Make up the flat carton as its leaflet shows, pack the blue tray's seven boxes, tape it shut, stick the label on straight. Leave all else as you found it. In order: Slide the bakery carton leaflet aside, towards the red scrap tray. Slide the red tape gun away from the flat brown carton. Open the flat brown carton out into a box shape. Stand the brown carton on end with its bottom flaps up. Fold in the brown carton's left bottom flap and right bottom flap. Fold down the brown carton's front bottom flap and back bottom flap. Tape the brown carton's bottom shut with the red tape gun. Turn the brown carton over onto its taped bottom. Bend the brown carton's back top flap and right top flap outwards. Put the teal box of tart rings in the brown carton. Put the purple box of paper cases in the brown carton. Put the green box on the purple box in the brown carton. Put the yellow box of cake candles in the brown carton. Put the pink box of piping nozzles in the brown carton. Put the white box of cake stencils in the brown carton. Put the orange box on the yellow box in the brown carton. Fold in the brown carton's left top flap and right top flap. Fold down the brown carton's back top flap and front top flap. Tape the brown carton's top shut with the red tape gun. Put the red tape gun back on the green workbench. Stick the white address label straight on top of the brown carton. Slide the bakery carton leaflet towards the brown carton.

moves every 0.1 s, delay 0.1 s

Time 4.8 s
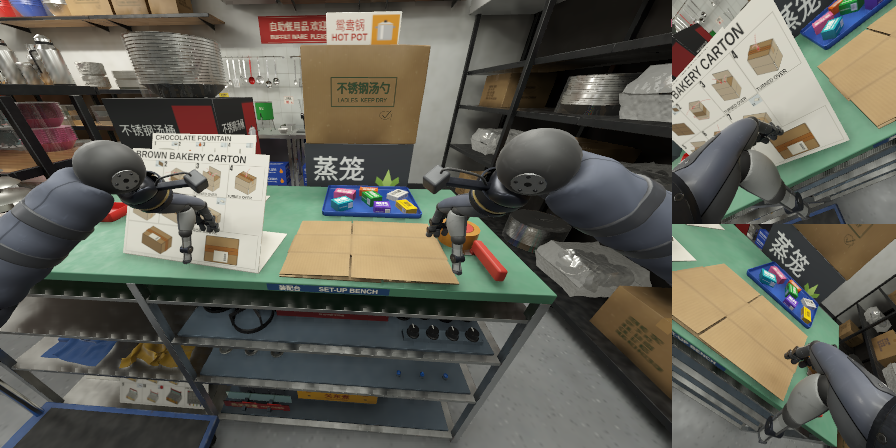C530 R553567346500600501499499600096t515488623i521606624m504606625r487607622l472604602e620554291 L426573360500600500501500400096t515512623i521394624m504394625r487393622l472396602e379569287 E500530

hold
R500499500 L500498500
R500495500e500495500 L500495500e500495500
R500490500e500490500 L500490500e500490500
R500486499e500485500 L500485499e500485500
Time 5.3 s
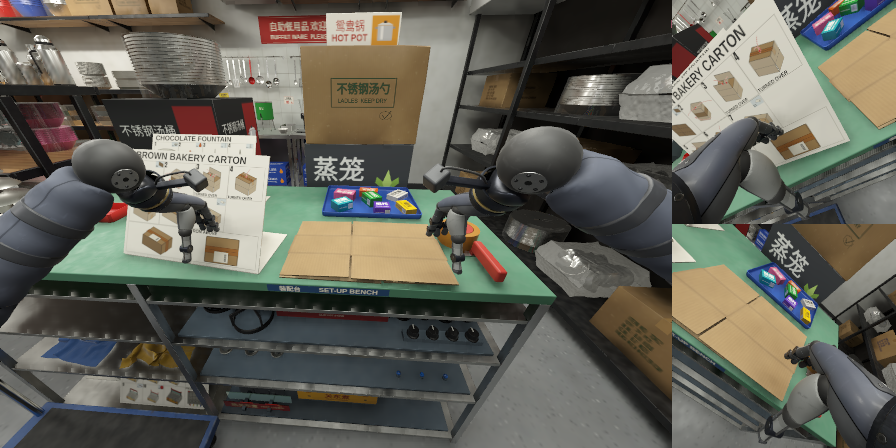C530 R553567346500600501499499600096t515488623i521606624m504606625r487607622l472604602e620554291 L426573360500600500501500400096t515512623i521394624m504394625r487393622l472396602e380569287 E500530

R500482499e500482500 L500481499e500482500
R500477500e500479500 L500478500e501479501
R500474500e499477501 L500474500e501477502
R500476500e499479501 L500476500e501478501
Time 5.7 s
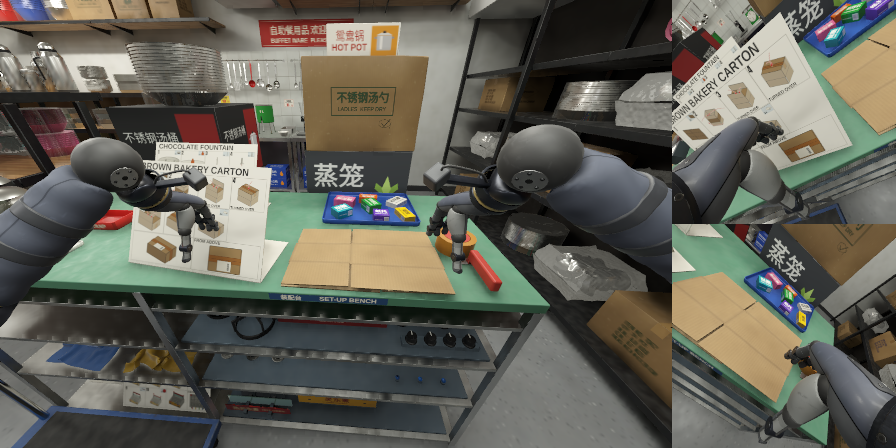C530 R553566346500600501499499600096t515488623i521606624m504606625r487607622l472604602e620553291 L426571359500600500501500400096t515512623i521394624m504394625r487393622l472396602e380569287 E500530

R500478500e500479500 L500479500e500479500
R500481500e500480499 L500482500e500480499
R500481500e500481500 L500481500e500481500
R500481500e500482500 L500481500e500482500
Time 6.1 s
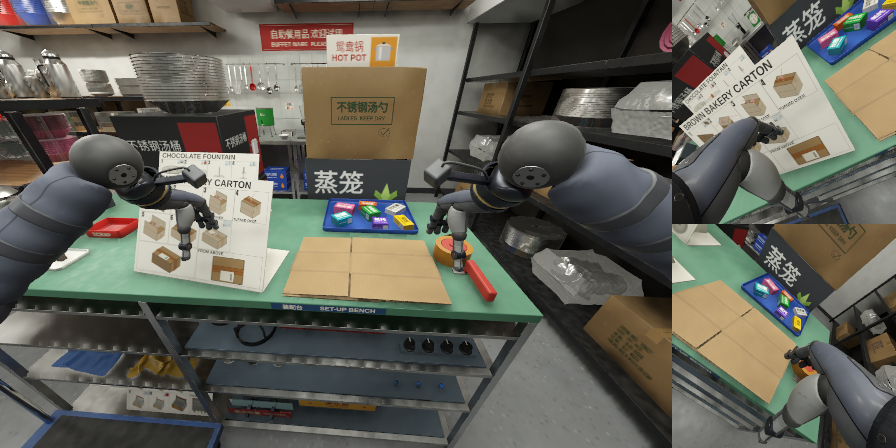C530 R553566346500600501499499600096t515488623i521606624m504606625r487607622l472604602e620553291 L426571360500600500501500400096t515512623i521394624m504394625r487393622l472396602e380568287 E500530

R500483500e500483500 L500483500e500483500
R500484500e500484500 L500484500e500484500
R500484500e501484500 L500484500e500484500
R500481500e501481500 L500481499e500481499
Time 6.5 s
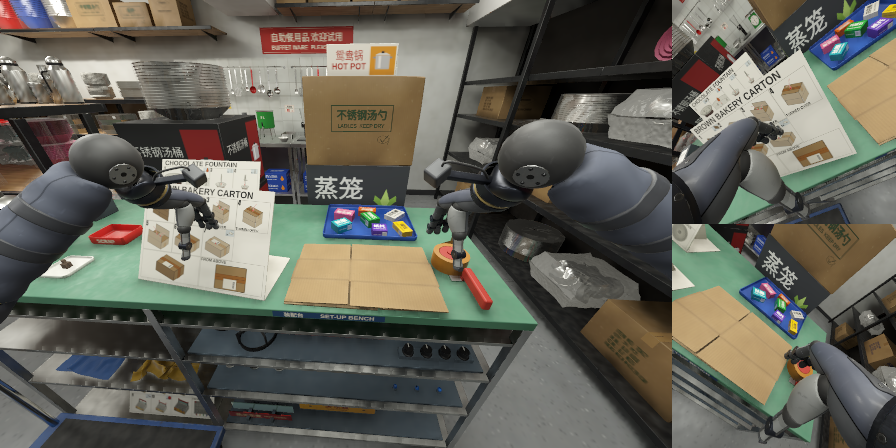C530 R553566346500600501499499600096t515488623i521606624m504606625r487607622l472604602e620553291 L426571360500600500501500400096t515512623i521394624m504394625r487393622l472396602e380569287 E500530

R500477499e500478500 L500477499e500478500
R500478499e500478499 L500478500e500479499
R500480500e500479499 L500479500e500479499
R501480500e500480500 L500480500e500479500
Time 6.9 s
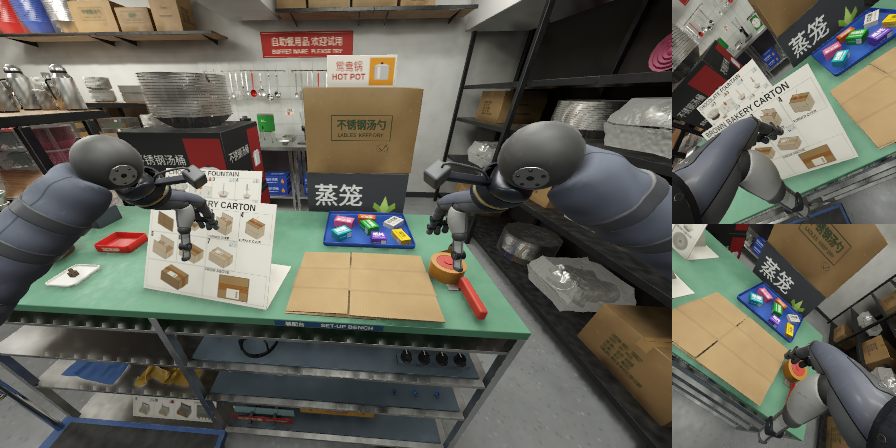C530 R553566346500600501499499600096t515488623i521606624m504606625r487607622l472604602e620553291 L426572360500600500501500400096t515512623i521394624m504394625r487393622l472396602e380569287 E500530

R500478500e500479500 L500478500e500478500
R500479500e500479500 L500479500e500479500
R500480500e500480500 L500480500e500480500
R500480500e500480500 L500481500e500481500
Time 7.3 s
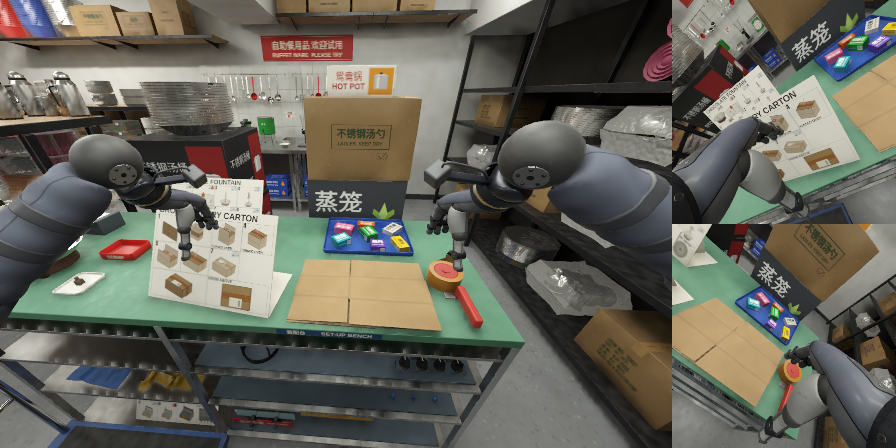C530 R553566346500600501499499600096t515488623i521606624m504606625r487607622l472604602e620553291 L426571360500600500501500400096t515512623i521394624m504394625r487393622l472396602e380569287 E500530

R500481500e500480500 L500481500e500481500
R500480500e500480500 L500480500e500480500
R500480500e500480500 L500479499e500479500
R500482499e501481499 L500481499e499481499
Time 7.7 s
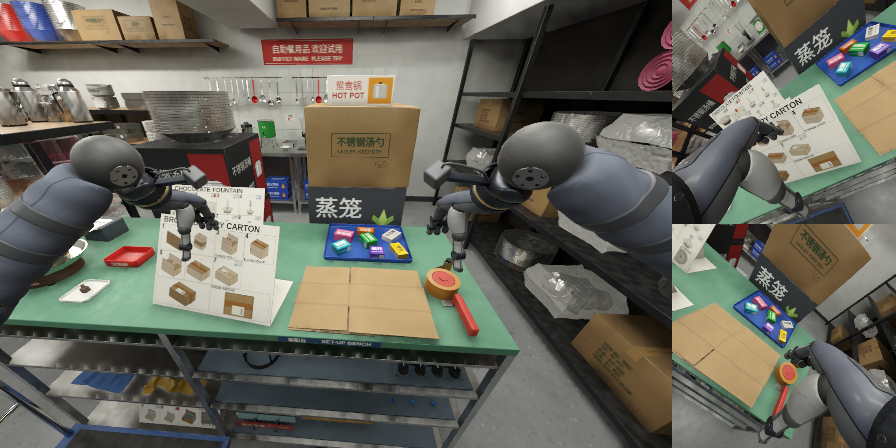C530 R553566346500600501499499600096t515488623i521606624m504606625r487607622l472604602e620554291 L426572360500600500501500400096t515512623i521394624m504394625r487393622l472396602e380570287 E500530

R500486499e501483499 L500486500e499483498
R500491500e501488499 L500491500e499488498
R500496500
hold
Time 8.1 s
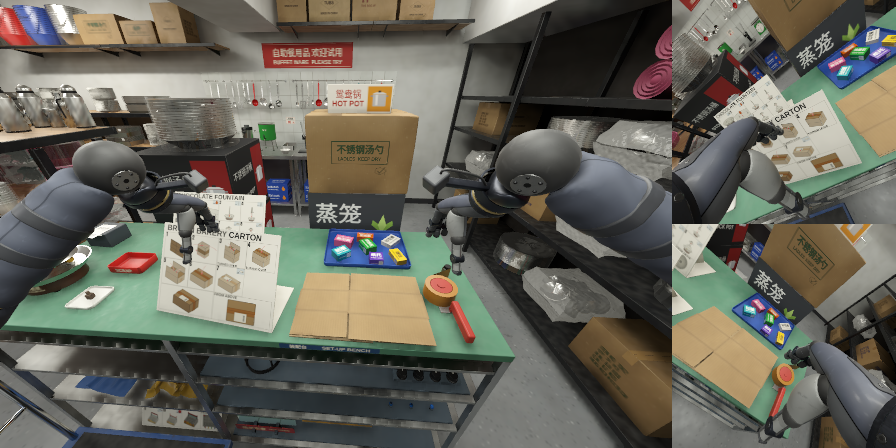C530 R553568346500600501499499600096t515488623i521606624m504606625r487607622l472604602e620554291 L426573360500600500501500400096t515512623i521394624m504394625r487393622l472396602e379570287 E500530

hold
hold
R500499500
hold
B507500506
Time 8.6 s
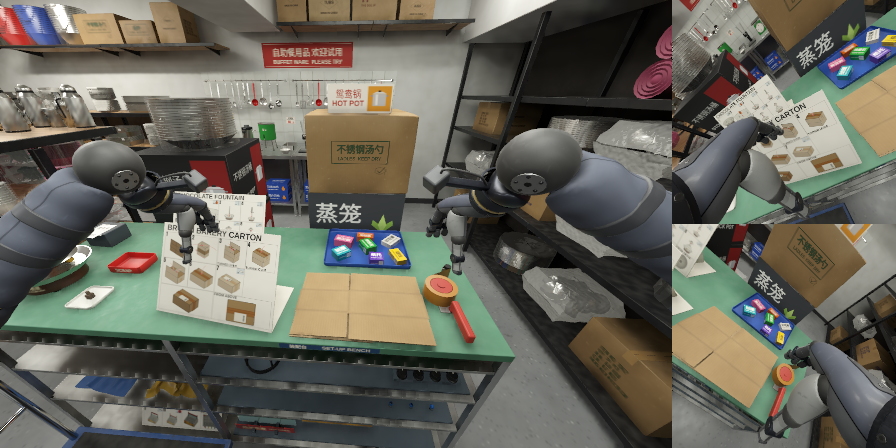C530 R553567346500600501499499600096t515488623i521606624m504606625r487607622l472604602e620554291 L426573360500600500501500400096t515512623i521394624m504394625r487393622l472396602e379570287 E500530

B522500518
B536501529
B543501535
R497503508 L497504507 B541501533
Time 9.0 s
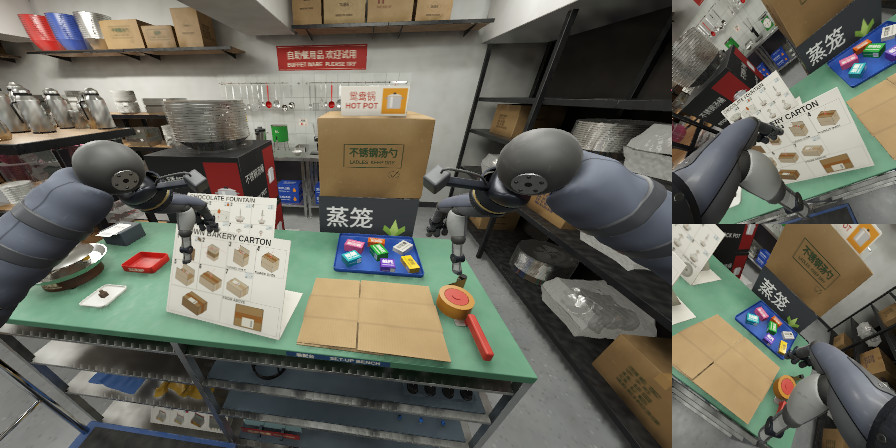C530 R553567346500600501499499600096t515488623i521606624m504606625r487607622l472604602e621554288 L426573360500600501501501400096t515512623i521394624m504394625r487393622l472396602e380570287 E500530

B531501526
B515500513
R502495488 L502494489
hold
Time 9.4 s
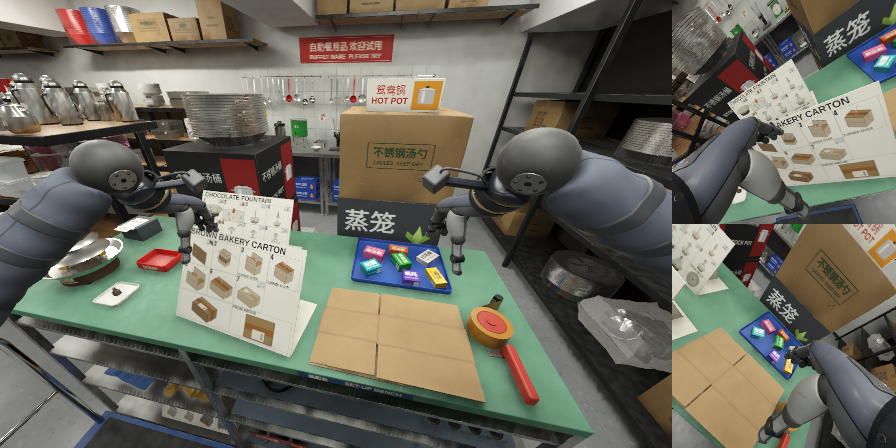C531 R553568344500600499499501600096t515488623i521606624m504606625r487607622l472604602e621554286 L426574358500600499501499400096t515512623i521394624m504394625r487393622l472396602e380569281 E500530

hold
hold
hold
hold
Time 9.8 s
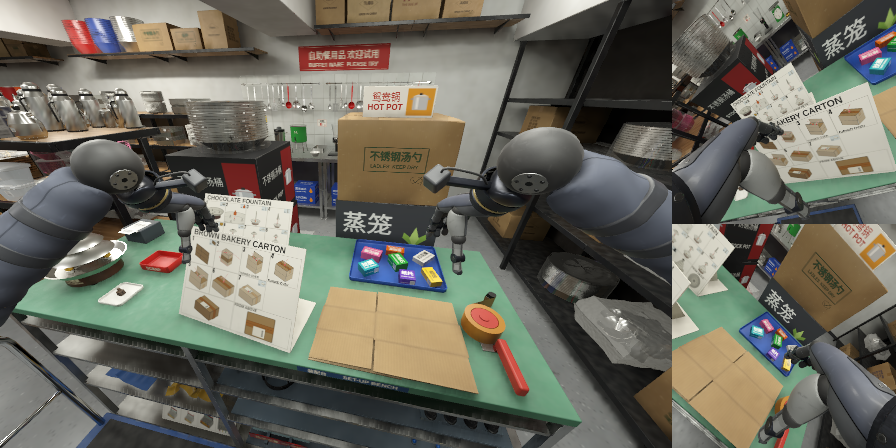C530 R553567346500600501499499600096t515488623i521606624m504606625r487607622l472604602e620554292 L426573360500600500501500400096t515512623i521394624m504394625r487393622l472396602e379570288 E500530

hold
hold
hold
E500501
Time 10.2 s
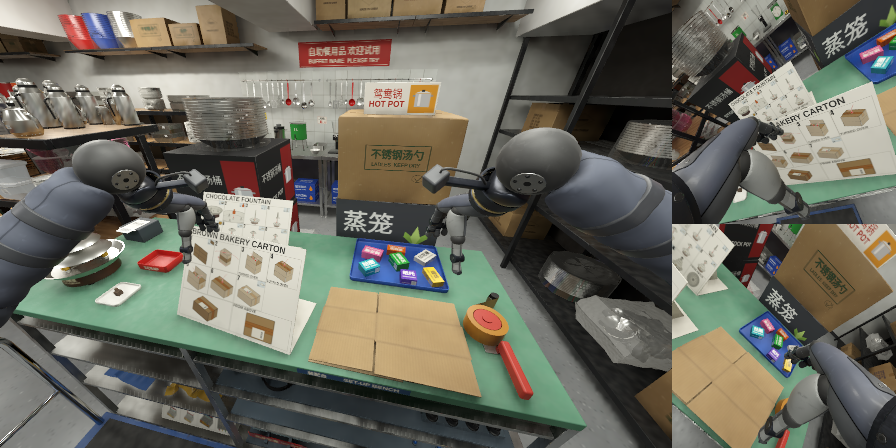C530 R553567346500600501499499600096t515488623i521606624m504606625r487607622l472604602e620554291 L426573360500600500501500400096t515512623i521394624m504394625r487393622l472396602e379570287 E500530

L499502503 E495516
E487541
E480563
E479568
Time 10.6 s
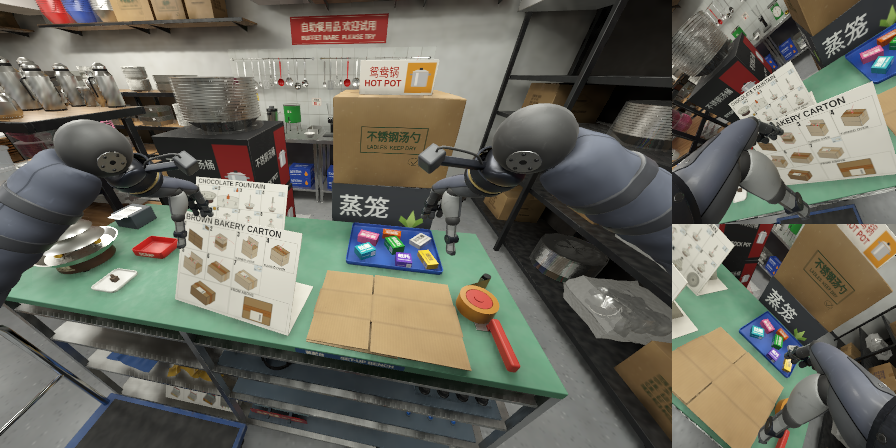C538 R548565349500600500494500600096t515488623i521606624m504606625r487607622l472604602e618551296 L420571357500600500505500400096t515512623i521394624m504394625r487393622l472396602e377567281 E497538

E484551
R500500500
hold
hold
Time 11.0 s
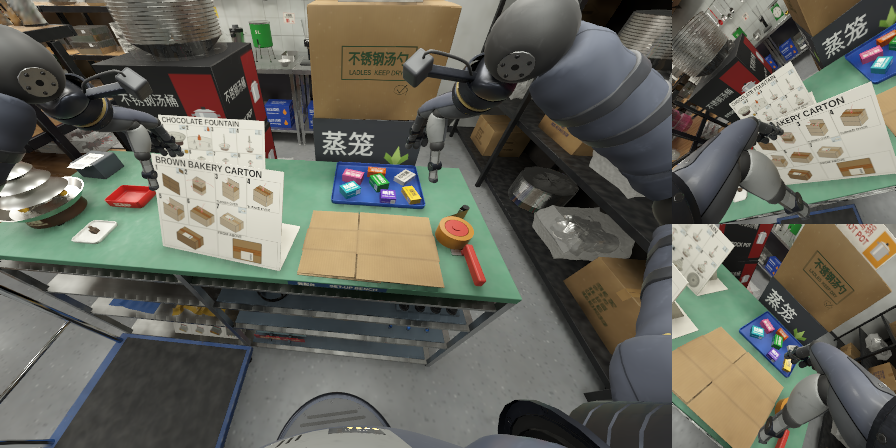C548 R542562353500600501489499599096t515488623i521606624m504606625r487607622l472604602e614549304 L414568354500600500511500401096t515512623i521394624m504394625r487393622l472396602e375564277 E494548

hold
hold
hold
R512514499500492499500t500502501i500498501m500498500r500498500l500498501 L509501509498503503500t500498501i500502501m500502500r500503500l500502501
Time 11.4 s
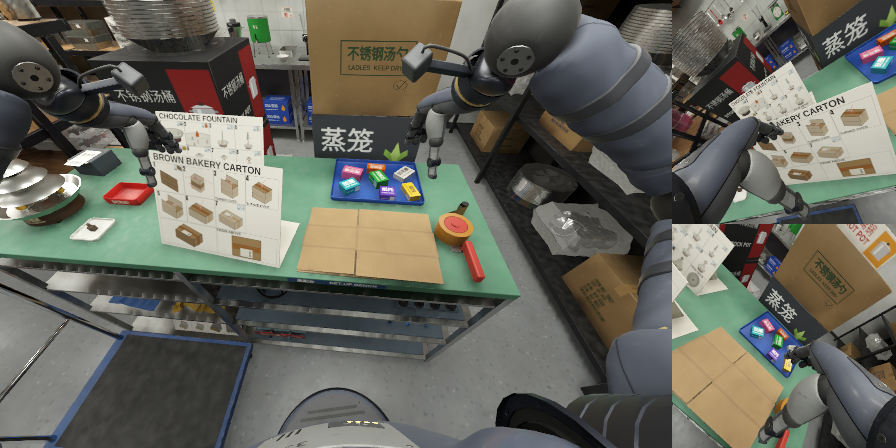C548 R542562353500600501489499599096t515488623i521606624m504606625r487607622l472604602e614549305 L413568354500600500511500401096t515512623i521394624m504394625r487393622l472396602e375564277 E494548

R523528498500485497500t500510501i500490501m500489500r500489500l500492504 L517504518496505506500t500490501i500510501m500511500r500511500l500508504
R530533499500483497500t500511501i500489501m500488500r500488500l500492504 L522505521496506508500t500489501i500511501m500512500r500512500l500508504
R531532499500482498500t500513500i500488500m500488500r500489500 L523504521496506508500t500487500i500512500m500512500r500512500
R528531498501482498500t500512500i500489500m500488500r500488500l501494503 L520505521496506507500t500488500i500511500m500512500r500512500l501506503
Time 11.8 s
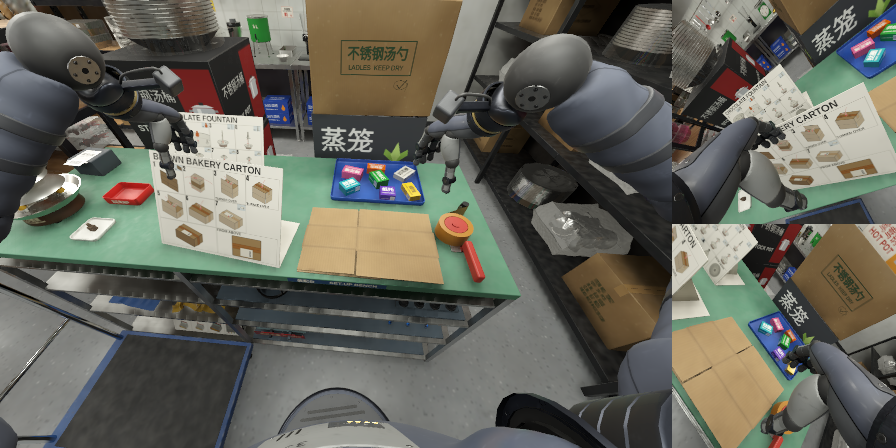C549 R553576352504600501464501593079t515500624i521593625m504594625r488594622l472596606e625556291 L421570362489599494503494400079t515500624i521407625m504406625r488406622l472404606e382563288 E494548

R526531497501482497500t500513500i500488500m500488500r500488500l501487503 L517506521497506507500t500487500i500512500m500512500r500512500l501513503
R525531497500482497500t500507500i500488500m500488500r500488500l500489502 L515507521497506507500t500486500i500512500m500512500r500512500l500518502
R527531498500483497500t500505500i500496500m500495500r500495500l500493501 L516507522497506507500t500488500i500511500m500512500r500512500l500514501
R529532498501483497500t500504500i500496500m500495500r500496500l500495500 L518507522497506508500t500499500i500503500m500504500r500506500l500504500
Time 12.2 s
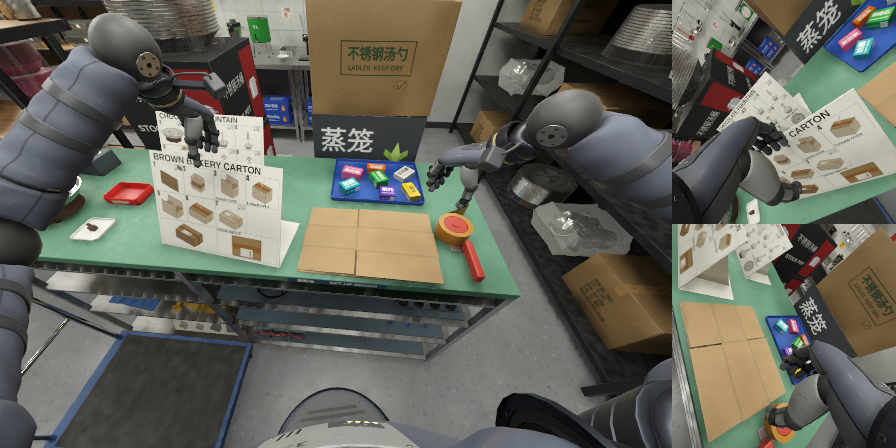C548 R565589352509600503441502581054t515511624i521580626m504580625r488581622l472584609e633559278 L428573371478597490494488401047t515484624i521422626m504422625r488422622l472422609e393560298 E494548

R528533498501482497500 L518507522497506508500t500490498i500506499m500503499r500505500l500503500
R528532498500482497500t500499500i500499500m500499500r500498500 L516507520497505507500t500499500i500504500m500503500r500503500l500503500
R527531498500482497500t500508499i500495499m500498499 L514508519496505507500t500497500i500504500m500505500
R527531497501482497500t500502500i500499500m500499500 L513508518496506508500t501491499i500505500m500503500
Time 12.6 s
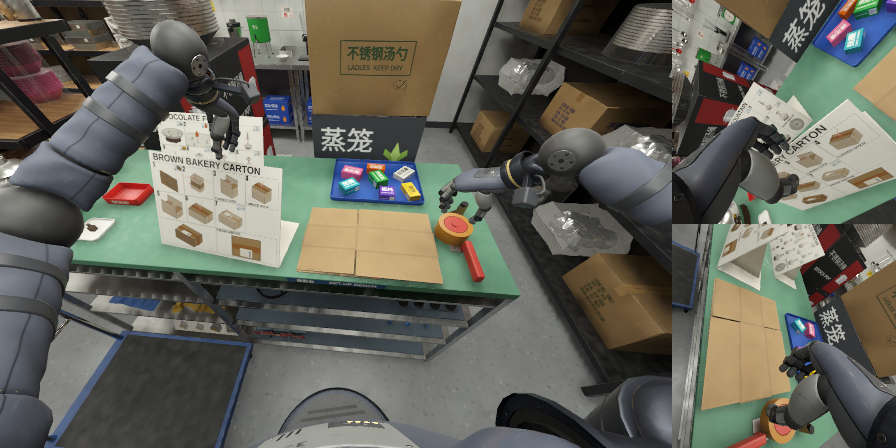C548 R577604351512599507421505561048t515515624i521577625m504578625r488579622l473580609e636559269 L435576381466593486488481403038t515480624i521427625m504426625r488427622l472425609e404557305 E494548

R527532497501482497500t500506500i500497500m500498500 L514508517497506508500t502473493i500514497m500507498
R528532498500483497500t500498500i500502500m500501500 L514507514497505508500t500497500i500503500m500502500
R528532498500483497500t500498500m500501500 L514507512497505508500t499509502i500495501m500499501
R527531498501482497500i500502500 L513507510496505507500
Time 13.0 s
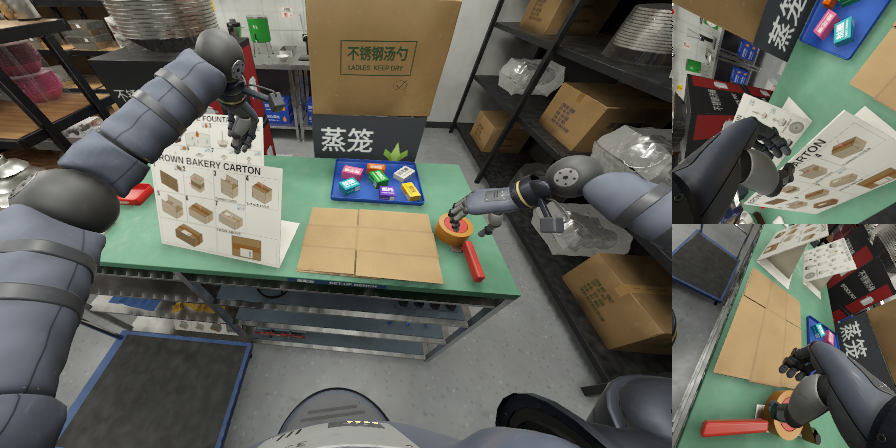C548 R590618350514598511408509539045t515517624i521577625m504577625r488579622l473580609e636560266 L440579387454587484483474405025t516471623i521432625m504430625r488427622l472425609e415555310 E494548

R527531497501482497500 L512506508496505507500
R527532497501482496500 L512504506496504508500
R525529498501483496500 L511504504496504508500
R515518499500489498500 L507503502t500501500
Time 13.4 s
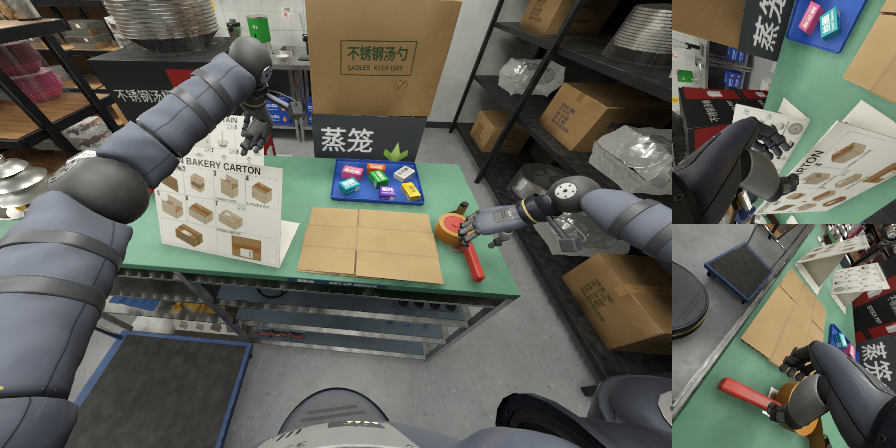C548 R602632349515598516402513513047t515516624i521578625m504578625r488579622l473580609e636562268 L445581390443580482480465409034t515478624i521428626m504428626r488427622l472425609e425553313 E494548

R505506500
hold
L498500499500500500500
R499499499
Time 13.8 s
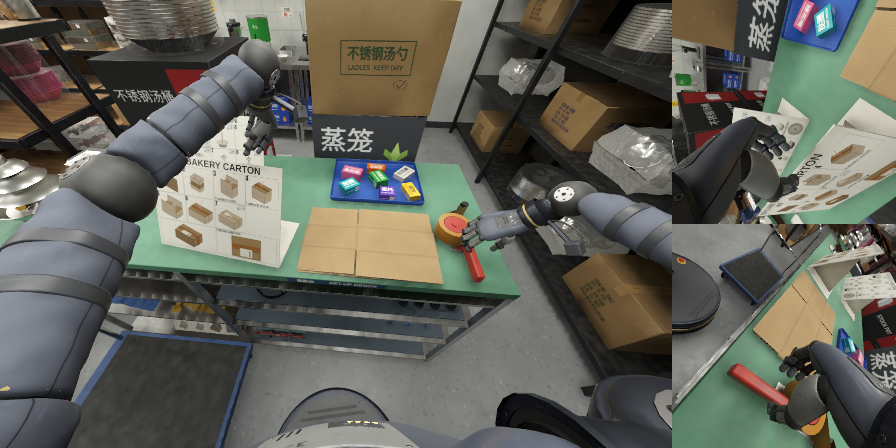C548 R603633349515598516401514510047t515516624i521578625m504578625r488579622l473580609e636563269 L446581390442579482480464409035t515478624i521428626m504428626r488427622l472425609e426553314 E494548

R501501500 L501501499
R502509501 L501508496
R502517501 L499516492
R502520501 L498519490
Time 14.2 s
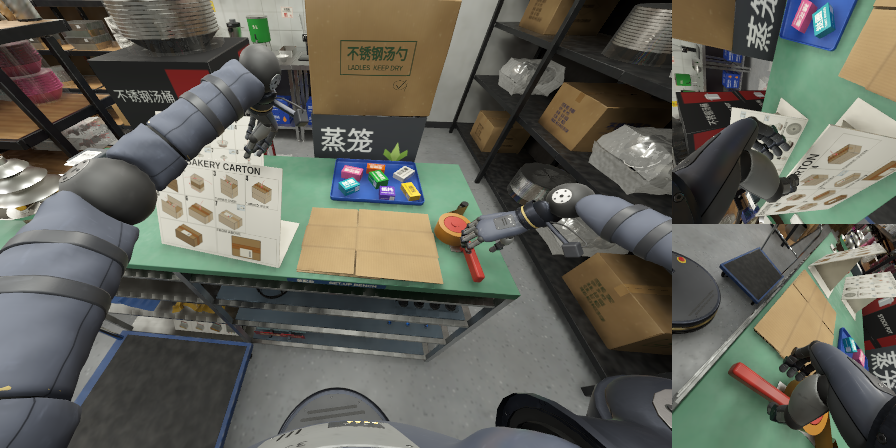C548 R603637349515598516401514510047t515516624i521578625m504578625r488579622l473580609e635564269 L446585388442579482480464409035t515478624i521428626m504428626r488427622l472425609e423556313 E494548

R502520501500499500500e498503506 L498519490e487510496
R502520501 L500520490
R503518502 L500518491500500500500
R502512500 L500511495
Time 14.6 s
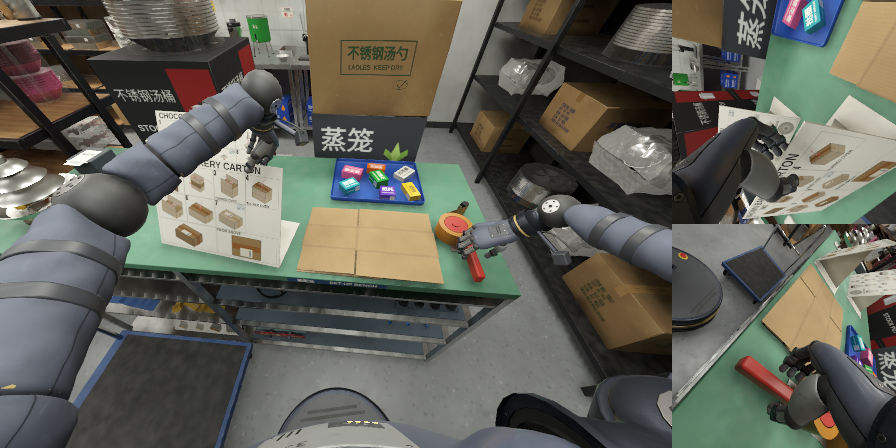C548 R605644350515598516401513509047t515516624i521578625m504578625r488579622l473580609e634565271 L446592384442579482480464409035t515478624i521428626m504428626r488427622l472425609e419559312 E494548

R500504500
L500500499
Rt500504500i500496500m500496500r500496500l500496500 L500500499t500496500i500505500m500505500r500504500l500504500
Rt500505500i500495500m500495500r500495500 Lt500495500i500506500r500505500
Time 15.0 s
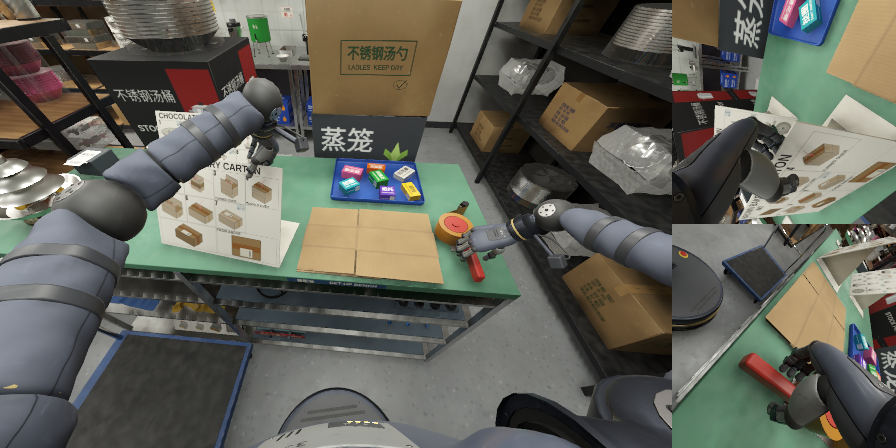C548 R605647350515598516401513509045t515517624i521577625m504577625r488578622l473579609e634567272 L446594384442579482480464409033t515478624i521429626m504429626r488428622l472426609e418561311 E494548

Ri500495500m500495500r500495500l500495500 Li500506500m500506500r500505500l500505500
Rt500504500i500495500m500495500r500495500l500495500 Lt500496500i500506500m500506500r500505500l500505500
Rt500504500i500495500m500495500r500495500l500495500 Lt500496500i500506500m500506500r500505500l500505500
Ri500495500m500495500r500495500l500495500 Lt500496500i500506500m500506500r500505500l500505500
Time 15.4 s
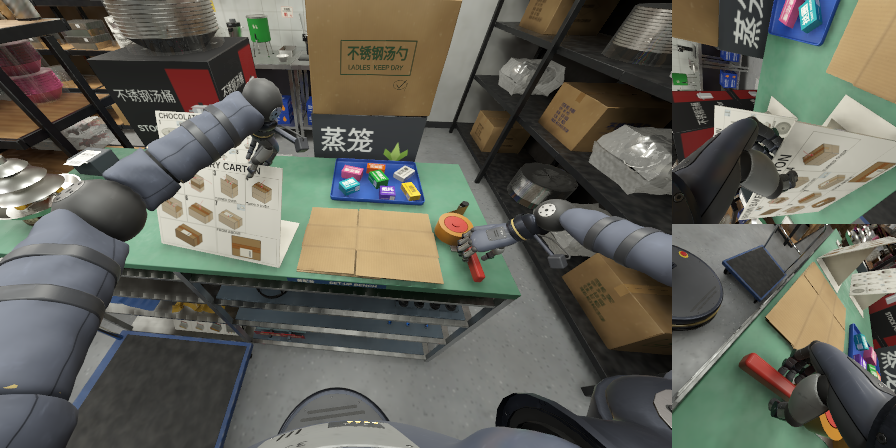C548 R605647350515598516401513509035t515521624i521571625m504571625r488572622l473573609e634567272 L446594384442579482480464409021t515472624i521436626m504436626r488434622l472432609e418561311 E494548

Rt500504500i500495500m500495500r500495500l500495500 Lt500496500i500506500m500506500r500505500l500506500
Rt500504500i500495500m500495500r500495500l500495500 Lt500496500i500506500m500503500r500505500l500506500
Rt500504500i500495500m500495500r500495500l500495500 Lt500496500i500507499m500500499r500505500l500506500
Rt500504500i500495500m500495500r500495500l500495500 Lt500496500i500507499r500506500l500506500
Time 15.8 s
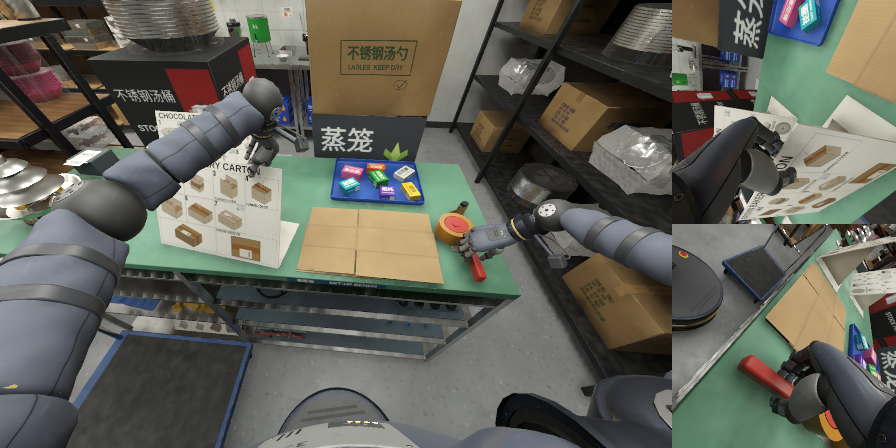C548 R605647350515598516401513509023t515527624i521564625m504564625r488564622l473566609e634567272 L446594384442579482480464409009t515467624i521444626m504441626r488441622l472440609e418561311 E494548

Rt500504500i500495500m500495500r500495500l500495500 Lt500496500i500503500r500506500l500506500
Rt500501500i500499500m500499500r500494500l500495500 Lt500496500i500499500r500506500l500505500
Rt501511497i500495498m500498498r500498499 Lt500495500i500499500r500501499
Rt502522493i499490496m500495497r500496499 Lt500496499i500504499m500501500r500503499
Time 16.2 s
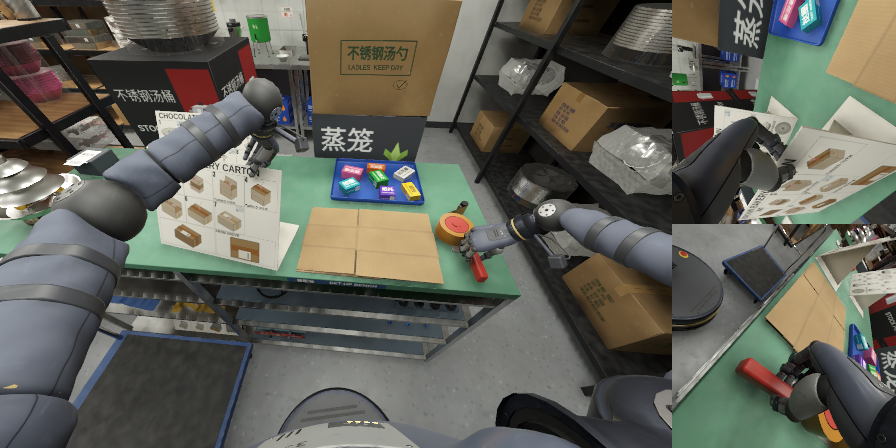C548 R605647350515598516401513509021t515527625i521562626m504562626r487561623l472561609e634567272 L446594384442579482480464409005t515464625i521447626m504440625r487445623l472446610e418561311 E494548

Rt503529489i499487495m500493497r500495498 Lt501485495i499510497m500504499r500504498
Lt503476489i499514494m500506497
Rt503528490i500485495m500492497l500498500 Lt503474487i499514493m500506497r501506498
Lt503474488i498516493m500505498l501502500
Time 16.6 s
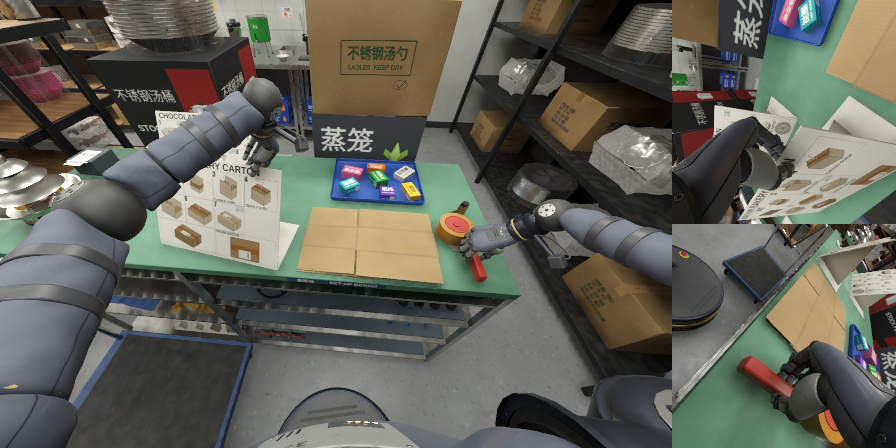C548 R605647350515598516401513509017t516530624i520561625m504562625r487561622l472559609e634567272 L446594384442579482480464409000t515461624i522449625m504445623r487445622l472447610e418561311 E494548

Rt502527490m501492497 Lr501507497
Lr501507497
Lt503474488m500502499
L499500500
R504499500 L492499500
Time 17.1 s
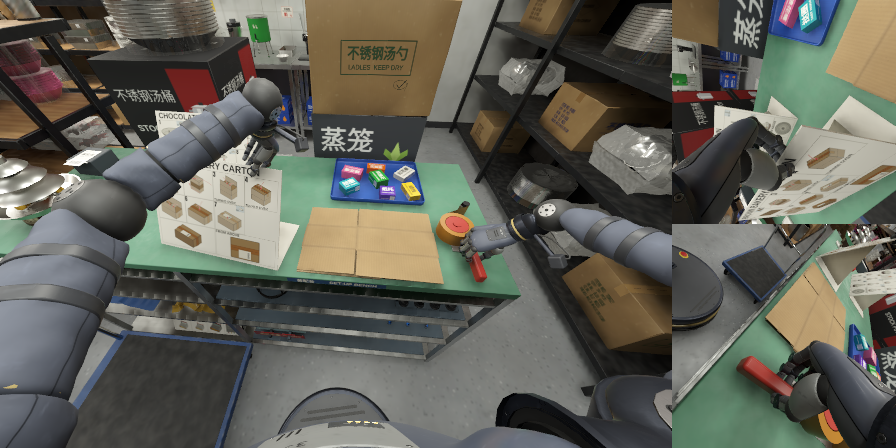C548 R605647350515598516401513509017t516530624i522561625m504562625r487561622l472558609e634567272 L446594384442579482480464409000t515461624i524450625m504446623r487446622l473449610e418561311 E494548

R507499502500499499500 L483498501500499500500
R510499503 L474498501500497500500
R512499504501499500500 L468499501500497500500
R514499505501498500500 L465499502501497500500i495516492
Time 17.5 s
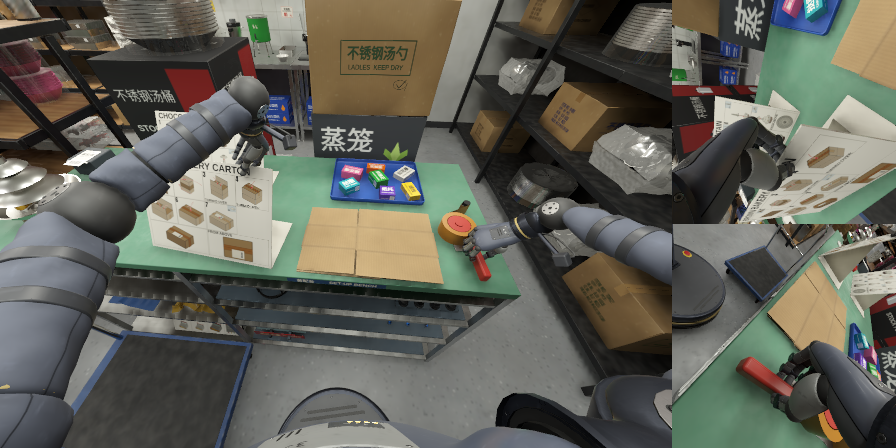C548 R609647351515598517401514507017t515529624i522561625m504562625r487561622l472558609e634567273 L435594384442579480482464408000t516461624i524450625m504446623r487446622l473449610e412561309 E494548

R514499505500498500500 L465499502501497500500
R514500504 L464499502500496500500
R515500504500499500500r501494498 L464500502500496500500
R515499505500498499500 L464499502500497501500
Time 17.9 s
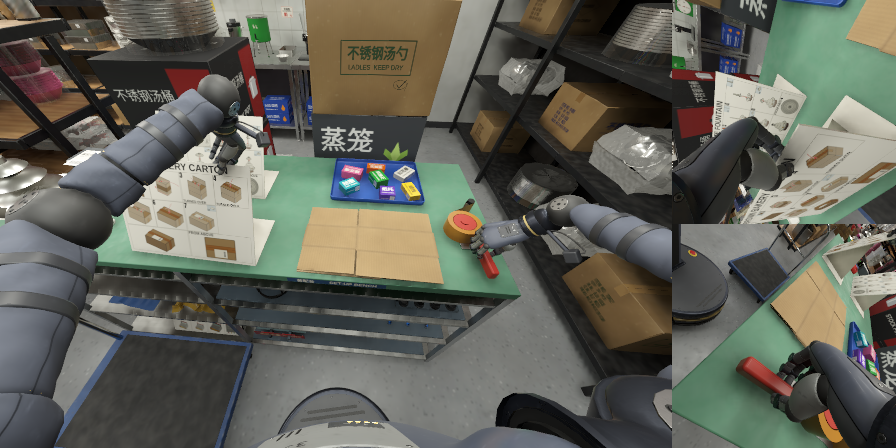C548 R616647354514598517401513504017t516529624i522561625m504562625r487561622l472558609e633568275 L420594385444580477487465407000t515461624i520449625m504446623r487446622l473449610e406561306 E494548

R514499505500498499500 L465499501500497501500e487495493
R513499504 L468499501501497500500
R512499503501499500500 L471500501501498500500
R510499503 L475500501500498501500
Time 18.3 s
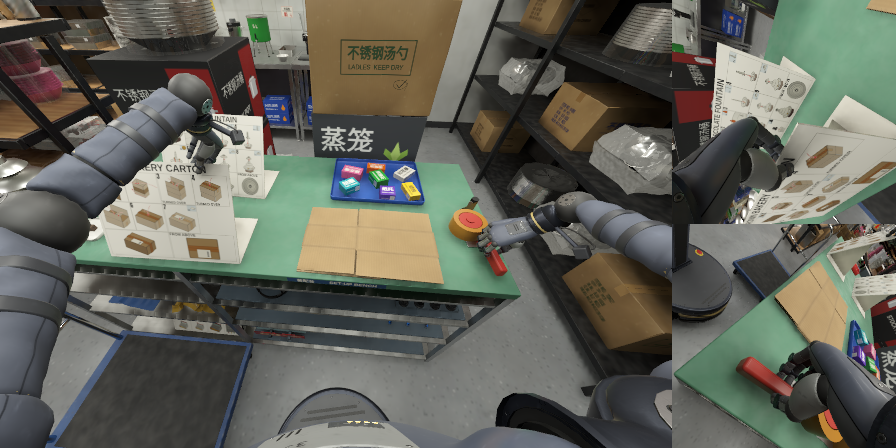C548 R621646355514598517401514502017t516529624i522561625m504562625r487561622l472558609e632569277 L407593385445579475491465407000t515461624i520449625m504446623r487446622l473449610e402560304 E494548

R508500503500499500500 L481500501500498501500
L489500500
hold
hold
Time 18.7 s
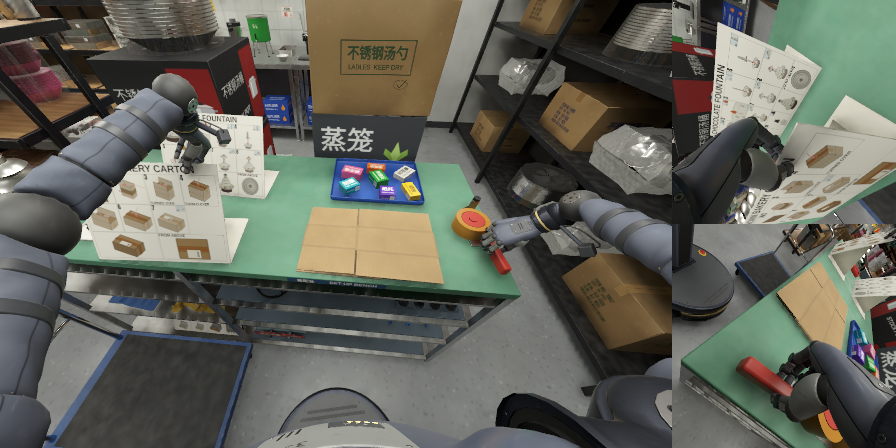C548 R623647356513598518401513500017t516529624i522561625m504562625r487561622l472558609e631570279 L400594386445579474493465407000t515461624i520449625m504446623r487446622l473449610e399560302 E494548

hold
Lt504475489
Rt501521493i499489496m500495498r501495498 L500500500500500500500t503481492i499513494r501505498
Rt500507498i500496499m500498499r500498499 Lt501493498i500505499m500501500r500502499
Rt500499500i500501500m500501500r500501500l500501500 Lt500501500i500499500m500499500r500499500l500499500
Rt500498500i500502500m500502500r500502500l500503500 Lt500502500i501498500m500498500r500498500l500497500
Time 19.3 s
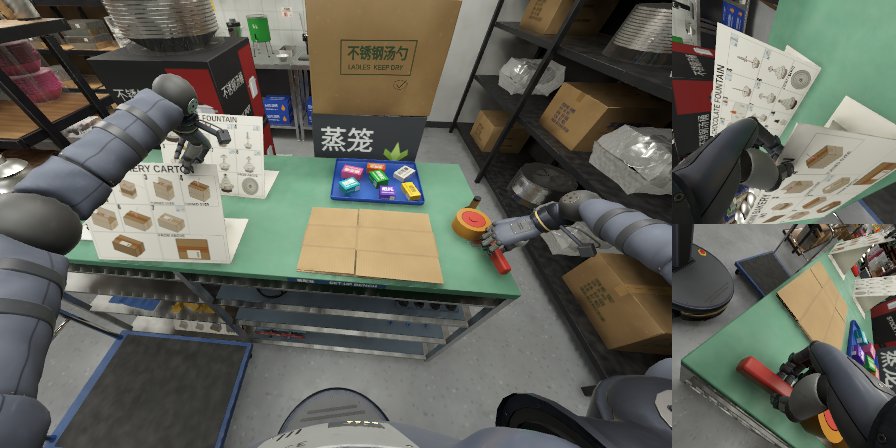C548 R623647356513598518401513500019t516528624i522562626m504562625r487562622l472558609e631570279 L400594386445579474493464407000t515462624i520448626m504446623r487445622l473449609e400560302 E494548

Rt500497500i500503500m500503500r500504500l500504500 Lt500503500i500494501m500496500r500497500l500496500
Rt500497500i500504500m500504500r500505500l500505500 Lt500503499i500492500m500495500r500495500l500495500
Rt500490500i500512500m500511500r500513500l500515500 Lt500512500i500481499m500487502r501491499l500484500
Rt500493500l500513500 Li500483498m500488502r501487499l500487500
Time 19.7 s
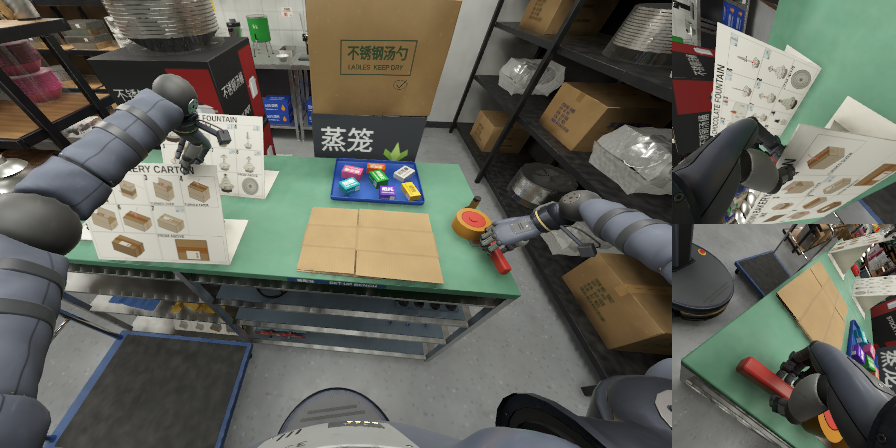C548 R623646356513598518401513501026t516525624i522566626m504566625r487566622l472563609e631570279 L400594386445579474493465407008t514466624i520444627m504441623r487441622l473444609e400560302 E494548

Rr500507499l500511500 Li501489499m500492501
Rl500506500 Lr500494500l500494500
Ri499500500l500503500 Lm500499500
hold
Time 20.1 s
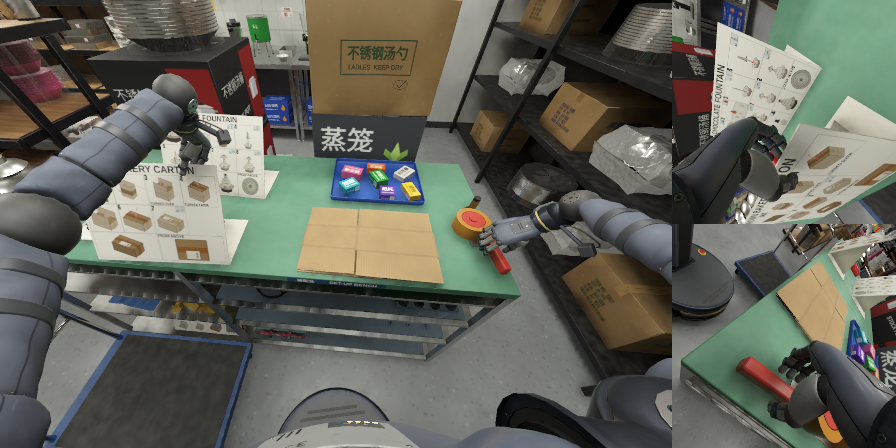C548 R623646356513598518401513501042t515518624i521575626m504575625r487576621l472577609e631570279 L400594386445579474493465407031t514476624i521430625m504431625r488430621l473429610e400560302 E494548

R500498500 L500498501
R500488500 L501489506
R501476500 L501480511
R501472499 L502476513
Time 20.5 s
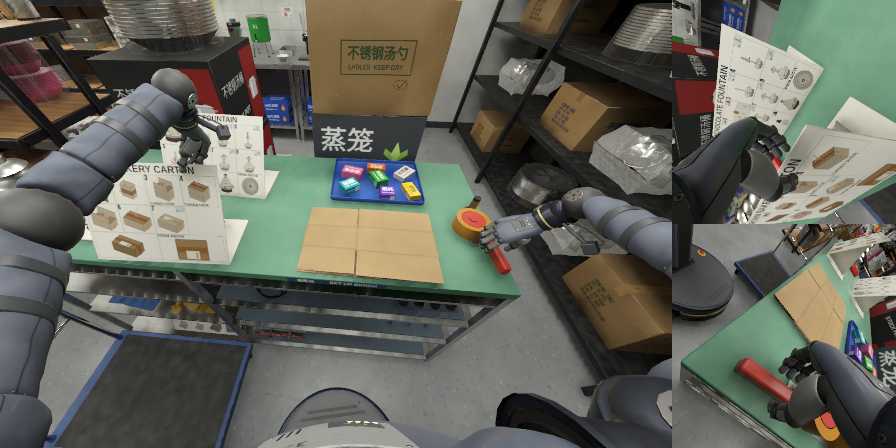C548 R624641356513597518401514501042t515518624i521575626m504575625r487576621l472577609e632568277 L400589388445579474493464407032t514477624i521430625m504430625r488430621l473428610e403557305 E494548

R500474499 L502477512
R499484500 L501486508
L500495503
R499499500
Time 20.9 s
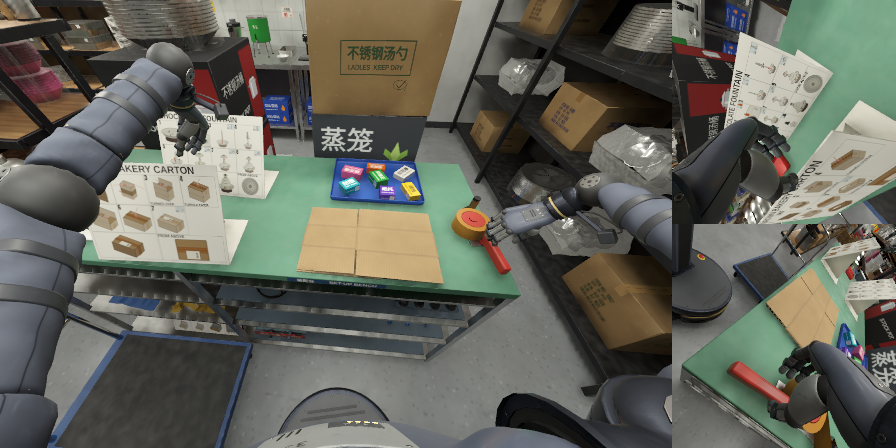C548 R624634356513598518401514501042t515518624i521575626m504575625r487576621l472577609e632566276 L401583392445579474493464407032t514477624i521430625m504430625r488430621l473428610e408553308 E494548

hold
hold
L500500499
R500500499501501502500 L504499500501498496500
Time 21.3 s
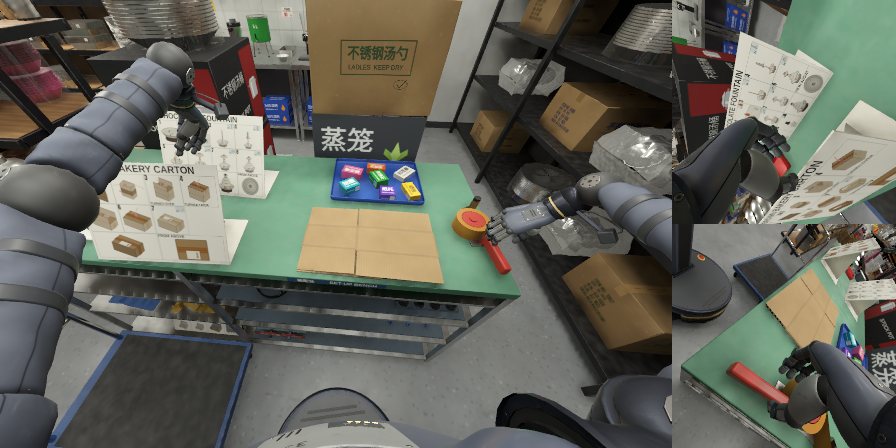C548 R624634356513598518401513501042t515518624i521575626m504575625r487576621l472577609e633566276 L401583392445579474493465407032t514477624i521430625m504430625r488430621l473428610e408553307 E494548

R497499498503503505500 L512497503502493491500
R496499495505504507500 L517495504503490487500
R496500492505504507500 L520495503503490486500
R496500488506505506500 L520496502503489486500
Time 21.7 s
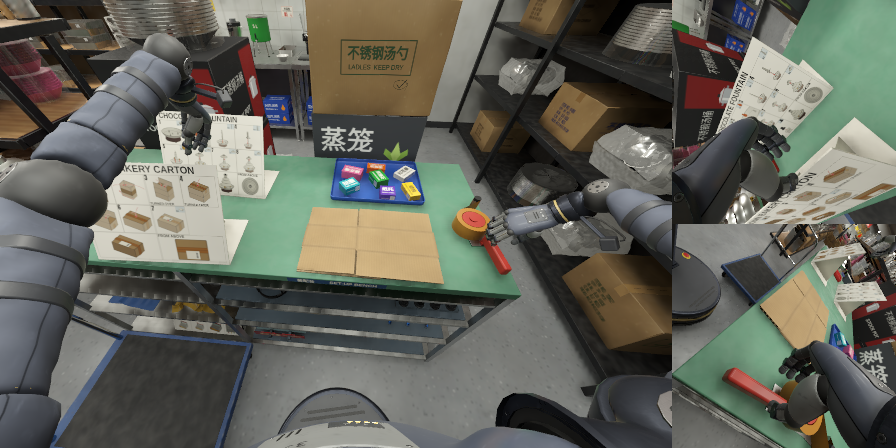C548 R622634354506597523400504506042t515518624i521575626m504575625r487576621l472578609e635565271 L408582393463588471499469405032t514477624i521430625m504430625r488430621l473428610e412551309 E494548

R495499483507506504500 L519498502503489486500
R495500478506506502500 L520500502502489486500
R495500476506506500500 L520502501501489486500
R496501474507507498500 L521503500501489486500
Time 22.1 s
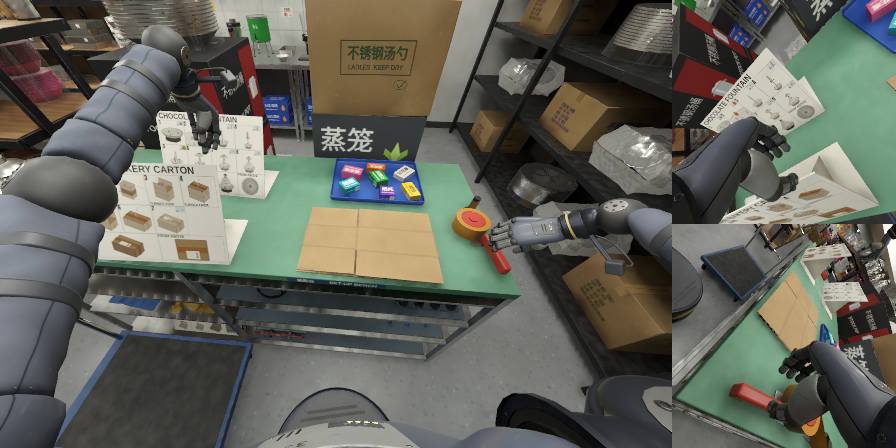C548 R620634346505595532401500516042t515518624i521575626m504575625r487576621l472578609e638557258 L418582394488595470509471405032t514477624i521430625m504430625r488430621l473428610e415552310 E494548

R497501472506508497500 L522505500501488486500
R496501471505507496500 L523506499501488486500
R496501472505507495500 L523508497500488487500e495510499
R497501474504507494500 L523509496499488487500e494511497
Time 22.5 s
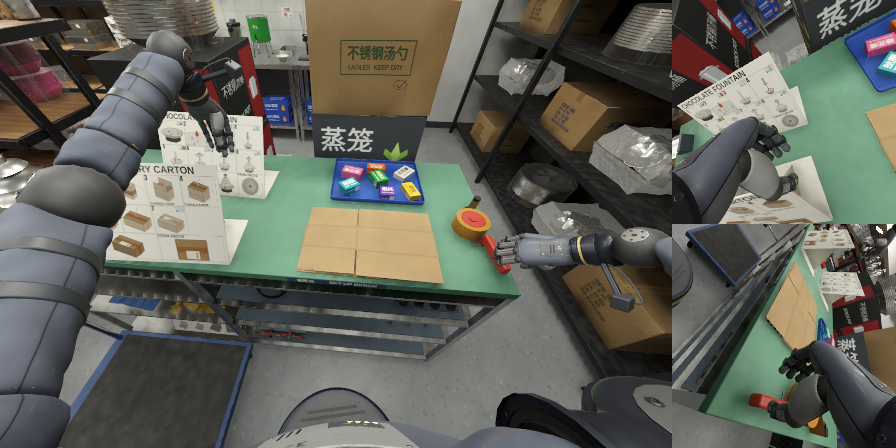C548 R619634335514591538403504526042t515518624i521575626m504575625r487576621l472578609e639548248 L428584394510595471519470407032t514477624i521430625m504430625r488430621l473428610e414555310 E494548

R496501475503507494500e497483479 L524510495499488486500
R495500477502508495500e496484482 L525511494499488486500
R494499480502508496500e495481489 L525512492498488487500
R494498486500508498500 L526513491498488487500
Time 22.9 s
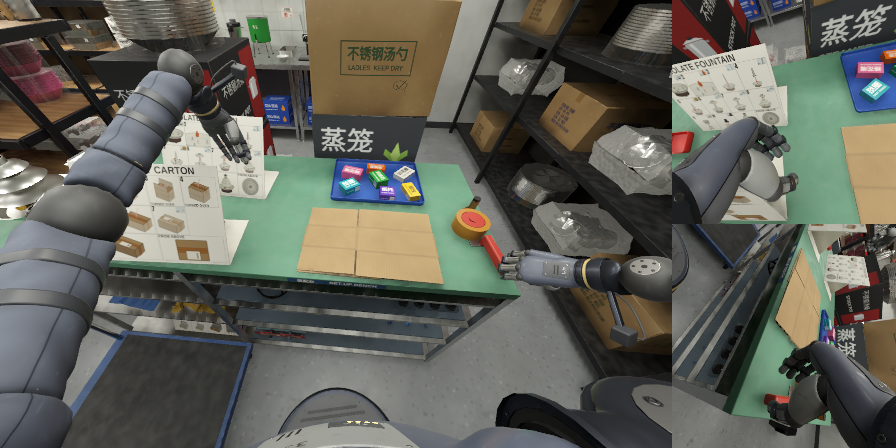C548 R617634325526588540408510538042t515518624i521575626m504575625r487576621l472578609e637540239 L440589392534590474529463412032t514477624i521430625m504430625r488430621l473428610e411562309 E494548

R493497496498507501500 L527513489498488487500
R493497506497505505500 L527514487497487488500
R493496513496504507500 L528514486496487488500
R493496517495503508500 L529513484496487488500
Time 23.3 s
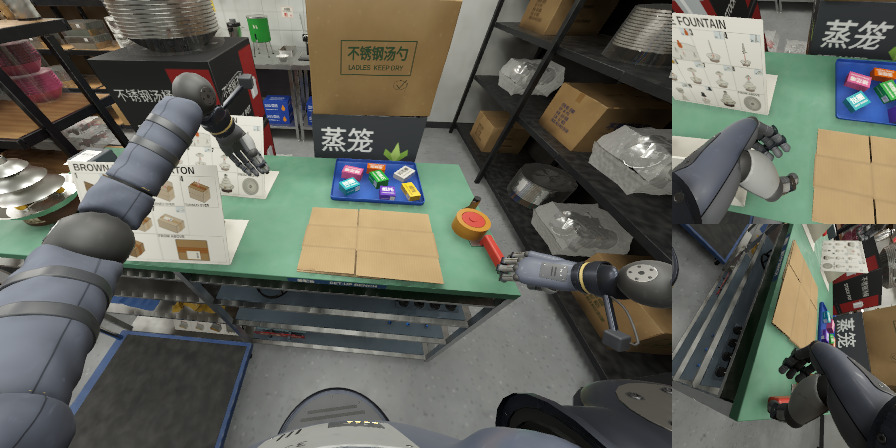C548 R614633325526591534412508546042t515518624i521575626m504575625r487576621l472578609e636535241 L455595386558579480538452421032t514477624i521430625m504430625r488429621l473428610e409575305 E494548

R494496519495502509500 L529513482496487488500
R494496520495501509500 L528512479496487488500
R495496520495501509500 L528511477496487488500
R495496520495501509500 L529510476495487488500
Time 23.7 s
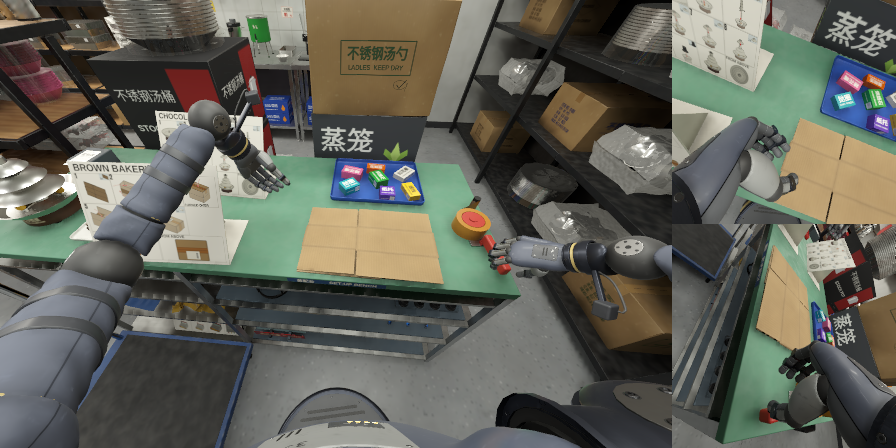C548 R611631333514596526412500548042t516518624i521575626m504575625r487576621l472578609e638542247 L468600377574567490544441432032t514477624i521430625m504430625r488429621l473428610e407587300 E494548

R496496521496501509500 L530509475495487489500
R496497522496501509500 L530508473495487489500e500522487
R496497522495500509500 L530507471495487489500
R495497521495500509500 L530505469495487489500
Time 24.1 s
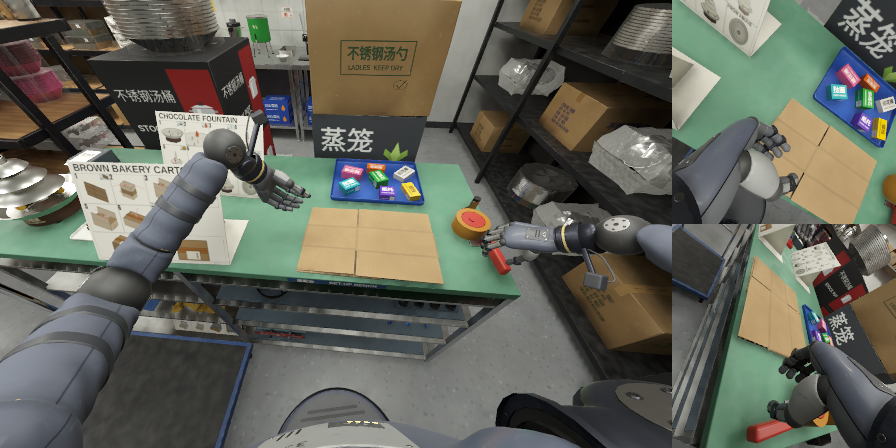C548 R608630343500598518413491549042t516518624i521575626m504575625r487576621l472578609e638551254 L482603366585553502546429446032t514477624i521430625m504430625r488429621l473428610e408597294 E494548

R495497521496501509500 L530503468495487488500
R497497517497501507500 L523501475496490491500
L511500488498495496500
hold
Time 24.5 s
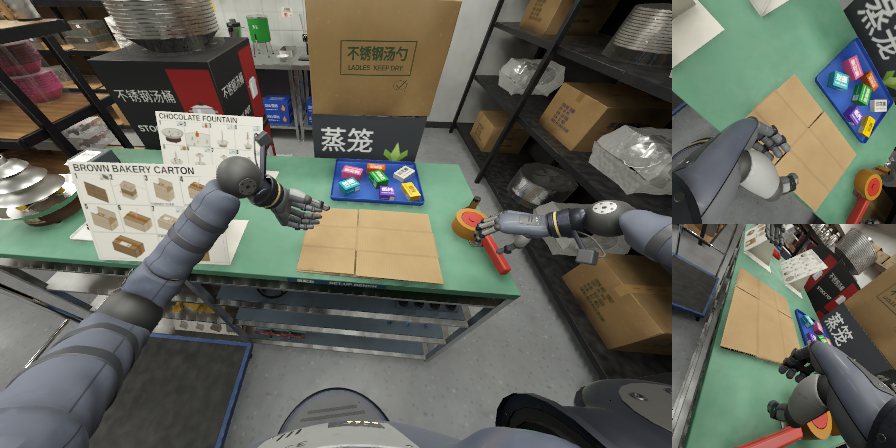C548 R607629349490599513415485551042t515518624i521575626m504575625r487576621l472578609e638558260 L491604356590542513543421457032t514477624i521430625m504430625r488429621l473428610e410605290 E494548

hold
L499500500
hold
Lt501500500
R500500500 Lt515495501i500488501m500495502r500499500
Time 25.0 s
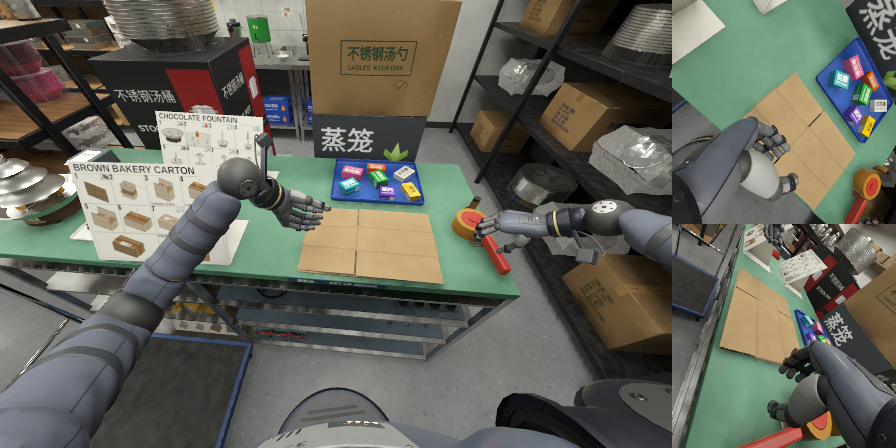C548 R607629349491599514415485551042t516518624i521575626m504575625r487576621l472578609e638558260 L492604356590542513543421457032t514477624i521430625m504430625r488429621l473428610e411605290 E494548

Lt540475492i502469498m500474504r499487502l498495499
Lt550455477i504446486m500442496r497461499l495485498
Lt535441461i505443474m501430479r496443488l490463488
Lt501441457i503461476m501452479r497449480l490460481
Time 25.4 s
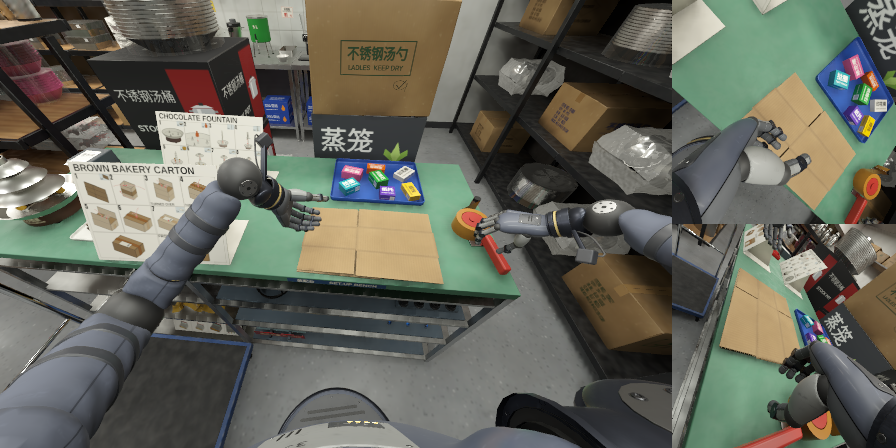C548 R607629349491599514415485551042t516518624i521575626m504575625r487576621l472578609e638558260 L491604356590542512543421457041t554455617i523397623m504401629r486413624l471422609e410605290 E494548

Lt492463470i502483486l494472483
Lt486482487i501494493m500490490r499489491l498487490
Lt492496499m500493493r499492492l499493492
Ri500501500 Lt495498500
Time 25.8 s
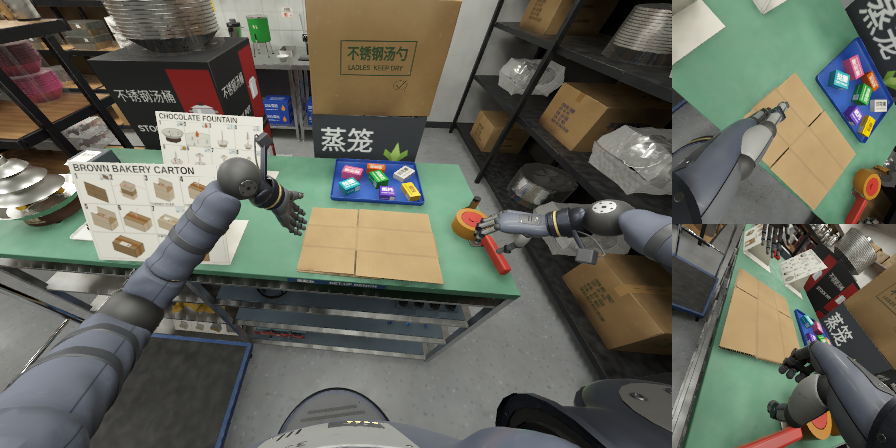C548 R607629349491599514415485551042t515518624i521575626m504575625r487576621l472578609e638558260 L491604356590542512543421457028t559397574i527358598m504350605r483362604l461380589e410605290 E494548

Rt515505501i501510500m500505501r500501500 Li500499499r500495496l500500499
Rt540527493i502532495m500522503r499513502l499504499 Lr500497498l499498497
Rt551549477i504554483m500548498r498537498l495517496 Lr500499499
Rt535563461i505551476m500560485r496555486l491529490
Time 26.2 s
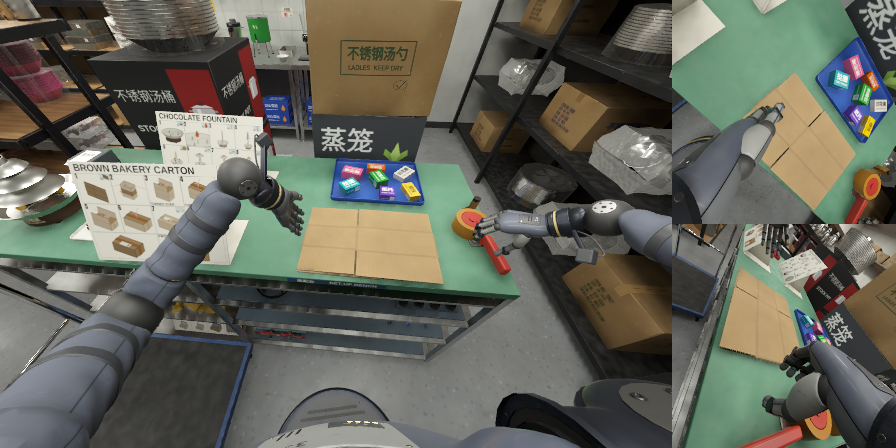C548 R607629349491599514415485551046t545533623i522597624m504590628r487584623l472580609e638558260 L491604356590542512543421457029t556396574i527356597m504346602r483355598l461380589e410605290 E494548

Rt500563455i504535477m500547480r496550477l490536481
Rt488540470i502515487r498526483l493526482
R500500500t489516488i501506493m500511491r499510491l497514487
Rt492504499m500509491r500506494l499506493
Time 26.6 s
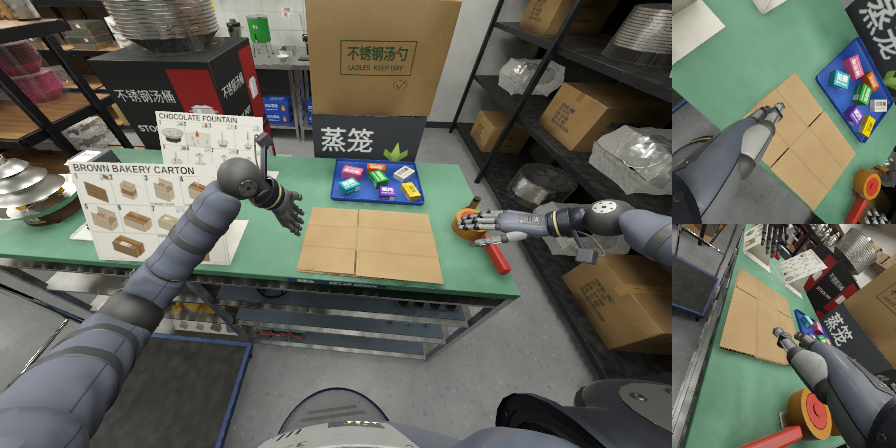C548 R607629349491599514415485551028t561601574i527642599m504646609r483639603l461619590e638558260 L491604356590542512543421457029t556396574i527356597m504346602r483355597l461379588e410605290 E494548

R500499498t495502500r500505495 L500501501
R500494486503504497500m500503496 L498507505
R499489474506509494500 L496513509
R494489476505511491500 L494515510
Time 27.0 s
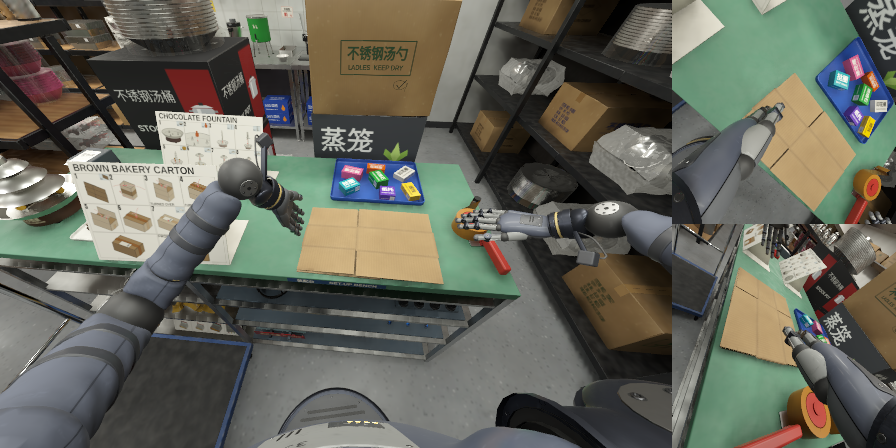C549 R607628345494598517417486554029t556604574i527643596m504653602r482645598l460623585e638549252 L491606358590542512543421457029t556396574i527356597m504347602r483355597l461379588e410606289 E494548

R487494488501509490500 L494516510
R483505512495502494500 L495517512
R485517531491497497500 L496517514
R492526538490495500500 L497517515
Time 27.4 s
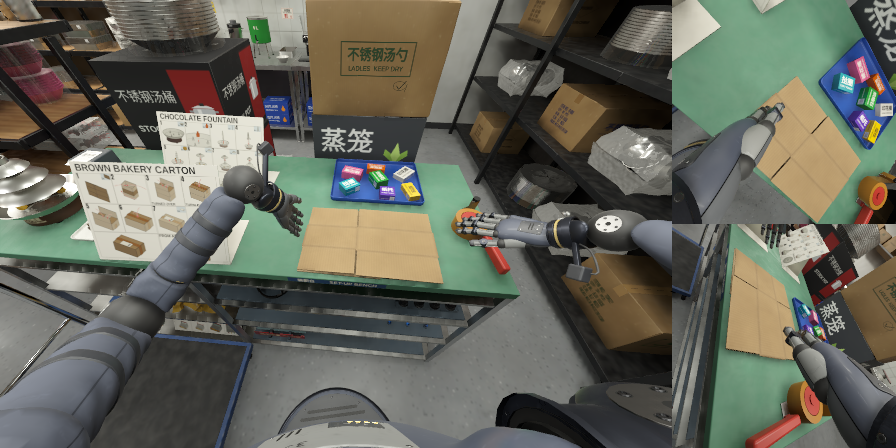C548 R603626343507598517421495561029t556604574i527643596m504653602r483645598l460623585e639547254 L489612363590542512543421456029t556396574i527356597m504347602r483355597l460379588e411607290 E494548

R497529535491494502500 L497516513
R503532525495493505500 L495515510
R510534514500494508500 L494515510
R518532497505496509500 L495515511
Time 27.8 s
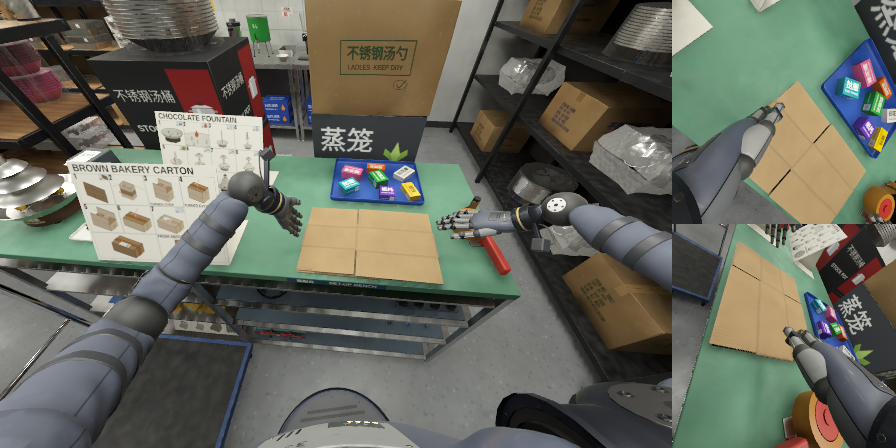C549 R602641357501600505415498553029t556604574i527643596m504653602r483645598l460623585e633576270 L487620368590542512543421457029t556396574i527356597m504347602r483355597l460379588e412608288 E494548

R524527485509498508500 L496515510
R518516487507500505500 L498509505
R507505495
hold
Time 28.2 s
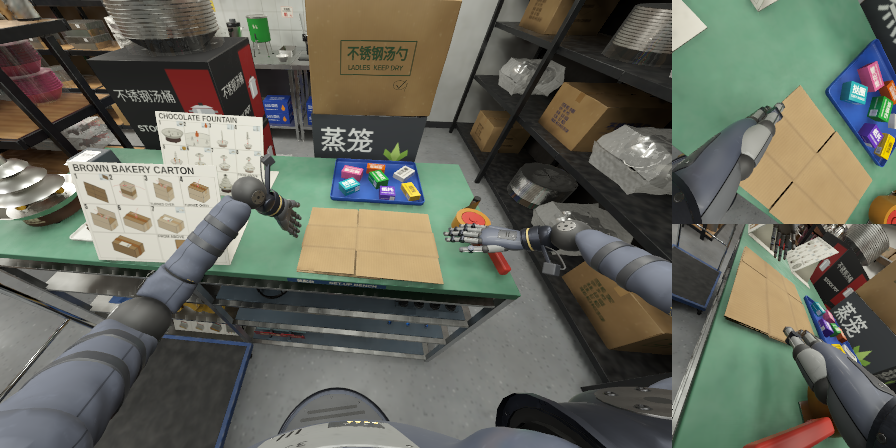C548 R608651354490599513415485550029t556604574i527643596m504653602r483645598l460623585e633577266 L485625372590542512543421457029t556396574i527356597m504347602r483355597l460379588e413609288 E494548

hold
hold
hold
L501498500
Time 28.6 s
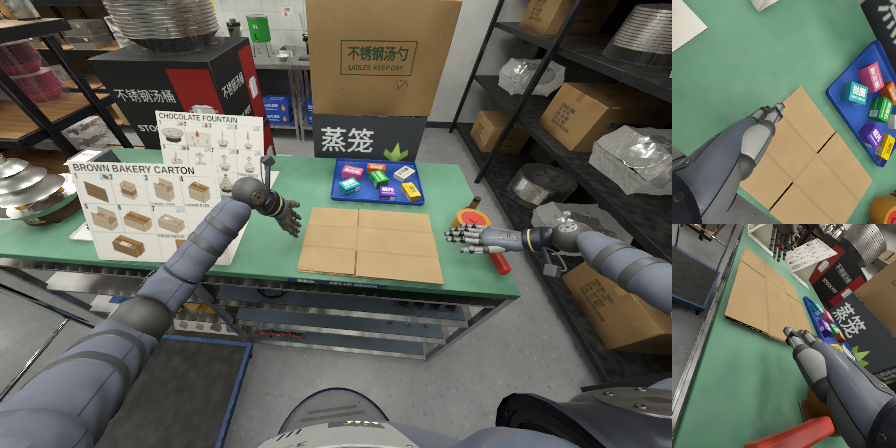C549 R609651354491599514415485550029t556604574i527643596m504653602r483645598l460623585e634577265 L486625372590542512543421457029t556396574i527356597m504347602r483355597l460379588e413609288 E494548

hold
hold
hold
hold
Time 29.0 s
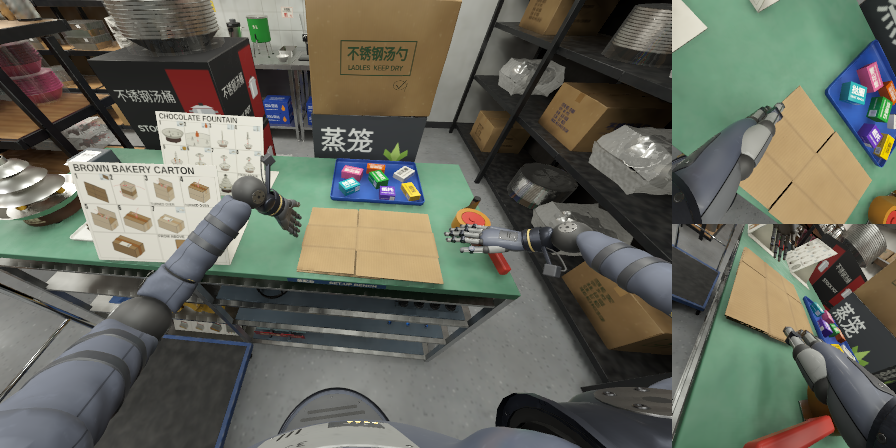C548 R609651354491599514415485550029t556604574i527643596m504653602r483645598l460623585e634577265 L486625372590542512543421457029t556396574i527356597m504347602r483355597l460379588e413609289 E494548

hold
R501511500 L501512499
R501523500 L502523500
R501528500 L502528500e502507494
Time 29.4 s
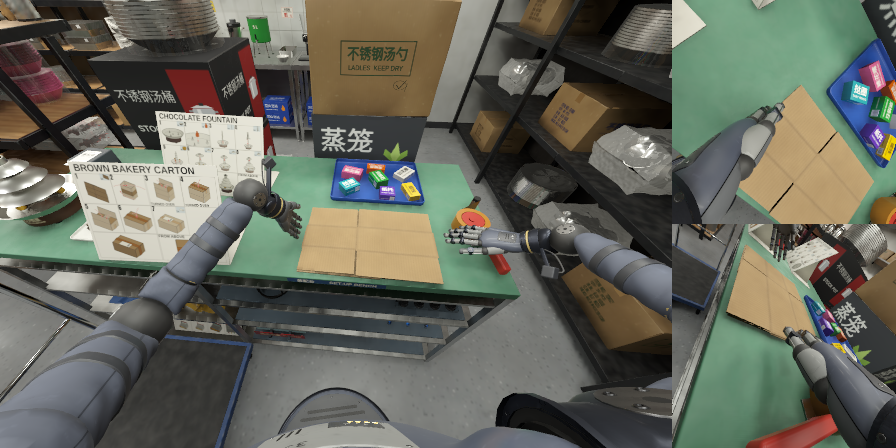C548 R609656354490599514415485550029t556604574i527643596m504653602r483645598l460623585e632581267 L486630372590542512543421457029t556396574i527356597m504347602r483355597l460379588e414610288 E494548

R502526501 L502526500e501506495
R497516501 L504516499
R492505501 L506508498
R491500502 L508506499m498500499r496499499
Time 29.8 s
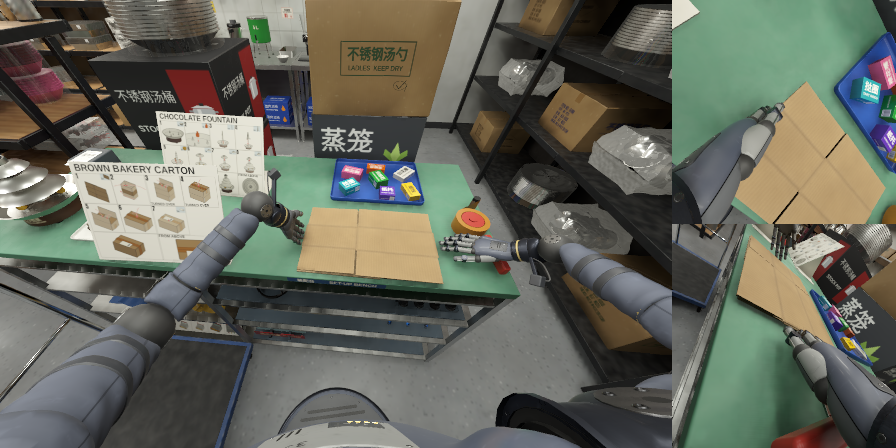C548 R608663355490599514415485550029t556604574i527643596m504653602r483645598l460623585e630586269 L487635372589544513545422456030t556396574i527356597m506346602r486355597l460379588e415612287 E494548

R491500502 L508506500m498500500
R491501502 L509506500m498500500
R491501502m501499501 L510506499m498501501r495502503
R489500502 L512506499r494503504
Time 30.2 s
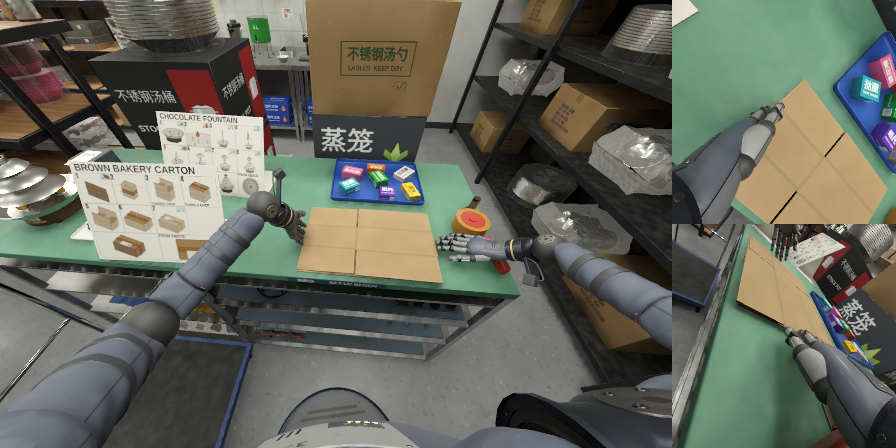C548 R605662355490599514415484551028t556604574i526643597m501651604r483645598l460623585e630586268 L490636372588546514547423456031t556396574i527356597m505343598r486351593l460379588e416612288 E494548

R488498502i500499501m504501500 L513505498r493504504
R488495502 L512505498m498506508r493505506
R489492501m505505495 Lm498508510r494507508
R491488501i501502499m506510490 Lm498509511r494508509
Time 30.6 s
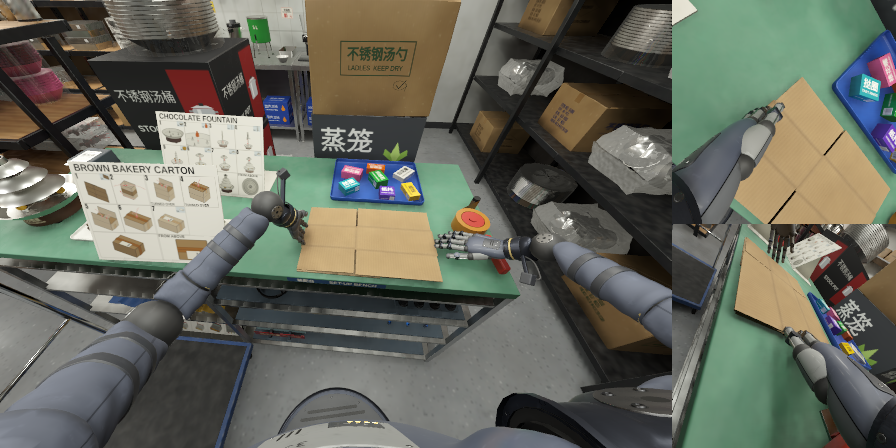C548 R602660355490598514416484552023t556604574i526642598m497642612r483645598l460623585e631584267 L491636372587547515548424456032t556396574i527356597m504341595r483350591l460379588e418612289 E494548

R493485501 L508505498m498507509r494508509
R494482500499498500500m508516484 L507504497m499508509r494508508
R493480498497499502500i500500499m510515485 L505504497m499508510r495508509
R490479496495501504500i500501498m511515484 L504504498m499509510r495509509
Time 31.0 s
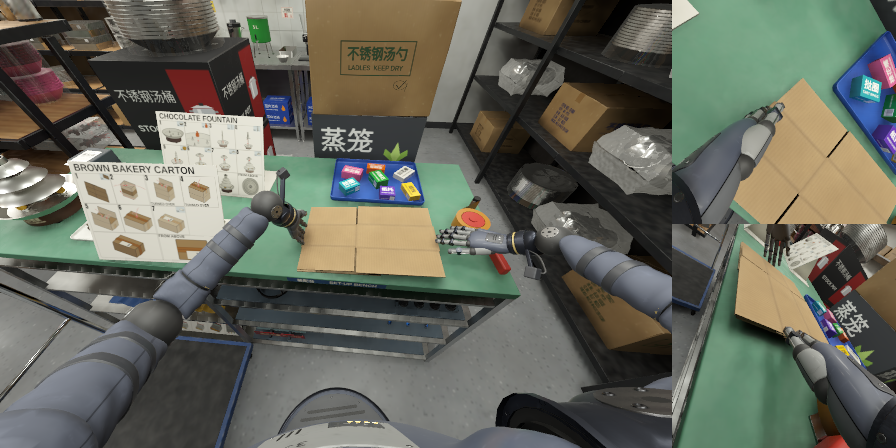C548 R602652355490599513417485554026t556604574i527644597m496646609r483645598l460623585e633579266 L490636372587547514549425456031t556396574i527356597m504344598r482352594l460379588e417611288 E494548

R487480493492503506500m512514484 L503505498m499509510r495509508
R484482490490505508500i500499500m514513483 L504505498m500510510r495507506
R482484490489506509500m515512485 L504505498
R481485490488507509500i500500499m516510486 L504505498m500509510r495507505l500501501
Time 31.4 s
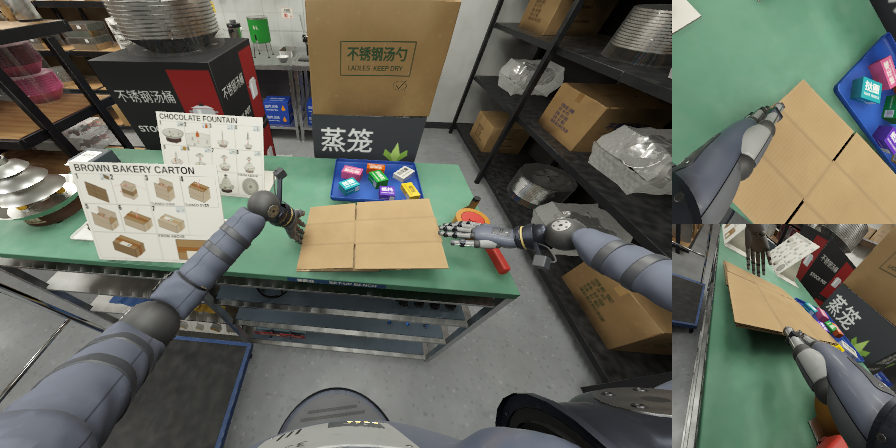C548 R598644352480598504425483564029t556604574i527644596m496652603r482645598l460623585e635574265 L488636373587547514548425456030t556396574i527356597m503346601r482354596l460379588e416611288 E494548

R480484490488507509500i500499500m517509487 L504505497m501509510r495505503l500498497
R478484490488506508500i500500499m518508488 L504504497499501493500r495503502
R476484490488506508500i500499500m519505491 L504504497500501493500r494501501
R479483493488507508500i501502497m507497503 L502504497500501495500m500505504r495504505
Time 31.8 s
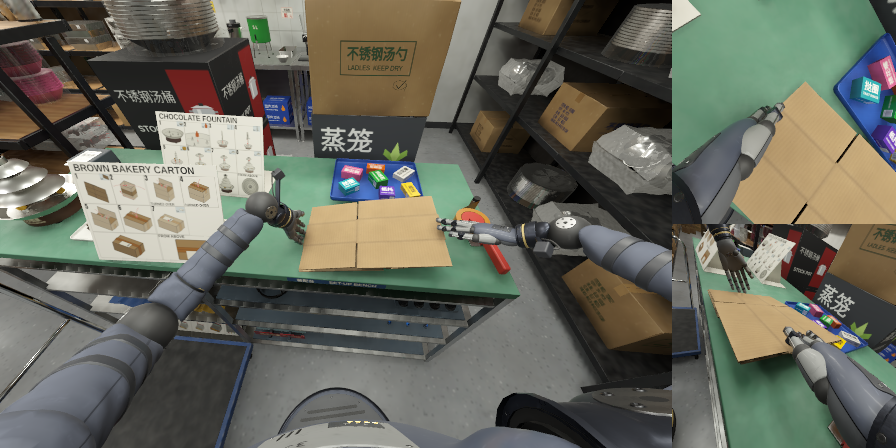C548 R590637347466594491438485577033t556604574i526642599m511661591r483645598l460623585e636568263 L489635372588545514546424455026t556396574i527356597m504352608r482357597l461380589e415612287 E494548

R482482494488508509500m493493510 L500505497501501496500m500495494r495501501
R482482495488509510500m491495508 L500505497501501496500m500492492r495501502
R481483497489510510500m492496506 L500505496502500496500r496501502
R480483499489510509500m496498503 L500505496502500496500m500497497
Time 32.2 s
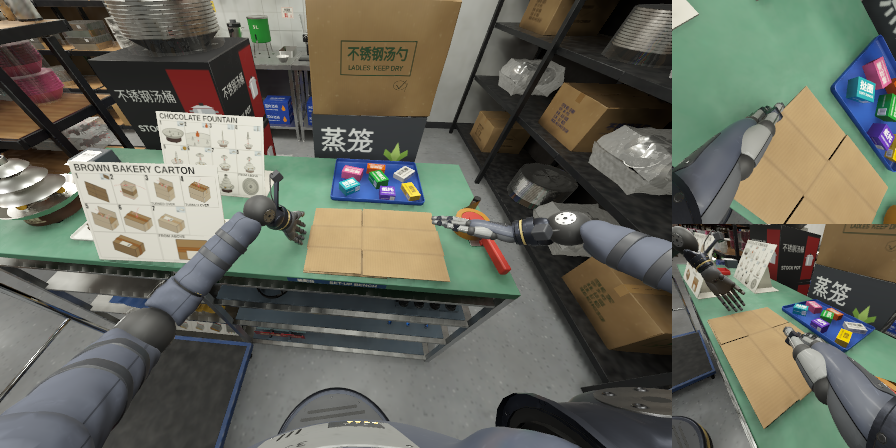C548 R580628343449584480453493588029t556604574i527642600m506655600r483645598l460623585e637564262 L488635371589543516545425451029t556396574i527356597m504347603r482357599l461379588e414613285 E494548

R480483500488510509500 L500505497503501496500r496503504
R479483500488511509500 L500505497503501497500r496503503
R479484500489511509500 L500505497503500497500
R480484502489510510500 L501504497503500497500r496501501
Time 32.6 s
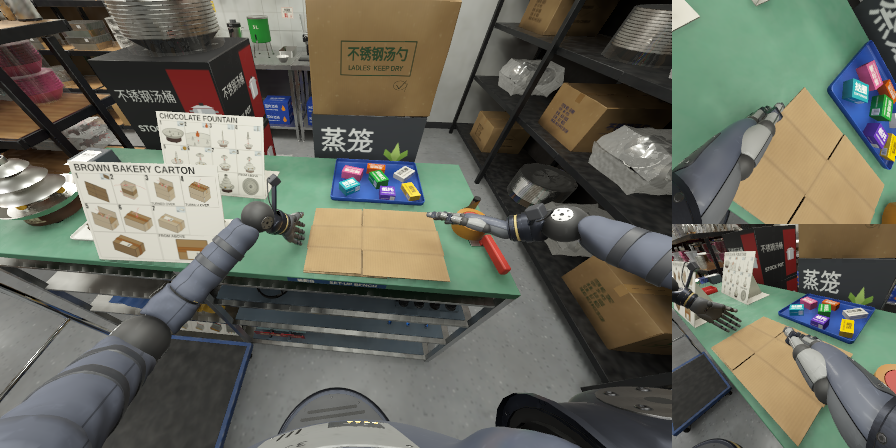C548 R570620343435572476469504595029t556604574i527642599m504654601r483645598l460623585e637562261 L488635370589541518544428447029t556396574i527356597m504347602r482359601l461379588e412615282 E494548

R479484503488510510500 L501503496503500497500
R478484503489511509500 L501503496503500497500r497499499
R479485503489511509500 L500502497503500497500r497500500
R479485504489510510500 L499502497503500497500r497500500
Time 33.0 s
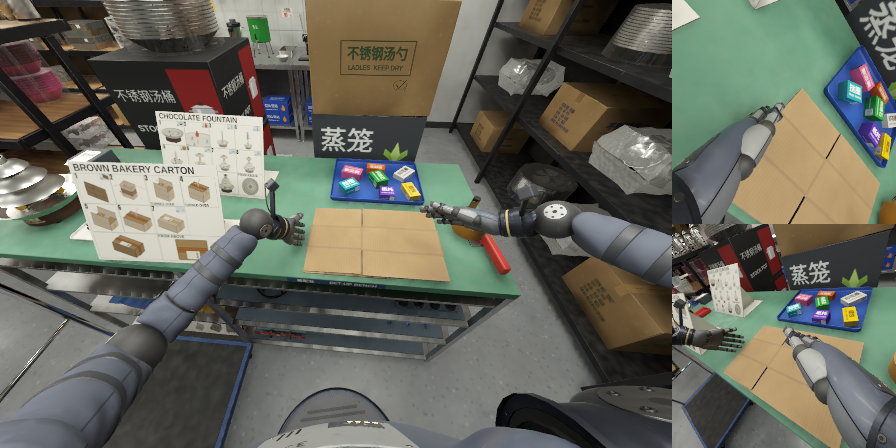C548 R561613343423559476481515597029t556604574i527642599m504654602r483645598l460623585e637563262 L488635368590540520544430443029t556396574i527356597m504347602r482358601l461379588e411616279 E494548

R479486505489510510500 L499501497503501497500r497500499
R479487505488510509500 L499500497503501498500r497500500
R479488506488511509500 L499500497504500498500r498499499
R479488506489511509500 L500499497504500498500r499498497
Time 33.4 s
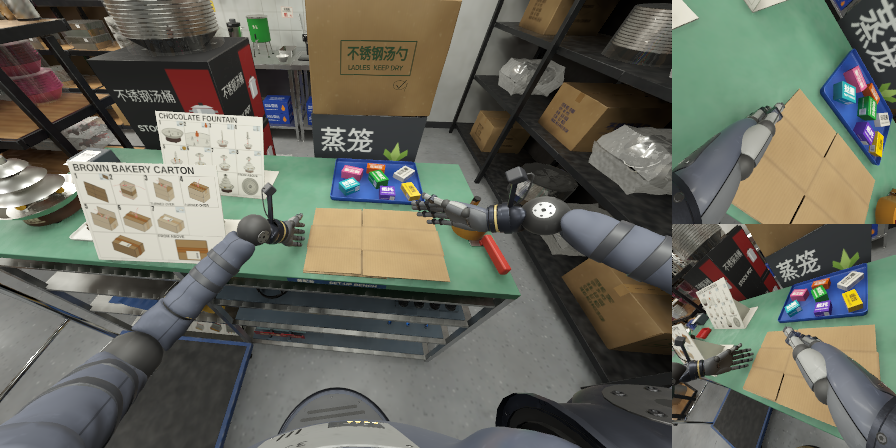C548 R550605345411541481494532594029t556604574i527642599m504654602r483645598l460623585e636566264 L487635367591536522542433438029t556396574i527356597m504347602r480357600l461379588e410618275 E494548

R480489506489510510500 L499500497504500499500r500499498
R480490507489510510500 L499500497504500499500r501498497l500501501
R480491508489511509500 L500500497504500499500r502499499l499498497
R480491509488511509500 L500501497504500500500
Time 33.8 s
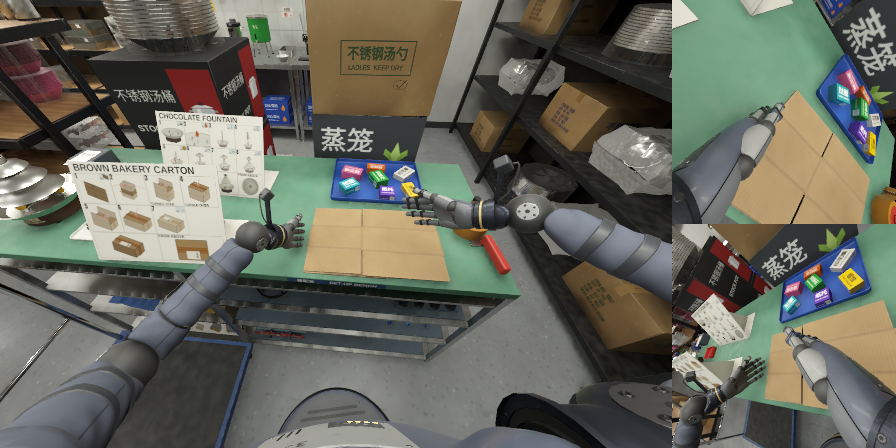C548 R541600349404526490503547588029t556604574i527642599m504654602r483645598l460623585e635570268 L487635366591534524541437434029t556396574i527356597m504347602r481355597l461381590e409620272 E494548

R482492508489510509500 L499502497504500500500
R489495505494506505500 Lr501500500
R496498501498502502500
hold
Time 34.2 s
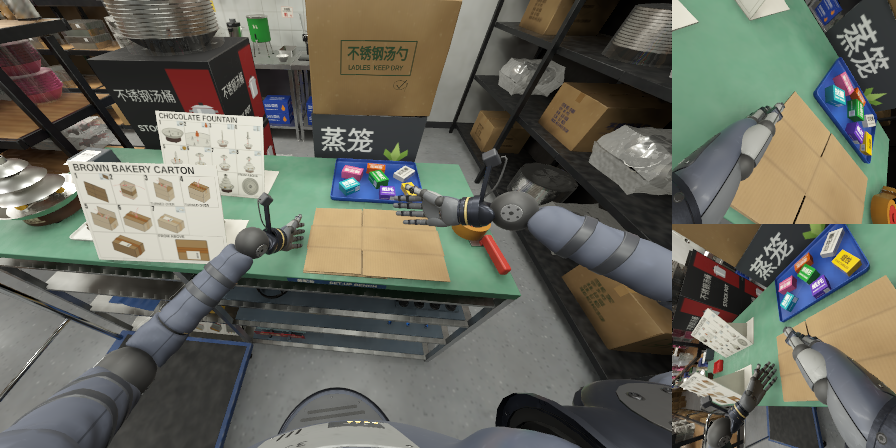C548 R536597352401517497507556582029t556604574i527642599m504654602r483645598l460623585e633573271 L487636365591533525541439432029t556396574i527356597m504347602r482355597l460379588e409620270 E494548

R501500500
hold
hold
L499501500
Le497498501
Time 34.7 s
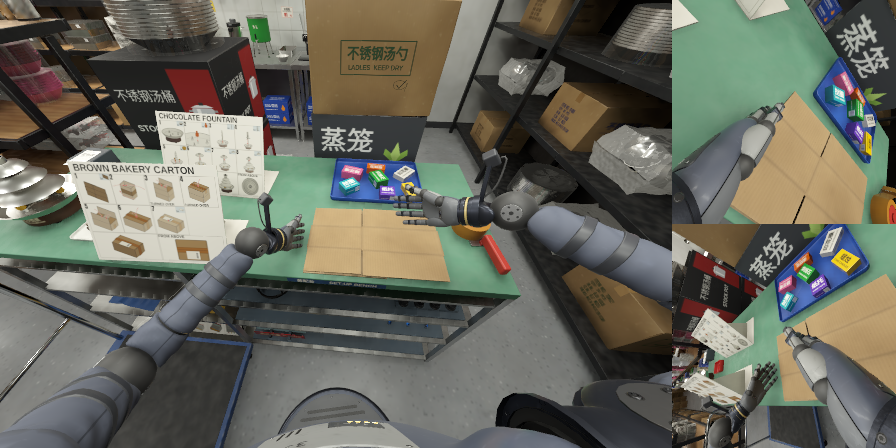C548 R536597351401516497507557582029t556604574i527642599m504654602r483645598l460623585e633573271 L487636365591533525541439432029t556396574i527356597m504347602r482355597l460379588e409620270 E494548

hold
hold
R500510496507501502500 L497493496506500499500
R501519493514501505500 L495487492513500498500
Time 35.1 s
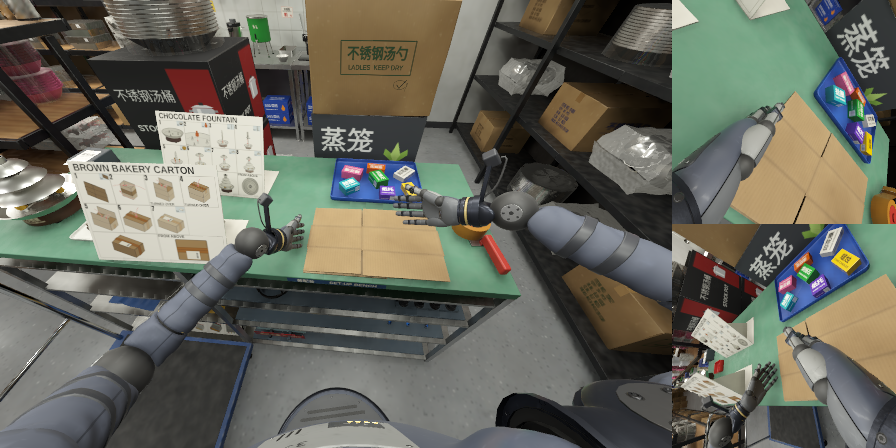C548 R536598351401516497506555583029t556604574i527642599m504654602r483645598l460623585e634573270 L487635365591532526541440431029t556396574i527356597m504347602r482355597l460379588e407620269 E494548

R501520492516502505500 L495487490515500498500
R501518493515502505500 L496489492515500499500
R499519495514501504500 L497492494515499499500
R500520496515501503500e486549477 L497495495516500498500
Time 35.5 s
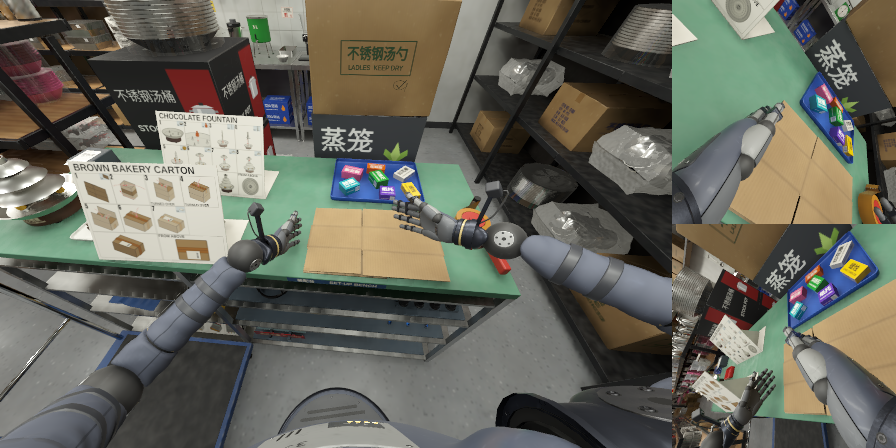C548 R536606349400508502505536593029t556604574i527642599m504654602r483645598l460623585e633583263 L485630362592524532540456419029t556396574i527356597m504347602r482355597l460379588e405623260 E494548

R501519497515501502500e480553473 L498496495517500497500
R500519497514501501500e474554472 L498497495517500498500
R499518497514500500500 L499499494517500498500
R499517498514500500500 L498500495517500498500
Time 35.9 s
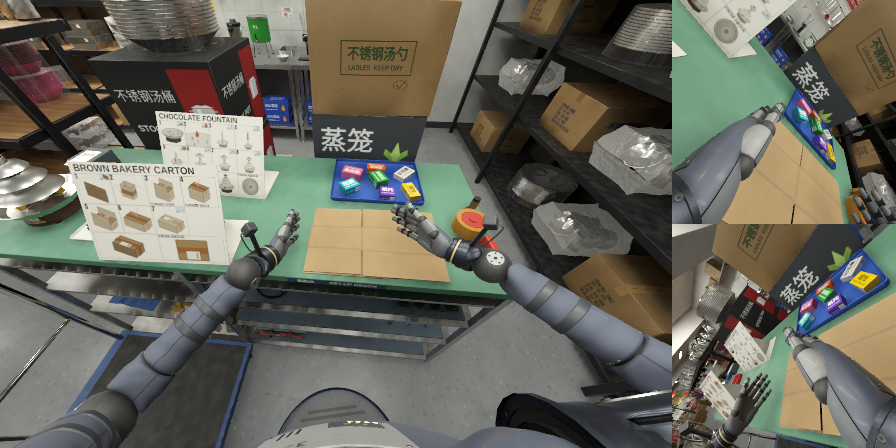C548 R537615348400505505506514599029t556604574i527642599m504654602r483645598l460623585e622606252 L484628360592513537539477411029t556396574i527356597m504347602r482355597l460379588e407627252 E494548

R499516499514500501500 L499501497517500498500
R499516499513500501500 L500502497517499498500
R499516499513500501500 L500503497517499497500
R500516499514500500500 L501503497517500497500
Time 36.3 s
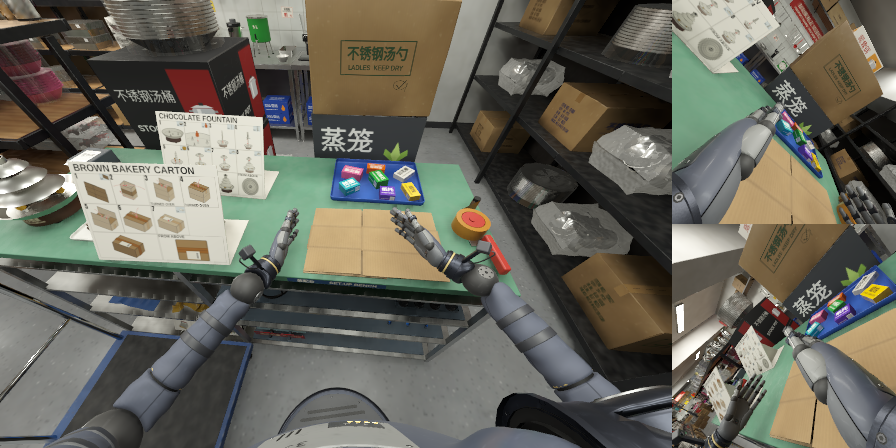C548 R537621347400503506506496600029t556604574i527642599m504654602r483645598l460623585e609620245 L484628358592502539539498408029t556396574i527356597m504347602r482355597l460379588e410630248 E494548

R499516499514500500500 L501502497517500498500
R498516499513500501500 L502502497517500498500
R495512499510500501500 L506501498512500499500
R492506500506500500500 L510500499507500499500
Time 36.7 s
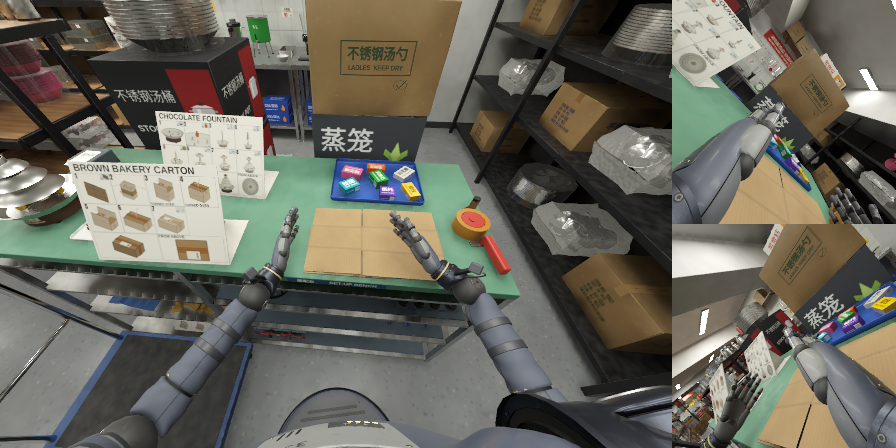C548 R536629346400501506506474596029t556604574i527642599m504654602r483645598l460623585e591631243 L484628357592488537539523411029t556396574i527356597m504347602r482355597l460379588e417633247 E494548

R489502501 L514500498
R487501501 L517500498
R491500501 L512500499
hold
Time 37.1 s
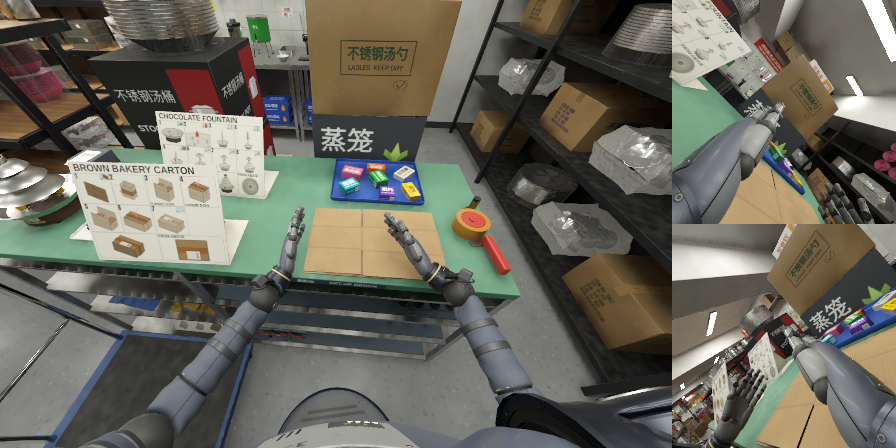C548 R532630347400501506506471595029t556604574i527642599m504654602r483645598l460623585e588632243 L490628356592486537539526412029t556396574i527356597m504347602r482355597l460379588e422634247 E494548

L500500500
hold
hold
R501496503500501494500 L499500501496500500500
R502492507500501486500 L498500503490500501500
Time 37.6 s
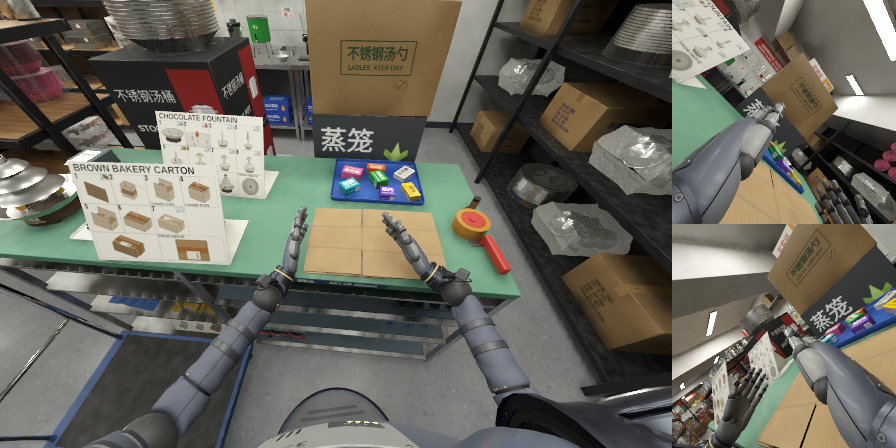C548 R531630347400502507506471596029t556604574i527642599m504654602r483645598l460623585e589632244 L491628356592487537539525411029t556396574i527356597m504347602r482355597l460379588e422634247 E494548

R504491509500501482500e540479514 L498500505487500501500
R505492510500501482500 L497500505487500501500
R506493510500501482500 L497500505487500502500
R506493510500500481500 L497500505487500502500
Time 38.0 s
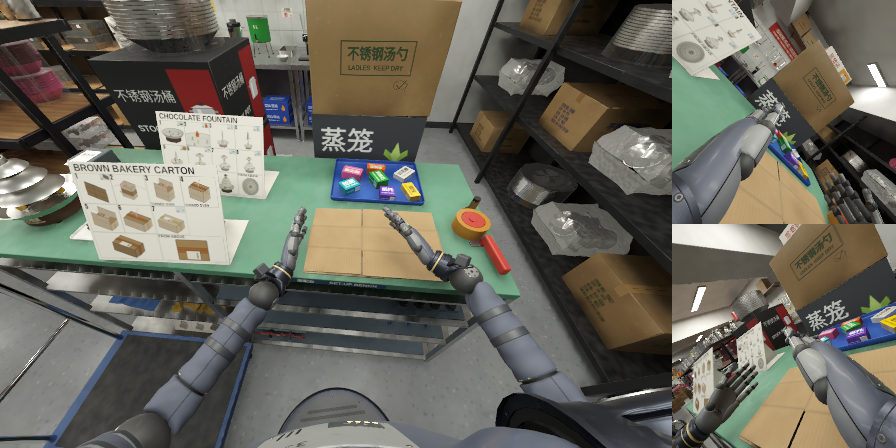C548 R532627351403525508500470595029t556604574i527642599m504654602r483645598l460623585e602624249 L490629358592494538539511408029t556396574i527356597m504347602r482355597l460379588e419633247 E494548

R507494509500499481500 L497499505487500501500
R508495508500499481500 L497499505487500501500
R510497508500499482500 L497500505487500502500
R512498508500498482500 L497500505487500502500e490493511
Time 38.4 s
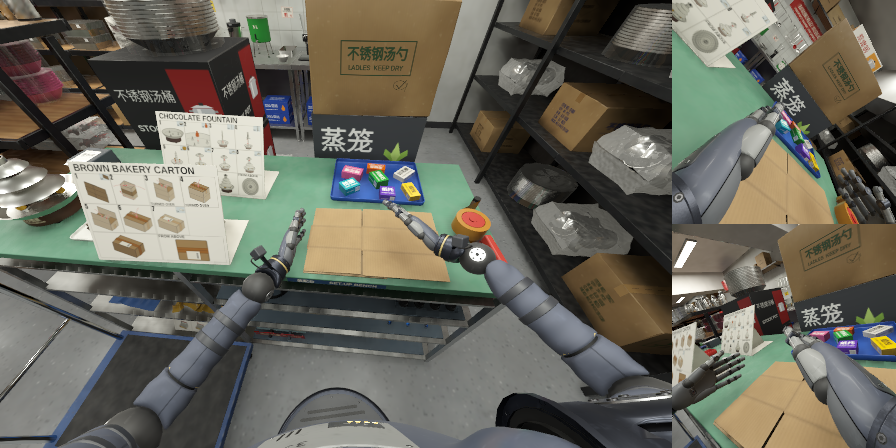C548 R536626355416554507489471595029t556604574i527642599m504654602r483645598l460623585e622604262 L489629360592505539539490408029t556396574i527356597m504347602r482355597l460379588e414631251 E494548

R513500508501497482500 L497499505488500501500e490492513
R515502508501497482500 L497500505487500501500e490492514
R517504507501496482500 L497500505487500501500e492492515
R520505506501495482500 L497499506487500502500e493492516
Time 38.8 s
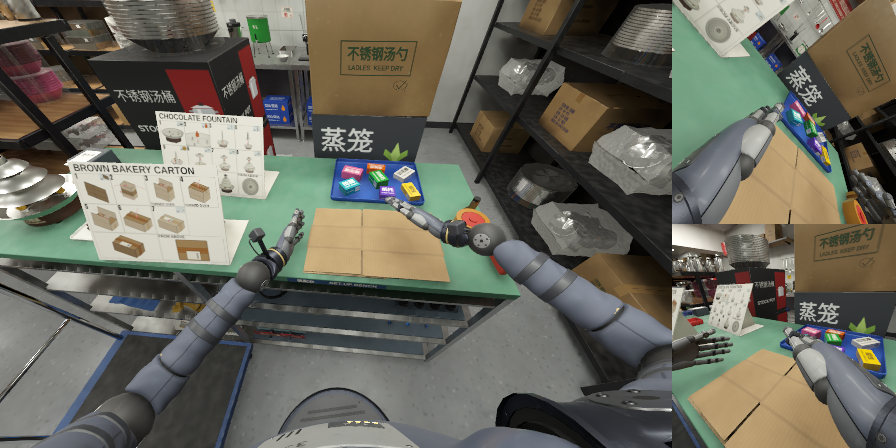C548 R543627359434575504478475594029t556604574i527642599m504654602r483645598l460623585e626595268 L487629363592513537539473412029t556396574i527356597m504347602r482355597l460379588e410627256 E494548

R523508504502493483500 L497500506487500502500e493491516
R526510503502492483500 L498500505487500501500e494490517
R529512502503491484500 L498500505487500501500
R533514502504490485500 L497499506487500502500
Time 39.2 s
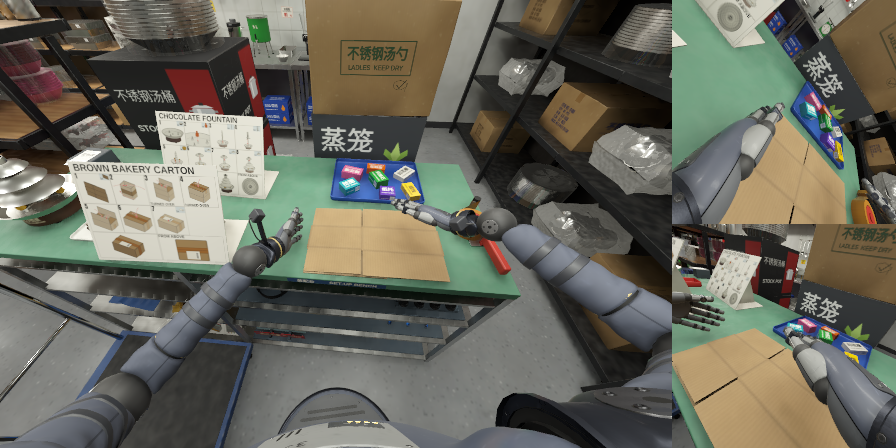C548 R554631360455589501462480590029t556604574i527642599m504654602r483645598l460623585e627590270 L486630365592522534540456419029t556396574i527356597m504347602r482355597l460379588e408623264 E494548

R536517500504489486500 L497499506488500502500
R539518498504489487500 L497500506488500501500
R542519497505488487500 L497500506487500501500
R543519497505487488500 L497499505487500502500
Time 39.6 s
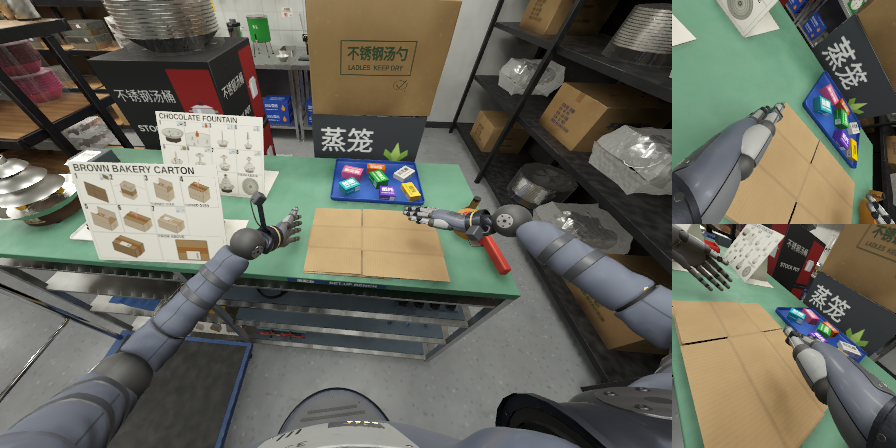C548 R569638360472596501446484583029t556604574i527642599m504654602r483645598l460623585e629588269 L485630367591529529541444428029t556396574i527356597m504347602r482355597l460379588e408620269 E494548

R545519495505486489500 L498500505487500502500
R546517495506486490500 L498501506487500501500
R547517495506485490500 L497501506487500501500
R548516495505485490500 L497500506487500502500
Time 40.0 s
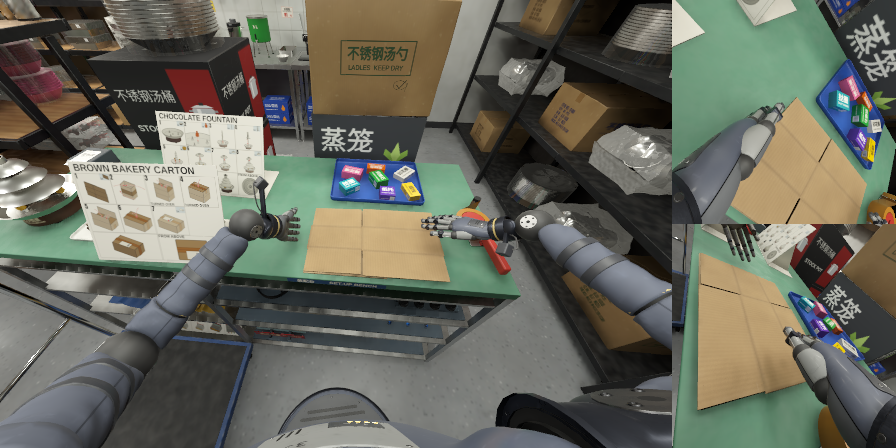C548 R590647359488599505428488568029t556604574i527642599m504654602r483645598l460623585e630586266 L484630369590536523542431441029t556396574i527356597m504347602r482355597l460379588e409616277 E494548

R547514494505485490500 L497500506487500502500
R546512494505485491500 L497500506487500501500
R531513496503490494500 L498506504492500501500
R511515499501496497500e497504504 L500512502
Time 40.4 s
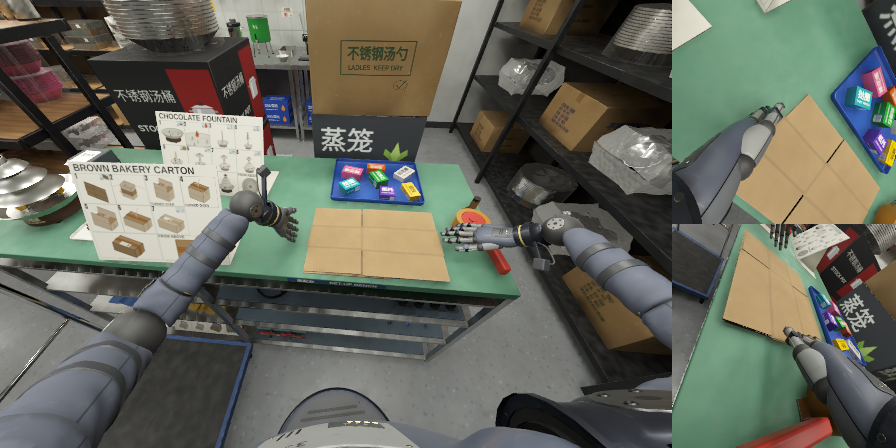C548 R613654356501599512412495548029t556604574i527642599m504654602r483645598l460623585e629588266 L482631372590542515544421457029t556396574i527356597m504347602r482355597l460379588e412611285 E494548

R501516500 L499517500499500500500
R499516500 L499516499e499502497
R493513500500501502500 L499513499r499500500
R486509502500501505500
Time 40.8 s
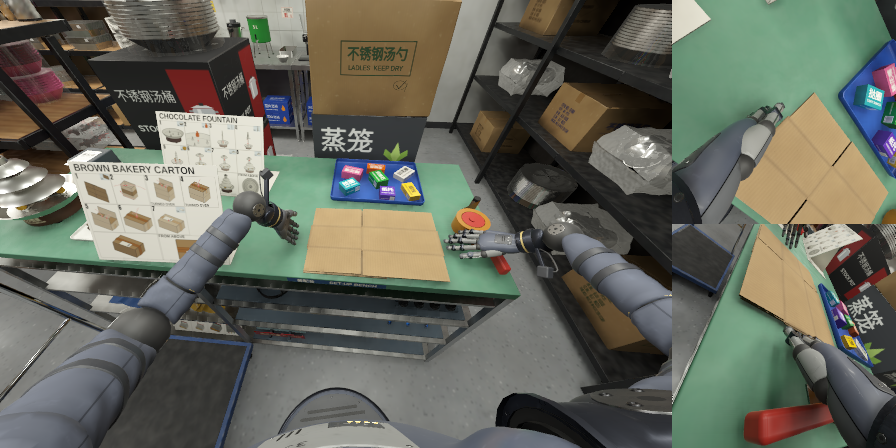C548 R614660357502599513411496546029t556604574i527642599m504654602r483645598l460623585e628592269 L482636373589543515545422457029t556396574i527356597m506348603r486357599l460379588e412612286 E494548

R483507503500501506500 L500511502r496498498
R481506503500502506500 Lm497498497r495497497
R481506502499502506500 L500511501499501497500m497497497r494496496
R482505503499501507500 Lm496497497r494497496
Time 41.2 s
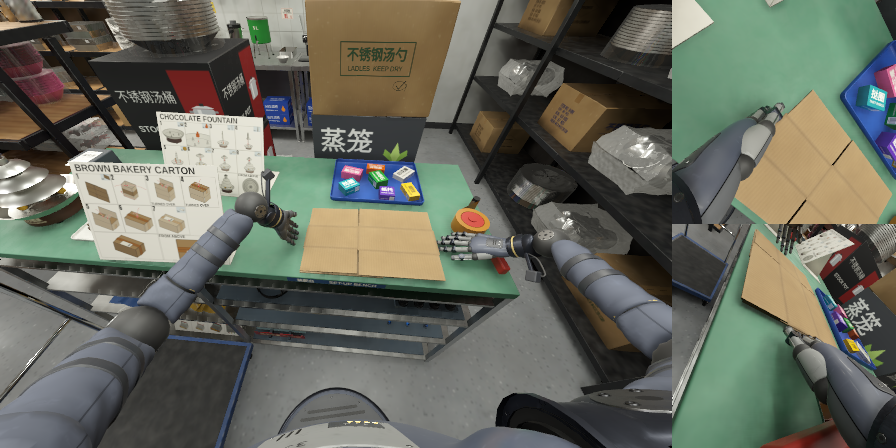C548 R606663357493599513413488548029t556604574i527642599m504654602r483645598l460623585e626595268 L482636373588545515547423457028t556396574i527356597m506349604r485358600l460379588e412611286 E494548

R487504503500501505500 Lm496497497r493496495
Lm496497496r493496495
hold
Lm497497496r493495494
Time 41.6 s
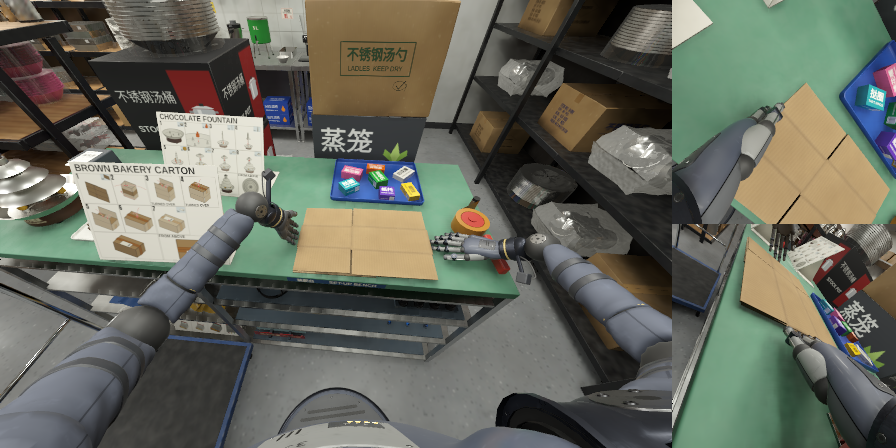C548 R602664357488598513415483549029t556604574i527642599m504653602r483645598l460623585e625597268 L482636373588545515547423457029t556396574i527356597m505348603r484357600l460379588e412611286 E494548

Lm497497496
Lm497497496r493495493
R499501503 Lr492496494
R499502504 Lr492495493
R499502504 Lm498498498r492495493
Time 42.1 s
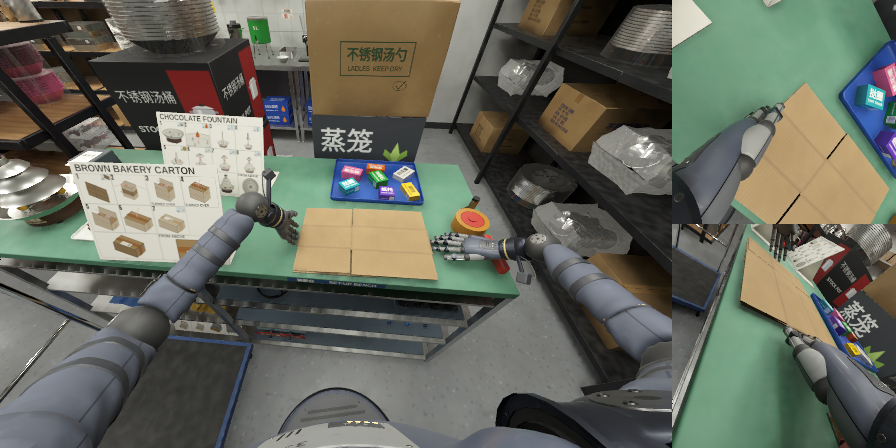C548 R602664357488598513415483549029t556604574i527642599m504653602r483645598l460623585e624597269 L482636373588545515547423456029t556396574i527356597m504347601r484357599l460379588e412611286 E494548

Lr492494492
Ll500501501
Lr492494492l500498497
R498501503
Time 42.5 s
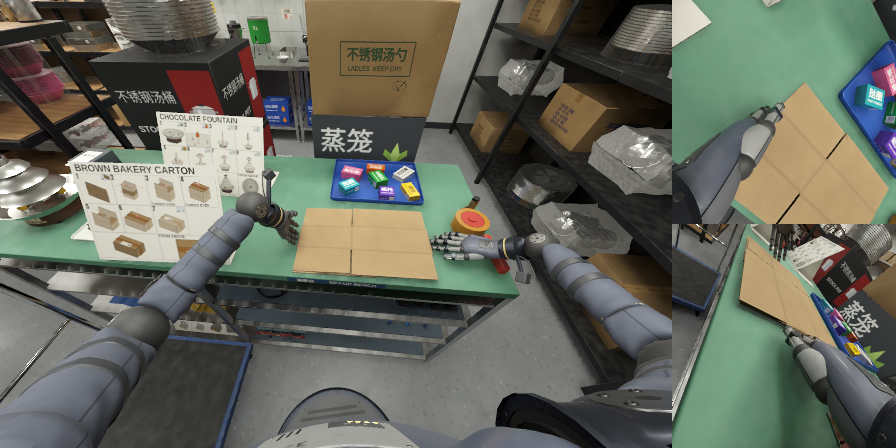C548 R602664358488598513415483549029t556604574i527642599m504654602r483645598l460623585e624597269 L483635373588545515547423456030t556396574i527356597m504346601r483356599l461380589e412611286 E494548

R496501504 L500512500r491494492
R494501505499499500500 L504512499r491494491
R493501506 L507512499498499496500m499499499r491494491
R492501506500499500500m501500500 L509512499m499501501r491496493
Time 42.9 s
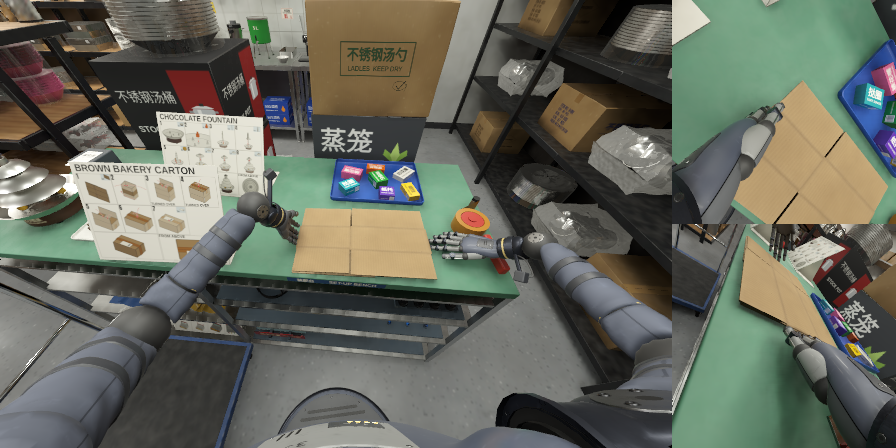C548 R601664358488598513415483549029t556604574i527642599m503653602r483645598l460623585e624598270 L484635373588545515547423456031t556396574i527356597m504344599r483354597l461379588e413612287 E494548

R489500504i500502497 L510512498
R487499503i501503496m503501499 L510511498m499503504r490498495
R487497502499498499500i503504494m505503497 L510511498m499503505r490500498
R488493502i505506492m505504496 L509510498r490501501
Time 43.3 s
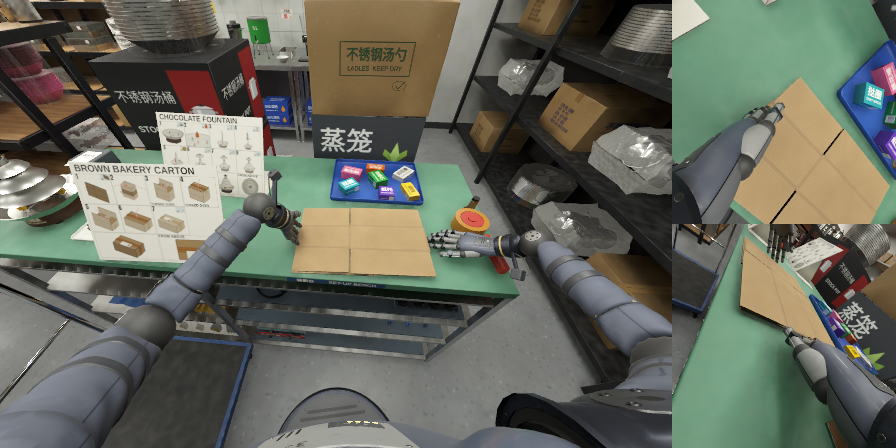C548 R599663360487598514415482550025t556604574i523638603m500650606r483645598l460623585e623598270 L486636373587547517550425457033t556396574i527356597m504339592r483348588l461379588e414612287 E494548

R489489501i505507490m506505495 L507510498497501493500m499507510r491503504
R490486501i506508489 Lm499509513r491505505
R490485501i507508488m507505495 L504510498m499511515r491506507
R491483500499498499500i507508487m508505495 L503509498m499512516r490507508
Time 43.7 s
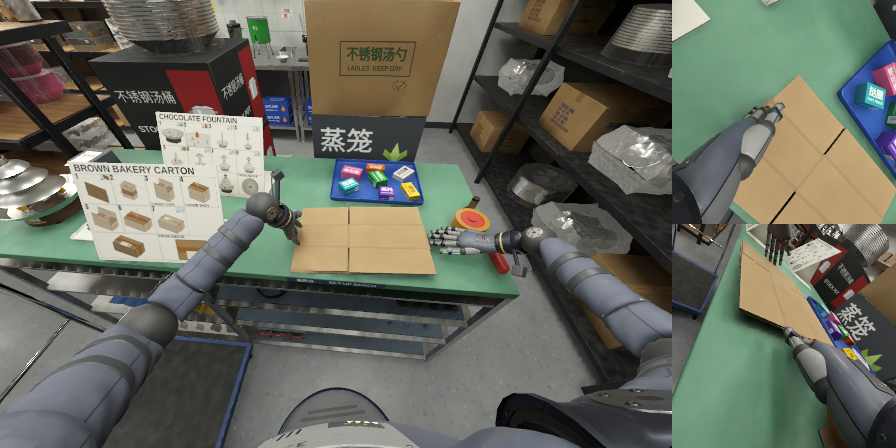C548 R598658360487598513415482550025t556604574i523638603m500650606r483645598l460623585e625595269 L486636373586549518551426457034t556396574i527356597m504338589r482346585l461379588e415612287 E494548

R490482498496500501500i508508487m509505494 L502509498m500513517r491510511
R488481496494502503500i508506490m509505493 L501510498m500514518r491510511
R485482493491504505500i508506492m509505493e507486498 L501510498m500515518r491510512
R483484491489505507500i507507491m508504494e507486498 L503509497m500515517r490509510
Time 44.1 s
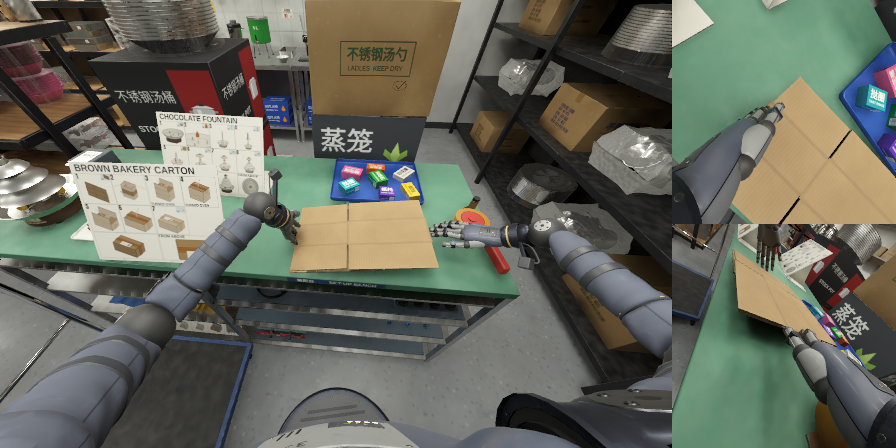C548 R596650358483598509419481556028t556604574i526640596m504653603r483645598l460623585e629589267 L484636373585549518551426457032t556396574i527356597m504342596r483351591l461379588e414612287 E494548

R483485490488506507500i506507493 L504509497m500515515r490509509
R485487490488507507500m504503494 L504509498m500513513r490508509
R490491494492505505500i502505496m503502496 Lm500513512r490508508
R496497498i501502499m496502497 Lr490506506
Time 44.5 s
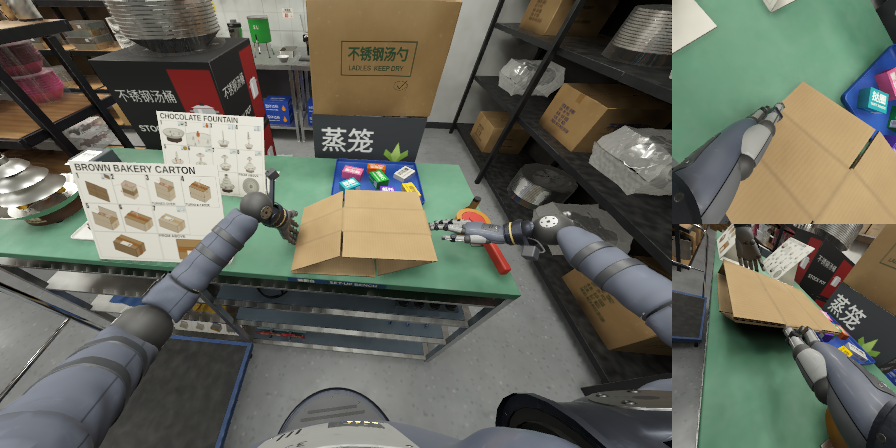C548 R591643353473596497428482567032t556604574i530646591m511655600r483645598l460623585e632585265 L483636373586548517551425457028t556396574i527356597m504349604r483355596l461379588e414612286 E494548

Ri500500501m494501499 L508510498r490507507l500501501
R499501501499499499500i500499502m494500500 Lm499509507l499498497
Ri500499502 Lm499508506
Ri500499502 Lm499506505r489508506
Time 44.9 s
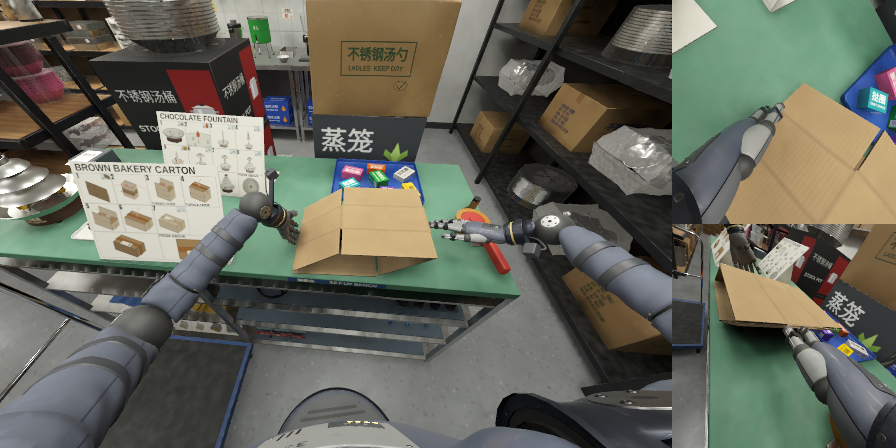C548 R590642353471596495429482569032t556604574i529648591m505654602r483645598l460623585e632584265 L483636373586548517551425457026t556396574i527356597m504353608r483355597l461380589e413612287 E494548

Ri500498502 Lm499503503r489508507
R492495499495503503500i501498503m500502498 L507509497498501492500m499502502r489508506
R485487496490507506500i501499501 L506509496499501492500m500502502l500498497
R481482493488509508500i502500501m500502497 L505508496500501492500m500502502
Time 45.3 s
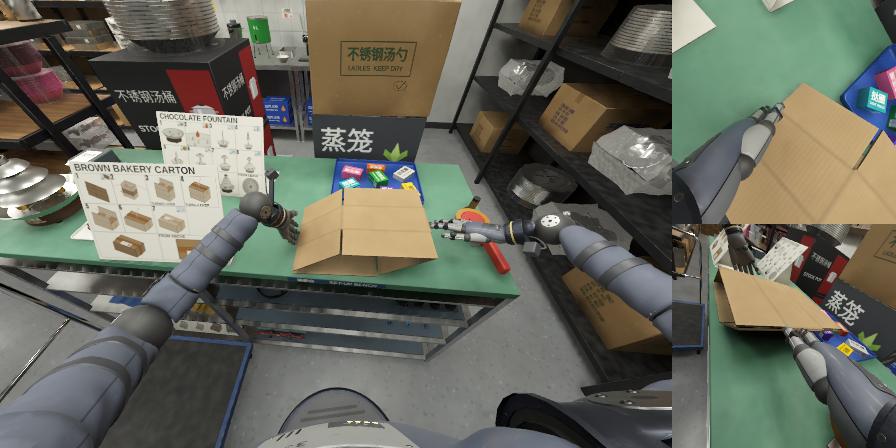C548 R588640352467594492433483572031t556604574i527645594m505654602r483645598l460623585e632583264 L483636373586548518550425457027t556396574i527356597m504351606r482357599l460379588e413612286 E494548

R480480492488510509500i502499502 L504507496m500502502r491506504
R480481494487510509500m500499500 L504507496500501493500m500501502
R480482495487510509500i502498502m500499501 L503507495501501493500m500501501
R479482496487510509500i502497503 L503507495501501494500r492505504
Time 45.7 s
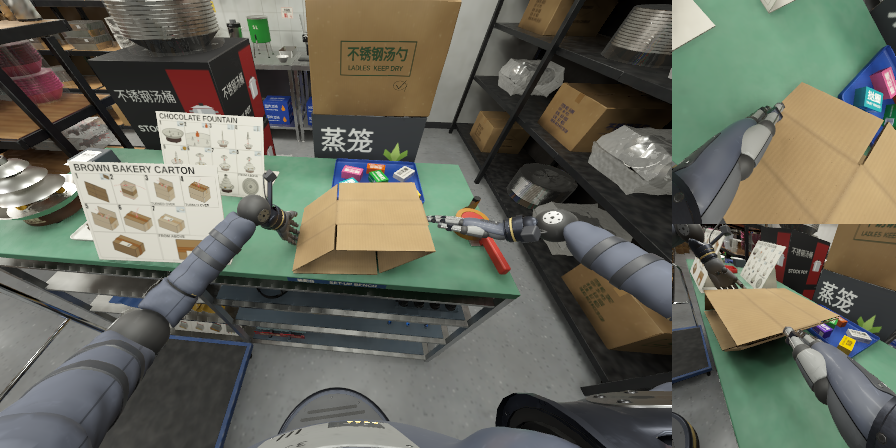C548 R580632348455588483445488583031t556604574i526645596m505654601r483645598l460623585e634578263 L483636372587546518549426454028t556396574i527356597m504350605r481358600l461380588e412613284 E494548

R478482498488509508500 L503507495501501494500m500501501r492504504
R478482499488509508500i503500500 L503507495502501494500
R478483499488510509500 L503507495502500495500m500499499r492503503
R478484500488510509500i503500499 L503507495502500495500m500499499r493502501
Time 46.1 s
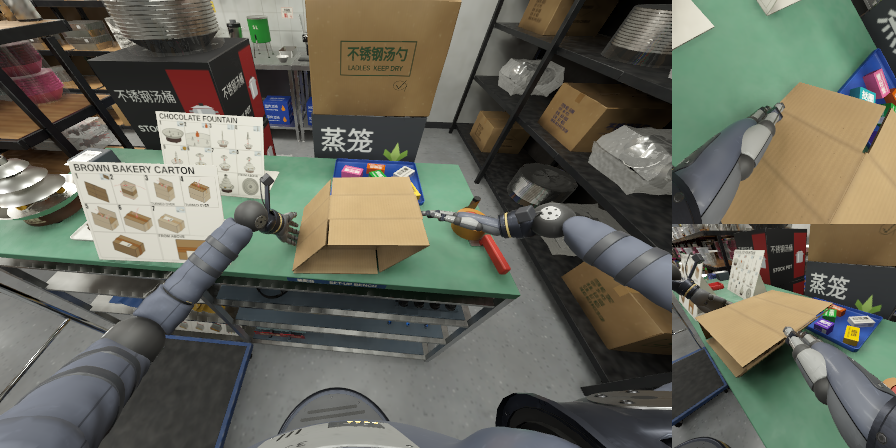C548 R570624346440577476460498592029t556604574i526643598m505654602r483645598l460623585e635575263 L483636371588543520547428450028t556396574i527356597m504350605r481358600l461380588e410614281 E494548

R478484501487510509500i502500499 L503506495502501495500m500498498r493500500
R478484502487510509500i502499500 L502506496503501495500m500498498r493500500
R478484503488510509500i501499501 L501505496503500496500r493500500
R477484503488509509500 L501505496502500496500m500499499r494503503
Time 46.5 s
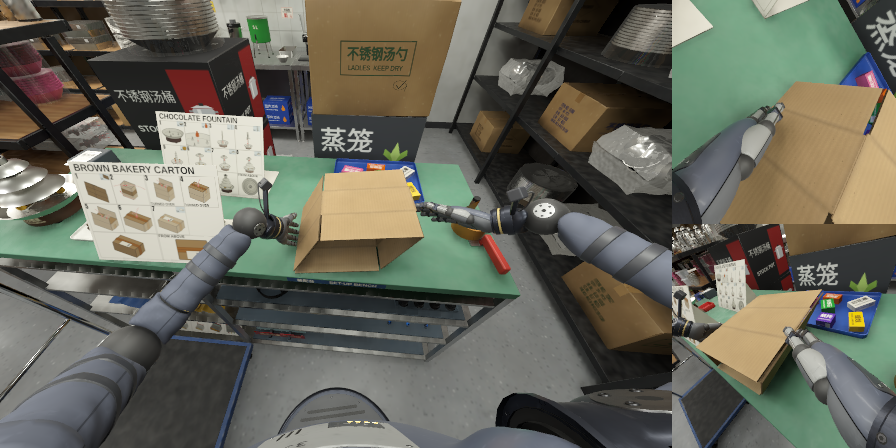C548 R559615346425560474477513596030t556604574i528644595m505654602r483645598l460623585e635573264 L483636369588541523546431444029t556396574i527356597m504347603r481357600l461380588e409617277 E494548

R477486504488509509500i501500500 L500504497502500496500r494500499
R477487505488510509500i500500501 L500503496503500497500
R478487505488510509500 L500503496503500497500r495500498
R479487506488510509500i500498503 L500502496503500497500
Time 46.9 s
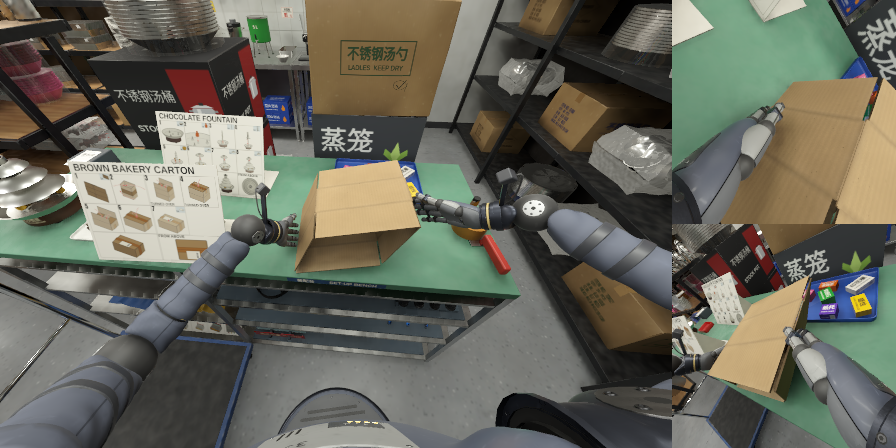C548 R550608347415547476488526596030t556604574i528645594m505654602r483645598l460623585e634575266 L483635368589538525545433441029t556396574i527356597m504347602r480356599l461379588e408618274 E494548

R478489506488510509500i500498503 L500502496503500497500r496500499
R477490507488510509500 L500502496504500498500r497501500
R478491508488510509500i500498502 L500502496504500498500r498501501
R478491508488510509500i499497503 L500502497504500498500r498501501
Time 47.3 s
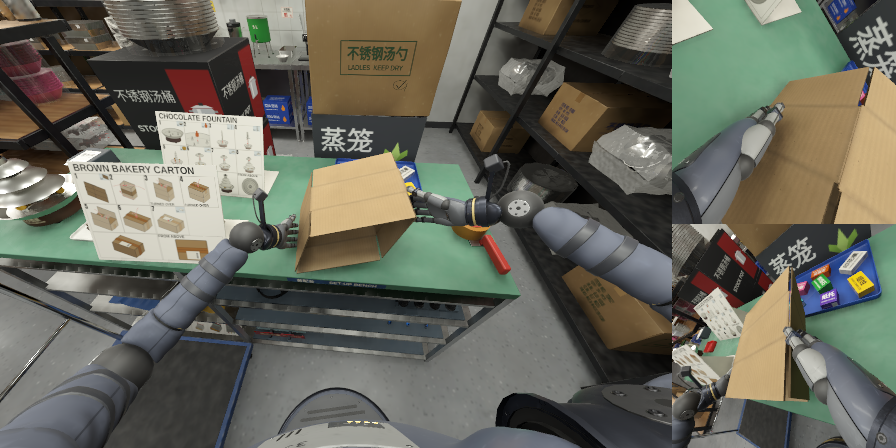C548 R539602351405529485499544590031t556604574i528645595m505654602r483645598l460623585e632578271 L482636366589535527544437436030t556396574i527356597m504346601r480356597l461379588e407620270 E494548

R480492507488510509500 L500502497504500498500r499501502
R486502503497507509500i499499501 L498497494507501498500m501501500r500501502
R495515497509503507500i500500499 L496490491512501498500r500500501e490502483
R500521493515502506500 L496486490515500498500m501501501r501500500e491504480
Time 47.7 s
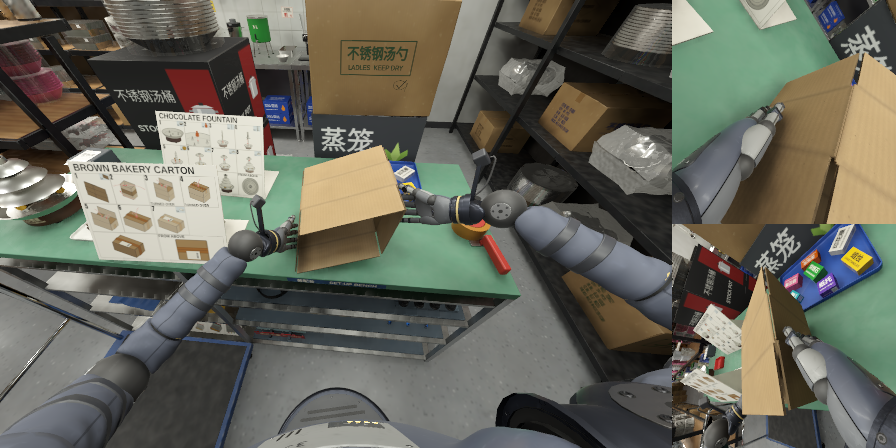C548 R532599353401516495504553584028t556604574i527641600m505654602r483645598l460623585e630581273 L482635364590532530544441432030t556396574i527356597m504346601r479355598l461379588e406621267 E494548

R501520492516502506500i500501498 L497488491516500498500m500502502e495506479
R500520493515501506500i500501497 L498491493516500498500m500500501r502501501e498507479
R499520496515500504500i500501496 L498494495517500498500r503501501l499498497
R499520497514500502500i500503495 L498496495517500498500
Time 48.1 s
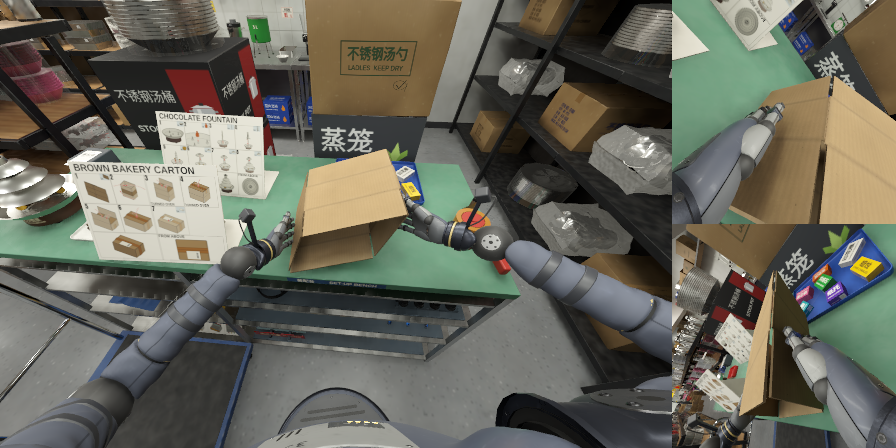C548 R533609350400507500503530595028t556604574i527641600m505654602r483645598l460623585e627595263 L480630361590522537543461419029t556396574i527356597m505347602r480355597l460378587e403624256 E494548

R499519497514500502500i500502495 L499497495517500498500l500498497
R500518498514500502500i500502497 L499499495517500498500l500498496
R500517498513499501500i500501500 L499500495517500498500l500498496
R499516499513499501500i500500502 L499501496518500499500l499498496
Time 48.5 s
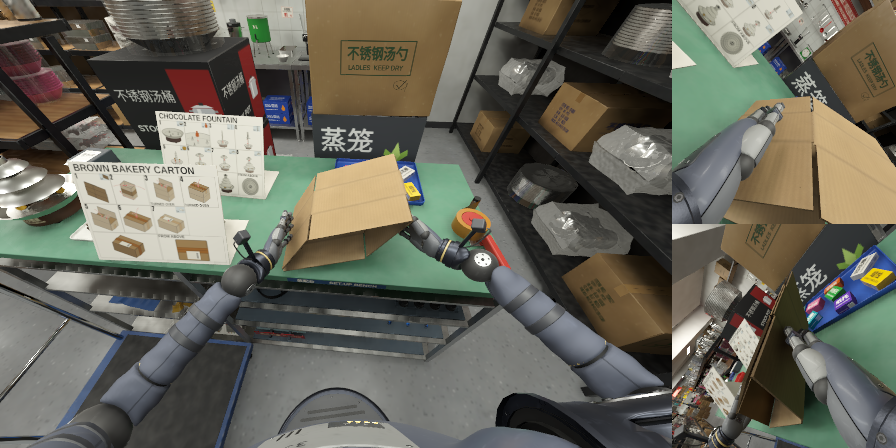C548 R533616350400505502503512599030t555604574i527644595m505654602r483645598l460623585e617612254 L480628359591511540542480411029t556396574i527356597m505346602r482356598l461378587e406627249 E494548

R499516499514500501500i500499502 L500502497518500499500
R499517499514501501500t501499501 L500503497517500498500
R499516499514500501500 L500503497517500498500l500498497
R499516499514500501500 L502502497517500498500
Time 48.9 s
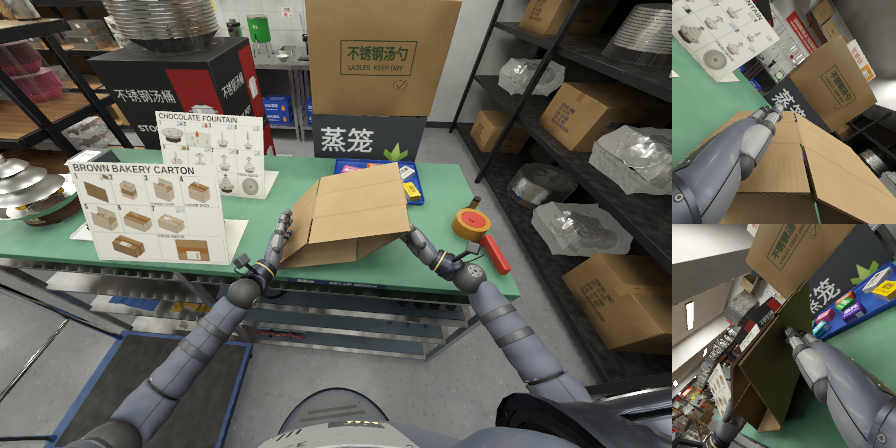C548 R533624349400502503503489599029t555604575i527643597m505654602r483645598l460623585e596628246 L480628357591497541541506409029t556396574i527356597m505346602r482356598l460378587e413631244 E494548

R499515499514500501500 L503502498517500498500
R496511499510500500500 L506502498512500499500l500499498
R491506500505500500500e490504503 L510501499507500499500l500501500
R488503501502500500500t500500499 L514500499
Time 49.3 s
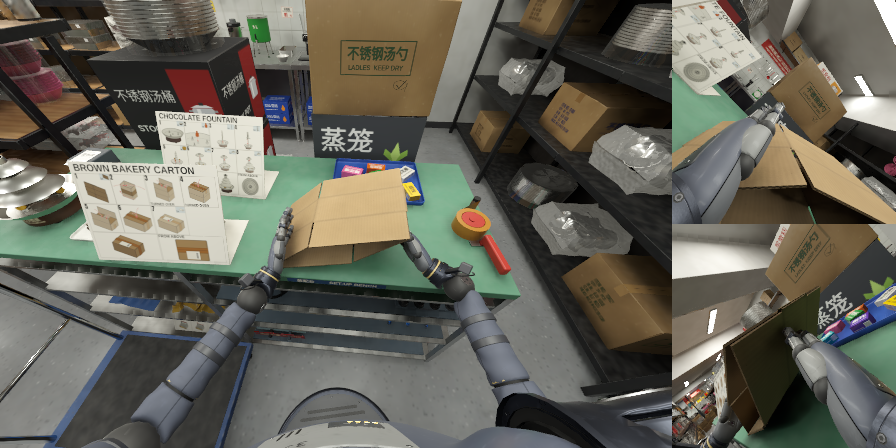C548 R532630348400501503503473596030t555604575i527644596m505654602r483645598l460623585e587633246 L481629356591488540542524412029t556396574i527356597m505346602r482356598l461378587e417633244 E494548

R487501501 L517500499l500501500
R490500500 L512500499l499497496
Rt501500500 L505500499l499496495
Ll499495494
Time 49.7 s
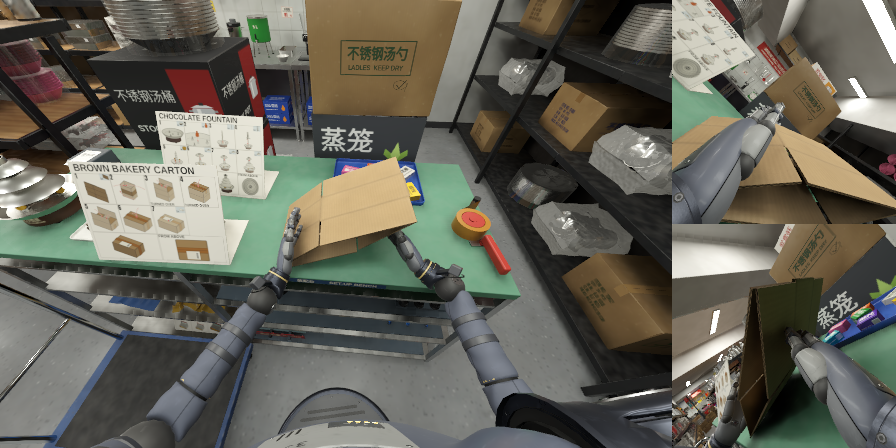C548 R527630349400501503503471596029t554604574i527643597m505654602r483645598l460623585e584634247 L487629356591486539542526413029t556396574i527356597m505346602r482356598l461381590e422635245 E494548

Rt501500501 Ll499497496
hold
Rt502499501
R500500499t502499501
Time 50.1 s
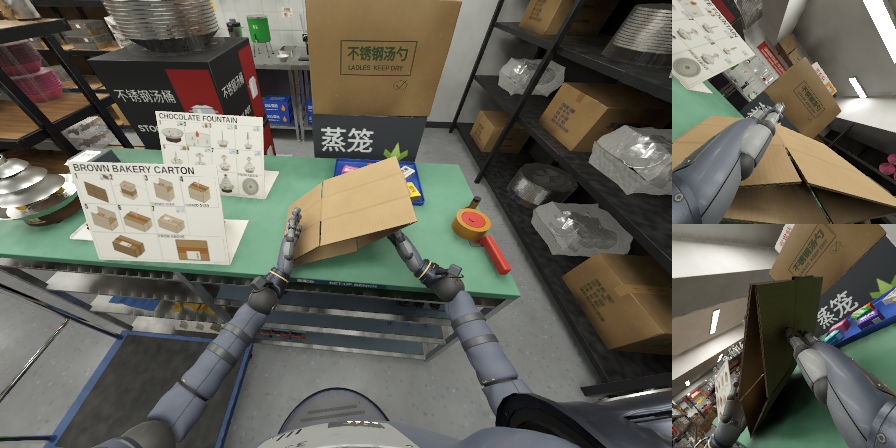C548 R527630349400501503503471596029t555604574i527643597m505654602r483645598l460623585e584634247 L487629356591486539542526413029t556396574i527356597m505346602r482356598l461380588e422635245 E494548

R501499498t503498501
R501499498t503498501
Rt502499500
hold
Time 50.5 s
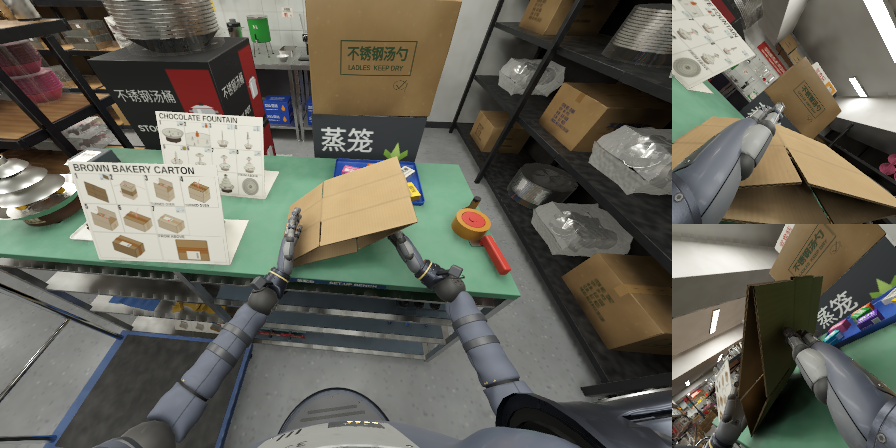C548 R527630348400501503503471596030t556603575i527643597m505654602r483645598l460623585e585633246 L487629356591486539542526413029t556396574i527356597m505346602r482356598l461380588e422635245 E494548

hold
R510490502495498505500t501500500 L494496502497499500500
R522480504489496510500 L487493503493497500500
R526478505487496511500 L484491502491497500500
R524480504486496510500 L485491502490498500500
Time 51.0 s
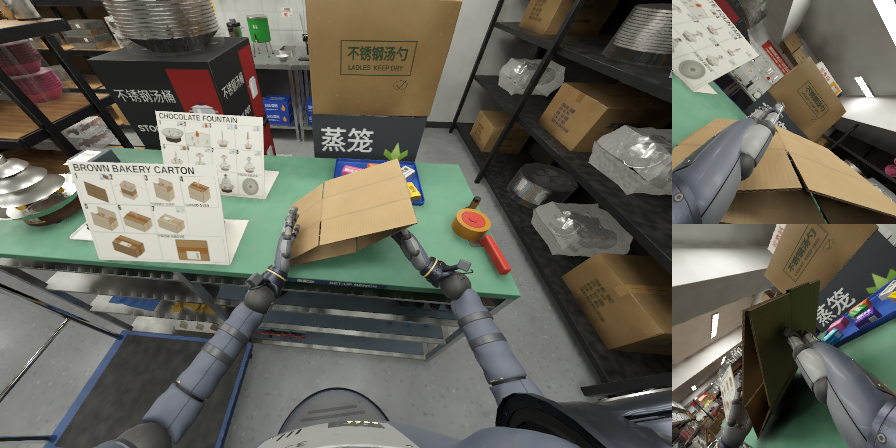C548 R532626349400493501502479598030t557603575i527643597m505654602r483645598l460623585e589632247 L484627357590489542543521412029t556396574i527356597m505346602r482356598l461380588e421634243 E494548

R523486503485497505500 L485491503489498501500
R522492502485497499500t499500500 L486492502487499500500
R520497500485497494500t499501500e543471503 L488493501485499500500
R518500499484498491500 L490493502484500501500
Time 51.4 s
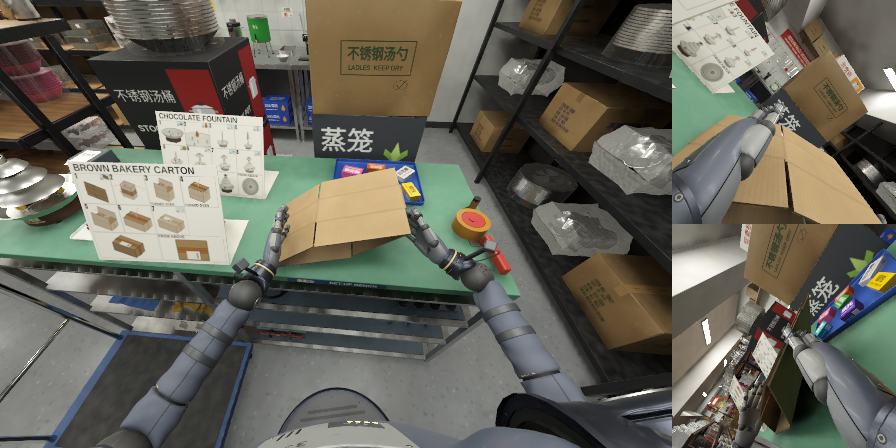C548 R543619350401487498498505600030t556604575i526643597m505654602r483645598l460623585e607622249 L477624358589498546546503411029t556396574i527356597m505346602r482356598l460380588e412631242 E494548

R516503500485498490500 L491494503485500501500e478488510
R514506501486498489500t501500500 L491495503485500500500e480488512
R511508502486498488500t500500499 L492497504485500500500e482488513
R510508502486498488500t501500500 L493498504486500501500e484488515
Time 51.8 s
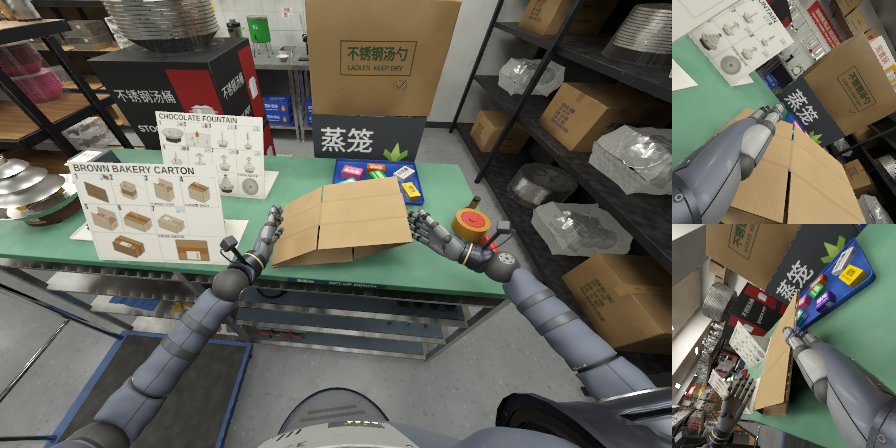C548 R550622351400502497497528596030t557603574i526643597m505654602r483645598l460623585e622605253 L473622359589509545546482413029t556396574i527356597m505346602r482356598l460380588e404626247 E494548

R508509503487498488500t497501500 L493499505486500501500e485487516
R506510503487498487500t494502500 L494499506485501500500e487487518
R505510503487499487500t496501500 L493501507484501500500e489487520
R504510504487500486500t499500500 L493502508484500501500e491486521
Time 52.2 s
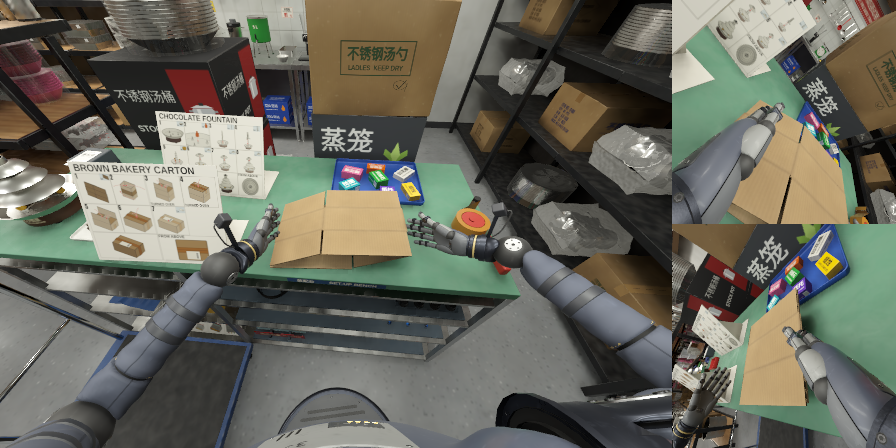C548 R553626352402519492502548588029t555604574i527643597m504654602r483645598l460623585e629591261 L470622361589519542546463419029t556396574i527356597m505346602r482356598l460380588e398621255 E494548

R504511504488499486500 L493502509484500501500
R506511503489499487500 L495502509483500501500
R509511501494500489500t501500500 L496503509483500501500
R510509501501501491500 L496502509483501500500
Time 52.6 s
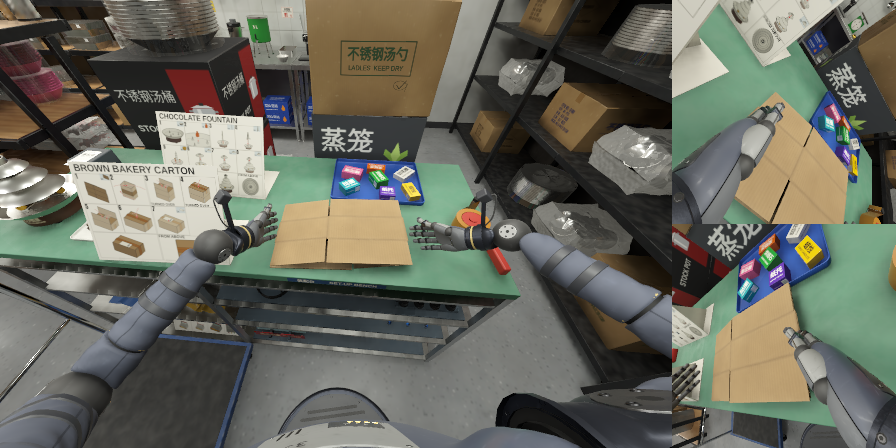C548 R555631353407534487511560579030t555604574i527643597m505654602r483645598l460623585e630587267 L468623364589529537546446430029t556396574i527356597m505346602r482356598l460380588e397617262 E494548

R509507501506502492500 L497502510483501500500
R508505504509503492500t502499500 L498502512484500501500
R504505509512506492500t501500500 L499504514486500501500
R499506513513509493500 L500505515488500501500
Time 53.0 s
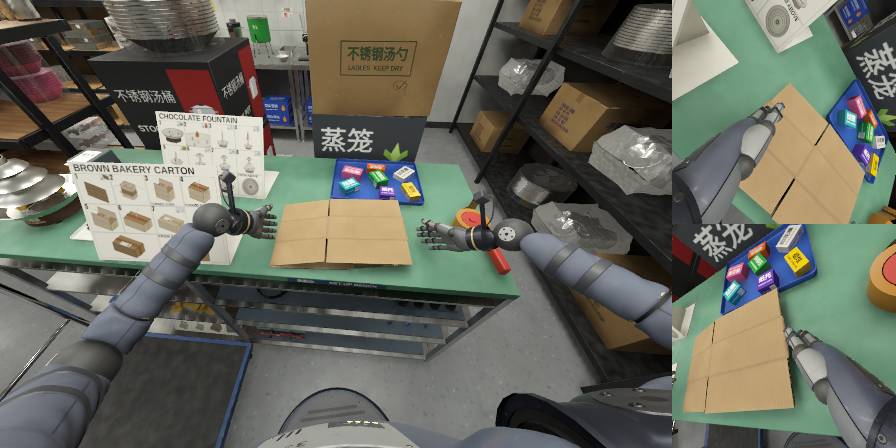C548 R560636355413548495523550583030t556604574i527643597m505654602r483645598l460623585e632583266 L466625369589538527546429448029t556396574i527356597m505346602r482356598l460380588e399611276 E494548

R496505515514509493500 L500506515489500501500
R495503515513509493500 L500505513489500500500
R496502509508506496500t501500500 L500503508493500500500
hold
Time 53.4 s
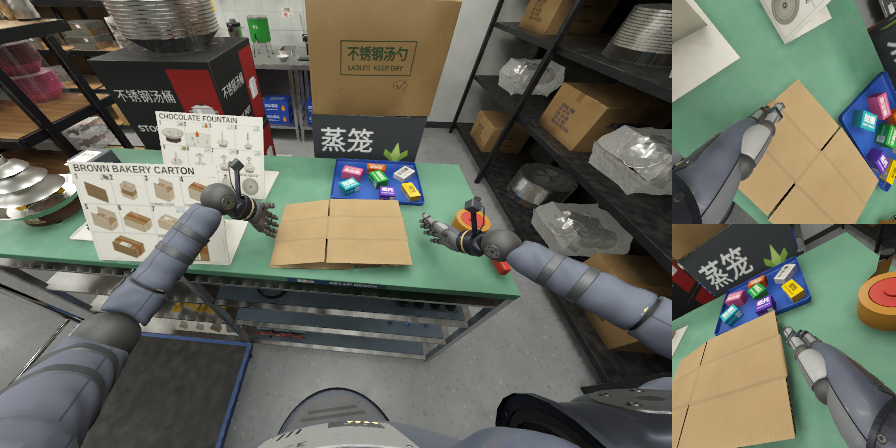C548 R558638362418556516538531587030t556604574i527643597m505654602r483645598l460623585e630588265 L466628375589542520546421460029t556396574i527356597m505346602r482356598l460380588e404607283 E494548

R501499500501500500500t499500500
Rt497501500
Rt496501500
R498501500499501500500t499500500 L499501501
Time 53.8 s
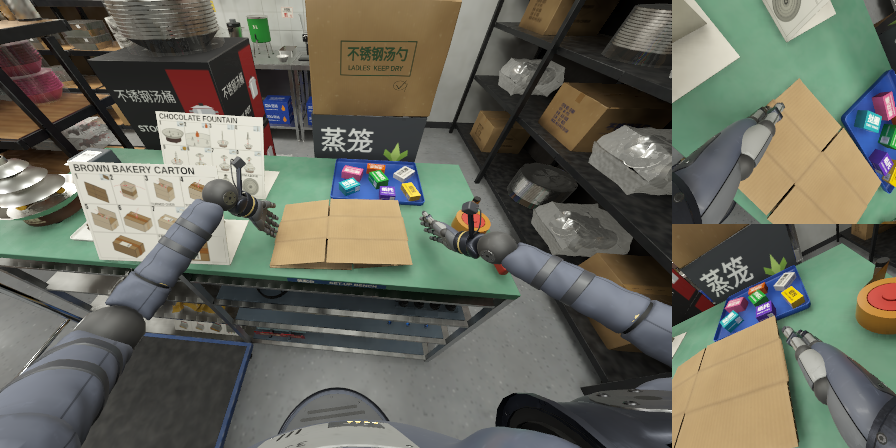C548 R559638362419555517538529588030t555604574i527643597m505654602r483645598l460623585e630588265 L466628375589542520546421461029t556396574i527356597m505346602r482356598l460380588e404607284 E494548

R490501502496503502500 L493503503500501500500
R481500504492506504500 L488506505
R478500504492506503500 L488510505
R480500503495504502500 L491514504500501500500
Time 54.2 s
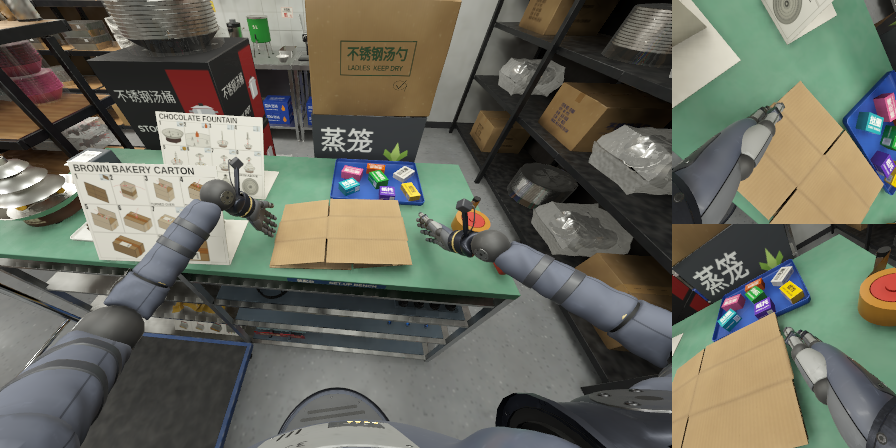C548 R554638363418554518542536583030t555604574i527643597m505654602r483645598l460623585e627592267 L464629377589542519546421460029t556396574i527356597m505346602r482356598l460380588e403607284 E494548

R483501501497502501500 L495518502
R484501501 L500520500
R485500500 L505513499
R485499501501499500500 L509510499m499499499
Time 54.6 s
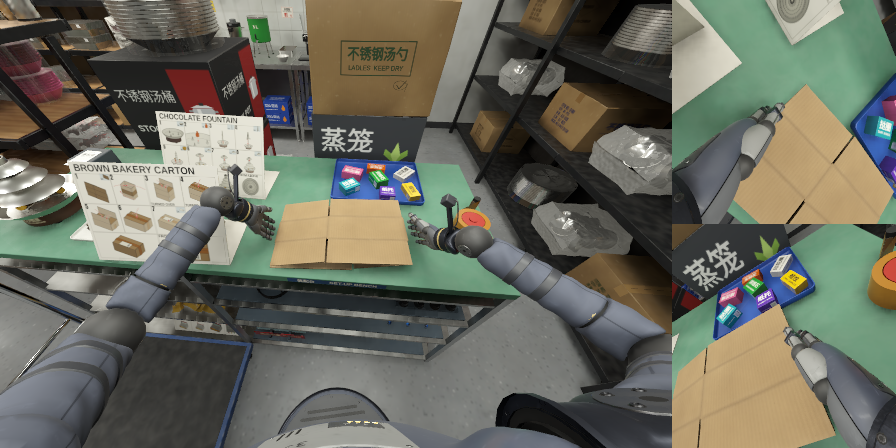C548 R546638364417554518544541580030t555604574i527643597m505654602r483645598l460623585e622600271 L461636378588543519547422459029t556396574i527356597m506347603r485357599l460380588e404609283 E494548

R485498503501499499500 L511509501m497499499
R485496503501500499500 L511508501m497501500r496500500
R485492501502499498500 L510508500r495501502
R485488500504498497500m501497504 L508508500m497503503r495502502
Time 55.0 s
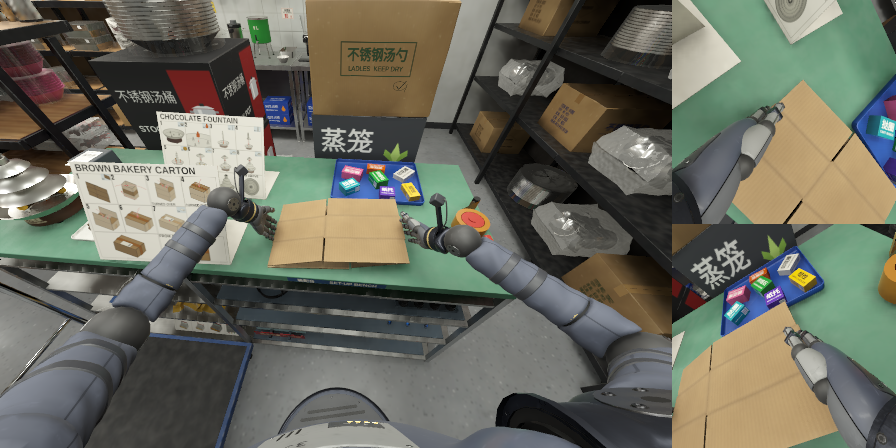C548 R540636364418555519545539581032t555604574i527643597m503657597r483645598l460623585e619603273 L464636378587546520550423460031t556396574i527356597m506344598r485353594l460380588e406609285 E494548

R484483499506498496500m502496505 Lm497502502r494503504
R483478499507497495500m503494507 L503508499m497505506r493503503
R479474499508495493500m503493508 L501507497502501494500r493505505
R474473499508495492500m503491511 L499507495505501494500m497506507r493504505e492508486
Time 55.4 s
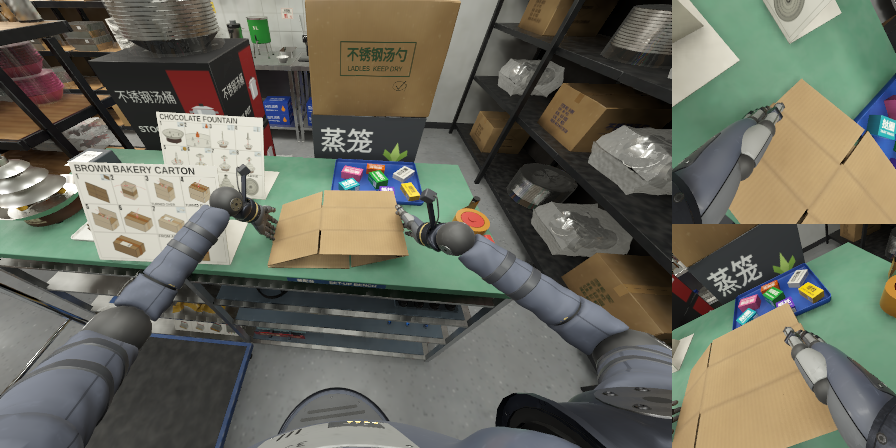C548 R534628364423559523546527585032t555604574i527643597m503658595r483645597l460623585e616605276 L464636378586546520550424459031t556396574i527356597m504344598r485352594l460380588e405609283 E494548

R468474499506496491500m503491511 L499507493508502494500m499505507r493506507
R463477500503497491500m502491511 L500507491510502494500m500504505
R460480501501498495500m502493508 L500505491510501495500m500504505r493506505
R460484502500498499500m501492509e469506528 L501504492510501495500m501503504
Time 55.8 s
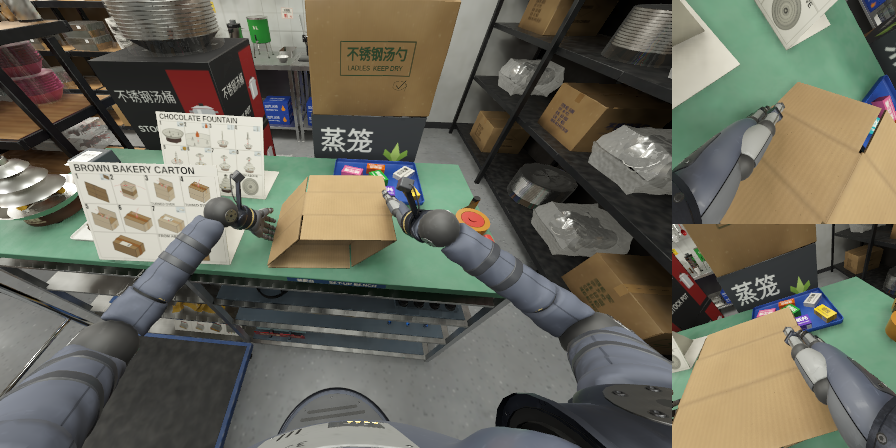C548 R522616363431567527547513588031t555604574i527643597m505656599r483645597l460623585e605609288 L463636375587542525549430448029t556396574i527356597m502347602r483355598l460380588e401612276 E494548

R462490502m500491510 L502502493509501495500r493503503
R464494501 L502502493507501496500m502502502r495503503
R466498500m498491511 L502502493507501496500m502506505l500498497
R470500501m497490511 L502502494506500496500m502505505r497503502l500498496
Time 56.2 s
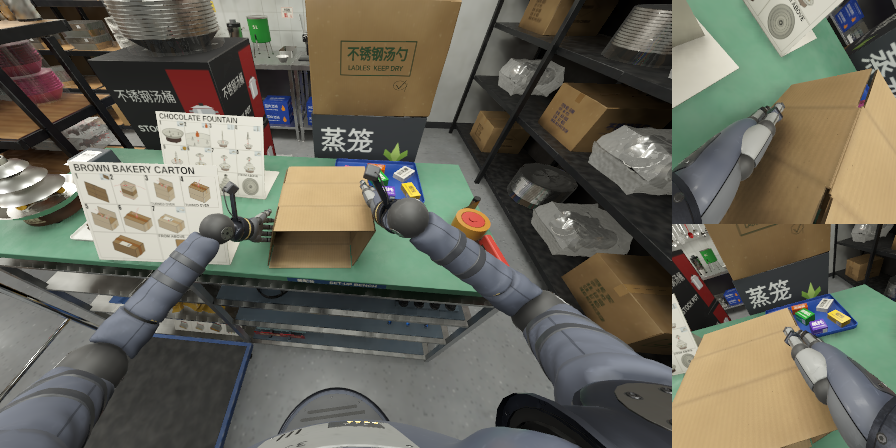C548 R506610364431567528547511588030t555604574i527643597m508655600r483645597l460623585e591611296 L462636372588537530547437438029t556396574i527356597m503347603r480356598l460379588e399615268 E494548

R481502500m496492509 L503502497504500497500m502502501
Rm498494506 L503501499m502500500r498501501
Rm498494505 Lm502499499r499499500l499498497
Lm502500500r499499500
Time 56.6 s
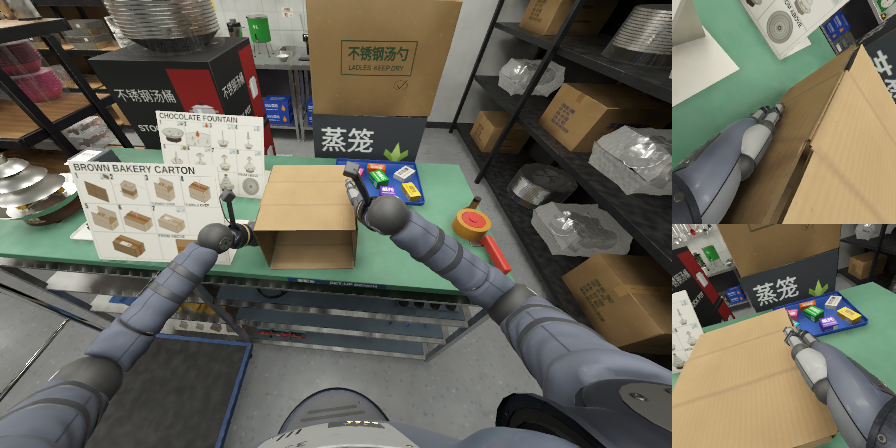C548 R500610363431567527546513588028t555604574i527643597m504650606r483645597l460623585e588612298 L462636371588534532547440435028t556396574i527356597m504348604r480358600l461379588e399616266 E494548

R498502500499499500500m499495504 Lm502500500r500500499
Rm500497503 Lt500500501m501499499r500501500
R498502500m501498502 L501498498502500499500r500500499
R498504500m501499501 L499491491509499499500m499499499
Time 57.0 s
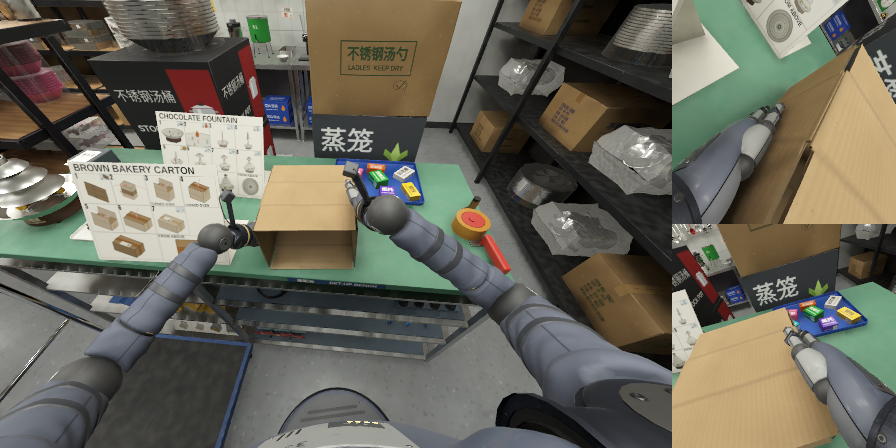C548 R500610363431567526546513588028t555604574i527643597m503649606r483645597l460623585e587612298 L462636371589533532546440435029t556396574i527356597m506348603r481357599l460379588e399616266 E494548

R498505499m501499501 L497485486515498499500t501501500r502498498
R498504499m501500500 L497486487517497499500t501501500
R499503499m501500499 L497490489518498500500
Rm501501499 L498493491518499500500
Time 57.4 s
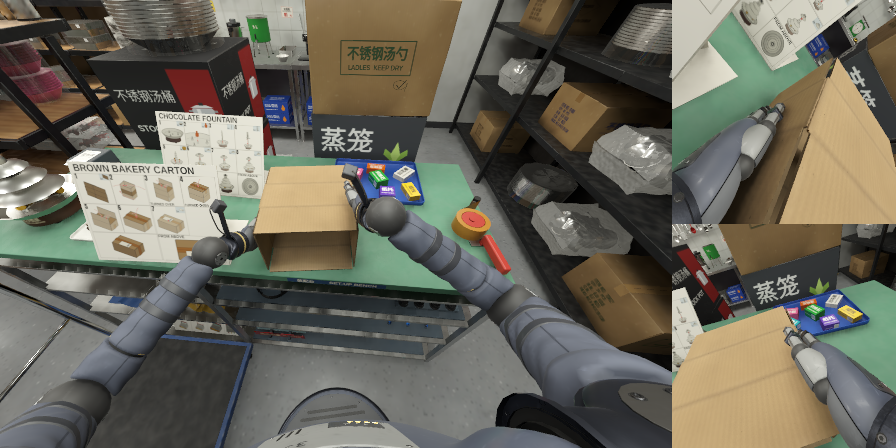C548 R500612363431567526545513588029t555604574i528644596m504651605r483645597l460623585e587613298 L461631366588524542548455425030t556397574i527356596m505347602r482356597l460379588e397621254 E494548

Ri498499501m500501499 L499495493517500499500t500499500
L500496493517500499500
Ri498499502m500501499 L500497494517500500500
Ri498499502 L500499495517500500500
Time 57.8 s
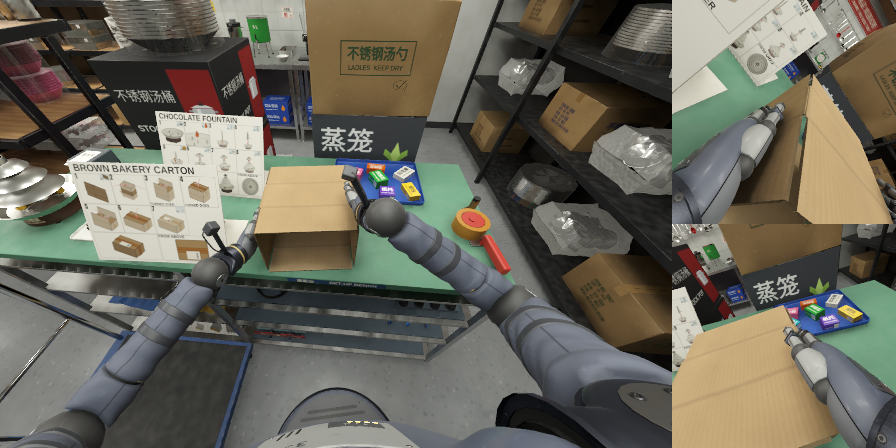C548 R500612363431567526545513588030t555604574i528644595m504652604r483645597l460623585e587613297 L460628363588514546548474416030t556396574i527356596m505347602r482355597l460379588e398623247 E494548

R500501500500499501500i498498503m500501499 L501500496517500500500
R501502500500498502500i498498502m500501499 L501501497517500500500
R503503499501497505500 L501502498516500499500
R506505496504495510500i497498503e522502481 L502502498513500499500
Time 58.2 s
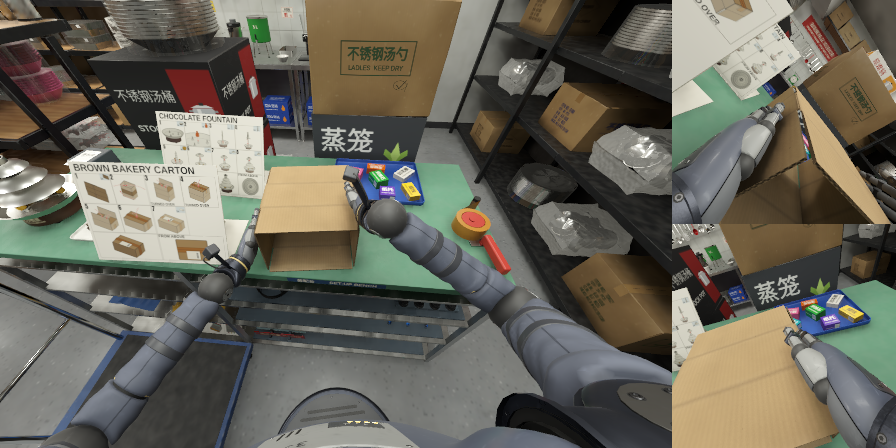C548 R500612363429566526544512589031t555604574i528645595m504653602r483645597l460623585e589613295 L461627361588501548548500412030t556396574i527356596m505347602r482355597l460379588e402626243 E494548

R508507494506493513500i497496505 L503502499512500500500
R510508493506492514500i496496505 L503503500512500500500
R509509493506491515500i495495506m500499501 L502503500512500500500
R508511493506491515500 L502503501511500500500l500498497e511506505
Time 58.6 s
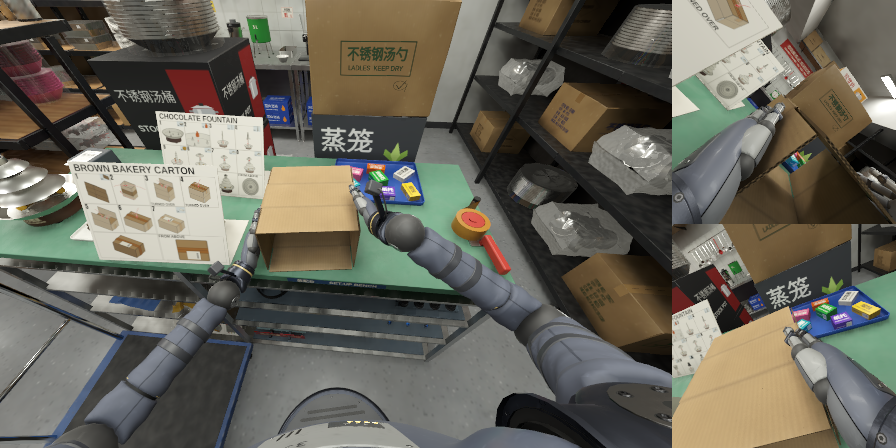C548 R503613361416549524532509594031t555604574i531646594m504654601r483645597l460623585e601614283 L462628361588492547548516414030t556396574i527356596m505347602r482355597l460379588e404627245 E494548

R506513494506493514500i493494506 L503502501509500500500l500498497
R505516496508495513500i492494507 L504502501505500500500l500498497
R503519496510495513500i488495506m501497503 L503501501l500498497
R501521497510496512500i487494507 L504500501
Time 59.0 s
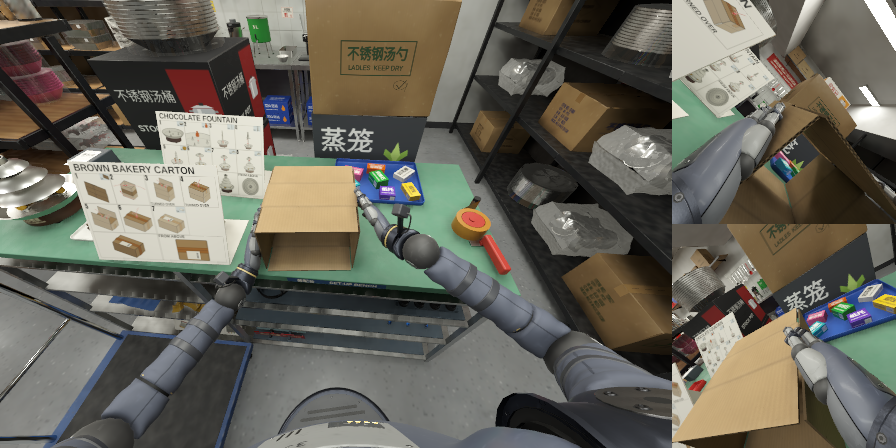C548 R506616359407529521521498598032t555604574i534645594m504655600r483645597l460623585e605617272 L463629361587487547549526417030t556396574i527356596m505347602r482355597l460378586e408629246 E494548

R500522498510497512500i487493508m500497503 L505500500l501499497
R499522498511496512500i491493507m500497503 L506500500500501499500r500501501l501499497
R498520499512496512500m499497504 L507500500l501499497
R498520499512495511500i496494506 L508500500m499501501l501500497
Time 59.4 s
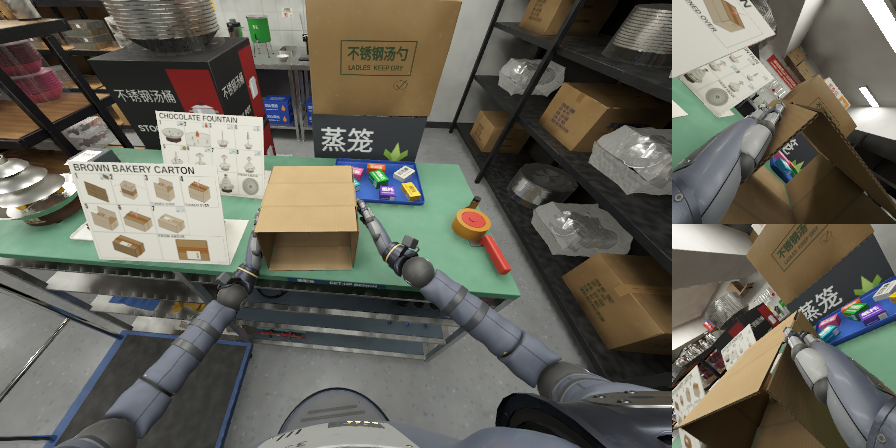C548 R507623358403512520518485597030t555604574i522644596m506654601r483645597l460623585e600623265 L463629361587486547549526417030t556396574i527356596m505346601r482355596l460377585e409629245 E494548

R495518498511495510500i497494507 L510500500t499500501i500501501r500501502l501502500
R489513498507496507500m497496505 L513500501l500500497
R486508498502497503500i498493507m496494507 L514500501m499502503l500499497
R487505498i498492509m495493508 L513500500t501501501i500502503l500500499
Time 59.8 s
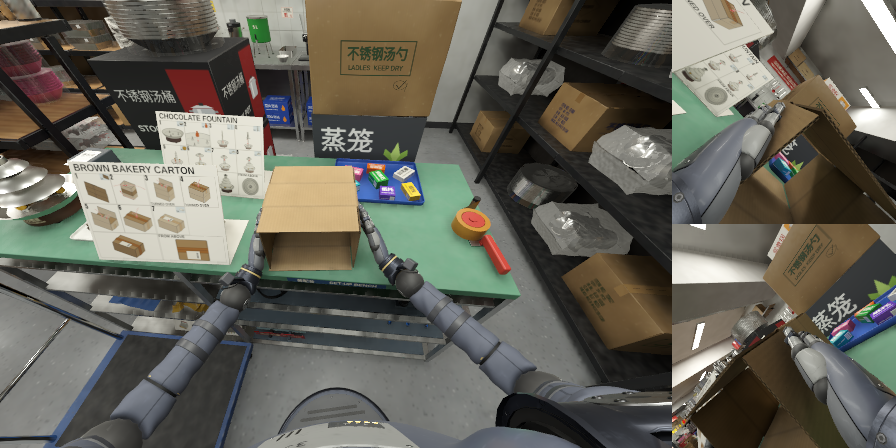C548 R506629358402495518519470594033t555604574i522646594m507657597r483646596l460623585e592629263 L465629361587486548550526417031t556396574i527355595m504345599r482353594l460375581e411630245 E494548

Ri499490510m495491511 Lm500504505r501505506l500501502
Ri499490511m494490511r499497504 Li500504505m500503504r501506507l500502503
Ri500488512m494491511 L509500501t500502502i500503503m500504504r501507508l500502504
R491498497496494500500i500489512m493490512r498496504 L509495500498504501500i500503503m499504505l500503504
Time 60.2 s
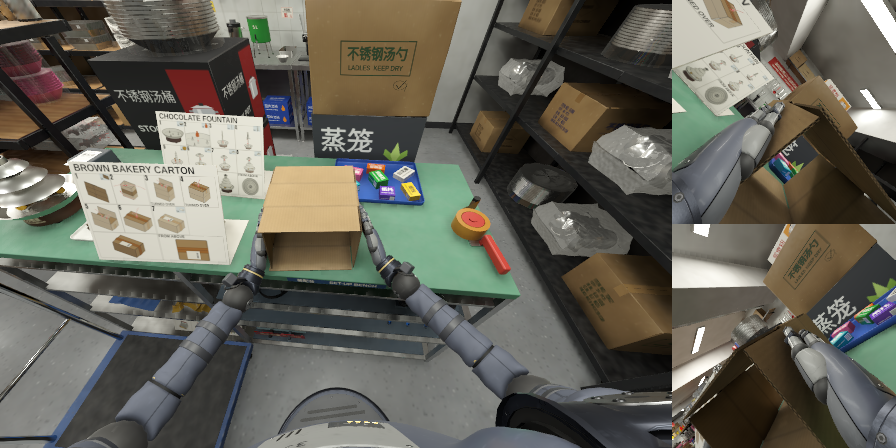C548 R506629358402494521521470593034t555604574i523647593m507658596r483647595l460623585e589630262 L466629361586486549551526418031t556395573i527354595m504344599r482352594l460374579e412631245 E494548

R492484497492494500500i501489512m493489512r498497503 L510482499494506501500t500502502i499504505r501507508l500503504
R494470498487493500500m493487514r498496504 L511469499489507501500t499501502i499504505m499506506r501508509l500503504
R497460498484493500500i502489512m494487514 L513461497485508501500i499505506m499505505l500503505
R501458498483493499500i503488512m495487514r501496505 L518461496483509500500t500501502i500505505m500505506r501508509
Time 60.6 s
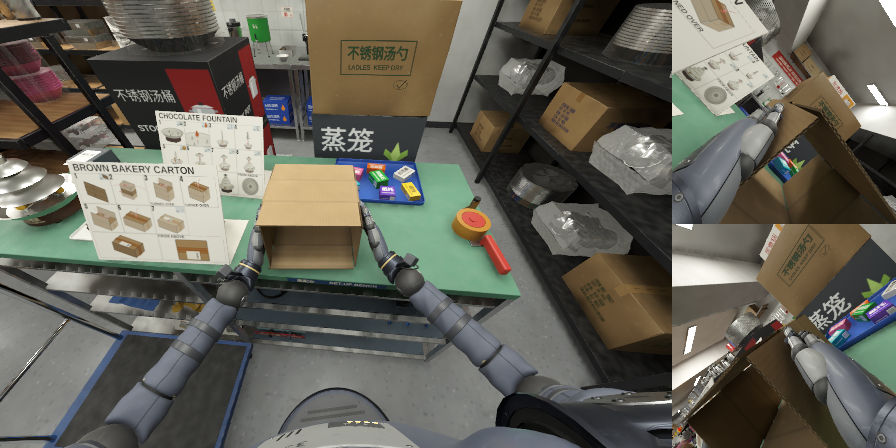C549 R507623358402496521522480596032t555604574i521645595m504657598r481646596l460623585e594628261 L466622361587490549550518415031t555396574i527355595m504345600r482353595l460375581e409630243 E494548

R506461500483492499500i505489512m496486514 L522464497482509499500t499501502m500506507r501508509l500503504
R509465502483491500500i506489511m496487513r502497504 L525467499482509499500t501501502i500506506m500507508r501509510l500503504
R511469504483491500500i506490510m496487512 L529470500482509499500
R513472505483491500500i507491509m496487512r502497503e544428538 L531473499482509498500m500508508l501503504
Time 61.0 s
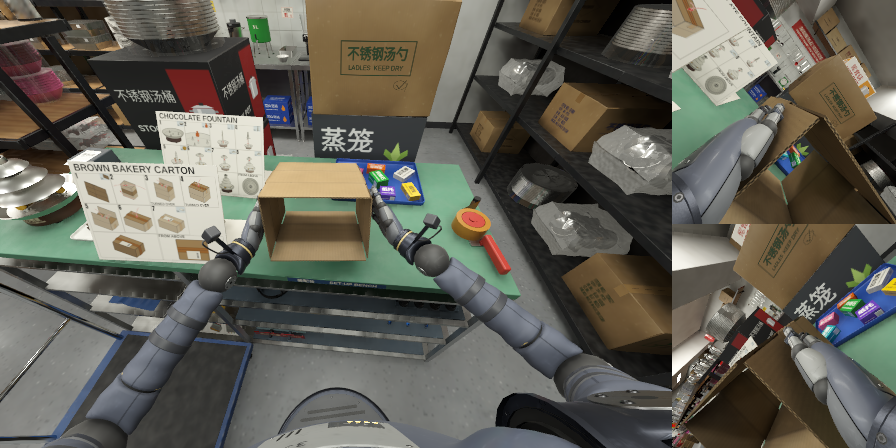C548 R513607360402502520520506598030t555604574i521642598m504654601r481644598l460623585e609615269 L470607360589502545545495411032t555397575i527355595m504345600r482354596l459377585e405627247 E494548

R514475505483490500500i507491508r502498503 L532476499483509496500i500506507r502508509l501502502
R514478505484491500500i508492508r502498502 L532479500484509496500m500508509l501501501e502487538
R512482504486492501500i509493507e520433520 L531483500486509496500t500499499m500508509r501508508e503488535
R509486503488492501500i509493506e512447514 L527486501488508495500i500507508r501507507l500498499e505490530
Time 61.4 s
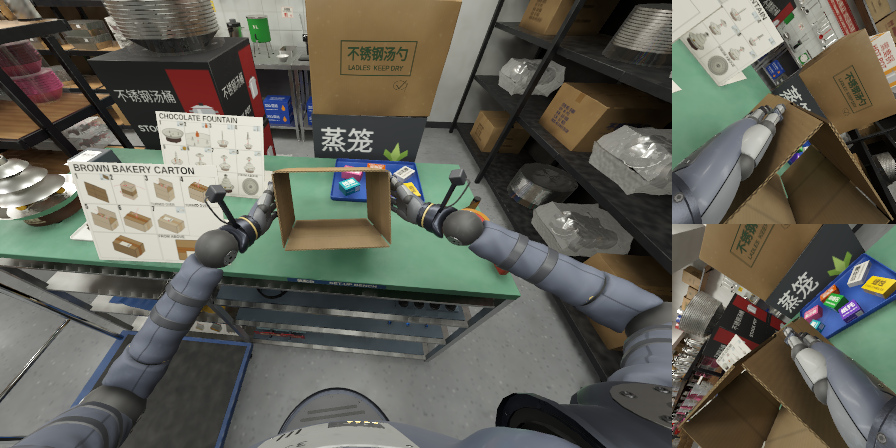C548 R524597365401509514517533593028t555604574i525641600m505653602r482644599l460623585e627581281 L480597361591510540541468415032t556397576i527356595m504345600r482355597l460380588e408624263 E494548

R508487503489492501500i507493506m495488511e506463510 L527488501488508495500m500509510l500498498
R510485506487492501500e501481507 L529488503486507494500t501500499m500510510r501508508
R512485508484491500500i505495504r501500499 L532488504484507492500
R512486510483490500500i504496504 L533489505483507491500t500500499r501507507
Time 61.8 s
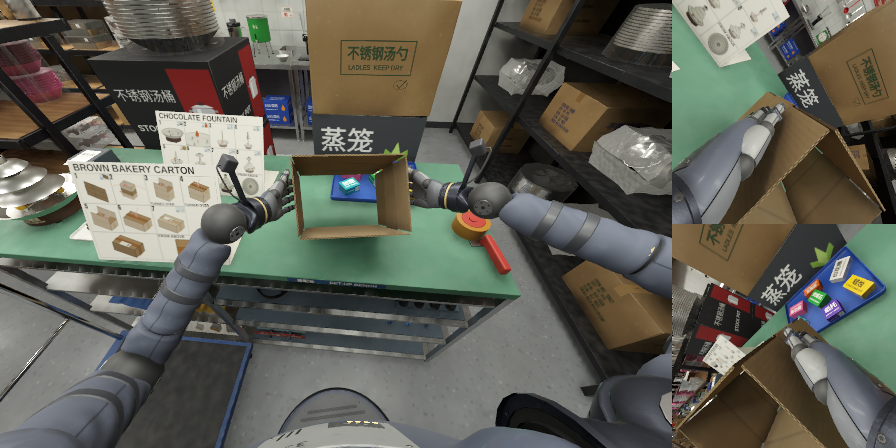C548 R535592370401513509515551585027t555604574i529640601m505651604r483642601l460623585e629569282 L488592364592513536538450422030t556396575i527357598m505346601r482356598l461378586e415620276 E494548

R511489511483491501500i503497503m495490510r501501498 L532492506483507490500m499509510
R510493512483491501500i503498502m495490510r501501498 L530494507484507489500
R509495513483491501500i502497503m495490510r501500498 L528496507484507488500i499504504r501507506
R507498513482492501500i502497503r501501497 L526498507484506488500r501506506e513489518
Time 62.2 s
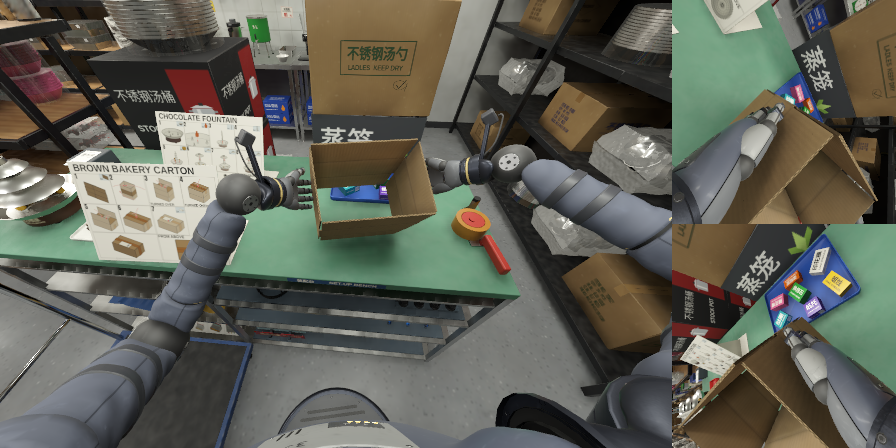C548 R545590376402519500514571569029t555604574i529642599m504654602r482644599l460623585e626568288 L497589367594511532530428437030t556396574i527358598m505345601r482356598l461378586e423615286 E494548

R504501513482493500500i501497503r501502496 L523501508484506487500e505486517
R500503512482493500500i501497503m495489511r501502495 L519503509485506487500e501487513
R497506511483494501500i501497503r501503494 L514505508485505486500i499503503e501490509
R494508509485495502500i501496504r501502494 L511508507487505486500m500511511e503496505
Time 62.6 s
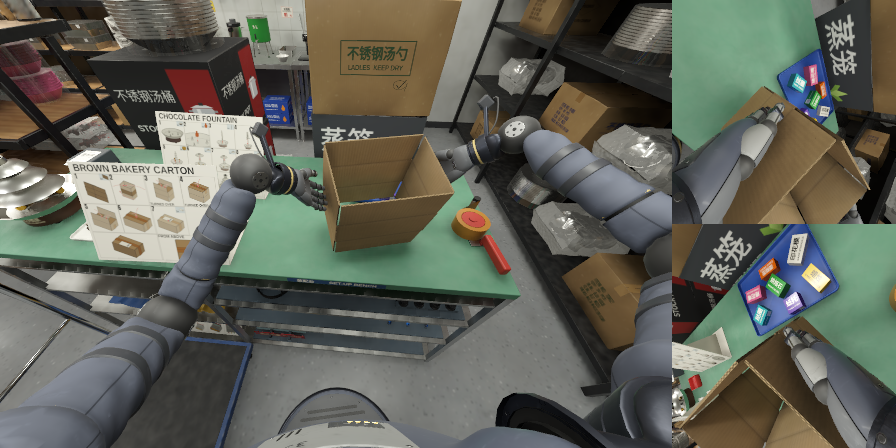C548 R551591383403524491517585549031t555604574i528644596m503655600r483647595l460623585e618567299 L503590372596507528519412456030t556396574i527358598m504345600r482356599l461378586e423609293 E494548

R492510507487496502500i501496505m496486514r500500499 L509511506490505488500m500512511r501505505e502500502
R491513504490496503500i501495505m497485515r499500501 L508512504493504490500i500502503m500511511r501504504e503503499
R491514502493496504500r499499504 L505512501496503491500i500502502m500512512
R500508502m498484515 L497507497i500502502
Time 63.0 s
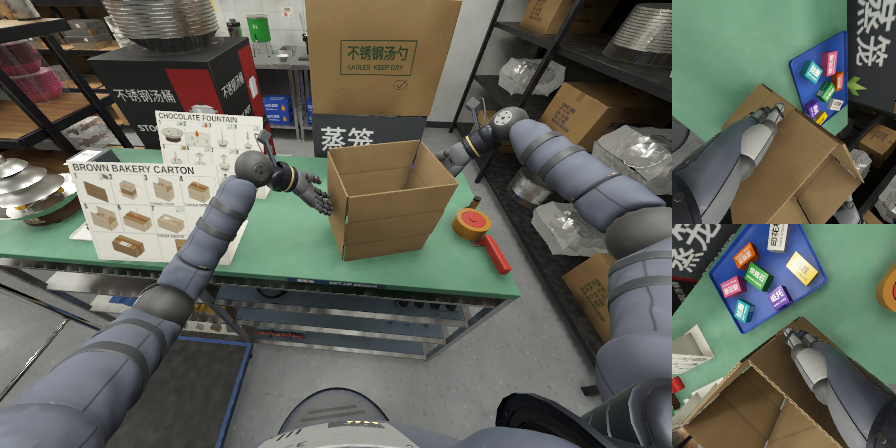C549 R553597386404526486520592535032t555604574i527644596m502656599r483648592l460623585e612567305 L503596375597502525510405470030t556396574i526357598m504345600r483357600l461378586e422608293 E494548

R510501503i502495505r500497504 L487501493r501503503
R518499503i501496504m500486513r500497503 L480498492i500499499m500511511
R520499504i500501499m501490509 L479499492i500498497m500508507r500499499
R514499503i499504497m502502499 L485500495500501498500i500497497m500497498r499496496
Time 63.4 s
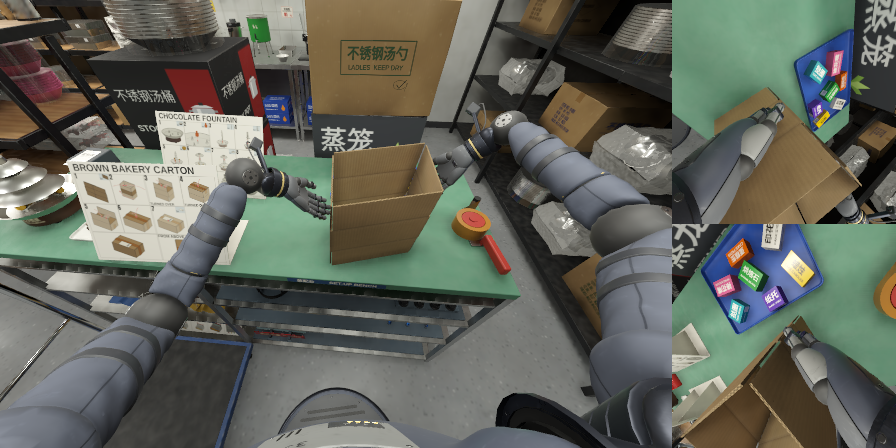C548 R559598388404523483516593534021t555604574i528639601m501641613r482645597l460623585e610568307 L496597373597498524506405470024t556396574i526359599m504357612r484360603l460378586e417610289 E494548

Ri499504496m503508493 Lm500492492r499495495
Ri499502498m502510491 Lm500491491
Rm501509491 Lm500494493
R501500499501500499500 L500500499501500500500
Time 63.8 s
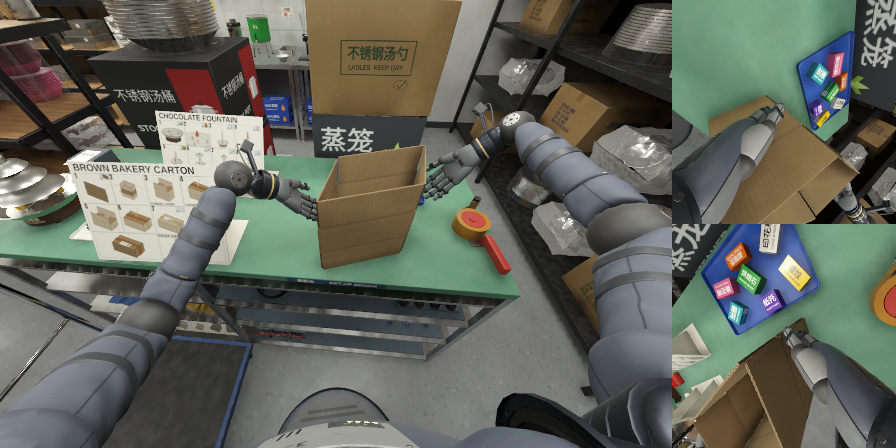C548 R561598388404521483515593533027t555604574i527643597m504649607r482645597l460623585e610568307 L494597372597497523504405470029t556396574i526356597m504349605r483355598l461378586e416611288 E494548

R506497497505498497500 L499501499507502502500
R511493494508495495500 L498502498514503504500
R513491492510494494500 L499502497517503504500
R512492492511494493500 L499501497517504505500
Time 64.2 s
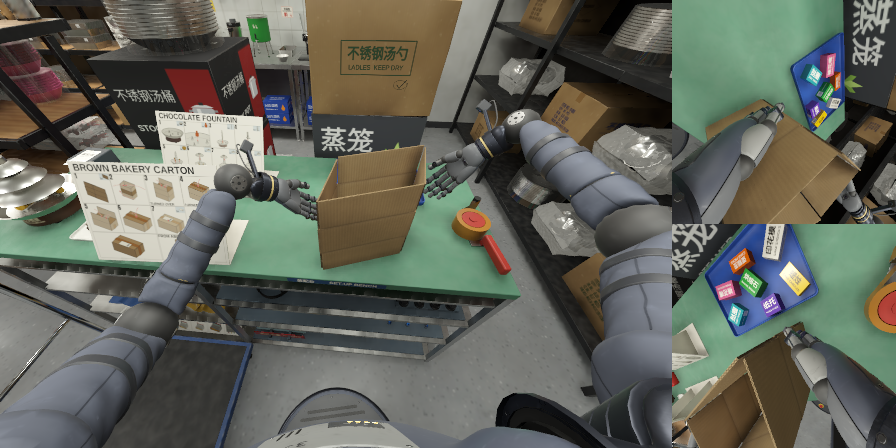C548 R565597387406528480518589542029t555604574i527643597m504653603r482645597l460623585e614567304 L493597371598498520507410457030t556396574i526356597m504347602r483355598l461378586e415612285 E494548

R511492493511494494500 L499501498517504506500
R510492493510494494500e511493489 L498500498517504506500
R510492493510494494500e511492489 L498501498516505505500
R509492493511493494500 L498500498516506506500
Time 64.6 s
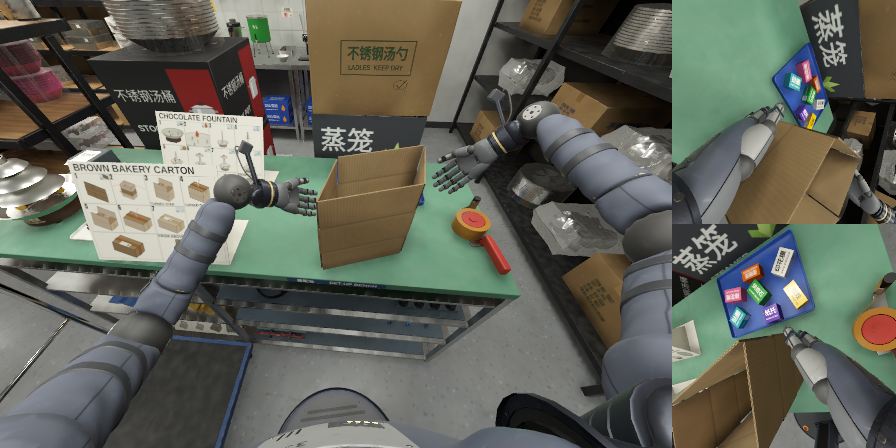C548 R570594383411540478521579558029t555604574i527643597m504653603r482645597l460623585e619564299 L493598370599502513510425435030t556396574i526356597m504347602r483355598l461378586e412614283 E494548

R508492492510493494500 L498498498516506506500
R507492493510493494500 L498497498516506506500
R506493494510493495500 L498497498516506506500
R505493493510493495500 L498497498515506507500
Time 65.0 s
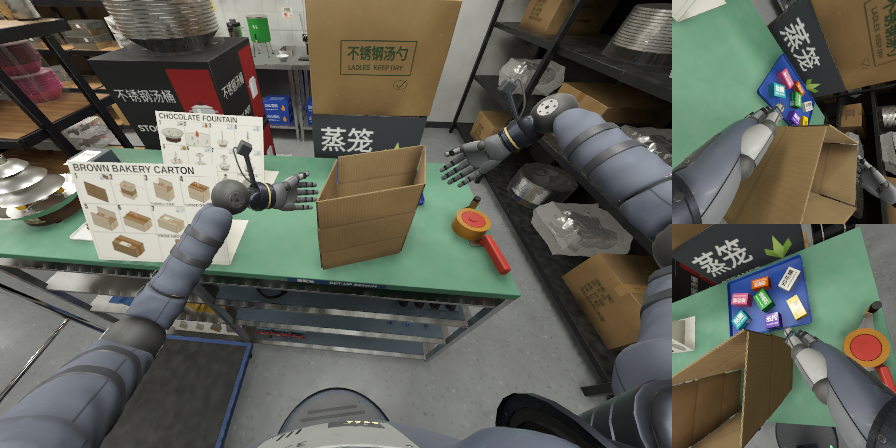C548 R573591380418552476521566572029t555604574i527643597m504653603r482645597l460623585e622562295 L492597369599509505509444417030t556396574i526356597m504347602r483355598l461378586e410613281 E494548

R505493493510493494500 L497497498515506507500
R503493494510492495500 L497496498515507507500
R503494494510492495500 L498495498515508507500
R502495494510492495500 L498495499515508507500
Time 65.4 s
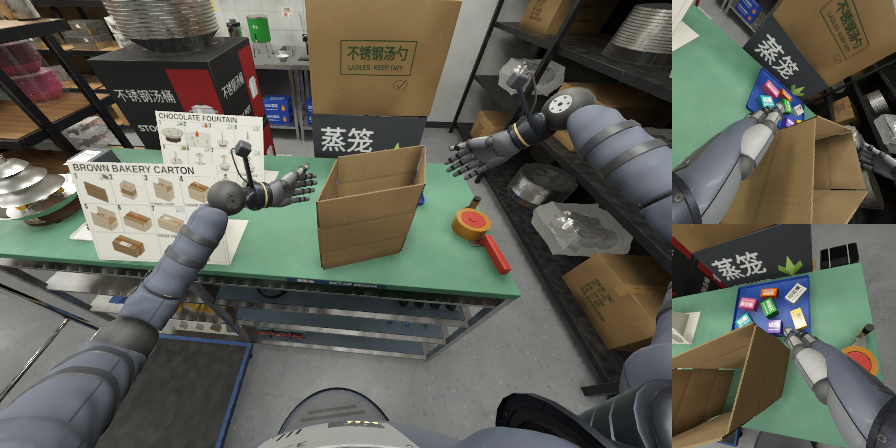C548 R576588378426562476517553583029t555604574i527643597m504653603r482645597l460623585e625561291 L491596368598520498505466406030t556396574i526356597m504347602r483355598l461378586e407612282 E494548

R502494494510493495500 L497495499514508507500
R501494494510493495500 L497494498514508507500
R500495494510492495500 L497494498514509507500
R499496494509491495500 L497494499514509508500
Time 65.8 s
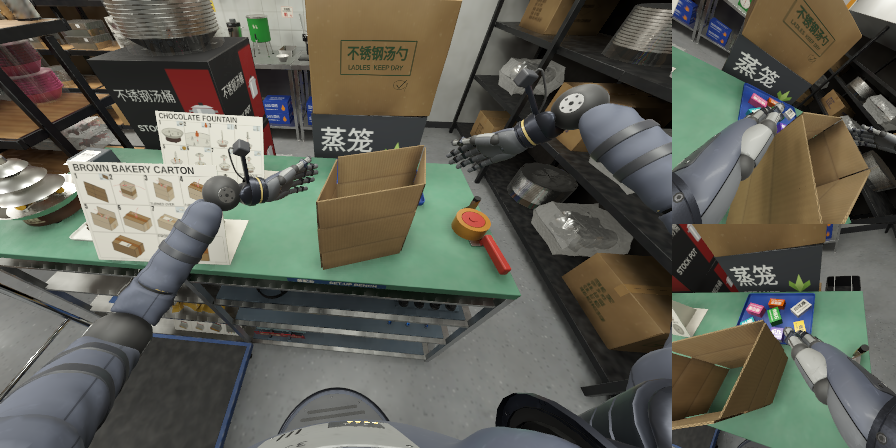C548 R577586375434572478510538592029t555604574i527643597m504653603r482645597l460623585e628561287 L490594367594532491495488401030t556396574i526356597m504347602r483355598l461378586e406609283 E494548

R500497495509492495500 L497495499513509508500
R499497495510492496500 L497494499513510507500
R498497495510492496500 L497494499513510507500
R498497495510492496500 L497494499513510507500
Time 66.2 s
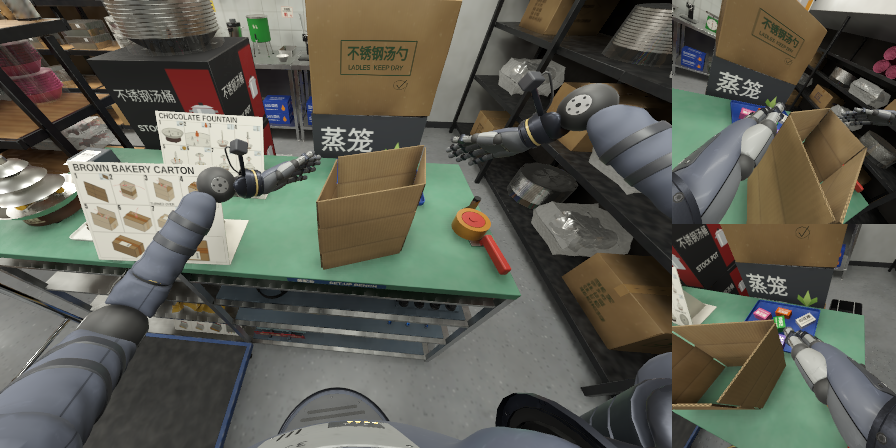C548 R577585373442579481500523597029t555604574i527643597m504653603r482645597l460623585e630561283 L488593366588545486481507402030t556396574i526356597m504347602r483355598l461378586e405606285 E494548

R498498495510492496500 L497494499513511507500
R497499496509492495500 L497495499513511507500
R497499496509492495500 L497495499513511507500
R497500496510491496500 L497496499513511507500
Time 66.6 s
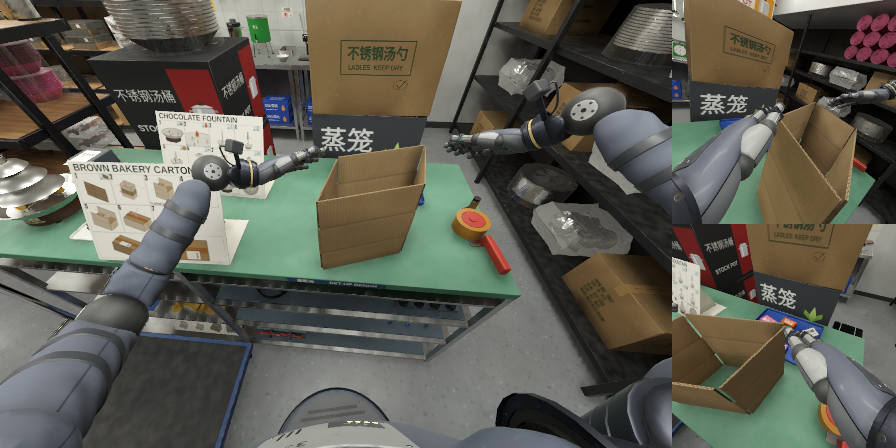C548 R576585371450585487489509599029t555604574i527643597m504653603r482645597l460623585e631561280 L487591366580558482463523410030t556396574i526356597m504347602r483355598l461378586e405603289 E494548

R496501496510491496500 L497496500513511506500
R496501496510492496500 L497497499512512506500
R496502496510492496500 L497498499512512506500
R496503497509491496500 L497498500512512506500
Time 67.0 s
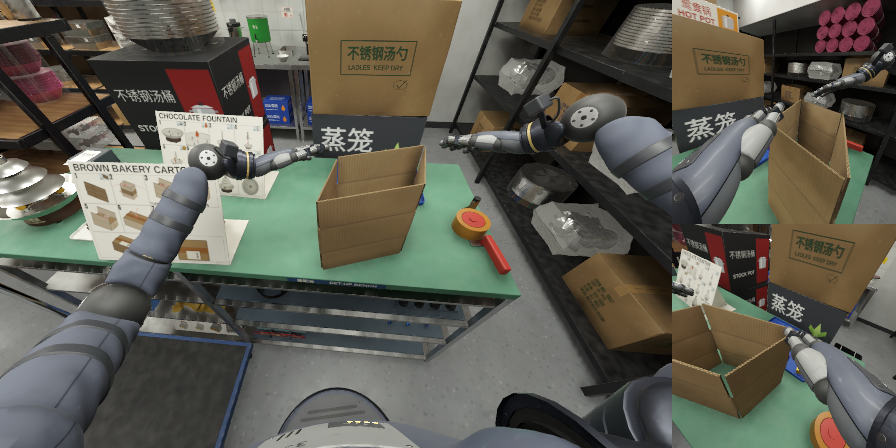C548 R574585370457590495476494597029t555604574i527643597m504653603r482645597l460623585e633561277 L485590365570569481446535424030t556396574i526356597m504347602r483355598l461378586e407600292 E494548

R496503497509492496500 L497498500512512506500
R496503497510492497500 L497500500512512506500
R496504497510491497500 L497501500512512506500
R496505497510491496500 L497501499512512506500
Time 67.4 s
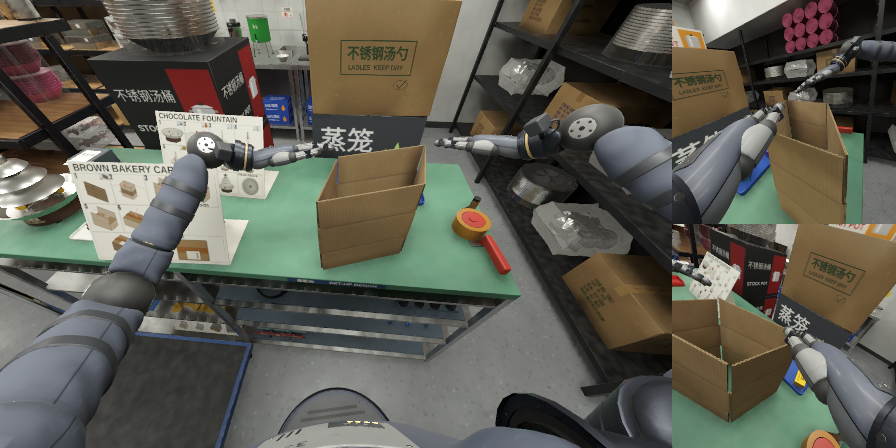C548 R573587369462593503463482591029t555604574i527643597m504653603r482645597l460623585e634561274 L483590365560578483430542443030t556396574i526356597m504347602r483355598l461378586e409596296 E494548

R496506498510492496500 L497502500512512505500
R496507498510492496500 L497503500512513505500
R496508498510491496500 L496504500512513505500
R496509498509491496500 L496505500512512505500
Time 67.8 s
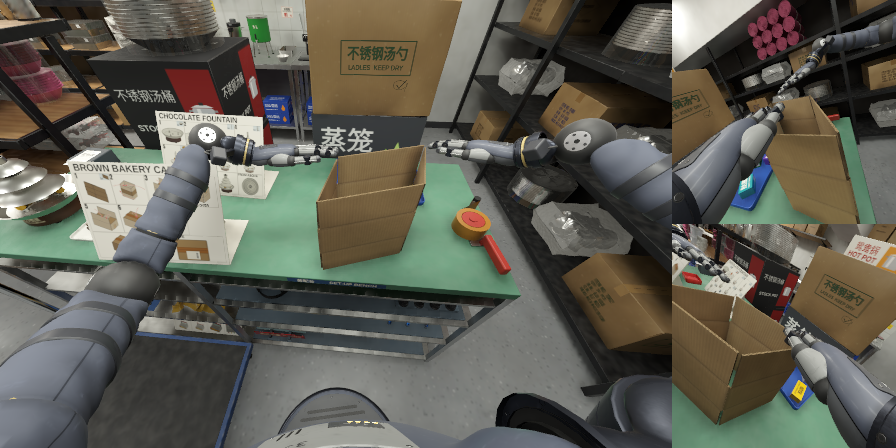C548 R572589368467594512452473583029t555604574i527643597m504653602r482645597l460623585e634561273 L482591366552585487418544463030t556396574i526356597m504347602r483355598l460378586e411594299 E494548

R496509498509492497500 L497506500512512505500
R497510499510492497500 L497506501512513505500
R497511499510492496500 L497508501512513504500
R497510499509492496500 L497508500512512504500
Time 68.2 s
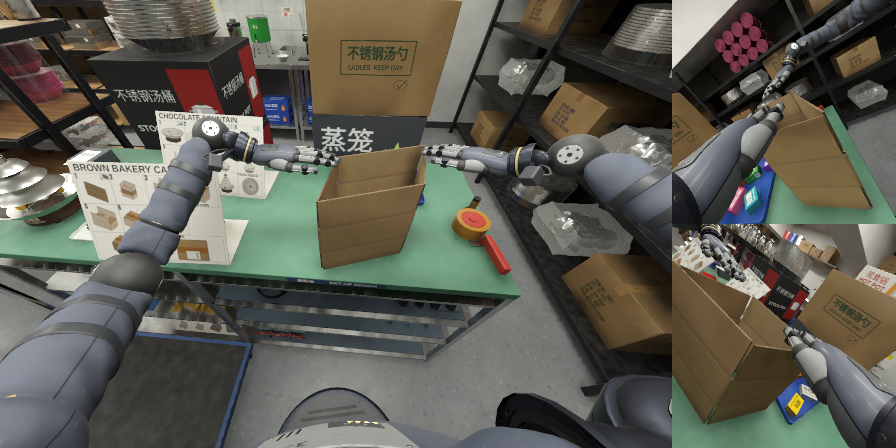C548 R570594368470593523438463570029t555604574i527643597m504653602r482645597l460623585e635562271 L480594366542590495410542491030t556396574i526356597m504347602r483355598l461378586e414590302 E494548

R499506499505495498500 L498505500507507503500
R500502500 L499501500502502501500
hold
R499500500500500500500
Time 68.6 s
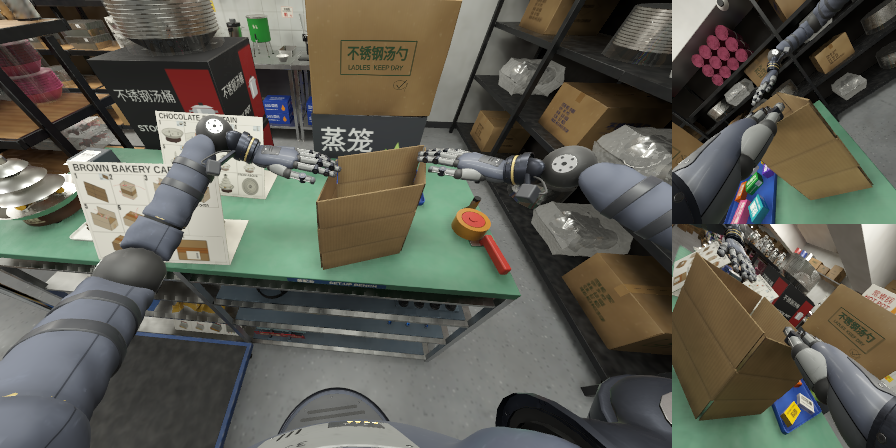C548 R570596368471592527433461563029t555604574i527643597m504653602r482645597l460623585e635563270 L479596366539592499408539503030t556396574i526356597m504347602r483355598l461378586e414590302 E494548

hold
R500503501500499500500 L500503499500499500500
R500506502 L500507498
R500513501500499500500 L499514499500499500500
R499518501500498500500e499501503 L501518499500498501500e496507494
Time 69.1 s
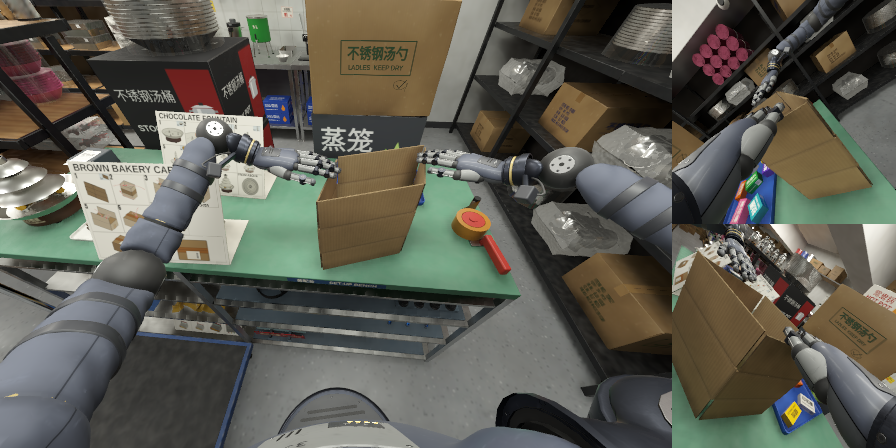C548 R569598369471592527433460562029t555604574i527643597m504653602r482645597l460623585e635564271 L479598366539592500408539502030t556396574i526356597m504347602r483355598l461378586e414592301 E494548

R495513504499493498500 L509513494500492502500
R490505508497486496500r500499502 L518504489500486504500
R488504509496483496500r500497504 L522502488499483505500
R488504509497482496500t502499500m501500500r501498503 L522503490499482504500i500501500
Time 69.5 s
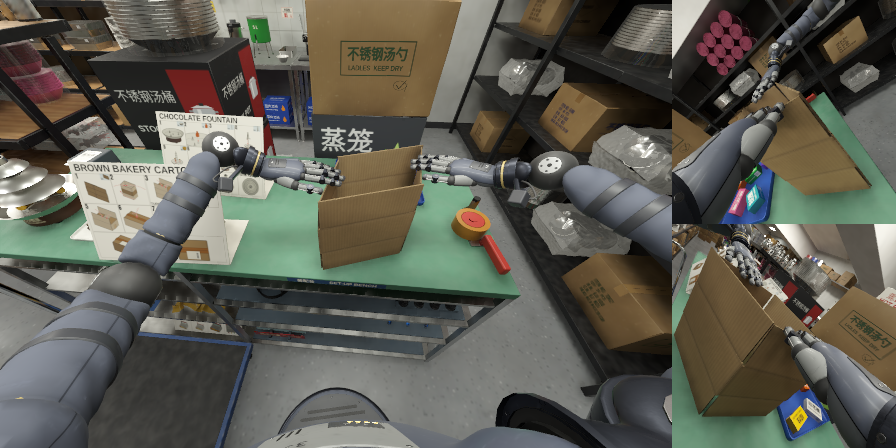C548 R567602371471593523425463555030t555604574i527644597m504653602r482648593l460623585e633566277 L483602364536593504407536491030t556397574i526356596m504347602r483353595l461378586e411596298 E494548

R487506506497482495500r501496505 L523506493498482504500t502500500i501500499r498503503
R486508502497482494500r501495506 L524507495498482505500t501500500i501500500r498503504
R486511500497483492500t504499500 L525510498497483507500t499499500r497503504
R486515498496485490500t504499500r501494507 L524514500496485509500t495498500i500500501r498503503
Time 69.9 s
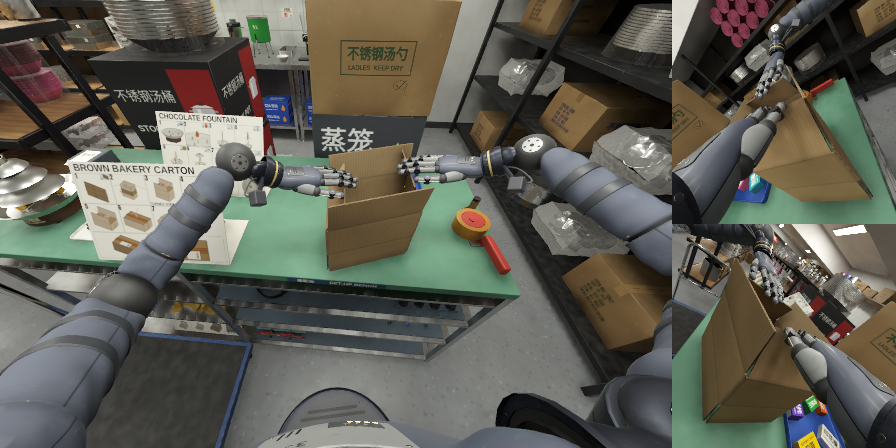C548 R562604373472595511410470532030t555604574i527643597m505653602r482647594l460623585e624571291 L494604360527596511412530463031t559397574i527356596m504347602r483354596l461378586e411598296 E494548

R488522497496488486500r502494507 L520521502494488512500
R491529497495491483500t498501500 L515528504492491515500r499504504
R497532499495495481500r502493508 L507534504490494517500t497499501l500501501
R502531501496498483500i499500500e491496512 L500534502490497516500r499504505
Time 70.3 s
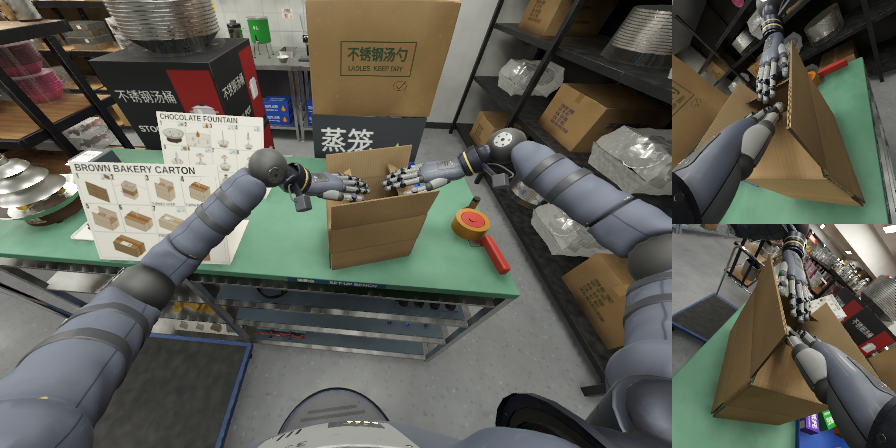C548 R557611372486599504403485518031t558603574i527644597m505653602r483647594l460623585e619572298 L501610361513599509415516449029t556396573i527356597m504347602r482352594l460375583e417597300 E494548

R504511502498501494500m499500500r498492510e498496504 L496513502495498505500t498500501i499503503r498507509
R504487502500502507500r497491510 L496488501502499494500i499501500r499508509l500502502
R506474502501502513500r497493507 L493475499507499488500t501501500
R509471502502501514500r496492508 L490472497507499488500t503501500i500498498r498507507l500500501
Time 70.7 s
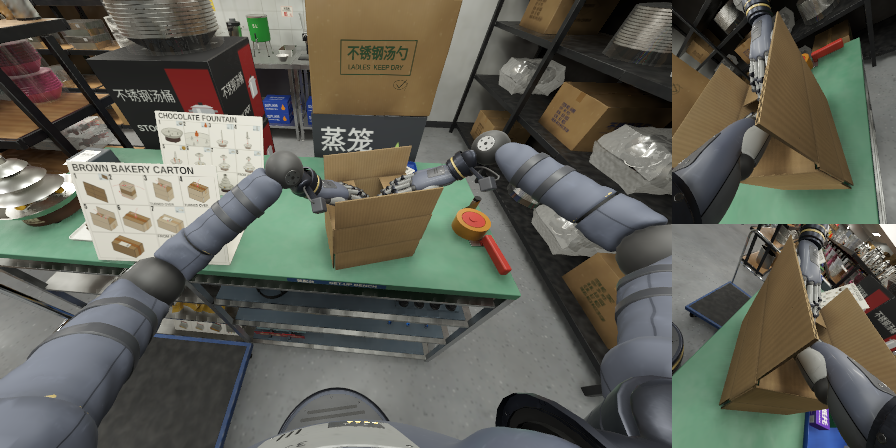C549 R557613371490599502402490515030t556604574i526644597m504653602r485644599l460623585e619571297 L501613360508600506415510448028t553395575i526358598m504347602r483355596l460378586e417597299 E494548

R510470503501501511500r496495505 L490471498505499490500r498506506l500499499
R508470502501502508500r497496504 L494472502504499493500r499505506
R503473493501504505500r498501499 L508483511504498493500r500499500
R499477482501507503500r500505494 L523495519504497492500r501496496l500501501
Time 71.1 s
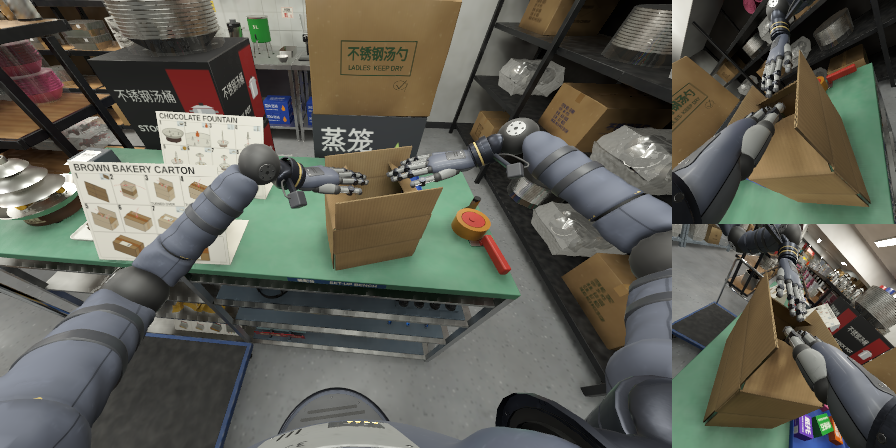C548 R560600372475597505405475517030t556604574i526644597m504653602r481638605l460623585e622569294 L499601361522596515419526448030t556396575i526356597m504347602r481361603l460379587e415597298 E494548

R500482475501508503500r501506494 L532501520506500492500r501495495l500498497
R502487472501508504500r502504495 L534502519508503493500r501497496
R504492472501507504500r501502498 L534504519507505494500
R506495472500507504500 L533504520504505495500
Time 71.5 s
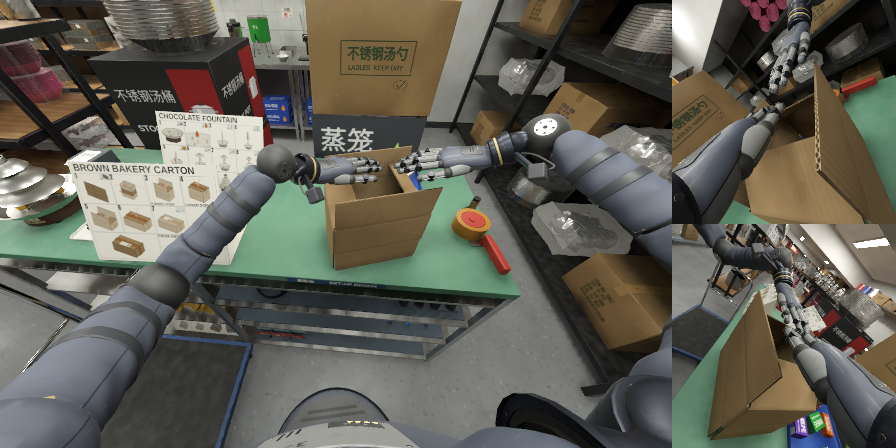C548 R560593361472595510409470527030t556604574i526644597m504653602r482644598l460623585e631565281 L513601370533592523422540452030t556396575i526356597m504347602r482356598l461379588e426599301 E494548

R510499472500506503500 L532503522502504495500
R511501474500504503500 L530503521501503494500
R507501484500502502500 L518502513
L506500504
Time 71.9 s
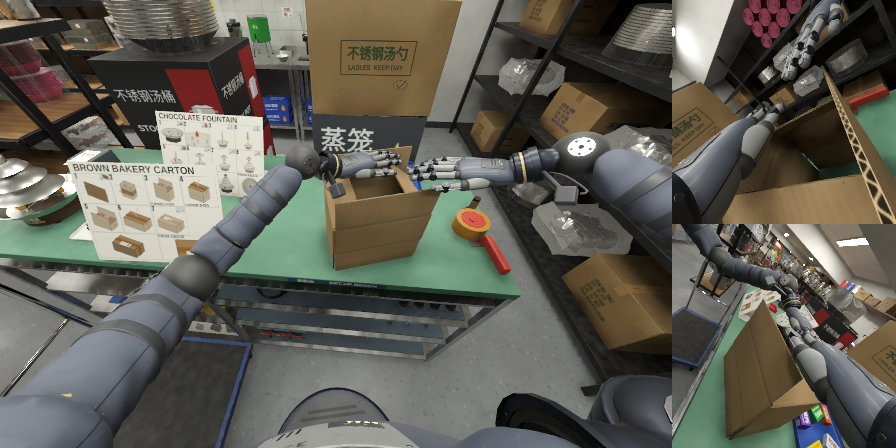C548 R564592350468594513413466534030t556604574i526644597m504653602r482645598l460623585e636560267 L527602379541588522422547458030t556396575i526356597m504347602r482355597l461379588e437597305 E494548

L499500501
hold
Ll499498497
hold
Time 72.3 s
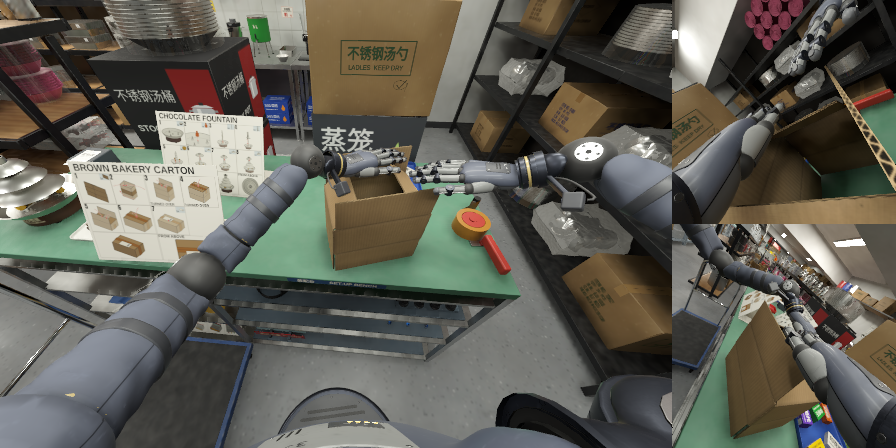C548 R564592349468594513413466534030t556604574i526644597m504653602r482645598l460623585e636560267 L527602380541588523423547458030t556396575i526356597m504347602r482355597l461379588e438597305 E494548

R502500499
hold
L500500500
hold
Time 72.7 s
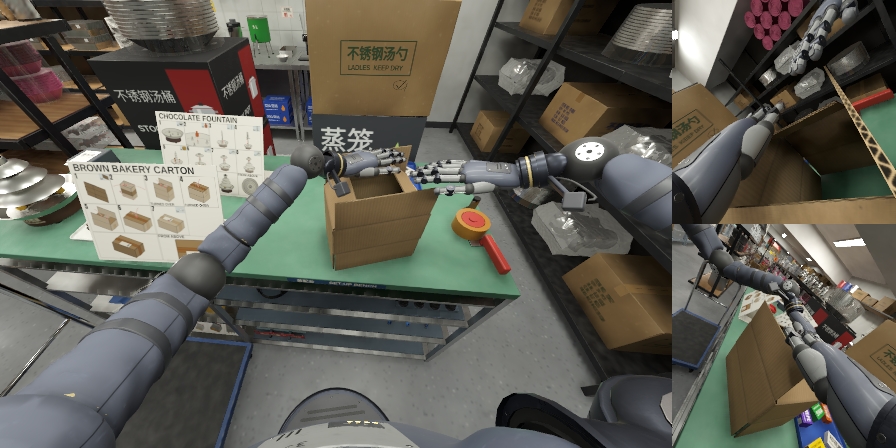C548 R565593349468594513413466534030t556604574i526644597m504653602r482645598l460623585e636560267 L527602380541588523423547458030t556396575i526356597m504347602r482355597l461379588e438597305 E494548

hold
hold
R496500493500505500500 L498505497500507500500
R491501486500509500500 L495511494500512500500
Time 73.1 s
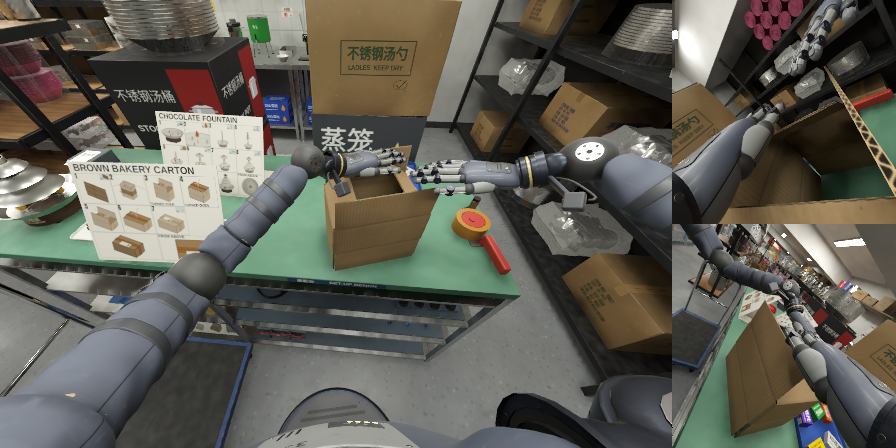C548 R564593349468594513413465535030t556604574i526644597m504653602r482645598l460623585e636560267 L527603379541588522422547459030t556396575i526356597m504347602r482355597l461379588e438597305 E494548

R492505486500508500500 L494518495500508500500
R494509491500505500500 L495525497
R497513496 L493529499
R499515499 L491530499
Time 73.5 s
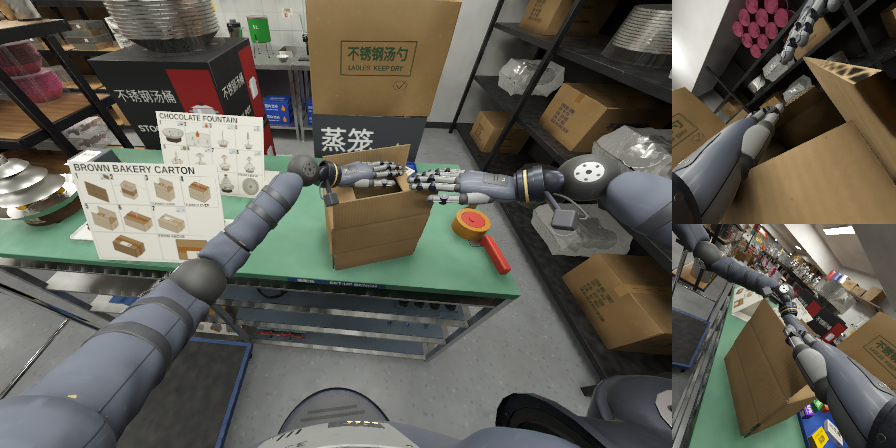C548 R561595344470594516417466544030t556604574i526644597m504653602r482645598l460623585e638557261 L526611378543588518418547467030t556396575i526356597m504347602r482355597l461379588e438599304 E494548

R500516500 L491532499i501499499r500501501
R499515503 L490538499
R496511518499500498500 L490538500i500501501
R492509535497500495500m500499501 L490538502i499503504m500500501r500501502l500498497
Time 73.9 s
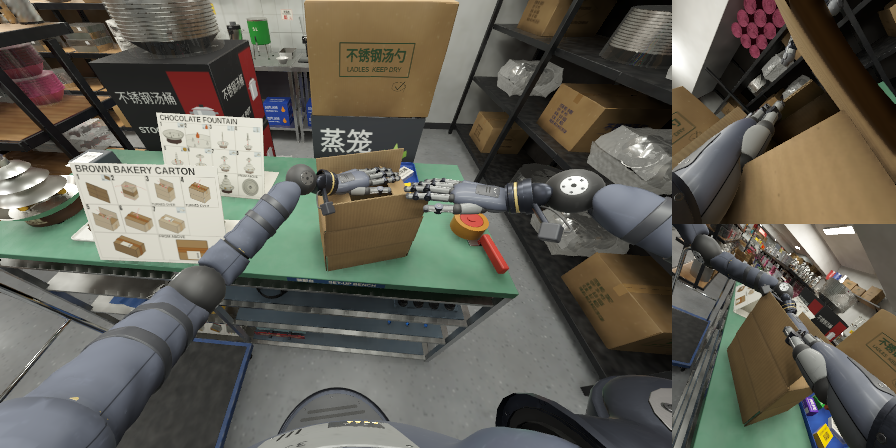C548 R561602348470594517417465543031t556604574i531645595m504654601r482645598l460623585e636559266 L523616379543588520418547468031t557395571i528352591m504347602r482354595l460379587e435602304 E494548

R489514546495501494500i497499502e487521541 L491538504i499504505m500501501l500498497
R488519546494502493500i491498503 L494535501t498501503i500505507m500501501l500498497
R490517533495503492500i483497507 L490519498499500500500t499502504i501506507m501501502r502503504l501498496e488509492
R492513518i476496510 L483499495501500501500i503506507r503504506l503498496
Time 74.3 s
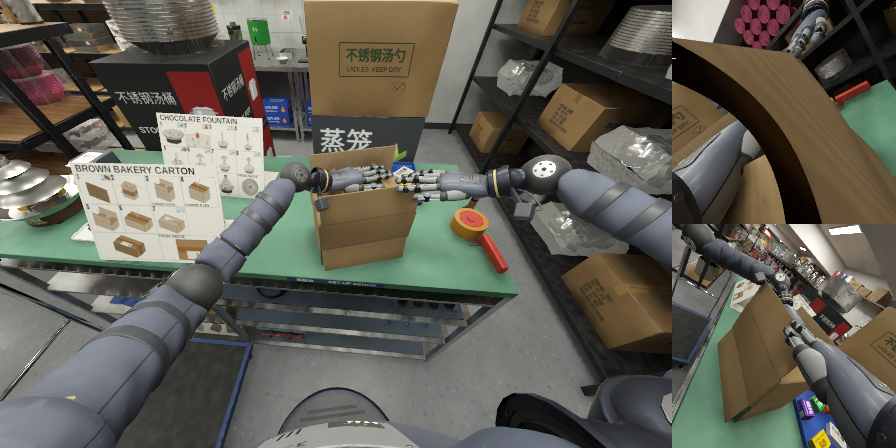C548 R559604359470594516415466540031t556604574i551647586m504653602r482645598l460623585e633565275 L519615381544588518419547465030t554395573i524352591m503347602r480352594l457378586e435602303 E494548

R496511511i472496513m500499502 L479480493502497501500t502502503i504506506m502501501r503505506l503498496
R501513507494505492500i471494513m501499502 L476464493502492501500i504506505m501501501r502503503l503498495
R502520509493504492500i475490515m504498503 L478458494502490501500t501500499i502499498r500500499l501501500
R503530513493504491500i476490515m504496505 L483461494500489503500t500499499i500496495m499501500r499498498l500500499
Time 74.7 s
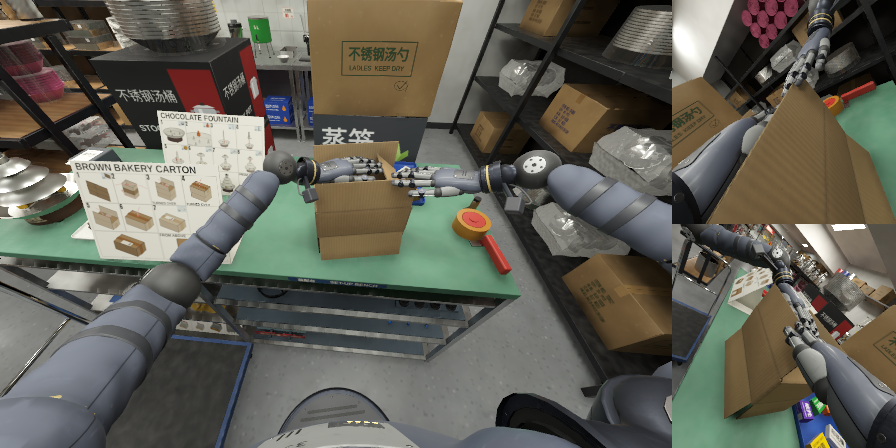C548 R558604363473595515414469541035t556604574i538650585m500658596r482645598l460623585e632567280 L510602376539589521422545457027t555397576i528360601m505349605r484357599l461378585e424599302 E494548

R504542513492504489500i473485518 L486473499498486503500t500499498i499497496r499498498l499500501
R505550512491504488500i472483519m506495507 L489485505497485503500i499499499m500501500
R506538507491503489500i475481523m506493511 L491495512497484503500m500495494l499500500
R501505509498500500500i473482523m507489516 L506512511500506499500
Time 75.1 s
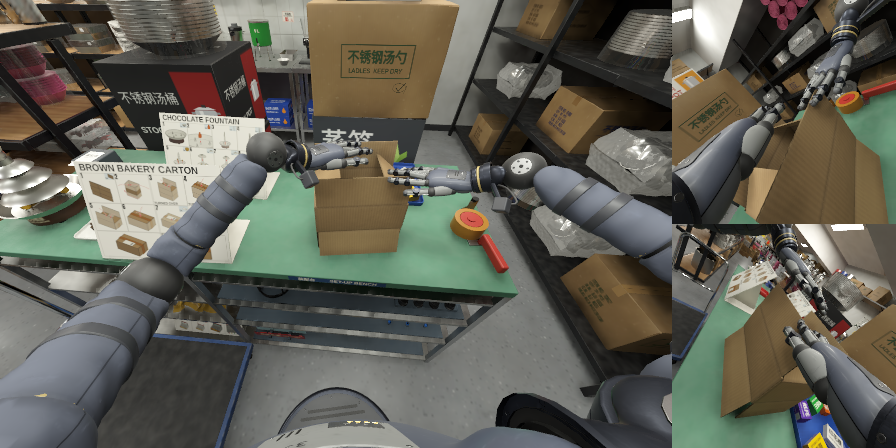C548 R557606367473594519415467541040t556604574i536654580m500664586r482645598l460623585e631570285 L504592376530591527432540439026t555396575i527357597m504353609r483355597l460377586e420595305 E494548

R501505510i471476526m508487519
Ri477477520m508488514
Ri482477519m508489512
Ri483477519
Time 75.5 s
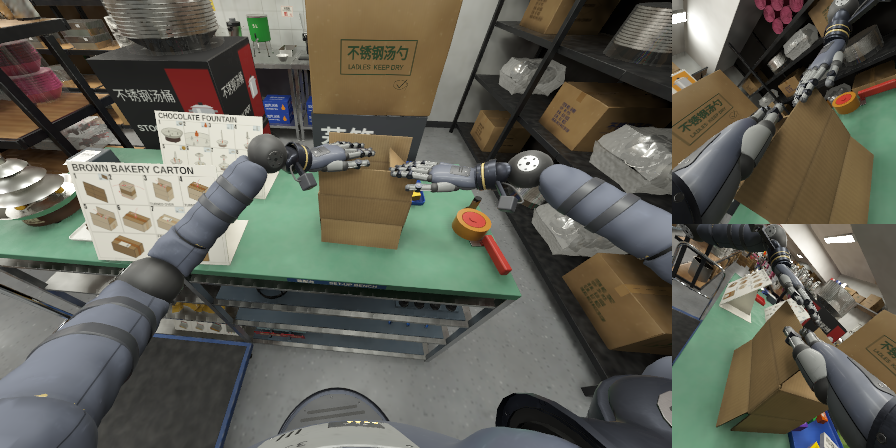C548 R556604366468593520416462539031t556604574i522647591m500653602r482645598l460623585e630569281 L506595375534591524426542448028t555396574i527357597m504350606r483355597l460377585e420596302 E494548

R502512500i484476519m510492509
R503514502i487476519
R504513502i487476519
Ri488476519m512493507
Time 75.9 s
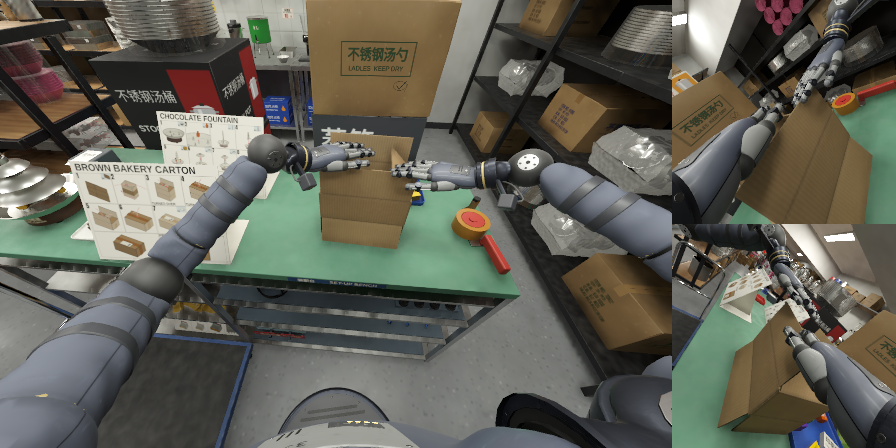C548 R556603366468593519416463539030t556604574i522646593m500651605r482645598l460623585e630569281 L506595375535591524426542448028t555396574i527357597m504350606r483355597l460377585e420596302 E494548

R503512500i487477518m512495504
R503512500i487477518m513496503
R503511501i488477518m514497502
Ri488477519m514497503
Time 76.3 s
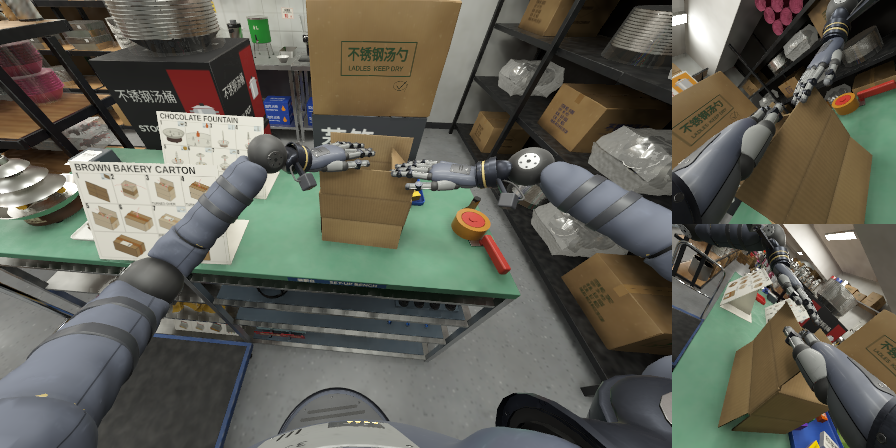C548 R556603366469593519416463540028t556604574i522645594m502649607r482645598l460623585e630569281 L506595375535591524426542448028t555396574i527357597m504350606r483355597l460377585e420596302 E494548

R502510501i489476519m514498502
R502508500i489476520m514498501
R502503499i490475520m514497502 L501499502
R501495498i490476519m513498501 L501496502
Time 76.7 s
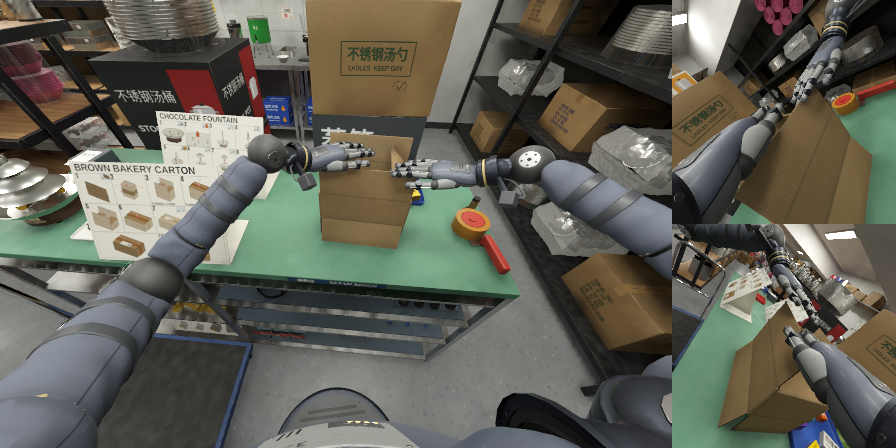C548 R556602366469593519416464540027t556604574i523644596m505648607r482645598l460623585e630569281 L506595375535591524426542448028t555396574i527357597m504350606r483355597l460377585e420596302 E494548

R501490498i491477517m511500499 L501495502
R503487498i492481513 L499495502
R512485500498503497500i493485509m508501497 L489492512498501504500
R523485504498505497500i494489506m498503497 L476490523497502508500
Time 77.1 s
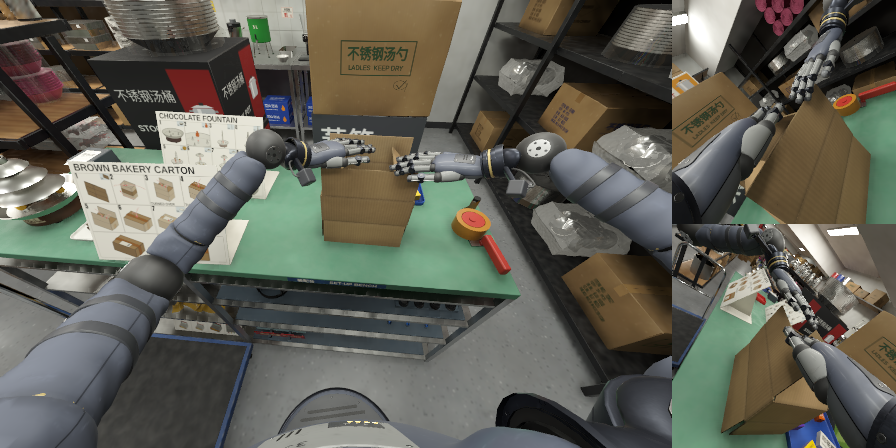C548 R558594365471594518416467542019t556604574i518626612m514649606r482645598l460623585e631566280 L504592377533592523425540448028t555396574i527357597m504350606r483355597l460377585e420592304 E494548

R528490507497507496500i499499501m492504497 L468492527496503509500
R528497509497507495500i497503498m491503498 L465497526494503509500
R526506511496506494500i498505497m494501499e500495501 L463502523494503508500
R526514513495506493500i502503498m497501499 L462508521494503507500
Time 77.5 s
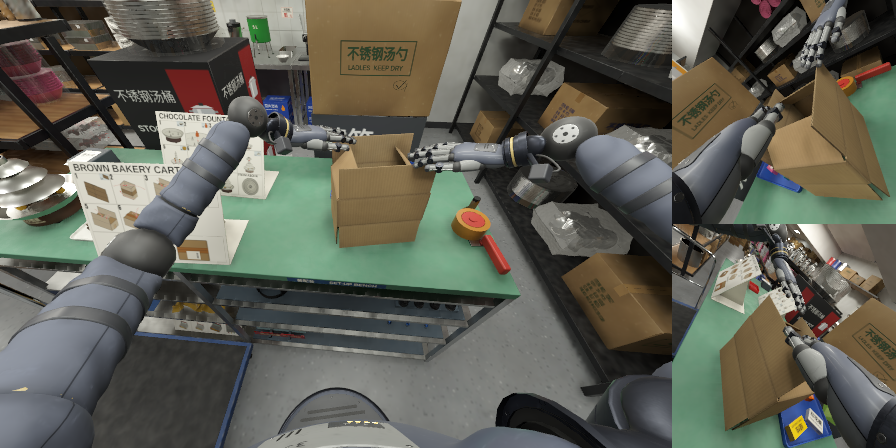C548 R569592368478596517418473550024t556604574i518632607m506653603r482645598l460623585e632564279 L488590387521597514418525449028t555396574i527357597m504350606r483355597l460377585e420581309 E494548

R523523514495506492500i503500500 L463514520494503507500m500501500
R520531514495505491500i502499501 L465519519495504507500m500497496
R518535513495505490500i500498502m500501498 L466524516497504507500m500496495
R516539511494505489500i499493507m500499501 L468529513498504507500
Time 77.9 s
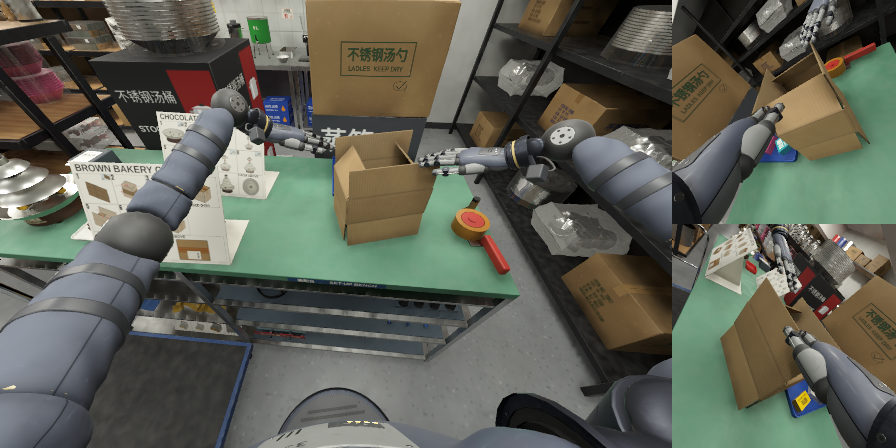C548 R578599374487598515420480556034t556604574i529648591m504659595r482645598l460623585e631565282 L472598394512599506413513453027t555396574i527357597m504351607r483355597l460377585e421575311 E494548

R517547510493506487500m500496505 L473534511500504507500
R519555510491506485500i493485518m501493510r500500499 L478538511502504507500
R522565510488507483500i486483523m501490514r500499501 L482544512504504508500
R524573510486508481500i483480527m500489517r500497504 L487545512505504508500
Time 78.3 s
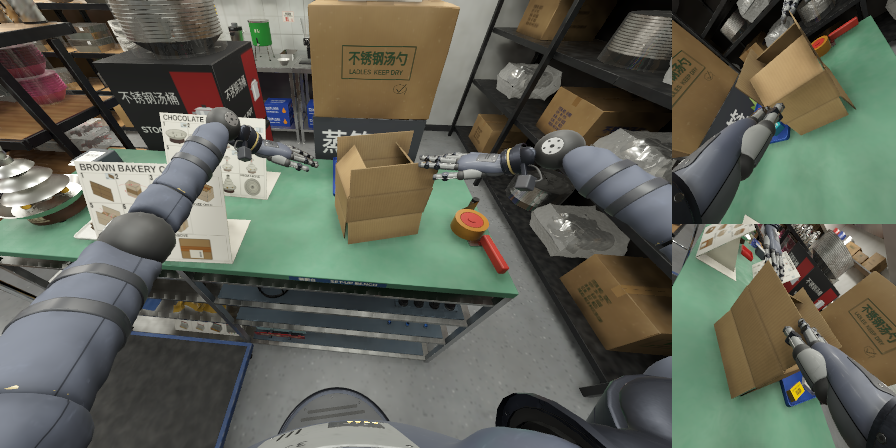C548 R582603379492597522421481558042t556604574i540655576m504667581r481647594l460623585e632566285 L462610398504600509410507458028t555396574i527357597m504350606r483355597l460377585e423577314 E494548

R505509512499500501500i480476534m500484525r502498503 L508500511498499499500
Ri482475538m501479534r502498503
R498513508490501496500i485478526m503482522r503500500
Ri486479522m503485515r501500500
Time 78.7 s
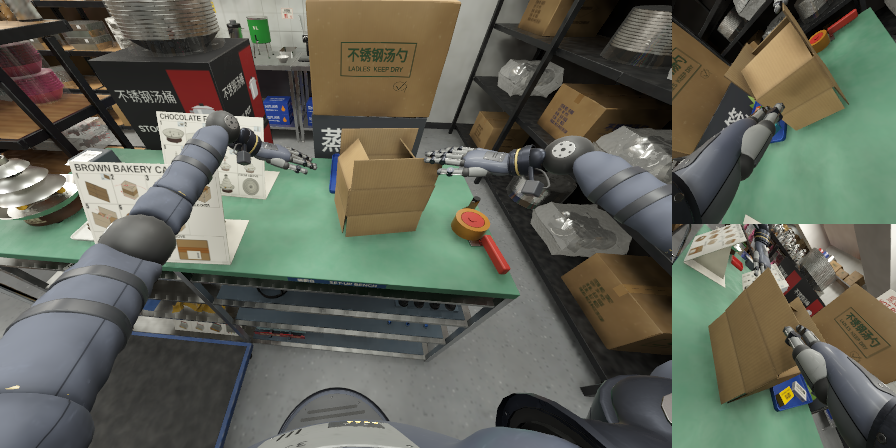C548 R581601379484594530422469554034t556604574i534649589m502657598r482644599l460623585e631567279 L461612397503600508409506458028t555396574i527357597m504350606r483355597l460377585e420577310 E494548

Ri484477523m503485514r500501499
R501521503i484476522m505487512 L499503504499500500500
R504522504i484475522
R506521504i483474523m506491506 L505503506
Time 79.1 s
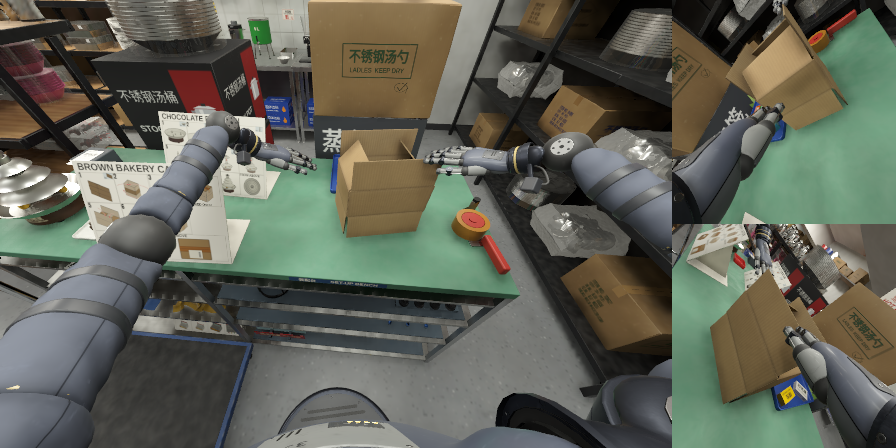C548 R582600379486595528421472555029t556604574i532647592m500649606r483645597l460623585e633567281 L461611397503600508410506458028t555396574i527357597m504350606r483355597l460377585e423577312 E494548

R506520503i483473523m507492506
R504519503i482472524
R503518503i482472524m508495505
R503518503i481472523m509495505
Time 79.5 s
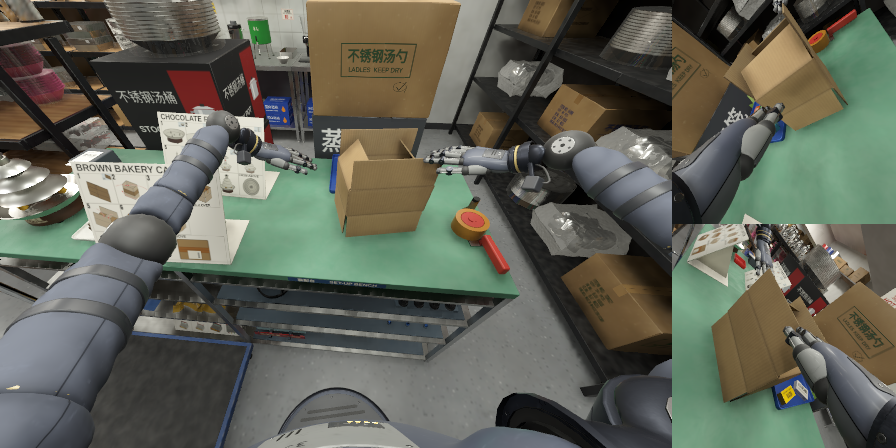C548 R582600379486595528421472555028t556604574i530647592m500647606r483645597l460623585e632566281 L461611397503600508410506458028t555396574i527357597m504350606r483355597l460377585e422577311 E494548

R504518503m509496504
R505517503i481473522m510497504
Ri481472522m511497504
Rm511497504
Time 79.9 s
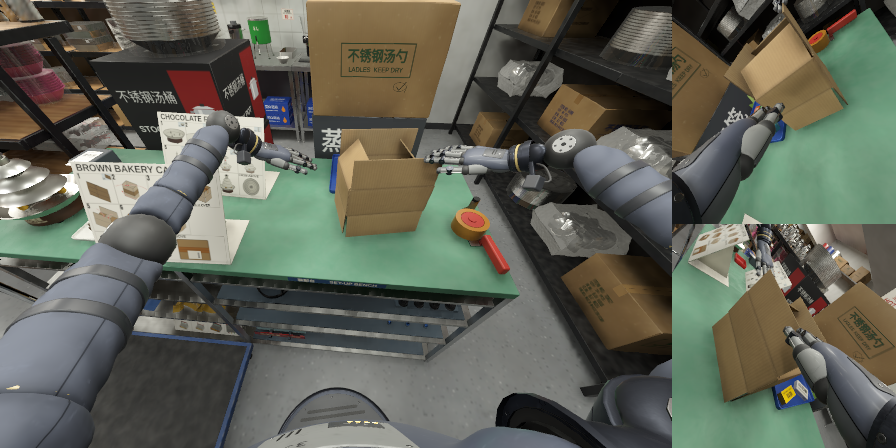C548 R582599378486595528421473555029t556604574i528646593m501649606r483645597l460623585e632566280 L461611397503600508410506458028t555396574i527357597m504350606r483355597l460377585e422577311 E494548

R503518504m512496504
R501518504m512497503 L514497501499498497500
R499519503m512497502 L531489497499495492500
R497519503i483473520m510498502 L540483494500493489500
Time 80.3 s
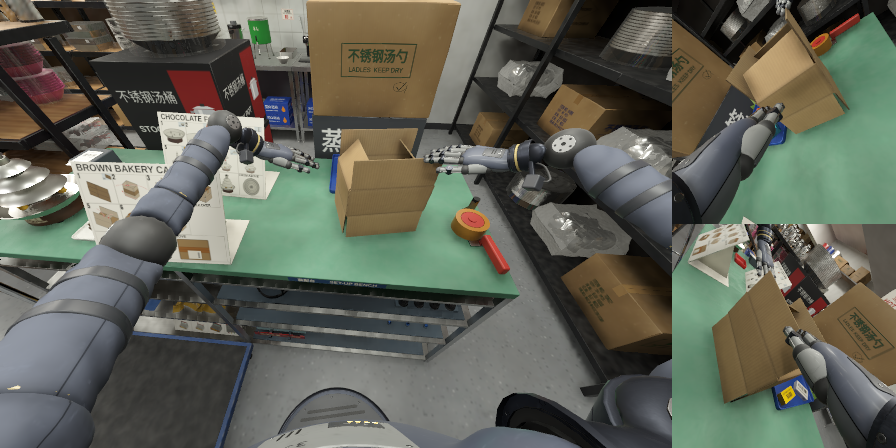C548 R581599378487595528421473555029t556604574i527645595m505651604r483645597l460623585e632566280 L465609396507599508411509456028t555396574i527357597m504350606r483355597l460377585e422578311 E494548

R496519503m509498502 L541481493500491489500
R496518504 L540480493500490490500
R497518504i484472520m507498502 L540481492501490491500e499508497
R499518504 L541482491501489493500
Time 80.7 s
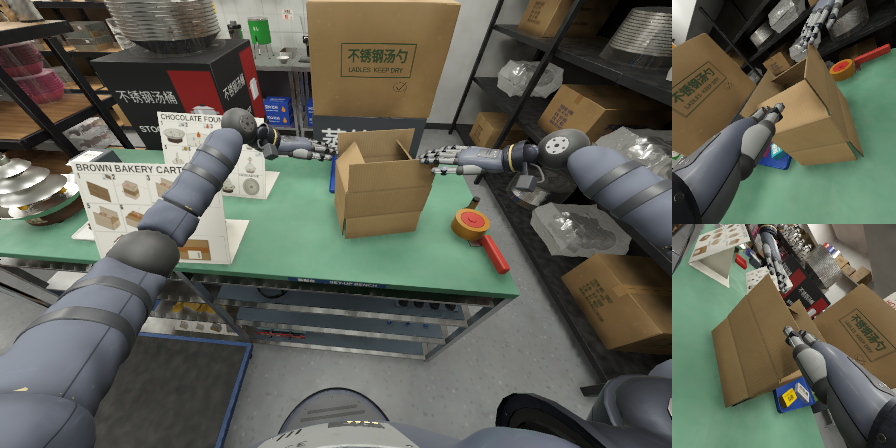C548 R578599378487595528421473555030t556604574i526644596m507653603r483645597l460623585e632566281 L483599391521597511420524444028t555396574i527357597m504350606r483355597l460377585e421584309 E494548

Ri485473520m506498502 L541483490501488494500
Rm505498502 L543486488502488495500
R504518505m504498502 L544489487503488496500
Ri487473519 L545495485503489498500
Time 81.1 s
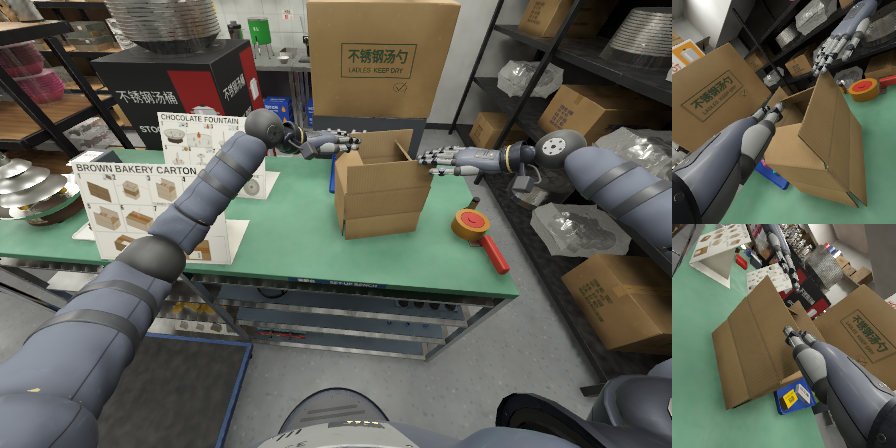C548 R577599378487595527421473555030t556604574i525644596m507654602r483645597l460623585e632566281 L504591384526594520436533431028t555396574i527357597m504350606r483355597l460377585e425588308 E494548

Rm503498502 L545499484503490499500
L545505484504492501500
Ri488474519m502498502 L544510484504493502500
L531515490
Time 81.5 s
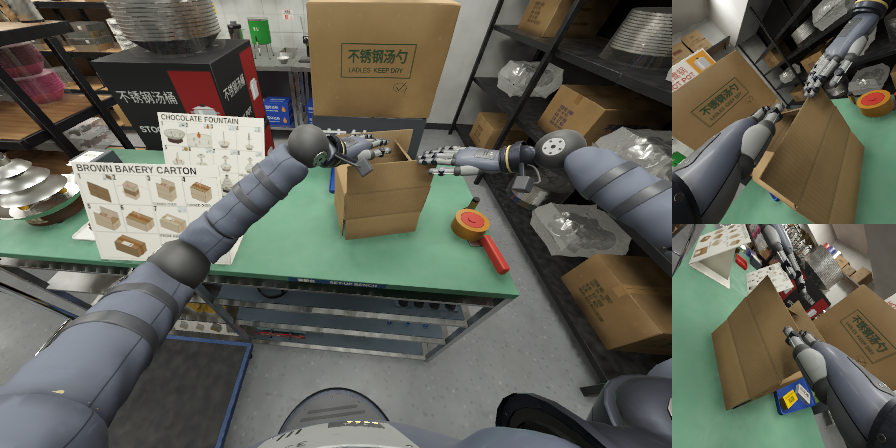C548 R576599378487595528421473555030t556604574i525644596m507653602r483645597l460623585e632566281 L523591375523593530445537425028t555396574i527357597m504350606r483355597l460377585e436592309 E494548

Rm501498502 L513519499500498501500
Ri489474519 L502522504
L500522505
Ri490474520m501499501 L500521505
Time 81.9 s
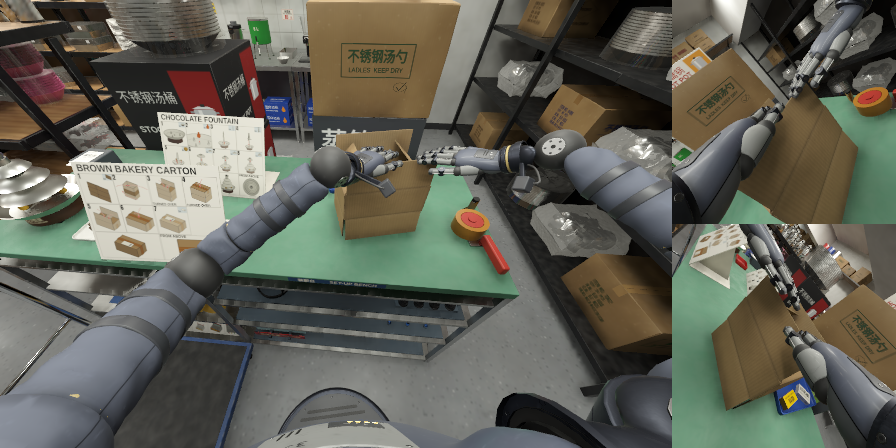C548 R576599377487595528421473555029t556604574i524644596m506653603r483645597l460623585e632566281 L526599373522593531446537424028t555396574i527357597m504350606r483355597l460377585e438596307 E494548

L501521505
R505514506m500499501 L502516505
R504508506i491473520m500499501 Lm500497496
R504502507i491474519 Li500503504
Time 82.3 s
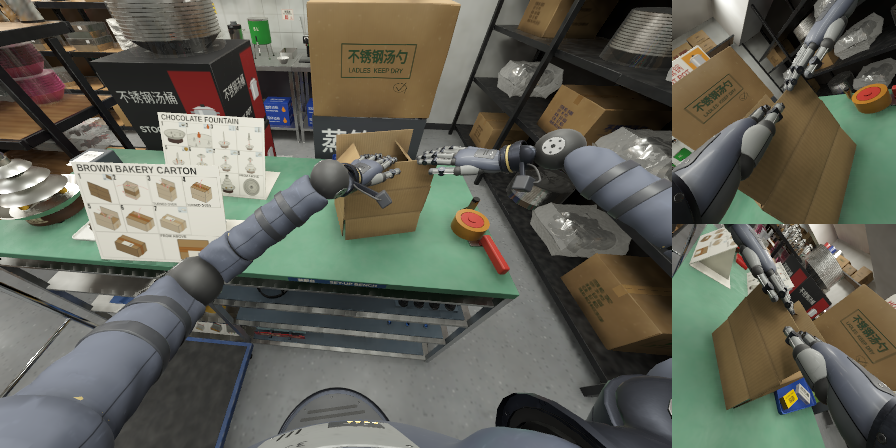C548 R576598377488596527421474555028t556604574i524642599m506652603r483645597l460623585e632566282 L526602373523592532447539425030t555396574i527354593m504347603r483355597l460377585e437599305 E494548

R504498507i492476517m499501499 Li500504505m501499497
R504493507i492478515 L501509504m501499497
R504487507i493480513m499501499 Li500505506m500499497
R502489506 L500508504m499499497
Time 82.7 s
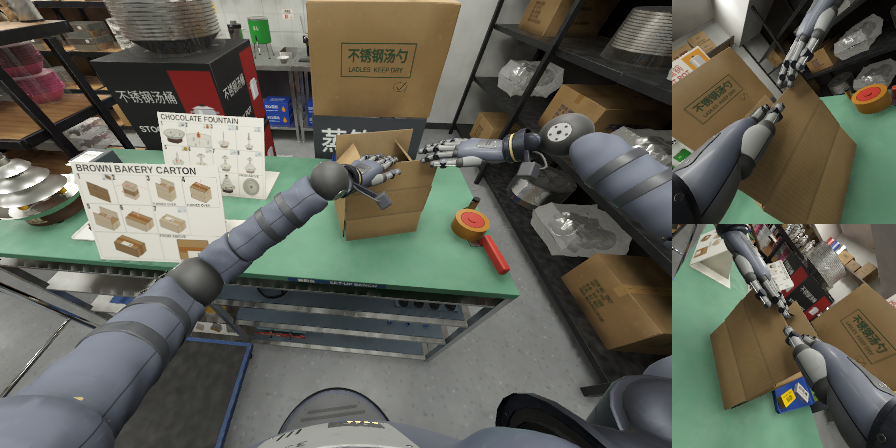C548 R577592378490597524421478557020t556604574i521625613m505653602r483645597l460623585e630565283 L526603373523592532447540425031t555396574i527354593m505347603r483355597l460377585e436599304 E494548

Ri496494503 Li500506507m499499496
Ri497501499 Li500507507
R501502502i498506496 Li499507508
Ri500508495 Li499507508m500500501
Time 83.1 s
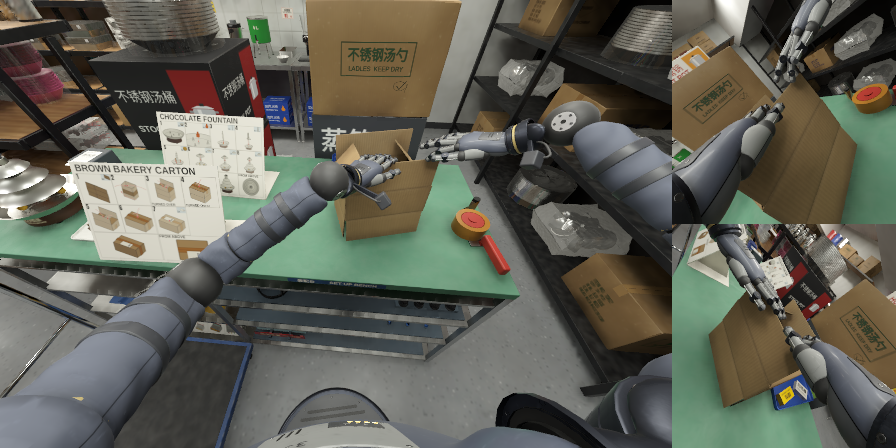C548 R577591378492597522421480558018t556604574i519621614m505653602r483645597l460623585e630564284 L526603373523592532447539425031t555396574i527354594m504346600r483355597l460377585e436599304 E494548

Ri500508495 L500511502m500502504
Ri505509494 L499516502
R502498500i507510492 L499516500i500507508m500500501
R506495498i506509493 L499514500i500507508m500499499
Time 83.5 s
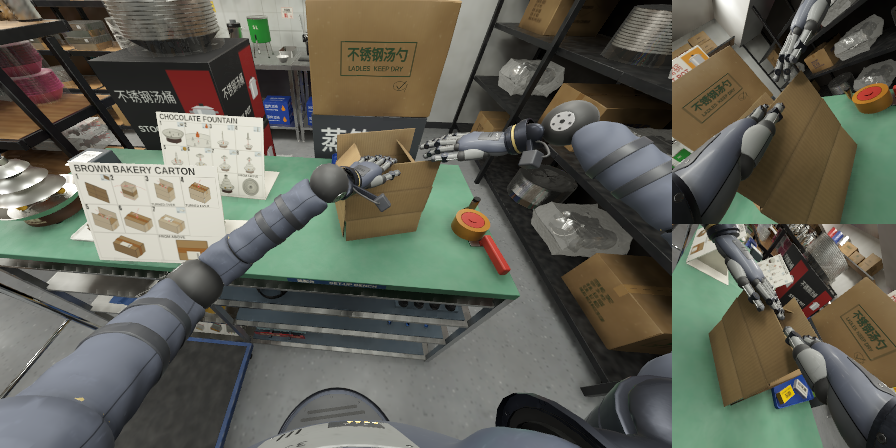C548 R577590378493597522421481559024t556604574i523633606m505653602r483645597l460623585e630564284 L526604373524591533447540425031t555396574i527353591m504347603r483355597l460377585e436600303 E494548

R510494498i504509492 Li500508510m500499499
R510494499i502507493 L499513502497500503500
R509493499 Li500509512
R509493498 Li500510513m500501501
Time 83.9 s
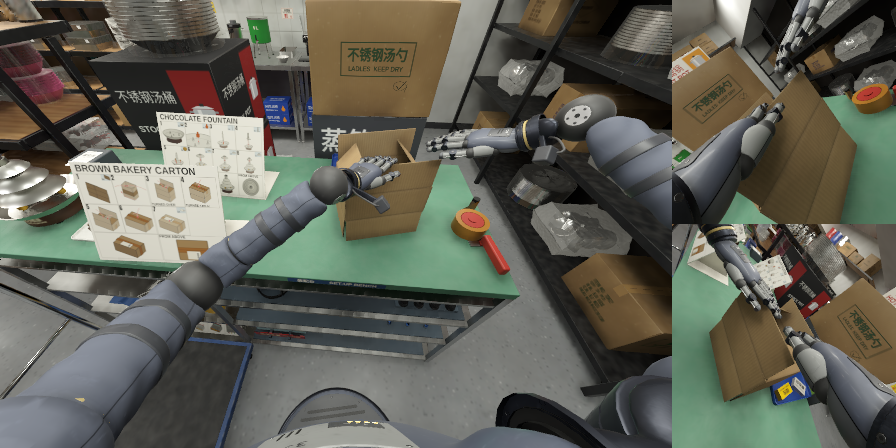C548 R581588376493597522421481559029t556604574i527643598m505653602r483645597l460623585e630563282 L526605373524591533447541426032t555396574i527352590m504346601r483355597l460377585e436600303 E494548

R507496499 Li500511514
Li499516518
Li499517519
Li499518519
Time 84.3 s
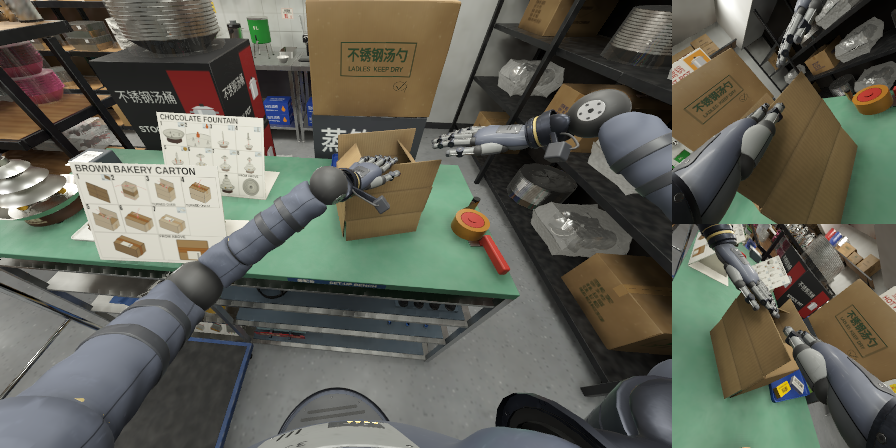C548 R583586375493597522422481559029t556604574i527644597m505653602r483645597l460623585e631563281 L526604373525591534447542426031t555396574i527353593m504347602r483355597l460377585e436601303 E494548

hold
Li499516516
R500501503 Li499516516
R499502504
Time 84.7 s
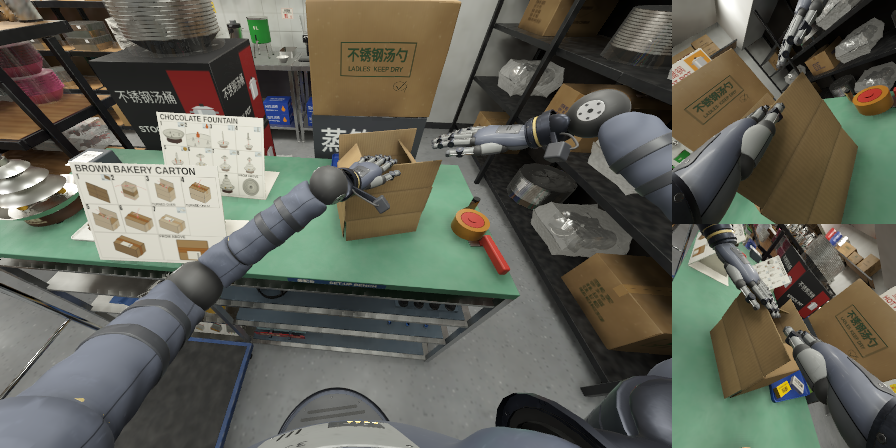C548 R583586376493597522421481559029t556604574i527644597m505653602r483645597l460623585e631563281 L526604373525591534447542426030t555396574i527356595m504347602r483355597l460377585e436601303 E494548

R499503504 Li499516515
Li499516516
hold
Li500514512
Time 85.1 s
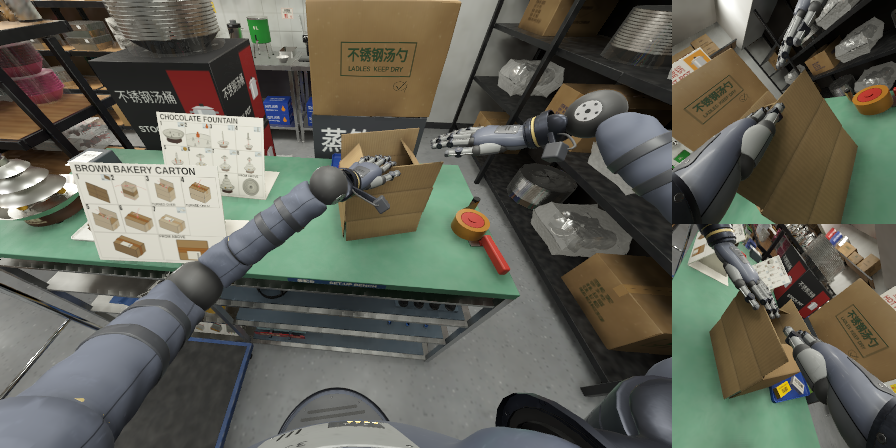C548 R583586376493597522421481559029t556604574i527644597m505653602r483645597l460623585e631563282 L526604373525591534447542426028t555396574i526360600m504347602r483355597l460377585e436600303 E494548

Li500513511
hold
R500501503
L498513502i500509508
L498504502i500508507
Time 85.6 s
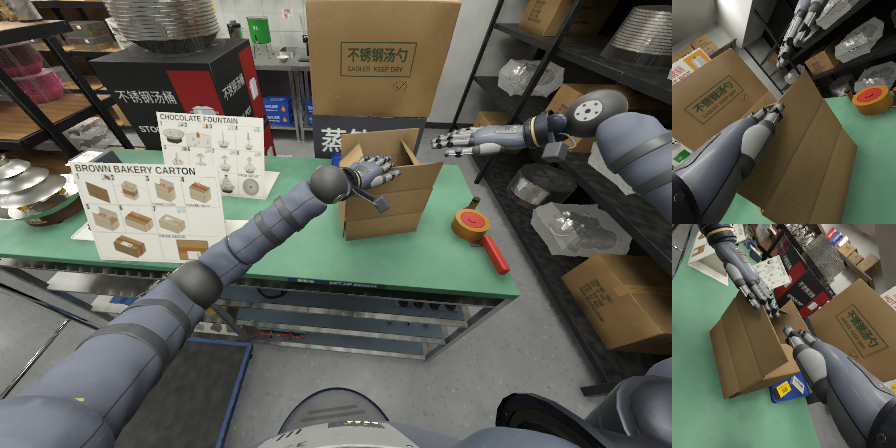C548 R583586376493597522421481559029t556604574i527644597m505653602r483645597l460623585e631563282 L526604373524591533447541426026t555396574i527363603m504347602r483355597l460377585e436600303 E494548

L499495502i499507506
L499487502i499504504
L499480500
L500476499i500492493
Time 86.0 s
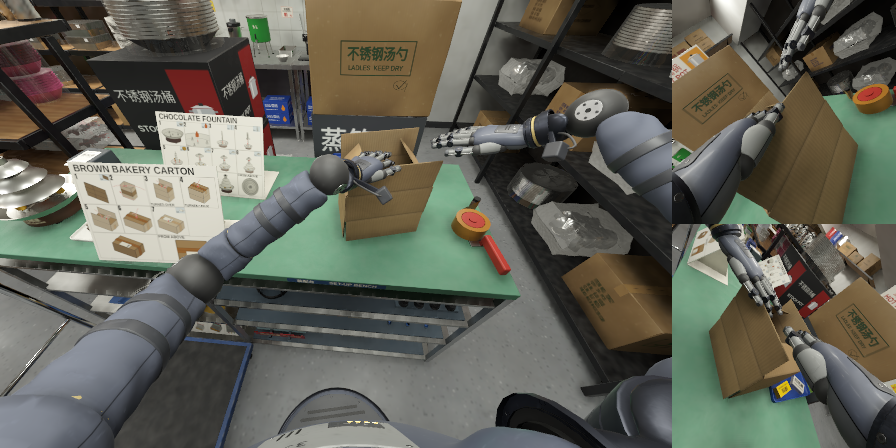C549 R582586376493597522421481559029t556604574i527644597m505653602r483645597l460623585e631563281 L525598373522593531446538424023t555396574i526368608m504347602r483355597l460377585e437596305 E494548

R503501502499501501500 L494479500499500501500i501489490
R515507512498505503500e498499504 L475488504497498502500i501490490e483489503
R525513523497508505500 L456497509495497502500
R525517528497506505500 L449502513493498502500
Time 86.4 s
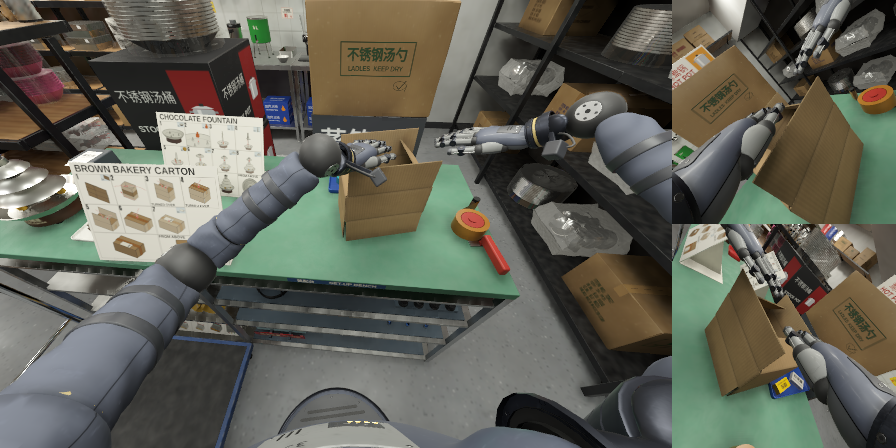C548 R588589381489597520426479564030t556604574i527644597m505653602r483645597l460623585e629563283 L515593375519594527447533422029t555396574i527357598m504347602r483355597l460377585e430592307 E494548

R520522528499503503500 L450505514492501503500
R517526527 L452509515491503504500
R515528526 L454514514491504505500
R511531523500498498500 L458522513492506507500
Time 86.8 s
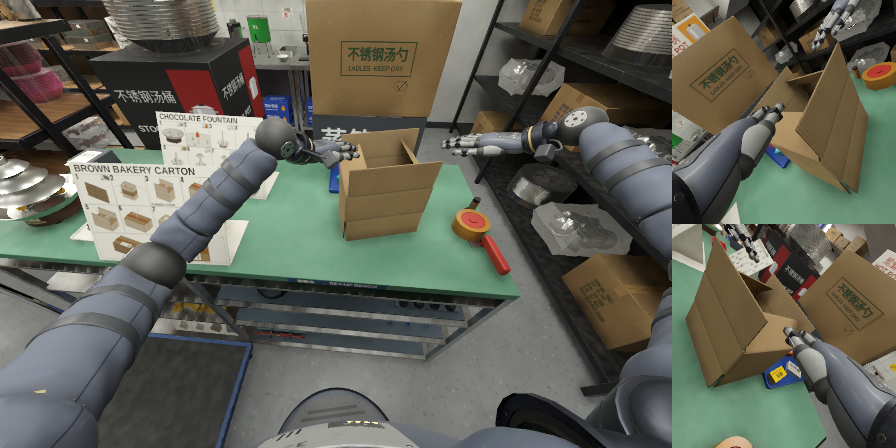C548 R597600393487597519429478567030t556604574i527644597m505653602r483645597l460623585e623568293 L494597380514598514443520420029t555396574i527357597m504347602r483355597l460377585e420589305 E494548

R508535521500497496500 L462529512494508508500
R505537518499497495500 L467537509496510510500
R504538514498497495500 L474542505499511512500
R503540510497498494500 L482545501502511513500
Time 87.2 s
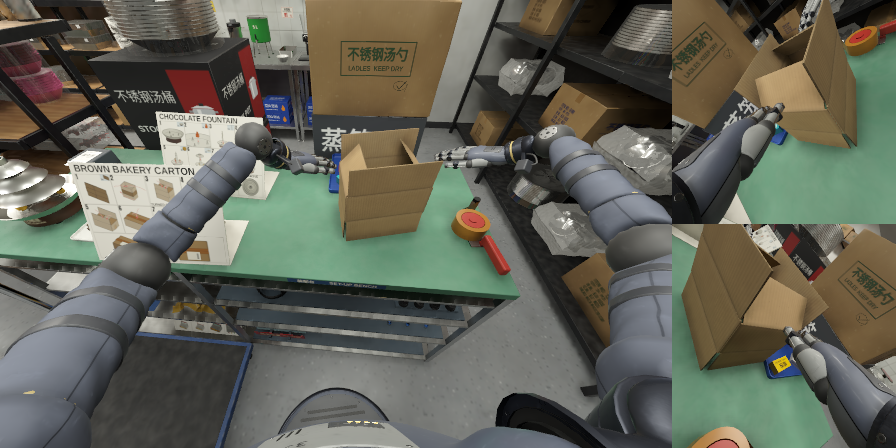C548 R600616401492598516424483563030t556604574i527644597m505653602r483645597l460623585e613573303 L479613384501600507430505429029t555396574i527357597m504347602r483355597l460377585e416589303 E494548

R503536506497498494500 L488541498503510511500
R501519502499499496500 L494523498502505506500
R500504500 L498507499500501502500
hold
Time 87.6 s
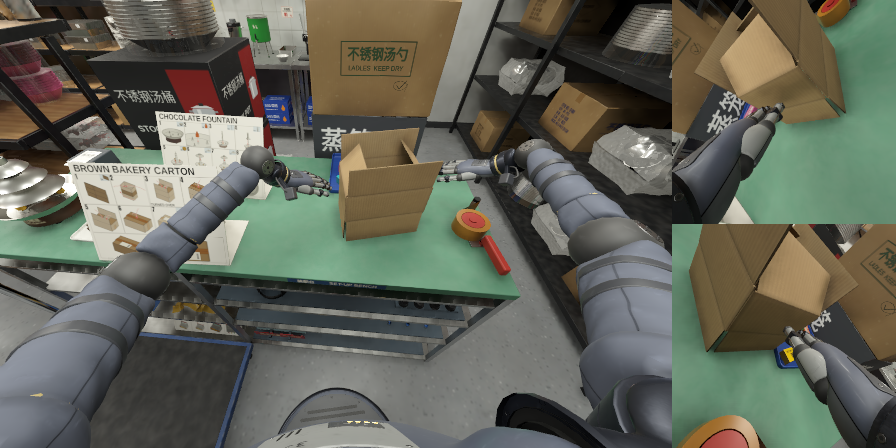C549 R600626402497599513423490562030t556604574i527644597m505653602r483645598l460623585e608575307 L475624383491599510424499435029t555396574i527357597m504347602r483355597l460377585e415592301 E494548

R501499499500500500500
hold
R499500501
hold
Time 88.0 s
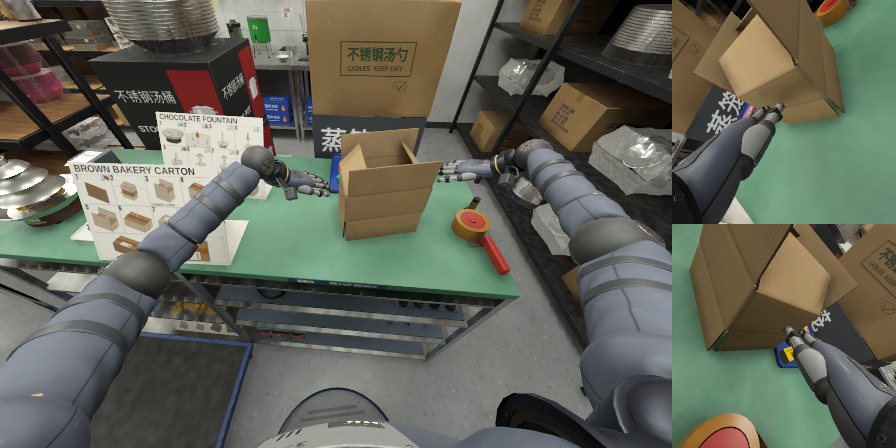C548 R600626403497599513423490562030t556604574i527644597m505653602r483645598l460623585e608575307 L475624383491599510424499435029t555396574i527357597m504347602r483355597l460377585e415592302 E494548

hold
R500498499
R500498498
Re504496498 L499500500
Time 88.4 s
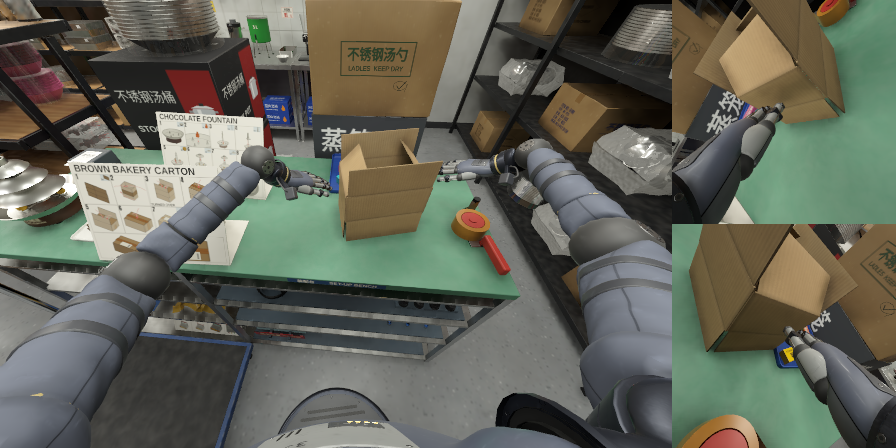C548 R600626402497599513423490562030t556604574i527644597m505653602r483645598l460623585e609575307 L475624383491599510424499435029t555396574i527357597m504347602r483355597l460377585e415592302 E494548

hold
hold
hold
R487500498 L513498498501500500500
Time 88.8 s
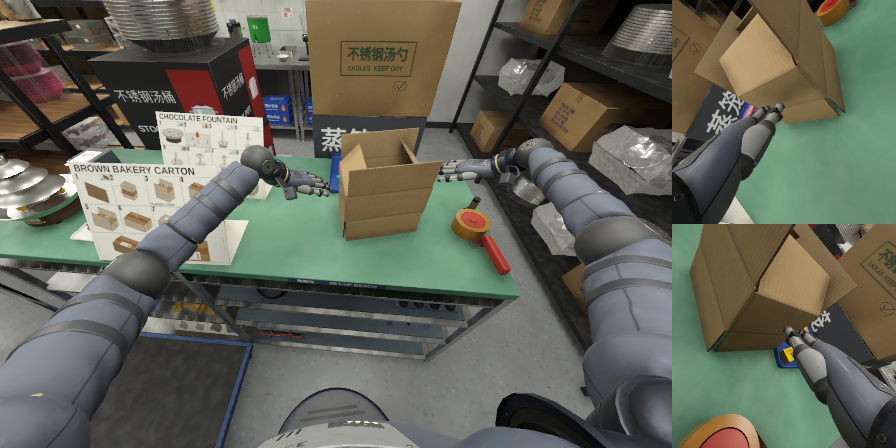C548 R600626402497599513423490562030t556604574i527644597m505653602r483645598l460623585e609574306 L475624383491599510424499435029t555396574i527357597m504347602r483355597l460377585e415592302 E494548

R476500497500499500500 L526497497501499500500
R477500496 L526498499
R483499497 L518498500
R488496495500499500500 L509496496
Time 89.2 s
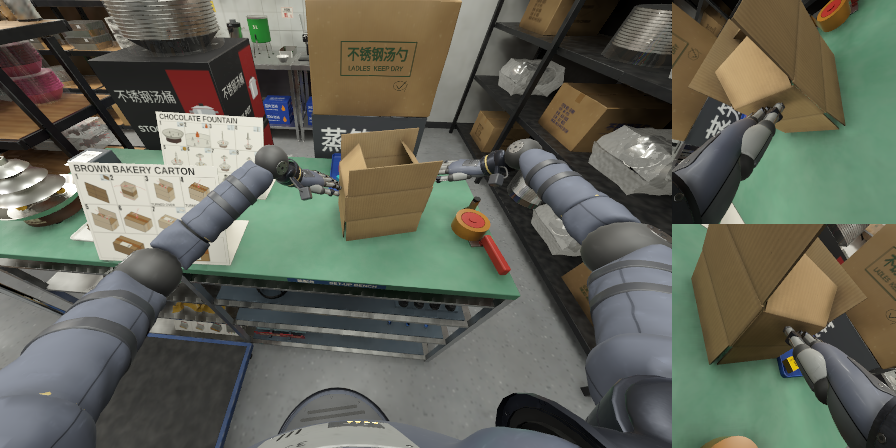C548 R592625401497599514423489562029t556604574i523642599m505653602r483645598l460623585e612575304 L483622383490599510425500434028t555396574i524360600m504347602r483355597l460377585e420592304 E494548

R490494493 L504494489500499500500
R489495489500496500500i505503497 L500494479500498500500i504496496e486502494
R488497483500494500500 L499496470500498500500i505495495m501498497
R488498480500494500500i509503496 L499498465501498499500i506493492m501497497
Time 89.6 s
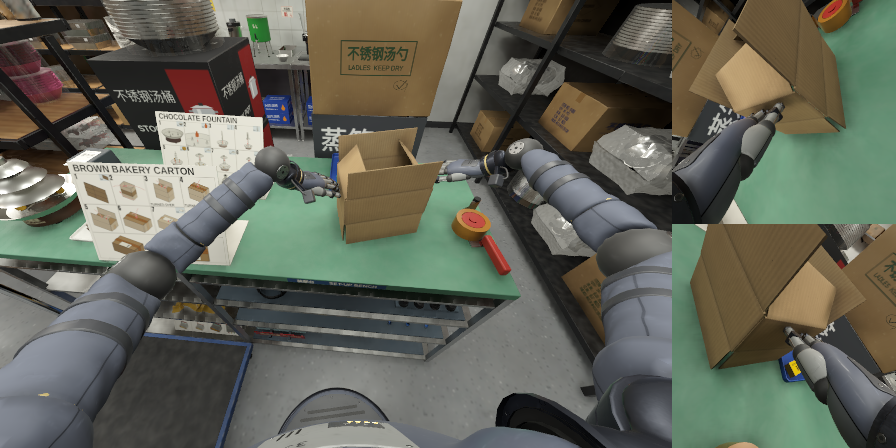C549 R590623397497599513421489561028t555604574i521641600m505653602r483645598l460623585e615575300 L483621376490599510427499431025t555396574i523362603m503349604r483355597l460377585e417592302 E494548

R489499481500494499500i510503496 L499498465500498499500i507491490
R488500481500494499500i511504495 L499498466500498500500i507491490m502497497
R487501482500494500500i509506494 L499499467500497500500i508492491m502497496
R487501482500493500500i510506493 L500499468500497500500i508492491m502497496
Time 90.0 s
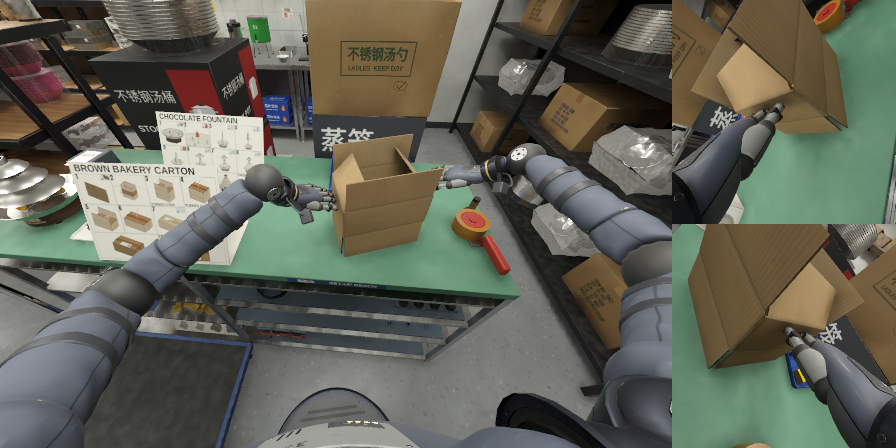C548 R586623388496599514418489556028t555604574i522641600m505653602r483645598l460623585e621575293 L481621360489599510433500426027t555396574i524361602m504347603r483355597l460377585e408597294 E494548

R488500483500493500500 L500499470500498500500i508492490
R490504486 L501503477i508492490
R493507491500495500500i511506492 L501506486499501499500i509491488
R501505498i512506491 L495505491i508490487
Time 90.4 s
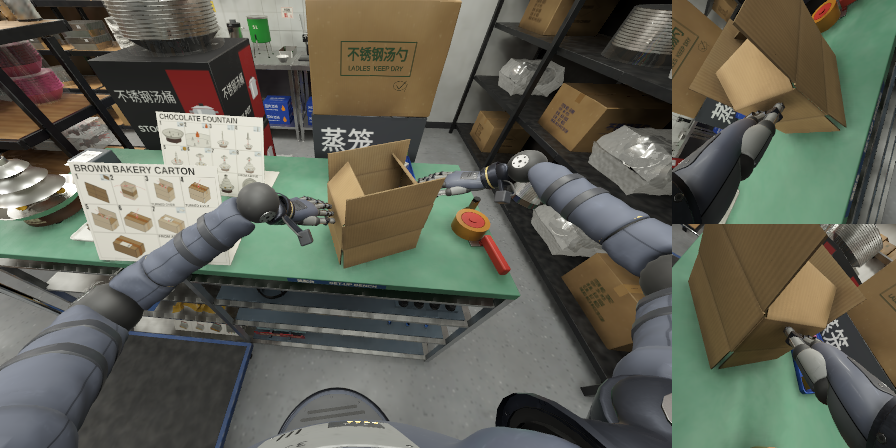C548 R584625383495599513415489552028t555604574i522641600m505653602r483645598l460623585e623575290 L480622351489599509436500423028t555396574i526360601m505346600r483355597l460377585e404600290 E494548

R510502504i513506491 L487501493500502500500i508490486m500499500
R516500506i513505491 L481499494i505492488m499501502
R518499506i504505492e497497506 L481500493i502496493m499502502
R512499503i495502498 L488500495i495503505
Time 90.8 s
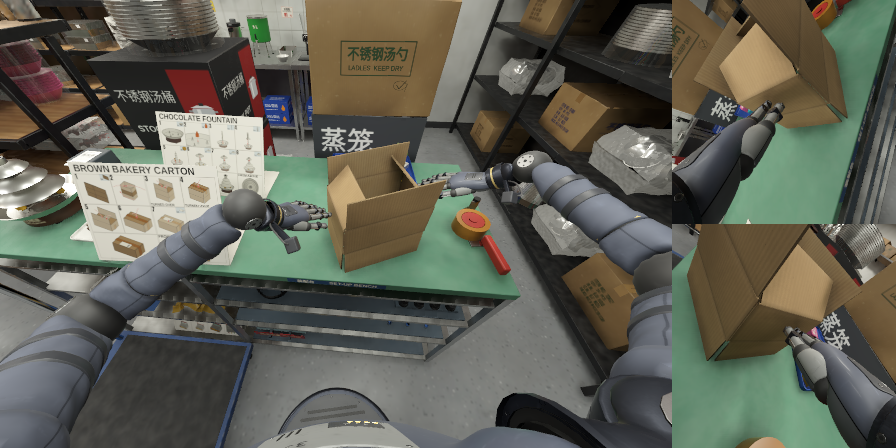C548 R590625385495599513414489550030t555604574i536645594m505653602r483645598l460623585e622575292 L473623348489599509435500424033t555396574i534350587m505346601r483355597l460377585e397600285 E494548

Ri492501500 Li494506509m500501501
Li494506509
Ri497500500
R500500500
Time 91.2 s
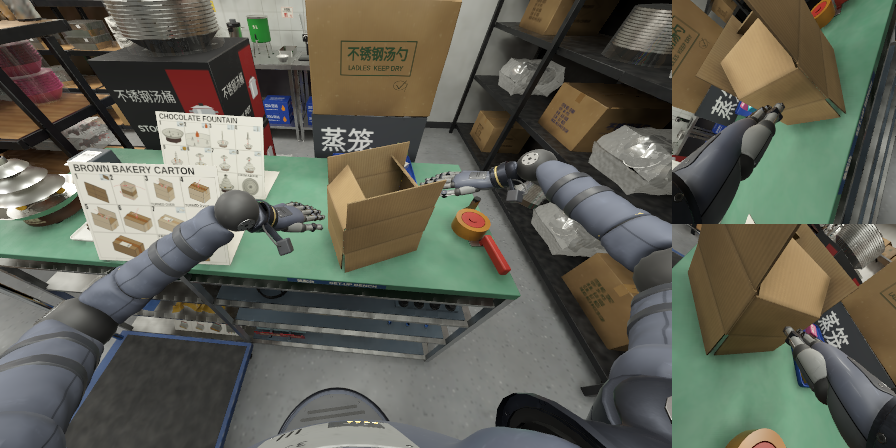C548 R591625386495599513414489550030t555604574i527645595m505653602r483645598l460623585e622575292 L472623347489599509434500425030t555396574i527356597m505347602r483355597l460377585e397600284 E494548

hold
R498492499498501501500i499498502 L504491501502498498500
R496480496496502504500 L512475504507495494500
R494471493495502505500 L520466507510495491500
R493468492496502506500 L525465508510497489500
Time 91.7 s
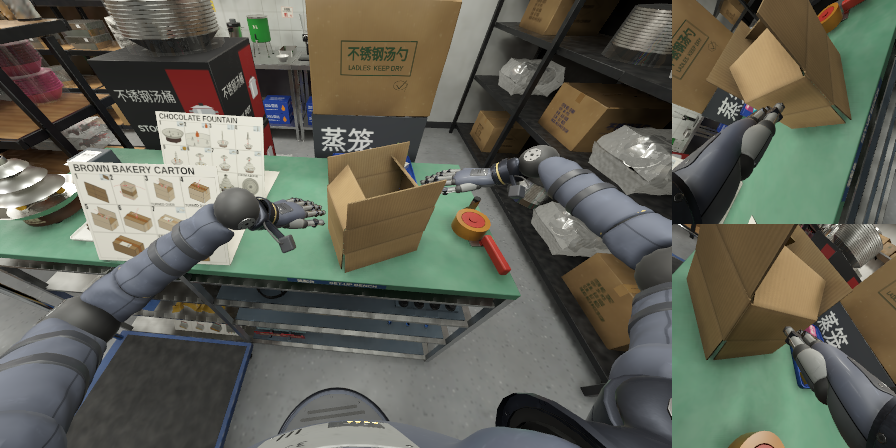C549 R590620384492599509415488552029t555604574i526643597m505653602r483645598l460623585e623572292 L476616349495599516438509422030t555396574i527356597m505347602r483355597l460377585e399600286 E494548

R492469491497502507500 L529469510510500490500
R491470489498501507500 L533475513510503491500
R491471488499500506500 L536483516509507491500
R491473486500500506500 L537489518507510492500
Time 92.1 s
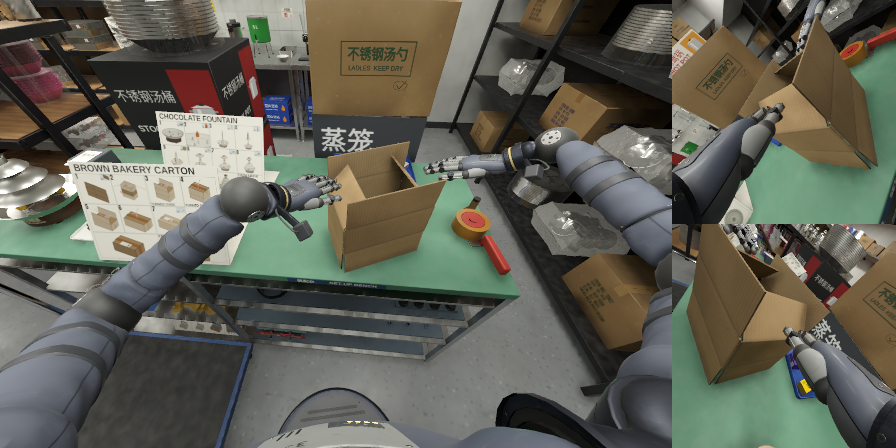C548 R586606380482598506418482554029t556604574i526643597m505653602r483645598l460623585e626569289 L490603355510595530440530426030t555396574i527356597m505347602r483355597l460377585e407601292 E494548

R489475482502499506500 L538495520506512493500e519498512
R487479479504496506500 L538500521504514493500
R486483476505494505500 L538504522502514494500
R484488475505494504500 L537505525501513495500
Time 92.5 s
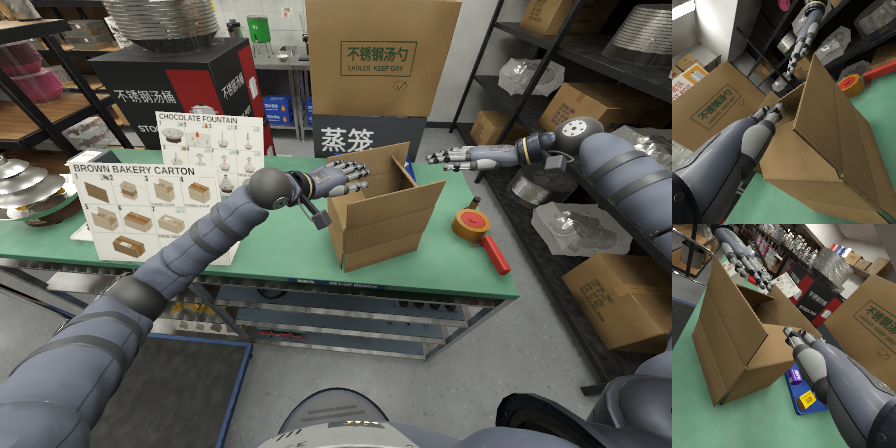C548 R580596372474596509418473550029t556604574i526643597m505653602r483645598l460623585e631567281 L507601364525591533430541441030t555396574i527356597m505347602r483355597l460377585e417600298 E494548

R483492474504494504500 L537505526501512495500
R483496473504493503500 L536503527500511495500
R482499473503492502500 L535502528499509496500
R481502473502492501500 L534500529498506496500
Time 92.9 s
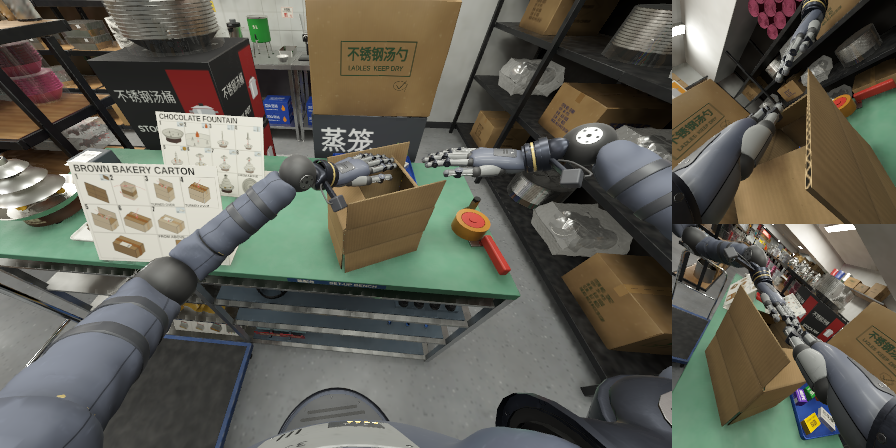C548 R573593360469594513414466539029t556604574i526643597m505653602r483645598l460623585e634564272 L524603375537589527424545454030t555396574i527356597m505347602r483355597l460377585e431594305 E494548

R486503479501494500500 L526499523498504497500
R494501490 L512499511
R498500498
hold
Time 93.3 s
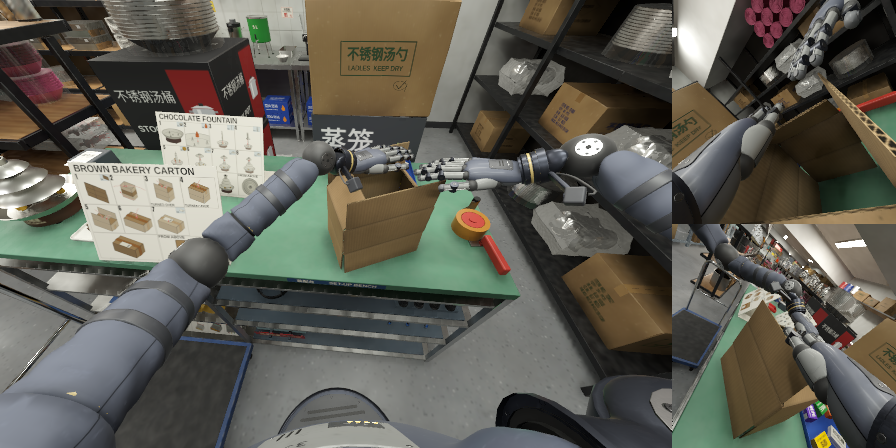C548 R568593353468594512412466533029t556604574i526643597m505653602r483645598l460623585e635563269 L533602383541588523423547457030t555396574i527356597m505347602r483355597l460377585e440590308 E494548

hold
hold
hold
R501500500
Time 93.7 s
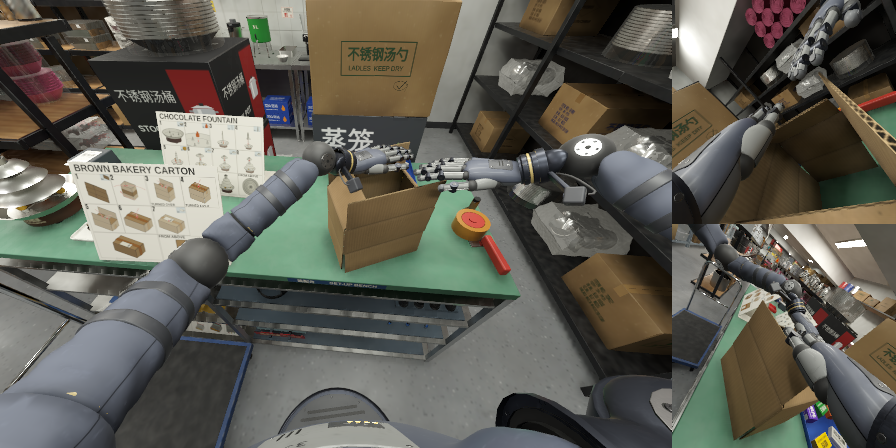C548 R568593353468594512412466533029t556604574i526643597m505653602r483645598l460623585e635563270 L533602383541588523423547457030t555396574i527356597m505347602r483355597l460377585e440591308 E494548

L500500500
hold
R500500499
L500500500
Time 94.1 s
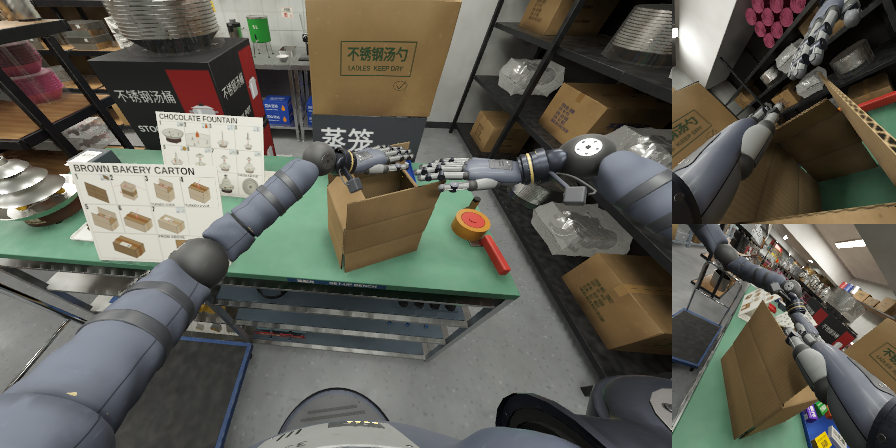C548 R568594353468594512412466533029t556604574i526643597m505653602r483645598l460623585e635563270 L533603383541588523423547457030t555396574i527356597m505347602r483355597l460377585e440591308 E494548

L500502500
L501511497
L500522494
L495528493
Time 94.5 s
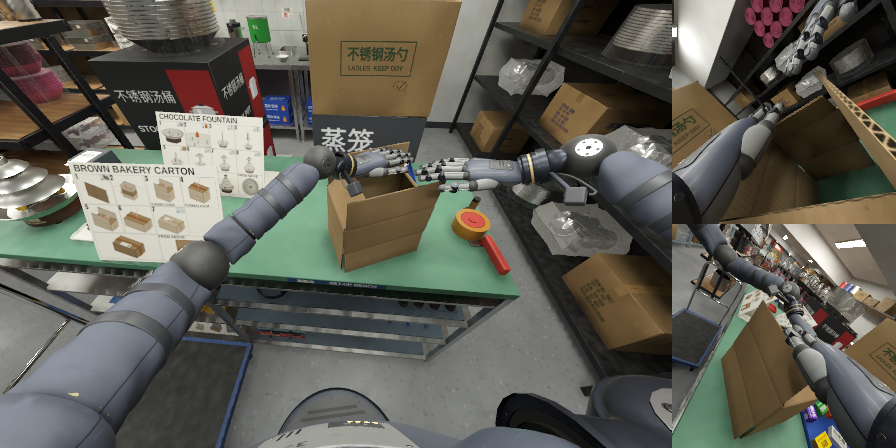C548 R568594353468594512412466533029t556604574i526643597m505653602r483645598l460623585e635563269 L533607382541588523423547457030t555396574i527356597m505347602r483355597l460377585e440593307 E494548

L489530494
L487532496
L488537497r500501501
L490545498
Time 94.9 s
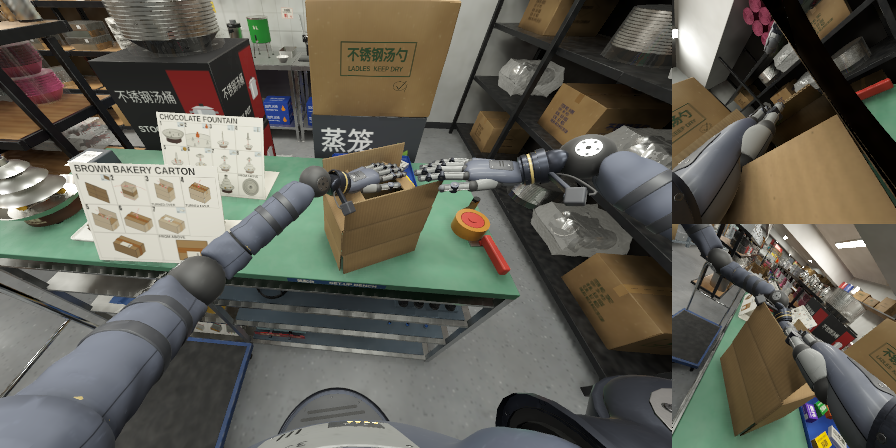C548 R568593353468594512412465533029t556604574i526643597m505653602r483645598l460623585e635563271 L530615381542587525423549458030t556395573i527355595m505346602r482354596l459377584e437599305 E494548

L489556499i500502502l501500501
L488558499i500504504m500501501r500503504
L498504507499500500500t500502504i501504505 B500500500
Lt500503506i501503504m499503504l502502503
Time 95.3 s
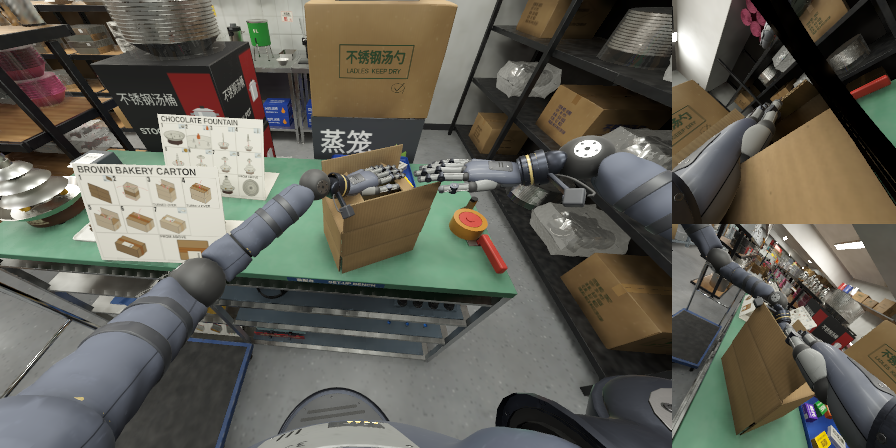C548 R568593354468594513412465533029t556604574i526643597m505653602r483645598l460623585e635563272 L529615382536590525421544458029t556395571i527355594m505345600r483353595l459377585e437597307 E494548

Lt499502505i500503504r500505505l502503503
Lt499502504l501502502
Lt498502504m501500500r499503503
R501500499 L500507498t499502503m501500499r499502503l500499499
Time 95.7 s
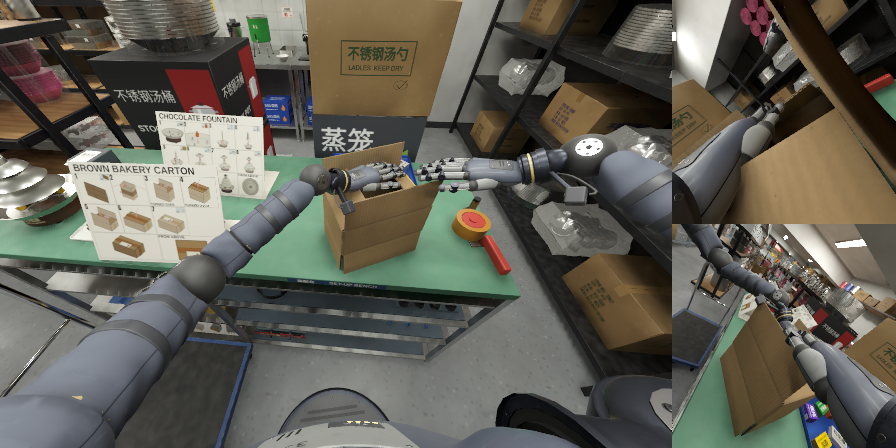C548 R568593353468594512412465533029t556604574i526643597m505653602r483645598l460623585e635563270 L530615381540588526422548459030t556397575i527357598m504347603r482357599l460378587e437598305 E494548

L499507502t498501502l500499498
L498506503i500499499r500499500
R499501502 Lt498500501
L499504501r500502502l501500500
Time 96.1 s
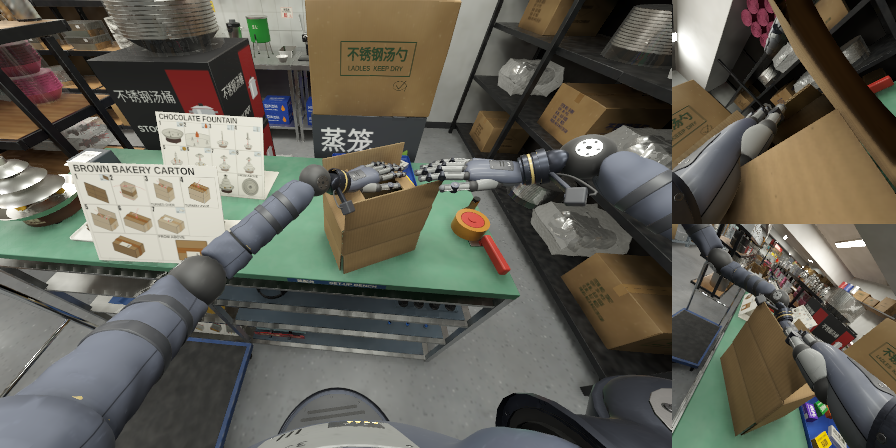C548 R568594353468594512412466533029t556604574i526643597m505653602r483645598l460623585e635563269 L530614381541588526423548459031t556398576i527357597m505347602r482355598l460378585e438598304 E494548

Lt499499500r501504504
L500503501l500500501
L500502501r501500500l499500500
Lt499499499r500499498
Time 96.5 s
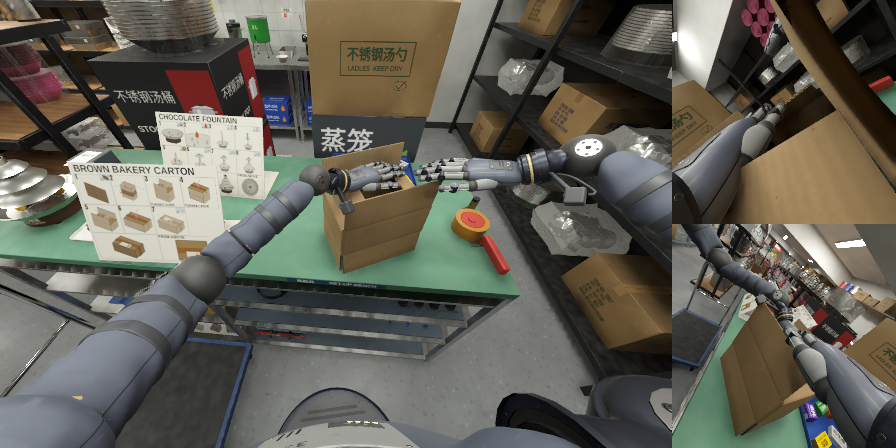C548 R568594353468594512412466533029t556604574i526643597m505653602r483645598l460623585e635563270 L530614381541588526423548459030t556397576i527357597m505347602r483357600l460377585e437598304 E494548

L501495501t500499499
L502485501r500499498
R500500500 L504477502
L504475502t498499500
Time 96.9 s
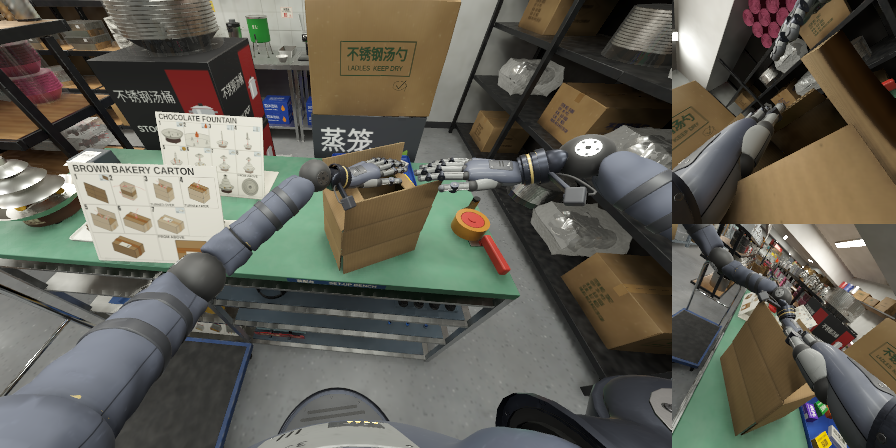C548 R568594353468594512412466533029t556604574i526643597m505653602r483645598l460623585e635563269 L531609382541588526423548458030t556396575i527357597m505347602r483356597l460378585e438596305 E494548

R504499510500496499500 L497480499t499500500
R510498528499491497500 L486490495499499499500t500500499
R511499542497489495500 L478496495498498499500
R508501546495489492500 L476499495t501500500e478501495
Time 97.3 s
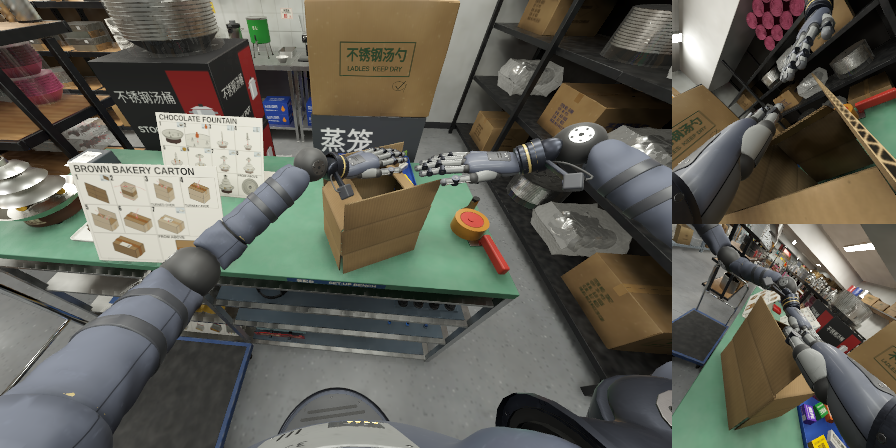C548 R572593363470595507408469524029t556604574i526643597m505653602r483645598l460623585e628569284 L526603380541588525424548456029t555396574i527357597m505347602r483355597l460378585e433595306 E494548

R508504544495490490500 L477499494498499500500
R510507541497490489500 L478497493
R515514534500490489500 L484497493499499500500
R519521526503490490500
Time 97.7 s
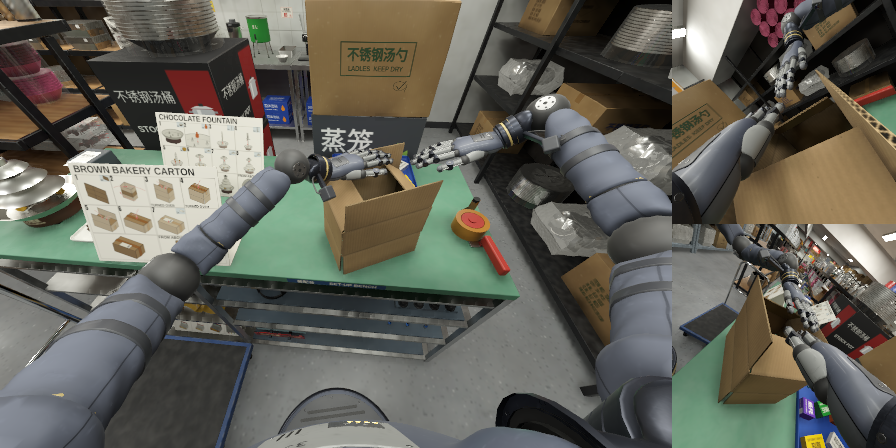C548 R577598381484599498402484510029t556604574i526643597m505653602r483645598l460623585e611568306 L517603377541588524425548454030t556396574i527357597m505347602r483355597l460378585e425596303 E494548

R517519517503492492500
R509509507
hold
hold
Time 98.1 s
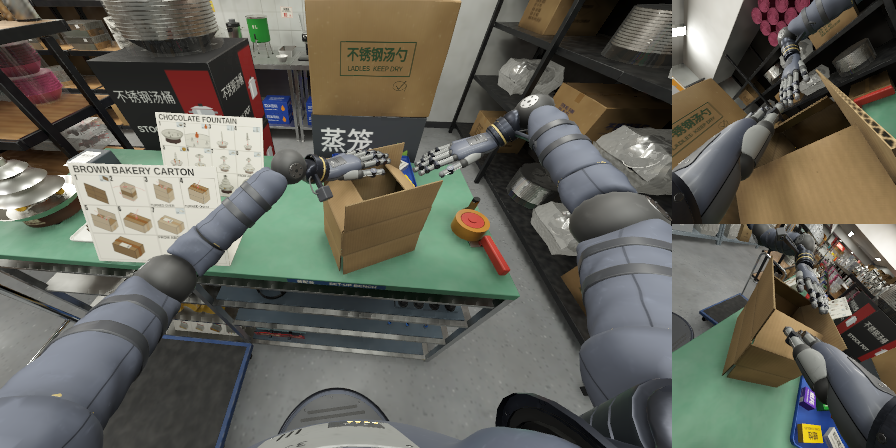C549 R582603385490600500401490502029t556604574i526643597m505653602r483645598l460623585e605566311 L517603377541588524425547454029t556396574i527357597m505347602r483355597l460378585e425596303 E494548

L499499499
hold
R500501501
R500501502 L499500501
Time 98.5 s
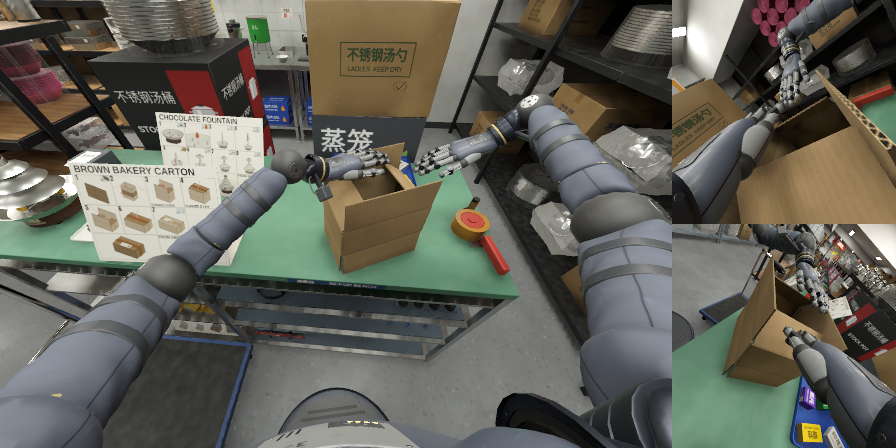C548 R582603385491600500400491503029t556604574i526643597m505653602r483645598l460623585e605567311 L517603377541588524425547454029t556396574i527357597m505347602r483355597l460378585e425596303 E494548

hold
hold
R498501499
R491507496500500499500 L501505500
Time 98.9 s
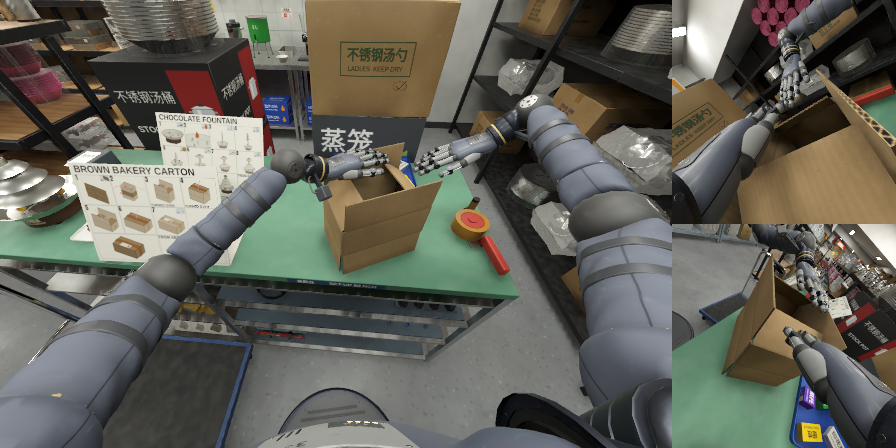C548 R582603385491600500400491502029t556604574i526643597m505653602r483645598l460623585e605566312 L517603377541588524425547454029t556396574i527357597m505347602r483355597l460378585e425596303 E494548

R484513492500500498500e511508490 L502510499500501500500
R482514491500500496500 L504516499
R485513492500500495500 L505521501
R489511494500500495500 L508525503
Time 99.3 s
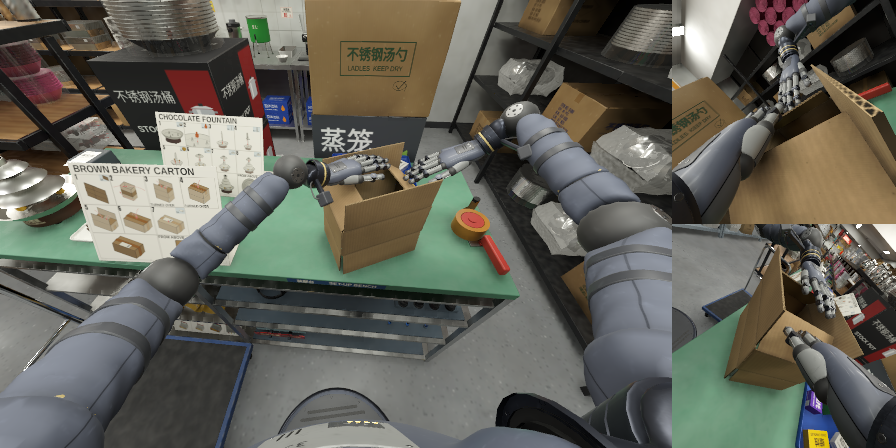C548 R575608382496600500400496502030t556604574i526643597m504655600r483645598l460623585e609569308 L518609378541588524424547455029t556396574i527357597m505347602r483355597l460378585e426598302 E494548

R493512494500500495500 L510528504
R496513496500499496500 L510531504
R498513497500500496500m501496505 L508531504t501500500
R499511497499500497500 L505532503
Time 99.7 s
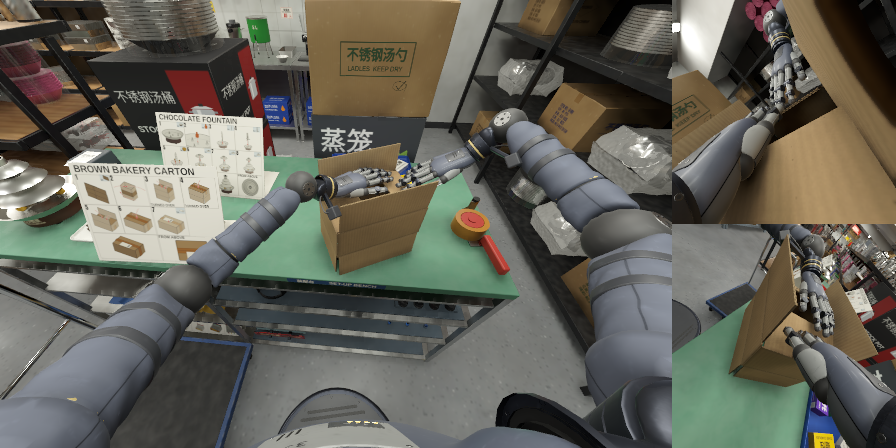C548 R572612380501600501400501502032t556604574i526643597m504657597r483645598l460623585e610571307 L523621379541588523424547455030t556396574i527357597m505347602r483355597l460378585e432602301 E494548

R500510498 L503530501501500500500t501500500
Ri501500500m501494507 L502520501m500501502r499499500
R501504501500500498500m502494507 Lr500500501
Lm499501502
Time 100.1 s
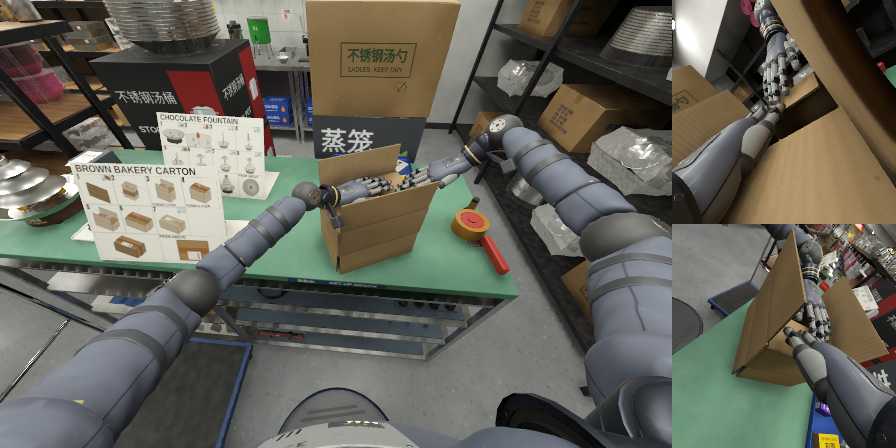C548 R572614380502600501400502503030t556604574i527643597m503654601r482645598l460623585e610572307 L524627380538589524423545455031t557397574i527356596m505346601r482354596l460378585e434603301 E494548

Rm502495506 L502512501t498499500r500501501
Li499501501
Lm499500500
Lt501500500
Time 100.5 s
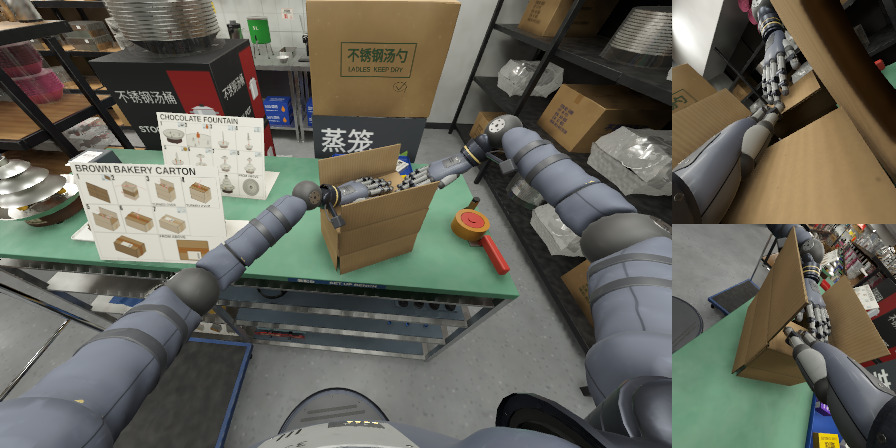C548 R572614380503600501400503503030t556604574i527643597m504654602r482645598l460623585e611572307 L523627380537590524423544455030t556396574i527356596m504346601r482355598l460378585e434603301 E494548

R504500503m502496504
R509494505
R512489507m502496504 Lt499500500i500501502m500501501
R512486507m501498502
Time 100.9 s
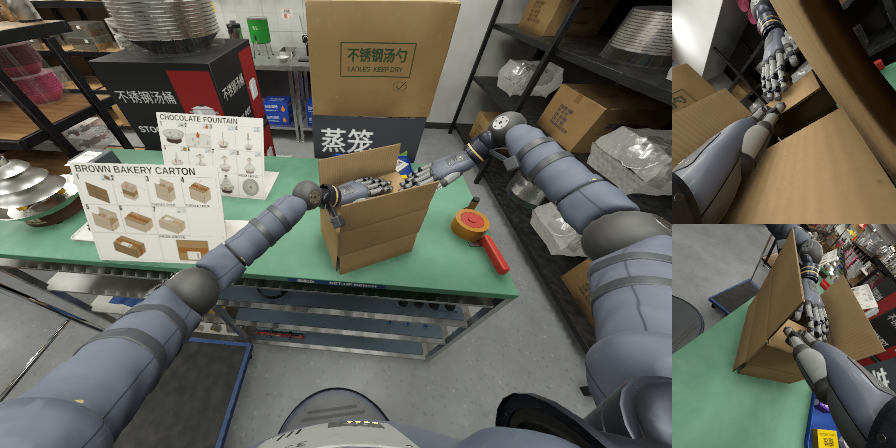C548 R575612381503600501400503503028t556604574i527643597m506650606r482645598l460623585e610571308 L523627380537590524423544455031t557397574i526356596m504345600r482355597l460378585e434603301 E494548

R508482505500501501500m499502497 Lt498499500i500502502
R498471502500505503500m498504496 Lm501503502
R491465496500509506500 Lm501503503
R489466486500510509500 Lt499500500i500502502m501503503
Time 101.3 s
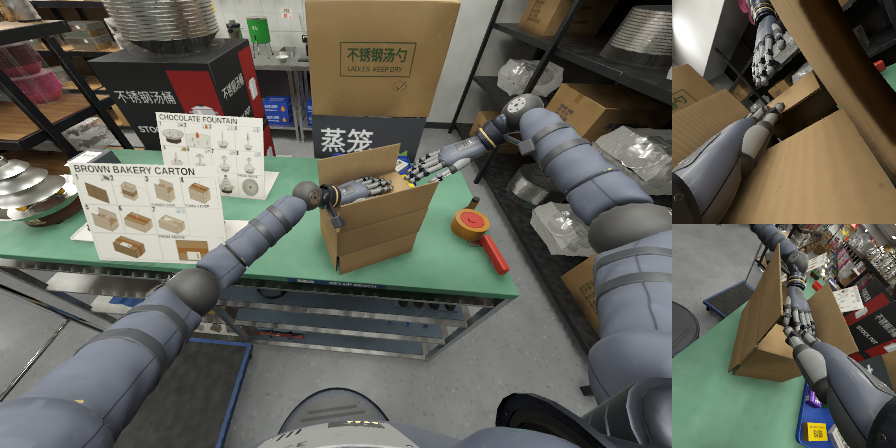C548 R575600380498600501400498510030t556604574i527643597m504653602r482645598l460623585e612567306 L524627380538589524423545455030t556396574i526356596m504346600r482355597l460378585e434603301 E494548

R490473476500509511500e527498472
R492482468501507511500e531498464 Lm501503504
R492492463501506512500 Lt501500500i501502503m501504504
R490500461501506512500 Lm501504504
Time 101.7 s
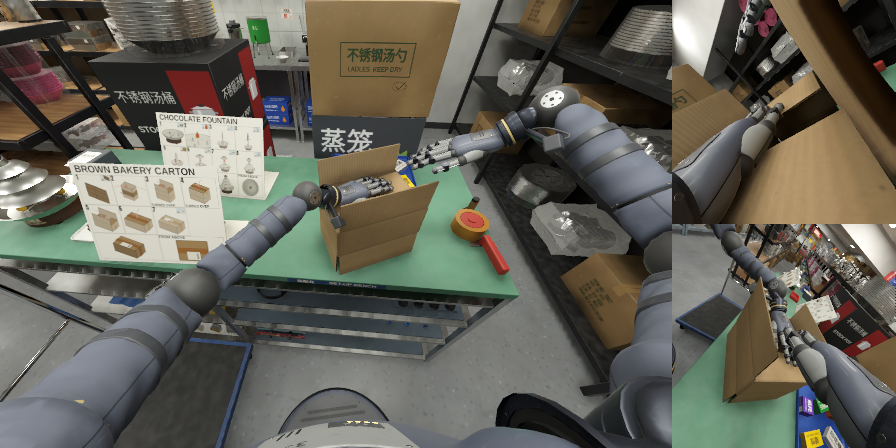C548 R570591367482598504404482521030t556604574i527643597m504653602r482645598l460623585e625567291 L524627380538589524423545455030t555396574i526356596m504346601r482355597l460378585e434603301 E494548

R488506463502507512500
R484510467503508511500 Lm501504505
R484513476503508509500 Lt501500500i500503502
R490518489502505505500
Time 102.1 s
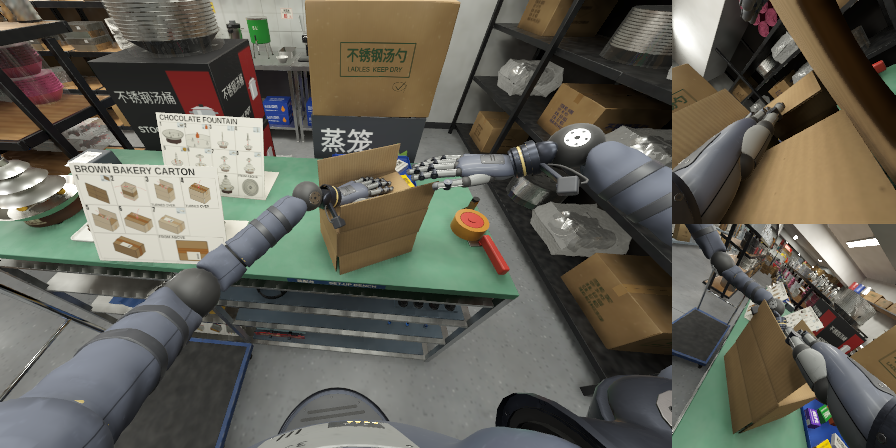C548 R563594352468594511411466531030t556604574i527643597m504653602r482645598l460623585e634564272 L524627380538589524423545455029t556396574i527357598m504347602r482355597l460378585e434603301 E494548

R497522499 Lt499500500i501501500m502503503
R500524503 Lt497499500i501502501m502502503
R498520509499500499500 Lt496499500i500502502
R493512522498500497500 Lt499500500i500502502
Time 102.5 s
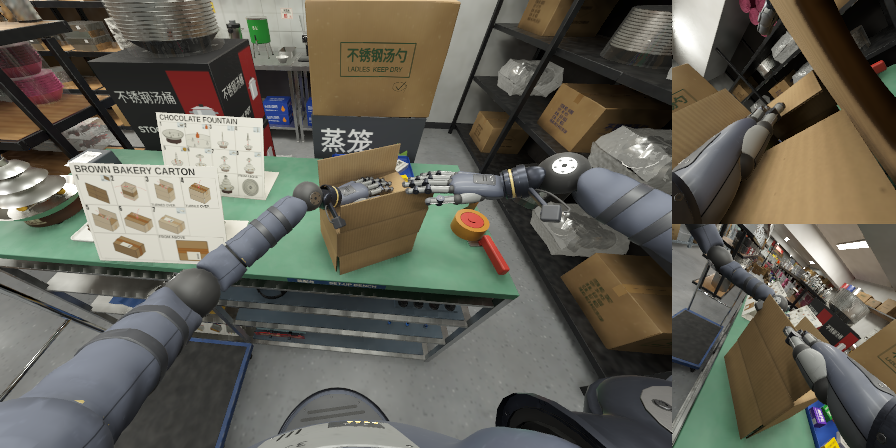C548 R562602352467594512412465532030t556604574i527644596m504655601r482645598l460623585e635565270 L524627380538589524423545454028t555396574i527358597m504347602r482355597l460378585e434603301 E494548

R489511534498500494500m501499502 Li500501502m501502502
R487516538497500492500i499497503e480516539
R489518532497500493500i498497504e481510534 Li500502502
R494512518498500495500 Li501501501m502502502
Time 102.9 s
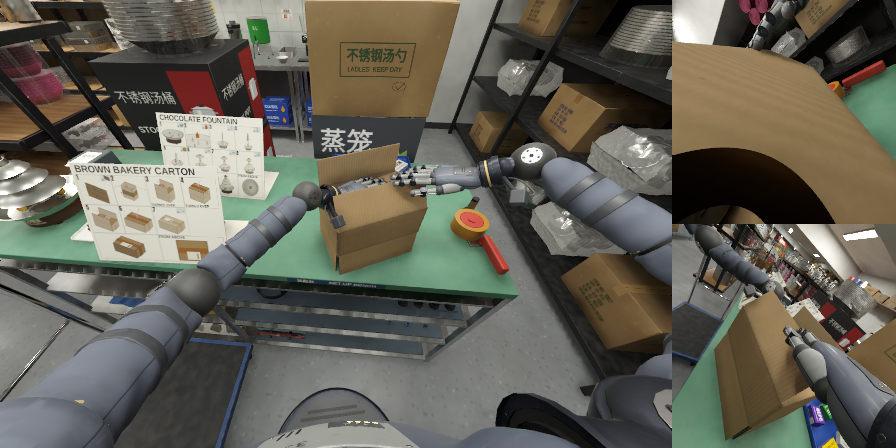C548 R558606366473596510410471532032t556604574i528646594m504657598r482645598l460623585e627572286 L524627380538589524423545454029t555396574i526358598m504347602r482355597l460378585e434603301 E494548

Ri497497504m501497503
R500504501499500497500i497496505 Li501502502
Ri497495506m501498502 Li501501502
Ri497495506m501497503 Lm503503503
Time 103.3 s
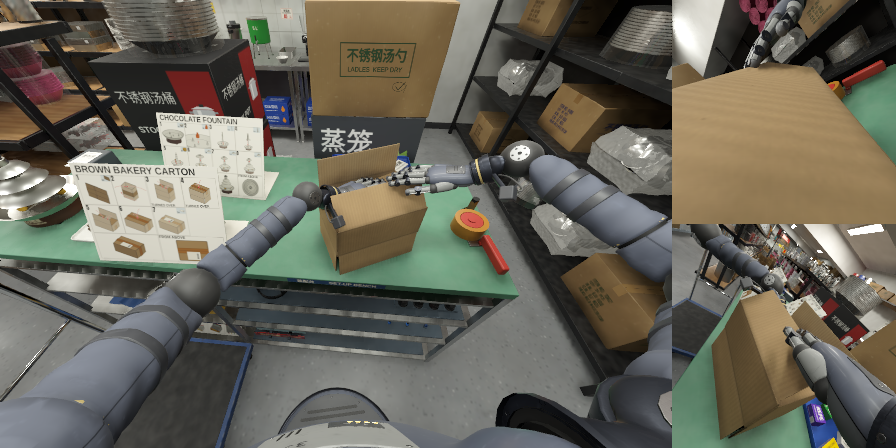C548 R558607367474596510410472532031t556604574i528645594m504654601r482645598l460623585e626573287 L524627381538589524423545454029t555396574i526357597m504346602r482355597l460378585e434603301 E494548

Ri497494506m501497503 L498505500
Ri497494506m501497503 L494493500i501500501
R500505502i496494507m501497503 L486479500i501500500
R501505502i496495506 L476468498t502500500i500500499
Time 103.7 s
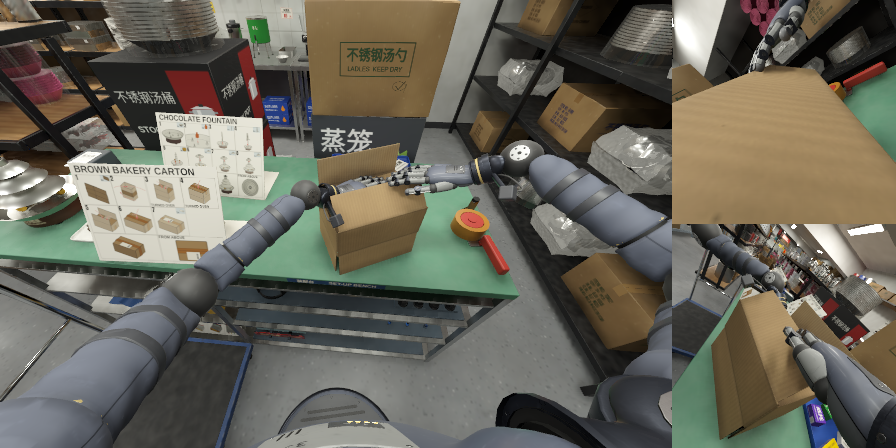C548 R557607367474596510410472532029t556604574i528645595m504652603r482645598l460623585e626573287 L521623380539589524424546455029t555396574i528357598m507348603r482355597l460378585e431603300 E494548

R501505502i496494507 L470463496500498498500t500500501i499500500m499500501
R501506503499501497500 L472460493499494500500i499499499m498498498e470487500
R501510505i496493507m502498502 L476460491498491502500t499500500
R500516509498501495500i496493508 L480461490498489502500t501500500
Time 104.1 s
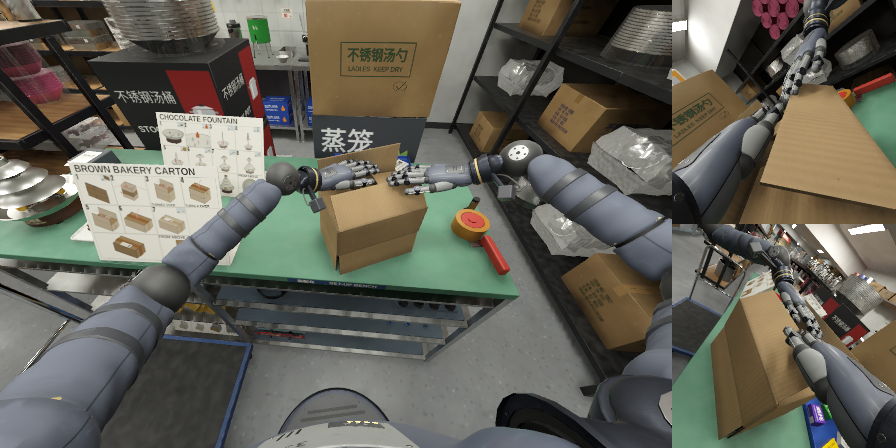C548 R557608368474596510409472532029t556604574i527645595m504651604r482645598l460623585e626573288 L509606377537589526427545448029t556396575i527356597m505348603r482355597l461378585e419598300 E494548

R499524511497501494500 L483466492498488502500t500500499
R499532512497501493500i496492509 L486476497497486503500
R500527508498500493500m502499501 L489487502496485503500t499500500
R502501501499500497500m501502499 L492493505497485503500
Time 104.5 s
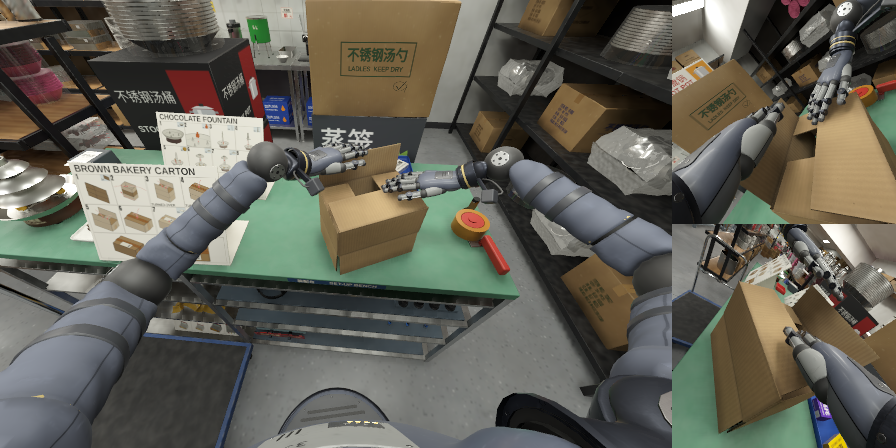C548 R556617372480598507408479533028t556604574i526644597m505650605r482645598l460623585e622577292 L502595375528591529438540432029t555396574i527356597m505347602r482355597l460378585e416594301 E494548

R504477495501501501500m499501500 L492496507497484503500
R505468489502501503500m499503498 L492498507497483503500
R505469486501500503500i500495505 L494499506497486502500
R502471488 L497500503499493501500
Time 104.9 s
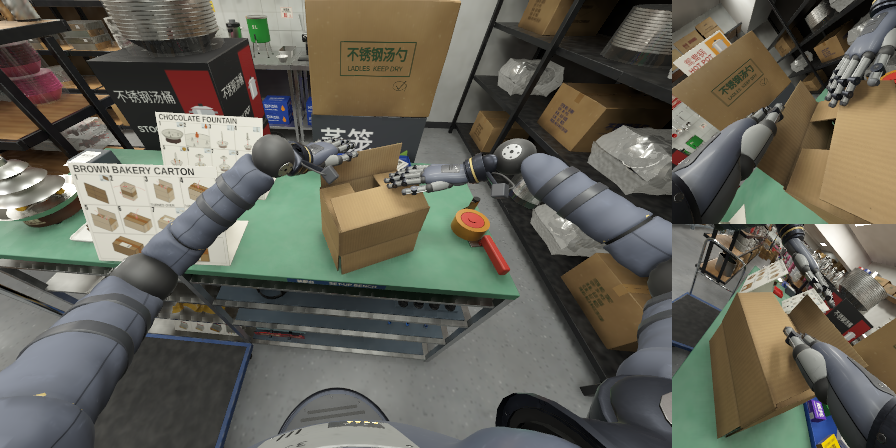C548 R557607369477597509409475533027t556604574i524639602m505653603r482645598l460623585e624574289 L498594377519593530453536419030t555396574i527356597m505347602r482355597l460378585e418593302 E494548

R498476487i501497502
R494488480499500498500i502503496e508488490 L499501501
R491497472499500497500i502507493
R490500469499500498500
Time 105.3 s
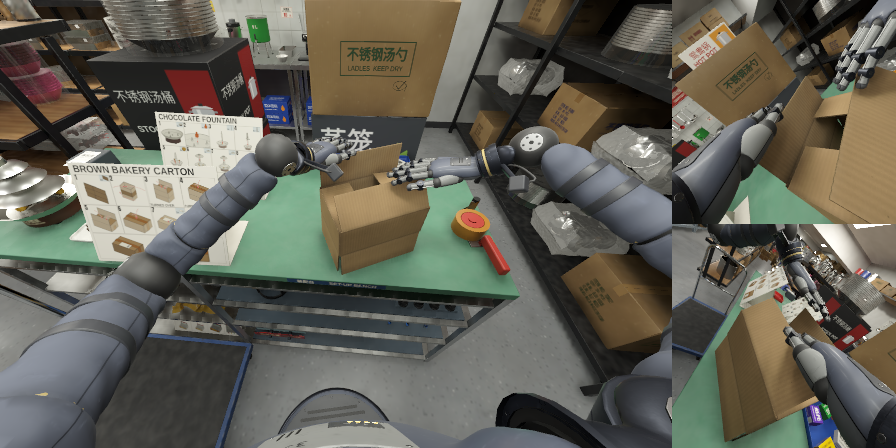C549 R556599359479597509409477533028t556604574i526639601m505654602r482645598l460623585e629568282 L498594378517594531456535417030t555396574i527356597m505347602r482355597l460378585e419593302 E494548

R492502474499500498500i501504496
R496501487499500499500
hold
hold
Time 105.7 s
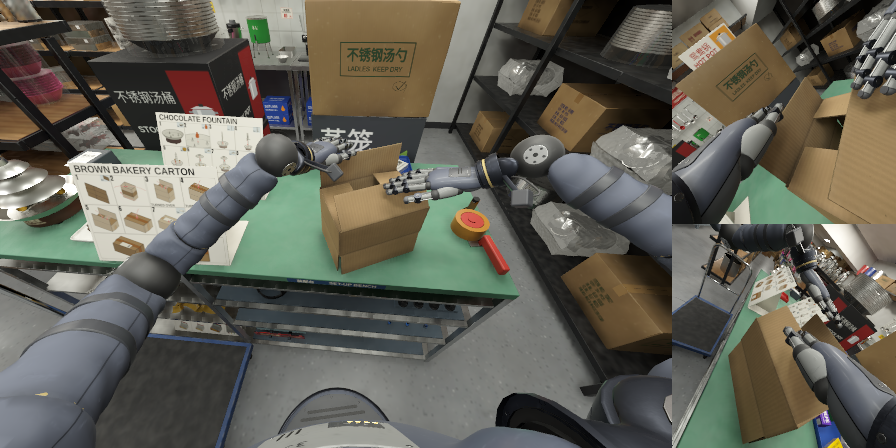C548 R554600352480598508408479534030t556604574i527643597m505654602r482645598l460623585e631567279 L498594378517594531456535417030t555396574i527356597m505347602r482355597l460378585e419593303 E494548

hold
R500500499
hold
L501500498
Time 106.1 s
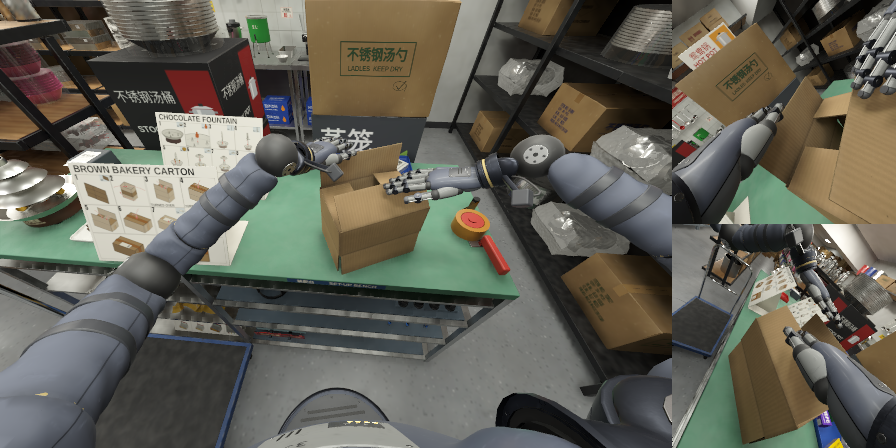C548 R554600352480598508408479534030t556604574i527643597m505654602r482645598l460623585e631567279 L498594378517594531456535417030t555396574i527356597m505347602r482355597l460378585e419593303 E494548

hold
hold
hold
R503509501500499500500 L502510500
R505519503 L504520501500499500500
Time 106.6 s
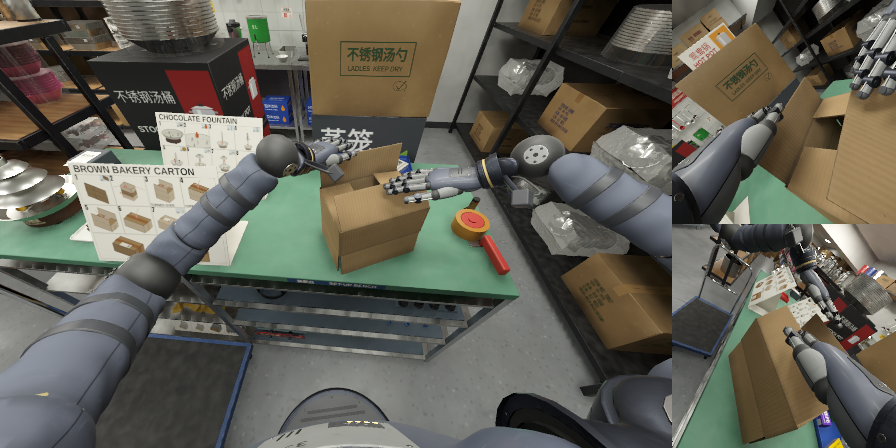C548 R554600352480598508408479533030t556604574i527643597m505654602r482645598l460623585e631567279 L498594377517594531456535417030t555396574i527356597m505347602r482355597l460378585e419594302 E494548

R503524506500499499500 L503526501
R501525509500500498500r500499501 L501524501
R500526513499500497500r499498501 L499516501i500500499
R500526516498500496500r499497503 L499510500i500501501m500502503
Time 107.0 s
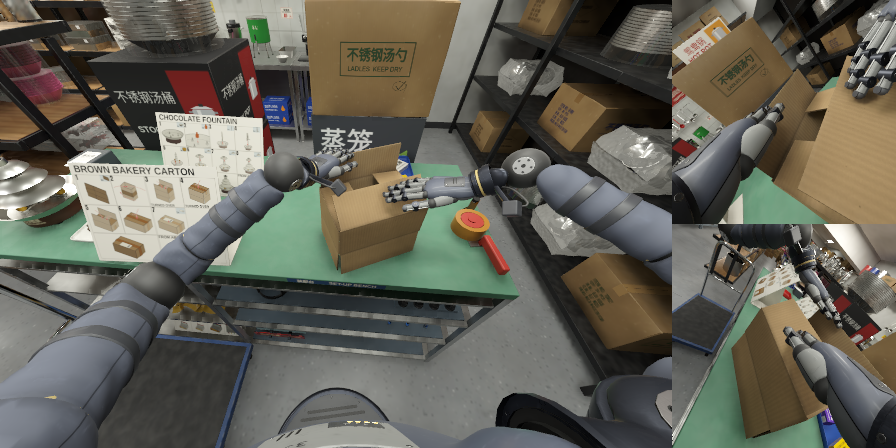C548 R555609355481598508408479532030t556604574i527643597m505654602r483648594l460623585e630570280 L499603378517593532457536417032t555396574i527355595m504344599r482355597l460378585e419598300 E494548

R502528517498500496500m499496503r499496504 Li500503503m500503504
R503528515498501497500m498496504r498498503
R503519509498501497500m497496504r498498503 Lm500505506
Rm496496504r498497504 Lm500505507
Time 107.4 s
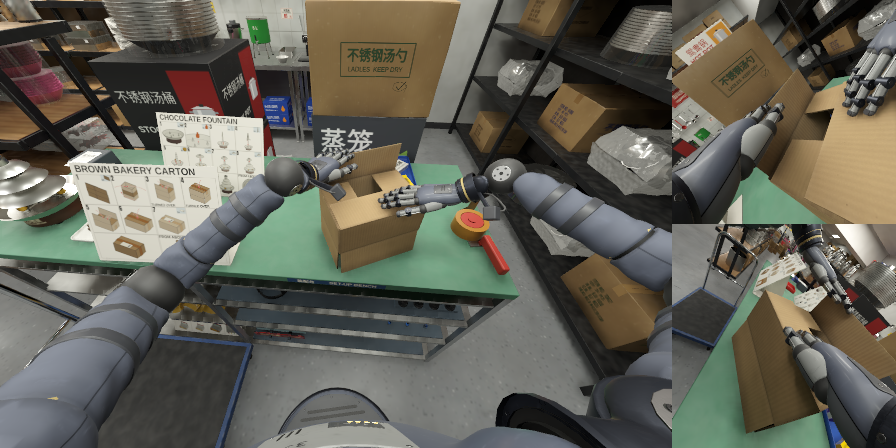C548 R555619361483598507407482532032t556604574i527645595m507657597r483647595l460623585e627575286 L499604378517593533457537418033t555396574i527354593m504342596r482355597l460378585e420599300 E494548

Ri499497504m495494508 Lm500506507
Ri499496505m495493509 Li499503504m500507508r500501501
Rm495492510r499495506 L500506501i499503504m500509510
Ri499495506m495493508 L501506494497502502500i499503505m500507508
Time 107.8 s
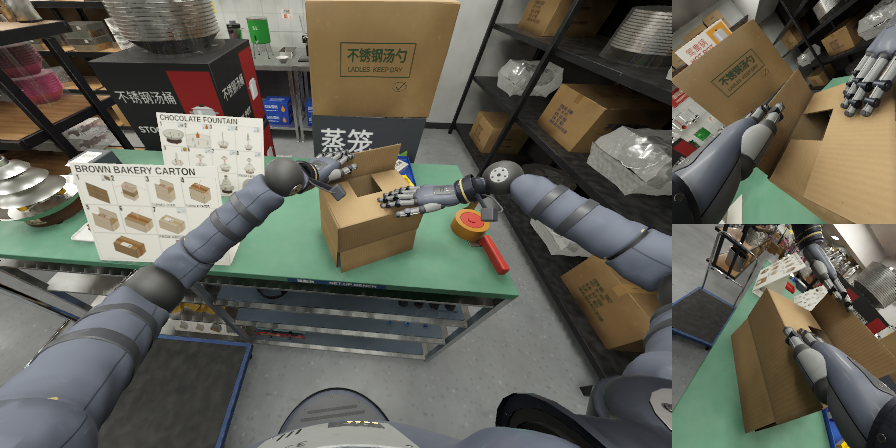C548 R555620362483598507407481531033t556604574i527646593m506658596r482647594l460623585e626576286 L499604378517593533457537418032t555396574i527354594m504344598r482355597l460378585e420599300 E494548

Ri499495506m495492509r499494506 L503507486497504502500i499504506
R503508502i499494507r499494506 L504510479498507501500m501506508
Rm494490511r499493507 L505513474498510501500i500501501m502509510
Ri499494507m494490511 L505520472498513501500m502508510
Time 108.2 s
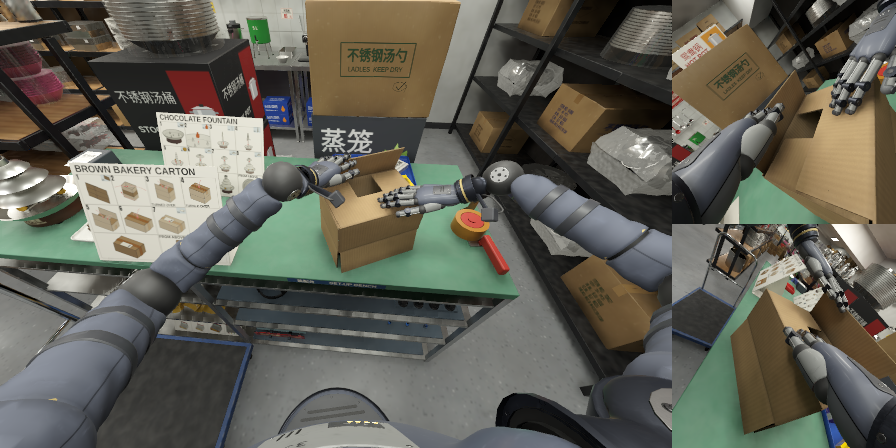C548 R555619362482598508407481531032t556604574i527645595m506657597r482646596l460623585e626576286 L501605371519593531450536421030t555396574i526358600m503343598r482356598l460378585e416601297 E494548

Ri499494507m494492509 L505526473498515500500i500498498m503509510e482506486
Rm494491509r499493507 L503531479497514499500i500499498m503508509
Rm493491510r499493507 L502533484497513497500
Rr499494507 L503532488495511494500m506507507
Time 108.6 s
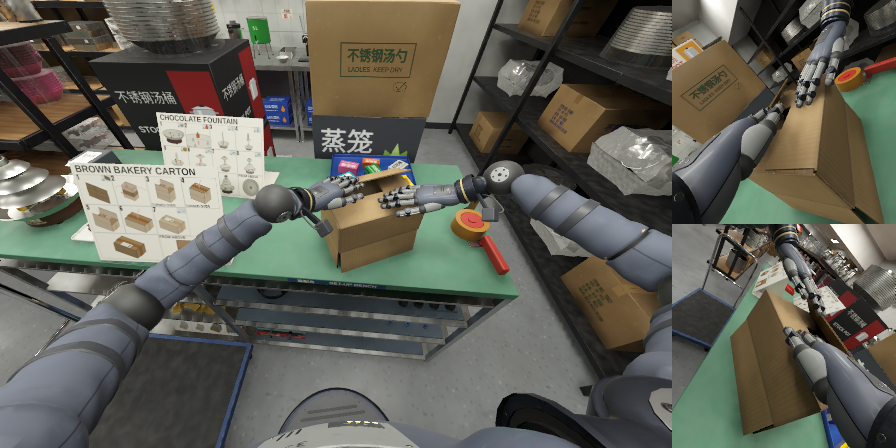C548 R555619362482598508407480530031t556604574i527644596m506655599r483644597l460623585e627576286 L503616360526593525436536432029t555396574i526357598m501347603r482356598l460378585e409605291 E494548

Ri498495505m493491510 L503528491494508492500
Rm493490511 L502518496495504495500m506506506
Ri499494505m494489511 Lm503504505
Ri499495505 Lm503506506l500501501
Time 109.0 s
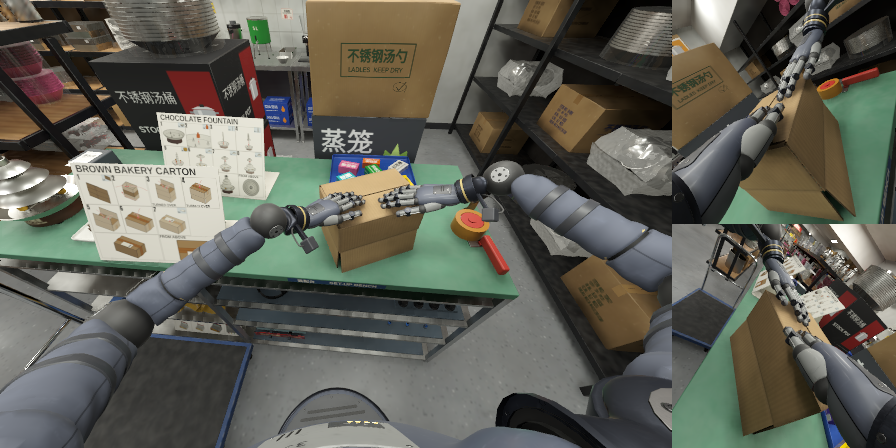C548 R555619362482598508407480530030t556604574i527643597m504655600r482644598l460623585e627576286 L503623357537591519435540436029t555396574i526357597m505347602r481353595l460376583e407607287 E494548

Ri499495505r499495505 Lm503506506r502503504
R505508502m494489511 Lm503507507
R510494502 Lm503506506r502504505l501501502
R517480501m494489511r499496504
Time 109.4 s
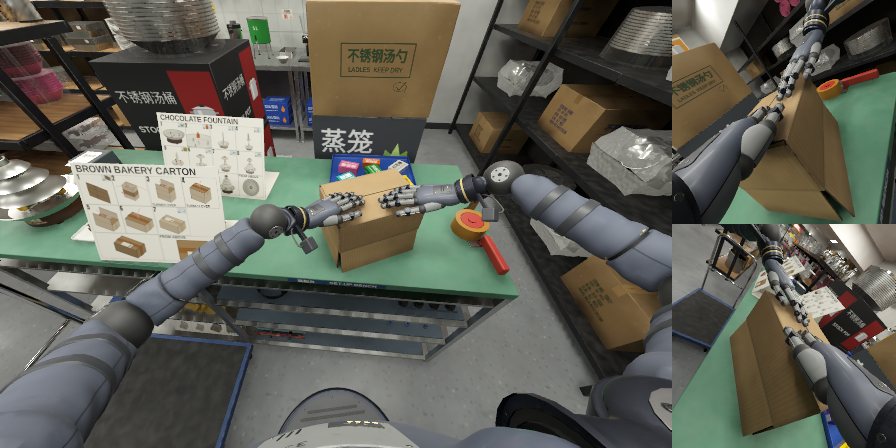C548 R555619362482598508407480530030t556604574i527643597m504654601r482644599l460623585e627576286 L503623357537591519435540436030t555396574i526357597m505347602r482353595l460376583e407607287 E494548

R528477499i499499501r499499501e508482493 Lm501506506r501504505l500502503
R538481496i501503497m501500500r501504496 L501507500497501502500m500506506r500504505l499503504
R545485494i501504496m505507493r501505495 Lm499506506
R546487493i501504496m505508492 Lr499504505
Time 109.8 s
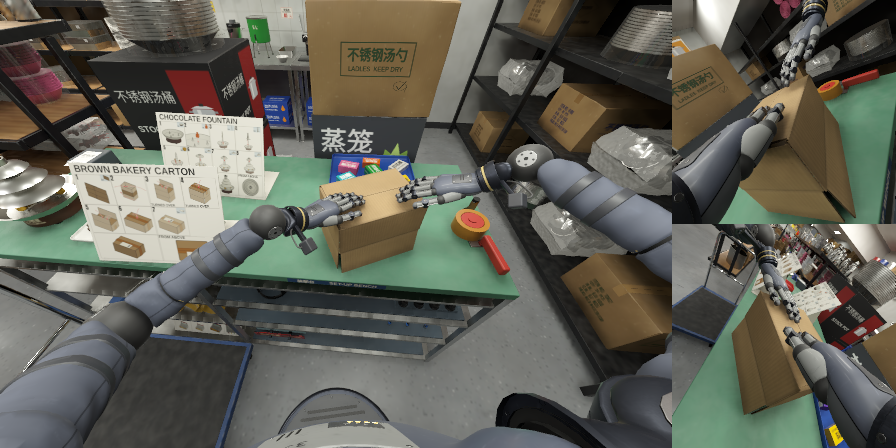C548 R569609360486599506407485532024t556604574i526640600m500645610r482642600l460623585e631568280 L503623357538591519435541436029t555396574i526357597m507347602r483354597l461376584e407607286 E494548

R545489494m504507493 Lm499505506r499504504l499504504
R545489495 Lm499505506r500505505
R545489495 Lm499504505r500506505
R542490495 Lm498504504r499504503l499502502
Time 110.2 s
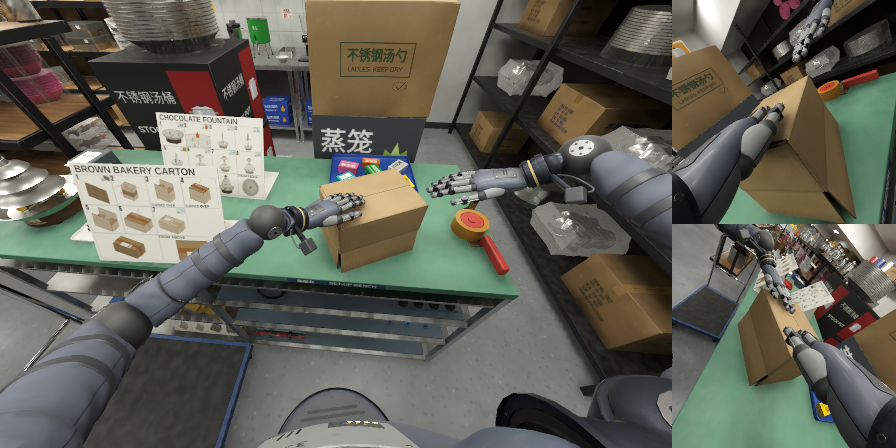C548 R589604357486599506407485533030t556604574i527643597m505654602r482645598l460623585e635564272 L503623357538591520434541437029t555396574i526357597m506348603r483355598l460377586e407607286 E494548

R525494497500500500500
R508498500 Lr500505505
Lm499504504r500504505
R499501502
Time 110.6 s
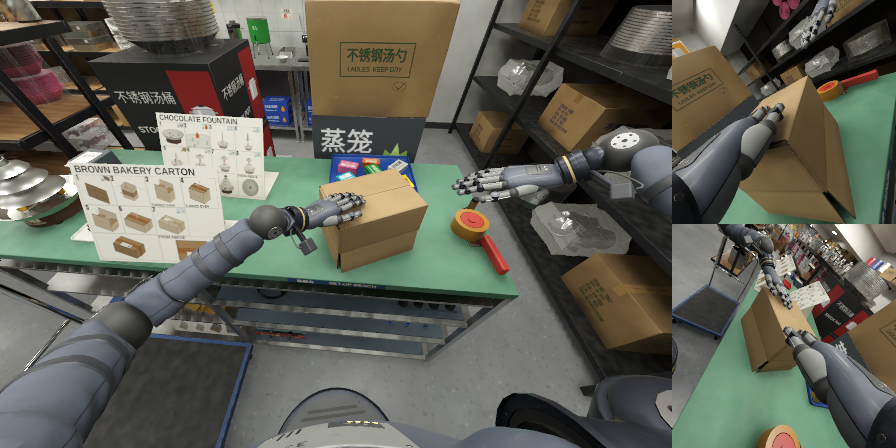C548 R598601355486599506407485533030t556604574i527643597m505654602r482645598l460623585e635563271 L503623357538591520434541437029t555396574i526357597m505348603r482355597l460377585e406607286 E494548

Lm499503503
hold
Rt503498501i500499502m500499501 Lm498503503r500504504l500502502
Rt519481512i498491511m500493507r501498502
Rt521452530i496480518m499481515r502490510l502497504
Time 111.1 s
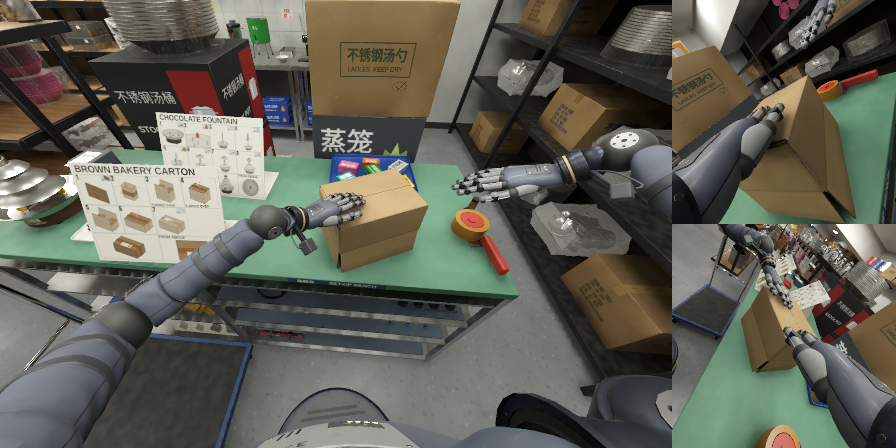C548 R598601355486599506407485533030t558603575i527643598m505653602r482645598l460623585e635563271 L503623357537591519434541437029t555396574i526357597m505347602r482355597l460377585e407607286 E494548

Rt499424544i495472521m499467519r503483514l505492510 Lr501505506
Rt456411539i496474516m499467515r504474518l509485515
Rt442431520i498481509m500476508r503480512l509485513
Rt459460504i499490504m500486503r502482508l506490507 Ll501503503
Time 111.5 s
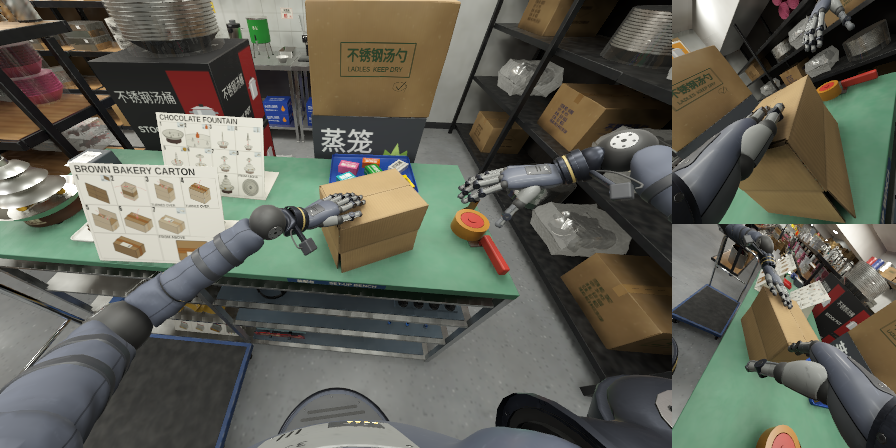C548 R598601355486599506407485533084t549516625i521612622m504617624r486622616l468611597e635563271 L503623357537591519434541437029t555396574i526357597m505347602r482355597l460377585e407607286 E494548

Rt484481497r501488504 Lm498503503
Rt492493498
Rt494497499 Ll500503504
Rm500499500 Lm498503504l500504504
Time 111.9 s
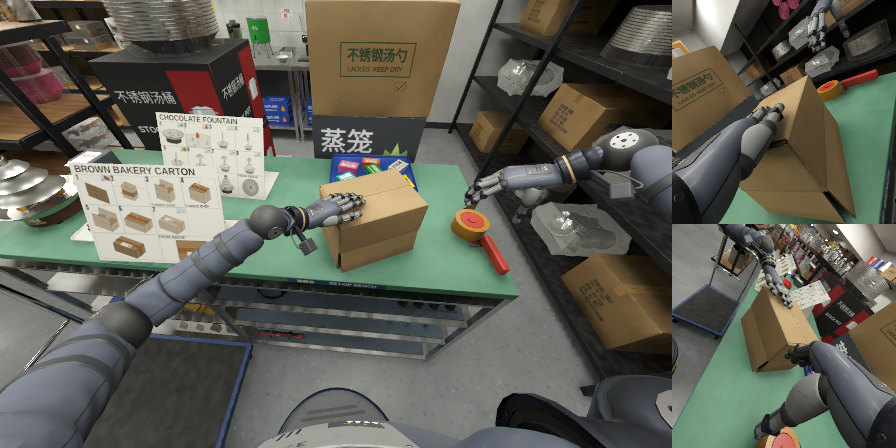C548 R598601355486599506407485533096t520488623i521606624m504607625r488607621l472602604e635563271 L503623357537591519434541437029t555396574i526357597m505347602r482355597l460377585e407607286 E494548

Rt498502500i500496501m500497500r500497500l500497502 Ll500503504
R503504501499506500500t499510501i500484501m500489500r500489500l500490505 Lm498502503
R505507501499514500500t500513501i500484501m500488500r500488500l500490505
R506508501499518499500t500515501i500487500m500488500r500489500l500490503 Ll500502503
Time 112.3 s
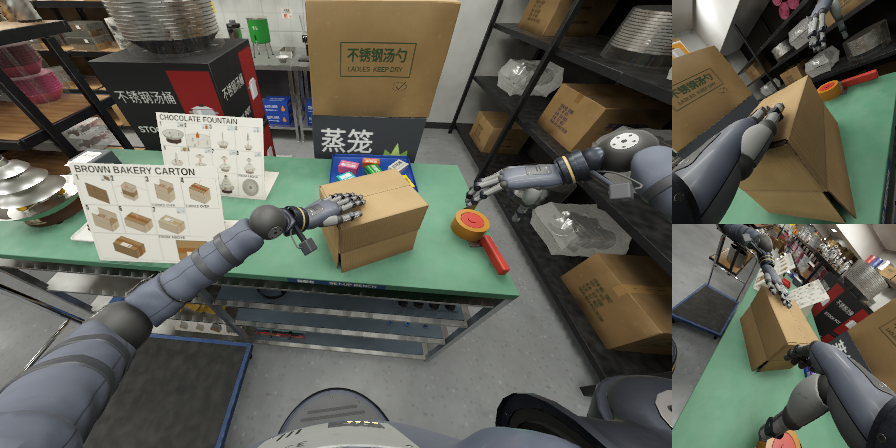C548 R598602355486599506408485536094t515492624i521599625m504603625r488602622l472598606e636562270 L503623357537591520434541437029t555396574i526357597m505347603r483355597l460377585e407607286 E494548

R507508501499518499500t500513500i500487500m500488500r500488500l500489501 Lm498502502l500503503
R507508502499518499500t500513500i500493500m500488500r500488500l500491500 Lm498501502l500504504
R506508502498518499500t500506500i500494500m500488500r500488500l500497499
R505508502498518499500t500504500i500496500m500495500r500495500l500498499 Ll500503502
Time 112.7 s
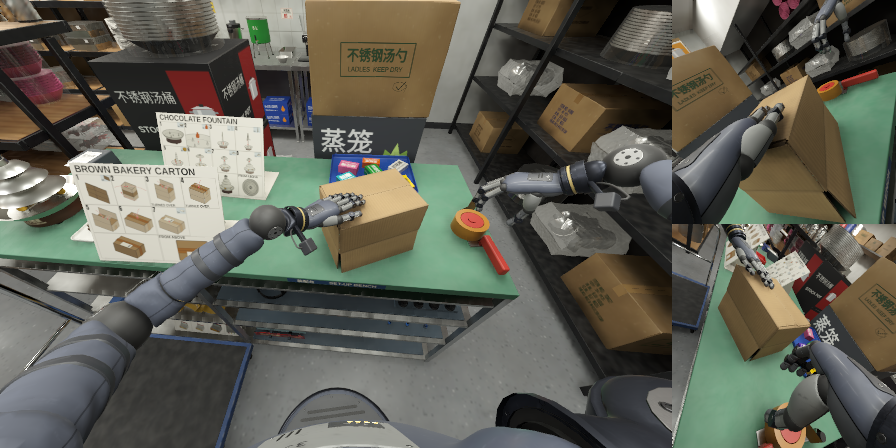C548 R601605356490599507423487563057t515511624i521581625m504584625r488584622l473581609e638557261 L503623357537591520434541437030t555396574i526357597m504346601r482355597l460377585e407607286 E494548

R506508503499518499500t500503500m500495500r500496500l500499500 Lm498501501
R506508503499518499500t500504500 Lm498502502
R505509503498518499500t500504500i500498500m500498500 Lm498502501r500505506l500504504
R505508503498518499500t500501500i501500500 Lm498503503l500503503
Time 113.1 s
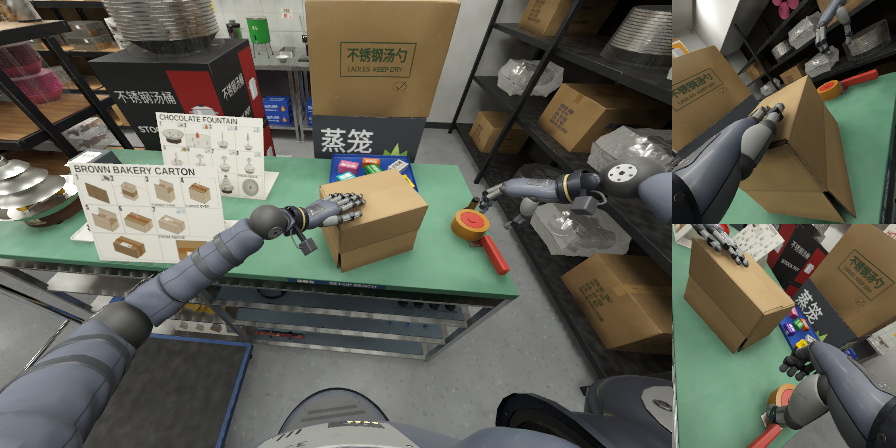C548 R604608356493599508441490580049t515514624i521578625m504578625r488579622l473580609e638555258 L503623357537591519434541437030t555396574i526357597m504345600r482355597l460377585e407607286 E494548

R505508503499518499500 Lm499504504
R506508504499518499500i500501500 Lr500506506
R506508504498518499500 Lm499505505
R505508504498519499500 Ll500502503
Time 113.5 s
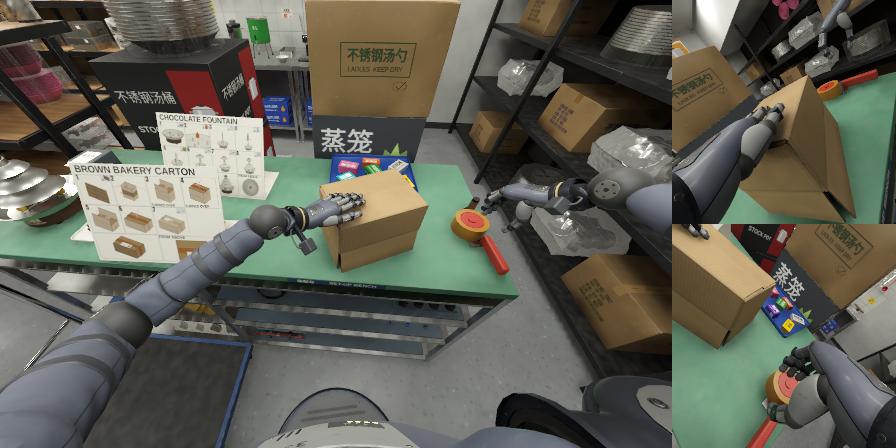C548 R606612357496600507468492594048t515515624i521578625m504578625r488579622l473580609e638553257 L503623357537591519434541437030t555396574i526357597m504346600r482355598l460378585e407607286 E494548

R504508504498519499500t500501500 Lm499505505r500505505
R504508504498518499500 Lm499504504l500503504
R505508504498518499500 Ll500502503
R506508505498518499500 L500508500m499503504
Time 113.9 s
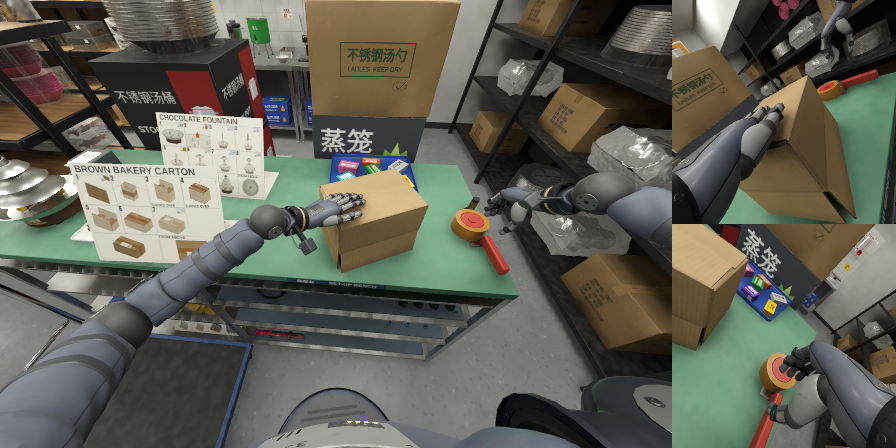C548 R609615358499600505495495600047t515516624i521578625m504578625r488579622l473580609e638555258 L503623357537591520434541437030t555396574i526357597m504346601r482355597l460377585e407607286 E494548

R505508505498518499500
R505508505499518499500 Lm499503505l500501502
R505508505499518499500 Lm499505506
R505508504498518498500 Ll500502503
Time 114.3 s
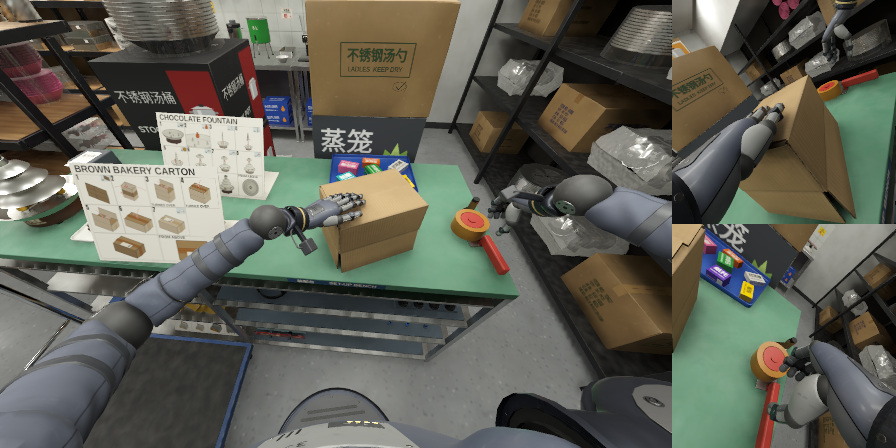C548 R611618360501600503519497598047t515516624i521578625m504578625r488579622l473580609e638558261 L503623357537591520434541437030t555396574i526357597m504345601r482355597l460377585e407607286 E494548

R505508505498518498500 Lm499504504
R506508505498518499500 Lm499504505
R506508505498518499500e495510516 Ll499502501
R505509505498518499500 Lm499504504l499501501
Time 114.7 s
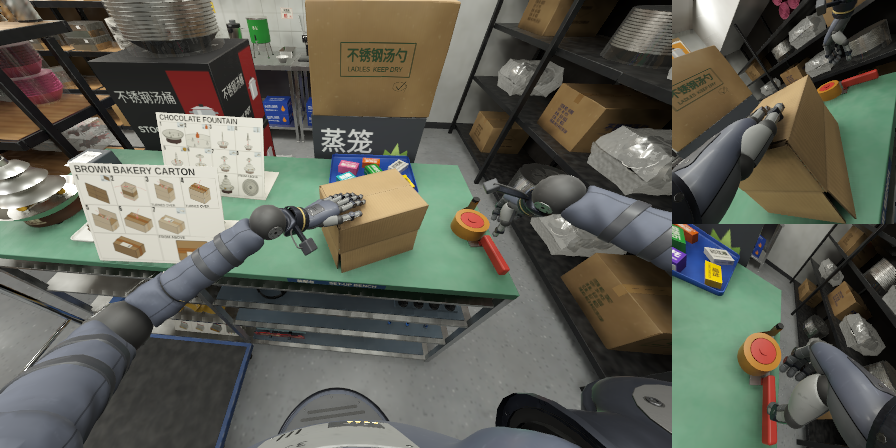C548 R614622361503600499549499587047t515516624i521578625m504578625r488579622l473580609e636564269 L503623357537591520434541437030t555396574i526357597m504346602r482355597l460377585e407607286 E494548

R505509505498518499500 Lm500508508
R505509504498518499500 Lm500507507l500503502
R506508504498518498500 Lm500503503l500501501
R506508504498518498500 Lm500503503l500502502
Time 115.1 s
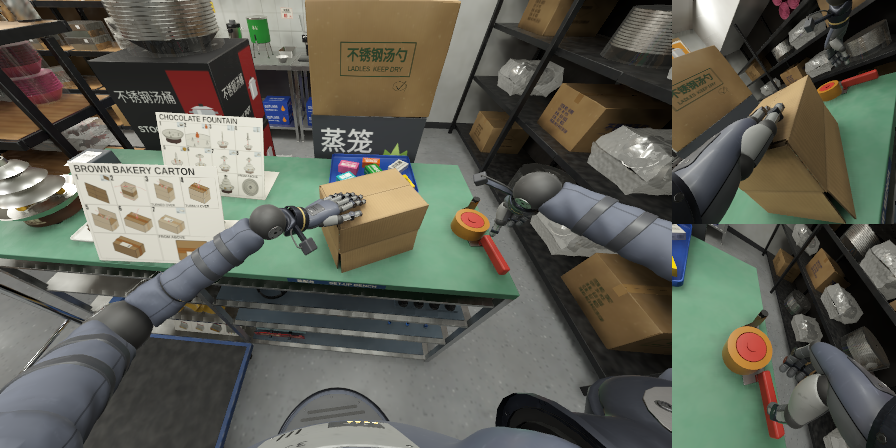C548 R616625363503600496571500570047t515516624i521578625m504578625r488579622l473580609e632569276 L504623357538591520434541437029t555396574i526357597m504347603r482355597l460377585e407607286 E494548

R506509504498518499500 Ll500503502
R506509504498518499500 Ll500503503
R506509503498518499500
R506509503499518499500 Lm500503503l500503503
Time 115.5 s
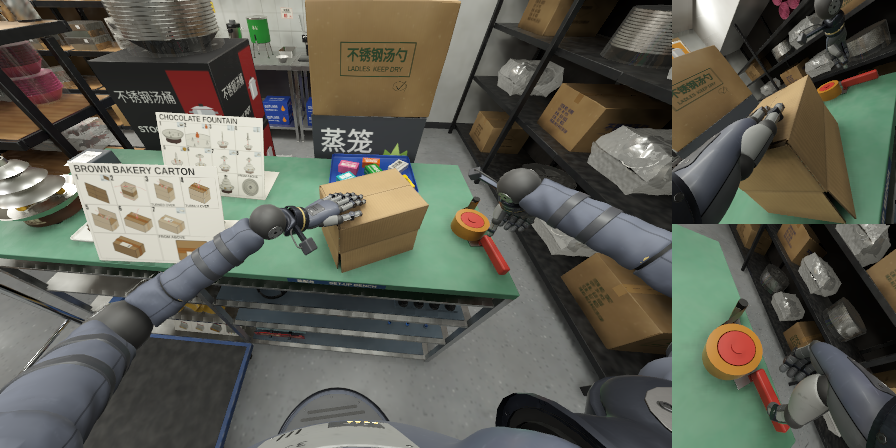C548 R619629364503600492588501548047t515516624i521578625m504578625r488579622l473580609e628574283 L504623357537591519434541437029t555396574i526357597m504347602r483355597l460377585e407607286 E494548

R507509503499518499500
R507509503498517499500 Ll500503503
R507508503498517499500
R507508502499518499500
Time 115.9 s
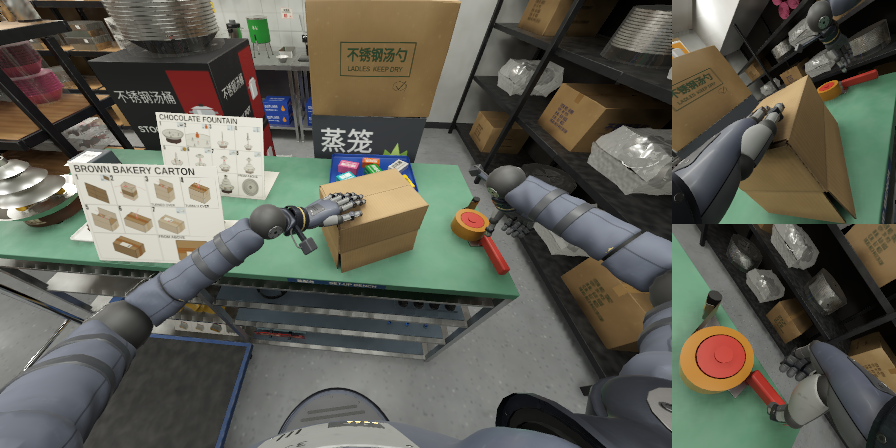C548 R622632364502599489597501522047t515516624i521578625m504578625r488579622l473580609e623579289 L503623357537591519434541437029t555396574i526357597m504347602r483355597l460378585e407607286 E494548

R507509502499518499500
R505507501499512499500 Lr499505506
R502503501
hold
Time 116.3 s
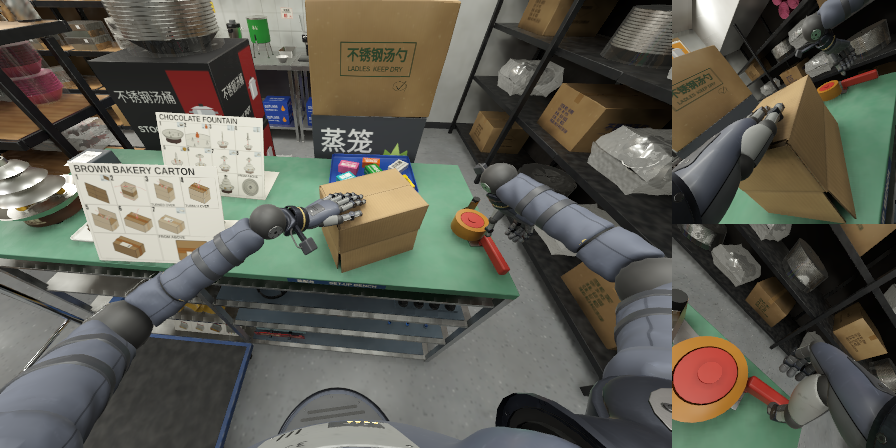C548 R624635364500599488600500502047t515516624i521578625m504578625r488579622l473580609e620581292 L504623357537591519434541437029t555396574i526357597m504347602r483355597l460377585e407607286 E494548

hold
R500514501 Lr499504505l499503504
R499528502e496506501
R499533502500499500500 Lr499506506
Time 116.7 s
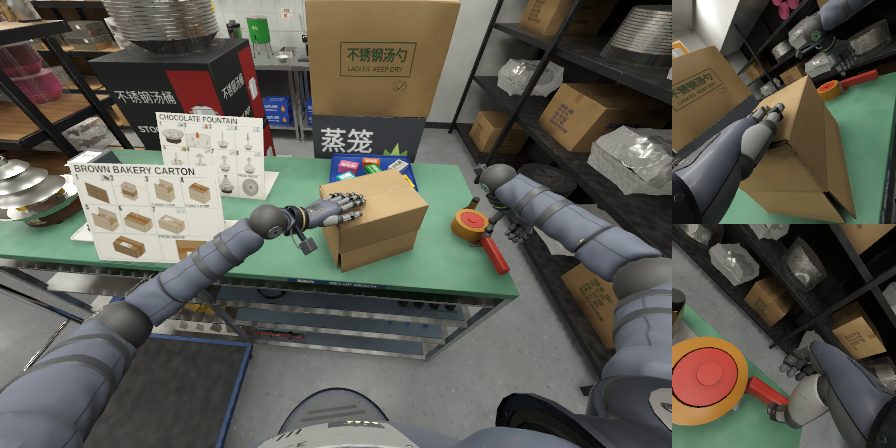C548 R624639365500599488600500501047t515516624i521578625m504578625r488579622l473580609e619582293 L504623357537591519434541437030t555396574i526357597m504347602r482355597l460377585e407607286 E494548

R498529502 Lr500509509l500502503
R499518501 Lr500508508
R500506501 Lr499505505l500501502
Lr499504504l500505505
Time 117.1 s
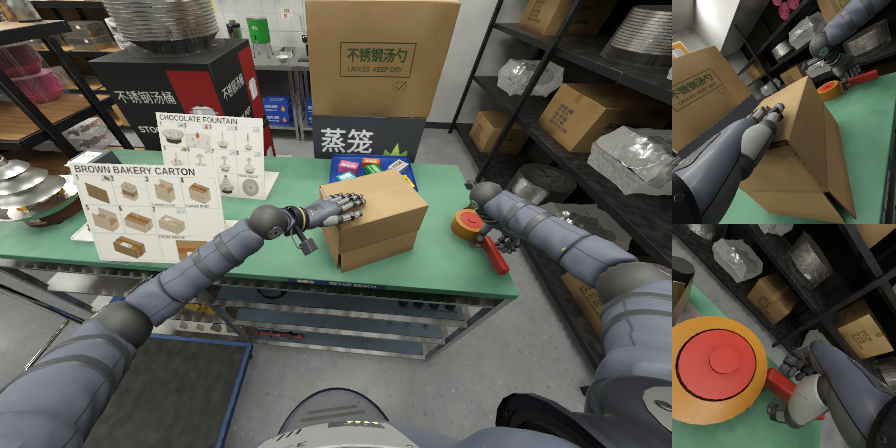C548 R624649365500599488600500502047t515516624i521578625m504578625r488579622l473580609e618585293 L504623357537591520434541437030t555396574i526357597m504347602r483356598l460377586e407607286 E494548

Rt500504500i500496500m500496500r500496500l500496500 Lr499504503
Rt500505500m500495500r500495500l500495500 Lr499504504l500501501
Rt500505500i500495500m500495500r500495500l500495500
Rt500504500i500496500m500495500r500495500l500495500 Lr499504504
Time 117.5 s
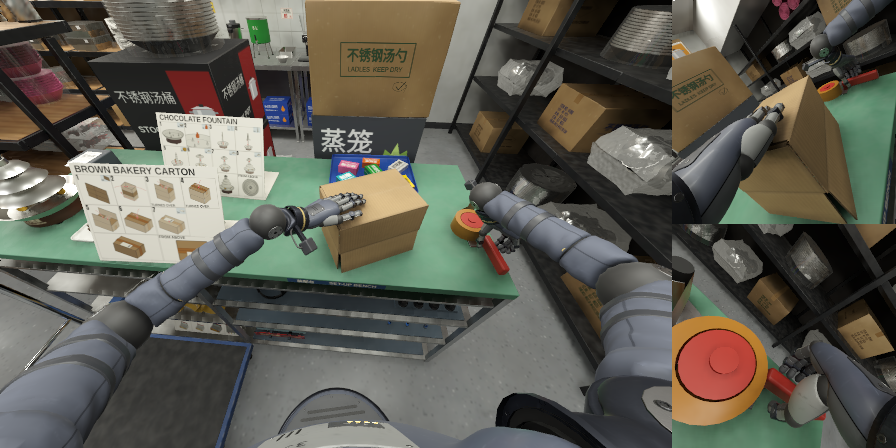C548 R623649365500599488600500502039t515520624i521574625m504574625r488575622l472576609e618585293 L503623357537591520434541437030t555396574i526357597m505347602r482356598l460378587e407607286 E494548

Rt500504500i500496500m500495500r500495500l500495500 Lr499503504l499501500
Rt500504500i500496500m500495500r500495500l500495500 Ll499501500
Rt500504500i500496500m500495500r500495500l500495500 Lm499503504r499503504l499501499
Rt500505500i500496500m500495500r500495500l500495500 Ll499501499
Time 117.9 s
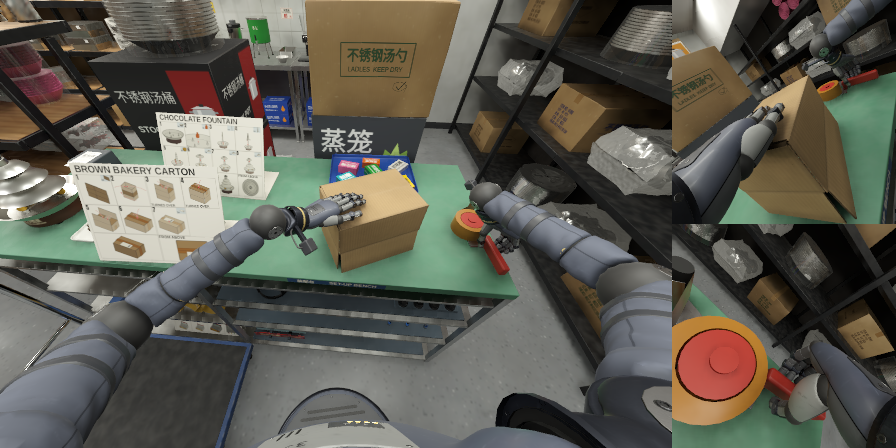C548 R623649365500599488600500502029t515524625i521569625m504568625r488568622l472570609e618585293 L504623357537591520434541437030t555396574i526357597m504346601r482355598l460378586e407607286 E494548

Rt500505500i500496500m500495500r500495500l500495500 Lr500505504l499501499
Rt500505500i500496500m500500499r500494500l500495500 Lr500506505l499501499
Rt500505500i500496500m500502500r500494500l500495500 Lm500503503r500504503l500501498
Rt499500500i500496500m500502500r500499500l500495500 Ll500500497
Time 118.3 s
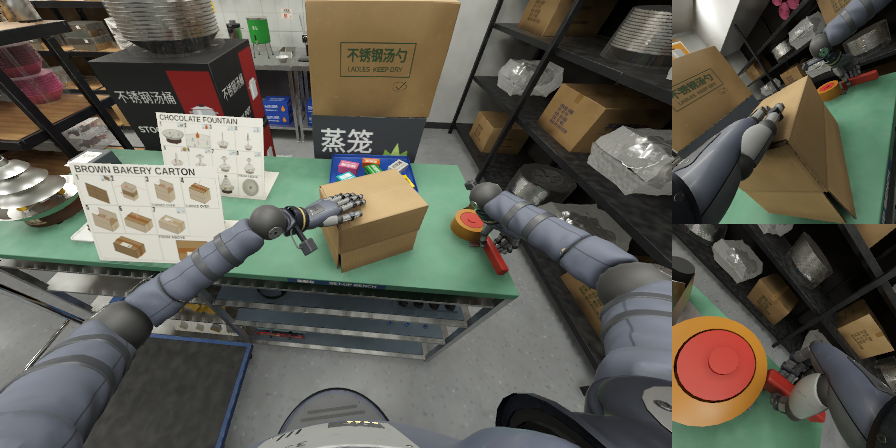C548 R624649365500599488600500502021t515529625i521564625m504565625r488563622l472564609e618585293 L503623357537591520434541437030t555396574i526357597m504346602r482356598l460377586e407607286 E494548

Rt500509498i500497499m500498500r500497499l500499500 Ll500501499
Rt503527490i500488496m500492498r500495498 Lm499504504r499503504l499498496
Rt505541479i499480491m501488495r501493497 Lr499503504l499500500
Rt506544475i499477490m501489495r501492497
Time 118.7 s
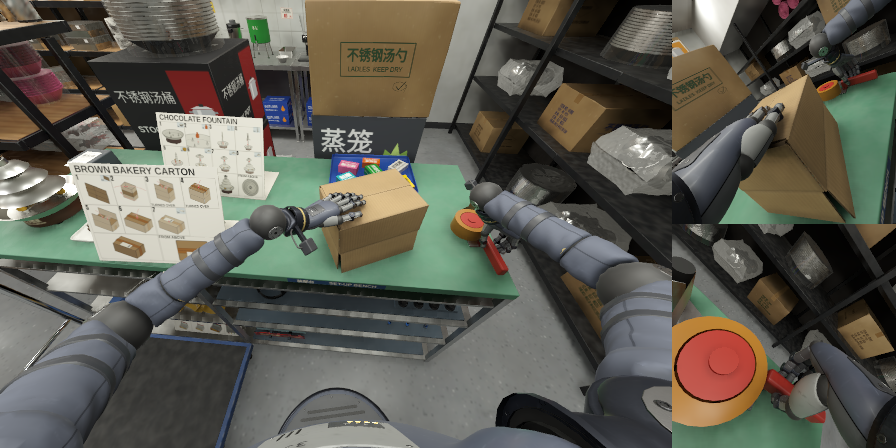C548 R623649365500599488600500502017t515531624i521563625m504563625r487563622l472561609e618585293 L504623356537591519434540437030t555396574i526357597m504346601r482354595l460376581e407607286 E494548

Rt506544476i499476490m501488495l500499500 Lm500505505r499505506l500501503
Rm500488495 Lr499506507l501501503
Rt505542476i499475489 Lm500505506l501502503
Lm499505506r499507507l501502503
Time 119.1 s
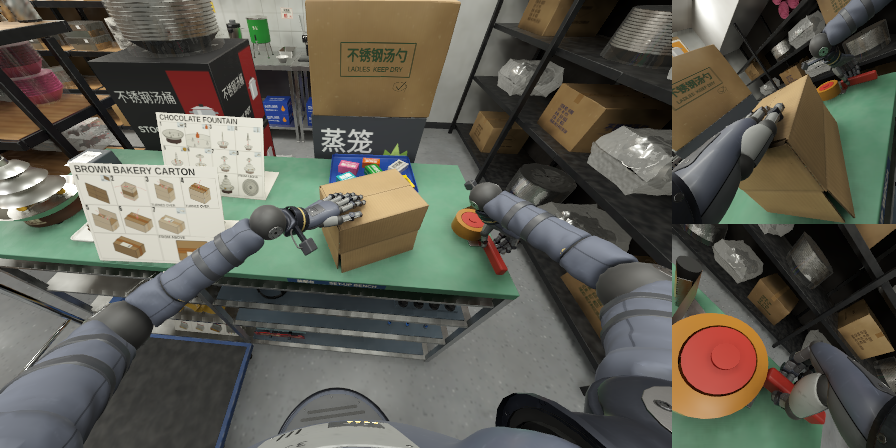C548 R623649365500599488600500503016t516533624i521563625m504563625r488562622l472561609e618585293 L504623356537591519434540437030t555396574i526357597m505346601r483354596l460376583e407607286 E494548

Lm499505506
R502500501500499500500 Lr499507507
R512499501499493499500 Lr499507507l500502503
R521498501498486498500 Lr499507508
R526497500497482498500 Lr499507508
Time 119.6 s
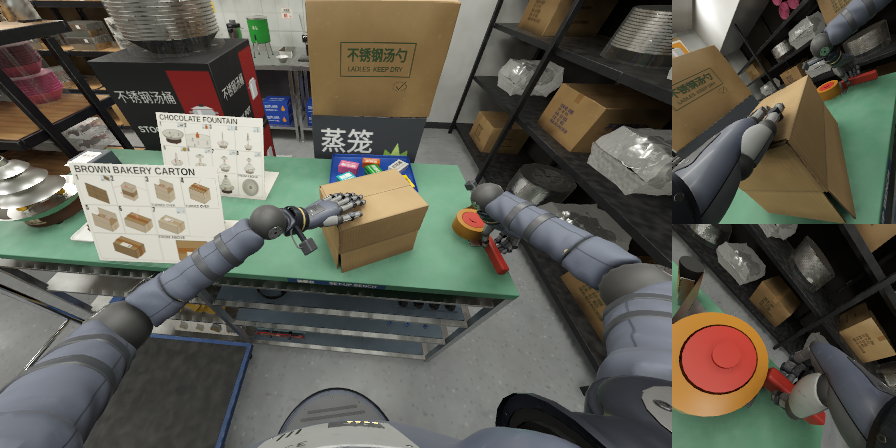C548 R627649365503599488599499510016t516533624i521563625m504563625r488562622l472561609e620584291 L504623356538591519434541437029t555396574i526357597m505347602r483355597l460377584e407607286 E494548

R526496501497482497500
R525496502498482497500
R523497504499482498500 Lm499504504
R523497506500482497500
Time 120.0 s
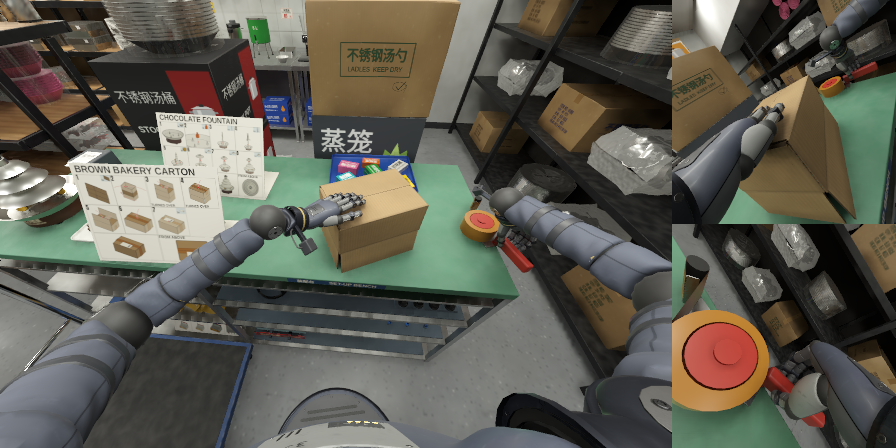C548 R638647365510598486592496538015t517533624i521564625m504563625r488561622l472561609e625580285 L504623357538591520434541437029t555396574i526357597m504347603r483355598l460377585e407607286 E494548

R522497508500482497500 Lm499503504
R521497510501482497500t502542477i499473489 Ll501502502
R520498511502482497500
R519497512502482496500 Lm499505505l501501501
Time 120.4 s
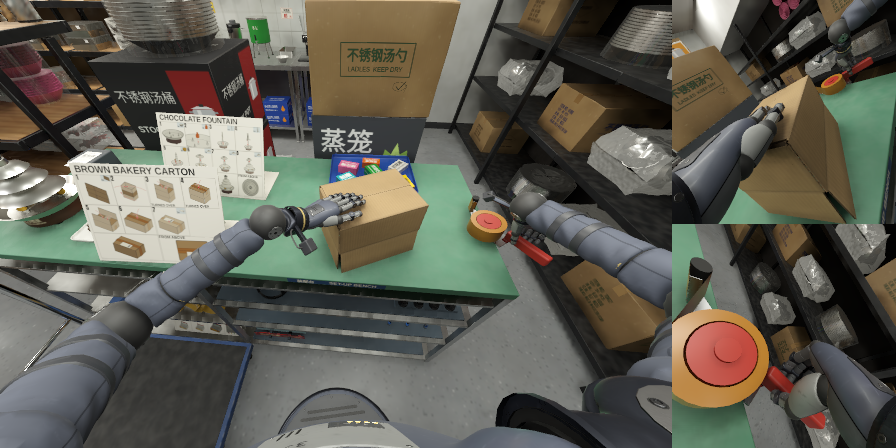C548 R648646369518598490578491562015t517533624i519564625m504563625r488561622l472561609e629577280 L504623357538591520434541437030t555396574i526357597m504347603r483355598l460377585e407607286 E494548

R517497513503483496500 Lm499506506r499506507
R515497514504483496500 Lm500505505l501502502
R513498516504482496500 Lm500502502r498506506
R511497517505483496500t501541477i502472487 Lr499509508
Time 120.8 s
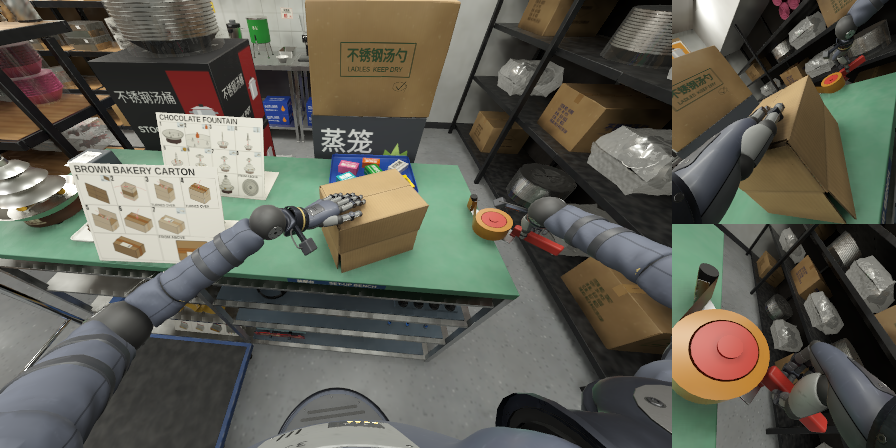C548 R655645374525597499561485578015t517534624i517564625m503563625r488560621l472561609e630576279 L503623357538591520434541437029t555396574i526357597m504347603r483355598l460377585e407607286 E494548

R509496517506484495500 Lr499508508
R507495518507484495500 Lr498506506
R505494518507483495500i497473488 Ll500502503
R502493518508484495500 Lm499503502
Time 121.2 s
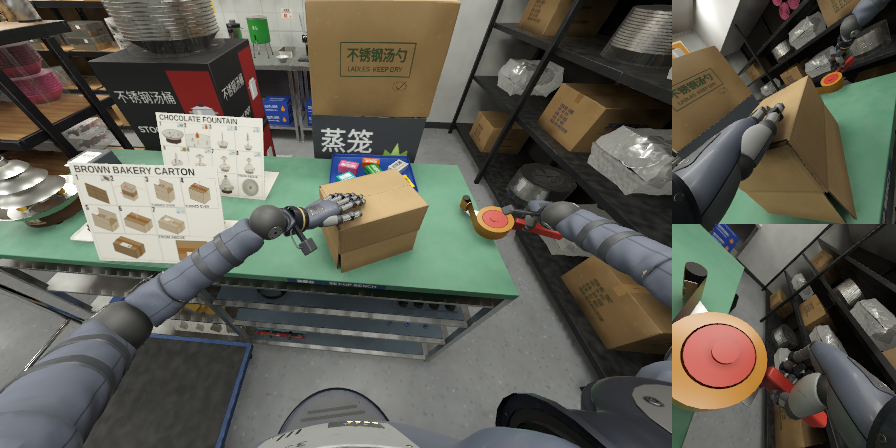C548 R659643383530594516534474590015t517533624i524563625m504563625r488561622l472561609e630576278 L503623357538591520434541437030t555396574i526357597m505347602r482355598l460377585e407607286 E494548

R500492518509485495500 Ll500502502
R498492517509485494500i495475489l501497499
R497491517510485493500 Lm499502503
R494491517510486494500 Lm499502502
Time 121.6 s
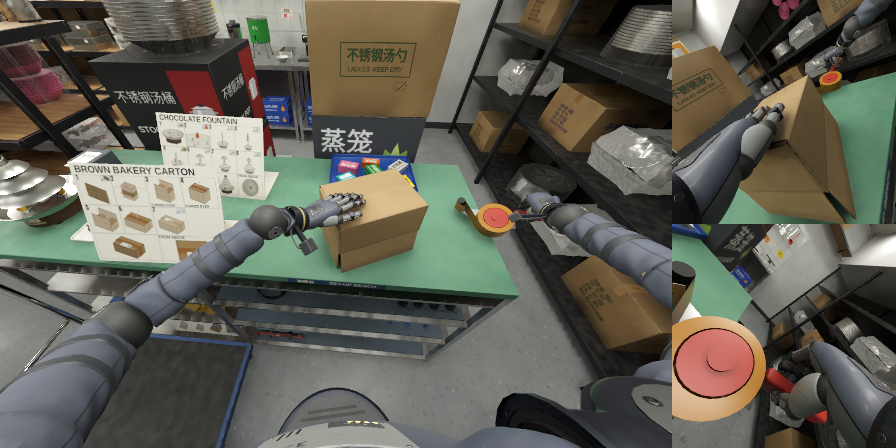C548 R659639391533588535509460591016t516532624i521563625m504563625r488562622l472560609e629578279 L503623357537591520434541437030t555396574i526357597m504347601r482355597l460377585e407607286 E494548

R493491515510487494500 Lm499502503l501502503
R496495509506492496500 Lm499504505
R499499503502498499500
hold
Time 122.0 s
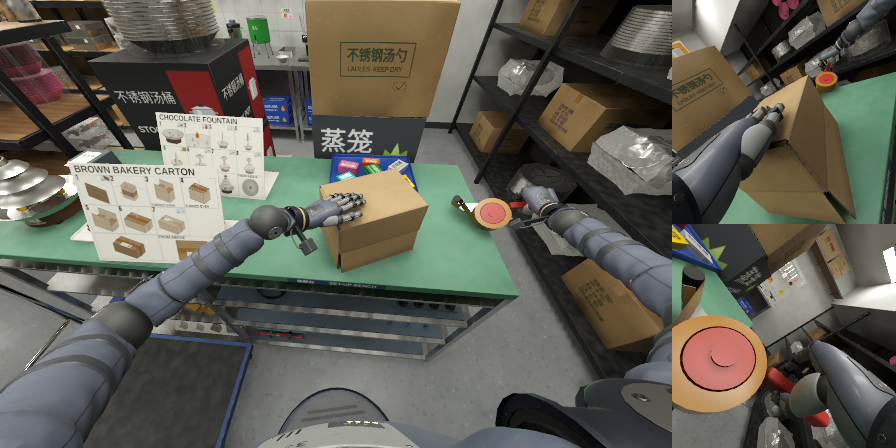C548 R657636396533581549492451587015t516533624i519563625m504563625r487561621l472559609e628582279 L503623357537591520434541437030t555396574i526357597m504346601r482355597l460377585e407607286 E494548

Lm500504505r499506506l501502502
R499499502501499500500
R495496507505495497500
R490492511509490494500 Lm499503504
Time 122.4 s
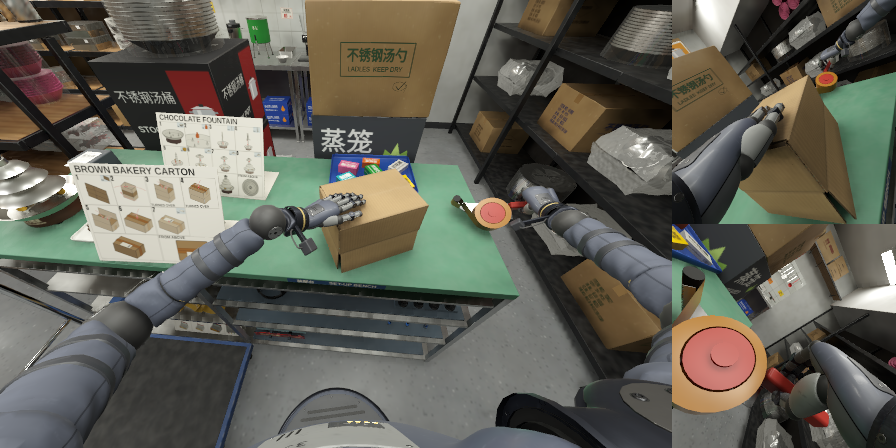C548 R657635397533579551490449585016t515532624i519563625m504562625r487561621l472559609e627584279 L503623357538591520434541437030t555396574i526357597m504346602r482355597l460377585e407607286 E494548

R487491512510488493500 Lm499503503
R487490511511488492500 Ll500502502
R485490510511488491500 Lm500504504
R483491509511489491500t502542477i501474488r501494498l501499500 Lm500502502
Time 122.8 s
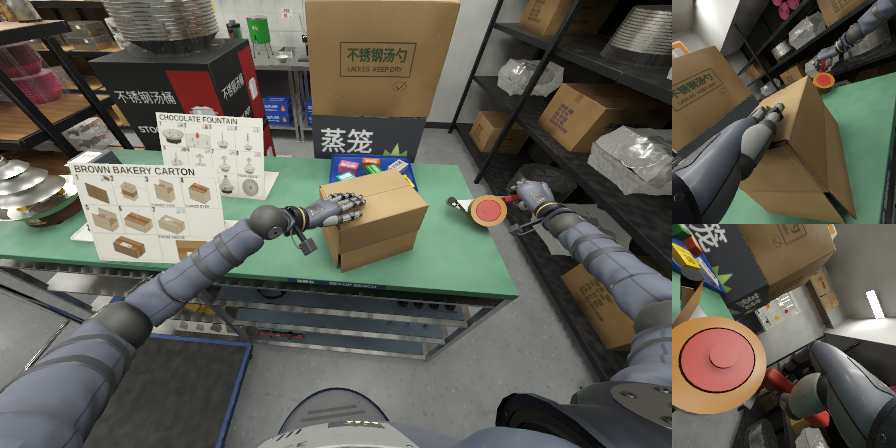C548 R651631402532566568468439573016t515532624i519563625m504562625r487561621l472559609e623591280 L503623357538591520434541437029t555396574i526357597m504348603r482355598l460377585e407607286 E494548

R482491507511489490500
R480492506511489490500
R479492505511490490500 Lm500502501l500502502
R477492505510490490500 Lm500502500
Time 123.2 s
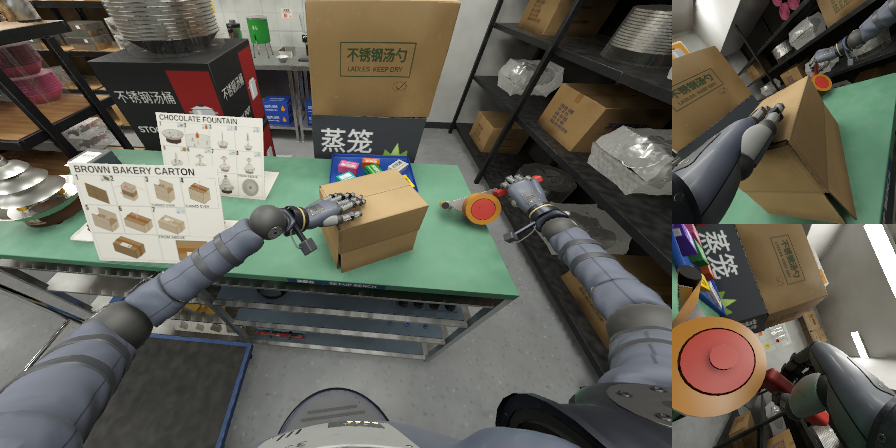C548 R643626405528548583447436555016t515532624i519563625m504562624r488561621l472560609e619597281 L503623357538591520434541437029t555396574i526357597m504348604r482356598l460378585e406607286 E494548

R476492503510490489500 Lm500501500
R475491502510490489500 Lm500501499l501502503
R474490501509489489500 Lm499502500r499505506
R473487501509489489500 Lm499503501
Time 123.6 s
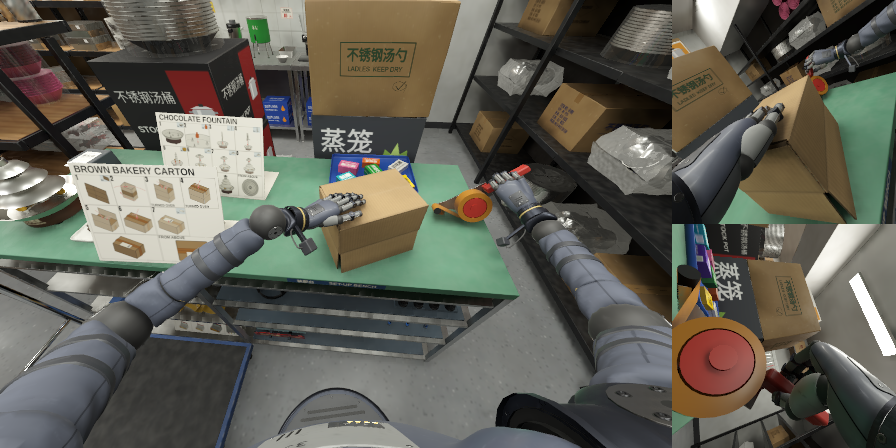C548 R632622406521530593429440536016t515532624i519563625m504562624r488561621l472560609e616599282 L503623357537591520434541437030t555396574i526357597m505346600r482355597l460377585e406607286 E494548

R471483500509490489500
R470479499509490489500
R469477497509489489500 Lm499503504r499505505l500502502
R468477496509489489500
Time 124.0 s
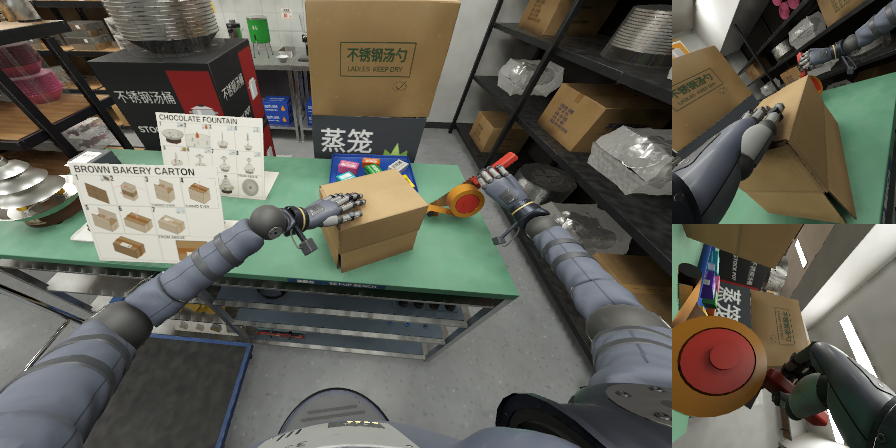C548 R620615406512515598416449518016t515532624i519563625m504562624r488561621l472559609e617599282 L503623356537591520434541437030t555396574i526357597m504346598r482355598l460377585e407607286 E494548

R468476496508488489500 Lm499503505
R468475496508488488500 Li501500501
R467475495509488489500 Lm499504505
R466476494508488490500 Lm499504505l500502503
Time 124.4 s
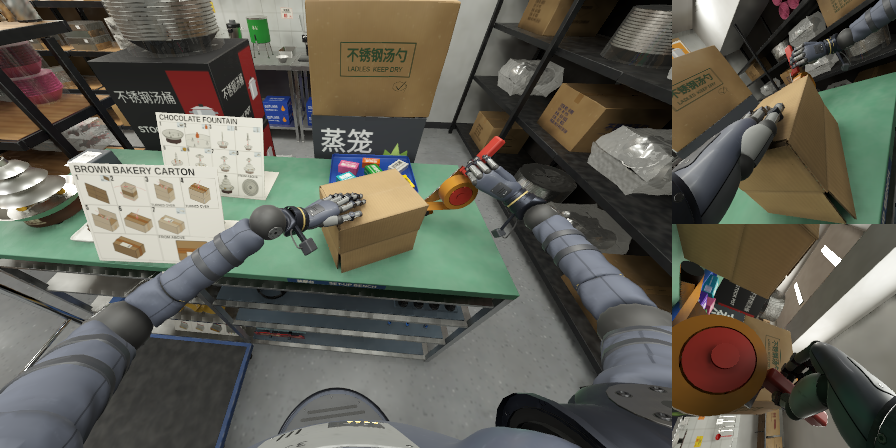C548 R604602404494499600406466494015t515532624i519563625m504562624r488561621l472559609e619596281 L503623356537591520434541437031t555396574i527356597m504346600r482355597l460377585e407607286 E494548

R467475494508487490500 Li500501500m499504505
R467476493508487490500 Lm500504506r499506506
R472478494507488492500 Li499502501m500505506l501505505
R478479496506491493500 Li500499498m500505506l500503502
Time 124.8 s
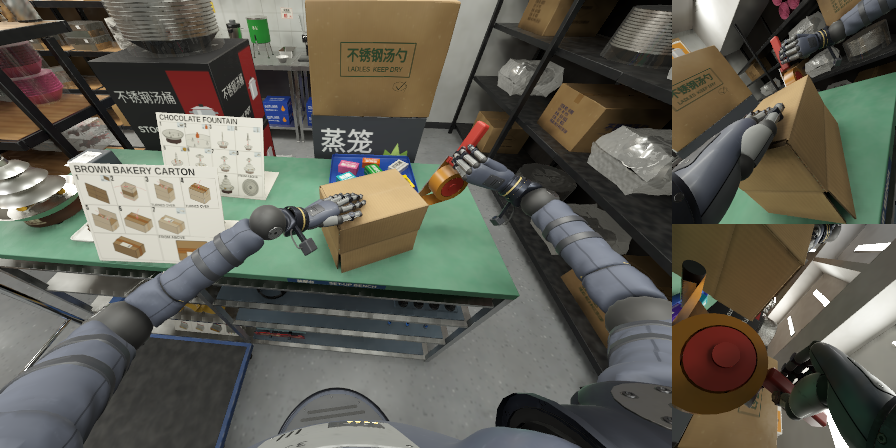C548 R590593400476490597405481475015t515532624i519563625m504562624r488561621l472559609e620593283 L503623357538591520434541437029t555396574i527358599m504346601r482355597l460377585e407607286 E494548

R484479500504495494500 Li500498497m500503504l501504504
R488478502502498495500t501542477i501473488r500495498l500501500 Li500497496l500502501
R491478503501500496500 Li500497495m500502503l500502502
R493478503502500496500 Li500497495m500502502
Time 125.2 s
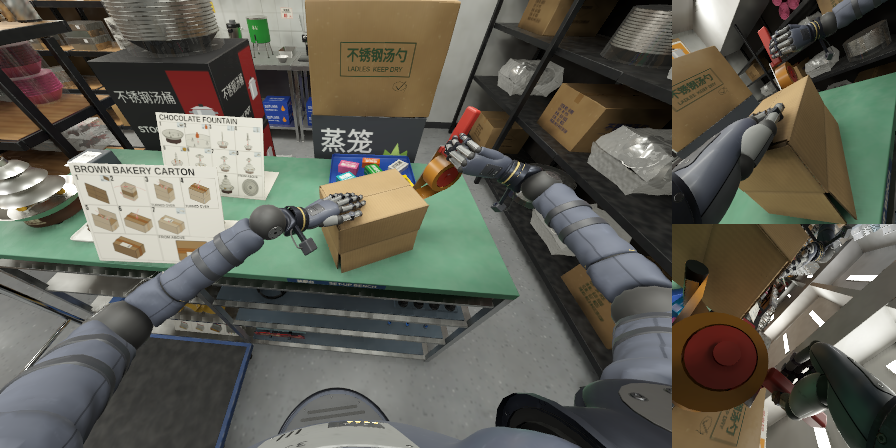C548 R581582399467487593406493466015t515532624i520563625m504562624r487561621l472559609e622588285 L504623357538591520434541437029t555396574i527358600m504347603r482356598l460378585e407607286 E494548

R493478503502500496500i499475488l501499500 Li500497495m500503503l500503503
R493480503501500496500 Li499499497m500502502r499505506l500503503
R495488502501500497500 Li500499499l500503503
R499496501i497476490l500499500 Li500500499l500503503
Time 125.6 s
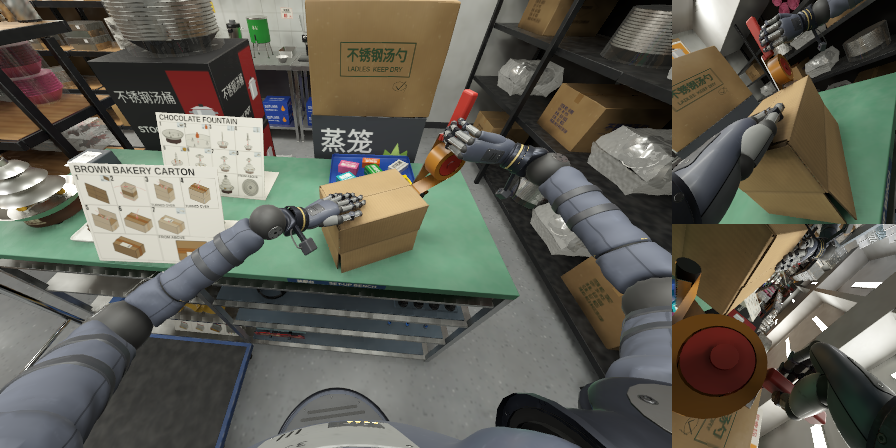C548 R578574400466487593406499466016t516532624i523563625m504562625r487562622l473559609e622584287 L504623357538591520434541437029t555396574i526358599m504348604r482356598l460378585e407607286 E494548

hold
Li500499498m500501501r499504504l500503504
R499500500i491481492r501493498 Lm500501500
R493499497501499500500 Lm500501500l500502503
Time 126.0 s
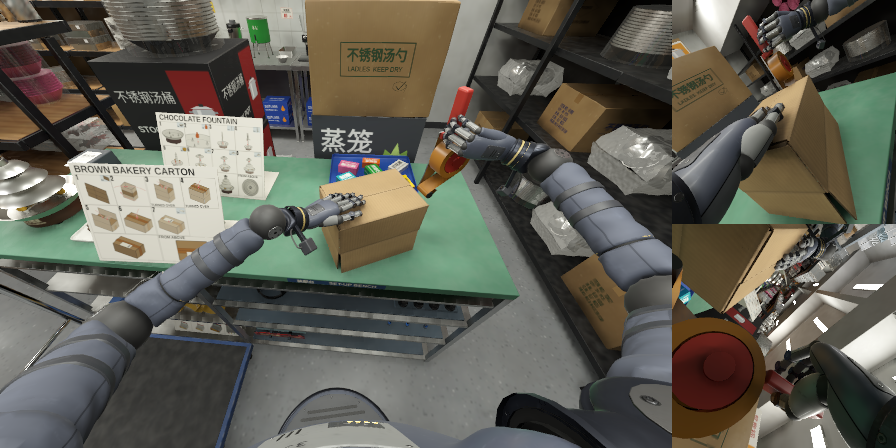C548 R578573400466487593406500466016t516530624i530560624m504562624r487563622l473559609e623584286 L503623357538591520434541437029t555396574i526357598m504348604r482355598l460378586e406607286 E494548

R487498494501499501500t501544476i492480491m500490496 Lm500501499l500501502
R487499495499499506500i496476489l501501500 Lm500501499
R488499496497500512500t501542477i497474488m501488495 Lm500500498l500501501
R489499497495500514500 Lm500499497l500502502
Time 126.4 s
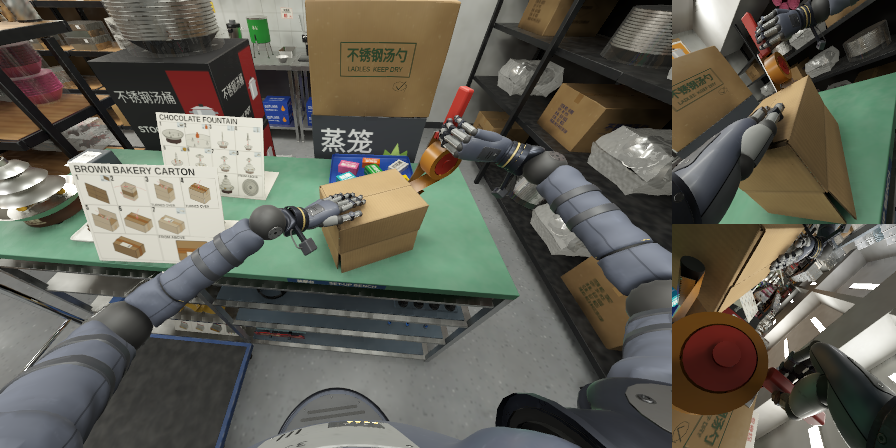C548 R574572398466486593406496465016t516533624i523563625m503563625r487562622l473559609e623585285 L504623357538591520434541437029t555396574i526357597m504347603r482355597l460377585e407607286 E494548

R489499497494499514500r501492497l500498500 Lm500498495l500502503
R488499497495499515500 Lm500497494l500501501
R488500496495500515500t507544476i500480491m501489495l500495499 Lm500498494r498504505
R488500496494500515500t510546476i500483493m501491496r501491497 Lm499502500l500501500
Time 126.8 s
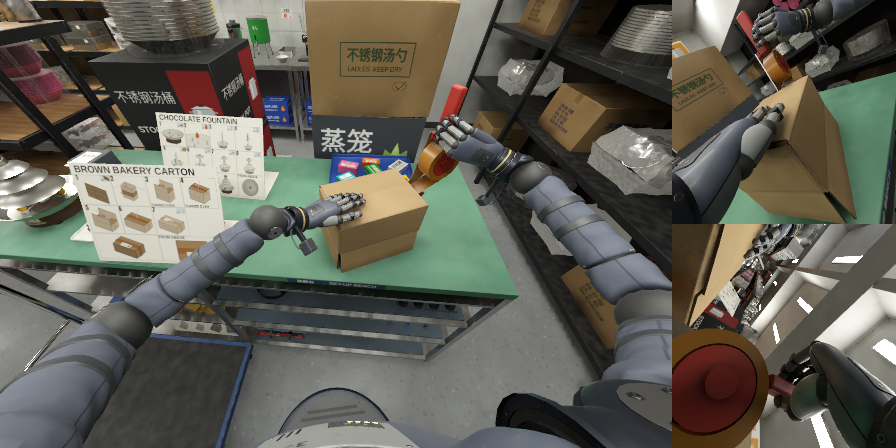C548 R569572396468486594410474466016t509529624i520558623m503562624r487564622l473563610e621591284 L503623357537591520434541437031t555396574i526356596m505344598r482355597l460377585e406607286 E494548

R489498497495499515500i500487494m501493497l499493498 Lm499501501
R492493498497499510500t514549476i500490496r501491497l497492498 Lm499502502r499506506l500503502
R495488499t517550475i500492497m500494498r500491497l496491498 Li501502502m500502503r499507507
R497484500t519551474i500493497l495490498 Li501502503m500502504r499507506l500501502
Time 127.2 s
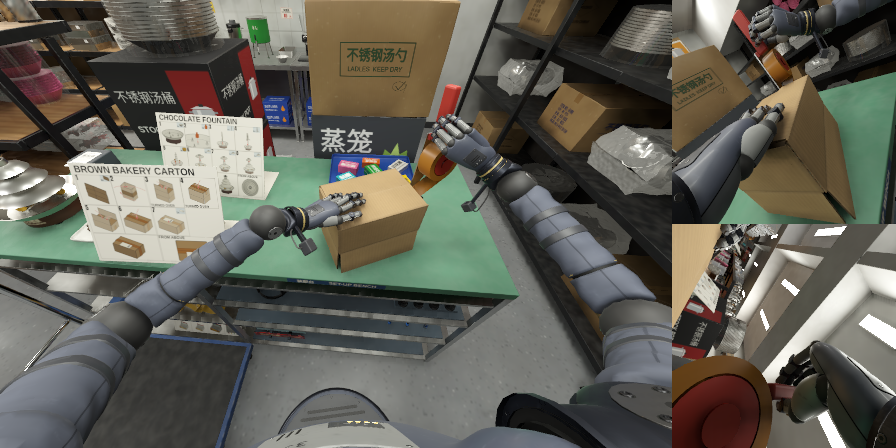C548 R566570395471486595416457468016t504526624i521552622m505560624r488566622l475567610e620594282 L503623356538591519434541437032t555396574i526355595m504344596r482355597l460377584e406607286 E494548

R497485500499500502500t520551474r500491497l494490498 Lm500502504r499505505l500500501
R497486500499500501500t520551474 Li500502503m500503505r499505505l500501502
R497488500500499499500t521551474i499493497l493490498 Li500502502r499506506l500503504
R497490501502499495500t521551473i499493497r500492497l492490499 Li500502502m500503505r499506506
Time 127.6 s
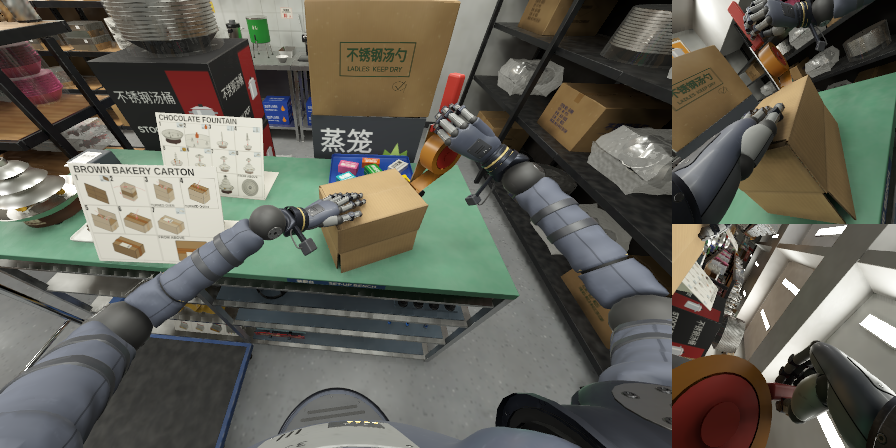C548 R566564395471487595414459468016t506526624i521553622m504561624r488566622l475567610e621590283 L503623356538591519434541437031t555396574i527356597m504344598r482355596l460376584e406607286 E494548

R497493502504500490500t521551473 Li500501501
R498494502505500488500t520551473r500493498l492493499 Li500501502m500502503r499506507l500502502
R498495502505500487500t519551472i499489495l494497499 Lm499504504r500507507
R499495502505500486500t517548473i499484493m500489496r500491497l504501500 Li500501501m499504505r500506507
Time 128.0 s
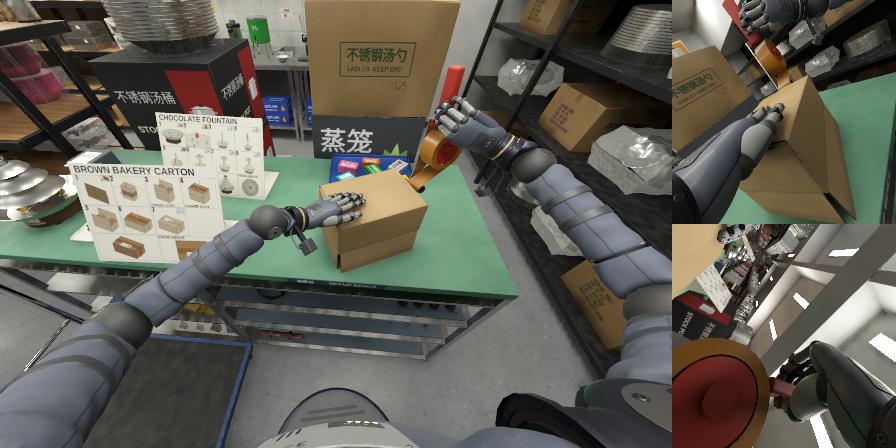C548 R566562396468485594409478466016t511530624i521559624m504563625r488567622l468559609e623584285 L503623357538591520434541437031t555396574i527356597m504344599r482355597l460377585e406607286 E494548

R499495502505500486500t516546474i499481492 Li500504504m500505505r500506506l500503503
R499496503505500486500 Li500501500m500504505
R499497503504500487500i499478491l500498500
R499498502502500493500t511544475i499477490m501489495r500495499l500498499 Li500498497m500503503
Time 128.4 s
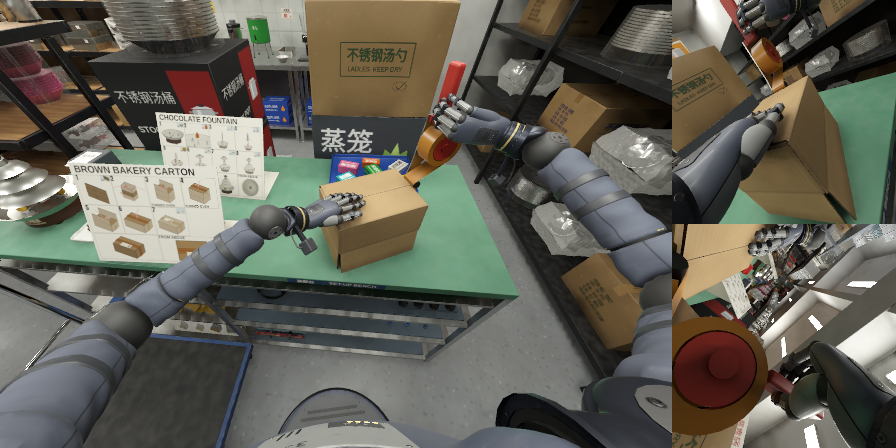C548 R566560396465485592406503465016t517532624i521562625m503563625r487563621l473560609e625578287 L503623357538591519434541437028t555396574i527359600m504347602r482356598l460377585e406607286 E494548

R500499501501500498500 Li500498497m500502503r499506506
R500500501 Li500498496m500502502
Rt506543475i495476489r501496499 Li500498496
R498499500 Li500498496m500502501r500506507
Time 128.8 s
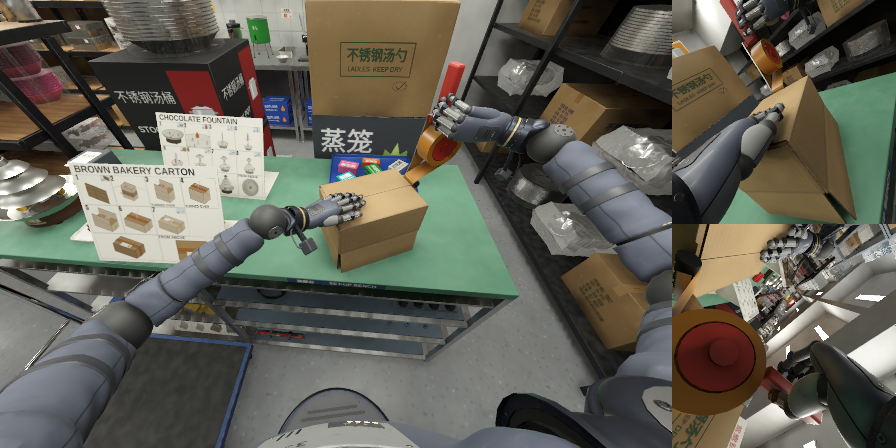C548 R566559396464485592407508465015t521532624i526563625m504562625r487562621l473558608e625578287 L504623357537591519434541437029t555396574i526358600m504347603r482355597l460377585e407607286 E494548

R495497493501499499500t503543476i492475489r501495499 Li500498495m500502502
R493494486502499497500 Li501498494
R490494484502499496500 Li500498496
R487495486502499495500t501543476i500476489r501494498 Li500500501r499506506
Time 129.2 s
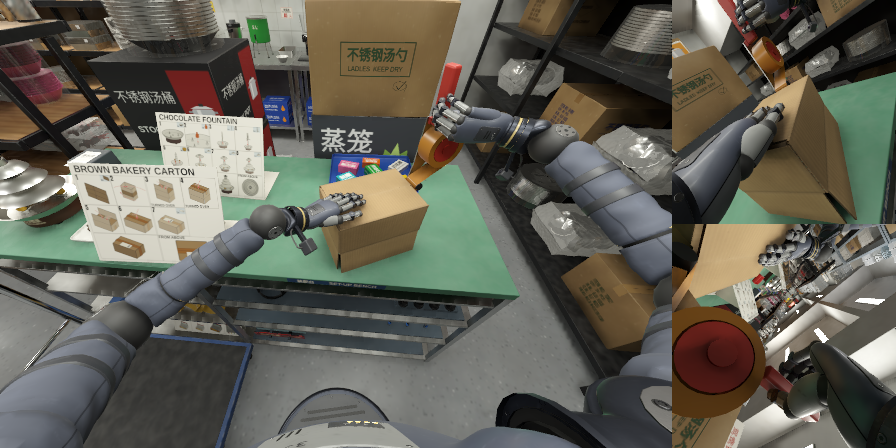C548 R564558393463484592407511465015t523532624i520562625m504562625r488562622l473558608e626577284 L504623356537591520434541437030t555396574i527357596m504346601r483355598l460377585e407607286 E494548

R483497489502499495500 Ll500502503
R481500492502500494500 Li500501502
R479502493502500494500t501543476 Lm500504504
R478502493501499495500 Ll500502502
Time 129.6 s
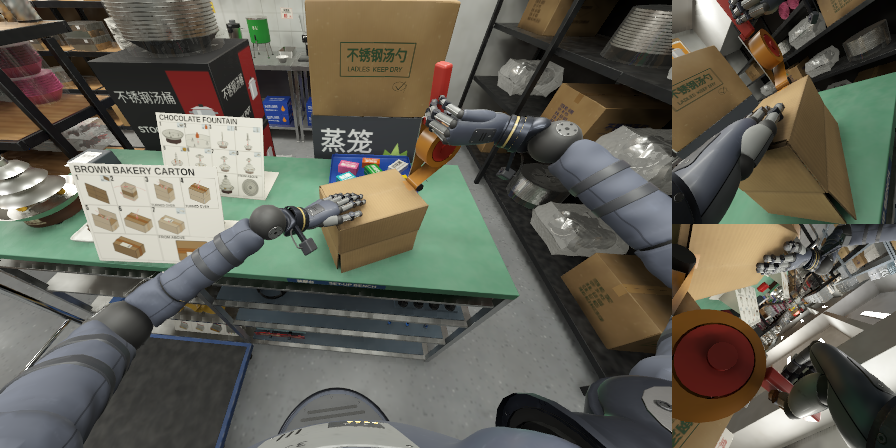C548 R557557387461484591409523465015t520532624i516562625m504562625r488562622l473558608e628573283 L503623357537591520434541437030t555396574i527357597m504346601r482355597l460377585e407607286 E494548

R476502493501499495500 Lm500504505
R474502492501500496500 Lm500504505
R472502491501500496500
R472503490501500496500t502543476 Ll500503502
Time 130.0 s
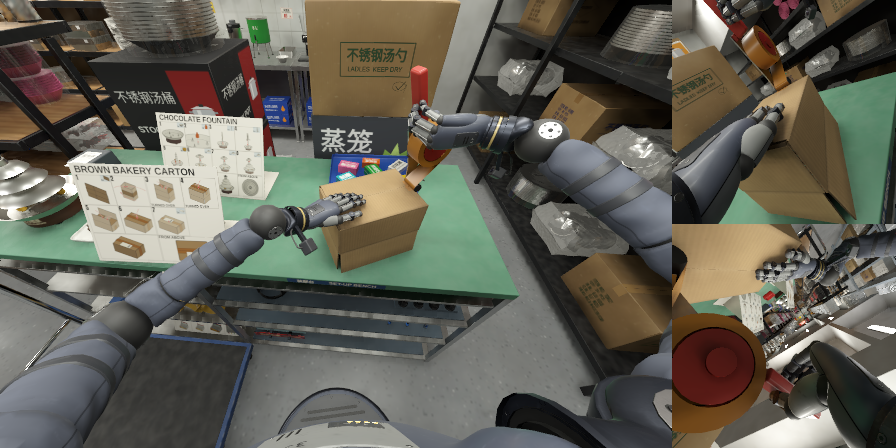C548 R547557384460484590411531466016t518532624i516562625m504563625r488563622l473558608e628571284 L503623357537591520434541437030t555396574i527357597m504347602r482355597l460377585e407607286 E494548

R473504491501500496500
R473504491501500496500
R472503491501499496500t501543476m501488495 Ll500503503
R472503491501499496500
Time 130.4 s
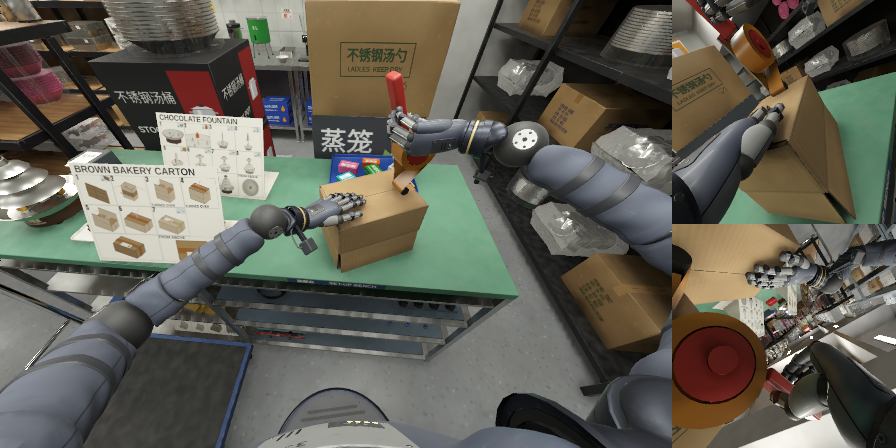C548 R535558379459485590413538467016t518532624i516562625m504563625r488563622l473558608e627568287 L504623357537591519434541437030t555396574i527357597m504347602r482355597l460377585e407607286 E494548

R473504491501500497500
R473504491501500497500
R473504490500500497500
R473505490500500497500t500543476i504475489 Lr499506507l500502503
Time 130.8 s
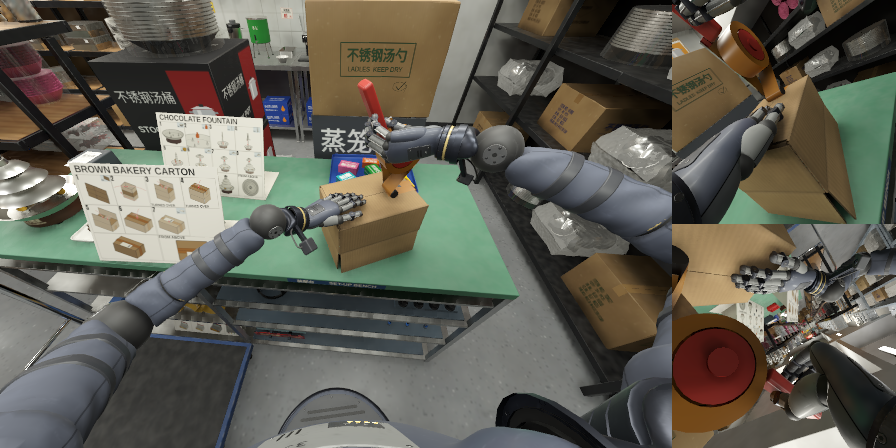C548 R523559375458485589416544468016t517532624i516562625m504563625r488563622l473558608e625563292 L504623357537591519434541437030t555396574i527357597m504347602r482355597l460378585e407607286 E494548

R472505491501500496500
R473505491501500496500 L499505499l500503504
R473505491501500497500 L495493496497499502500r499505506l500502503
R473506491501500496500 L493482491498497501500
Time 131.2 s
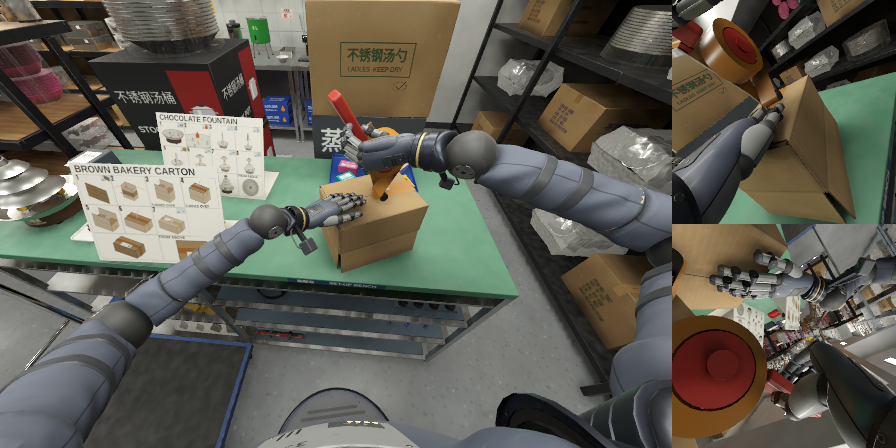C548 R511561370457486589419551469016t516532624i517562625m504563625r488564622l473558608e620564299 L504623356537591519434540437030t555396574i527357597m504347602r482355598l460377585e407607286 E494548

R473506490501500495500 L499487483503492499500m500500501r499505505l499500500
R472505488502500495500 L508499475509489498500m500497497r500496495l500499498
R473505488502500496500 L514506471511488497500l500498498
R475506489501500496500t501543477i503476490e480506516 L515508472511488496500r501496495
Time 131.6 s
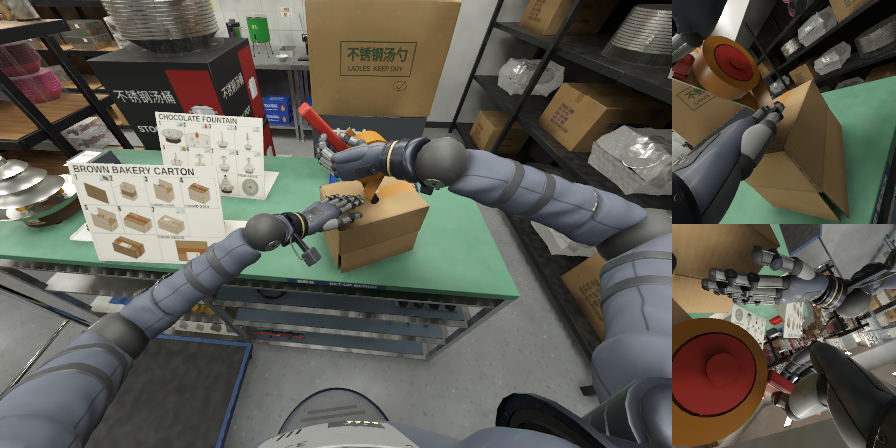C549 R499564365456487589424558471016t516532624i517562625m504564625r488565622l473558608e611569306 L504619349536589528441545433029t555396574i527357597m504348604r481360603l460379587e407612280 E494548

R476506491501500495500e479503516 L515509474512487497500m500501500r501499498
R476506491502499495500e478503515 L514510476512487497500
R477507490502499495500t501543477i504475489e479505513 L513512485512488496500m500501500
R477506490502500495500e478504513 L512515496512489495500m500495494
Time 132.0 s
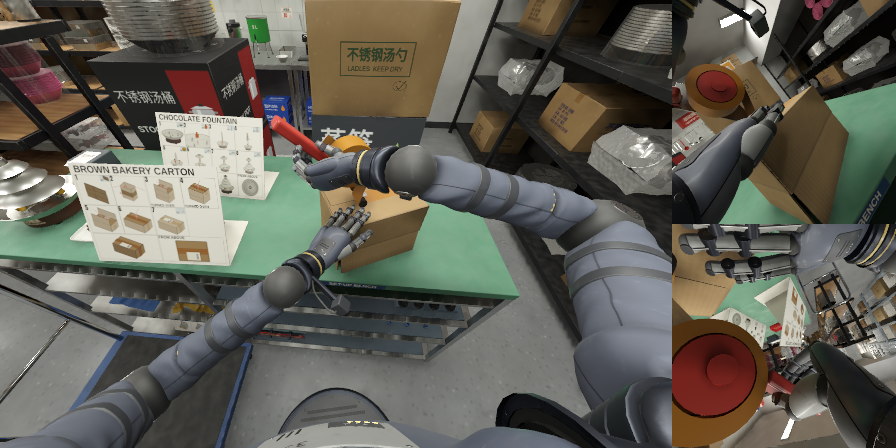C548 R487567360455488588429565473016t515532624i516562625m504564625r488565622l473558608e599572315 L510623338533579552460561432027t555396574i527357597m504352609r482356597l460377585e422632256 E494548

R477506491502500496500i502477490r500490497e475502513 L509520506511490495500
R478506492502500496500t501543477i498481492 L505522510509493496500
R479506492502500495500i496483493 L502515507505496498500l500502502
R480507493501500495500 Lm500497496l500503503
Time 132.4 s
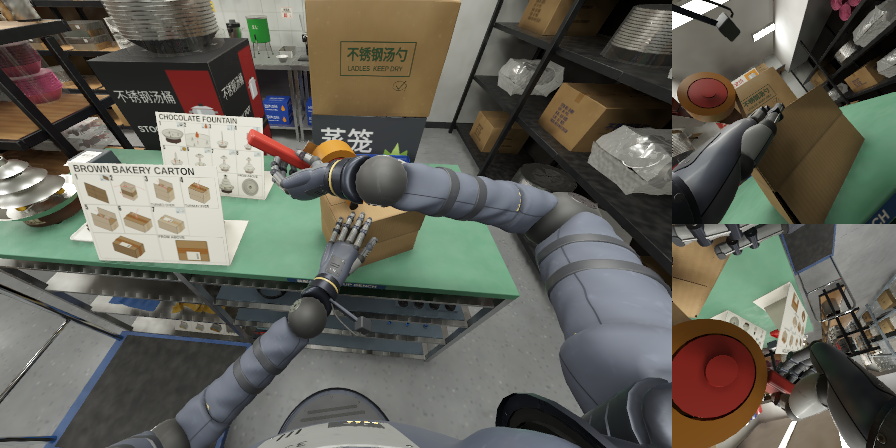C548 R478569357454488588433570475016t515531624i525561625m504564625r487565622l473558608e591572319 L514628340531568567472573438029t555396574i527357597m505349605r482355597l460375582e432637245 E494548

R481507494501500496500
R482507495502500496500t502543477i498481492 Lm499499497l501504504
R482508494501500495500e478498507 L499507502m499499498l501503504
R482507493501500495500e479495507 Lm499499498l501503503
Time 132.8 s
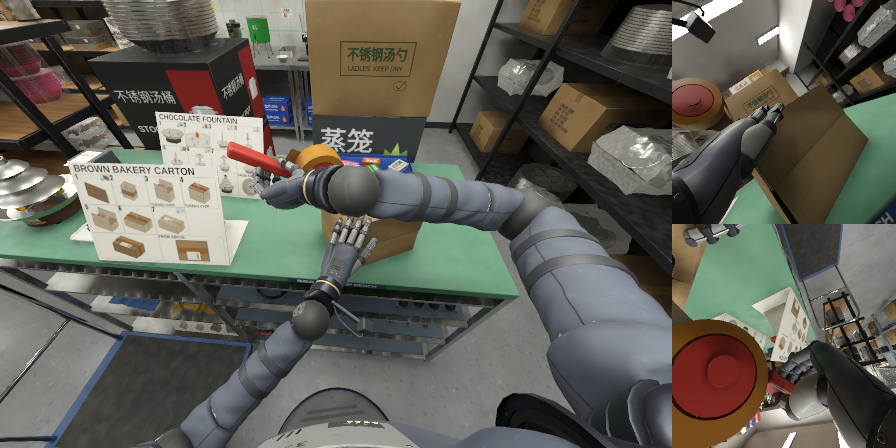C548 R469572353453489588440576477016t514532624i523561625m504564625r487566623l473558608e579573324 L514629341530566568473575439030t555396574i527357597m505346602r482355597l460375581e434637242 E494548

R481507493502500496500 Lm499500497l501503504
R482506494502500497500
R490504497500500498500 Ll500504506
R497501500 Lm500500501r500500501l500505507
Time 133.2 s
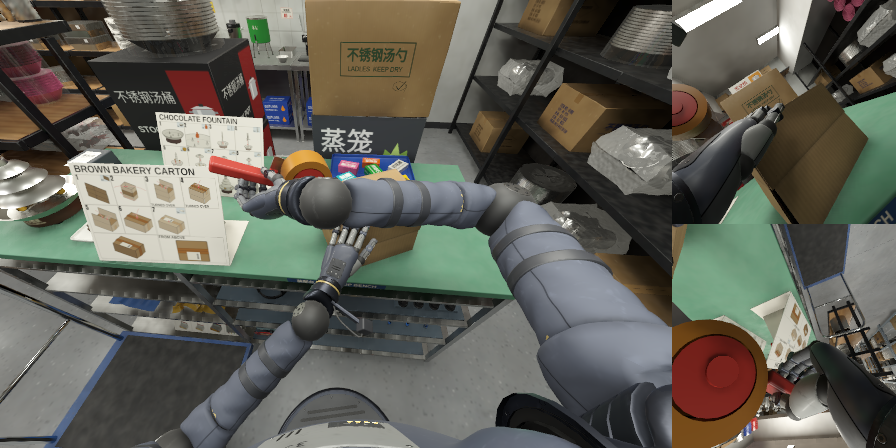C548 R461576350453490588445581479016t514532624i524561625m504564625r487566623l473558608e570573326 L514630341530567568473575439030t555396574i527357597m504347600r483355596l460373580e434637242 E494548

Lm500499501r499500501l500506507
Lm500500502r499501502l500507508
Rt503543477r501489496 Ll501507509
Lr500503504l501508509
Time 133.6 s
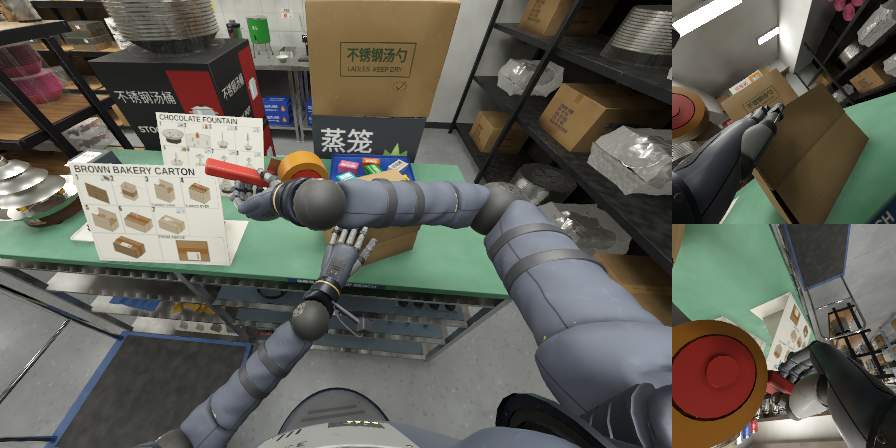C548 R461575350453491588445581479016t515532624i524561625m504564625r487566623l473558608e570573326 L514629341529566569473575439030t555396574i527357597m504346601r482353595l460375582e434637243 E494548

R498504500502500497500
R494512498504500490500 Lr500503504l501508509
R490518498505500486500 Lr500505505l501507508
R488520498506500484500e476490504 Lr500505505
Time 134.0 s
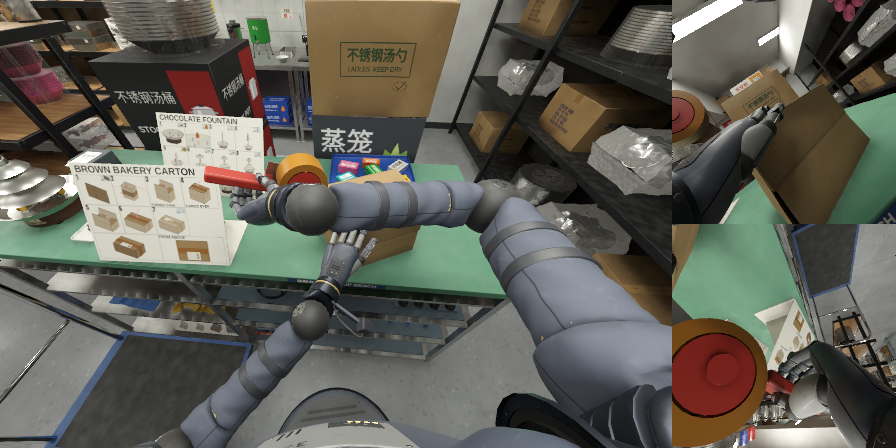C548 R458580349451492587456588483016t515532624i524561625m504564625r487565622l473558608e565571327 L514629341529566569473575440030t555396574i527357597m504346602r482355598l460376584e434637243 E494548

R490520497506500484500e477487504
R492521497506500484500t503542477i496479491e475491502 Lr499500499
R492522498506500484500 Lr499498498
R493523499506500484500
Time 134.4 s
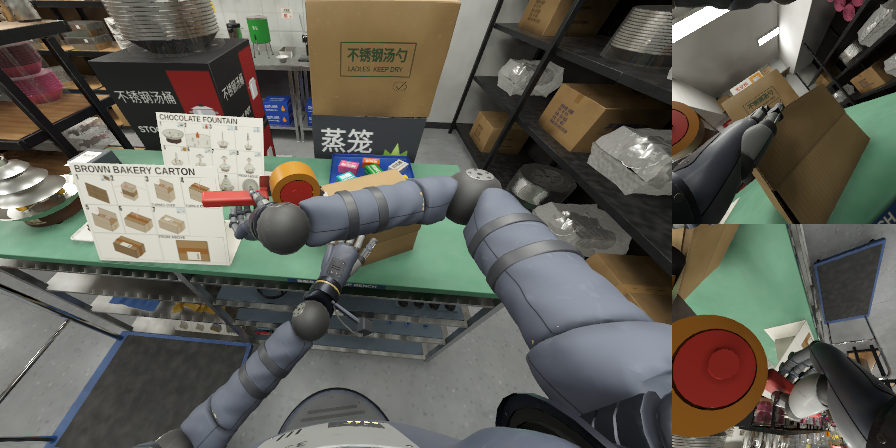C548 R454590348450496587479598493016t516532624i521562625m504564625r487564622l473558608e555567328 L514629341529566569472575440030t555396574i527357597m504346602r482357599l460376584e434637243 E494548

R494524499506500485500 Lr500498498
R495525499506500485500i500477490m501487494r502491497 Ll502508509
R497527500505500485500 Ll501509509
R498528501505500486500
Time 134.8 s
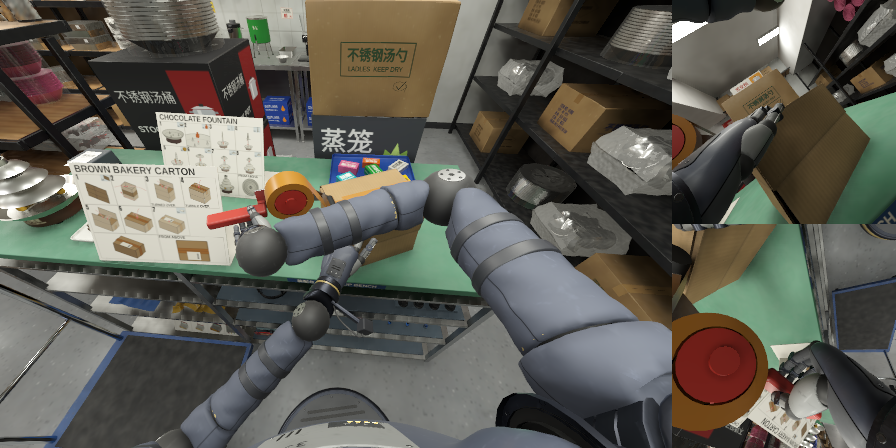C548 R451601347450500586503600502016t518532624i527562625m504563625r488563622l473558608e545568327 L514629341529566569473575440030t555396574i527357597m504346602r482355597l460376584e434637243 E494548

R499527501504500488500t500542477i493479491e483501497 Ll501509509
R501526501503500491500e487508496 Ll501510510
R501525501502500494500e494520495
R501526500501500496500e497529493
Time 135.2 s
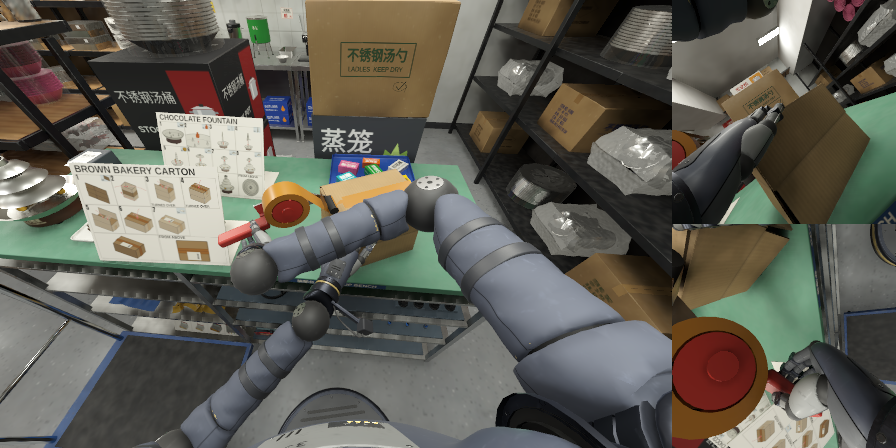C548 R451613347450503587518598507016t514532624i520562625m504564625r487565622l473558608e540573325 L514629341529566569472575440030t555396574i527357597m504346602r482355597l460377584e434637243 E494548

R500520500501500497500e498526493
R497510500e498516495 Ll502510510
R495503499e497511496
R495502499e497511496
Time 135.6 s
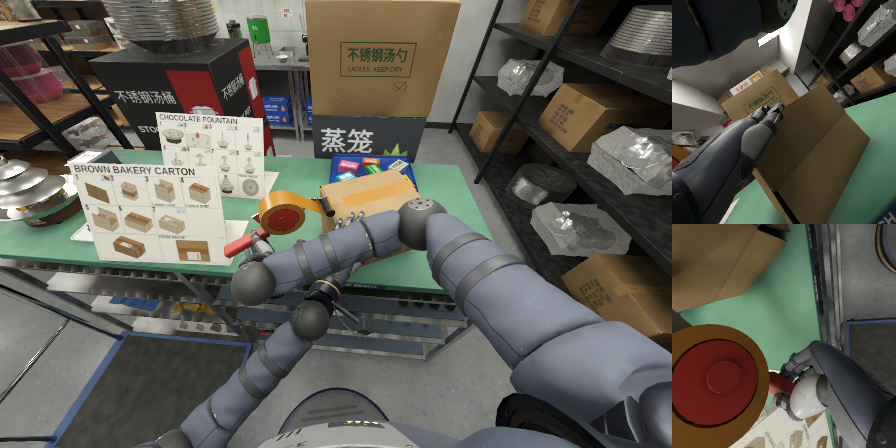C548 R450618346450503587521597509016t512532624i520561625m504564625r487567622l473558608e539580323 L514629341529566569472575440030t555396574i527357597m504346602r482355597l460377584e434637243 E494548

R496501499t508542478r501489496e497510496 Ll501511511
R496501499e497509496
R496500499e497508496
R497500500i501477490r501491497
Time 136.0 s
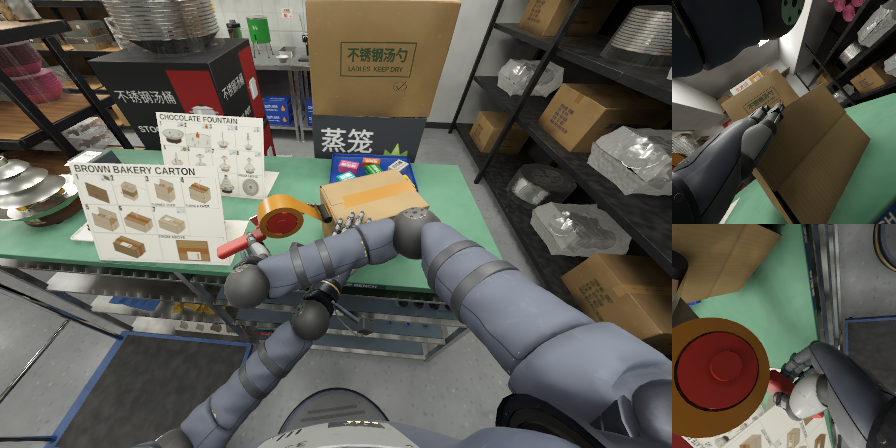C548 R447619345450503587521597508015t518535624i519566626m504563625r488561620l473558608e537585321 L514629341529566569472575440030t555396574i527357597m504346602r482355597l460377585e434637243 E494548

R497501500t501538479i501471488r500496499
R496500499t489531483i501467488
R495499499t483530483i498467487m501493496r500500501
R495500499t484530483i500463484m501492496
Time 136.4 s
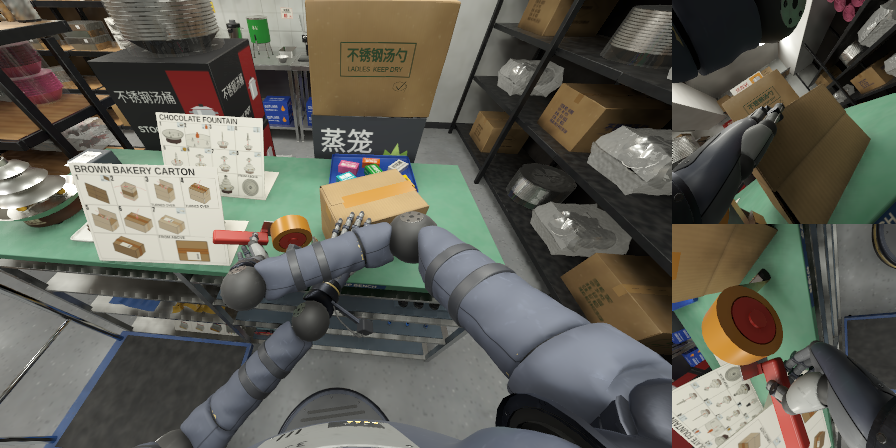C548 R445619345450503587520598508008t529541621i514569626m504559623r488557619l473558608e536586320 L514629341529566569473575440030t555396574i527357597m504346602r482355597l460377585e434637243 E494548

R496501499t483530483i505463484r500499500 Ll502511511
hold
Rt483531482i503467487r500498500
hold
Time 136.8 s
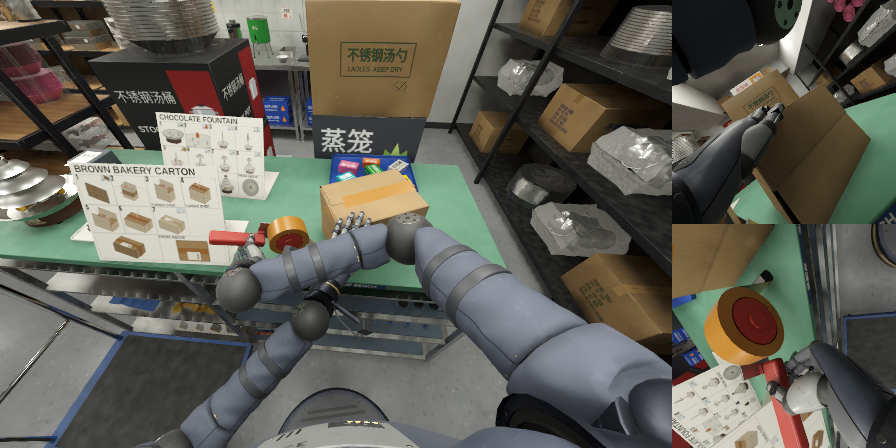C548 R444620344450503587520598508010t529540622i519569626m504560623r488556620l473558608e534586320 L514629341529566569472575440030t555396574i527357597m504346602r482355597l460377585e434637243 E494548

hold
R510499504499498499500i499467487r500498500 Ll501512511
R519496507498496499500
R519486507498496500500t485533481i498469488m501489496e521477513
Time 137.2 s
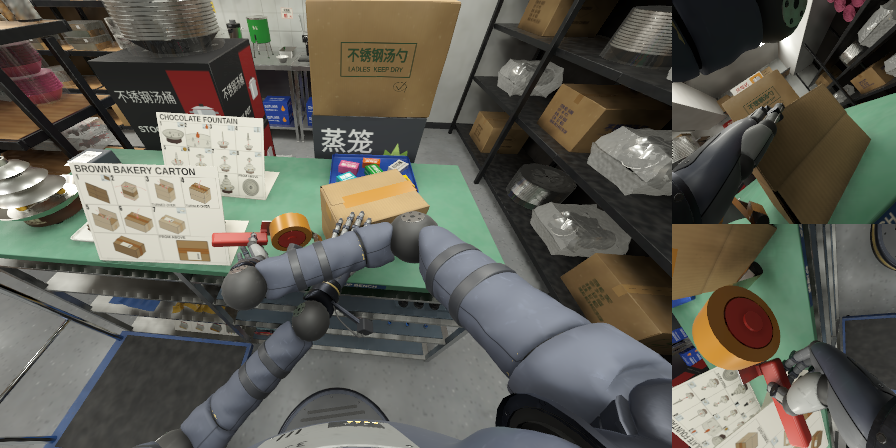C548 R447620345448504586520598507012t528539622i523570627m504561624r488555620l473558608e537586321 L514629341529566569472575440030t555396574i527357597m504346602r482355597l461377585e435637243 E494548

R513473505498497500500t485534480i496469487r500499500e513468513
R506460503498499500500t486535480i496466486m500489495
R500450501499500501500i499464484r500501500
R499446501500500502500 Ll501511510
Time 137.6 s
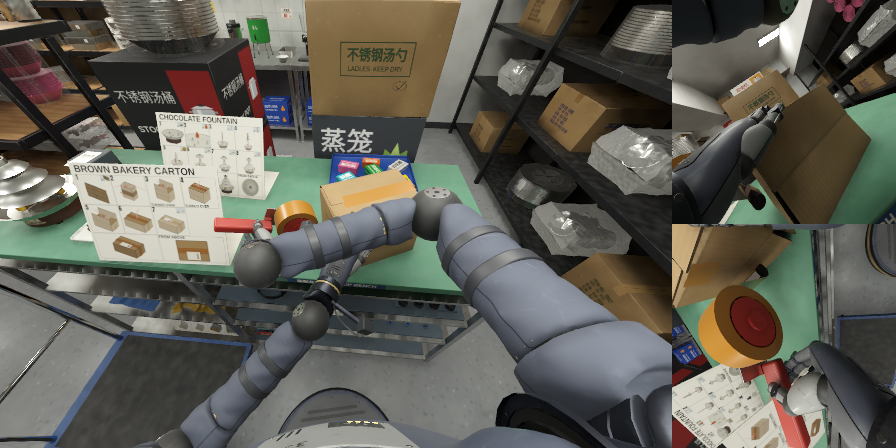C548 R451606346445506583517598504012t526539622i520570627m504562625r488554620l473558608e544575325 L514629341529566569472575440030t555396574i527357597m504346602r482355597l460378585e434637242 E494548

R500446501500500502500
R500446501500500501500i498466485r500497499
R500446501499500501500i498467486
R500447501499500502500
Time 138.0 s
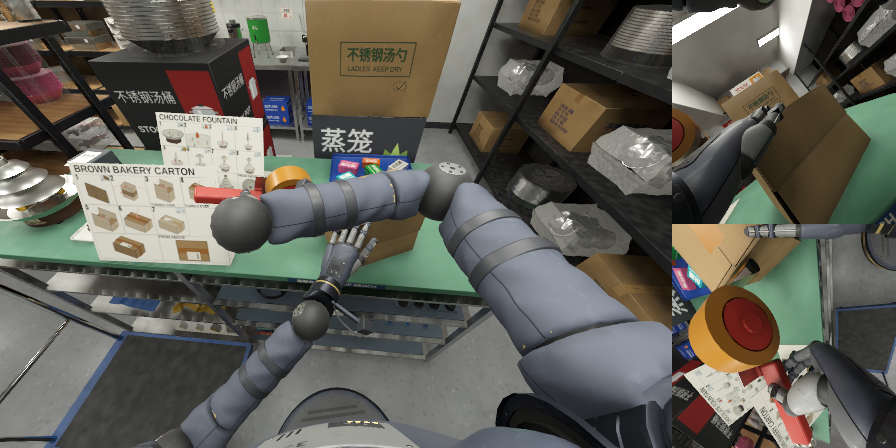C548 R451579346445505583513599503012t526539622i523570627m504562625r487556621l473558608e544562328 L514629341529566569472575440030t555396574i527357597m504346602r482355597l460377585e434637243 E494548

R503449502500500502500i497468487r501499500e500470501 Le499499501
R513455506500500503500
R525463511499501504500
R537471515498500505500t488537479r500494497
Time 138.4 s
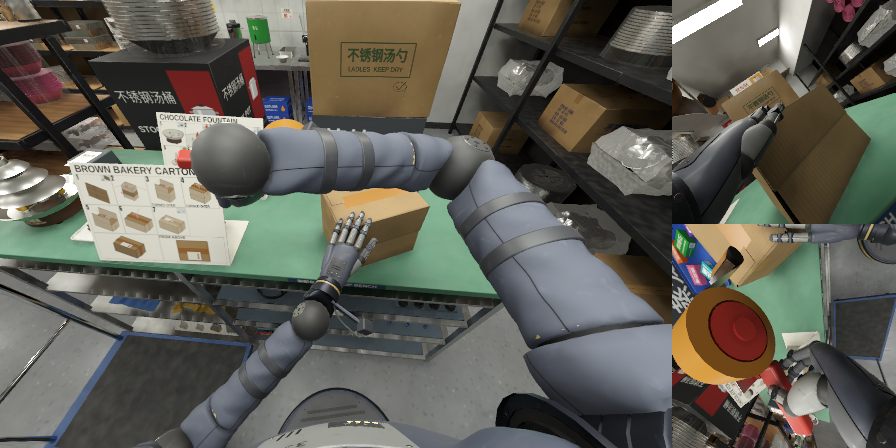C548 R457559348445503583507600501014t523536623i527567626m505563625r488560622l473558608e550553328 L514629341529566569472575440030t555396574i527357597m504346602r482355597l460377585e434637243 E494548

R544475518498500506500i493472488r501492496 Ll501510510
R547478519498500506500
R546480519498500506500
R547485519497500507500t489538478i494470487m501489495
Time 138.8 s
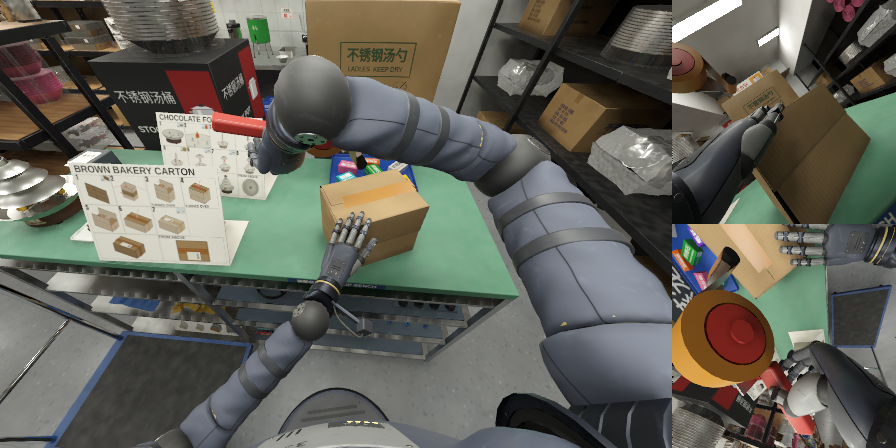C548 R474550354444501583498600497014t523536623i525567626m504563625r488558621l473558608e566553328 L514629341529566569472575440030t555396574i527357597m504346602r482355597l460377585e434637243 E494548

R548490520496500509500e546521488
R550493521496500511500e548523483 Ll501511511
R550496521497500511500e547519479
R550496520497501511500e545516476
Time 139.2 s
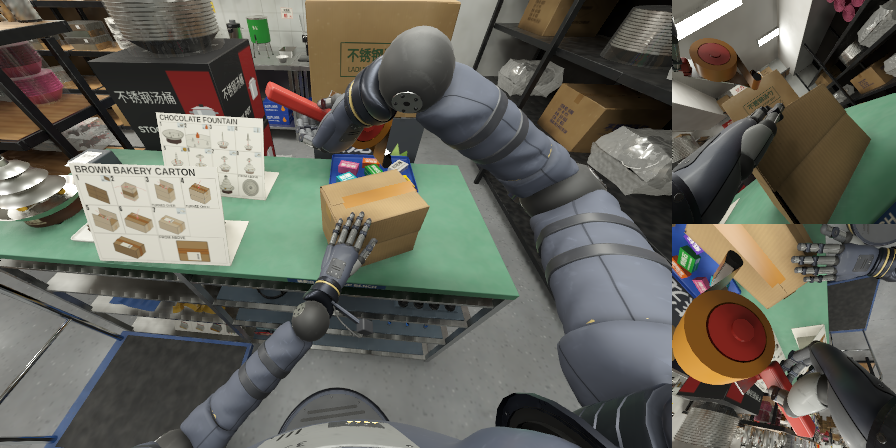C548 R496546363444497583482598491014t523536623i524568626m505562625r488557621l473558608e587561322 L514629341529566569472575440030t555396574i527357597m504346602r482355597l460377585e434637242 E494548

R550496520496501511500
R550495520496500511500i496469486m500490496r500495498
R550495520496500511500
R550496519496500510500
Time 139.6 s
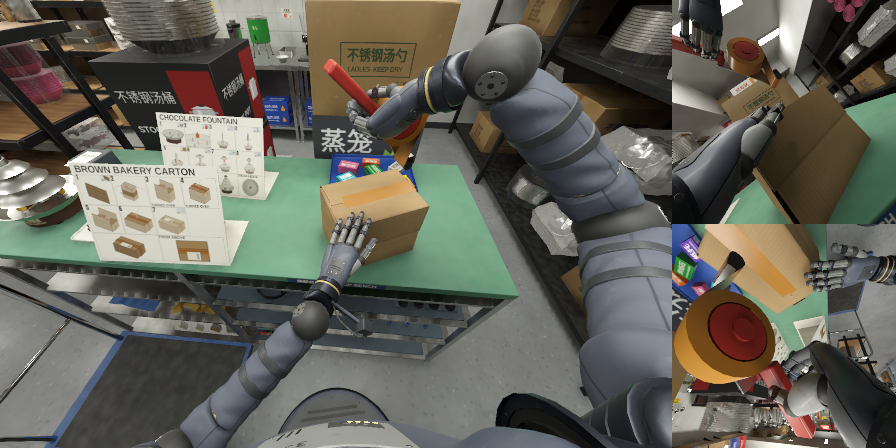C548 R520543372446492584462591484013t523537623i520568626m505562625r488556620l473558608e610569308 L514629341529566569472575440030t555396574i527357597m504346602r482355597l460377585e434637243 E494548

R550498518496500510500i500467485 Ll502511510
R551501516497500510500
R552503514497501509500 Ll502511510
R552504513497501508500
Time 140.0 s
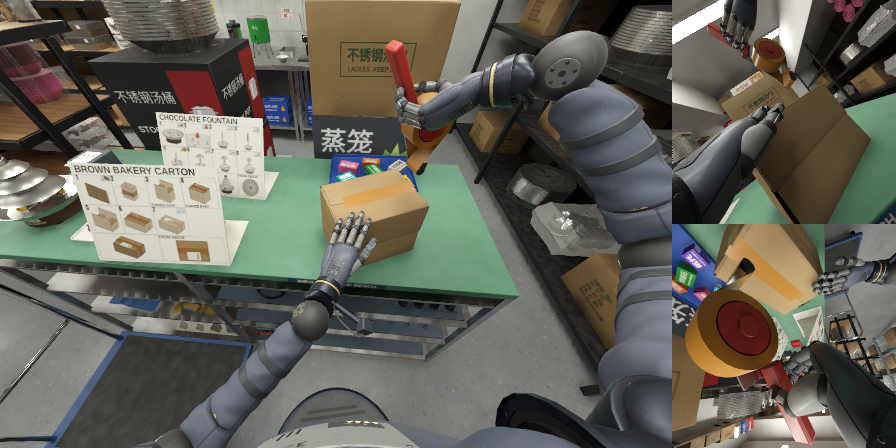C548 R543543379447489584448583478013t523537623i519568626m505562625r488556620l473558608e621572295 L513629341529566569472575440030t555396574i527357597m504346602r482355597l460377585e434637243 E494548

R552504512497500508500
R552505512497500509500
R551506512497500509500
R549509511497501508500
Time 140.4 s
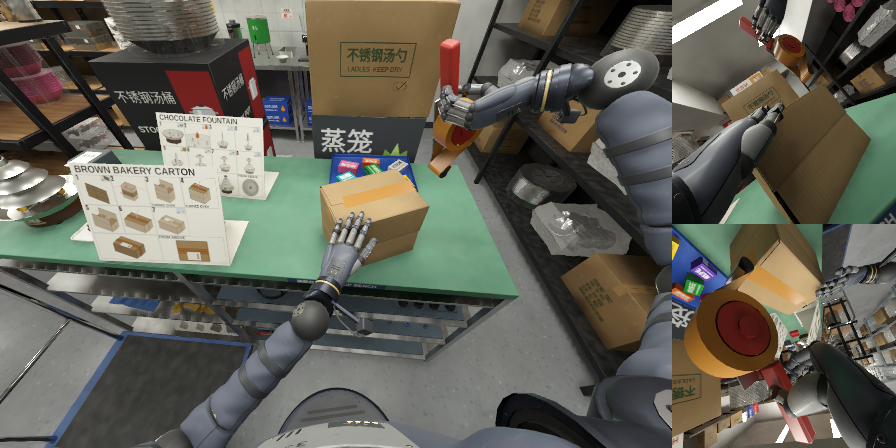C548 R566546383448486585437573474013t523537623i519568626m505562625r488556620l473558608e626574286 L513629341529566569472575440030t555396574i527357597m504346602r482355597l460377585e434637243 E494548

R545514507497502508500
R536527500497503508500 Ll502511511
R527539493498505507500
R523546489498506506500
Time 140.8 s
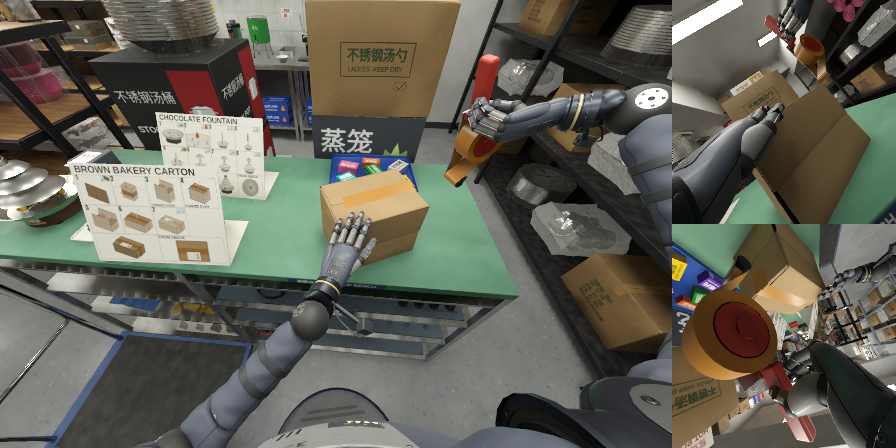C548 R583557383454484587427563474013t523537623i520568626m505562625r488556620l473558608e631576276 L513629341529566569473575440030t555396574i527357597m504346602r482355597l460377585e434637242 E494548

R522547489498506506500
R522547489498506507500
R521544490498506507500e500520475
R513528495
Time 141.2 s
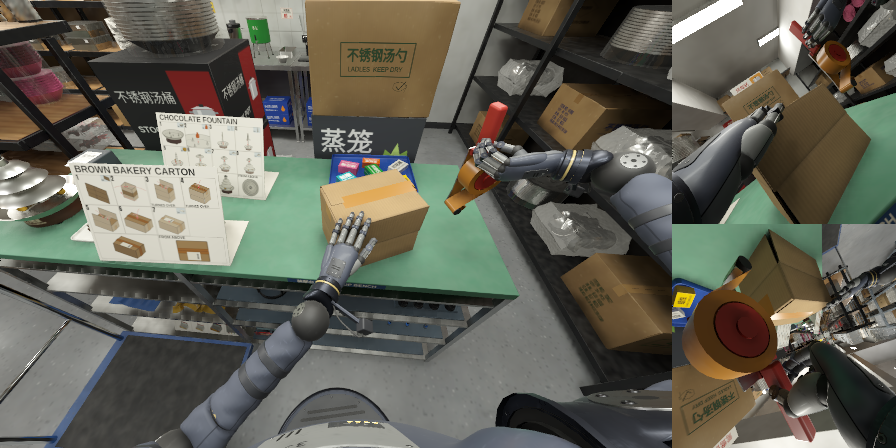C548 R593577378464482592419554479013t523537623i520568626m505563625r488556620l473558608e633582262 L513629341529566569473575440030t555396574i527357597m504346602r482355597l460377585e434637243 E494548

R504509499
Ll502511511
hold
hold
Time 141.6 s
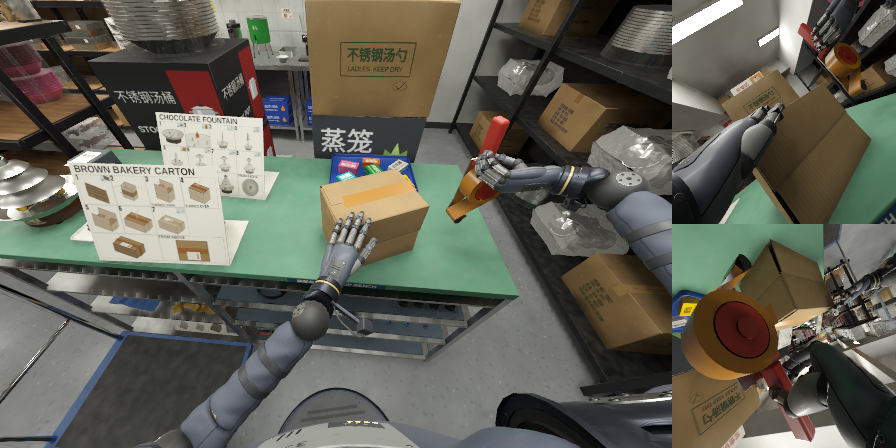C548 R594579378465482592418554479013t523537623i520568626m505563625r488556620l473558608e633583261 L513629341529566569473575440030t555396574i527357597m504346602r482355597l460377585e434637242 E494548

Ll501511510
R494490504500499499500
R483472508500496500500
R476459510501494500500 Ll502511510
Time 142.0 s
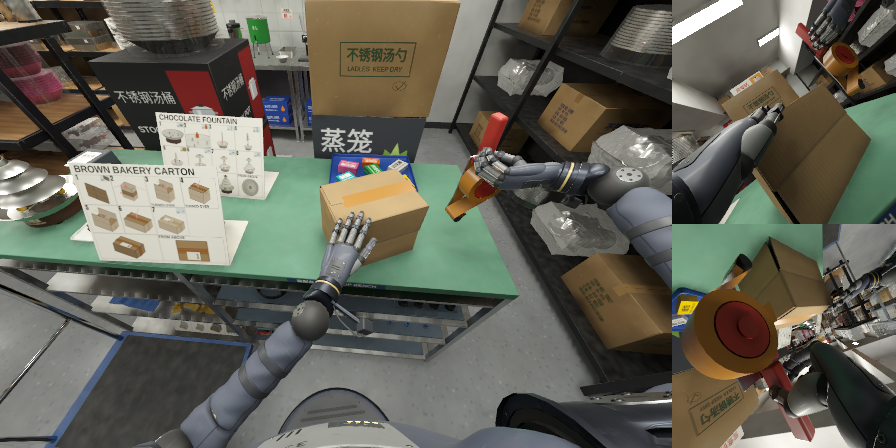C548 R591574379462482591419553477013t523537623i520568626m505563625r488557620l473558608e633581264 L513629341529566569473575440030t555396574i527357597m504346602r482355597l460377585e434637243 E494548

R474455510501493500500i500467486r501495498
R473457509501493500500
R473459509501493500500
R468466508501494500500 Ll501511511
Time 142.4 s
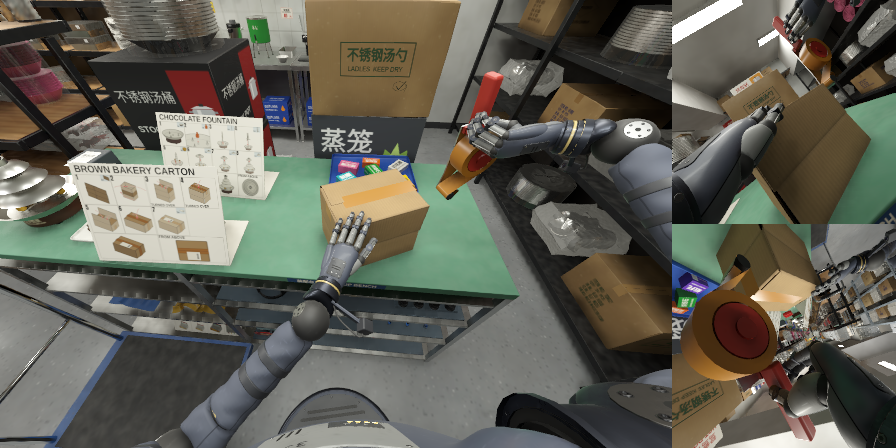C548 R579555383453481586421554470013t523537623i520568626m505563625r488557620l473558608e630577276 L513629341529566569472575440030t555396574i527357597m504346602r482355597l460377585e434637243 E494548

R459477505501497499500
R452487502501499499500 Ll502511511
R450492500
R449496498501500499500
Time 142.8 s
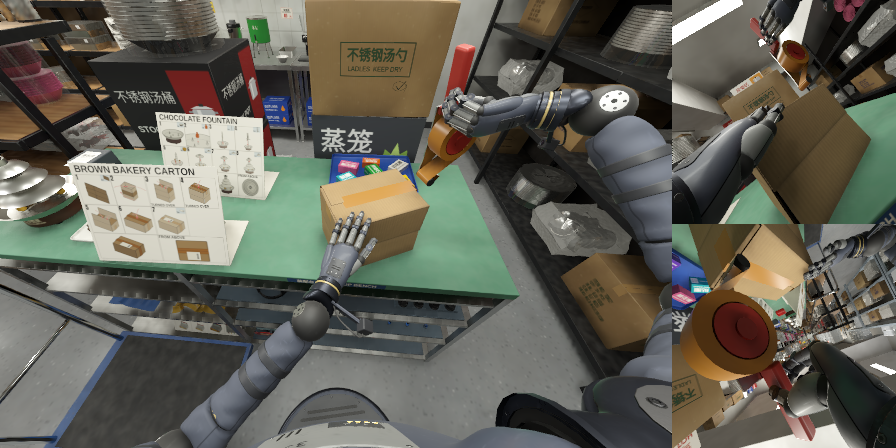C548 R559548384451480585423554468013t523537623i520568626m505563625r488557620l473558608e626577286 L514629341529566569473575440030t555396574i527357597m504346602r482355597l460377585e434637243 E494548

R450500496
R451506492501500499500
R454512488501500498500
R459515486501499498500
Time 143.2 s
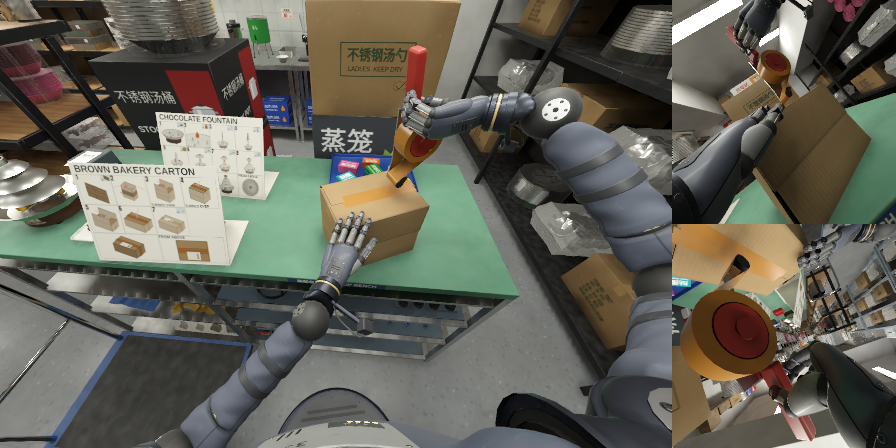C548 R537550380451480585424556469013t523537623i520568626m505563625r488557620l473558608e622578291 L514629341529566569472575440030t555396574i527357597m504346602r482355597l460377585e434637243 E494548

R467515488501499498500 Ll501512511
R473513491
R475510492500500500500
R474507491499501504500
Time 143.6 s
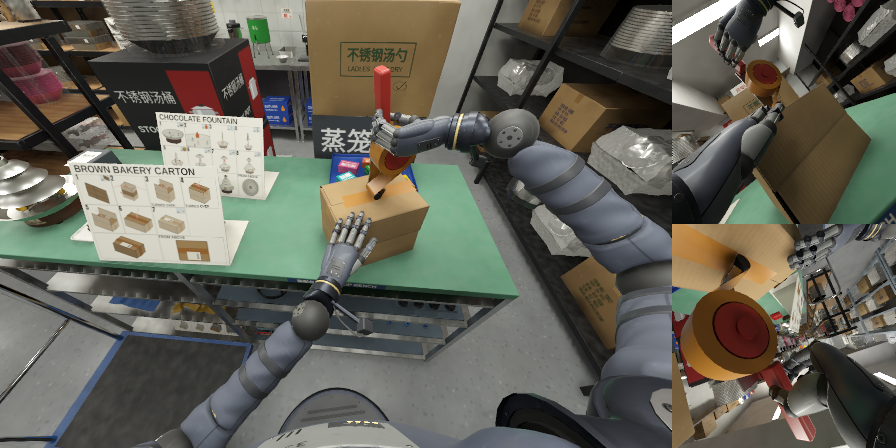C548 R524556375450480585424557469014t522537623i520568626m505563625r488557620l473558608e620580294 L514629341529566569472575440030t555396574i527357597m504346602r482355597l460378585e434637243 E494548

R472506490498501507500
R472507490497501508500 Ll502511510
R472506491496501509500i499471487
R472506491497501508500
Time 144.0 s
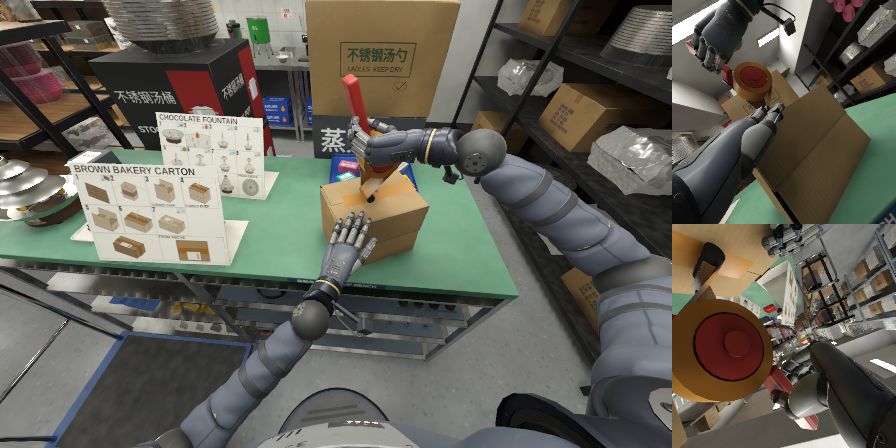C548 R512558370455478586417546468015t516533624i522563625m505563625r487561622l473558608e614585297 L514629341529566569472575440030t555396574i527357597m504346602r482355597l460378585e434637243 E494548

R473506491498500505500t495542477i498475489r502490496
R475505492499500502500i496478490
R476504492500500500500
R476505492500500499500
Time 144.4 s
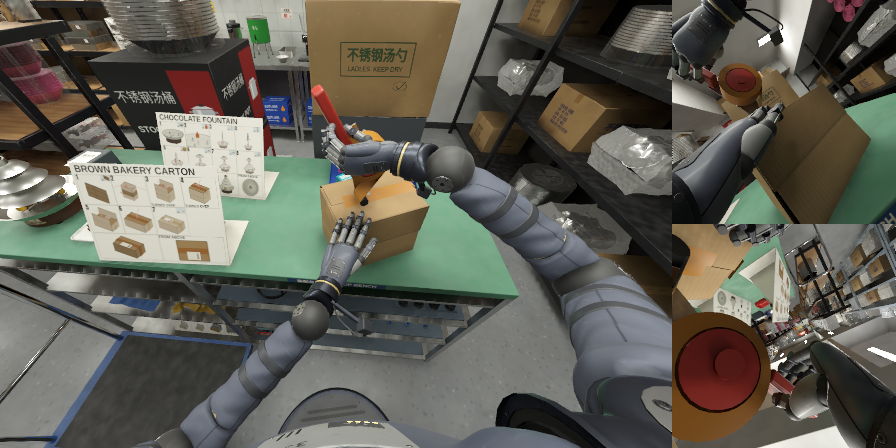C548 R501560366456477587415542468016t513531624i524561625m506563625r489564622l473558608e605593301 L514629341529566569472575440030t555396574i527357597m504346602r482355597l460377585e434637243 E494548

R476505492
R476505492500500499500
R476505492500500499500t499543477i496481491r500487495
R477505493500500498500
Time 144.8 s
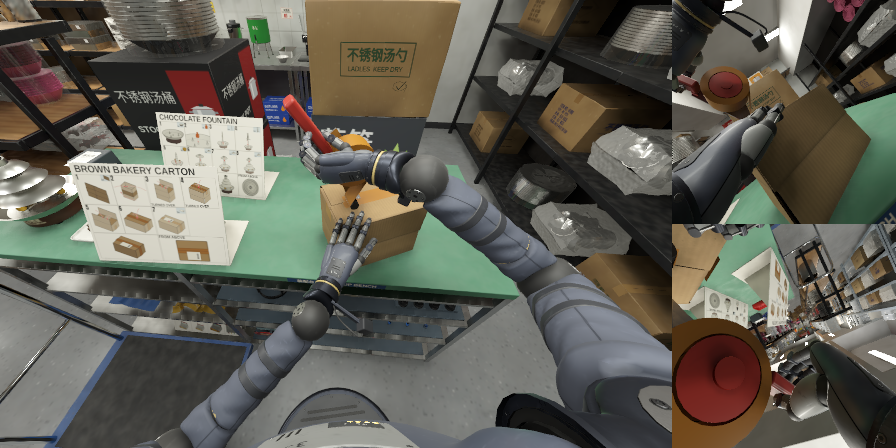C548 R490562362456477587416543469016t511531624i524560624m506563625r488566622l473558608e595599305 L514629341529566569472575440030t555396574i527357597m504346602r482355597l460377585e434637243 E494548

R479506493501500497500e482505507
R480506494501500497500 Ll501511510
R481505494501499497500t502542478i498481492r502485494
R481505494501499496500
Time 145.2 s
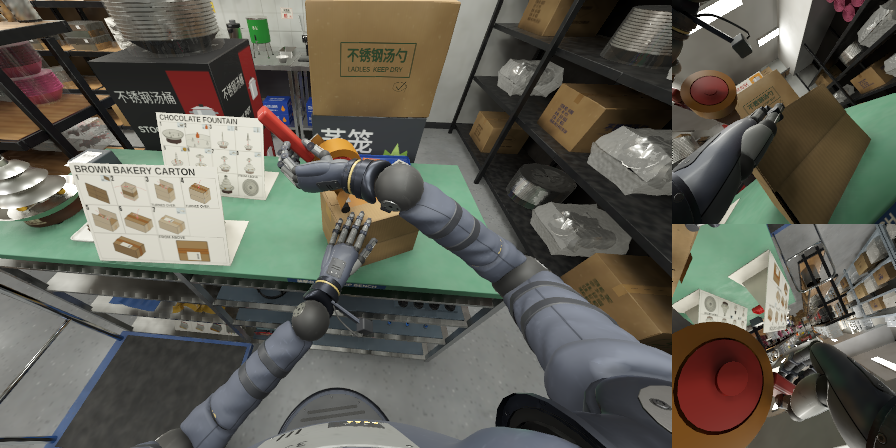C548 R481564358455478586418548469015t509532624i522560624m505564625r488567622l473558608e586602308 L514629341529566569472575440030t555396574i527357597m504346602r482355597l460377585e434637243 E494548

R481505494501500496500t504542478r501485494 Ll502511511
R480505494501500496500t505542478r500487494
R480505494501500496500
R485504495501500498500t506542478m499489496
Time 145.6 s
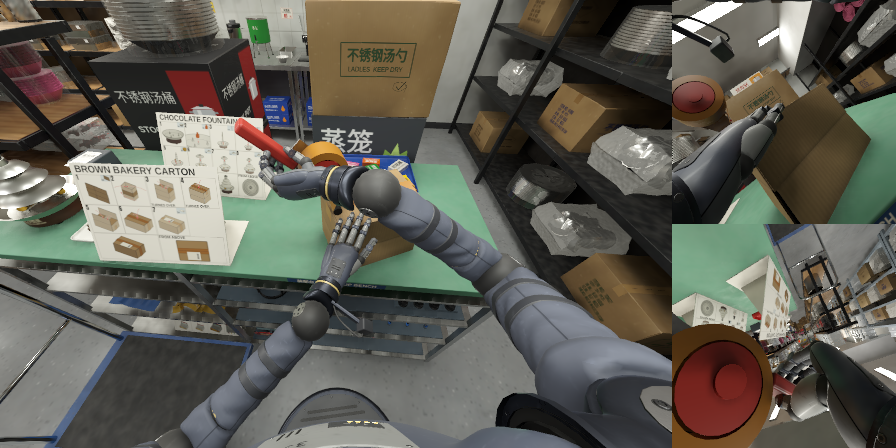C548 R473566356453479586421553470015t509531624i523560624m506564625r488567621l473558608e580603310 L514629341529566569472575440030t555396574i527357597m504346602r482355597l460377585e434637243 E494548

Rt507542478r501488496
R500501501500500500500
Ll501511511
Rt508543478r500489496
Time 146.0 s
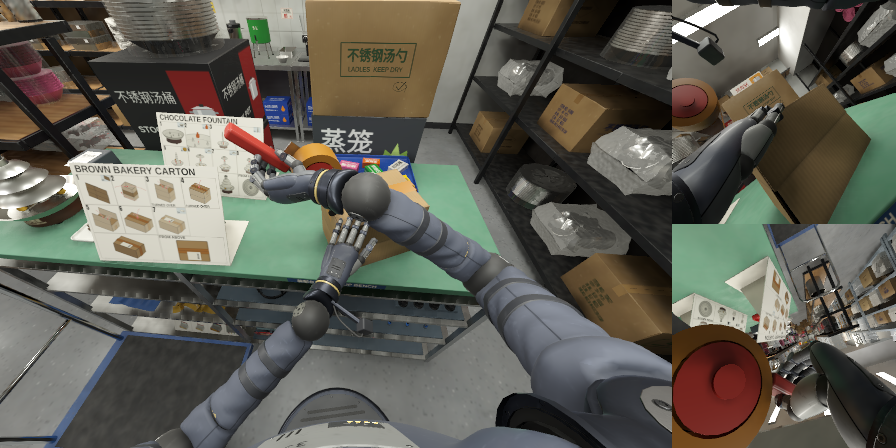C548 R470567354453479586422555471016t510531624i523560624m505564625r489567621l473558608e576604311 L514629341529566569472575440030t555396574i527357597m504346602r482355597l460377585e434637243 E494548

R497506501501499497500e501496503
R491513499505499491500t509543478e498493506 L501509502l501510510
R487518498507499486500
R485519497507498485500t510543478
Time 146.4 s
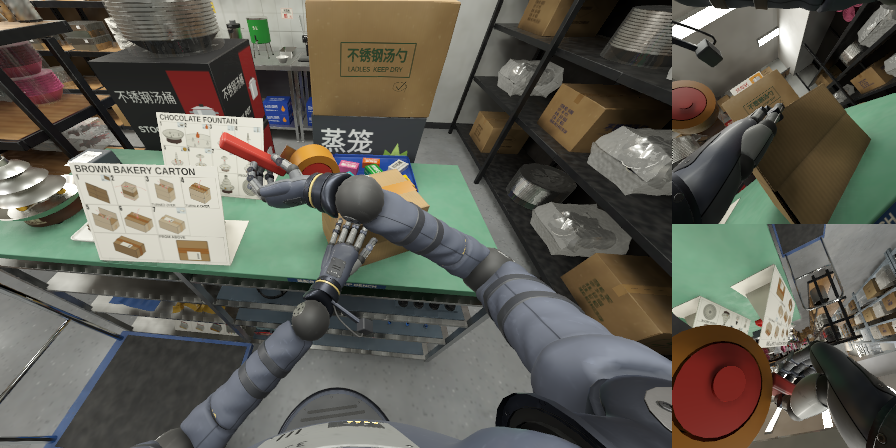C548 R467571353450480584430566474016t510531624i523560624m505564625r488567621l473558608e574601313 L514629341529566569472575440030t555396574i527357597m504346602r482355597l460377585e434637243 E494548

R486519497507499485500
R488517497507499485500t511543477 Ll502510509
R490516498506499485500
R491516499506500485500
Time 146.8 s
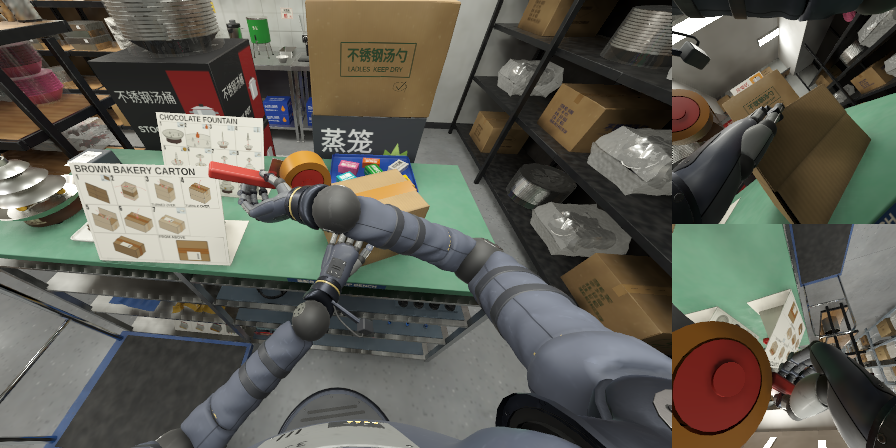C548 R461579351444484581448583481016t512531624i523560624m505563625r488566621l473558608e569597316 L514629341529566569473575440030t555396574i527357597m504346602r482355597l460377585e434637243 E494548

R491516498506500485500t510544477i497480491 Ll502511510
R491516497505500485500e487488508
R492517498506500484500
R493519499506500484500 Ll501511511
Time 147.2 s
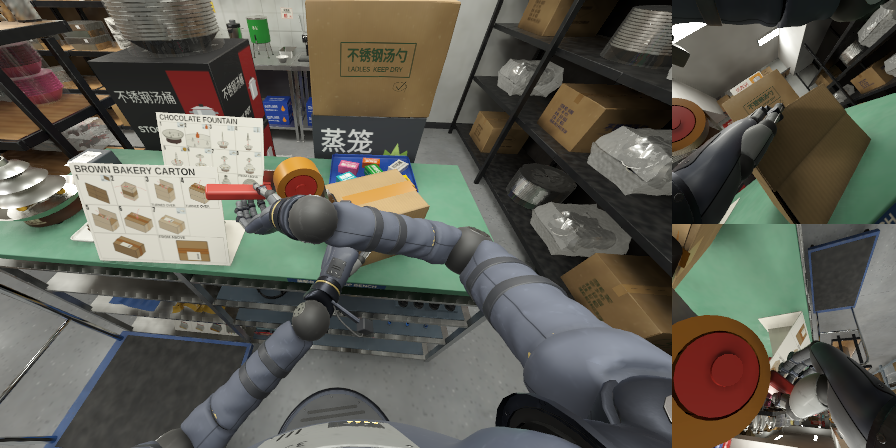C548 R457586350441489580467594488016t514531624i524561625m505563625r488564620l473558608e564594319 L514629341529566569473575440030t555396574i527357597m504346602r482355597l460377585e434637243 E494548

R494520499505500485500t508543476i496478490r500491497
R495520499505500485500e487489506
R496522499505500485500e488483508
R496524500505500485500e488485507
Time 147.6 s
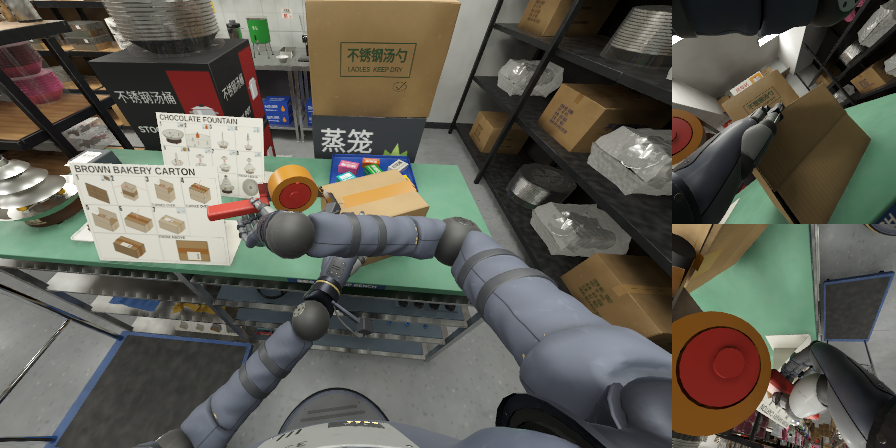C548 R454595349440496580491600497016t514532624i519562625m504563625r488563620l473558608e558590321 L514629341529566569473575440030t555396574i527357597m504346602r482355597l460377585e434637243 E494548

R497526501505500486500e488493503
R498527501504500488500e489500500
R499527501503500490500e491499500
R501526501502500493500e494495501
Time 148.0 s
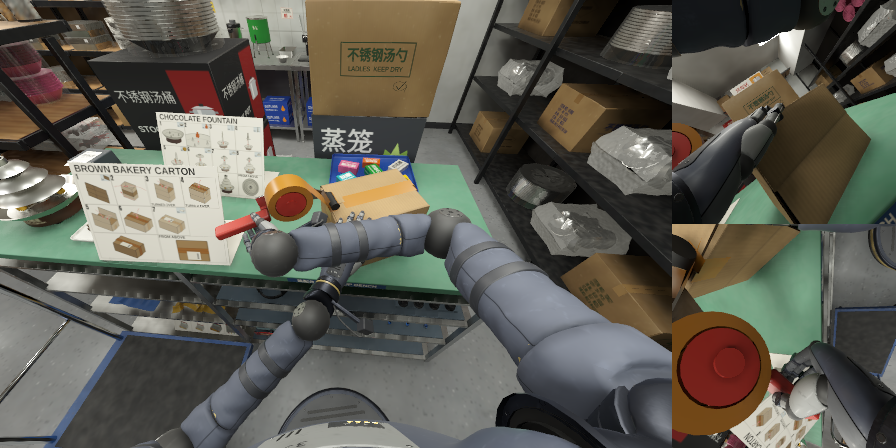C548 R453606348440503580512599506016t514532624i518562625m504563625r488563620l473558608e552586323 L514629341529566569472575440030t555396574i527357597m504346602r482355597l460377585e434637243 E494548

R502525502501500495500e496496501
R501525502501500496500e497502499 Ll502511510
R500521501500500497500t512543476i501479491r501490496
R497514500
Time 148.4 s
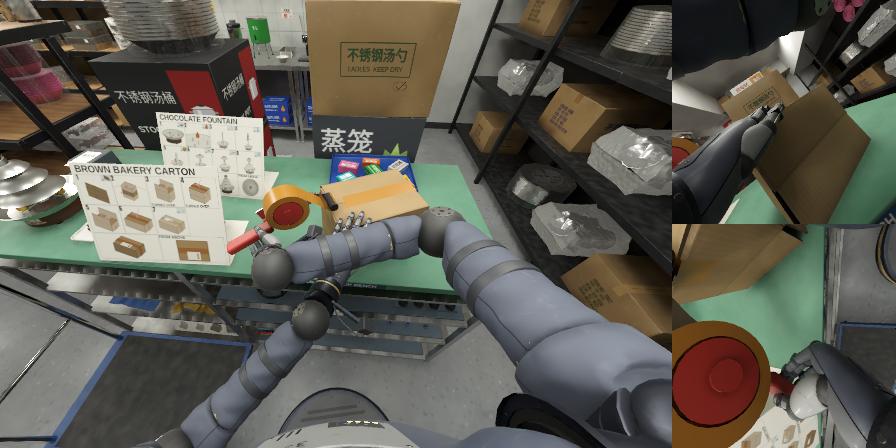C548 R453618349440506580522597509016t511531624i518561624m504563625r488565620l473558608e549586323 L514629341529566569472575440030t555396574i527357597m504346602r482355597l460378585e434637243 E494548

R495509499
R494507498499500502500
R495506498t514545476i502481493r501491497
R497503500
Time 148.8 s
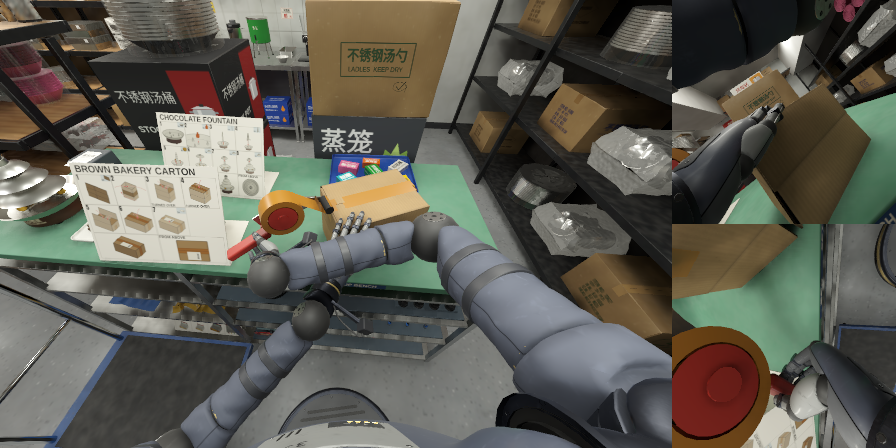C548 R450622347440507580522597508016t511530624i518560624m504563624r488565620l473558608e546588322 L514629341529566569472575440030t555396574i527357597m504346602r482355597l460377585e434637243 E494548

R498501501
R497500500 Ll501510510
R497501500t515545475
R498501501
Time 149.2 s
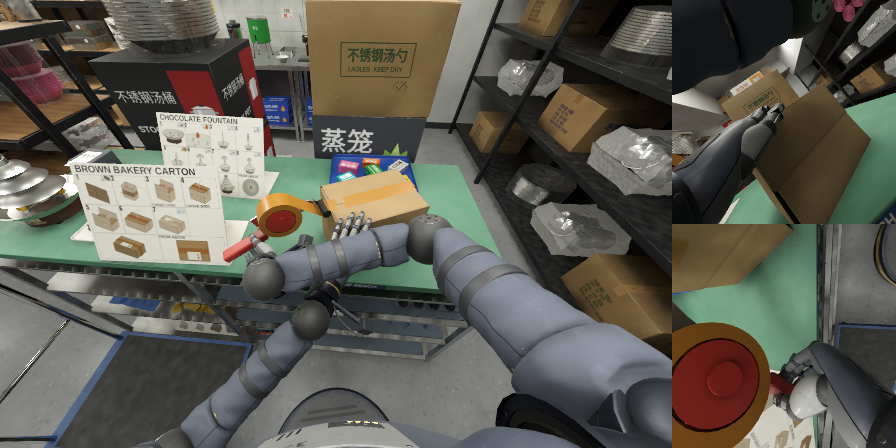C548 R448622346440507580522597508016t513531624i519561625m504563625r489564620l473558608e545588321 L514629341529566569472575440030t555396574i527357597m504346602r482355597l461377585e434637243 E494548

R499501501t510542476i501475489
R497500499t493530483i503464484r499502502
R496500499500500501500t490529484i500463484r499503503
R495500499t486530484i497464484
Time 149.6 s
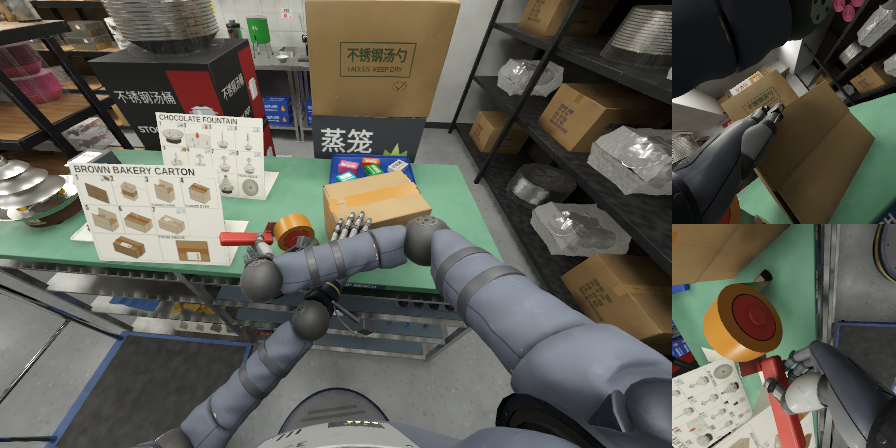C548 R447622346440506580520598508007t533541621i519569626m504558623r488559619l473558608e543589321 L514629341529566569472575440030t555396574i527357597m504346602r482355597l461377585e434637243 E494548

R497501500t486530484r500499501 Ll500511511
hold
R500500501t485530483r500497500
Rt484531483r500497499 Ll500510510
Rt483531483i500464484
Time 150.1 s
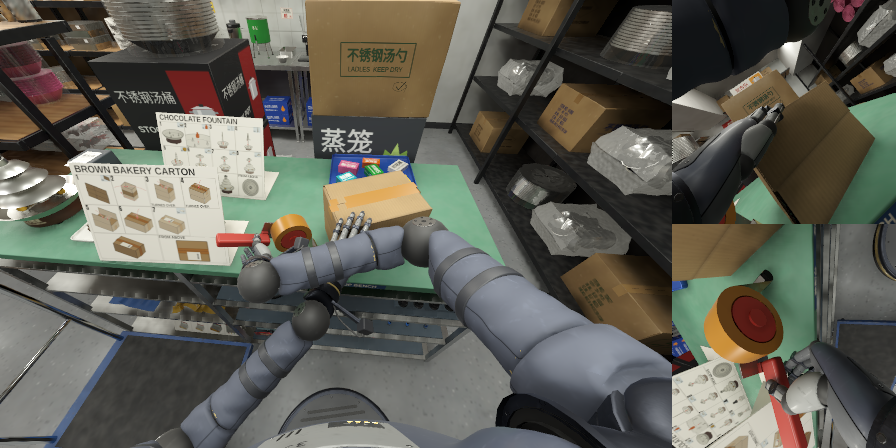C548 R446623346440506580520598508008t531541621i519569626m504558623r488557620l473558608e542589320 L514629341529566569472575440030t555396574i527357597m504346602r482355597l460377585e434637243 E494548

R501489501500501500500t482531483r500498500e496484506 Ll500510509
R502469502500504501500e494469511
R502454503500505501500t482531482i500468486e493468510
R503450502499506501500i500466486r500498500 Ll500511510
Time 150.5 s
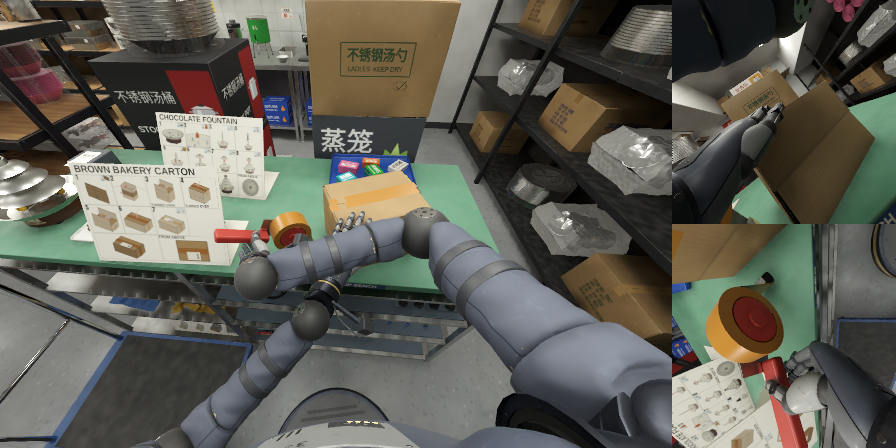C548 R446614346443505582518598506008t531540621i520569626m504558623r488555620l473558608e541579324 L514629341529566569472575440030t555396574i527357597m504346602r482355597l460377585e434637243 E494548

R504450502499505502500t482532482i499468487
R505451503500504502500i497466485m501492496r500499500e498464507
R507453504500503503500i497464484m501490495r500503501e502461507
R508453504499501504500
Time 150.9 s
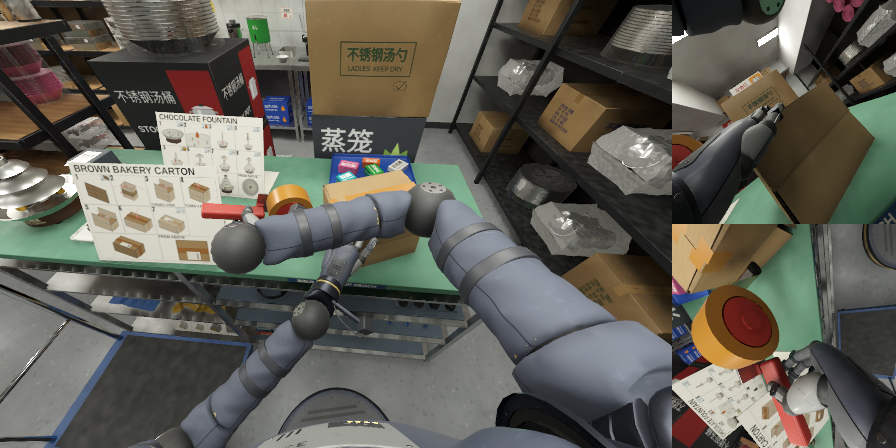C548 R449592347448504586514599504011t528540622i521570626m504561624r488554620l473558608e541566327 L514629341529566569472575440030t555396574i527357597m504346602r482355597l460377585e434637243 E494548

R509453504499500504500t484532481m501491496r500502501 Ll500511511
R510452505499500504500m501492496r500498499
R511455505499500504500
R515459506499500504500
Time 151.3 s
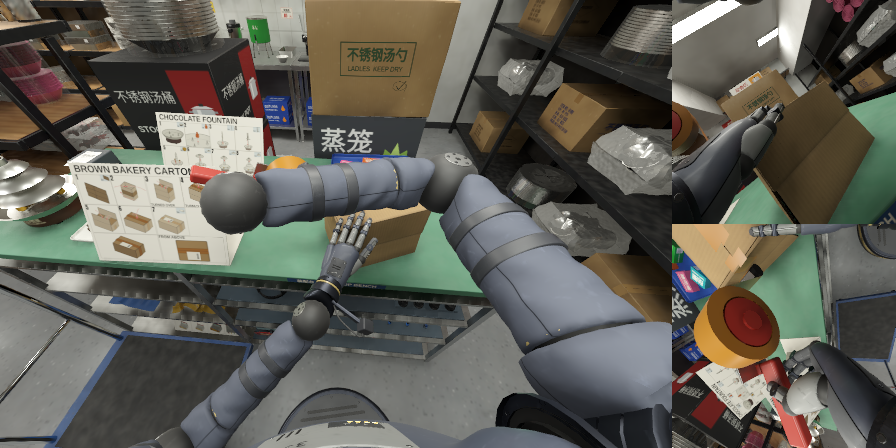C548 R453571348448503586506600501011t528540622i521570626m504561624r488555621l473558608e546557328 L514629341529566569472575440030t555396574i527357597m504346602r482355597l460377585e434637243 E494548

R523468509499500504500
R534481512499500505500
R542490514498501506500
R546494515498500506500 Ll501511510
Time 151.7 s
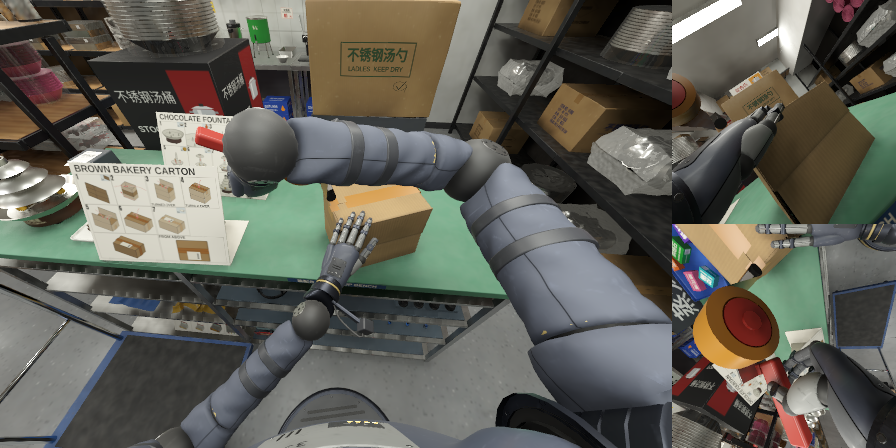C548 R463560351448501586499600498011t528540622i521570626m504561624r488554620l473558608e556556329 L514629341529566569472575440030t555396574i527357597m504346602r482355597l460377585e434637243 E494548

R538501514498499508500
R523512512498498512500
R511518510498497514500 Ll501511510
R507517508497496514500
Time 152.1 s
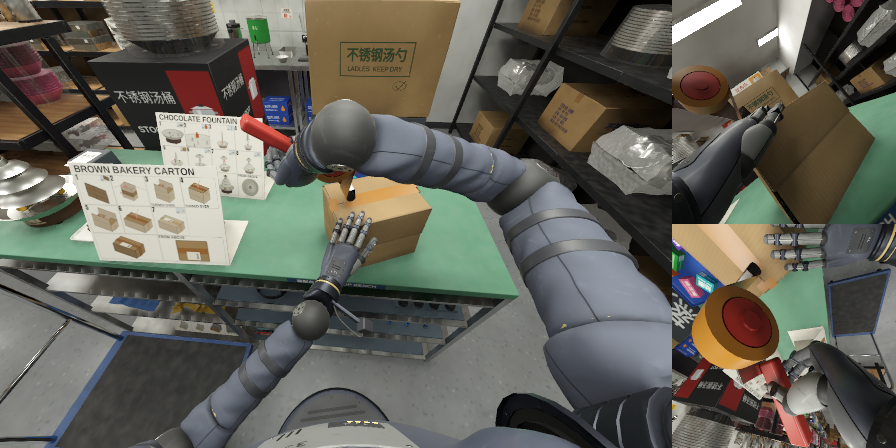C548 R479562357447496585481598493011t528540622i521570626m504561624r488554620l473558608e579568325 L514629341529566569472575440030t555396574i527357597m504346602r482355597l460377585e434637243 E494548

R505512506497497514500 Ll501511510
R504507504496499515500e515518490
R502505502495500515500t487535480i497467486m501489496r500496499e510521490 Ll501511510
R500504501495500515500e505526490
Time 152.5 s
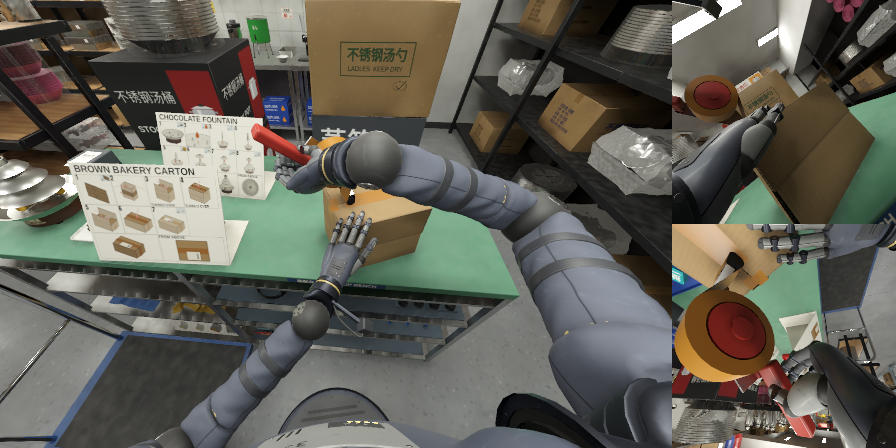C548 R481565359446488583459590487014t523536623i523567626m504563624r487558621l473558608e586578320 L514629341529566569472575440030t555396574i527357597m504346602r482355597l460377585e434637243 E494548

R499503501495500515500t489538479i496470488r501493497
R500502501495500516500t490539478i495473488 Ll501512511
R500502501495500516500i494475489m501489495r502490496
R500502501495500515500
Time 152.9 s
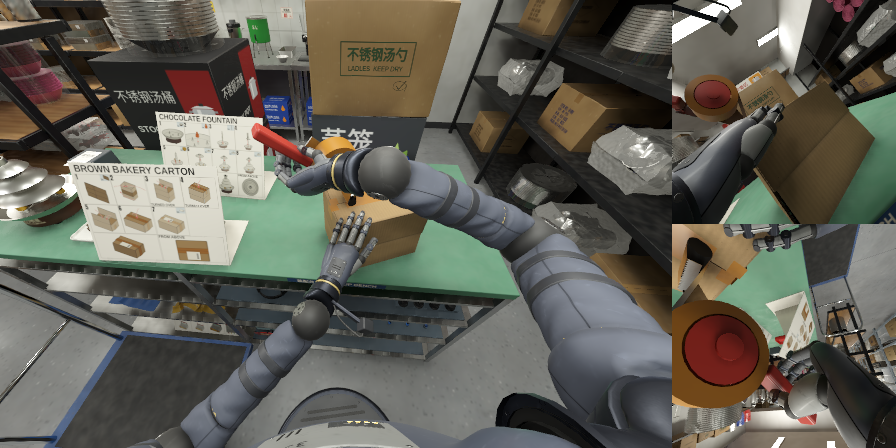C548 R481566359449483584442579481015t519533624i527563626m504563625r487561622l473558608e588586316 L514629341529566569472575440030t555396574i527357597m504346602r482355597l460377585e434637243 E494548

R499502501495500515500
R499502501495500516500i500476489m500489496r502487495
R498502500496500514500 Ll502512511
R496502499497500510500
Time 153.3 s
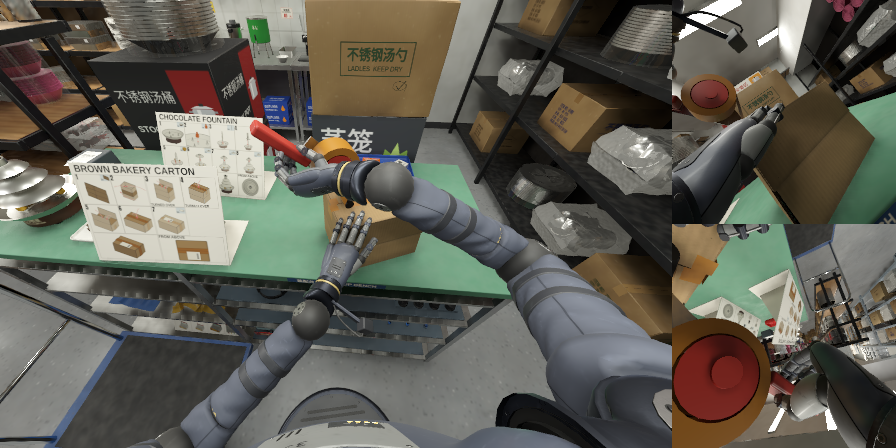C548 R481567359454478586423559475016t509531624i518560624m505563625r487565623l473558608e588598310 L514629341529566569472575440030t555396574i527357597m504346602r482355597l460377585e434637243 E494548

R494501499498500507500
R494501500498500505500 Ll502512512
R496501500498500504500t506543478i502480491m500490496r501484493e497503498
Re500500499
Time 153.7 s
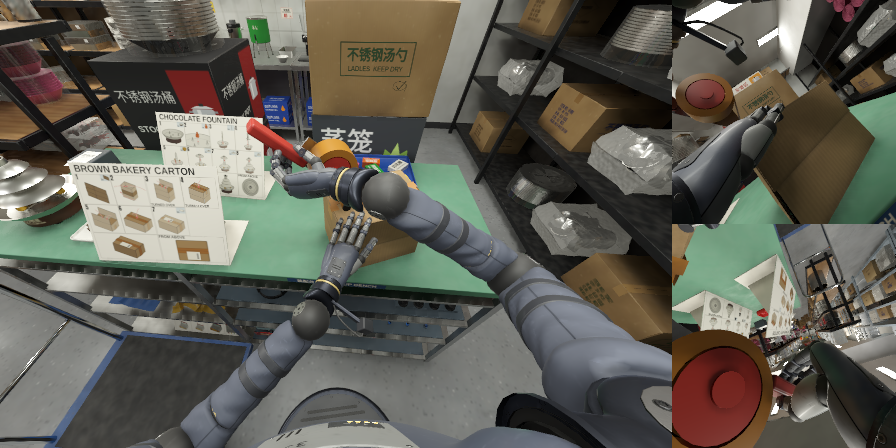C548 R479567358456476587418551473015t506530624i519559623m505563625r487567623l473558608e586601309 L514629341529566569472575440030t555396574i527357597m504346602r482355597l461377585e434637243 E494548

R499500500500500501500t508543478i500482492 Ll501512511
R496501500t509543478i496487494r502484493 Ll501511510
R493500500t510544478
R493501499
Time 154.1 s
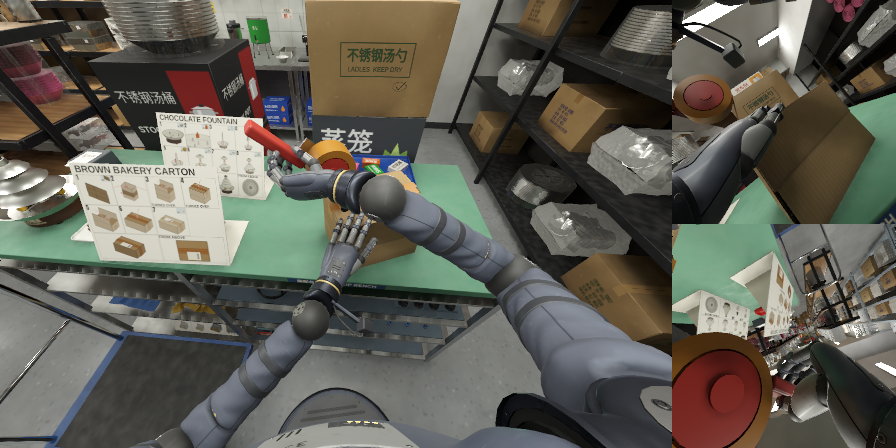C548 R477567358456476587418550473015t506530624i523558623m505563625r487567622l473558608e584602309 L514629341529566569472575440030t555396574i527357597m504346602r482355597l460378586e434637243 E494548

R495500499t511544478i497485493r501486494
hold
Rt513544477
R500501502
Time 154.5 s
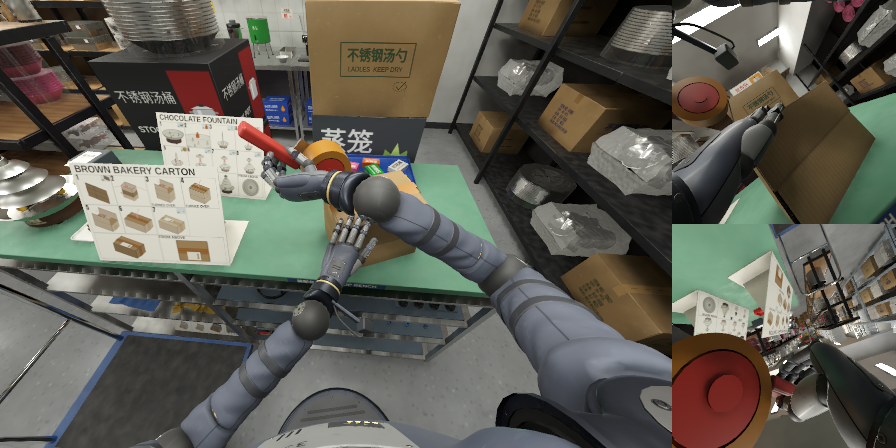C548 R475567357456476587418550473015t507530624i522558623m505563625r487567621l473558608e582602309 L514629341529566569472575440030t555396574i527357597m504346602r482355597l460377586e434637243 E494548

hold
R510495505t514544477i498484493r501487495
R529484510499501501500
R543479514498501500500t515544477i499483493e539473498 Ll501510510
R548481516e545470493
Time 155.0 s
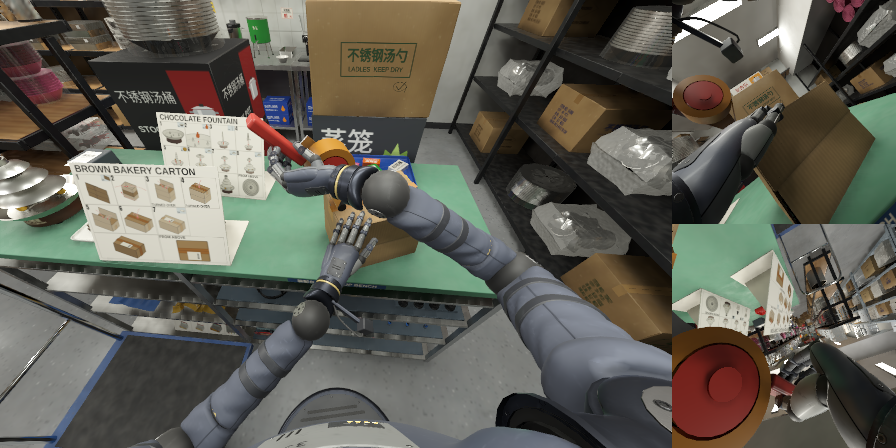C548 R484563359457477587418550473016t510531624i520561624m505563625r487564620l473558608e593596309 L514629341529566569472575440030t555396574i527357597m504346602r482355597l461377585e434637243 E494548

R548483517i499479491e544472487
R547484518499501501500t508542477i497476490e542472483 Ll501510510
R546482518e538471481
R545478516t502539479i501470487r501497499e533472481
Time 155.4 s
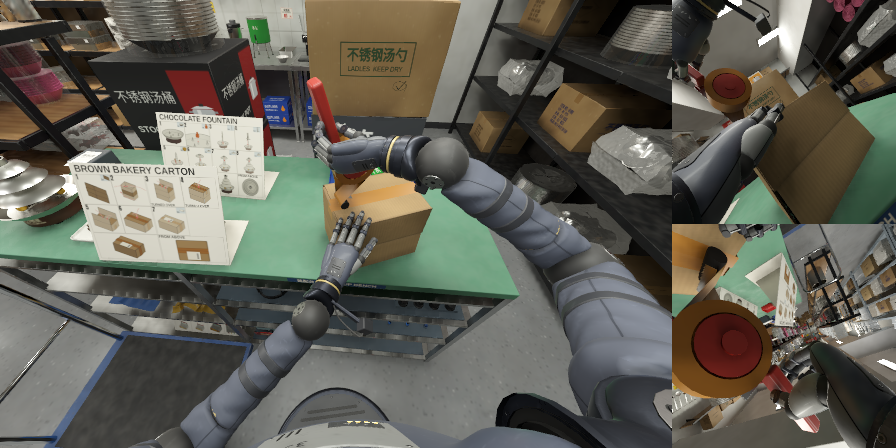C548 R504555366458479588418549472013t522536623i515567625m504562625r488556617l473558608e611583302 L514629341529566569472575440030t555396574i527357597m504346602r482355597l460377585e434637243 E494548

R546478516t494534482i505467486m501490496r500503503
R548484518501500501500t489531483i505465484 Ll501510510
R548490518t489532482i499465485m500491496r500502502
R549495518500500501500 Ll501510509
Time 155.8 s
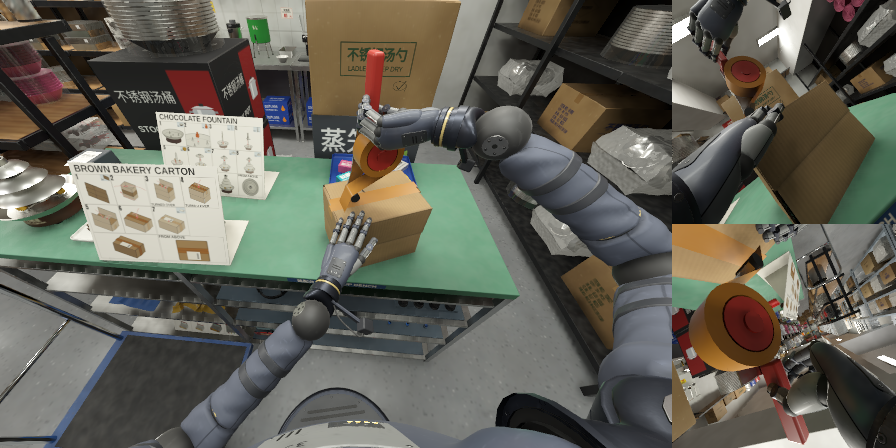C548 R525547373458478588417549473013t524537623i520568626m505562625r488558620l473558608e622575292 L514629341529566569472575440030t555396574i527357597m504346602r482355597l460377585e434637243 E494548

R549497518500500501500t492535481i499467486r500498500
R549497518500500501500 Ll501511510
R549497516499500501500
R549499514
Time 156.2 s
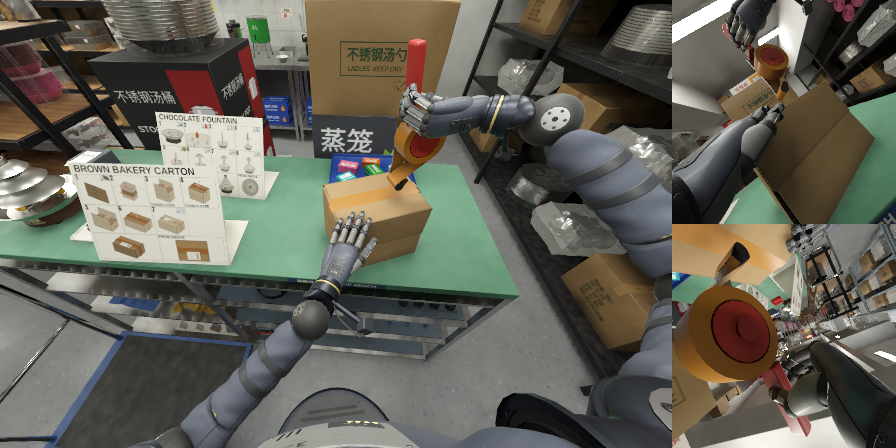C548 R547546380458477588416547472014t523536623i522567626m504562625r488558620l473558608e627575285 L514629341529566569472575440030t555396574i527357597m504346602r482355597l460377584e434637243 E494548

R550502510500501501500t492536480m501489494r500497499
R550505506500501502500
R551506504500500502500
R551507504500500501500
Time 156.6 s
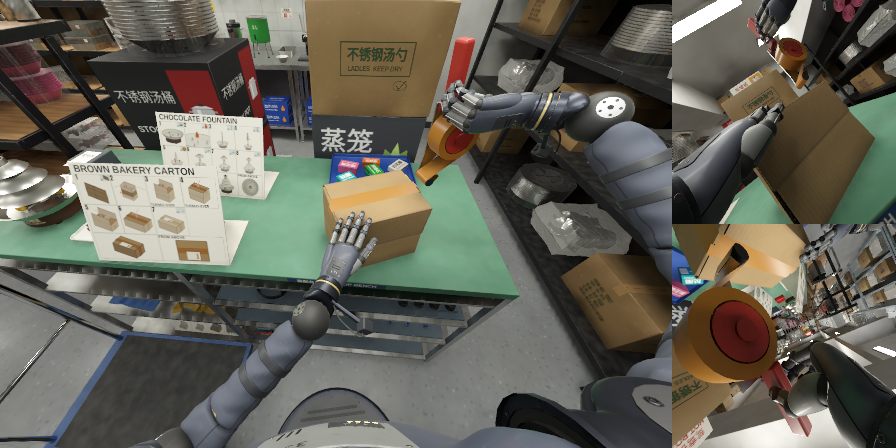C548 R569547384459477588415544472014t522536623i522567626m505563625r487558620l473558608e630576279 L514629341529566569472575440030t555396574i527357597m504346602r482355597l460377584e434637243 E494548

R539506503t491536480m500489495r501496499 Ll501512511
R517503502500501500500
R502500501
Ll501512512
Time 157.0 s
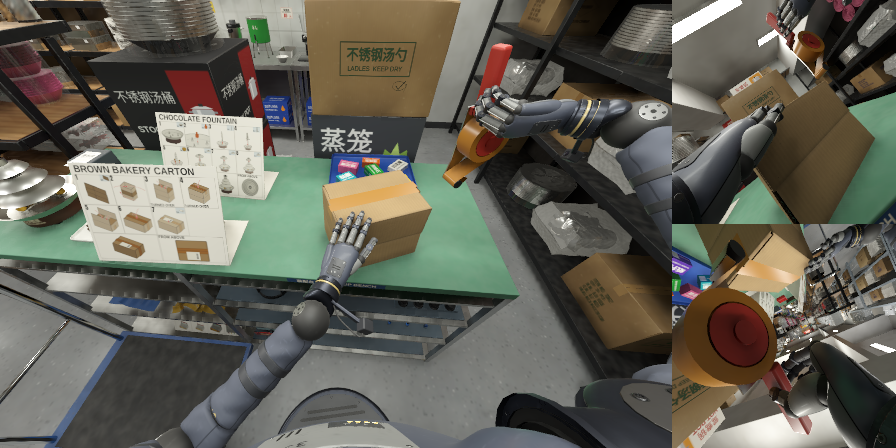C548 R582549384459476588414543472015t521535624i522567626m505563625r488559621l473558608e630576276 L513629341529566569472575440030t555396574i527357597m504346602r482355597l460377585e433637243 E494548

hold
hold
R507517496500502503500 L499496496l501512511
R514534491500503508500t492537479i498469486r501494498 L499484491496500499500
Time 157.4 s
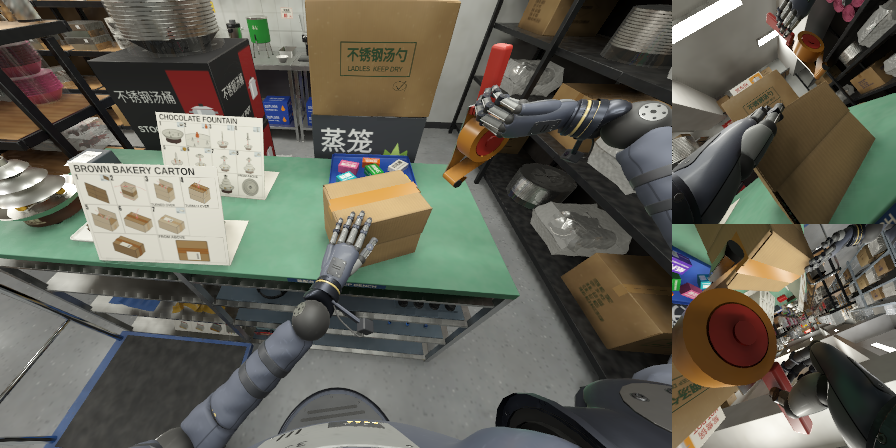C548 R583549384460476588414543473015t521535624i522567626m505563625r488559621l473558608e631576274 L514628341529566569472575440030t555396574i527357597m504346602r482355597l460378586e433637243 E494548

R517542487500504510500 L493478487494502501500l501510509
R517541485500504510500 L483477484490504504500l501506504
R517543484500504511500 L476479482488505505500l501495496
R518544486500505512500 L473482481487506506500l500490492
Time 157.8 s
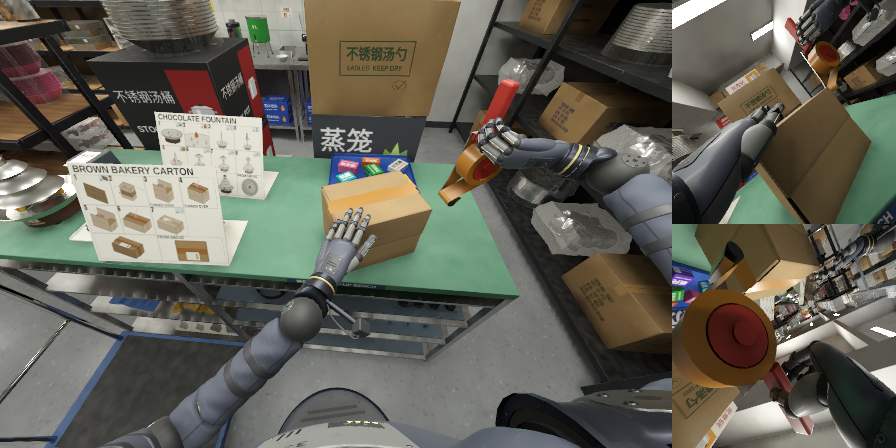C548 R591568378469471591407528477015t520535624i520566626m505563625r488558621l473558608e631587261 L509619334529575560467567433030t555396574i527357597m504346602r482355597l461390597e423634250 E494548

R523542493499507512500 L473483481487506507500l499491492e468482525
R529537505497509512500 L474483481487506507500l499495495
R532532514495510512500 L480487485490505505500
R532531517494511512500 L491494492l499497496
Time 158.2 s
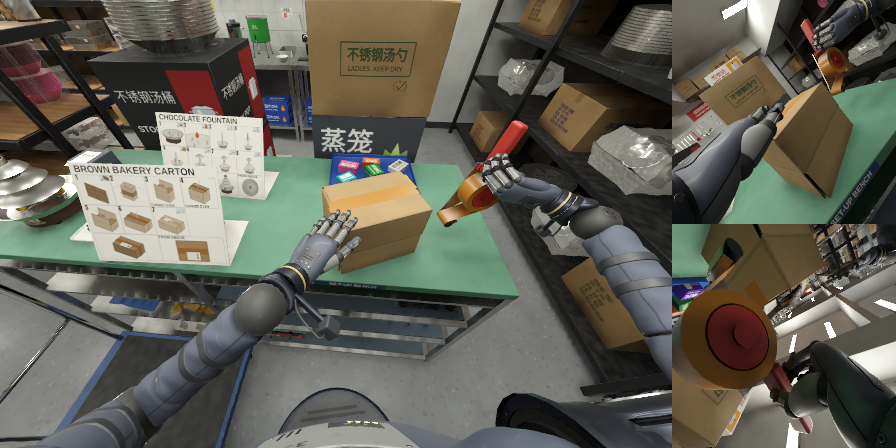C548 R601584377483469594402512486015t519535624i520566626m505563625r488559621l473558608e626598256 L499614326526586544457551426030t555396574i527357597m504346602r482355597l461381590e414628258 E494548

R532530516494512513500
R532530514494512513500t494539478i499471487m500490496r501493497
R531529513494512512500 L500500500
R530528511494512512500
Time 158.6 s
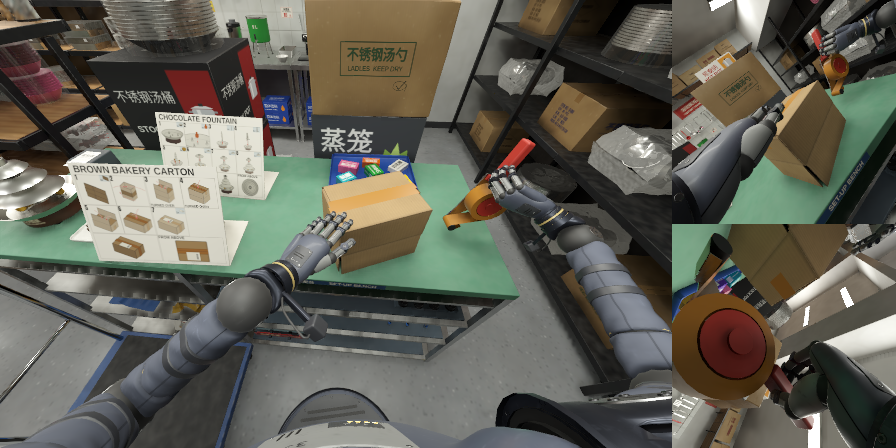C548 R619600385508478597401490506015t518533624i523564625m505563625r488560621l473558608e619607261 L496612324525588540454548425030t555396574i527357597m504346602r482355597l461380589e411627260 E494548

R528527509494512512500i497475489
R526526508493512512500
R524525506493513512500t498542478i495479490r501490496
R522529505493513511500
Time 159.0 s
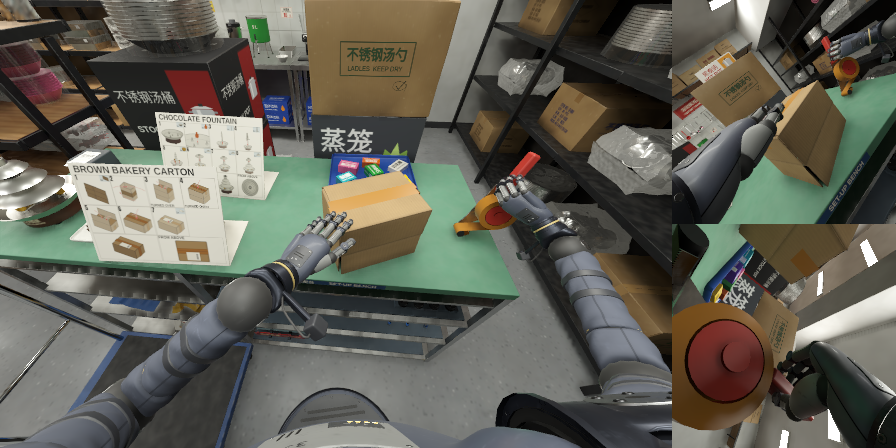C548 R633611389529490595407472525016t515531624i527561625m505562624r488561621l473558608e616611264 L496612324525588541454548425030t555396574i527357597m504346602r482355597l461380589e412627260 E494548

R521527504492512510500
R521516503493513510500i499474489r500493497
R519510500494514510500i500472488
R517507498494513510500
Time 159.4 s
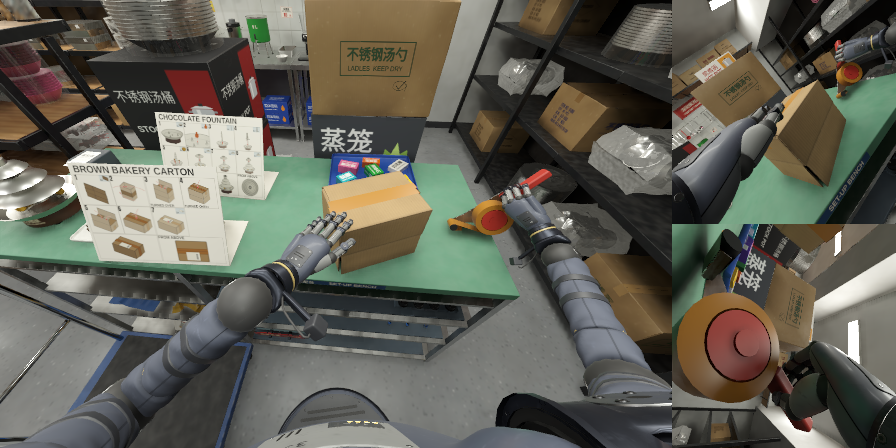C549 R643621390547507588420461545016t515532624i522564625m504562624r488559620l473558608e613613263 L496612324525588540454548425030t555396574i527357597m504346602r482355597l461380589e411627259 E494548

R516504497494513510500i497473488m500491497
R516504497494514510500
R511504498495511507500
Ri496475489
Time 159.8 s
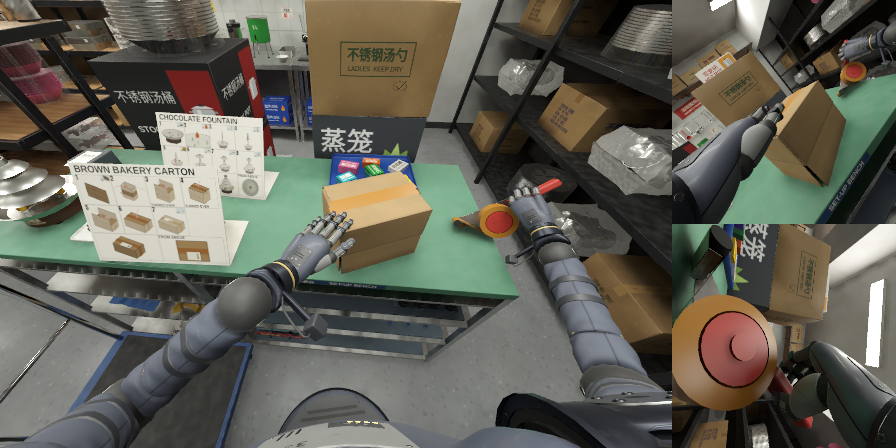C548 R651624389561523576438453563016t515532624i524563625m504562625r488560621l473558608e612614262 L496612324525588540454548425030t555396574i527357597m504346602r482355597l461380589e412627260 E494548

R500500499
hold
hold
hold
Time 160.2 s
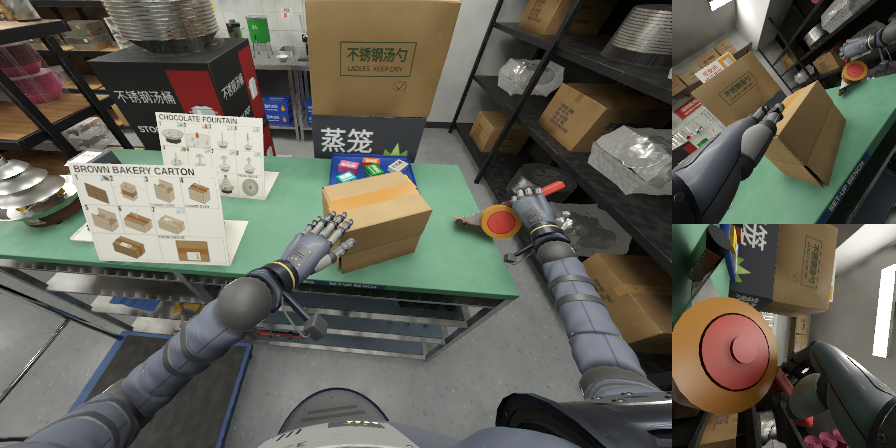C548 R651625389562525575440454565016t514532624i521563625m504562625r488560621l473558608e612614262 L496612324525588540454548425030t555396574i527357597m504346602r482355597l461380589e412627260 E494548

hold
R500498499t499541479i499474488r501491496 L499500500
hold
hold
hold
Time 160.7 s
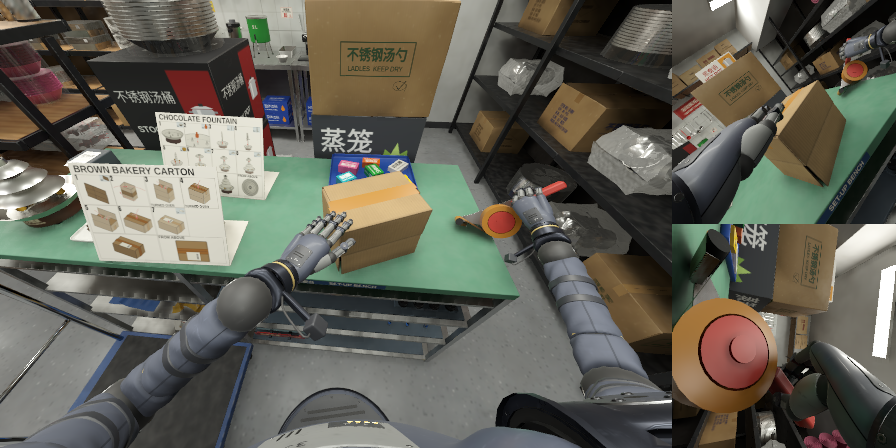C548 R651624389562524575440454565016t512532624i517563624m504562625r488560620l473558608e612614262 L496612324525588540454548425030t555396574i527357597m504346602r482355597l461380589e411627260 E494548

R504501498497506504500t501541479i503473488m501491496r501493497
R508504495495512509500
R508506493495514511500
R507506492494514510500t502541479i499475489
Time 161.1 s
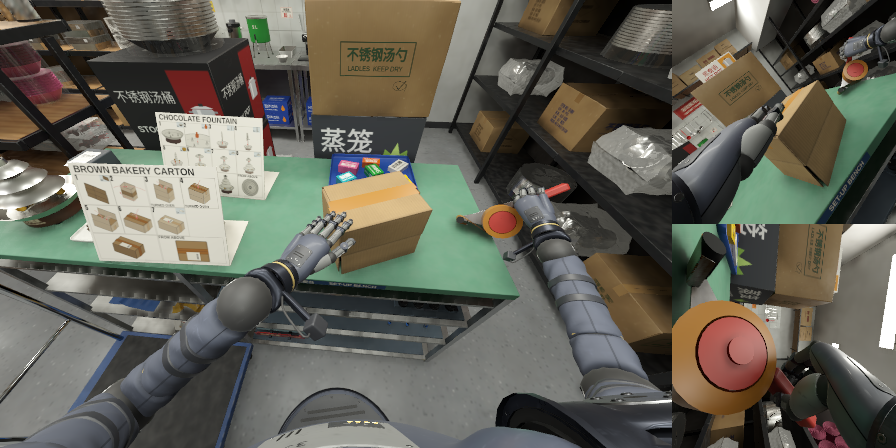C548 R654626387567534566452452574016t512531624i522562625m504562625r488561620l473558608e611616261 L496612324525588540454548425030t555396574i527357597m504346602r482355597l461380589e412627260 E494548

R506505492494514510500
R504506492495514510500 Ll500498497
R501506491495514509500
R499507490495515509500
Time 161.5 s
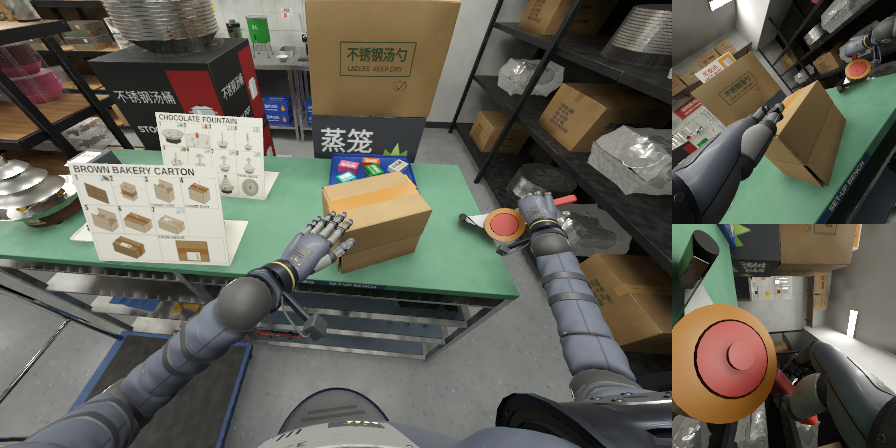C548 R656629383573548549474453584016t511532624i517562624m504562625r488561620l473558608e609618262 L496612324525588540454548425030t555396574i527357597m504346602r482355597l461380588e411627260 E494548

R497507490495515509500t505541480i503474489
R496506490496515509500
R495507490496515509500
R494507490496515509500t505541479i500476489r500491496
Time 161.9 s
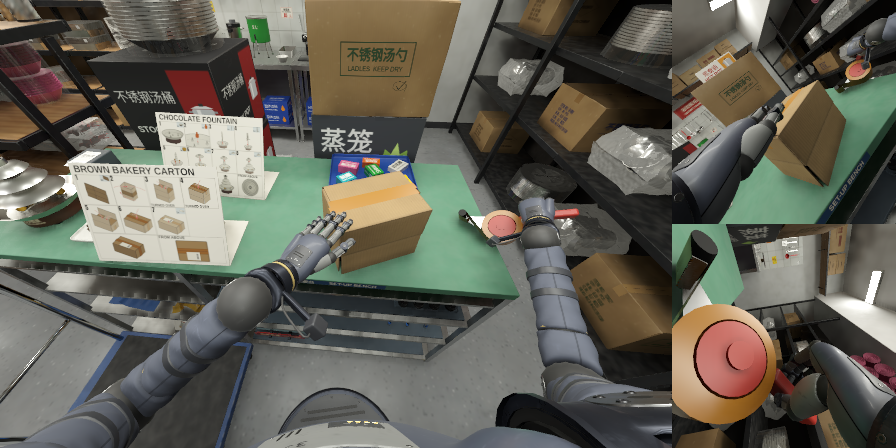C548 R656633377573563526504458591016t511531624i520562625m504562625r488562620l473558608e599624267 L496612324525588540454548425030t555396574i527357597m504346602r482355597l461380589e412627260 E494548

R492506490496515509500
R490506490497515509500
R488506491497515509500t507542479r501491496
R487506491497516509500
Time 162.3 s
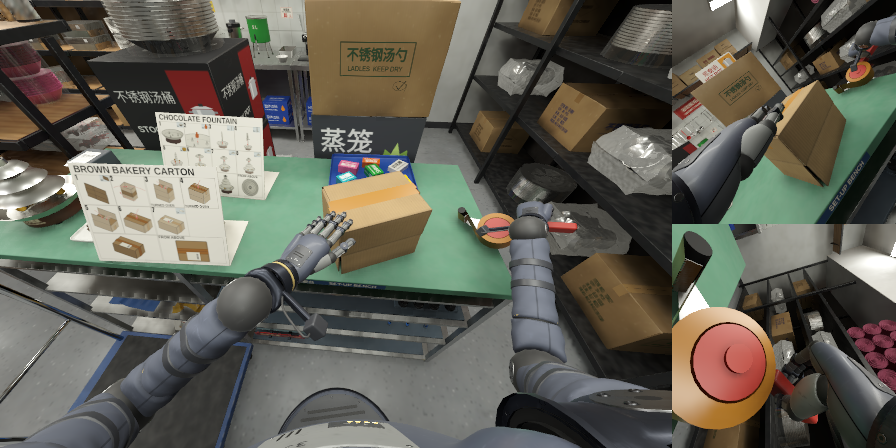C548 R652637372567574506530466589016t510531624i518562625m504562625r488562620l473558608e589626273 L496612324525588541454548425030t555396574i527357597m504346602r482355597l461380589e411627260 E494548

R487506492498516508500
R485506492498516508500
R484506493498516508500t508542479i502475489r500492497
R483506494499516509500
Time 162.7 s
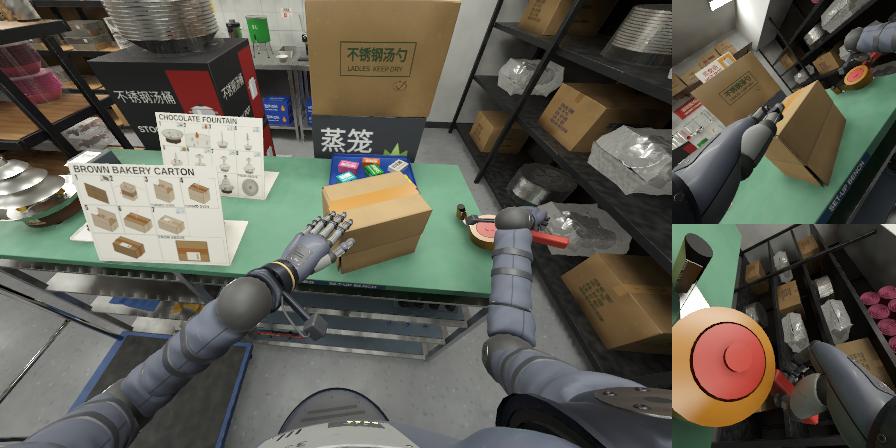C548 R646640367555583488555475580016t511531624i518562625m504562625r488561620l473558608e580627281 L496612324525588541454548425030t555396574i527357597m504346602r482355597l461380589e411627260 E494548

R482505495500516509500
R481505495500516508500
R480505496500516508500
R479505497500516509500e489494515
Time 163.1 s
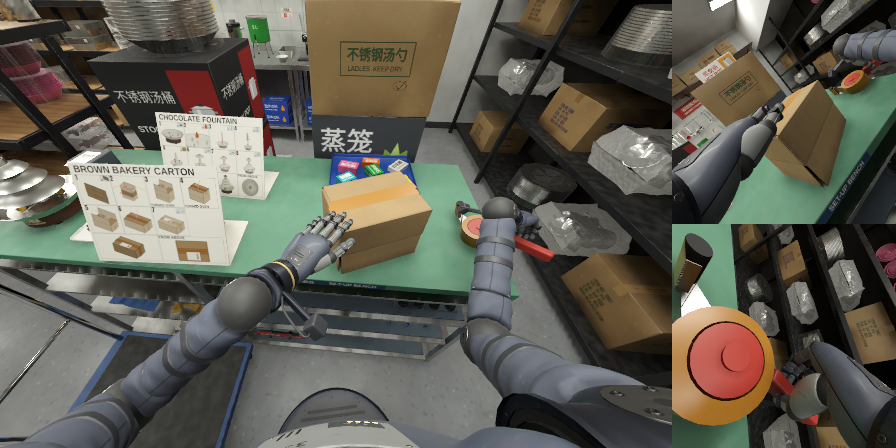C548 R637644364539589476575484564016t512531624i520562625m504562625r487561619l473558608e572625288 L496612324525588540454548425030t555396574i527357597m504346602r482355597l461380589e412627260 E494548

R479504498500516509500t508542479i500476489r501493497e495493513
R479505499501515508500e494493512
R478506500502515508500e496493510
R479506500502515508500t504543478i493480491e497494510
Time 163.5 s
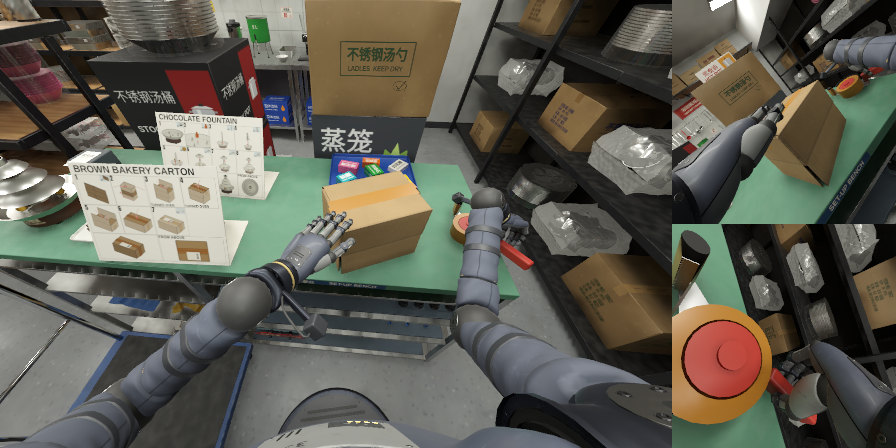C548 R627647363520593471590494544016t516530625i527560625m505561625r488561619l473558608e570622293 L496612324525588541454548425030t555396574i527357597m504346602r482355597l461379588e411627260 E494548

R488503500501509505500e498496507
hold
Ri499476489
Ll499498497
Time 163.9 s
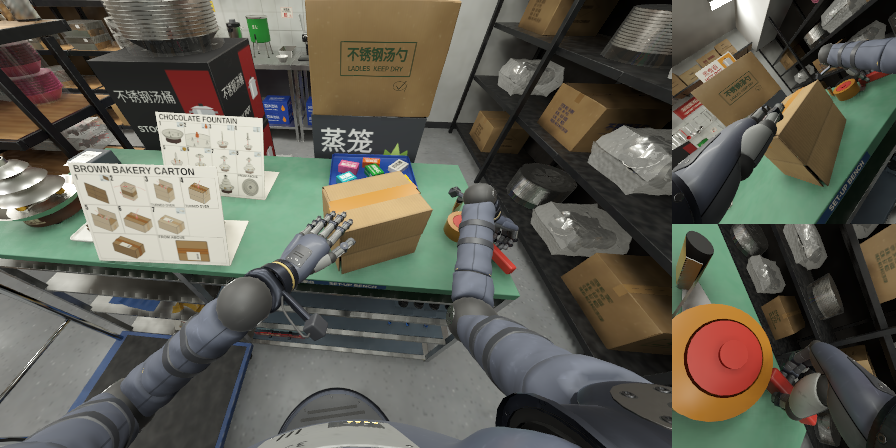C548 R622648363511595470594499534016t515531624i520562625m504562625r488560619l473558608e570621294 L496612324525588540454548425030t555396574i527357597m504346602r482355597l461379588e412627260 E494548

R501499500500501500500
Ri503474488
R500500499500500500500t502523492i503486495m500496498r500497499
Rt499500500i499500500m500499500r500501500
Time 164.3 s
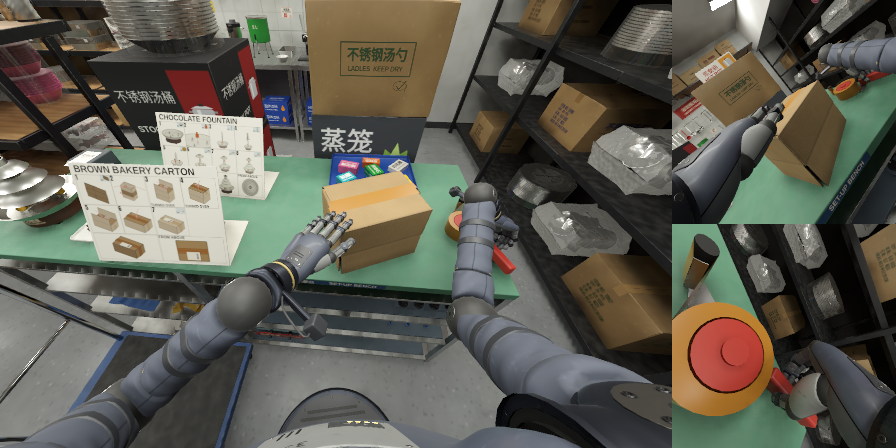C548 R622648363511595470594500533016t515531624i518562625m504561625r488560619l473558608e570621294 L496612324525588540454548425030t555396574i527357597m504346602r482355597l461380588e412627260 E494548

Rt499499500i499501500m500502500r500502500l500502500
Rt499498500i499503500m500503500r500503500l500503500
Rt500498500i499503500m500504500r500504500l500505500
Rt500491499i499508500m500508500r500509501l500510501
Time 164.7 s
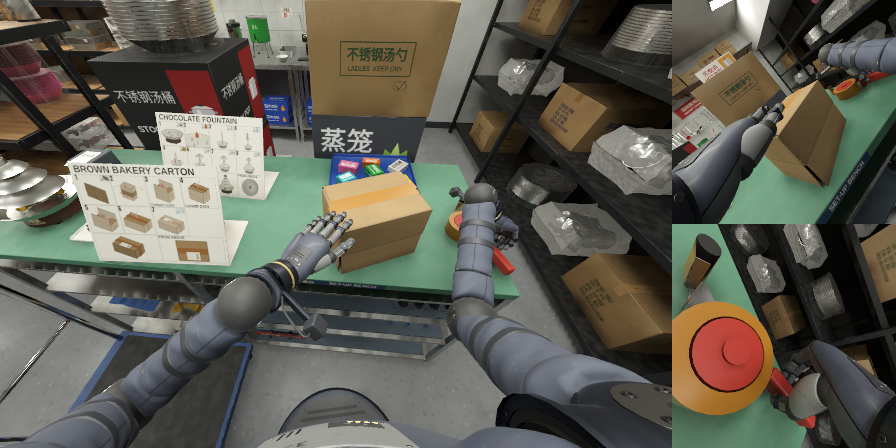C548 R622648363511595470594500534021t515528625i518565625m504564625r487562619l473561608e570621294 L496612324525588540454548425030t555396574i527357597m504346602r482355597l461380588e412627260 E494548

Rt500487499i501512500m500512500r500514502l500514501
Rt500491499i502508500m500509500r500510502l500513501
Rt500496500i502504500l500509500
Ri502500500r500502501
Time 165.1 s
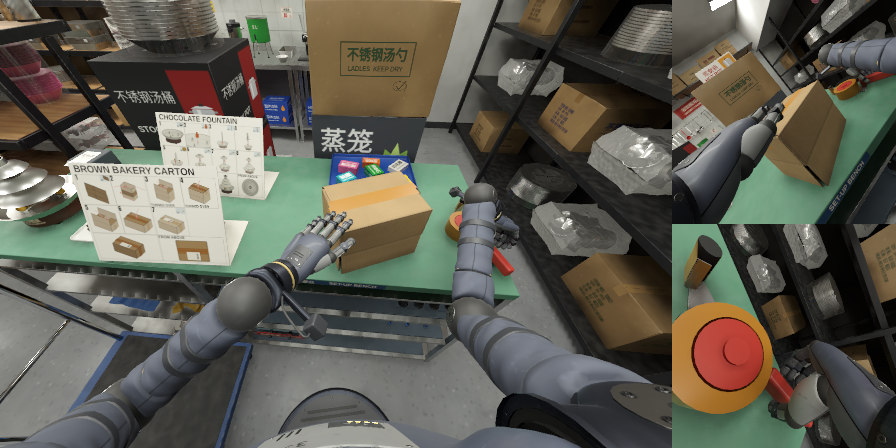C548 R622648363511595470594500534044t515517624i518576625m504576625r487575621l473576609e570621294 L496612324525588540454548425030t555396574i527357597m504346602r482355597l461380588e412627260 E494548

R500488500i502500500
R500466500
R500450500
R500446500
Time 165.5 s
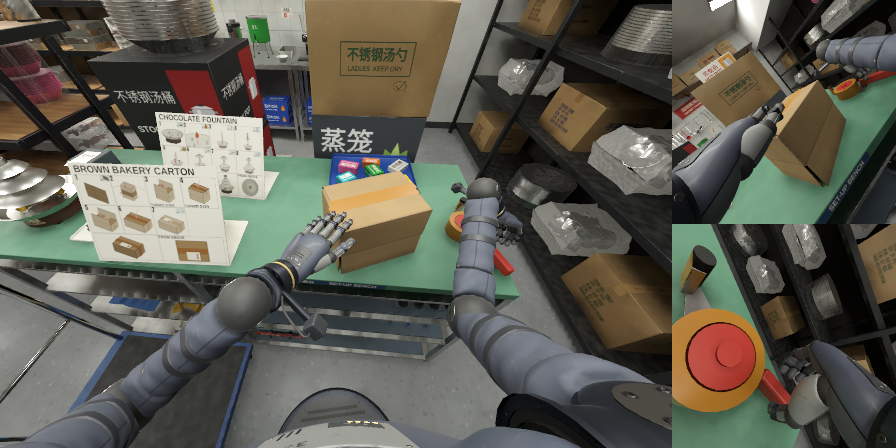C548 R622638363511595470594500534044t515517624i521576625m504576625r487577622l473579609e570618298 L496612324525588540454548425030t555396574i527357597m504346602r482355597l461379588e412627260 E494548

R500447500e500482520
R501448500e496480522
R500460500e498483517
R500481500
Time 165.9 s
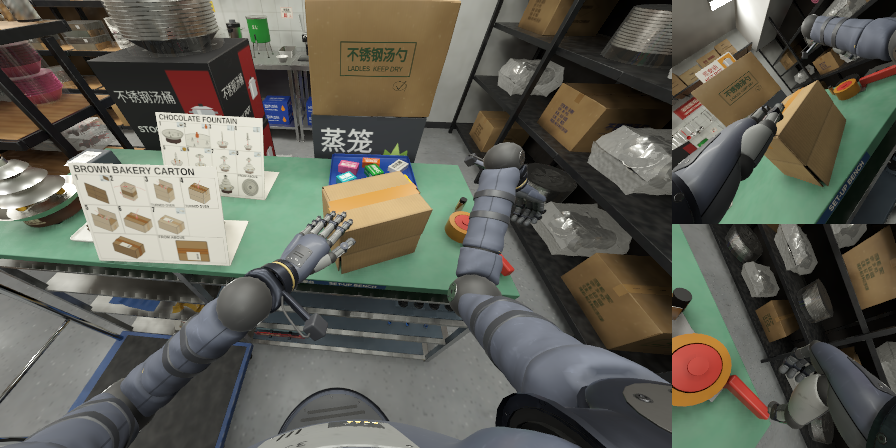C548 R623615363511595471594500533044t515517624i521576625m504576625r487577622l473579609e570611306 L496612324525588540454548425030t555396574i527357597m504346602r482355597l461379588e412627260 E494548

R500496500
hold
hold
hold
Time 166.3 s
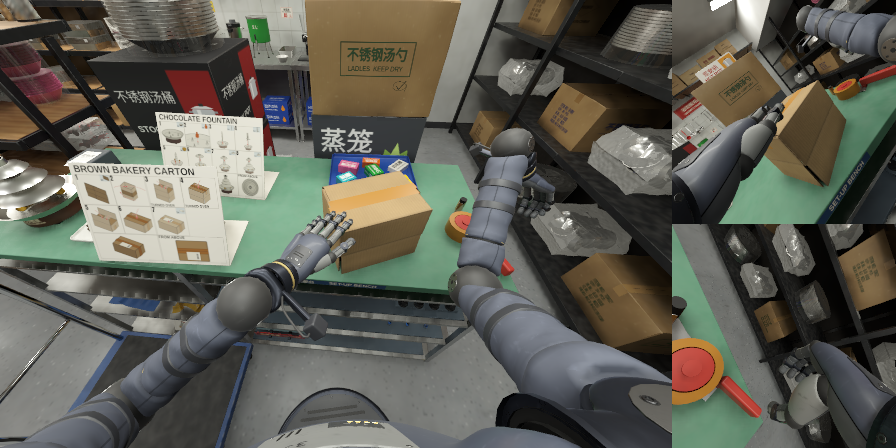C548 R622613363511595470594500533044t515517624i521576625m504576625r487577622l473579609e570610306 L496612324525588540454548425030t555396574i527357597m504346602r482355597l460379588e412627260 E494548

Ri500501500
Rt516508501i501511500m500505502r500501500
Rt540527494i502533496m500521503r499512501l499504500
Rt551548478i505554482m500547498r498528499l495515497
Rt536562461i505548477m501559484r496556484l492525491
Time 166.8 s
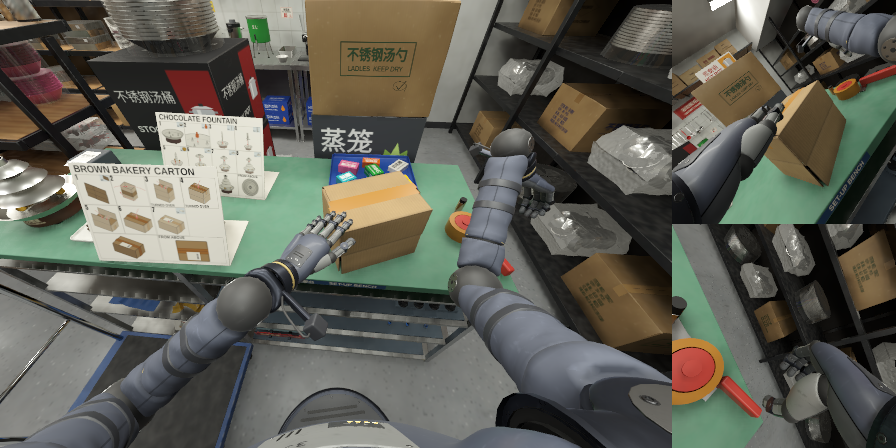C548 R622613363511595470594500533047t544532623i522599624m504590628r487584623l472581609e570610306 L496612324525588540454548425030t555396574i527357597m504346602r482355597l460379588e412627260 E494548

Rt501563455m501547480r496550480l491531484
Ri501511491r498529484l493528481
Rt487518487i501508493m500511491r499510491l496517486
Rt492504499i500506494m500508492r500507493l498508492
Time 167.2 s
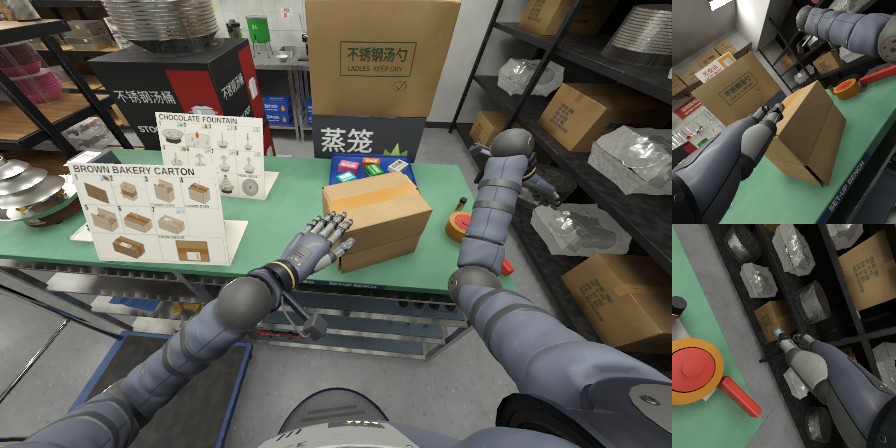C548 R622613363511595470594500533026t560602575i526639602m504646609r483638605l462618591e570610306 L496612324525588540454548425030t555396574i527357597m504346602r482355597l460379588e412627260 E494548

R499501500501500499500i500503496r500506493l499503496
R491506502507499496500i500502497 L500502500500496498500
R482512503513498493500i500502497 L500504499501492495500
R478515503516496493500t500501499 L500505498501491493500l500498497
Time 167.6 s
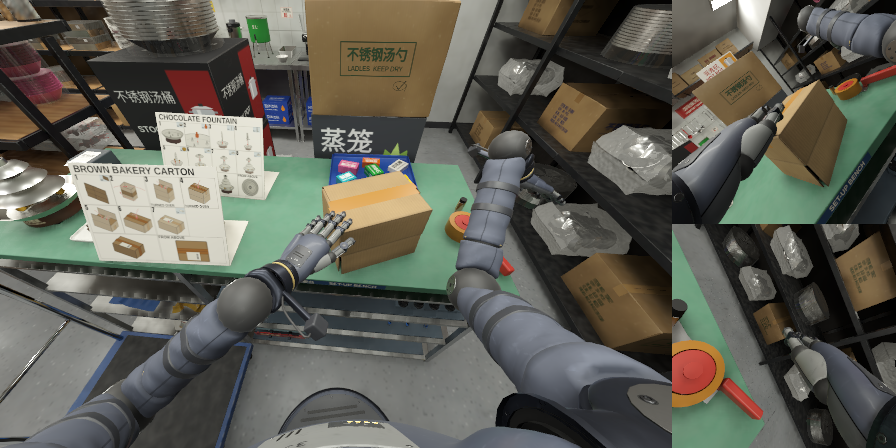C549 R621614363514596475594496534029t555603575i526641600m504653602r483644598l460623585e569612304 L496613324525588541457548424030t555396574i527357597m504346602r482355597l460379588e412628259 E494548

R478515503517495493500 L500506497501492493500
R478516502517495494500e494526465 L500507498501493492500
R479517501517494496500e508524461 L500508499501494491500
R481516500516492498500t501500500e517521460 L500508499501495490500
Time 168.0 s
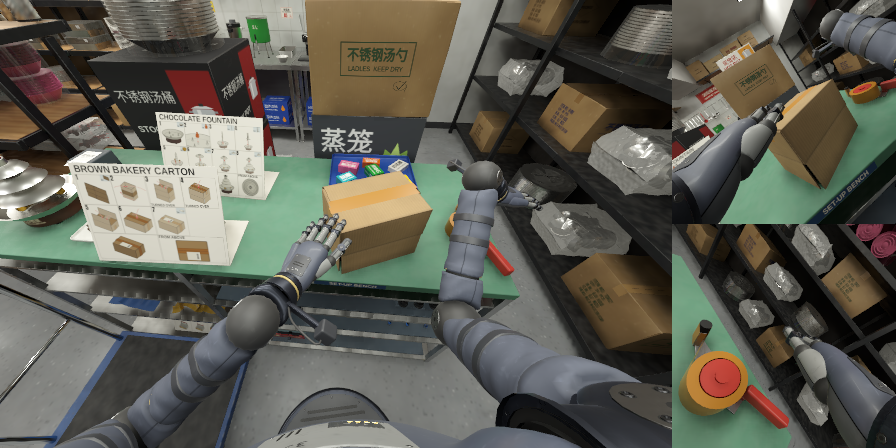C548 R612621366525597500590477537029t556604574i526641600m504653602r483645597l460623585e563624291 L497615324530584546472553420030t555396574i527357597m504346602r482355597l461379588e417632249 E494548

R480515498516491500500e520518460 L501508499501496490500
R481513497515490502500t499500500e524513459 L500508499501497490500
R482512497514489503500t497501500e519510461 L499508500500498489500
R483511496514488505500 L500509500500499489500
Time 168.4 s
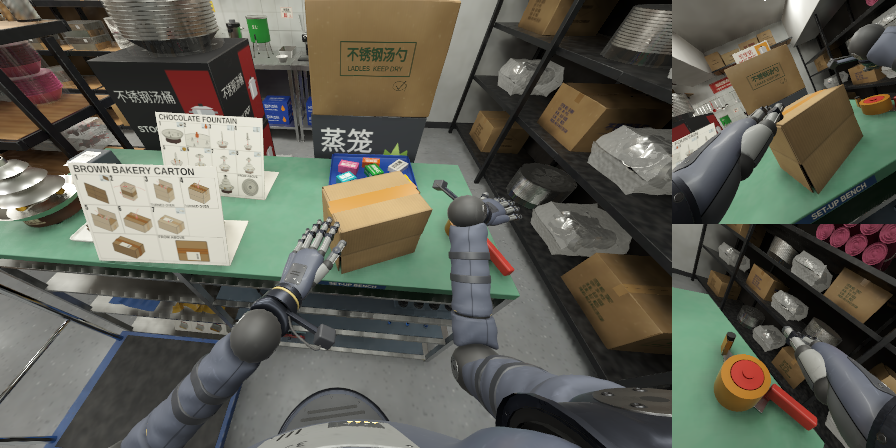C548 R602628366523592530584465542029t557603574i526641600m504653602r483645597l460623585e573633269 L497619324541577549487558419030t555396574i527357597m504346602r482355597l461379588e417634236 E494548

R484510495513487506500t499500500 L500508500500499489500
R486508495512487507500 L499508500499499488500
R487507495511487508500 L500507501499500488500
R489506495510487508500t501500500 L500507501499500489500
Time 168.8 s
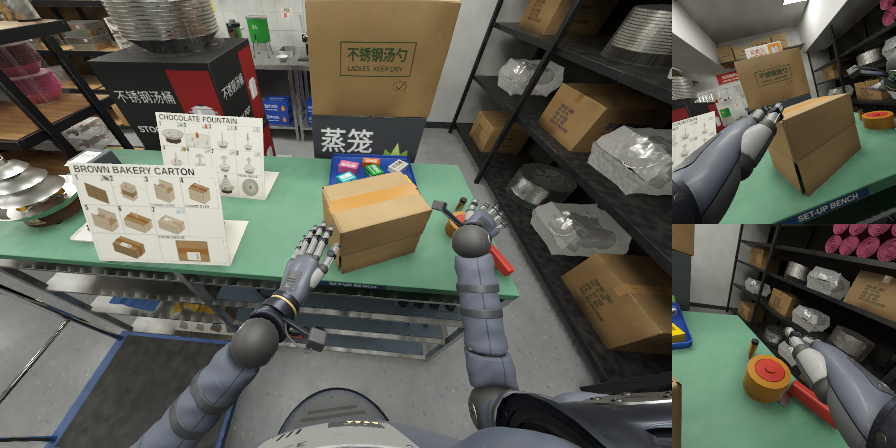C548 R595631365507586550578464552028t555604574i526641600m504653602r483645597l460623585e575636254 L497622324553569549499558419030t555396574i527357597m504346602r482355597l461379588e417634228 E494548

R489505495510487509500 L500507502499500489500
R490504495509487509500 L500507502498501489500
R490503495508486510500e524493475 L500506502498501489500
R490502496508486511500e528490478 L500506502498501489500
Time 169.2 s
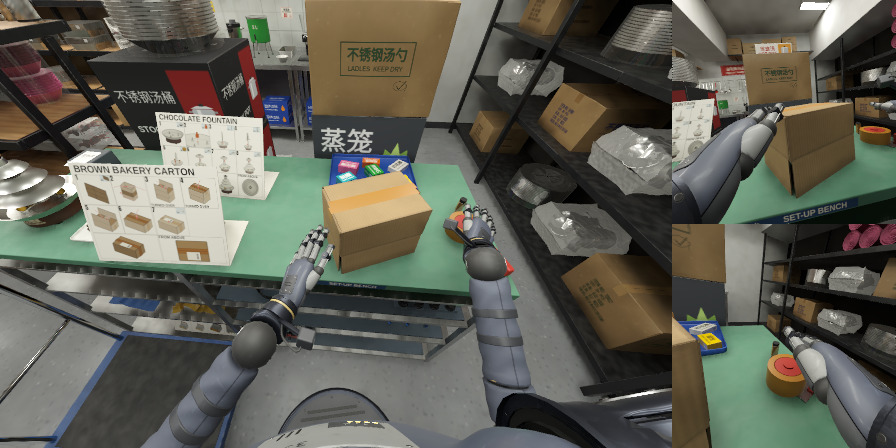C548 R589633364488579560572465560028t556604574i526641600m504653602r483645597l460623585e579635245 L498624325563561547506556418030t555396574i527357597m504346602r482355597l461379588e417633225 E494548

R491501496507486511500 L500505503498501489500
R492501496506486511500 L500505503498501489500
R492501497506486511500 L500505503497501489500
R491499497506487511500 L500503504497502489500
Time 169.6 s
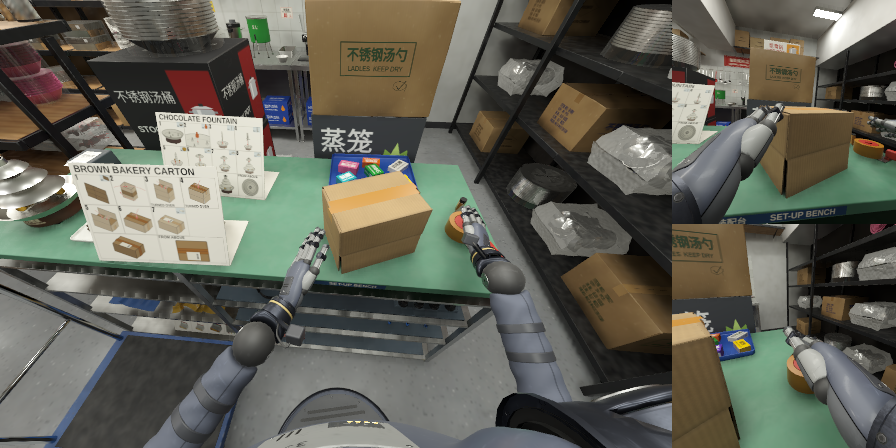C548 R583633362459567562561470573028t556604574i526641600m504653602r483645597l460623585e596628236 L498627326575550544515551416030t555396574i527357597m504346602r482355597l461379588e418633222 E494548

R491499498505487511500 L500503505497502489500
R491498499504486512500 L500503505497501490500
R492497499504486513500 L501502505497501490500l499498497
R492497500504486513500 L501502505497502489500
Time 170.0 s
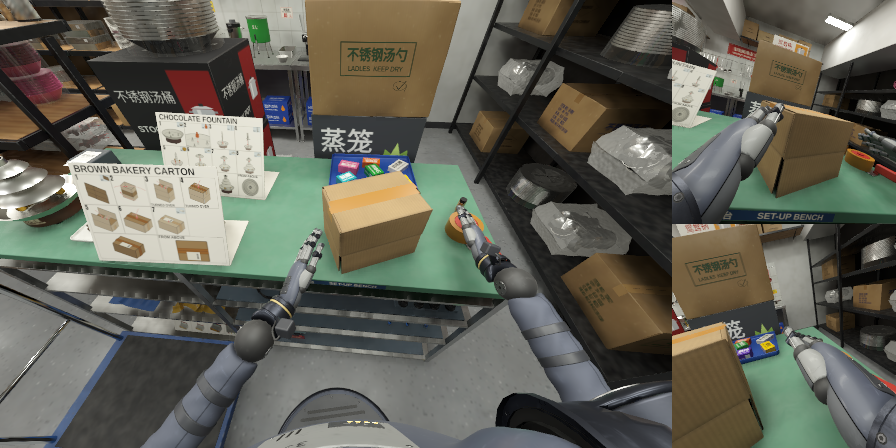C548 R578632361436553556550473583028t556604574i526641600m504653602r483645597l460623585e616613237 L499628328583539540521544413030t555396574i527357597m504346602r482355597l461379587e418633224 E494548

R491497501503486512500 L501501506496502489500
R492496502502487512500e540433546 L500501507496502490500
R493495502501487512500e521452541 L500501507496501490500
R491494502501486513500 L500499507496501490500
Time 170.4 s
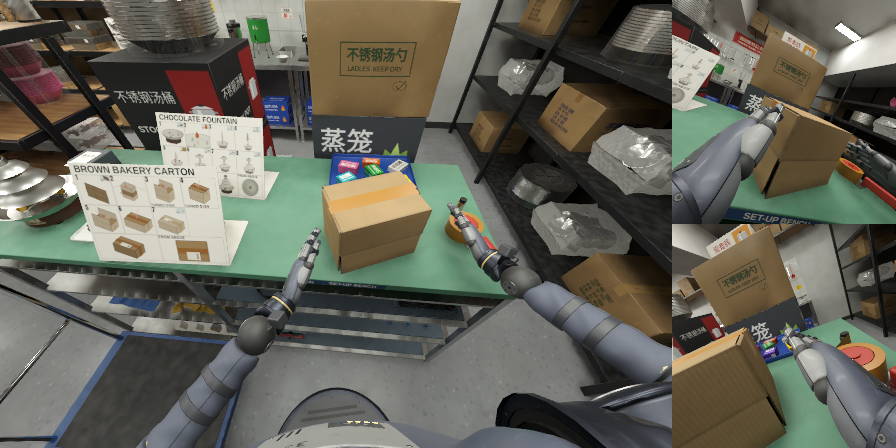C548 R573630361417537542536478591028t556604574i526641600m504653602r483645597l460623585e633587254 L499628330590527535525536410030t555396574i527357597m504346602r482355597l460379588e417633227 E494548

R491494502501486513500 L500498507496502490500
R490494503500486513500 L501497508495502490500
R488494504499486512500 L501497509495501490500
R488494505498486512500 L501495509495501490500
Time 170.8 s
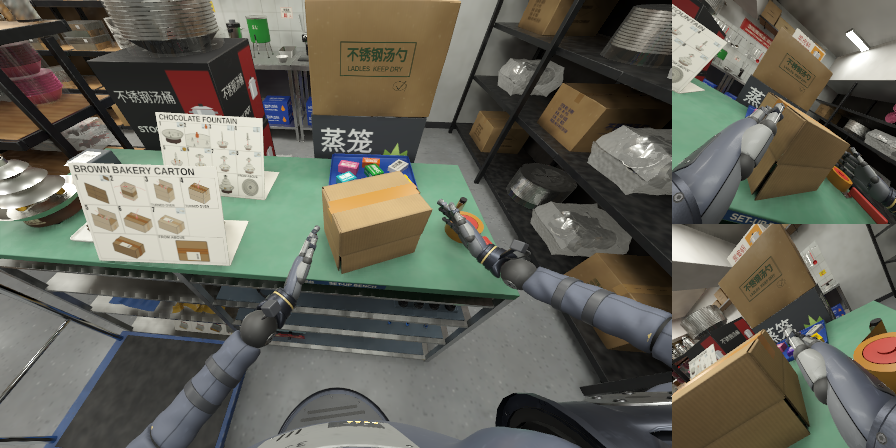C548 R569627362406521526522482596028t556604574i526641600m504653602r483645597l460623585e632584262 L500626333593516532527526408030t555396574i527357597m504346602r482355597l460379588e416633230 E494548

R488493505497486513500 L500494510495501490500
R487493506497487513500 L501493511495501490500
R488493506497488512500 L501494510495500491500
R493495504498492507500 L500496506496500494500
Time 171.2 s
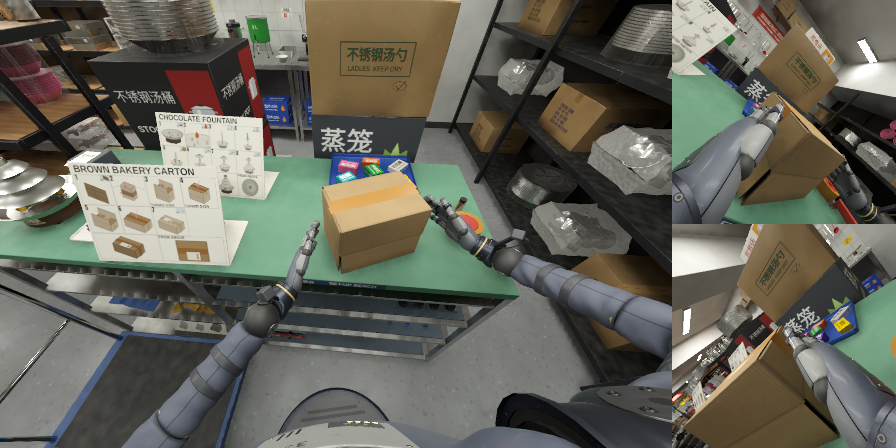C548 R564623363400503504504488599028t556604574i526641600m504653602r483645597l460623585e628589271 L500623337595504530529515405030t555396574i527357597m504346602r482355597l460379588e417634235 E494548

hold
hold
hold
R505480501500501500500
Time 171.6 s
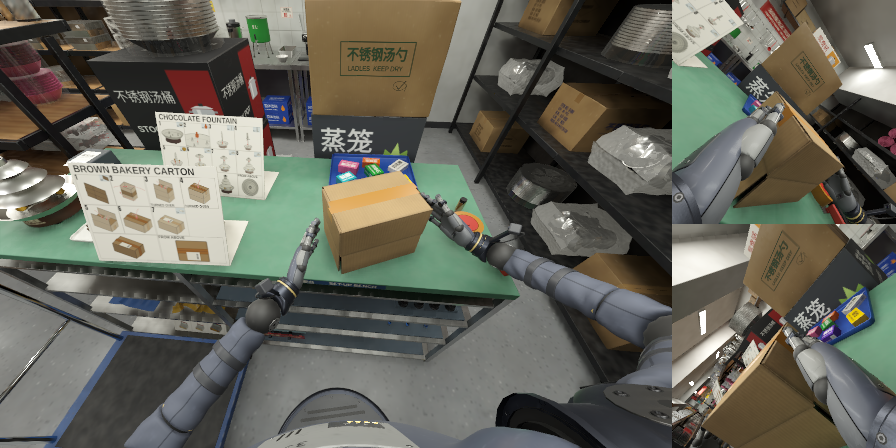C548 R562622364400497497497490599028t556604574i526641600m504653602r483645597l460623585e626590274 L500622339595500530530510405030t555396574i527357597m504346602r482355597l460379587e417634236 E494548

R510461503
R511454503
R511455501
R511455502500501500500
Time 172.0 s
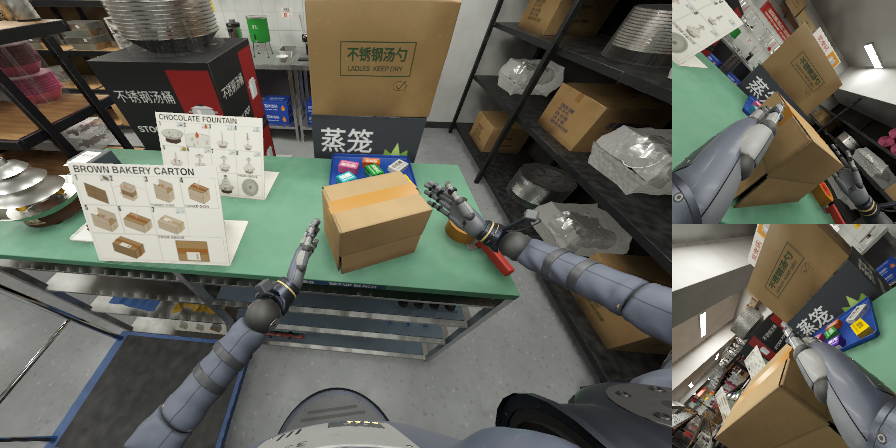C548 R566606365400497498498490599028t556604574i526641600m504653602r483645597l460623585e631579271 L500622339595500530530510405030t555396574i527357597m504346602r482355597l460379587e417634236 E494548

R510458502
R506474501
R502491500
hold
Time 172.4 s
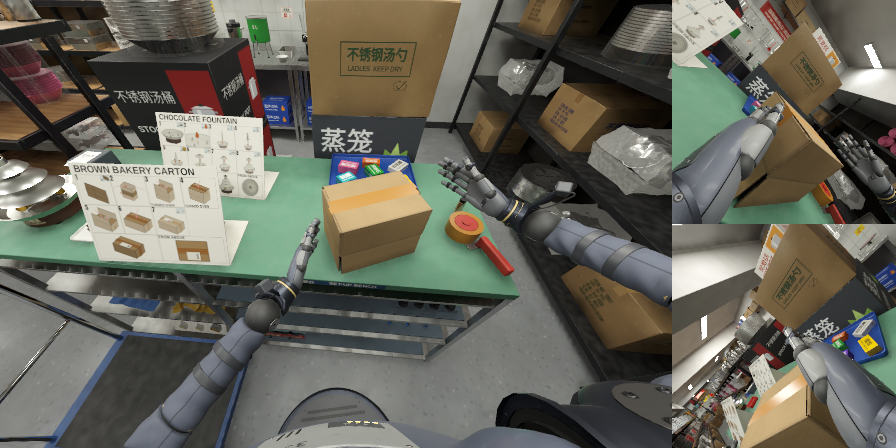C548 R569592365400497499499490599028t556604574i526641600m504653602r483645597l460623585e634573269 L500622339595500530530510405030t555396574i527357597m504346602r482355597l460379587e417634236 E494548

hold
hold
hold
R500501500
hold
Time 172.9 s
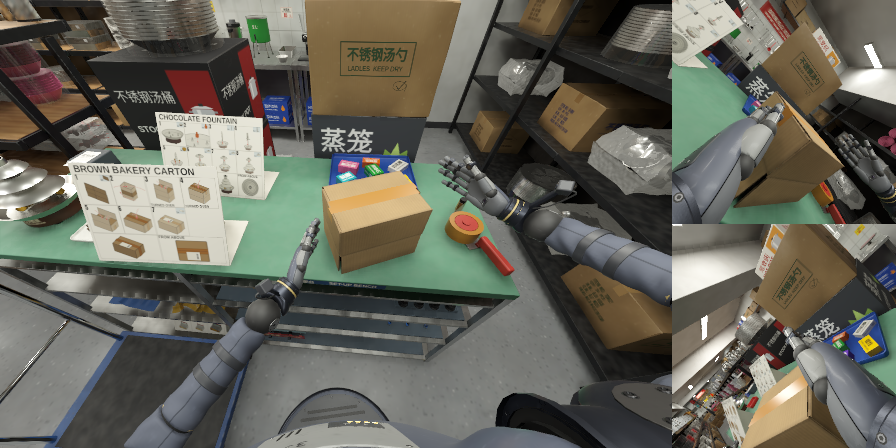C548 R569592365400497499499490599028t556604574i526641600m504653602r483645597l460623585e634573269 L500622339595500530530510405030t555396574i527357597m504346602r482355597l460378587e417634236 E494548

hold
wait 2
R499500500501500500500
R498500502502501499500 Ll500498497
R498501504503503497500
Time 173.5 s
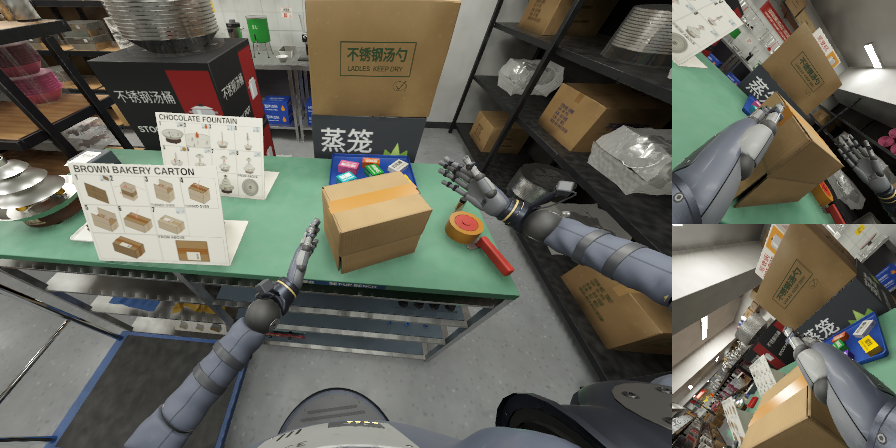C548 R569592365400497499499489599028t556604574i526641600m504653602r483645597l460623585e634574269 L500622339595500530530510405030t555396574i527357597m504346602r482355597l460378587e417634236 E494548

R497501506505504495500
R496501507506505494500
R495502509507506493500
R494504510508506492500
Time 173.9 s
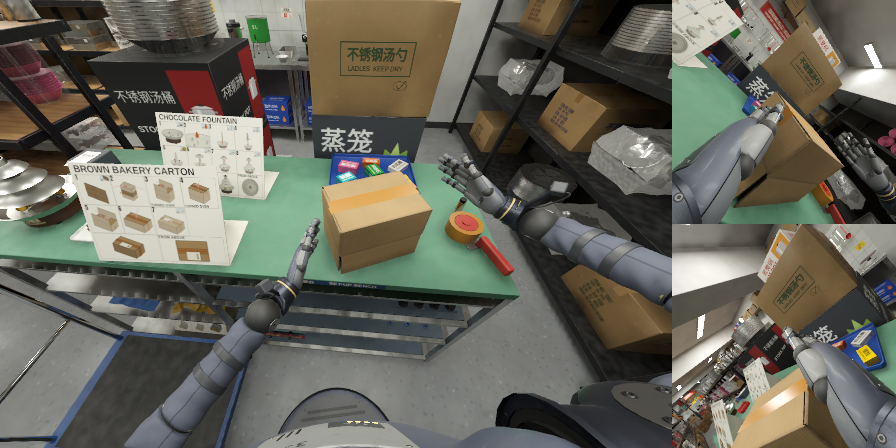C548 R568593368400503504504482598028t556604574i526641600m504653602r483645597l460623585e633574270 L500622339595500530530510405030t555396574i527357597m504346602r482355597l461378587e417634236 E494548

R493504511509507490500
R493504512510508488500
R494504513511509487500e498503503
R494506514511509486500
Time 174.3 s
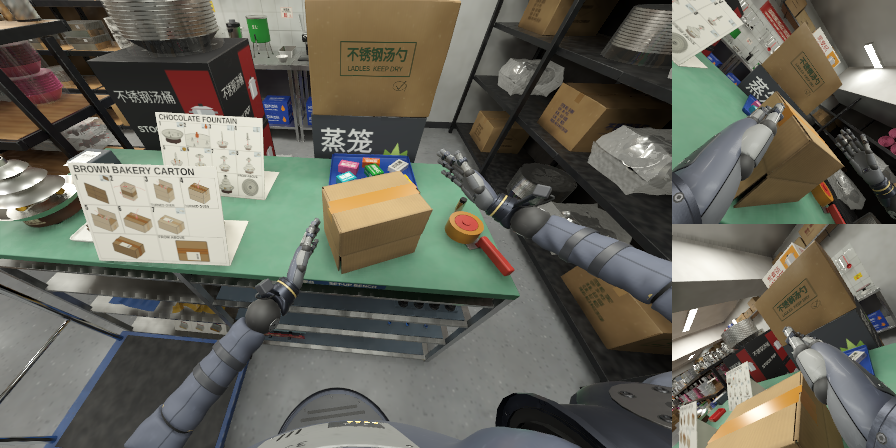C548 R565595374403519518511465593028t556604574i526641600m504653602r483645597l460623585e632577271 L500622339595500530530510405030t555396574i527357597m504346602r482355597l461378587e417634236 E494548

R493507514510509484500 L500500500
R494508514510509482500
R495508514510510480500e496509503
R496510513509509478500e496507504
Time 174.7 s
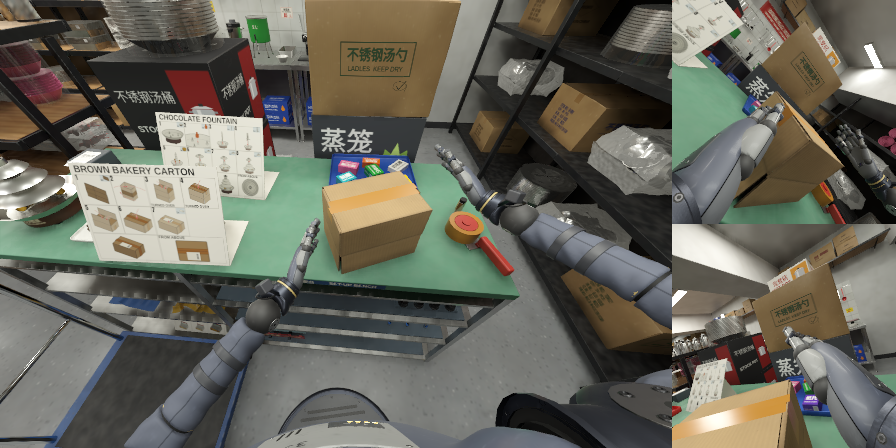C548 R563599381415538536512448584028t556604574i526641600m504653602r483645597l460623585e630581273 L500623339595500530530510405030t555396574i527357597m504346602r482355597l461378587e417634236 E494548

R496511512508508476500e496508504
R497511510507508475500e495510503
R498513508506507474500e495511502
R501515507503505476500e494512503
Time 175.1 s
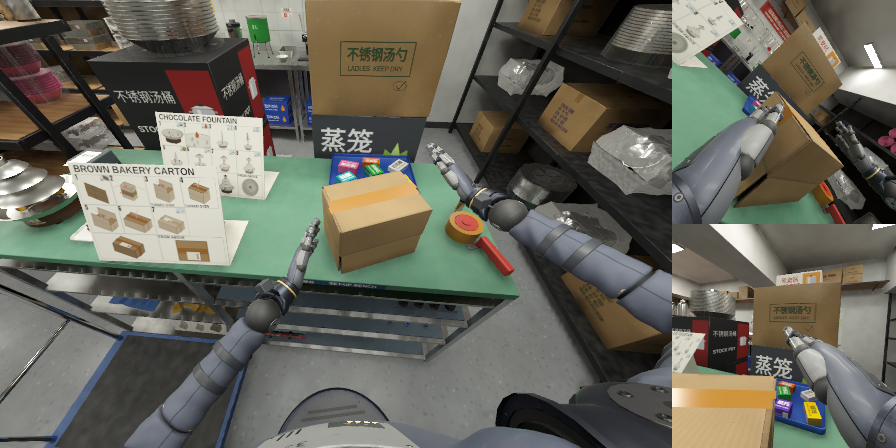C548 R562605387438560551500436577028t556604574i526641600m504653602r483645597l460623585e628585274 L500622339595500530530510405030t555396574i527357597m504346602r482355597l461378587e417634236 E494548

R506519505495506486500e494513501
R509523502488506500500e495512499
R511522500486505511500e496511497
R510521498485505515500e496510498
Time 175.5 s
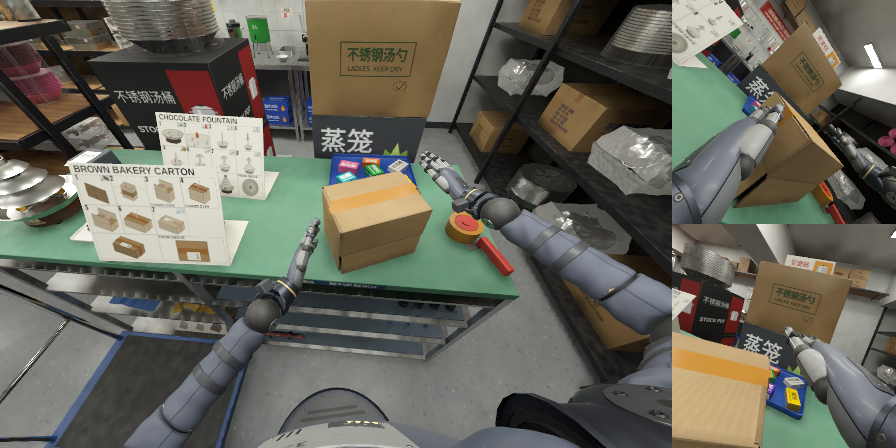C548 R566614389450572548499444583028t556604574i526641600m504653602r483645597l460623585e626590274 L500622339595500530530510405030t555396574i527357597m504346602r482355597l461378587e418634236 E494548

R508519497485505516500e497509497
R506517496485504517500e496509497
R504515495486503518500e496509496
R503513494487502518500e497509496
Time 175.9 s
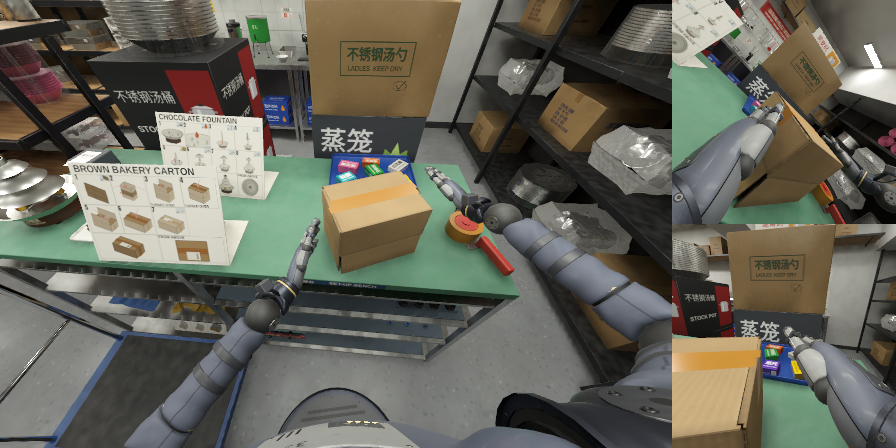C548 R569622387437568537515464592028t556604574i526641600m504653602r483645597l460623585e625593273 L500622339595500530530510405030t555396574i527357597m504346602r482355597l461378587e417634236 E494548

R502511493488502518500
R502509493489501518500
R501506494491501518500e496508495
R501504494492501518500e497506495
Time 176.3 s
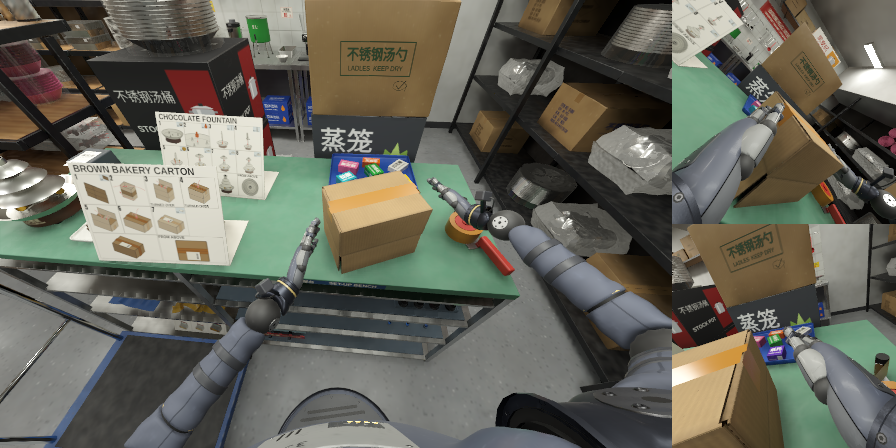C548 R569627383419552526525490596028t556604574i526641600m504653602r483645597l460623585e623598270 L500622339595500530530510405030t555396574i527357597m504346602r482355597l461378587e417634236 E494548

R501501492493499517500e497507495
R498501489495496515500e497507495
R494500486497493513500e498506495
R492498483499491511500e498506495 Ll500499499
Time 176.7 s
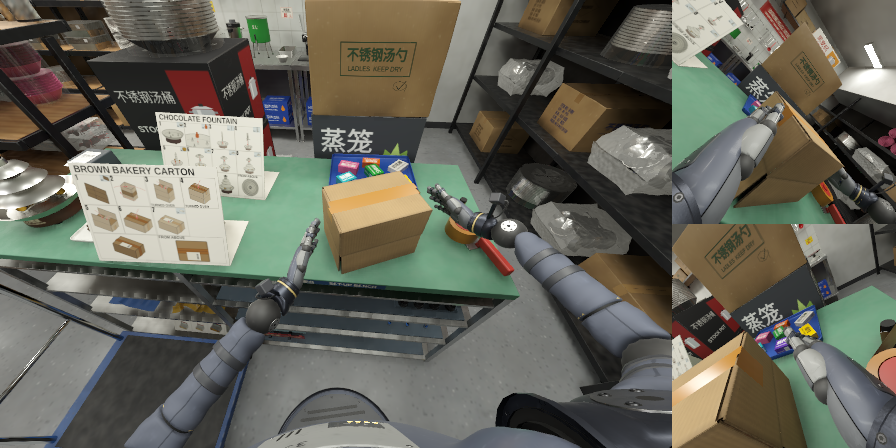C548 R568627379408533519522505597028t556604574i526641600m504653602r483645597l460623585e622601268 L500623339595500530530510405030t555396574i527357597m504346602r482355597l461378586e417634236 E494548

R493494483502490511500e498506495
R494491484504491511500e498505496 Ll499499498
R496489485505492510500e498504496 Ll499498497
R499489487505494510500e498504496 Ll499499498
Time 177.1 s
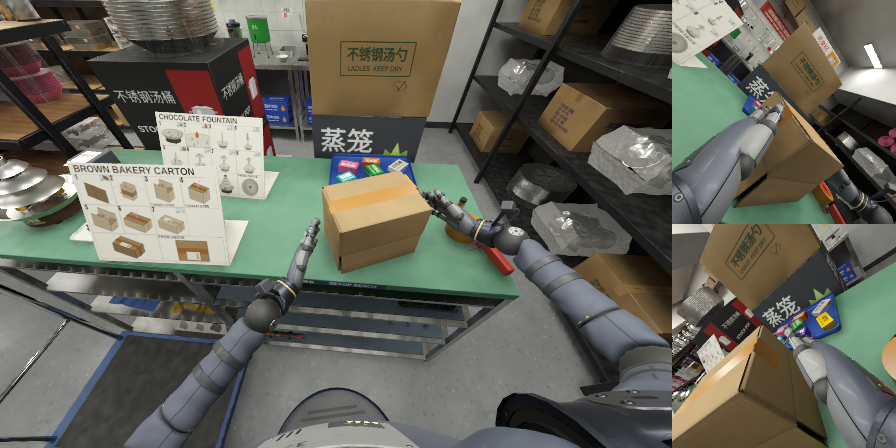C548 R565623371402517507507504600028t556604574i526641600m504653602r483645597l460623585e621603266 L500622339595500530530510405030t555396574i527357597m504346602r482355597l460378586e417634236 E494548

R500489489505495510500e498504497
R501489491506496508500e498503497 Ll500499499
R502489493506497507500e499502498 Ll500498498
R502491494504498506500e499503498 Ll500498497
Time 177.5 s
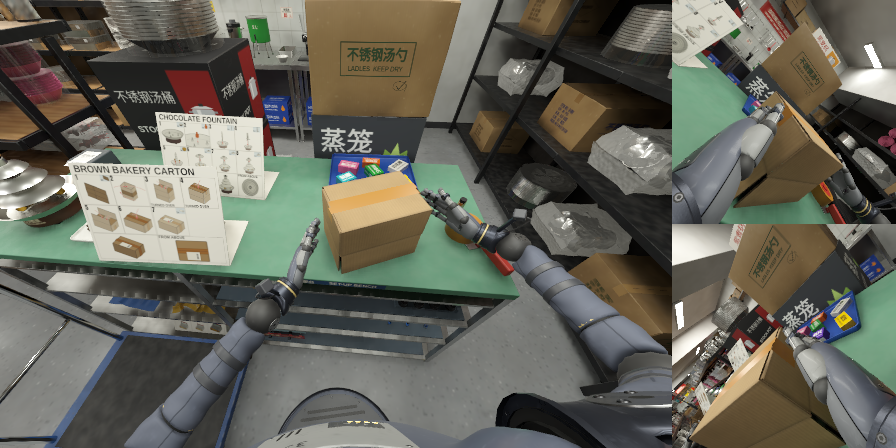C548 R565619367400505501501496600028t556604574i526641600m504653602r483645597l460623585e621604265 L500622339595500530530510405030t555396574i527357597m504346602r482355597l460378587e417634236 E494548

R502494495503499505500e499503498
R501495496503499504500e499501499 Ll500499498
R501497498 Ll500499499
R500499499501500501500 Ll500498498
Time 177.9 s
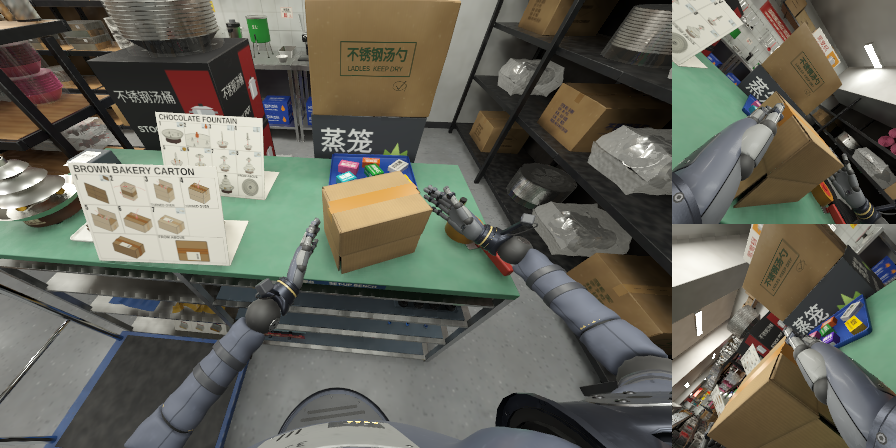C548 R566615364400497499499490600028t556604574i526641600m504653602r483645597l460623585e620605264 L500622339595500530530510405030t555396574i527357597m504346602r482355597l460378587e417634236 E494548

hold
R500500500 Ll499498497
hold
hold
R494507498e495508498 L503500501
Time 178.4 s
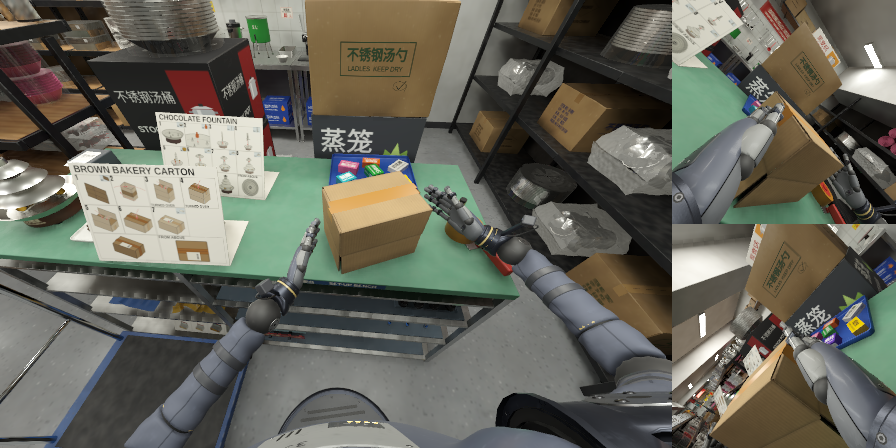C548 R566615364400497499499490599028t556604574i526641600m504653602r483645597l460623585e620605264 L500622339595500530530510405030t555396574i527357597m504346602r482355597l460377585e417634236 E494548

R485516495e486519494 L506500503500501500500l500499498
R482518494499501500500e483522492 L508500505500502500500
R484513495e485518493 L508500505
R487508496e488513495 L508500503l500499499
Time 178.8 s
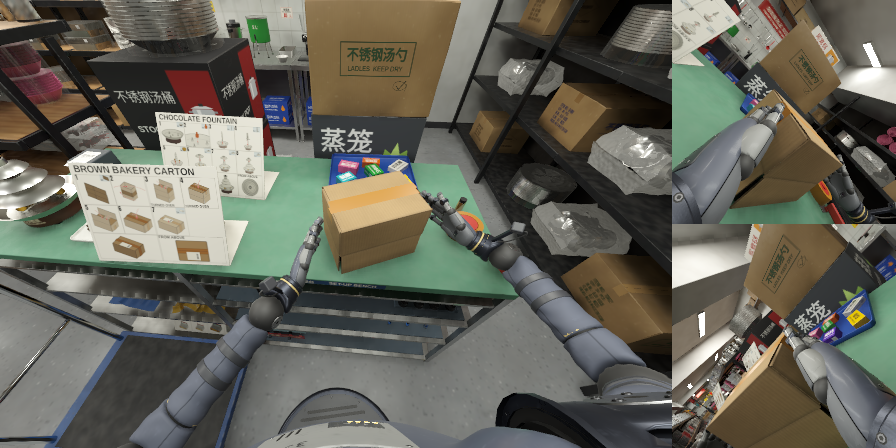C548 R561620363400497500500490600028t556604574i526641600m504653602r483645597l460623585e615611262 L502622340596500528528510405030t555396574i527357597m504346602r482355597l460377586e418634238 E494548

R489503496e492509496 L509499502
R491500496e494506496 L510500503
R491499497i501502497e495505497 L509500503l500498498
R492489499495499498500e505497497 L506489502495500499500m500501501
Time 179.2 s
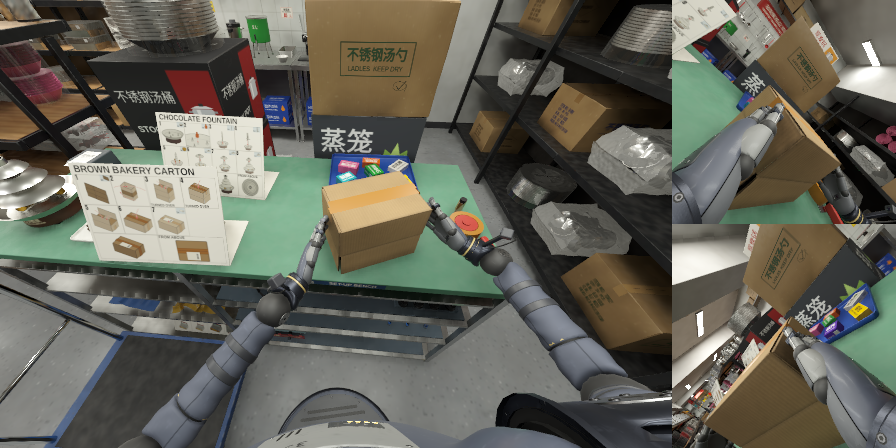C548 R556622361400497500501491600029t556604574i526643598m504654601r483645597l460623585e611616259 L507623342596500529528510405031t555396574i527357597m504344599r482355597l460377585e423635240 E494548

R494475499488499496500i501501498e519483499 L503474502488501496500e507502505
R495469500484498495500i501501498e529467504 L501467501485502494500i500501501m501504505r501501501e506500509
R494471502483498495500i501501498m500497503r499500501e533456512 L500469502484502494500m501505506r501501502e507500512
R493475504483498494500i501501498 L499473504483502494500i500501502m501505507e506500517
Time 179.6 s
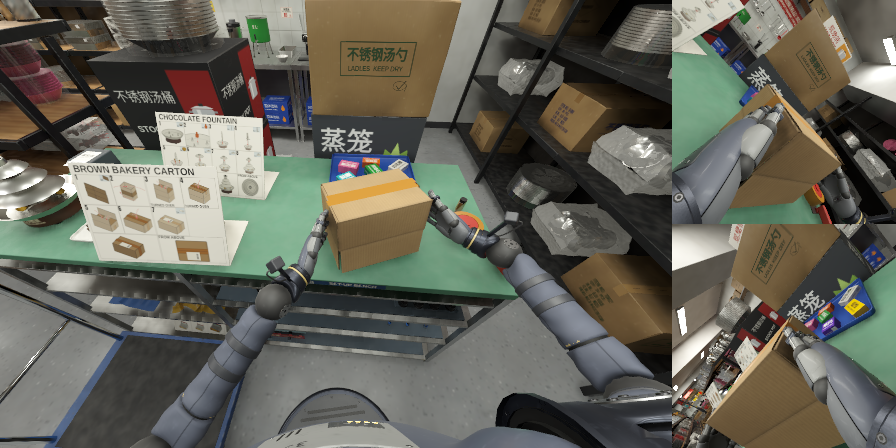C548 R555612362400503501501509600031t556604574i526644597m504655600r483646596l460623585e622604260 L507612343596499530529491405032t555396574i527356596m504343597r482354596l460376585e428636242 E494548

R492477506483497494500i501501498m500496504r499498502 L498475506483502494500i500501502m501506507r501502502e498496525
R492480507482497494500i501501498r500499502 L497478508483502494500m501508509r501503503e494494529
R491482507482497494500i501500498m500497504r500498502 L496481508483502494500i501500500m501508509e493492531
R491485507482498495500i502501497r500498503 L496482508483502493500m501508509r501501501e488489533
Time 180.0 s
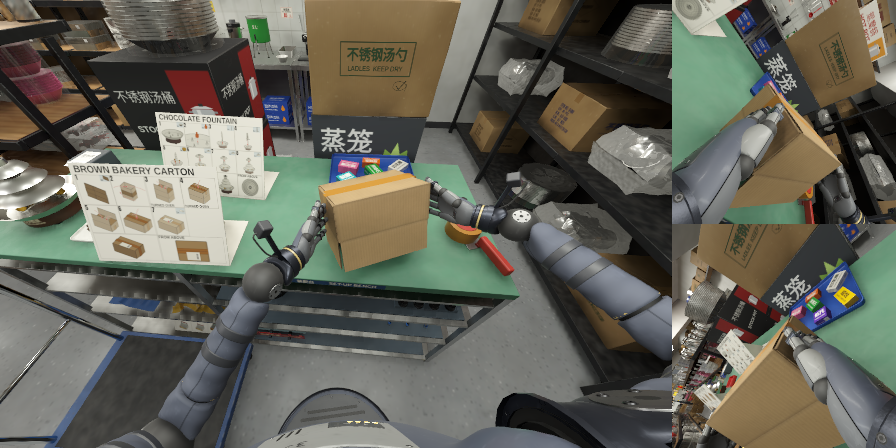C548 R552603365401512498503534594031t556604574i526644596m504655599r482646596l460623585e630584269 L504603346595499531528464411031t555396574i527356597m504344599r482355598l460376585e428635251 E494548

R490487508482498495500i502501497m500496505r500497503 L496485509483502493500m501508509e489488532
R489490510482498494500i502502495m500495506r500498502 L495488511483502493500i499501500m501508509
R489492512482497494500i502502495m500494507r499499501 L495490512483502493500m501509509
R488495512482497495500i502503493m500494507r500497503 L495493513484502493500m501509509r499500500
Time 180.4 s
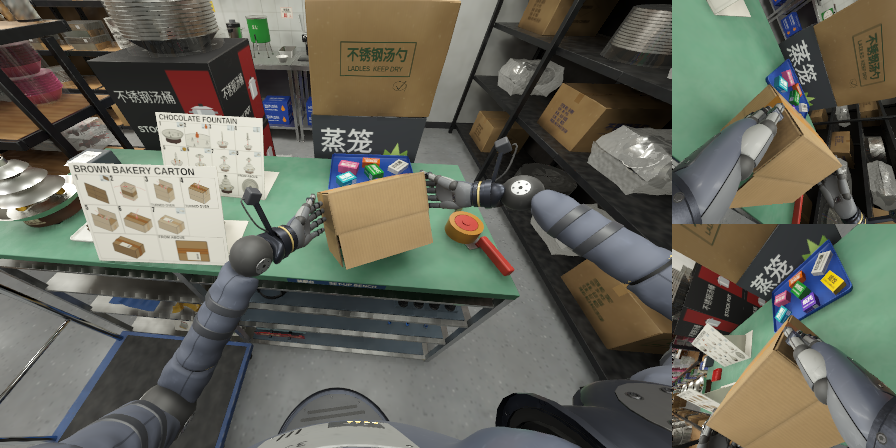C548 R549599369402520494507557582031t556604574i527645596m504655599r482646596l460623585e628579280 L501597351595499532525439425030t555396574i527357597m505345600r483356598l460376585e427631263 E494548

R487497512482498495500i501503493 L494496513484502493500r499499499e488486524
R487500513482498495500i500501497m501493508r500496504 L494498513483502492500m500508509e484484523
R487502513482497495500i499499503m501492509r500496504 L493501514483501492500m500509509e493488519
R487505513482497495500i498495508r500496504 L493504515484501492500
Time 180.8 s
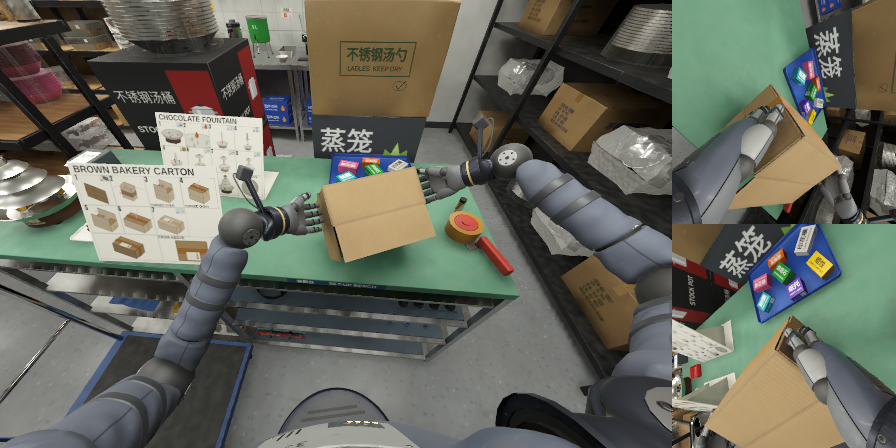C548 R546599375404525488512574566033t556604574i528647590m504655600r482646596l460623585e622579290 L498597356595499533519422441030t555396574i526357597m505346601r482355597l460376585e423626271 E494548

R487507514482498496500i499497505m501492509r501496505 L494506516484501492500m500509509
R487510514482499496500i499498503r501497504 L496508515484501492500m500509509
R487512513482498496500i500499501r501496505 L496511515484502491500m500509510
R488514512483498496500r500497504 L496513514484502491500e500493511
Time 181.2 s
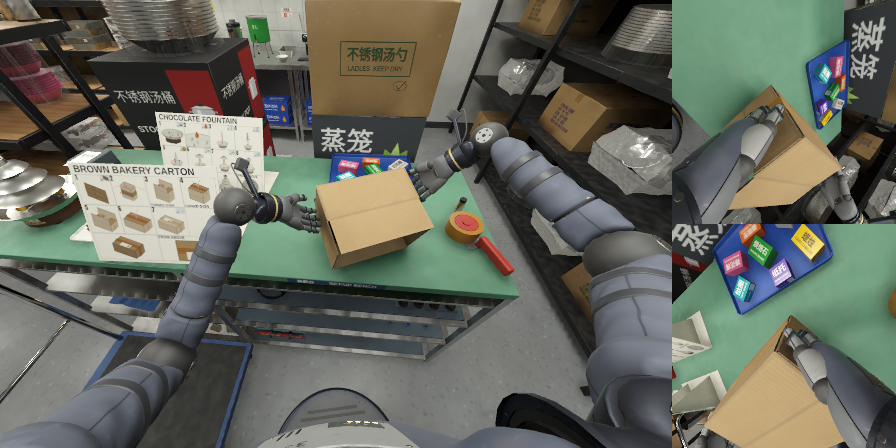C548 R542603382407531479520589542031t556604574i527644596m504654601r482645597l460623585e607577307 L494601363594499534512407466030t555396574i526357597m505347601r482355597l460376585e424622278 E494548

R489516512484499496500 L497514513484501491500e498492510
R490516509486499498500 L498515511488500493500m499510510
R492515505490499499500r500498502 L500515508493500494500
R500510504 L497510502496501495500m499510510
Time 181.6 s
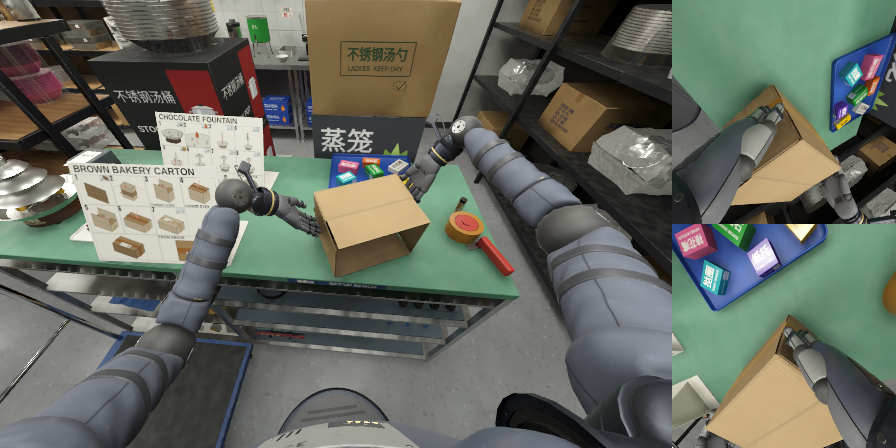C549 R540609386410533472526593524030t556604574i527644596m505654601r482645598l460623585e597575315 L491607368594499534505401486030t555396574i526357597m505346601r482355597l460376585e423620281 E494548

R508503504498500502500 L491502496
R514500504r500498502 L485499494
R517499505m500494505r500501499 L482500493m500505505
R513499504m500503496r500502498 L486500495m500495496
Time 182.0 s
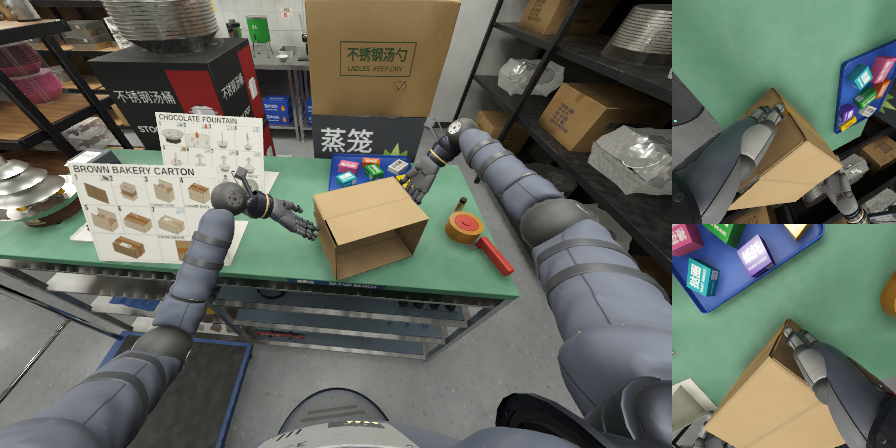C548 R543612388410532471527594520027t556604574i527643597m505648608r482643600l460623585e593575317 L487609368594497534501401490025t555396574i526357597m504355610r482355597l460376585e421620279 E494548

R505500502m500506493 Lm500492492
Rm499507493r500501499 Lm500492492
R501500500
Rm500501499 L500500500m500498498
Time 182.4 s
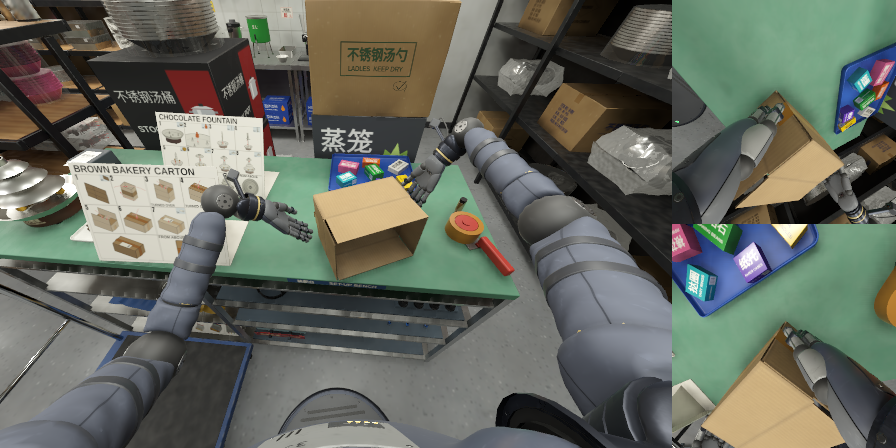C548 R546612390410531471526595520029t556604574i527643597m504653602r482645598l460623585e592574318 L484609366594497534500401489029t555396574i526357597m504347603r482355597l460376585e419621277 E494548

hold
R500501499502500501500 L500501498502500501500
R502505495509500503500 L502505494509500503500
R504508491515500505500 L504509491515500505500
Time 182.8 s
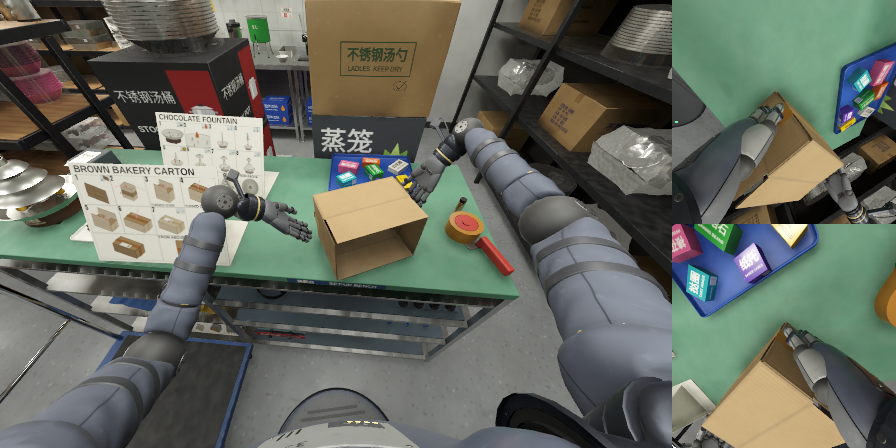C548 R546612390409531471525594521029t556604574i527643597m505653602r482645598l460623585e593574317 L484610366594497534501401488030t555396574i526357597m504346602r482355597l460376585e419621277 E494548

R506509488517500507500 L505510488518499506500
R505509488517500507500 L505509488518499507500
R504509489517500507500e527513471 L504510489517500507500
R503509490518500506500 L503511490517500506500
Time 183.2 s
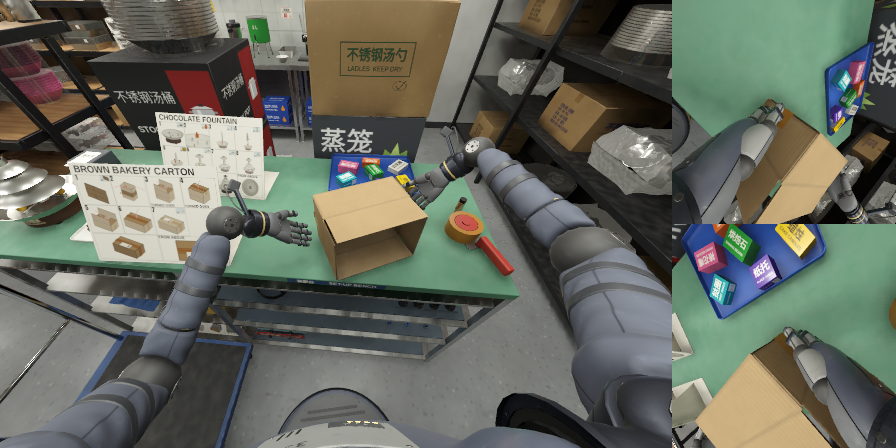C548 R548616385406528479516587546029t556604574i527643597m505653602r482645598l460623585e609584303 L486614361594497533511409461030t555396574i526357597m504346602r482355597l460376585e417627265 E494548

R503510490518500506500 L503511489517500506500
R504509489517500507500 L504510488517500506500
R505509489517500507500 L504509489517500506500
R505510489517500507500 L504510489517500506500
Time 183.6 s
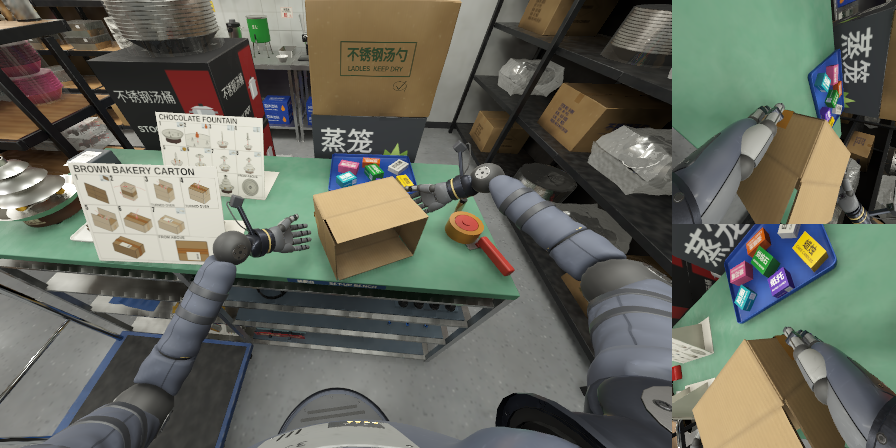C548 R550620381404525485509575566029t556604574i527643597m505653602r482645598l460623585e615588294 L487618357595498532518421441030t555396574i526357597m504346602r482355597l460376585e417630257 E494548

R504510490517501507500 L504511489517499506500
R503510490517501507500 L504511489518499506500
R503510490517500507500 L504510489518500506500
R503510490517499507500 L504510489517500506500
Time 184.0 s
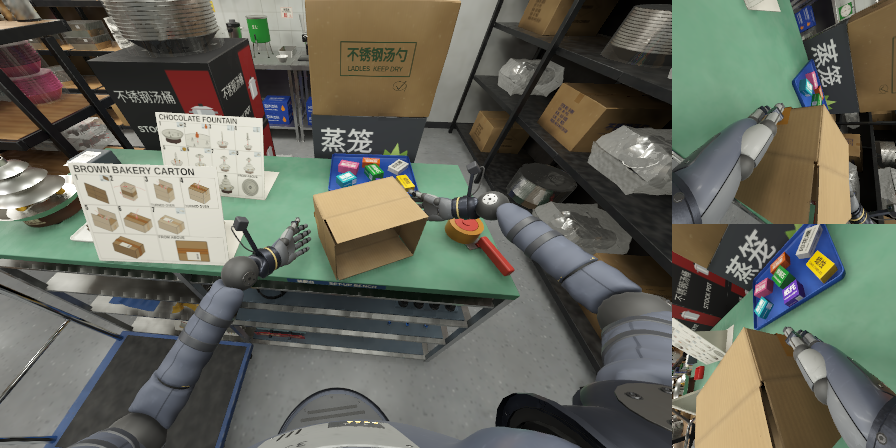C548 R551624377402518491502555583029t556604574i527643597m505653602r482645598l460623585e619595283 L489623352595498532525442422030t555396574i526357597m504346602r482355597l460376585e418633247 E494548

R503510490517500506500 L504510490517500506500
R503510490517500506500 L504511489517500506500
R504510490517500507500 L503511489517499506500
R504510490517500507500 L503510489517499506500
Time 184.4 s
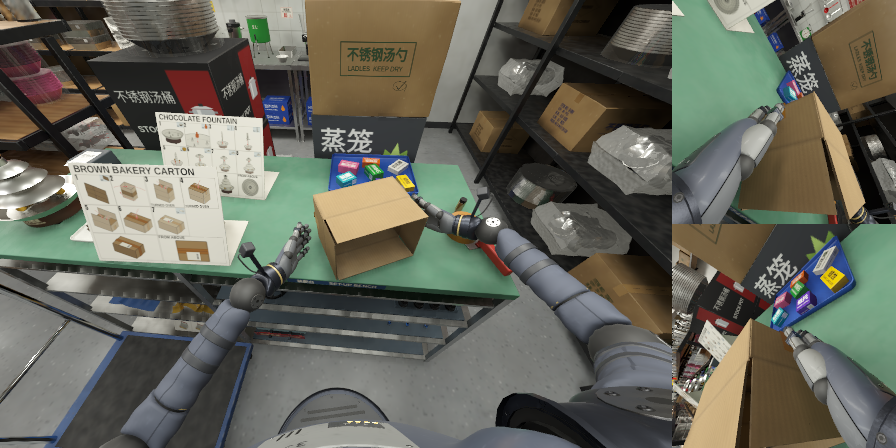C548 R553628372401510494497528596029t556604574i527643597m505653602r482645598l460623585e614609272 L491628347595499532530471409030t555396574i526357597m504346602r482355597l460376585e416633238 E494548

R503510490518500507500 L504510489517500506500
R503510490518500507500 L504510489517500506500
R503511490517500507500e478520495 L504511490517500506500
R502509492515500506500 L504509491515500505500
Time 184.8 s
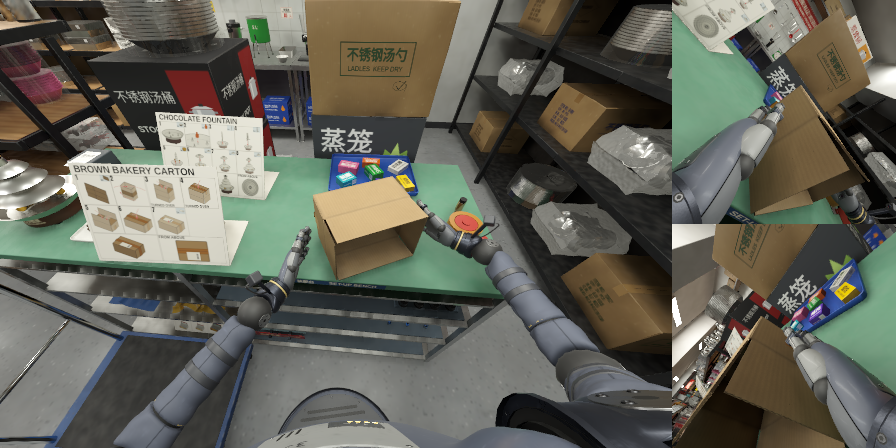C548 R555632368400500496496501600029t556604574i527643597m505653602r482645598l460623585e604620268 L493633342595500532532499405030t555396574i526357597m504346602r482355597l460376585e413632236 E494548

R501505496509500503500 L502505495508500502500
hold
R500499500
hold
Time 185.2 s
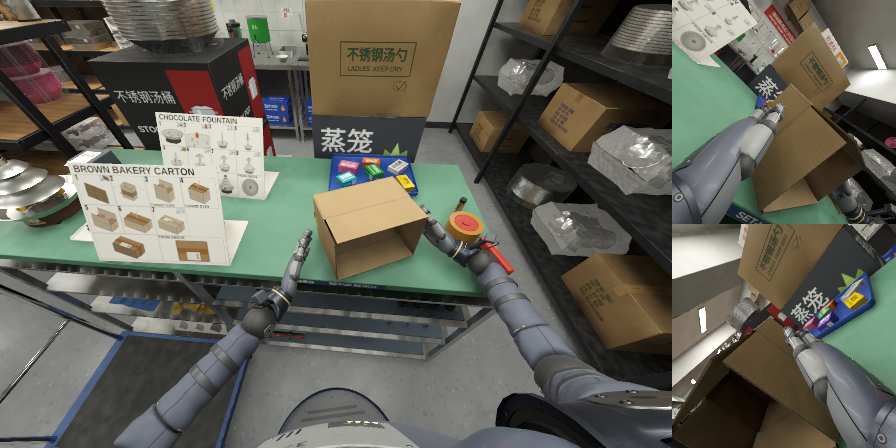C548 R556634366400497496496490599029t556604574i527643597m505653602r482645598l460623585e601622268 L494635340595500532532510406030t555396574i526357597m504346602r482355597l460376585e413632236 E494548

R498500499 L502499500
R491500497 L510499503
R485500494 L517500506
R483500493 L520500507
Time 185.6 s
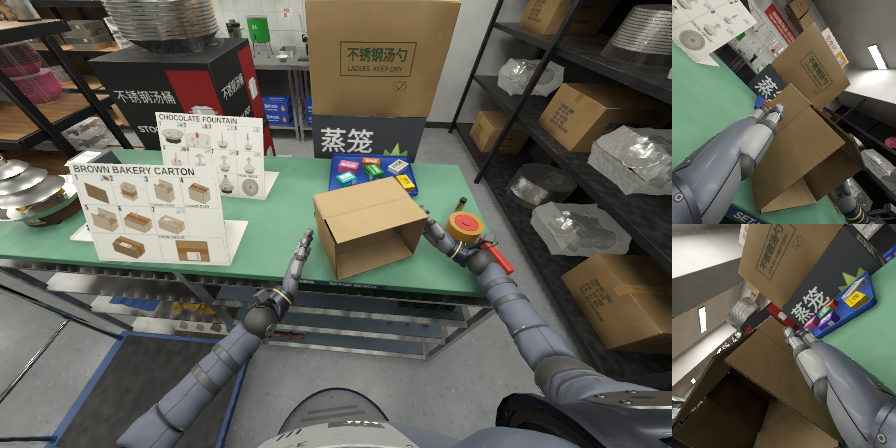C548 R553634365400497496496490599029t556604574i527643597m505653602r482645598l460623585e601623266 L497634341595500532532510406030t555396574i526357597m504346602r482355597l460376585e416633238 E494548

R486496494497499499500 L517496506498500500500
R492483498491499497500 L508483504492500497500m500504503
R494473499486499495500 L503472502486500495500i500499500m501504504
R494473499484498494500 L501471501484501494500i501499500e515504496
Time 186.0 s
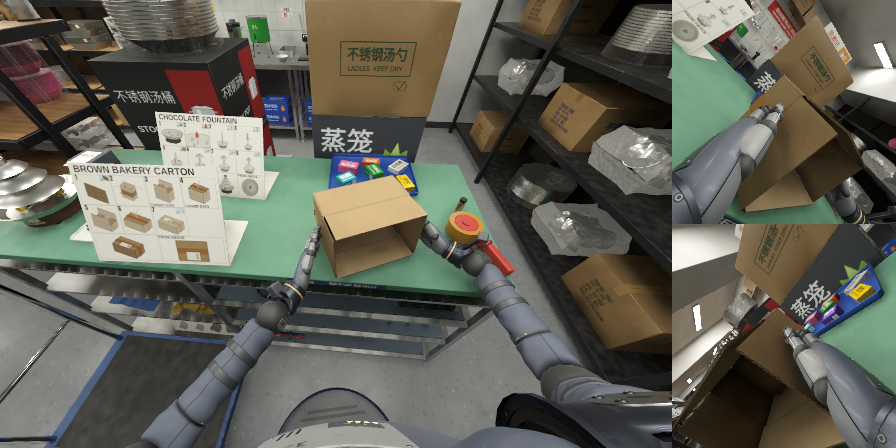C549 R549630364400500497497500600031t556604574i527644596m504656599r482647595l460623585e608618263 L501630343594500533533501406031t555396574i526357596m503344598r482355597l460376585e425636235 E494548

R494476501483498494500r501497503 L500474502483502493500i501501501m502503504e511502503
R493479504483498494500i500499502m500497504 L498477504483502493500m502503504e509502508
R492481505483498494500m500496505 L497479506483503493500m502504505r500501501e502500515
R492482504483498494500i500498502r501497503 L496481507483503493500i500501502m501505506e494498522
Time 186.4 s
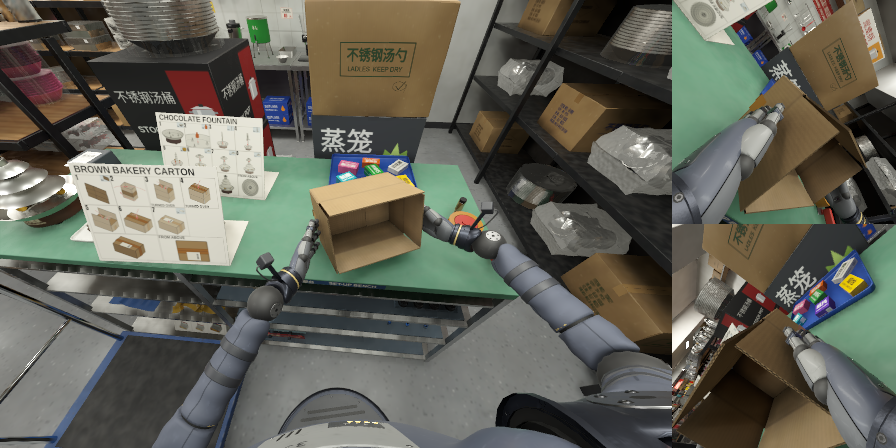C548 R547620366400508496498525597031t556604574i527645596m504656599r482647595l460623585e621601269 L500620345594499534533474409032t555396574i527356596m504343597r482355597l460376585e430637237 E494548

R492483504483498494500i500498502m500495506r501496504 L496482507484502493500m501506507e489495526
R491486505483498494500m500495506 L496484507484502493500i500502503e487494528
R490487507482499494500m500495506 L496486508484503493500m501506507e490494528
R490489508482499494500m500494506r500498503 L495488510484503493500i499503503m502506508e495494527
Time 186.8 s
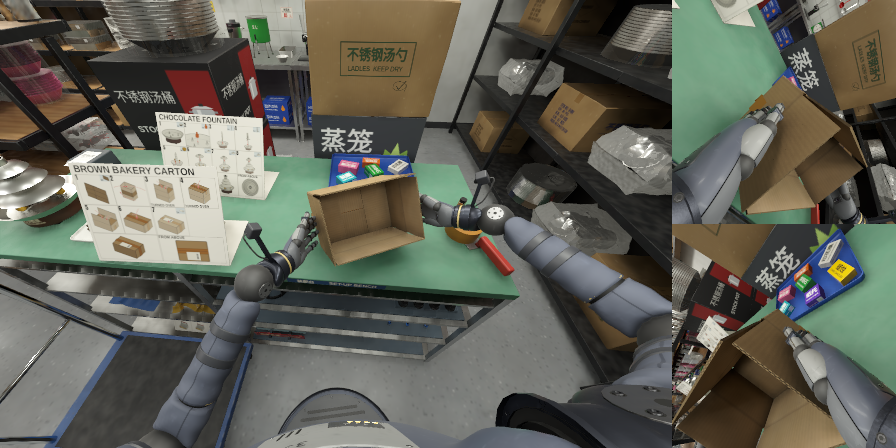C548 R545614368401515493501546589031t556604574i527644596m504655600r482646596l460623585e625590276 L497613348594499534529452418032t555396574i527356596m504343598r483355597l460376585e428636245 E494548

R490491509483498494500m500494507 L495489511484502493500m502507508e497493526
R489494510483498495500r501497504 L495492511483502492500i499502502m501508509
R488495510482498495500 L495494511483503492500i499501500
R488497510482498495500 L495495512484503492500i499500500m501508509e489489526
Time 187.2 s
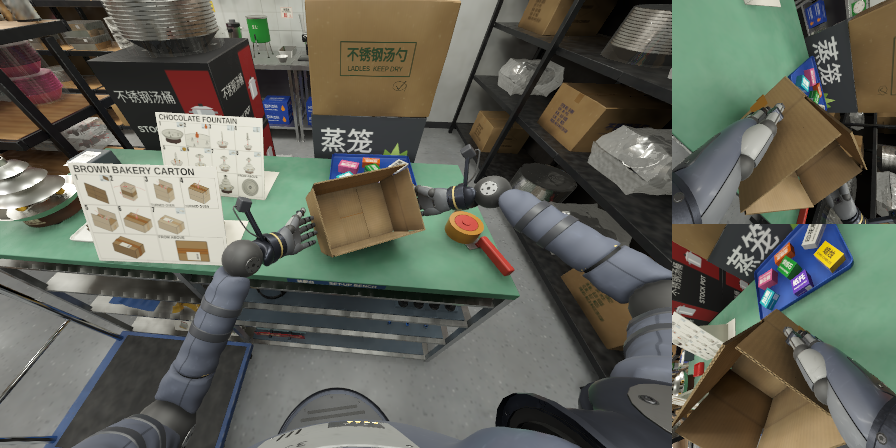C548 R542611372403523489507566574030t556604574i526643597m504655601r482646596l460623585e623584286 L494610353594499534524429433030t555396574i527358598m505345600r482355598l460376585e427634255 E494548

R488499511483499495500i501499502m501494506r501496504 L495497513484502492500i499500500m501509509e484486526
R487501511483499495500 L494500514484502492500m501509510e490488523
R488502512482498495500i500499501m501494506 L495502514484502492500i500500499m501509510
R488504512482498496500i500496504m500494507r500497504 L496504514484502491500m500509510
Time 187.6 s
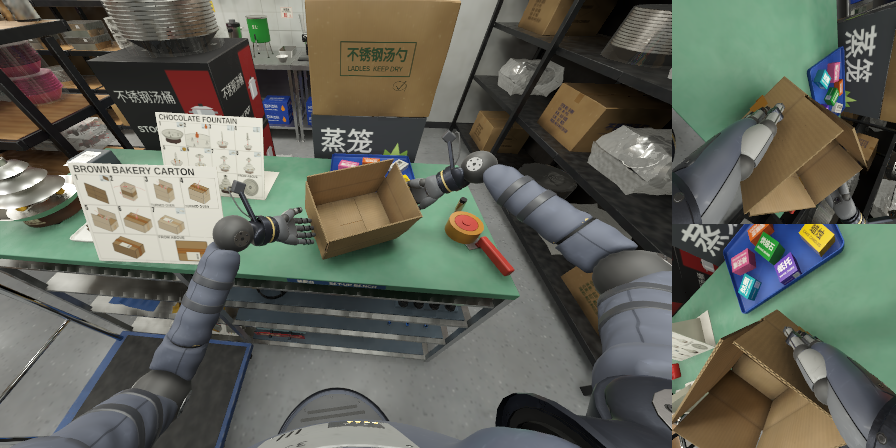C548 R538612378406529482516584552030t556604574i527643597m504654601r483645597l460623585e612581301 L490609359594499534515411456030t555396574i526357598m505345600r482355598l460376585e423628268 E494548

R489506512482499496500i500499500r500497504 L496505514484502491500i501499499m500510510
R489509511482499496500i500500499r500497503 L497507514484502492500m500511511
R489510510484499496500i500501497r500498502 L498509513485501492500m500511511
R490512507488499498500i500501497m500495505 L499511510489501492500m500511511
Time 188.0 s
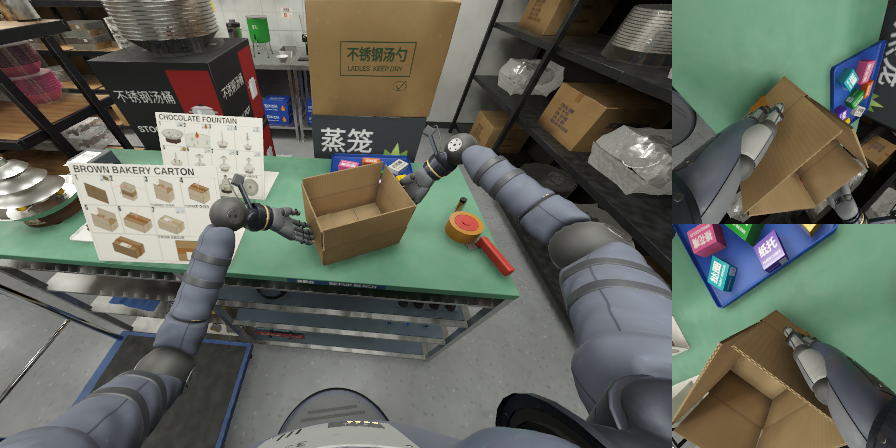C548 R536616383409532474524593529028t556604574i527641600m504653603r483644599l460623585e599579313 L487613365594500534507402480030t555396574i527356596m505346600r482355598l460376585e424624275 E494548

R496511506492499500500i500501497m500496504 L497510505494501494500
R510506507495499501500i500501497r500498502 L487504497498501496500m499511511
R520501507i500501496r500499501 L479500492500500497500m499510510
R515499504i500500499m500499500r500501499 L485500494m499500501
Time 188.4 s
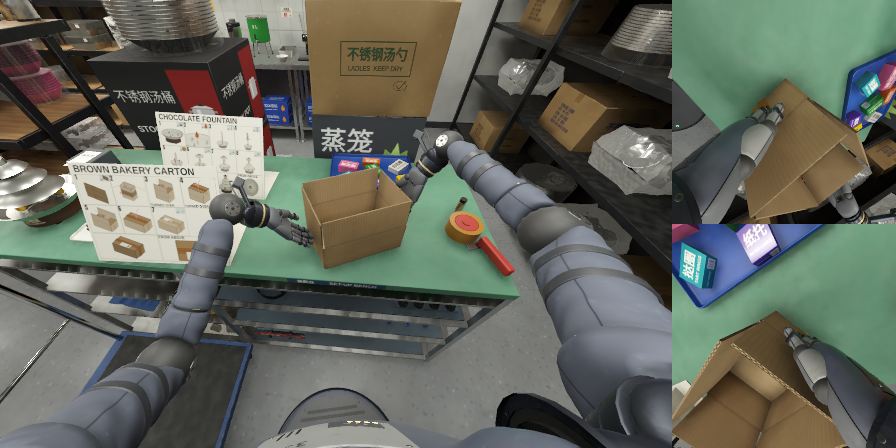C549 R538619387410532470527594520027t556604574i527641600m504650606r483642600l460623585e592578317 L482616366594498534502401489026t555396574i527356596m504355610r482355598l460376585e421624273 E494548

Ri500501497m500503497r500502498 Lm500493493
Ri500502499m500504496r500502498 L500500500m500492492
Rm500503497 Lm500494493
hold
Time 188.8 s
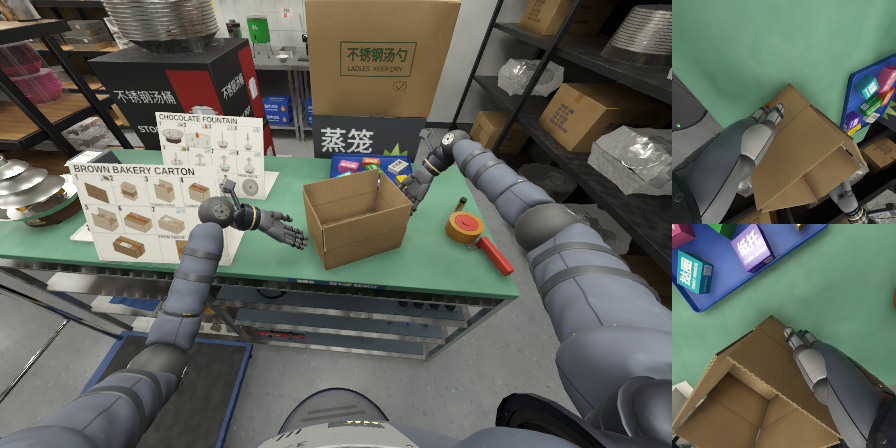C548 R540619388410531470526595519029t556604574i527644596m504653603r483644598l460623585e592578317 L480617365594497534500401489029t555396574i527356596m504349604r482355598l460376585e421624273 E494548

R500499500i500500499
R497494505502501498500i500501498 L499496497504503503500
R493488513503503494500e494486506 L498492494509506508500
R491484517503503492500i500501498 L497490492511508511500
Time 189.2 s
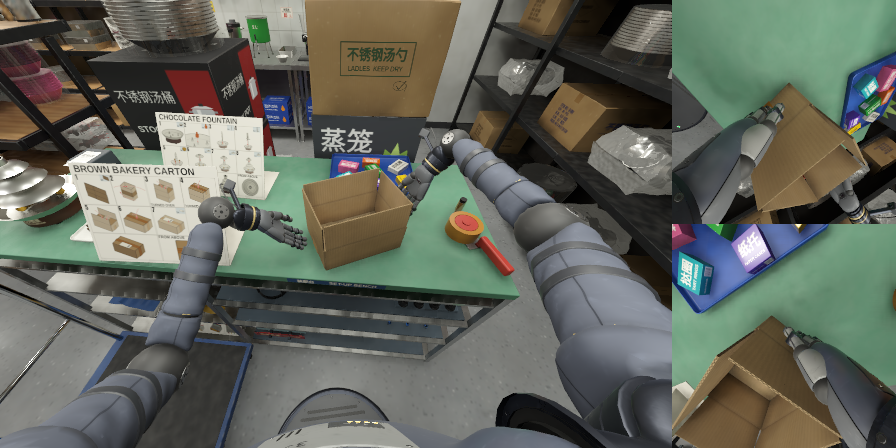C548 R540618389410532471527594520029t555604574i527643598m504653602r483645598l460623585e591577317 L480616365595498532502401487030t555396574i527356596m504347602r482355598l460376585e420624273 E494548

R490482517504503492500 L497489492512508511500
R490483516504504492500 L499489492512509510500
R491484515504504492500 L500490491512509511500
R492484515504504493500 L500490492512509511500
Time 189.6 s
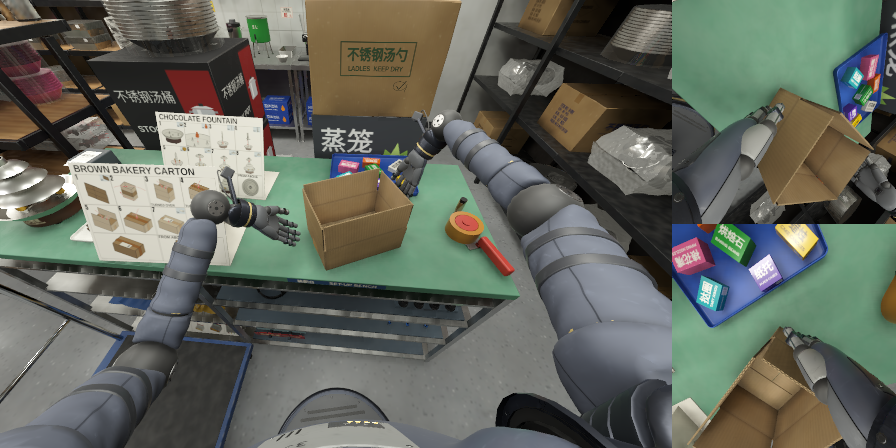C548 R536611397414546479541588524028t556604574i527641600m504653602r483645598l460623585e584568322 L479611360598510519516407466030t555396574i527356596m504347602r482355598l460376585e414621274 E494548

R492483515504504493500 L500490492512509511500
R491483513504503492500 L500490492511509510500
R491484512504503492500 L500491492511509510500
R493484512504504493500 L501491492512509511500
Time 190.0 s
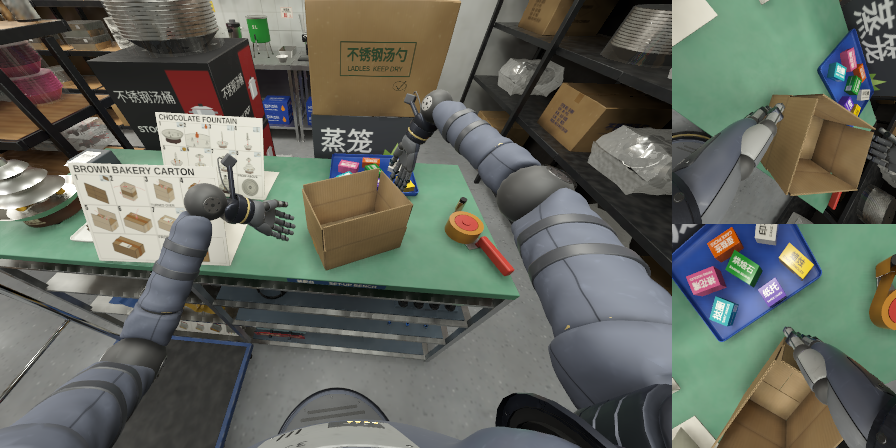C548 R532605403418555485550582526028t556604574i527641600m504653602r483645598l460623585e579563325 L479608357597522510524417450030t555396574i527356596m504347602r482355598l460376585e411619275 E494548

R493484511504504493500 L502492492512509511500
R494485510504504492500 L503492492511509511500
R495485508504503492500 L503493492511509511500
R495485507504503493500 L503494492512509510500
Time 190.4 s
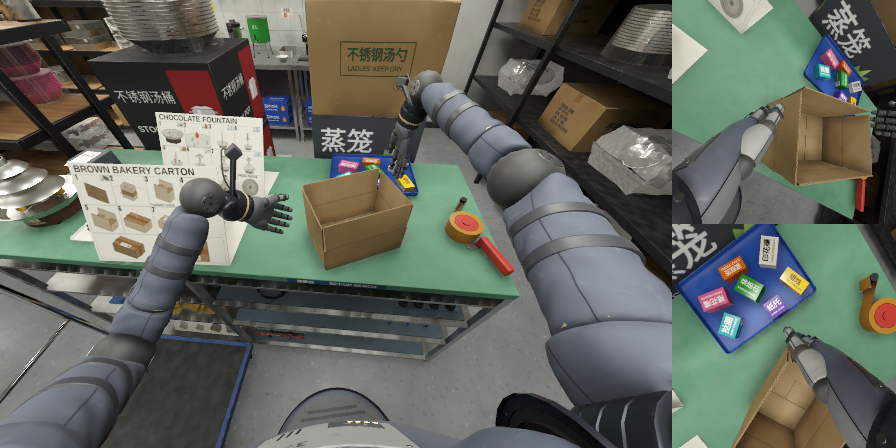C548 R530598408424565493561574528028t556604574i527641600m504653602r483645598l460623585e573557327 L479605353593538502529432432030t555396574i527356596m504347602r482355598l460376585e408616277 E494548

R495486506504504493500 L503494492512510510500
R496486505504503492500 L505494492511510511500
R497487504504503492500 L505494492511509511500
R498487503505503493500 L505495493511509510500
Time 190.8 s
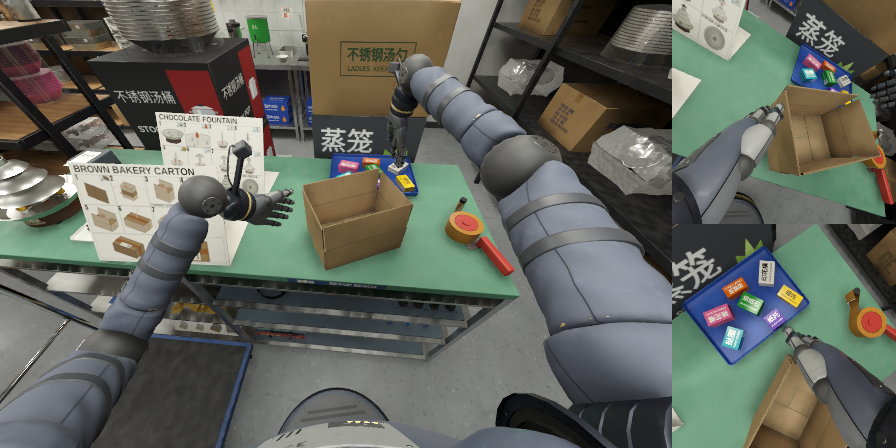C548 R528592412433574502571564529028t556604574i527641600m504653602r483645598l460623585e568551327 L481603349584554497527453416030t555396574i527356596m504347602r482355598l460376585e404612279 E494548

R499488501505503493500 L506496493511510510500
R500488499505503492500 L507497493511510511500
R500489498504502492500 L508498493511509511500
R501490497504502493500e505491498 L508499492511509511500
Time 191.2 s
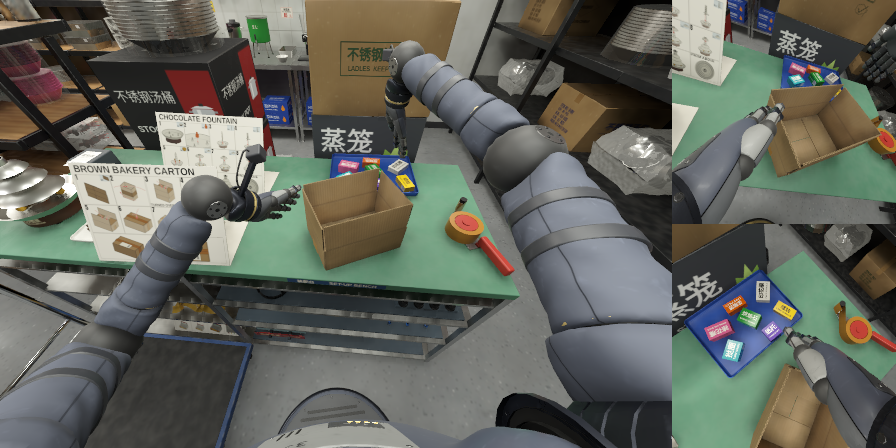C548 R528587412441580510579554530028t556604574i527641600m504653602r483645598l460623585e569549327 L483602346575566496521470407030t555396574i527356596m504347602r482355598l460376585e403610280 E494548

R502491495505502493500 L508499493512510510500
R504492493505502493500 L509500493511510510500
R505492492505502493500 L510501493511509511500
R506493491505502493500 L511502493511510511500
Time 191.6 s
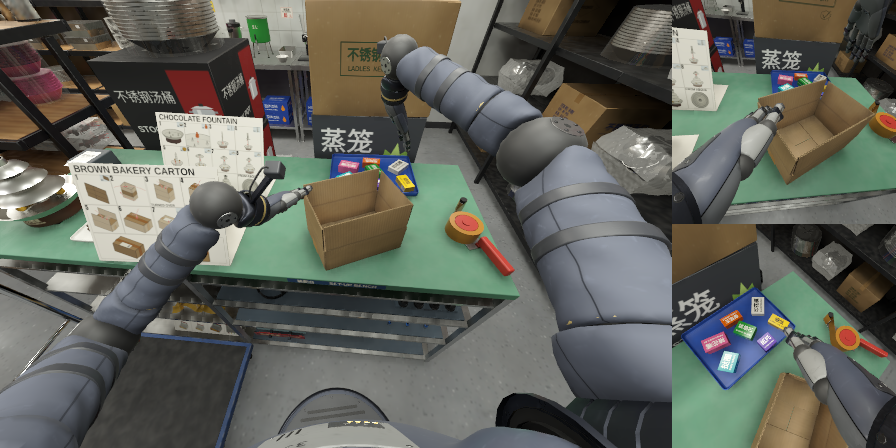C548 R529583410452586519586541531028t556604574i527641600m504653602r483645598l460623585e574546326 L487602343560580499509491401030t555396574i527356596m504347602r482355598l460376585e403607283 E494548

R506495490505502493500 L512503493511510510500
R507496488505501493500 L512504493511510510500
R508496487505501493500 L512505494511510510500
R510497486506501493500 L513506494511509511500
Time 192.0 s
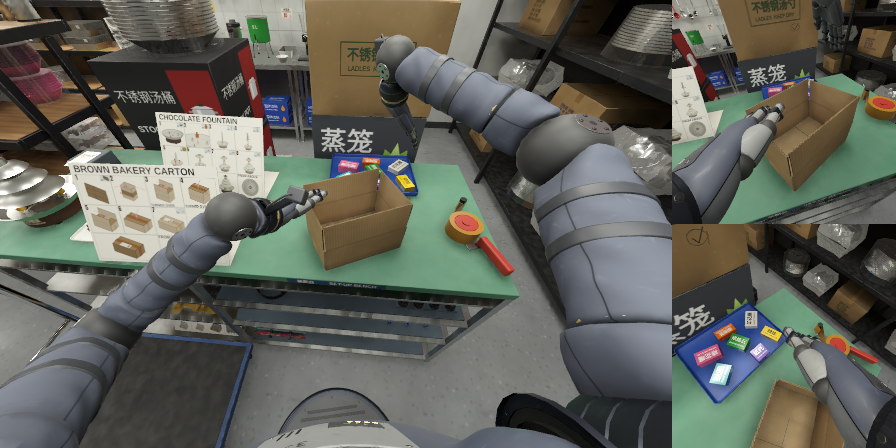C548 R533581406462589527590529532028t556604574i527641600m504653602r483645598l460623585e580544324 L491604340547588505494509401030t555396574i527356596m504347602r482355598l460376585e404606284 E494548

R511498484506501493500 L515507494511509511500
R511499483505500493500e517495493 L516508494511510510500
R511499482505500493500 L516509494511510510500
R512500481506500494500 L516511495511510511500
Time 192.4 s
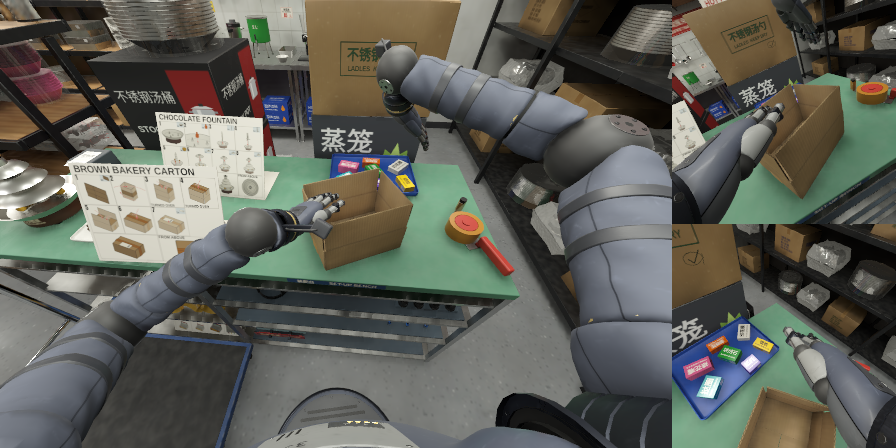C548 R538580399472589536593516533028t556604574i527641600m504653602r483645598l460623585e588543321 L497608338533593515477523406030t555396574i527356596m504347602r482355598l460376585e406606287 E494548

R513501480506500494500 L517512495511510511500
R515503480506500494500 L518513495510510510500
R515503480506500494500 L518514496510510510500
R510502486504500495500 L513511497508507507500
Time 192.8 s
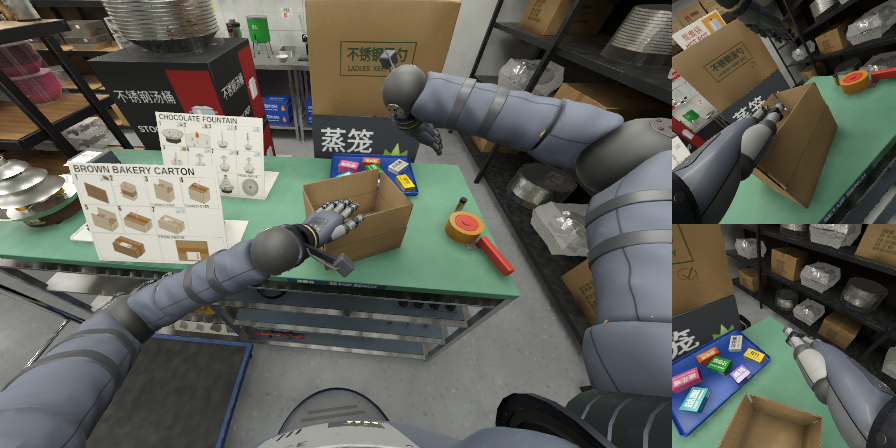C548 R544580391480587545594504534028t556604574i527641600m504653602r483645598l460623585e597544316 L504613336521594526458532415030t555396574i527356596m504347602r482355598l460376585e411606289 E494548

R503501494 Le501498502
R499500499
hold
L500500500
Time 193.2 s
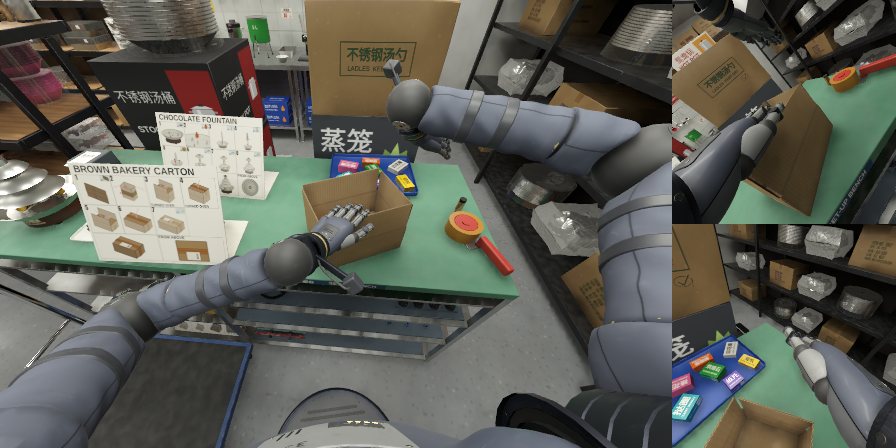C548 R546581388483587547594500534028t556604574i527641600m504653602r483645598l460623585e598544316 L507615336518594530453535419030t555396574i527356596m504347602r482355598l460376585e411606290 E494548

hold
hold
R501500500 L501500500
hold
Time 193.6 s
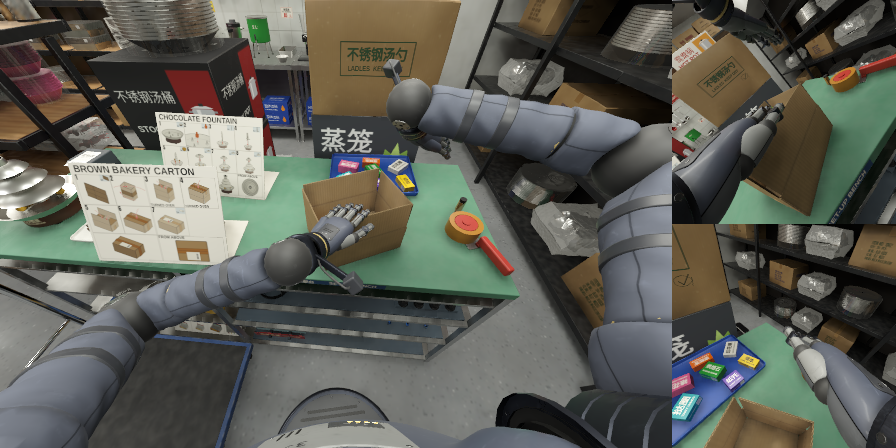C548 R546581388483587547594500534028t556604574i527641600m504653602r483645598l460623585e598544316 L507615336518594530453535419030t555396574i527356596m504347602r482355598l460376585e411606290 E494548

hold
hold
Rt501499500i500499501
Rt514488507i499493507m500497504r500497503
R500499500t523461524i499482515m501484513r501471519l501487511
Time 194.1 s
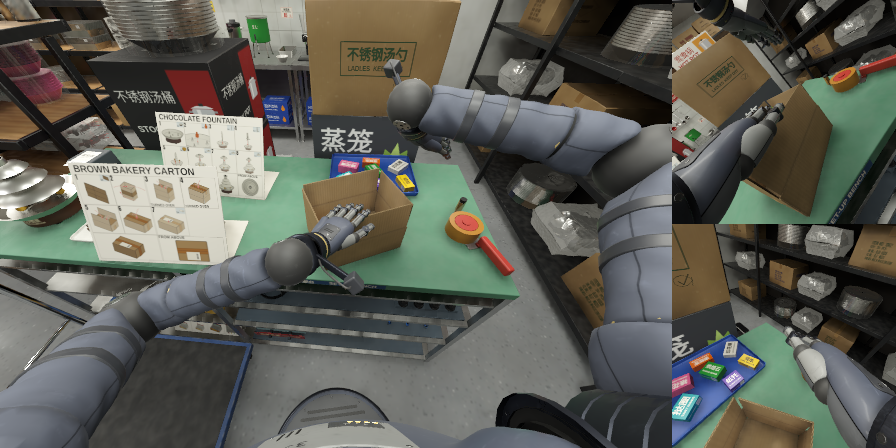C548 R546581388483587547594500534028t556603575i526639602m504653602r483645598l460623585e598544316 L507615336518594530453535419030t555396574i527356596m504347602r482355598l460376585e411606290 E494548

Rt509432541i498478516m502472519r504421515l508450519
Rt470413543i498477514m502461518r507404476l516422494
Rt441420526i499485508r506433451l516435465
Rt449450508m500482504r503475459l517471461
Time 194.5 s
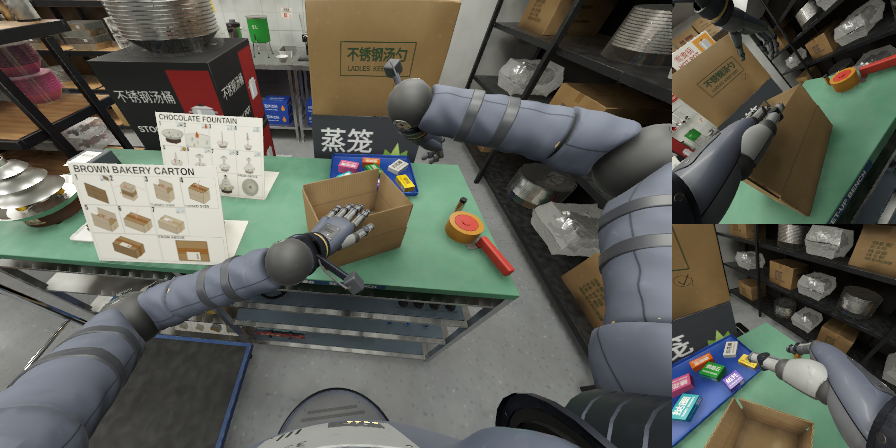C548 R546580388483587547594500534075t557524622i524612622m506617624r488550598l466551594e598544316 L507615336518594530453535419030t555396574i527356596m504347602r482355598l460376585e411606290 E494548

Rt472476497l506496477
Rt490492497r500499496l500498494
R500506500499500502500t496506501i500494501m500494500r500500495l500500496
R499522501498499507500t498516501i500488500m500488499e506510498 L501500502
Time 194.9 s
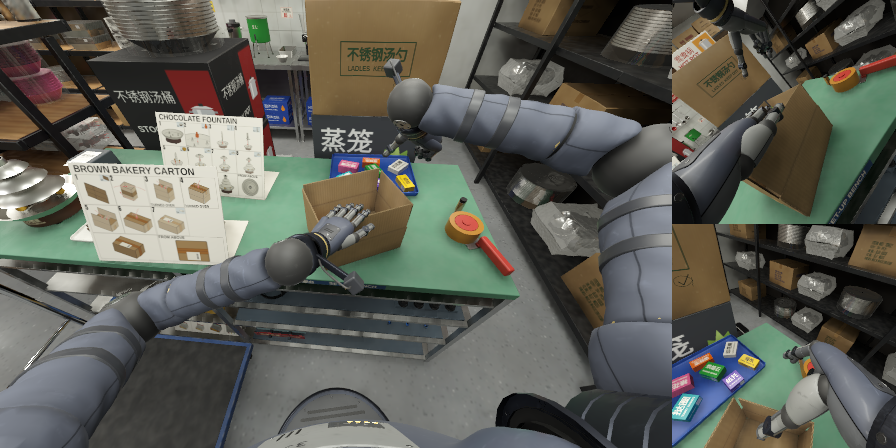C548 R546581388483587547594500534096t516489623i524604625m506606626r490540570l478538562e599544316 L507615336518594530453535419030t555396574i527356596m504347602r482355598l460376585e411606290 E494548

R498537502496499512500t499516501i500490500e510517496 L501500505500499501500
R498543502495499514500t500511500i500494499m500489500e511520495 L501500506
R499540501496499512500t500511499i500491499m500488500 L501501505500499500500
R500530500498499506500t500513500i500489500m500488500 L501505503
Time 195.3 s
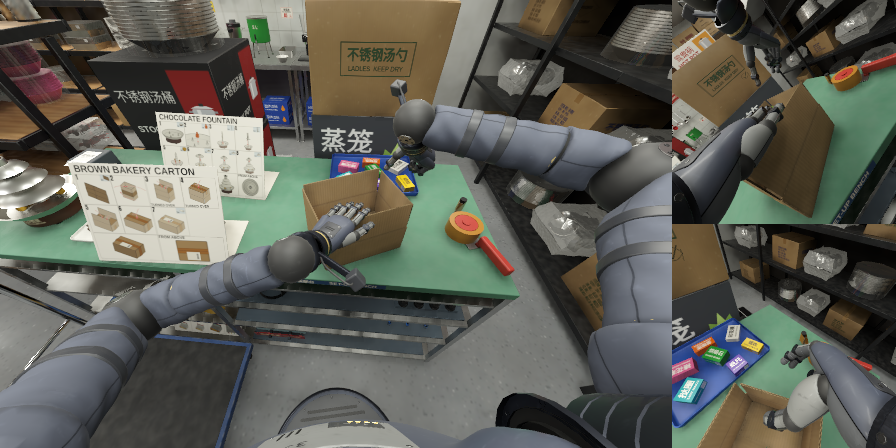C548 R545594389470586542592516534073t515506625i524592626m506594625r490540566l478539560e602550314 L507615338517594530453534418030t555396574i527356596m504347602r482355598l460376585e412606291 E494548

R500523500t500513500i500489500m500488500 L500510500
R500520500t500511500i500488500m500488500 L499512499
R501520500i500488500m500488500 L499511500
R502520500t500502500i500498500m500498500 L500511500
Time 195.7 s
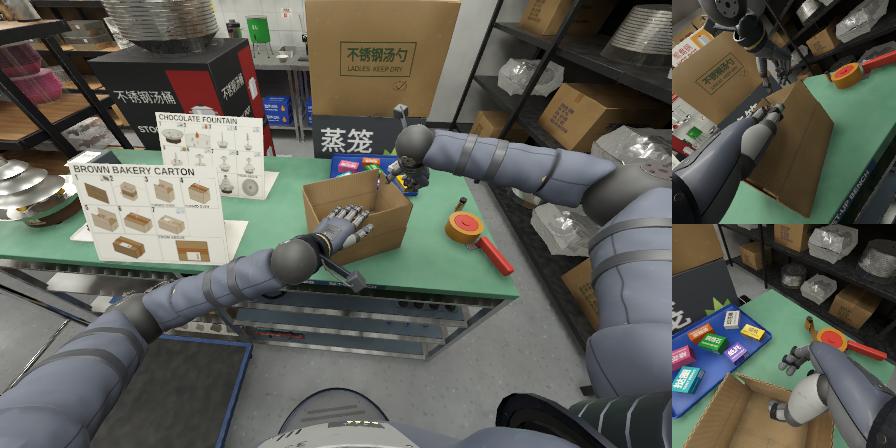C548 R545606389465585540591522535043t515520624i524578626m506578625r490540566l478539559e603556314 L507619339517594530454534418030t555396574i527356596m504347602r482355598l460376585e412607289 E494548

R502518500t500498500i500499500m500499500 L500510500
R501510500t500501500i500497500m500498500 L500505500
Rt501509498i500492499m500493499r500501498l500500498
Rt501518496i499489498m500490498r500500497l501500497 Li499501501
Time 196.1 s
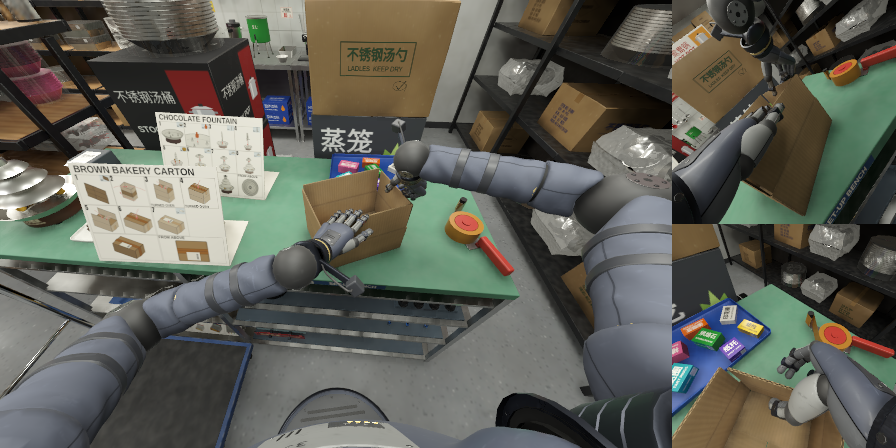C548 R545613389465585540591522535034t515523624i524571626m506571625r490540566l478539559e603560314 L507623339517594530454535418030t555396574i527356596m504347602r482355598l460376585e411609287 E494548

Rt501516496i499491498m500491497 L500501500
Rt499494502i500502501m500501501r500500499l501500500
Rt499494503i501500501m500499502r500500502l500500503
Rt499495503i501499501 Li499501502
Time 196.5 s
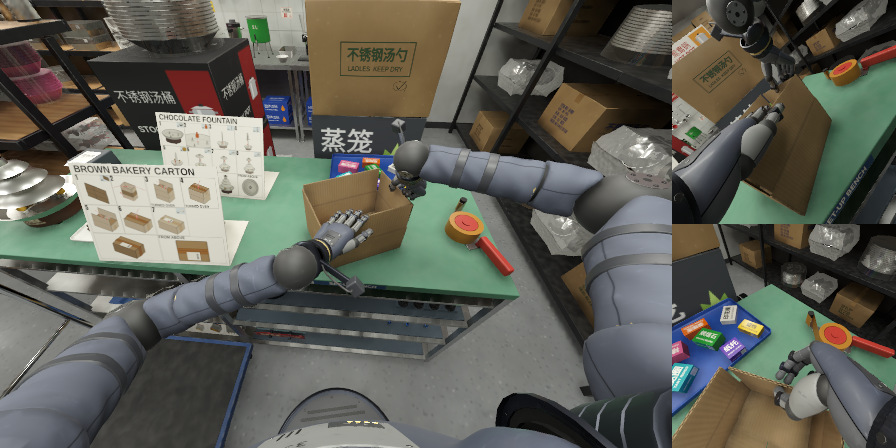C548 R545613389465585540591522535018t515532623i523565625m506565624r490540564l479539557e603560314 L507623339517594530454535418030t555396574i527356596m504347602r482355598l460376585e412609287 E494548

Rt500503500i500496500m500496500r500500502
Rt500505500i500496500m500495500
Rt500505500i500496500m500495500
Ri500496500m500495500 Li500502502
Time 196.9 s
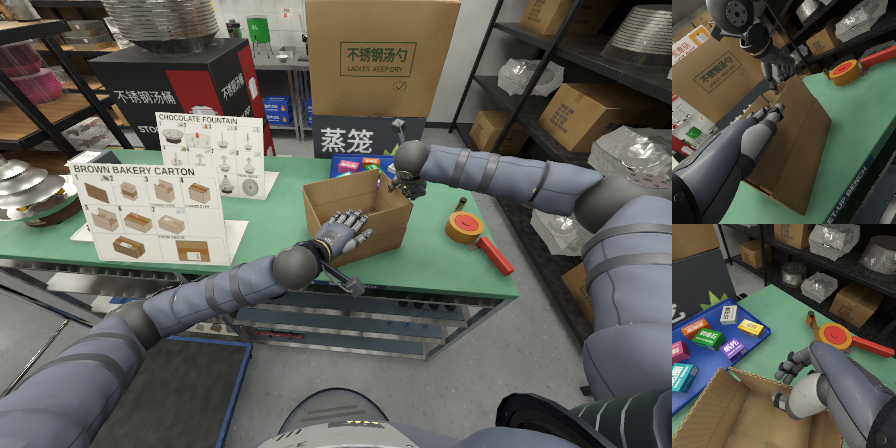C548 R545613389465585540591522535012t515534624i524561625m506560625r490540566l479539560e603560314 L507623339517594530454535418030t555396574i527356597m504347602r482355598l460376585e412609287 E494548

Rt500504500i500496500m500495500
Rt500504500i500495500m500495500
Rt500504500i500495500m500501500 Li500500499
Rt500499500i500495500 Li500499498
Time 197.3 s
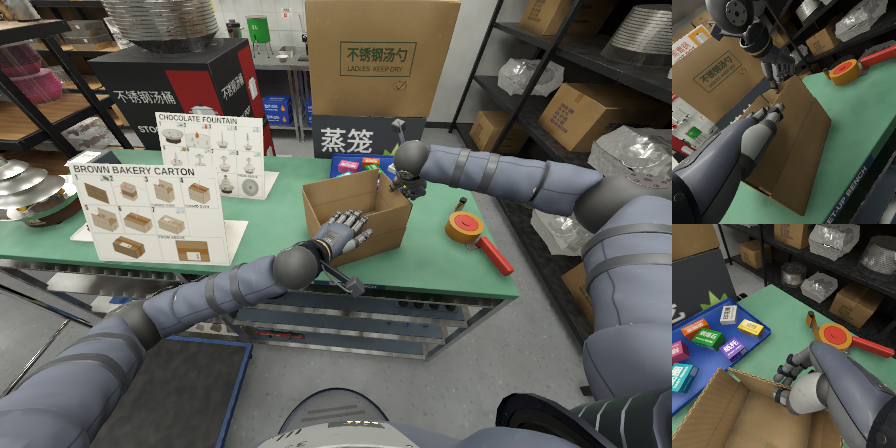C548 R545613389465585540591522535003t515537625i524555625m506556626r490540566l479539560e603560314 L507623339517594530454535418029t555396574i527358598m504347602r482355598l460376585e411609287 E494548

Rt500504499i500499500m500496499
Rt501512496i499496498m500492497r500501498l500500498
Rt502520492i498492496m499489495r500500497l501500497
Rt502521491i498491496m499489495r500500497
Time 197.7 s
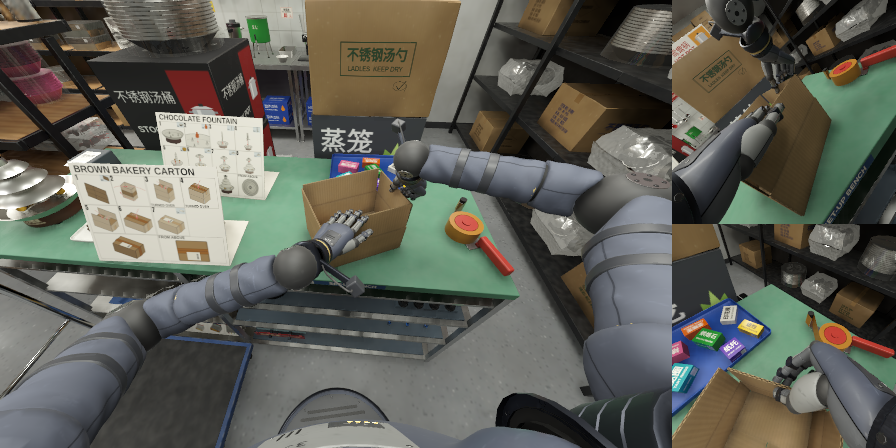C548 R545613389465585540591522535000t515539624i524553625m506555625r490540565l478539559e603560314 L507623339517594530454534418029t555396574i527357597m504347602r482355598l460376585e412609287 E494548

Rm499489495r500500497l501501497 Li500501501
Rr500500497
Rr500500497l500500498 Li500499500
Rr500500497l500500498
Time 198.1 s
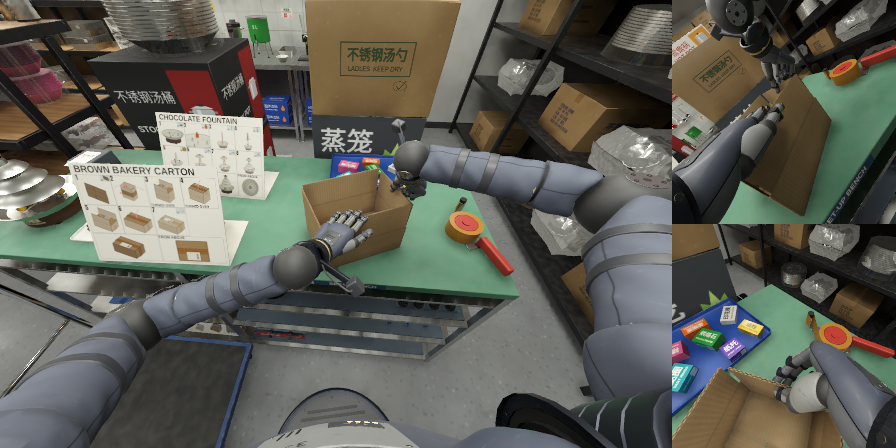C548 R545613389465585540591521535000t515540624i524552625m506555625r490540562l479540556e603560314 L507623339517594530454534418029t555396574i527358597m504347602r482355598l460376585e412609287 E494548

R500500499500500501500
Rt503520492r500501497l500501498 Li500499499
Li499500500
Li499501500
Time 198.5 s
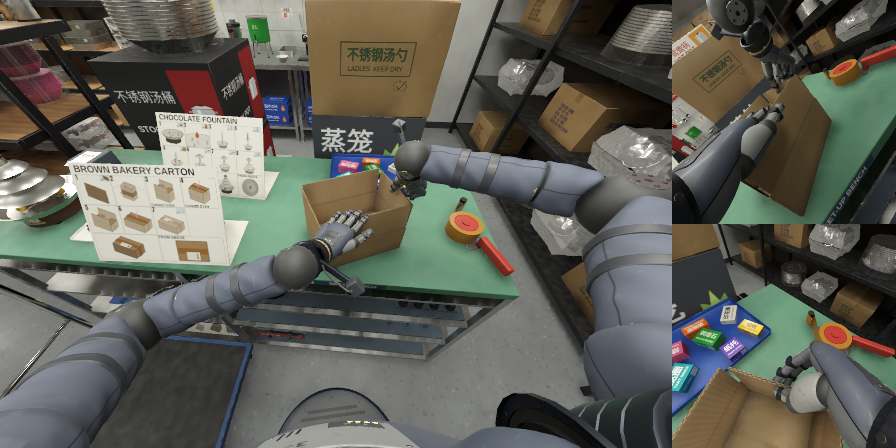C548 R545613389464584540591522535000t515540624i524552625m506555625r490541558l478541553e603560314 L507623339517594530454535418030t555396574i527356597m504347602r482355598l460376585e412609287 E494548

Rr500501499l500501498 Li500499498
R499500500 L499500500i500500499
L498500500
Rr499501499 Li500501501
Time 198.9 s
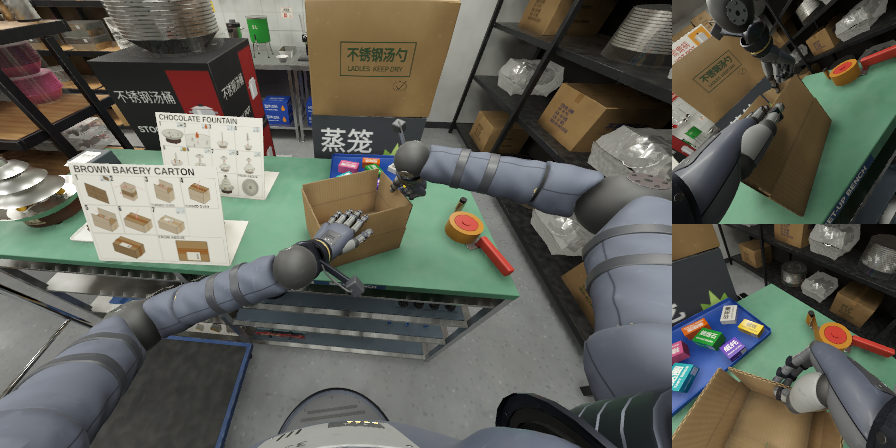C548 R545613389464584540591522535000t515540624i524552625m506555625r490542557l478541551e603560314 L507623339517594530454534418030t555396574i527356596m504347602r482355598l460376585e411609287 E494548

R499500500 Li500500501
hold
hold
R506502502498500505500e506497496 L503500493
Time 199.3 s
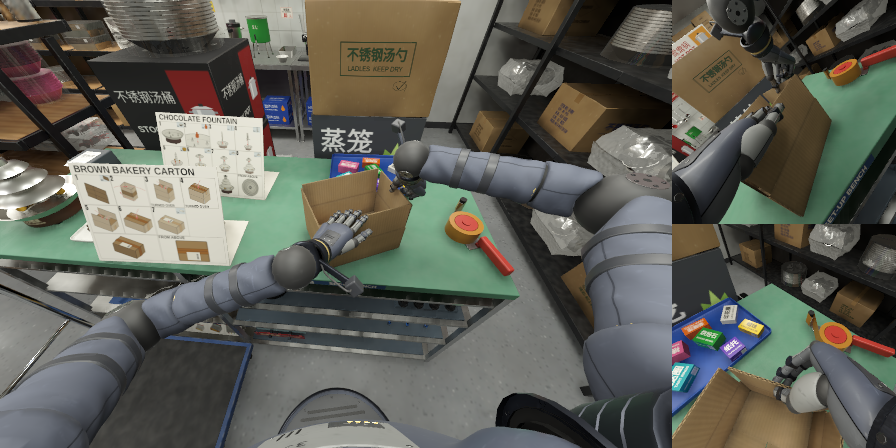C548 R545613389464584540591522535000t515540624i524552625m506554625r490542556l478542551e603560314 L507623339517594530454535418030t555396574i527356597m504347602r482355598l460376585e411609287 E494548

R514503505495500512500 L506501483499499500500
R519505507493500516500 L509502478498500501500m500501501
R521506507493500517500 L510503477m501501502
R521508508494500517500 L508505479498500501500m501501502
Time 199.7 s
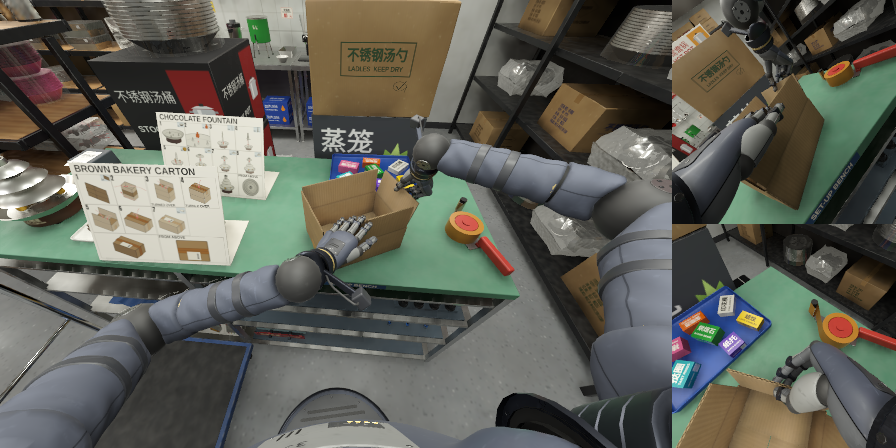C548 R551614391447578532584544532000t515539624i524551625m506554625r490542556l478542551e610561309 L510623330516594529454533418031t555396574i527356597m503344598r482355598l460376585e414612286 E494548

R520510508494501517500 L507508480498500501500m502502503e508506498
R518512507494501517500 L507510481498500502500e507505498
R517515507494501517500 L506513482497500502500
R516517506493501517500 L506516483
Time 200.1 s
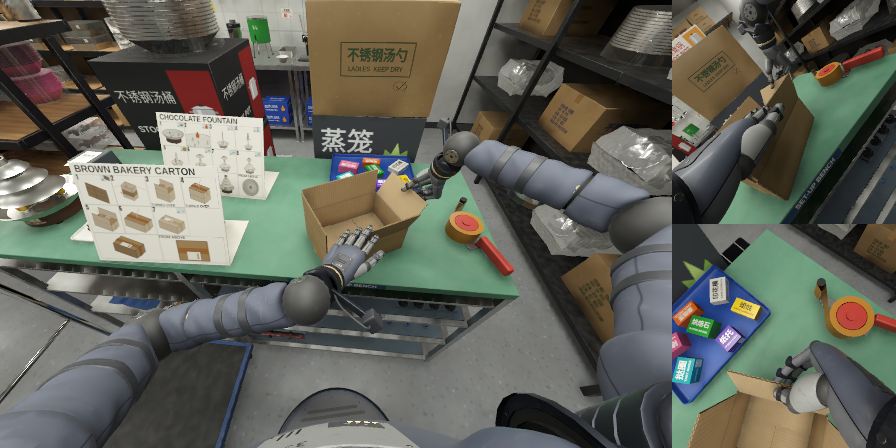C548 R558618394428565525570566527000t515538624i524551624m506552625r490542556l478542551e614565305 L513626323515595527454531417033t555396574i527356597m504340593r482354596l460376585e418615285 E494548

R515519506493501516500 L505519485497501502500
R513521505494501516500 L503522488495500503500m501507510
R510522505494501516500 L503524490494500503500m501508511r500502503
R508524503493501516500 L502524493494500503500m500511514
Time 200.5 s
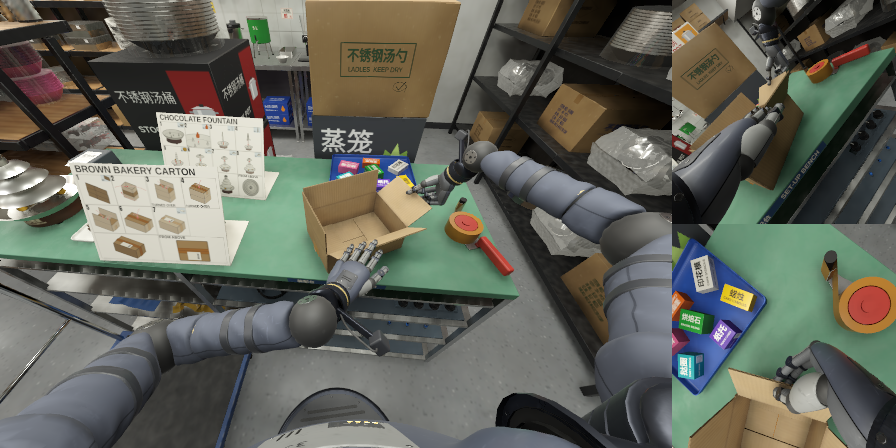C548 R562624396414547520551584520000t516539624i524552625m506552625r490542556l478542551e613571304 L515633316514596525453529416033t555396574i527356597m506340593r482355597l460376585e420619281 E494548

R505524502493501517500 L501525495493500504500m499513515
R502525501493501517500 L500525498493500504500m498512514r500501500
R500525500493501516500i497492496m500494496r500501500 L499524499493499503500m498512513e501502499
R498519500495500511500 L498518500m497511511
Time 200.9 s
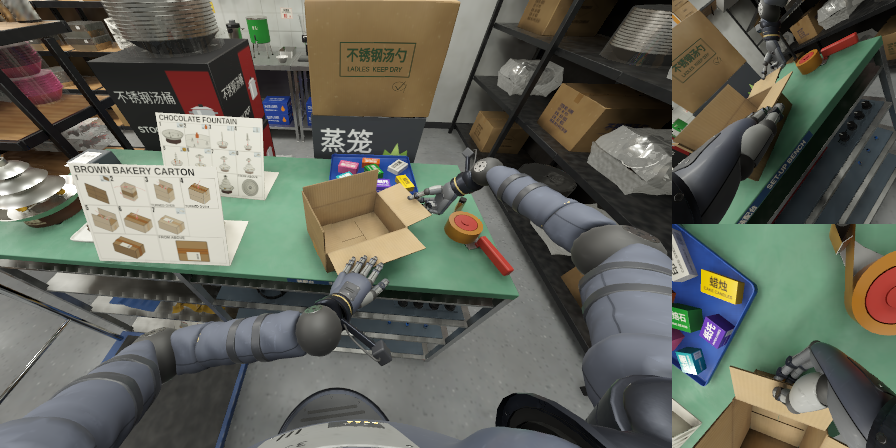C548 R564633396405525517527596511000t516539624i524553625m506551624r490543556l478542551e607580306 L515642314511598519452522415029t555396574i527357597m506348603r482356598l460376585e419621279 E494548

R497510500497500504500 L498509501496500502500r500499499
R498497500500501495500 L498499501498500501500m498509508
R499487500504501487500e515482494 L499489502501500500500m499507507
R498481499506500484500e517476493 L498482504502499499500m499506505
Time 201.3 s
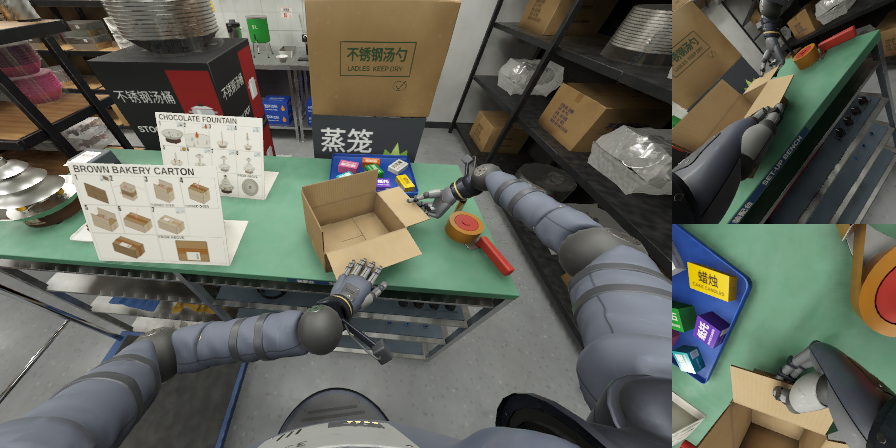C548 R564632396406529517531594512000t516539624i523554625m507552624r490543556l478542551e609578305 L515641314511598519452522415027t555396574i527357597m505352607r482355597l460376585e420620279 E494548

R496481499506500483500 L497480506502499499500m499505504
R495481499505501483500 L497479508503500498500m499502501
R493481499505501483500 L497477509503500498500m499504503
R495486499504500488500 L498484507m499502501
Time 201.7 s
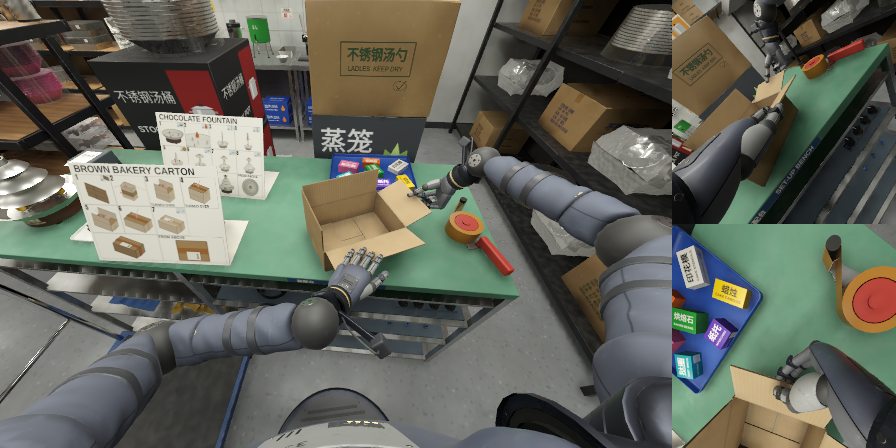C548 R562624395416550521554582520000t516540624i523554625m507553625r490543556l478542551e614569304 L515631317514596524453527416026t555396574i527357597m504354609r482355597l460376585e420618282 E494548

R498494499502500495500 L500493503m499500500
R500500500 Lm500498499
Lm500497497
Rt501519492m499491496 Lm501497498
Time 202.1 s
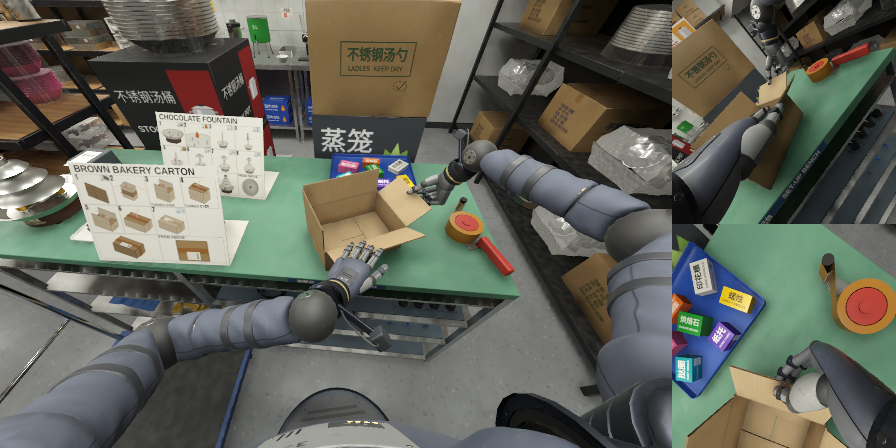C548 R562623395418554522558579522000t516540624i523554625m507553625r490543556l478542551e614568304 L515629317514596524453527416027t555396574i527357597m503353608r482355597l460376585e420617283 E494548

Lm501497497
Lm502497497
Lm501496496
hold
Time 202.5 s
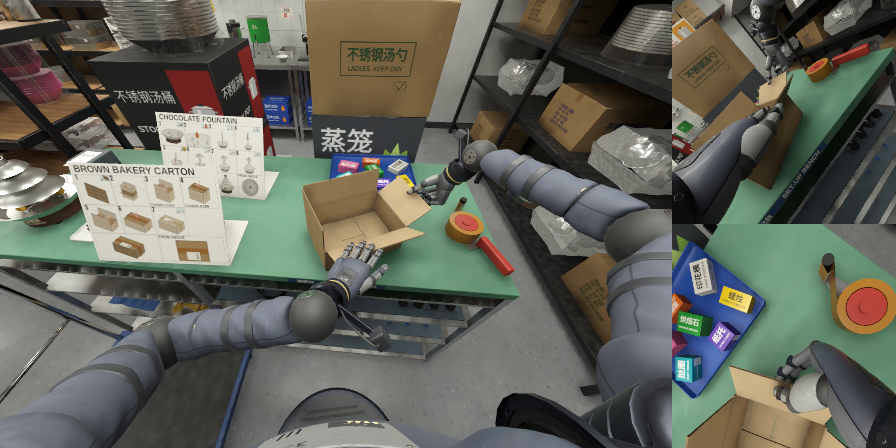C548 R562623395418553522557579522000t516540624i523554625m507553625r490543556l478542551e614568304 L515629317514596524453527416029t555396574i527357597m504349604r482355597l460376585e420617283 E494548

hold
hold
hold
Rt500510497i499495499m499495498 L499492500501500500500
Rt500501500i500499500m500499500 L499485499
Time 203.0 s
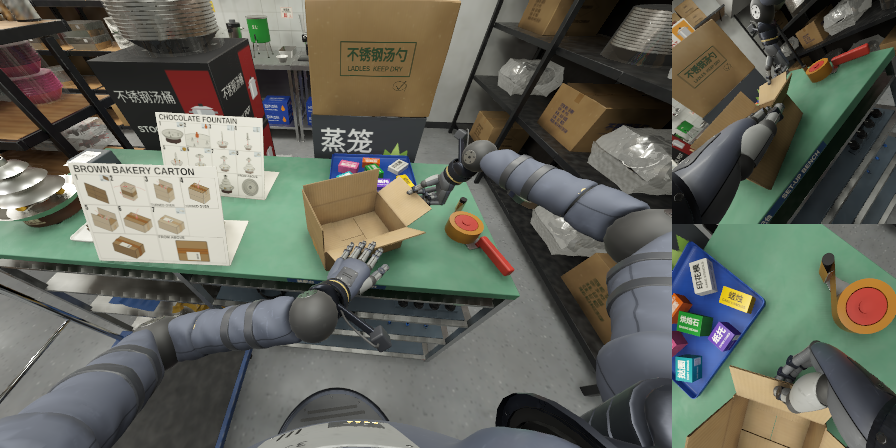C548 R562623395418553522557579522000t516540624i523554625m507553625r490543556l478542551e614568304 L514629317513596524453527416030t555396574i527357597m504346602r482355597l460376585e420617283 E494548

Rt500499500i500501500m500501500 L499482499500499500500e504494509
R501499500t500498500i500503500m500503500 L498482499e503493509
R508493503t500497499i500504499m500504499 L489484500e494493505
R516487506501499499500t500492500i500508500m500509500r500499502l500499501 L480487500501500500500e483494500
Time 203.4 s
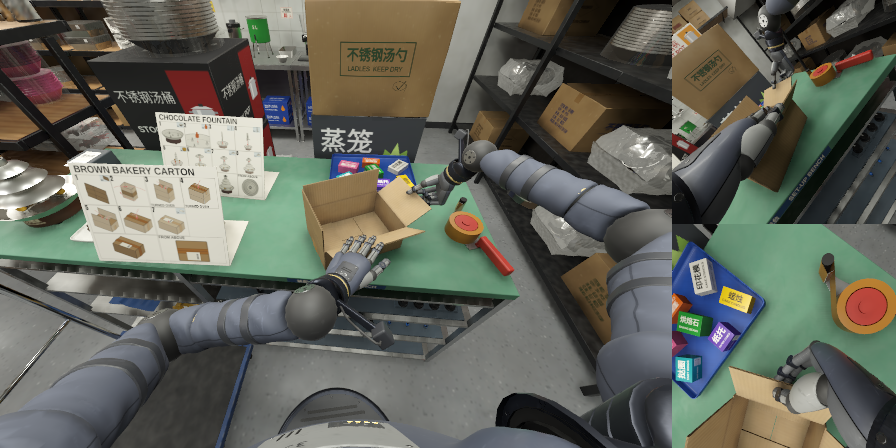C548 R562623395418553522557579521004t515537625i523556625m507555625r490543556l478542551e614567304 L513621317514596524454528416030t555396574i527357597m504346602r482355597l460376585e420615286 E494548

R520483507t500485499i500513500m500514500r500500504l501498505 L476487500e477493497
R520483505501499498500t500494500i500504501m499504501r500498505l500499504 L474487502501500499500e475491495
R521483496502496495500t500497500i501504500m499504500r500499503l500499503 L470489513503499498500e465488491
R523483488504493492500r500497504l501499504 L465491525506499496500
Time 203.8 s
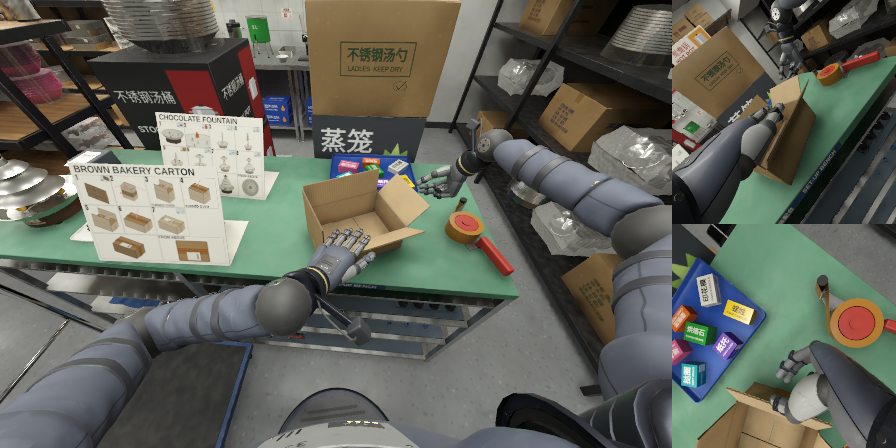C548 R570616398419555521559578523026t515526624i523566625m507566625r490542560l478540554e615565303 L504616317514596526454530416030t555396574i527357597m504346602r482355597l460376585e412612285 E494548

R524483484505491491500m500502500l501499504 L461492528507499496500
R523483483505491491500r500499503 L459493526508498496500
R523484482504491491500r500500502 L458492524510497496500
R523484483504491491500l500500501 L457493522510496496500
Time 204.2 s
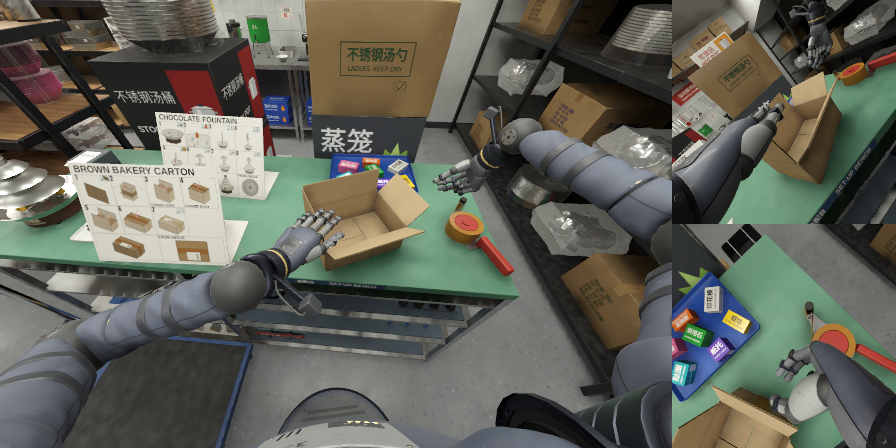C548 R582608390425565515565566537026t516526624i524567625m506567626r490539564l479539559e623560294 L485612331519591538459542419030t555396574i527357597m504346602r482355597l460376585e389603272 E494548

R523483484505491491500r500501501 L456493520511495496500
R523484483505491491500 L455494518512495496500e470482463
R523484483504491491500 L454494515512495497500
R523484483504491492500 L454493512512494497500
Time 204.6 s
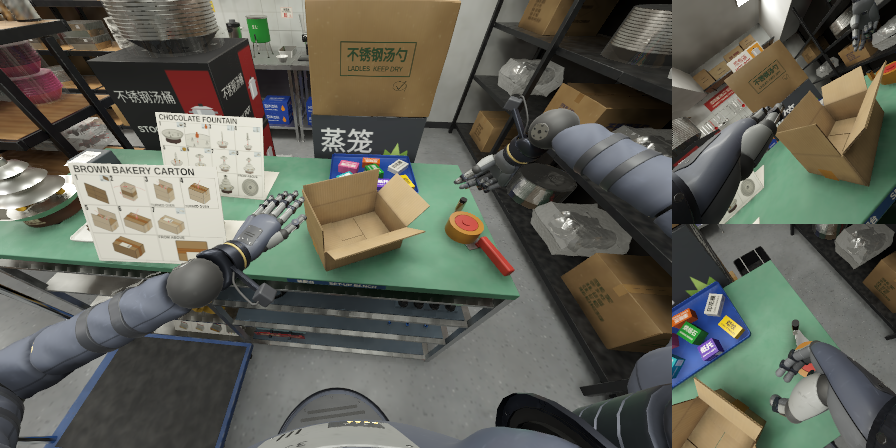C548 R592601383433574511568553551026t516526624i524567625m506567626r490540566l478539559e629558285 L466608340521582554467558425030t555396574i527357597m504346602r482355597l460376585e375595255 E494548

R523484483505491492500 L453494510512493497500
R523484483505491491500 L453494508512492497500
R523483483504491491500 L453493506513491497500
R523484483504491491500 L452493504513491497500e496495466
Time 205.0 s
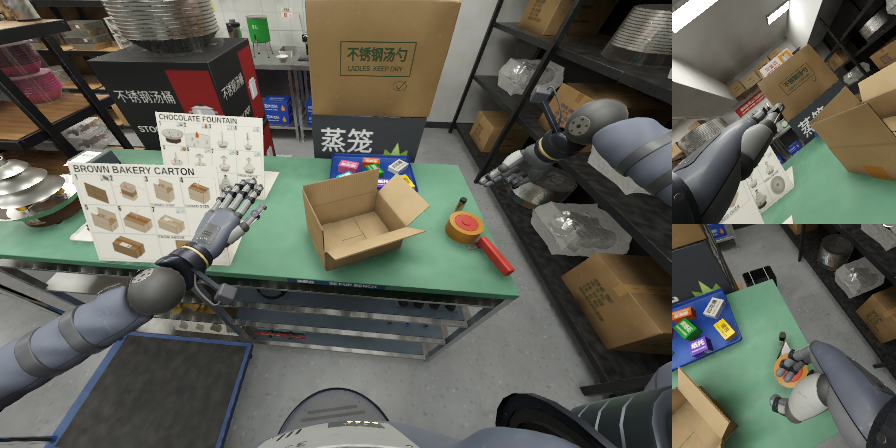C548 R602595376441581508566542562026t516526624i524567625m506567626r490540566l478539559e632556278 L447605344519571568476570433030t555396574i527356597m504346602r482355597l460376585e371591243 E494548

R522484483505491491500 L453493502512490498500
R522484483505491491500 L453492500511489498500
R523484483504491491500 L453491498511489497500
R523484483504492491500 L453490497510488498500
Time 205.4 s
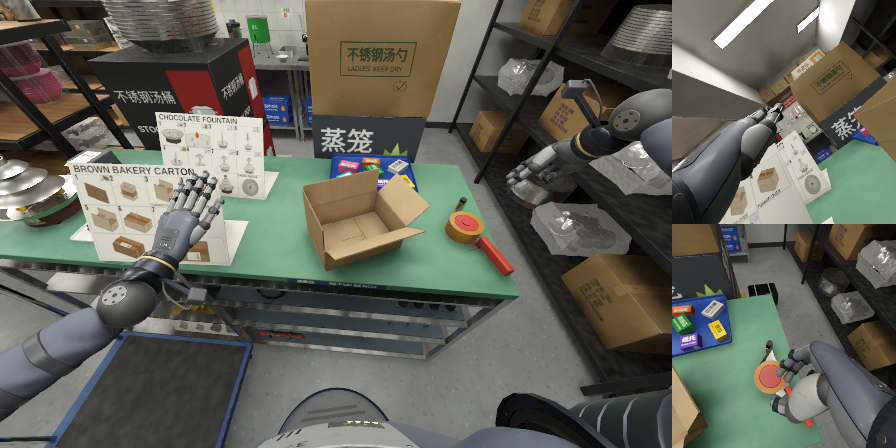C548 R612588369452588507562528573026t516526624i524567625m506567626r490540566l478539559e636555269 L426601345510557582487582445030t555396574i527356597m504346602r482355597l460376585e370590228 E494548

R523484483505492491500 L453488495509487498500e507507475
R523484483505491492500 L454486494508486498500e507505479
R523484483504491492500 L455484493507485498500e505502482
R522485483504491491500 L456483492505485498500e502497485
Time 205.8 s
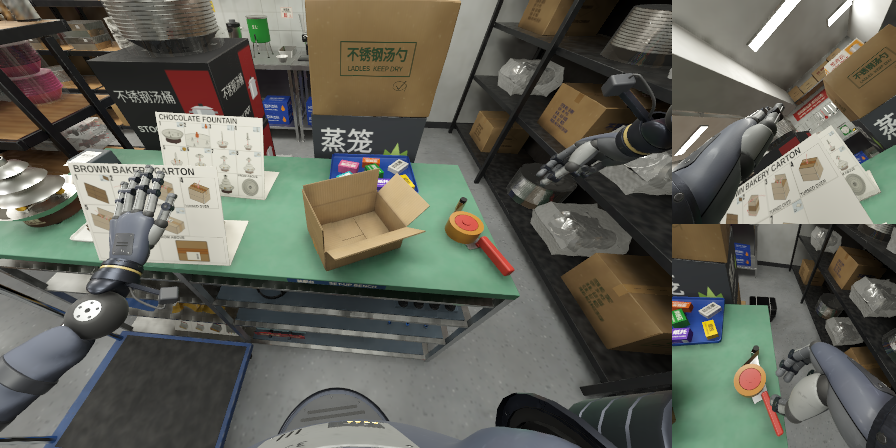C548 R625581360465593508554513583026t516526624i524567625m506567626r490540566l478539559e638554257 L403595343494544590501590456030t555396574i527356597m504346602r482355597l460376585e373593215 E494548

R522485482505491491500 L457481491502484499500e497489489
R521485483505492492500 L461479491501484500500e495485493
R514491490503495495500 L477486494500490500500e496489497
L492496498e499497500
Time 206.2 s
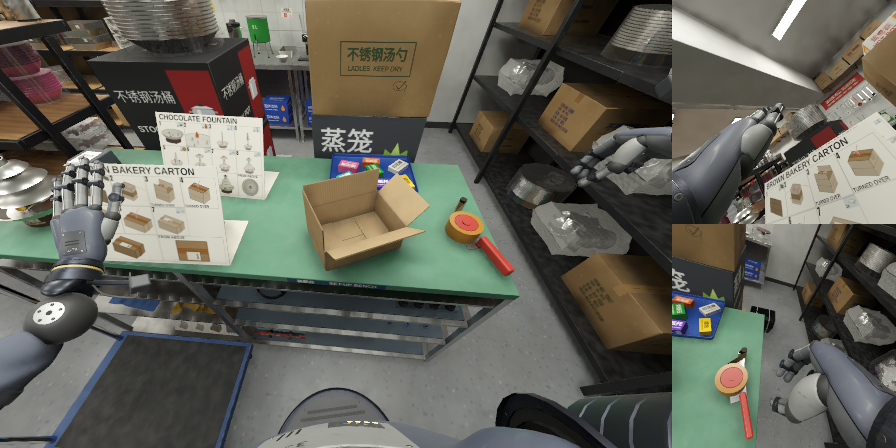C548 R634574353476596511544500590026t516526624i524567625m506567626r490540566l478539559e639555250 L385586339476541588511591461030t555396574i527356597m504346602r482355597l460376585e372588211 E494548

Le500501501
hold
hold
hold
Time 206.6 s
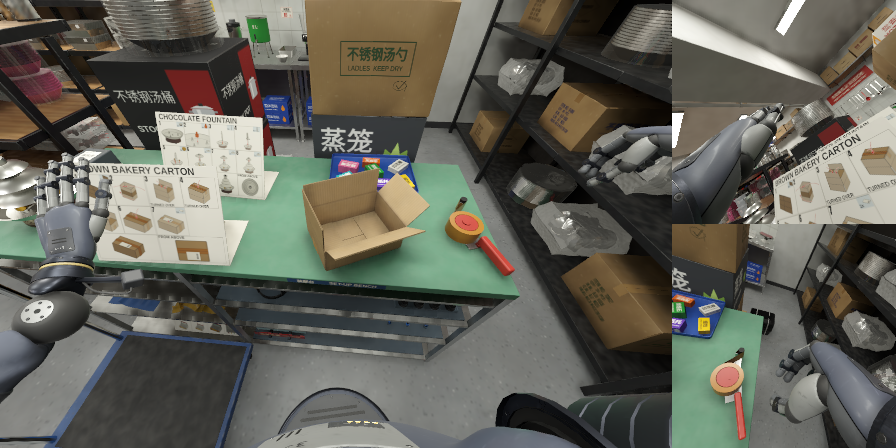C549 R635574353477597511543500590026t516526624i524567625m506567626r490540566l478539559e639555249 L384586339475541588511591460030t555396574i527356597m504346602r482355597l460376585e372588211 E494548

R500499498
L500499499
hold
hold
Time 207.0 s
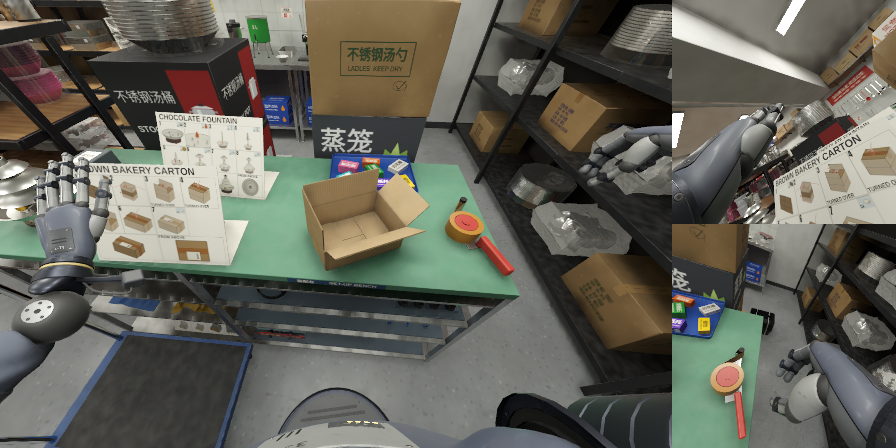C548 R635574353477597511543500590026t516526624i524567625m506567626r490540566l478539559e639555250 L384585339475541588511591461030t555396574i527356597m504346602r482355597l460376585e372588211 E494548

hold
B503500504
B512500516
B523501533
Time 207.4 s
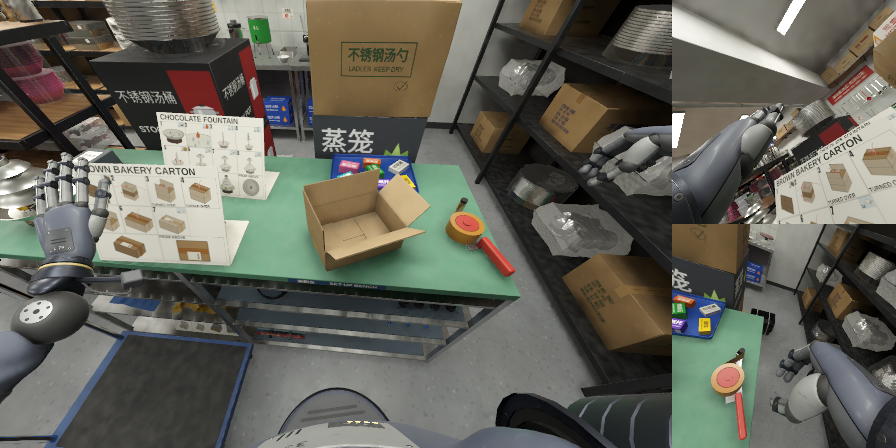C548 R635574353476597511543500590026t516526624i524567625m506567626r490540566l478539559e639555249 L384585339475541588511591461030t555396574i527356597m504346602r482355597l460376585e372588212 E494548

R497501506 L498503504 B534501548
R496502508 B543502559
B548503566
R498500502 L498501501 B549503569
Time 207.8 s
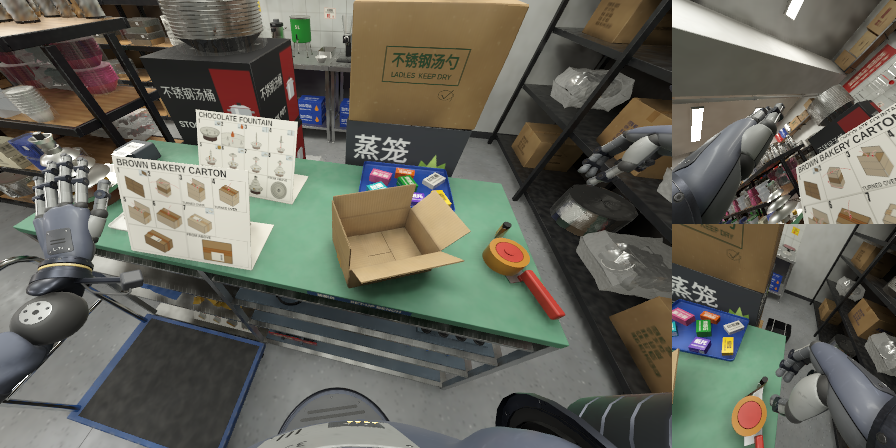C548 R634574353476596511543500590026t515526624i524567625m506567626r490540566l478539559e639555243 L384585338474541588511591461030t555396574i527356597m504346602r482355597l460376585e372588211 E494548

B547503564
L499499497501499500500 B542503557
B533502546
L501499498500500500500 B523501529
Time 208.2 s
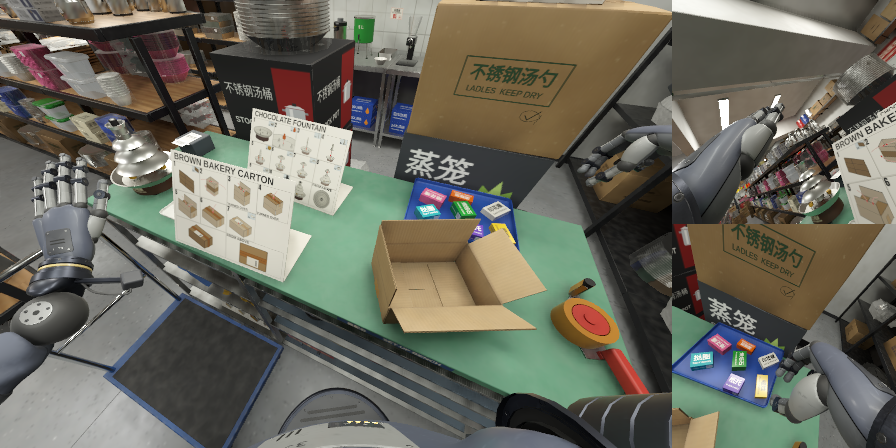C549 R634574353476597511543501590026t516526624i524567625m506567626r490540566l478539559e640554245 L384586338474541587512591461030t555396574i527356597m504346602r482355597l460376585e372588210 E494548

R502499495 B511501513
R503498493 L503497497
hold
R501499497
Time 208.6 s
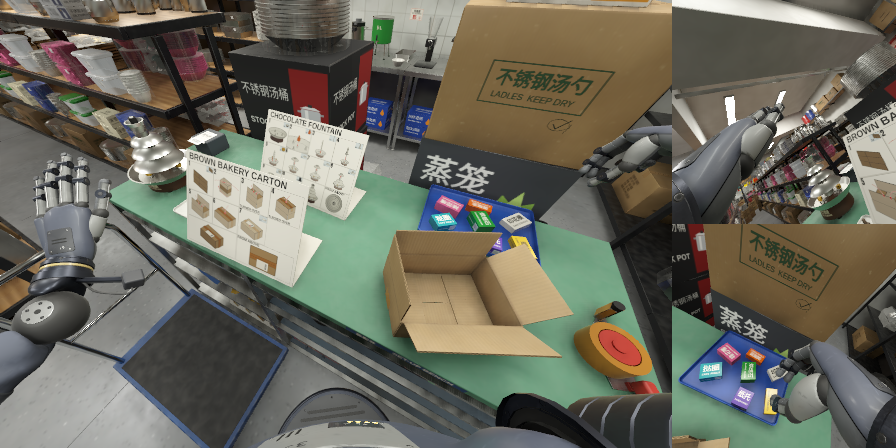C548 R635574353477597511543500590026t516526624i524567625m506567626r490540566l478539559e639555250 L384585339474541588512591461030t555396574i527356597m504346602r482355597l460376585e372588212 E494548

hold
hold
L499501501
hold
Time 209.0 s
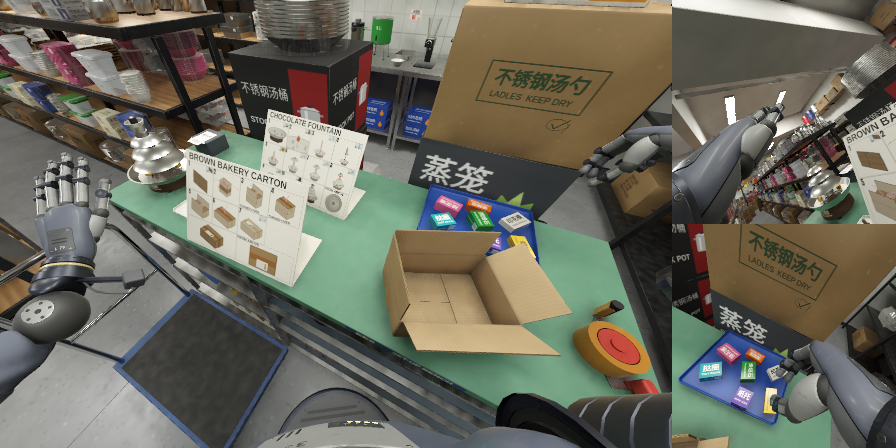C549 R635574353477597511543500590026t516526624i524567625m506567626r490540566l478539559e639555249 L384586339474541587512591461030t555396574i527356597m504346602r482355597l460376585e372588210 E494548

hold
hold
hold
R500503501e500503500 L500504501e500503500
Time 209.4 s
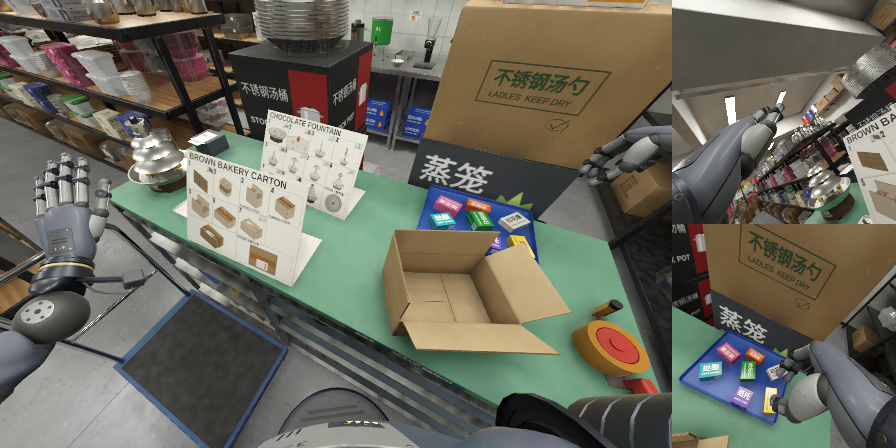C548 R635574353476597511543500590026t516526624i524567625m506567626r490540566l478539559e639555249 L384585339474541587512591461030t555396574i527356597m504346602r482355597l460376585e372588211 E494548

R500510500e500510500 L500510500e500510500
R500517499e500517500 L500517499e500518500
R500523500e500521499 L500523500e501523500
R500526500e500521498 L500526500e502525499
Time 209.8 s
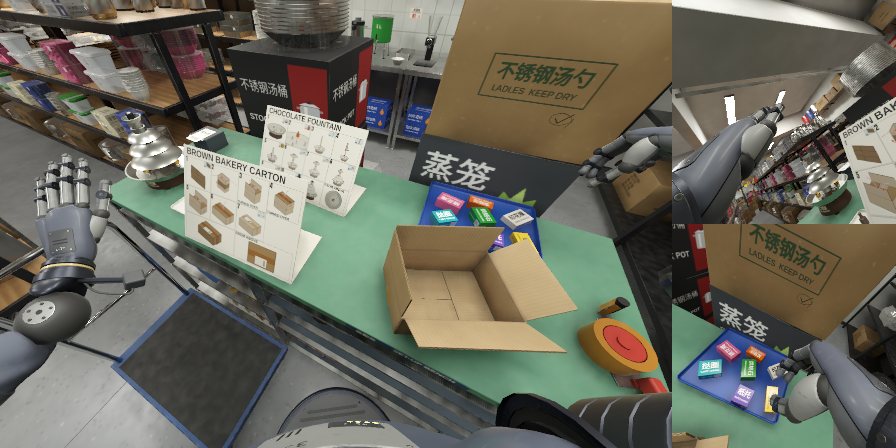C548 R635575353476597511543500590026t516526624i524567625m506567626r490540566l478539559e639555249 L384586339474541587512591461030t555396574i527356597m504346602r482355597l460376585e372589211 E494548

R500524500e500521499 L500524500e502524499
R500521500e500521500 L500521500e501521500
R499517500e500519501 L500517500e499518501
R499519500e500519500 L500518500e499519500
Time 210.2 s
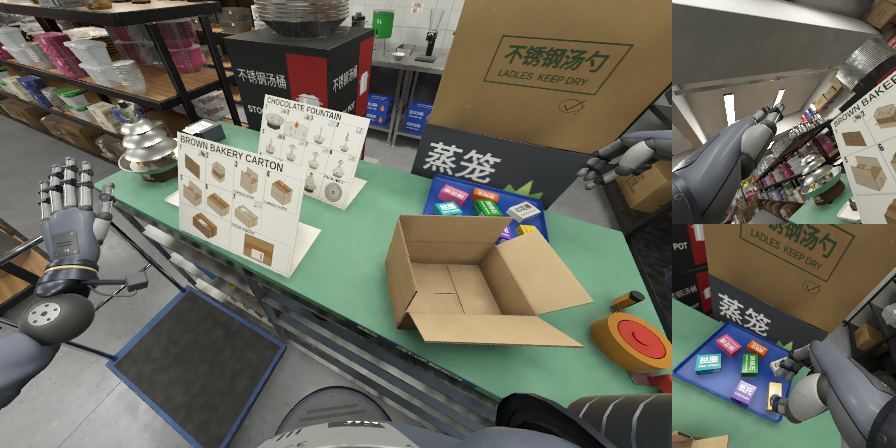C548 R635576353476597511543500590026t516526624i524567625m506567626r490540566l478539559e639555249 L384587339474541587512591461030t555396574i527356597m504346602r482355597l460376585e373590211 E494548

R500519500e500520501 L500519500e499519500
R500513500e500521502 L500514500e497515501
R500506500 L500506500
hold
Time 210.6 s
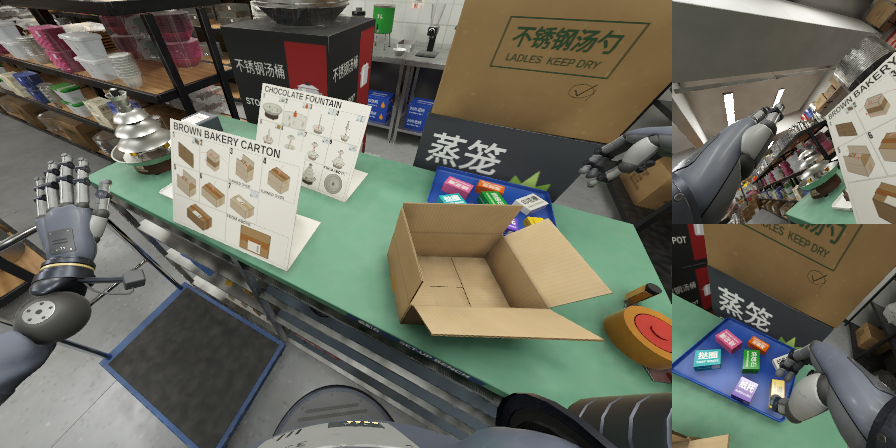C548 R635574353476597511543500590026t516526624i524567625m506567626r490540566l478539559e639554249 L384585339474541587512591461030t555396574i527356597m504346602r482355597l460376585e372588211 E494548

hold
hold
hold
E499500
E484497
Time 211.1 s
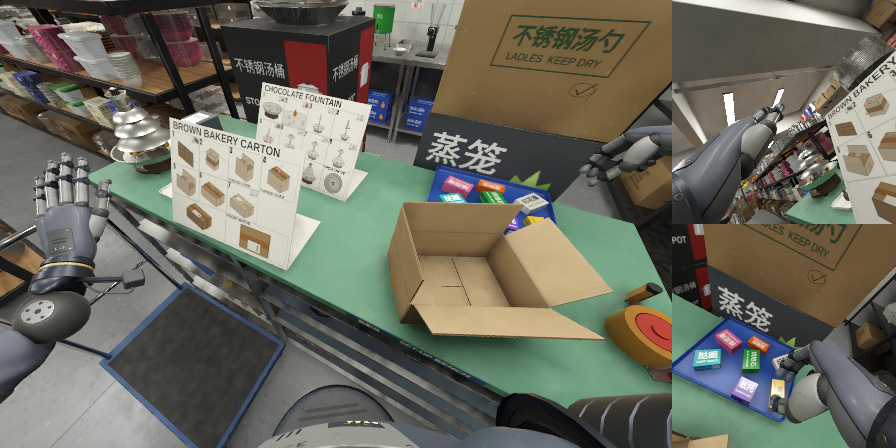C548 R635574353476597511543500590026t516526624i524567625m506567626r490540566l478539559e639554249 L384585339474541587512591461030t555396574i527356597m504346602r482355597l460376585e372588211 E494548

E455492
E421486
E395481
E386479
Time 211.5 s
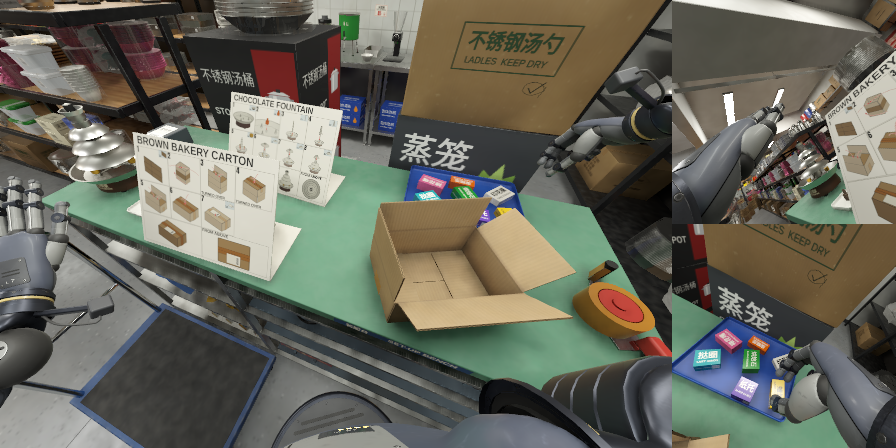C546 R606574378475597506523500597026t516526624i524567625m506567626r490540566l478539559e633555278 L364586311456541580520591464030t555396574i527356597m504346602r482355597l460376585e380589184 E482546

E395481
E423486
hold
hold
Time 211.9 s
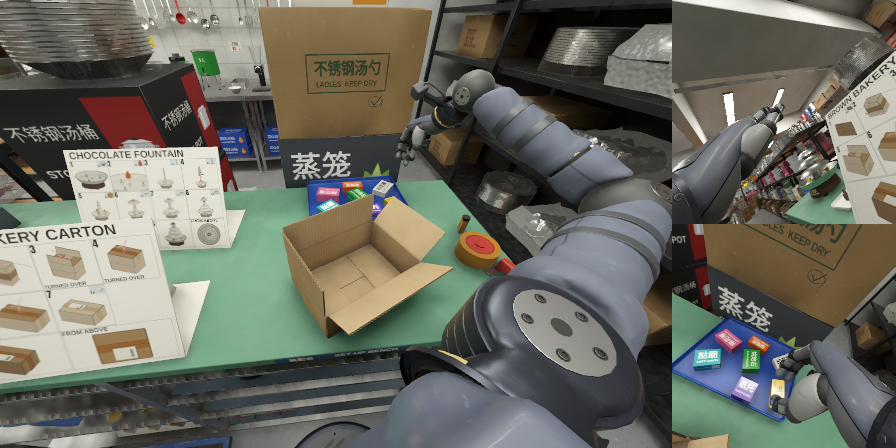C542 R542576407474597495483500599026t516526624i524567625m506567626r490540566l478539559e605556325 L345587251428541557532591475030t555396574i527356597m504346602r482355597l460376585e409590140 E459542

hold
hold
hold
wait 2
R500520500497500500500
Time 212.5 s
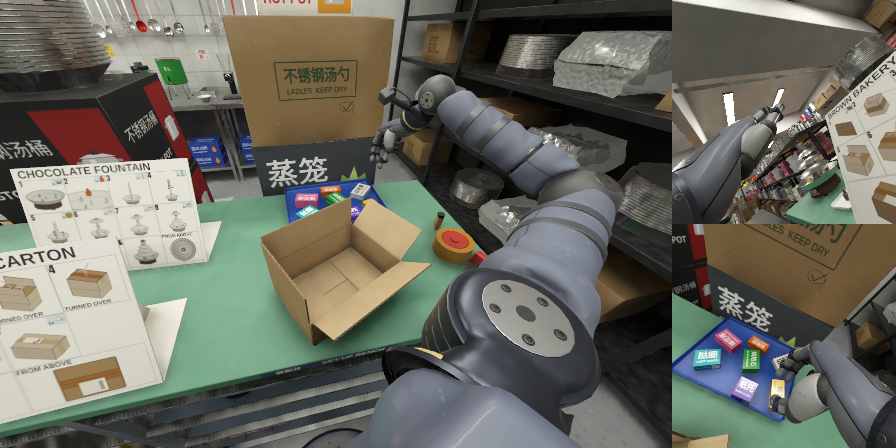C541 R531576409475597494477500597026t516526624i524567625m506567626r490540566l478539559e599556332 L345587241425541552534591477030t555396574i527356597m504346602r482355597l460376585e415590134 E455541

R500540500494500500500
R501547501493500500500
R501547501493500500500
R501547500494500500500
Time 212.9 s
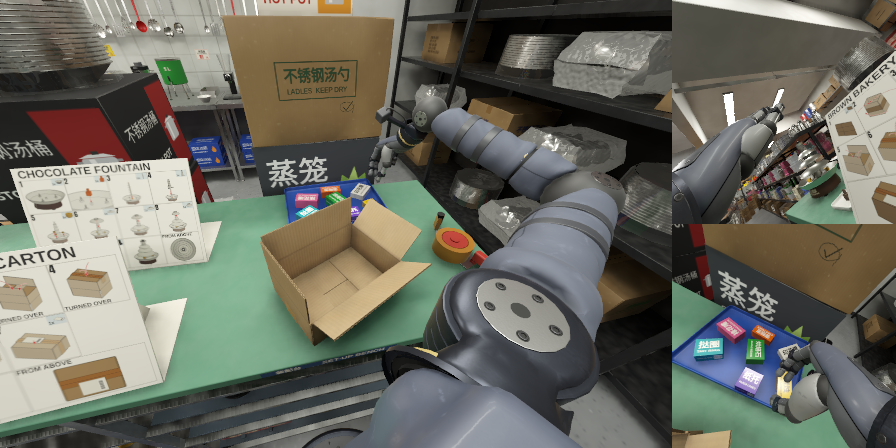C541 R531592409475596485477509597026t516526624i524567625m506567626r490540566l478539559e599556331 L345587241425541552534591477030t555396574i527356597m504346602r482355597l460376585e415590134 E455541

R500546499496500500500
R500546500
R500545500
R501542500
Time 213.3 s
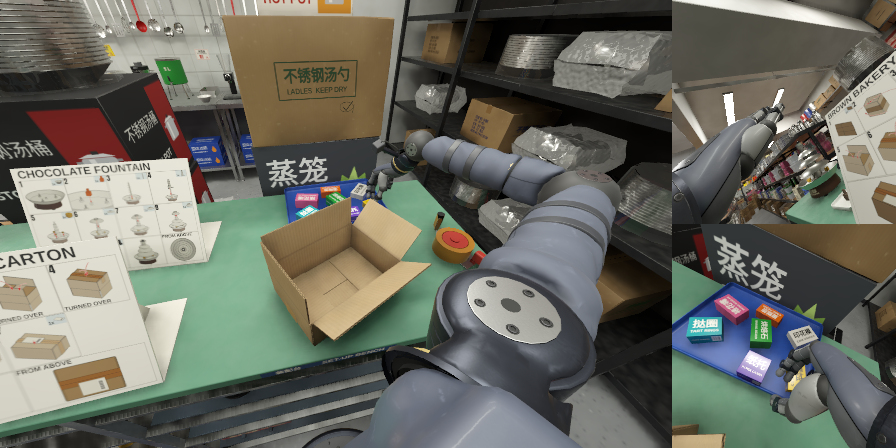C541 R531610409475595480476514596026t516526624i524567625m506567626r490540566l478539559e599556332 L345587241425541552534591477030t555396574i527356597m504346602r482355597l460376585e415590134 E455541

R501538500500501500500
R501532500
R500525499
R500513499
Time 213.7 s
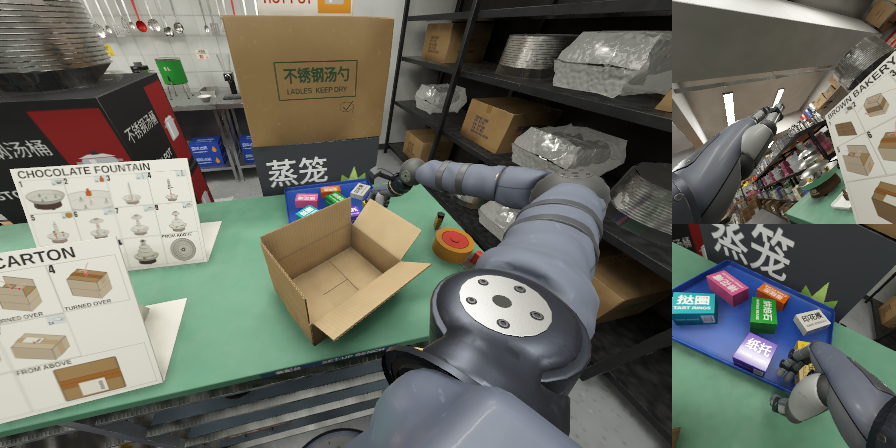C541 R531629409475595480477514596026t516526624i524567625m506567626r490540566l478539559e596557334 L345587241425541552534591477030t555396574i527356597m504346602r482355597l460376585e415590134 E455541

hold
R501501500
Rt499504500i500497500m500496500
Rt499505500i500496500m500495500
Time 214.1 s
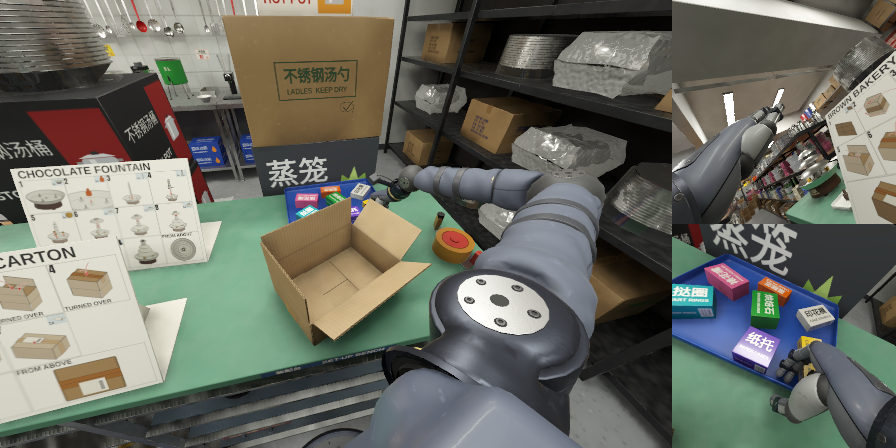C541 R531631409475595480477514596025t516526624i524567625m506566625r490540566l478539559e596558335 L345588241425541552534591477030t555396574i527356597m504346602r482355597l460376585e415590134 E455541

R500500500i500496500m500495500
Rt500504500i500496500m500495500
Rt500504500i500496500m500495500
Rt500504500i500496500m500495500
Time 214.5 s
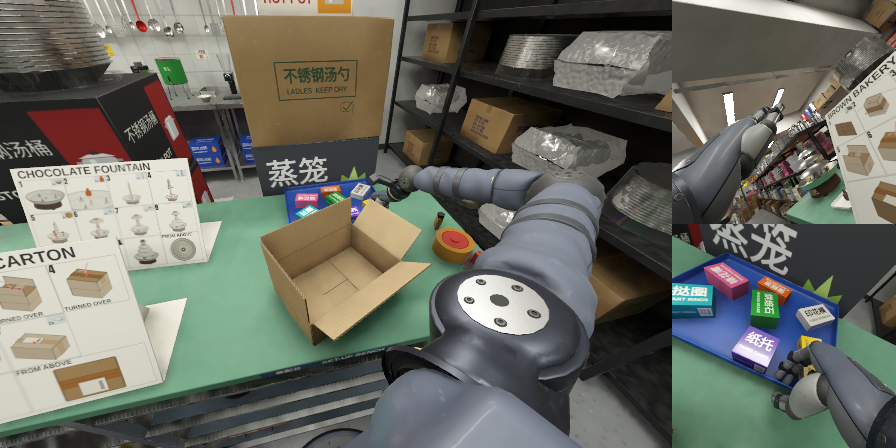C541 R531631409475595480477514596015t515532624i524562625m506561625r490540566l478539559e596558335 L345587241425541552534591477030t555396574i527356597m504346602r482355597l460376585e415590134 E455541

Rt500504500i500496500m500500499
Rt500504500i500496500m500501499
Rt500504500i500495500
Rt500504500i499500500
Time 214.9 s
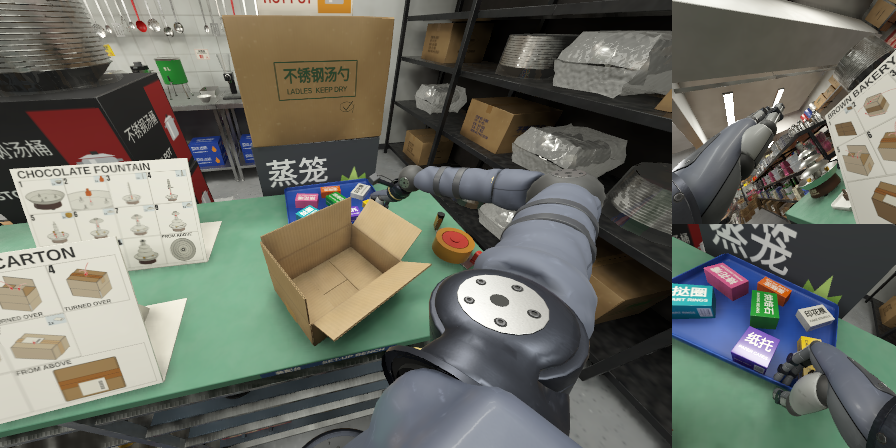C541 R531631409475595480477514596008t515537624i524558625m507560625r490540566l478539559e596558335 L345587241425541552534591477030t555396574i527356597m504346602r482355597l460376585e415590134 E455541

Rt500504500
Rt500504500
R501500498t501505498i499494499m499497499
R504500492t502513494i499489497m499493497r500500497l501501498
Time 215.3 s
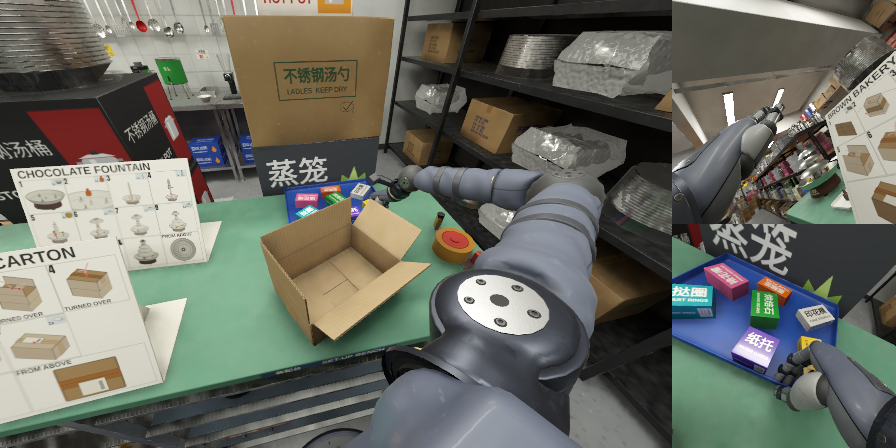C541 R531631409475595480477514596003t515542624i523559626m507560625r490540566l478539559e596557334 L345587241425541552534591477030t555396574i527356597m504346602r482355597l460376585e415590134 E455541

R507501486t503521489i497484494m499488495
R509500482500501500500t503523488i497484493m499488494r500500497l501501497e512498487
R509500481r500500497e513499486
R508500481i497485494m500490495l500500498
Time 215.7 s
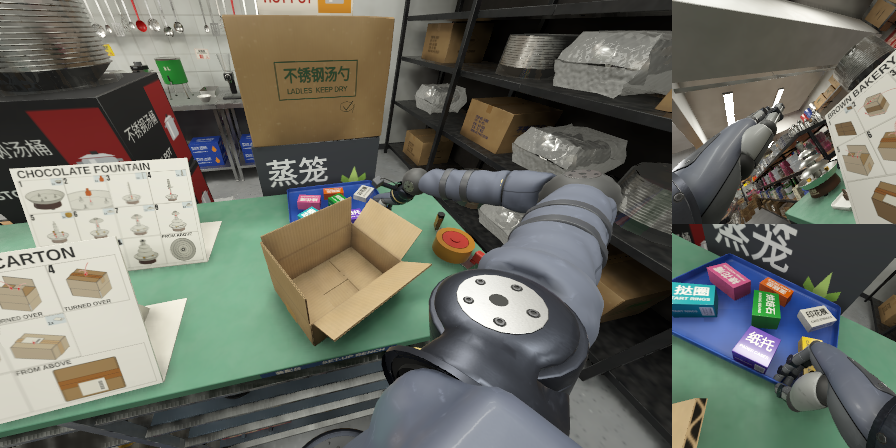C541 R534630403475595481478514597000t516544623i524556626m505557624r490540562l479540557e601556329 L345587241425541552534591477030t555396574i527356597m504346602r482355597l460376585e415590134 E455541

R507500483500501500500t502517492i497489496m500493497
R505500490t501506498i499496499m500498499r500500501l500500501
R502500496t500499500i501500500m499501500
Rt500498500i500502500m500502500
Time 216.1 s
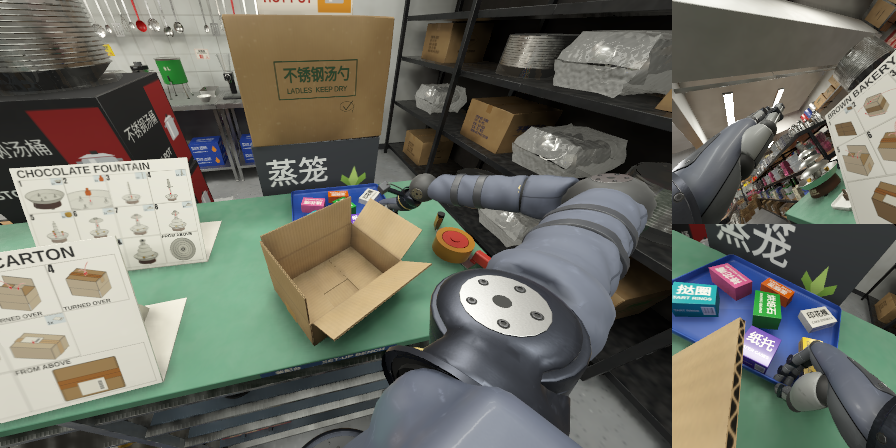C541 R537630398474595482479513597000t516543623i524557626m506558624r490540562l479540556e604555326 L345587241425541552534591477030t555396574i527356597m504346602r482355597l460376585e415590134 E455541

Rt500497500i500503500m500503500
Rt500496500i500504500m500504500
Rt500488500i500509499m500509500r500500502l500500501
R500499500t500488501i500507499m500507501l500500502
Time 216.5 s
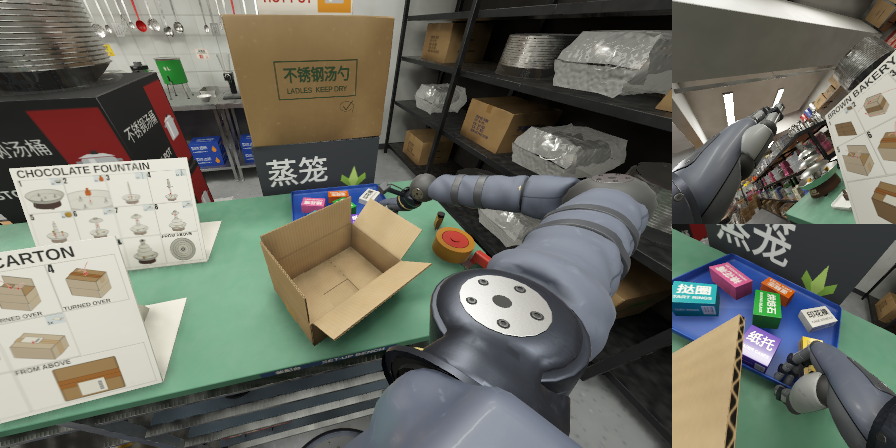C541 R537631397475595481479514597008t516539623i524561626m505562624r490540562l479540557e604555326 L345587241425541552534591477030t555396574i527356597m504346602r482355597l460376585e415590134 E455541

Rm501504501r500500502
Rt499495501i500501500m501502501r500500502
R500497500l500499501
R500481501
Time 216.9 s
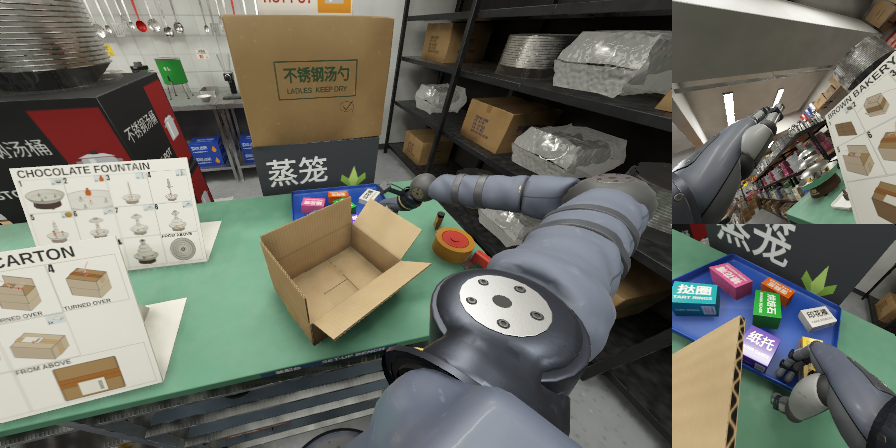C541 R537630397475595481479514597024t515528624i524567625m506567625r490540565l478540559e604555325 L345587241425541552534591477030t555396574i527356597m504346602r482355597l460376585e415590134 E455541

R499463503t500499500m500499500
R498455507l501500500
R496455512
R496457516
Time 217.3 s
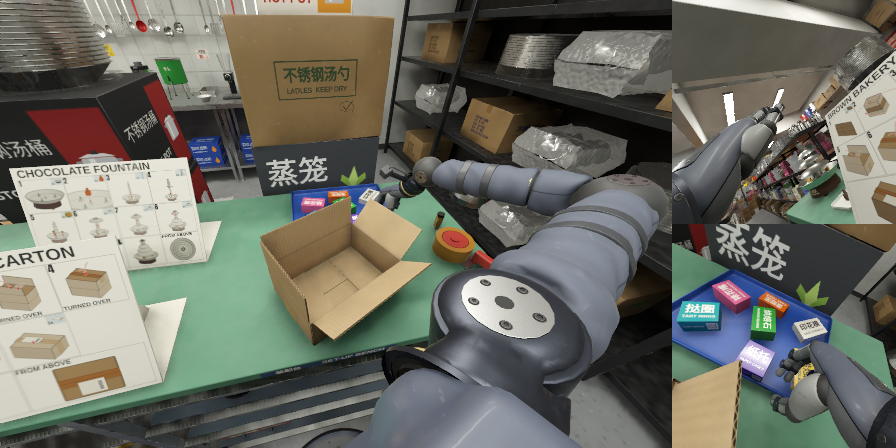C541 R536617399475595481479513597025t515527624i524567625m506567625r490540566l478539559e605554324 L345587241425541552534591477030t555396574i527356597m504346602r482355597l460376585e415590134 E455541

R496461515
R498476509
R499491503
R500499500
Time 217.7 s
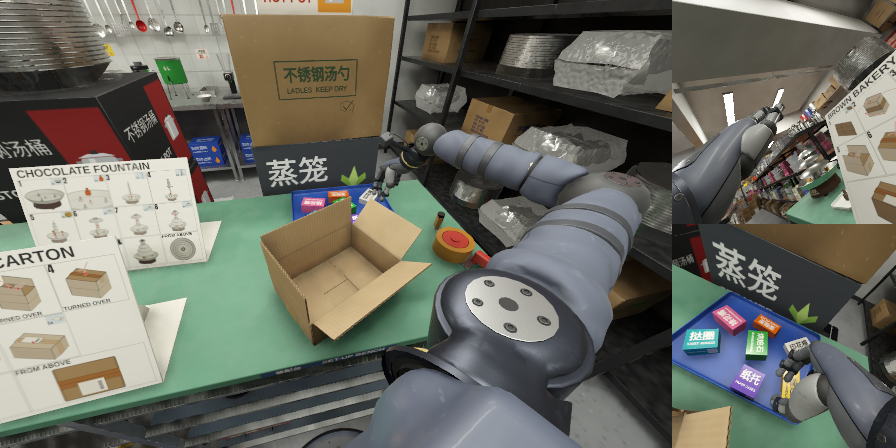C541 R535601405475595481479514597025t515527624i524567625m506567625r490540566l479539559e603555327 L345587241425541552534591477030t555396574i527356597m504346602r482355597l460376585e415590134 E455541

hold
hold
hold
R500501500
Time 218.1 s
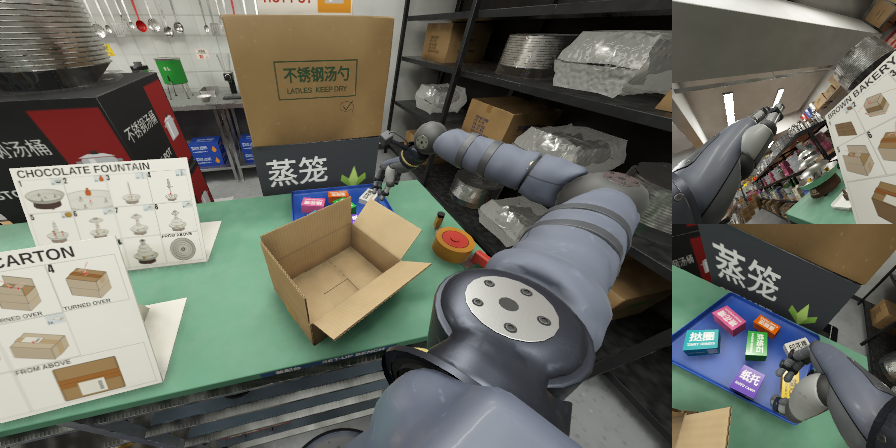C541 R535601405475595481479514597025t515527624i524567625m506567625r490540566l479539559e603555327 L345587241425541552534591477030t555396574i527356597m504346602r482355597l460376585e415590134 E455541

R500501501
hold
hold
hold
R479505504502495499500t500491500i500508500m500509500
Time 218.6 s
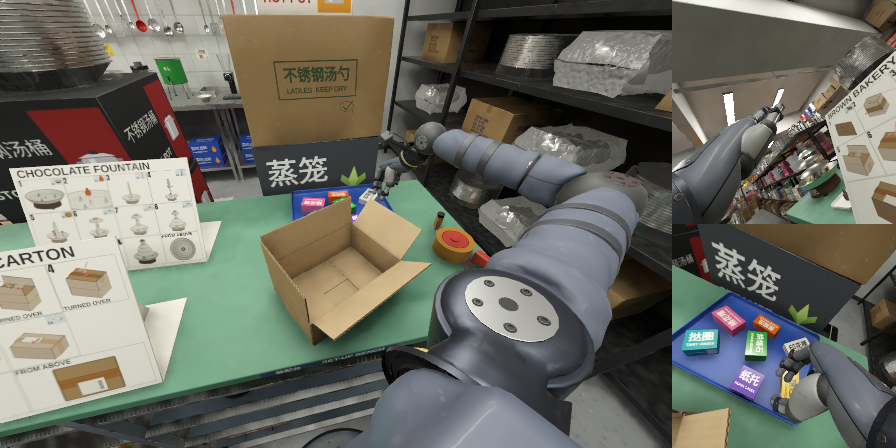C541 R535601405475595481479514597025t515527624i524567625m506567625r490540566l479539559e603555327 L345587241425541552534591477030t555396574i527356597m504346602r482355597l460376585e415590134 E455541

R459510508504490497500t500483500i500517500m500517500
R450512507504487496500t500478500i500522500m500522500
R450512503505486497500
R452511499505485498500
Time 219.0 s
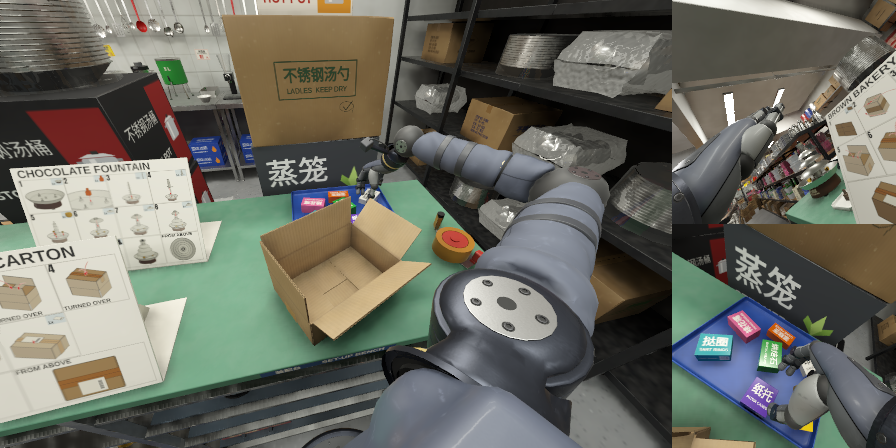C541 R518606407481597482465510593063t515508625i524587625m506586625r490540566l479539559e593558338 L345587241425541552534591477030t555396574i527356597m504346602r482355597l460376585e415590134 E455541

R453510497505484499500
R452509497505484500500e475503520
R452509497505484501500
R451508498504484501500
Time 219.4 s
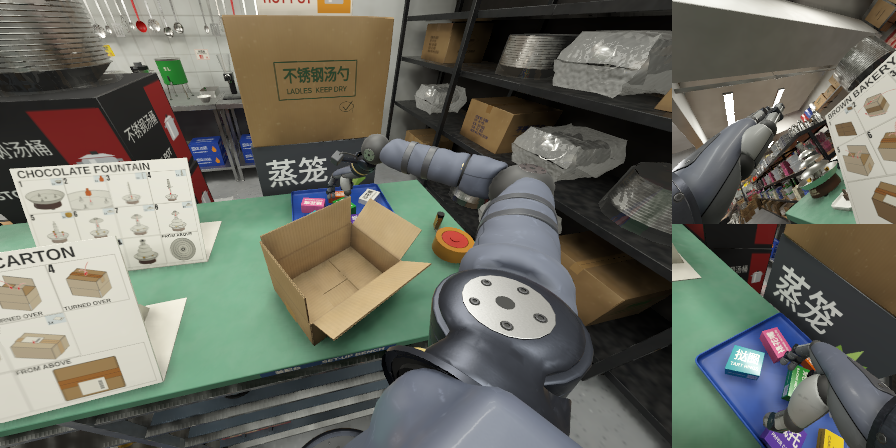C541 R499610407486598485446505584073t515503624i524591625m506591625r490540566l479539559e583560345 L345587241425541552534591477030t555396574i527356597m504346602r482355597l460376585e415590134 E455541

R455509498503485501500
R472505499503491501500
hold
R501499500
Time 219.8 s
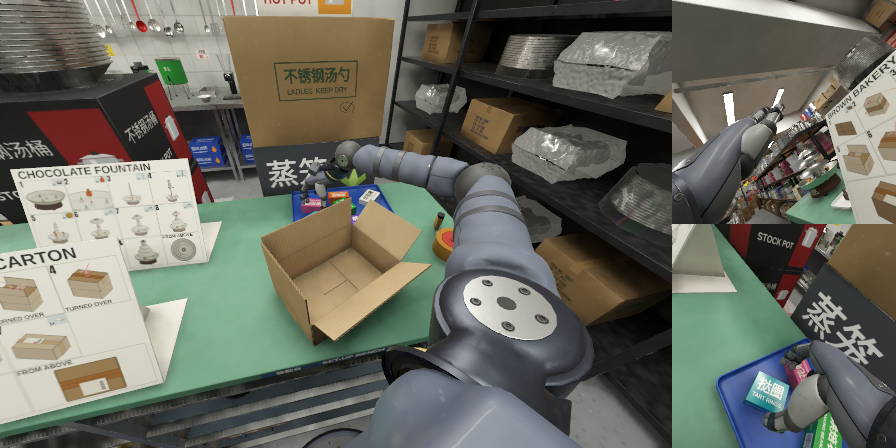C541 R482614406488599488430501571073t515503624i524591625m506591625r490540566l479539559e572563351 L345588241425541552534591477030t555396574i527356597m504346602r482355597l460376585e416591134 E455541

hold
hold
hold
R500517500500499500500
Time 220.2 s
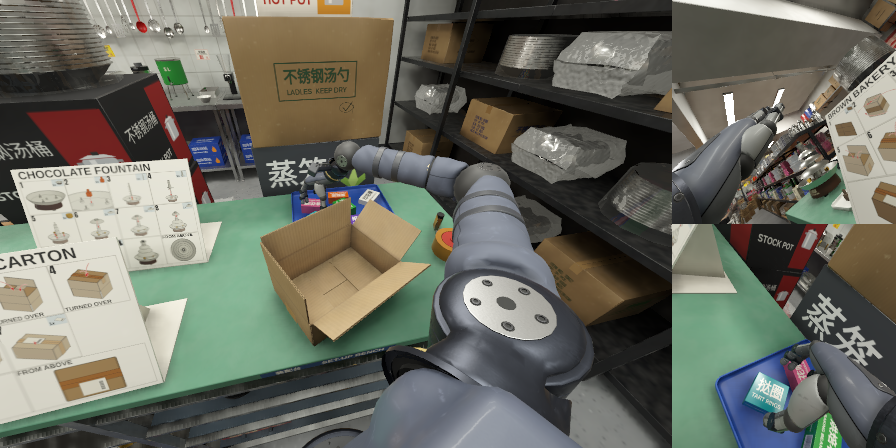C541 R482614406488599488430500571073t515503624i524591625m506591625r490540566l479539559e572563352 L345588241425541552534591477030t555396574i527356597m504346602r482355597l460376585e415591134 E455541

R500532500500498500500
R500535500
R501529501
R500517500e498501501
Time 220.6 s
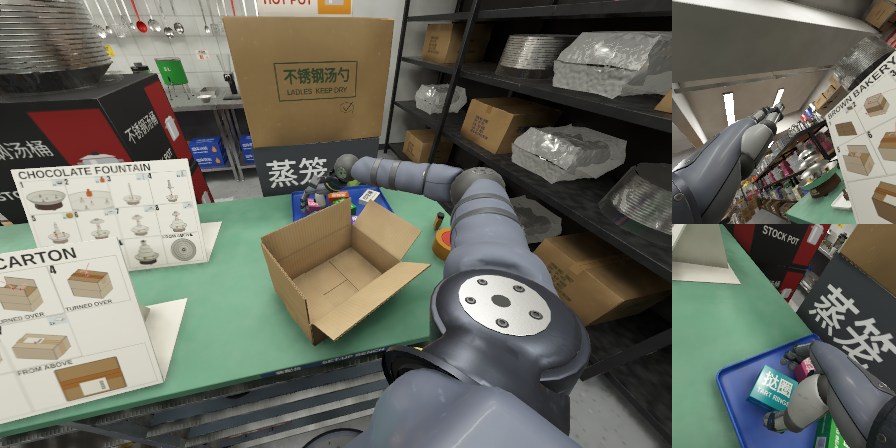C541 R482626406488599488429500570073t515503624i524591625m506591625r490540566l479539559e571567352 L345588241425541552534591477030t555396574i527356597m504346602r482355597l460376585e415591134 E455541

R500505499
hold
Rt500505500i500495500m500496500
R500500500i500494500m500495500
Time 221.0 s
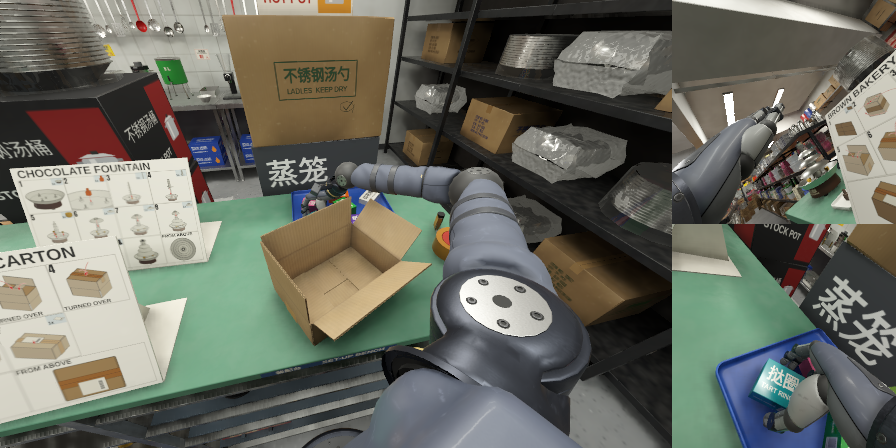C541 R482628406488599488429500570073t515503624i524591625m506591625r490540566l479539559e571566352 L345587241425541552534591477030t555396574i527356597m504346602r482355597l460376585e415590134 E455541

Rt500505500i500494500m500495500
Rt500505500i500494500m500495500
Ri500494500m500495500
Rt500504500i500495500m500495500
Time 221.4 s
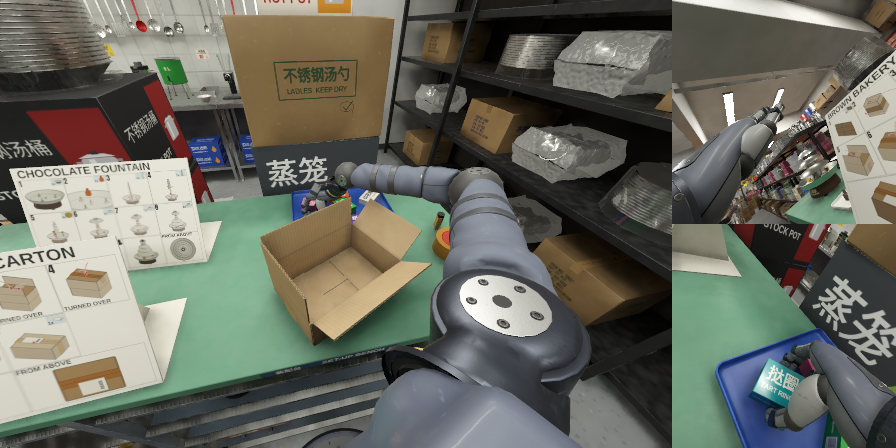C541 R482628406488599488429500570059t515510624i524583625m506584625r490540566l479539559e571566352 L345587241425541552534591477030t555396574i527356597m504346602r482355597l460376585e415590134 E455541

Rt500504500i500501500m500495500
Rt500504500m500495500
Rt500502500i499498500m500499500
Rt501509499i499494500m500496499r500500499l500500499
Rt501516498i499491499m500493498r500500497l500500497
Rt501517498i499491499m500492498
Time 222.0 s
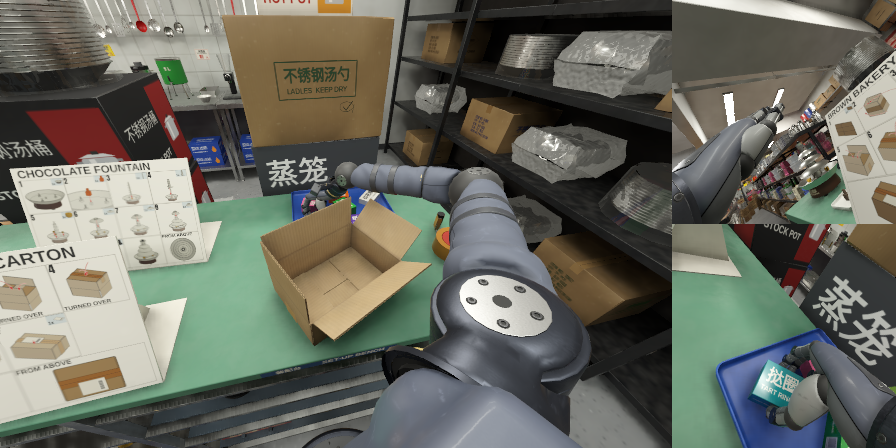C541 R482628406488599488429500570053t515512624i524580625m506580625r490540565l479539559e571566352 L345587241425541552534591477030t555396574i527356597m504346602r482355597l460376585e415590134 E455541

Rt501518498i499490499m500490498r500500497l501500497
Rr500500497l501501498
Rl501501498
Rr500500497l500500498
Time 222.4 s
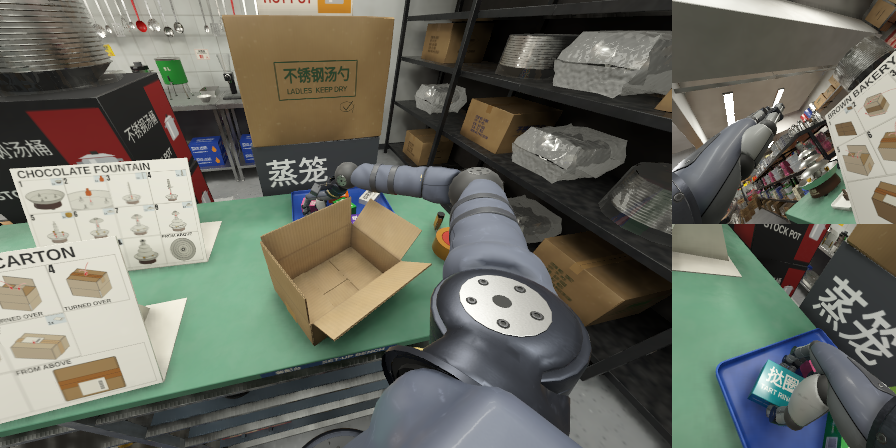C541 R482628406488599488429500570051t515513624i523579625m507579625r490540561l479540555e571566352 L345587241425541552534591477030t555396574i527356597m504346602r482355597l460376585e415590134 E455541

hold
Ri500491499r500501497l500500498
hold
hold
R500499500r499501499l500501499
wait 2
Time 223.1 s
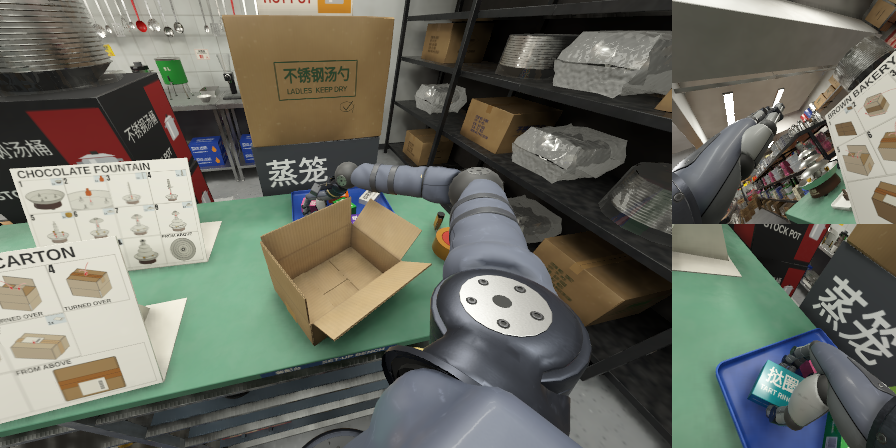C541 R482628406488599488429500570051t515513624i524579625m507579625r490542557l478541552e571566352 L345587241425541552534591477030t555396574i527356597m504346602r482355597l460376585e415590134 E455541

R500483500r500501499l500501499
R500468500
R500461499
R500462498499498500500
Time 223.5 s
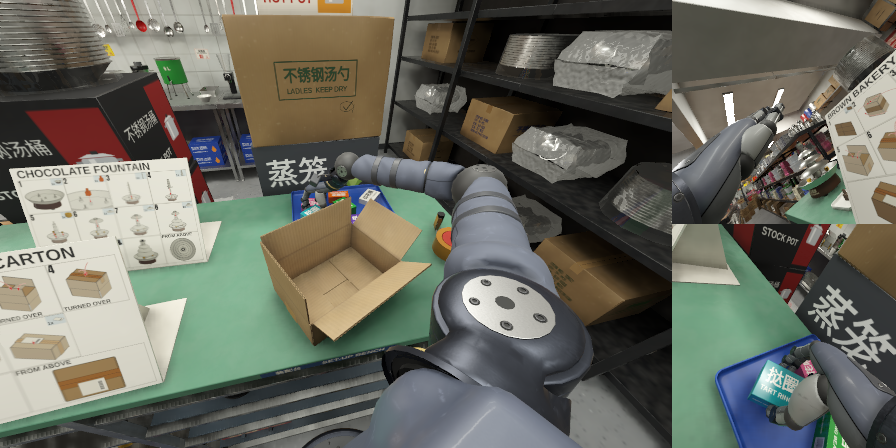C541 R482620406488599488429500570051t515513624i524579625m507579625r490542556l478542551e571564352 L345587241425541552534591477030t555396574i527356597m504346602r482355597l460376585e415590134 E455541

R501459492499492500500
R502457485499486500500
R503457480500484501500
R504458477500483501500
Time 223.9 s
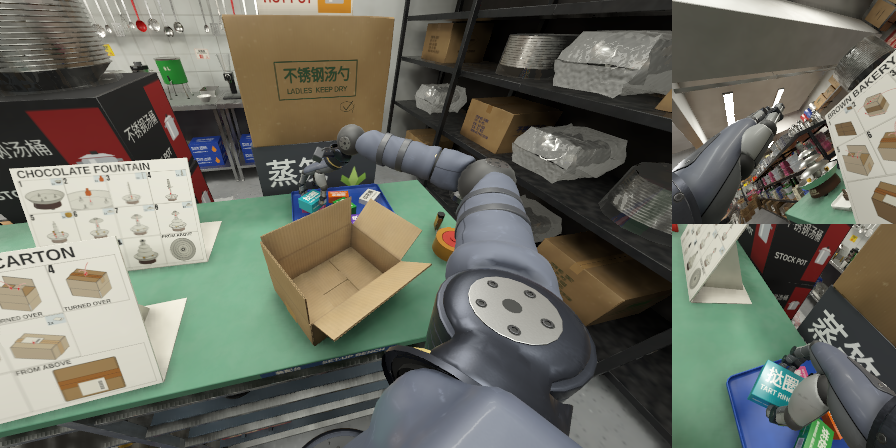C541 R482599400490598486418500557051t515513624i524578625m507579625r490542556l478542551e574560351 L345587241425541552534591477030t555396574i527356597m504346602r482355597l460376585e415590134 E455541

R505460475499482501500
R506462474499482501500
R507466472500483501500e505491496
R508469469501483501500
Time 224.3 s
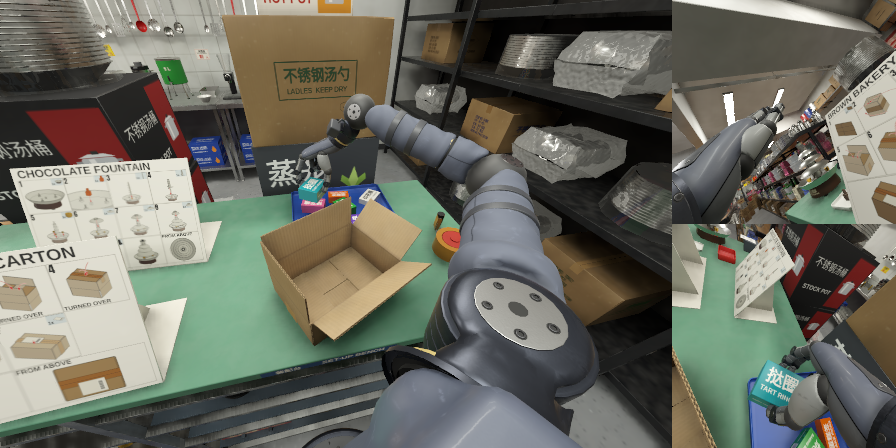C541 R485583389493598484406498533051t515513624i524578625m507579625r490542556l478542551e577557349 L345588241425541552534591477030t555396574i527356597m504346602r482355597l460376585e415590134 E455541

R509474466501483500500
R510479464500483500500
R510485462500483500500
R510491460501483500500
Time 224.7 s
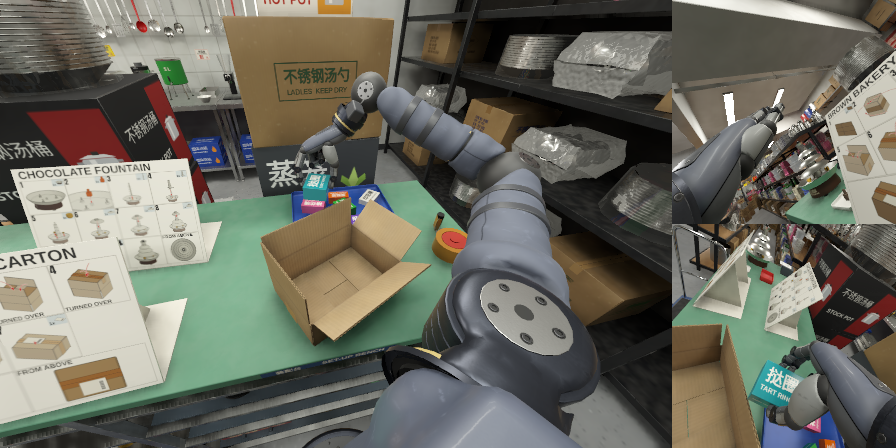C541 R490574373497599484400498508051t515513624i524578625m507579625r490542556l478542551e581556347 L345588241425541552534591477030t555396574i527356597m504346602r482355597l460376585e416591134 E455541

R510498459501483500500
R510504457501483500500
R509511457500483500500
R508516458500483499500
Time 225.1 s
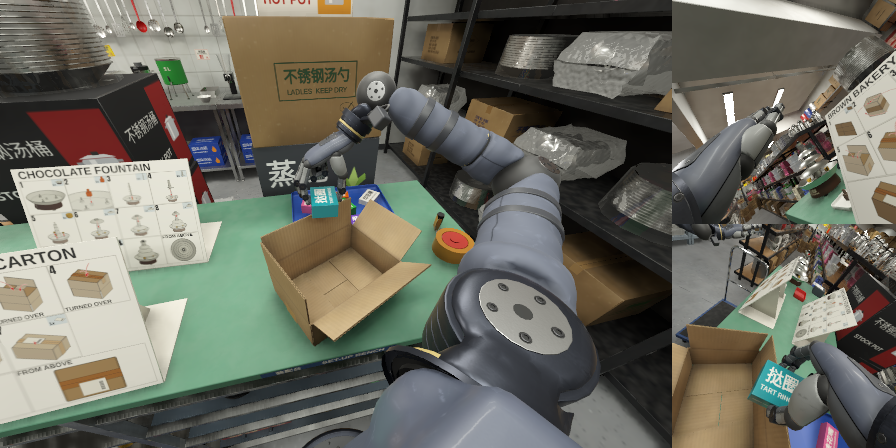C541 R494575354500599486402498482051t515513624i524578625m507579625r490542556l478542551e587556343 L345588241425541552534591477030t555396574i527356597m504346602r482355597l460376585e415591134 E455541

R506522459500483499500
R504526460499483499500
R503529461498483499500
R501531463498483498500
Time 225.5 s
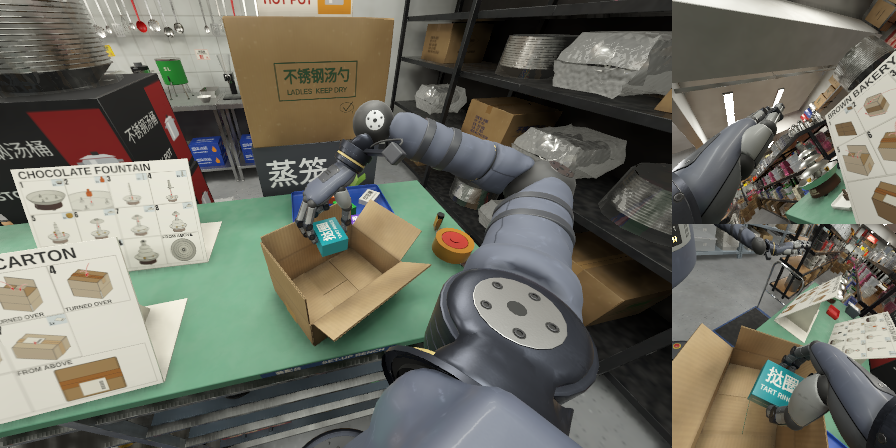C541 R497586337506599487410499457051t515513624i524578625m507579625r490542556l478542551e590557341 L345588241425541552534591477030t555396574i527356597m504346602r482355597l460376585e415591134 E455541

R500533466498483498500
R499532470498484499500
R499520482499490500500
hold
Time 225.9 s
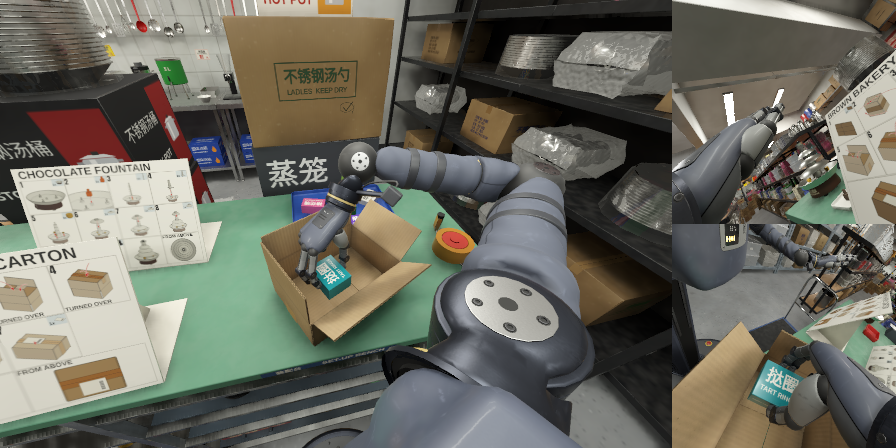C541 R497598325511598486421500439051t515513624i524578625m507579625r490542556l478542551e587558343 L345588241425541552534591477030t555396574i527356597m504346602r482355597l460376585e416590134 E455541

R500499499
hold
R500503500
R500522501
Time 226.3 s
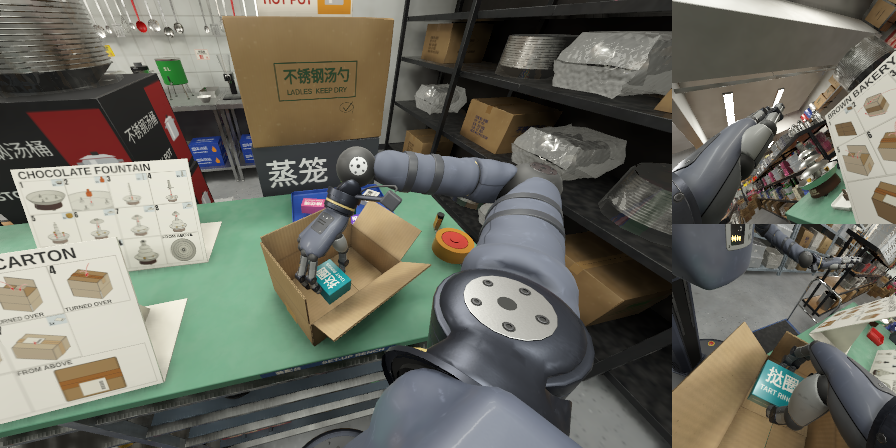C541 R497599324510599487422500438051t515513624i524578625m507579625r490542556l478542551e587559343 L345588241425541552534591477030t555396574i527356597m504346602r482355597l460376585e415591134 E455541

R501542501
R501548501
R501545500500500500500
R500538500
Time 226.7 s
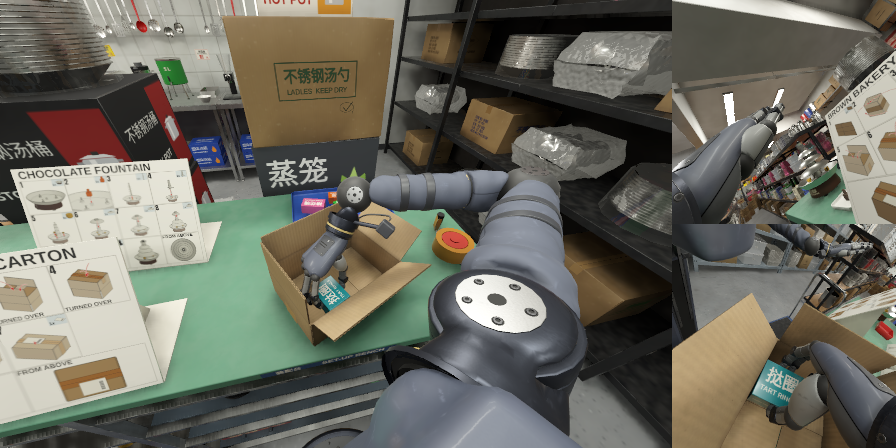C541 R497619324511598486421500438051t515513624i524578625m507579625r490542556l478542551e587561343 L345588241425541552534591477030t555396574i527356597m504346602r482355597l460376585e415591134 E455541

R500530500t501514498i499493499m499494499r500501500
R500517499t500505500i500498500m500498500r500501500
Rt500499500i500501500m500501500r500499500
Rt500498500i500502500m500502500r500499500
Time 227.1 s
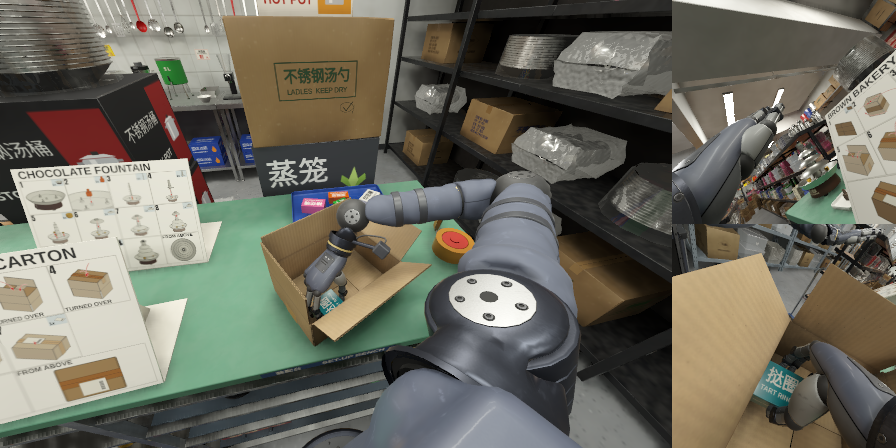C541 R497627324511598486422500438053t515511625i524579625m507580625r490543556l478542551e586563344 L345588241425541552534591477030t555396574i527356597m504346602r482355597l460376585e415591134 E455541

R500499500t500497500i500503500m500503500
Rt500496500i500504500m500504500
Rt500496500i500506500m500505500r500500503l500498504
Rt500498500i500504500r500499504l500499503
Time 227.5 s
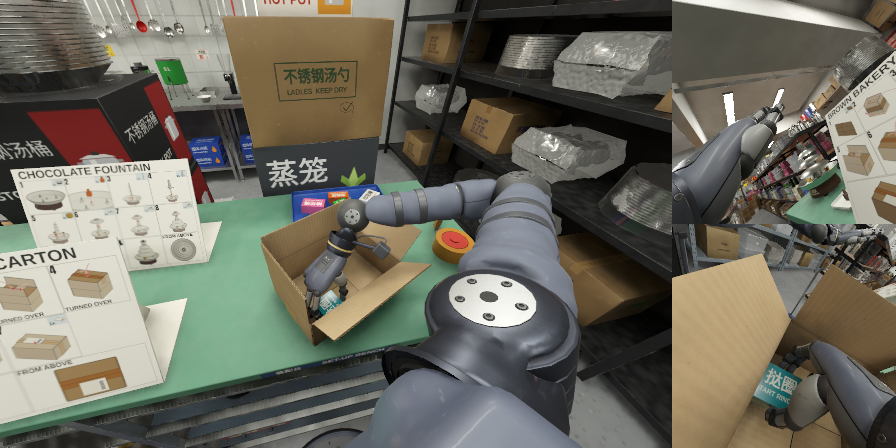C541 R497627324511598486422500438062t515507625i524584625m507584625r490542557l478541552e586563344 L345588241425541552534591477030t555396574i527356597m504346602r482355597l460376585e415591134 E455541

Rr500499507l501498506
Rl501500503
Rr500499504l500500503
Rr500500502l500500502
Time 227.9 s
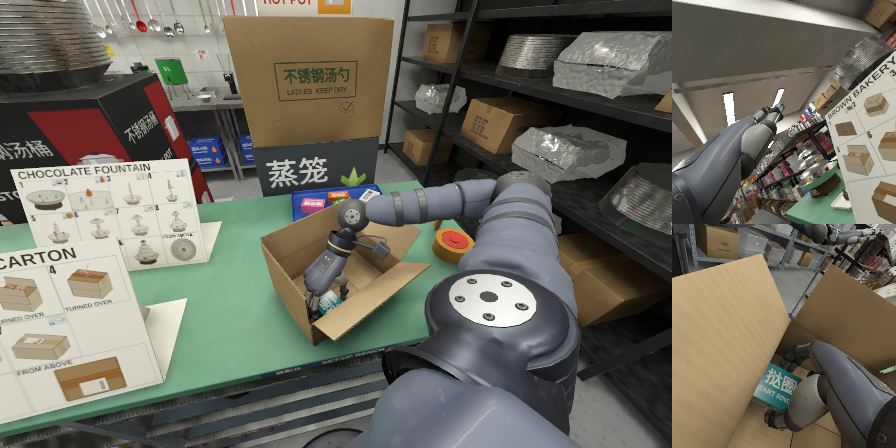C541 R497627324511598486422500438065t515507624i524586625m507586625r490540564l478540557e586563344 L345588241425541552534591477030t555396574i527356597m504346602r482355597l460376585e415591134 E455541

Rr500500502
R501497500
R500484500l500500501
R500469500
R500462500
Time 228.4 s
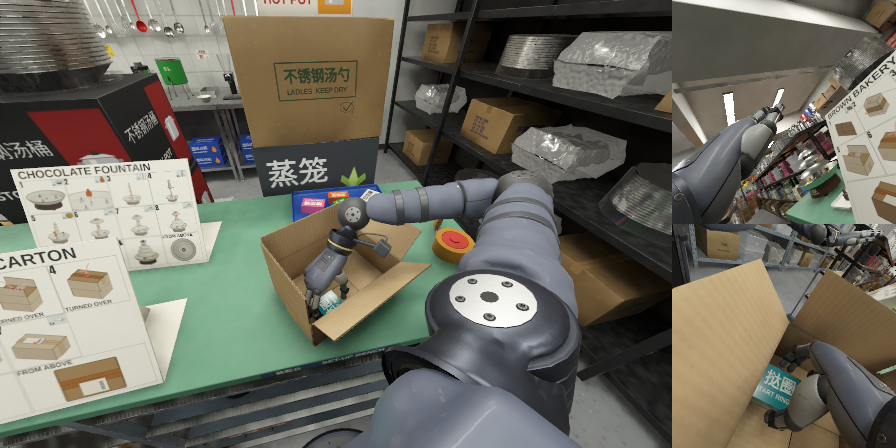C541 R497622324511599486421500438065t515507624i524586625m507586625r490541566l478540559e587562343 L345588241425541552534591477030t555396574i527356597m504346602r482355597l460376585e415591134 E455541

R500461500l501499501
R500462500
R501464503500501499500t500497500i500504500m500504500
R506469517503504499500
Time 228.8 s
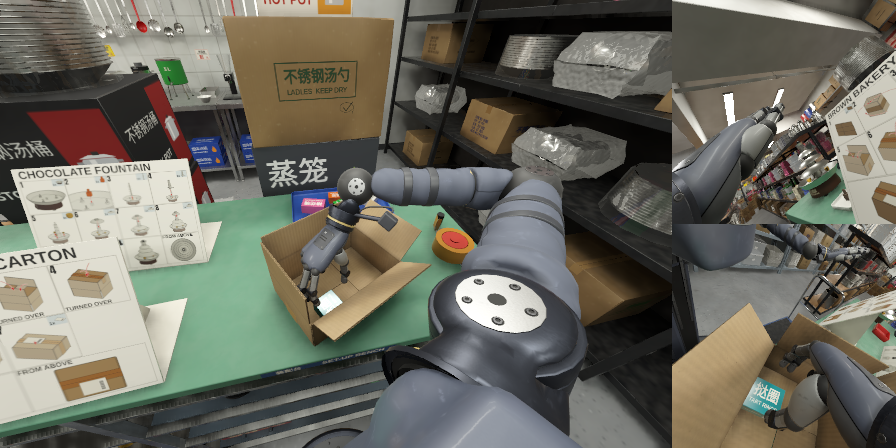C541 R497605325511599487421500438065t515507624i524586625m507586625r490541566l479539560e588559342 L345588241425541552534591477030t555396574i527356597m504346602r482355597l460376585e415591134 E455541

R511475532506508499500t500497500
R512477538507509499500
R511476540506509499500
R510476540504508500500
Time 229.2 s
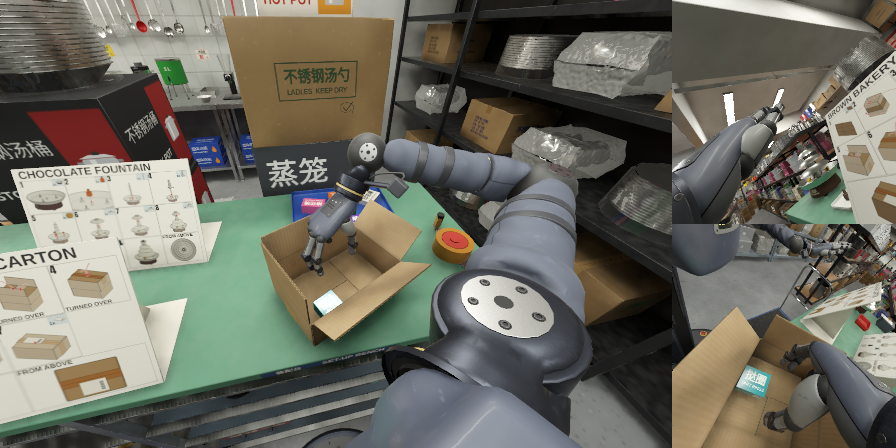C541 R501595336511599493416505446071t515504625i524590625m507590625r490541566l479539560e591557340 L345588241425541552534591477030t555396574i527356597m504346602r482355597l460376585e415591134 E455541

R509476540504508501500
R509477541503508501500
R509479541502507501500
R509482543502507502500
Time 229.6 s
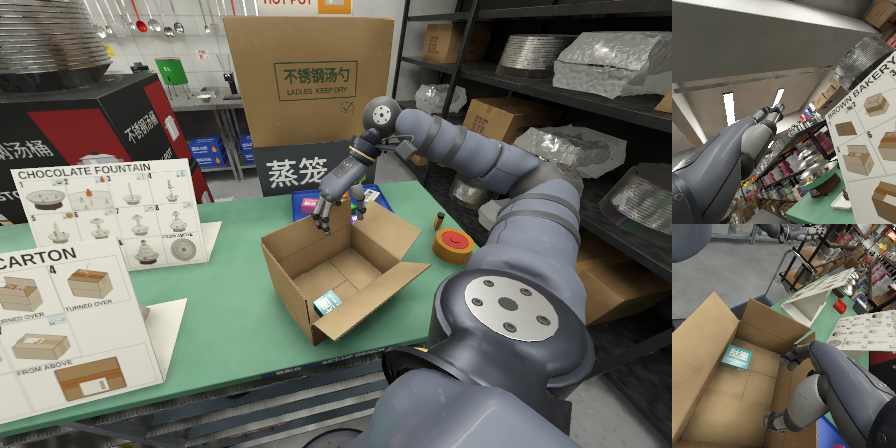C541 R506583357508600497409506459072t515504625i524590625m507590625r490541566l479539560e590557341 L345588241425541552534591477030t555396574i527356597m504346602r482355597l460376585e415591134 E455541

R508486545501507503500
R509494545501507503500
R510502545501507502500
R511513543500507502500
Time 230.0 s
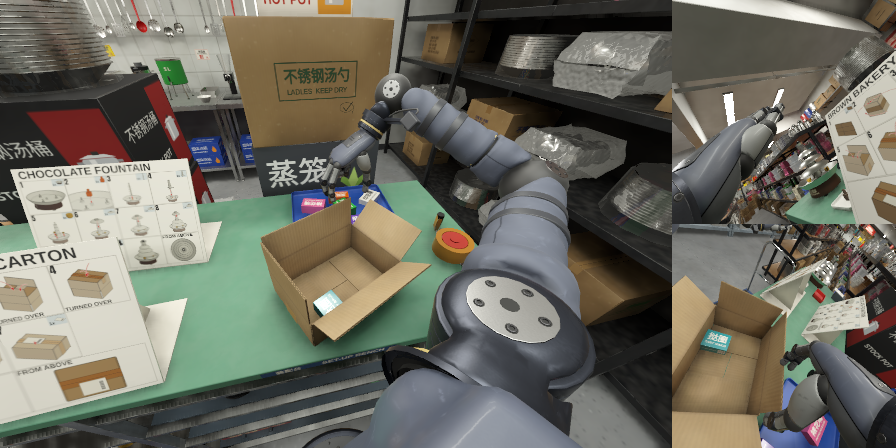C541 R509578377504600498405503470072t515504625i524590625m507590625r490541566l479539560e586557343 L345588241425541552534591477030t555396574i527356597m504346602r482355597l460376585e416591134 E455541

R511523539500506502500
R512532533501505502500
R512537528502505501500
R511540523502504500500
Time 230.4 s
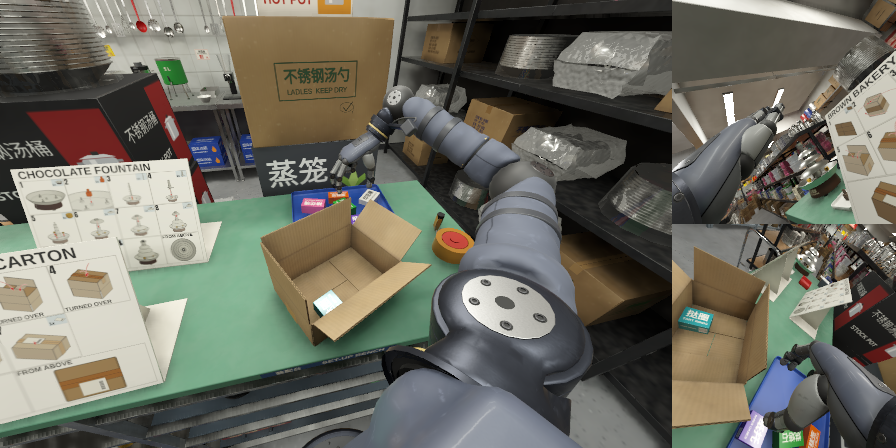C541 R514590393500600497402500478072t515504625i524590625m507590625r490541566l479539560e585559344 L345588241425541552534591477030t555396574i527356597m504346602r482355597l460376585e416591134 E455541

R510542519502503500500
R510544516502503500500
R509542513502503500500e501501501
R506526507
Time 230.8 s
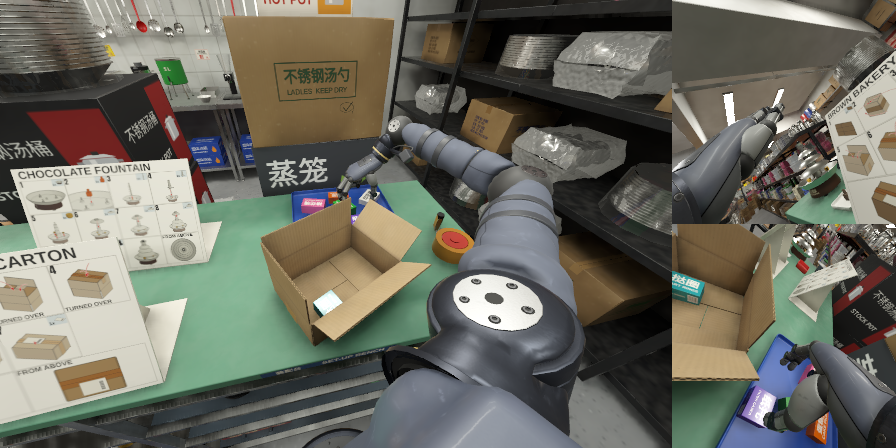C541 R518606401500600499402500483072t515504625i524590625m507590625r490541566l479539560e585561344 L345588241425541552534591477030t555396574i527356597m504346602r482355597l460376585e416591134 E455541

hold
hold
hold
R501516501500498500500
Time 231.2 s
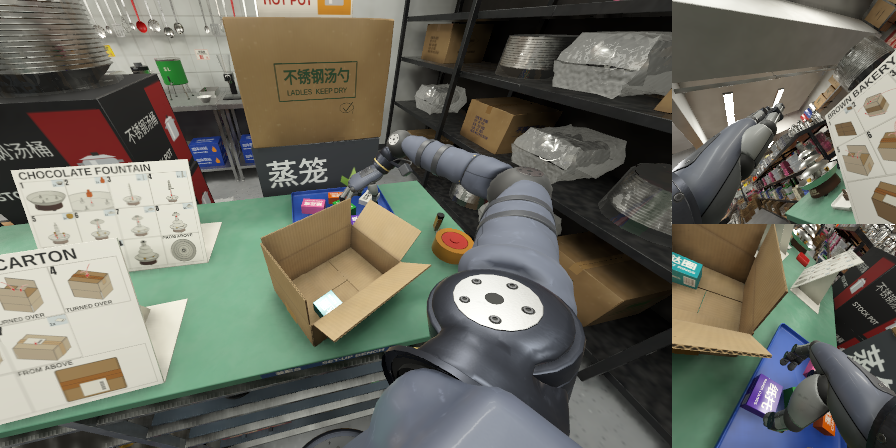C541 R520613403500600500401500484072t515504625i524590625m507590625r490541566l479539560e585561344 L345588241425541552534591477030t555396574i527356597m504346602r482355597l460376585e416591134 E455541

R503532502500496500500
R502536502500497500500
R500529501
R500516500
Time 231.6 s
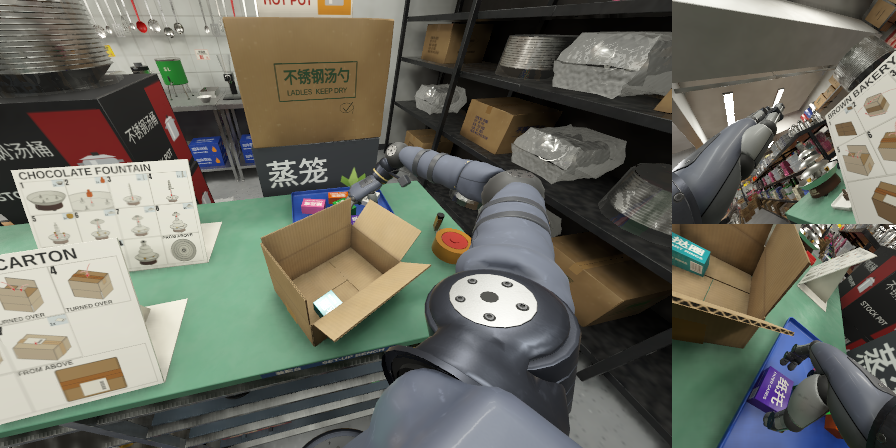C541 R520625403500600500402500480072t515504625i524590625m507590625r490541566l479539560e583564345 L345588241425541552534591477030t555396574i527356597m504346602r482355597l460376585e416591134 E455541

R500505499
hold
Rt500504500i500496500m500496500
Ri500495500m500495500
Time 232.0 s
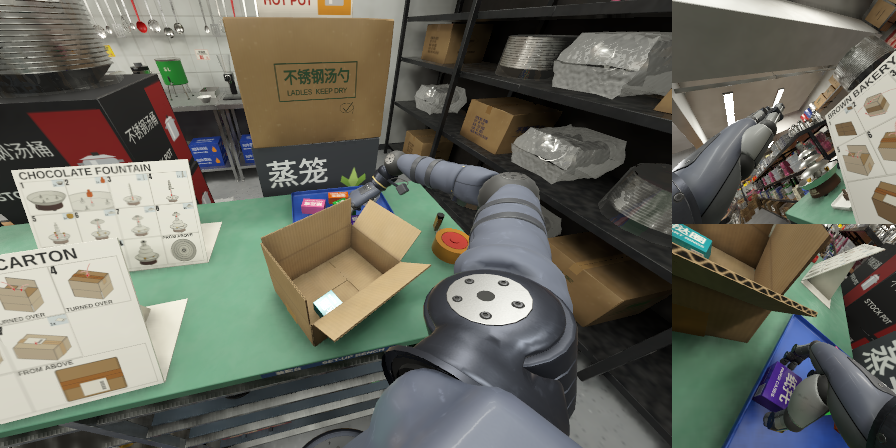C541 R520628403500600500402500480072t515504625i524590625m507590625r490541566l479539560e583565346 L345588241425541552534591477030t555396574i527356597m504346602r482355597l460376585e416591134 E455541

Rt500504500i500495500m500495500
Rt500504500i500495500m500495500
Rt500504500i500495500m500495500
Rt500504500i500495500m500495500
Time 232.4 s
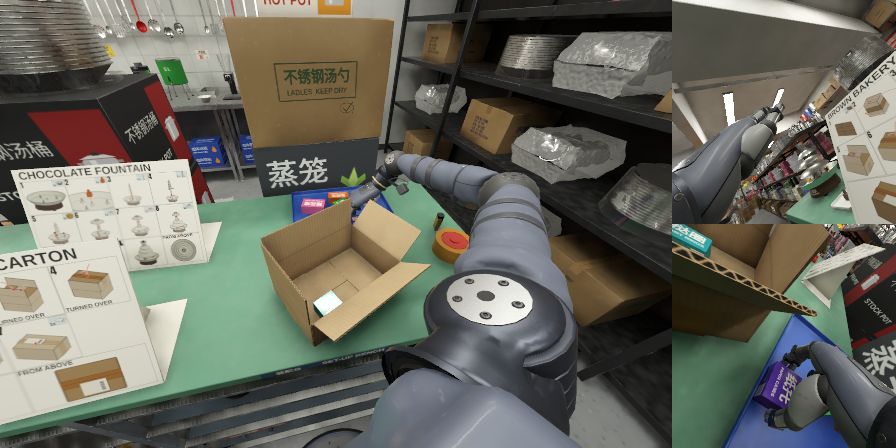C541 R520628403500600500402500480061t515508625i524584625m507584625r490541566l479539560e583565346 L345588241425541552534591477030t555396574i527356597m504346602r482355597l460376585e416591134 E455541

Rt500504500i500495500m500495500
Rt500499500i499500500m500499500
Rt500507500i499498500m500498500l500500499
Rt501514499i499495500m500495499r500500497l500500497
Rt501519498i500492499m499492498l501500497
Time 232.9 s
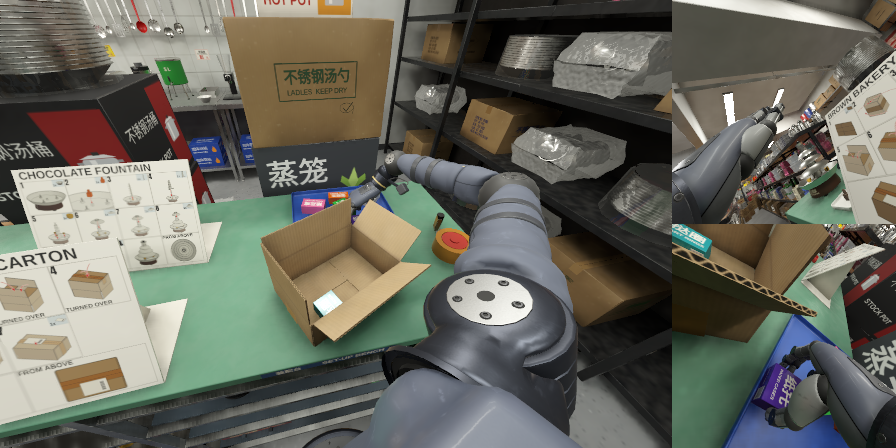C541 R520628403500600500402500480055t515510625i523580626m507580626r490540566l479539559e583565346 L345588241425541552534591477030t555396574i527356597m504346602r482355597l460376585e416591134 E455541

Rt501517498i500491499r500500497
Rt501518498i499489499m500489498r500500497l501501497
Rm500490498
Rr500500497l500500498
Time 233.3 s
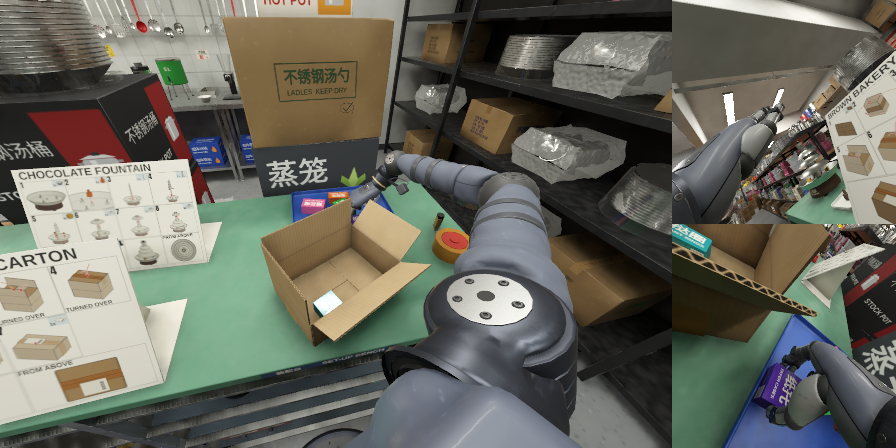C541 R520628403500600500402500480053t515512625i524579626m506580625r490540562l479539556e583565346 L345588241425541552534591477030t555396574i527356597m504346602r482355597l460376585e416591134 E455541

R500497500r500500497l500500498
R500484500
R500470500
R500463499r499501498l500501498
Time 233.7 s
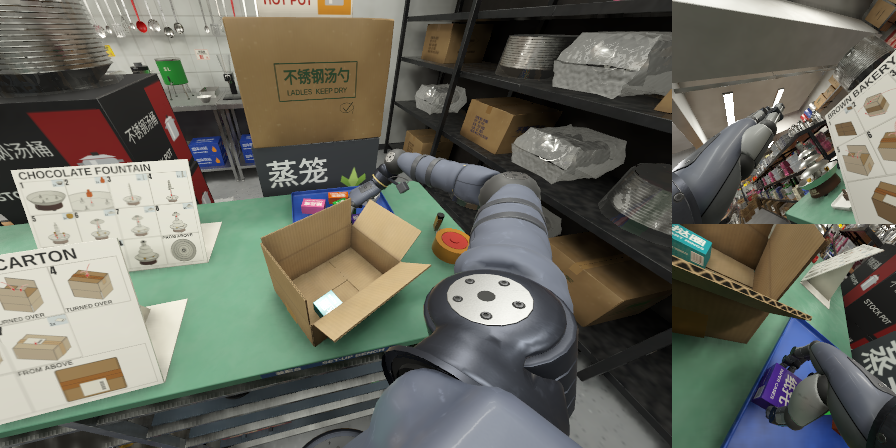C541 R520623403500600500402500480052t515512625i523579626m506579625r491540558l479540553e584563345 L345588241425541552534591477030t555396574i527356597m504346602r482355597l460376585e416591134 E455541

R500461499500499500500
R499457500503498503500
R498453500506496507500t500519497r500501499l500501499
R497450497507496508500
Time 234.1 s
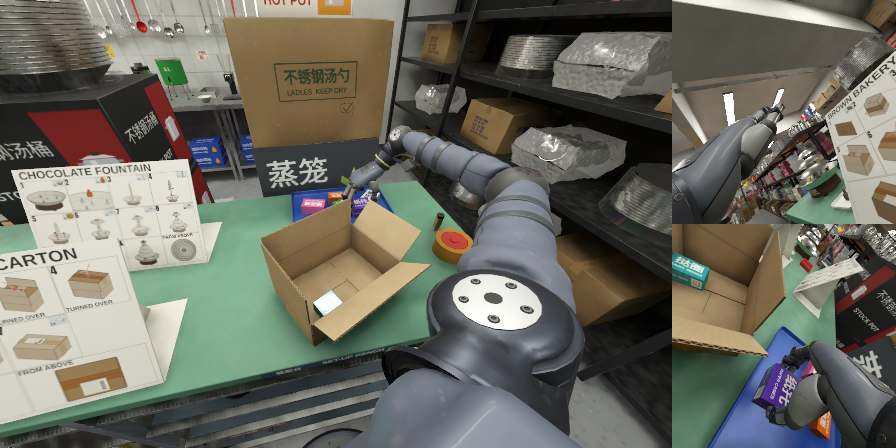C541 R520605403497600504403498478052t515512625i523579626m506579625r490541557l479541551e586560344 L345588241425541552534591477030t555396574i527356597m504346602r482355597l460376585e416591134 E455541

R497450494507496507500
R496452487506496505500i500491499r500502499
R495455480505497503500
R495464470504498500500
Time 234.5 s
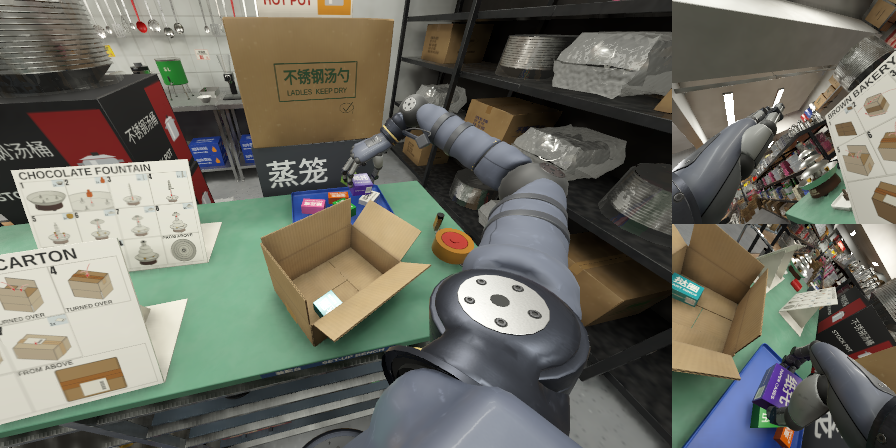C541 R518586401487598512404491472052t514512624i524579626m506579625r490542556l478541551e589558342 L345588241425541552534591477030t555396574i527356597m504346602r482355597l460376585e416591134 E455541

R495474461502498498500
R496487455500497496500e515497487
R497500452497497494500e515499486
R498511453496496494500e514500487
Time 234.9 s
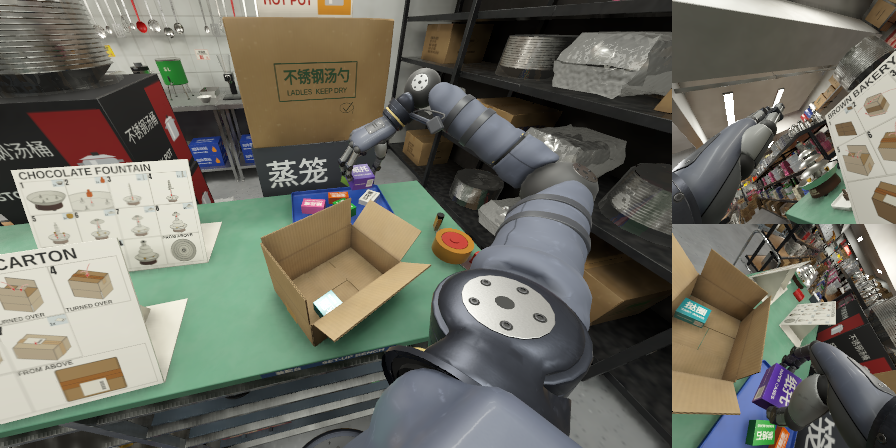C541 R516574382491598516405496468052t514512624i524579626m506579625r490543556l478541551e596555335 L345588241425541552534591477030t555396574i527356597m504346602r482355597l460376585e415591134 E455541

R499518454495495494500
R501522455494493495500t502518498
R502525457494492496500
R503527459494490497500
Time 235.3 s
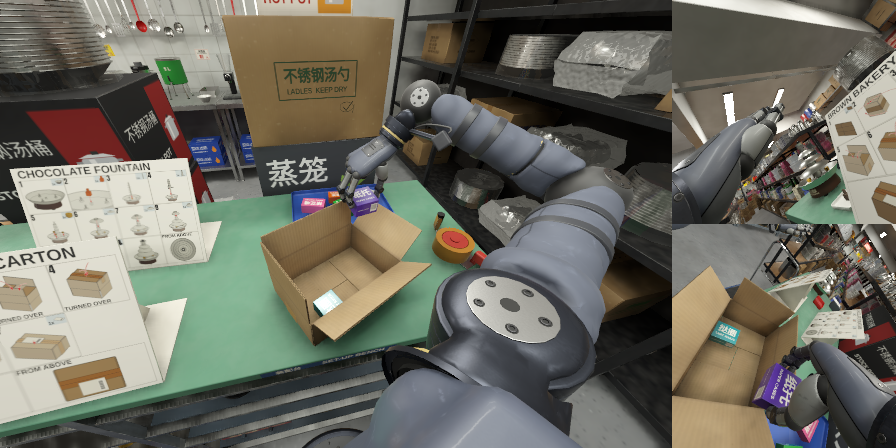C541 R517582361498600509409502460052t514512624i524579626m506579625r490543556l478541551e602554328 L345587241425541552534591477030t555396574i527356597m504346602r482355597l460376585e415590134 E455541

R505528460495488498500
R506529462495486499500
R507528465495485500500
R505517479497490501500
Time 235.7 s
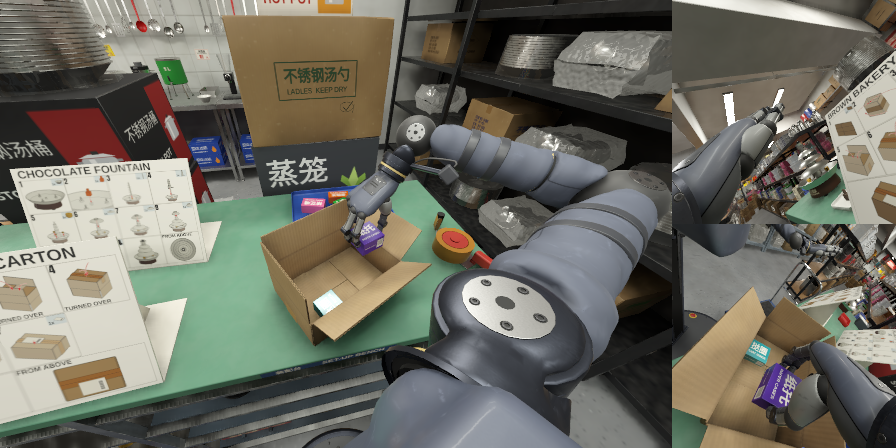C541 R519594344501600501418501443052t515512624i524579626m506579625r490543556l478541551e606552323 L345588241425541552534591477030t555396574i527356597m504346602r482355597l460376585e415590134 E455541

hold
R500500500
hold
R499503500
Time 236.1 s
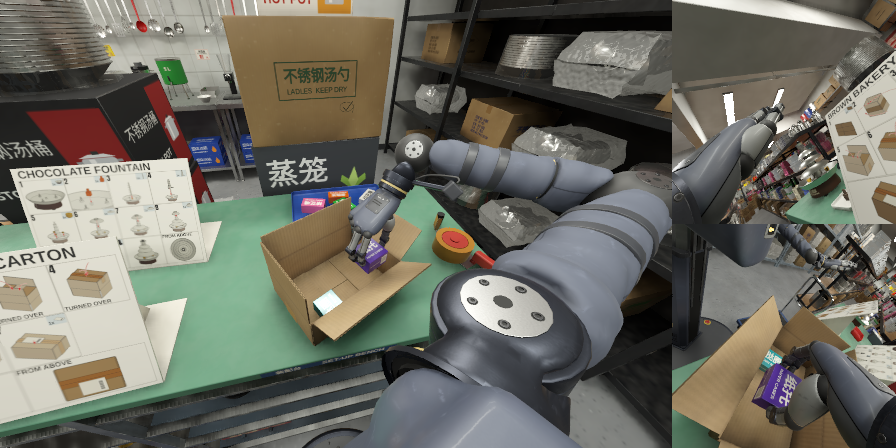C541 R520597340500600500422500438052t515512624i524579626m506579625r490543556l478541551e606552322 L345588241425541552534591477030t555396574i527356597m504346602r482355597l460376585e415590134 E455541

R498522501500501499500
R497542502500502499500
R497548501500502500500e496503506
R499546501e498505505
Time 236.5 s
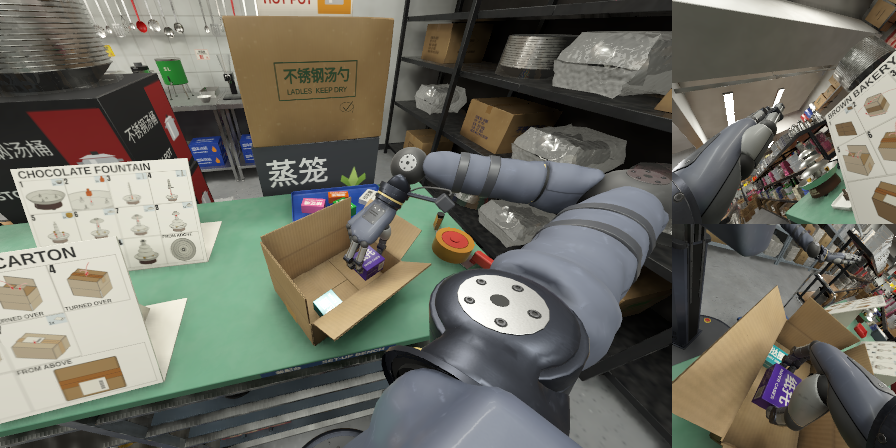C541 R519610340501600499420500439052t515512624i524579626m506579625r490543556l478541551e605552324 L345588241425541552534591477030t555396574i527356597m504346602r482355597l460376585e415590134 E455541

R500539500e496502506
R501530499t501514499i499493499m500493499
R500516499t500505500i500498500m500498500
R500505500t500499500i500501500m500501500
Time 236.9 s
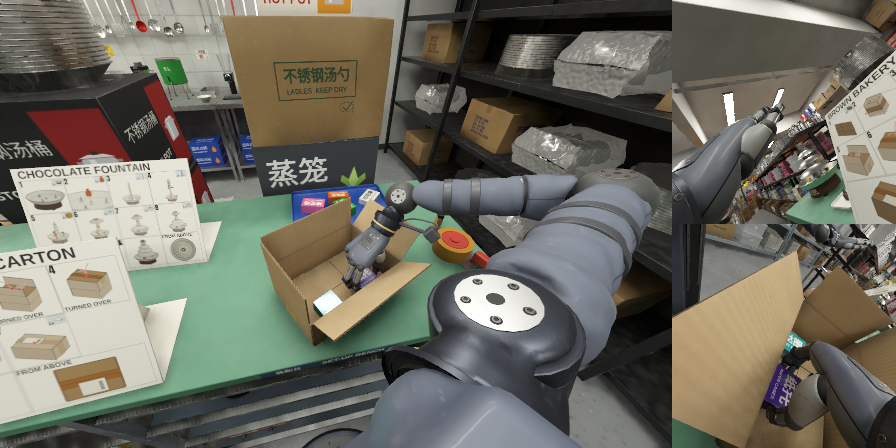C541 R519625340500600499420500440053t515511624i524579626m507579625r490543556l478541551e603553326 L345588241425541552534591477030t555396574i527356597m504346602r482355597l460376585e415590134 E455541

Rt500498500i500502500m500502500
Rt500497500i500503500m500503500
Rt500497500i500504500m500504500
Rt500497500i500505500m500504500r500498504l500500503
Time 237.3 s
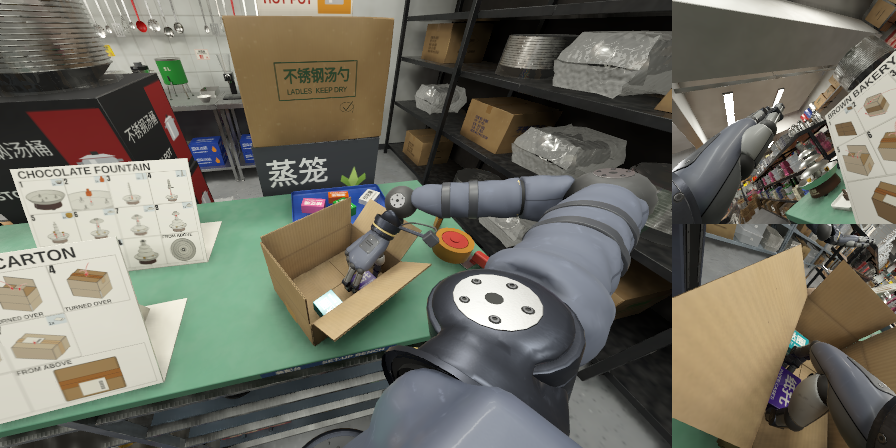C541 R519626340500600500420500440059t515508625i524582626m507582626r490543556l478541551e603553326 L345588241425541552534591477030t555396574i527356597m504346602r482355597l460376585e415590134 E455541

Rt500499500l500499503
Rt500501500r500498507l501498506
Rr500500504l500499504
Rr500500504l500500503
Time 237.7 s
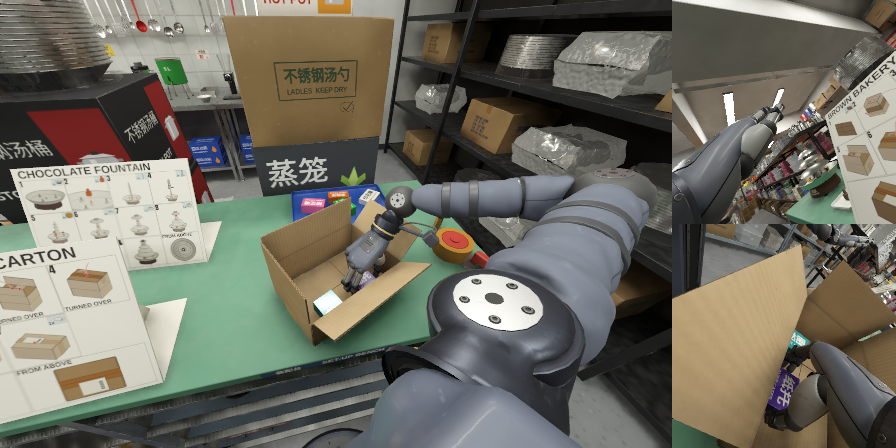C541 R519626340500600500420500440064t514507625i524586626m507585626r490541562l479540556e603553326 L345588241425541552534591477030t555396574i527356597m504346602r482355597l460376585e415590134 E455541

Rl500500502
Rr500500502
R500497500
R500484500r500499501l501500501
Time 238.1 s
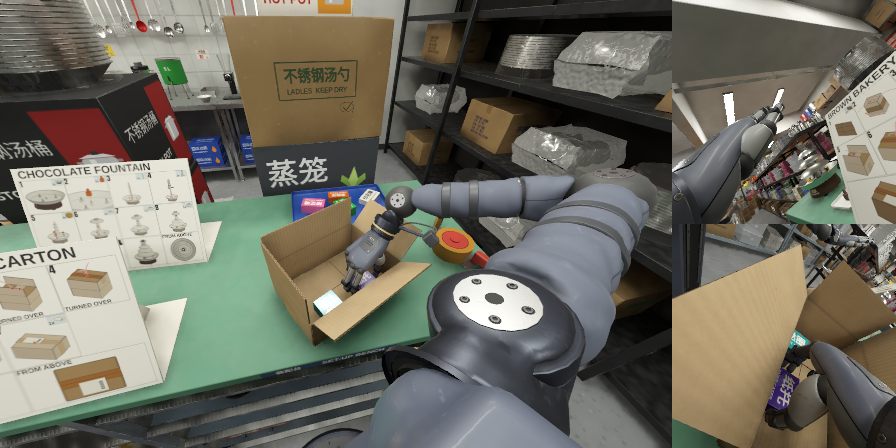C541 R519626340500600500420500440063t515508625i524586626m507585626r490541564l478540558e603553326 L345588241425541552534591477030t555396574i527356597m504346602r482355597l460376585e415590134 E455541

R500470500r500499501
R500464500r500499501
R500463500
R500463500
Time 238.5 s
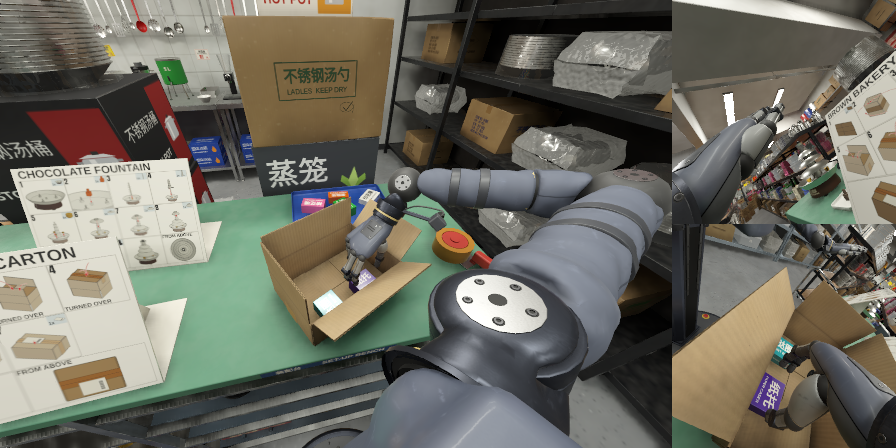C541 R519613341500600500420500440063t514508625i524586626m507585626r490540566l479540559e605552324 L345588241425541552534591477030t555396574i527356597m504346602r482355597l460376585e415590134 E455541

R500464502500501500500t501495500i500505500m500505500
R500464514500508500500t501487500i500513500m500514500
R500465528500515499500t500486500i500513500m500514500
R499467534501517499500
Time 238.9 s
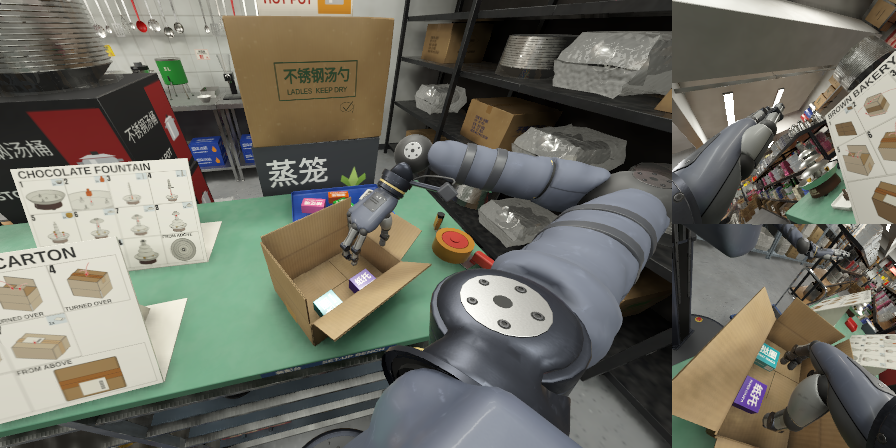C541 R519594347500600500414501450087t515496625i524598626m507597626r490540566l479540559e606552323 L345588241425541552534591477030t555396574i527356597m504346602r482355597l460376585e415590134 E455541

R498470535501518499500
R497474535500518499500
R497478535500518499500
R495483535501518499500
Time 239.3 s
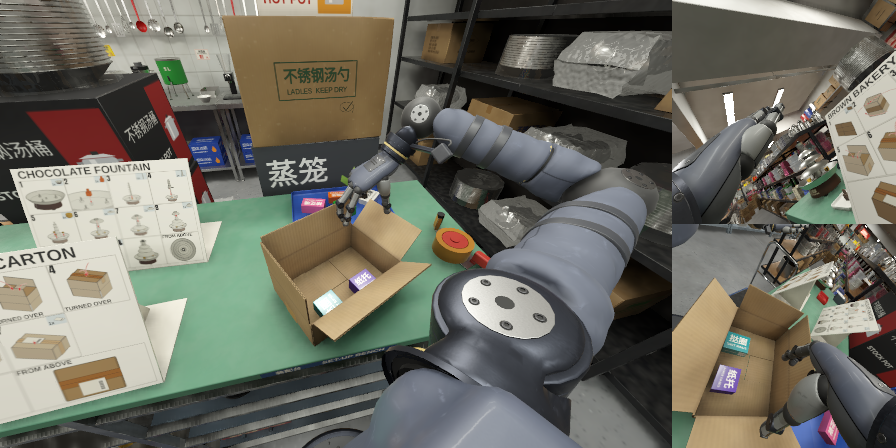C541 R518583362502600500403502475093t515493624i524600626m507600626r490540566l479540559e602553328 L345588241425541552534591477030t555396574i527356597m504346602r482355597l460376585e415590134 E455541

R494487536501518499500
R493492536500518499500
R493497536500518500500
R492504536501518500500
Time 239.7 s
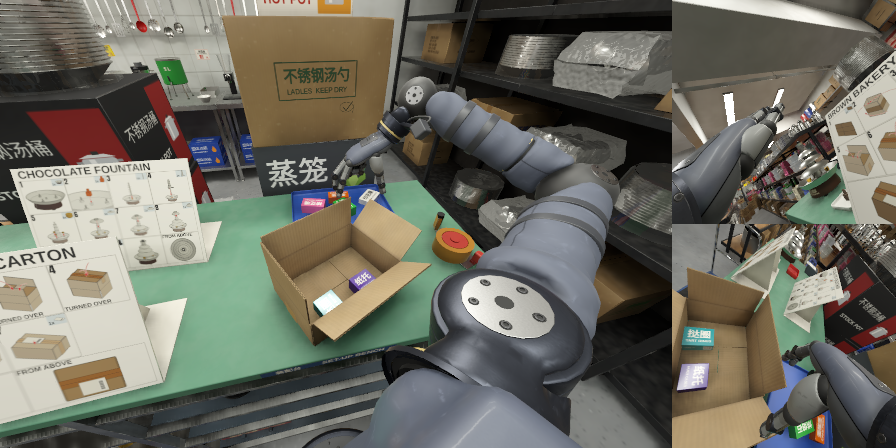C541 R515579376503600499400503499093t515493625i524600626m507600626r490540566l479540559e598554333 L345588241425541552534591477030t555396574i527356597m504346602r482355597l460376585e415590134 E455541

R492509536501518499500
R492514536500518499500
R491518537500518500500
R492523537501518500500
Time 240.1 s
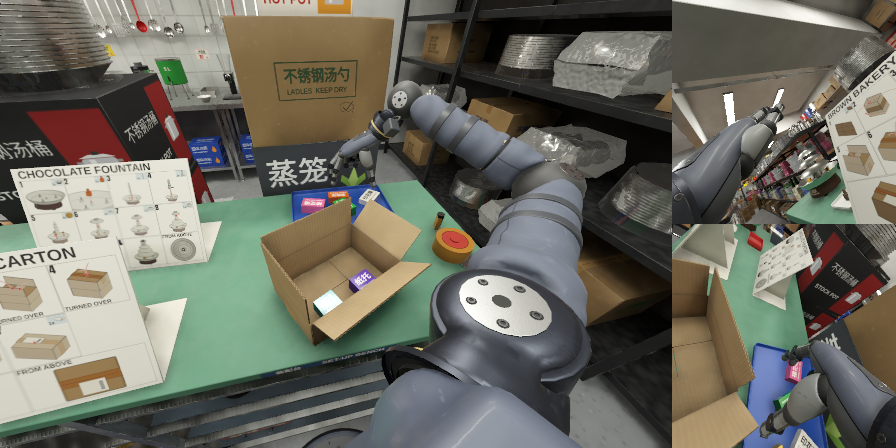C541 R512583392503600498404503527093t515493625i524600626m507600626r490540566l479540559e592556339 L345588241425541552534591477030t555396574i527356597m504346602r482355597l460376585e415590134 E455541

R493526536501518500500
R495529535501518500500e489504509
R495532534502518500500e489504509
R496533533502518500500e488505509
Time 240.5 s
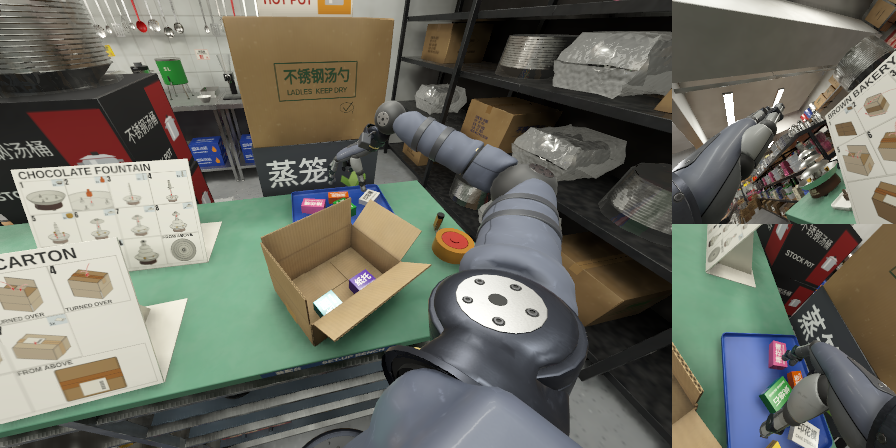C541 R508597410502600498417503555093t515493624i524600626m507600626r490540566l479540559e584560345 L345588241425541552534591477030t555396574i527356597m504346602r482355597l460376585e416591134 E455541

R498534533502518500500
R500534533502518501500
R501533530502517501500
R501520518502510500500
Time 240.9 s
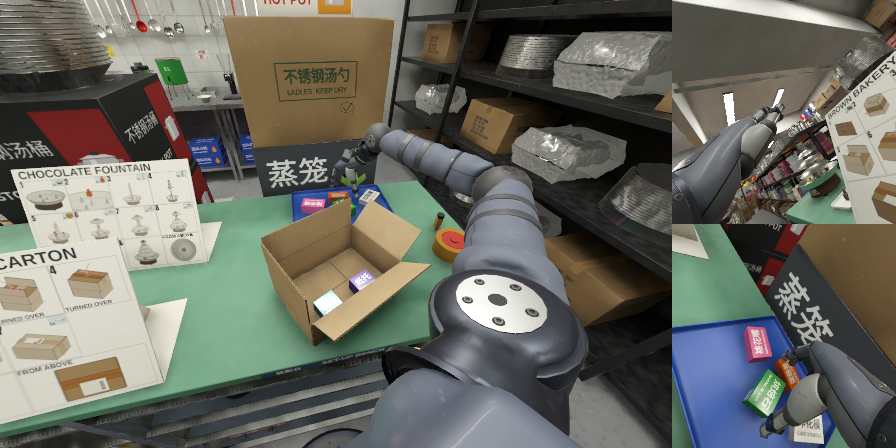C541 R508609423500600498433501574093t515493624i524600626m507600626r490540566l479540559e580563348 L345588241425541552534591477030t555396574i527356597m504346602r482355597l460376585e416591134 E455541

R500507505
R500501499501501500500
hold
hold
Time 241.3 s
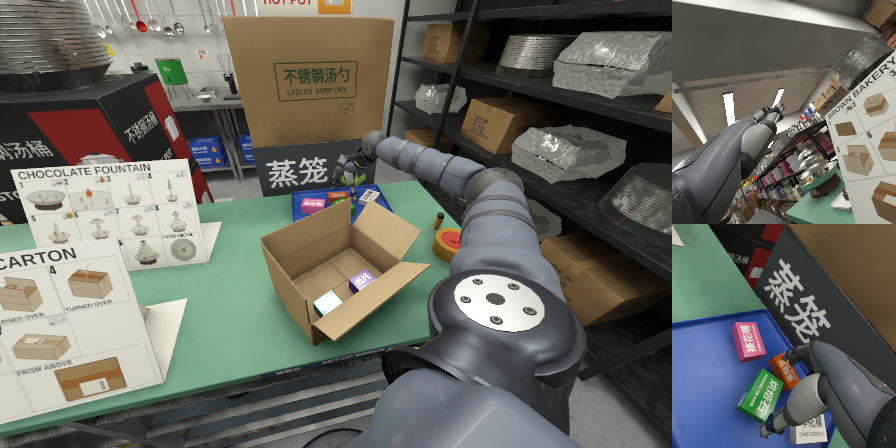C541 R508613426500600500437500578093t515493625i524600626m507600626r490540566l479540559e577564349 L345588241425541552534591477030t555396574i527356597m504346602r482355597l460376585e415591134 E455541

hold
hold
R500516499500502500500
R501532499500504500500
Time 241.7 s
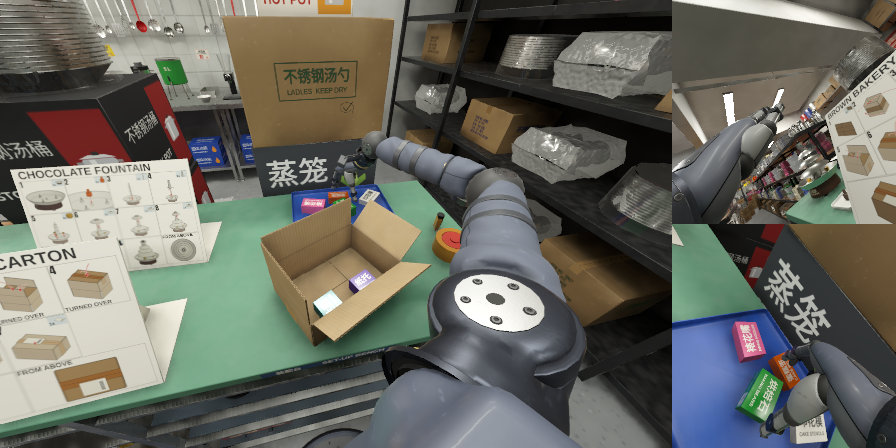C541 R508613426500600500438500578093t515493624i524600626m507600626r490540566l479540559e577564349 L345588241425541552534591477030t555396574i527356597m504346602r482355597l460376585e415591134 E455541

R500535499
R500529500
R501517500
hold
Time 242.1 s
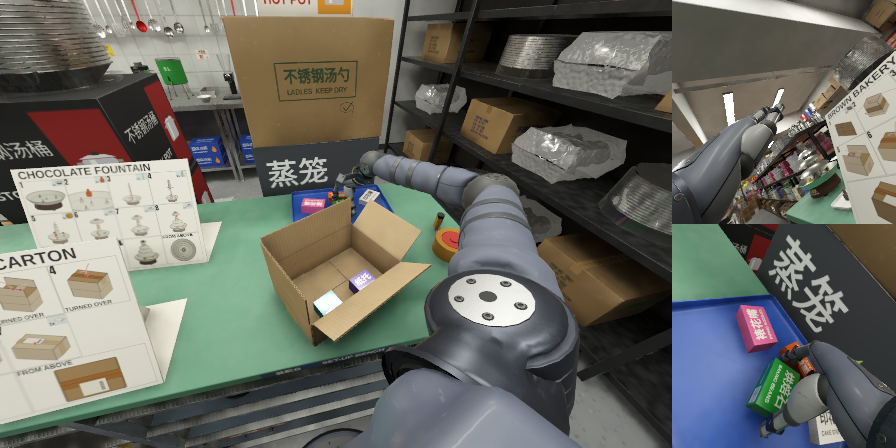C541 R508627425500600499440500580093t515493624i524600626m507600626r490540566l479540559e577567349 L345588241425541552534591477030t555396574i527356597m504346602r482355597l460376585e416591134 E455541

R500500499
Rt500503500i500497500m500497500
Rt500504500i500496500m500496500
Rt500504500m500496500
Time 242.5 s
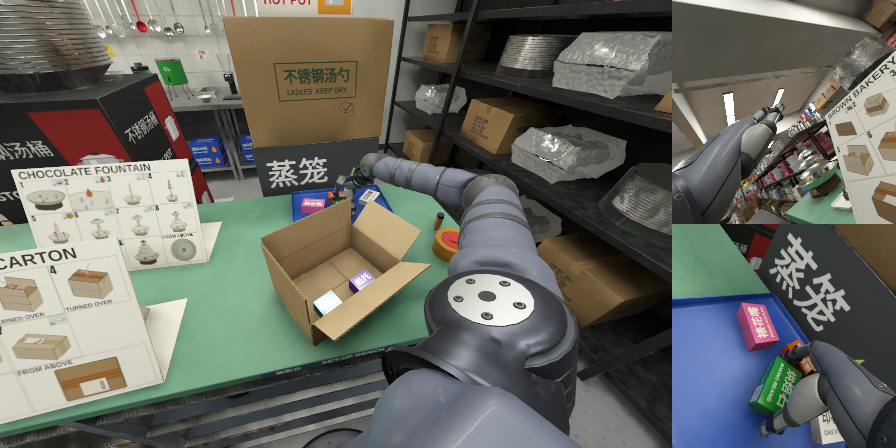C541 R508628425500600500440500580086t515496625i524597626m507597626r490540566l479540559e577567349 L345588241425541552534591477030t555396574i527356597m504346602r482355597l460376585e416591134 E455541

Rt500504500i500497500m500496500
Rt500504500i500497500m500496500
Ri500497500m500495500
Rt500503500i500497500m500495500
Rt500503500i500497500m500495500
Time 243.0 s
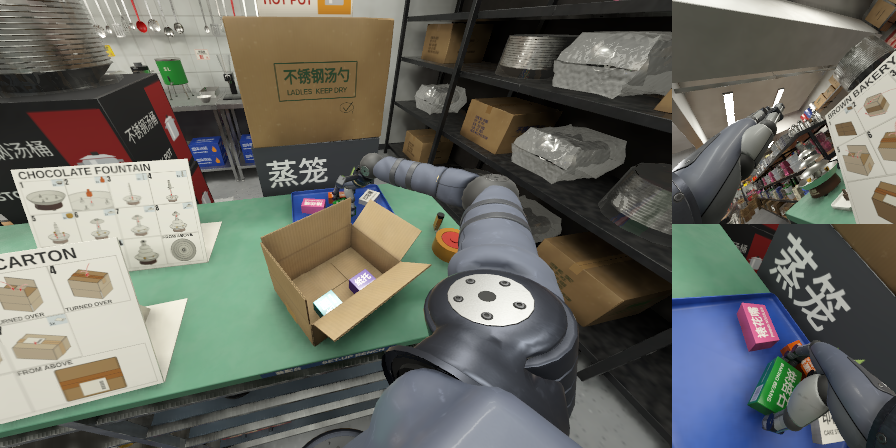C541 R508628425500600500440500580077t515501625i524593626m507592626r490540566l479540559e577567349 L345588241425541552534591477030t555396574i527356597m504346602r482355597l460376585e415591134 E455541

Rt500503500i500497500m499500500
Rt500503500i500497500m500501500
Rt500498500i500497500
Rt500504500i500499500m500497499
Rt501512500i499496500m500493499r500500497l500500498
Rt501518500i499493500m500491499
Rr500500497l500500497
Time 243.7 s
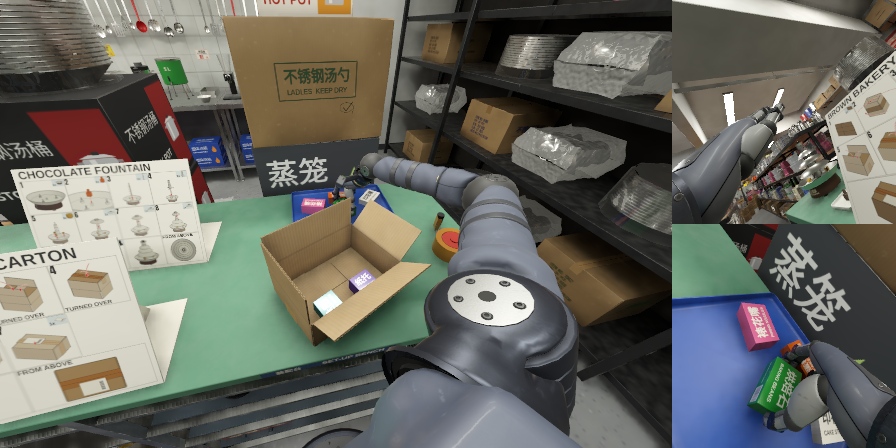C541 R508628425500600500440500580071t515504625i524590626m506590625r490540564l479540558e577567349 L345588241425541552534591477030t555396574i527356597m504346602r482355597l460376585e415591134 E455541

Rt500517499i500491500m500490499r500500497
Rr500500497l501501498
Rr500500497l501501498
Rr500500497l500501498
R500497500
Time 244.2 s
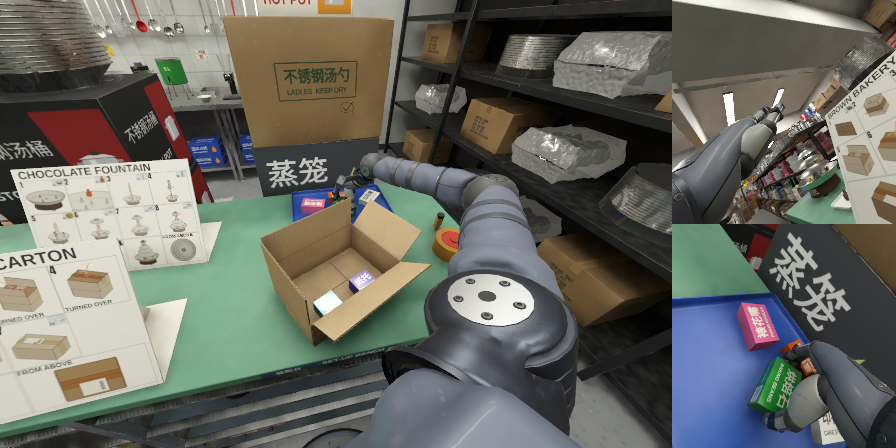C541 R508628425500600500440500580070t515504624i524589625m507589625r490540559l479541554e577567349 L345588241425541552534591477030t555396574i527356597m504346602r482355597l460376585e415591134 E455541

R500483500r500501498l500500498
R500468500
R500462499r499501498l500501498
R500461498500499500500
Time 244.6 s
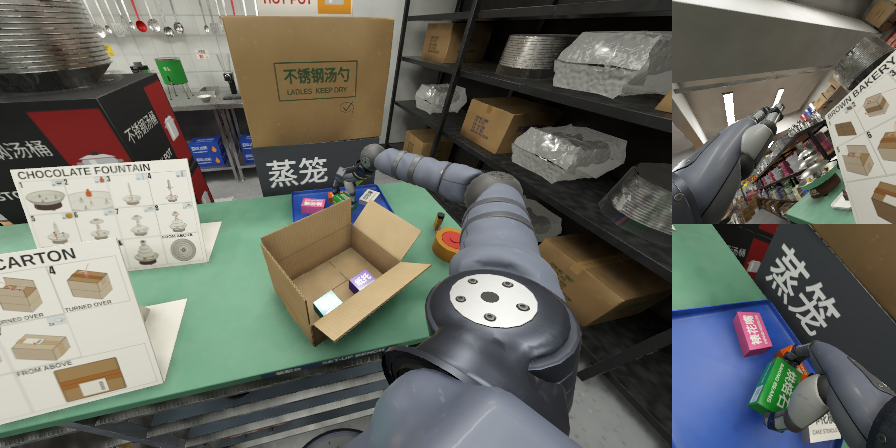C541 R508619425500600500440500580070t515504624i524589625m507589625r491541558l479541552e578566348 L345588241425541552534591477030t555396574i527356597m504346602r482355597l460376585e415591134 E455541

R503462491500493500500
R507463484500486501500r500502499
R510464479500483502500
R510464477501483502500
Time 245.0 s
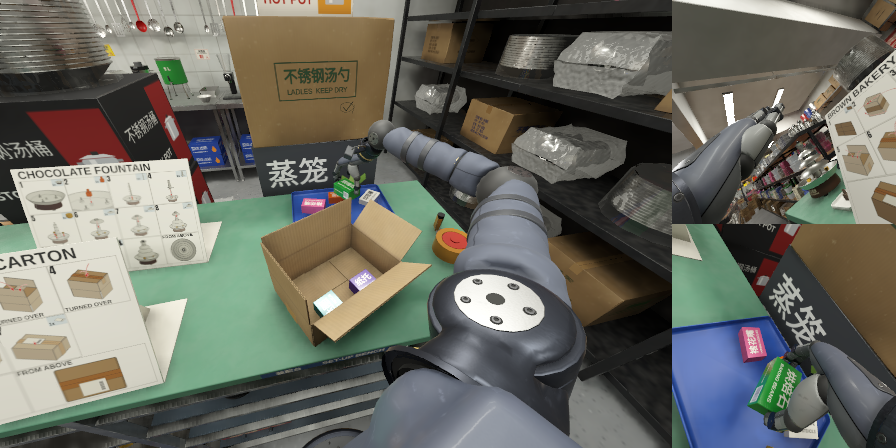C541 R511601419499600500427499569070t515504624i524589625m507589625r490542556l478542551e583561345 L345588241425541552534591477030t555396574i527356597m504346602r482355597l460376585e416591134 E455541

R508466474501483501500
R507468472500482500500
R508469471500482500500
R508471470500483501500t502518499
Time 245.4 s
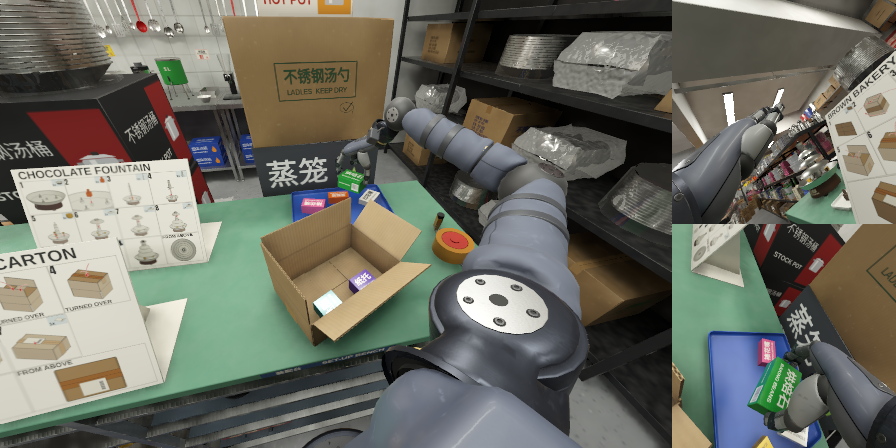C541 R514587408498600502412498547070t514504624i524589625m507589625r490543556l478542551e590558341 L345588241425541552534591477030t555396574i527356597m504346602r482355597l460376585e416591134 E455541

R507474467500483500500
R506477465501483500500
R506481464501483500500
R506485462500483499500
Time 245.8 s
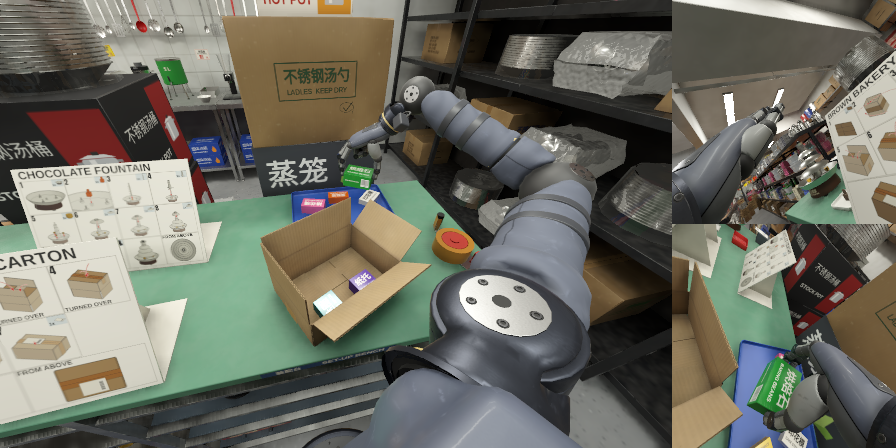C541 R517577393498600503403497523070t516504624i524589625m507589625r490543556l478542551e595555336 L345588241425541552534591477030t555396574i527356597m504346602r482355597l460376585e415591134 E455541

R505488461500482499500e510499490
R504492461500482499500e510501491
R503498461500483499500
R502503461499483499500
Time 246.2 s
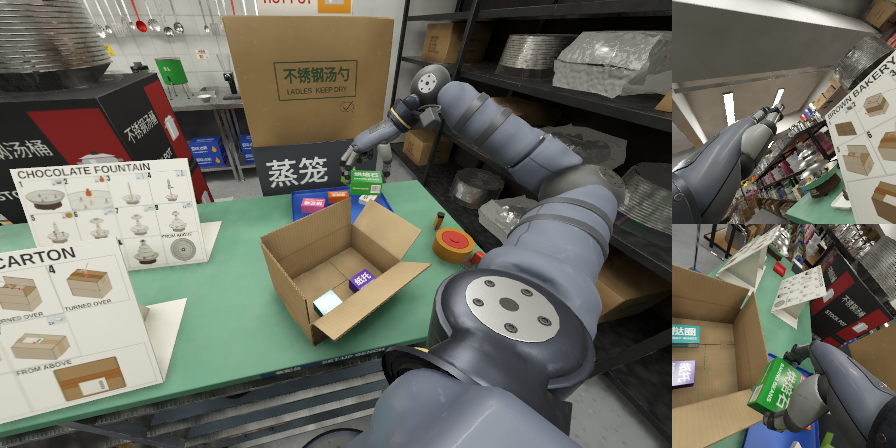C541 R519573376498600504400499497070t516504624i524589625m507589625r490543556l478542551e600554331 L345588241425541552534591477030t555396574i527356597m504346602r482355597l460376585e415590134 E455541

R502508461499483498500t500518500
R501512462499483499500
R500517463499483499500
R499521465499483499500
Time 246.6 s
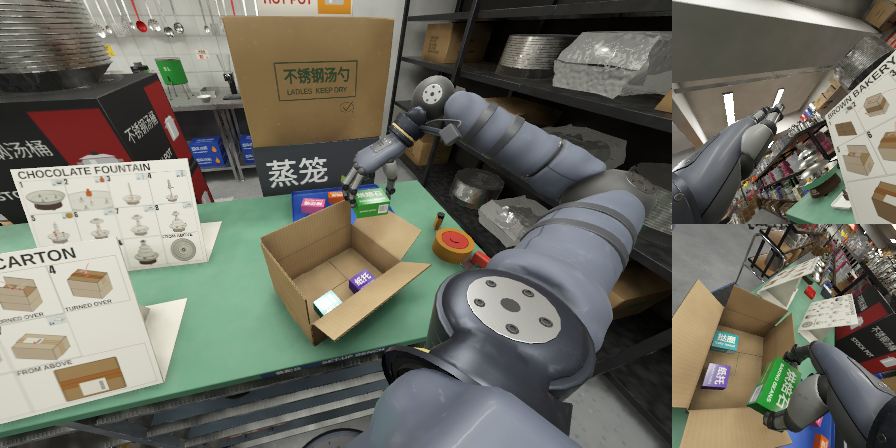C541 R520579359500600503404501471070t515504625i524589625m507589625r490543556l478542551e604553325 L345588241425541552534591477030t555396574i527356597m504346602r482355597l460376585e415590134 E455541

R499526467498483499500
R499530468498483500500
R498533470498483500500
R498532473498485500500
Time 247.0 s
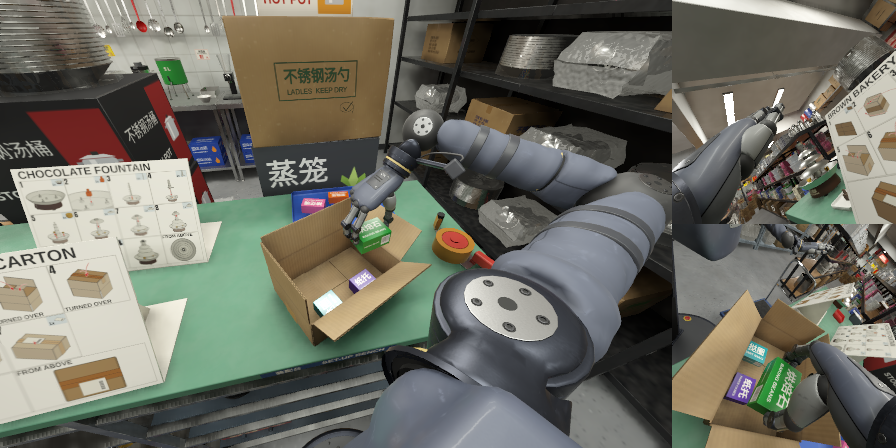C541 R519592345500600501415501447070t515504625i524589625m507589625r490543556l478542551e606552322 L345588241425541552534591477030t555396574i527356597m504346602r482355597l460376585e415590134 E455541

R499520484498491500500
R500506495
hold
R500499500500500500500
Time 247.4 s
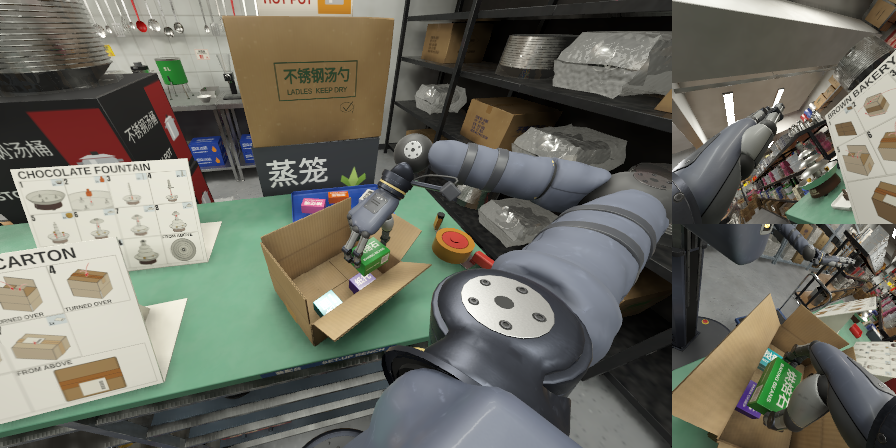C541 R519598340500600500420500440070t515504625i524589625m507589625r490543556l478542551e606552322 L345588241425541552534591477030t555396574i527356597m504346602r482355597l460376585e415590134 E455541

R500502500
R500515500
R500529500
R500532500e500503501
R500528500
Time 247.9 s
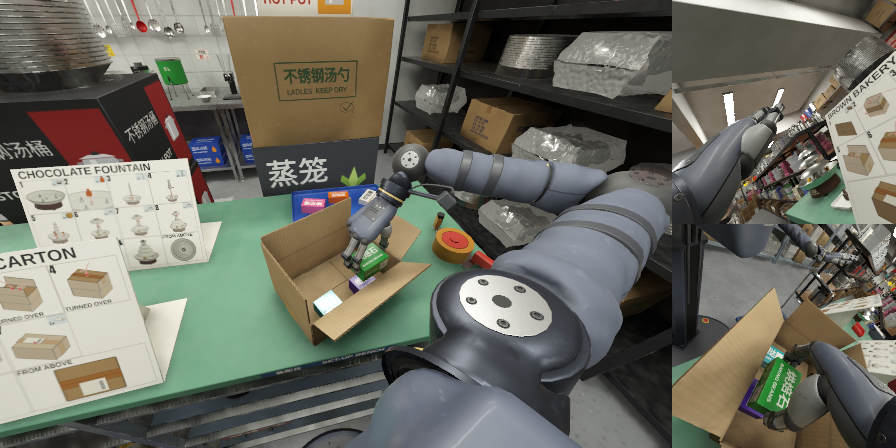C541 R519606340501600500420500440070t515504625i524589625m507589625r490543556l478542551e606552323 L345588241425541552534591477030t555396574i527356597m504346602r482355597l460376585e415590134 E455541

R500523500
R500520500t500513500i499494500m499493500
R500511499t500504500i500498500m500498500
Rt500499500i500501500m500501500
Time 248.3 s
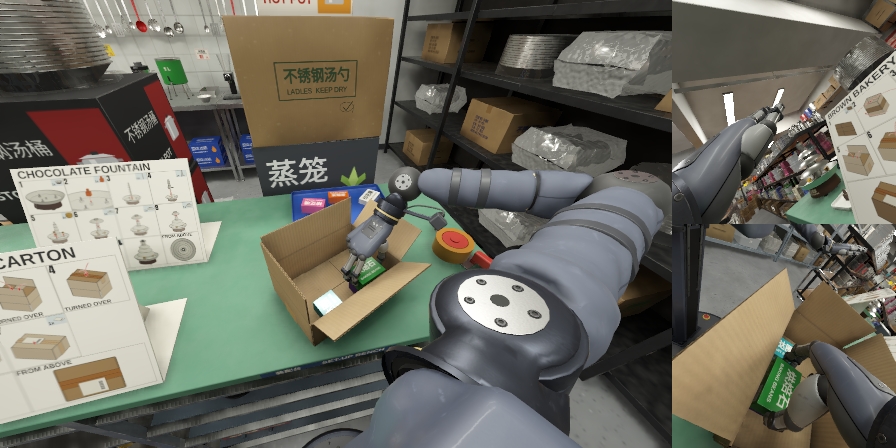C541 R519616340500600500420500440071t515504625i524589625m506589625r490543556l478542551e605552324 L345588241425541552534591477030t555396574i527356597m504346602r482355597l460376585e415590134 E455541

Rt500498500i500502500m500502500
R500499500t500497500i500503500m500503500
Rt500496500i500504500m500504500
Ri500504500m500504500r500500503l501498502
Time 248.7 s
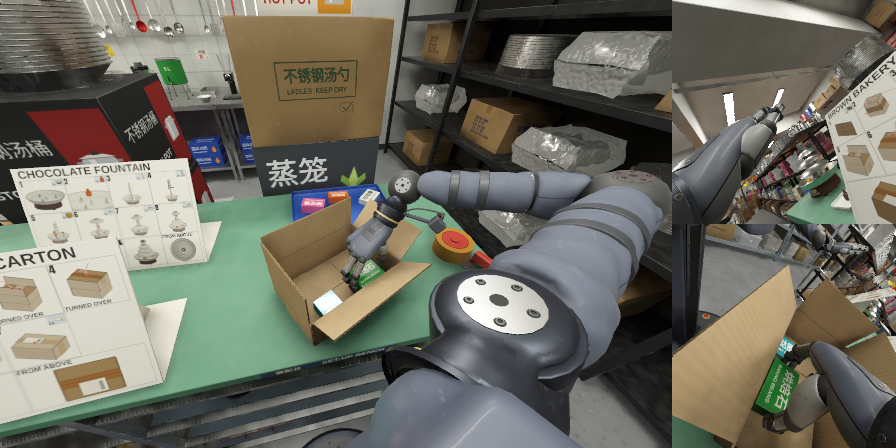C541 R519616340500600500420500440077t515501624i524592625m506592625r490543556l478542551e605552324 L345588241425541552534591477030t555396574i527356597m504346602r482355597l460376585e415590134 E455541

Rm500503500r500499504l500499503
Rr500498507l501498506
Rr500499504
Rr500501503l500500503
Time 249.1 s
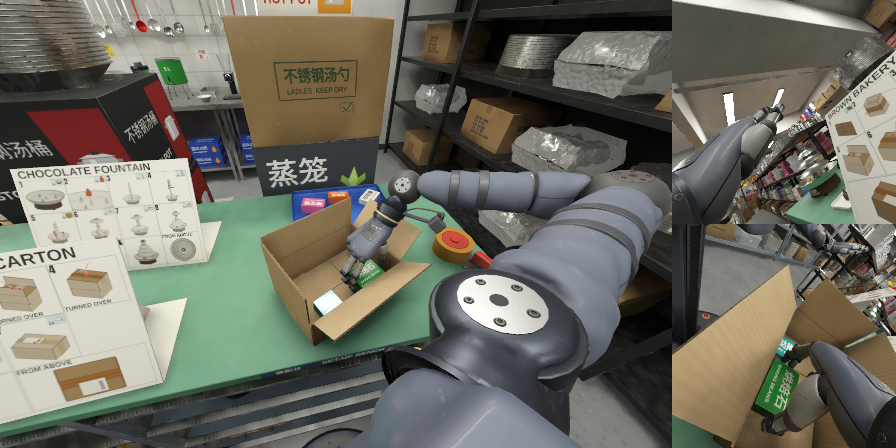C541 R519616340500600500420500440083t515498624i524595625m507596625r490541562l479540556e605552324 L345588241425541552534591477030t555396574i527356597m504346602r482355597l460376585e415590134 E455541

Rr500500502l500500502
Rr500500502l500500502
R500498500
R500486500r500499501
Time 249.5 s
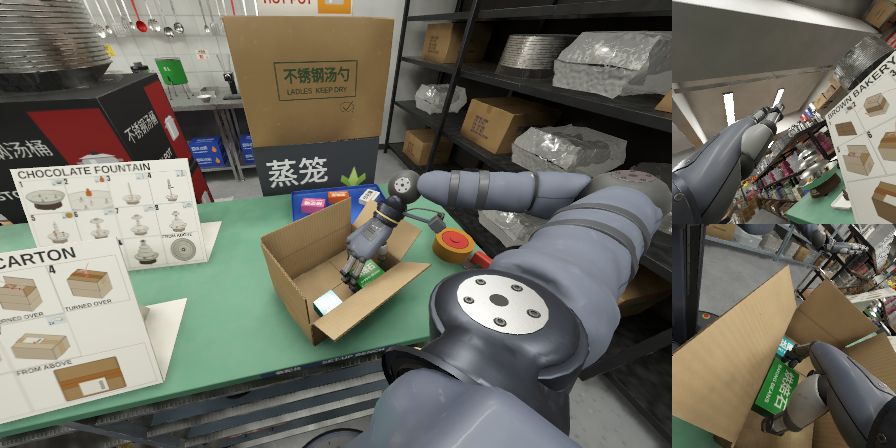C541 R519616340500600500420500440083t515498624i524595625m507596625r490541565l479539559e605552324 L345588241425541552534591477030t555396574i527356597m504346602r482355597l460376585e415590134 E455541

R500472500r500499501
R500466500r500499501
R502467502501501500500t500504500i500496500m500496500
R510469515503503502500t500510500i500490500m500495500
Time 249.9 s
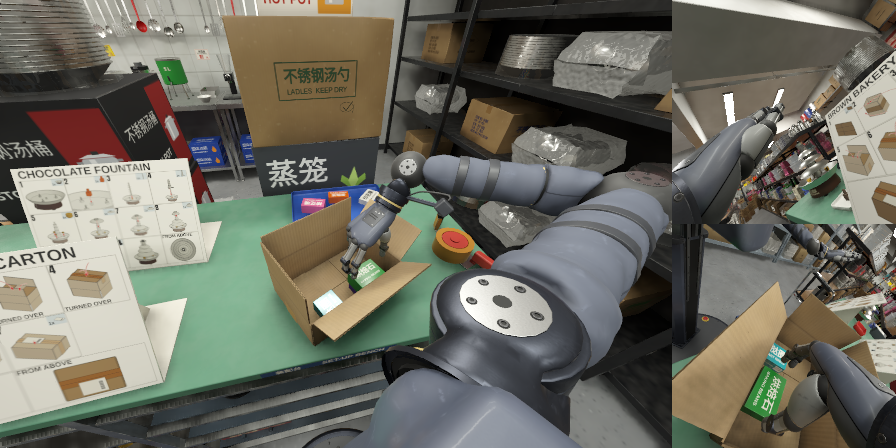C541 R519603341500600501420501440081t515499624i524595625m507595625r490540566l479539559e606552322 L345588241425541552534591477030t555396574i527356597m504346602r482355597l460376585e415590134 E455541

R519470529506504504500t500505500i500495500m500495500
R522472536508505504500t500504500i500495500m500495500
R520473538508506503500t500503500m500495500
R518475540507506503500i500499500m500499500
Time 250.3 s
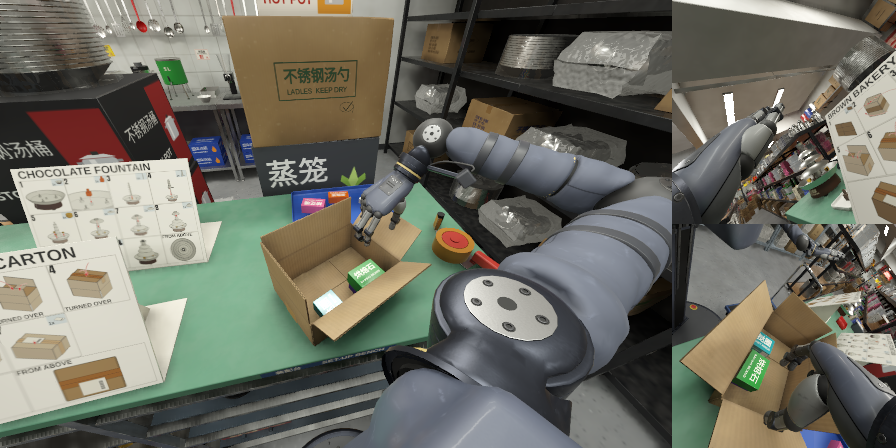C541 R528590356495599512415502447067t515506624i524587625m506588625r490540566l479539559e609552318 L344588241425541552534591477030t555396574i527356597m504346602r482355597l460376585e415590134 E455541

R516477542506506503500t500509500i500496500m500497500r500500499l500500499e496506508
R514480545506506502500t500502500i500498500m500498500r500500501l500499500
R513485547505506501500t500508500i499495500m500494500r500500499l500500499
R511493549504505500500t500497500i500501500m500499500r500500501l500500501
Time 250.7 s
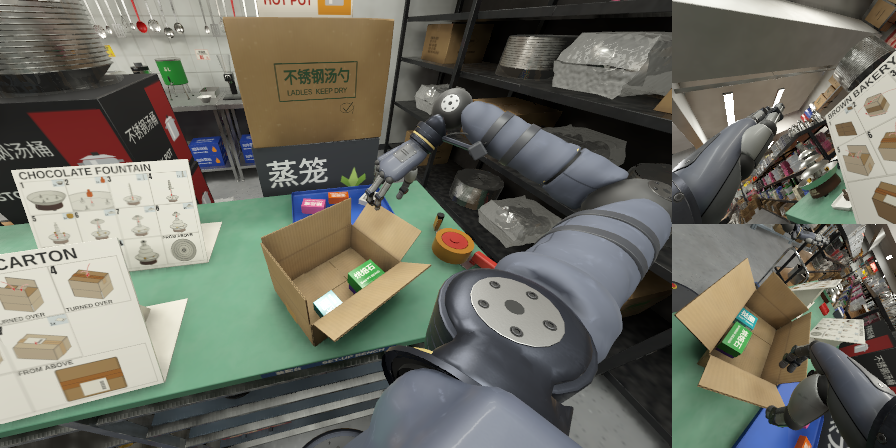C541 R534581376492598520411502455058t515512625i524584626m506585625r490540566l478539559e606554323 L345588241425541552534591477030t555396574i527356597m504346602r482355597l460376585e415591134 E455541

R509501550504504499500t500496500i500502500m500501500
R507512548502503497500
R506522545501502496500
R506532540500500495500
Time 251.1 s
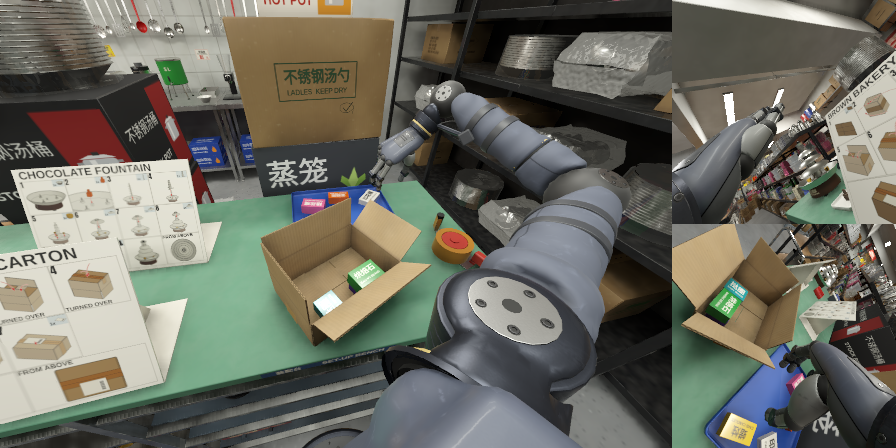C541 R538585397496597523409506459062t515508625i524585626m506585625r490540566l478539560e597555334 L345588241425541552534591477030t555396574i527356597m504346602r482355597l460376585e416591134 E455541

R505538535500499495500
R505543530500498495500
R505546525499497494500
R505548521498496494500
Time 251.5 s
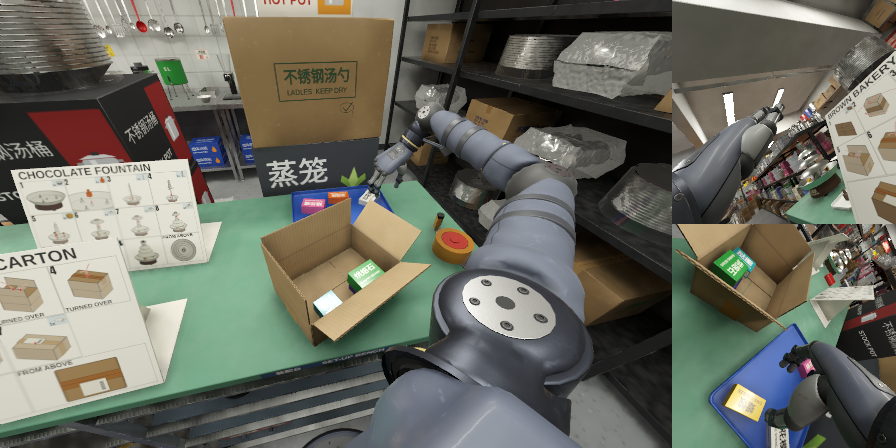C541 R541604411502598521411512457063t515508625i524585626m506586625r490540566l478539560e587559343 L345588241425541552534591477030t555396574i527356597m504346602r482355597l460376585e416591134 E455541

R504545518499496494500
R502528510500497496500
R501509503
hold
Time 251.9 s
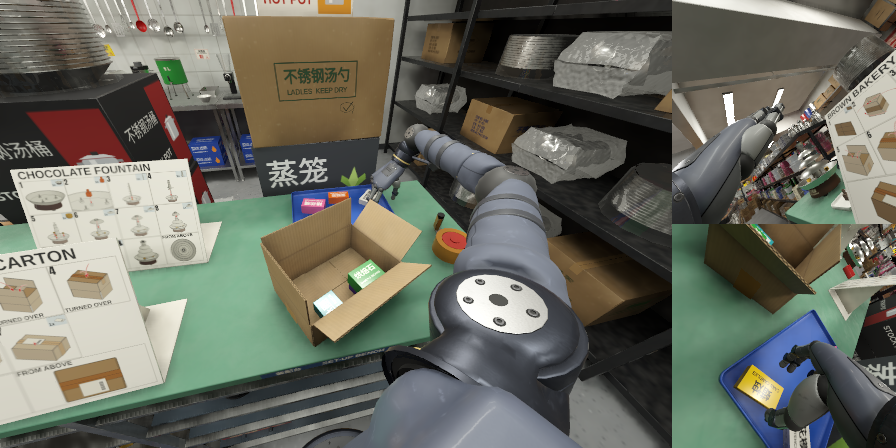C542 R542616415507598519413516452063t515508625i524585626m506586625r490540566l478539560e581562347 L345588241425541552534591477030t555396574i527356597m504346602r482355597l460376585e416591134 E455541

hold
hold
hold
hold
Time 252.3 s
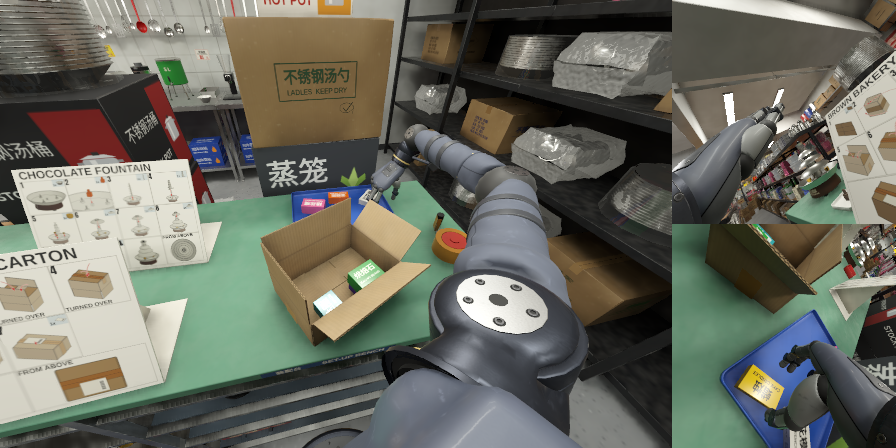C541 R542616416507598520413516453063t515508625i524585626m506586625r490540566l478539560e581562347 L345588241425541552534591477030t555396574i527356597m504346602r482355597l460376585e416591134 E455541

R500500501
hold
hold
hold
R501516501
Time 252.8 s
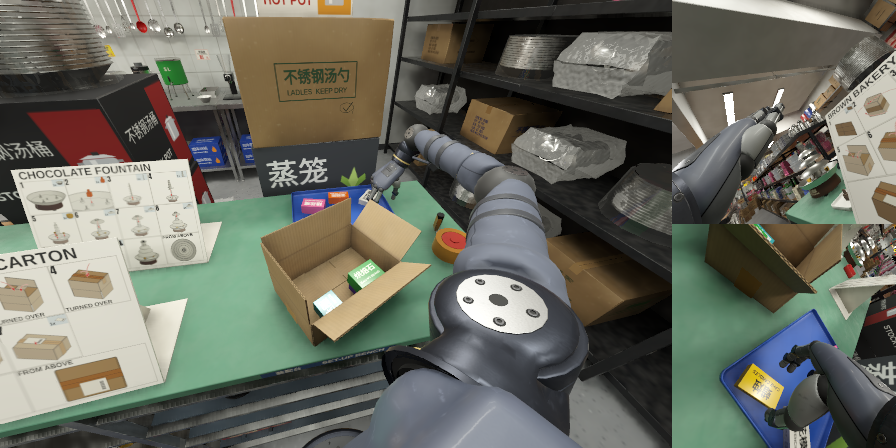C541 R542616416507598520413516453063t515508625i524585626m506586625r490540566l478539560e580562347 L345588241425541552534591477030t555396574i527356597m504346602r482355597l460376585e416591134 E455541

R502532502
R502535501
R501529501
R500516500
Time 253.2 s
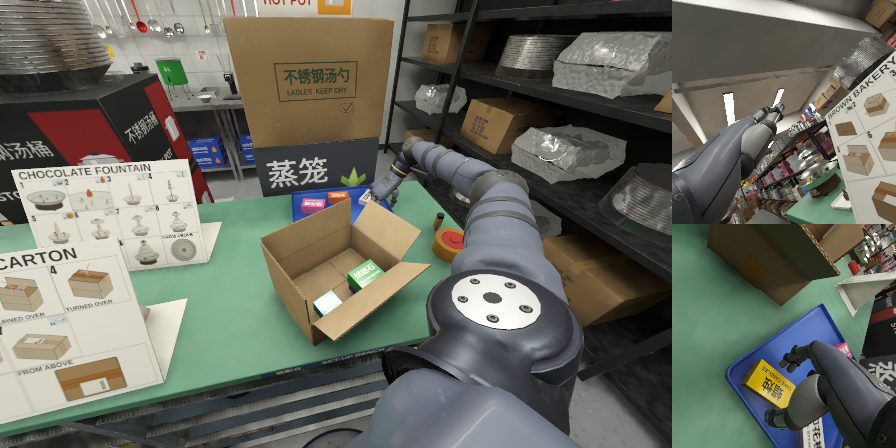C541 R543629416507598520413516453063t515508625i524585626m506586625r490540566l478539560e578566348 L345588241425541552534591477030t555396574i527356597m504346602r482355597l460376585e416591134 E455541

R500505499
hold
Rt501505500i500496500m500496500
Rt501506500i500495500m500495500
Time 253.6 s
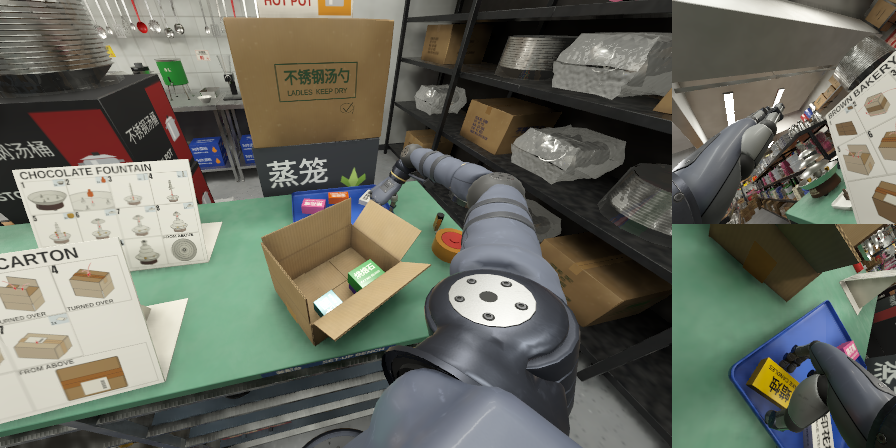C541 R543631417507598521413516453064t514506624i524585626m506585625r490540566l478539560e579566348 L345588241425541552534591477030t555396574i527356597m504346602r482355597l460376585e416591135 E455541

Rm500495500
Rt501506500i500495500m500495500
Ri500495500m500495500
Ri500495500m500495500
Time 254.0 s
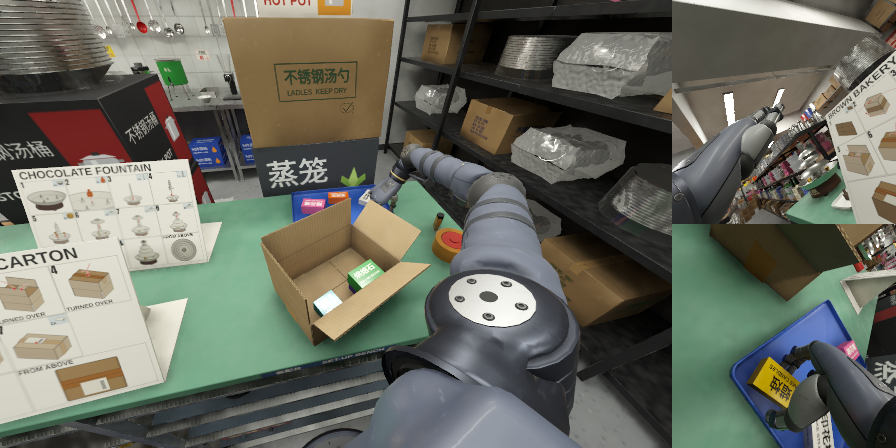C541 R543631417508598521413517453057t514508624i524579626m506579625r490540566l478539560e579566348 L345588241425541552534591477030t555396574i527356597m504346602r482355597l460376585e416591135 E455541

Rt501501500i500495500m500495500
Ri500494500m500495500
Ri500495500m500495500
Ri500494500m500495500
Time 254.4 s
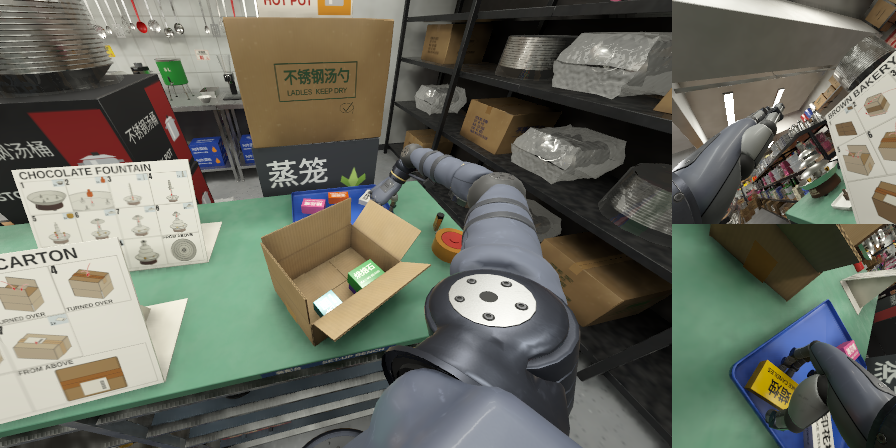C541 R543631417508598521413517453051t514507624i524573626m506573625r490540566l478539560e579566348 L345588241425541552534591477030t555396574i527356597m504346602r482355597l460376585e416591135 E455541

Ri500494500m500495500
Ri500494500m500495500
Ri500494500m500495500
Ri500500499m500495500
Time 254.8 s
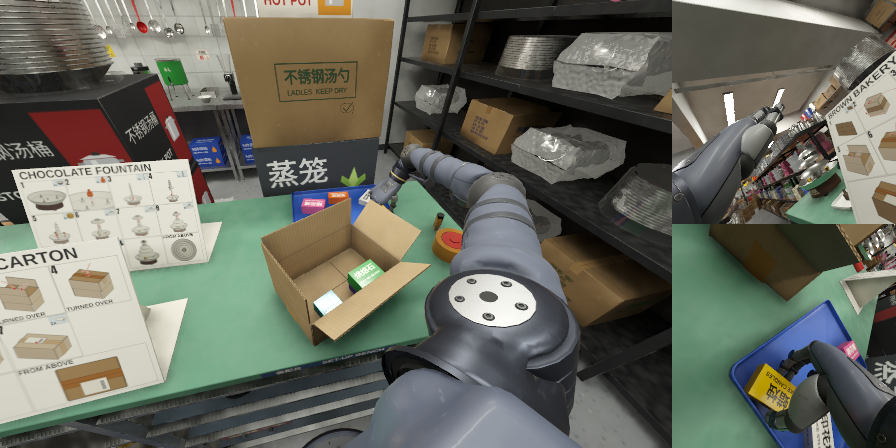C541 R543631417508598521413517453045t514507624i524567626m506567625r490540566l478539560e579566348 L345588241425541552534591477030t555396574i527356597m504346602r482355597l460376585e416591135 E455541

Rm500495500
Rt501508500i500496499m500499499
Rt501515500i499492499m500496498r500500498l501500498
Rt502522498i499490498m499493496r500500497
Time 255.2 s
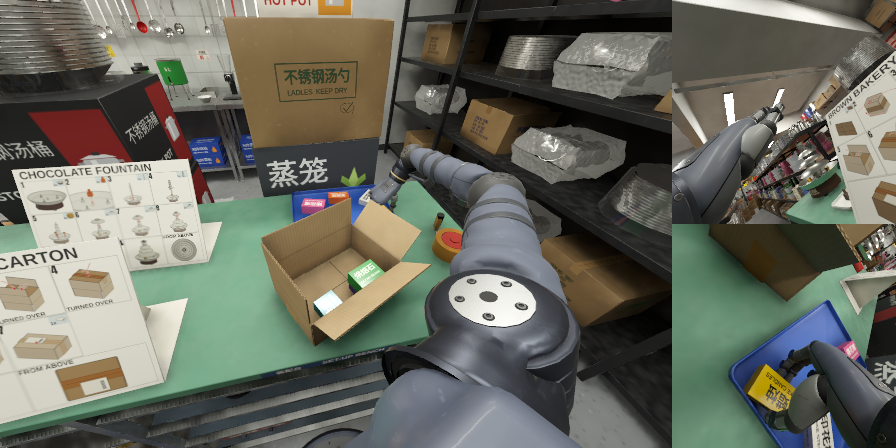C541 R543631417507598521413517453043t514506624i524565625m506564626r490540566l478539560e579566348 L345588241425541552534591477030t555396574i527356597m504346602r482355597l460376585e416591135 E455541

Rt502523499i499490498r500500497l501500497
Rt502523498i499490497m500492497r500500497
R500502500i498489497r500500497l501500497
R500502500499500500500r500500497
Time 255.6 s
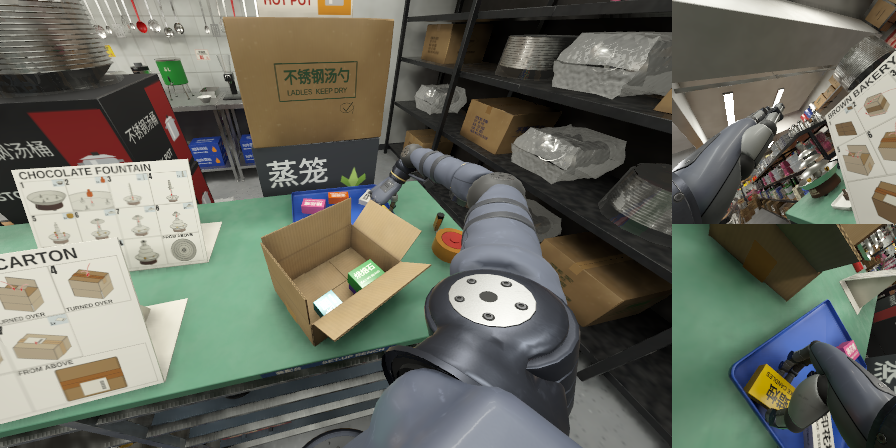C541 R543631417507598520413516453040t514508624i524564626m506563625r490540563l479539557e579566348 L345588241425541552534591477030t555396574i527356597m504346602r482355597l460376585e416591134 E455541

Rr500500497l500500498
Rr500500497l500500498
R500500500
R500486500r500501498l500501498
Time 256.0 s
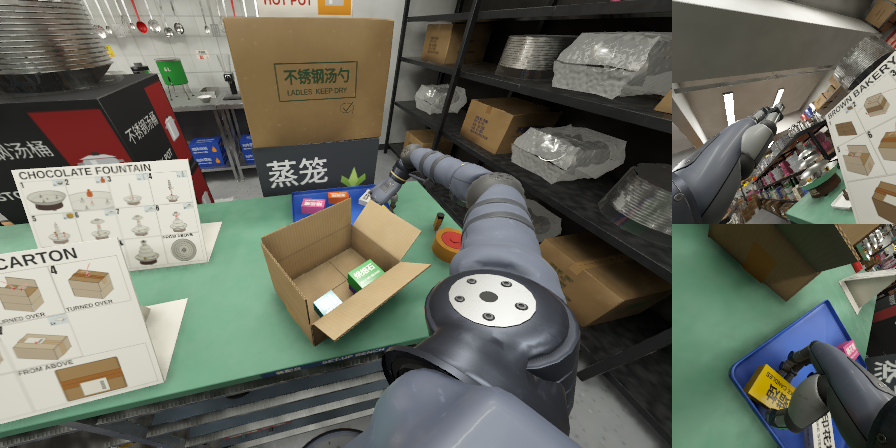C541 R543631417507598520413516453040t514508624i524564626m507563625r491540559l479539553e578566348 L345588241425541552534591477030t555396574i527356597m504346602r482355597l460376585e416591134 E455541

R500471500
R500463500
R500462497r499501499l500501499
R499461488502499499500
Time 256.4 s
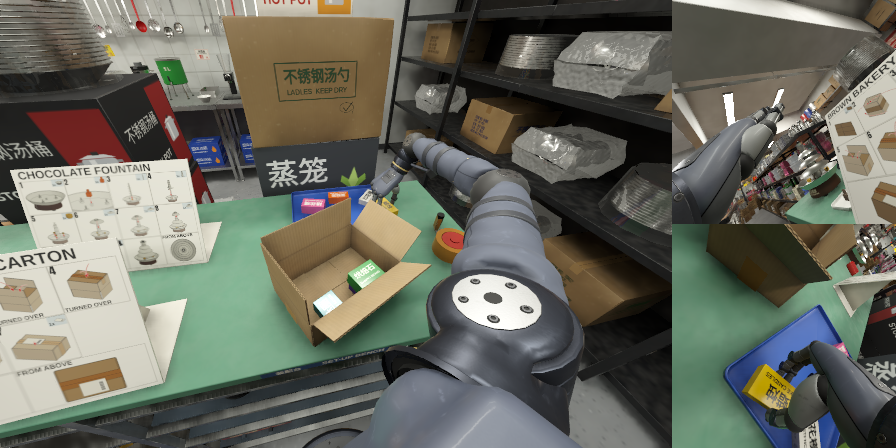C541 R542618416507598520413516453040t514509624i524564626m507563625r491541557l479540552e580563347 L345588241425541552534591477030t555396574i527356597m504346602r482355597l460376585e415591134 E455541

R498461479504499499500
R498461474504499499500r500502499l500501499
R496462471504499499500
R494465470504500499500
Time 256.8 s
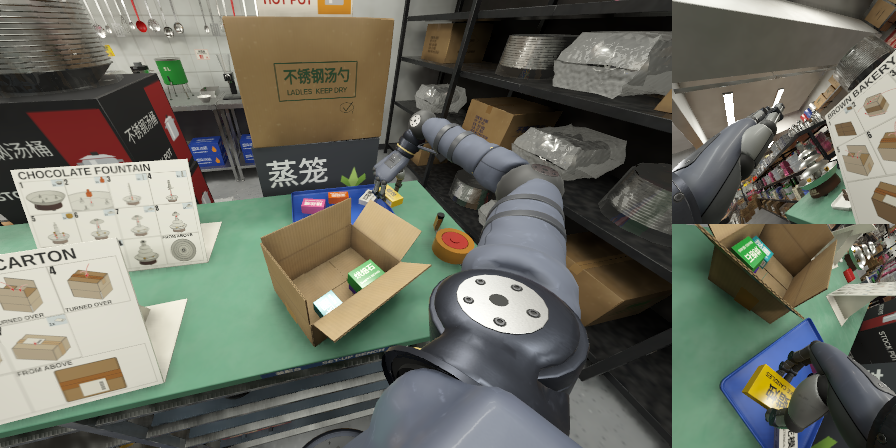C541 R542601407509596525414520452040t514509624i524564626m507563625r490542556l478542551e591557339 L344588241425541552534591477030t555396574i527356597m504346602r482355597l460376585e415591134 E455541

R493467469503500500500
R491470467503499500500e516497485
R488473464503499500500e514500487
R485479462
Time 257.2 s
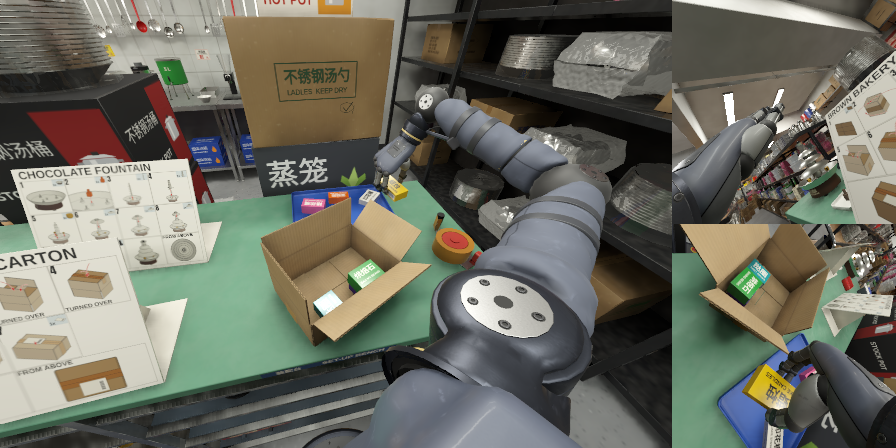C541 R539588395509595531415524453040t514509624i524564626m507563625r490543556l478542551e597555334 L345588241425541552534591477030t555396574i527356597m504346602r482355597l460376585e415591134 E455541

R482485461
R479494461499499501500
R476502462498498501500
R475512465497497501500
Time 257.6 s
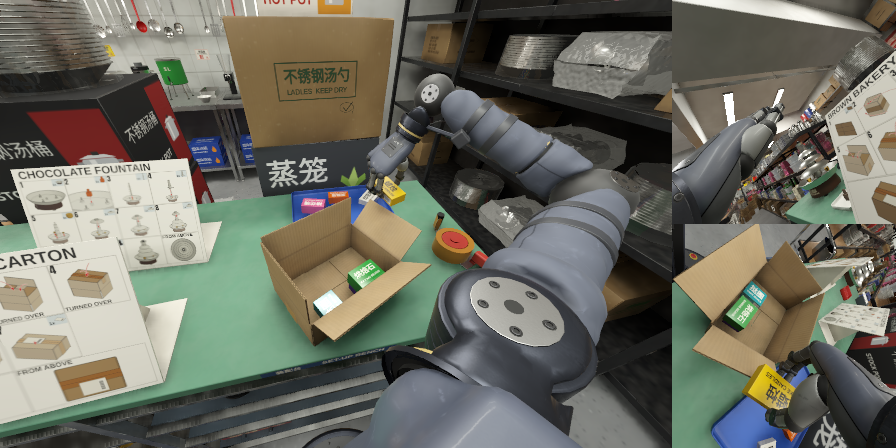C541 R530582376508594533415524453040t514509624i524564626m507563625r490543556l478542551e602554328 L345588241425541552534591477030t555396574i527356597m504346602r482355597l460376585e415590134 E455541

R474519469496496501500
R474524473494496501500t501521498m499493498
R474528476494496501500
R475532478494495501500
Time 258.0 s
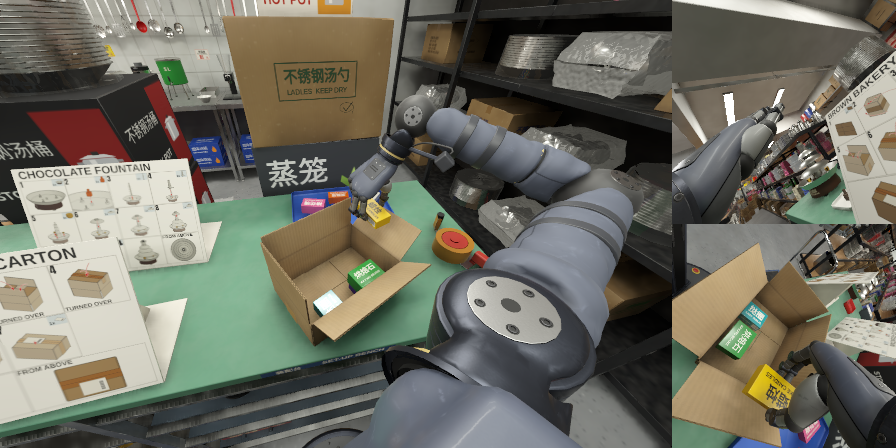C541 R518591362506596527418520447040t514509624i524564626m506564626r490543556l478542551e600554330 L345588241425541552534591477030t555396574i527356597m504346602r482355597l460376585e415590134 E455541

R477531481494495500500
R486519489496497500500
hold
hold
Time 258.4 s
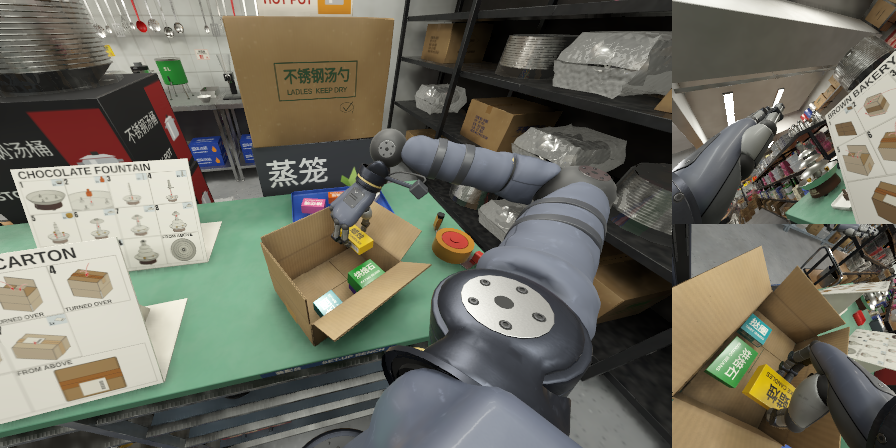C541 R510601355505598520421516441040t513509624i524564626m506564626r490543556l478542551e598555333 L345588241425541552534591477030t555396574i527356597m504346602r482355597l460376585e416590134 E455541

hold
hold
R497516504500499500500
R495533507500498500500
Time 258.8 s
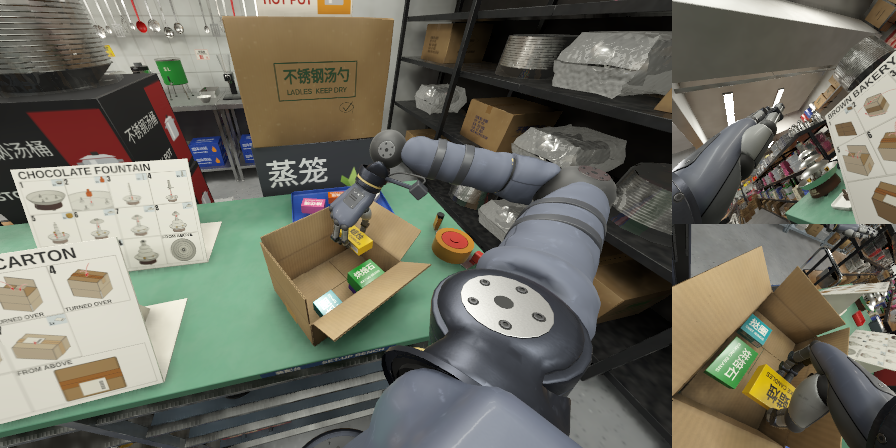C541 R510601356504598520421516441040t513509624i524564626m506564626r490543556l478542551e597555333 L345588241425541552534591477030t555396574i527356597m504346602r482355597l460376585e415591134 E455541

R497539506500498500500
R500537502
R501534500t503521498i499488496
R500530499
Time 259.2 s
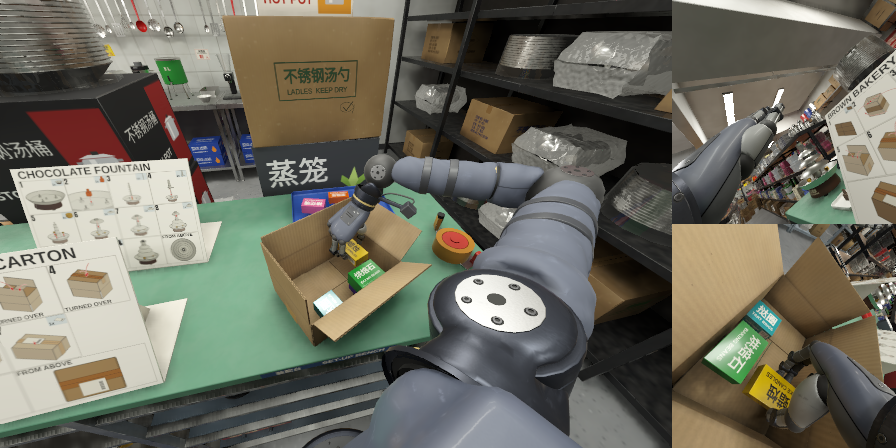C541 R509617358504598520422516439040t513509624i524564626m506564626r490543556l478542551e596556335 L345588241425541552534591477030t555396574i527356597m504346602r482355597l460376585e416590134 E455541

R500526499
R500521500t502516499i498491498m500494498
R500512500t501505500i499497499m500498499
Rt500499500i500501500m500501500
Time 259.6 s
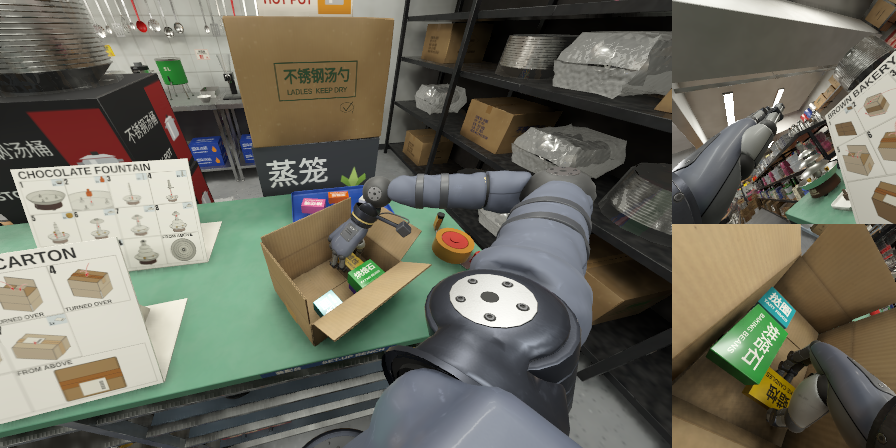C541 R509629358504598520422516439041t514509624i524564626m507564626r490543556l478542551e594558337 L345588241425541552534591477030t555396574i527356597m504346602r482355597l460376585e415590134 E455541

Rt500498500i500502500m500503500
Rt500498500i500503500m500504500
Rt500497500i500504500m500504500
Rt501495500i500515500m500515500r500498504l500498504
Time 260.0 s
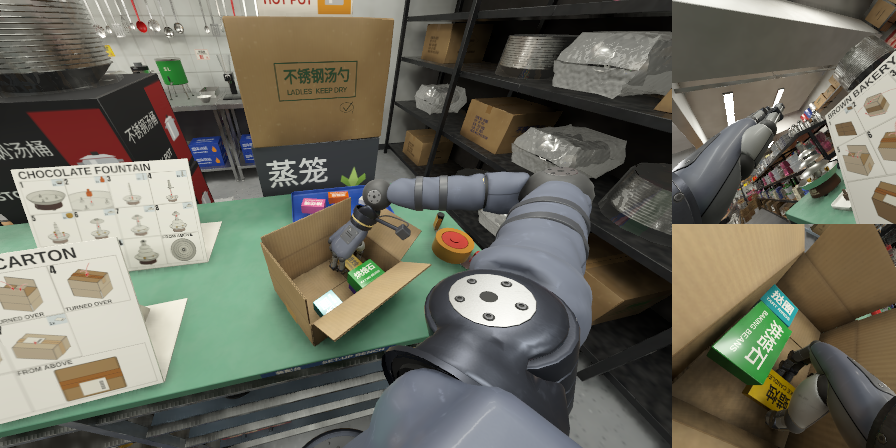C541 R509629358504598520422516439046t514506624i524566626m507567626r490543556l478542551e594558337 L345588241425541552534591477030t555396574i527356597m504346602r482355597l460376585e415590134 E455541

Rt501498500r500499504l500499503
Rt501503500r500498507l501498505
Rt501506500l500499502
Rt501508500r500499505l500500502
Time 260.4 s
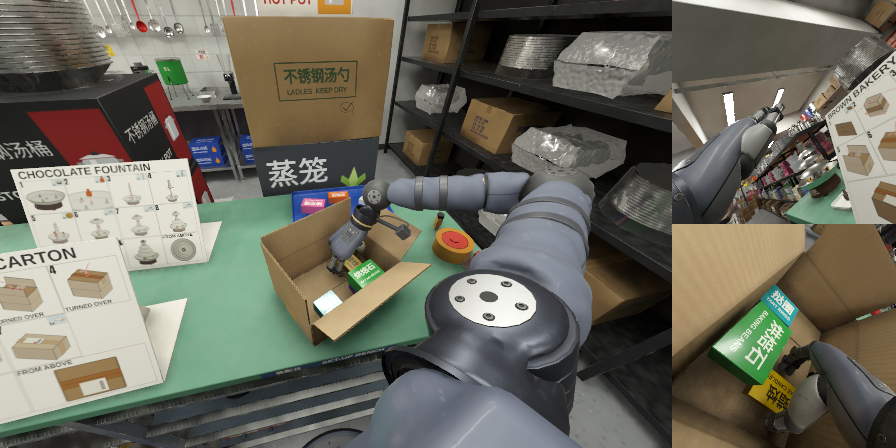C541 R509629357504598520422516439063t514503624i524581626m507581626r490541561l478540554e594558337 L345588241425541552534591477030t555396574i527356597m504346602r482355597l460376585e415590134 E455541

Rt500507500r500500502l500500502
Rr500500502
hold
Rt500501500l500500502
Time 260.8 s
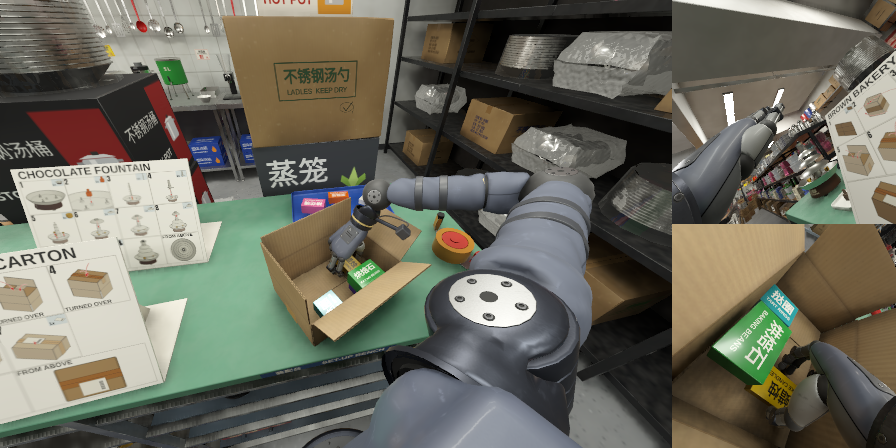C541 R509629357504598520422516439055t515512624i524581626m507582626r490540565l478540557e594558337 L345588241425541552534591477030t555396574i527356597m504346602r482355597l460376585e415590134 E455541

hold
Rl501500501
Rl501500501
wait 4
R500482500
R500464500
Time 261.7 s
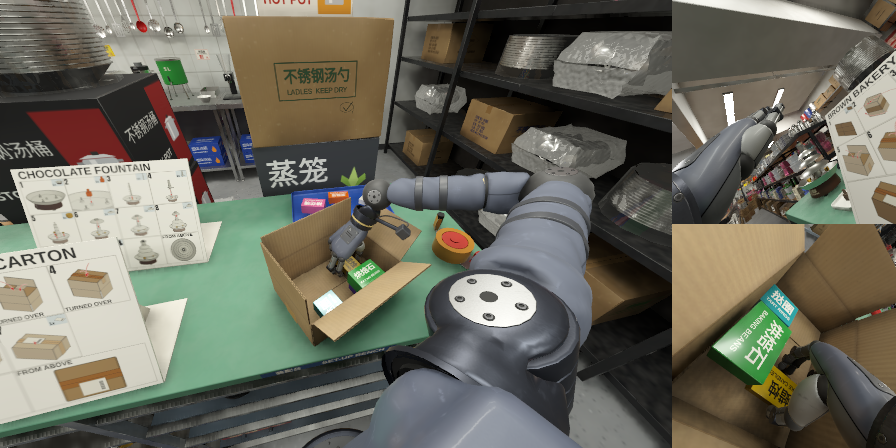C541 R509629357504598520422516439055t515512624i524581626m507582626r490540566l479540560e595557336 L345588241425541552534591477030t555396574i527356597m504346602r482355597l460376585e415591134 E455541

R500458499
R500458499
R500458500
R500458502500500500500t500496500i499504499m500504499
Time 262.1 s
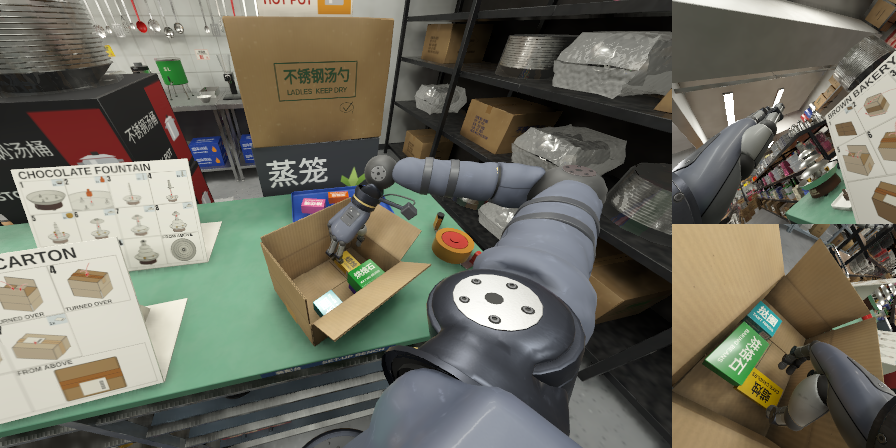C541 R509612357504598521422516439055t515512624i524581626m507582626r490540566l479540560e596556335 L345588241425541552534591477030t555396574i527356597m504346602r482355597l460376585e415591134 E455541

R501455506500502502500t500488500i499512499m500512499
R502452511501504504500t500480500i500520500m500520500
R502453518501506505500t500481499i500518499m500519500
R499457525501508505500
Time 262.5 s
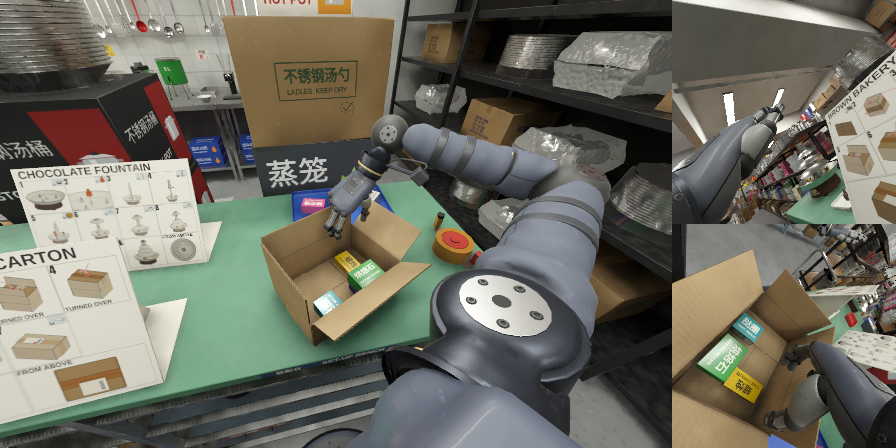C541 R510589361500598522419513442088t515496625i524599626m507598626r490540566l479540560e596555335 L345588241425541552534591477030t555396574i527356597m504346602r482355597l460376585e415591134 E455541

R493470535501512505500i500503499
R487485543502515505500
R484502546502515504500
R482515545501515503500
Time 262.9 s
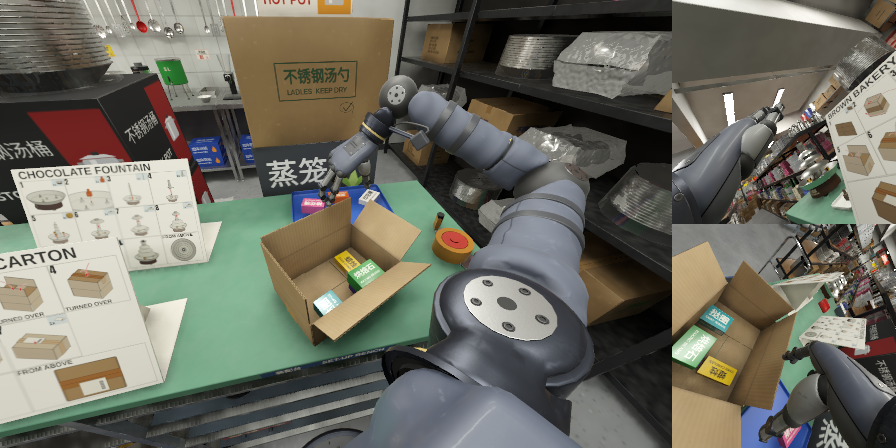C541 R507578375497597523410507456096t515489623i524603625m507605625r490540566l479540560e591556339 L345588241425541552534591477030t555396574i527356597m504346602r482355597l460376585e415591134 E455541

R481525543500514503500e483503513 Le500500500
R481529541500513502500
R482531540501513502500
R481534538500512501500
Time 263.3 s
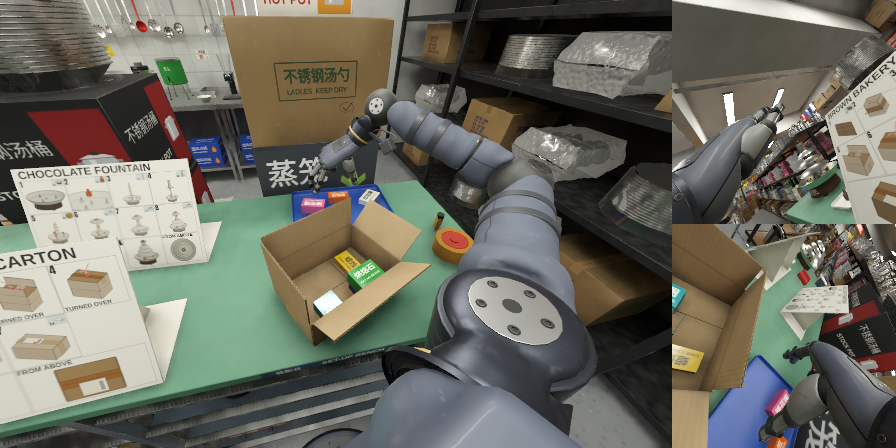C541 R498589396498597523402503479096t515489623i524604625m507605625r490540566l479540560e581559347 L345588241425541552534591477030t555396574i527356597m504346602r482355597l460376585e415591134 E455541

R481534537500511501500
R480534538499511501500
R480533538498511501500
R479531539498510501500e462510514
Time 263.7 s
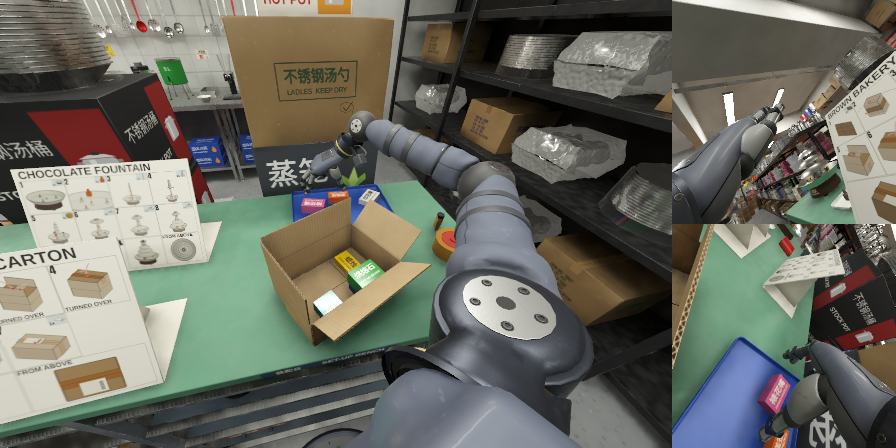C541 R489603412500598520400501496096t515489623i524605625m507605625r490540566l479540560e568564354 L345588241425541552534591477030t555396574i527356597m504346602r482355597l460376585e415591134 E455541

R478526540497509501500e453507515
R477520539496508500500
R484512525497506500500
R494505509
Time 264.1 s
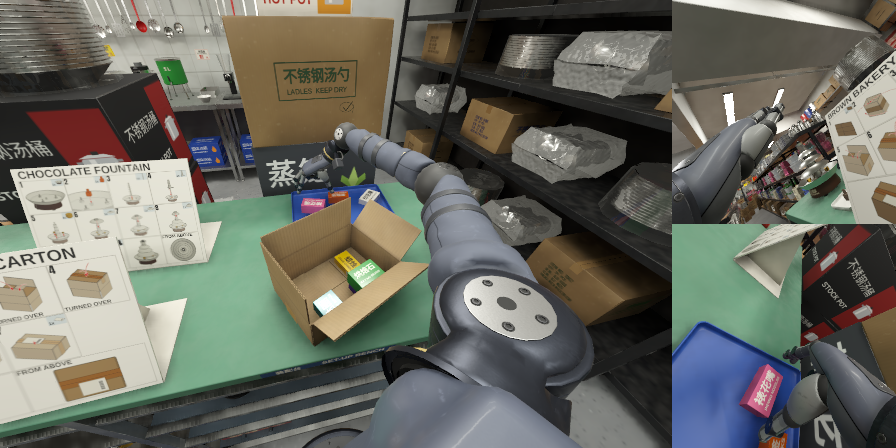C541 R480613428501599513400500509096t515489623i524605625m507605625r490540566l479540560e547566358 L345588241425541552534591477030t555396574i527356597m504346602r482355597l460376585e415590134 E455541

hold
hold
hold
hold
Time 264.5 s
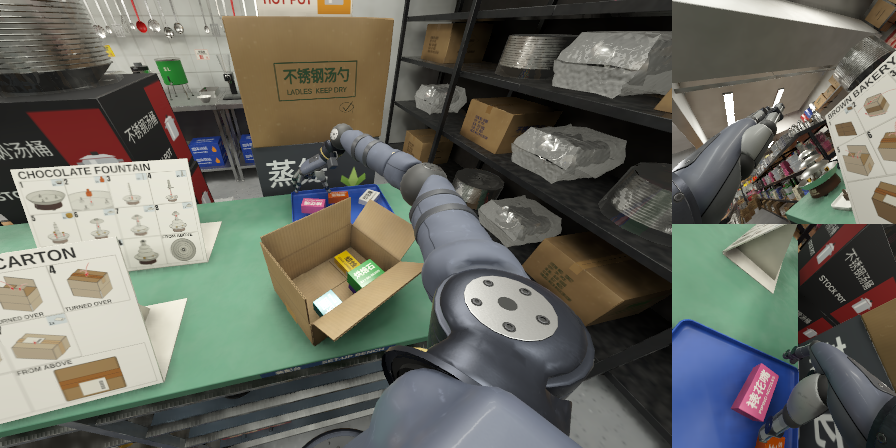C541 R479613429501599513401500510096t515489623i524605625m507605625r490540566l479540560e547566359 L344588241425541552534591477030t555396574i527356597m504346602r482355597l460376585e415590134 E455541

R499501500
R499501500
hold
hold
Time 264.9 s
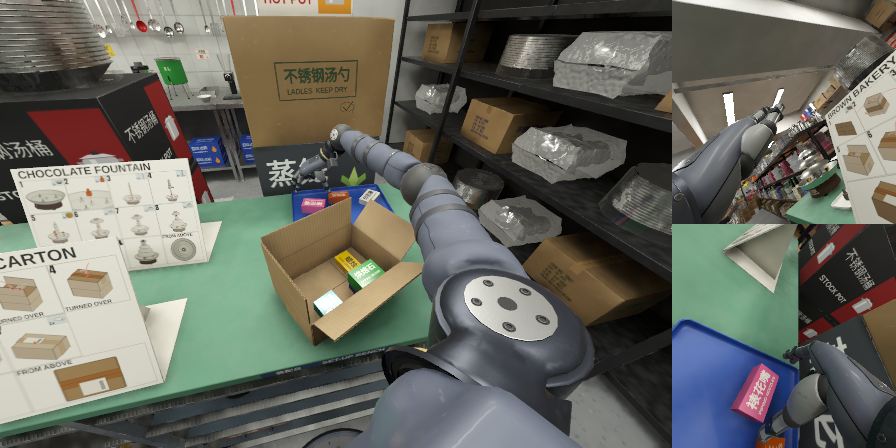C541 R479614429501599514401500510096t515489623i524605625m507605625r490540566l479540560e547567359 L345588241425541552534591477030t555396574i527356597m504346602r482355597l460376585e415590134 E455541

hold
R500516500
R499532500500499500500
R499536500
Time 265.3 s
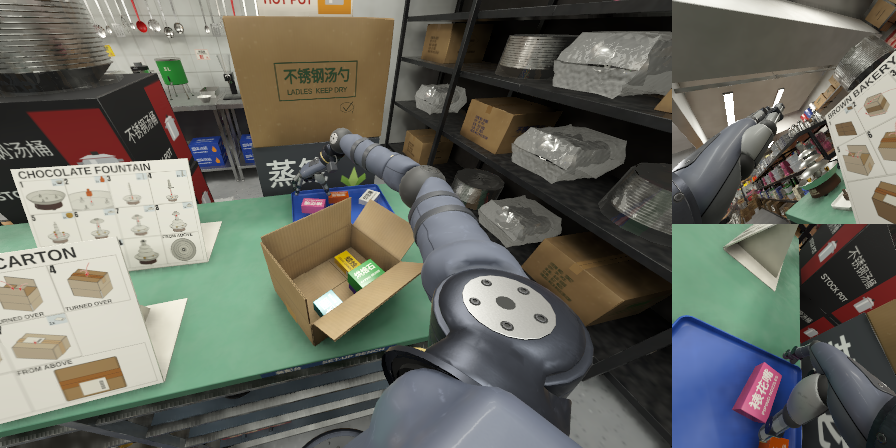C541 R479620430501599514400500509096t515489623i524605625m507605625r490540566l479540560e546570358 L345588241425541552534591477030t555396574i527356597m504346602r482355597l460376585e415590134 E455541

R500529500
R501517500
hold
hold
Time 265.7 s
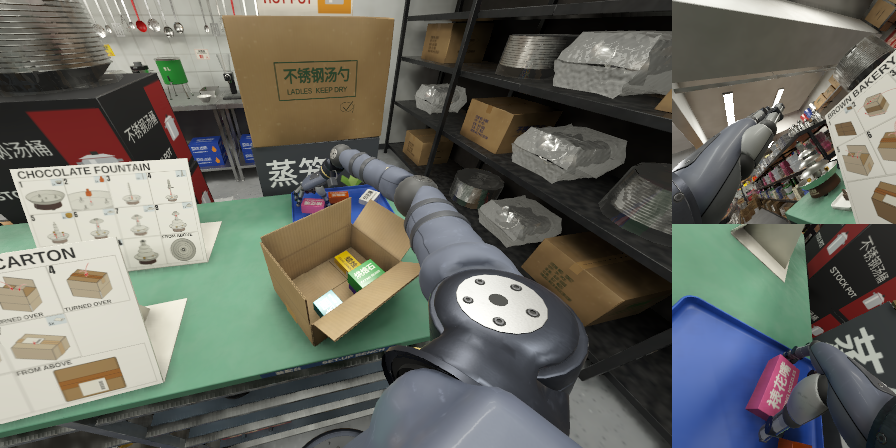C541 R479629430501599514400500509096t515489623i524605625m507605625r490540566l479540560e544573358 L345588241425541552534591477030t555396574i527356597m504346602r482355597l460376585e415590134 E455541

Rt500507501i500496501m500495500
Rt500508501i500495501
Ri500496500m500495500
Rt500499500i500505499m500495500
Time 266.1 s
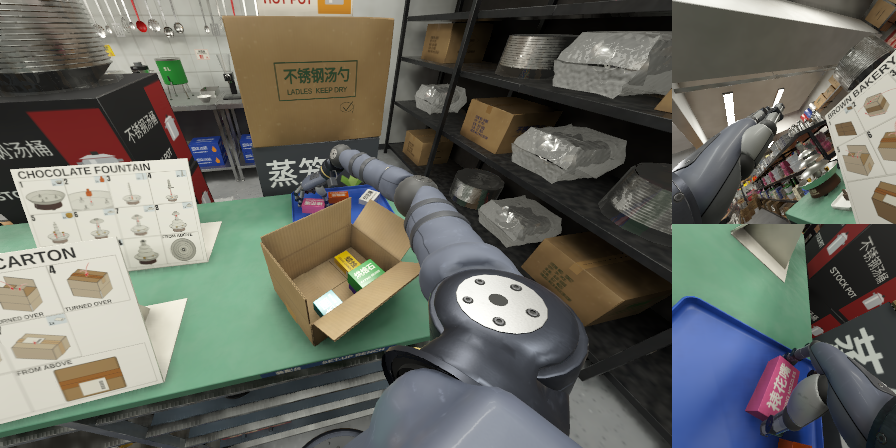C541 R479629429501599514400500509090t515494624i524598627m507600625r490540566l479540560e544573358 L345588241425541552534591477030t555396574i527356597m504346602r482355597l460376585e415590134 E455541

Rm500495500
Rm500495500
Rt500501500m500495500
Rm500495500
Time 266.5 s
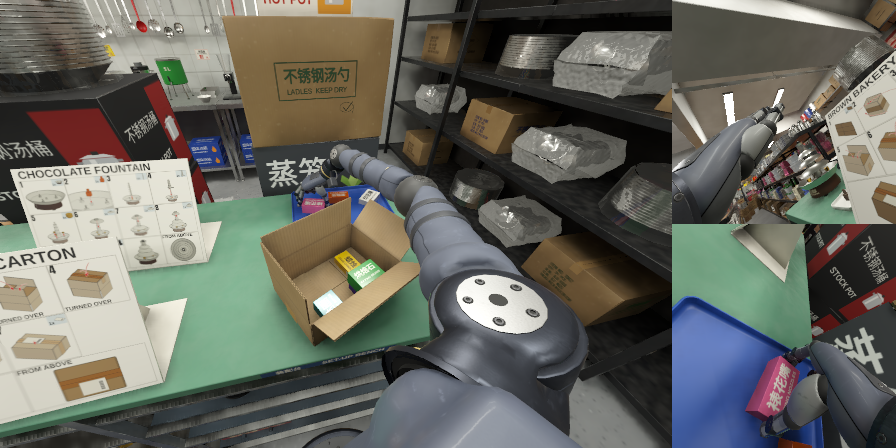C541 R479629430501599514400500509090t515493624i524602626m506594625r490540566l479540560e544573358 L345588241425541552534591477030t555396574i527356597m504346602r482355597l460376585e415590134 E455541

Rm500495500
Rt500505501i500501500m500498500
Rt500513502i500497501m500496500r500500498l500500498
Rt500520503i500493502m500493500r500500497
Rt500518502m500491500l501500497
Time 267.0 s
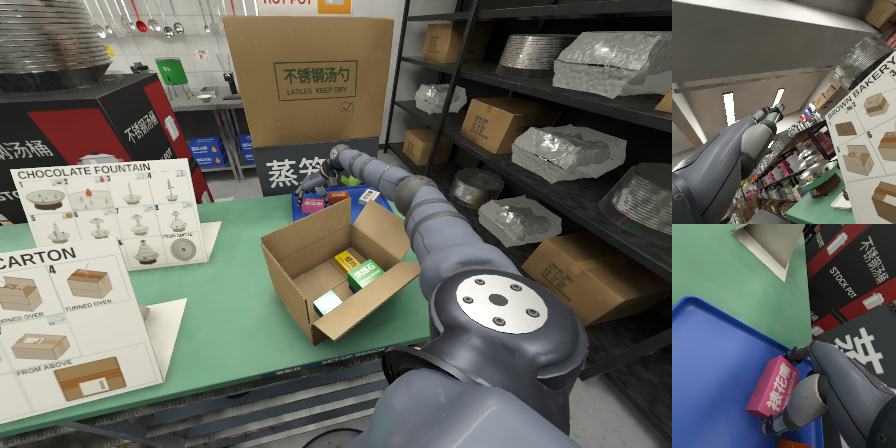C541 R479629430501599514400500509084t515498625i524600626m506594625r490540564l479540558e544573358 L345588241425541552534591477030t555396574i527356597m504346602r482355597l460376585e415590134 E455541

Ri500494501m500488499r500500497
Rr500500497l501500498
Ri500496501r500500497l500500498
Ri500498500m500487499r500500497l500500498
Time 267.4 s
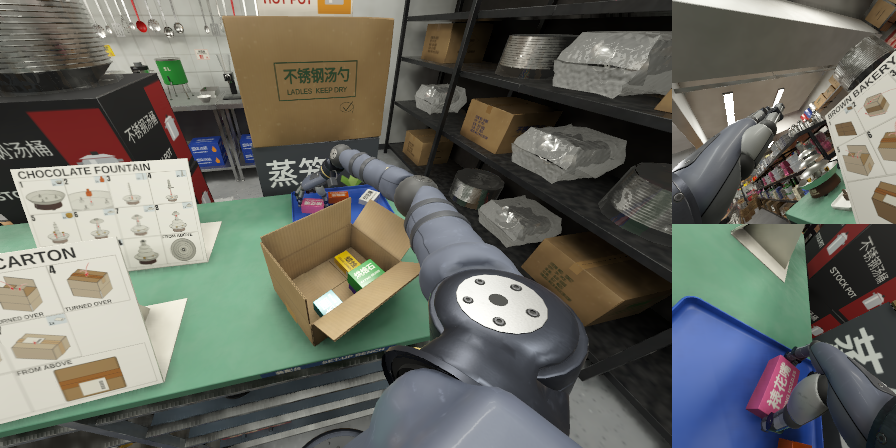C541 R479628430501599514400500509082t515498625i524597627m507594625r490540561l479540556e544573358 L345588241425541552534591477030t555396574i527356597m504346602r482355597l460376585e415590134 E455541

hold
Ri500497501r500501497l500501498
hold
R500499499
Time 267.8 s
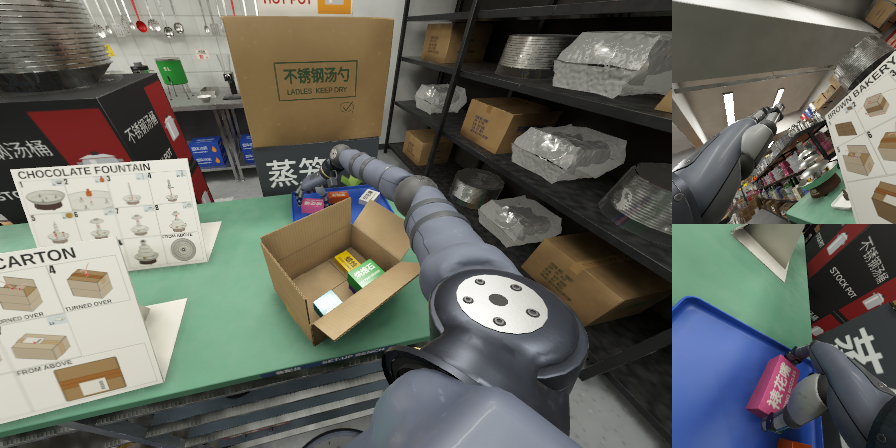C541 R479628430501599514400500509083t515498625i524598627m507594625r490541558l479541553e544573358 L345588241425541552534591477030t555396574i527356597m504346602r482355597l460376585e415590134 E455541

Rt499515501m500488499r499501499l500501498
R501500500
hold
Rr500501499
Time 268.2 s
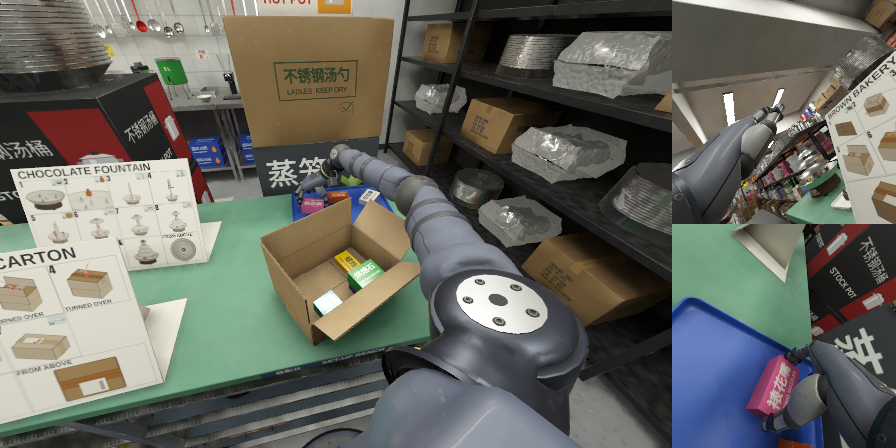C541 R479628429501599514400500509083t515498625i524599627m507594625r490541557l478542551e545573358 L345588241425541552534591477030t555396574i527356597m504346602r482355597l460376585e415590134 E455541

R500491500
R500476500
R500465500
R501462499e505482502
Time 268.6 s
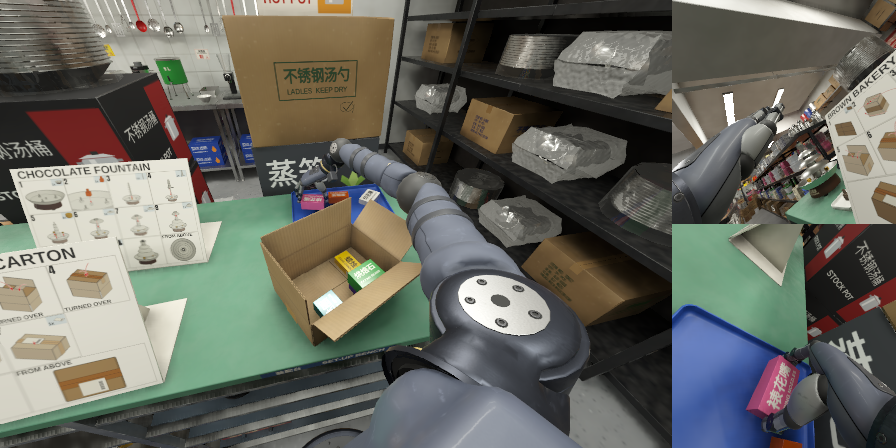C541 R479620429501599514400500509083t515498625i524598627m507594625r490542556l478542551e546570358 L345588241425541552534591477030t555396574i527356597m504346602r482355597l460376585e415590134 E455541

R502463491500499499500e513481500
R505466476500497498500
R507468466500496498500
R508468462499495499500
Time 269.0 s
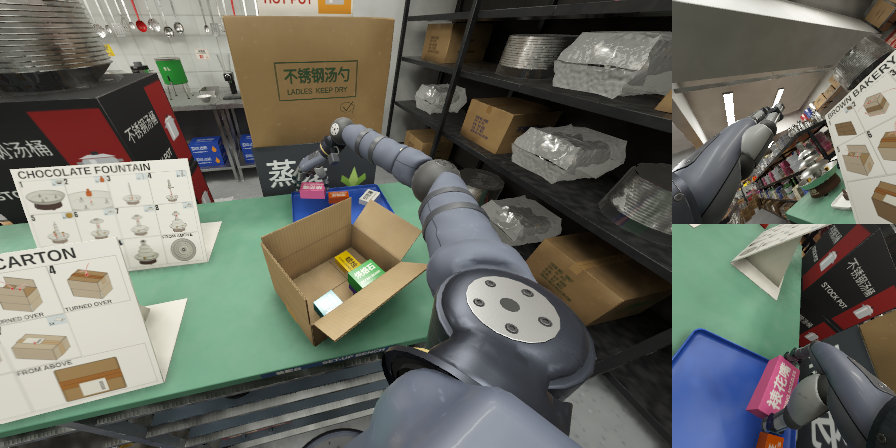C541 R481606422503599514400502506083t515498625i524598627m507594625r490542556l478542551e552564358 L345588241425541552534591477030t555396574i527356597m504346602r482355597l460376585e416590134 E455541

R508469461499494499500
R508470461499494499500
R507470461499494500500
R508471460499494501500
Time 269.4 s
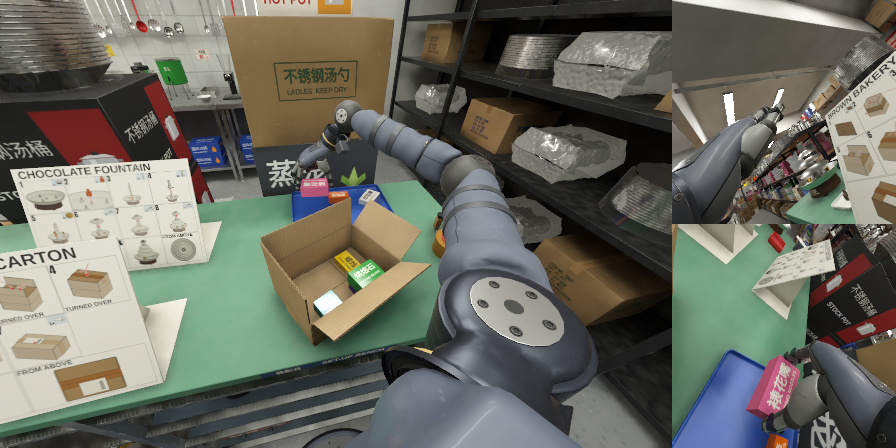C541 R484591403503599514400503497083t515498625i524598627m507594625r490542556l478542551e568560353 L345588241425541552534591477030t555396574i527356597m504346602r482355597l460376585e416591134 E455541

R508472459499493501500
R508473459499493501500
R508475458499493501500t501515501i499496501r500501500
R508476457499492502500
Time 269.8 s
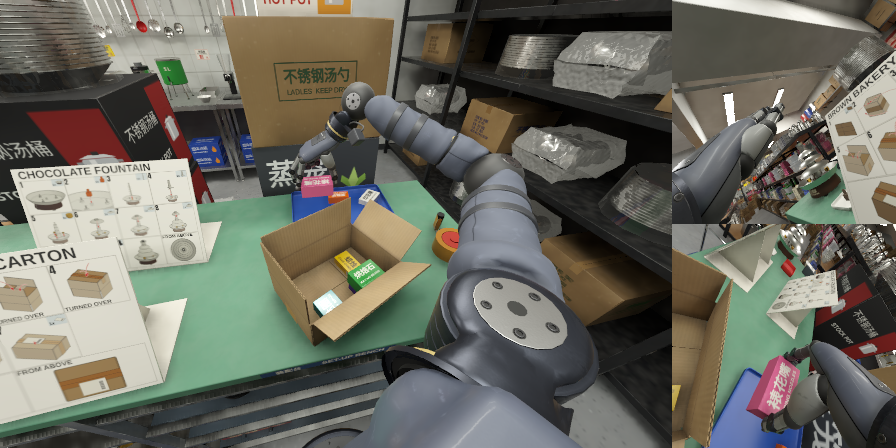C541 R488581388500599515401502488083t515498625i524598627m507594625r490542556l478542551e575558350 L345588241425541552534591477030t555396574i527356597m504346602r482355597l460376585e415591134 E455541

R508478456499491503500
R507481454499490503500
R506487453499488502500
R505494452499487502500
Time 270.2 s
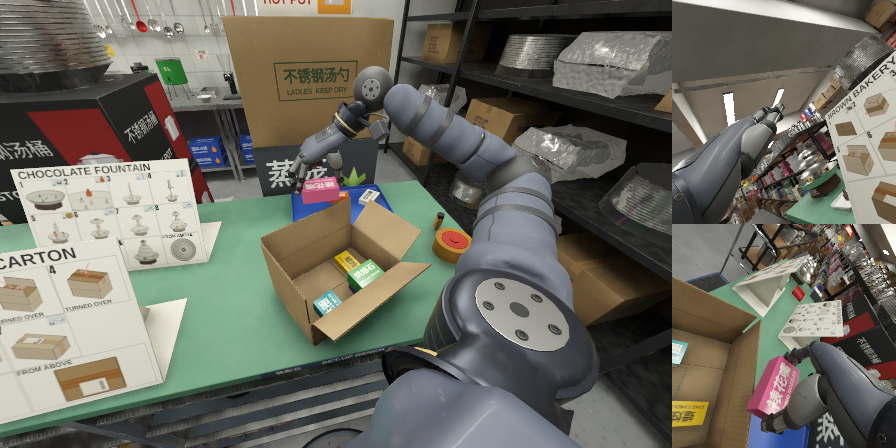C541 R491572365494599514404498472083t516498625i523598627m507593625r490543556l478542551e584556345 L345588241425541552534591477030t555396574i527356597m504346602r482355597l460376585e415591134 E455541

R503504453499486502500
R501517457499485502500
R498529465500485501500
R494539475500486499500
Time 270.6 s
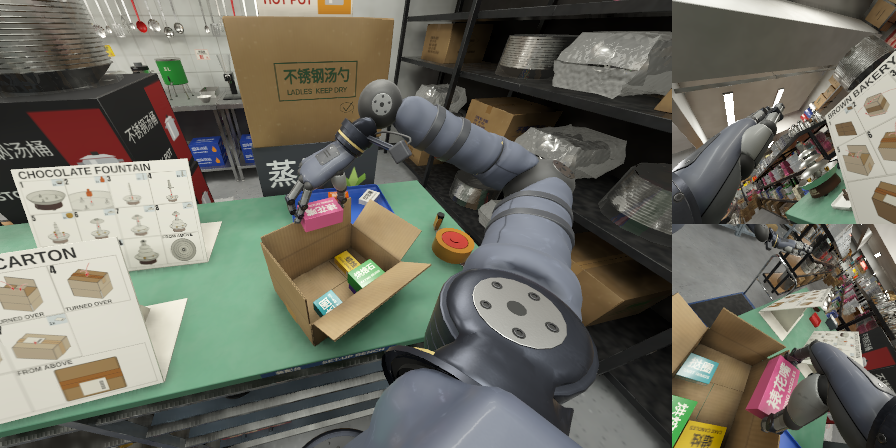C541 R492579347489599513412497452083t516498625i523598627m507593625r490543556l478542551e590556341 L345588241425541552534591477030t555396574i527356597m504346602r482355597l460376585e415590134 E455541

R492545485499488498500
R490547493500489497500
R493536497500492497500
R497516498
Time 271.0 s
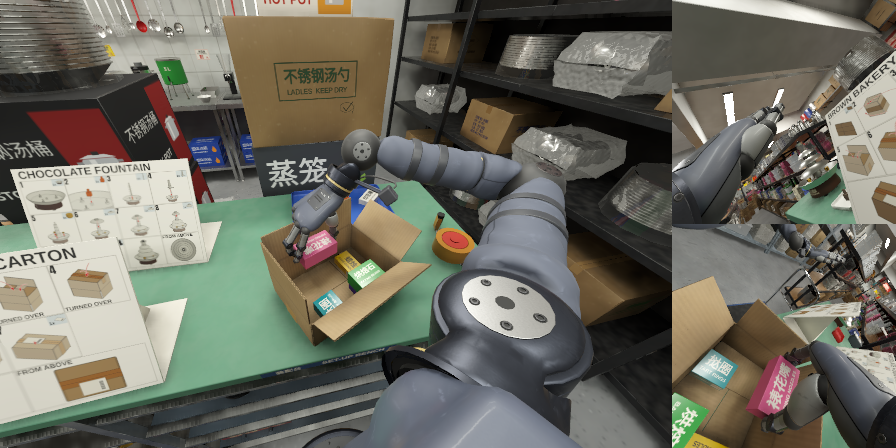C541 R488598342492599511421500438083t516498625i523598627m507593625r490543556l478542551e587559343 L345588241425541552534591477030t555396574i527356597m504346602r482355597l460376585e416590134 E455541

R500503499
Rt499515502
hold
hold
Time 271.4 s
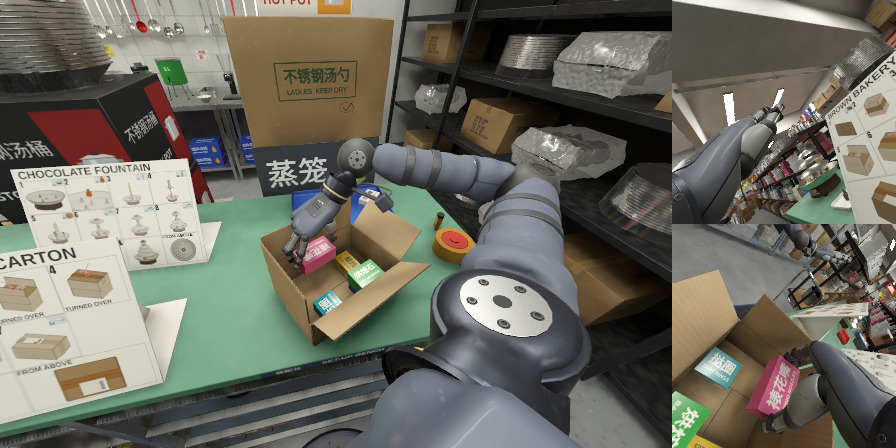C541 R488599342492599511421500438083t515498625i523598627m507593625r490543556l478542551e586559343 L345588241425541552534591477030t555396574i527356597m504346602r482355597l460376585e415590134 E455541

hold
R500499500
R500499500
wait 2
R499521501
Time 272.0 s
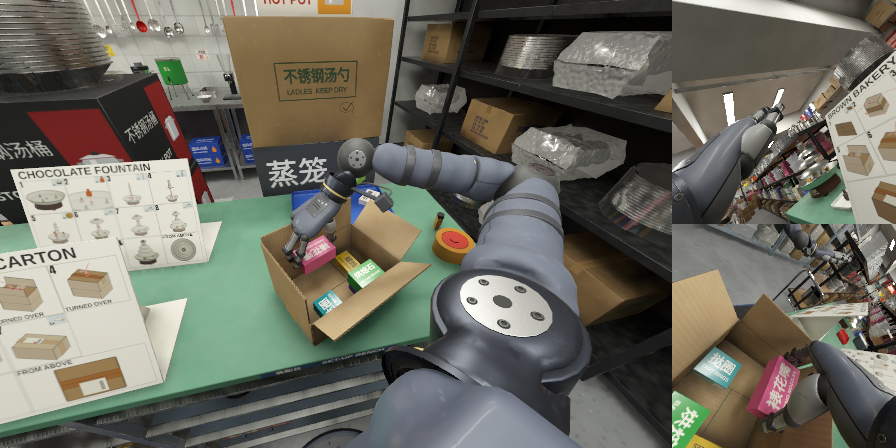C541 R488598342492599511421500438083t515498625i523598627m507593625r490543556l478542551e586559343 L345588241425541552534591477030t555396574i527356597m504346602r482355597l460376585e415591134 E455541

R500543501
R501550500 L500500500
R500546500
R500539500e497504503
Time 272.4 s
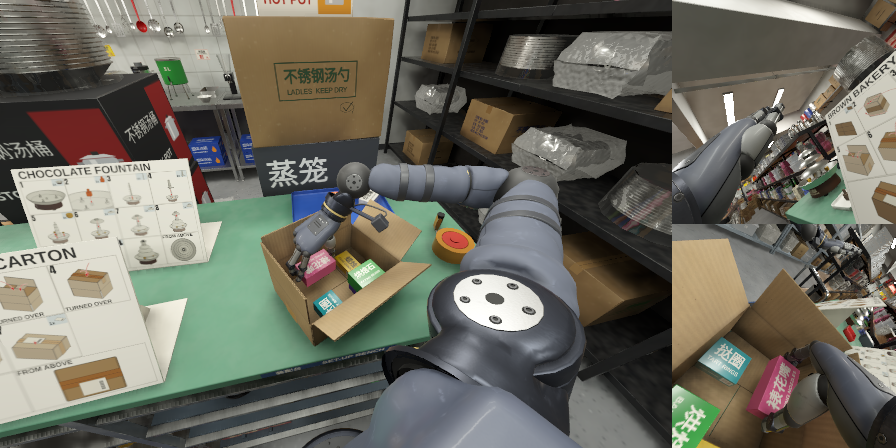C541 R488616342492599510421500438083t515498625i523598627m507593625r490543556l478542551e586562343 L345588241425541552534591477030t555396574i527356597m504346602r482355597l460376585e415590134 E455541

R500530500t499511501i500498501m500491500e498502502
R500516500t500504500i500499500m500497500e499501501
R501505499t500499500i500501500m500501500
Rm500502500
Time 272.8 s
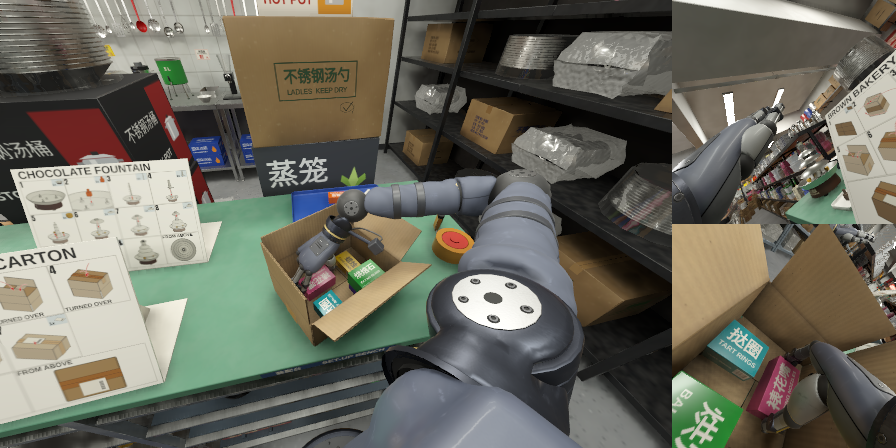C541 R488627342492599510422500438085t515496625i524598627m506593625r490543556l478542551e585563344 L345588241425541552534591477030t555396574i527356597m504346602r482355597l460376585e416591134 E455541

hold
hold
R500500500
R500497500
R500484500i500501500
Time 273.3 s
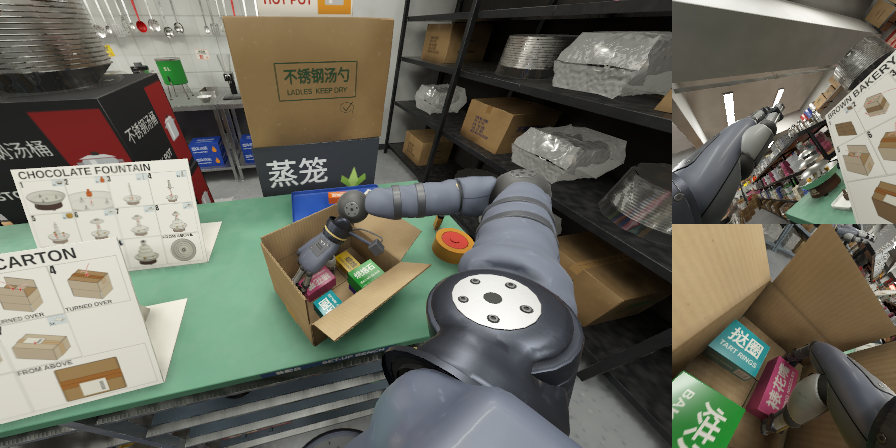C541 R488627342492599511421500438086t515496625i523598627m507595625r490543556l478542551e585563344 L345588241425541552534591477030t555396574i527356597m504346602r482355597l460376585e416591134 E455541

R500469500
R500462500i500499500m500502500r500499501l500499501
R499462500500499500500t500498500i500499500m500505500r500498504
R500463500i500501500m500505500r500499503l500498505
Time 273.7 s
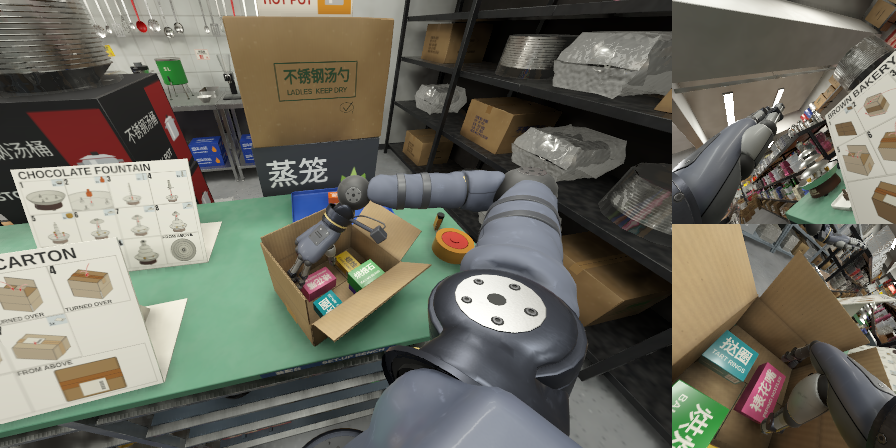C541 R488613342492599511422500438086t515496625i523598627m507596625r490542557l478541551e587560343 L345588241425541552534591477030t555396574i527356597m504346602r482355597l460376585e416591134 E455541

R501463502500500500500t500501499i500501499m500495500r500499508l501498508
R509462510500503501500t500508500i500492499m500496500r500499507
R517462519501505503500t500508499m500496500
R522464525501506503500t500502499i500498499m500495500
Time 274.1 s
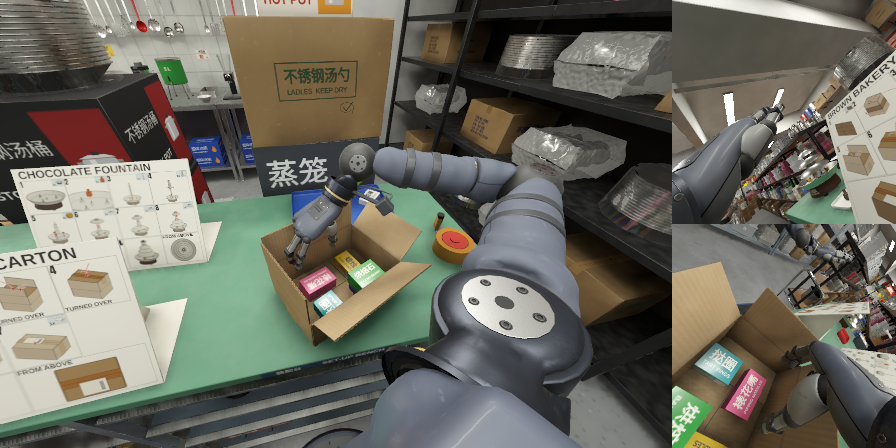C541 R491597345490599512420499440079t515500625i523593626m507595626r490540565l479539559e590557340 L345588241425541552534591477030t555396574i527356597m504346602r482355597l460376585e416591134 E455541

R524467528501508503500t500498500i500502500m500499500
R523472532501510503500t500505500i500497500m500496499r500500499l500500499
R523478536502511502500t500502500i500498500m500498500r499500500l500501500
R523486539502512502500t500506500i500498500m500497500r500500499
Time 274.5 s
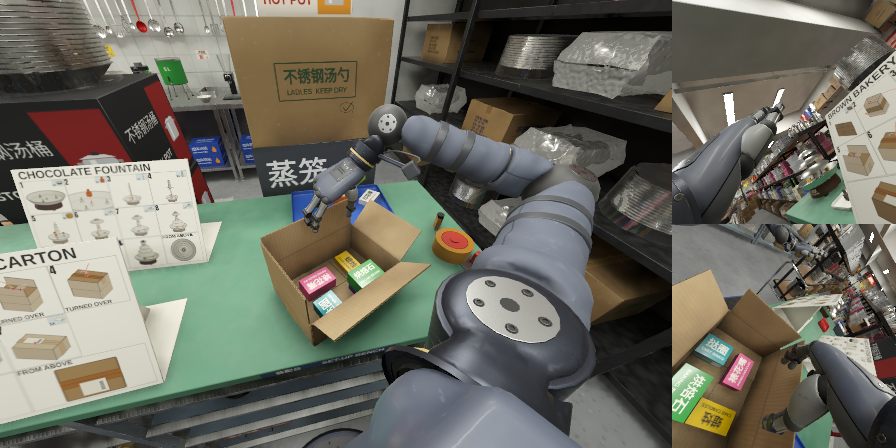C541 R501583359487598515413496451073t515503625i523591626m507591625r490540566l479539559e596555335 L344588241425541552534591477030t555396574i527356597m504346602r482355597l460376585e416591134 E455541

R522492542502514502500t500499500m500500501r500500501l500500501
R521500543503515502500e506502495
R519507543503516501500m500501500
R518512543503516501500
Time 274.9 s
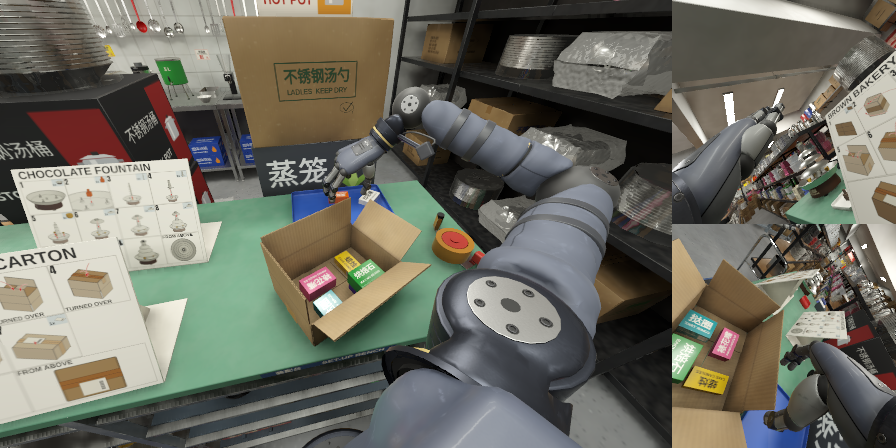C541 R510580378488597521405494470072t515504625i523590626m507591626r490540566l478539560e599555332 L344588241425541552534591477030t555396574i527356597m504346602r482355597l460376585e415590134 E455541

R517516543503516501500t500499500
R515520542503516501500
R514523541503515501500
R513525540503515500500
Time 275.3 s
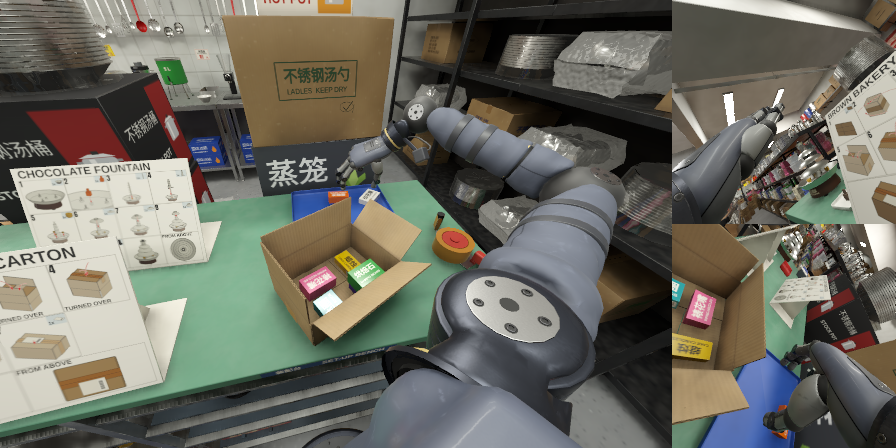C541 R518588397492596527400493494073t515503625i523590626m506591626r490540566l478539560e598555332 L345587241425541552534591477030t555396574i527356597m504346602r482355597l460376585e415590134 E455541

R512526540503515500500
R511527539503515500500
R511527539503515501500
R511527539503514501500
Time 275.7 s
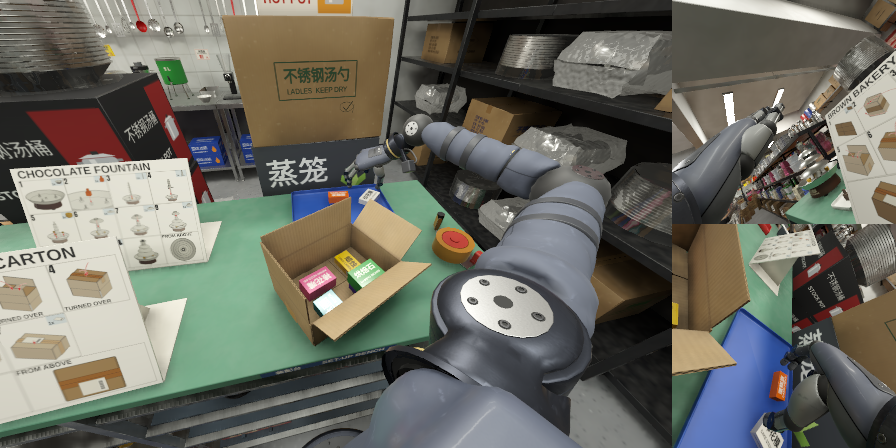C541 R523599415498595531402493517073t515503625i523590626m507591626r490540566l478539560e595556336 L345588241425541552534591477030t555396574i527356597m504346602r482355597l460376585e415590134 E455541

R511527539503514500500
R512526540503514500500
R513525540503514501500
R514521541503513501500e480508516
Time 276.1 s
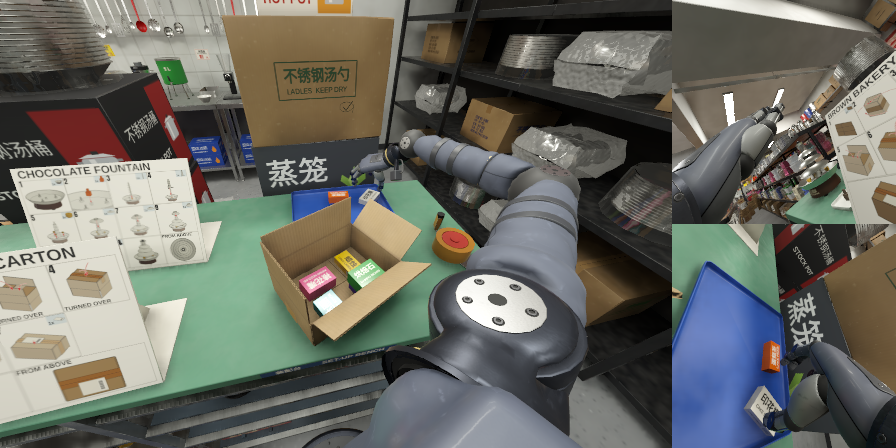C541 R529609430503594534407491534073t515503625i523590626m507591626r490540566l478539560e590559340 L345587241425541552534591477030t555396574i527356597m504346602r482355597l460376585e415590134 E455541

R513517539502512501500e477506517
R508510525502507501500
hold
hold
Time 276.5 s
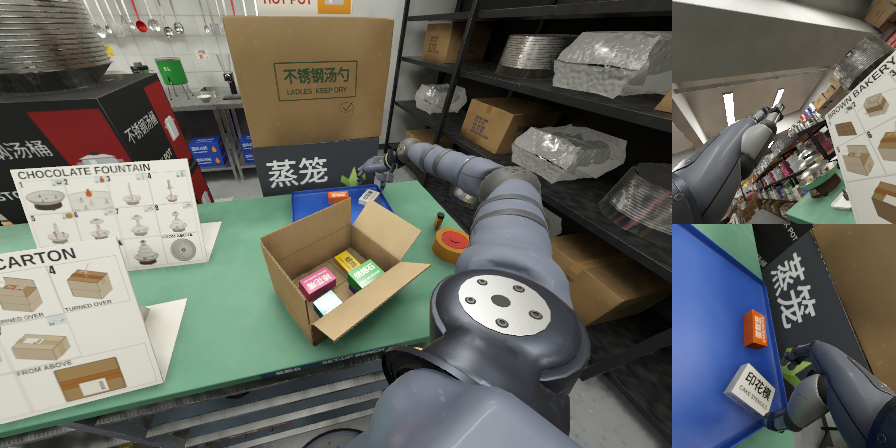C541 R535617445507593535414488549073t515503625i523590626m506591626r490540566l478539560e582562346 L345588241425541552534591477030t555396574i527356597m504346602r482355597l460376585e416591134 E455541

hold
R499500500500501500500
hold
R499509500
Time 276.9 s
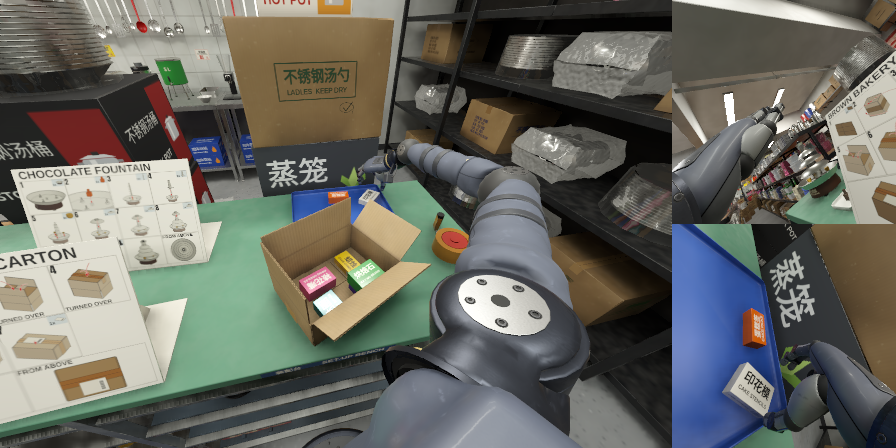C541 R534617446507593535414488549073t515503625i523590626m506591626r490540566l478539560e582562346 L344588241425541552534591477030t555396574i527356597m504346602r482355597l460376585e415591134 E455541

R500524499500501500500
R500533499
R500533500500501500500
R500524500
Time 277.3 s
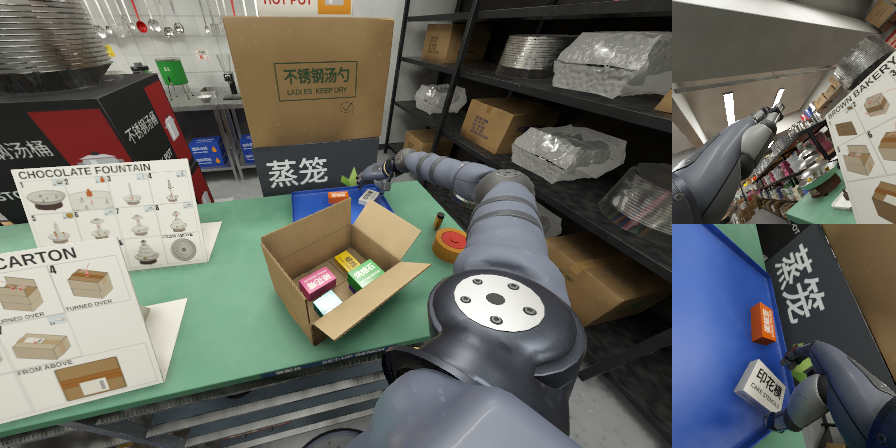C541 R534626445508593535414488550073t515503625i523590626m507591626r490540566l478539560e580564347 L344588241425541552534591477030t555396574i527356597m504346602r482355597l460376585e415591134 E455541

R500510499
R501502499
hold
Rt501504500i500496500m500495500
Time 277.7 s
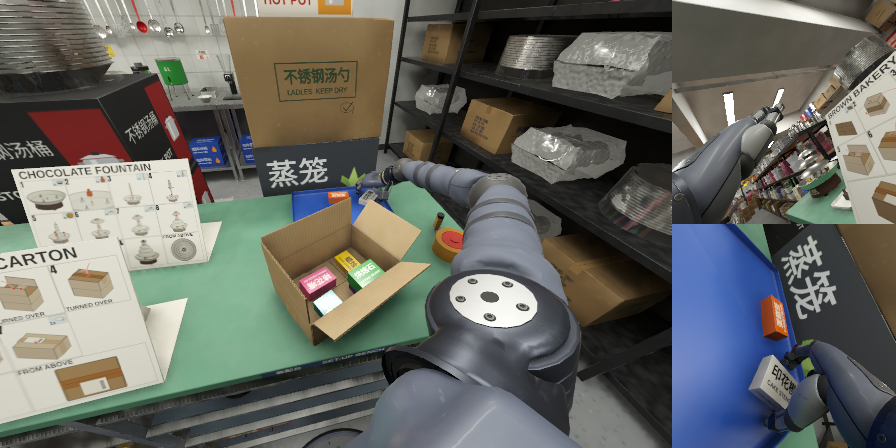C541 R534631445508593535415488551072t514503624i523590626m507591626r490540566l478539560e579566348 L345588241425541552534591477030t555396574i527356597m504346602r482355597l460376585e416591135 E455541

hold
Ri500496500m500495500
Rt501505500i500496500m500495500
Ri500496500m500495500
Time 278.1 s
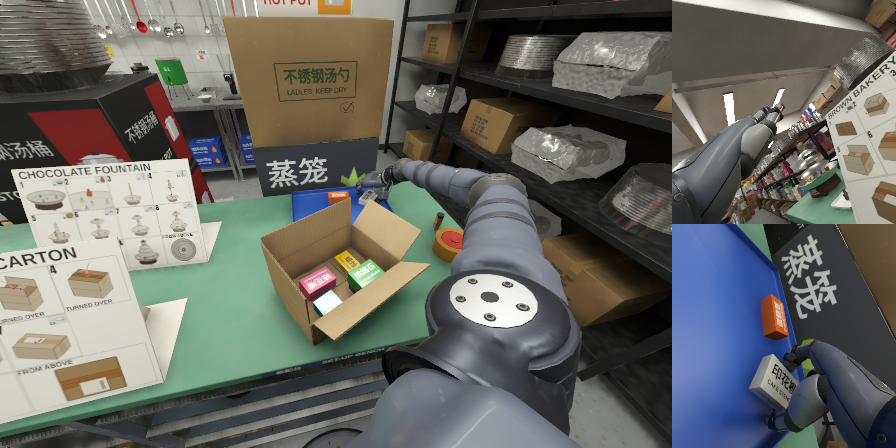C541 R534631445508593535415488551066t514505624i523586626m506586626r490540566l478539560e579566348 L344588241425541552534591477030t555396574i527356597m504346602r482355597l460376585e415591134 E455541

Rt501505500i500496500m500495500
Rt502505500i500495500m500495500
Rt502505500i500495500m500495500
Rt502505500i500495500m500494500
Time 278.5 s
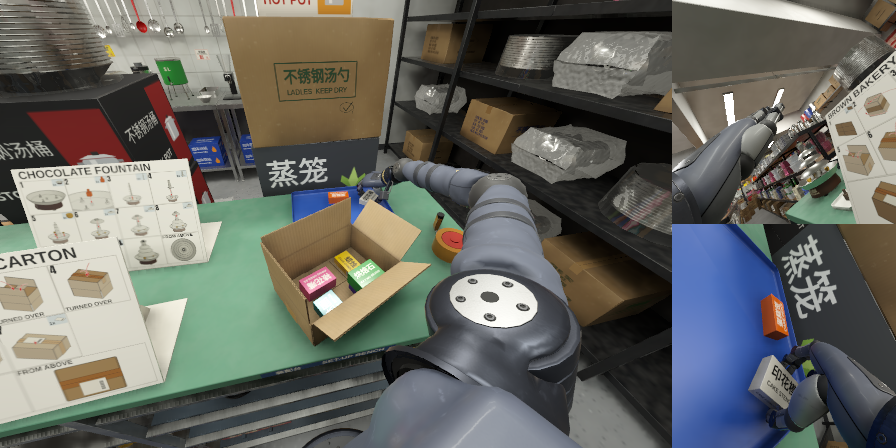C541 R534632445508593535415488551056t513509624i523580626m506579626r490540566l478539560e579566348 L345588241425541552534591477030t555396574i527356597m504346602r482355597l460376585e415591134 E455541

Rt501506501i500495500m500498500
Rt501501501i500495500m500500499
Rt502504500i500499500m500497499
Rt502511499i500496499m500494498r500500498l501500498
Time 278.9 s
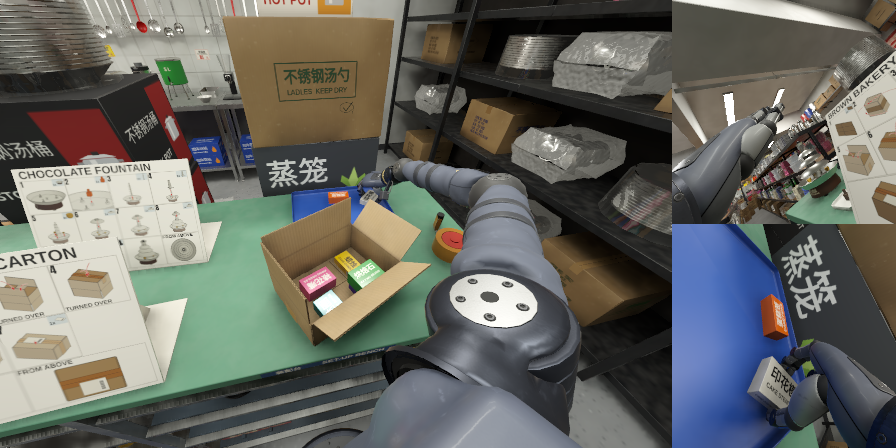C541 R534631445508593535415488551053t513509625i523576626m506578625r490540566l478539560e579566348 L345588241425541552534591477030t555396574i527356597m504346602r482355597l460376585e416591134 E455541

Rt503518498i500493498m500491498r500500497l501500497
Rt503520498i499492499m500491498r500500497
Ri499492499m499490498r500500497l501500497
Rr500500497
Rr500500497l501500498
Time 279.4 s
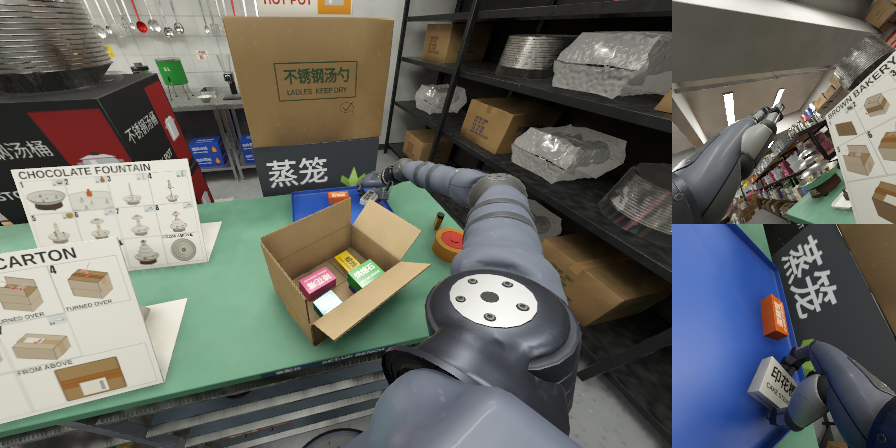C541 R534631445508593535415488551050t514511624i523575625m506576625r490540561l479539556e579566348 L345588241425541552534591477030t555396574i527356597m504346602r482355597l460376585e416591134 E455541

Rm500491498r500500497l500500498
R500493500
R500478500r500501497l500500498
R500465500
R500461499
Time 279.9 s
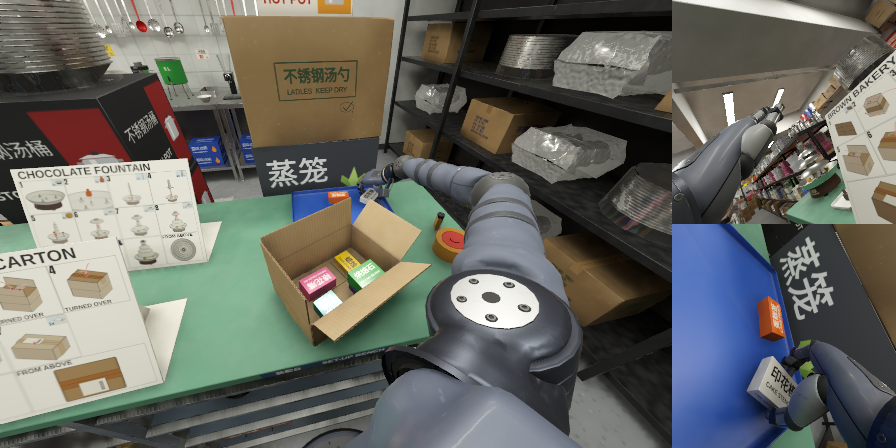C541 R534625445508593535415488551050t515511624i523575625m506576625r490540558l479539553e581564346 L345588241425541552534591477030t555396574i527356597m504346602r482355597l460376585e415591134 E455541

R498464490499497500500t500519497r499501499l500501499
R494468476497492500500
R492471465497488499500
R492472460497487500500t500519498r500501499l500501499
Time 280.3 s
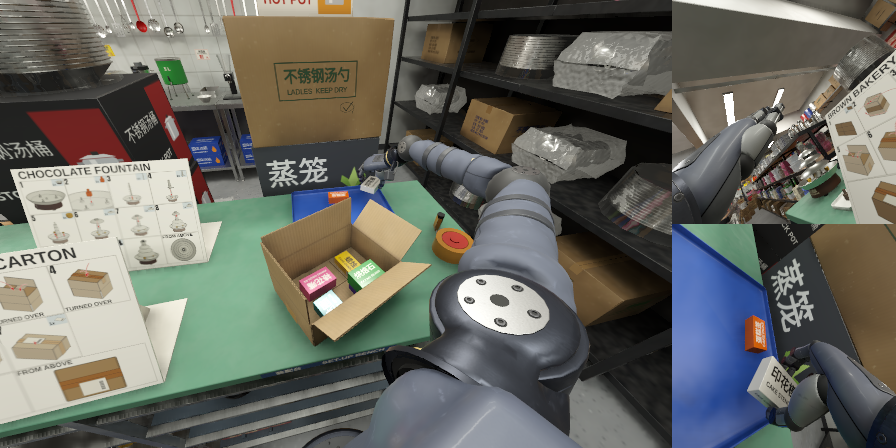C541 R532610438506594534411490544050t514511624i523575625m506576625r490541557l479540552e588559342 L345588241425541552534591477030t555396574i527356597m504346602r482355597l460376585e416591134 E455541

R493472459497487501500
R493472459497487501500
R492474459498488502500r500501499l500501499
R492475459498488503500
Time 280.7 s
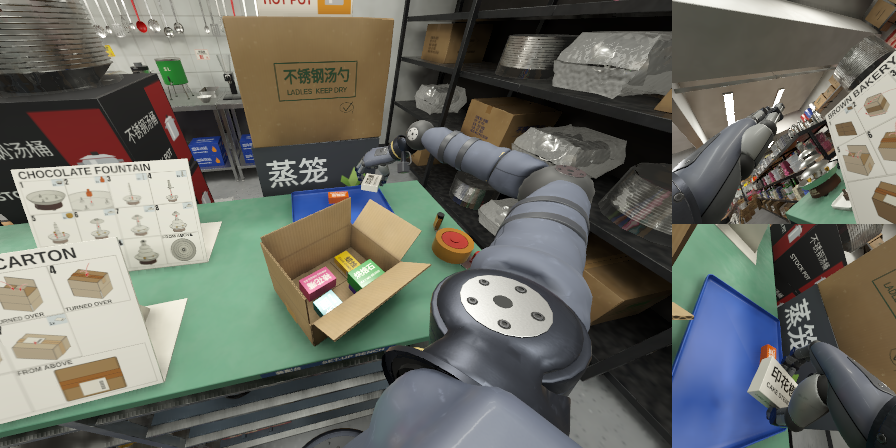C541 R530600423500595532405491529050t514511624i523575625m506576625r490542556l478541551e595557336 L344588241425541552534591477030t555396574i527356597m504346602r482355597l460376585e415591134 E455541

R493476457499488503500e517499483
R493476457500487503500
R493478456500487504500
R492480455500487504500
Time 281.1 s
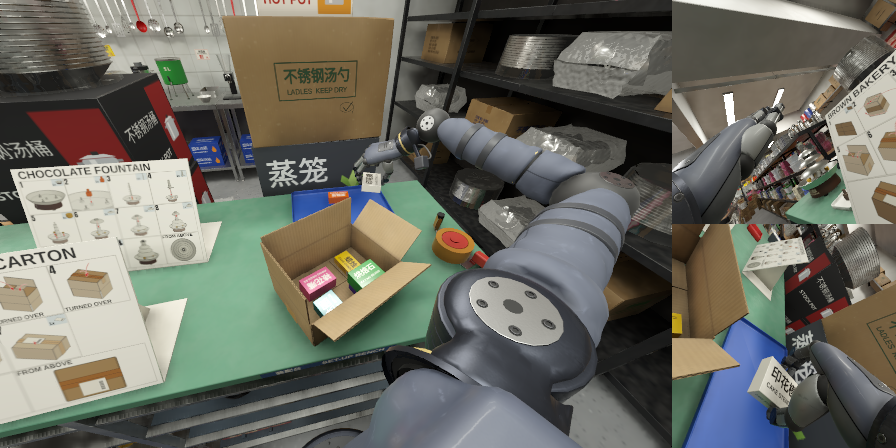C541 R526587402490595531401486509050t514511624i523575625m506576625r490543556l478542551e604555325 L344588241425541552534591477030t555396574i527356597m504346602r482355597l460376585e415590134 E455541

R490482455501487504500
R489485454502487504500
R488490454502487504500
R486494454503486504500
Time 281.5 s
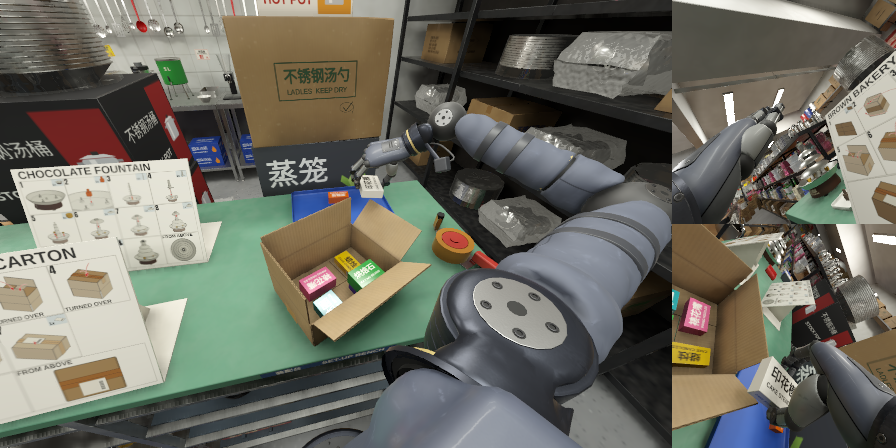C541 R522581384480593530402482492050t514511624i523575625m506576625r490543556l478542551e608555319 L345588241425541552534591477030t555396574i527356597m504346602r482355597l460376585e415590134 E455541

R484499454503485503500
R481506456503485502500
R478513459502485500500
R476519463502485499500
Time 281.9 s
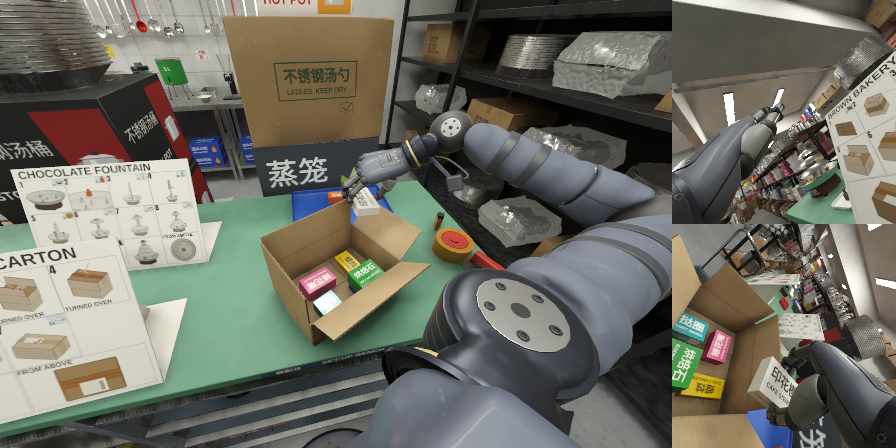C541 R513581362469590530408479467050t514511624i523575625m506576625r490543556l478542551e612556313 L344588241425541552534591477030t555396574i527356597m504346602r482355597l460376585e415591134 E455541

R474525467501485498500
R473529472501486496500
R473532476500486495500
R473534479499487495500
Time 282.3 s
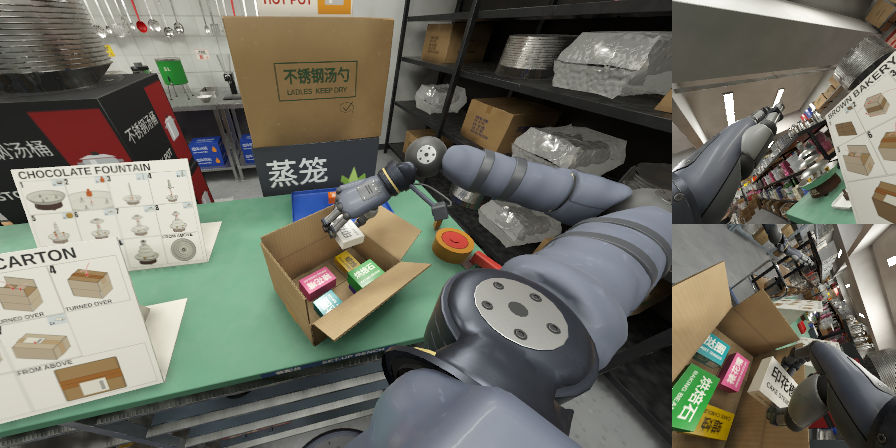C541 R502593348468591525416485447050t514511624i523575625m506576625r490543556l478542551e607555322 L344588241425541552534591477030t555396574i527356597m504346602r482355597l460376585e415590134 E455541

R479527485499490496500
R490512493
hold
hold
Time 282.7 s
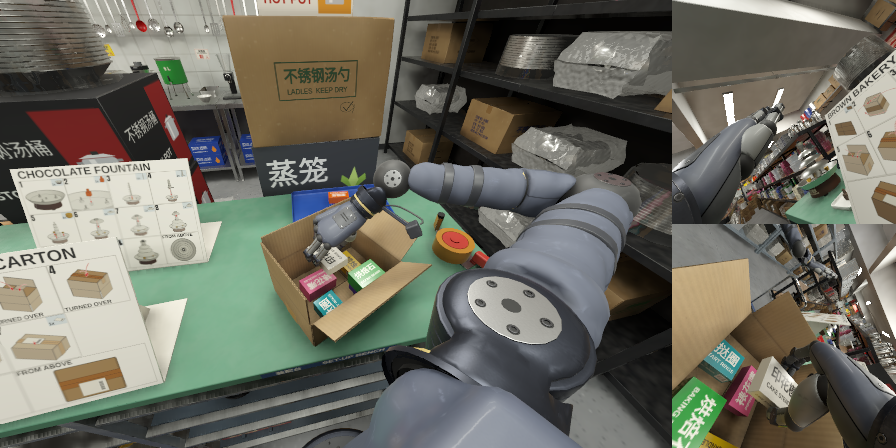C541 R495602342470593520423488438050t514511624i523575625m506576625r490543556l478542551e602556328 L345588241425541552534591477030t555396574i527356597m504346602r482355597l460376585e416590134 E455541

hold
hold
R494515508
R489530514
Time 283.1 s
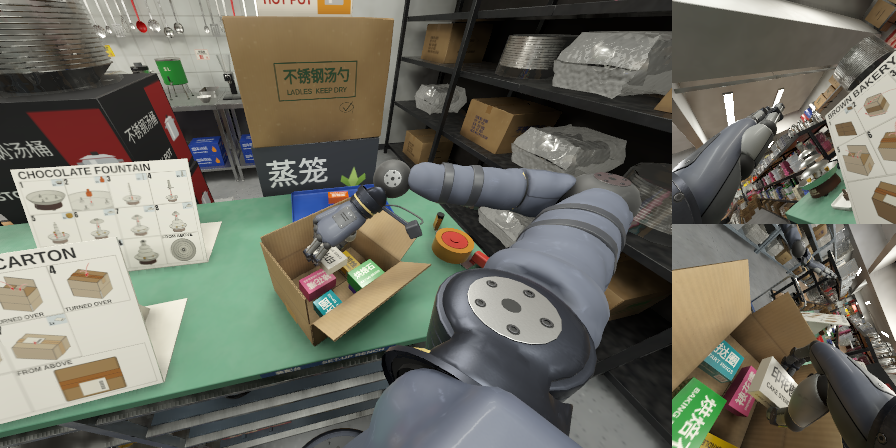C541 R494602343469593520422488438050t514511624i523575625m506576625r490543556l478542551e601556330 L345588241425541552534591477030t555396574i527356597m504346602r482355597l460376585e415591134 E455541

R492534511
R497532505
R500527500500501500500
R501521498t500514499i500494499m500494499
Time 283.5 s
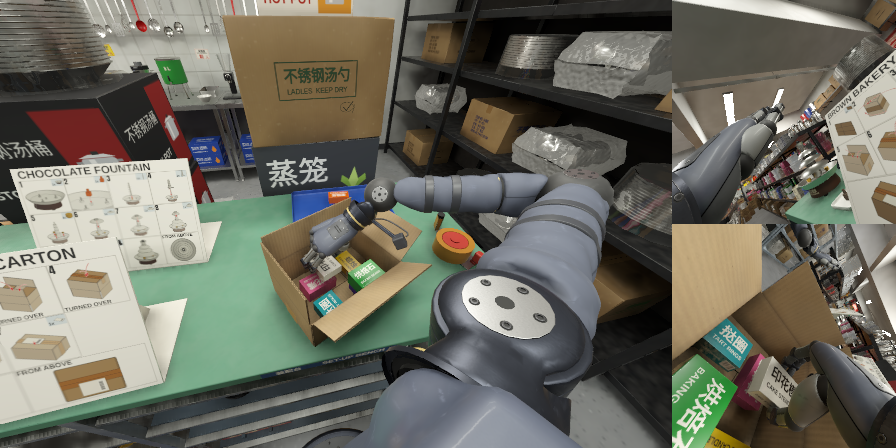C541 R492616346470593519422488438050t514511624i523575625m506576625r490543556l478542551e598557333 L345588241425541552534591477030t555396574i527356597m504346602r482355597l460376585e416590134 E455541

R501512500t500505500i500498500m500498500
Rt500499500i500501500m500501500
R500500500t500498500i500502500m500502500
Rt500497500i500503500m500503500
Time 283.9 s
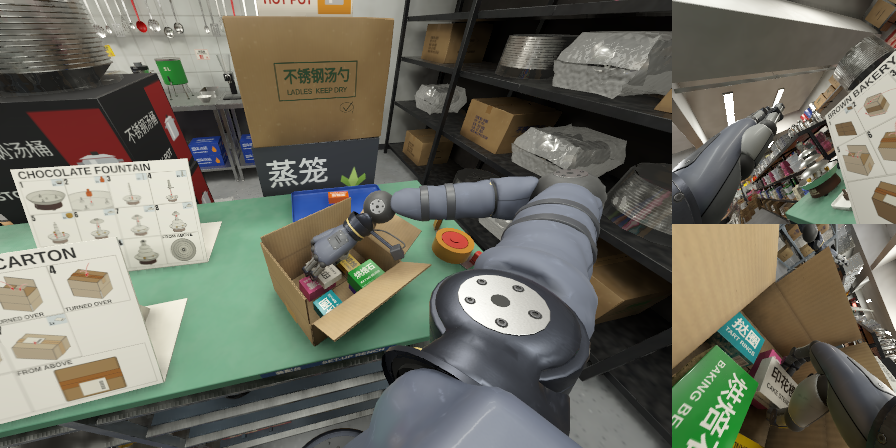C541 R492622346470593520422488439053t513509624i524577626m507577626r490543556l478542551e597557334 L345588241425541552534591477030t555396574i527356597m504346602r482355597l460376585e416590134 E455541

Rt500496500i500504500m500504500
Rt501496500i500508500m500508500r500500503l501498504
Rt501500500i500507500r500499503l500499503
Rr500498507l501498505
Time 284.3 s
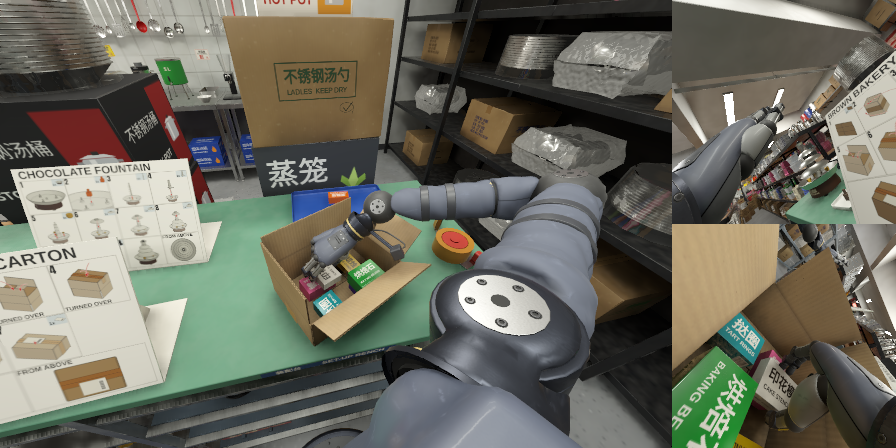C541 R492621346470593520422488439064t514505624i524583626m507584626r490542557l478541553e597557334 L345588241425541552534591477030t555396574i527356597m504346602r482355597l460376585e415590134 E455541

Rt501502500r500499504l500499503
hold
Rr500500502l500500502
hold
Rr500500502l501500502
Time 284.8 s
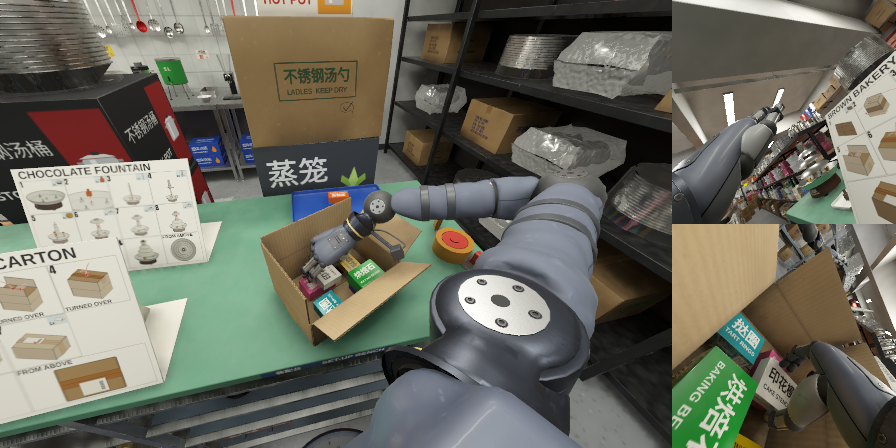C541 R492621346470593520422488439064t515507624i524586626m507586626r490541564l479539558e597557334 L345588241425541552534591477030t555396574i527356597m504346602r482355597l460376585e415590134 E455541

Rr500500502l501500502
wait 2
R500481500r500499501
R500461500
R500454499
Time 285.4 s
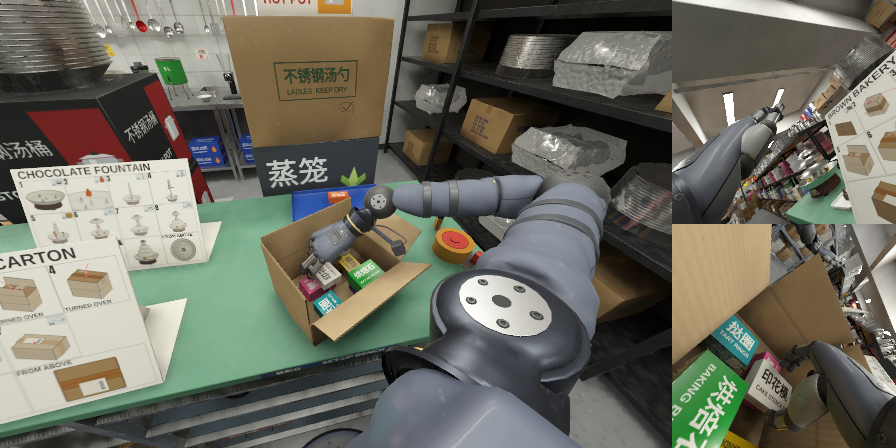C541 R492613346470593520422488439064t515507624i524586626m507586626r490540566l479539559e598557333 L345588241425541552534591477030t555396574i527356597m504346602r482355597l460376585e415590134 E455541

R500455501500501500500t500504500i500497500m500497500
R506457508499507501500t500505500i500498500e508501493
R512458514497513501500t500503500i500498500
R514462518496516502500t500506500i500497500m500497499r500500499
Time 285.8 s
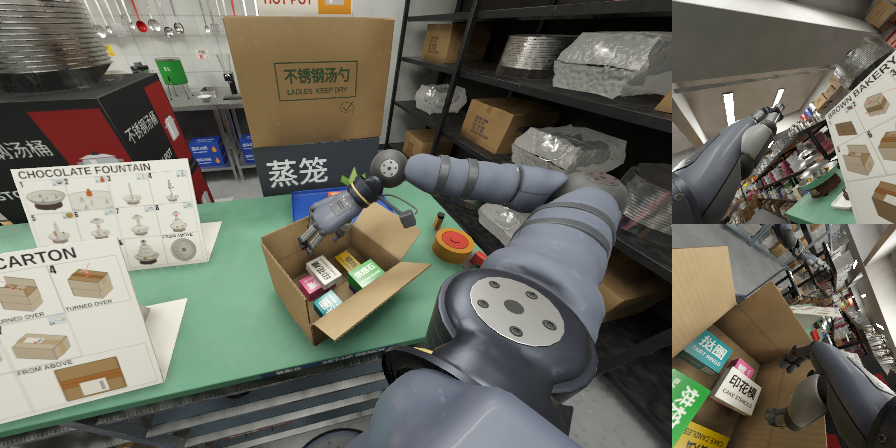C541 R495594350471593521416486447058t515511624i524584626m507584626r490540566l479539559e602556329 L345588241425541552534591477030t555396574i527356597m504346602r482355597l460376585e416591134 E455541

R513467520497517502500t500500501i500499500m500499500r500501500
R511473521497518501500t500499500
R510478522497517500500
R510482524498517500500
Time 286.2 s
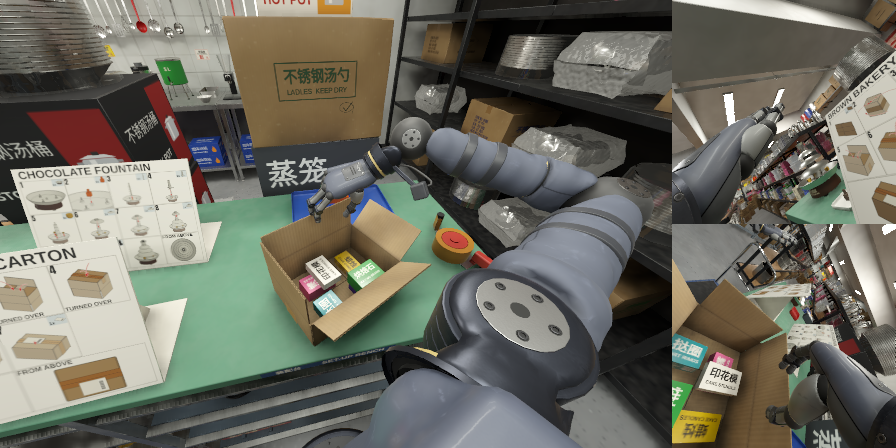C541 R500581359475594524406482472057t515511625i524582626m507583626r490541566l479539559e604556326 L345588241425541552534591477030t555396574i527356597m504346602r482355597l460376585e416591134 E455541

R509486525498517500500
R508491526498518500500
R507494526498518500500
R506497527498517500500
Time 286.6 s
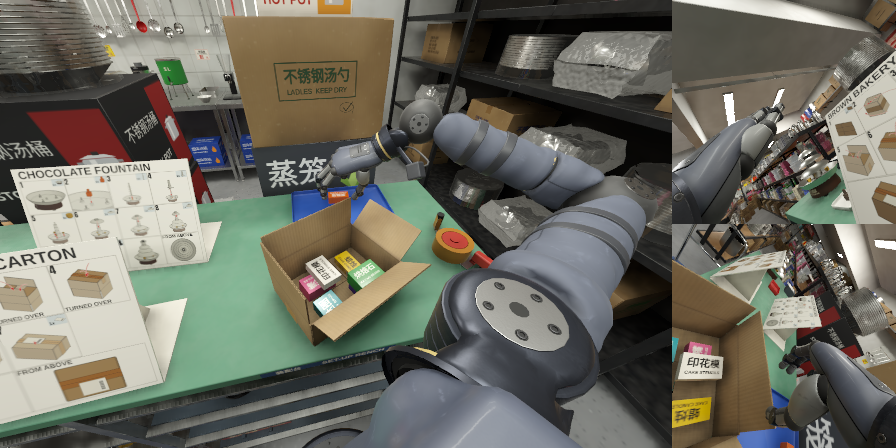C541 R503577369481595526402482496057t515511624i524583626m507583626r490541566l479539559e604555325 L344588241425541552534591477030t555396574i527356597m504346602r482355597l460376585e415591134 E455541

R505500527498517500500
R504503528498517500500
R504505528498517500500
R503508529498518499500
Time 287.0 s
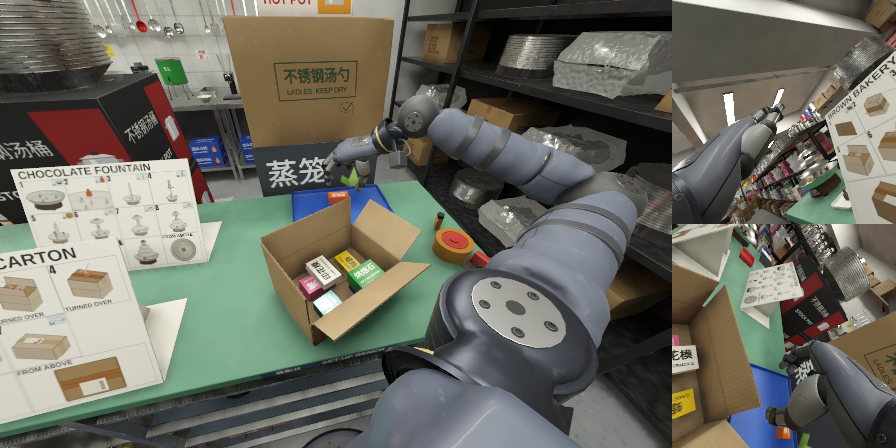C541 R506577383489596526405482525057t515511624i524583626m507583626r490541566l479539559e602555328 L345588241425541552534591477030t555396574i527356597m504346602r482355597l460376585e415591134 E455541

R503509529498518499500
R502511529498517499500
R502513530499517499500
R501515531499517499500
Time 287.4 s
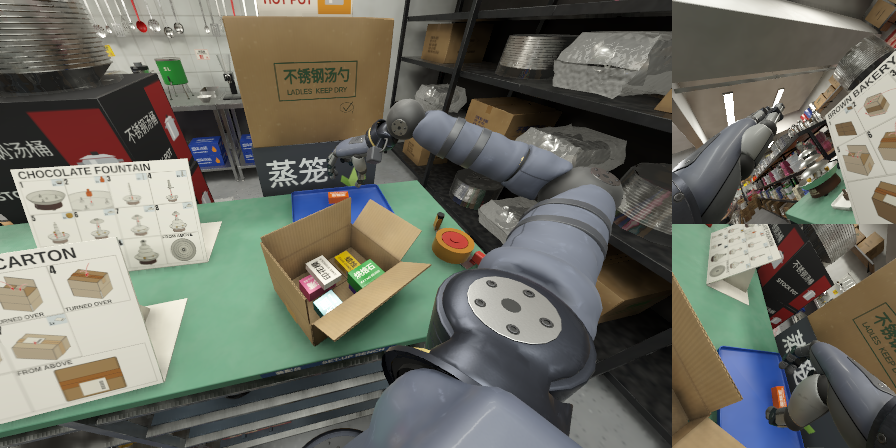C541 R507582396497597525415484550057t515511624i524583626m507583626r490541566l479539559e597555334 L345588241425541552534591477030t555396574i527356597m504346602r482355597l460376585e415591134 E455541

R500516531498518499500
R499518531498518499500
R499519531498517499500
R499519531498517499500
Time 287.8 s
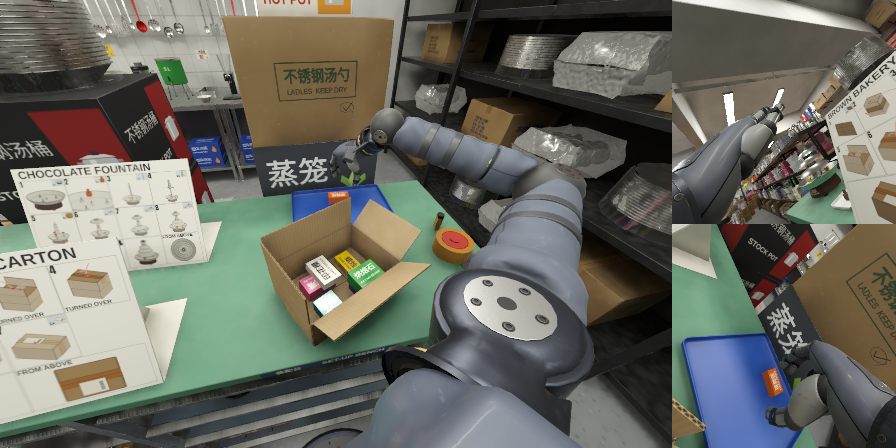C541 R507590410504598521431487571057t515511624i524583626m507583626r490541566l479539559e590558341 L345588241425541552534591477030t555396574i527356597m504346602r482355597l460376585e416591134 E455541

R498520531498517499500
R497521531498517499500e476504518
R496522531497517499500
R496521531498518499500
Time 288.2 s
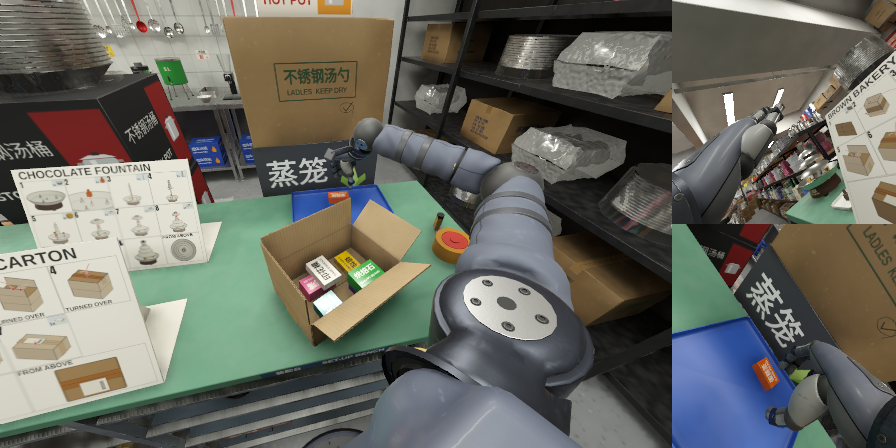C541 R506600424509598515452491587057t515511624i524583626m507583626r490541566l479539559e579561348 L345588241425541552534591477030t555396574i527356597m504346602r482355597l460376585e416591134 E455541

R496522531498518499500
R495521531497517499500
R494522531496517499500
R493522532497517499500
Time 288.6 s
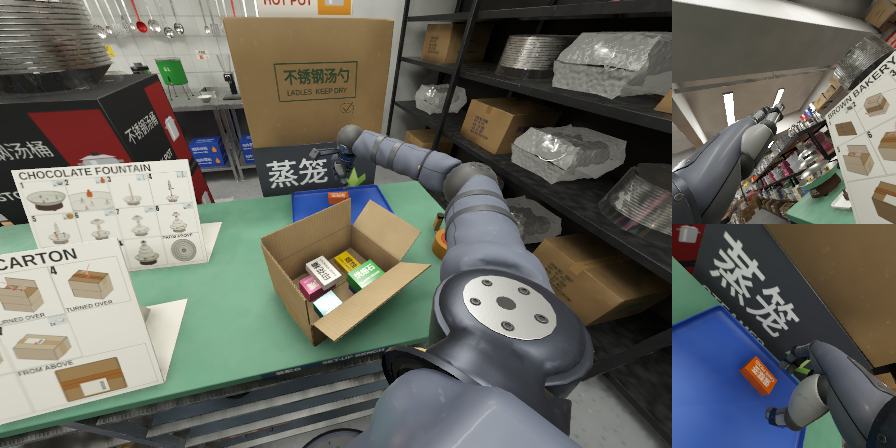C541 R505608435513599507474496597057t515511624i524583626m507583626r490541566l479539559e568564354 L344588241425541552534591477030t555396574i527356597m504346602r482355597l460376585e416591134 E455541

R493520529497516500500
R496512517498509500500
hold
hold
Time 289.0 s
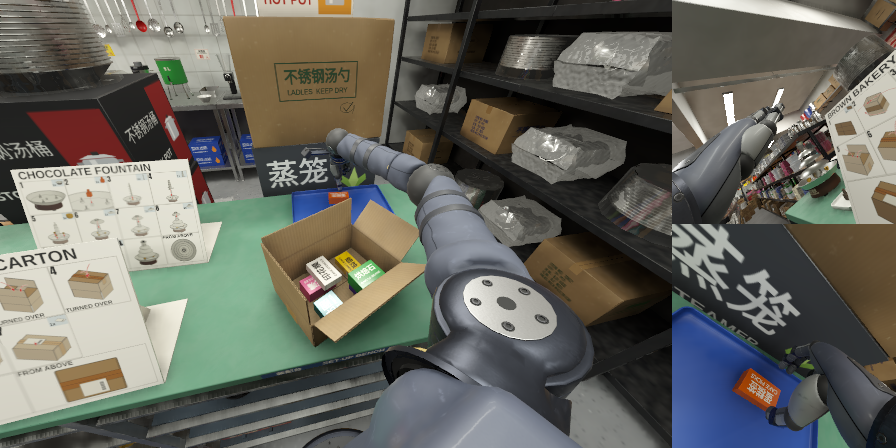C541 R503615445514599500492501600057t515511624i524583626m507583626r490541566l479539559e551567358 L345589241425541552534591477030t555396574i527356597m504346602r482355597l460376585e416591134 E455541

R501499499501500500500
hold
R499501501
hold
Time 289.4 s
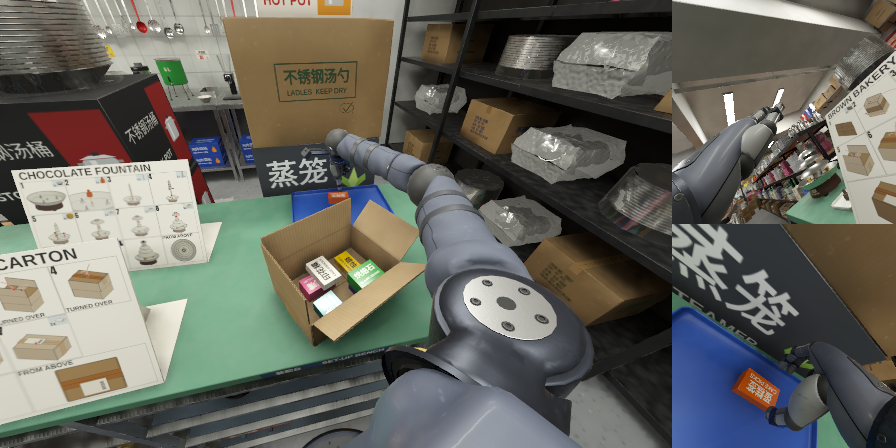C541 R503615445514599501492500600057t515511624i524583626m507583626r490541566l479539559e550567358 L345588241425541552534591477030t555396574i527356597m504346602r482355597l460376585e416591134 E455541

hold
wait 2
R500500499
hold
hold
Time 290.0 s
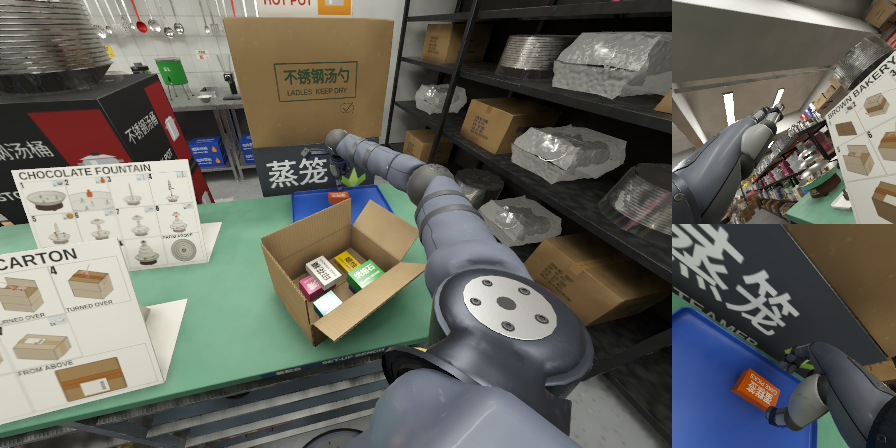C541 R503615445514599501492500600057t515511624i524583626m507583626r490541566l479539559e550567358 L345588241425541552534591477030t555396574i527356597m504346602r482355597l460376585e416591134 E455541

hold
R500516500
R499532500500499500500e498507500
R499536500e498508499
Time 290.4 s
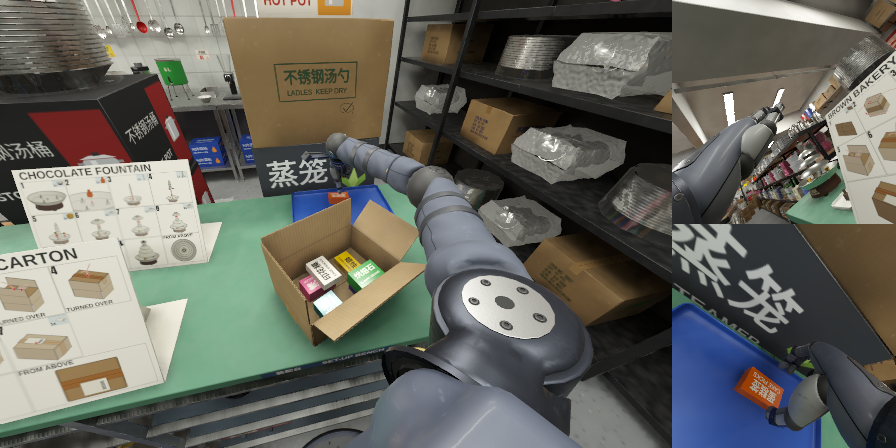C541 R503622445514599501491500600057t515511624i524583626m507583626r490541566l479539559e550568358 L344588241425541552534591477030t555396574i527356597m504346602r482355597l460376585e416591134 E455541

R500528500e497511499
R500516500e497508499
R501505500
hold
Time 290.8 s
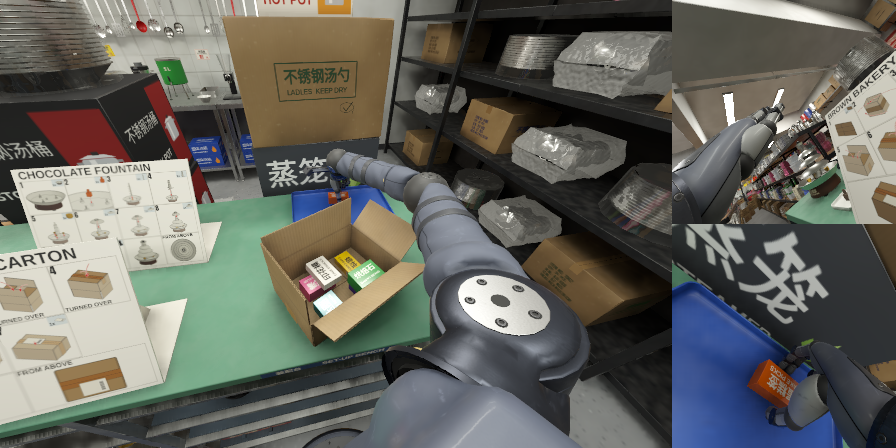C541 R503630445514599501491500600057t515511624i524583626m507583626r490541566l479539559e549571357 L345588241425541552534591477030t555396574i527356597m504346602r482355597l460376585e416591134 E455541

Rt500504500i500496500m500495500
Rt500505500i500495500
Rt500505500i500495500m500495500
Rt500504500i500495500m500494500
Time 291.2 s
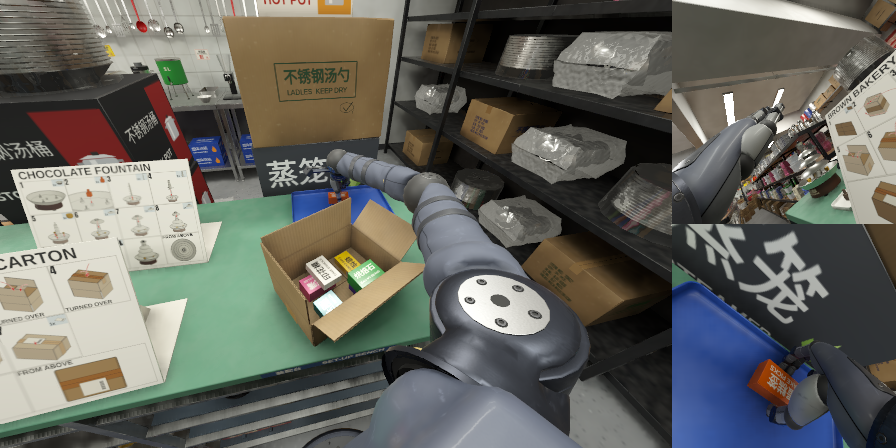C541 R503630445514599501491500600048t515515624i524578626m507578626r490541566l479539559e549571357 L345588241425541552534591477030t555396574i527356597m504346602r482355597l460376585e416591134 E455541

Rt500504500i500495500m500494500
Rt500504500i500494500m500494500
Rt500504500i500494500m500494500
Rt500504500i500494500m500494500
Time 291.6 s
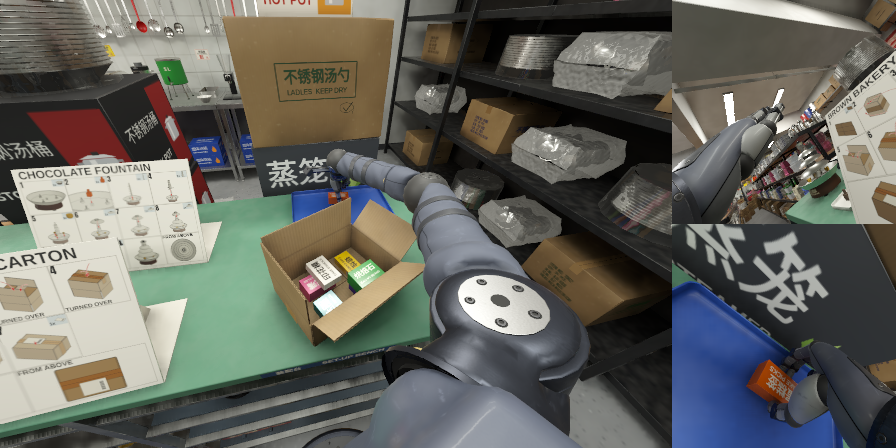C541 R503630445514599501491500600038t515518625i524572626m507571626r490541566l479539559e549571358 L345588241425541552534591477030t555396574i527356597m504346602r482355597l460376585e416591134 E455541

Rt500501500i500499500m500499500
Rt500508499i500497499m500497498r500500499l500500499
Rt501516497i499494498m499494497r500500497l500500497
Rt501519496i499492498m499492497
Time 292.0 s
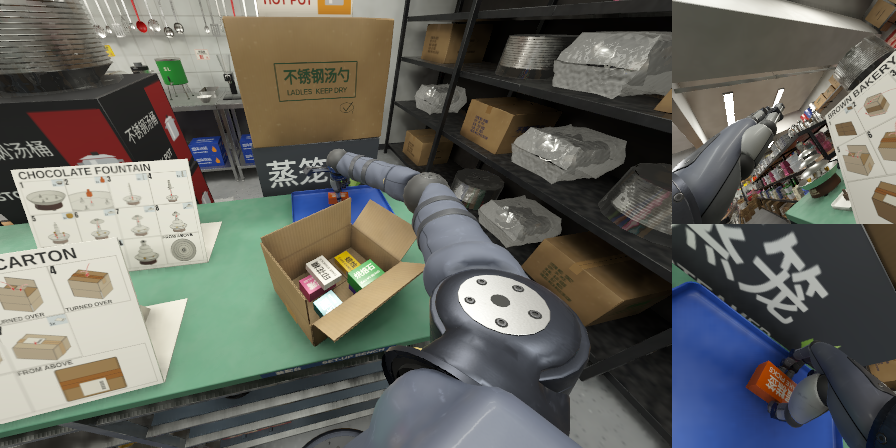C541 R503630445514599501491500600036t515519624i524570625m506570625r490541565l479539558e549571358 L345588241425541552534591477030t555396574i527356597m504346602r482355597l460376585e416591134 E455541

Rr500500497l501500497
Rt502518496i499491498m500491497r500500497l501501498
Rl501501498
Rr500500497l500500498
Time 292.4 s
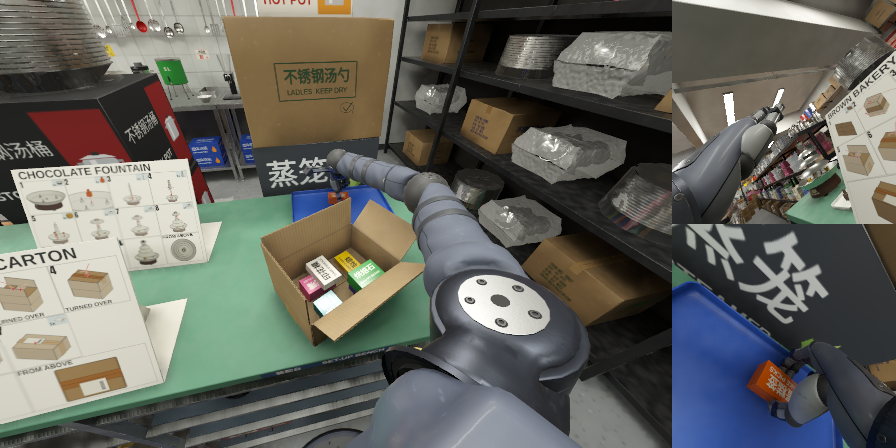C541 R503630445514599501491500600035t515520624i524570625m506570625r490541561l479540555e549571358 L345588241425541552534591477030t555396574i527356597m504346602r482355597l460376585e416591134 E455541

hold
R500497500t501518496r500500497l500500498
R500484500
R500469500
R500463499r499501498l500501499
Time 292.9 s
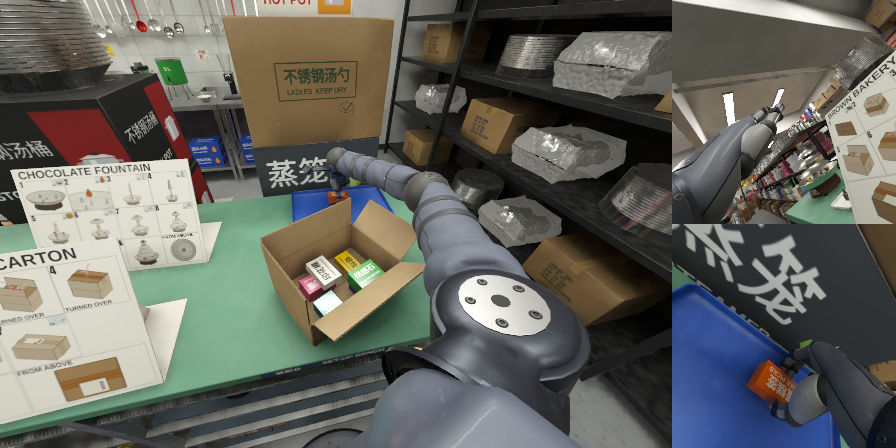C541 R503625445514599501491500600035t515520624i524570625m506570625r490540558l479540552e550569358 L345588241425541552534591477030t555396574i527356597m504346602r482355597l460376585e416591134 E455541

R500463497500499499500
R501468487499492498500
R501471475499485498500r500502499l500501499
R504472469500482498500
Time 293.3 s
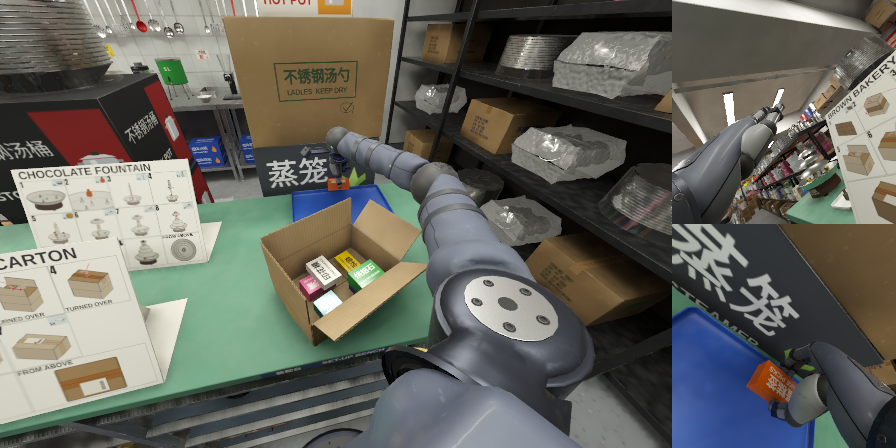C541 R503610441515599502483500599035t515520624i524570625m506570625r490541556l478541551e558564357 L345588241425541552534591477030t555396574i527356597m504346602r482355597l460376585e416591134 E455541

R505472466500481498500
R506471465499481498500
R506471464499481499500
R507472463499481499500
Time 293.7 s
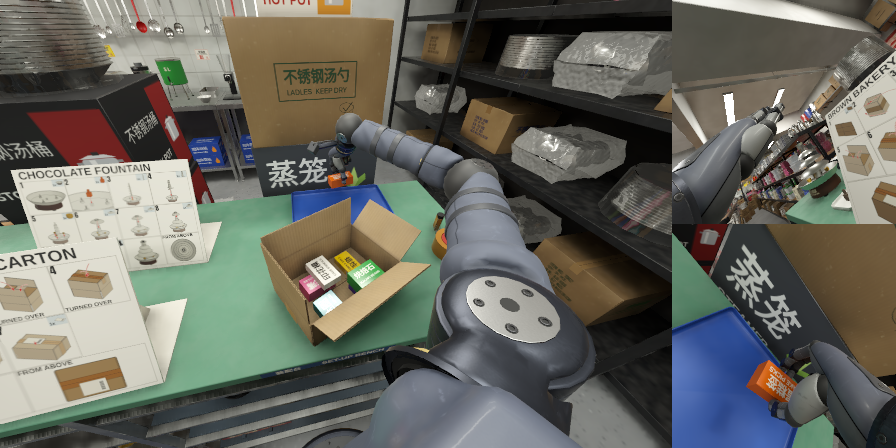C541 R505597426517598508456501590035t515520624i524570625m506570625r490543556l478542551e573561352 L344588241425541552534591477030t555396574i527356597m504346602r482355597l460376585e416591134 E455541

R509472461499481500500
R510473461499481501500
R511474461499481500500
R511476461500481500500
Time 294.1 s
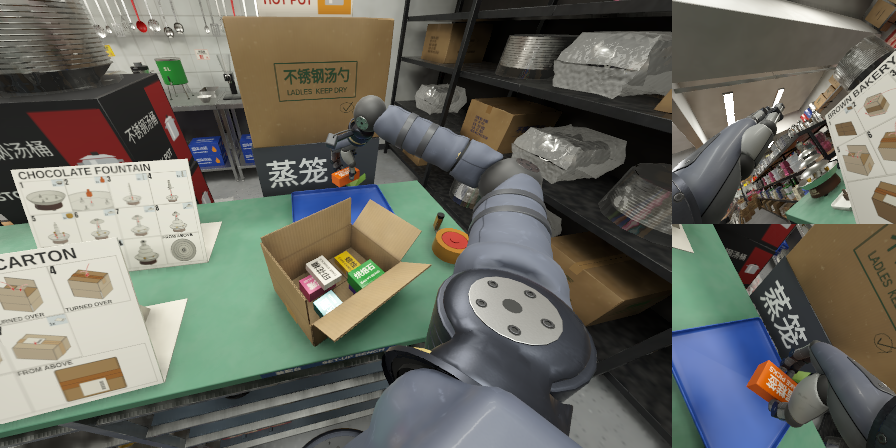C541 R508587412515598512435501576035t515520624i524570625m506570625r490543556l478542551e583558346 L344588241425541552534591477030t555396574i527356597m504346602r482355597l460376585e416591134 E455541

R510479461500481501500
R510482462499481501500
R510484463499481501500
R509487464500481502500e520500481
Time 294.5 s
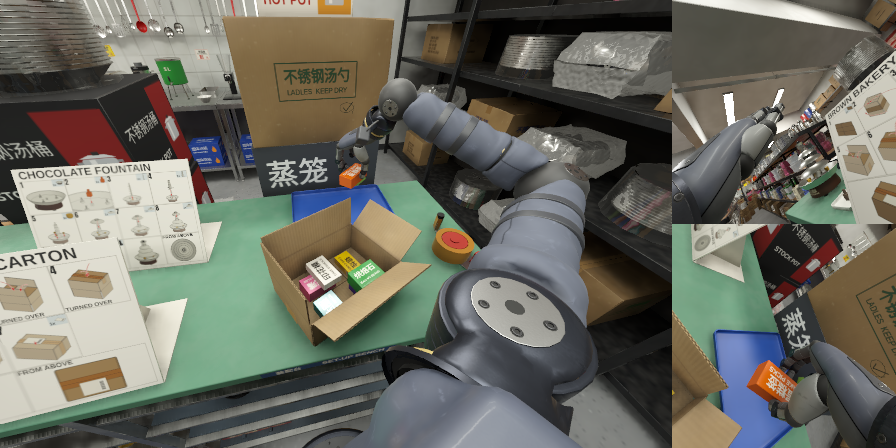C541 R513576393510598517414500552035t515520624i524570625m506570625r490543556l478542551e596555335 L344588241425541552534591477030t555396574i527356597m504346602r482355597l460376585e416591134 E455541

R508491466500481502500e518503483
R507495468500481501500
R506498470499481501500
R504502472499481500500
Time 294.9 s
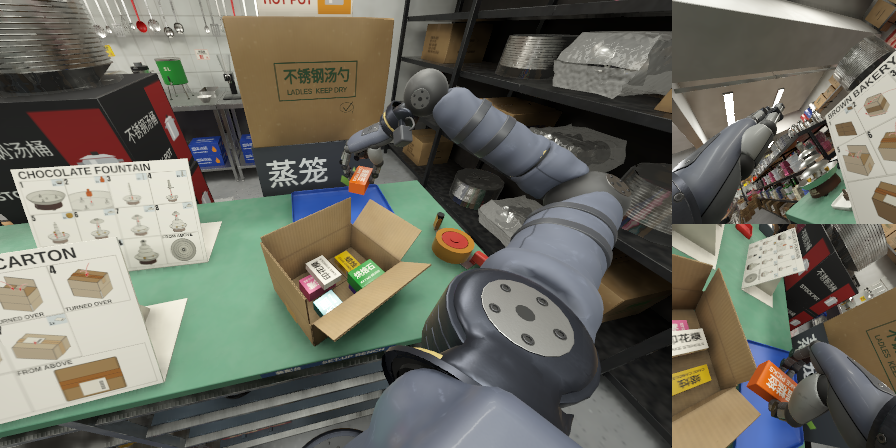C541 R516573380504598520404498529035t515520624i524570625m506570625r490543556l478542551e601556329 L345588241425541552534591477030t555396574i527356597m504346602r482355597l460376585e415590134 E455541

R503505474499481500500
R501509477499481500500
R500512479499481500500
R498515481499481500500
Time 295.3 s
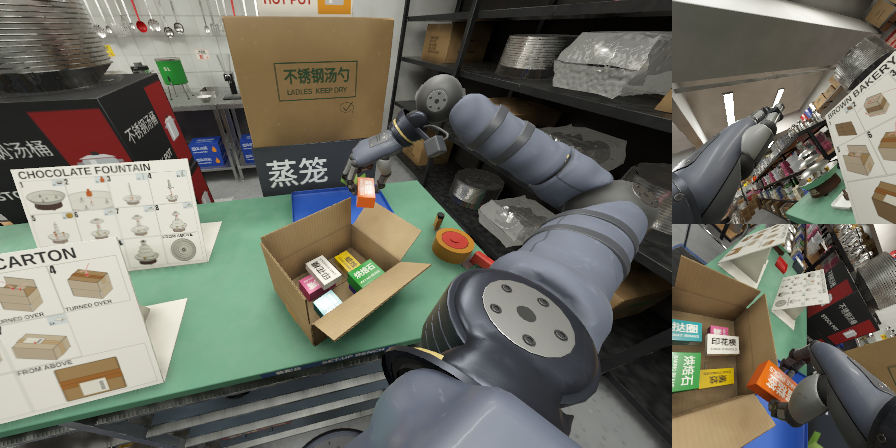C541 R517575368498598520400498500035t515520624i524570625m506570625r490543556l478542551e605557324 L344588241425541552534591477030t555396574i527356597m504346602r482355597l460376585e415591134 E455541

R497518483499482500500
R495521485499482499500
R494523487499481499500
R492525490498481499500
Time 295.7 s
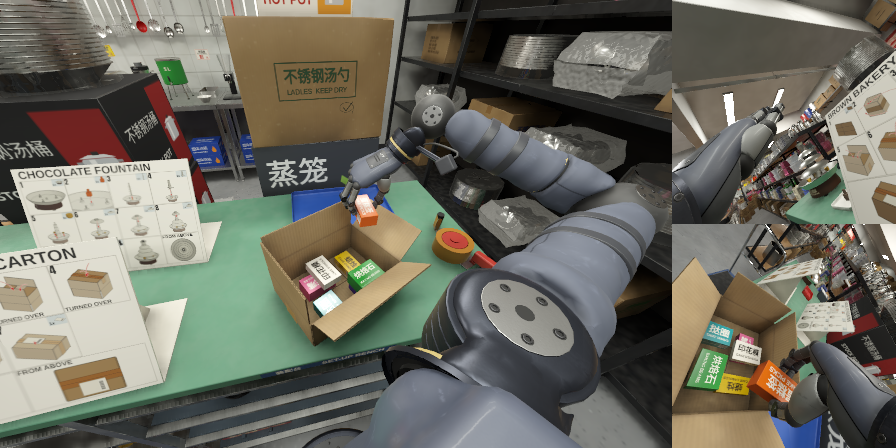C541 R516584360494598517405499468035t515520624i524570625m506570625r490543556l478542551e605557324 L344588241425541552534591477030t555396574i527356597m504346602r482355597l460376585e415591134 E455541

R491527492498482499500
R490530493498482498500
R489529494498483498500
R493518497498490499500
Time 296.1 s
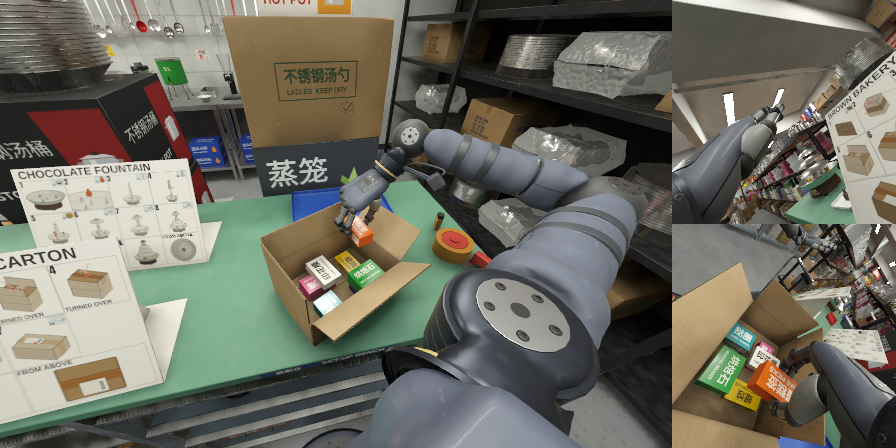C541 R511597356492599512418500443035t515520624i524570625m506570625r490543556l478542551e601556330 L344588241425541552534591477030t555396574i527356597m504346602r482355597l460376585e415591134 E455541

R498505499499497500500
hold
hold
R497517504
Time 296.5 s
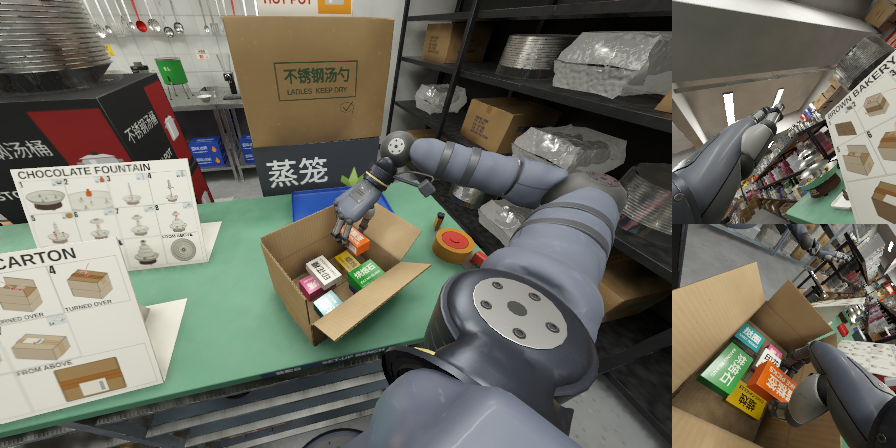C541 R510600355491599511422500438035t515520624i524570625m506570625r490543556l478542551e600557331 L345588241425541552534591477030t555396574i527356597m504346602r482355597l460376585e415591134 E455541

R493535508
R495539507
R499535503
R501530499501500500500
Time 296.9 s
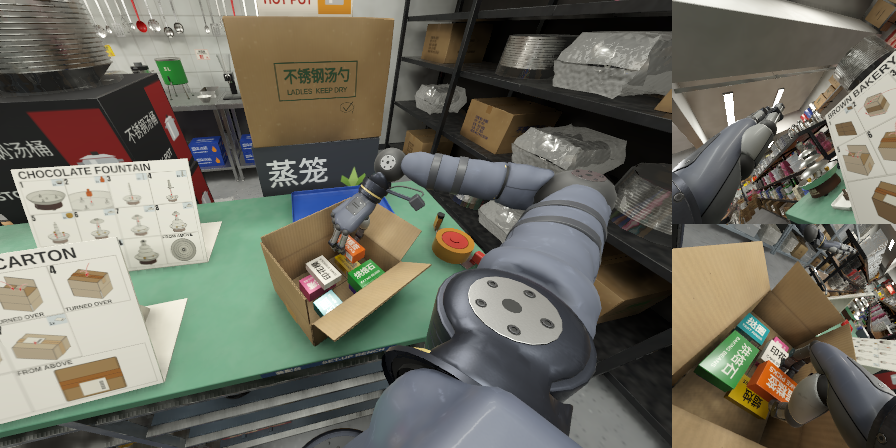C541 R508611357491599510421500438035t515520624i524570625m506570625r490543556l478542551e598557333 L345588241425541552534591477030t555396574i527356597m504346602r482355597l460376585e416590134 E455541

R501524498t501514497i499493498m500493498
R500513500t500505500i500498500m500498500
Rt500499500i500501500m500501500
R500500500t500498500i500502500m500502500
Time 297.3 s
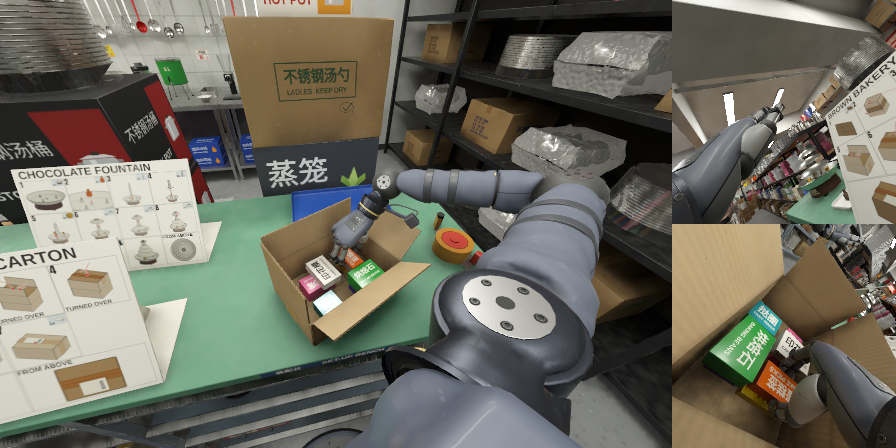C541 R509622358492599511421500438036t515519625i524571625m507570626r490543556l478542551e597557334 L345588241425541552534591477030t555396574i527356597m504346602r482355597l460376585e416591134 E455541

Rt500497500i500503500m500503500
Rt500496500i500504500m500504500
Ri500506500m500506500r500498504l500498504
Rt500499500r500499504l500499503
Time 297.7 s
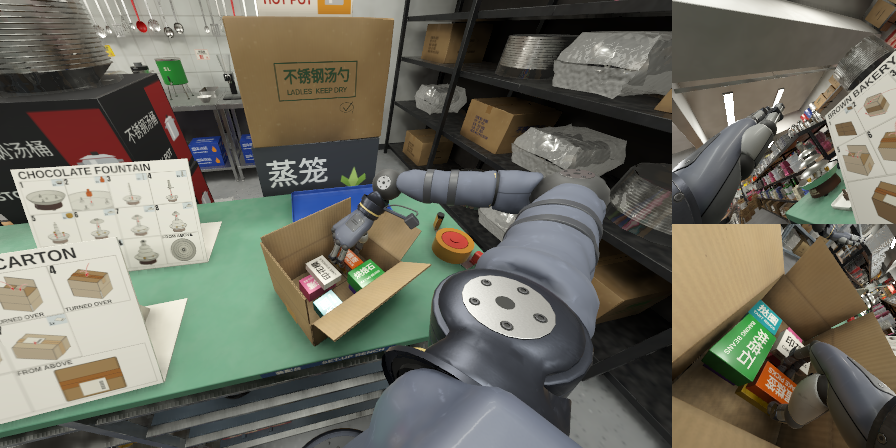C541 R509622358491599511421500438044t515515625i524575625m507574626r490543556l478542551e597557334 L344588241425541552534591477030t555396574i527356597m504346602r482355597l460376585e415591134 E455541

Rr500498507l501498506
Rl500500503
Rr500500503l500500503
Rr500500502l500500502
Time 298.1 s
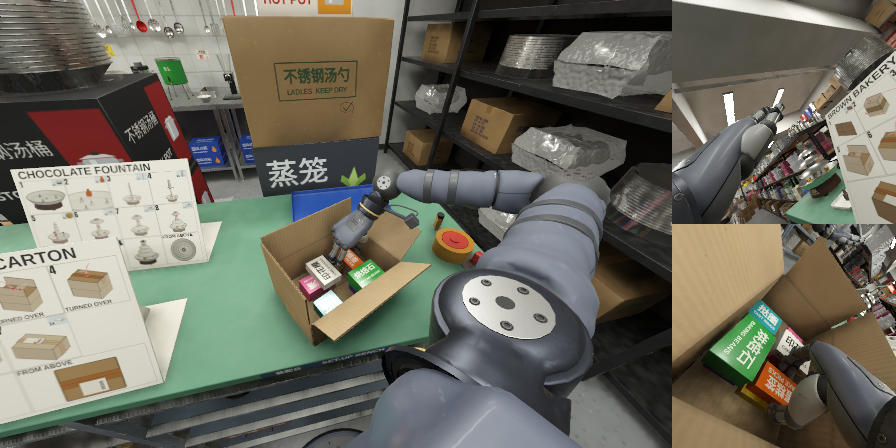C541 R509622358491599511421500438048t515515625i524578625m507578626r490541563l478540557e597557334 L345588241425541552534591477030t555396574i527356597m504346602r482355597l460376585e415591134 E455541

Rr500500502
hold
Rr500500501l501500501
R500496500r500500501
R500478500
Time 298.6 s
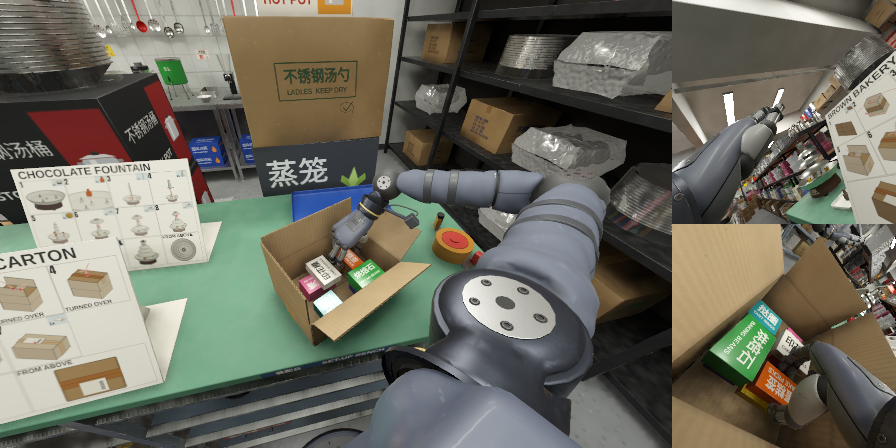C541 R509621358491599511421500438048t515515625i524578625m507578626r490541566l479540559e597557334 L345588241425541552534591477030t555396574i527356597m504346602r482355597l460376585e415591134 E455541

R499458500l500499501
R500450499
R500452500
R500471500
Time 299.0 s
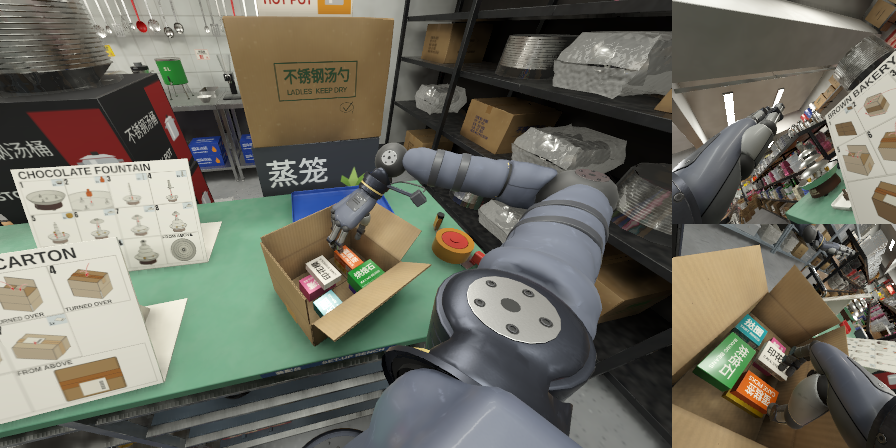C541 R509604358491599511421500438048t515515625i524578625m507578626r490540566l479539560e598556333 L345588241425541552534591477030t555396574i527356597m504346602r482355597l460376585e415591134 E455541

R500491500
hold
hold
hold
hold
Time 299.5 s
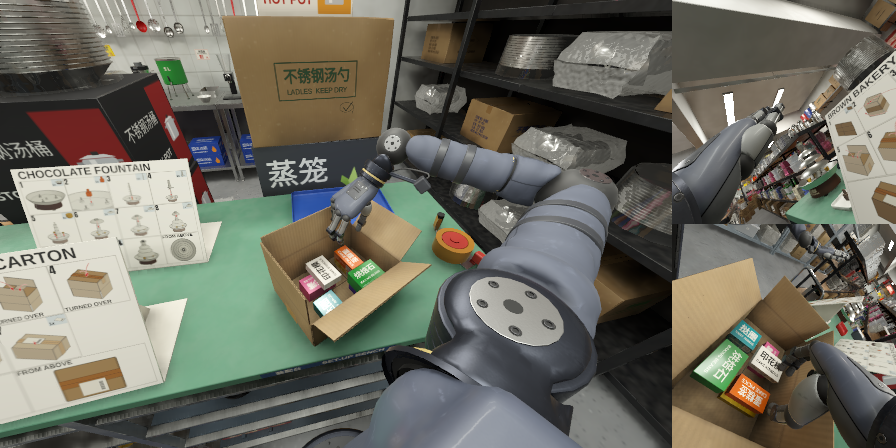C541 R509599357491599511421500438048t515515625i524578625m507578626r490540566l479539560e598556333 L344588241425541552534591477030t555396574i527356597m504346602r482355597l460376585e415591134 E455541

R500480501
R501459501
R505453502
R510455503
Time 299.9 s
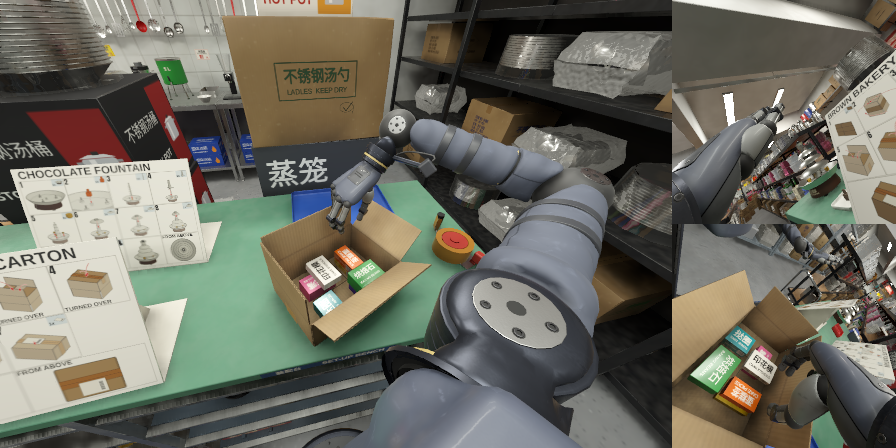C541 R510585358491599511421500438048t515515625i524578625m507578626r490540566l479539560e597556334 L345588241425541552534591477030t555396574i527356597m504346602r482355597l460376585e416591134 E455541

R515456505
R518460507
R512476505
R504493501
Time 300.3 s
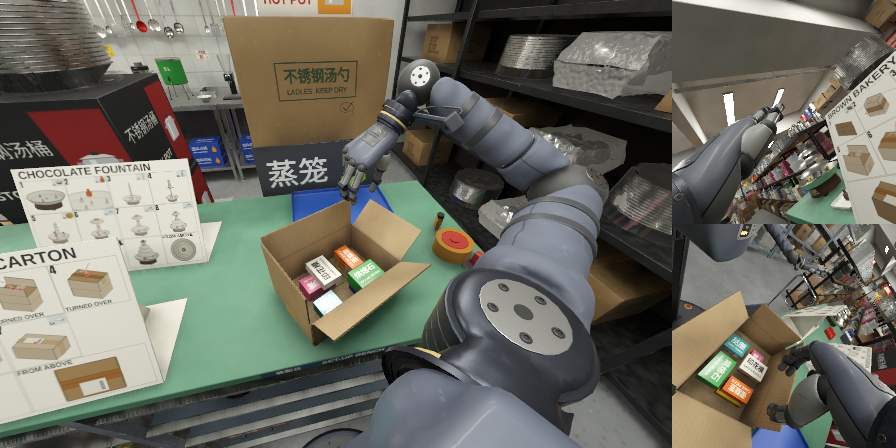C541 R516569360491599511421500439048t515515625i524578625m507578626r490540566l479539560e596556335 L344588241425541552534591477030t555396574i527356597m504346602r482355597l460376585e415591134 E455541

hold
hold
R500500500
hold
B497500497
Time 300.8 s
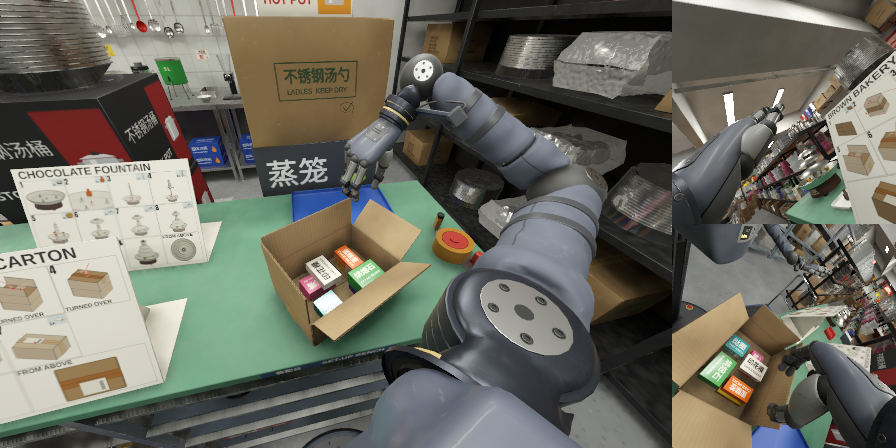C541 R516569360492599511421500438048t515515625i524578625m507578626r490540566l479539560e596556335 L345588241425541552534591477030t555396574i527356597m504346602r482355597l460376585e415591134 E455541

B486500488
B471501477
B458501472
L506496496 B450501468
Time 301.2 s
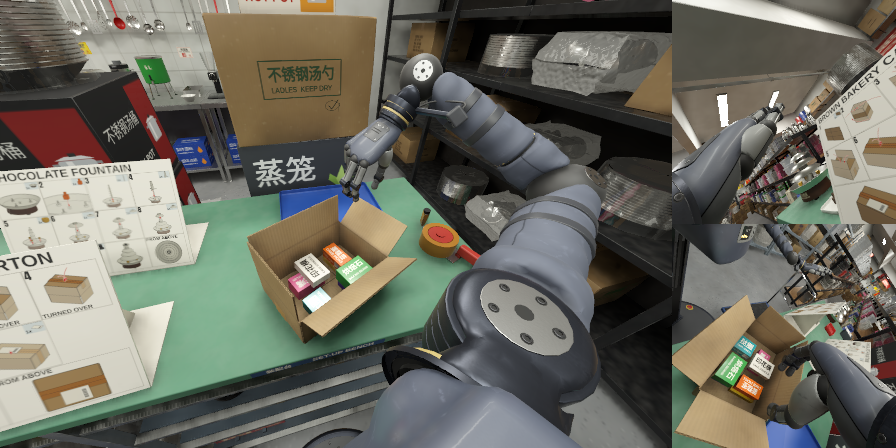C542 R516570360492599511421501438048t515515625i524578625m507578626r490540566l479539560e598555334 L345589241425542552534591476030t555396574i527356597m504346602r482355597l460376585e417590133 E455541

R503498496 L502498498 B445501462
B445501460
B450500463
B459499469
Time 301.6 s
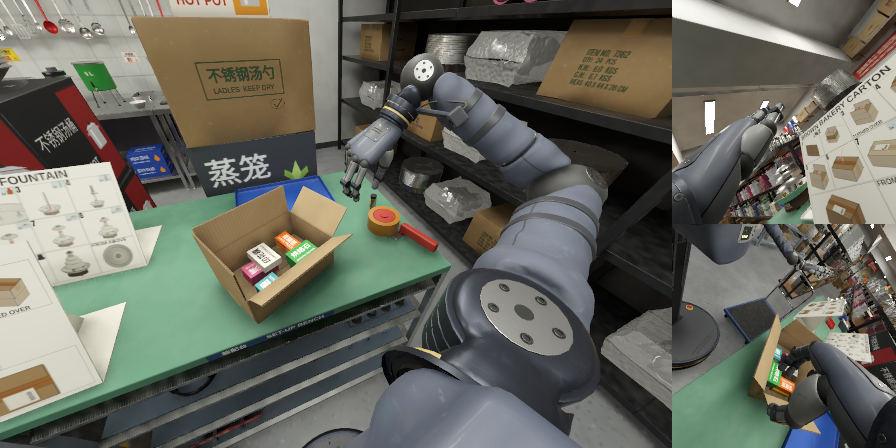C541 R516569360491599511421500438048t515515625i524578625m507578626r490540566l479539560e599556332 L344588242425541552534591477030t555396574i527356597m504346602r482355597l460376585e415590134 E455541

B471499478
B486499489
R495501503 L496503501
R494502504
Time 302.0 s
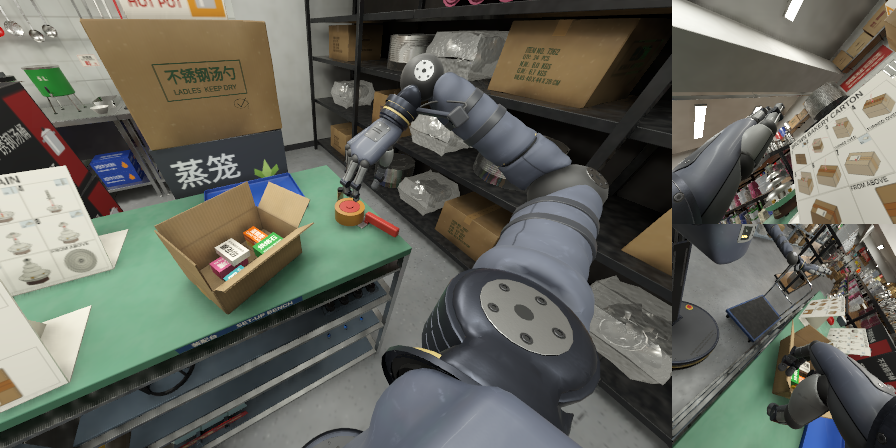C541 R516569360491599512421500438048t515515625i524578625m507578626r490540566l479539560e595556336 L344587242425540552533591477030t555396574i527356597m504346602r482355597l460376585e414591135 E455541

hold
hold
hold
hold
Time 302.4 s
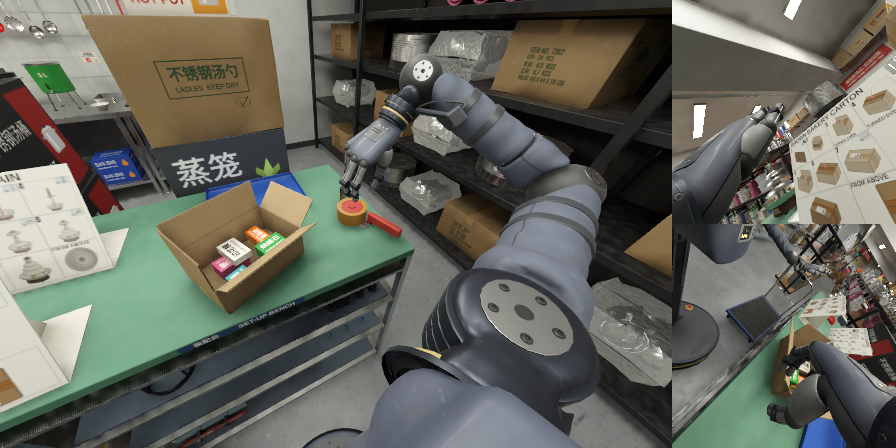C541 R516569360492599511421500438048t515515625i524578625m507578626r490540566l479539560e596556335 L344588241425541552534591477030t555396574i527356597m504346602r482355597l460376585e416591134 E455541

hold
hold
hold
B500500500
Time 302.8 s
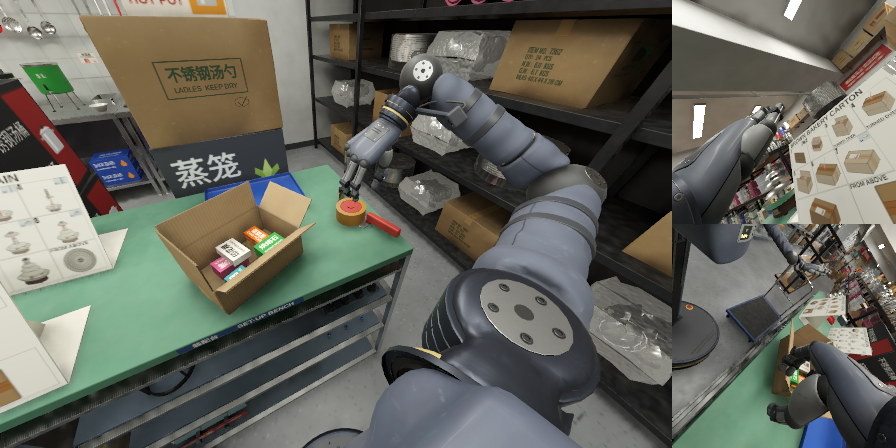C541 R516569360492599511421500438048t515515625i524578625m507578626r490540566l479539560e596556335 L344588241425541552534591477030t555396574i527356597m504346602r482355597l460376585e416591134 E455541

E511499
E536496
E561494
E572493
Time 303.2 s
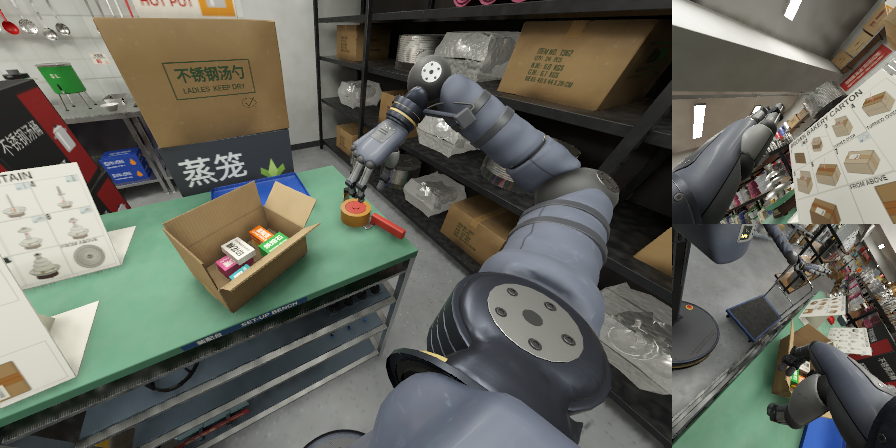C541 R526569359493599512416500445048t515515625i524578625m507578626r490540566l479539560e604556327 L346588254429541558532591474030t555396574i527356597m504346602r482355597l460376585e408591141 E460540

E560494
hold
hold
hold
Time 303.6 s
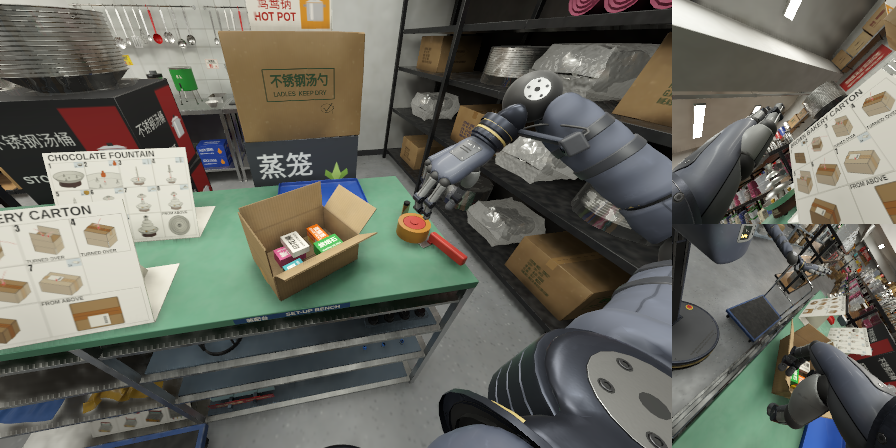C540 R554570349495599513406500466048t515515625i524578625m507578626r490540566l479539560e622556301 L354588289444541572525591468030t555396574i527356597m504346602r482355597l460376585e389591165 E473539

hold
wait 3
Rt505502500i500504500m500501500
Rt530517498i501519498m500512502r500499505l500500501
Rt550540486i502540491m499536500r498509534l500500514
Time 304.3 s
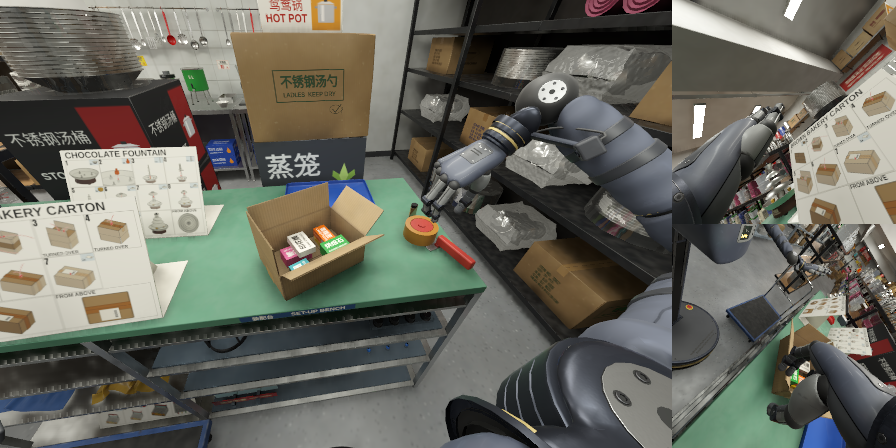C539 R556570348496599513405500467049t518516625i524581625m507579626r490540566l479539560e624556299 L355588291446541573524591467030t555396574i527356597m504346602r482355597l460376585e388591167 E474539

Rt547559468i502553478m498557489r494551553l492523540
Rt518566456i501540478m498557476r493595531l483566536
Rt489554461m498537477r495588500l480579509
Rt486529478i500507493l486556487
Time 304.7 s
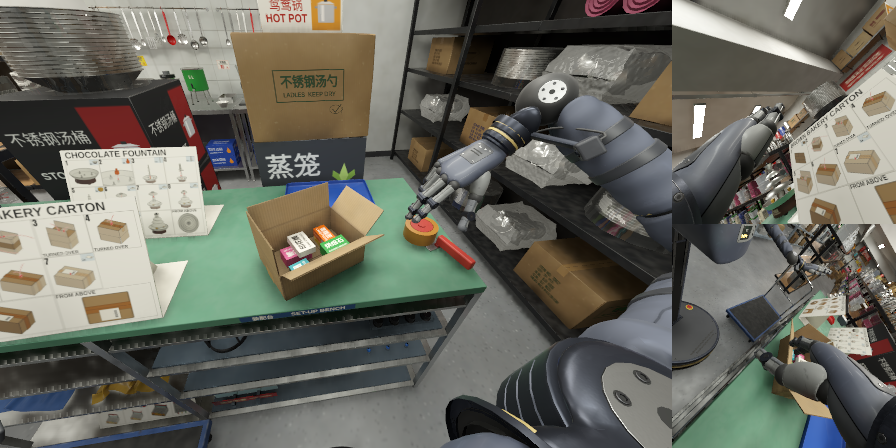C539 R556570348496599513405500467041t572584588i526636604m505643611r483612620l466582606e624556299 L355588291446541573524591467030t555396574i527356597m504346602r482355597l460376585e388591167 E474539

Ri501506494m500506495r500514489l498520488
Rt495502500m500502498r499509491l501507493
R499502506499502500500l501505495 L505497510498503501500
R497506518497504500500t497500502i500501498 L513492528493509502500
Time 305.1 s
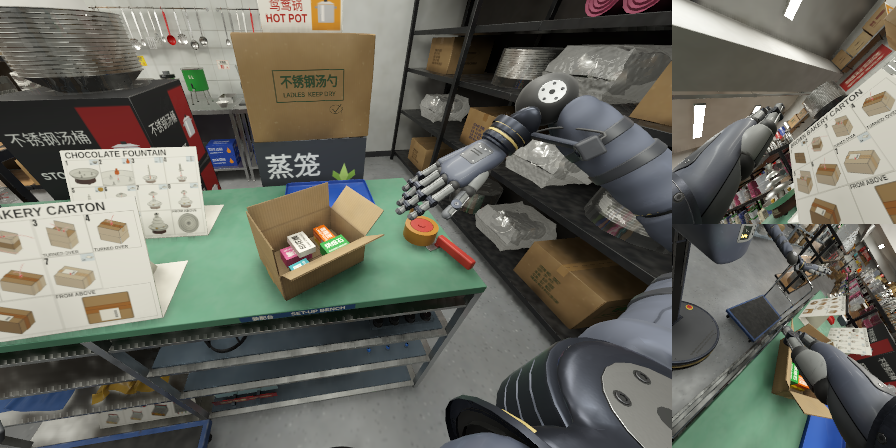C539 R556570349496599513405500468030t557603574i527644597m504653603r482642600l460620588e623556299 L356588292446541574524591467030t555396574i527356597m504346602r482355597l460376585e386590169 E474539

R496509526495506500500t499501500i500501498m500499500 L518490537490512503500e466456528
R496510527495506500500i500500499m500499500 L520493535490512503500
R498509524496506500500i500499501m500504495 L520495528490512502500
R499508524496507501500i500499501 L521496523490512502500
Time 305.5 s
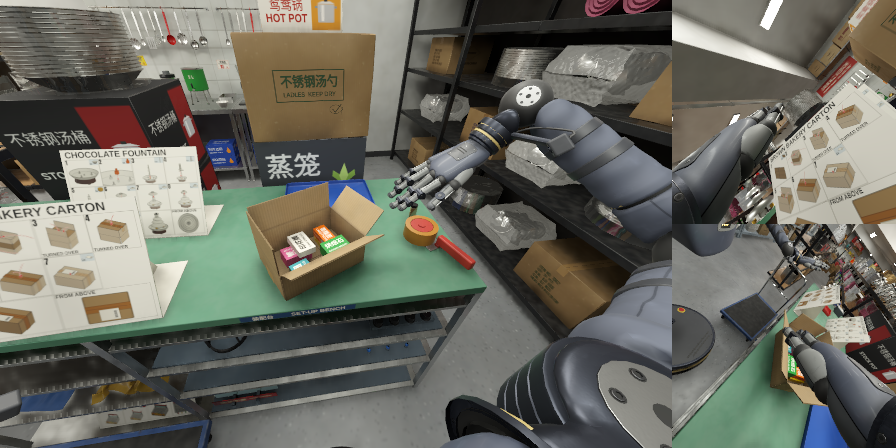C540 R555574358496600506403498476027t556604575i527644596m504648609r482645597l460623585e619556306 L364586306457550575513586451030t555396574i527356597m504346602r482355597l460376585e375574179 E474539

R499509525495507502500t501500500 L524498522489513502500
R499510527495507502500 L526500522488514501500
R499512528495507502500t501500500m500499500 L527502521488515501500
R501513527495507502500t499500500 L529503518489515501500
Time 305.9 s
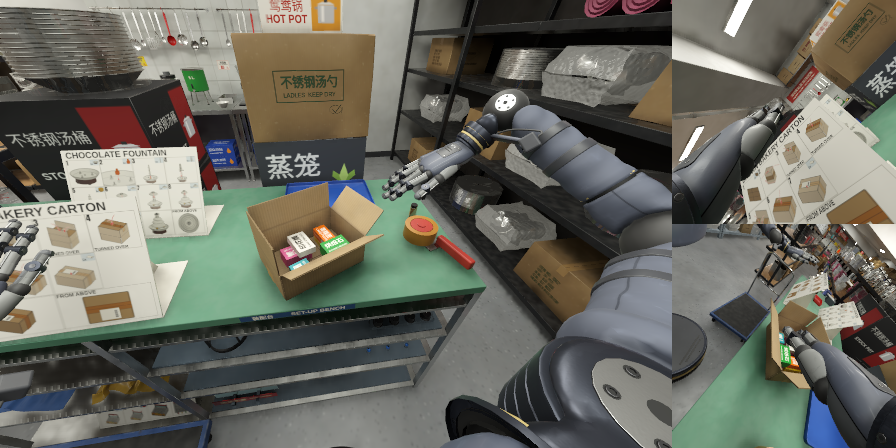C539 R554578370494600499401494487029t557603574i527643597m504651606r482645597l460623585e615558313 L374586316470562572500576435030t555396574i527356597m504346602r482355597l460376585e371573188 E474539

R502513526495507503500m500504495 L529504515489515501500
R502513525496507504500t499500500m500506493 L529505514489514501500
R502515524496507504500 L529506513489514500500
R503517523497508504500 L528508512489514500500
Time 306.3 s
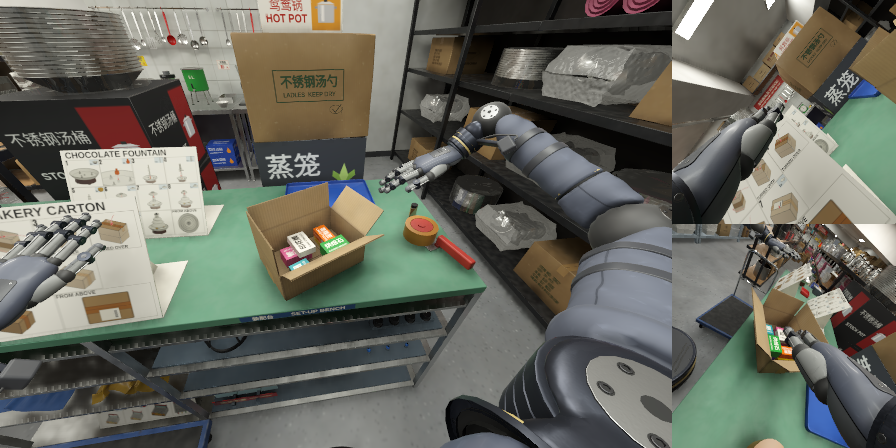C539 R555584381488599492401488498028t555604574i527643597m504650606r482645597l460623585e610560319 L387588323483574566484563424030t555396574i527356597m504346602r482355597l460376585e368572197 E474539

R503518522497508505500m500499500 L528509512489515500500
R502520520498507505500 L529510512488515499500
R501522518500507505500m500503496 L529510512488514499500
R501524515501507505500m500506493 L528511512489514500500
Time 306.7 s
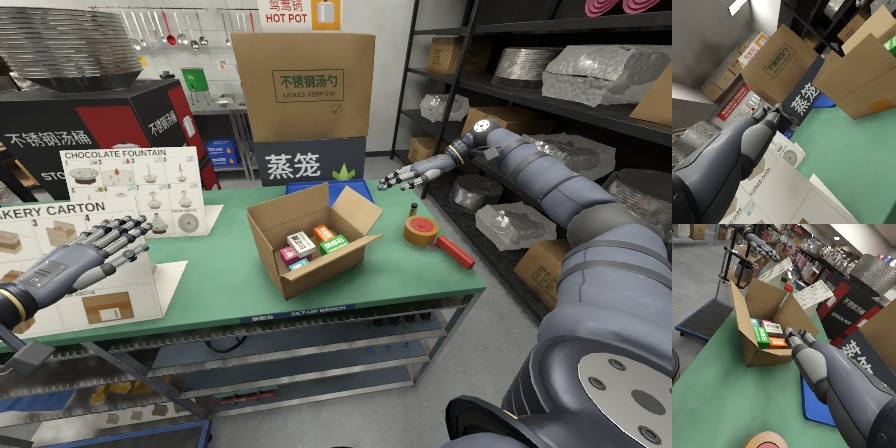C539 R555591390481598489402482509027t555604574i527643597m504648609r482645597l460623585e607562322 L398592327495583555469551420030t555396574i527356597m504346602r482355597l460376585e367571206 E474539

R501525512502507505500m500506493 L528511512489514499500
R499526510503507505500e504504496 L528511513489514499500
R498526507504507505500m500499500 L527512514490515499500
R496526504506507505500 L527512516490515499500
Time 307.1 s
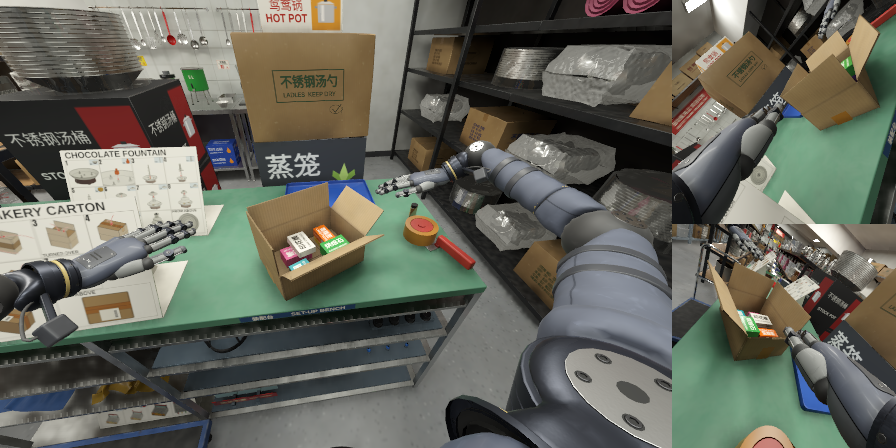C539 R555604396471596495406473520028t555604574i527643597m504651606r482645597l460623585e608565320 L413598333507592538449536422030t555396574i527356597m504346602r482355597l460376585e368574225 E474539

R494528501507506504500m500503496 L527513518489514499500
R494528500507506504500m500506493 L526512521490514498500
R495525499507505504500m500506493 L523511520491513498500
R497514499 L514507511495508499500
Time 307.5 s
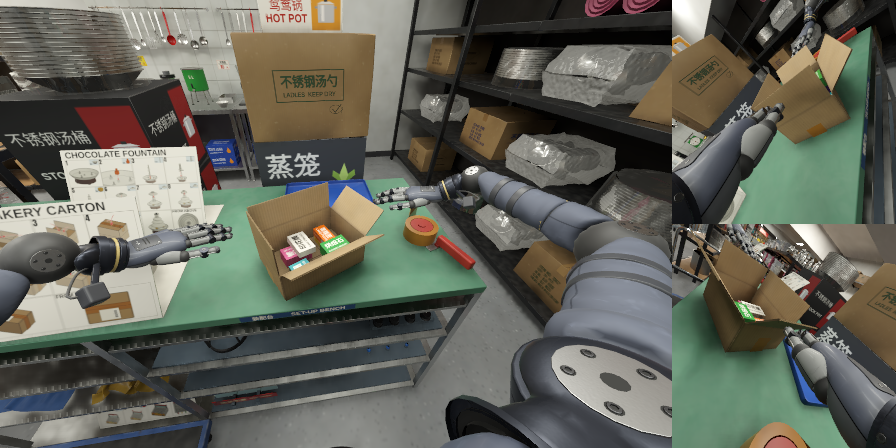C540 R552616397465593507410465525028t555604574i527643597m504650606r482645597l460623585e612568316 L425604341516597520433526430030t555396574i527356597m504346602r482355597l460376585e374577244 E474539

L504502503
Rm500499500
hold
R500500500m500503495
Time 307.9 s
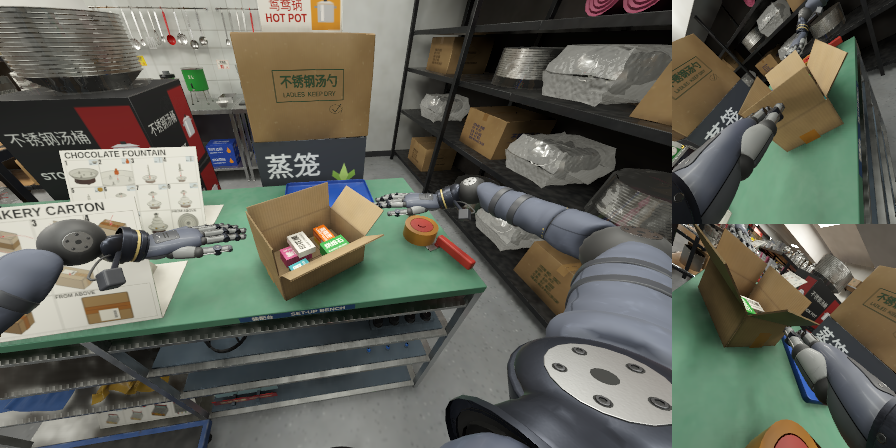C539 R551618397464593510411463525027t555604574i527643597m504649608r482645597l460623585e612568316 L427605342518597517430524432030t555396574i527356597m504346602r482355597l460376585e375577246 E474539

hold
R500501501 L500500501
L500500501
R500500500
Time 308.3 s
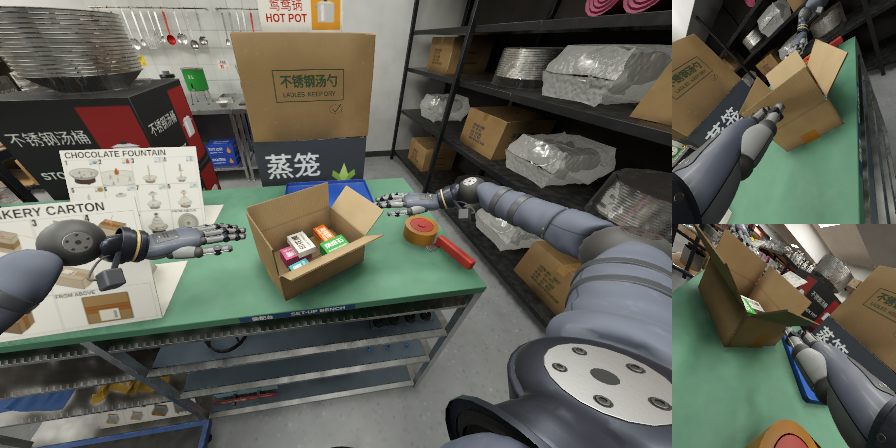C540 R551618397464593510411463525028t555604574i527643597m504650606r482645597l460623585e612568316 L427605342517597517431524432030t555396574i527356597m504346602r482355597l460376585e375577246 E474539

Rm500499500
Rm500503496
hold
R493498495 L505500502
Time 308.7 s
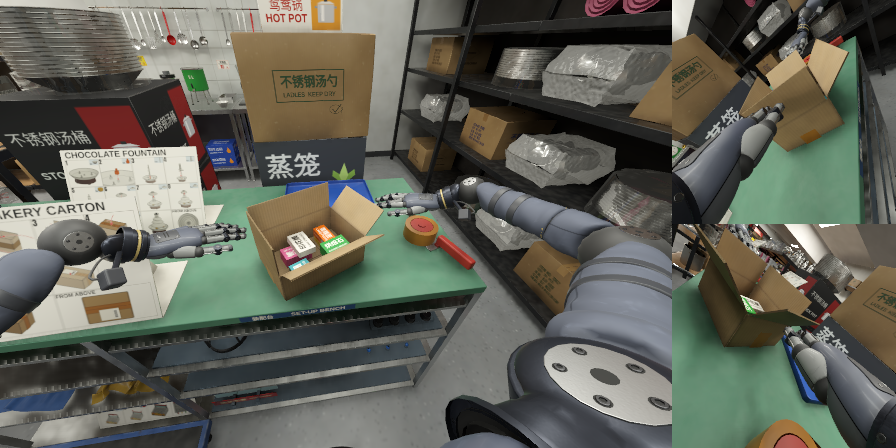C540 R552618397464593510411463525027t555604574i527643597m504648608r482645597l460623585e612568316 L427605343517597517431524432030t555396574i527356597m504346602r482355597l460376585e375577246 E474539

R483495487 L512500507
R479489484500500498500 L513499508e504496510
R481482485499501495500 L508499505
R481478486498500492500t499501500 L503500501
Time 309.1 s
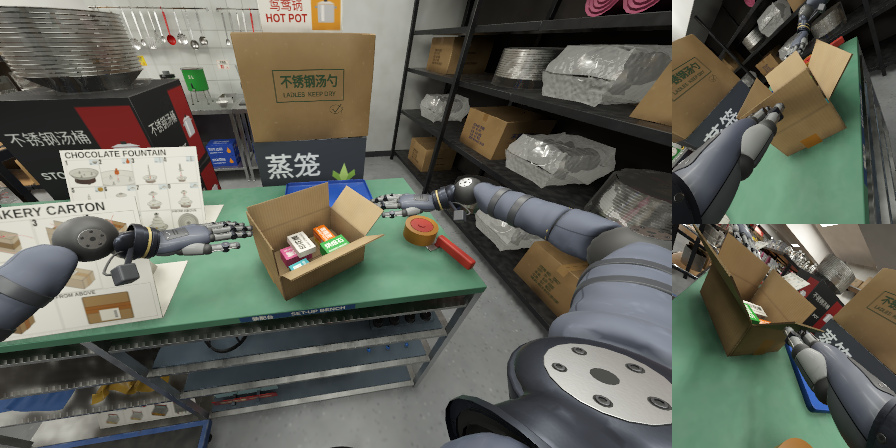C540 R546616393465593510410464525028t555604574i527643597m504650606r482645597l460623585e614566314 L431605345517597517431524432030t555396574i527356597m504346602r482355597l460376585e376577249 E474539

R480477486497500490500t501500500 L501500500
R478481485497500490500t500501500i500500501 L506500504499500501500
R477487483497500491500i501501499 L515499510498500502500m501499499
R477494482497500492500t500500499i502502498 L522502515497500503500
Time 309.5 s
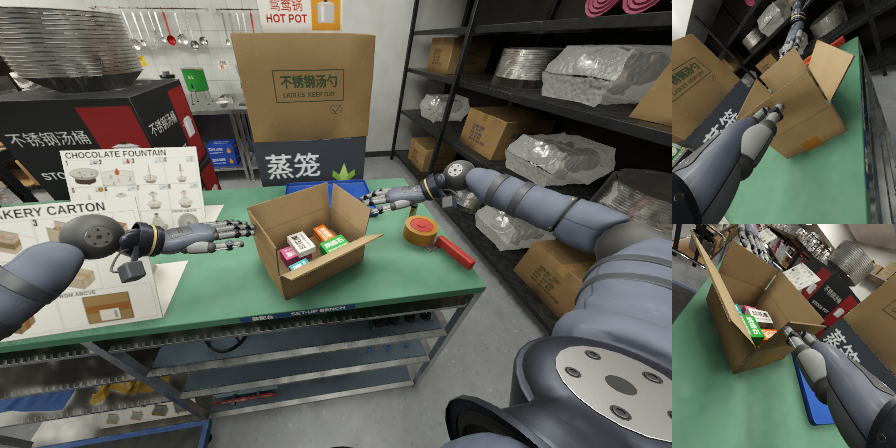C539 R537606386481598506406480527028t557603574i525642599m504650606r482645597l460623585e614563315 L434605347517597516431523432030t555396574i527356597m504347602r482355597l460376585e378576253 E474539

R478501481497499492500t498501500i502501498 L526506517497501504500m501499498
R479508480497499492500i503502497 L526513516497501504500
R481514480498499492500t499500500i503502498 L524519515496501504500m503499498
R484518481498499492500 L520524511496501504500m503500500
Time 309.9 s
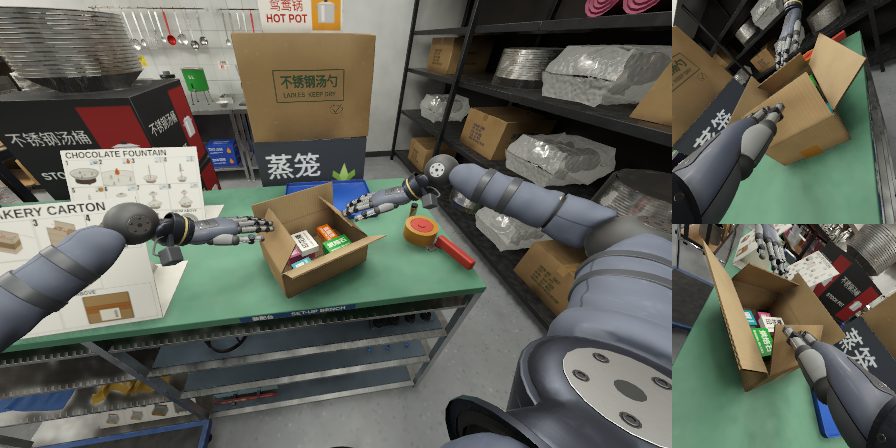C539 R527608377493600502404492528028t556604574i525643596m503650606r482645597l460623585e611564317 L443609354513598512430517431030t555396574i527356597m502346601r482355597l460376585e385576264 E474539

R487521481497499492500t500499500m503503496 L516528508497500504500m504501501
R492518485498499493500t500501500i499499501m504503496e495500506 L519525511500500500500e513508511
R497510493m505502496 L527516518506501494500
Rm505502496 L532510524510501491500
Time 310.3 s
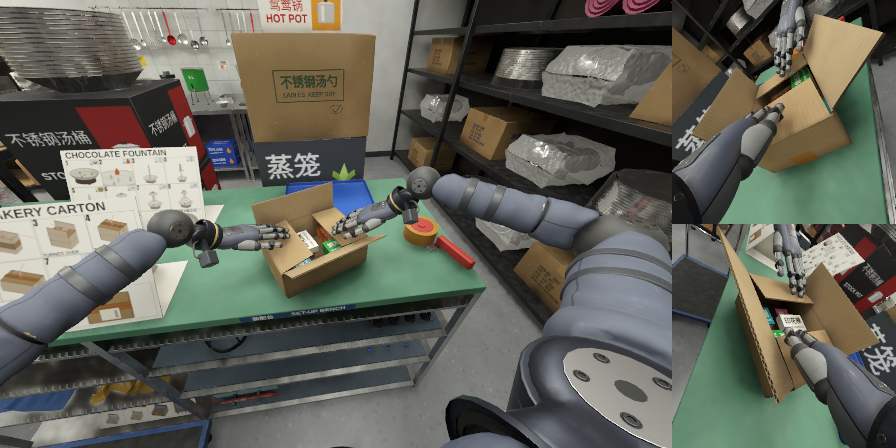C539 R523614371502600500404502528030t556603574i528644596m501652604r482645597l460623585e610564319 L450618358511599510430515431030t555396574i527356597m505345600r482355597l460376585e390578268 E474539

Rm506502496 L534508526511501490500
Rm506502496 L535510527510500490500m499500501
Rm505501496 L536511526508500491500m498500501l500501501
L531514522507500493500l499499499
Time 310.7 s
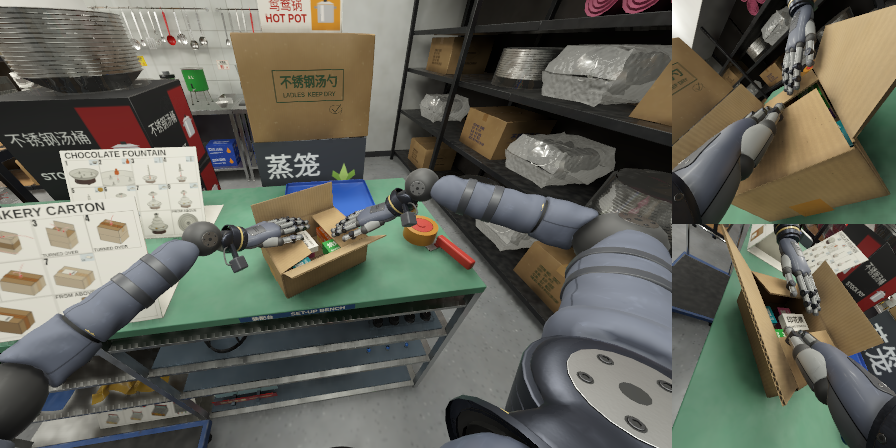C539 R523615370502600500404502528030t556604574i527644597m504654602r482645597l460623585e609564319 L465621369526593525433536435030t555396574i527356597m506346601r482355597l460376584e399588273 E474539

L523519516506499495500
R505494501m502501497 L513516509504499497500l500499498
R511483503m501499500 L505508503l500499499
R517474497502502501500m498497504 L500504500m500500499
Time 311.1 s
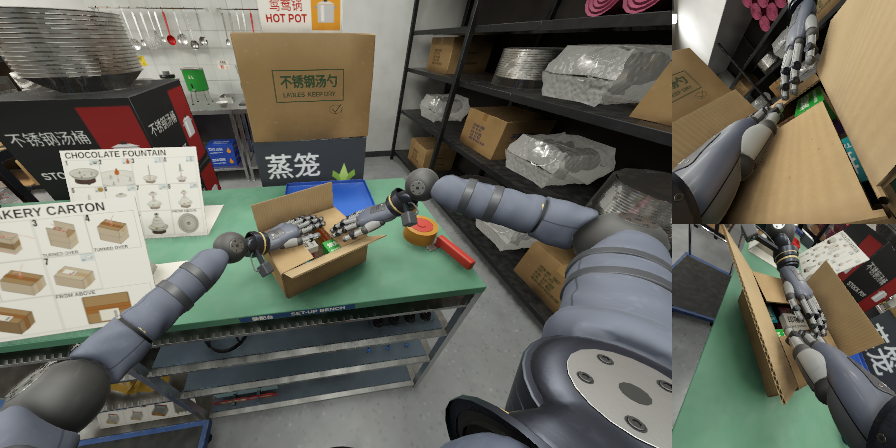C539 R525613371503600500404503527031t556604574i527644596m508656597r482645597l460623585e610563318 L476627377534588533437547439030t555396574i527356596m505346602r482355597l460377585e410596276 E474539

R522472484507504503500m497497505
R525473473509504505500 Lt501500500m499501500r500501501
R525477468508503507500m499498504 Lm499501501
R524485466505500508500m499499502 Lm500500501r500501502
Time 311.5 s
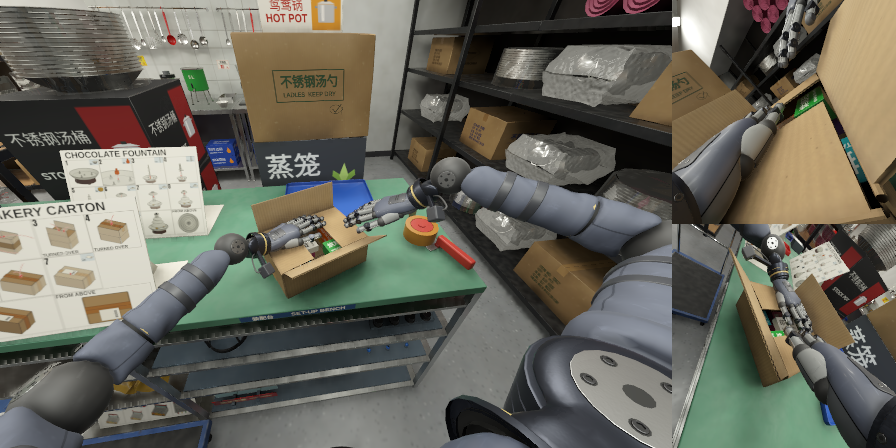C539 R534601363497599510405494532029t556604574i527644596m505653601r482645597l460623585e623557301 L476627377534588533437548439030t556396574i527356596m504346601r482355597l460376584e410596276 E474539

R522494464502497510500m500500501 Lm500499500
R519504463499495512500m500501499e516494449 Lm500501501
R516513464497493513500m500501499e511499455 Lm500501501r500500501
R509523468497492514500e507503466 Lt499499500i500501500
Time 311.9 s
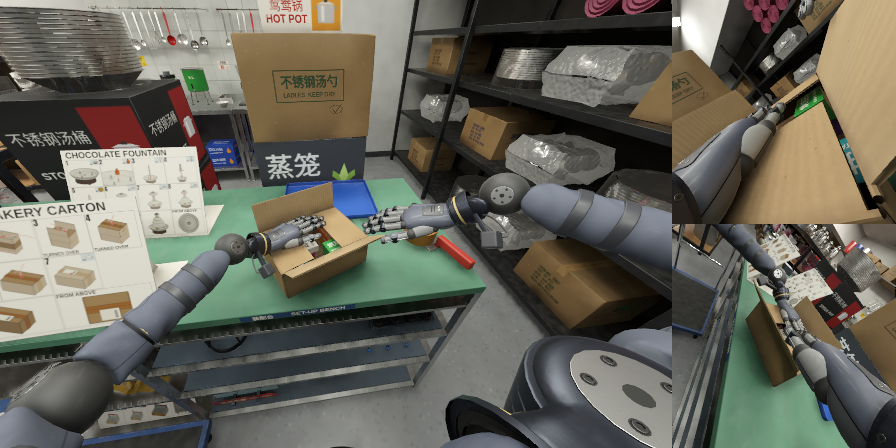C539 R542599349484598513406480528029t556604574i527644596m505653603r482645597l460623585e629554283 L476627377534588533437548439031t557397574i527356596m504346601r482354597l460376584e410596276 E474539

R501532474497493513500 Lr501501501
R491536482498494511500
R484539490501496508500 Lt500501500i500502501r501502502
R486530496502498505500 Lt499500500i500500501r501500500
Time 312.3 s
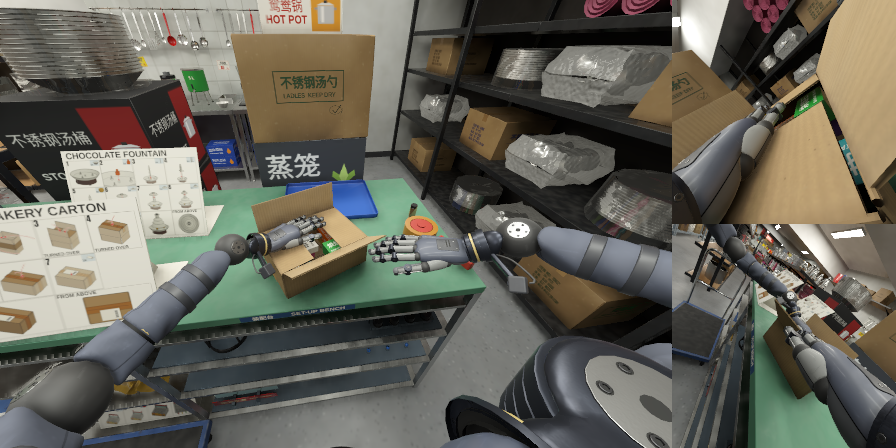C539 R541614336462592507409462519029t556604574i527644596m504653602r482645597l460623585e631558275 L476627377534588534437548439029t556396574i527357596m504346602r482356598l460376584e410597276 E474539

R494513499 Li500500501
Lt501500500
Lr499499498
Lt499500500
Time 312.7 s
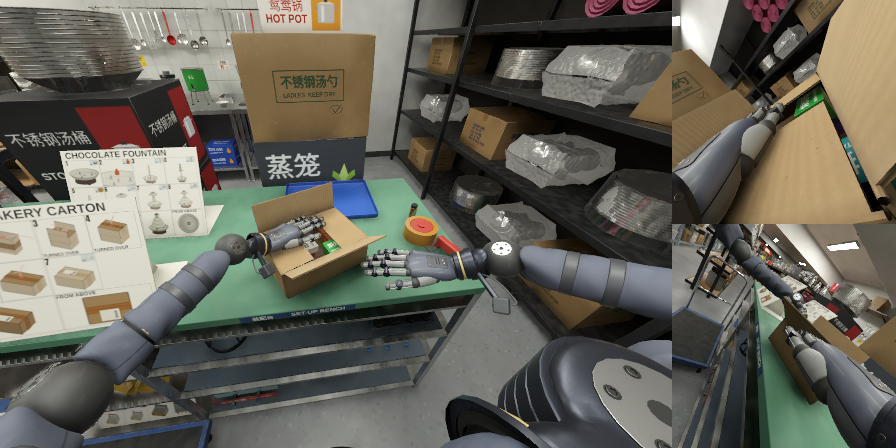C539 R538619335460591508411459517029t556604574i527644596m504653602r482645597l460623585e631559277 L476627377534588533437548439029t555396574i526357597m504347602r483356599l460376584e410596276 E474539

Lt499500500r499500498
R500500500 Lr499499497
Lr499499496
Lr499498495
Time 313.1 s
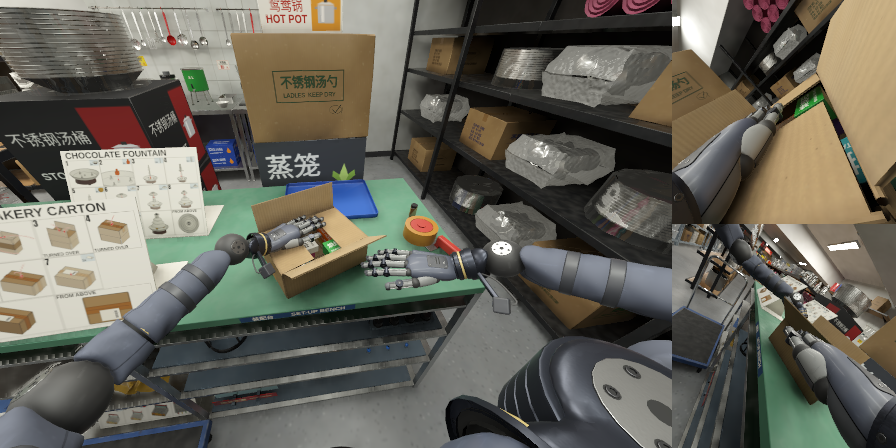C539 R538619335460591508410459517029t556604574i527644596m504653602r482645597l460623585e631559277 L476627377534588533437548439029t554396574i526357597m504347602r483356599l460376584e411596276 E474539

Lr499498494
R499500500 Lt502501501r500499498
Lt501501501r500501503
R498498503 Lr501503505
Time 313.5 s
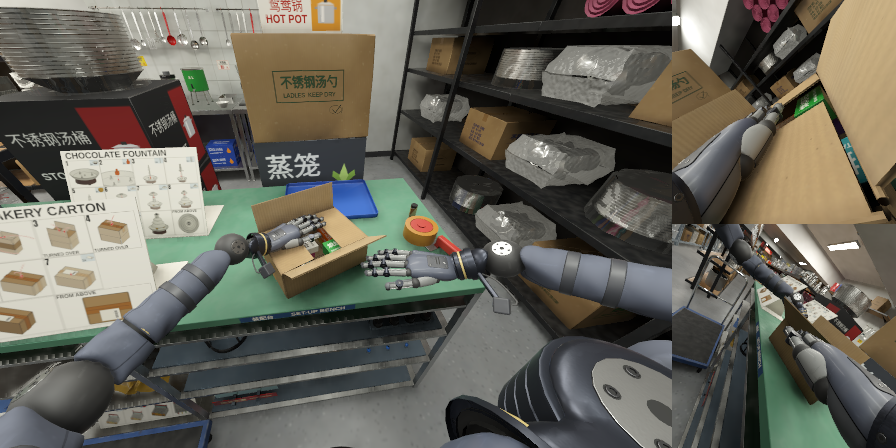C539 R538619335460591508410459517029t556604574i527644596m504653602r482645597l460623585e631559277 L476627377534588533437548438030t555396574i527356596m504346601r482354593l460376584e411596276 E474539

R493494514500502500500 Lt498499500
R488489524500503499500 Lt497499500r500499500
R486481525499502497500 Lr500499500
R487475522498501494500 L499503500t499500499i501501501r500501501
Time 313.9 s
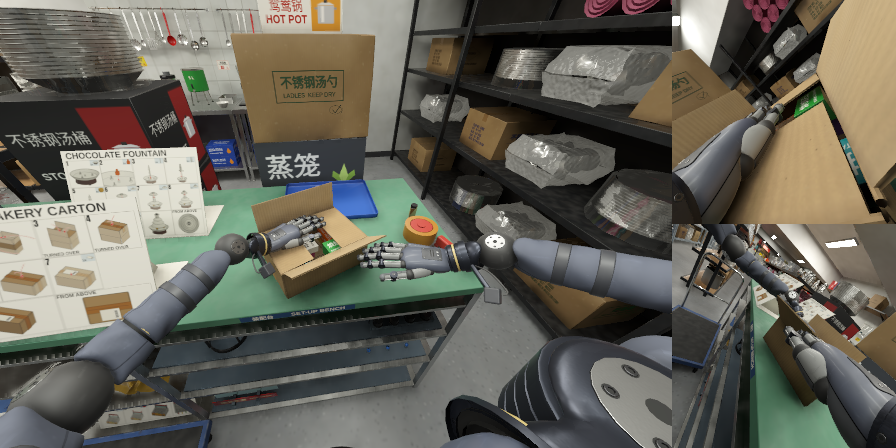C539 R535616341460591509411459519029t556604574i527644596m504653602r482645597l460623585e630558282 L476627377534588533437548438030t554396575i526356596m504346601r482355596l460376584e410596276 E474539

R486476523498501492500 Lt498499499m501501501
R485480526499500492500r500501499 Lr500501501
R483489529499500493500l500501499
R483498531499500494500r499502497 Lt498499500i501501502
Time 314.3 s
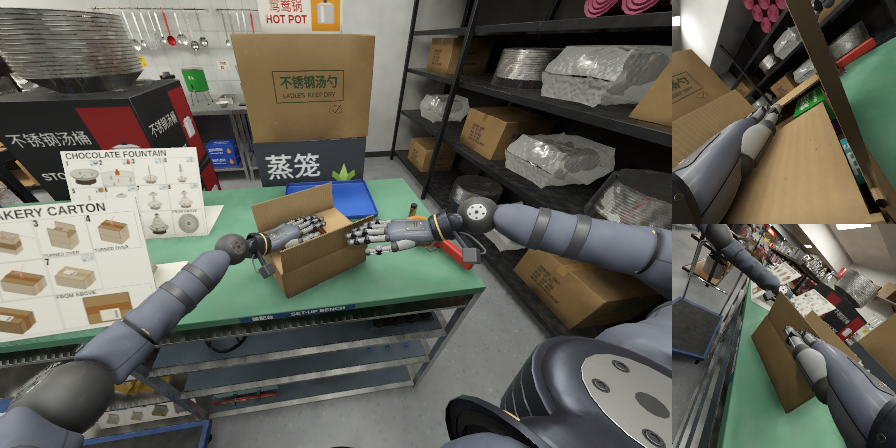C539 R530607351470595506407470521029t556604574i527644596m504653602r483643600l460622586e626558294 L476627377534588533437548438028t550395574i527356596m504346601r482355596l460376584e410596276 E474539

R484508530499500494500r498503497 Lm500501502
R487514527499500495500r497503497 L498498501
R493512517499501497500r496502498 L491482504500501500500i500503503e493488504
R497507507r496501498 L484465505t501501500i500501500m500500499
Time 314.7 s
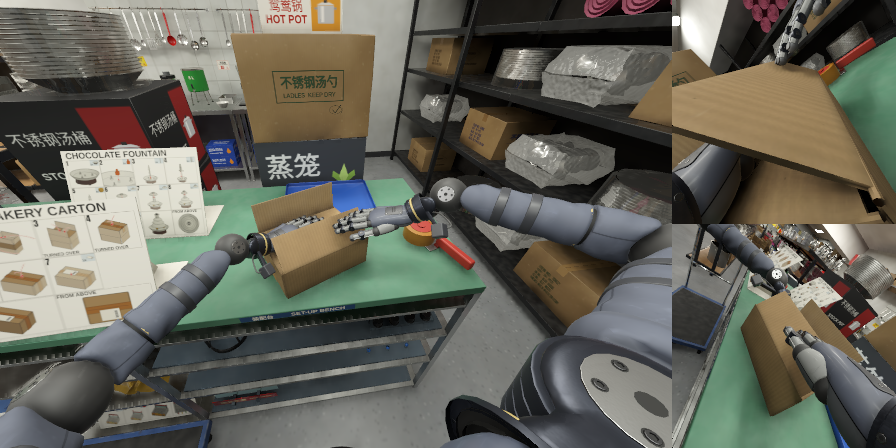C539 R523609364479598504405478521029t556604574i527644596m504653602r484647595l460623585e617560310 L475626377534588533437547439027t549394574i528357598m504347603r482355597l460376584e409594277 E474539

R499505503 L481458498499497501500t502501501i499499498m500499498
R499507504500500498500 L482457491498493502500t506502501m500499499
R498513508499500497500r497498502 L482459487498490502500
R498520512498500496500r496497503 L483463487497489502500t504501500
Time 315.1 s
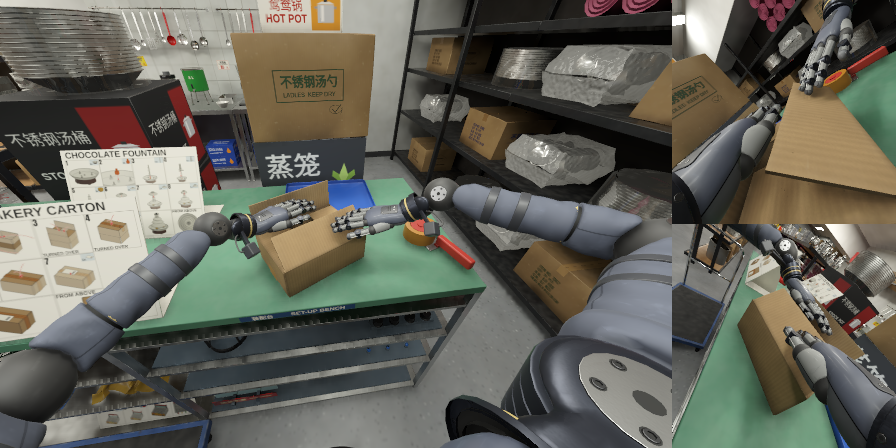C539 R522610366479598505405478521029t556604574i527644596m505653602r483648594l460623585e616561312 L468610377531589534439546435028t552395575i527357597m504346601r482355597l460376584e402585276 E474539

R499526516498501495500 L486473491496488502500m500500499
R501527517498501495500r496497502 L489483497496487502500t501500500m500499498
R503519512498501496500m497498502r496497502 L490491502496486502500t501500500m500500499e495486499
Rm496498503r497499500 L488495505496485502500e499489502
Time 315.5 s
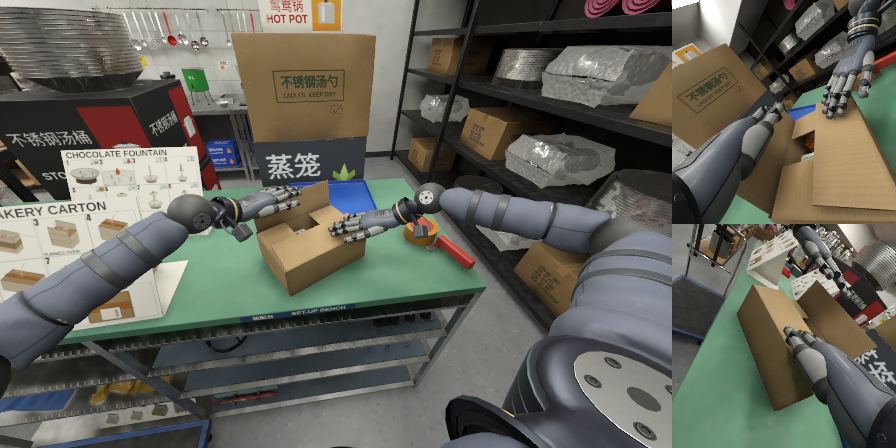C539 R521619372483598505404482520031t556604574i527644596m507655599r482646597l460623585e612563317 L462597372522591535451541423030t556396575i527357597m504346601r482355597l460376584e394575273 E474539

Rr498498500 L489498505496484502500m500501501e502494503
Rm496497504r498500498 L491500505496485501500t499500500e503494504
R502505501i500498502m496495506r498500497 L495500504498492501500e502495503
Rr499499498 Le501500501
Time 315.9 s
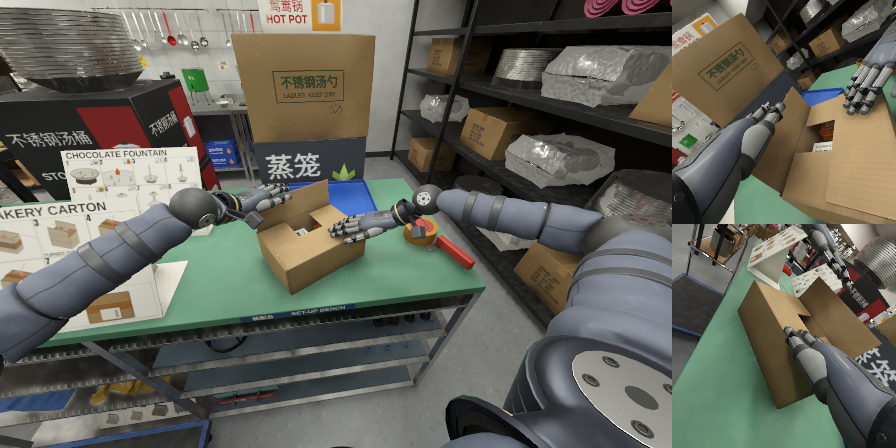C539 R521620373483598504404483520032t556604574i527645595m506657598r480646595l460623585e611563318 L456596374511594533471535411030t556396575i526357597m504347602r482355597l460376584e394571274 E474539

Rm495494507r500498501 L500501501
Rm495494508r502498504
Ri499497503m495493508r503499503
Rm494494507r502500502
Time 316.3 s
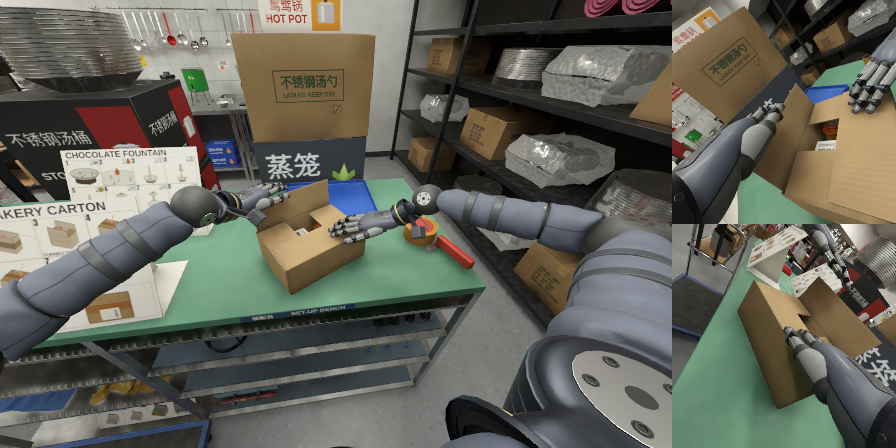C539 R521620373483598504404483520031t556604574i527644595m506656598r480645596l460623585e611563317 L456596374511594533471535411030t555396575i526357597m504347602r482355597l460376584e394572275 E474539

Ri499497503m494494507r502500502 L500501502
Ri499497504m494493508r502500502 L500502502
Rm494493508
hold
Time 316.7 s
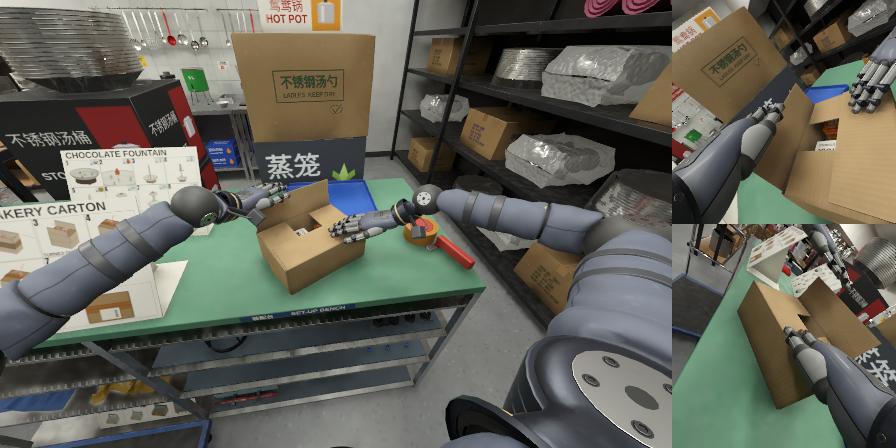C539 R521620373483598504404482520031t556604574i527643596m505656599r482646597l460623585e611563317 L456596374511594533471535411030t555396575i526357597m504347602r482355597l460376584e394572275 E474539

Ri499498503
Rm494493508r501496504
L499507503500498500500
Ri499499502m494492508r501497503 L498518505500497500500
Ri499498502r501500500 L497525506499496500500
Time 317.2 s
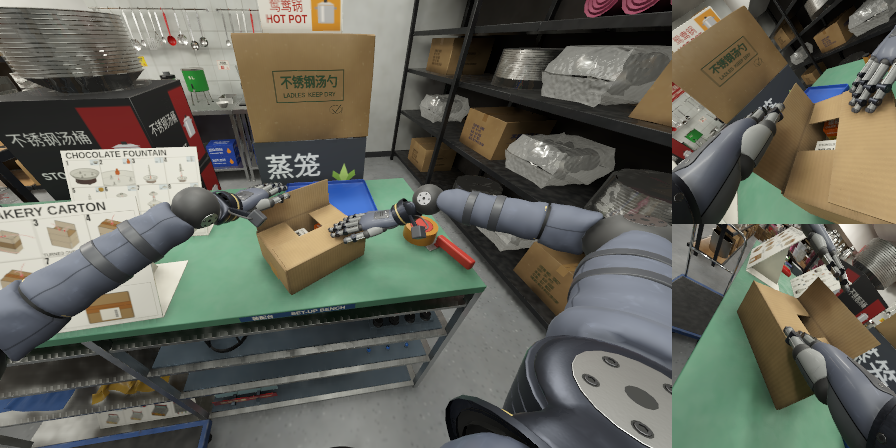C539 R521620373483598505404482520030t556604574i526643598m504655600r483644598l460623585e611563318 L456598375510594533473535410030t555396575i526357597m504347602r482355597l460376584e395574275 E474539

Ri500499501 L497525507500496500500
Ri500499501m495490509 L500519501
Rr500499500 L505512491499501500500
Rr499500500 L509511483498505501500i500502503m501501502
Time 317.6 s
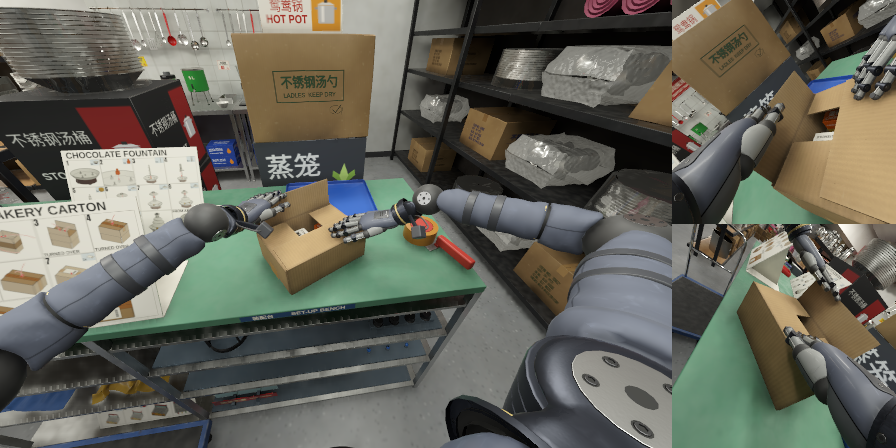C539 R521620373482598505404482520029t556604574i526642599m503654601r483645598l460623585e611563318 L456605376509593535476537410033t555396575i527353593m504343597r482355597l460376584e395579274 E474539

Ri500499500m497490509 L511513478497508501500
Ri500500499m497491509 L513519475497511501500i500501502m501504506l500501501e490504489
Rm497492508 L514527473497514500500i500501501m502507509e489505487
Ri501500498m498492508 L511534476497514499500m503508511r501502502e491507488
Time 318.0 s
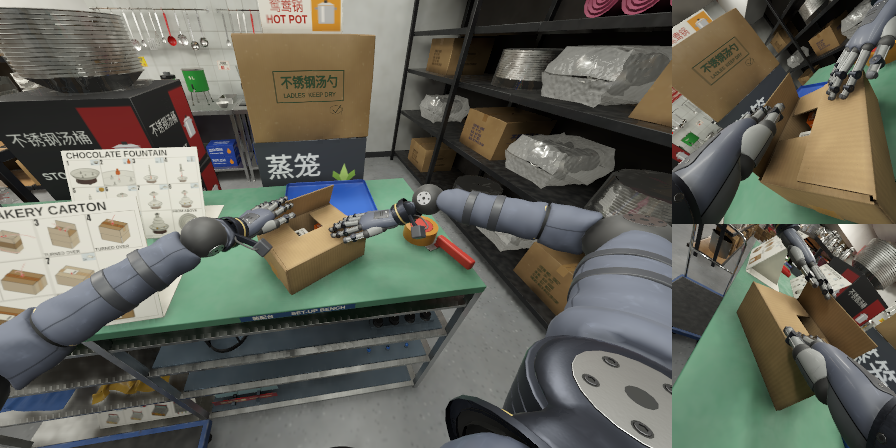C539 R521619373482598505404482520029t556604574i526642599m503653601r482645598l460623585e611563318 L461609366513593534464537414034t555396575i527356596m502339592r482354596l460376584e391581269 E474539

Ri501500498 L507538483496512498500m503509512r501502502l500501501
Ri501501497m498492509 L505536489495510495500i500501500m502509512
Ri501502496m498492509 L504533491495507492500i500501500m502510512r500500501
Ri500503495 L503524494495504493500i501497496m502511512
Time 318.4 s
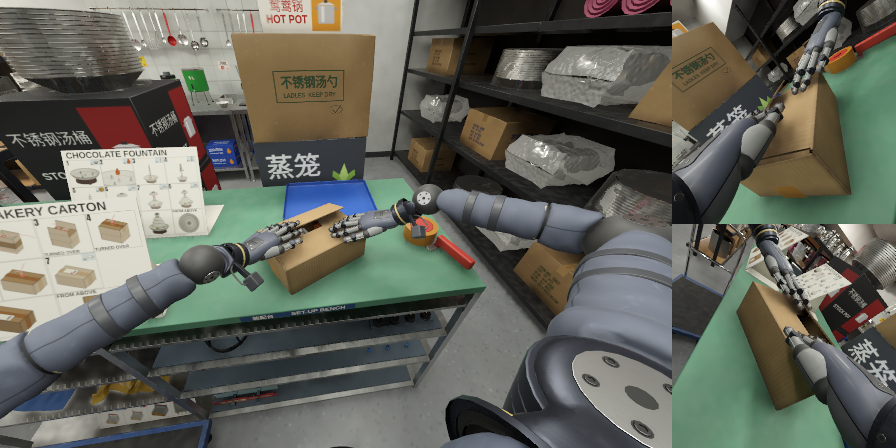C539 R521619373482598504404482521029t556604574i527642598m503654601r482645597l460623585e611563318 L464621359523593530453537420030t555396575i526360601m504343598r482355596l460377585e389584265 E474539

Ri500503494m498490510 L502513497496502497500i501496495m501510510
Ri500504493m498490511 Li502498497r501503503
Ri501504492 Li502498497r501504504
Ri500503495m498489511 Li502498496r501503503l501502502
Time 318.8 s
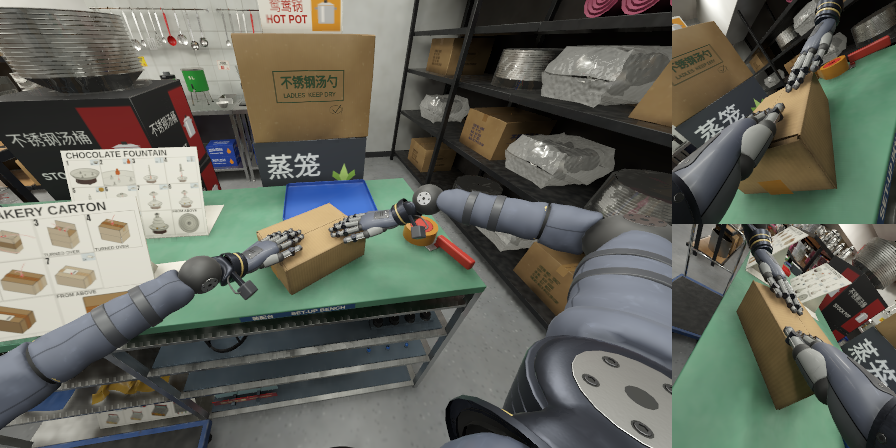C539 R521620373483598505404482521030t556604574i527644596m504655600r482645597l460623585e611563318 L465625358531591528454540421029t555396575i525358599m505347602r482353596l460376584e389586263 E474539

R505495501i500501498m498490511r500500499 Li502498496
R509478502i500500499r500499500 Li502498496
R519470503i500501499m499491509 Li502498496r501503504l501502503
R531472503m501499500 Li501499496r501504504
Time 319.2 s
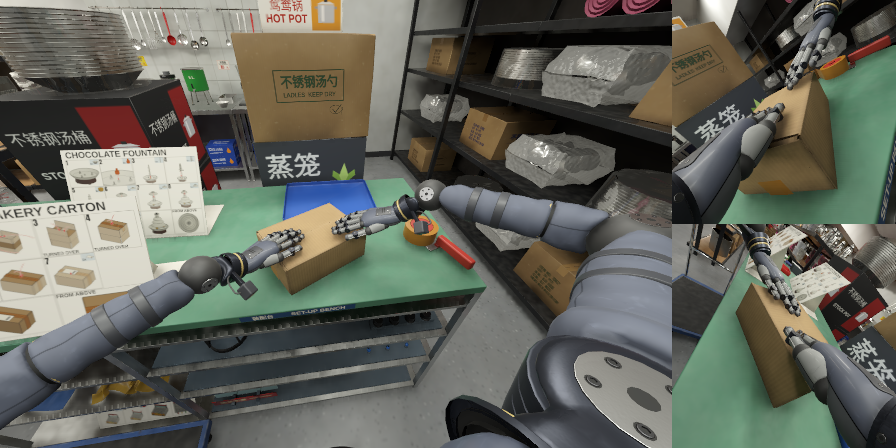C539 R523615373484599504404484521027t556604574i527644596m502647609r482645597l460623585e612562316 L465625357531591528454540421030t555396575i527357597m505347602r482354596l460376584e389586263 E474539

R539477503m502507492r500501500 Ll501503503
R541479503m502509491 Li500501498
R540480503m501506493 Lm500507508r501504504l501503503
R540480503 Lr502504505
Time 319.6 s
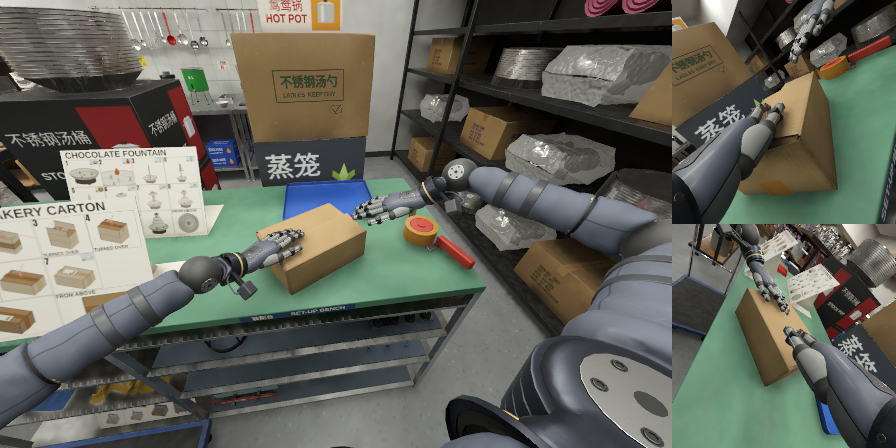C539 R541603375485599504404485522030t556604574i527646594m504652604r482645597l460623585e619559307 L465625357531591529454541421031t555396575i528354591m505347603r482355596l460377584e388586263 E474539

R540480503m500501499 Li499502503m500507507l501503504
R540480503 Lm500506506
R530486502 Li499502504
R513494501500500500500 Lm500506506
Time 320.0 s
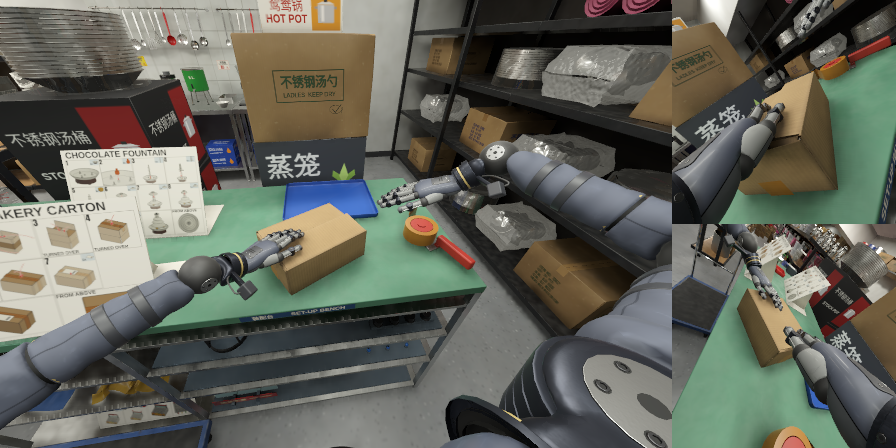C539 R558594376485599504404485522031t556604574i527646594m504654602r482645597l460623585e623558301 L465625358531591529454541421030t555396575i528355592m504347603r482355597l460377585e388586263 E474539

L501509498496501501500i499503504
Li499503504
Li499503504r501504505
R500501501 Li499503505
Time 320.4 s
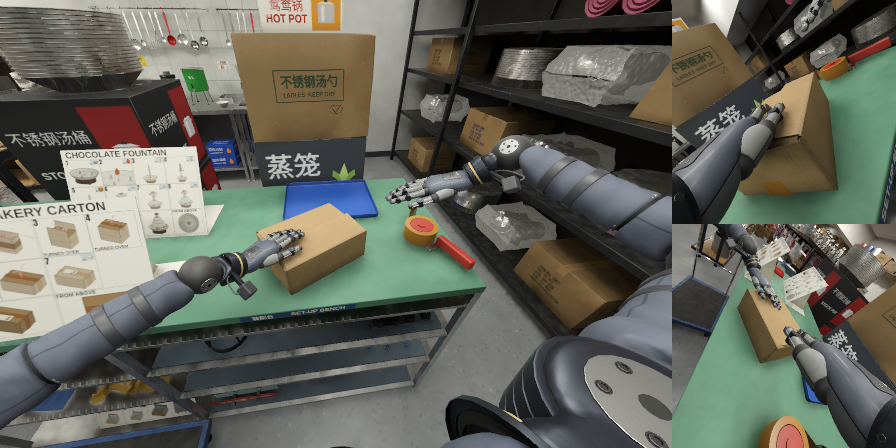C539 R560593376485599504404485522031t556604574i527646594m504653602r482645597l460623585e623557301 L465624358531590529454541421030t555396575i527355593m504348603r482355597l460377585e389586263 E474539

Lm501505505
R500502502 Li499503504r502503504
Li499504505m501504504r502504504
Li499504505r502505505
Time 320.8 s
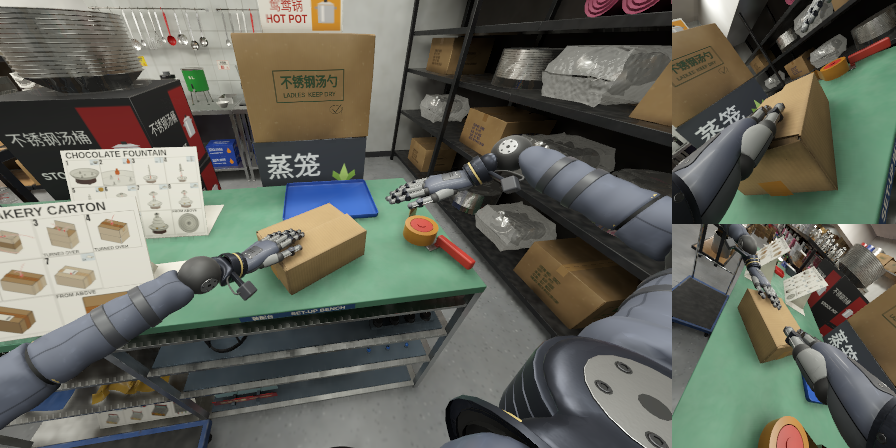C539 R560594376485599504404485522031t556604574i527646594m504653602r482645597l460623585e623558301 L465624358531590529454541421030t555396575i527355595m504348603r482355597l460377585e389587263 E474539

Li499504505r502506506
Lr501504504
Li499503503m500503504
Rt500500501i500499501 Li499504504l501502503
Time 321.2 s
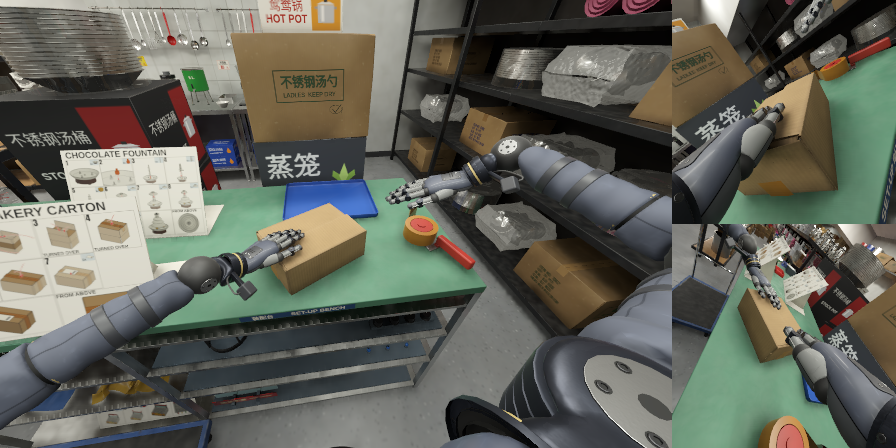C539 R560594376485599504404485522031t556604574i527646594m504653602r482645597l460623585e623558301 L465624358531590529454541421029t555396575i527356597m505348603r482355598l460377585e389587263 E474539

Rt512490506i499494507m500497503r500499501 Li499503503m500503503
Rt523464523i497482518m500486512r501493507l501498502 Li499504504m500503503
Rt511435539i495472523m500471519r503483514l503496505
Rt475414544i496472519m500463517r504476517l507490511 Ll501502502
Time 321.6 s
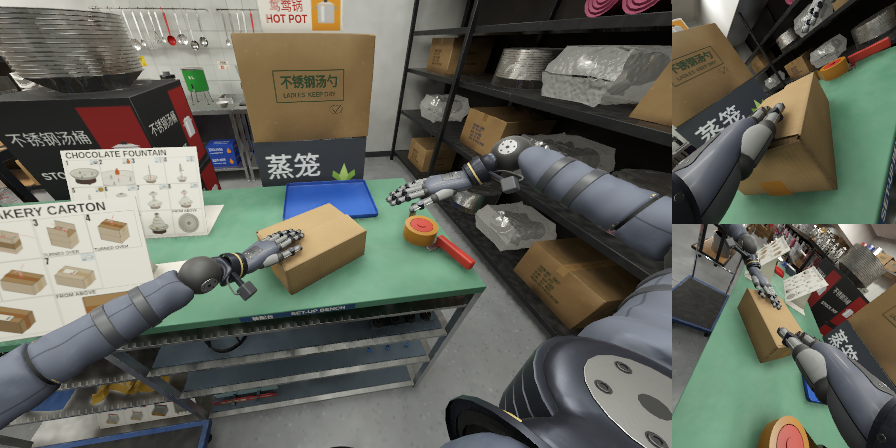C539 R560594376485599504404485522036t568593581i526639603m504649607r483643600l460623585e623558301 L465625358531590529454541421030t555396575i526356596m504347603r482355597l460377585e389587263 E474539

Rt445419528i497479512m500471511r503477514l511482516
Ri499488506m500482504r502483508l508486511
Rt472473498r501486506l504493505 Lm500503503
Rt491489497l501498502 Ll501503503
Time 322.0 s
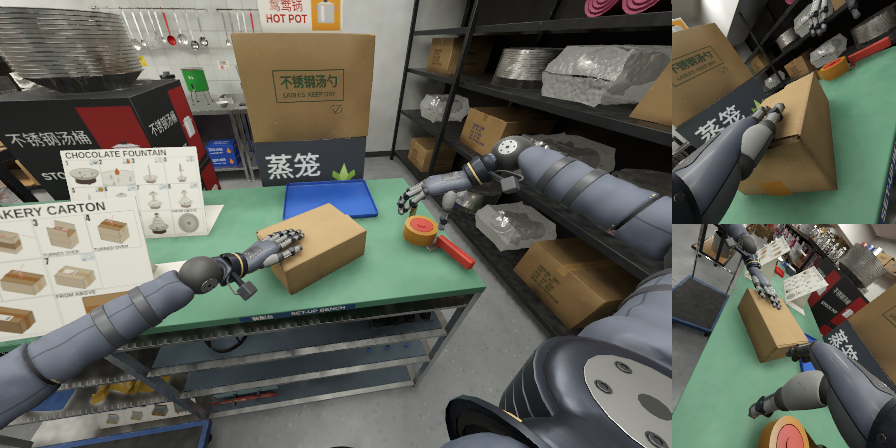C539 R560594376485599504404485521096t525495625i521608623m504608625r487613619l471605601e623558301 L465625358531591529454541421029t555396575i526357597m504347603r482355597l460377585e389587263 E474539

R503501499500502500500t492504500i500494502m500494500r501490502l501496503 Li500504504m501502502
R512504493500508502500t494515501i500486501m500487500r500487500l502490505 Lr502505505
R520507488499515503500t496516501i500485501m500487500r500488500e514500467 Le502499503
R523507487499518503500t499512500i500489500m500488500r500488500l501493503 Li500504505
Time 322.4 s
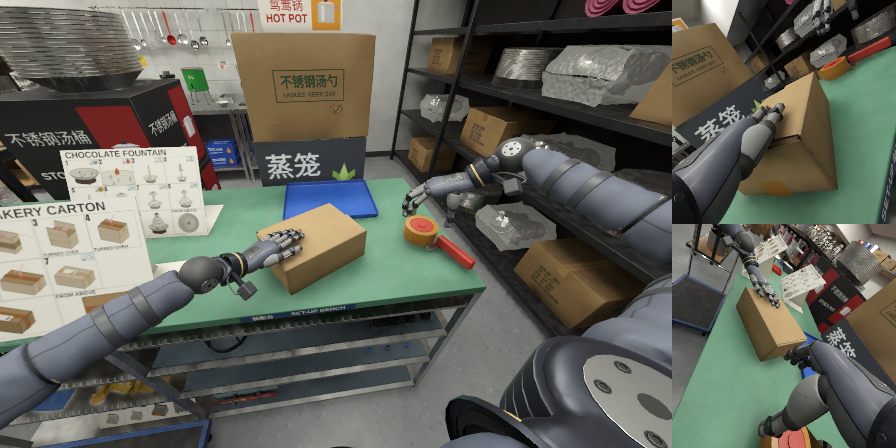C539 R562595374485599504405484527089t516496624i521599626m504601625r488601622l472601604e625557297 L465625357531590529454541421029t555396575i527357597m505347602r483355597l460377585e389587263 E474539

R521506490499518503500t500511500i500489500m500488500r500488500l500493503 L501509497m500502502r501505506l501503504
R518507492498518502500t500506500i500488500m500488500r500488500l500487503
R515505494498518502500t500505500i500490500m500489500r500489500l500490502 Li500503504
R514504495498518501500t500503500i500495500m500495500r500495500l500494500
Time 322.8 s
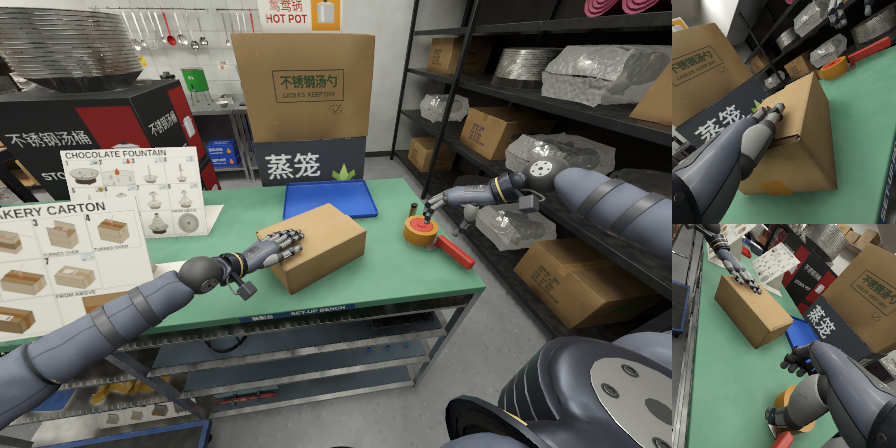C539 R572597369482598507419481555055t515512625i521581626m504582625r487583622l473586609e630556280 L465625357531591529454541421029t555396575i527357597m505347602r482355597l460377585e389587263 E474539

R513503496497518501500t500503500m500497500r500497500l500496500 Li500503503l501503503
R512502498497518500500t500503500l500497500 Li500503503
R510503499497518500500i500498500
R508503500497517500500t500508499i500495499m500497500 Lr501506506l501504504
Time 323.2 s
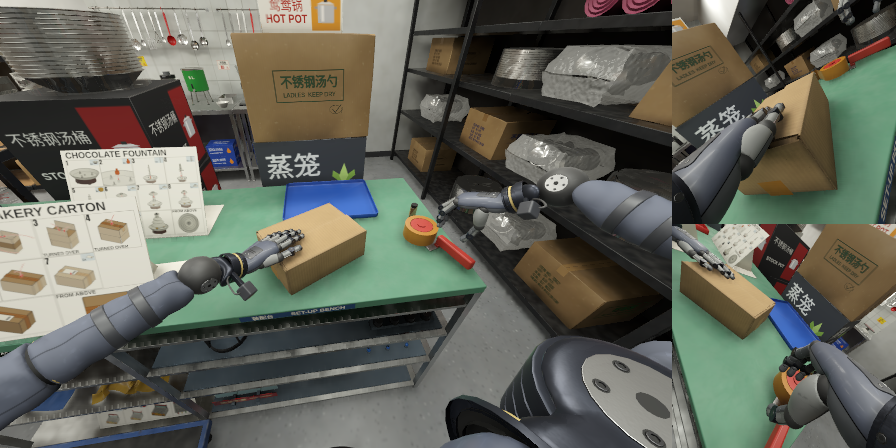C539 R578599368483598508437483576048t515515625i521578626m504578625r488579622l473580609e631552273 L465625357531591529454541421030t555396575i527357597m504347602r482355597l460377585e389587263 E474539

R508502501497517499500t500501500i500500499m499500500e500492493
R508502502497518498500t500499500i500502500e500491494
R507501502497518498500m500501500e499491498 Ll502504505
R505501503496518499500e499492501
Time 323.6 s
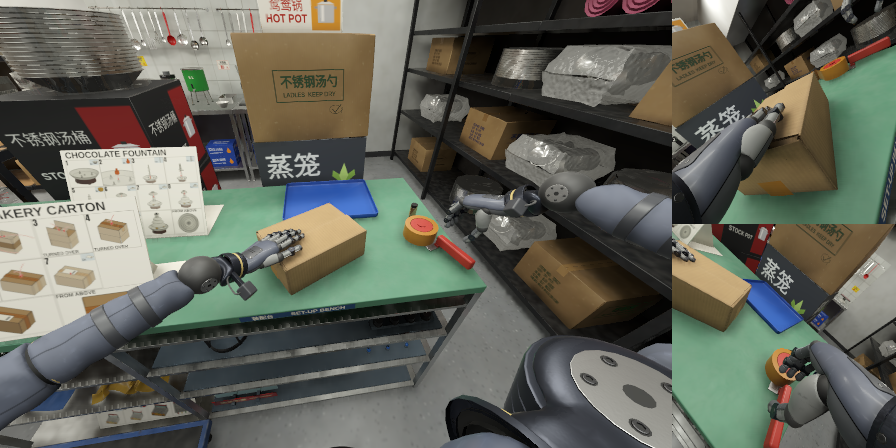C539 R581599368487599508460487591046t515517624i521577625m504578625r488579622l473580609e631548270 L465625357531591529454541421029t555396575i527357597m504347602r482355597l460377585e389587263 E474539

R504502504496518499500e499494504 Li500503503
R504502505496518498500e499496507 Lr502506507
R504501506497518498500e499500509 Lm500501502
R503502506497518498500e499502511 Ll501504504
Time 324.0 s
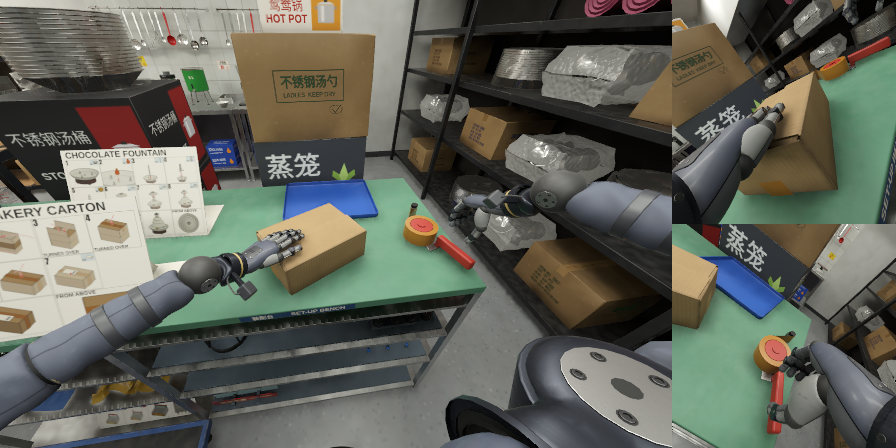C539 R584600369491599506486493599047t515516624i521578625m504578625r488579622l473580609e631547273 L465625357531591529454541421029t555396575i527357597m504347602r482355597l460377585e389587263 E474539

R502502507497518497500e498501515 Li500503502
R502503507496518497500e498503517 Lm500500501r501506506
R502503508496518497500 Li500503503
R502503509497518497500 Li500501502m500501502
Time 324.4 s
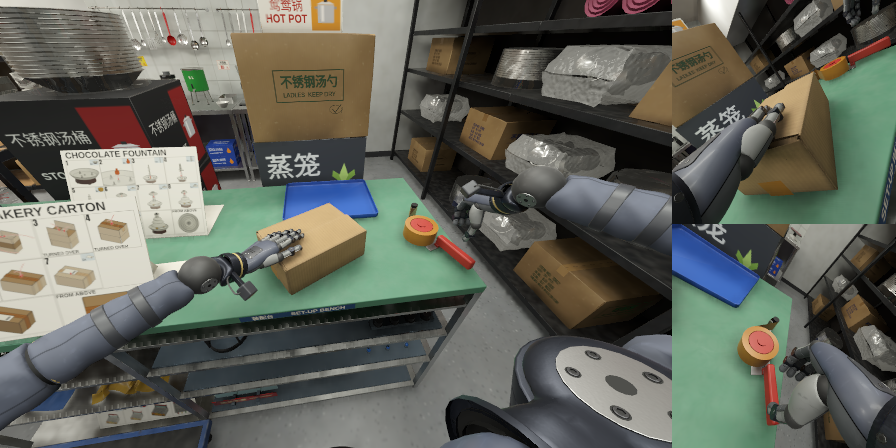C539 R585601372496600503513498599047t515516624i521578625m504578625r488579622l473580609e629548281 L465625357531591529454541421030t555396575i527357596m504346602r482355597l460377585e389587263 E474539

R501504508497517497500 Lm500502502
R501504508497517497500 Li500503504m500501501
R501504509497518497500 Lr502506506
R501505510497518497500 Li500504505m500500499
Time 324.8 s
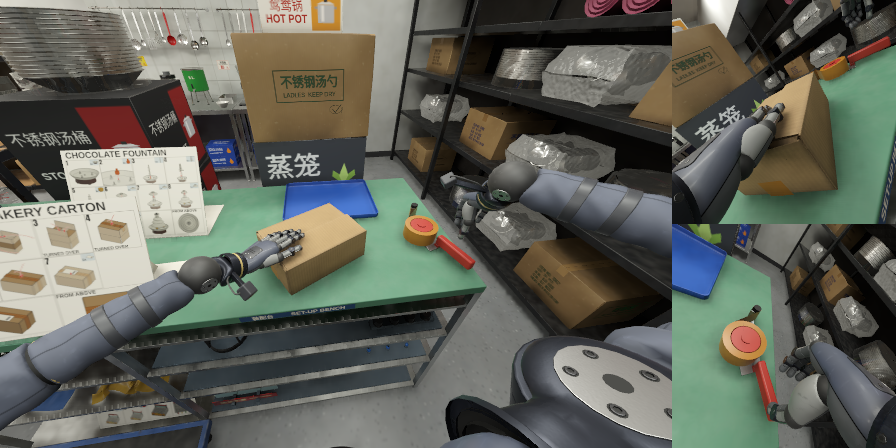C539 R586602375500600499539501592047t515516624i521578625m504578625r487579622l473580609e627552291 L465625357531591529454541421030t555396575i527356596m504347602r482355597l460377585e389587263 E474539

R501506510498518497500
R501508510498517497500 Lm500501500l502503504
R501509511497517497500
R502510511497518497500 Lm500500501
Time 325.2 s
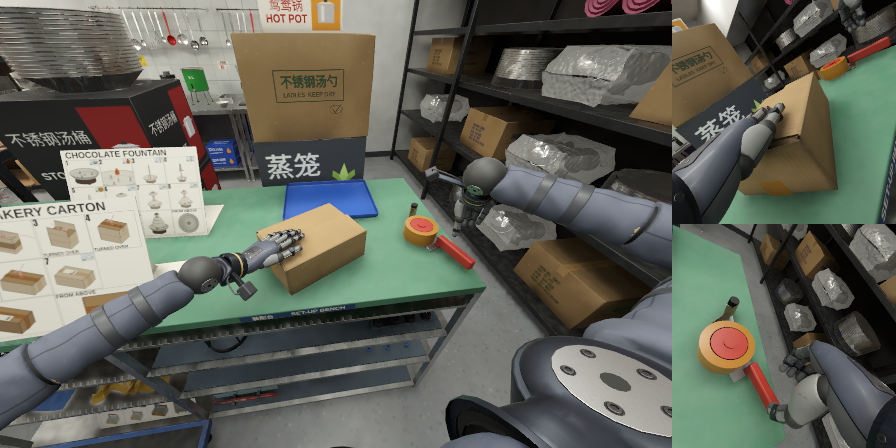C539 R587604379503600496560502580047t515516624i521578625m504578625r488579622l473580609e623556299 L465625357531591529454541421030t555396575i527356597m504347602r482355597l460377585e389587263 E474539

R502511511498518497500 Lm500501502
R502512511499518497500 Li500503503m500501501
R503514511499518497500 Lr501506507
R504517511498517498500
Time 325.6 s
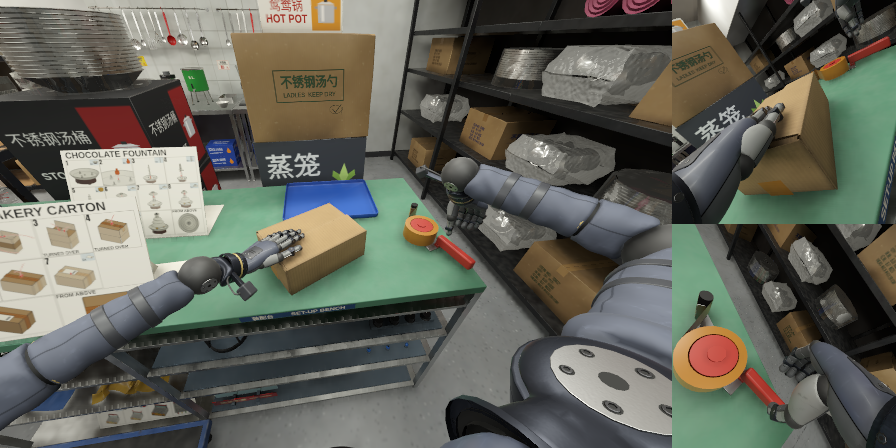C539 R588610384505600492582501557047t515516624i521578625m504578625r488579622l473580609e615563312 L465625357531591529454541421030t555396575i527356597m504347602r482355597l460377585e389587263 E474539

R505517510498516498500 Li500504504
R503511506 Lm500501501
R500504502500503500500 Lm500501502l501504504
hold
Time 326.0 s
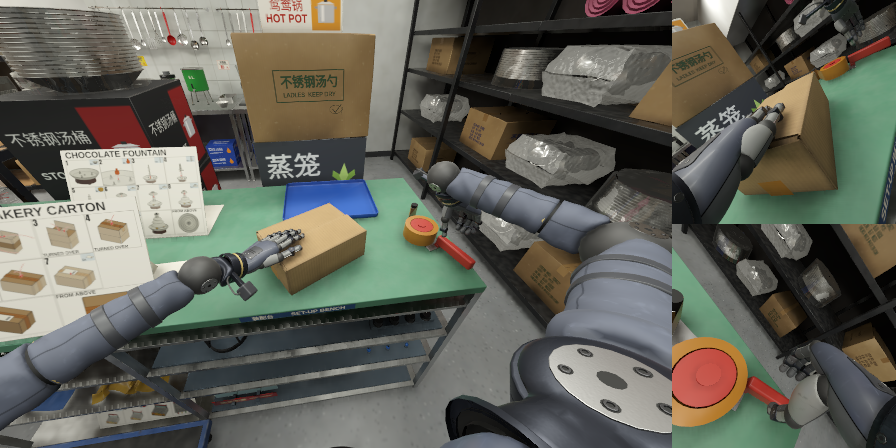C539 R589615387505599488591500542047t515516624i521578625m504578625r488579622l473580609e612566316 L465625357531591529454541421030t555396575i527357597m504347602r482355597l460377585e389587262 E474539

Lm500501501
R500501501
hold
R500509501500499500500 Lm500500501
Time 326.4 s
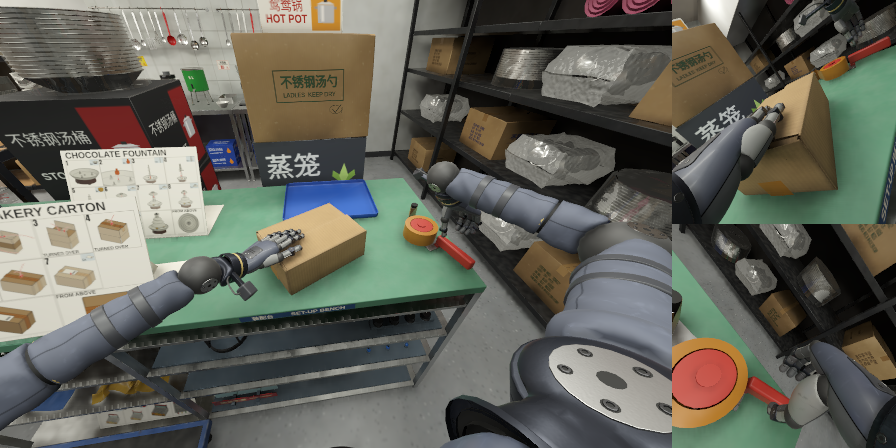C539 R589615387504599489591501541047t515516624i521578625m504578625r488579622l473580609e611567317 L465625357531591529454541421030t555396575i527357597m504347602r482355597l460377585e389587263 E474539

R500521501500498500500
R500529501
R500531501500499500500 Lm499500500
R500523500 Lm500499499
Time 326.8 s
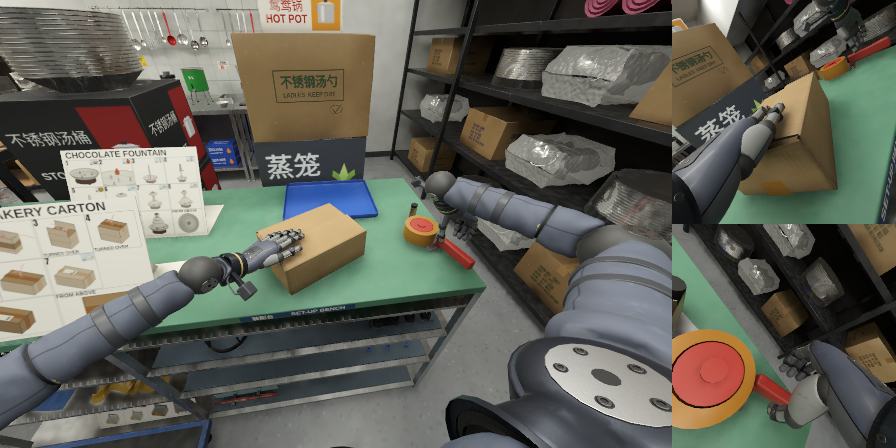C539 R589625387505599489591501542047t515516624i521578625m504578625r488579622l473580609e611569317 L465625357531591529454541421030t555396575i527357597m504346602r482355597l460377585e389587263 E474539

R500510500500499500500 Li500504504
Lm500498497
Rt500501500i500499500r500499500 Li500504505r502507506
Rt500505500i500495500m500495500r500495500l500496500
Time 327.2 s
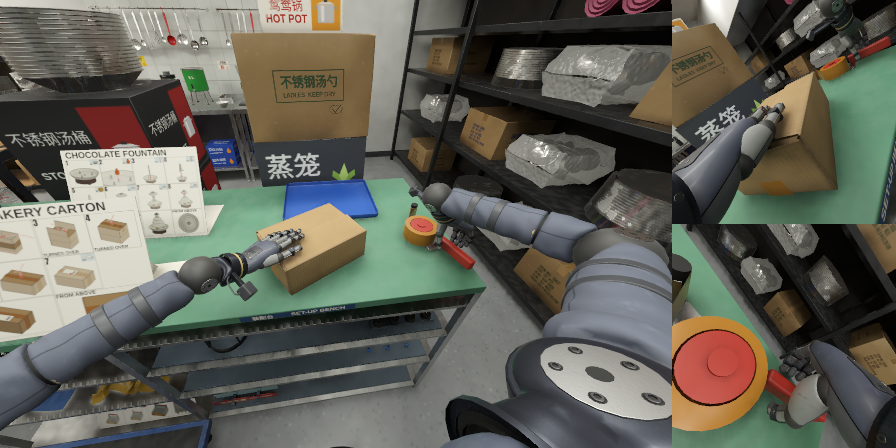C539 R589629387505599489590501544047t515516624i521578625m504578625r488579622l473580609e611570317 L465625357531591529454541421030t555396575i527357597m504346601r482355597l460377585e389587263 E474539

hold
Rt500505500i500495500m500495500r500495500l500496500 Lm500500499
Rt500504500i500495500m500495500r500495500l500496500 Li500503504r501506506
Rt500504500i500495500m500495500r500495500l500496500 Li500503503
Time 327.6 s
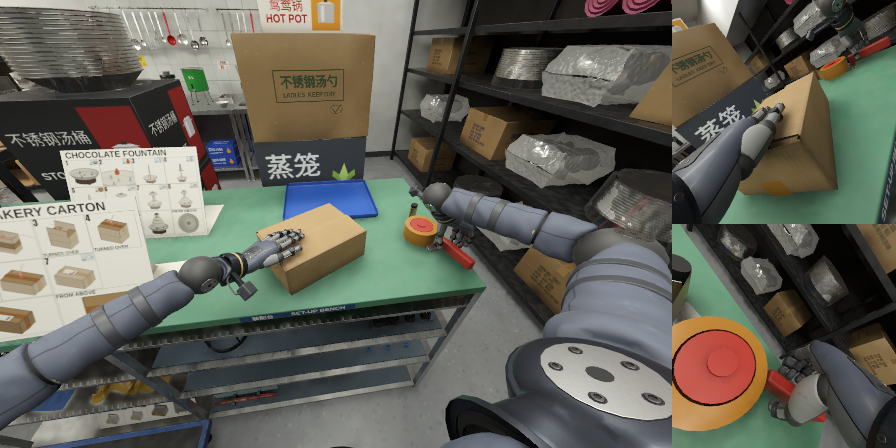C539 R589629387505599489590501544037t515521624i521573625m504573625r488574622l472576609e611569317 L465625357531591529454541421030t555396575i527357598m504346602r483355597l460377585e389587263 E474539

Rt500504500i500495500m500495500r500495500l500496500 Li500504504
Rt500504500i500495500m500495500r500495500l500495500 Li500503502m500499498r501505506
Rt500504500i500495500m500495500r500495500l500495500
Rt500505500i500495500m500495500r500495500l500495500 Li501500499m500499497r501506507
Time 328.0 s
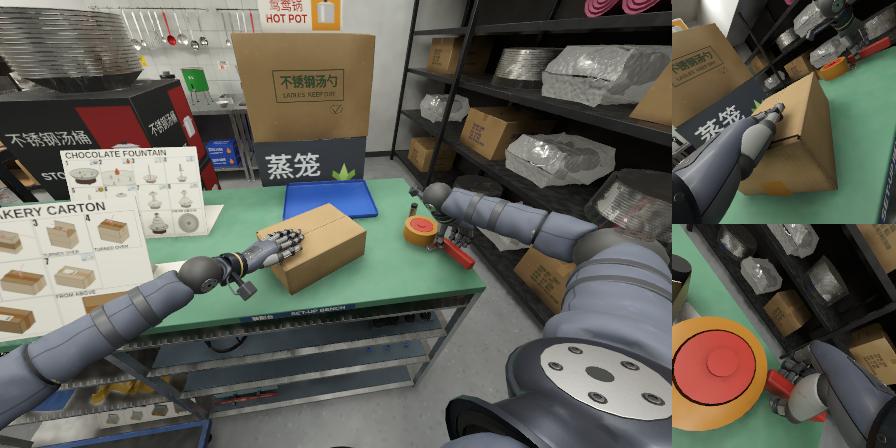C539 R589629387505599489590501544025t515526625i521566625m504566625r488566622l472570609e611569317 L465625357531591529454541421028t555396575i526359601m504347603r482355597l460377585e389587263 E474539

Rt500505500i500495500m500495500r500495500l500495500 Li501500499m500499497r501507508l501503504
Rt500502500m499500500r500495500l500495500 Li501499498m500499497
Rt501518494i499491497m500496498r500495500l500494500 Li501499497m500498495r501506507
Rt504535485i499483493m500492496r500495498 Lm500497494l501503503
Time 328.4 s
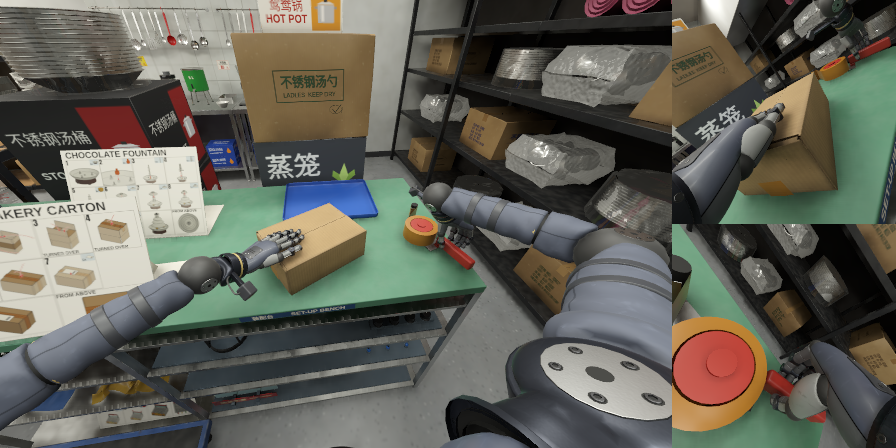C539 R589629387505599489590501544020t515528625i521562626m504563626r487562622l472563609e611569317 L465625357531590529454541421029t555396575i526359600m504347603r482355598l460377585e389587263 E474539

Rt506545475i499477489m501488494r501492497 Li501501498m500497495r501506506l501503504
R500501501t506543476 Lm500501501r501507507
Rt505543477i499475489m501487495r501493497l501497499 Lm500502504l501503503
Ll501503504
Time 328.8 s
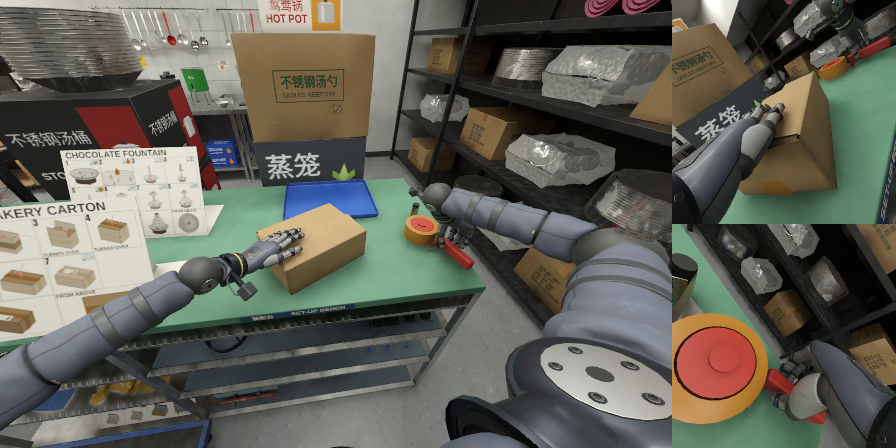C539 R589629387505599489590501544016t516531624i522562625m504562625r487561622l472560609e611570317 L465625357531591529454541421032t555396575i528356594m504344598r482355597l460377585e389587263 E474539

Li499503504m500501502l501504504
Ri502473488 Ll501502503
R504499503500496498500
R509496507500489495500 Li499504505l501502502
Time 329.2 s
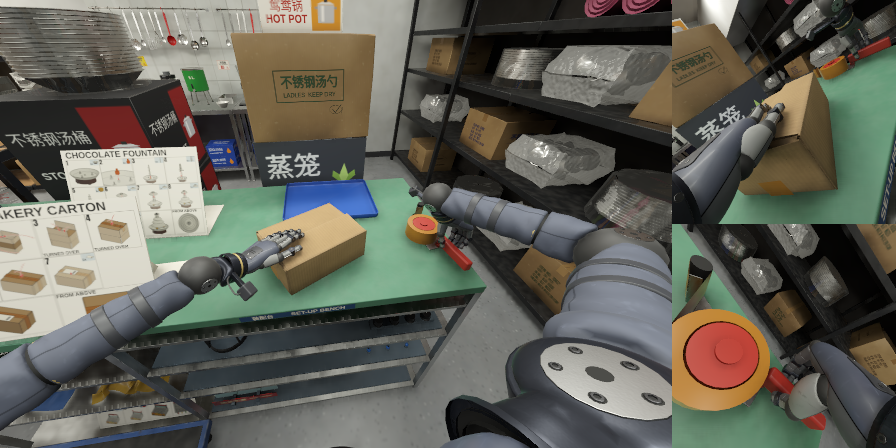C539 R589629387505599489590500545015t517532624i519562625m504561625r488559621l473558609e611569316 L465625357531591529454541421031t555396575i527355593m504346601r482355597l460377585e389587263 E474539

R512495509500485494500
R513494509500483494500 Li499504506
R513494509500483493500 Li499504506l501503503
R512494509500483493500t502542477r500496499 Ll501504503
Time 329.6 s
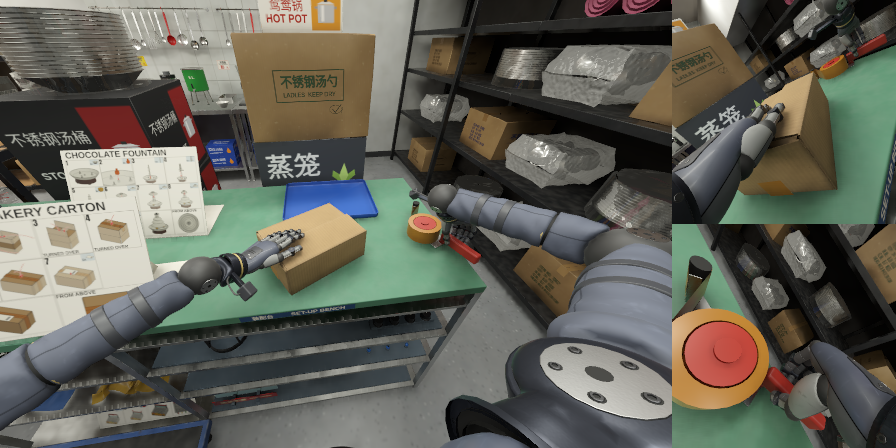C539 R595626391517598492576493564015t518532624i520562626m505561625r488559621l473558609e614567313 L465625357531591529454541421030t555396575i527356595m504346602r482355597l460377585e389587263 E474539

R510494510500483494500 Li499505506
R509494511501484494500 Ll501504504
R507494513502484494500 Ll501503503
R505494514502483494500 L500509498l501504505
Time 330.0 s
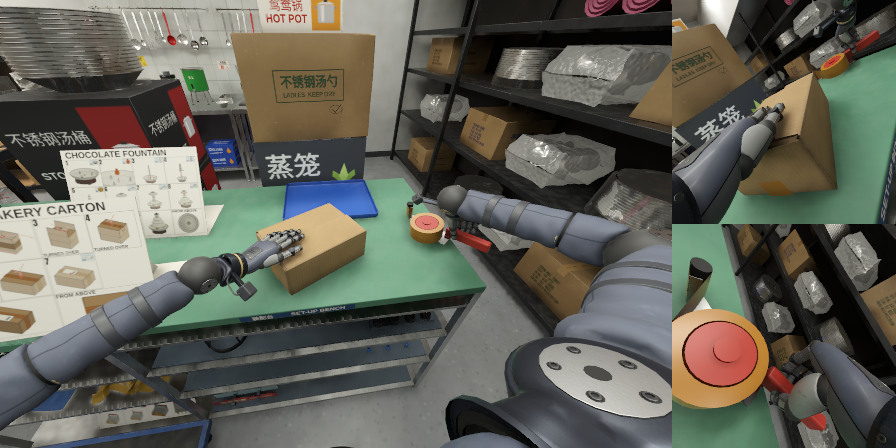C539 R600624396528596498557485581015t518532624i520562626m505561625r487559621l473558609e617565310 L465625357531590529454541422030t555396575i526357598m504346602r482355597l460378585e388587263 E474539

R503494515502483494500 Lr502507507l501503504
R502494516502484494500t501542477r501495498 Li500503503
R501493516502484494500 Ll501504504
R498493516503483494500
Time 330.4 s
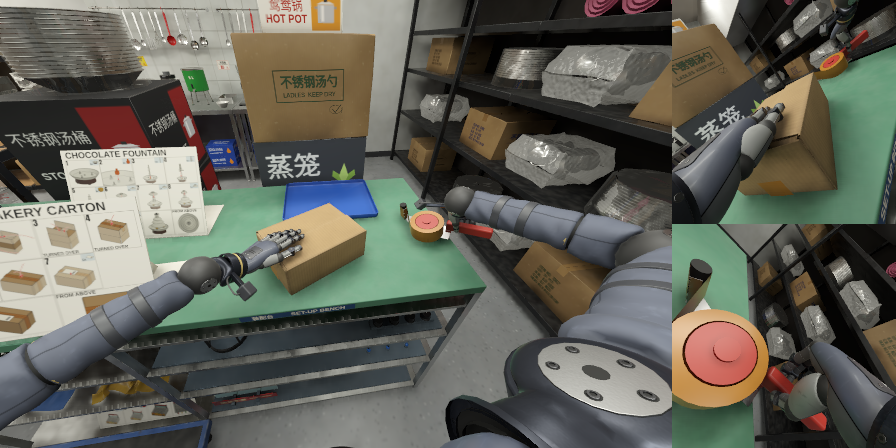C539 R601621403536593508533479592015t518532624i520562626m505561625r488559621l473558609e618564309 L465625357531591529454541422030t555396575i526357598m504346602r482355597l460377585e388587263 E474539

R496493516504483494500 Li500502503
R495493517504484494500 Ll501503504
R493493517504484494500
R491493517504483495500t500542477 Li500504504
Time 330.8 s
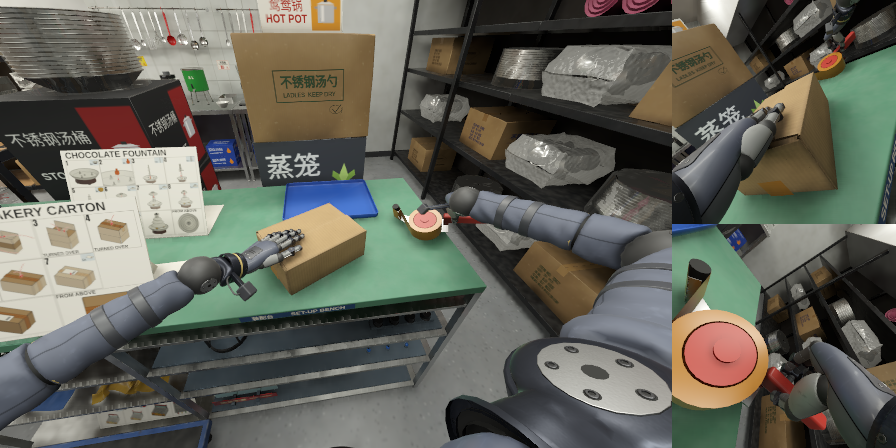C539 R600618410541588522506473596015t517532624i520562626m505561625r488560621l473558609e618563308 L465625357531591529453541422030t555396575i527357598m504346602r482355597l460377585e388587263 E474539

R489493516505483495500
R487493516505484494500
R485492516505484494500 Li500502501
R484491516506484495500
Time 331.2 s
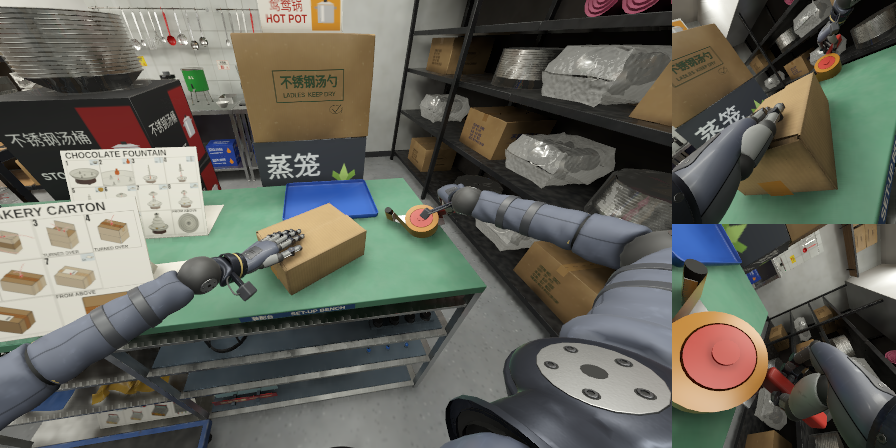C539 R595615417542583536483468593015t516532624i520562626m505561625r488560621l473558609e618564308 L465625357531591529454541422030t555396575i527357598m504346602r482355597l460377585e388587263 E474539

R482491514506485495500 Li500501501
R481491513506485494500 Li500503503
R485493509505489496500
R493497504502495499500
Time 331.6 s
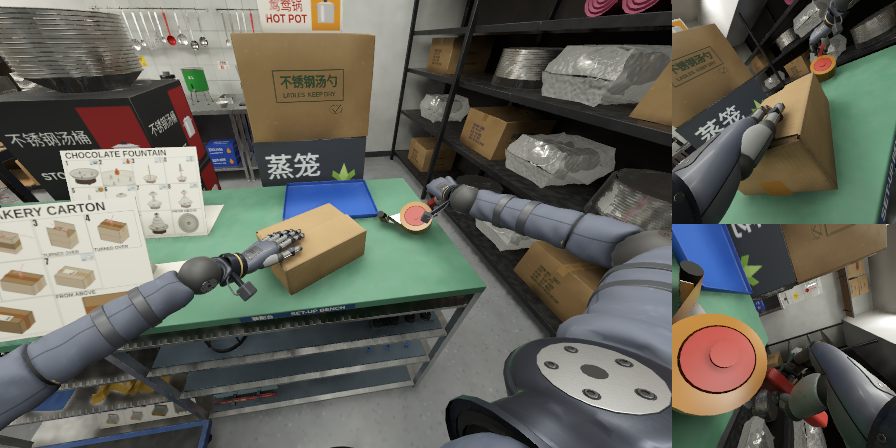C539 R587610424538575554456463582015t516531624i520562626m505561625r488560621l473558609e617565310 L465625357531591529454541422030t555396575i527356596m504346602r483355597l460377585e388587263 E474539

Li499503504
hold
Ll500503504
hold
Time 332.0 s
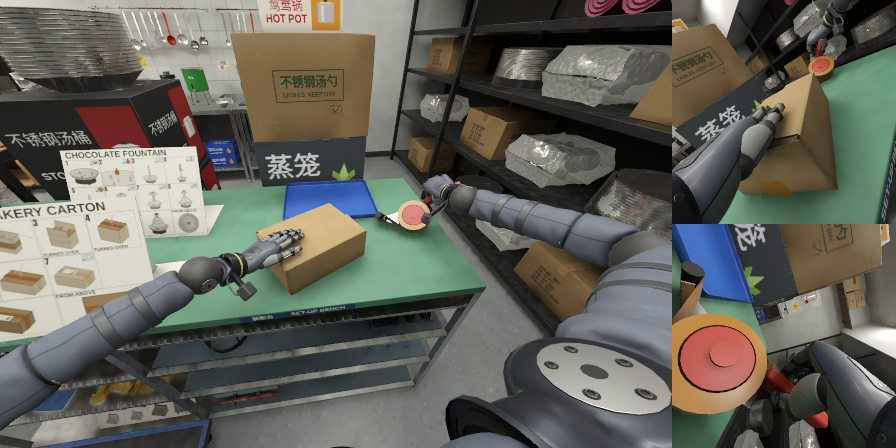C539 R586610425537574556454462580015t516531624i520562626m505561625r488560621l473558609e617565310 L465625357531591529454541422030t555396575i527356596m504346602r483355597l460377585e388587263 E474539

R498498501500499500500 Ll500503503
R490495506503493498500t500542478r500495498l501499500 Ll501506506
R481491510505487496500e497500505
R476490509506485494500e496500506 Ll500503503
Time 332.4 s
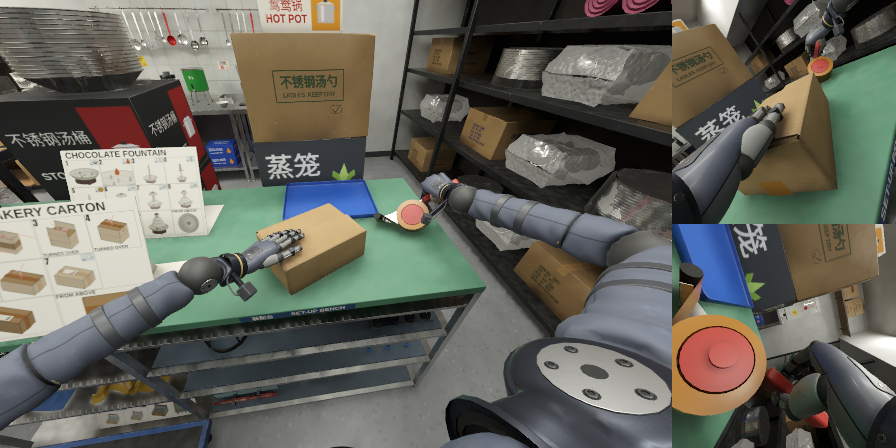C539 R581608427534570563444461574016t516531624i520562626m505561625r487560621l474558609e616565311 L465625357531591529454541422030t555396575i527357597m504346602r482355598l460378586e388587263 E474539

R474488508507485494500e497500504 Lr501506507
R474489506507485494500
R474488506507485494500
R474489504507485494500 Lr501506506
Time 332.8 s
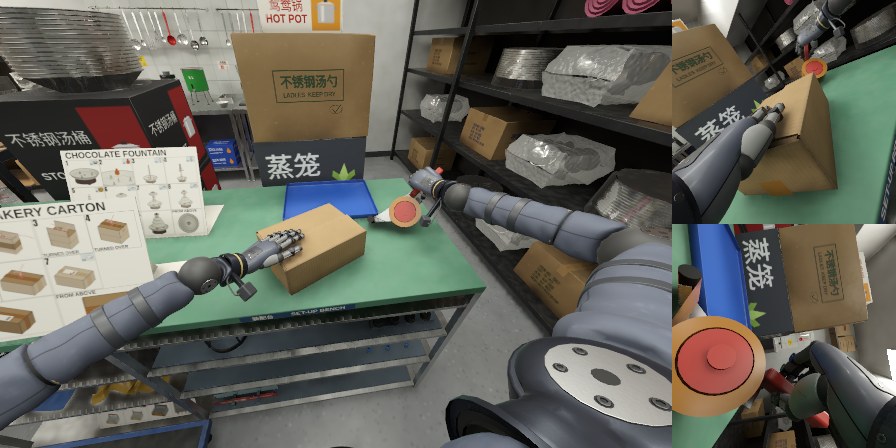C539 R570603431525559577425461554016t516531624i520561625m505561625r487559621l474558609e614566313 L465625357531591529453541422030t555396575i527357597m504346602r482355598l460377585e388587263 E474539

R473488503508486494500t500543477m500489495r501497499l499499500 Lr501506507l501503503
R474489502508486493500 Li500503504r501506506
R473489500508486493500 Lr501505506
R474489499509486494500l500498499 Lr502506506
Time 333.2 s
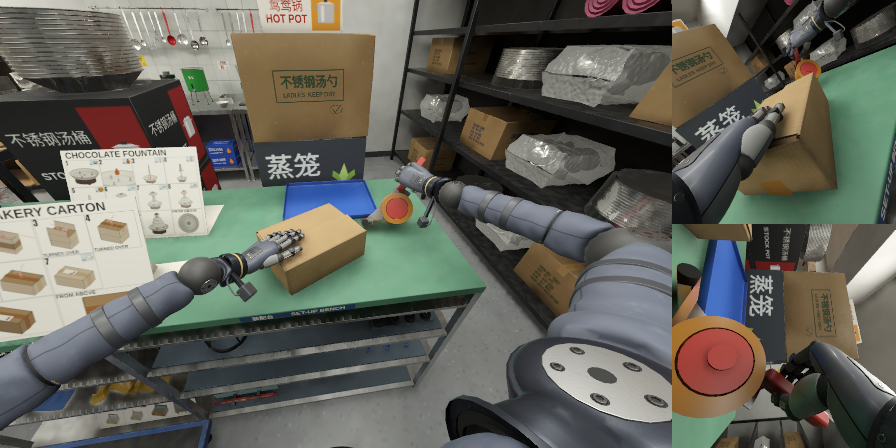C539 R558597432513546588412465531016t515531624i520561625m504561625r488560621l473558609e613568315 L465625357531590529453541422030t555396575i527356597m504346602r482355597l460377585e388587263 E474539

R474490497509486494500 Li500502502r501505505
R476491496508487493500 Li500502502r501506506
R476490495509487493500 Ll500504504
R477490494509486494500 Li500503503r501507507
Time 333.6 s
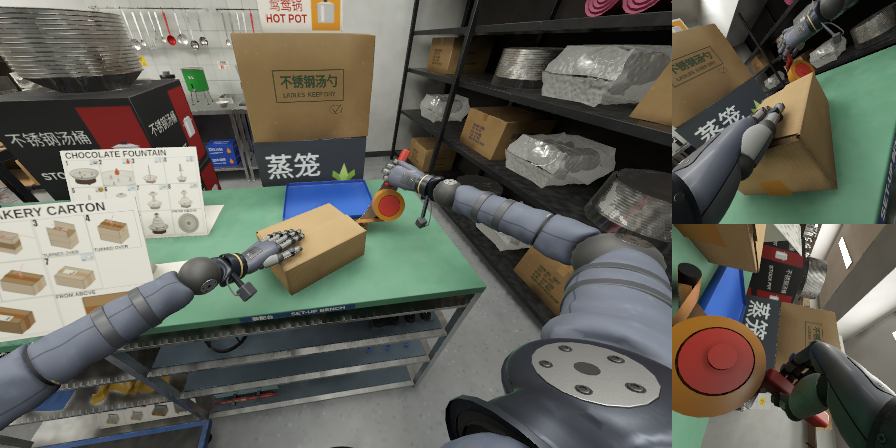C539 R546592430498532595404472508016t515531624i520561625m504561625r488560621l473558609e611573316 L465625357531591529453541422030t555396575i527356596m504346601r482355597l460377585e388587262 E474539

R478491493509486494500 Li500503504l500504505
R481489493510487495500
R483489492510486496500
R486487491510486496500 Li500503503
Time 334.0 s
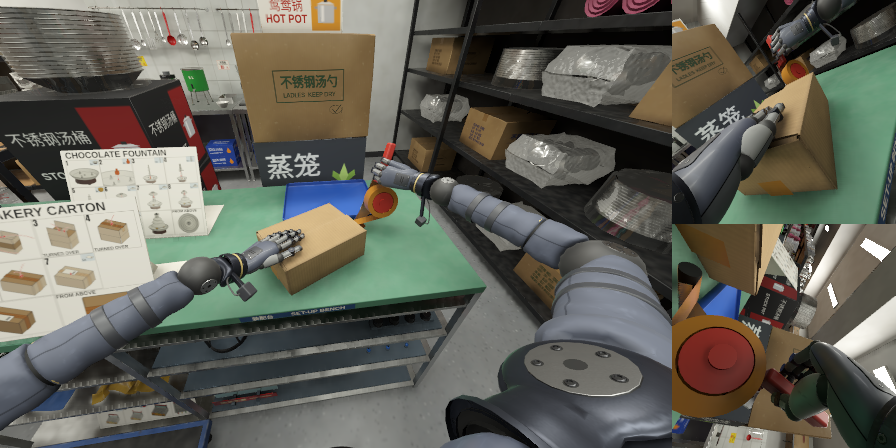C539 R538588427482520596403479487015t516531624i520561625m504561625r488560621l473558608e609576317 L465625357531590529453541422030t555396575i527356597m504346602r482355597l460377585e388587263 E474539

R489486491510486498500 Ll501503504
R493487490510486500500 Lr502507507
R496487490510486501500 Li500502502l501504504
R499488490510486503500 Li500503503l501507507
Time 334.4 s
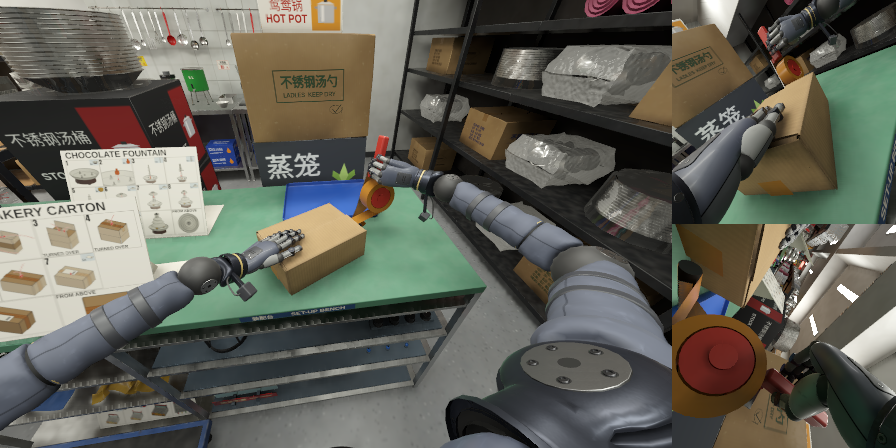C539 R532581422460504591409486461015t516531624i520561625m504561625r488560621l473558608e608581317 L465625357531591529454541422030t555396575i527356597m504346602r483355597l460377586e388587263 E474539

R502489491510487504500 Ll501506506
R500491492510488503500 Ll500503503
R496492494509490501500 Ll500503502
R488493497508495496500 Lr501507507
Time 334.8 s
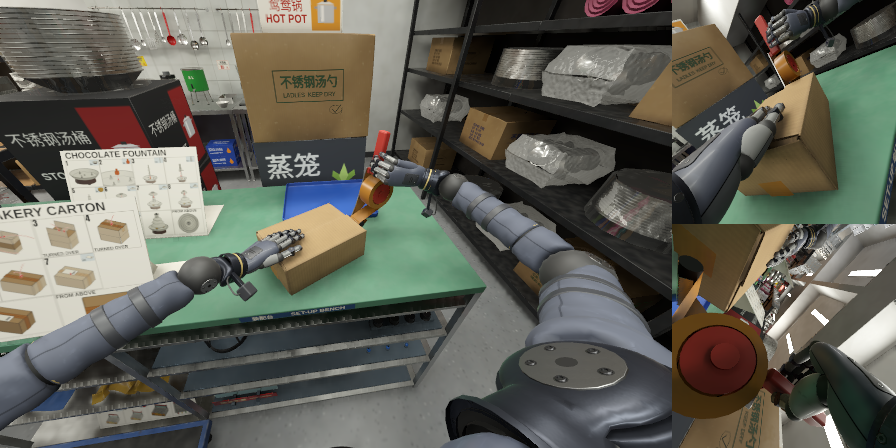C539 R532577418445490583418489444015t516531624i520561625m504561625r488560621l473557608e605584318 L465625357531591529453541422030t555396575i527357597m504346602r483356598l460378586e388587263 E474539

R484495499507499493500
R489496500504500495500 Li499503503l500504504
hold
hold
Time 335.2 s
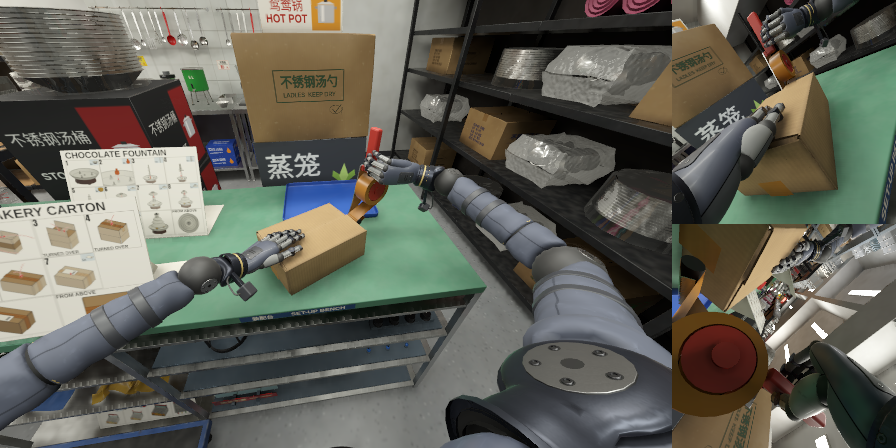C539 R527575417442487581419499442015t516531624i520562625m504561625r488560621l473557608e603583320 L465625357531591529453541422030t555396575i527357597m504346602r482355597l460378585e389587263 E474539

hold
R494500496500500499500
R488499491499500500500 Lr502507508
R487499490496500504500
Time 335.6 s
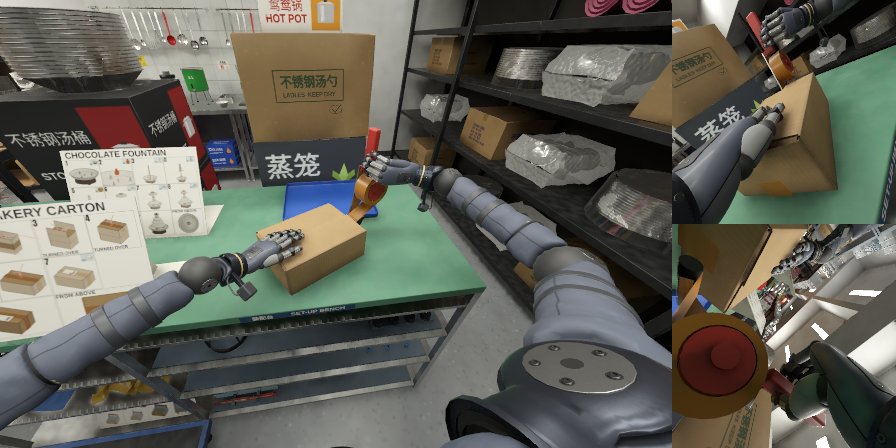C539 R525575415442488581419499442015t516531624i520562625m504561625r488560621l473557608e604583319 L465625357531591529453541422030t555396575i526357597m504346602r482355597l460378585e388587262 E474539

R489498493493500509500 Li500503504l501503504
R490499494491499512500t500542477l502499500
R491499494491499513500 Lr502507507
R490499493491500513500 Ll500503504
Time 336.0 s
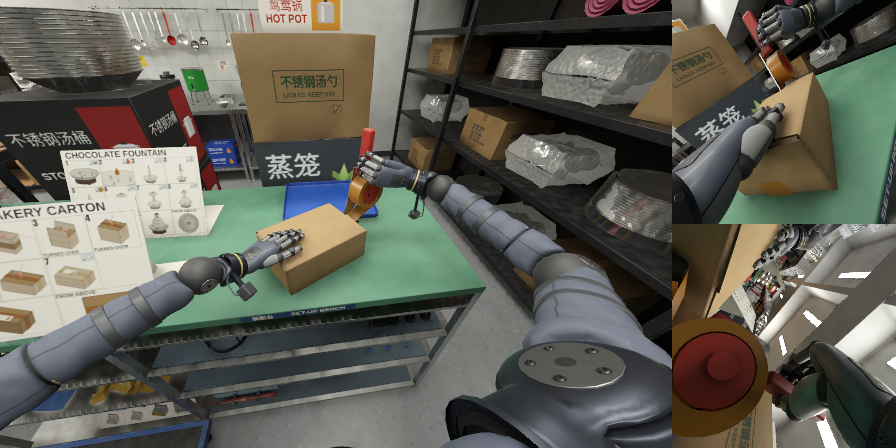C539 R521574412443489582421479442016t512529624i520559625m504561625r488562622l473560609e604587318 L465625357531590529453541422030t555396575i527356597m504346602r483355598l460377585e388587262 E474539

R490499494491500513500t504545477i499479490m500490496l502497499
R490498493491500513500t507546477i500482492r500494498 Ll500503503
R490498494491500512500i497488495m500492497l500495498 Ll500502502
R493493496494500508500t512548476i494498499 Li499503503
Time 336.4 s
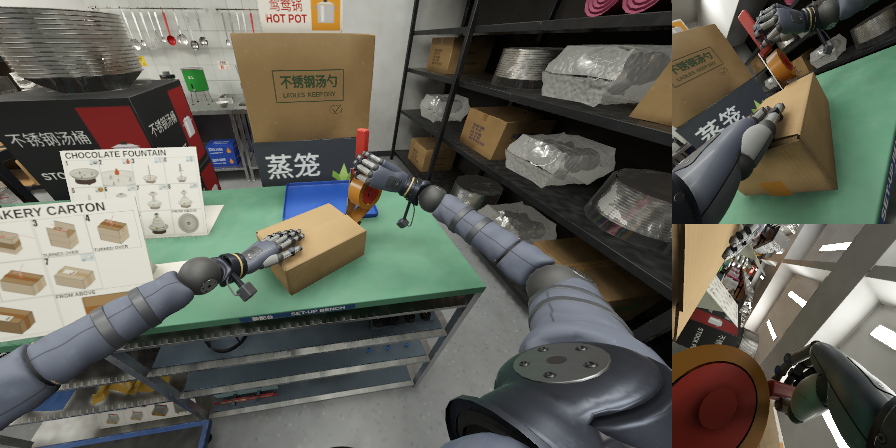C539 R517574409446490584426459447015t505526624i525551622m504560625r488565622l474566610e602593316 L465625357531590529454541422030t555396575i527356597m504346602r483355598l460377585e388587262 E474539

R496488497t515549476i496497498m500493497l499493498 Ll500503503
R498485498t518549476i498493496l498492498 Lr501507507
R498485499t519549476i499491496r500491497
R498486500499499501500t520549475l497492499 Li500503503
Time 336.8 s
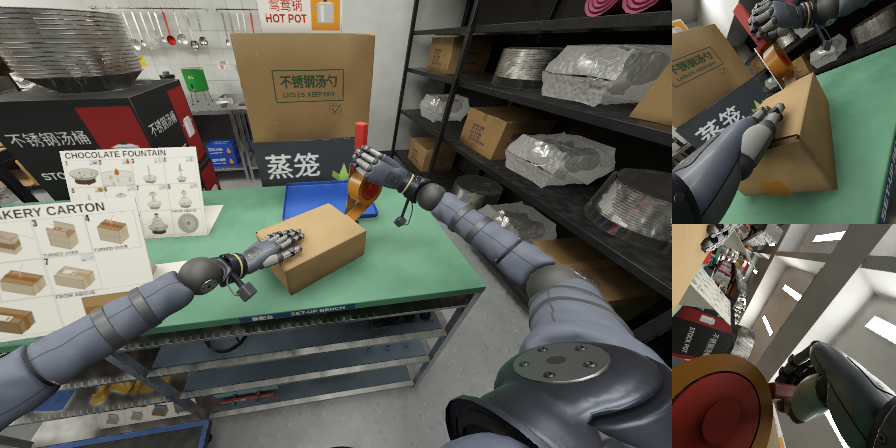C539 R517569409446489584427457447015t504526624i521553622m503561625r488566622l474568609e603591316 L465625357531590529454541422030t555396575i526357597m504346602r482355597l460377585e388587262 E474539

R498488500501499499500t521549475
R497490500504500494500i499492496r500492497l496493499
R497492500507500490500t521549474l496492499
R498493501508500489500i499490496r500493498l496493499
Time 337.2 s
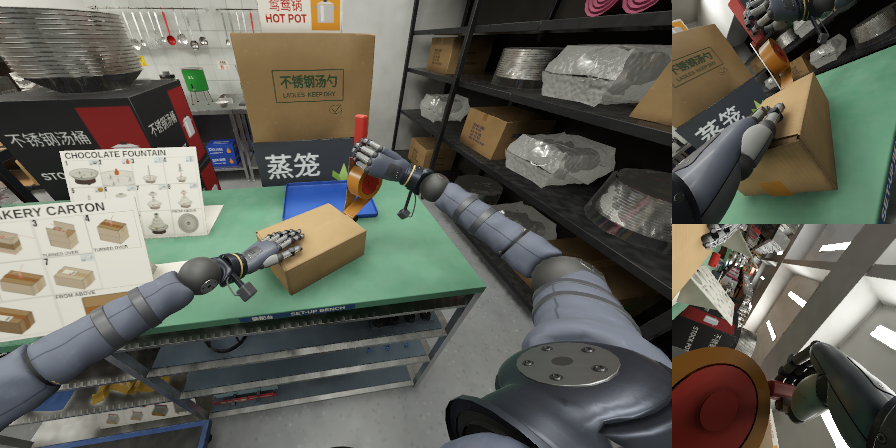C539 R516565409445489583424466445016t507527624i522554623m503561625r488565622l473566609e604587318 L465625357531590529454541422030t555396575i527357597m504346602r482355597l460377585e388587262 E474539

R498495502508500488500t519549473i498488495r500494498
R499495502508499488500t518548474i498486494m501491497l496494499
R499495502509499488500
R499496502509500488500i498481492m501490496r500495499l498495500
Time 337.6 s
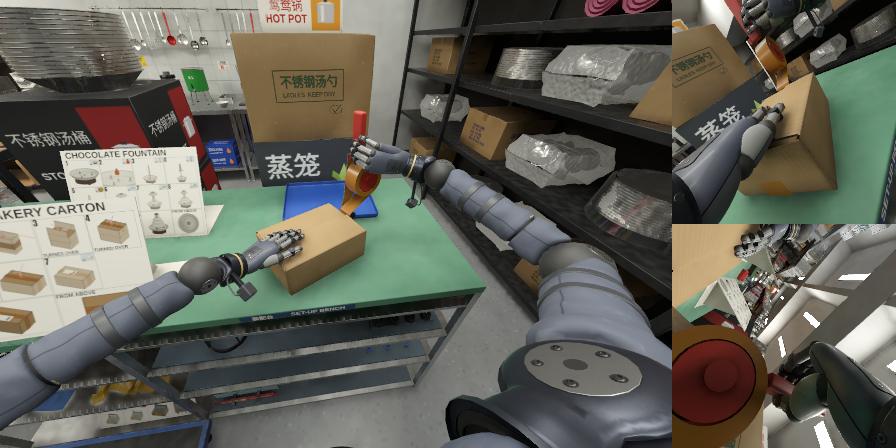C539 R516562410442488581419493441016t515530624i522560625m504562626r487563621l470561608e605579320 L465625357531591529453541422030t555396575i527357597m504346602r482355597l460377585e388587263 E474539

R499496502508500488500t512544475i498478490m500488495l500496500 Li500503504r502506507
R499497502504500493500i498476489l503498500
R499499501501501498500
Rt504542477i493475489r500496499l502499500
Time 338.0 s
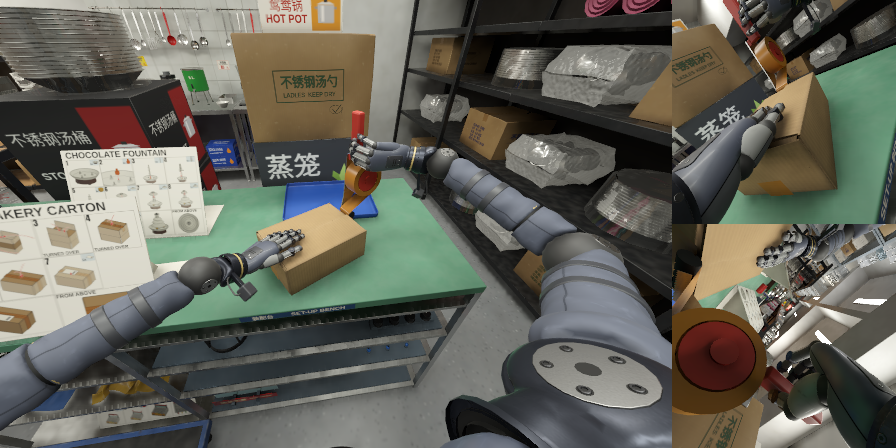C539 R516561411441488580419508442015t521532624i517562625m503562626r487561621l472557608e605576321 L465625357531591529453541422030t555396575i527356597m504346602r483355597l460377585e389587263 E474539

Ri502473488 Li500503503r501506507
R499500499500499501500
R497496492502499500500t503542477i503473488 Lr501507507
R495493486505499498500i499474489r501496499 Lr501509509
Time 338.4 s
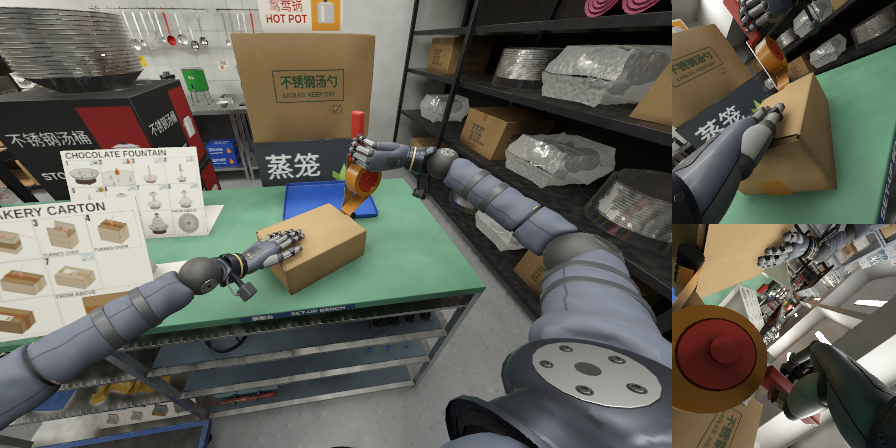C539 R516561409441487579420509441015t523532624i522562625m503561625r487561621l473556608e606576320 L465625357531590529454541422030t555396575i527357597m504346602r482355597l460377585e388587262 E474539

R492492484506499497500 Lr501508508
R489495486505499496500t500542478 Lr501506506
R485498487505500495500 Ll501503504
R483500487504500495500
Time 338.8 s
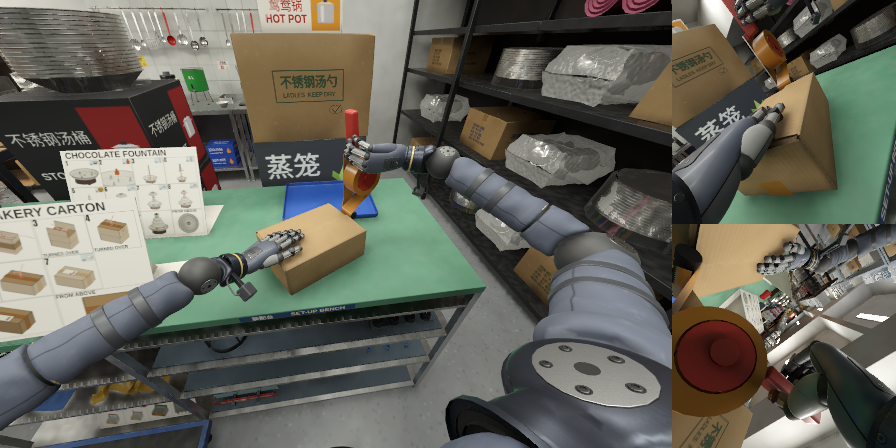C539 R512559403439484578421519442015t521532624i518562625m503561625r487561621l473556608e607574319 L465625357531591529454541422030t555396575i527357597m504346602r482355597l460377585e388587262 E474539

R481502487503500496500t500542477i501474488
R480502487502500497500 Ll500503504
R478502485502499497500
R477501484502499498500t500543477i498477490r501494498 Lm500501501r501507507l500504505
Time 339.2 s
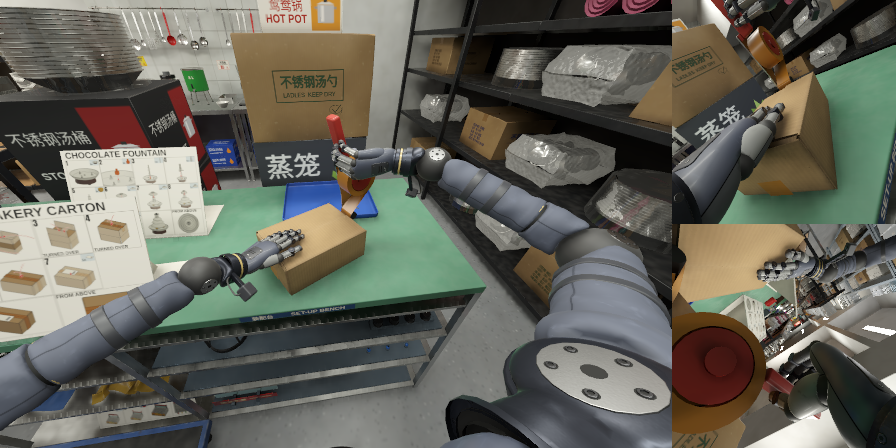C539 R503560396438484576423529443016t519530624i522560625m503562626r487563622l473556608e607572320 L465625357531591529454541422030t555396575i527357597m504346601r482355597l460377585e388587263 E474539

R477501484501500498500 Ll501506507
R477502484500500498500i497479491m502487494 Ll500503503
R477503484500500498500 Li500499500l501506507
R478503485501500498500i499477490 Li500499499l500502502
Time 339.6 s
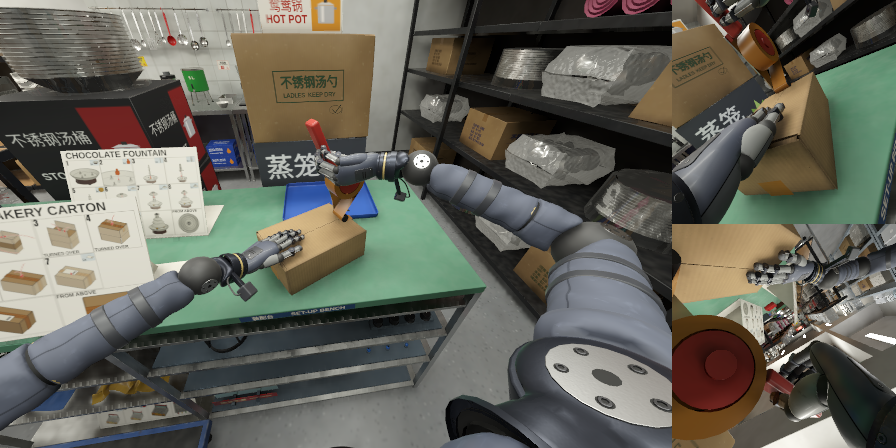C539 R494560390437484576424532444016t517531624i519561625m504562626r487564622l473556608e606571322 L465625358531591529453541422029t555396575i527359599m504347602r482355597l460377586e388587263 E474539

R478503485501500498500i502474488 Li500499498
R477504485501500498500
R477504485501500498500 Li500499499l500503503
R478504484501500498500t502543477i498478490r500492497 Lr501507508
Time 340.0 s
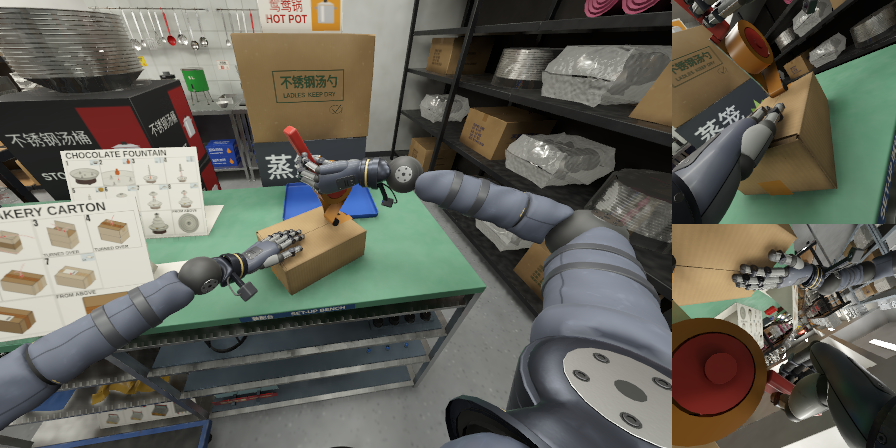C539 R483561382437484576425537445016t516530624i523560625m505562626r488564622l473556608e602565326 L465625357531591529453541422030t555396575i527357597m504346601r482355596l460376584e389587263 E474539

R478505484501500497500i497480491m500486494 Ll500503503
R477505484501499497500
R477504484501499498500i499478490 Ll500504504
R479504485500500499500e484510510
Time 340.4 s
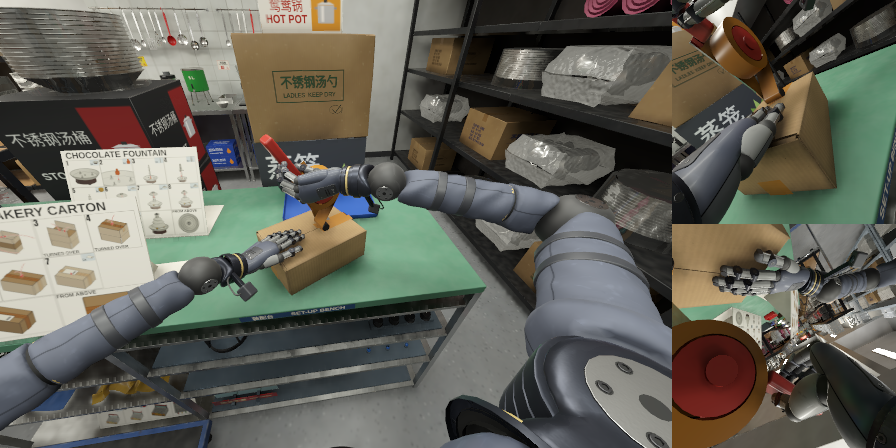C539 R473563374436485575427542446016t514531624i518561625m504563626r487565622l473556608e597563330 L465625357531591529453541422030t555396575i527357597m504346601r482354596l460376584e389587263 E474539

R488502492t505543477i501476489 Lr501508509
Ri504474488
Ri501476489 Lm500502502r501508508
R501502502i497480491m500486493 Lr501507507l500504505
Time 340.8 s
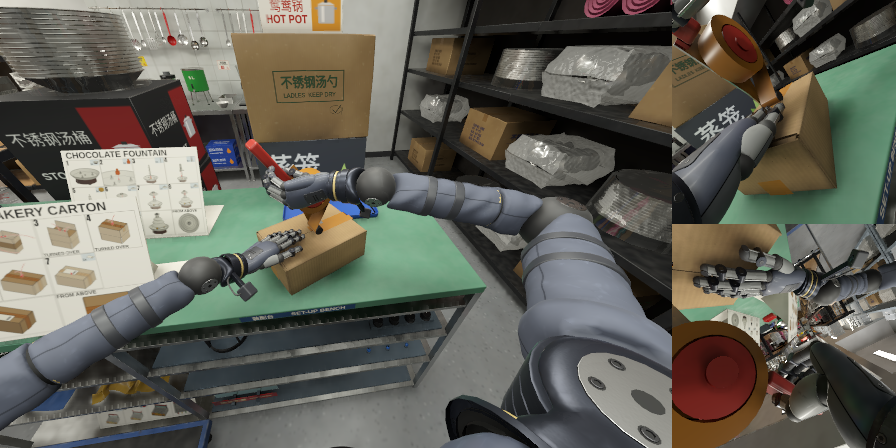C539 R470563372436485575427542446016t514530624i523560625m505563626r487565622l473556608e595565332 L465625357531591529453541422030t555396575i527357597m504346601r482354597l460377584e389587263 E474539

R499503501500500499500 L500506498
R491505495502500498500 L501494492496499501500r502508509
R483507489503499497500 L503483485498497501500
R480506486503499497500 L510487480503493500500l501503503e500522486
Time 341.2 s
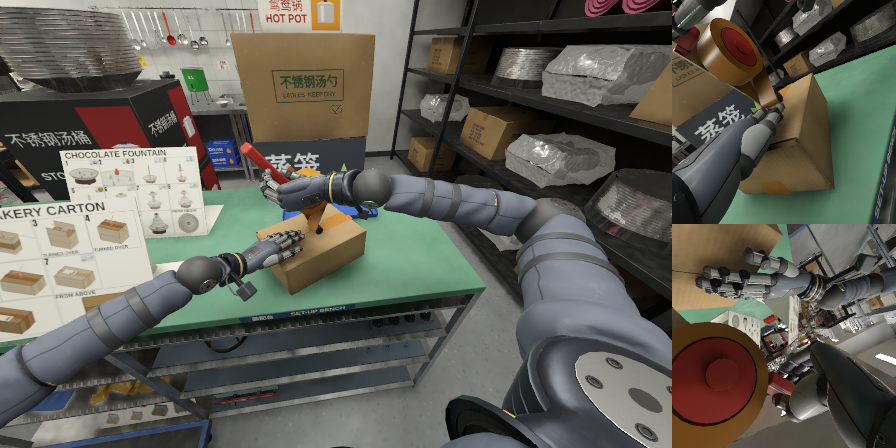C540 R466565369435485575429546447016t513530624i523560625m504563626r487566622l473556608e591567333 L465621354529591528455539420029t555396575i527357597m504348603r483361604l460380589e387586261 E474539

R480504484504499497500t507543478i497481492 L516498478508490500500m500499499r500499498l500498498e510546479
R481505484504500497500 L519507477511488500500r499494493l500497496
R481505485504500497500 L520508478512488500500r499494494l500497496
R482505486503499497500t508543477i498479491 L521509479512488500500r499496495
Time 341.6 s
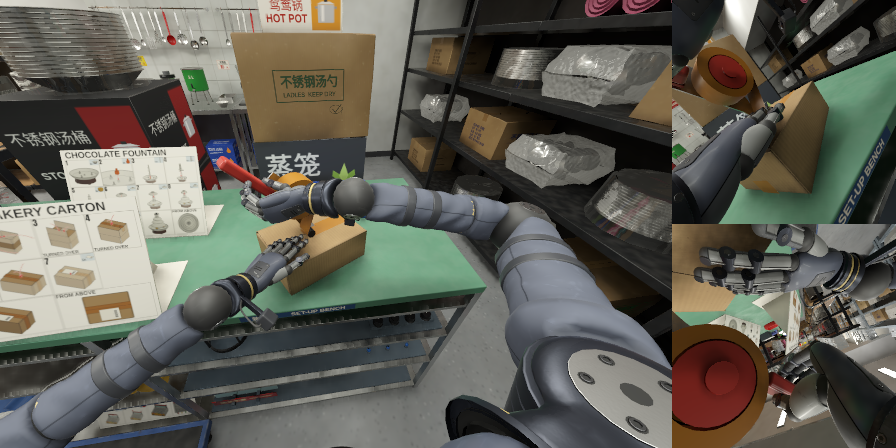C539 R457567362434484573432554450016t513530624i521560625m504563626r487566622l473556608e583572337 L473622345524586546468551420030t555396575i527357597m504347602r483357599l460378586e394608251 E474539

R483505487e482506506 L520510480512487500500
R484504488501500499500e483504506 L517512488513487499500
R484504488501500499500t510543477i502477490 L513515498514489498500r500499499
R484504489501500499500 L508520507512491499500
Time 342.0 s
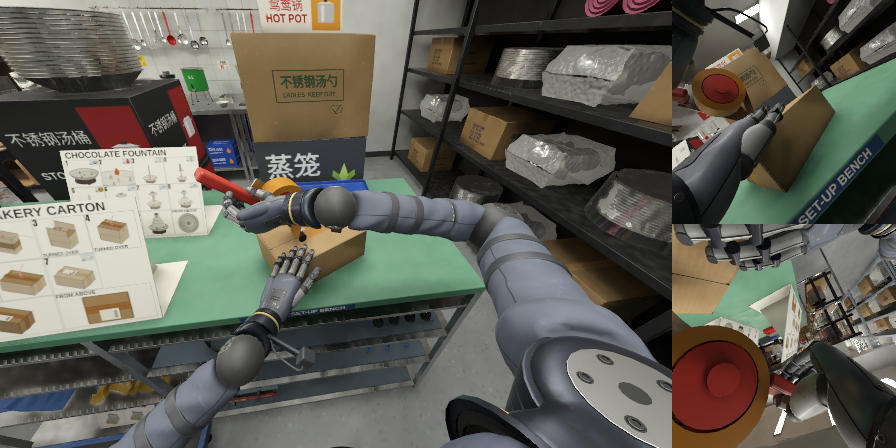C539 R450568357433484572434557451016t512530624i517560625m503563626r486566622l472556608e574574340 L480627340515574565484567427030t555396575i527357597m504347602r482355597l460377585e411628238 E474539

R484504490 L502523512509492499500
R485504490500500500500m501486494l499500500 L500516509506496499500
R485504490500500499500 Ll499503503
R486504492500500499500 L499507502499500500500r500501502l499504505
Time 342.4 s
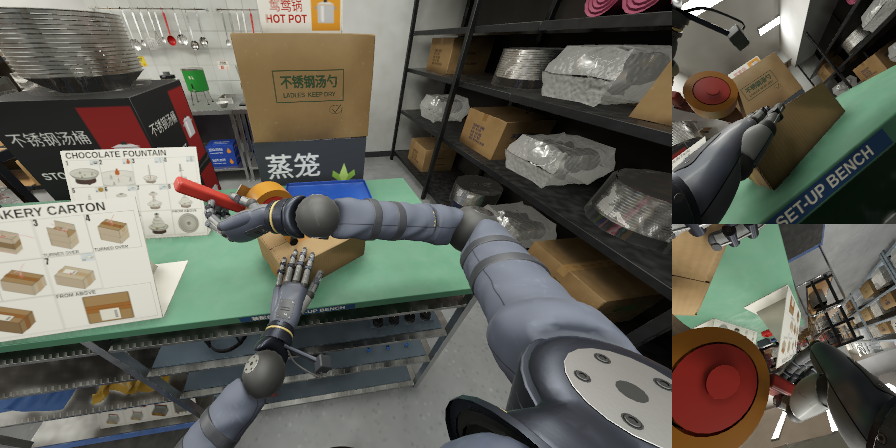C539 R443570352433484572435559452016t511530624i517559625m503563625r486566622l472556608e566577342 L481632344511567574490574434030t555396575i527357597m504347602r482354596l461374581e421634233 E474539

R488503493500500500500t512544477l499501501e487502502 Ll499504506
R489503493500500500500 Lr500502503l499505507
R490503493500500500500 L500507501l499505506
R489503494500500500500l498502501 Lr500503504l500504505
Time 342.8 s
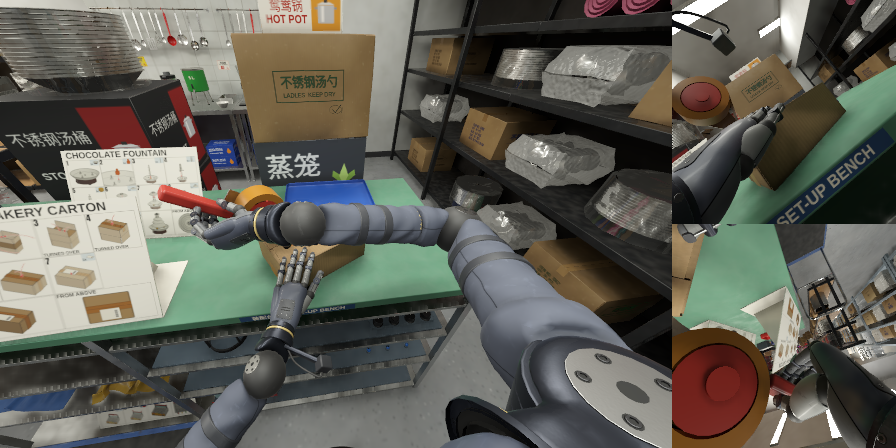C539 R439571349432484572436561453016t511530624i517559625m503563625r486566622l471556609e561577343 L481631344510566574489575434030t555396575i527357597m504347602r482353596l459374582e421634233 E474539

R489503494 Ll500504505
R489503494499500500500 Lr500504504l501505506
R490503494500500500500
R490503494500500500500
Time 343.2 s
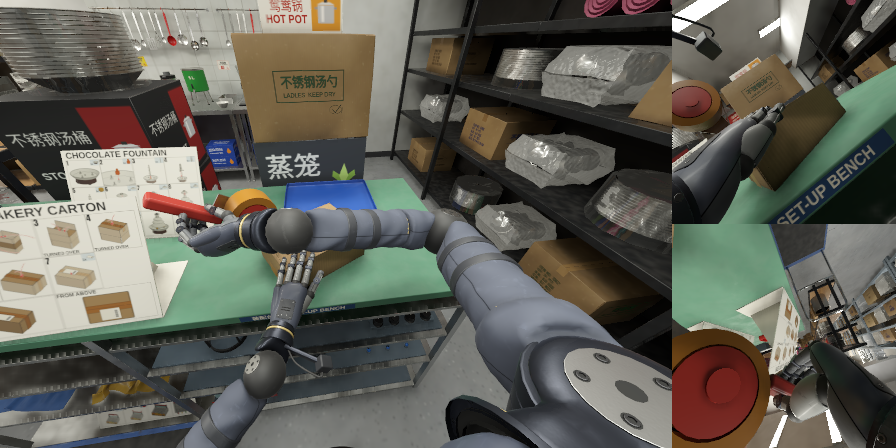C539 R434572346432484572437563454016t511529624i517559625m503563625r487566622l470557609e554579343 L481631344510567574489575434030t555396575i527357597m504347602r482356598l459375583e422634233 E474539

R490503494t513545476l500501500 Ll501506507
R493502497499500500500e494499501 Ll501507508
hold
Ll501508509
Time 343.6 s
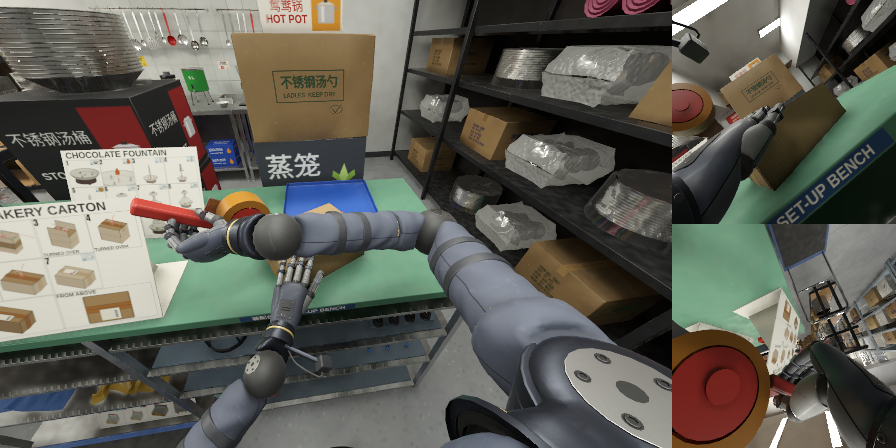C539 R431573344432485572438564455017t511529624i517559624m503563625r487566622l470557609e550579343 L481631344510566574489575434030t555396575i527357597m504347602r482356598l460375583e422634233 E474539

hold
R500501501500500501500t515545476m501487494 Ll502508509
R497507498503499497500 Ll502509509
R493514494507498492500 Ll502509510
R491517493509499489500
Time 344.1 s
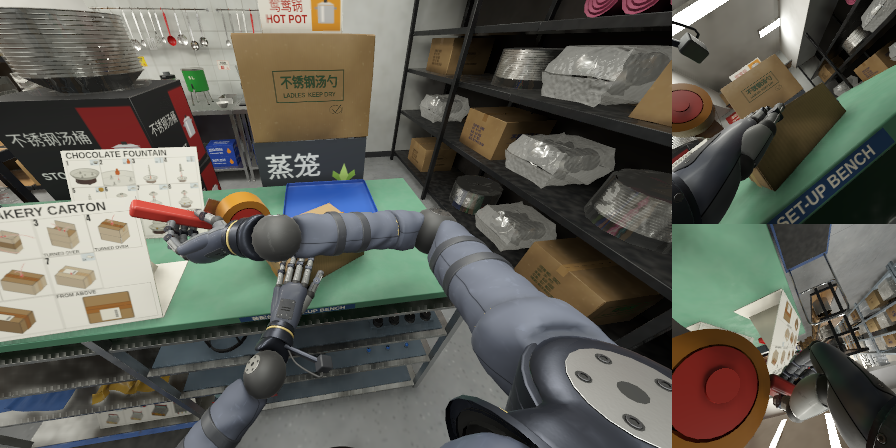C539 R430574342431485571441569457017t512529624i517559625m504563625r487566622l470557609e548578343 L481631344510566574489575435030t555396575i527357597m504347602r482357599l460376584e421634233 E474539

R491517494509500488500 Ll502509510
R492517495509500488500e482488501
R492517495509500487500 Lr500499500
R492516496509500487500t514545476l501500500 Lr500499499
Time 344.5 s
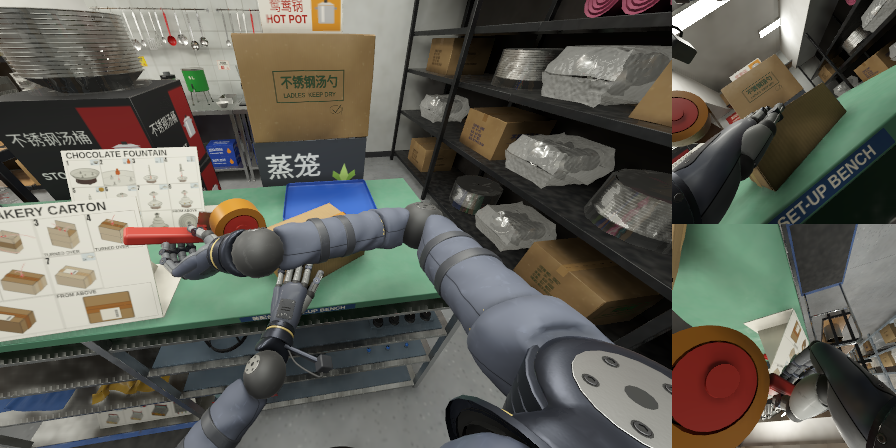C539 R426582339428488568457585469016t513529624i517559625m504562625r487565622l470557609e540573344 L481631344510566574489575435030t555396575i527357597m504347602r482357599l460376584e422634232 E474539

R492517496509499487500 Lr500499499
R493518496509499487500
R494519497509500487500 Lr500501501
R495520497509500487500t511545476m500489495l501500500 Lr499500500
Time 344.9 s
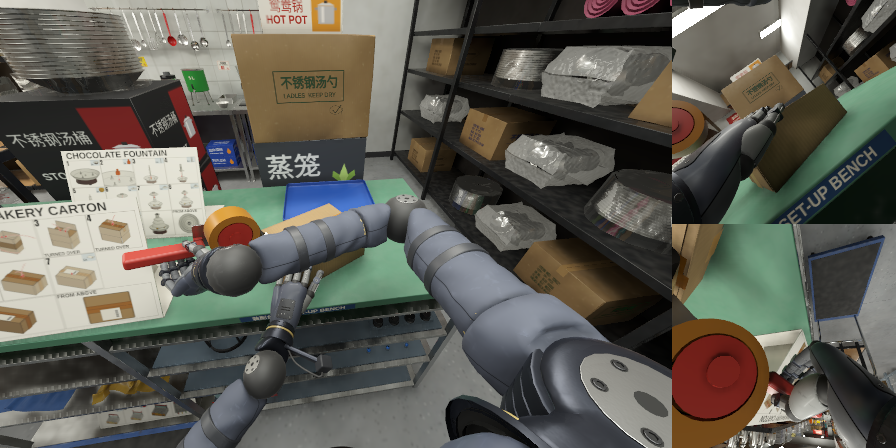C539 R423590336425493566476596483016t515529624i517560625m504561625r487562621l471557609e530570343 L481631344510566575489575435030t555396575i527357597m504347602r483354597l460378586e422634233 E474539

R495521498509500487500e479494495 Lr500501501l501508507
R496522498509500487500e480494495 Lr499500500
R497524498509500487500t510544476m501490496l501499500e480496494 Lr500501501
R497526499509500487500 Lr500501500
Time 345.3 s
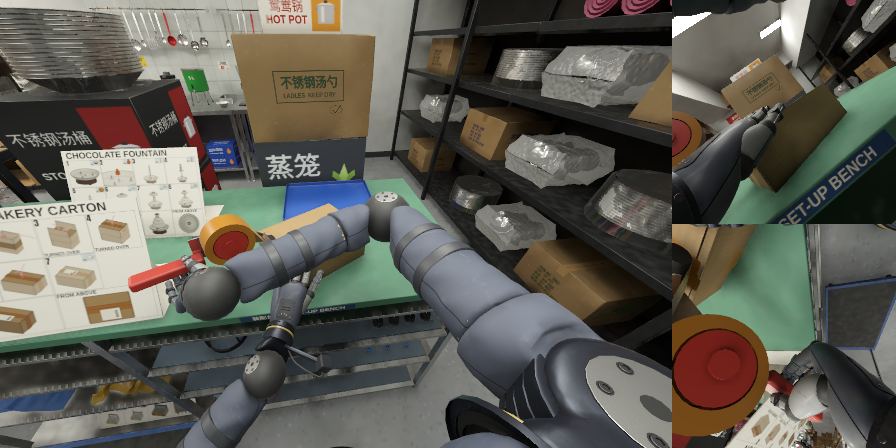C539 R421598335425498566495600497016t516530624i517560625m502561625r487561621l471557609e523568341 L481631344510566575489575435030t555396575i527357597m504347602r482354597l460378586e422634233 E474539

R498527501508501488500 Lr500502500l502508508
R499528501506501491500t508543477i503475489l501500500 Lr500501500l502507507
R500527501504500494500 Lr500502500
R501526501502500496500i502477490r500495498
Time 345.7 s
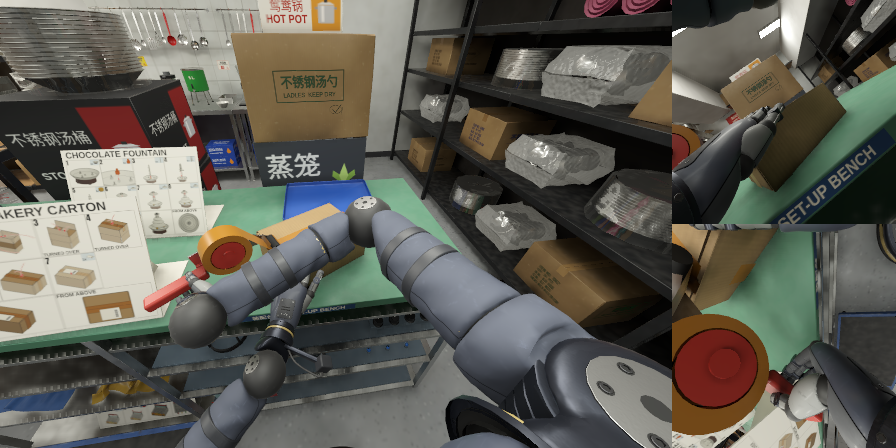C539 R420610334425503566513599510016t516530624i518560625m502561625r487562621l471557609e515569338 L481631344510566574489575435030t555396575i527357597m504347602r482355597l460377584e422634233 E474539

R501524501501500497500i500479491 Lr500500501l501509509
R498516499
R496508497
R495503497i498482493m501488495l500499499 Ll501509510
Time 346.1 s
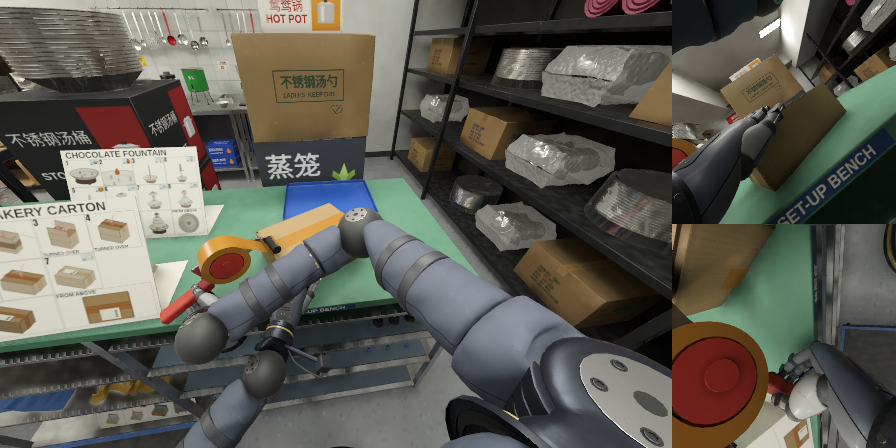C539 R420620334425505566519597514016t515530624i523559625m502563626r487565622l472557609e512574335 L481631344510566574489575435030t555396575i527357597m504347602r482355597l460377584e422634233 E474539

R495502497
R495501498498500502500m501487494l500501500 Ll501510510
R495501498
R496501498
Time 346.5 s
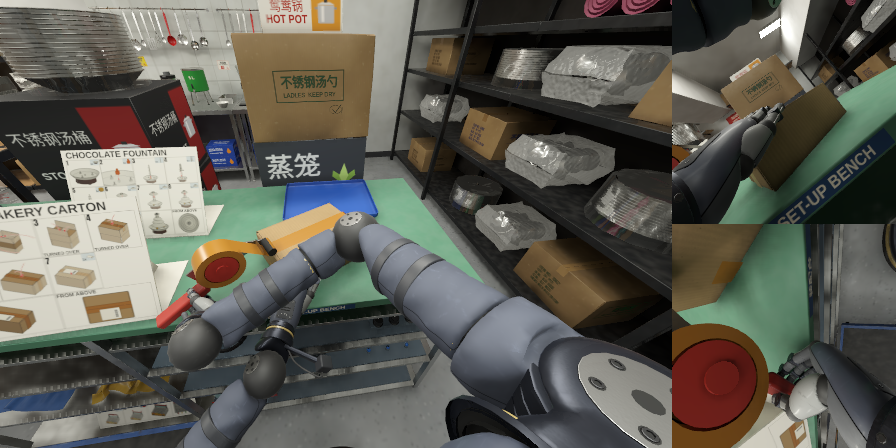C539 R417621332425505566519597514016t514530624i523560625m502563626r486565622l472556609e510575334 L481631344510566574489575435030t555396575i527357597m504347602r482355598l460377585e422634233 E474539

R496501498
R497501499 Ll502510510
R497501500
R497501499t511543477i498481492l501499500
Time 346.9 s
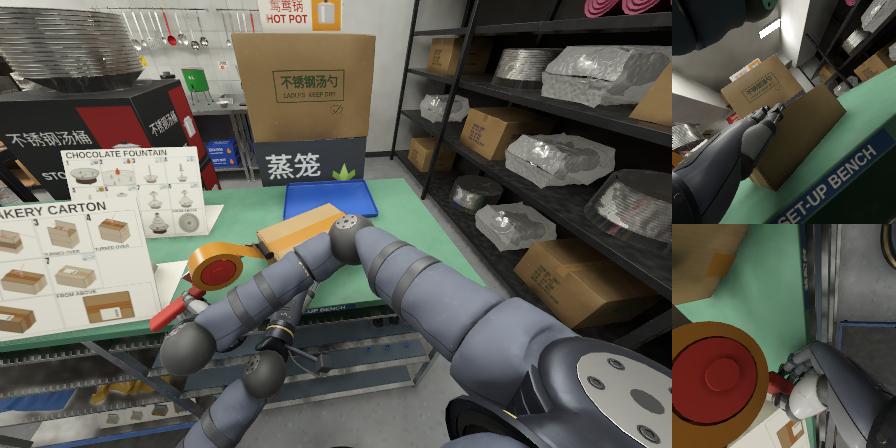C539 R415621330425505566518597513016t514530624i523560625m502563626r486565622l472557609e508575333 L481631344510566574489575435030t555396575i527357597m504347602r482355598l460377585e422634233 E474539

R497500499
Rt508542477i497478490e500504499 Ll501510510
Rt497536480i495469486m502489495r501497500
R500500501
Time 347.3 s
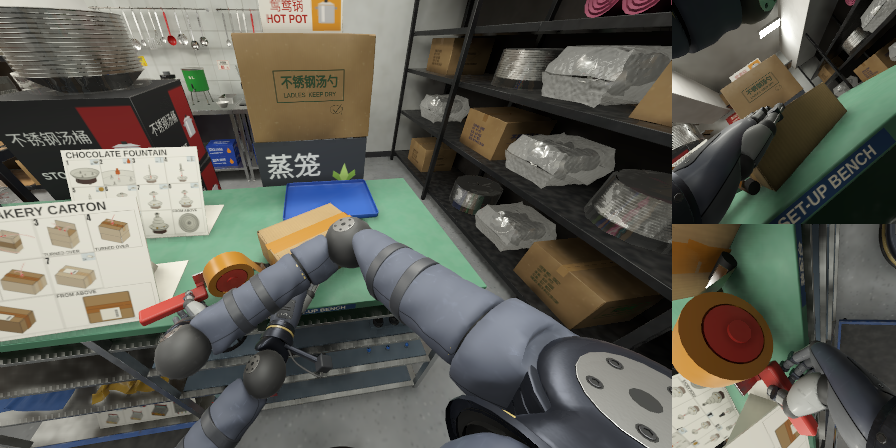C539 R414621330425505566518598513013t525536623i523566627m502561625r487558620l473556609e508577332 L481631344510566574489575435030t555396575i527357597m504347602r482355598l460377585e421634233 E474539

Rt496536481
R500499501t495536481i495470487r501497499
R498491499498501499500e498502498 Ll501511511
R495481497495502498500t493536481i495469487m502488495r501496499e496503497
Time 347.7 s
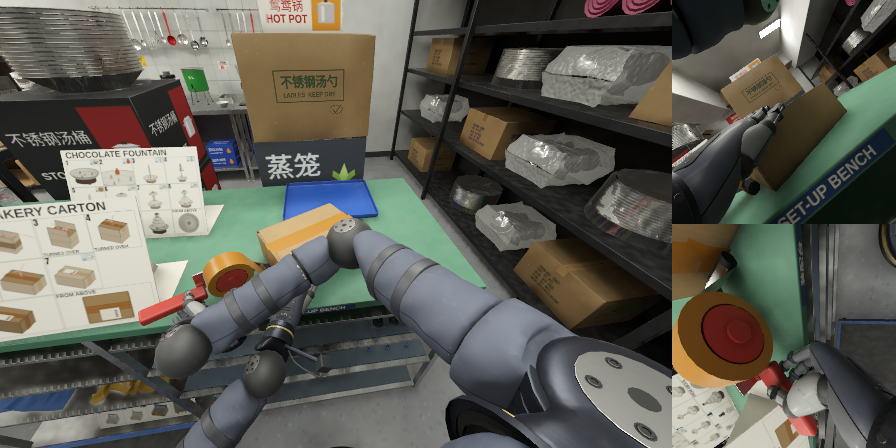C539 R414621330425505566518598512013t525536623i523566627m503561625r488558620l473556609e508577332 L481631344510566574489575435030t555396575i527357597m504347602r482355598l460377585e422634232 E474539

R495470498495502499500e496495499
R496461499496501501500t492535481i497468486e498487502
R498453500496501503500e499473505
R499449500497500504500t488535481r500498499
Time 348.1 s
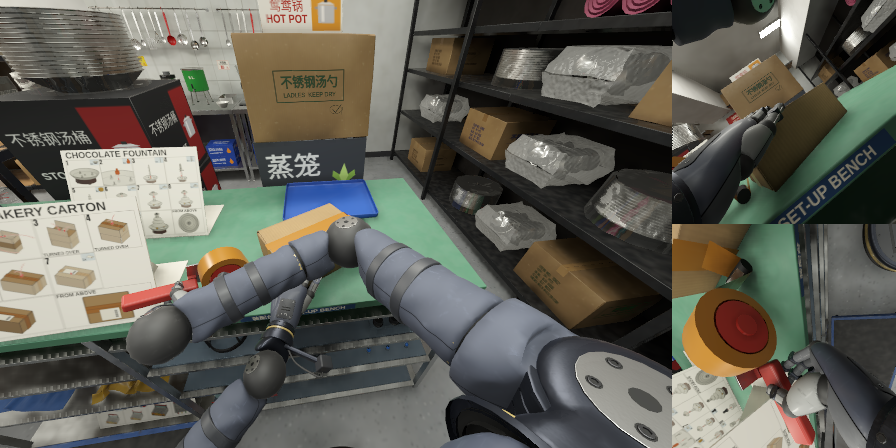C539 R412609328427510567518598505012t527536623i523567627m504559625r488555620l473556609e507575332 L481631344510566574489575435030t555396575i527357597m504347602r482355598l460377585e422634232 E474539

R499447501498500504500
R500449501497500504500t487535481
R504452504497500505500
R510455509496500506500
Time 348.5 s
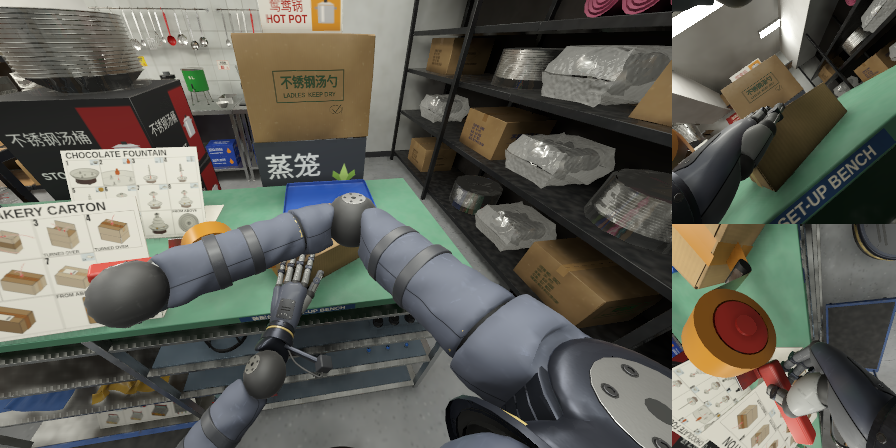C539 R412584328426509567510599498012t527536623i523567627m504560625r488554620l473556609e509562335 L481631344510566574489575435030t555396575i527357597m504347602r482355598l460377585e422634233 E474539

R520461516494500508500
R529467523493500510500
R533471526493500511500t486535481
R534471527492500511500 Ll501511510
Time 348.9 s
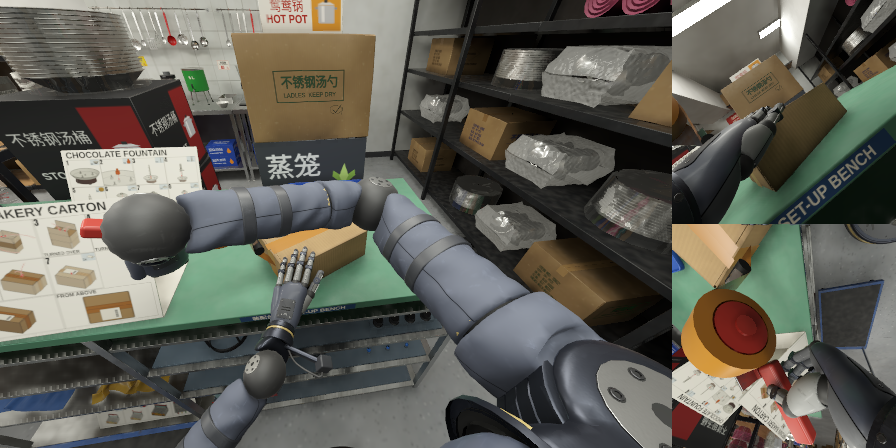C539 R422567336425505566496599488012t526536623i523567627m504560625r488555620l473556609e525560342 L481631344510566574489575435030t555396575i527357597m504347602r482355598l460377585e422634233 E474539

R534471527492500511500
R534471526492500511500 Ll501511510
R535474527492500510500
R536478528493501510500
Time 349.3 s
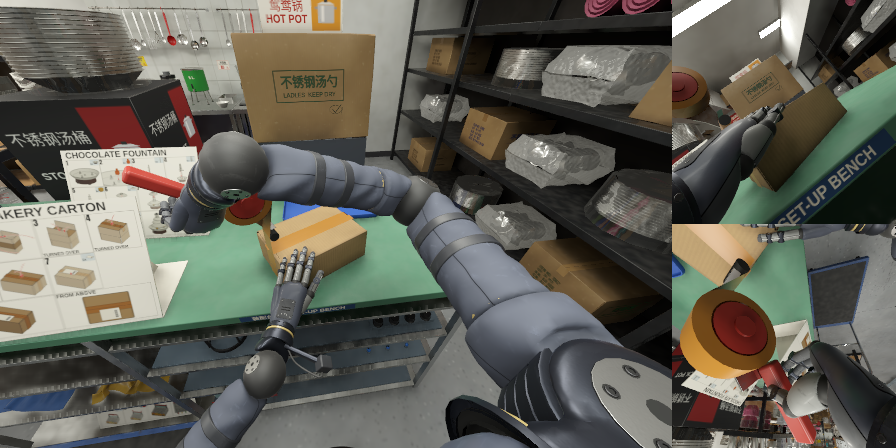C539 R437554347424500565478594474012t526536623i523567627m504560625r488555620l473556609e545563345 L481631344510566574489575435030t555396575i527357597m504347602r482355598l460377585e422634232 E474539

R538485529493501510500
R539491531493500510500t486536480i496467485
R541495532494500509500
R541496532494500509500
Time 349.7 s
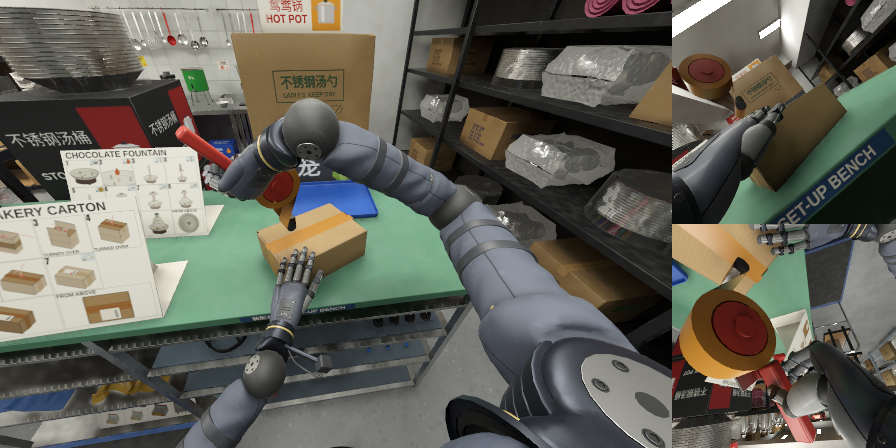C539 R455548359425496566464586464013t526536623i523567627m504560625r488555620l473556609e565569343 L481631344510566574489575435030t555396575i527357597m504347602r482355598l460377585e421634232 E474539

R541496532494500509500
R541496532493500509500
R541496532493500510500
R541496532494501510500
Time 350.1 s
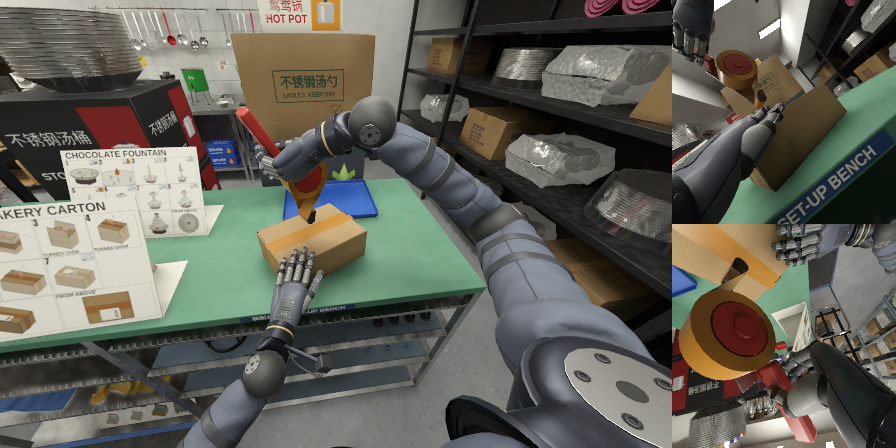C539 R471547371426493566453576456013t525536623i523567627m504560625r488555620l473556609e579573338 L481631344510566574489575435030t555396575i527357597m504347602r482355598l460377585e421634232 E474539

R542497531494501509500
R542499529494500508500
R543502527494500508500
R545503526495500508500
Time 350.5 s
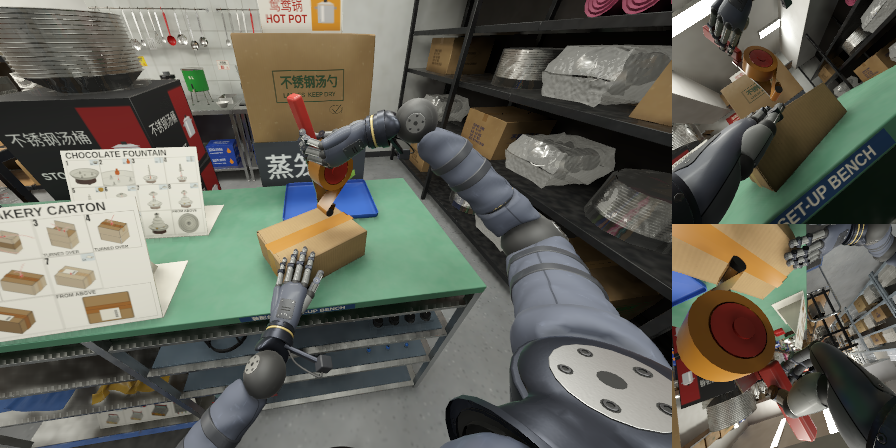C539 R489545384427489568443564448013t525536623i523567627m504560625r488556620l473556609e593576331 L481631344510566574489575435030t555396575i527357597m504347602r482355598l460377585e421634232 E474539

R545504525495500507500
R545505525494501507500
R545505525494501507500t488537479r501496499
R545505524495500507500 Ll502510511
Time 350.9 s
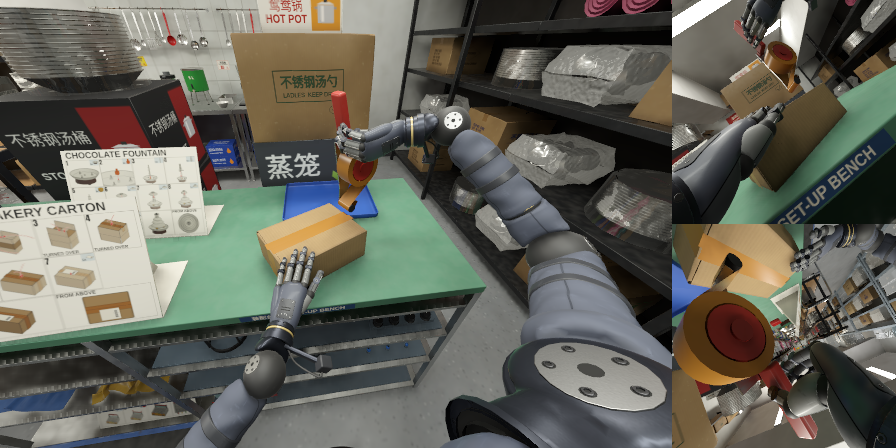C539 R512547397429486569435550443013t524535623i523566627m504561625r488556620l473556609e602579323 L481631344510566574489575435030t555396575i527357597m504347602r482355598l460377585e421634232 E474539

R543508521495501508500
R541512517495503508500
R538521508495505507500 Ll503510510
R534530499494506507500 Ll503510510
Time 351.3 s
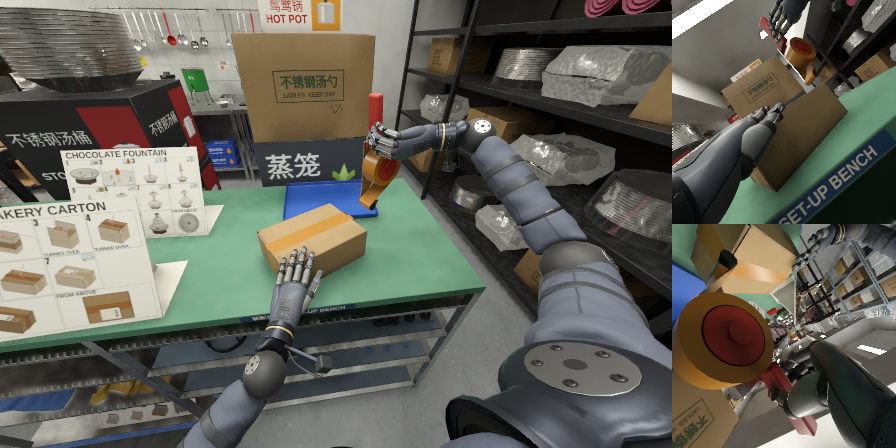C539 R529550404432484571429538441014t523535623i523566626m504561625r488557621l473556609e606580320 L480631344509566575489575435030t555396575i527357597m504347602r482355598l460377586e422634232 E474539

R531534495494507508500e517519469
R531534494495508509500i496470487m501489495r501494497e510528470 Ll502510509
R523526496496506506500
R510512499
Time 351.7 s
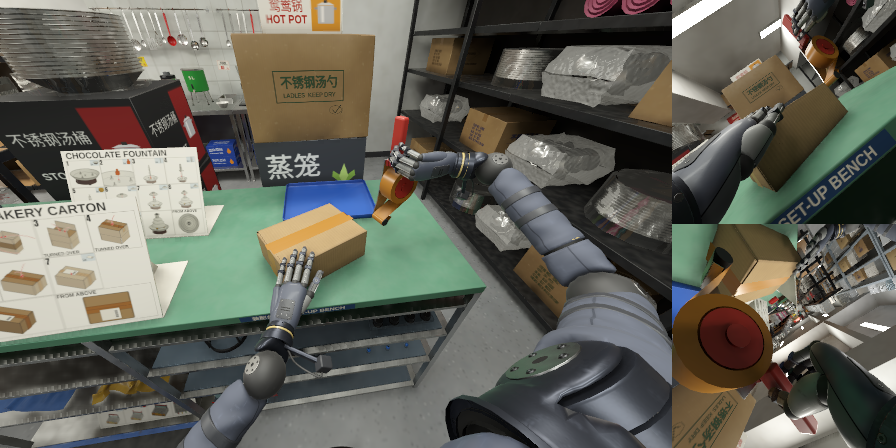C539 R546566402443482580418522446014t522534623i524565626m504561625r489558621l473556609e613590304 L480631344510566575489575435030t555396575i527357597m504347602r482355598l460378586e422634232 E474539

hold
R498499501500500500500t491540478i495472488r500494497
hold
R501501501499501504500 L501500497e494497504
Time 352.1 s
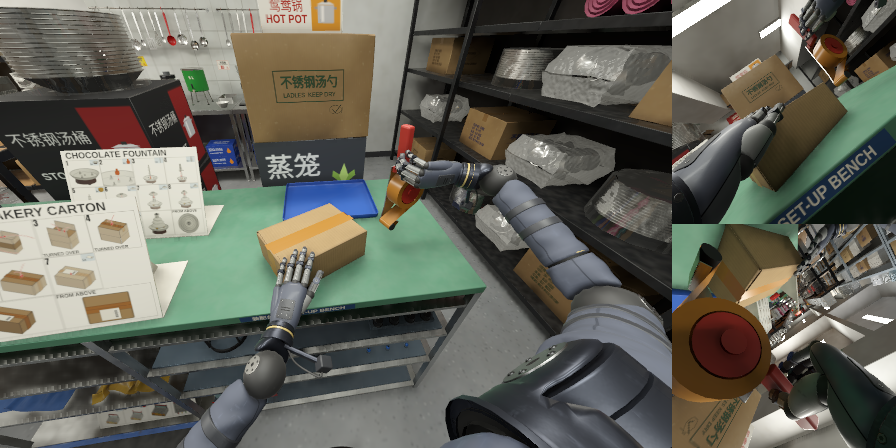C539 R547567402444482581418521447015t521533624i524564626m504561625r489559621l473556609e614590304 L481631344510566574489575435030t555396575i527357597m504347602r482355598l460377585e422634232 E474539

R502502501498501511500 L503486491e491495507
R508506505497505513500 L498476485494501499500
R519510512496511511500 L488475479489502501500l501505505
R527513516496514509500 L481478475486504502500l499495496
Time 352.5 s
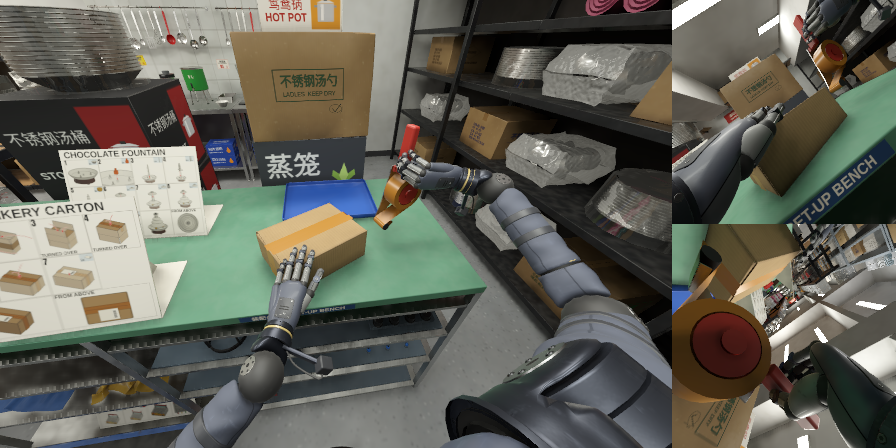C540 R551569404452478585413506452015t520533624i523564626m504562626r488560621l473556609e611598300 L480624339510571570489570430030t555396575i527357597m504347602r482355598l462387594e414630235 E474539

R531516520496515508500 L479481473486505502500l499493494
R532518521496516507500 L479483474486504503500l499493493
R532518520496517507500 L480484475485504503500l499495495e468473509
R532517518496517508500 L485488481489503502500l499497496e476478507
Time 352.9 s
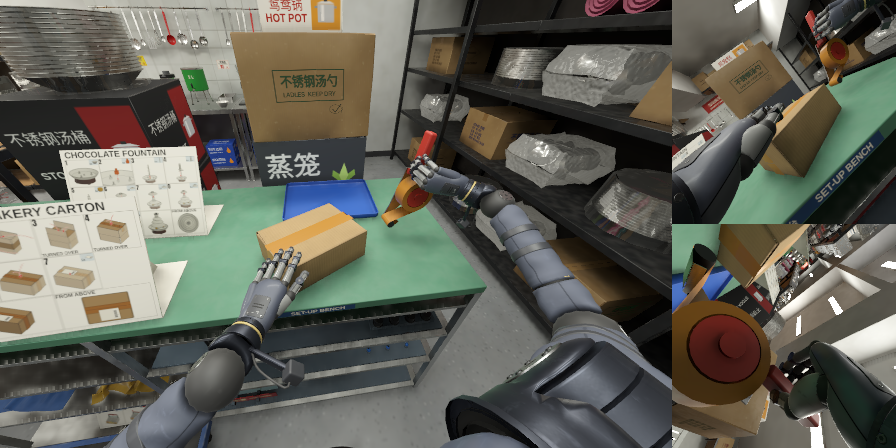C540 R566577413476479595404492473015t519532624i523563626m504562626r488561621l473556609e608604298 L471617327511585552482553417030t555396575i527357597m504347602r482355598l461380588e399619238 E474539

R531516517496516508500 L493494491
R530517516495516508500 Ll500499498
R529516515496516508500 Ll500498497
R528516514496516508500 Ll500498497
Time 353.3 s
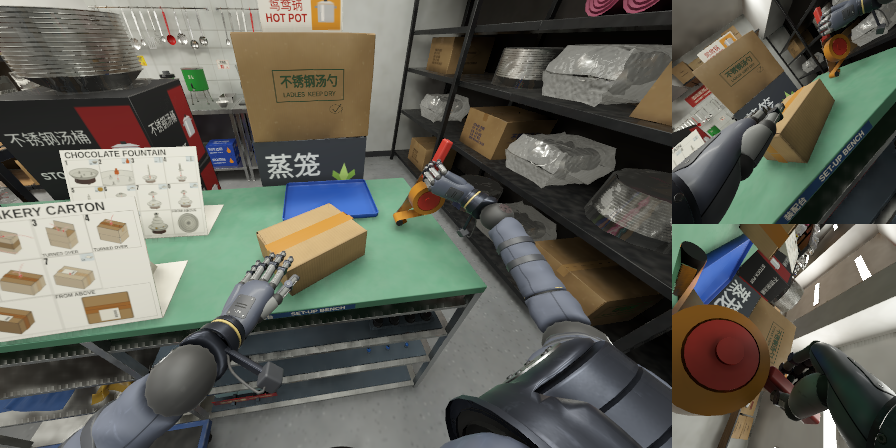C540 R581585421502484599402479499015t517532624i523562626m504562626r488561621l473556609e605609297 L468614323511588546480548414030t555396575i527357597m504347602r482355598l461379588e396617239 E474539

R527515513496516508500
R525514511496516508500
R524514509496516508500 Ll499498497
R523515508496516508500
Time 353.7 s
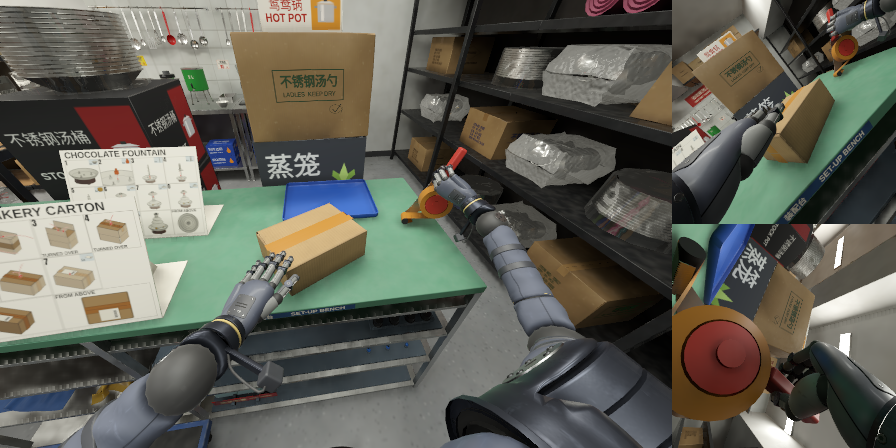C540 R594592427527492596409467523015t517531624i523562626m504562626r488561621l473556609e600613297 L468614323511588546480548414030t555396575i527357597m504347602r482355598l461379588e396617239 E474539

R521514508496516508500
R519511507495516507500
R519509505496516507500
R518506503497517507500t494541478i497473487r501493497
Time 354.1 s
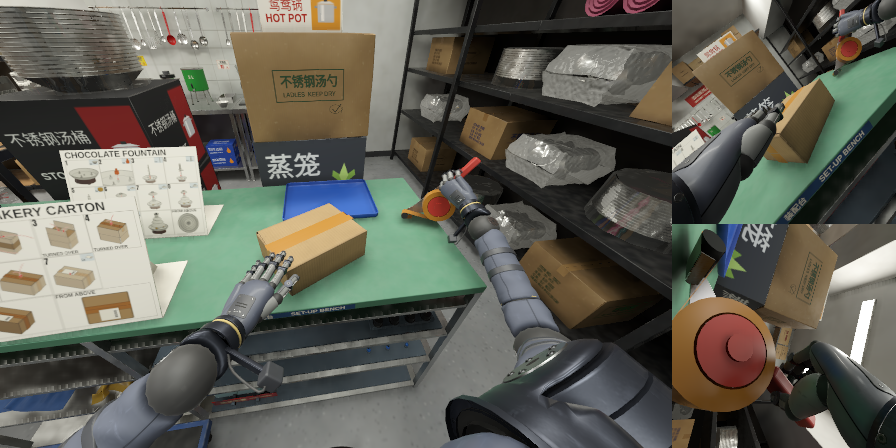C540 R603598430547502588420459544015t517531624i522562626m504561626r488560621l473556609e597615298 L468614323511588546480548414030t555396575i527357597m504347602r482355598l461379588e396617239 E474539

R515506502496517507500
R512505501496516507500
R512504500496516506500
R508503499497512504500
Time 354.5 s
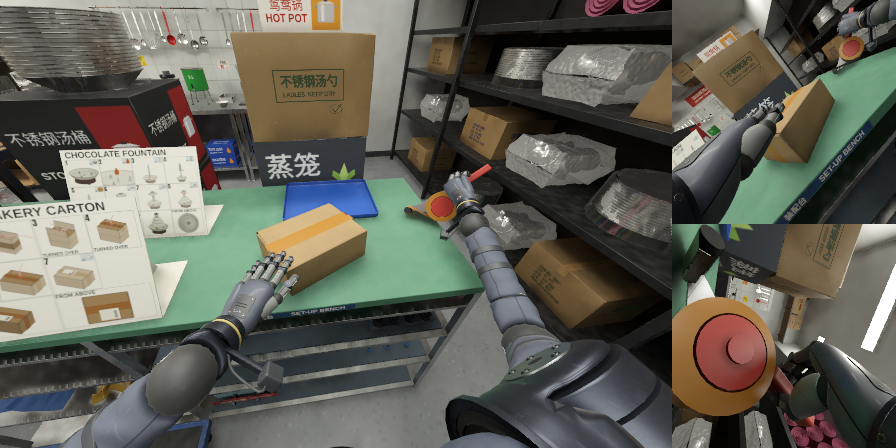C540 R611601430568516571442452566015t516531624i523562626m504561625r489560621l473556609e592617302 L468614323511588546480548414030t555396575i527357597m504347602r482355598l461379588e396617239 E474539

R503501499
hold
hold
hold
R500499500499501498500
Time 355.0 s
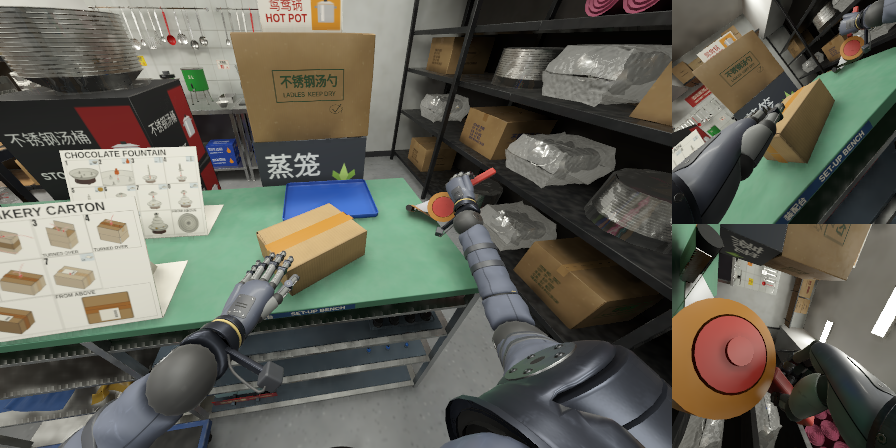C540 R613602430573519566449451571015t516531624i523561626m504561625r489560621l473556609e590618303 L468614323511588546480548414030t555396575i527357597m504347602r482355598l461379588e396617239 E474539

R500498499 L499499499
L499499498
hold
hold
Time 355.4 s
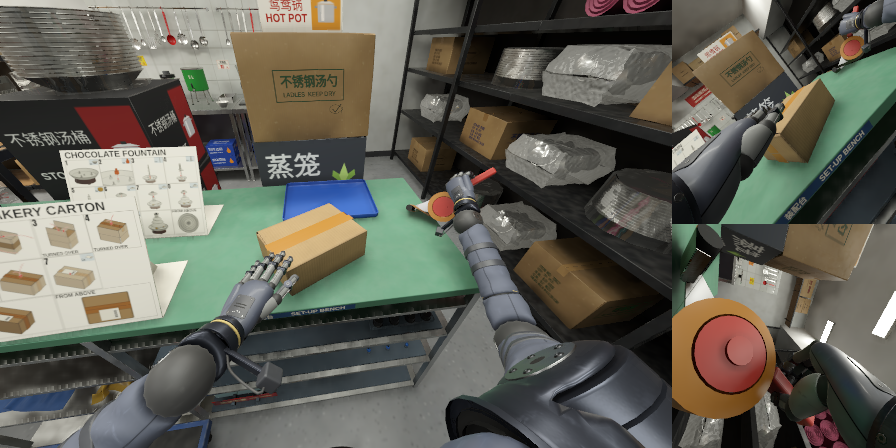C540 R613602430573519565449452571015t516531624i523561626m504561625r489560621l473556609e591618302 L468614323511588546480548414030t555396575i527357597m504347602r482355598l460379588e396617239 E474539

R501499499500501499500
R503501498499507502500
R505502497497514506500
R504502496497516507500e482503512
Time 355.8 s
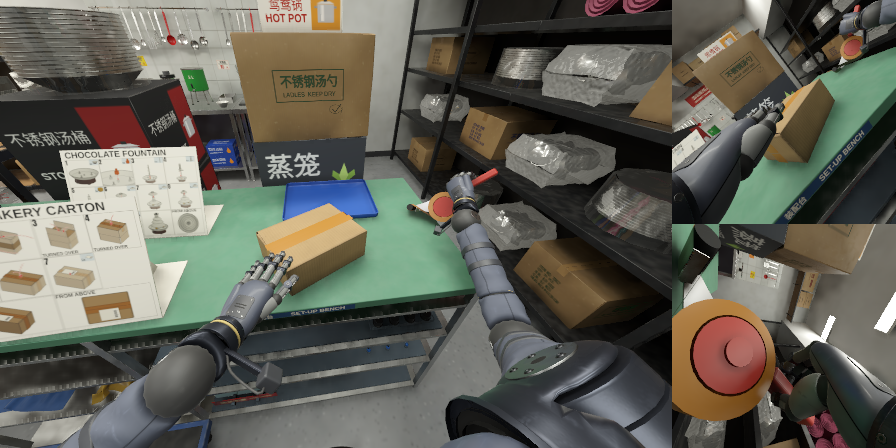C539 R614602429577522560456451575015t516531624i523561625m504561625r489560621l473556609e589618303 L468614323511588546480548414030t555396575i527357597m504347602r482355598l460379588e396617239 E474539

R503502494497516507500
R501503492497517507500
R499502491497517507500
R497502490498517507500
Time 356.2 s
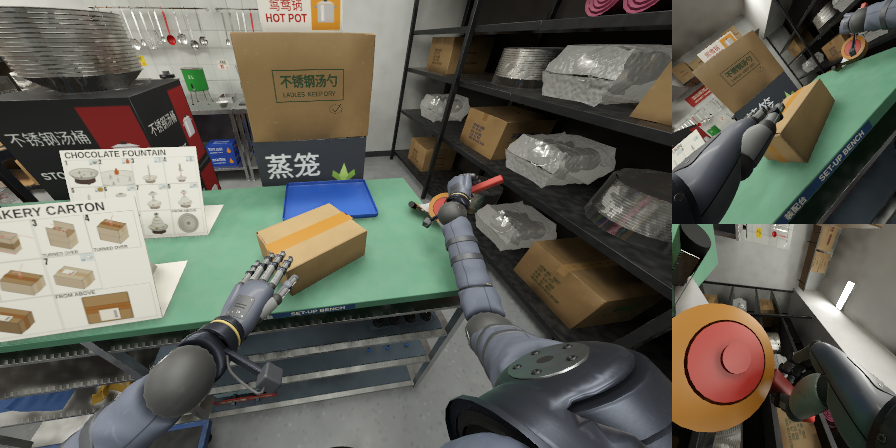C540 R616604425586536535486451586016t515530624i523560625m504561625r489561621l473556609e577620310 L468614323511588546480548414030t555396575i527357597m504347602r482355598l460379588e396617239 E474539

R496502489498517507500
R493503488498516508500t497543478i496476489m501489495r500491496
R492504487499516508500
R490504486499517508500
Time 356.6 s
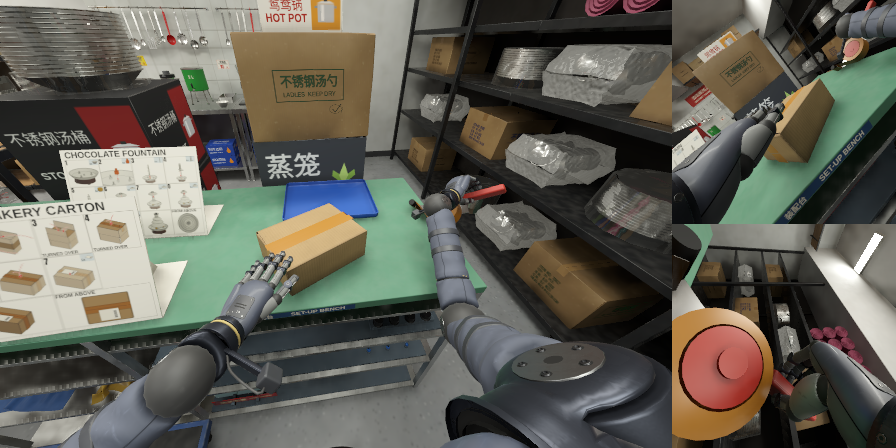C540 R614607418587548513514452587016t514529624i523560625m505561625r489560620l473556609e566620315 L468614323511588546480548414030t555396575i527357597m504347602r482355598l460379588e396617239 E474539

R488504485499517508500
R486504484500516509500
R485505483500516509500
R484506482501516509500
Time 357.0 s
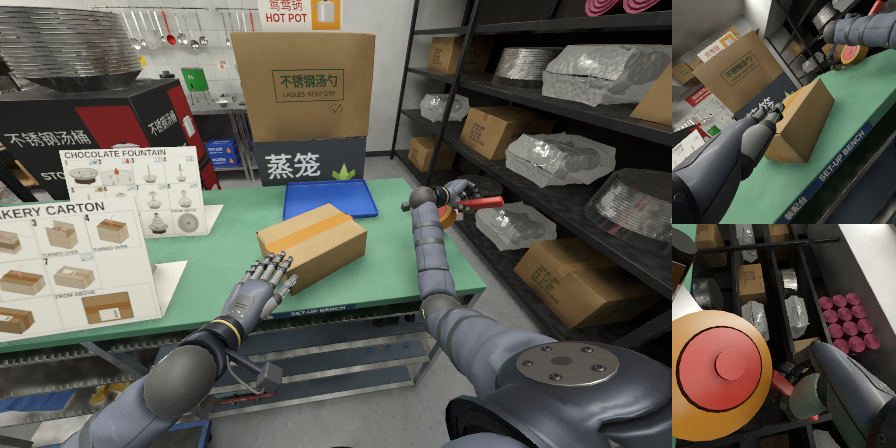C540 R608609410580559492541456580016t513529624i523559625m505561625r488561620l473556609e556618319 L468614323511588546480548414030t555396575i527357597m504347602r482355598l460379587e396617239 E474539

R483506482502515510500
R482507482502515510500
R481507482502515510500
R479508481503515511500
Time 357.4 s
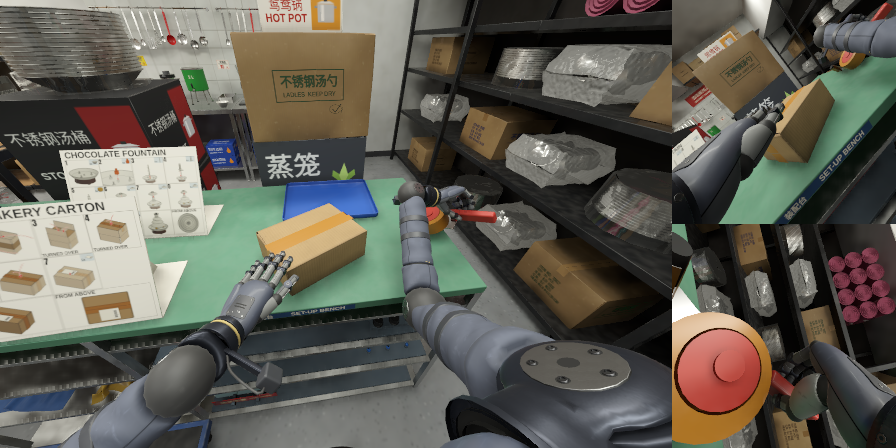C540 R600613402567571477564461566016t513529624i523559625m505561625r488561620l473556609e547616322 L468614323511588546480548414030t555396575i527357597m504347602r482355598l460379587e396617239 E474539

R479509480504514511500
R479510481504513512500t500543478m500490496r501491496 Ll500498497
R479510481505513512500
R479510481506513512500
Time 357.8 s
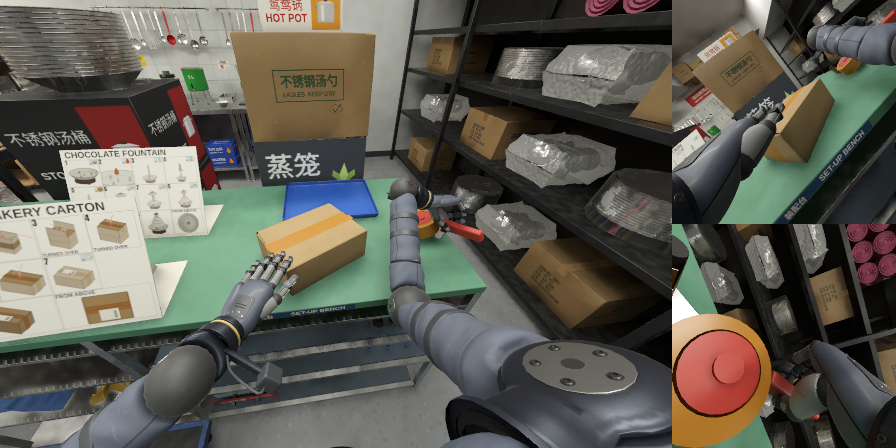C540 R590618393547583470583470548016t513529624i523559625m504561625r489562620l473556609e539616321 L468614323511588546480548414030t555396575i527357597m504347602r482355598l461379587e396617239 E474539

R479511481506512512500t501543478m501489495r500492497 Ll499498498
R479512482506511513500
R480512482507510514500 Ll499498497
R480512483508510514500 Ll500498498
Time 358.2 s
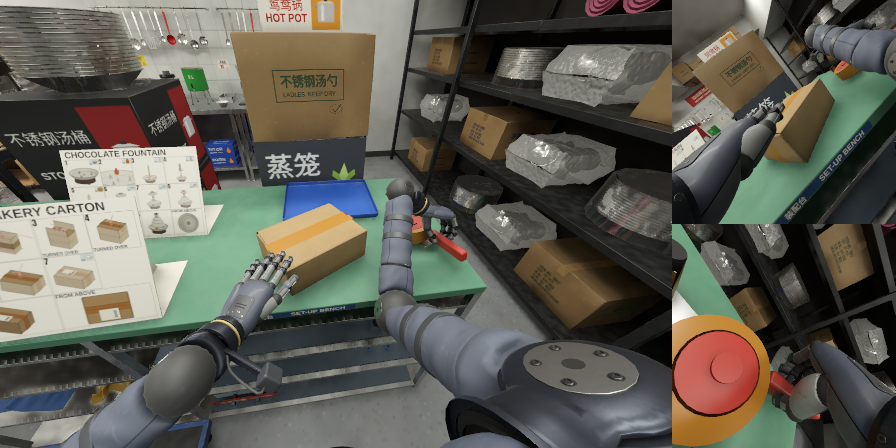C540 R581624386527592472593482532016t513529624i523559625m505561625r489562620l473556609e533616319 L468614323511588546480548414030t555396575i527357597m504347602r482355598l460377585e396617239 E474539

R482512484507509512500 Ll500500499
R489507490504505508500t502543478m500490496 Ll500501501
hold
R500499500
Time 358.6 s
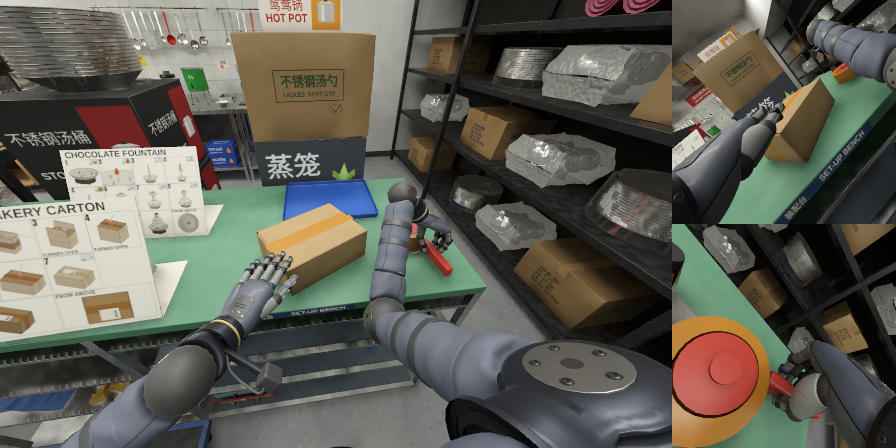C540 R574628381511597478598494521016t513529624i523559625m505561625r489562620l473556609e527618316 L468614323511588546480548414030t555396575i527357597m504347602r482355598l460377585e396617239 E474539

Rt503543478
R500499500501500501500t502534486i497482492m500492497r500494498
Rt500512497i499494498m500497499r500498499
Rt500499500i501501500m500501500r500501500l500501500
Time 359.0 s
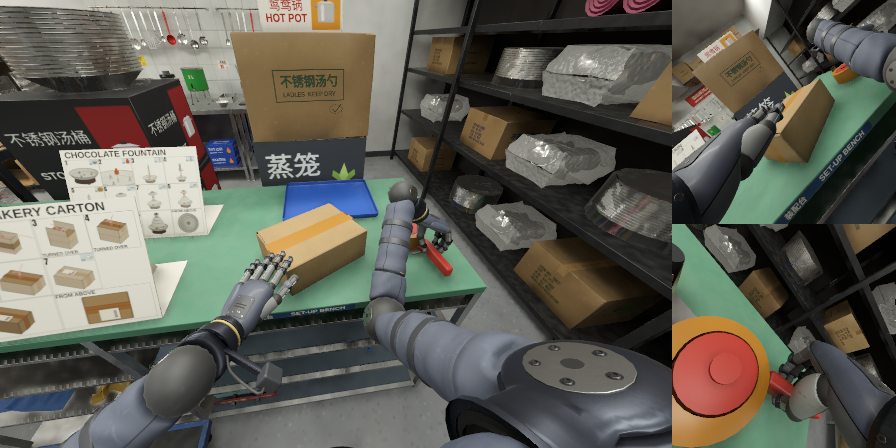C540 R574628381510597478598495521017t513529625i522560625m505561625r489562620l473556609e527618316 L468614323511588546480548414030t555396575i527357597m504347602r482355598l460377585e396617239 E474539

R500499500500500500500t500498500i501502500m500502500r500502500l500502500
Rt500498499i501503500m500503500r500503500l500504500
Rt500497499i500504500m500504500r500504500l500505500
Rt501490499i500512500m500511500r500513501l498516501
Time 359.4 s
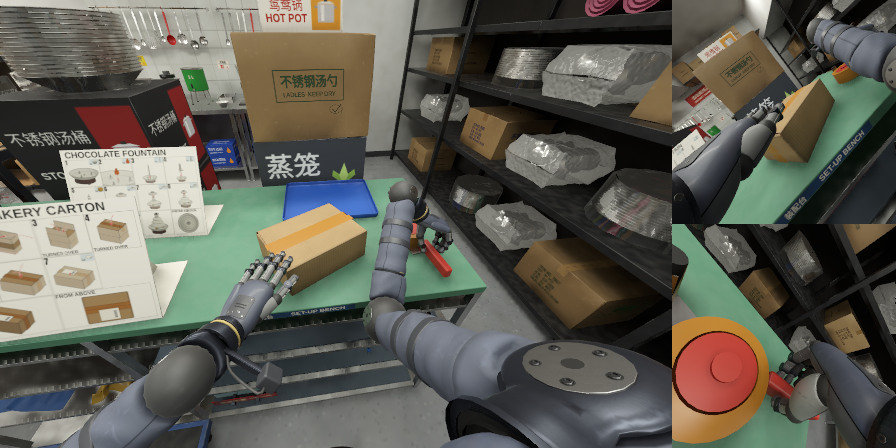C540 R574628381510597478598495521024t513525624i523563625m505564626r489565620l473560609e527617316 L468614323511588546480548414030t555396575i527357597m504347602r482355598l460377585e396617239 E474539

Rt501490500i499513500m499512500r499514502l499517501
Rt501494500i498510500r499509501l500514500
Rr499501501l501507499
Rr500499500
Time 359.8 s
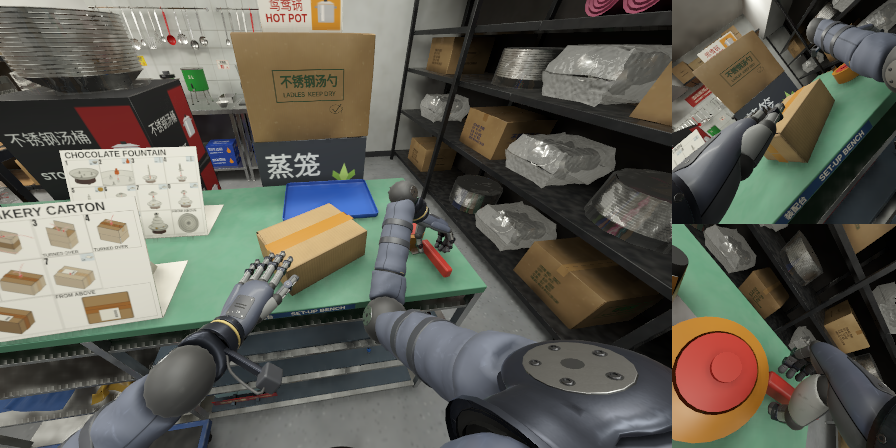C540 R574628381510597478598495521045t514517624i521576625m504576626r488578621l472578609e527617316 L468614323511588546480548414030t555396575i527357597m504347602r482355598l460377585e396617239 E474539

Rt501501500
R500497500
R500483500
R500468500
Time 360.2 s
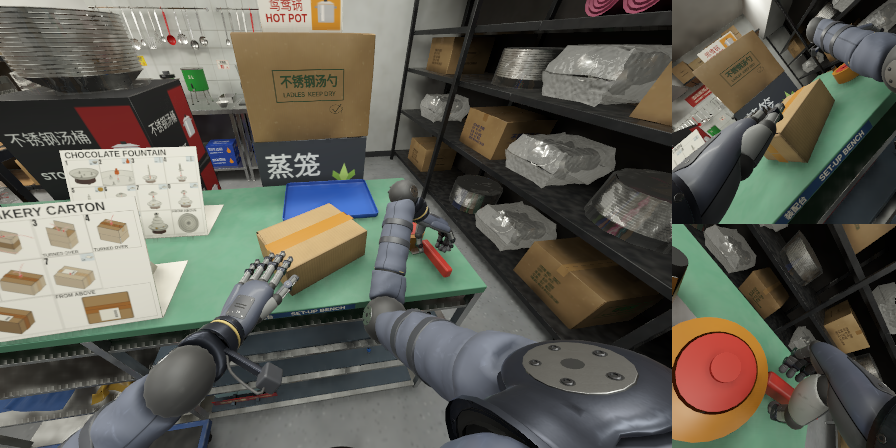C540 R574625381510597478598495521044t515517624i521576625m504576626r488577621l472579609e527616317 L468614323511588546480548414030t555396575i527357597m504347602r482355598l460377585e396617239 E474539

R500461499
R500463499
R500477500
R500492500
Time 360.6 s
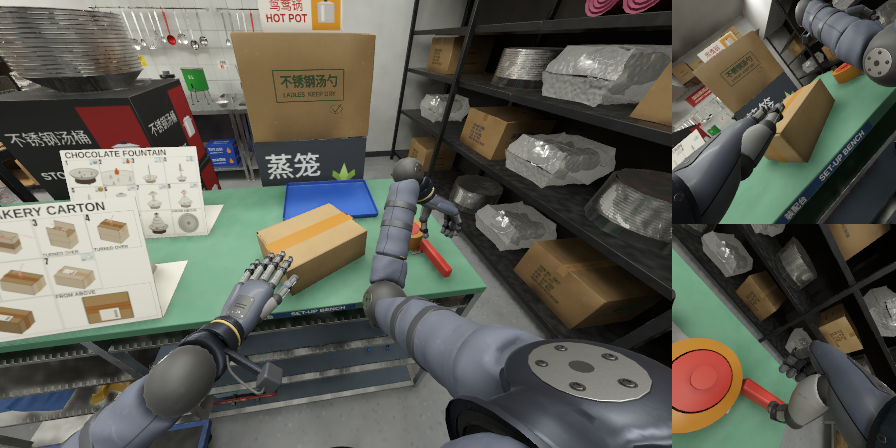C539 R574611381510597478598495521044t515518624i521576625m504576626r488577621l472579609e527611323 L468614323511588546480548414030t555396575i527357597m504347602r482355598l460377585e396617239 E474539

hold
hold
R500498500 L500498500
R500493500e503494500 L500493500e500492501
R500487500e503487499 L500486500e500485500
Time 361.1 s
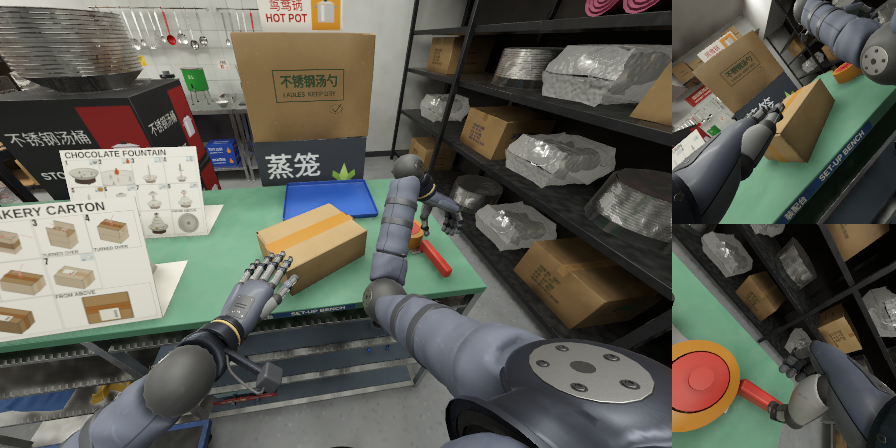C540 R574610381510597478598495521044t515518624i521576625m504576626r488577621l472579609e527610323 L468614323511588546480548414030t555396575i527357597m504347602r482355598l460377585e396616239 E474539

R501481499e501481499 L500480499e500480500
R500476499e499478501 L500476499e500478503
R499474500e500477502 L500474500e500478504
R499477500e500479501 L500477500e501479502
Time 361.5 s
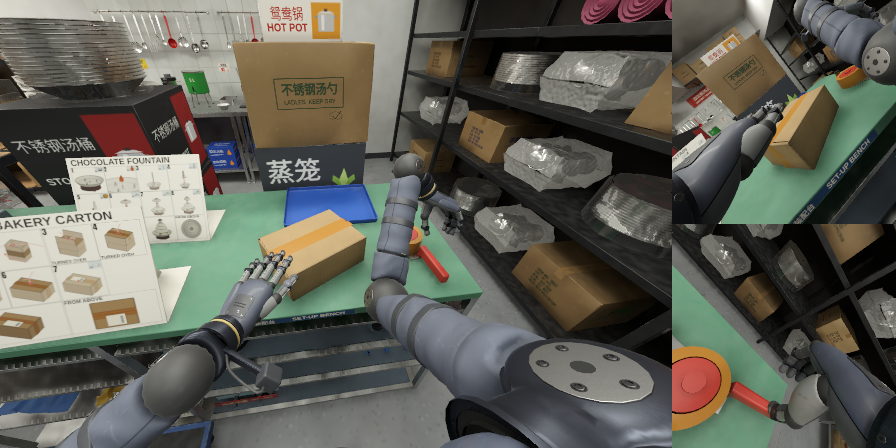C539 R574610381510597478598495521044t515518624i521576625m504576626r488577621l472579609e527610323 L468613323511588546480548414030t555396575i527357597m504347602r482355598l460377585e396616240 E474539

R501480500e500480500 L500480500e500480501
R501482500e500481499 L500482500e500481500
R500482500e500481499 L500482500e500481500
R500482500e500481499 L500481500e501481500
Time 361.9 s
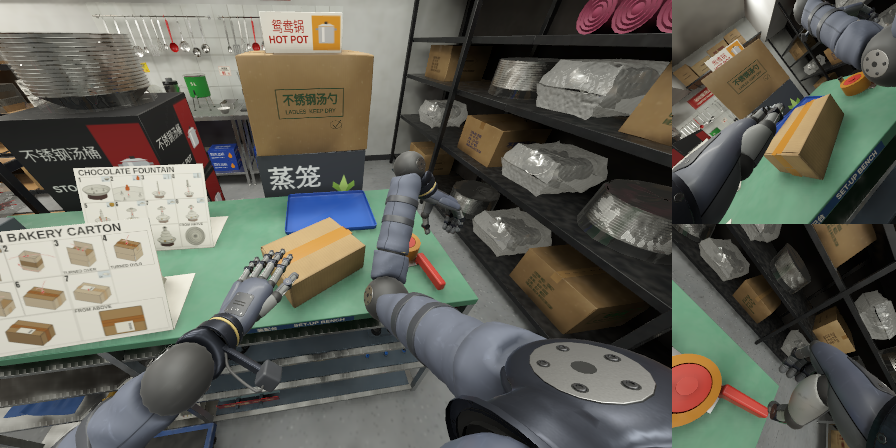C540 R574609381510597478598495521044t515518624i521576625m504576626r488577621l472579609e528610323 L468612323511588546480548414030t555396575i527357597m504347602r482355598l460377585e396616240 E474539

R500480500e500480500 L500480500e500480500
R500480500e500480500 L500480500e500480500
R500480500e500481500 L500481500e500480500
R500481500e500481499 L500481499e500481500
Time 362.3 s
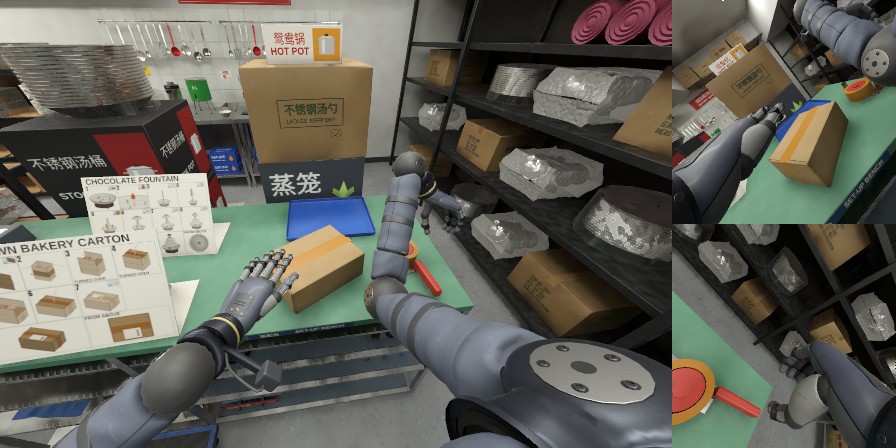C540 R574609381510597478598495521044t515518624i521576625m504576626r488577621l472579609e528609323 L468612323511588546480548414030t555396575i527357597m504347602r482355598l460377585e396615240 E474539

R500484499e500482498 L499484499e500482498
R500490499e500487497 L500490500e501486496
L500497500e501494498
Le500499500
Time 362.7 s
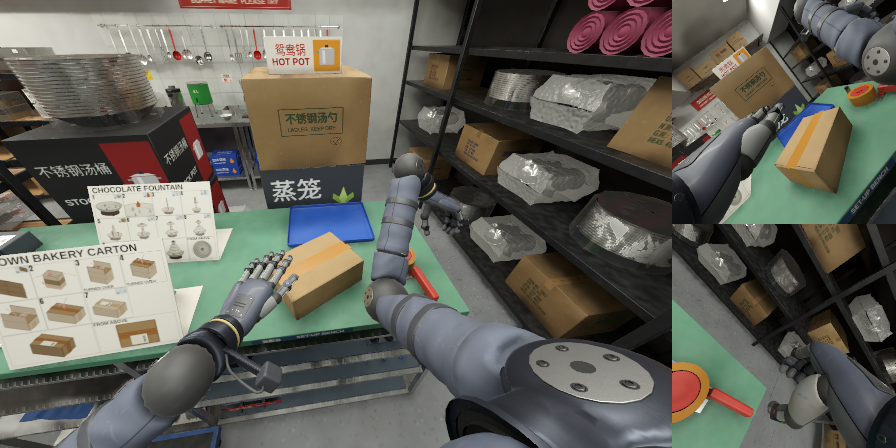C539 R574611381510597478598495521044t515518624i521576625m504576626r488577621l472579609e528611323 L468614323511588546480548414030t555396575i527357597m504347602r482355598l460377585e396617239 E474539

hold
hold
R500499500
R500497502502498499500 L497498500
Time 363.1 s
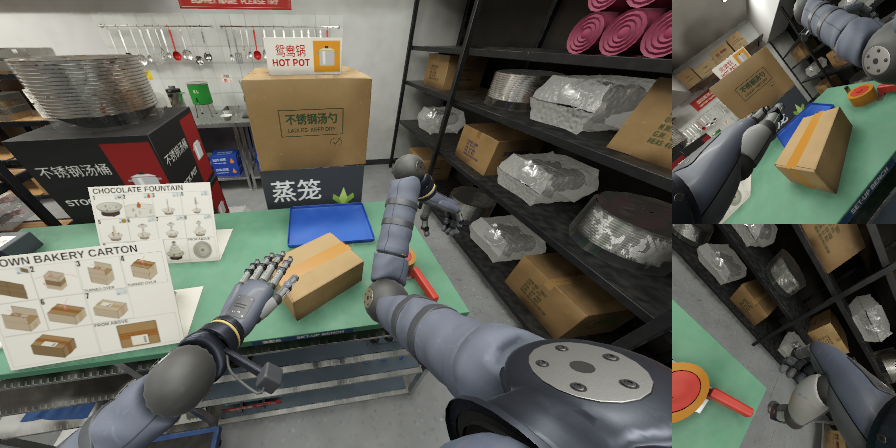C540 R574611380510597478598495521044t515518624i521576625m504576626r488577621l472579609e528611322 L468614323511588546480548414030t555396575i527357597m504347602r482355598l460377585e396617239 E474539

R499492509506492497500 L488495503502499500500
R498488515509488495500 L479493505505498499500
R497487516510487495500 L476493505506497499500
R496488515510486495500 L476493505506497499500
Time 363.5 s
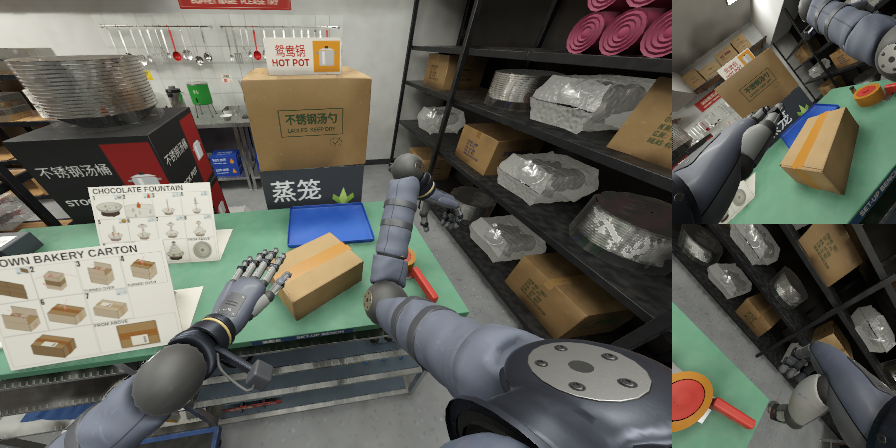C540 R574608385516598487595489530044t515518624i521576625m504576626r488577621l472579609e527612322 L463612324511586550481551416030t555396575i527357597m504347602r482355598l460377585e393615236 E474539

R495489514511486495500 L477493505506497499500
R494490513511486495500 L478493505506497499500
R492490512510486495500 L477493504506497499500
R489490511510486495500e512512491 L476493504507497498500
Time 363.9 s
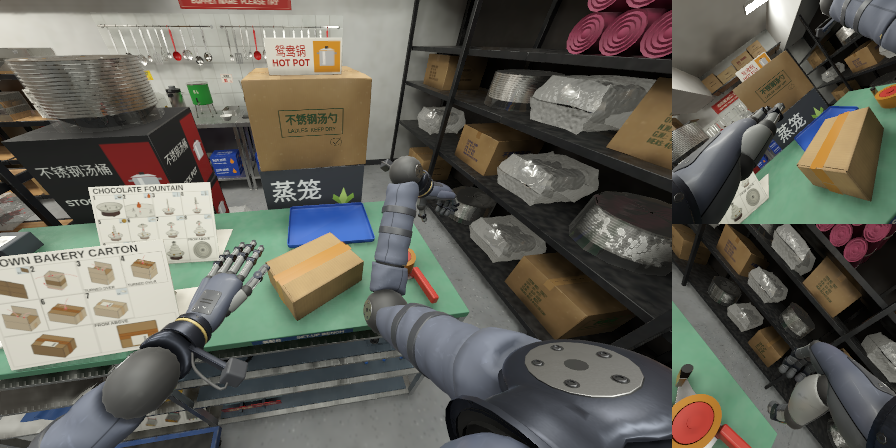C540 R572602393525596509583474549044t515518624i521576625m504576626r488577621l472579609e527616317 L451609327509581558486559421030t555396575i527357597m504347602r482355598l460377585e387613227 E474539

R487491510510486495500e521515490 L477493503507497498500
R487492509510486496500e523515490 L478492502507497499500
R486493508510486496500e523513490 L478492502507496499500
R484493507510486496500e524513489 L477492503507496499500
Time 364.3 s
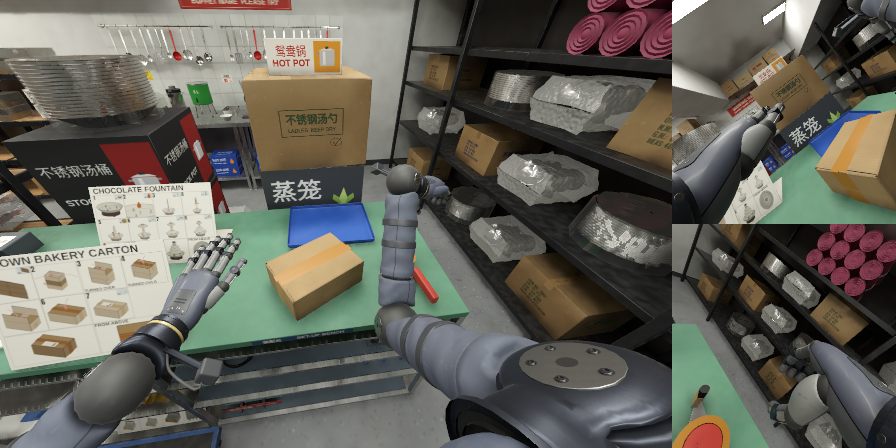C539 R566598398528592529569460560044t515518624i521576625m504576626r488577621l472579609e537623313 L441605329508574567491568427030t555396575i527357597m504347602r482355598l460377585e385611219 E474539

R481493505510485496500e525512489 L477492502507496499500
R479494503509485496500e526511488 L477492501508496499500
R477495502509485497500e524509488 L477492501508496499500
R476495500510485497500e516509486 L477492500507496500500
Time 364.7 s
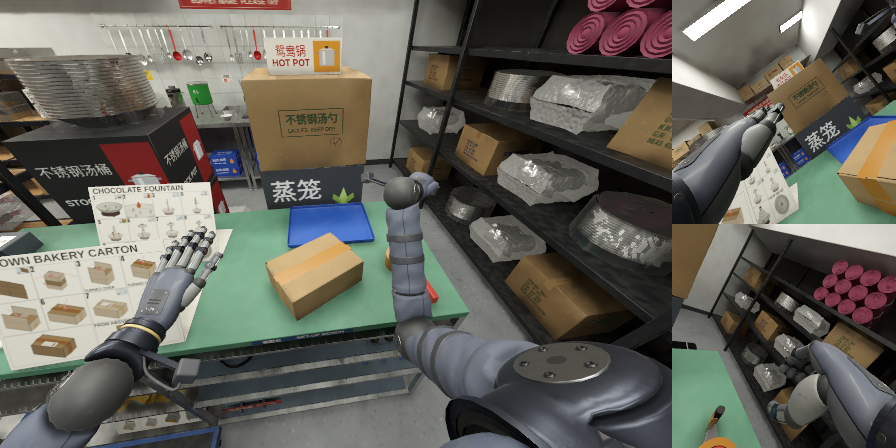C540 R557595401525584548551447567044t515518624i521576625m504576626r488577621l472579609e548627308 L431601330505565575497576435030t555396575i527357597m504347602r482355598l460377585e385612212 E474539

R474495498510485497500e510510485 L478492500507495500500
R473495497509485498500e509509485 L478491500507495499500
R472495496509485498500e510508484 L477491500506495499500
R471495494510486498500e510507484 L477491500506495500500
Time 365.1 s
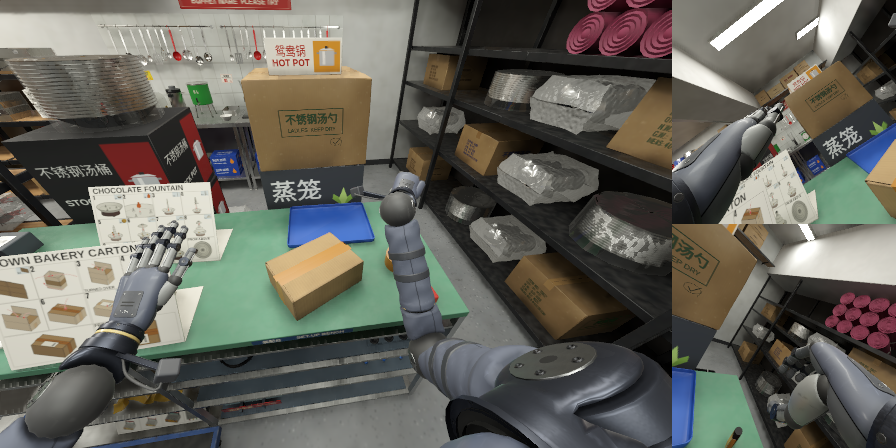C539 R547593401517576562535436569044t515518624i521576625m504576626r488577621l472579609e551630303 L422597330501558581501581442030t555396575i527357597m504347602r482355598l460377585e386613208 E474539

R470496492510486497500 L479490499506495500500
R470496490510485497500e507508483 L479490499506495500500
R469495489510485498500e504507483 L478490499505494501500
R468494488510485498500e506506485 L478490499504494501500
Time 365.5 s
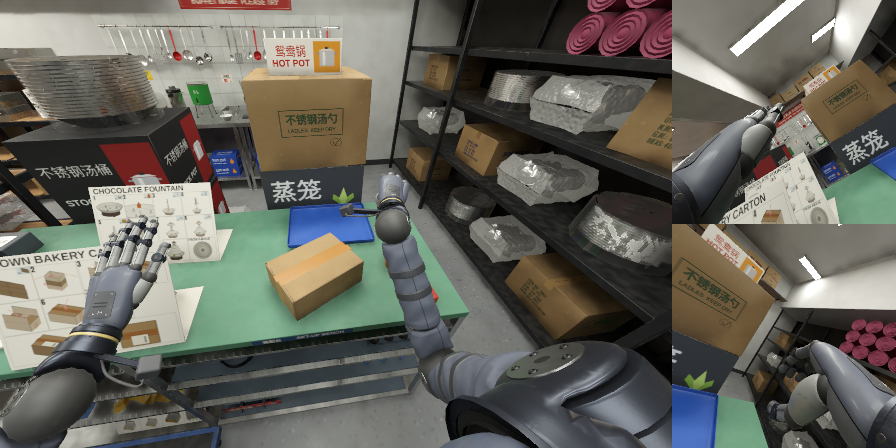C539 R533590398505565575517425564044t515518624i521576625m504576626r488577621l472579609e555634296 L412593330495551586505586450030t555396575i527357597m504347602r482355598l460377585e389615204 E474539

R468494487510485498500e511504488 L479489499504494501500
R469494486510485498500 L479489500504494501500
R469493484510485498500 L479489500503494501500
R469493483510485498500 L479489500503494502500
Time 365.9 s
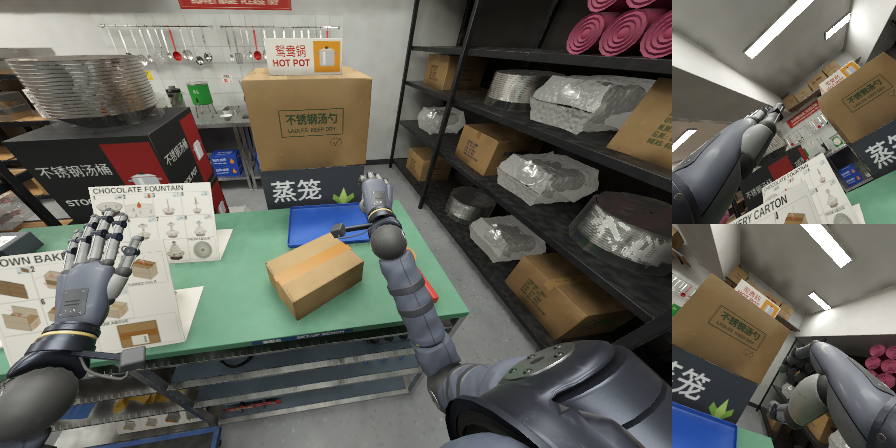C539 R518587392489553584501416554044t515518624i521576625m504576626r488577621l472579609e559636290 L402588330487545588508589456030t555396575i527357597m504347602r482355598l460377585e390616203 E474539

R469493482510485498500 L479488499503494502500
R475493485509488498500 L482490499502495501500
R487496492505494499500 L491495500501497501500
R497499498501498500500
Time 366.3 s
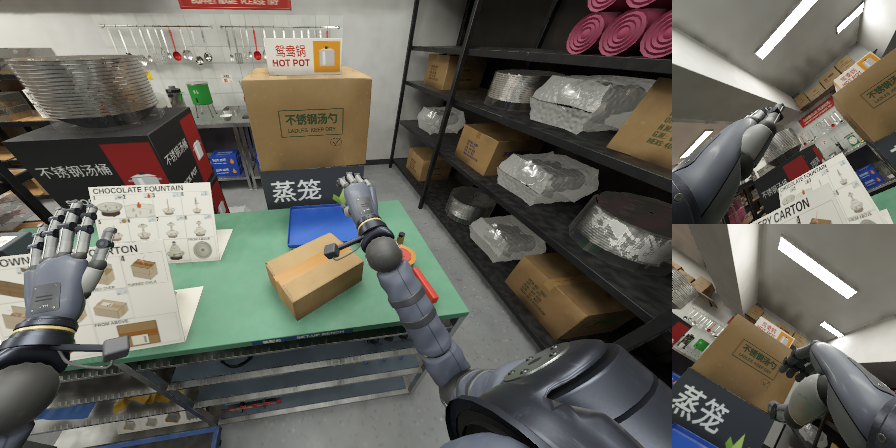C539 R504583385472541587487409539044t515518624i521576625m504576626r488577621l473579609e564636288 L392583329478541588510591460030t555396575i527357597m504347602r482355598l460377585e390616204 E474539

hold
R501500501
hold
hold
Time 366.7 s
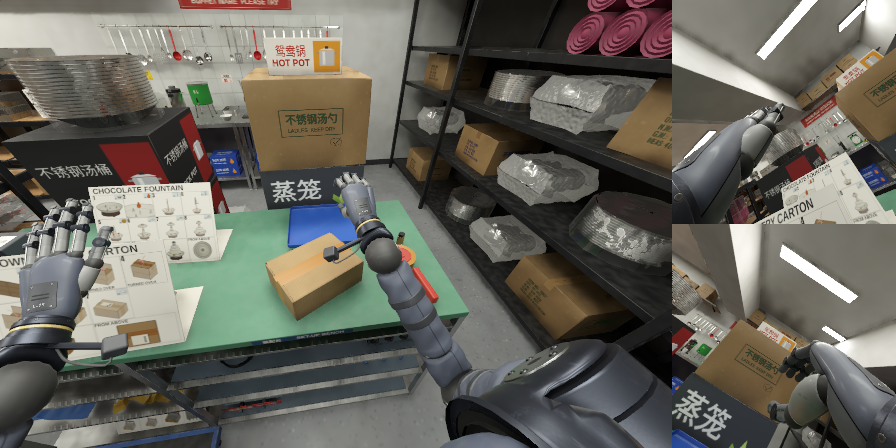C540 R504583385471541587487409538044t515518624i521576625m504576626r488577621l472579609e564636288 L392583329477541588510591460030t555396575i527357597m504347602r482355598l460377585e390616204 E474539

Le505505501
Le514513504
Le520518507
Le522519508
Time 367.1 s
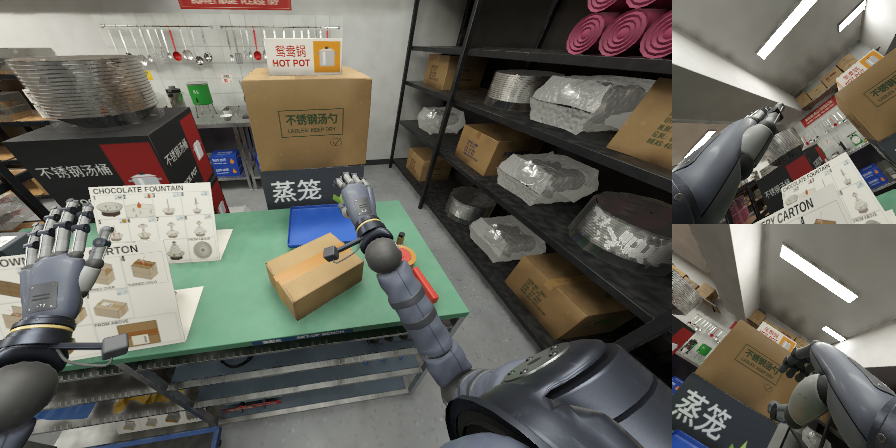C539 R504583385471541587487409538044t515518624i521576625m504576626r488577621l472579609e564636288 L392583329477541588510591460030t555396575i527357597m504347602r482355598l460377585e395621206 E474539

Le522518508
Le522516509
Le523515510
Le523515511
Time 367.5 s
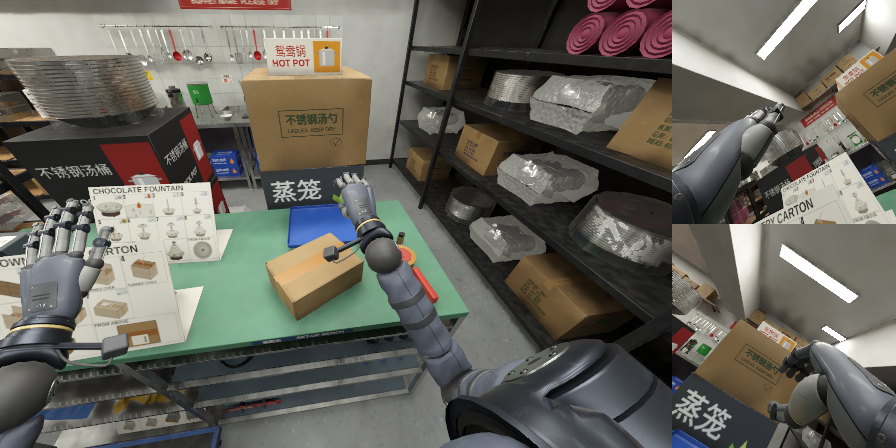C539 R504583385471541587487409539044t515518624i521576625m504576626r488577621l472579609e564636288 L392583329477541588510591460030t555396575i527357597m504347602r482355598l460377585e405629210 E474539

Le520512510
hold
hold
hold
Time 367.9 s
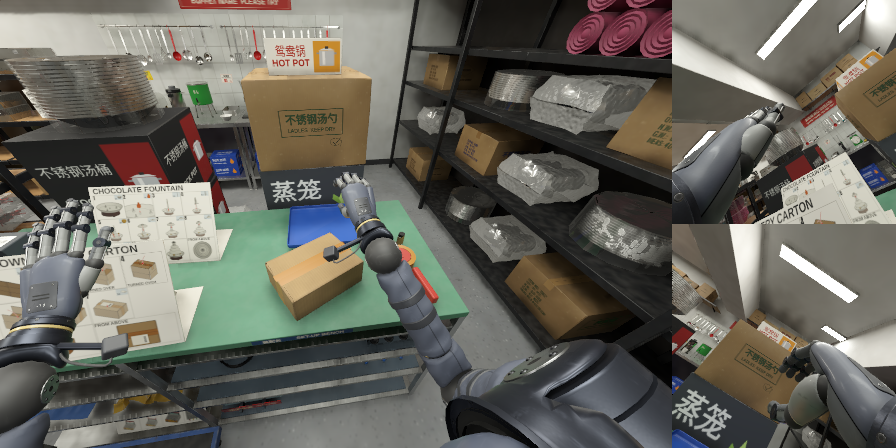C540 R504583385471541587487409539044t515518624i521576625m504576626r488577621l472579609e564636288 L392583329477541588510591460030t555396575i527357597m504347602r482355598l460377585e410632212 E474539

E506499
E523496
E550492
E581487
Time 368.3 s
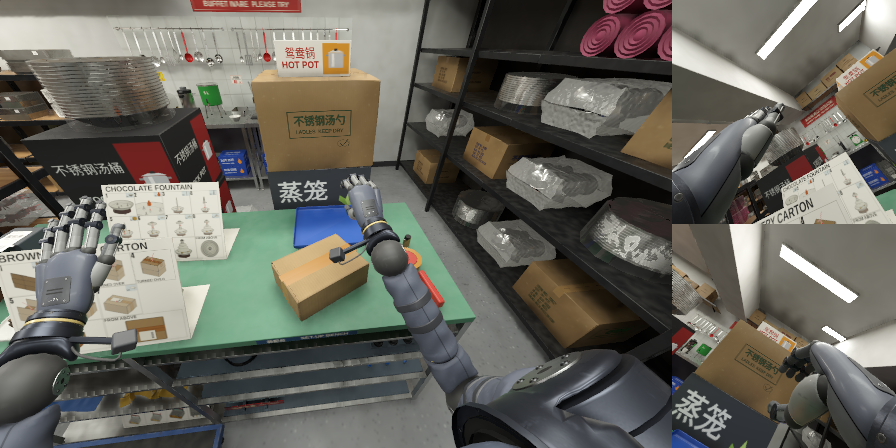C539 R517583384479541589490409539044t515518624i521576625m504576626r488577621l473579609e569636282 L401583338485541590506591460030t555396575i527357597m504347602r482355598l460377585e408632220 E479538

E610483
E633479
E650476
E659474
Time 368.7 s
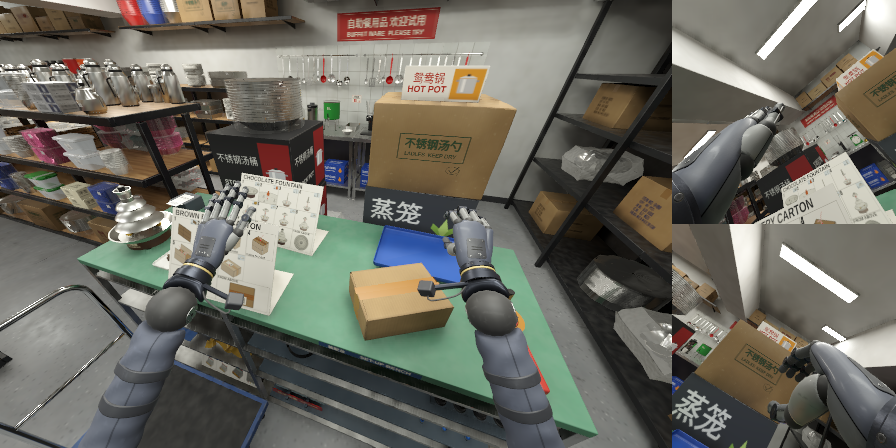C534 R592585354527541587512409539044t515518624i521576625m504576626r488577621l473579609e584637240 L469585374533541585485591462030t555396575i527357597m504347602r482355598l460377585e415633269 E510533

E661474
E654475
E640478
E618481
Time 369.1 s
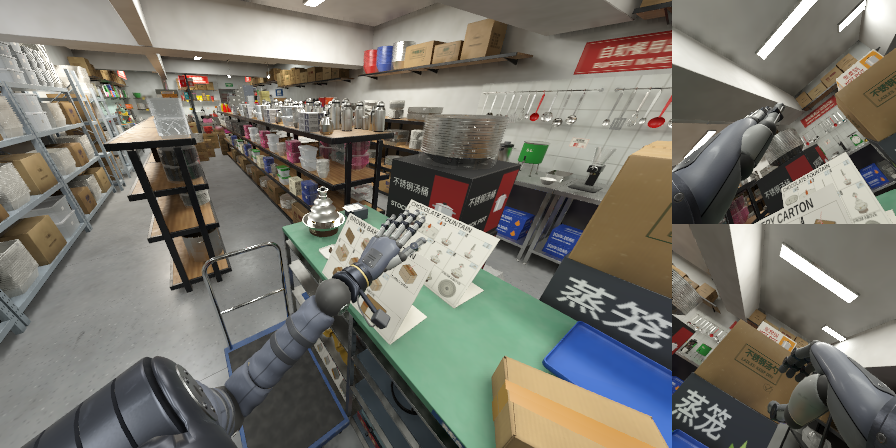C528 R645586280572541556532409525044t515518624i521576625m504576626r488577621l472579609e573639191 L556586367576541551466591478030t555396575i527357597m504347602r482355598l460377585e451635311 E545528

E590486
E557491
hold
hold
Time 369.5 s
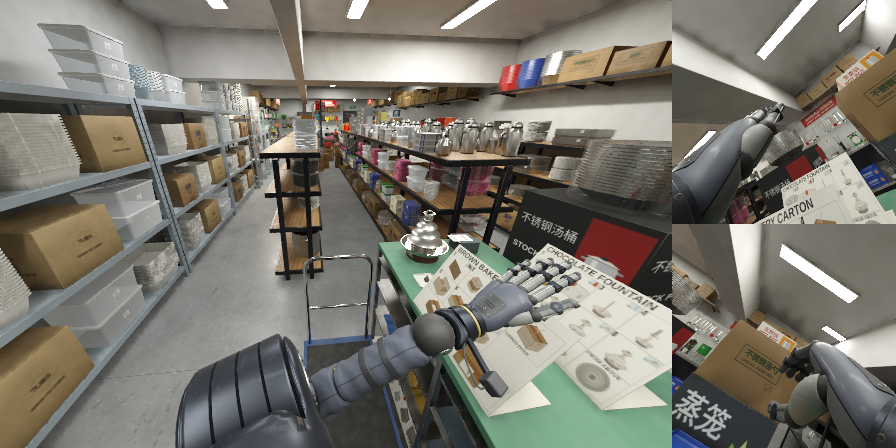C525 R652588221588541524539409511044t515518624i521576625m504576626r488577621l473579609e552640166 L603587336589541518460591492030t555396575i527357597m504347602r482355598l460377585e485636324 E567524

hold
hold
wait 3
E494500
E477501
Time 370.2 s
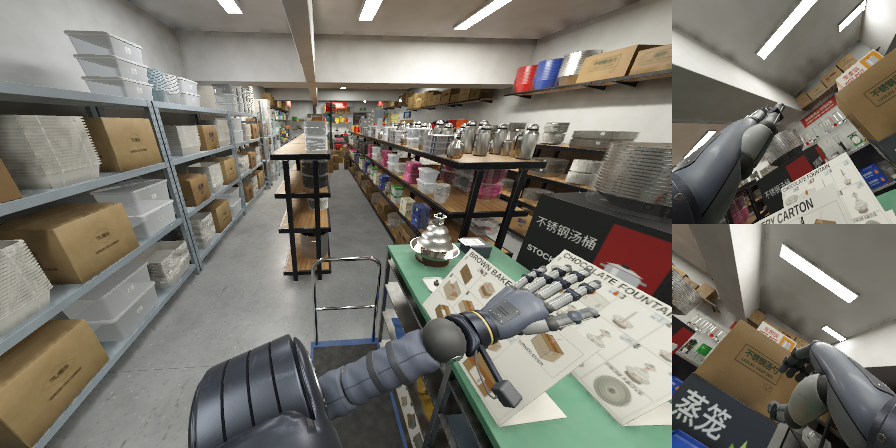C524 R652588219588541523539409510044t515518624i521576625m504576626r488577621l472579609e551640165 L604588334590541517460591493030t555396575i527357597m504347602r482355598l460377585e486636324 E568524

E452503
E423504
E396506
E372507
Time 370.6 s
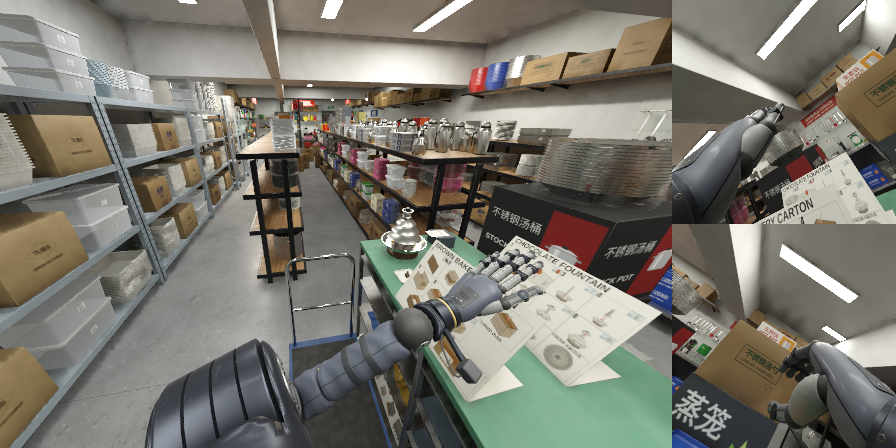C525 R651587254581541542536409519044t515518624i521576625m504576626r488577621l472579609e565640179 L578587355584541537462591484030t555396575i527357597m504347602r482355598l460377585e465636319 E555525

E353508
E340508
E333509
E331509
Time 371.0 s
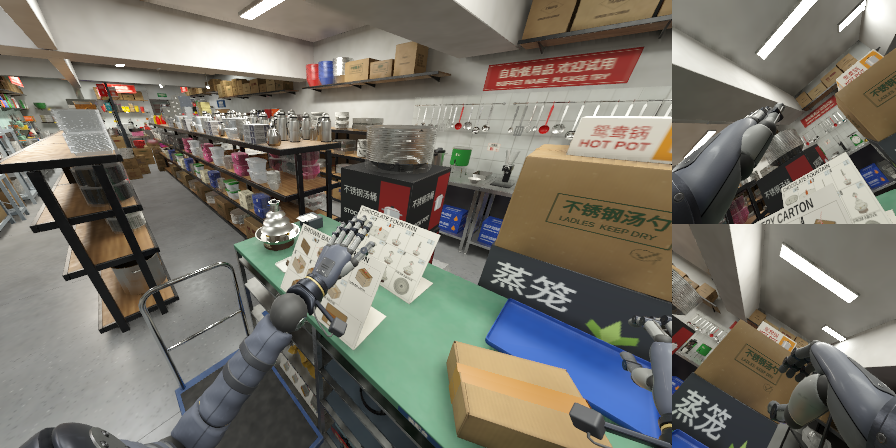C527 R608587340539541583517409537044t515518624i521576625m504576626r488577621l473579609e584639228 L489587377545541580479591465030t555396575i527357597m504347602r482355598l460377585e421635280 E518527

E337509
E348508
E366507
E388506
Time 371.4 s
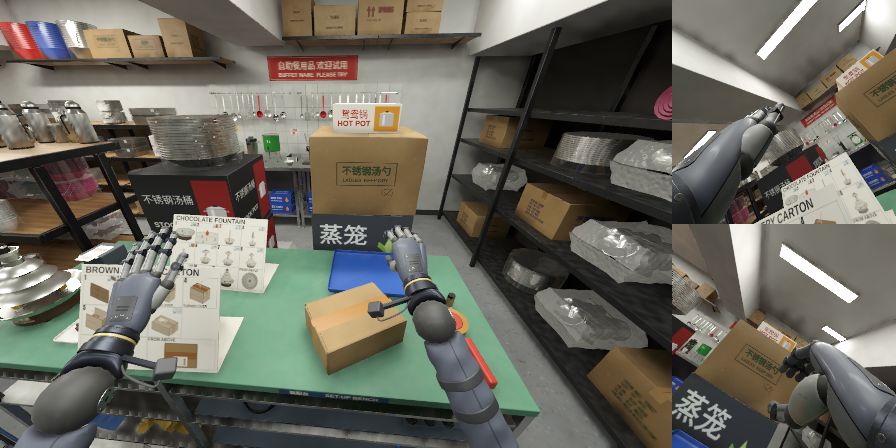C529 R512586383476541588489409539044t515518624i521576625m504576626r488577621l472579609e567639283 L398586334482541589507591460030t555396575i527357597m504347602r482355598l460377585e409635216 E477529

E414504
E444503
hold
hold
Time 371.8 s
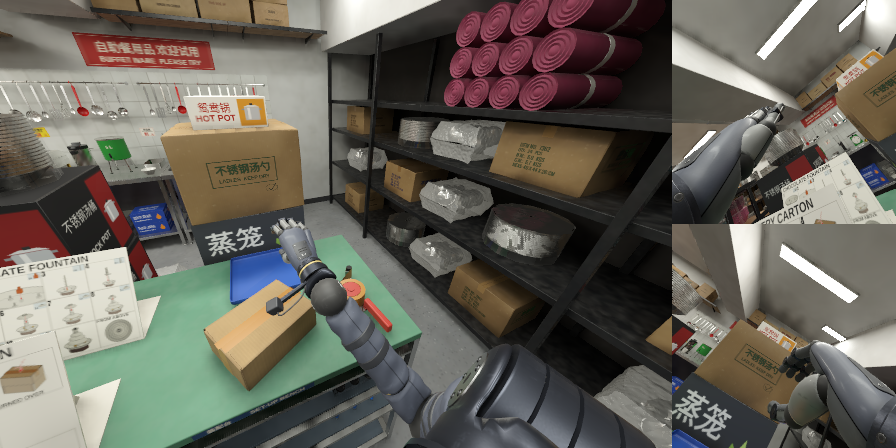C530 R457586378446541574476409533044t515518624i521576625m504576626r488577621l472579609e545638304 L368586291451541577521591465030t555396575i527357597m504347602r482355598l460377585e421634184 E456530

hold
hold
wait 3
B500500501
B500500505
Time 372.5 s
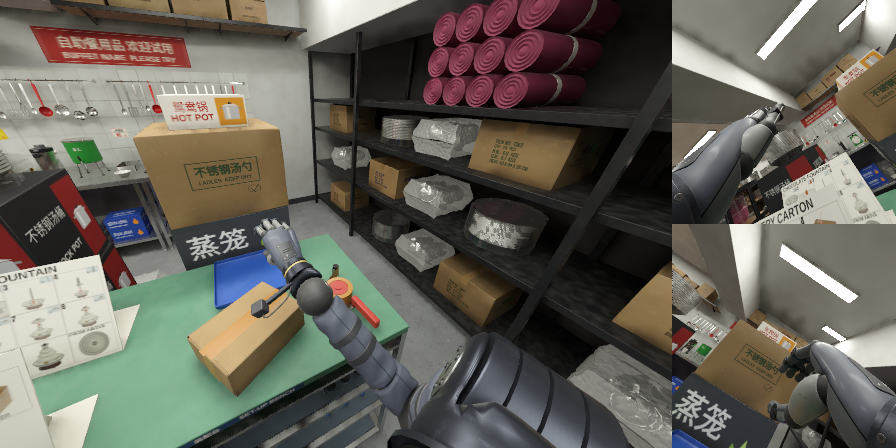C531 R454586376444541572475409532044t515518624i521576625m504576626r488577621l472579609e543638305 L367586288450541576522591466030t555396575i527357597m504347602r482355598l460377585e422634182 E455530

B500500510
B500500515
B500500520
R499500499 L499500499 B500500525
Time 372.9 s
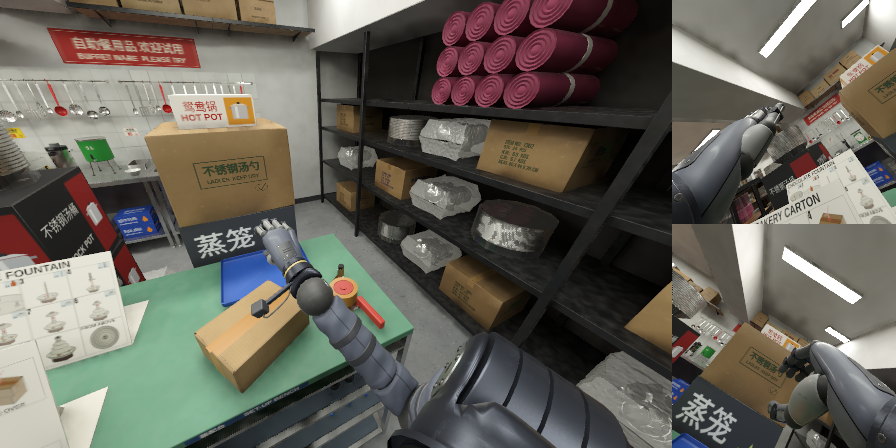C531 R454586376444541572475409532044t515518624i521576625m504576626r488577621l472579609e543638305 L367586288450541576522591466030t555396575i527357597m504347602r482355598l460377585e422634182 E455530

B499500530
B499500534
B500500539
L500500499 B500500543
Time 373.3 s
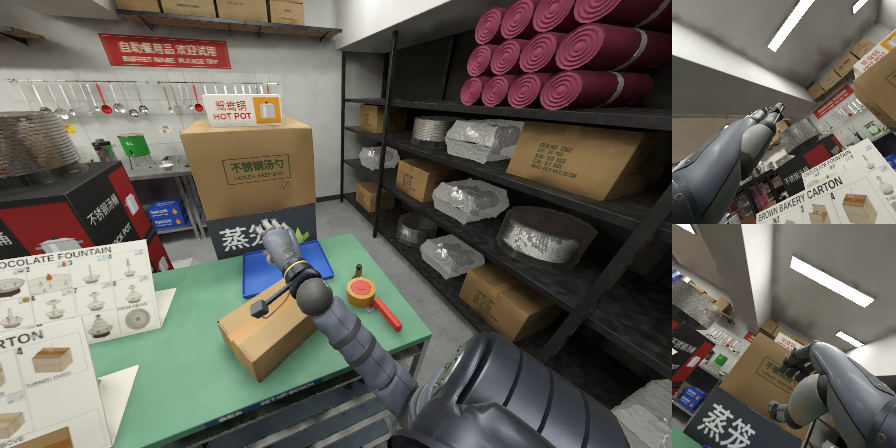C531 R454586376444541572475409532044t515518624i521576625m504576626r488577621l472579609e542638305 L366586287450541576522591466030t555396575i527357597m504347602r482355598l460377585e422634182 E455530

R499500500 B500500547
B499500552
L500499499 B499500556
R500499499 B499500559
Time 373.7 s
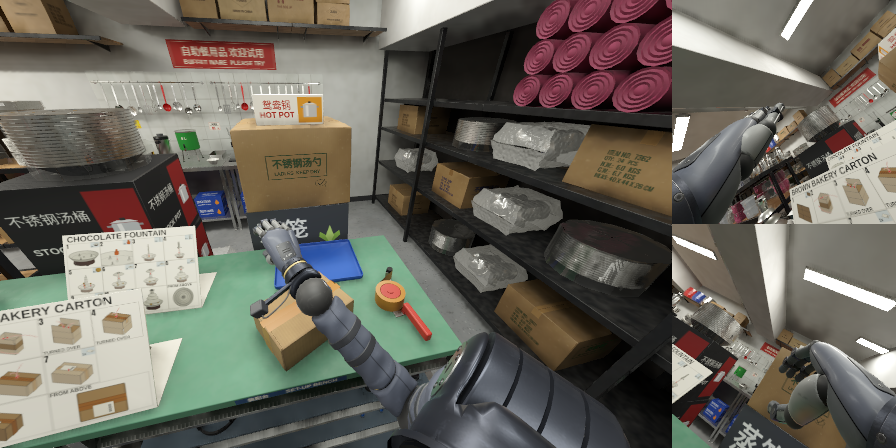C531 R454586376444541572475409532044t515518624i521576625m504576626r488577621l473579609e543638304 L366586287450541576522591466030t555396575i527357597m504347602r482355598l460377585e422634182 E455530

B500500562
B500500566
B499500570
L500500499 B499500572
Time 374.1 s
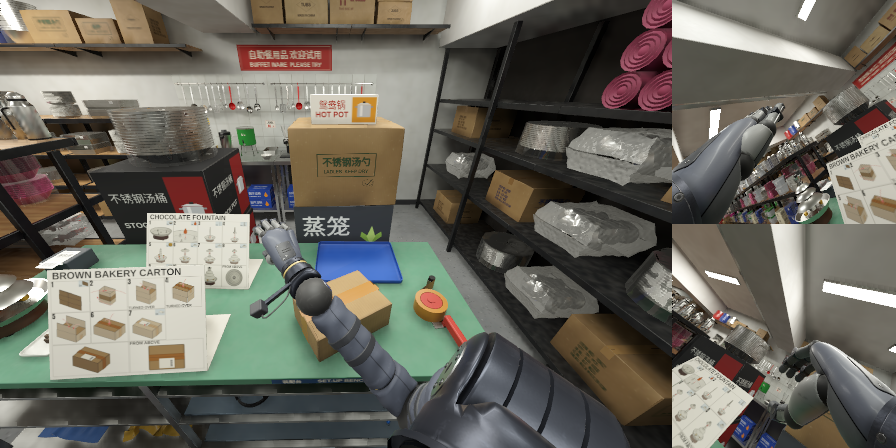C531 R454586376444541572475409532044t515518624i521576625m504576626r488577621l472579609e545638303 L366586287450541576522591466030t555396575i527357597m504347602r482355598l460377585e421634184 E455530

B499500574
B499500577
R500500500 L500500500 B499500580
B500500581
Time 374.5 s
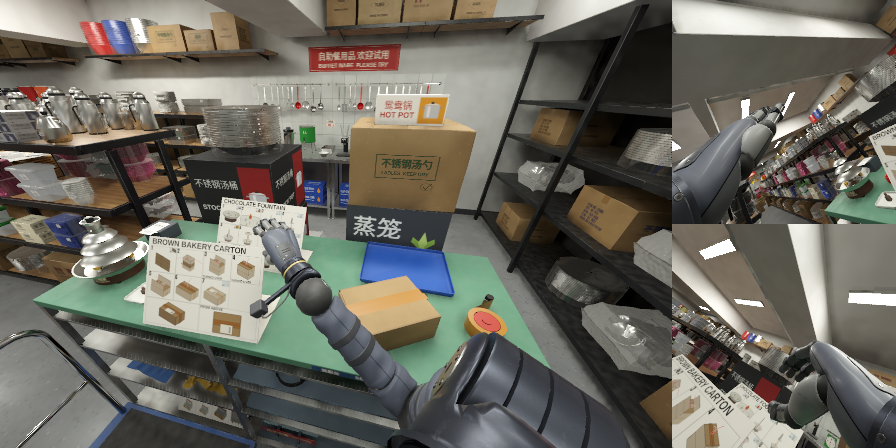C531 R453586376444541572475409532044t515518624i521576625m504576626r488577621l472579609e542638305 L366586287450541576522591466030t555396575i527357597m504347602r482355598l460377585e422634182 E455530

B500500582
B499500583
R500500499 B499500585
B499500586
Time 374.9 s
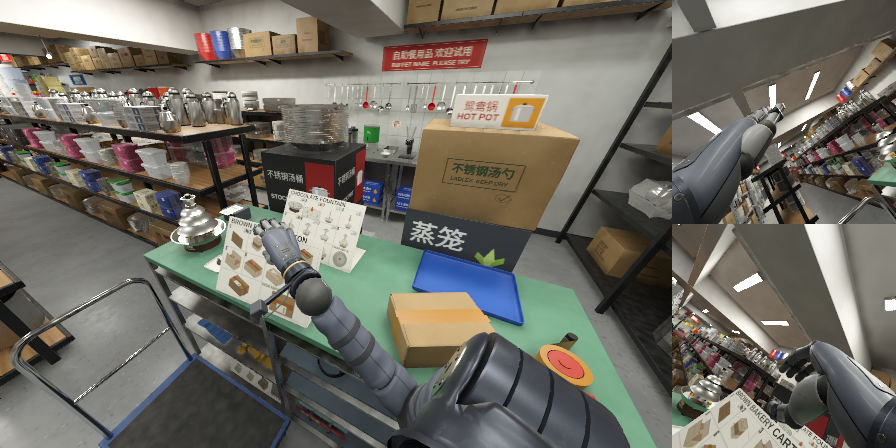C531 R453586376444541572475409532044t515518624i521576625m504576626r488577621l472579609e542638304 L366586287450541576522591466030t555396575i527357597m504347602r482355598l460377585e422634182 E455530

B499500586
B499500585
B499500585
B499500585
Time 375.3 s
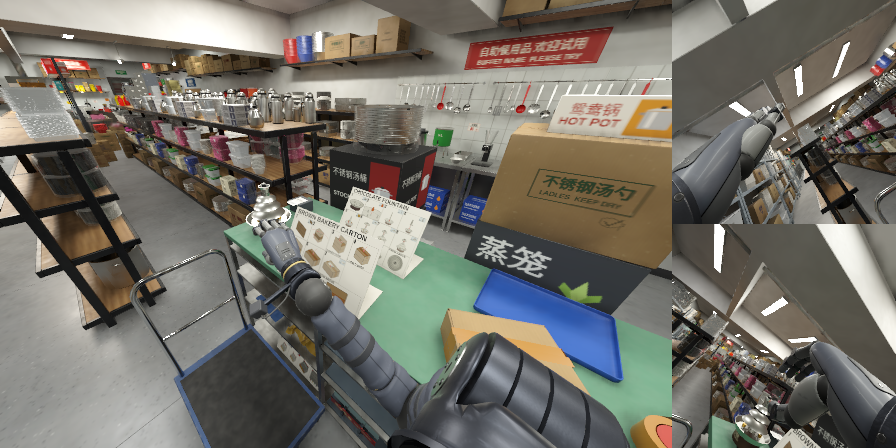C531 R453586376444541572475409532044t515518624i521576625m504576626r488577621l472579609e542638304 L366586287450541576522591466030t555396575i527357597m504347602r482355598l460377585e422634182 E455530

B499500584
B499500582
B499500581
B500500579
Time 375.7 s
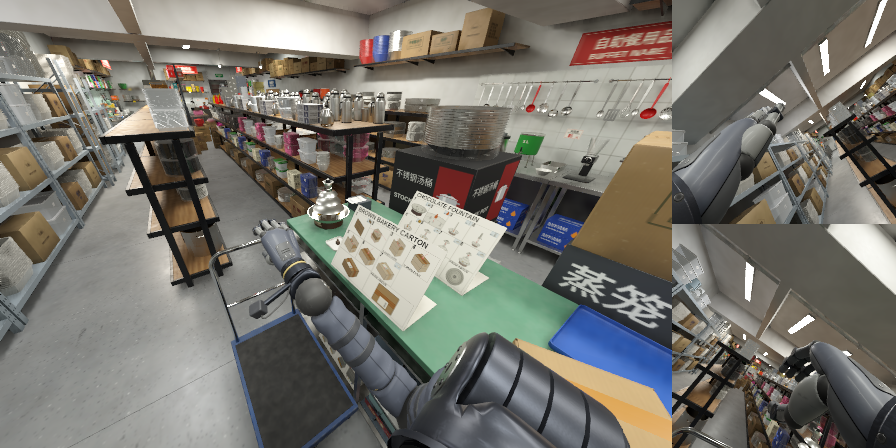C531 R453586376444541572475409532044t515518624i521576625m504576626r488577621l472579609e542638304 L366586287450541576522591466030t555396575i527357597m504347602r482355598l460377585e422634182 E455530

B500500577
B499500575
B499500572
R501499499 B499500569
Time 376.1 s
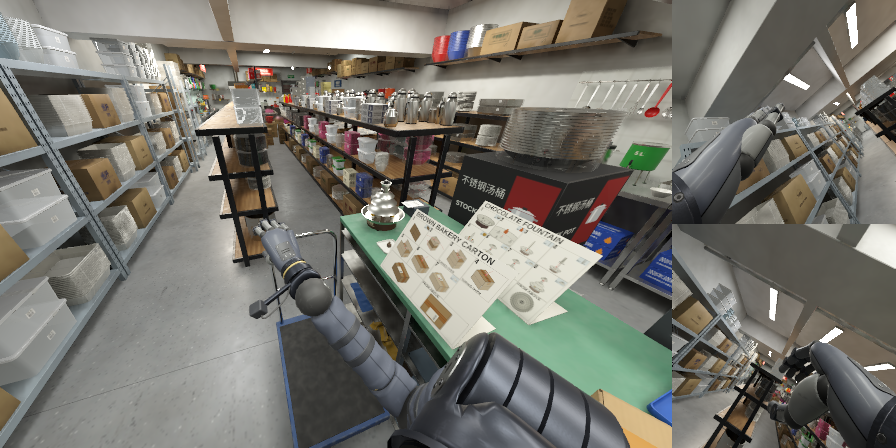C531 R453586376444541572475409532044t515518624i521576625m504576626r488577621l473579609e542638304 L366586287450541576522591466030t555396575i527357597m504347602r482355598l460377585e422634182 E455530

B499500566
B499500563
B500500559
B500500555
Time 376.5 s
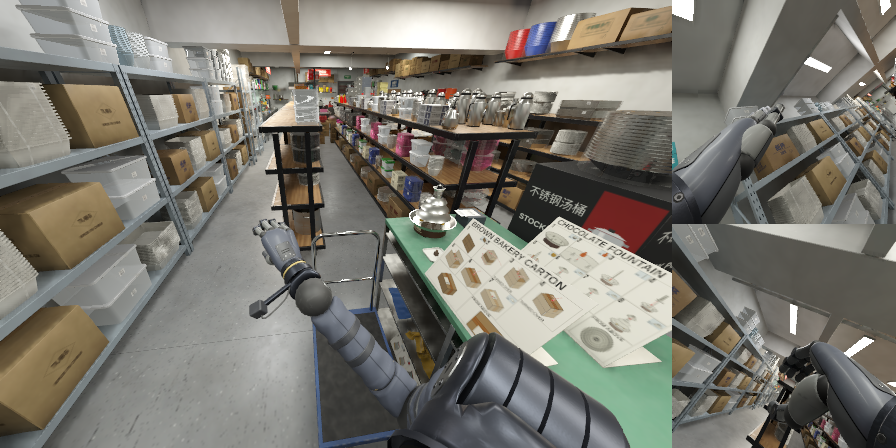C531 R453586376444541572475409532044t515518624i521576625m504576626r488577621l472579609e542638304 L366586287450541576522591466030t555396575i527357597m504347602r482355598l460377585e422634182 E455530

R501500501 L500500501 B499500551
B499500547
B500500543
B500500539
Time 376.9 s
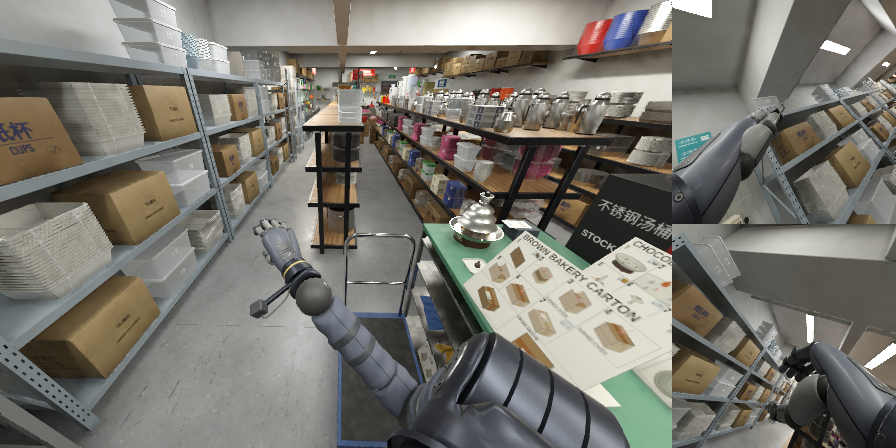C530 R454586376444541572475409532044t515518624i521576625m504576626r488577621l472579609e542638305 L366586287450541576522591466030t555396575i527357597m504347602r482355598l460377585e422634182 E455530

B500500534
R501500500 B500500529
L501500501 B499500524
B499500520
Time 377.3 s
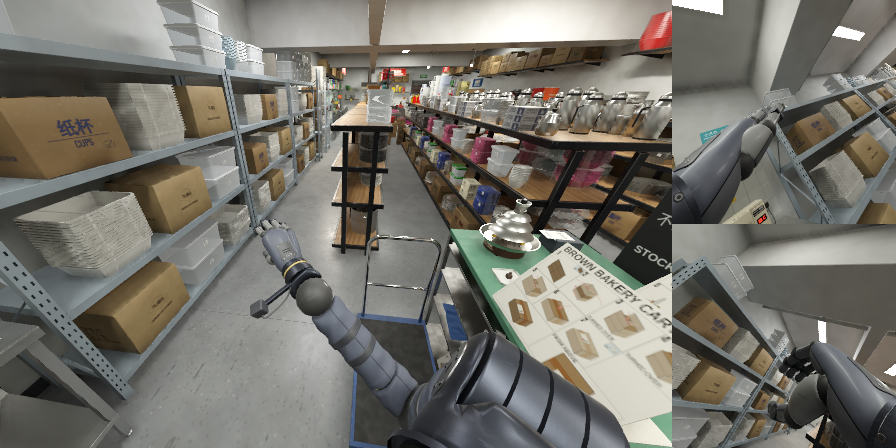C531 R454586376444541572475409532044t515518624i521576625m504576626r488577621l473579609e543638304 L366586287450541576522591466030t555396575i527357597m504347602r482355598l460377585e422634182 E455530

B500500515
R501500501 B500500509
L500500501 B500500504
B502500500
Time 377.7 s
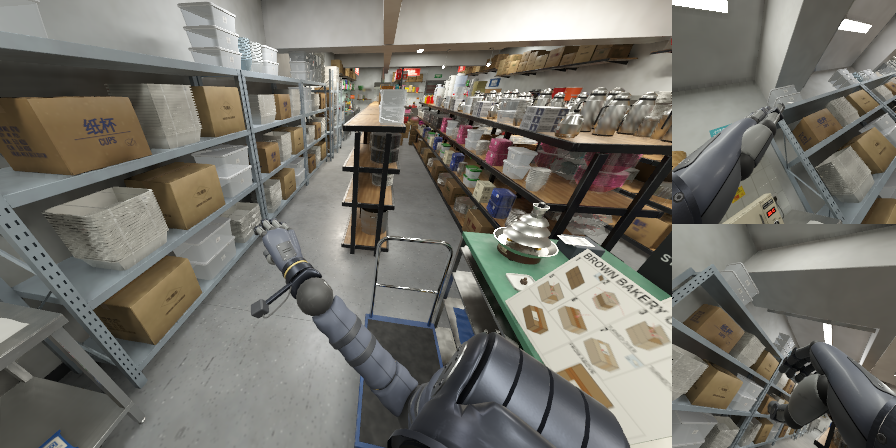C531 R454586377444541572475409532044t515518624i521576625m504576626r488577621l473579609e543638305 L366586287450541576522591466030t555396575i527357597m504347602r482355598l460377585e422634182 E455530

B505500498
B509500495
B514500493
B518500491
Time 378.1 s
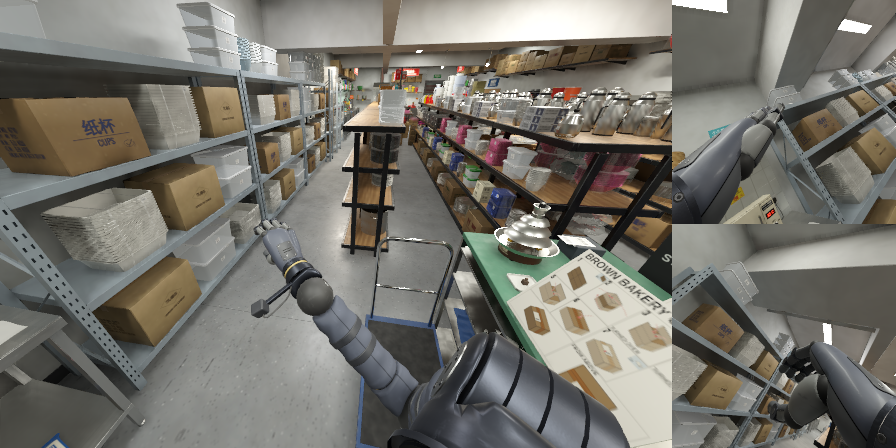C530 R454586377444540572475409532044t515518624i521576625m504576626r488577621l472579609e543638305 L366585288450541576522591466030t555396575i527357597m504347602r482355598l460377585e422634182 E455530

B522500489
B527500487
B531499486
B535499484
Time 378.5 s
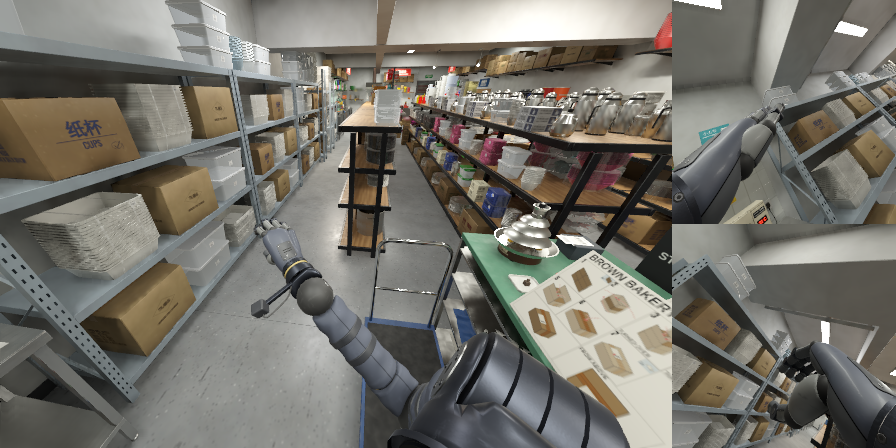C530 R454586377444541572475409532044t515518624i521576625m504576626r488577621l472579609e543638305 L366585288450541576522591466030t555396575i527357597m504347602r482355598l460377585e422634183 E455530

B539499484
B543499483
B546499480
B549499479
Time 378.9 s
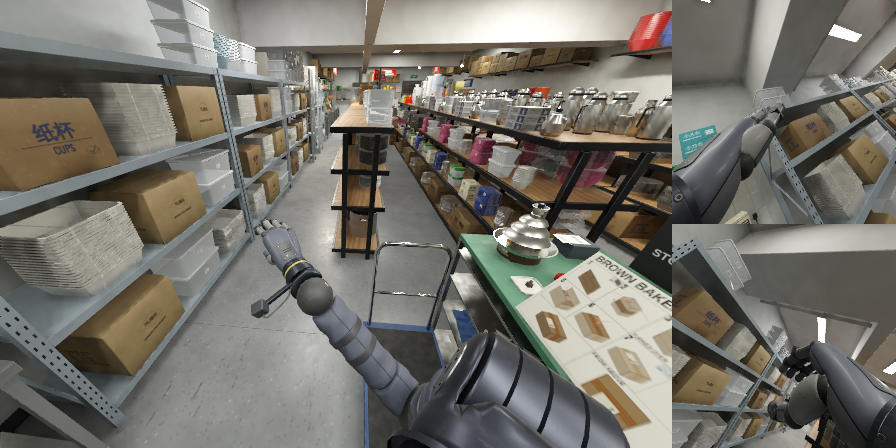C530 R454586377444541572475409532044t515518624i521576625m504576626r488577621l472579609e543638305 L366586288450541576522591466030t555396575i527357597m504347602r482355598l460377585e422634183 E455530

L500500502 B553499478
B556499476
R500501501 B558498474
B561498473
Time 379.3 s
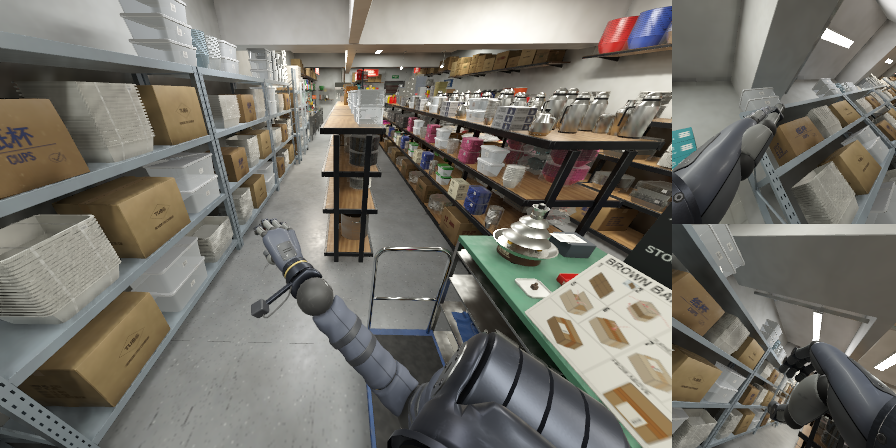C530 R454586377444541572475409532044t515518624i521576625m504576626r488577621l472579609e543638305 L367586288450541576522591466030t555396575i527357597m504347602r482355598l460377585e422634183 E455530

B564498474
R500500501 B566498473
B568498471
B569498470
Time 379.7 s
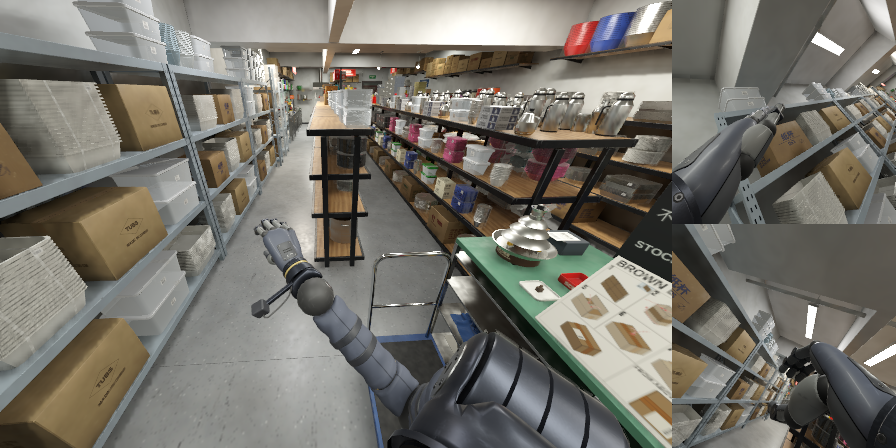C530 R454586377444541572475409532044t515518624i521576625m504576626r488577621l472579609e543638305 L367586288450541576522591466030t555396575i527357597m504347602r482355598l460377585e422634183 E455530

B571498469
B572498469
B573498469
B573498468
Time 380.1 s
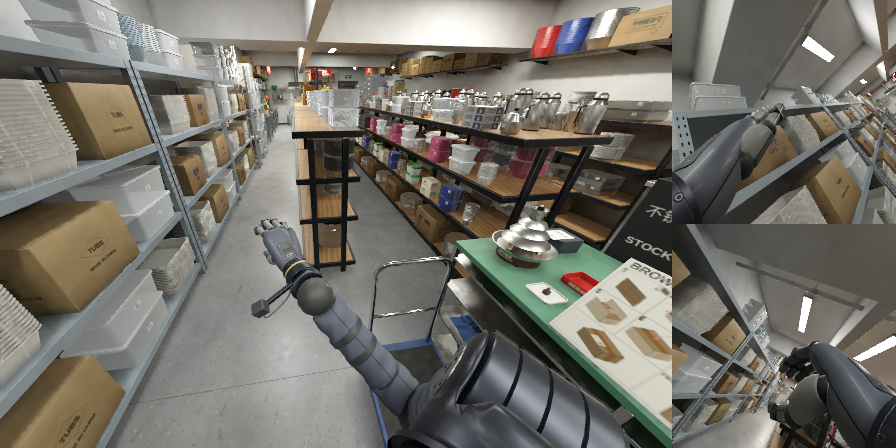C531 R454586377444541572475409532044t515518624i521576625m504576626r488577621l472579609e543638305 L367586288450541576522591466030t555396575i527357597m504347602r482355598l460377585e422634183 E455530

B574498468
B574497468
B574497468
B574498469
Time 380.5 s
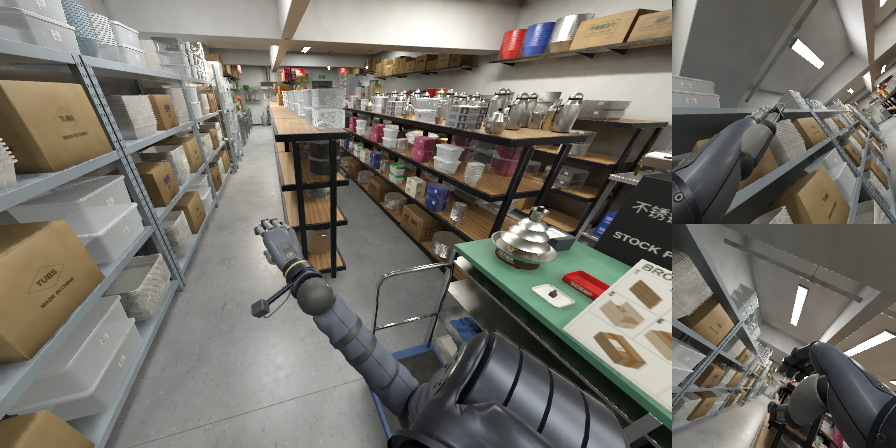C531 R454586377444541572475409532044t515518624i521576625m504576626r488577621l472579609e543638305 L367586288450541576522591466030t555396575i527357597m504347602r482355598l460377585e422634183 E455530

B573498470
B571498468
B570498469
B569498470
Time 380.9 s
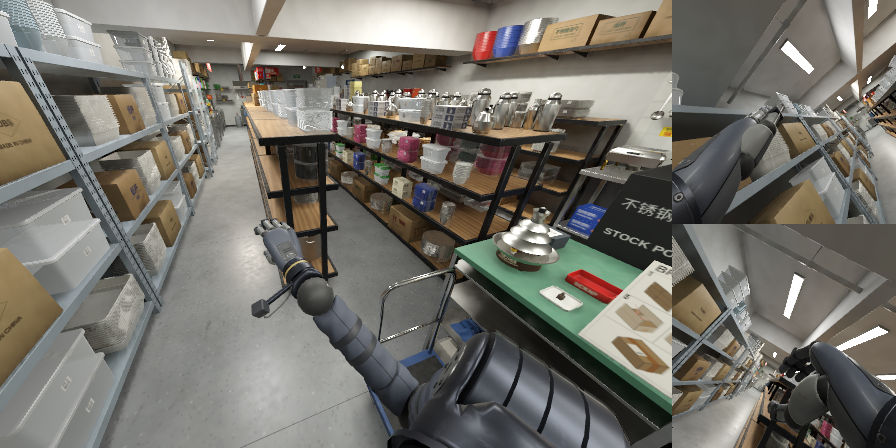C531 R454586377444541572475409532044t515518624i521576625m504576626r488577621l472579609e543638305 L367586288450541576522591466030t555396575i527357597m504347602r482355598l460377585e422634183 E455530

B568498471
B566498472
B563498473
B561498474
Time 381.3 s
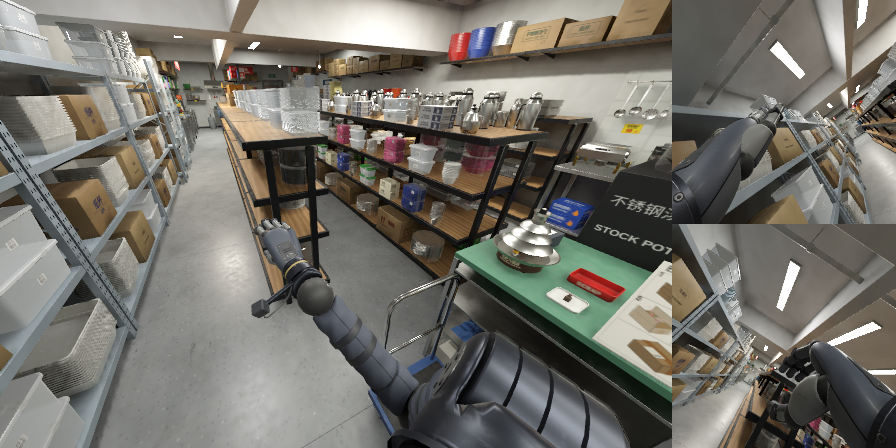C531 R454586376444541572475409532044t515518624i521576625m504576626r488577621l472579609e545638302 L367586288450541576522591466030t555396575i527357597m504347602r482355598l460377585e425634179 E455530

B558498476
B555498477
B552498479
B549499480
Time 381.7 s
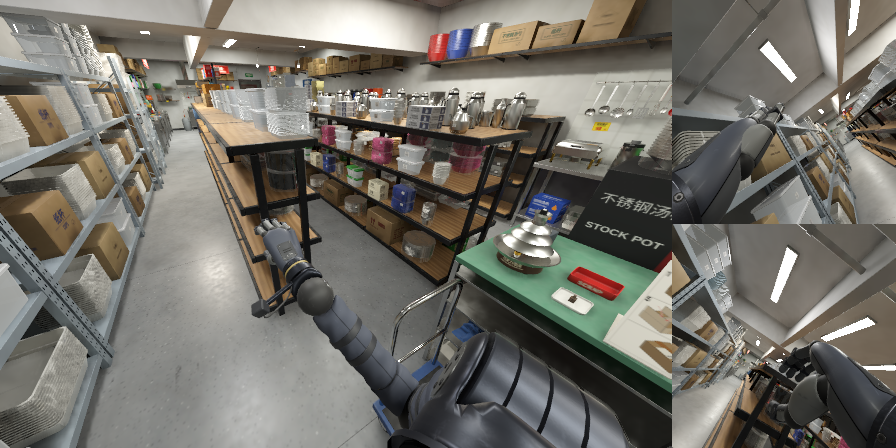C531 R454586376444541572475409532044t515518624i521576625m504576626r488577621l473579609e545638303 L367586288450541576522591466030t555396575i527357597m504347602r482355598l460377585e425634180 E455530

B545499482
R500499499 L501499498 B542499482
B538499484
B534499486
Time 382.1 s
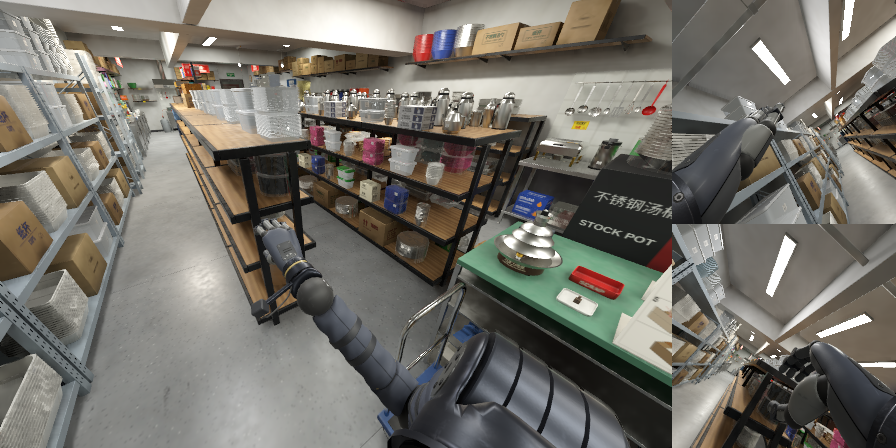C531 R454586376444541572475409532044t515518624i521576625m504576626r488577621l472579609e543638305 L367586288450541576522591466030t555396575i527357597m504347602r482355598l460377585e422634182 E455530

B530499488
B526499491
B522499493
B518500495
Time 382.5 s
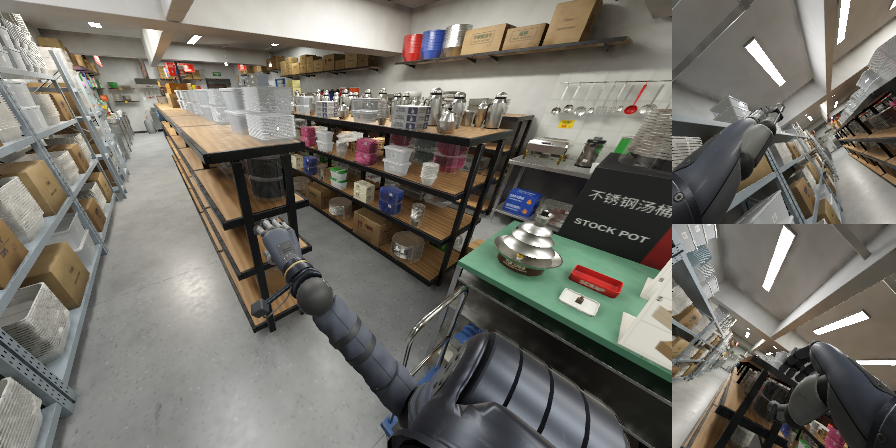C531 R454586376444541572475409532044t515518624i521576625m504576626r488577621l472579609e543638304 L367586288450541576522591465030t555396575i527357597m504347602r482355598l460377585e422634182 E455530

B513500496
B509500496
hold
B504500495
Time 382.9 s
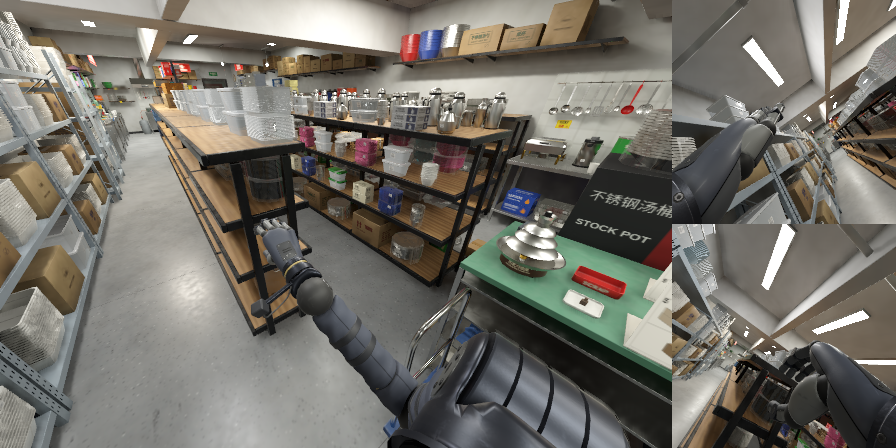C531 R454586376444541572475409532044t515518624i521576625m504576626r488577621l472579609e543638304 L367586288450541576522591466030t555396575i527357597m504347602r482355598l460377585e422634182 E455530

B510499488
B521499478
R499503504 B532499471
B541499465
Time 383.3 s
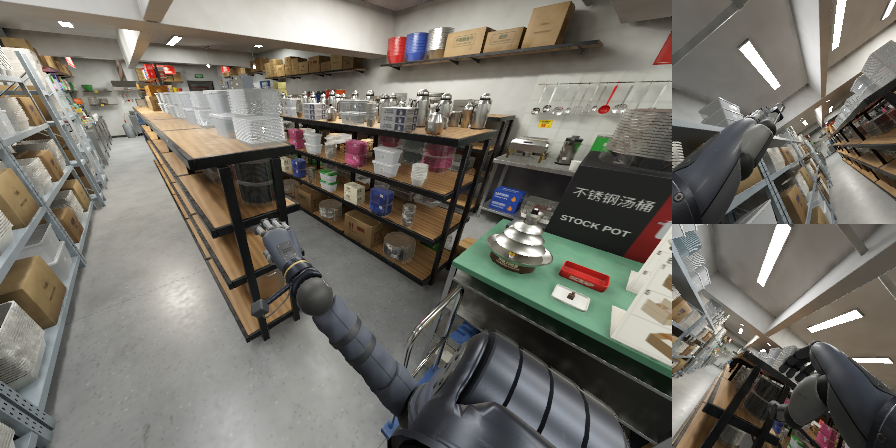C530 R454585377444540573475408532044t515518624i521576625m504576626r488577621l472579609e542638306 L366585288449540576522591466030t555396575i527357597m504347602r482355598l460377585e421634184 E455530

L497503505 B549498457
B555497449
R501500501 B560497444
B564497441
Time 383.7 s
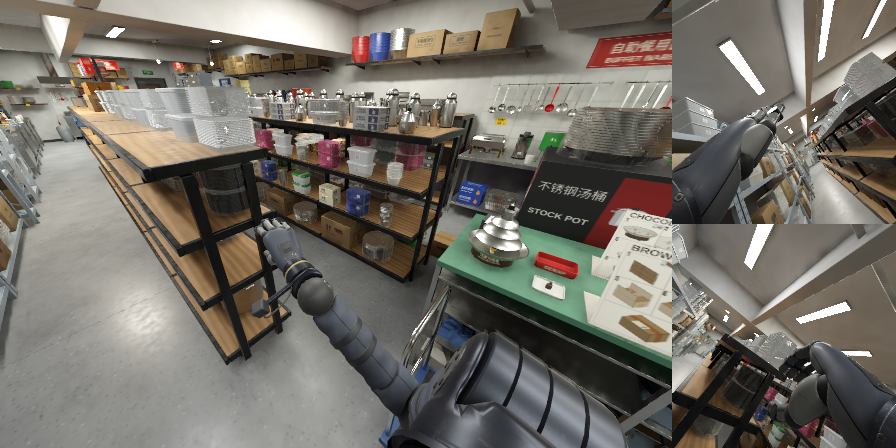C530 R454586377444540572475409532044t515518624i521576625m504576626r488577621l472579609e543638305 L366586288450541576522591466030t555396575i527357597m504347602r482355598l460377585e422634183 E455530

B566496439
L500500502 B565496437
B563496440
B560497444
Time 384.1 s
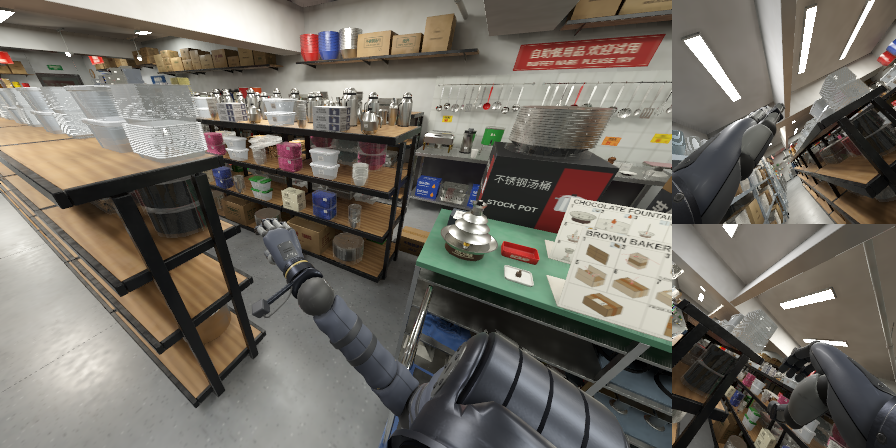C531 R455586377444541572475409532044t515518624i521576625m504576626r488577621l472579609e544638304 L367586288450541576522591466030t555396575i527357597m504347602r482355598l460377585e423634183 E455530

B555497450
B548498456
B539498464
B530499472
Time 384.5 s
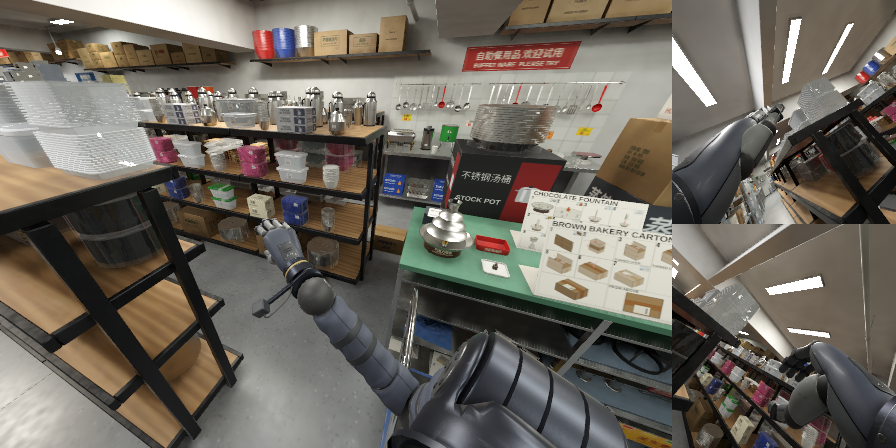C531 R455586376444541572475409532044t515518624i521576625m504576626r488577621l472579609e544638304 L367586288450541576522591465030t555396575i527357597m504347602r482355598l460377585e423634182 E455530

L503498496 B520499483
R501498496 L502498495 B509500493
hold
hold
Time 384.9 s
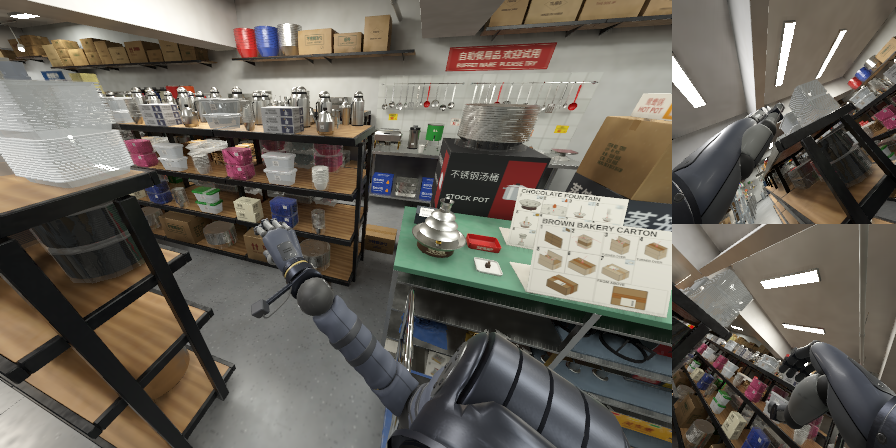C531 R454586376444541572475409532044t515518624i521576625m504576626r488577621l473579609e543638304 L367586287450541576522591465030t555396575i527357597m504347602r482355598l460377585e422634182 E455530

hold
hold
hold
R500500501
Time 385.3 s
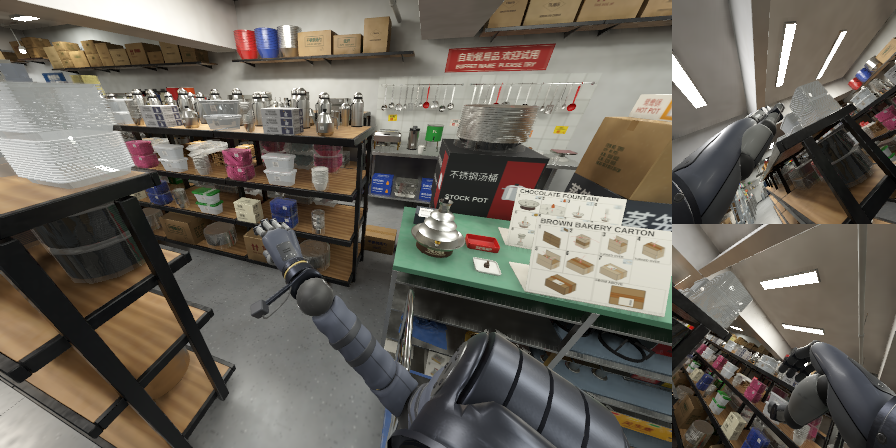C531 R454586376444541572475409532044t515518624i521576625m504576626r488577621l472579609e543638304 L367586287450541576522591466030t555396575i527357597m504347602r482355598l460377585e422634182 E455530

hold
hold
hold
hold
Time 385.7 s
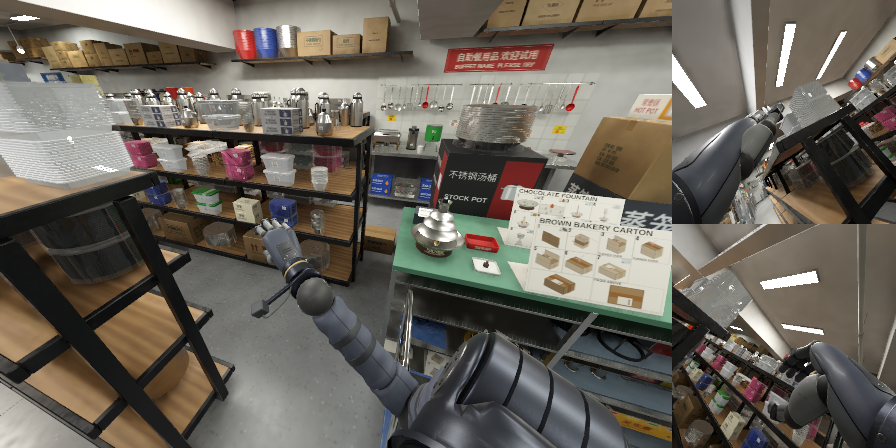C530 R454586376444541572475409532044t515518624i521576625m504576626r488577621l473579609e543638305 L366586288450541576522591466030t555396575i527357597m504347602r482355598l460377585e422634183 E455530

B502500498
B508500493
B515500487
B522500483
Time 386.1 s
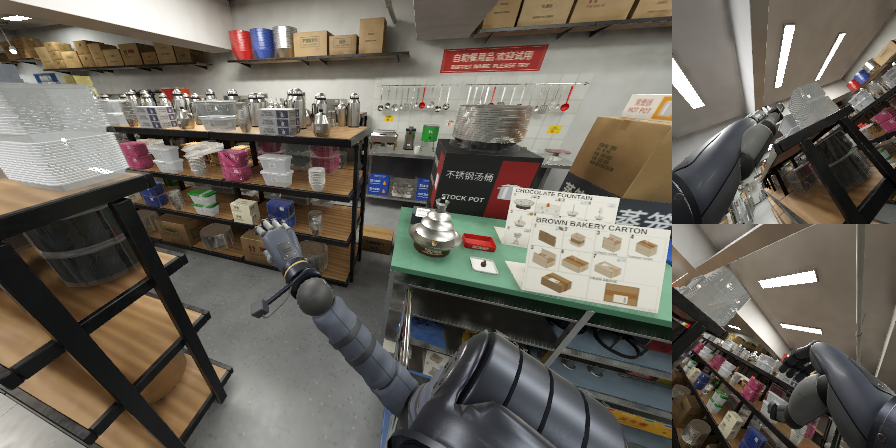C530 R454585377444540573475408532044t515518624i521576625m504576626r488577621l472579609e542638306 L366585288449541576522591466030t555396575i527357597m504347602r482355598l460377585e421634183 E455530

B529500478
L499501503 B536499472
R500501502 B542499465
B547499461
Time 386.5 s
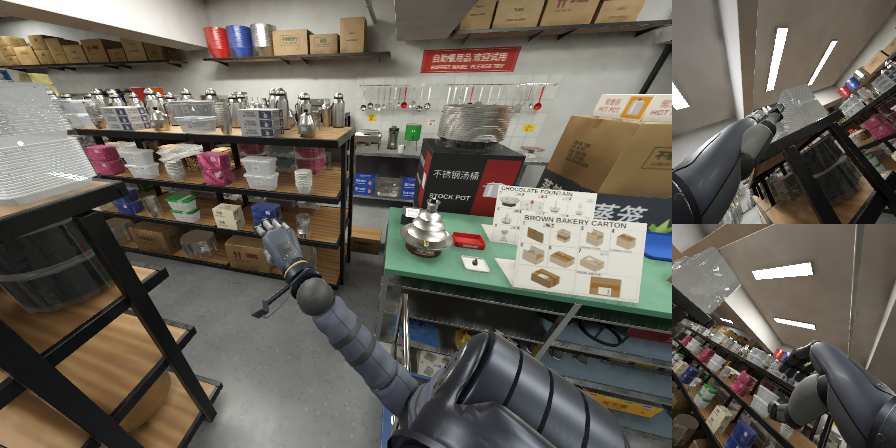C530 R454586377444540572475409532044t515518624i521576625m504576626r488577621l473579609e543638305 L367585288450541576522591466030t555396575i527357597m504347602r482355598l460377585e422634183 E455530

B552498456
L499501502 B557498450
B561497447
B564497444
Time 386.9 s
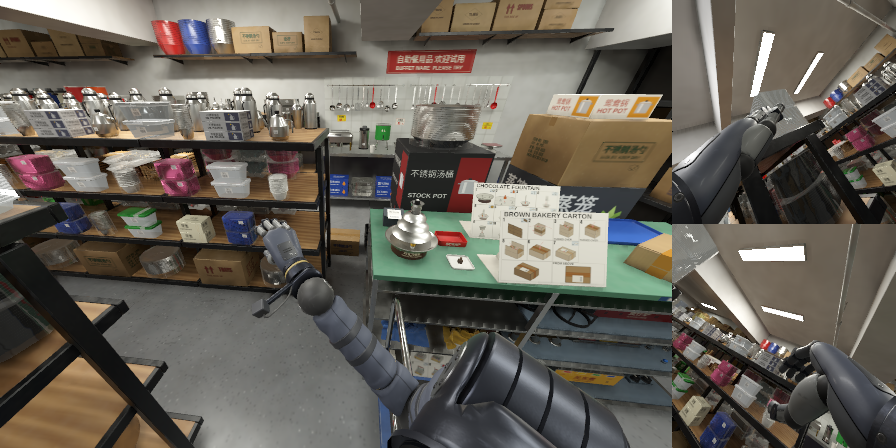C530 R454586377444541572475409532044t515518624i521576625m504576626r488577621l472579609e543638305 L367586288450541576522591466030t555396575i527357597m504347602r482355598l460377585e422634183 E455530

L501500502 B567496442
R501500501 B569496441
B570496440
B570496440
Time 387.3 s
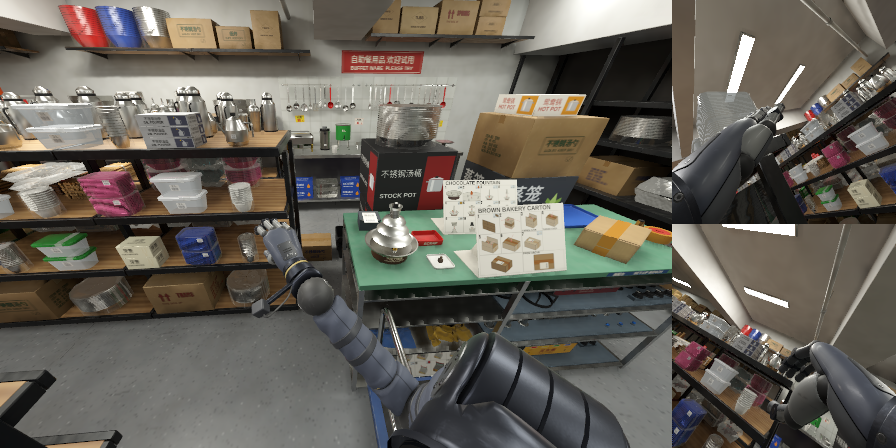C530 R454586377444541572475409532044t515518624i521576625m504576626r488577621l472579609e543638305 L367586288450541576522591466030t555396575i527357597m504347602r482355598l460377585e422634183 E455530

B570496439
R502500500 B569496440
B568496442
B566496444
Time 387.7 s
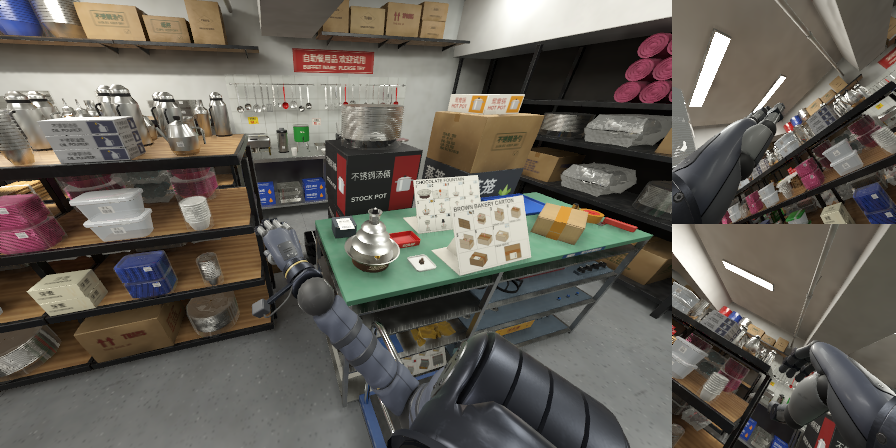C531 R455586377444541572475409532044t515518624i521576625m504576626r488577621l472579609e544638305 L367586288450541576522591466030t555396575i527357597m504347602r482355598l460377585e422634183 E455530

B563496447
B558497450
B554497455
B549497458
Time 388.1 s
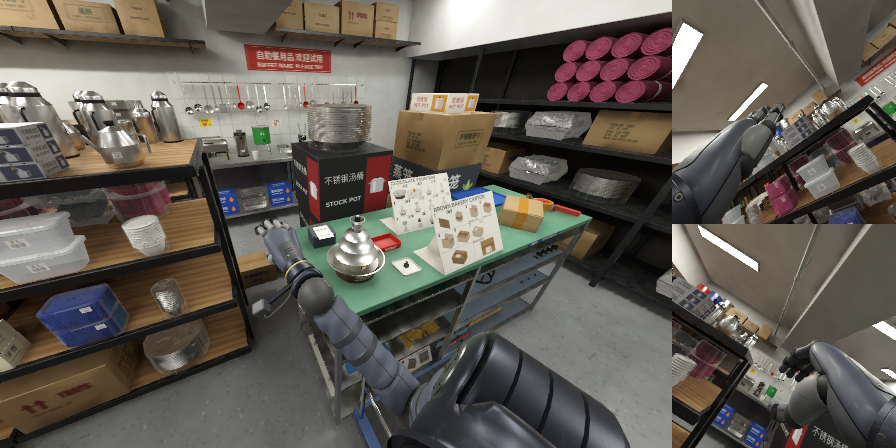C531 R455586376444541572475409532044t515518624i521576625m504576626r488577621l473579609e545638303 L367586288450541576522591465030t555396575i527357597m504347602r482355598l460377585e425634179 E455530

R501499499 B544498463
B538498470
L501499498 B532498474
R501499498 B525499480
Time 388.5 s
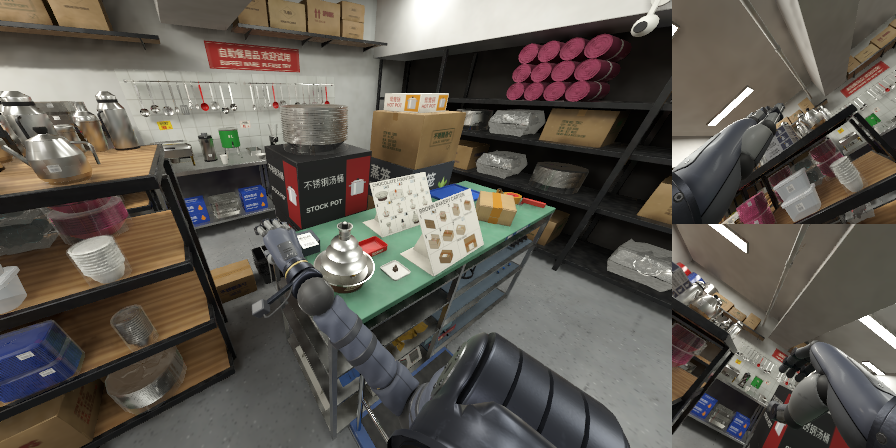C531 R454586376444541572475409532044t515518624i521576625m504576626r488577621l472579609e544638304 L367586288450541576522591465030t555396575i527357597m504347602r482355598l460377585e423634182 E455530

B518499488
R500498497 L501499496 B511499493
B505499497
R501499498 L501499498 B507499500
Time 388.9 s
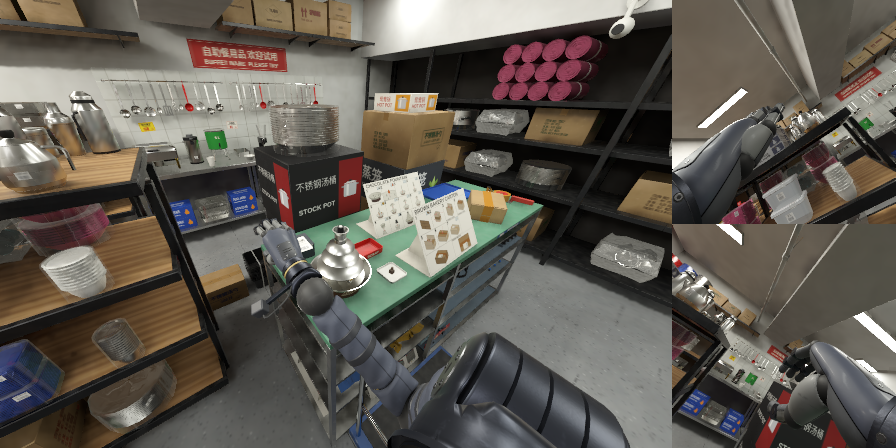C531 R454586376444541572475409532044t515518624i521576625m504576626r488577621l472579609e543638304 L367586287450541576522591465030t555396575i527357597m504347602r482355598l460377585e422634182 E455530

B517499501
B530499506
B542500512
B551501516
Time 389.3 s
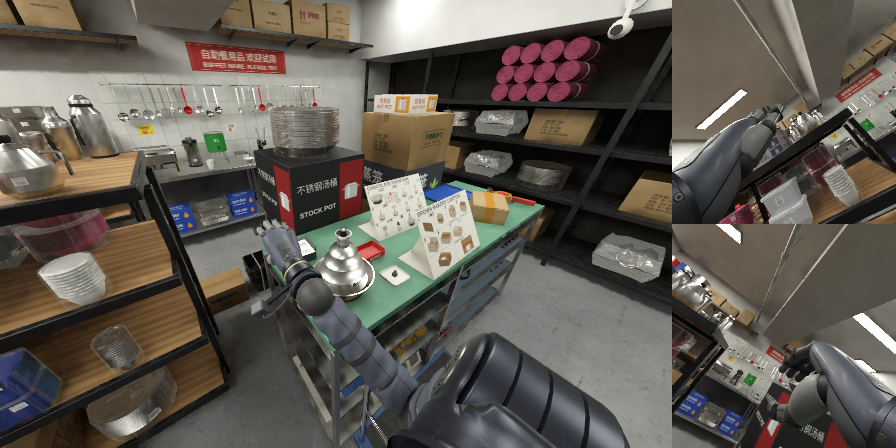C530 R454585376444540572475408532044t515518624i521576625m504576626r488577621l472579609e542638305 L366585288449541576522591466030t555396575i527357597m504347602r482355598l460377585e421634183 E455530

B557501516
L499500499 B561501516
B562502516
B560502515
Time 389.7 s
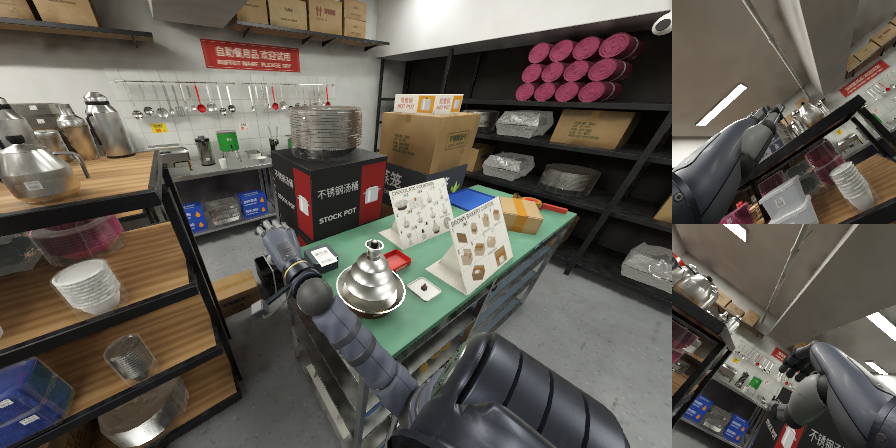C531 R454586376444541572475409532044t515518624i521576625m504576626r488577621l472579609e543638305 L366586288450541576522591466030t555396575i527357597m504347602r482355598l460377585e422634183 E455530

B556502512
B548502510
B538501508
B527501504
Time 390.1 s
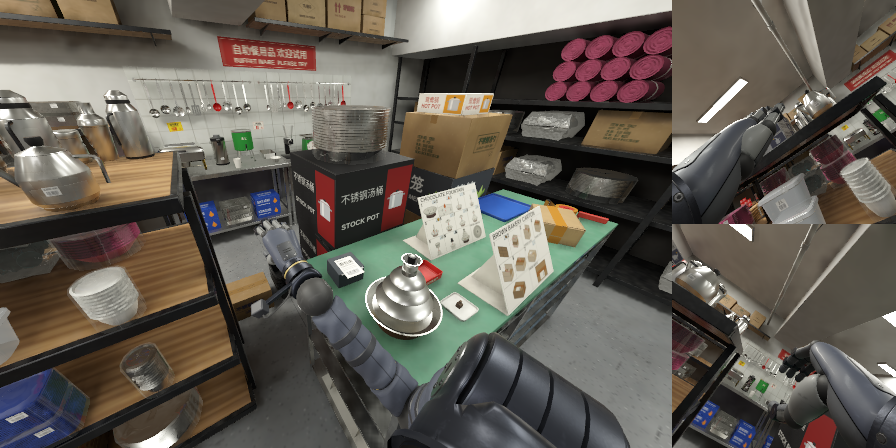C531 R454586376444541572475409532044t515518624i521576625m504576626r488577621l473579609e544638304 L367586287450541576523591465030t555396575i527357597m504347602r482355598l460377585e423634181 E455530

B515501502
hold
hold
hold
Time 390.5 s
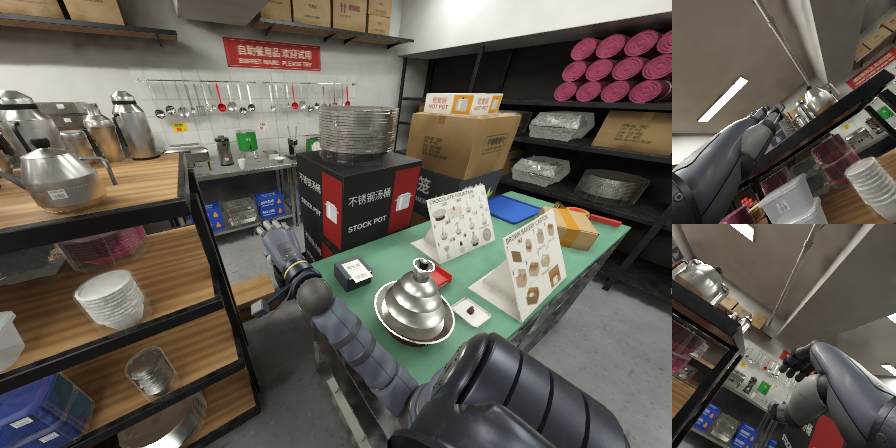C531 R454586376444541572475409532044t515518624i521576625m504576626r488577621l472579609e543638304 L367586288450541576522591466030t555396575i527357597m504347602r482355598l460377585e422634182 E455530

hold
hold
hold
hold
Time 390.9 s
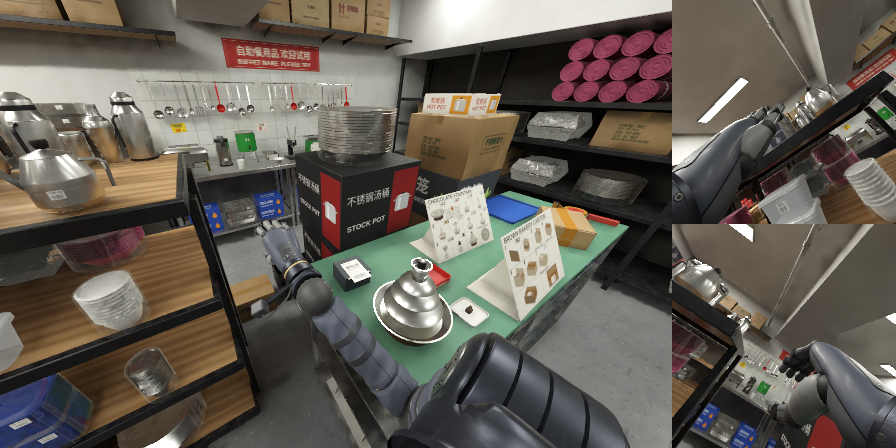C531 R454586376444541572475409532044t515518624i521576625m504576626r488577621l472579609e543638304 L367586287450541576522591466030t555396575i527357597m504347602r482355598l460377585e422634182 E455530

hold
hold
hold
Rt500499501i500502501m500499499 B500500500
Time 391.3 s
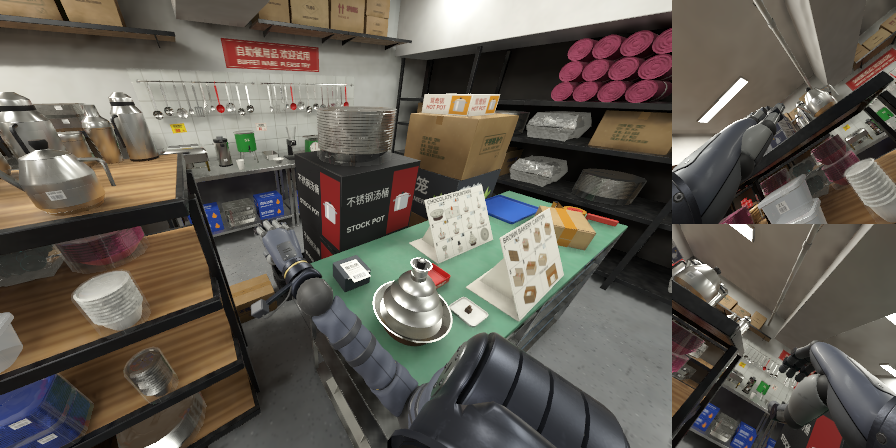C531 R454586376444541572475409532044t515518624i521576625m504576626r488577621l472579609e543638305 L367586288450541576522591466030t555396575i527357597m504347602r482355598l460377585e422634182 E455530

Rt500493502i499509502m500490495r500494498l500499500
Rt500483501i497519501m500477480r500478488l503484497
Rt500476499i495524498m501471462r501467468l506465482
Rt500478497i495519496m502479459r502472453l506463460
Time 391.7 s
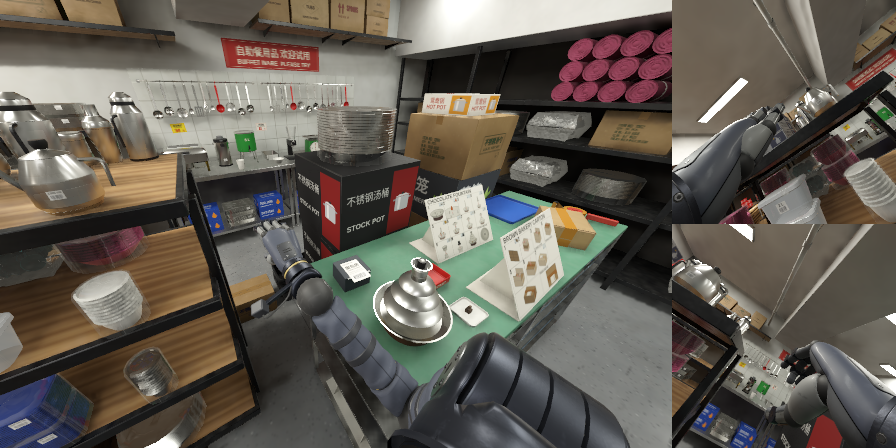C531 R454586376444541572475409532058t515501626i518596627m505552603r488553607l476559604e543638305 L367586288450541576522591466030t555396575i527357597m504347602r482355598l460377585e422634182 E455530

Ri497510497m501492476l502479458
Rm501497490l501495474
Rm500500494l500501489
Rr501500498
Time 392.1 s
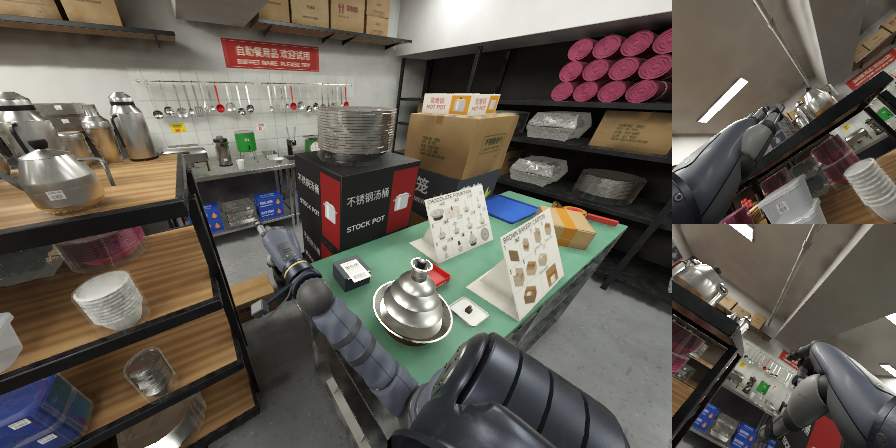C531 R454586376444541572475409532071t515488623i515606624m506543577r490539571l479538563e543638304 L367586288450541576522591466030t555396575i527357597m504347602r482355598l460377585e422634182 E455530

Rr501500498l500501497
R501500501t500506502i500493502r500501496
R506500510498505498500t500517502i500484502
R512501522495512495500i500484501
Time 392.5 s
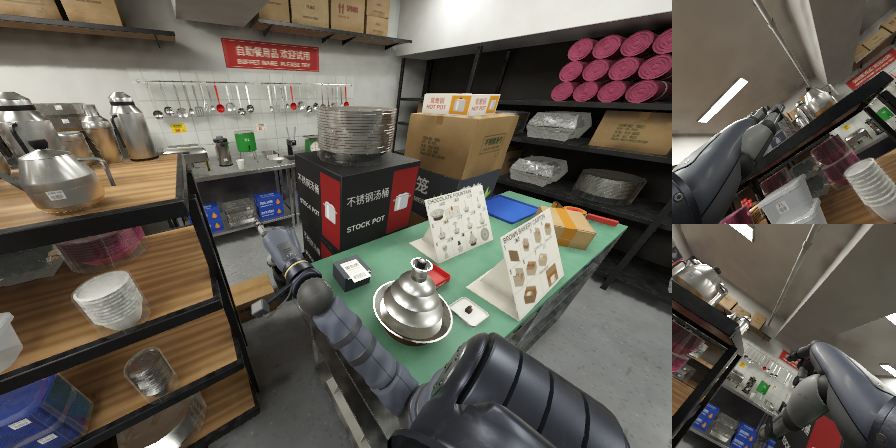C531 R455586377445541573475409533067t515491624i515602625m506544574r490540567l478539560e543638305 L367586288450541576522591466030t555396575i527357597m504347602r482355598l460377585e422634182 E455530

R516504528495515493500t500511500i500489500
R517508529496516493500t500509500i500490500
R517512527497516494500t500511500i500488500
R517515525497517495500t500511500i500489500e483501496
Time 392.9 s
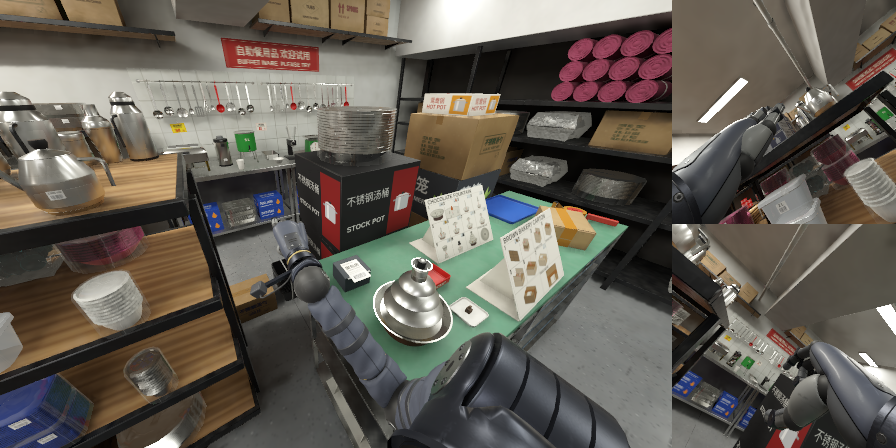C531 R463590391470551580476414546037t515510625i515581626m506544574r490540567l478539560e535638306 L367586287450541576522591466030t555396575i527357597m504347602r482355598l460377585e422634182 E455530

R517520524498517495500t500509500i500489500e490500498
R517523523499517496500t500508500i500495500e495500499
R518527521500518496500t500503500e499500500
R519529519501518497500t501508498i501489498m500500499r500500499l501500499e500500500
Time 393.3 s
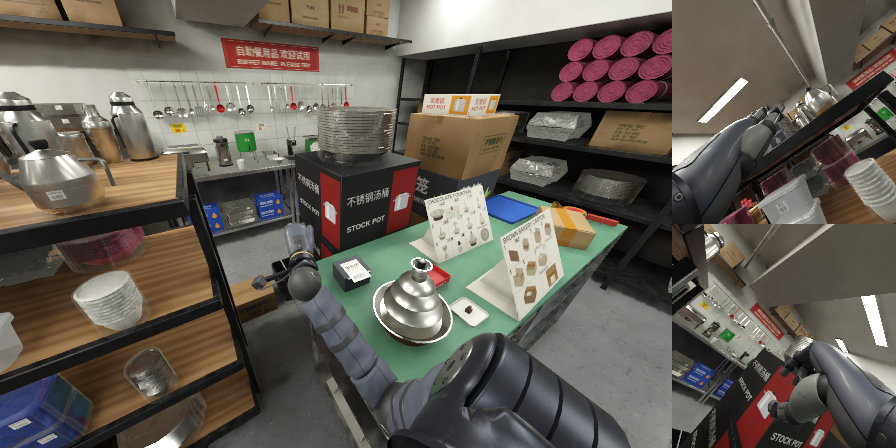C531 R472600401495554584484417553023t515520625i515573626m506544574r490540567l478539560e532638306 L367586288450541576522591466030t555396575i527357597m504347602r482355598l460377585e422634182 E455530

R520531516501518498500t500502500i499498500m500500501l501500500e504500502
R520533514501518498500t501509498i501492498m501500500l500500499e502500501
R521535512502518498500t499500500i499503500m500500501l500500501e496501496
R520537509502517499500e497501497
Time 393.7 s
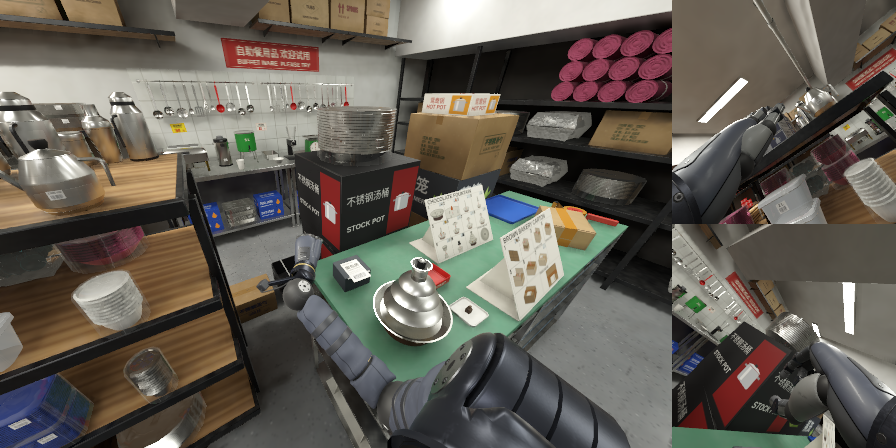C531 R481612407516553583495416554013t516527624i516566624m506543574r490540566l479539559e533638306 L367586288450541576522591466030t555396575i527357597m504347602r482355598l460377585e422634182 E455530

R521537506503517500500i499504501e501499504
R523537504503518501500t500498501e499498504
R525537501503518502500
R525537499503517503500e496498504
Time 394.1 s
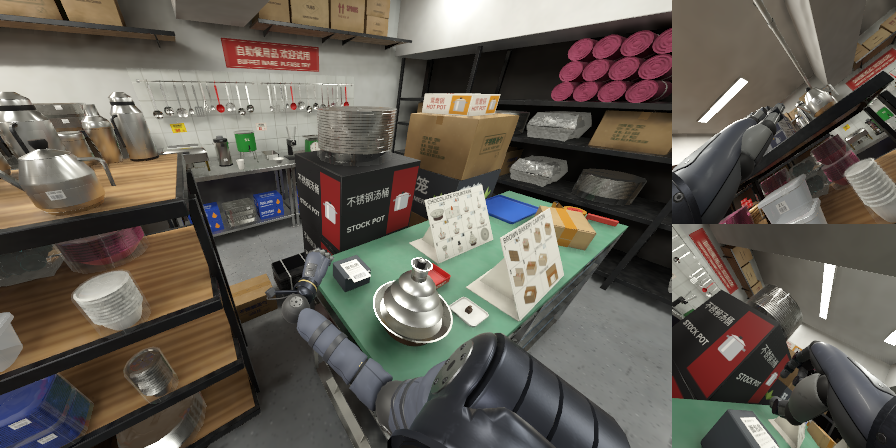C531 R493631409540549578511413549018t515524625i515570625m506543574r490540566l479539560e531638306 L367586287450541576522591466030t555396575i527357597m504347602r482355598l460377585e422634182 E455530

R525537496502517504500e497498506
R527536493502517504500
R528535490502517505500e492499500
R528533488502517505500e496497504
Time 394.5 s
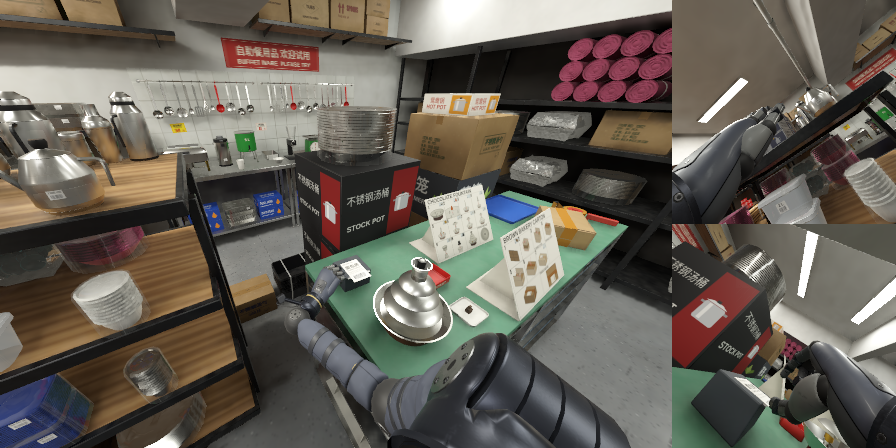C531 R504645407554549569526413541018t515523625i515570625m506543574r490540566l479539560e530637307 L367586287450541576522591466030t555396575i527357597m504347602r482355598l460377585e422634182 E455530

R519521491501512503500
R508508497
hold
hold
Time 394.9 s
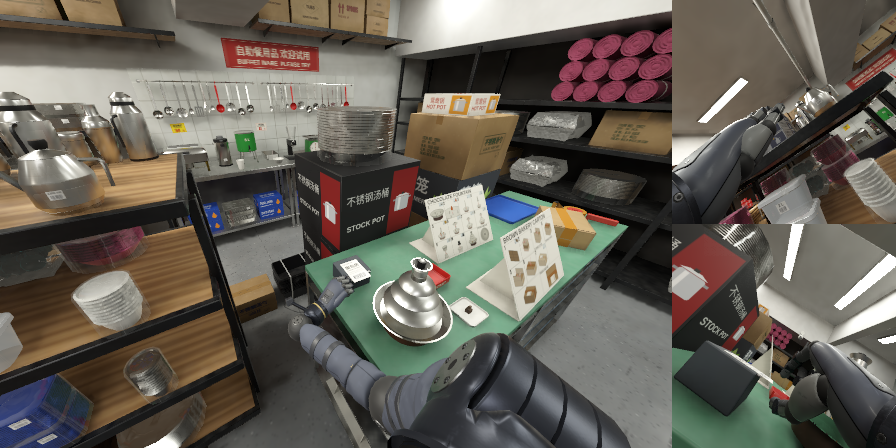C531 R511653404561550562535413536018t515523625i515570625m506543574r490540566l479539560e529637308 L367586288450541576522591466030t555396575i527357597m504347602r482355598l460377585e422634182 E455530

hold
hold
hold
R499500500
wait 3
R508501507
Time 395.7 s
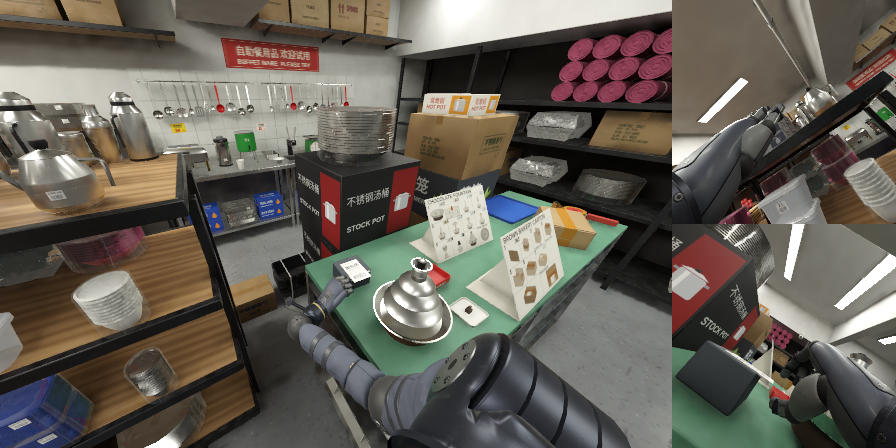C531 R510653404561550562535413536018t515523625i515570625m506543574r490540566l479539560e529637308 L367586288450541576522591466030t555396575i527357597m504347602r482355598l460377585e422634182 E455530

R515502514
R517502517
R516502516
R514502514
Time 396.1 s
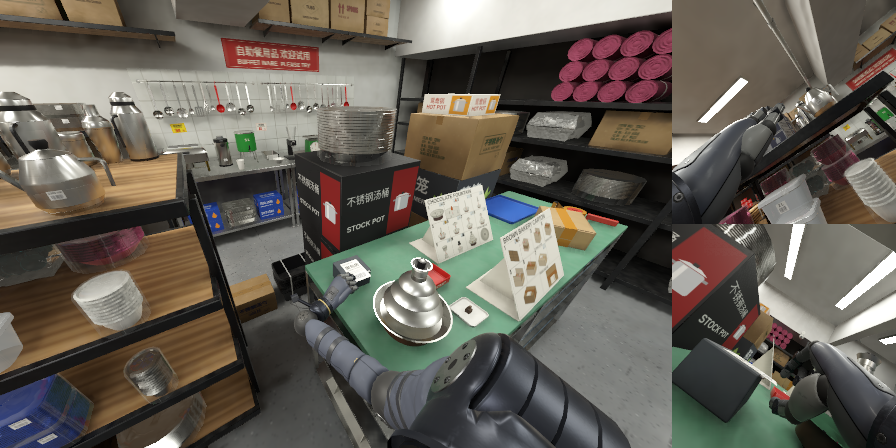C531 R516654410561550562535413536018t515523625i515570625m506543574r490540566l479539560e531635312 L367586287450541576522591466030t555396575i527357597m504347602r482355598l460377585e422634182 E455530

R513501513
R513501513
R511501512
R507500507
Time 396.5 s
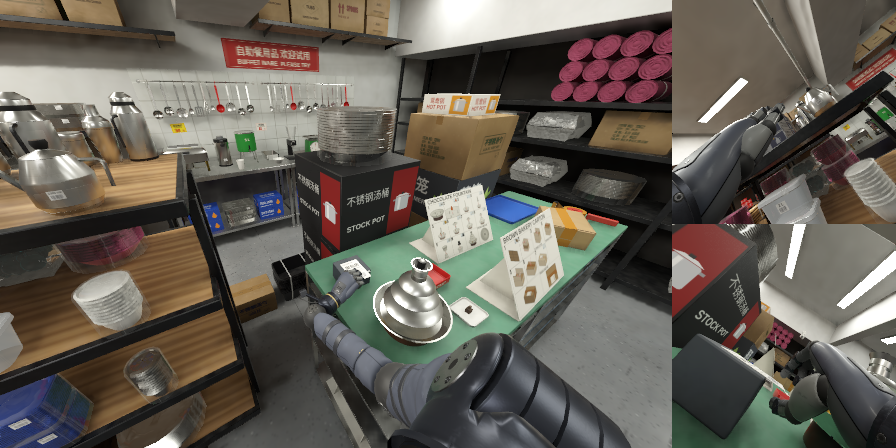C531 R521654415561550562535413536018t515523625i515570625m506543574r490540566l479539560e533634314 L367586288450541576522591466030t555396575i527357597m504347602r482355598l460377585e422634182 E455530

hold
hold
Rt500506500i500496500
Rt500507500
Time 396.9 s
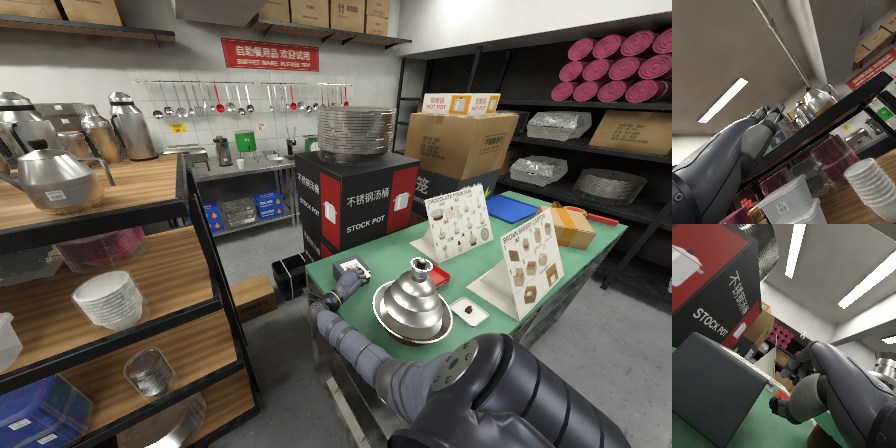C531 R523654417561550562535413536018t515524625i515570625m506543574r490540566l479539560e533634315 L367586288450541576522591466030t555396575i527357597m504347602r482355598l460377585e422634182 E455530

Rt500506500i500496500
Rt500505500i500495500
Rt500505500
Rt500505500i500495500
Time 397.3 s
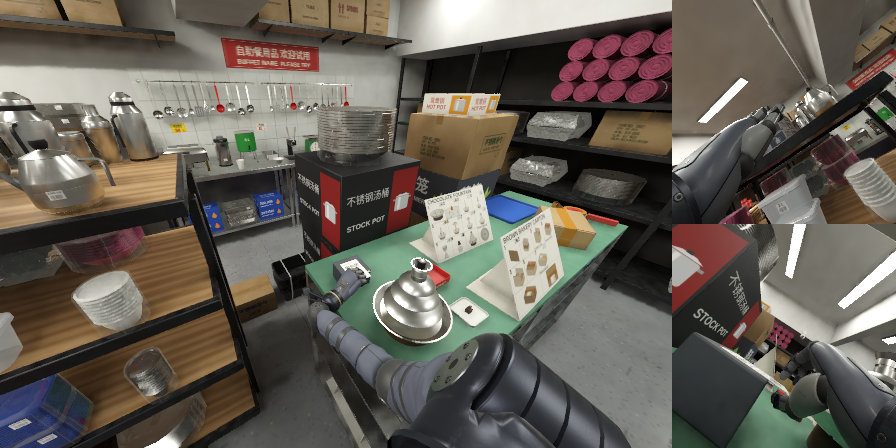C531 R523655417561550562535413536009t515531625i515565625m506543574r490540566l479539560e533634315 L367586287450541576522591466030t555396575i527357597m504347602r482355598l460377585e422634182 E455530

Rt500505500i500495500
Rt500506500i500495500
Rt500506500i501495500
Rt500506500i501495500
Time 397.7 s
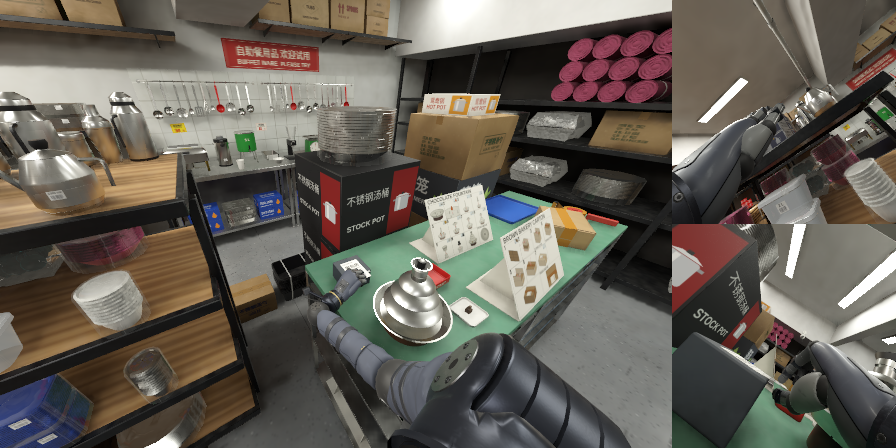C531 R523655417561550562535413536000t515538625i516558626m506543574r490540566l479539560e533634315 L367586288450541576522591466030t555396575i527357597m504347602r482355598l460377585e422634182 E455530

Ri501495500
Rt500504499i500497499l500500499
Rt501508497i501493497m500500498r500500498l500500498
Rt501511496i501491496m500500497r500500497l501500497
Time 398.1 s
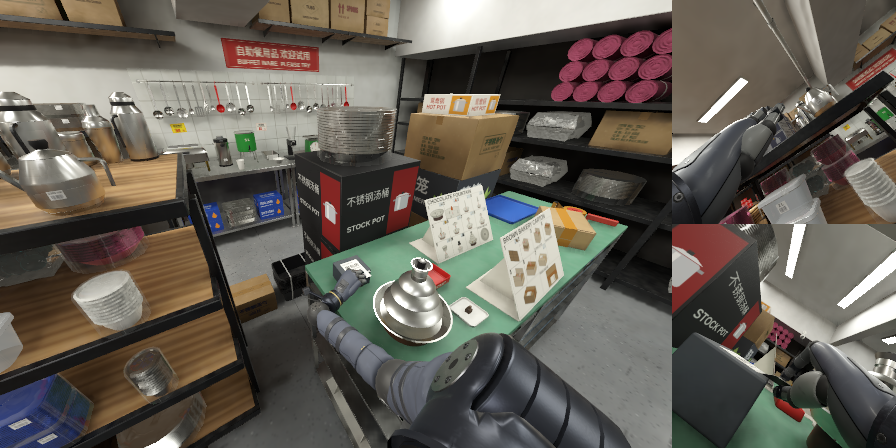C531 R523654417561550562535413536000t515540625i516556626m506543574r490540566l479539560e533634315 L367586288450541576522591466030t555396575i527357597m504347602r482355598l460377585e422634182 E455530

Rt501509497m500500497r500500497
Rm500500497r500500497l501501497
Rm500500497r500500497
Rm500500497r500500497l500500498
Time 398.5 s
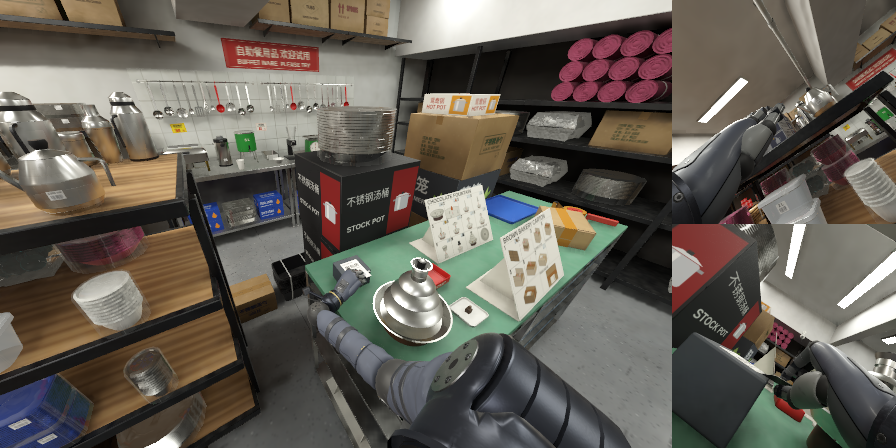C531 R523654417561550562534413536000t515542625i516556625m506544571r490540562l479540556e533634315 L367586288450541576522591466030t555396575i527357597m504347602r482355598l460377585e422634182 E455530

Rm500500497r500500497l500500498
R500499500
R501494499m500500497r500501497l500501498
R501488498
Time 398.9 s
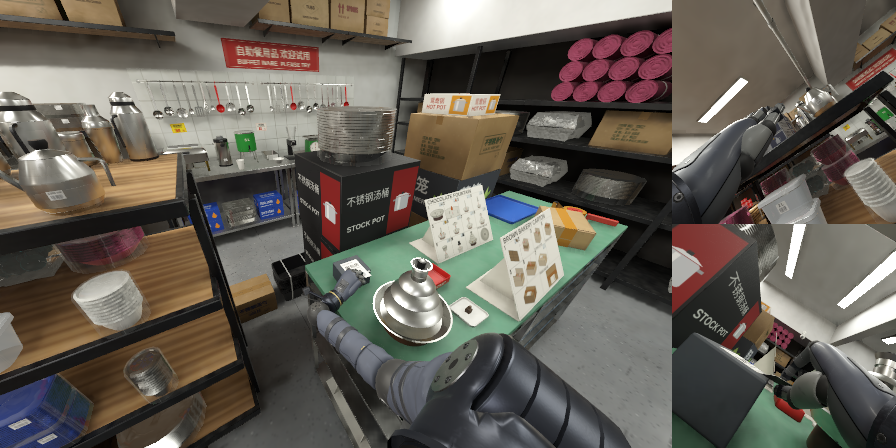C531 R523654417561550562534413536000t515542625i516556625m506544567r490540559l479540554e534634315 L367586288450541576522591466030t555396575i527357597m504347602r482355598l460377585e422634182 E455530

R500483499t500508497m500500497l500501498
R500479501
R499475503m500501498r500501499l500501499
R497472505
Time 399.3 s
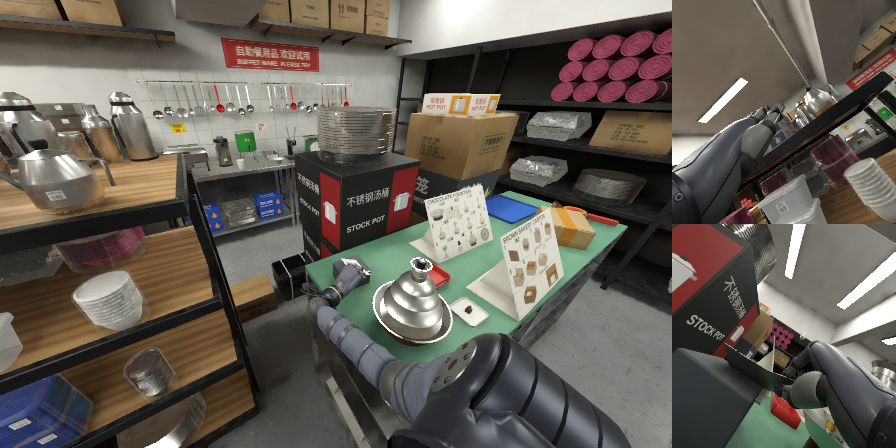C531 R523646417561550562535413536000t515544624i516554625m506544564r490541557l478541551e536634315 L367586288450541576522591466030t555396575i527357597m504347602r482355598l460377585e422634182 E455530

R495468506
R493465506m500500499r499502499
R491460506
R489458504501499500500
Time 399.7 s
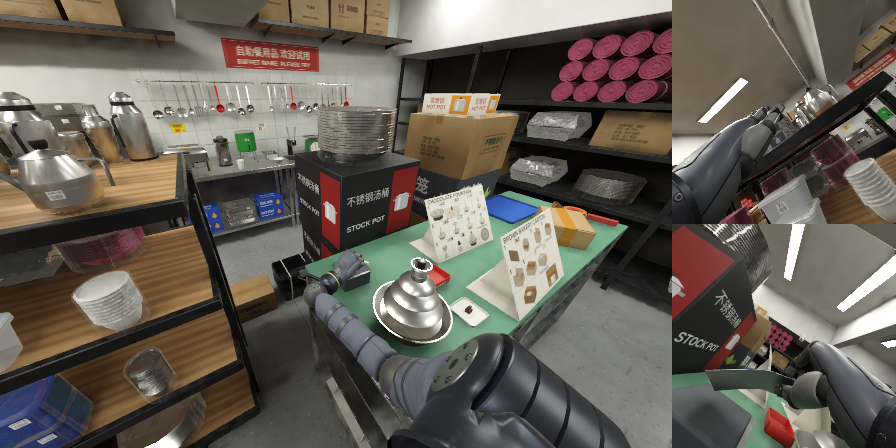C531 R520631419561550562535413536000t515544624i516554625m506545563r490543556l478542551e534632319 L366586288450541576522591466030t555396575i527357597m504347602r482355598l460377585e422634182 E455530

R482467494501492500500
R476478484501485500500
R474484479502482500500
R474484478502481500500e521506489
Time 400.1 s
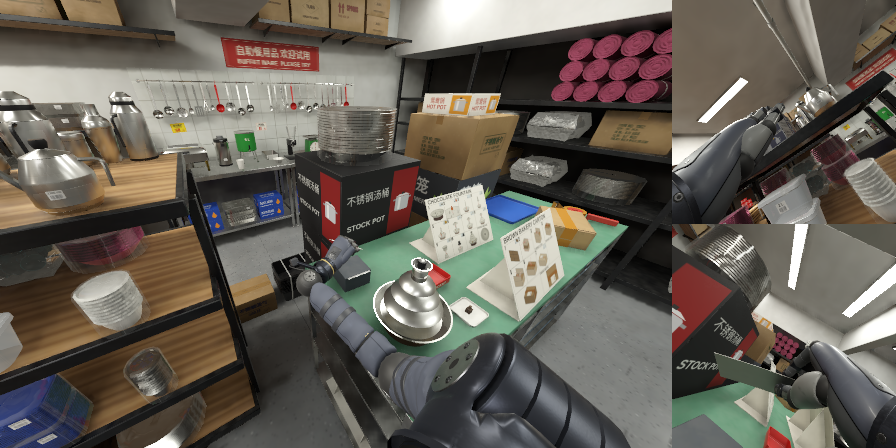C531 R511618416550549571529413540000t515544624i516554625m506545563r490543555l478542551e538634315 L367586288450541576522591466030t555396575i527357597m504347602r482355598l460377585e422634182 E455530

R473484479502481500500
R473485480502481500500
R473485480501481500500
R474484480501482500500
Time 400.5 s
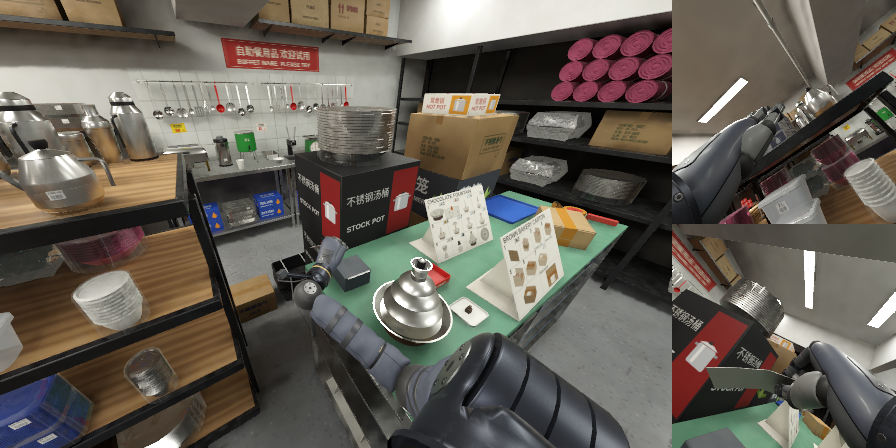C531 R498611407528547584517412544000t515544624i516554625m506545563r490543555l478542551e546635312 L367586288450541576522591466030t555396575i527357597m504347602r482355598l460377585e422634182 E455530

R474484480502482500500
R474484480502481500500e516497501
R474484480502481500500e517495504
R474484481502481500500
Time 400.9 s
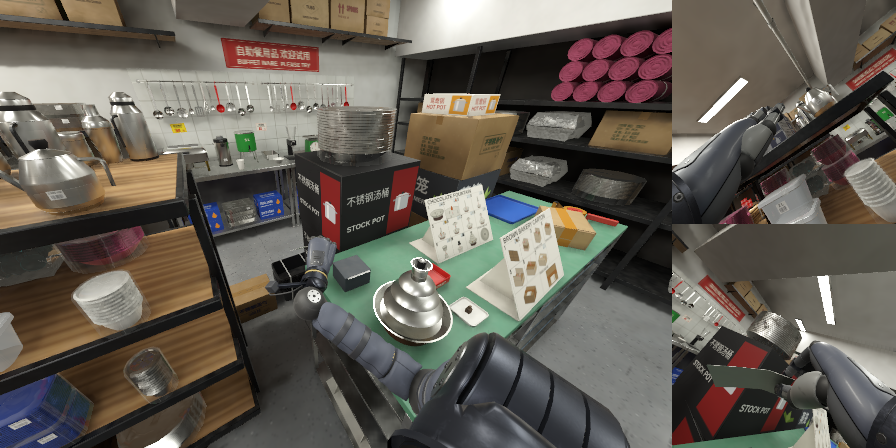C531 R486603398504545589504411545000t515544624i516554625m506545563r490543555l478542551e552634312 L367586288450541576522591466030t555396575i527357597m504347602r482355598l460377585e422634183 E455530

R474484481501482500500
R474484481501482500500
R474484481502481500500
R474484481501481500500e512489513
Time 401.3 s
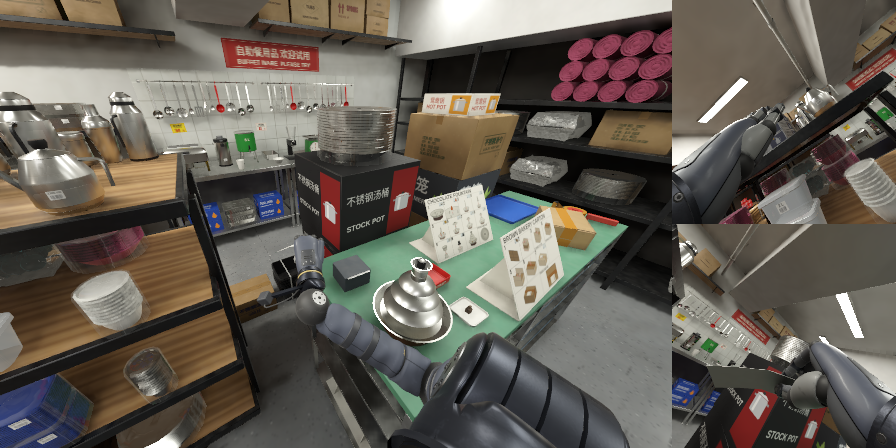C531 R473596389479543588491410542000t515544624i516554625m506545563r490543555l478542551e556632315 L367586288450541576522591466030t555396575i527357597m504347602r482355598l460377585e422634182 E455530

R474484482501481500500e510487516
R474484482502481500500e508487516
R474484482502481501500e506487517
R475485483501482501500
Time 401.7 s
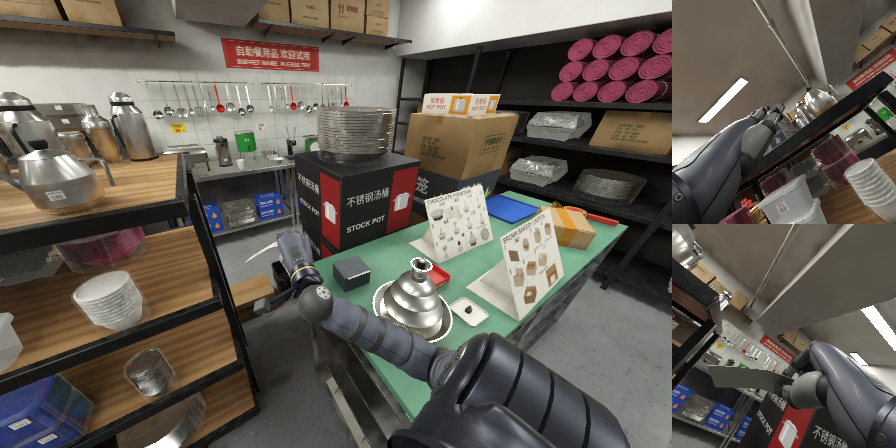C531 R460589381455541579480409536000t515544624i516554625m506545563r490543555l478542551e559626322 L366586287450541576522591466030t555396575i527357597m504347602r482355598l460377585e422634182 E455530

R485490490500489500500
hold
hold
R501500500
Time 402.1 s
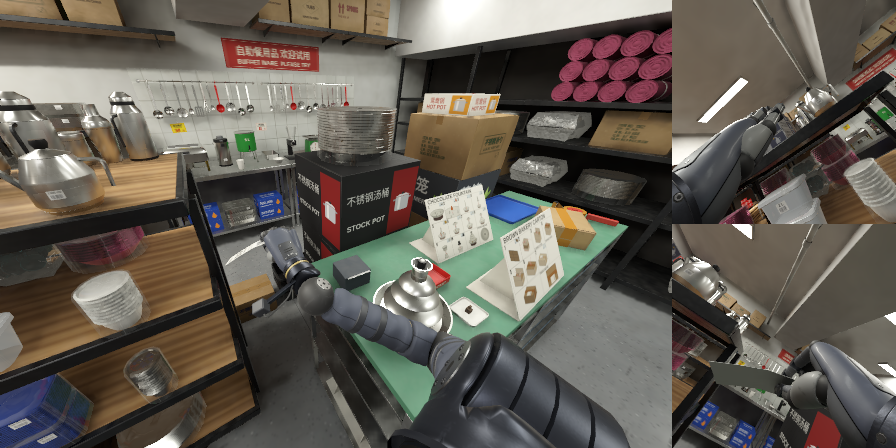C531 R455586377445541573475409533000t515544624i516554625m506545563r490543555l478542551e560624325 L367586288450541576522591466030t555396575i527357597m504347602r482355598l460377585e422634182 E455530

E502500
E519505
E548514
E580523
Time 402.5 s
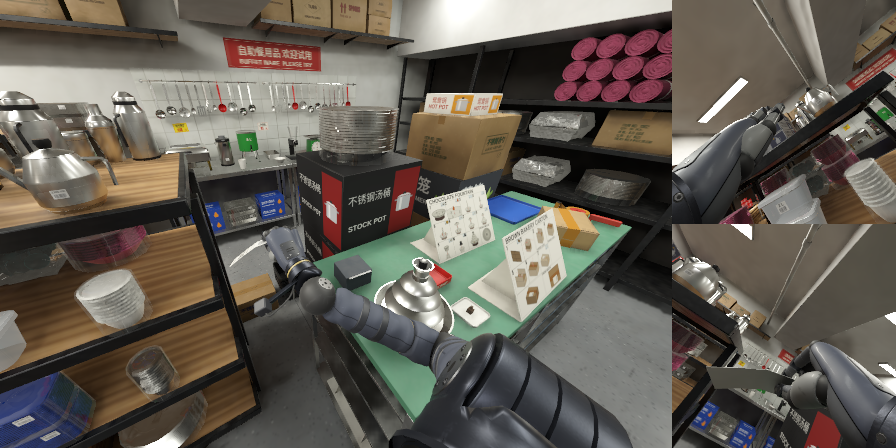C531 R458586378446541574476409533000t515544624i516554625m506545563r490543555l478542551e562624324 L368585290451541577522591465030t555396575i527357597m504347602r482355598l460377585e421634184 E456530

E602529
E606530
E590526
E559517
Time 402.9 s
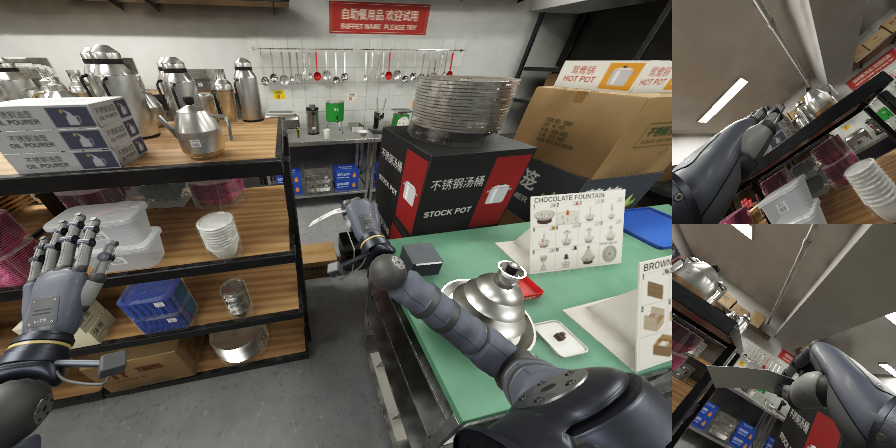C538 R524584383483541590492409540000t515544624i516554625m506545563r490543555l478542551e595621290 L405583342489541591505591459030t555396575i527357597m504347602r482355598l460377585e408632224 E481538

Rt500507497
Rt500506497i501494498
Rt501506498i501493498
Rt501505498i501494498
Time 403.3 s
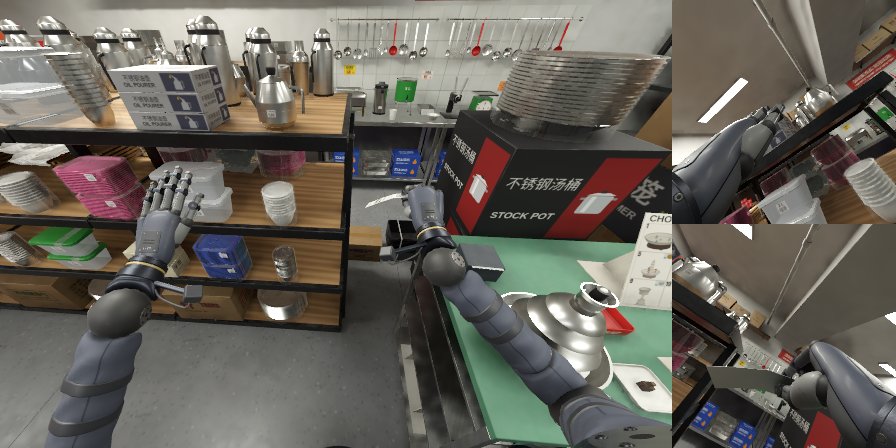C540 R546583378496541591499409541000t515543624i516554625m506545563r490543555l478542551e602621275 L422583356502541591498591459030t555396575i527357597m504347602r482355598l460377585e407631238 E490540

Rt501506498
hold
hold
Ri501494498 B496500498
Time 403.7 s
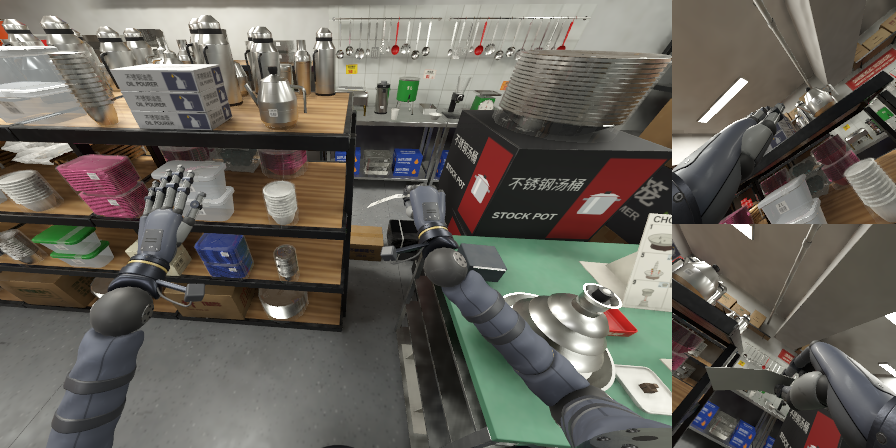C541 R546583378496541591499409541000t515543624i516554625m506545563r490543555l478542551e602621275 L423583356502541591498591459030t555396575i527357597m504347602r482355598l460377585e408631238 E490540

Rt501507498 B489500493
R500499498i501493498 B481500487
B474500481
B466501475
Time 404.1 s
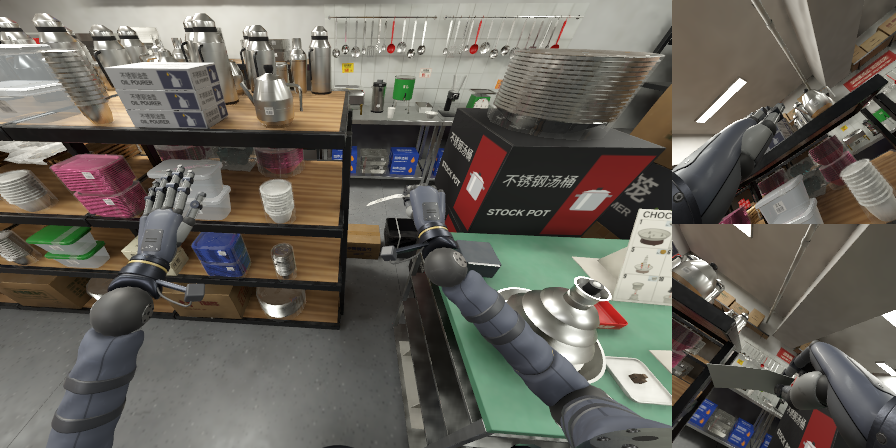C541 R546583378497541591499409541000t515543624i516554625m506545563r490543555l478542551e603621272 L423583356503541591498591459030t555396575i527357597m504347602r482355598l460377585e408631236 E490540

R502499497 L501499498 B458501470
B452501467
B447502463
B442502459
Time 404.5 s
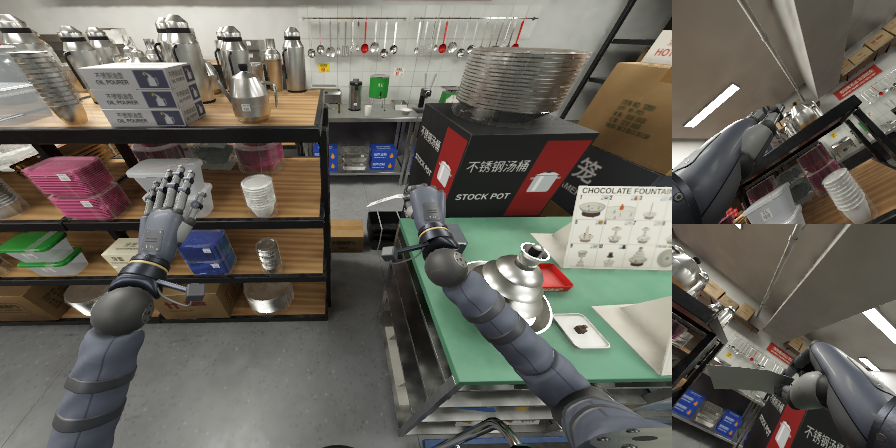C541 R546583378496541591499409541000t515543624i516554625m506545563r490543555l478542551e604621269 L423583356502541591498591459030t555396575i527357597m504347602r482355598l460377585e408631236 E490540

L501499499 B437503458
B434503455
B432503454
R500499499 B431503454
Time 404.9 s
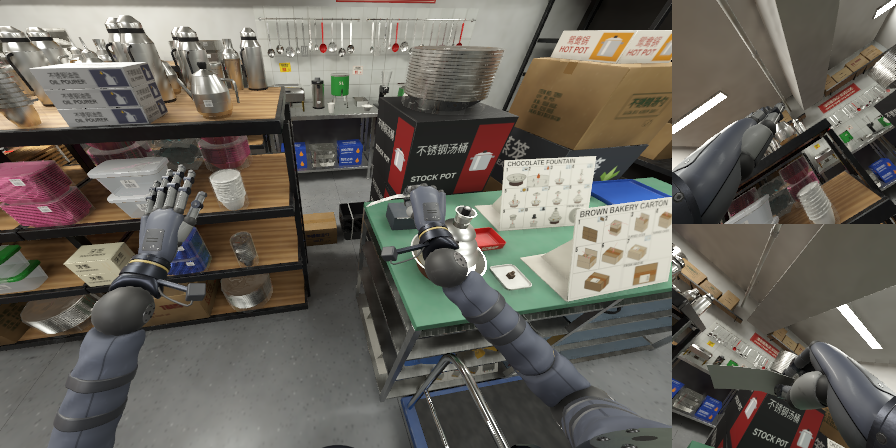C541 R546583378496541591499409541000t515543624i516554625m506545563r490543555l478542551e604621269 L423583356502541591498591459030t555396575i527357597m504347602r482355598l460377585e408631236 E490540

L499500499 B431503452
B431503452
B432503454
B435503456
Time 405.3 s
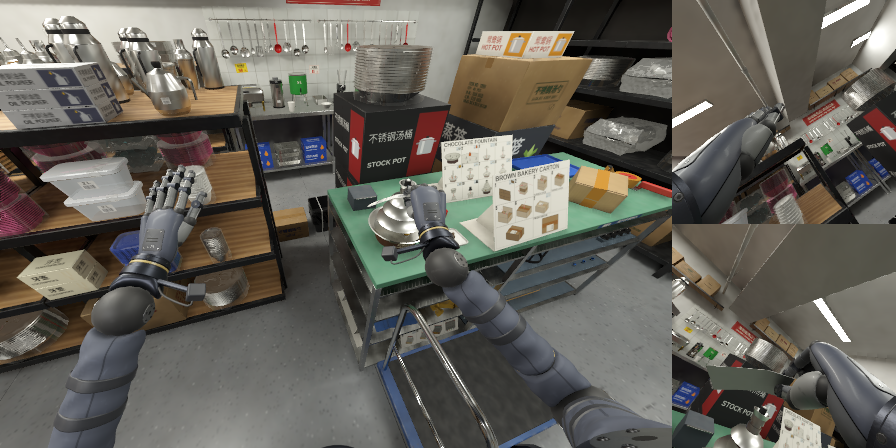C541 R546583378496541591499409541000t515543624i516554625m506545563r490543555l478542551e602621275 L423583356502541591498591459030t555396575i527357597m504347602r482355598l460377585e408631238 E490540

B439503458
B444503461
B449502466
R498501502 B454502471
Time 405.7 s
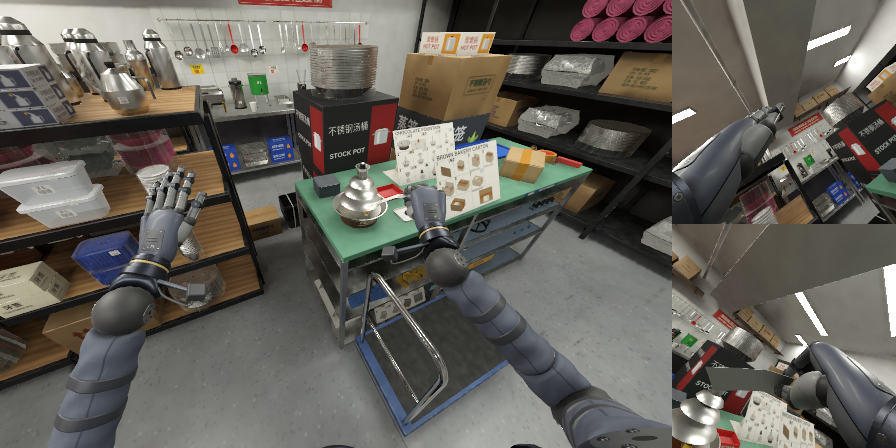C540 R546583378496541591499409541000t515543624i516554625m506545563r490543555l478542551e602621275 L423582356502541591498591459030t555396575i527357597m504347602r482355598l460377585e408631239 E490540

L498501501 B461501474
B468501479
B476501484
R498501503 L498501502 B484501489
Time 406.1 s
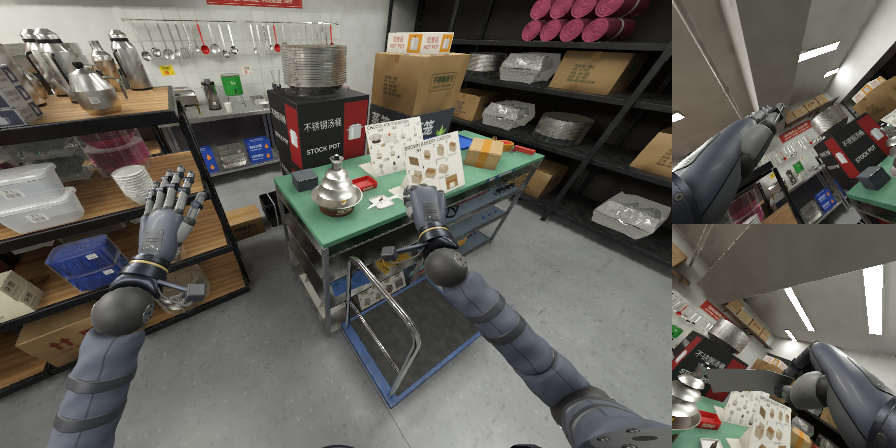C540 R546583378496541591499409541000t515543624i516554625m506545563r490543555l478542551e602621276 L423582356502541591498591459030t555396575i527357597m504347602r482355598l460377585e407631239 E490540

B492501495
B498501496
B500501492
B501501484
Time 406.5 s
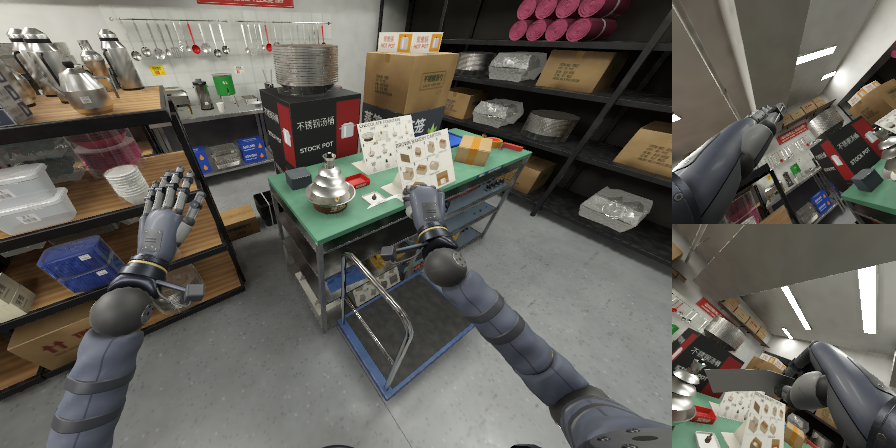C540 R546583378496541591499409541000t515543624i516554625m506545563r490543555l478542551e603621275 L423583356502541591498591459030t555396575i527357597m504347602r482355598l460377585e408631238 E490540

B501501476
R502499499 L503499500 B500501470
R502500499 B500501465
B500501459
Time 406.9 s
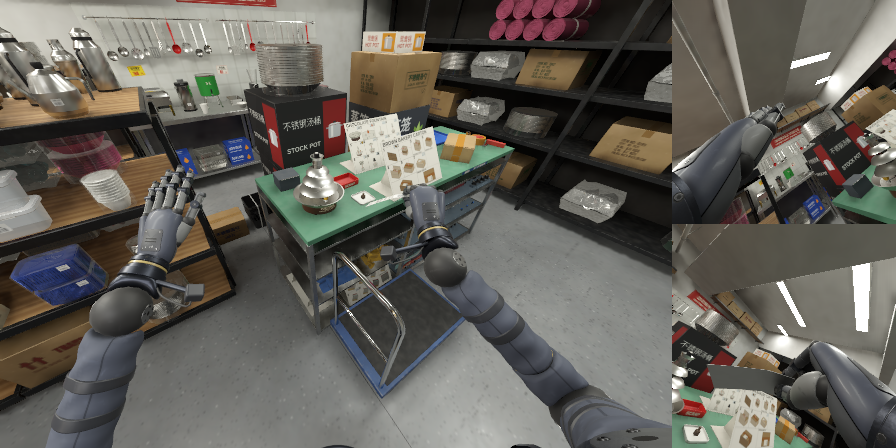C541 R546583378497541591499409541000t515543624i516554625m506545563r490543555l478542551e603621274 L423583356503541591498591459030t555396575i527357597m504347602r482355598l460377585e408631240 E490540

R500500500 B500501453
B500501448
B501501443
B501501437
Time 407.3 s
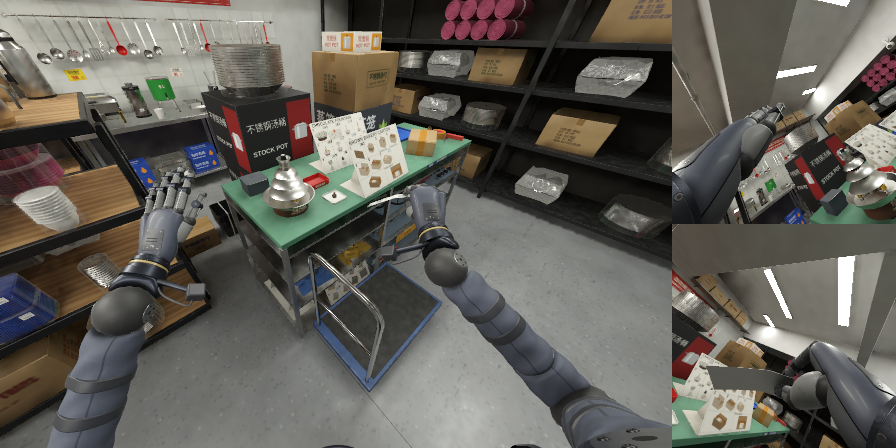C541 R546583378496541591499409541000t515543624i516554625m506545563r490543555l478542551e603621275 L423583356503541591498591459030t555396575i527357597m504347602r482355598l460377585e408631238 E490540

R501500500 L501500500 B500501433
B500501429
B501501427
R501500499 B501501424
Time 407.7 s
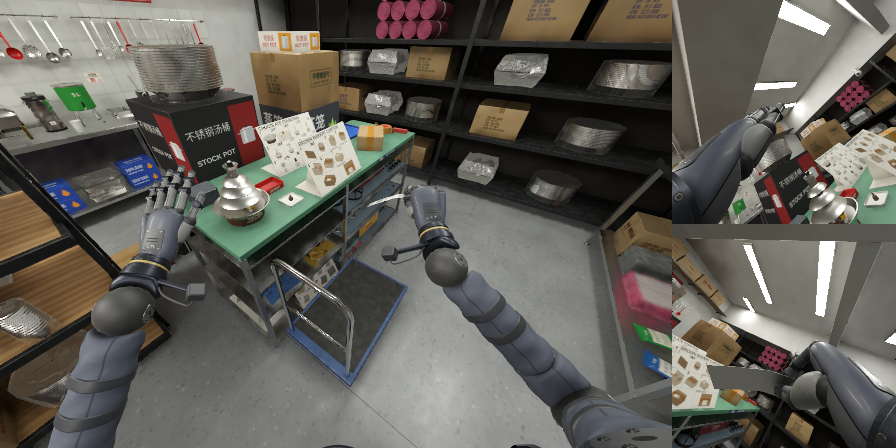C541 R547583378496541591499409541000t515543624i516554625m506545563r490543555l478542551e604621272 L423583356502541591498591459030t555396575i527357597m504347602r482355598l460377585e408631241 E490540

L500500501 B501501421
B501501419
B501501417
B501501417
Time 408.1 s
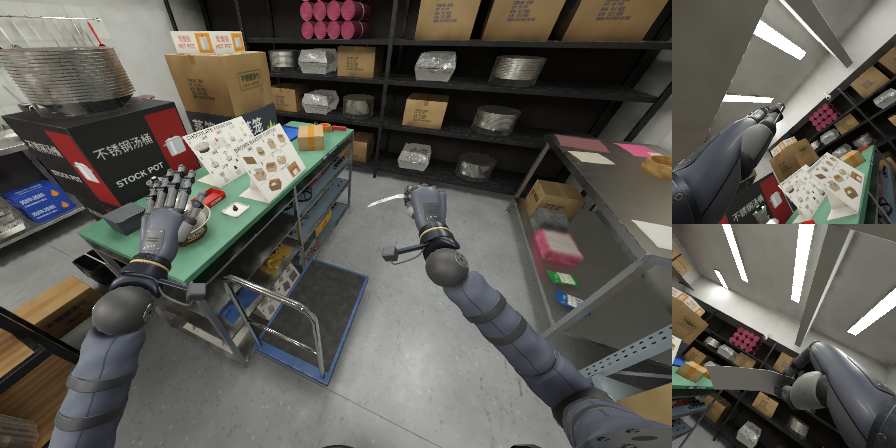C541 R547583378496541591499409541000t515543624i516554625m506545563r490543555l478542551e603621274 L423583356502541591498591459030t555396575i527357597m504347602r482355598l460377585e408631238 E490540

B501501417
B501501418
B501501419
B501501420
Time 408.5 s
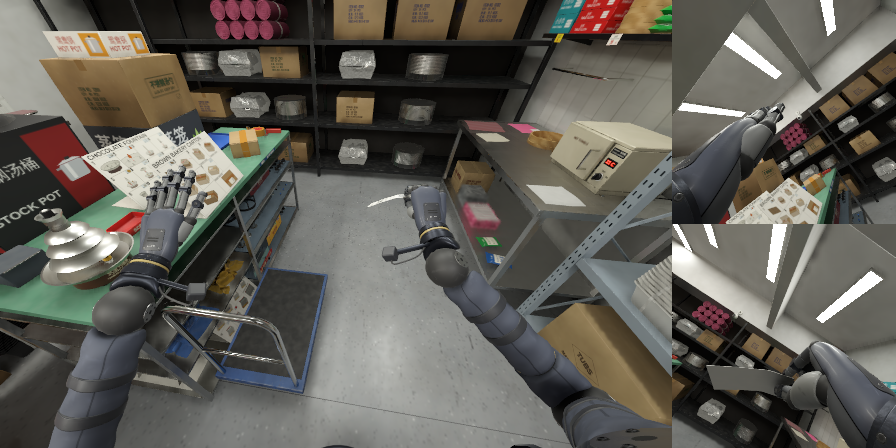C541 R547583378496541591499409541000t515543624i516554625m506545563r490543555l478542551e603621274 L423583356502541591498591459030t555396575i527357597m504347602r482355598l460377585e408631238 E490540

B502501422
B502501426
Rt502507498i501492497 B501501429
B501501433
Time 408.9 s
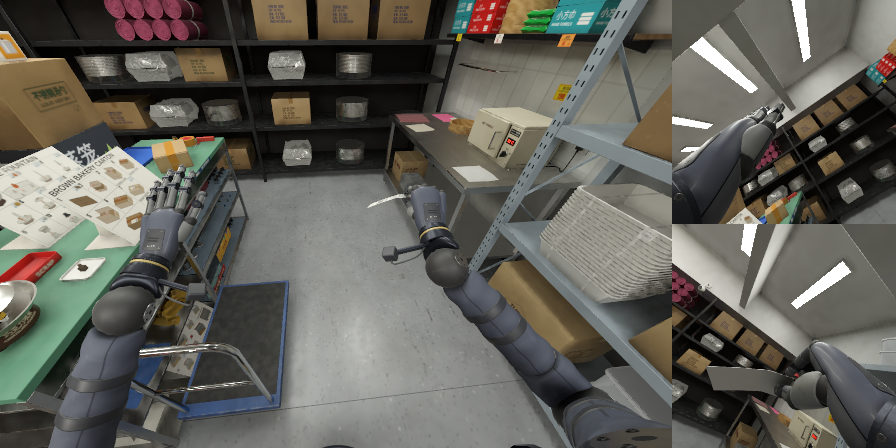C541 R547583378496541591499409541000t515543624i516554625m506545563r490543555l478542551e603621275 L423583356502541591498591459030t555396575i527357597m504347602r482355598l460377585e408631238 E490540

B501502438
B501502442
R499500500 L499500499 B501502448
B501502454
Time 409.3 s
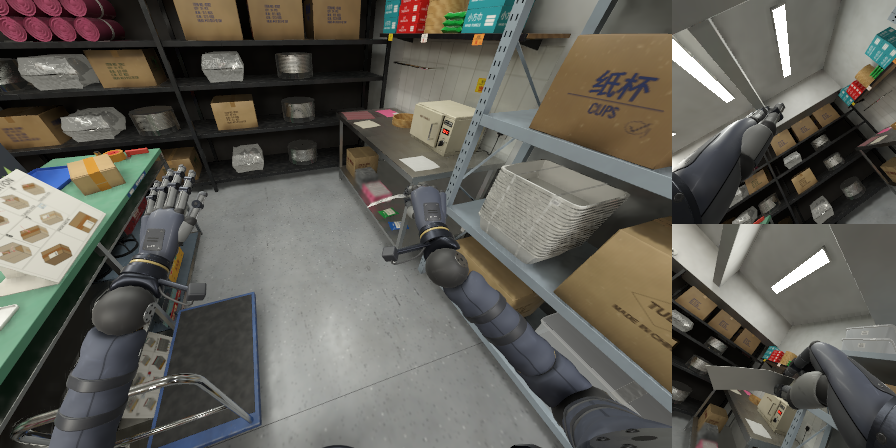C541 R547583378496541591499409541000t516543624i516554625m506545563r490543555l478542551e604621273 L423583356502541591498591459030t555396575i527357597m504347602r482355598l460377585e408631240 E490540

B501502459
R499499500 B501502465
B501502472
R499500500 B501502479
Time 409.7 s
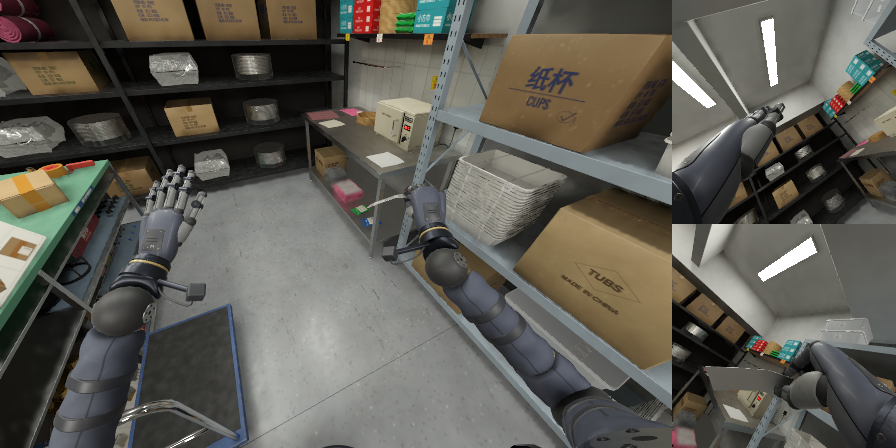C541 R546583378496541591499409541000t516543624i516554625m506545563r490543555l478542551e603621275 L423583356502541591498591459030t555396575i527357597m504347602r482355598l460377585e408631238 E490540

L499500499 B501502485
R498500500 L498500499 B500502492
B501502498
B503502501
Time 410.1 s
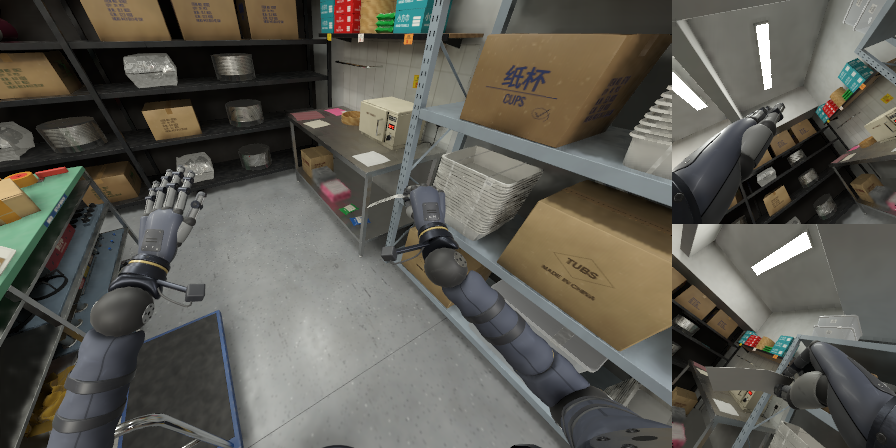C541 R546583378496541591499409541000t516543624i516554625m506545563r490543555l478542551e602621275 L423583356502541591498591459030t555396575i527357597m504347602r482355598l460377585e408631238 E490540

B506502501
B510502500
B514502499
B517502497
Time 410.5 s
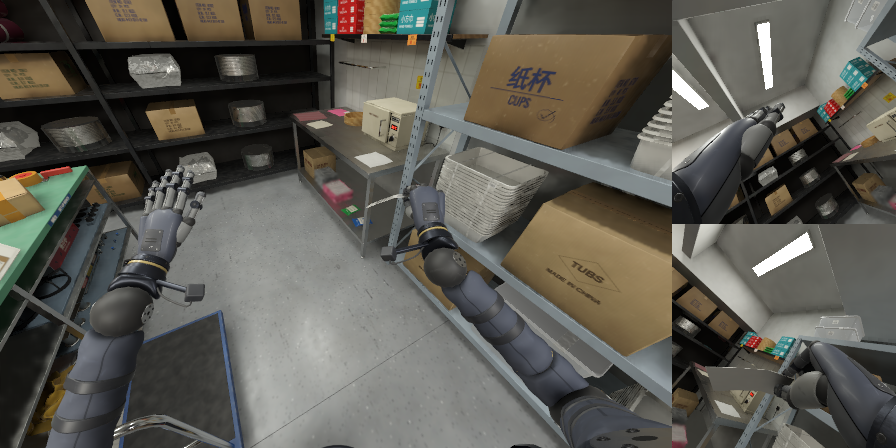C540 R546583378496541591499409541000t516543624i516554625m506545563r490543555l478542551e602621277 L423582356502541591498591459030t555396575i527357597m504347602r482355598l460377585e407631239 E490540

R500500501 B520502496
B524501495
B527501494
B530501494
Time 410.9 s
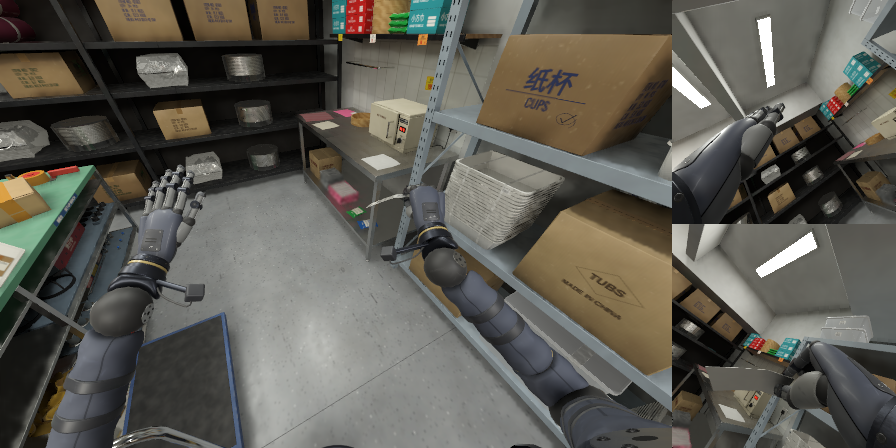C540 R546583378497541591499409541000t516543624i516554625m506545563r490543555l478542551e602621277 L423582356502541591498591459030t555396575i527357597m504347602r482355598l460377585e407631240 E490540

B533500494
B537500494
B540500496
B543500498
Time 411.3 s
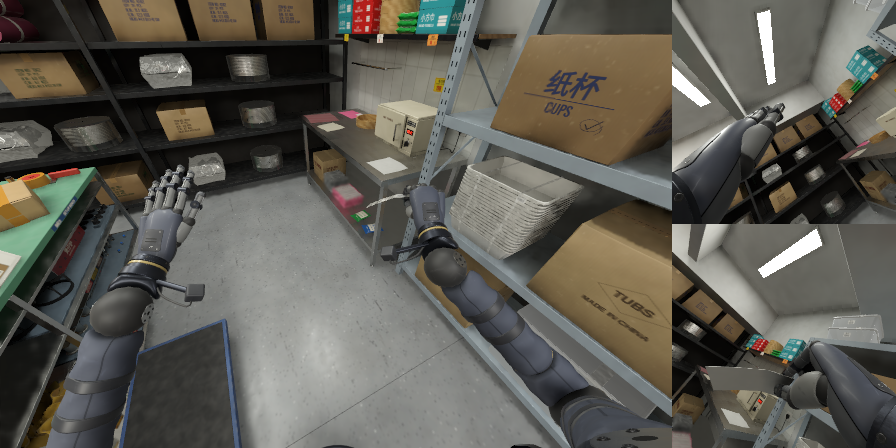C540 R546583378496541591499409541000t516543624i516554625m506545563r490543555l478542551e602621275 L423582356502541591498591459030t555396575i527357597m504347602r482355598l460377585e407631238 E490540

B546499498
B549499499
B551499502
B554499505
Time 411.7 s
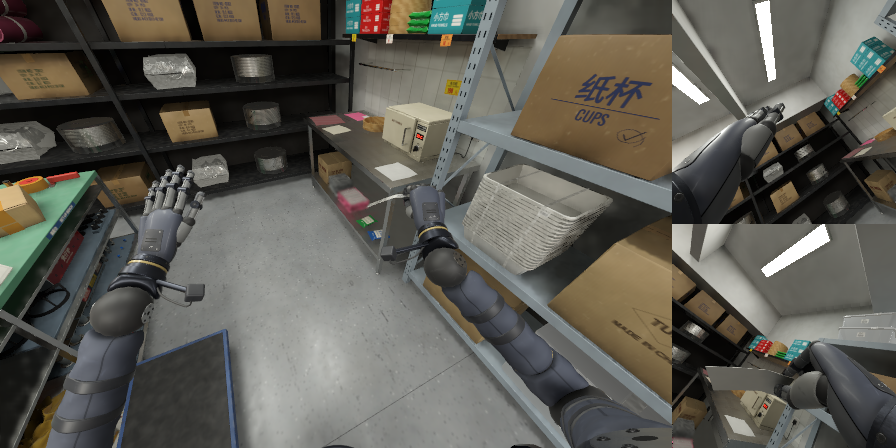C540 R546583378496541591499409541000t516543624i516554625m506545563r490543555l478542551e601621278 L423583356502541591498591459030t555396575i527357597m504347602r482355598l460377585e407631241 E490540

B556499505
B558499507
B561499509
B563499510
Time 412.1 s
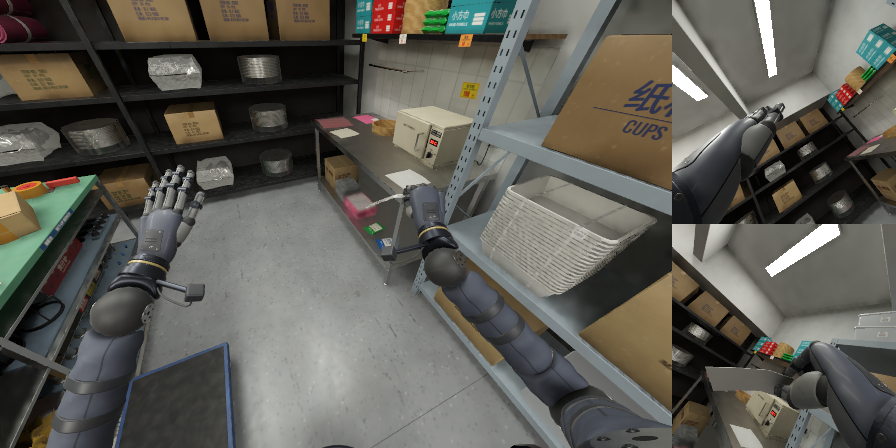C540 R546583378496541591499409541000t516543624i516554625m506545563r490543555l478542551e601621279 L423583356502541591498591459030t555396575i527357597m504347602r482355598l460377585e407631241 E490540

B565499512
B566499514
B568499515
B569499515
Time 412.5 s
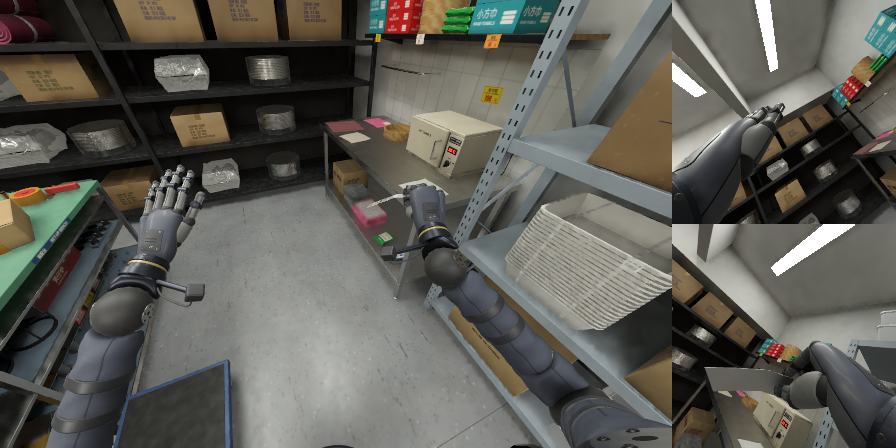C541 R546583378496541591499409541000t516543624i516554625m506545563r490543555l478542551e601621279 L423583356502541591498591459030t555396575i527357597m504347602r482355598l460377585e407631241 E490540

B571500516
B572500517
B573500516
B573500516
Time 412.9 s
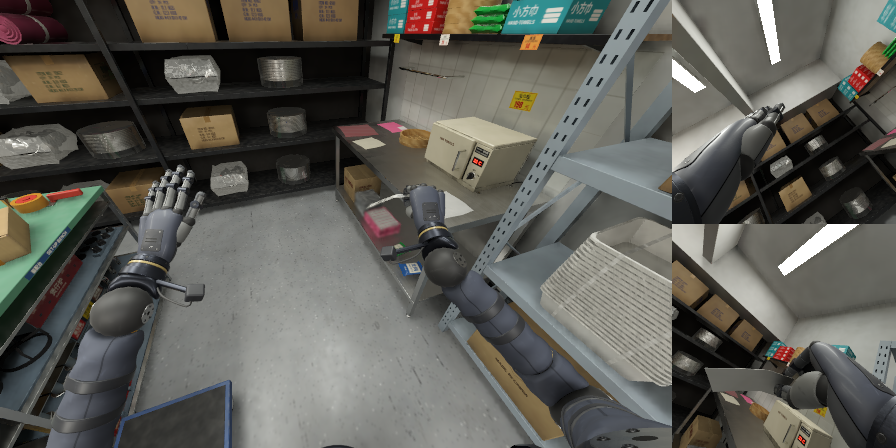C541 R546583378496541591499409541000t516543624i516554625m506545563r490543555l478542551e602621275 L423583356502541591498591459030t555396575i527357597m504347602r482355598l460377585e407631238 E490540

B574500516
B575501516
B575501516
B575501514
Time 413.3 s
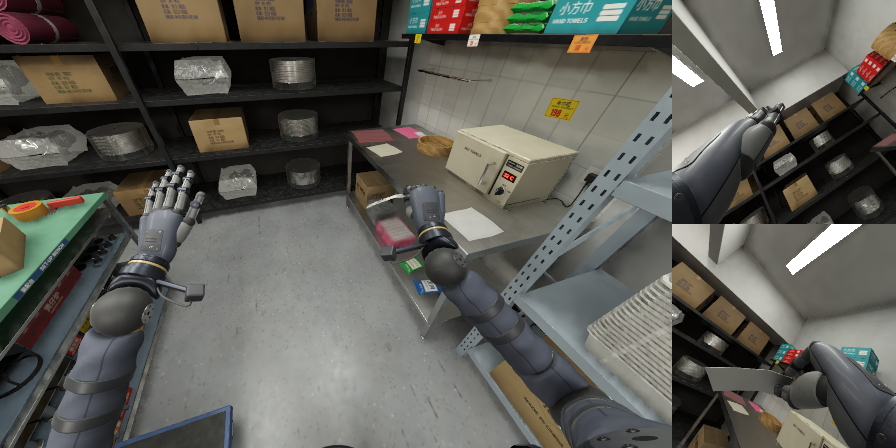C540 R546583378496541591499409541000t516543624i516554625m506545563r490543555l478542551e601621280 L423583356502541591498591459030t555396575i527357597m504347602r482355598l460377585e406631242 E490540

B575501514
B575501515
B575501514
B574501514
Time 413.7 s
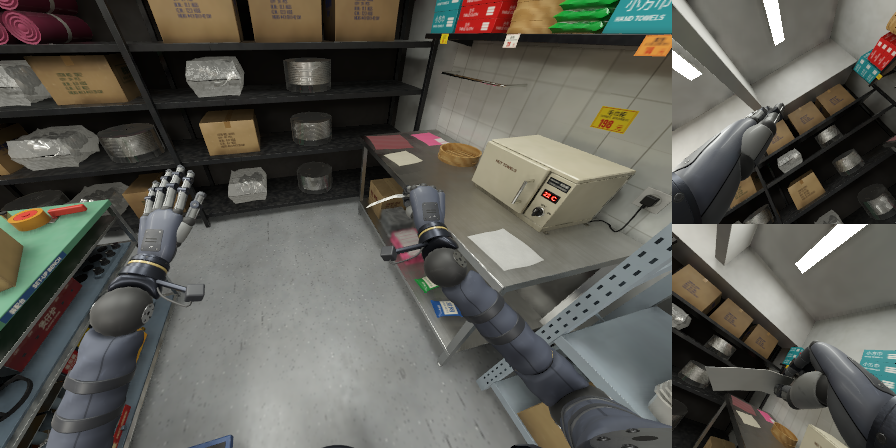C541 R546583378496541591499409541000t516543624i516554625m506545563r490543555l478542551e601621280 L423583356502541591498591459030t555396575i527357597m504347602r482355598l460377585e407631242 E490540

B573501514
B572501513
B572501513
B570501513
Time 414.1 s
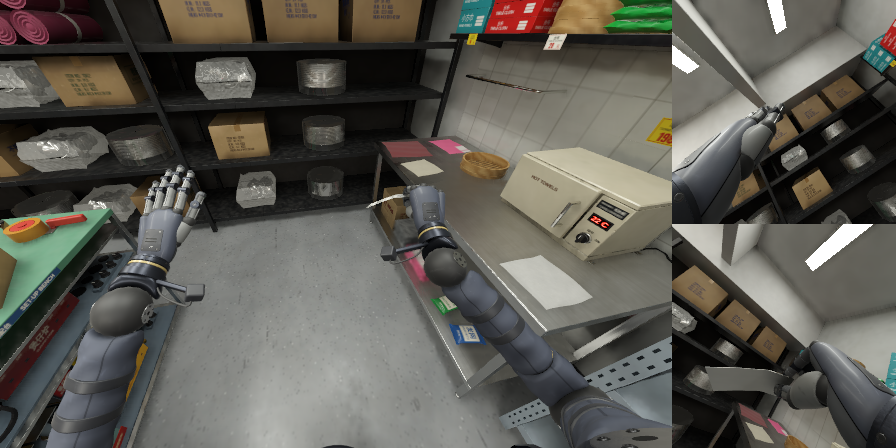C541 R546583378496541591499409541000t516543624i516554625m506545563r490543555l478542551e602621275 L423583356502541591498591459030t555396575i527357597m504347602r482355598l460377585e407631238 E490540

B569501513
B567501512
B566501512
B564500512
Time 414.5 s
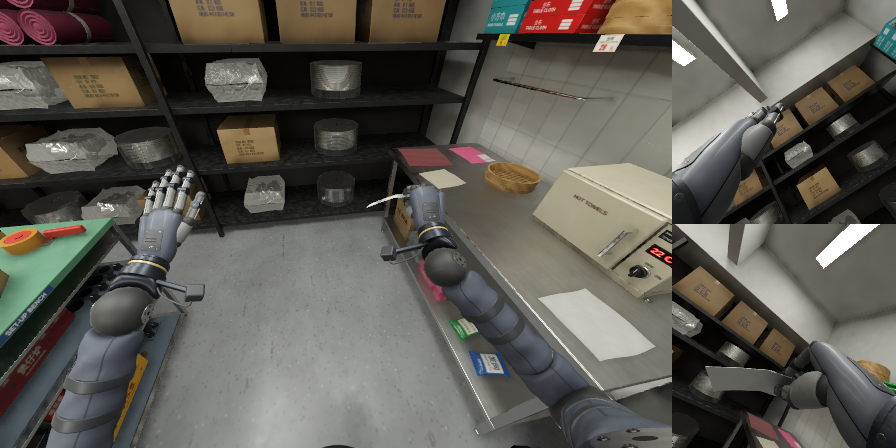C541 R546583378496541591499409541000t516543624i516554625m506545563r490543555l478542551e601621279 L423583356502541591498591459030t555396575i527357597m504347602r482355598l460377585e407631241 E490540

B562500511
B560501512
B558501513
B555500510
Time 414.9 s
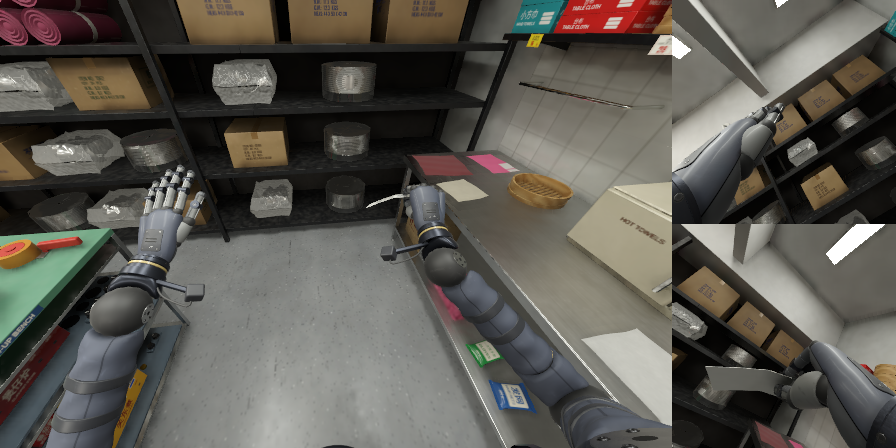C541 R546583378496541591499409541000t516543624i516554625m506545563r490543555l478542551e601621278 L423583356502541591498591459030t555396575i527357597m504347602r482355598l460377585e407631240 E490540

B553500508
B550500510
B547501510
B545500509
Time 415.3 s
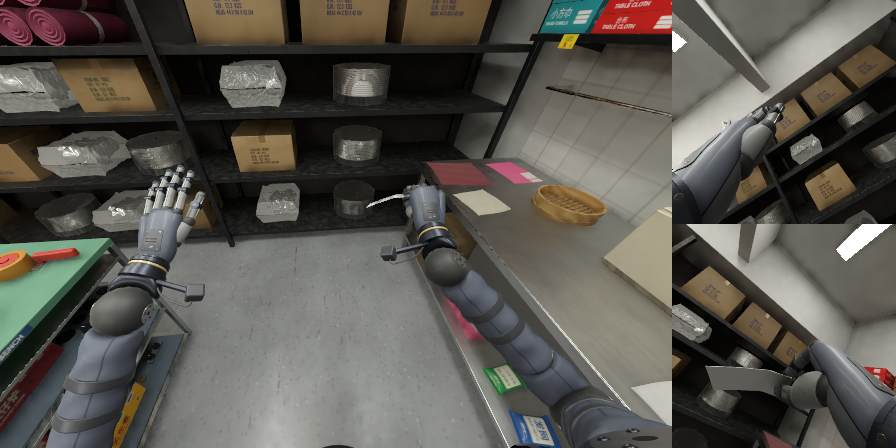C541 R546583378496541591499409541000t516543624i516554625m506545563r490543555l478542551e601621278 L423583356502541591498591459030t555396575i527357597m504347602r482355598l460377585e407631240 E490540

B542500507
B539500508
B536500508
B532500506
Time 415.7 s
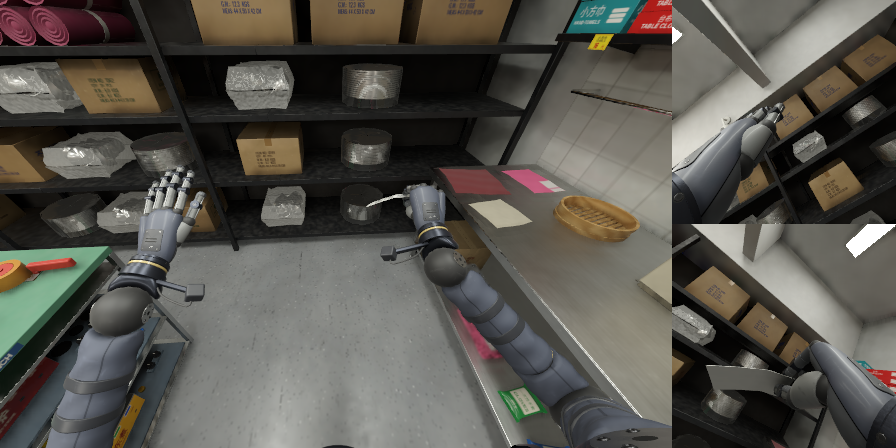C541 R546583378496541591499409541000t516543624i516554625m506545563r490543555l478542551e602621277 L423583356502541591498591459030t555396575i527357597m504347602r482355598l460377585e407631239 E490540

B529500506
B526500506
B523500505
B519500504
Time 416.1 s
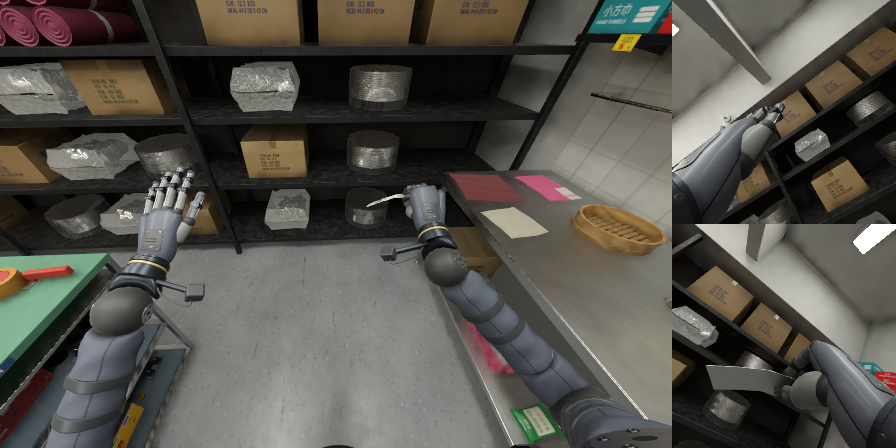C541 R546583378496541591499409541000t516543624i516554625m506545563r490543555l478542551e602621276 L423583356502541591498591459030t555396575i527357597m504347602r482355598l460377585e407631239 E490540

B516500503
B512500502
B509500501
B505500500
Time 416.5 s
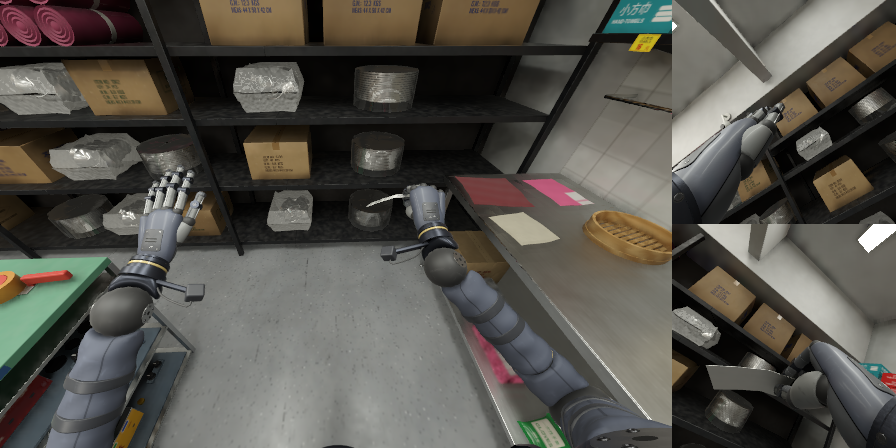C541 R546583378497541591499409541000t516543624i516554625m506545563r490543555l478542551e602621275 L423583356502541591498591459030t555396575i527357597m504347602r482355598l460377585e407631238 E490540

B502500500
B502500502
B506500508
B510500516
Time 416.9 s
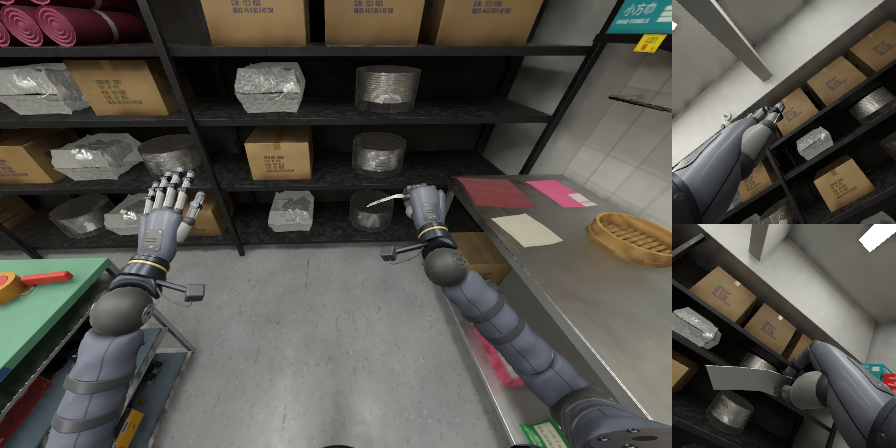C540 R546583378496541591499409541000t516543624i516554625m506545563r490543555l478542551e602621275 L423583356502541591498591459030t555396575i527357597m504347602r482355598l460377585e407631238 E490540

B513500524
R498501503 L498501502 B517501531
B520501537
R498500500 B524501541
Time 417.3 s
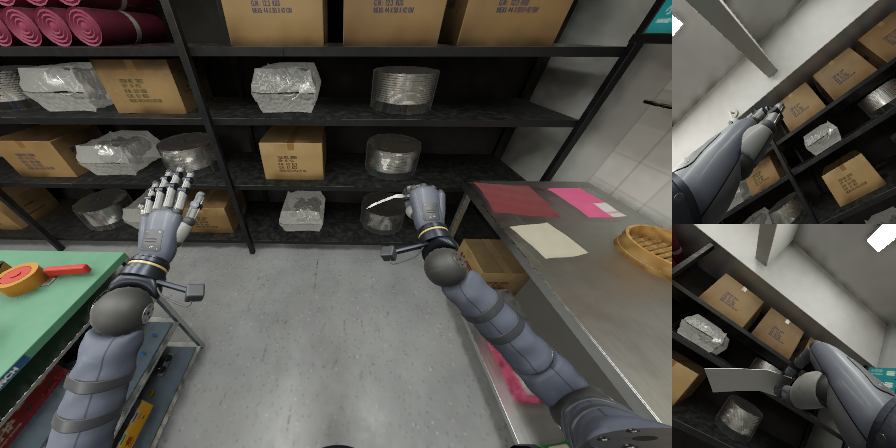C541 R546583378496541591499409541000t516543624i516554625m506545563r490543555l478542551e601621278 L422582356502541591498591459030t555396575i527357597m504347602r482355598l460377585e407631238 E490540

L499501500 B527501547
L499501501 B530502553
B533502559
B536502562
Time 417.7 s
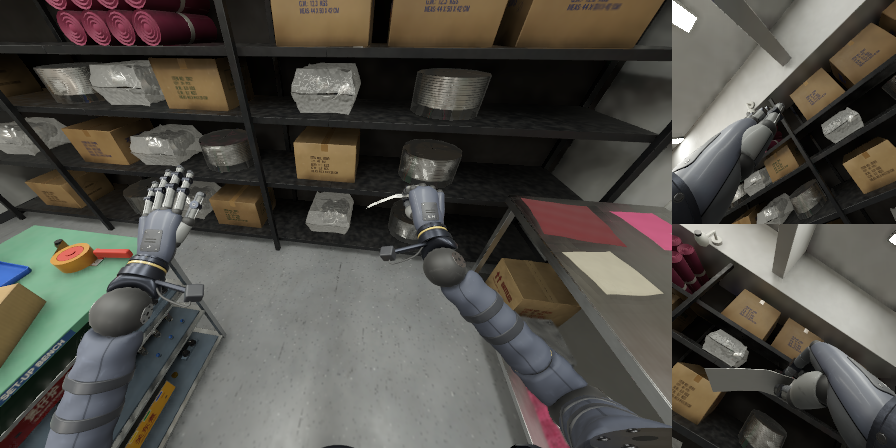C540 R546583378496541591499409541000t516543624i516554625m506545563r490543555l478542551e600621280 L422582356502541591498591459030t555396575i527357597m504347602r482355598l460377585e406631238 E490540

Rt500507498 B538503566
L499500500 B540503570
R498500500 B542503572
B544503574
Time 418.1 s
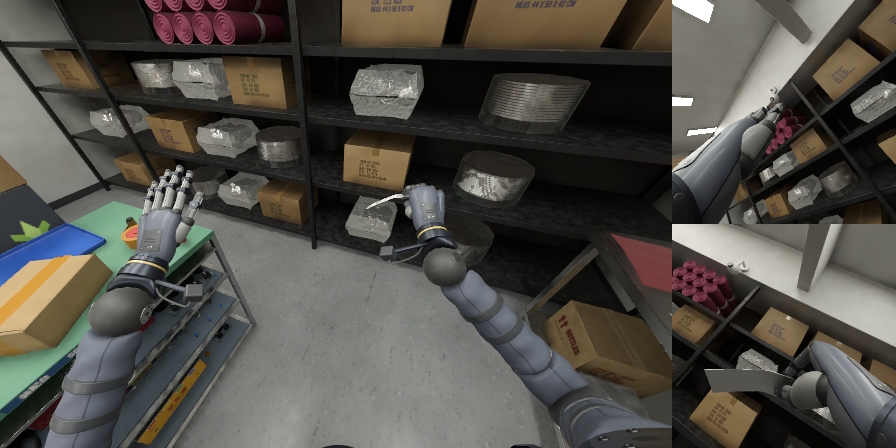C541 R546583378496541591499409541000t515543624i516554625m506545563r490543555l478542551e599621281 L422582356502541591498591459030t555396575i527357597m504347602r482355598l460377585e406631237 E490540

B545504578
B546504580
L498500499 B547504580
B547504581
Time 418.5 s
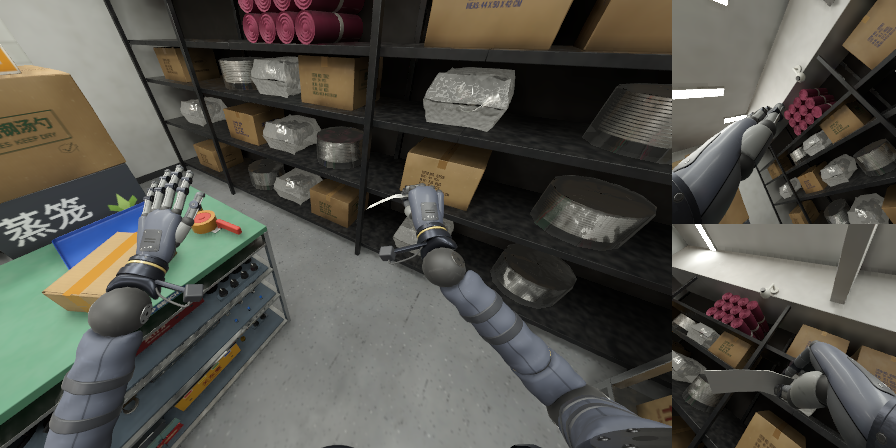C541 R545583378496541591499409541000t515543624i516554625m506545563r490543555l478542551e601621275 L422583356502541591498591459030t555396575i527357597m504347602r482355598l460377585e407631238 E490540

B547504582
B547504581
B547504581
R499499500 B546504580
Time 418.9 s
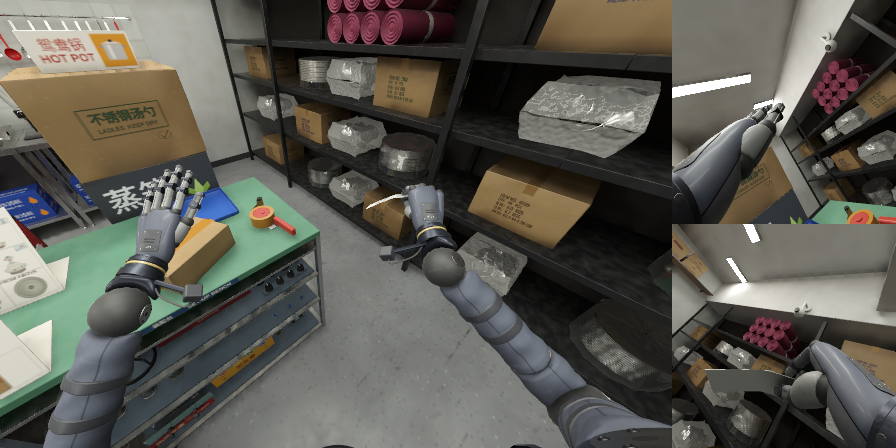C541 R545583378496541591499409541000t515543624i516554625m506545563r490543555l478542551e599621281 L422582355502541591498591459030t555396575i527357597m504347602r482355598l460377585e406631237 E490540

B545504577
B543504575
B542504572
R500499498 B540504568
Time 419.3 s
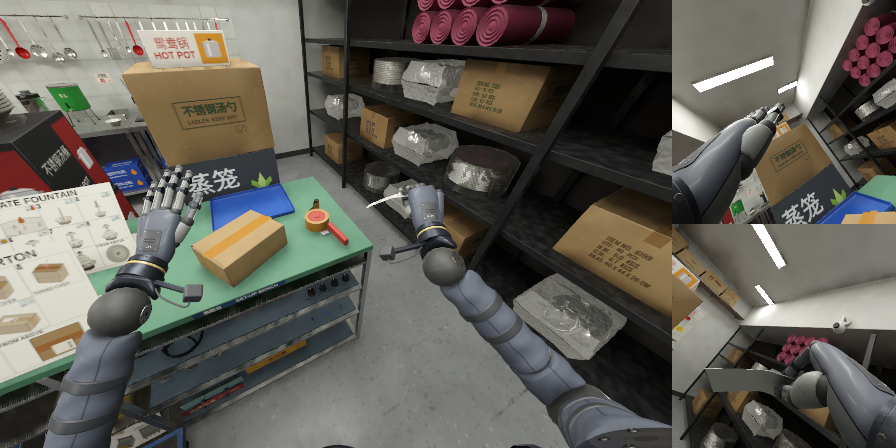C541 R545583378496541591499409541000t515543624i516554625m506545563r490543555l478542551e599621280 L422583355503541591498591459030t555396575i527357597m504347602r482355598l460377585e406631237 E490540

B538503564
B535503559
B532503556
B530503551
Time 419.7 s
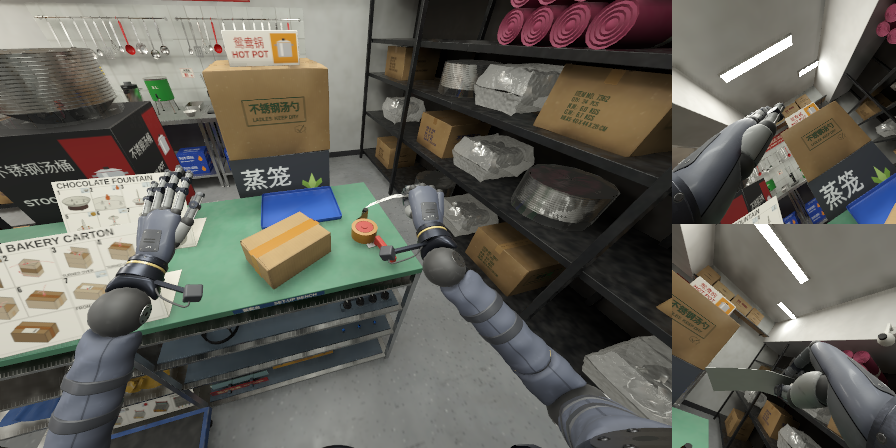C541 R546583378497541591499409541000t515543624i516554625m506545563r490543555l478542551e600621279 L422583355503541591498591459030t555396575i527357597m504347602r482355598l460377585e406631236 E490540

R500499498 L500500499 B527502543
L501500500 B523502536
B520502532
R502499498 B517501526
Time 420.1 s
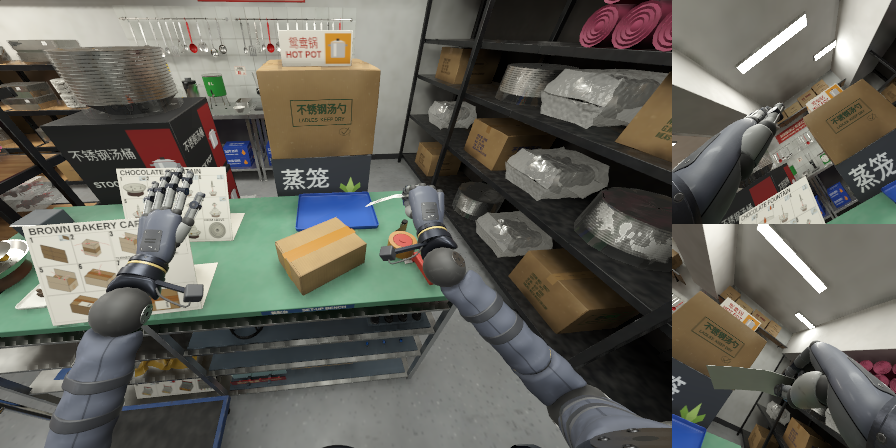C541 R546583378497541591499409541000t515543624i516554625m506545563r490543555l478542551e602621275 L422583356503541591498591459030t555396575i527357597m504347602r482355598l460377585e408631237 E490540

B513501519
B509501515
L502499499 B506501510
R501499498
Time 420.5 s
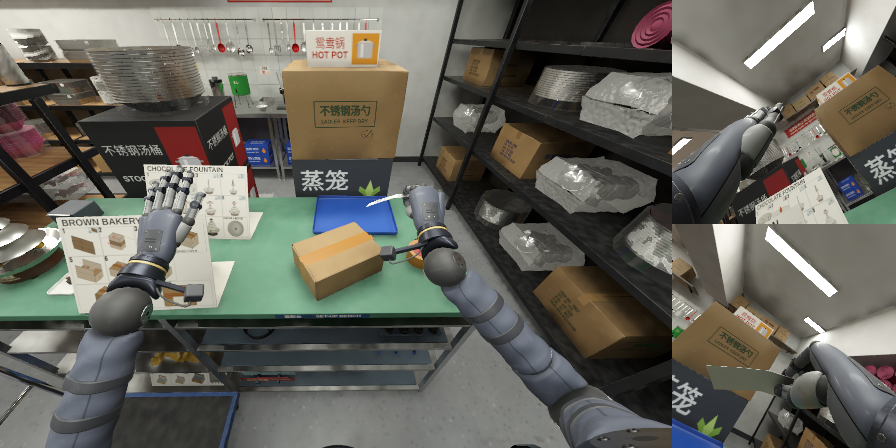C541 R546583378497541591499409541000t515543624i516554625m506545563r490543555l478542551e602621275 L422583356503541591498591459030t555396575i527357597m504347602r482355598l460377585e408631238 E490540

hold
hold
hold
hold
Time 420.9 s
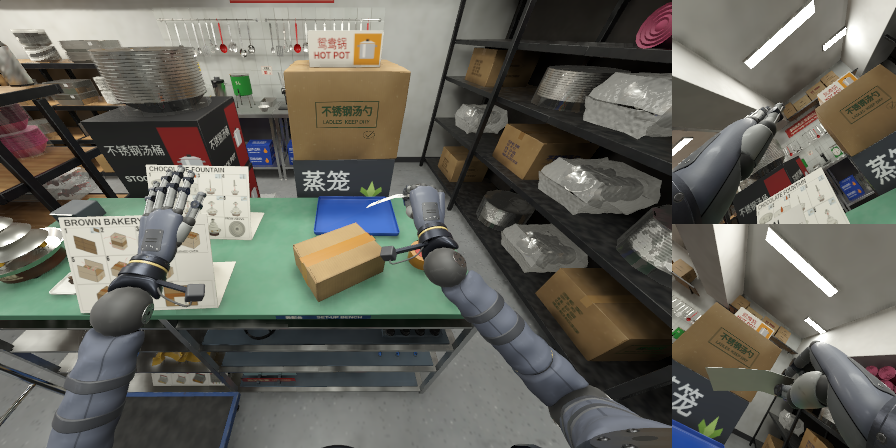C540 R546583378496541591499409541000t515543624i516554625m506545563r490543555l478542551e602621275 L423582356502541591498591459030t555396575i527357597m504347602r482355598l460377585e407631238 E490540

R500501501t502507498
hold
hold
hold
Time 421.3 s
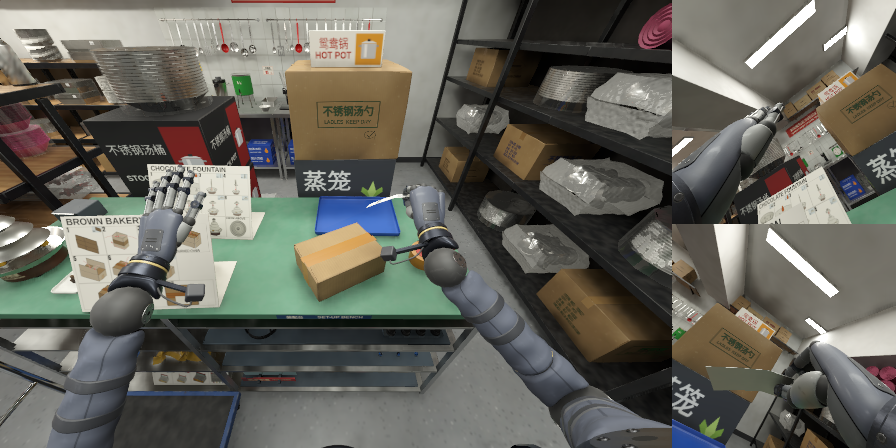C541 R546583378496541591499409541000t516543625i516554625m506545563r490543555l478542551e602621275 L423583356502541591498591459030t555396575i527357597m504347602r482355598l460377585e408631238 E490540

B504500500
B516500500
B530500497
B534499491
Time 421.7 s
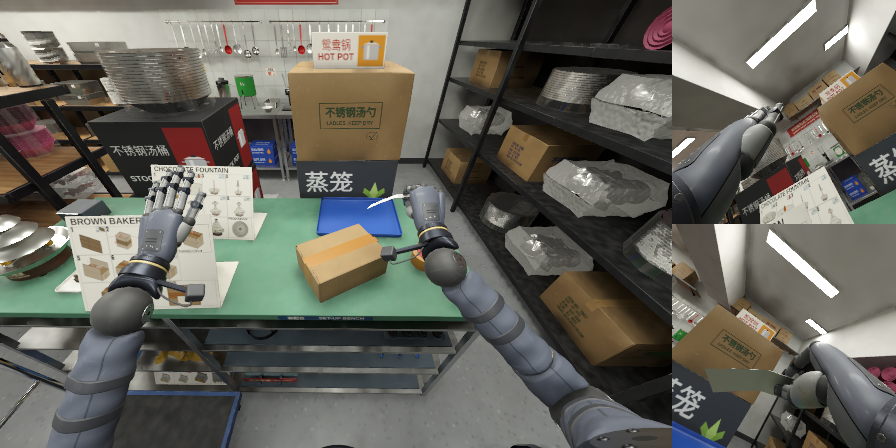C540 R546582379496540591499409540000t516543625i516554625m506545563r490543555l478542551e602621277 L423582356502540591498591460030t555396575i527357597m504347602r482355598l460377585e407631240 E490540

B527499490
hold
hold
hold
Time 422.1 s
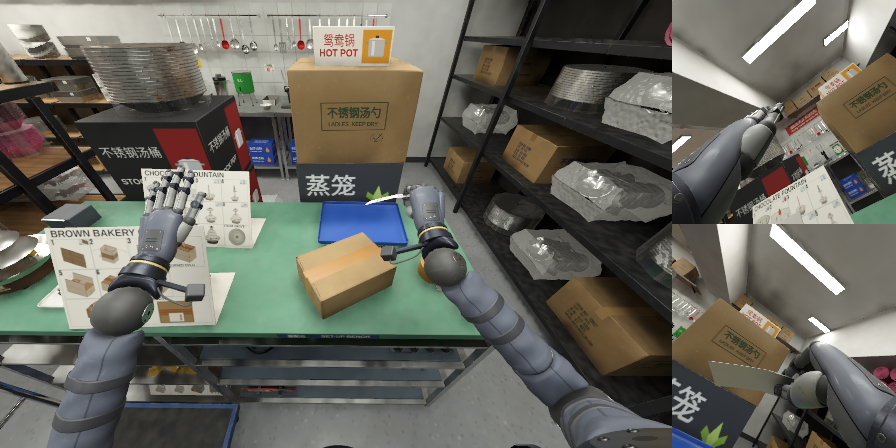C541 R546584377497542591498409542000t516543625i516554625m506545563r490543555l478542551e603621271 L423584355503542591499591458030t555396575i527357597m504347602r482355598l460377585e408631234 E490540

hold
hold
hold
hold
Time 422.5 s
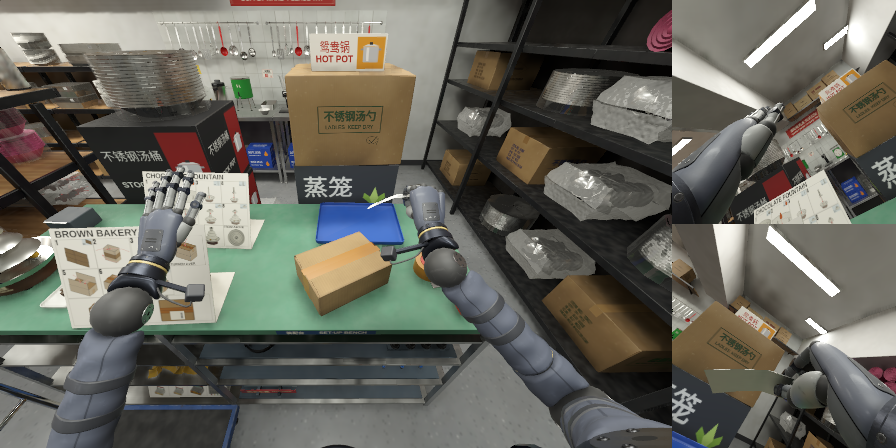C540 R546582379496540591499409540000t516543625i516554625m506545563r490543555l478542551e602621277 L423582356502540591498591460030t555396575i527357597m504347602r482355598l460377585e407631240 E490540

hold
hold
hold
R495510500501495501500 L509513498494504502500 B500500500
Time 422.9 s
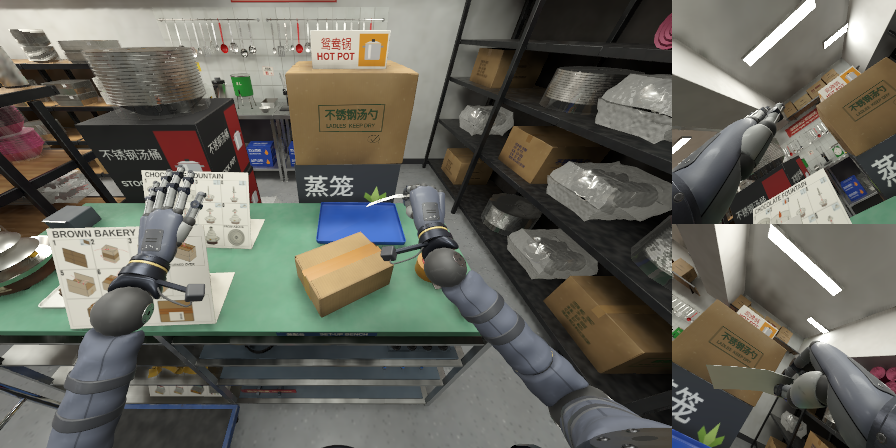C540 R546583378496541591499409541000t516543625i516554625m506545563r490543555l478542551e602621276 L423582356502541591498591459030t555396575i527357597m504347602r482355598l460377585e407631239 E490540

R491520500503491501500 L520526495489509503500
R490523497504489501500 L525529491487511504500
R490521495503489502500 L525527488487511504500
R489521495503489502500 L524527489487510504500
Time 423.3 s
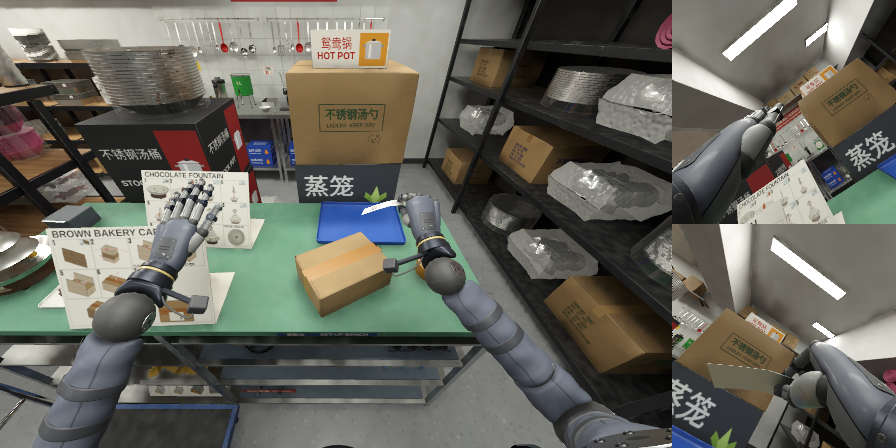C541 R543589377486538592495407537000t516543625i516554625m506545563r490543555l478542551e601624268 L430592353510553584490585448030t555396575i527357597m504347602r482355598l460377585e400627234 E490540

R489522496503488502500 L524528491487510504500
R489523498503488501500 L524529492487511504500
R489522498504489501500 L524528492487511504500
R489521496503489502500 L524528491487510504500
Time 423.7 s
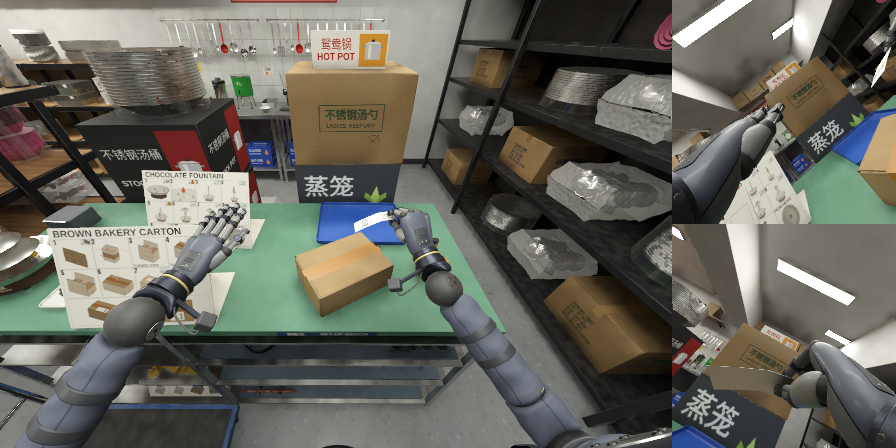C541 R537599376469533589491406532000t516543625i516554625m506545563r490543555l478542551e594630260 L441605348518569570475572435030t555396575i527357597m504347602r482355598l460377585e392621234 E490540

R489521496503489502500 L525528491487510503500
R489522497503489501500e462513492 L525528491487511503500
R489523497503488501500e468509497 L525528492487511504500
R489522497503488502500e479505501 L525528492487511504500
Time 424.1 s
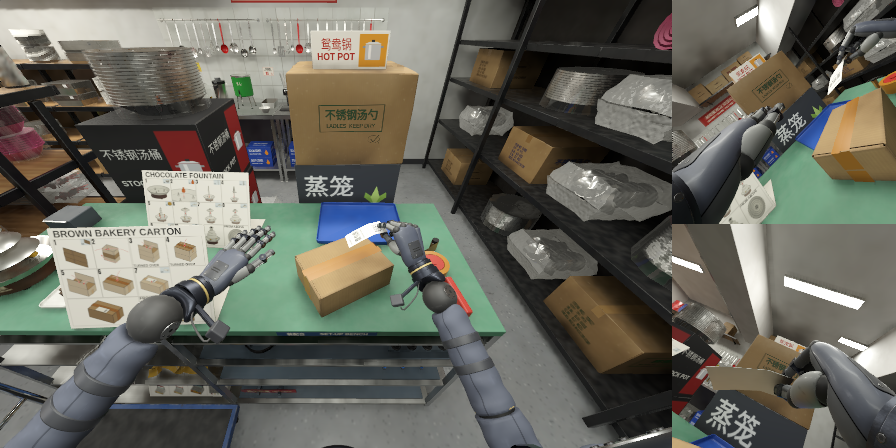C540 R531610374452528583488404525000t516543625i516554625m506545563r490543555l478542551e574639254 L454620343524584549459555427030t555396575i527357597m504347602r482355598l460377585e388616241 E490540

R490521497503489502500e490502505 L525528492487510504500
R490521498504489501500e499499508 L525528491487510504500
R489521498504488501500e504498511 L526528491488511503500
R489522498503489501500e506497513 L526528492488511503500
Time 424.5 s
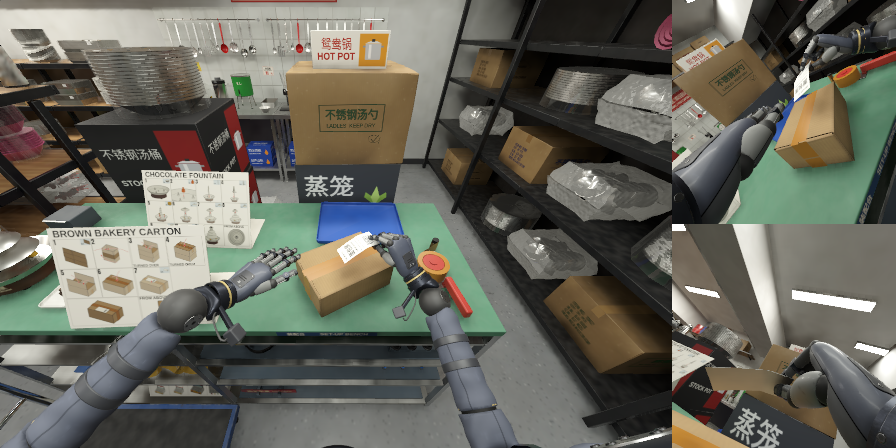C541 R526619372438522575487402517000t516543625i516554625m506545563r490543555l478542551e571639257 L465633339524593528444537426030t555396575i527357597m504347602r482355598l460377585e390616250 E490540

R491521498502490501500 L524527493488509503500
R494512498501493501500 L514516495492505502500
L505505498498502501500
hold
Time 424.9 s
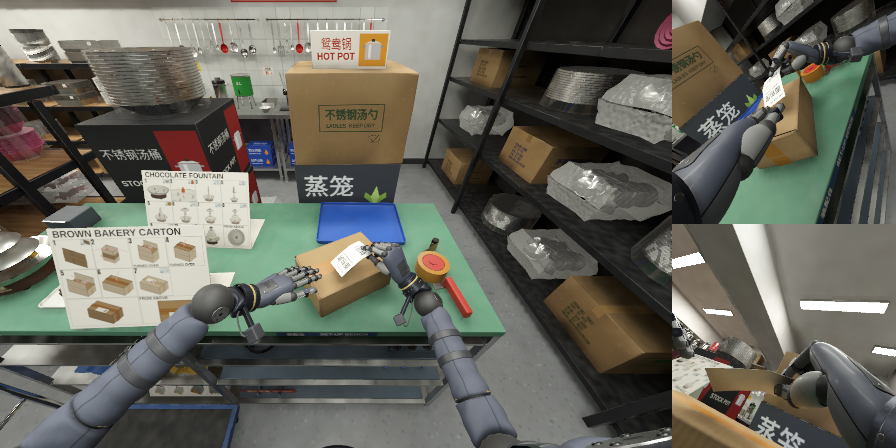C541 R522626371428519567486402513000t516543625i516554625m506545563r490543555l478542551e572638260 L473642335523597512435524428030t555396575i527357597m504347602r482355598l460377585e394617254 E490540

hold
hold
hold
hold
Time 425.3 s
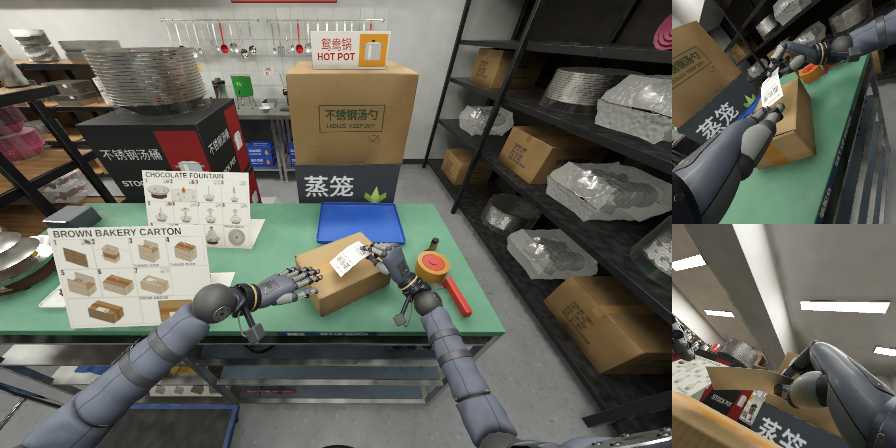C541 R522626371428519567486402513000t516543625i516554625m506545563r490543555l478542551e572638261 L473642336523597512435524428030t555396575i527357597m504347602r482355598l460377585e394617255 E490540

L500500501
hold
R500500500
hold
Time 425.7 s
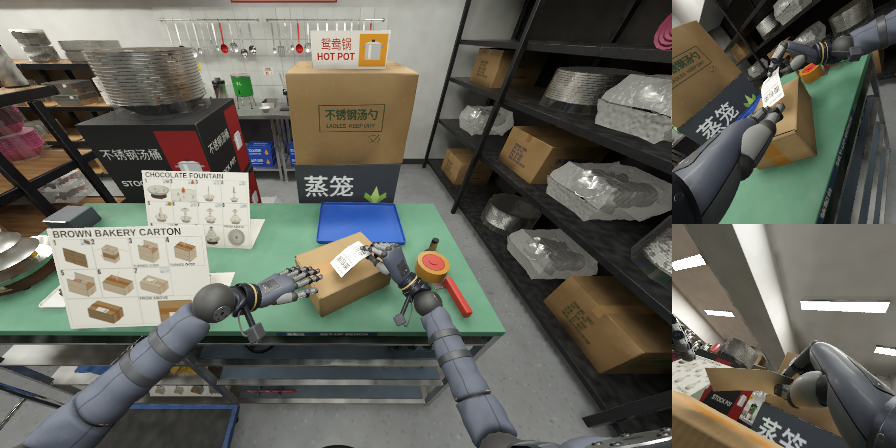C541 R522626371428519567486402513000t516543625i516554625m506545563r490543555l478542551e572638261 L473642336523597512435525428030t555396575i527357597m504347602r482355598l460377585e394617255 E490540

hold
R501507500501502500500t500507497 L505502503
R501513499501503500500e497501497 L509504506
R500516499e502500499 L511506508500501500500
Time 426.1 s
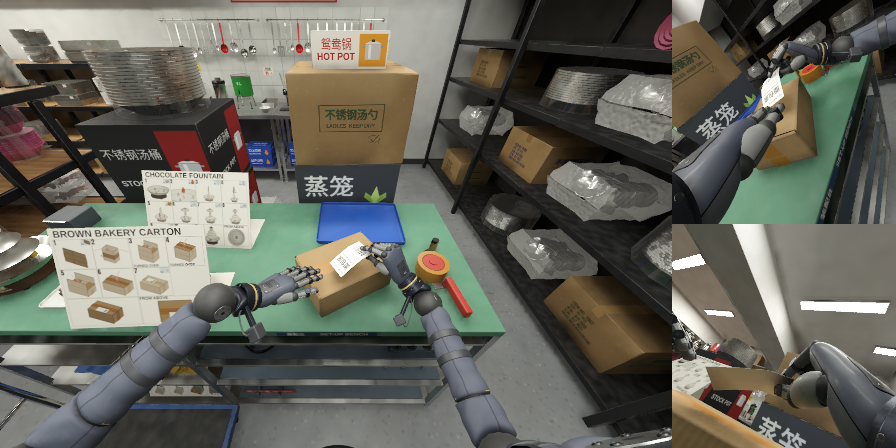C541 R522628371430519569486402513000t515543624i516554625m506545563r490543555l478542551e571638260 L475643337523597512435525428030t555396575i527357597m504347602r482355598l460377585e396618257 E490540

R501515500499501500500 L512506509
R501513500498501499500 L513506508
R501511500496501496500 L514506507500500500500
R501507499492502492500 L514507507
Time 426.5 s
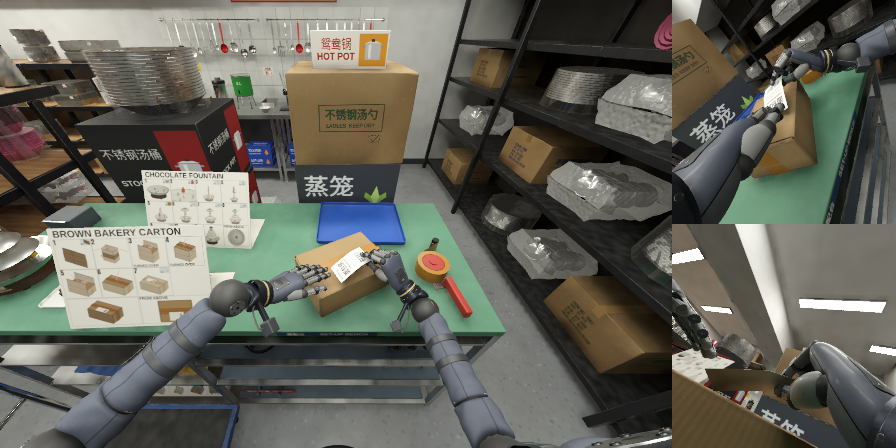C541 R523634371431521569485402515000t515543624i516554625m506545563r490543555l478542551e572638259 L480645340523597512434524429030t555396575i527357597m504347602r482355598l460377585e401620260 E490540

R502503499490503490500 L514506508
R502501499493502493500 L515506508
L514507508
L509511505
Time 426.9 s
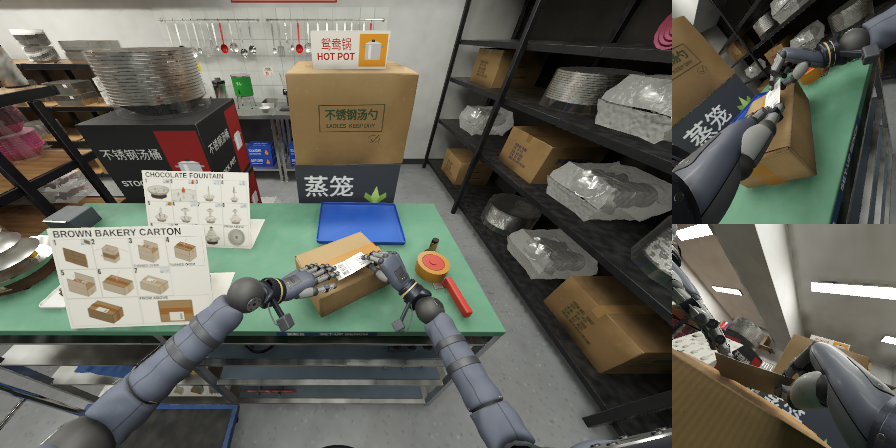C540 R523636371436536568475407526000t515543624i516554625m506545563r490543555l478542551e579637258 L486648344523597512434524429030t555396575i527357597m504347602r482355598l460377585e407622264 E490540

L504514502
L501516500
L502515500
L501510500
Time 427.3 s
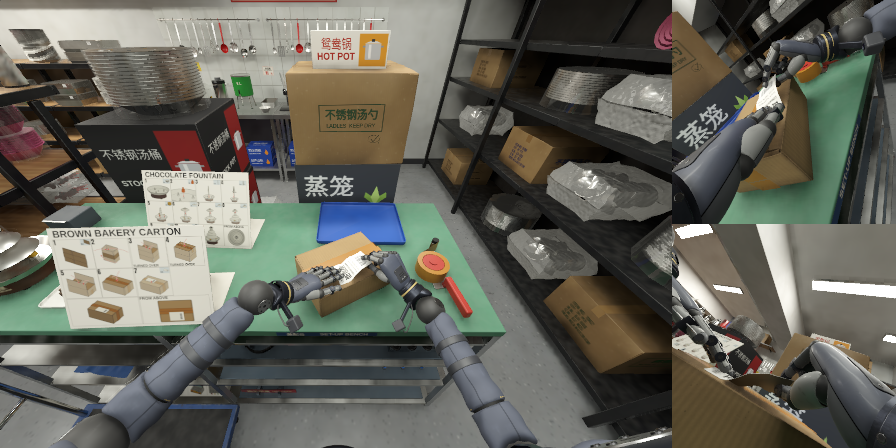C541 R523636371436536568475407526000t515542624i516553625m506545563r490543555l478542551e580637258 L489654345523596512434525429031t555396575i527356596m504345600r482355597l460377585e409624263 E490540

hold
Lm501503504
L500505500
Rt502508497 Lm501504505r500503503
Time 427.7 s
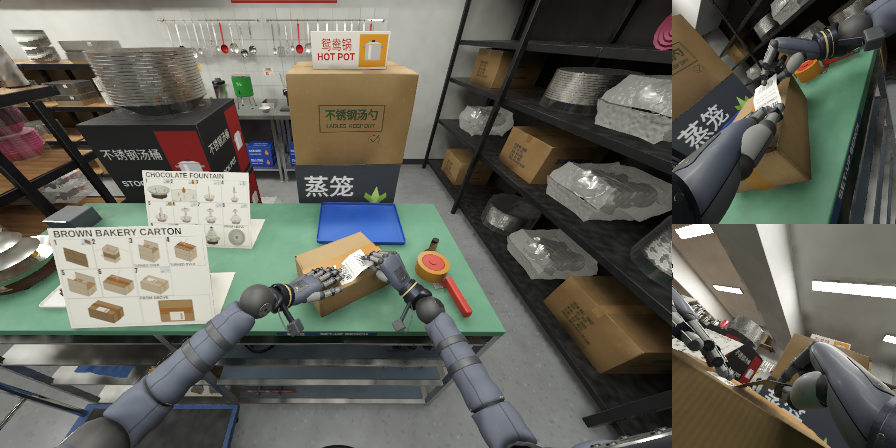C540 R523636371436536568475407526000t515542624i516553625m506545563r490543555l478542551e580637258 L489655346524596514435527429032t555396575i527356596m504344599r482354595l460377585e409624263 E490540

hold
Rt501504499i501496499 Lm500505506r500503504
Rt499500500i500501500 Li499502502
Rt500499500i500502500
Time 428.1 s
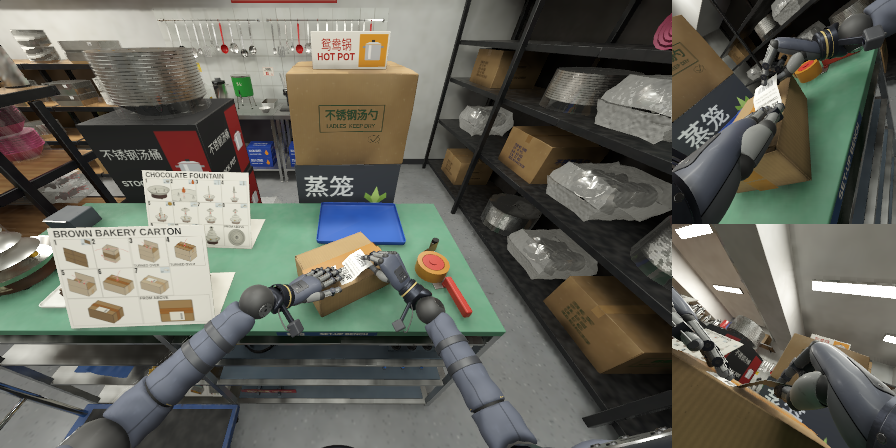C540 R523636371436536568475407526000t515541624i517553625m506545563r490543555l478542551e580637258 L489655346524596514435527429031t555396575i527356596m504345599r482354596l460377585e409624263 E490540

Rt500497500i499503500 Lm501505506
Rt500496500i499504500 Lm501506506
Rt500490500i499508500m500500502r500499502l500499501
Rt501482499i499514500m500497504r501496504l501498505 Lm500506507
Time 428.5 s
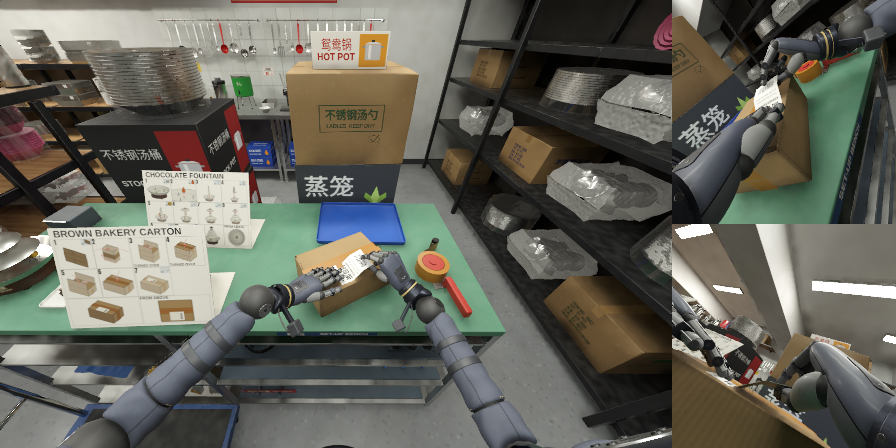C540 R523636371436536568475407526000t514538624i516557625m506545563r490543556l478542551e580637258 L489655346524596515435527429030t555396575i527357597m504345600r482354597l460377585e409624263 E490540

Rt501481499i499511500m500500505r500499505l500499503 Lm500506507
Rt502485498m500498505r500499503l501499505 Lr500503503
Rt502491499m500500507r500501505l501499504 Lm500507508
Ri500501500
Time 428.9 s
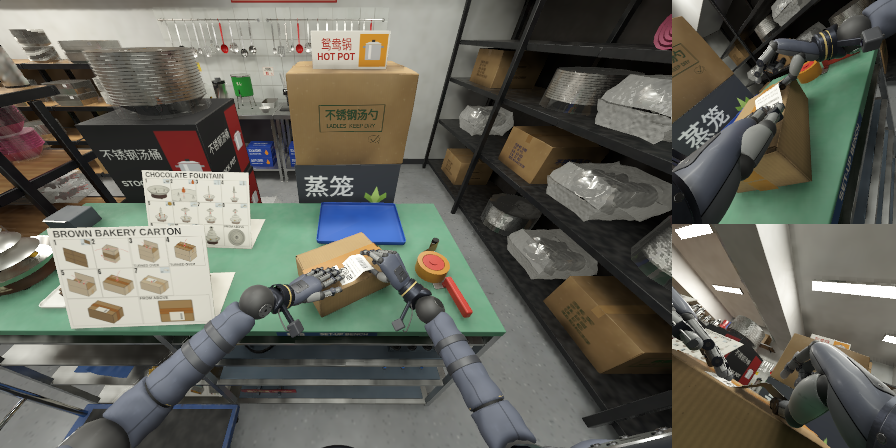C540 R523636371436535568476406526019t514522623i515569625m506543568r490541560l478540555e579637258 L489655346525596515435528430030t555396575i527357597m505345600r483354597l460377585e409624263 E490540

Rm500501504l500499502 Li499501501r500504504
Rt501494501r500500502 Lm499507507
Rl500500501 Lm499508508
Rt501495502r500499501 Lm499507507
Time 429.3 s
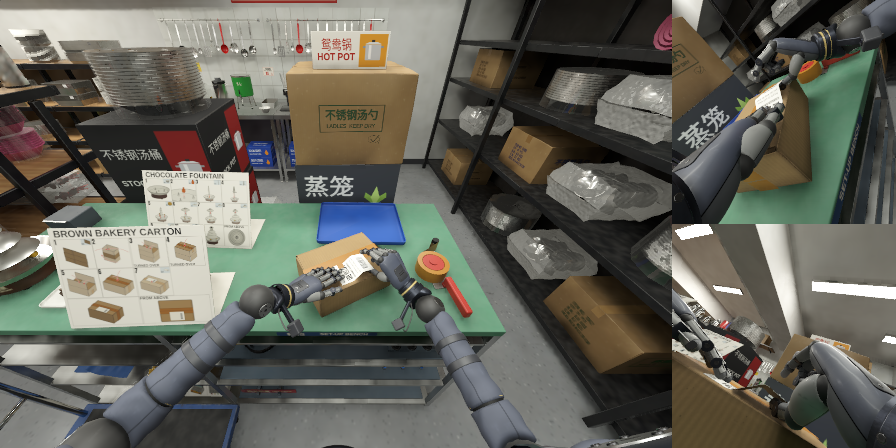C540 R523636371436535568476406525020t515522623i515570625m506543574r490541564l478539559e580637259 L489655346525596515434528430030t555396575i527357597m505346601r483355597l460377585e409624263 E490540

Rr500499501 Lm499507508
Rt501495502 Lr499504504
R505503501t501496501 Lm499508508
R511502502 Lm499507507r500504505
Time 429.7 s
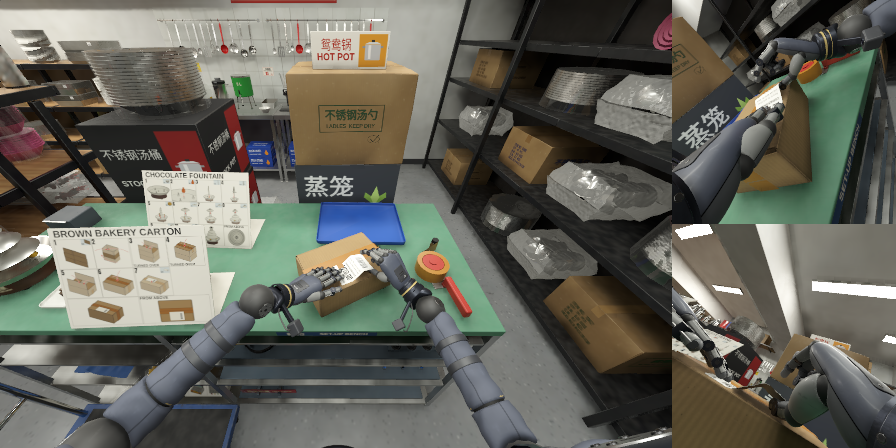C540 R523636371436536568475407526021t515521624i515570625m506543574r490540566l478539560e580637258 L489655346524596515434528430030t555396575i526357597m505346601r482355597l460377585e409624263 E490540

R516500503 Lm499507507r500503504
R519497502t499493500i500503500 Lm499508508
R521487495t499485499i500512500 Li501500500
R522476488i500512500
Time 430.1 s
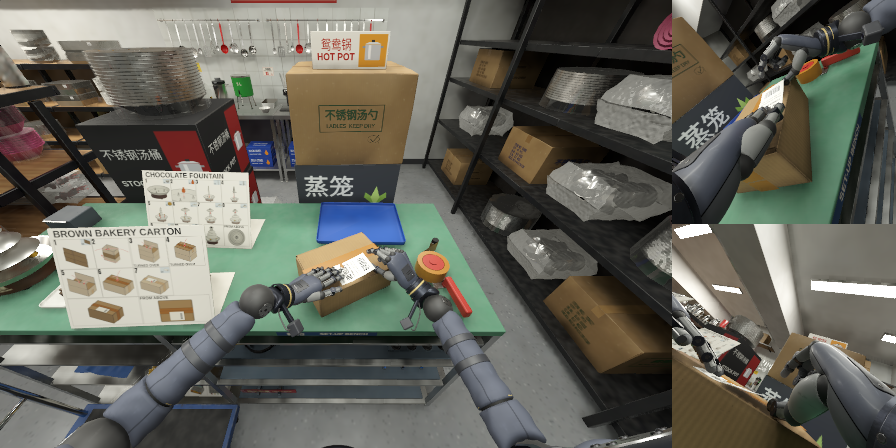C540 R529635372436536568475407526024t516518625i515571625m506543574r490540566l478539560e583635258 L489655346524596515434528430030t555396575i526357597m504346601r482355598l460377585e409624263 E490540

R524468483t499495500
R525464480t499502500 Li500499500
R526462479
R526463480t500502500 Lr500503503
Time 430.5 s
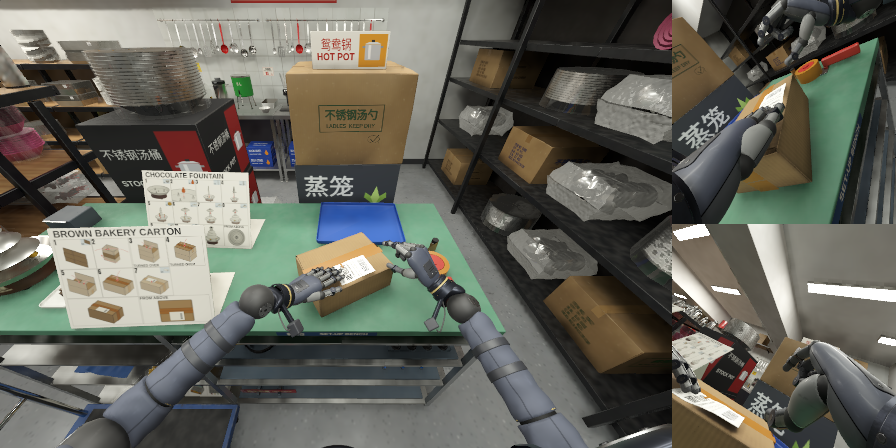C540 R541620363436536568475407526039t515509624i515583625m506543574r490540566l478539560e600628249 L489655346525596515434528430030t555396575i527356597m504347602r482355598l460377585e409624263 E490540

R516476487
R505492496
R500499501
hold
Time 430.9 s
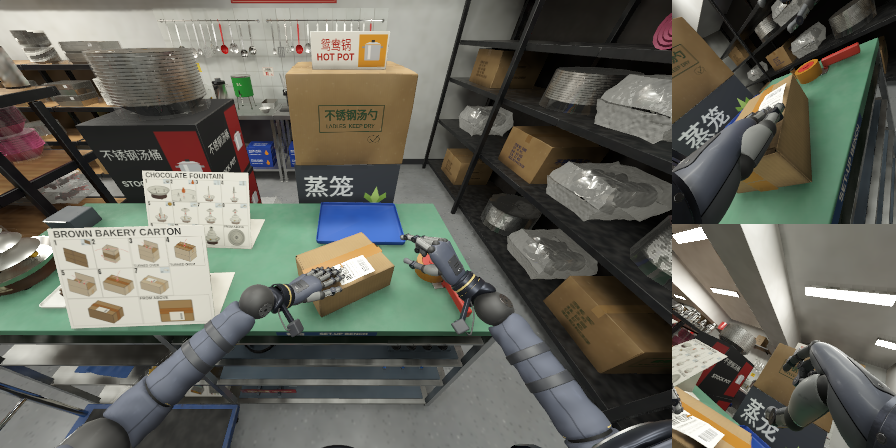C540 R547611358436536568475407526038t515510624i515583625m506543574r490540566l478539560e605624246 L489655346524596515434528430030t555396575i527356597m504346601r482355598l460377585e409624263 E490540

hold
Lm499508509
R501501501 Lr500502503
R501502501
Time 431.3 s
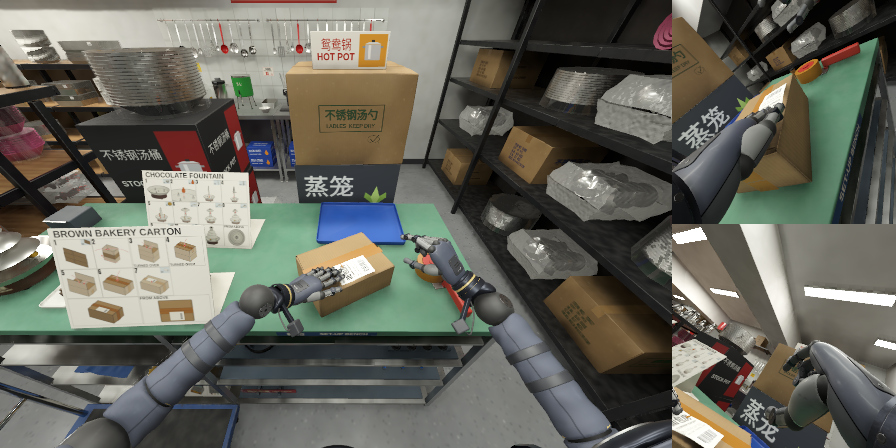C540 R547611358436536568475407526038t515510624i515583625m506543574r490540566l478539560e605624246 L489655346524596515434528430030t555396575i527356597m504346602r482355598l460377585e409624263 E490540

hold
Lm499508508r500504504
hold
hold
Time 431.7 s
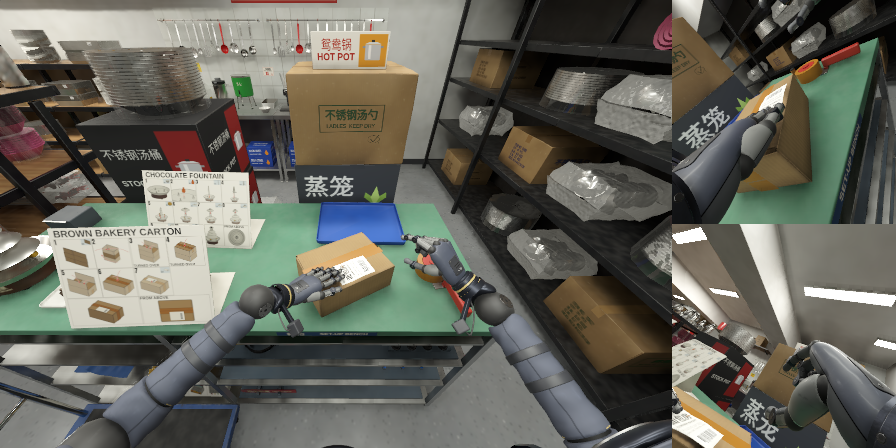C540 R547612358436536568475407526038t515510624i515583625m506543574r490540566l478539560e605624246 L489655346525596515434528430030t555396575i527356597m504346602r482356598l460377585e409624263 E490540

L502496501m499508508r500502502
L507488504
L519490511r500501500
L530496516m500504504r500498498
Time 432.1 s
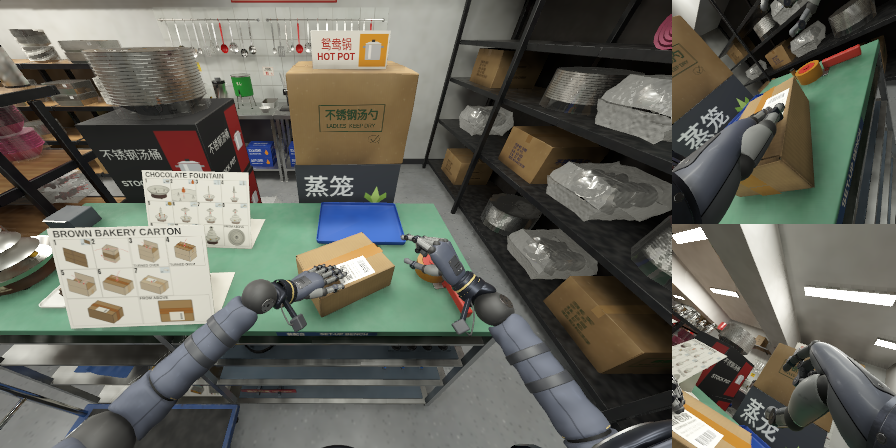C541 R548612358436536568475407526038t515510624i515583625m506543574r490540566l478539560e605624245 L493651348523596513434525429026t555396575i527356597m503353609r482358600l460377585e413623267 E490540

L535499518m500503503
L533501518m501502502r500498498
L525507513m501500500
L515513508m501499499
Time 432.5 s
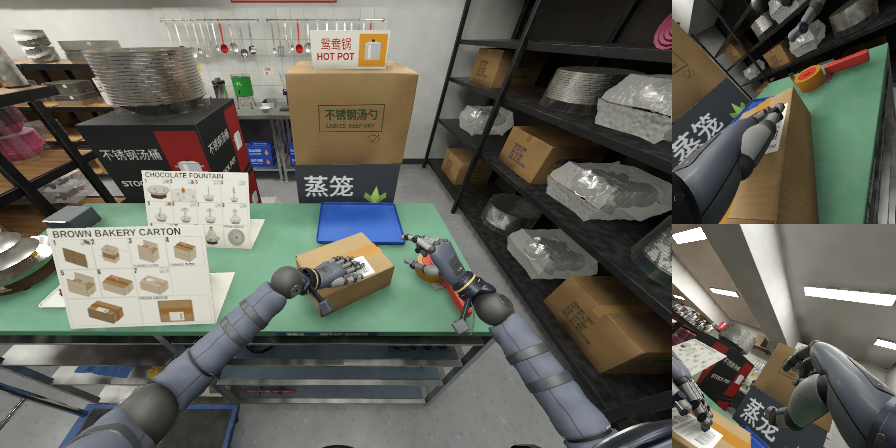C541 R547612358436536568475407526038t515510624i515583625m506543574r490540566l478539560e605624245 L506652355523597512434525429027t555396575i527356597m504353608r482355598l460377585e425623275 E490540

L507512504m500499499
L500508500m500498498
L491505495m500499499
L482503490
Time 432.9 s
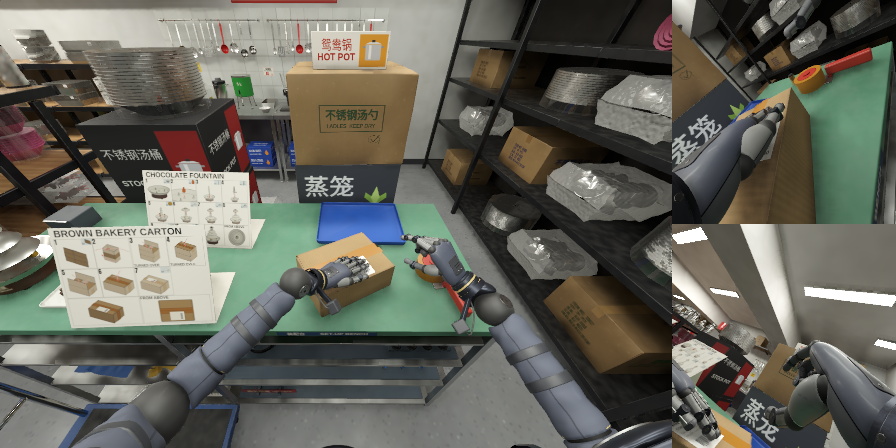C540 R548612358436536568475407526038t515510624i515583625m506543574r490540566l478539560e605624246 L508654356524596513434526429030t555396575i527356597m504347602r482355597l460377585e427624276 E490540

L476501488
L475501487
L475501487r500502502
L476501487
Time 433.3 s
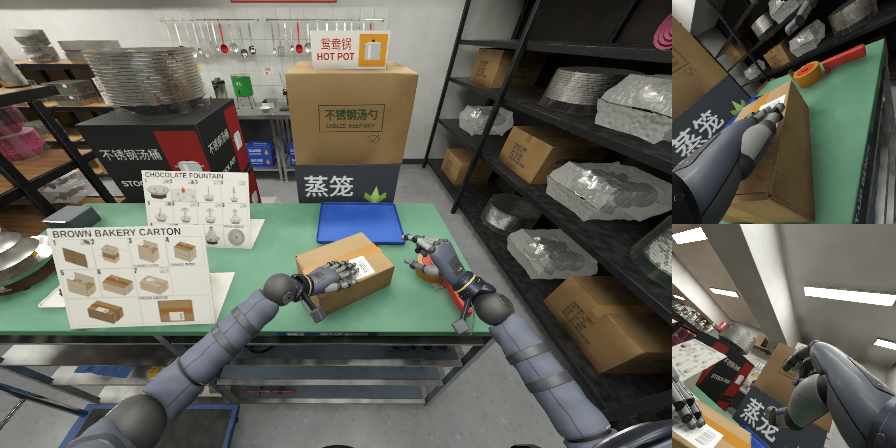C540 R548612358436536568475407526038t515510624i515583625m506543574r490540566l478539560e605624246 L498654350523596513434525429031t555396575i527356597m505345601r482354596l460377585e417624269 E490540

L477500487m499503503r500502502
L478500488r500502502
L486501492r500502503
L494501497m499502503
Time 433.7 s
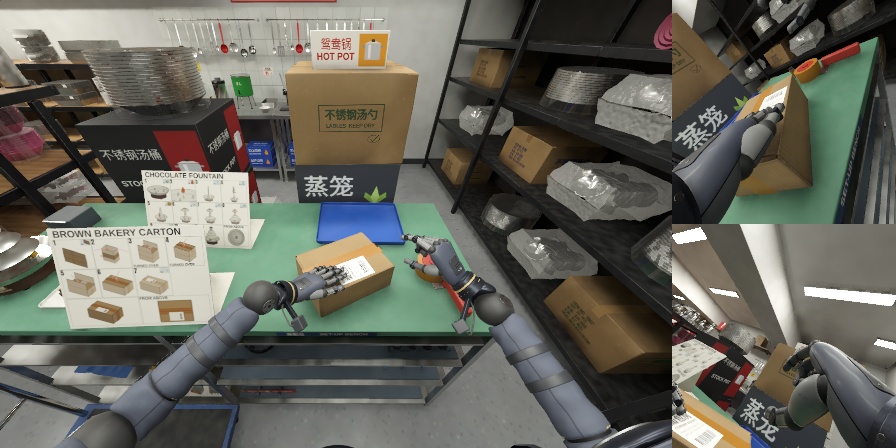C540 R547612358436536568475407526038t515510624i515583625m506543574r490540566l478539560e605624246 L490654346523596513434525429030t555396575i527356597m504346601r483355597l460377585e410624264 E490540

hold
hold
L495486493r499501502
L490472484m499502502
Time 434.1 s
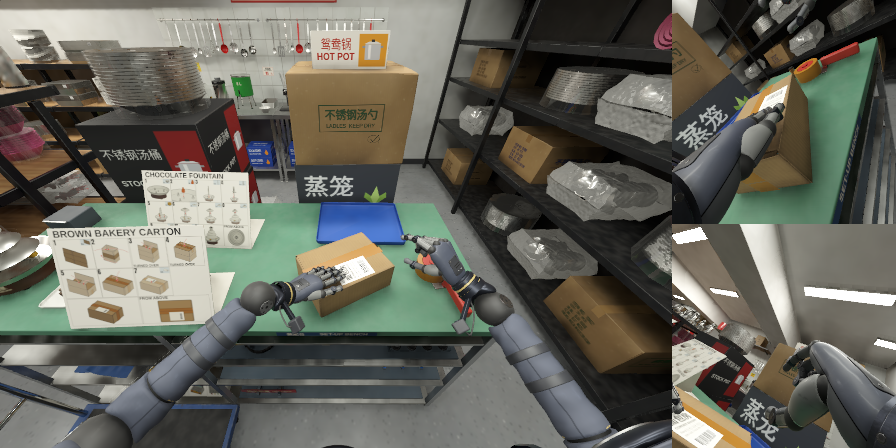C541 R547612358436536568475407526038t515510624i515583625m506543574r490540566l478539560e605624245 L488652344523597512434525429029t555396575i527356597m504348603r482356599l460377585e408623263 E490540

L489467476m500500499r500500499
L490469469m501499498r500499498
L490470466m501498498
L490471465r500499499
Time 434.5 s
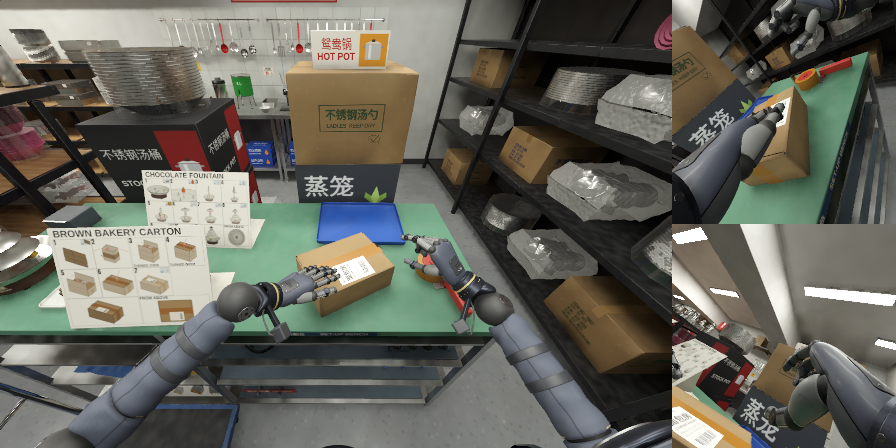C541 R547612358436536568475407526038t515510624i515583625m506543574r490540566l478539560e605624245 L484638332523597513434525429030t555396575i527356597m504347602r482355598l460377585e400621258 E490540

L490471465
L490473467
L494483480
hold
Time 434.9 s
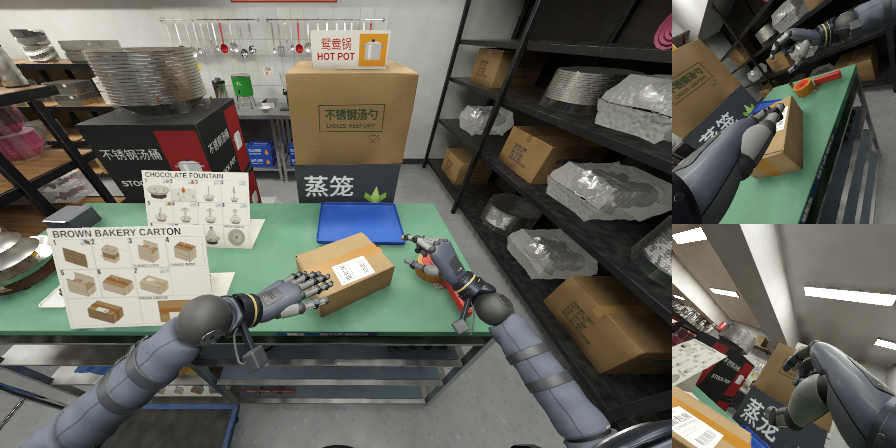C540 R547612358436536568475407526038t515510624i515583625m506543574r490540566l478539560e605624246 L480627319523597513434525429030t555396575i527356597m504346602r482355597l460377585e393618253 E490540

L500500500
hold
Li500499498
Lt511507504i499503503m500503502
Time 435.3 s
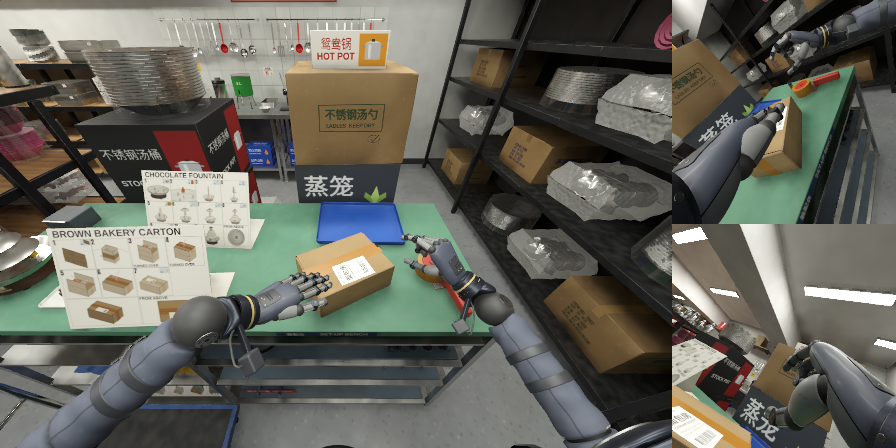C541 R547612358436536568475407526038t515510624i515583625m506543574r490540566l478539560e605624245 L480627319523597512434524429030t555396575i527356597m504346602r482355597l460377585e393618253 E490540

Lt523532520i497515514m500511510r501506506l501501501
Lt514562538i496524519m500525518r503516514l504505507
Lt479585545i496530519m499534518r504523518l508512512
Lt441585530m500535513r504528516l509514513
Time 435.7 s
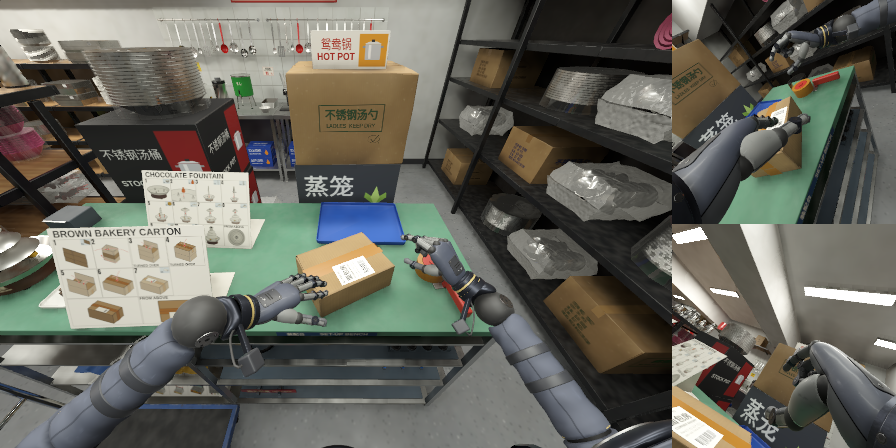C541 R547612358436536568475407526038t515510624i515583625m506543574r490540566l478539560e605624245 L480627319523597512434524429062t571455612i522384620m504372620r485370611l464383592e393618253 E490540

Lm500522505r503521510l507509508
Lt468529498r501514505
Lt488510497l502504503
L498498502500499501500t495496500i500504501m500505500r500506501l501505503
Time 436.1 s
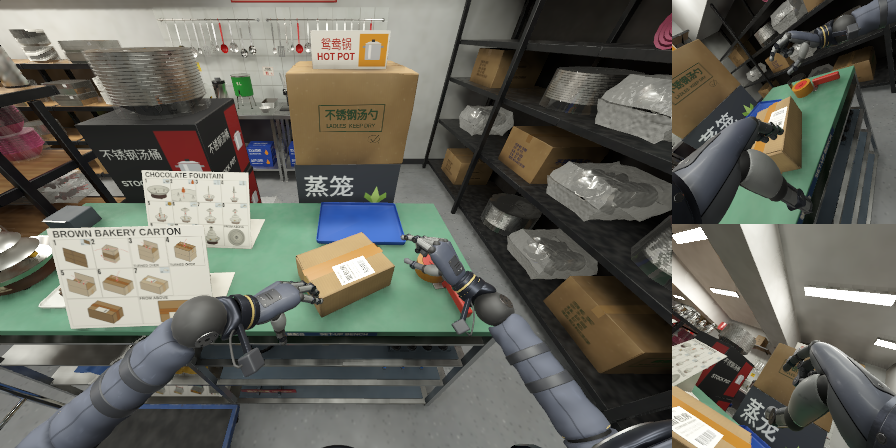C541 R547612358436536568475407526038t515510624i515583625m506543574r490540566l478539560e605624245 L480627319523597512434524429096t518510624i521394624m504393625r487392621l471394601e393618253 E490540

L488491515498496504500t498485501i500512501m500513500r500513500l501509505
L477483530496494508500t499485501i500513501m500513500r500512500l501508504
L471480536496492510500t500488500i500512500m500512500r500512500l501506503
L471479537496492510500t500489500i500512500m500512500r500512500l501508503
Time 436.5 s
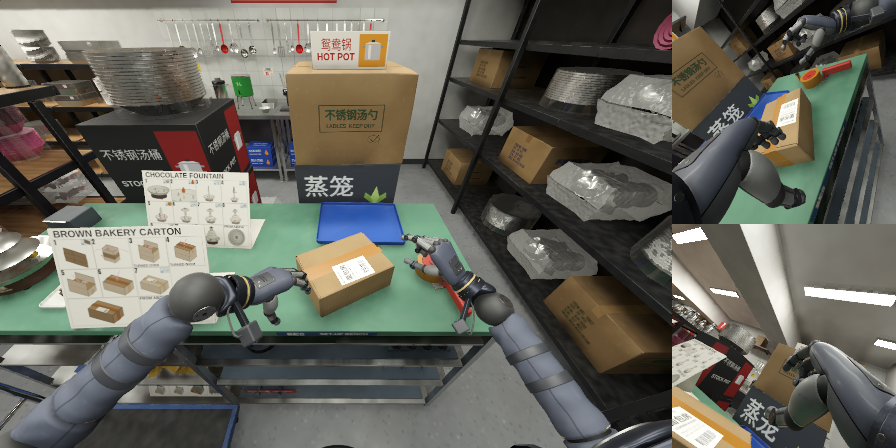C541 R547612358436536568475407526038t515510624i515583625m506543574r490540566l478539560e605624245 L471621329512599509438515423072t515495625i521408625m504408625r487407622l472404606e393612263 E490540

L471479536496492510500t500495500i500512500m500512500r500512500l500508503
L471479535496492510500t500495500i500505500m500505500r500505500l500509502
L471480536497491510500t500500499m500499500r500504500l500508501
L471480537497491510500t500494500i500502500m499500500l500505500
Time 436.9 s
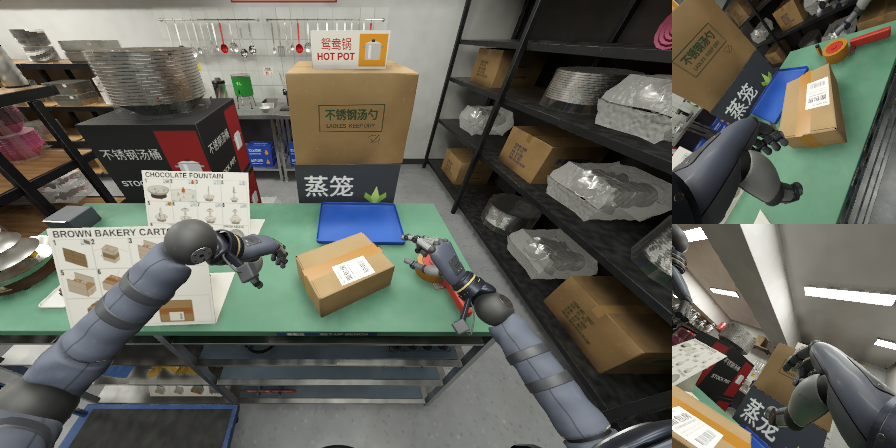C541 R547612358436536568475407526038t515510624i515583625m506543574r490540566l478539560e605624245 L457612345496600504448501415056t515488624i521418625m504417625r487417622l473415610e394602277 E490540

L471480536496492510500t500499500i500502500m500503500l500501500
L471480536496492510500t500495500i500503500m500502500l500500499
L471480536497492510500t501487498i500508499m500505499
L470480535497492511500t500501500i499500500m500501500
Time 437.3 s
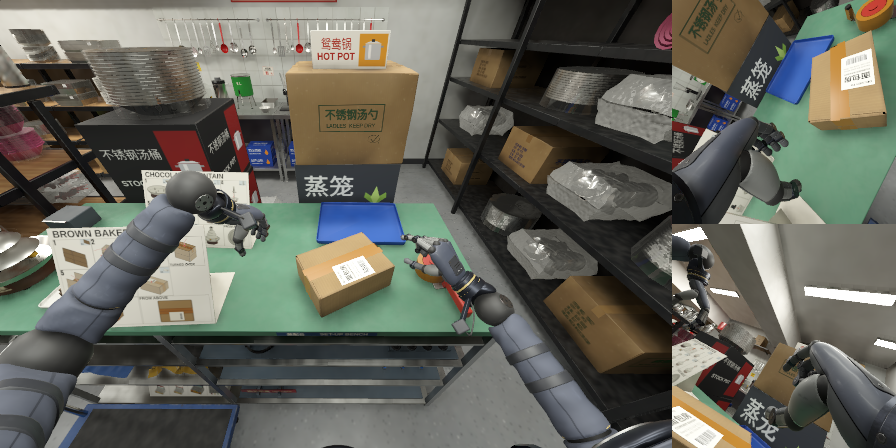C541 R547612358436536568475407526038t515510624i515583625m506543574r490540566l478539560e605624245 L446604359483599497458490410050t515485624i521420625m504419625r487419622l473417609e396593285 E490540

L468481533497492511500i500498500
L466484530497492510500t499501501i500503501m500503501r500504500l500506501
L463487525497492510500i500505500m500505500r500505500l500507501
L459490520497492510500i500505500m500505500r500505500
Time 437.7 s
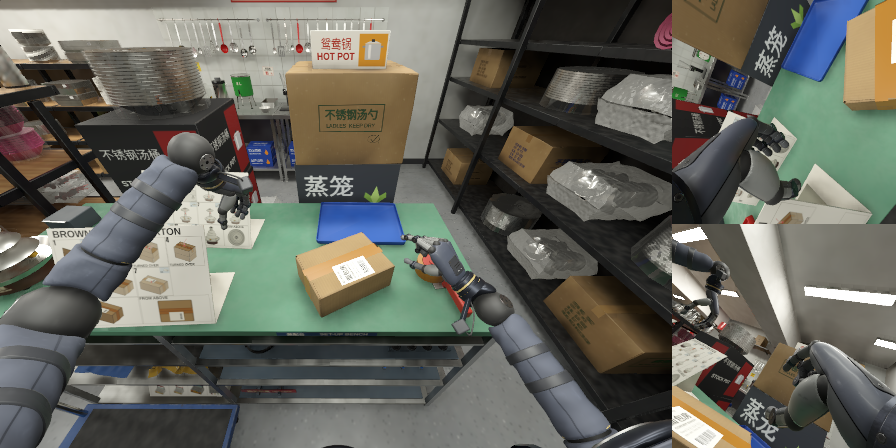C541 R547612358436536568475407526038t515510624i515583625m506543574r490540566l478539560e605624245 L428596374468594486474477406043t515482625i521425626m504423625r487422622l472422609e401578296 E490540

L456493515497491510500m500501500r500504500l500503500
L453495511497492510500t501492498i500505499m500502499r500503500
L452496510497492511500t500497500i500502500m500501500
L452496509496492511500t501492499i500505500m500503500r500502500l500501500
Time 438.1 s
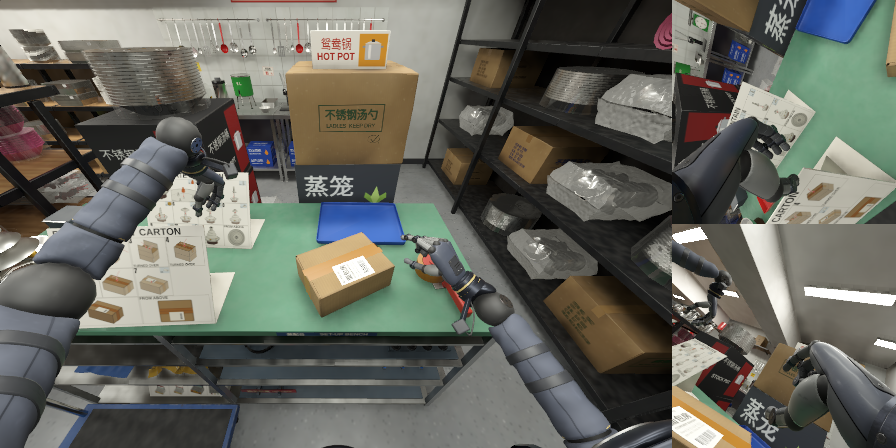C541 R547612358436536568475407526038t515510624i515583625m506543574r490540566l478539560e605624245 L407593379456587476490469405033t515476624i521429625m504426625r487426622l472425609e402570298 E490540

L455498508496492510500t500501500i500500501m500500501
L460502505497493509500t500503500i500498500m500502500
L474511497499496506500i500497500m500501500
L488519491
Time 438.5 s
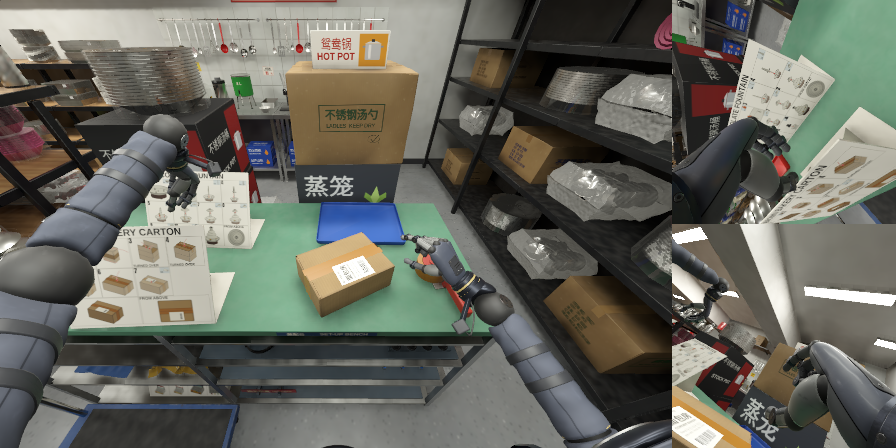C541 R547612358436536568475407526038t515510624i515583625m506543574r490540566l478539560e605624245 L390594380449580467504464407034t515477624i521428625m504428625r488428622l472425609e402567299 E490540

L496515492500500501500
hold
hold
hold
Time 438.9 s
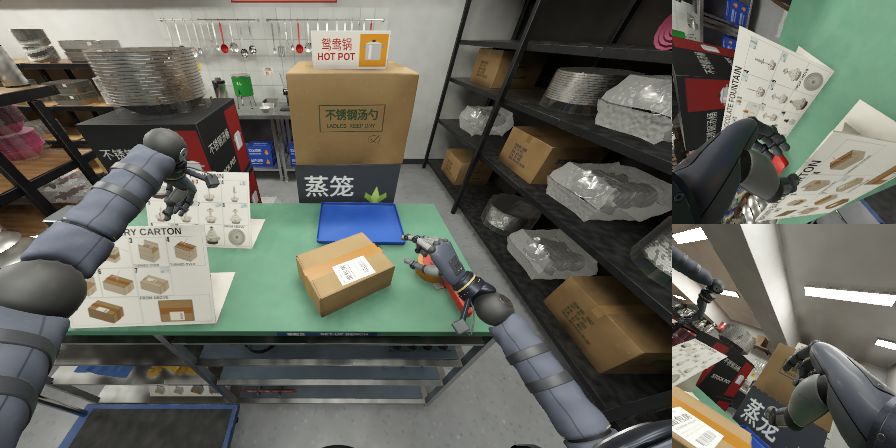C541 R548612358436536568475407526038t515510624i515583625m506543574r490540566l478539560e605624245 L389598378448579467504464407035t515478624i521428625m504428625r488428622l472425609e400570297 E490540

hold
L500507495
L500515490
L499519488
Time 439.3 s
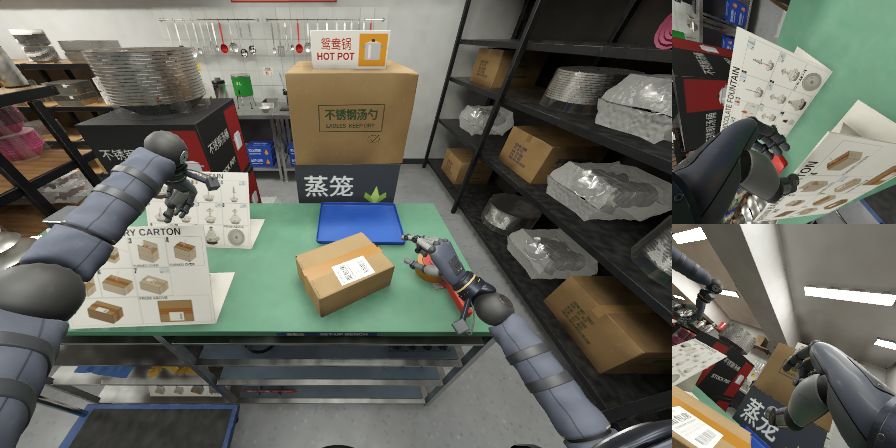C541 R547612358436536568475407526038t515510624i515583625m506543574r490540566l478539560e605624245 L389601376448579467504464407035t515478624i521428625m504428625r488428622l472425609e398573295 E490540

L500518488
L501518489e489510488
L501516490
Re496503499 L500510493
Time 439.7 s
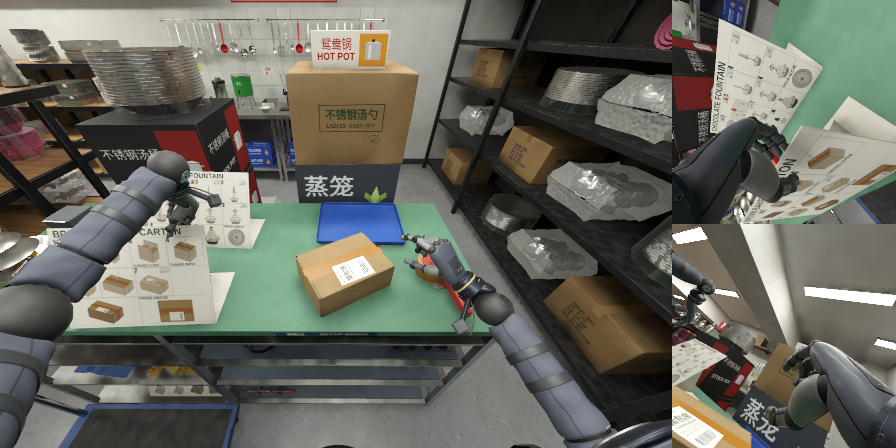C541 R547612358436536568475407526038t515510624i515583625m506543574r490540566l478539560e605624245 L390609371448579467504464407035t515478624i521428625m504428625r488428622l472425609e394577290 E490540

hold
hold
Lt500497500i500505500m500504500r500504500l500504500
Lt500496500m500505500r500505500
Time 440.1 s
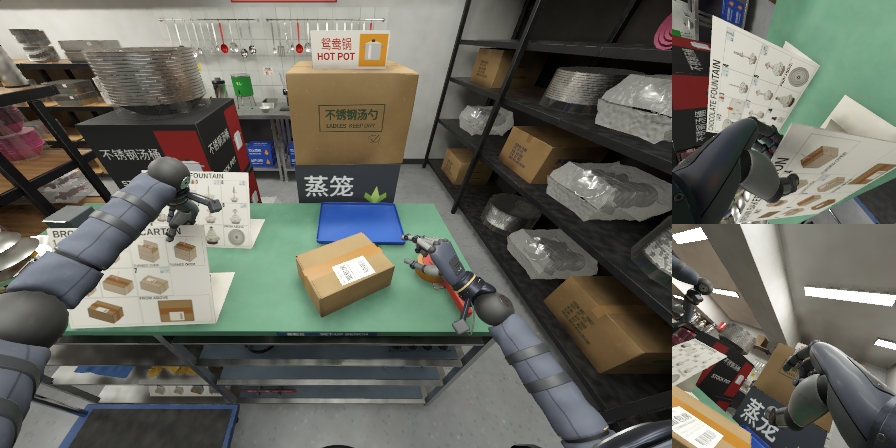C541 R548612358436536568475407526038t515510624i515583625m506543574r490540566l478539560e604625245 L390610371448579467504464407035t515478624i521428625m504428625r488428622l472425609e394578290 E490540

Li500506500m500505500r500505500l500505500
Lt500497501i500506500m500505500r500505500l500505500
Lt500497501i500506500m500505500r500505500l500505500
Lt500497500i500506500m500505500r500505500l500506500
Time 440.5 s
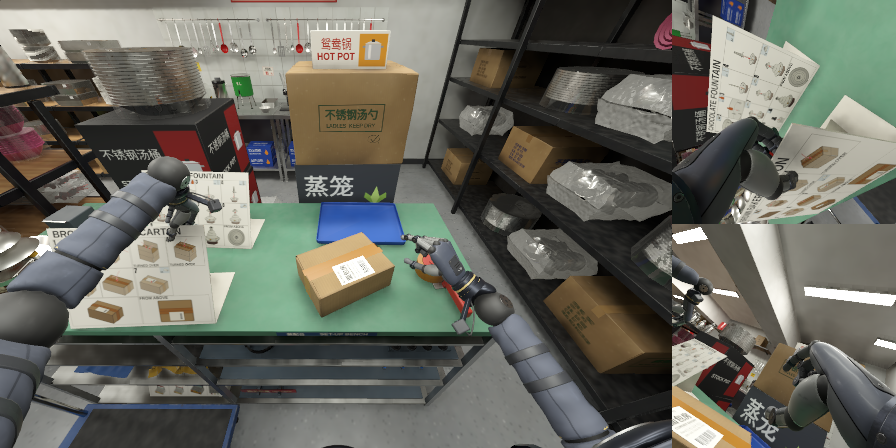C541 R547612358436536568475407526038t515510624i515583625m506543574r490540566l478539560e604625245 L390610371448579467504464407022t515473625i521437626m504436625r488435622l472433609e394578290 E490540

Lt500495500i500506500m500505500r500505500l500506500
Lt499495500i500506500m500505500r500505500l501506500
Lt499495500i500506500m500505500r500505500l501506500
Lt500495500i500506500m500505500r500505500l500506500
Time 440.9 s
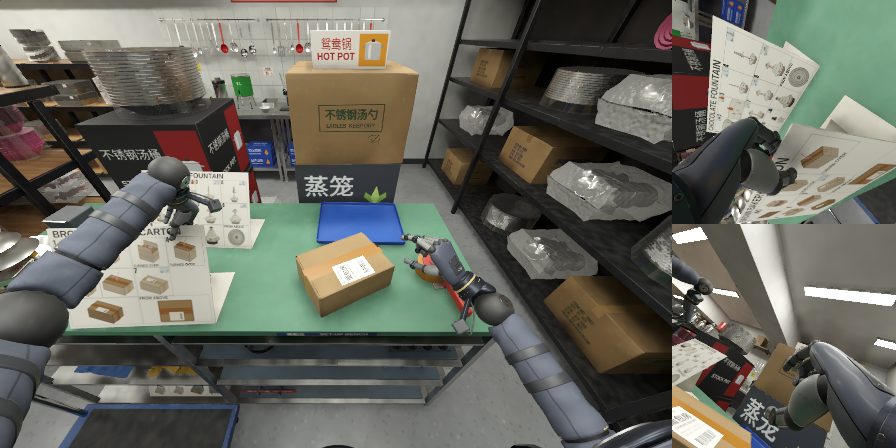C541 R547612358436536568475407526038t515510624i515583625m506543574r490540566l478539560e604625245 L390610371448579467504464407010t515468625i521444626m504442625r487442622l473440610e393578290 E490540

Lt500494500i500506500m500505500r500505500l500506500
Lt500494500m500505500r500501500l500505500
Lt500494500m500505500
Lt501494498i500505498m500501499r500502499l500505500
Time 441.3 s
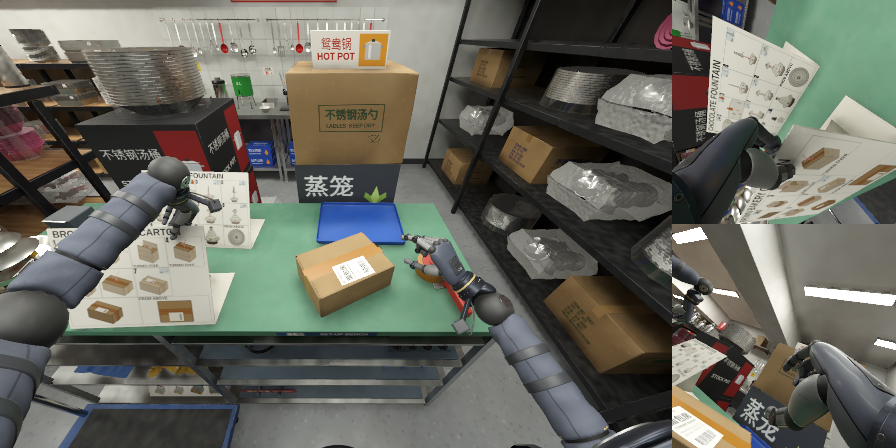C541 R547612358436536568475407526038t515510624i515583625m506543574r490540566l478539560e604625245 L390610371448579467504464407001t515463625i521448626m504447626r487444622l472447610e393578290 E490540

Lt502483493i499511496m500503497
Lt503474488i498516493m500506496r501504499
Lt503472487i498516493m501507496
Li497517492m501508496r501504498
hold
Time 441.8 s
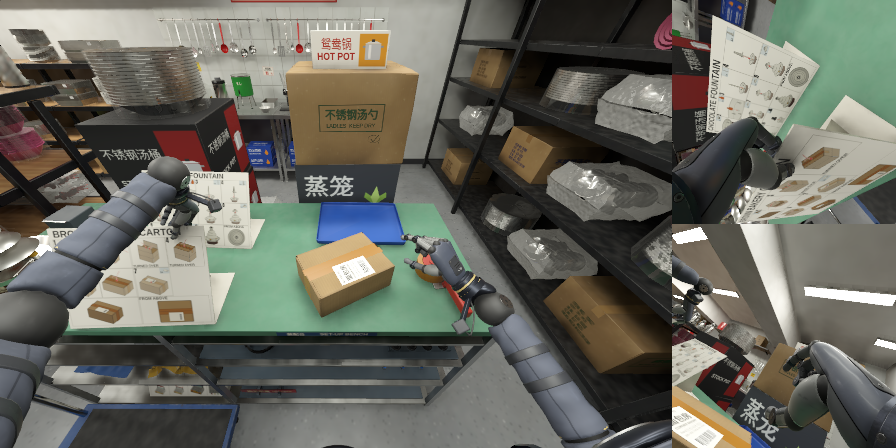C541 R547612358436536568475407526038t515510624i515583625m506543574r490540566l478539560e604625245 L390610371448579467504464407000t515461624i521449626m504447625r488445622l472451610e394578290 E490540

L504499501
L511498502500501500500r500503499
L519497503500502500500
L525497504501503500500
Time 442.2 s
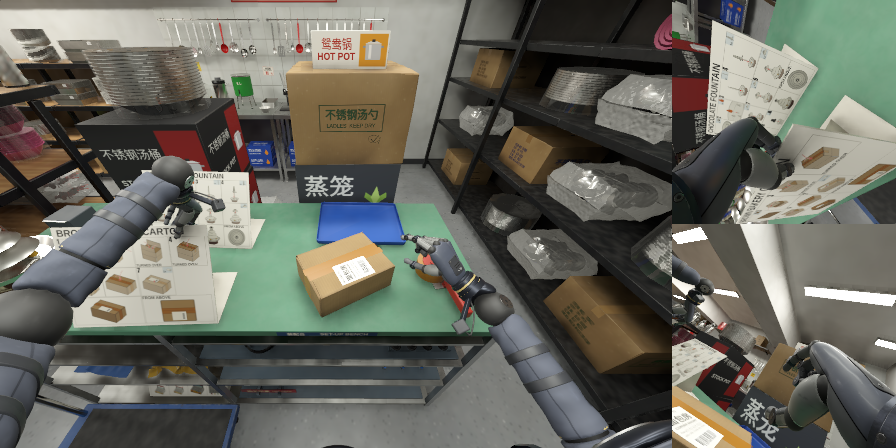C541 R548612358436536568475407526038t515510624i515583625m506543574r490540566l478539560e604625245 L393609371448579467503464407000t515461624i522449626m504447625r488445621l472451610e395578291 E490540

L528498504501504500500
L529499504500504500500
L530499504500503500500
L530499505500503500500
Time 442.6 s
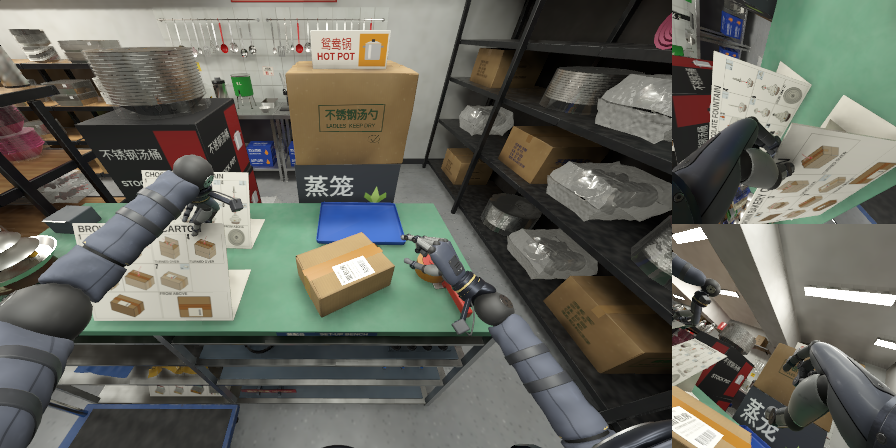C541 R547612358436536568475407526038t515510624i515583625m506543574r490540566l478539560e604625245 L406609374446579471498464407000t515461624i522449626m504447625r488446621l472451610e400579295 E490540

L530499505500504500500
L530499504500504500500
L530499504500504500500
L529499504500503500500
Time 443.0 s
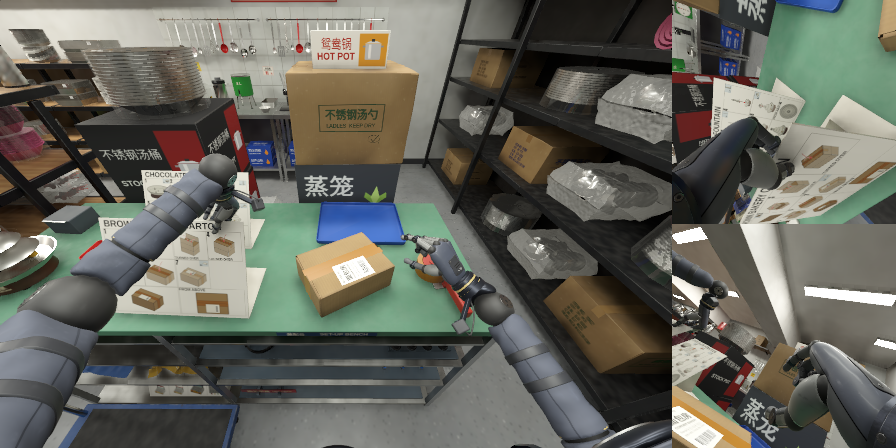C541 R547612358436536568475407526038t515510624i515583625m506543574r490540566l478539560e604625245 L420609376445579474492464407000t515461624i522449626m504447625r488446621l472451610e407579298 E490540

L528500504500503500500
L526500504500503500500
L523500503500503500500
L520500502500503500500
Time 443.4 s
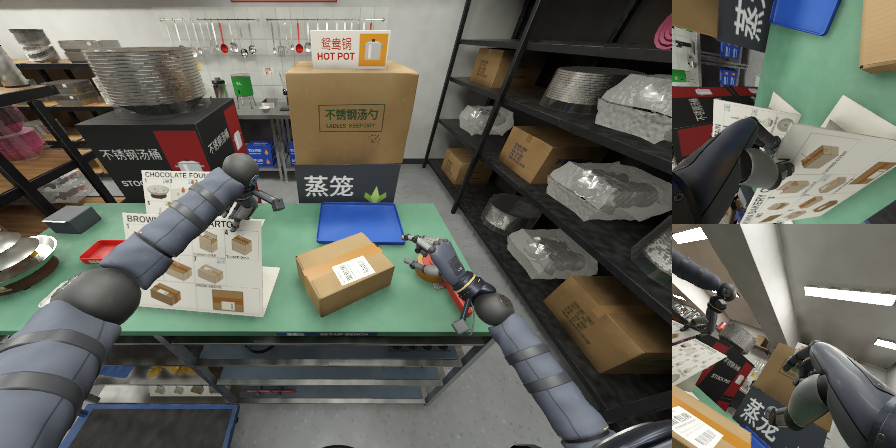C541 R547612358436536568475407526038t515510624i515583625m506543574r490540566l478539560e604625245 L431609378444579477488464407000t515461624i522449626m504447625r488446621l472451610e413579302 E490540

L514500502
L506499501
hold
hold
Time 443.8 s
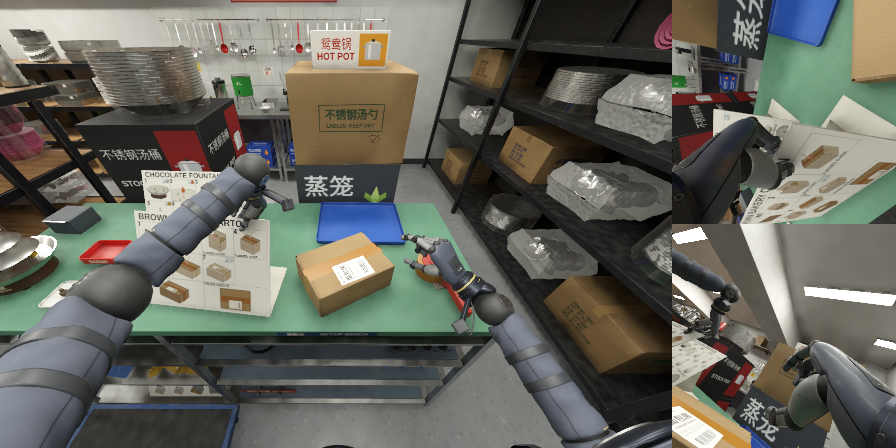C541 R547612358436536568475407526038t515510624i515583625m506543574r490540566l478539560e604625245 L435609379444579477486464408000t515461624i522449626m504447625r488446621l472451610e416579303 E490540

hold
Le498497500
L499500499
L499499498t504473488i497519492m500507497r500504498
hold
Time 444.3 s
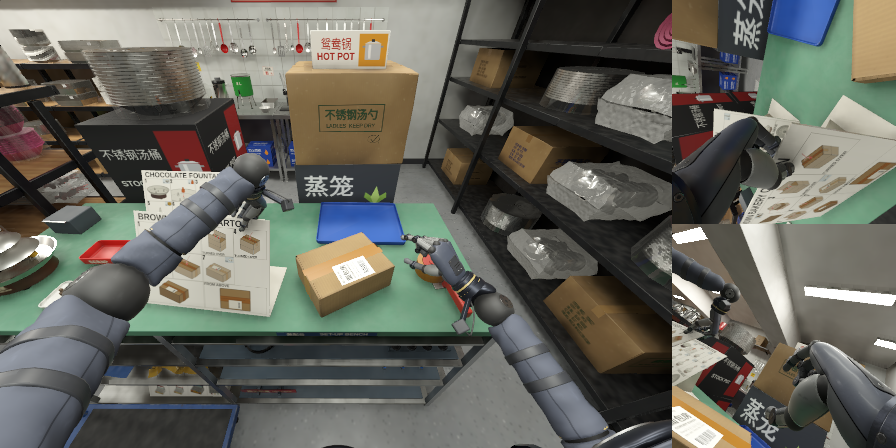C541 R547612358436536568475407526038t515510624i515583625m506543574r490540566l478539560e604625245 L434609378444579477486464408000t515461624i522449626m504447625r487446621l472451610e415579303 E490540

hold
L500500500
Lt503478491i497513494m500504498r501502499
Lt501492497i499504498m500501499r500501500
Lt500501500i501499500m500499500r500499500l500499500
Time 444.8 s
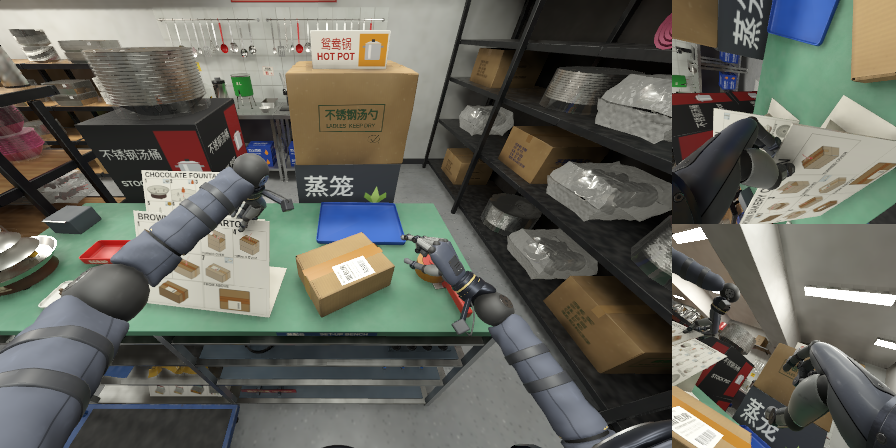C541 R547612358436536568475407526038t515510624i515583625m506543574r490540566l478539560e604625245 L434609378444579477487464408000t515461624i520449626m504448625r487446621l472451610e415579303 E490540

Lt500503500i502499501m500498500r500498500l500497500
Lt500503500i501498501m500497500r500497500l500496500
Lt500504500i500497500m500496500r500496500l500495500
Lt500511500i499486500m500489500r500490500l500486500
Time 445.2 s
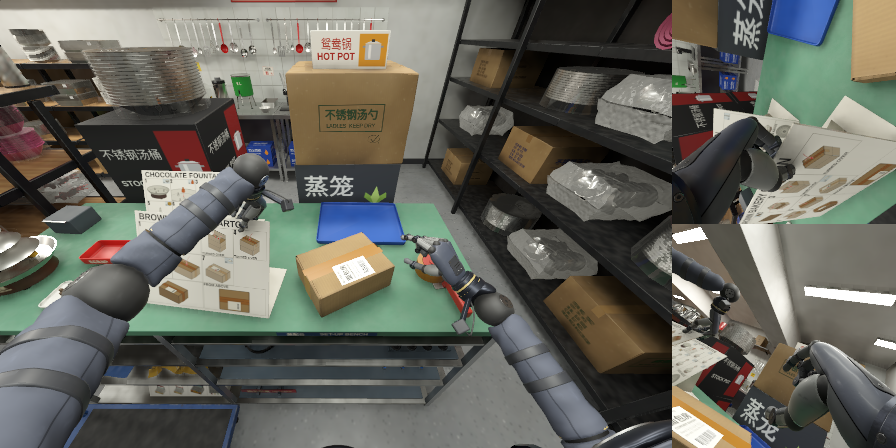C541 R547612358436536568475407526038t515510624i515583625m506543574r490540566l478539560e604625245 L434609378444579477486464408004t515465624i523447627m504444625r487443621l472448610e415579303 E490540

Lt500514500i499481500m500485500r500485500l500484500
Lt500509500i499485499r500489500
Lt500504500i499492498l501491500
Ll500494500
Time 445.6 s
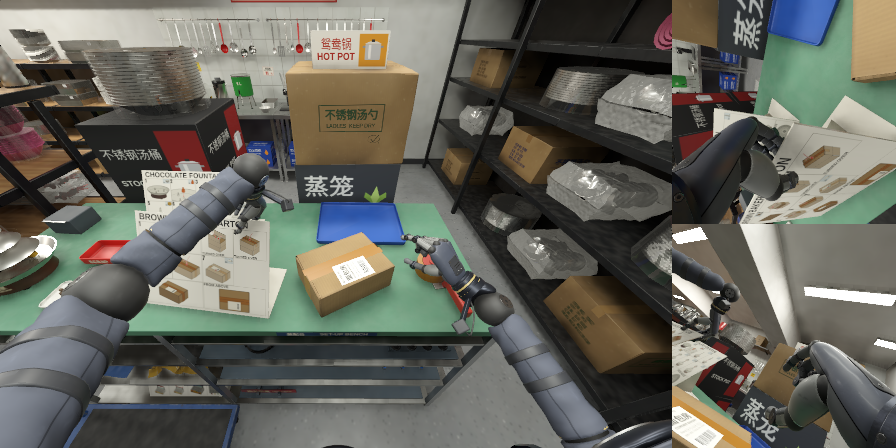C541 R547612358436536568475407526038t515510624i515583625m506543574r490540566l478539560e604625245 L434609378443579477486464408031t515477624i522431627m504431625r487430621l472432610e415579303 E490540

hold
L500498501
L501486508
L503473515i500501500
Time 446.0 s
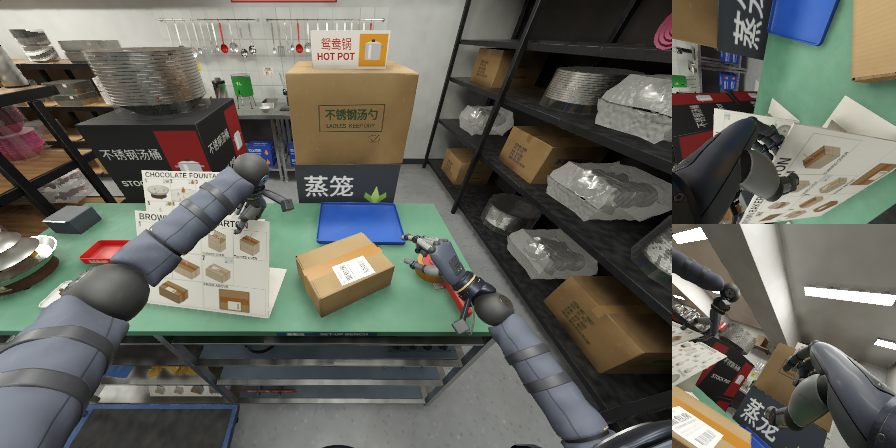C541 R547612358436536568475407526038t515510624i515583625m506543574r490540566l478539560e604625245 L434608379443579477487464408034t515477624i521429625m504429625r487429621l472427610e416577304 E490540

L505469515
L508471509t500504500i500496500m500496500r500495500l500496500
L513478492502503497500t500512500i500488500m500488500r500488500l501490500
L517486475503505493500
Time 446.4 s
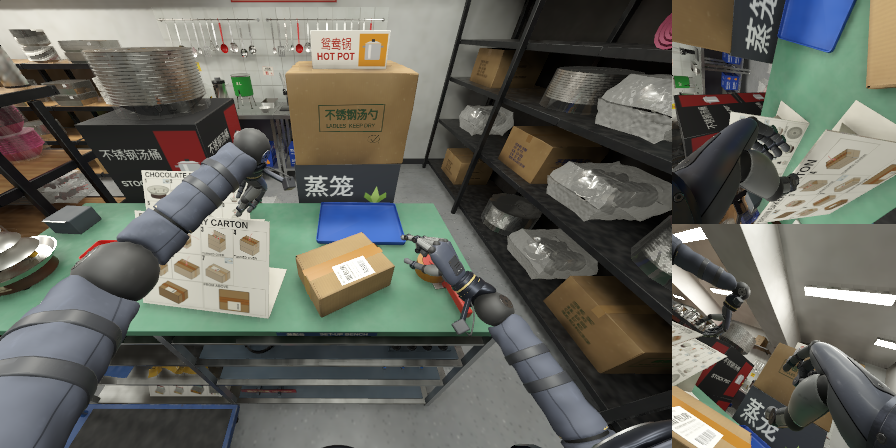C541 R547612358436536568475407526038t515510624i515583625m506543574r490540566l478539560e604625245 L437595384444580478486464408038t515479624i521427625m504426625r487426621l472424610e420570306 E490540

L519491463503506490500l500493499
L521492457502506490500e478517488
L523493455502506490500e477510488
L525494455502505490500l500499500e474501487
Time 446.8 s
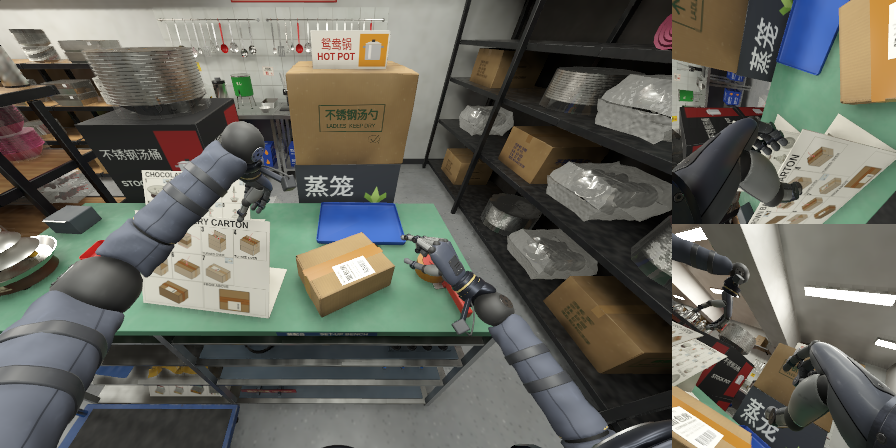C541 R548612358436536568475407526038t515510624i515583625m506543574r490540566l478539560e604625245 L447591368454588487472472408057t515489624i521417625m504417625r487417621l472415609e410576301 E490540

L525494455502505490500e474493488
L523495458502505490500e476488489
L513498474500504494500e485491493
L504500490e494497497
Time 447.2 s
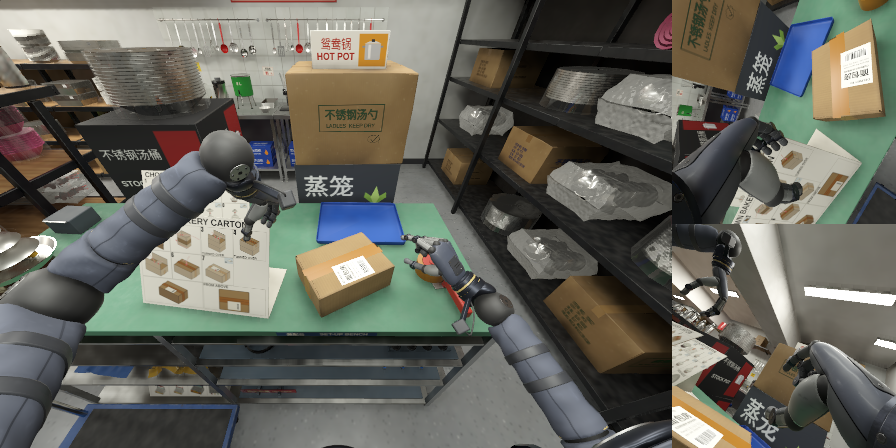C541 R547612358436536568475407526038t515510624i515583625m506543574r490540566l478539560e604625245 L457589352465593494463480409057t515489624i521417625m504417625r487417621l472415609e402573297 E490540

L501500499499500499500e498500499
Le500500500
hold
L500500499
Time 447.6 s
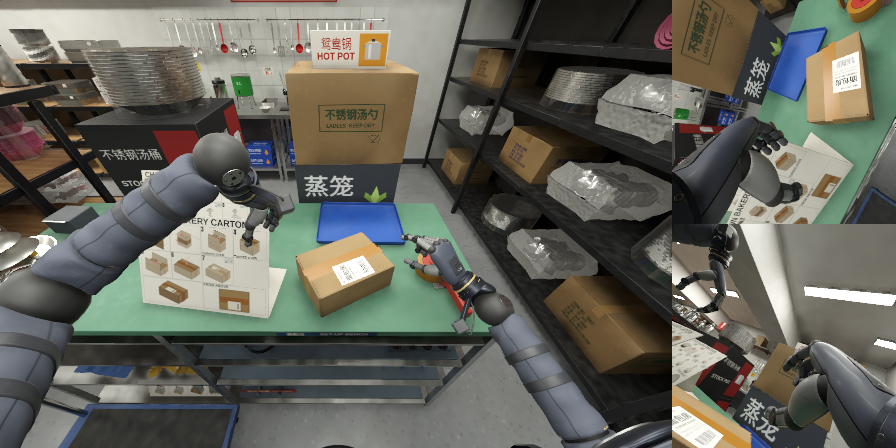C541 R547612358436536568475407526038t515510624i515583625m506543574r490540566l478539560e604625245 L458589349466594494461480410057t515489624i521417625m504417625r487417621l472415609e400573296 E490540

hold
L501501500
hold
L501500500
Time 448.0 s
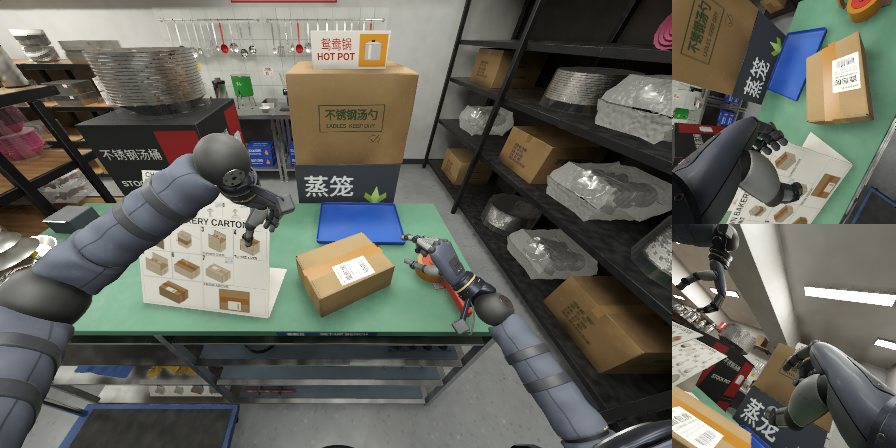C541 R547612358436536568475407526038t515510624i515583625m506543574r490540566l478539560e604625245 L458590349467594494461480410057t515489624i521417625m504417625r487417621l472415609e401573297 E490540

hold
hold
hold
hold
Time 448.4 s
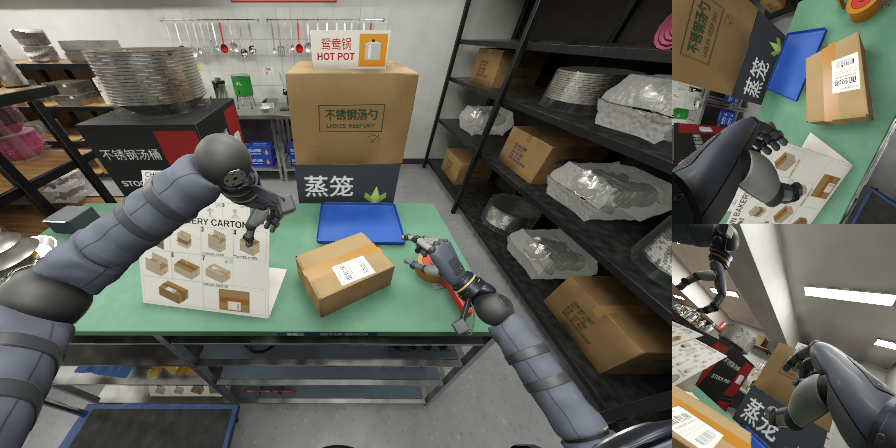C541 R547612358436536568475407526038t515510624i515583625m506543574r490540566l478539560e604625245 L458589349467594494461480410057t515489624i521417625m504417625r487417621l472415609e401573297 E490540

hold
hold
hold
hold
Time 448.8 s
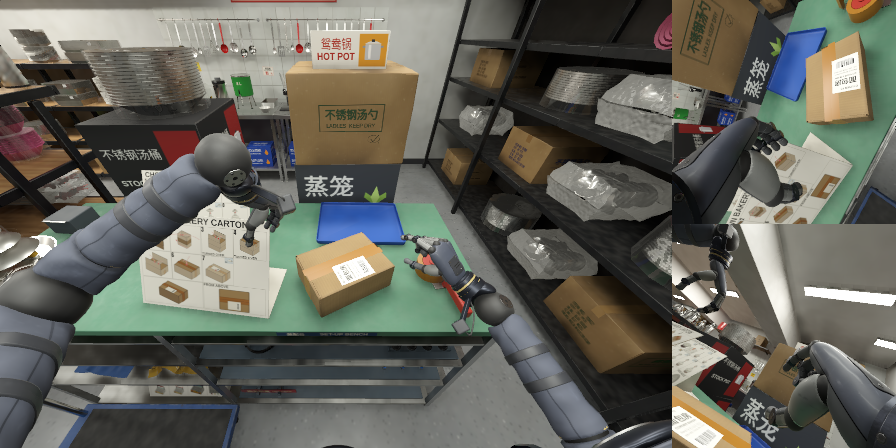C541 R547612358436536568475407526038t515510624i515583625m506543574r490540566l478539560e604625245 L458589349467594494461480410057t515489624i521417625m504417625r487417621l472415609e401573297 E490540

done
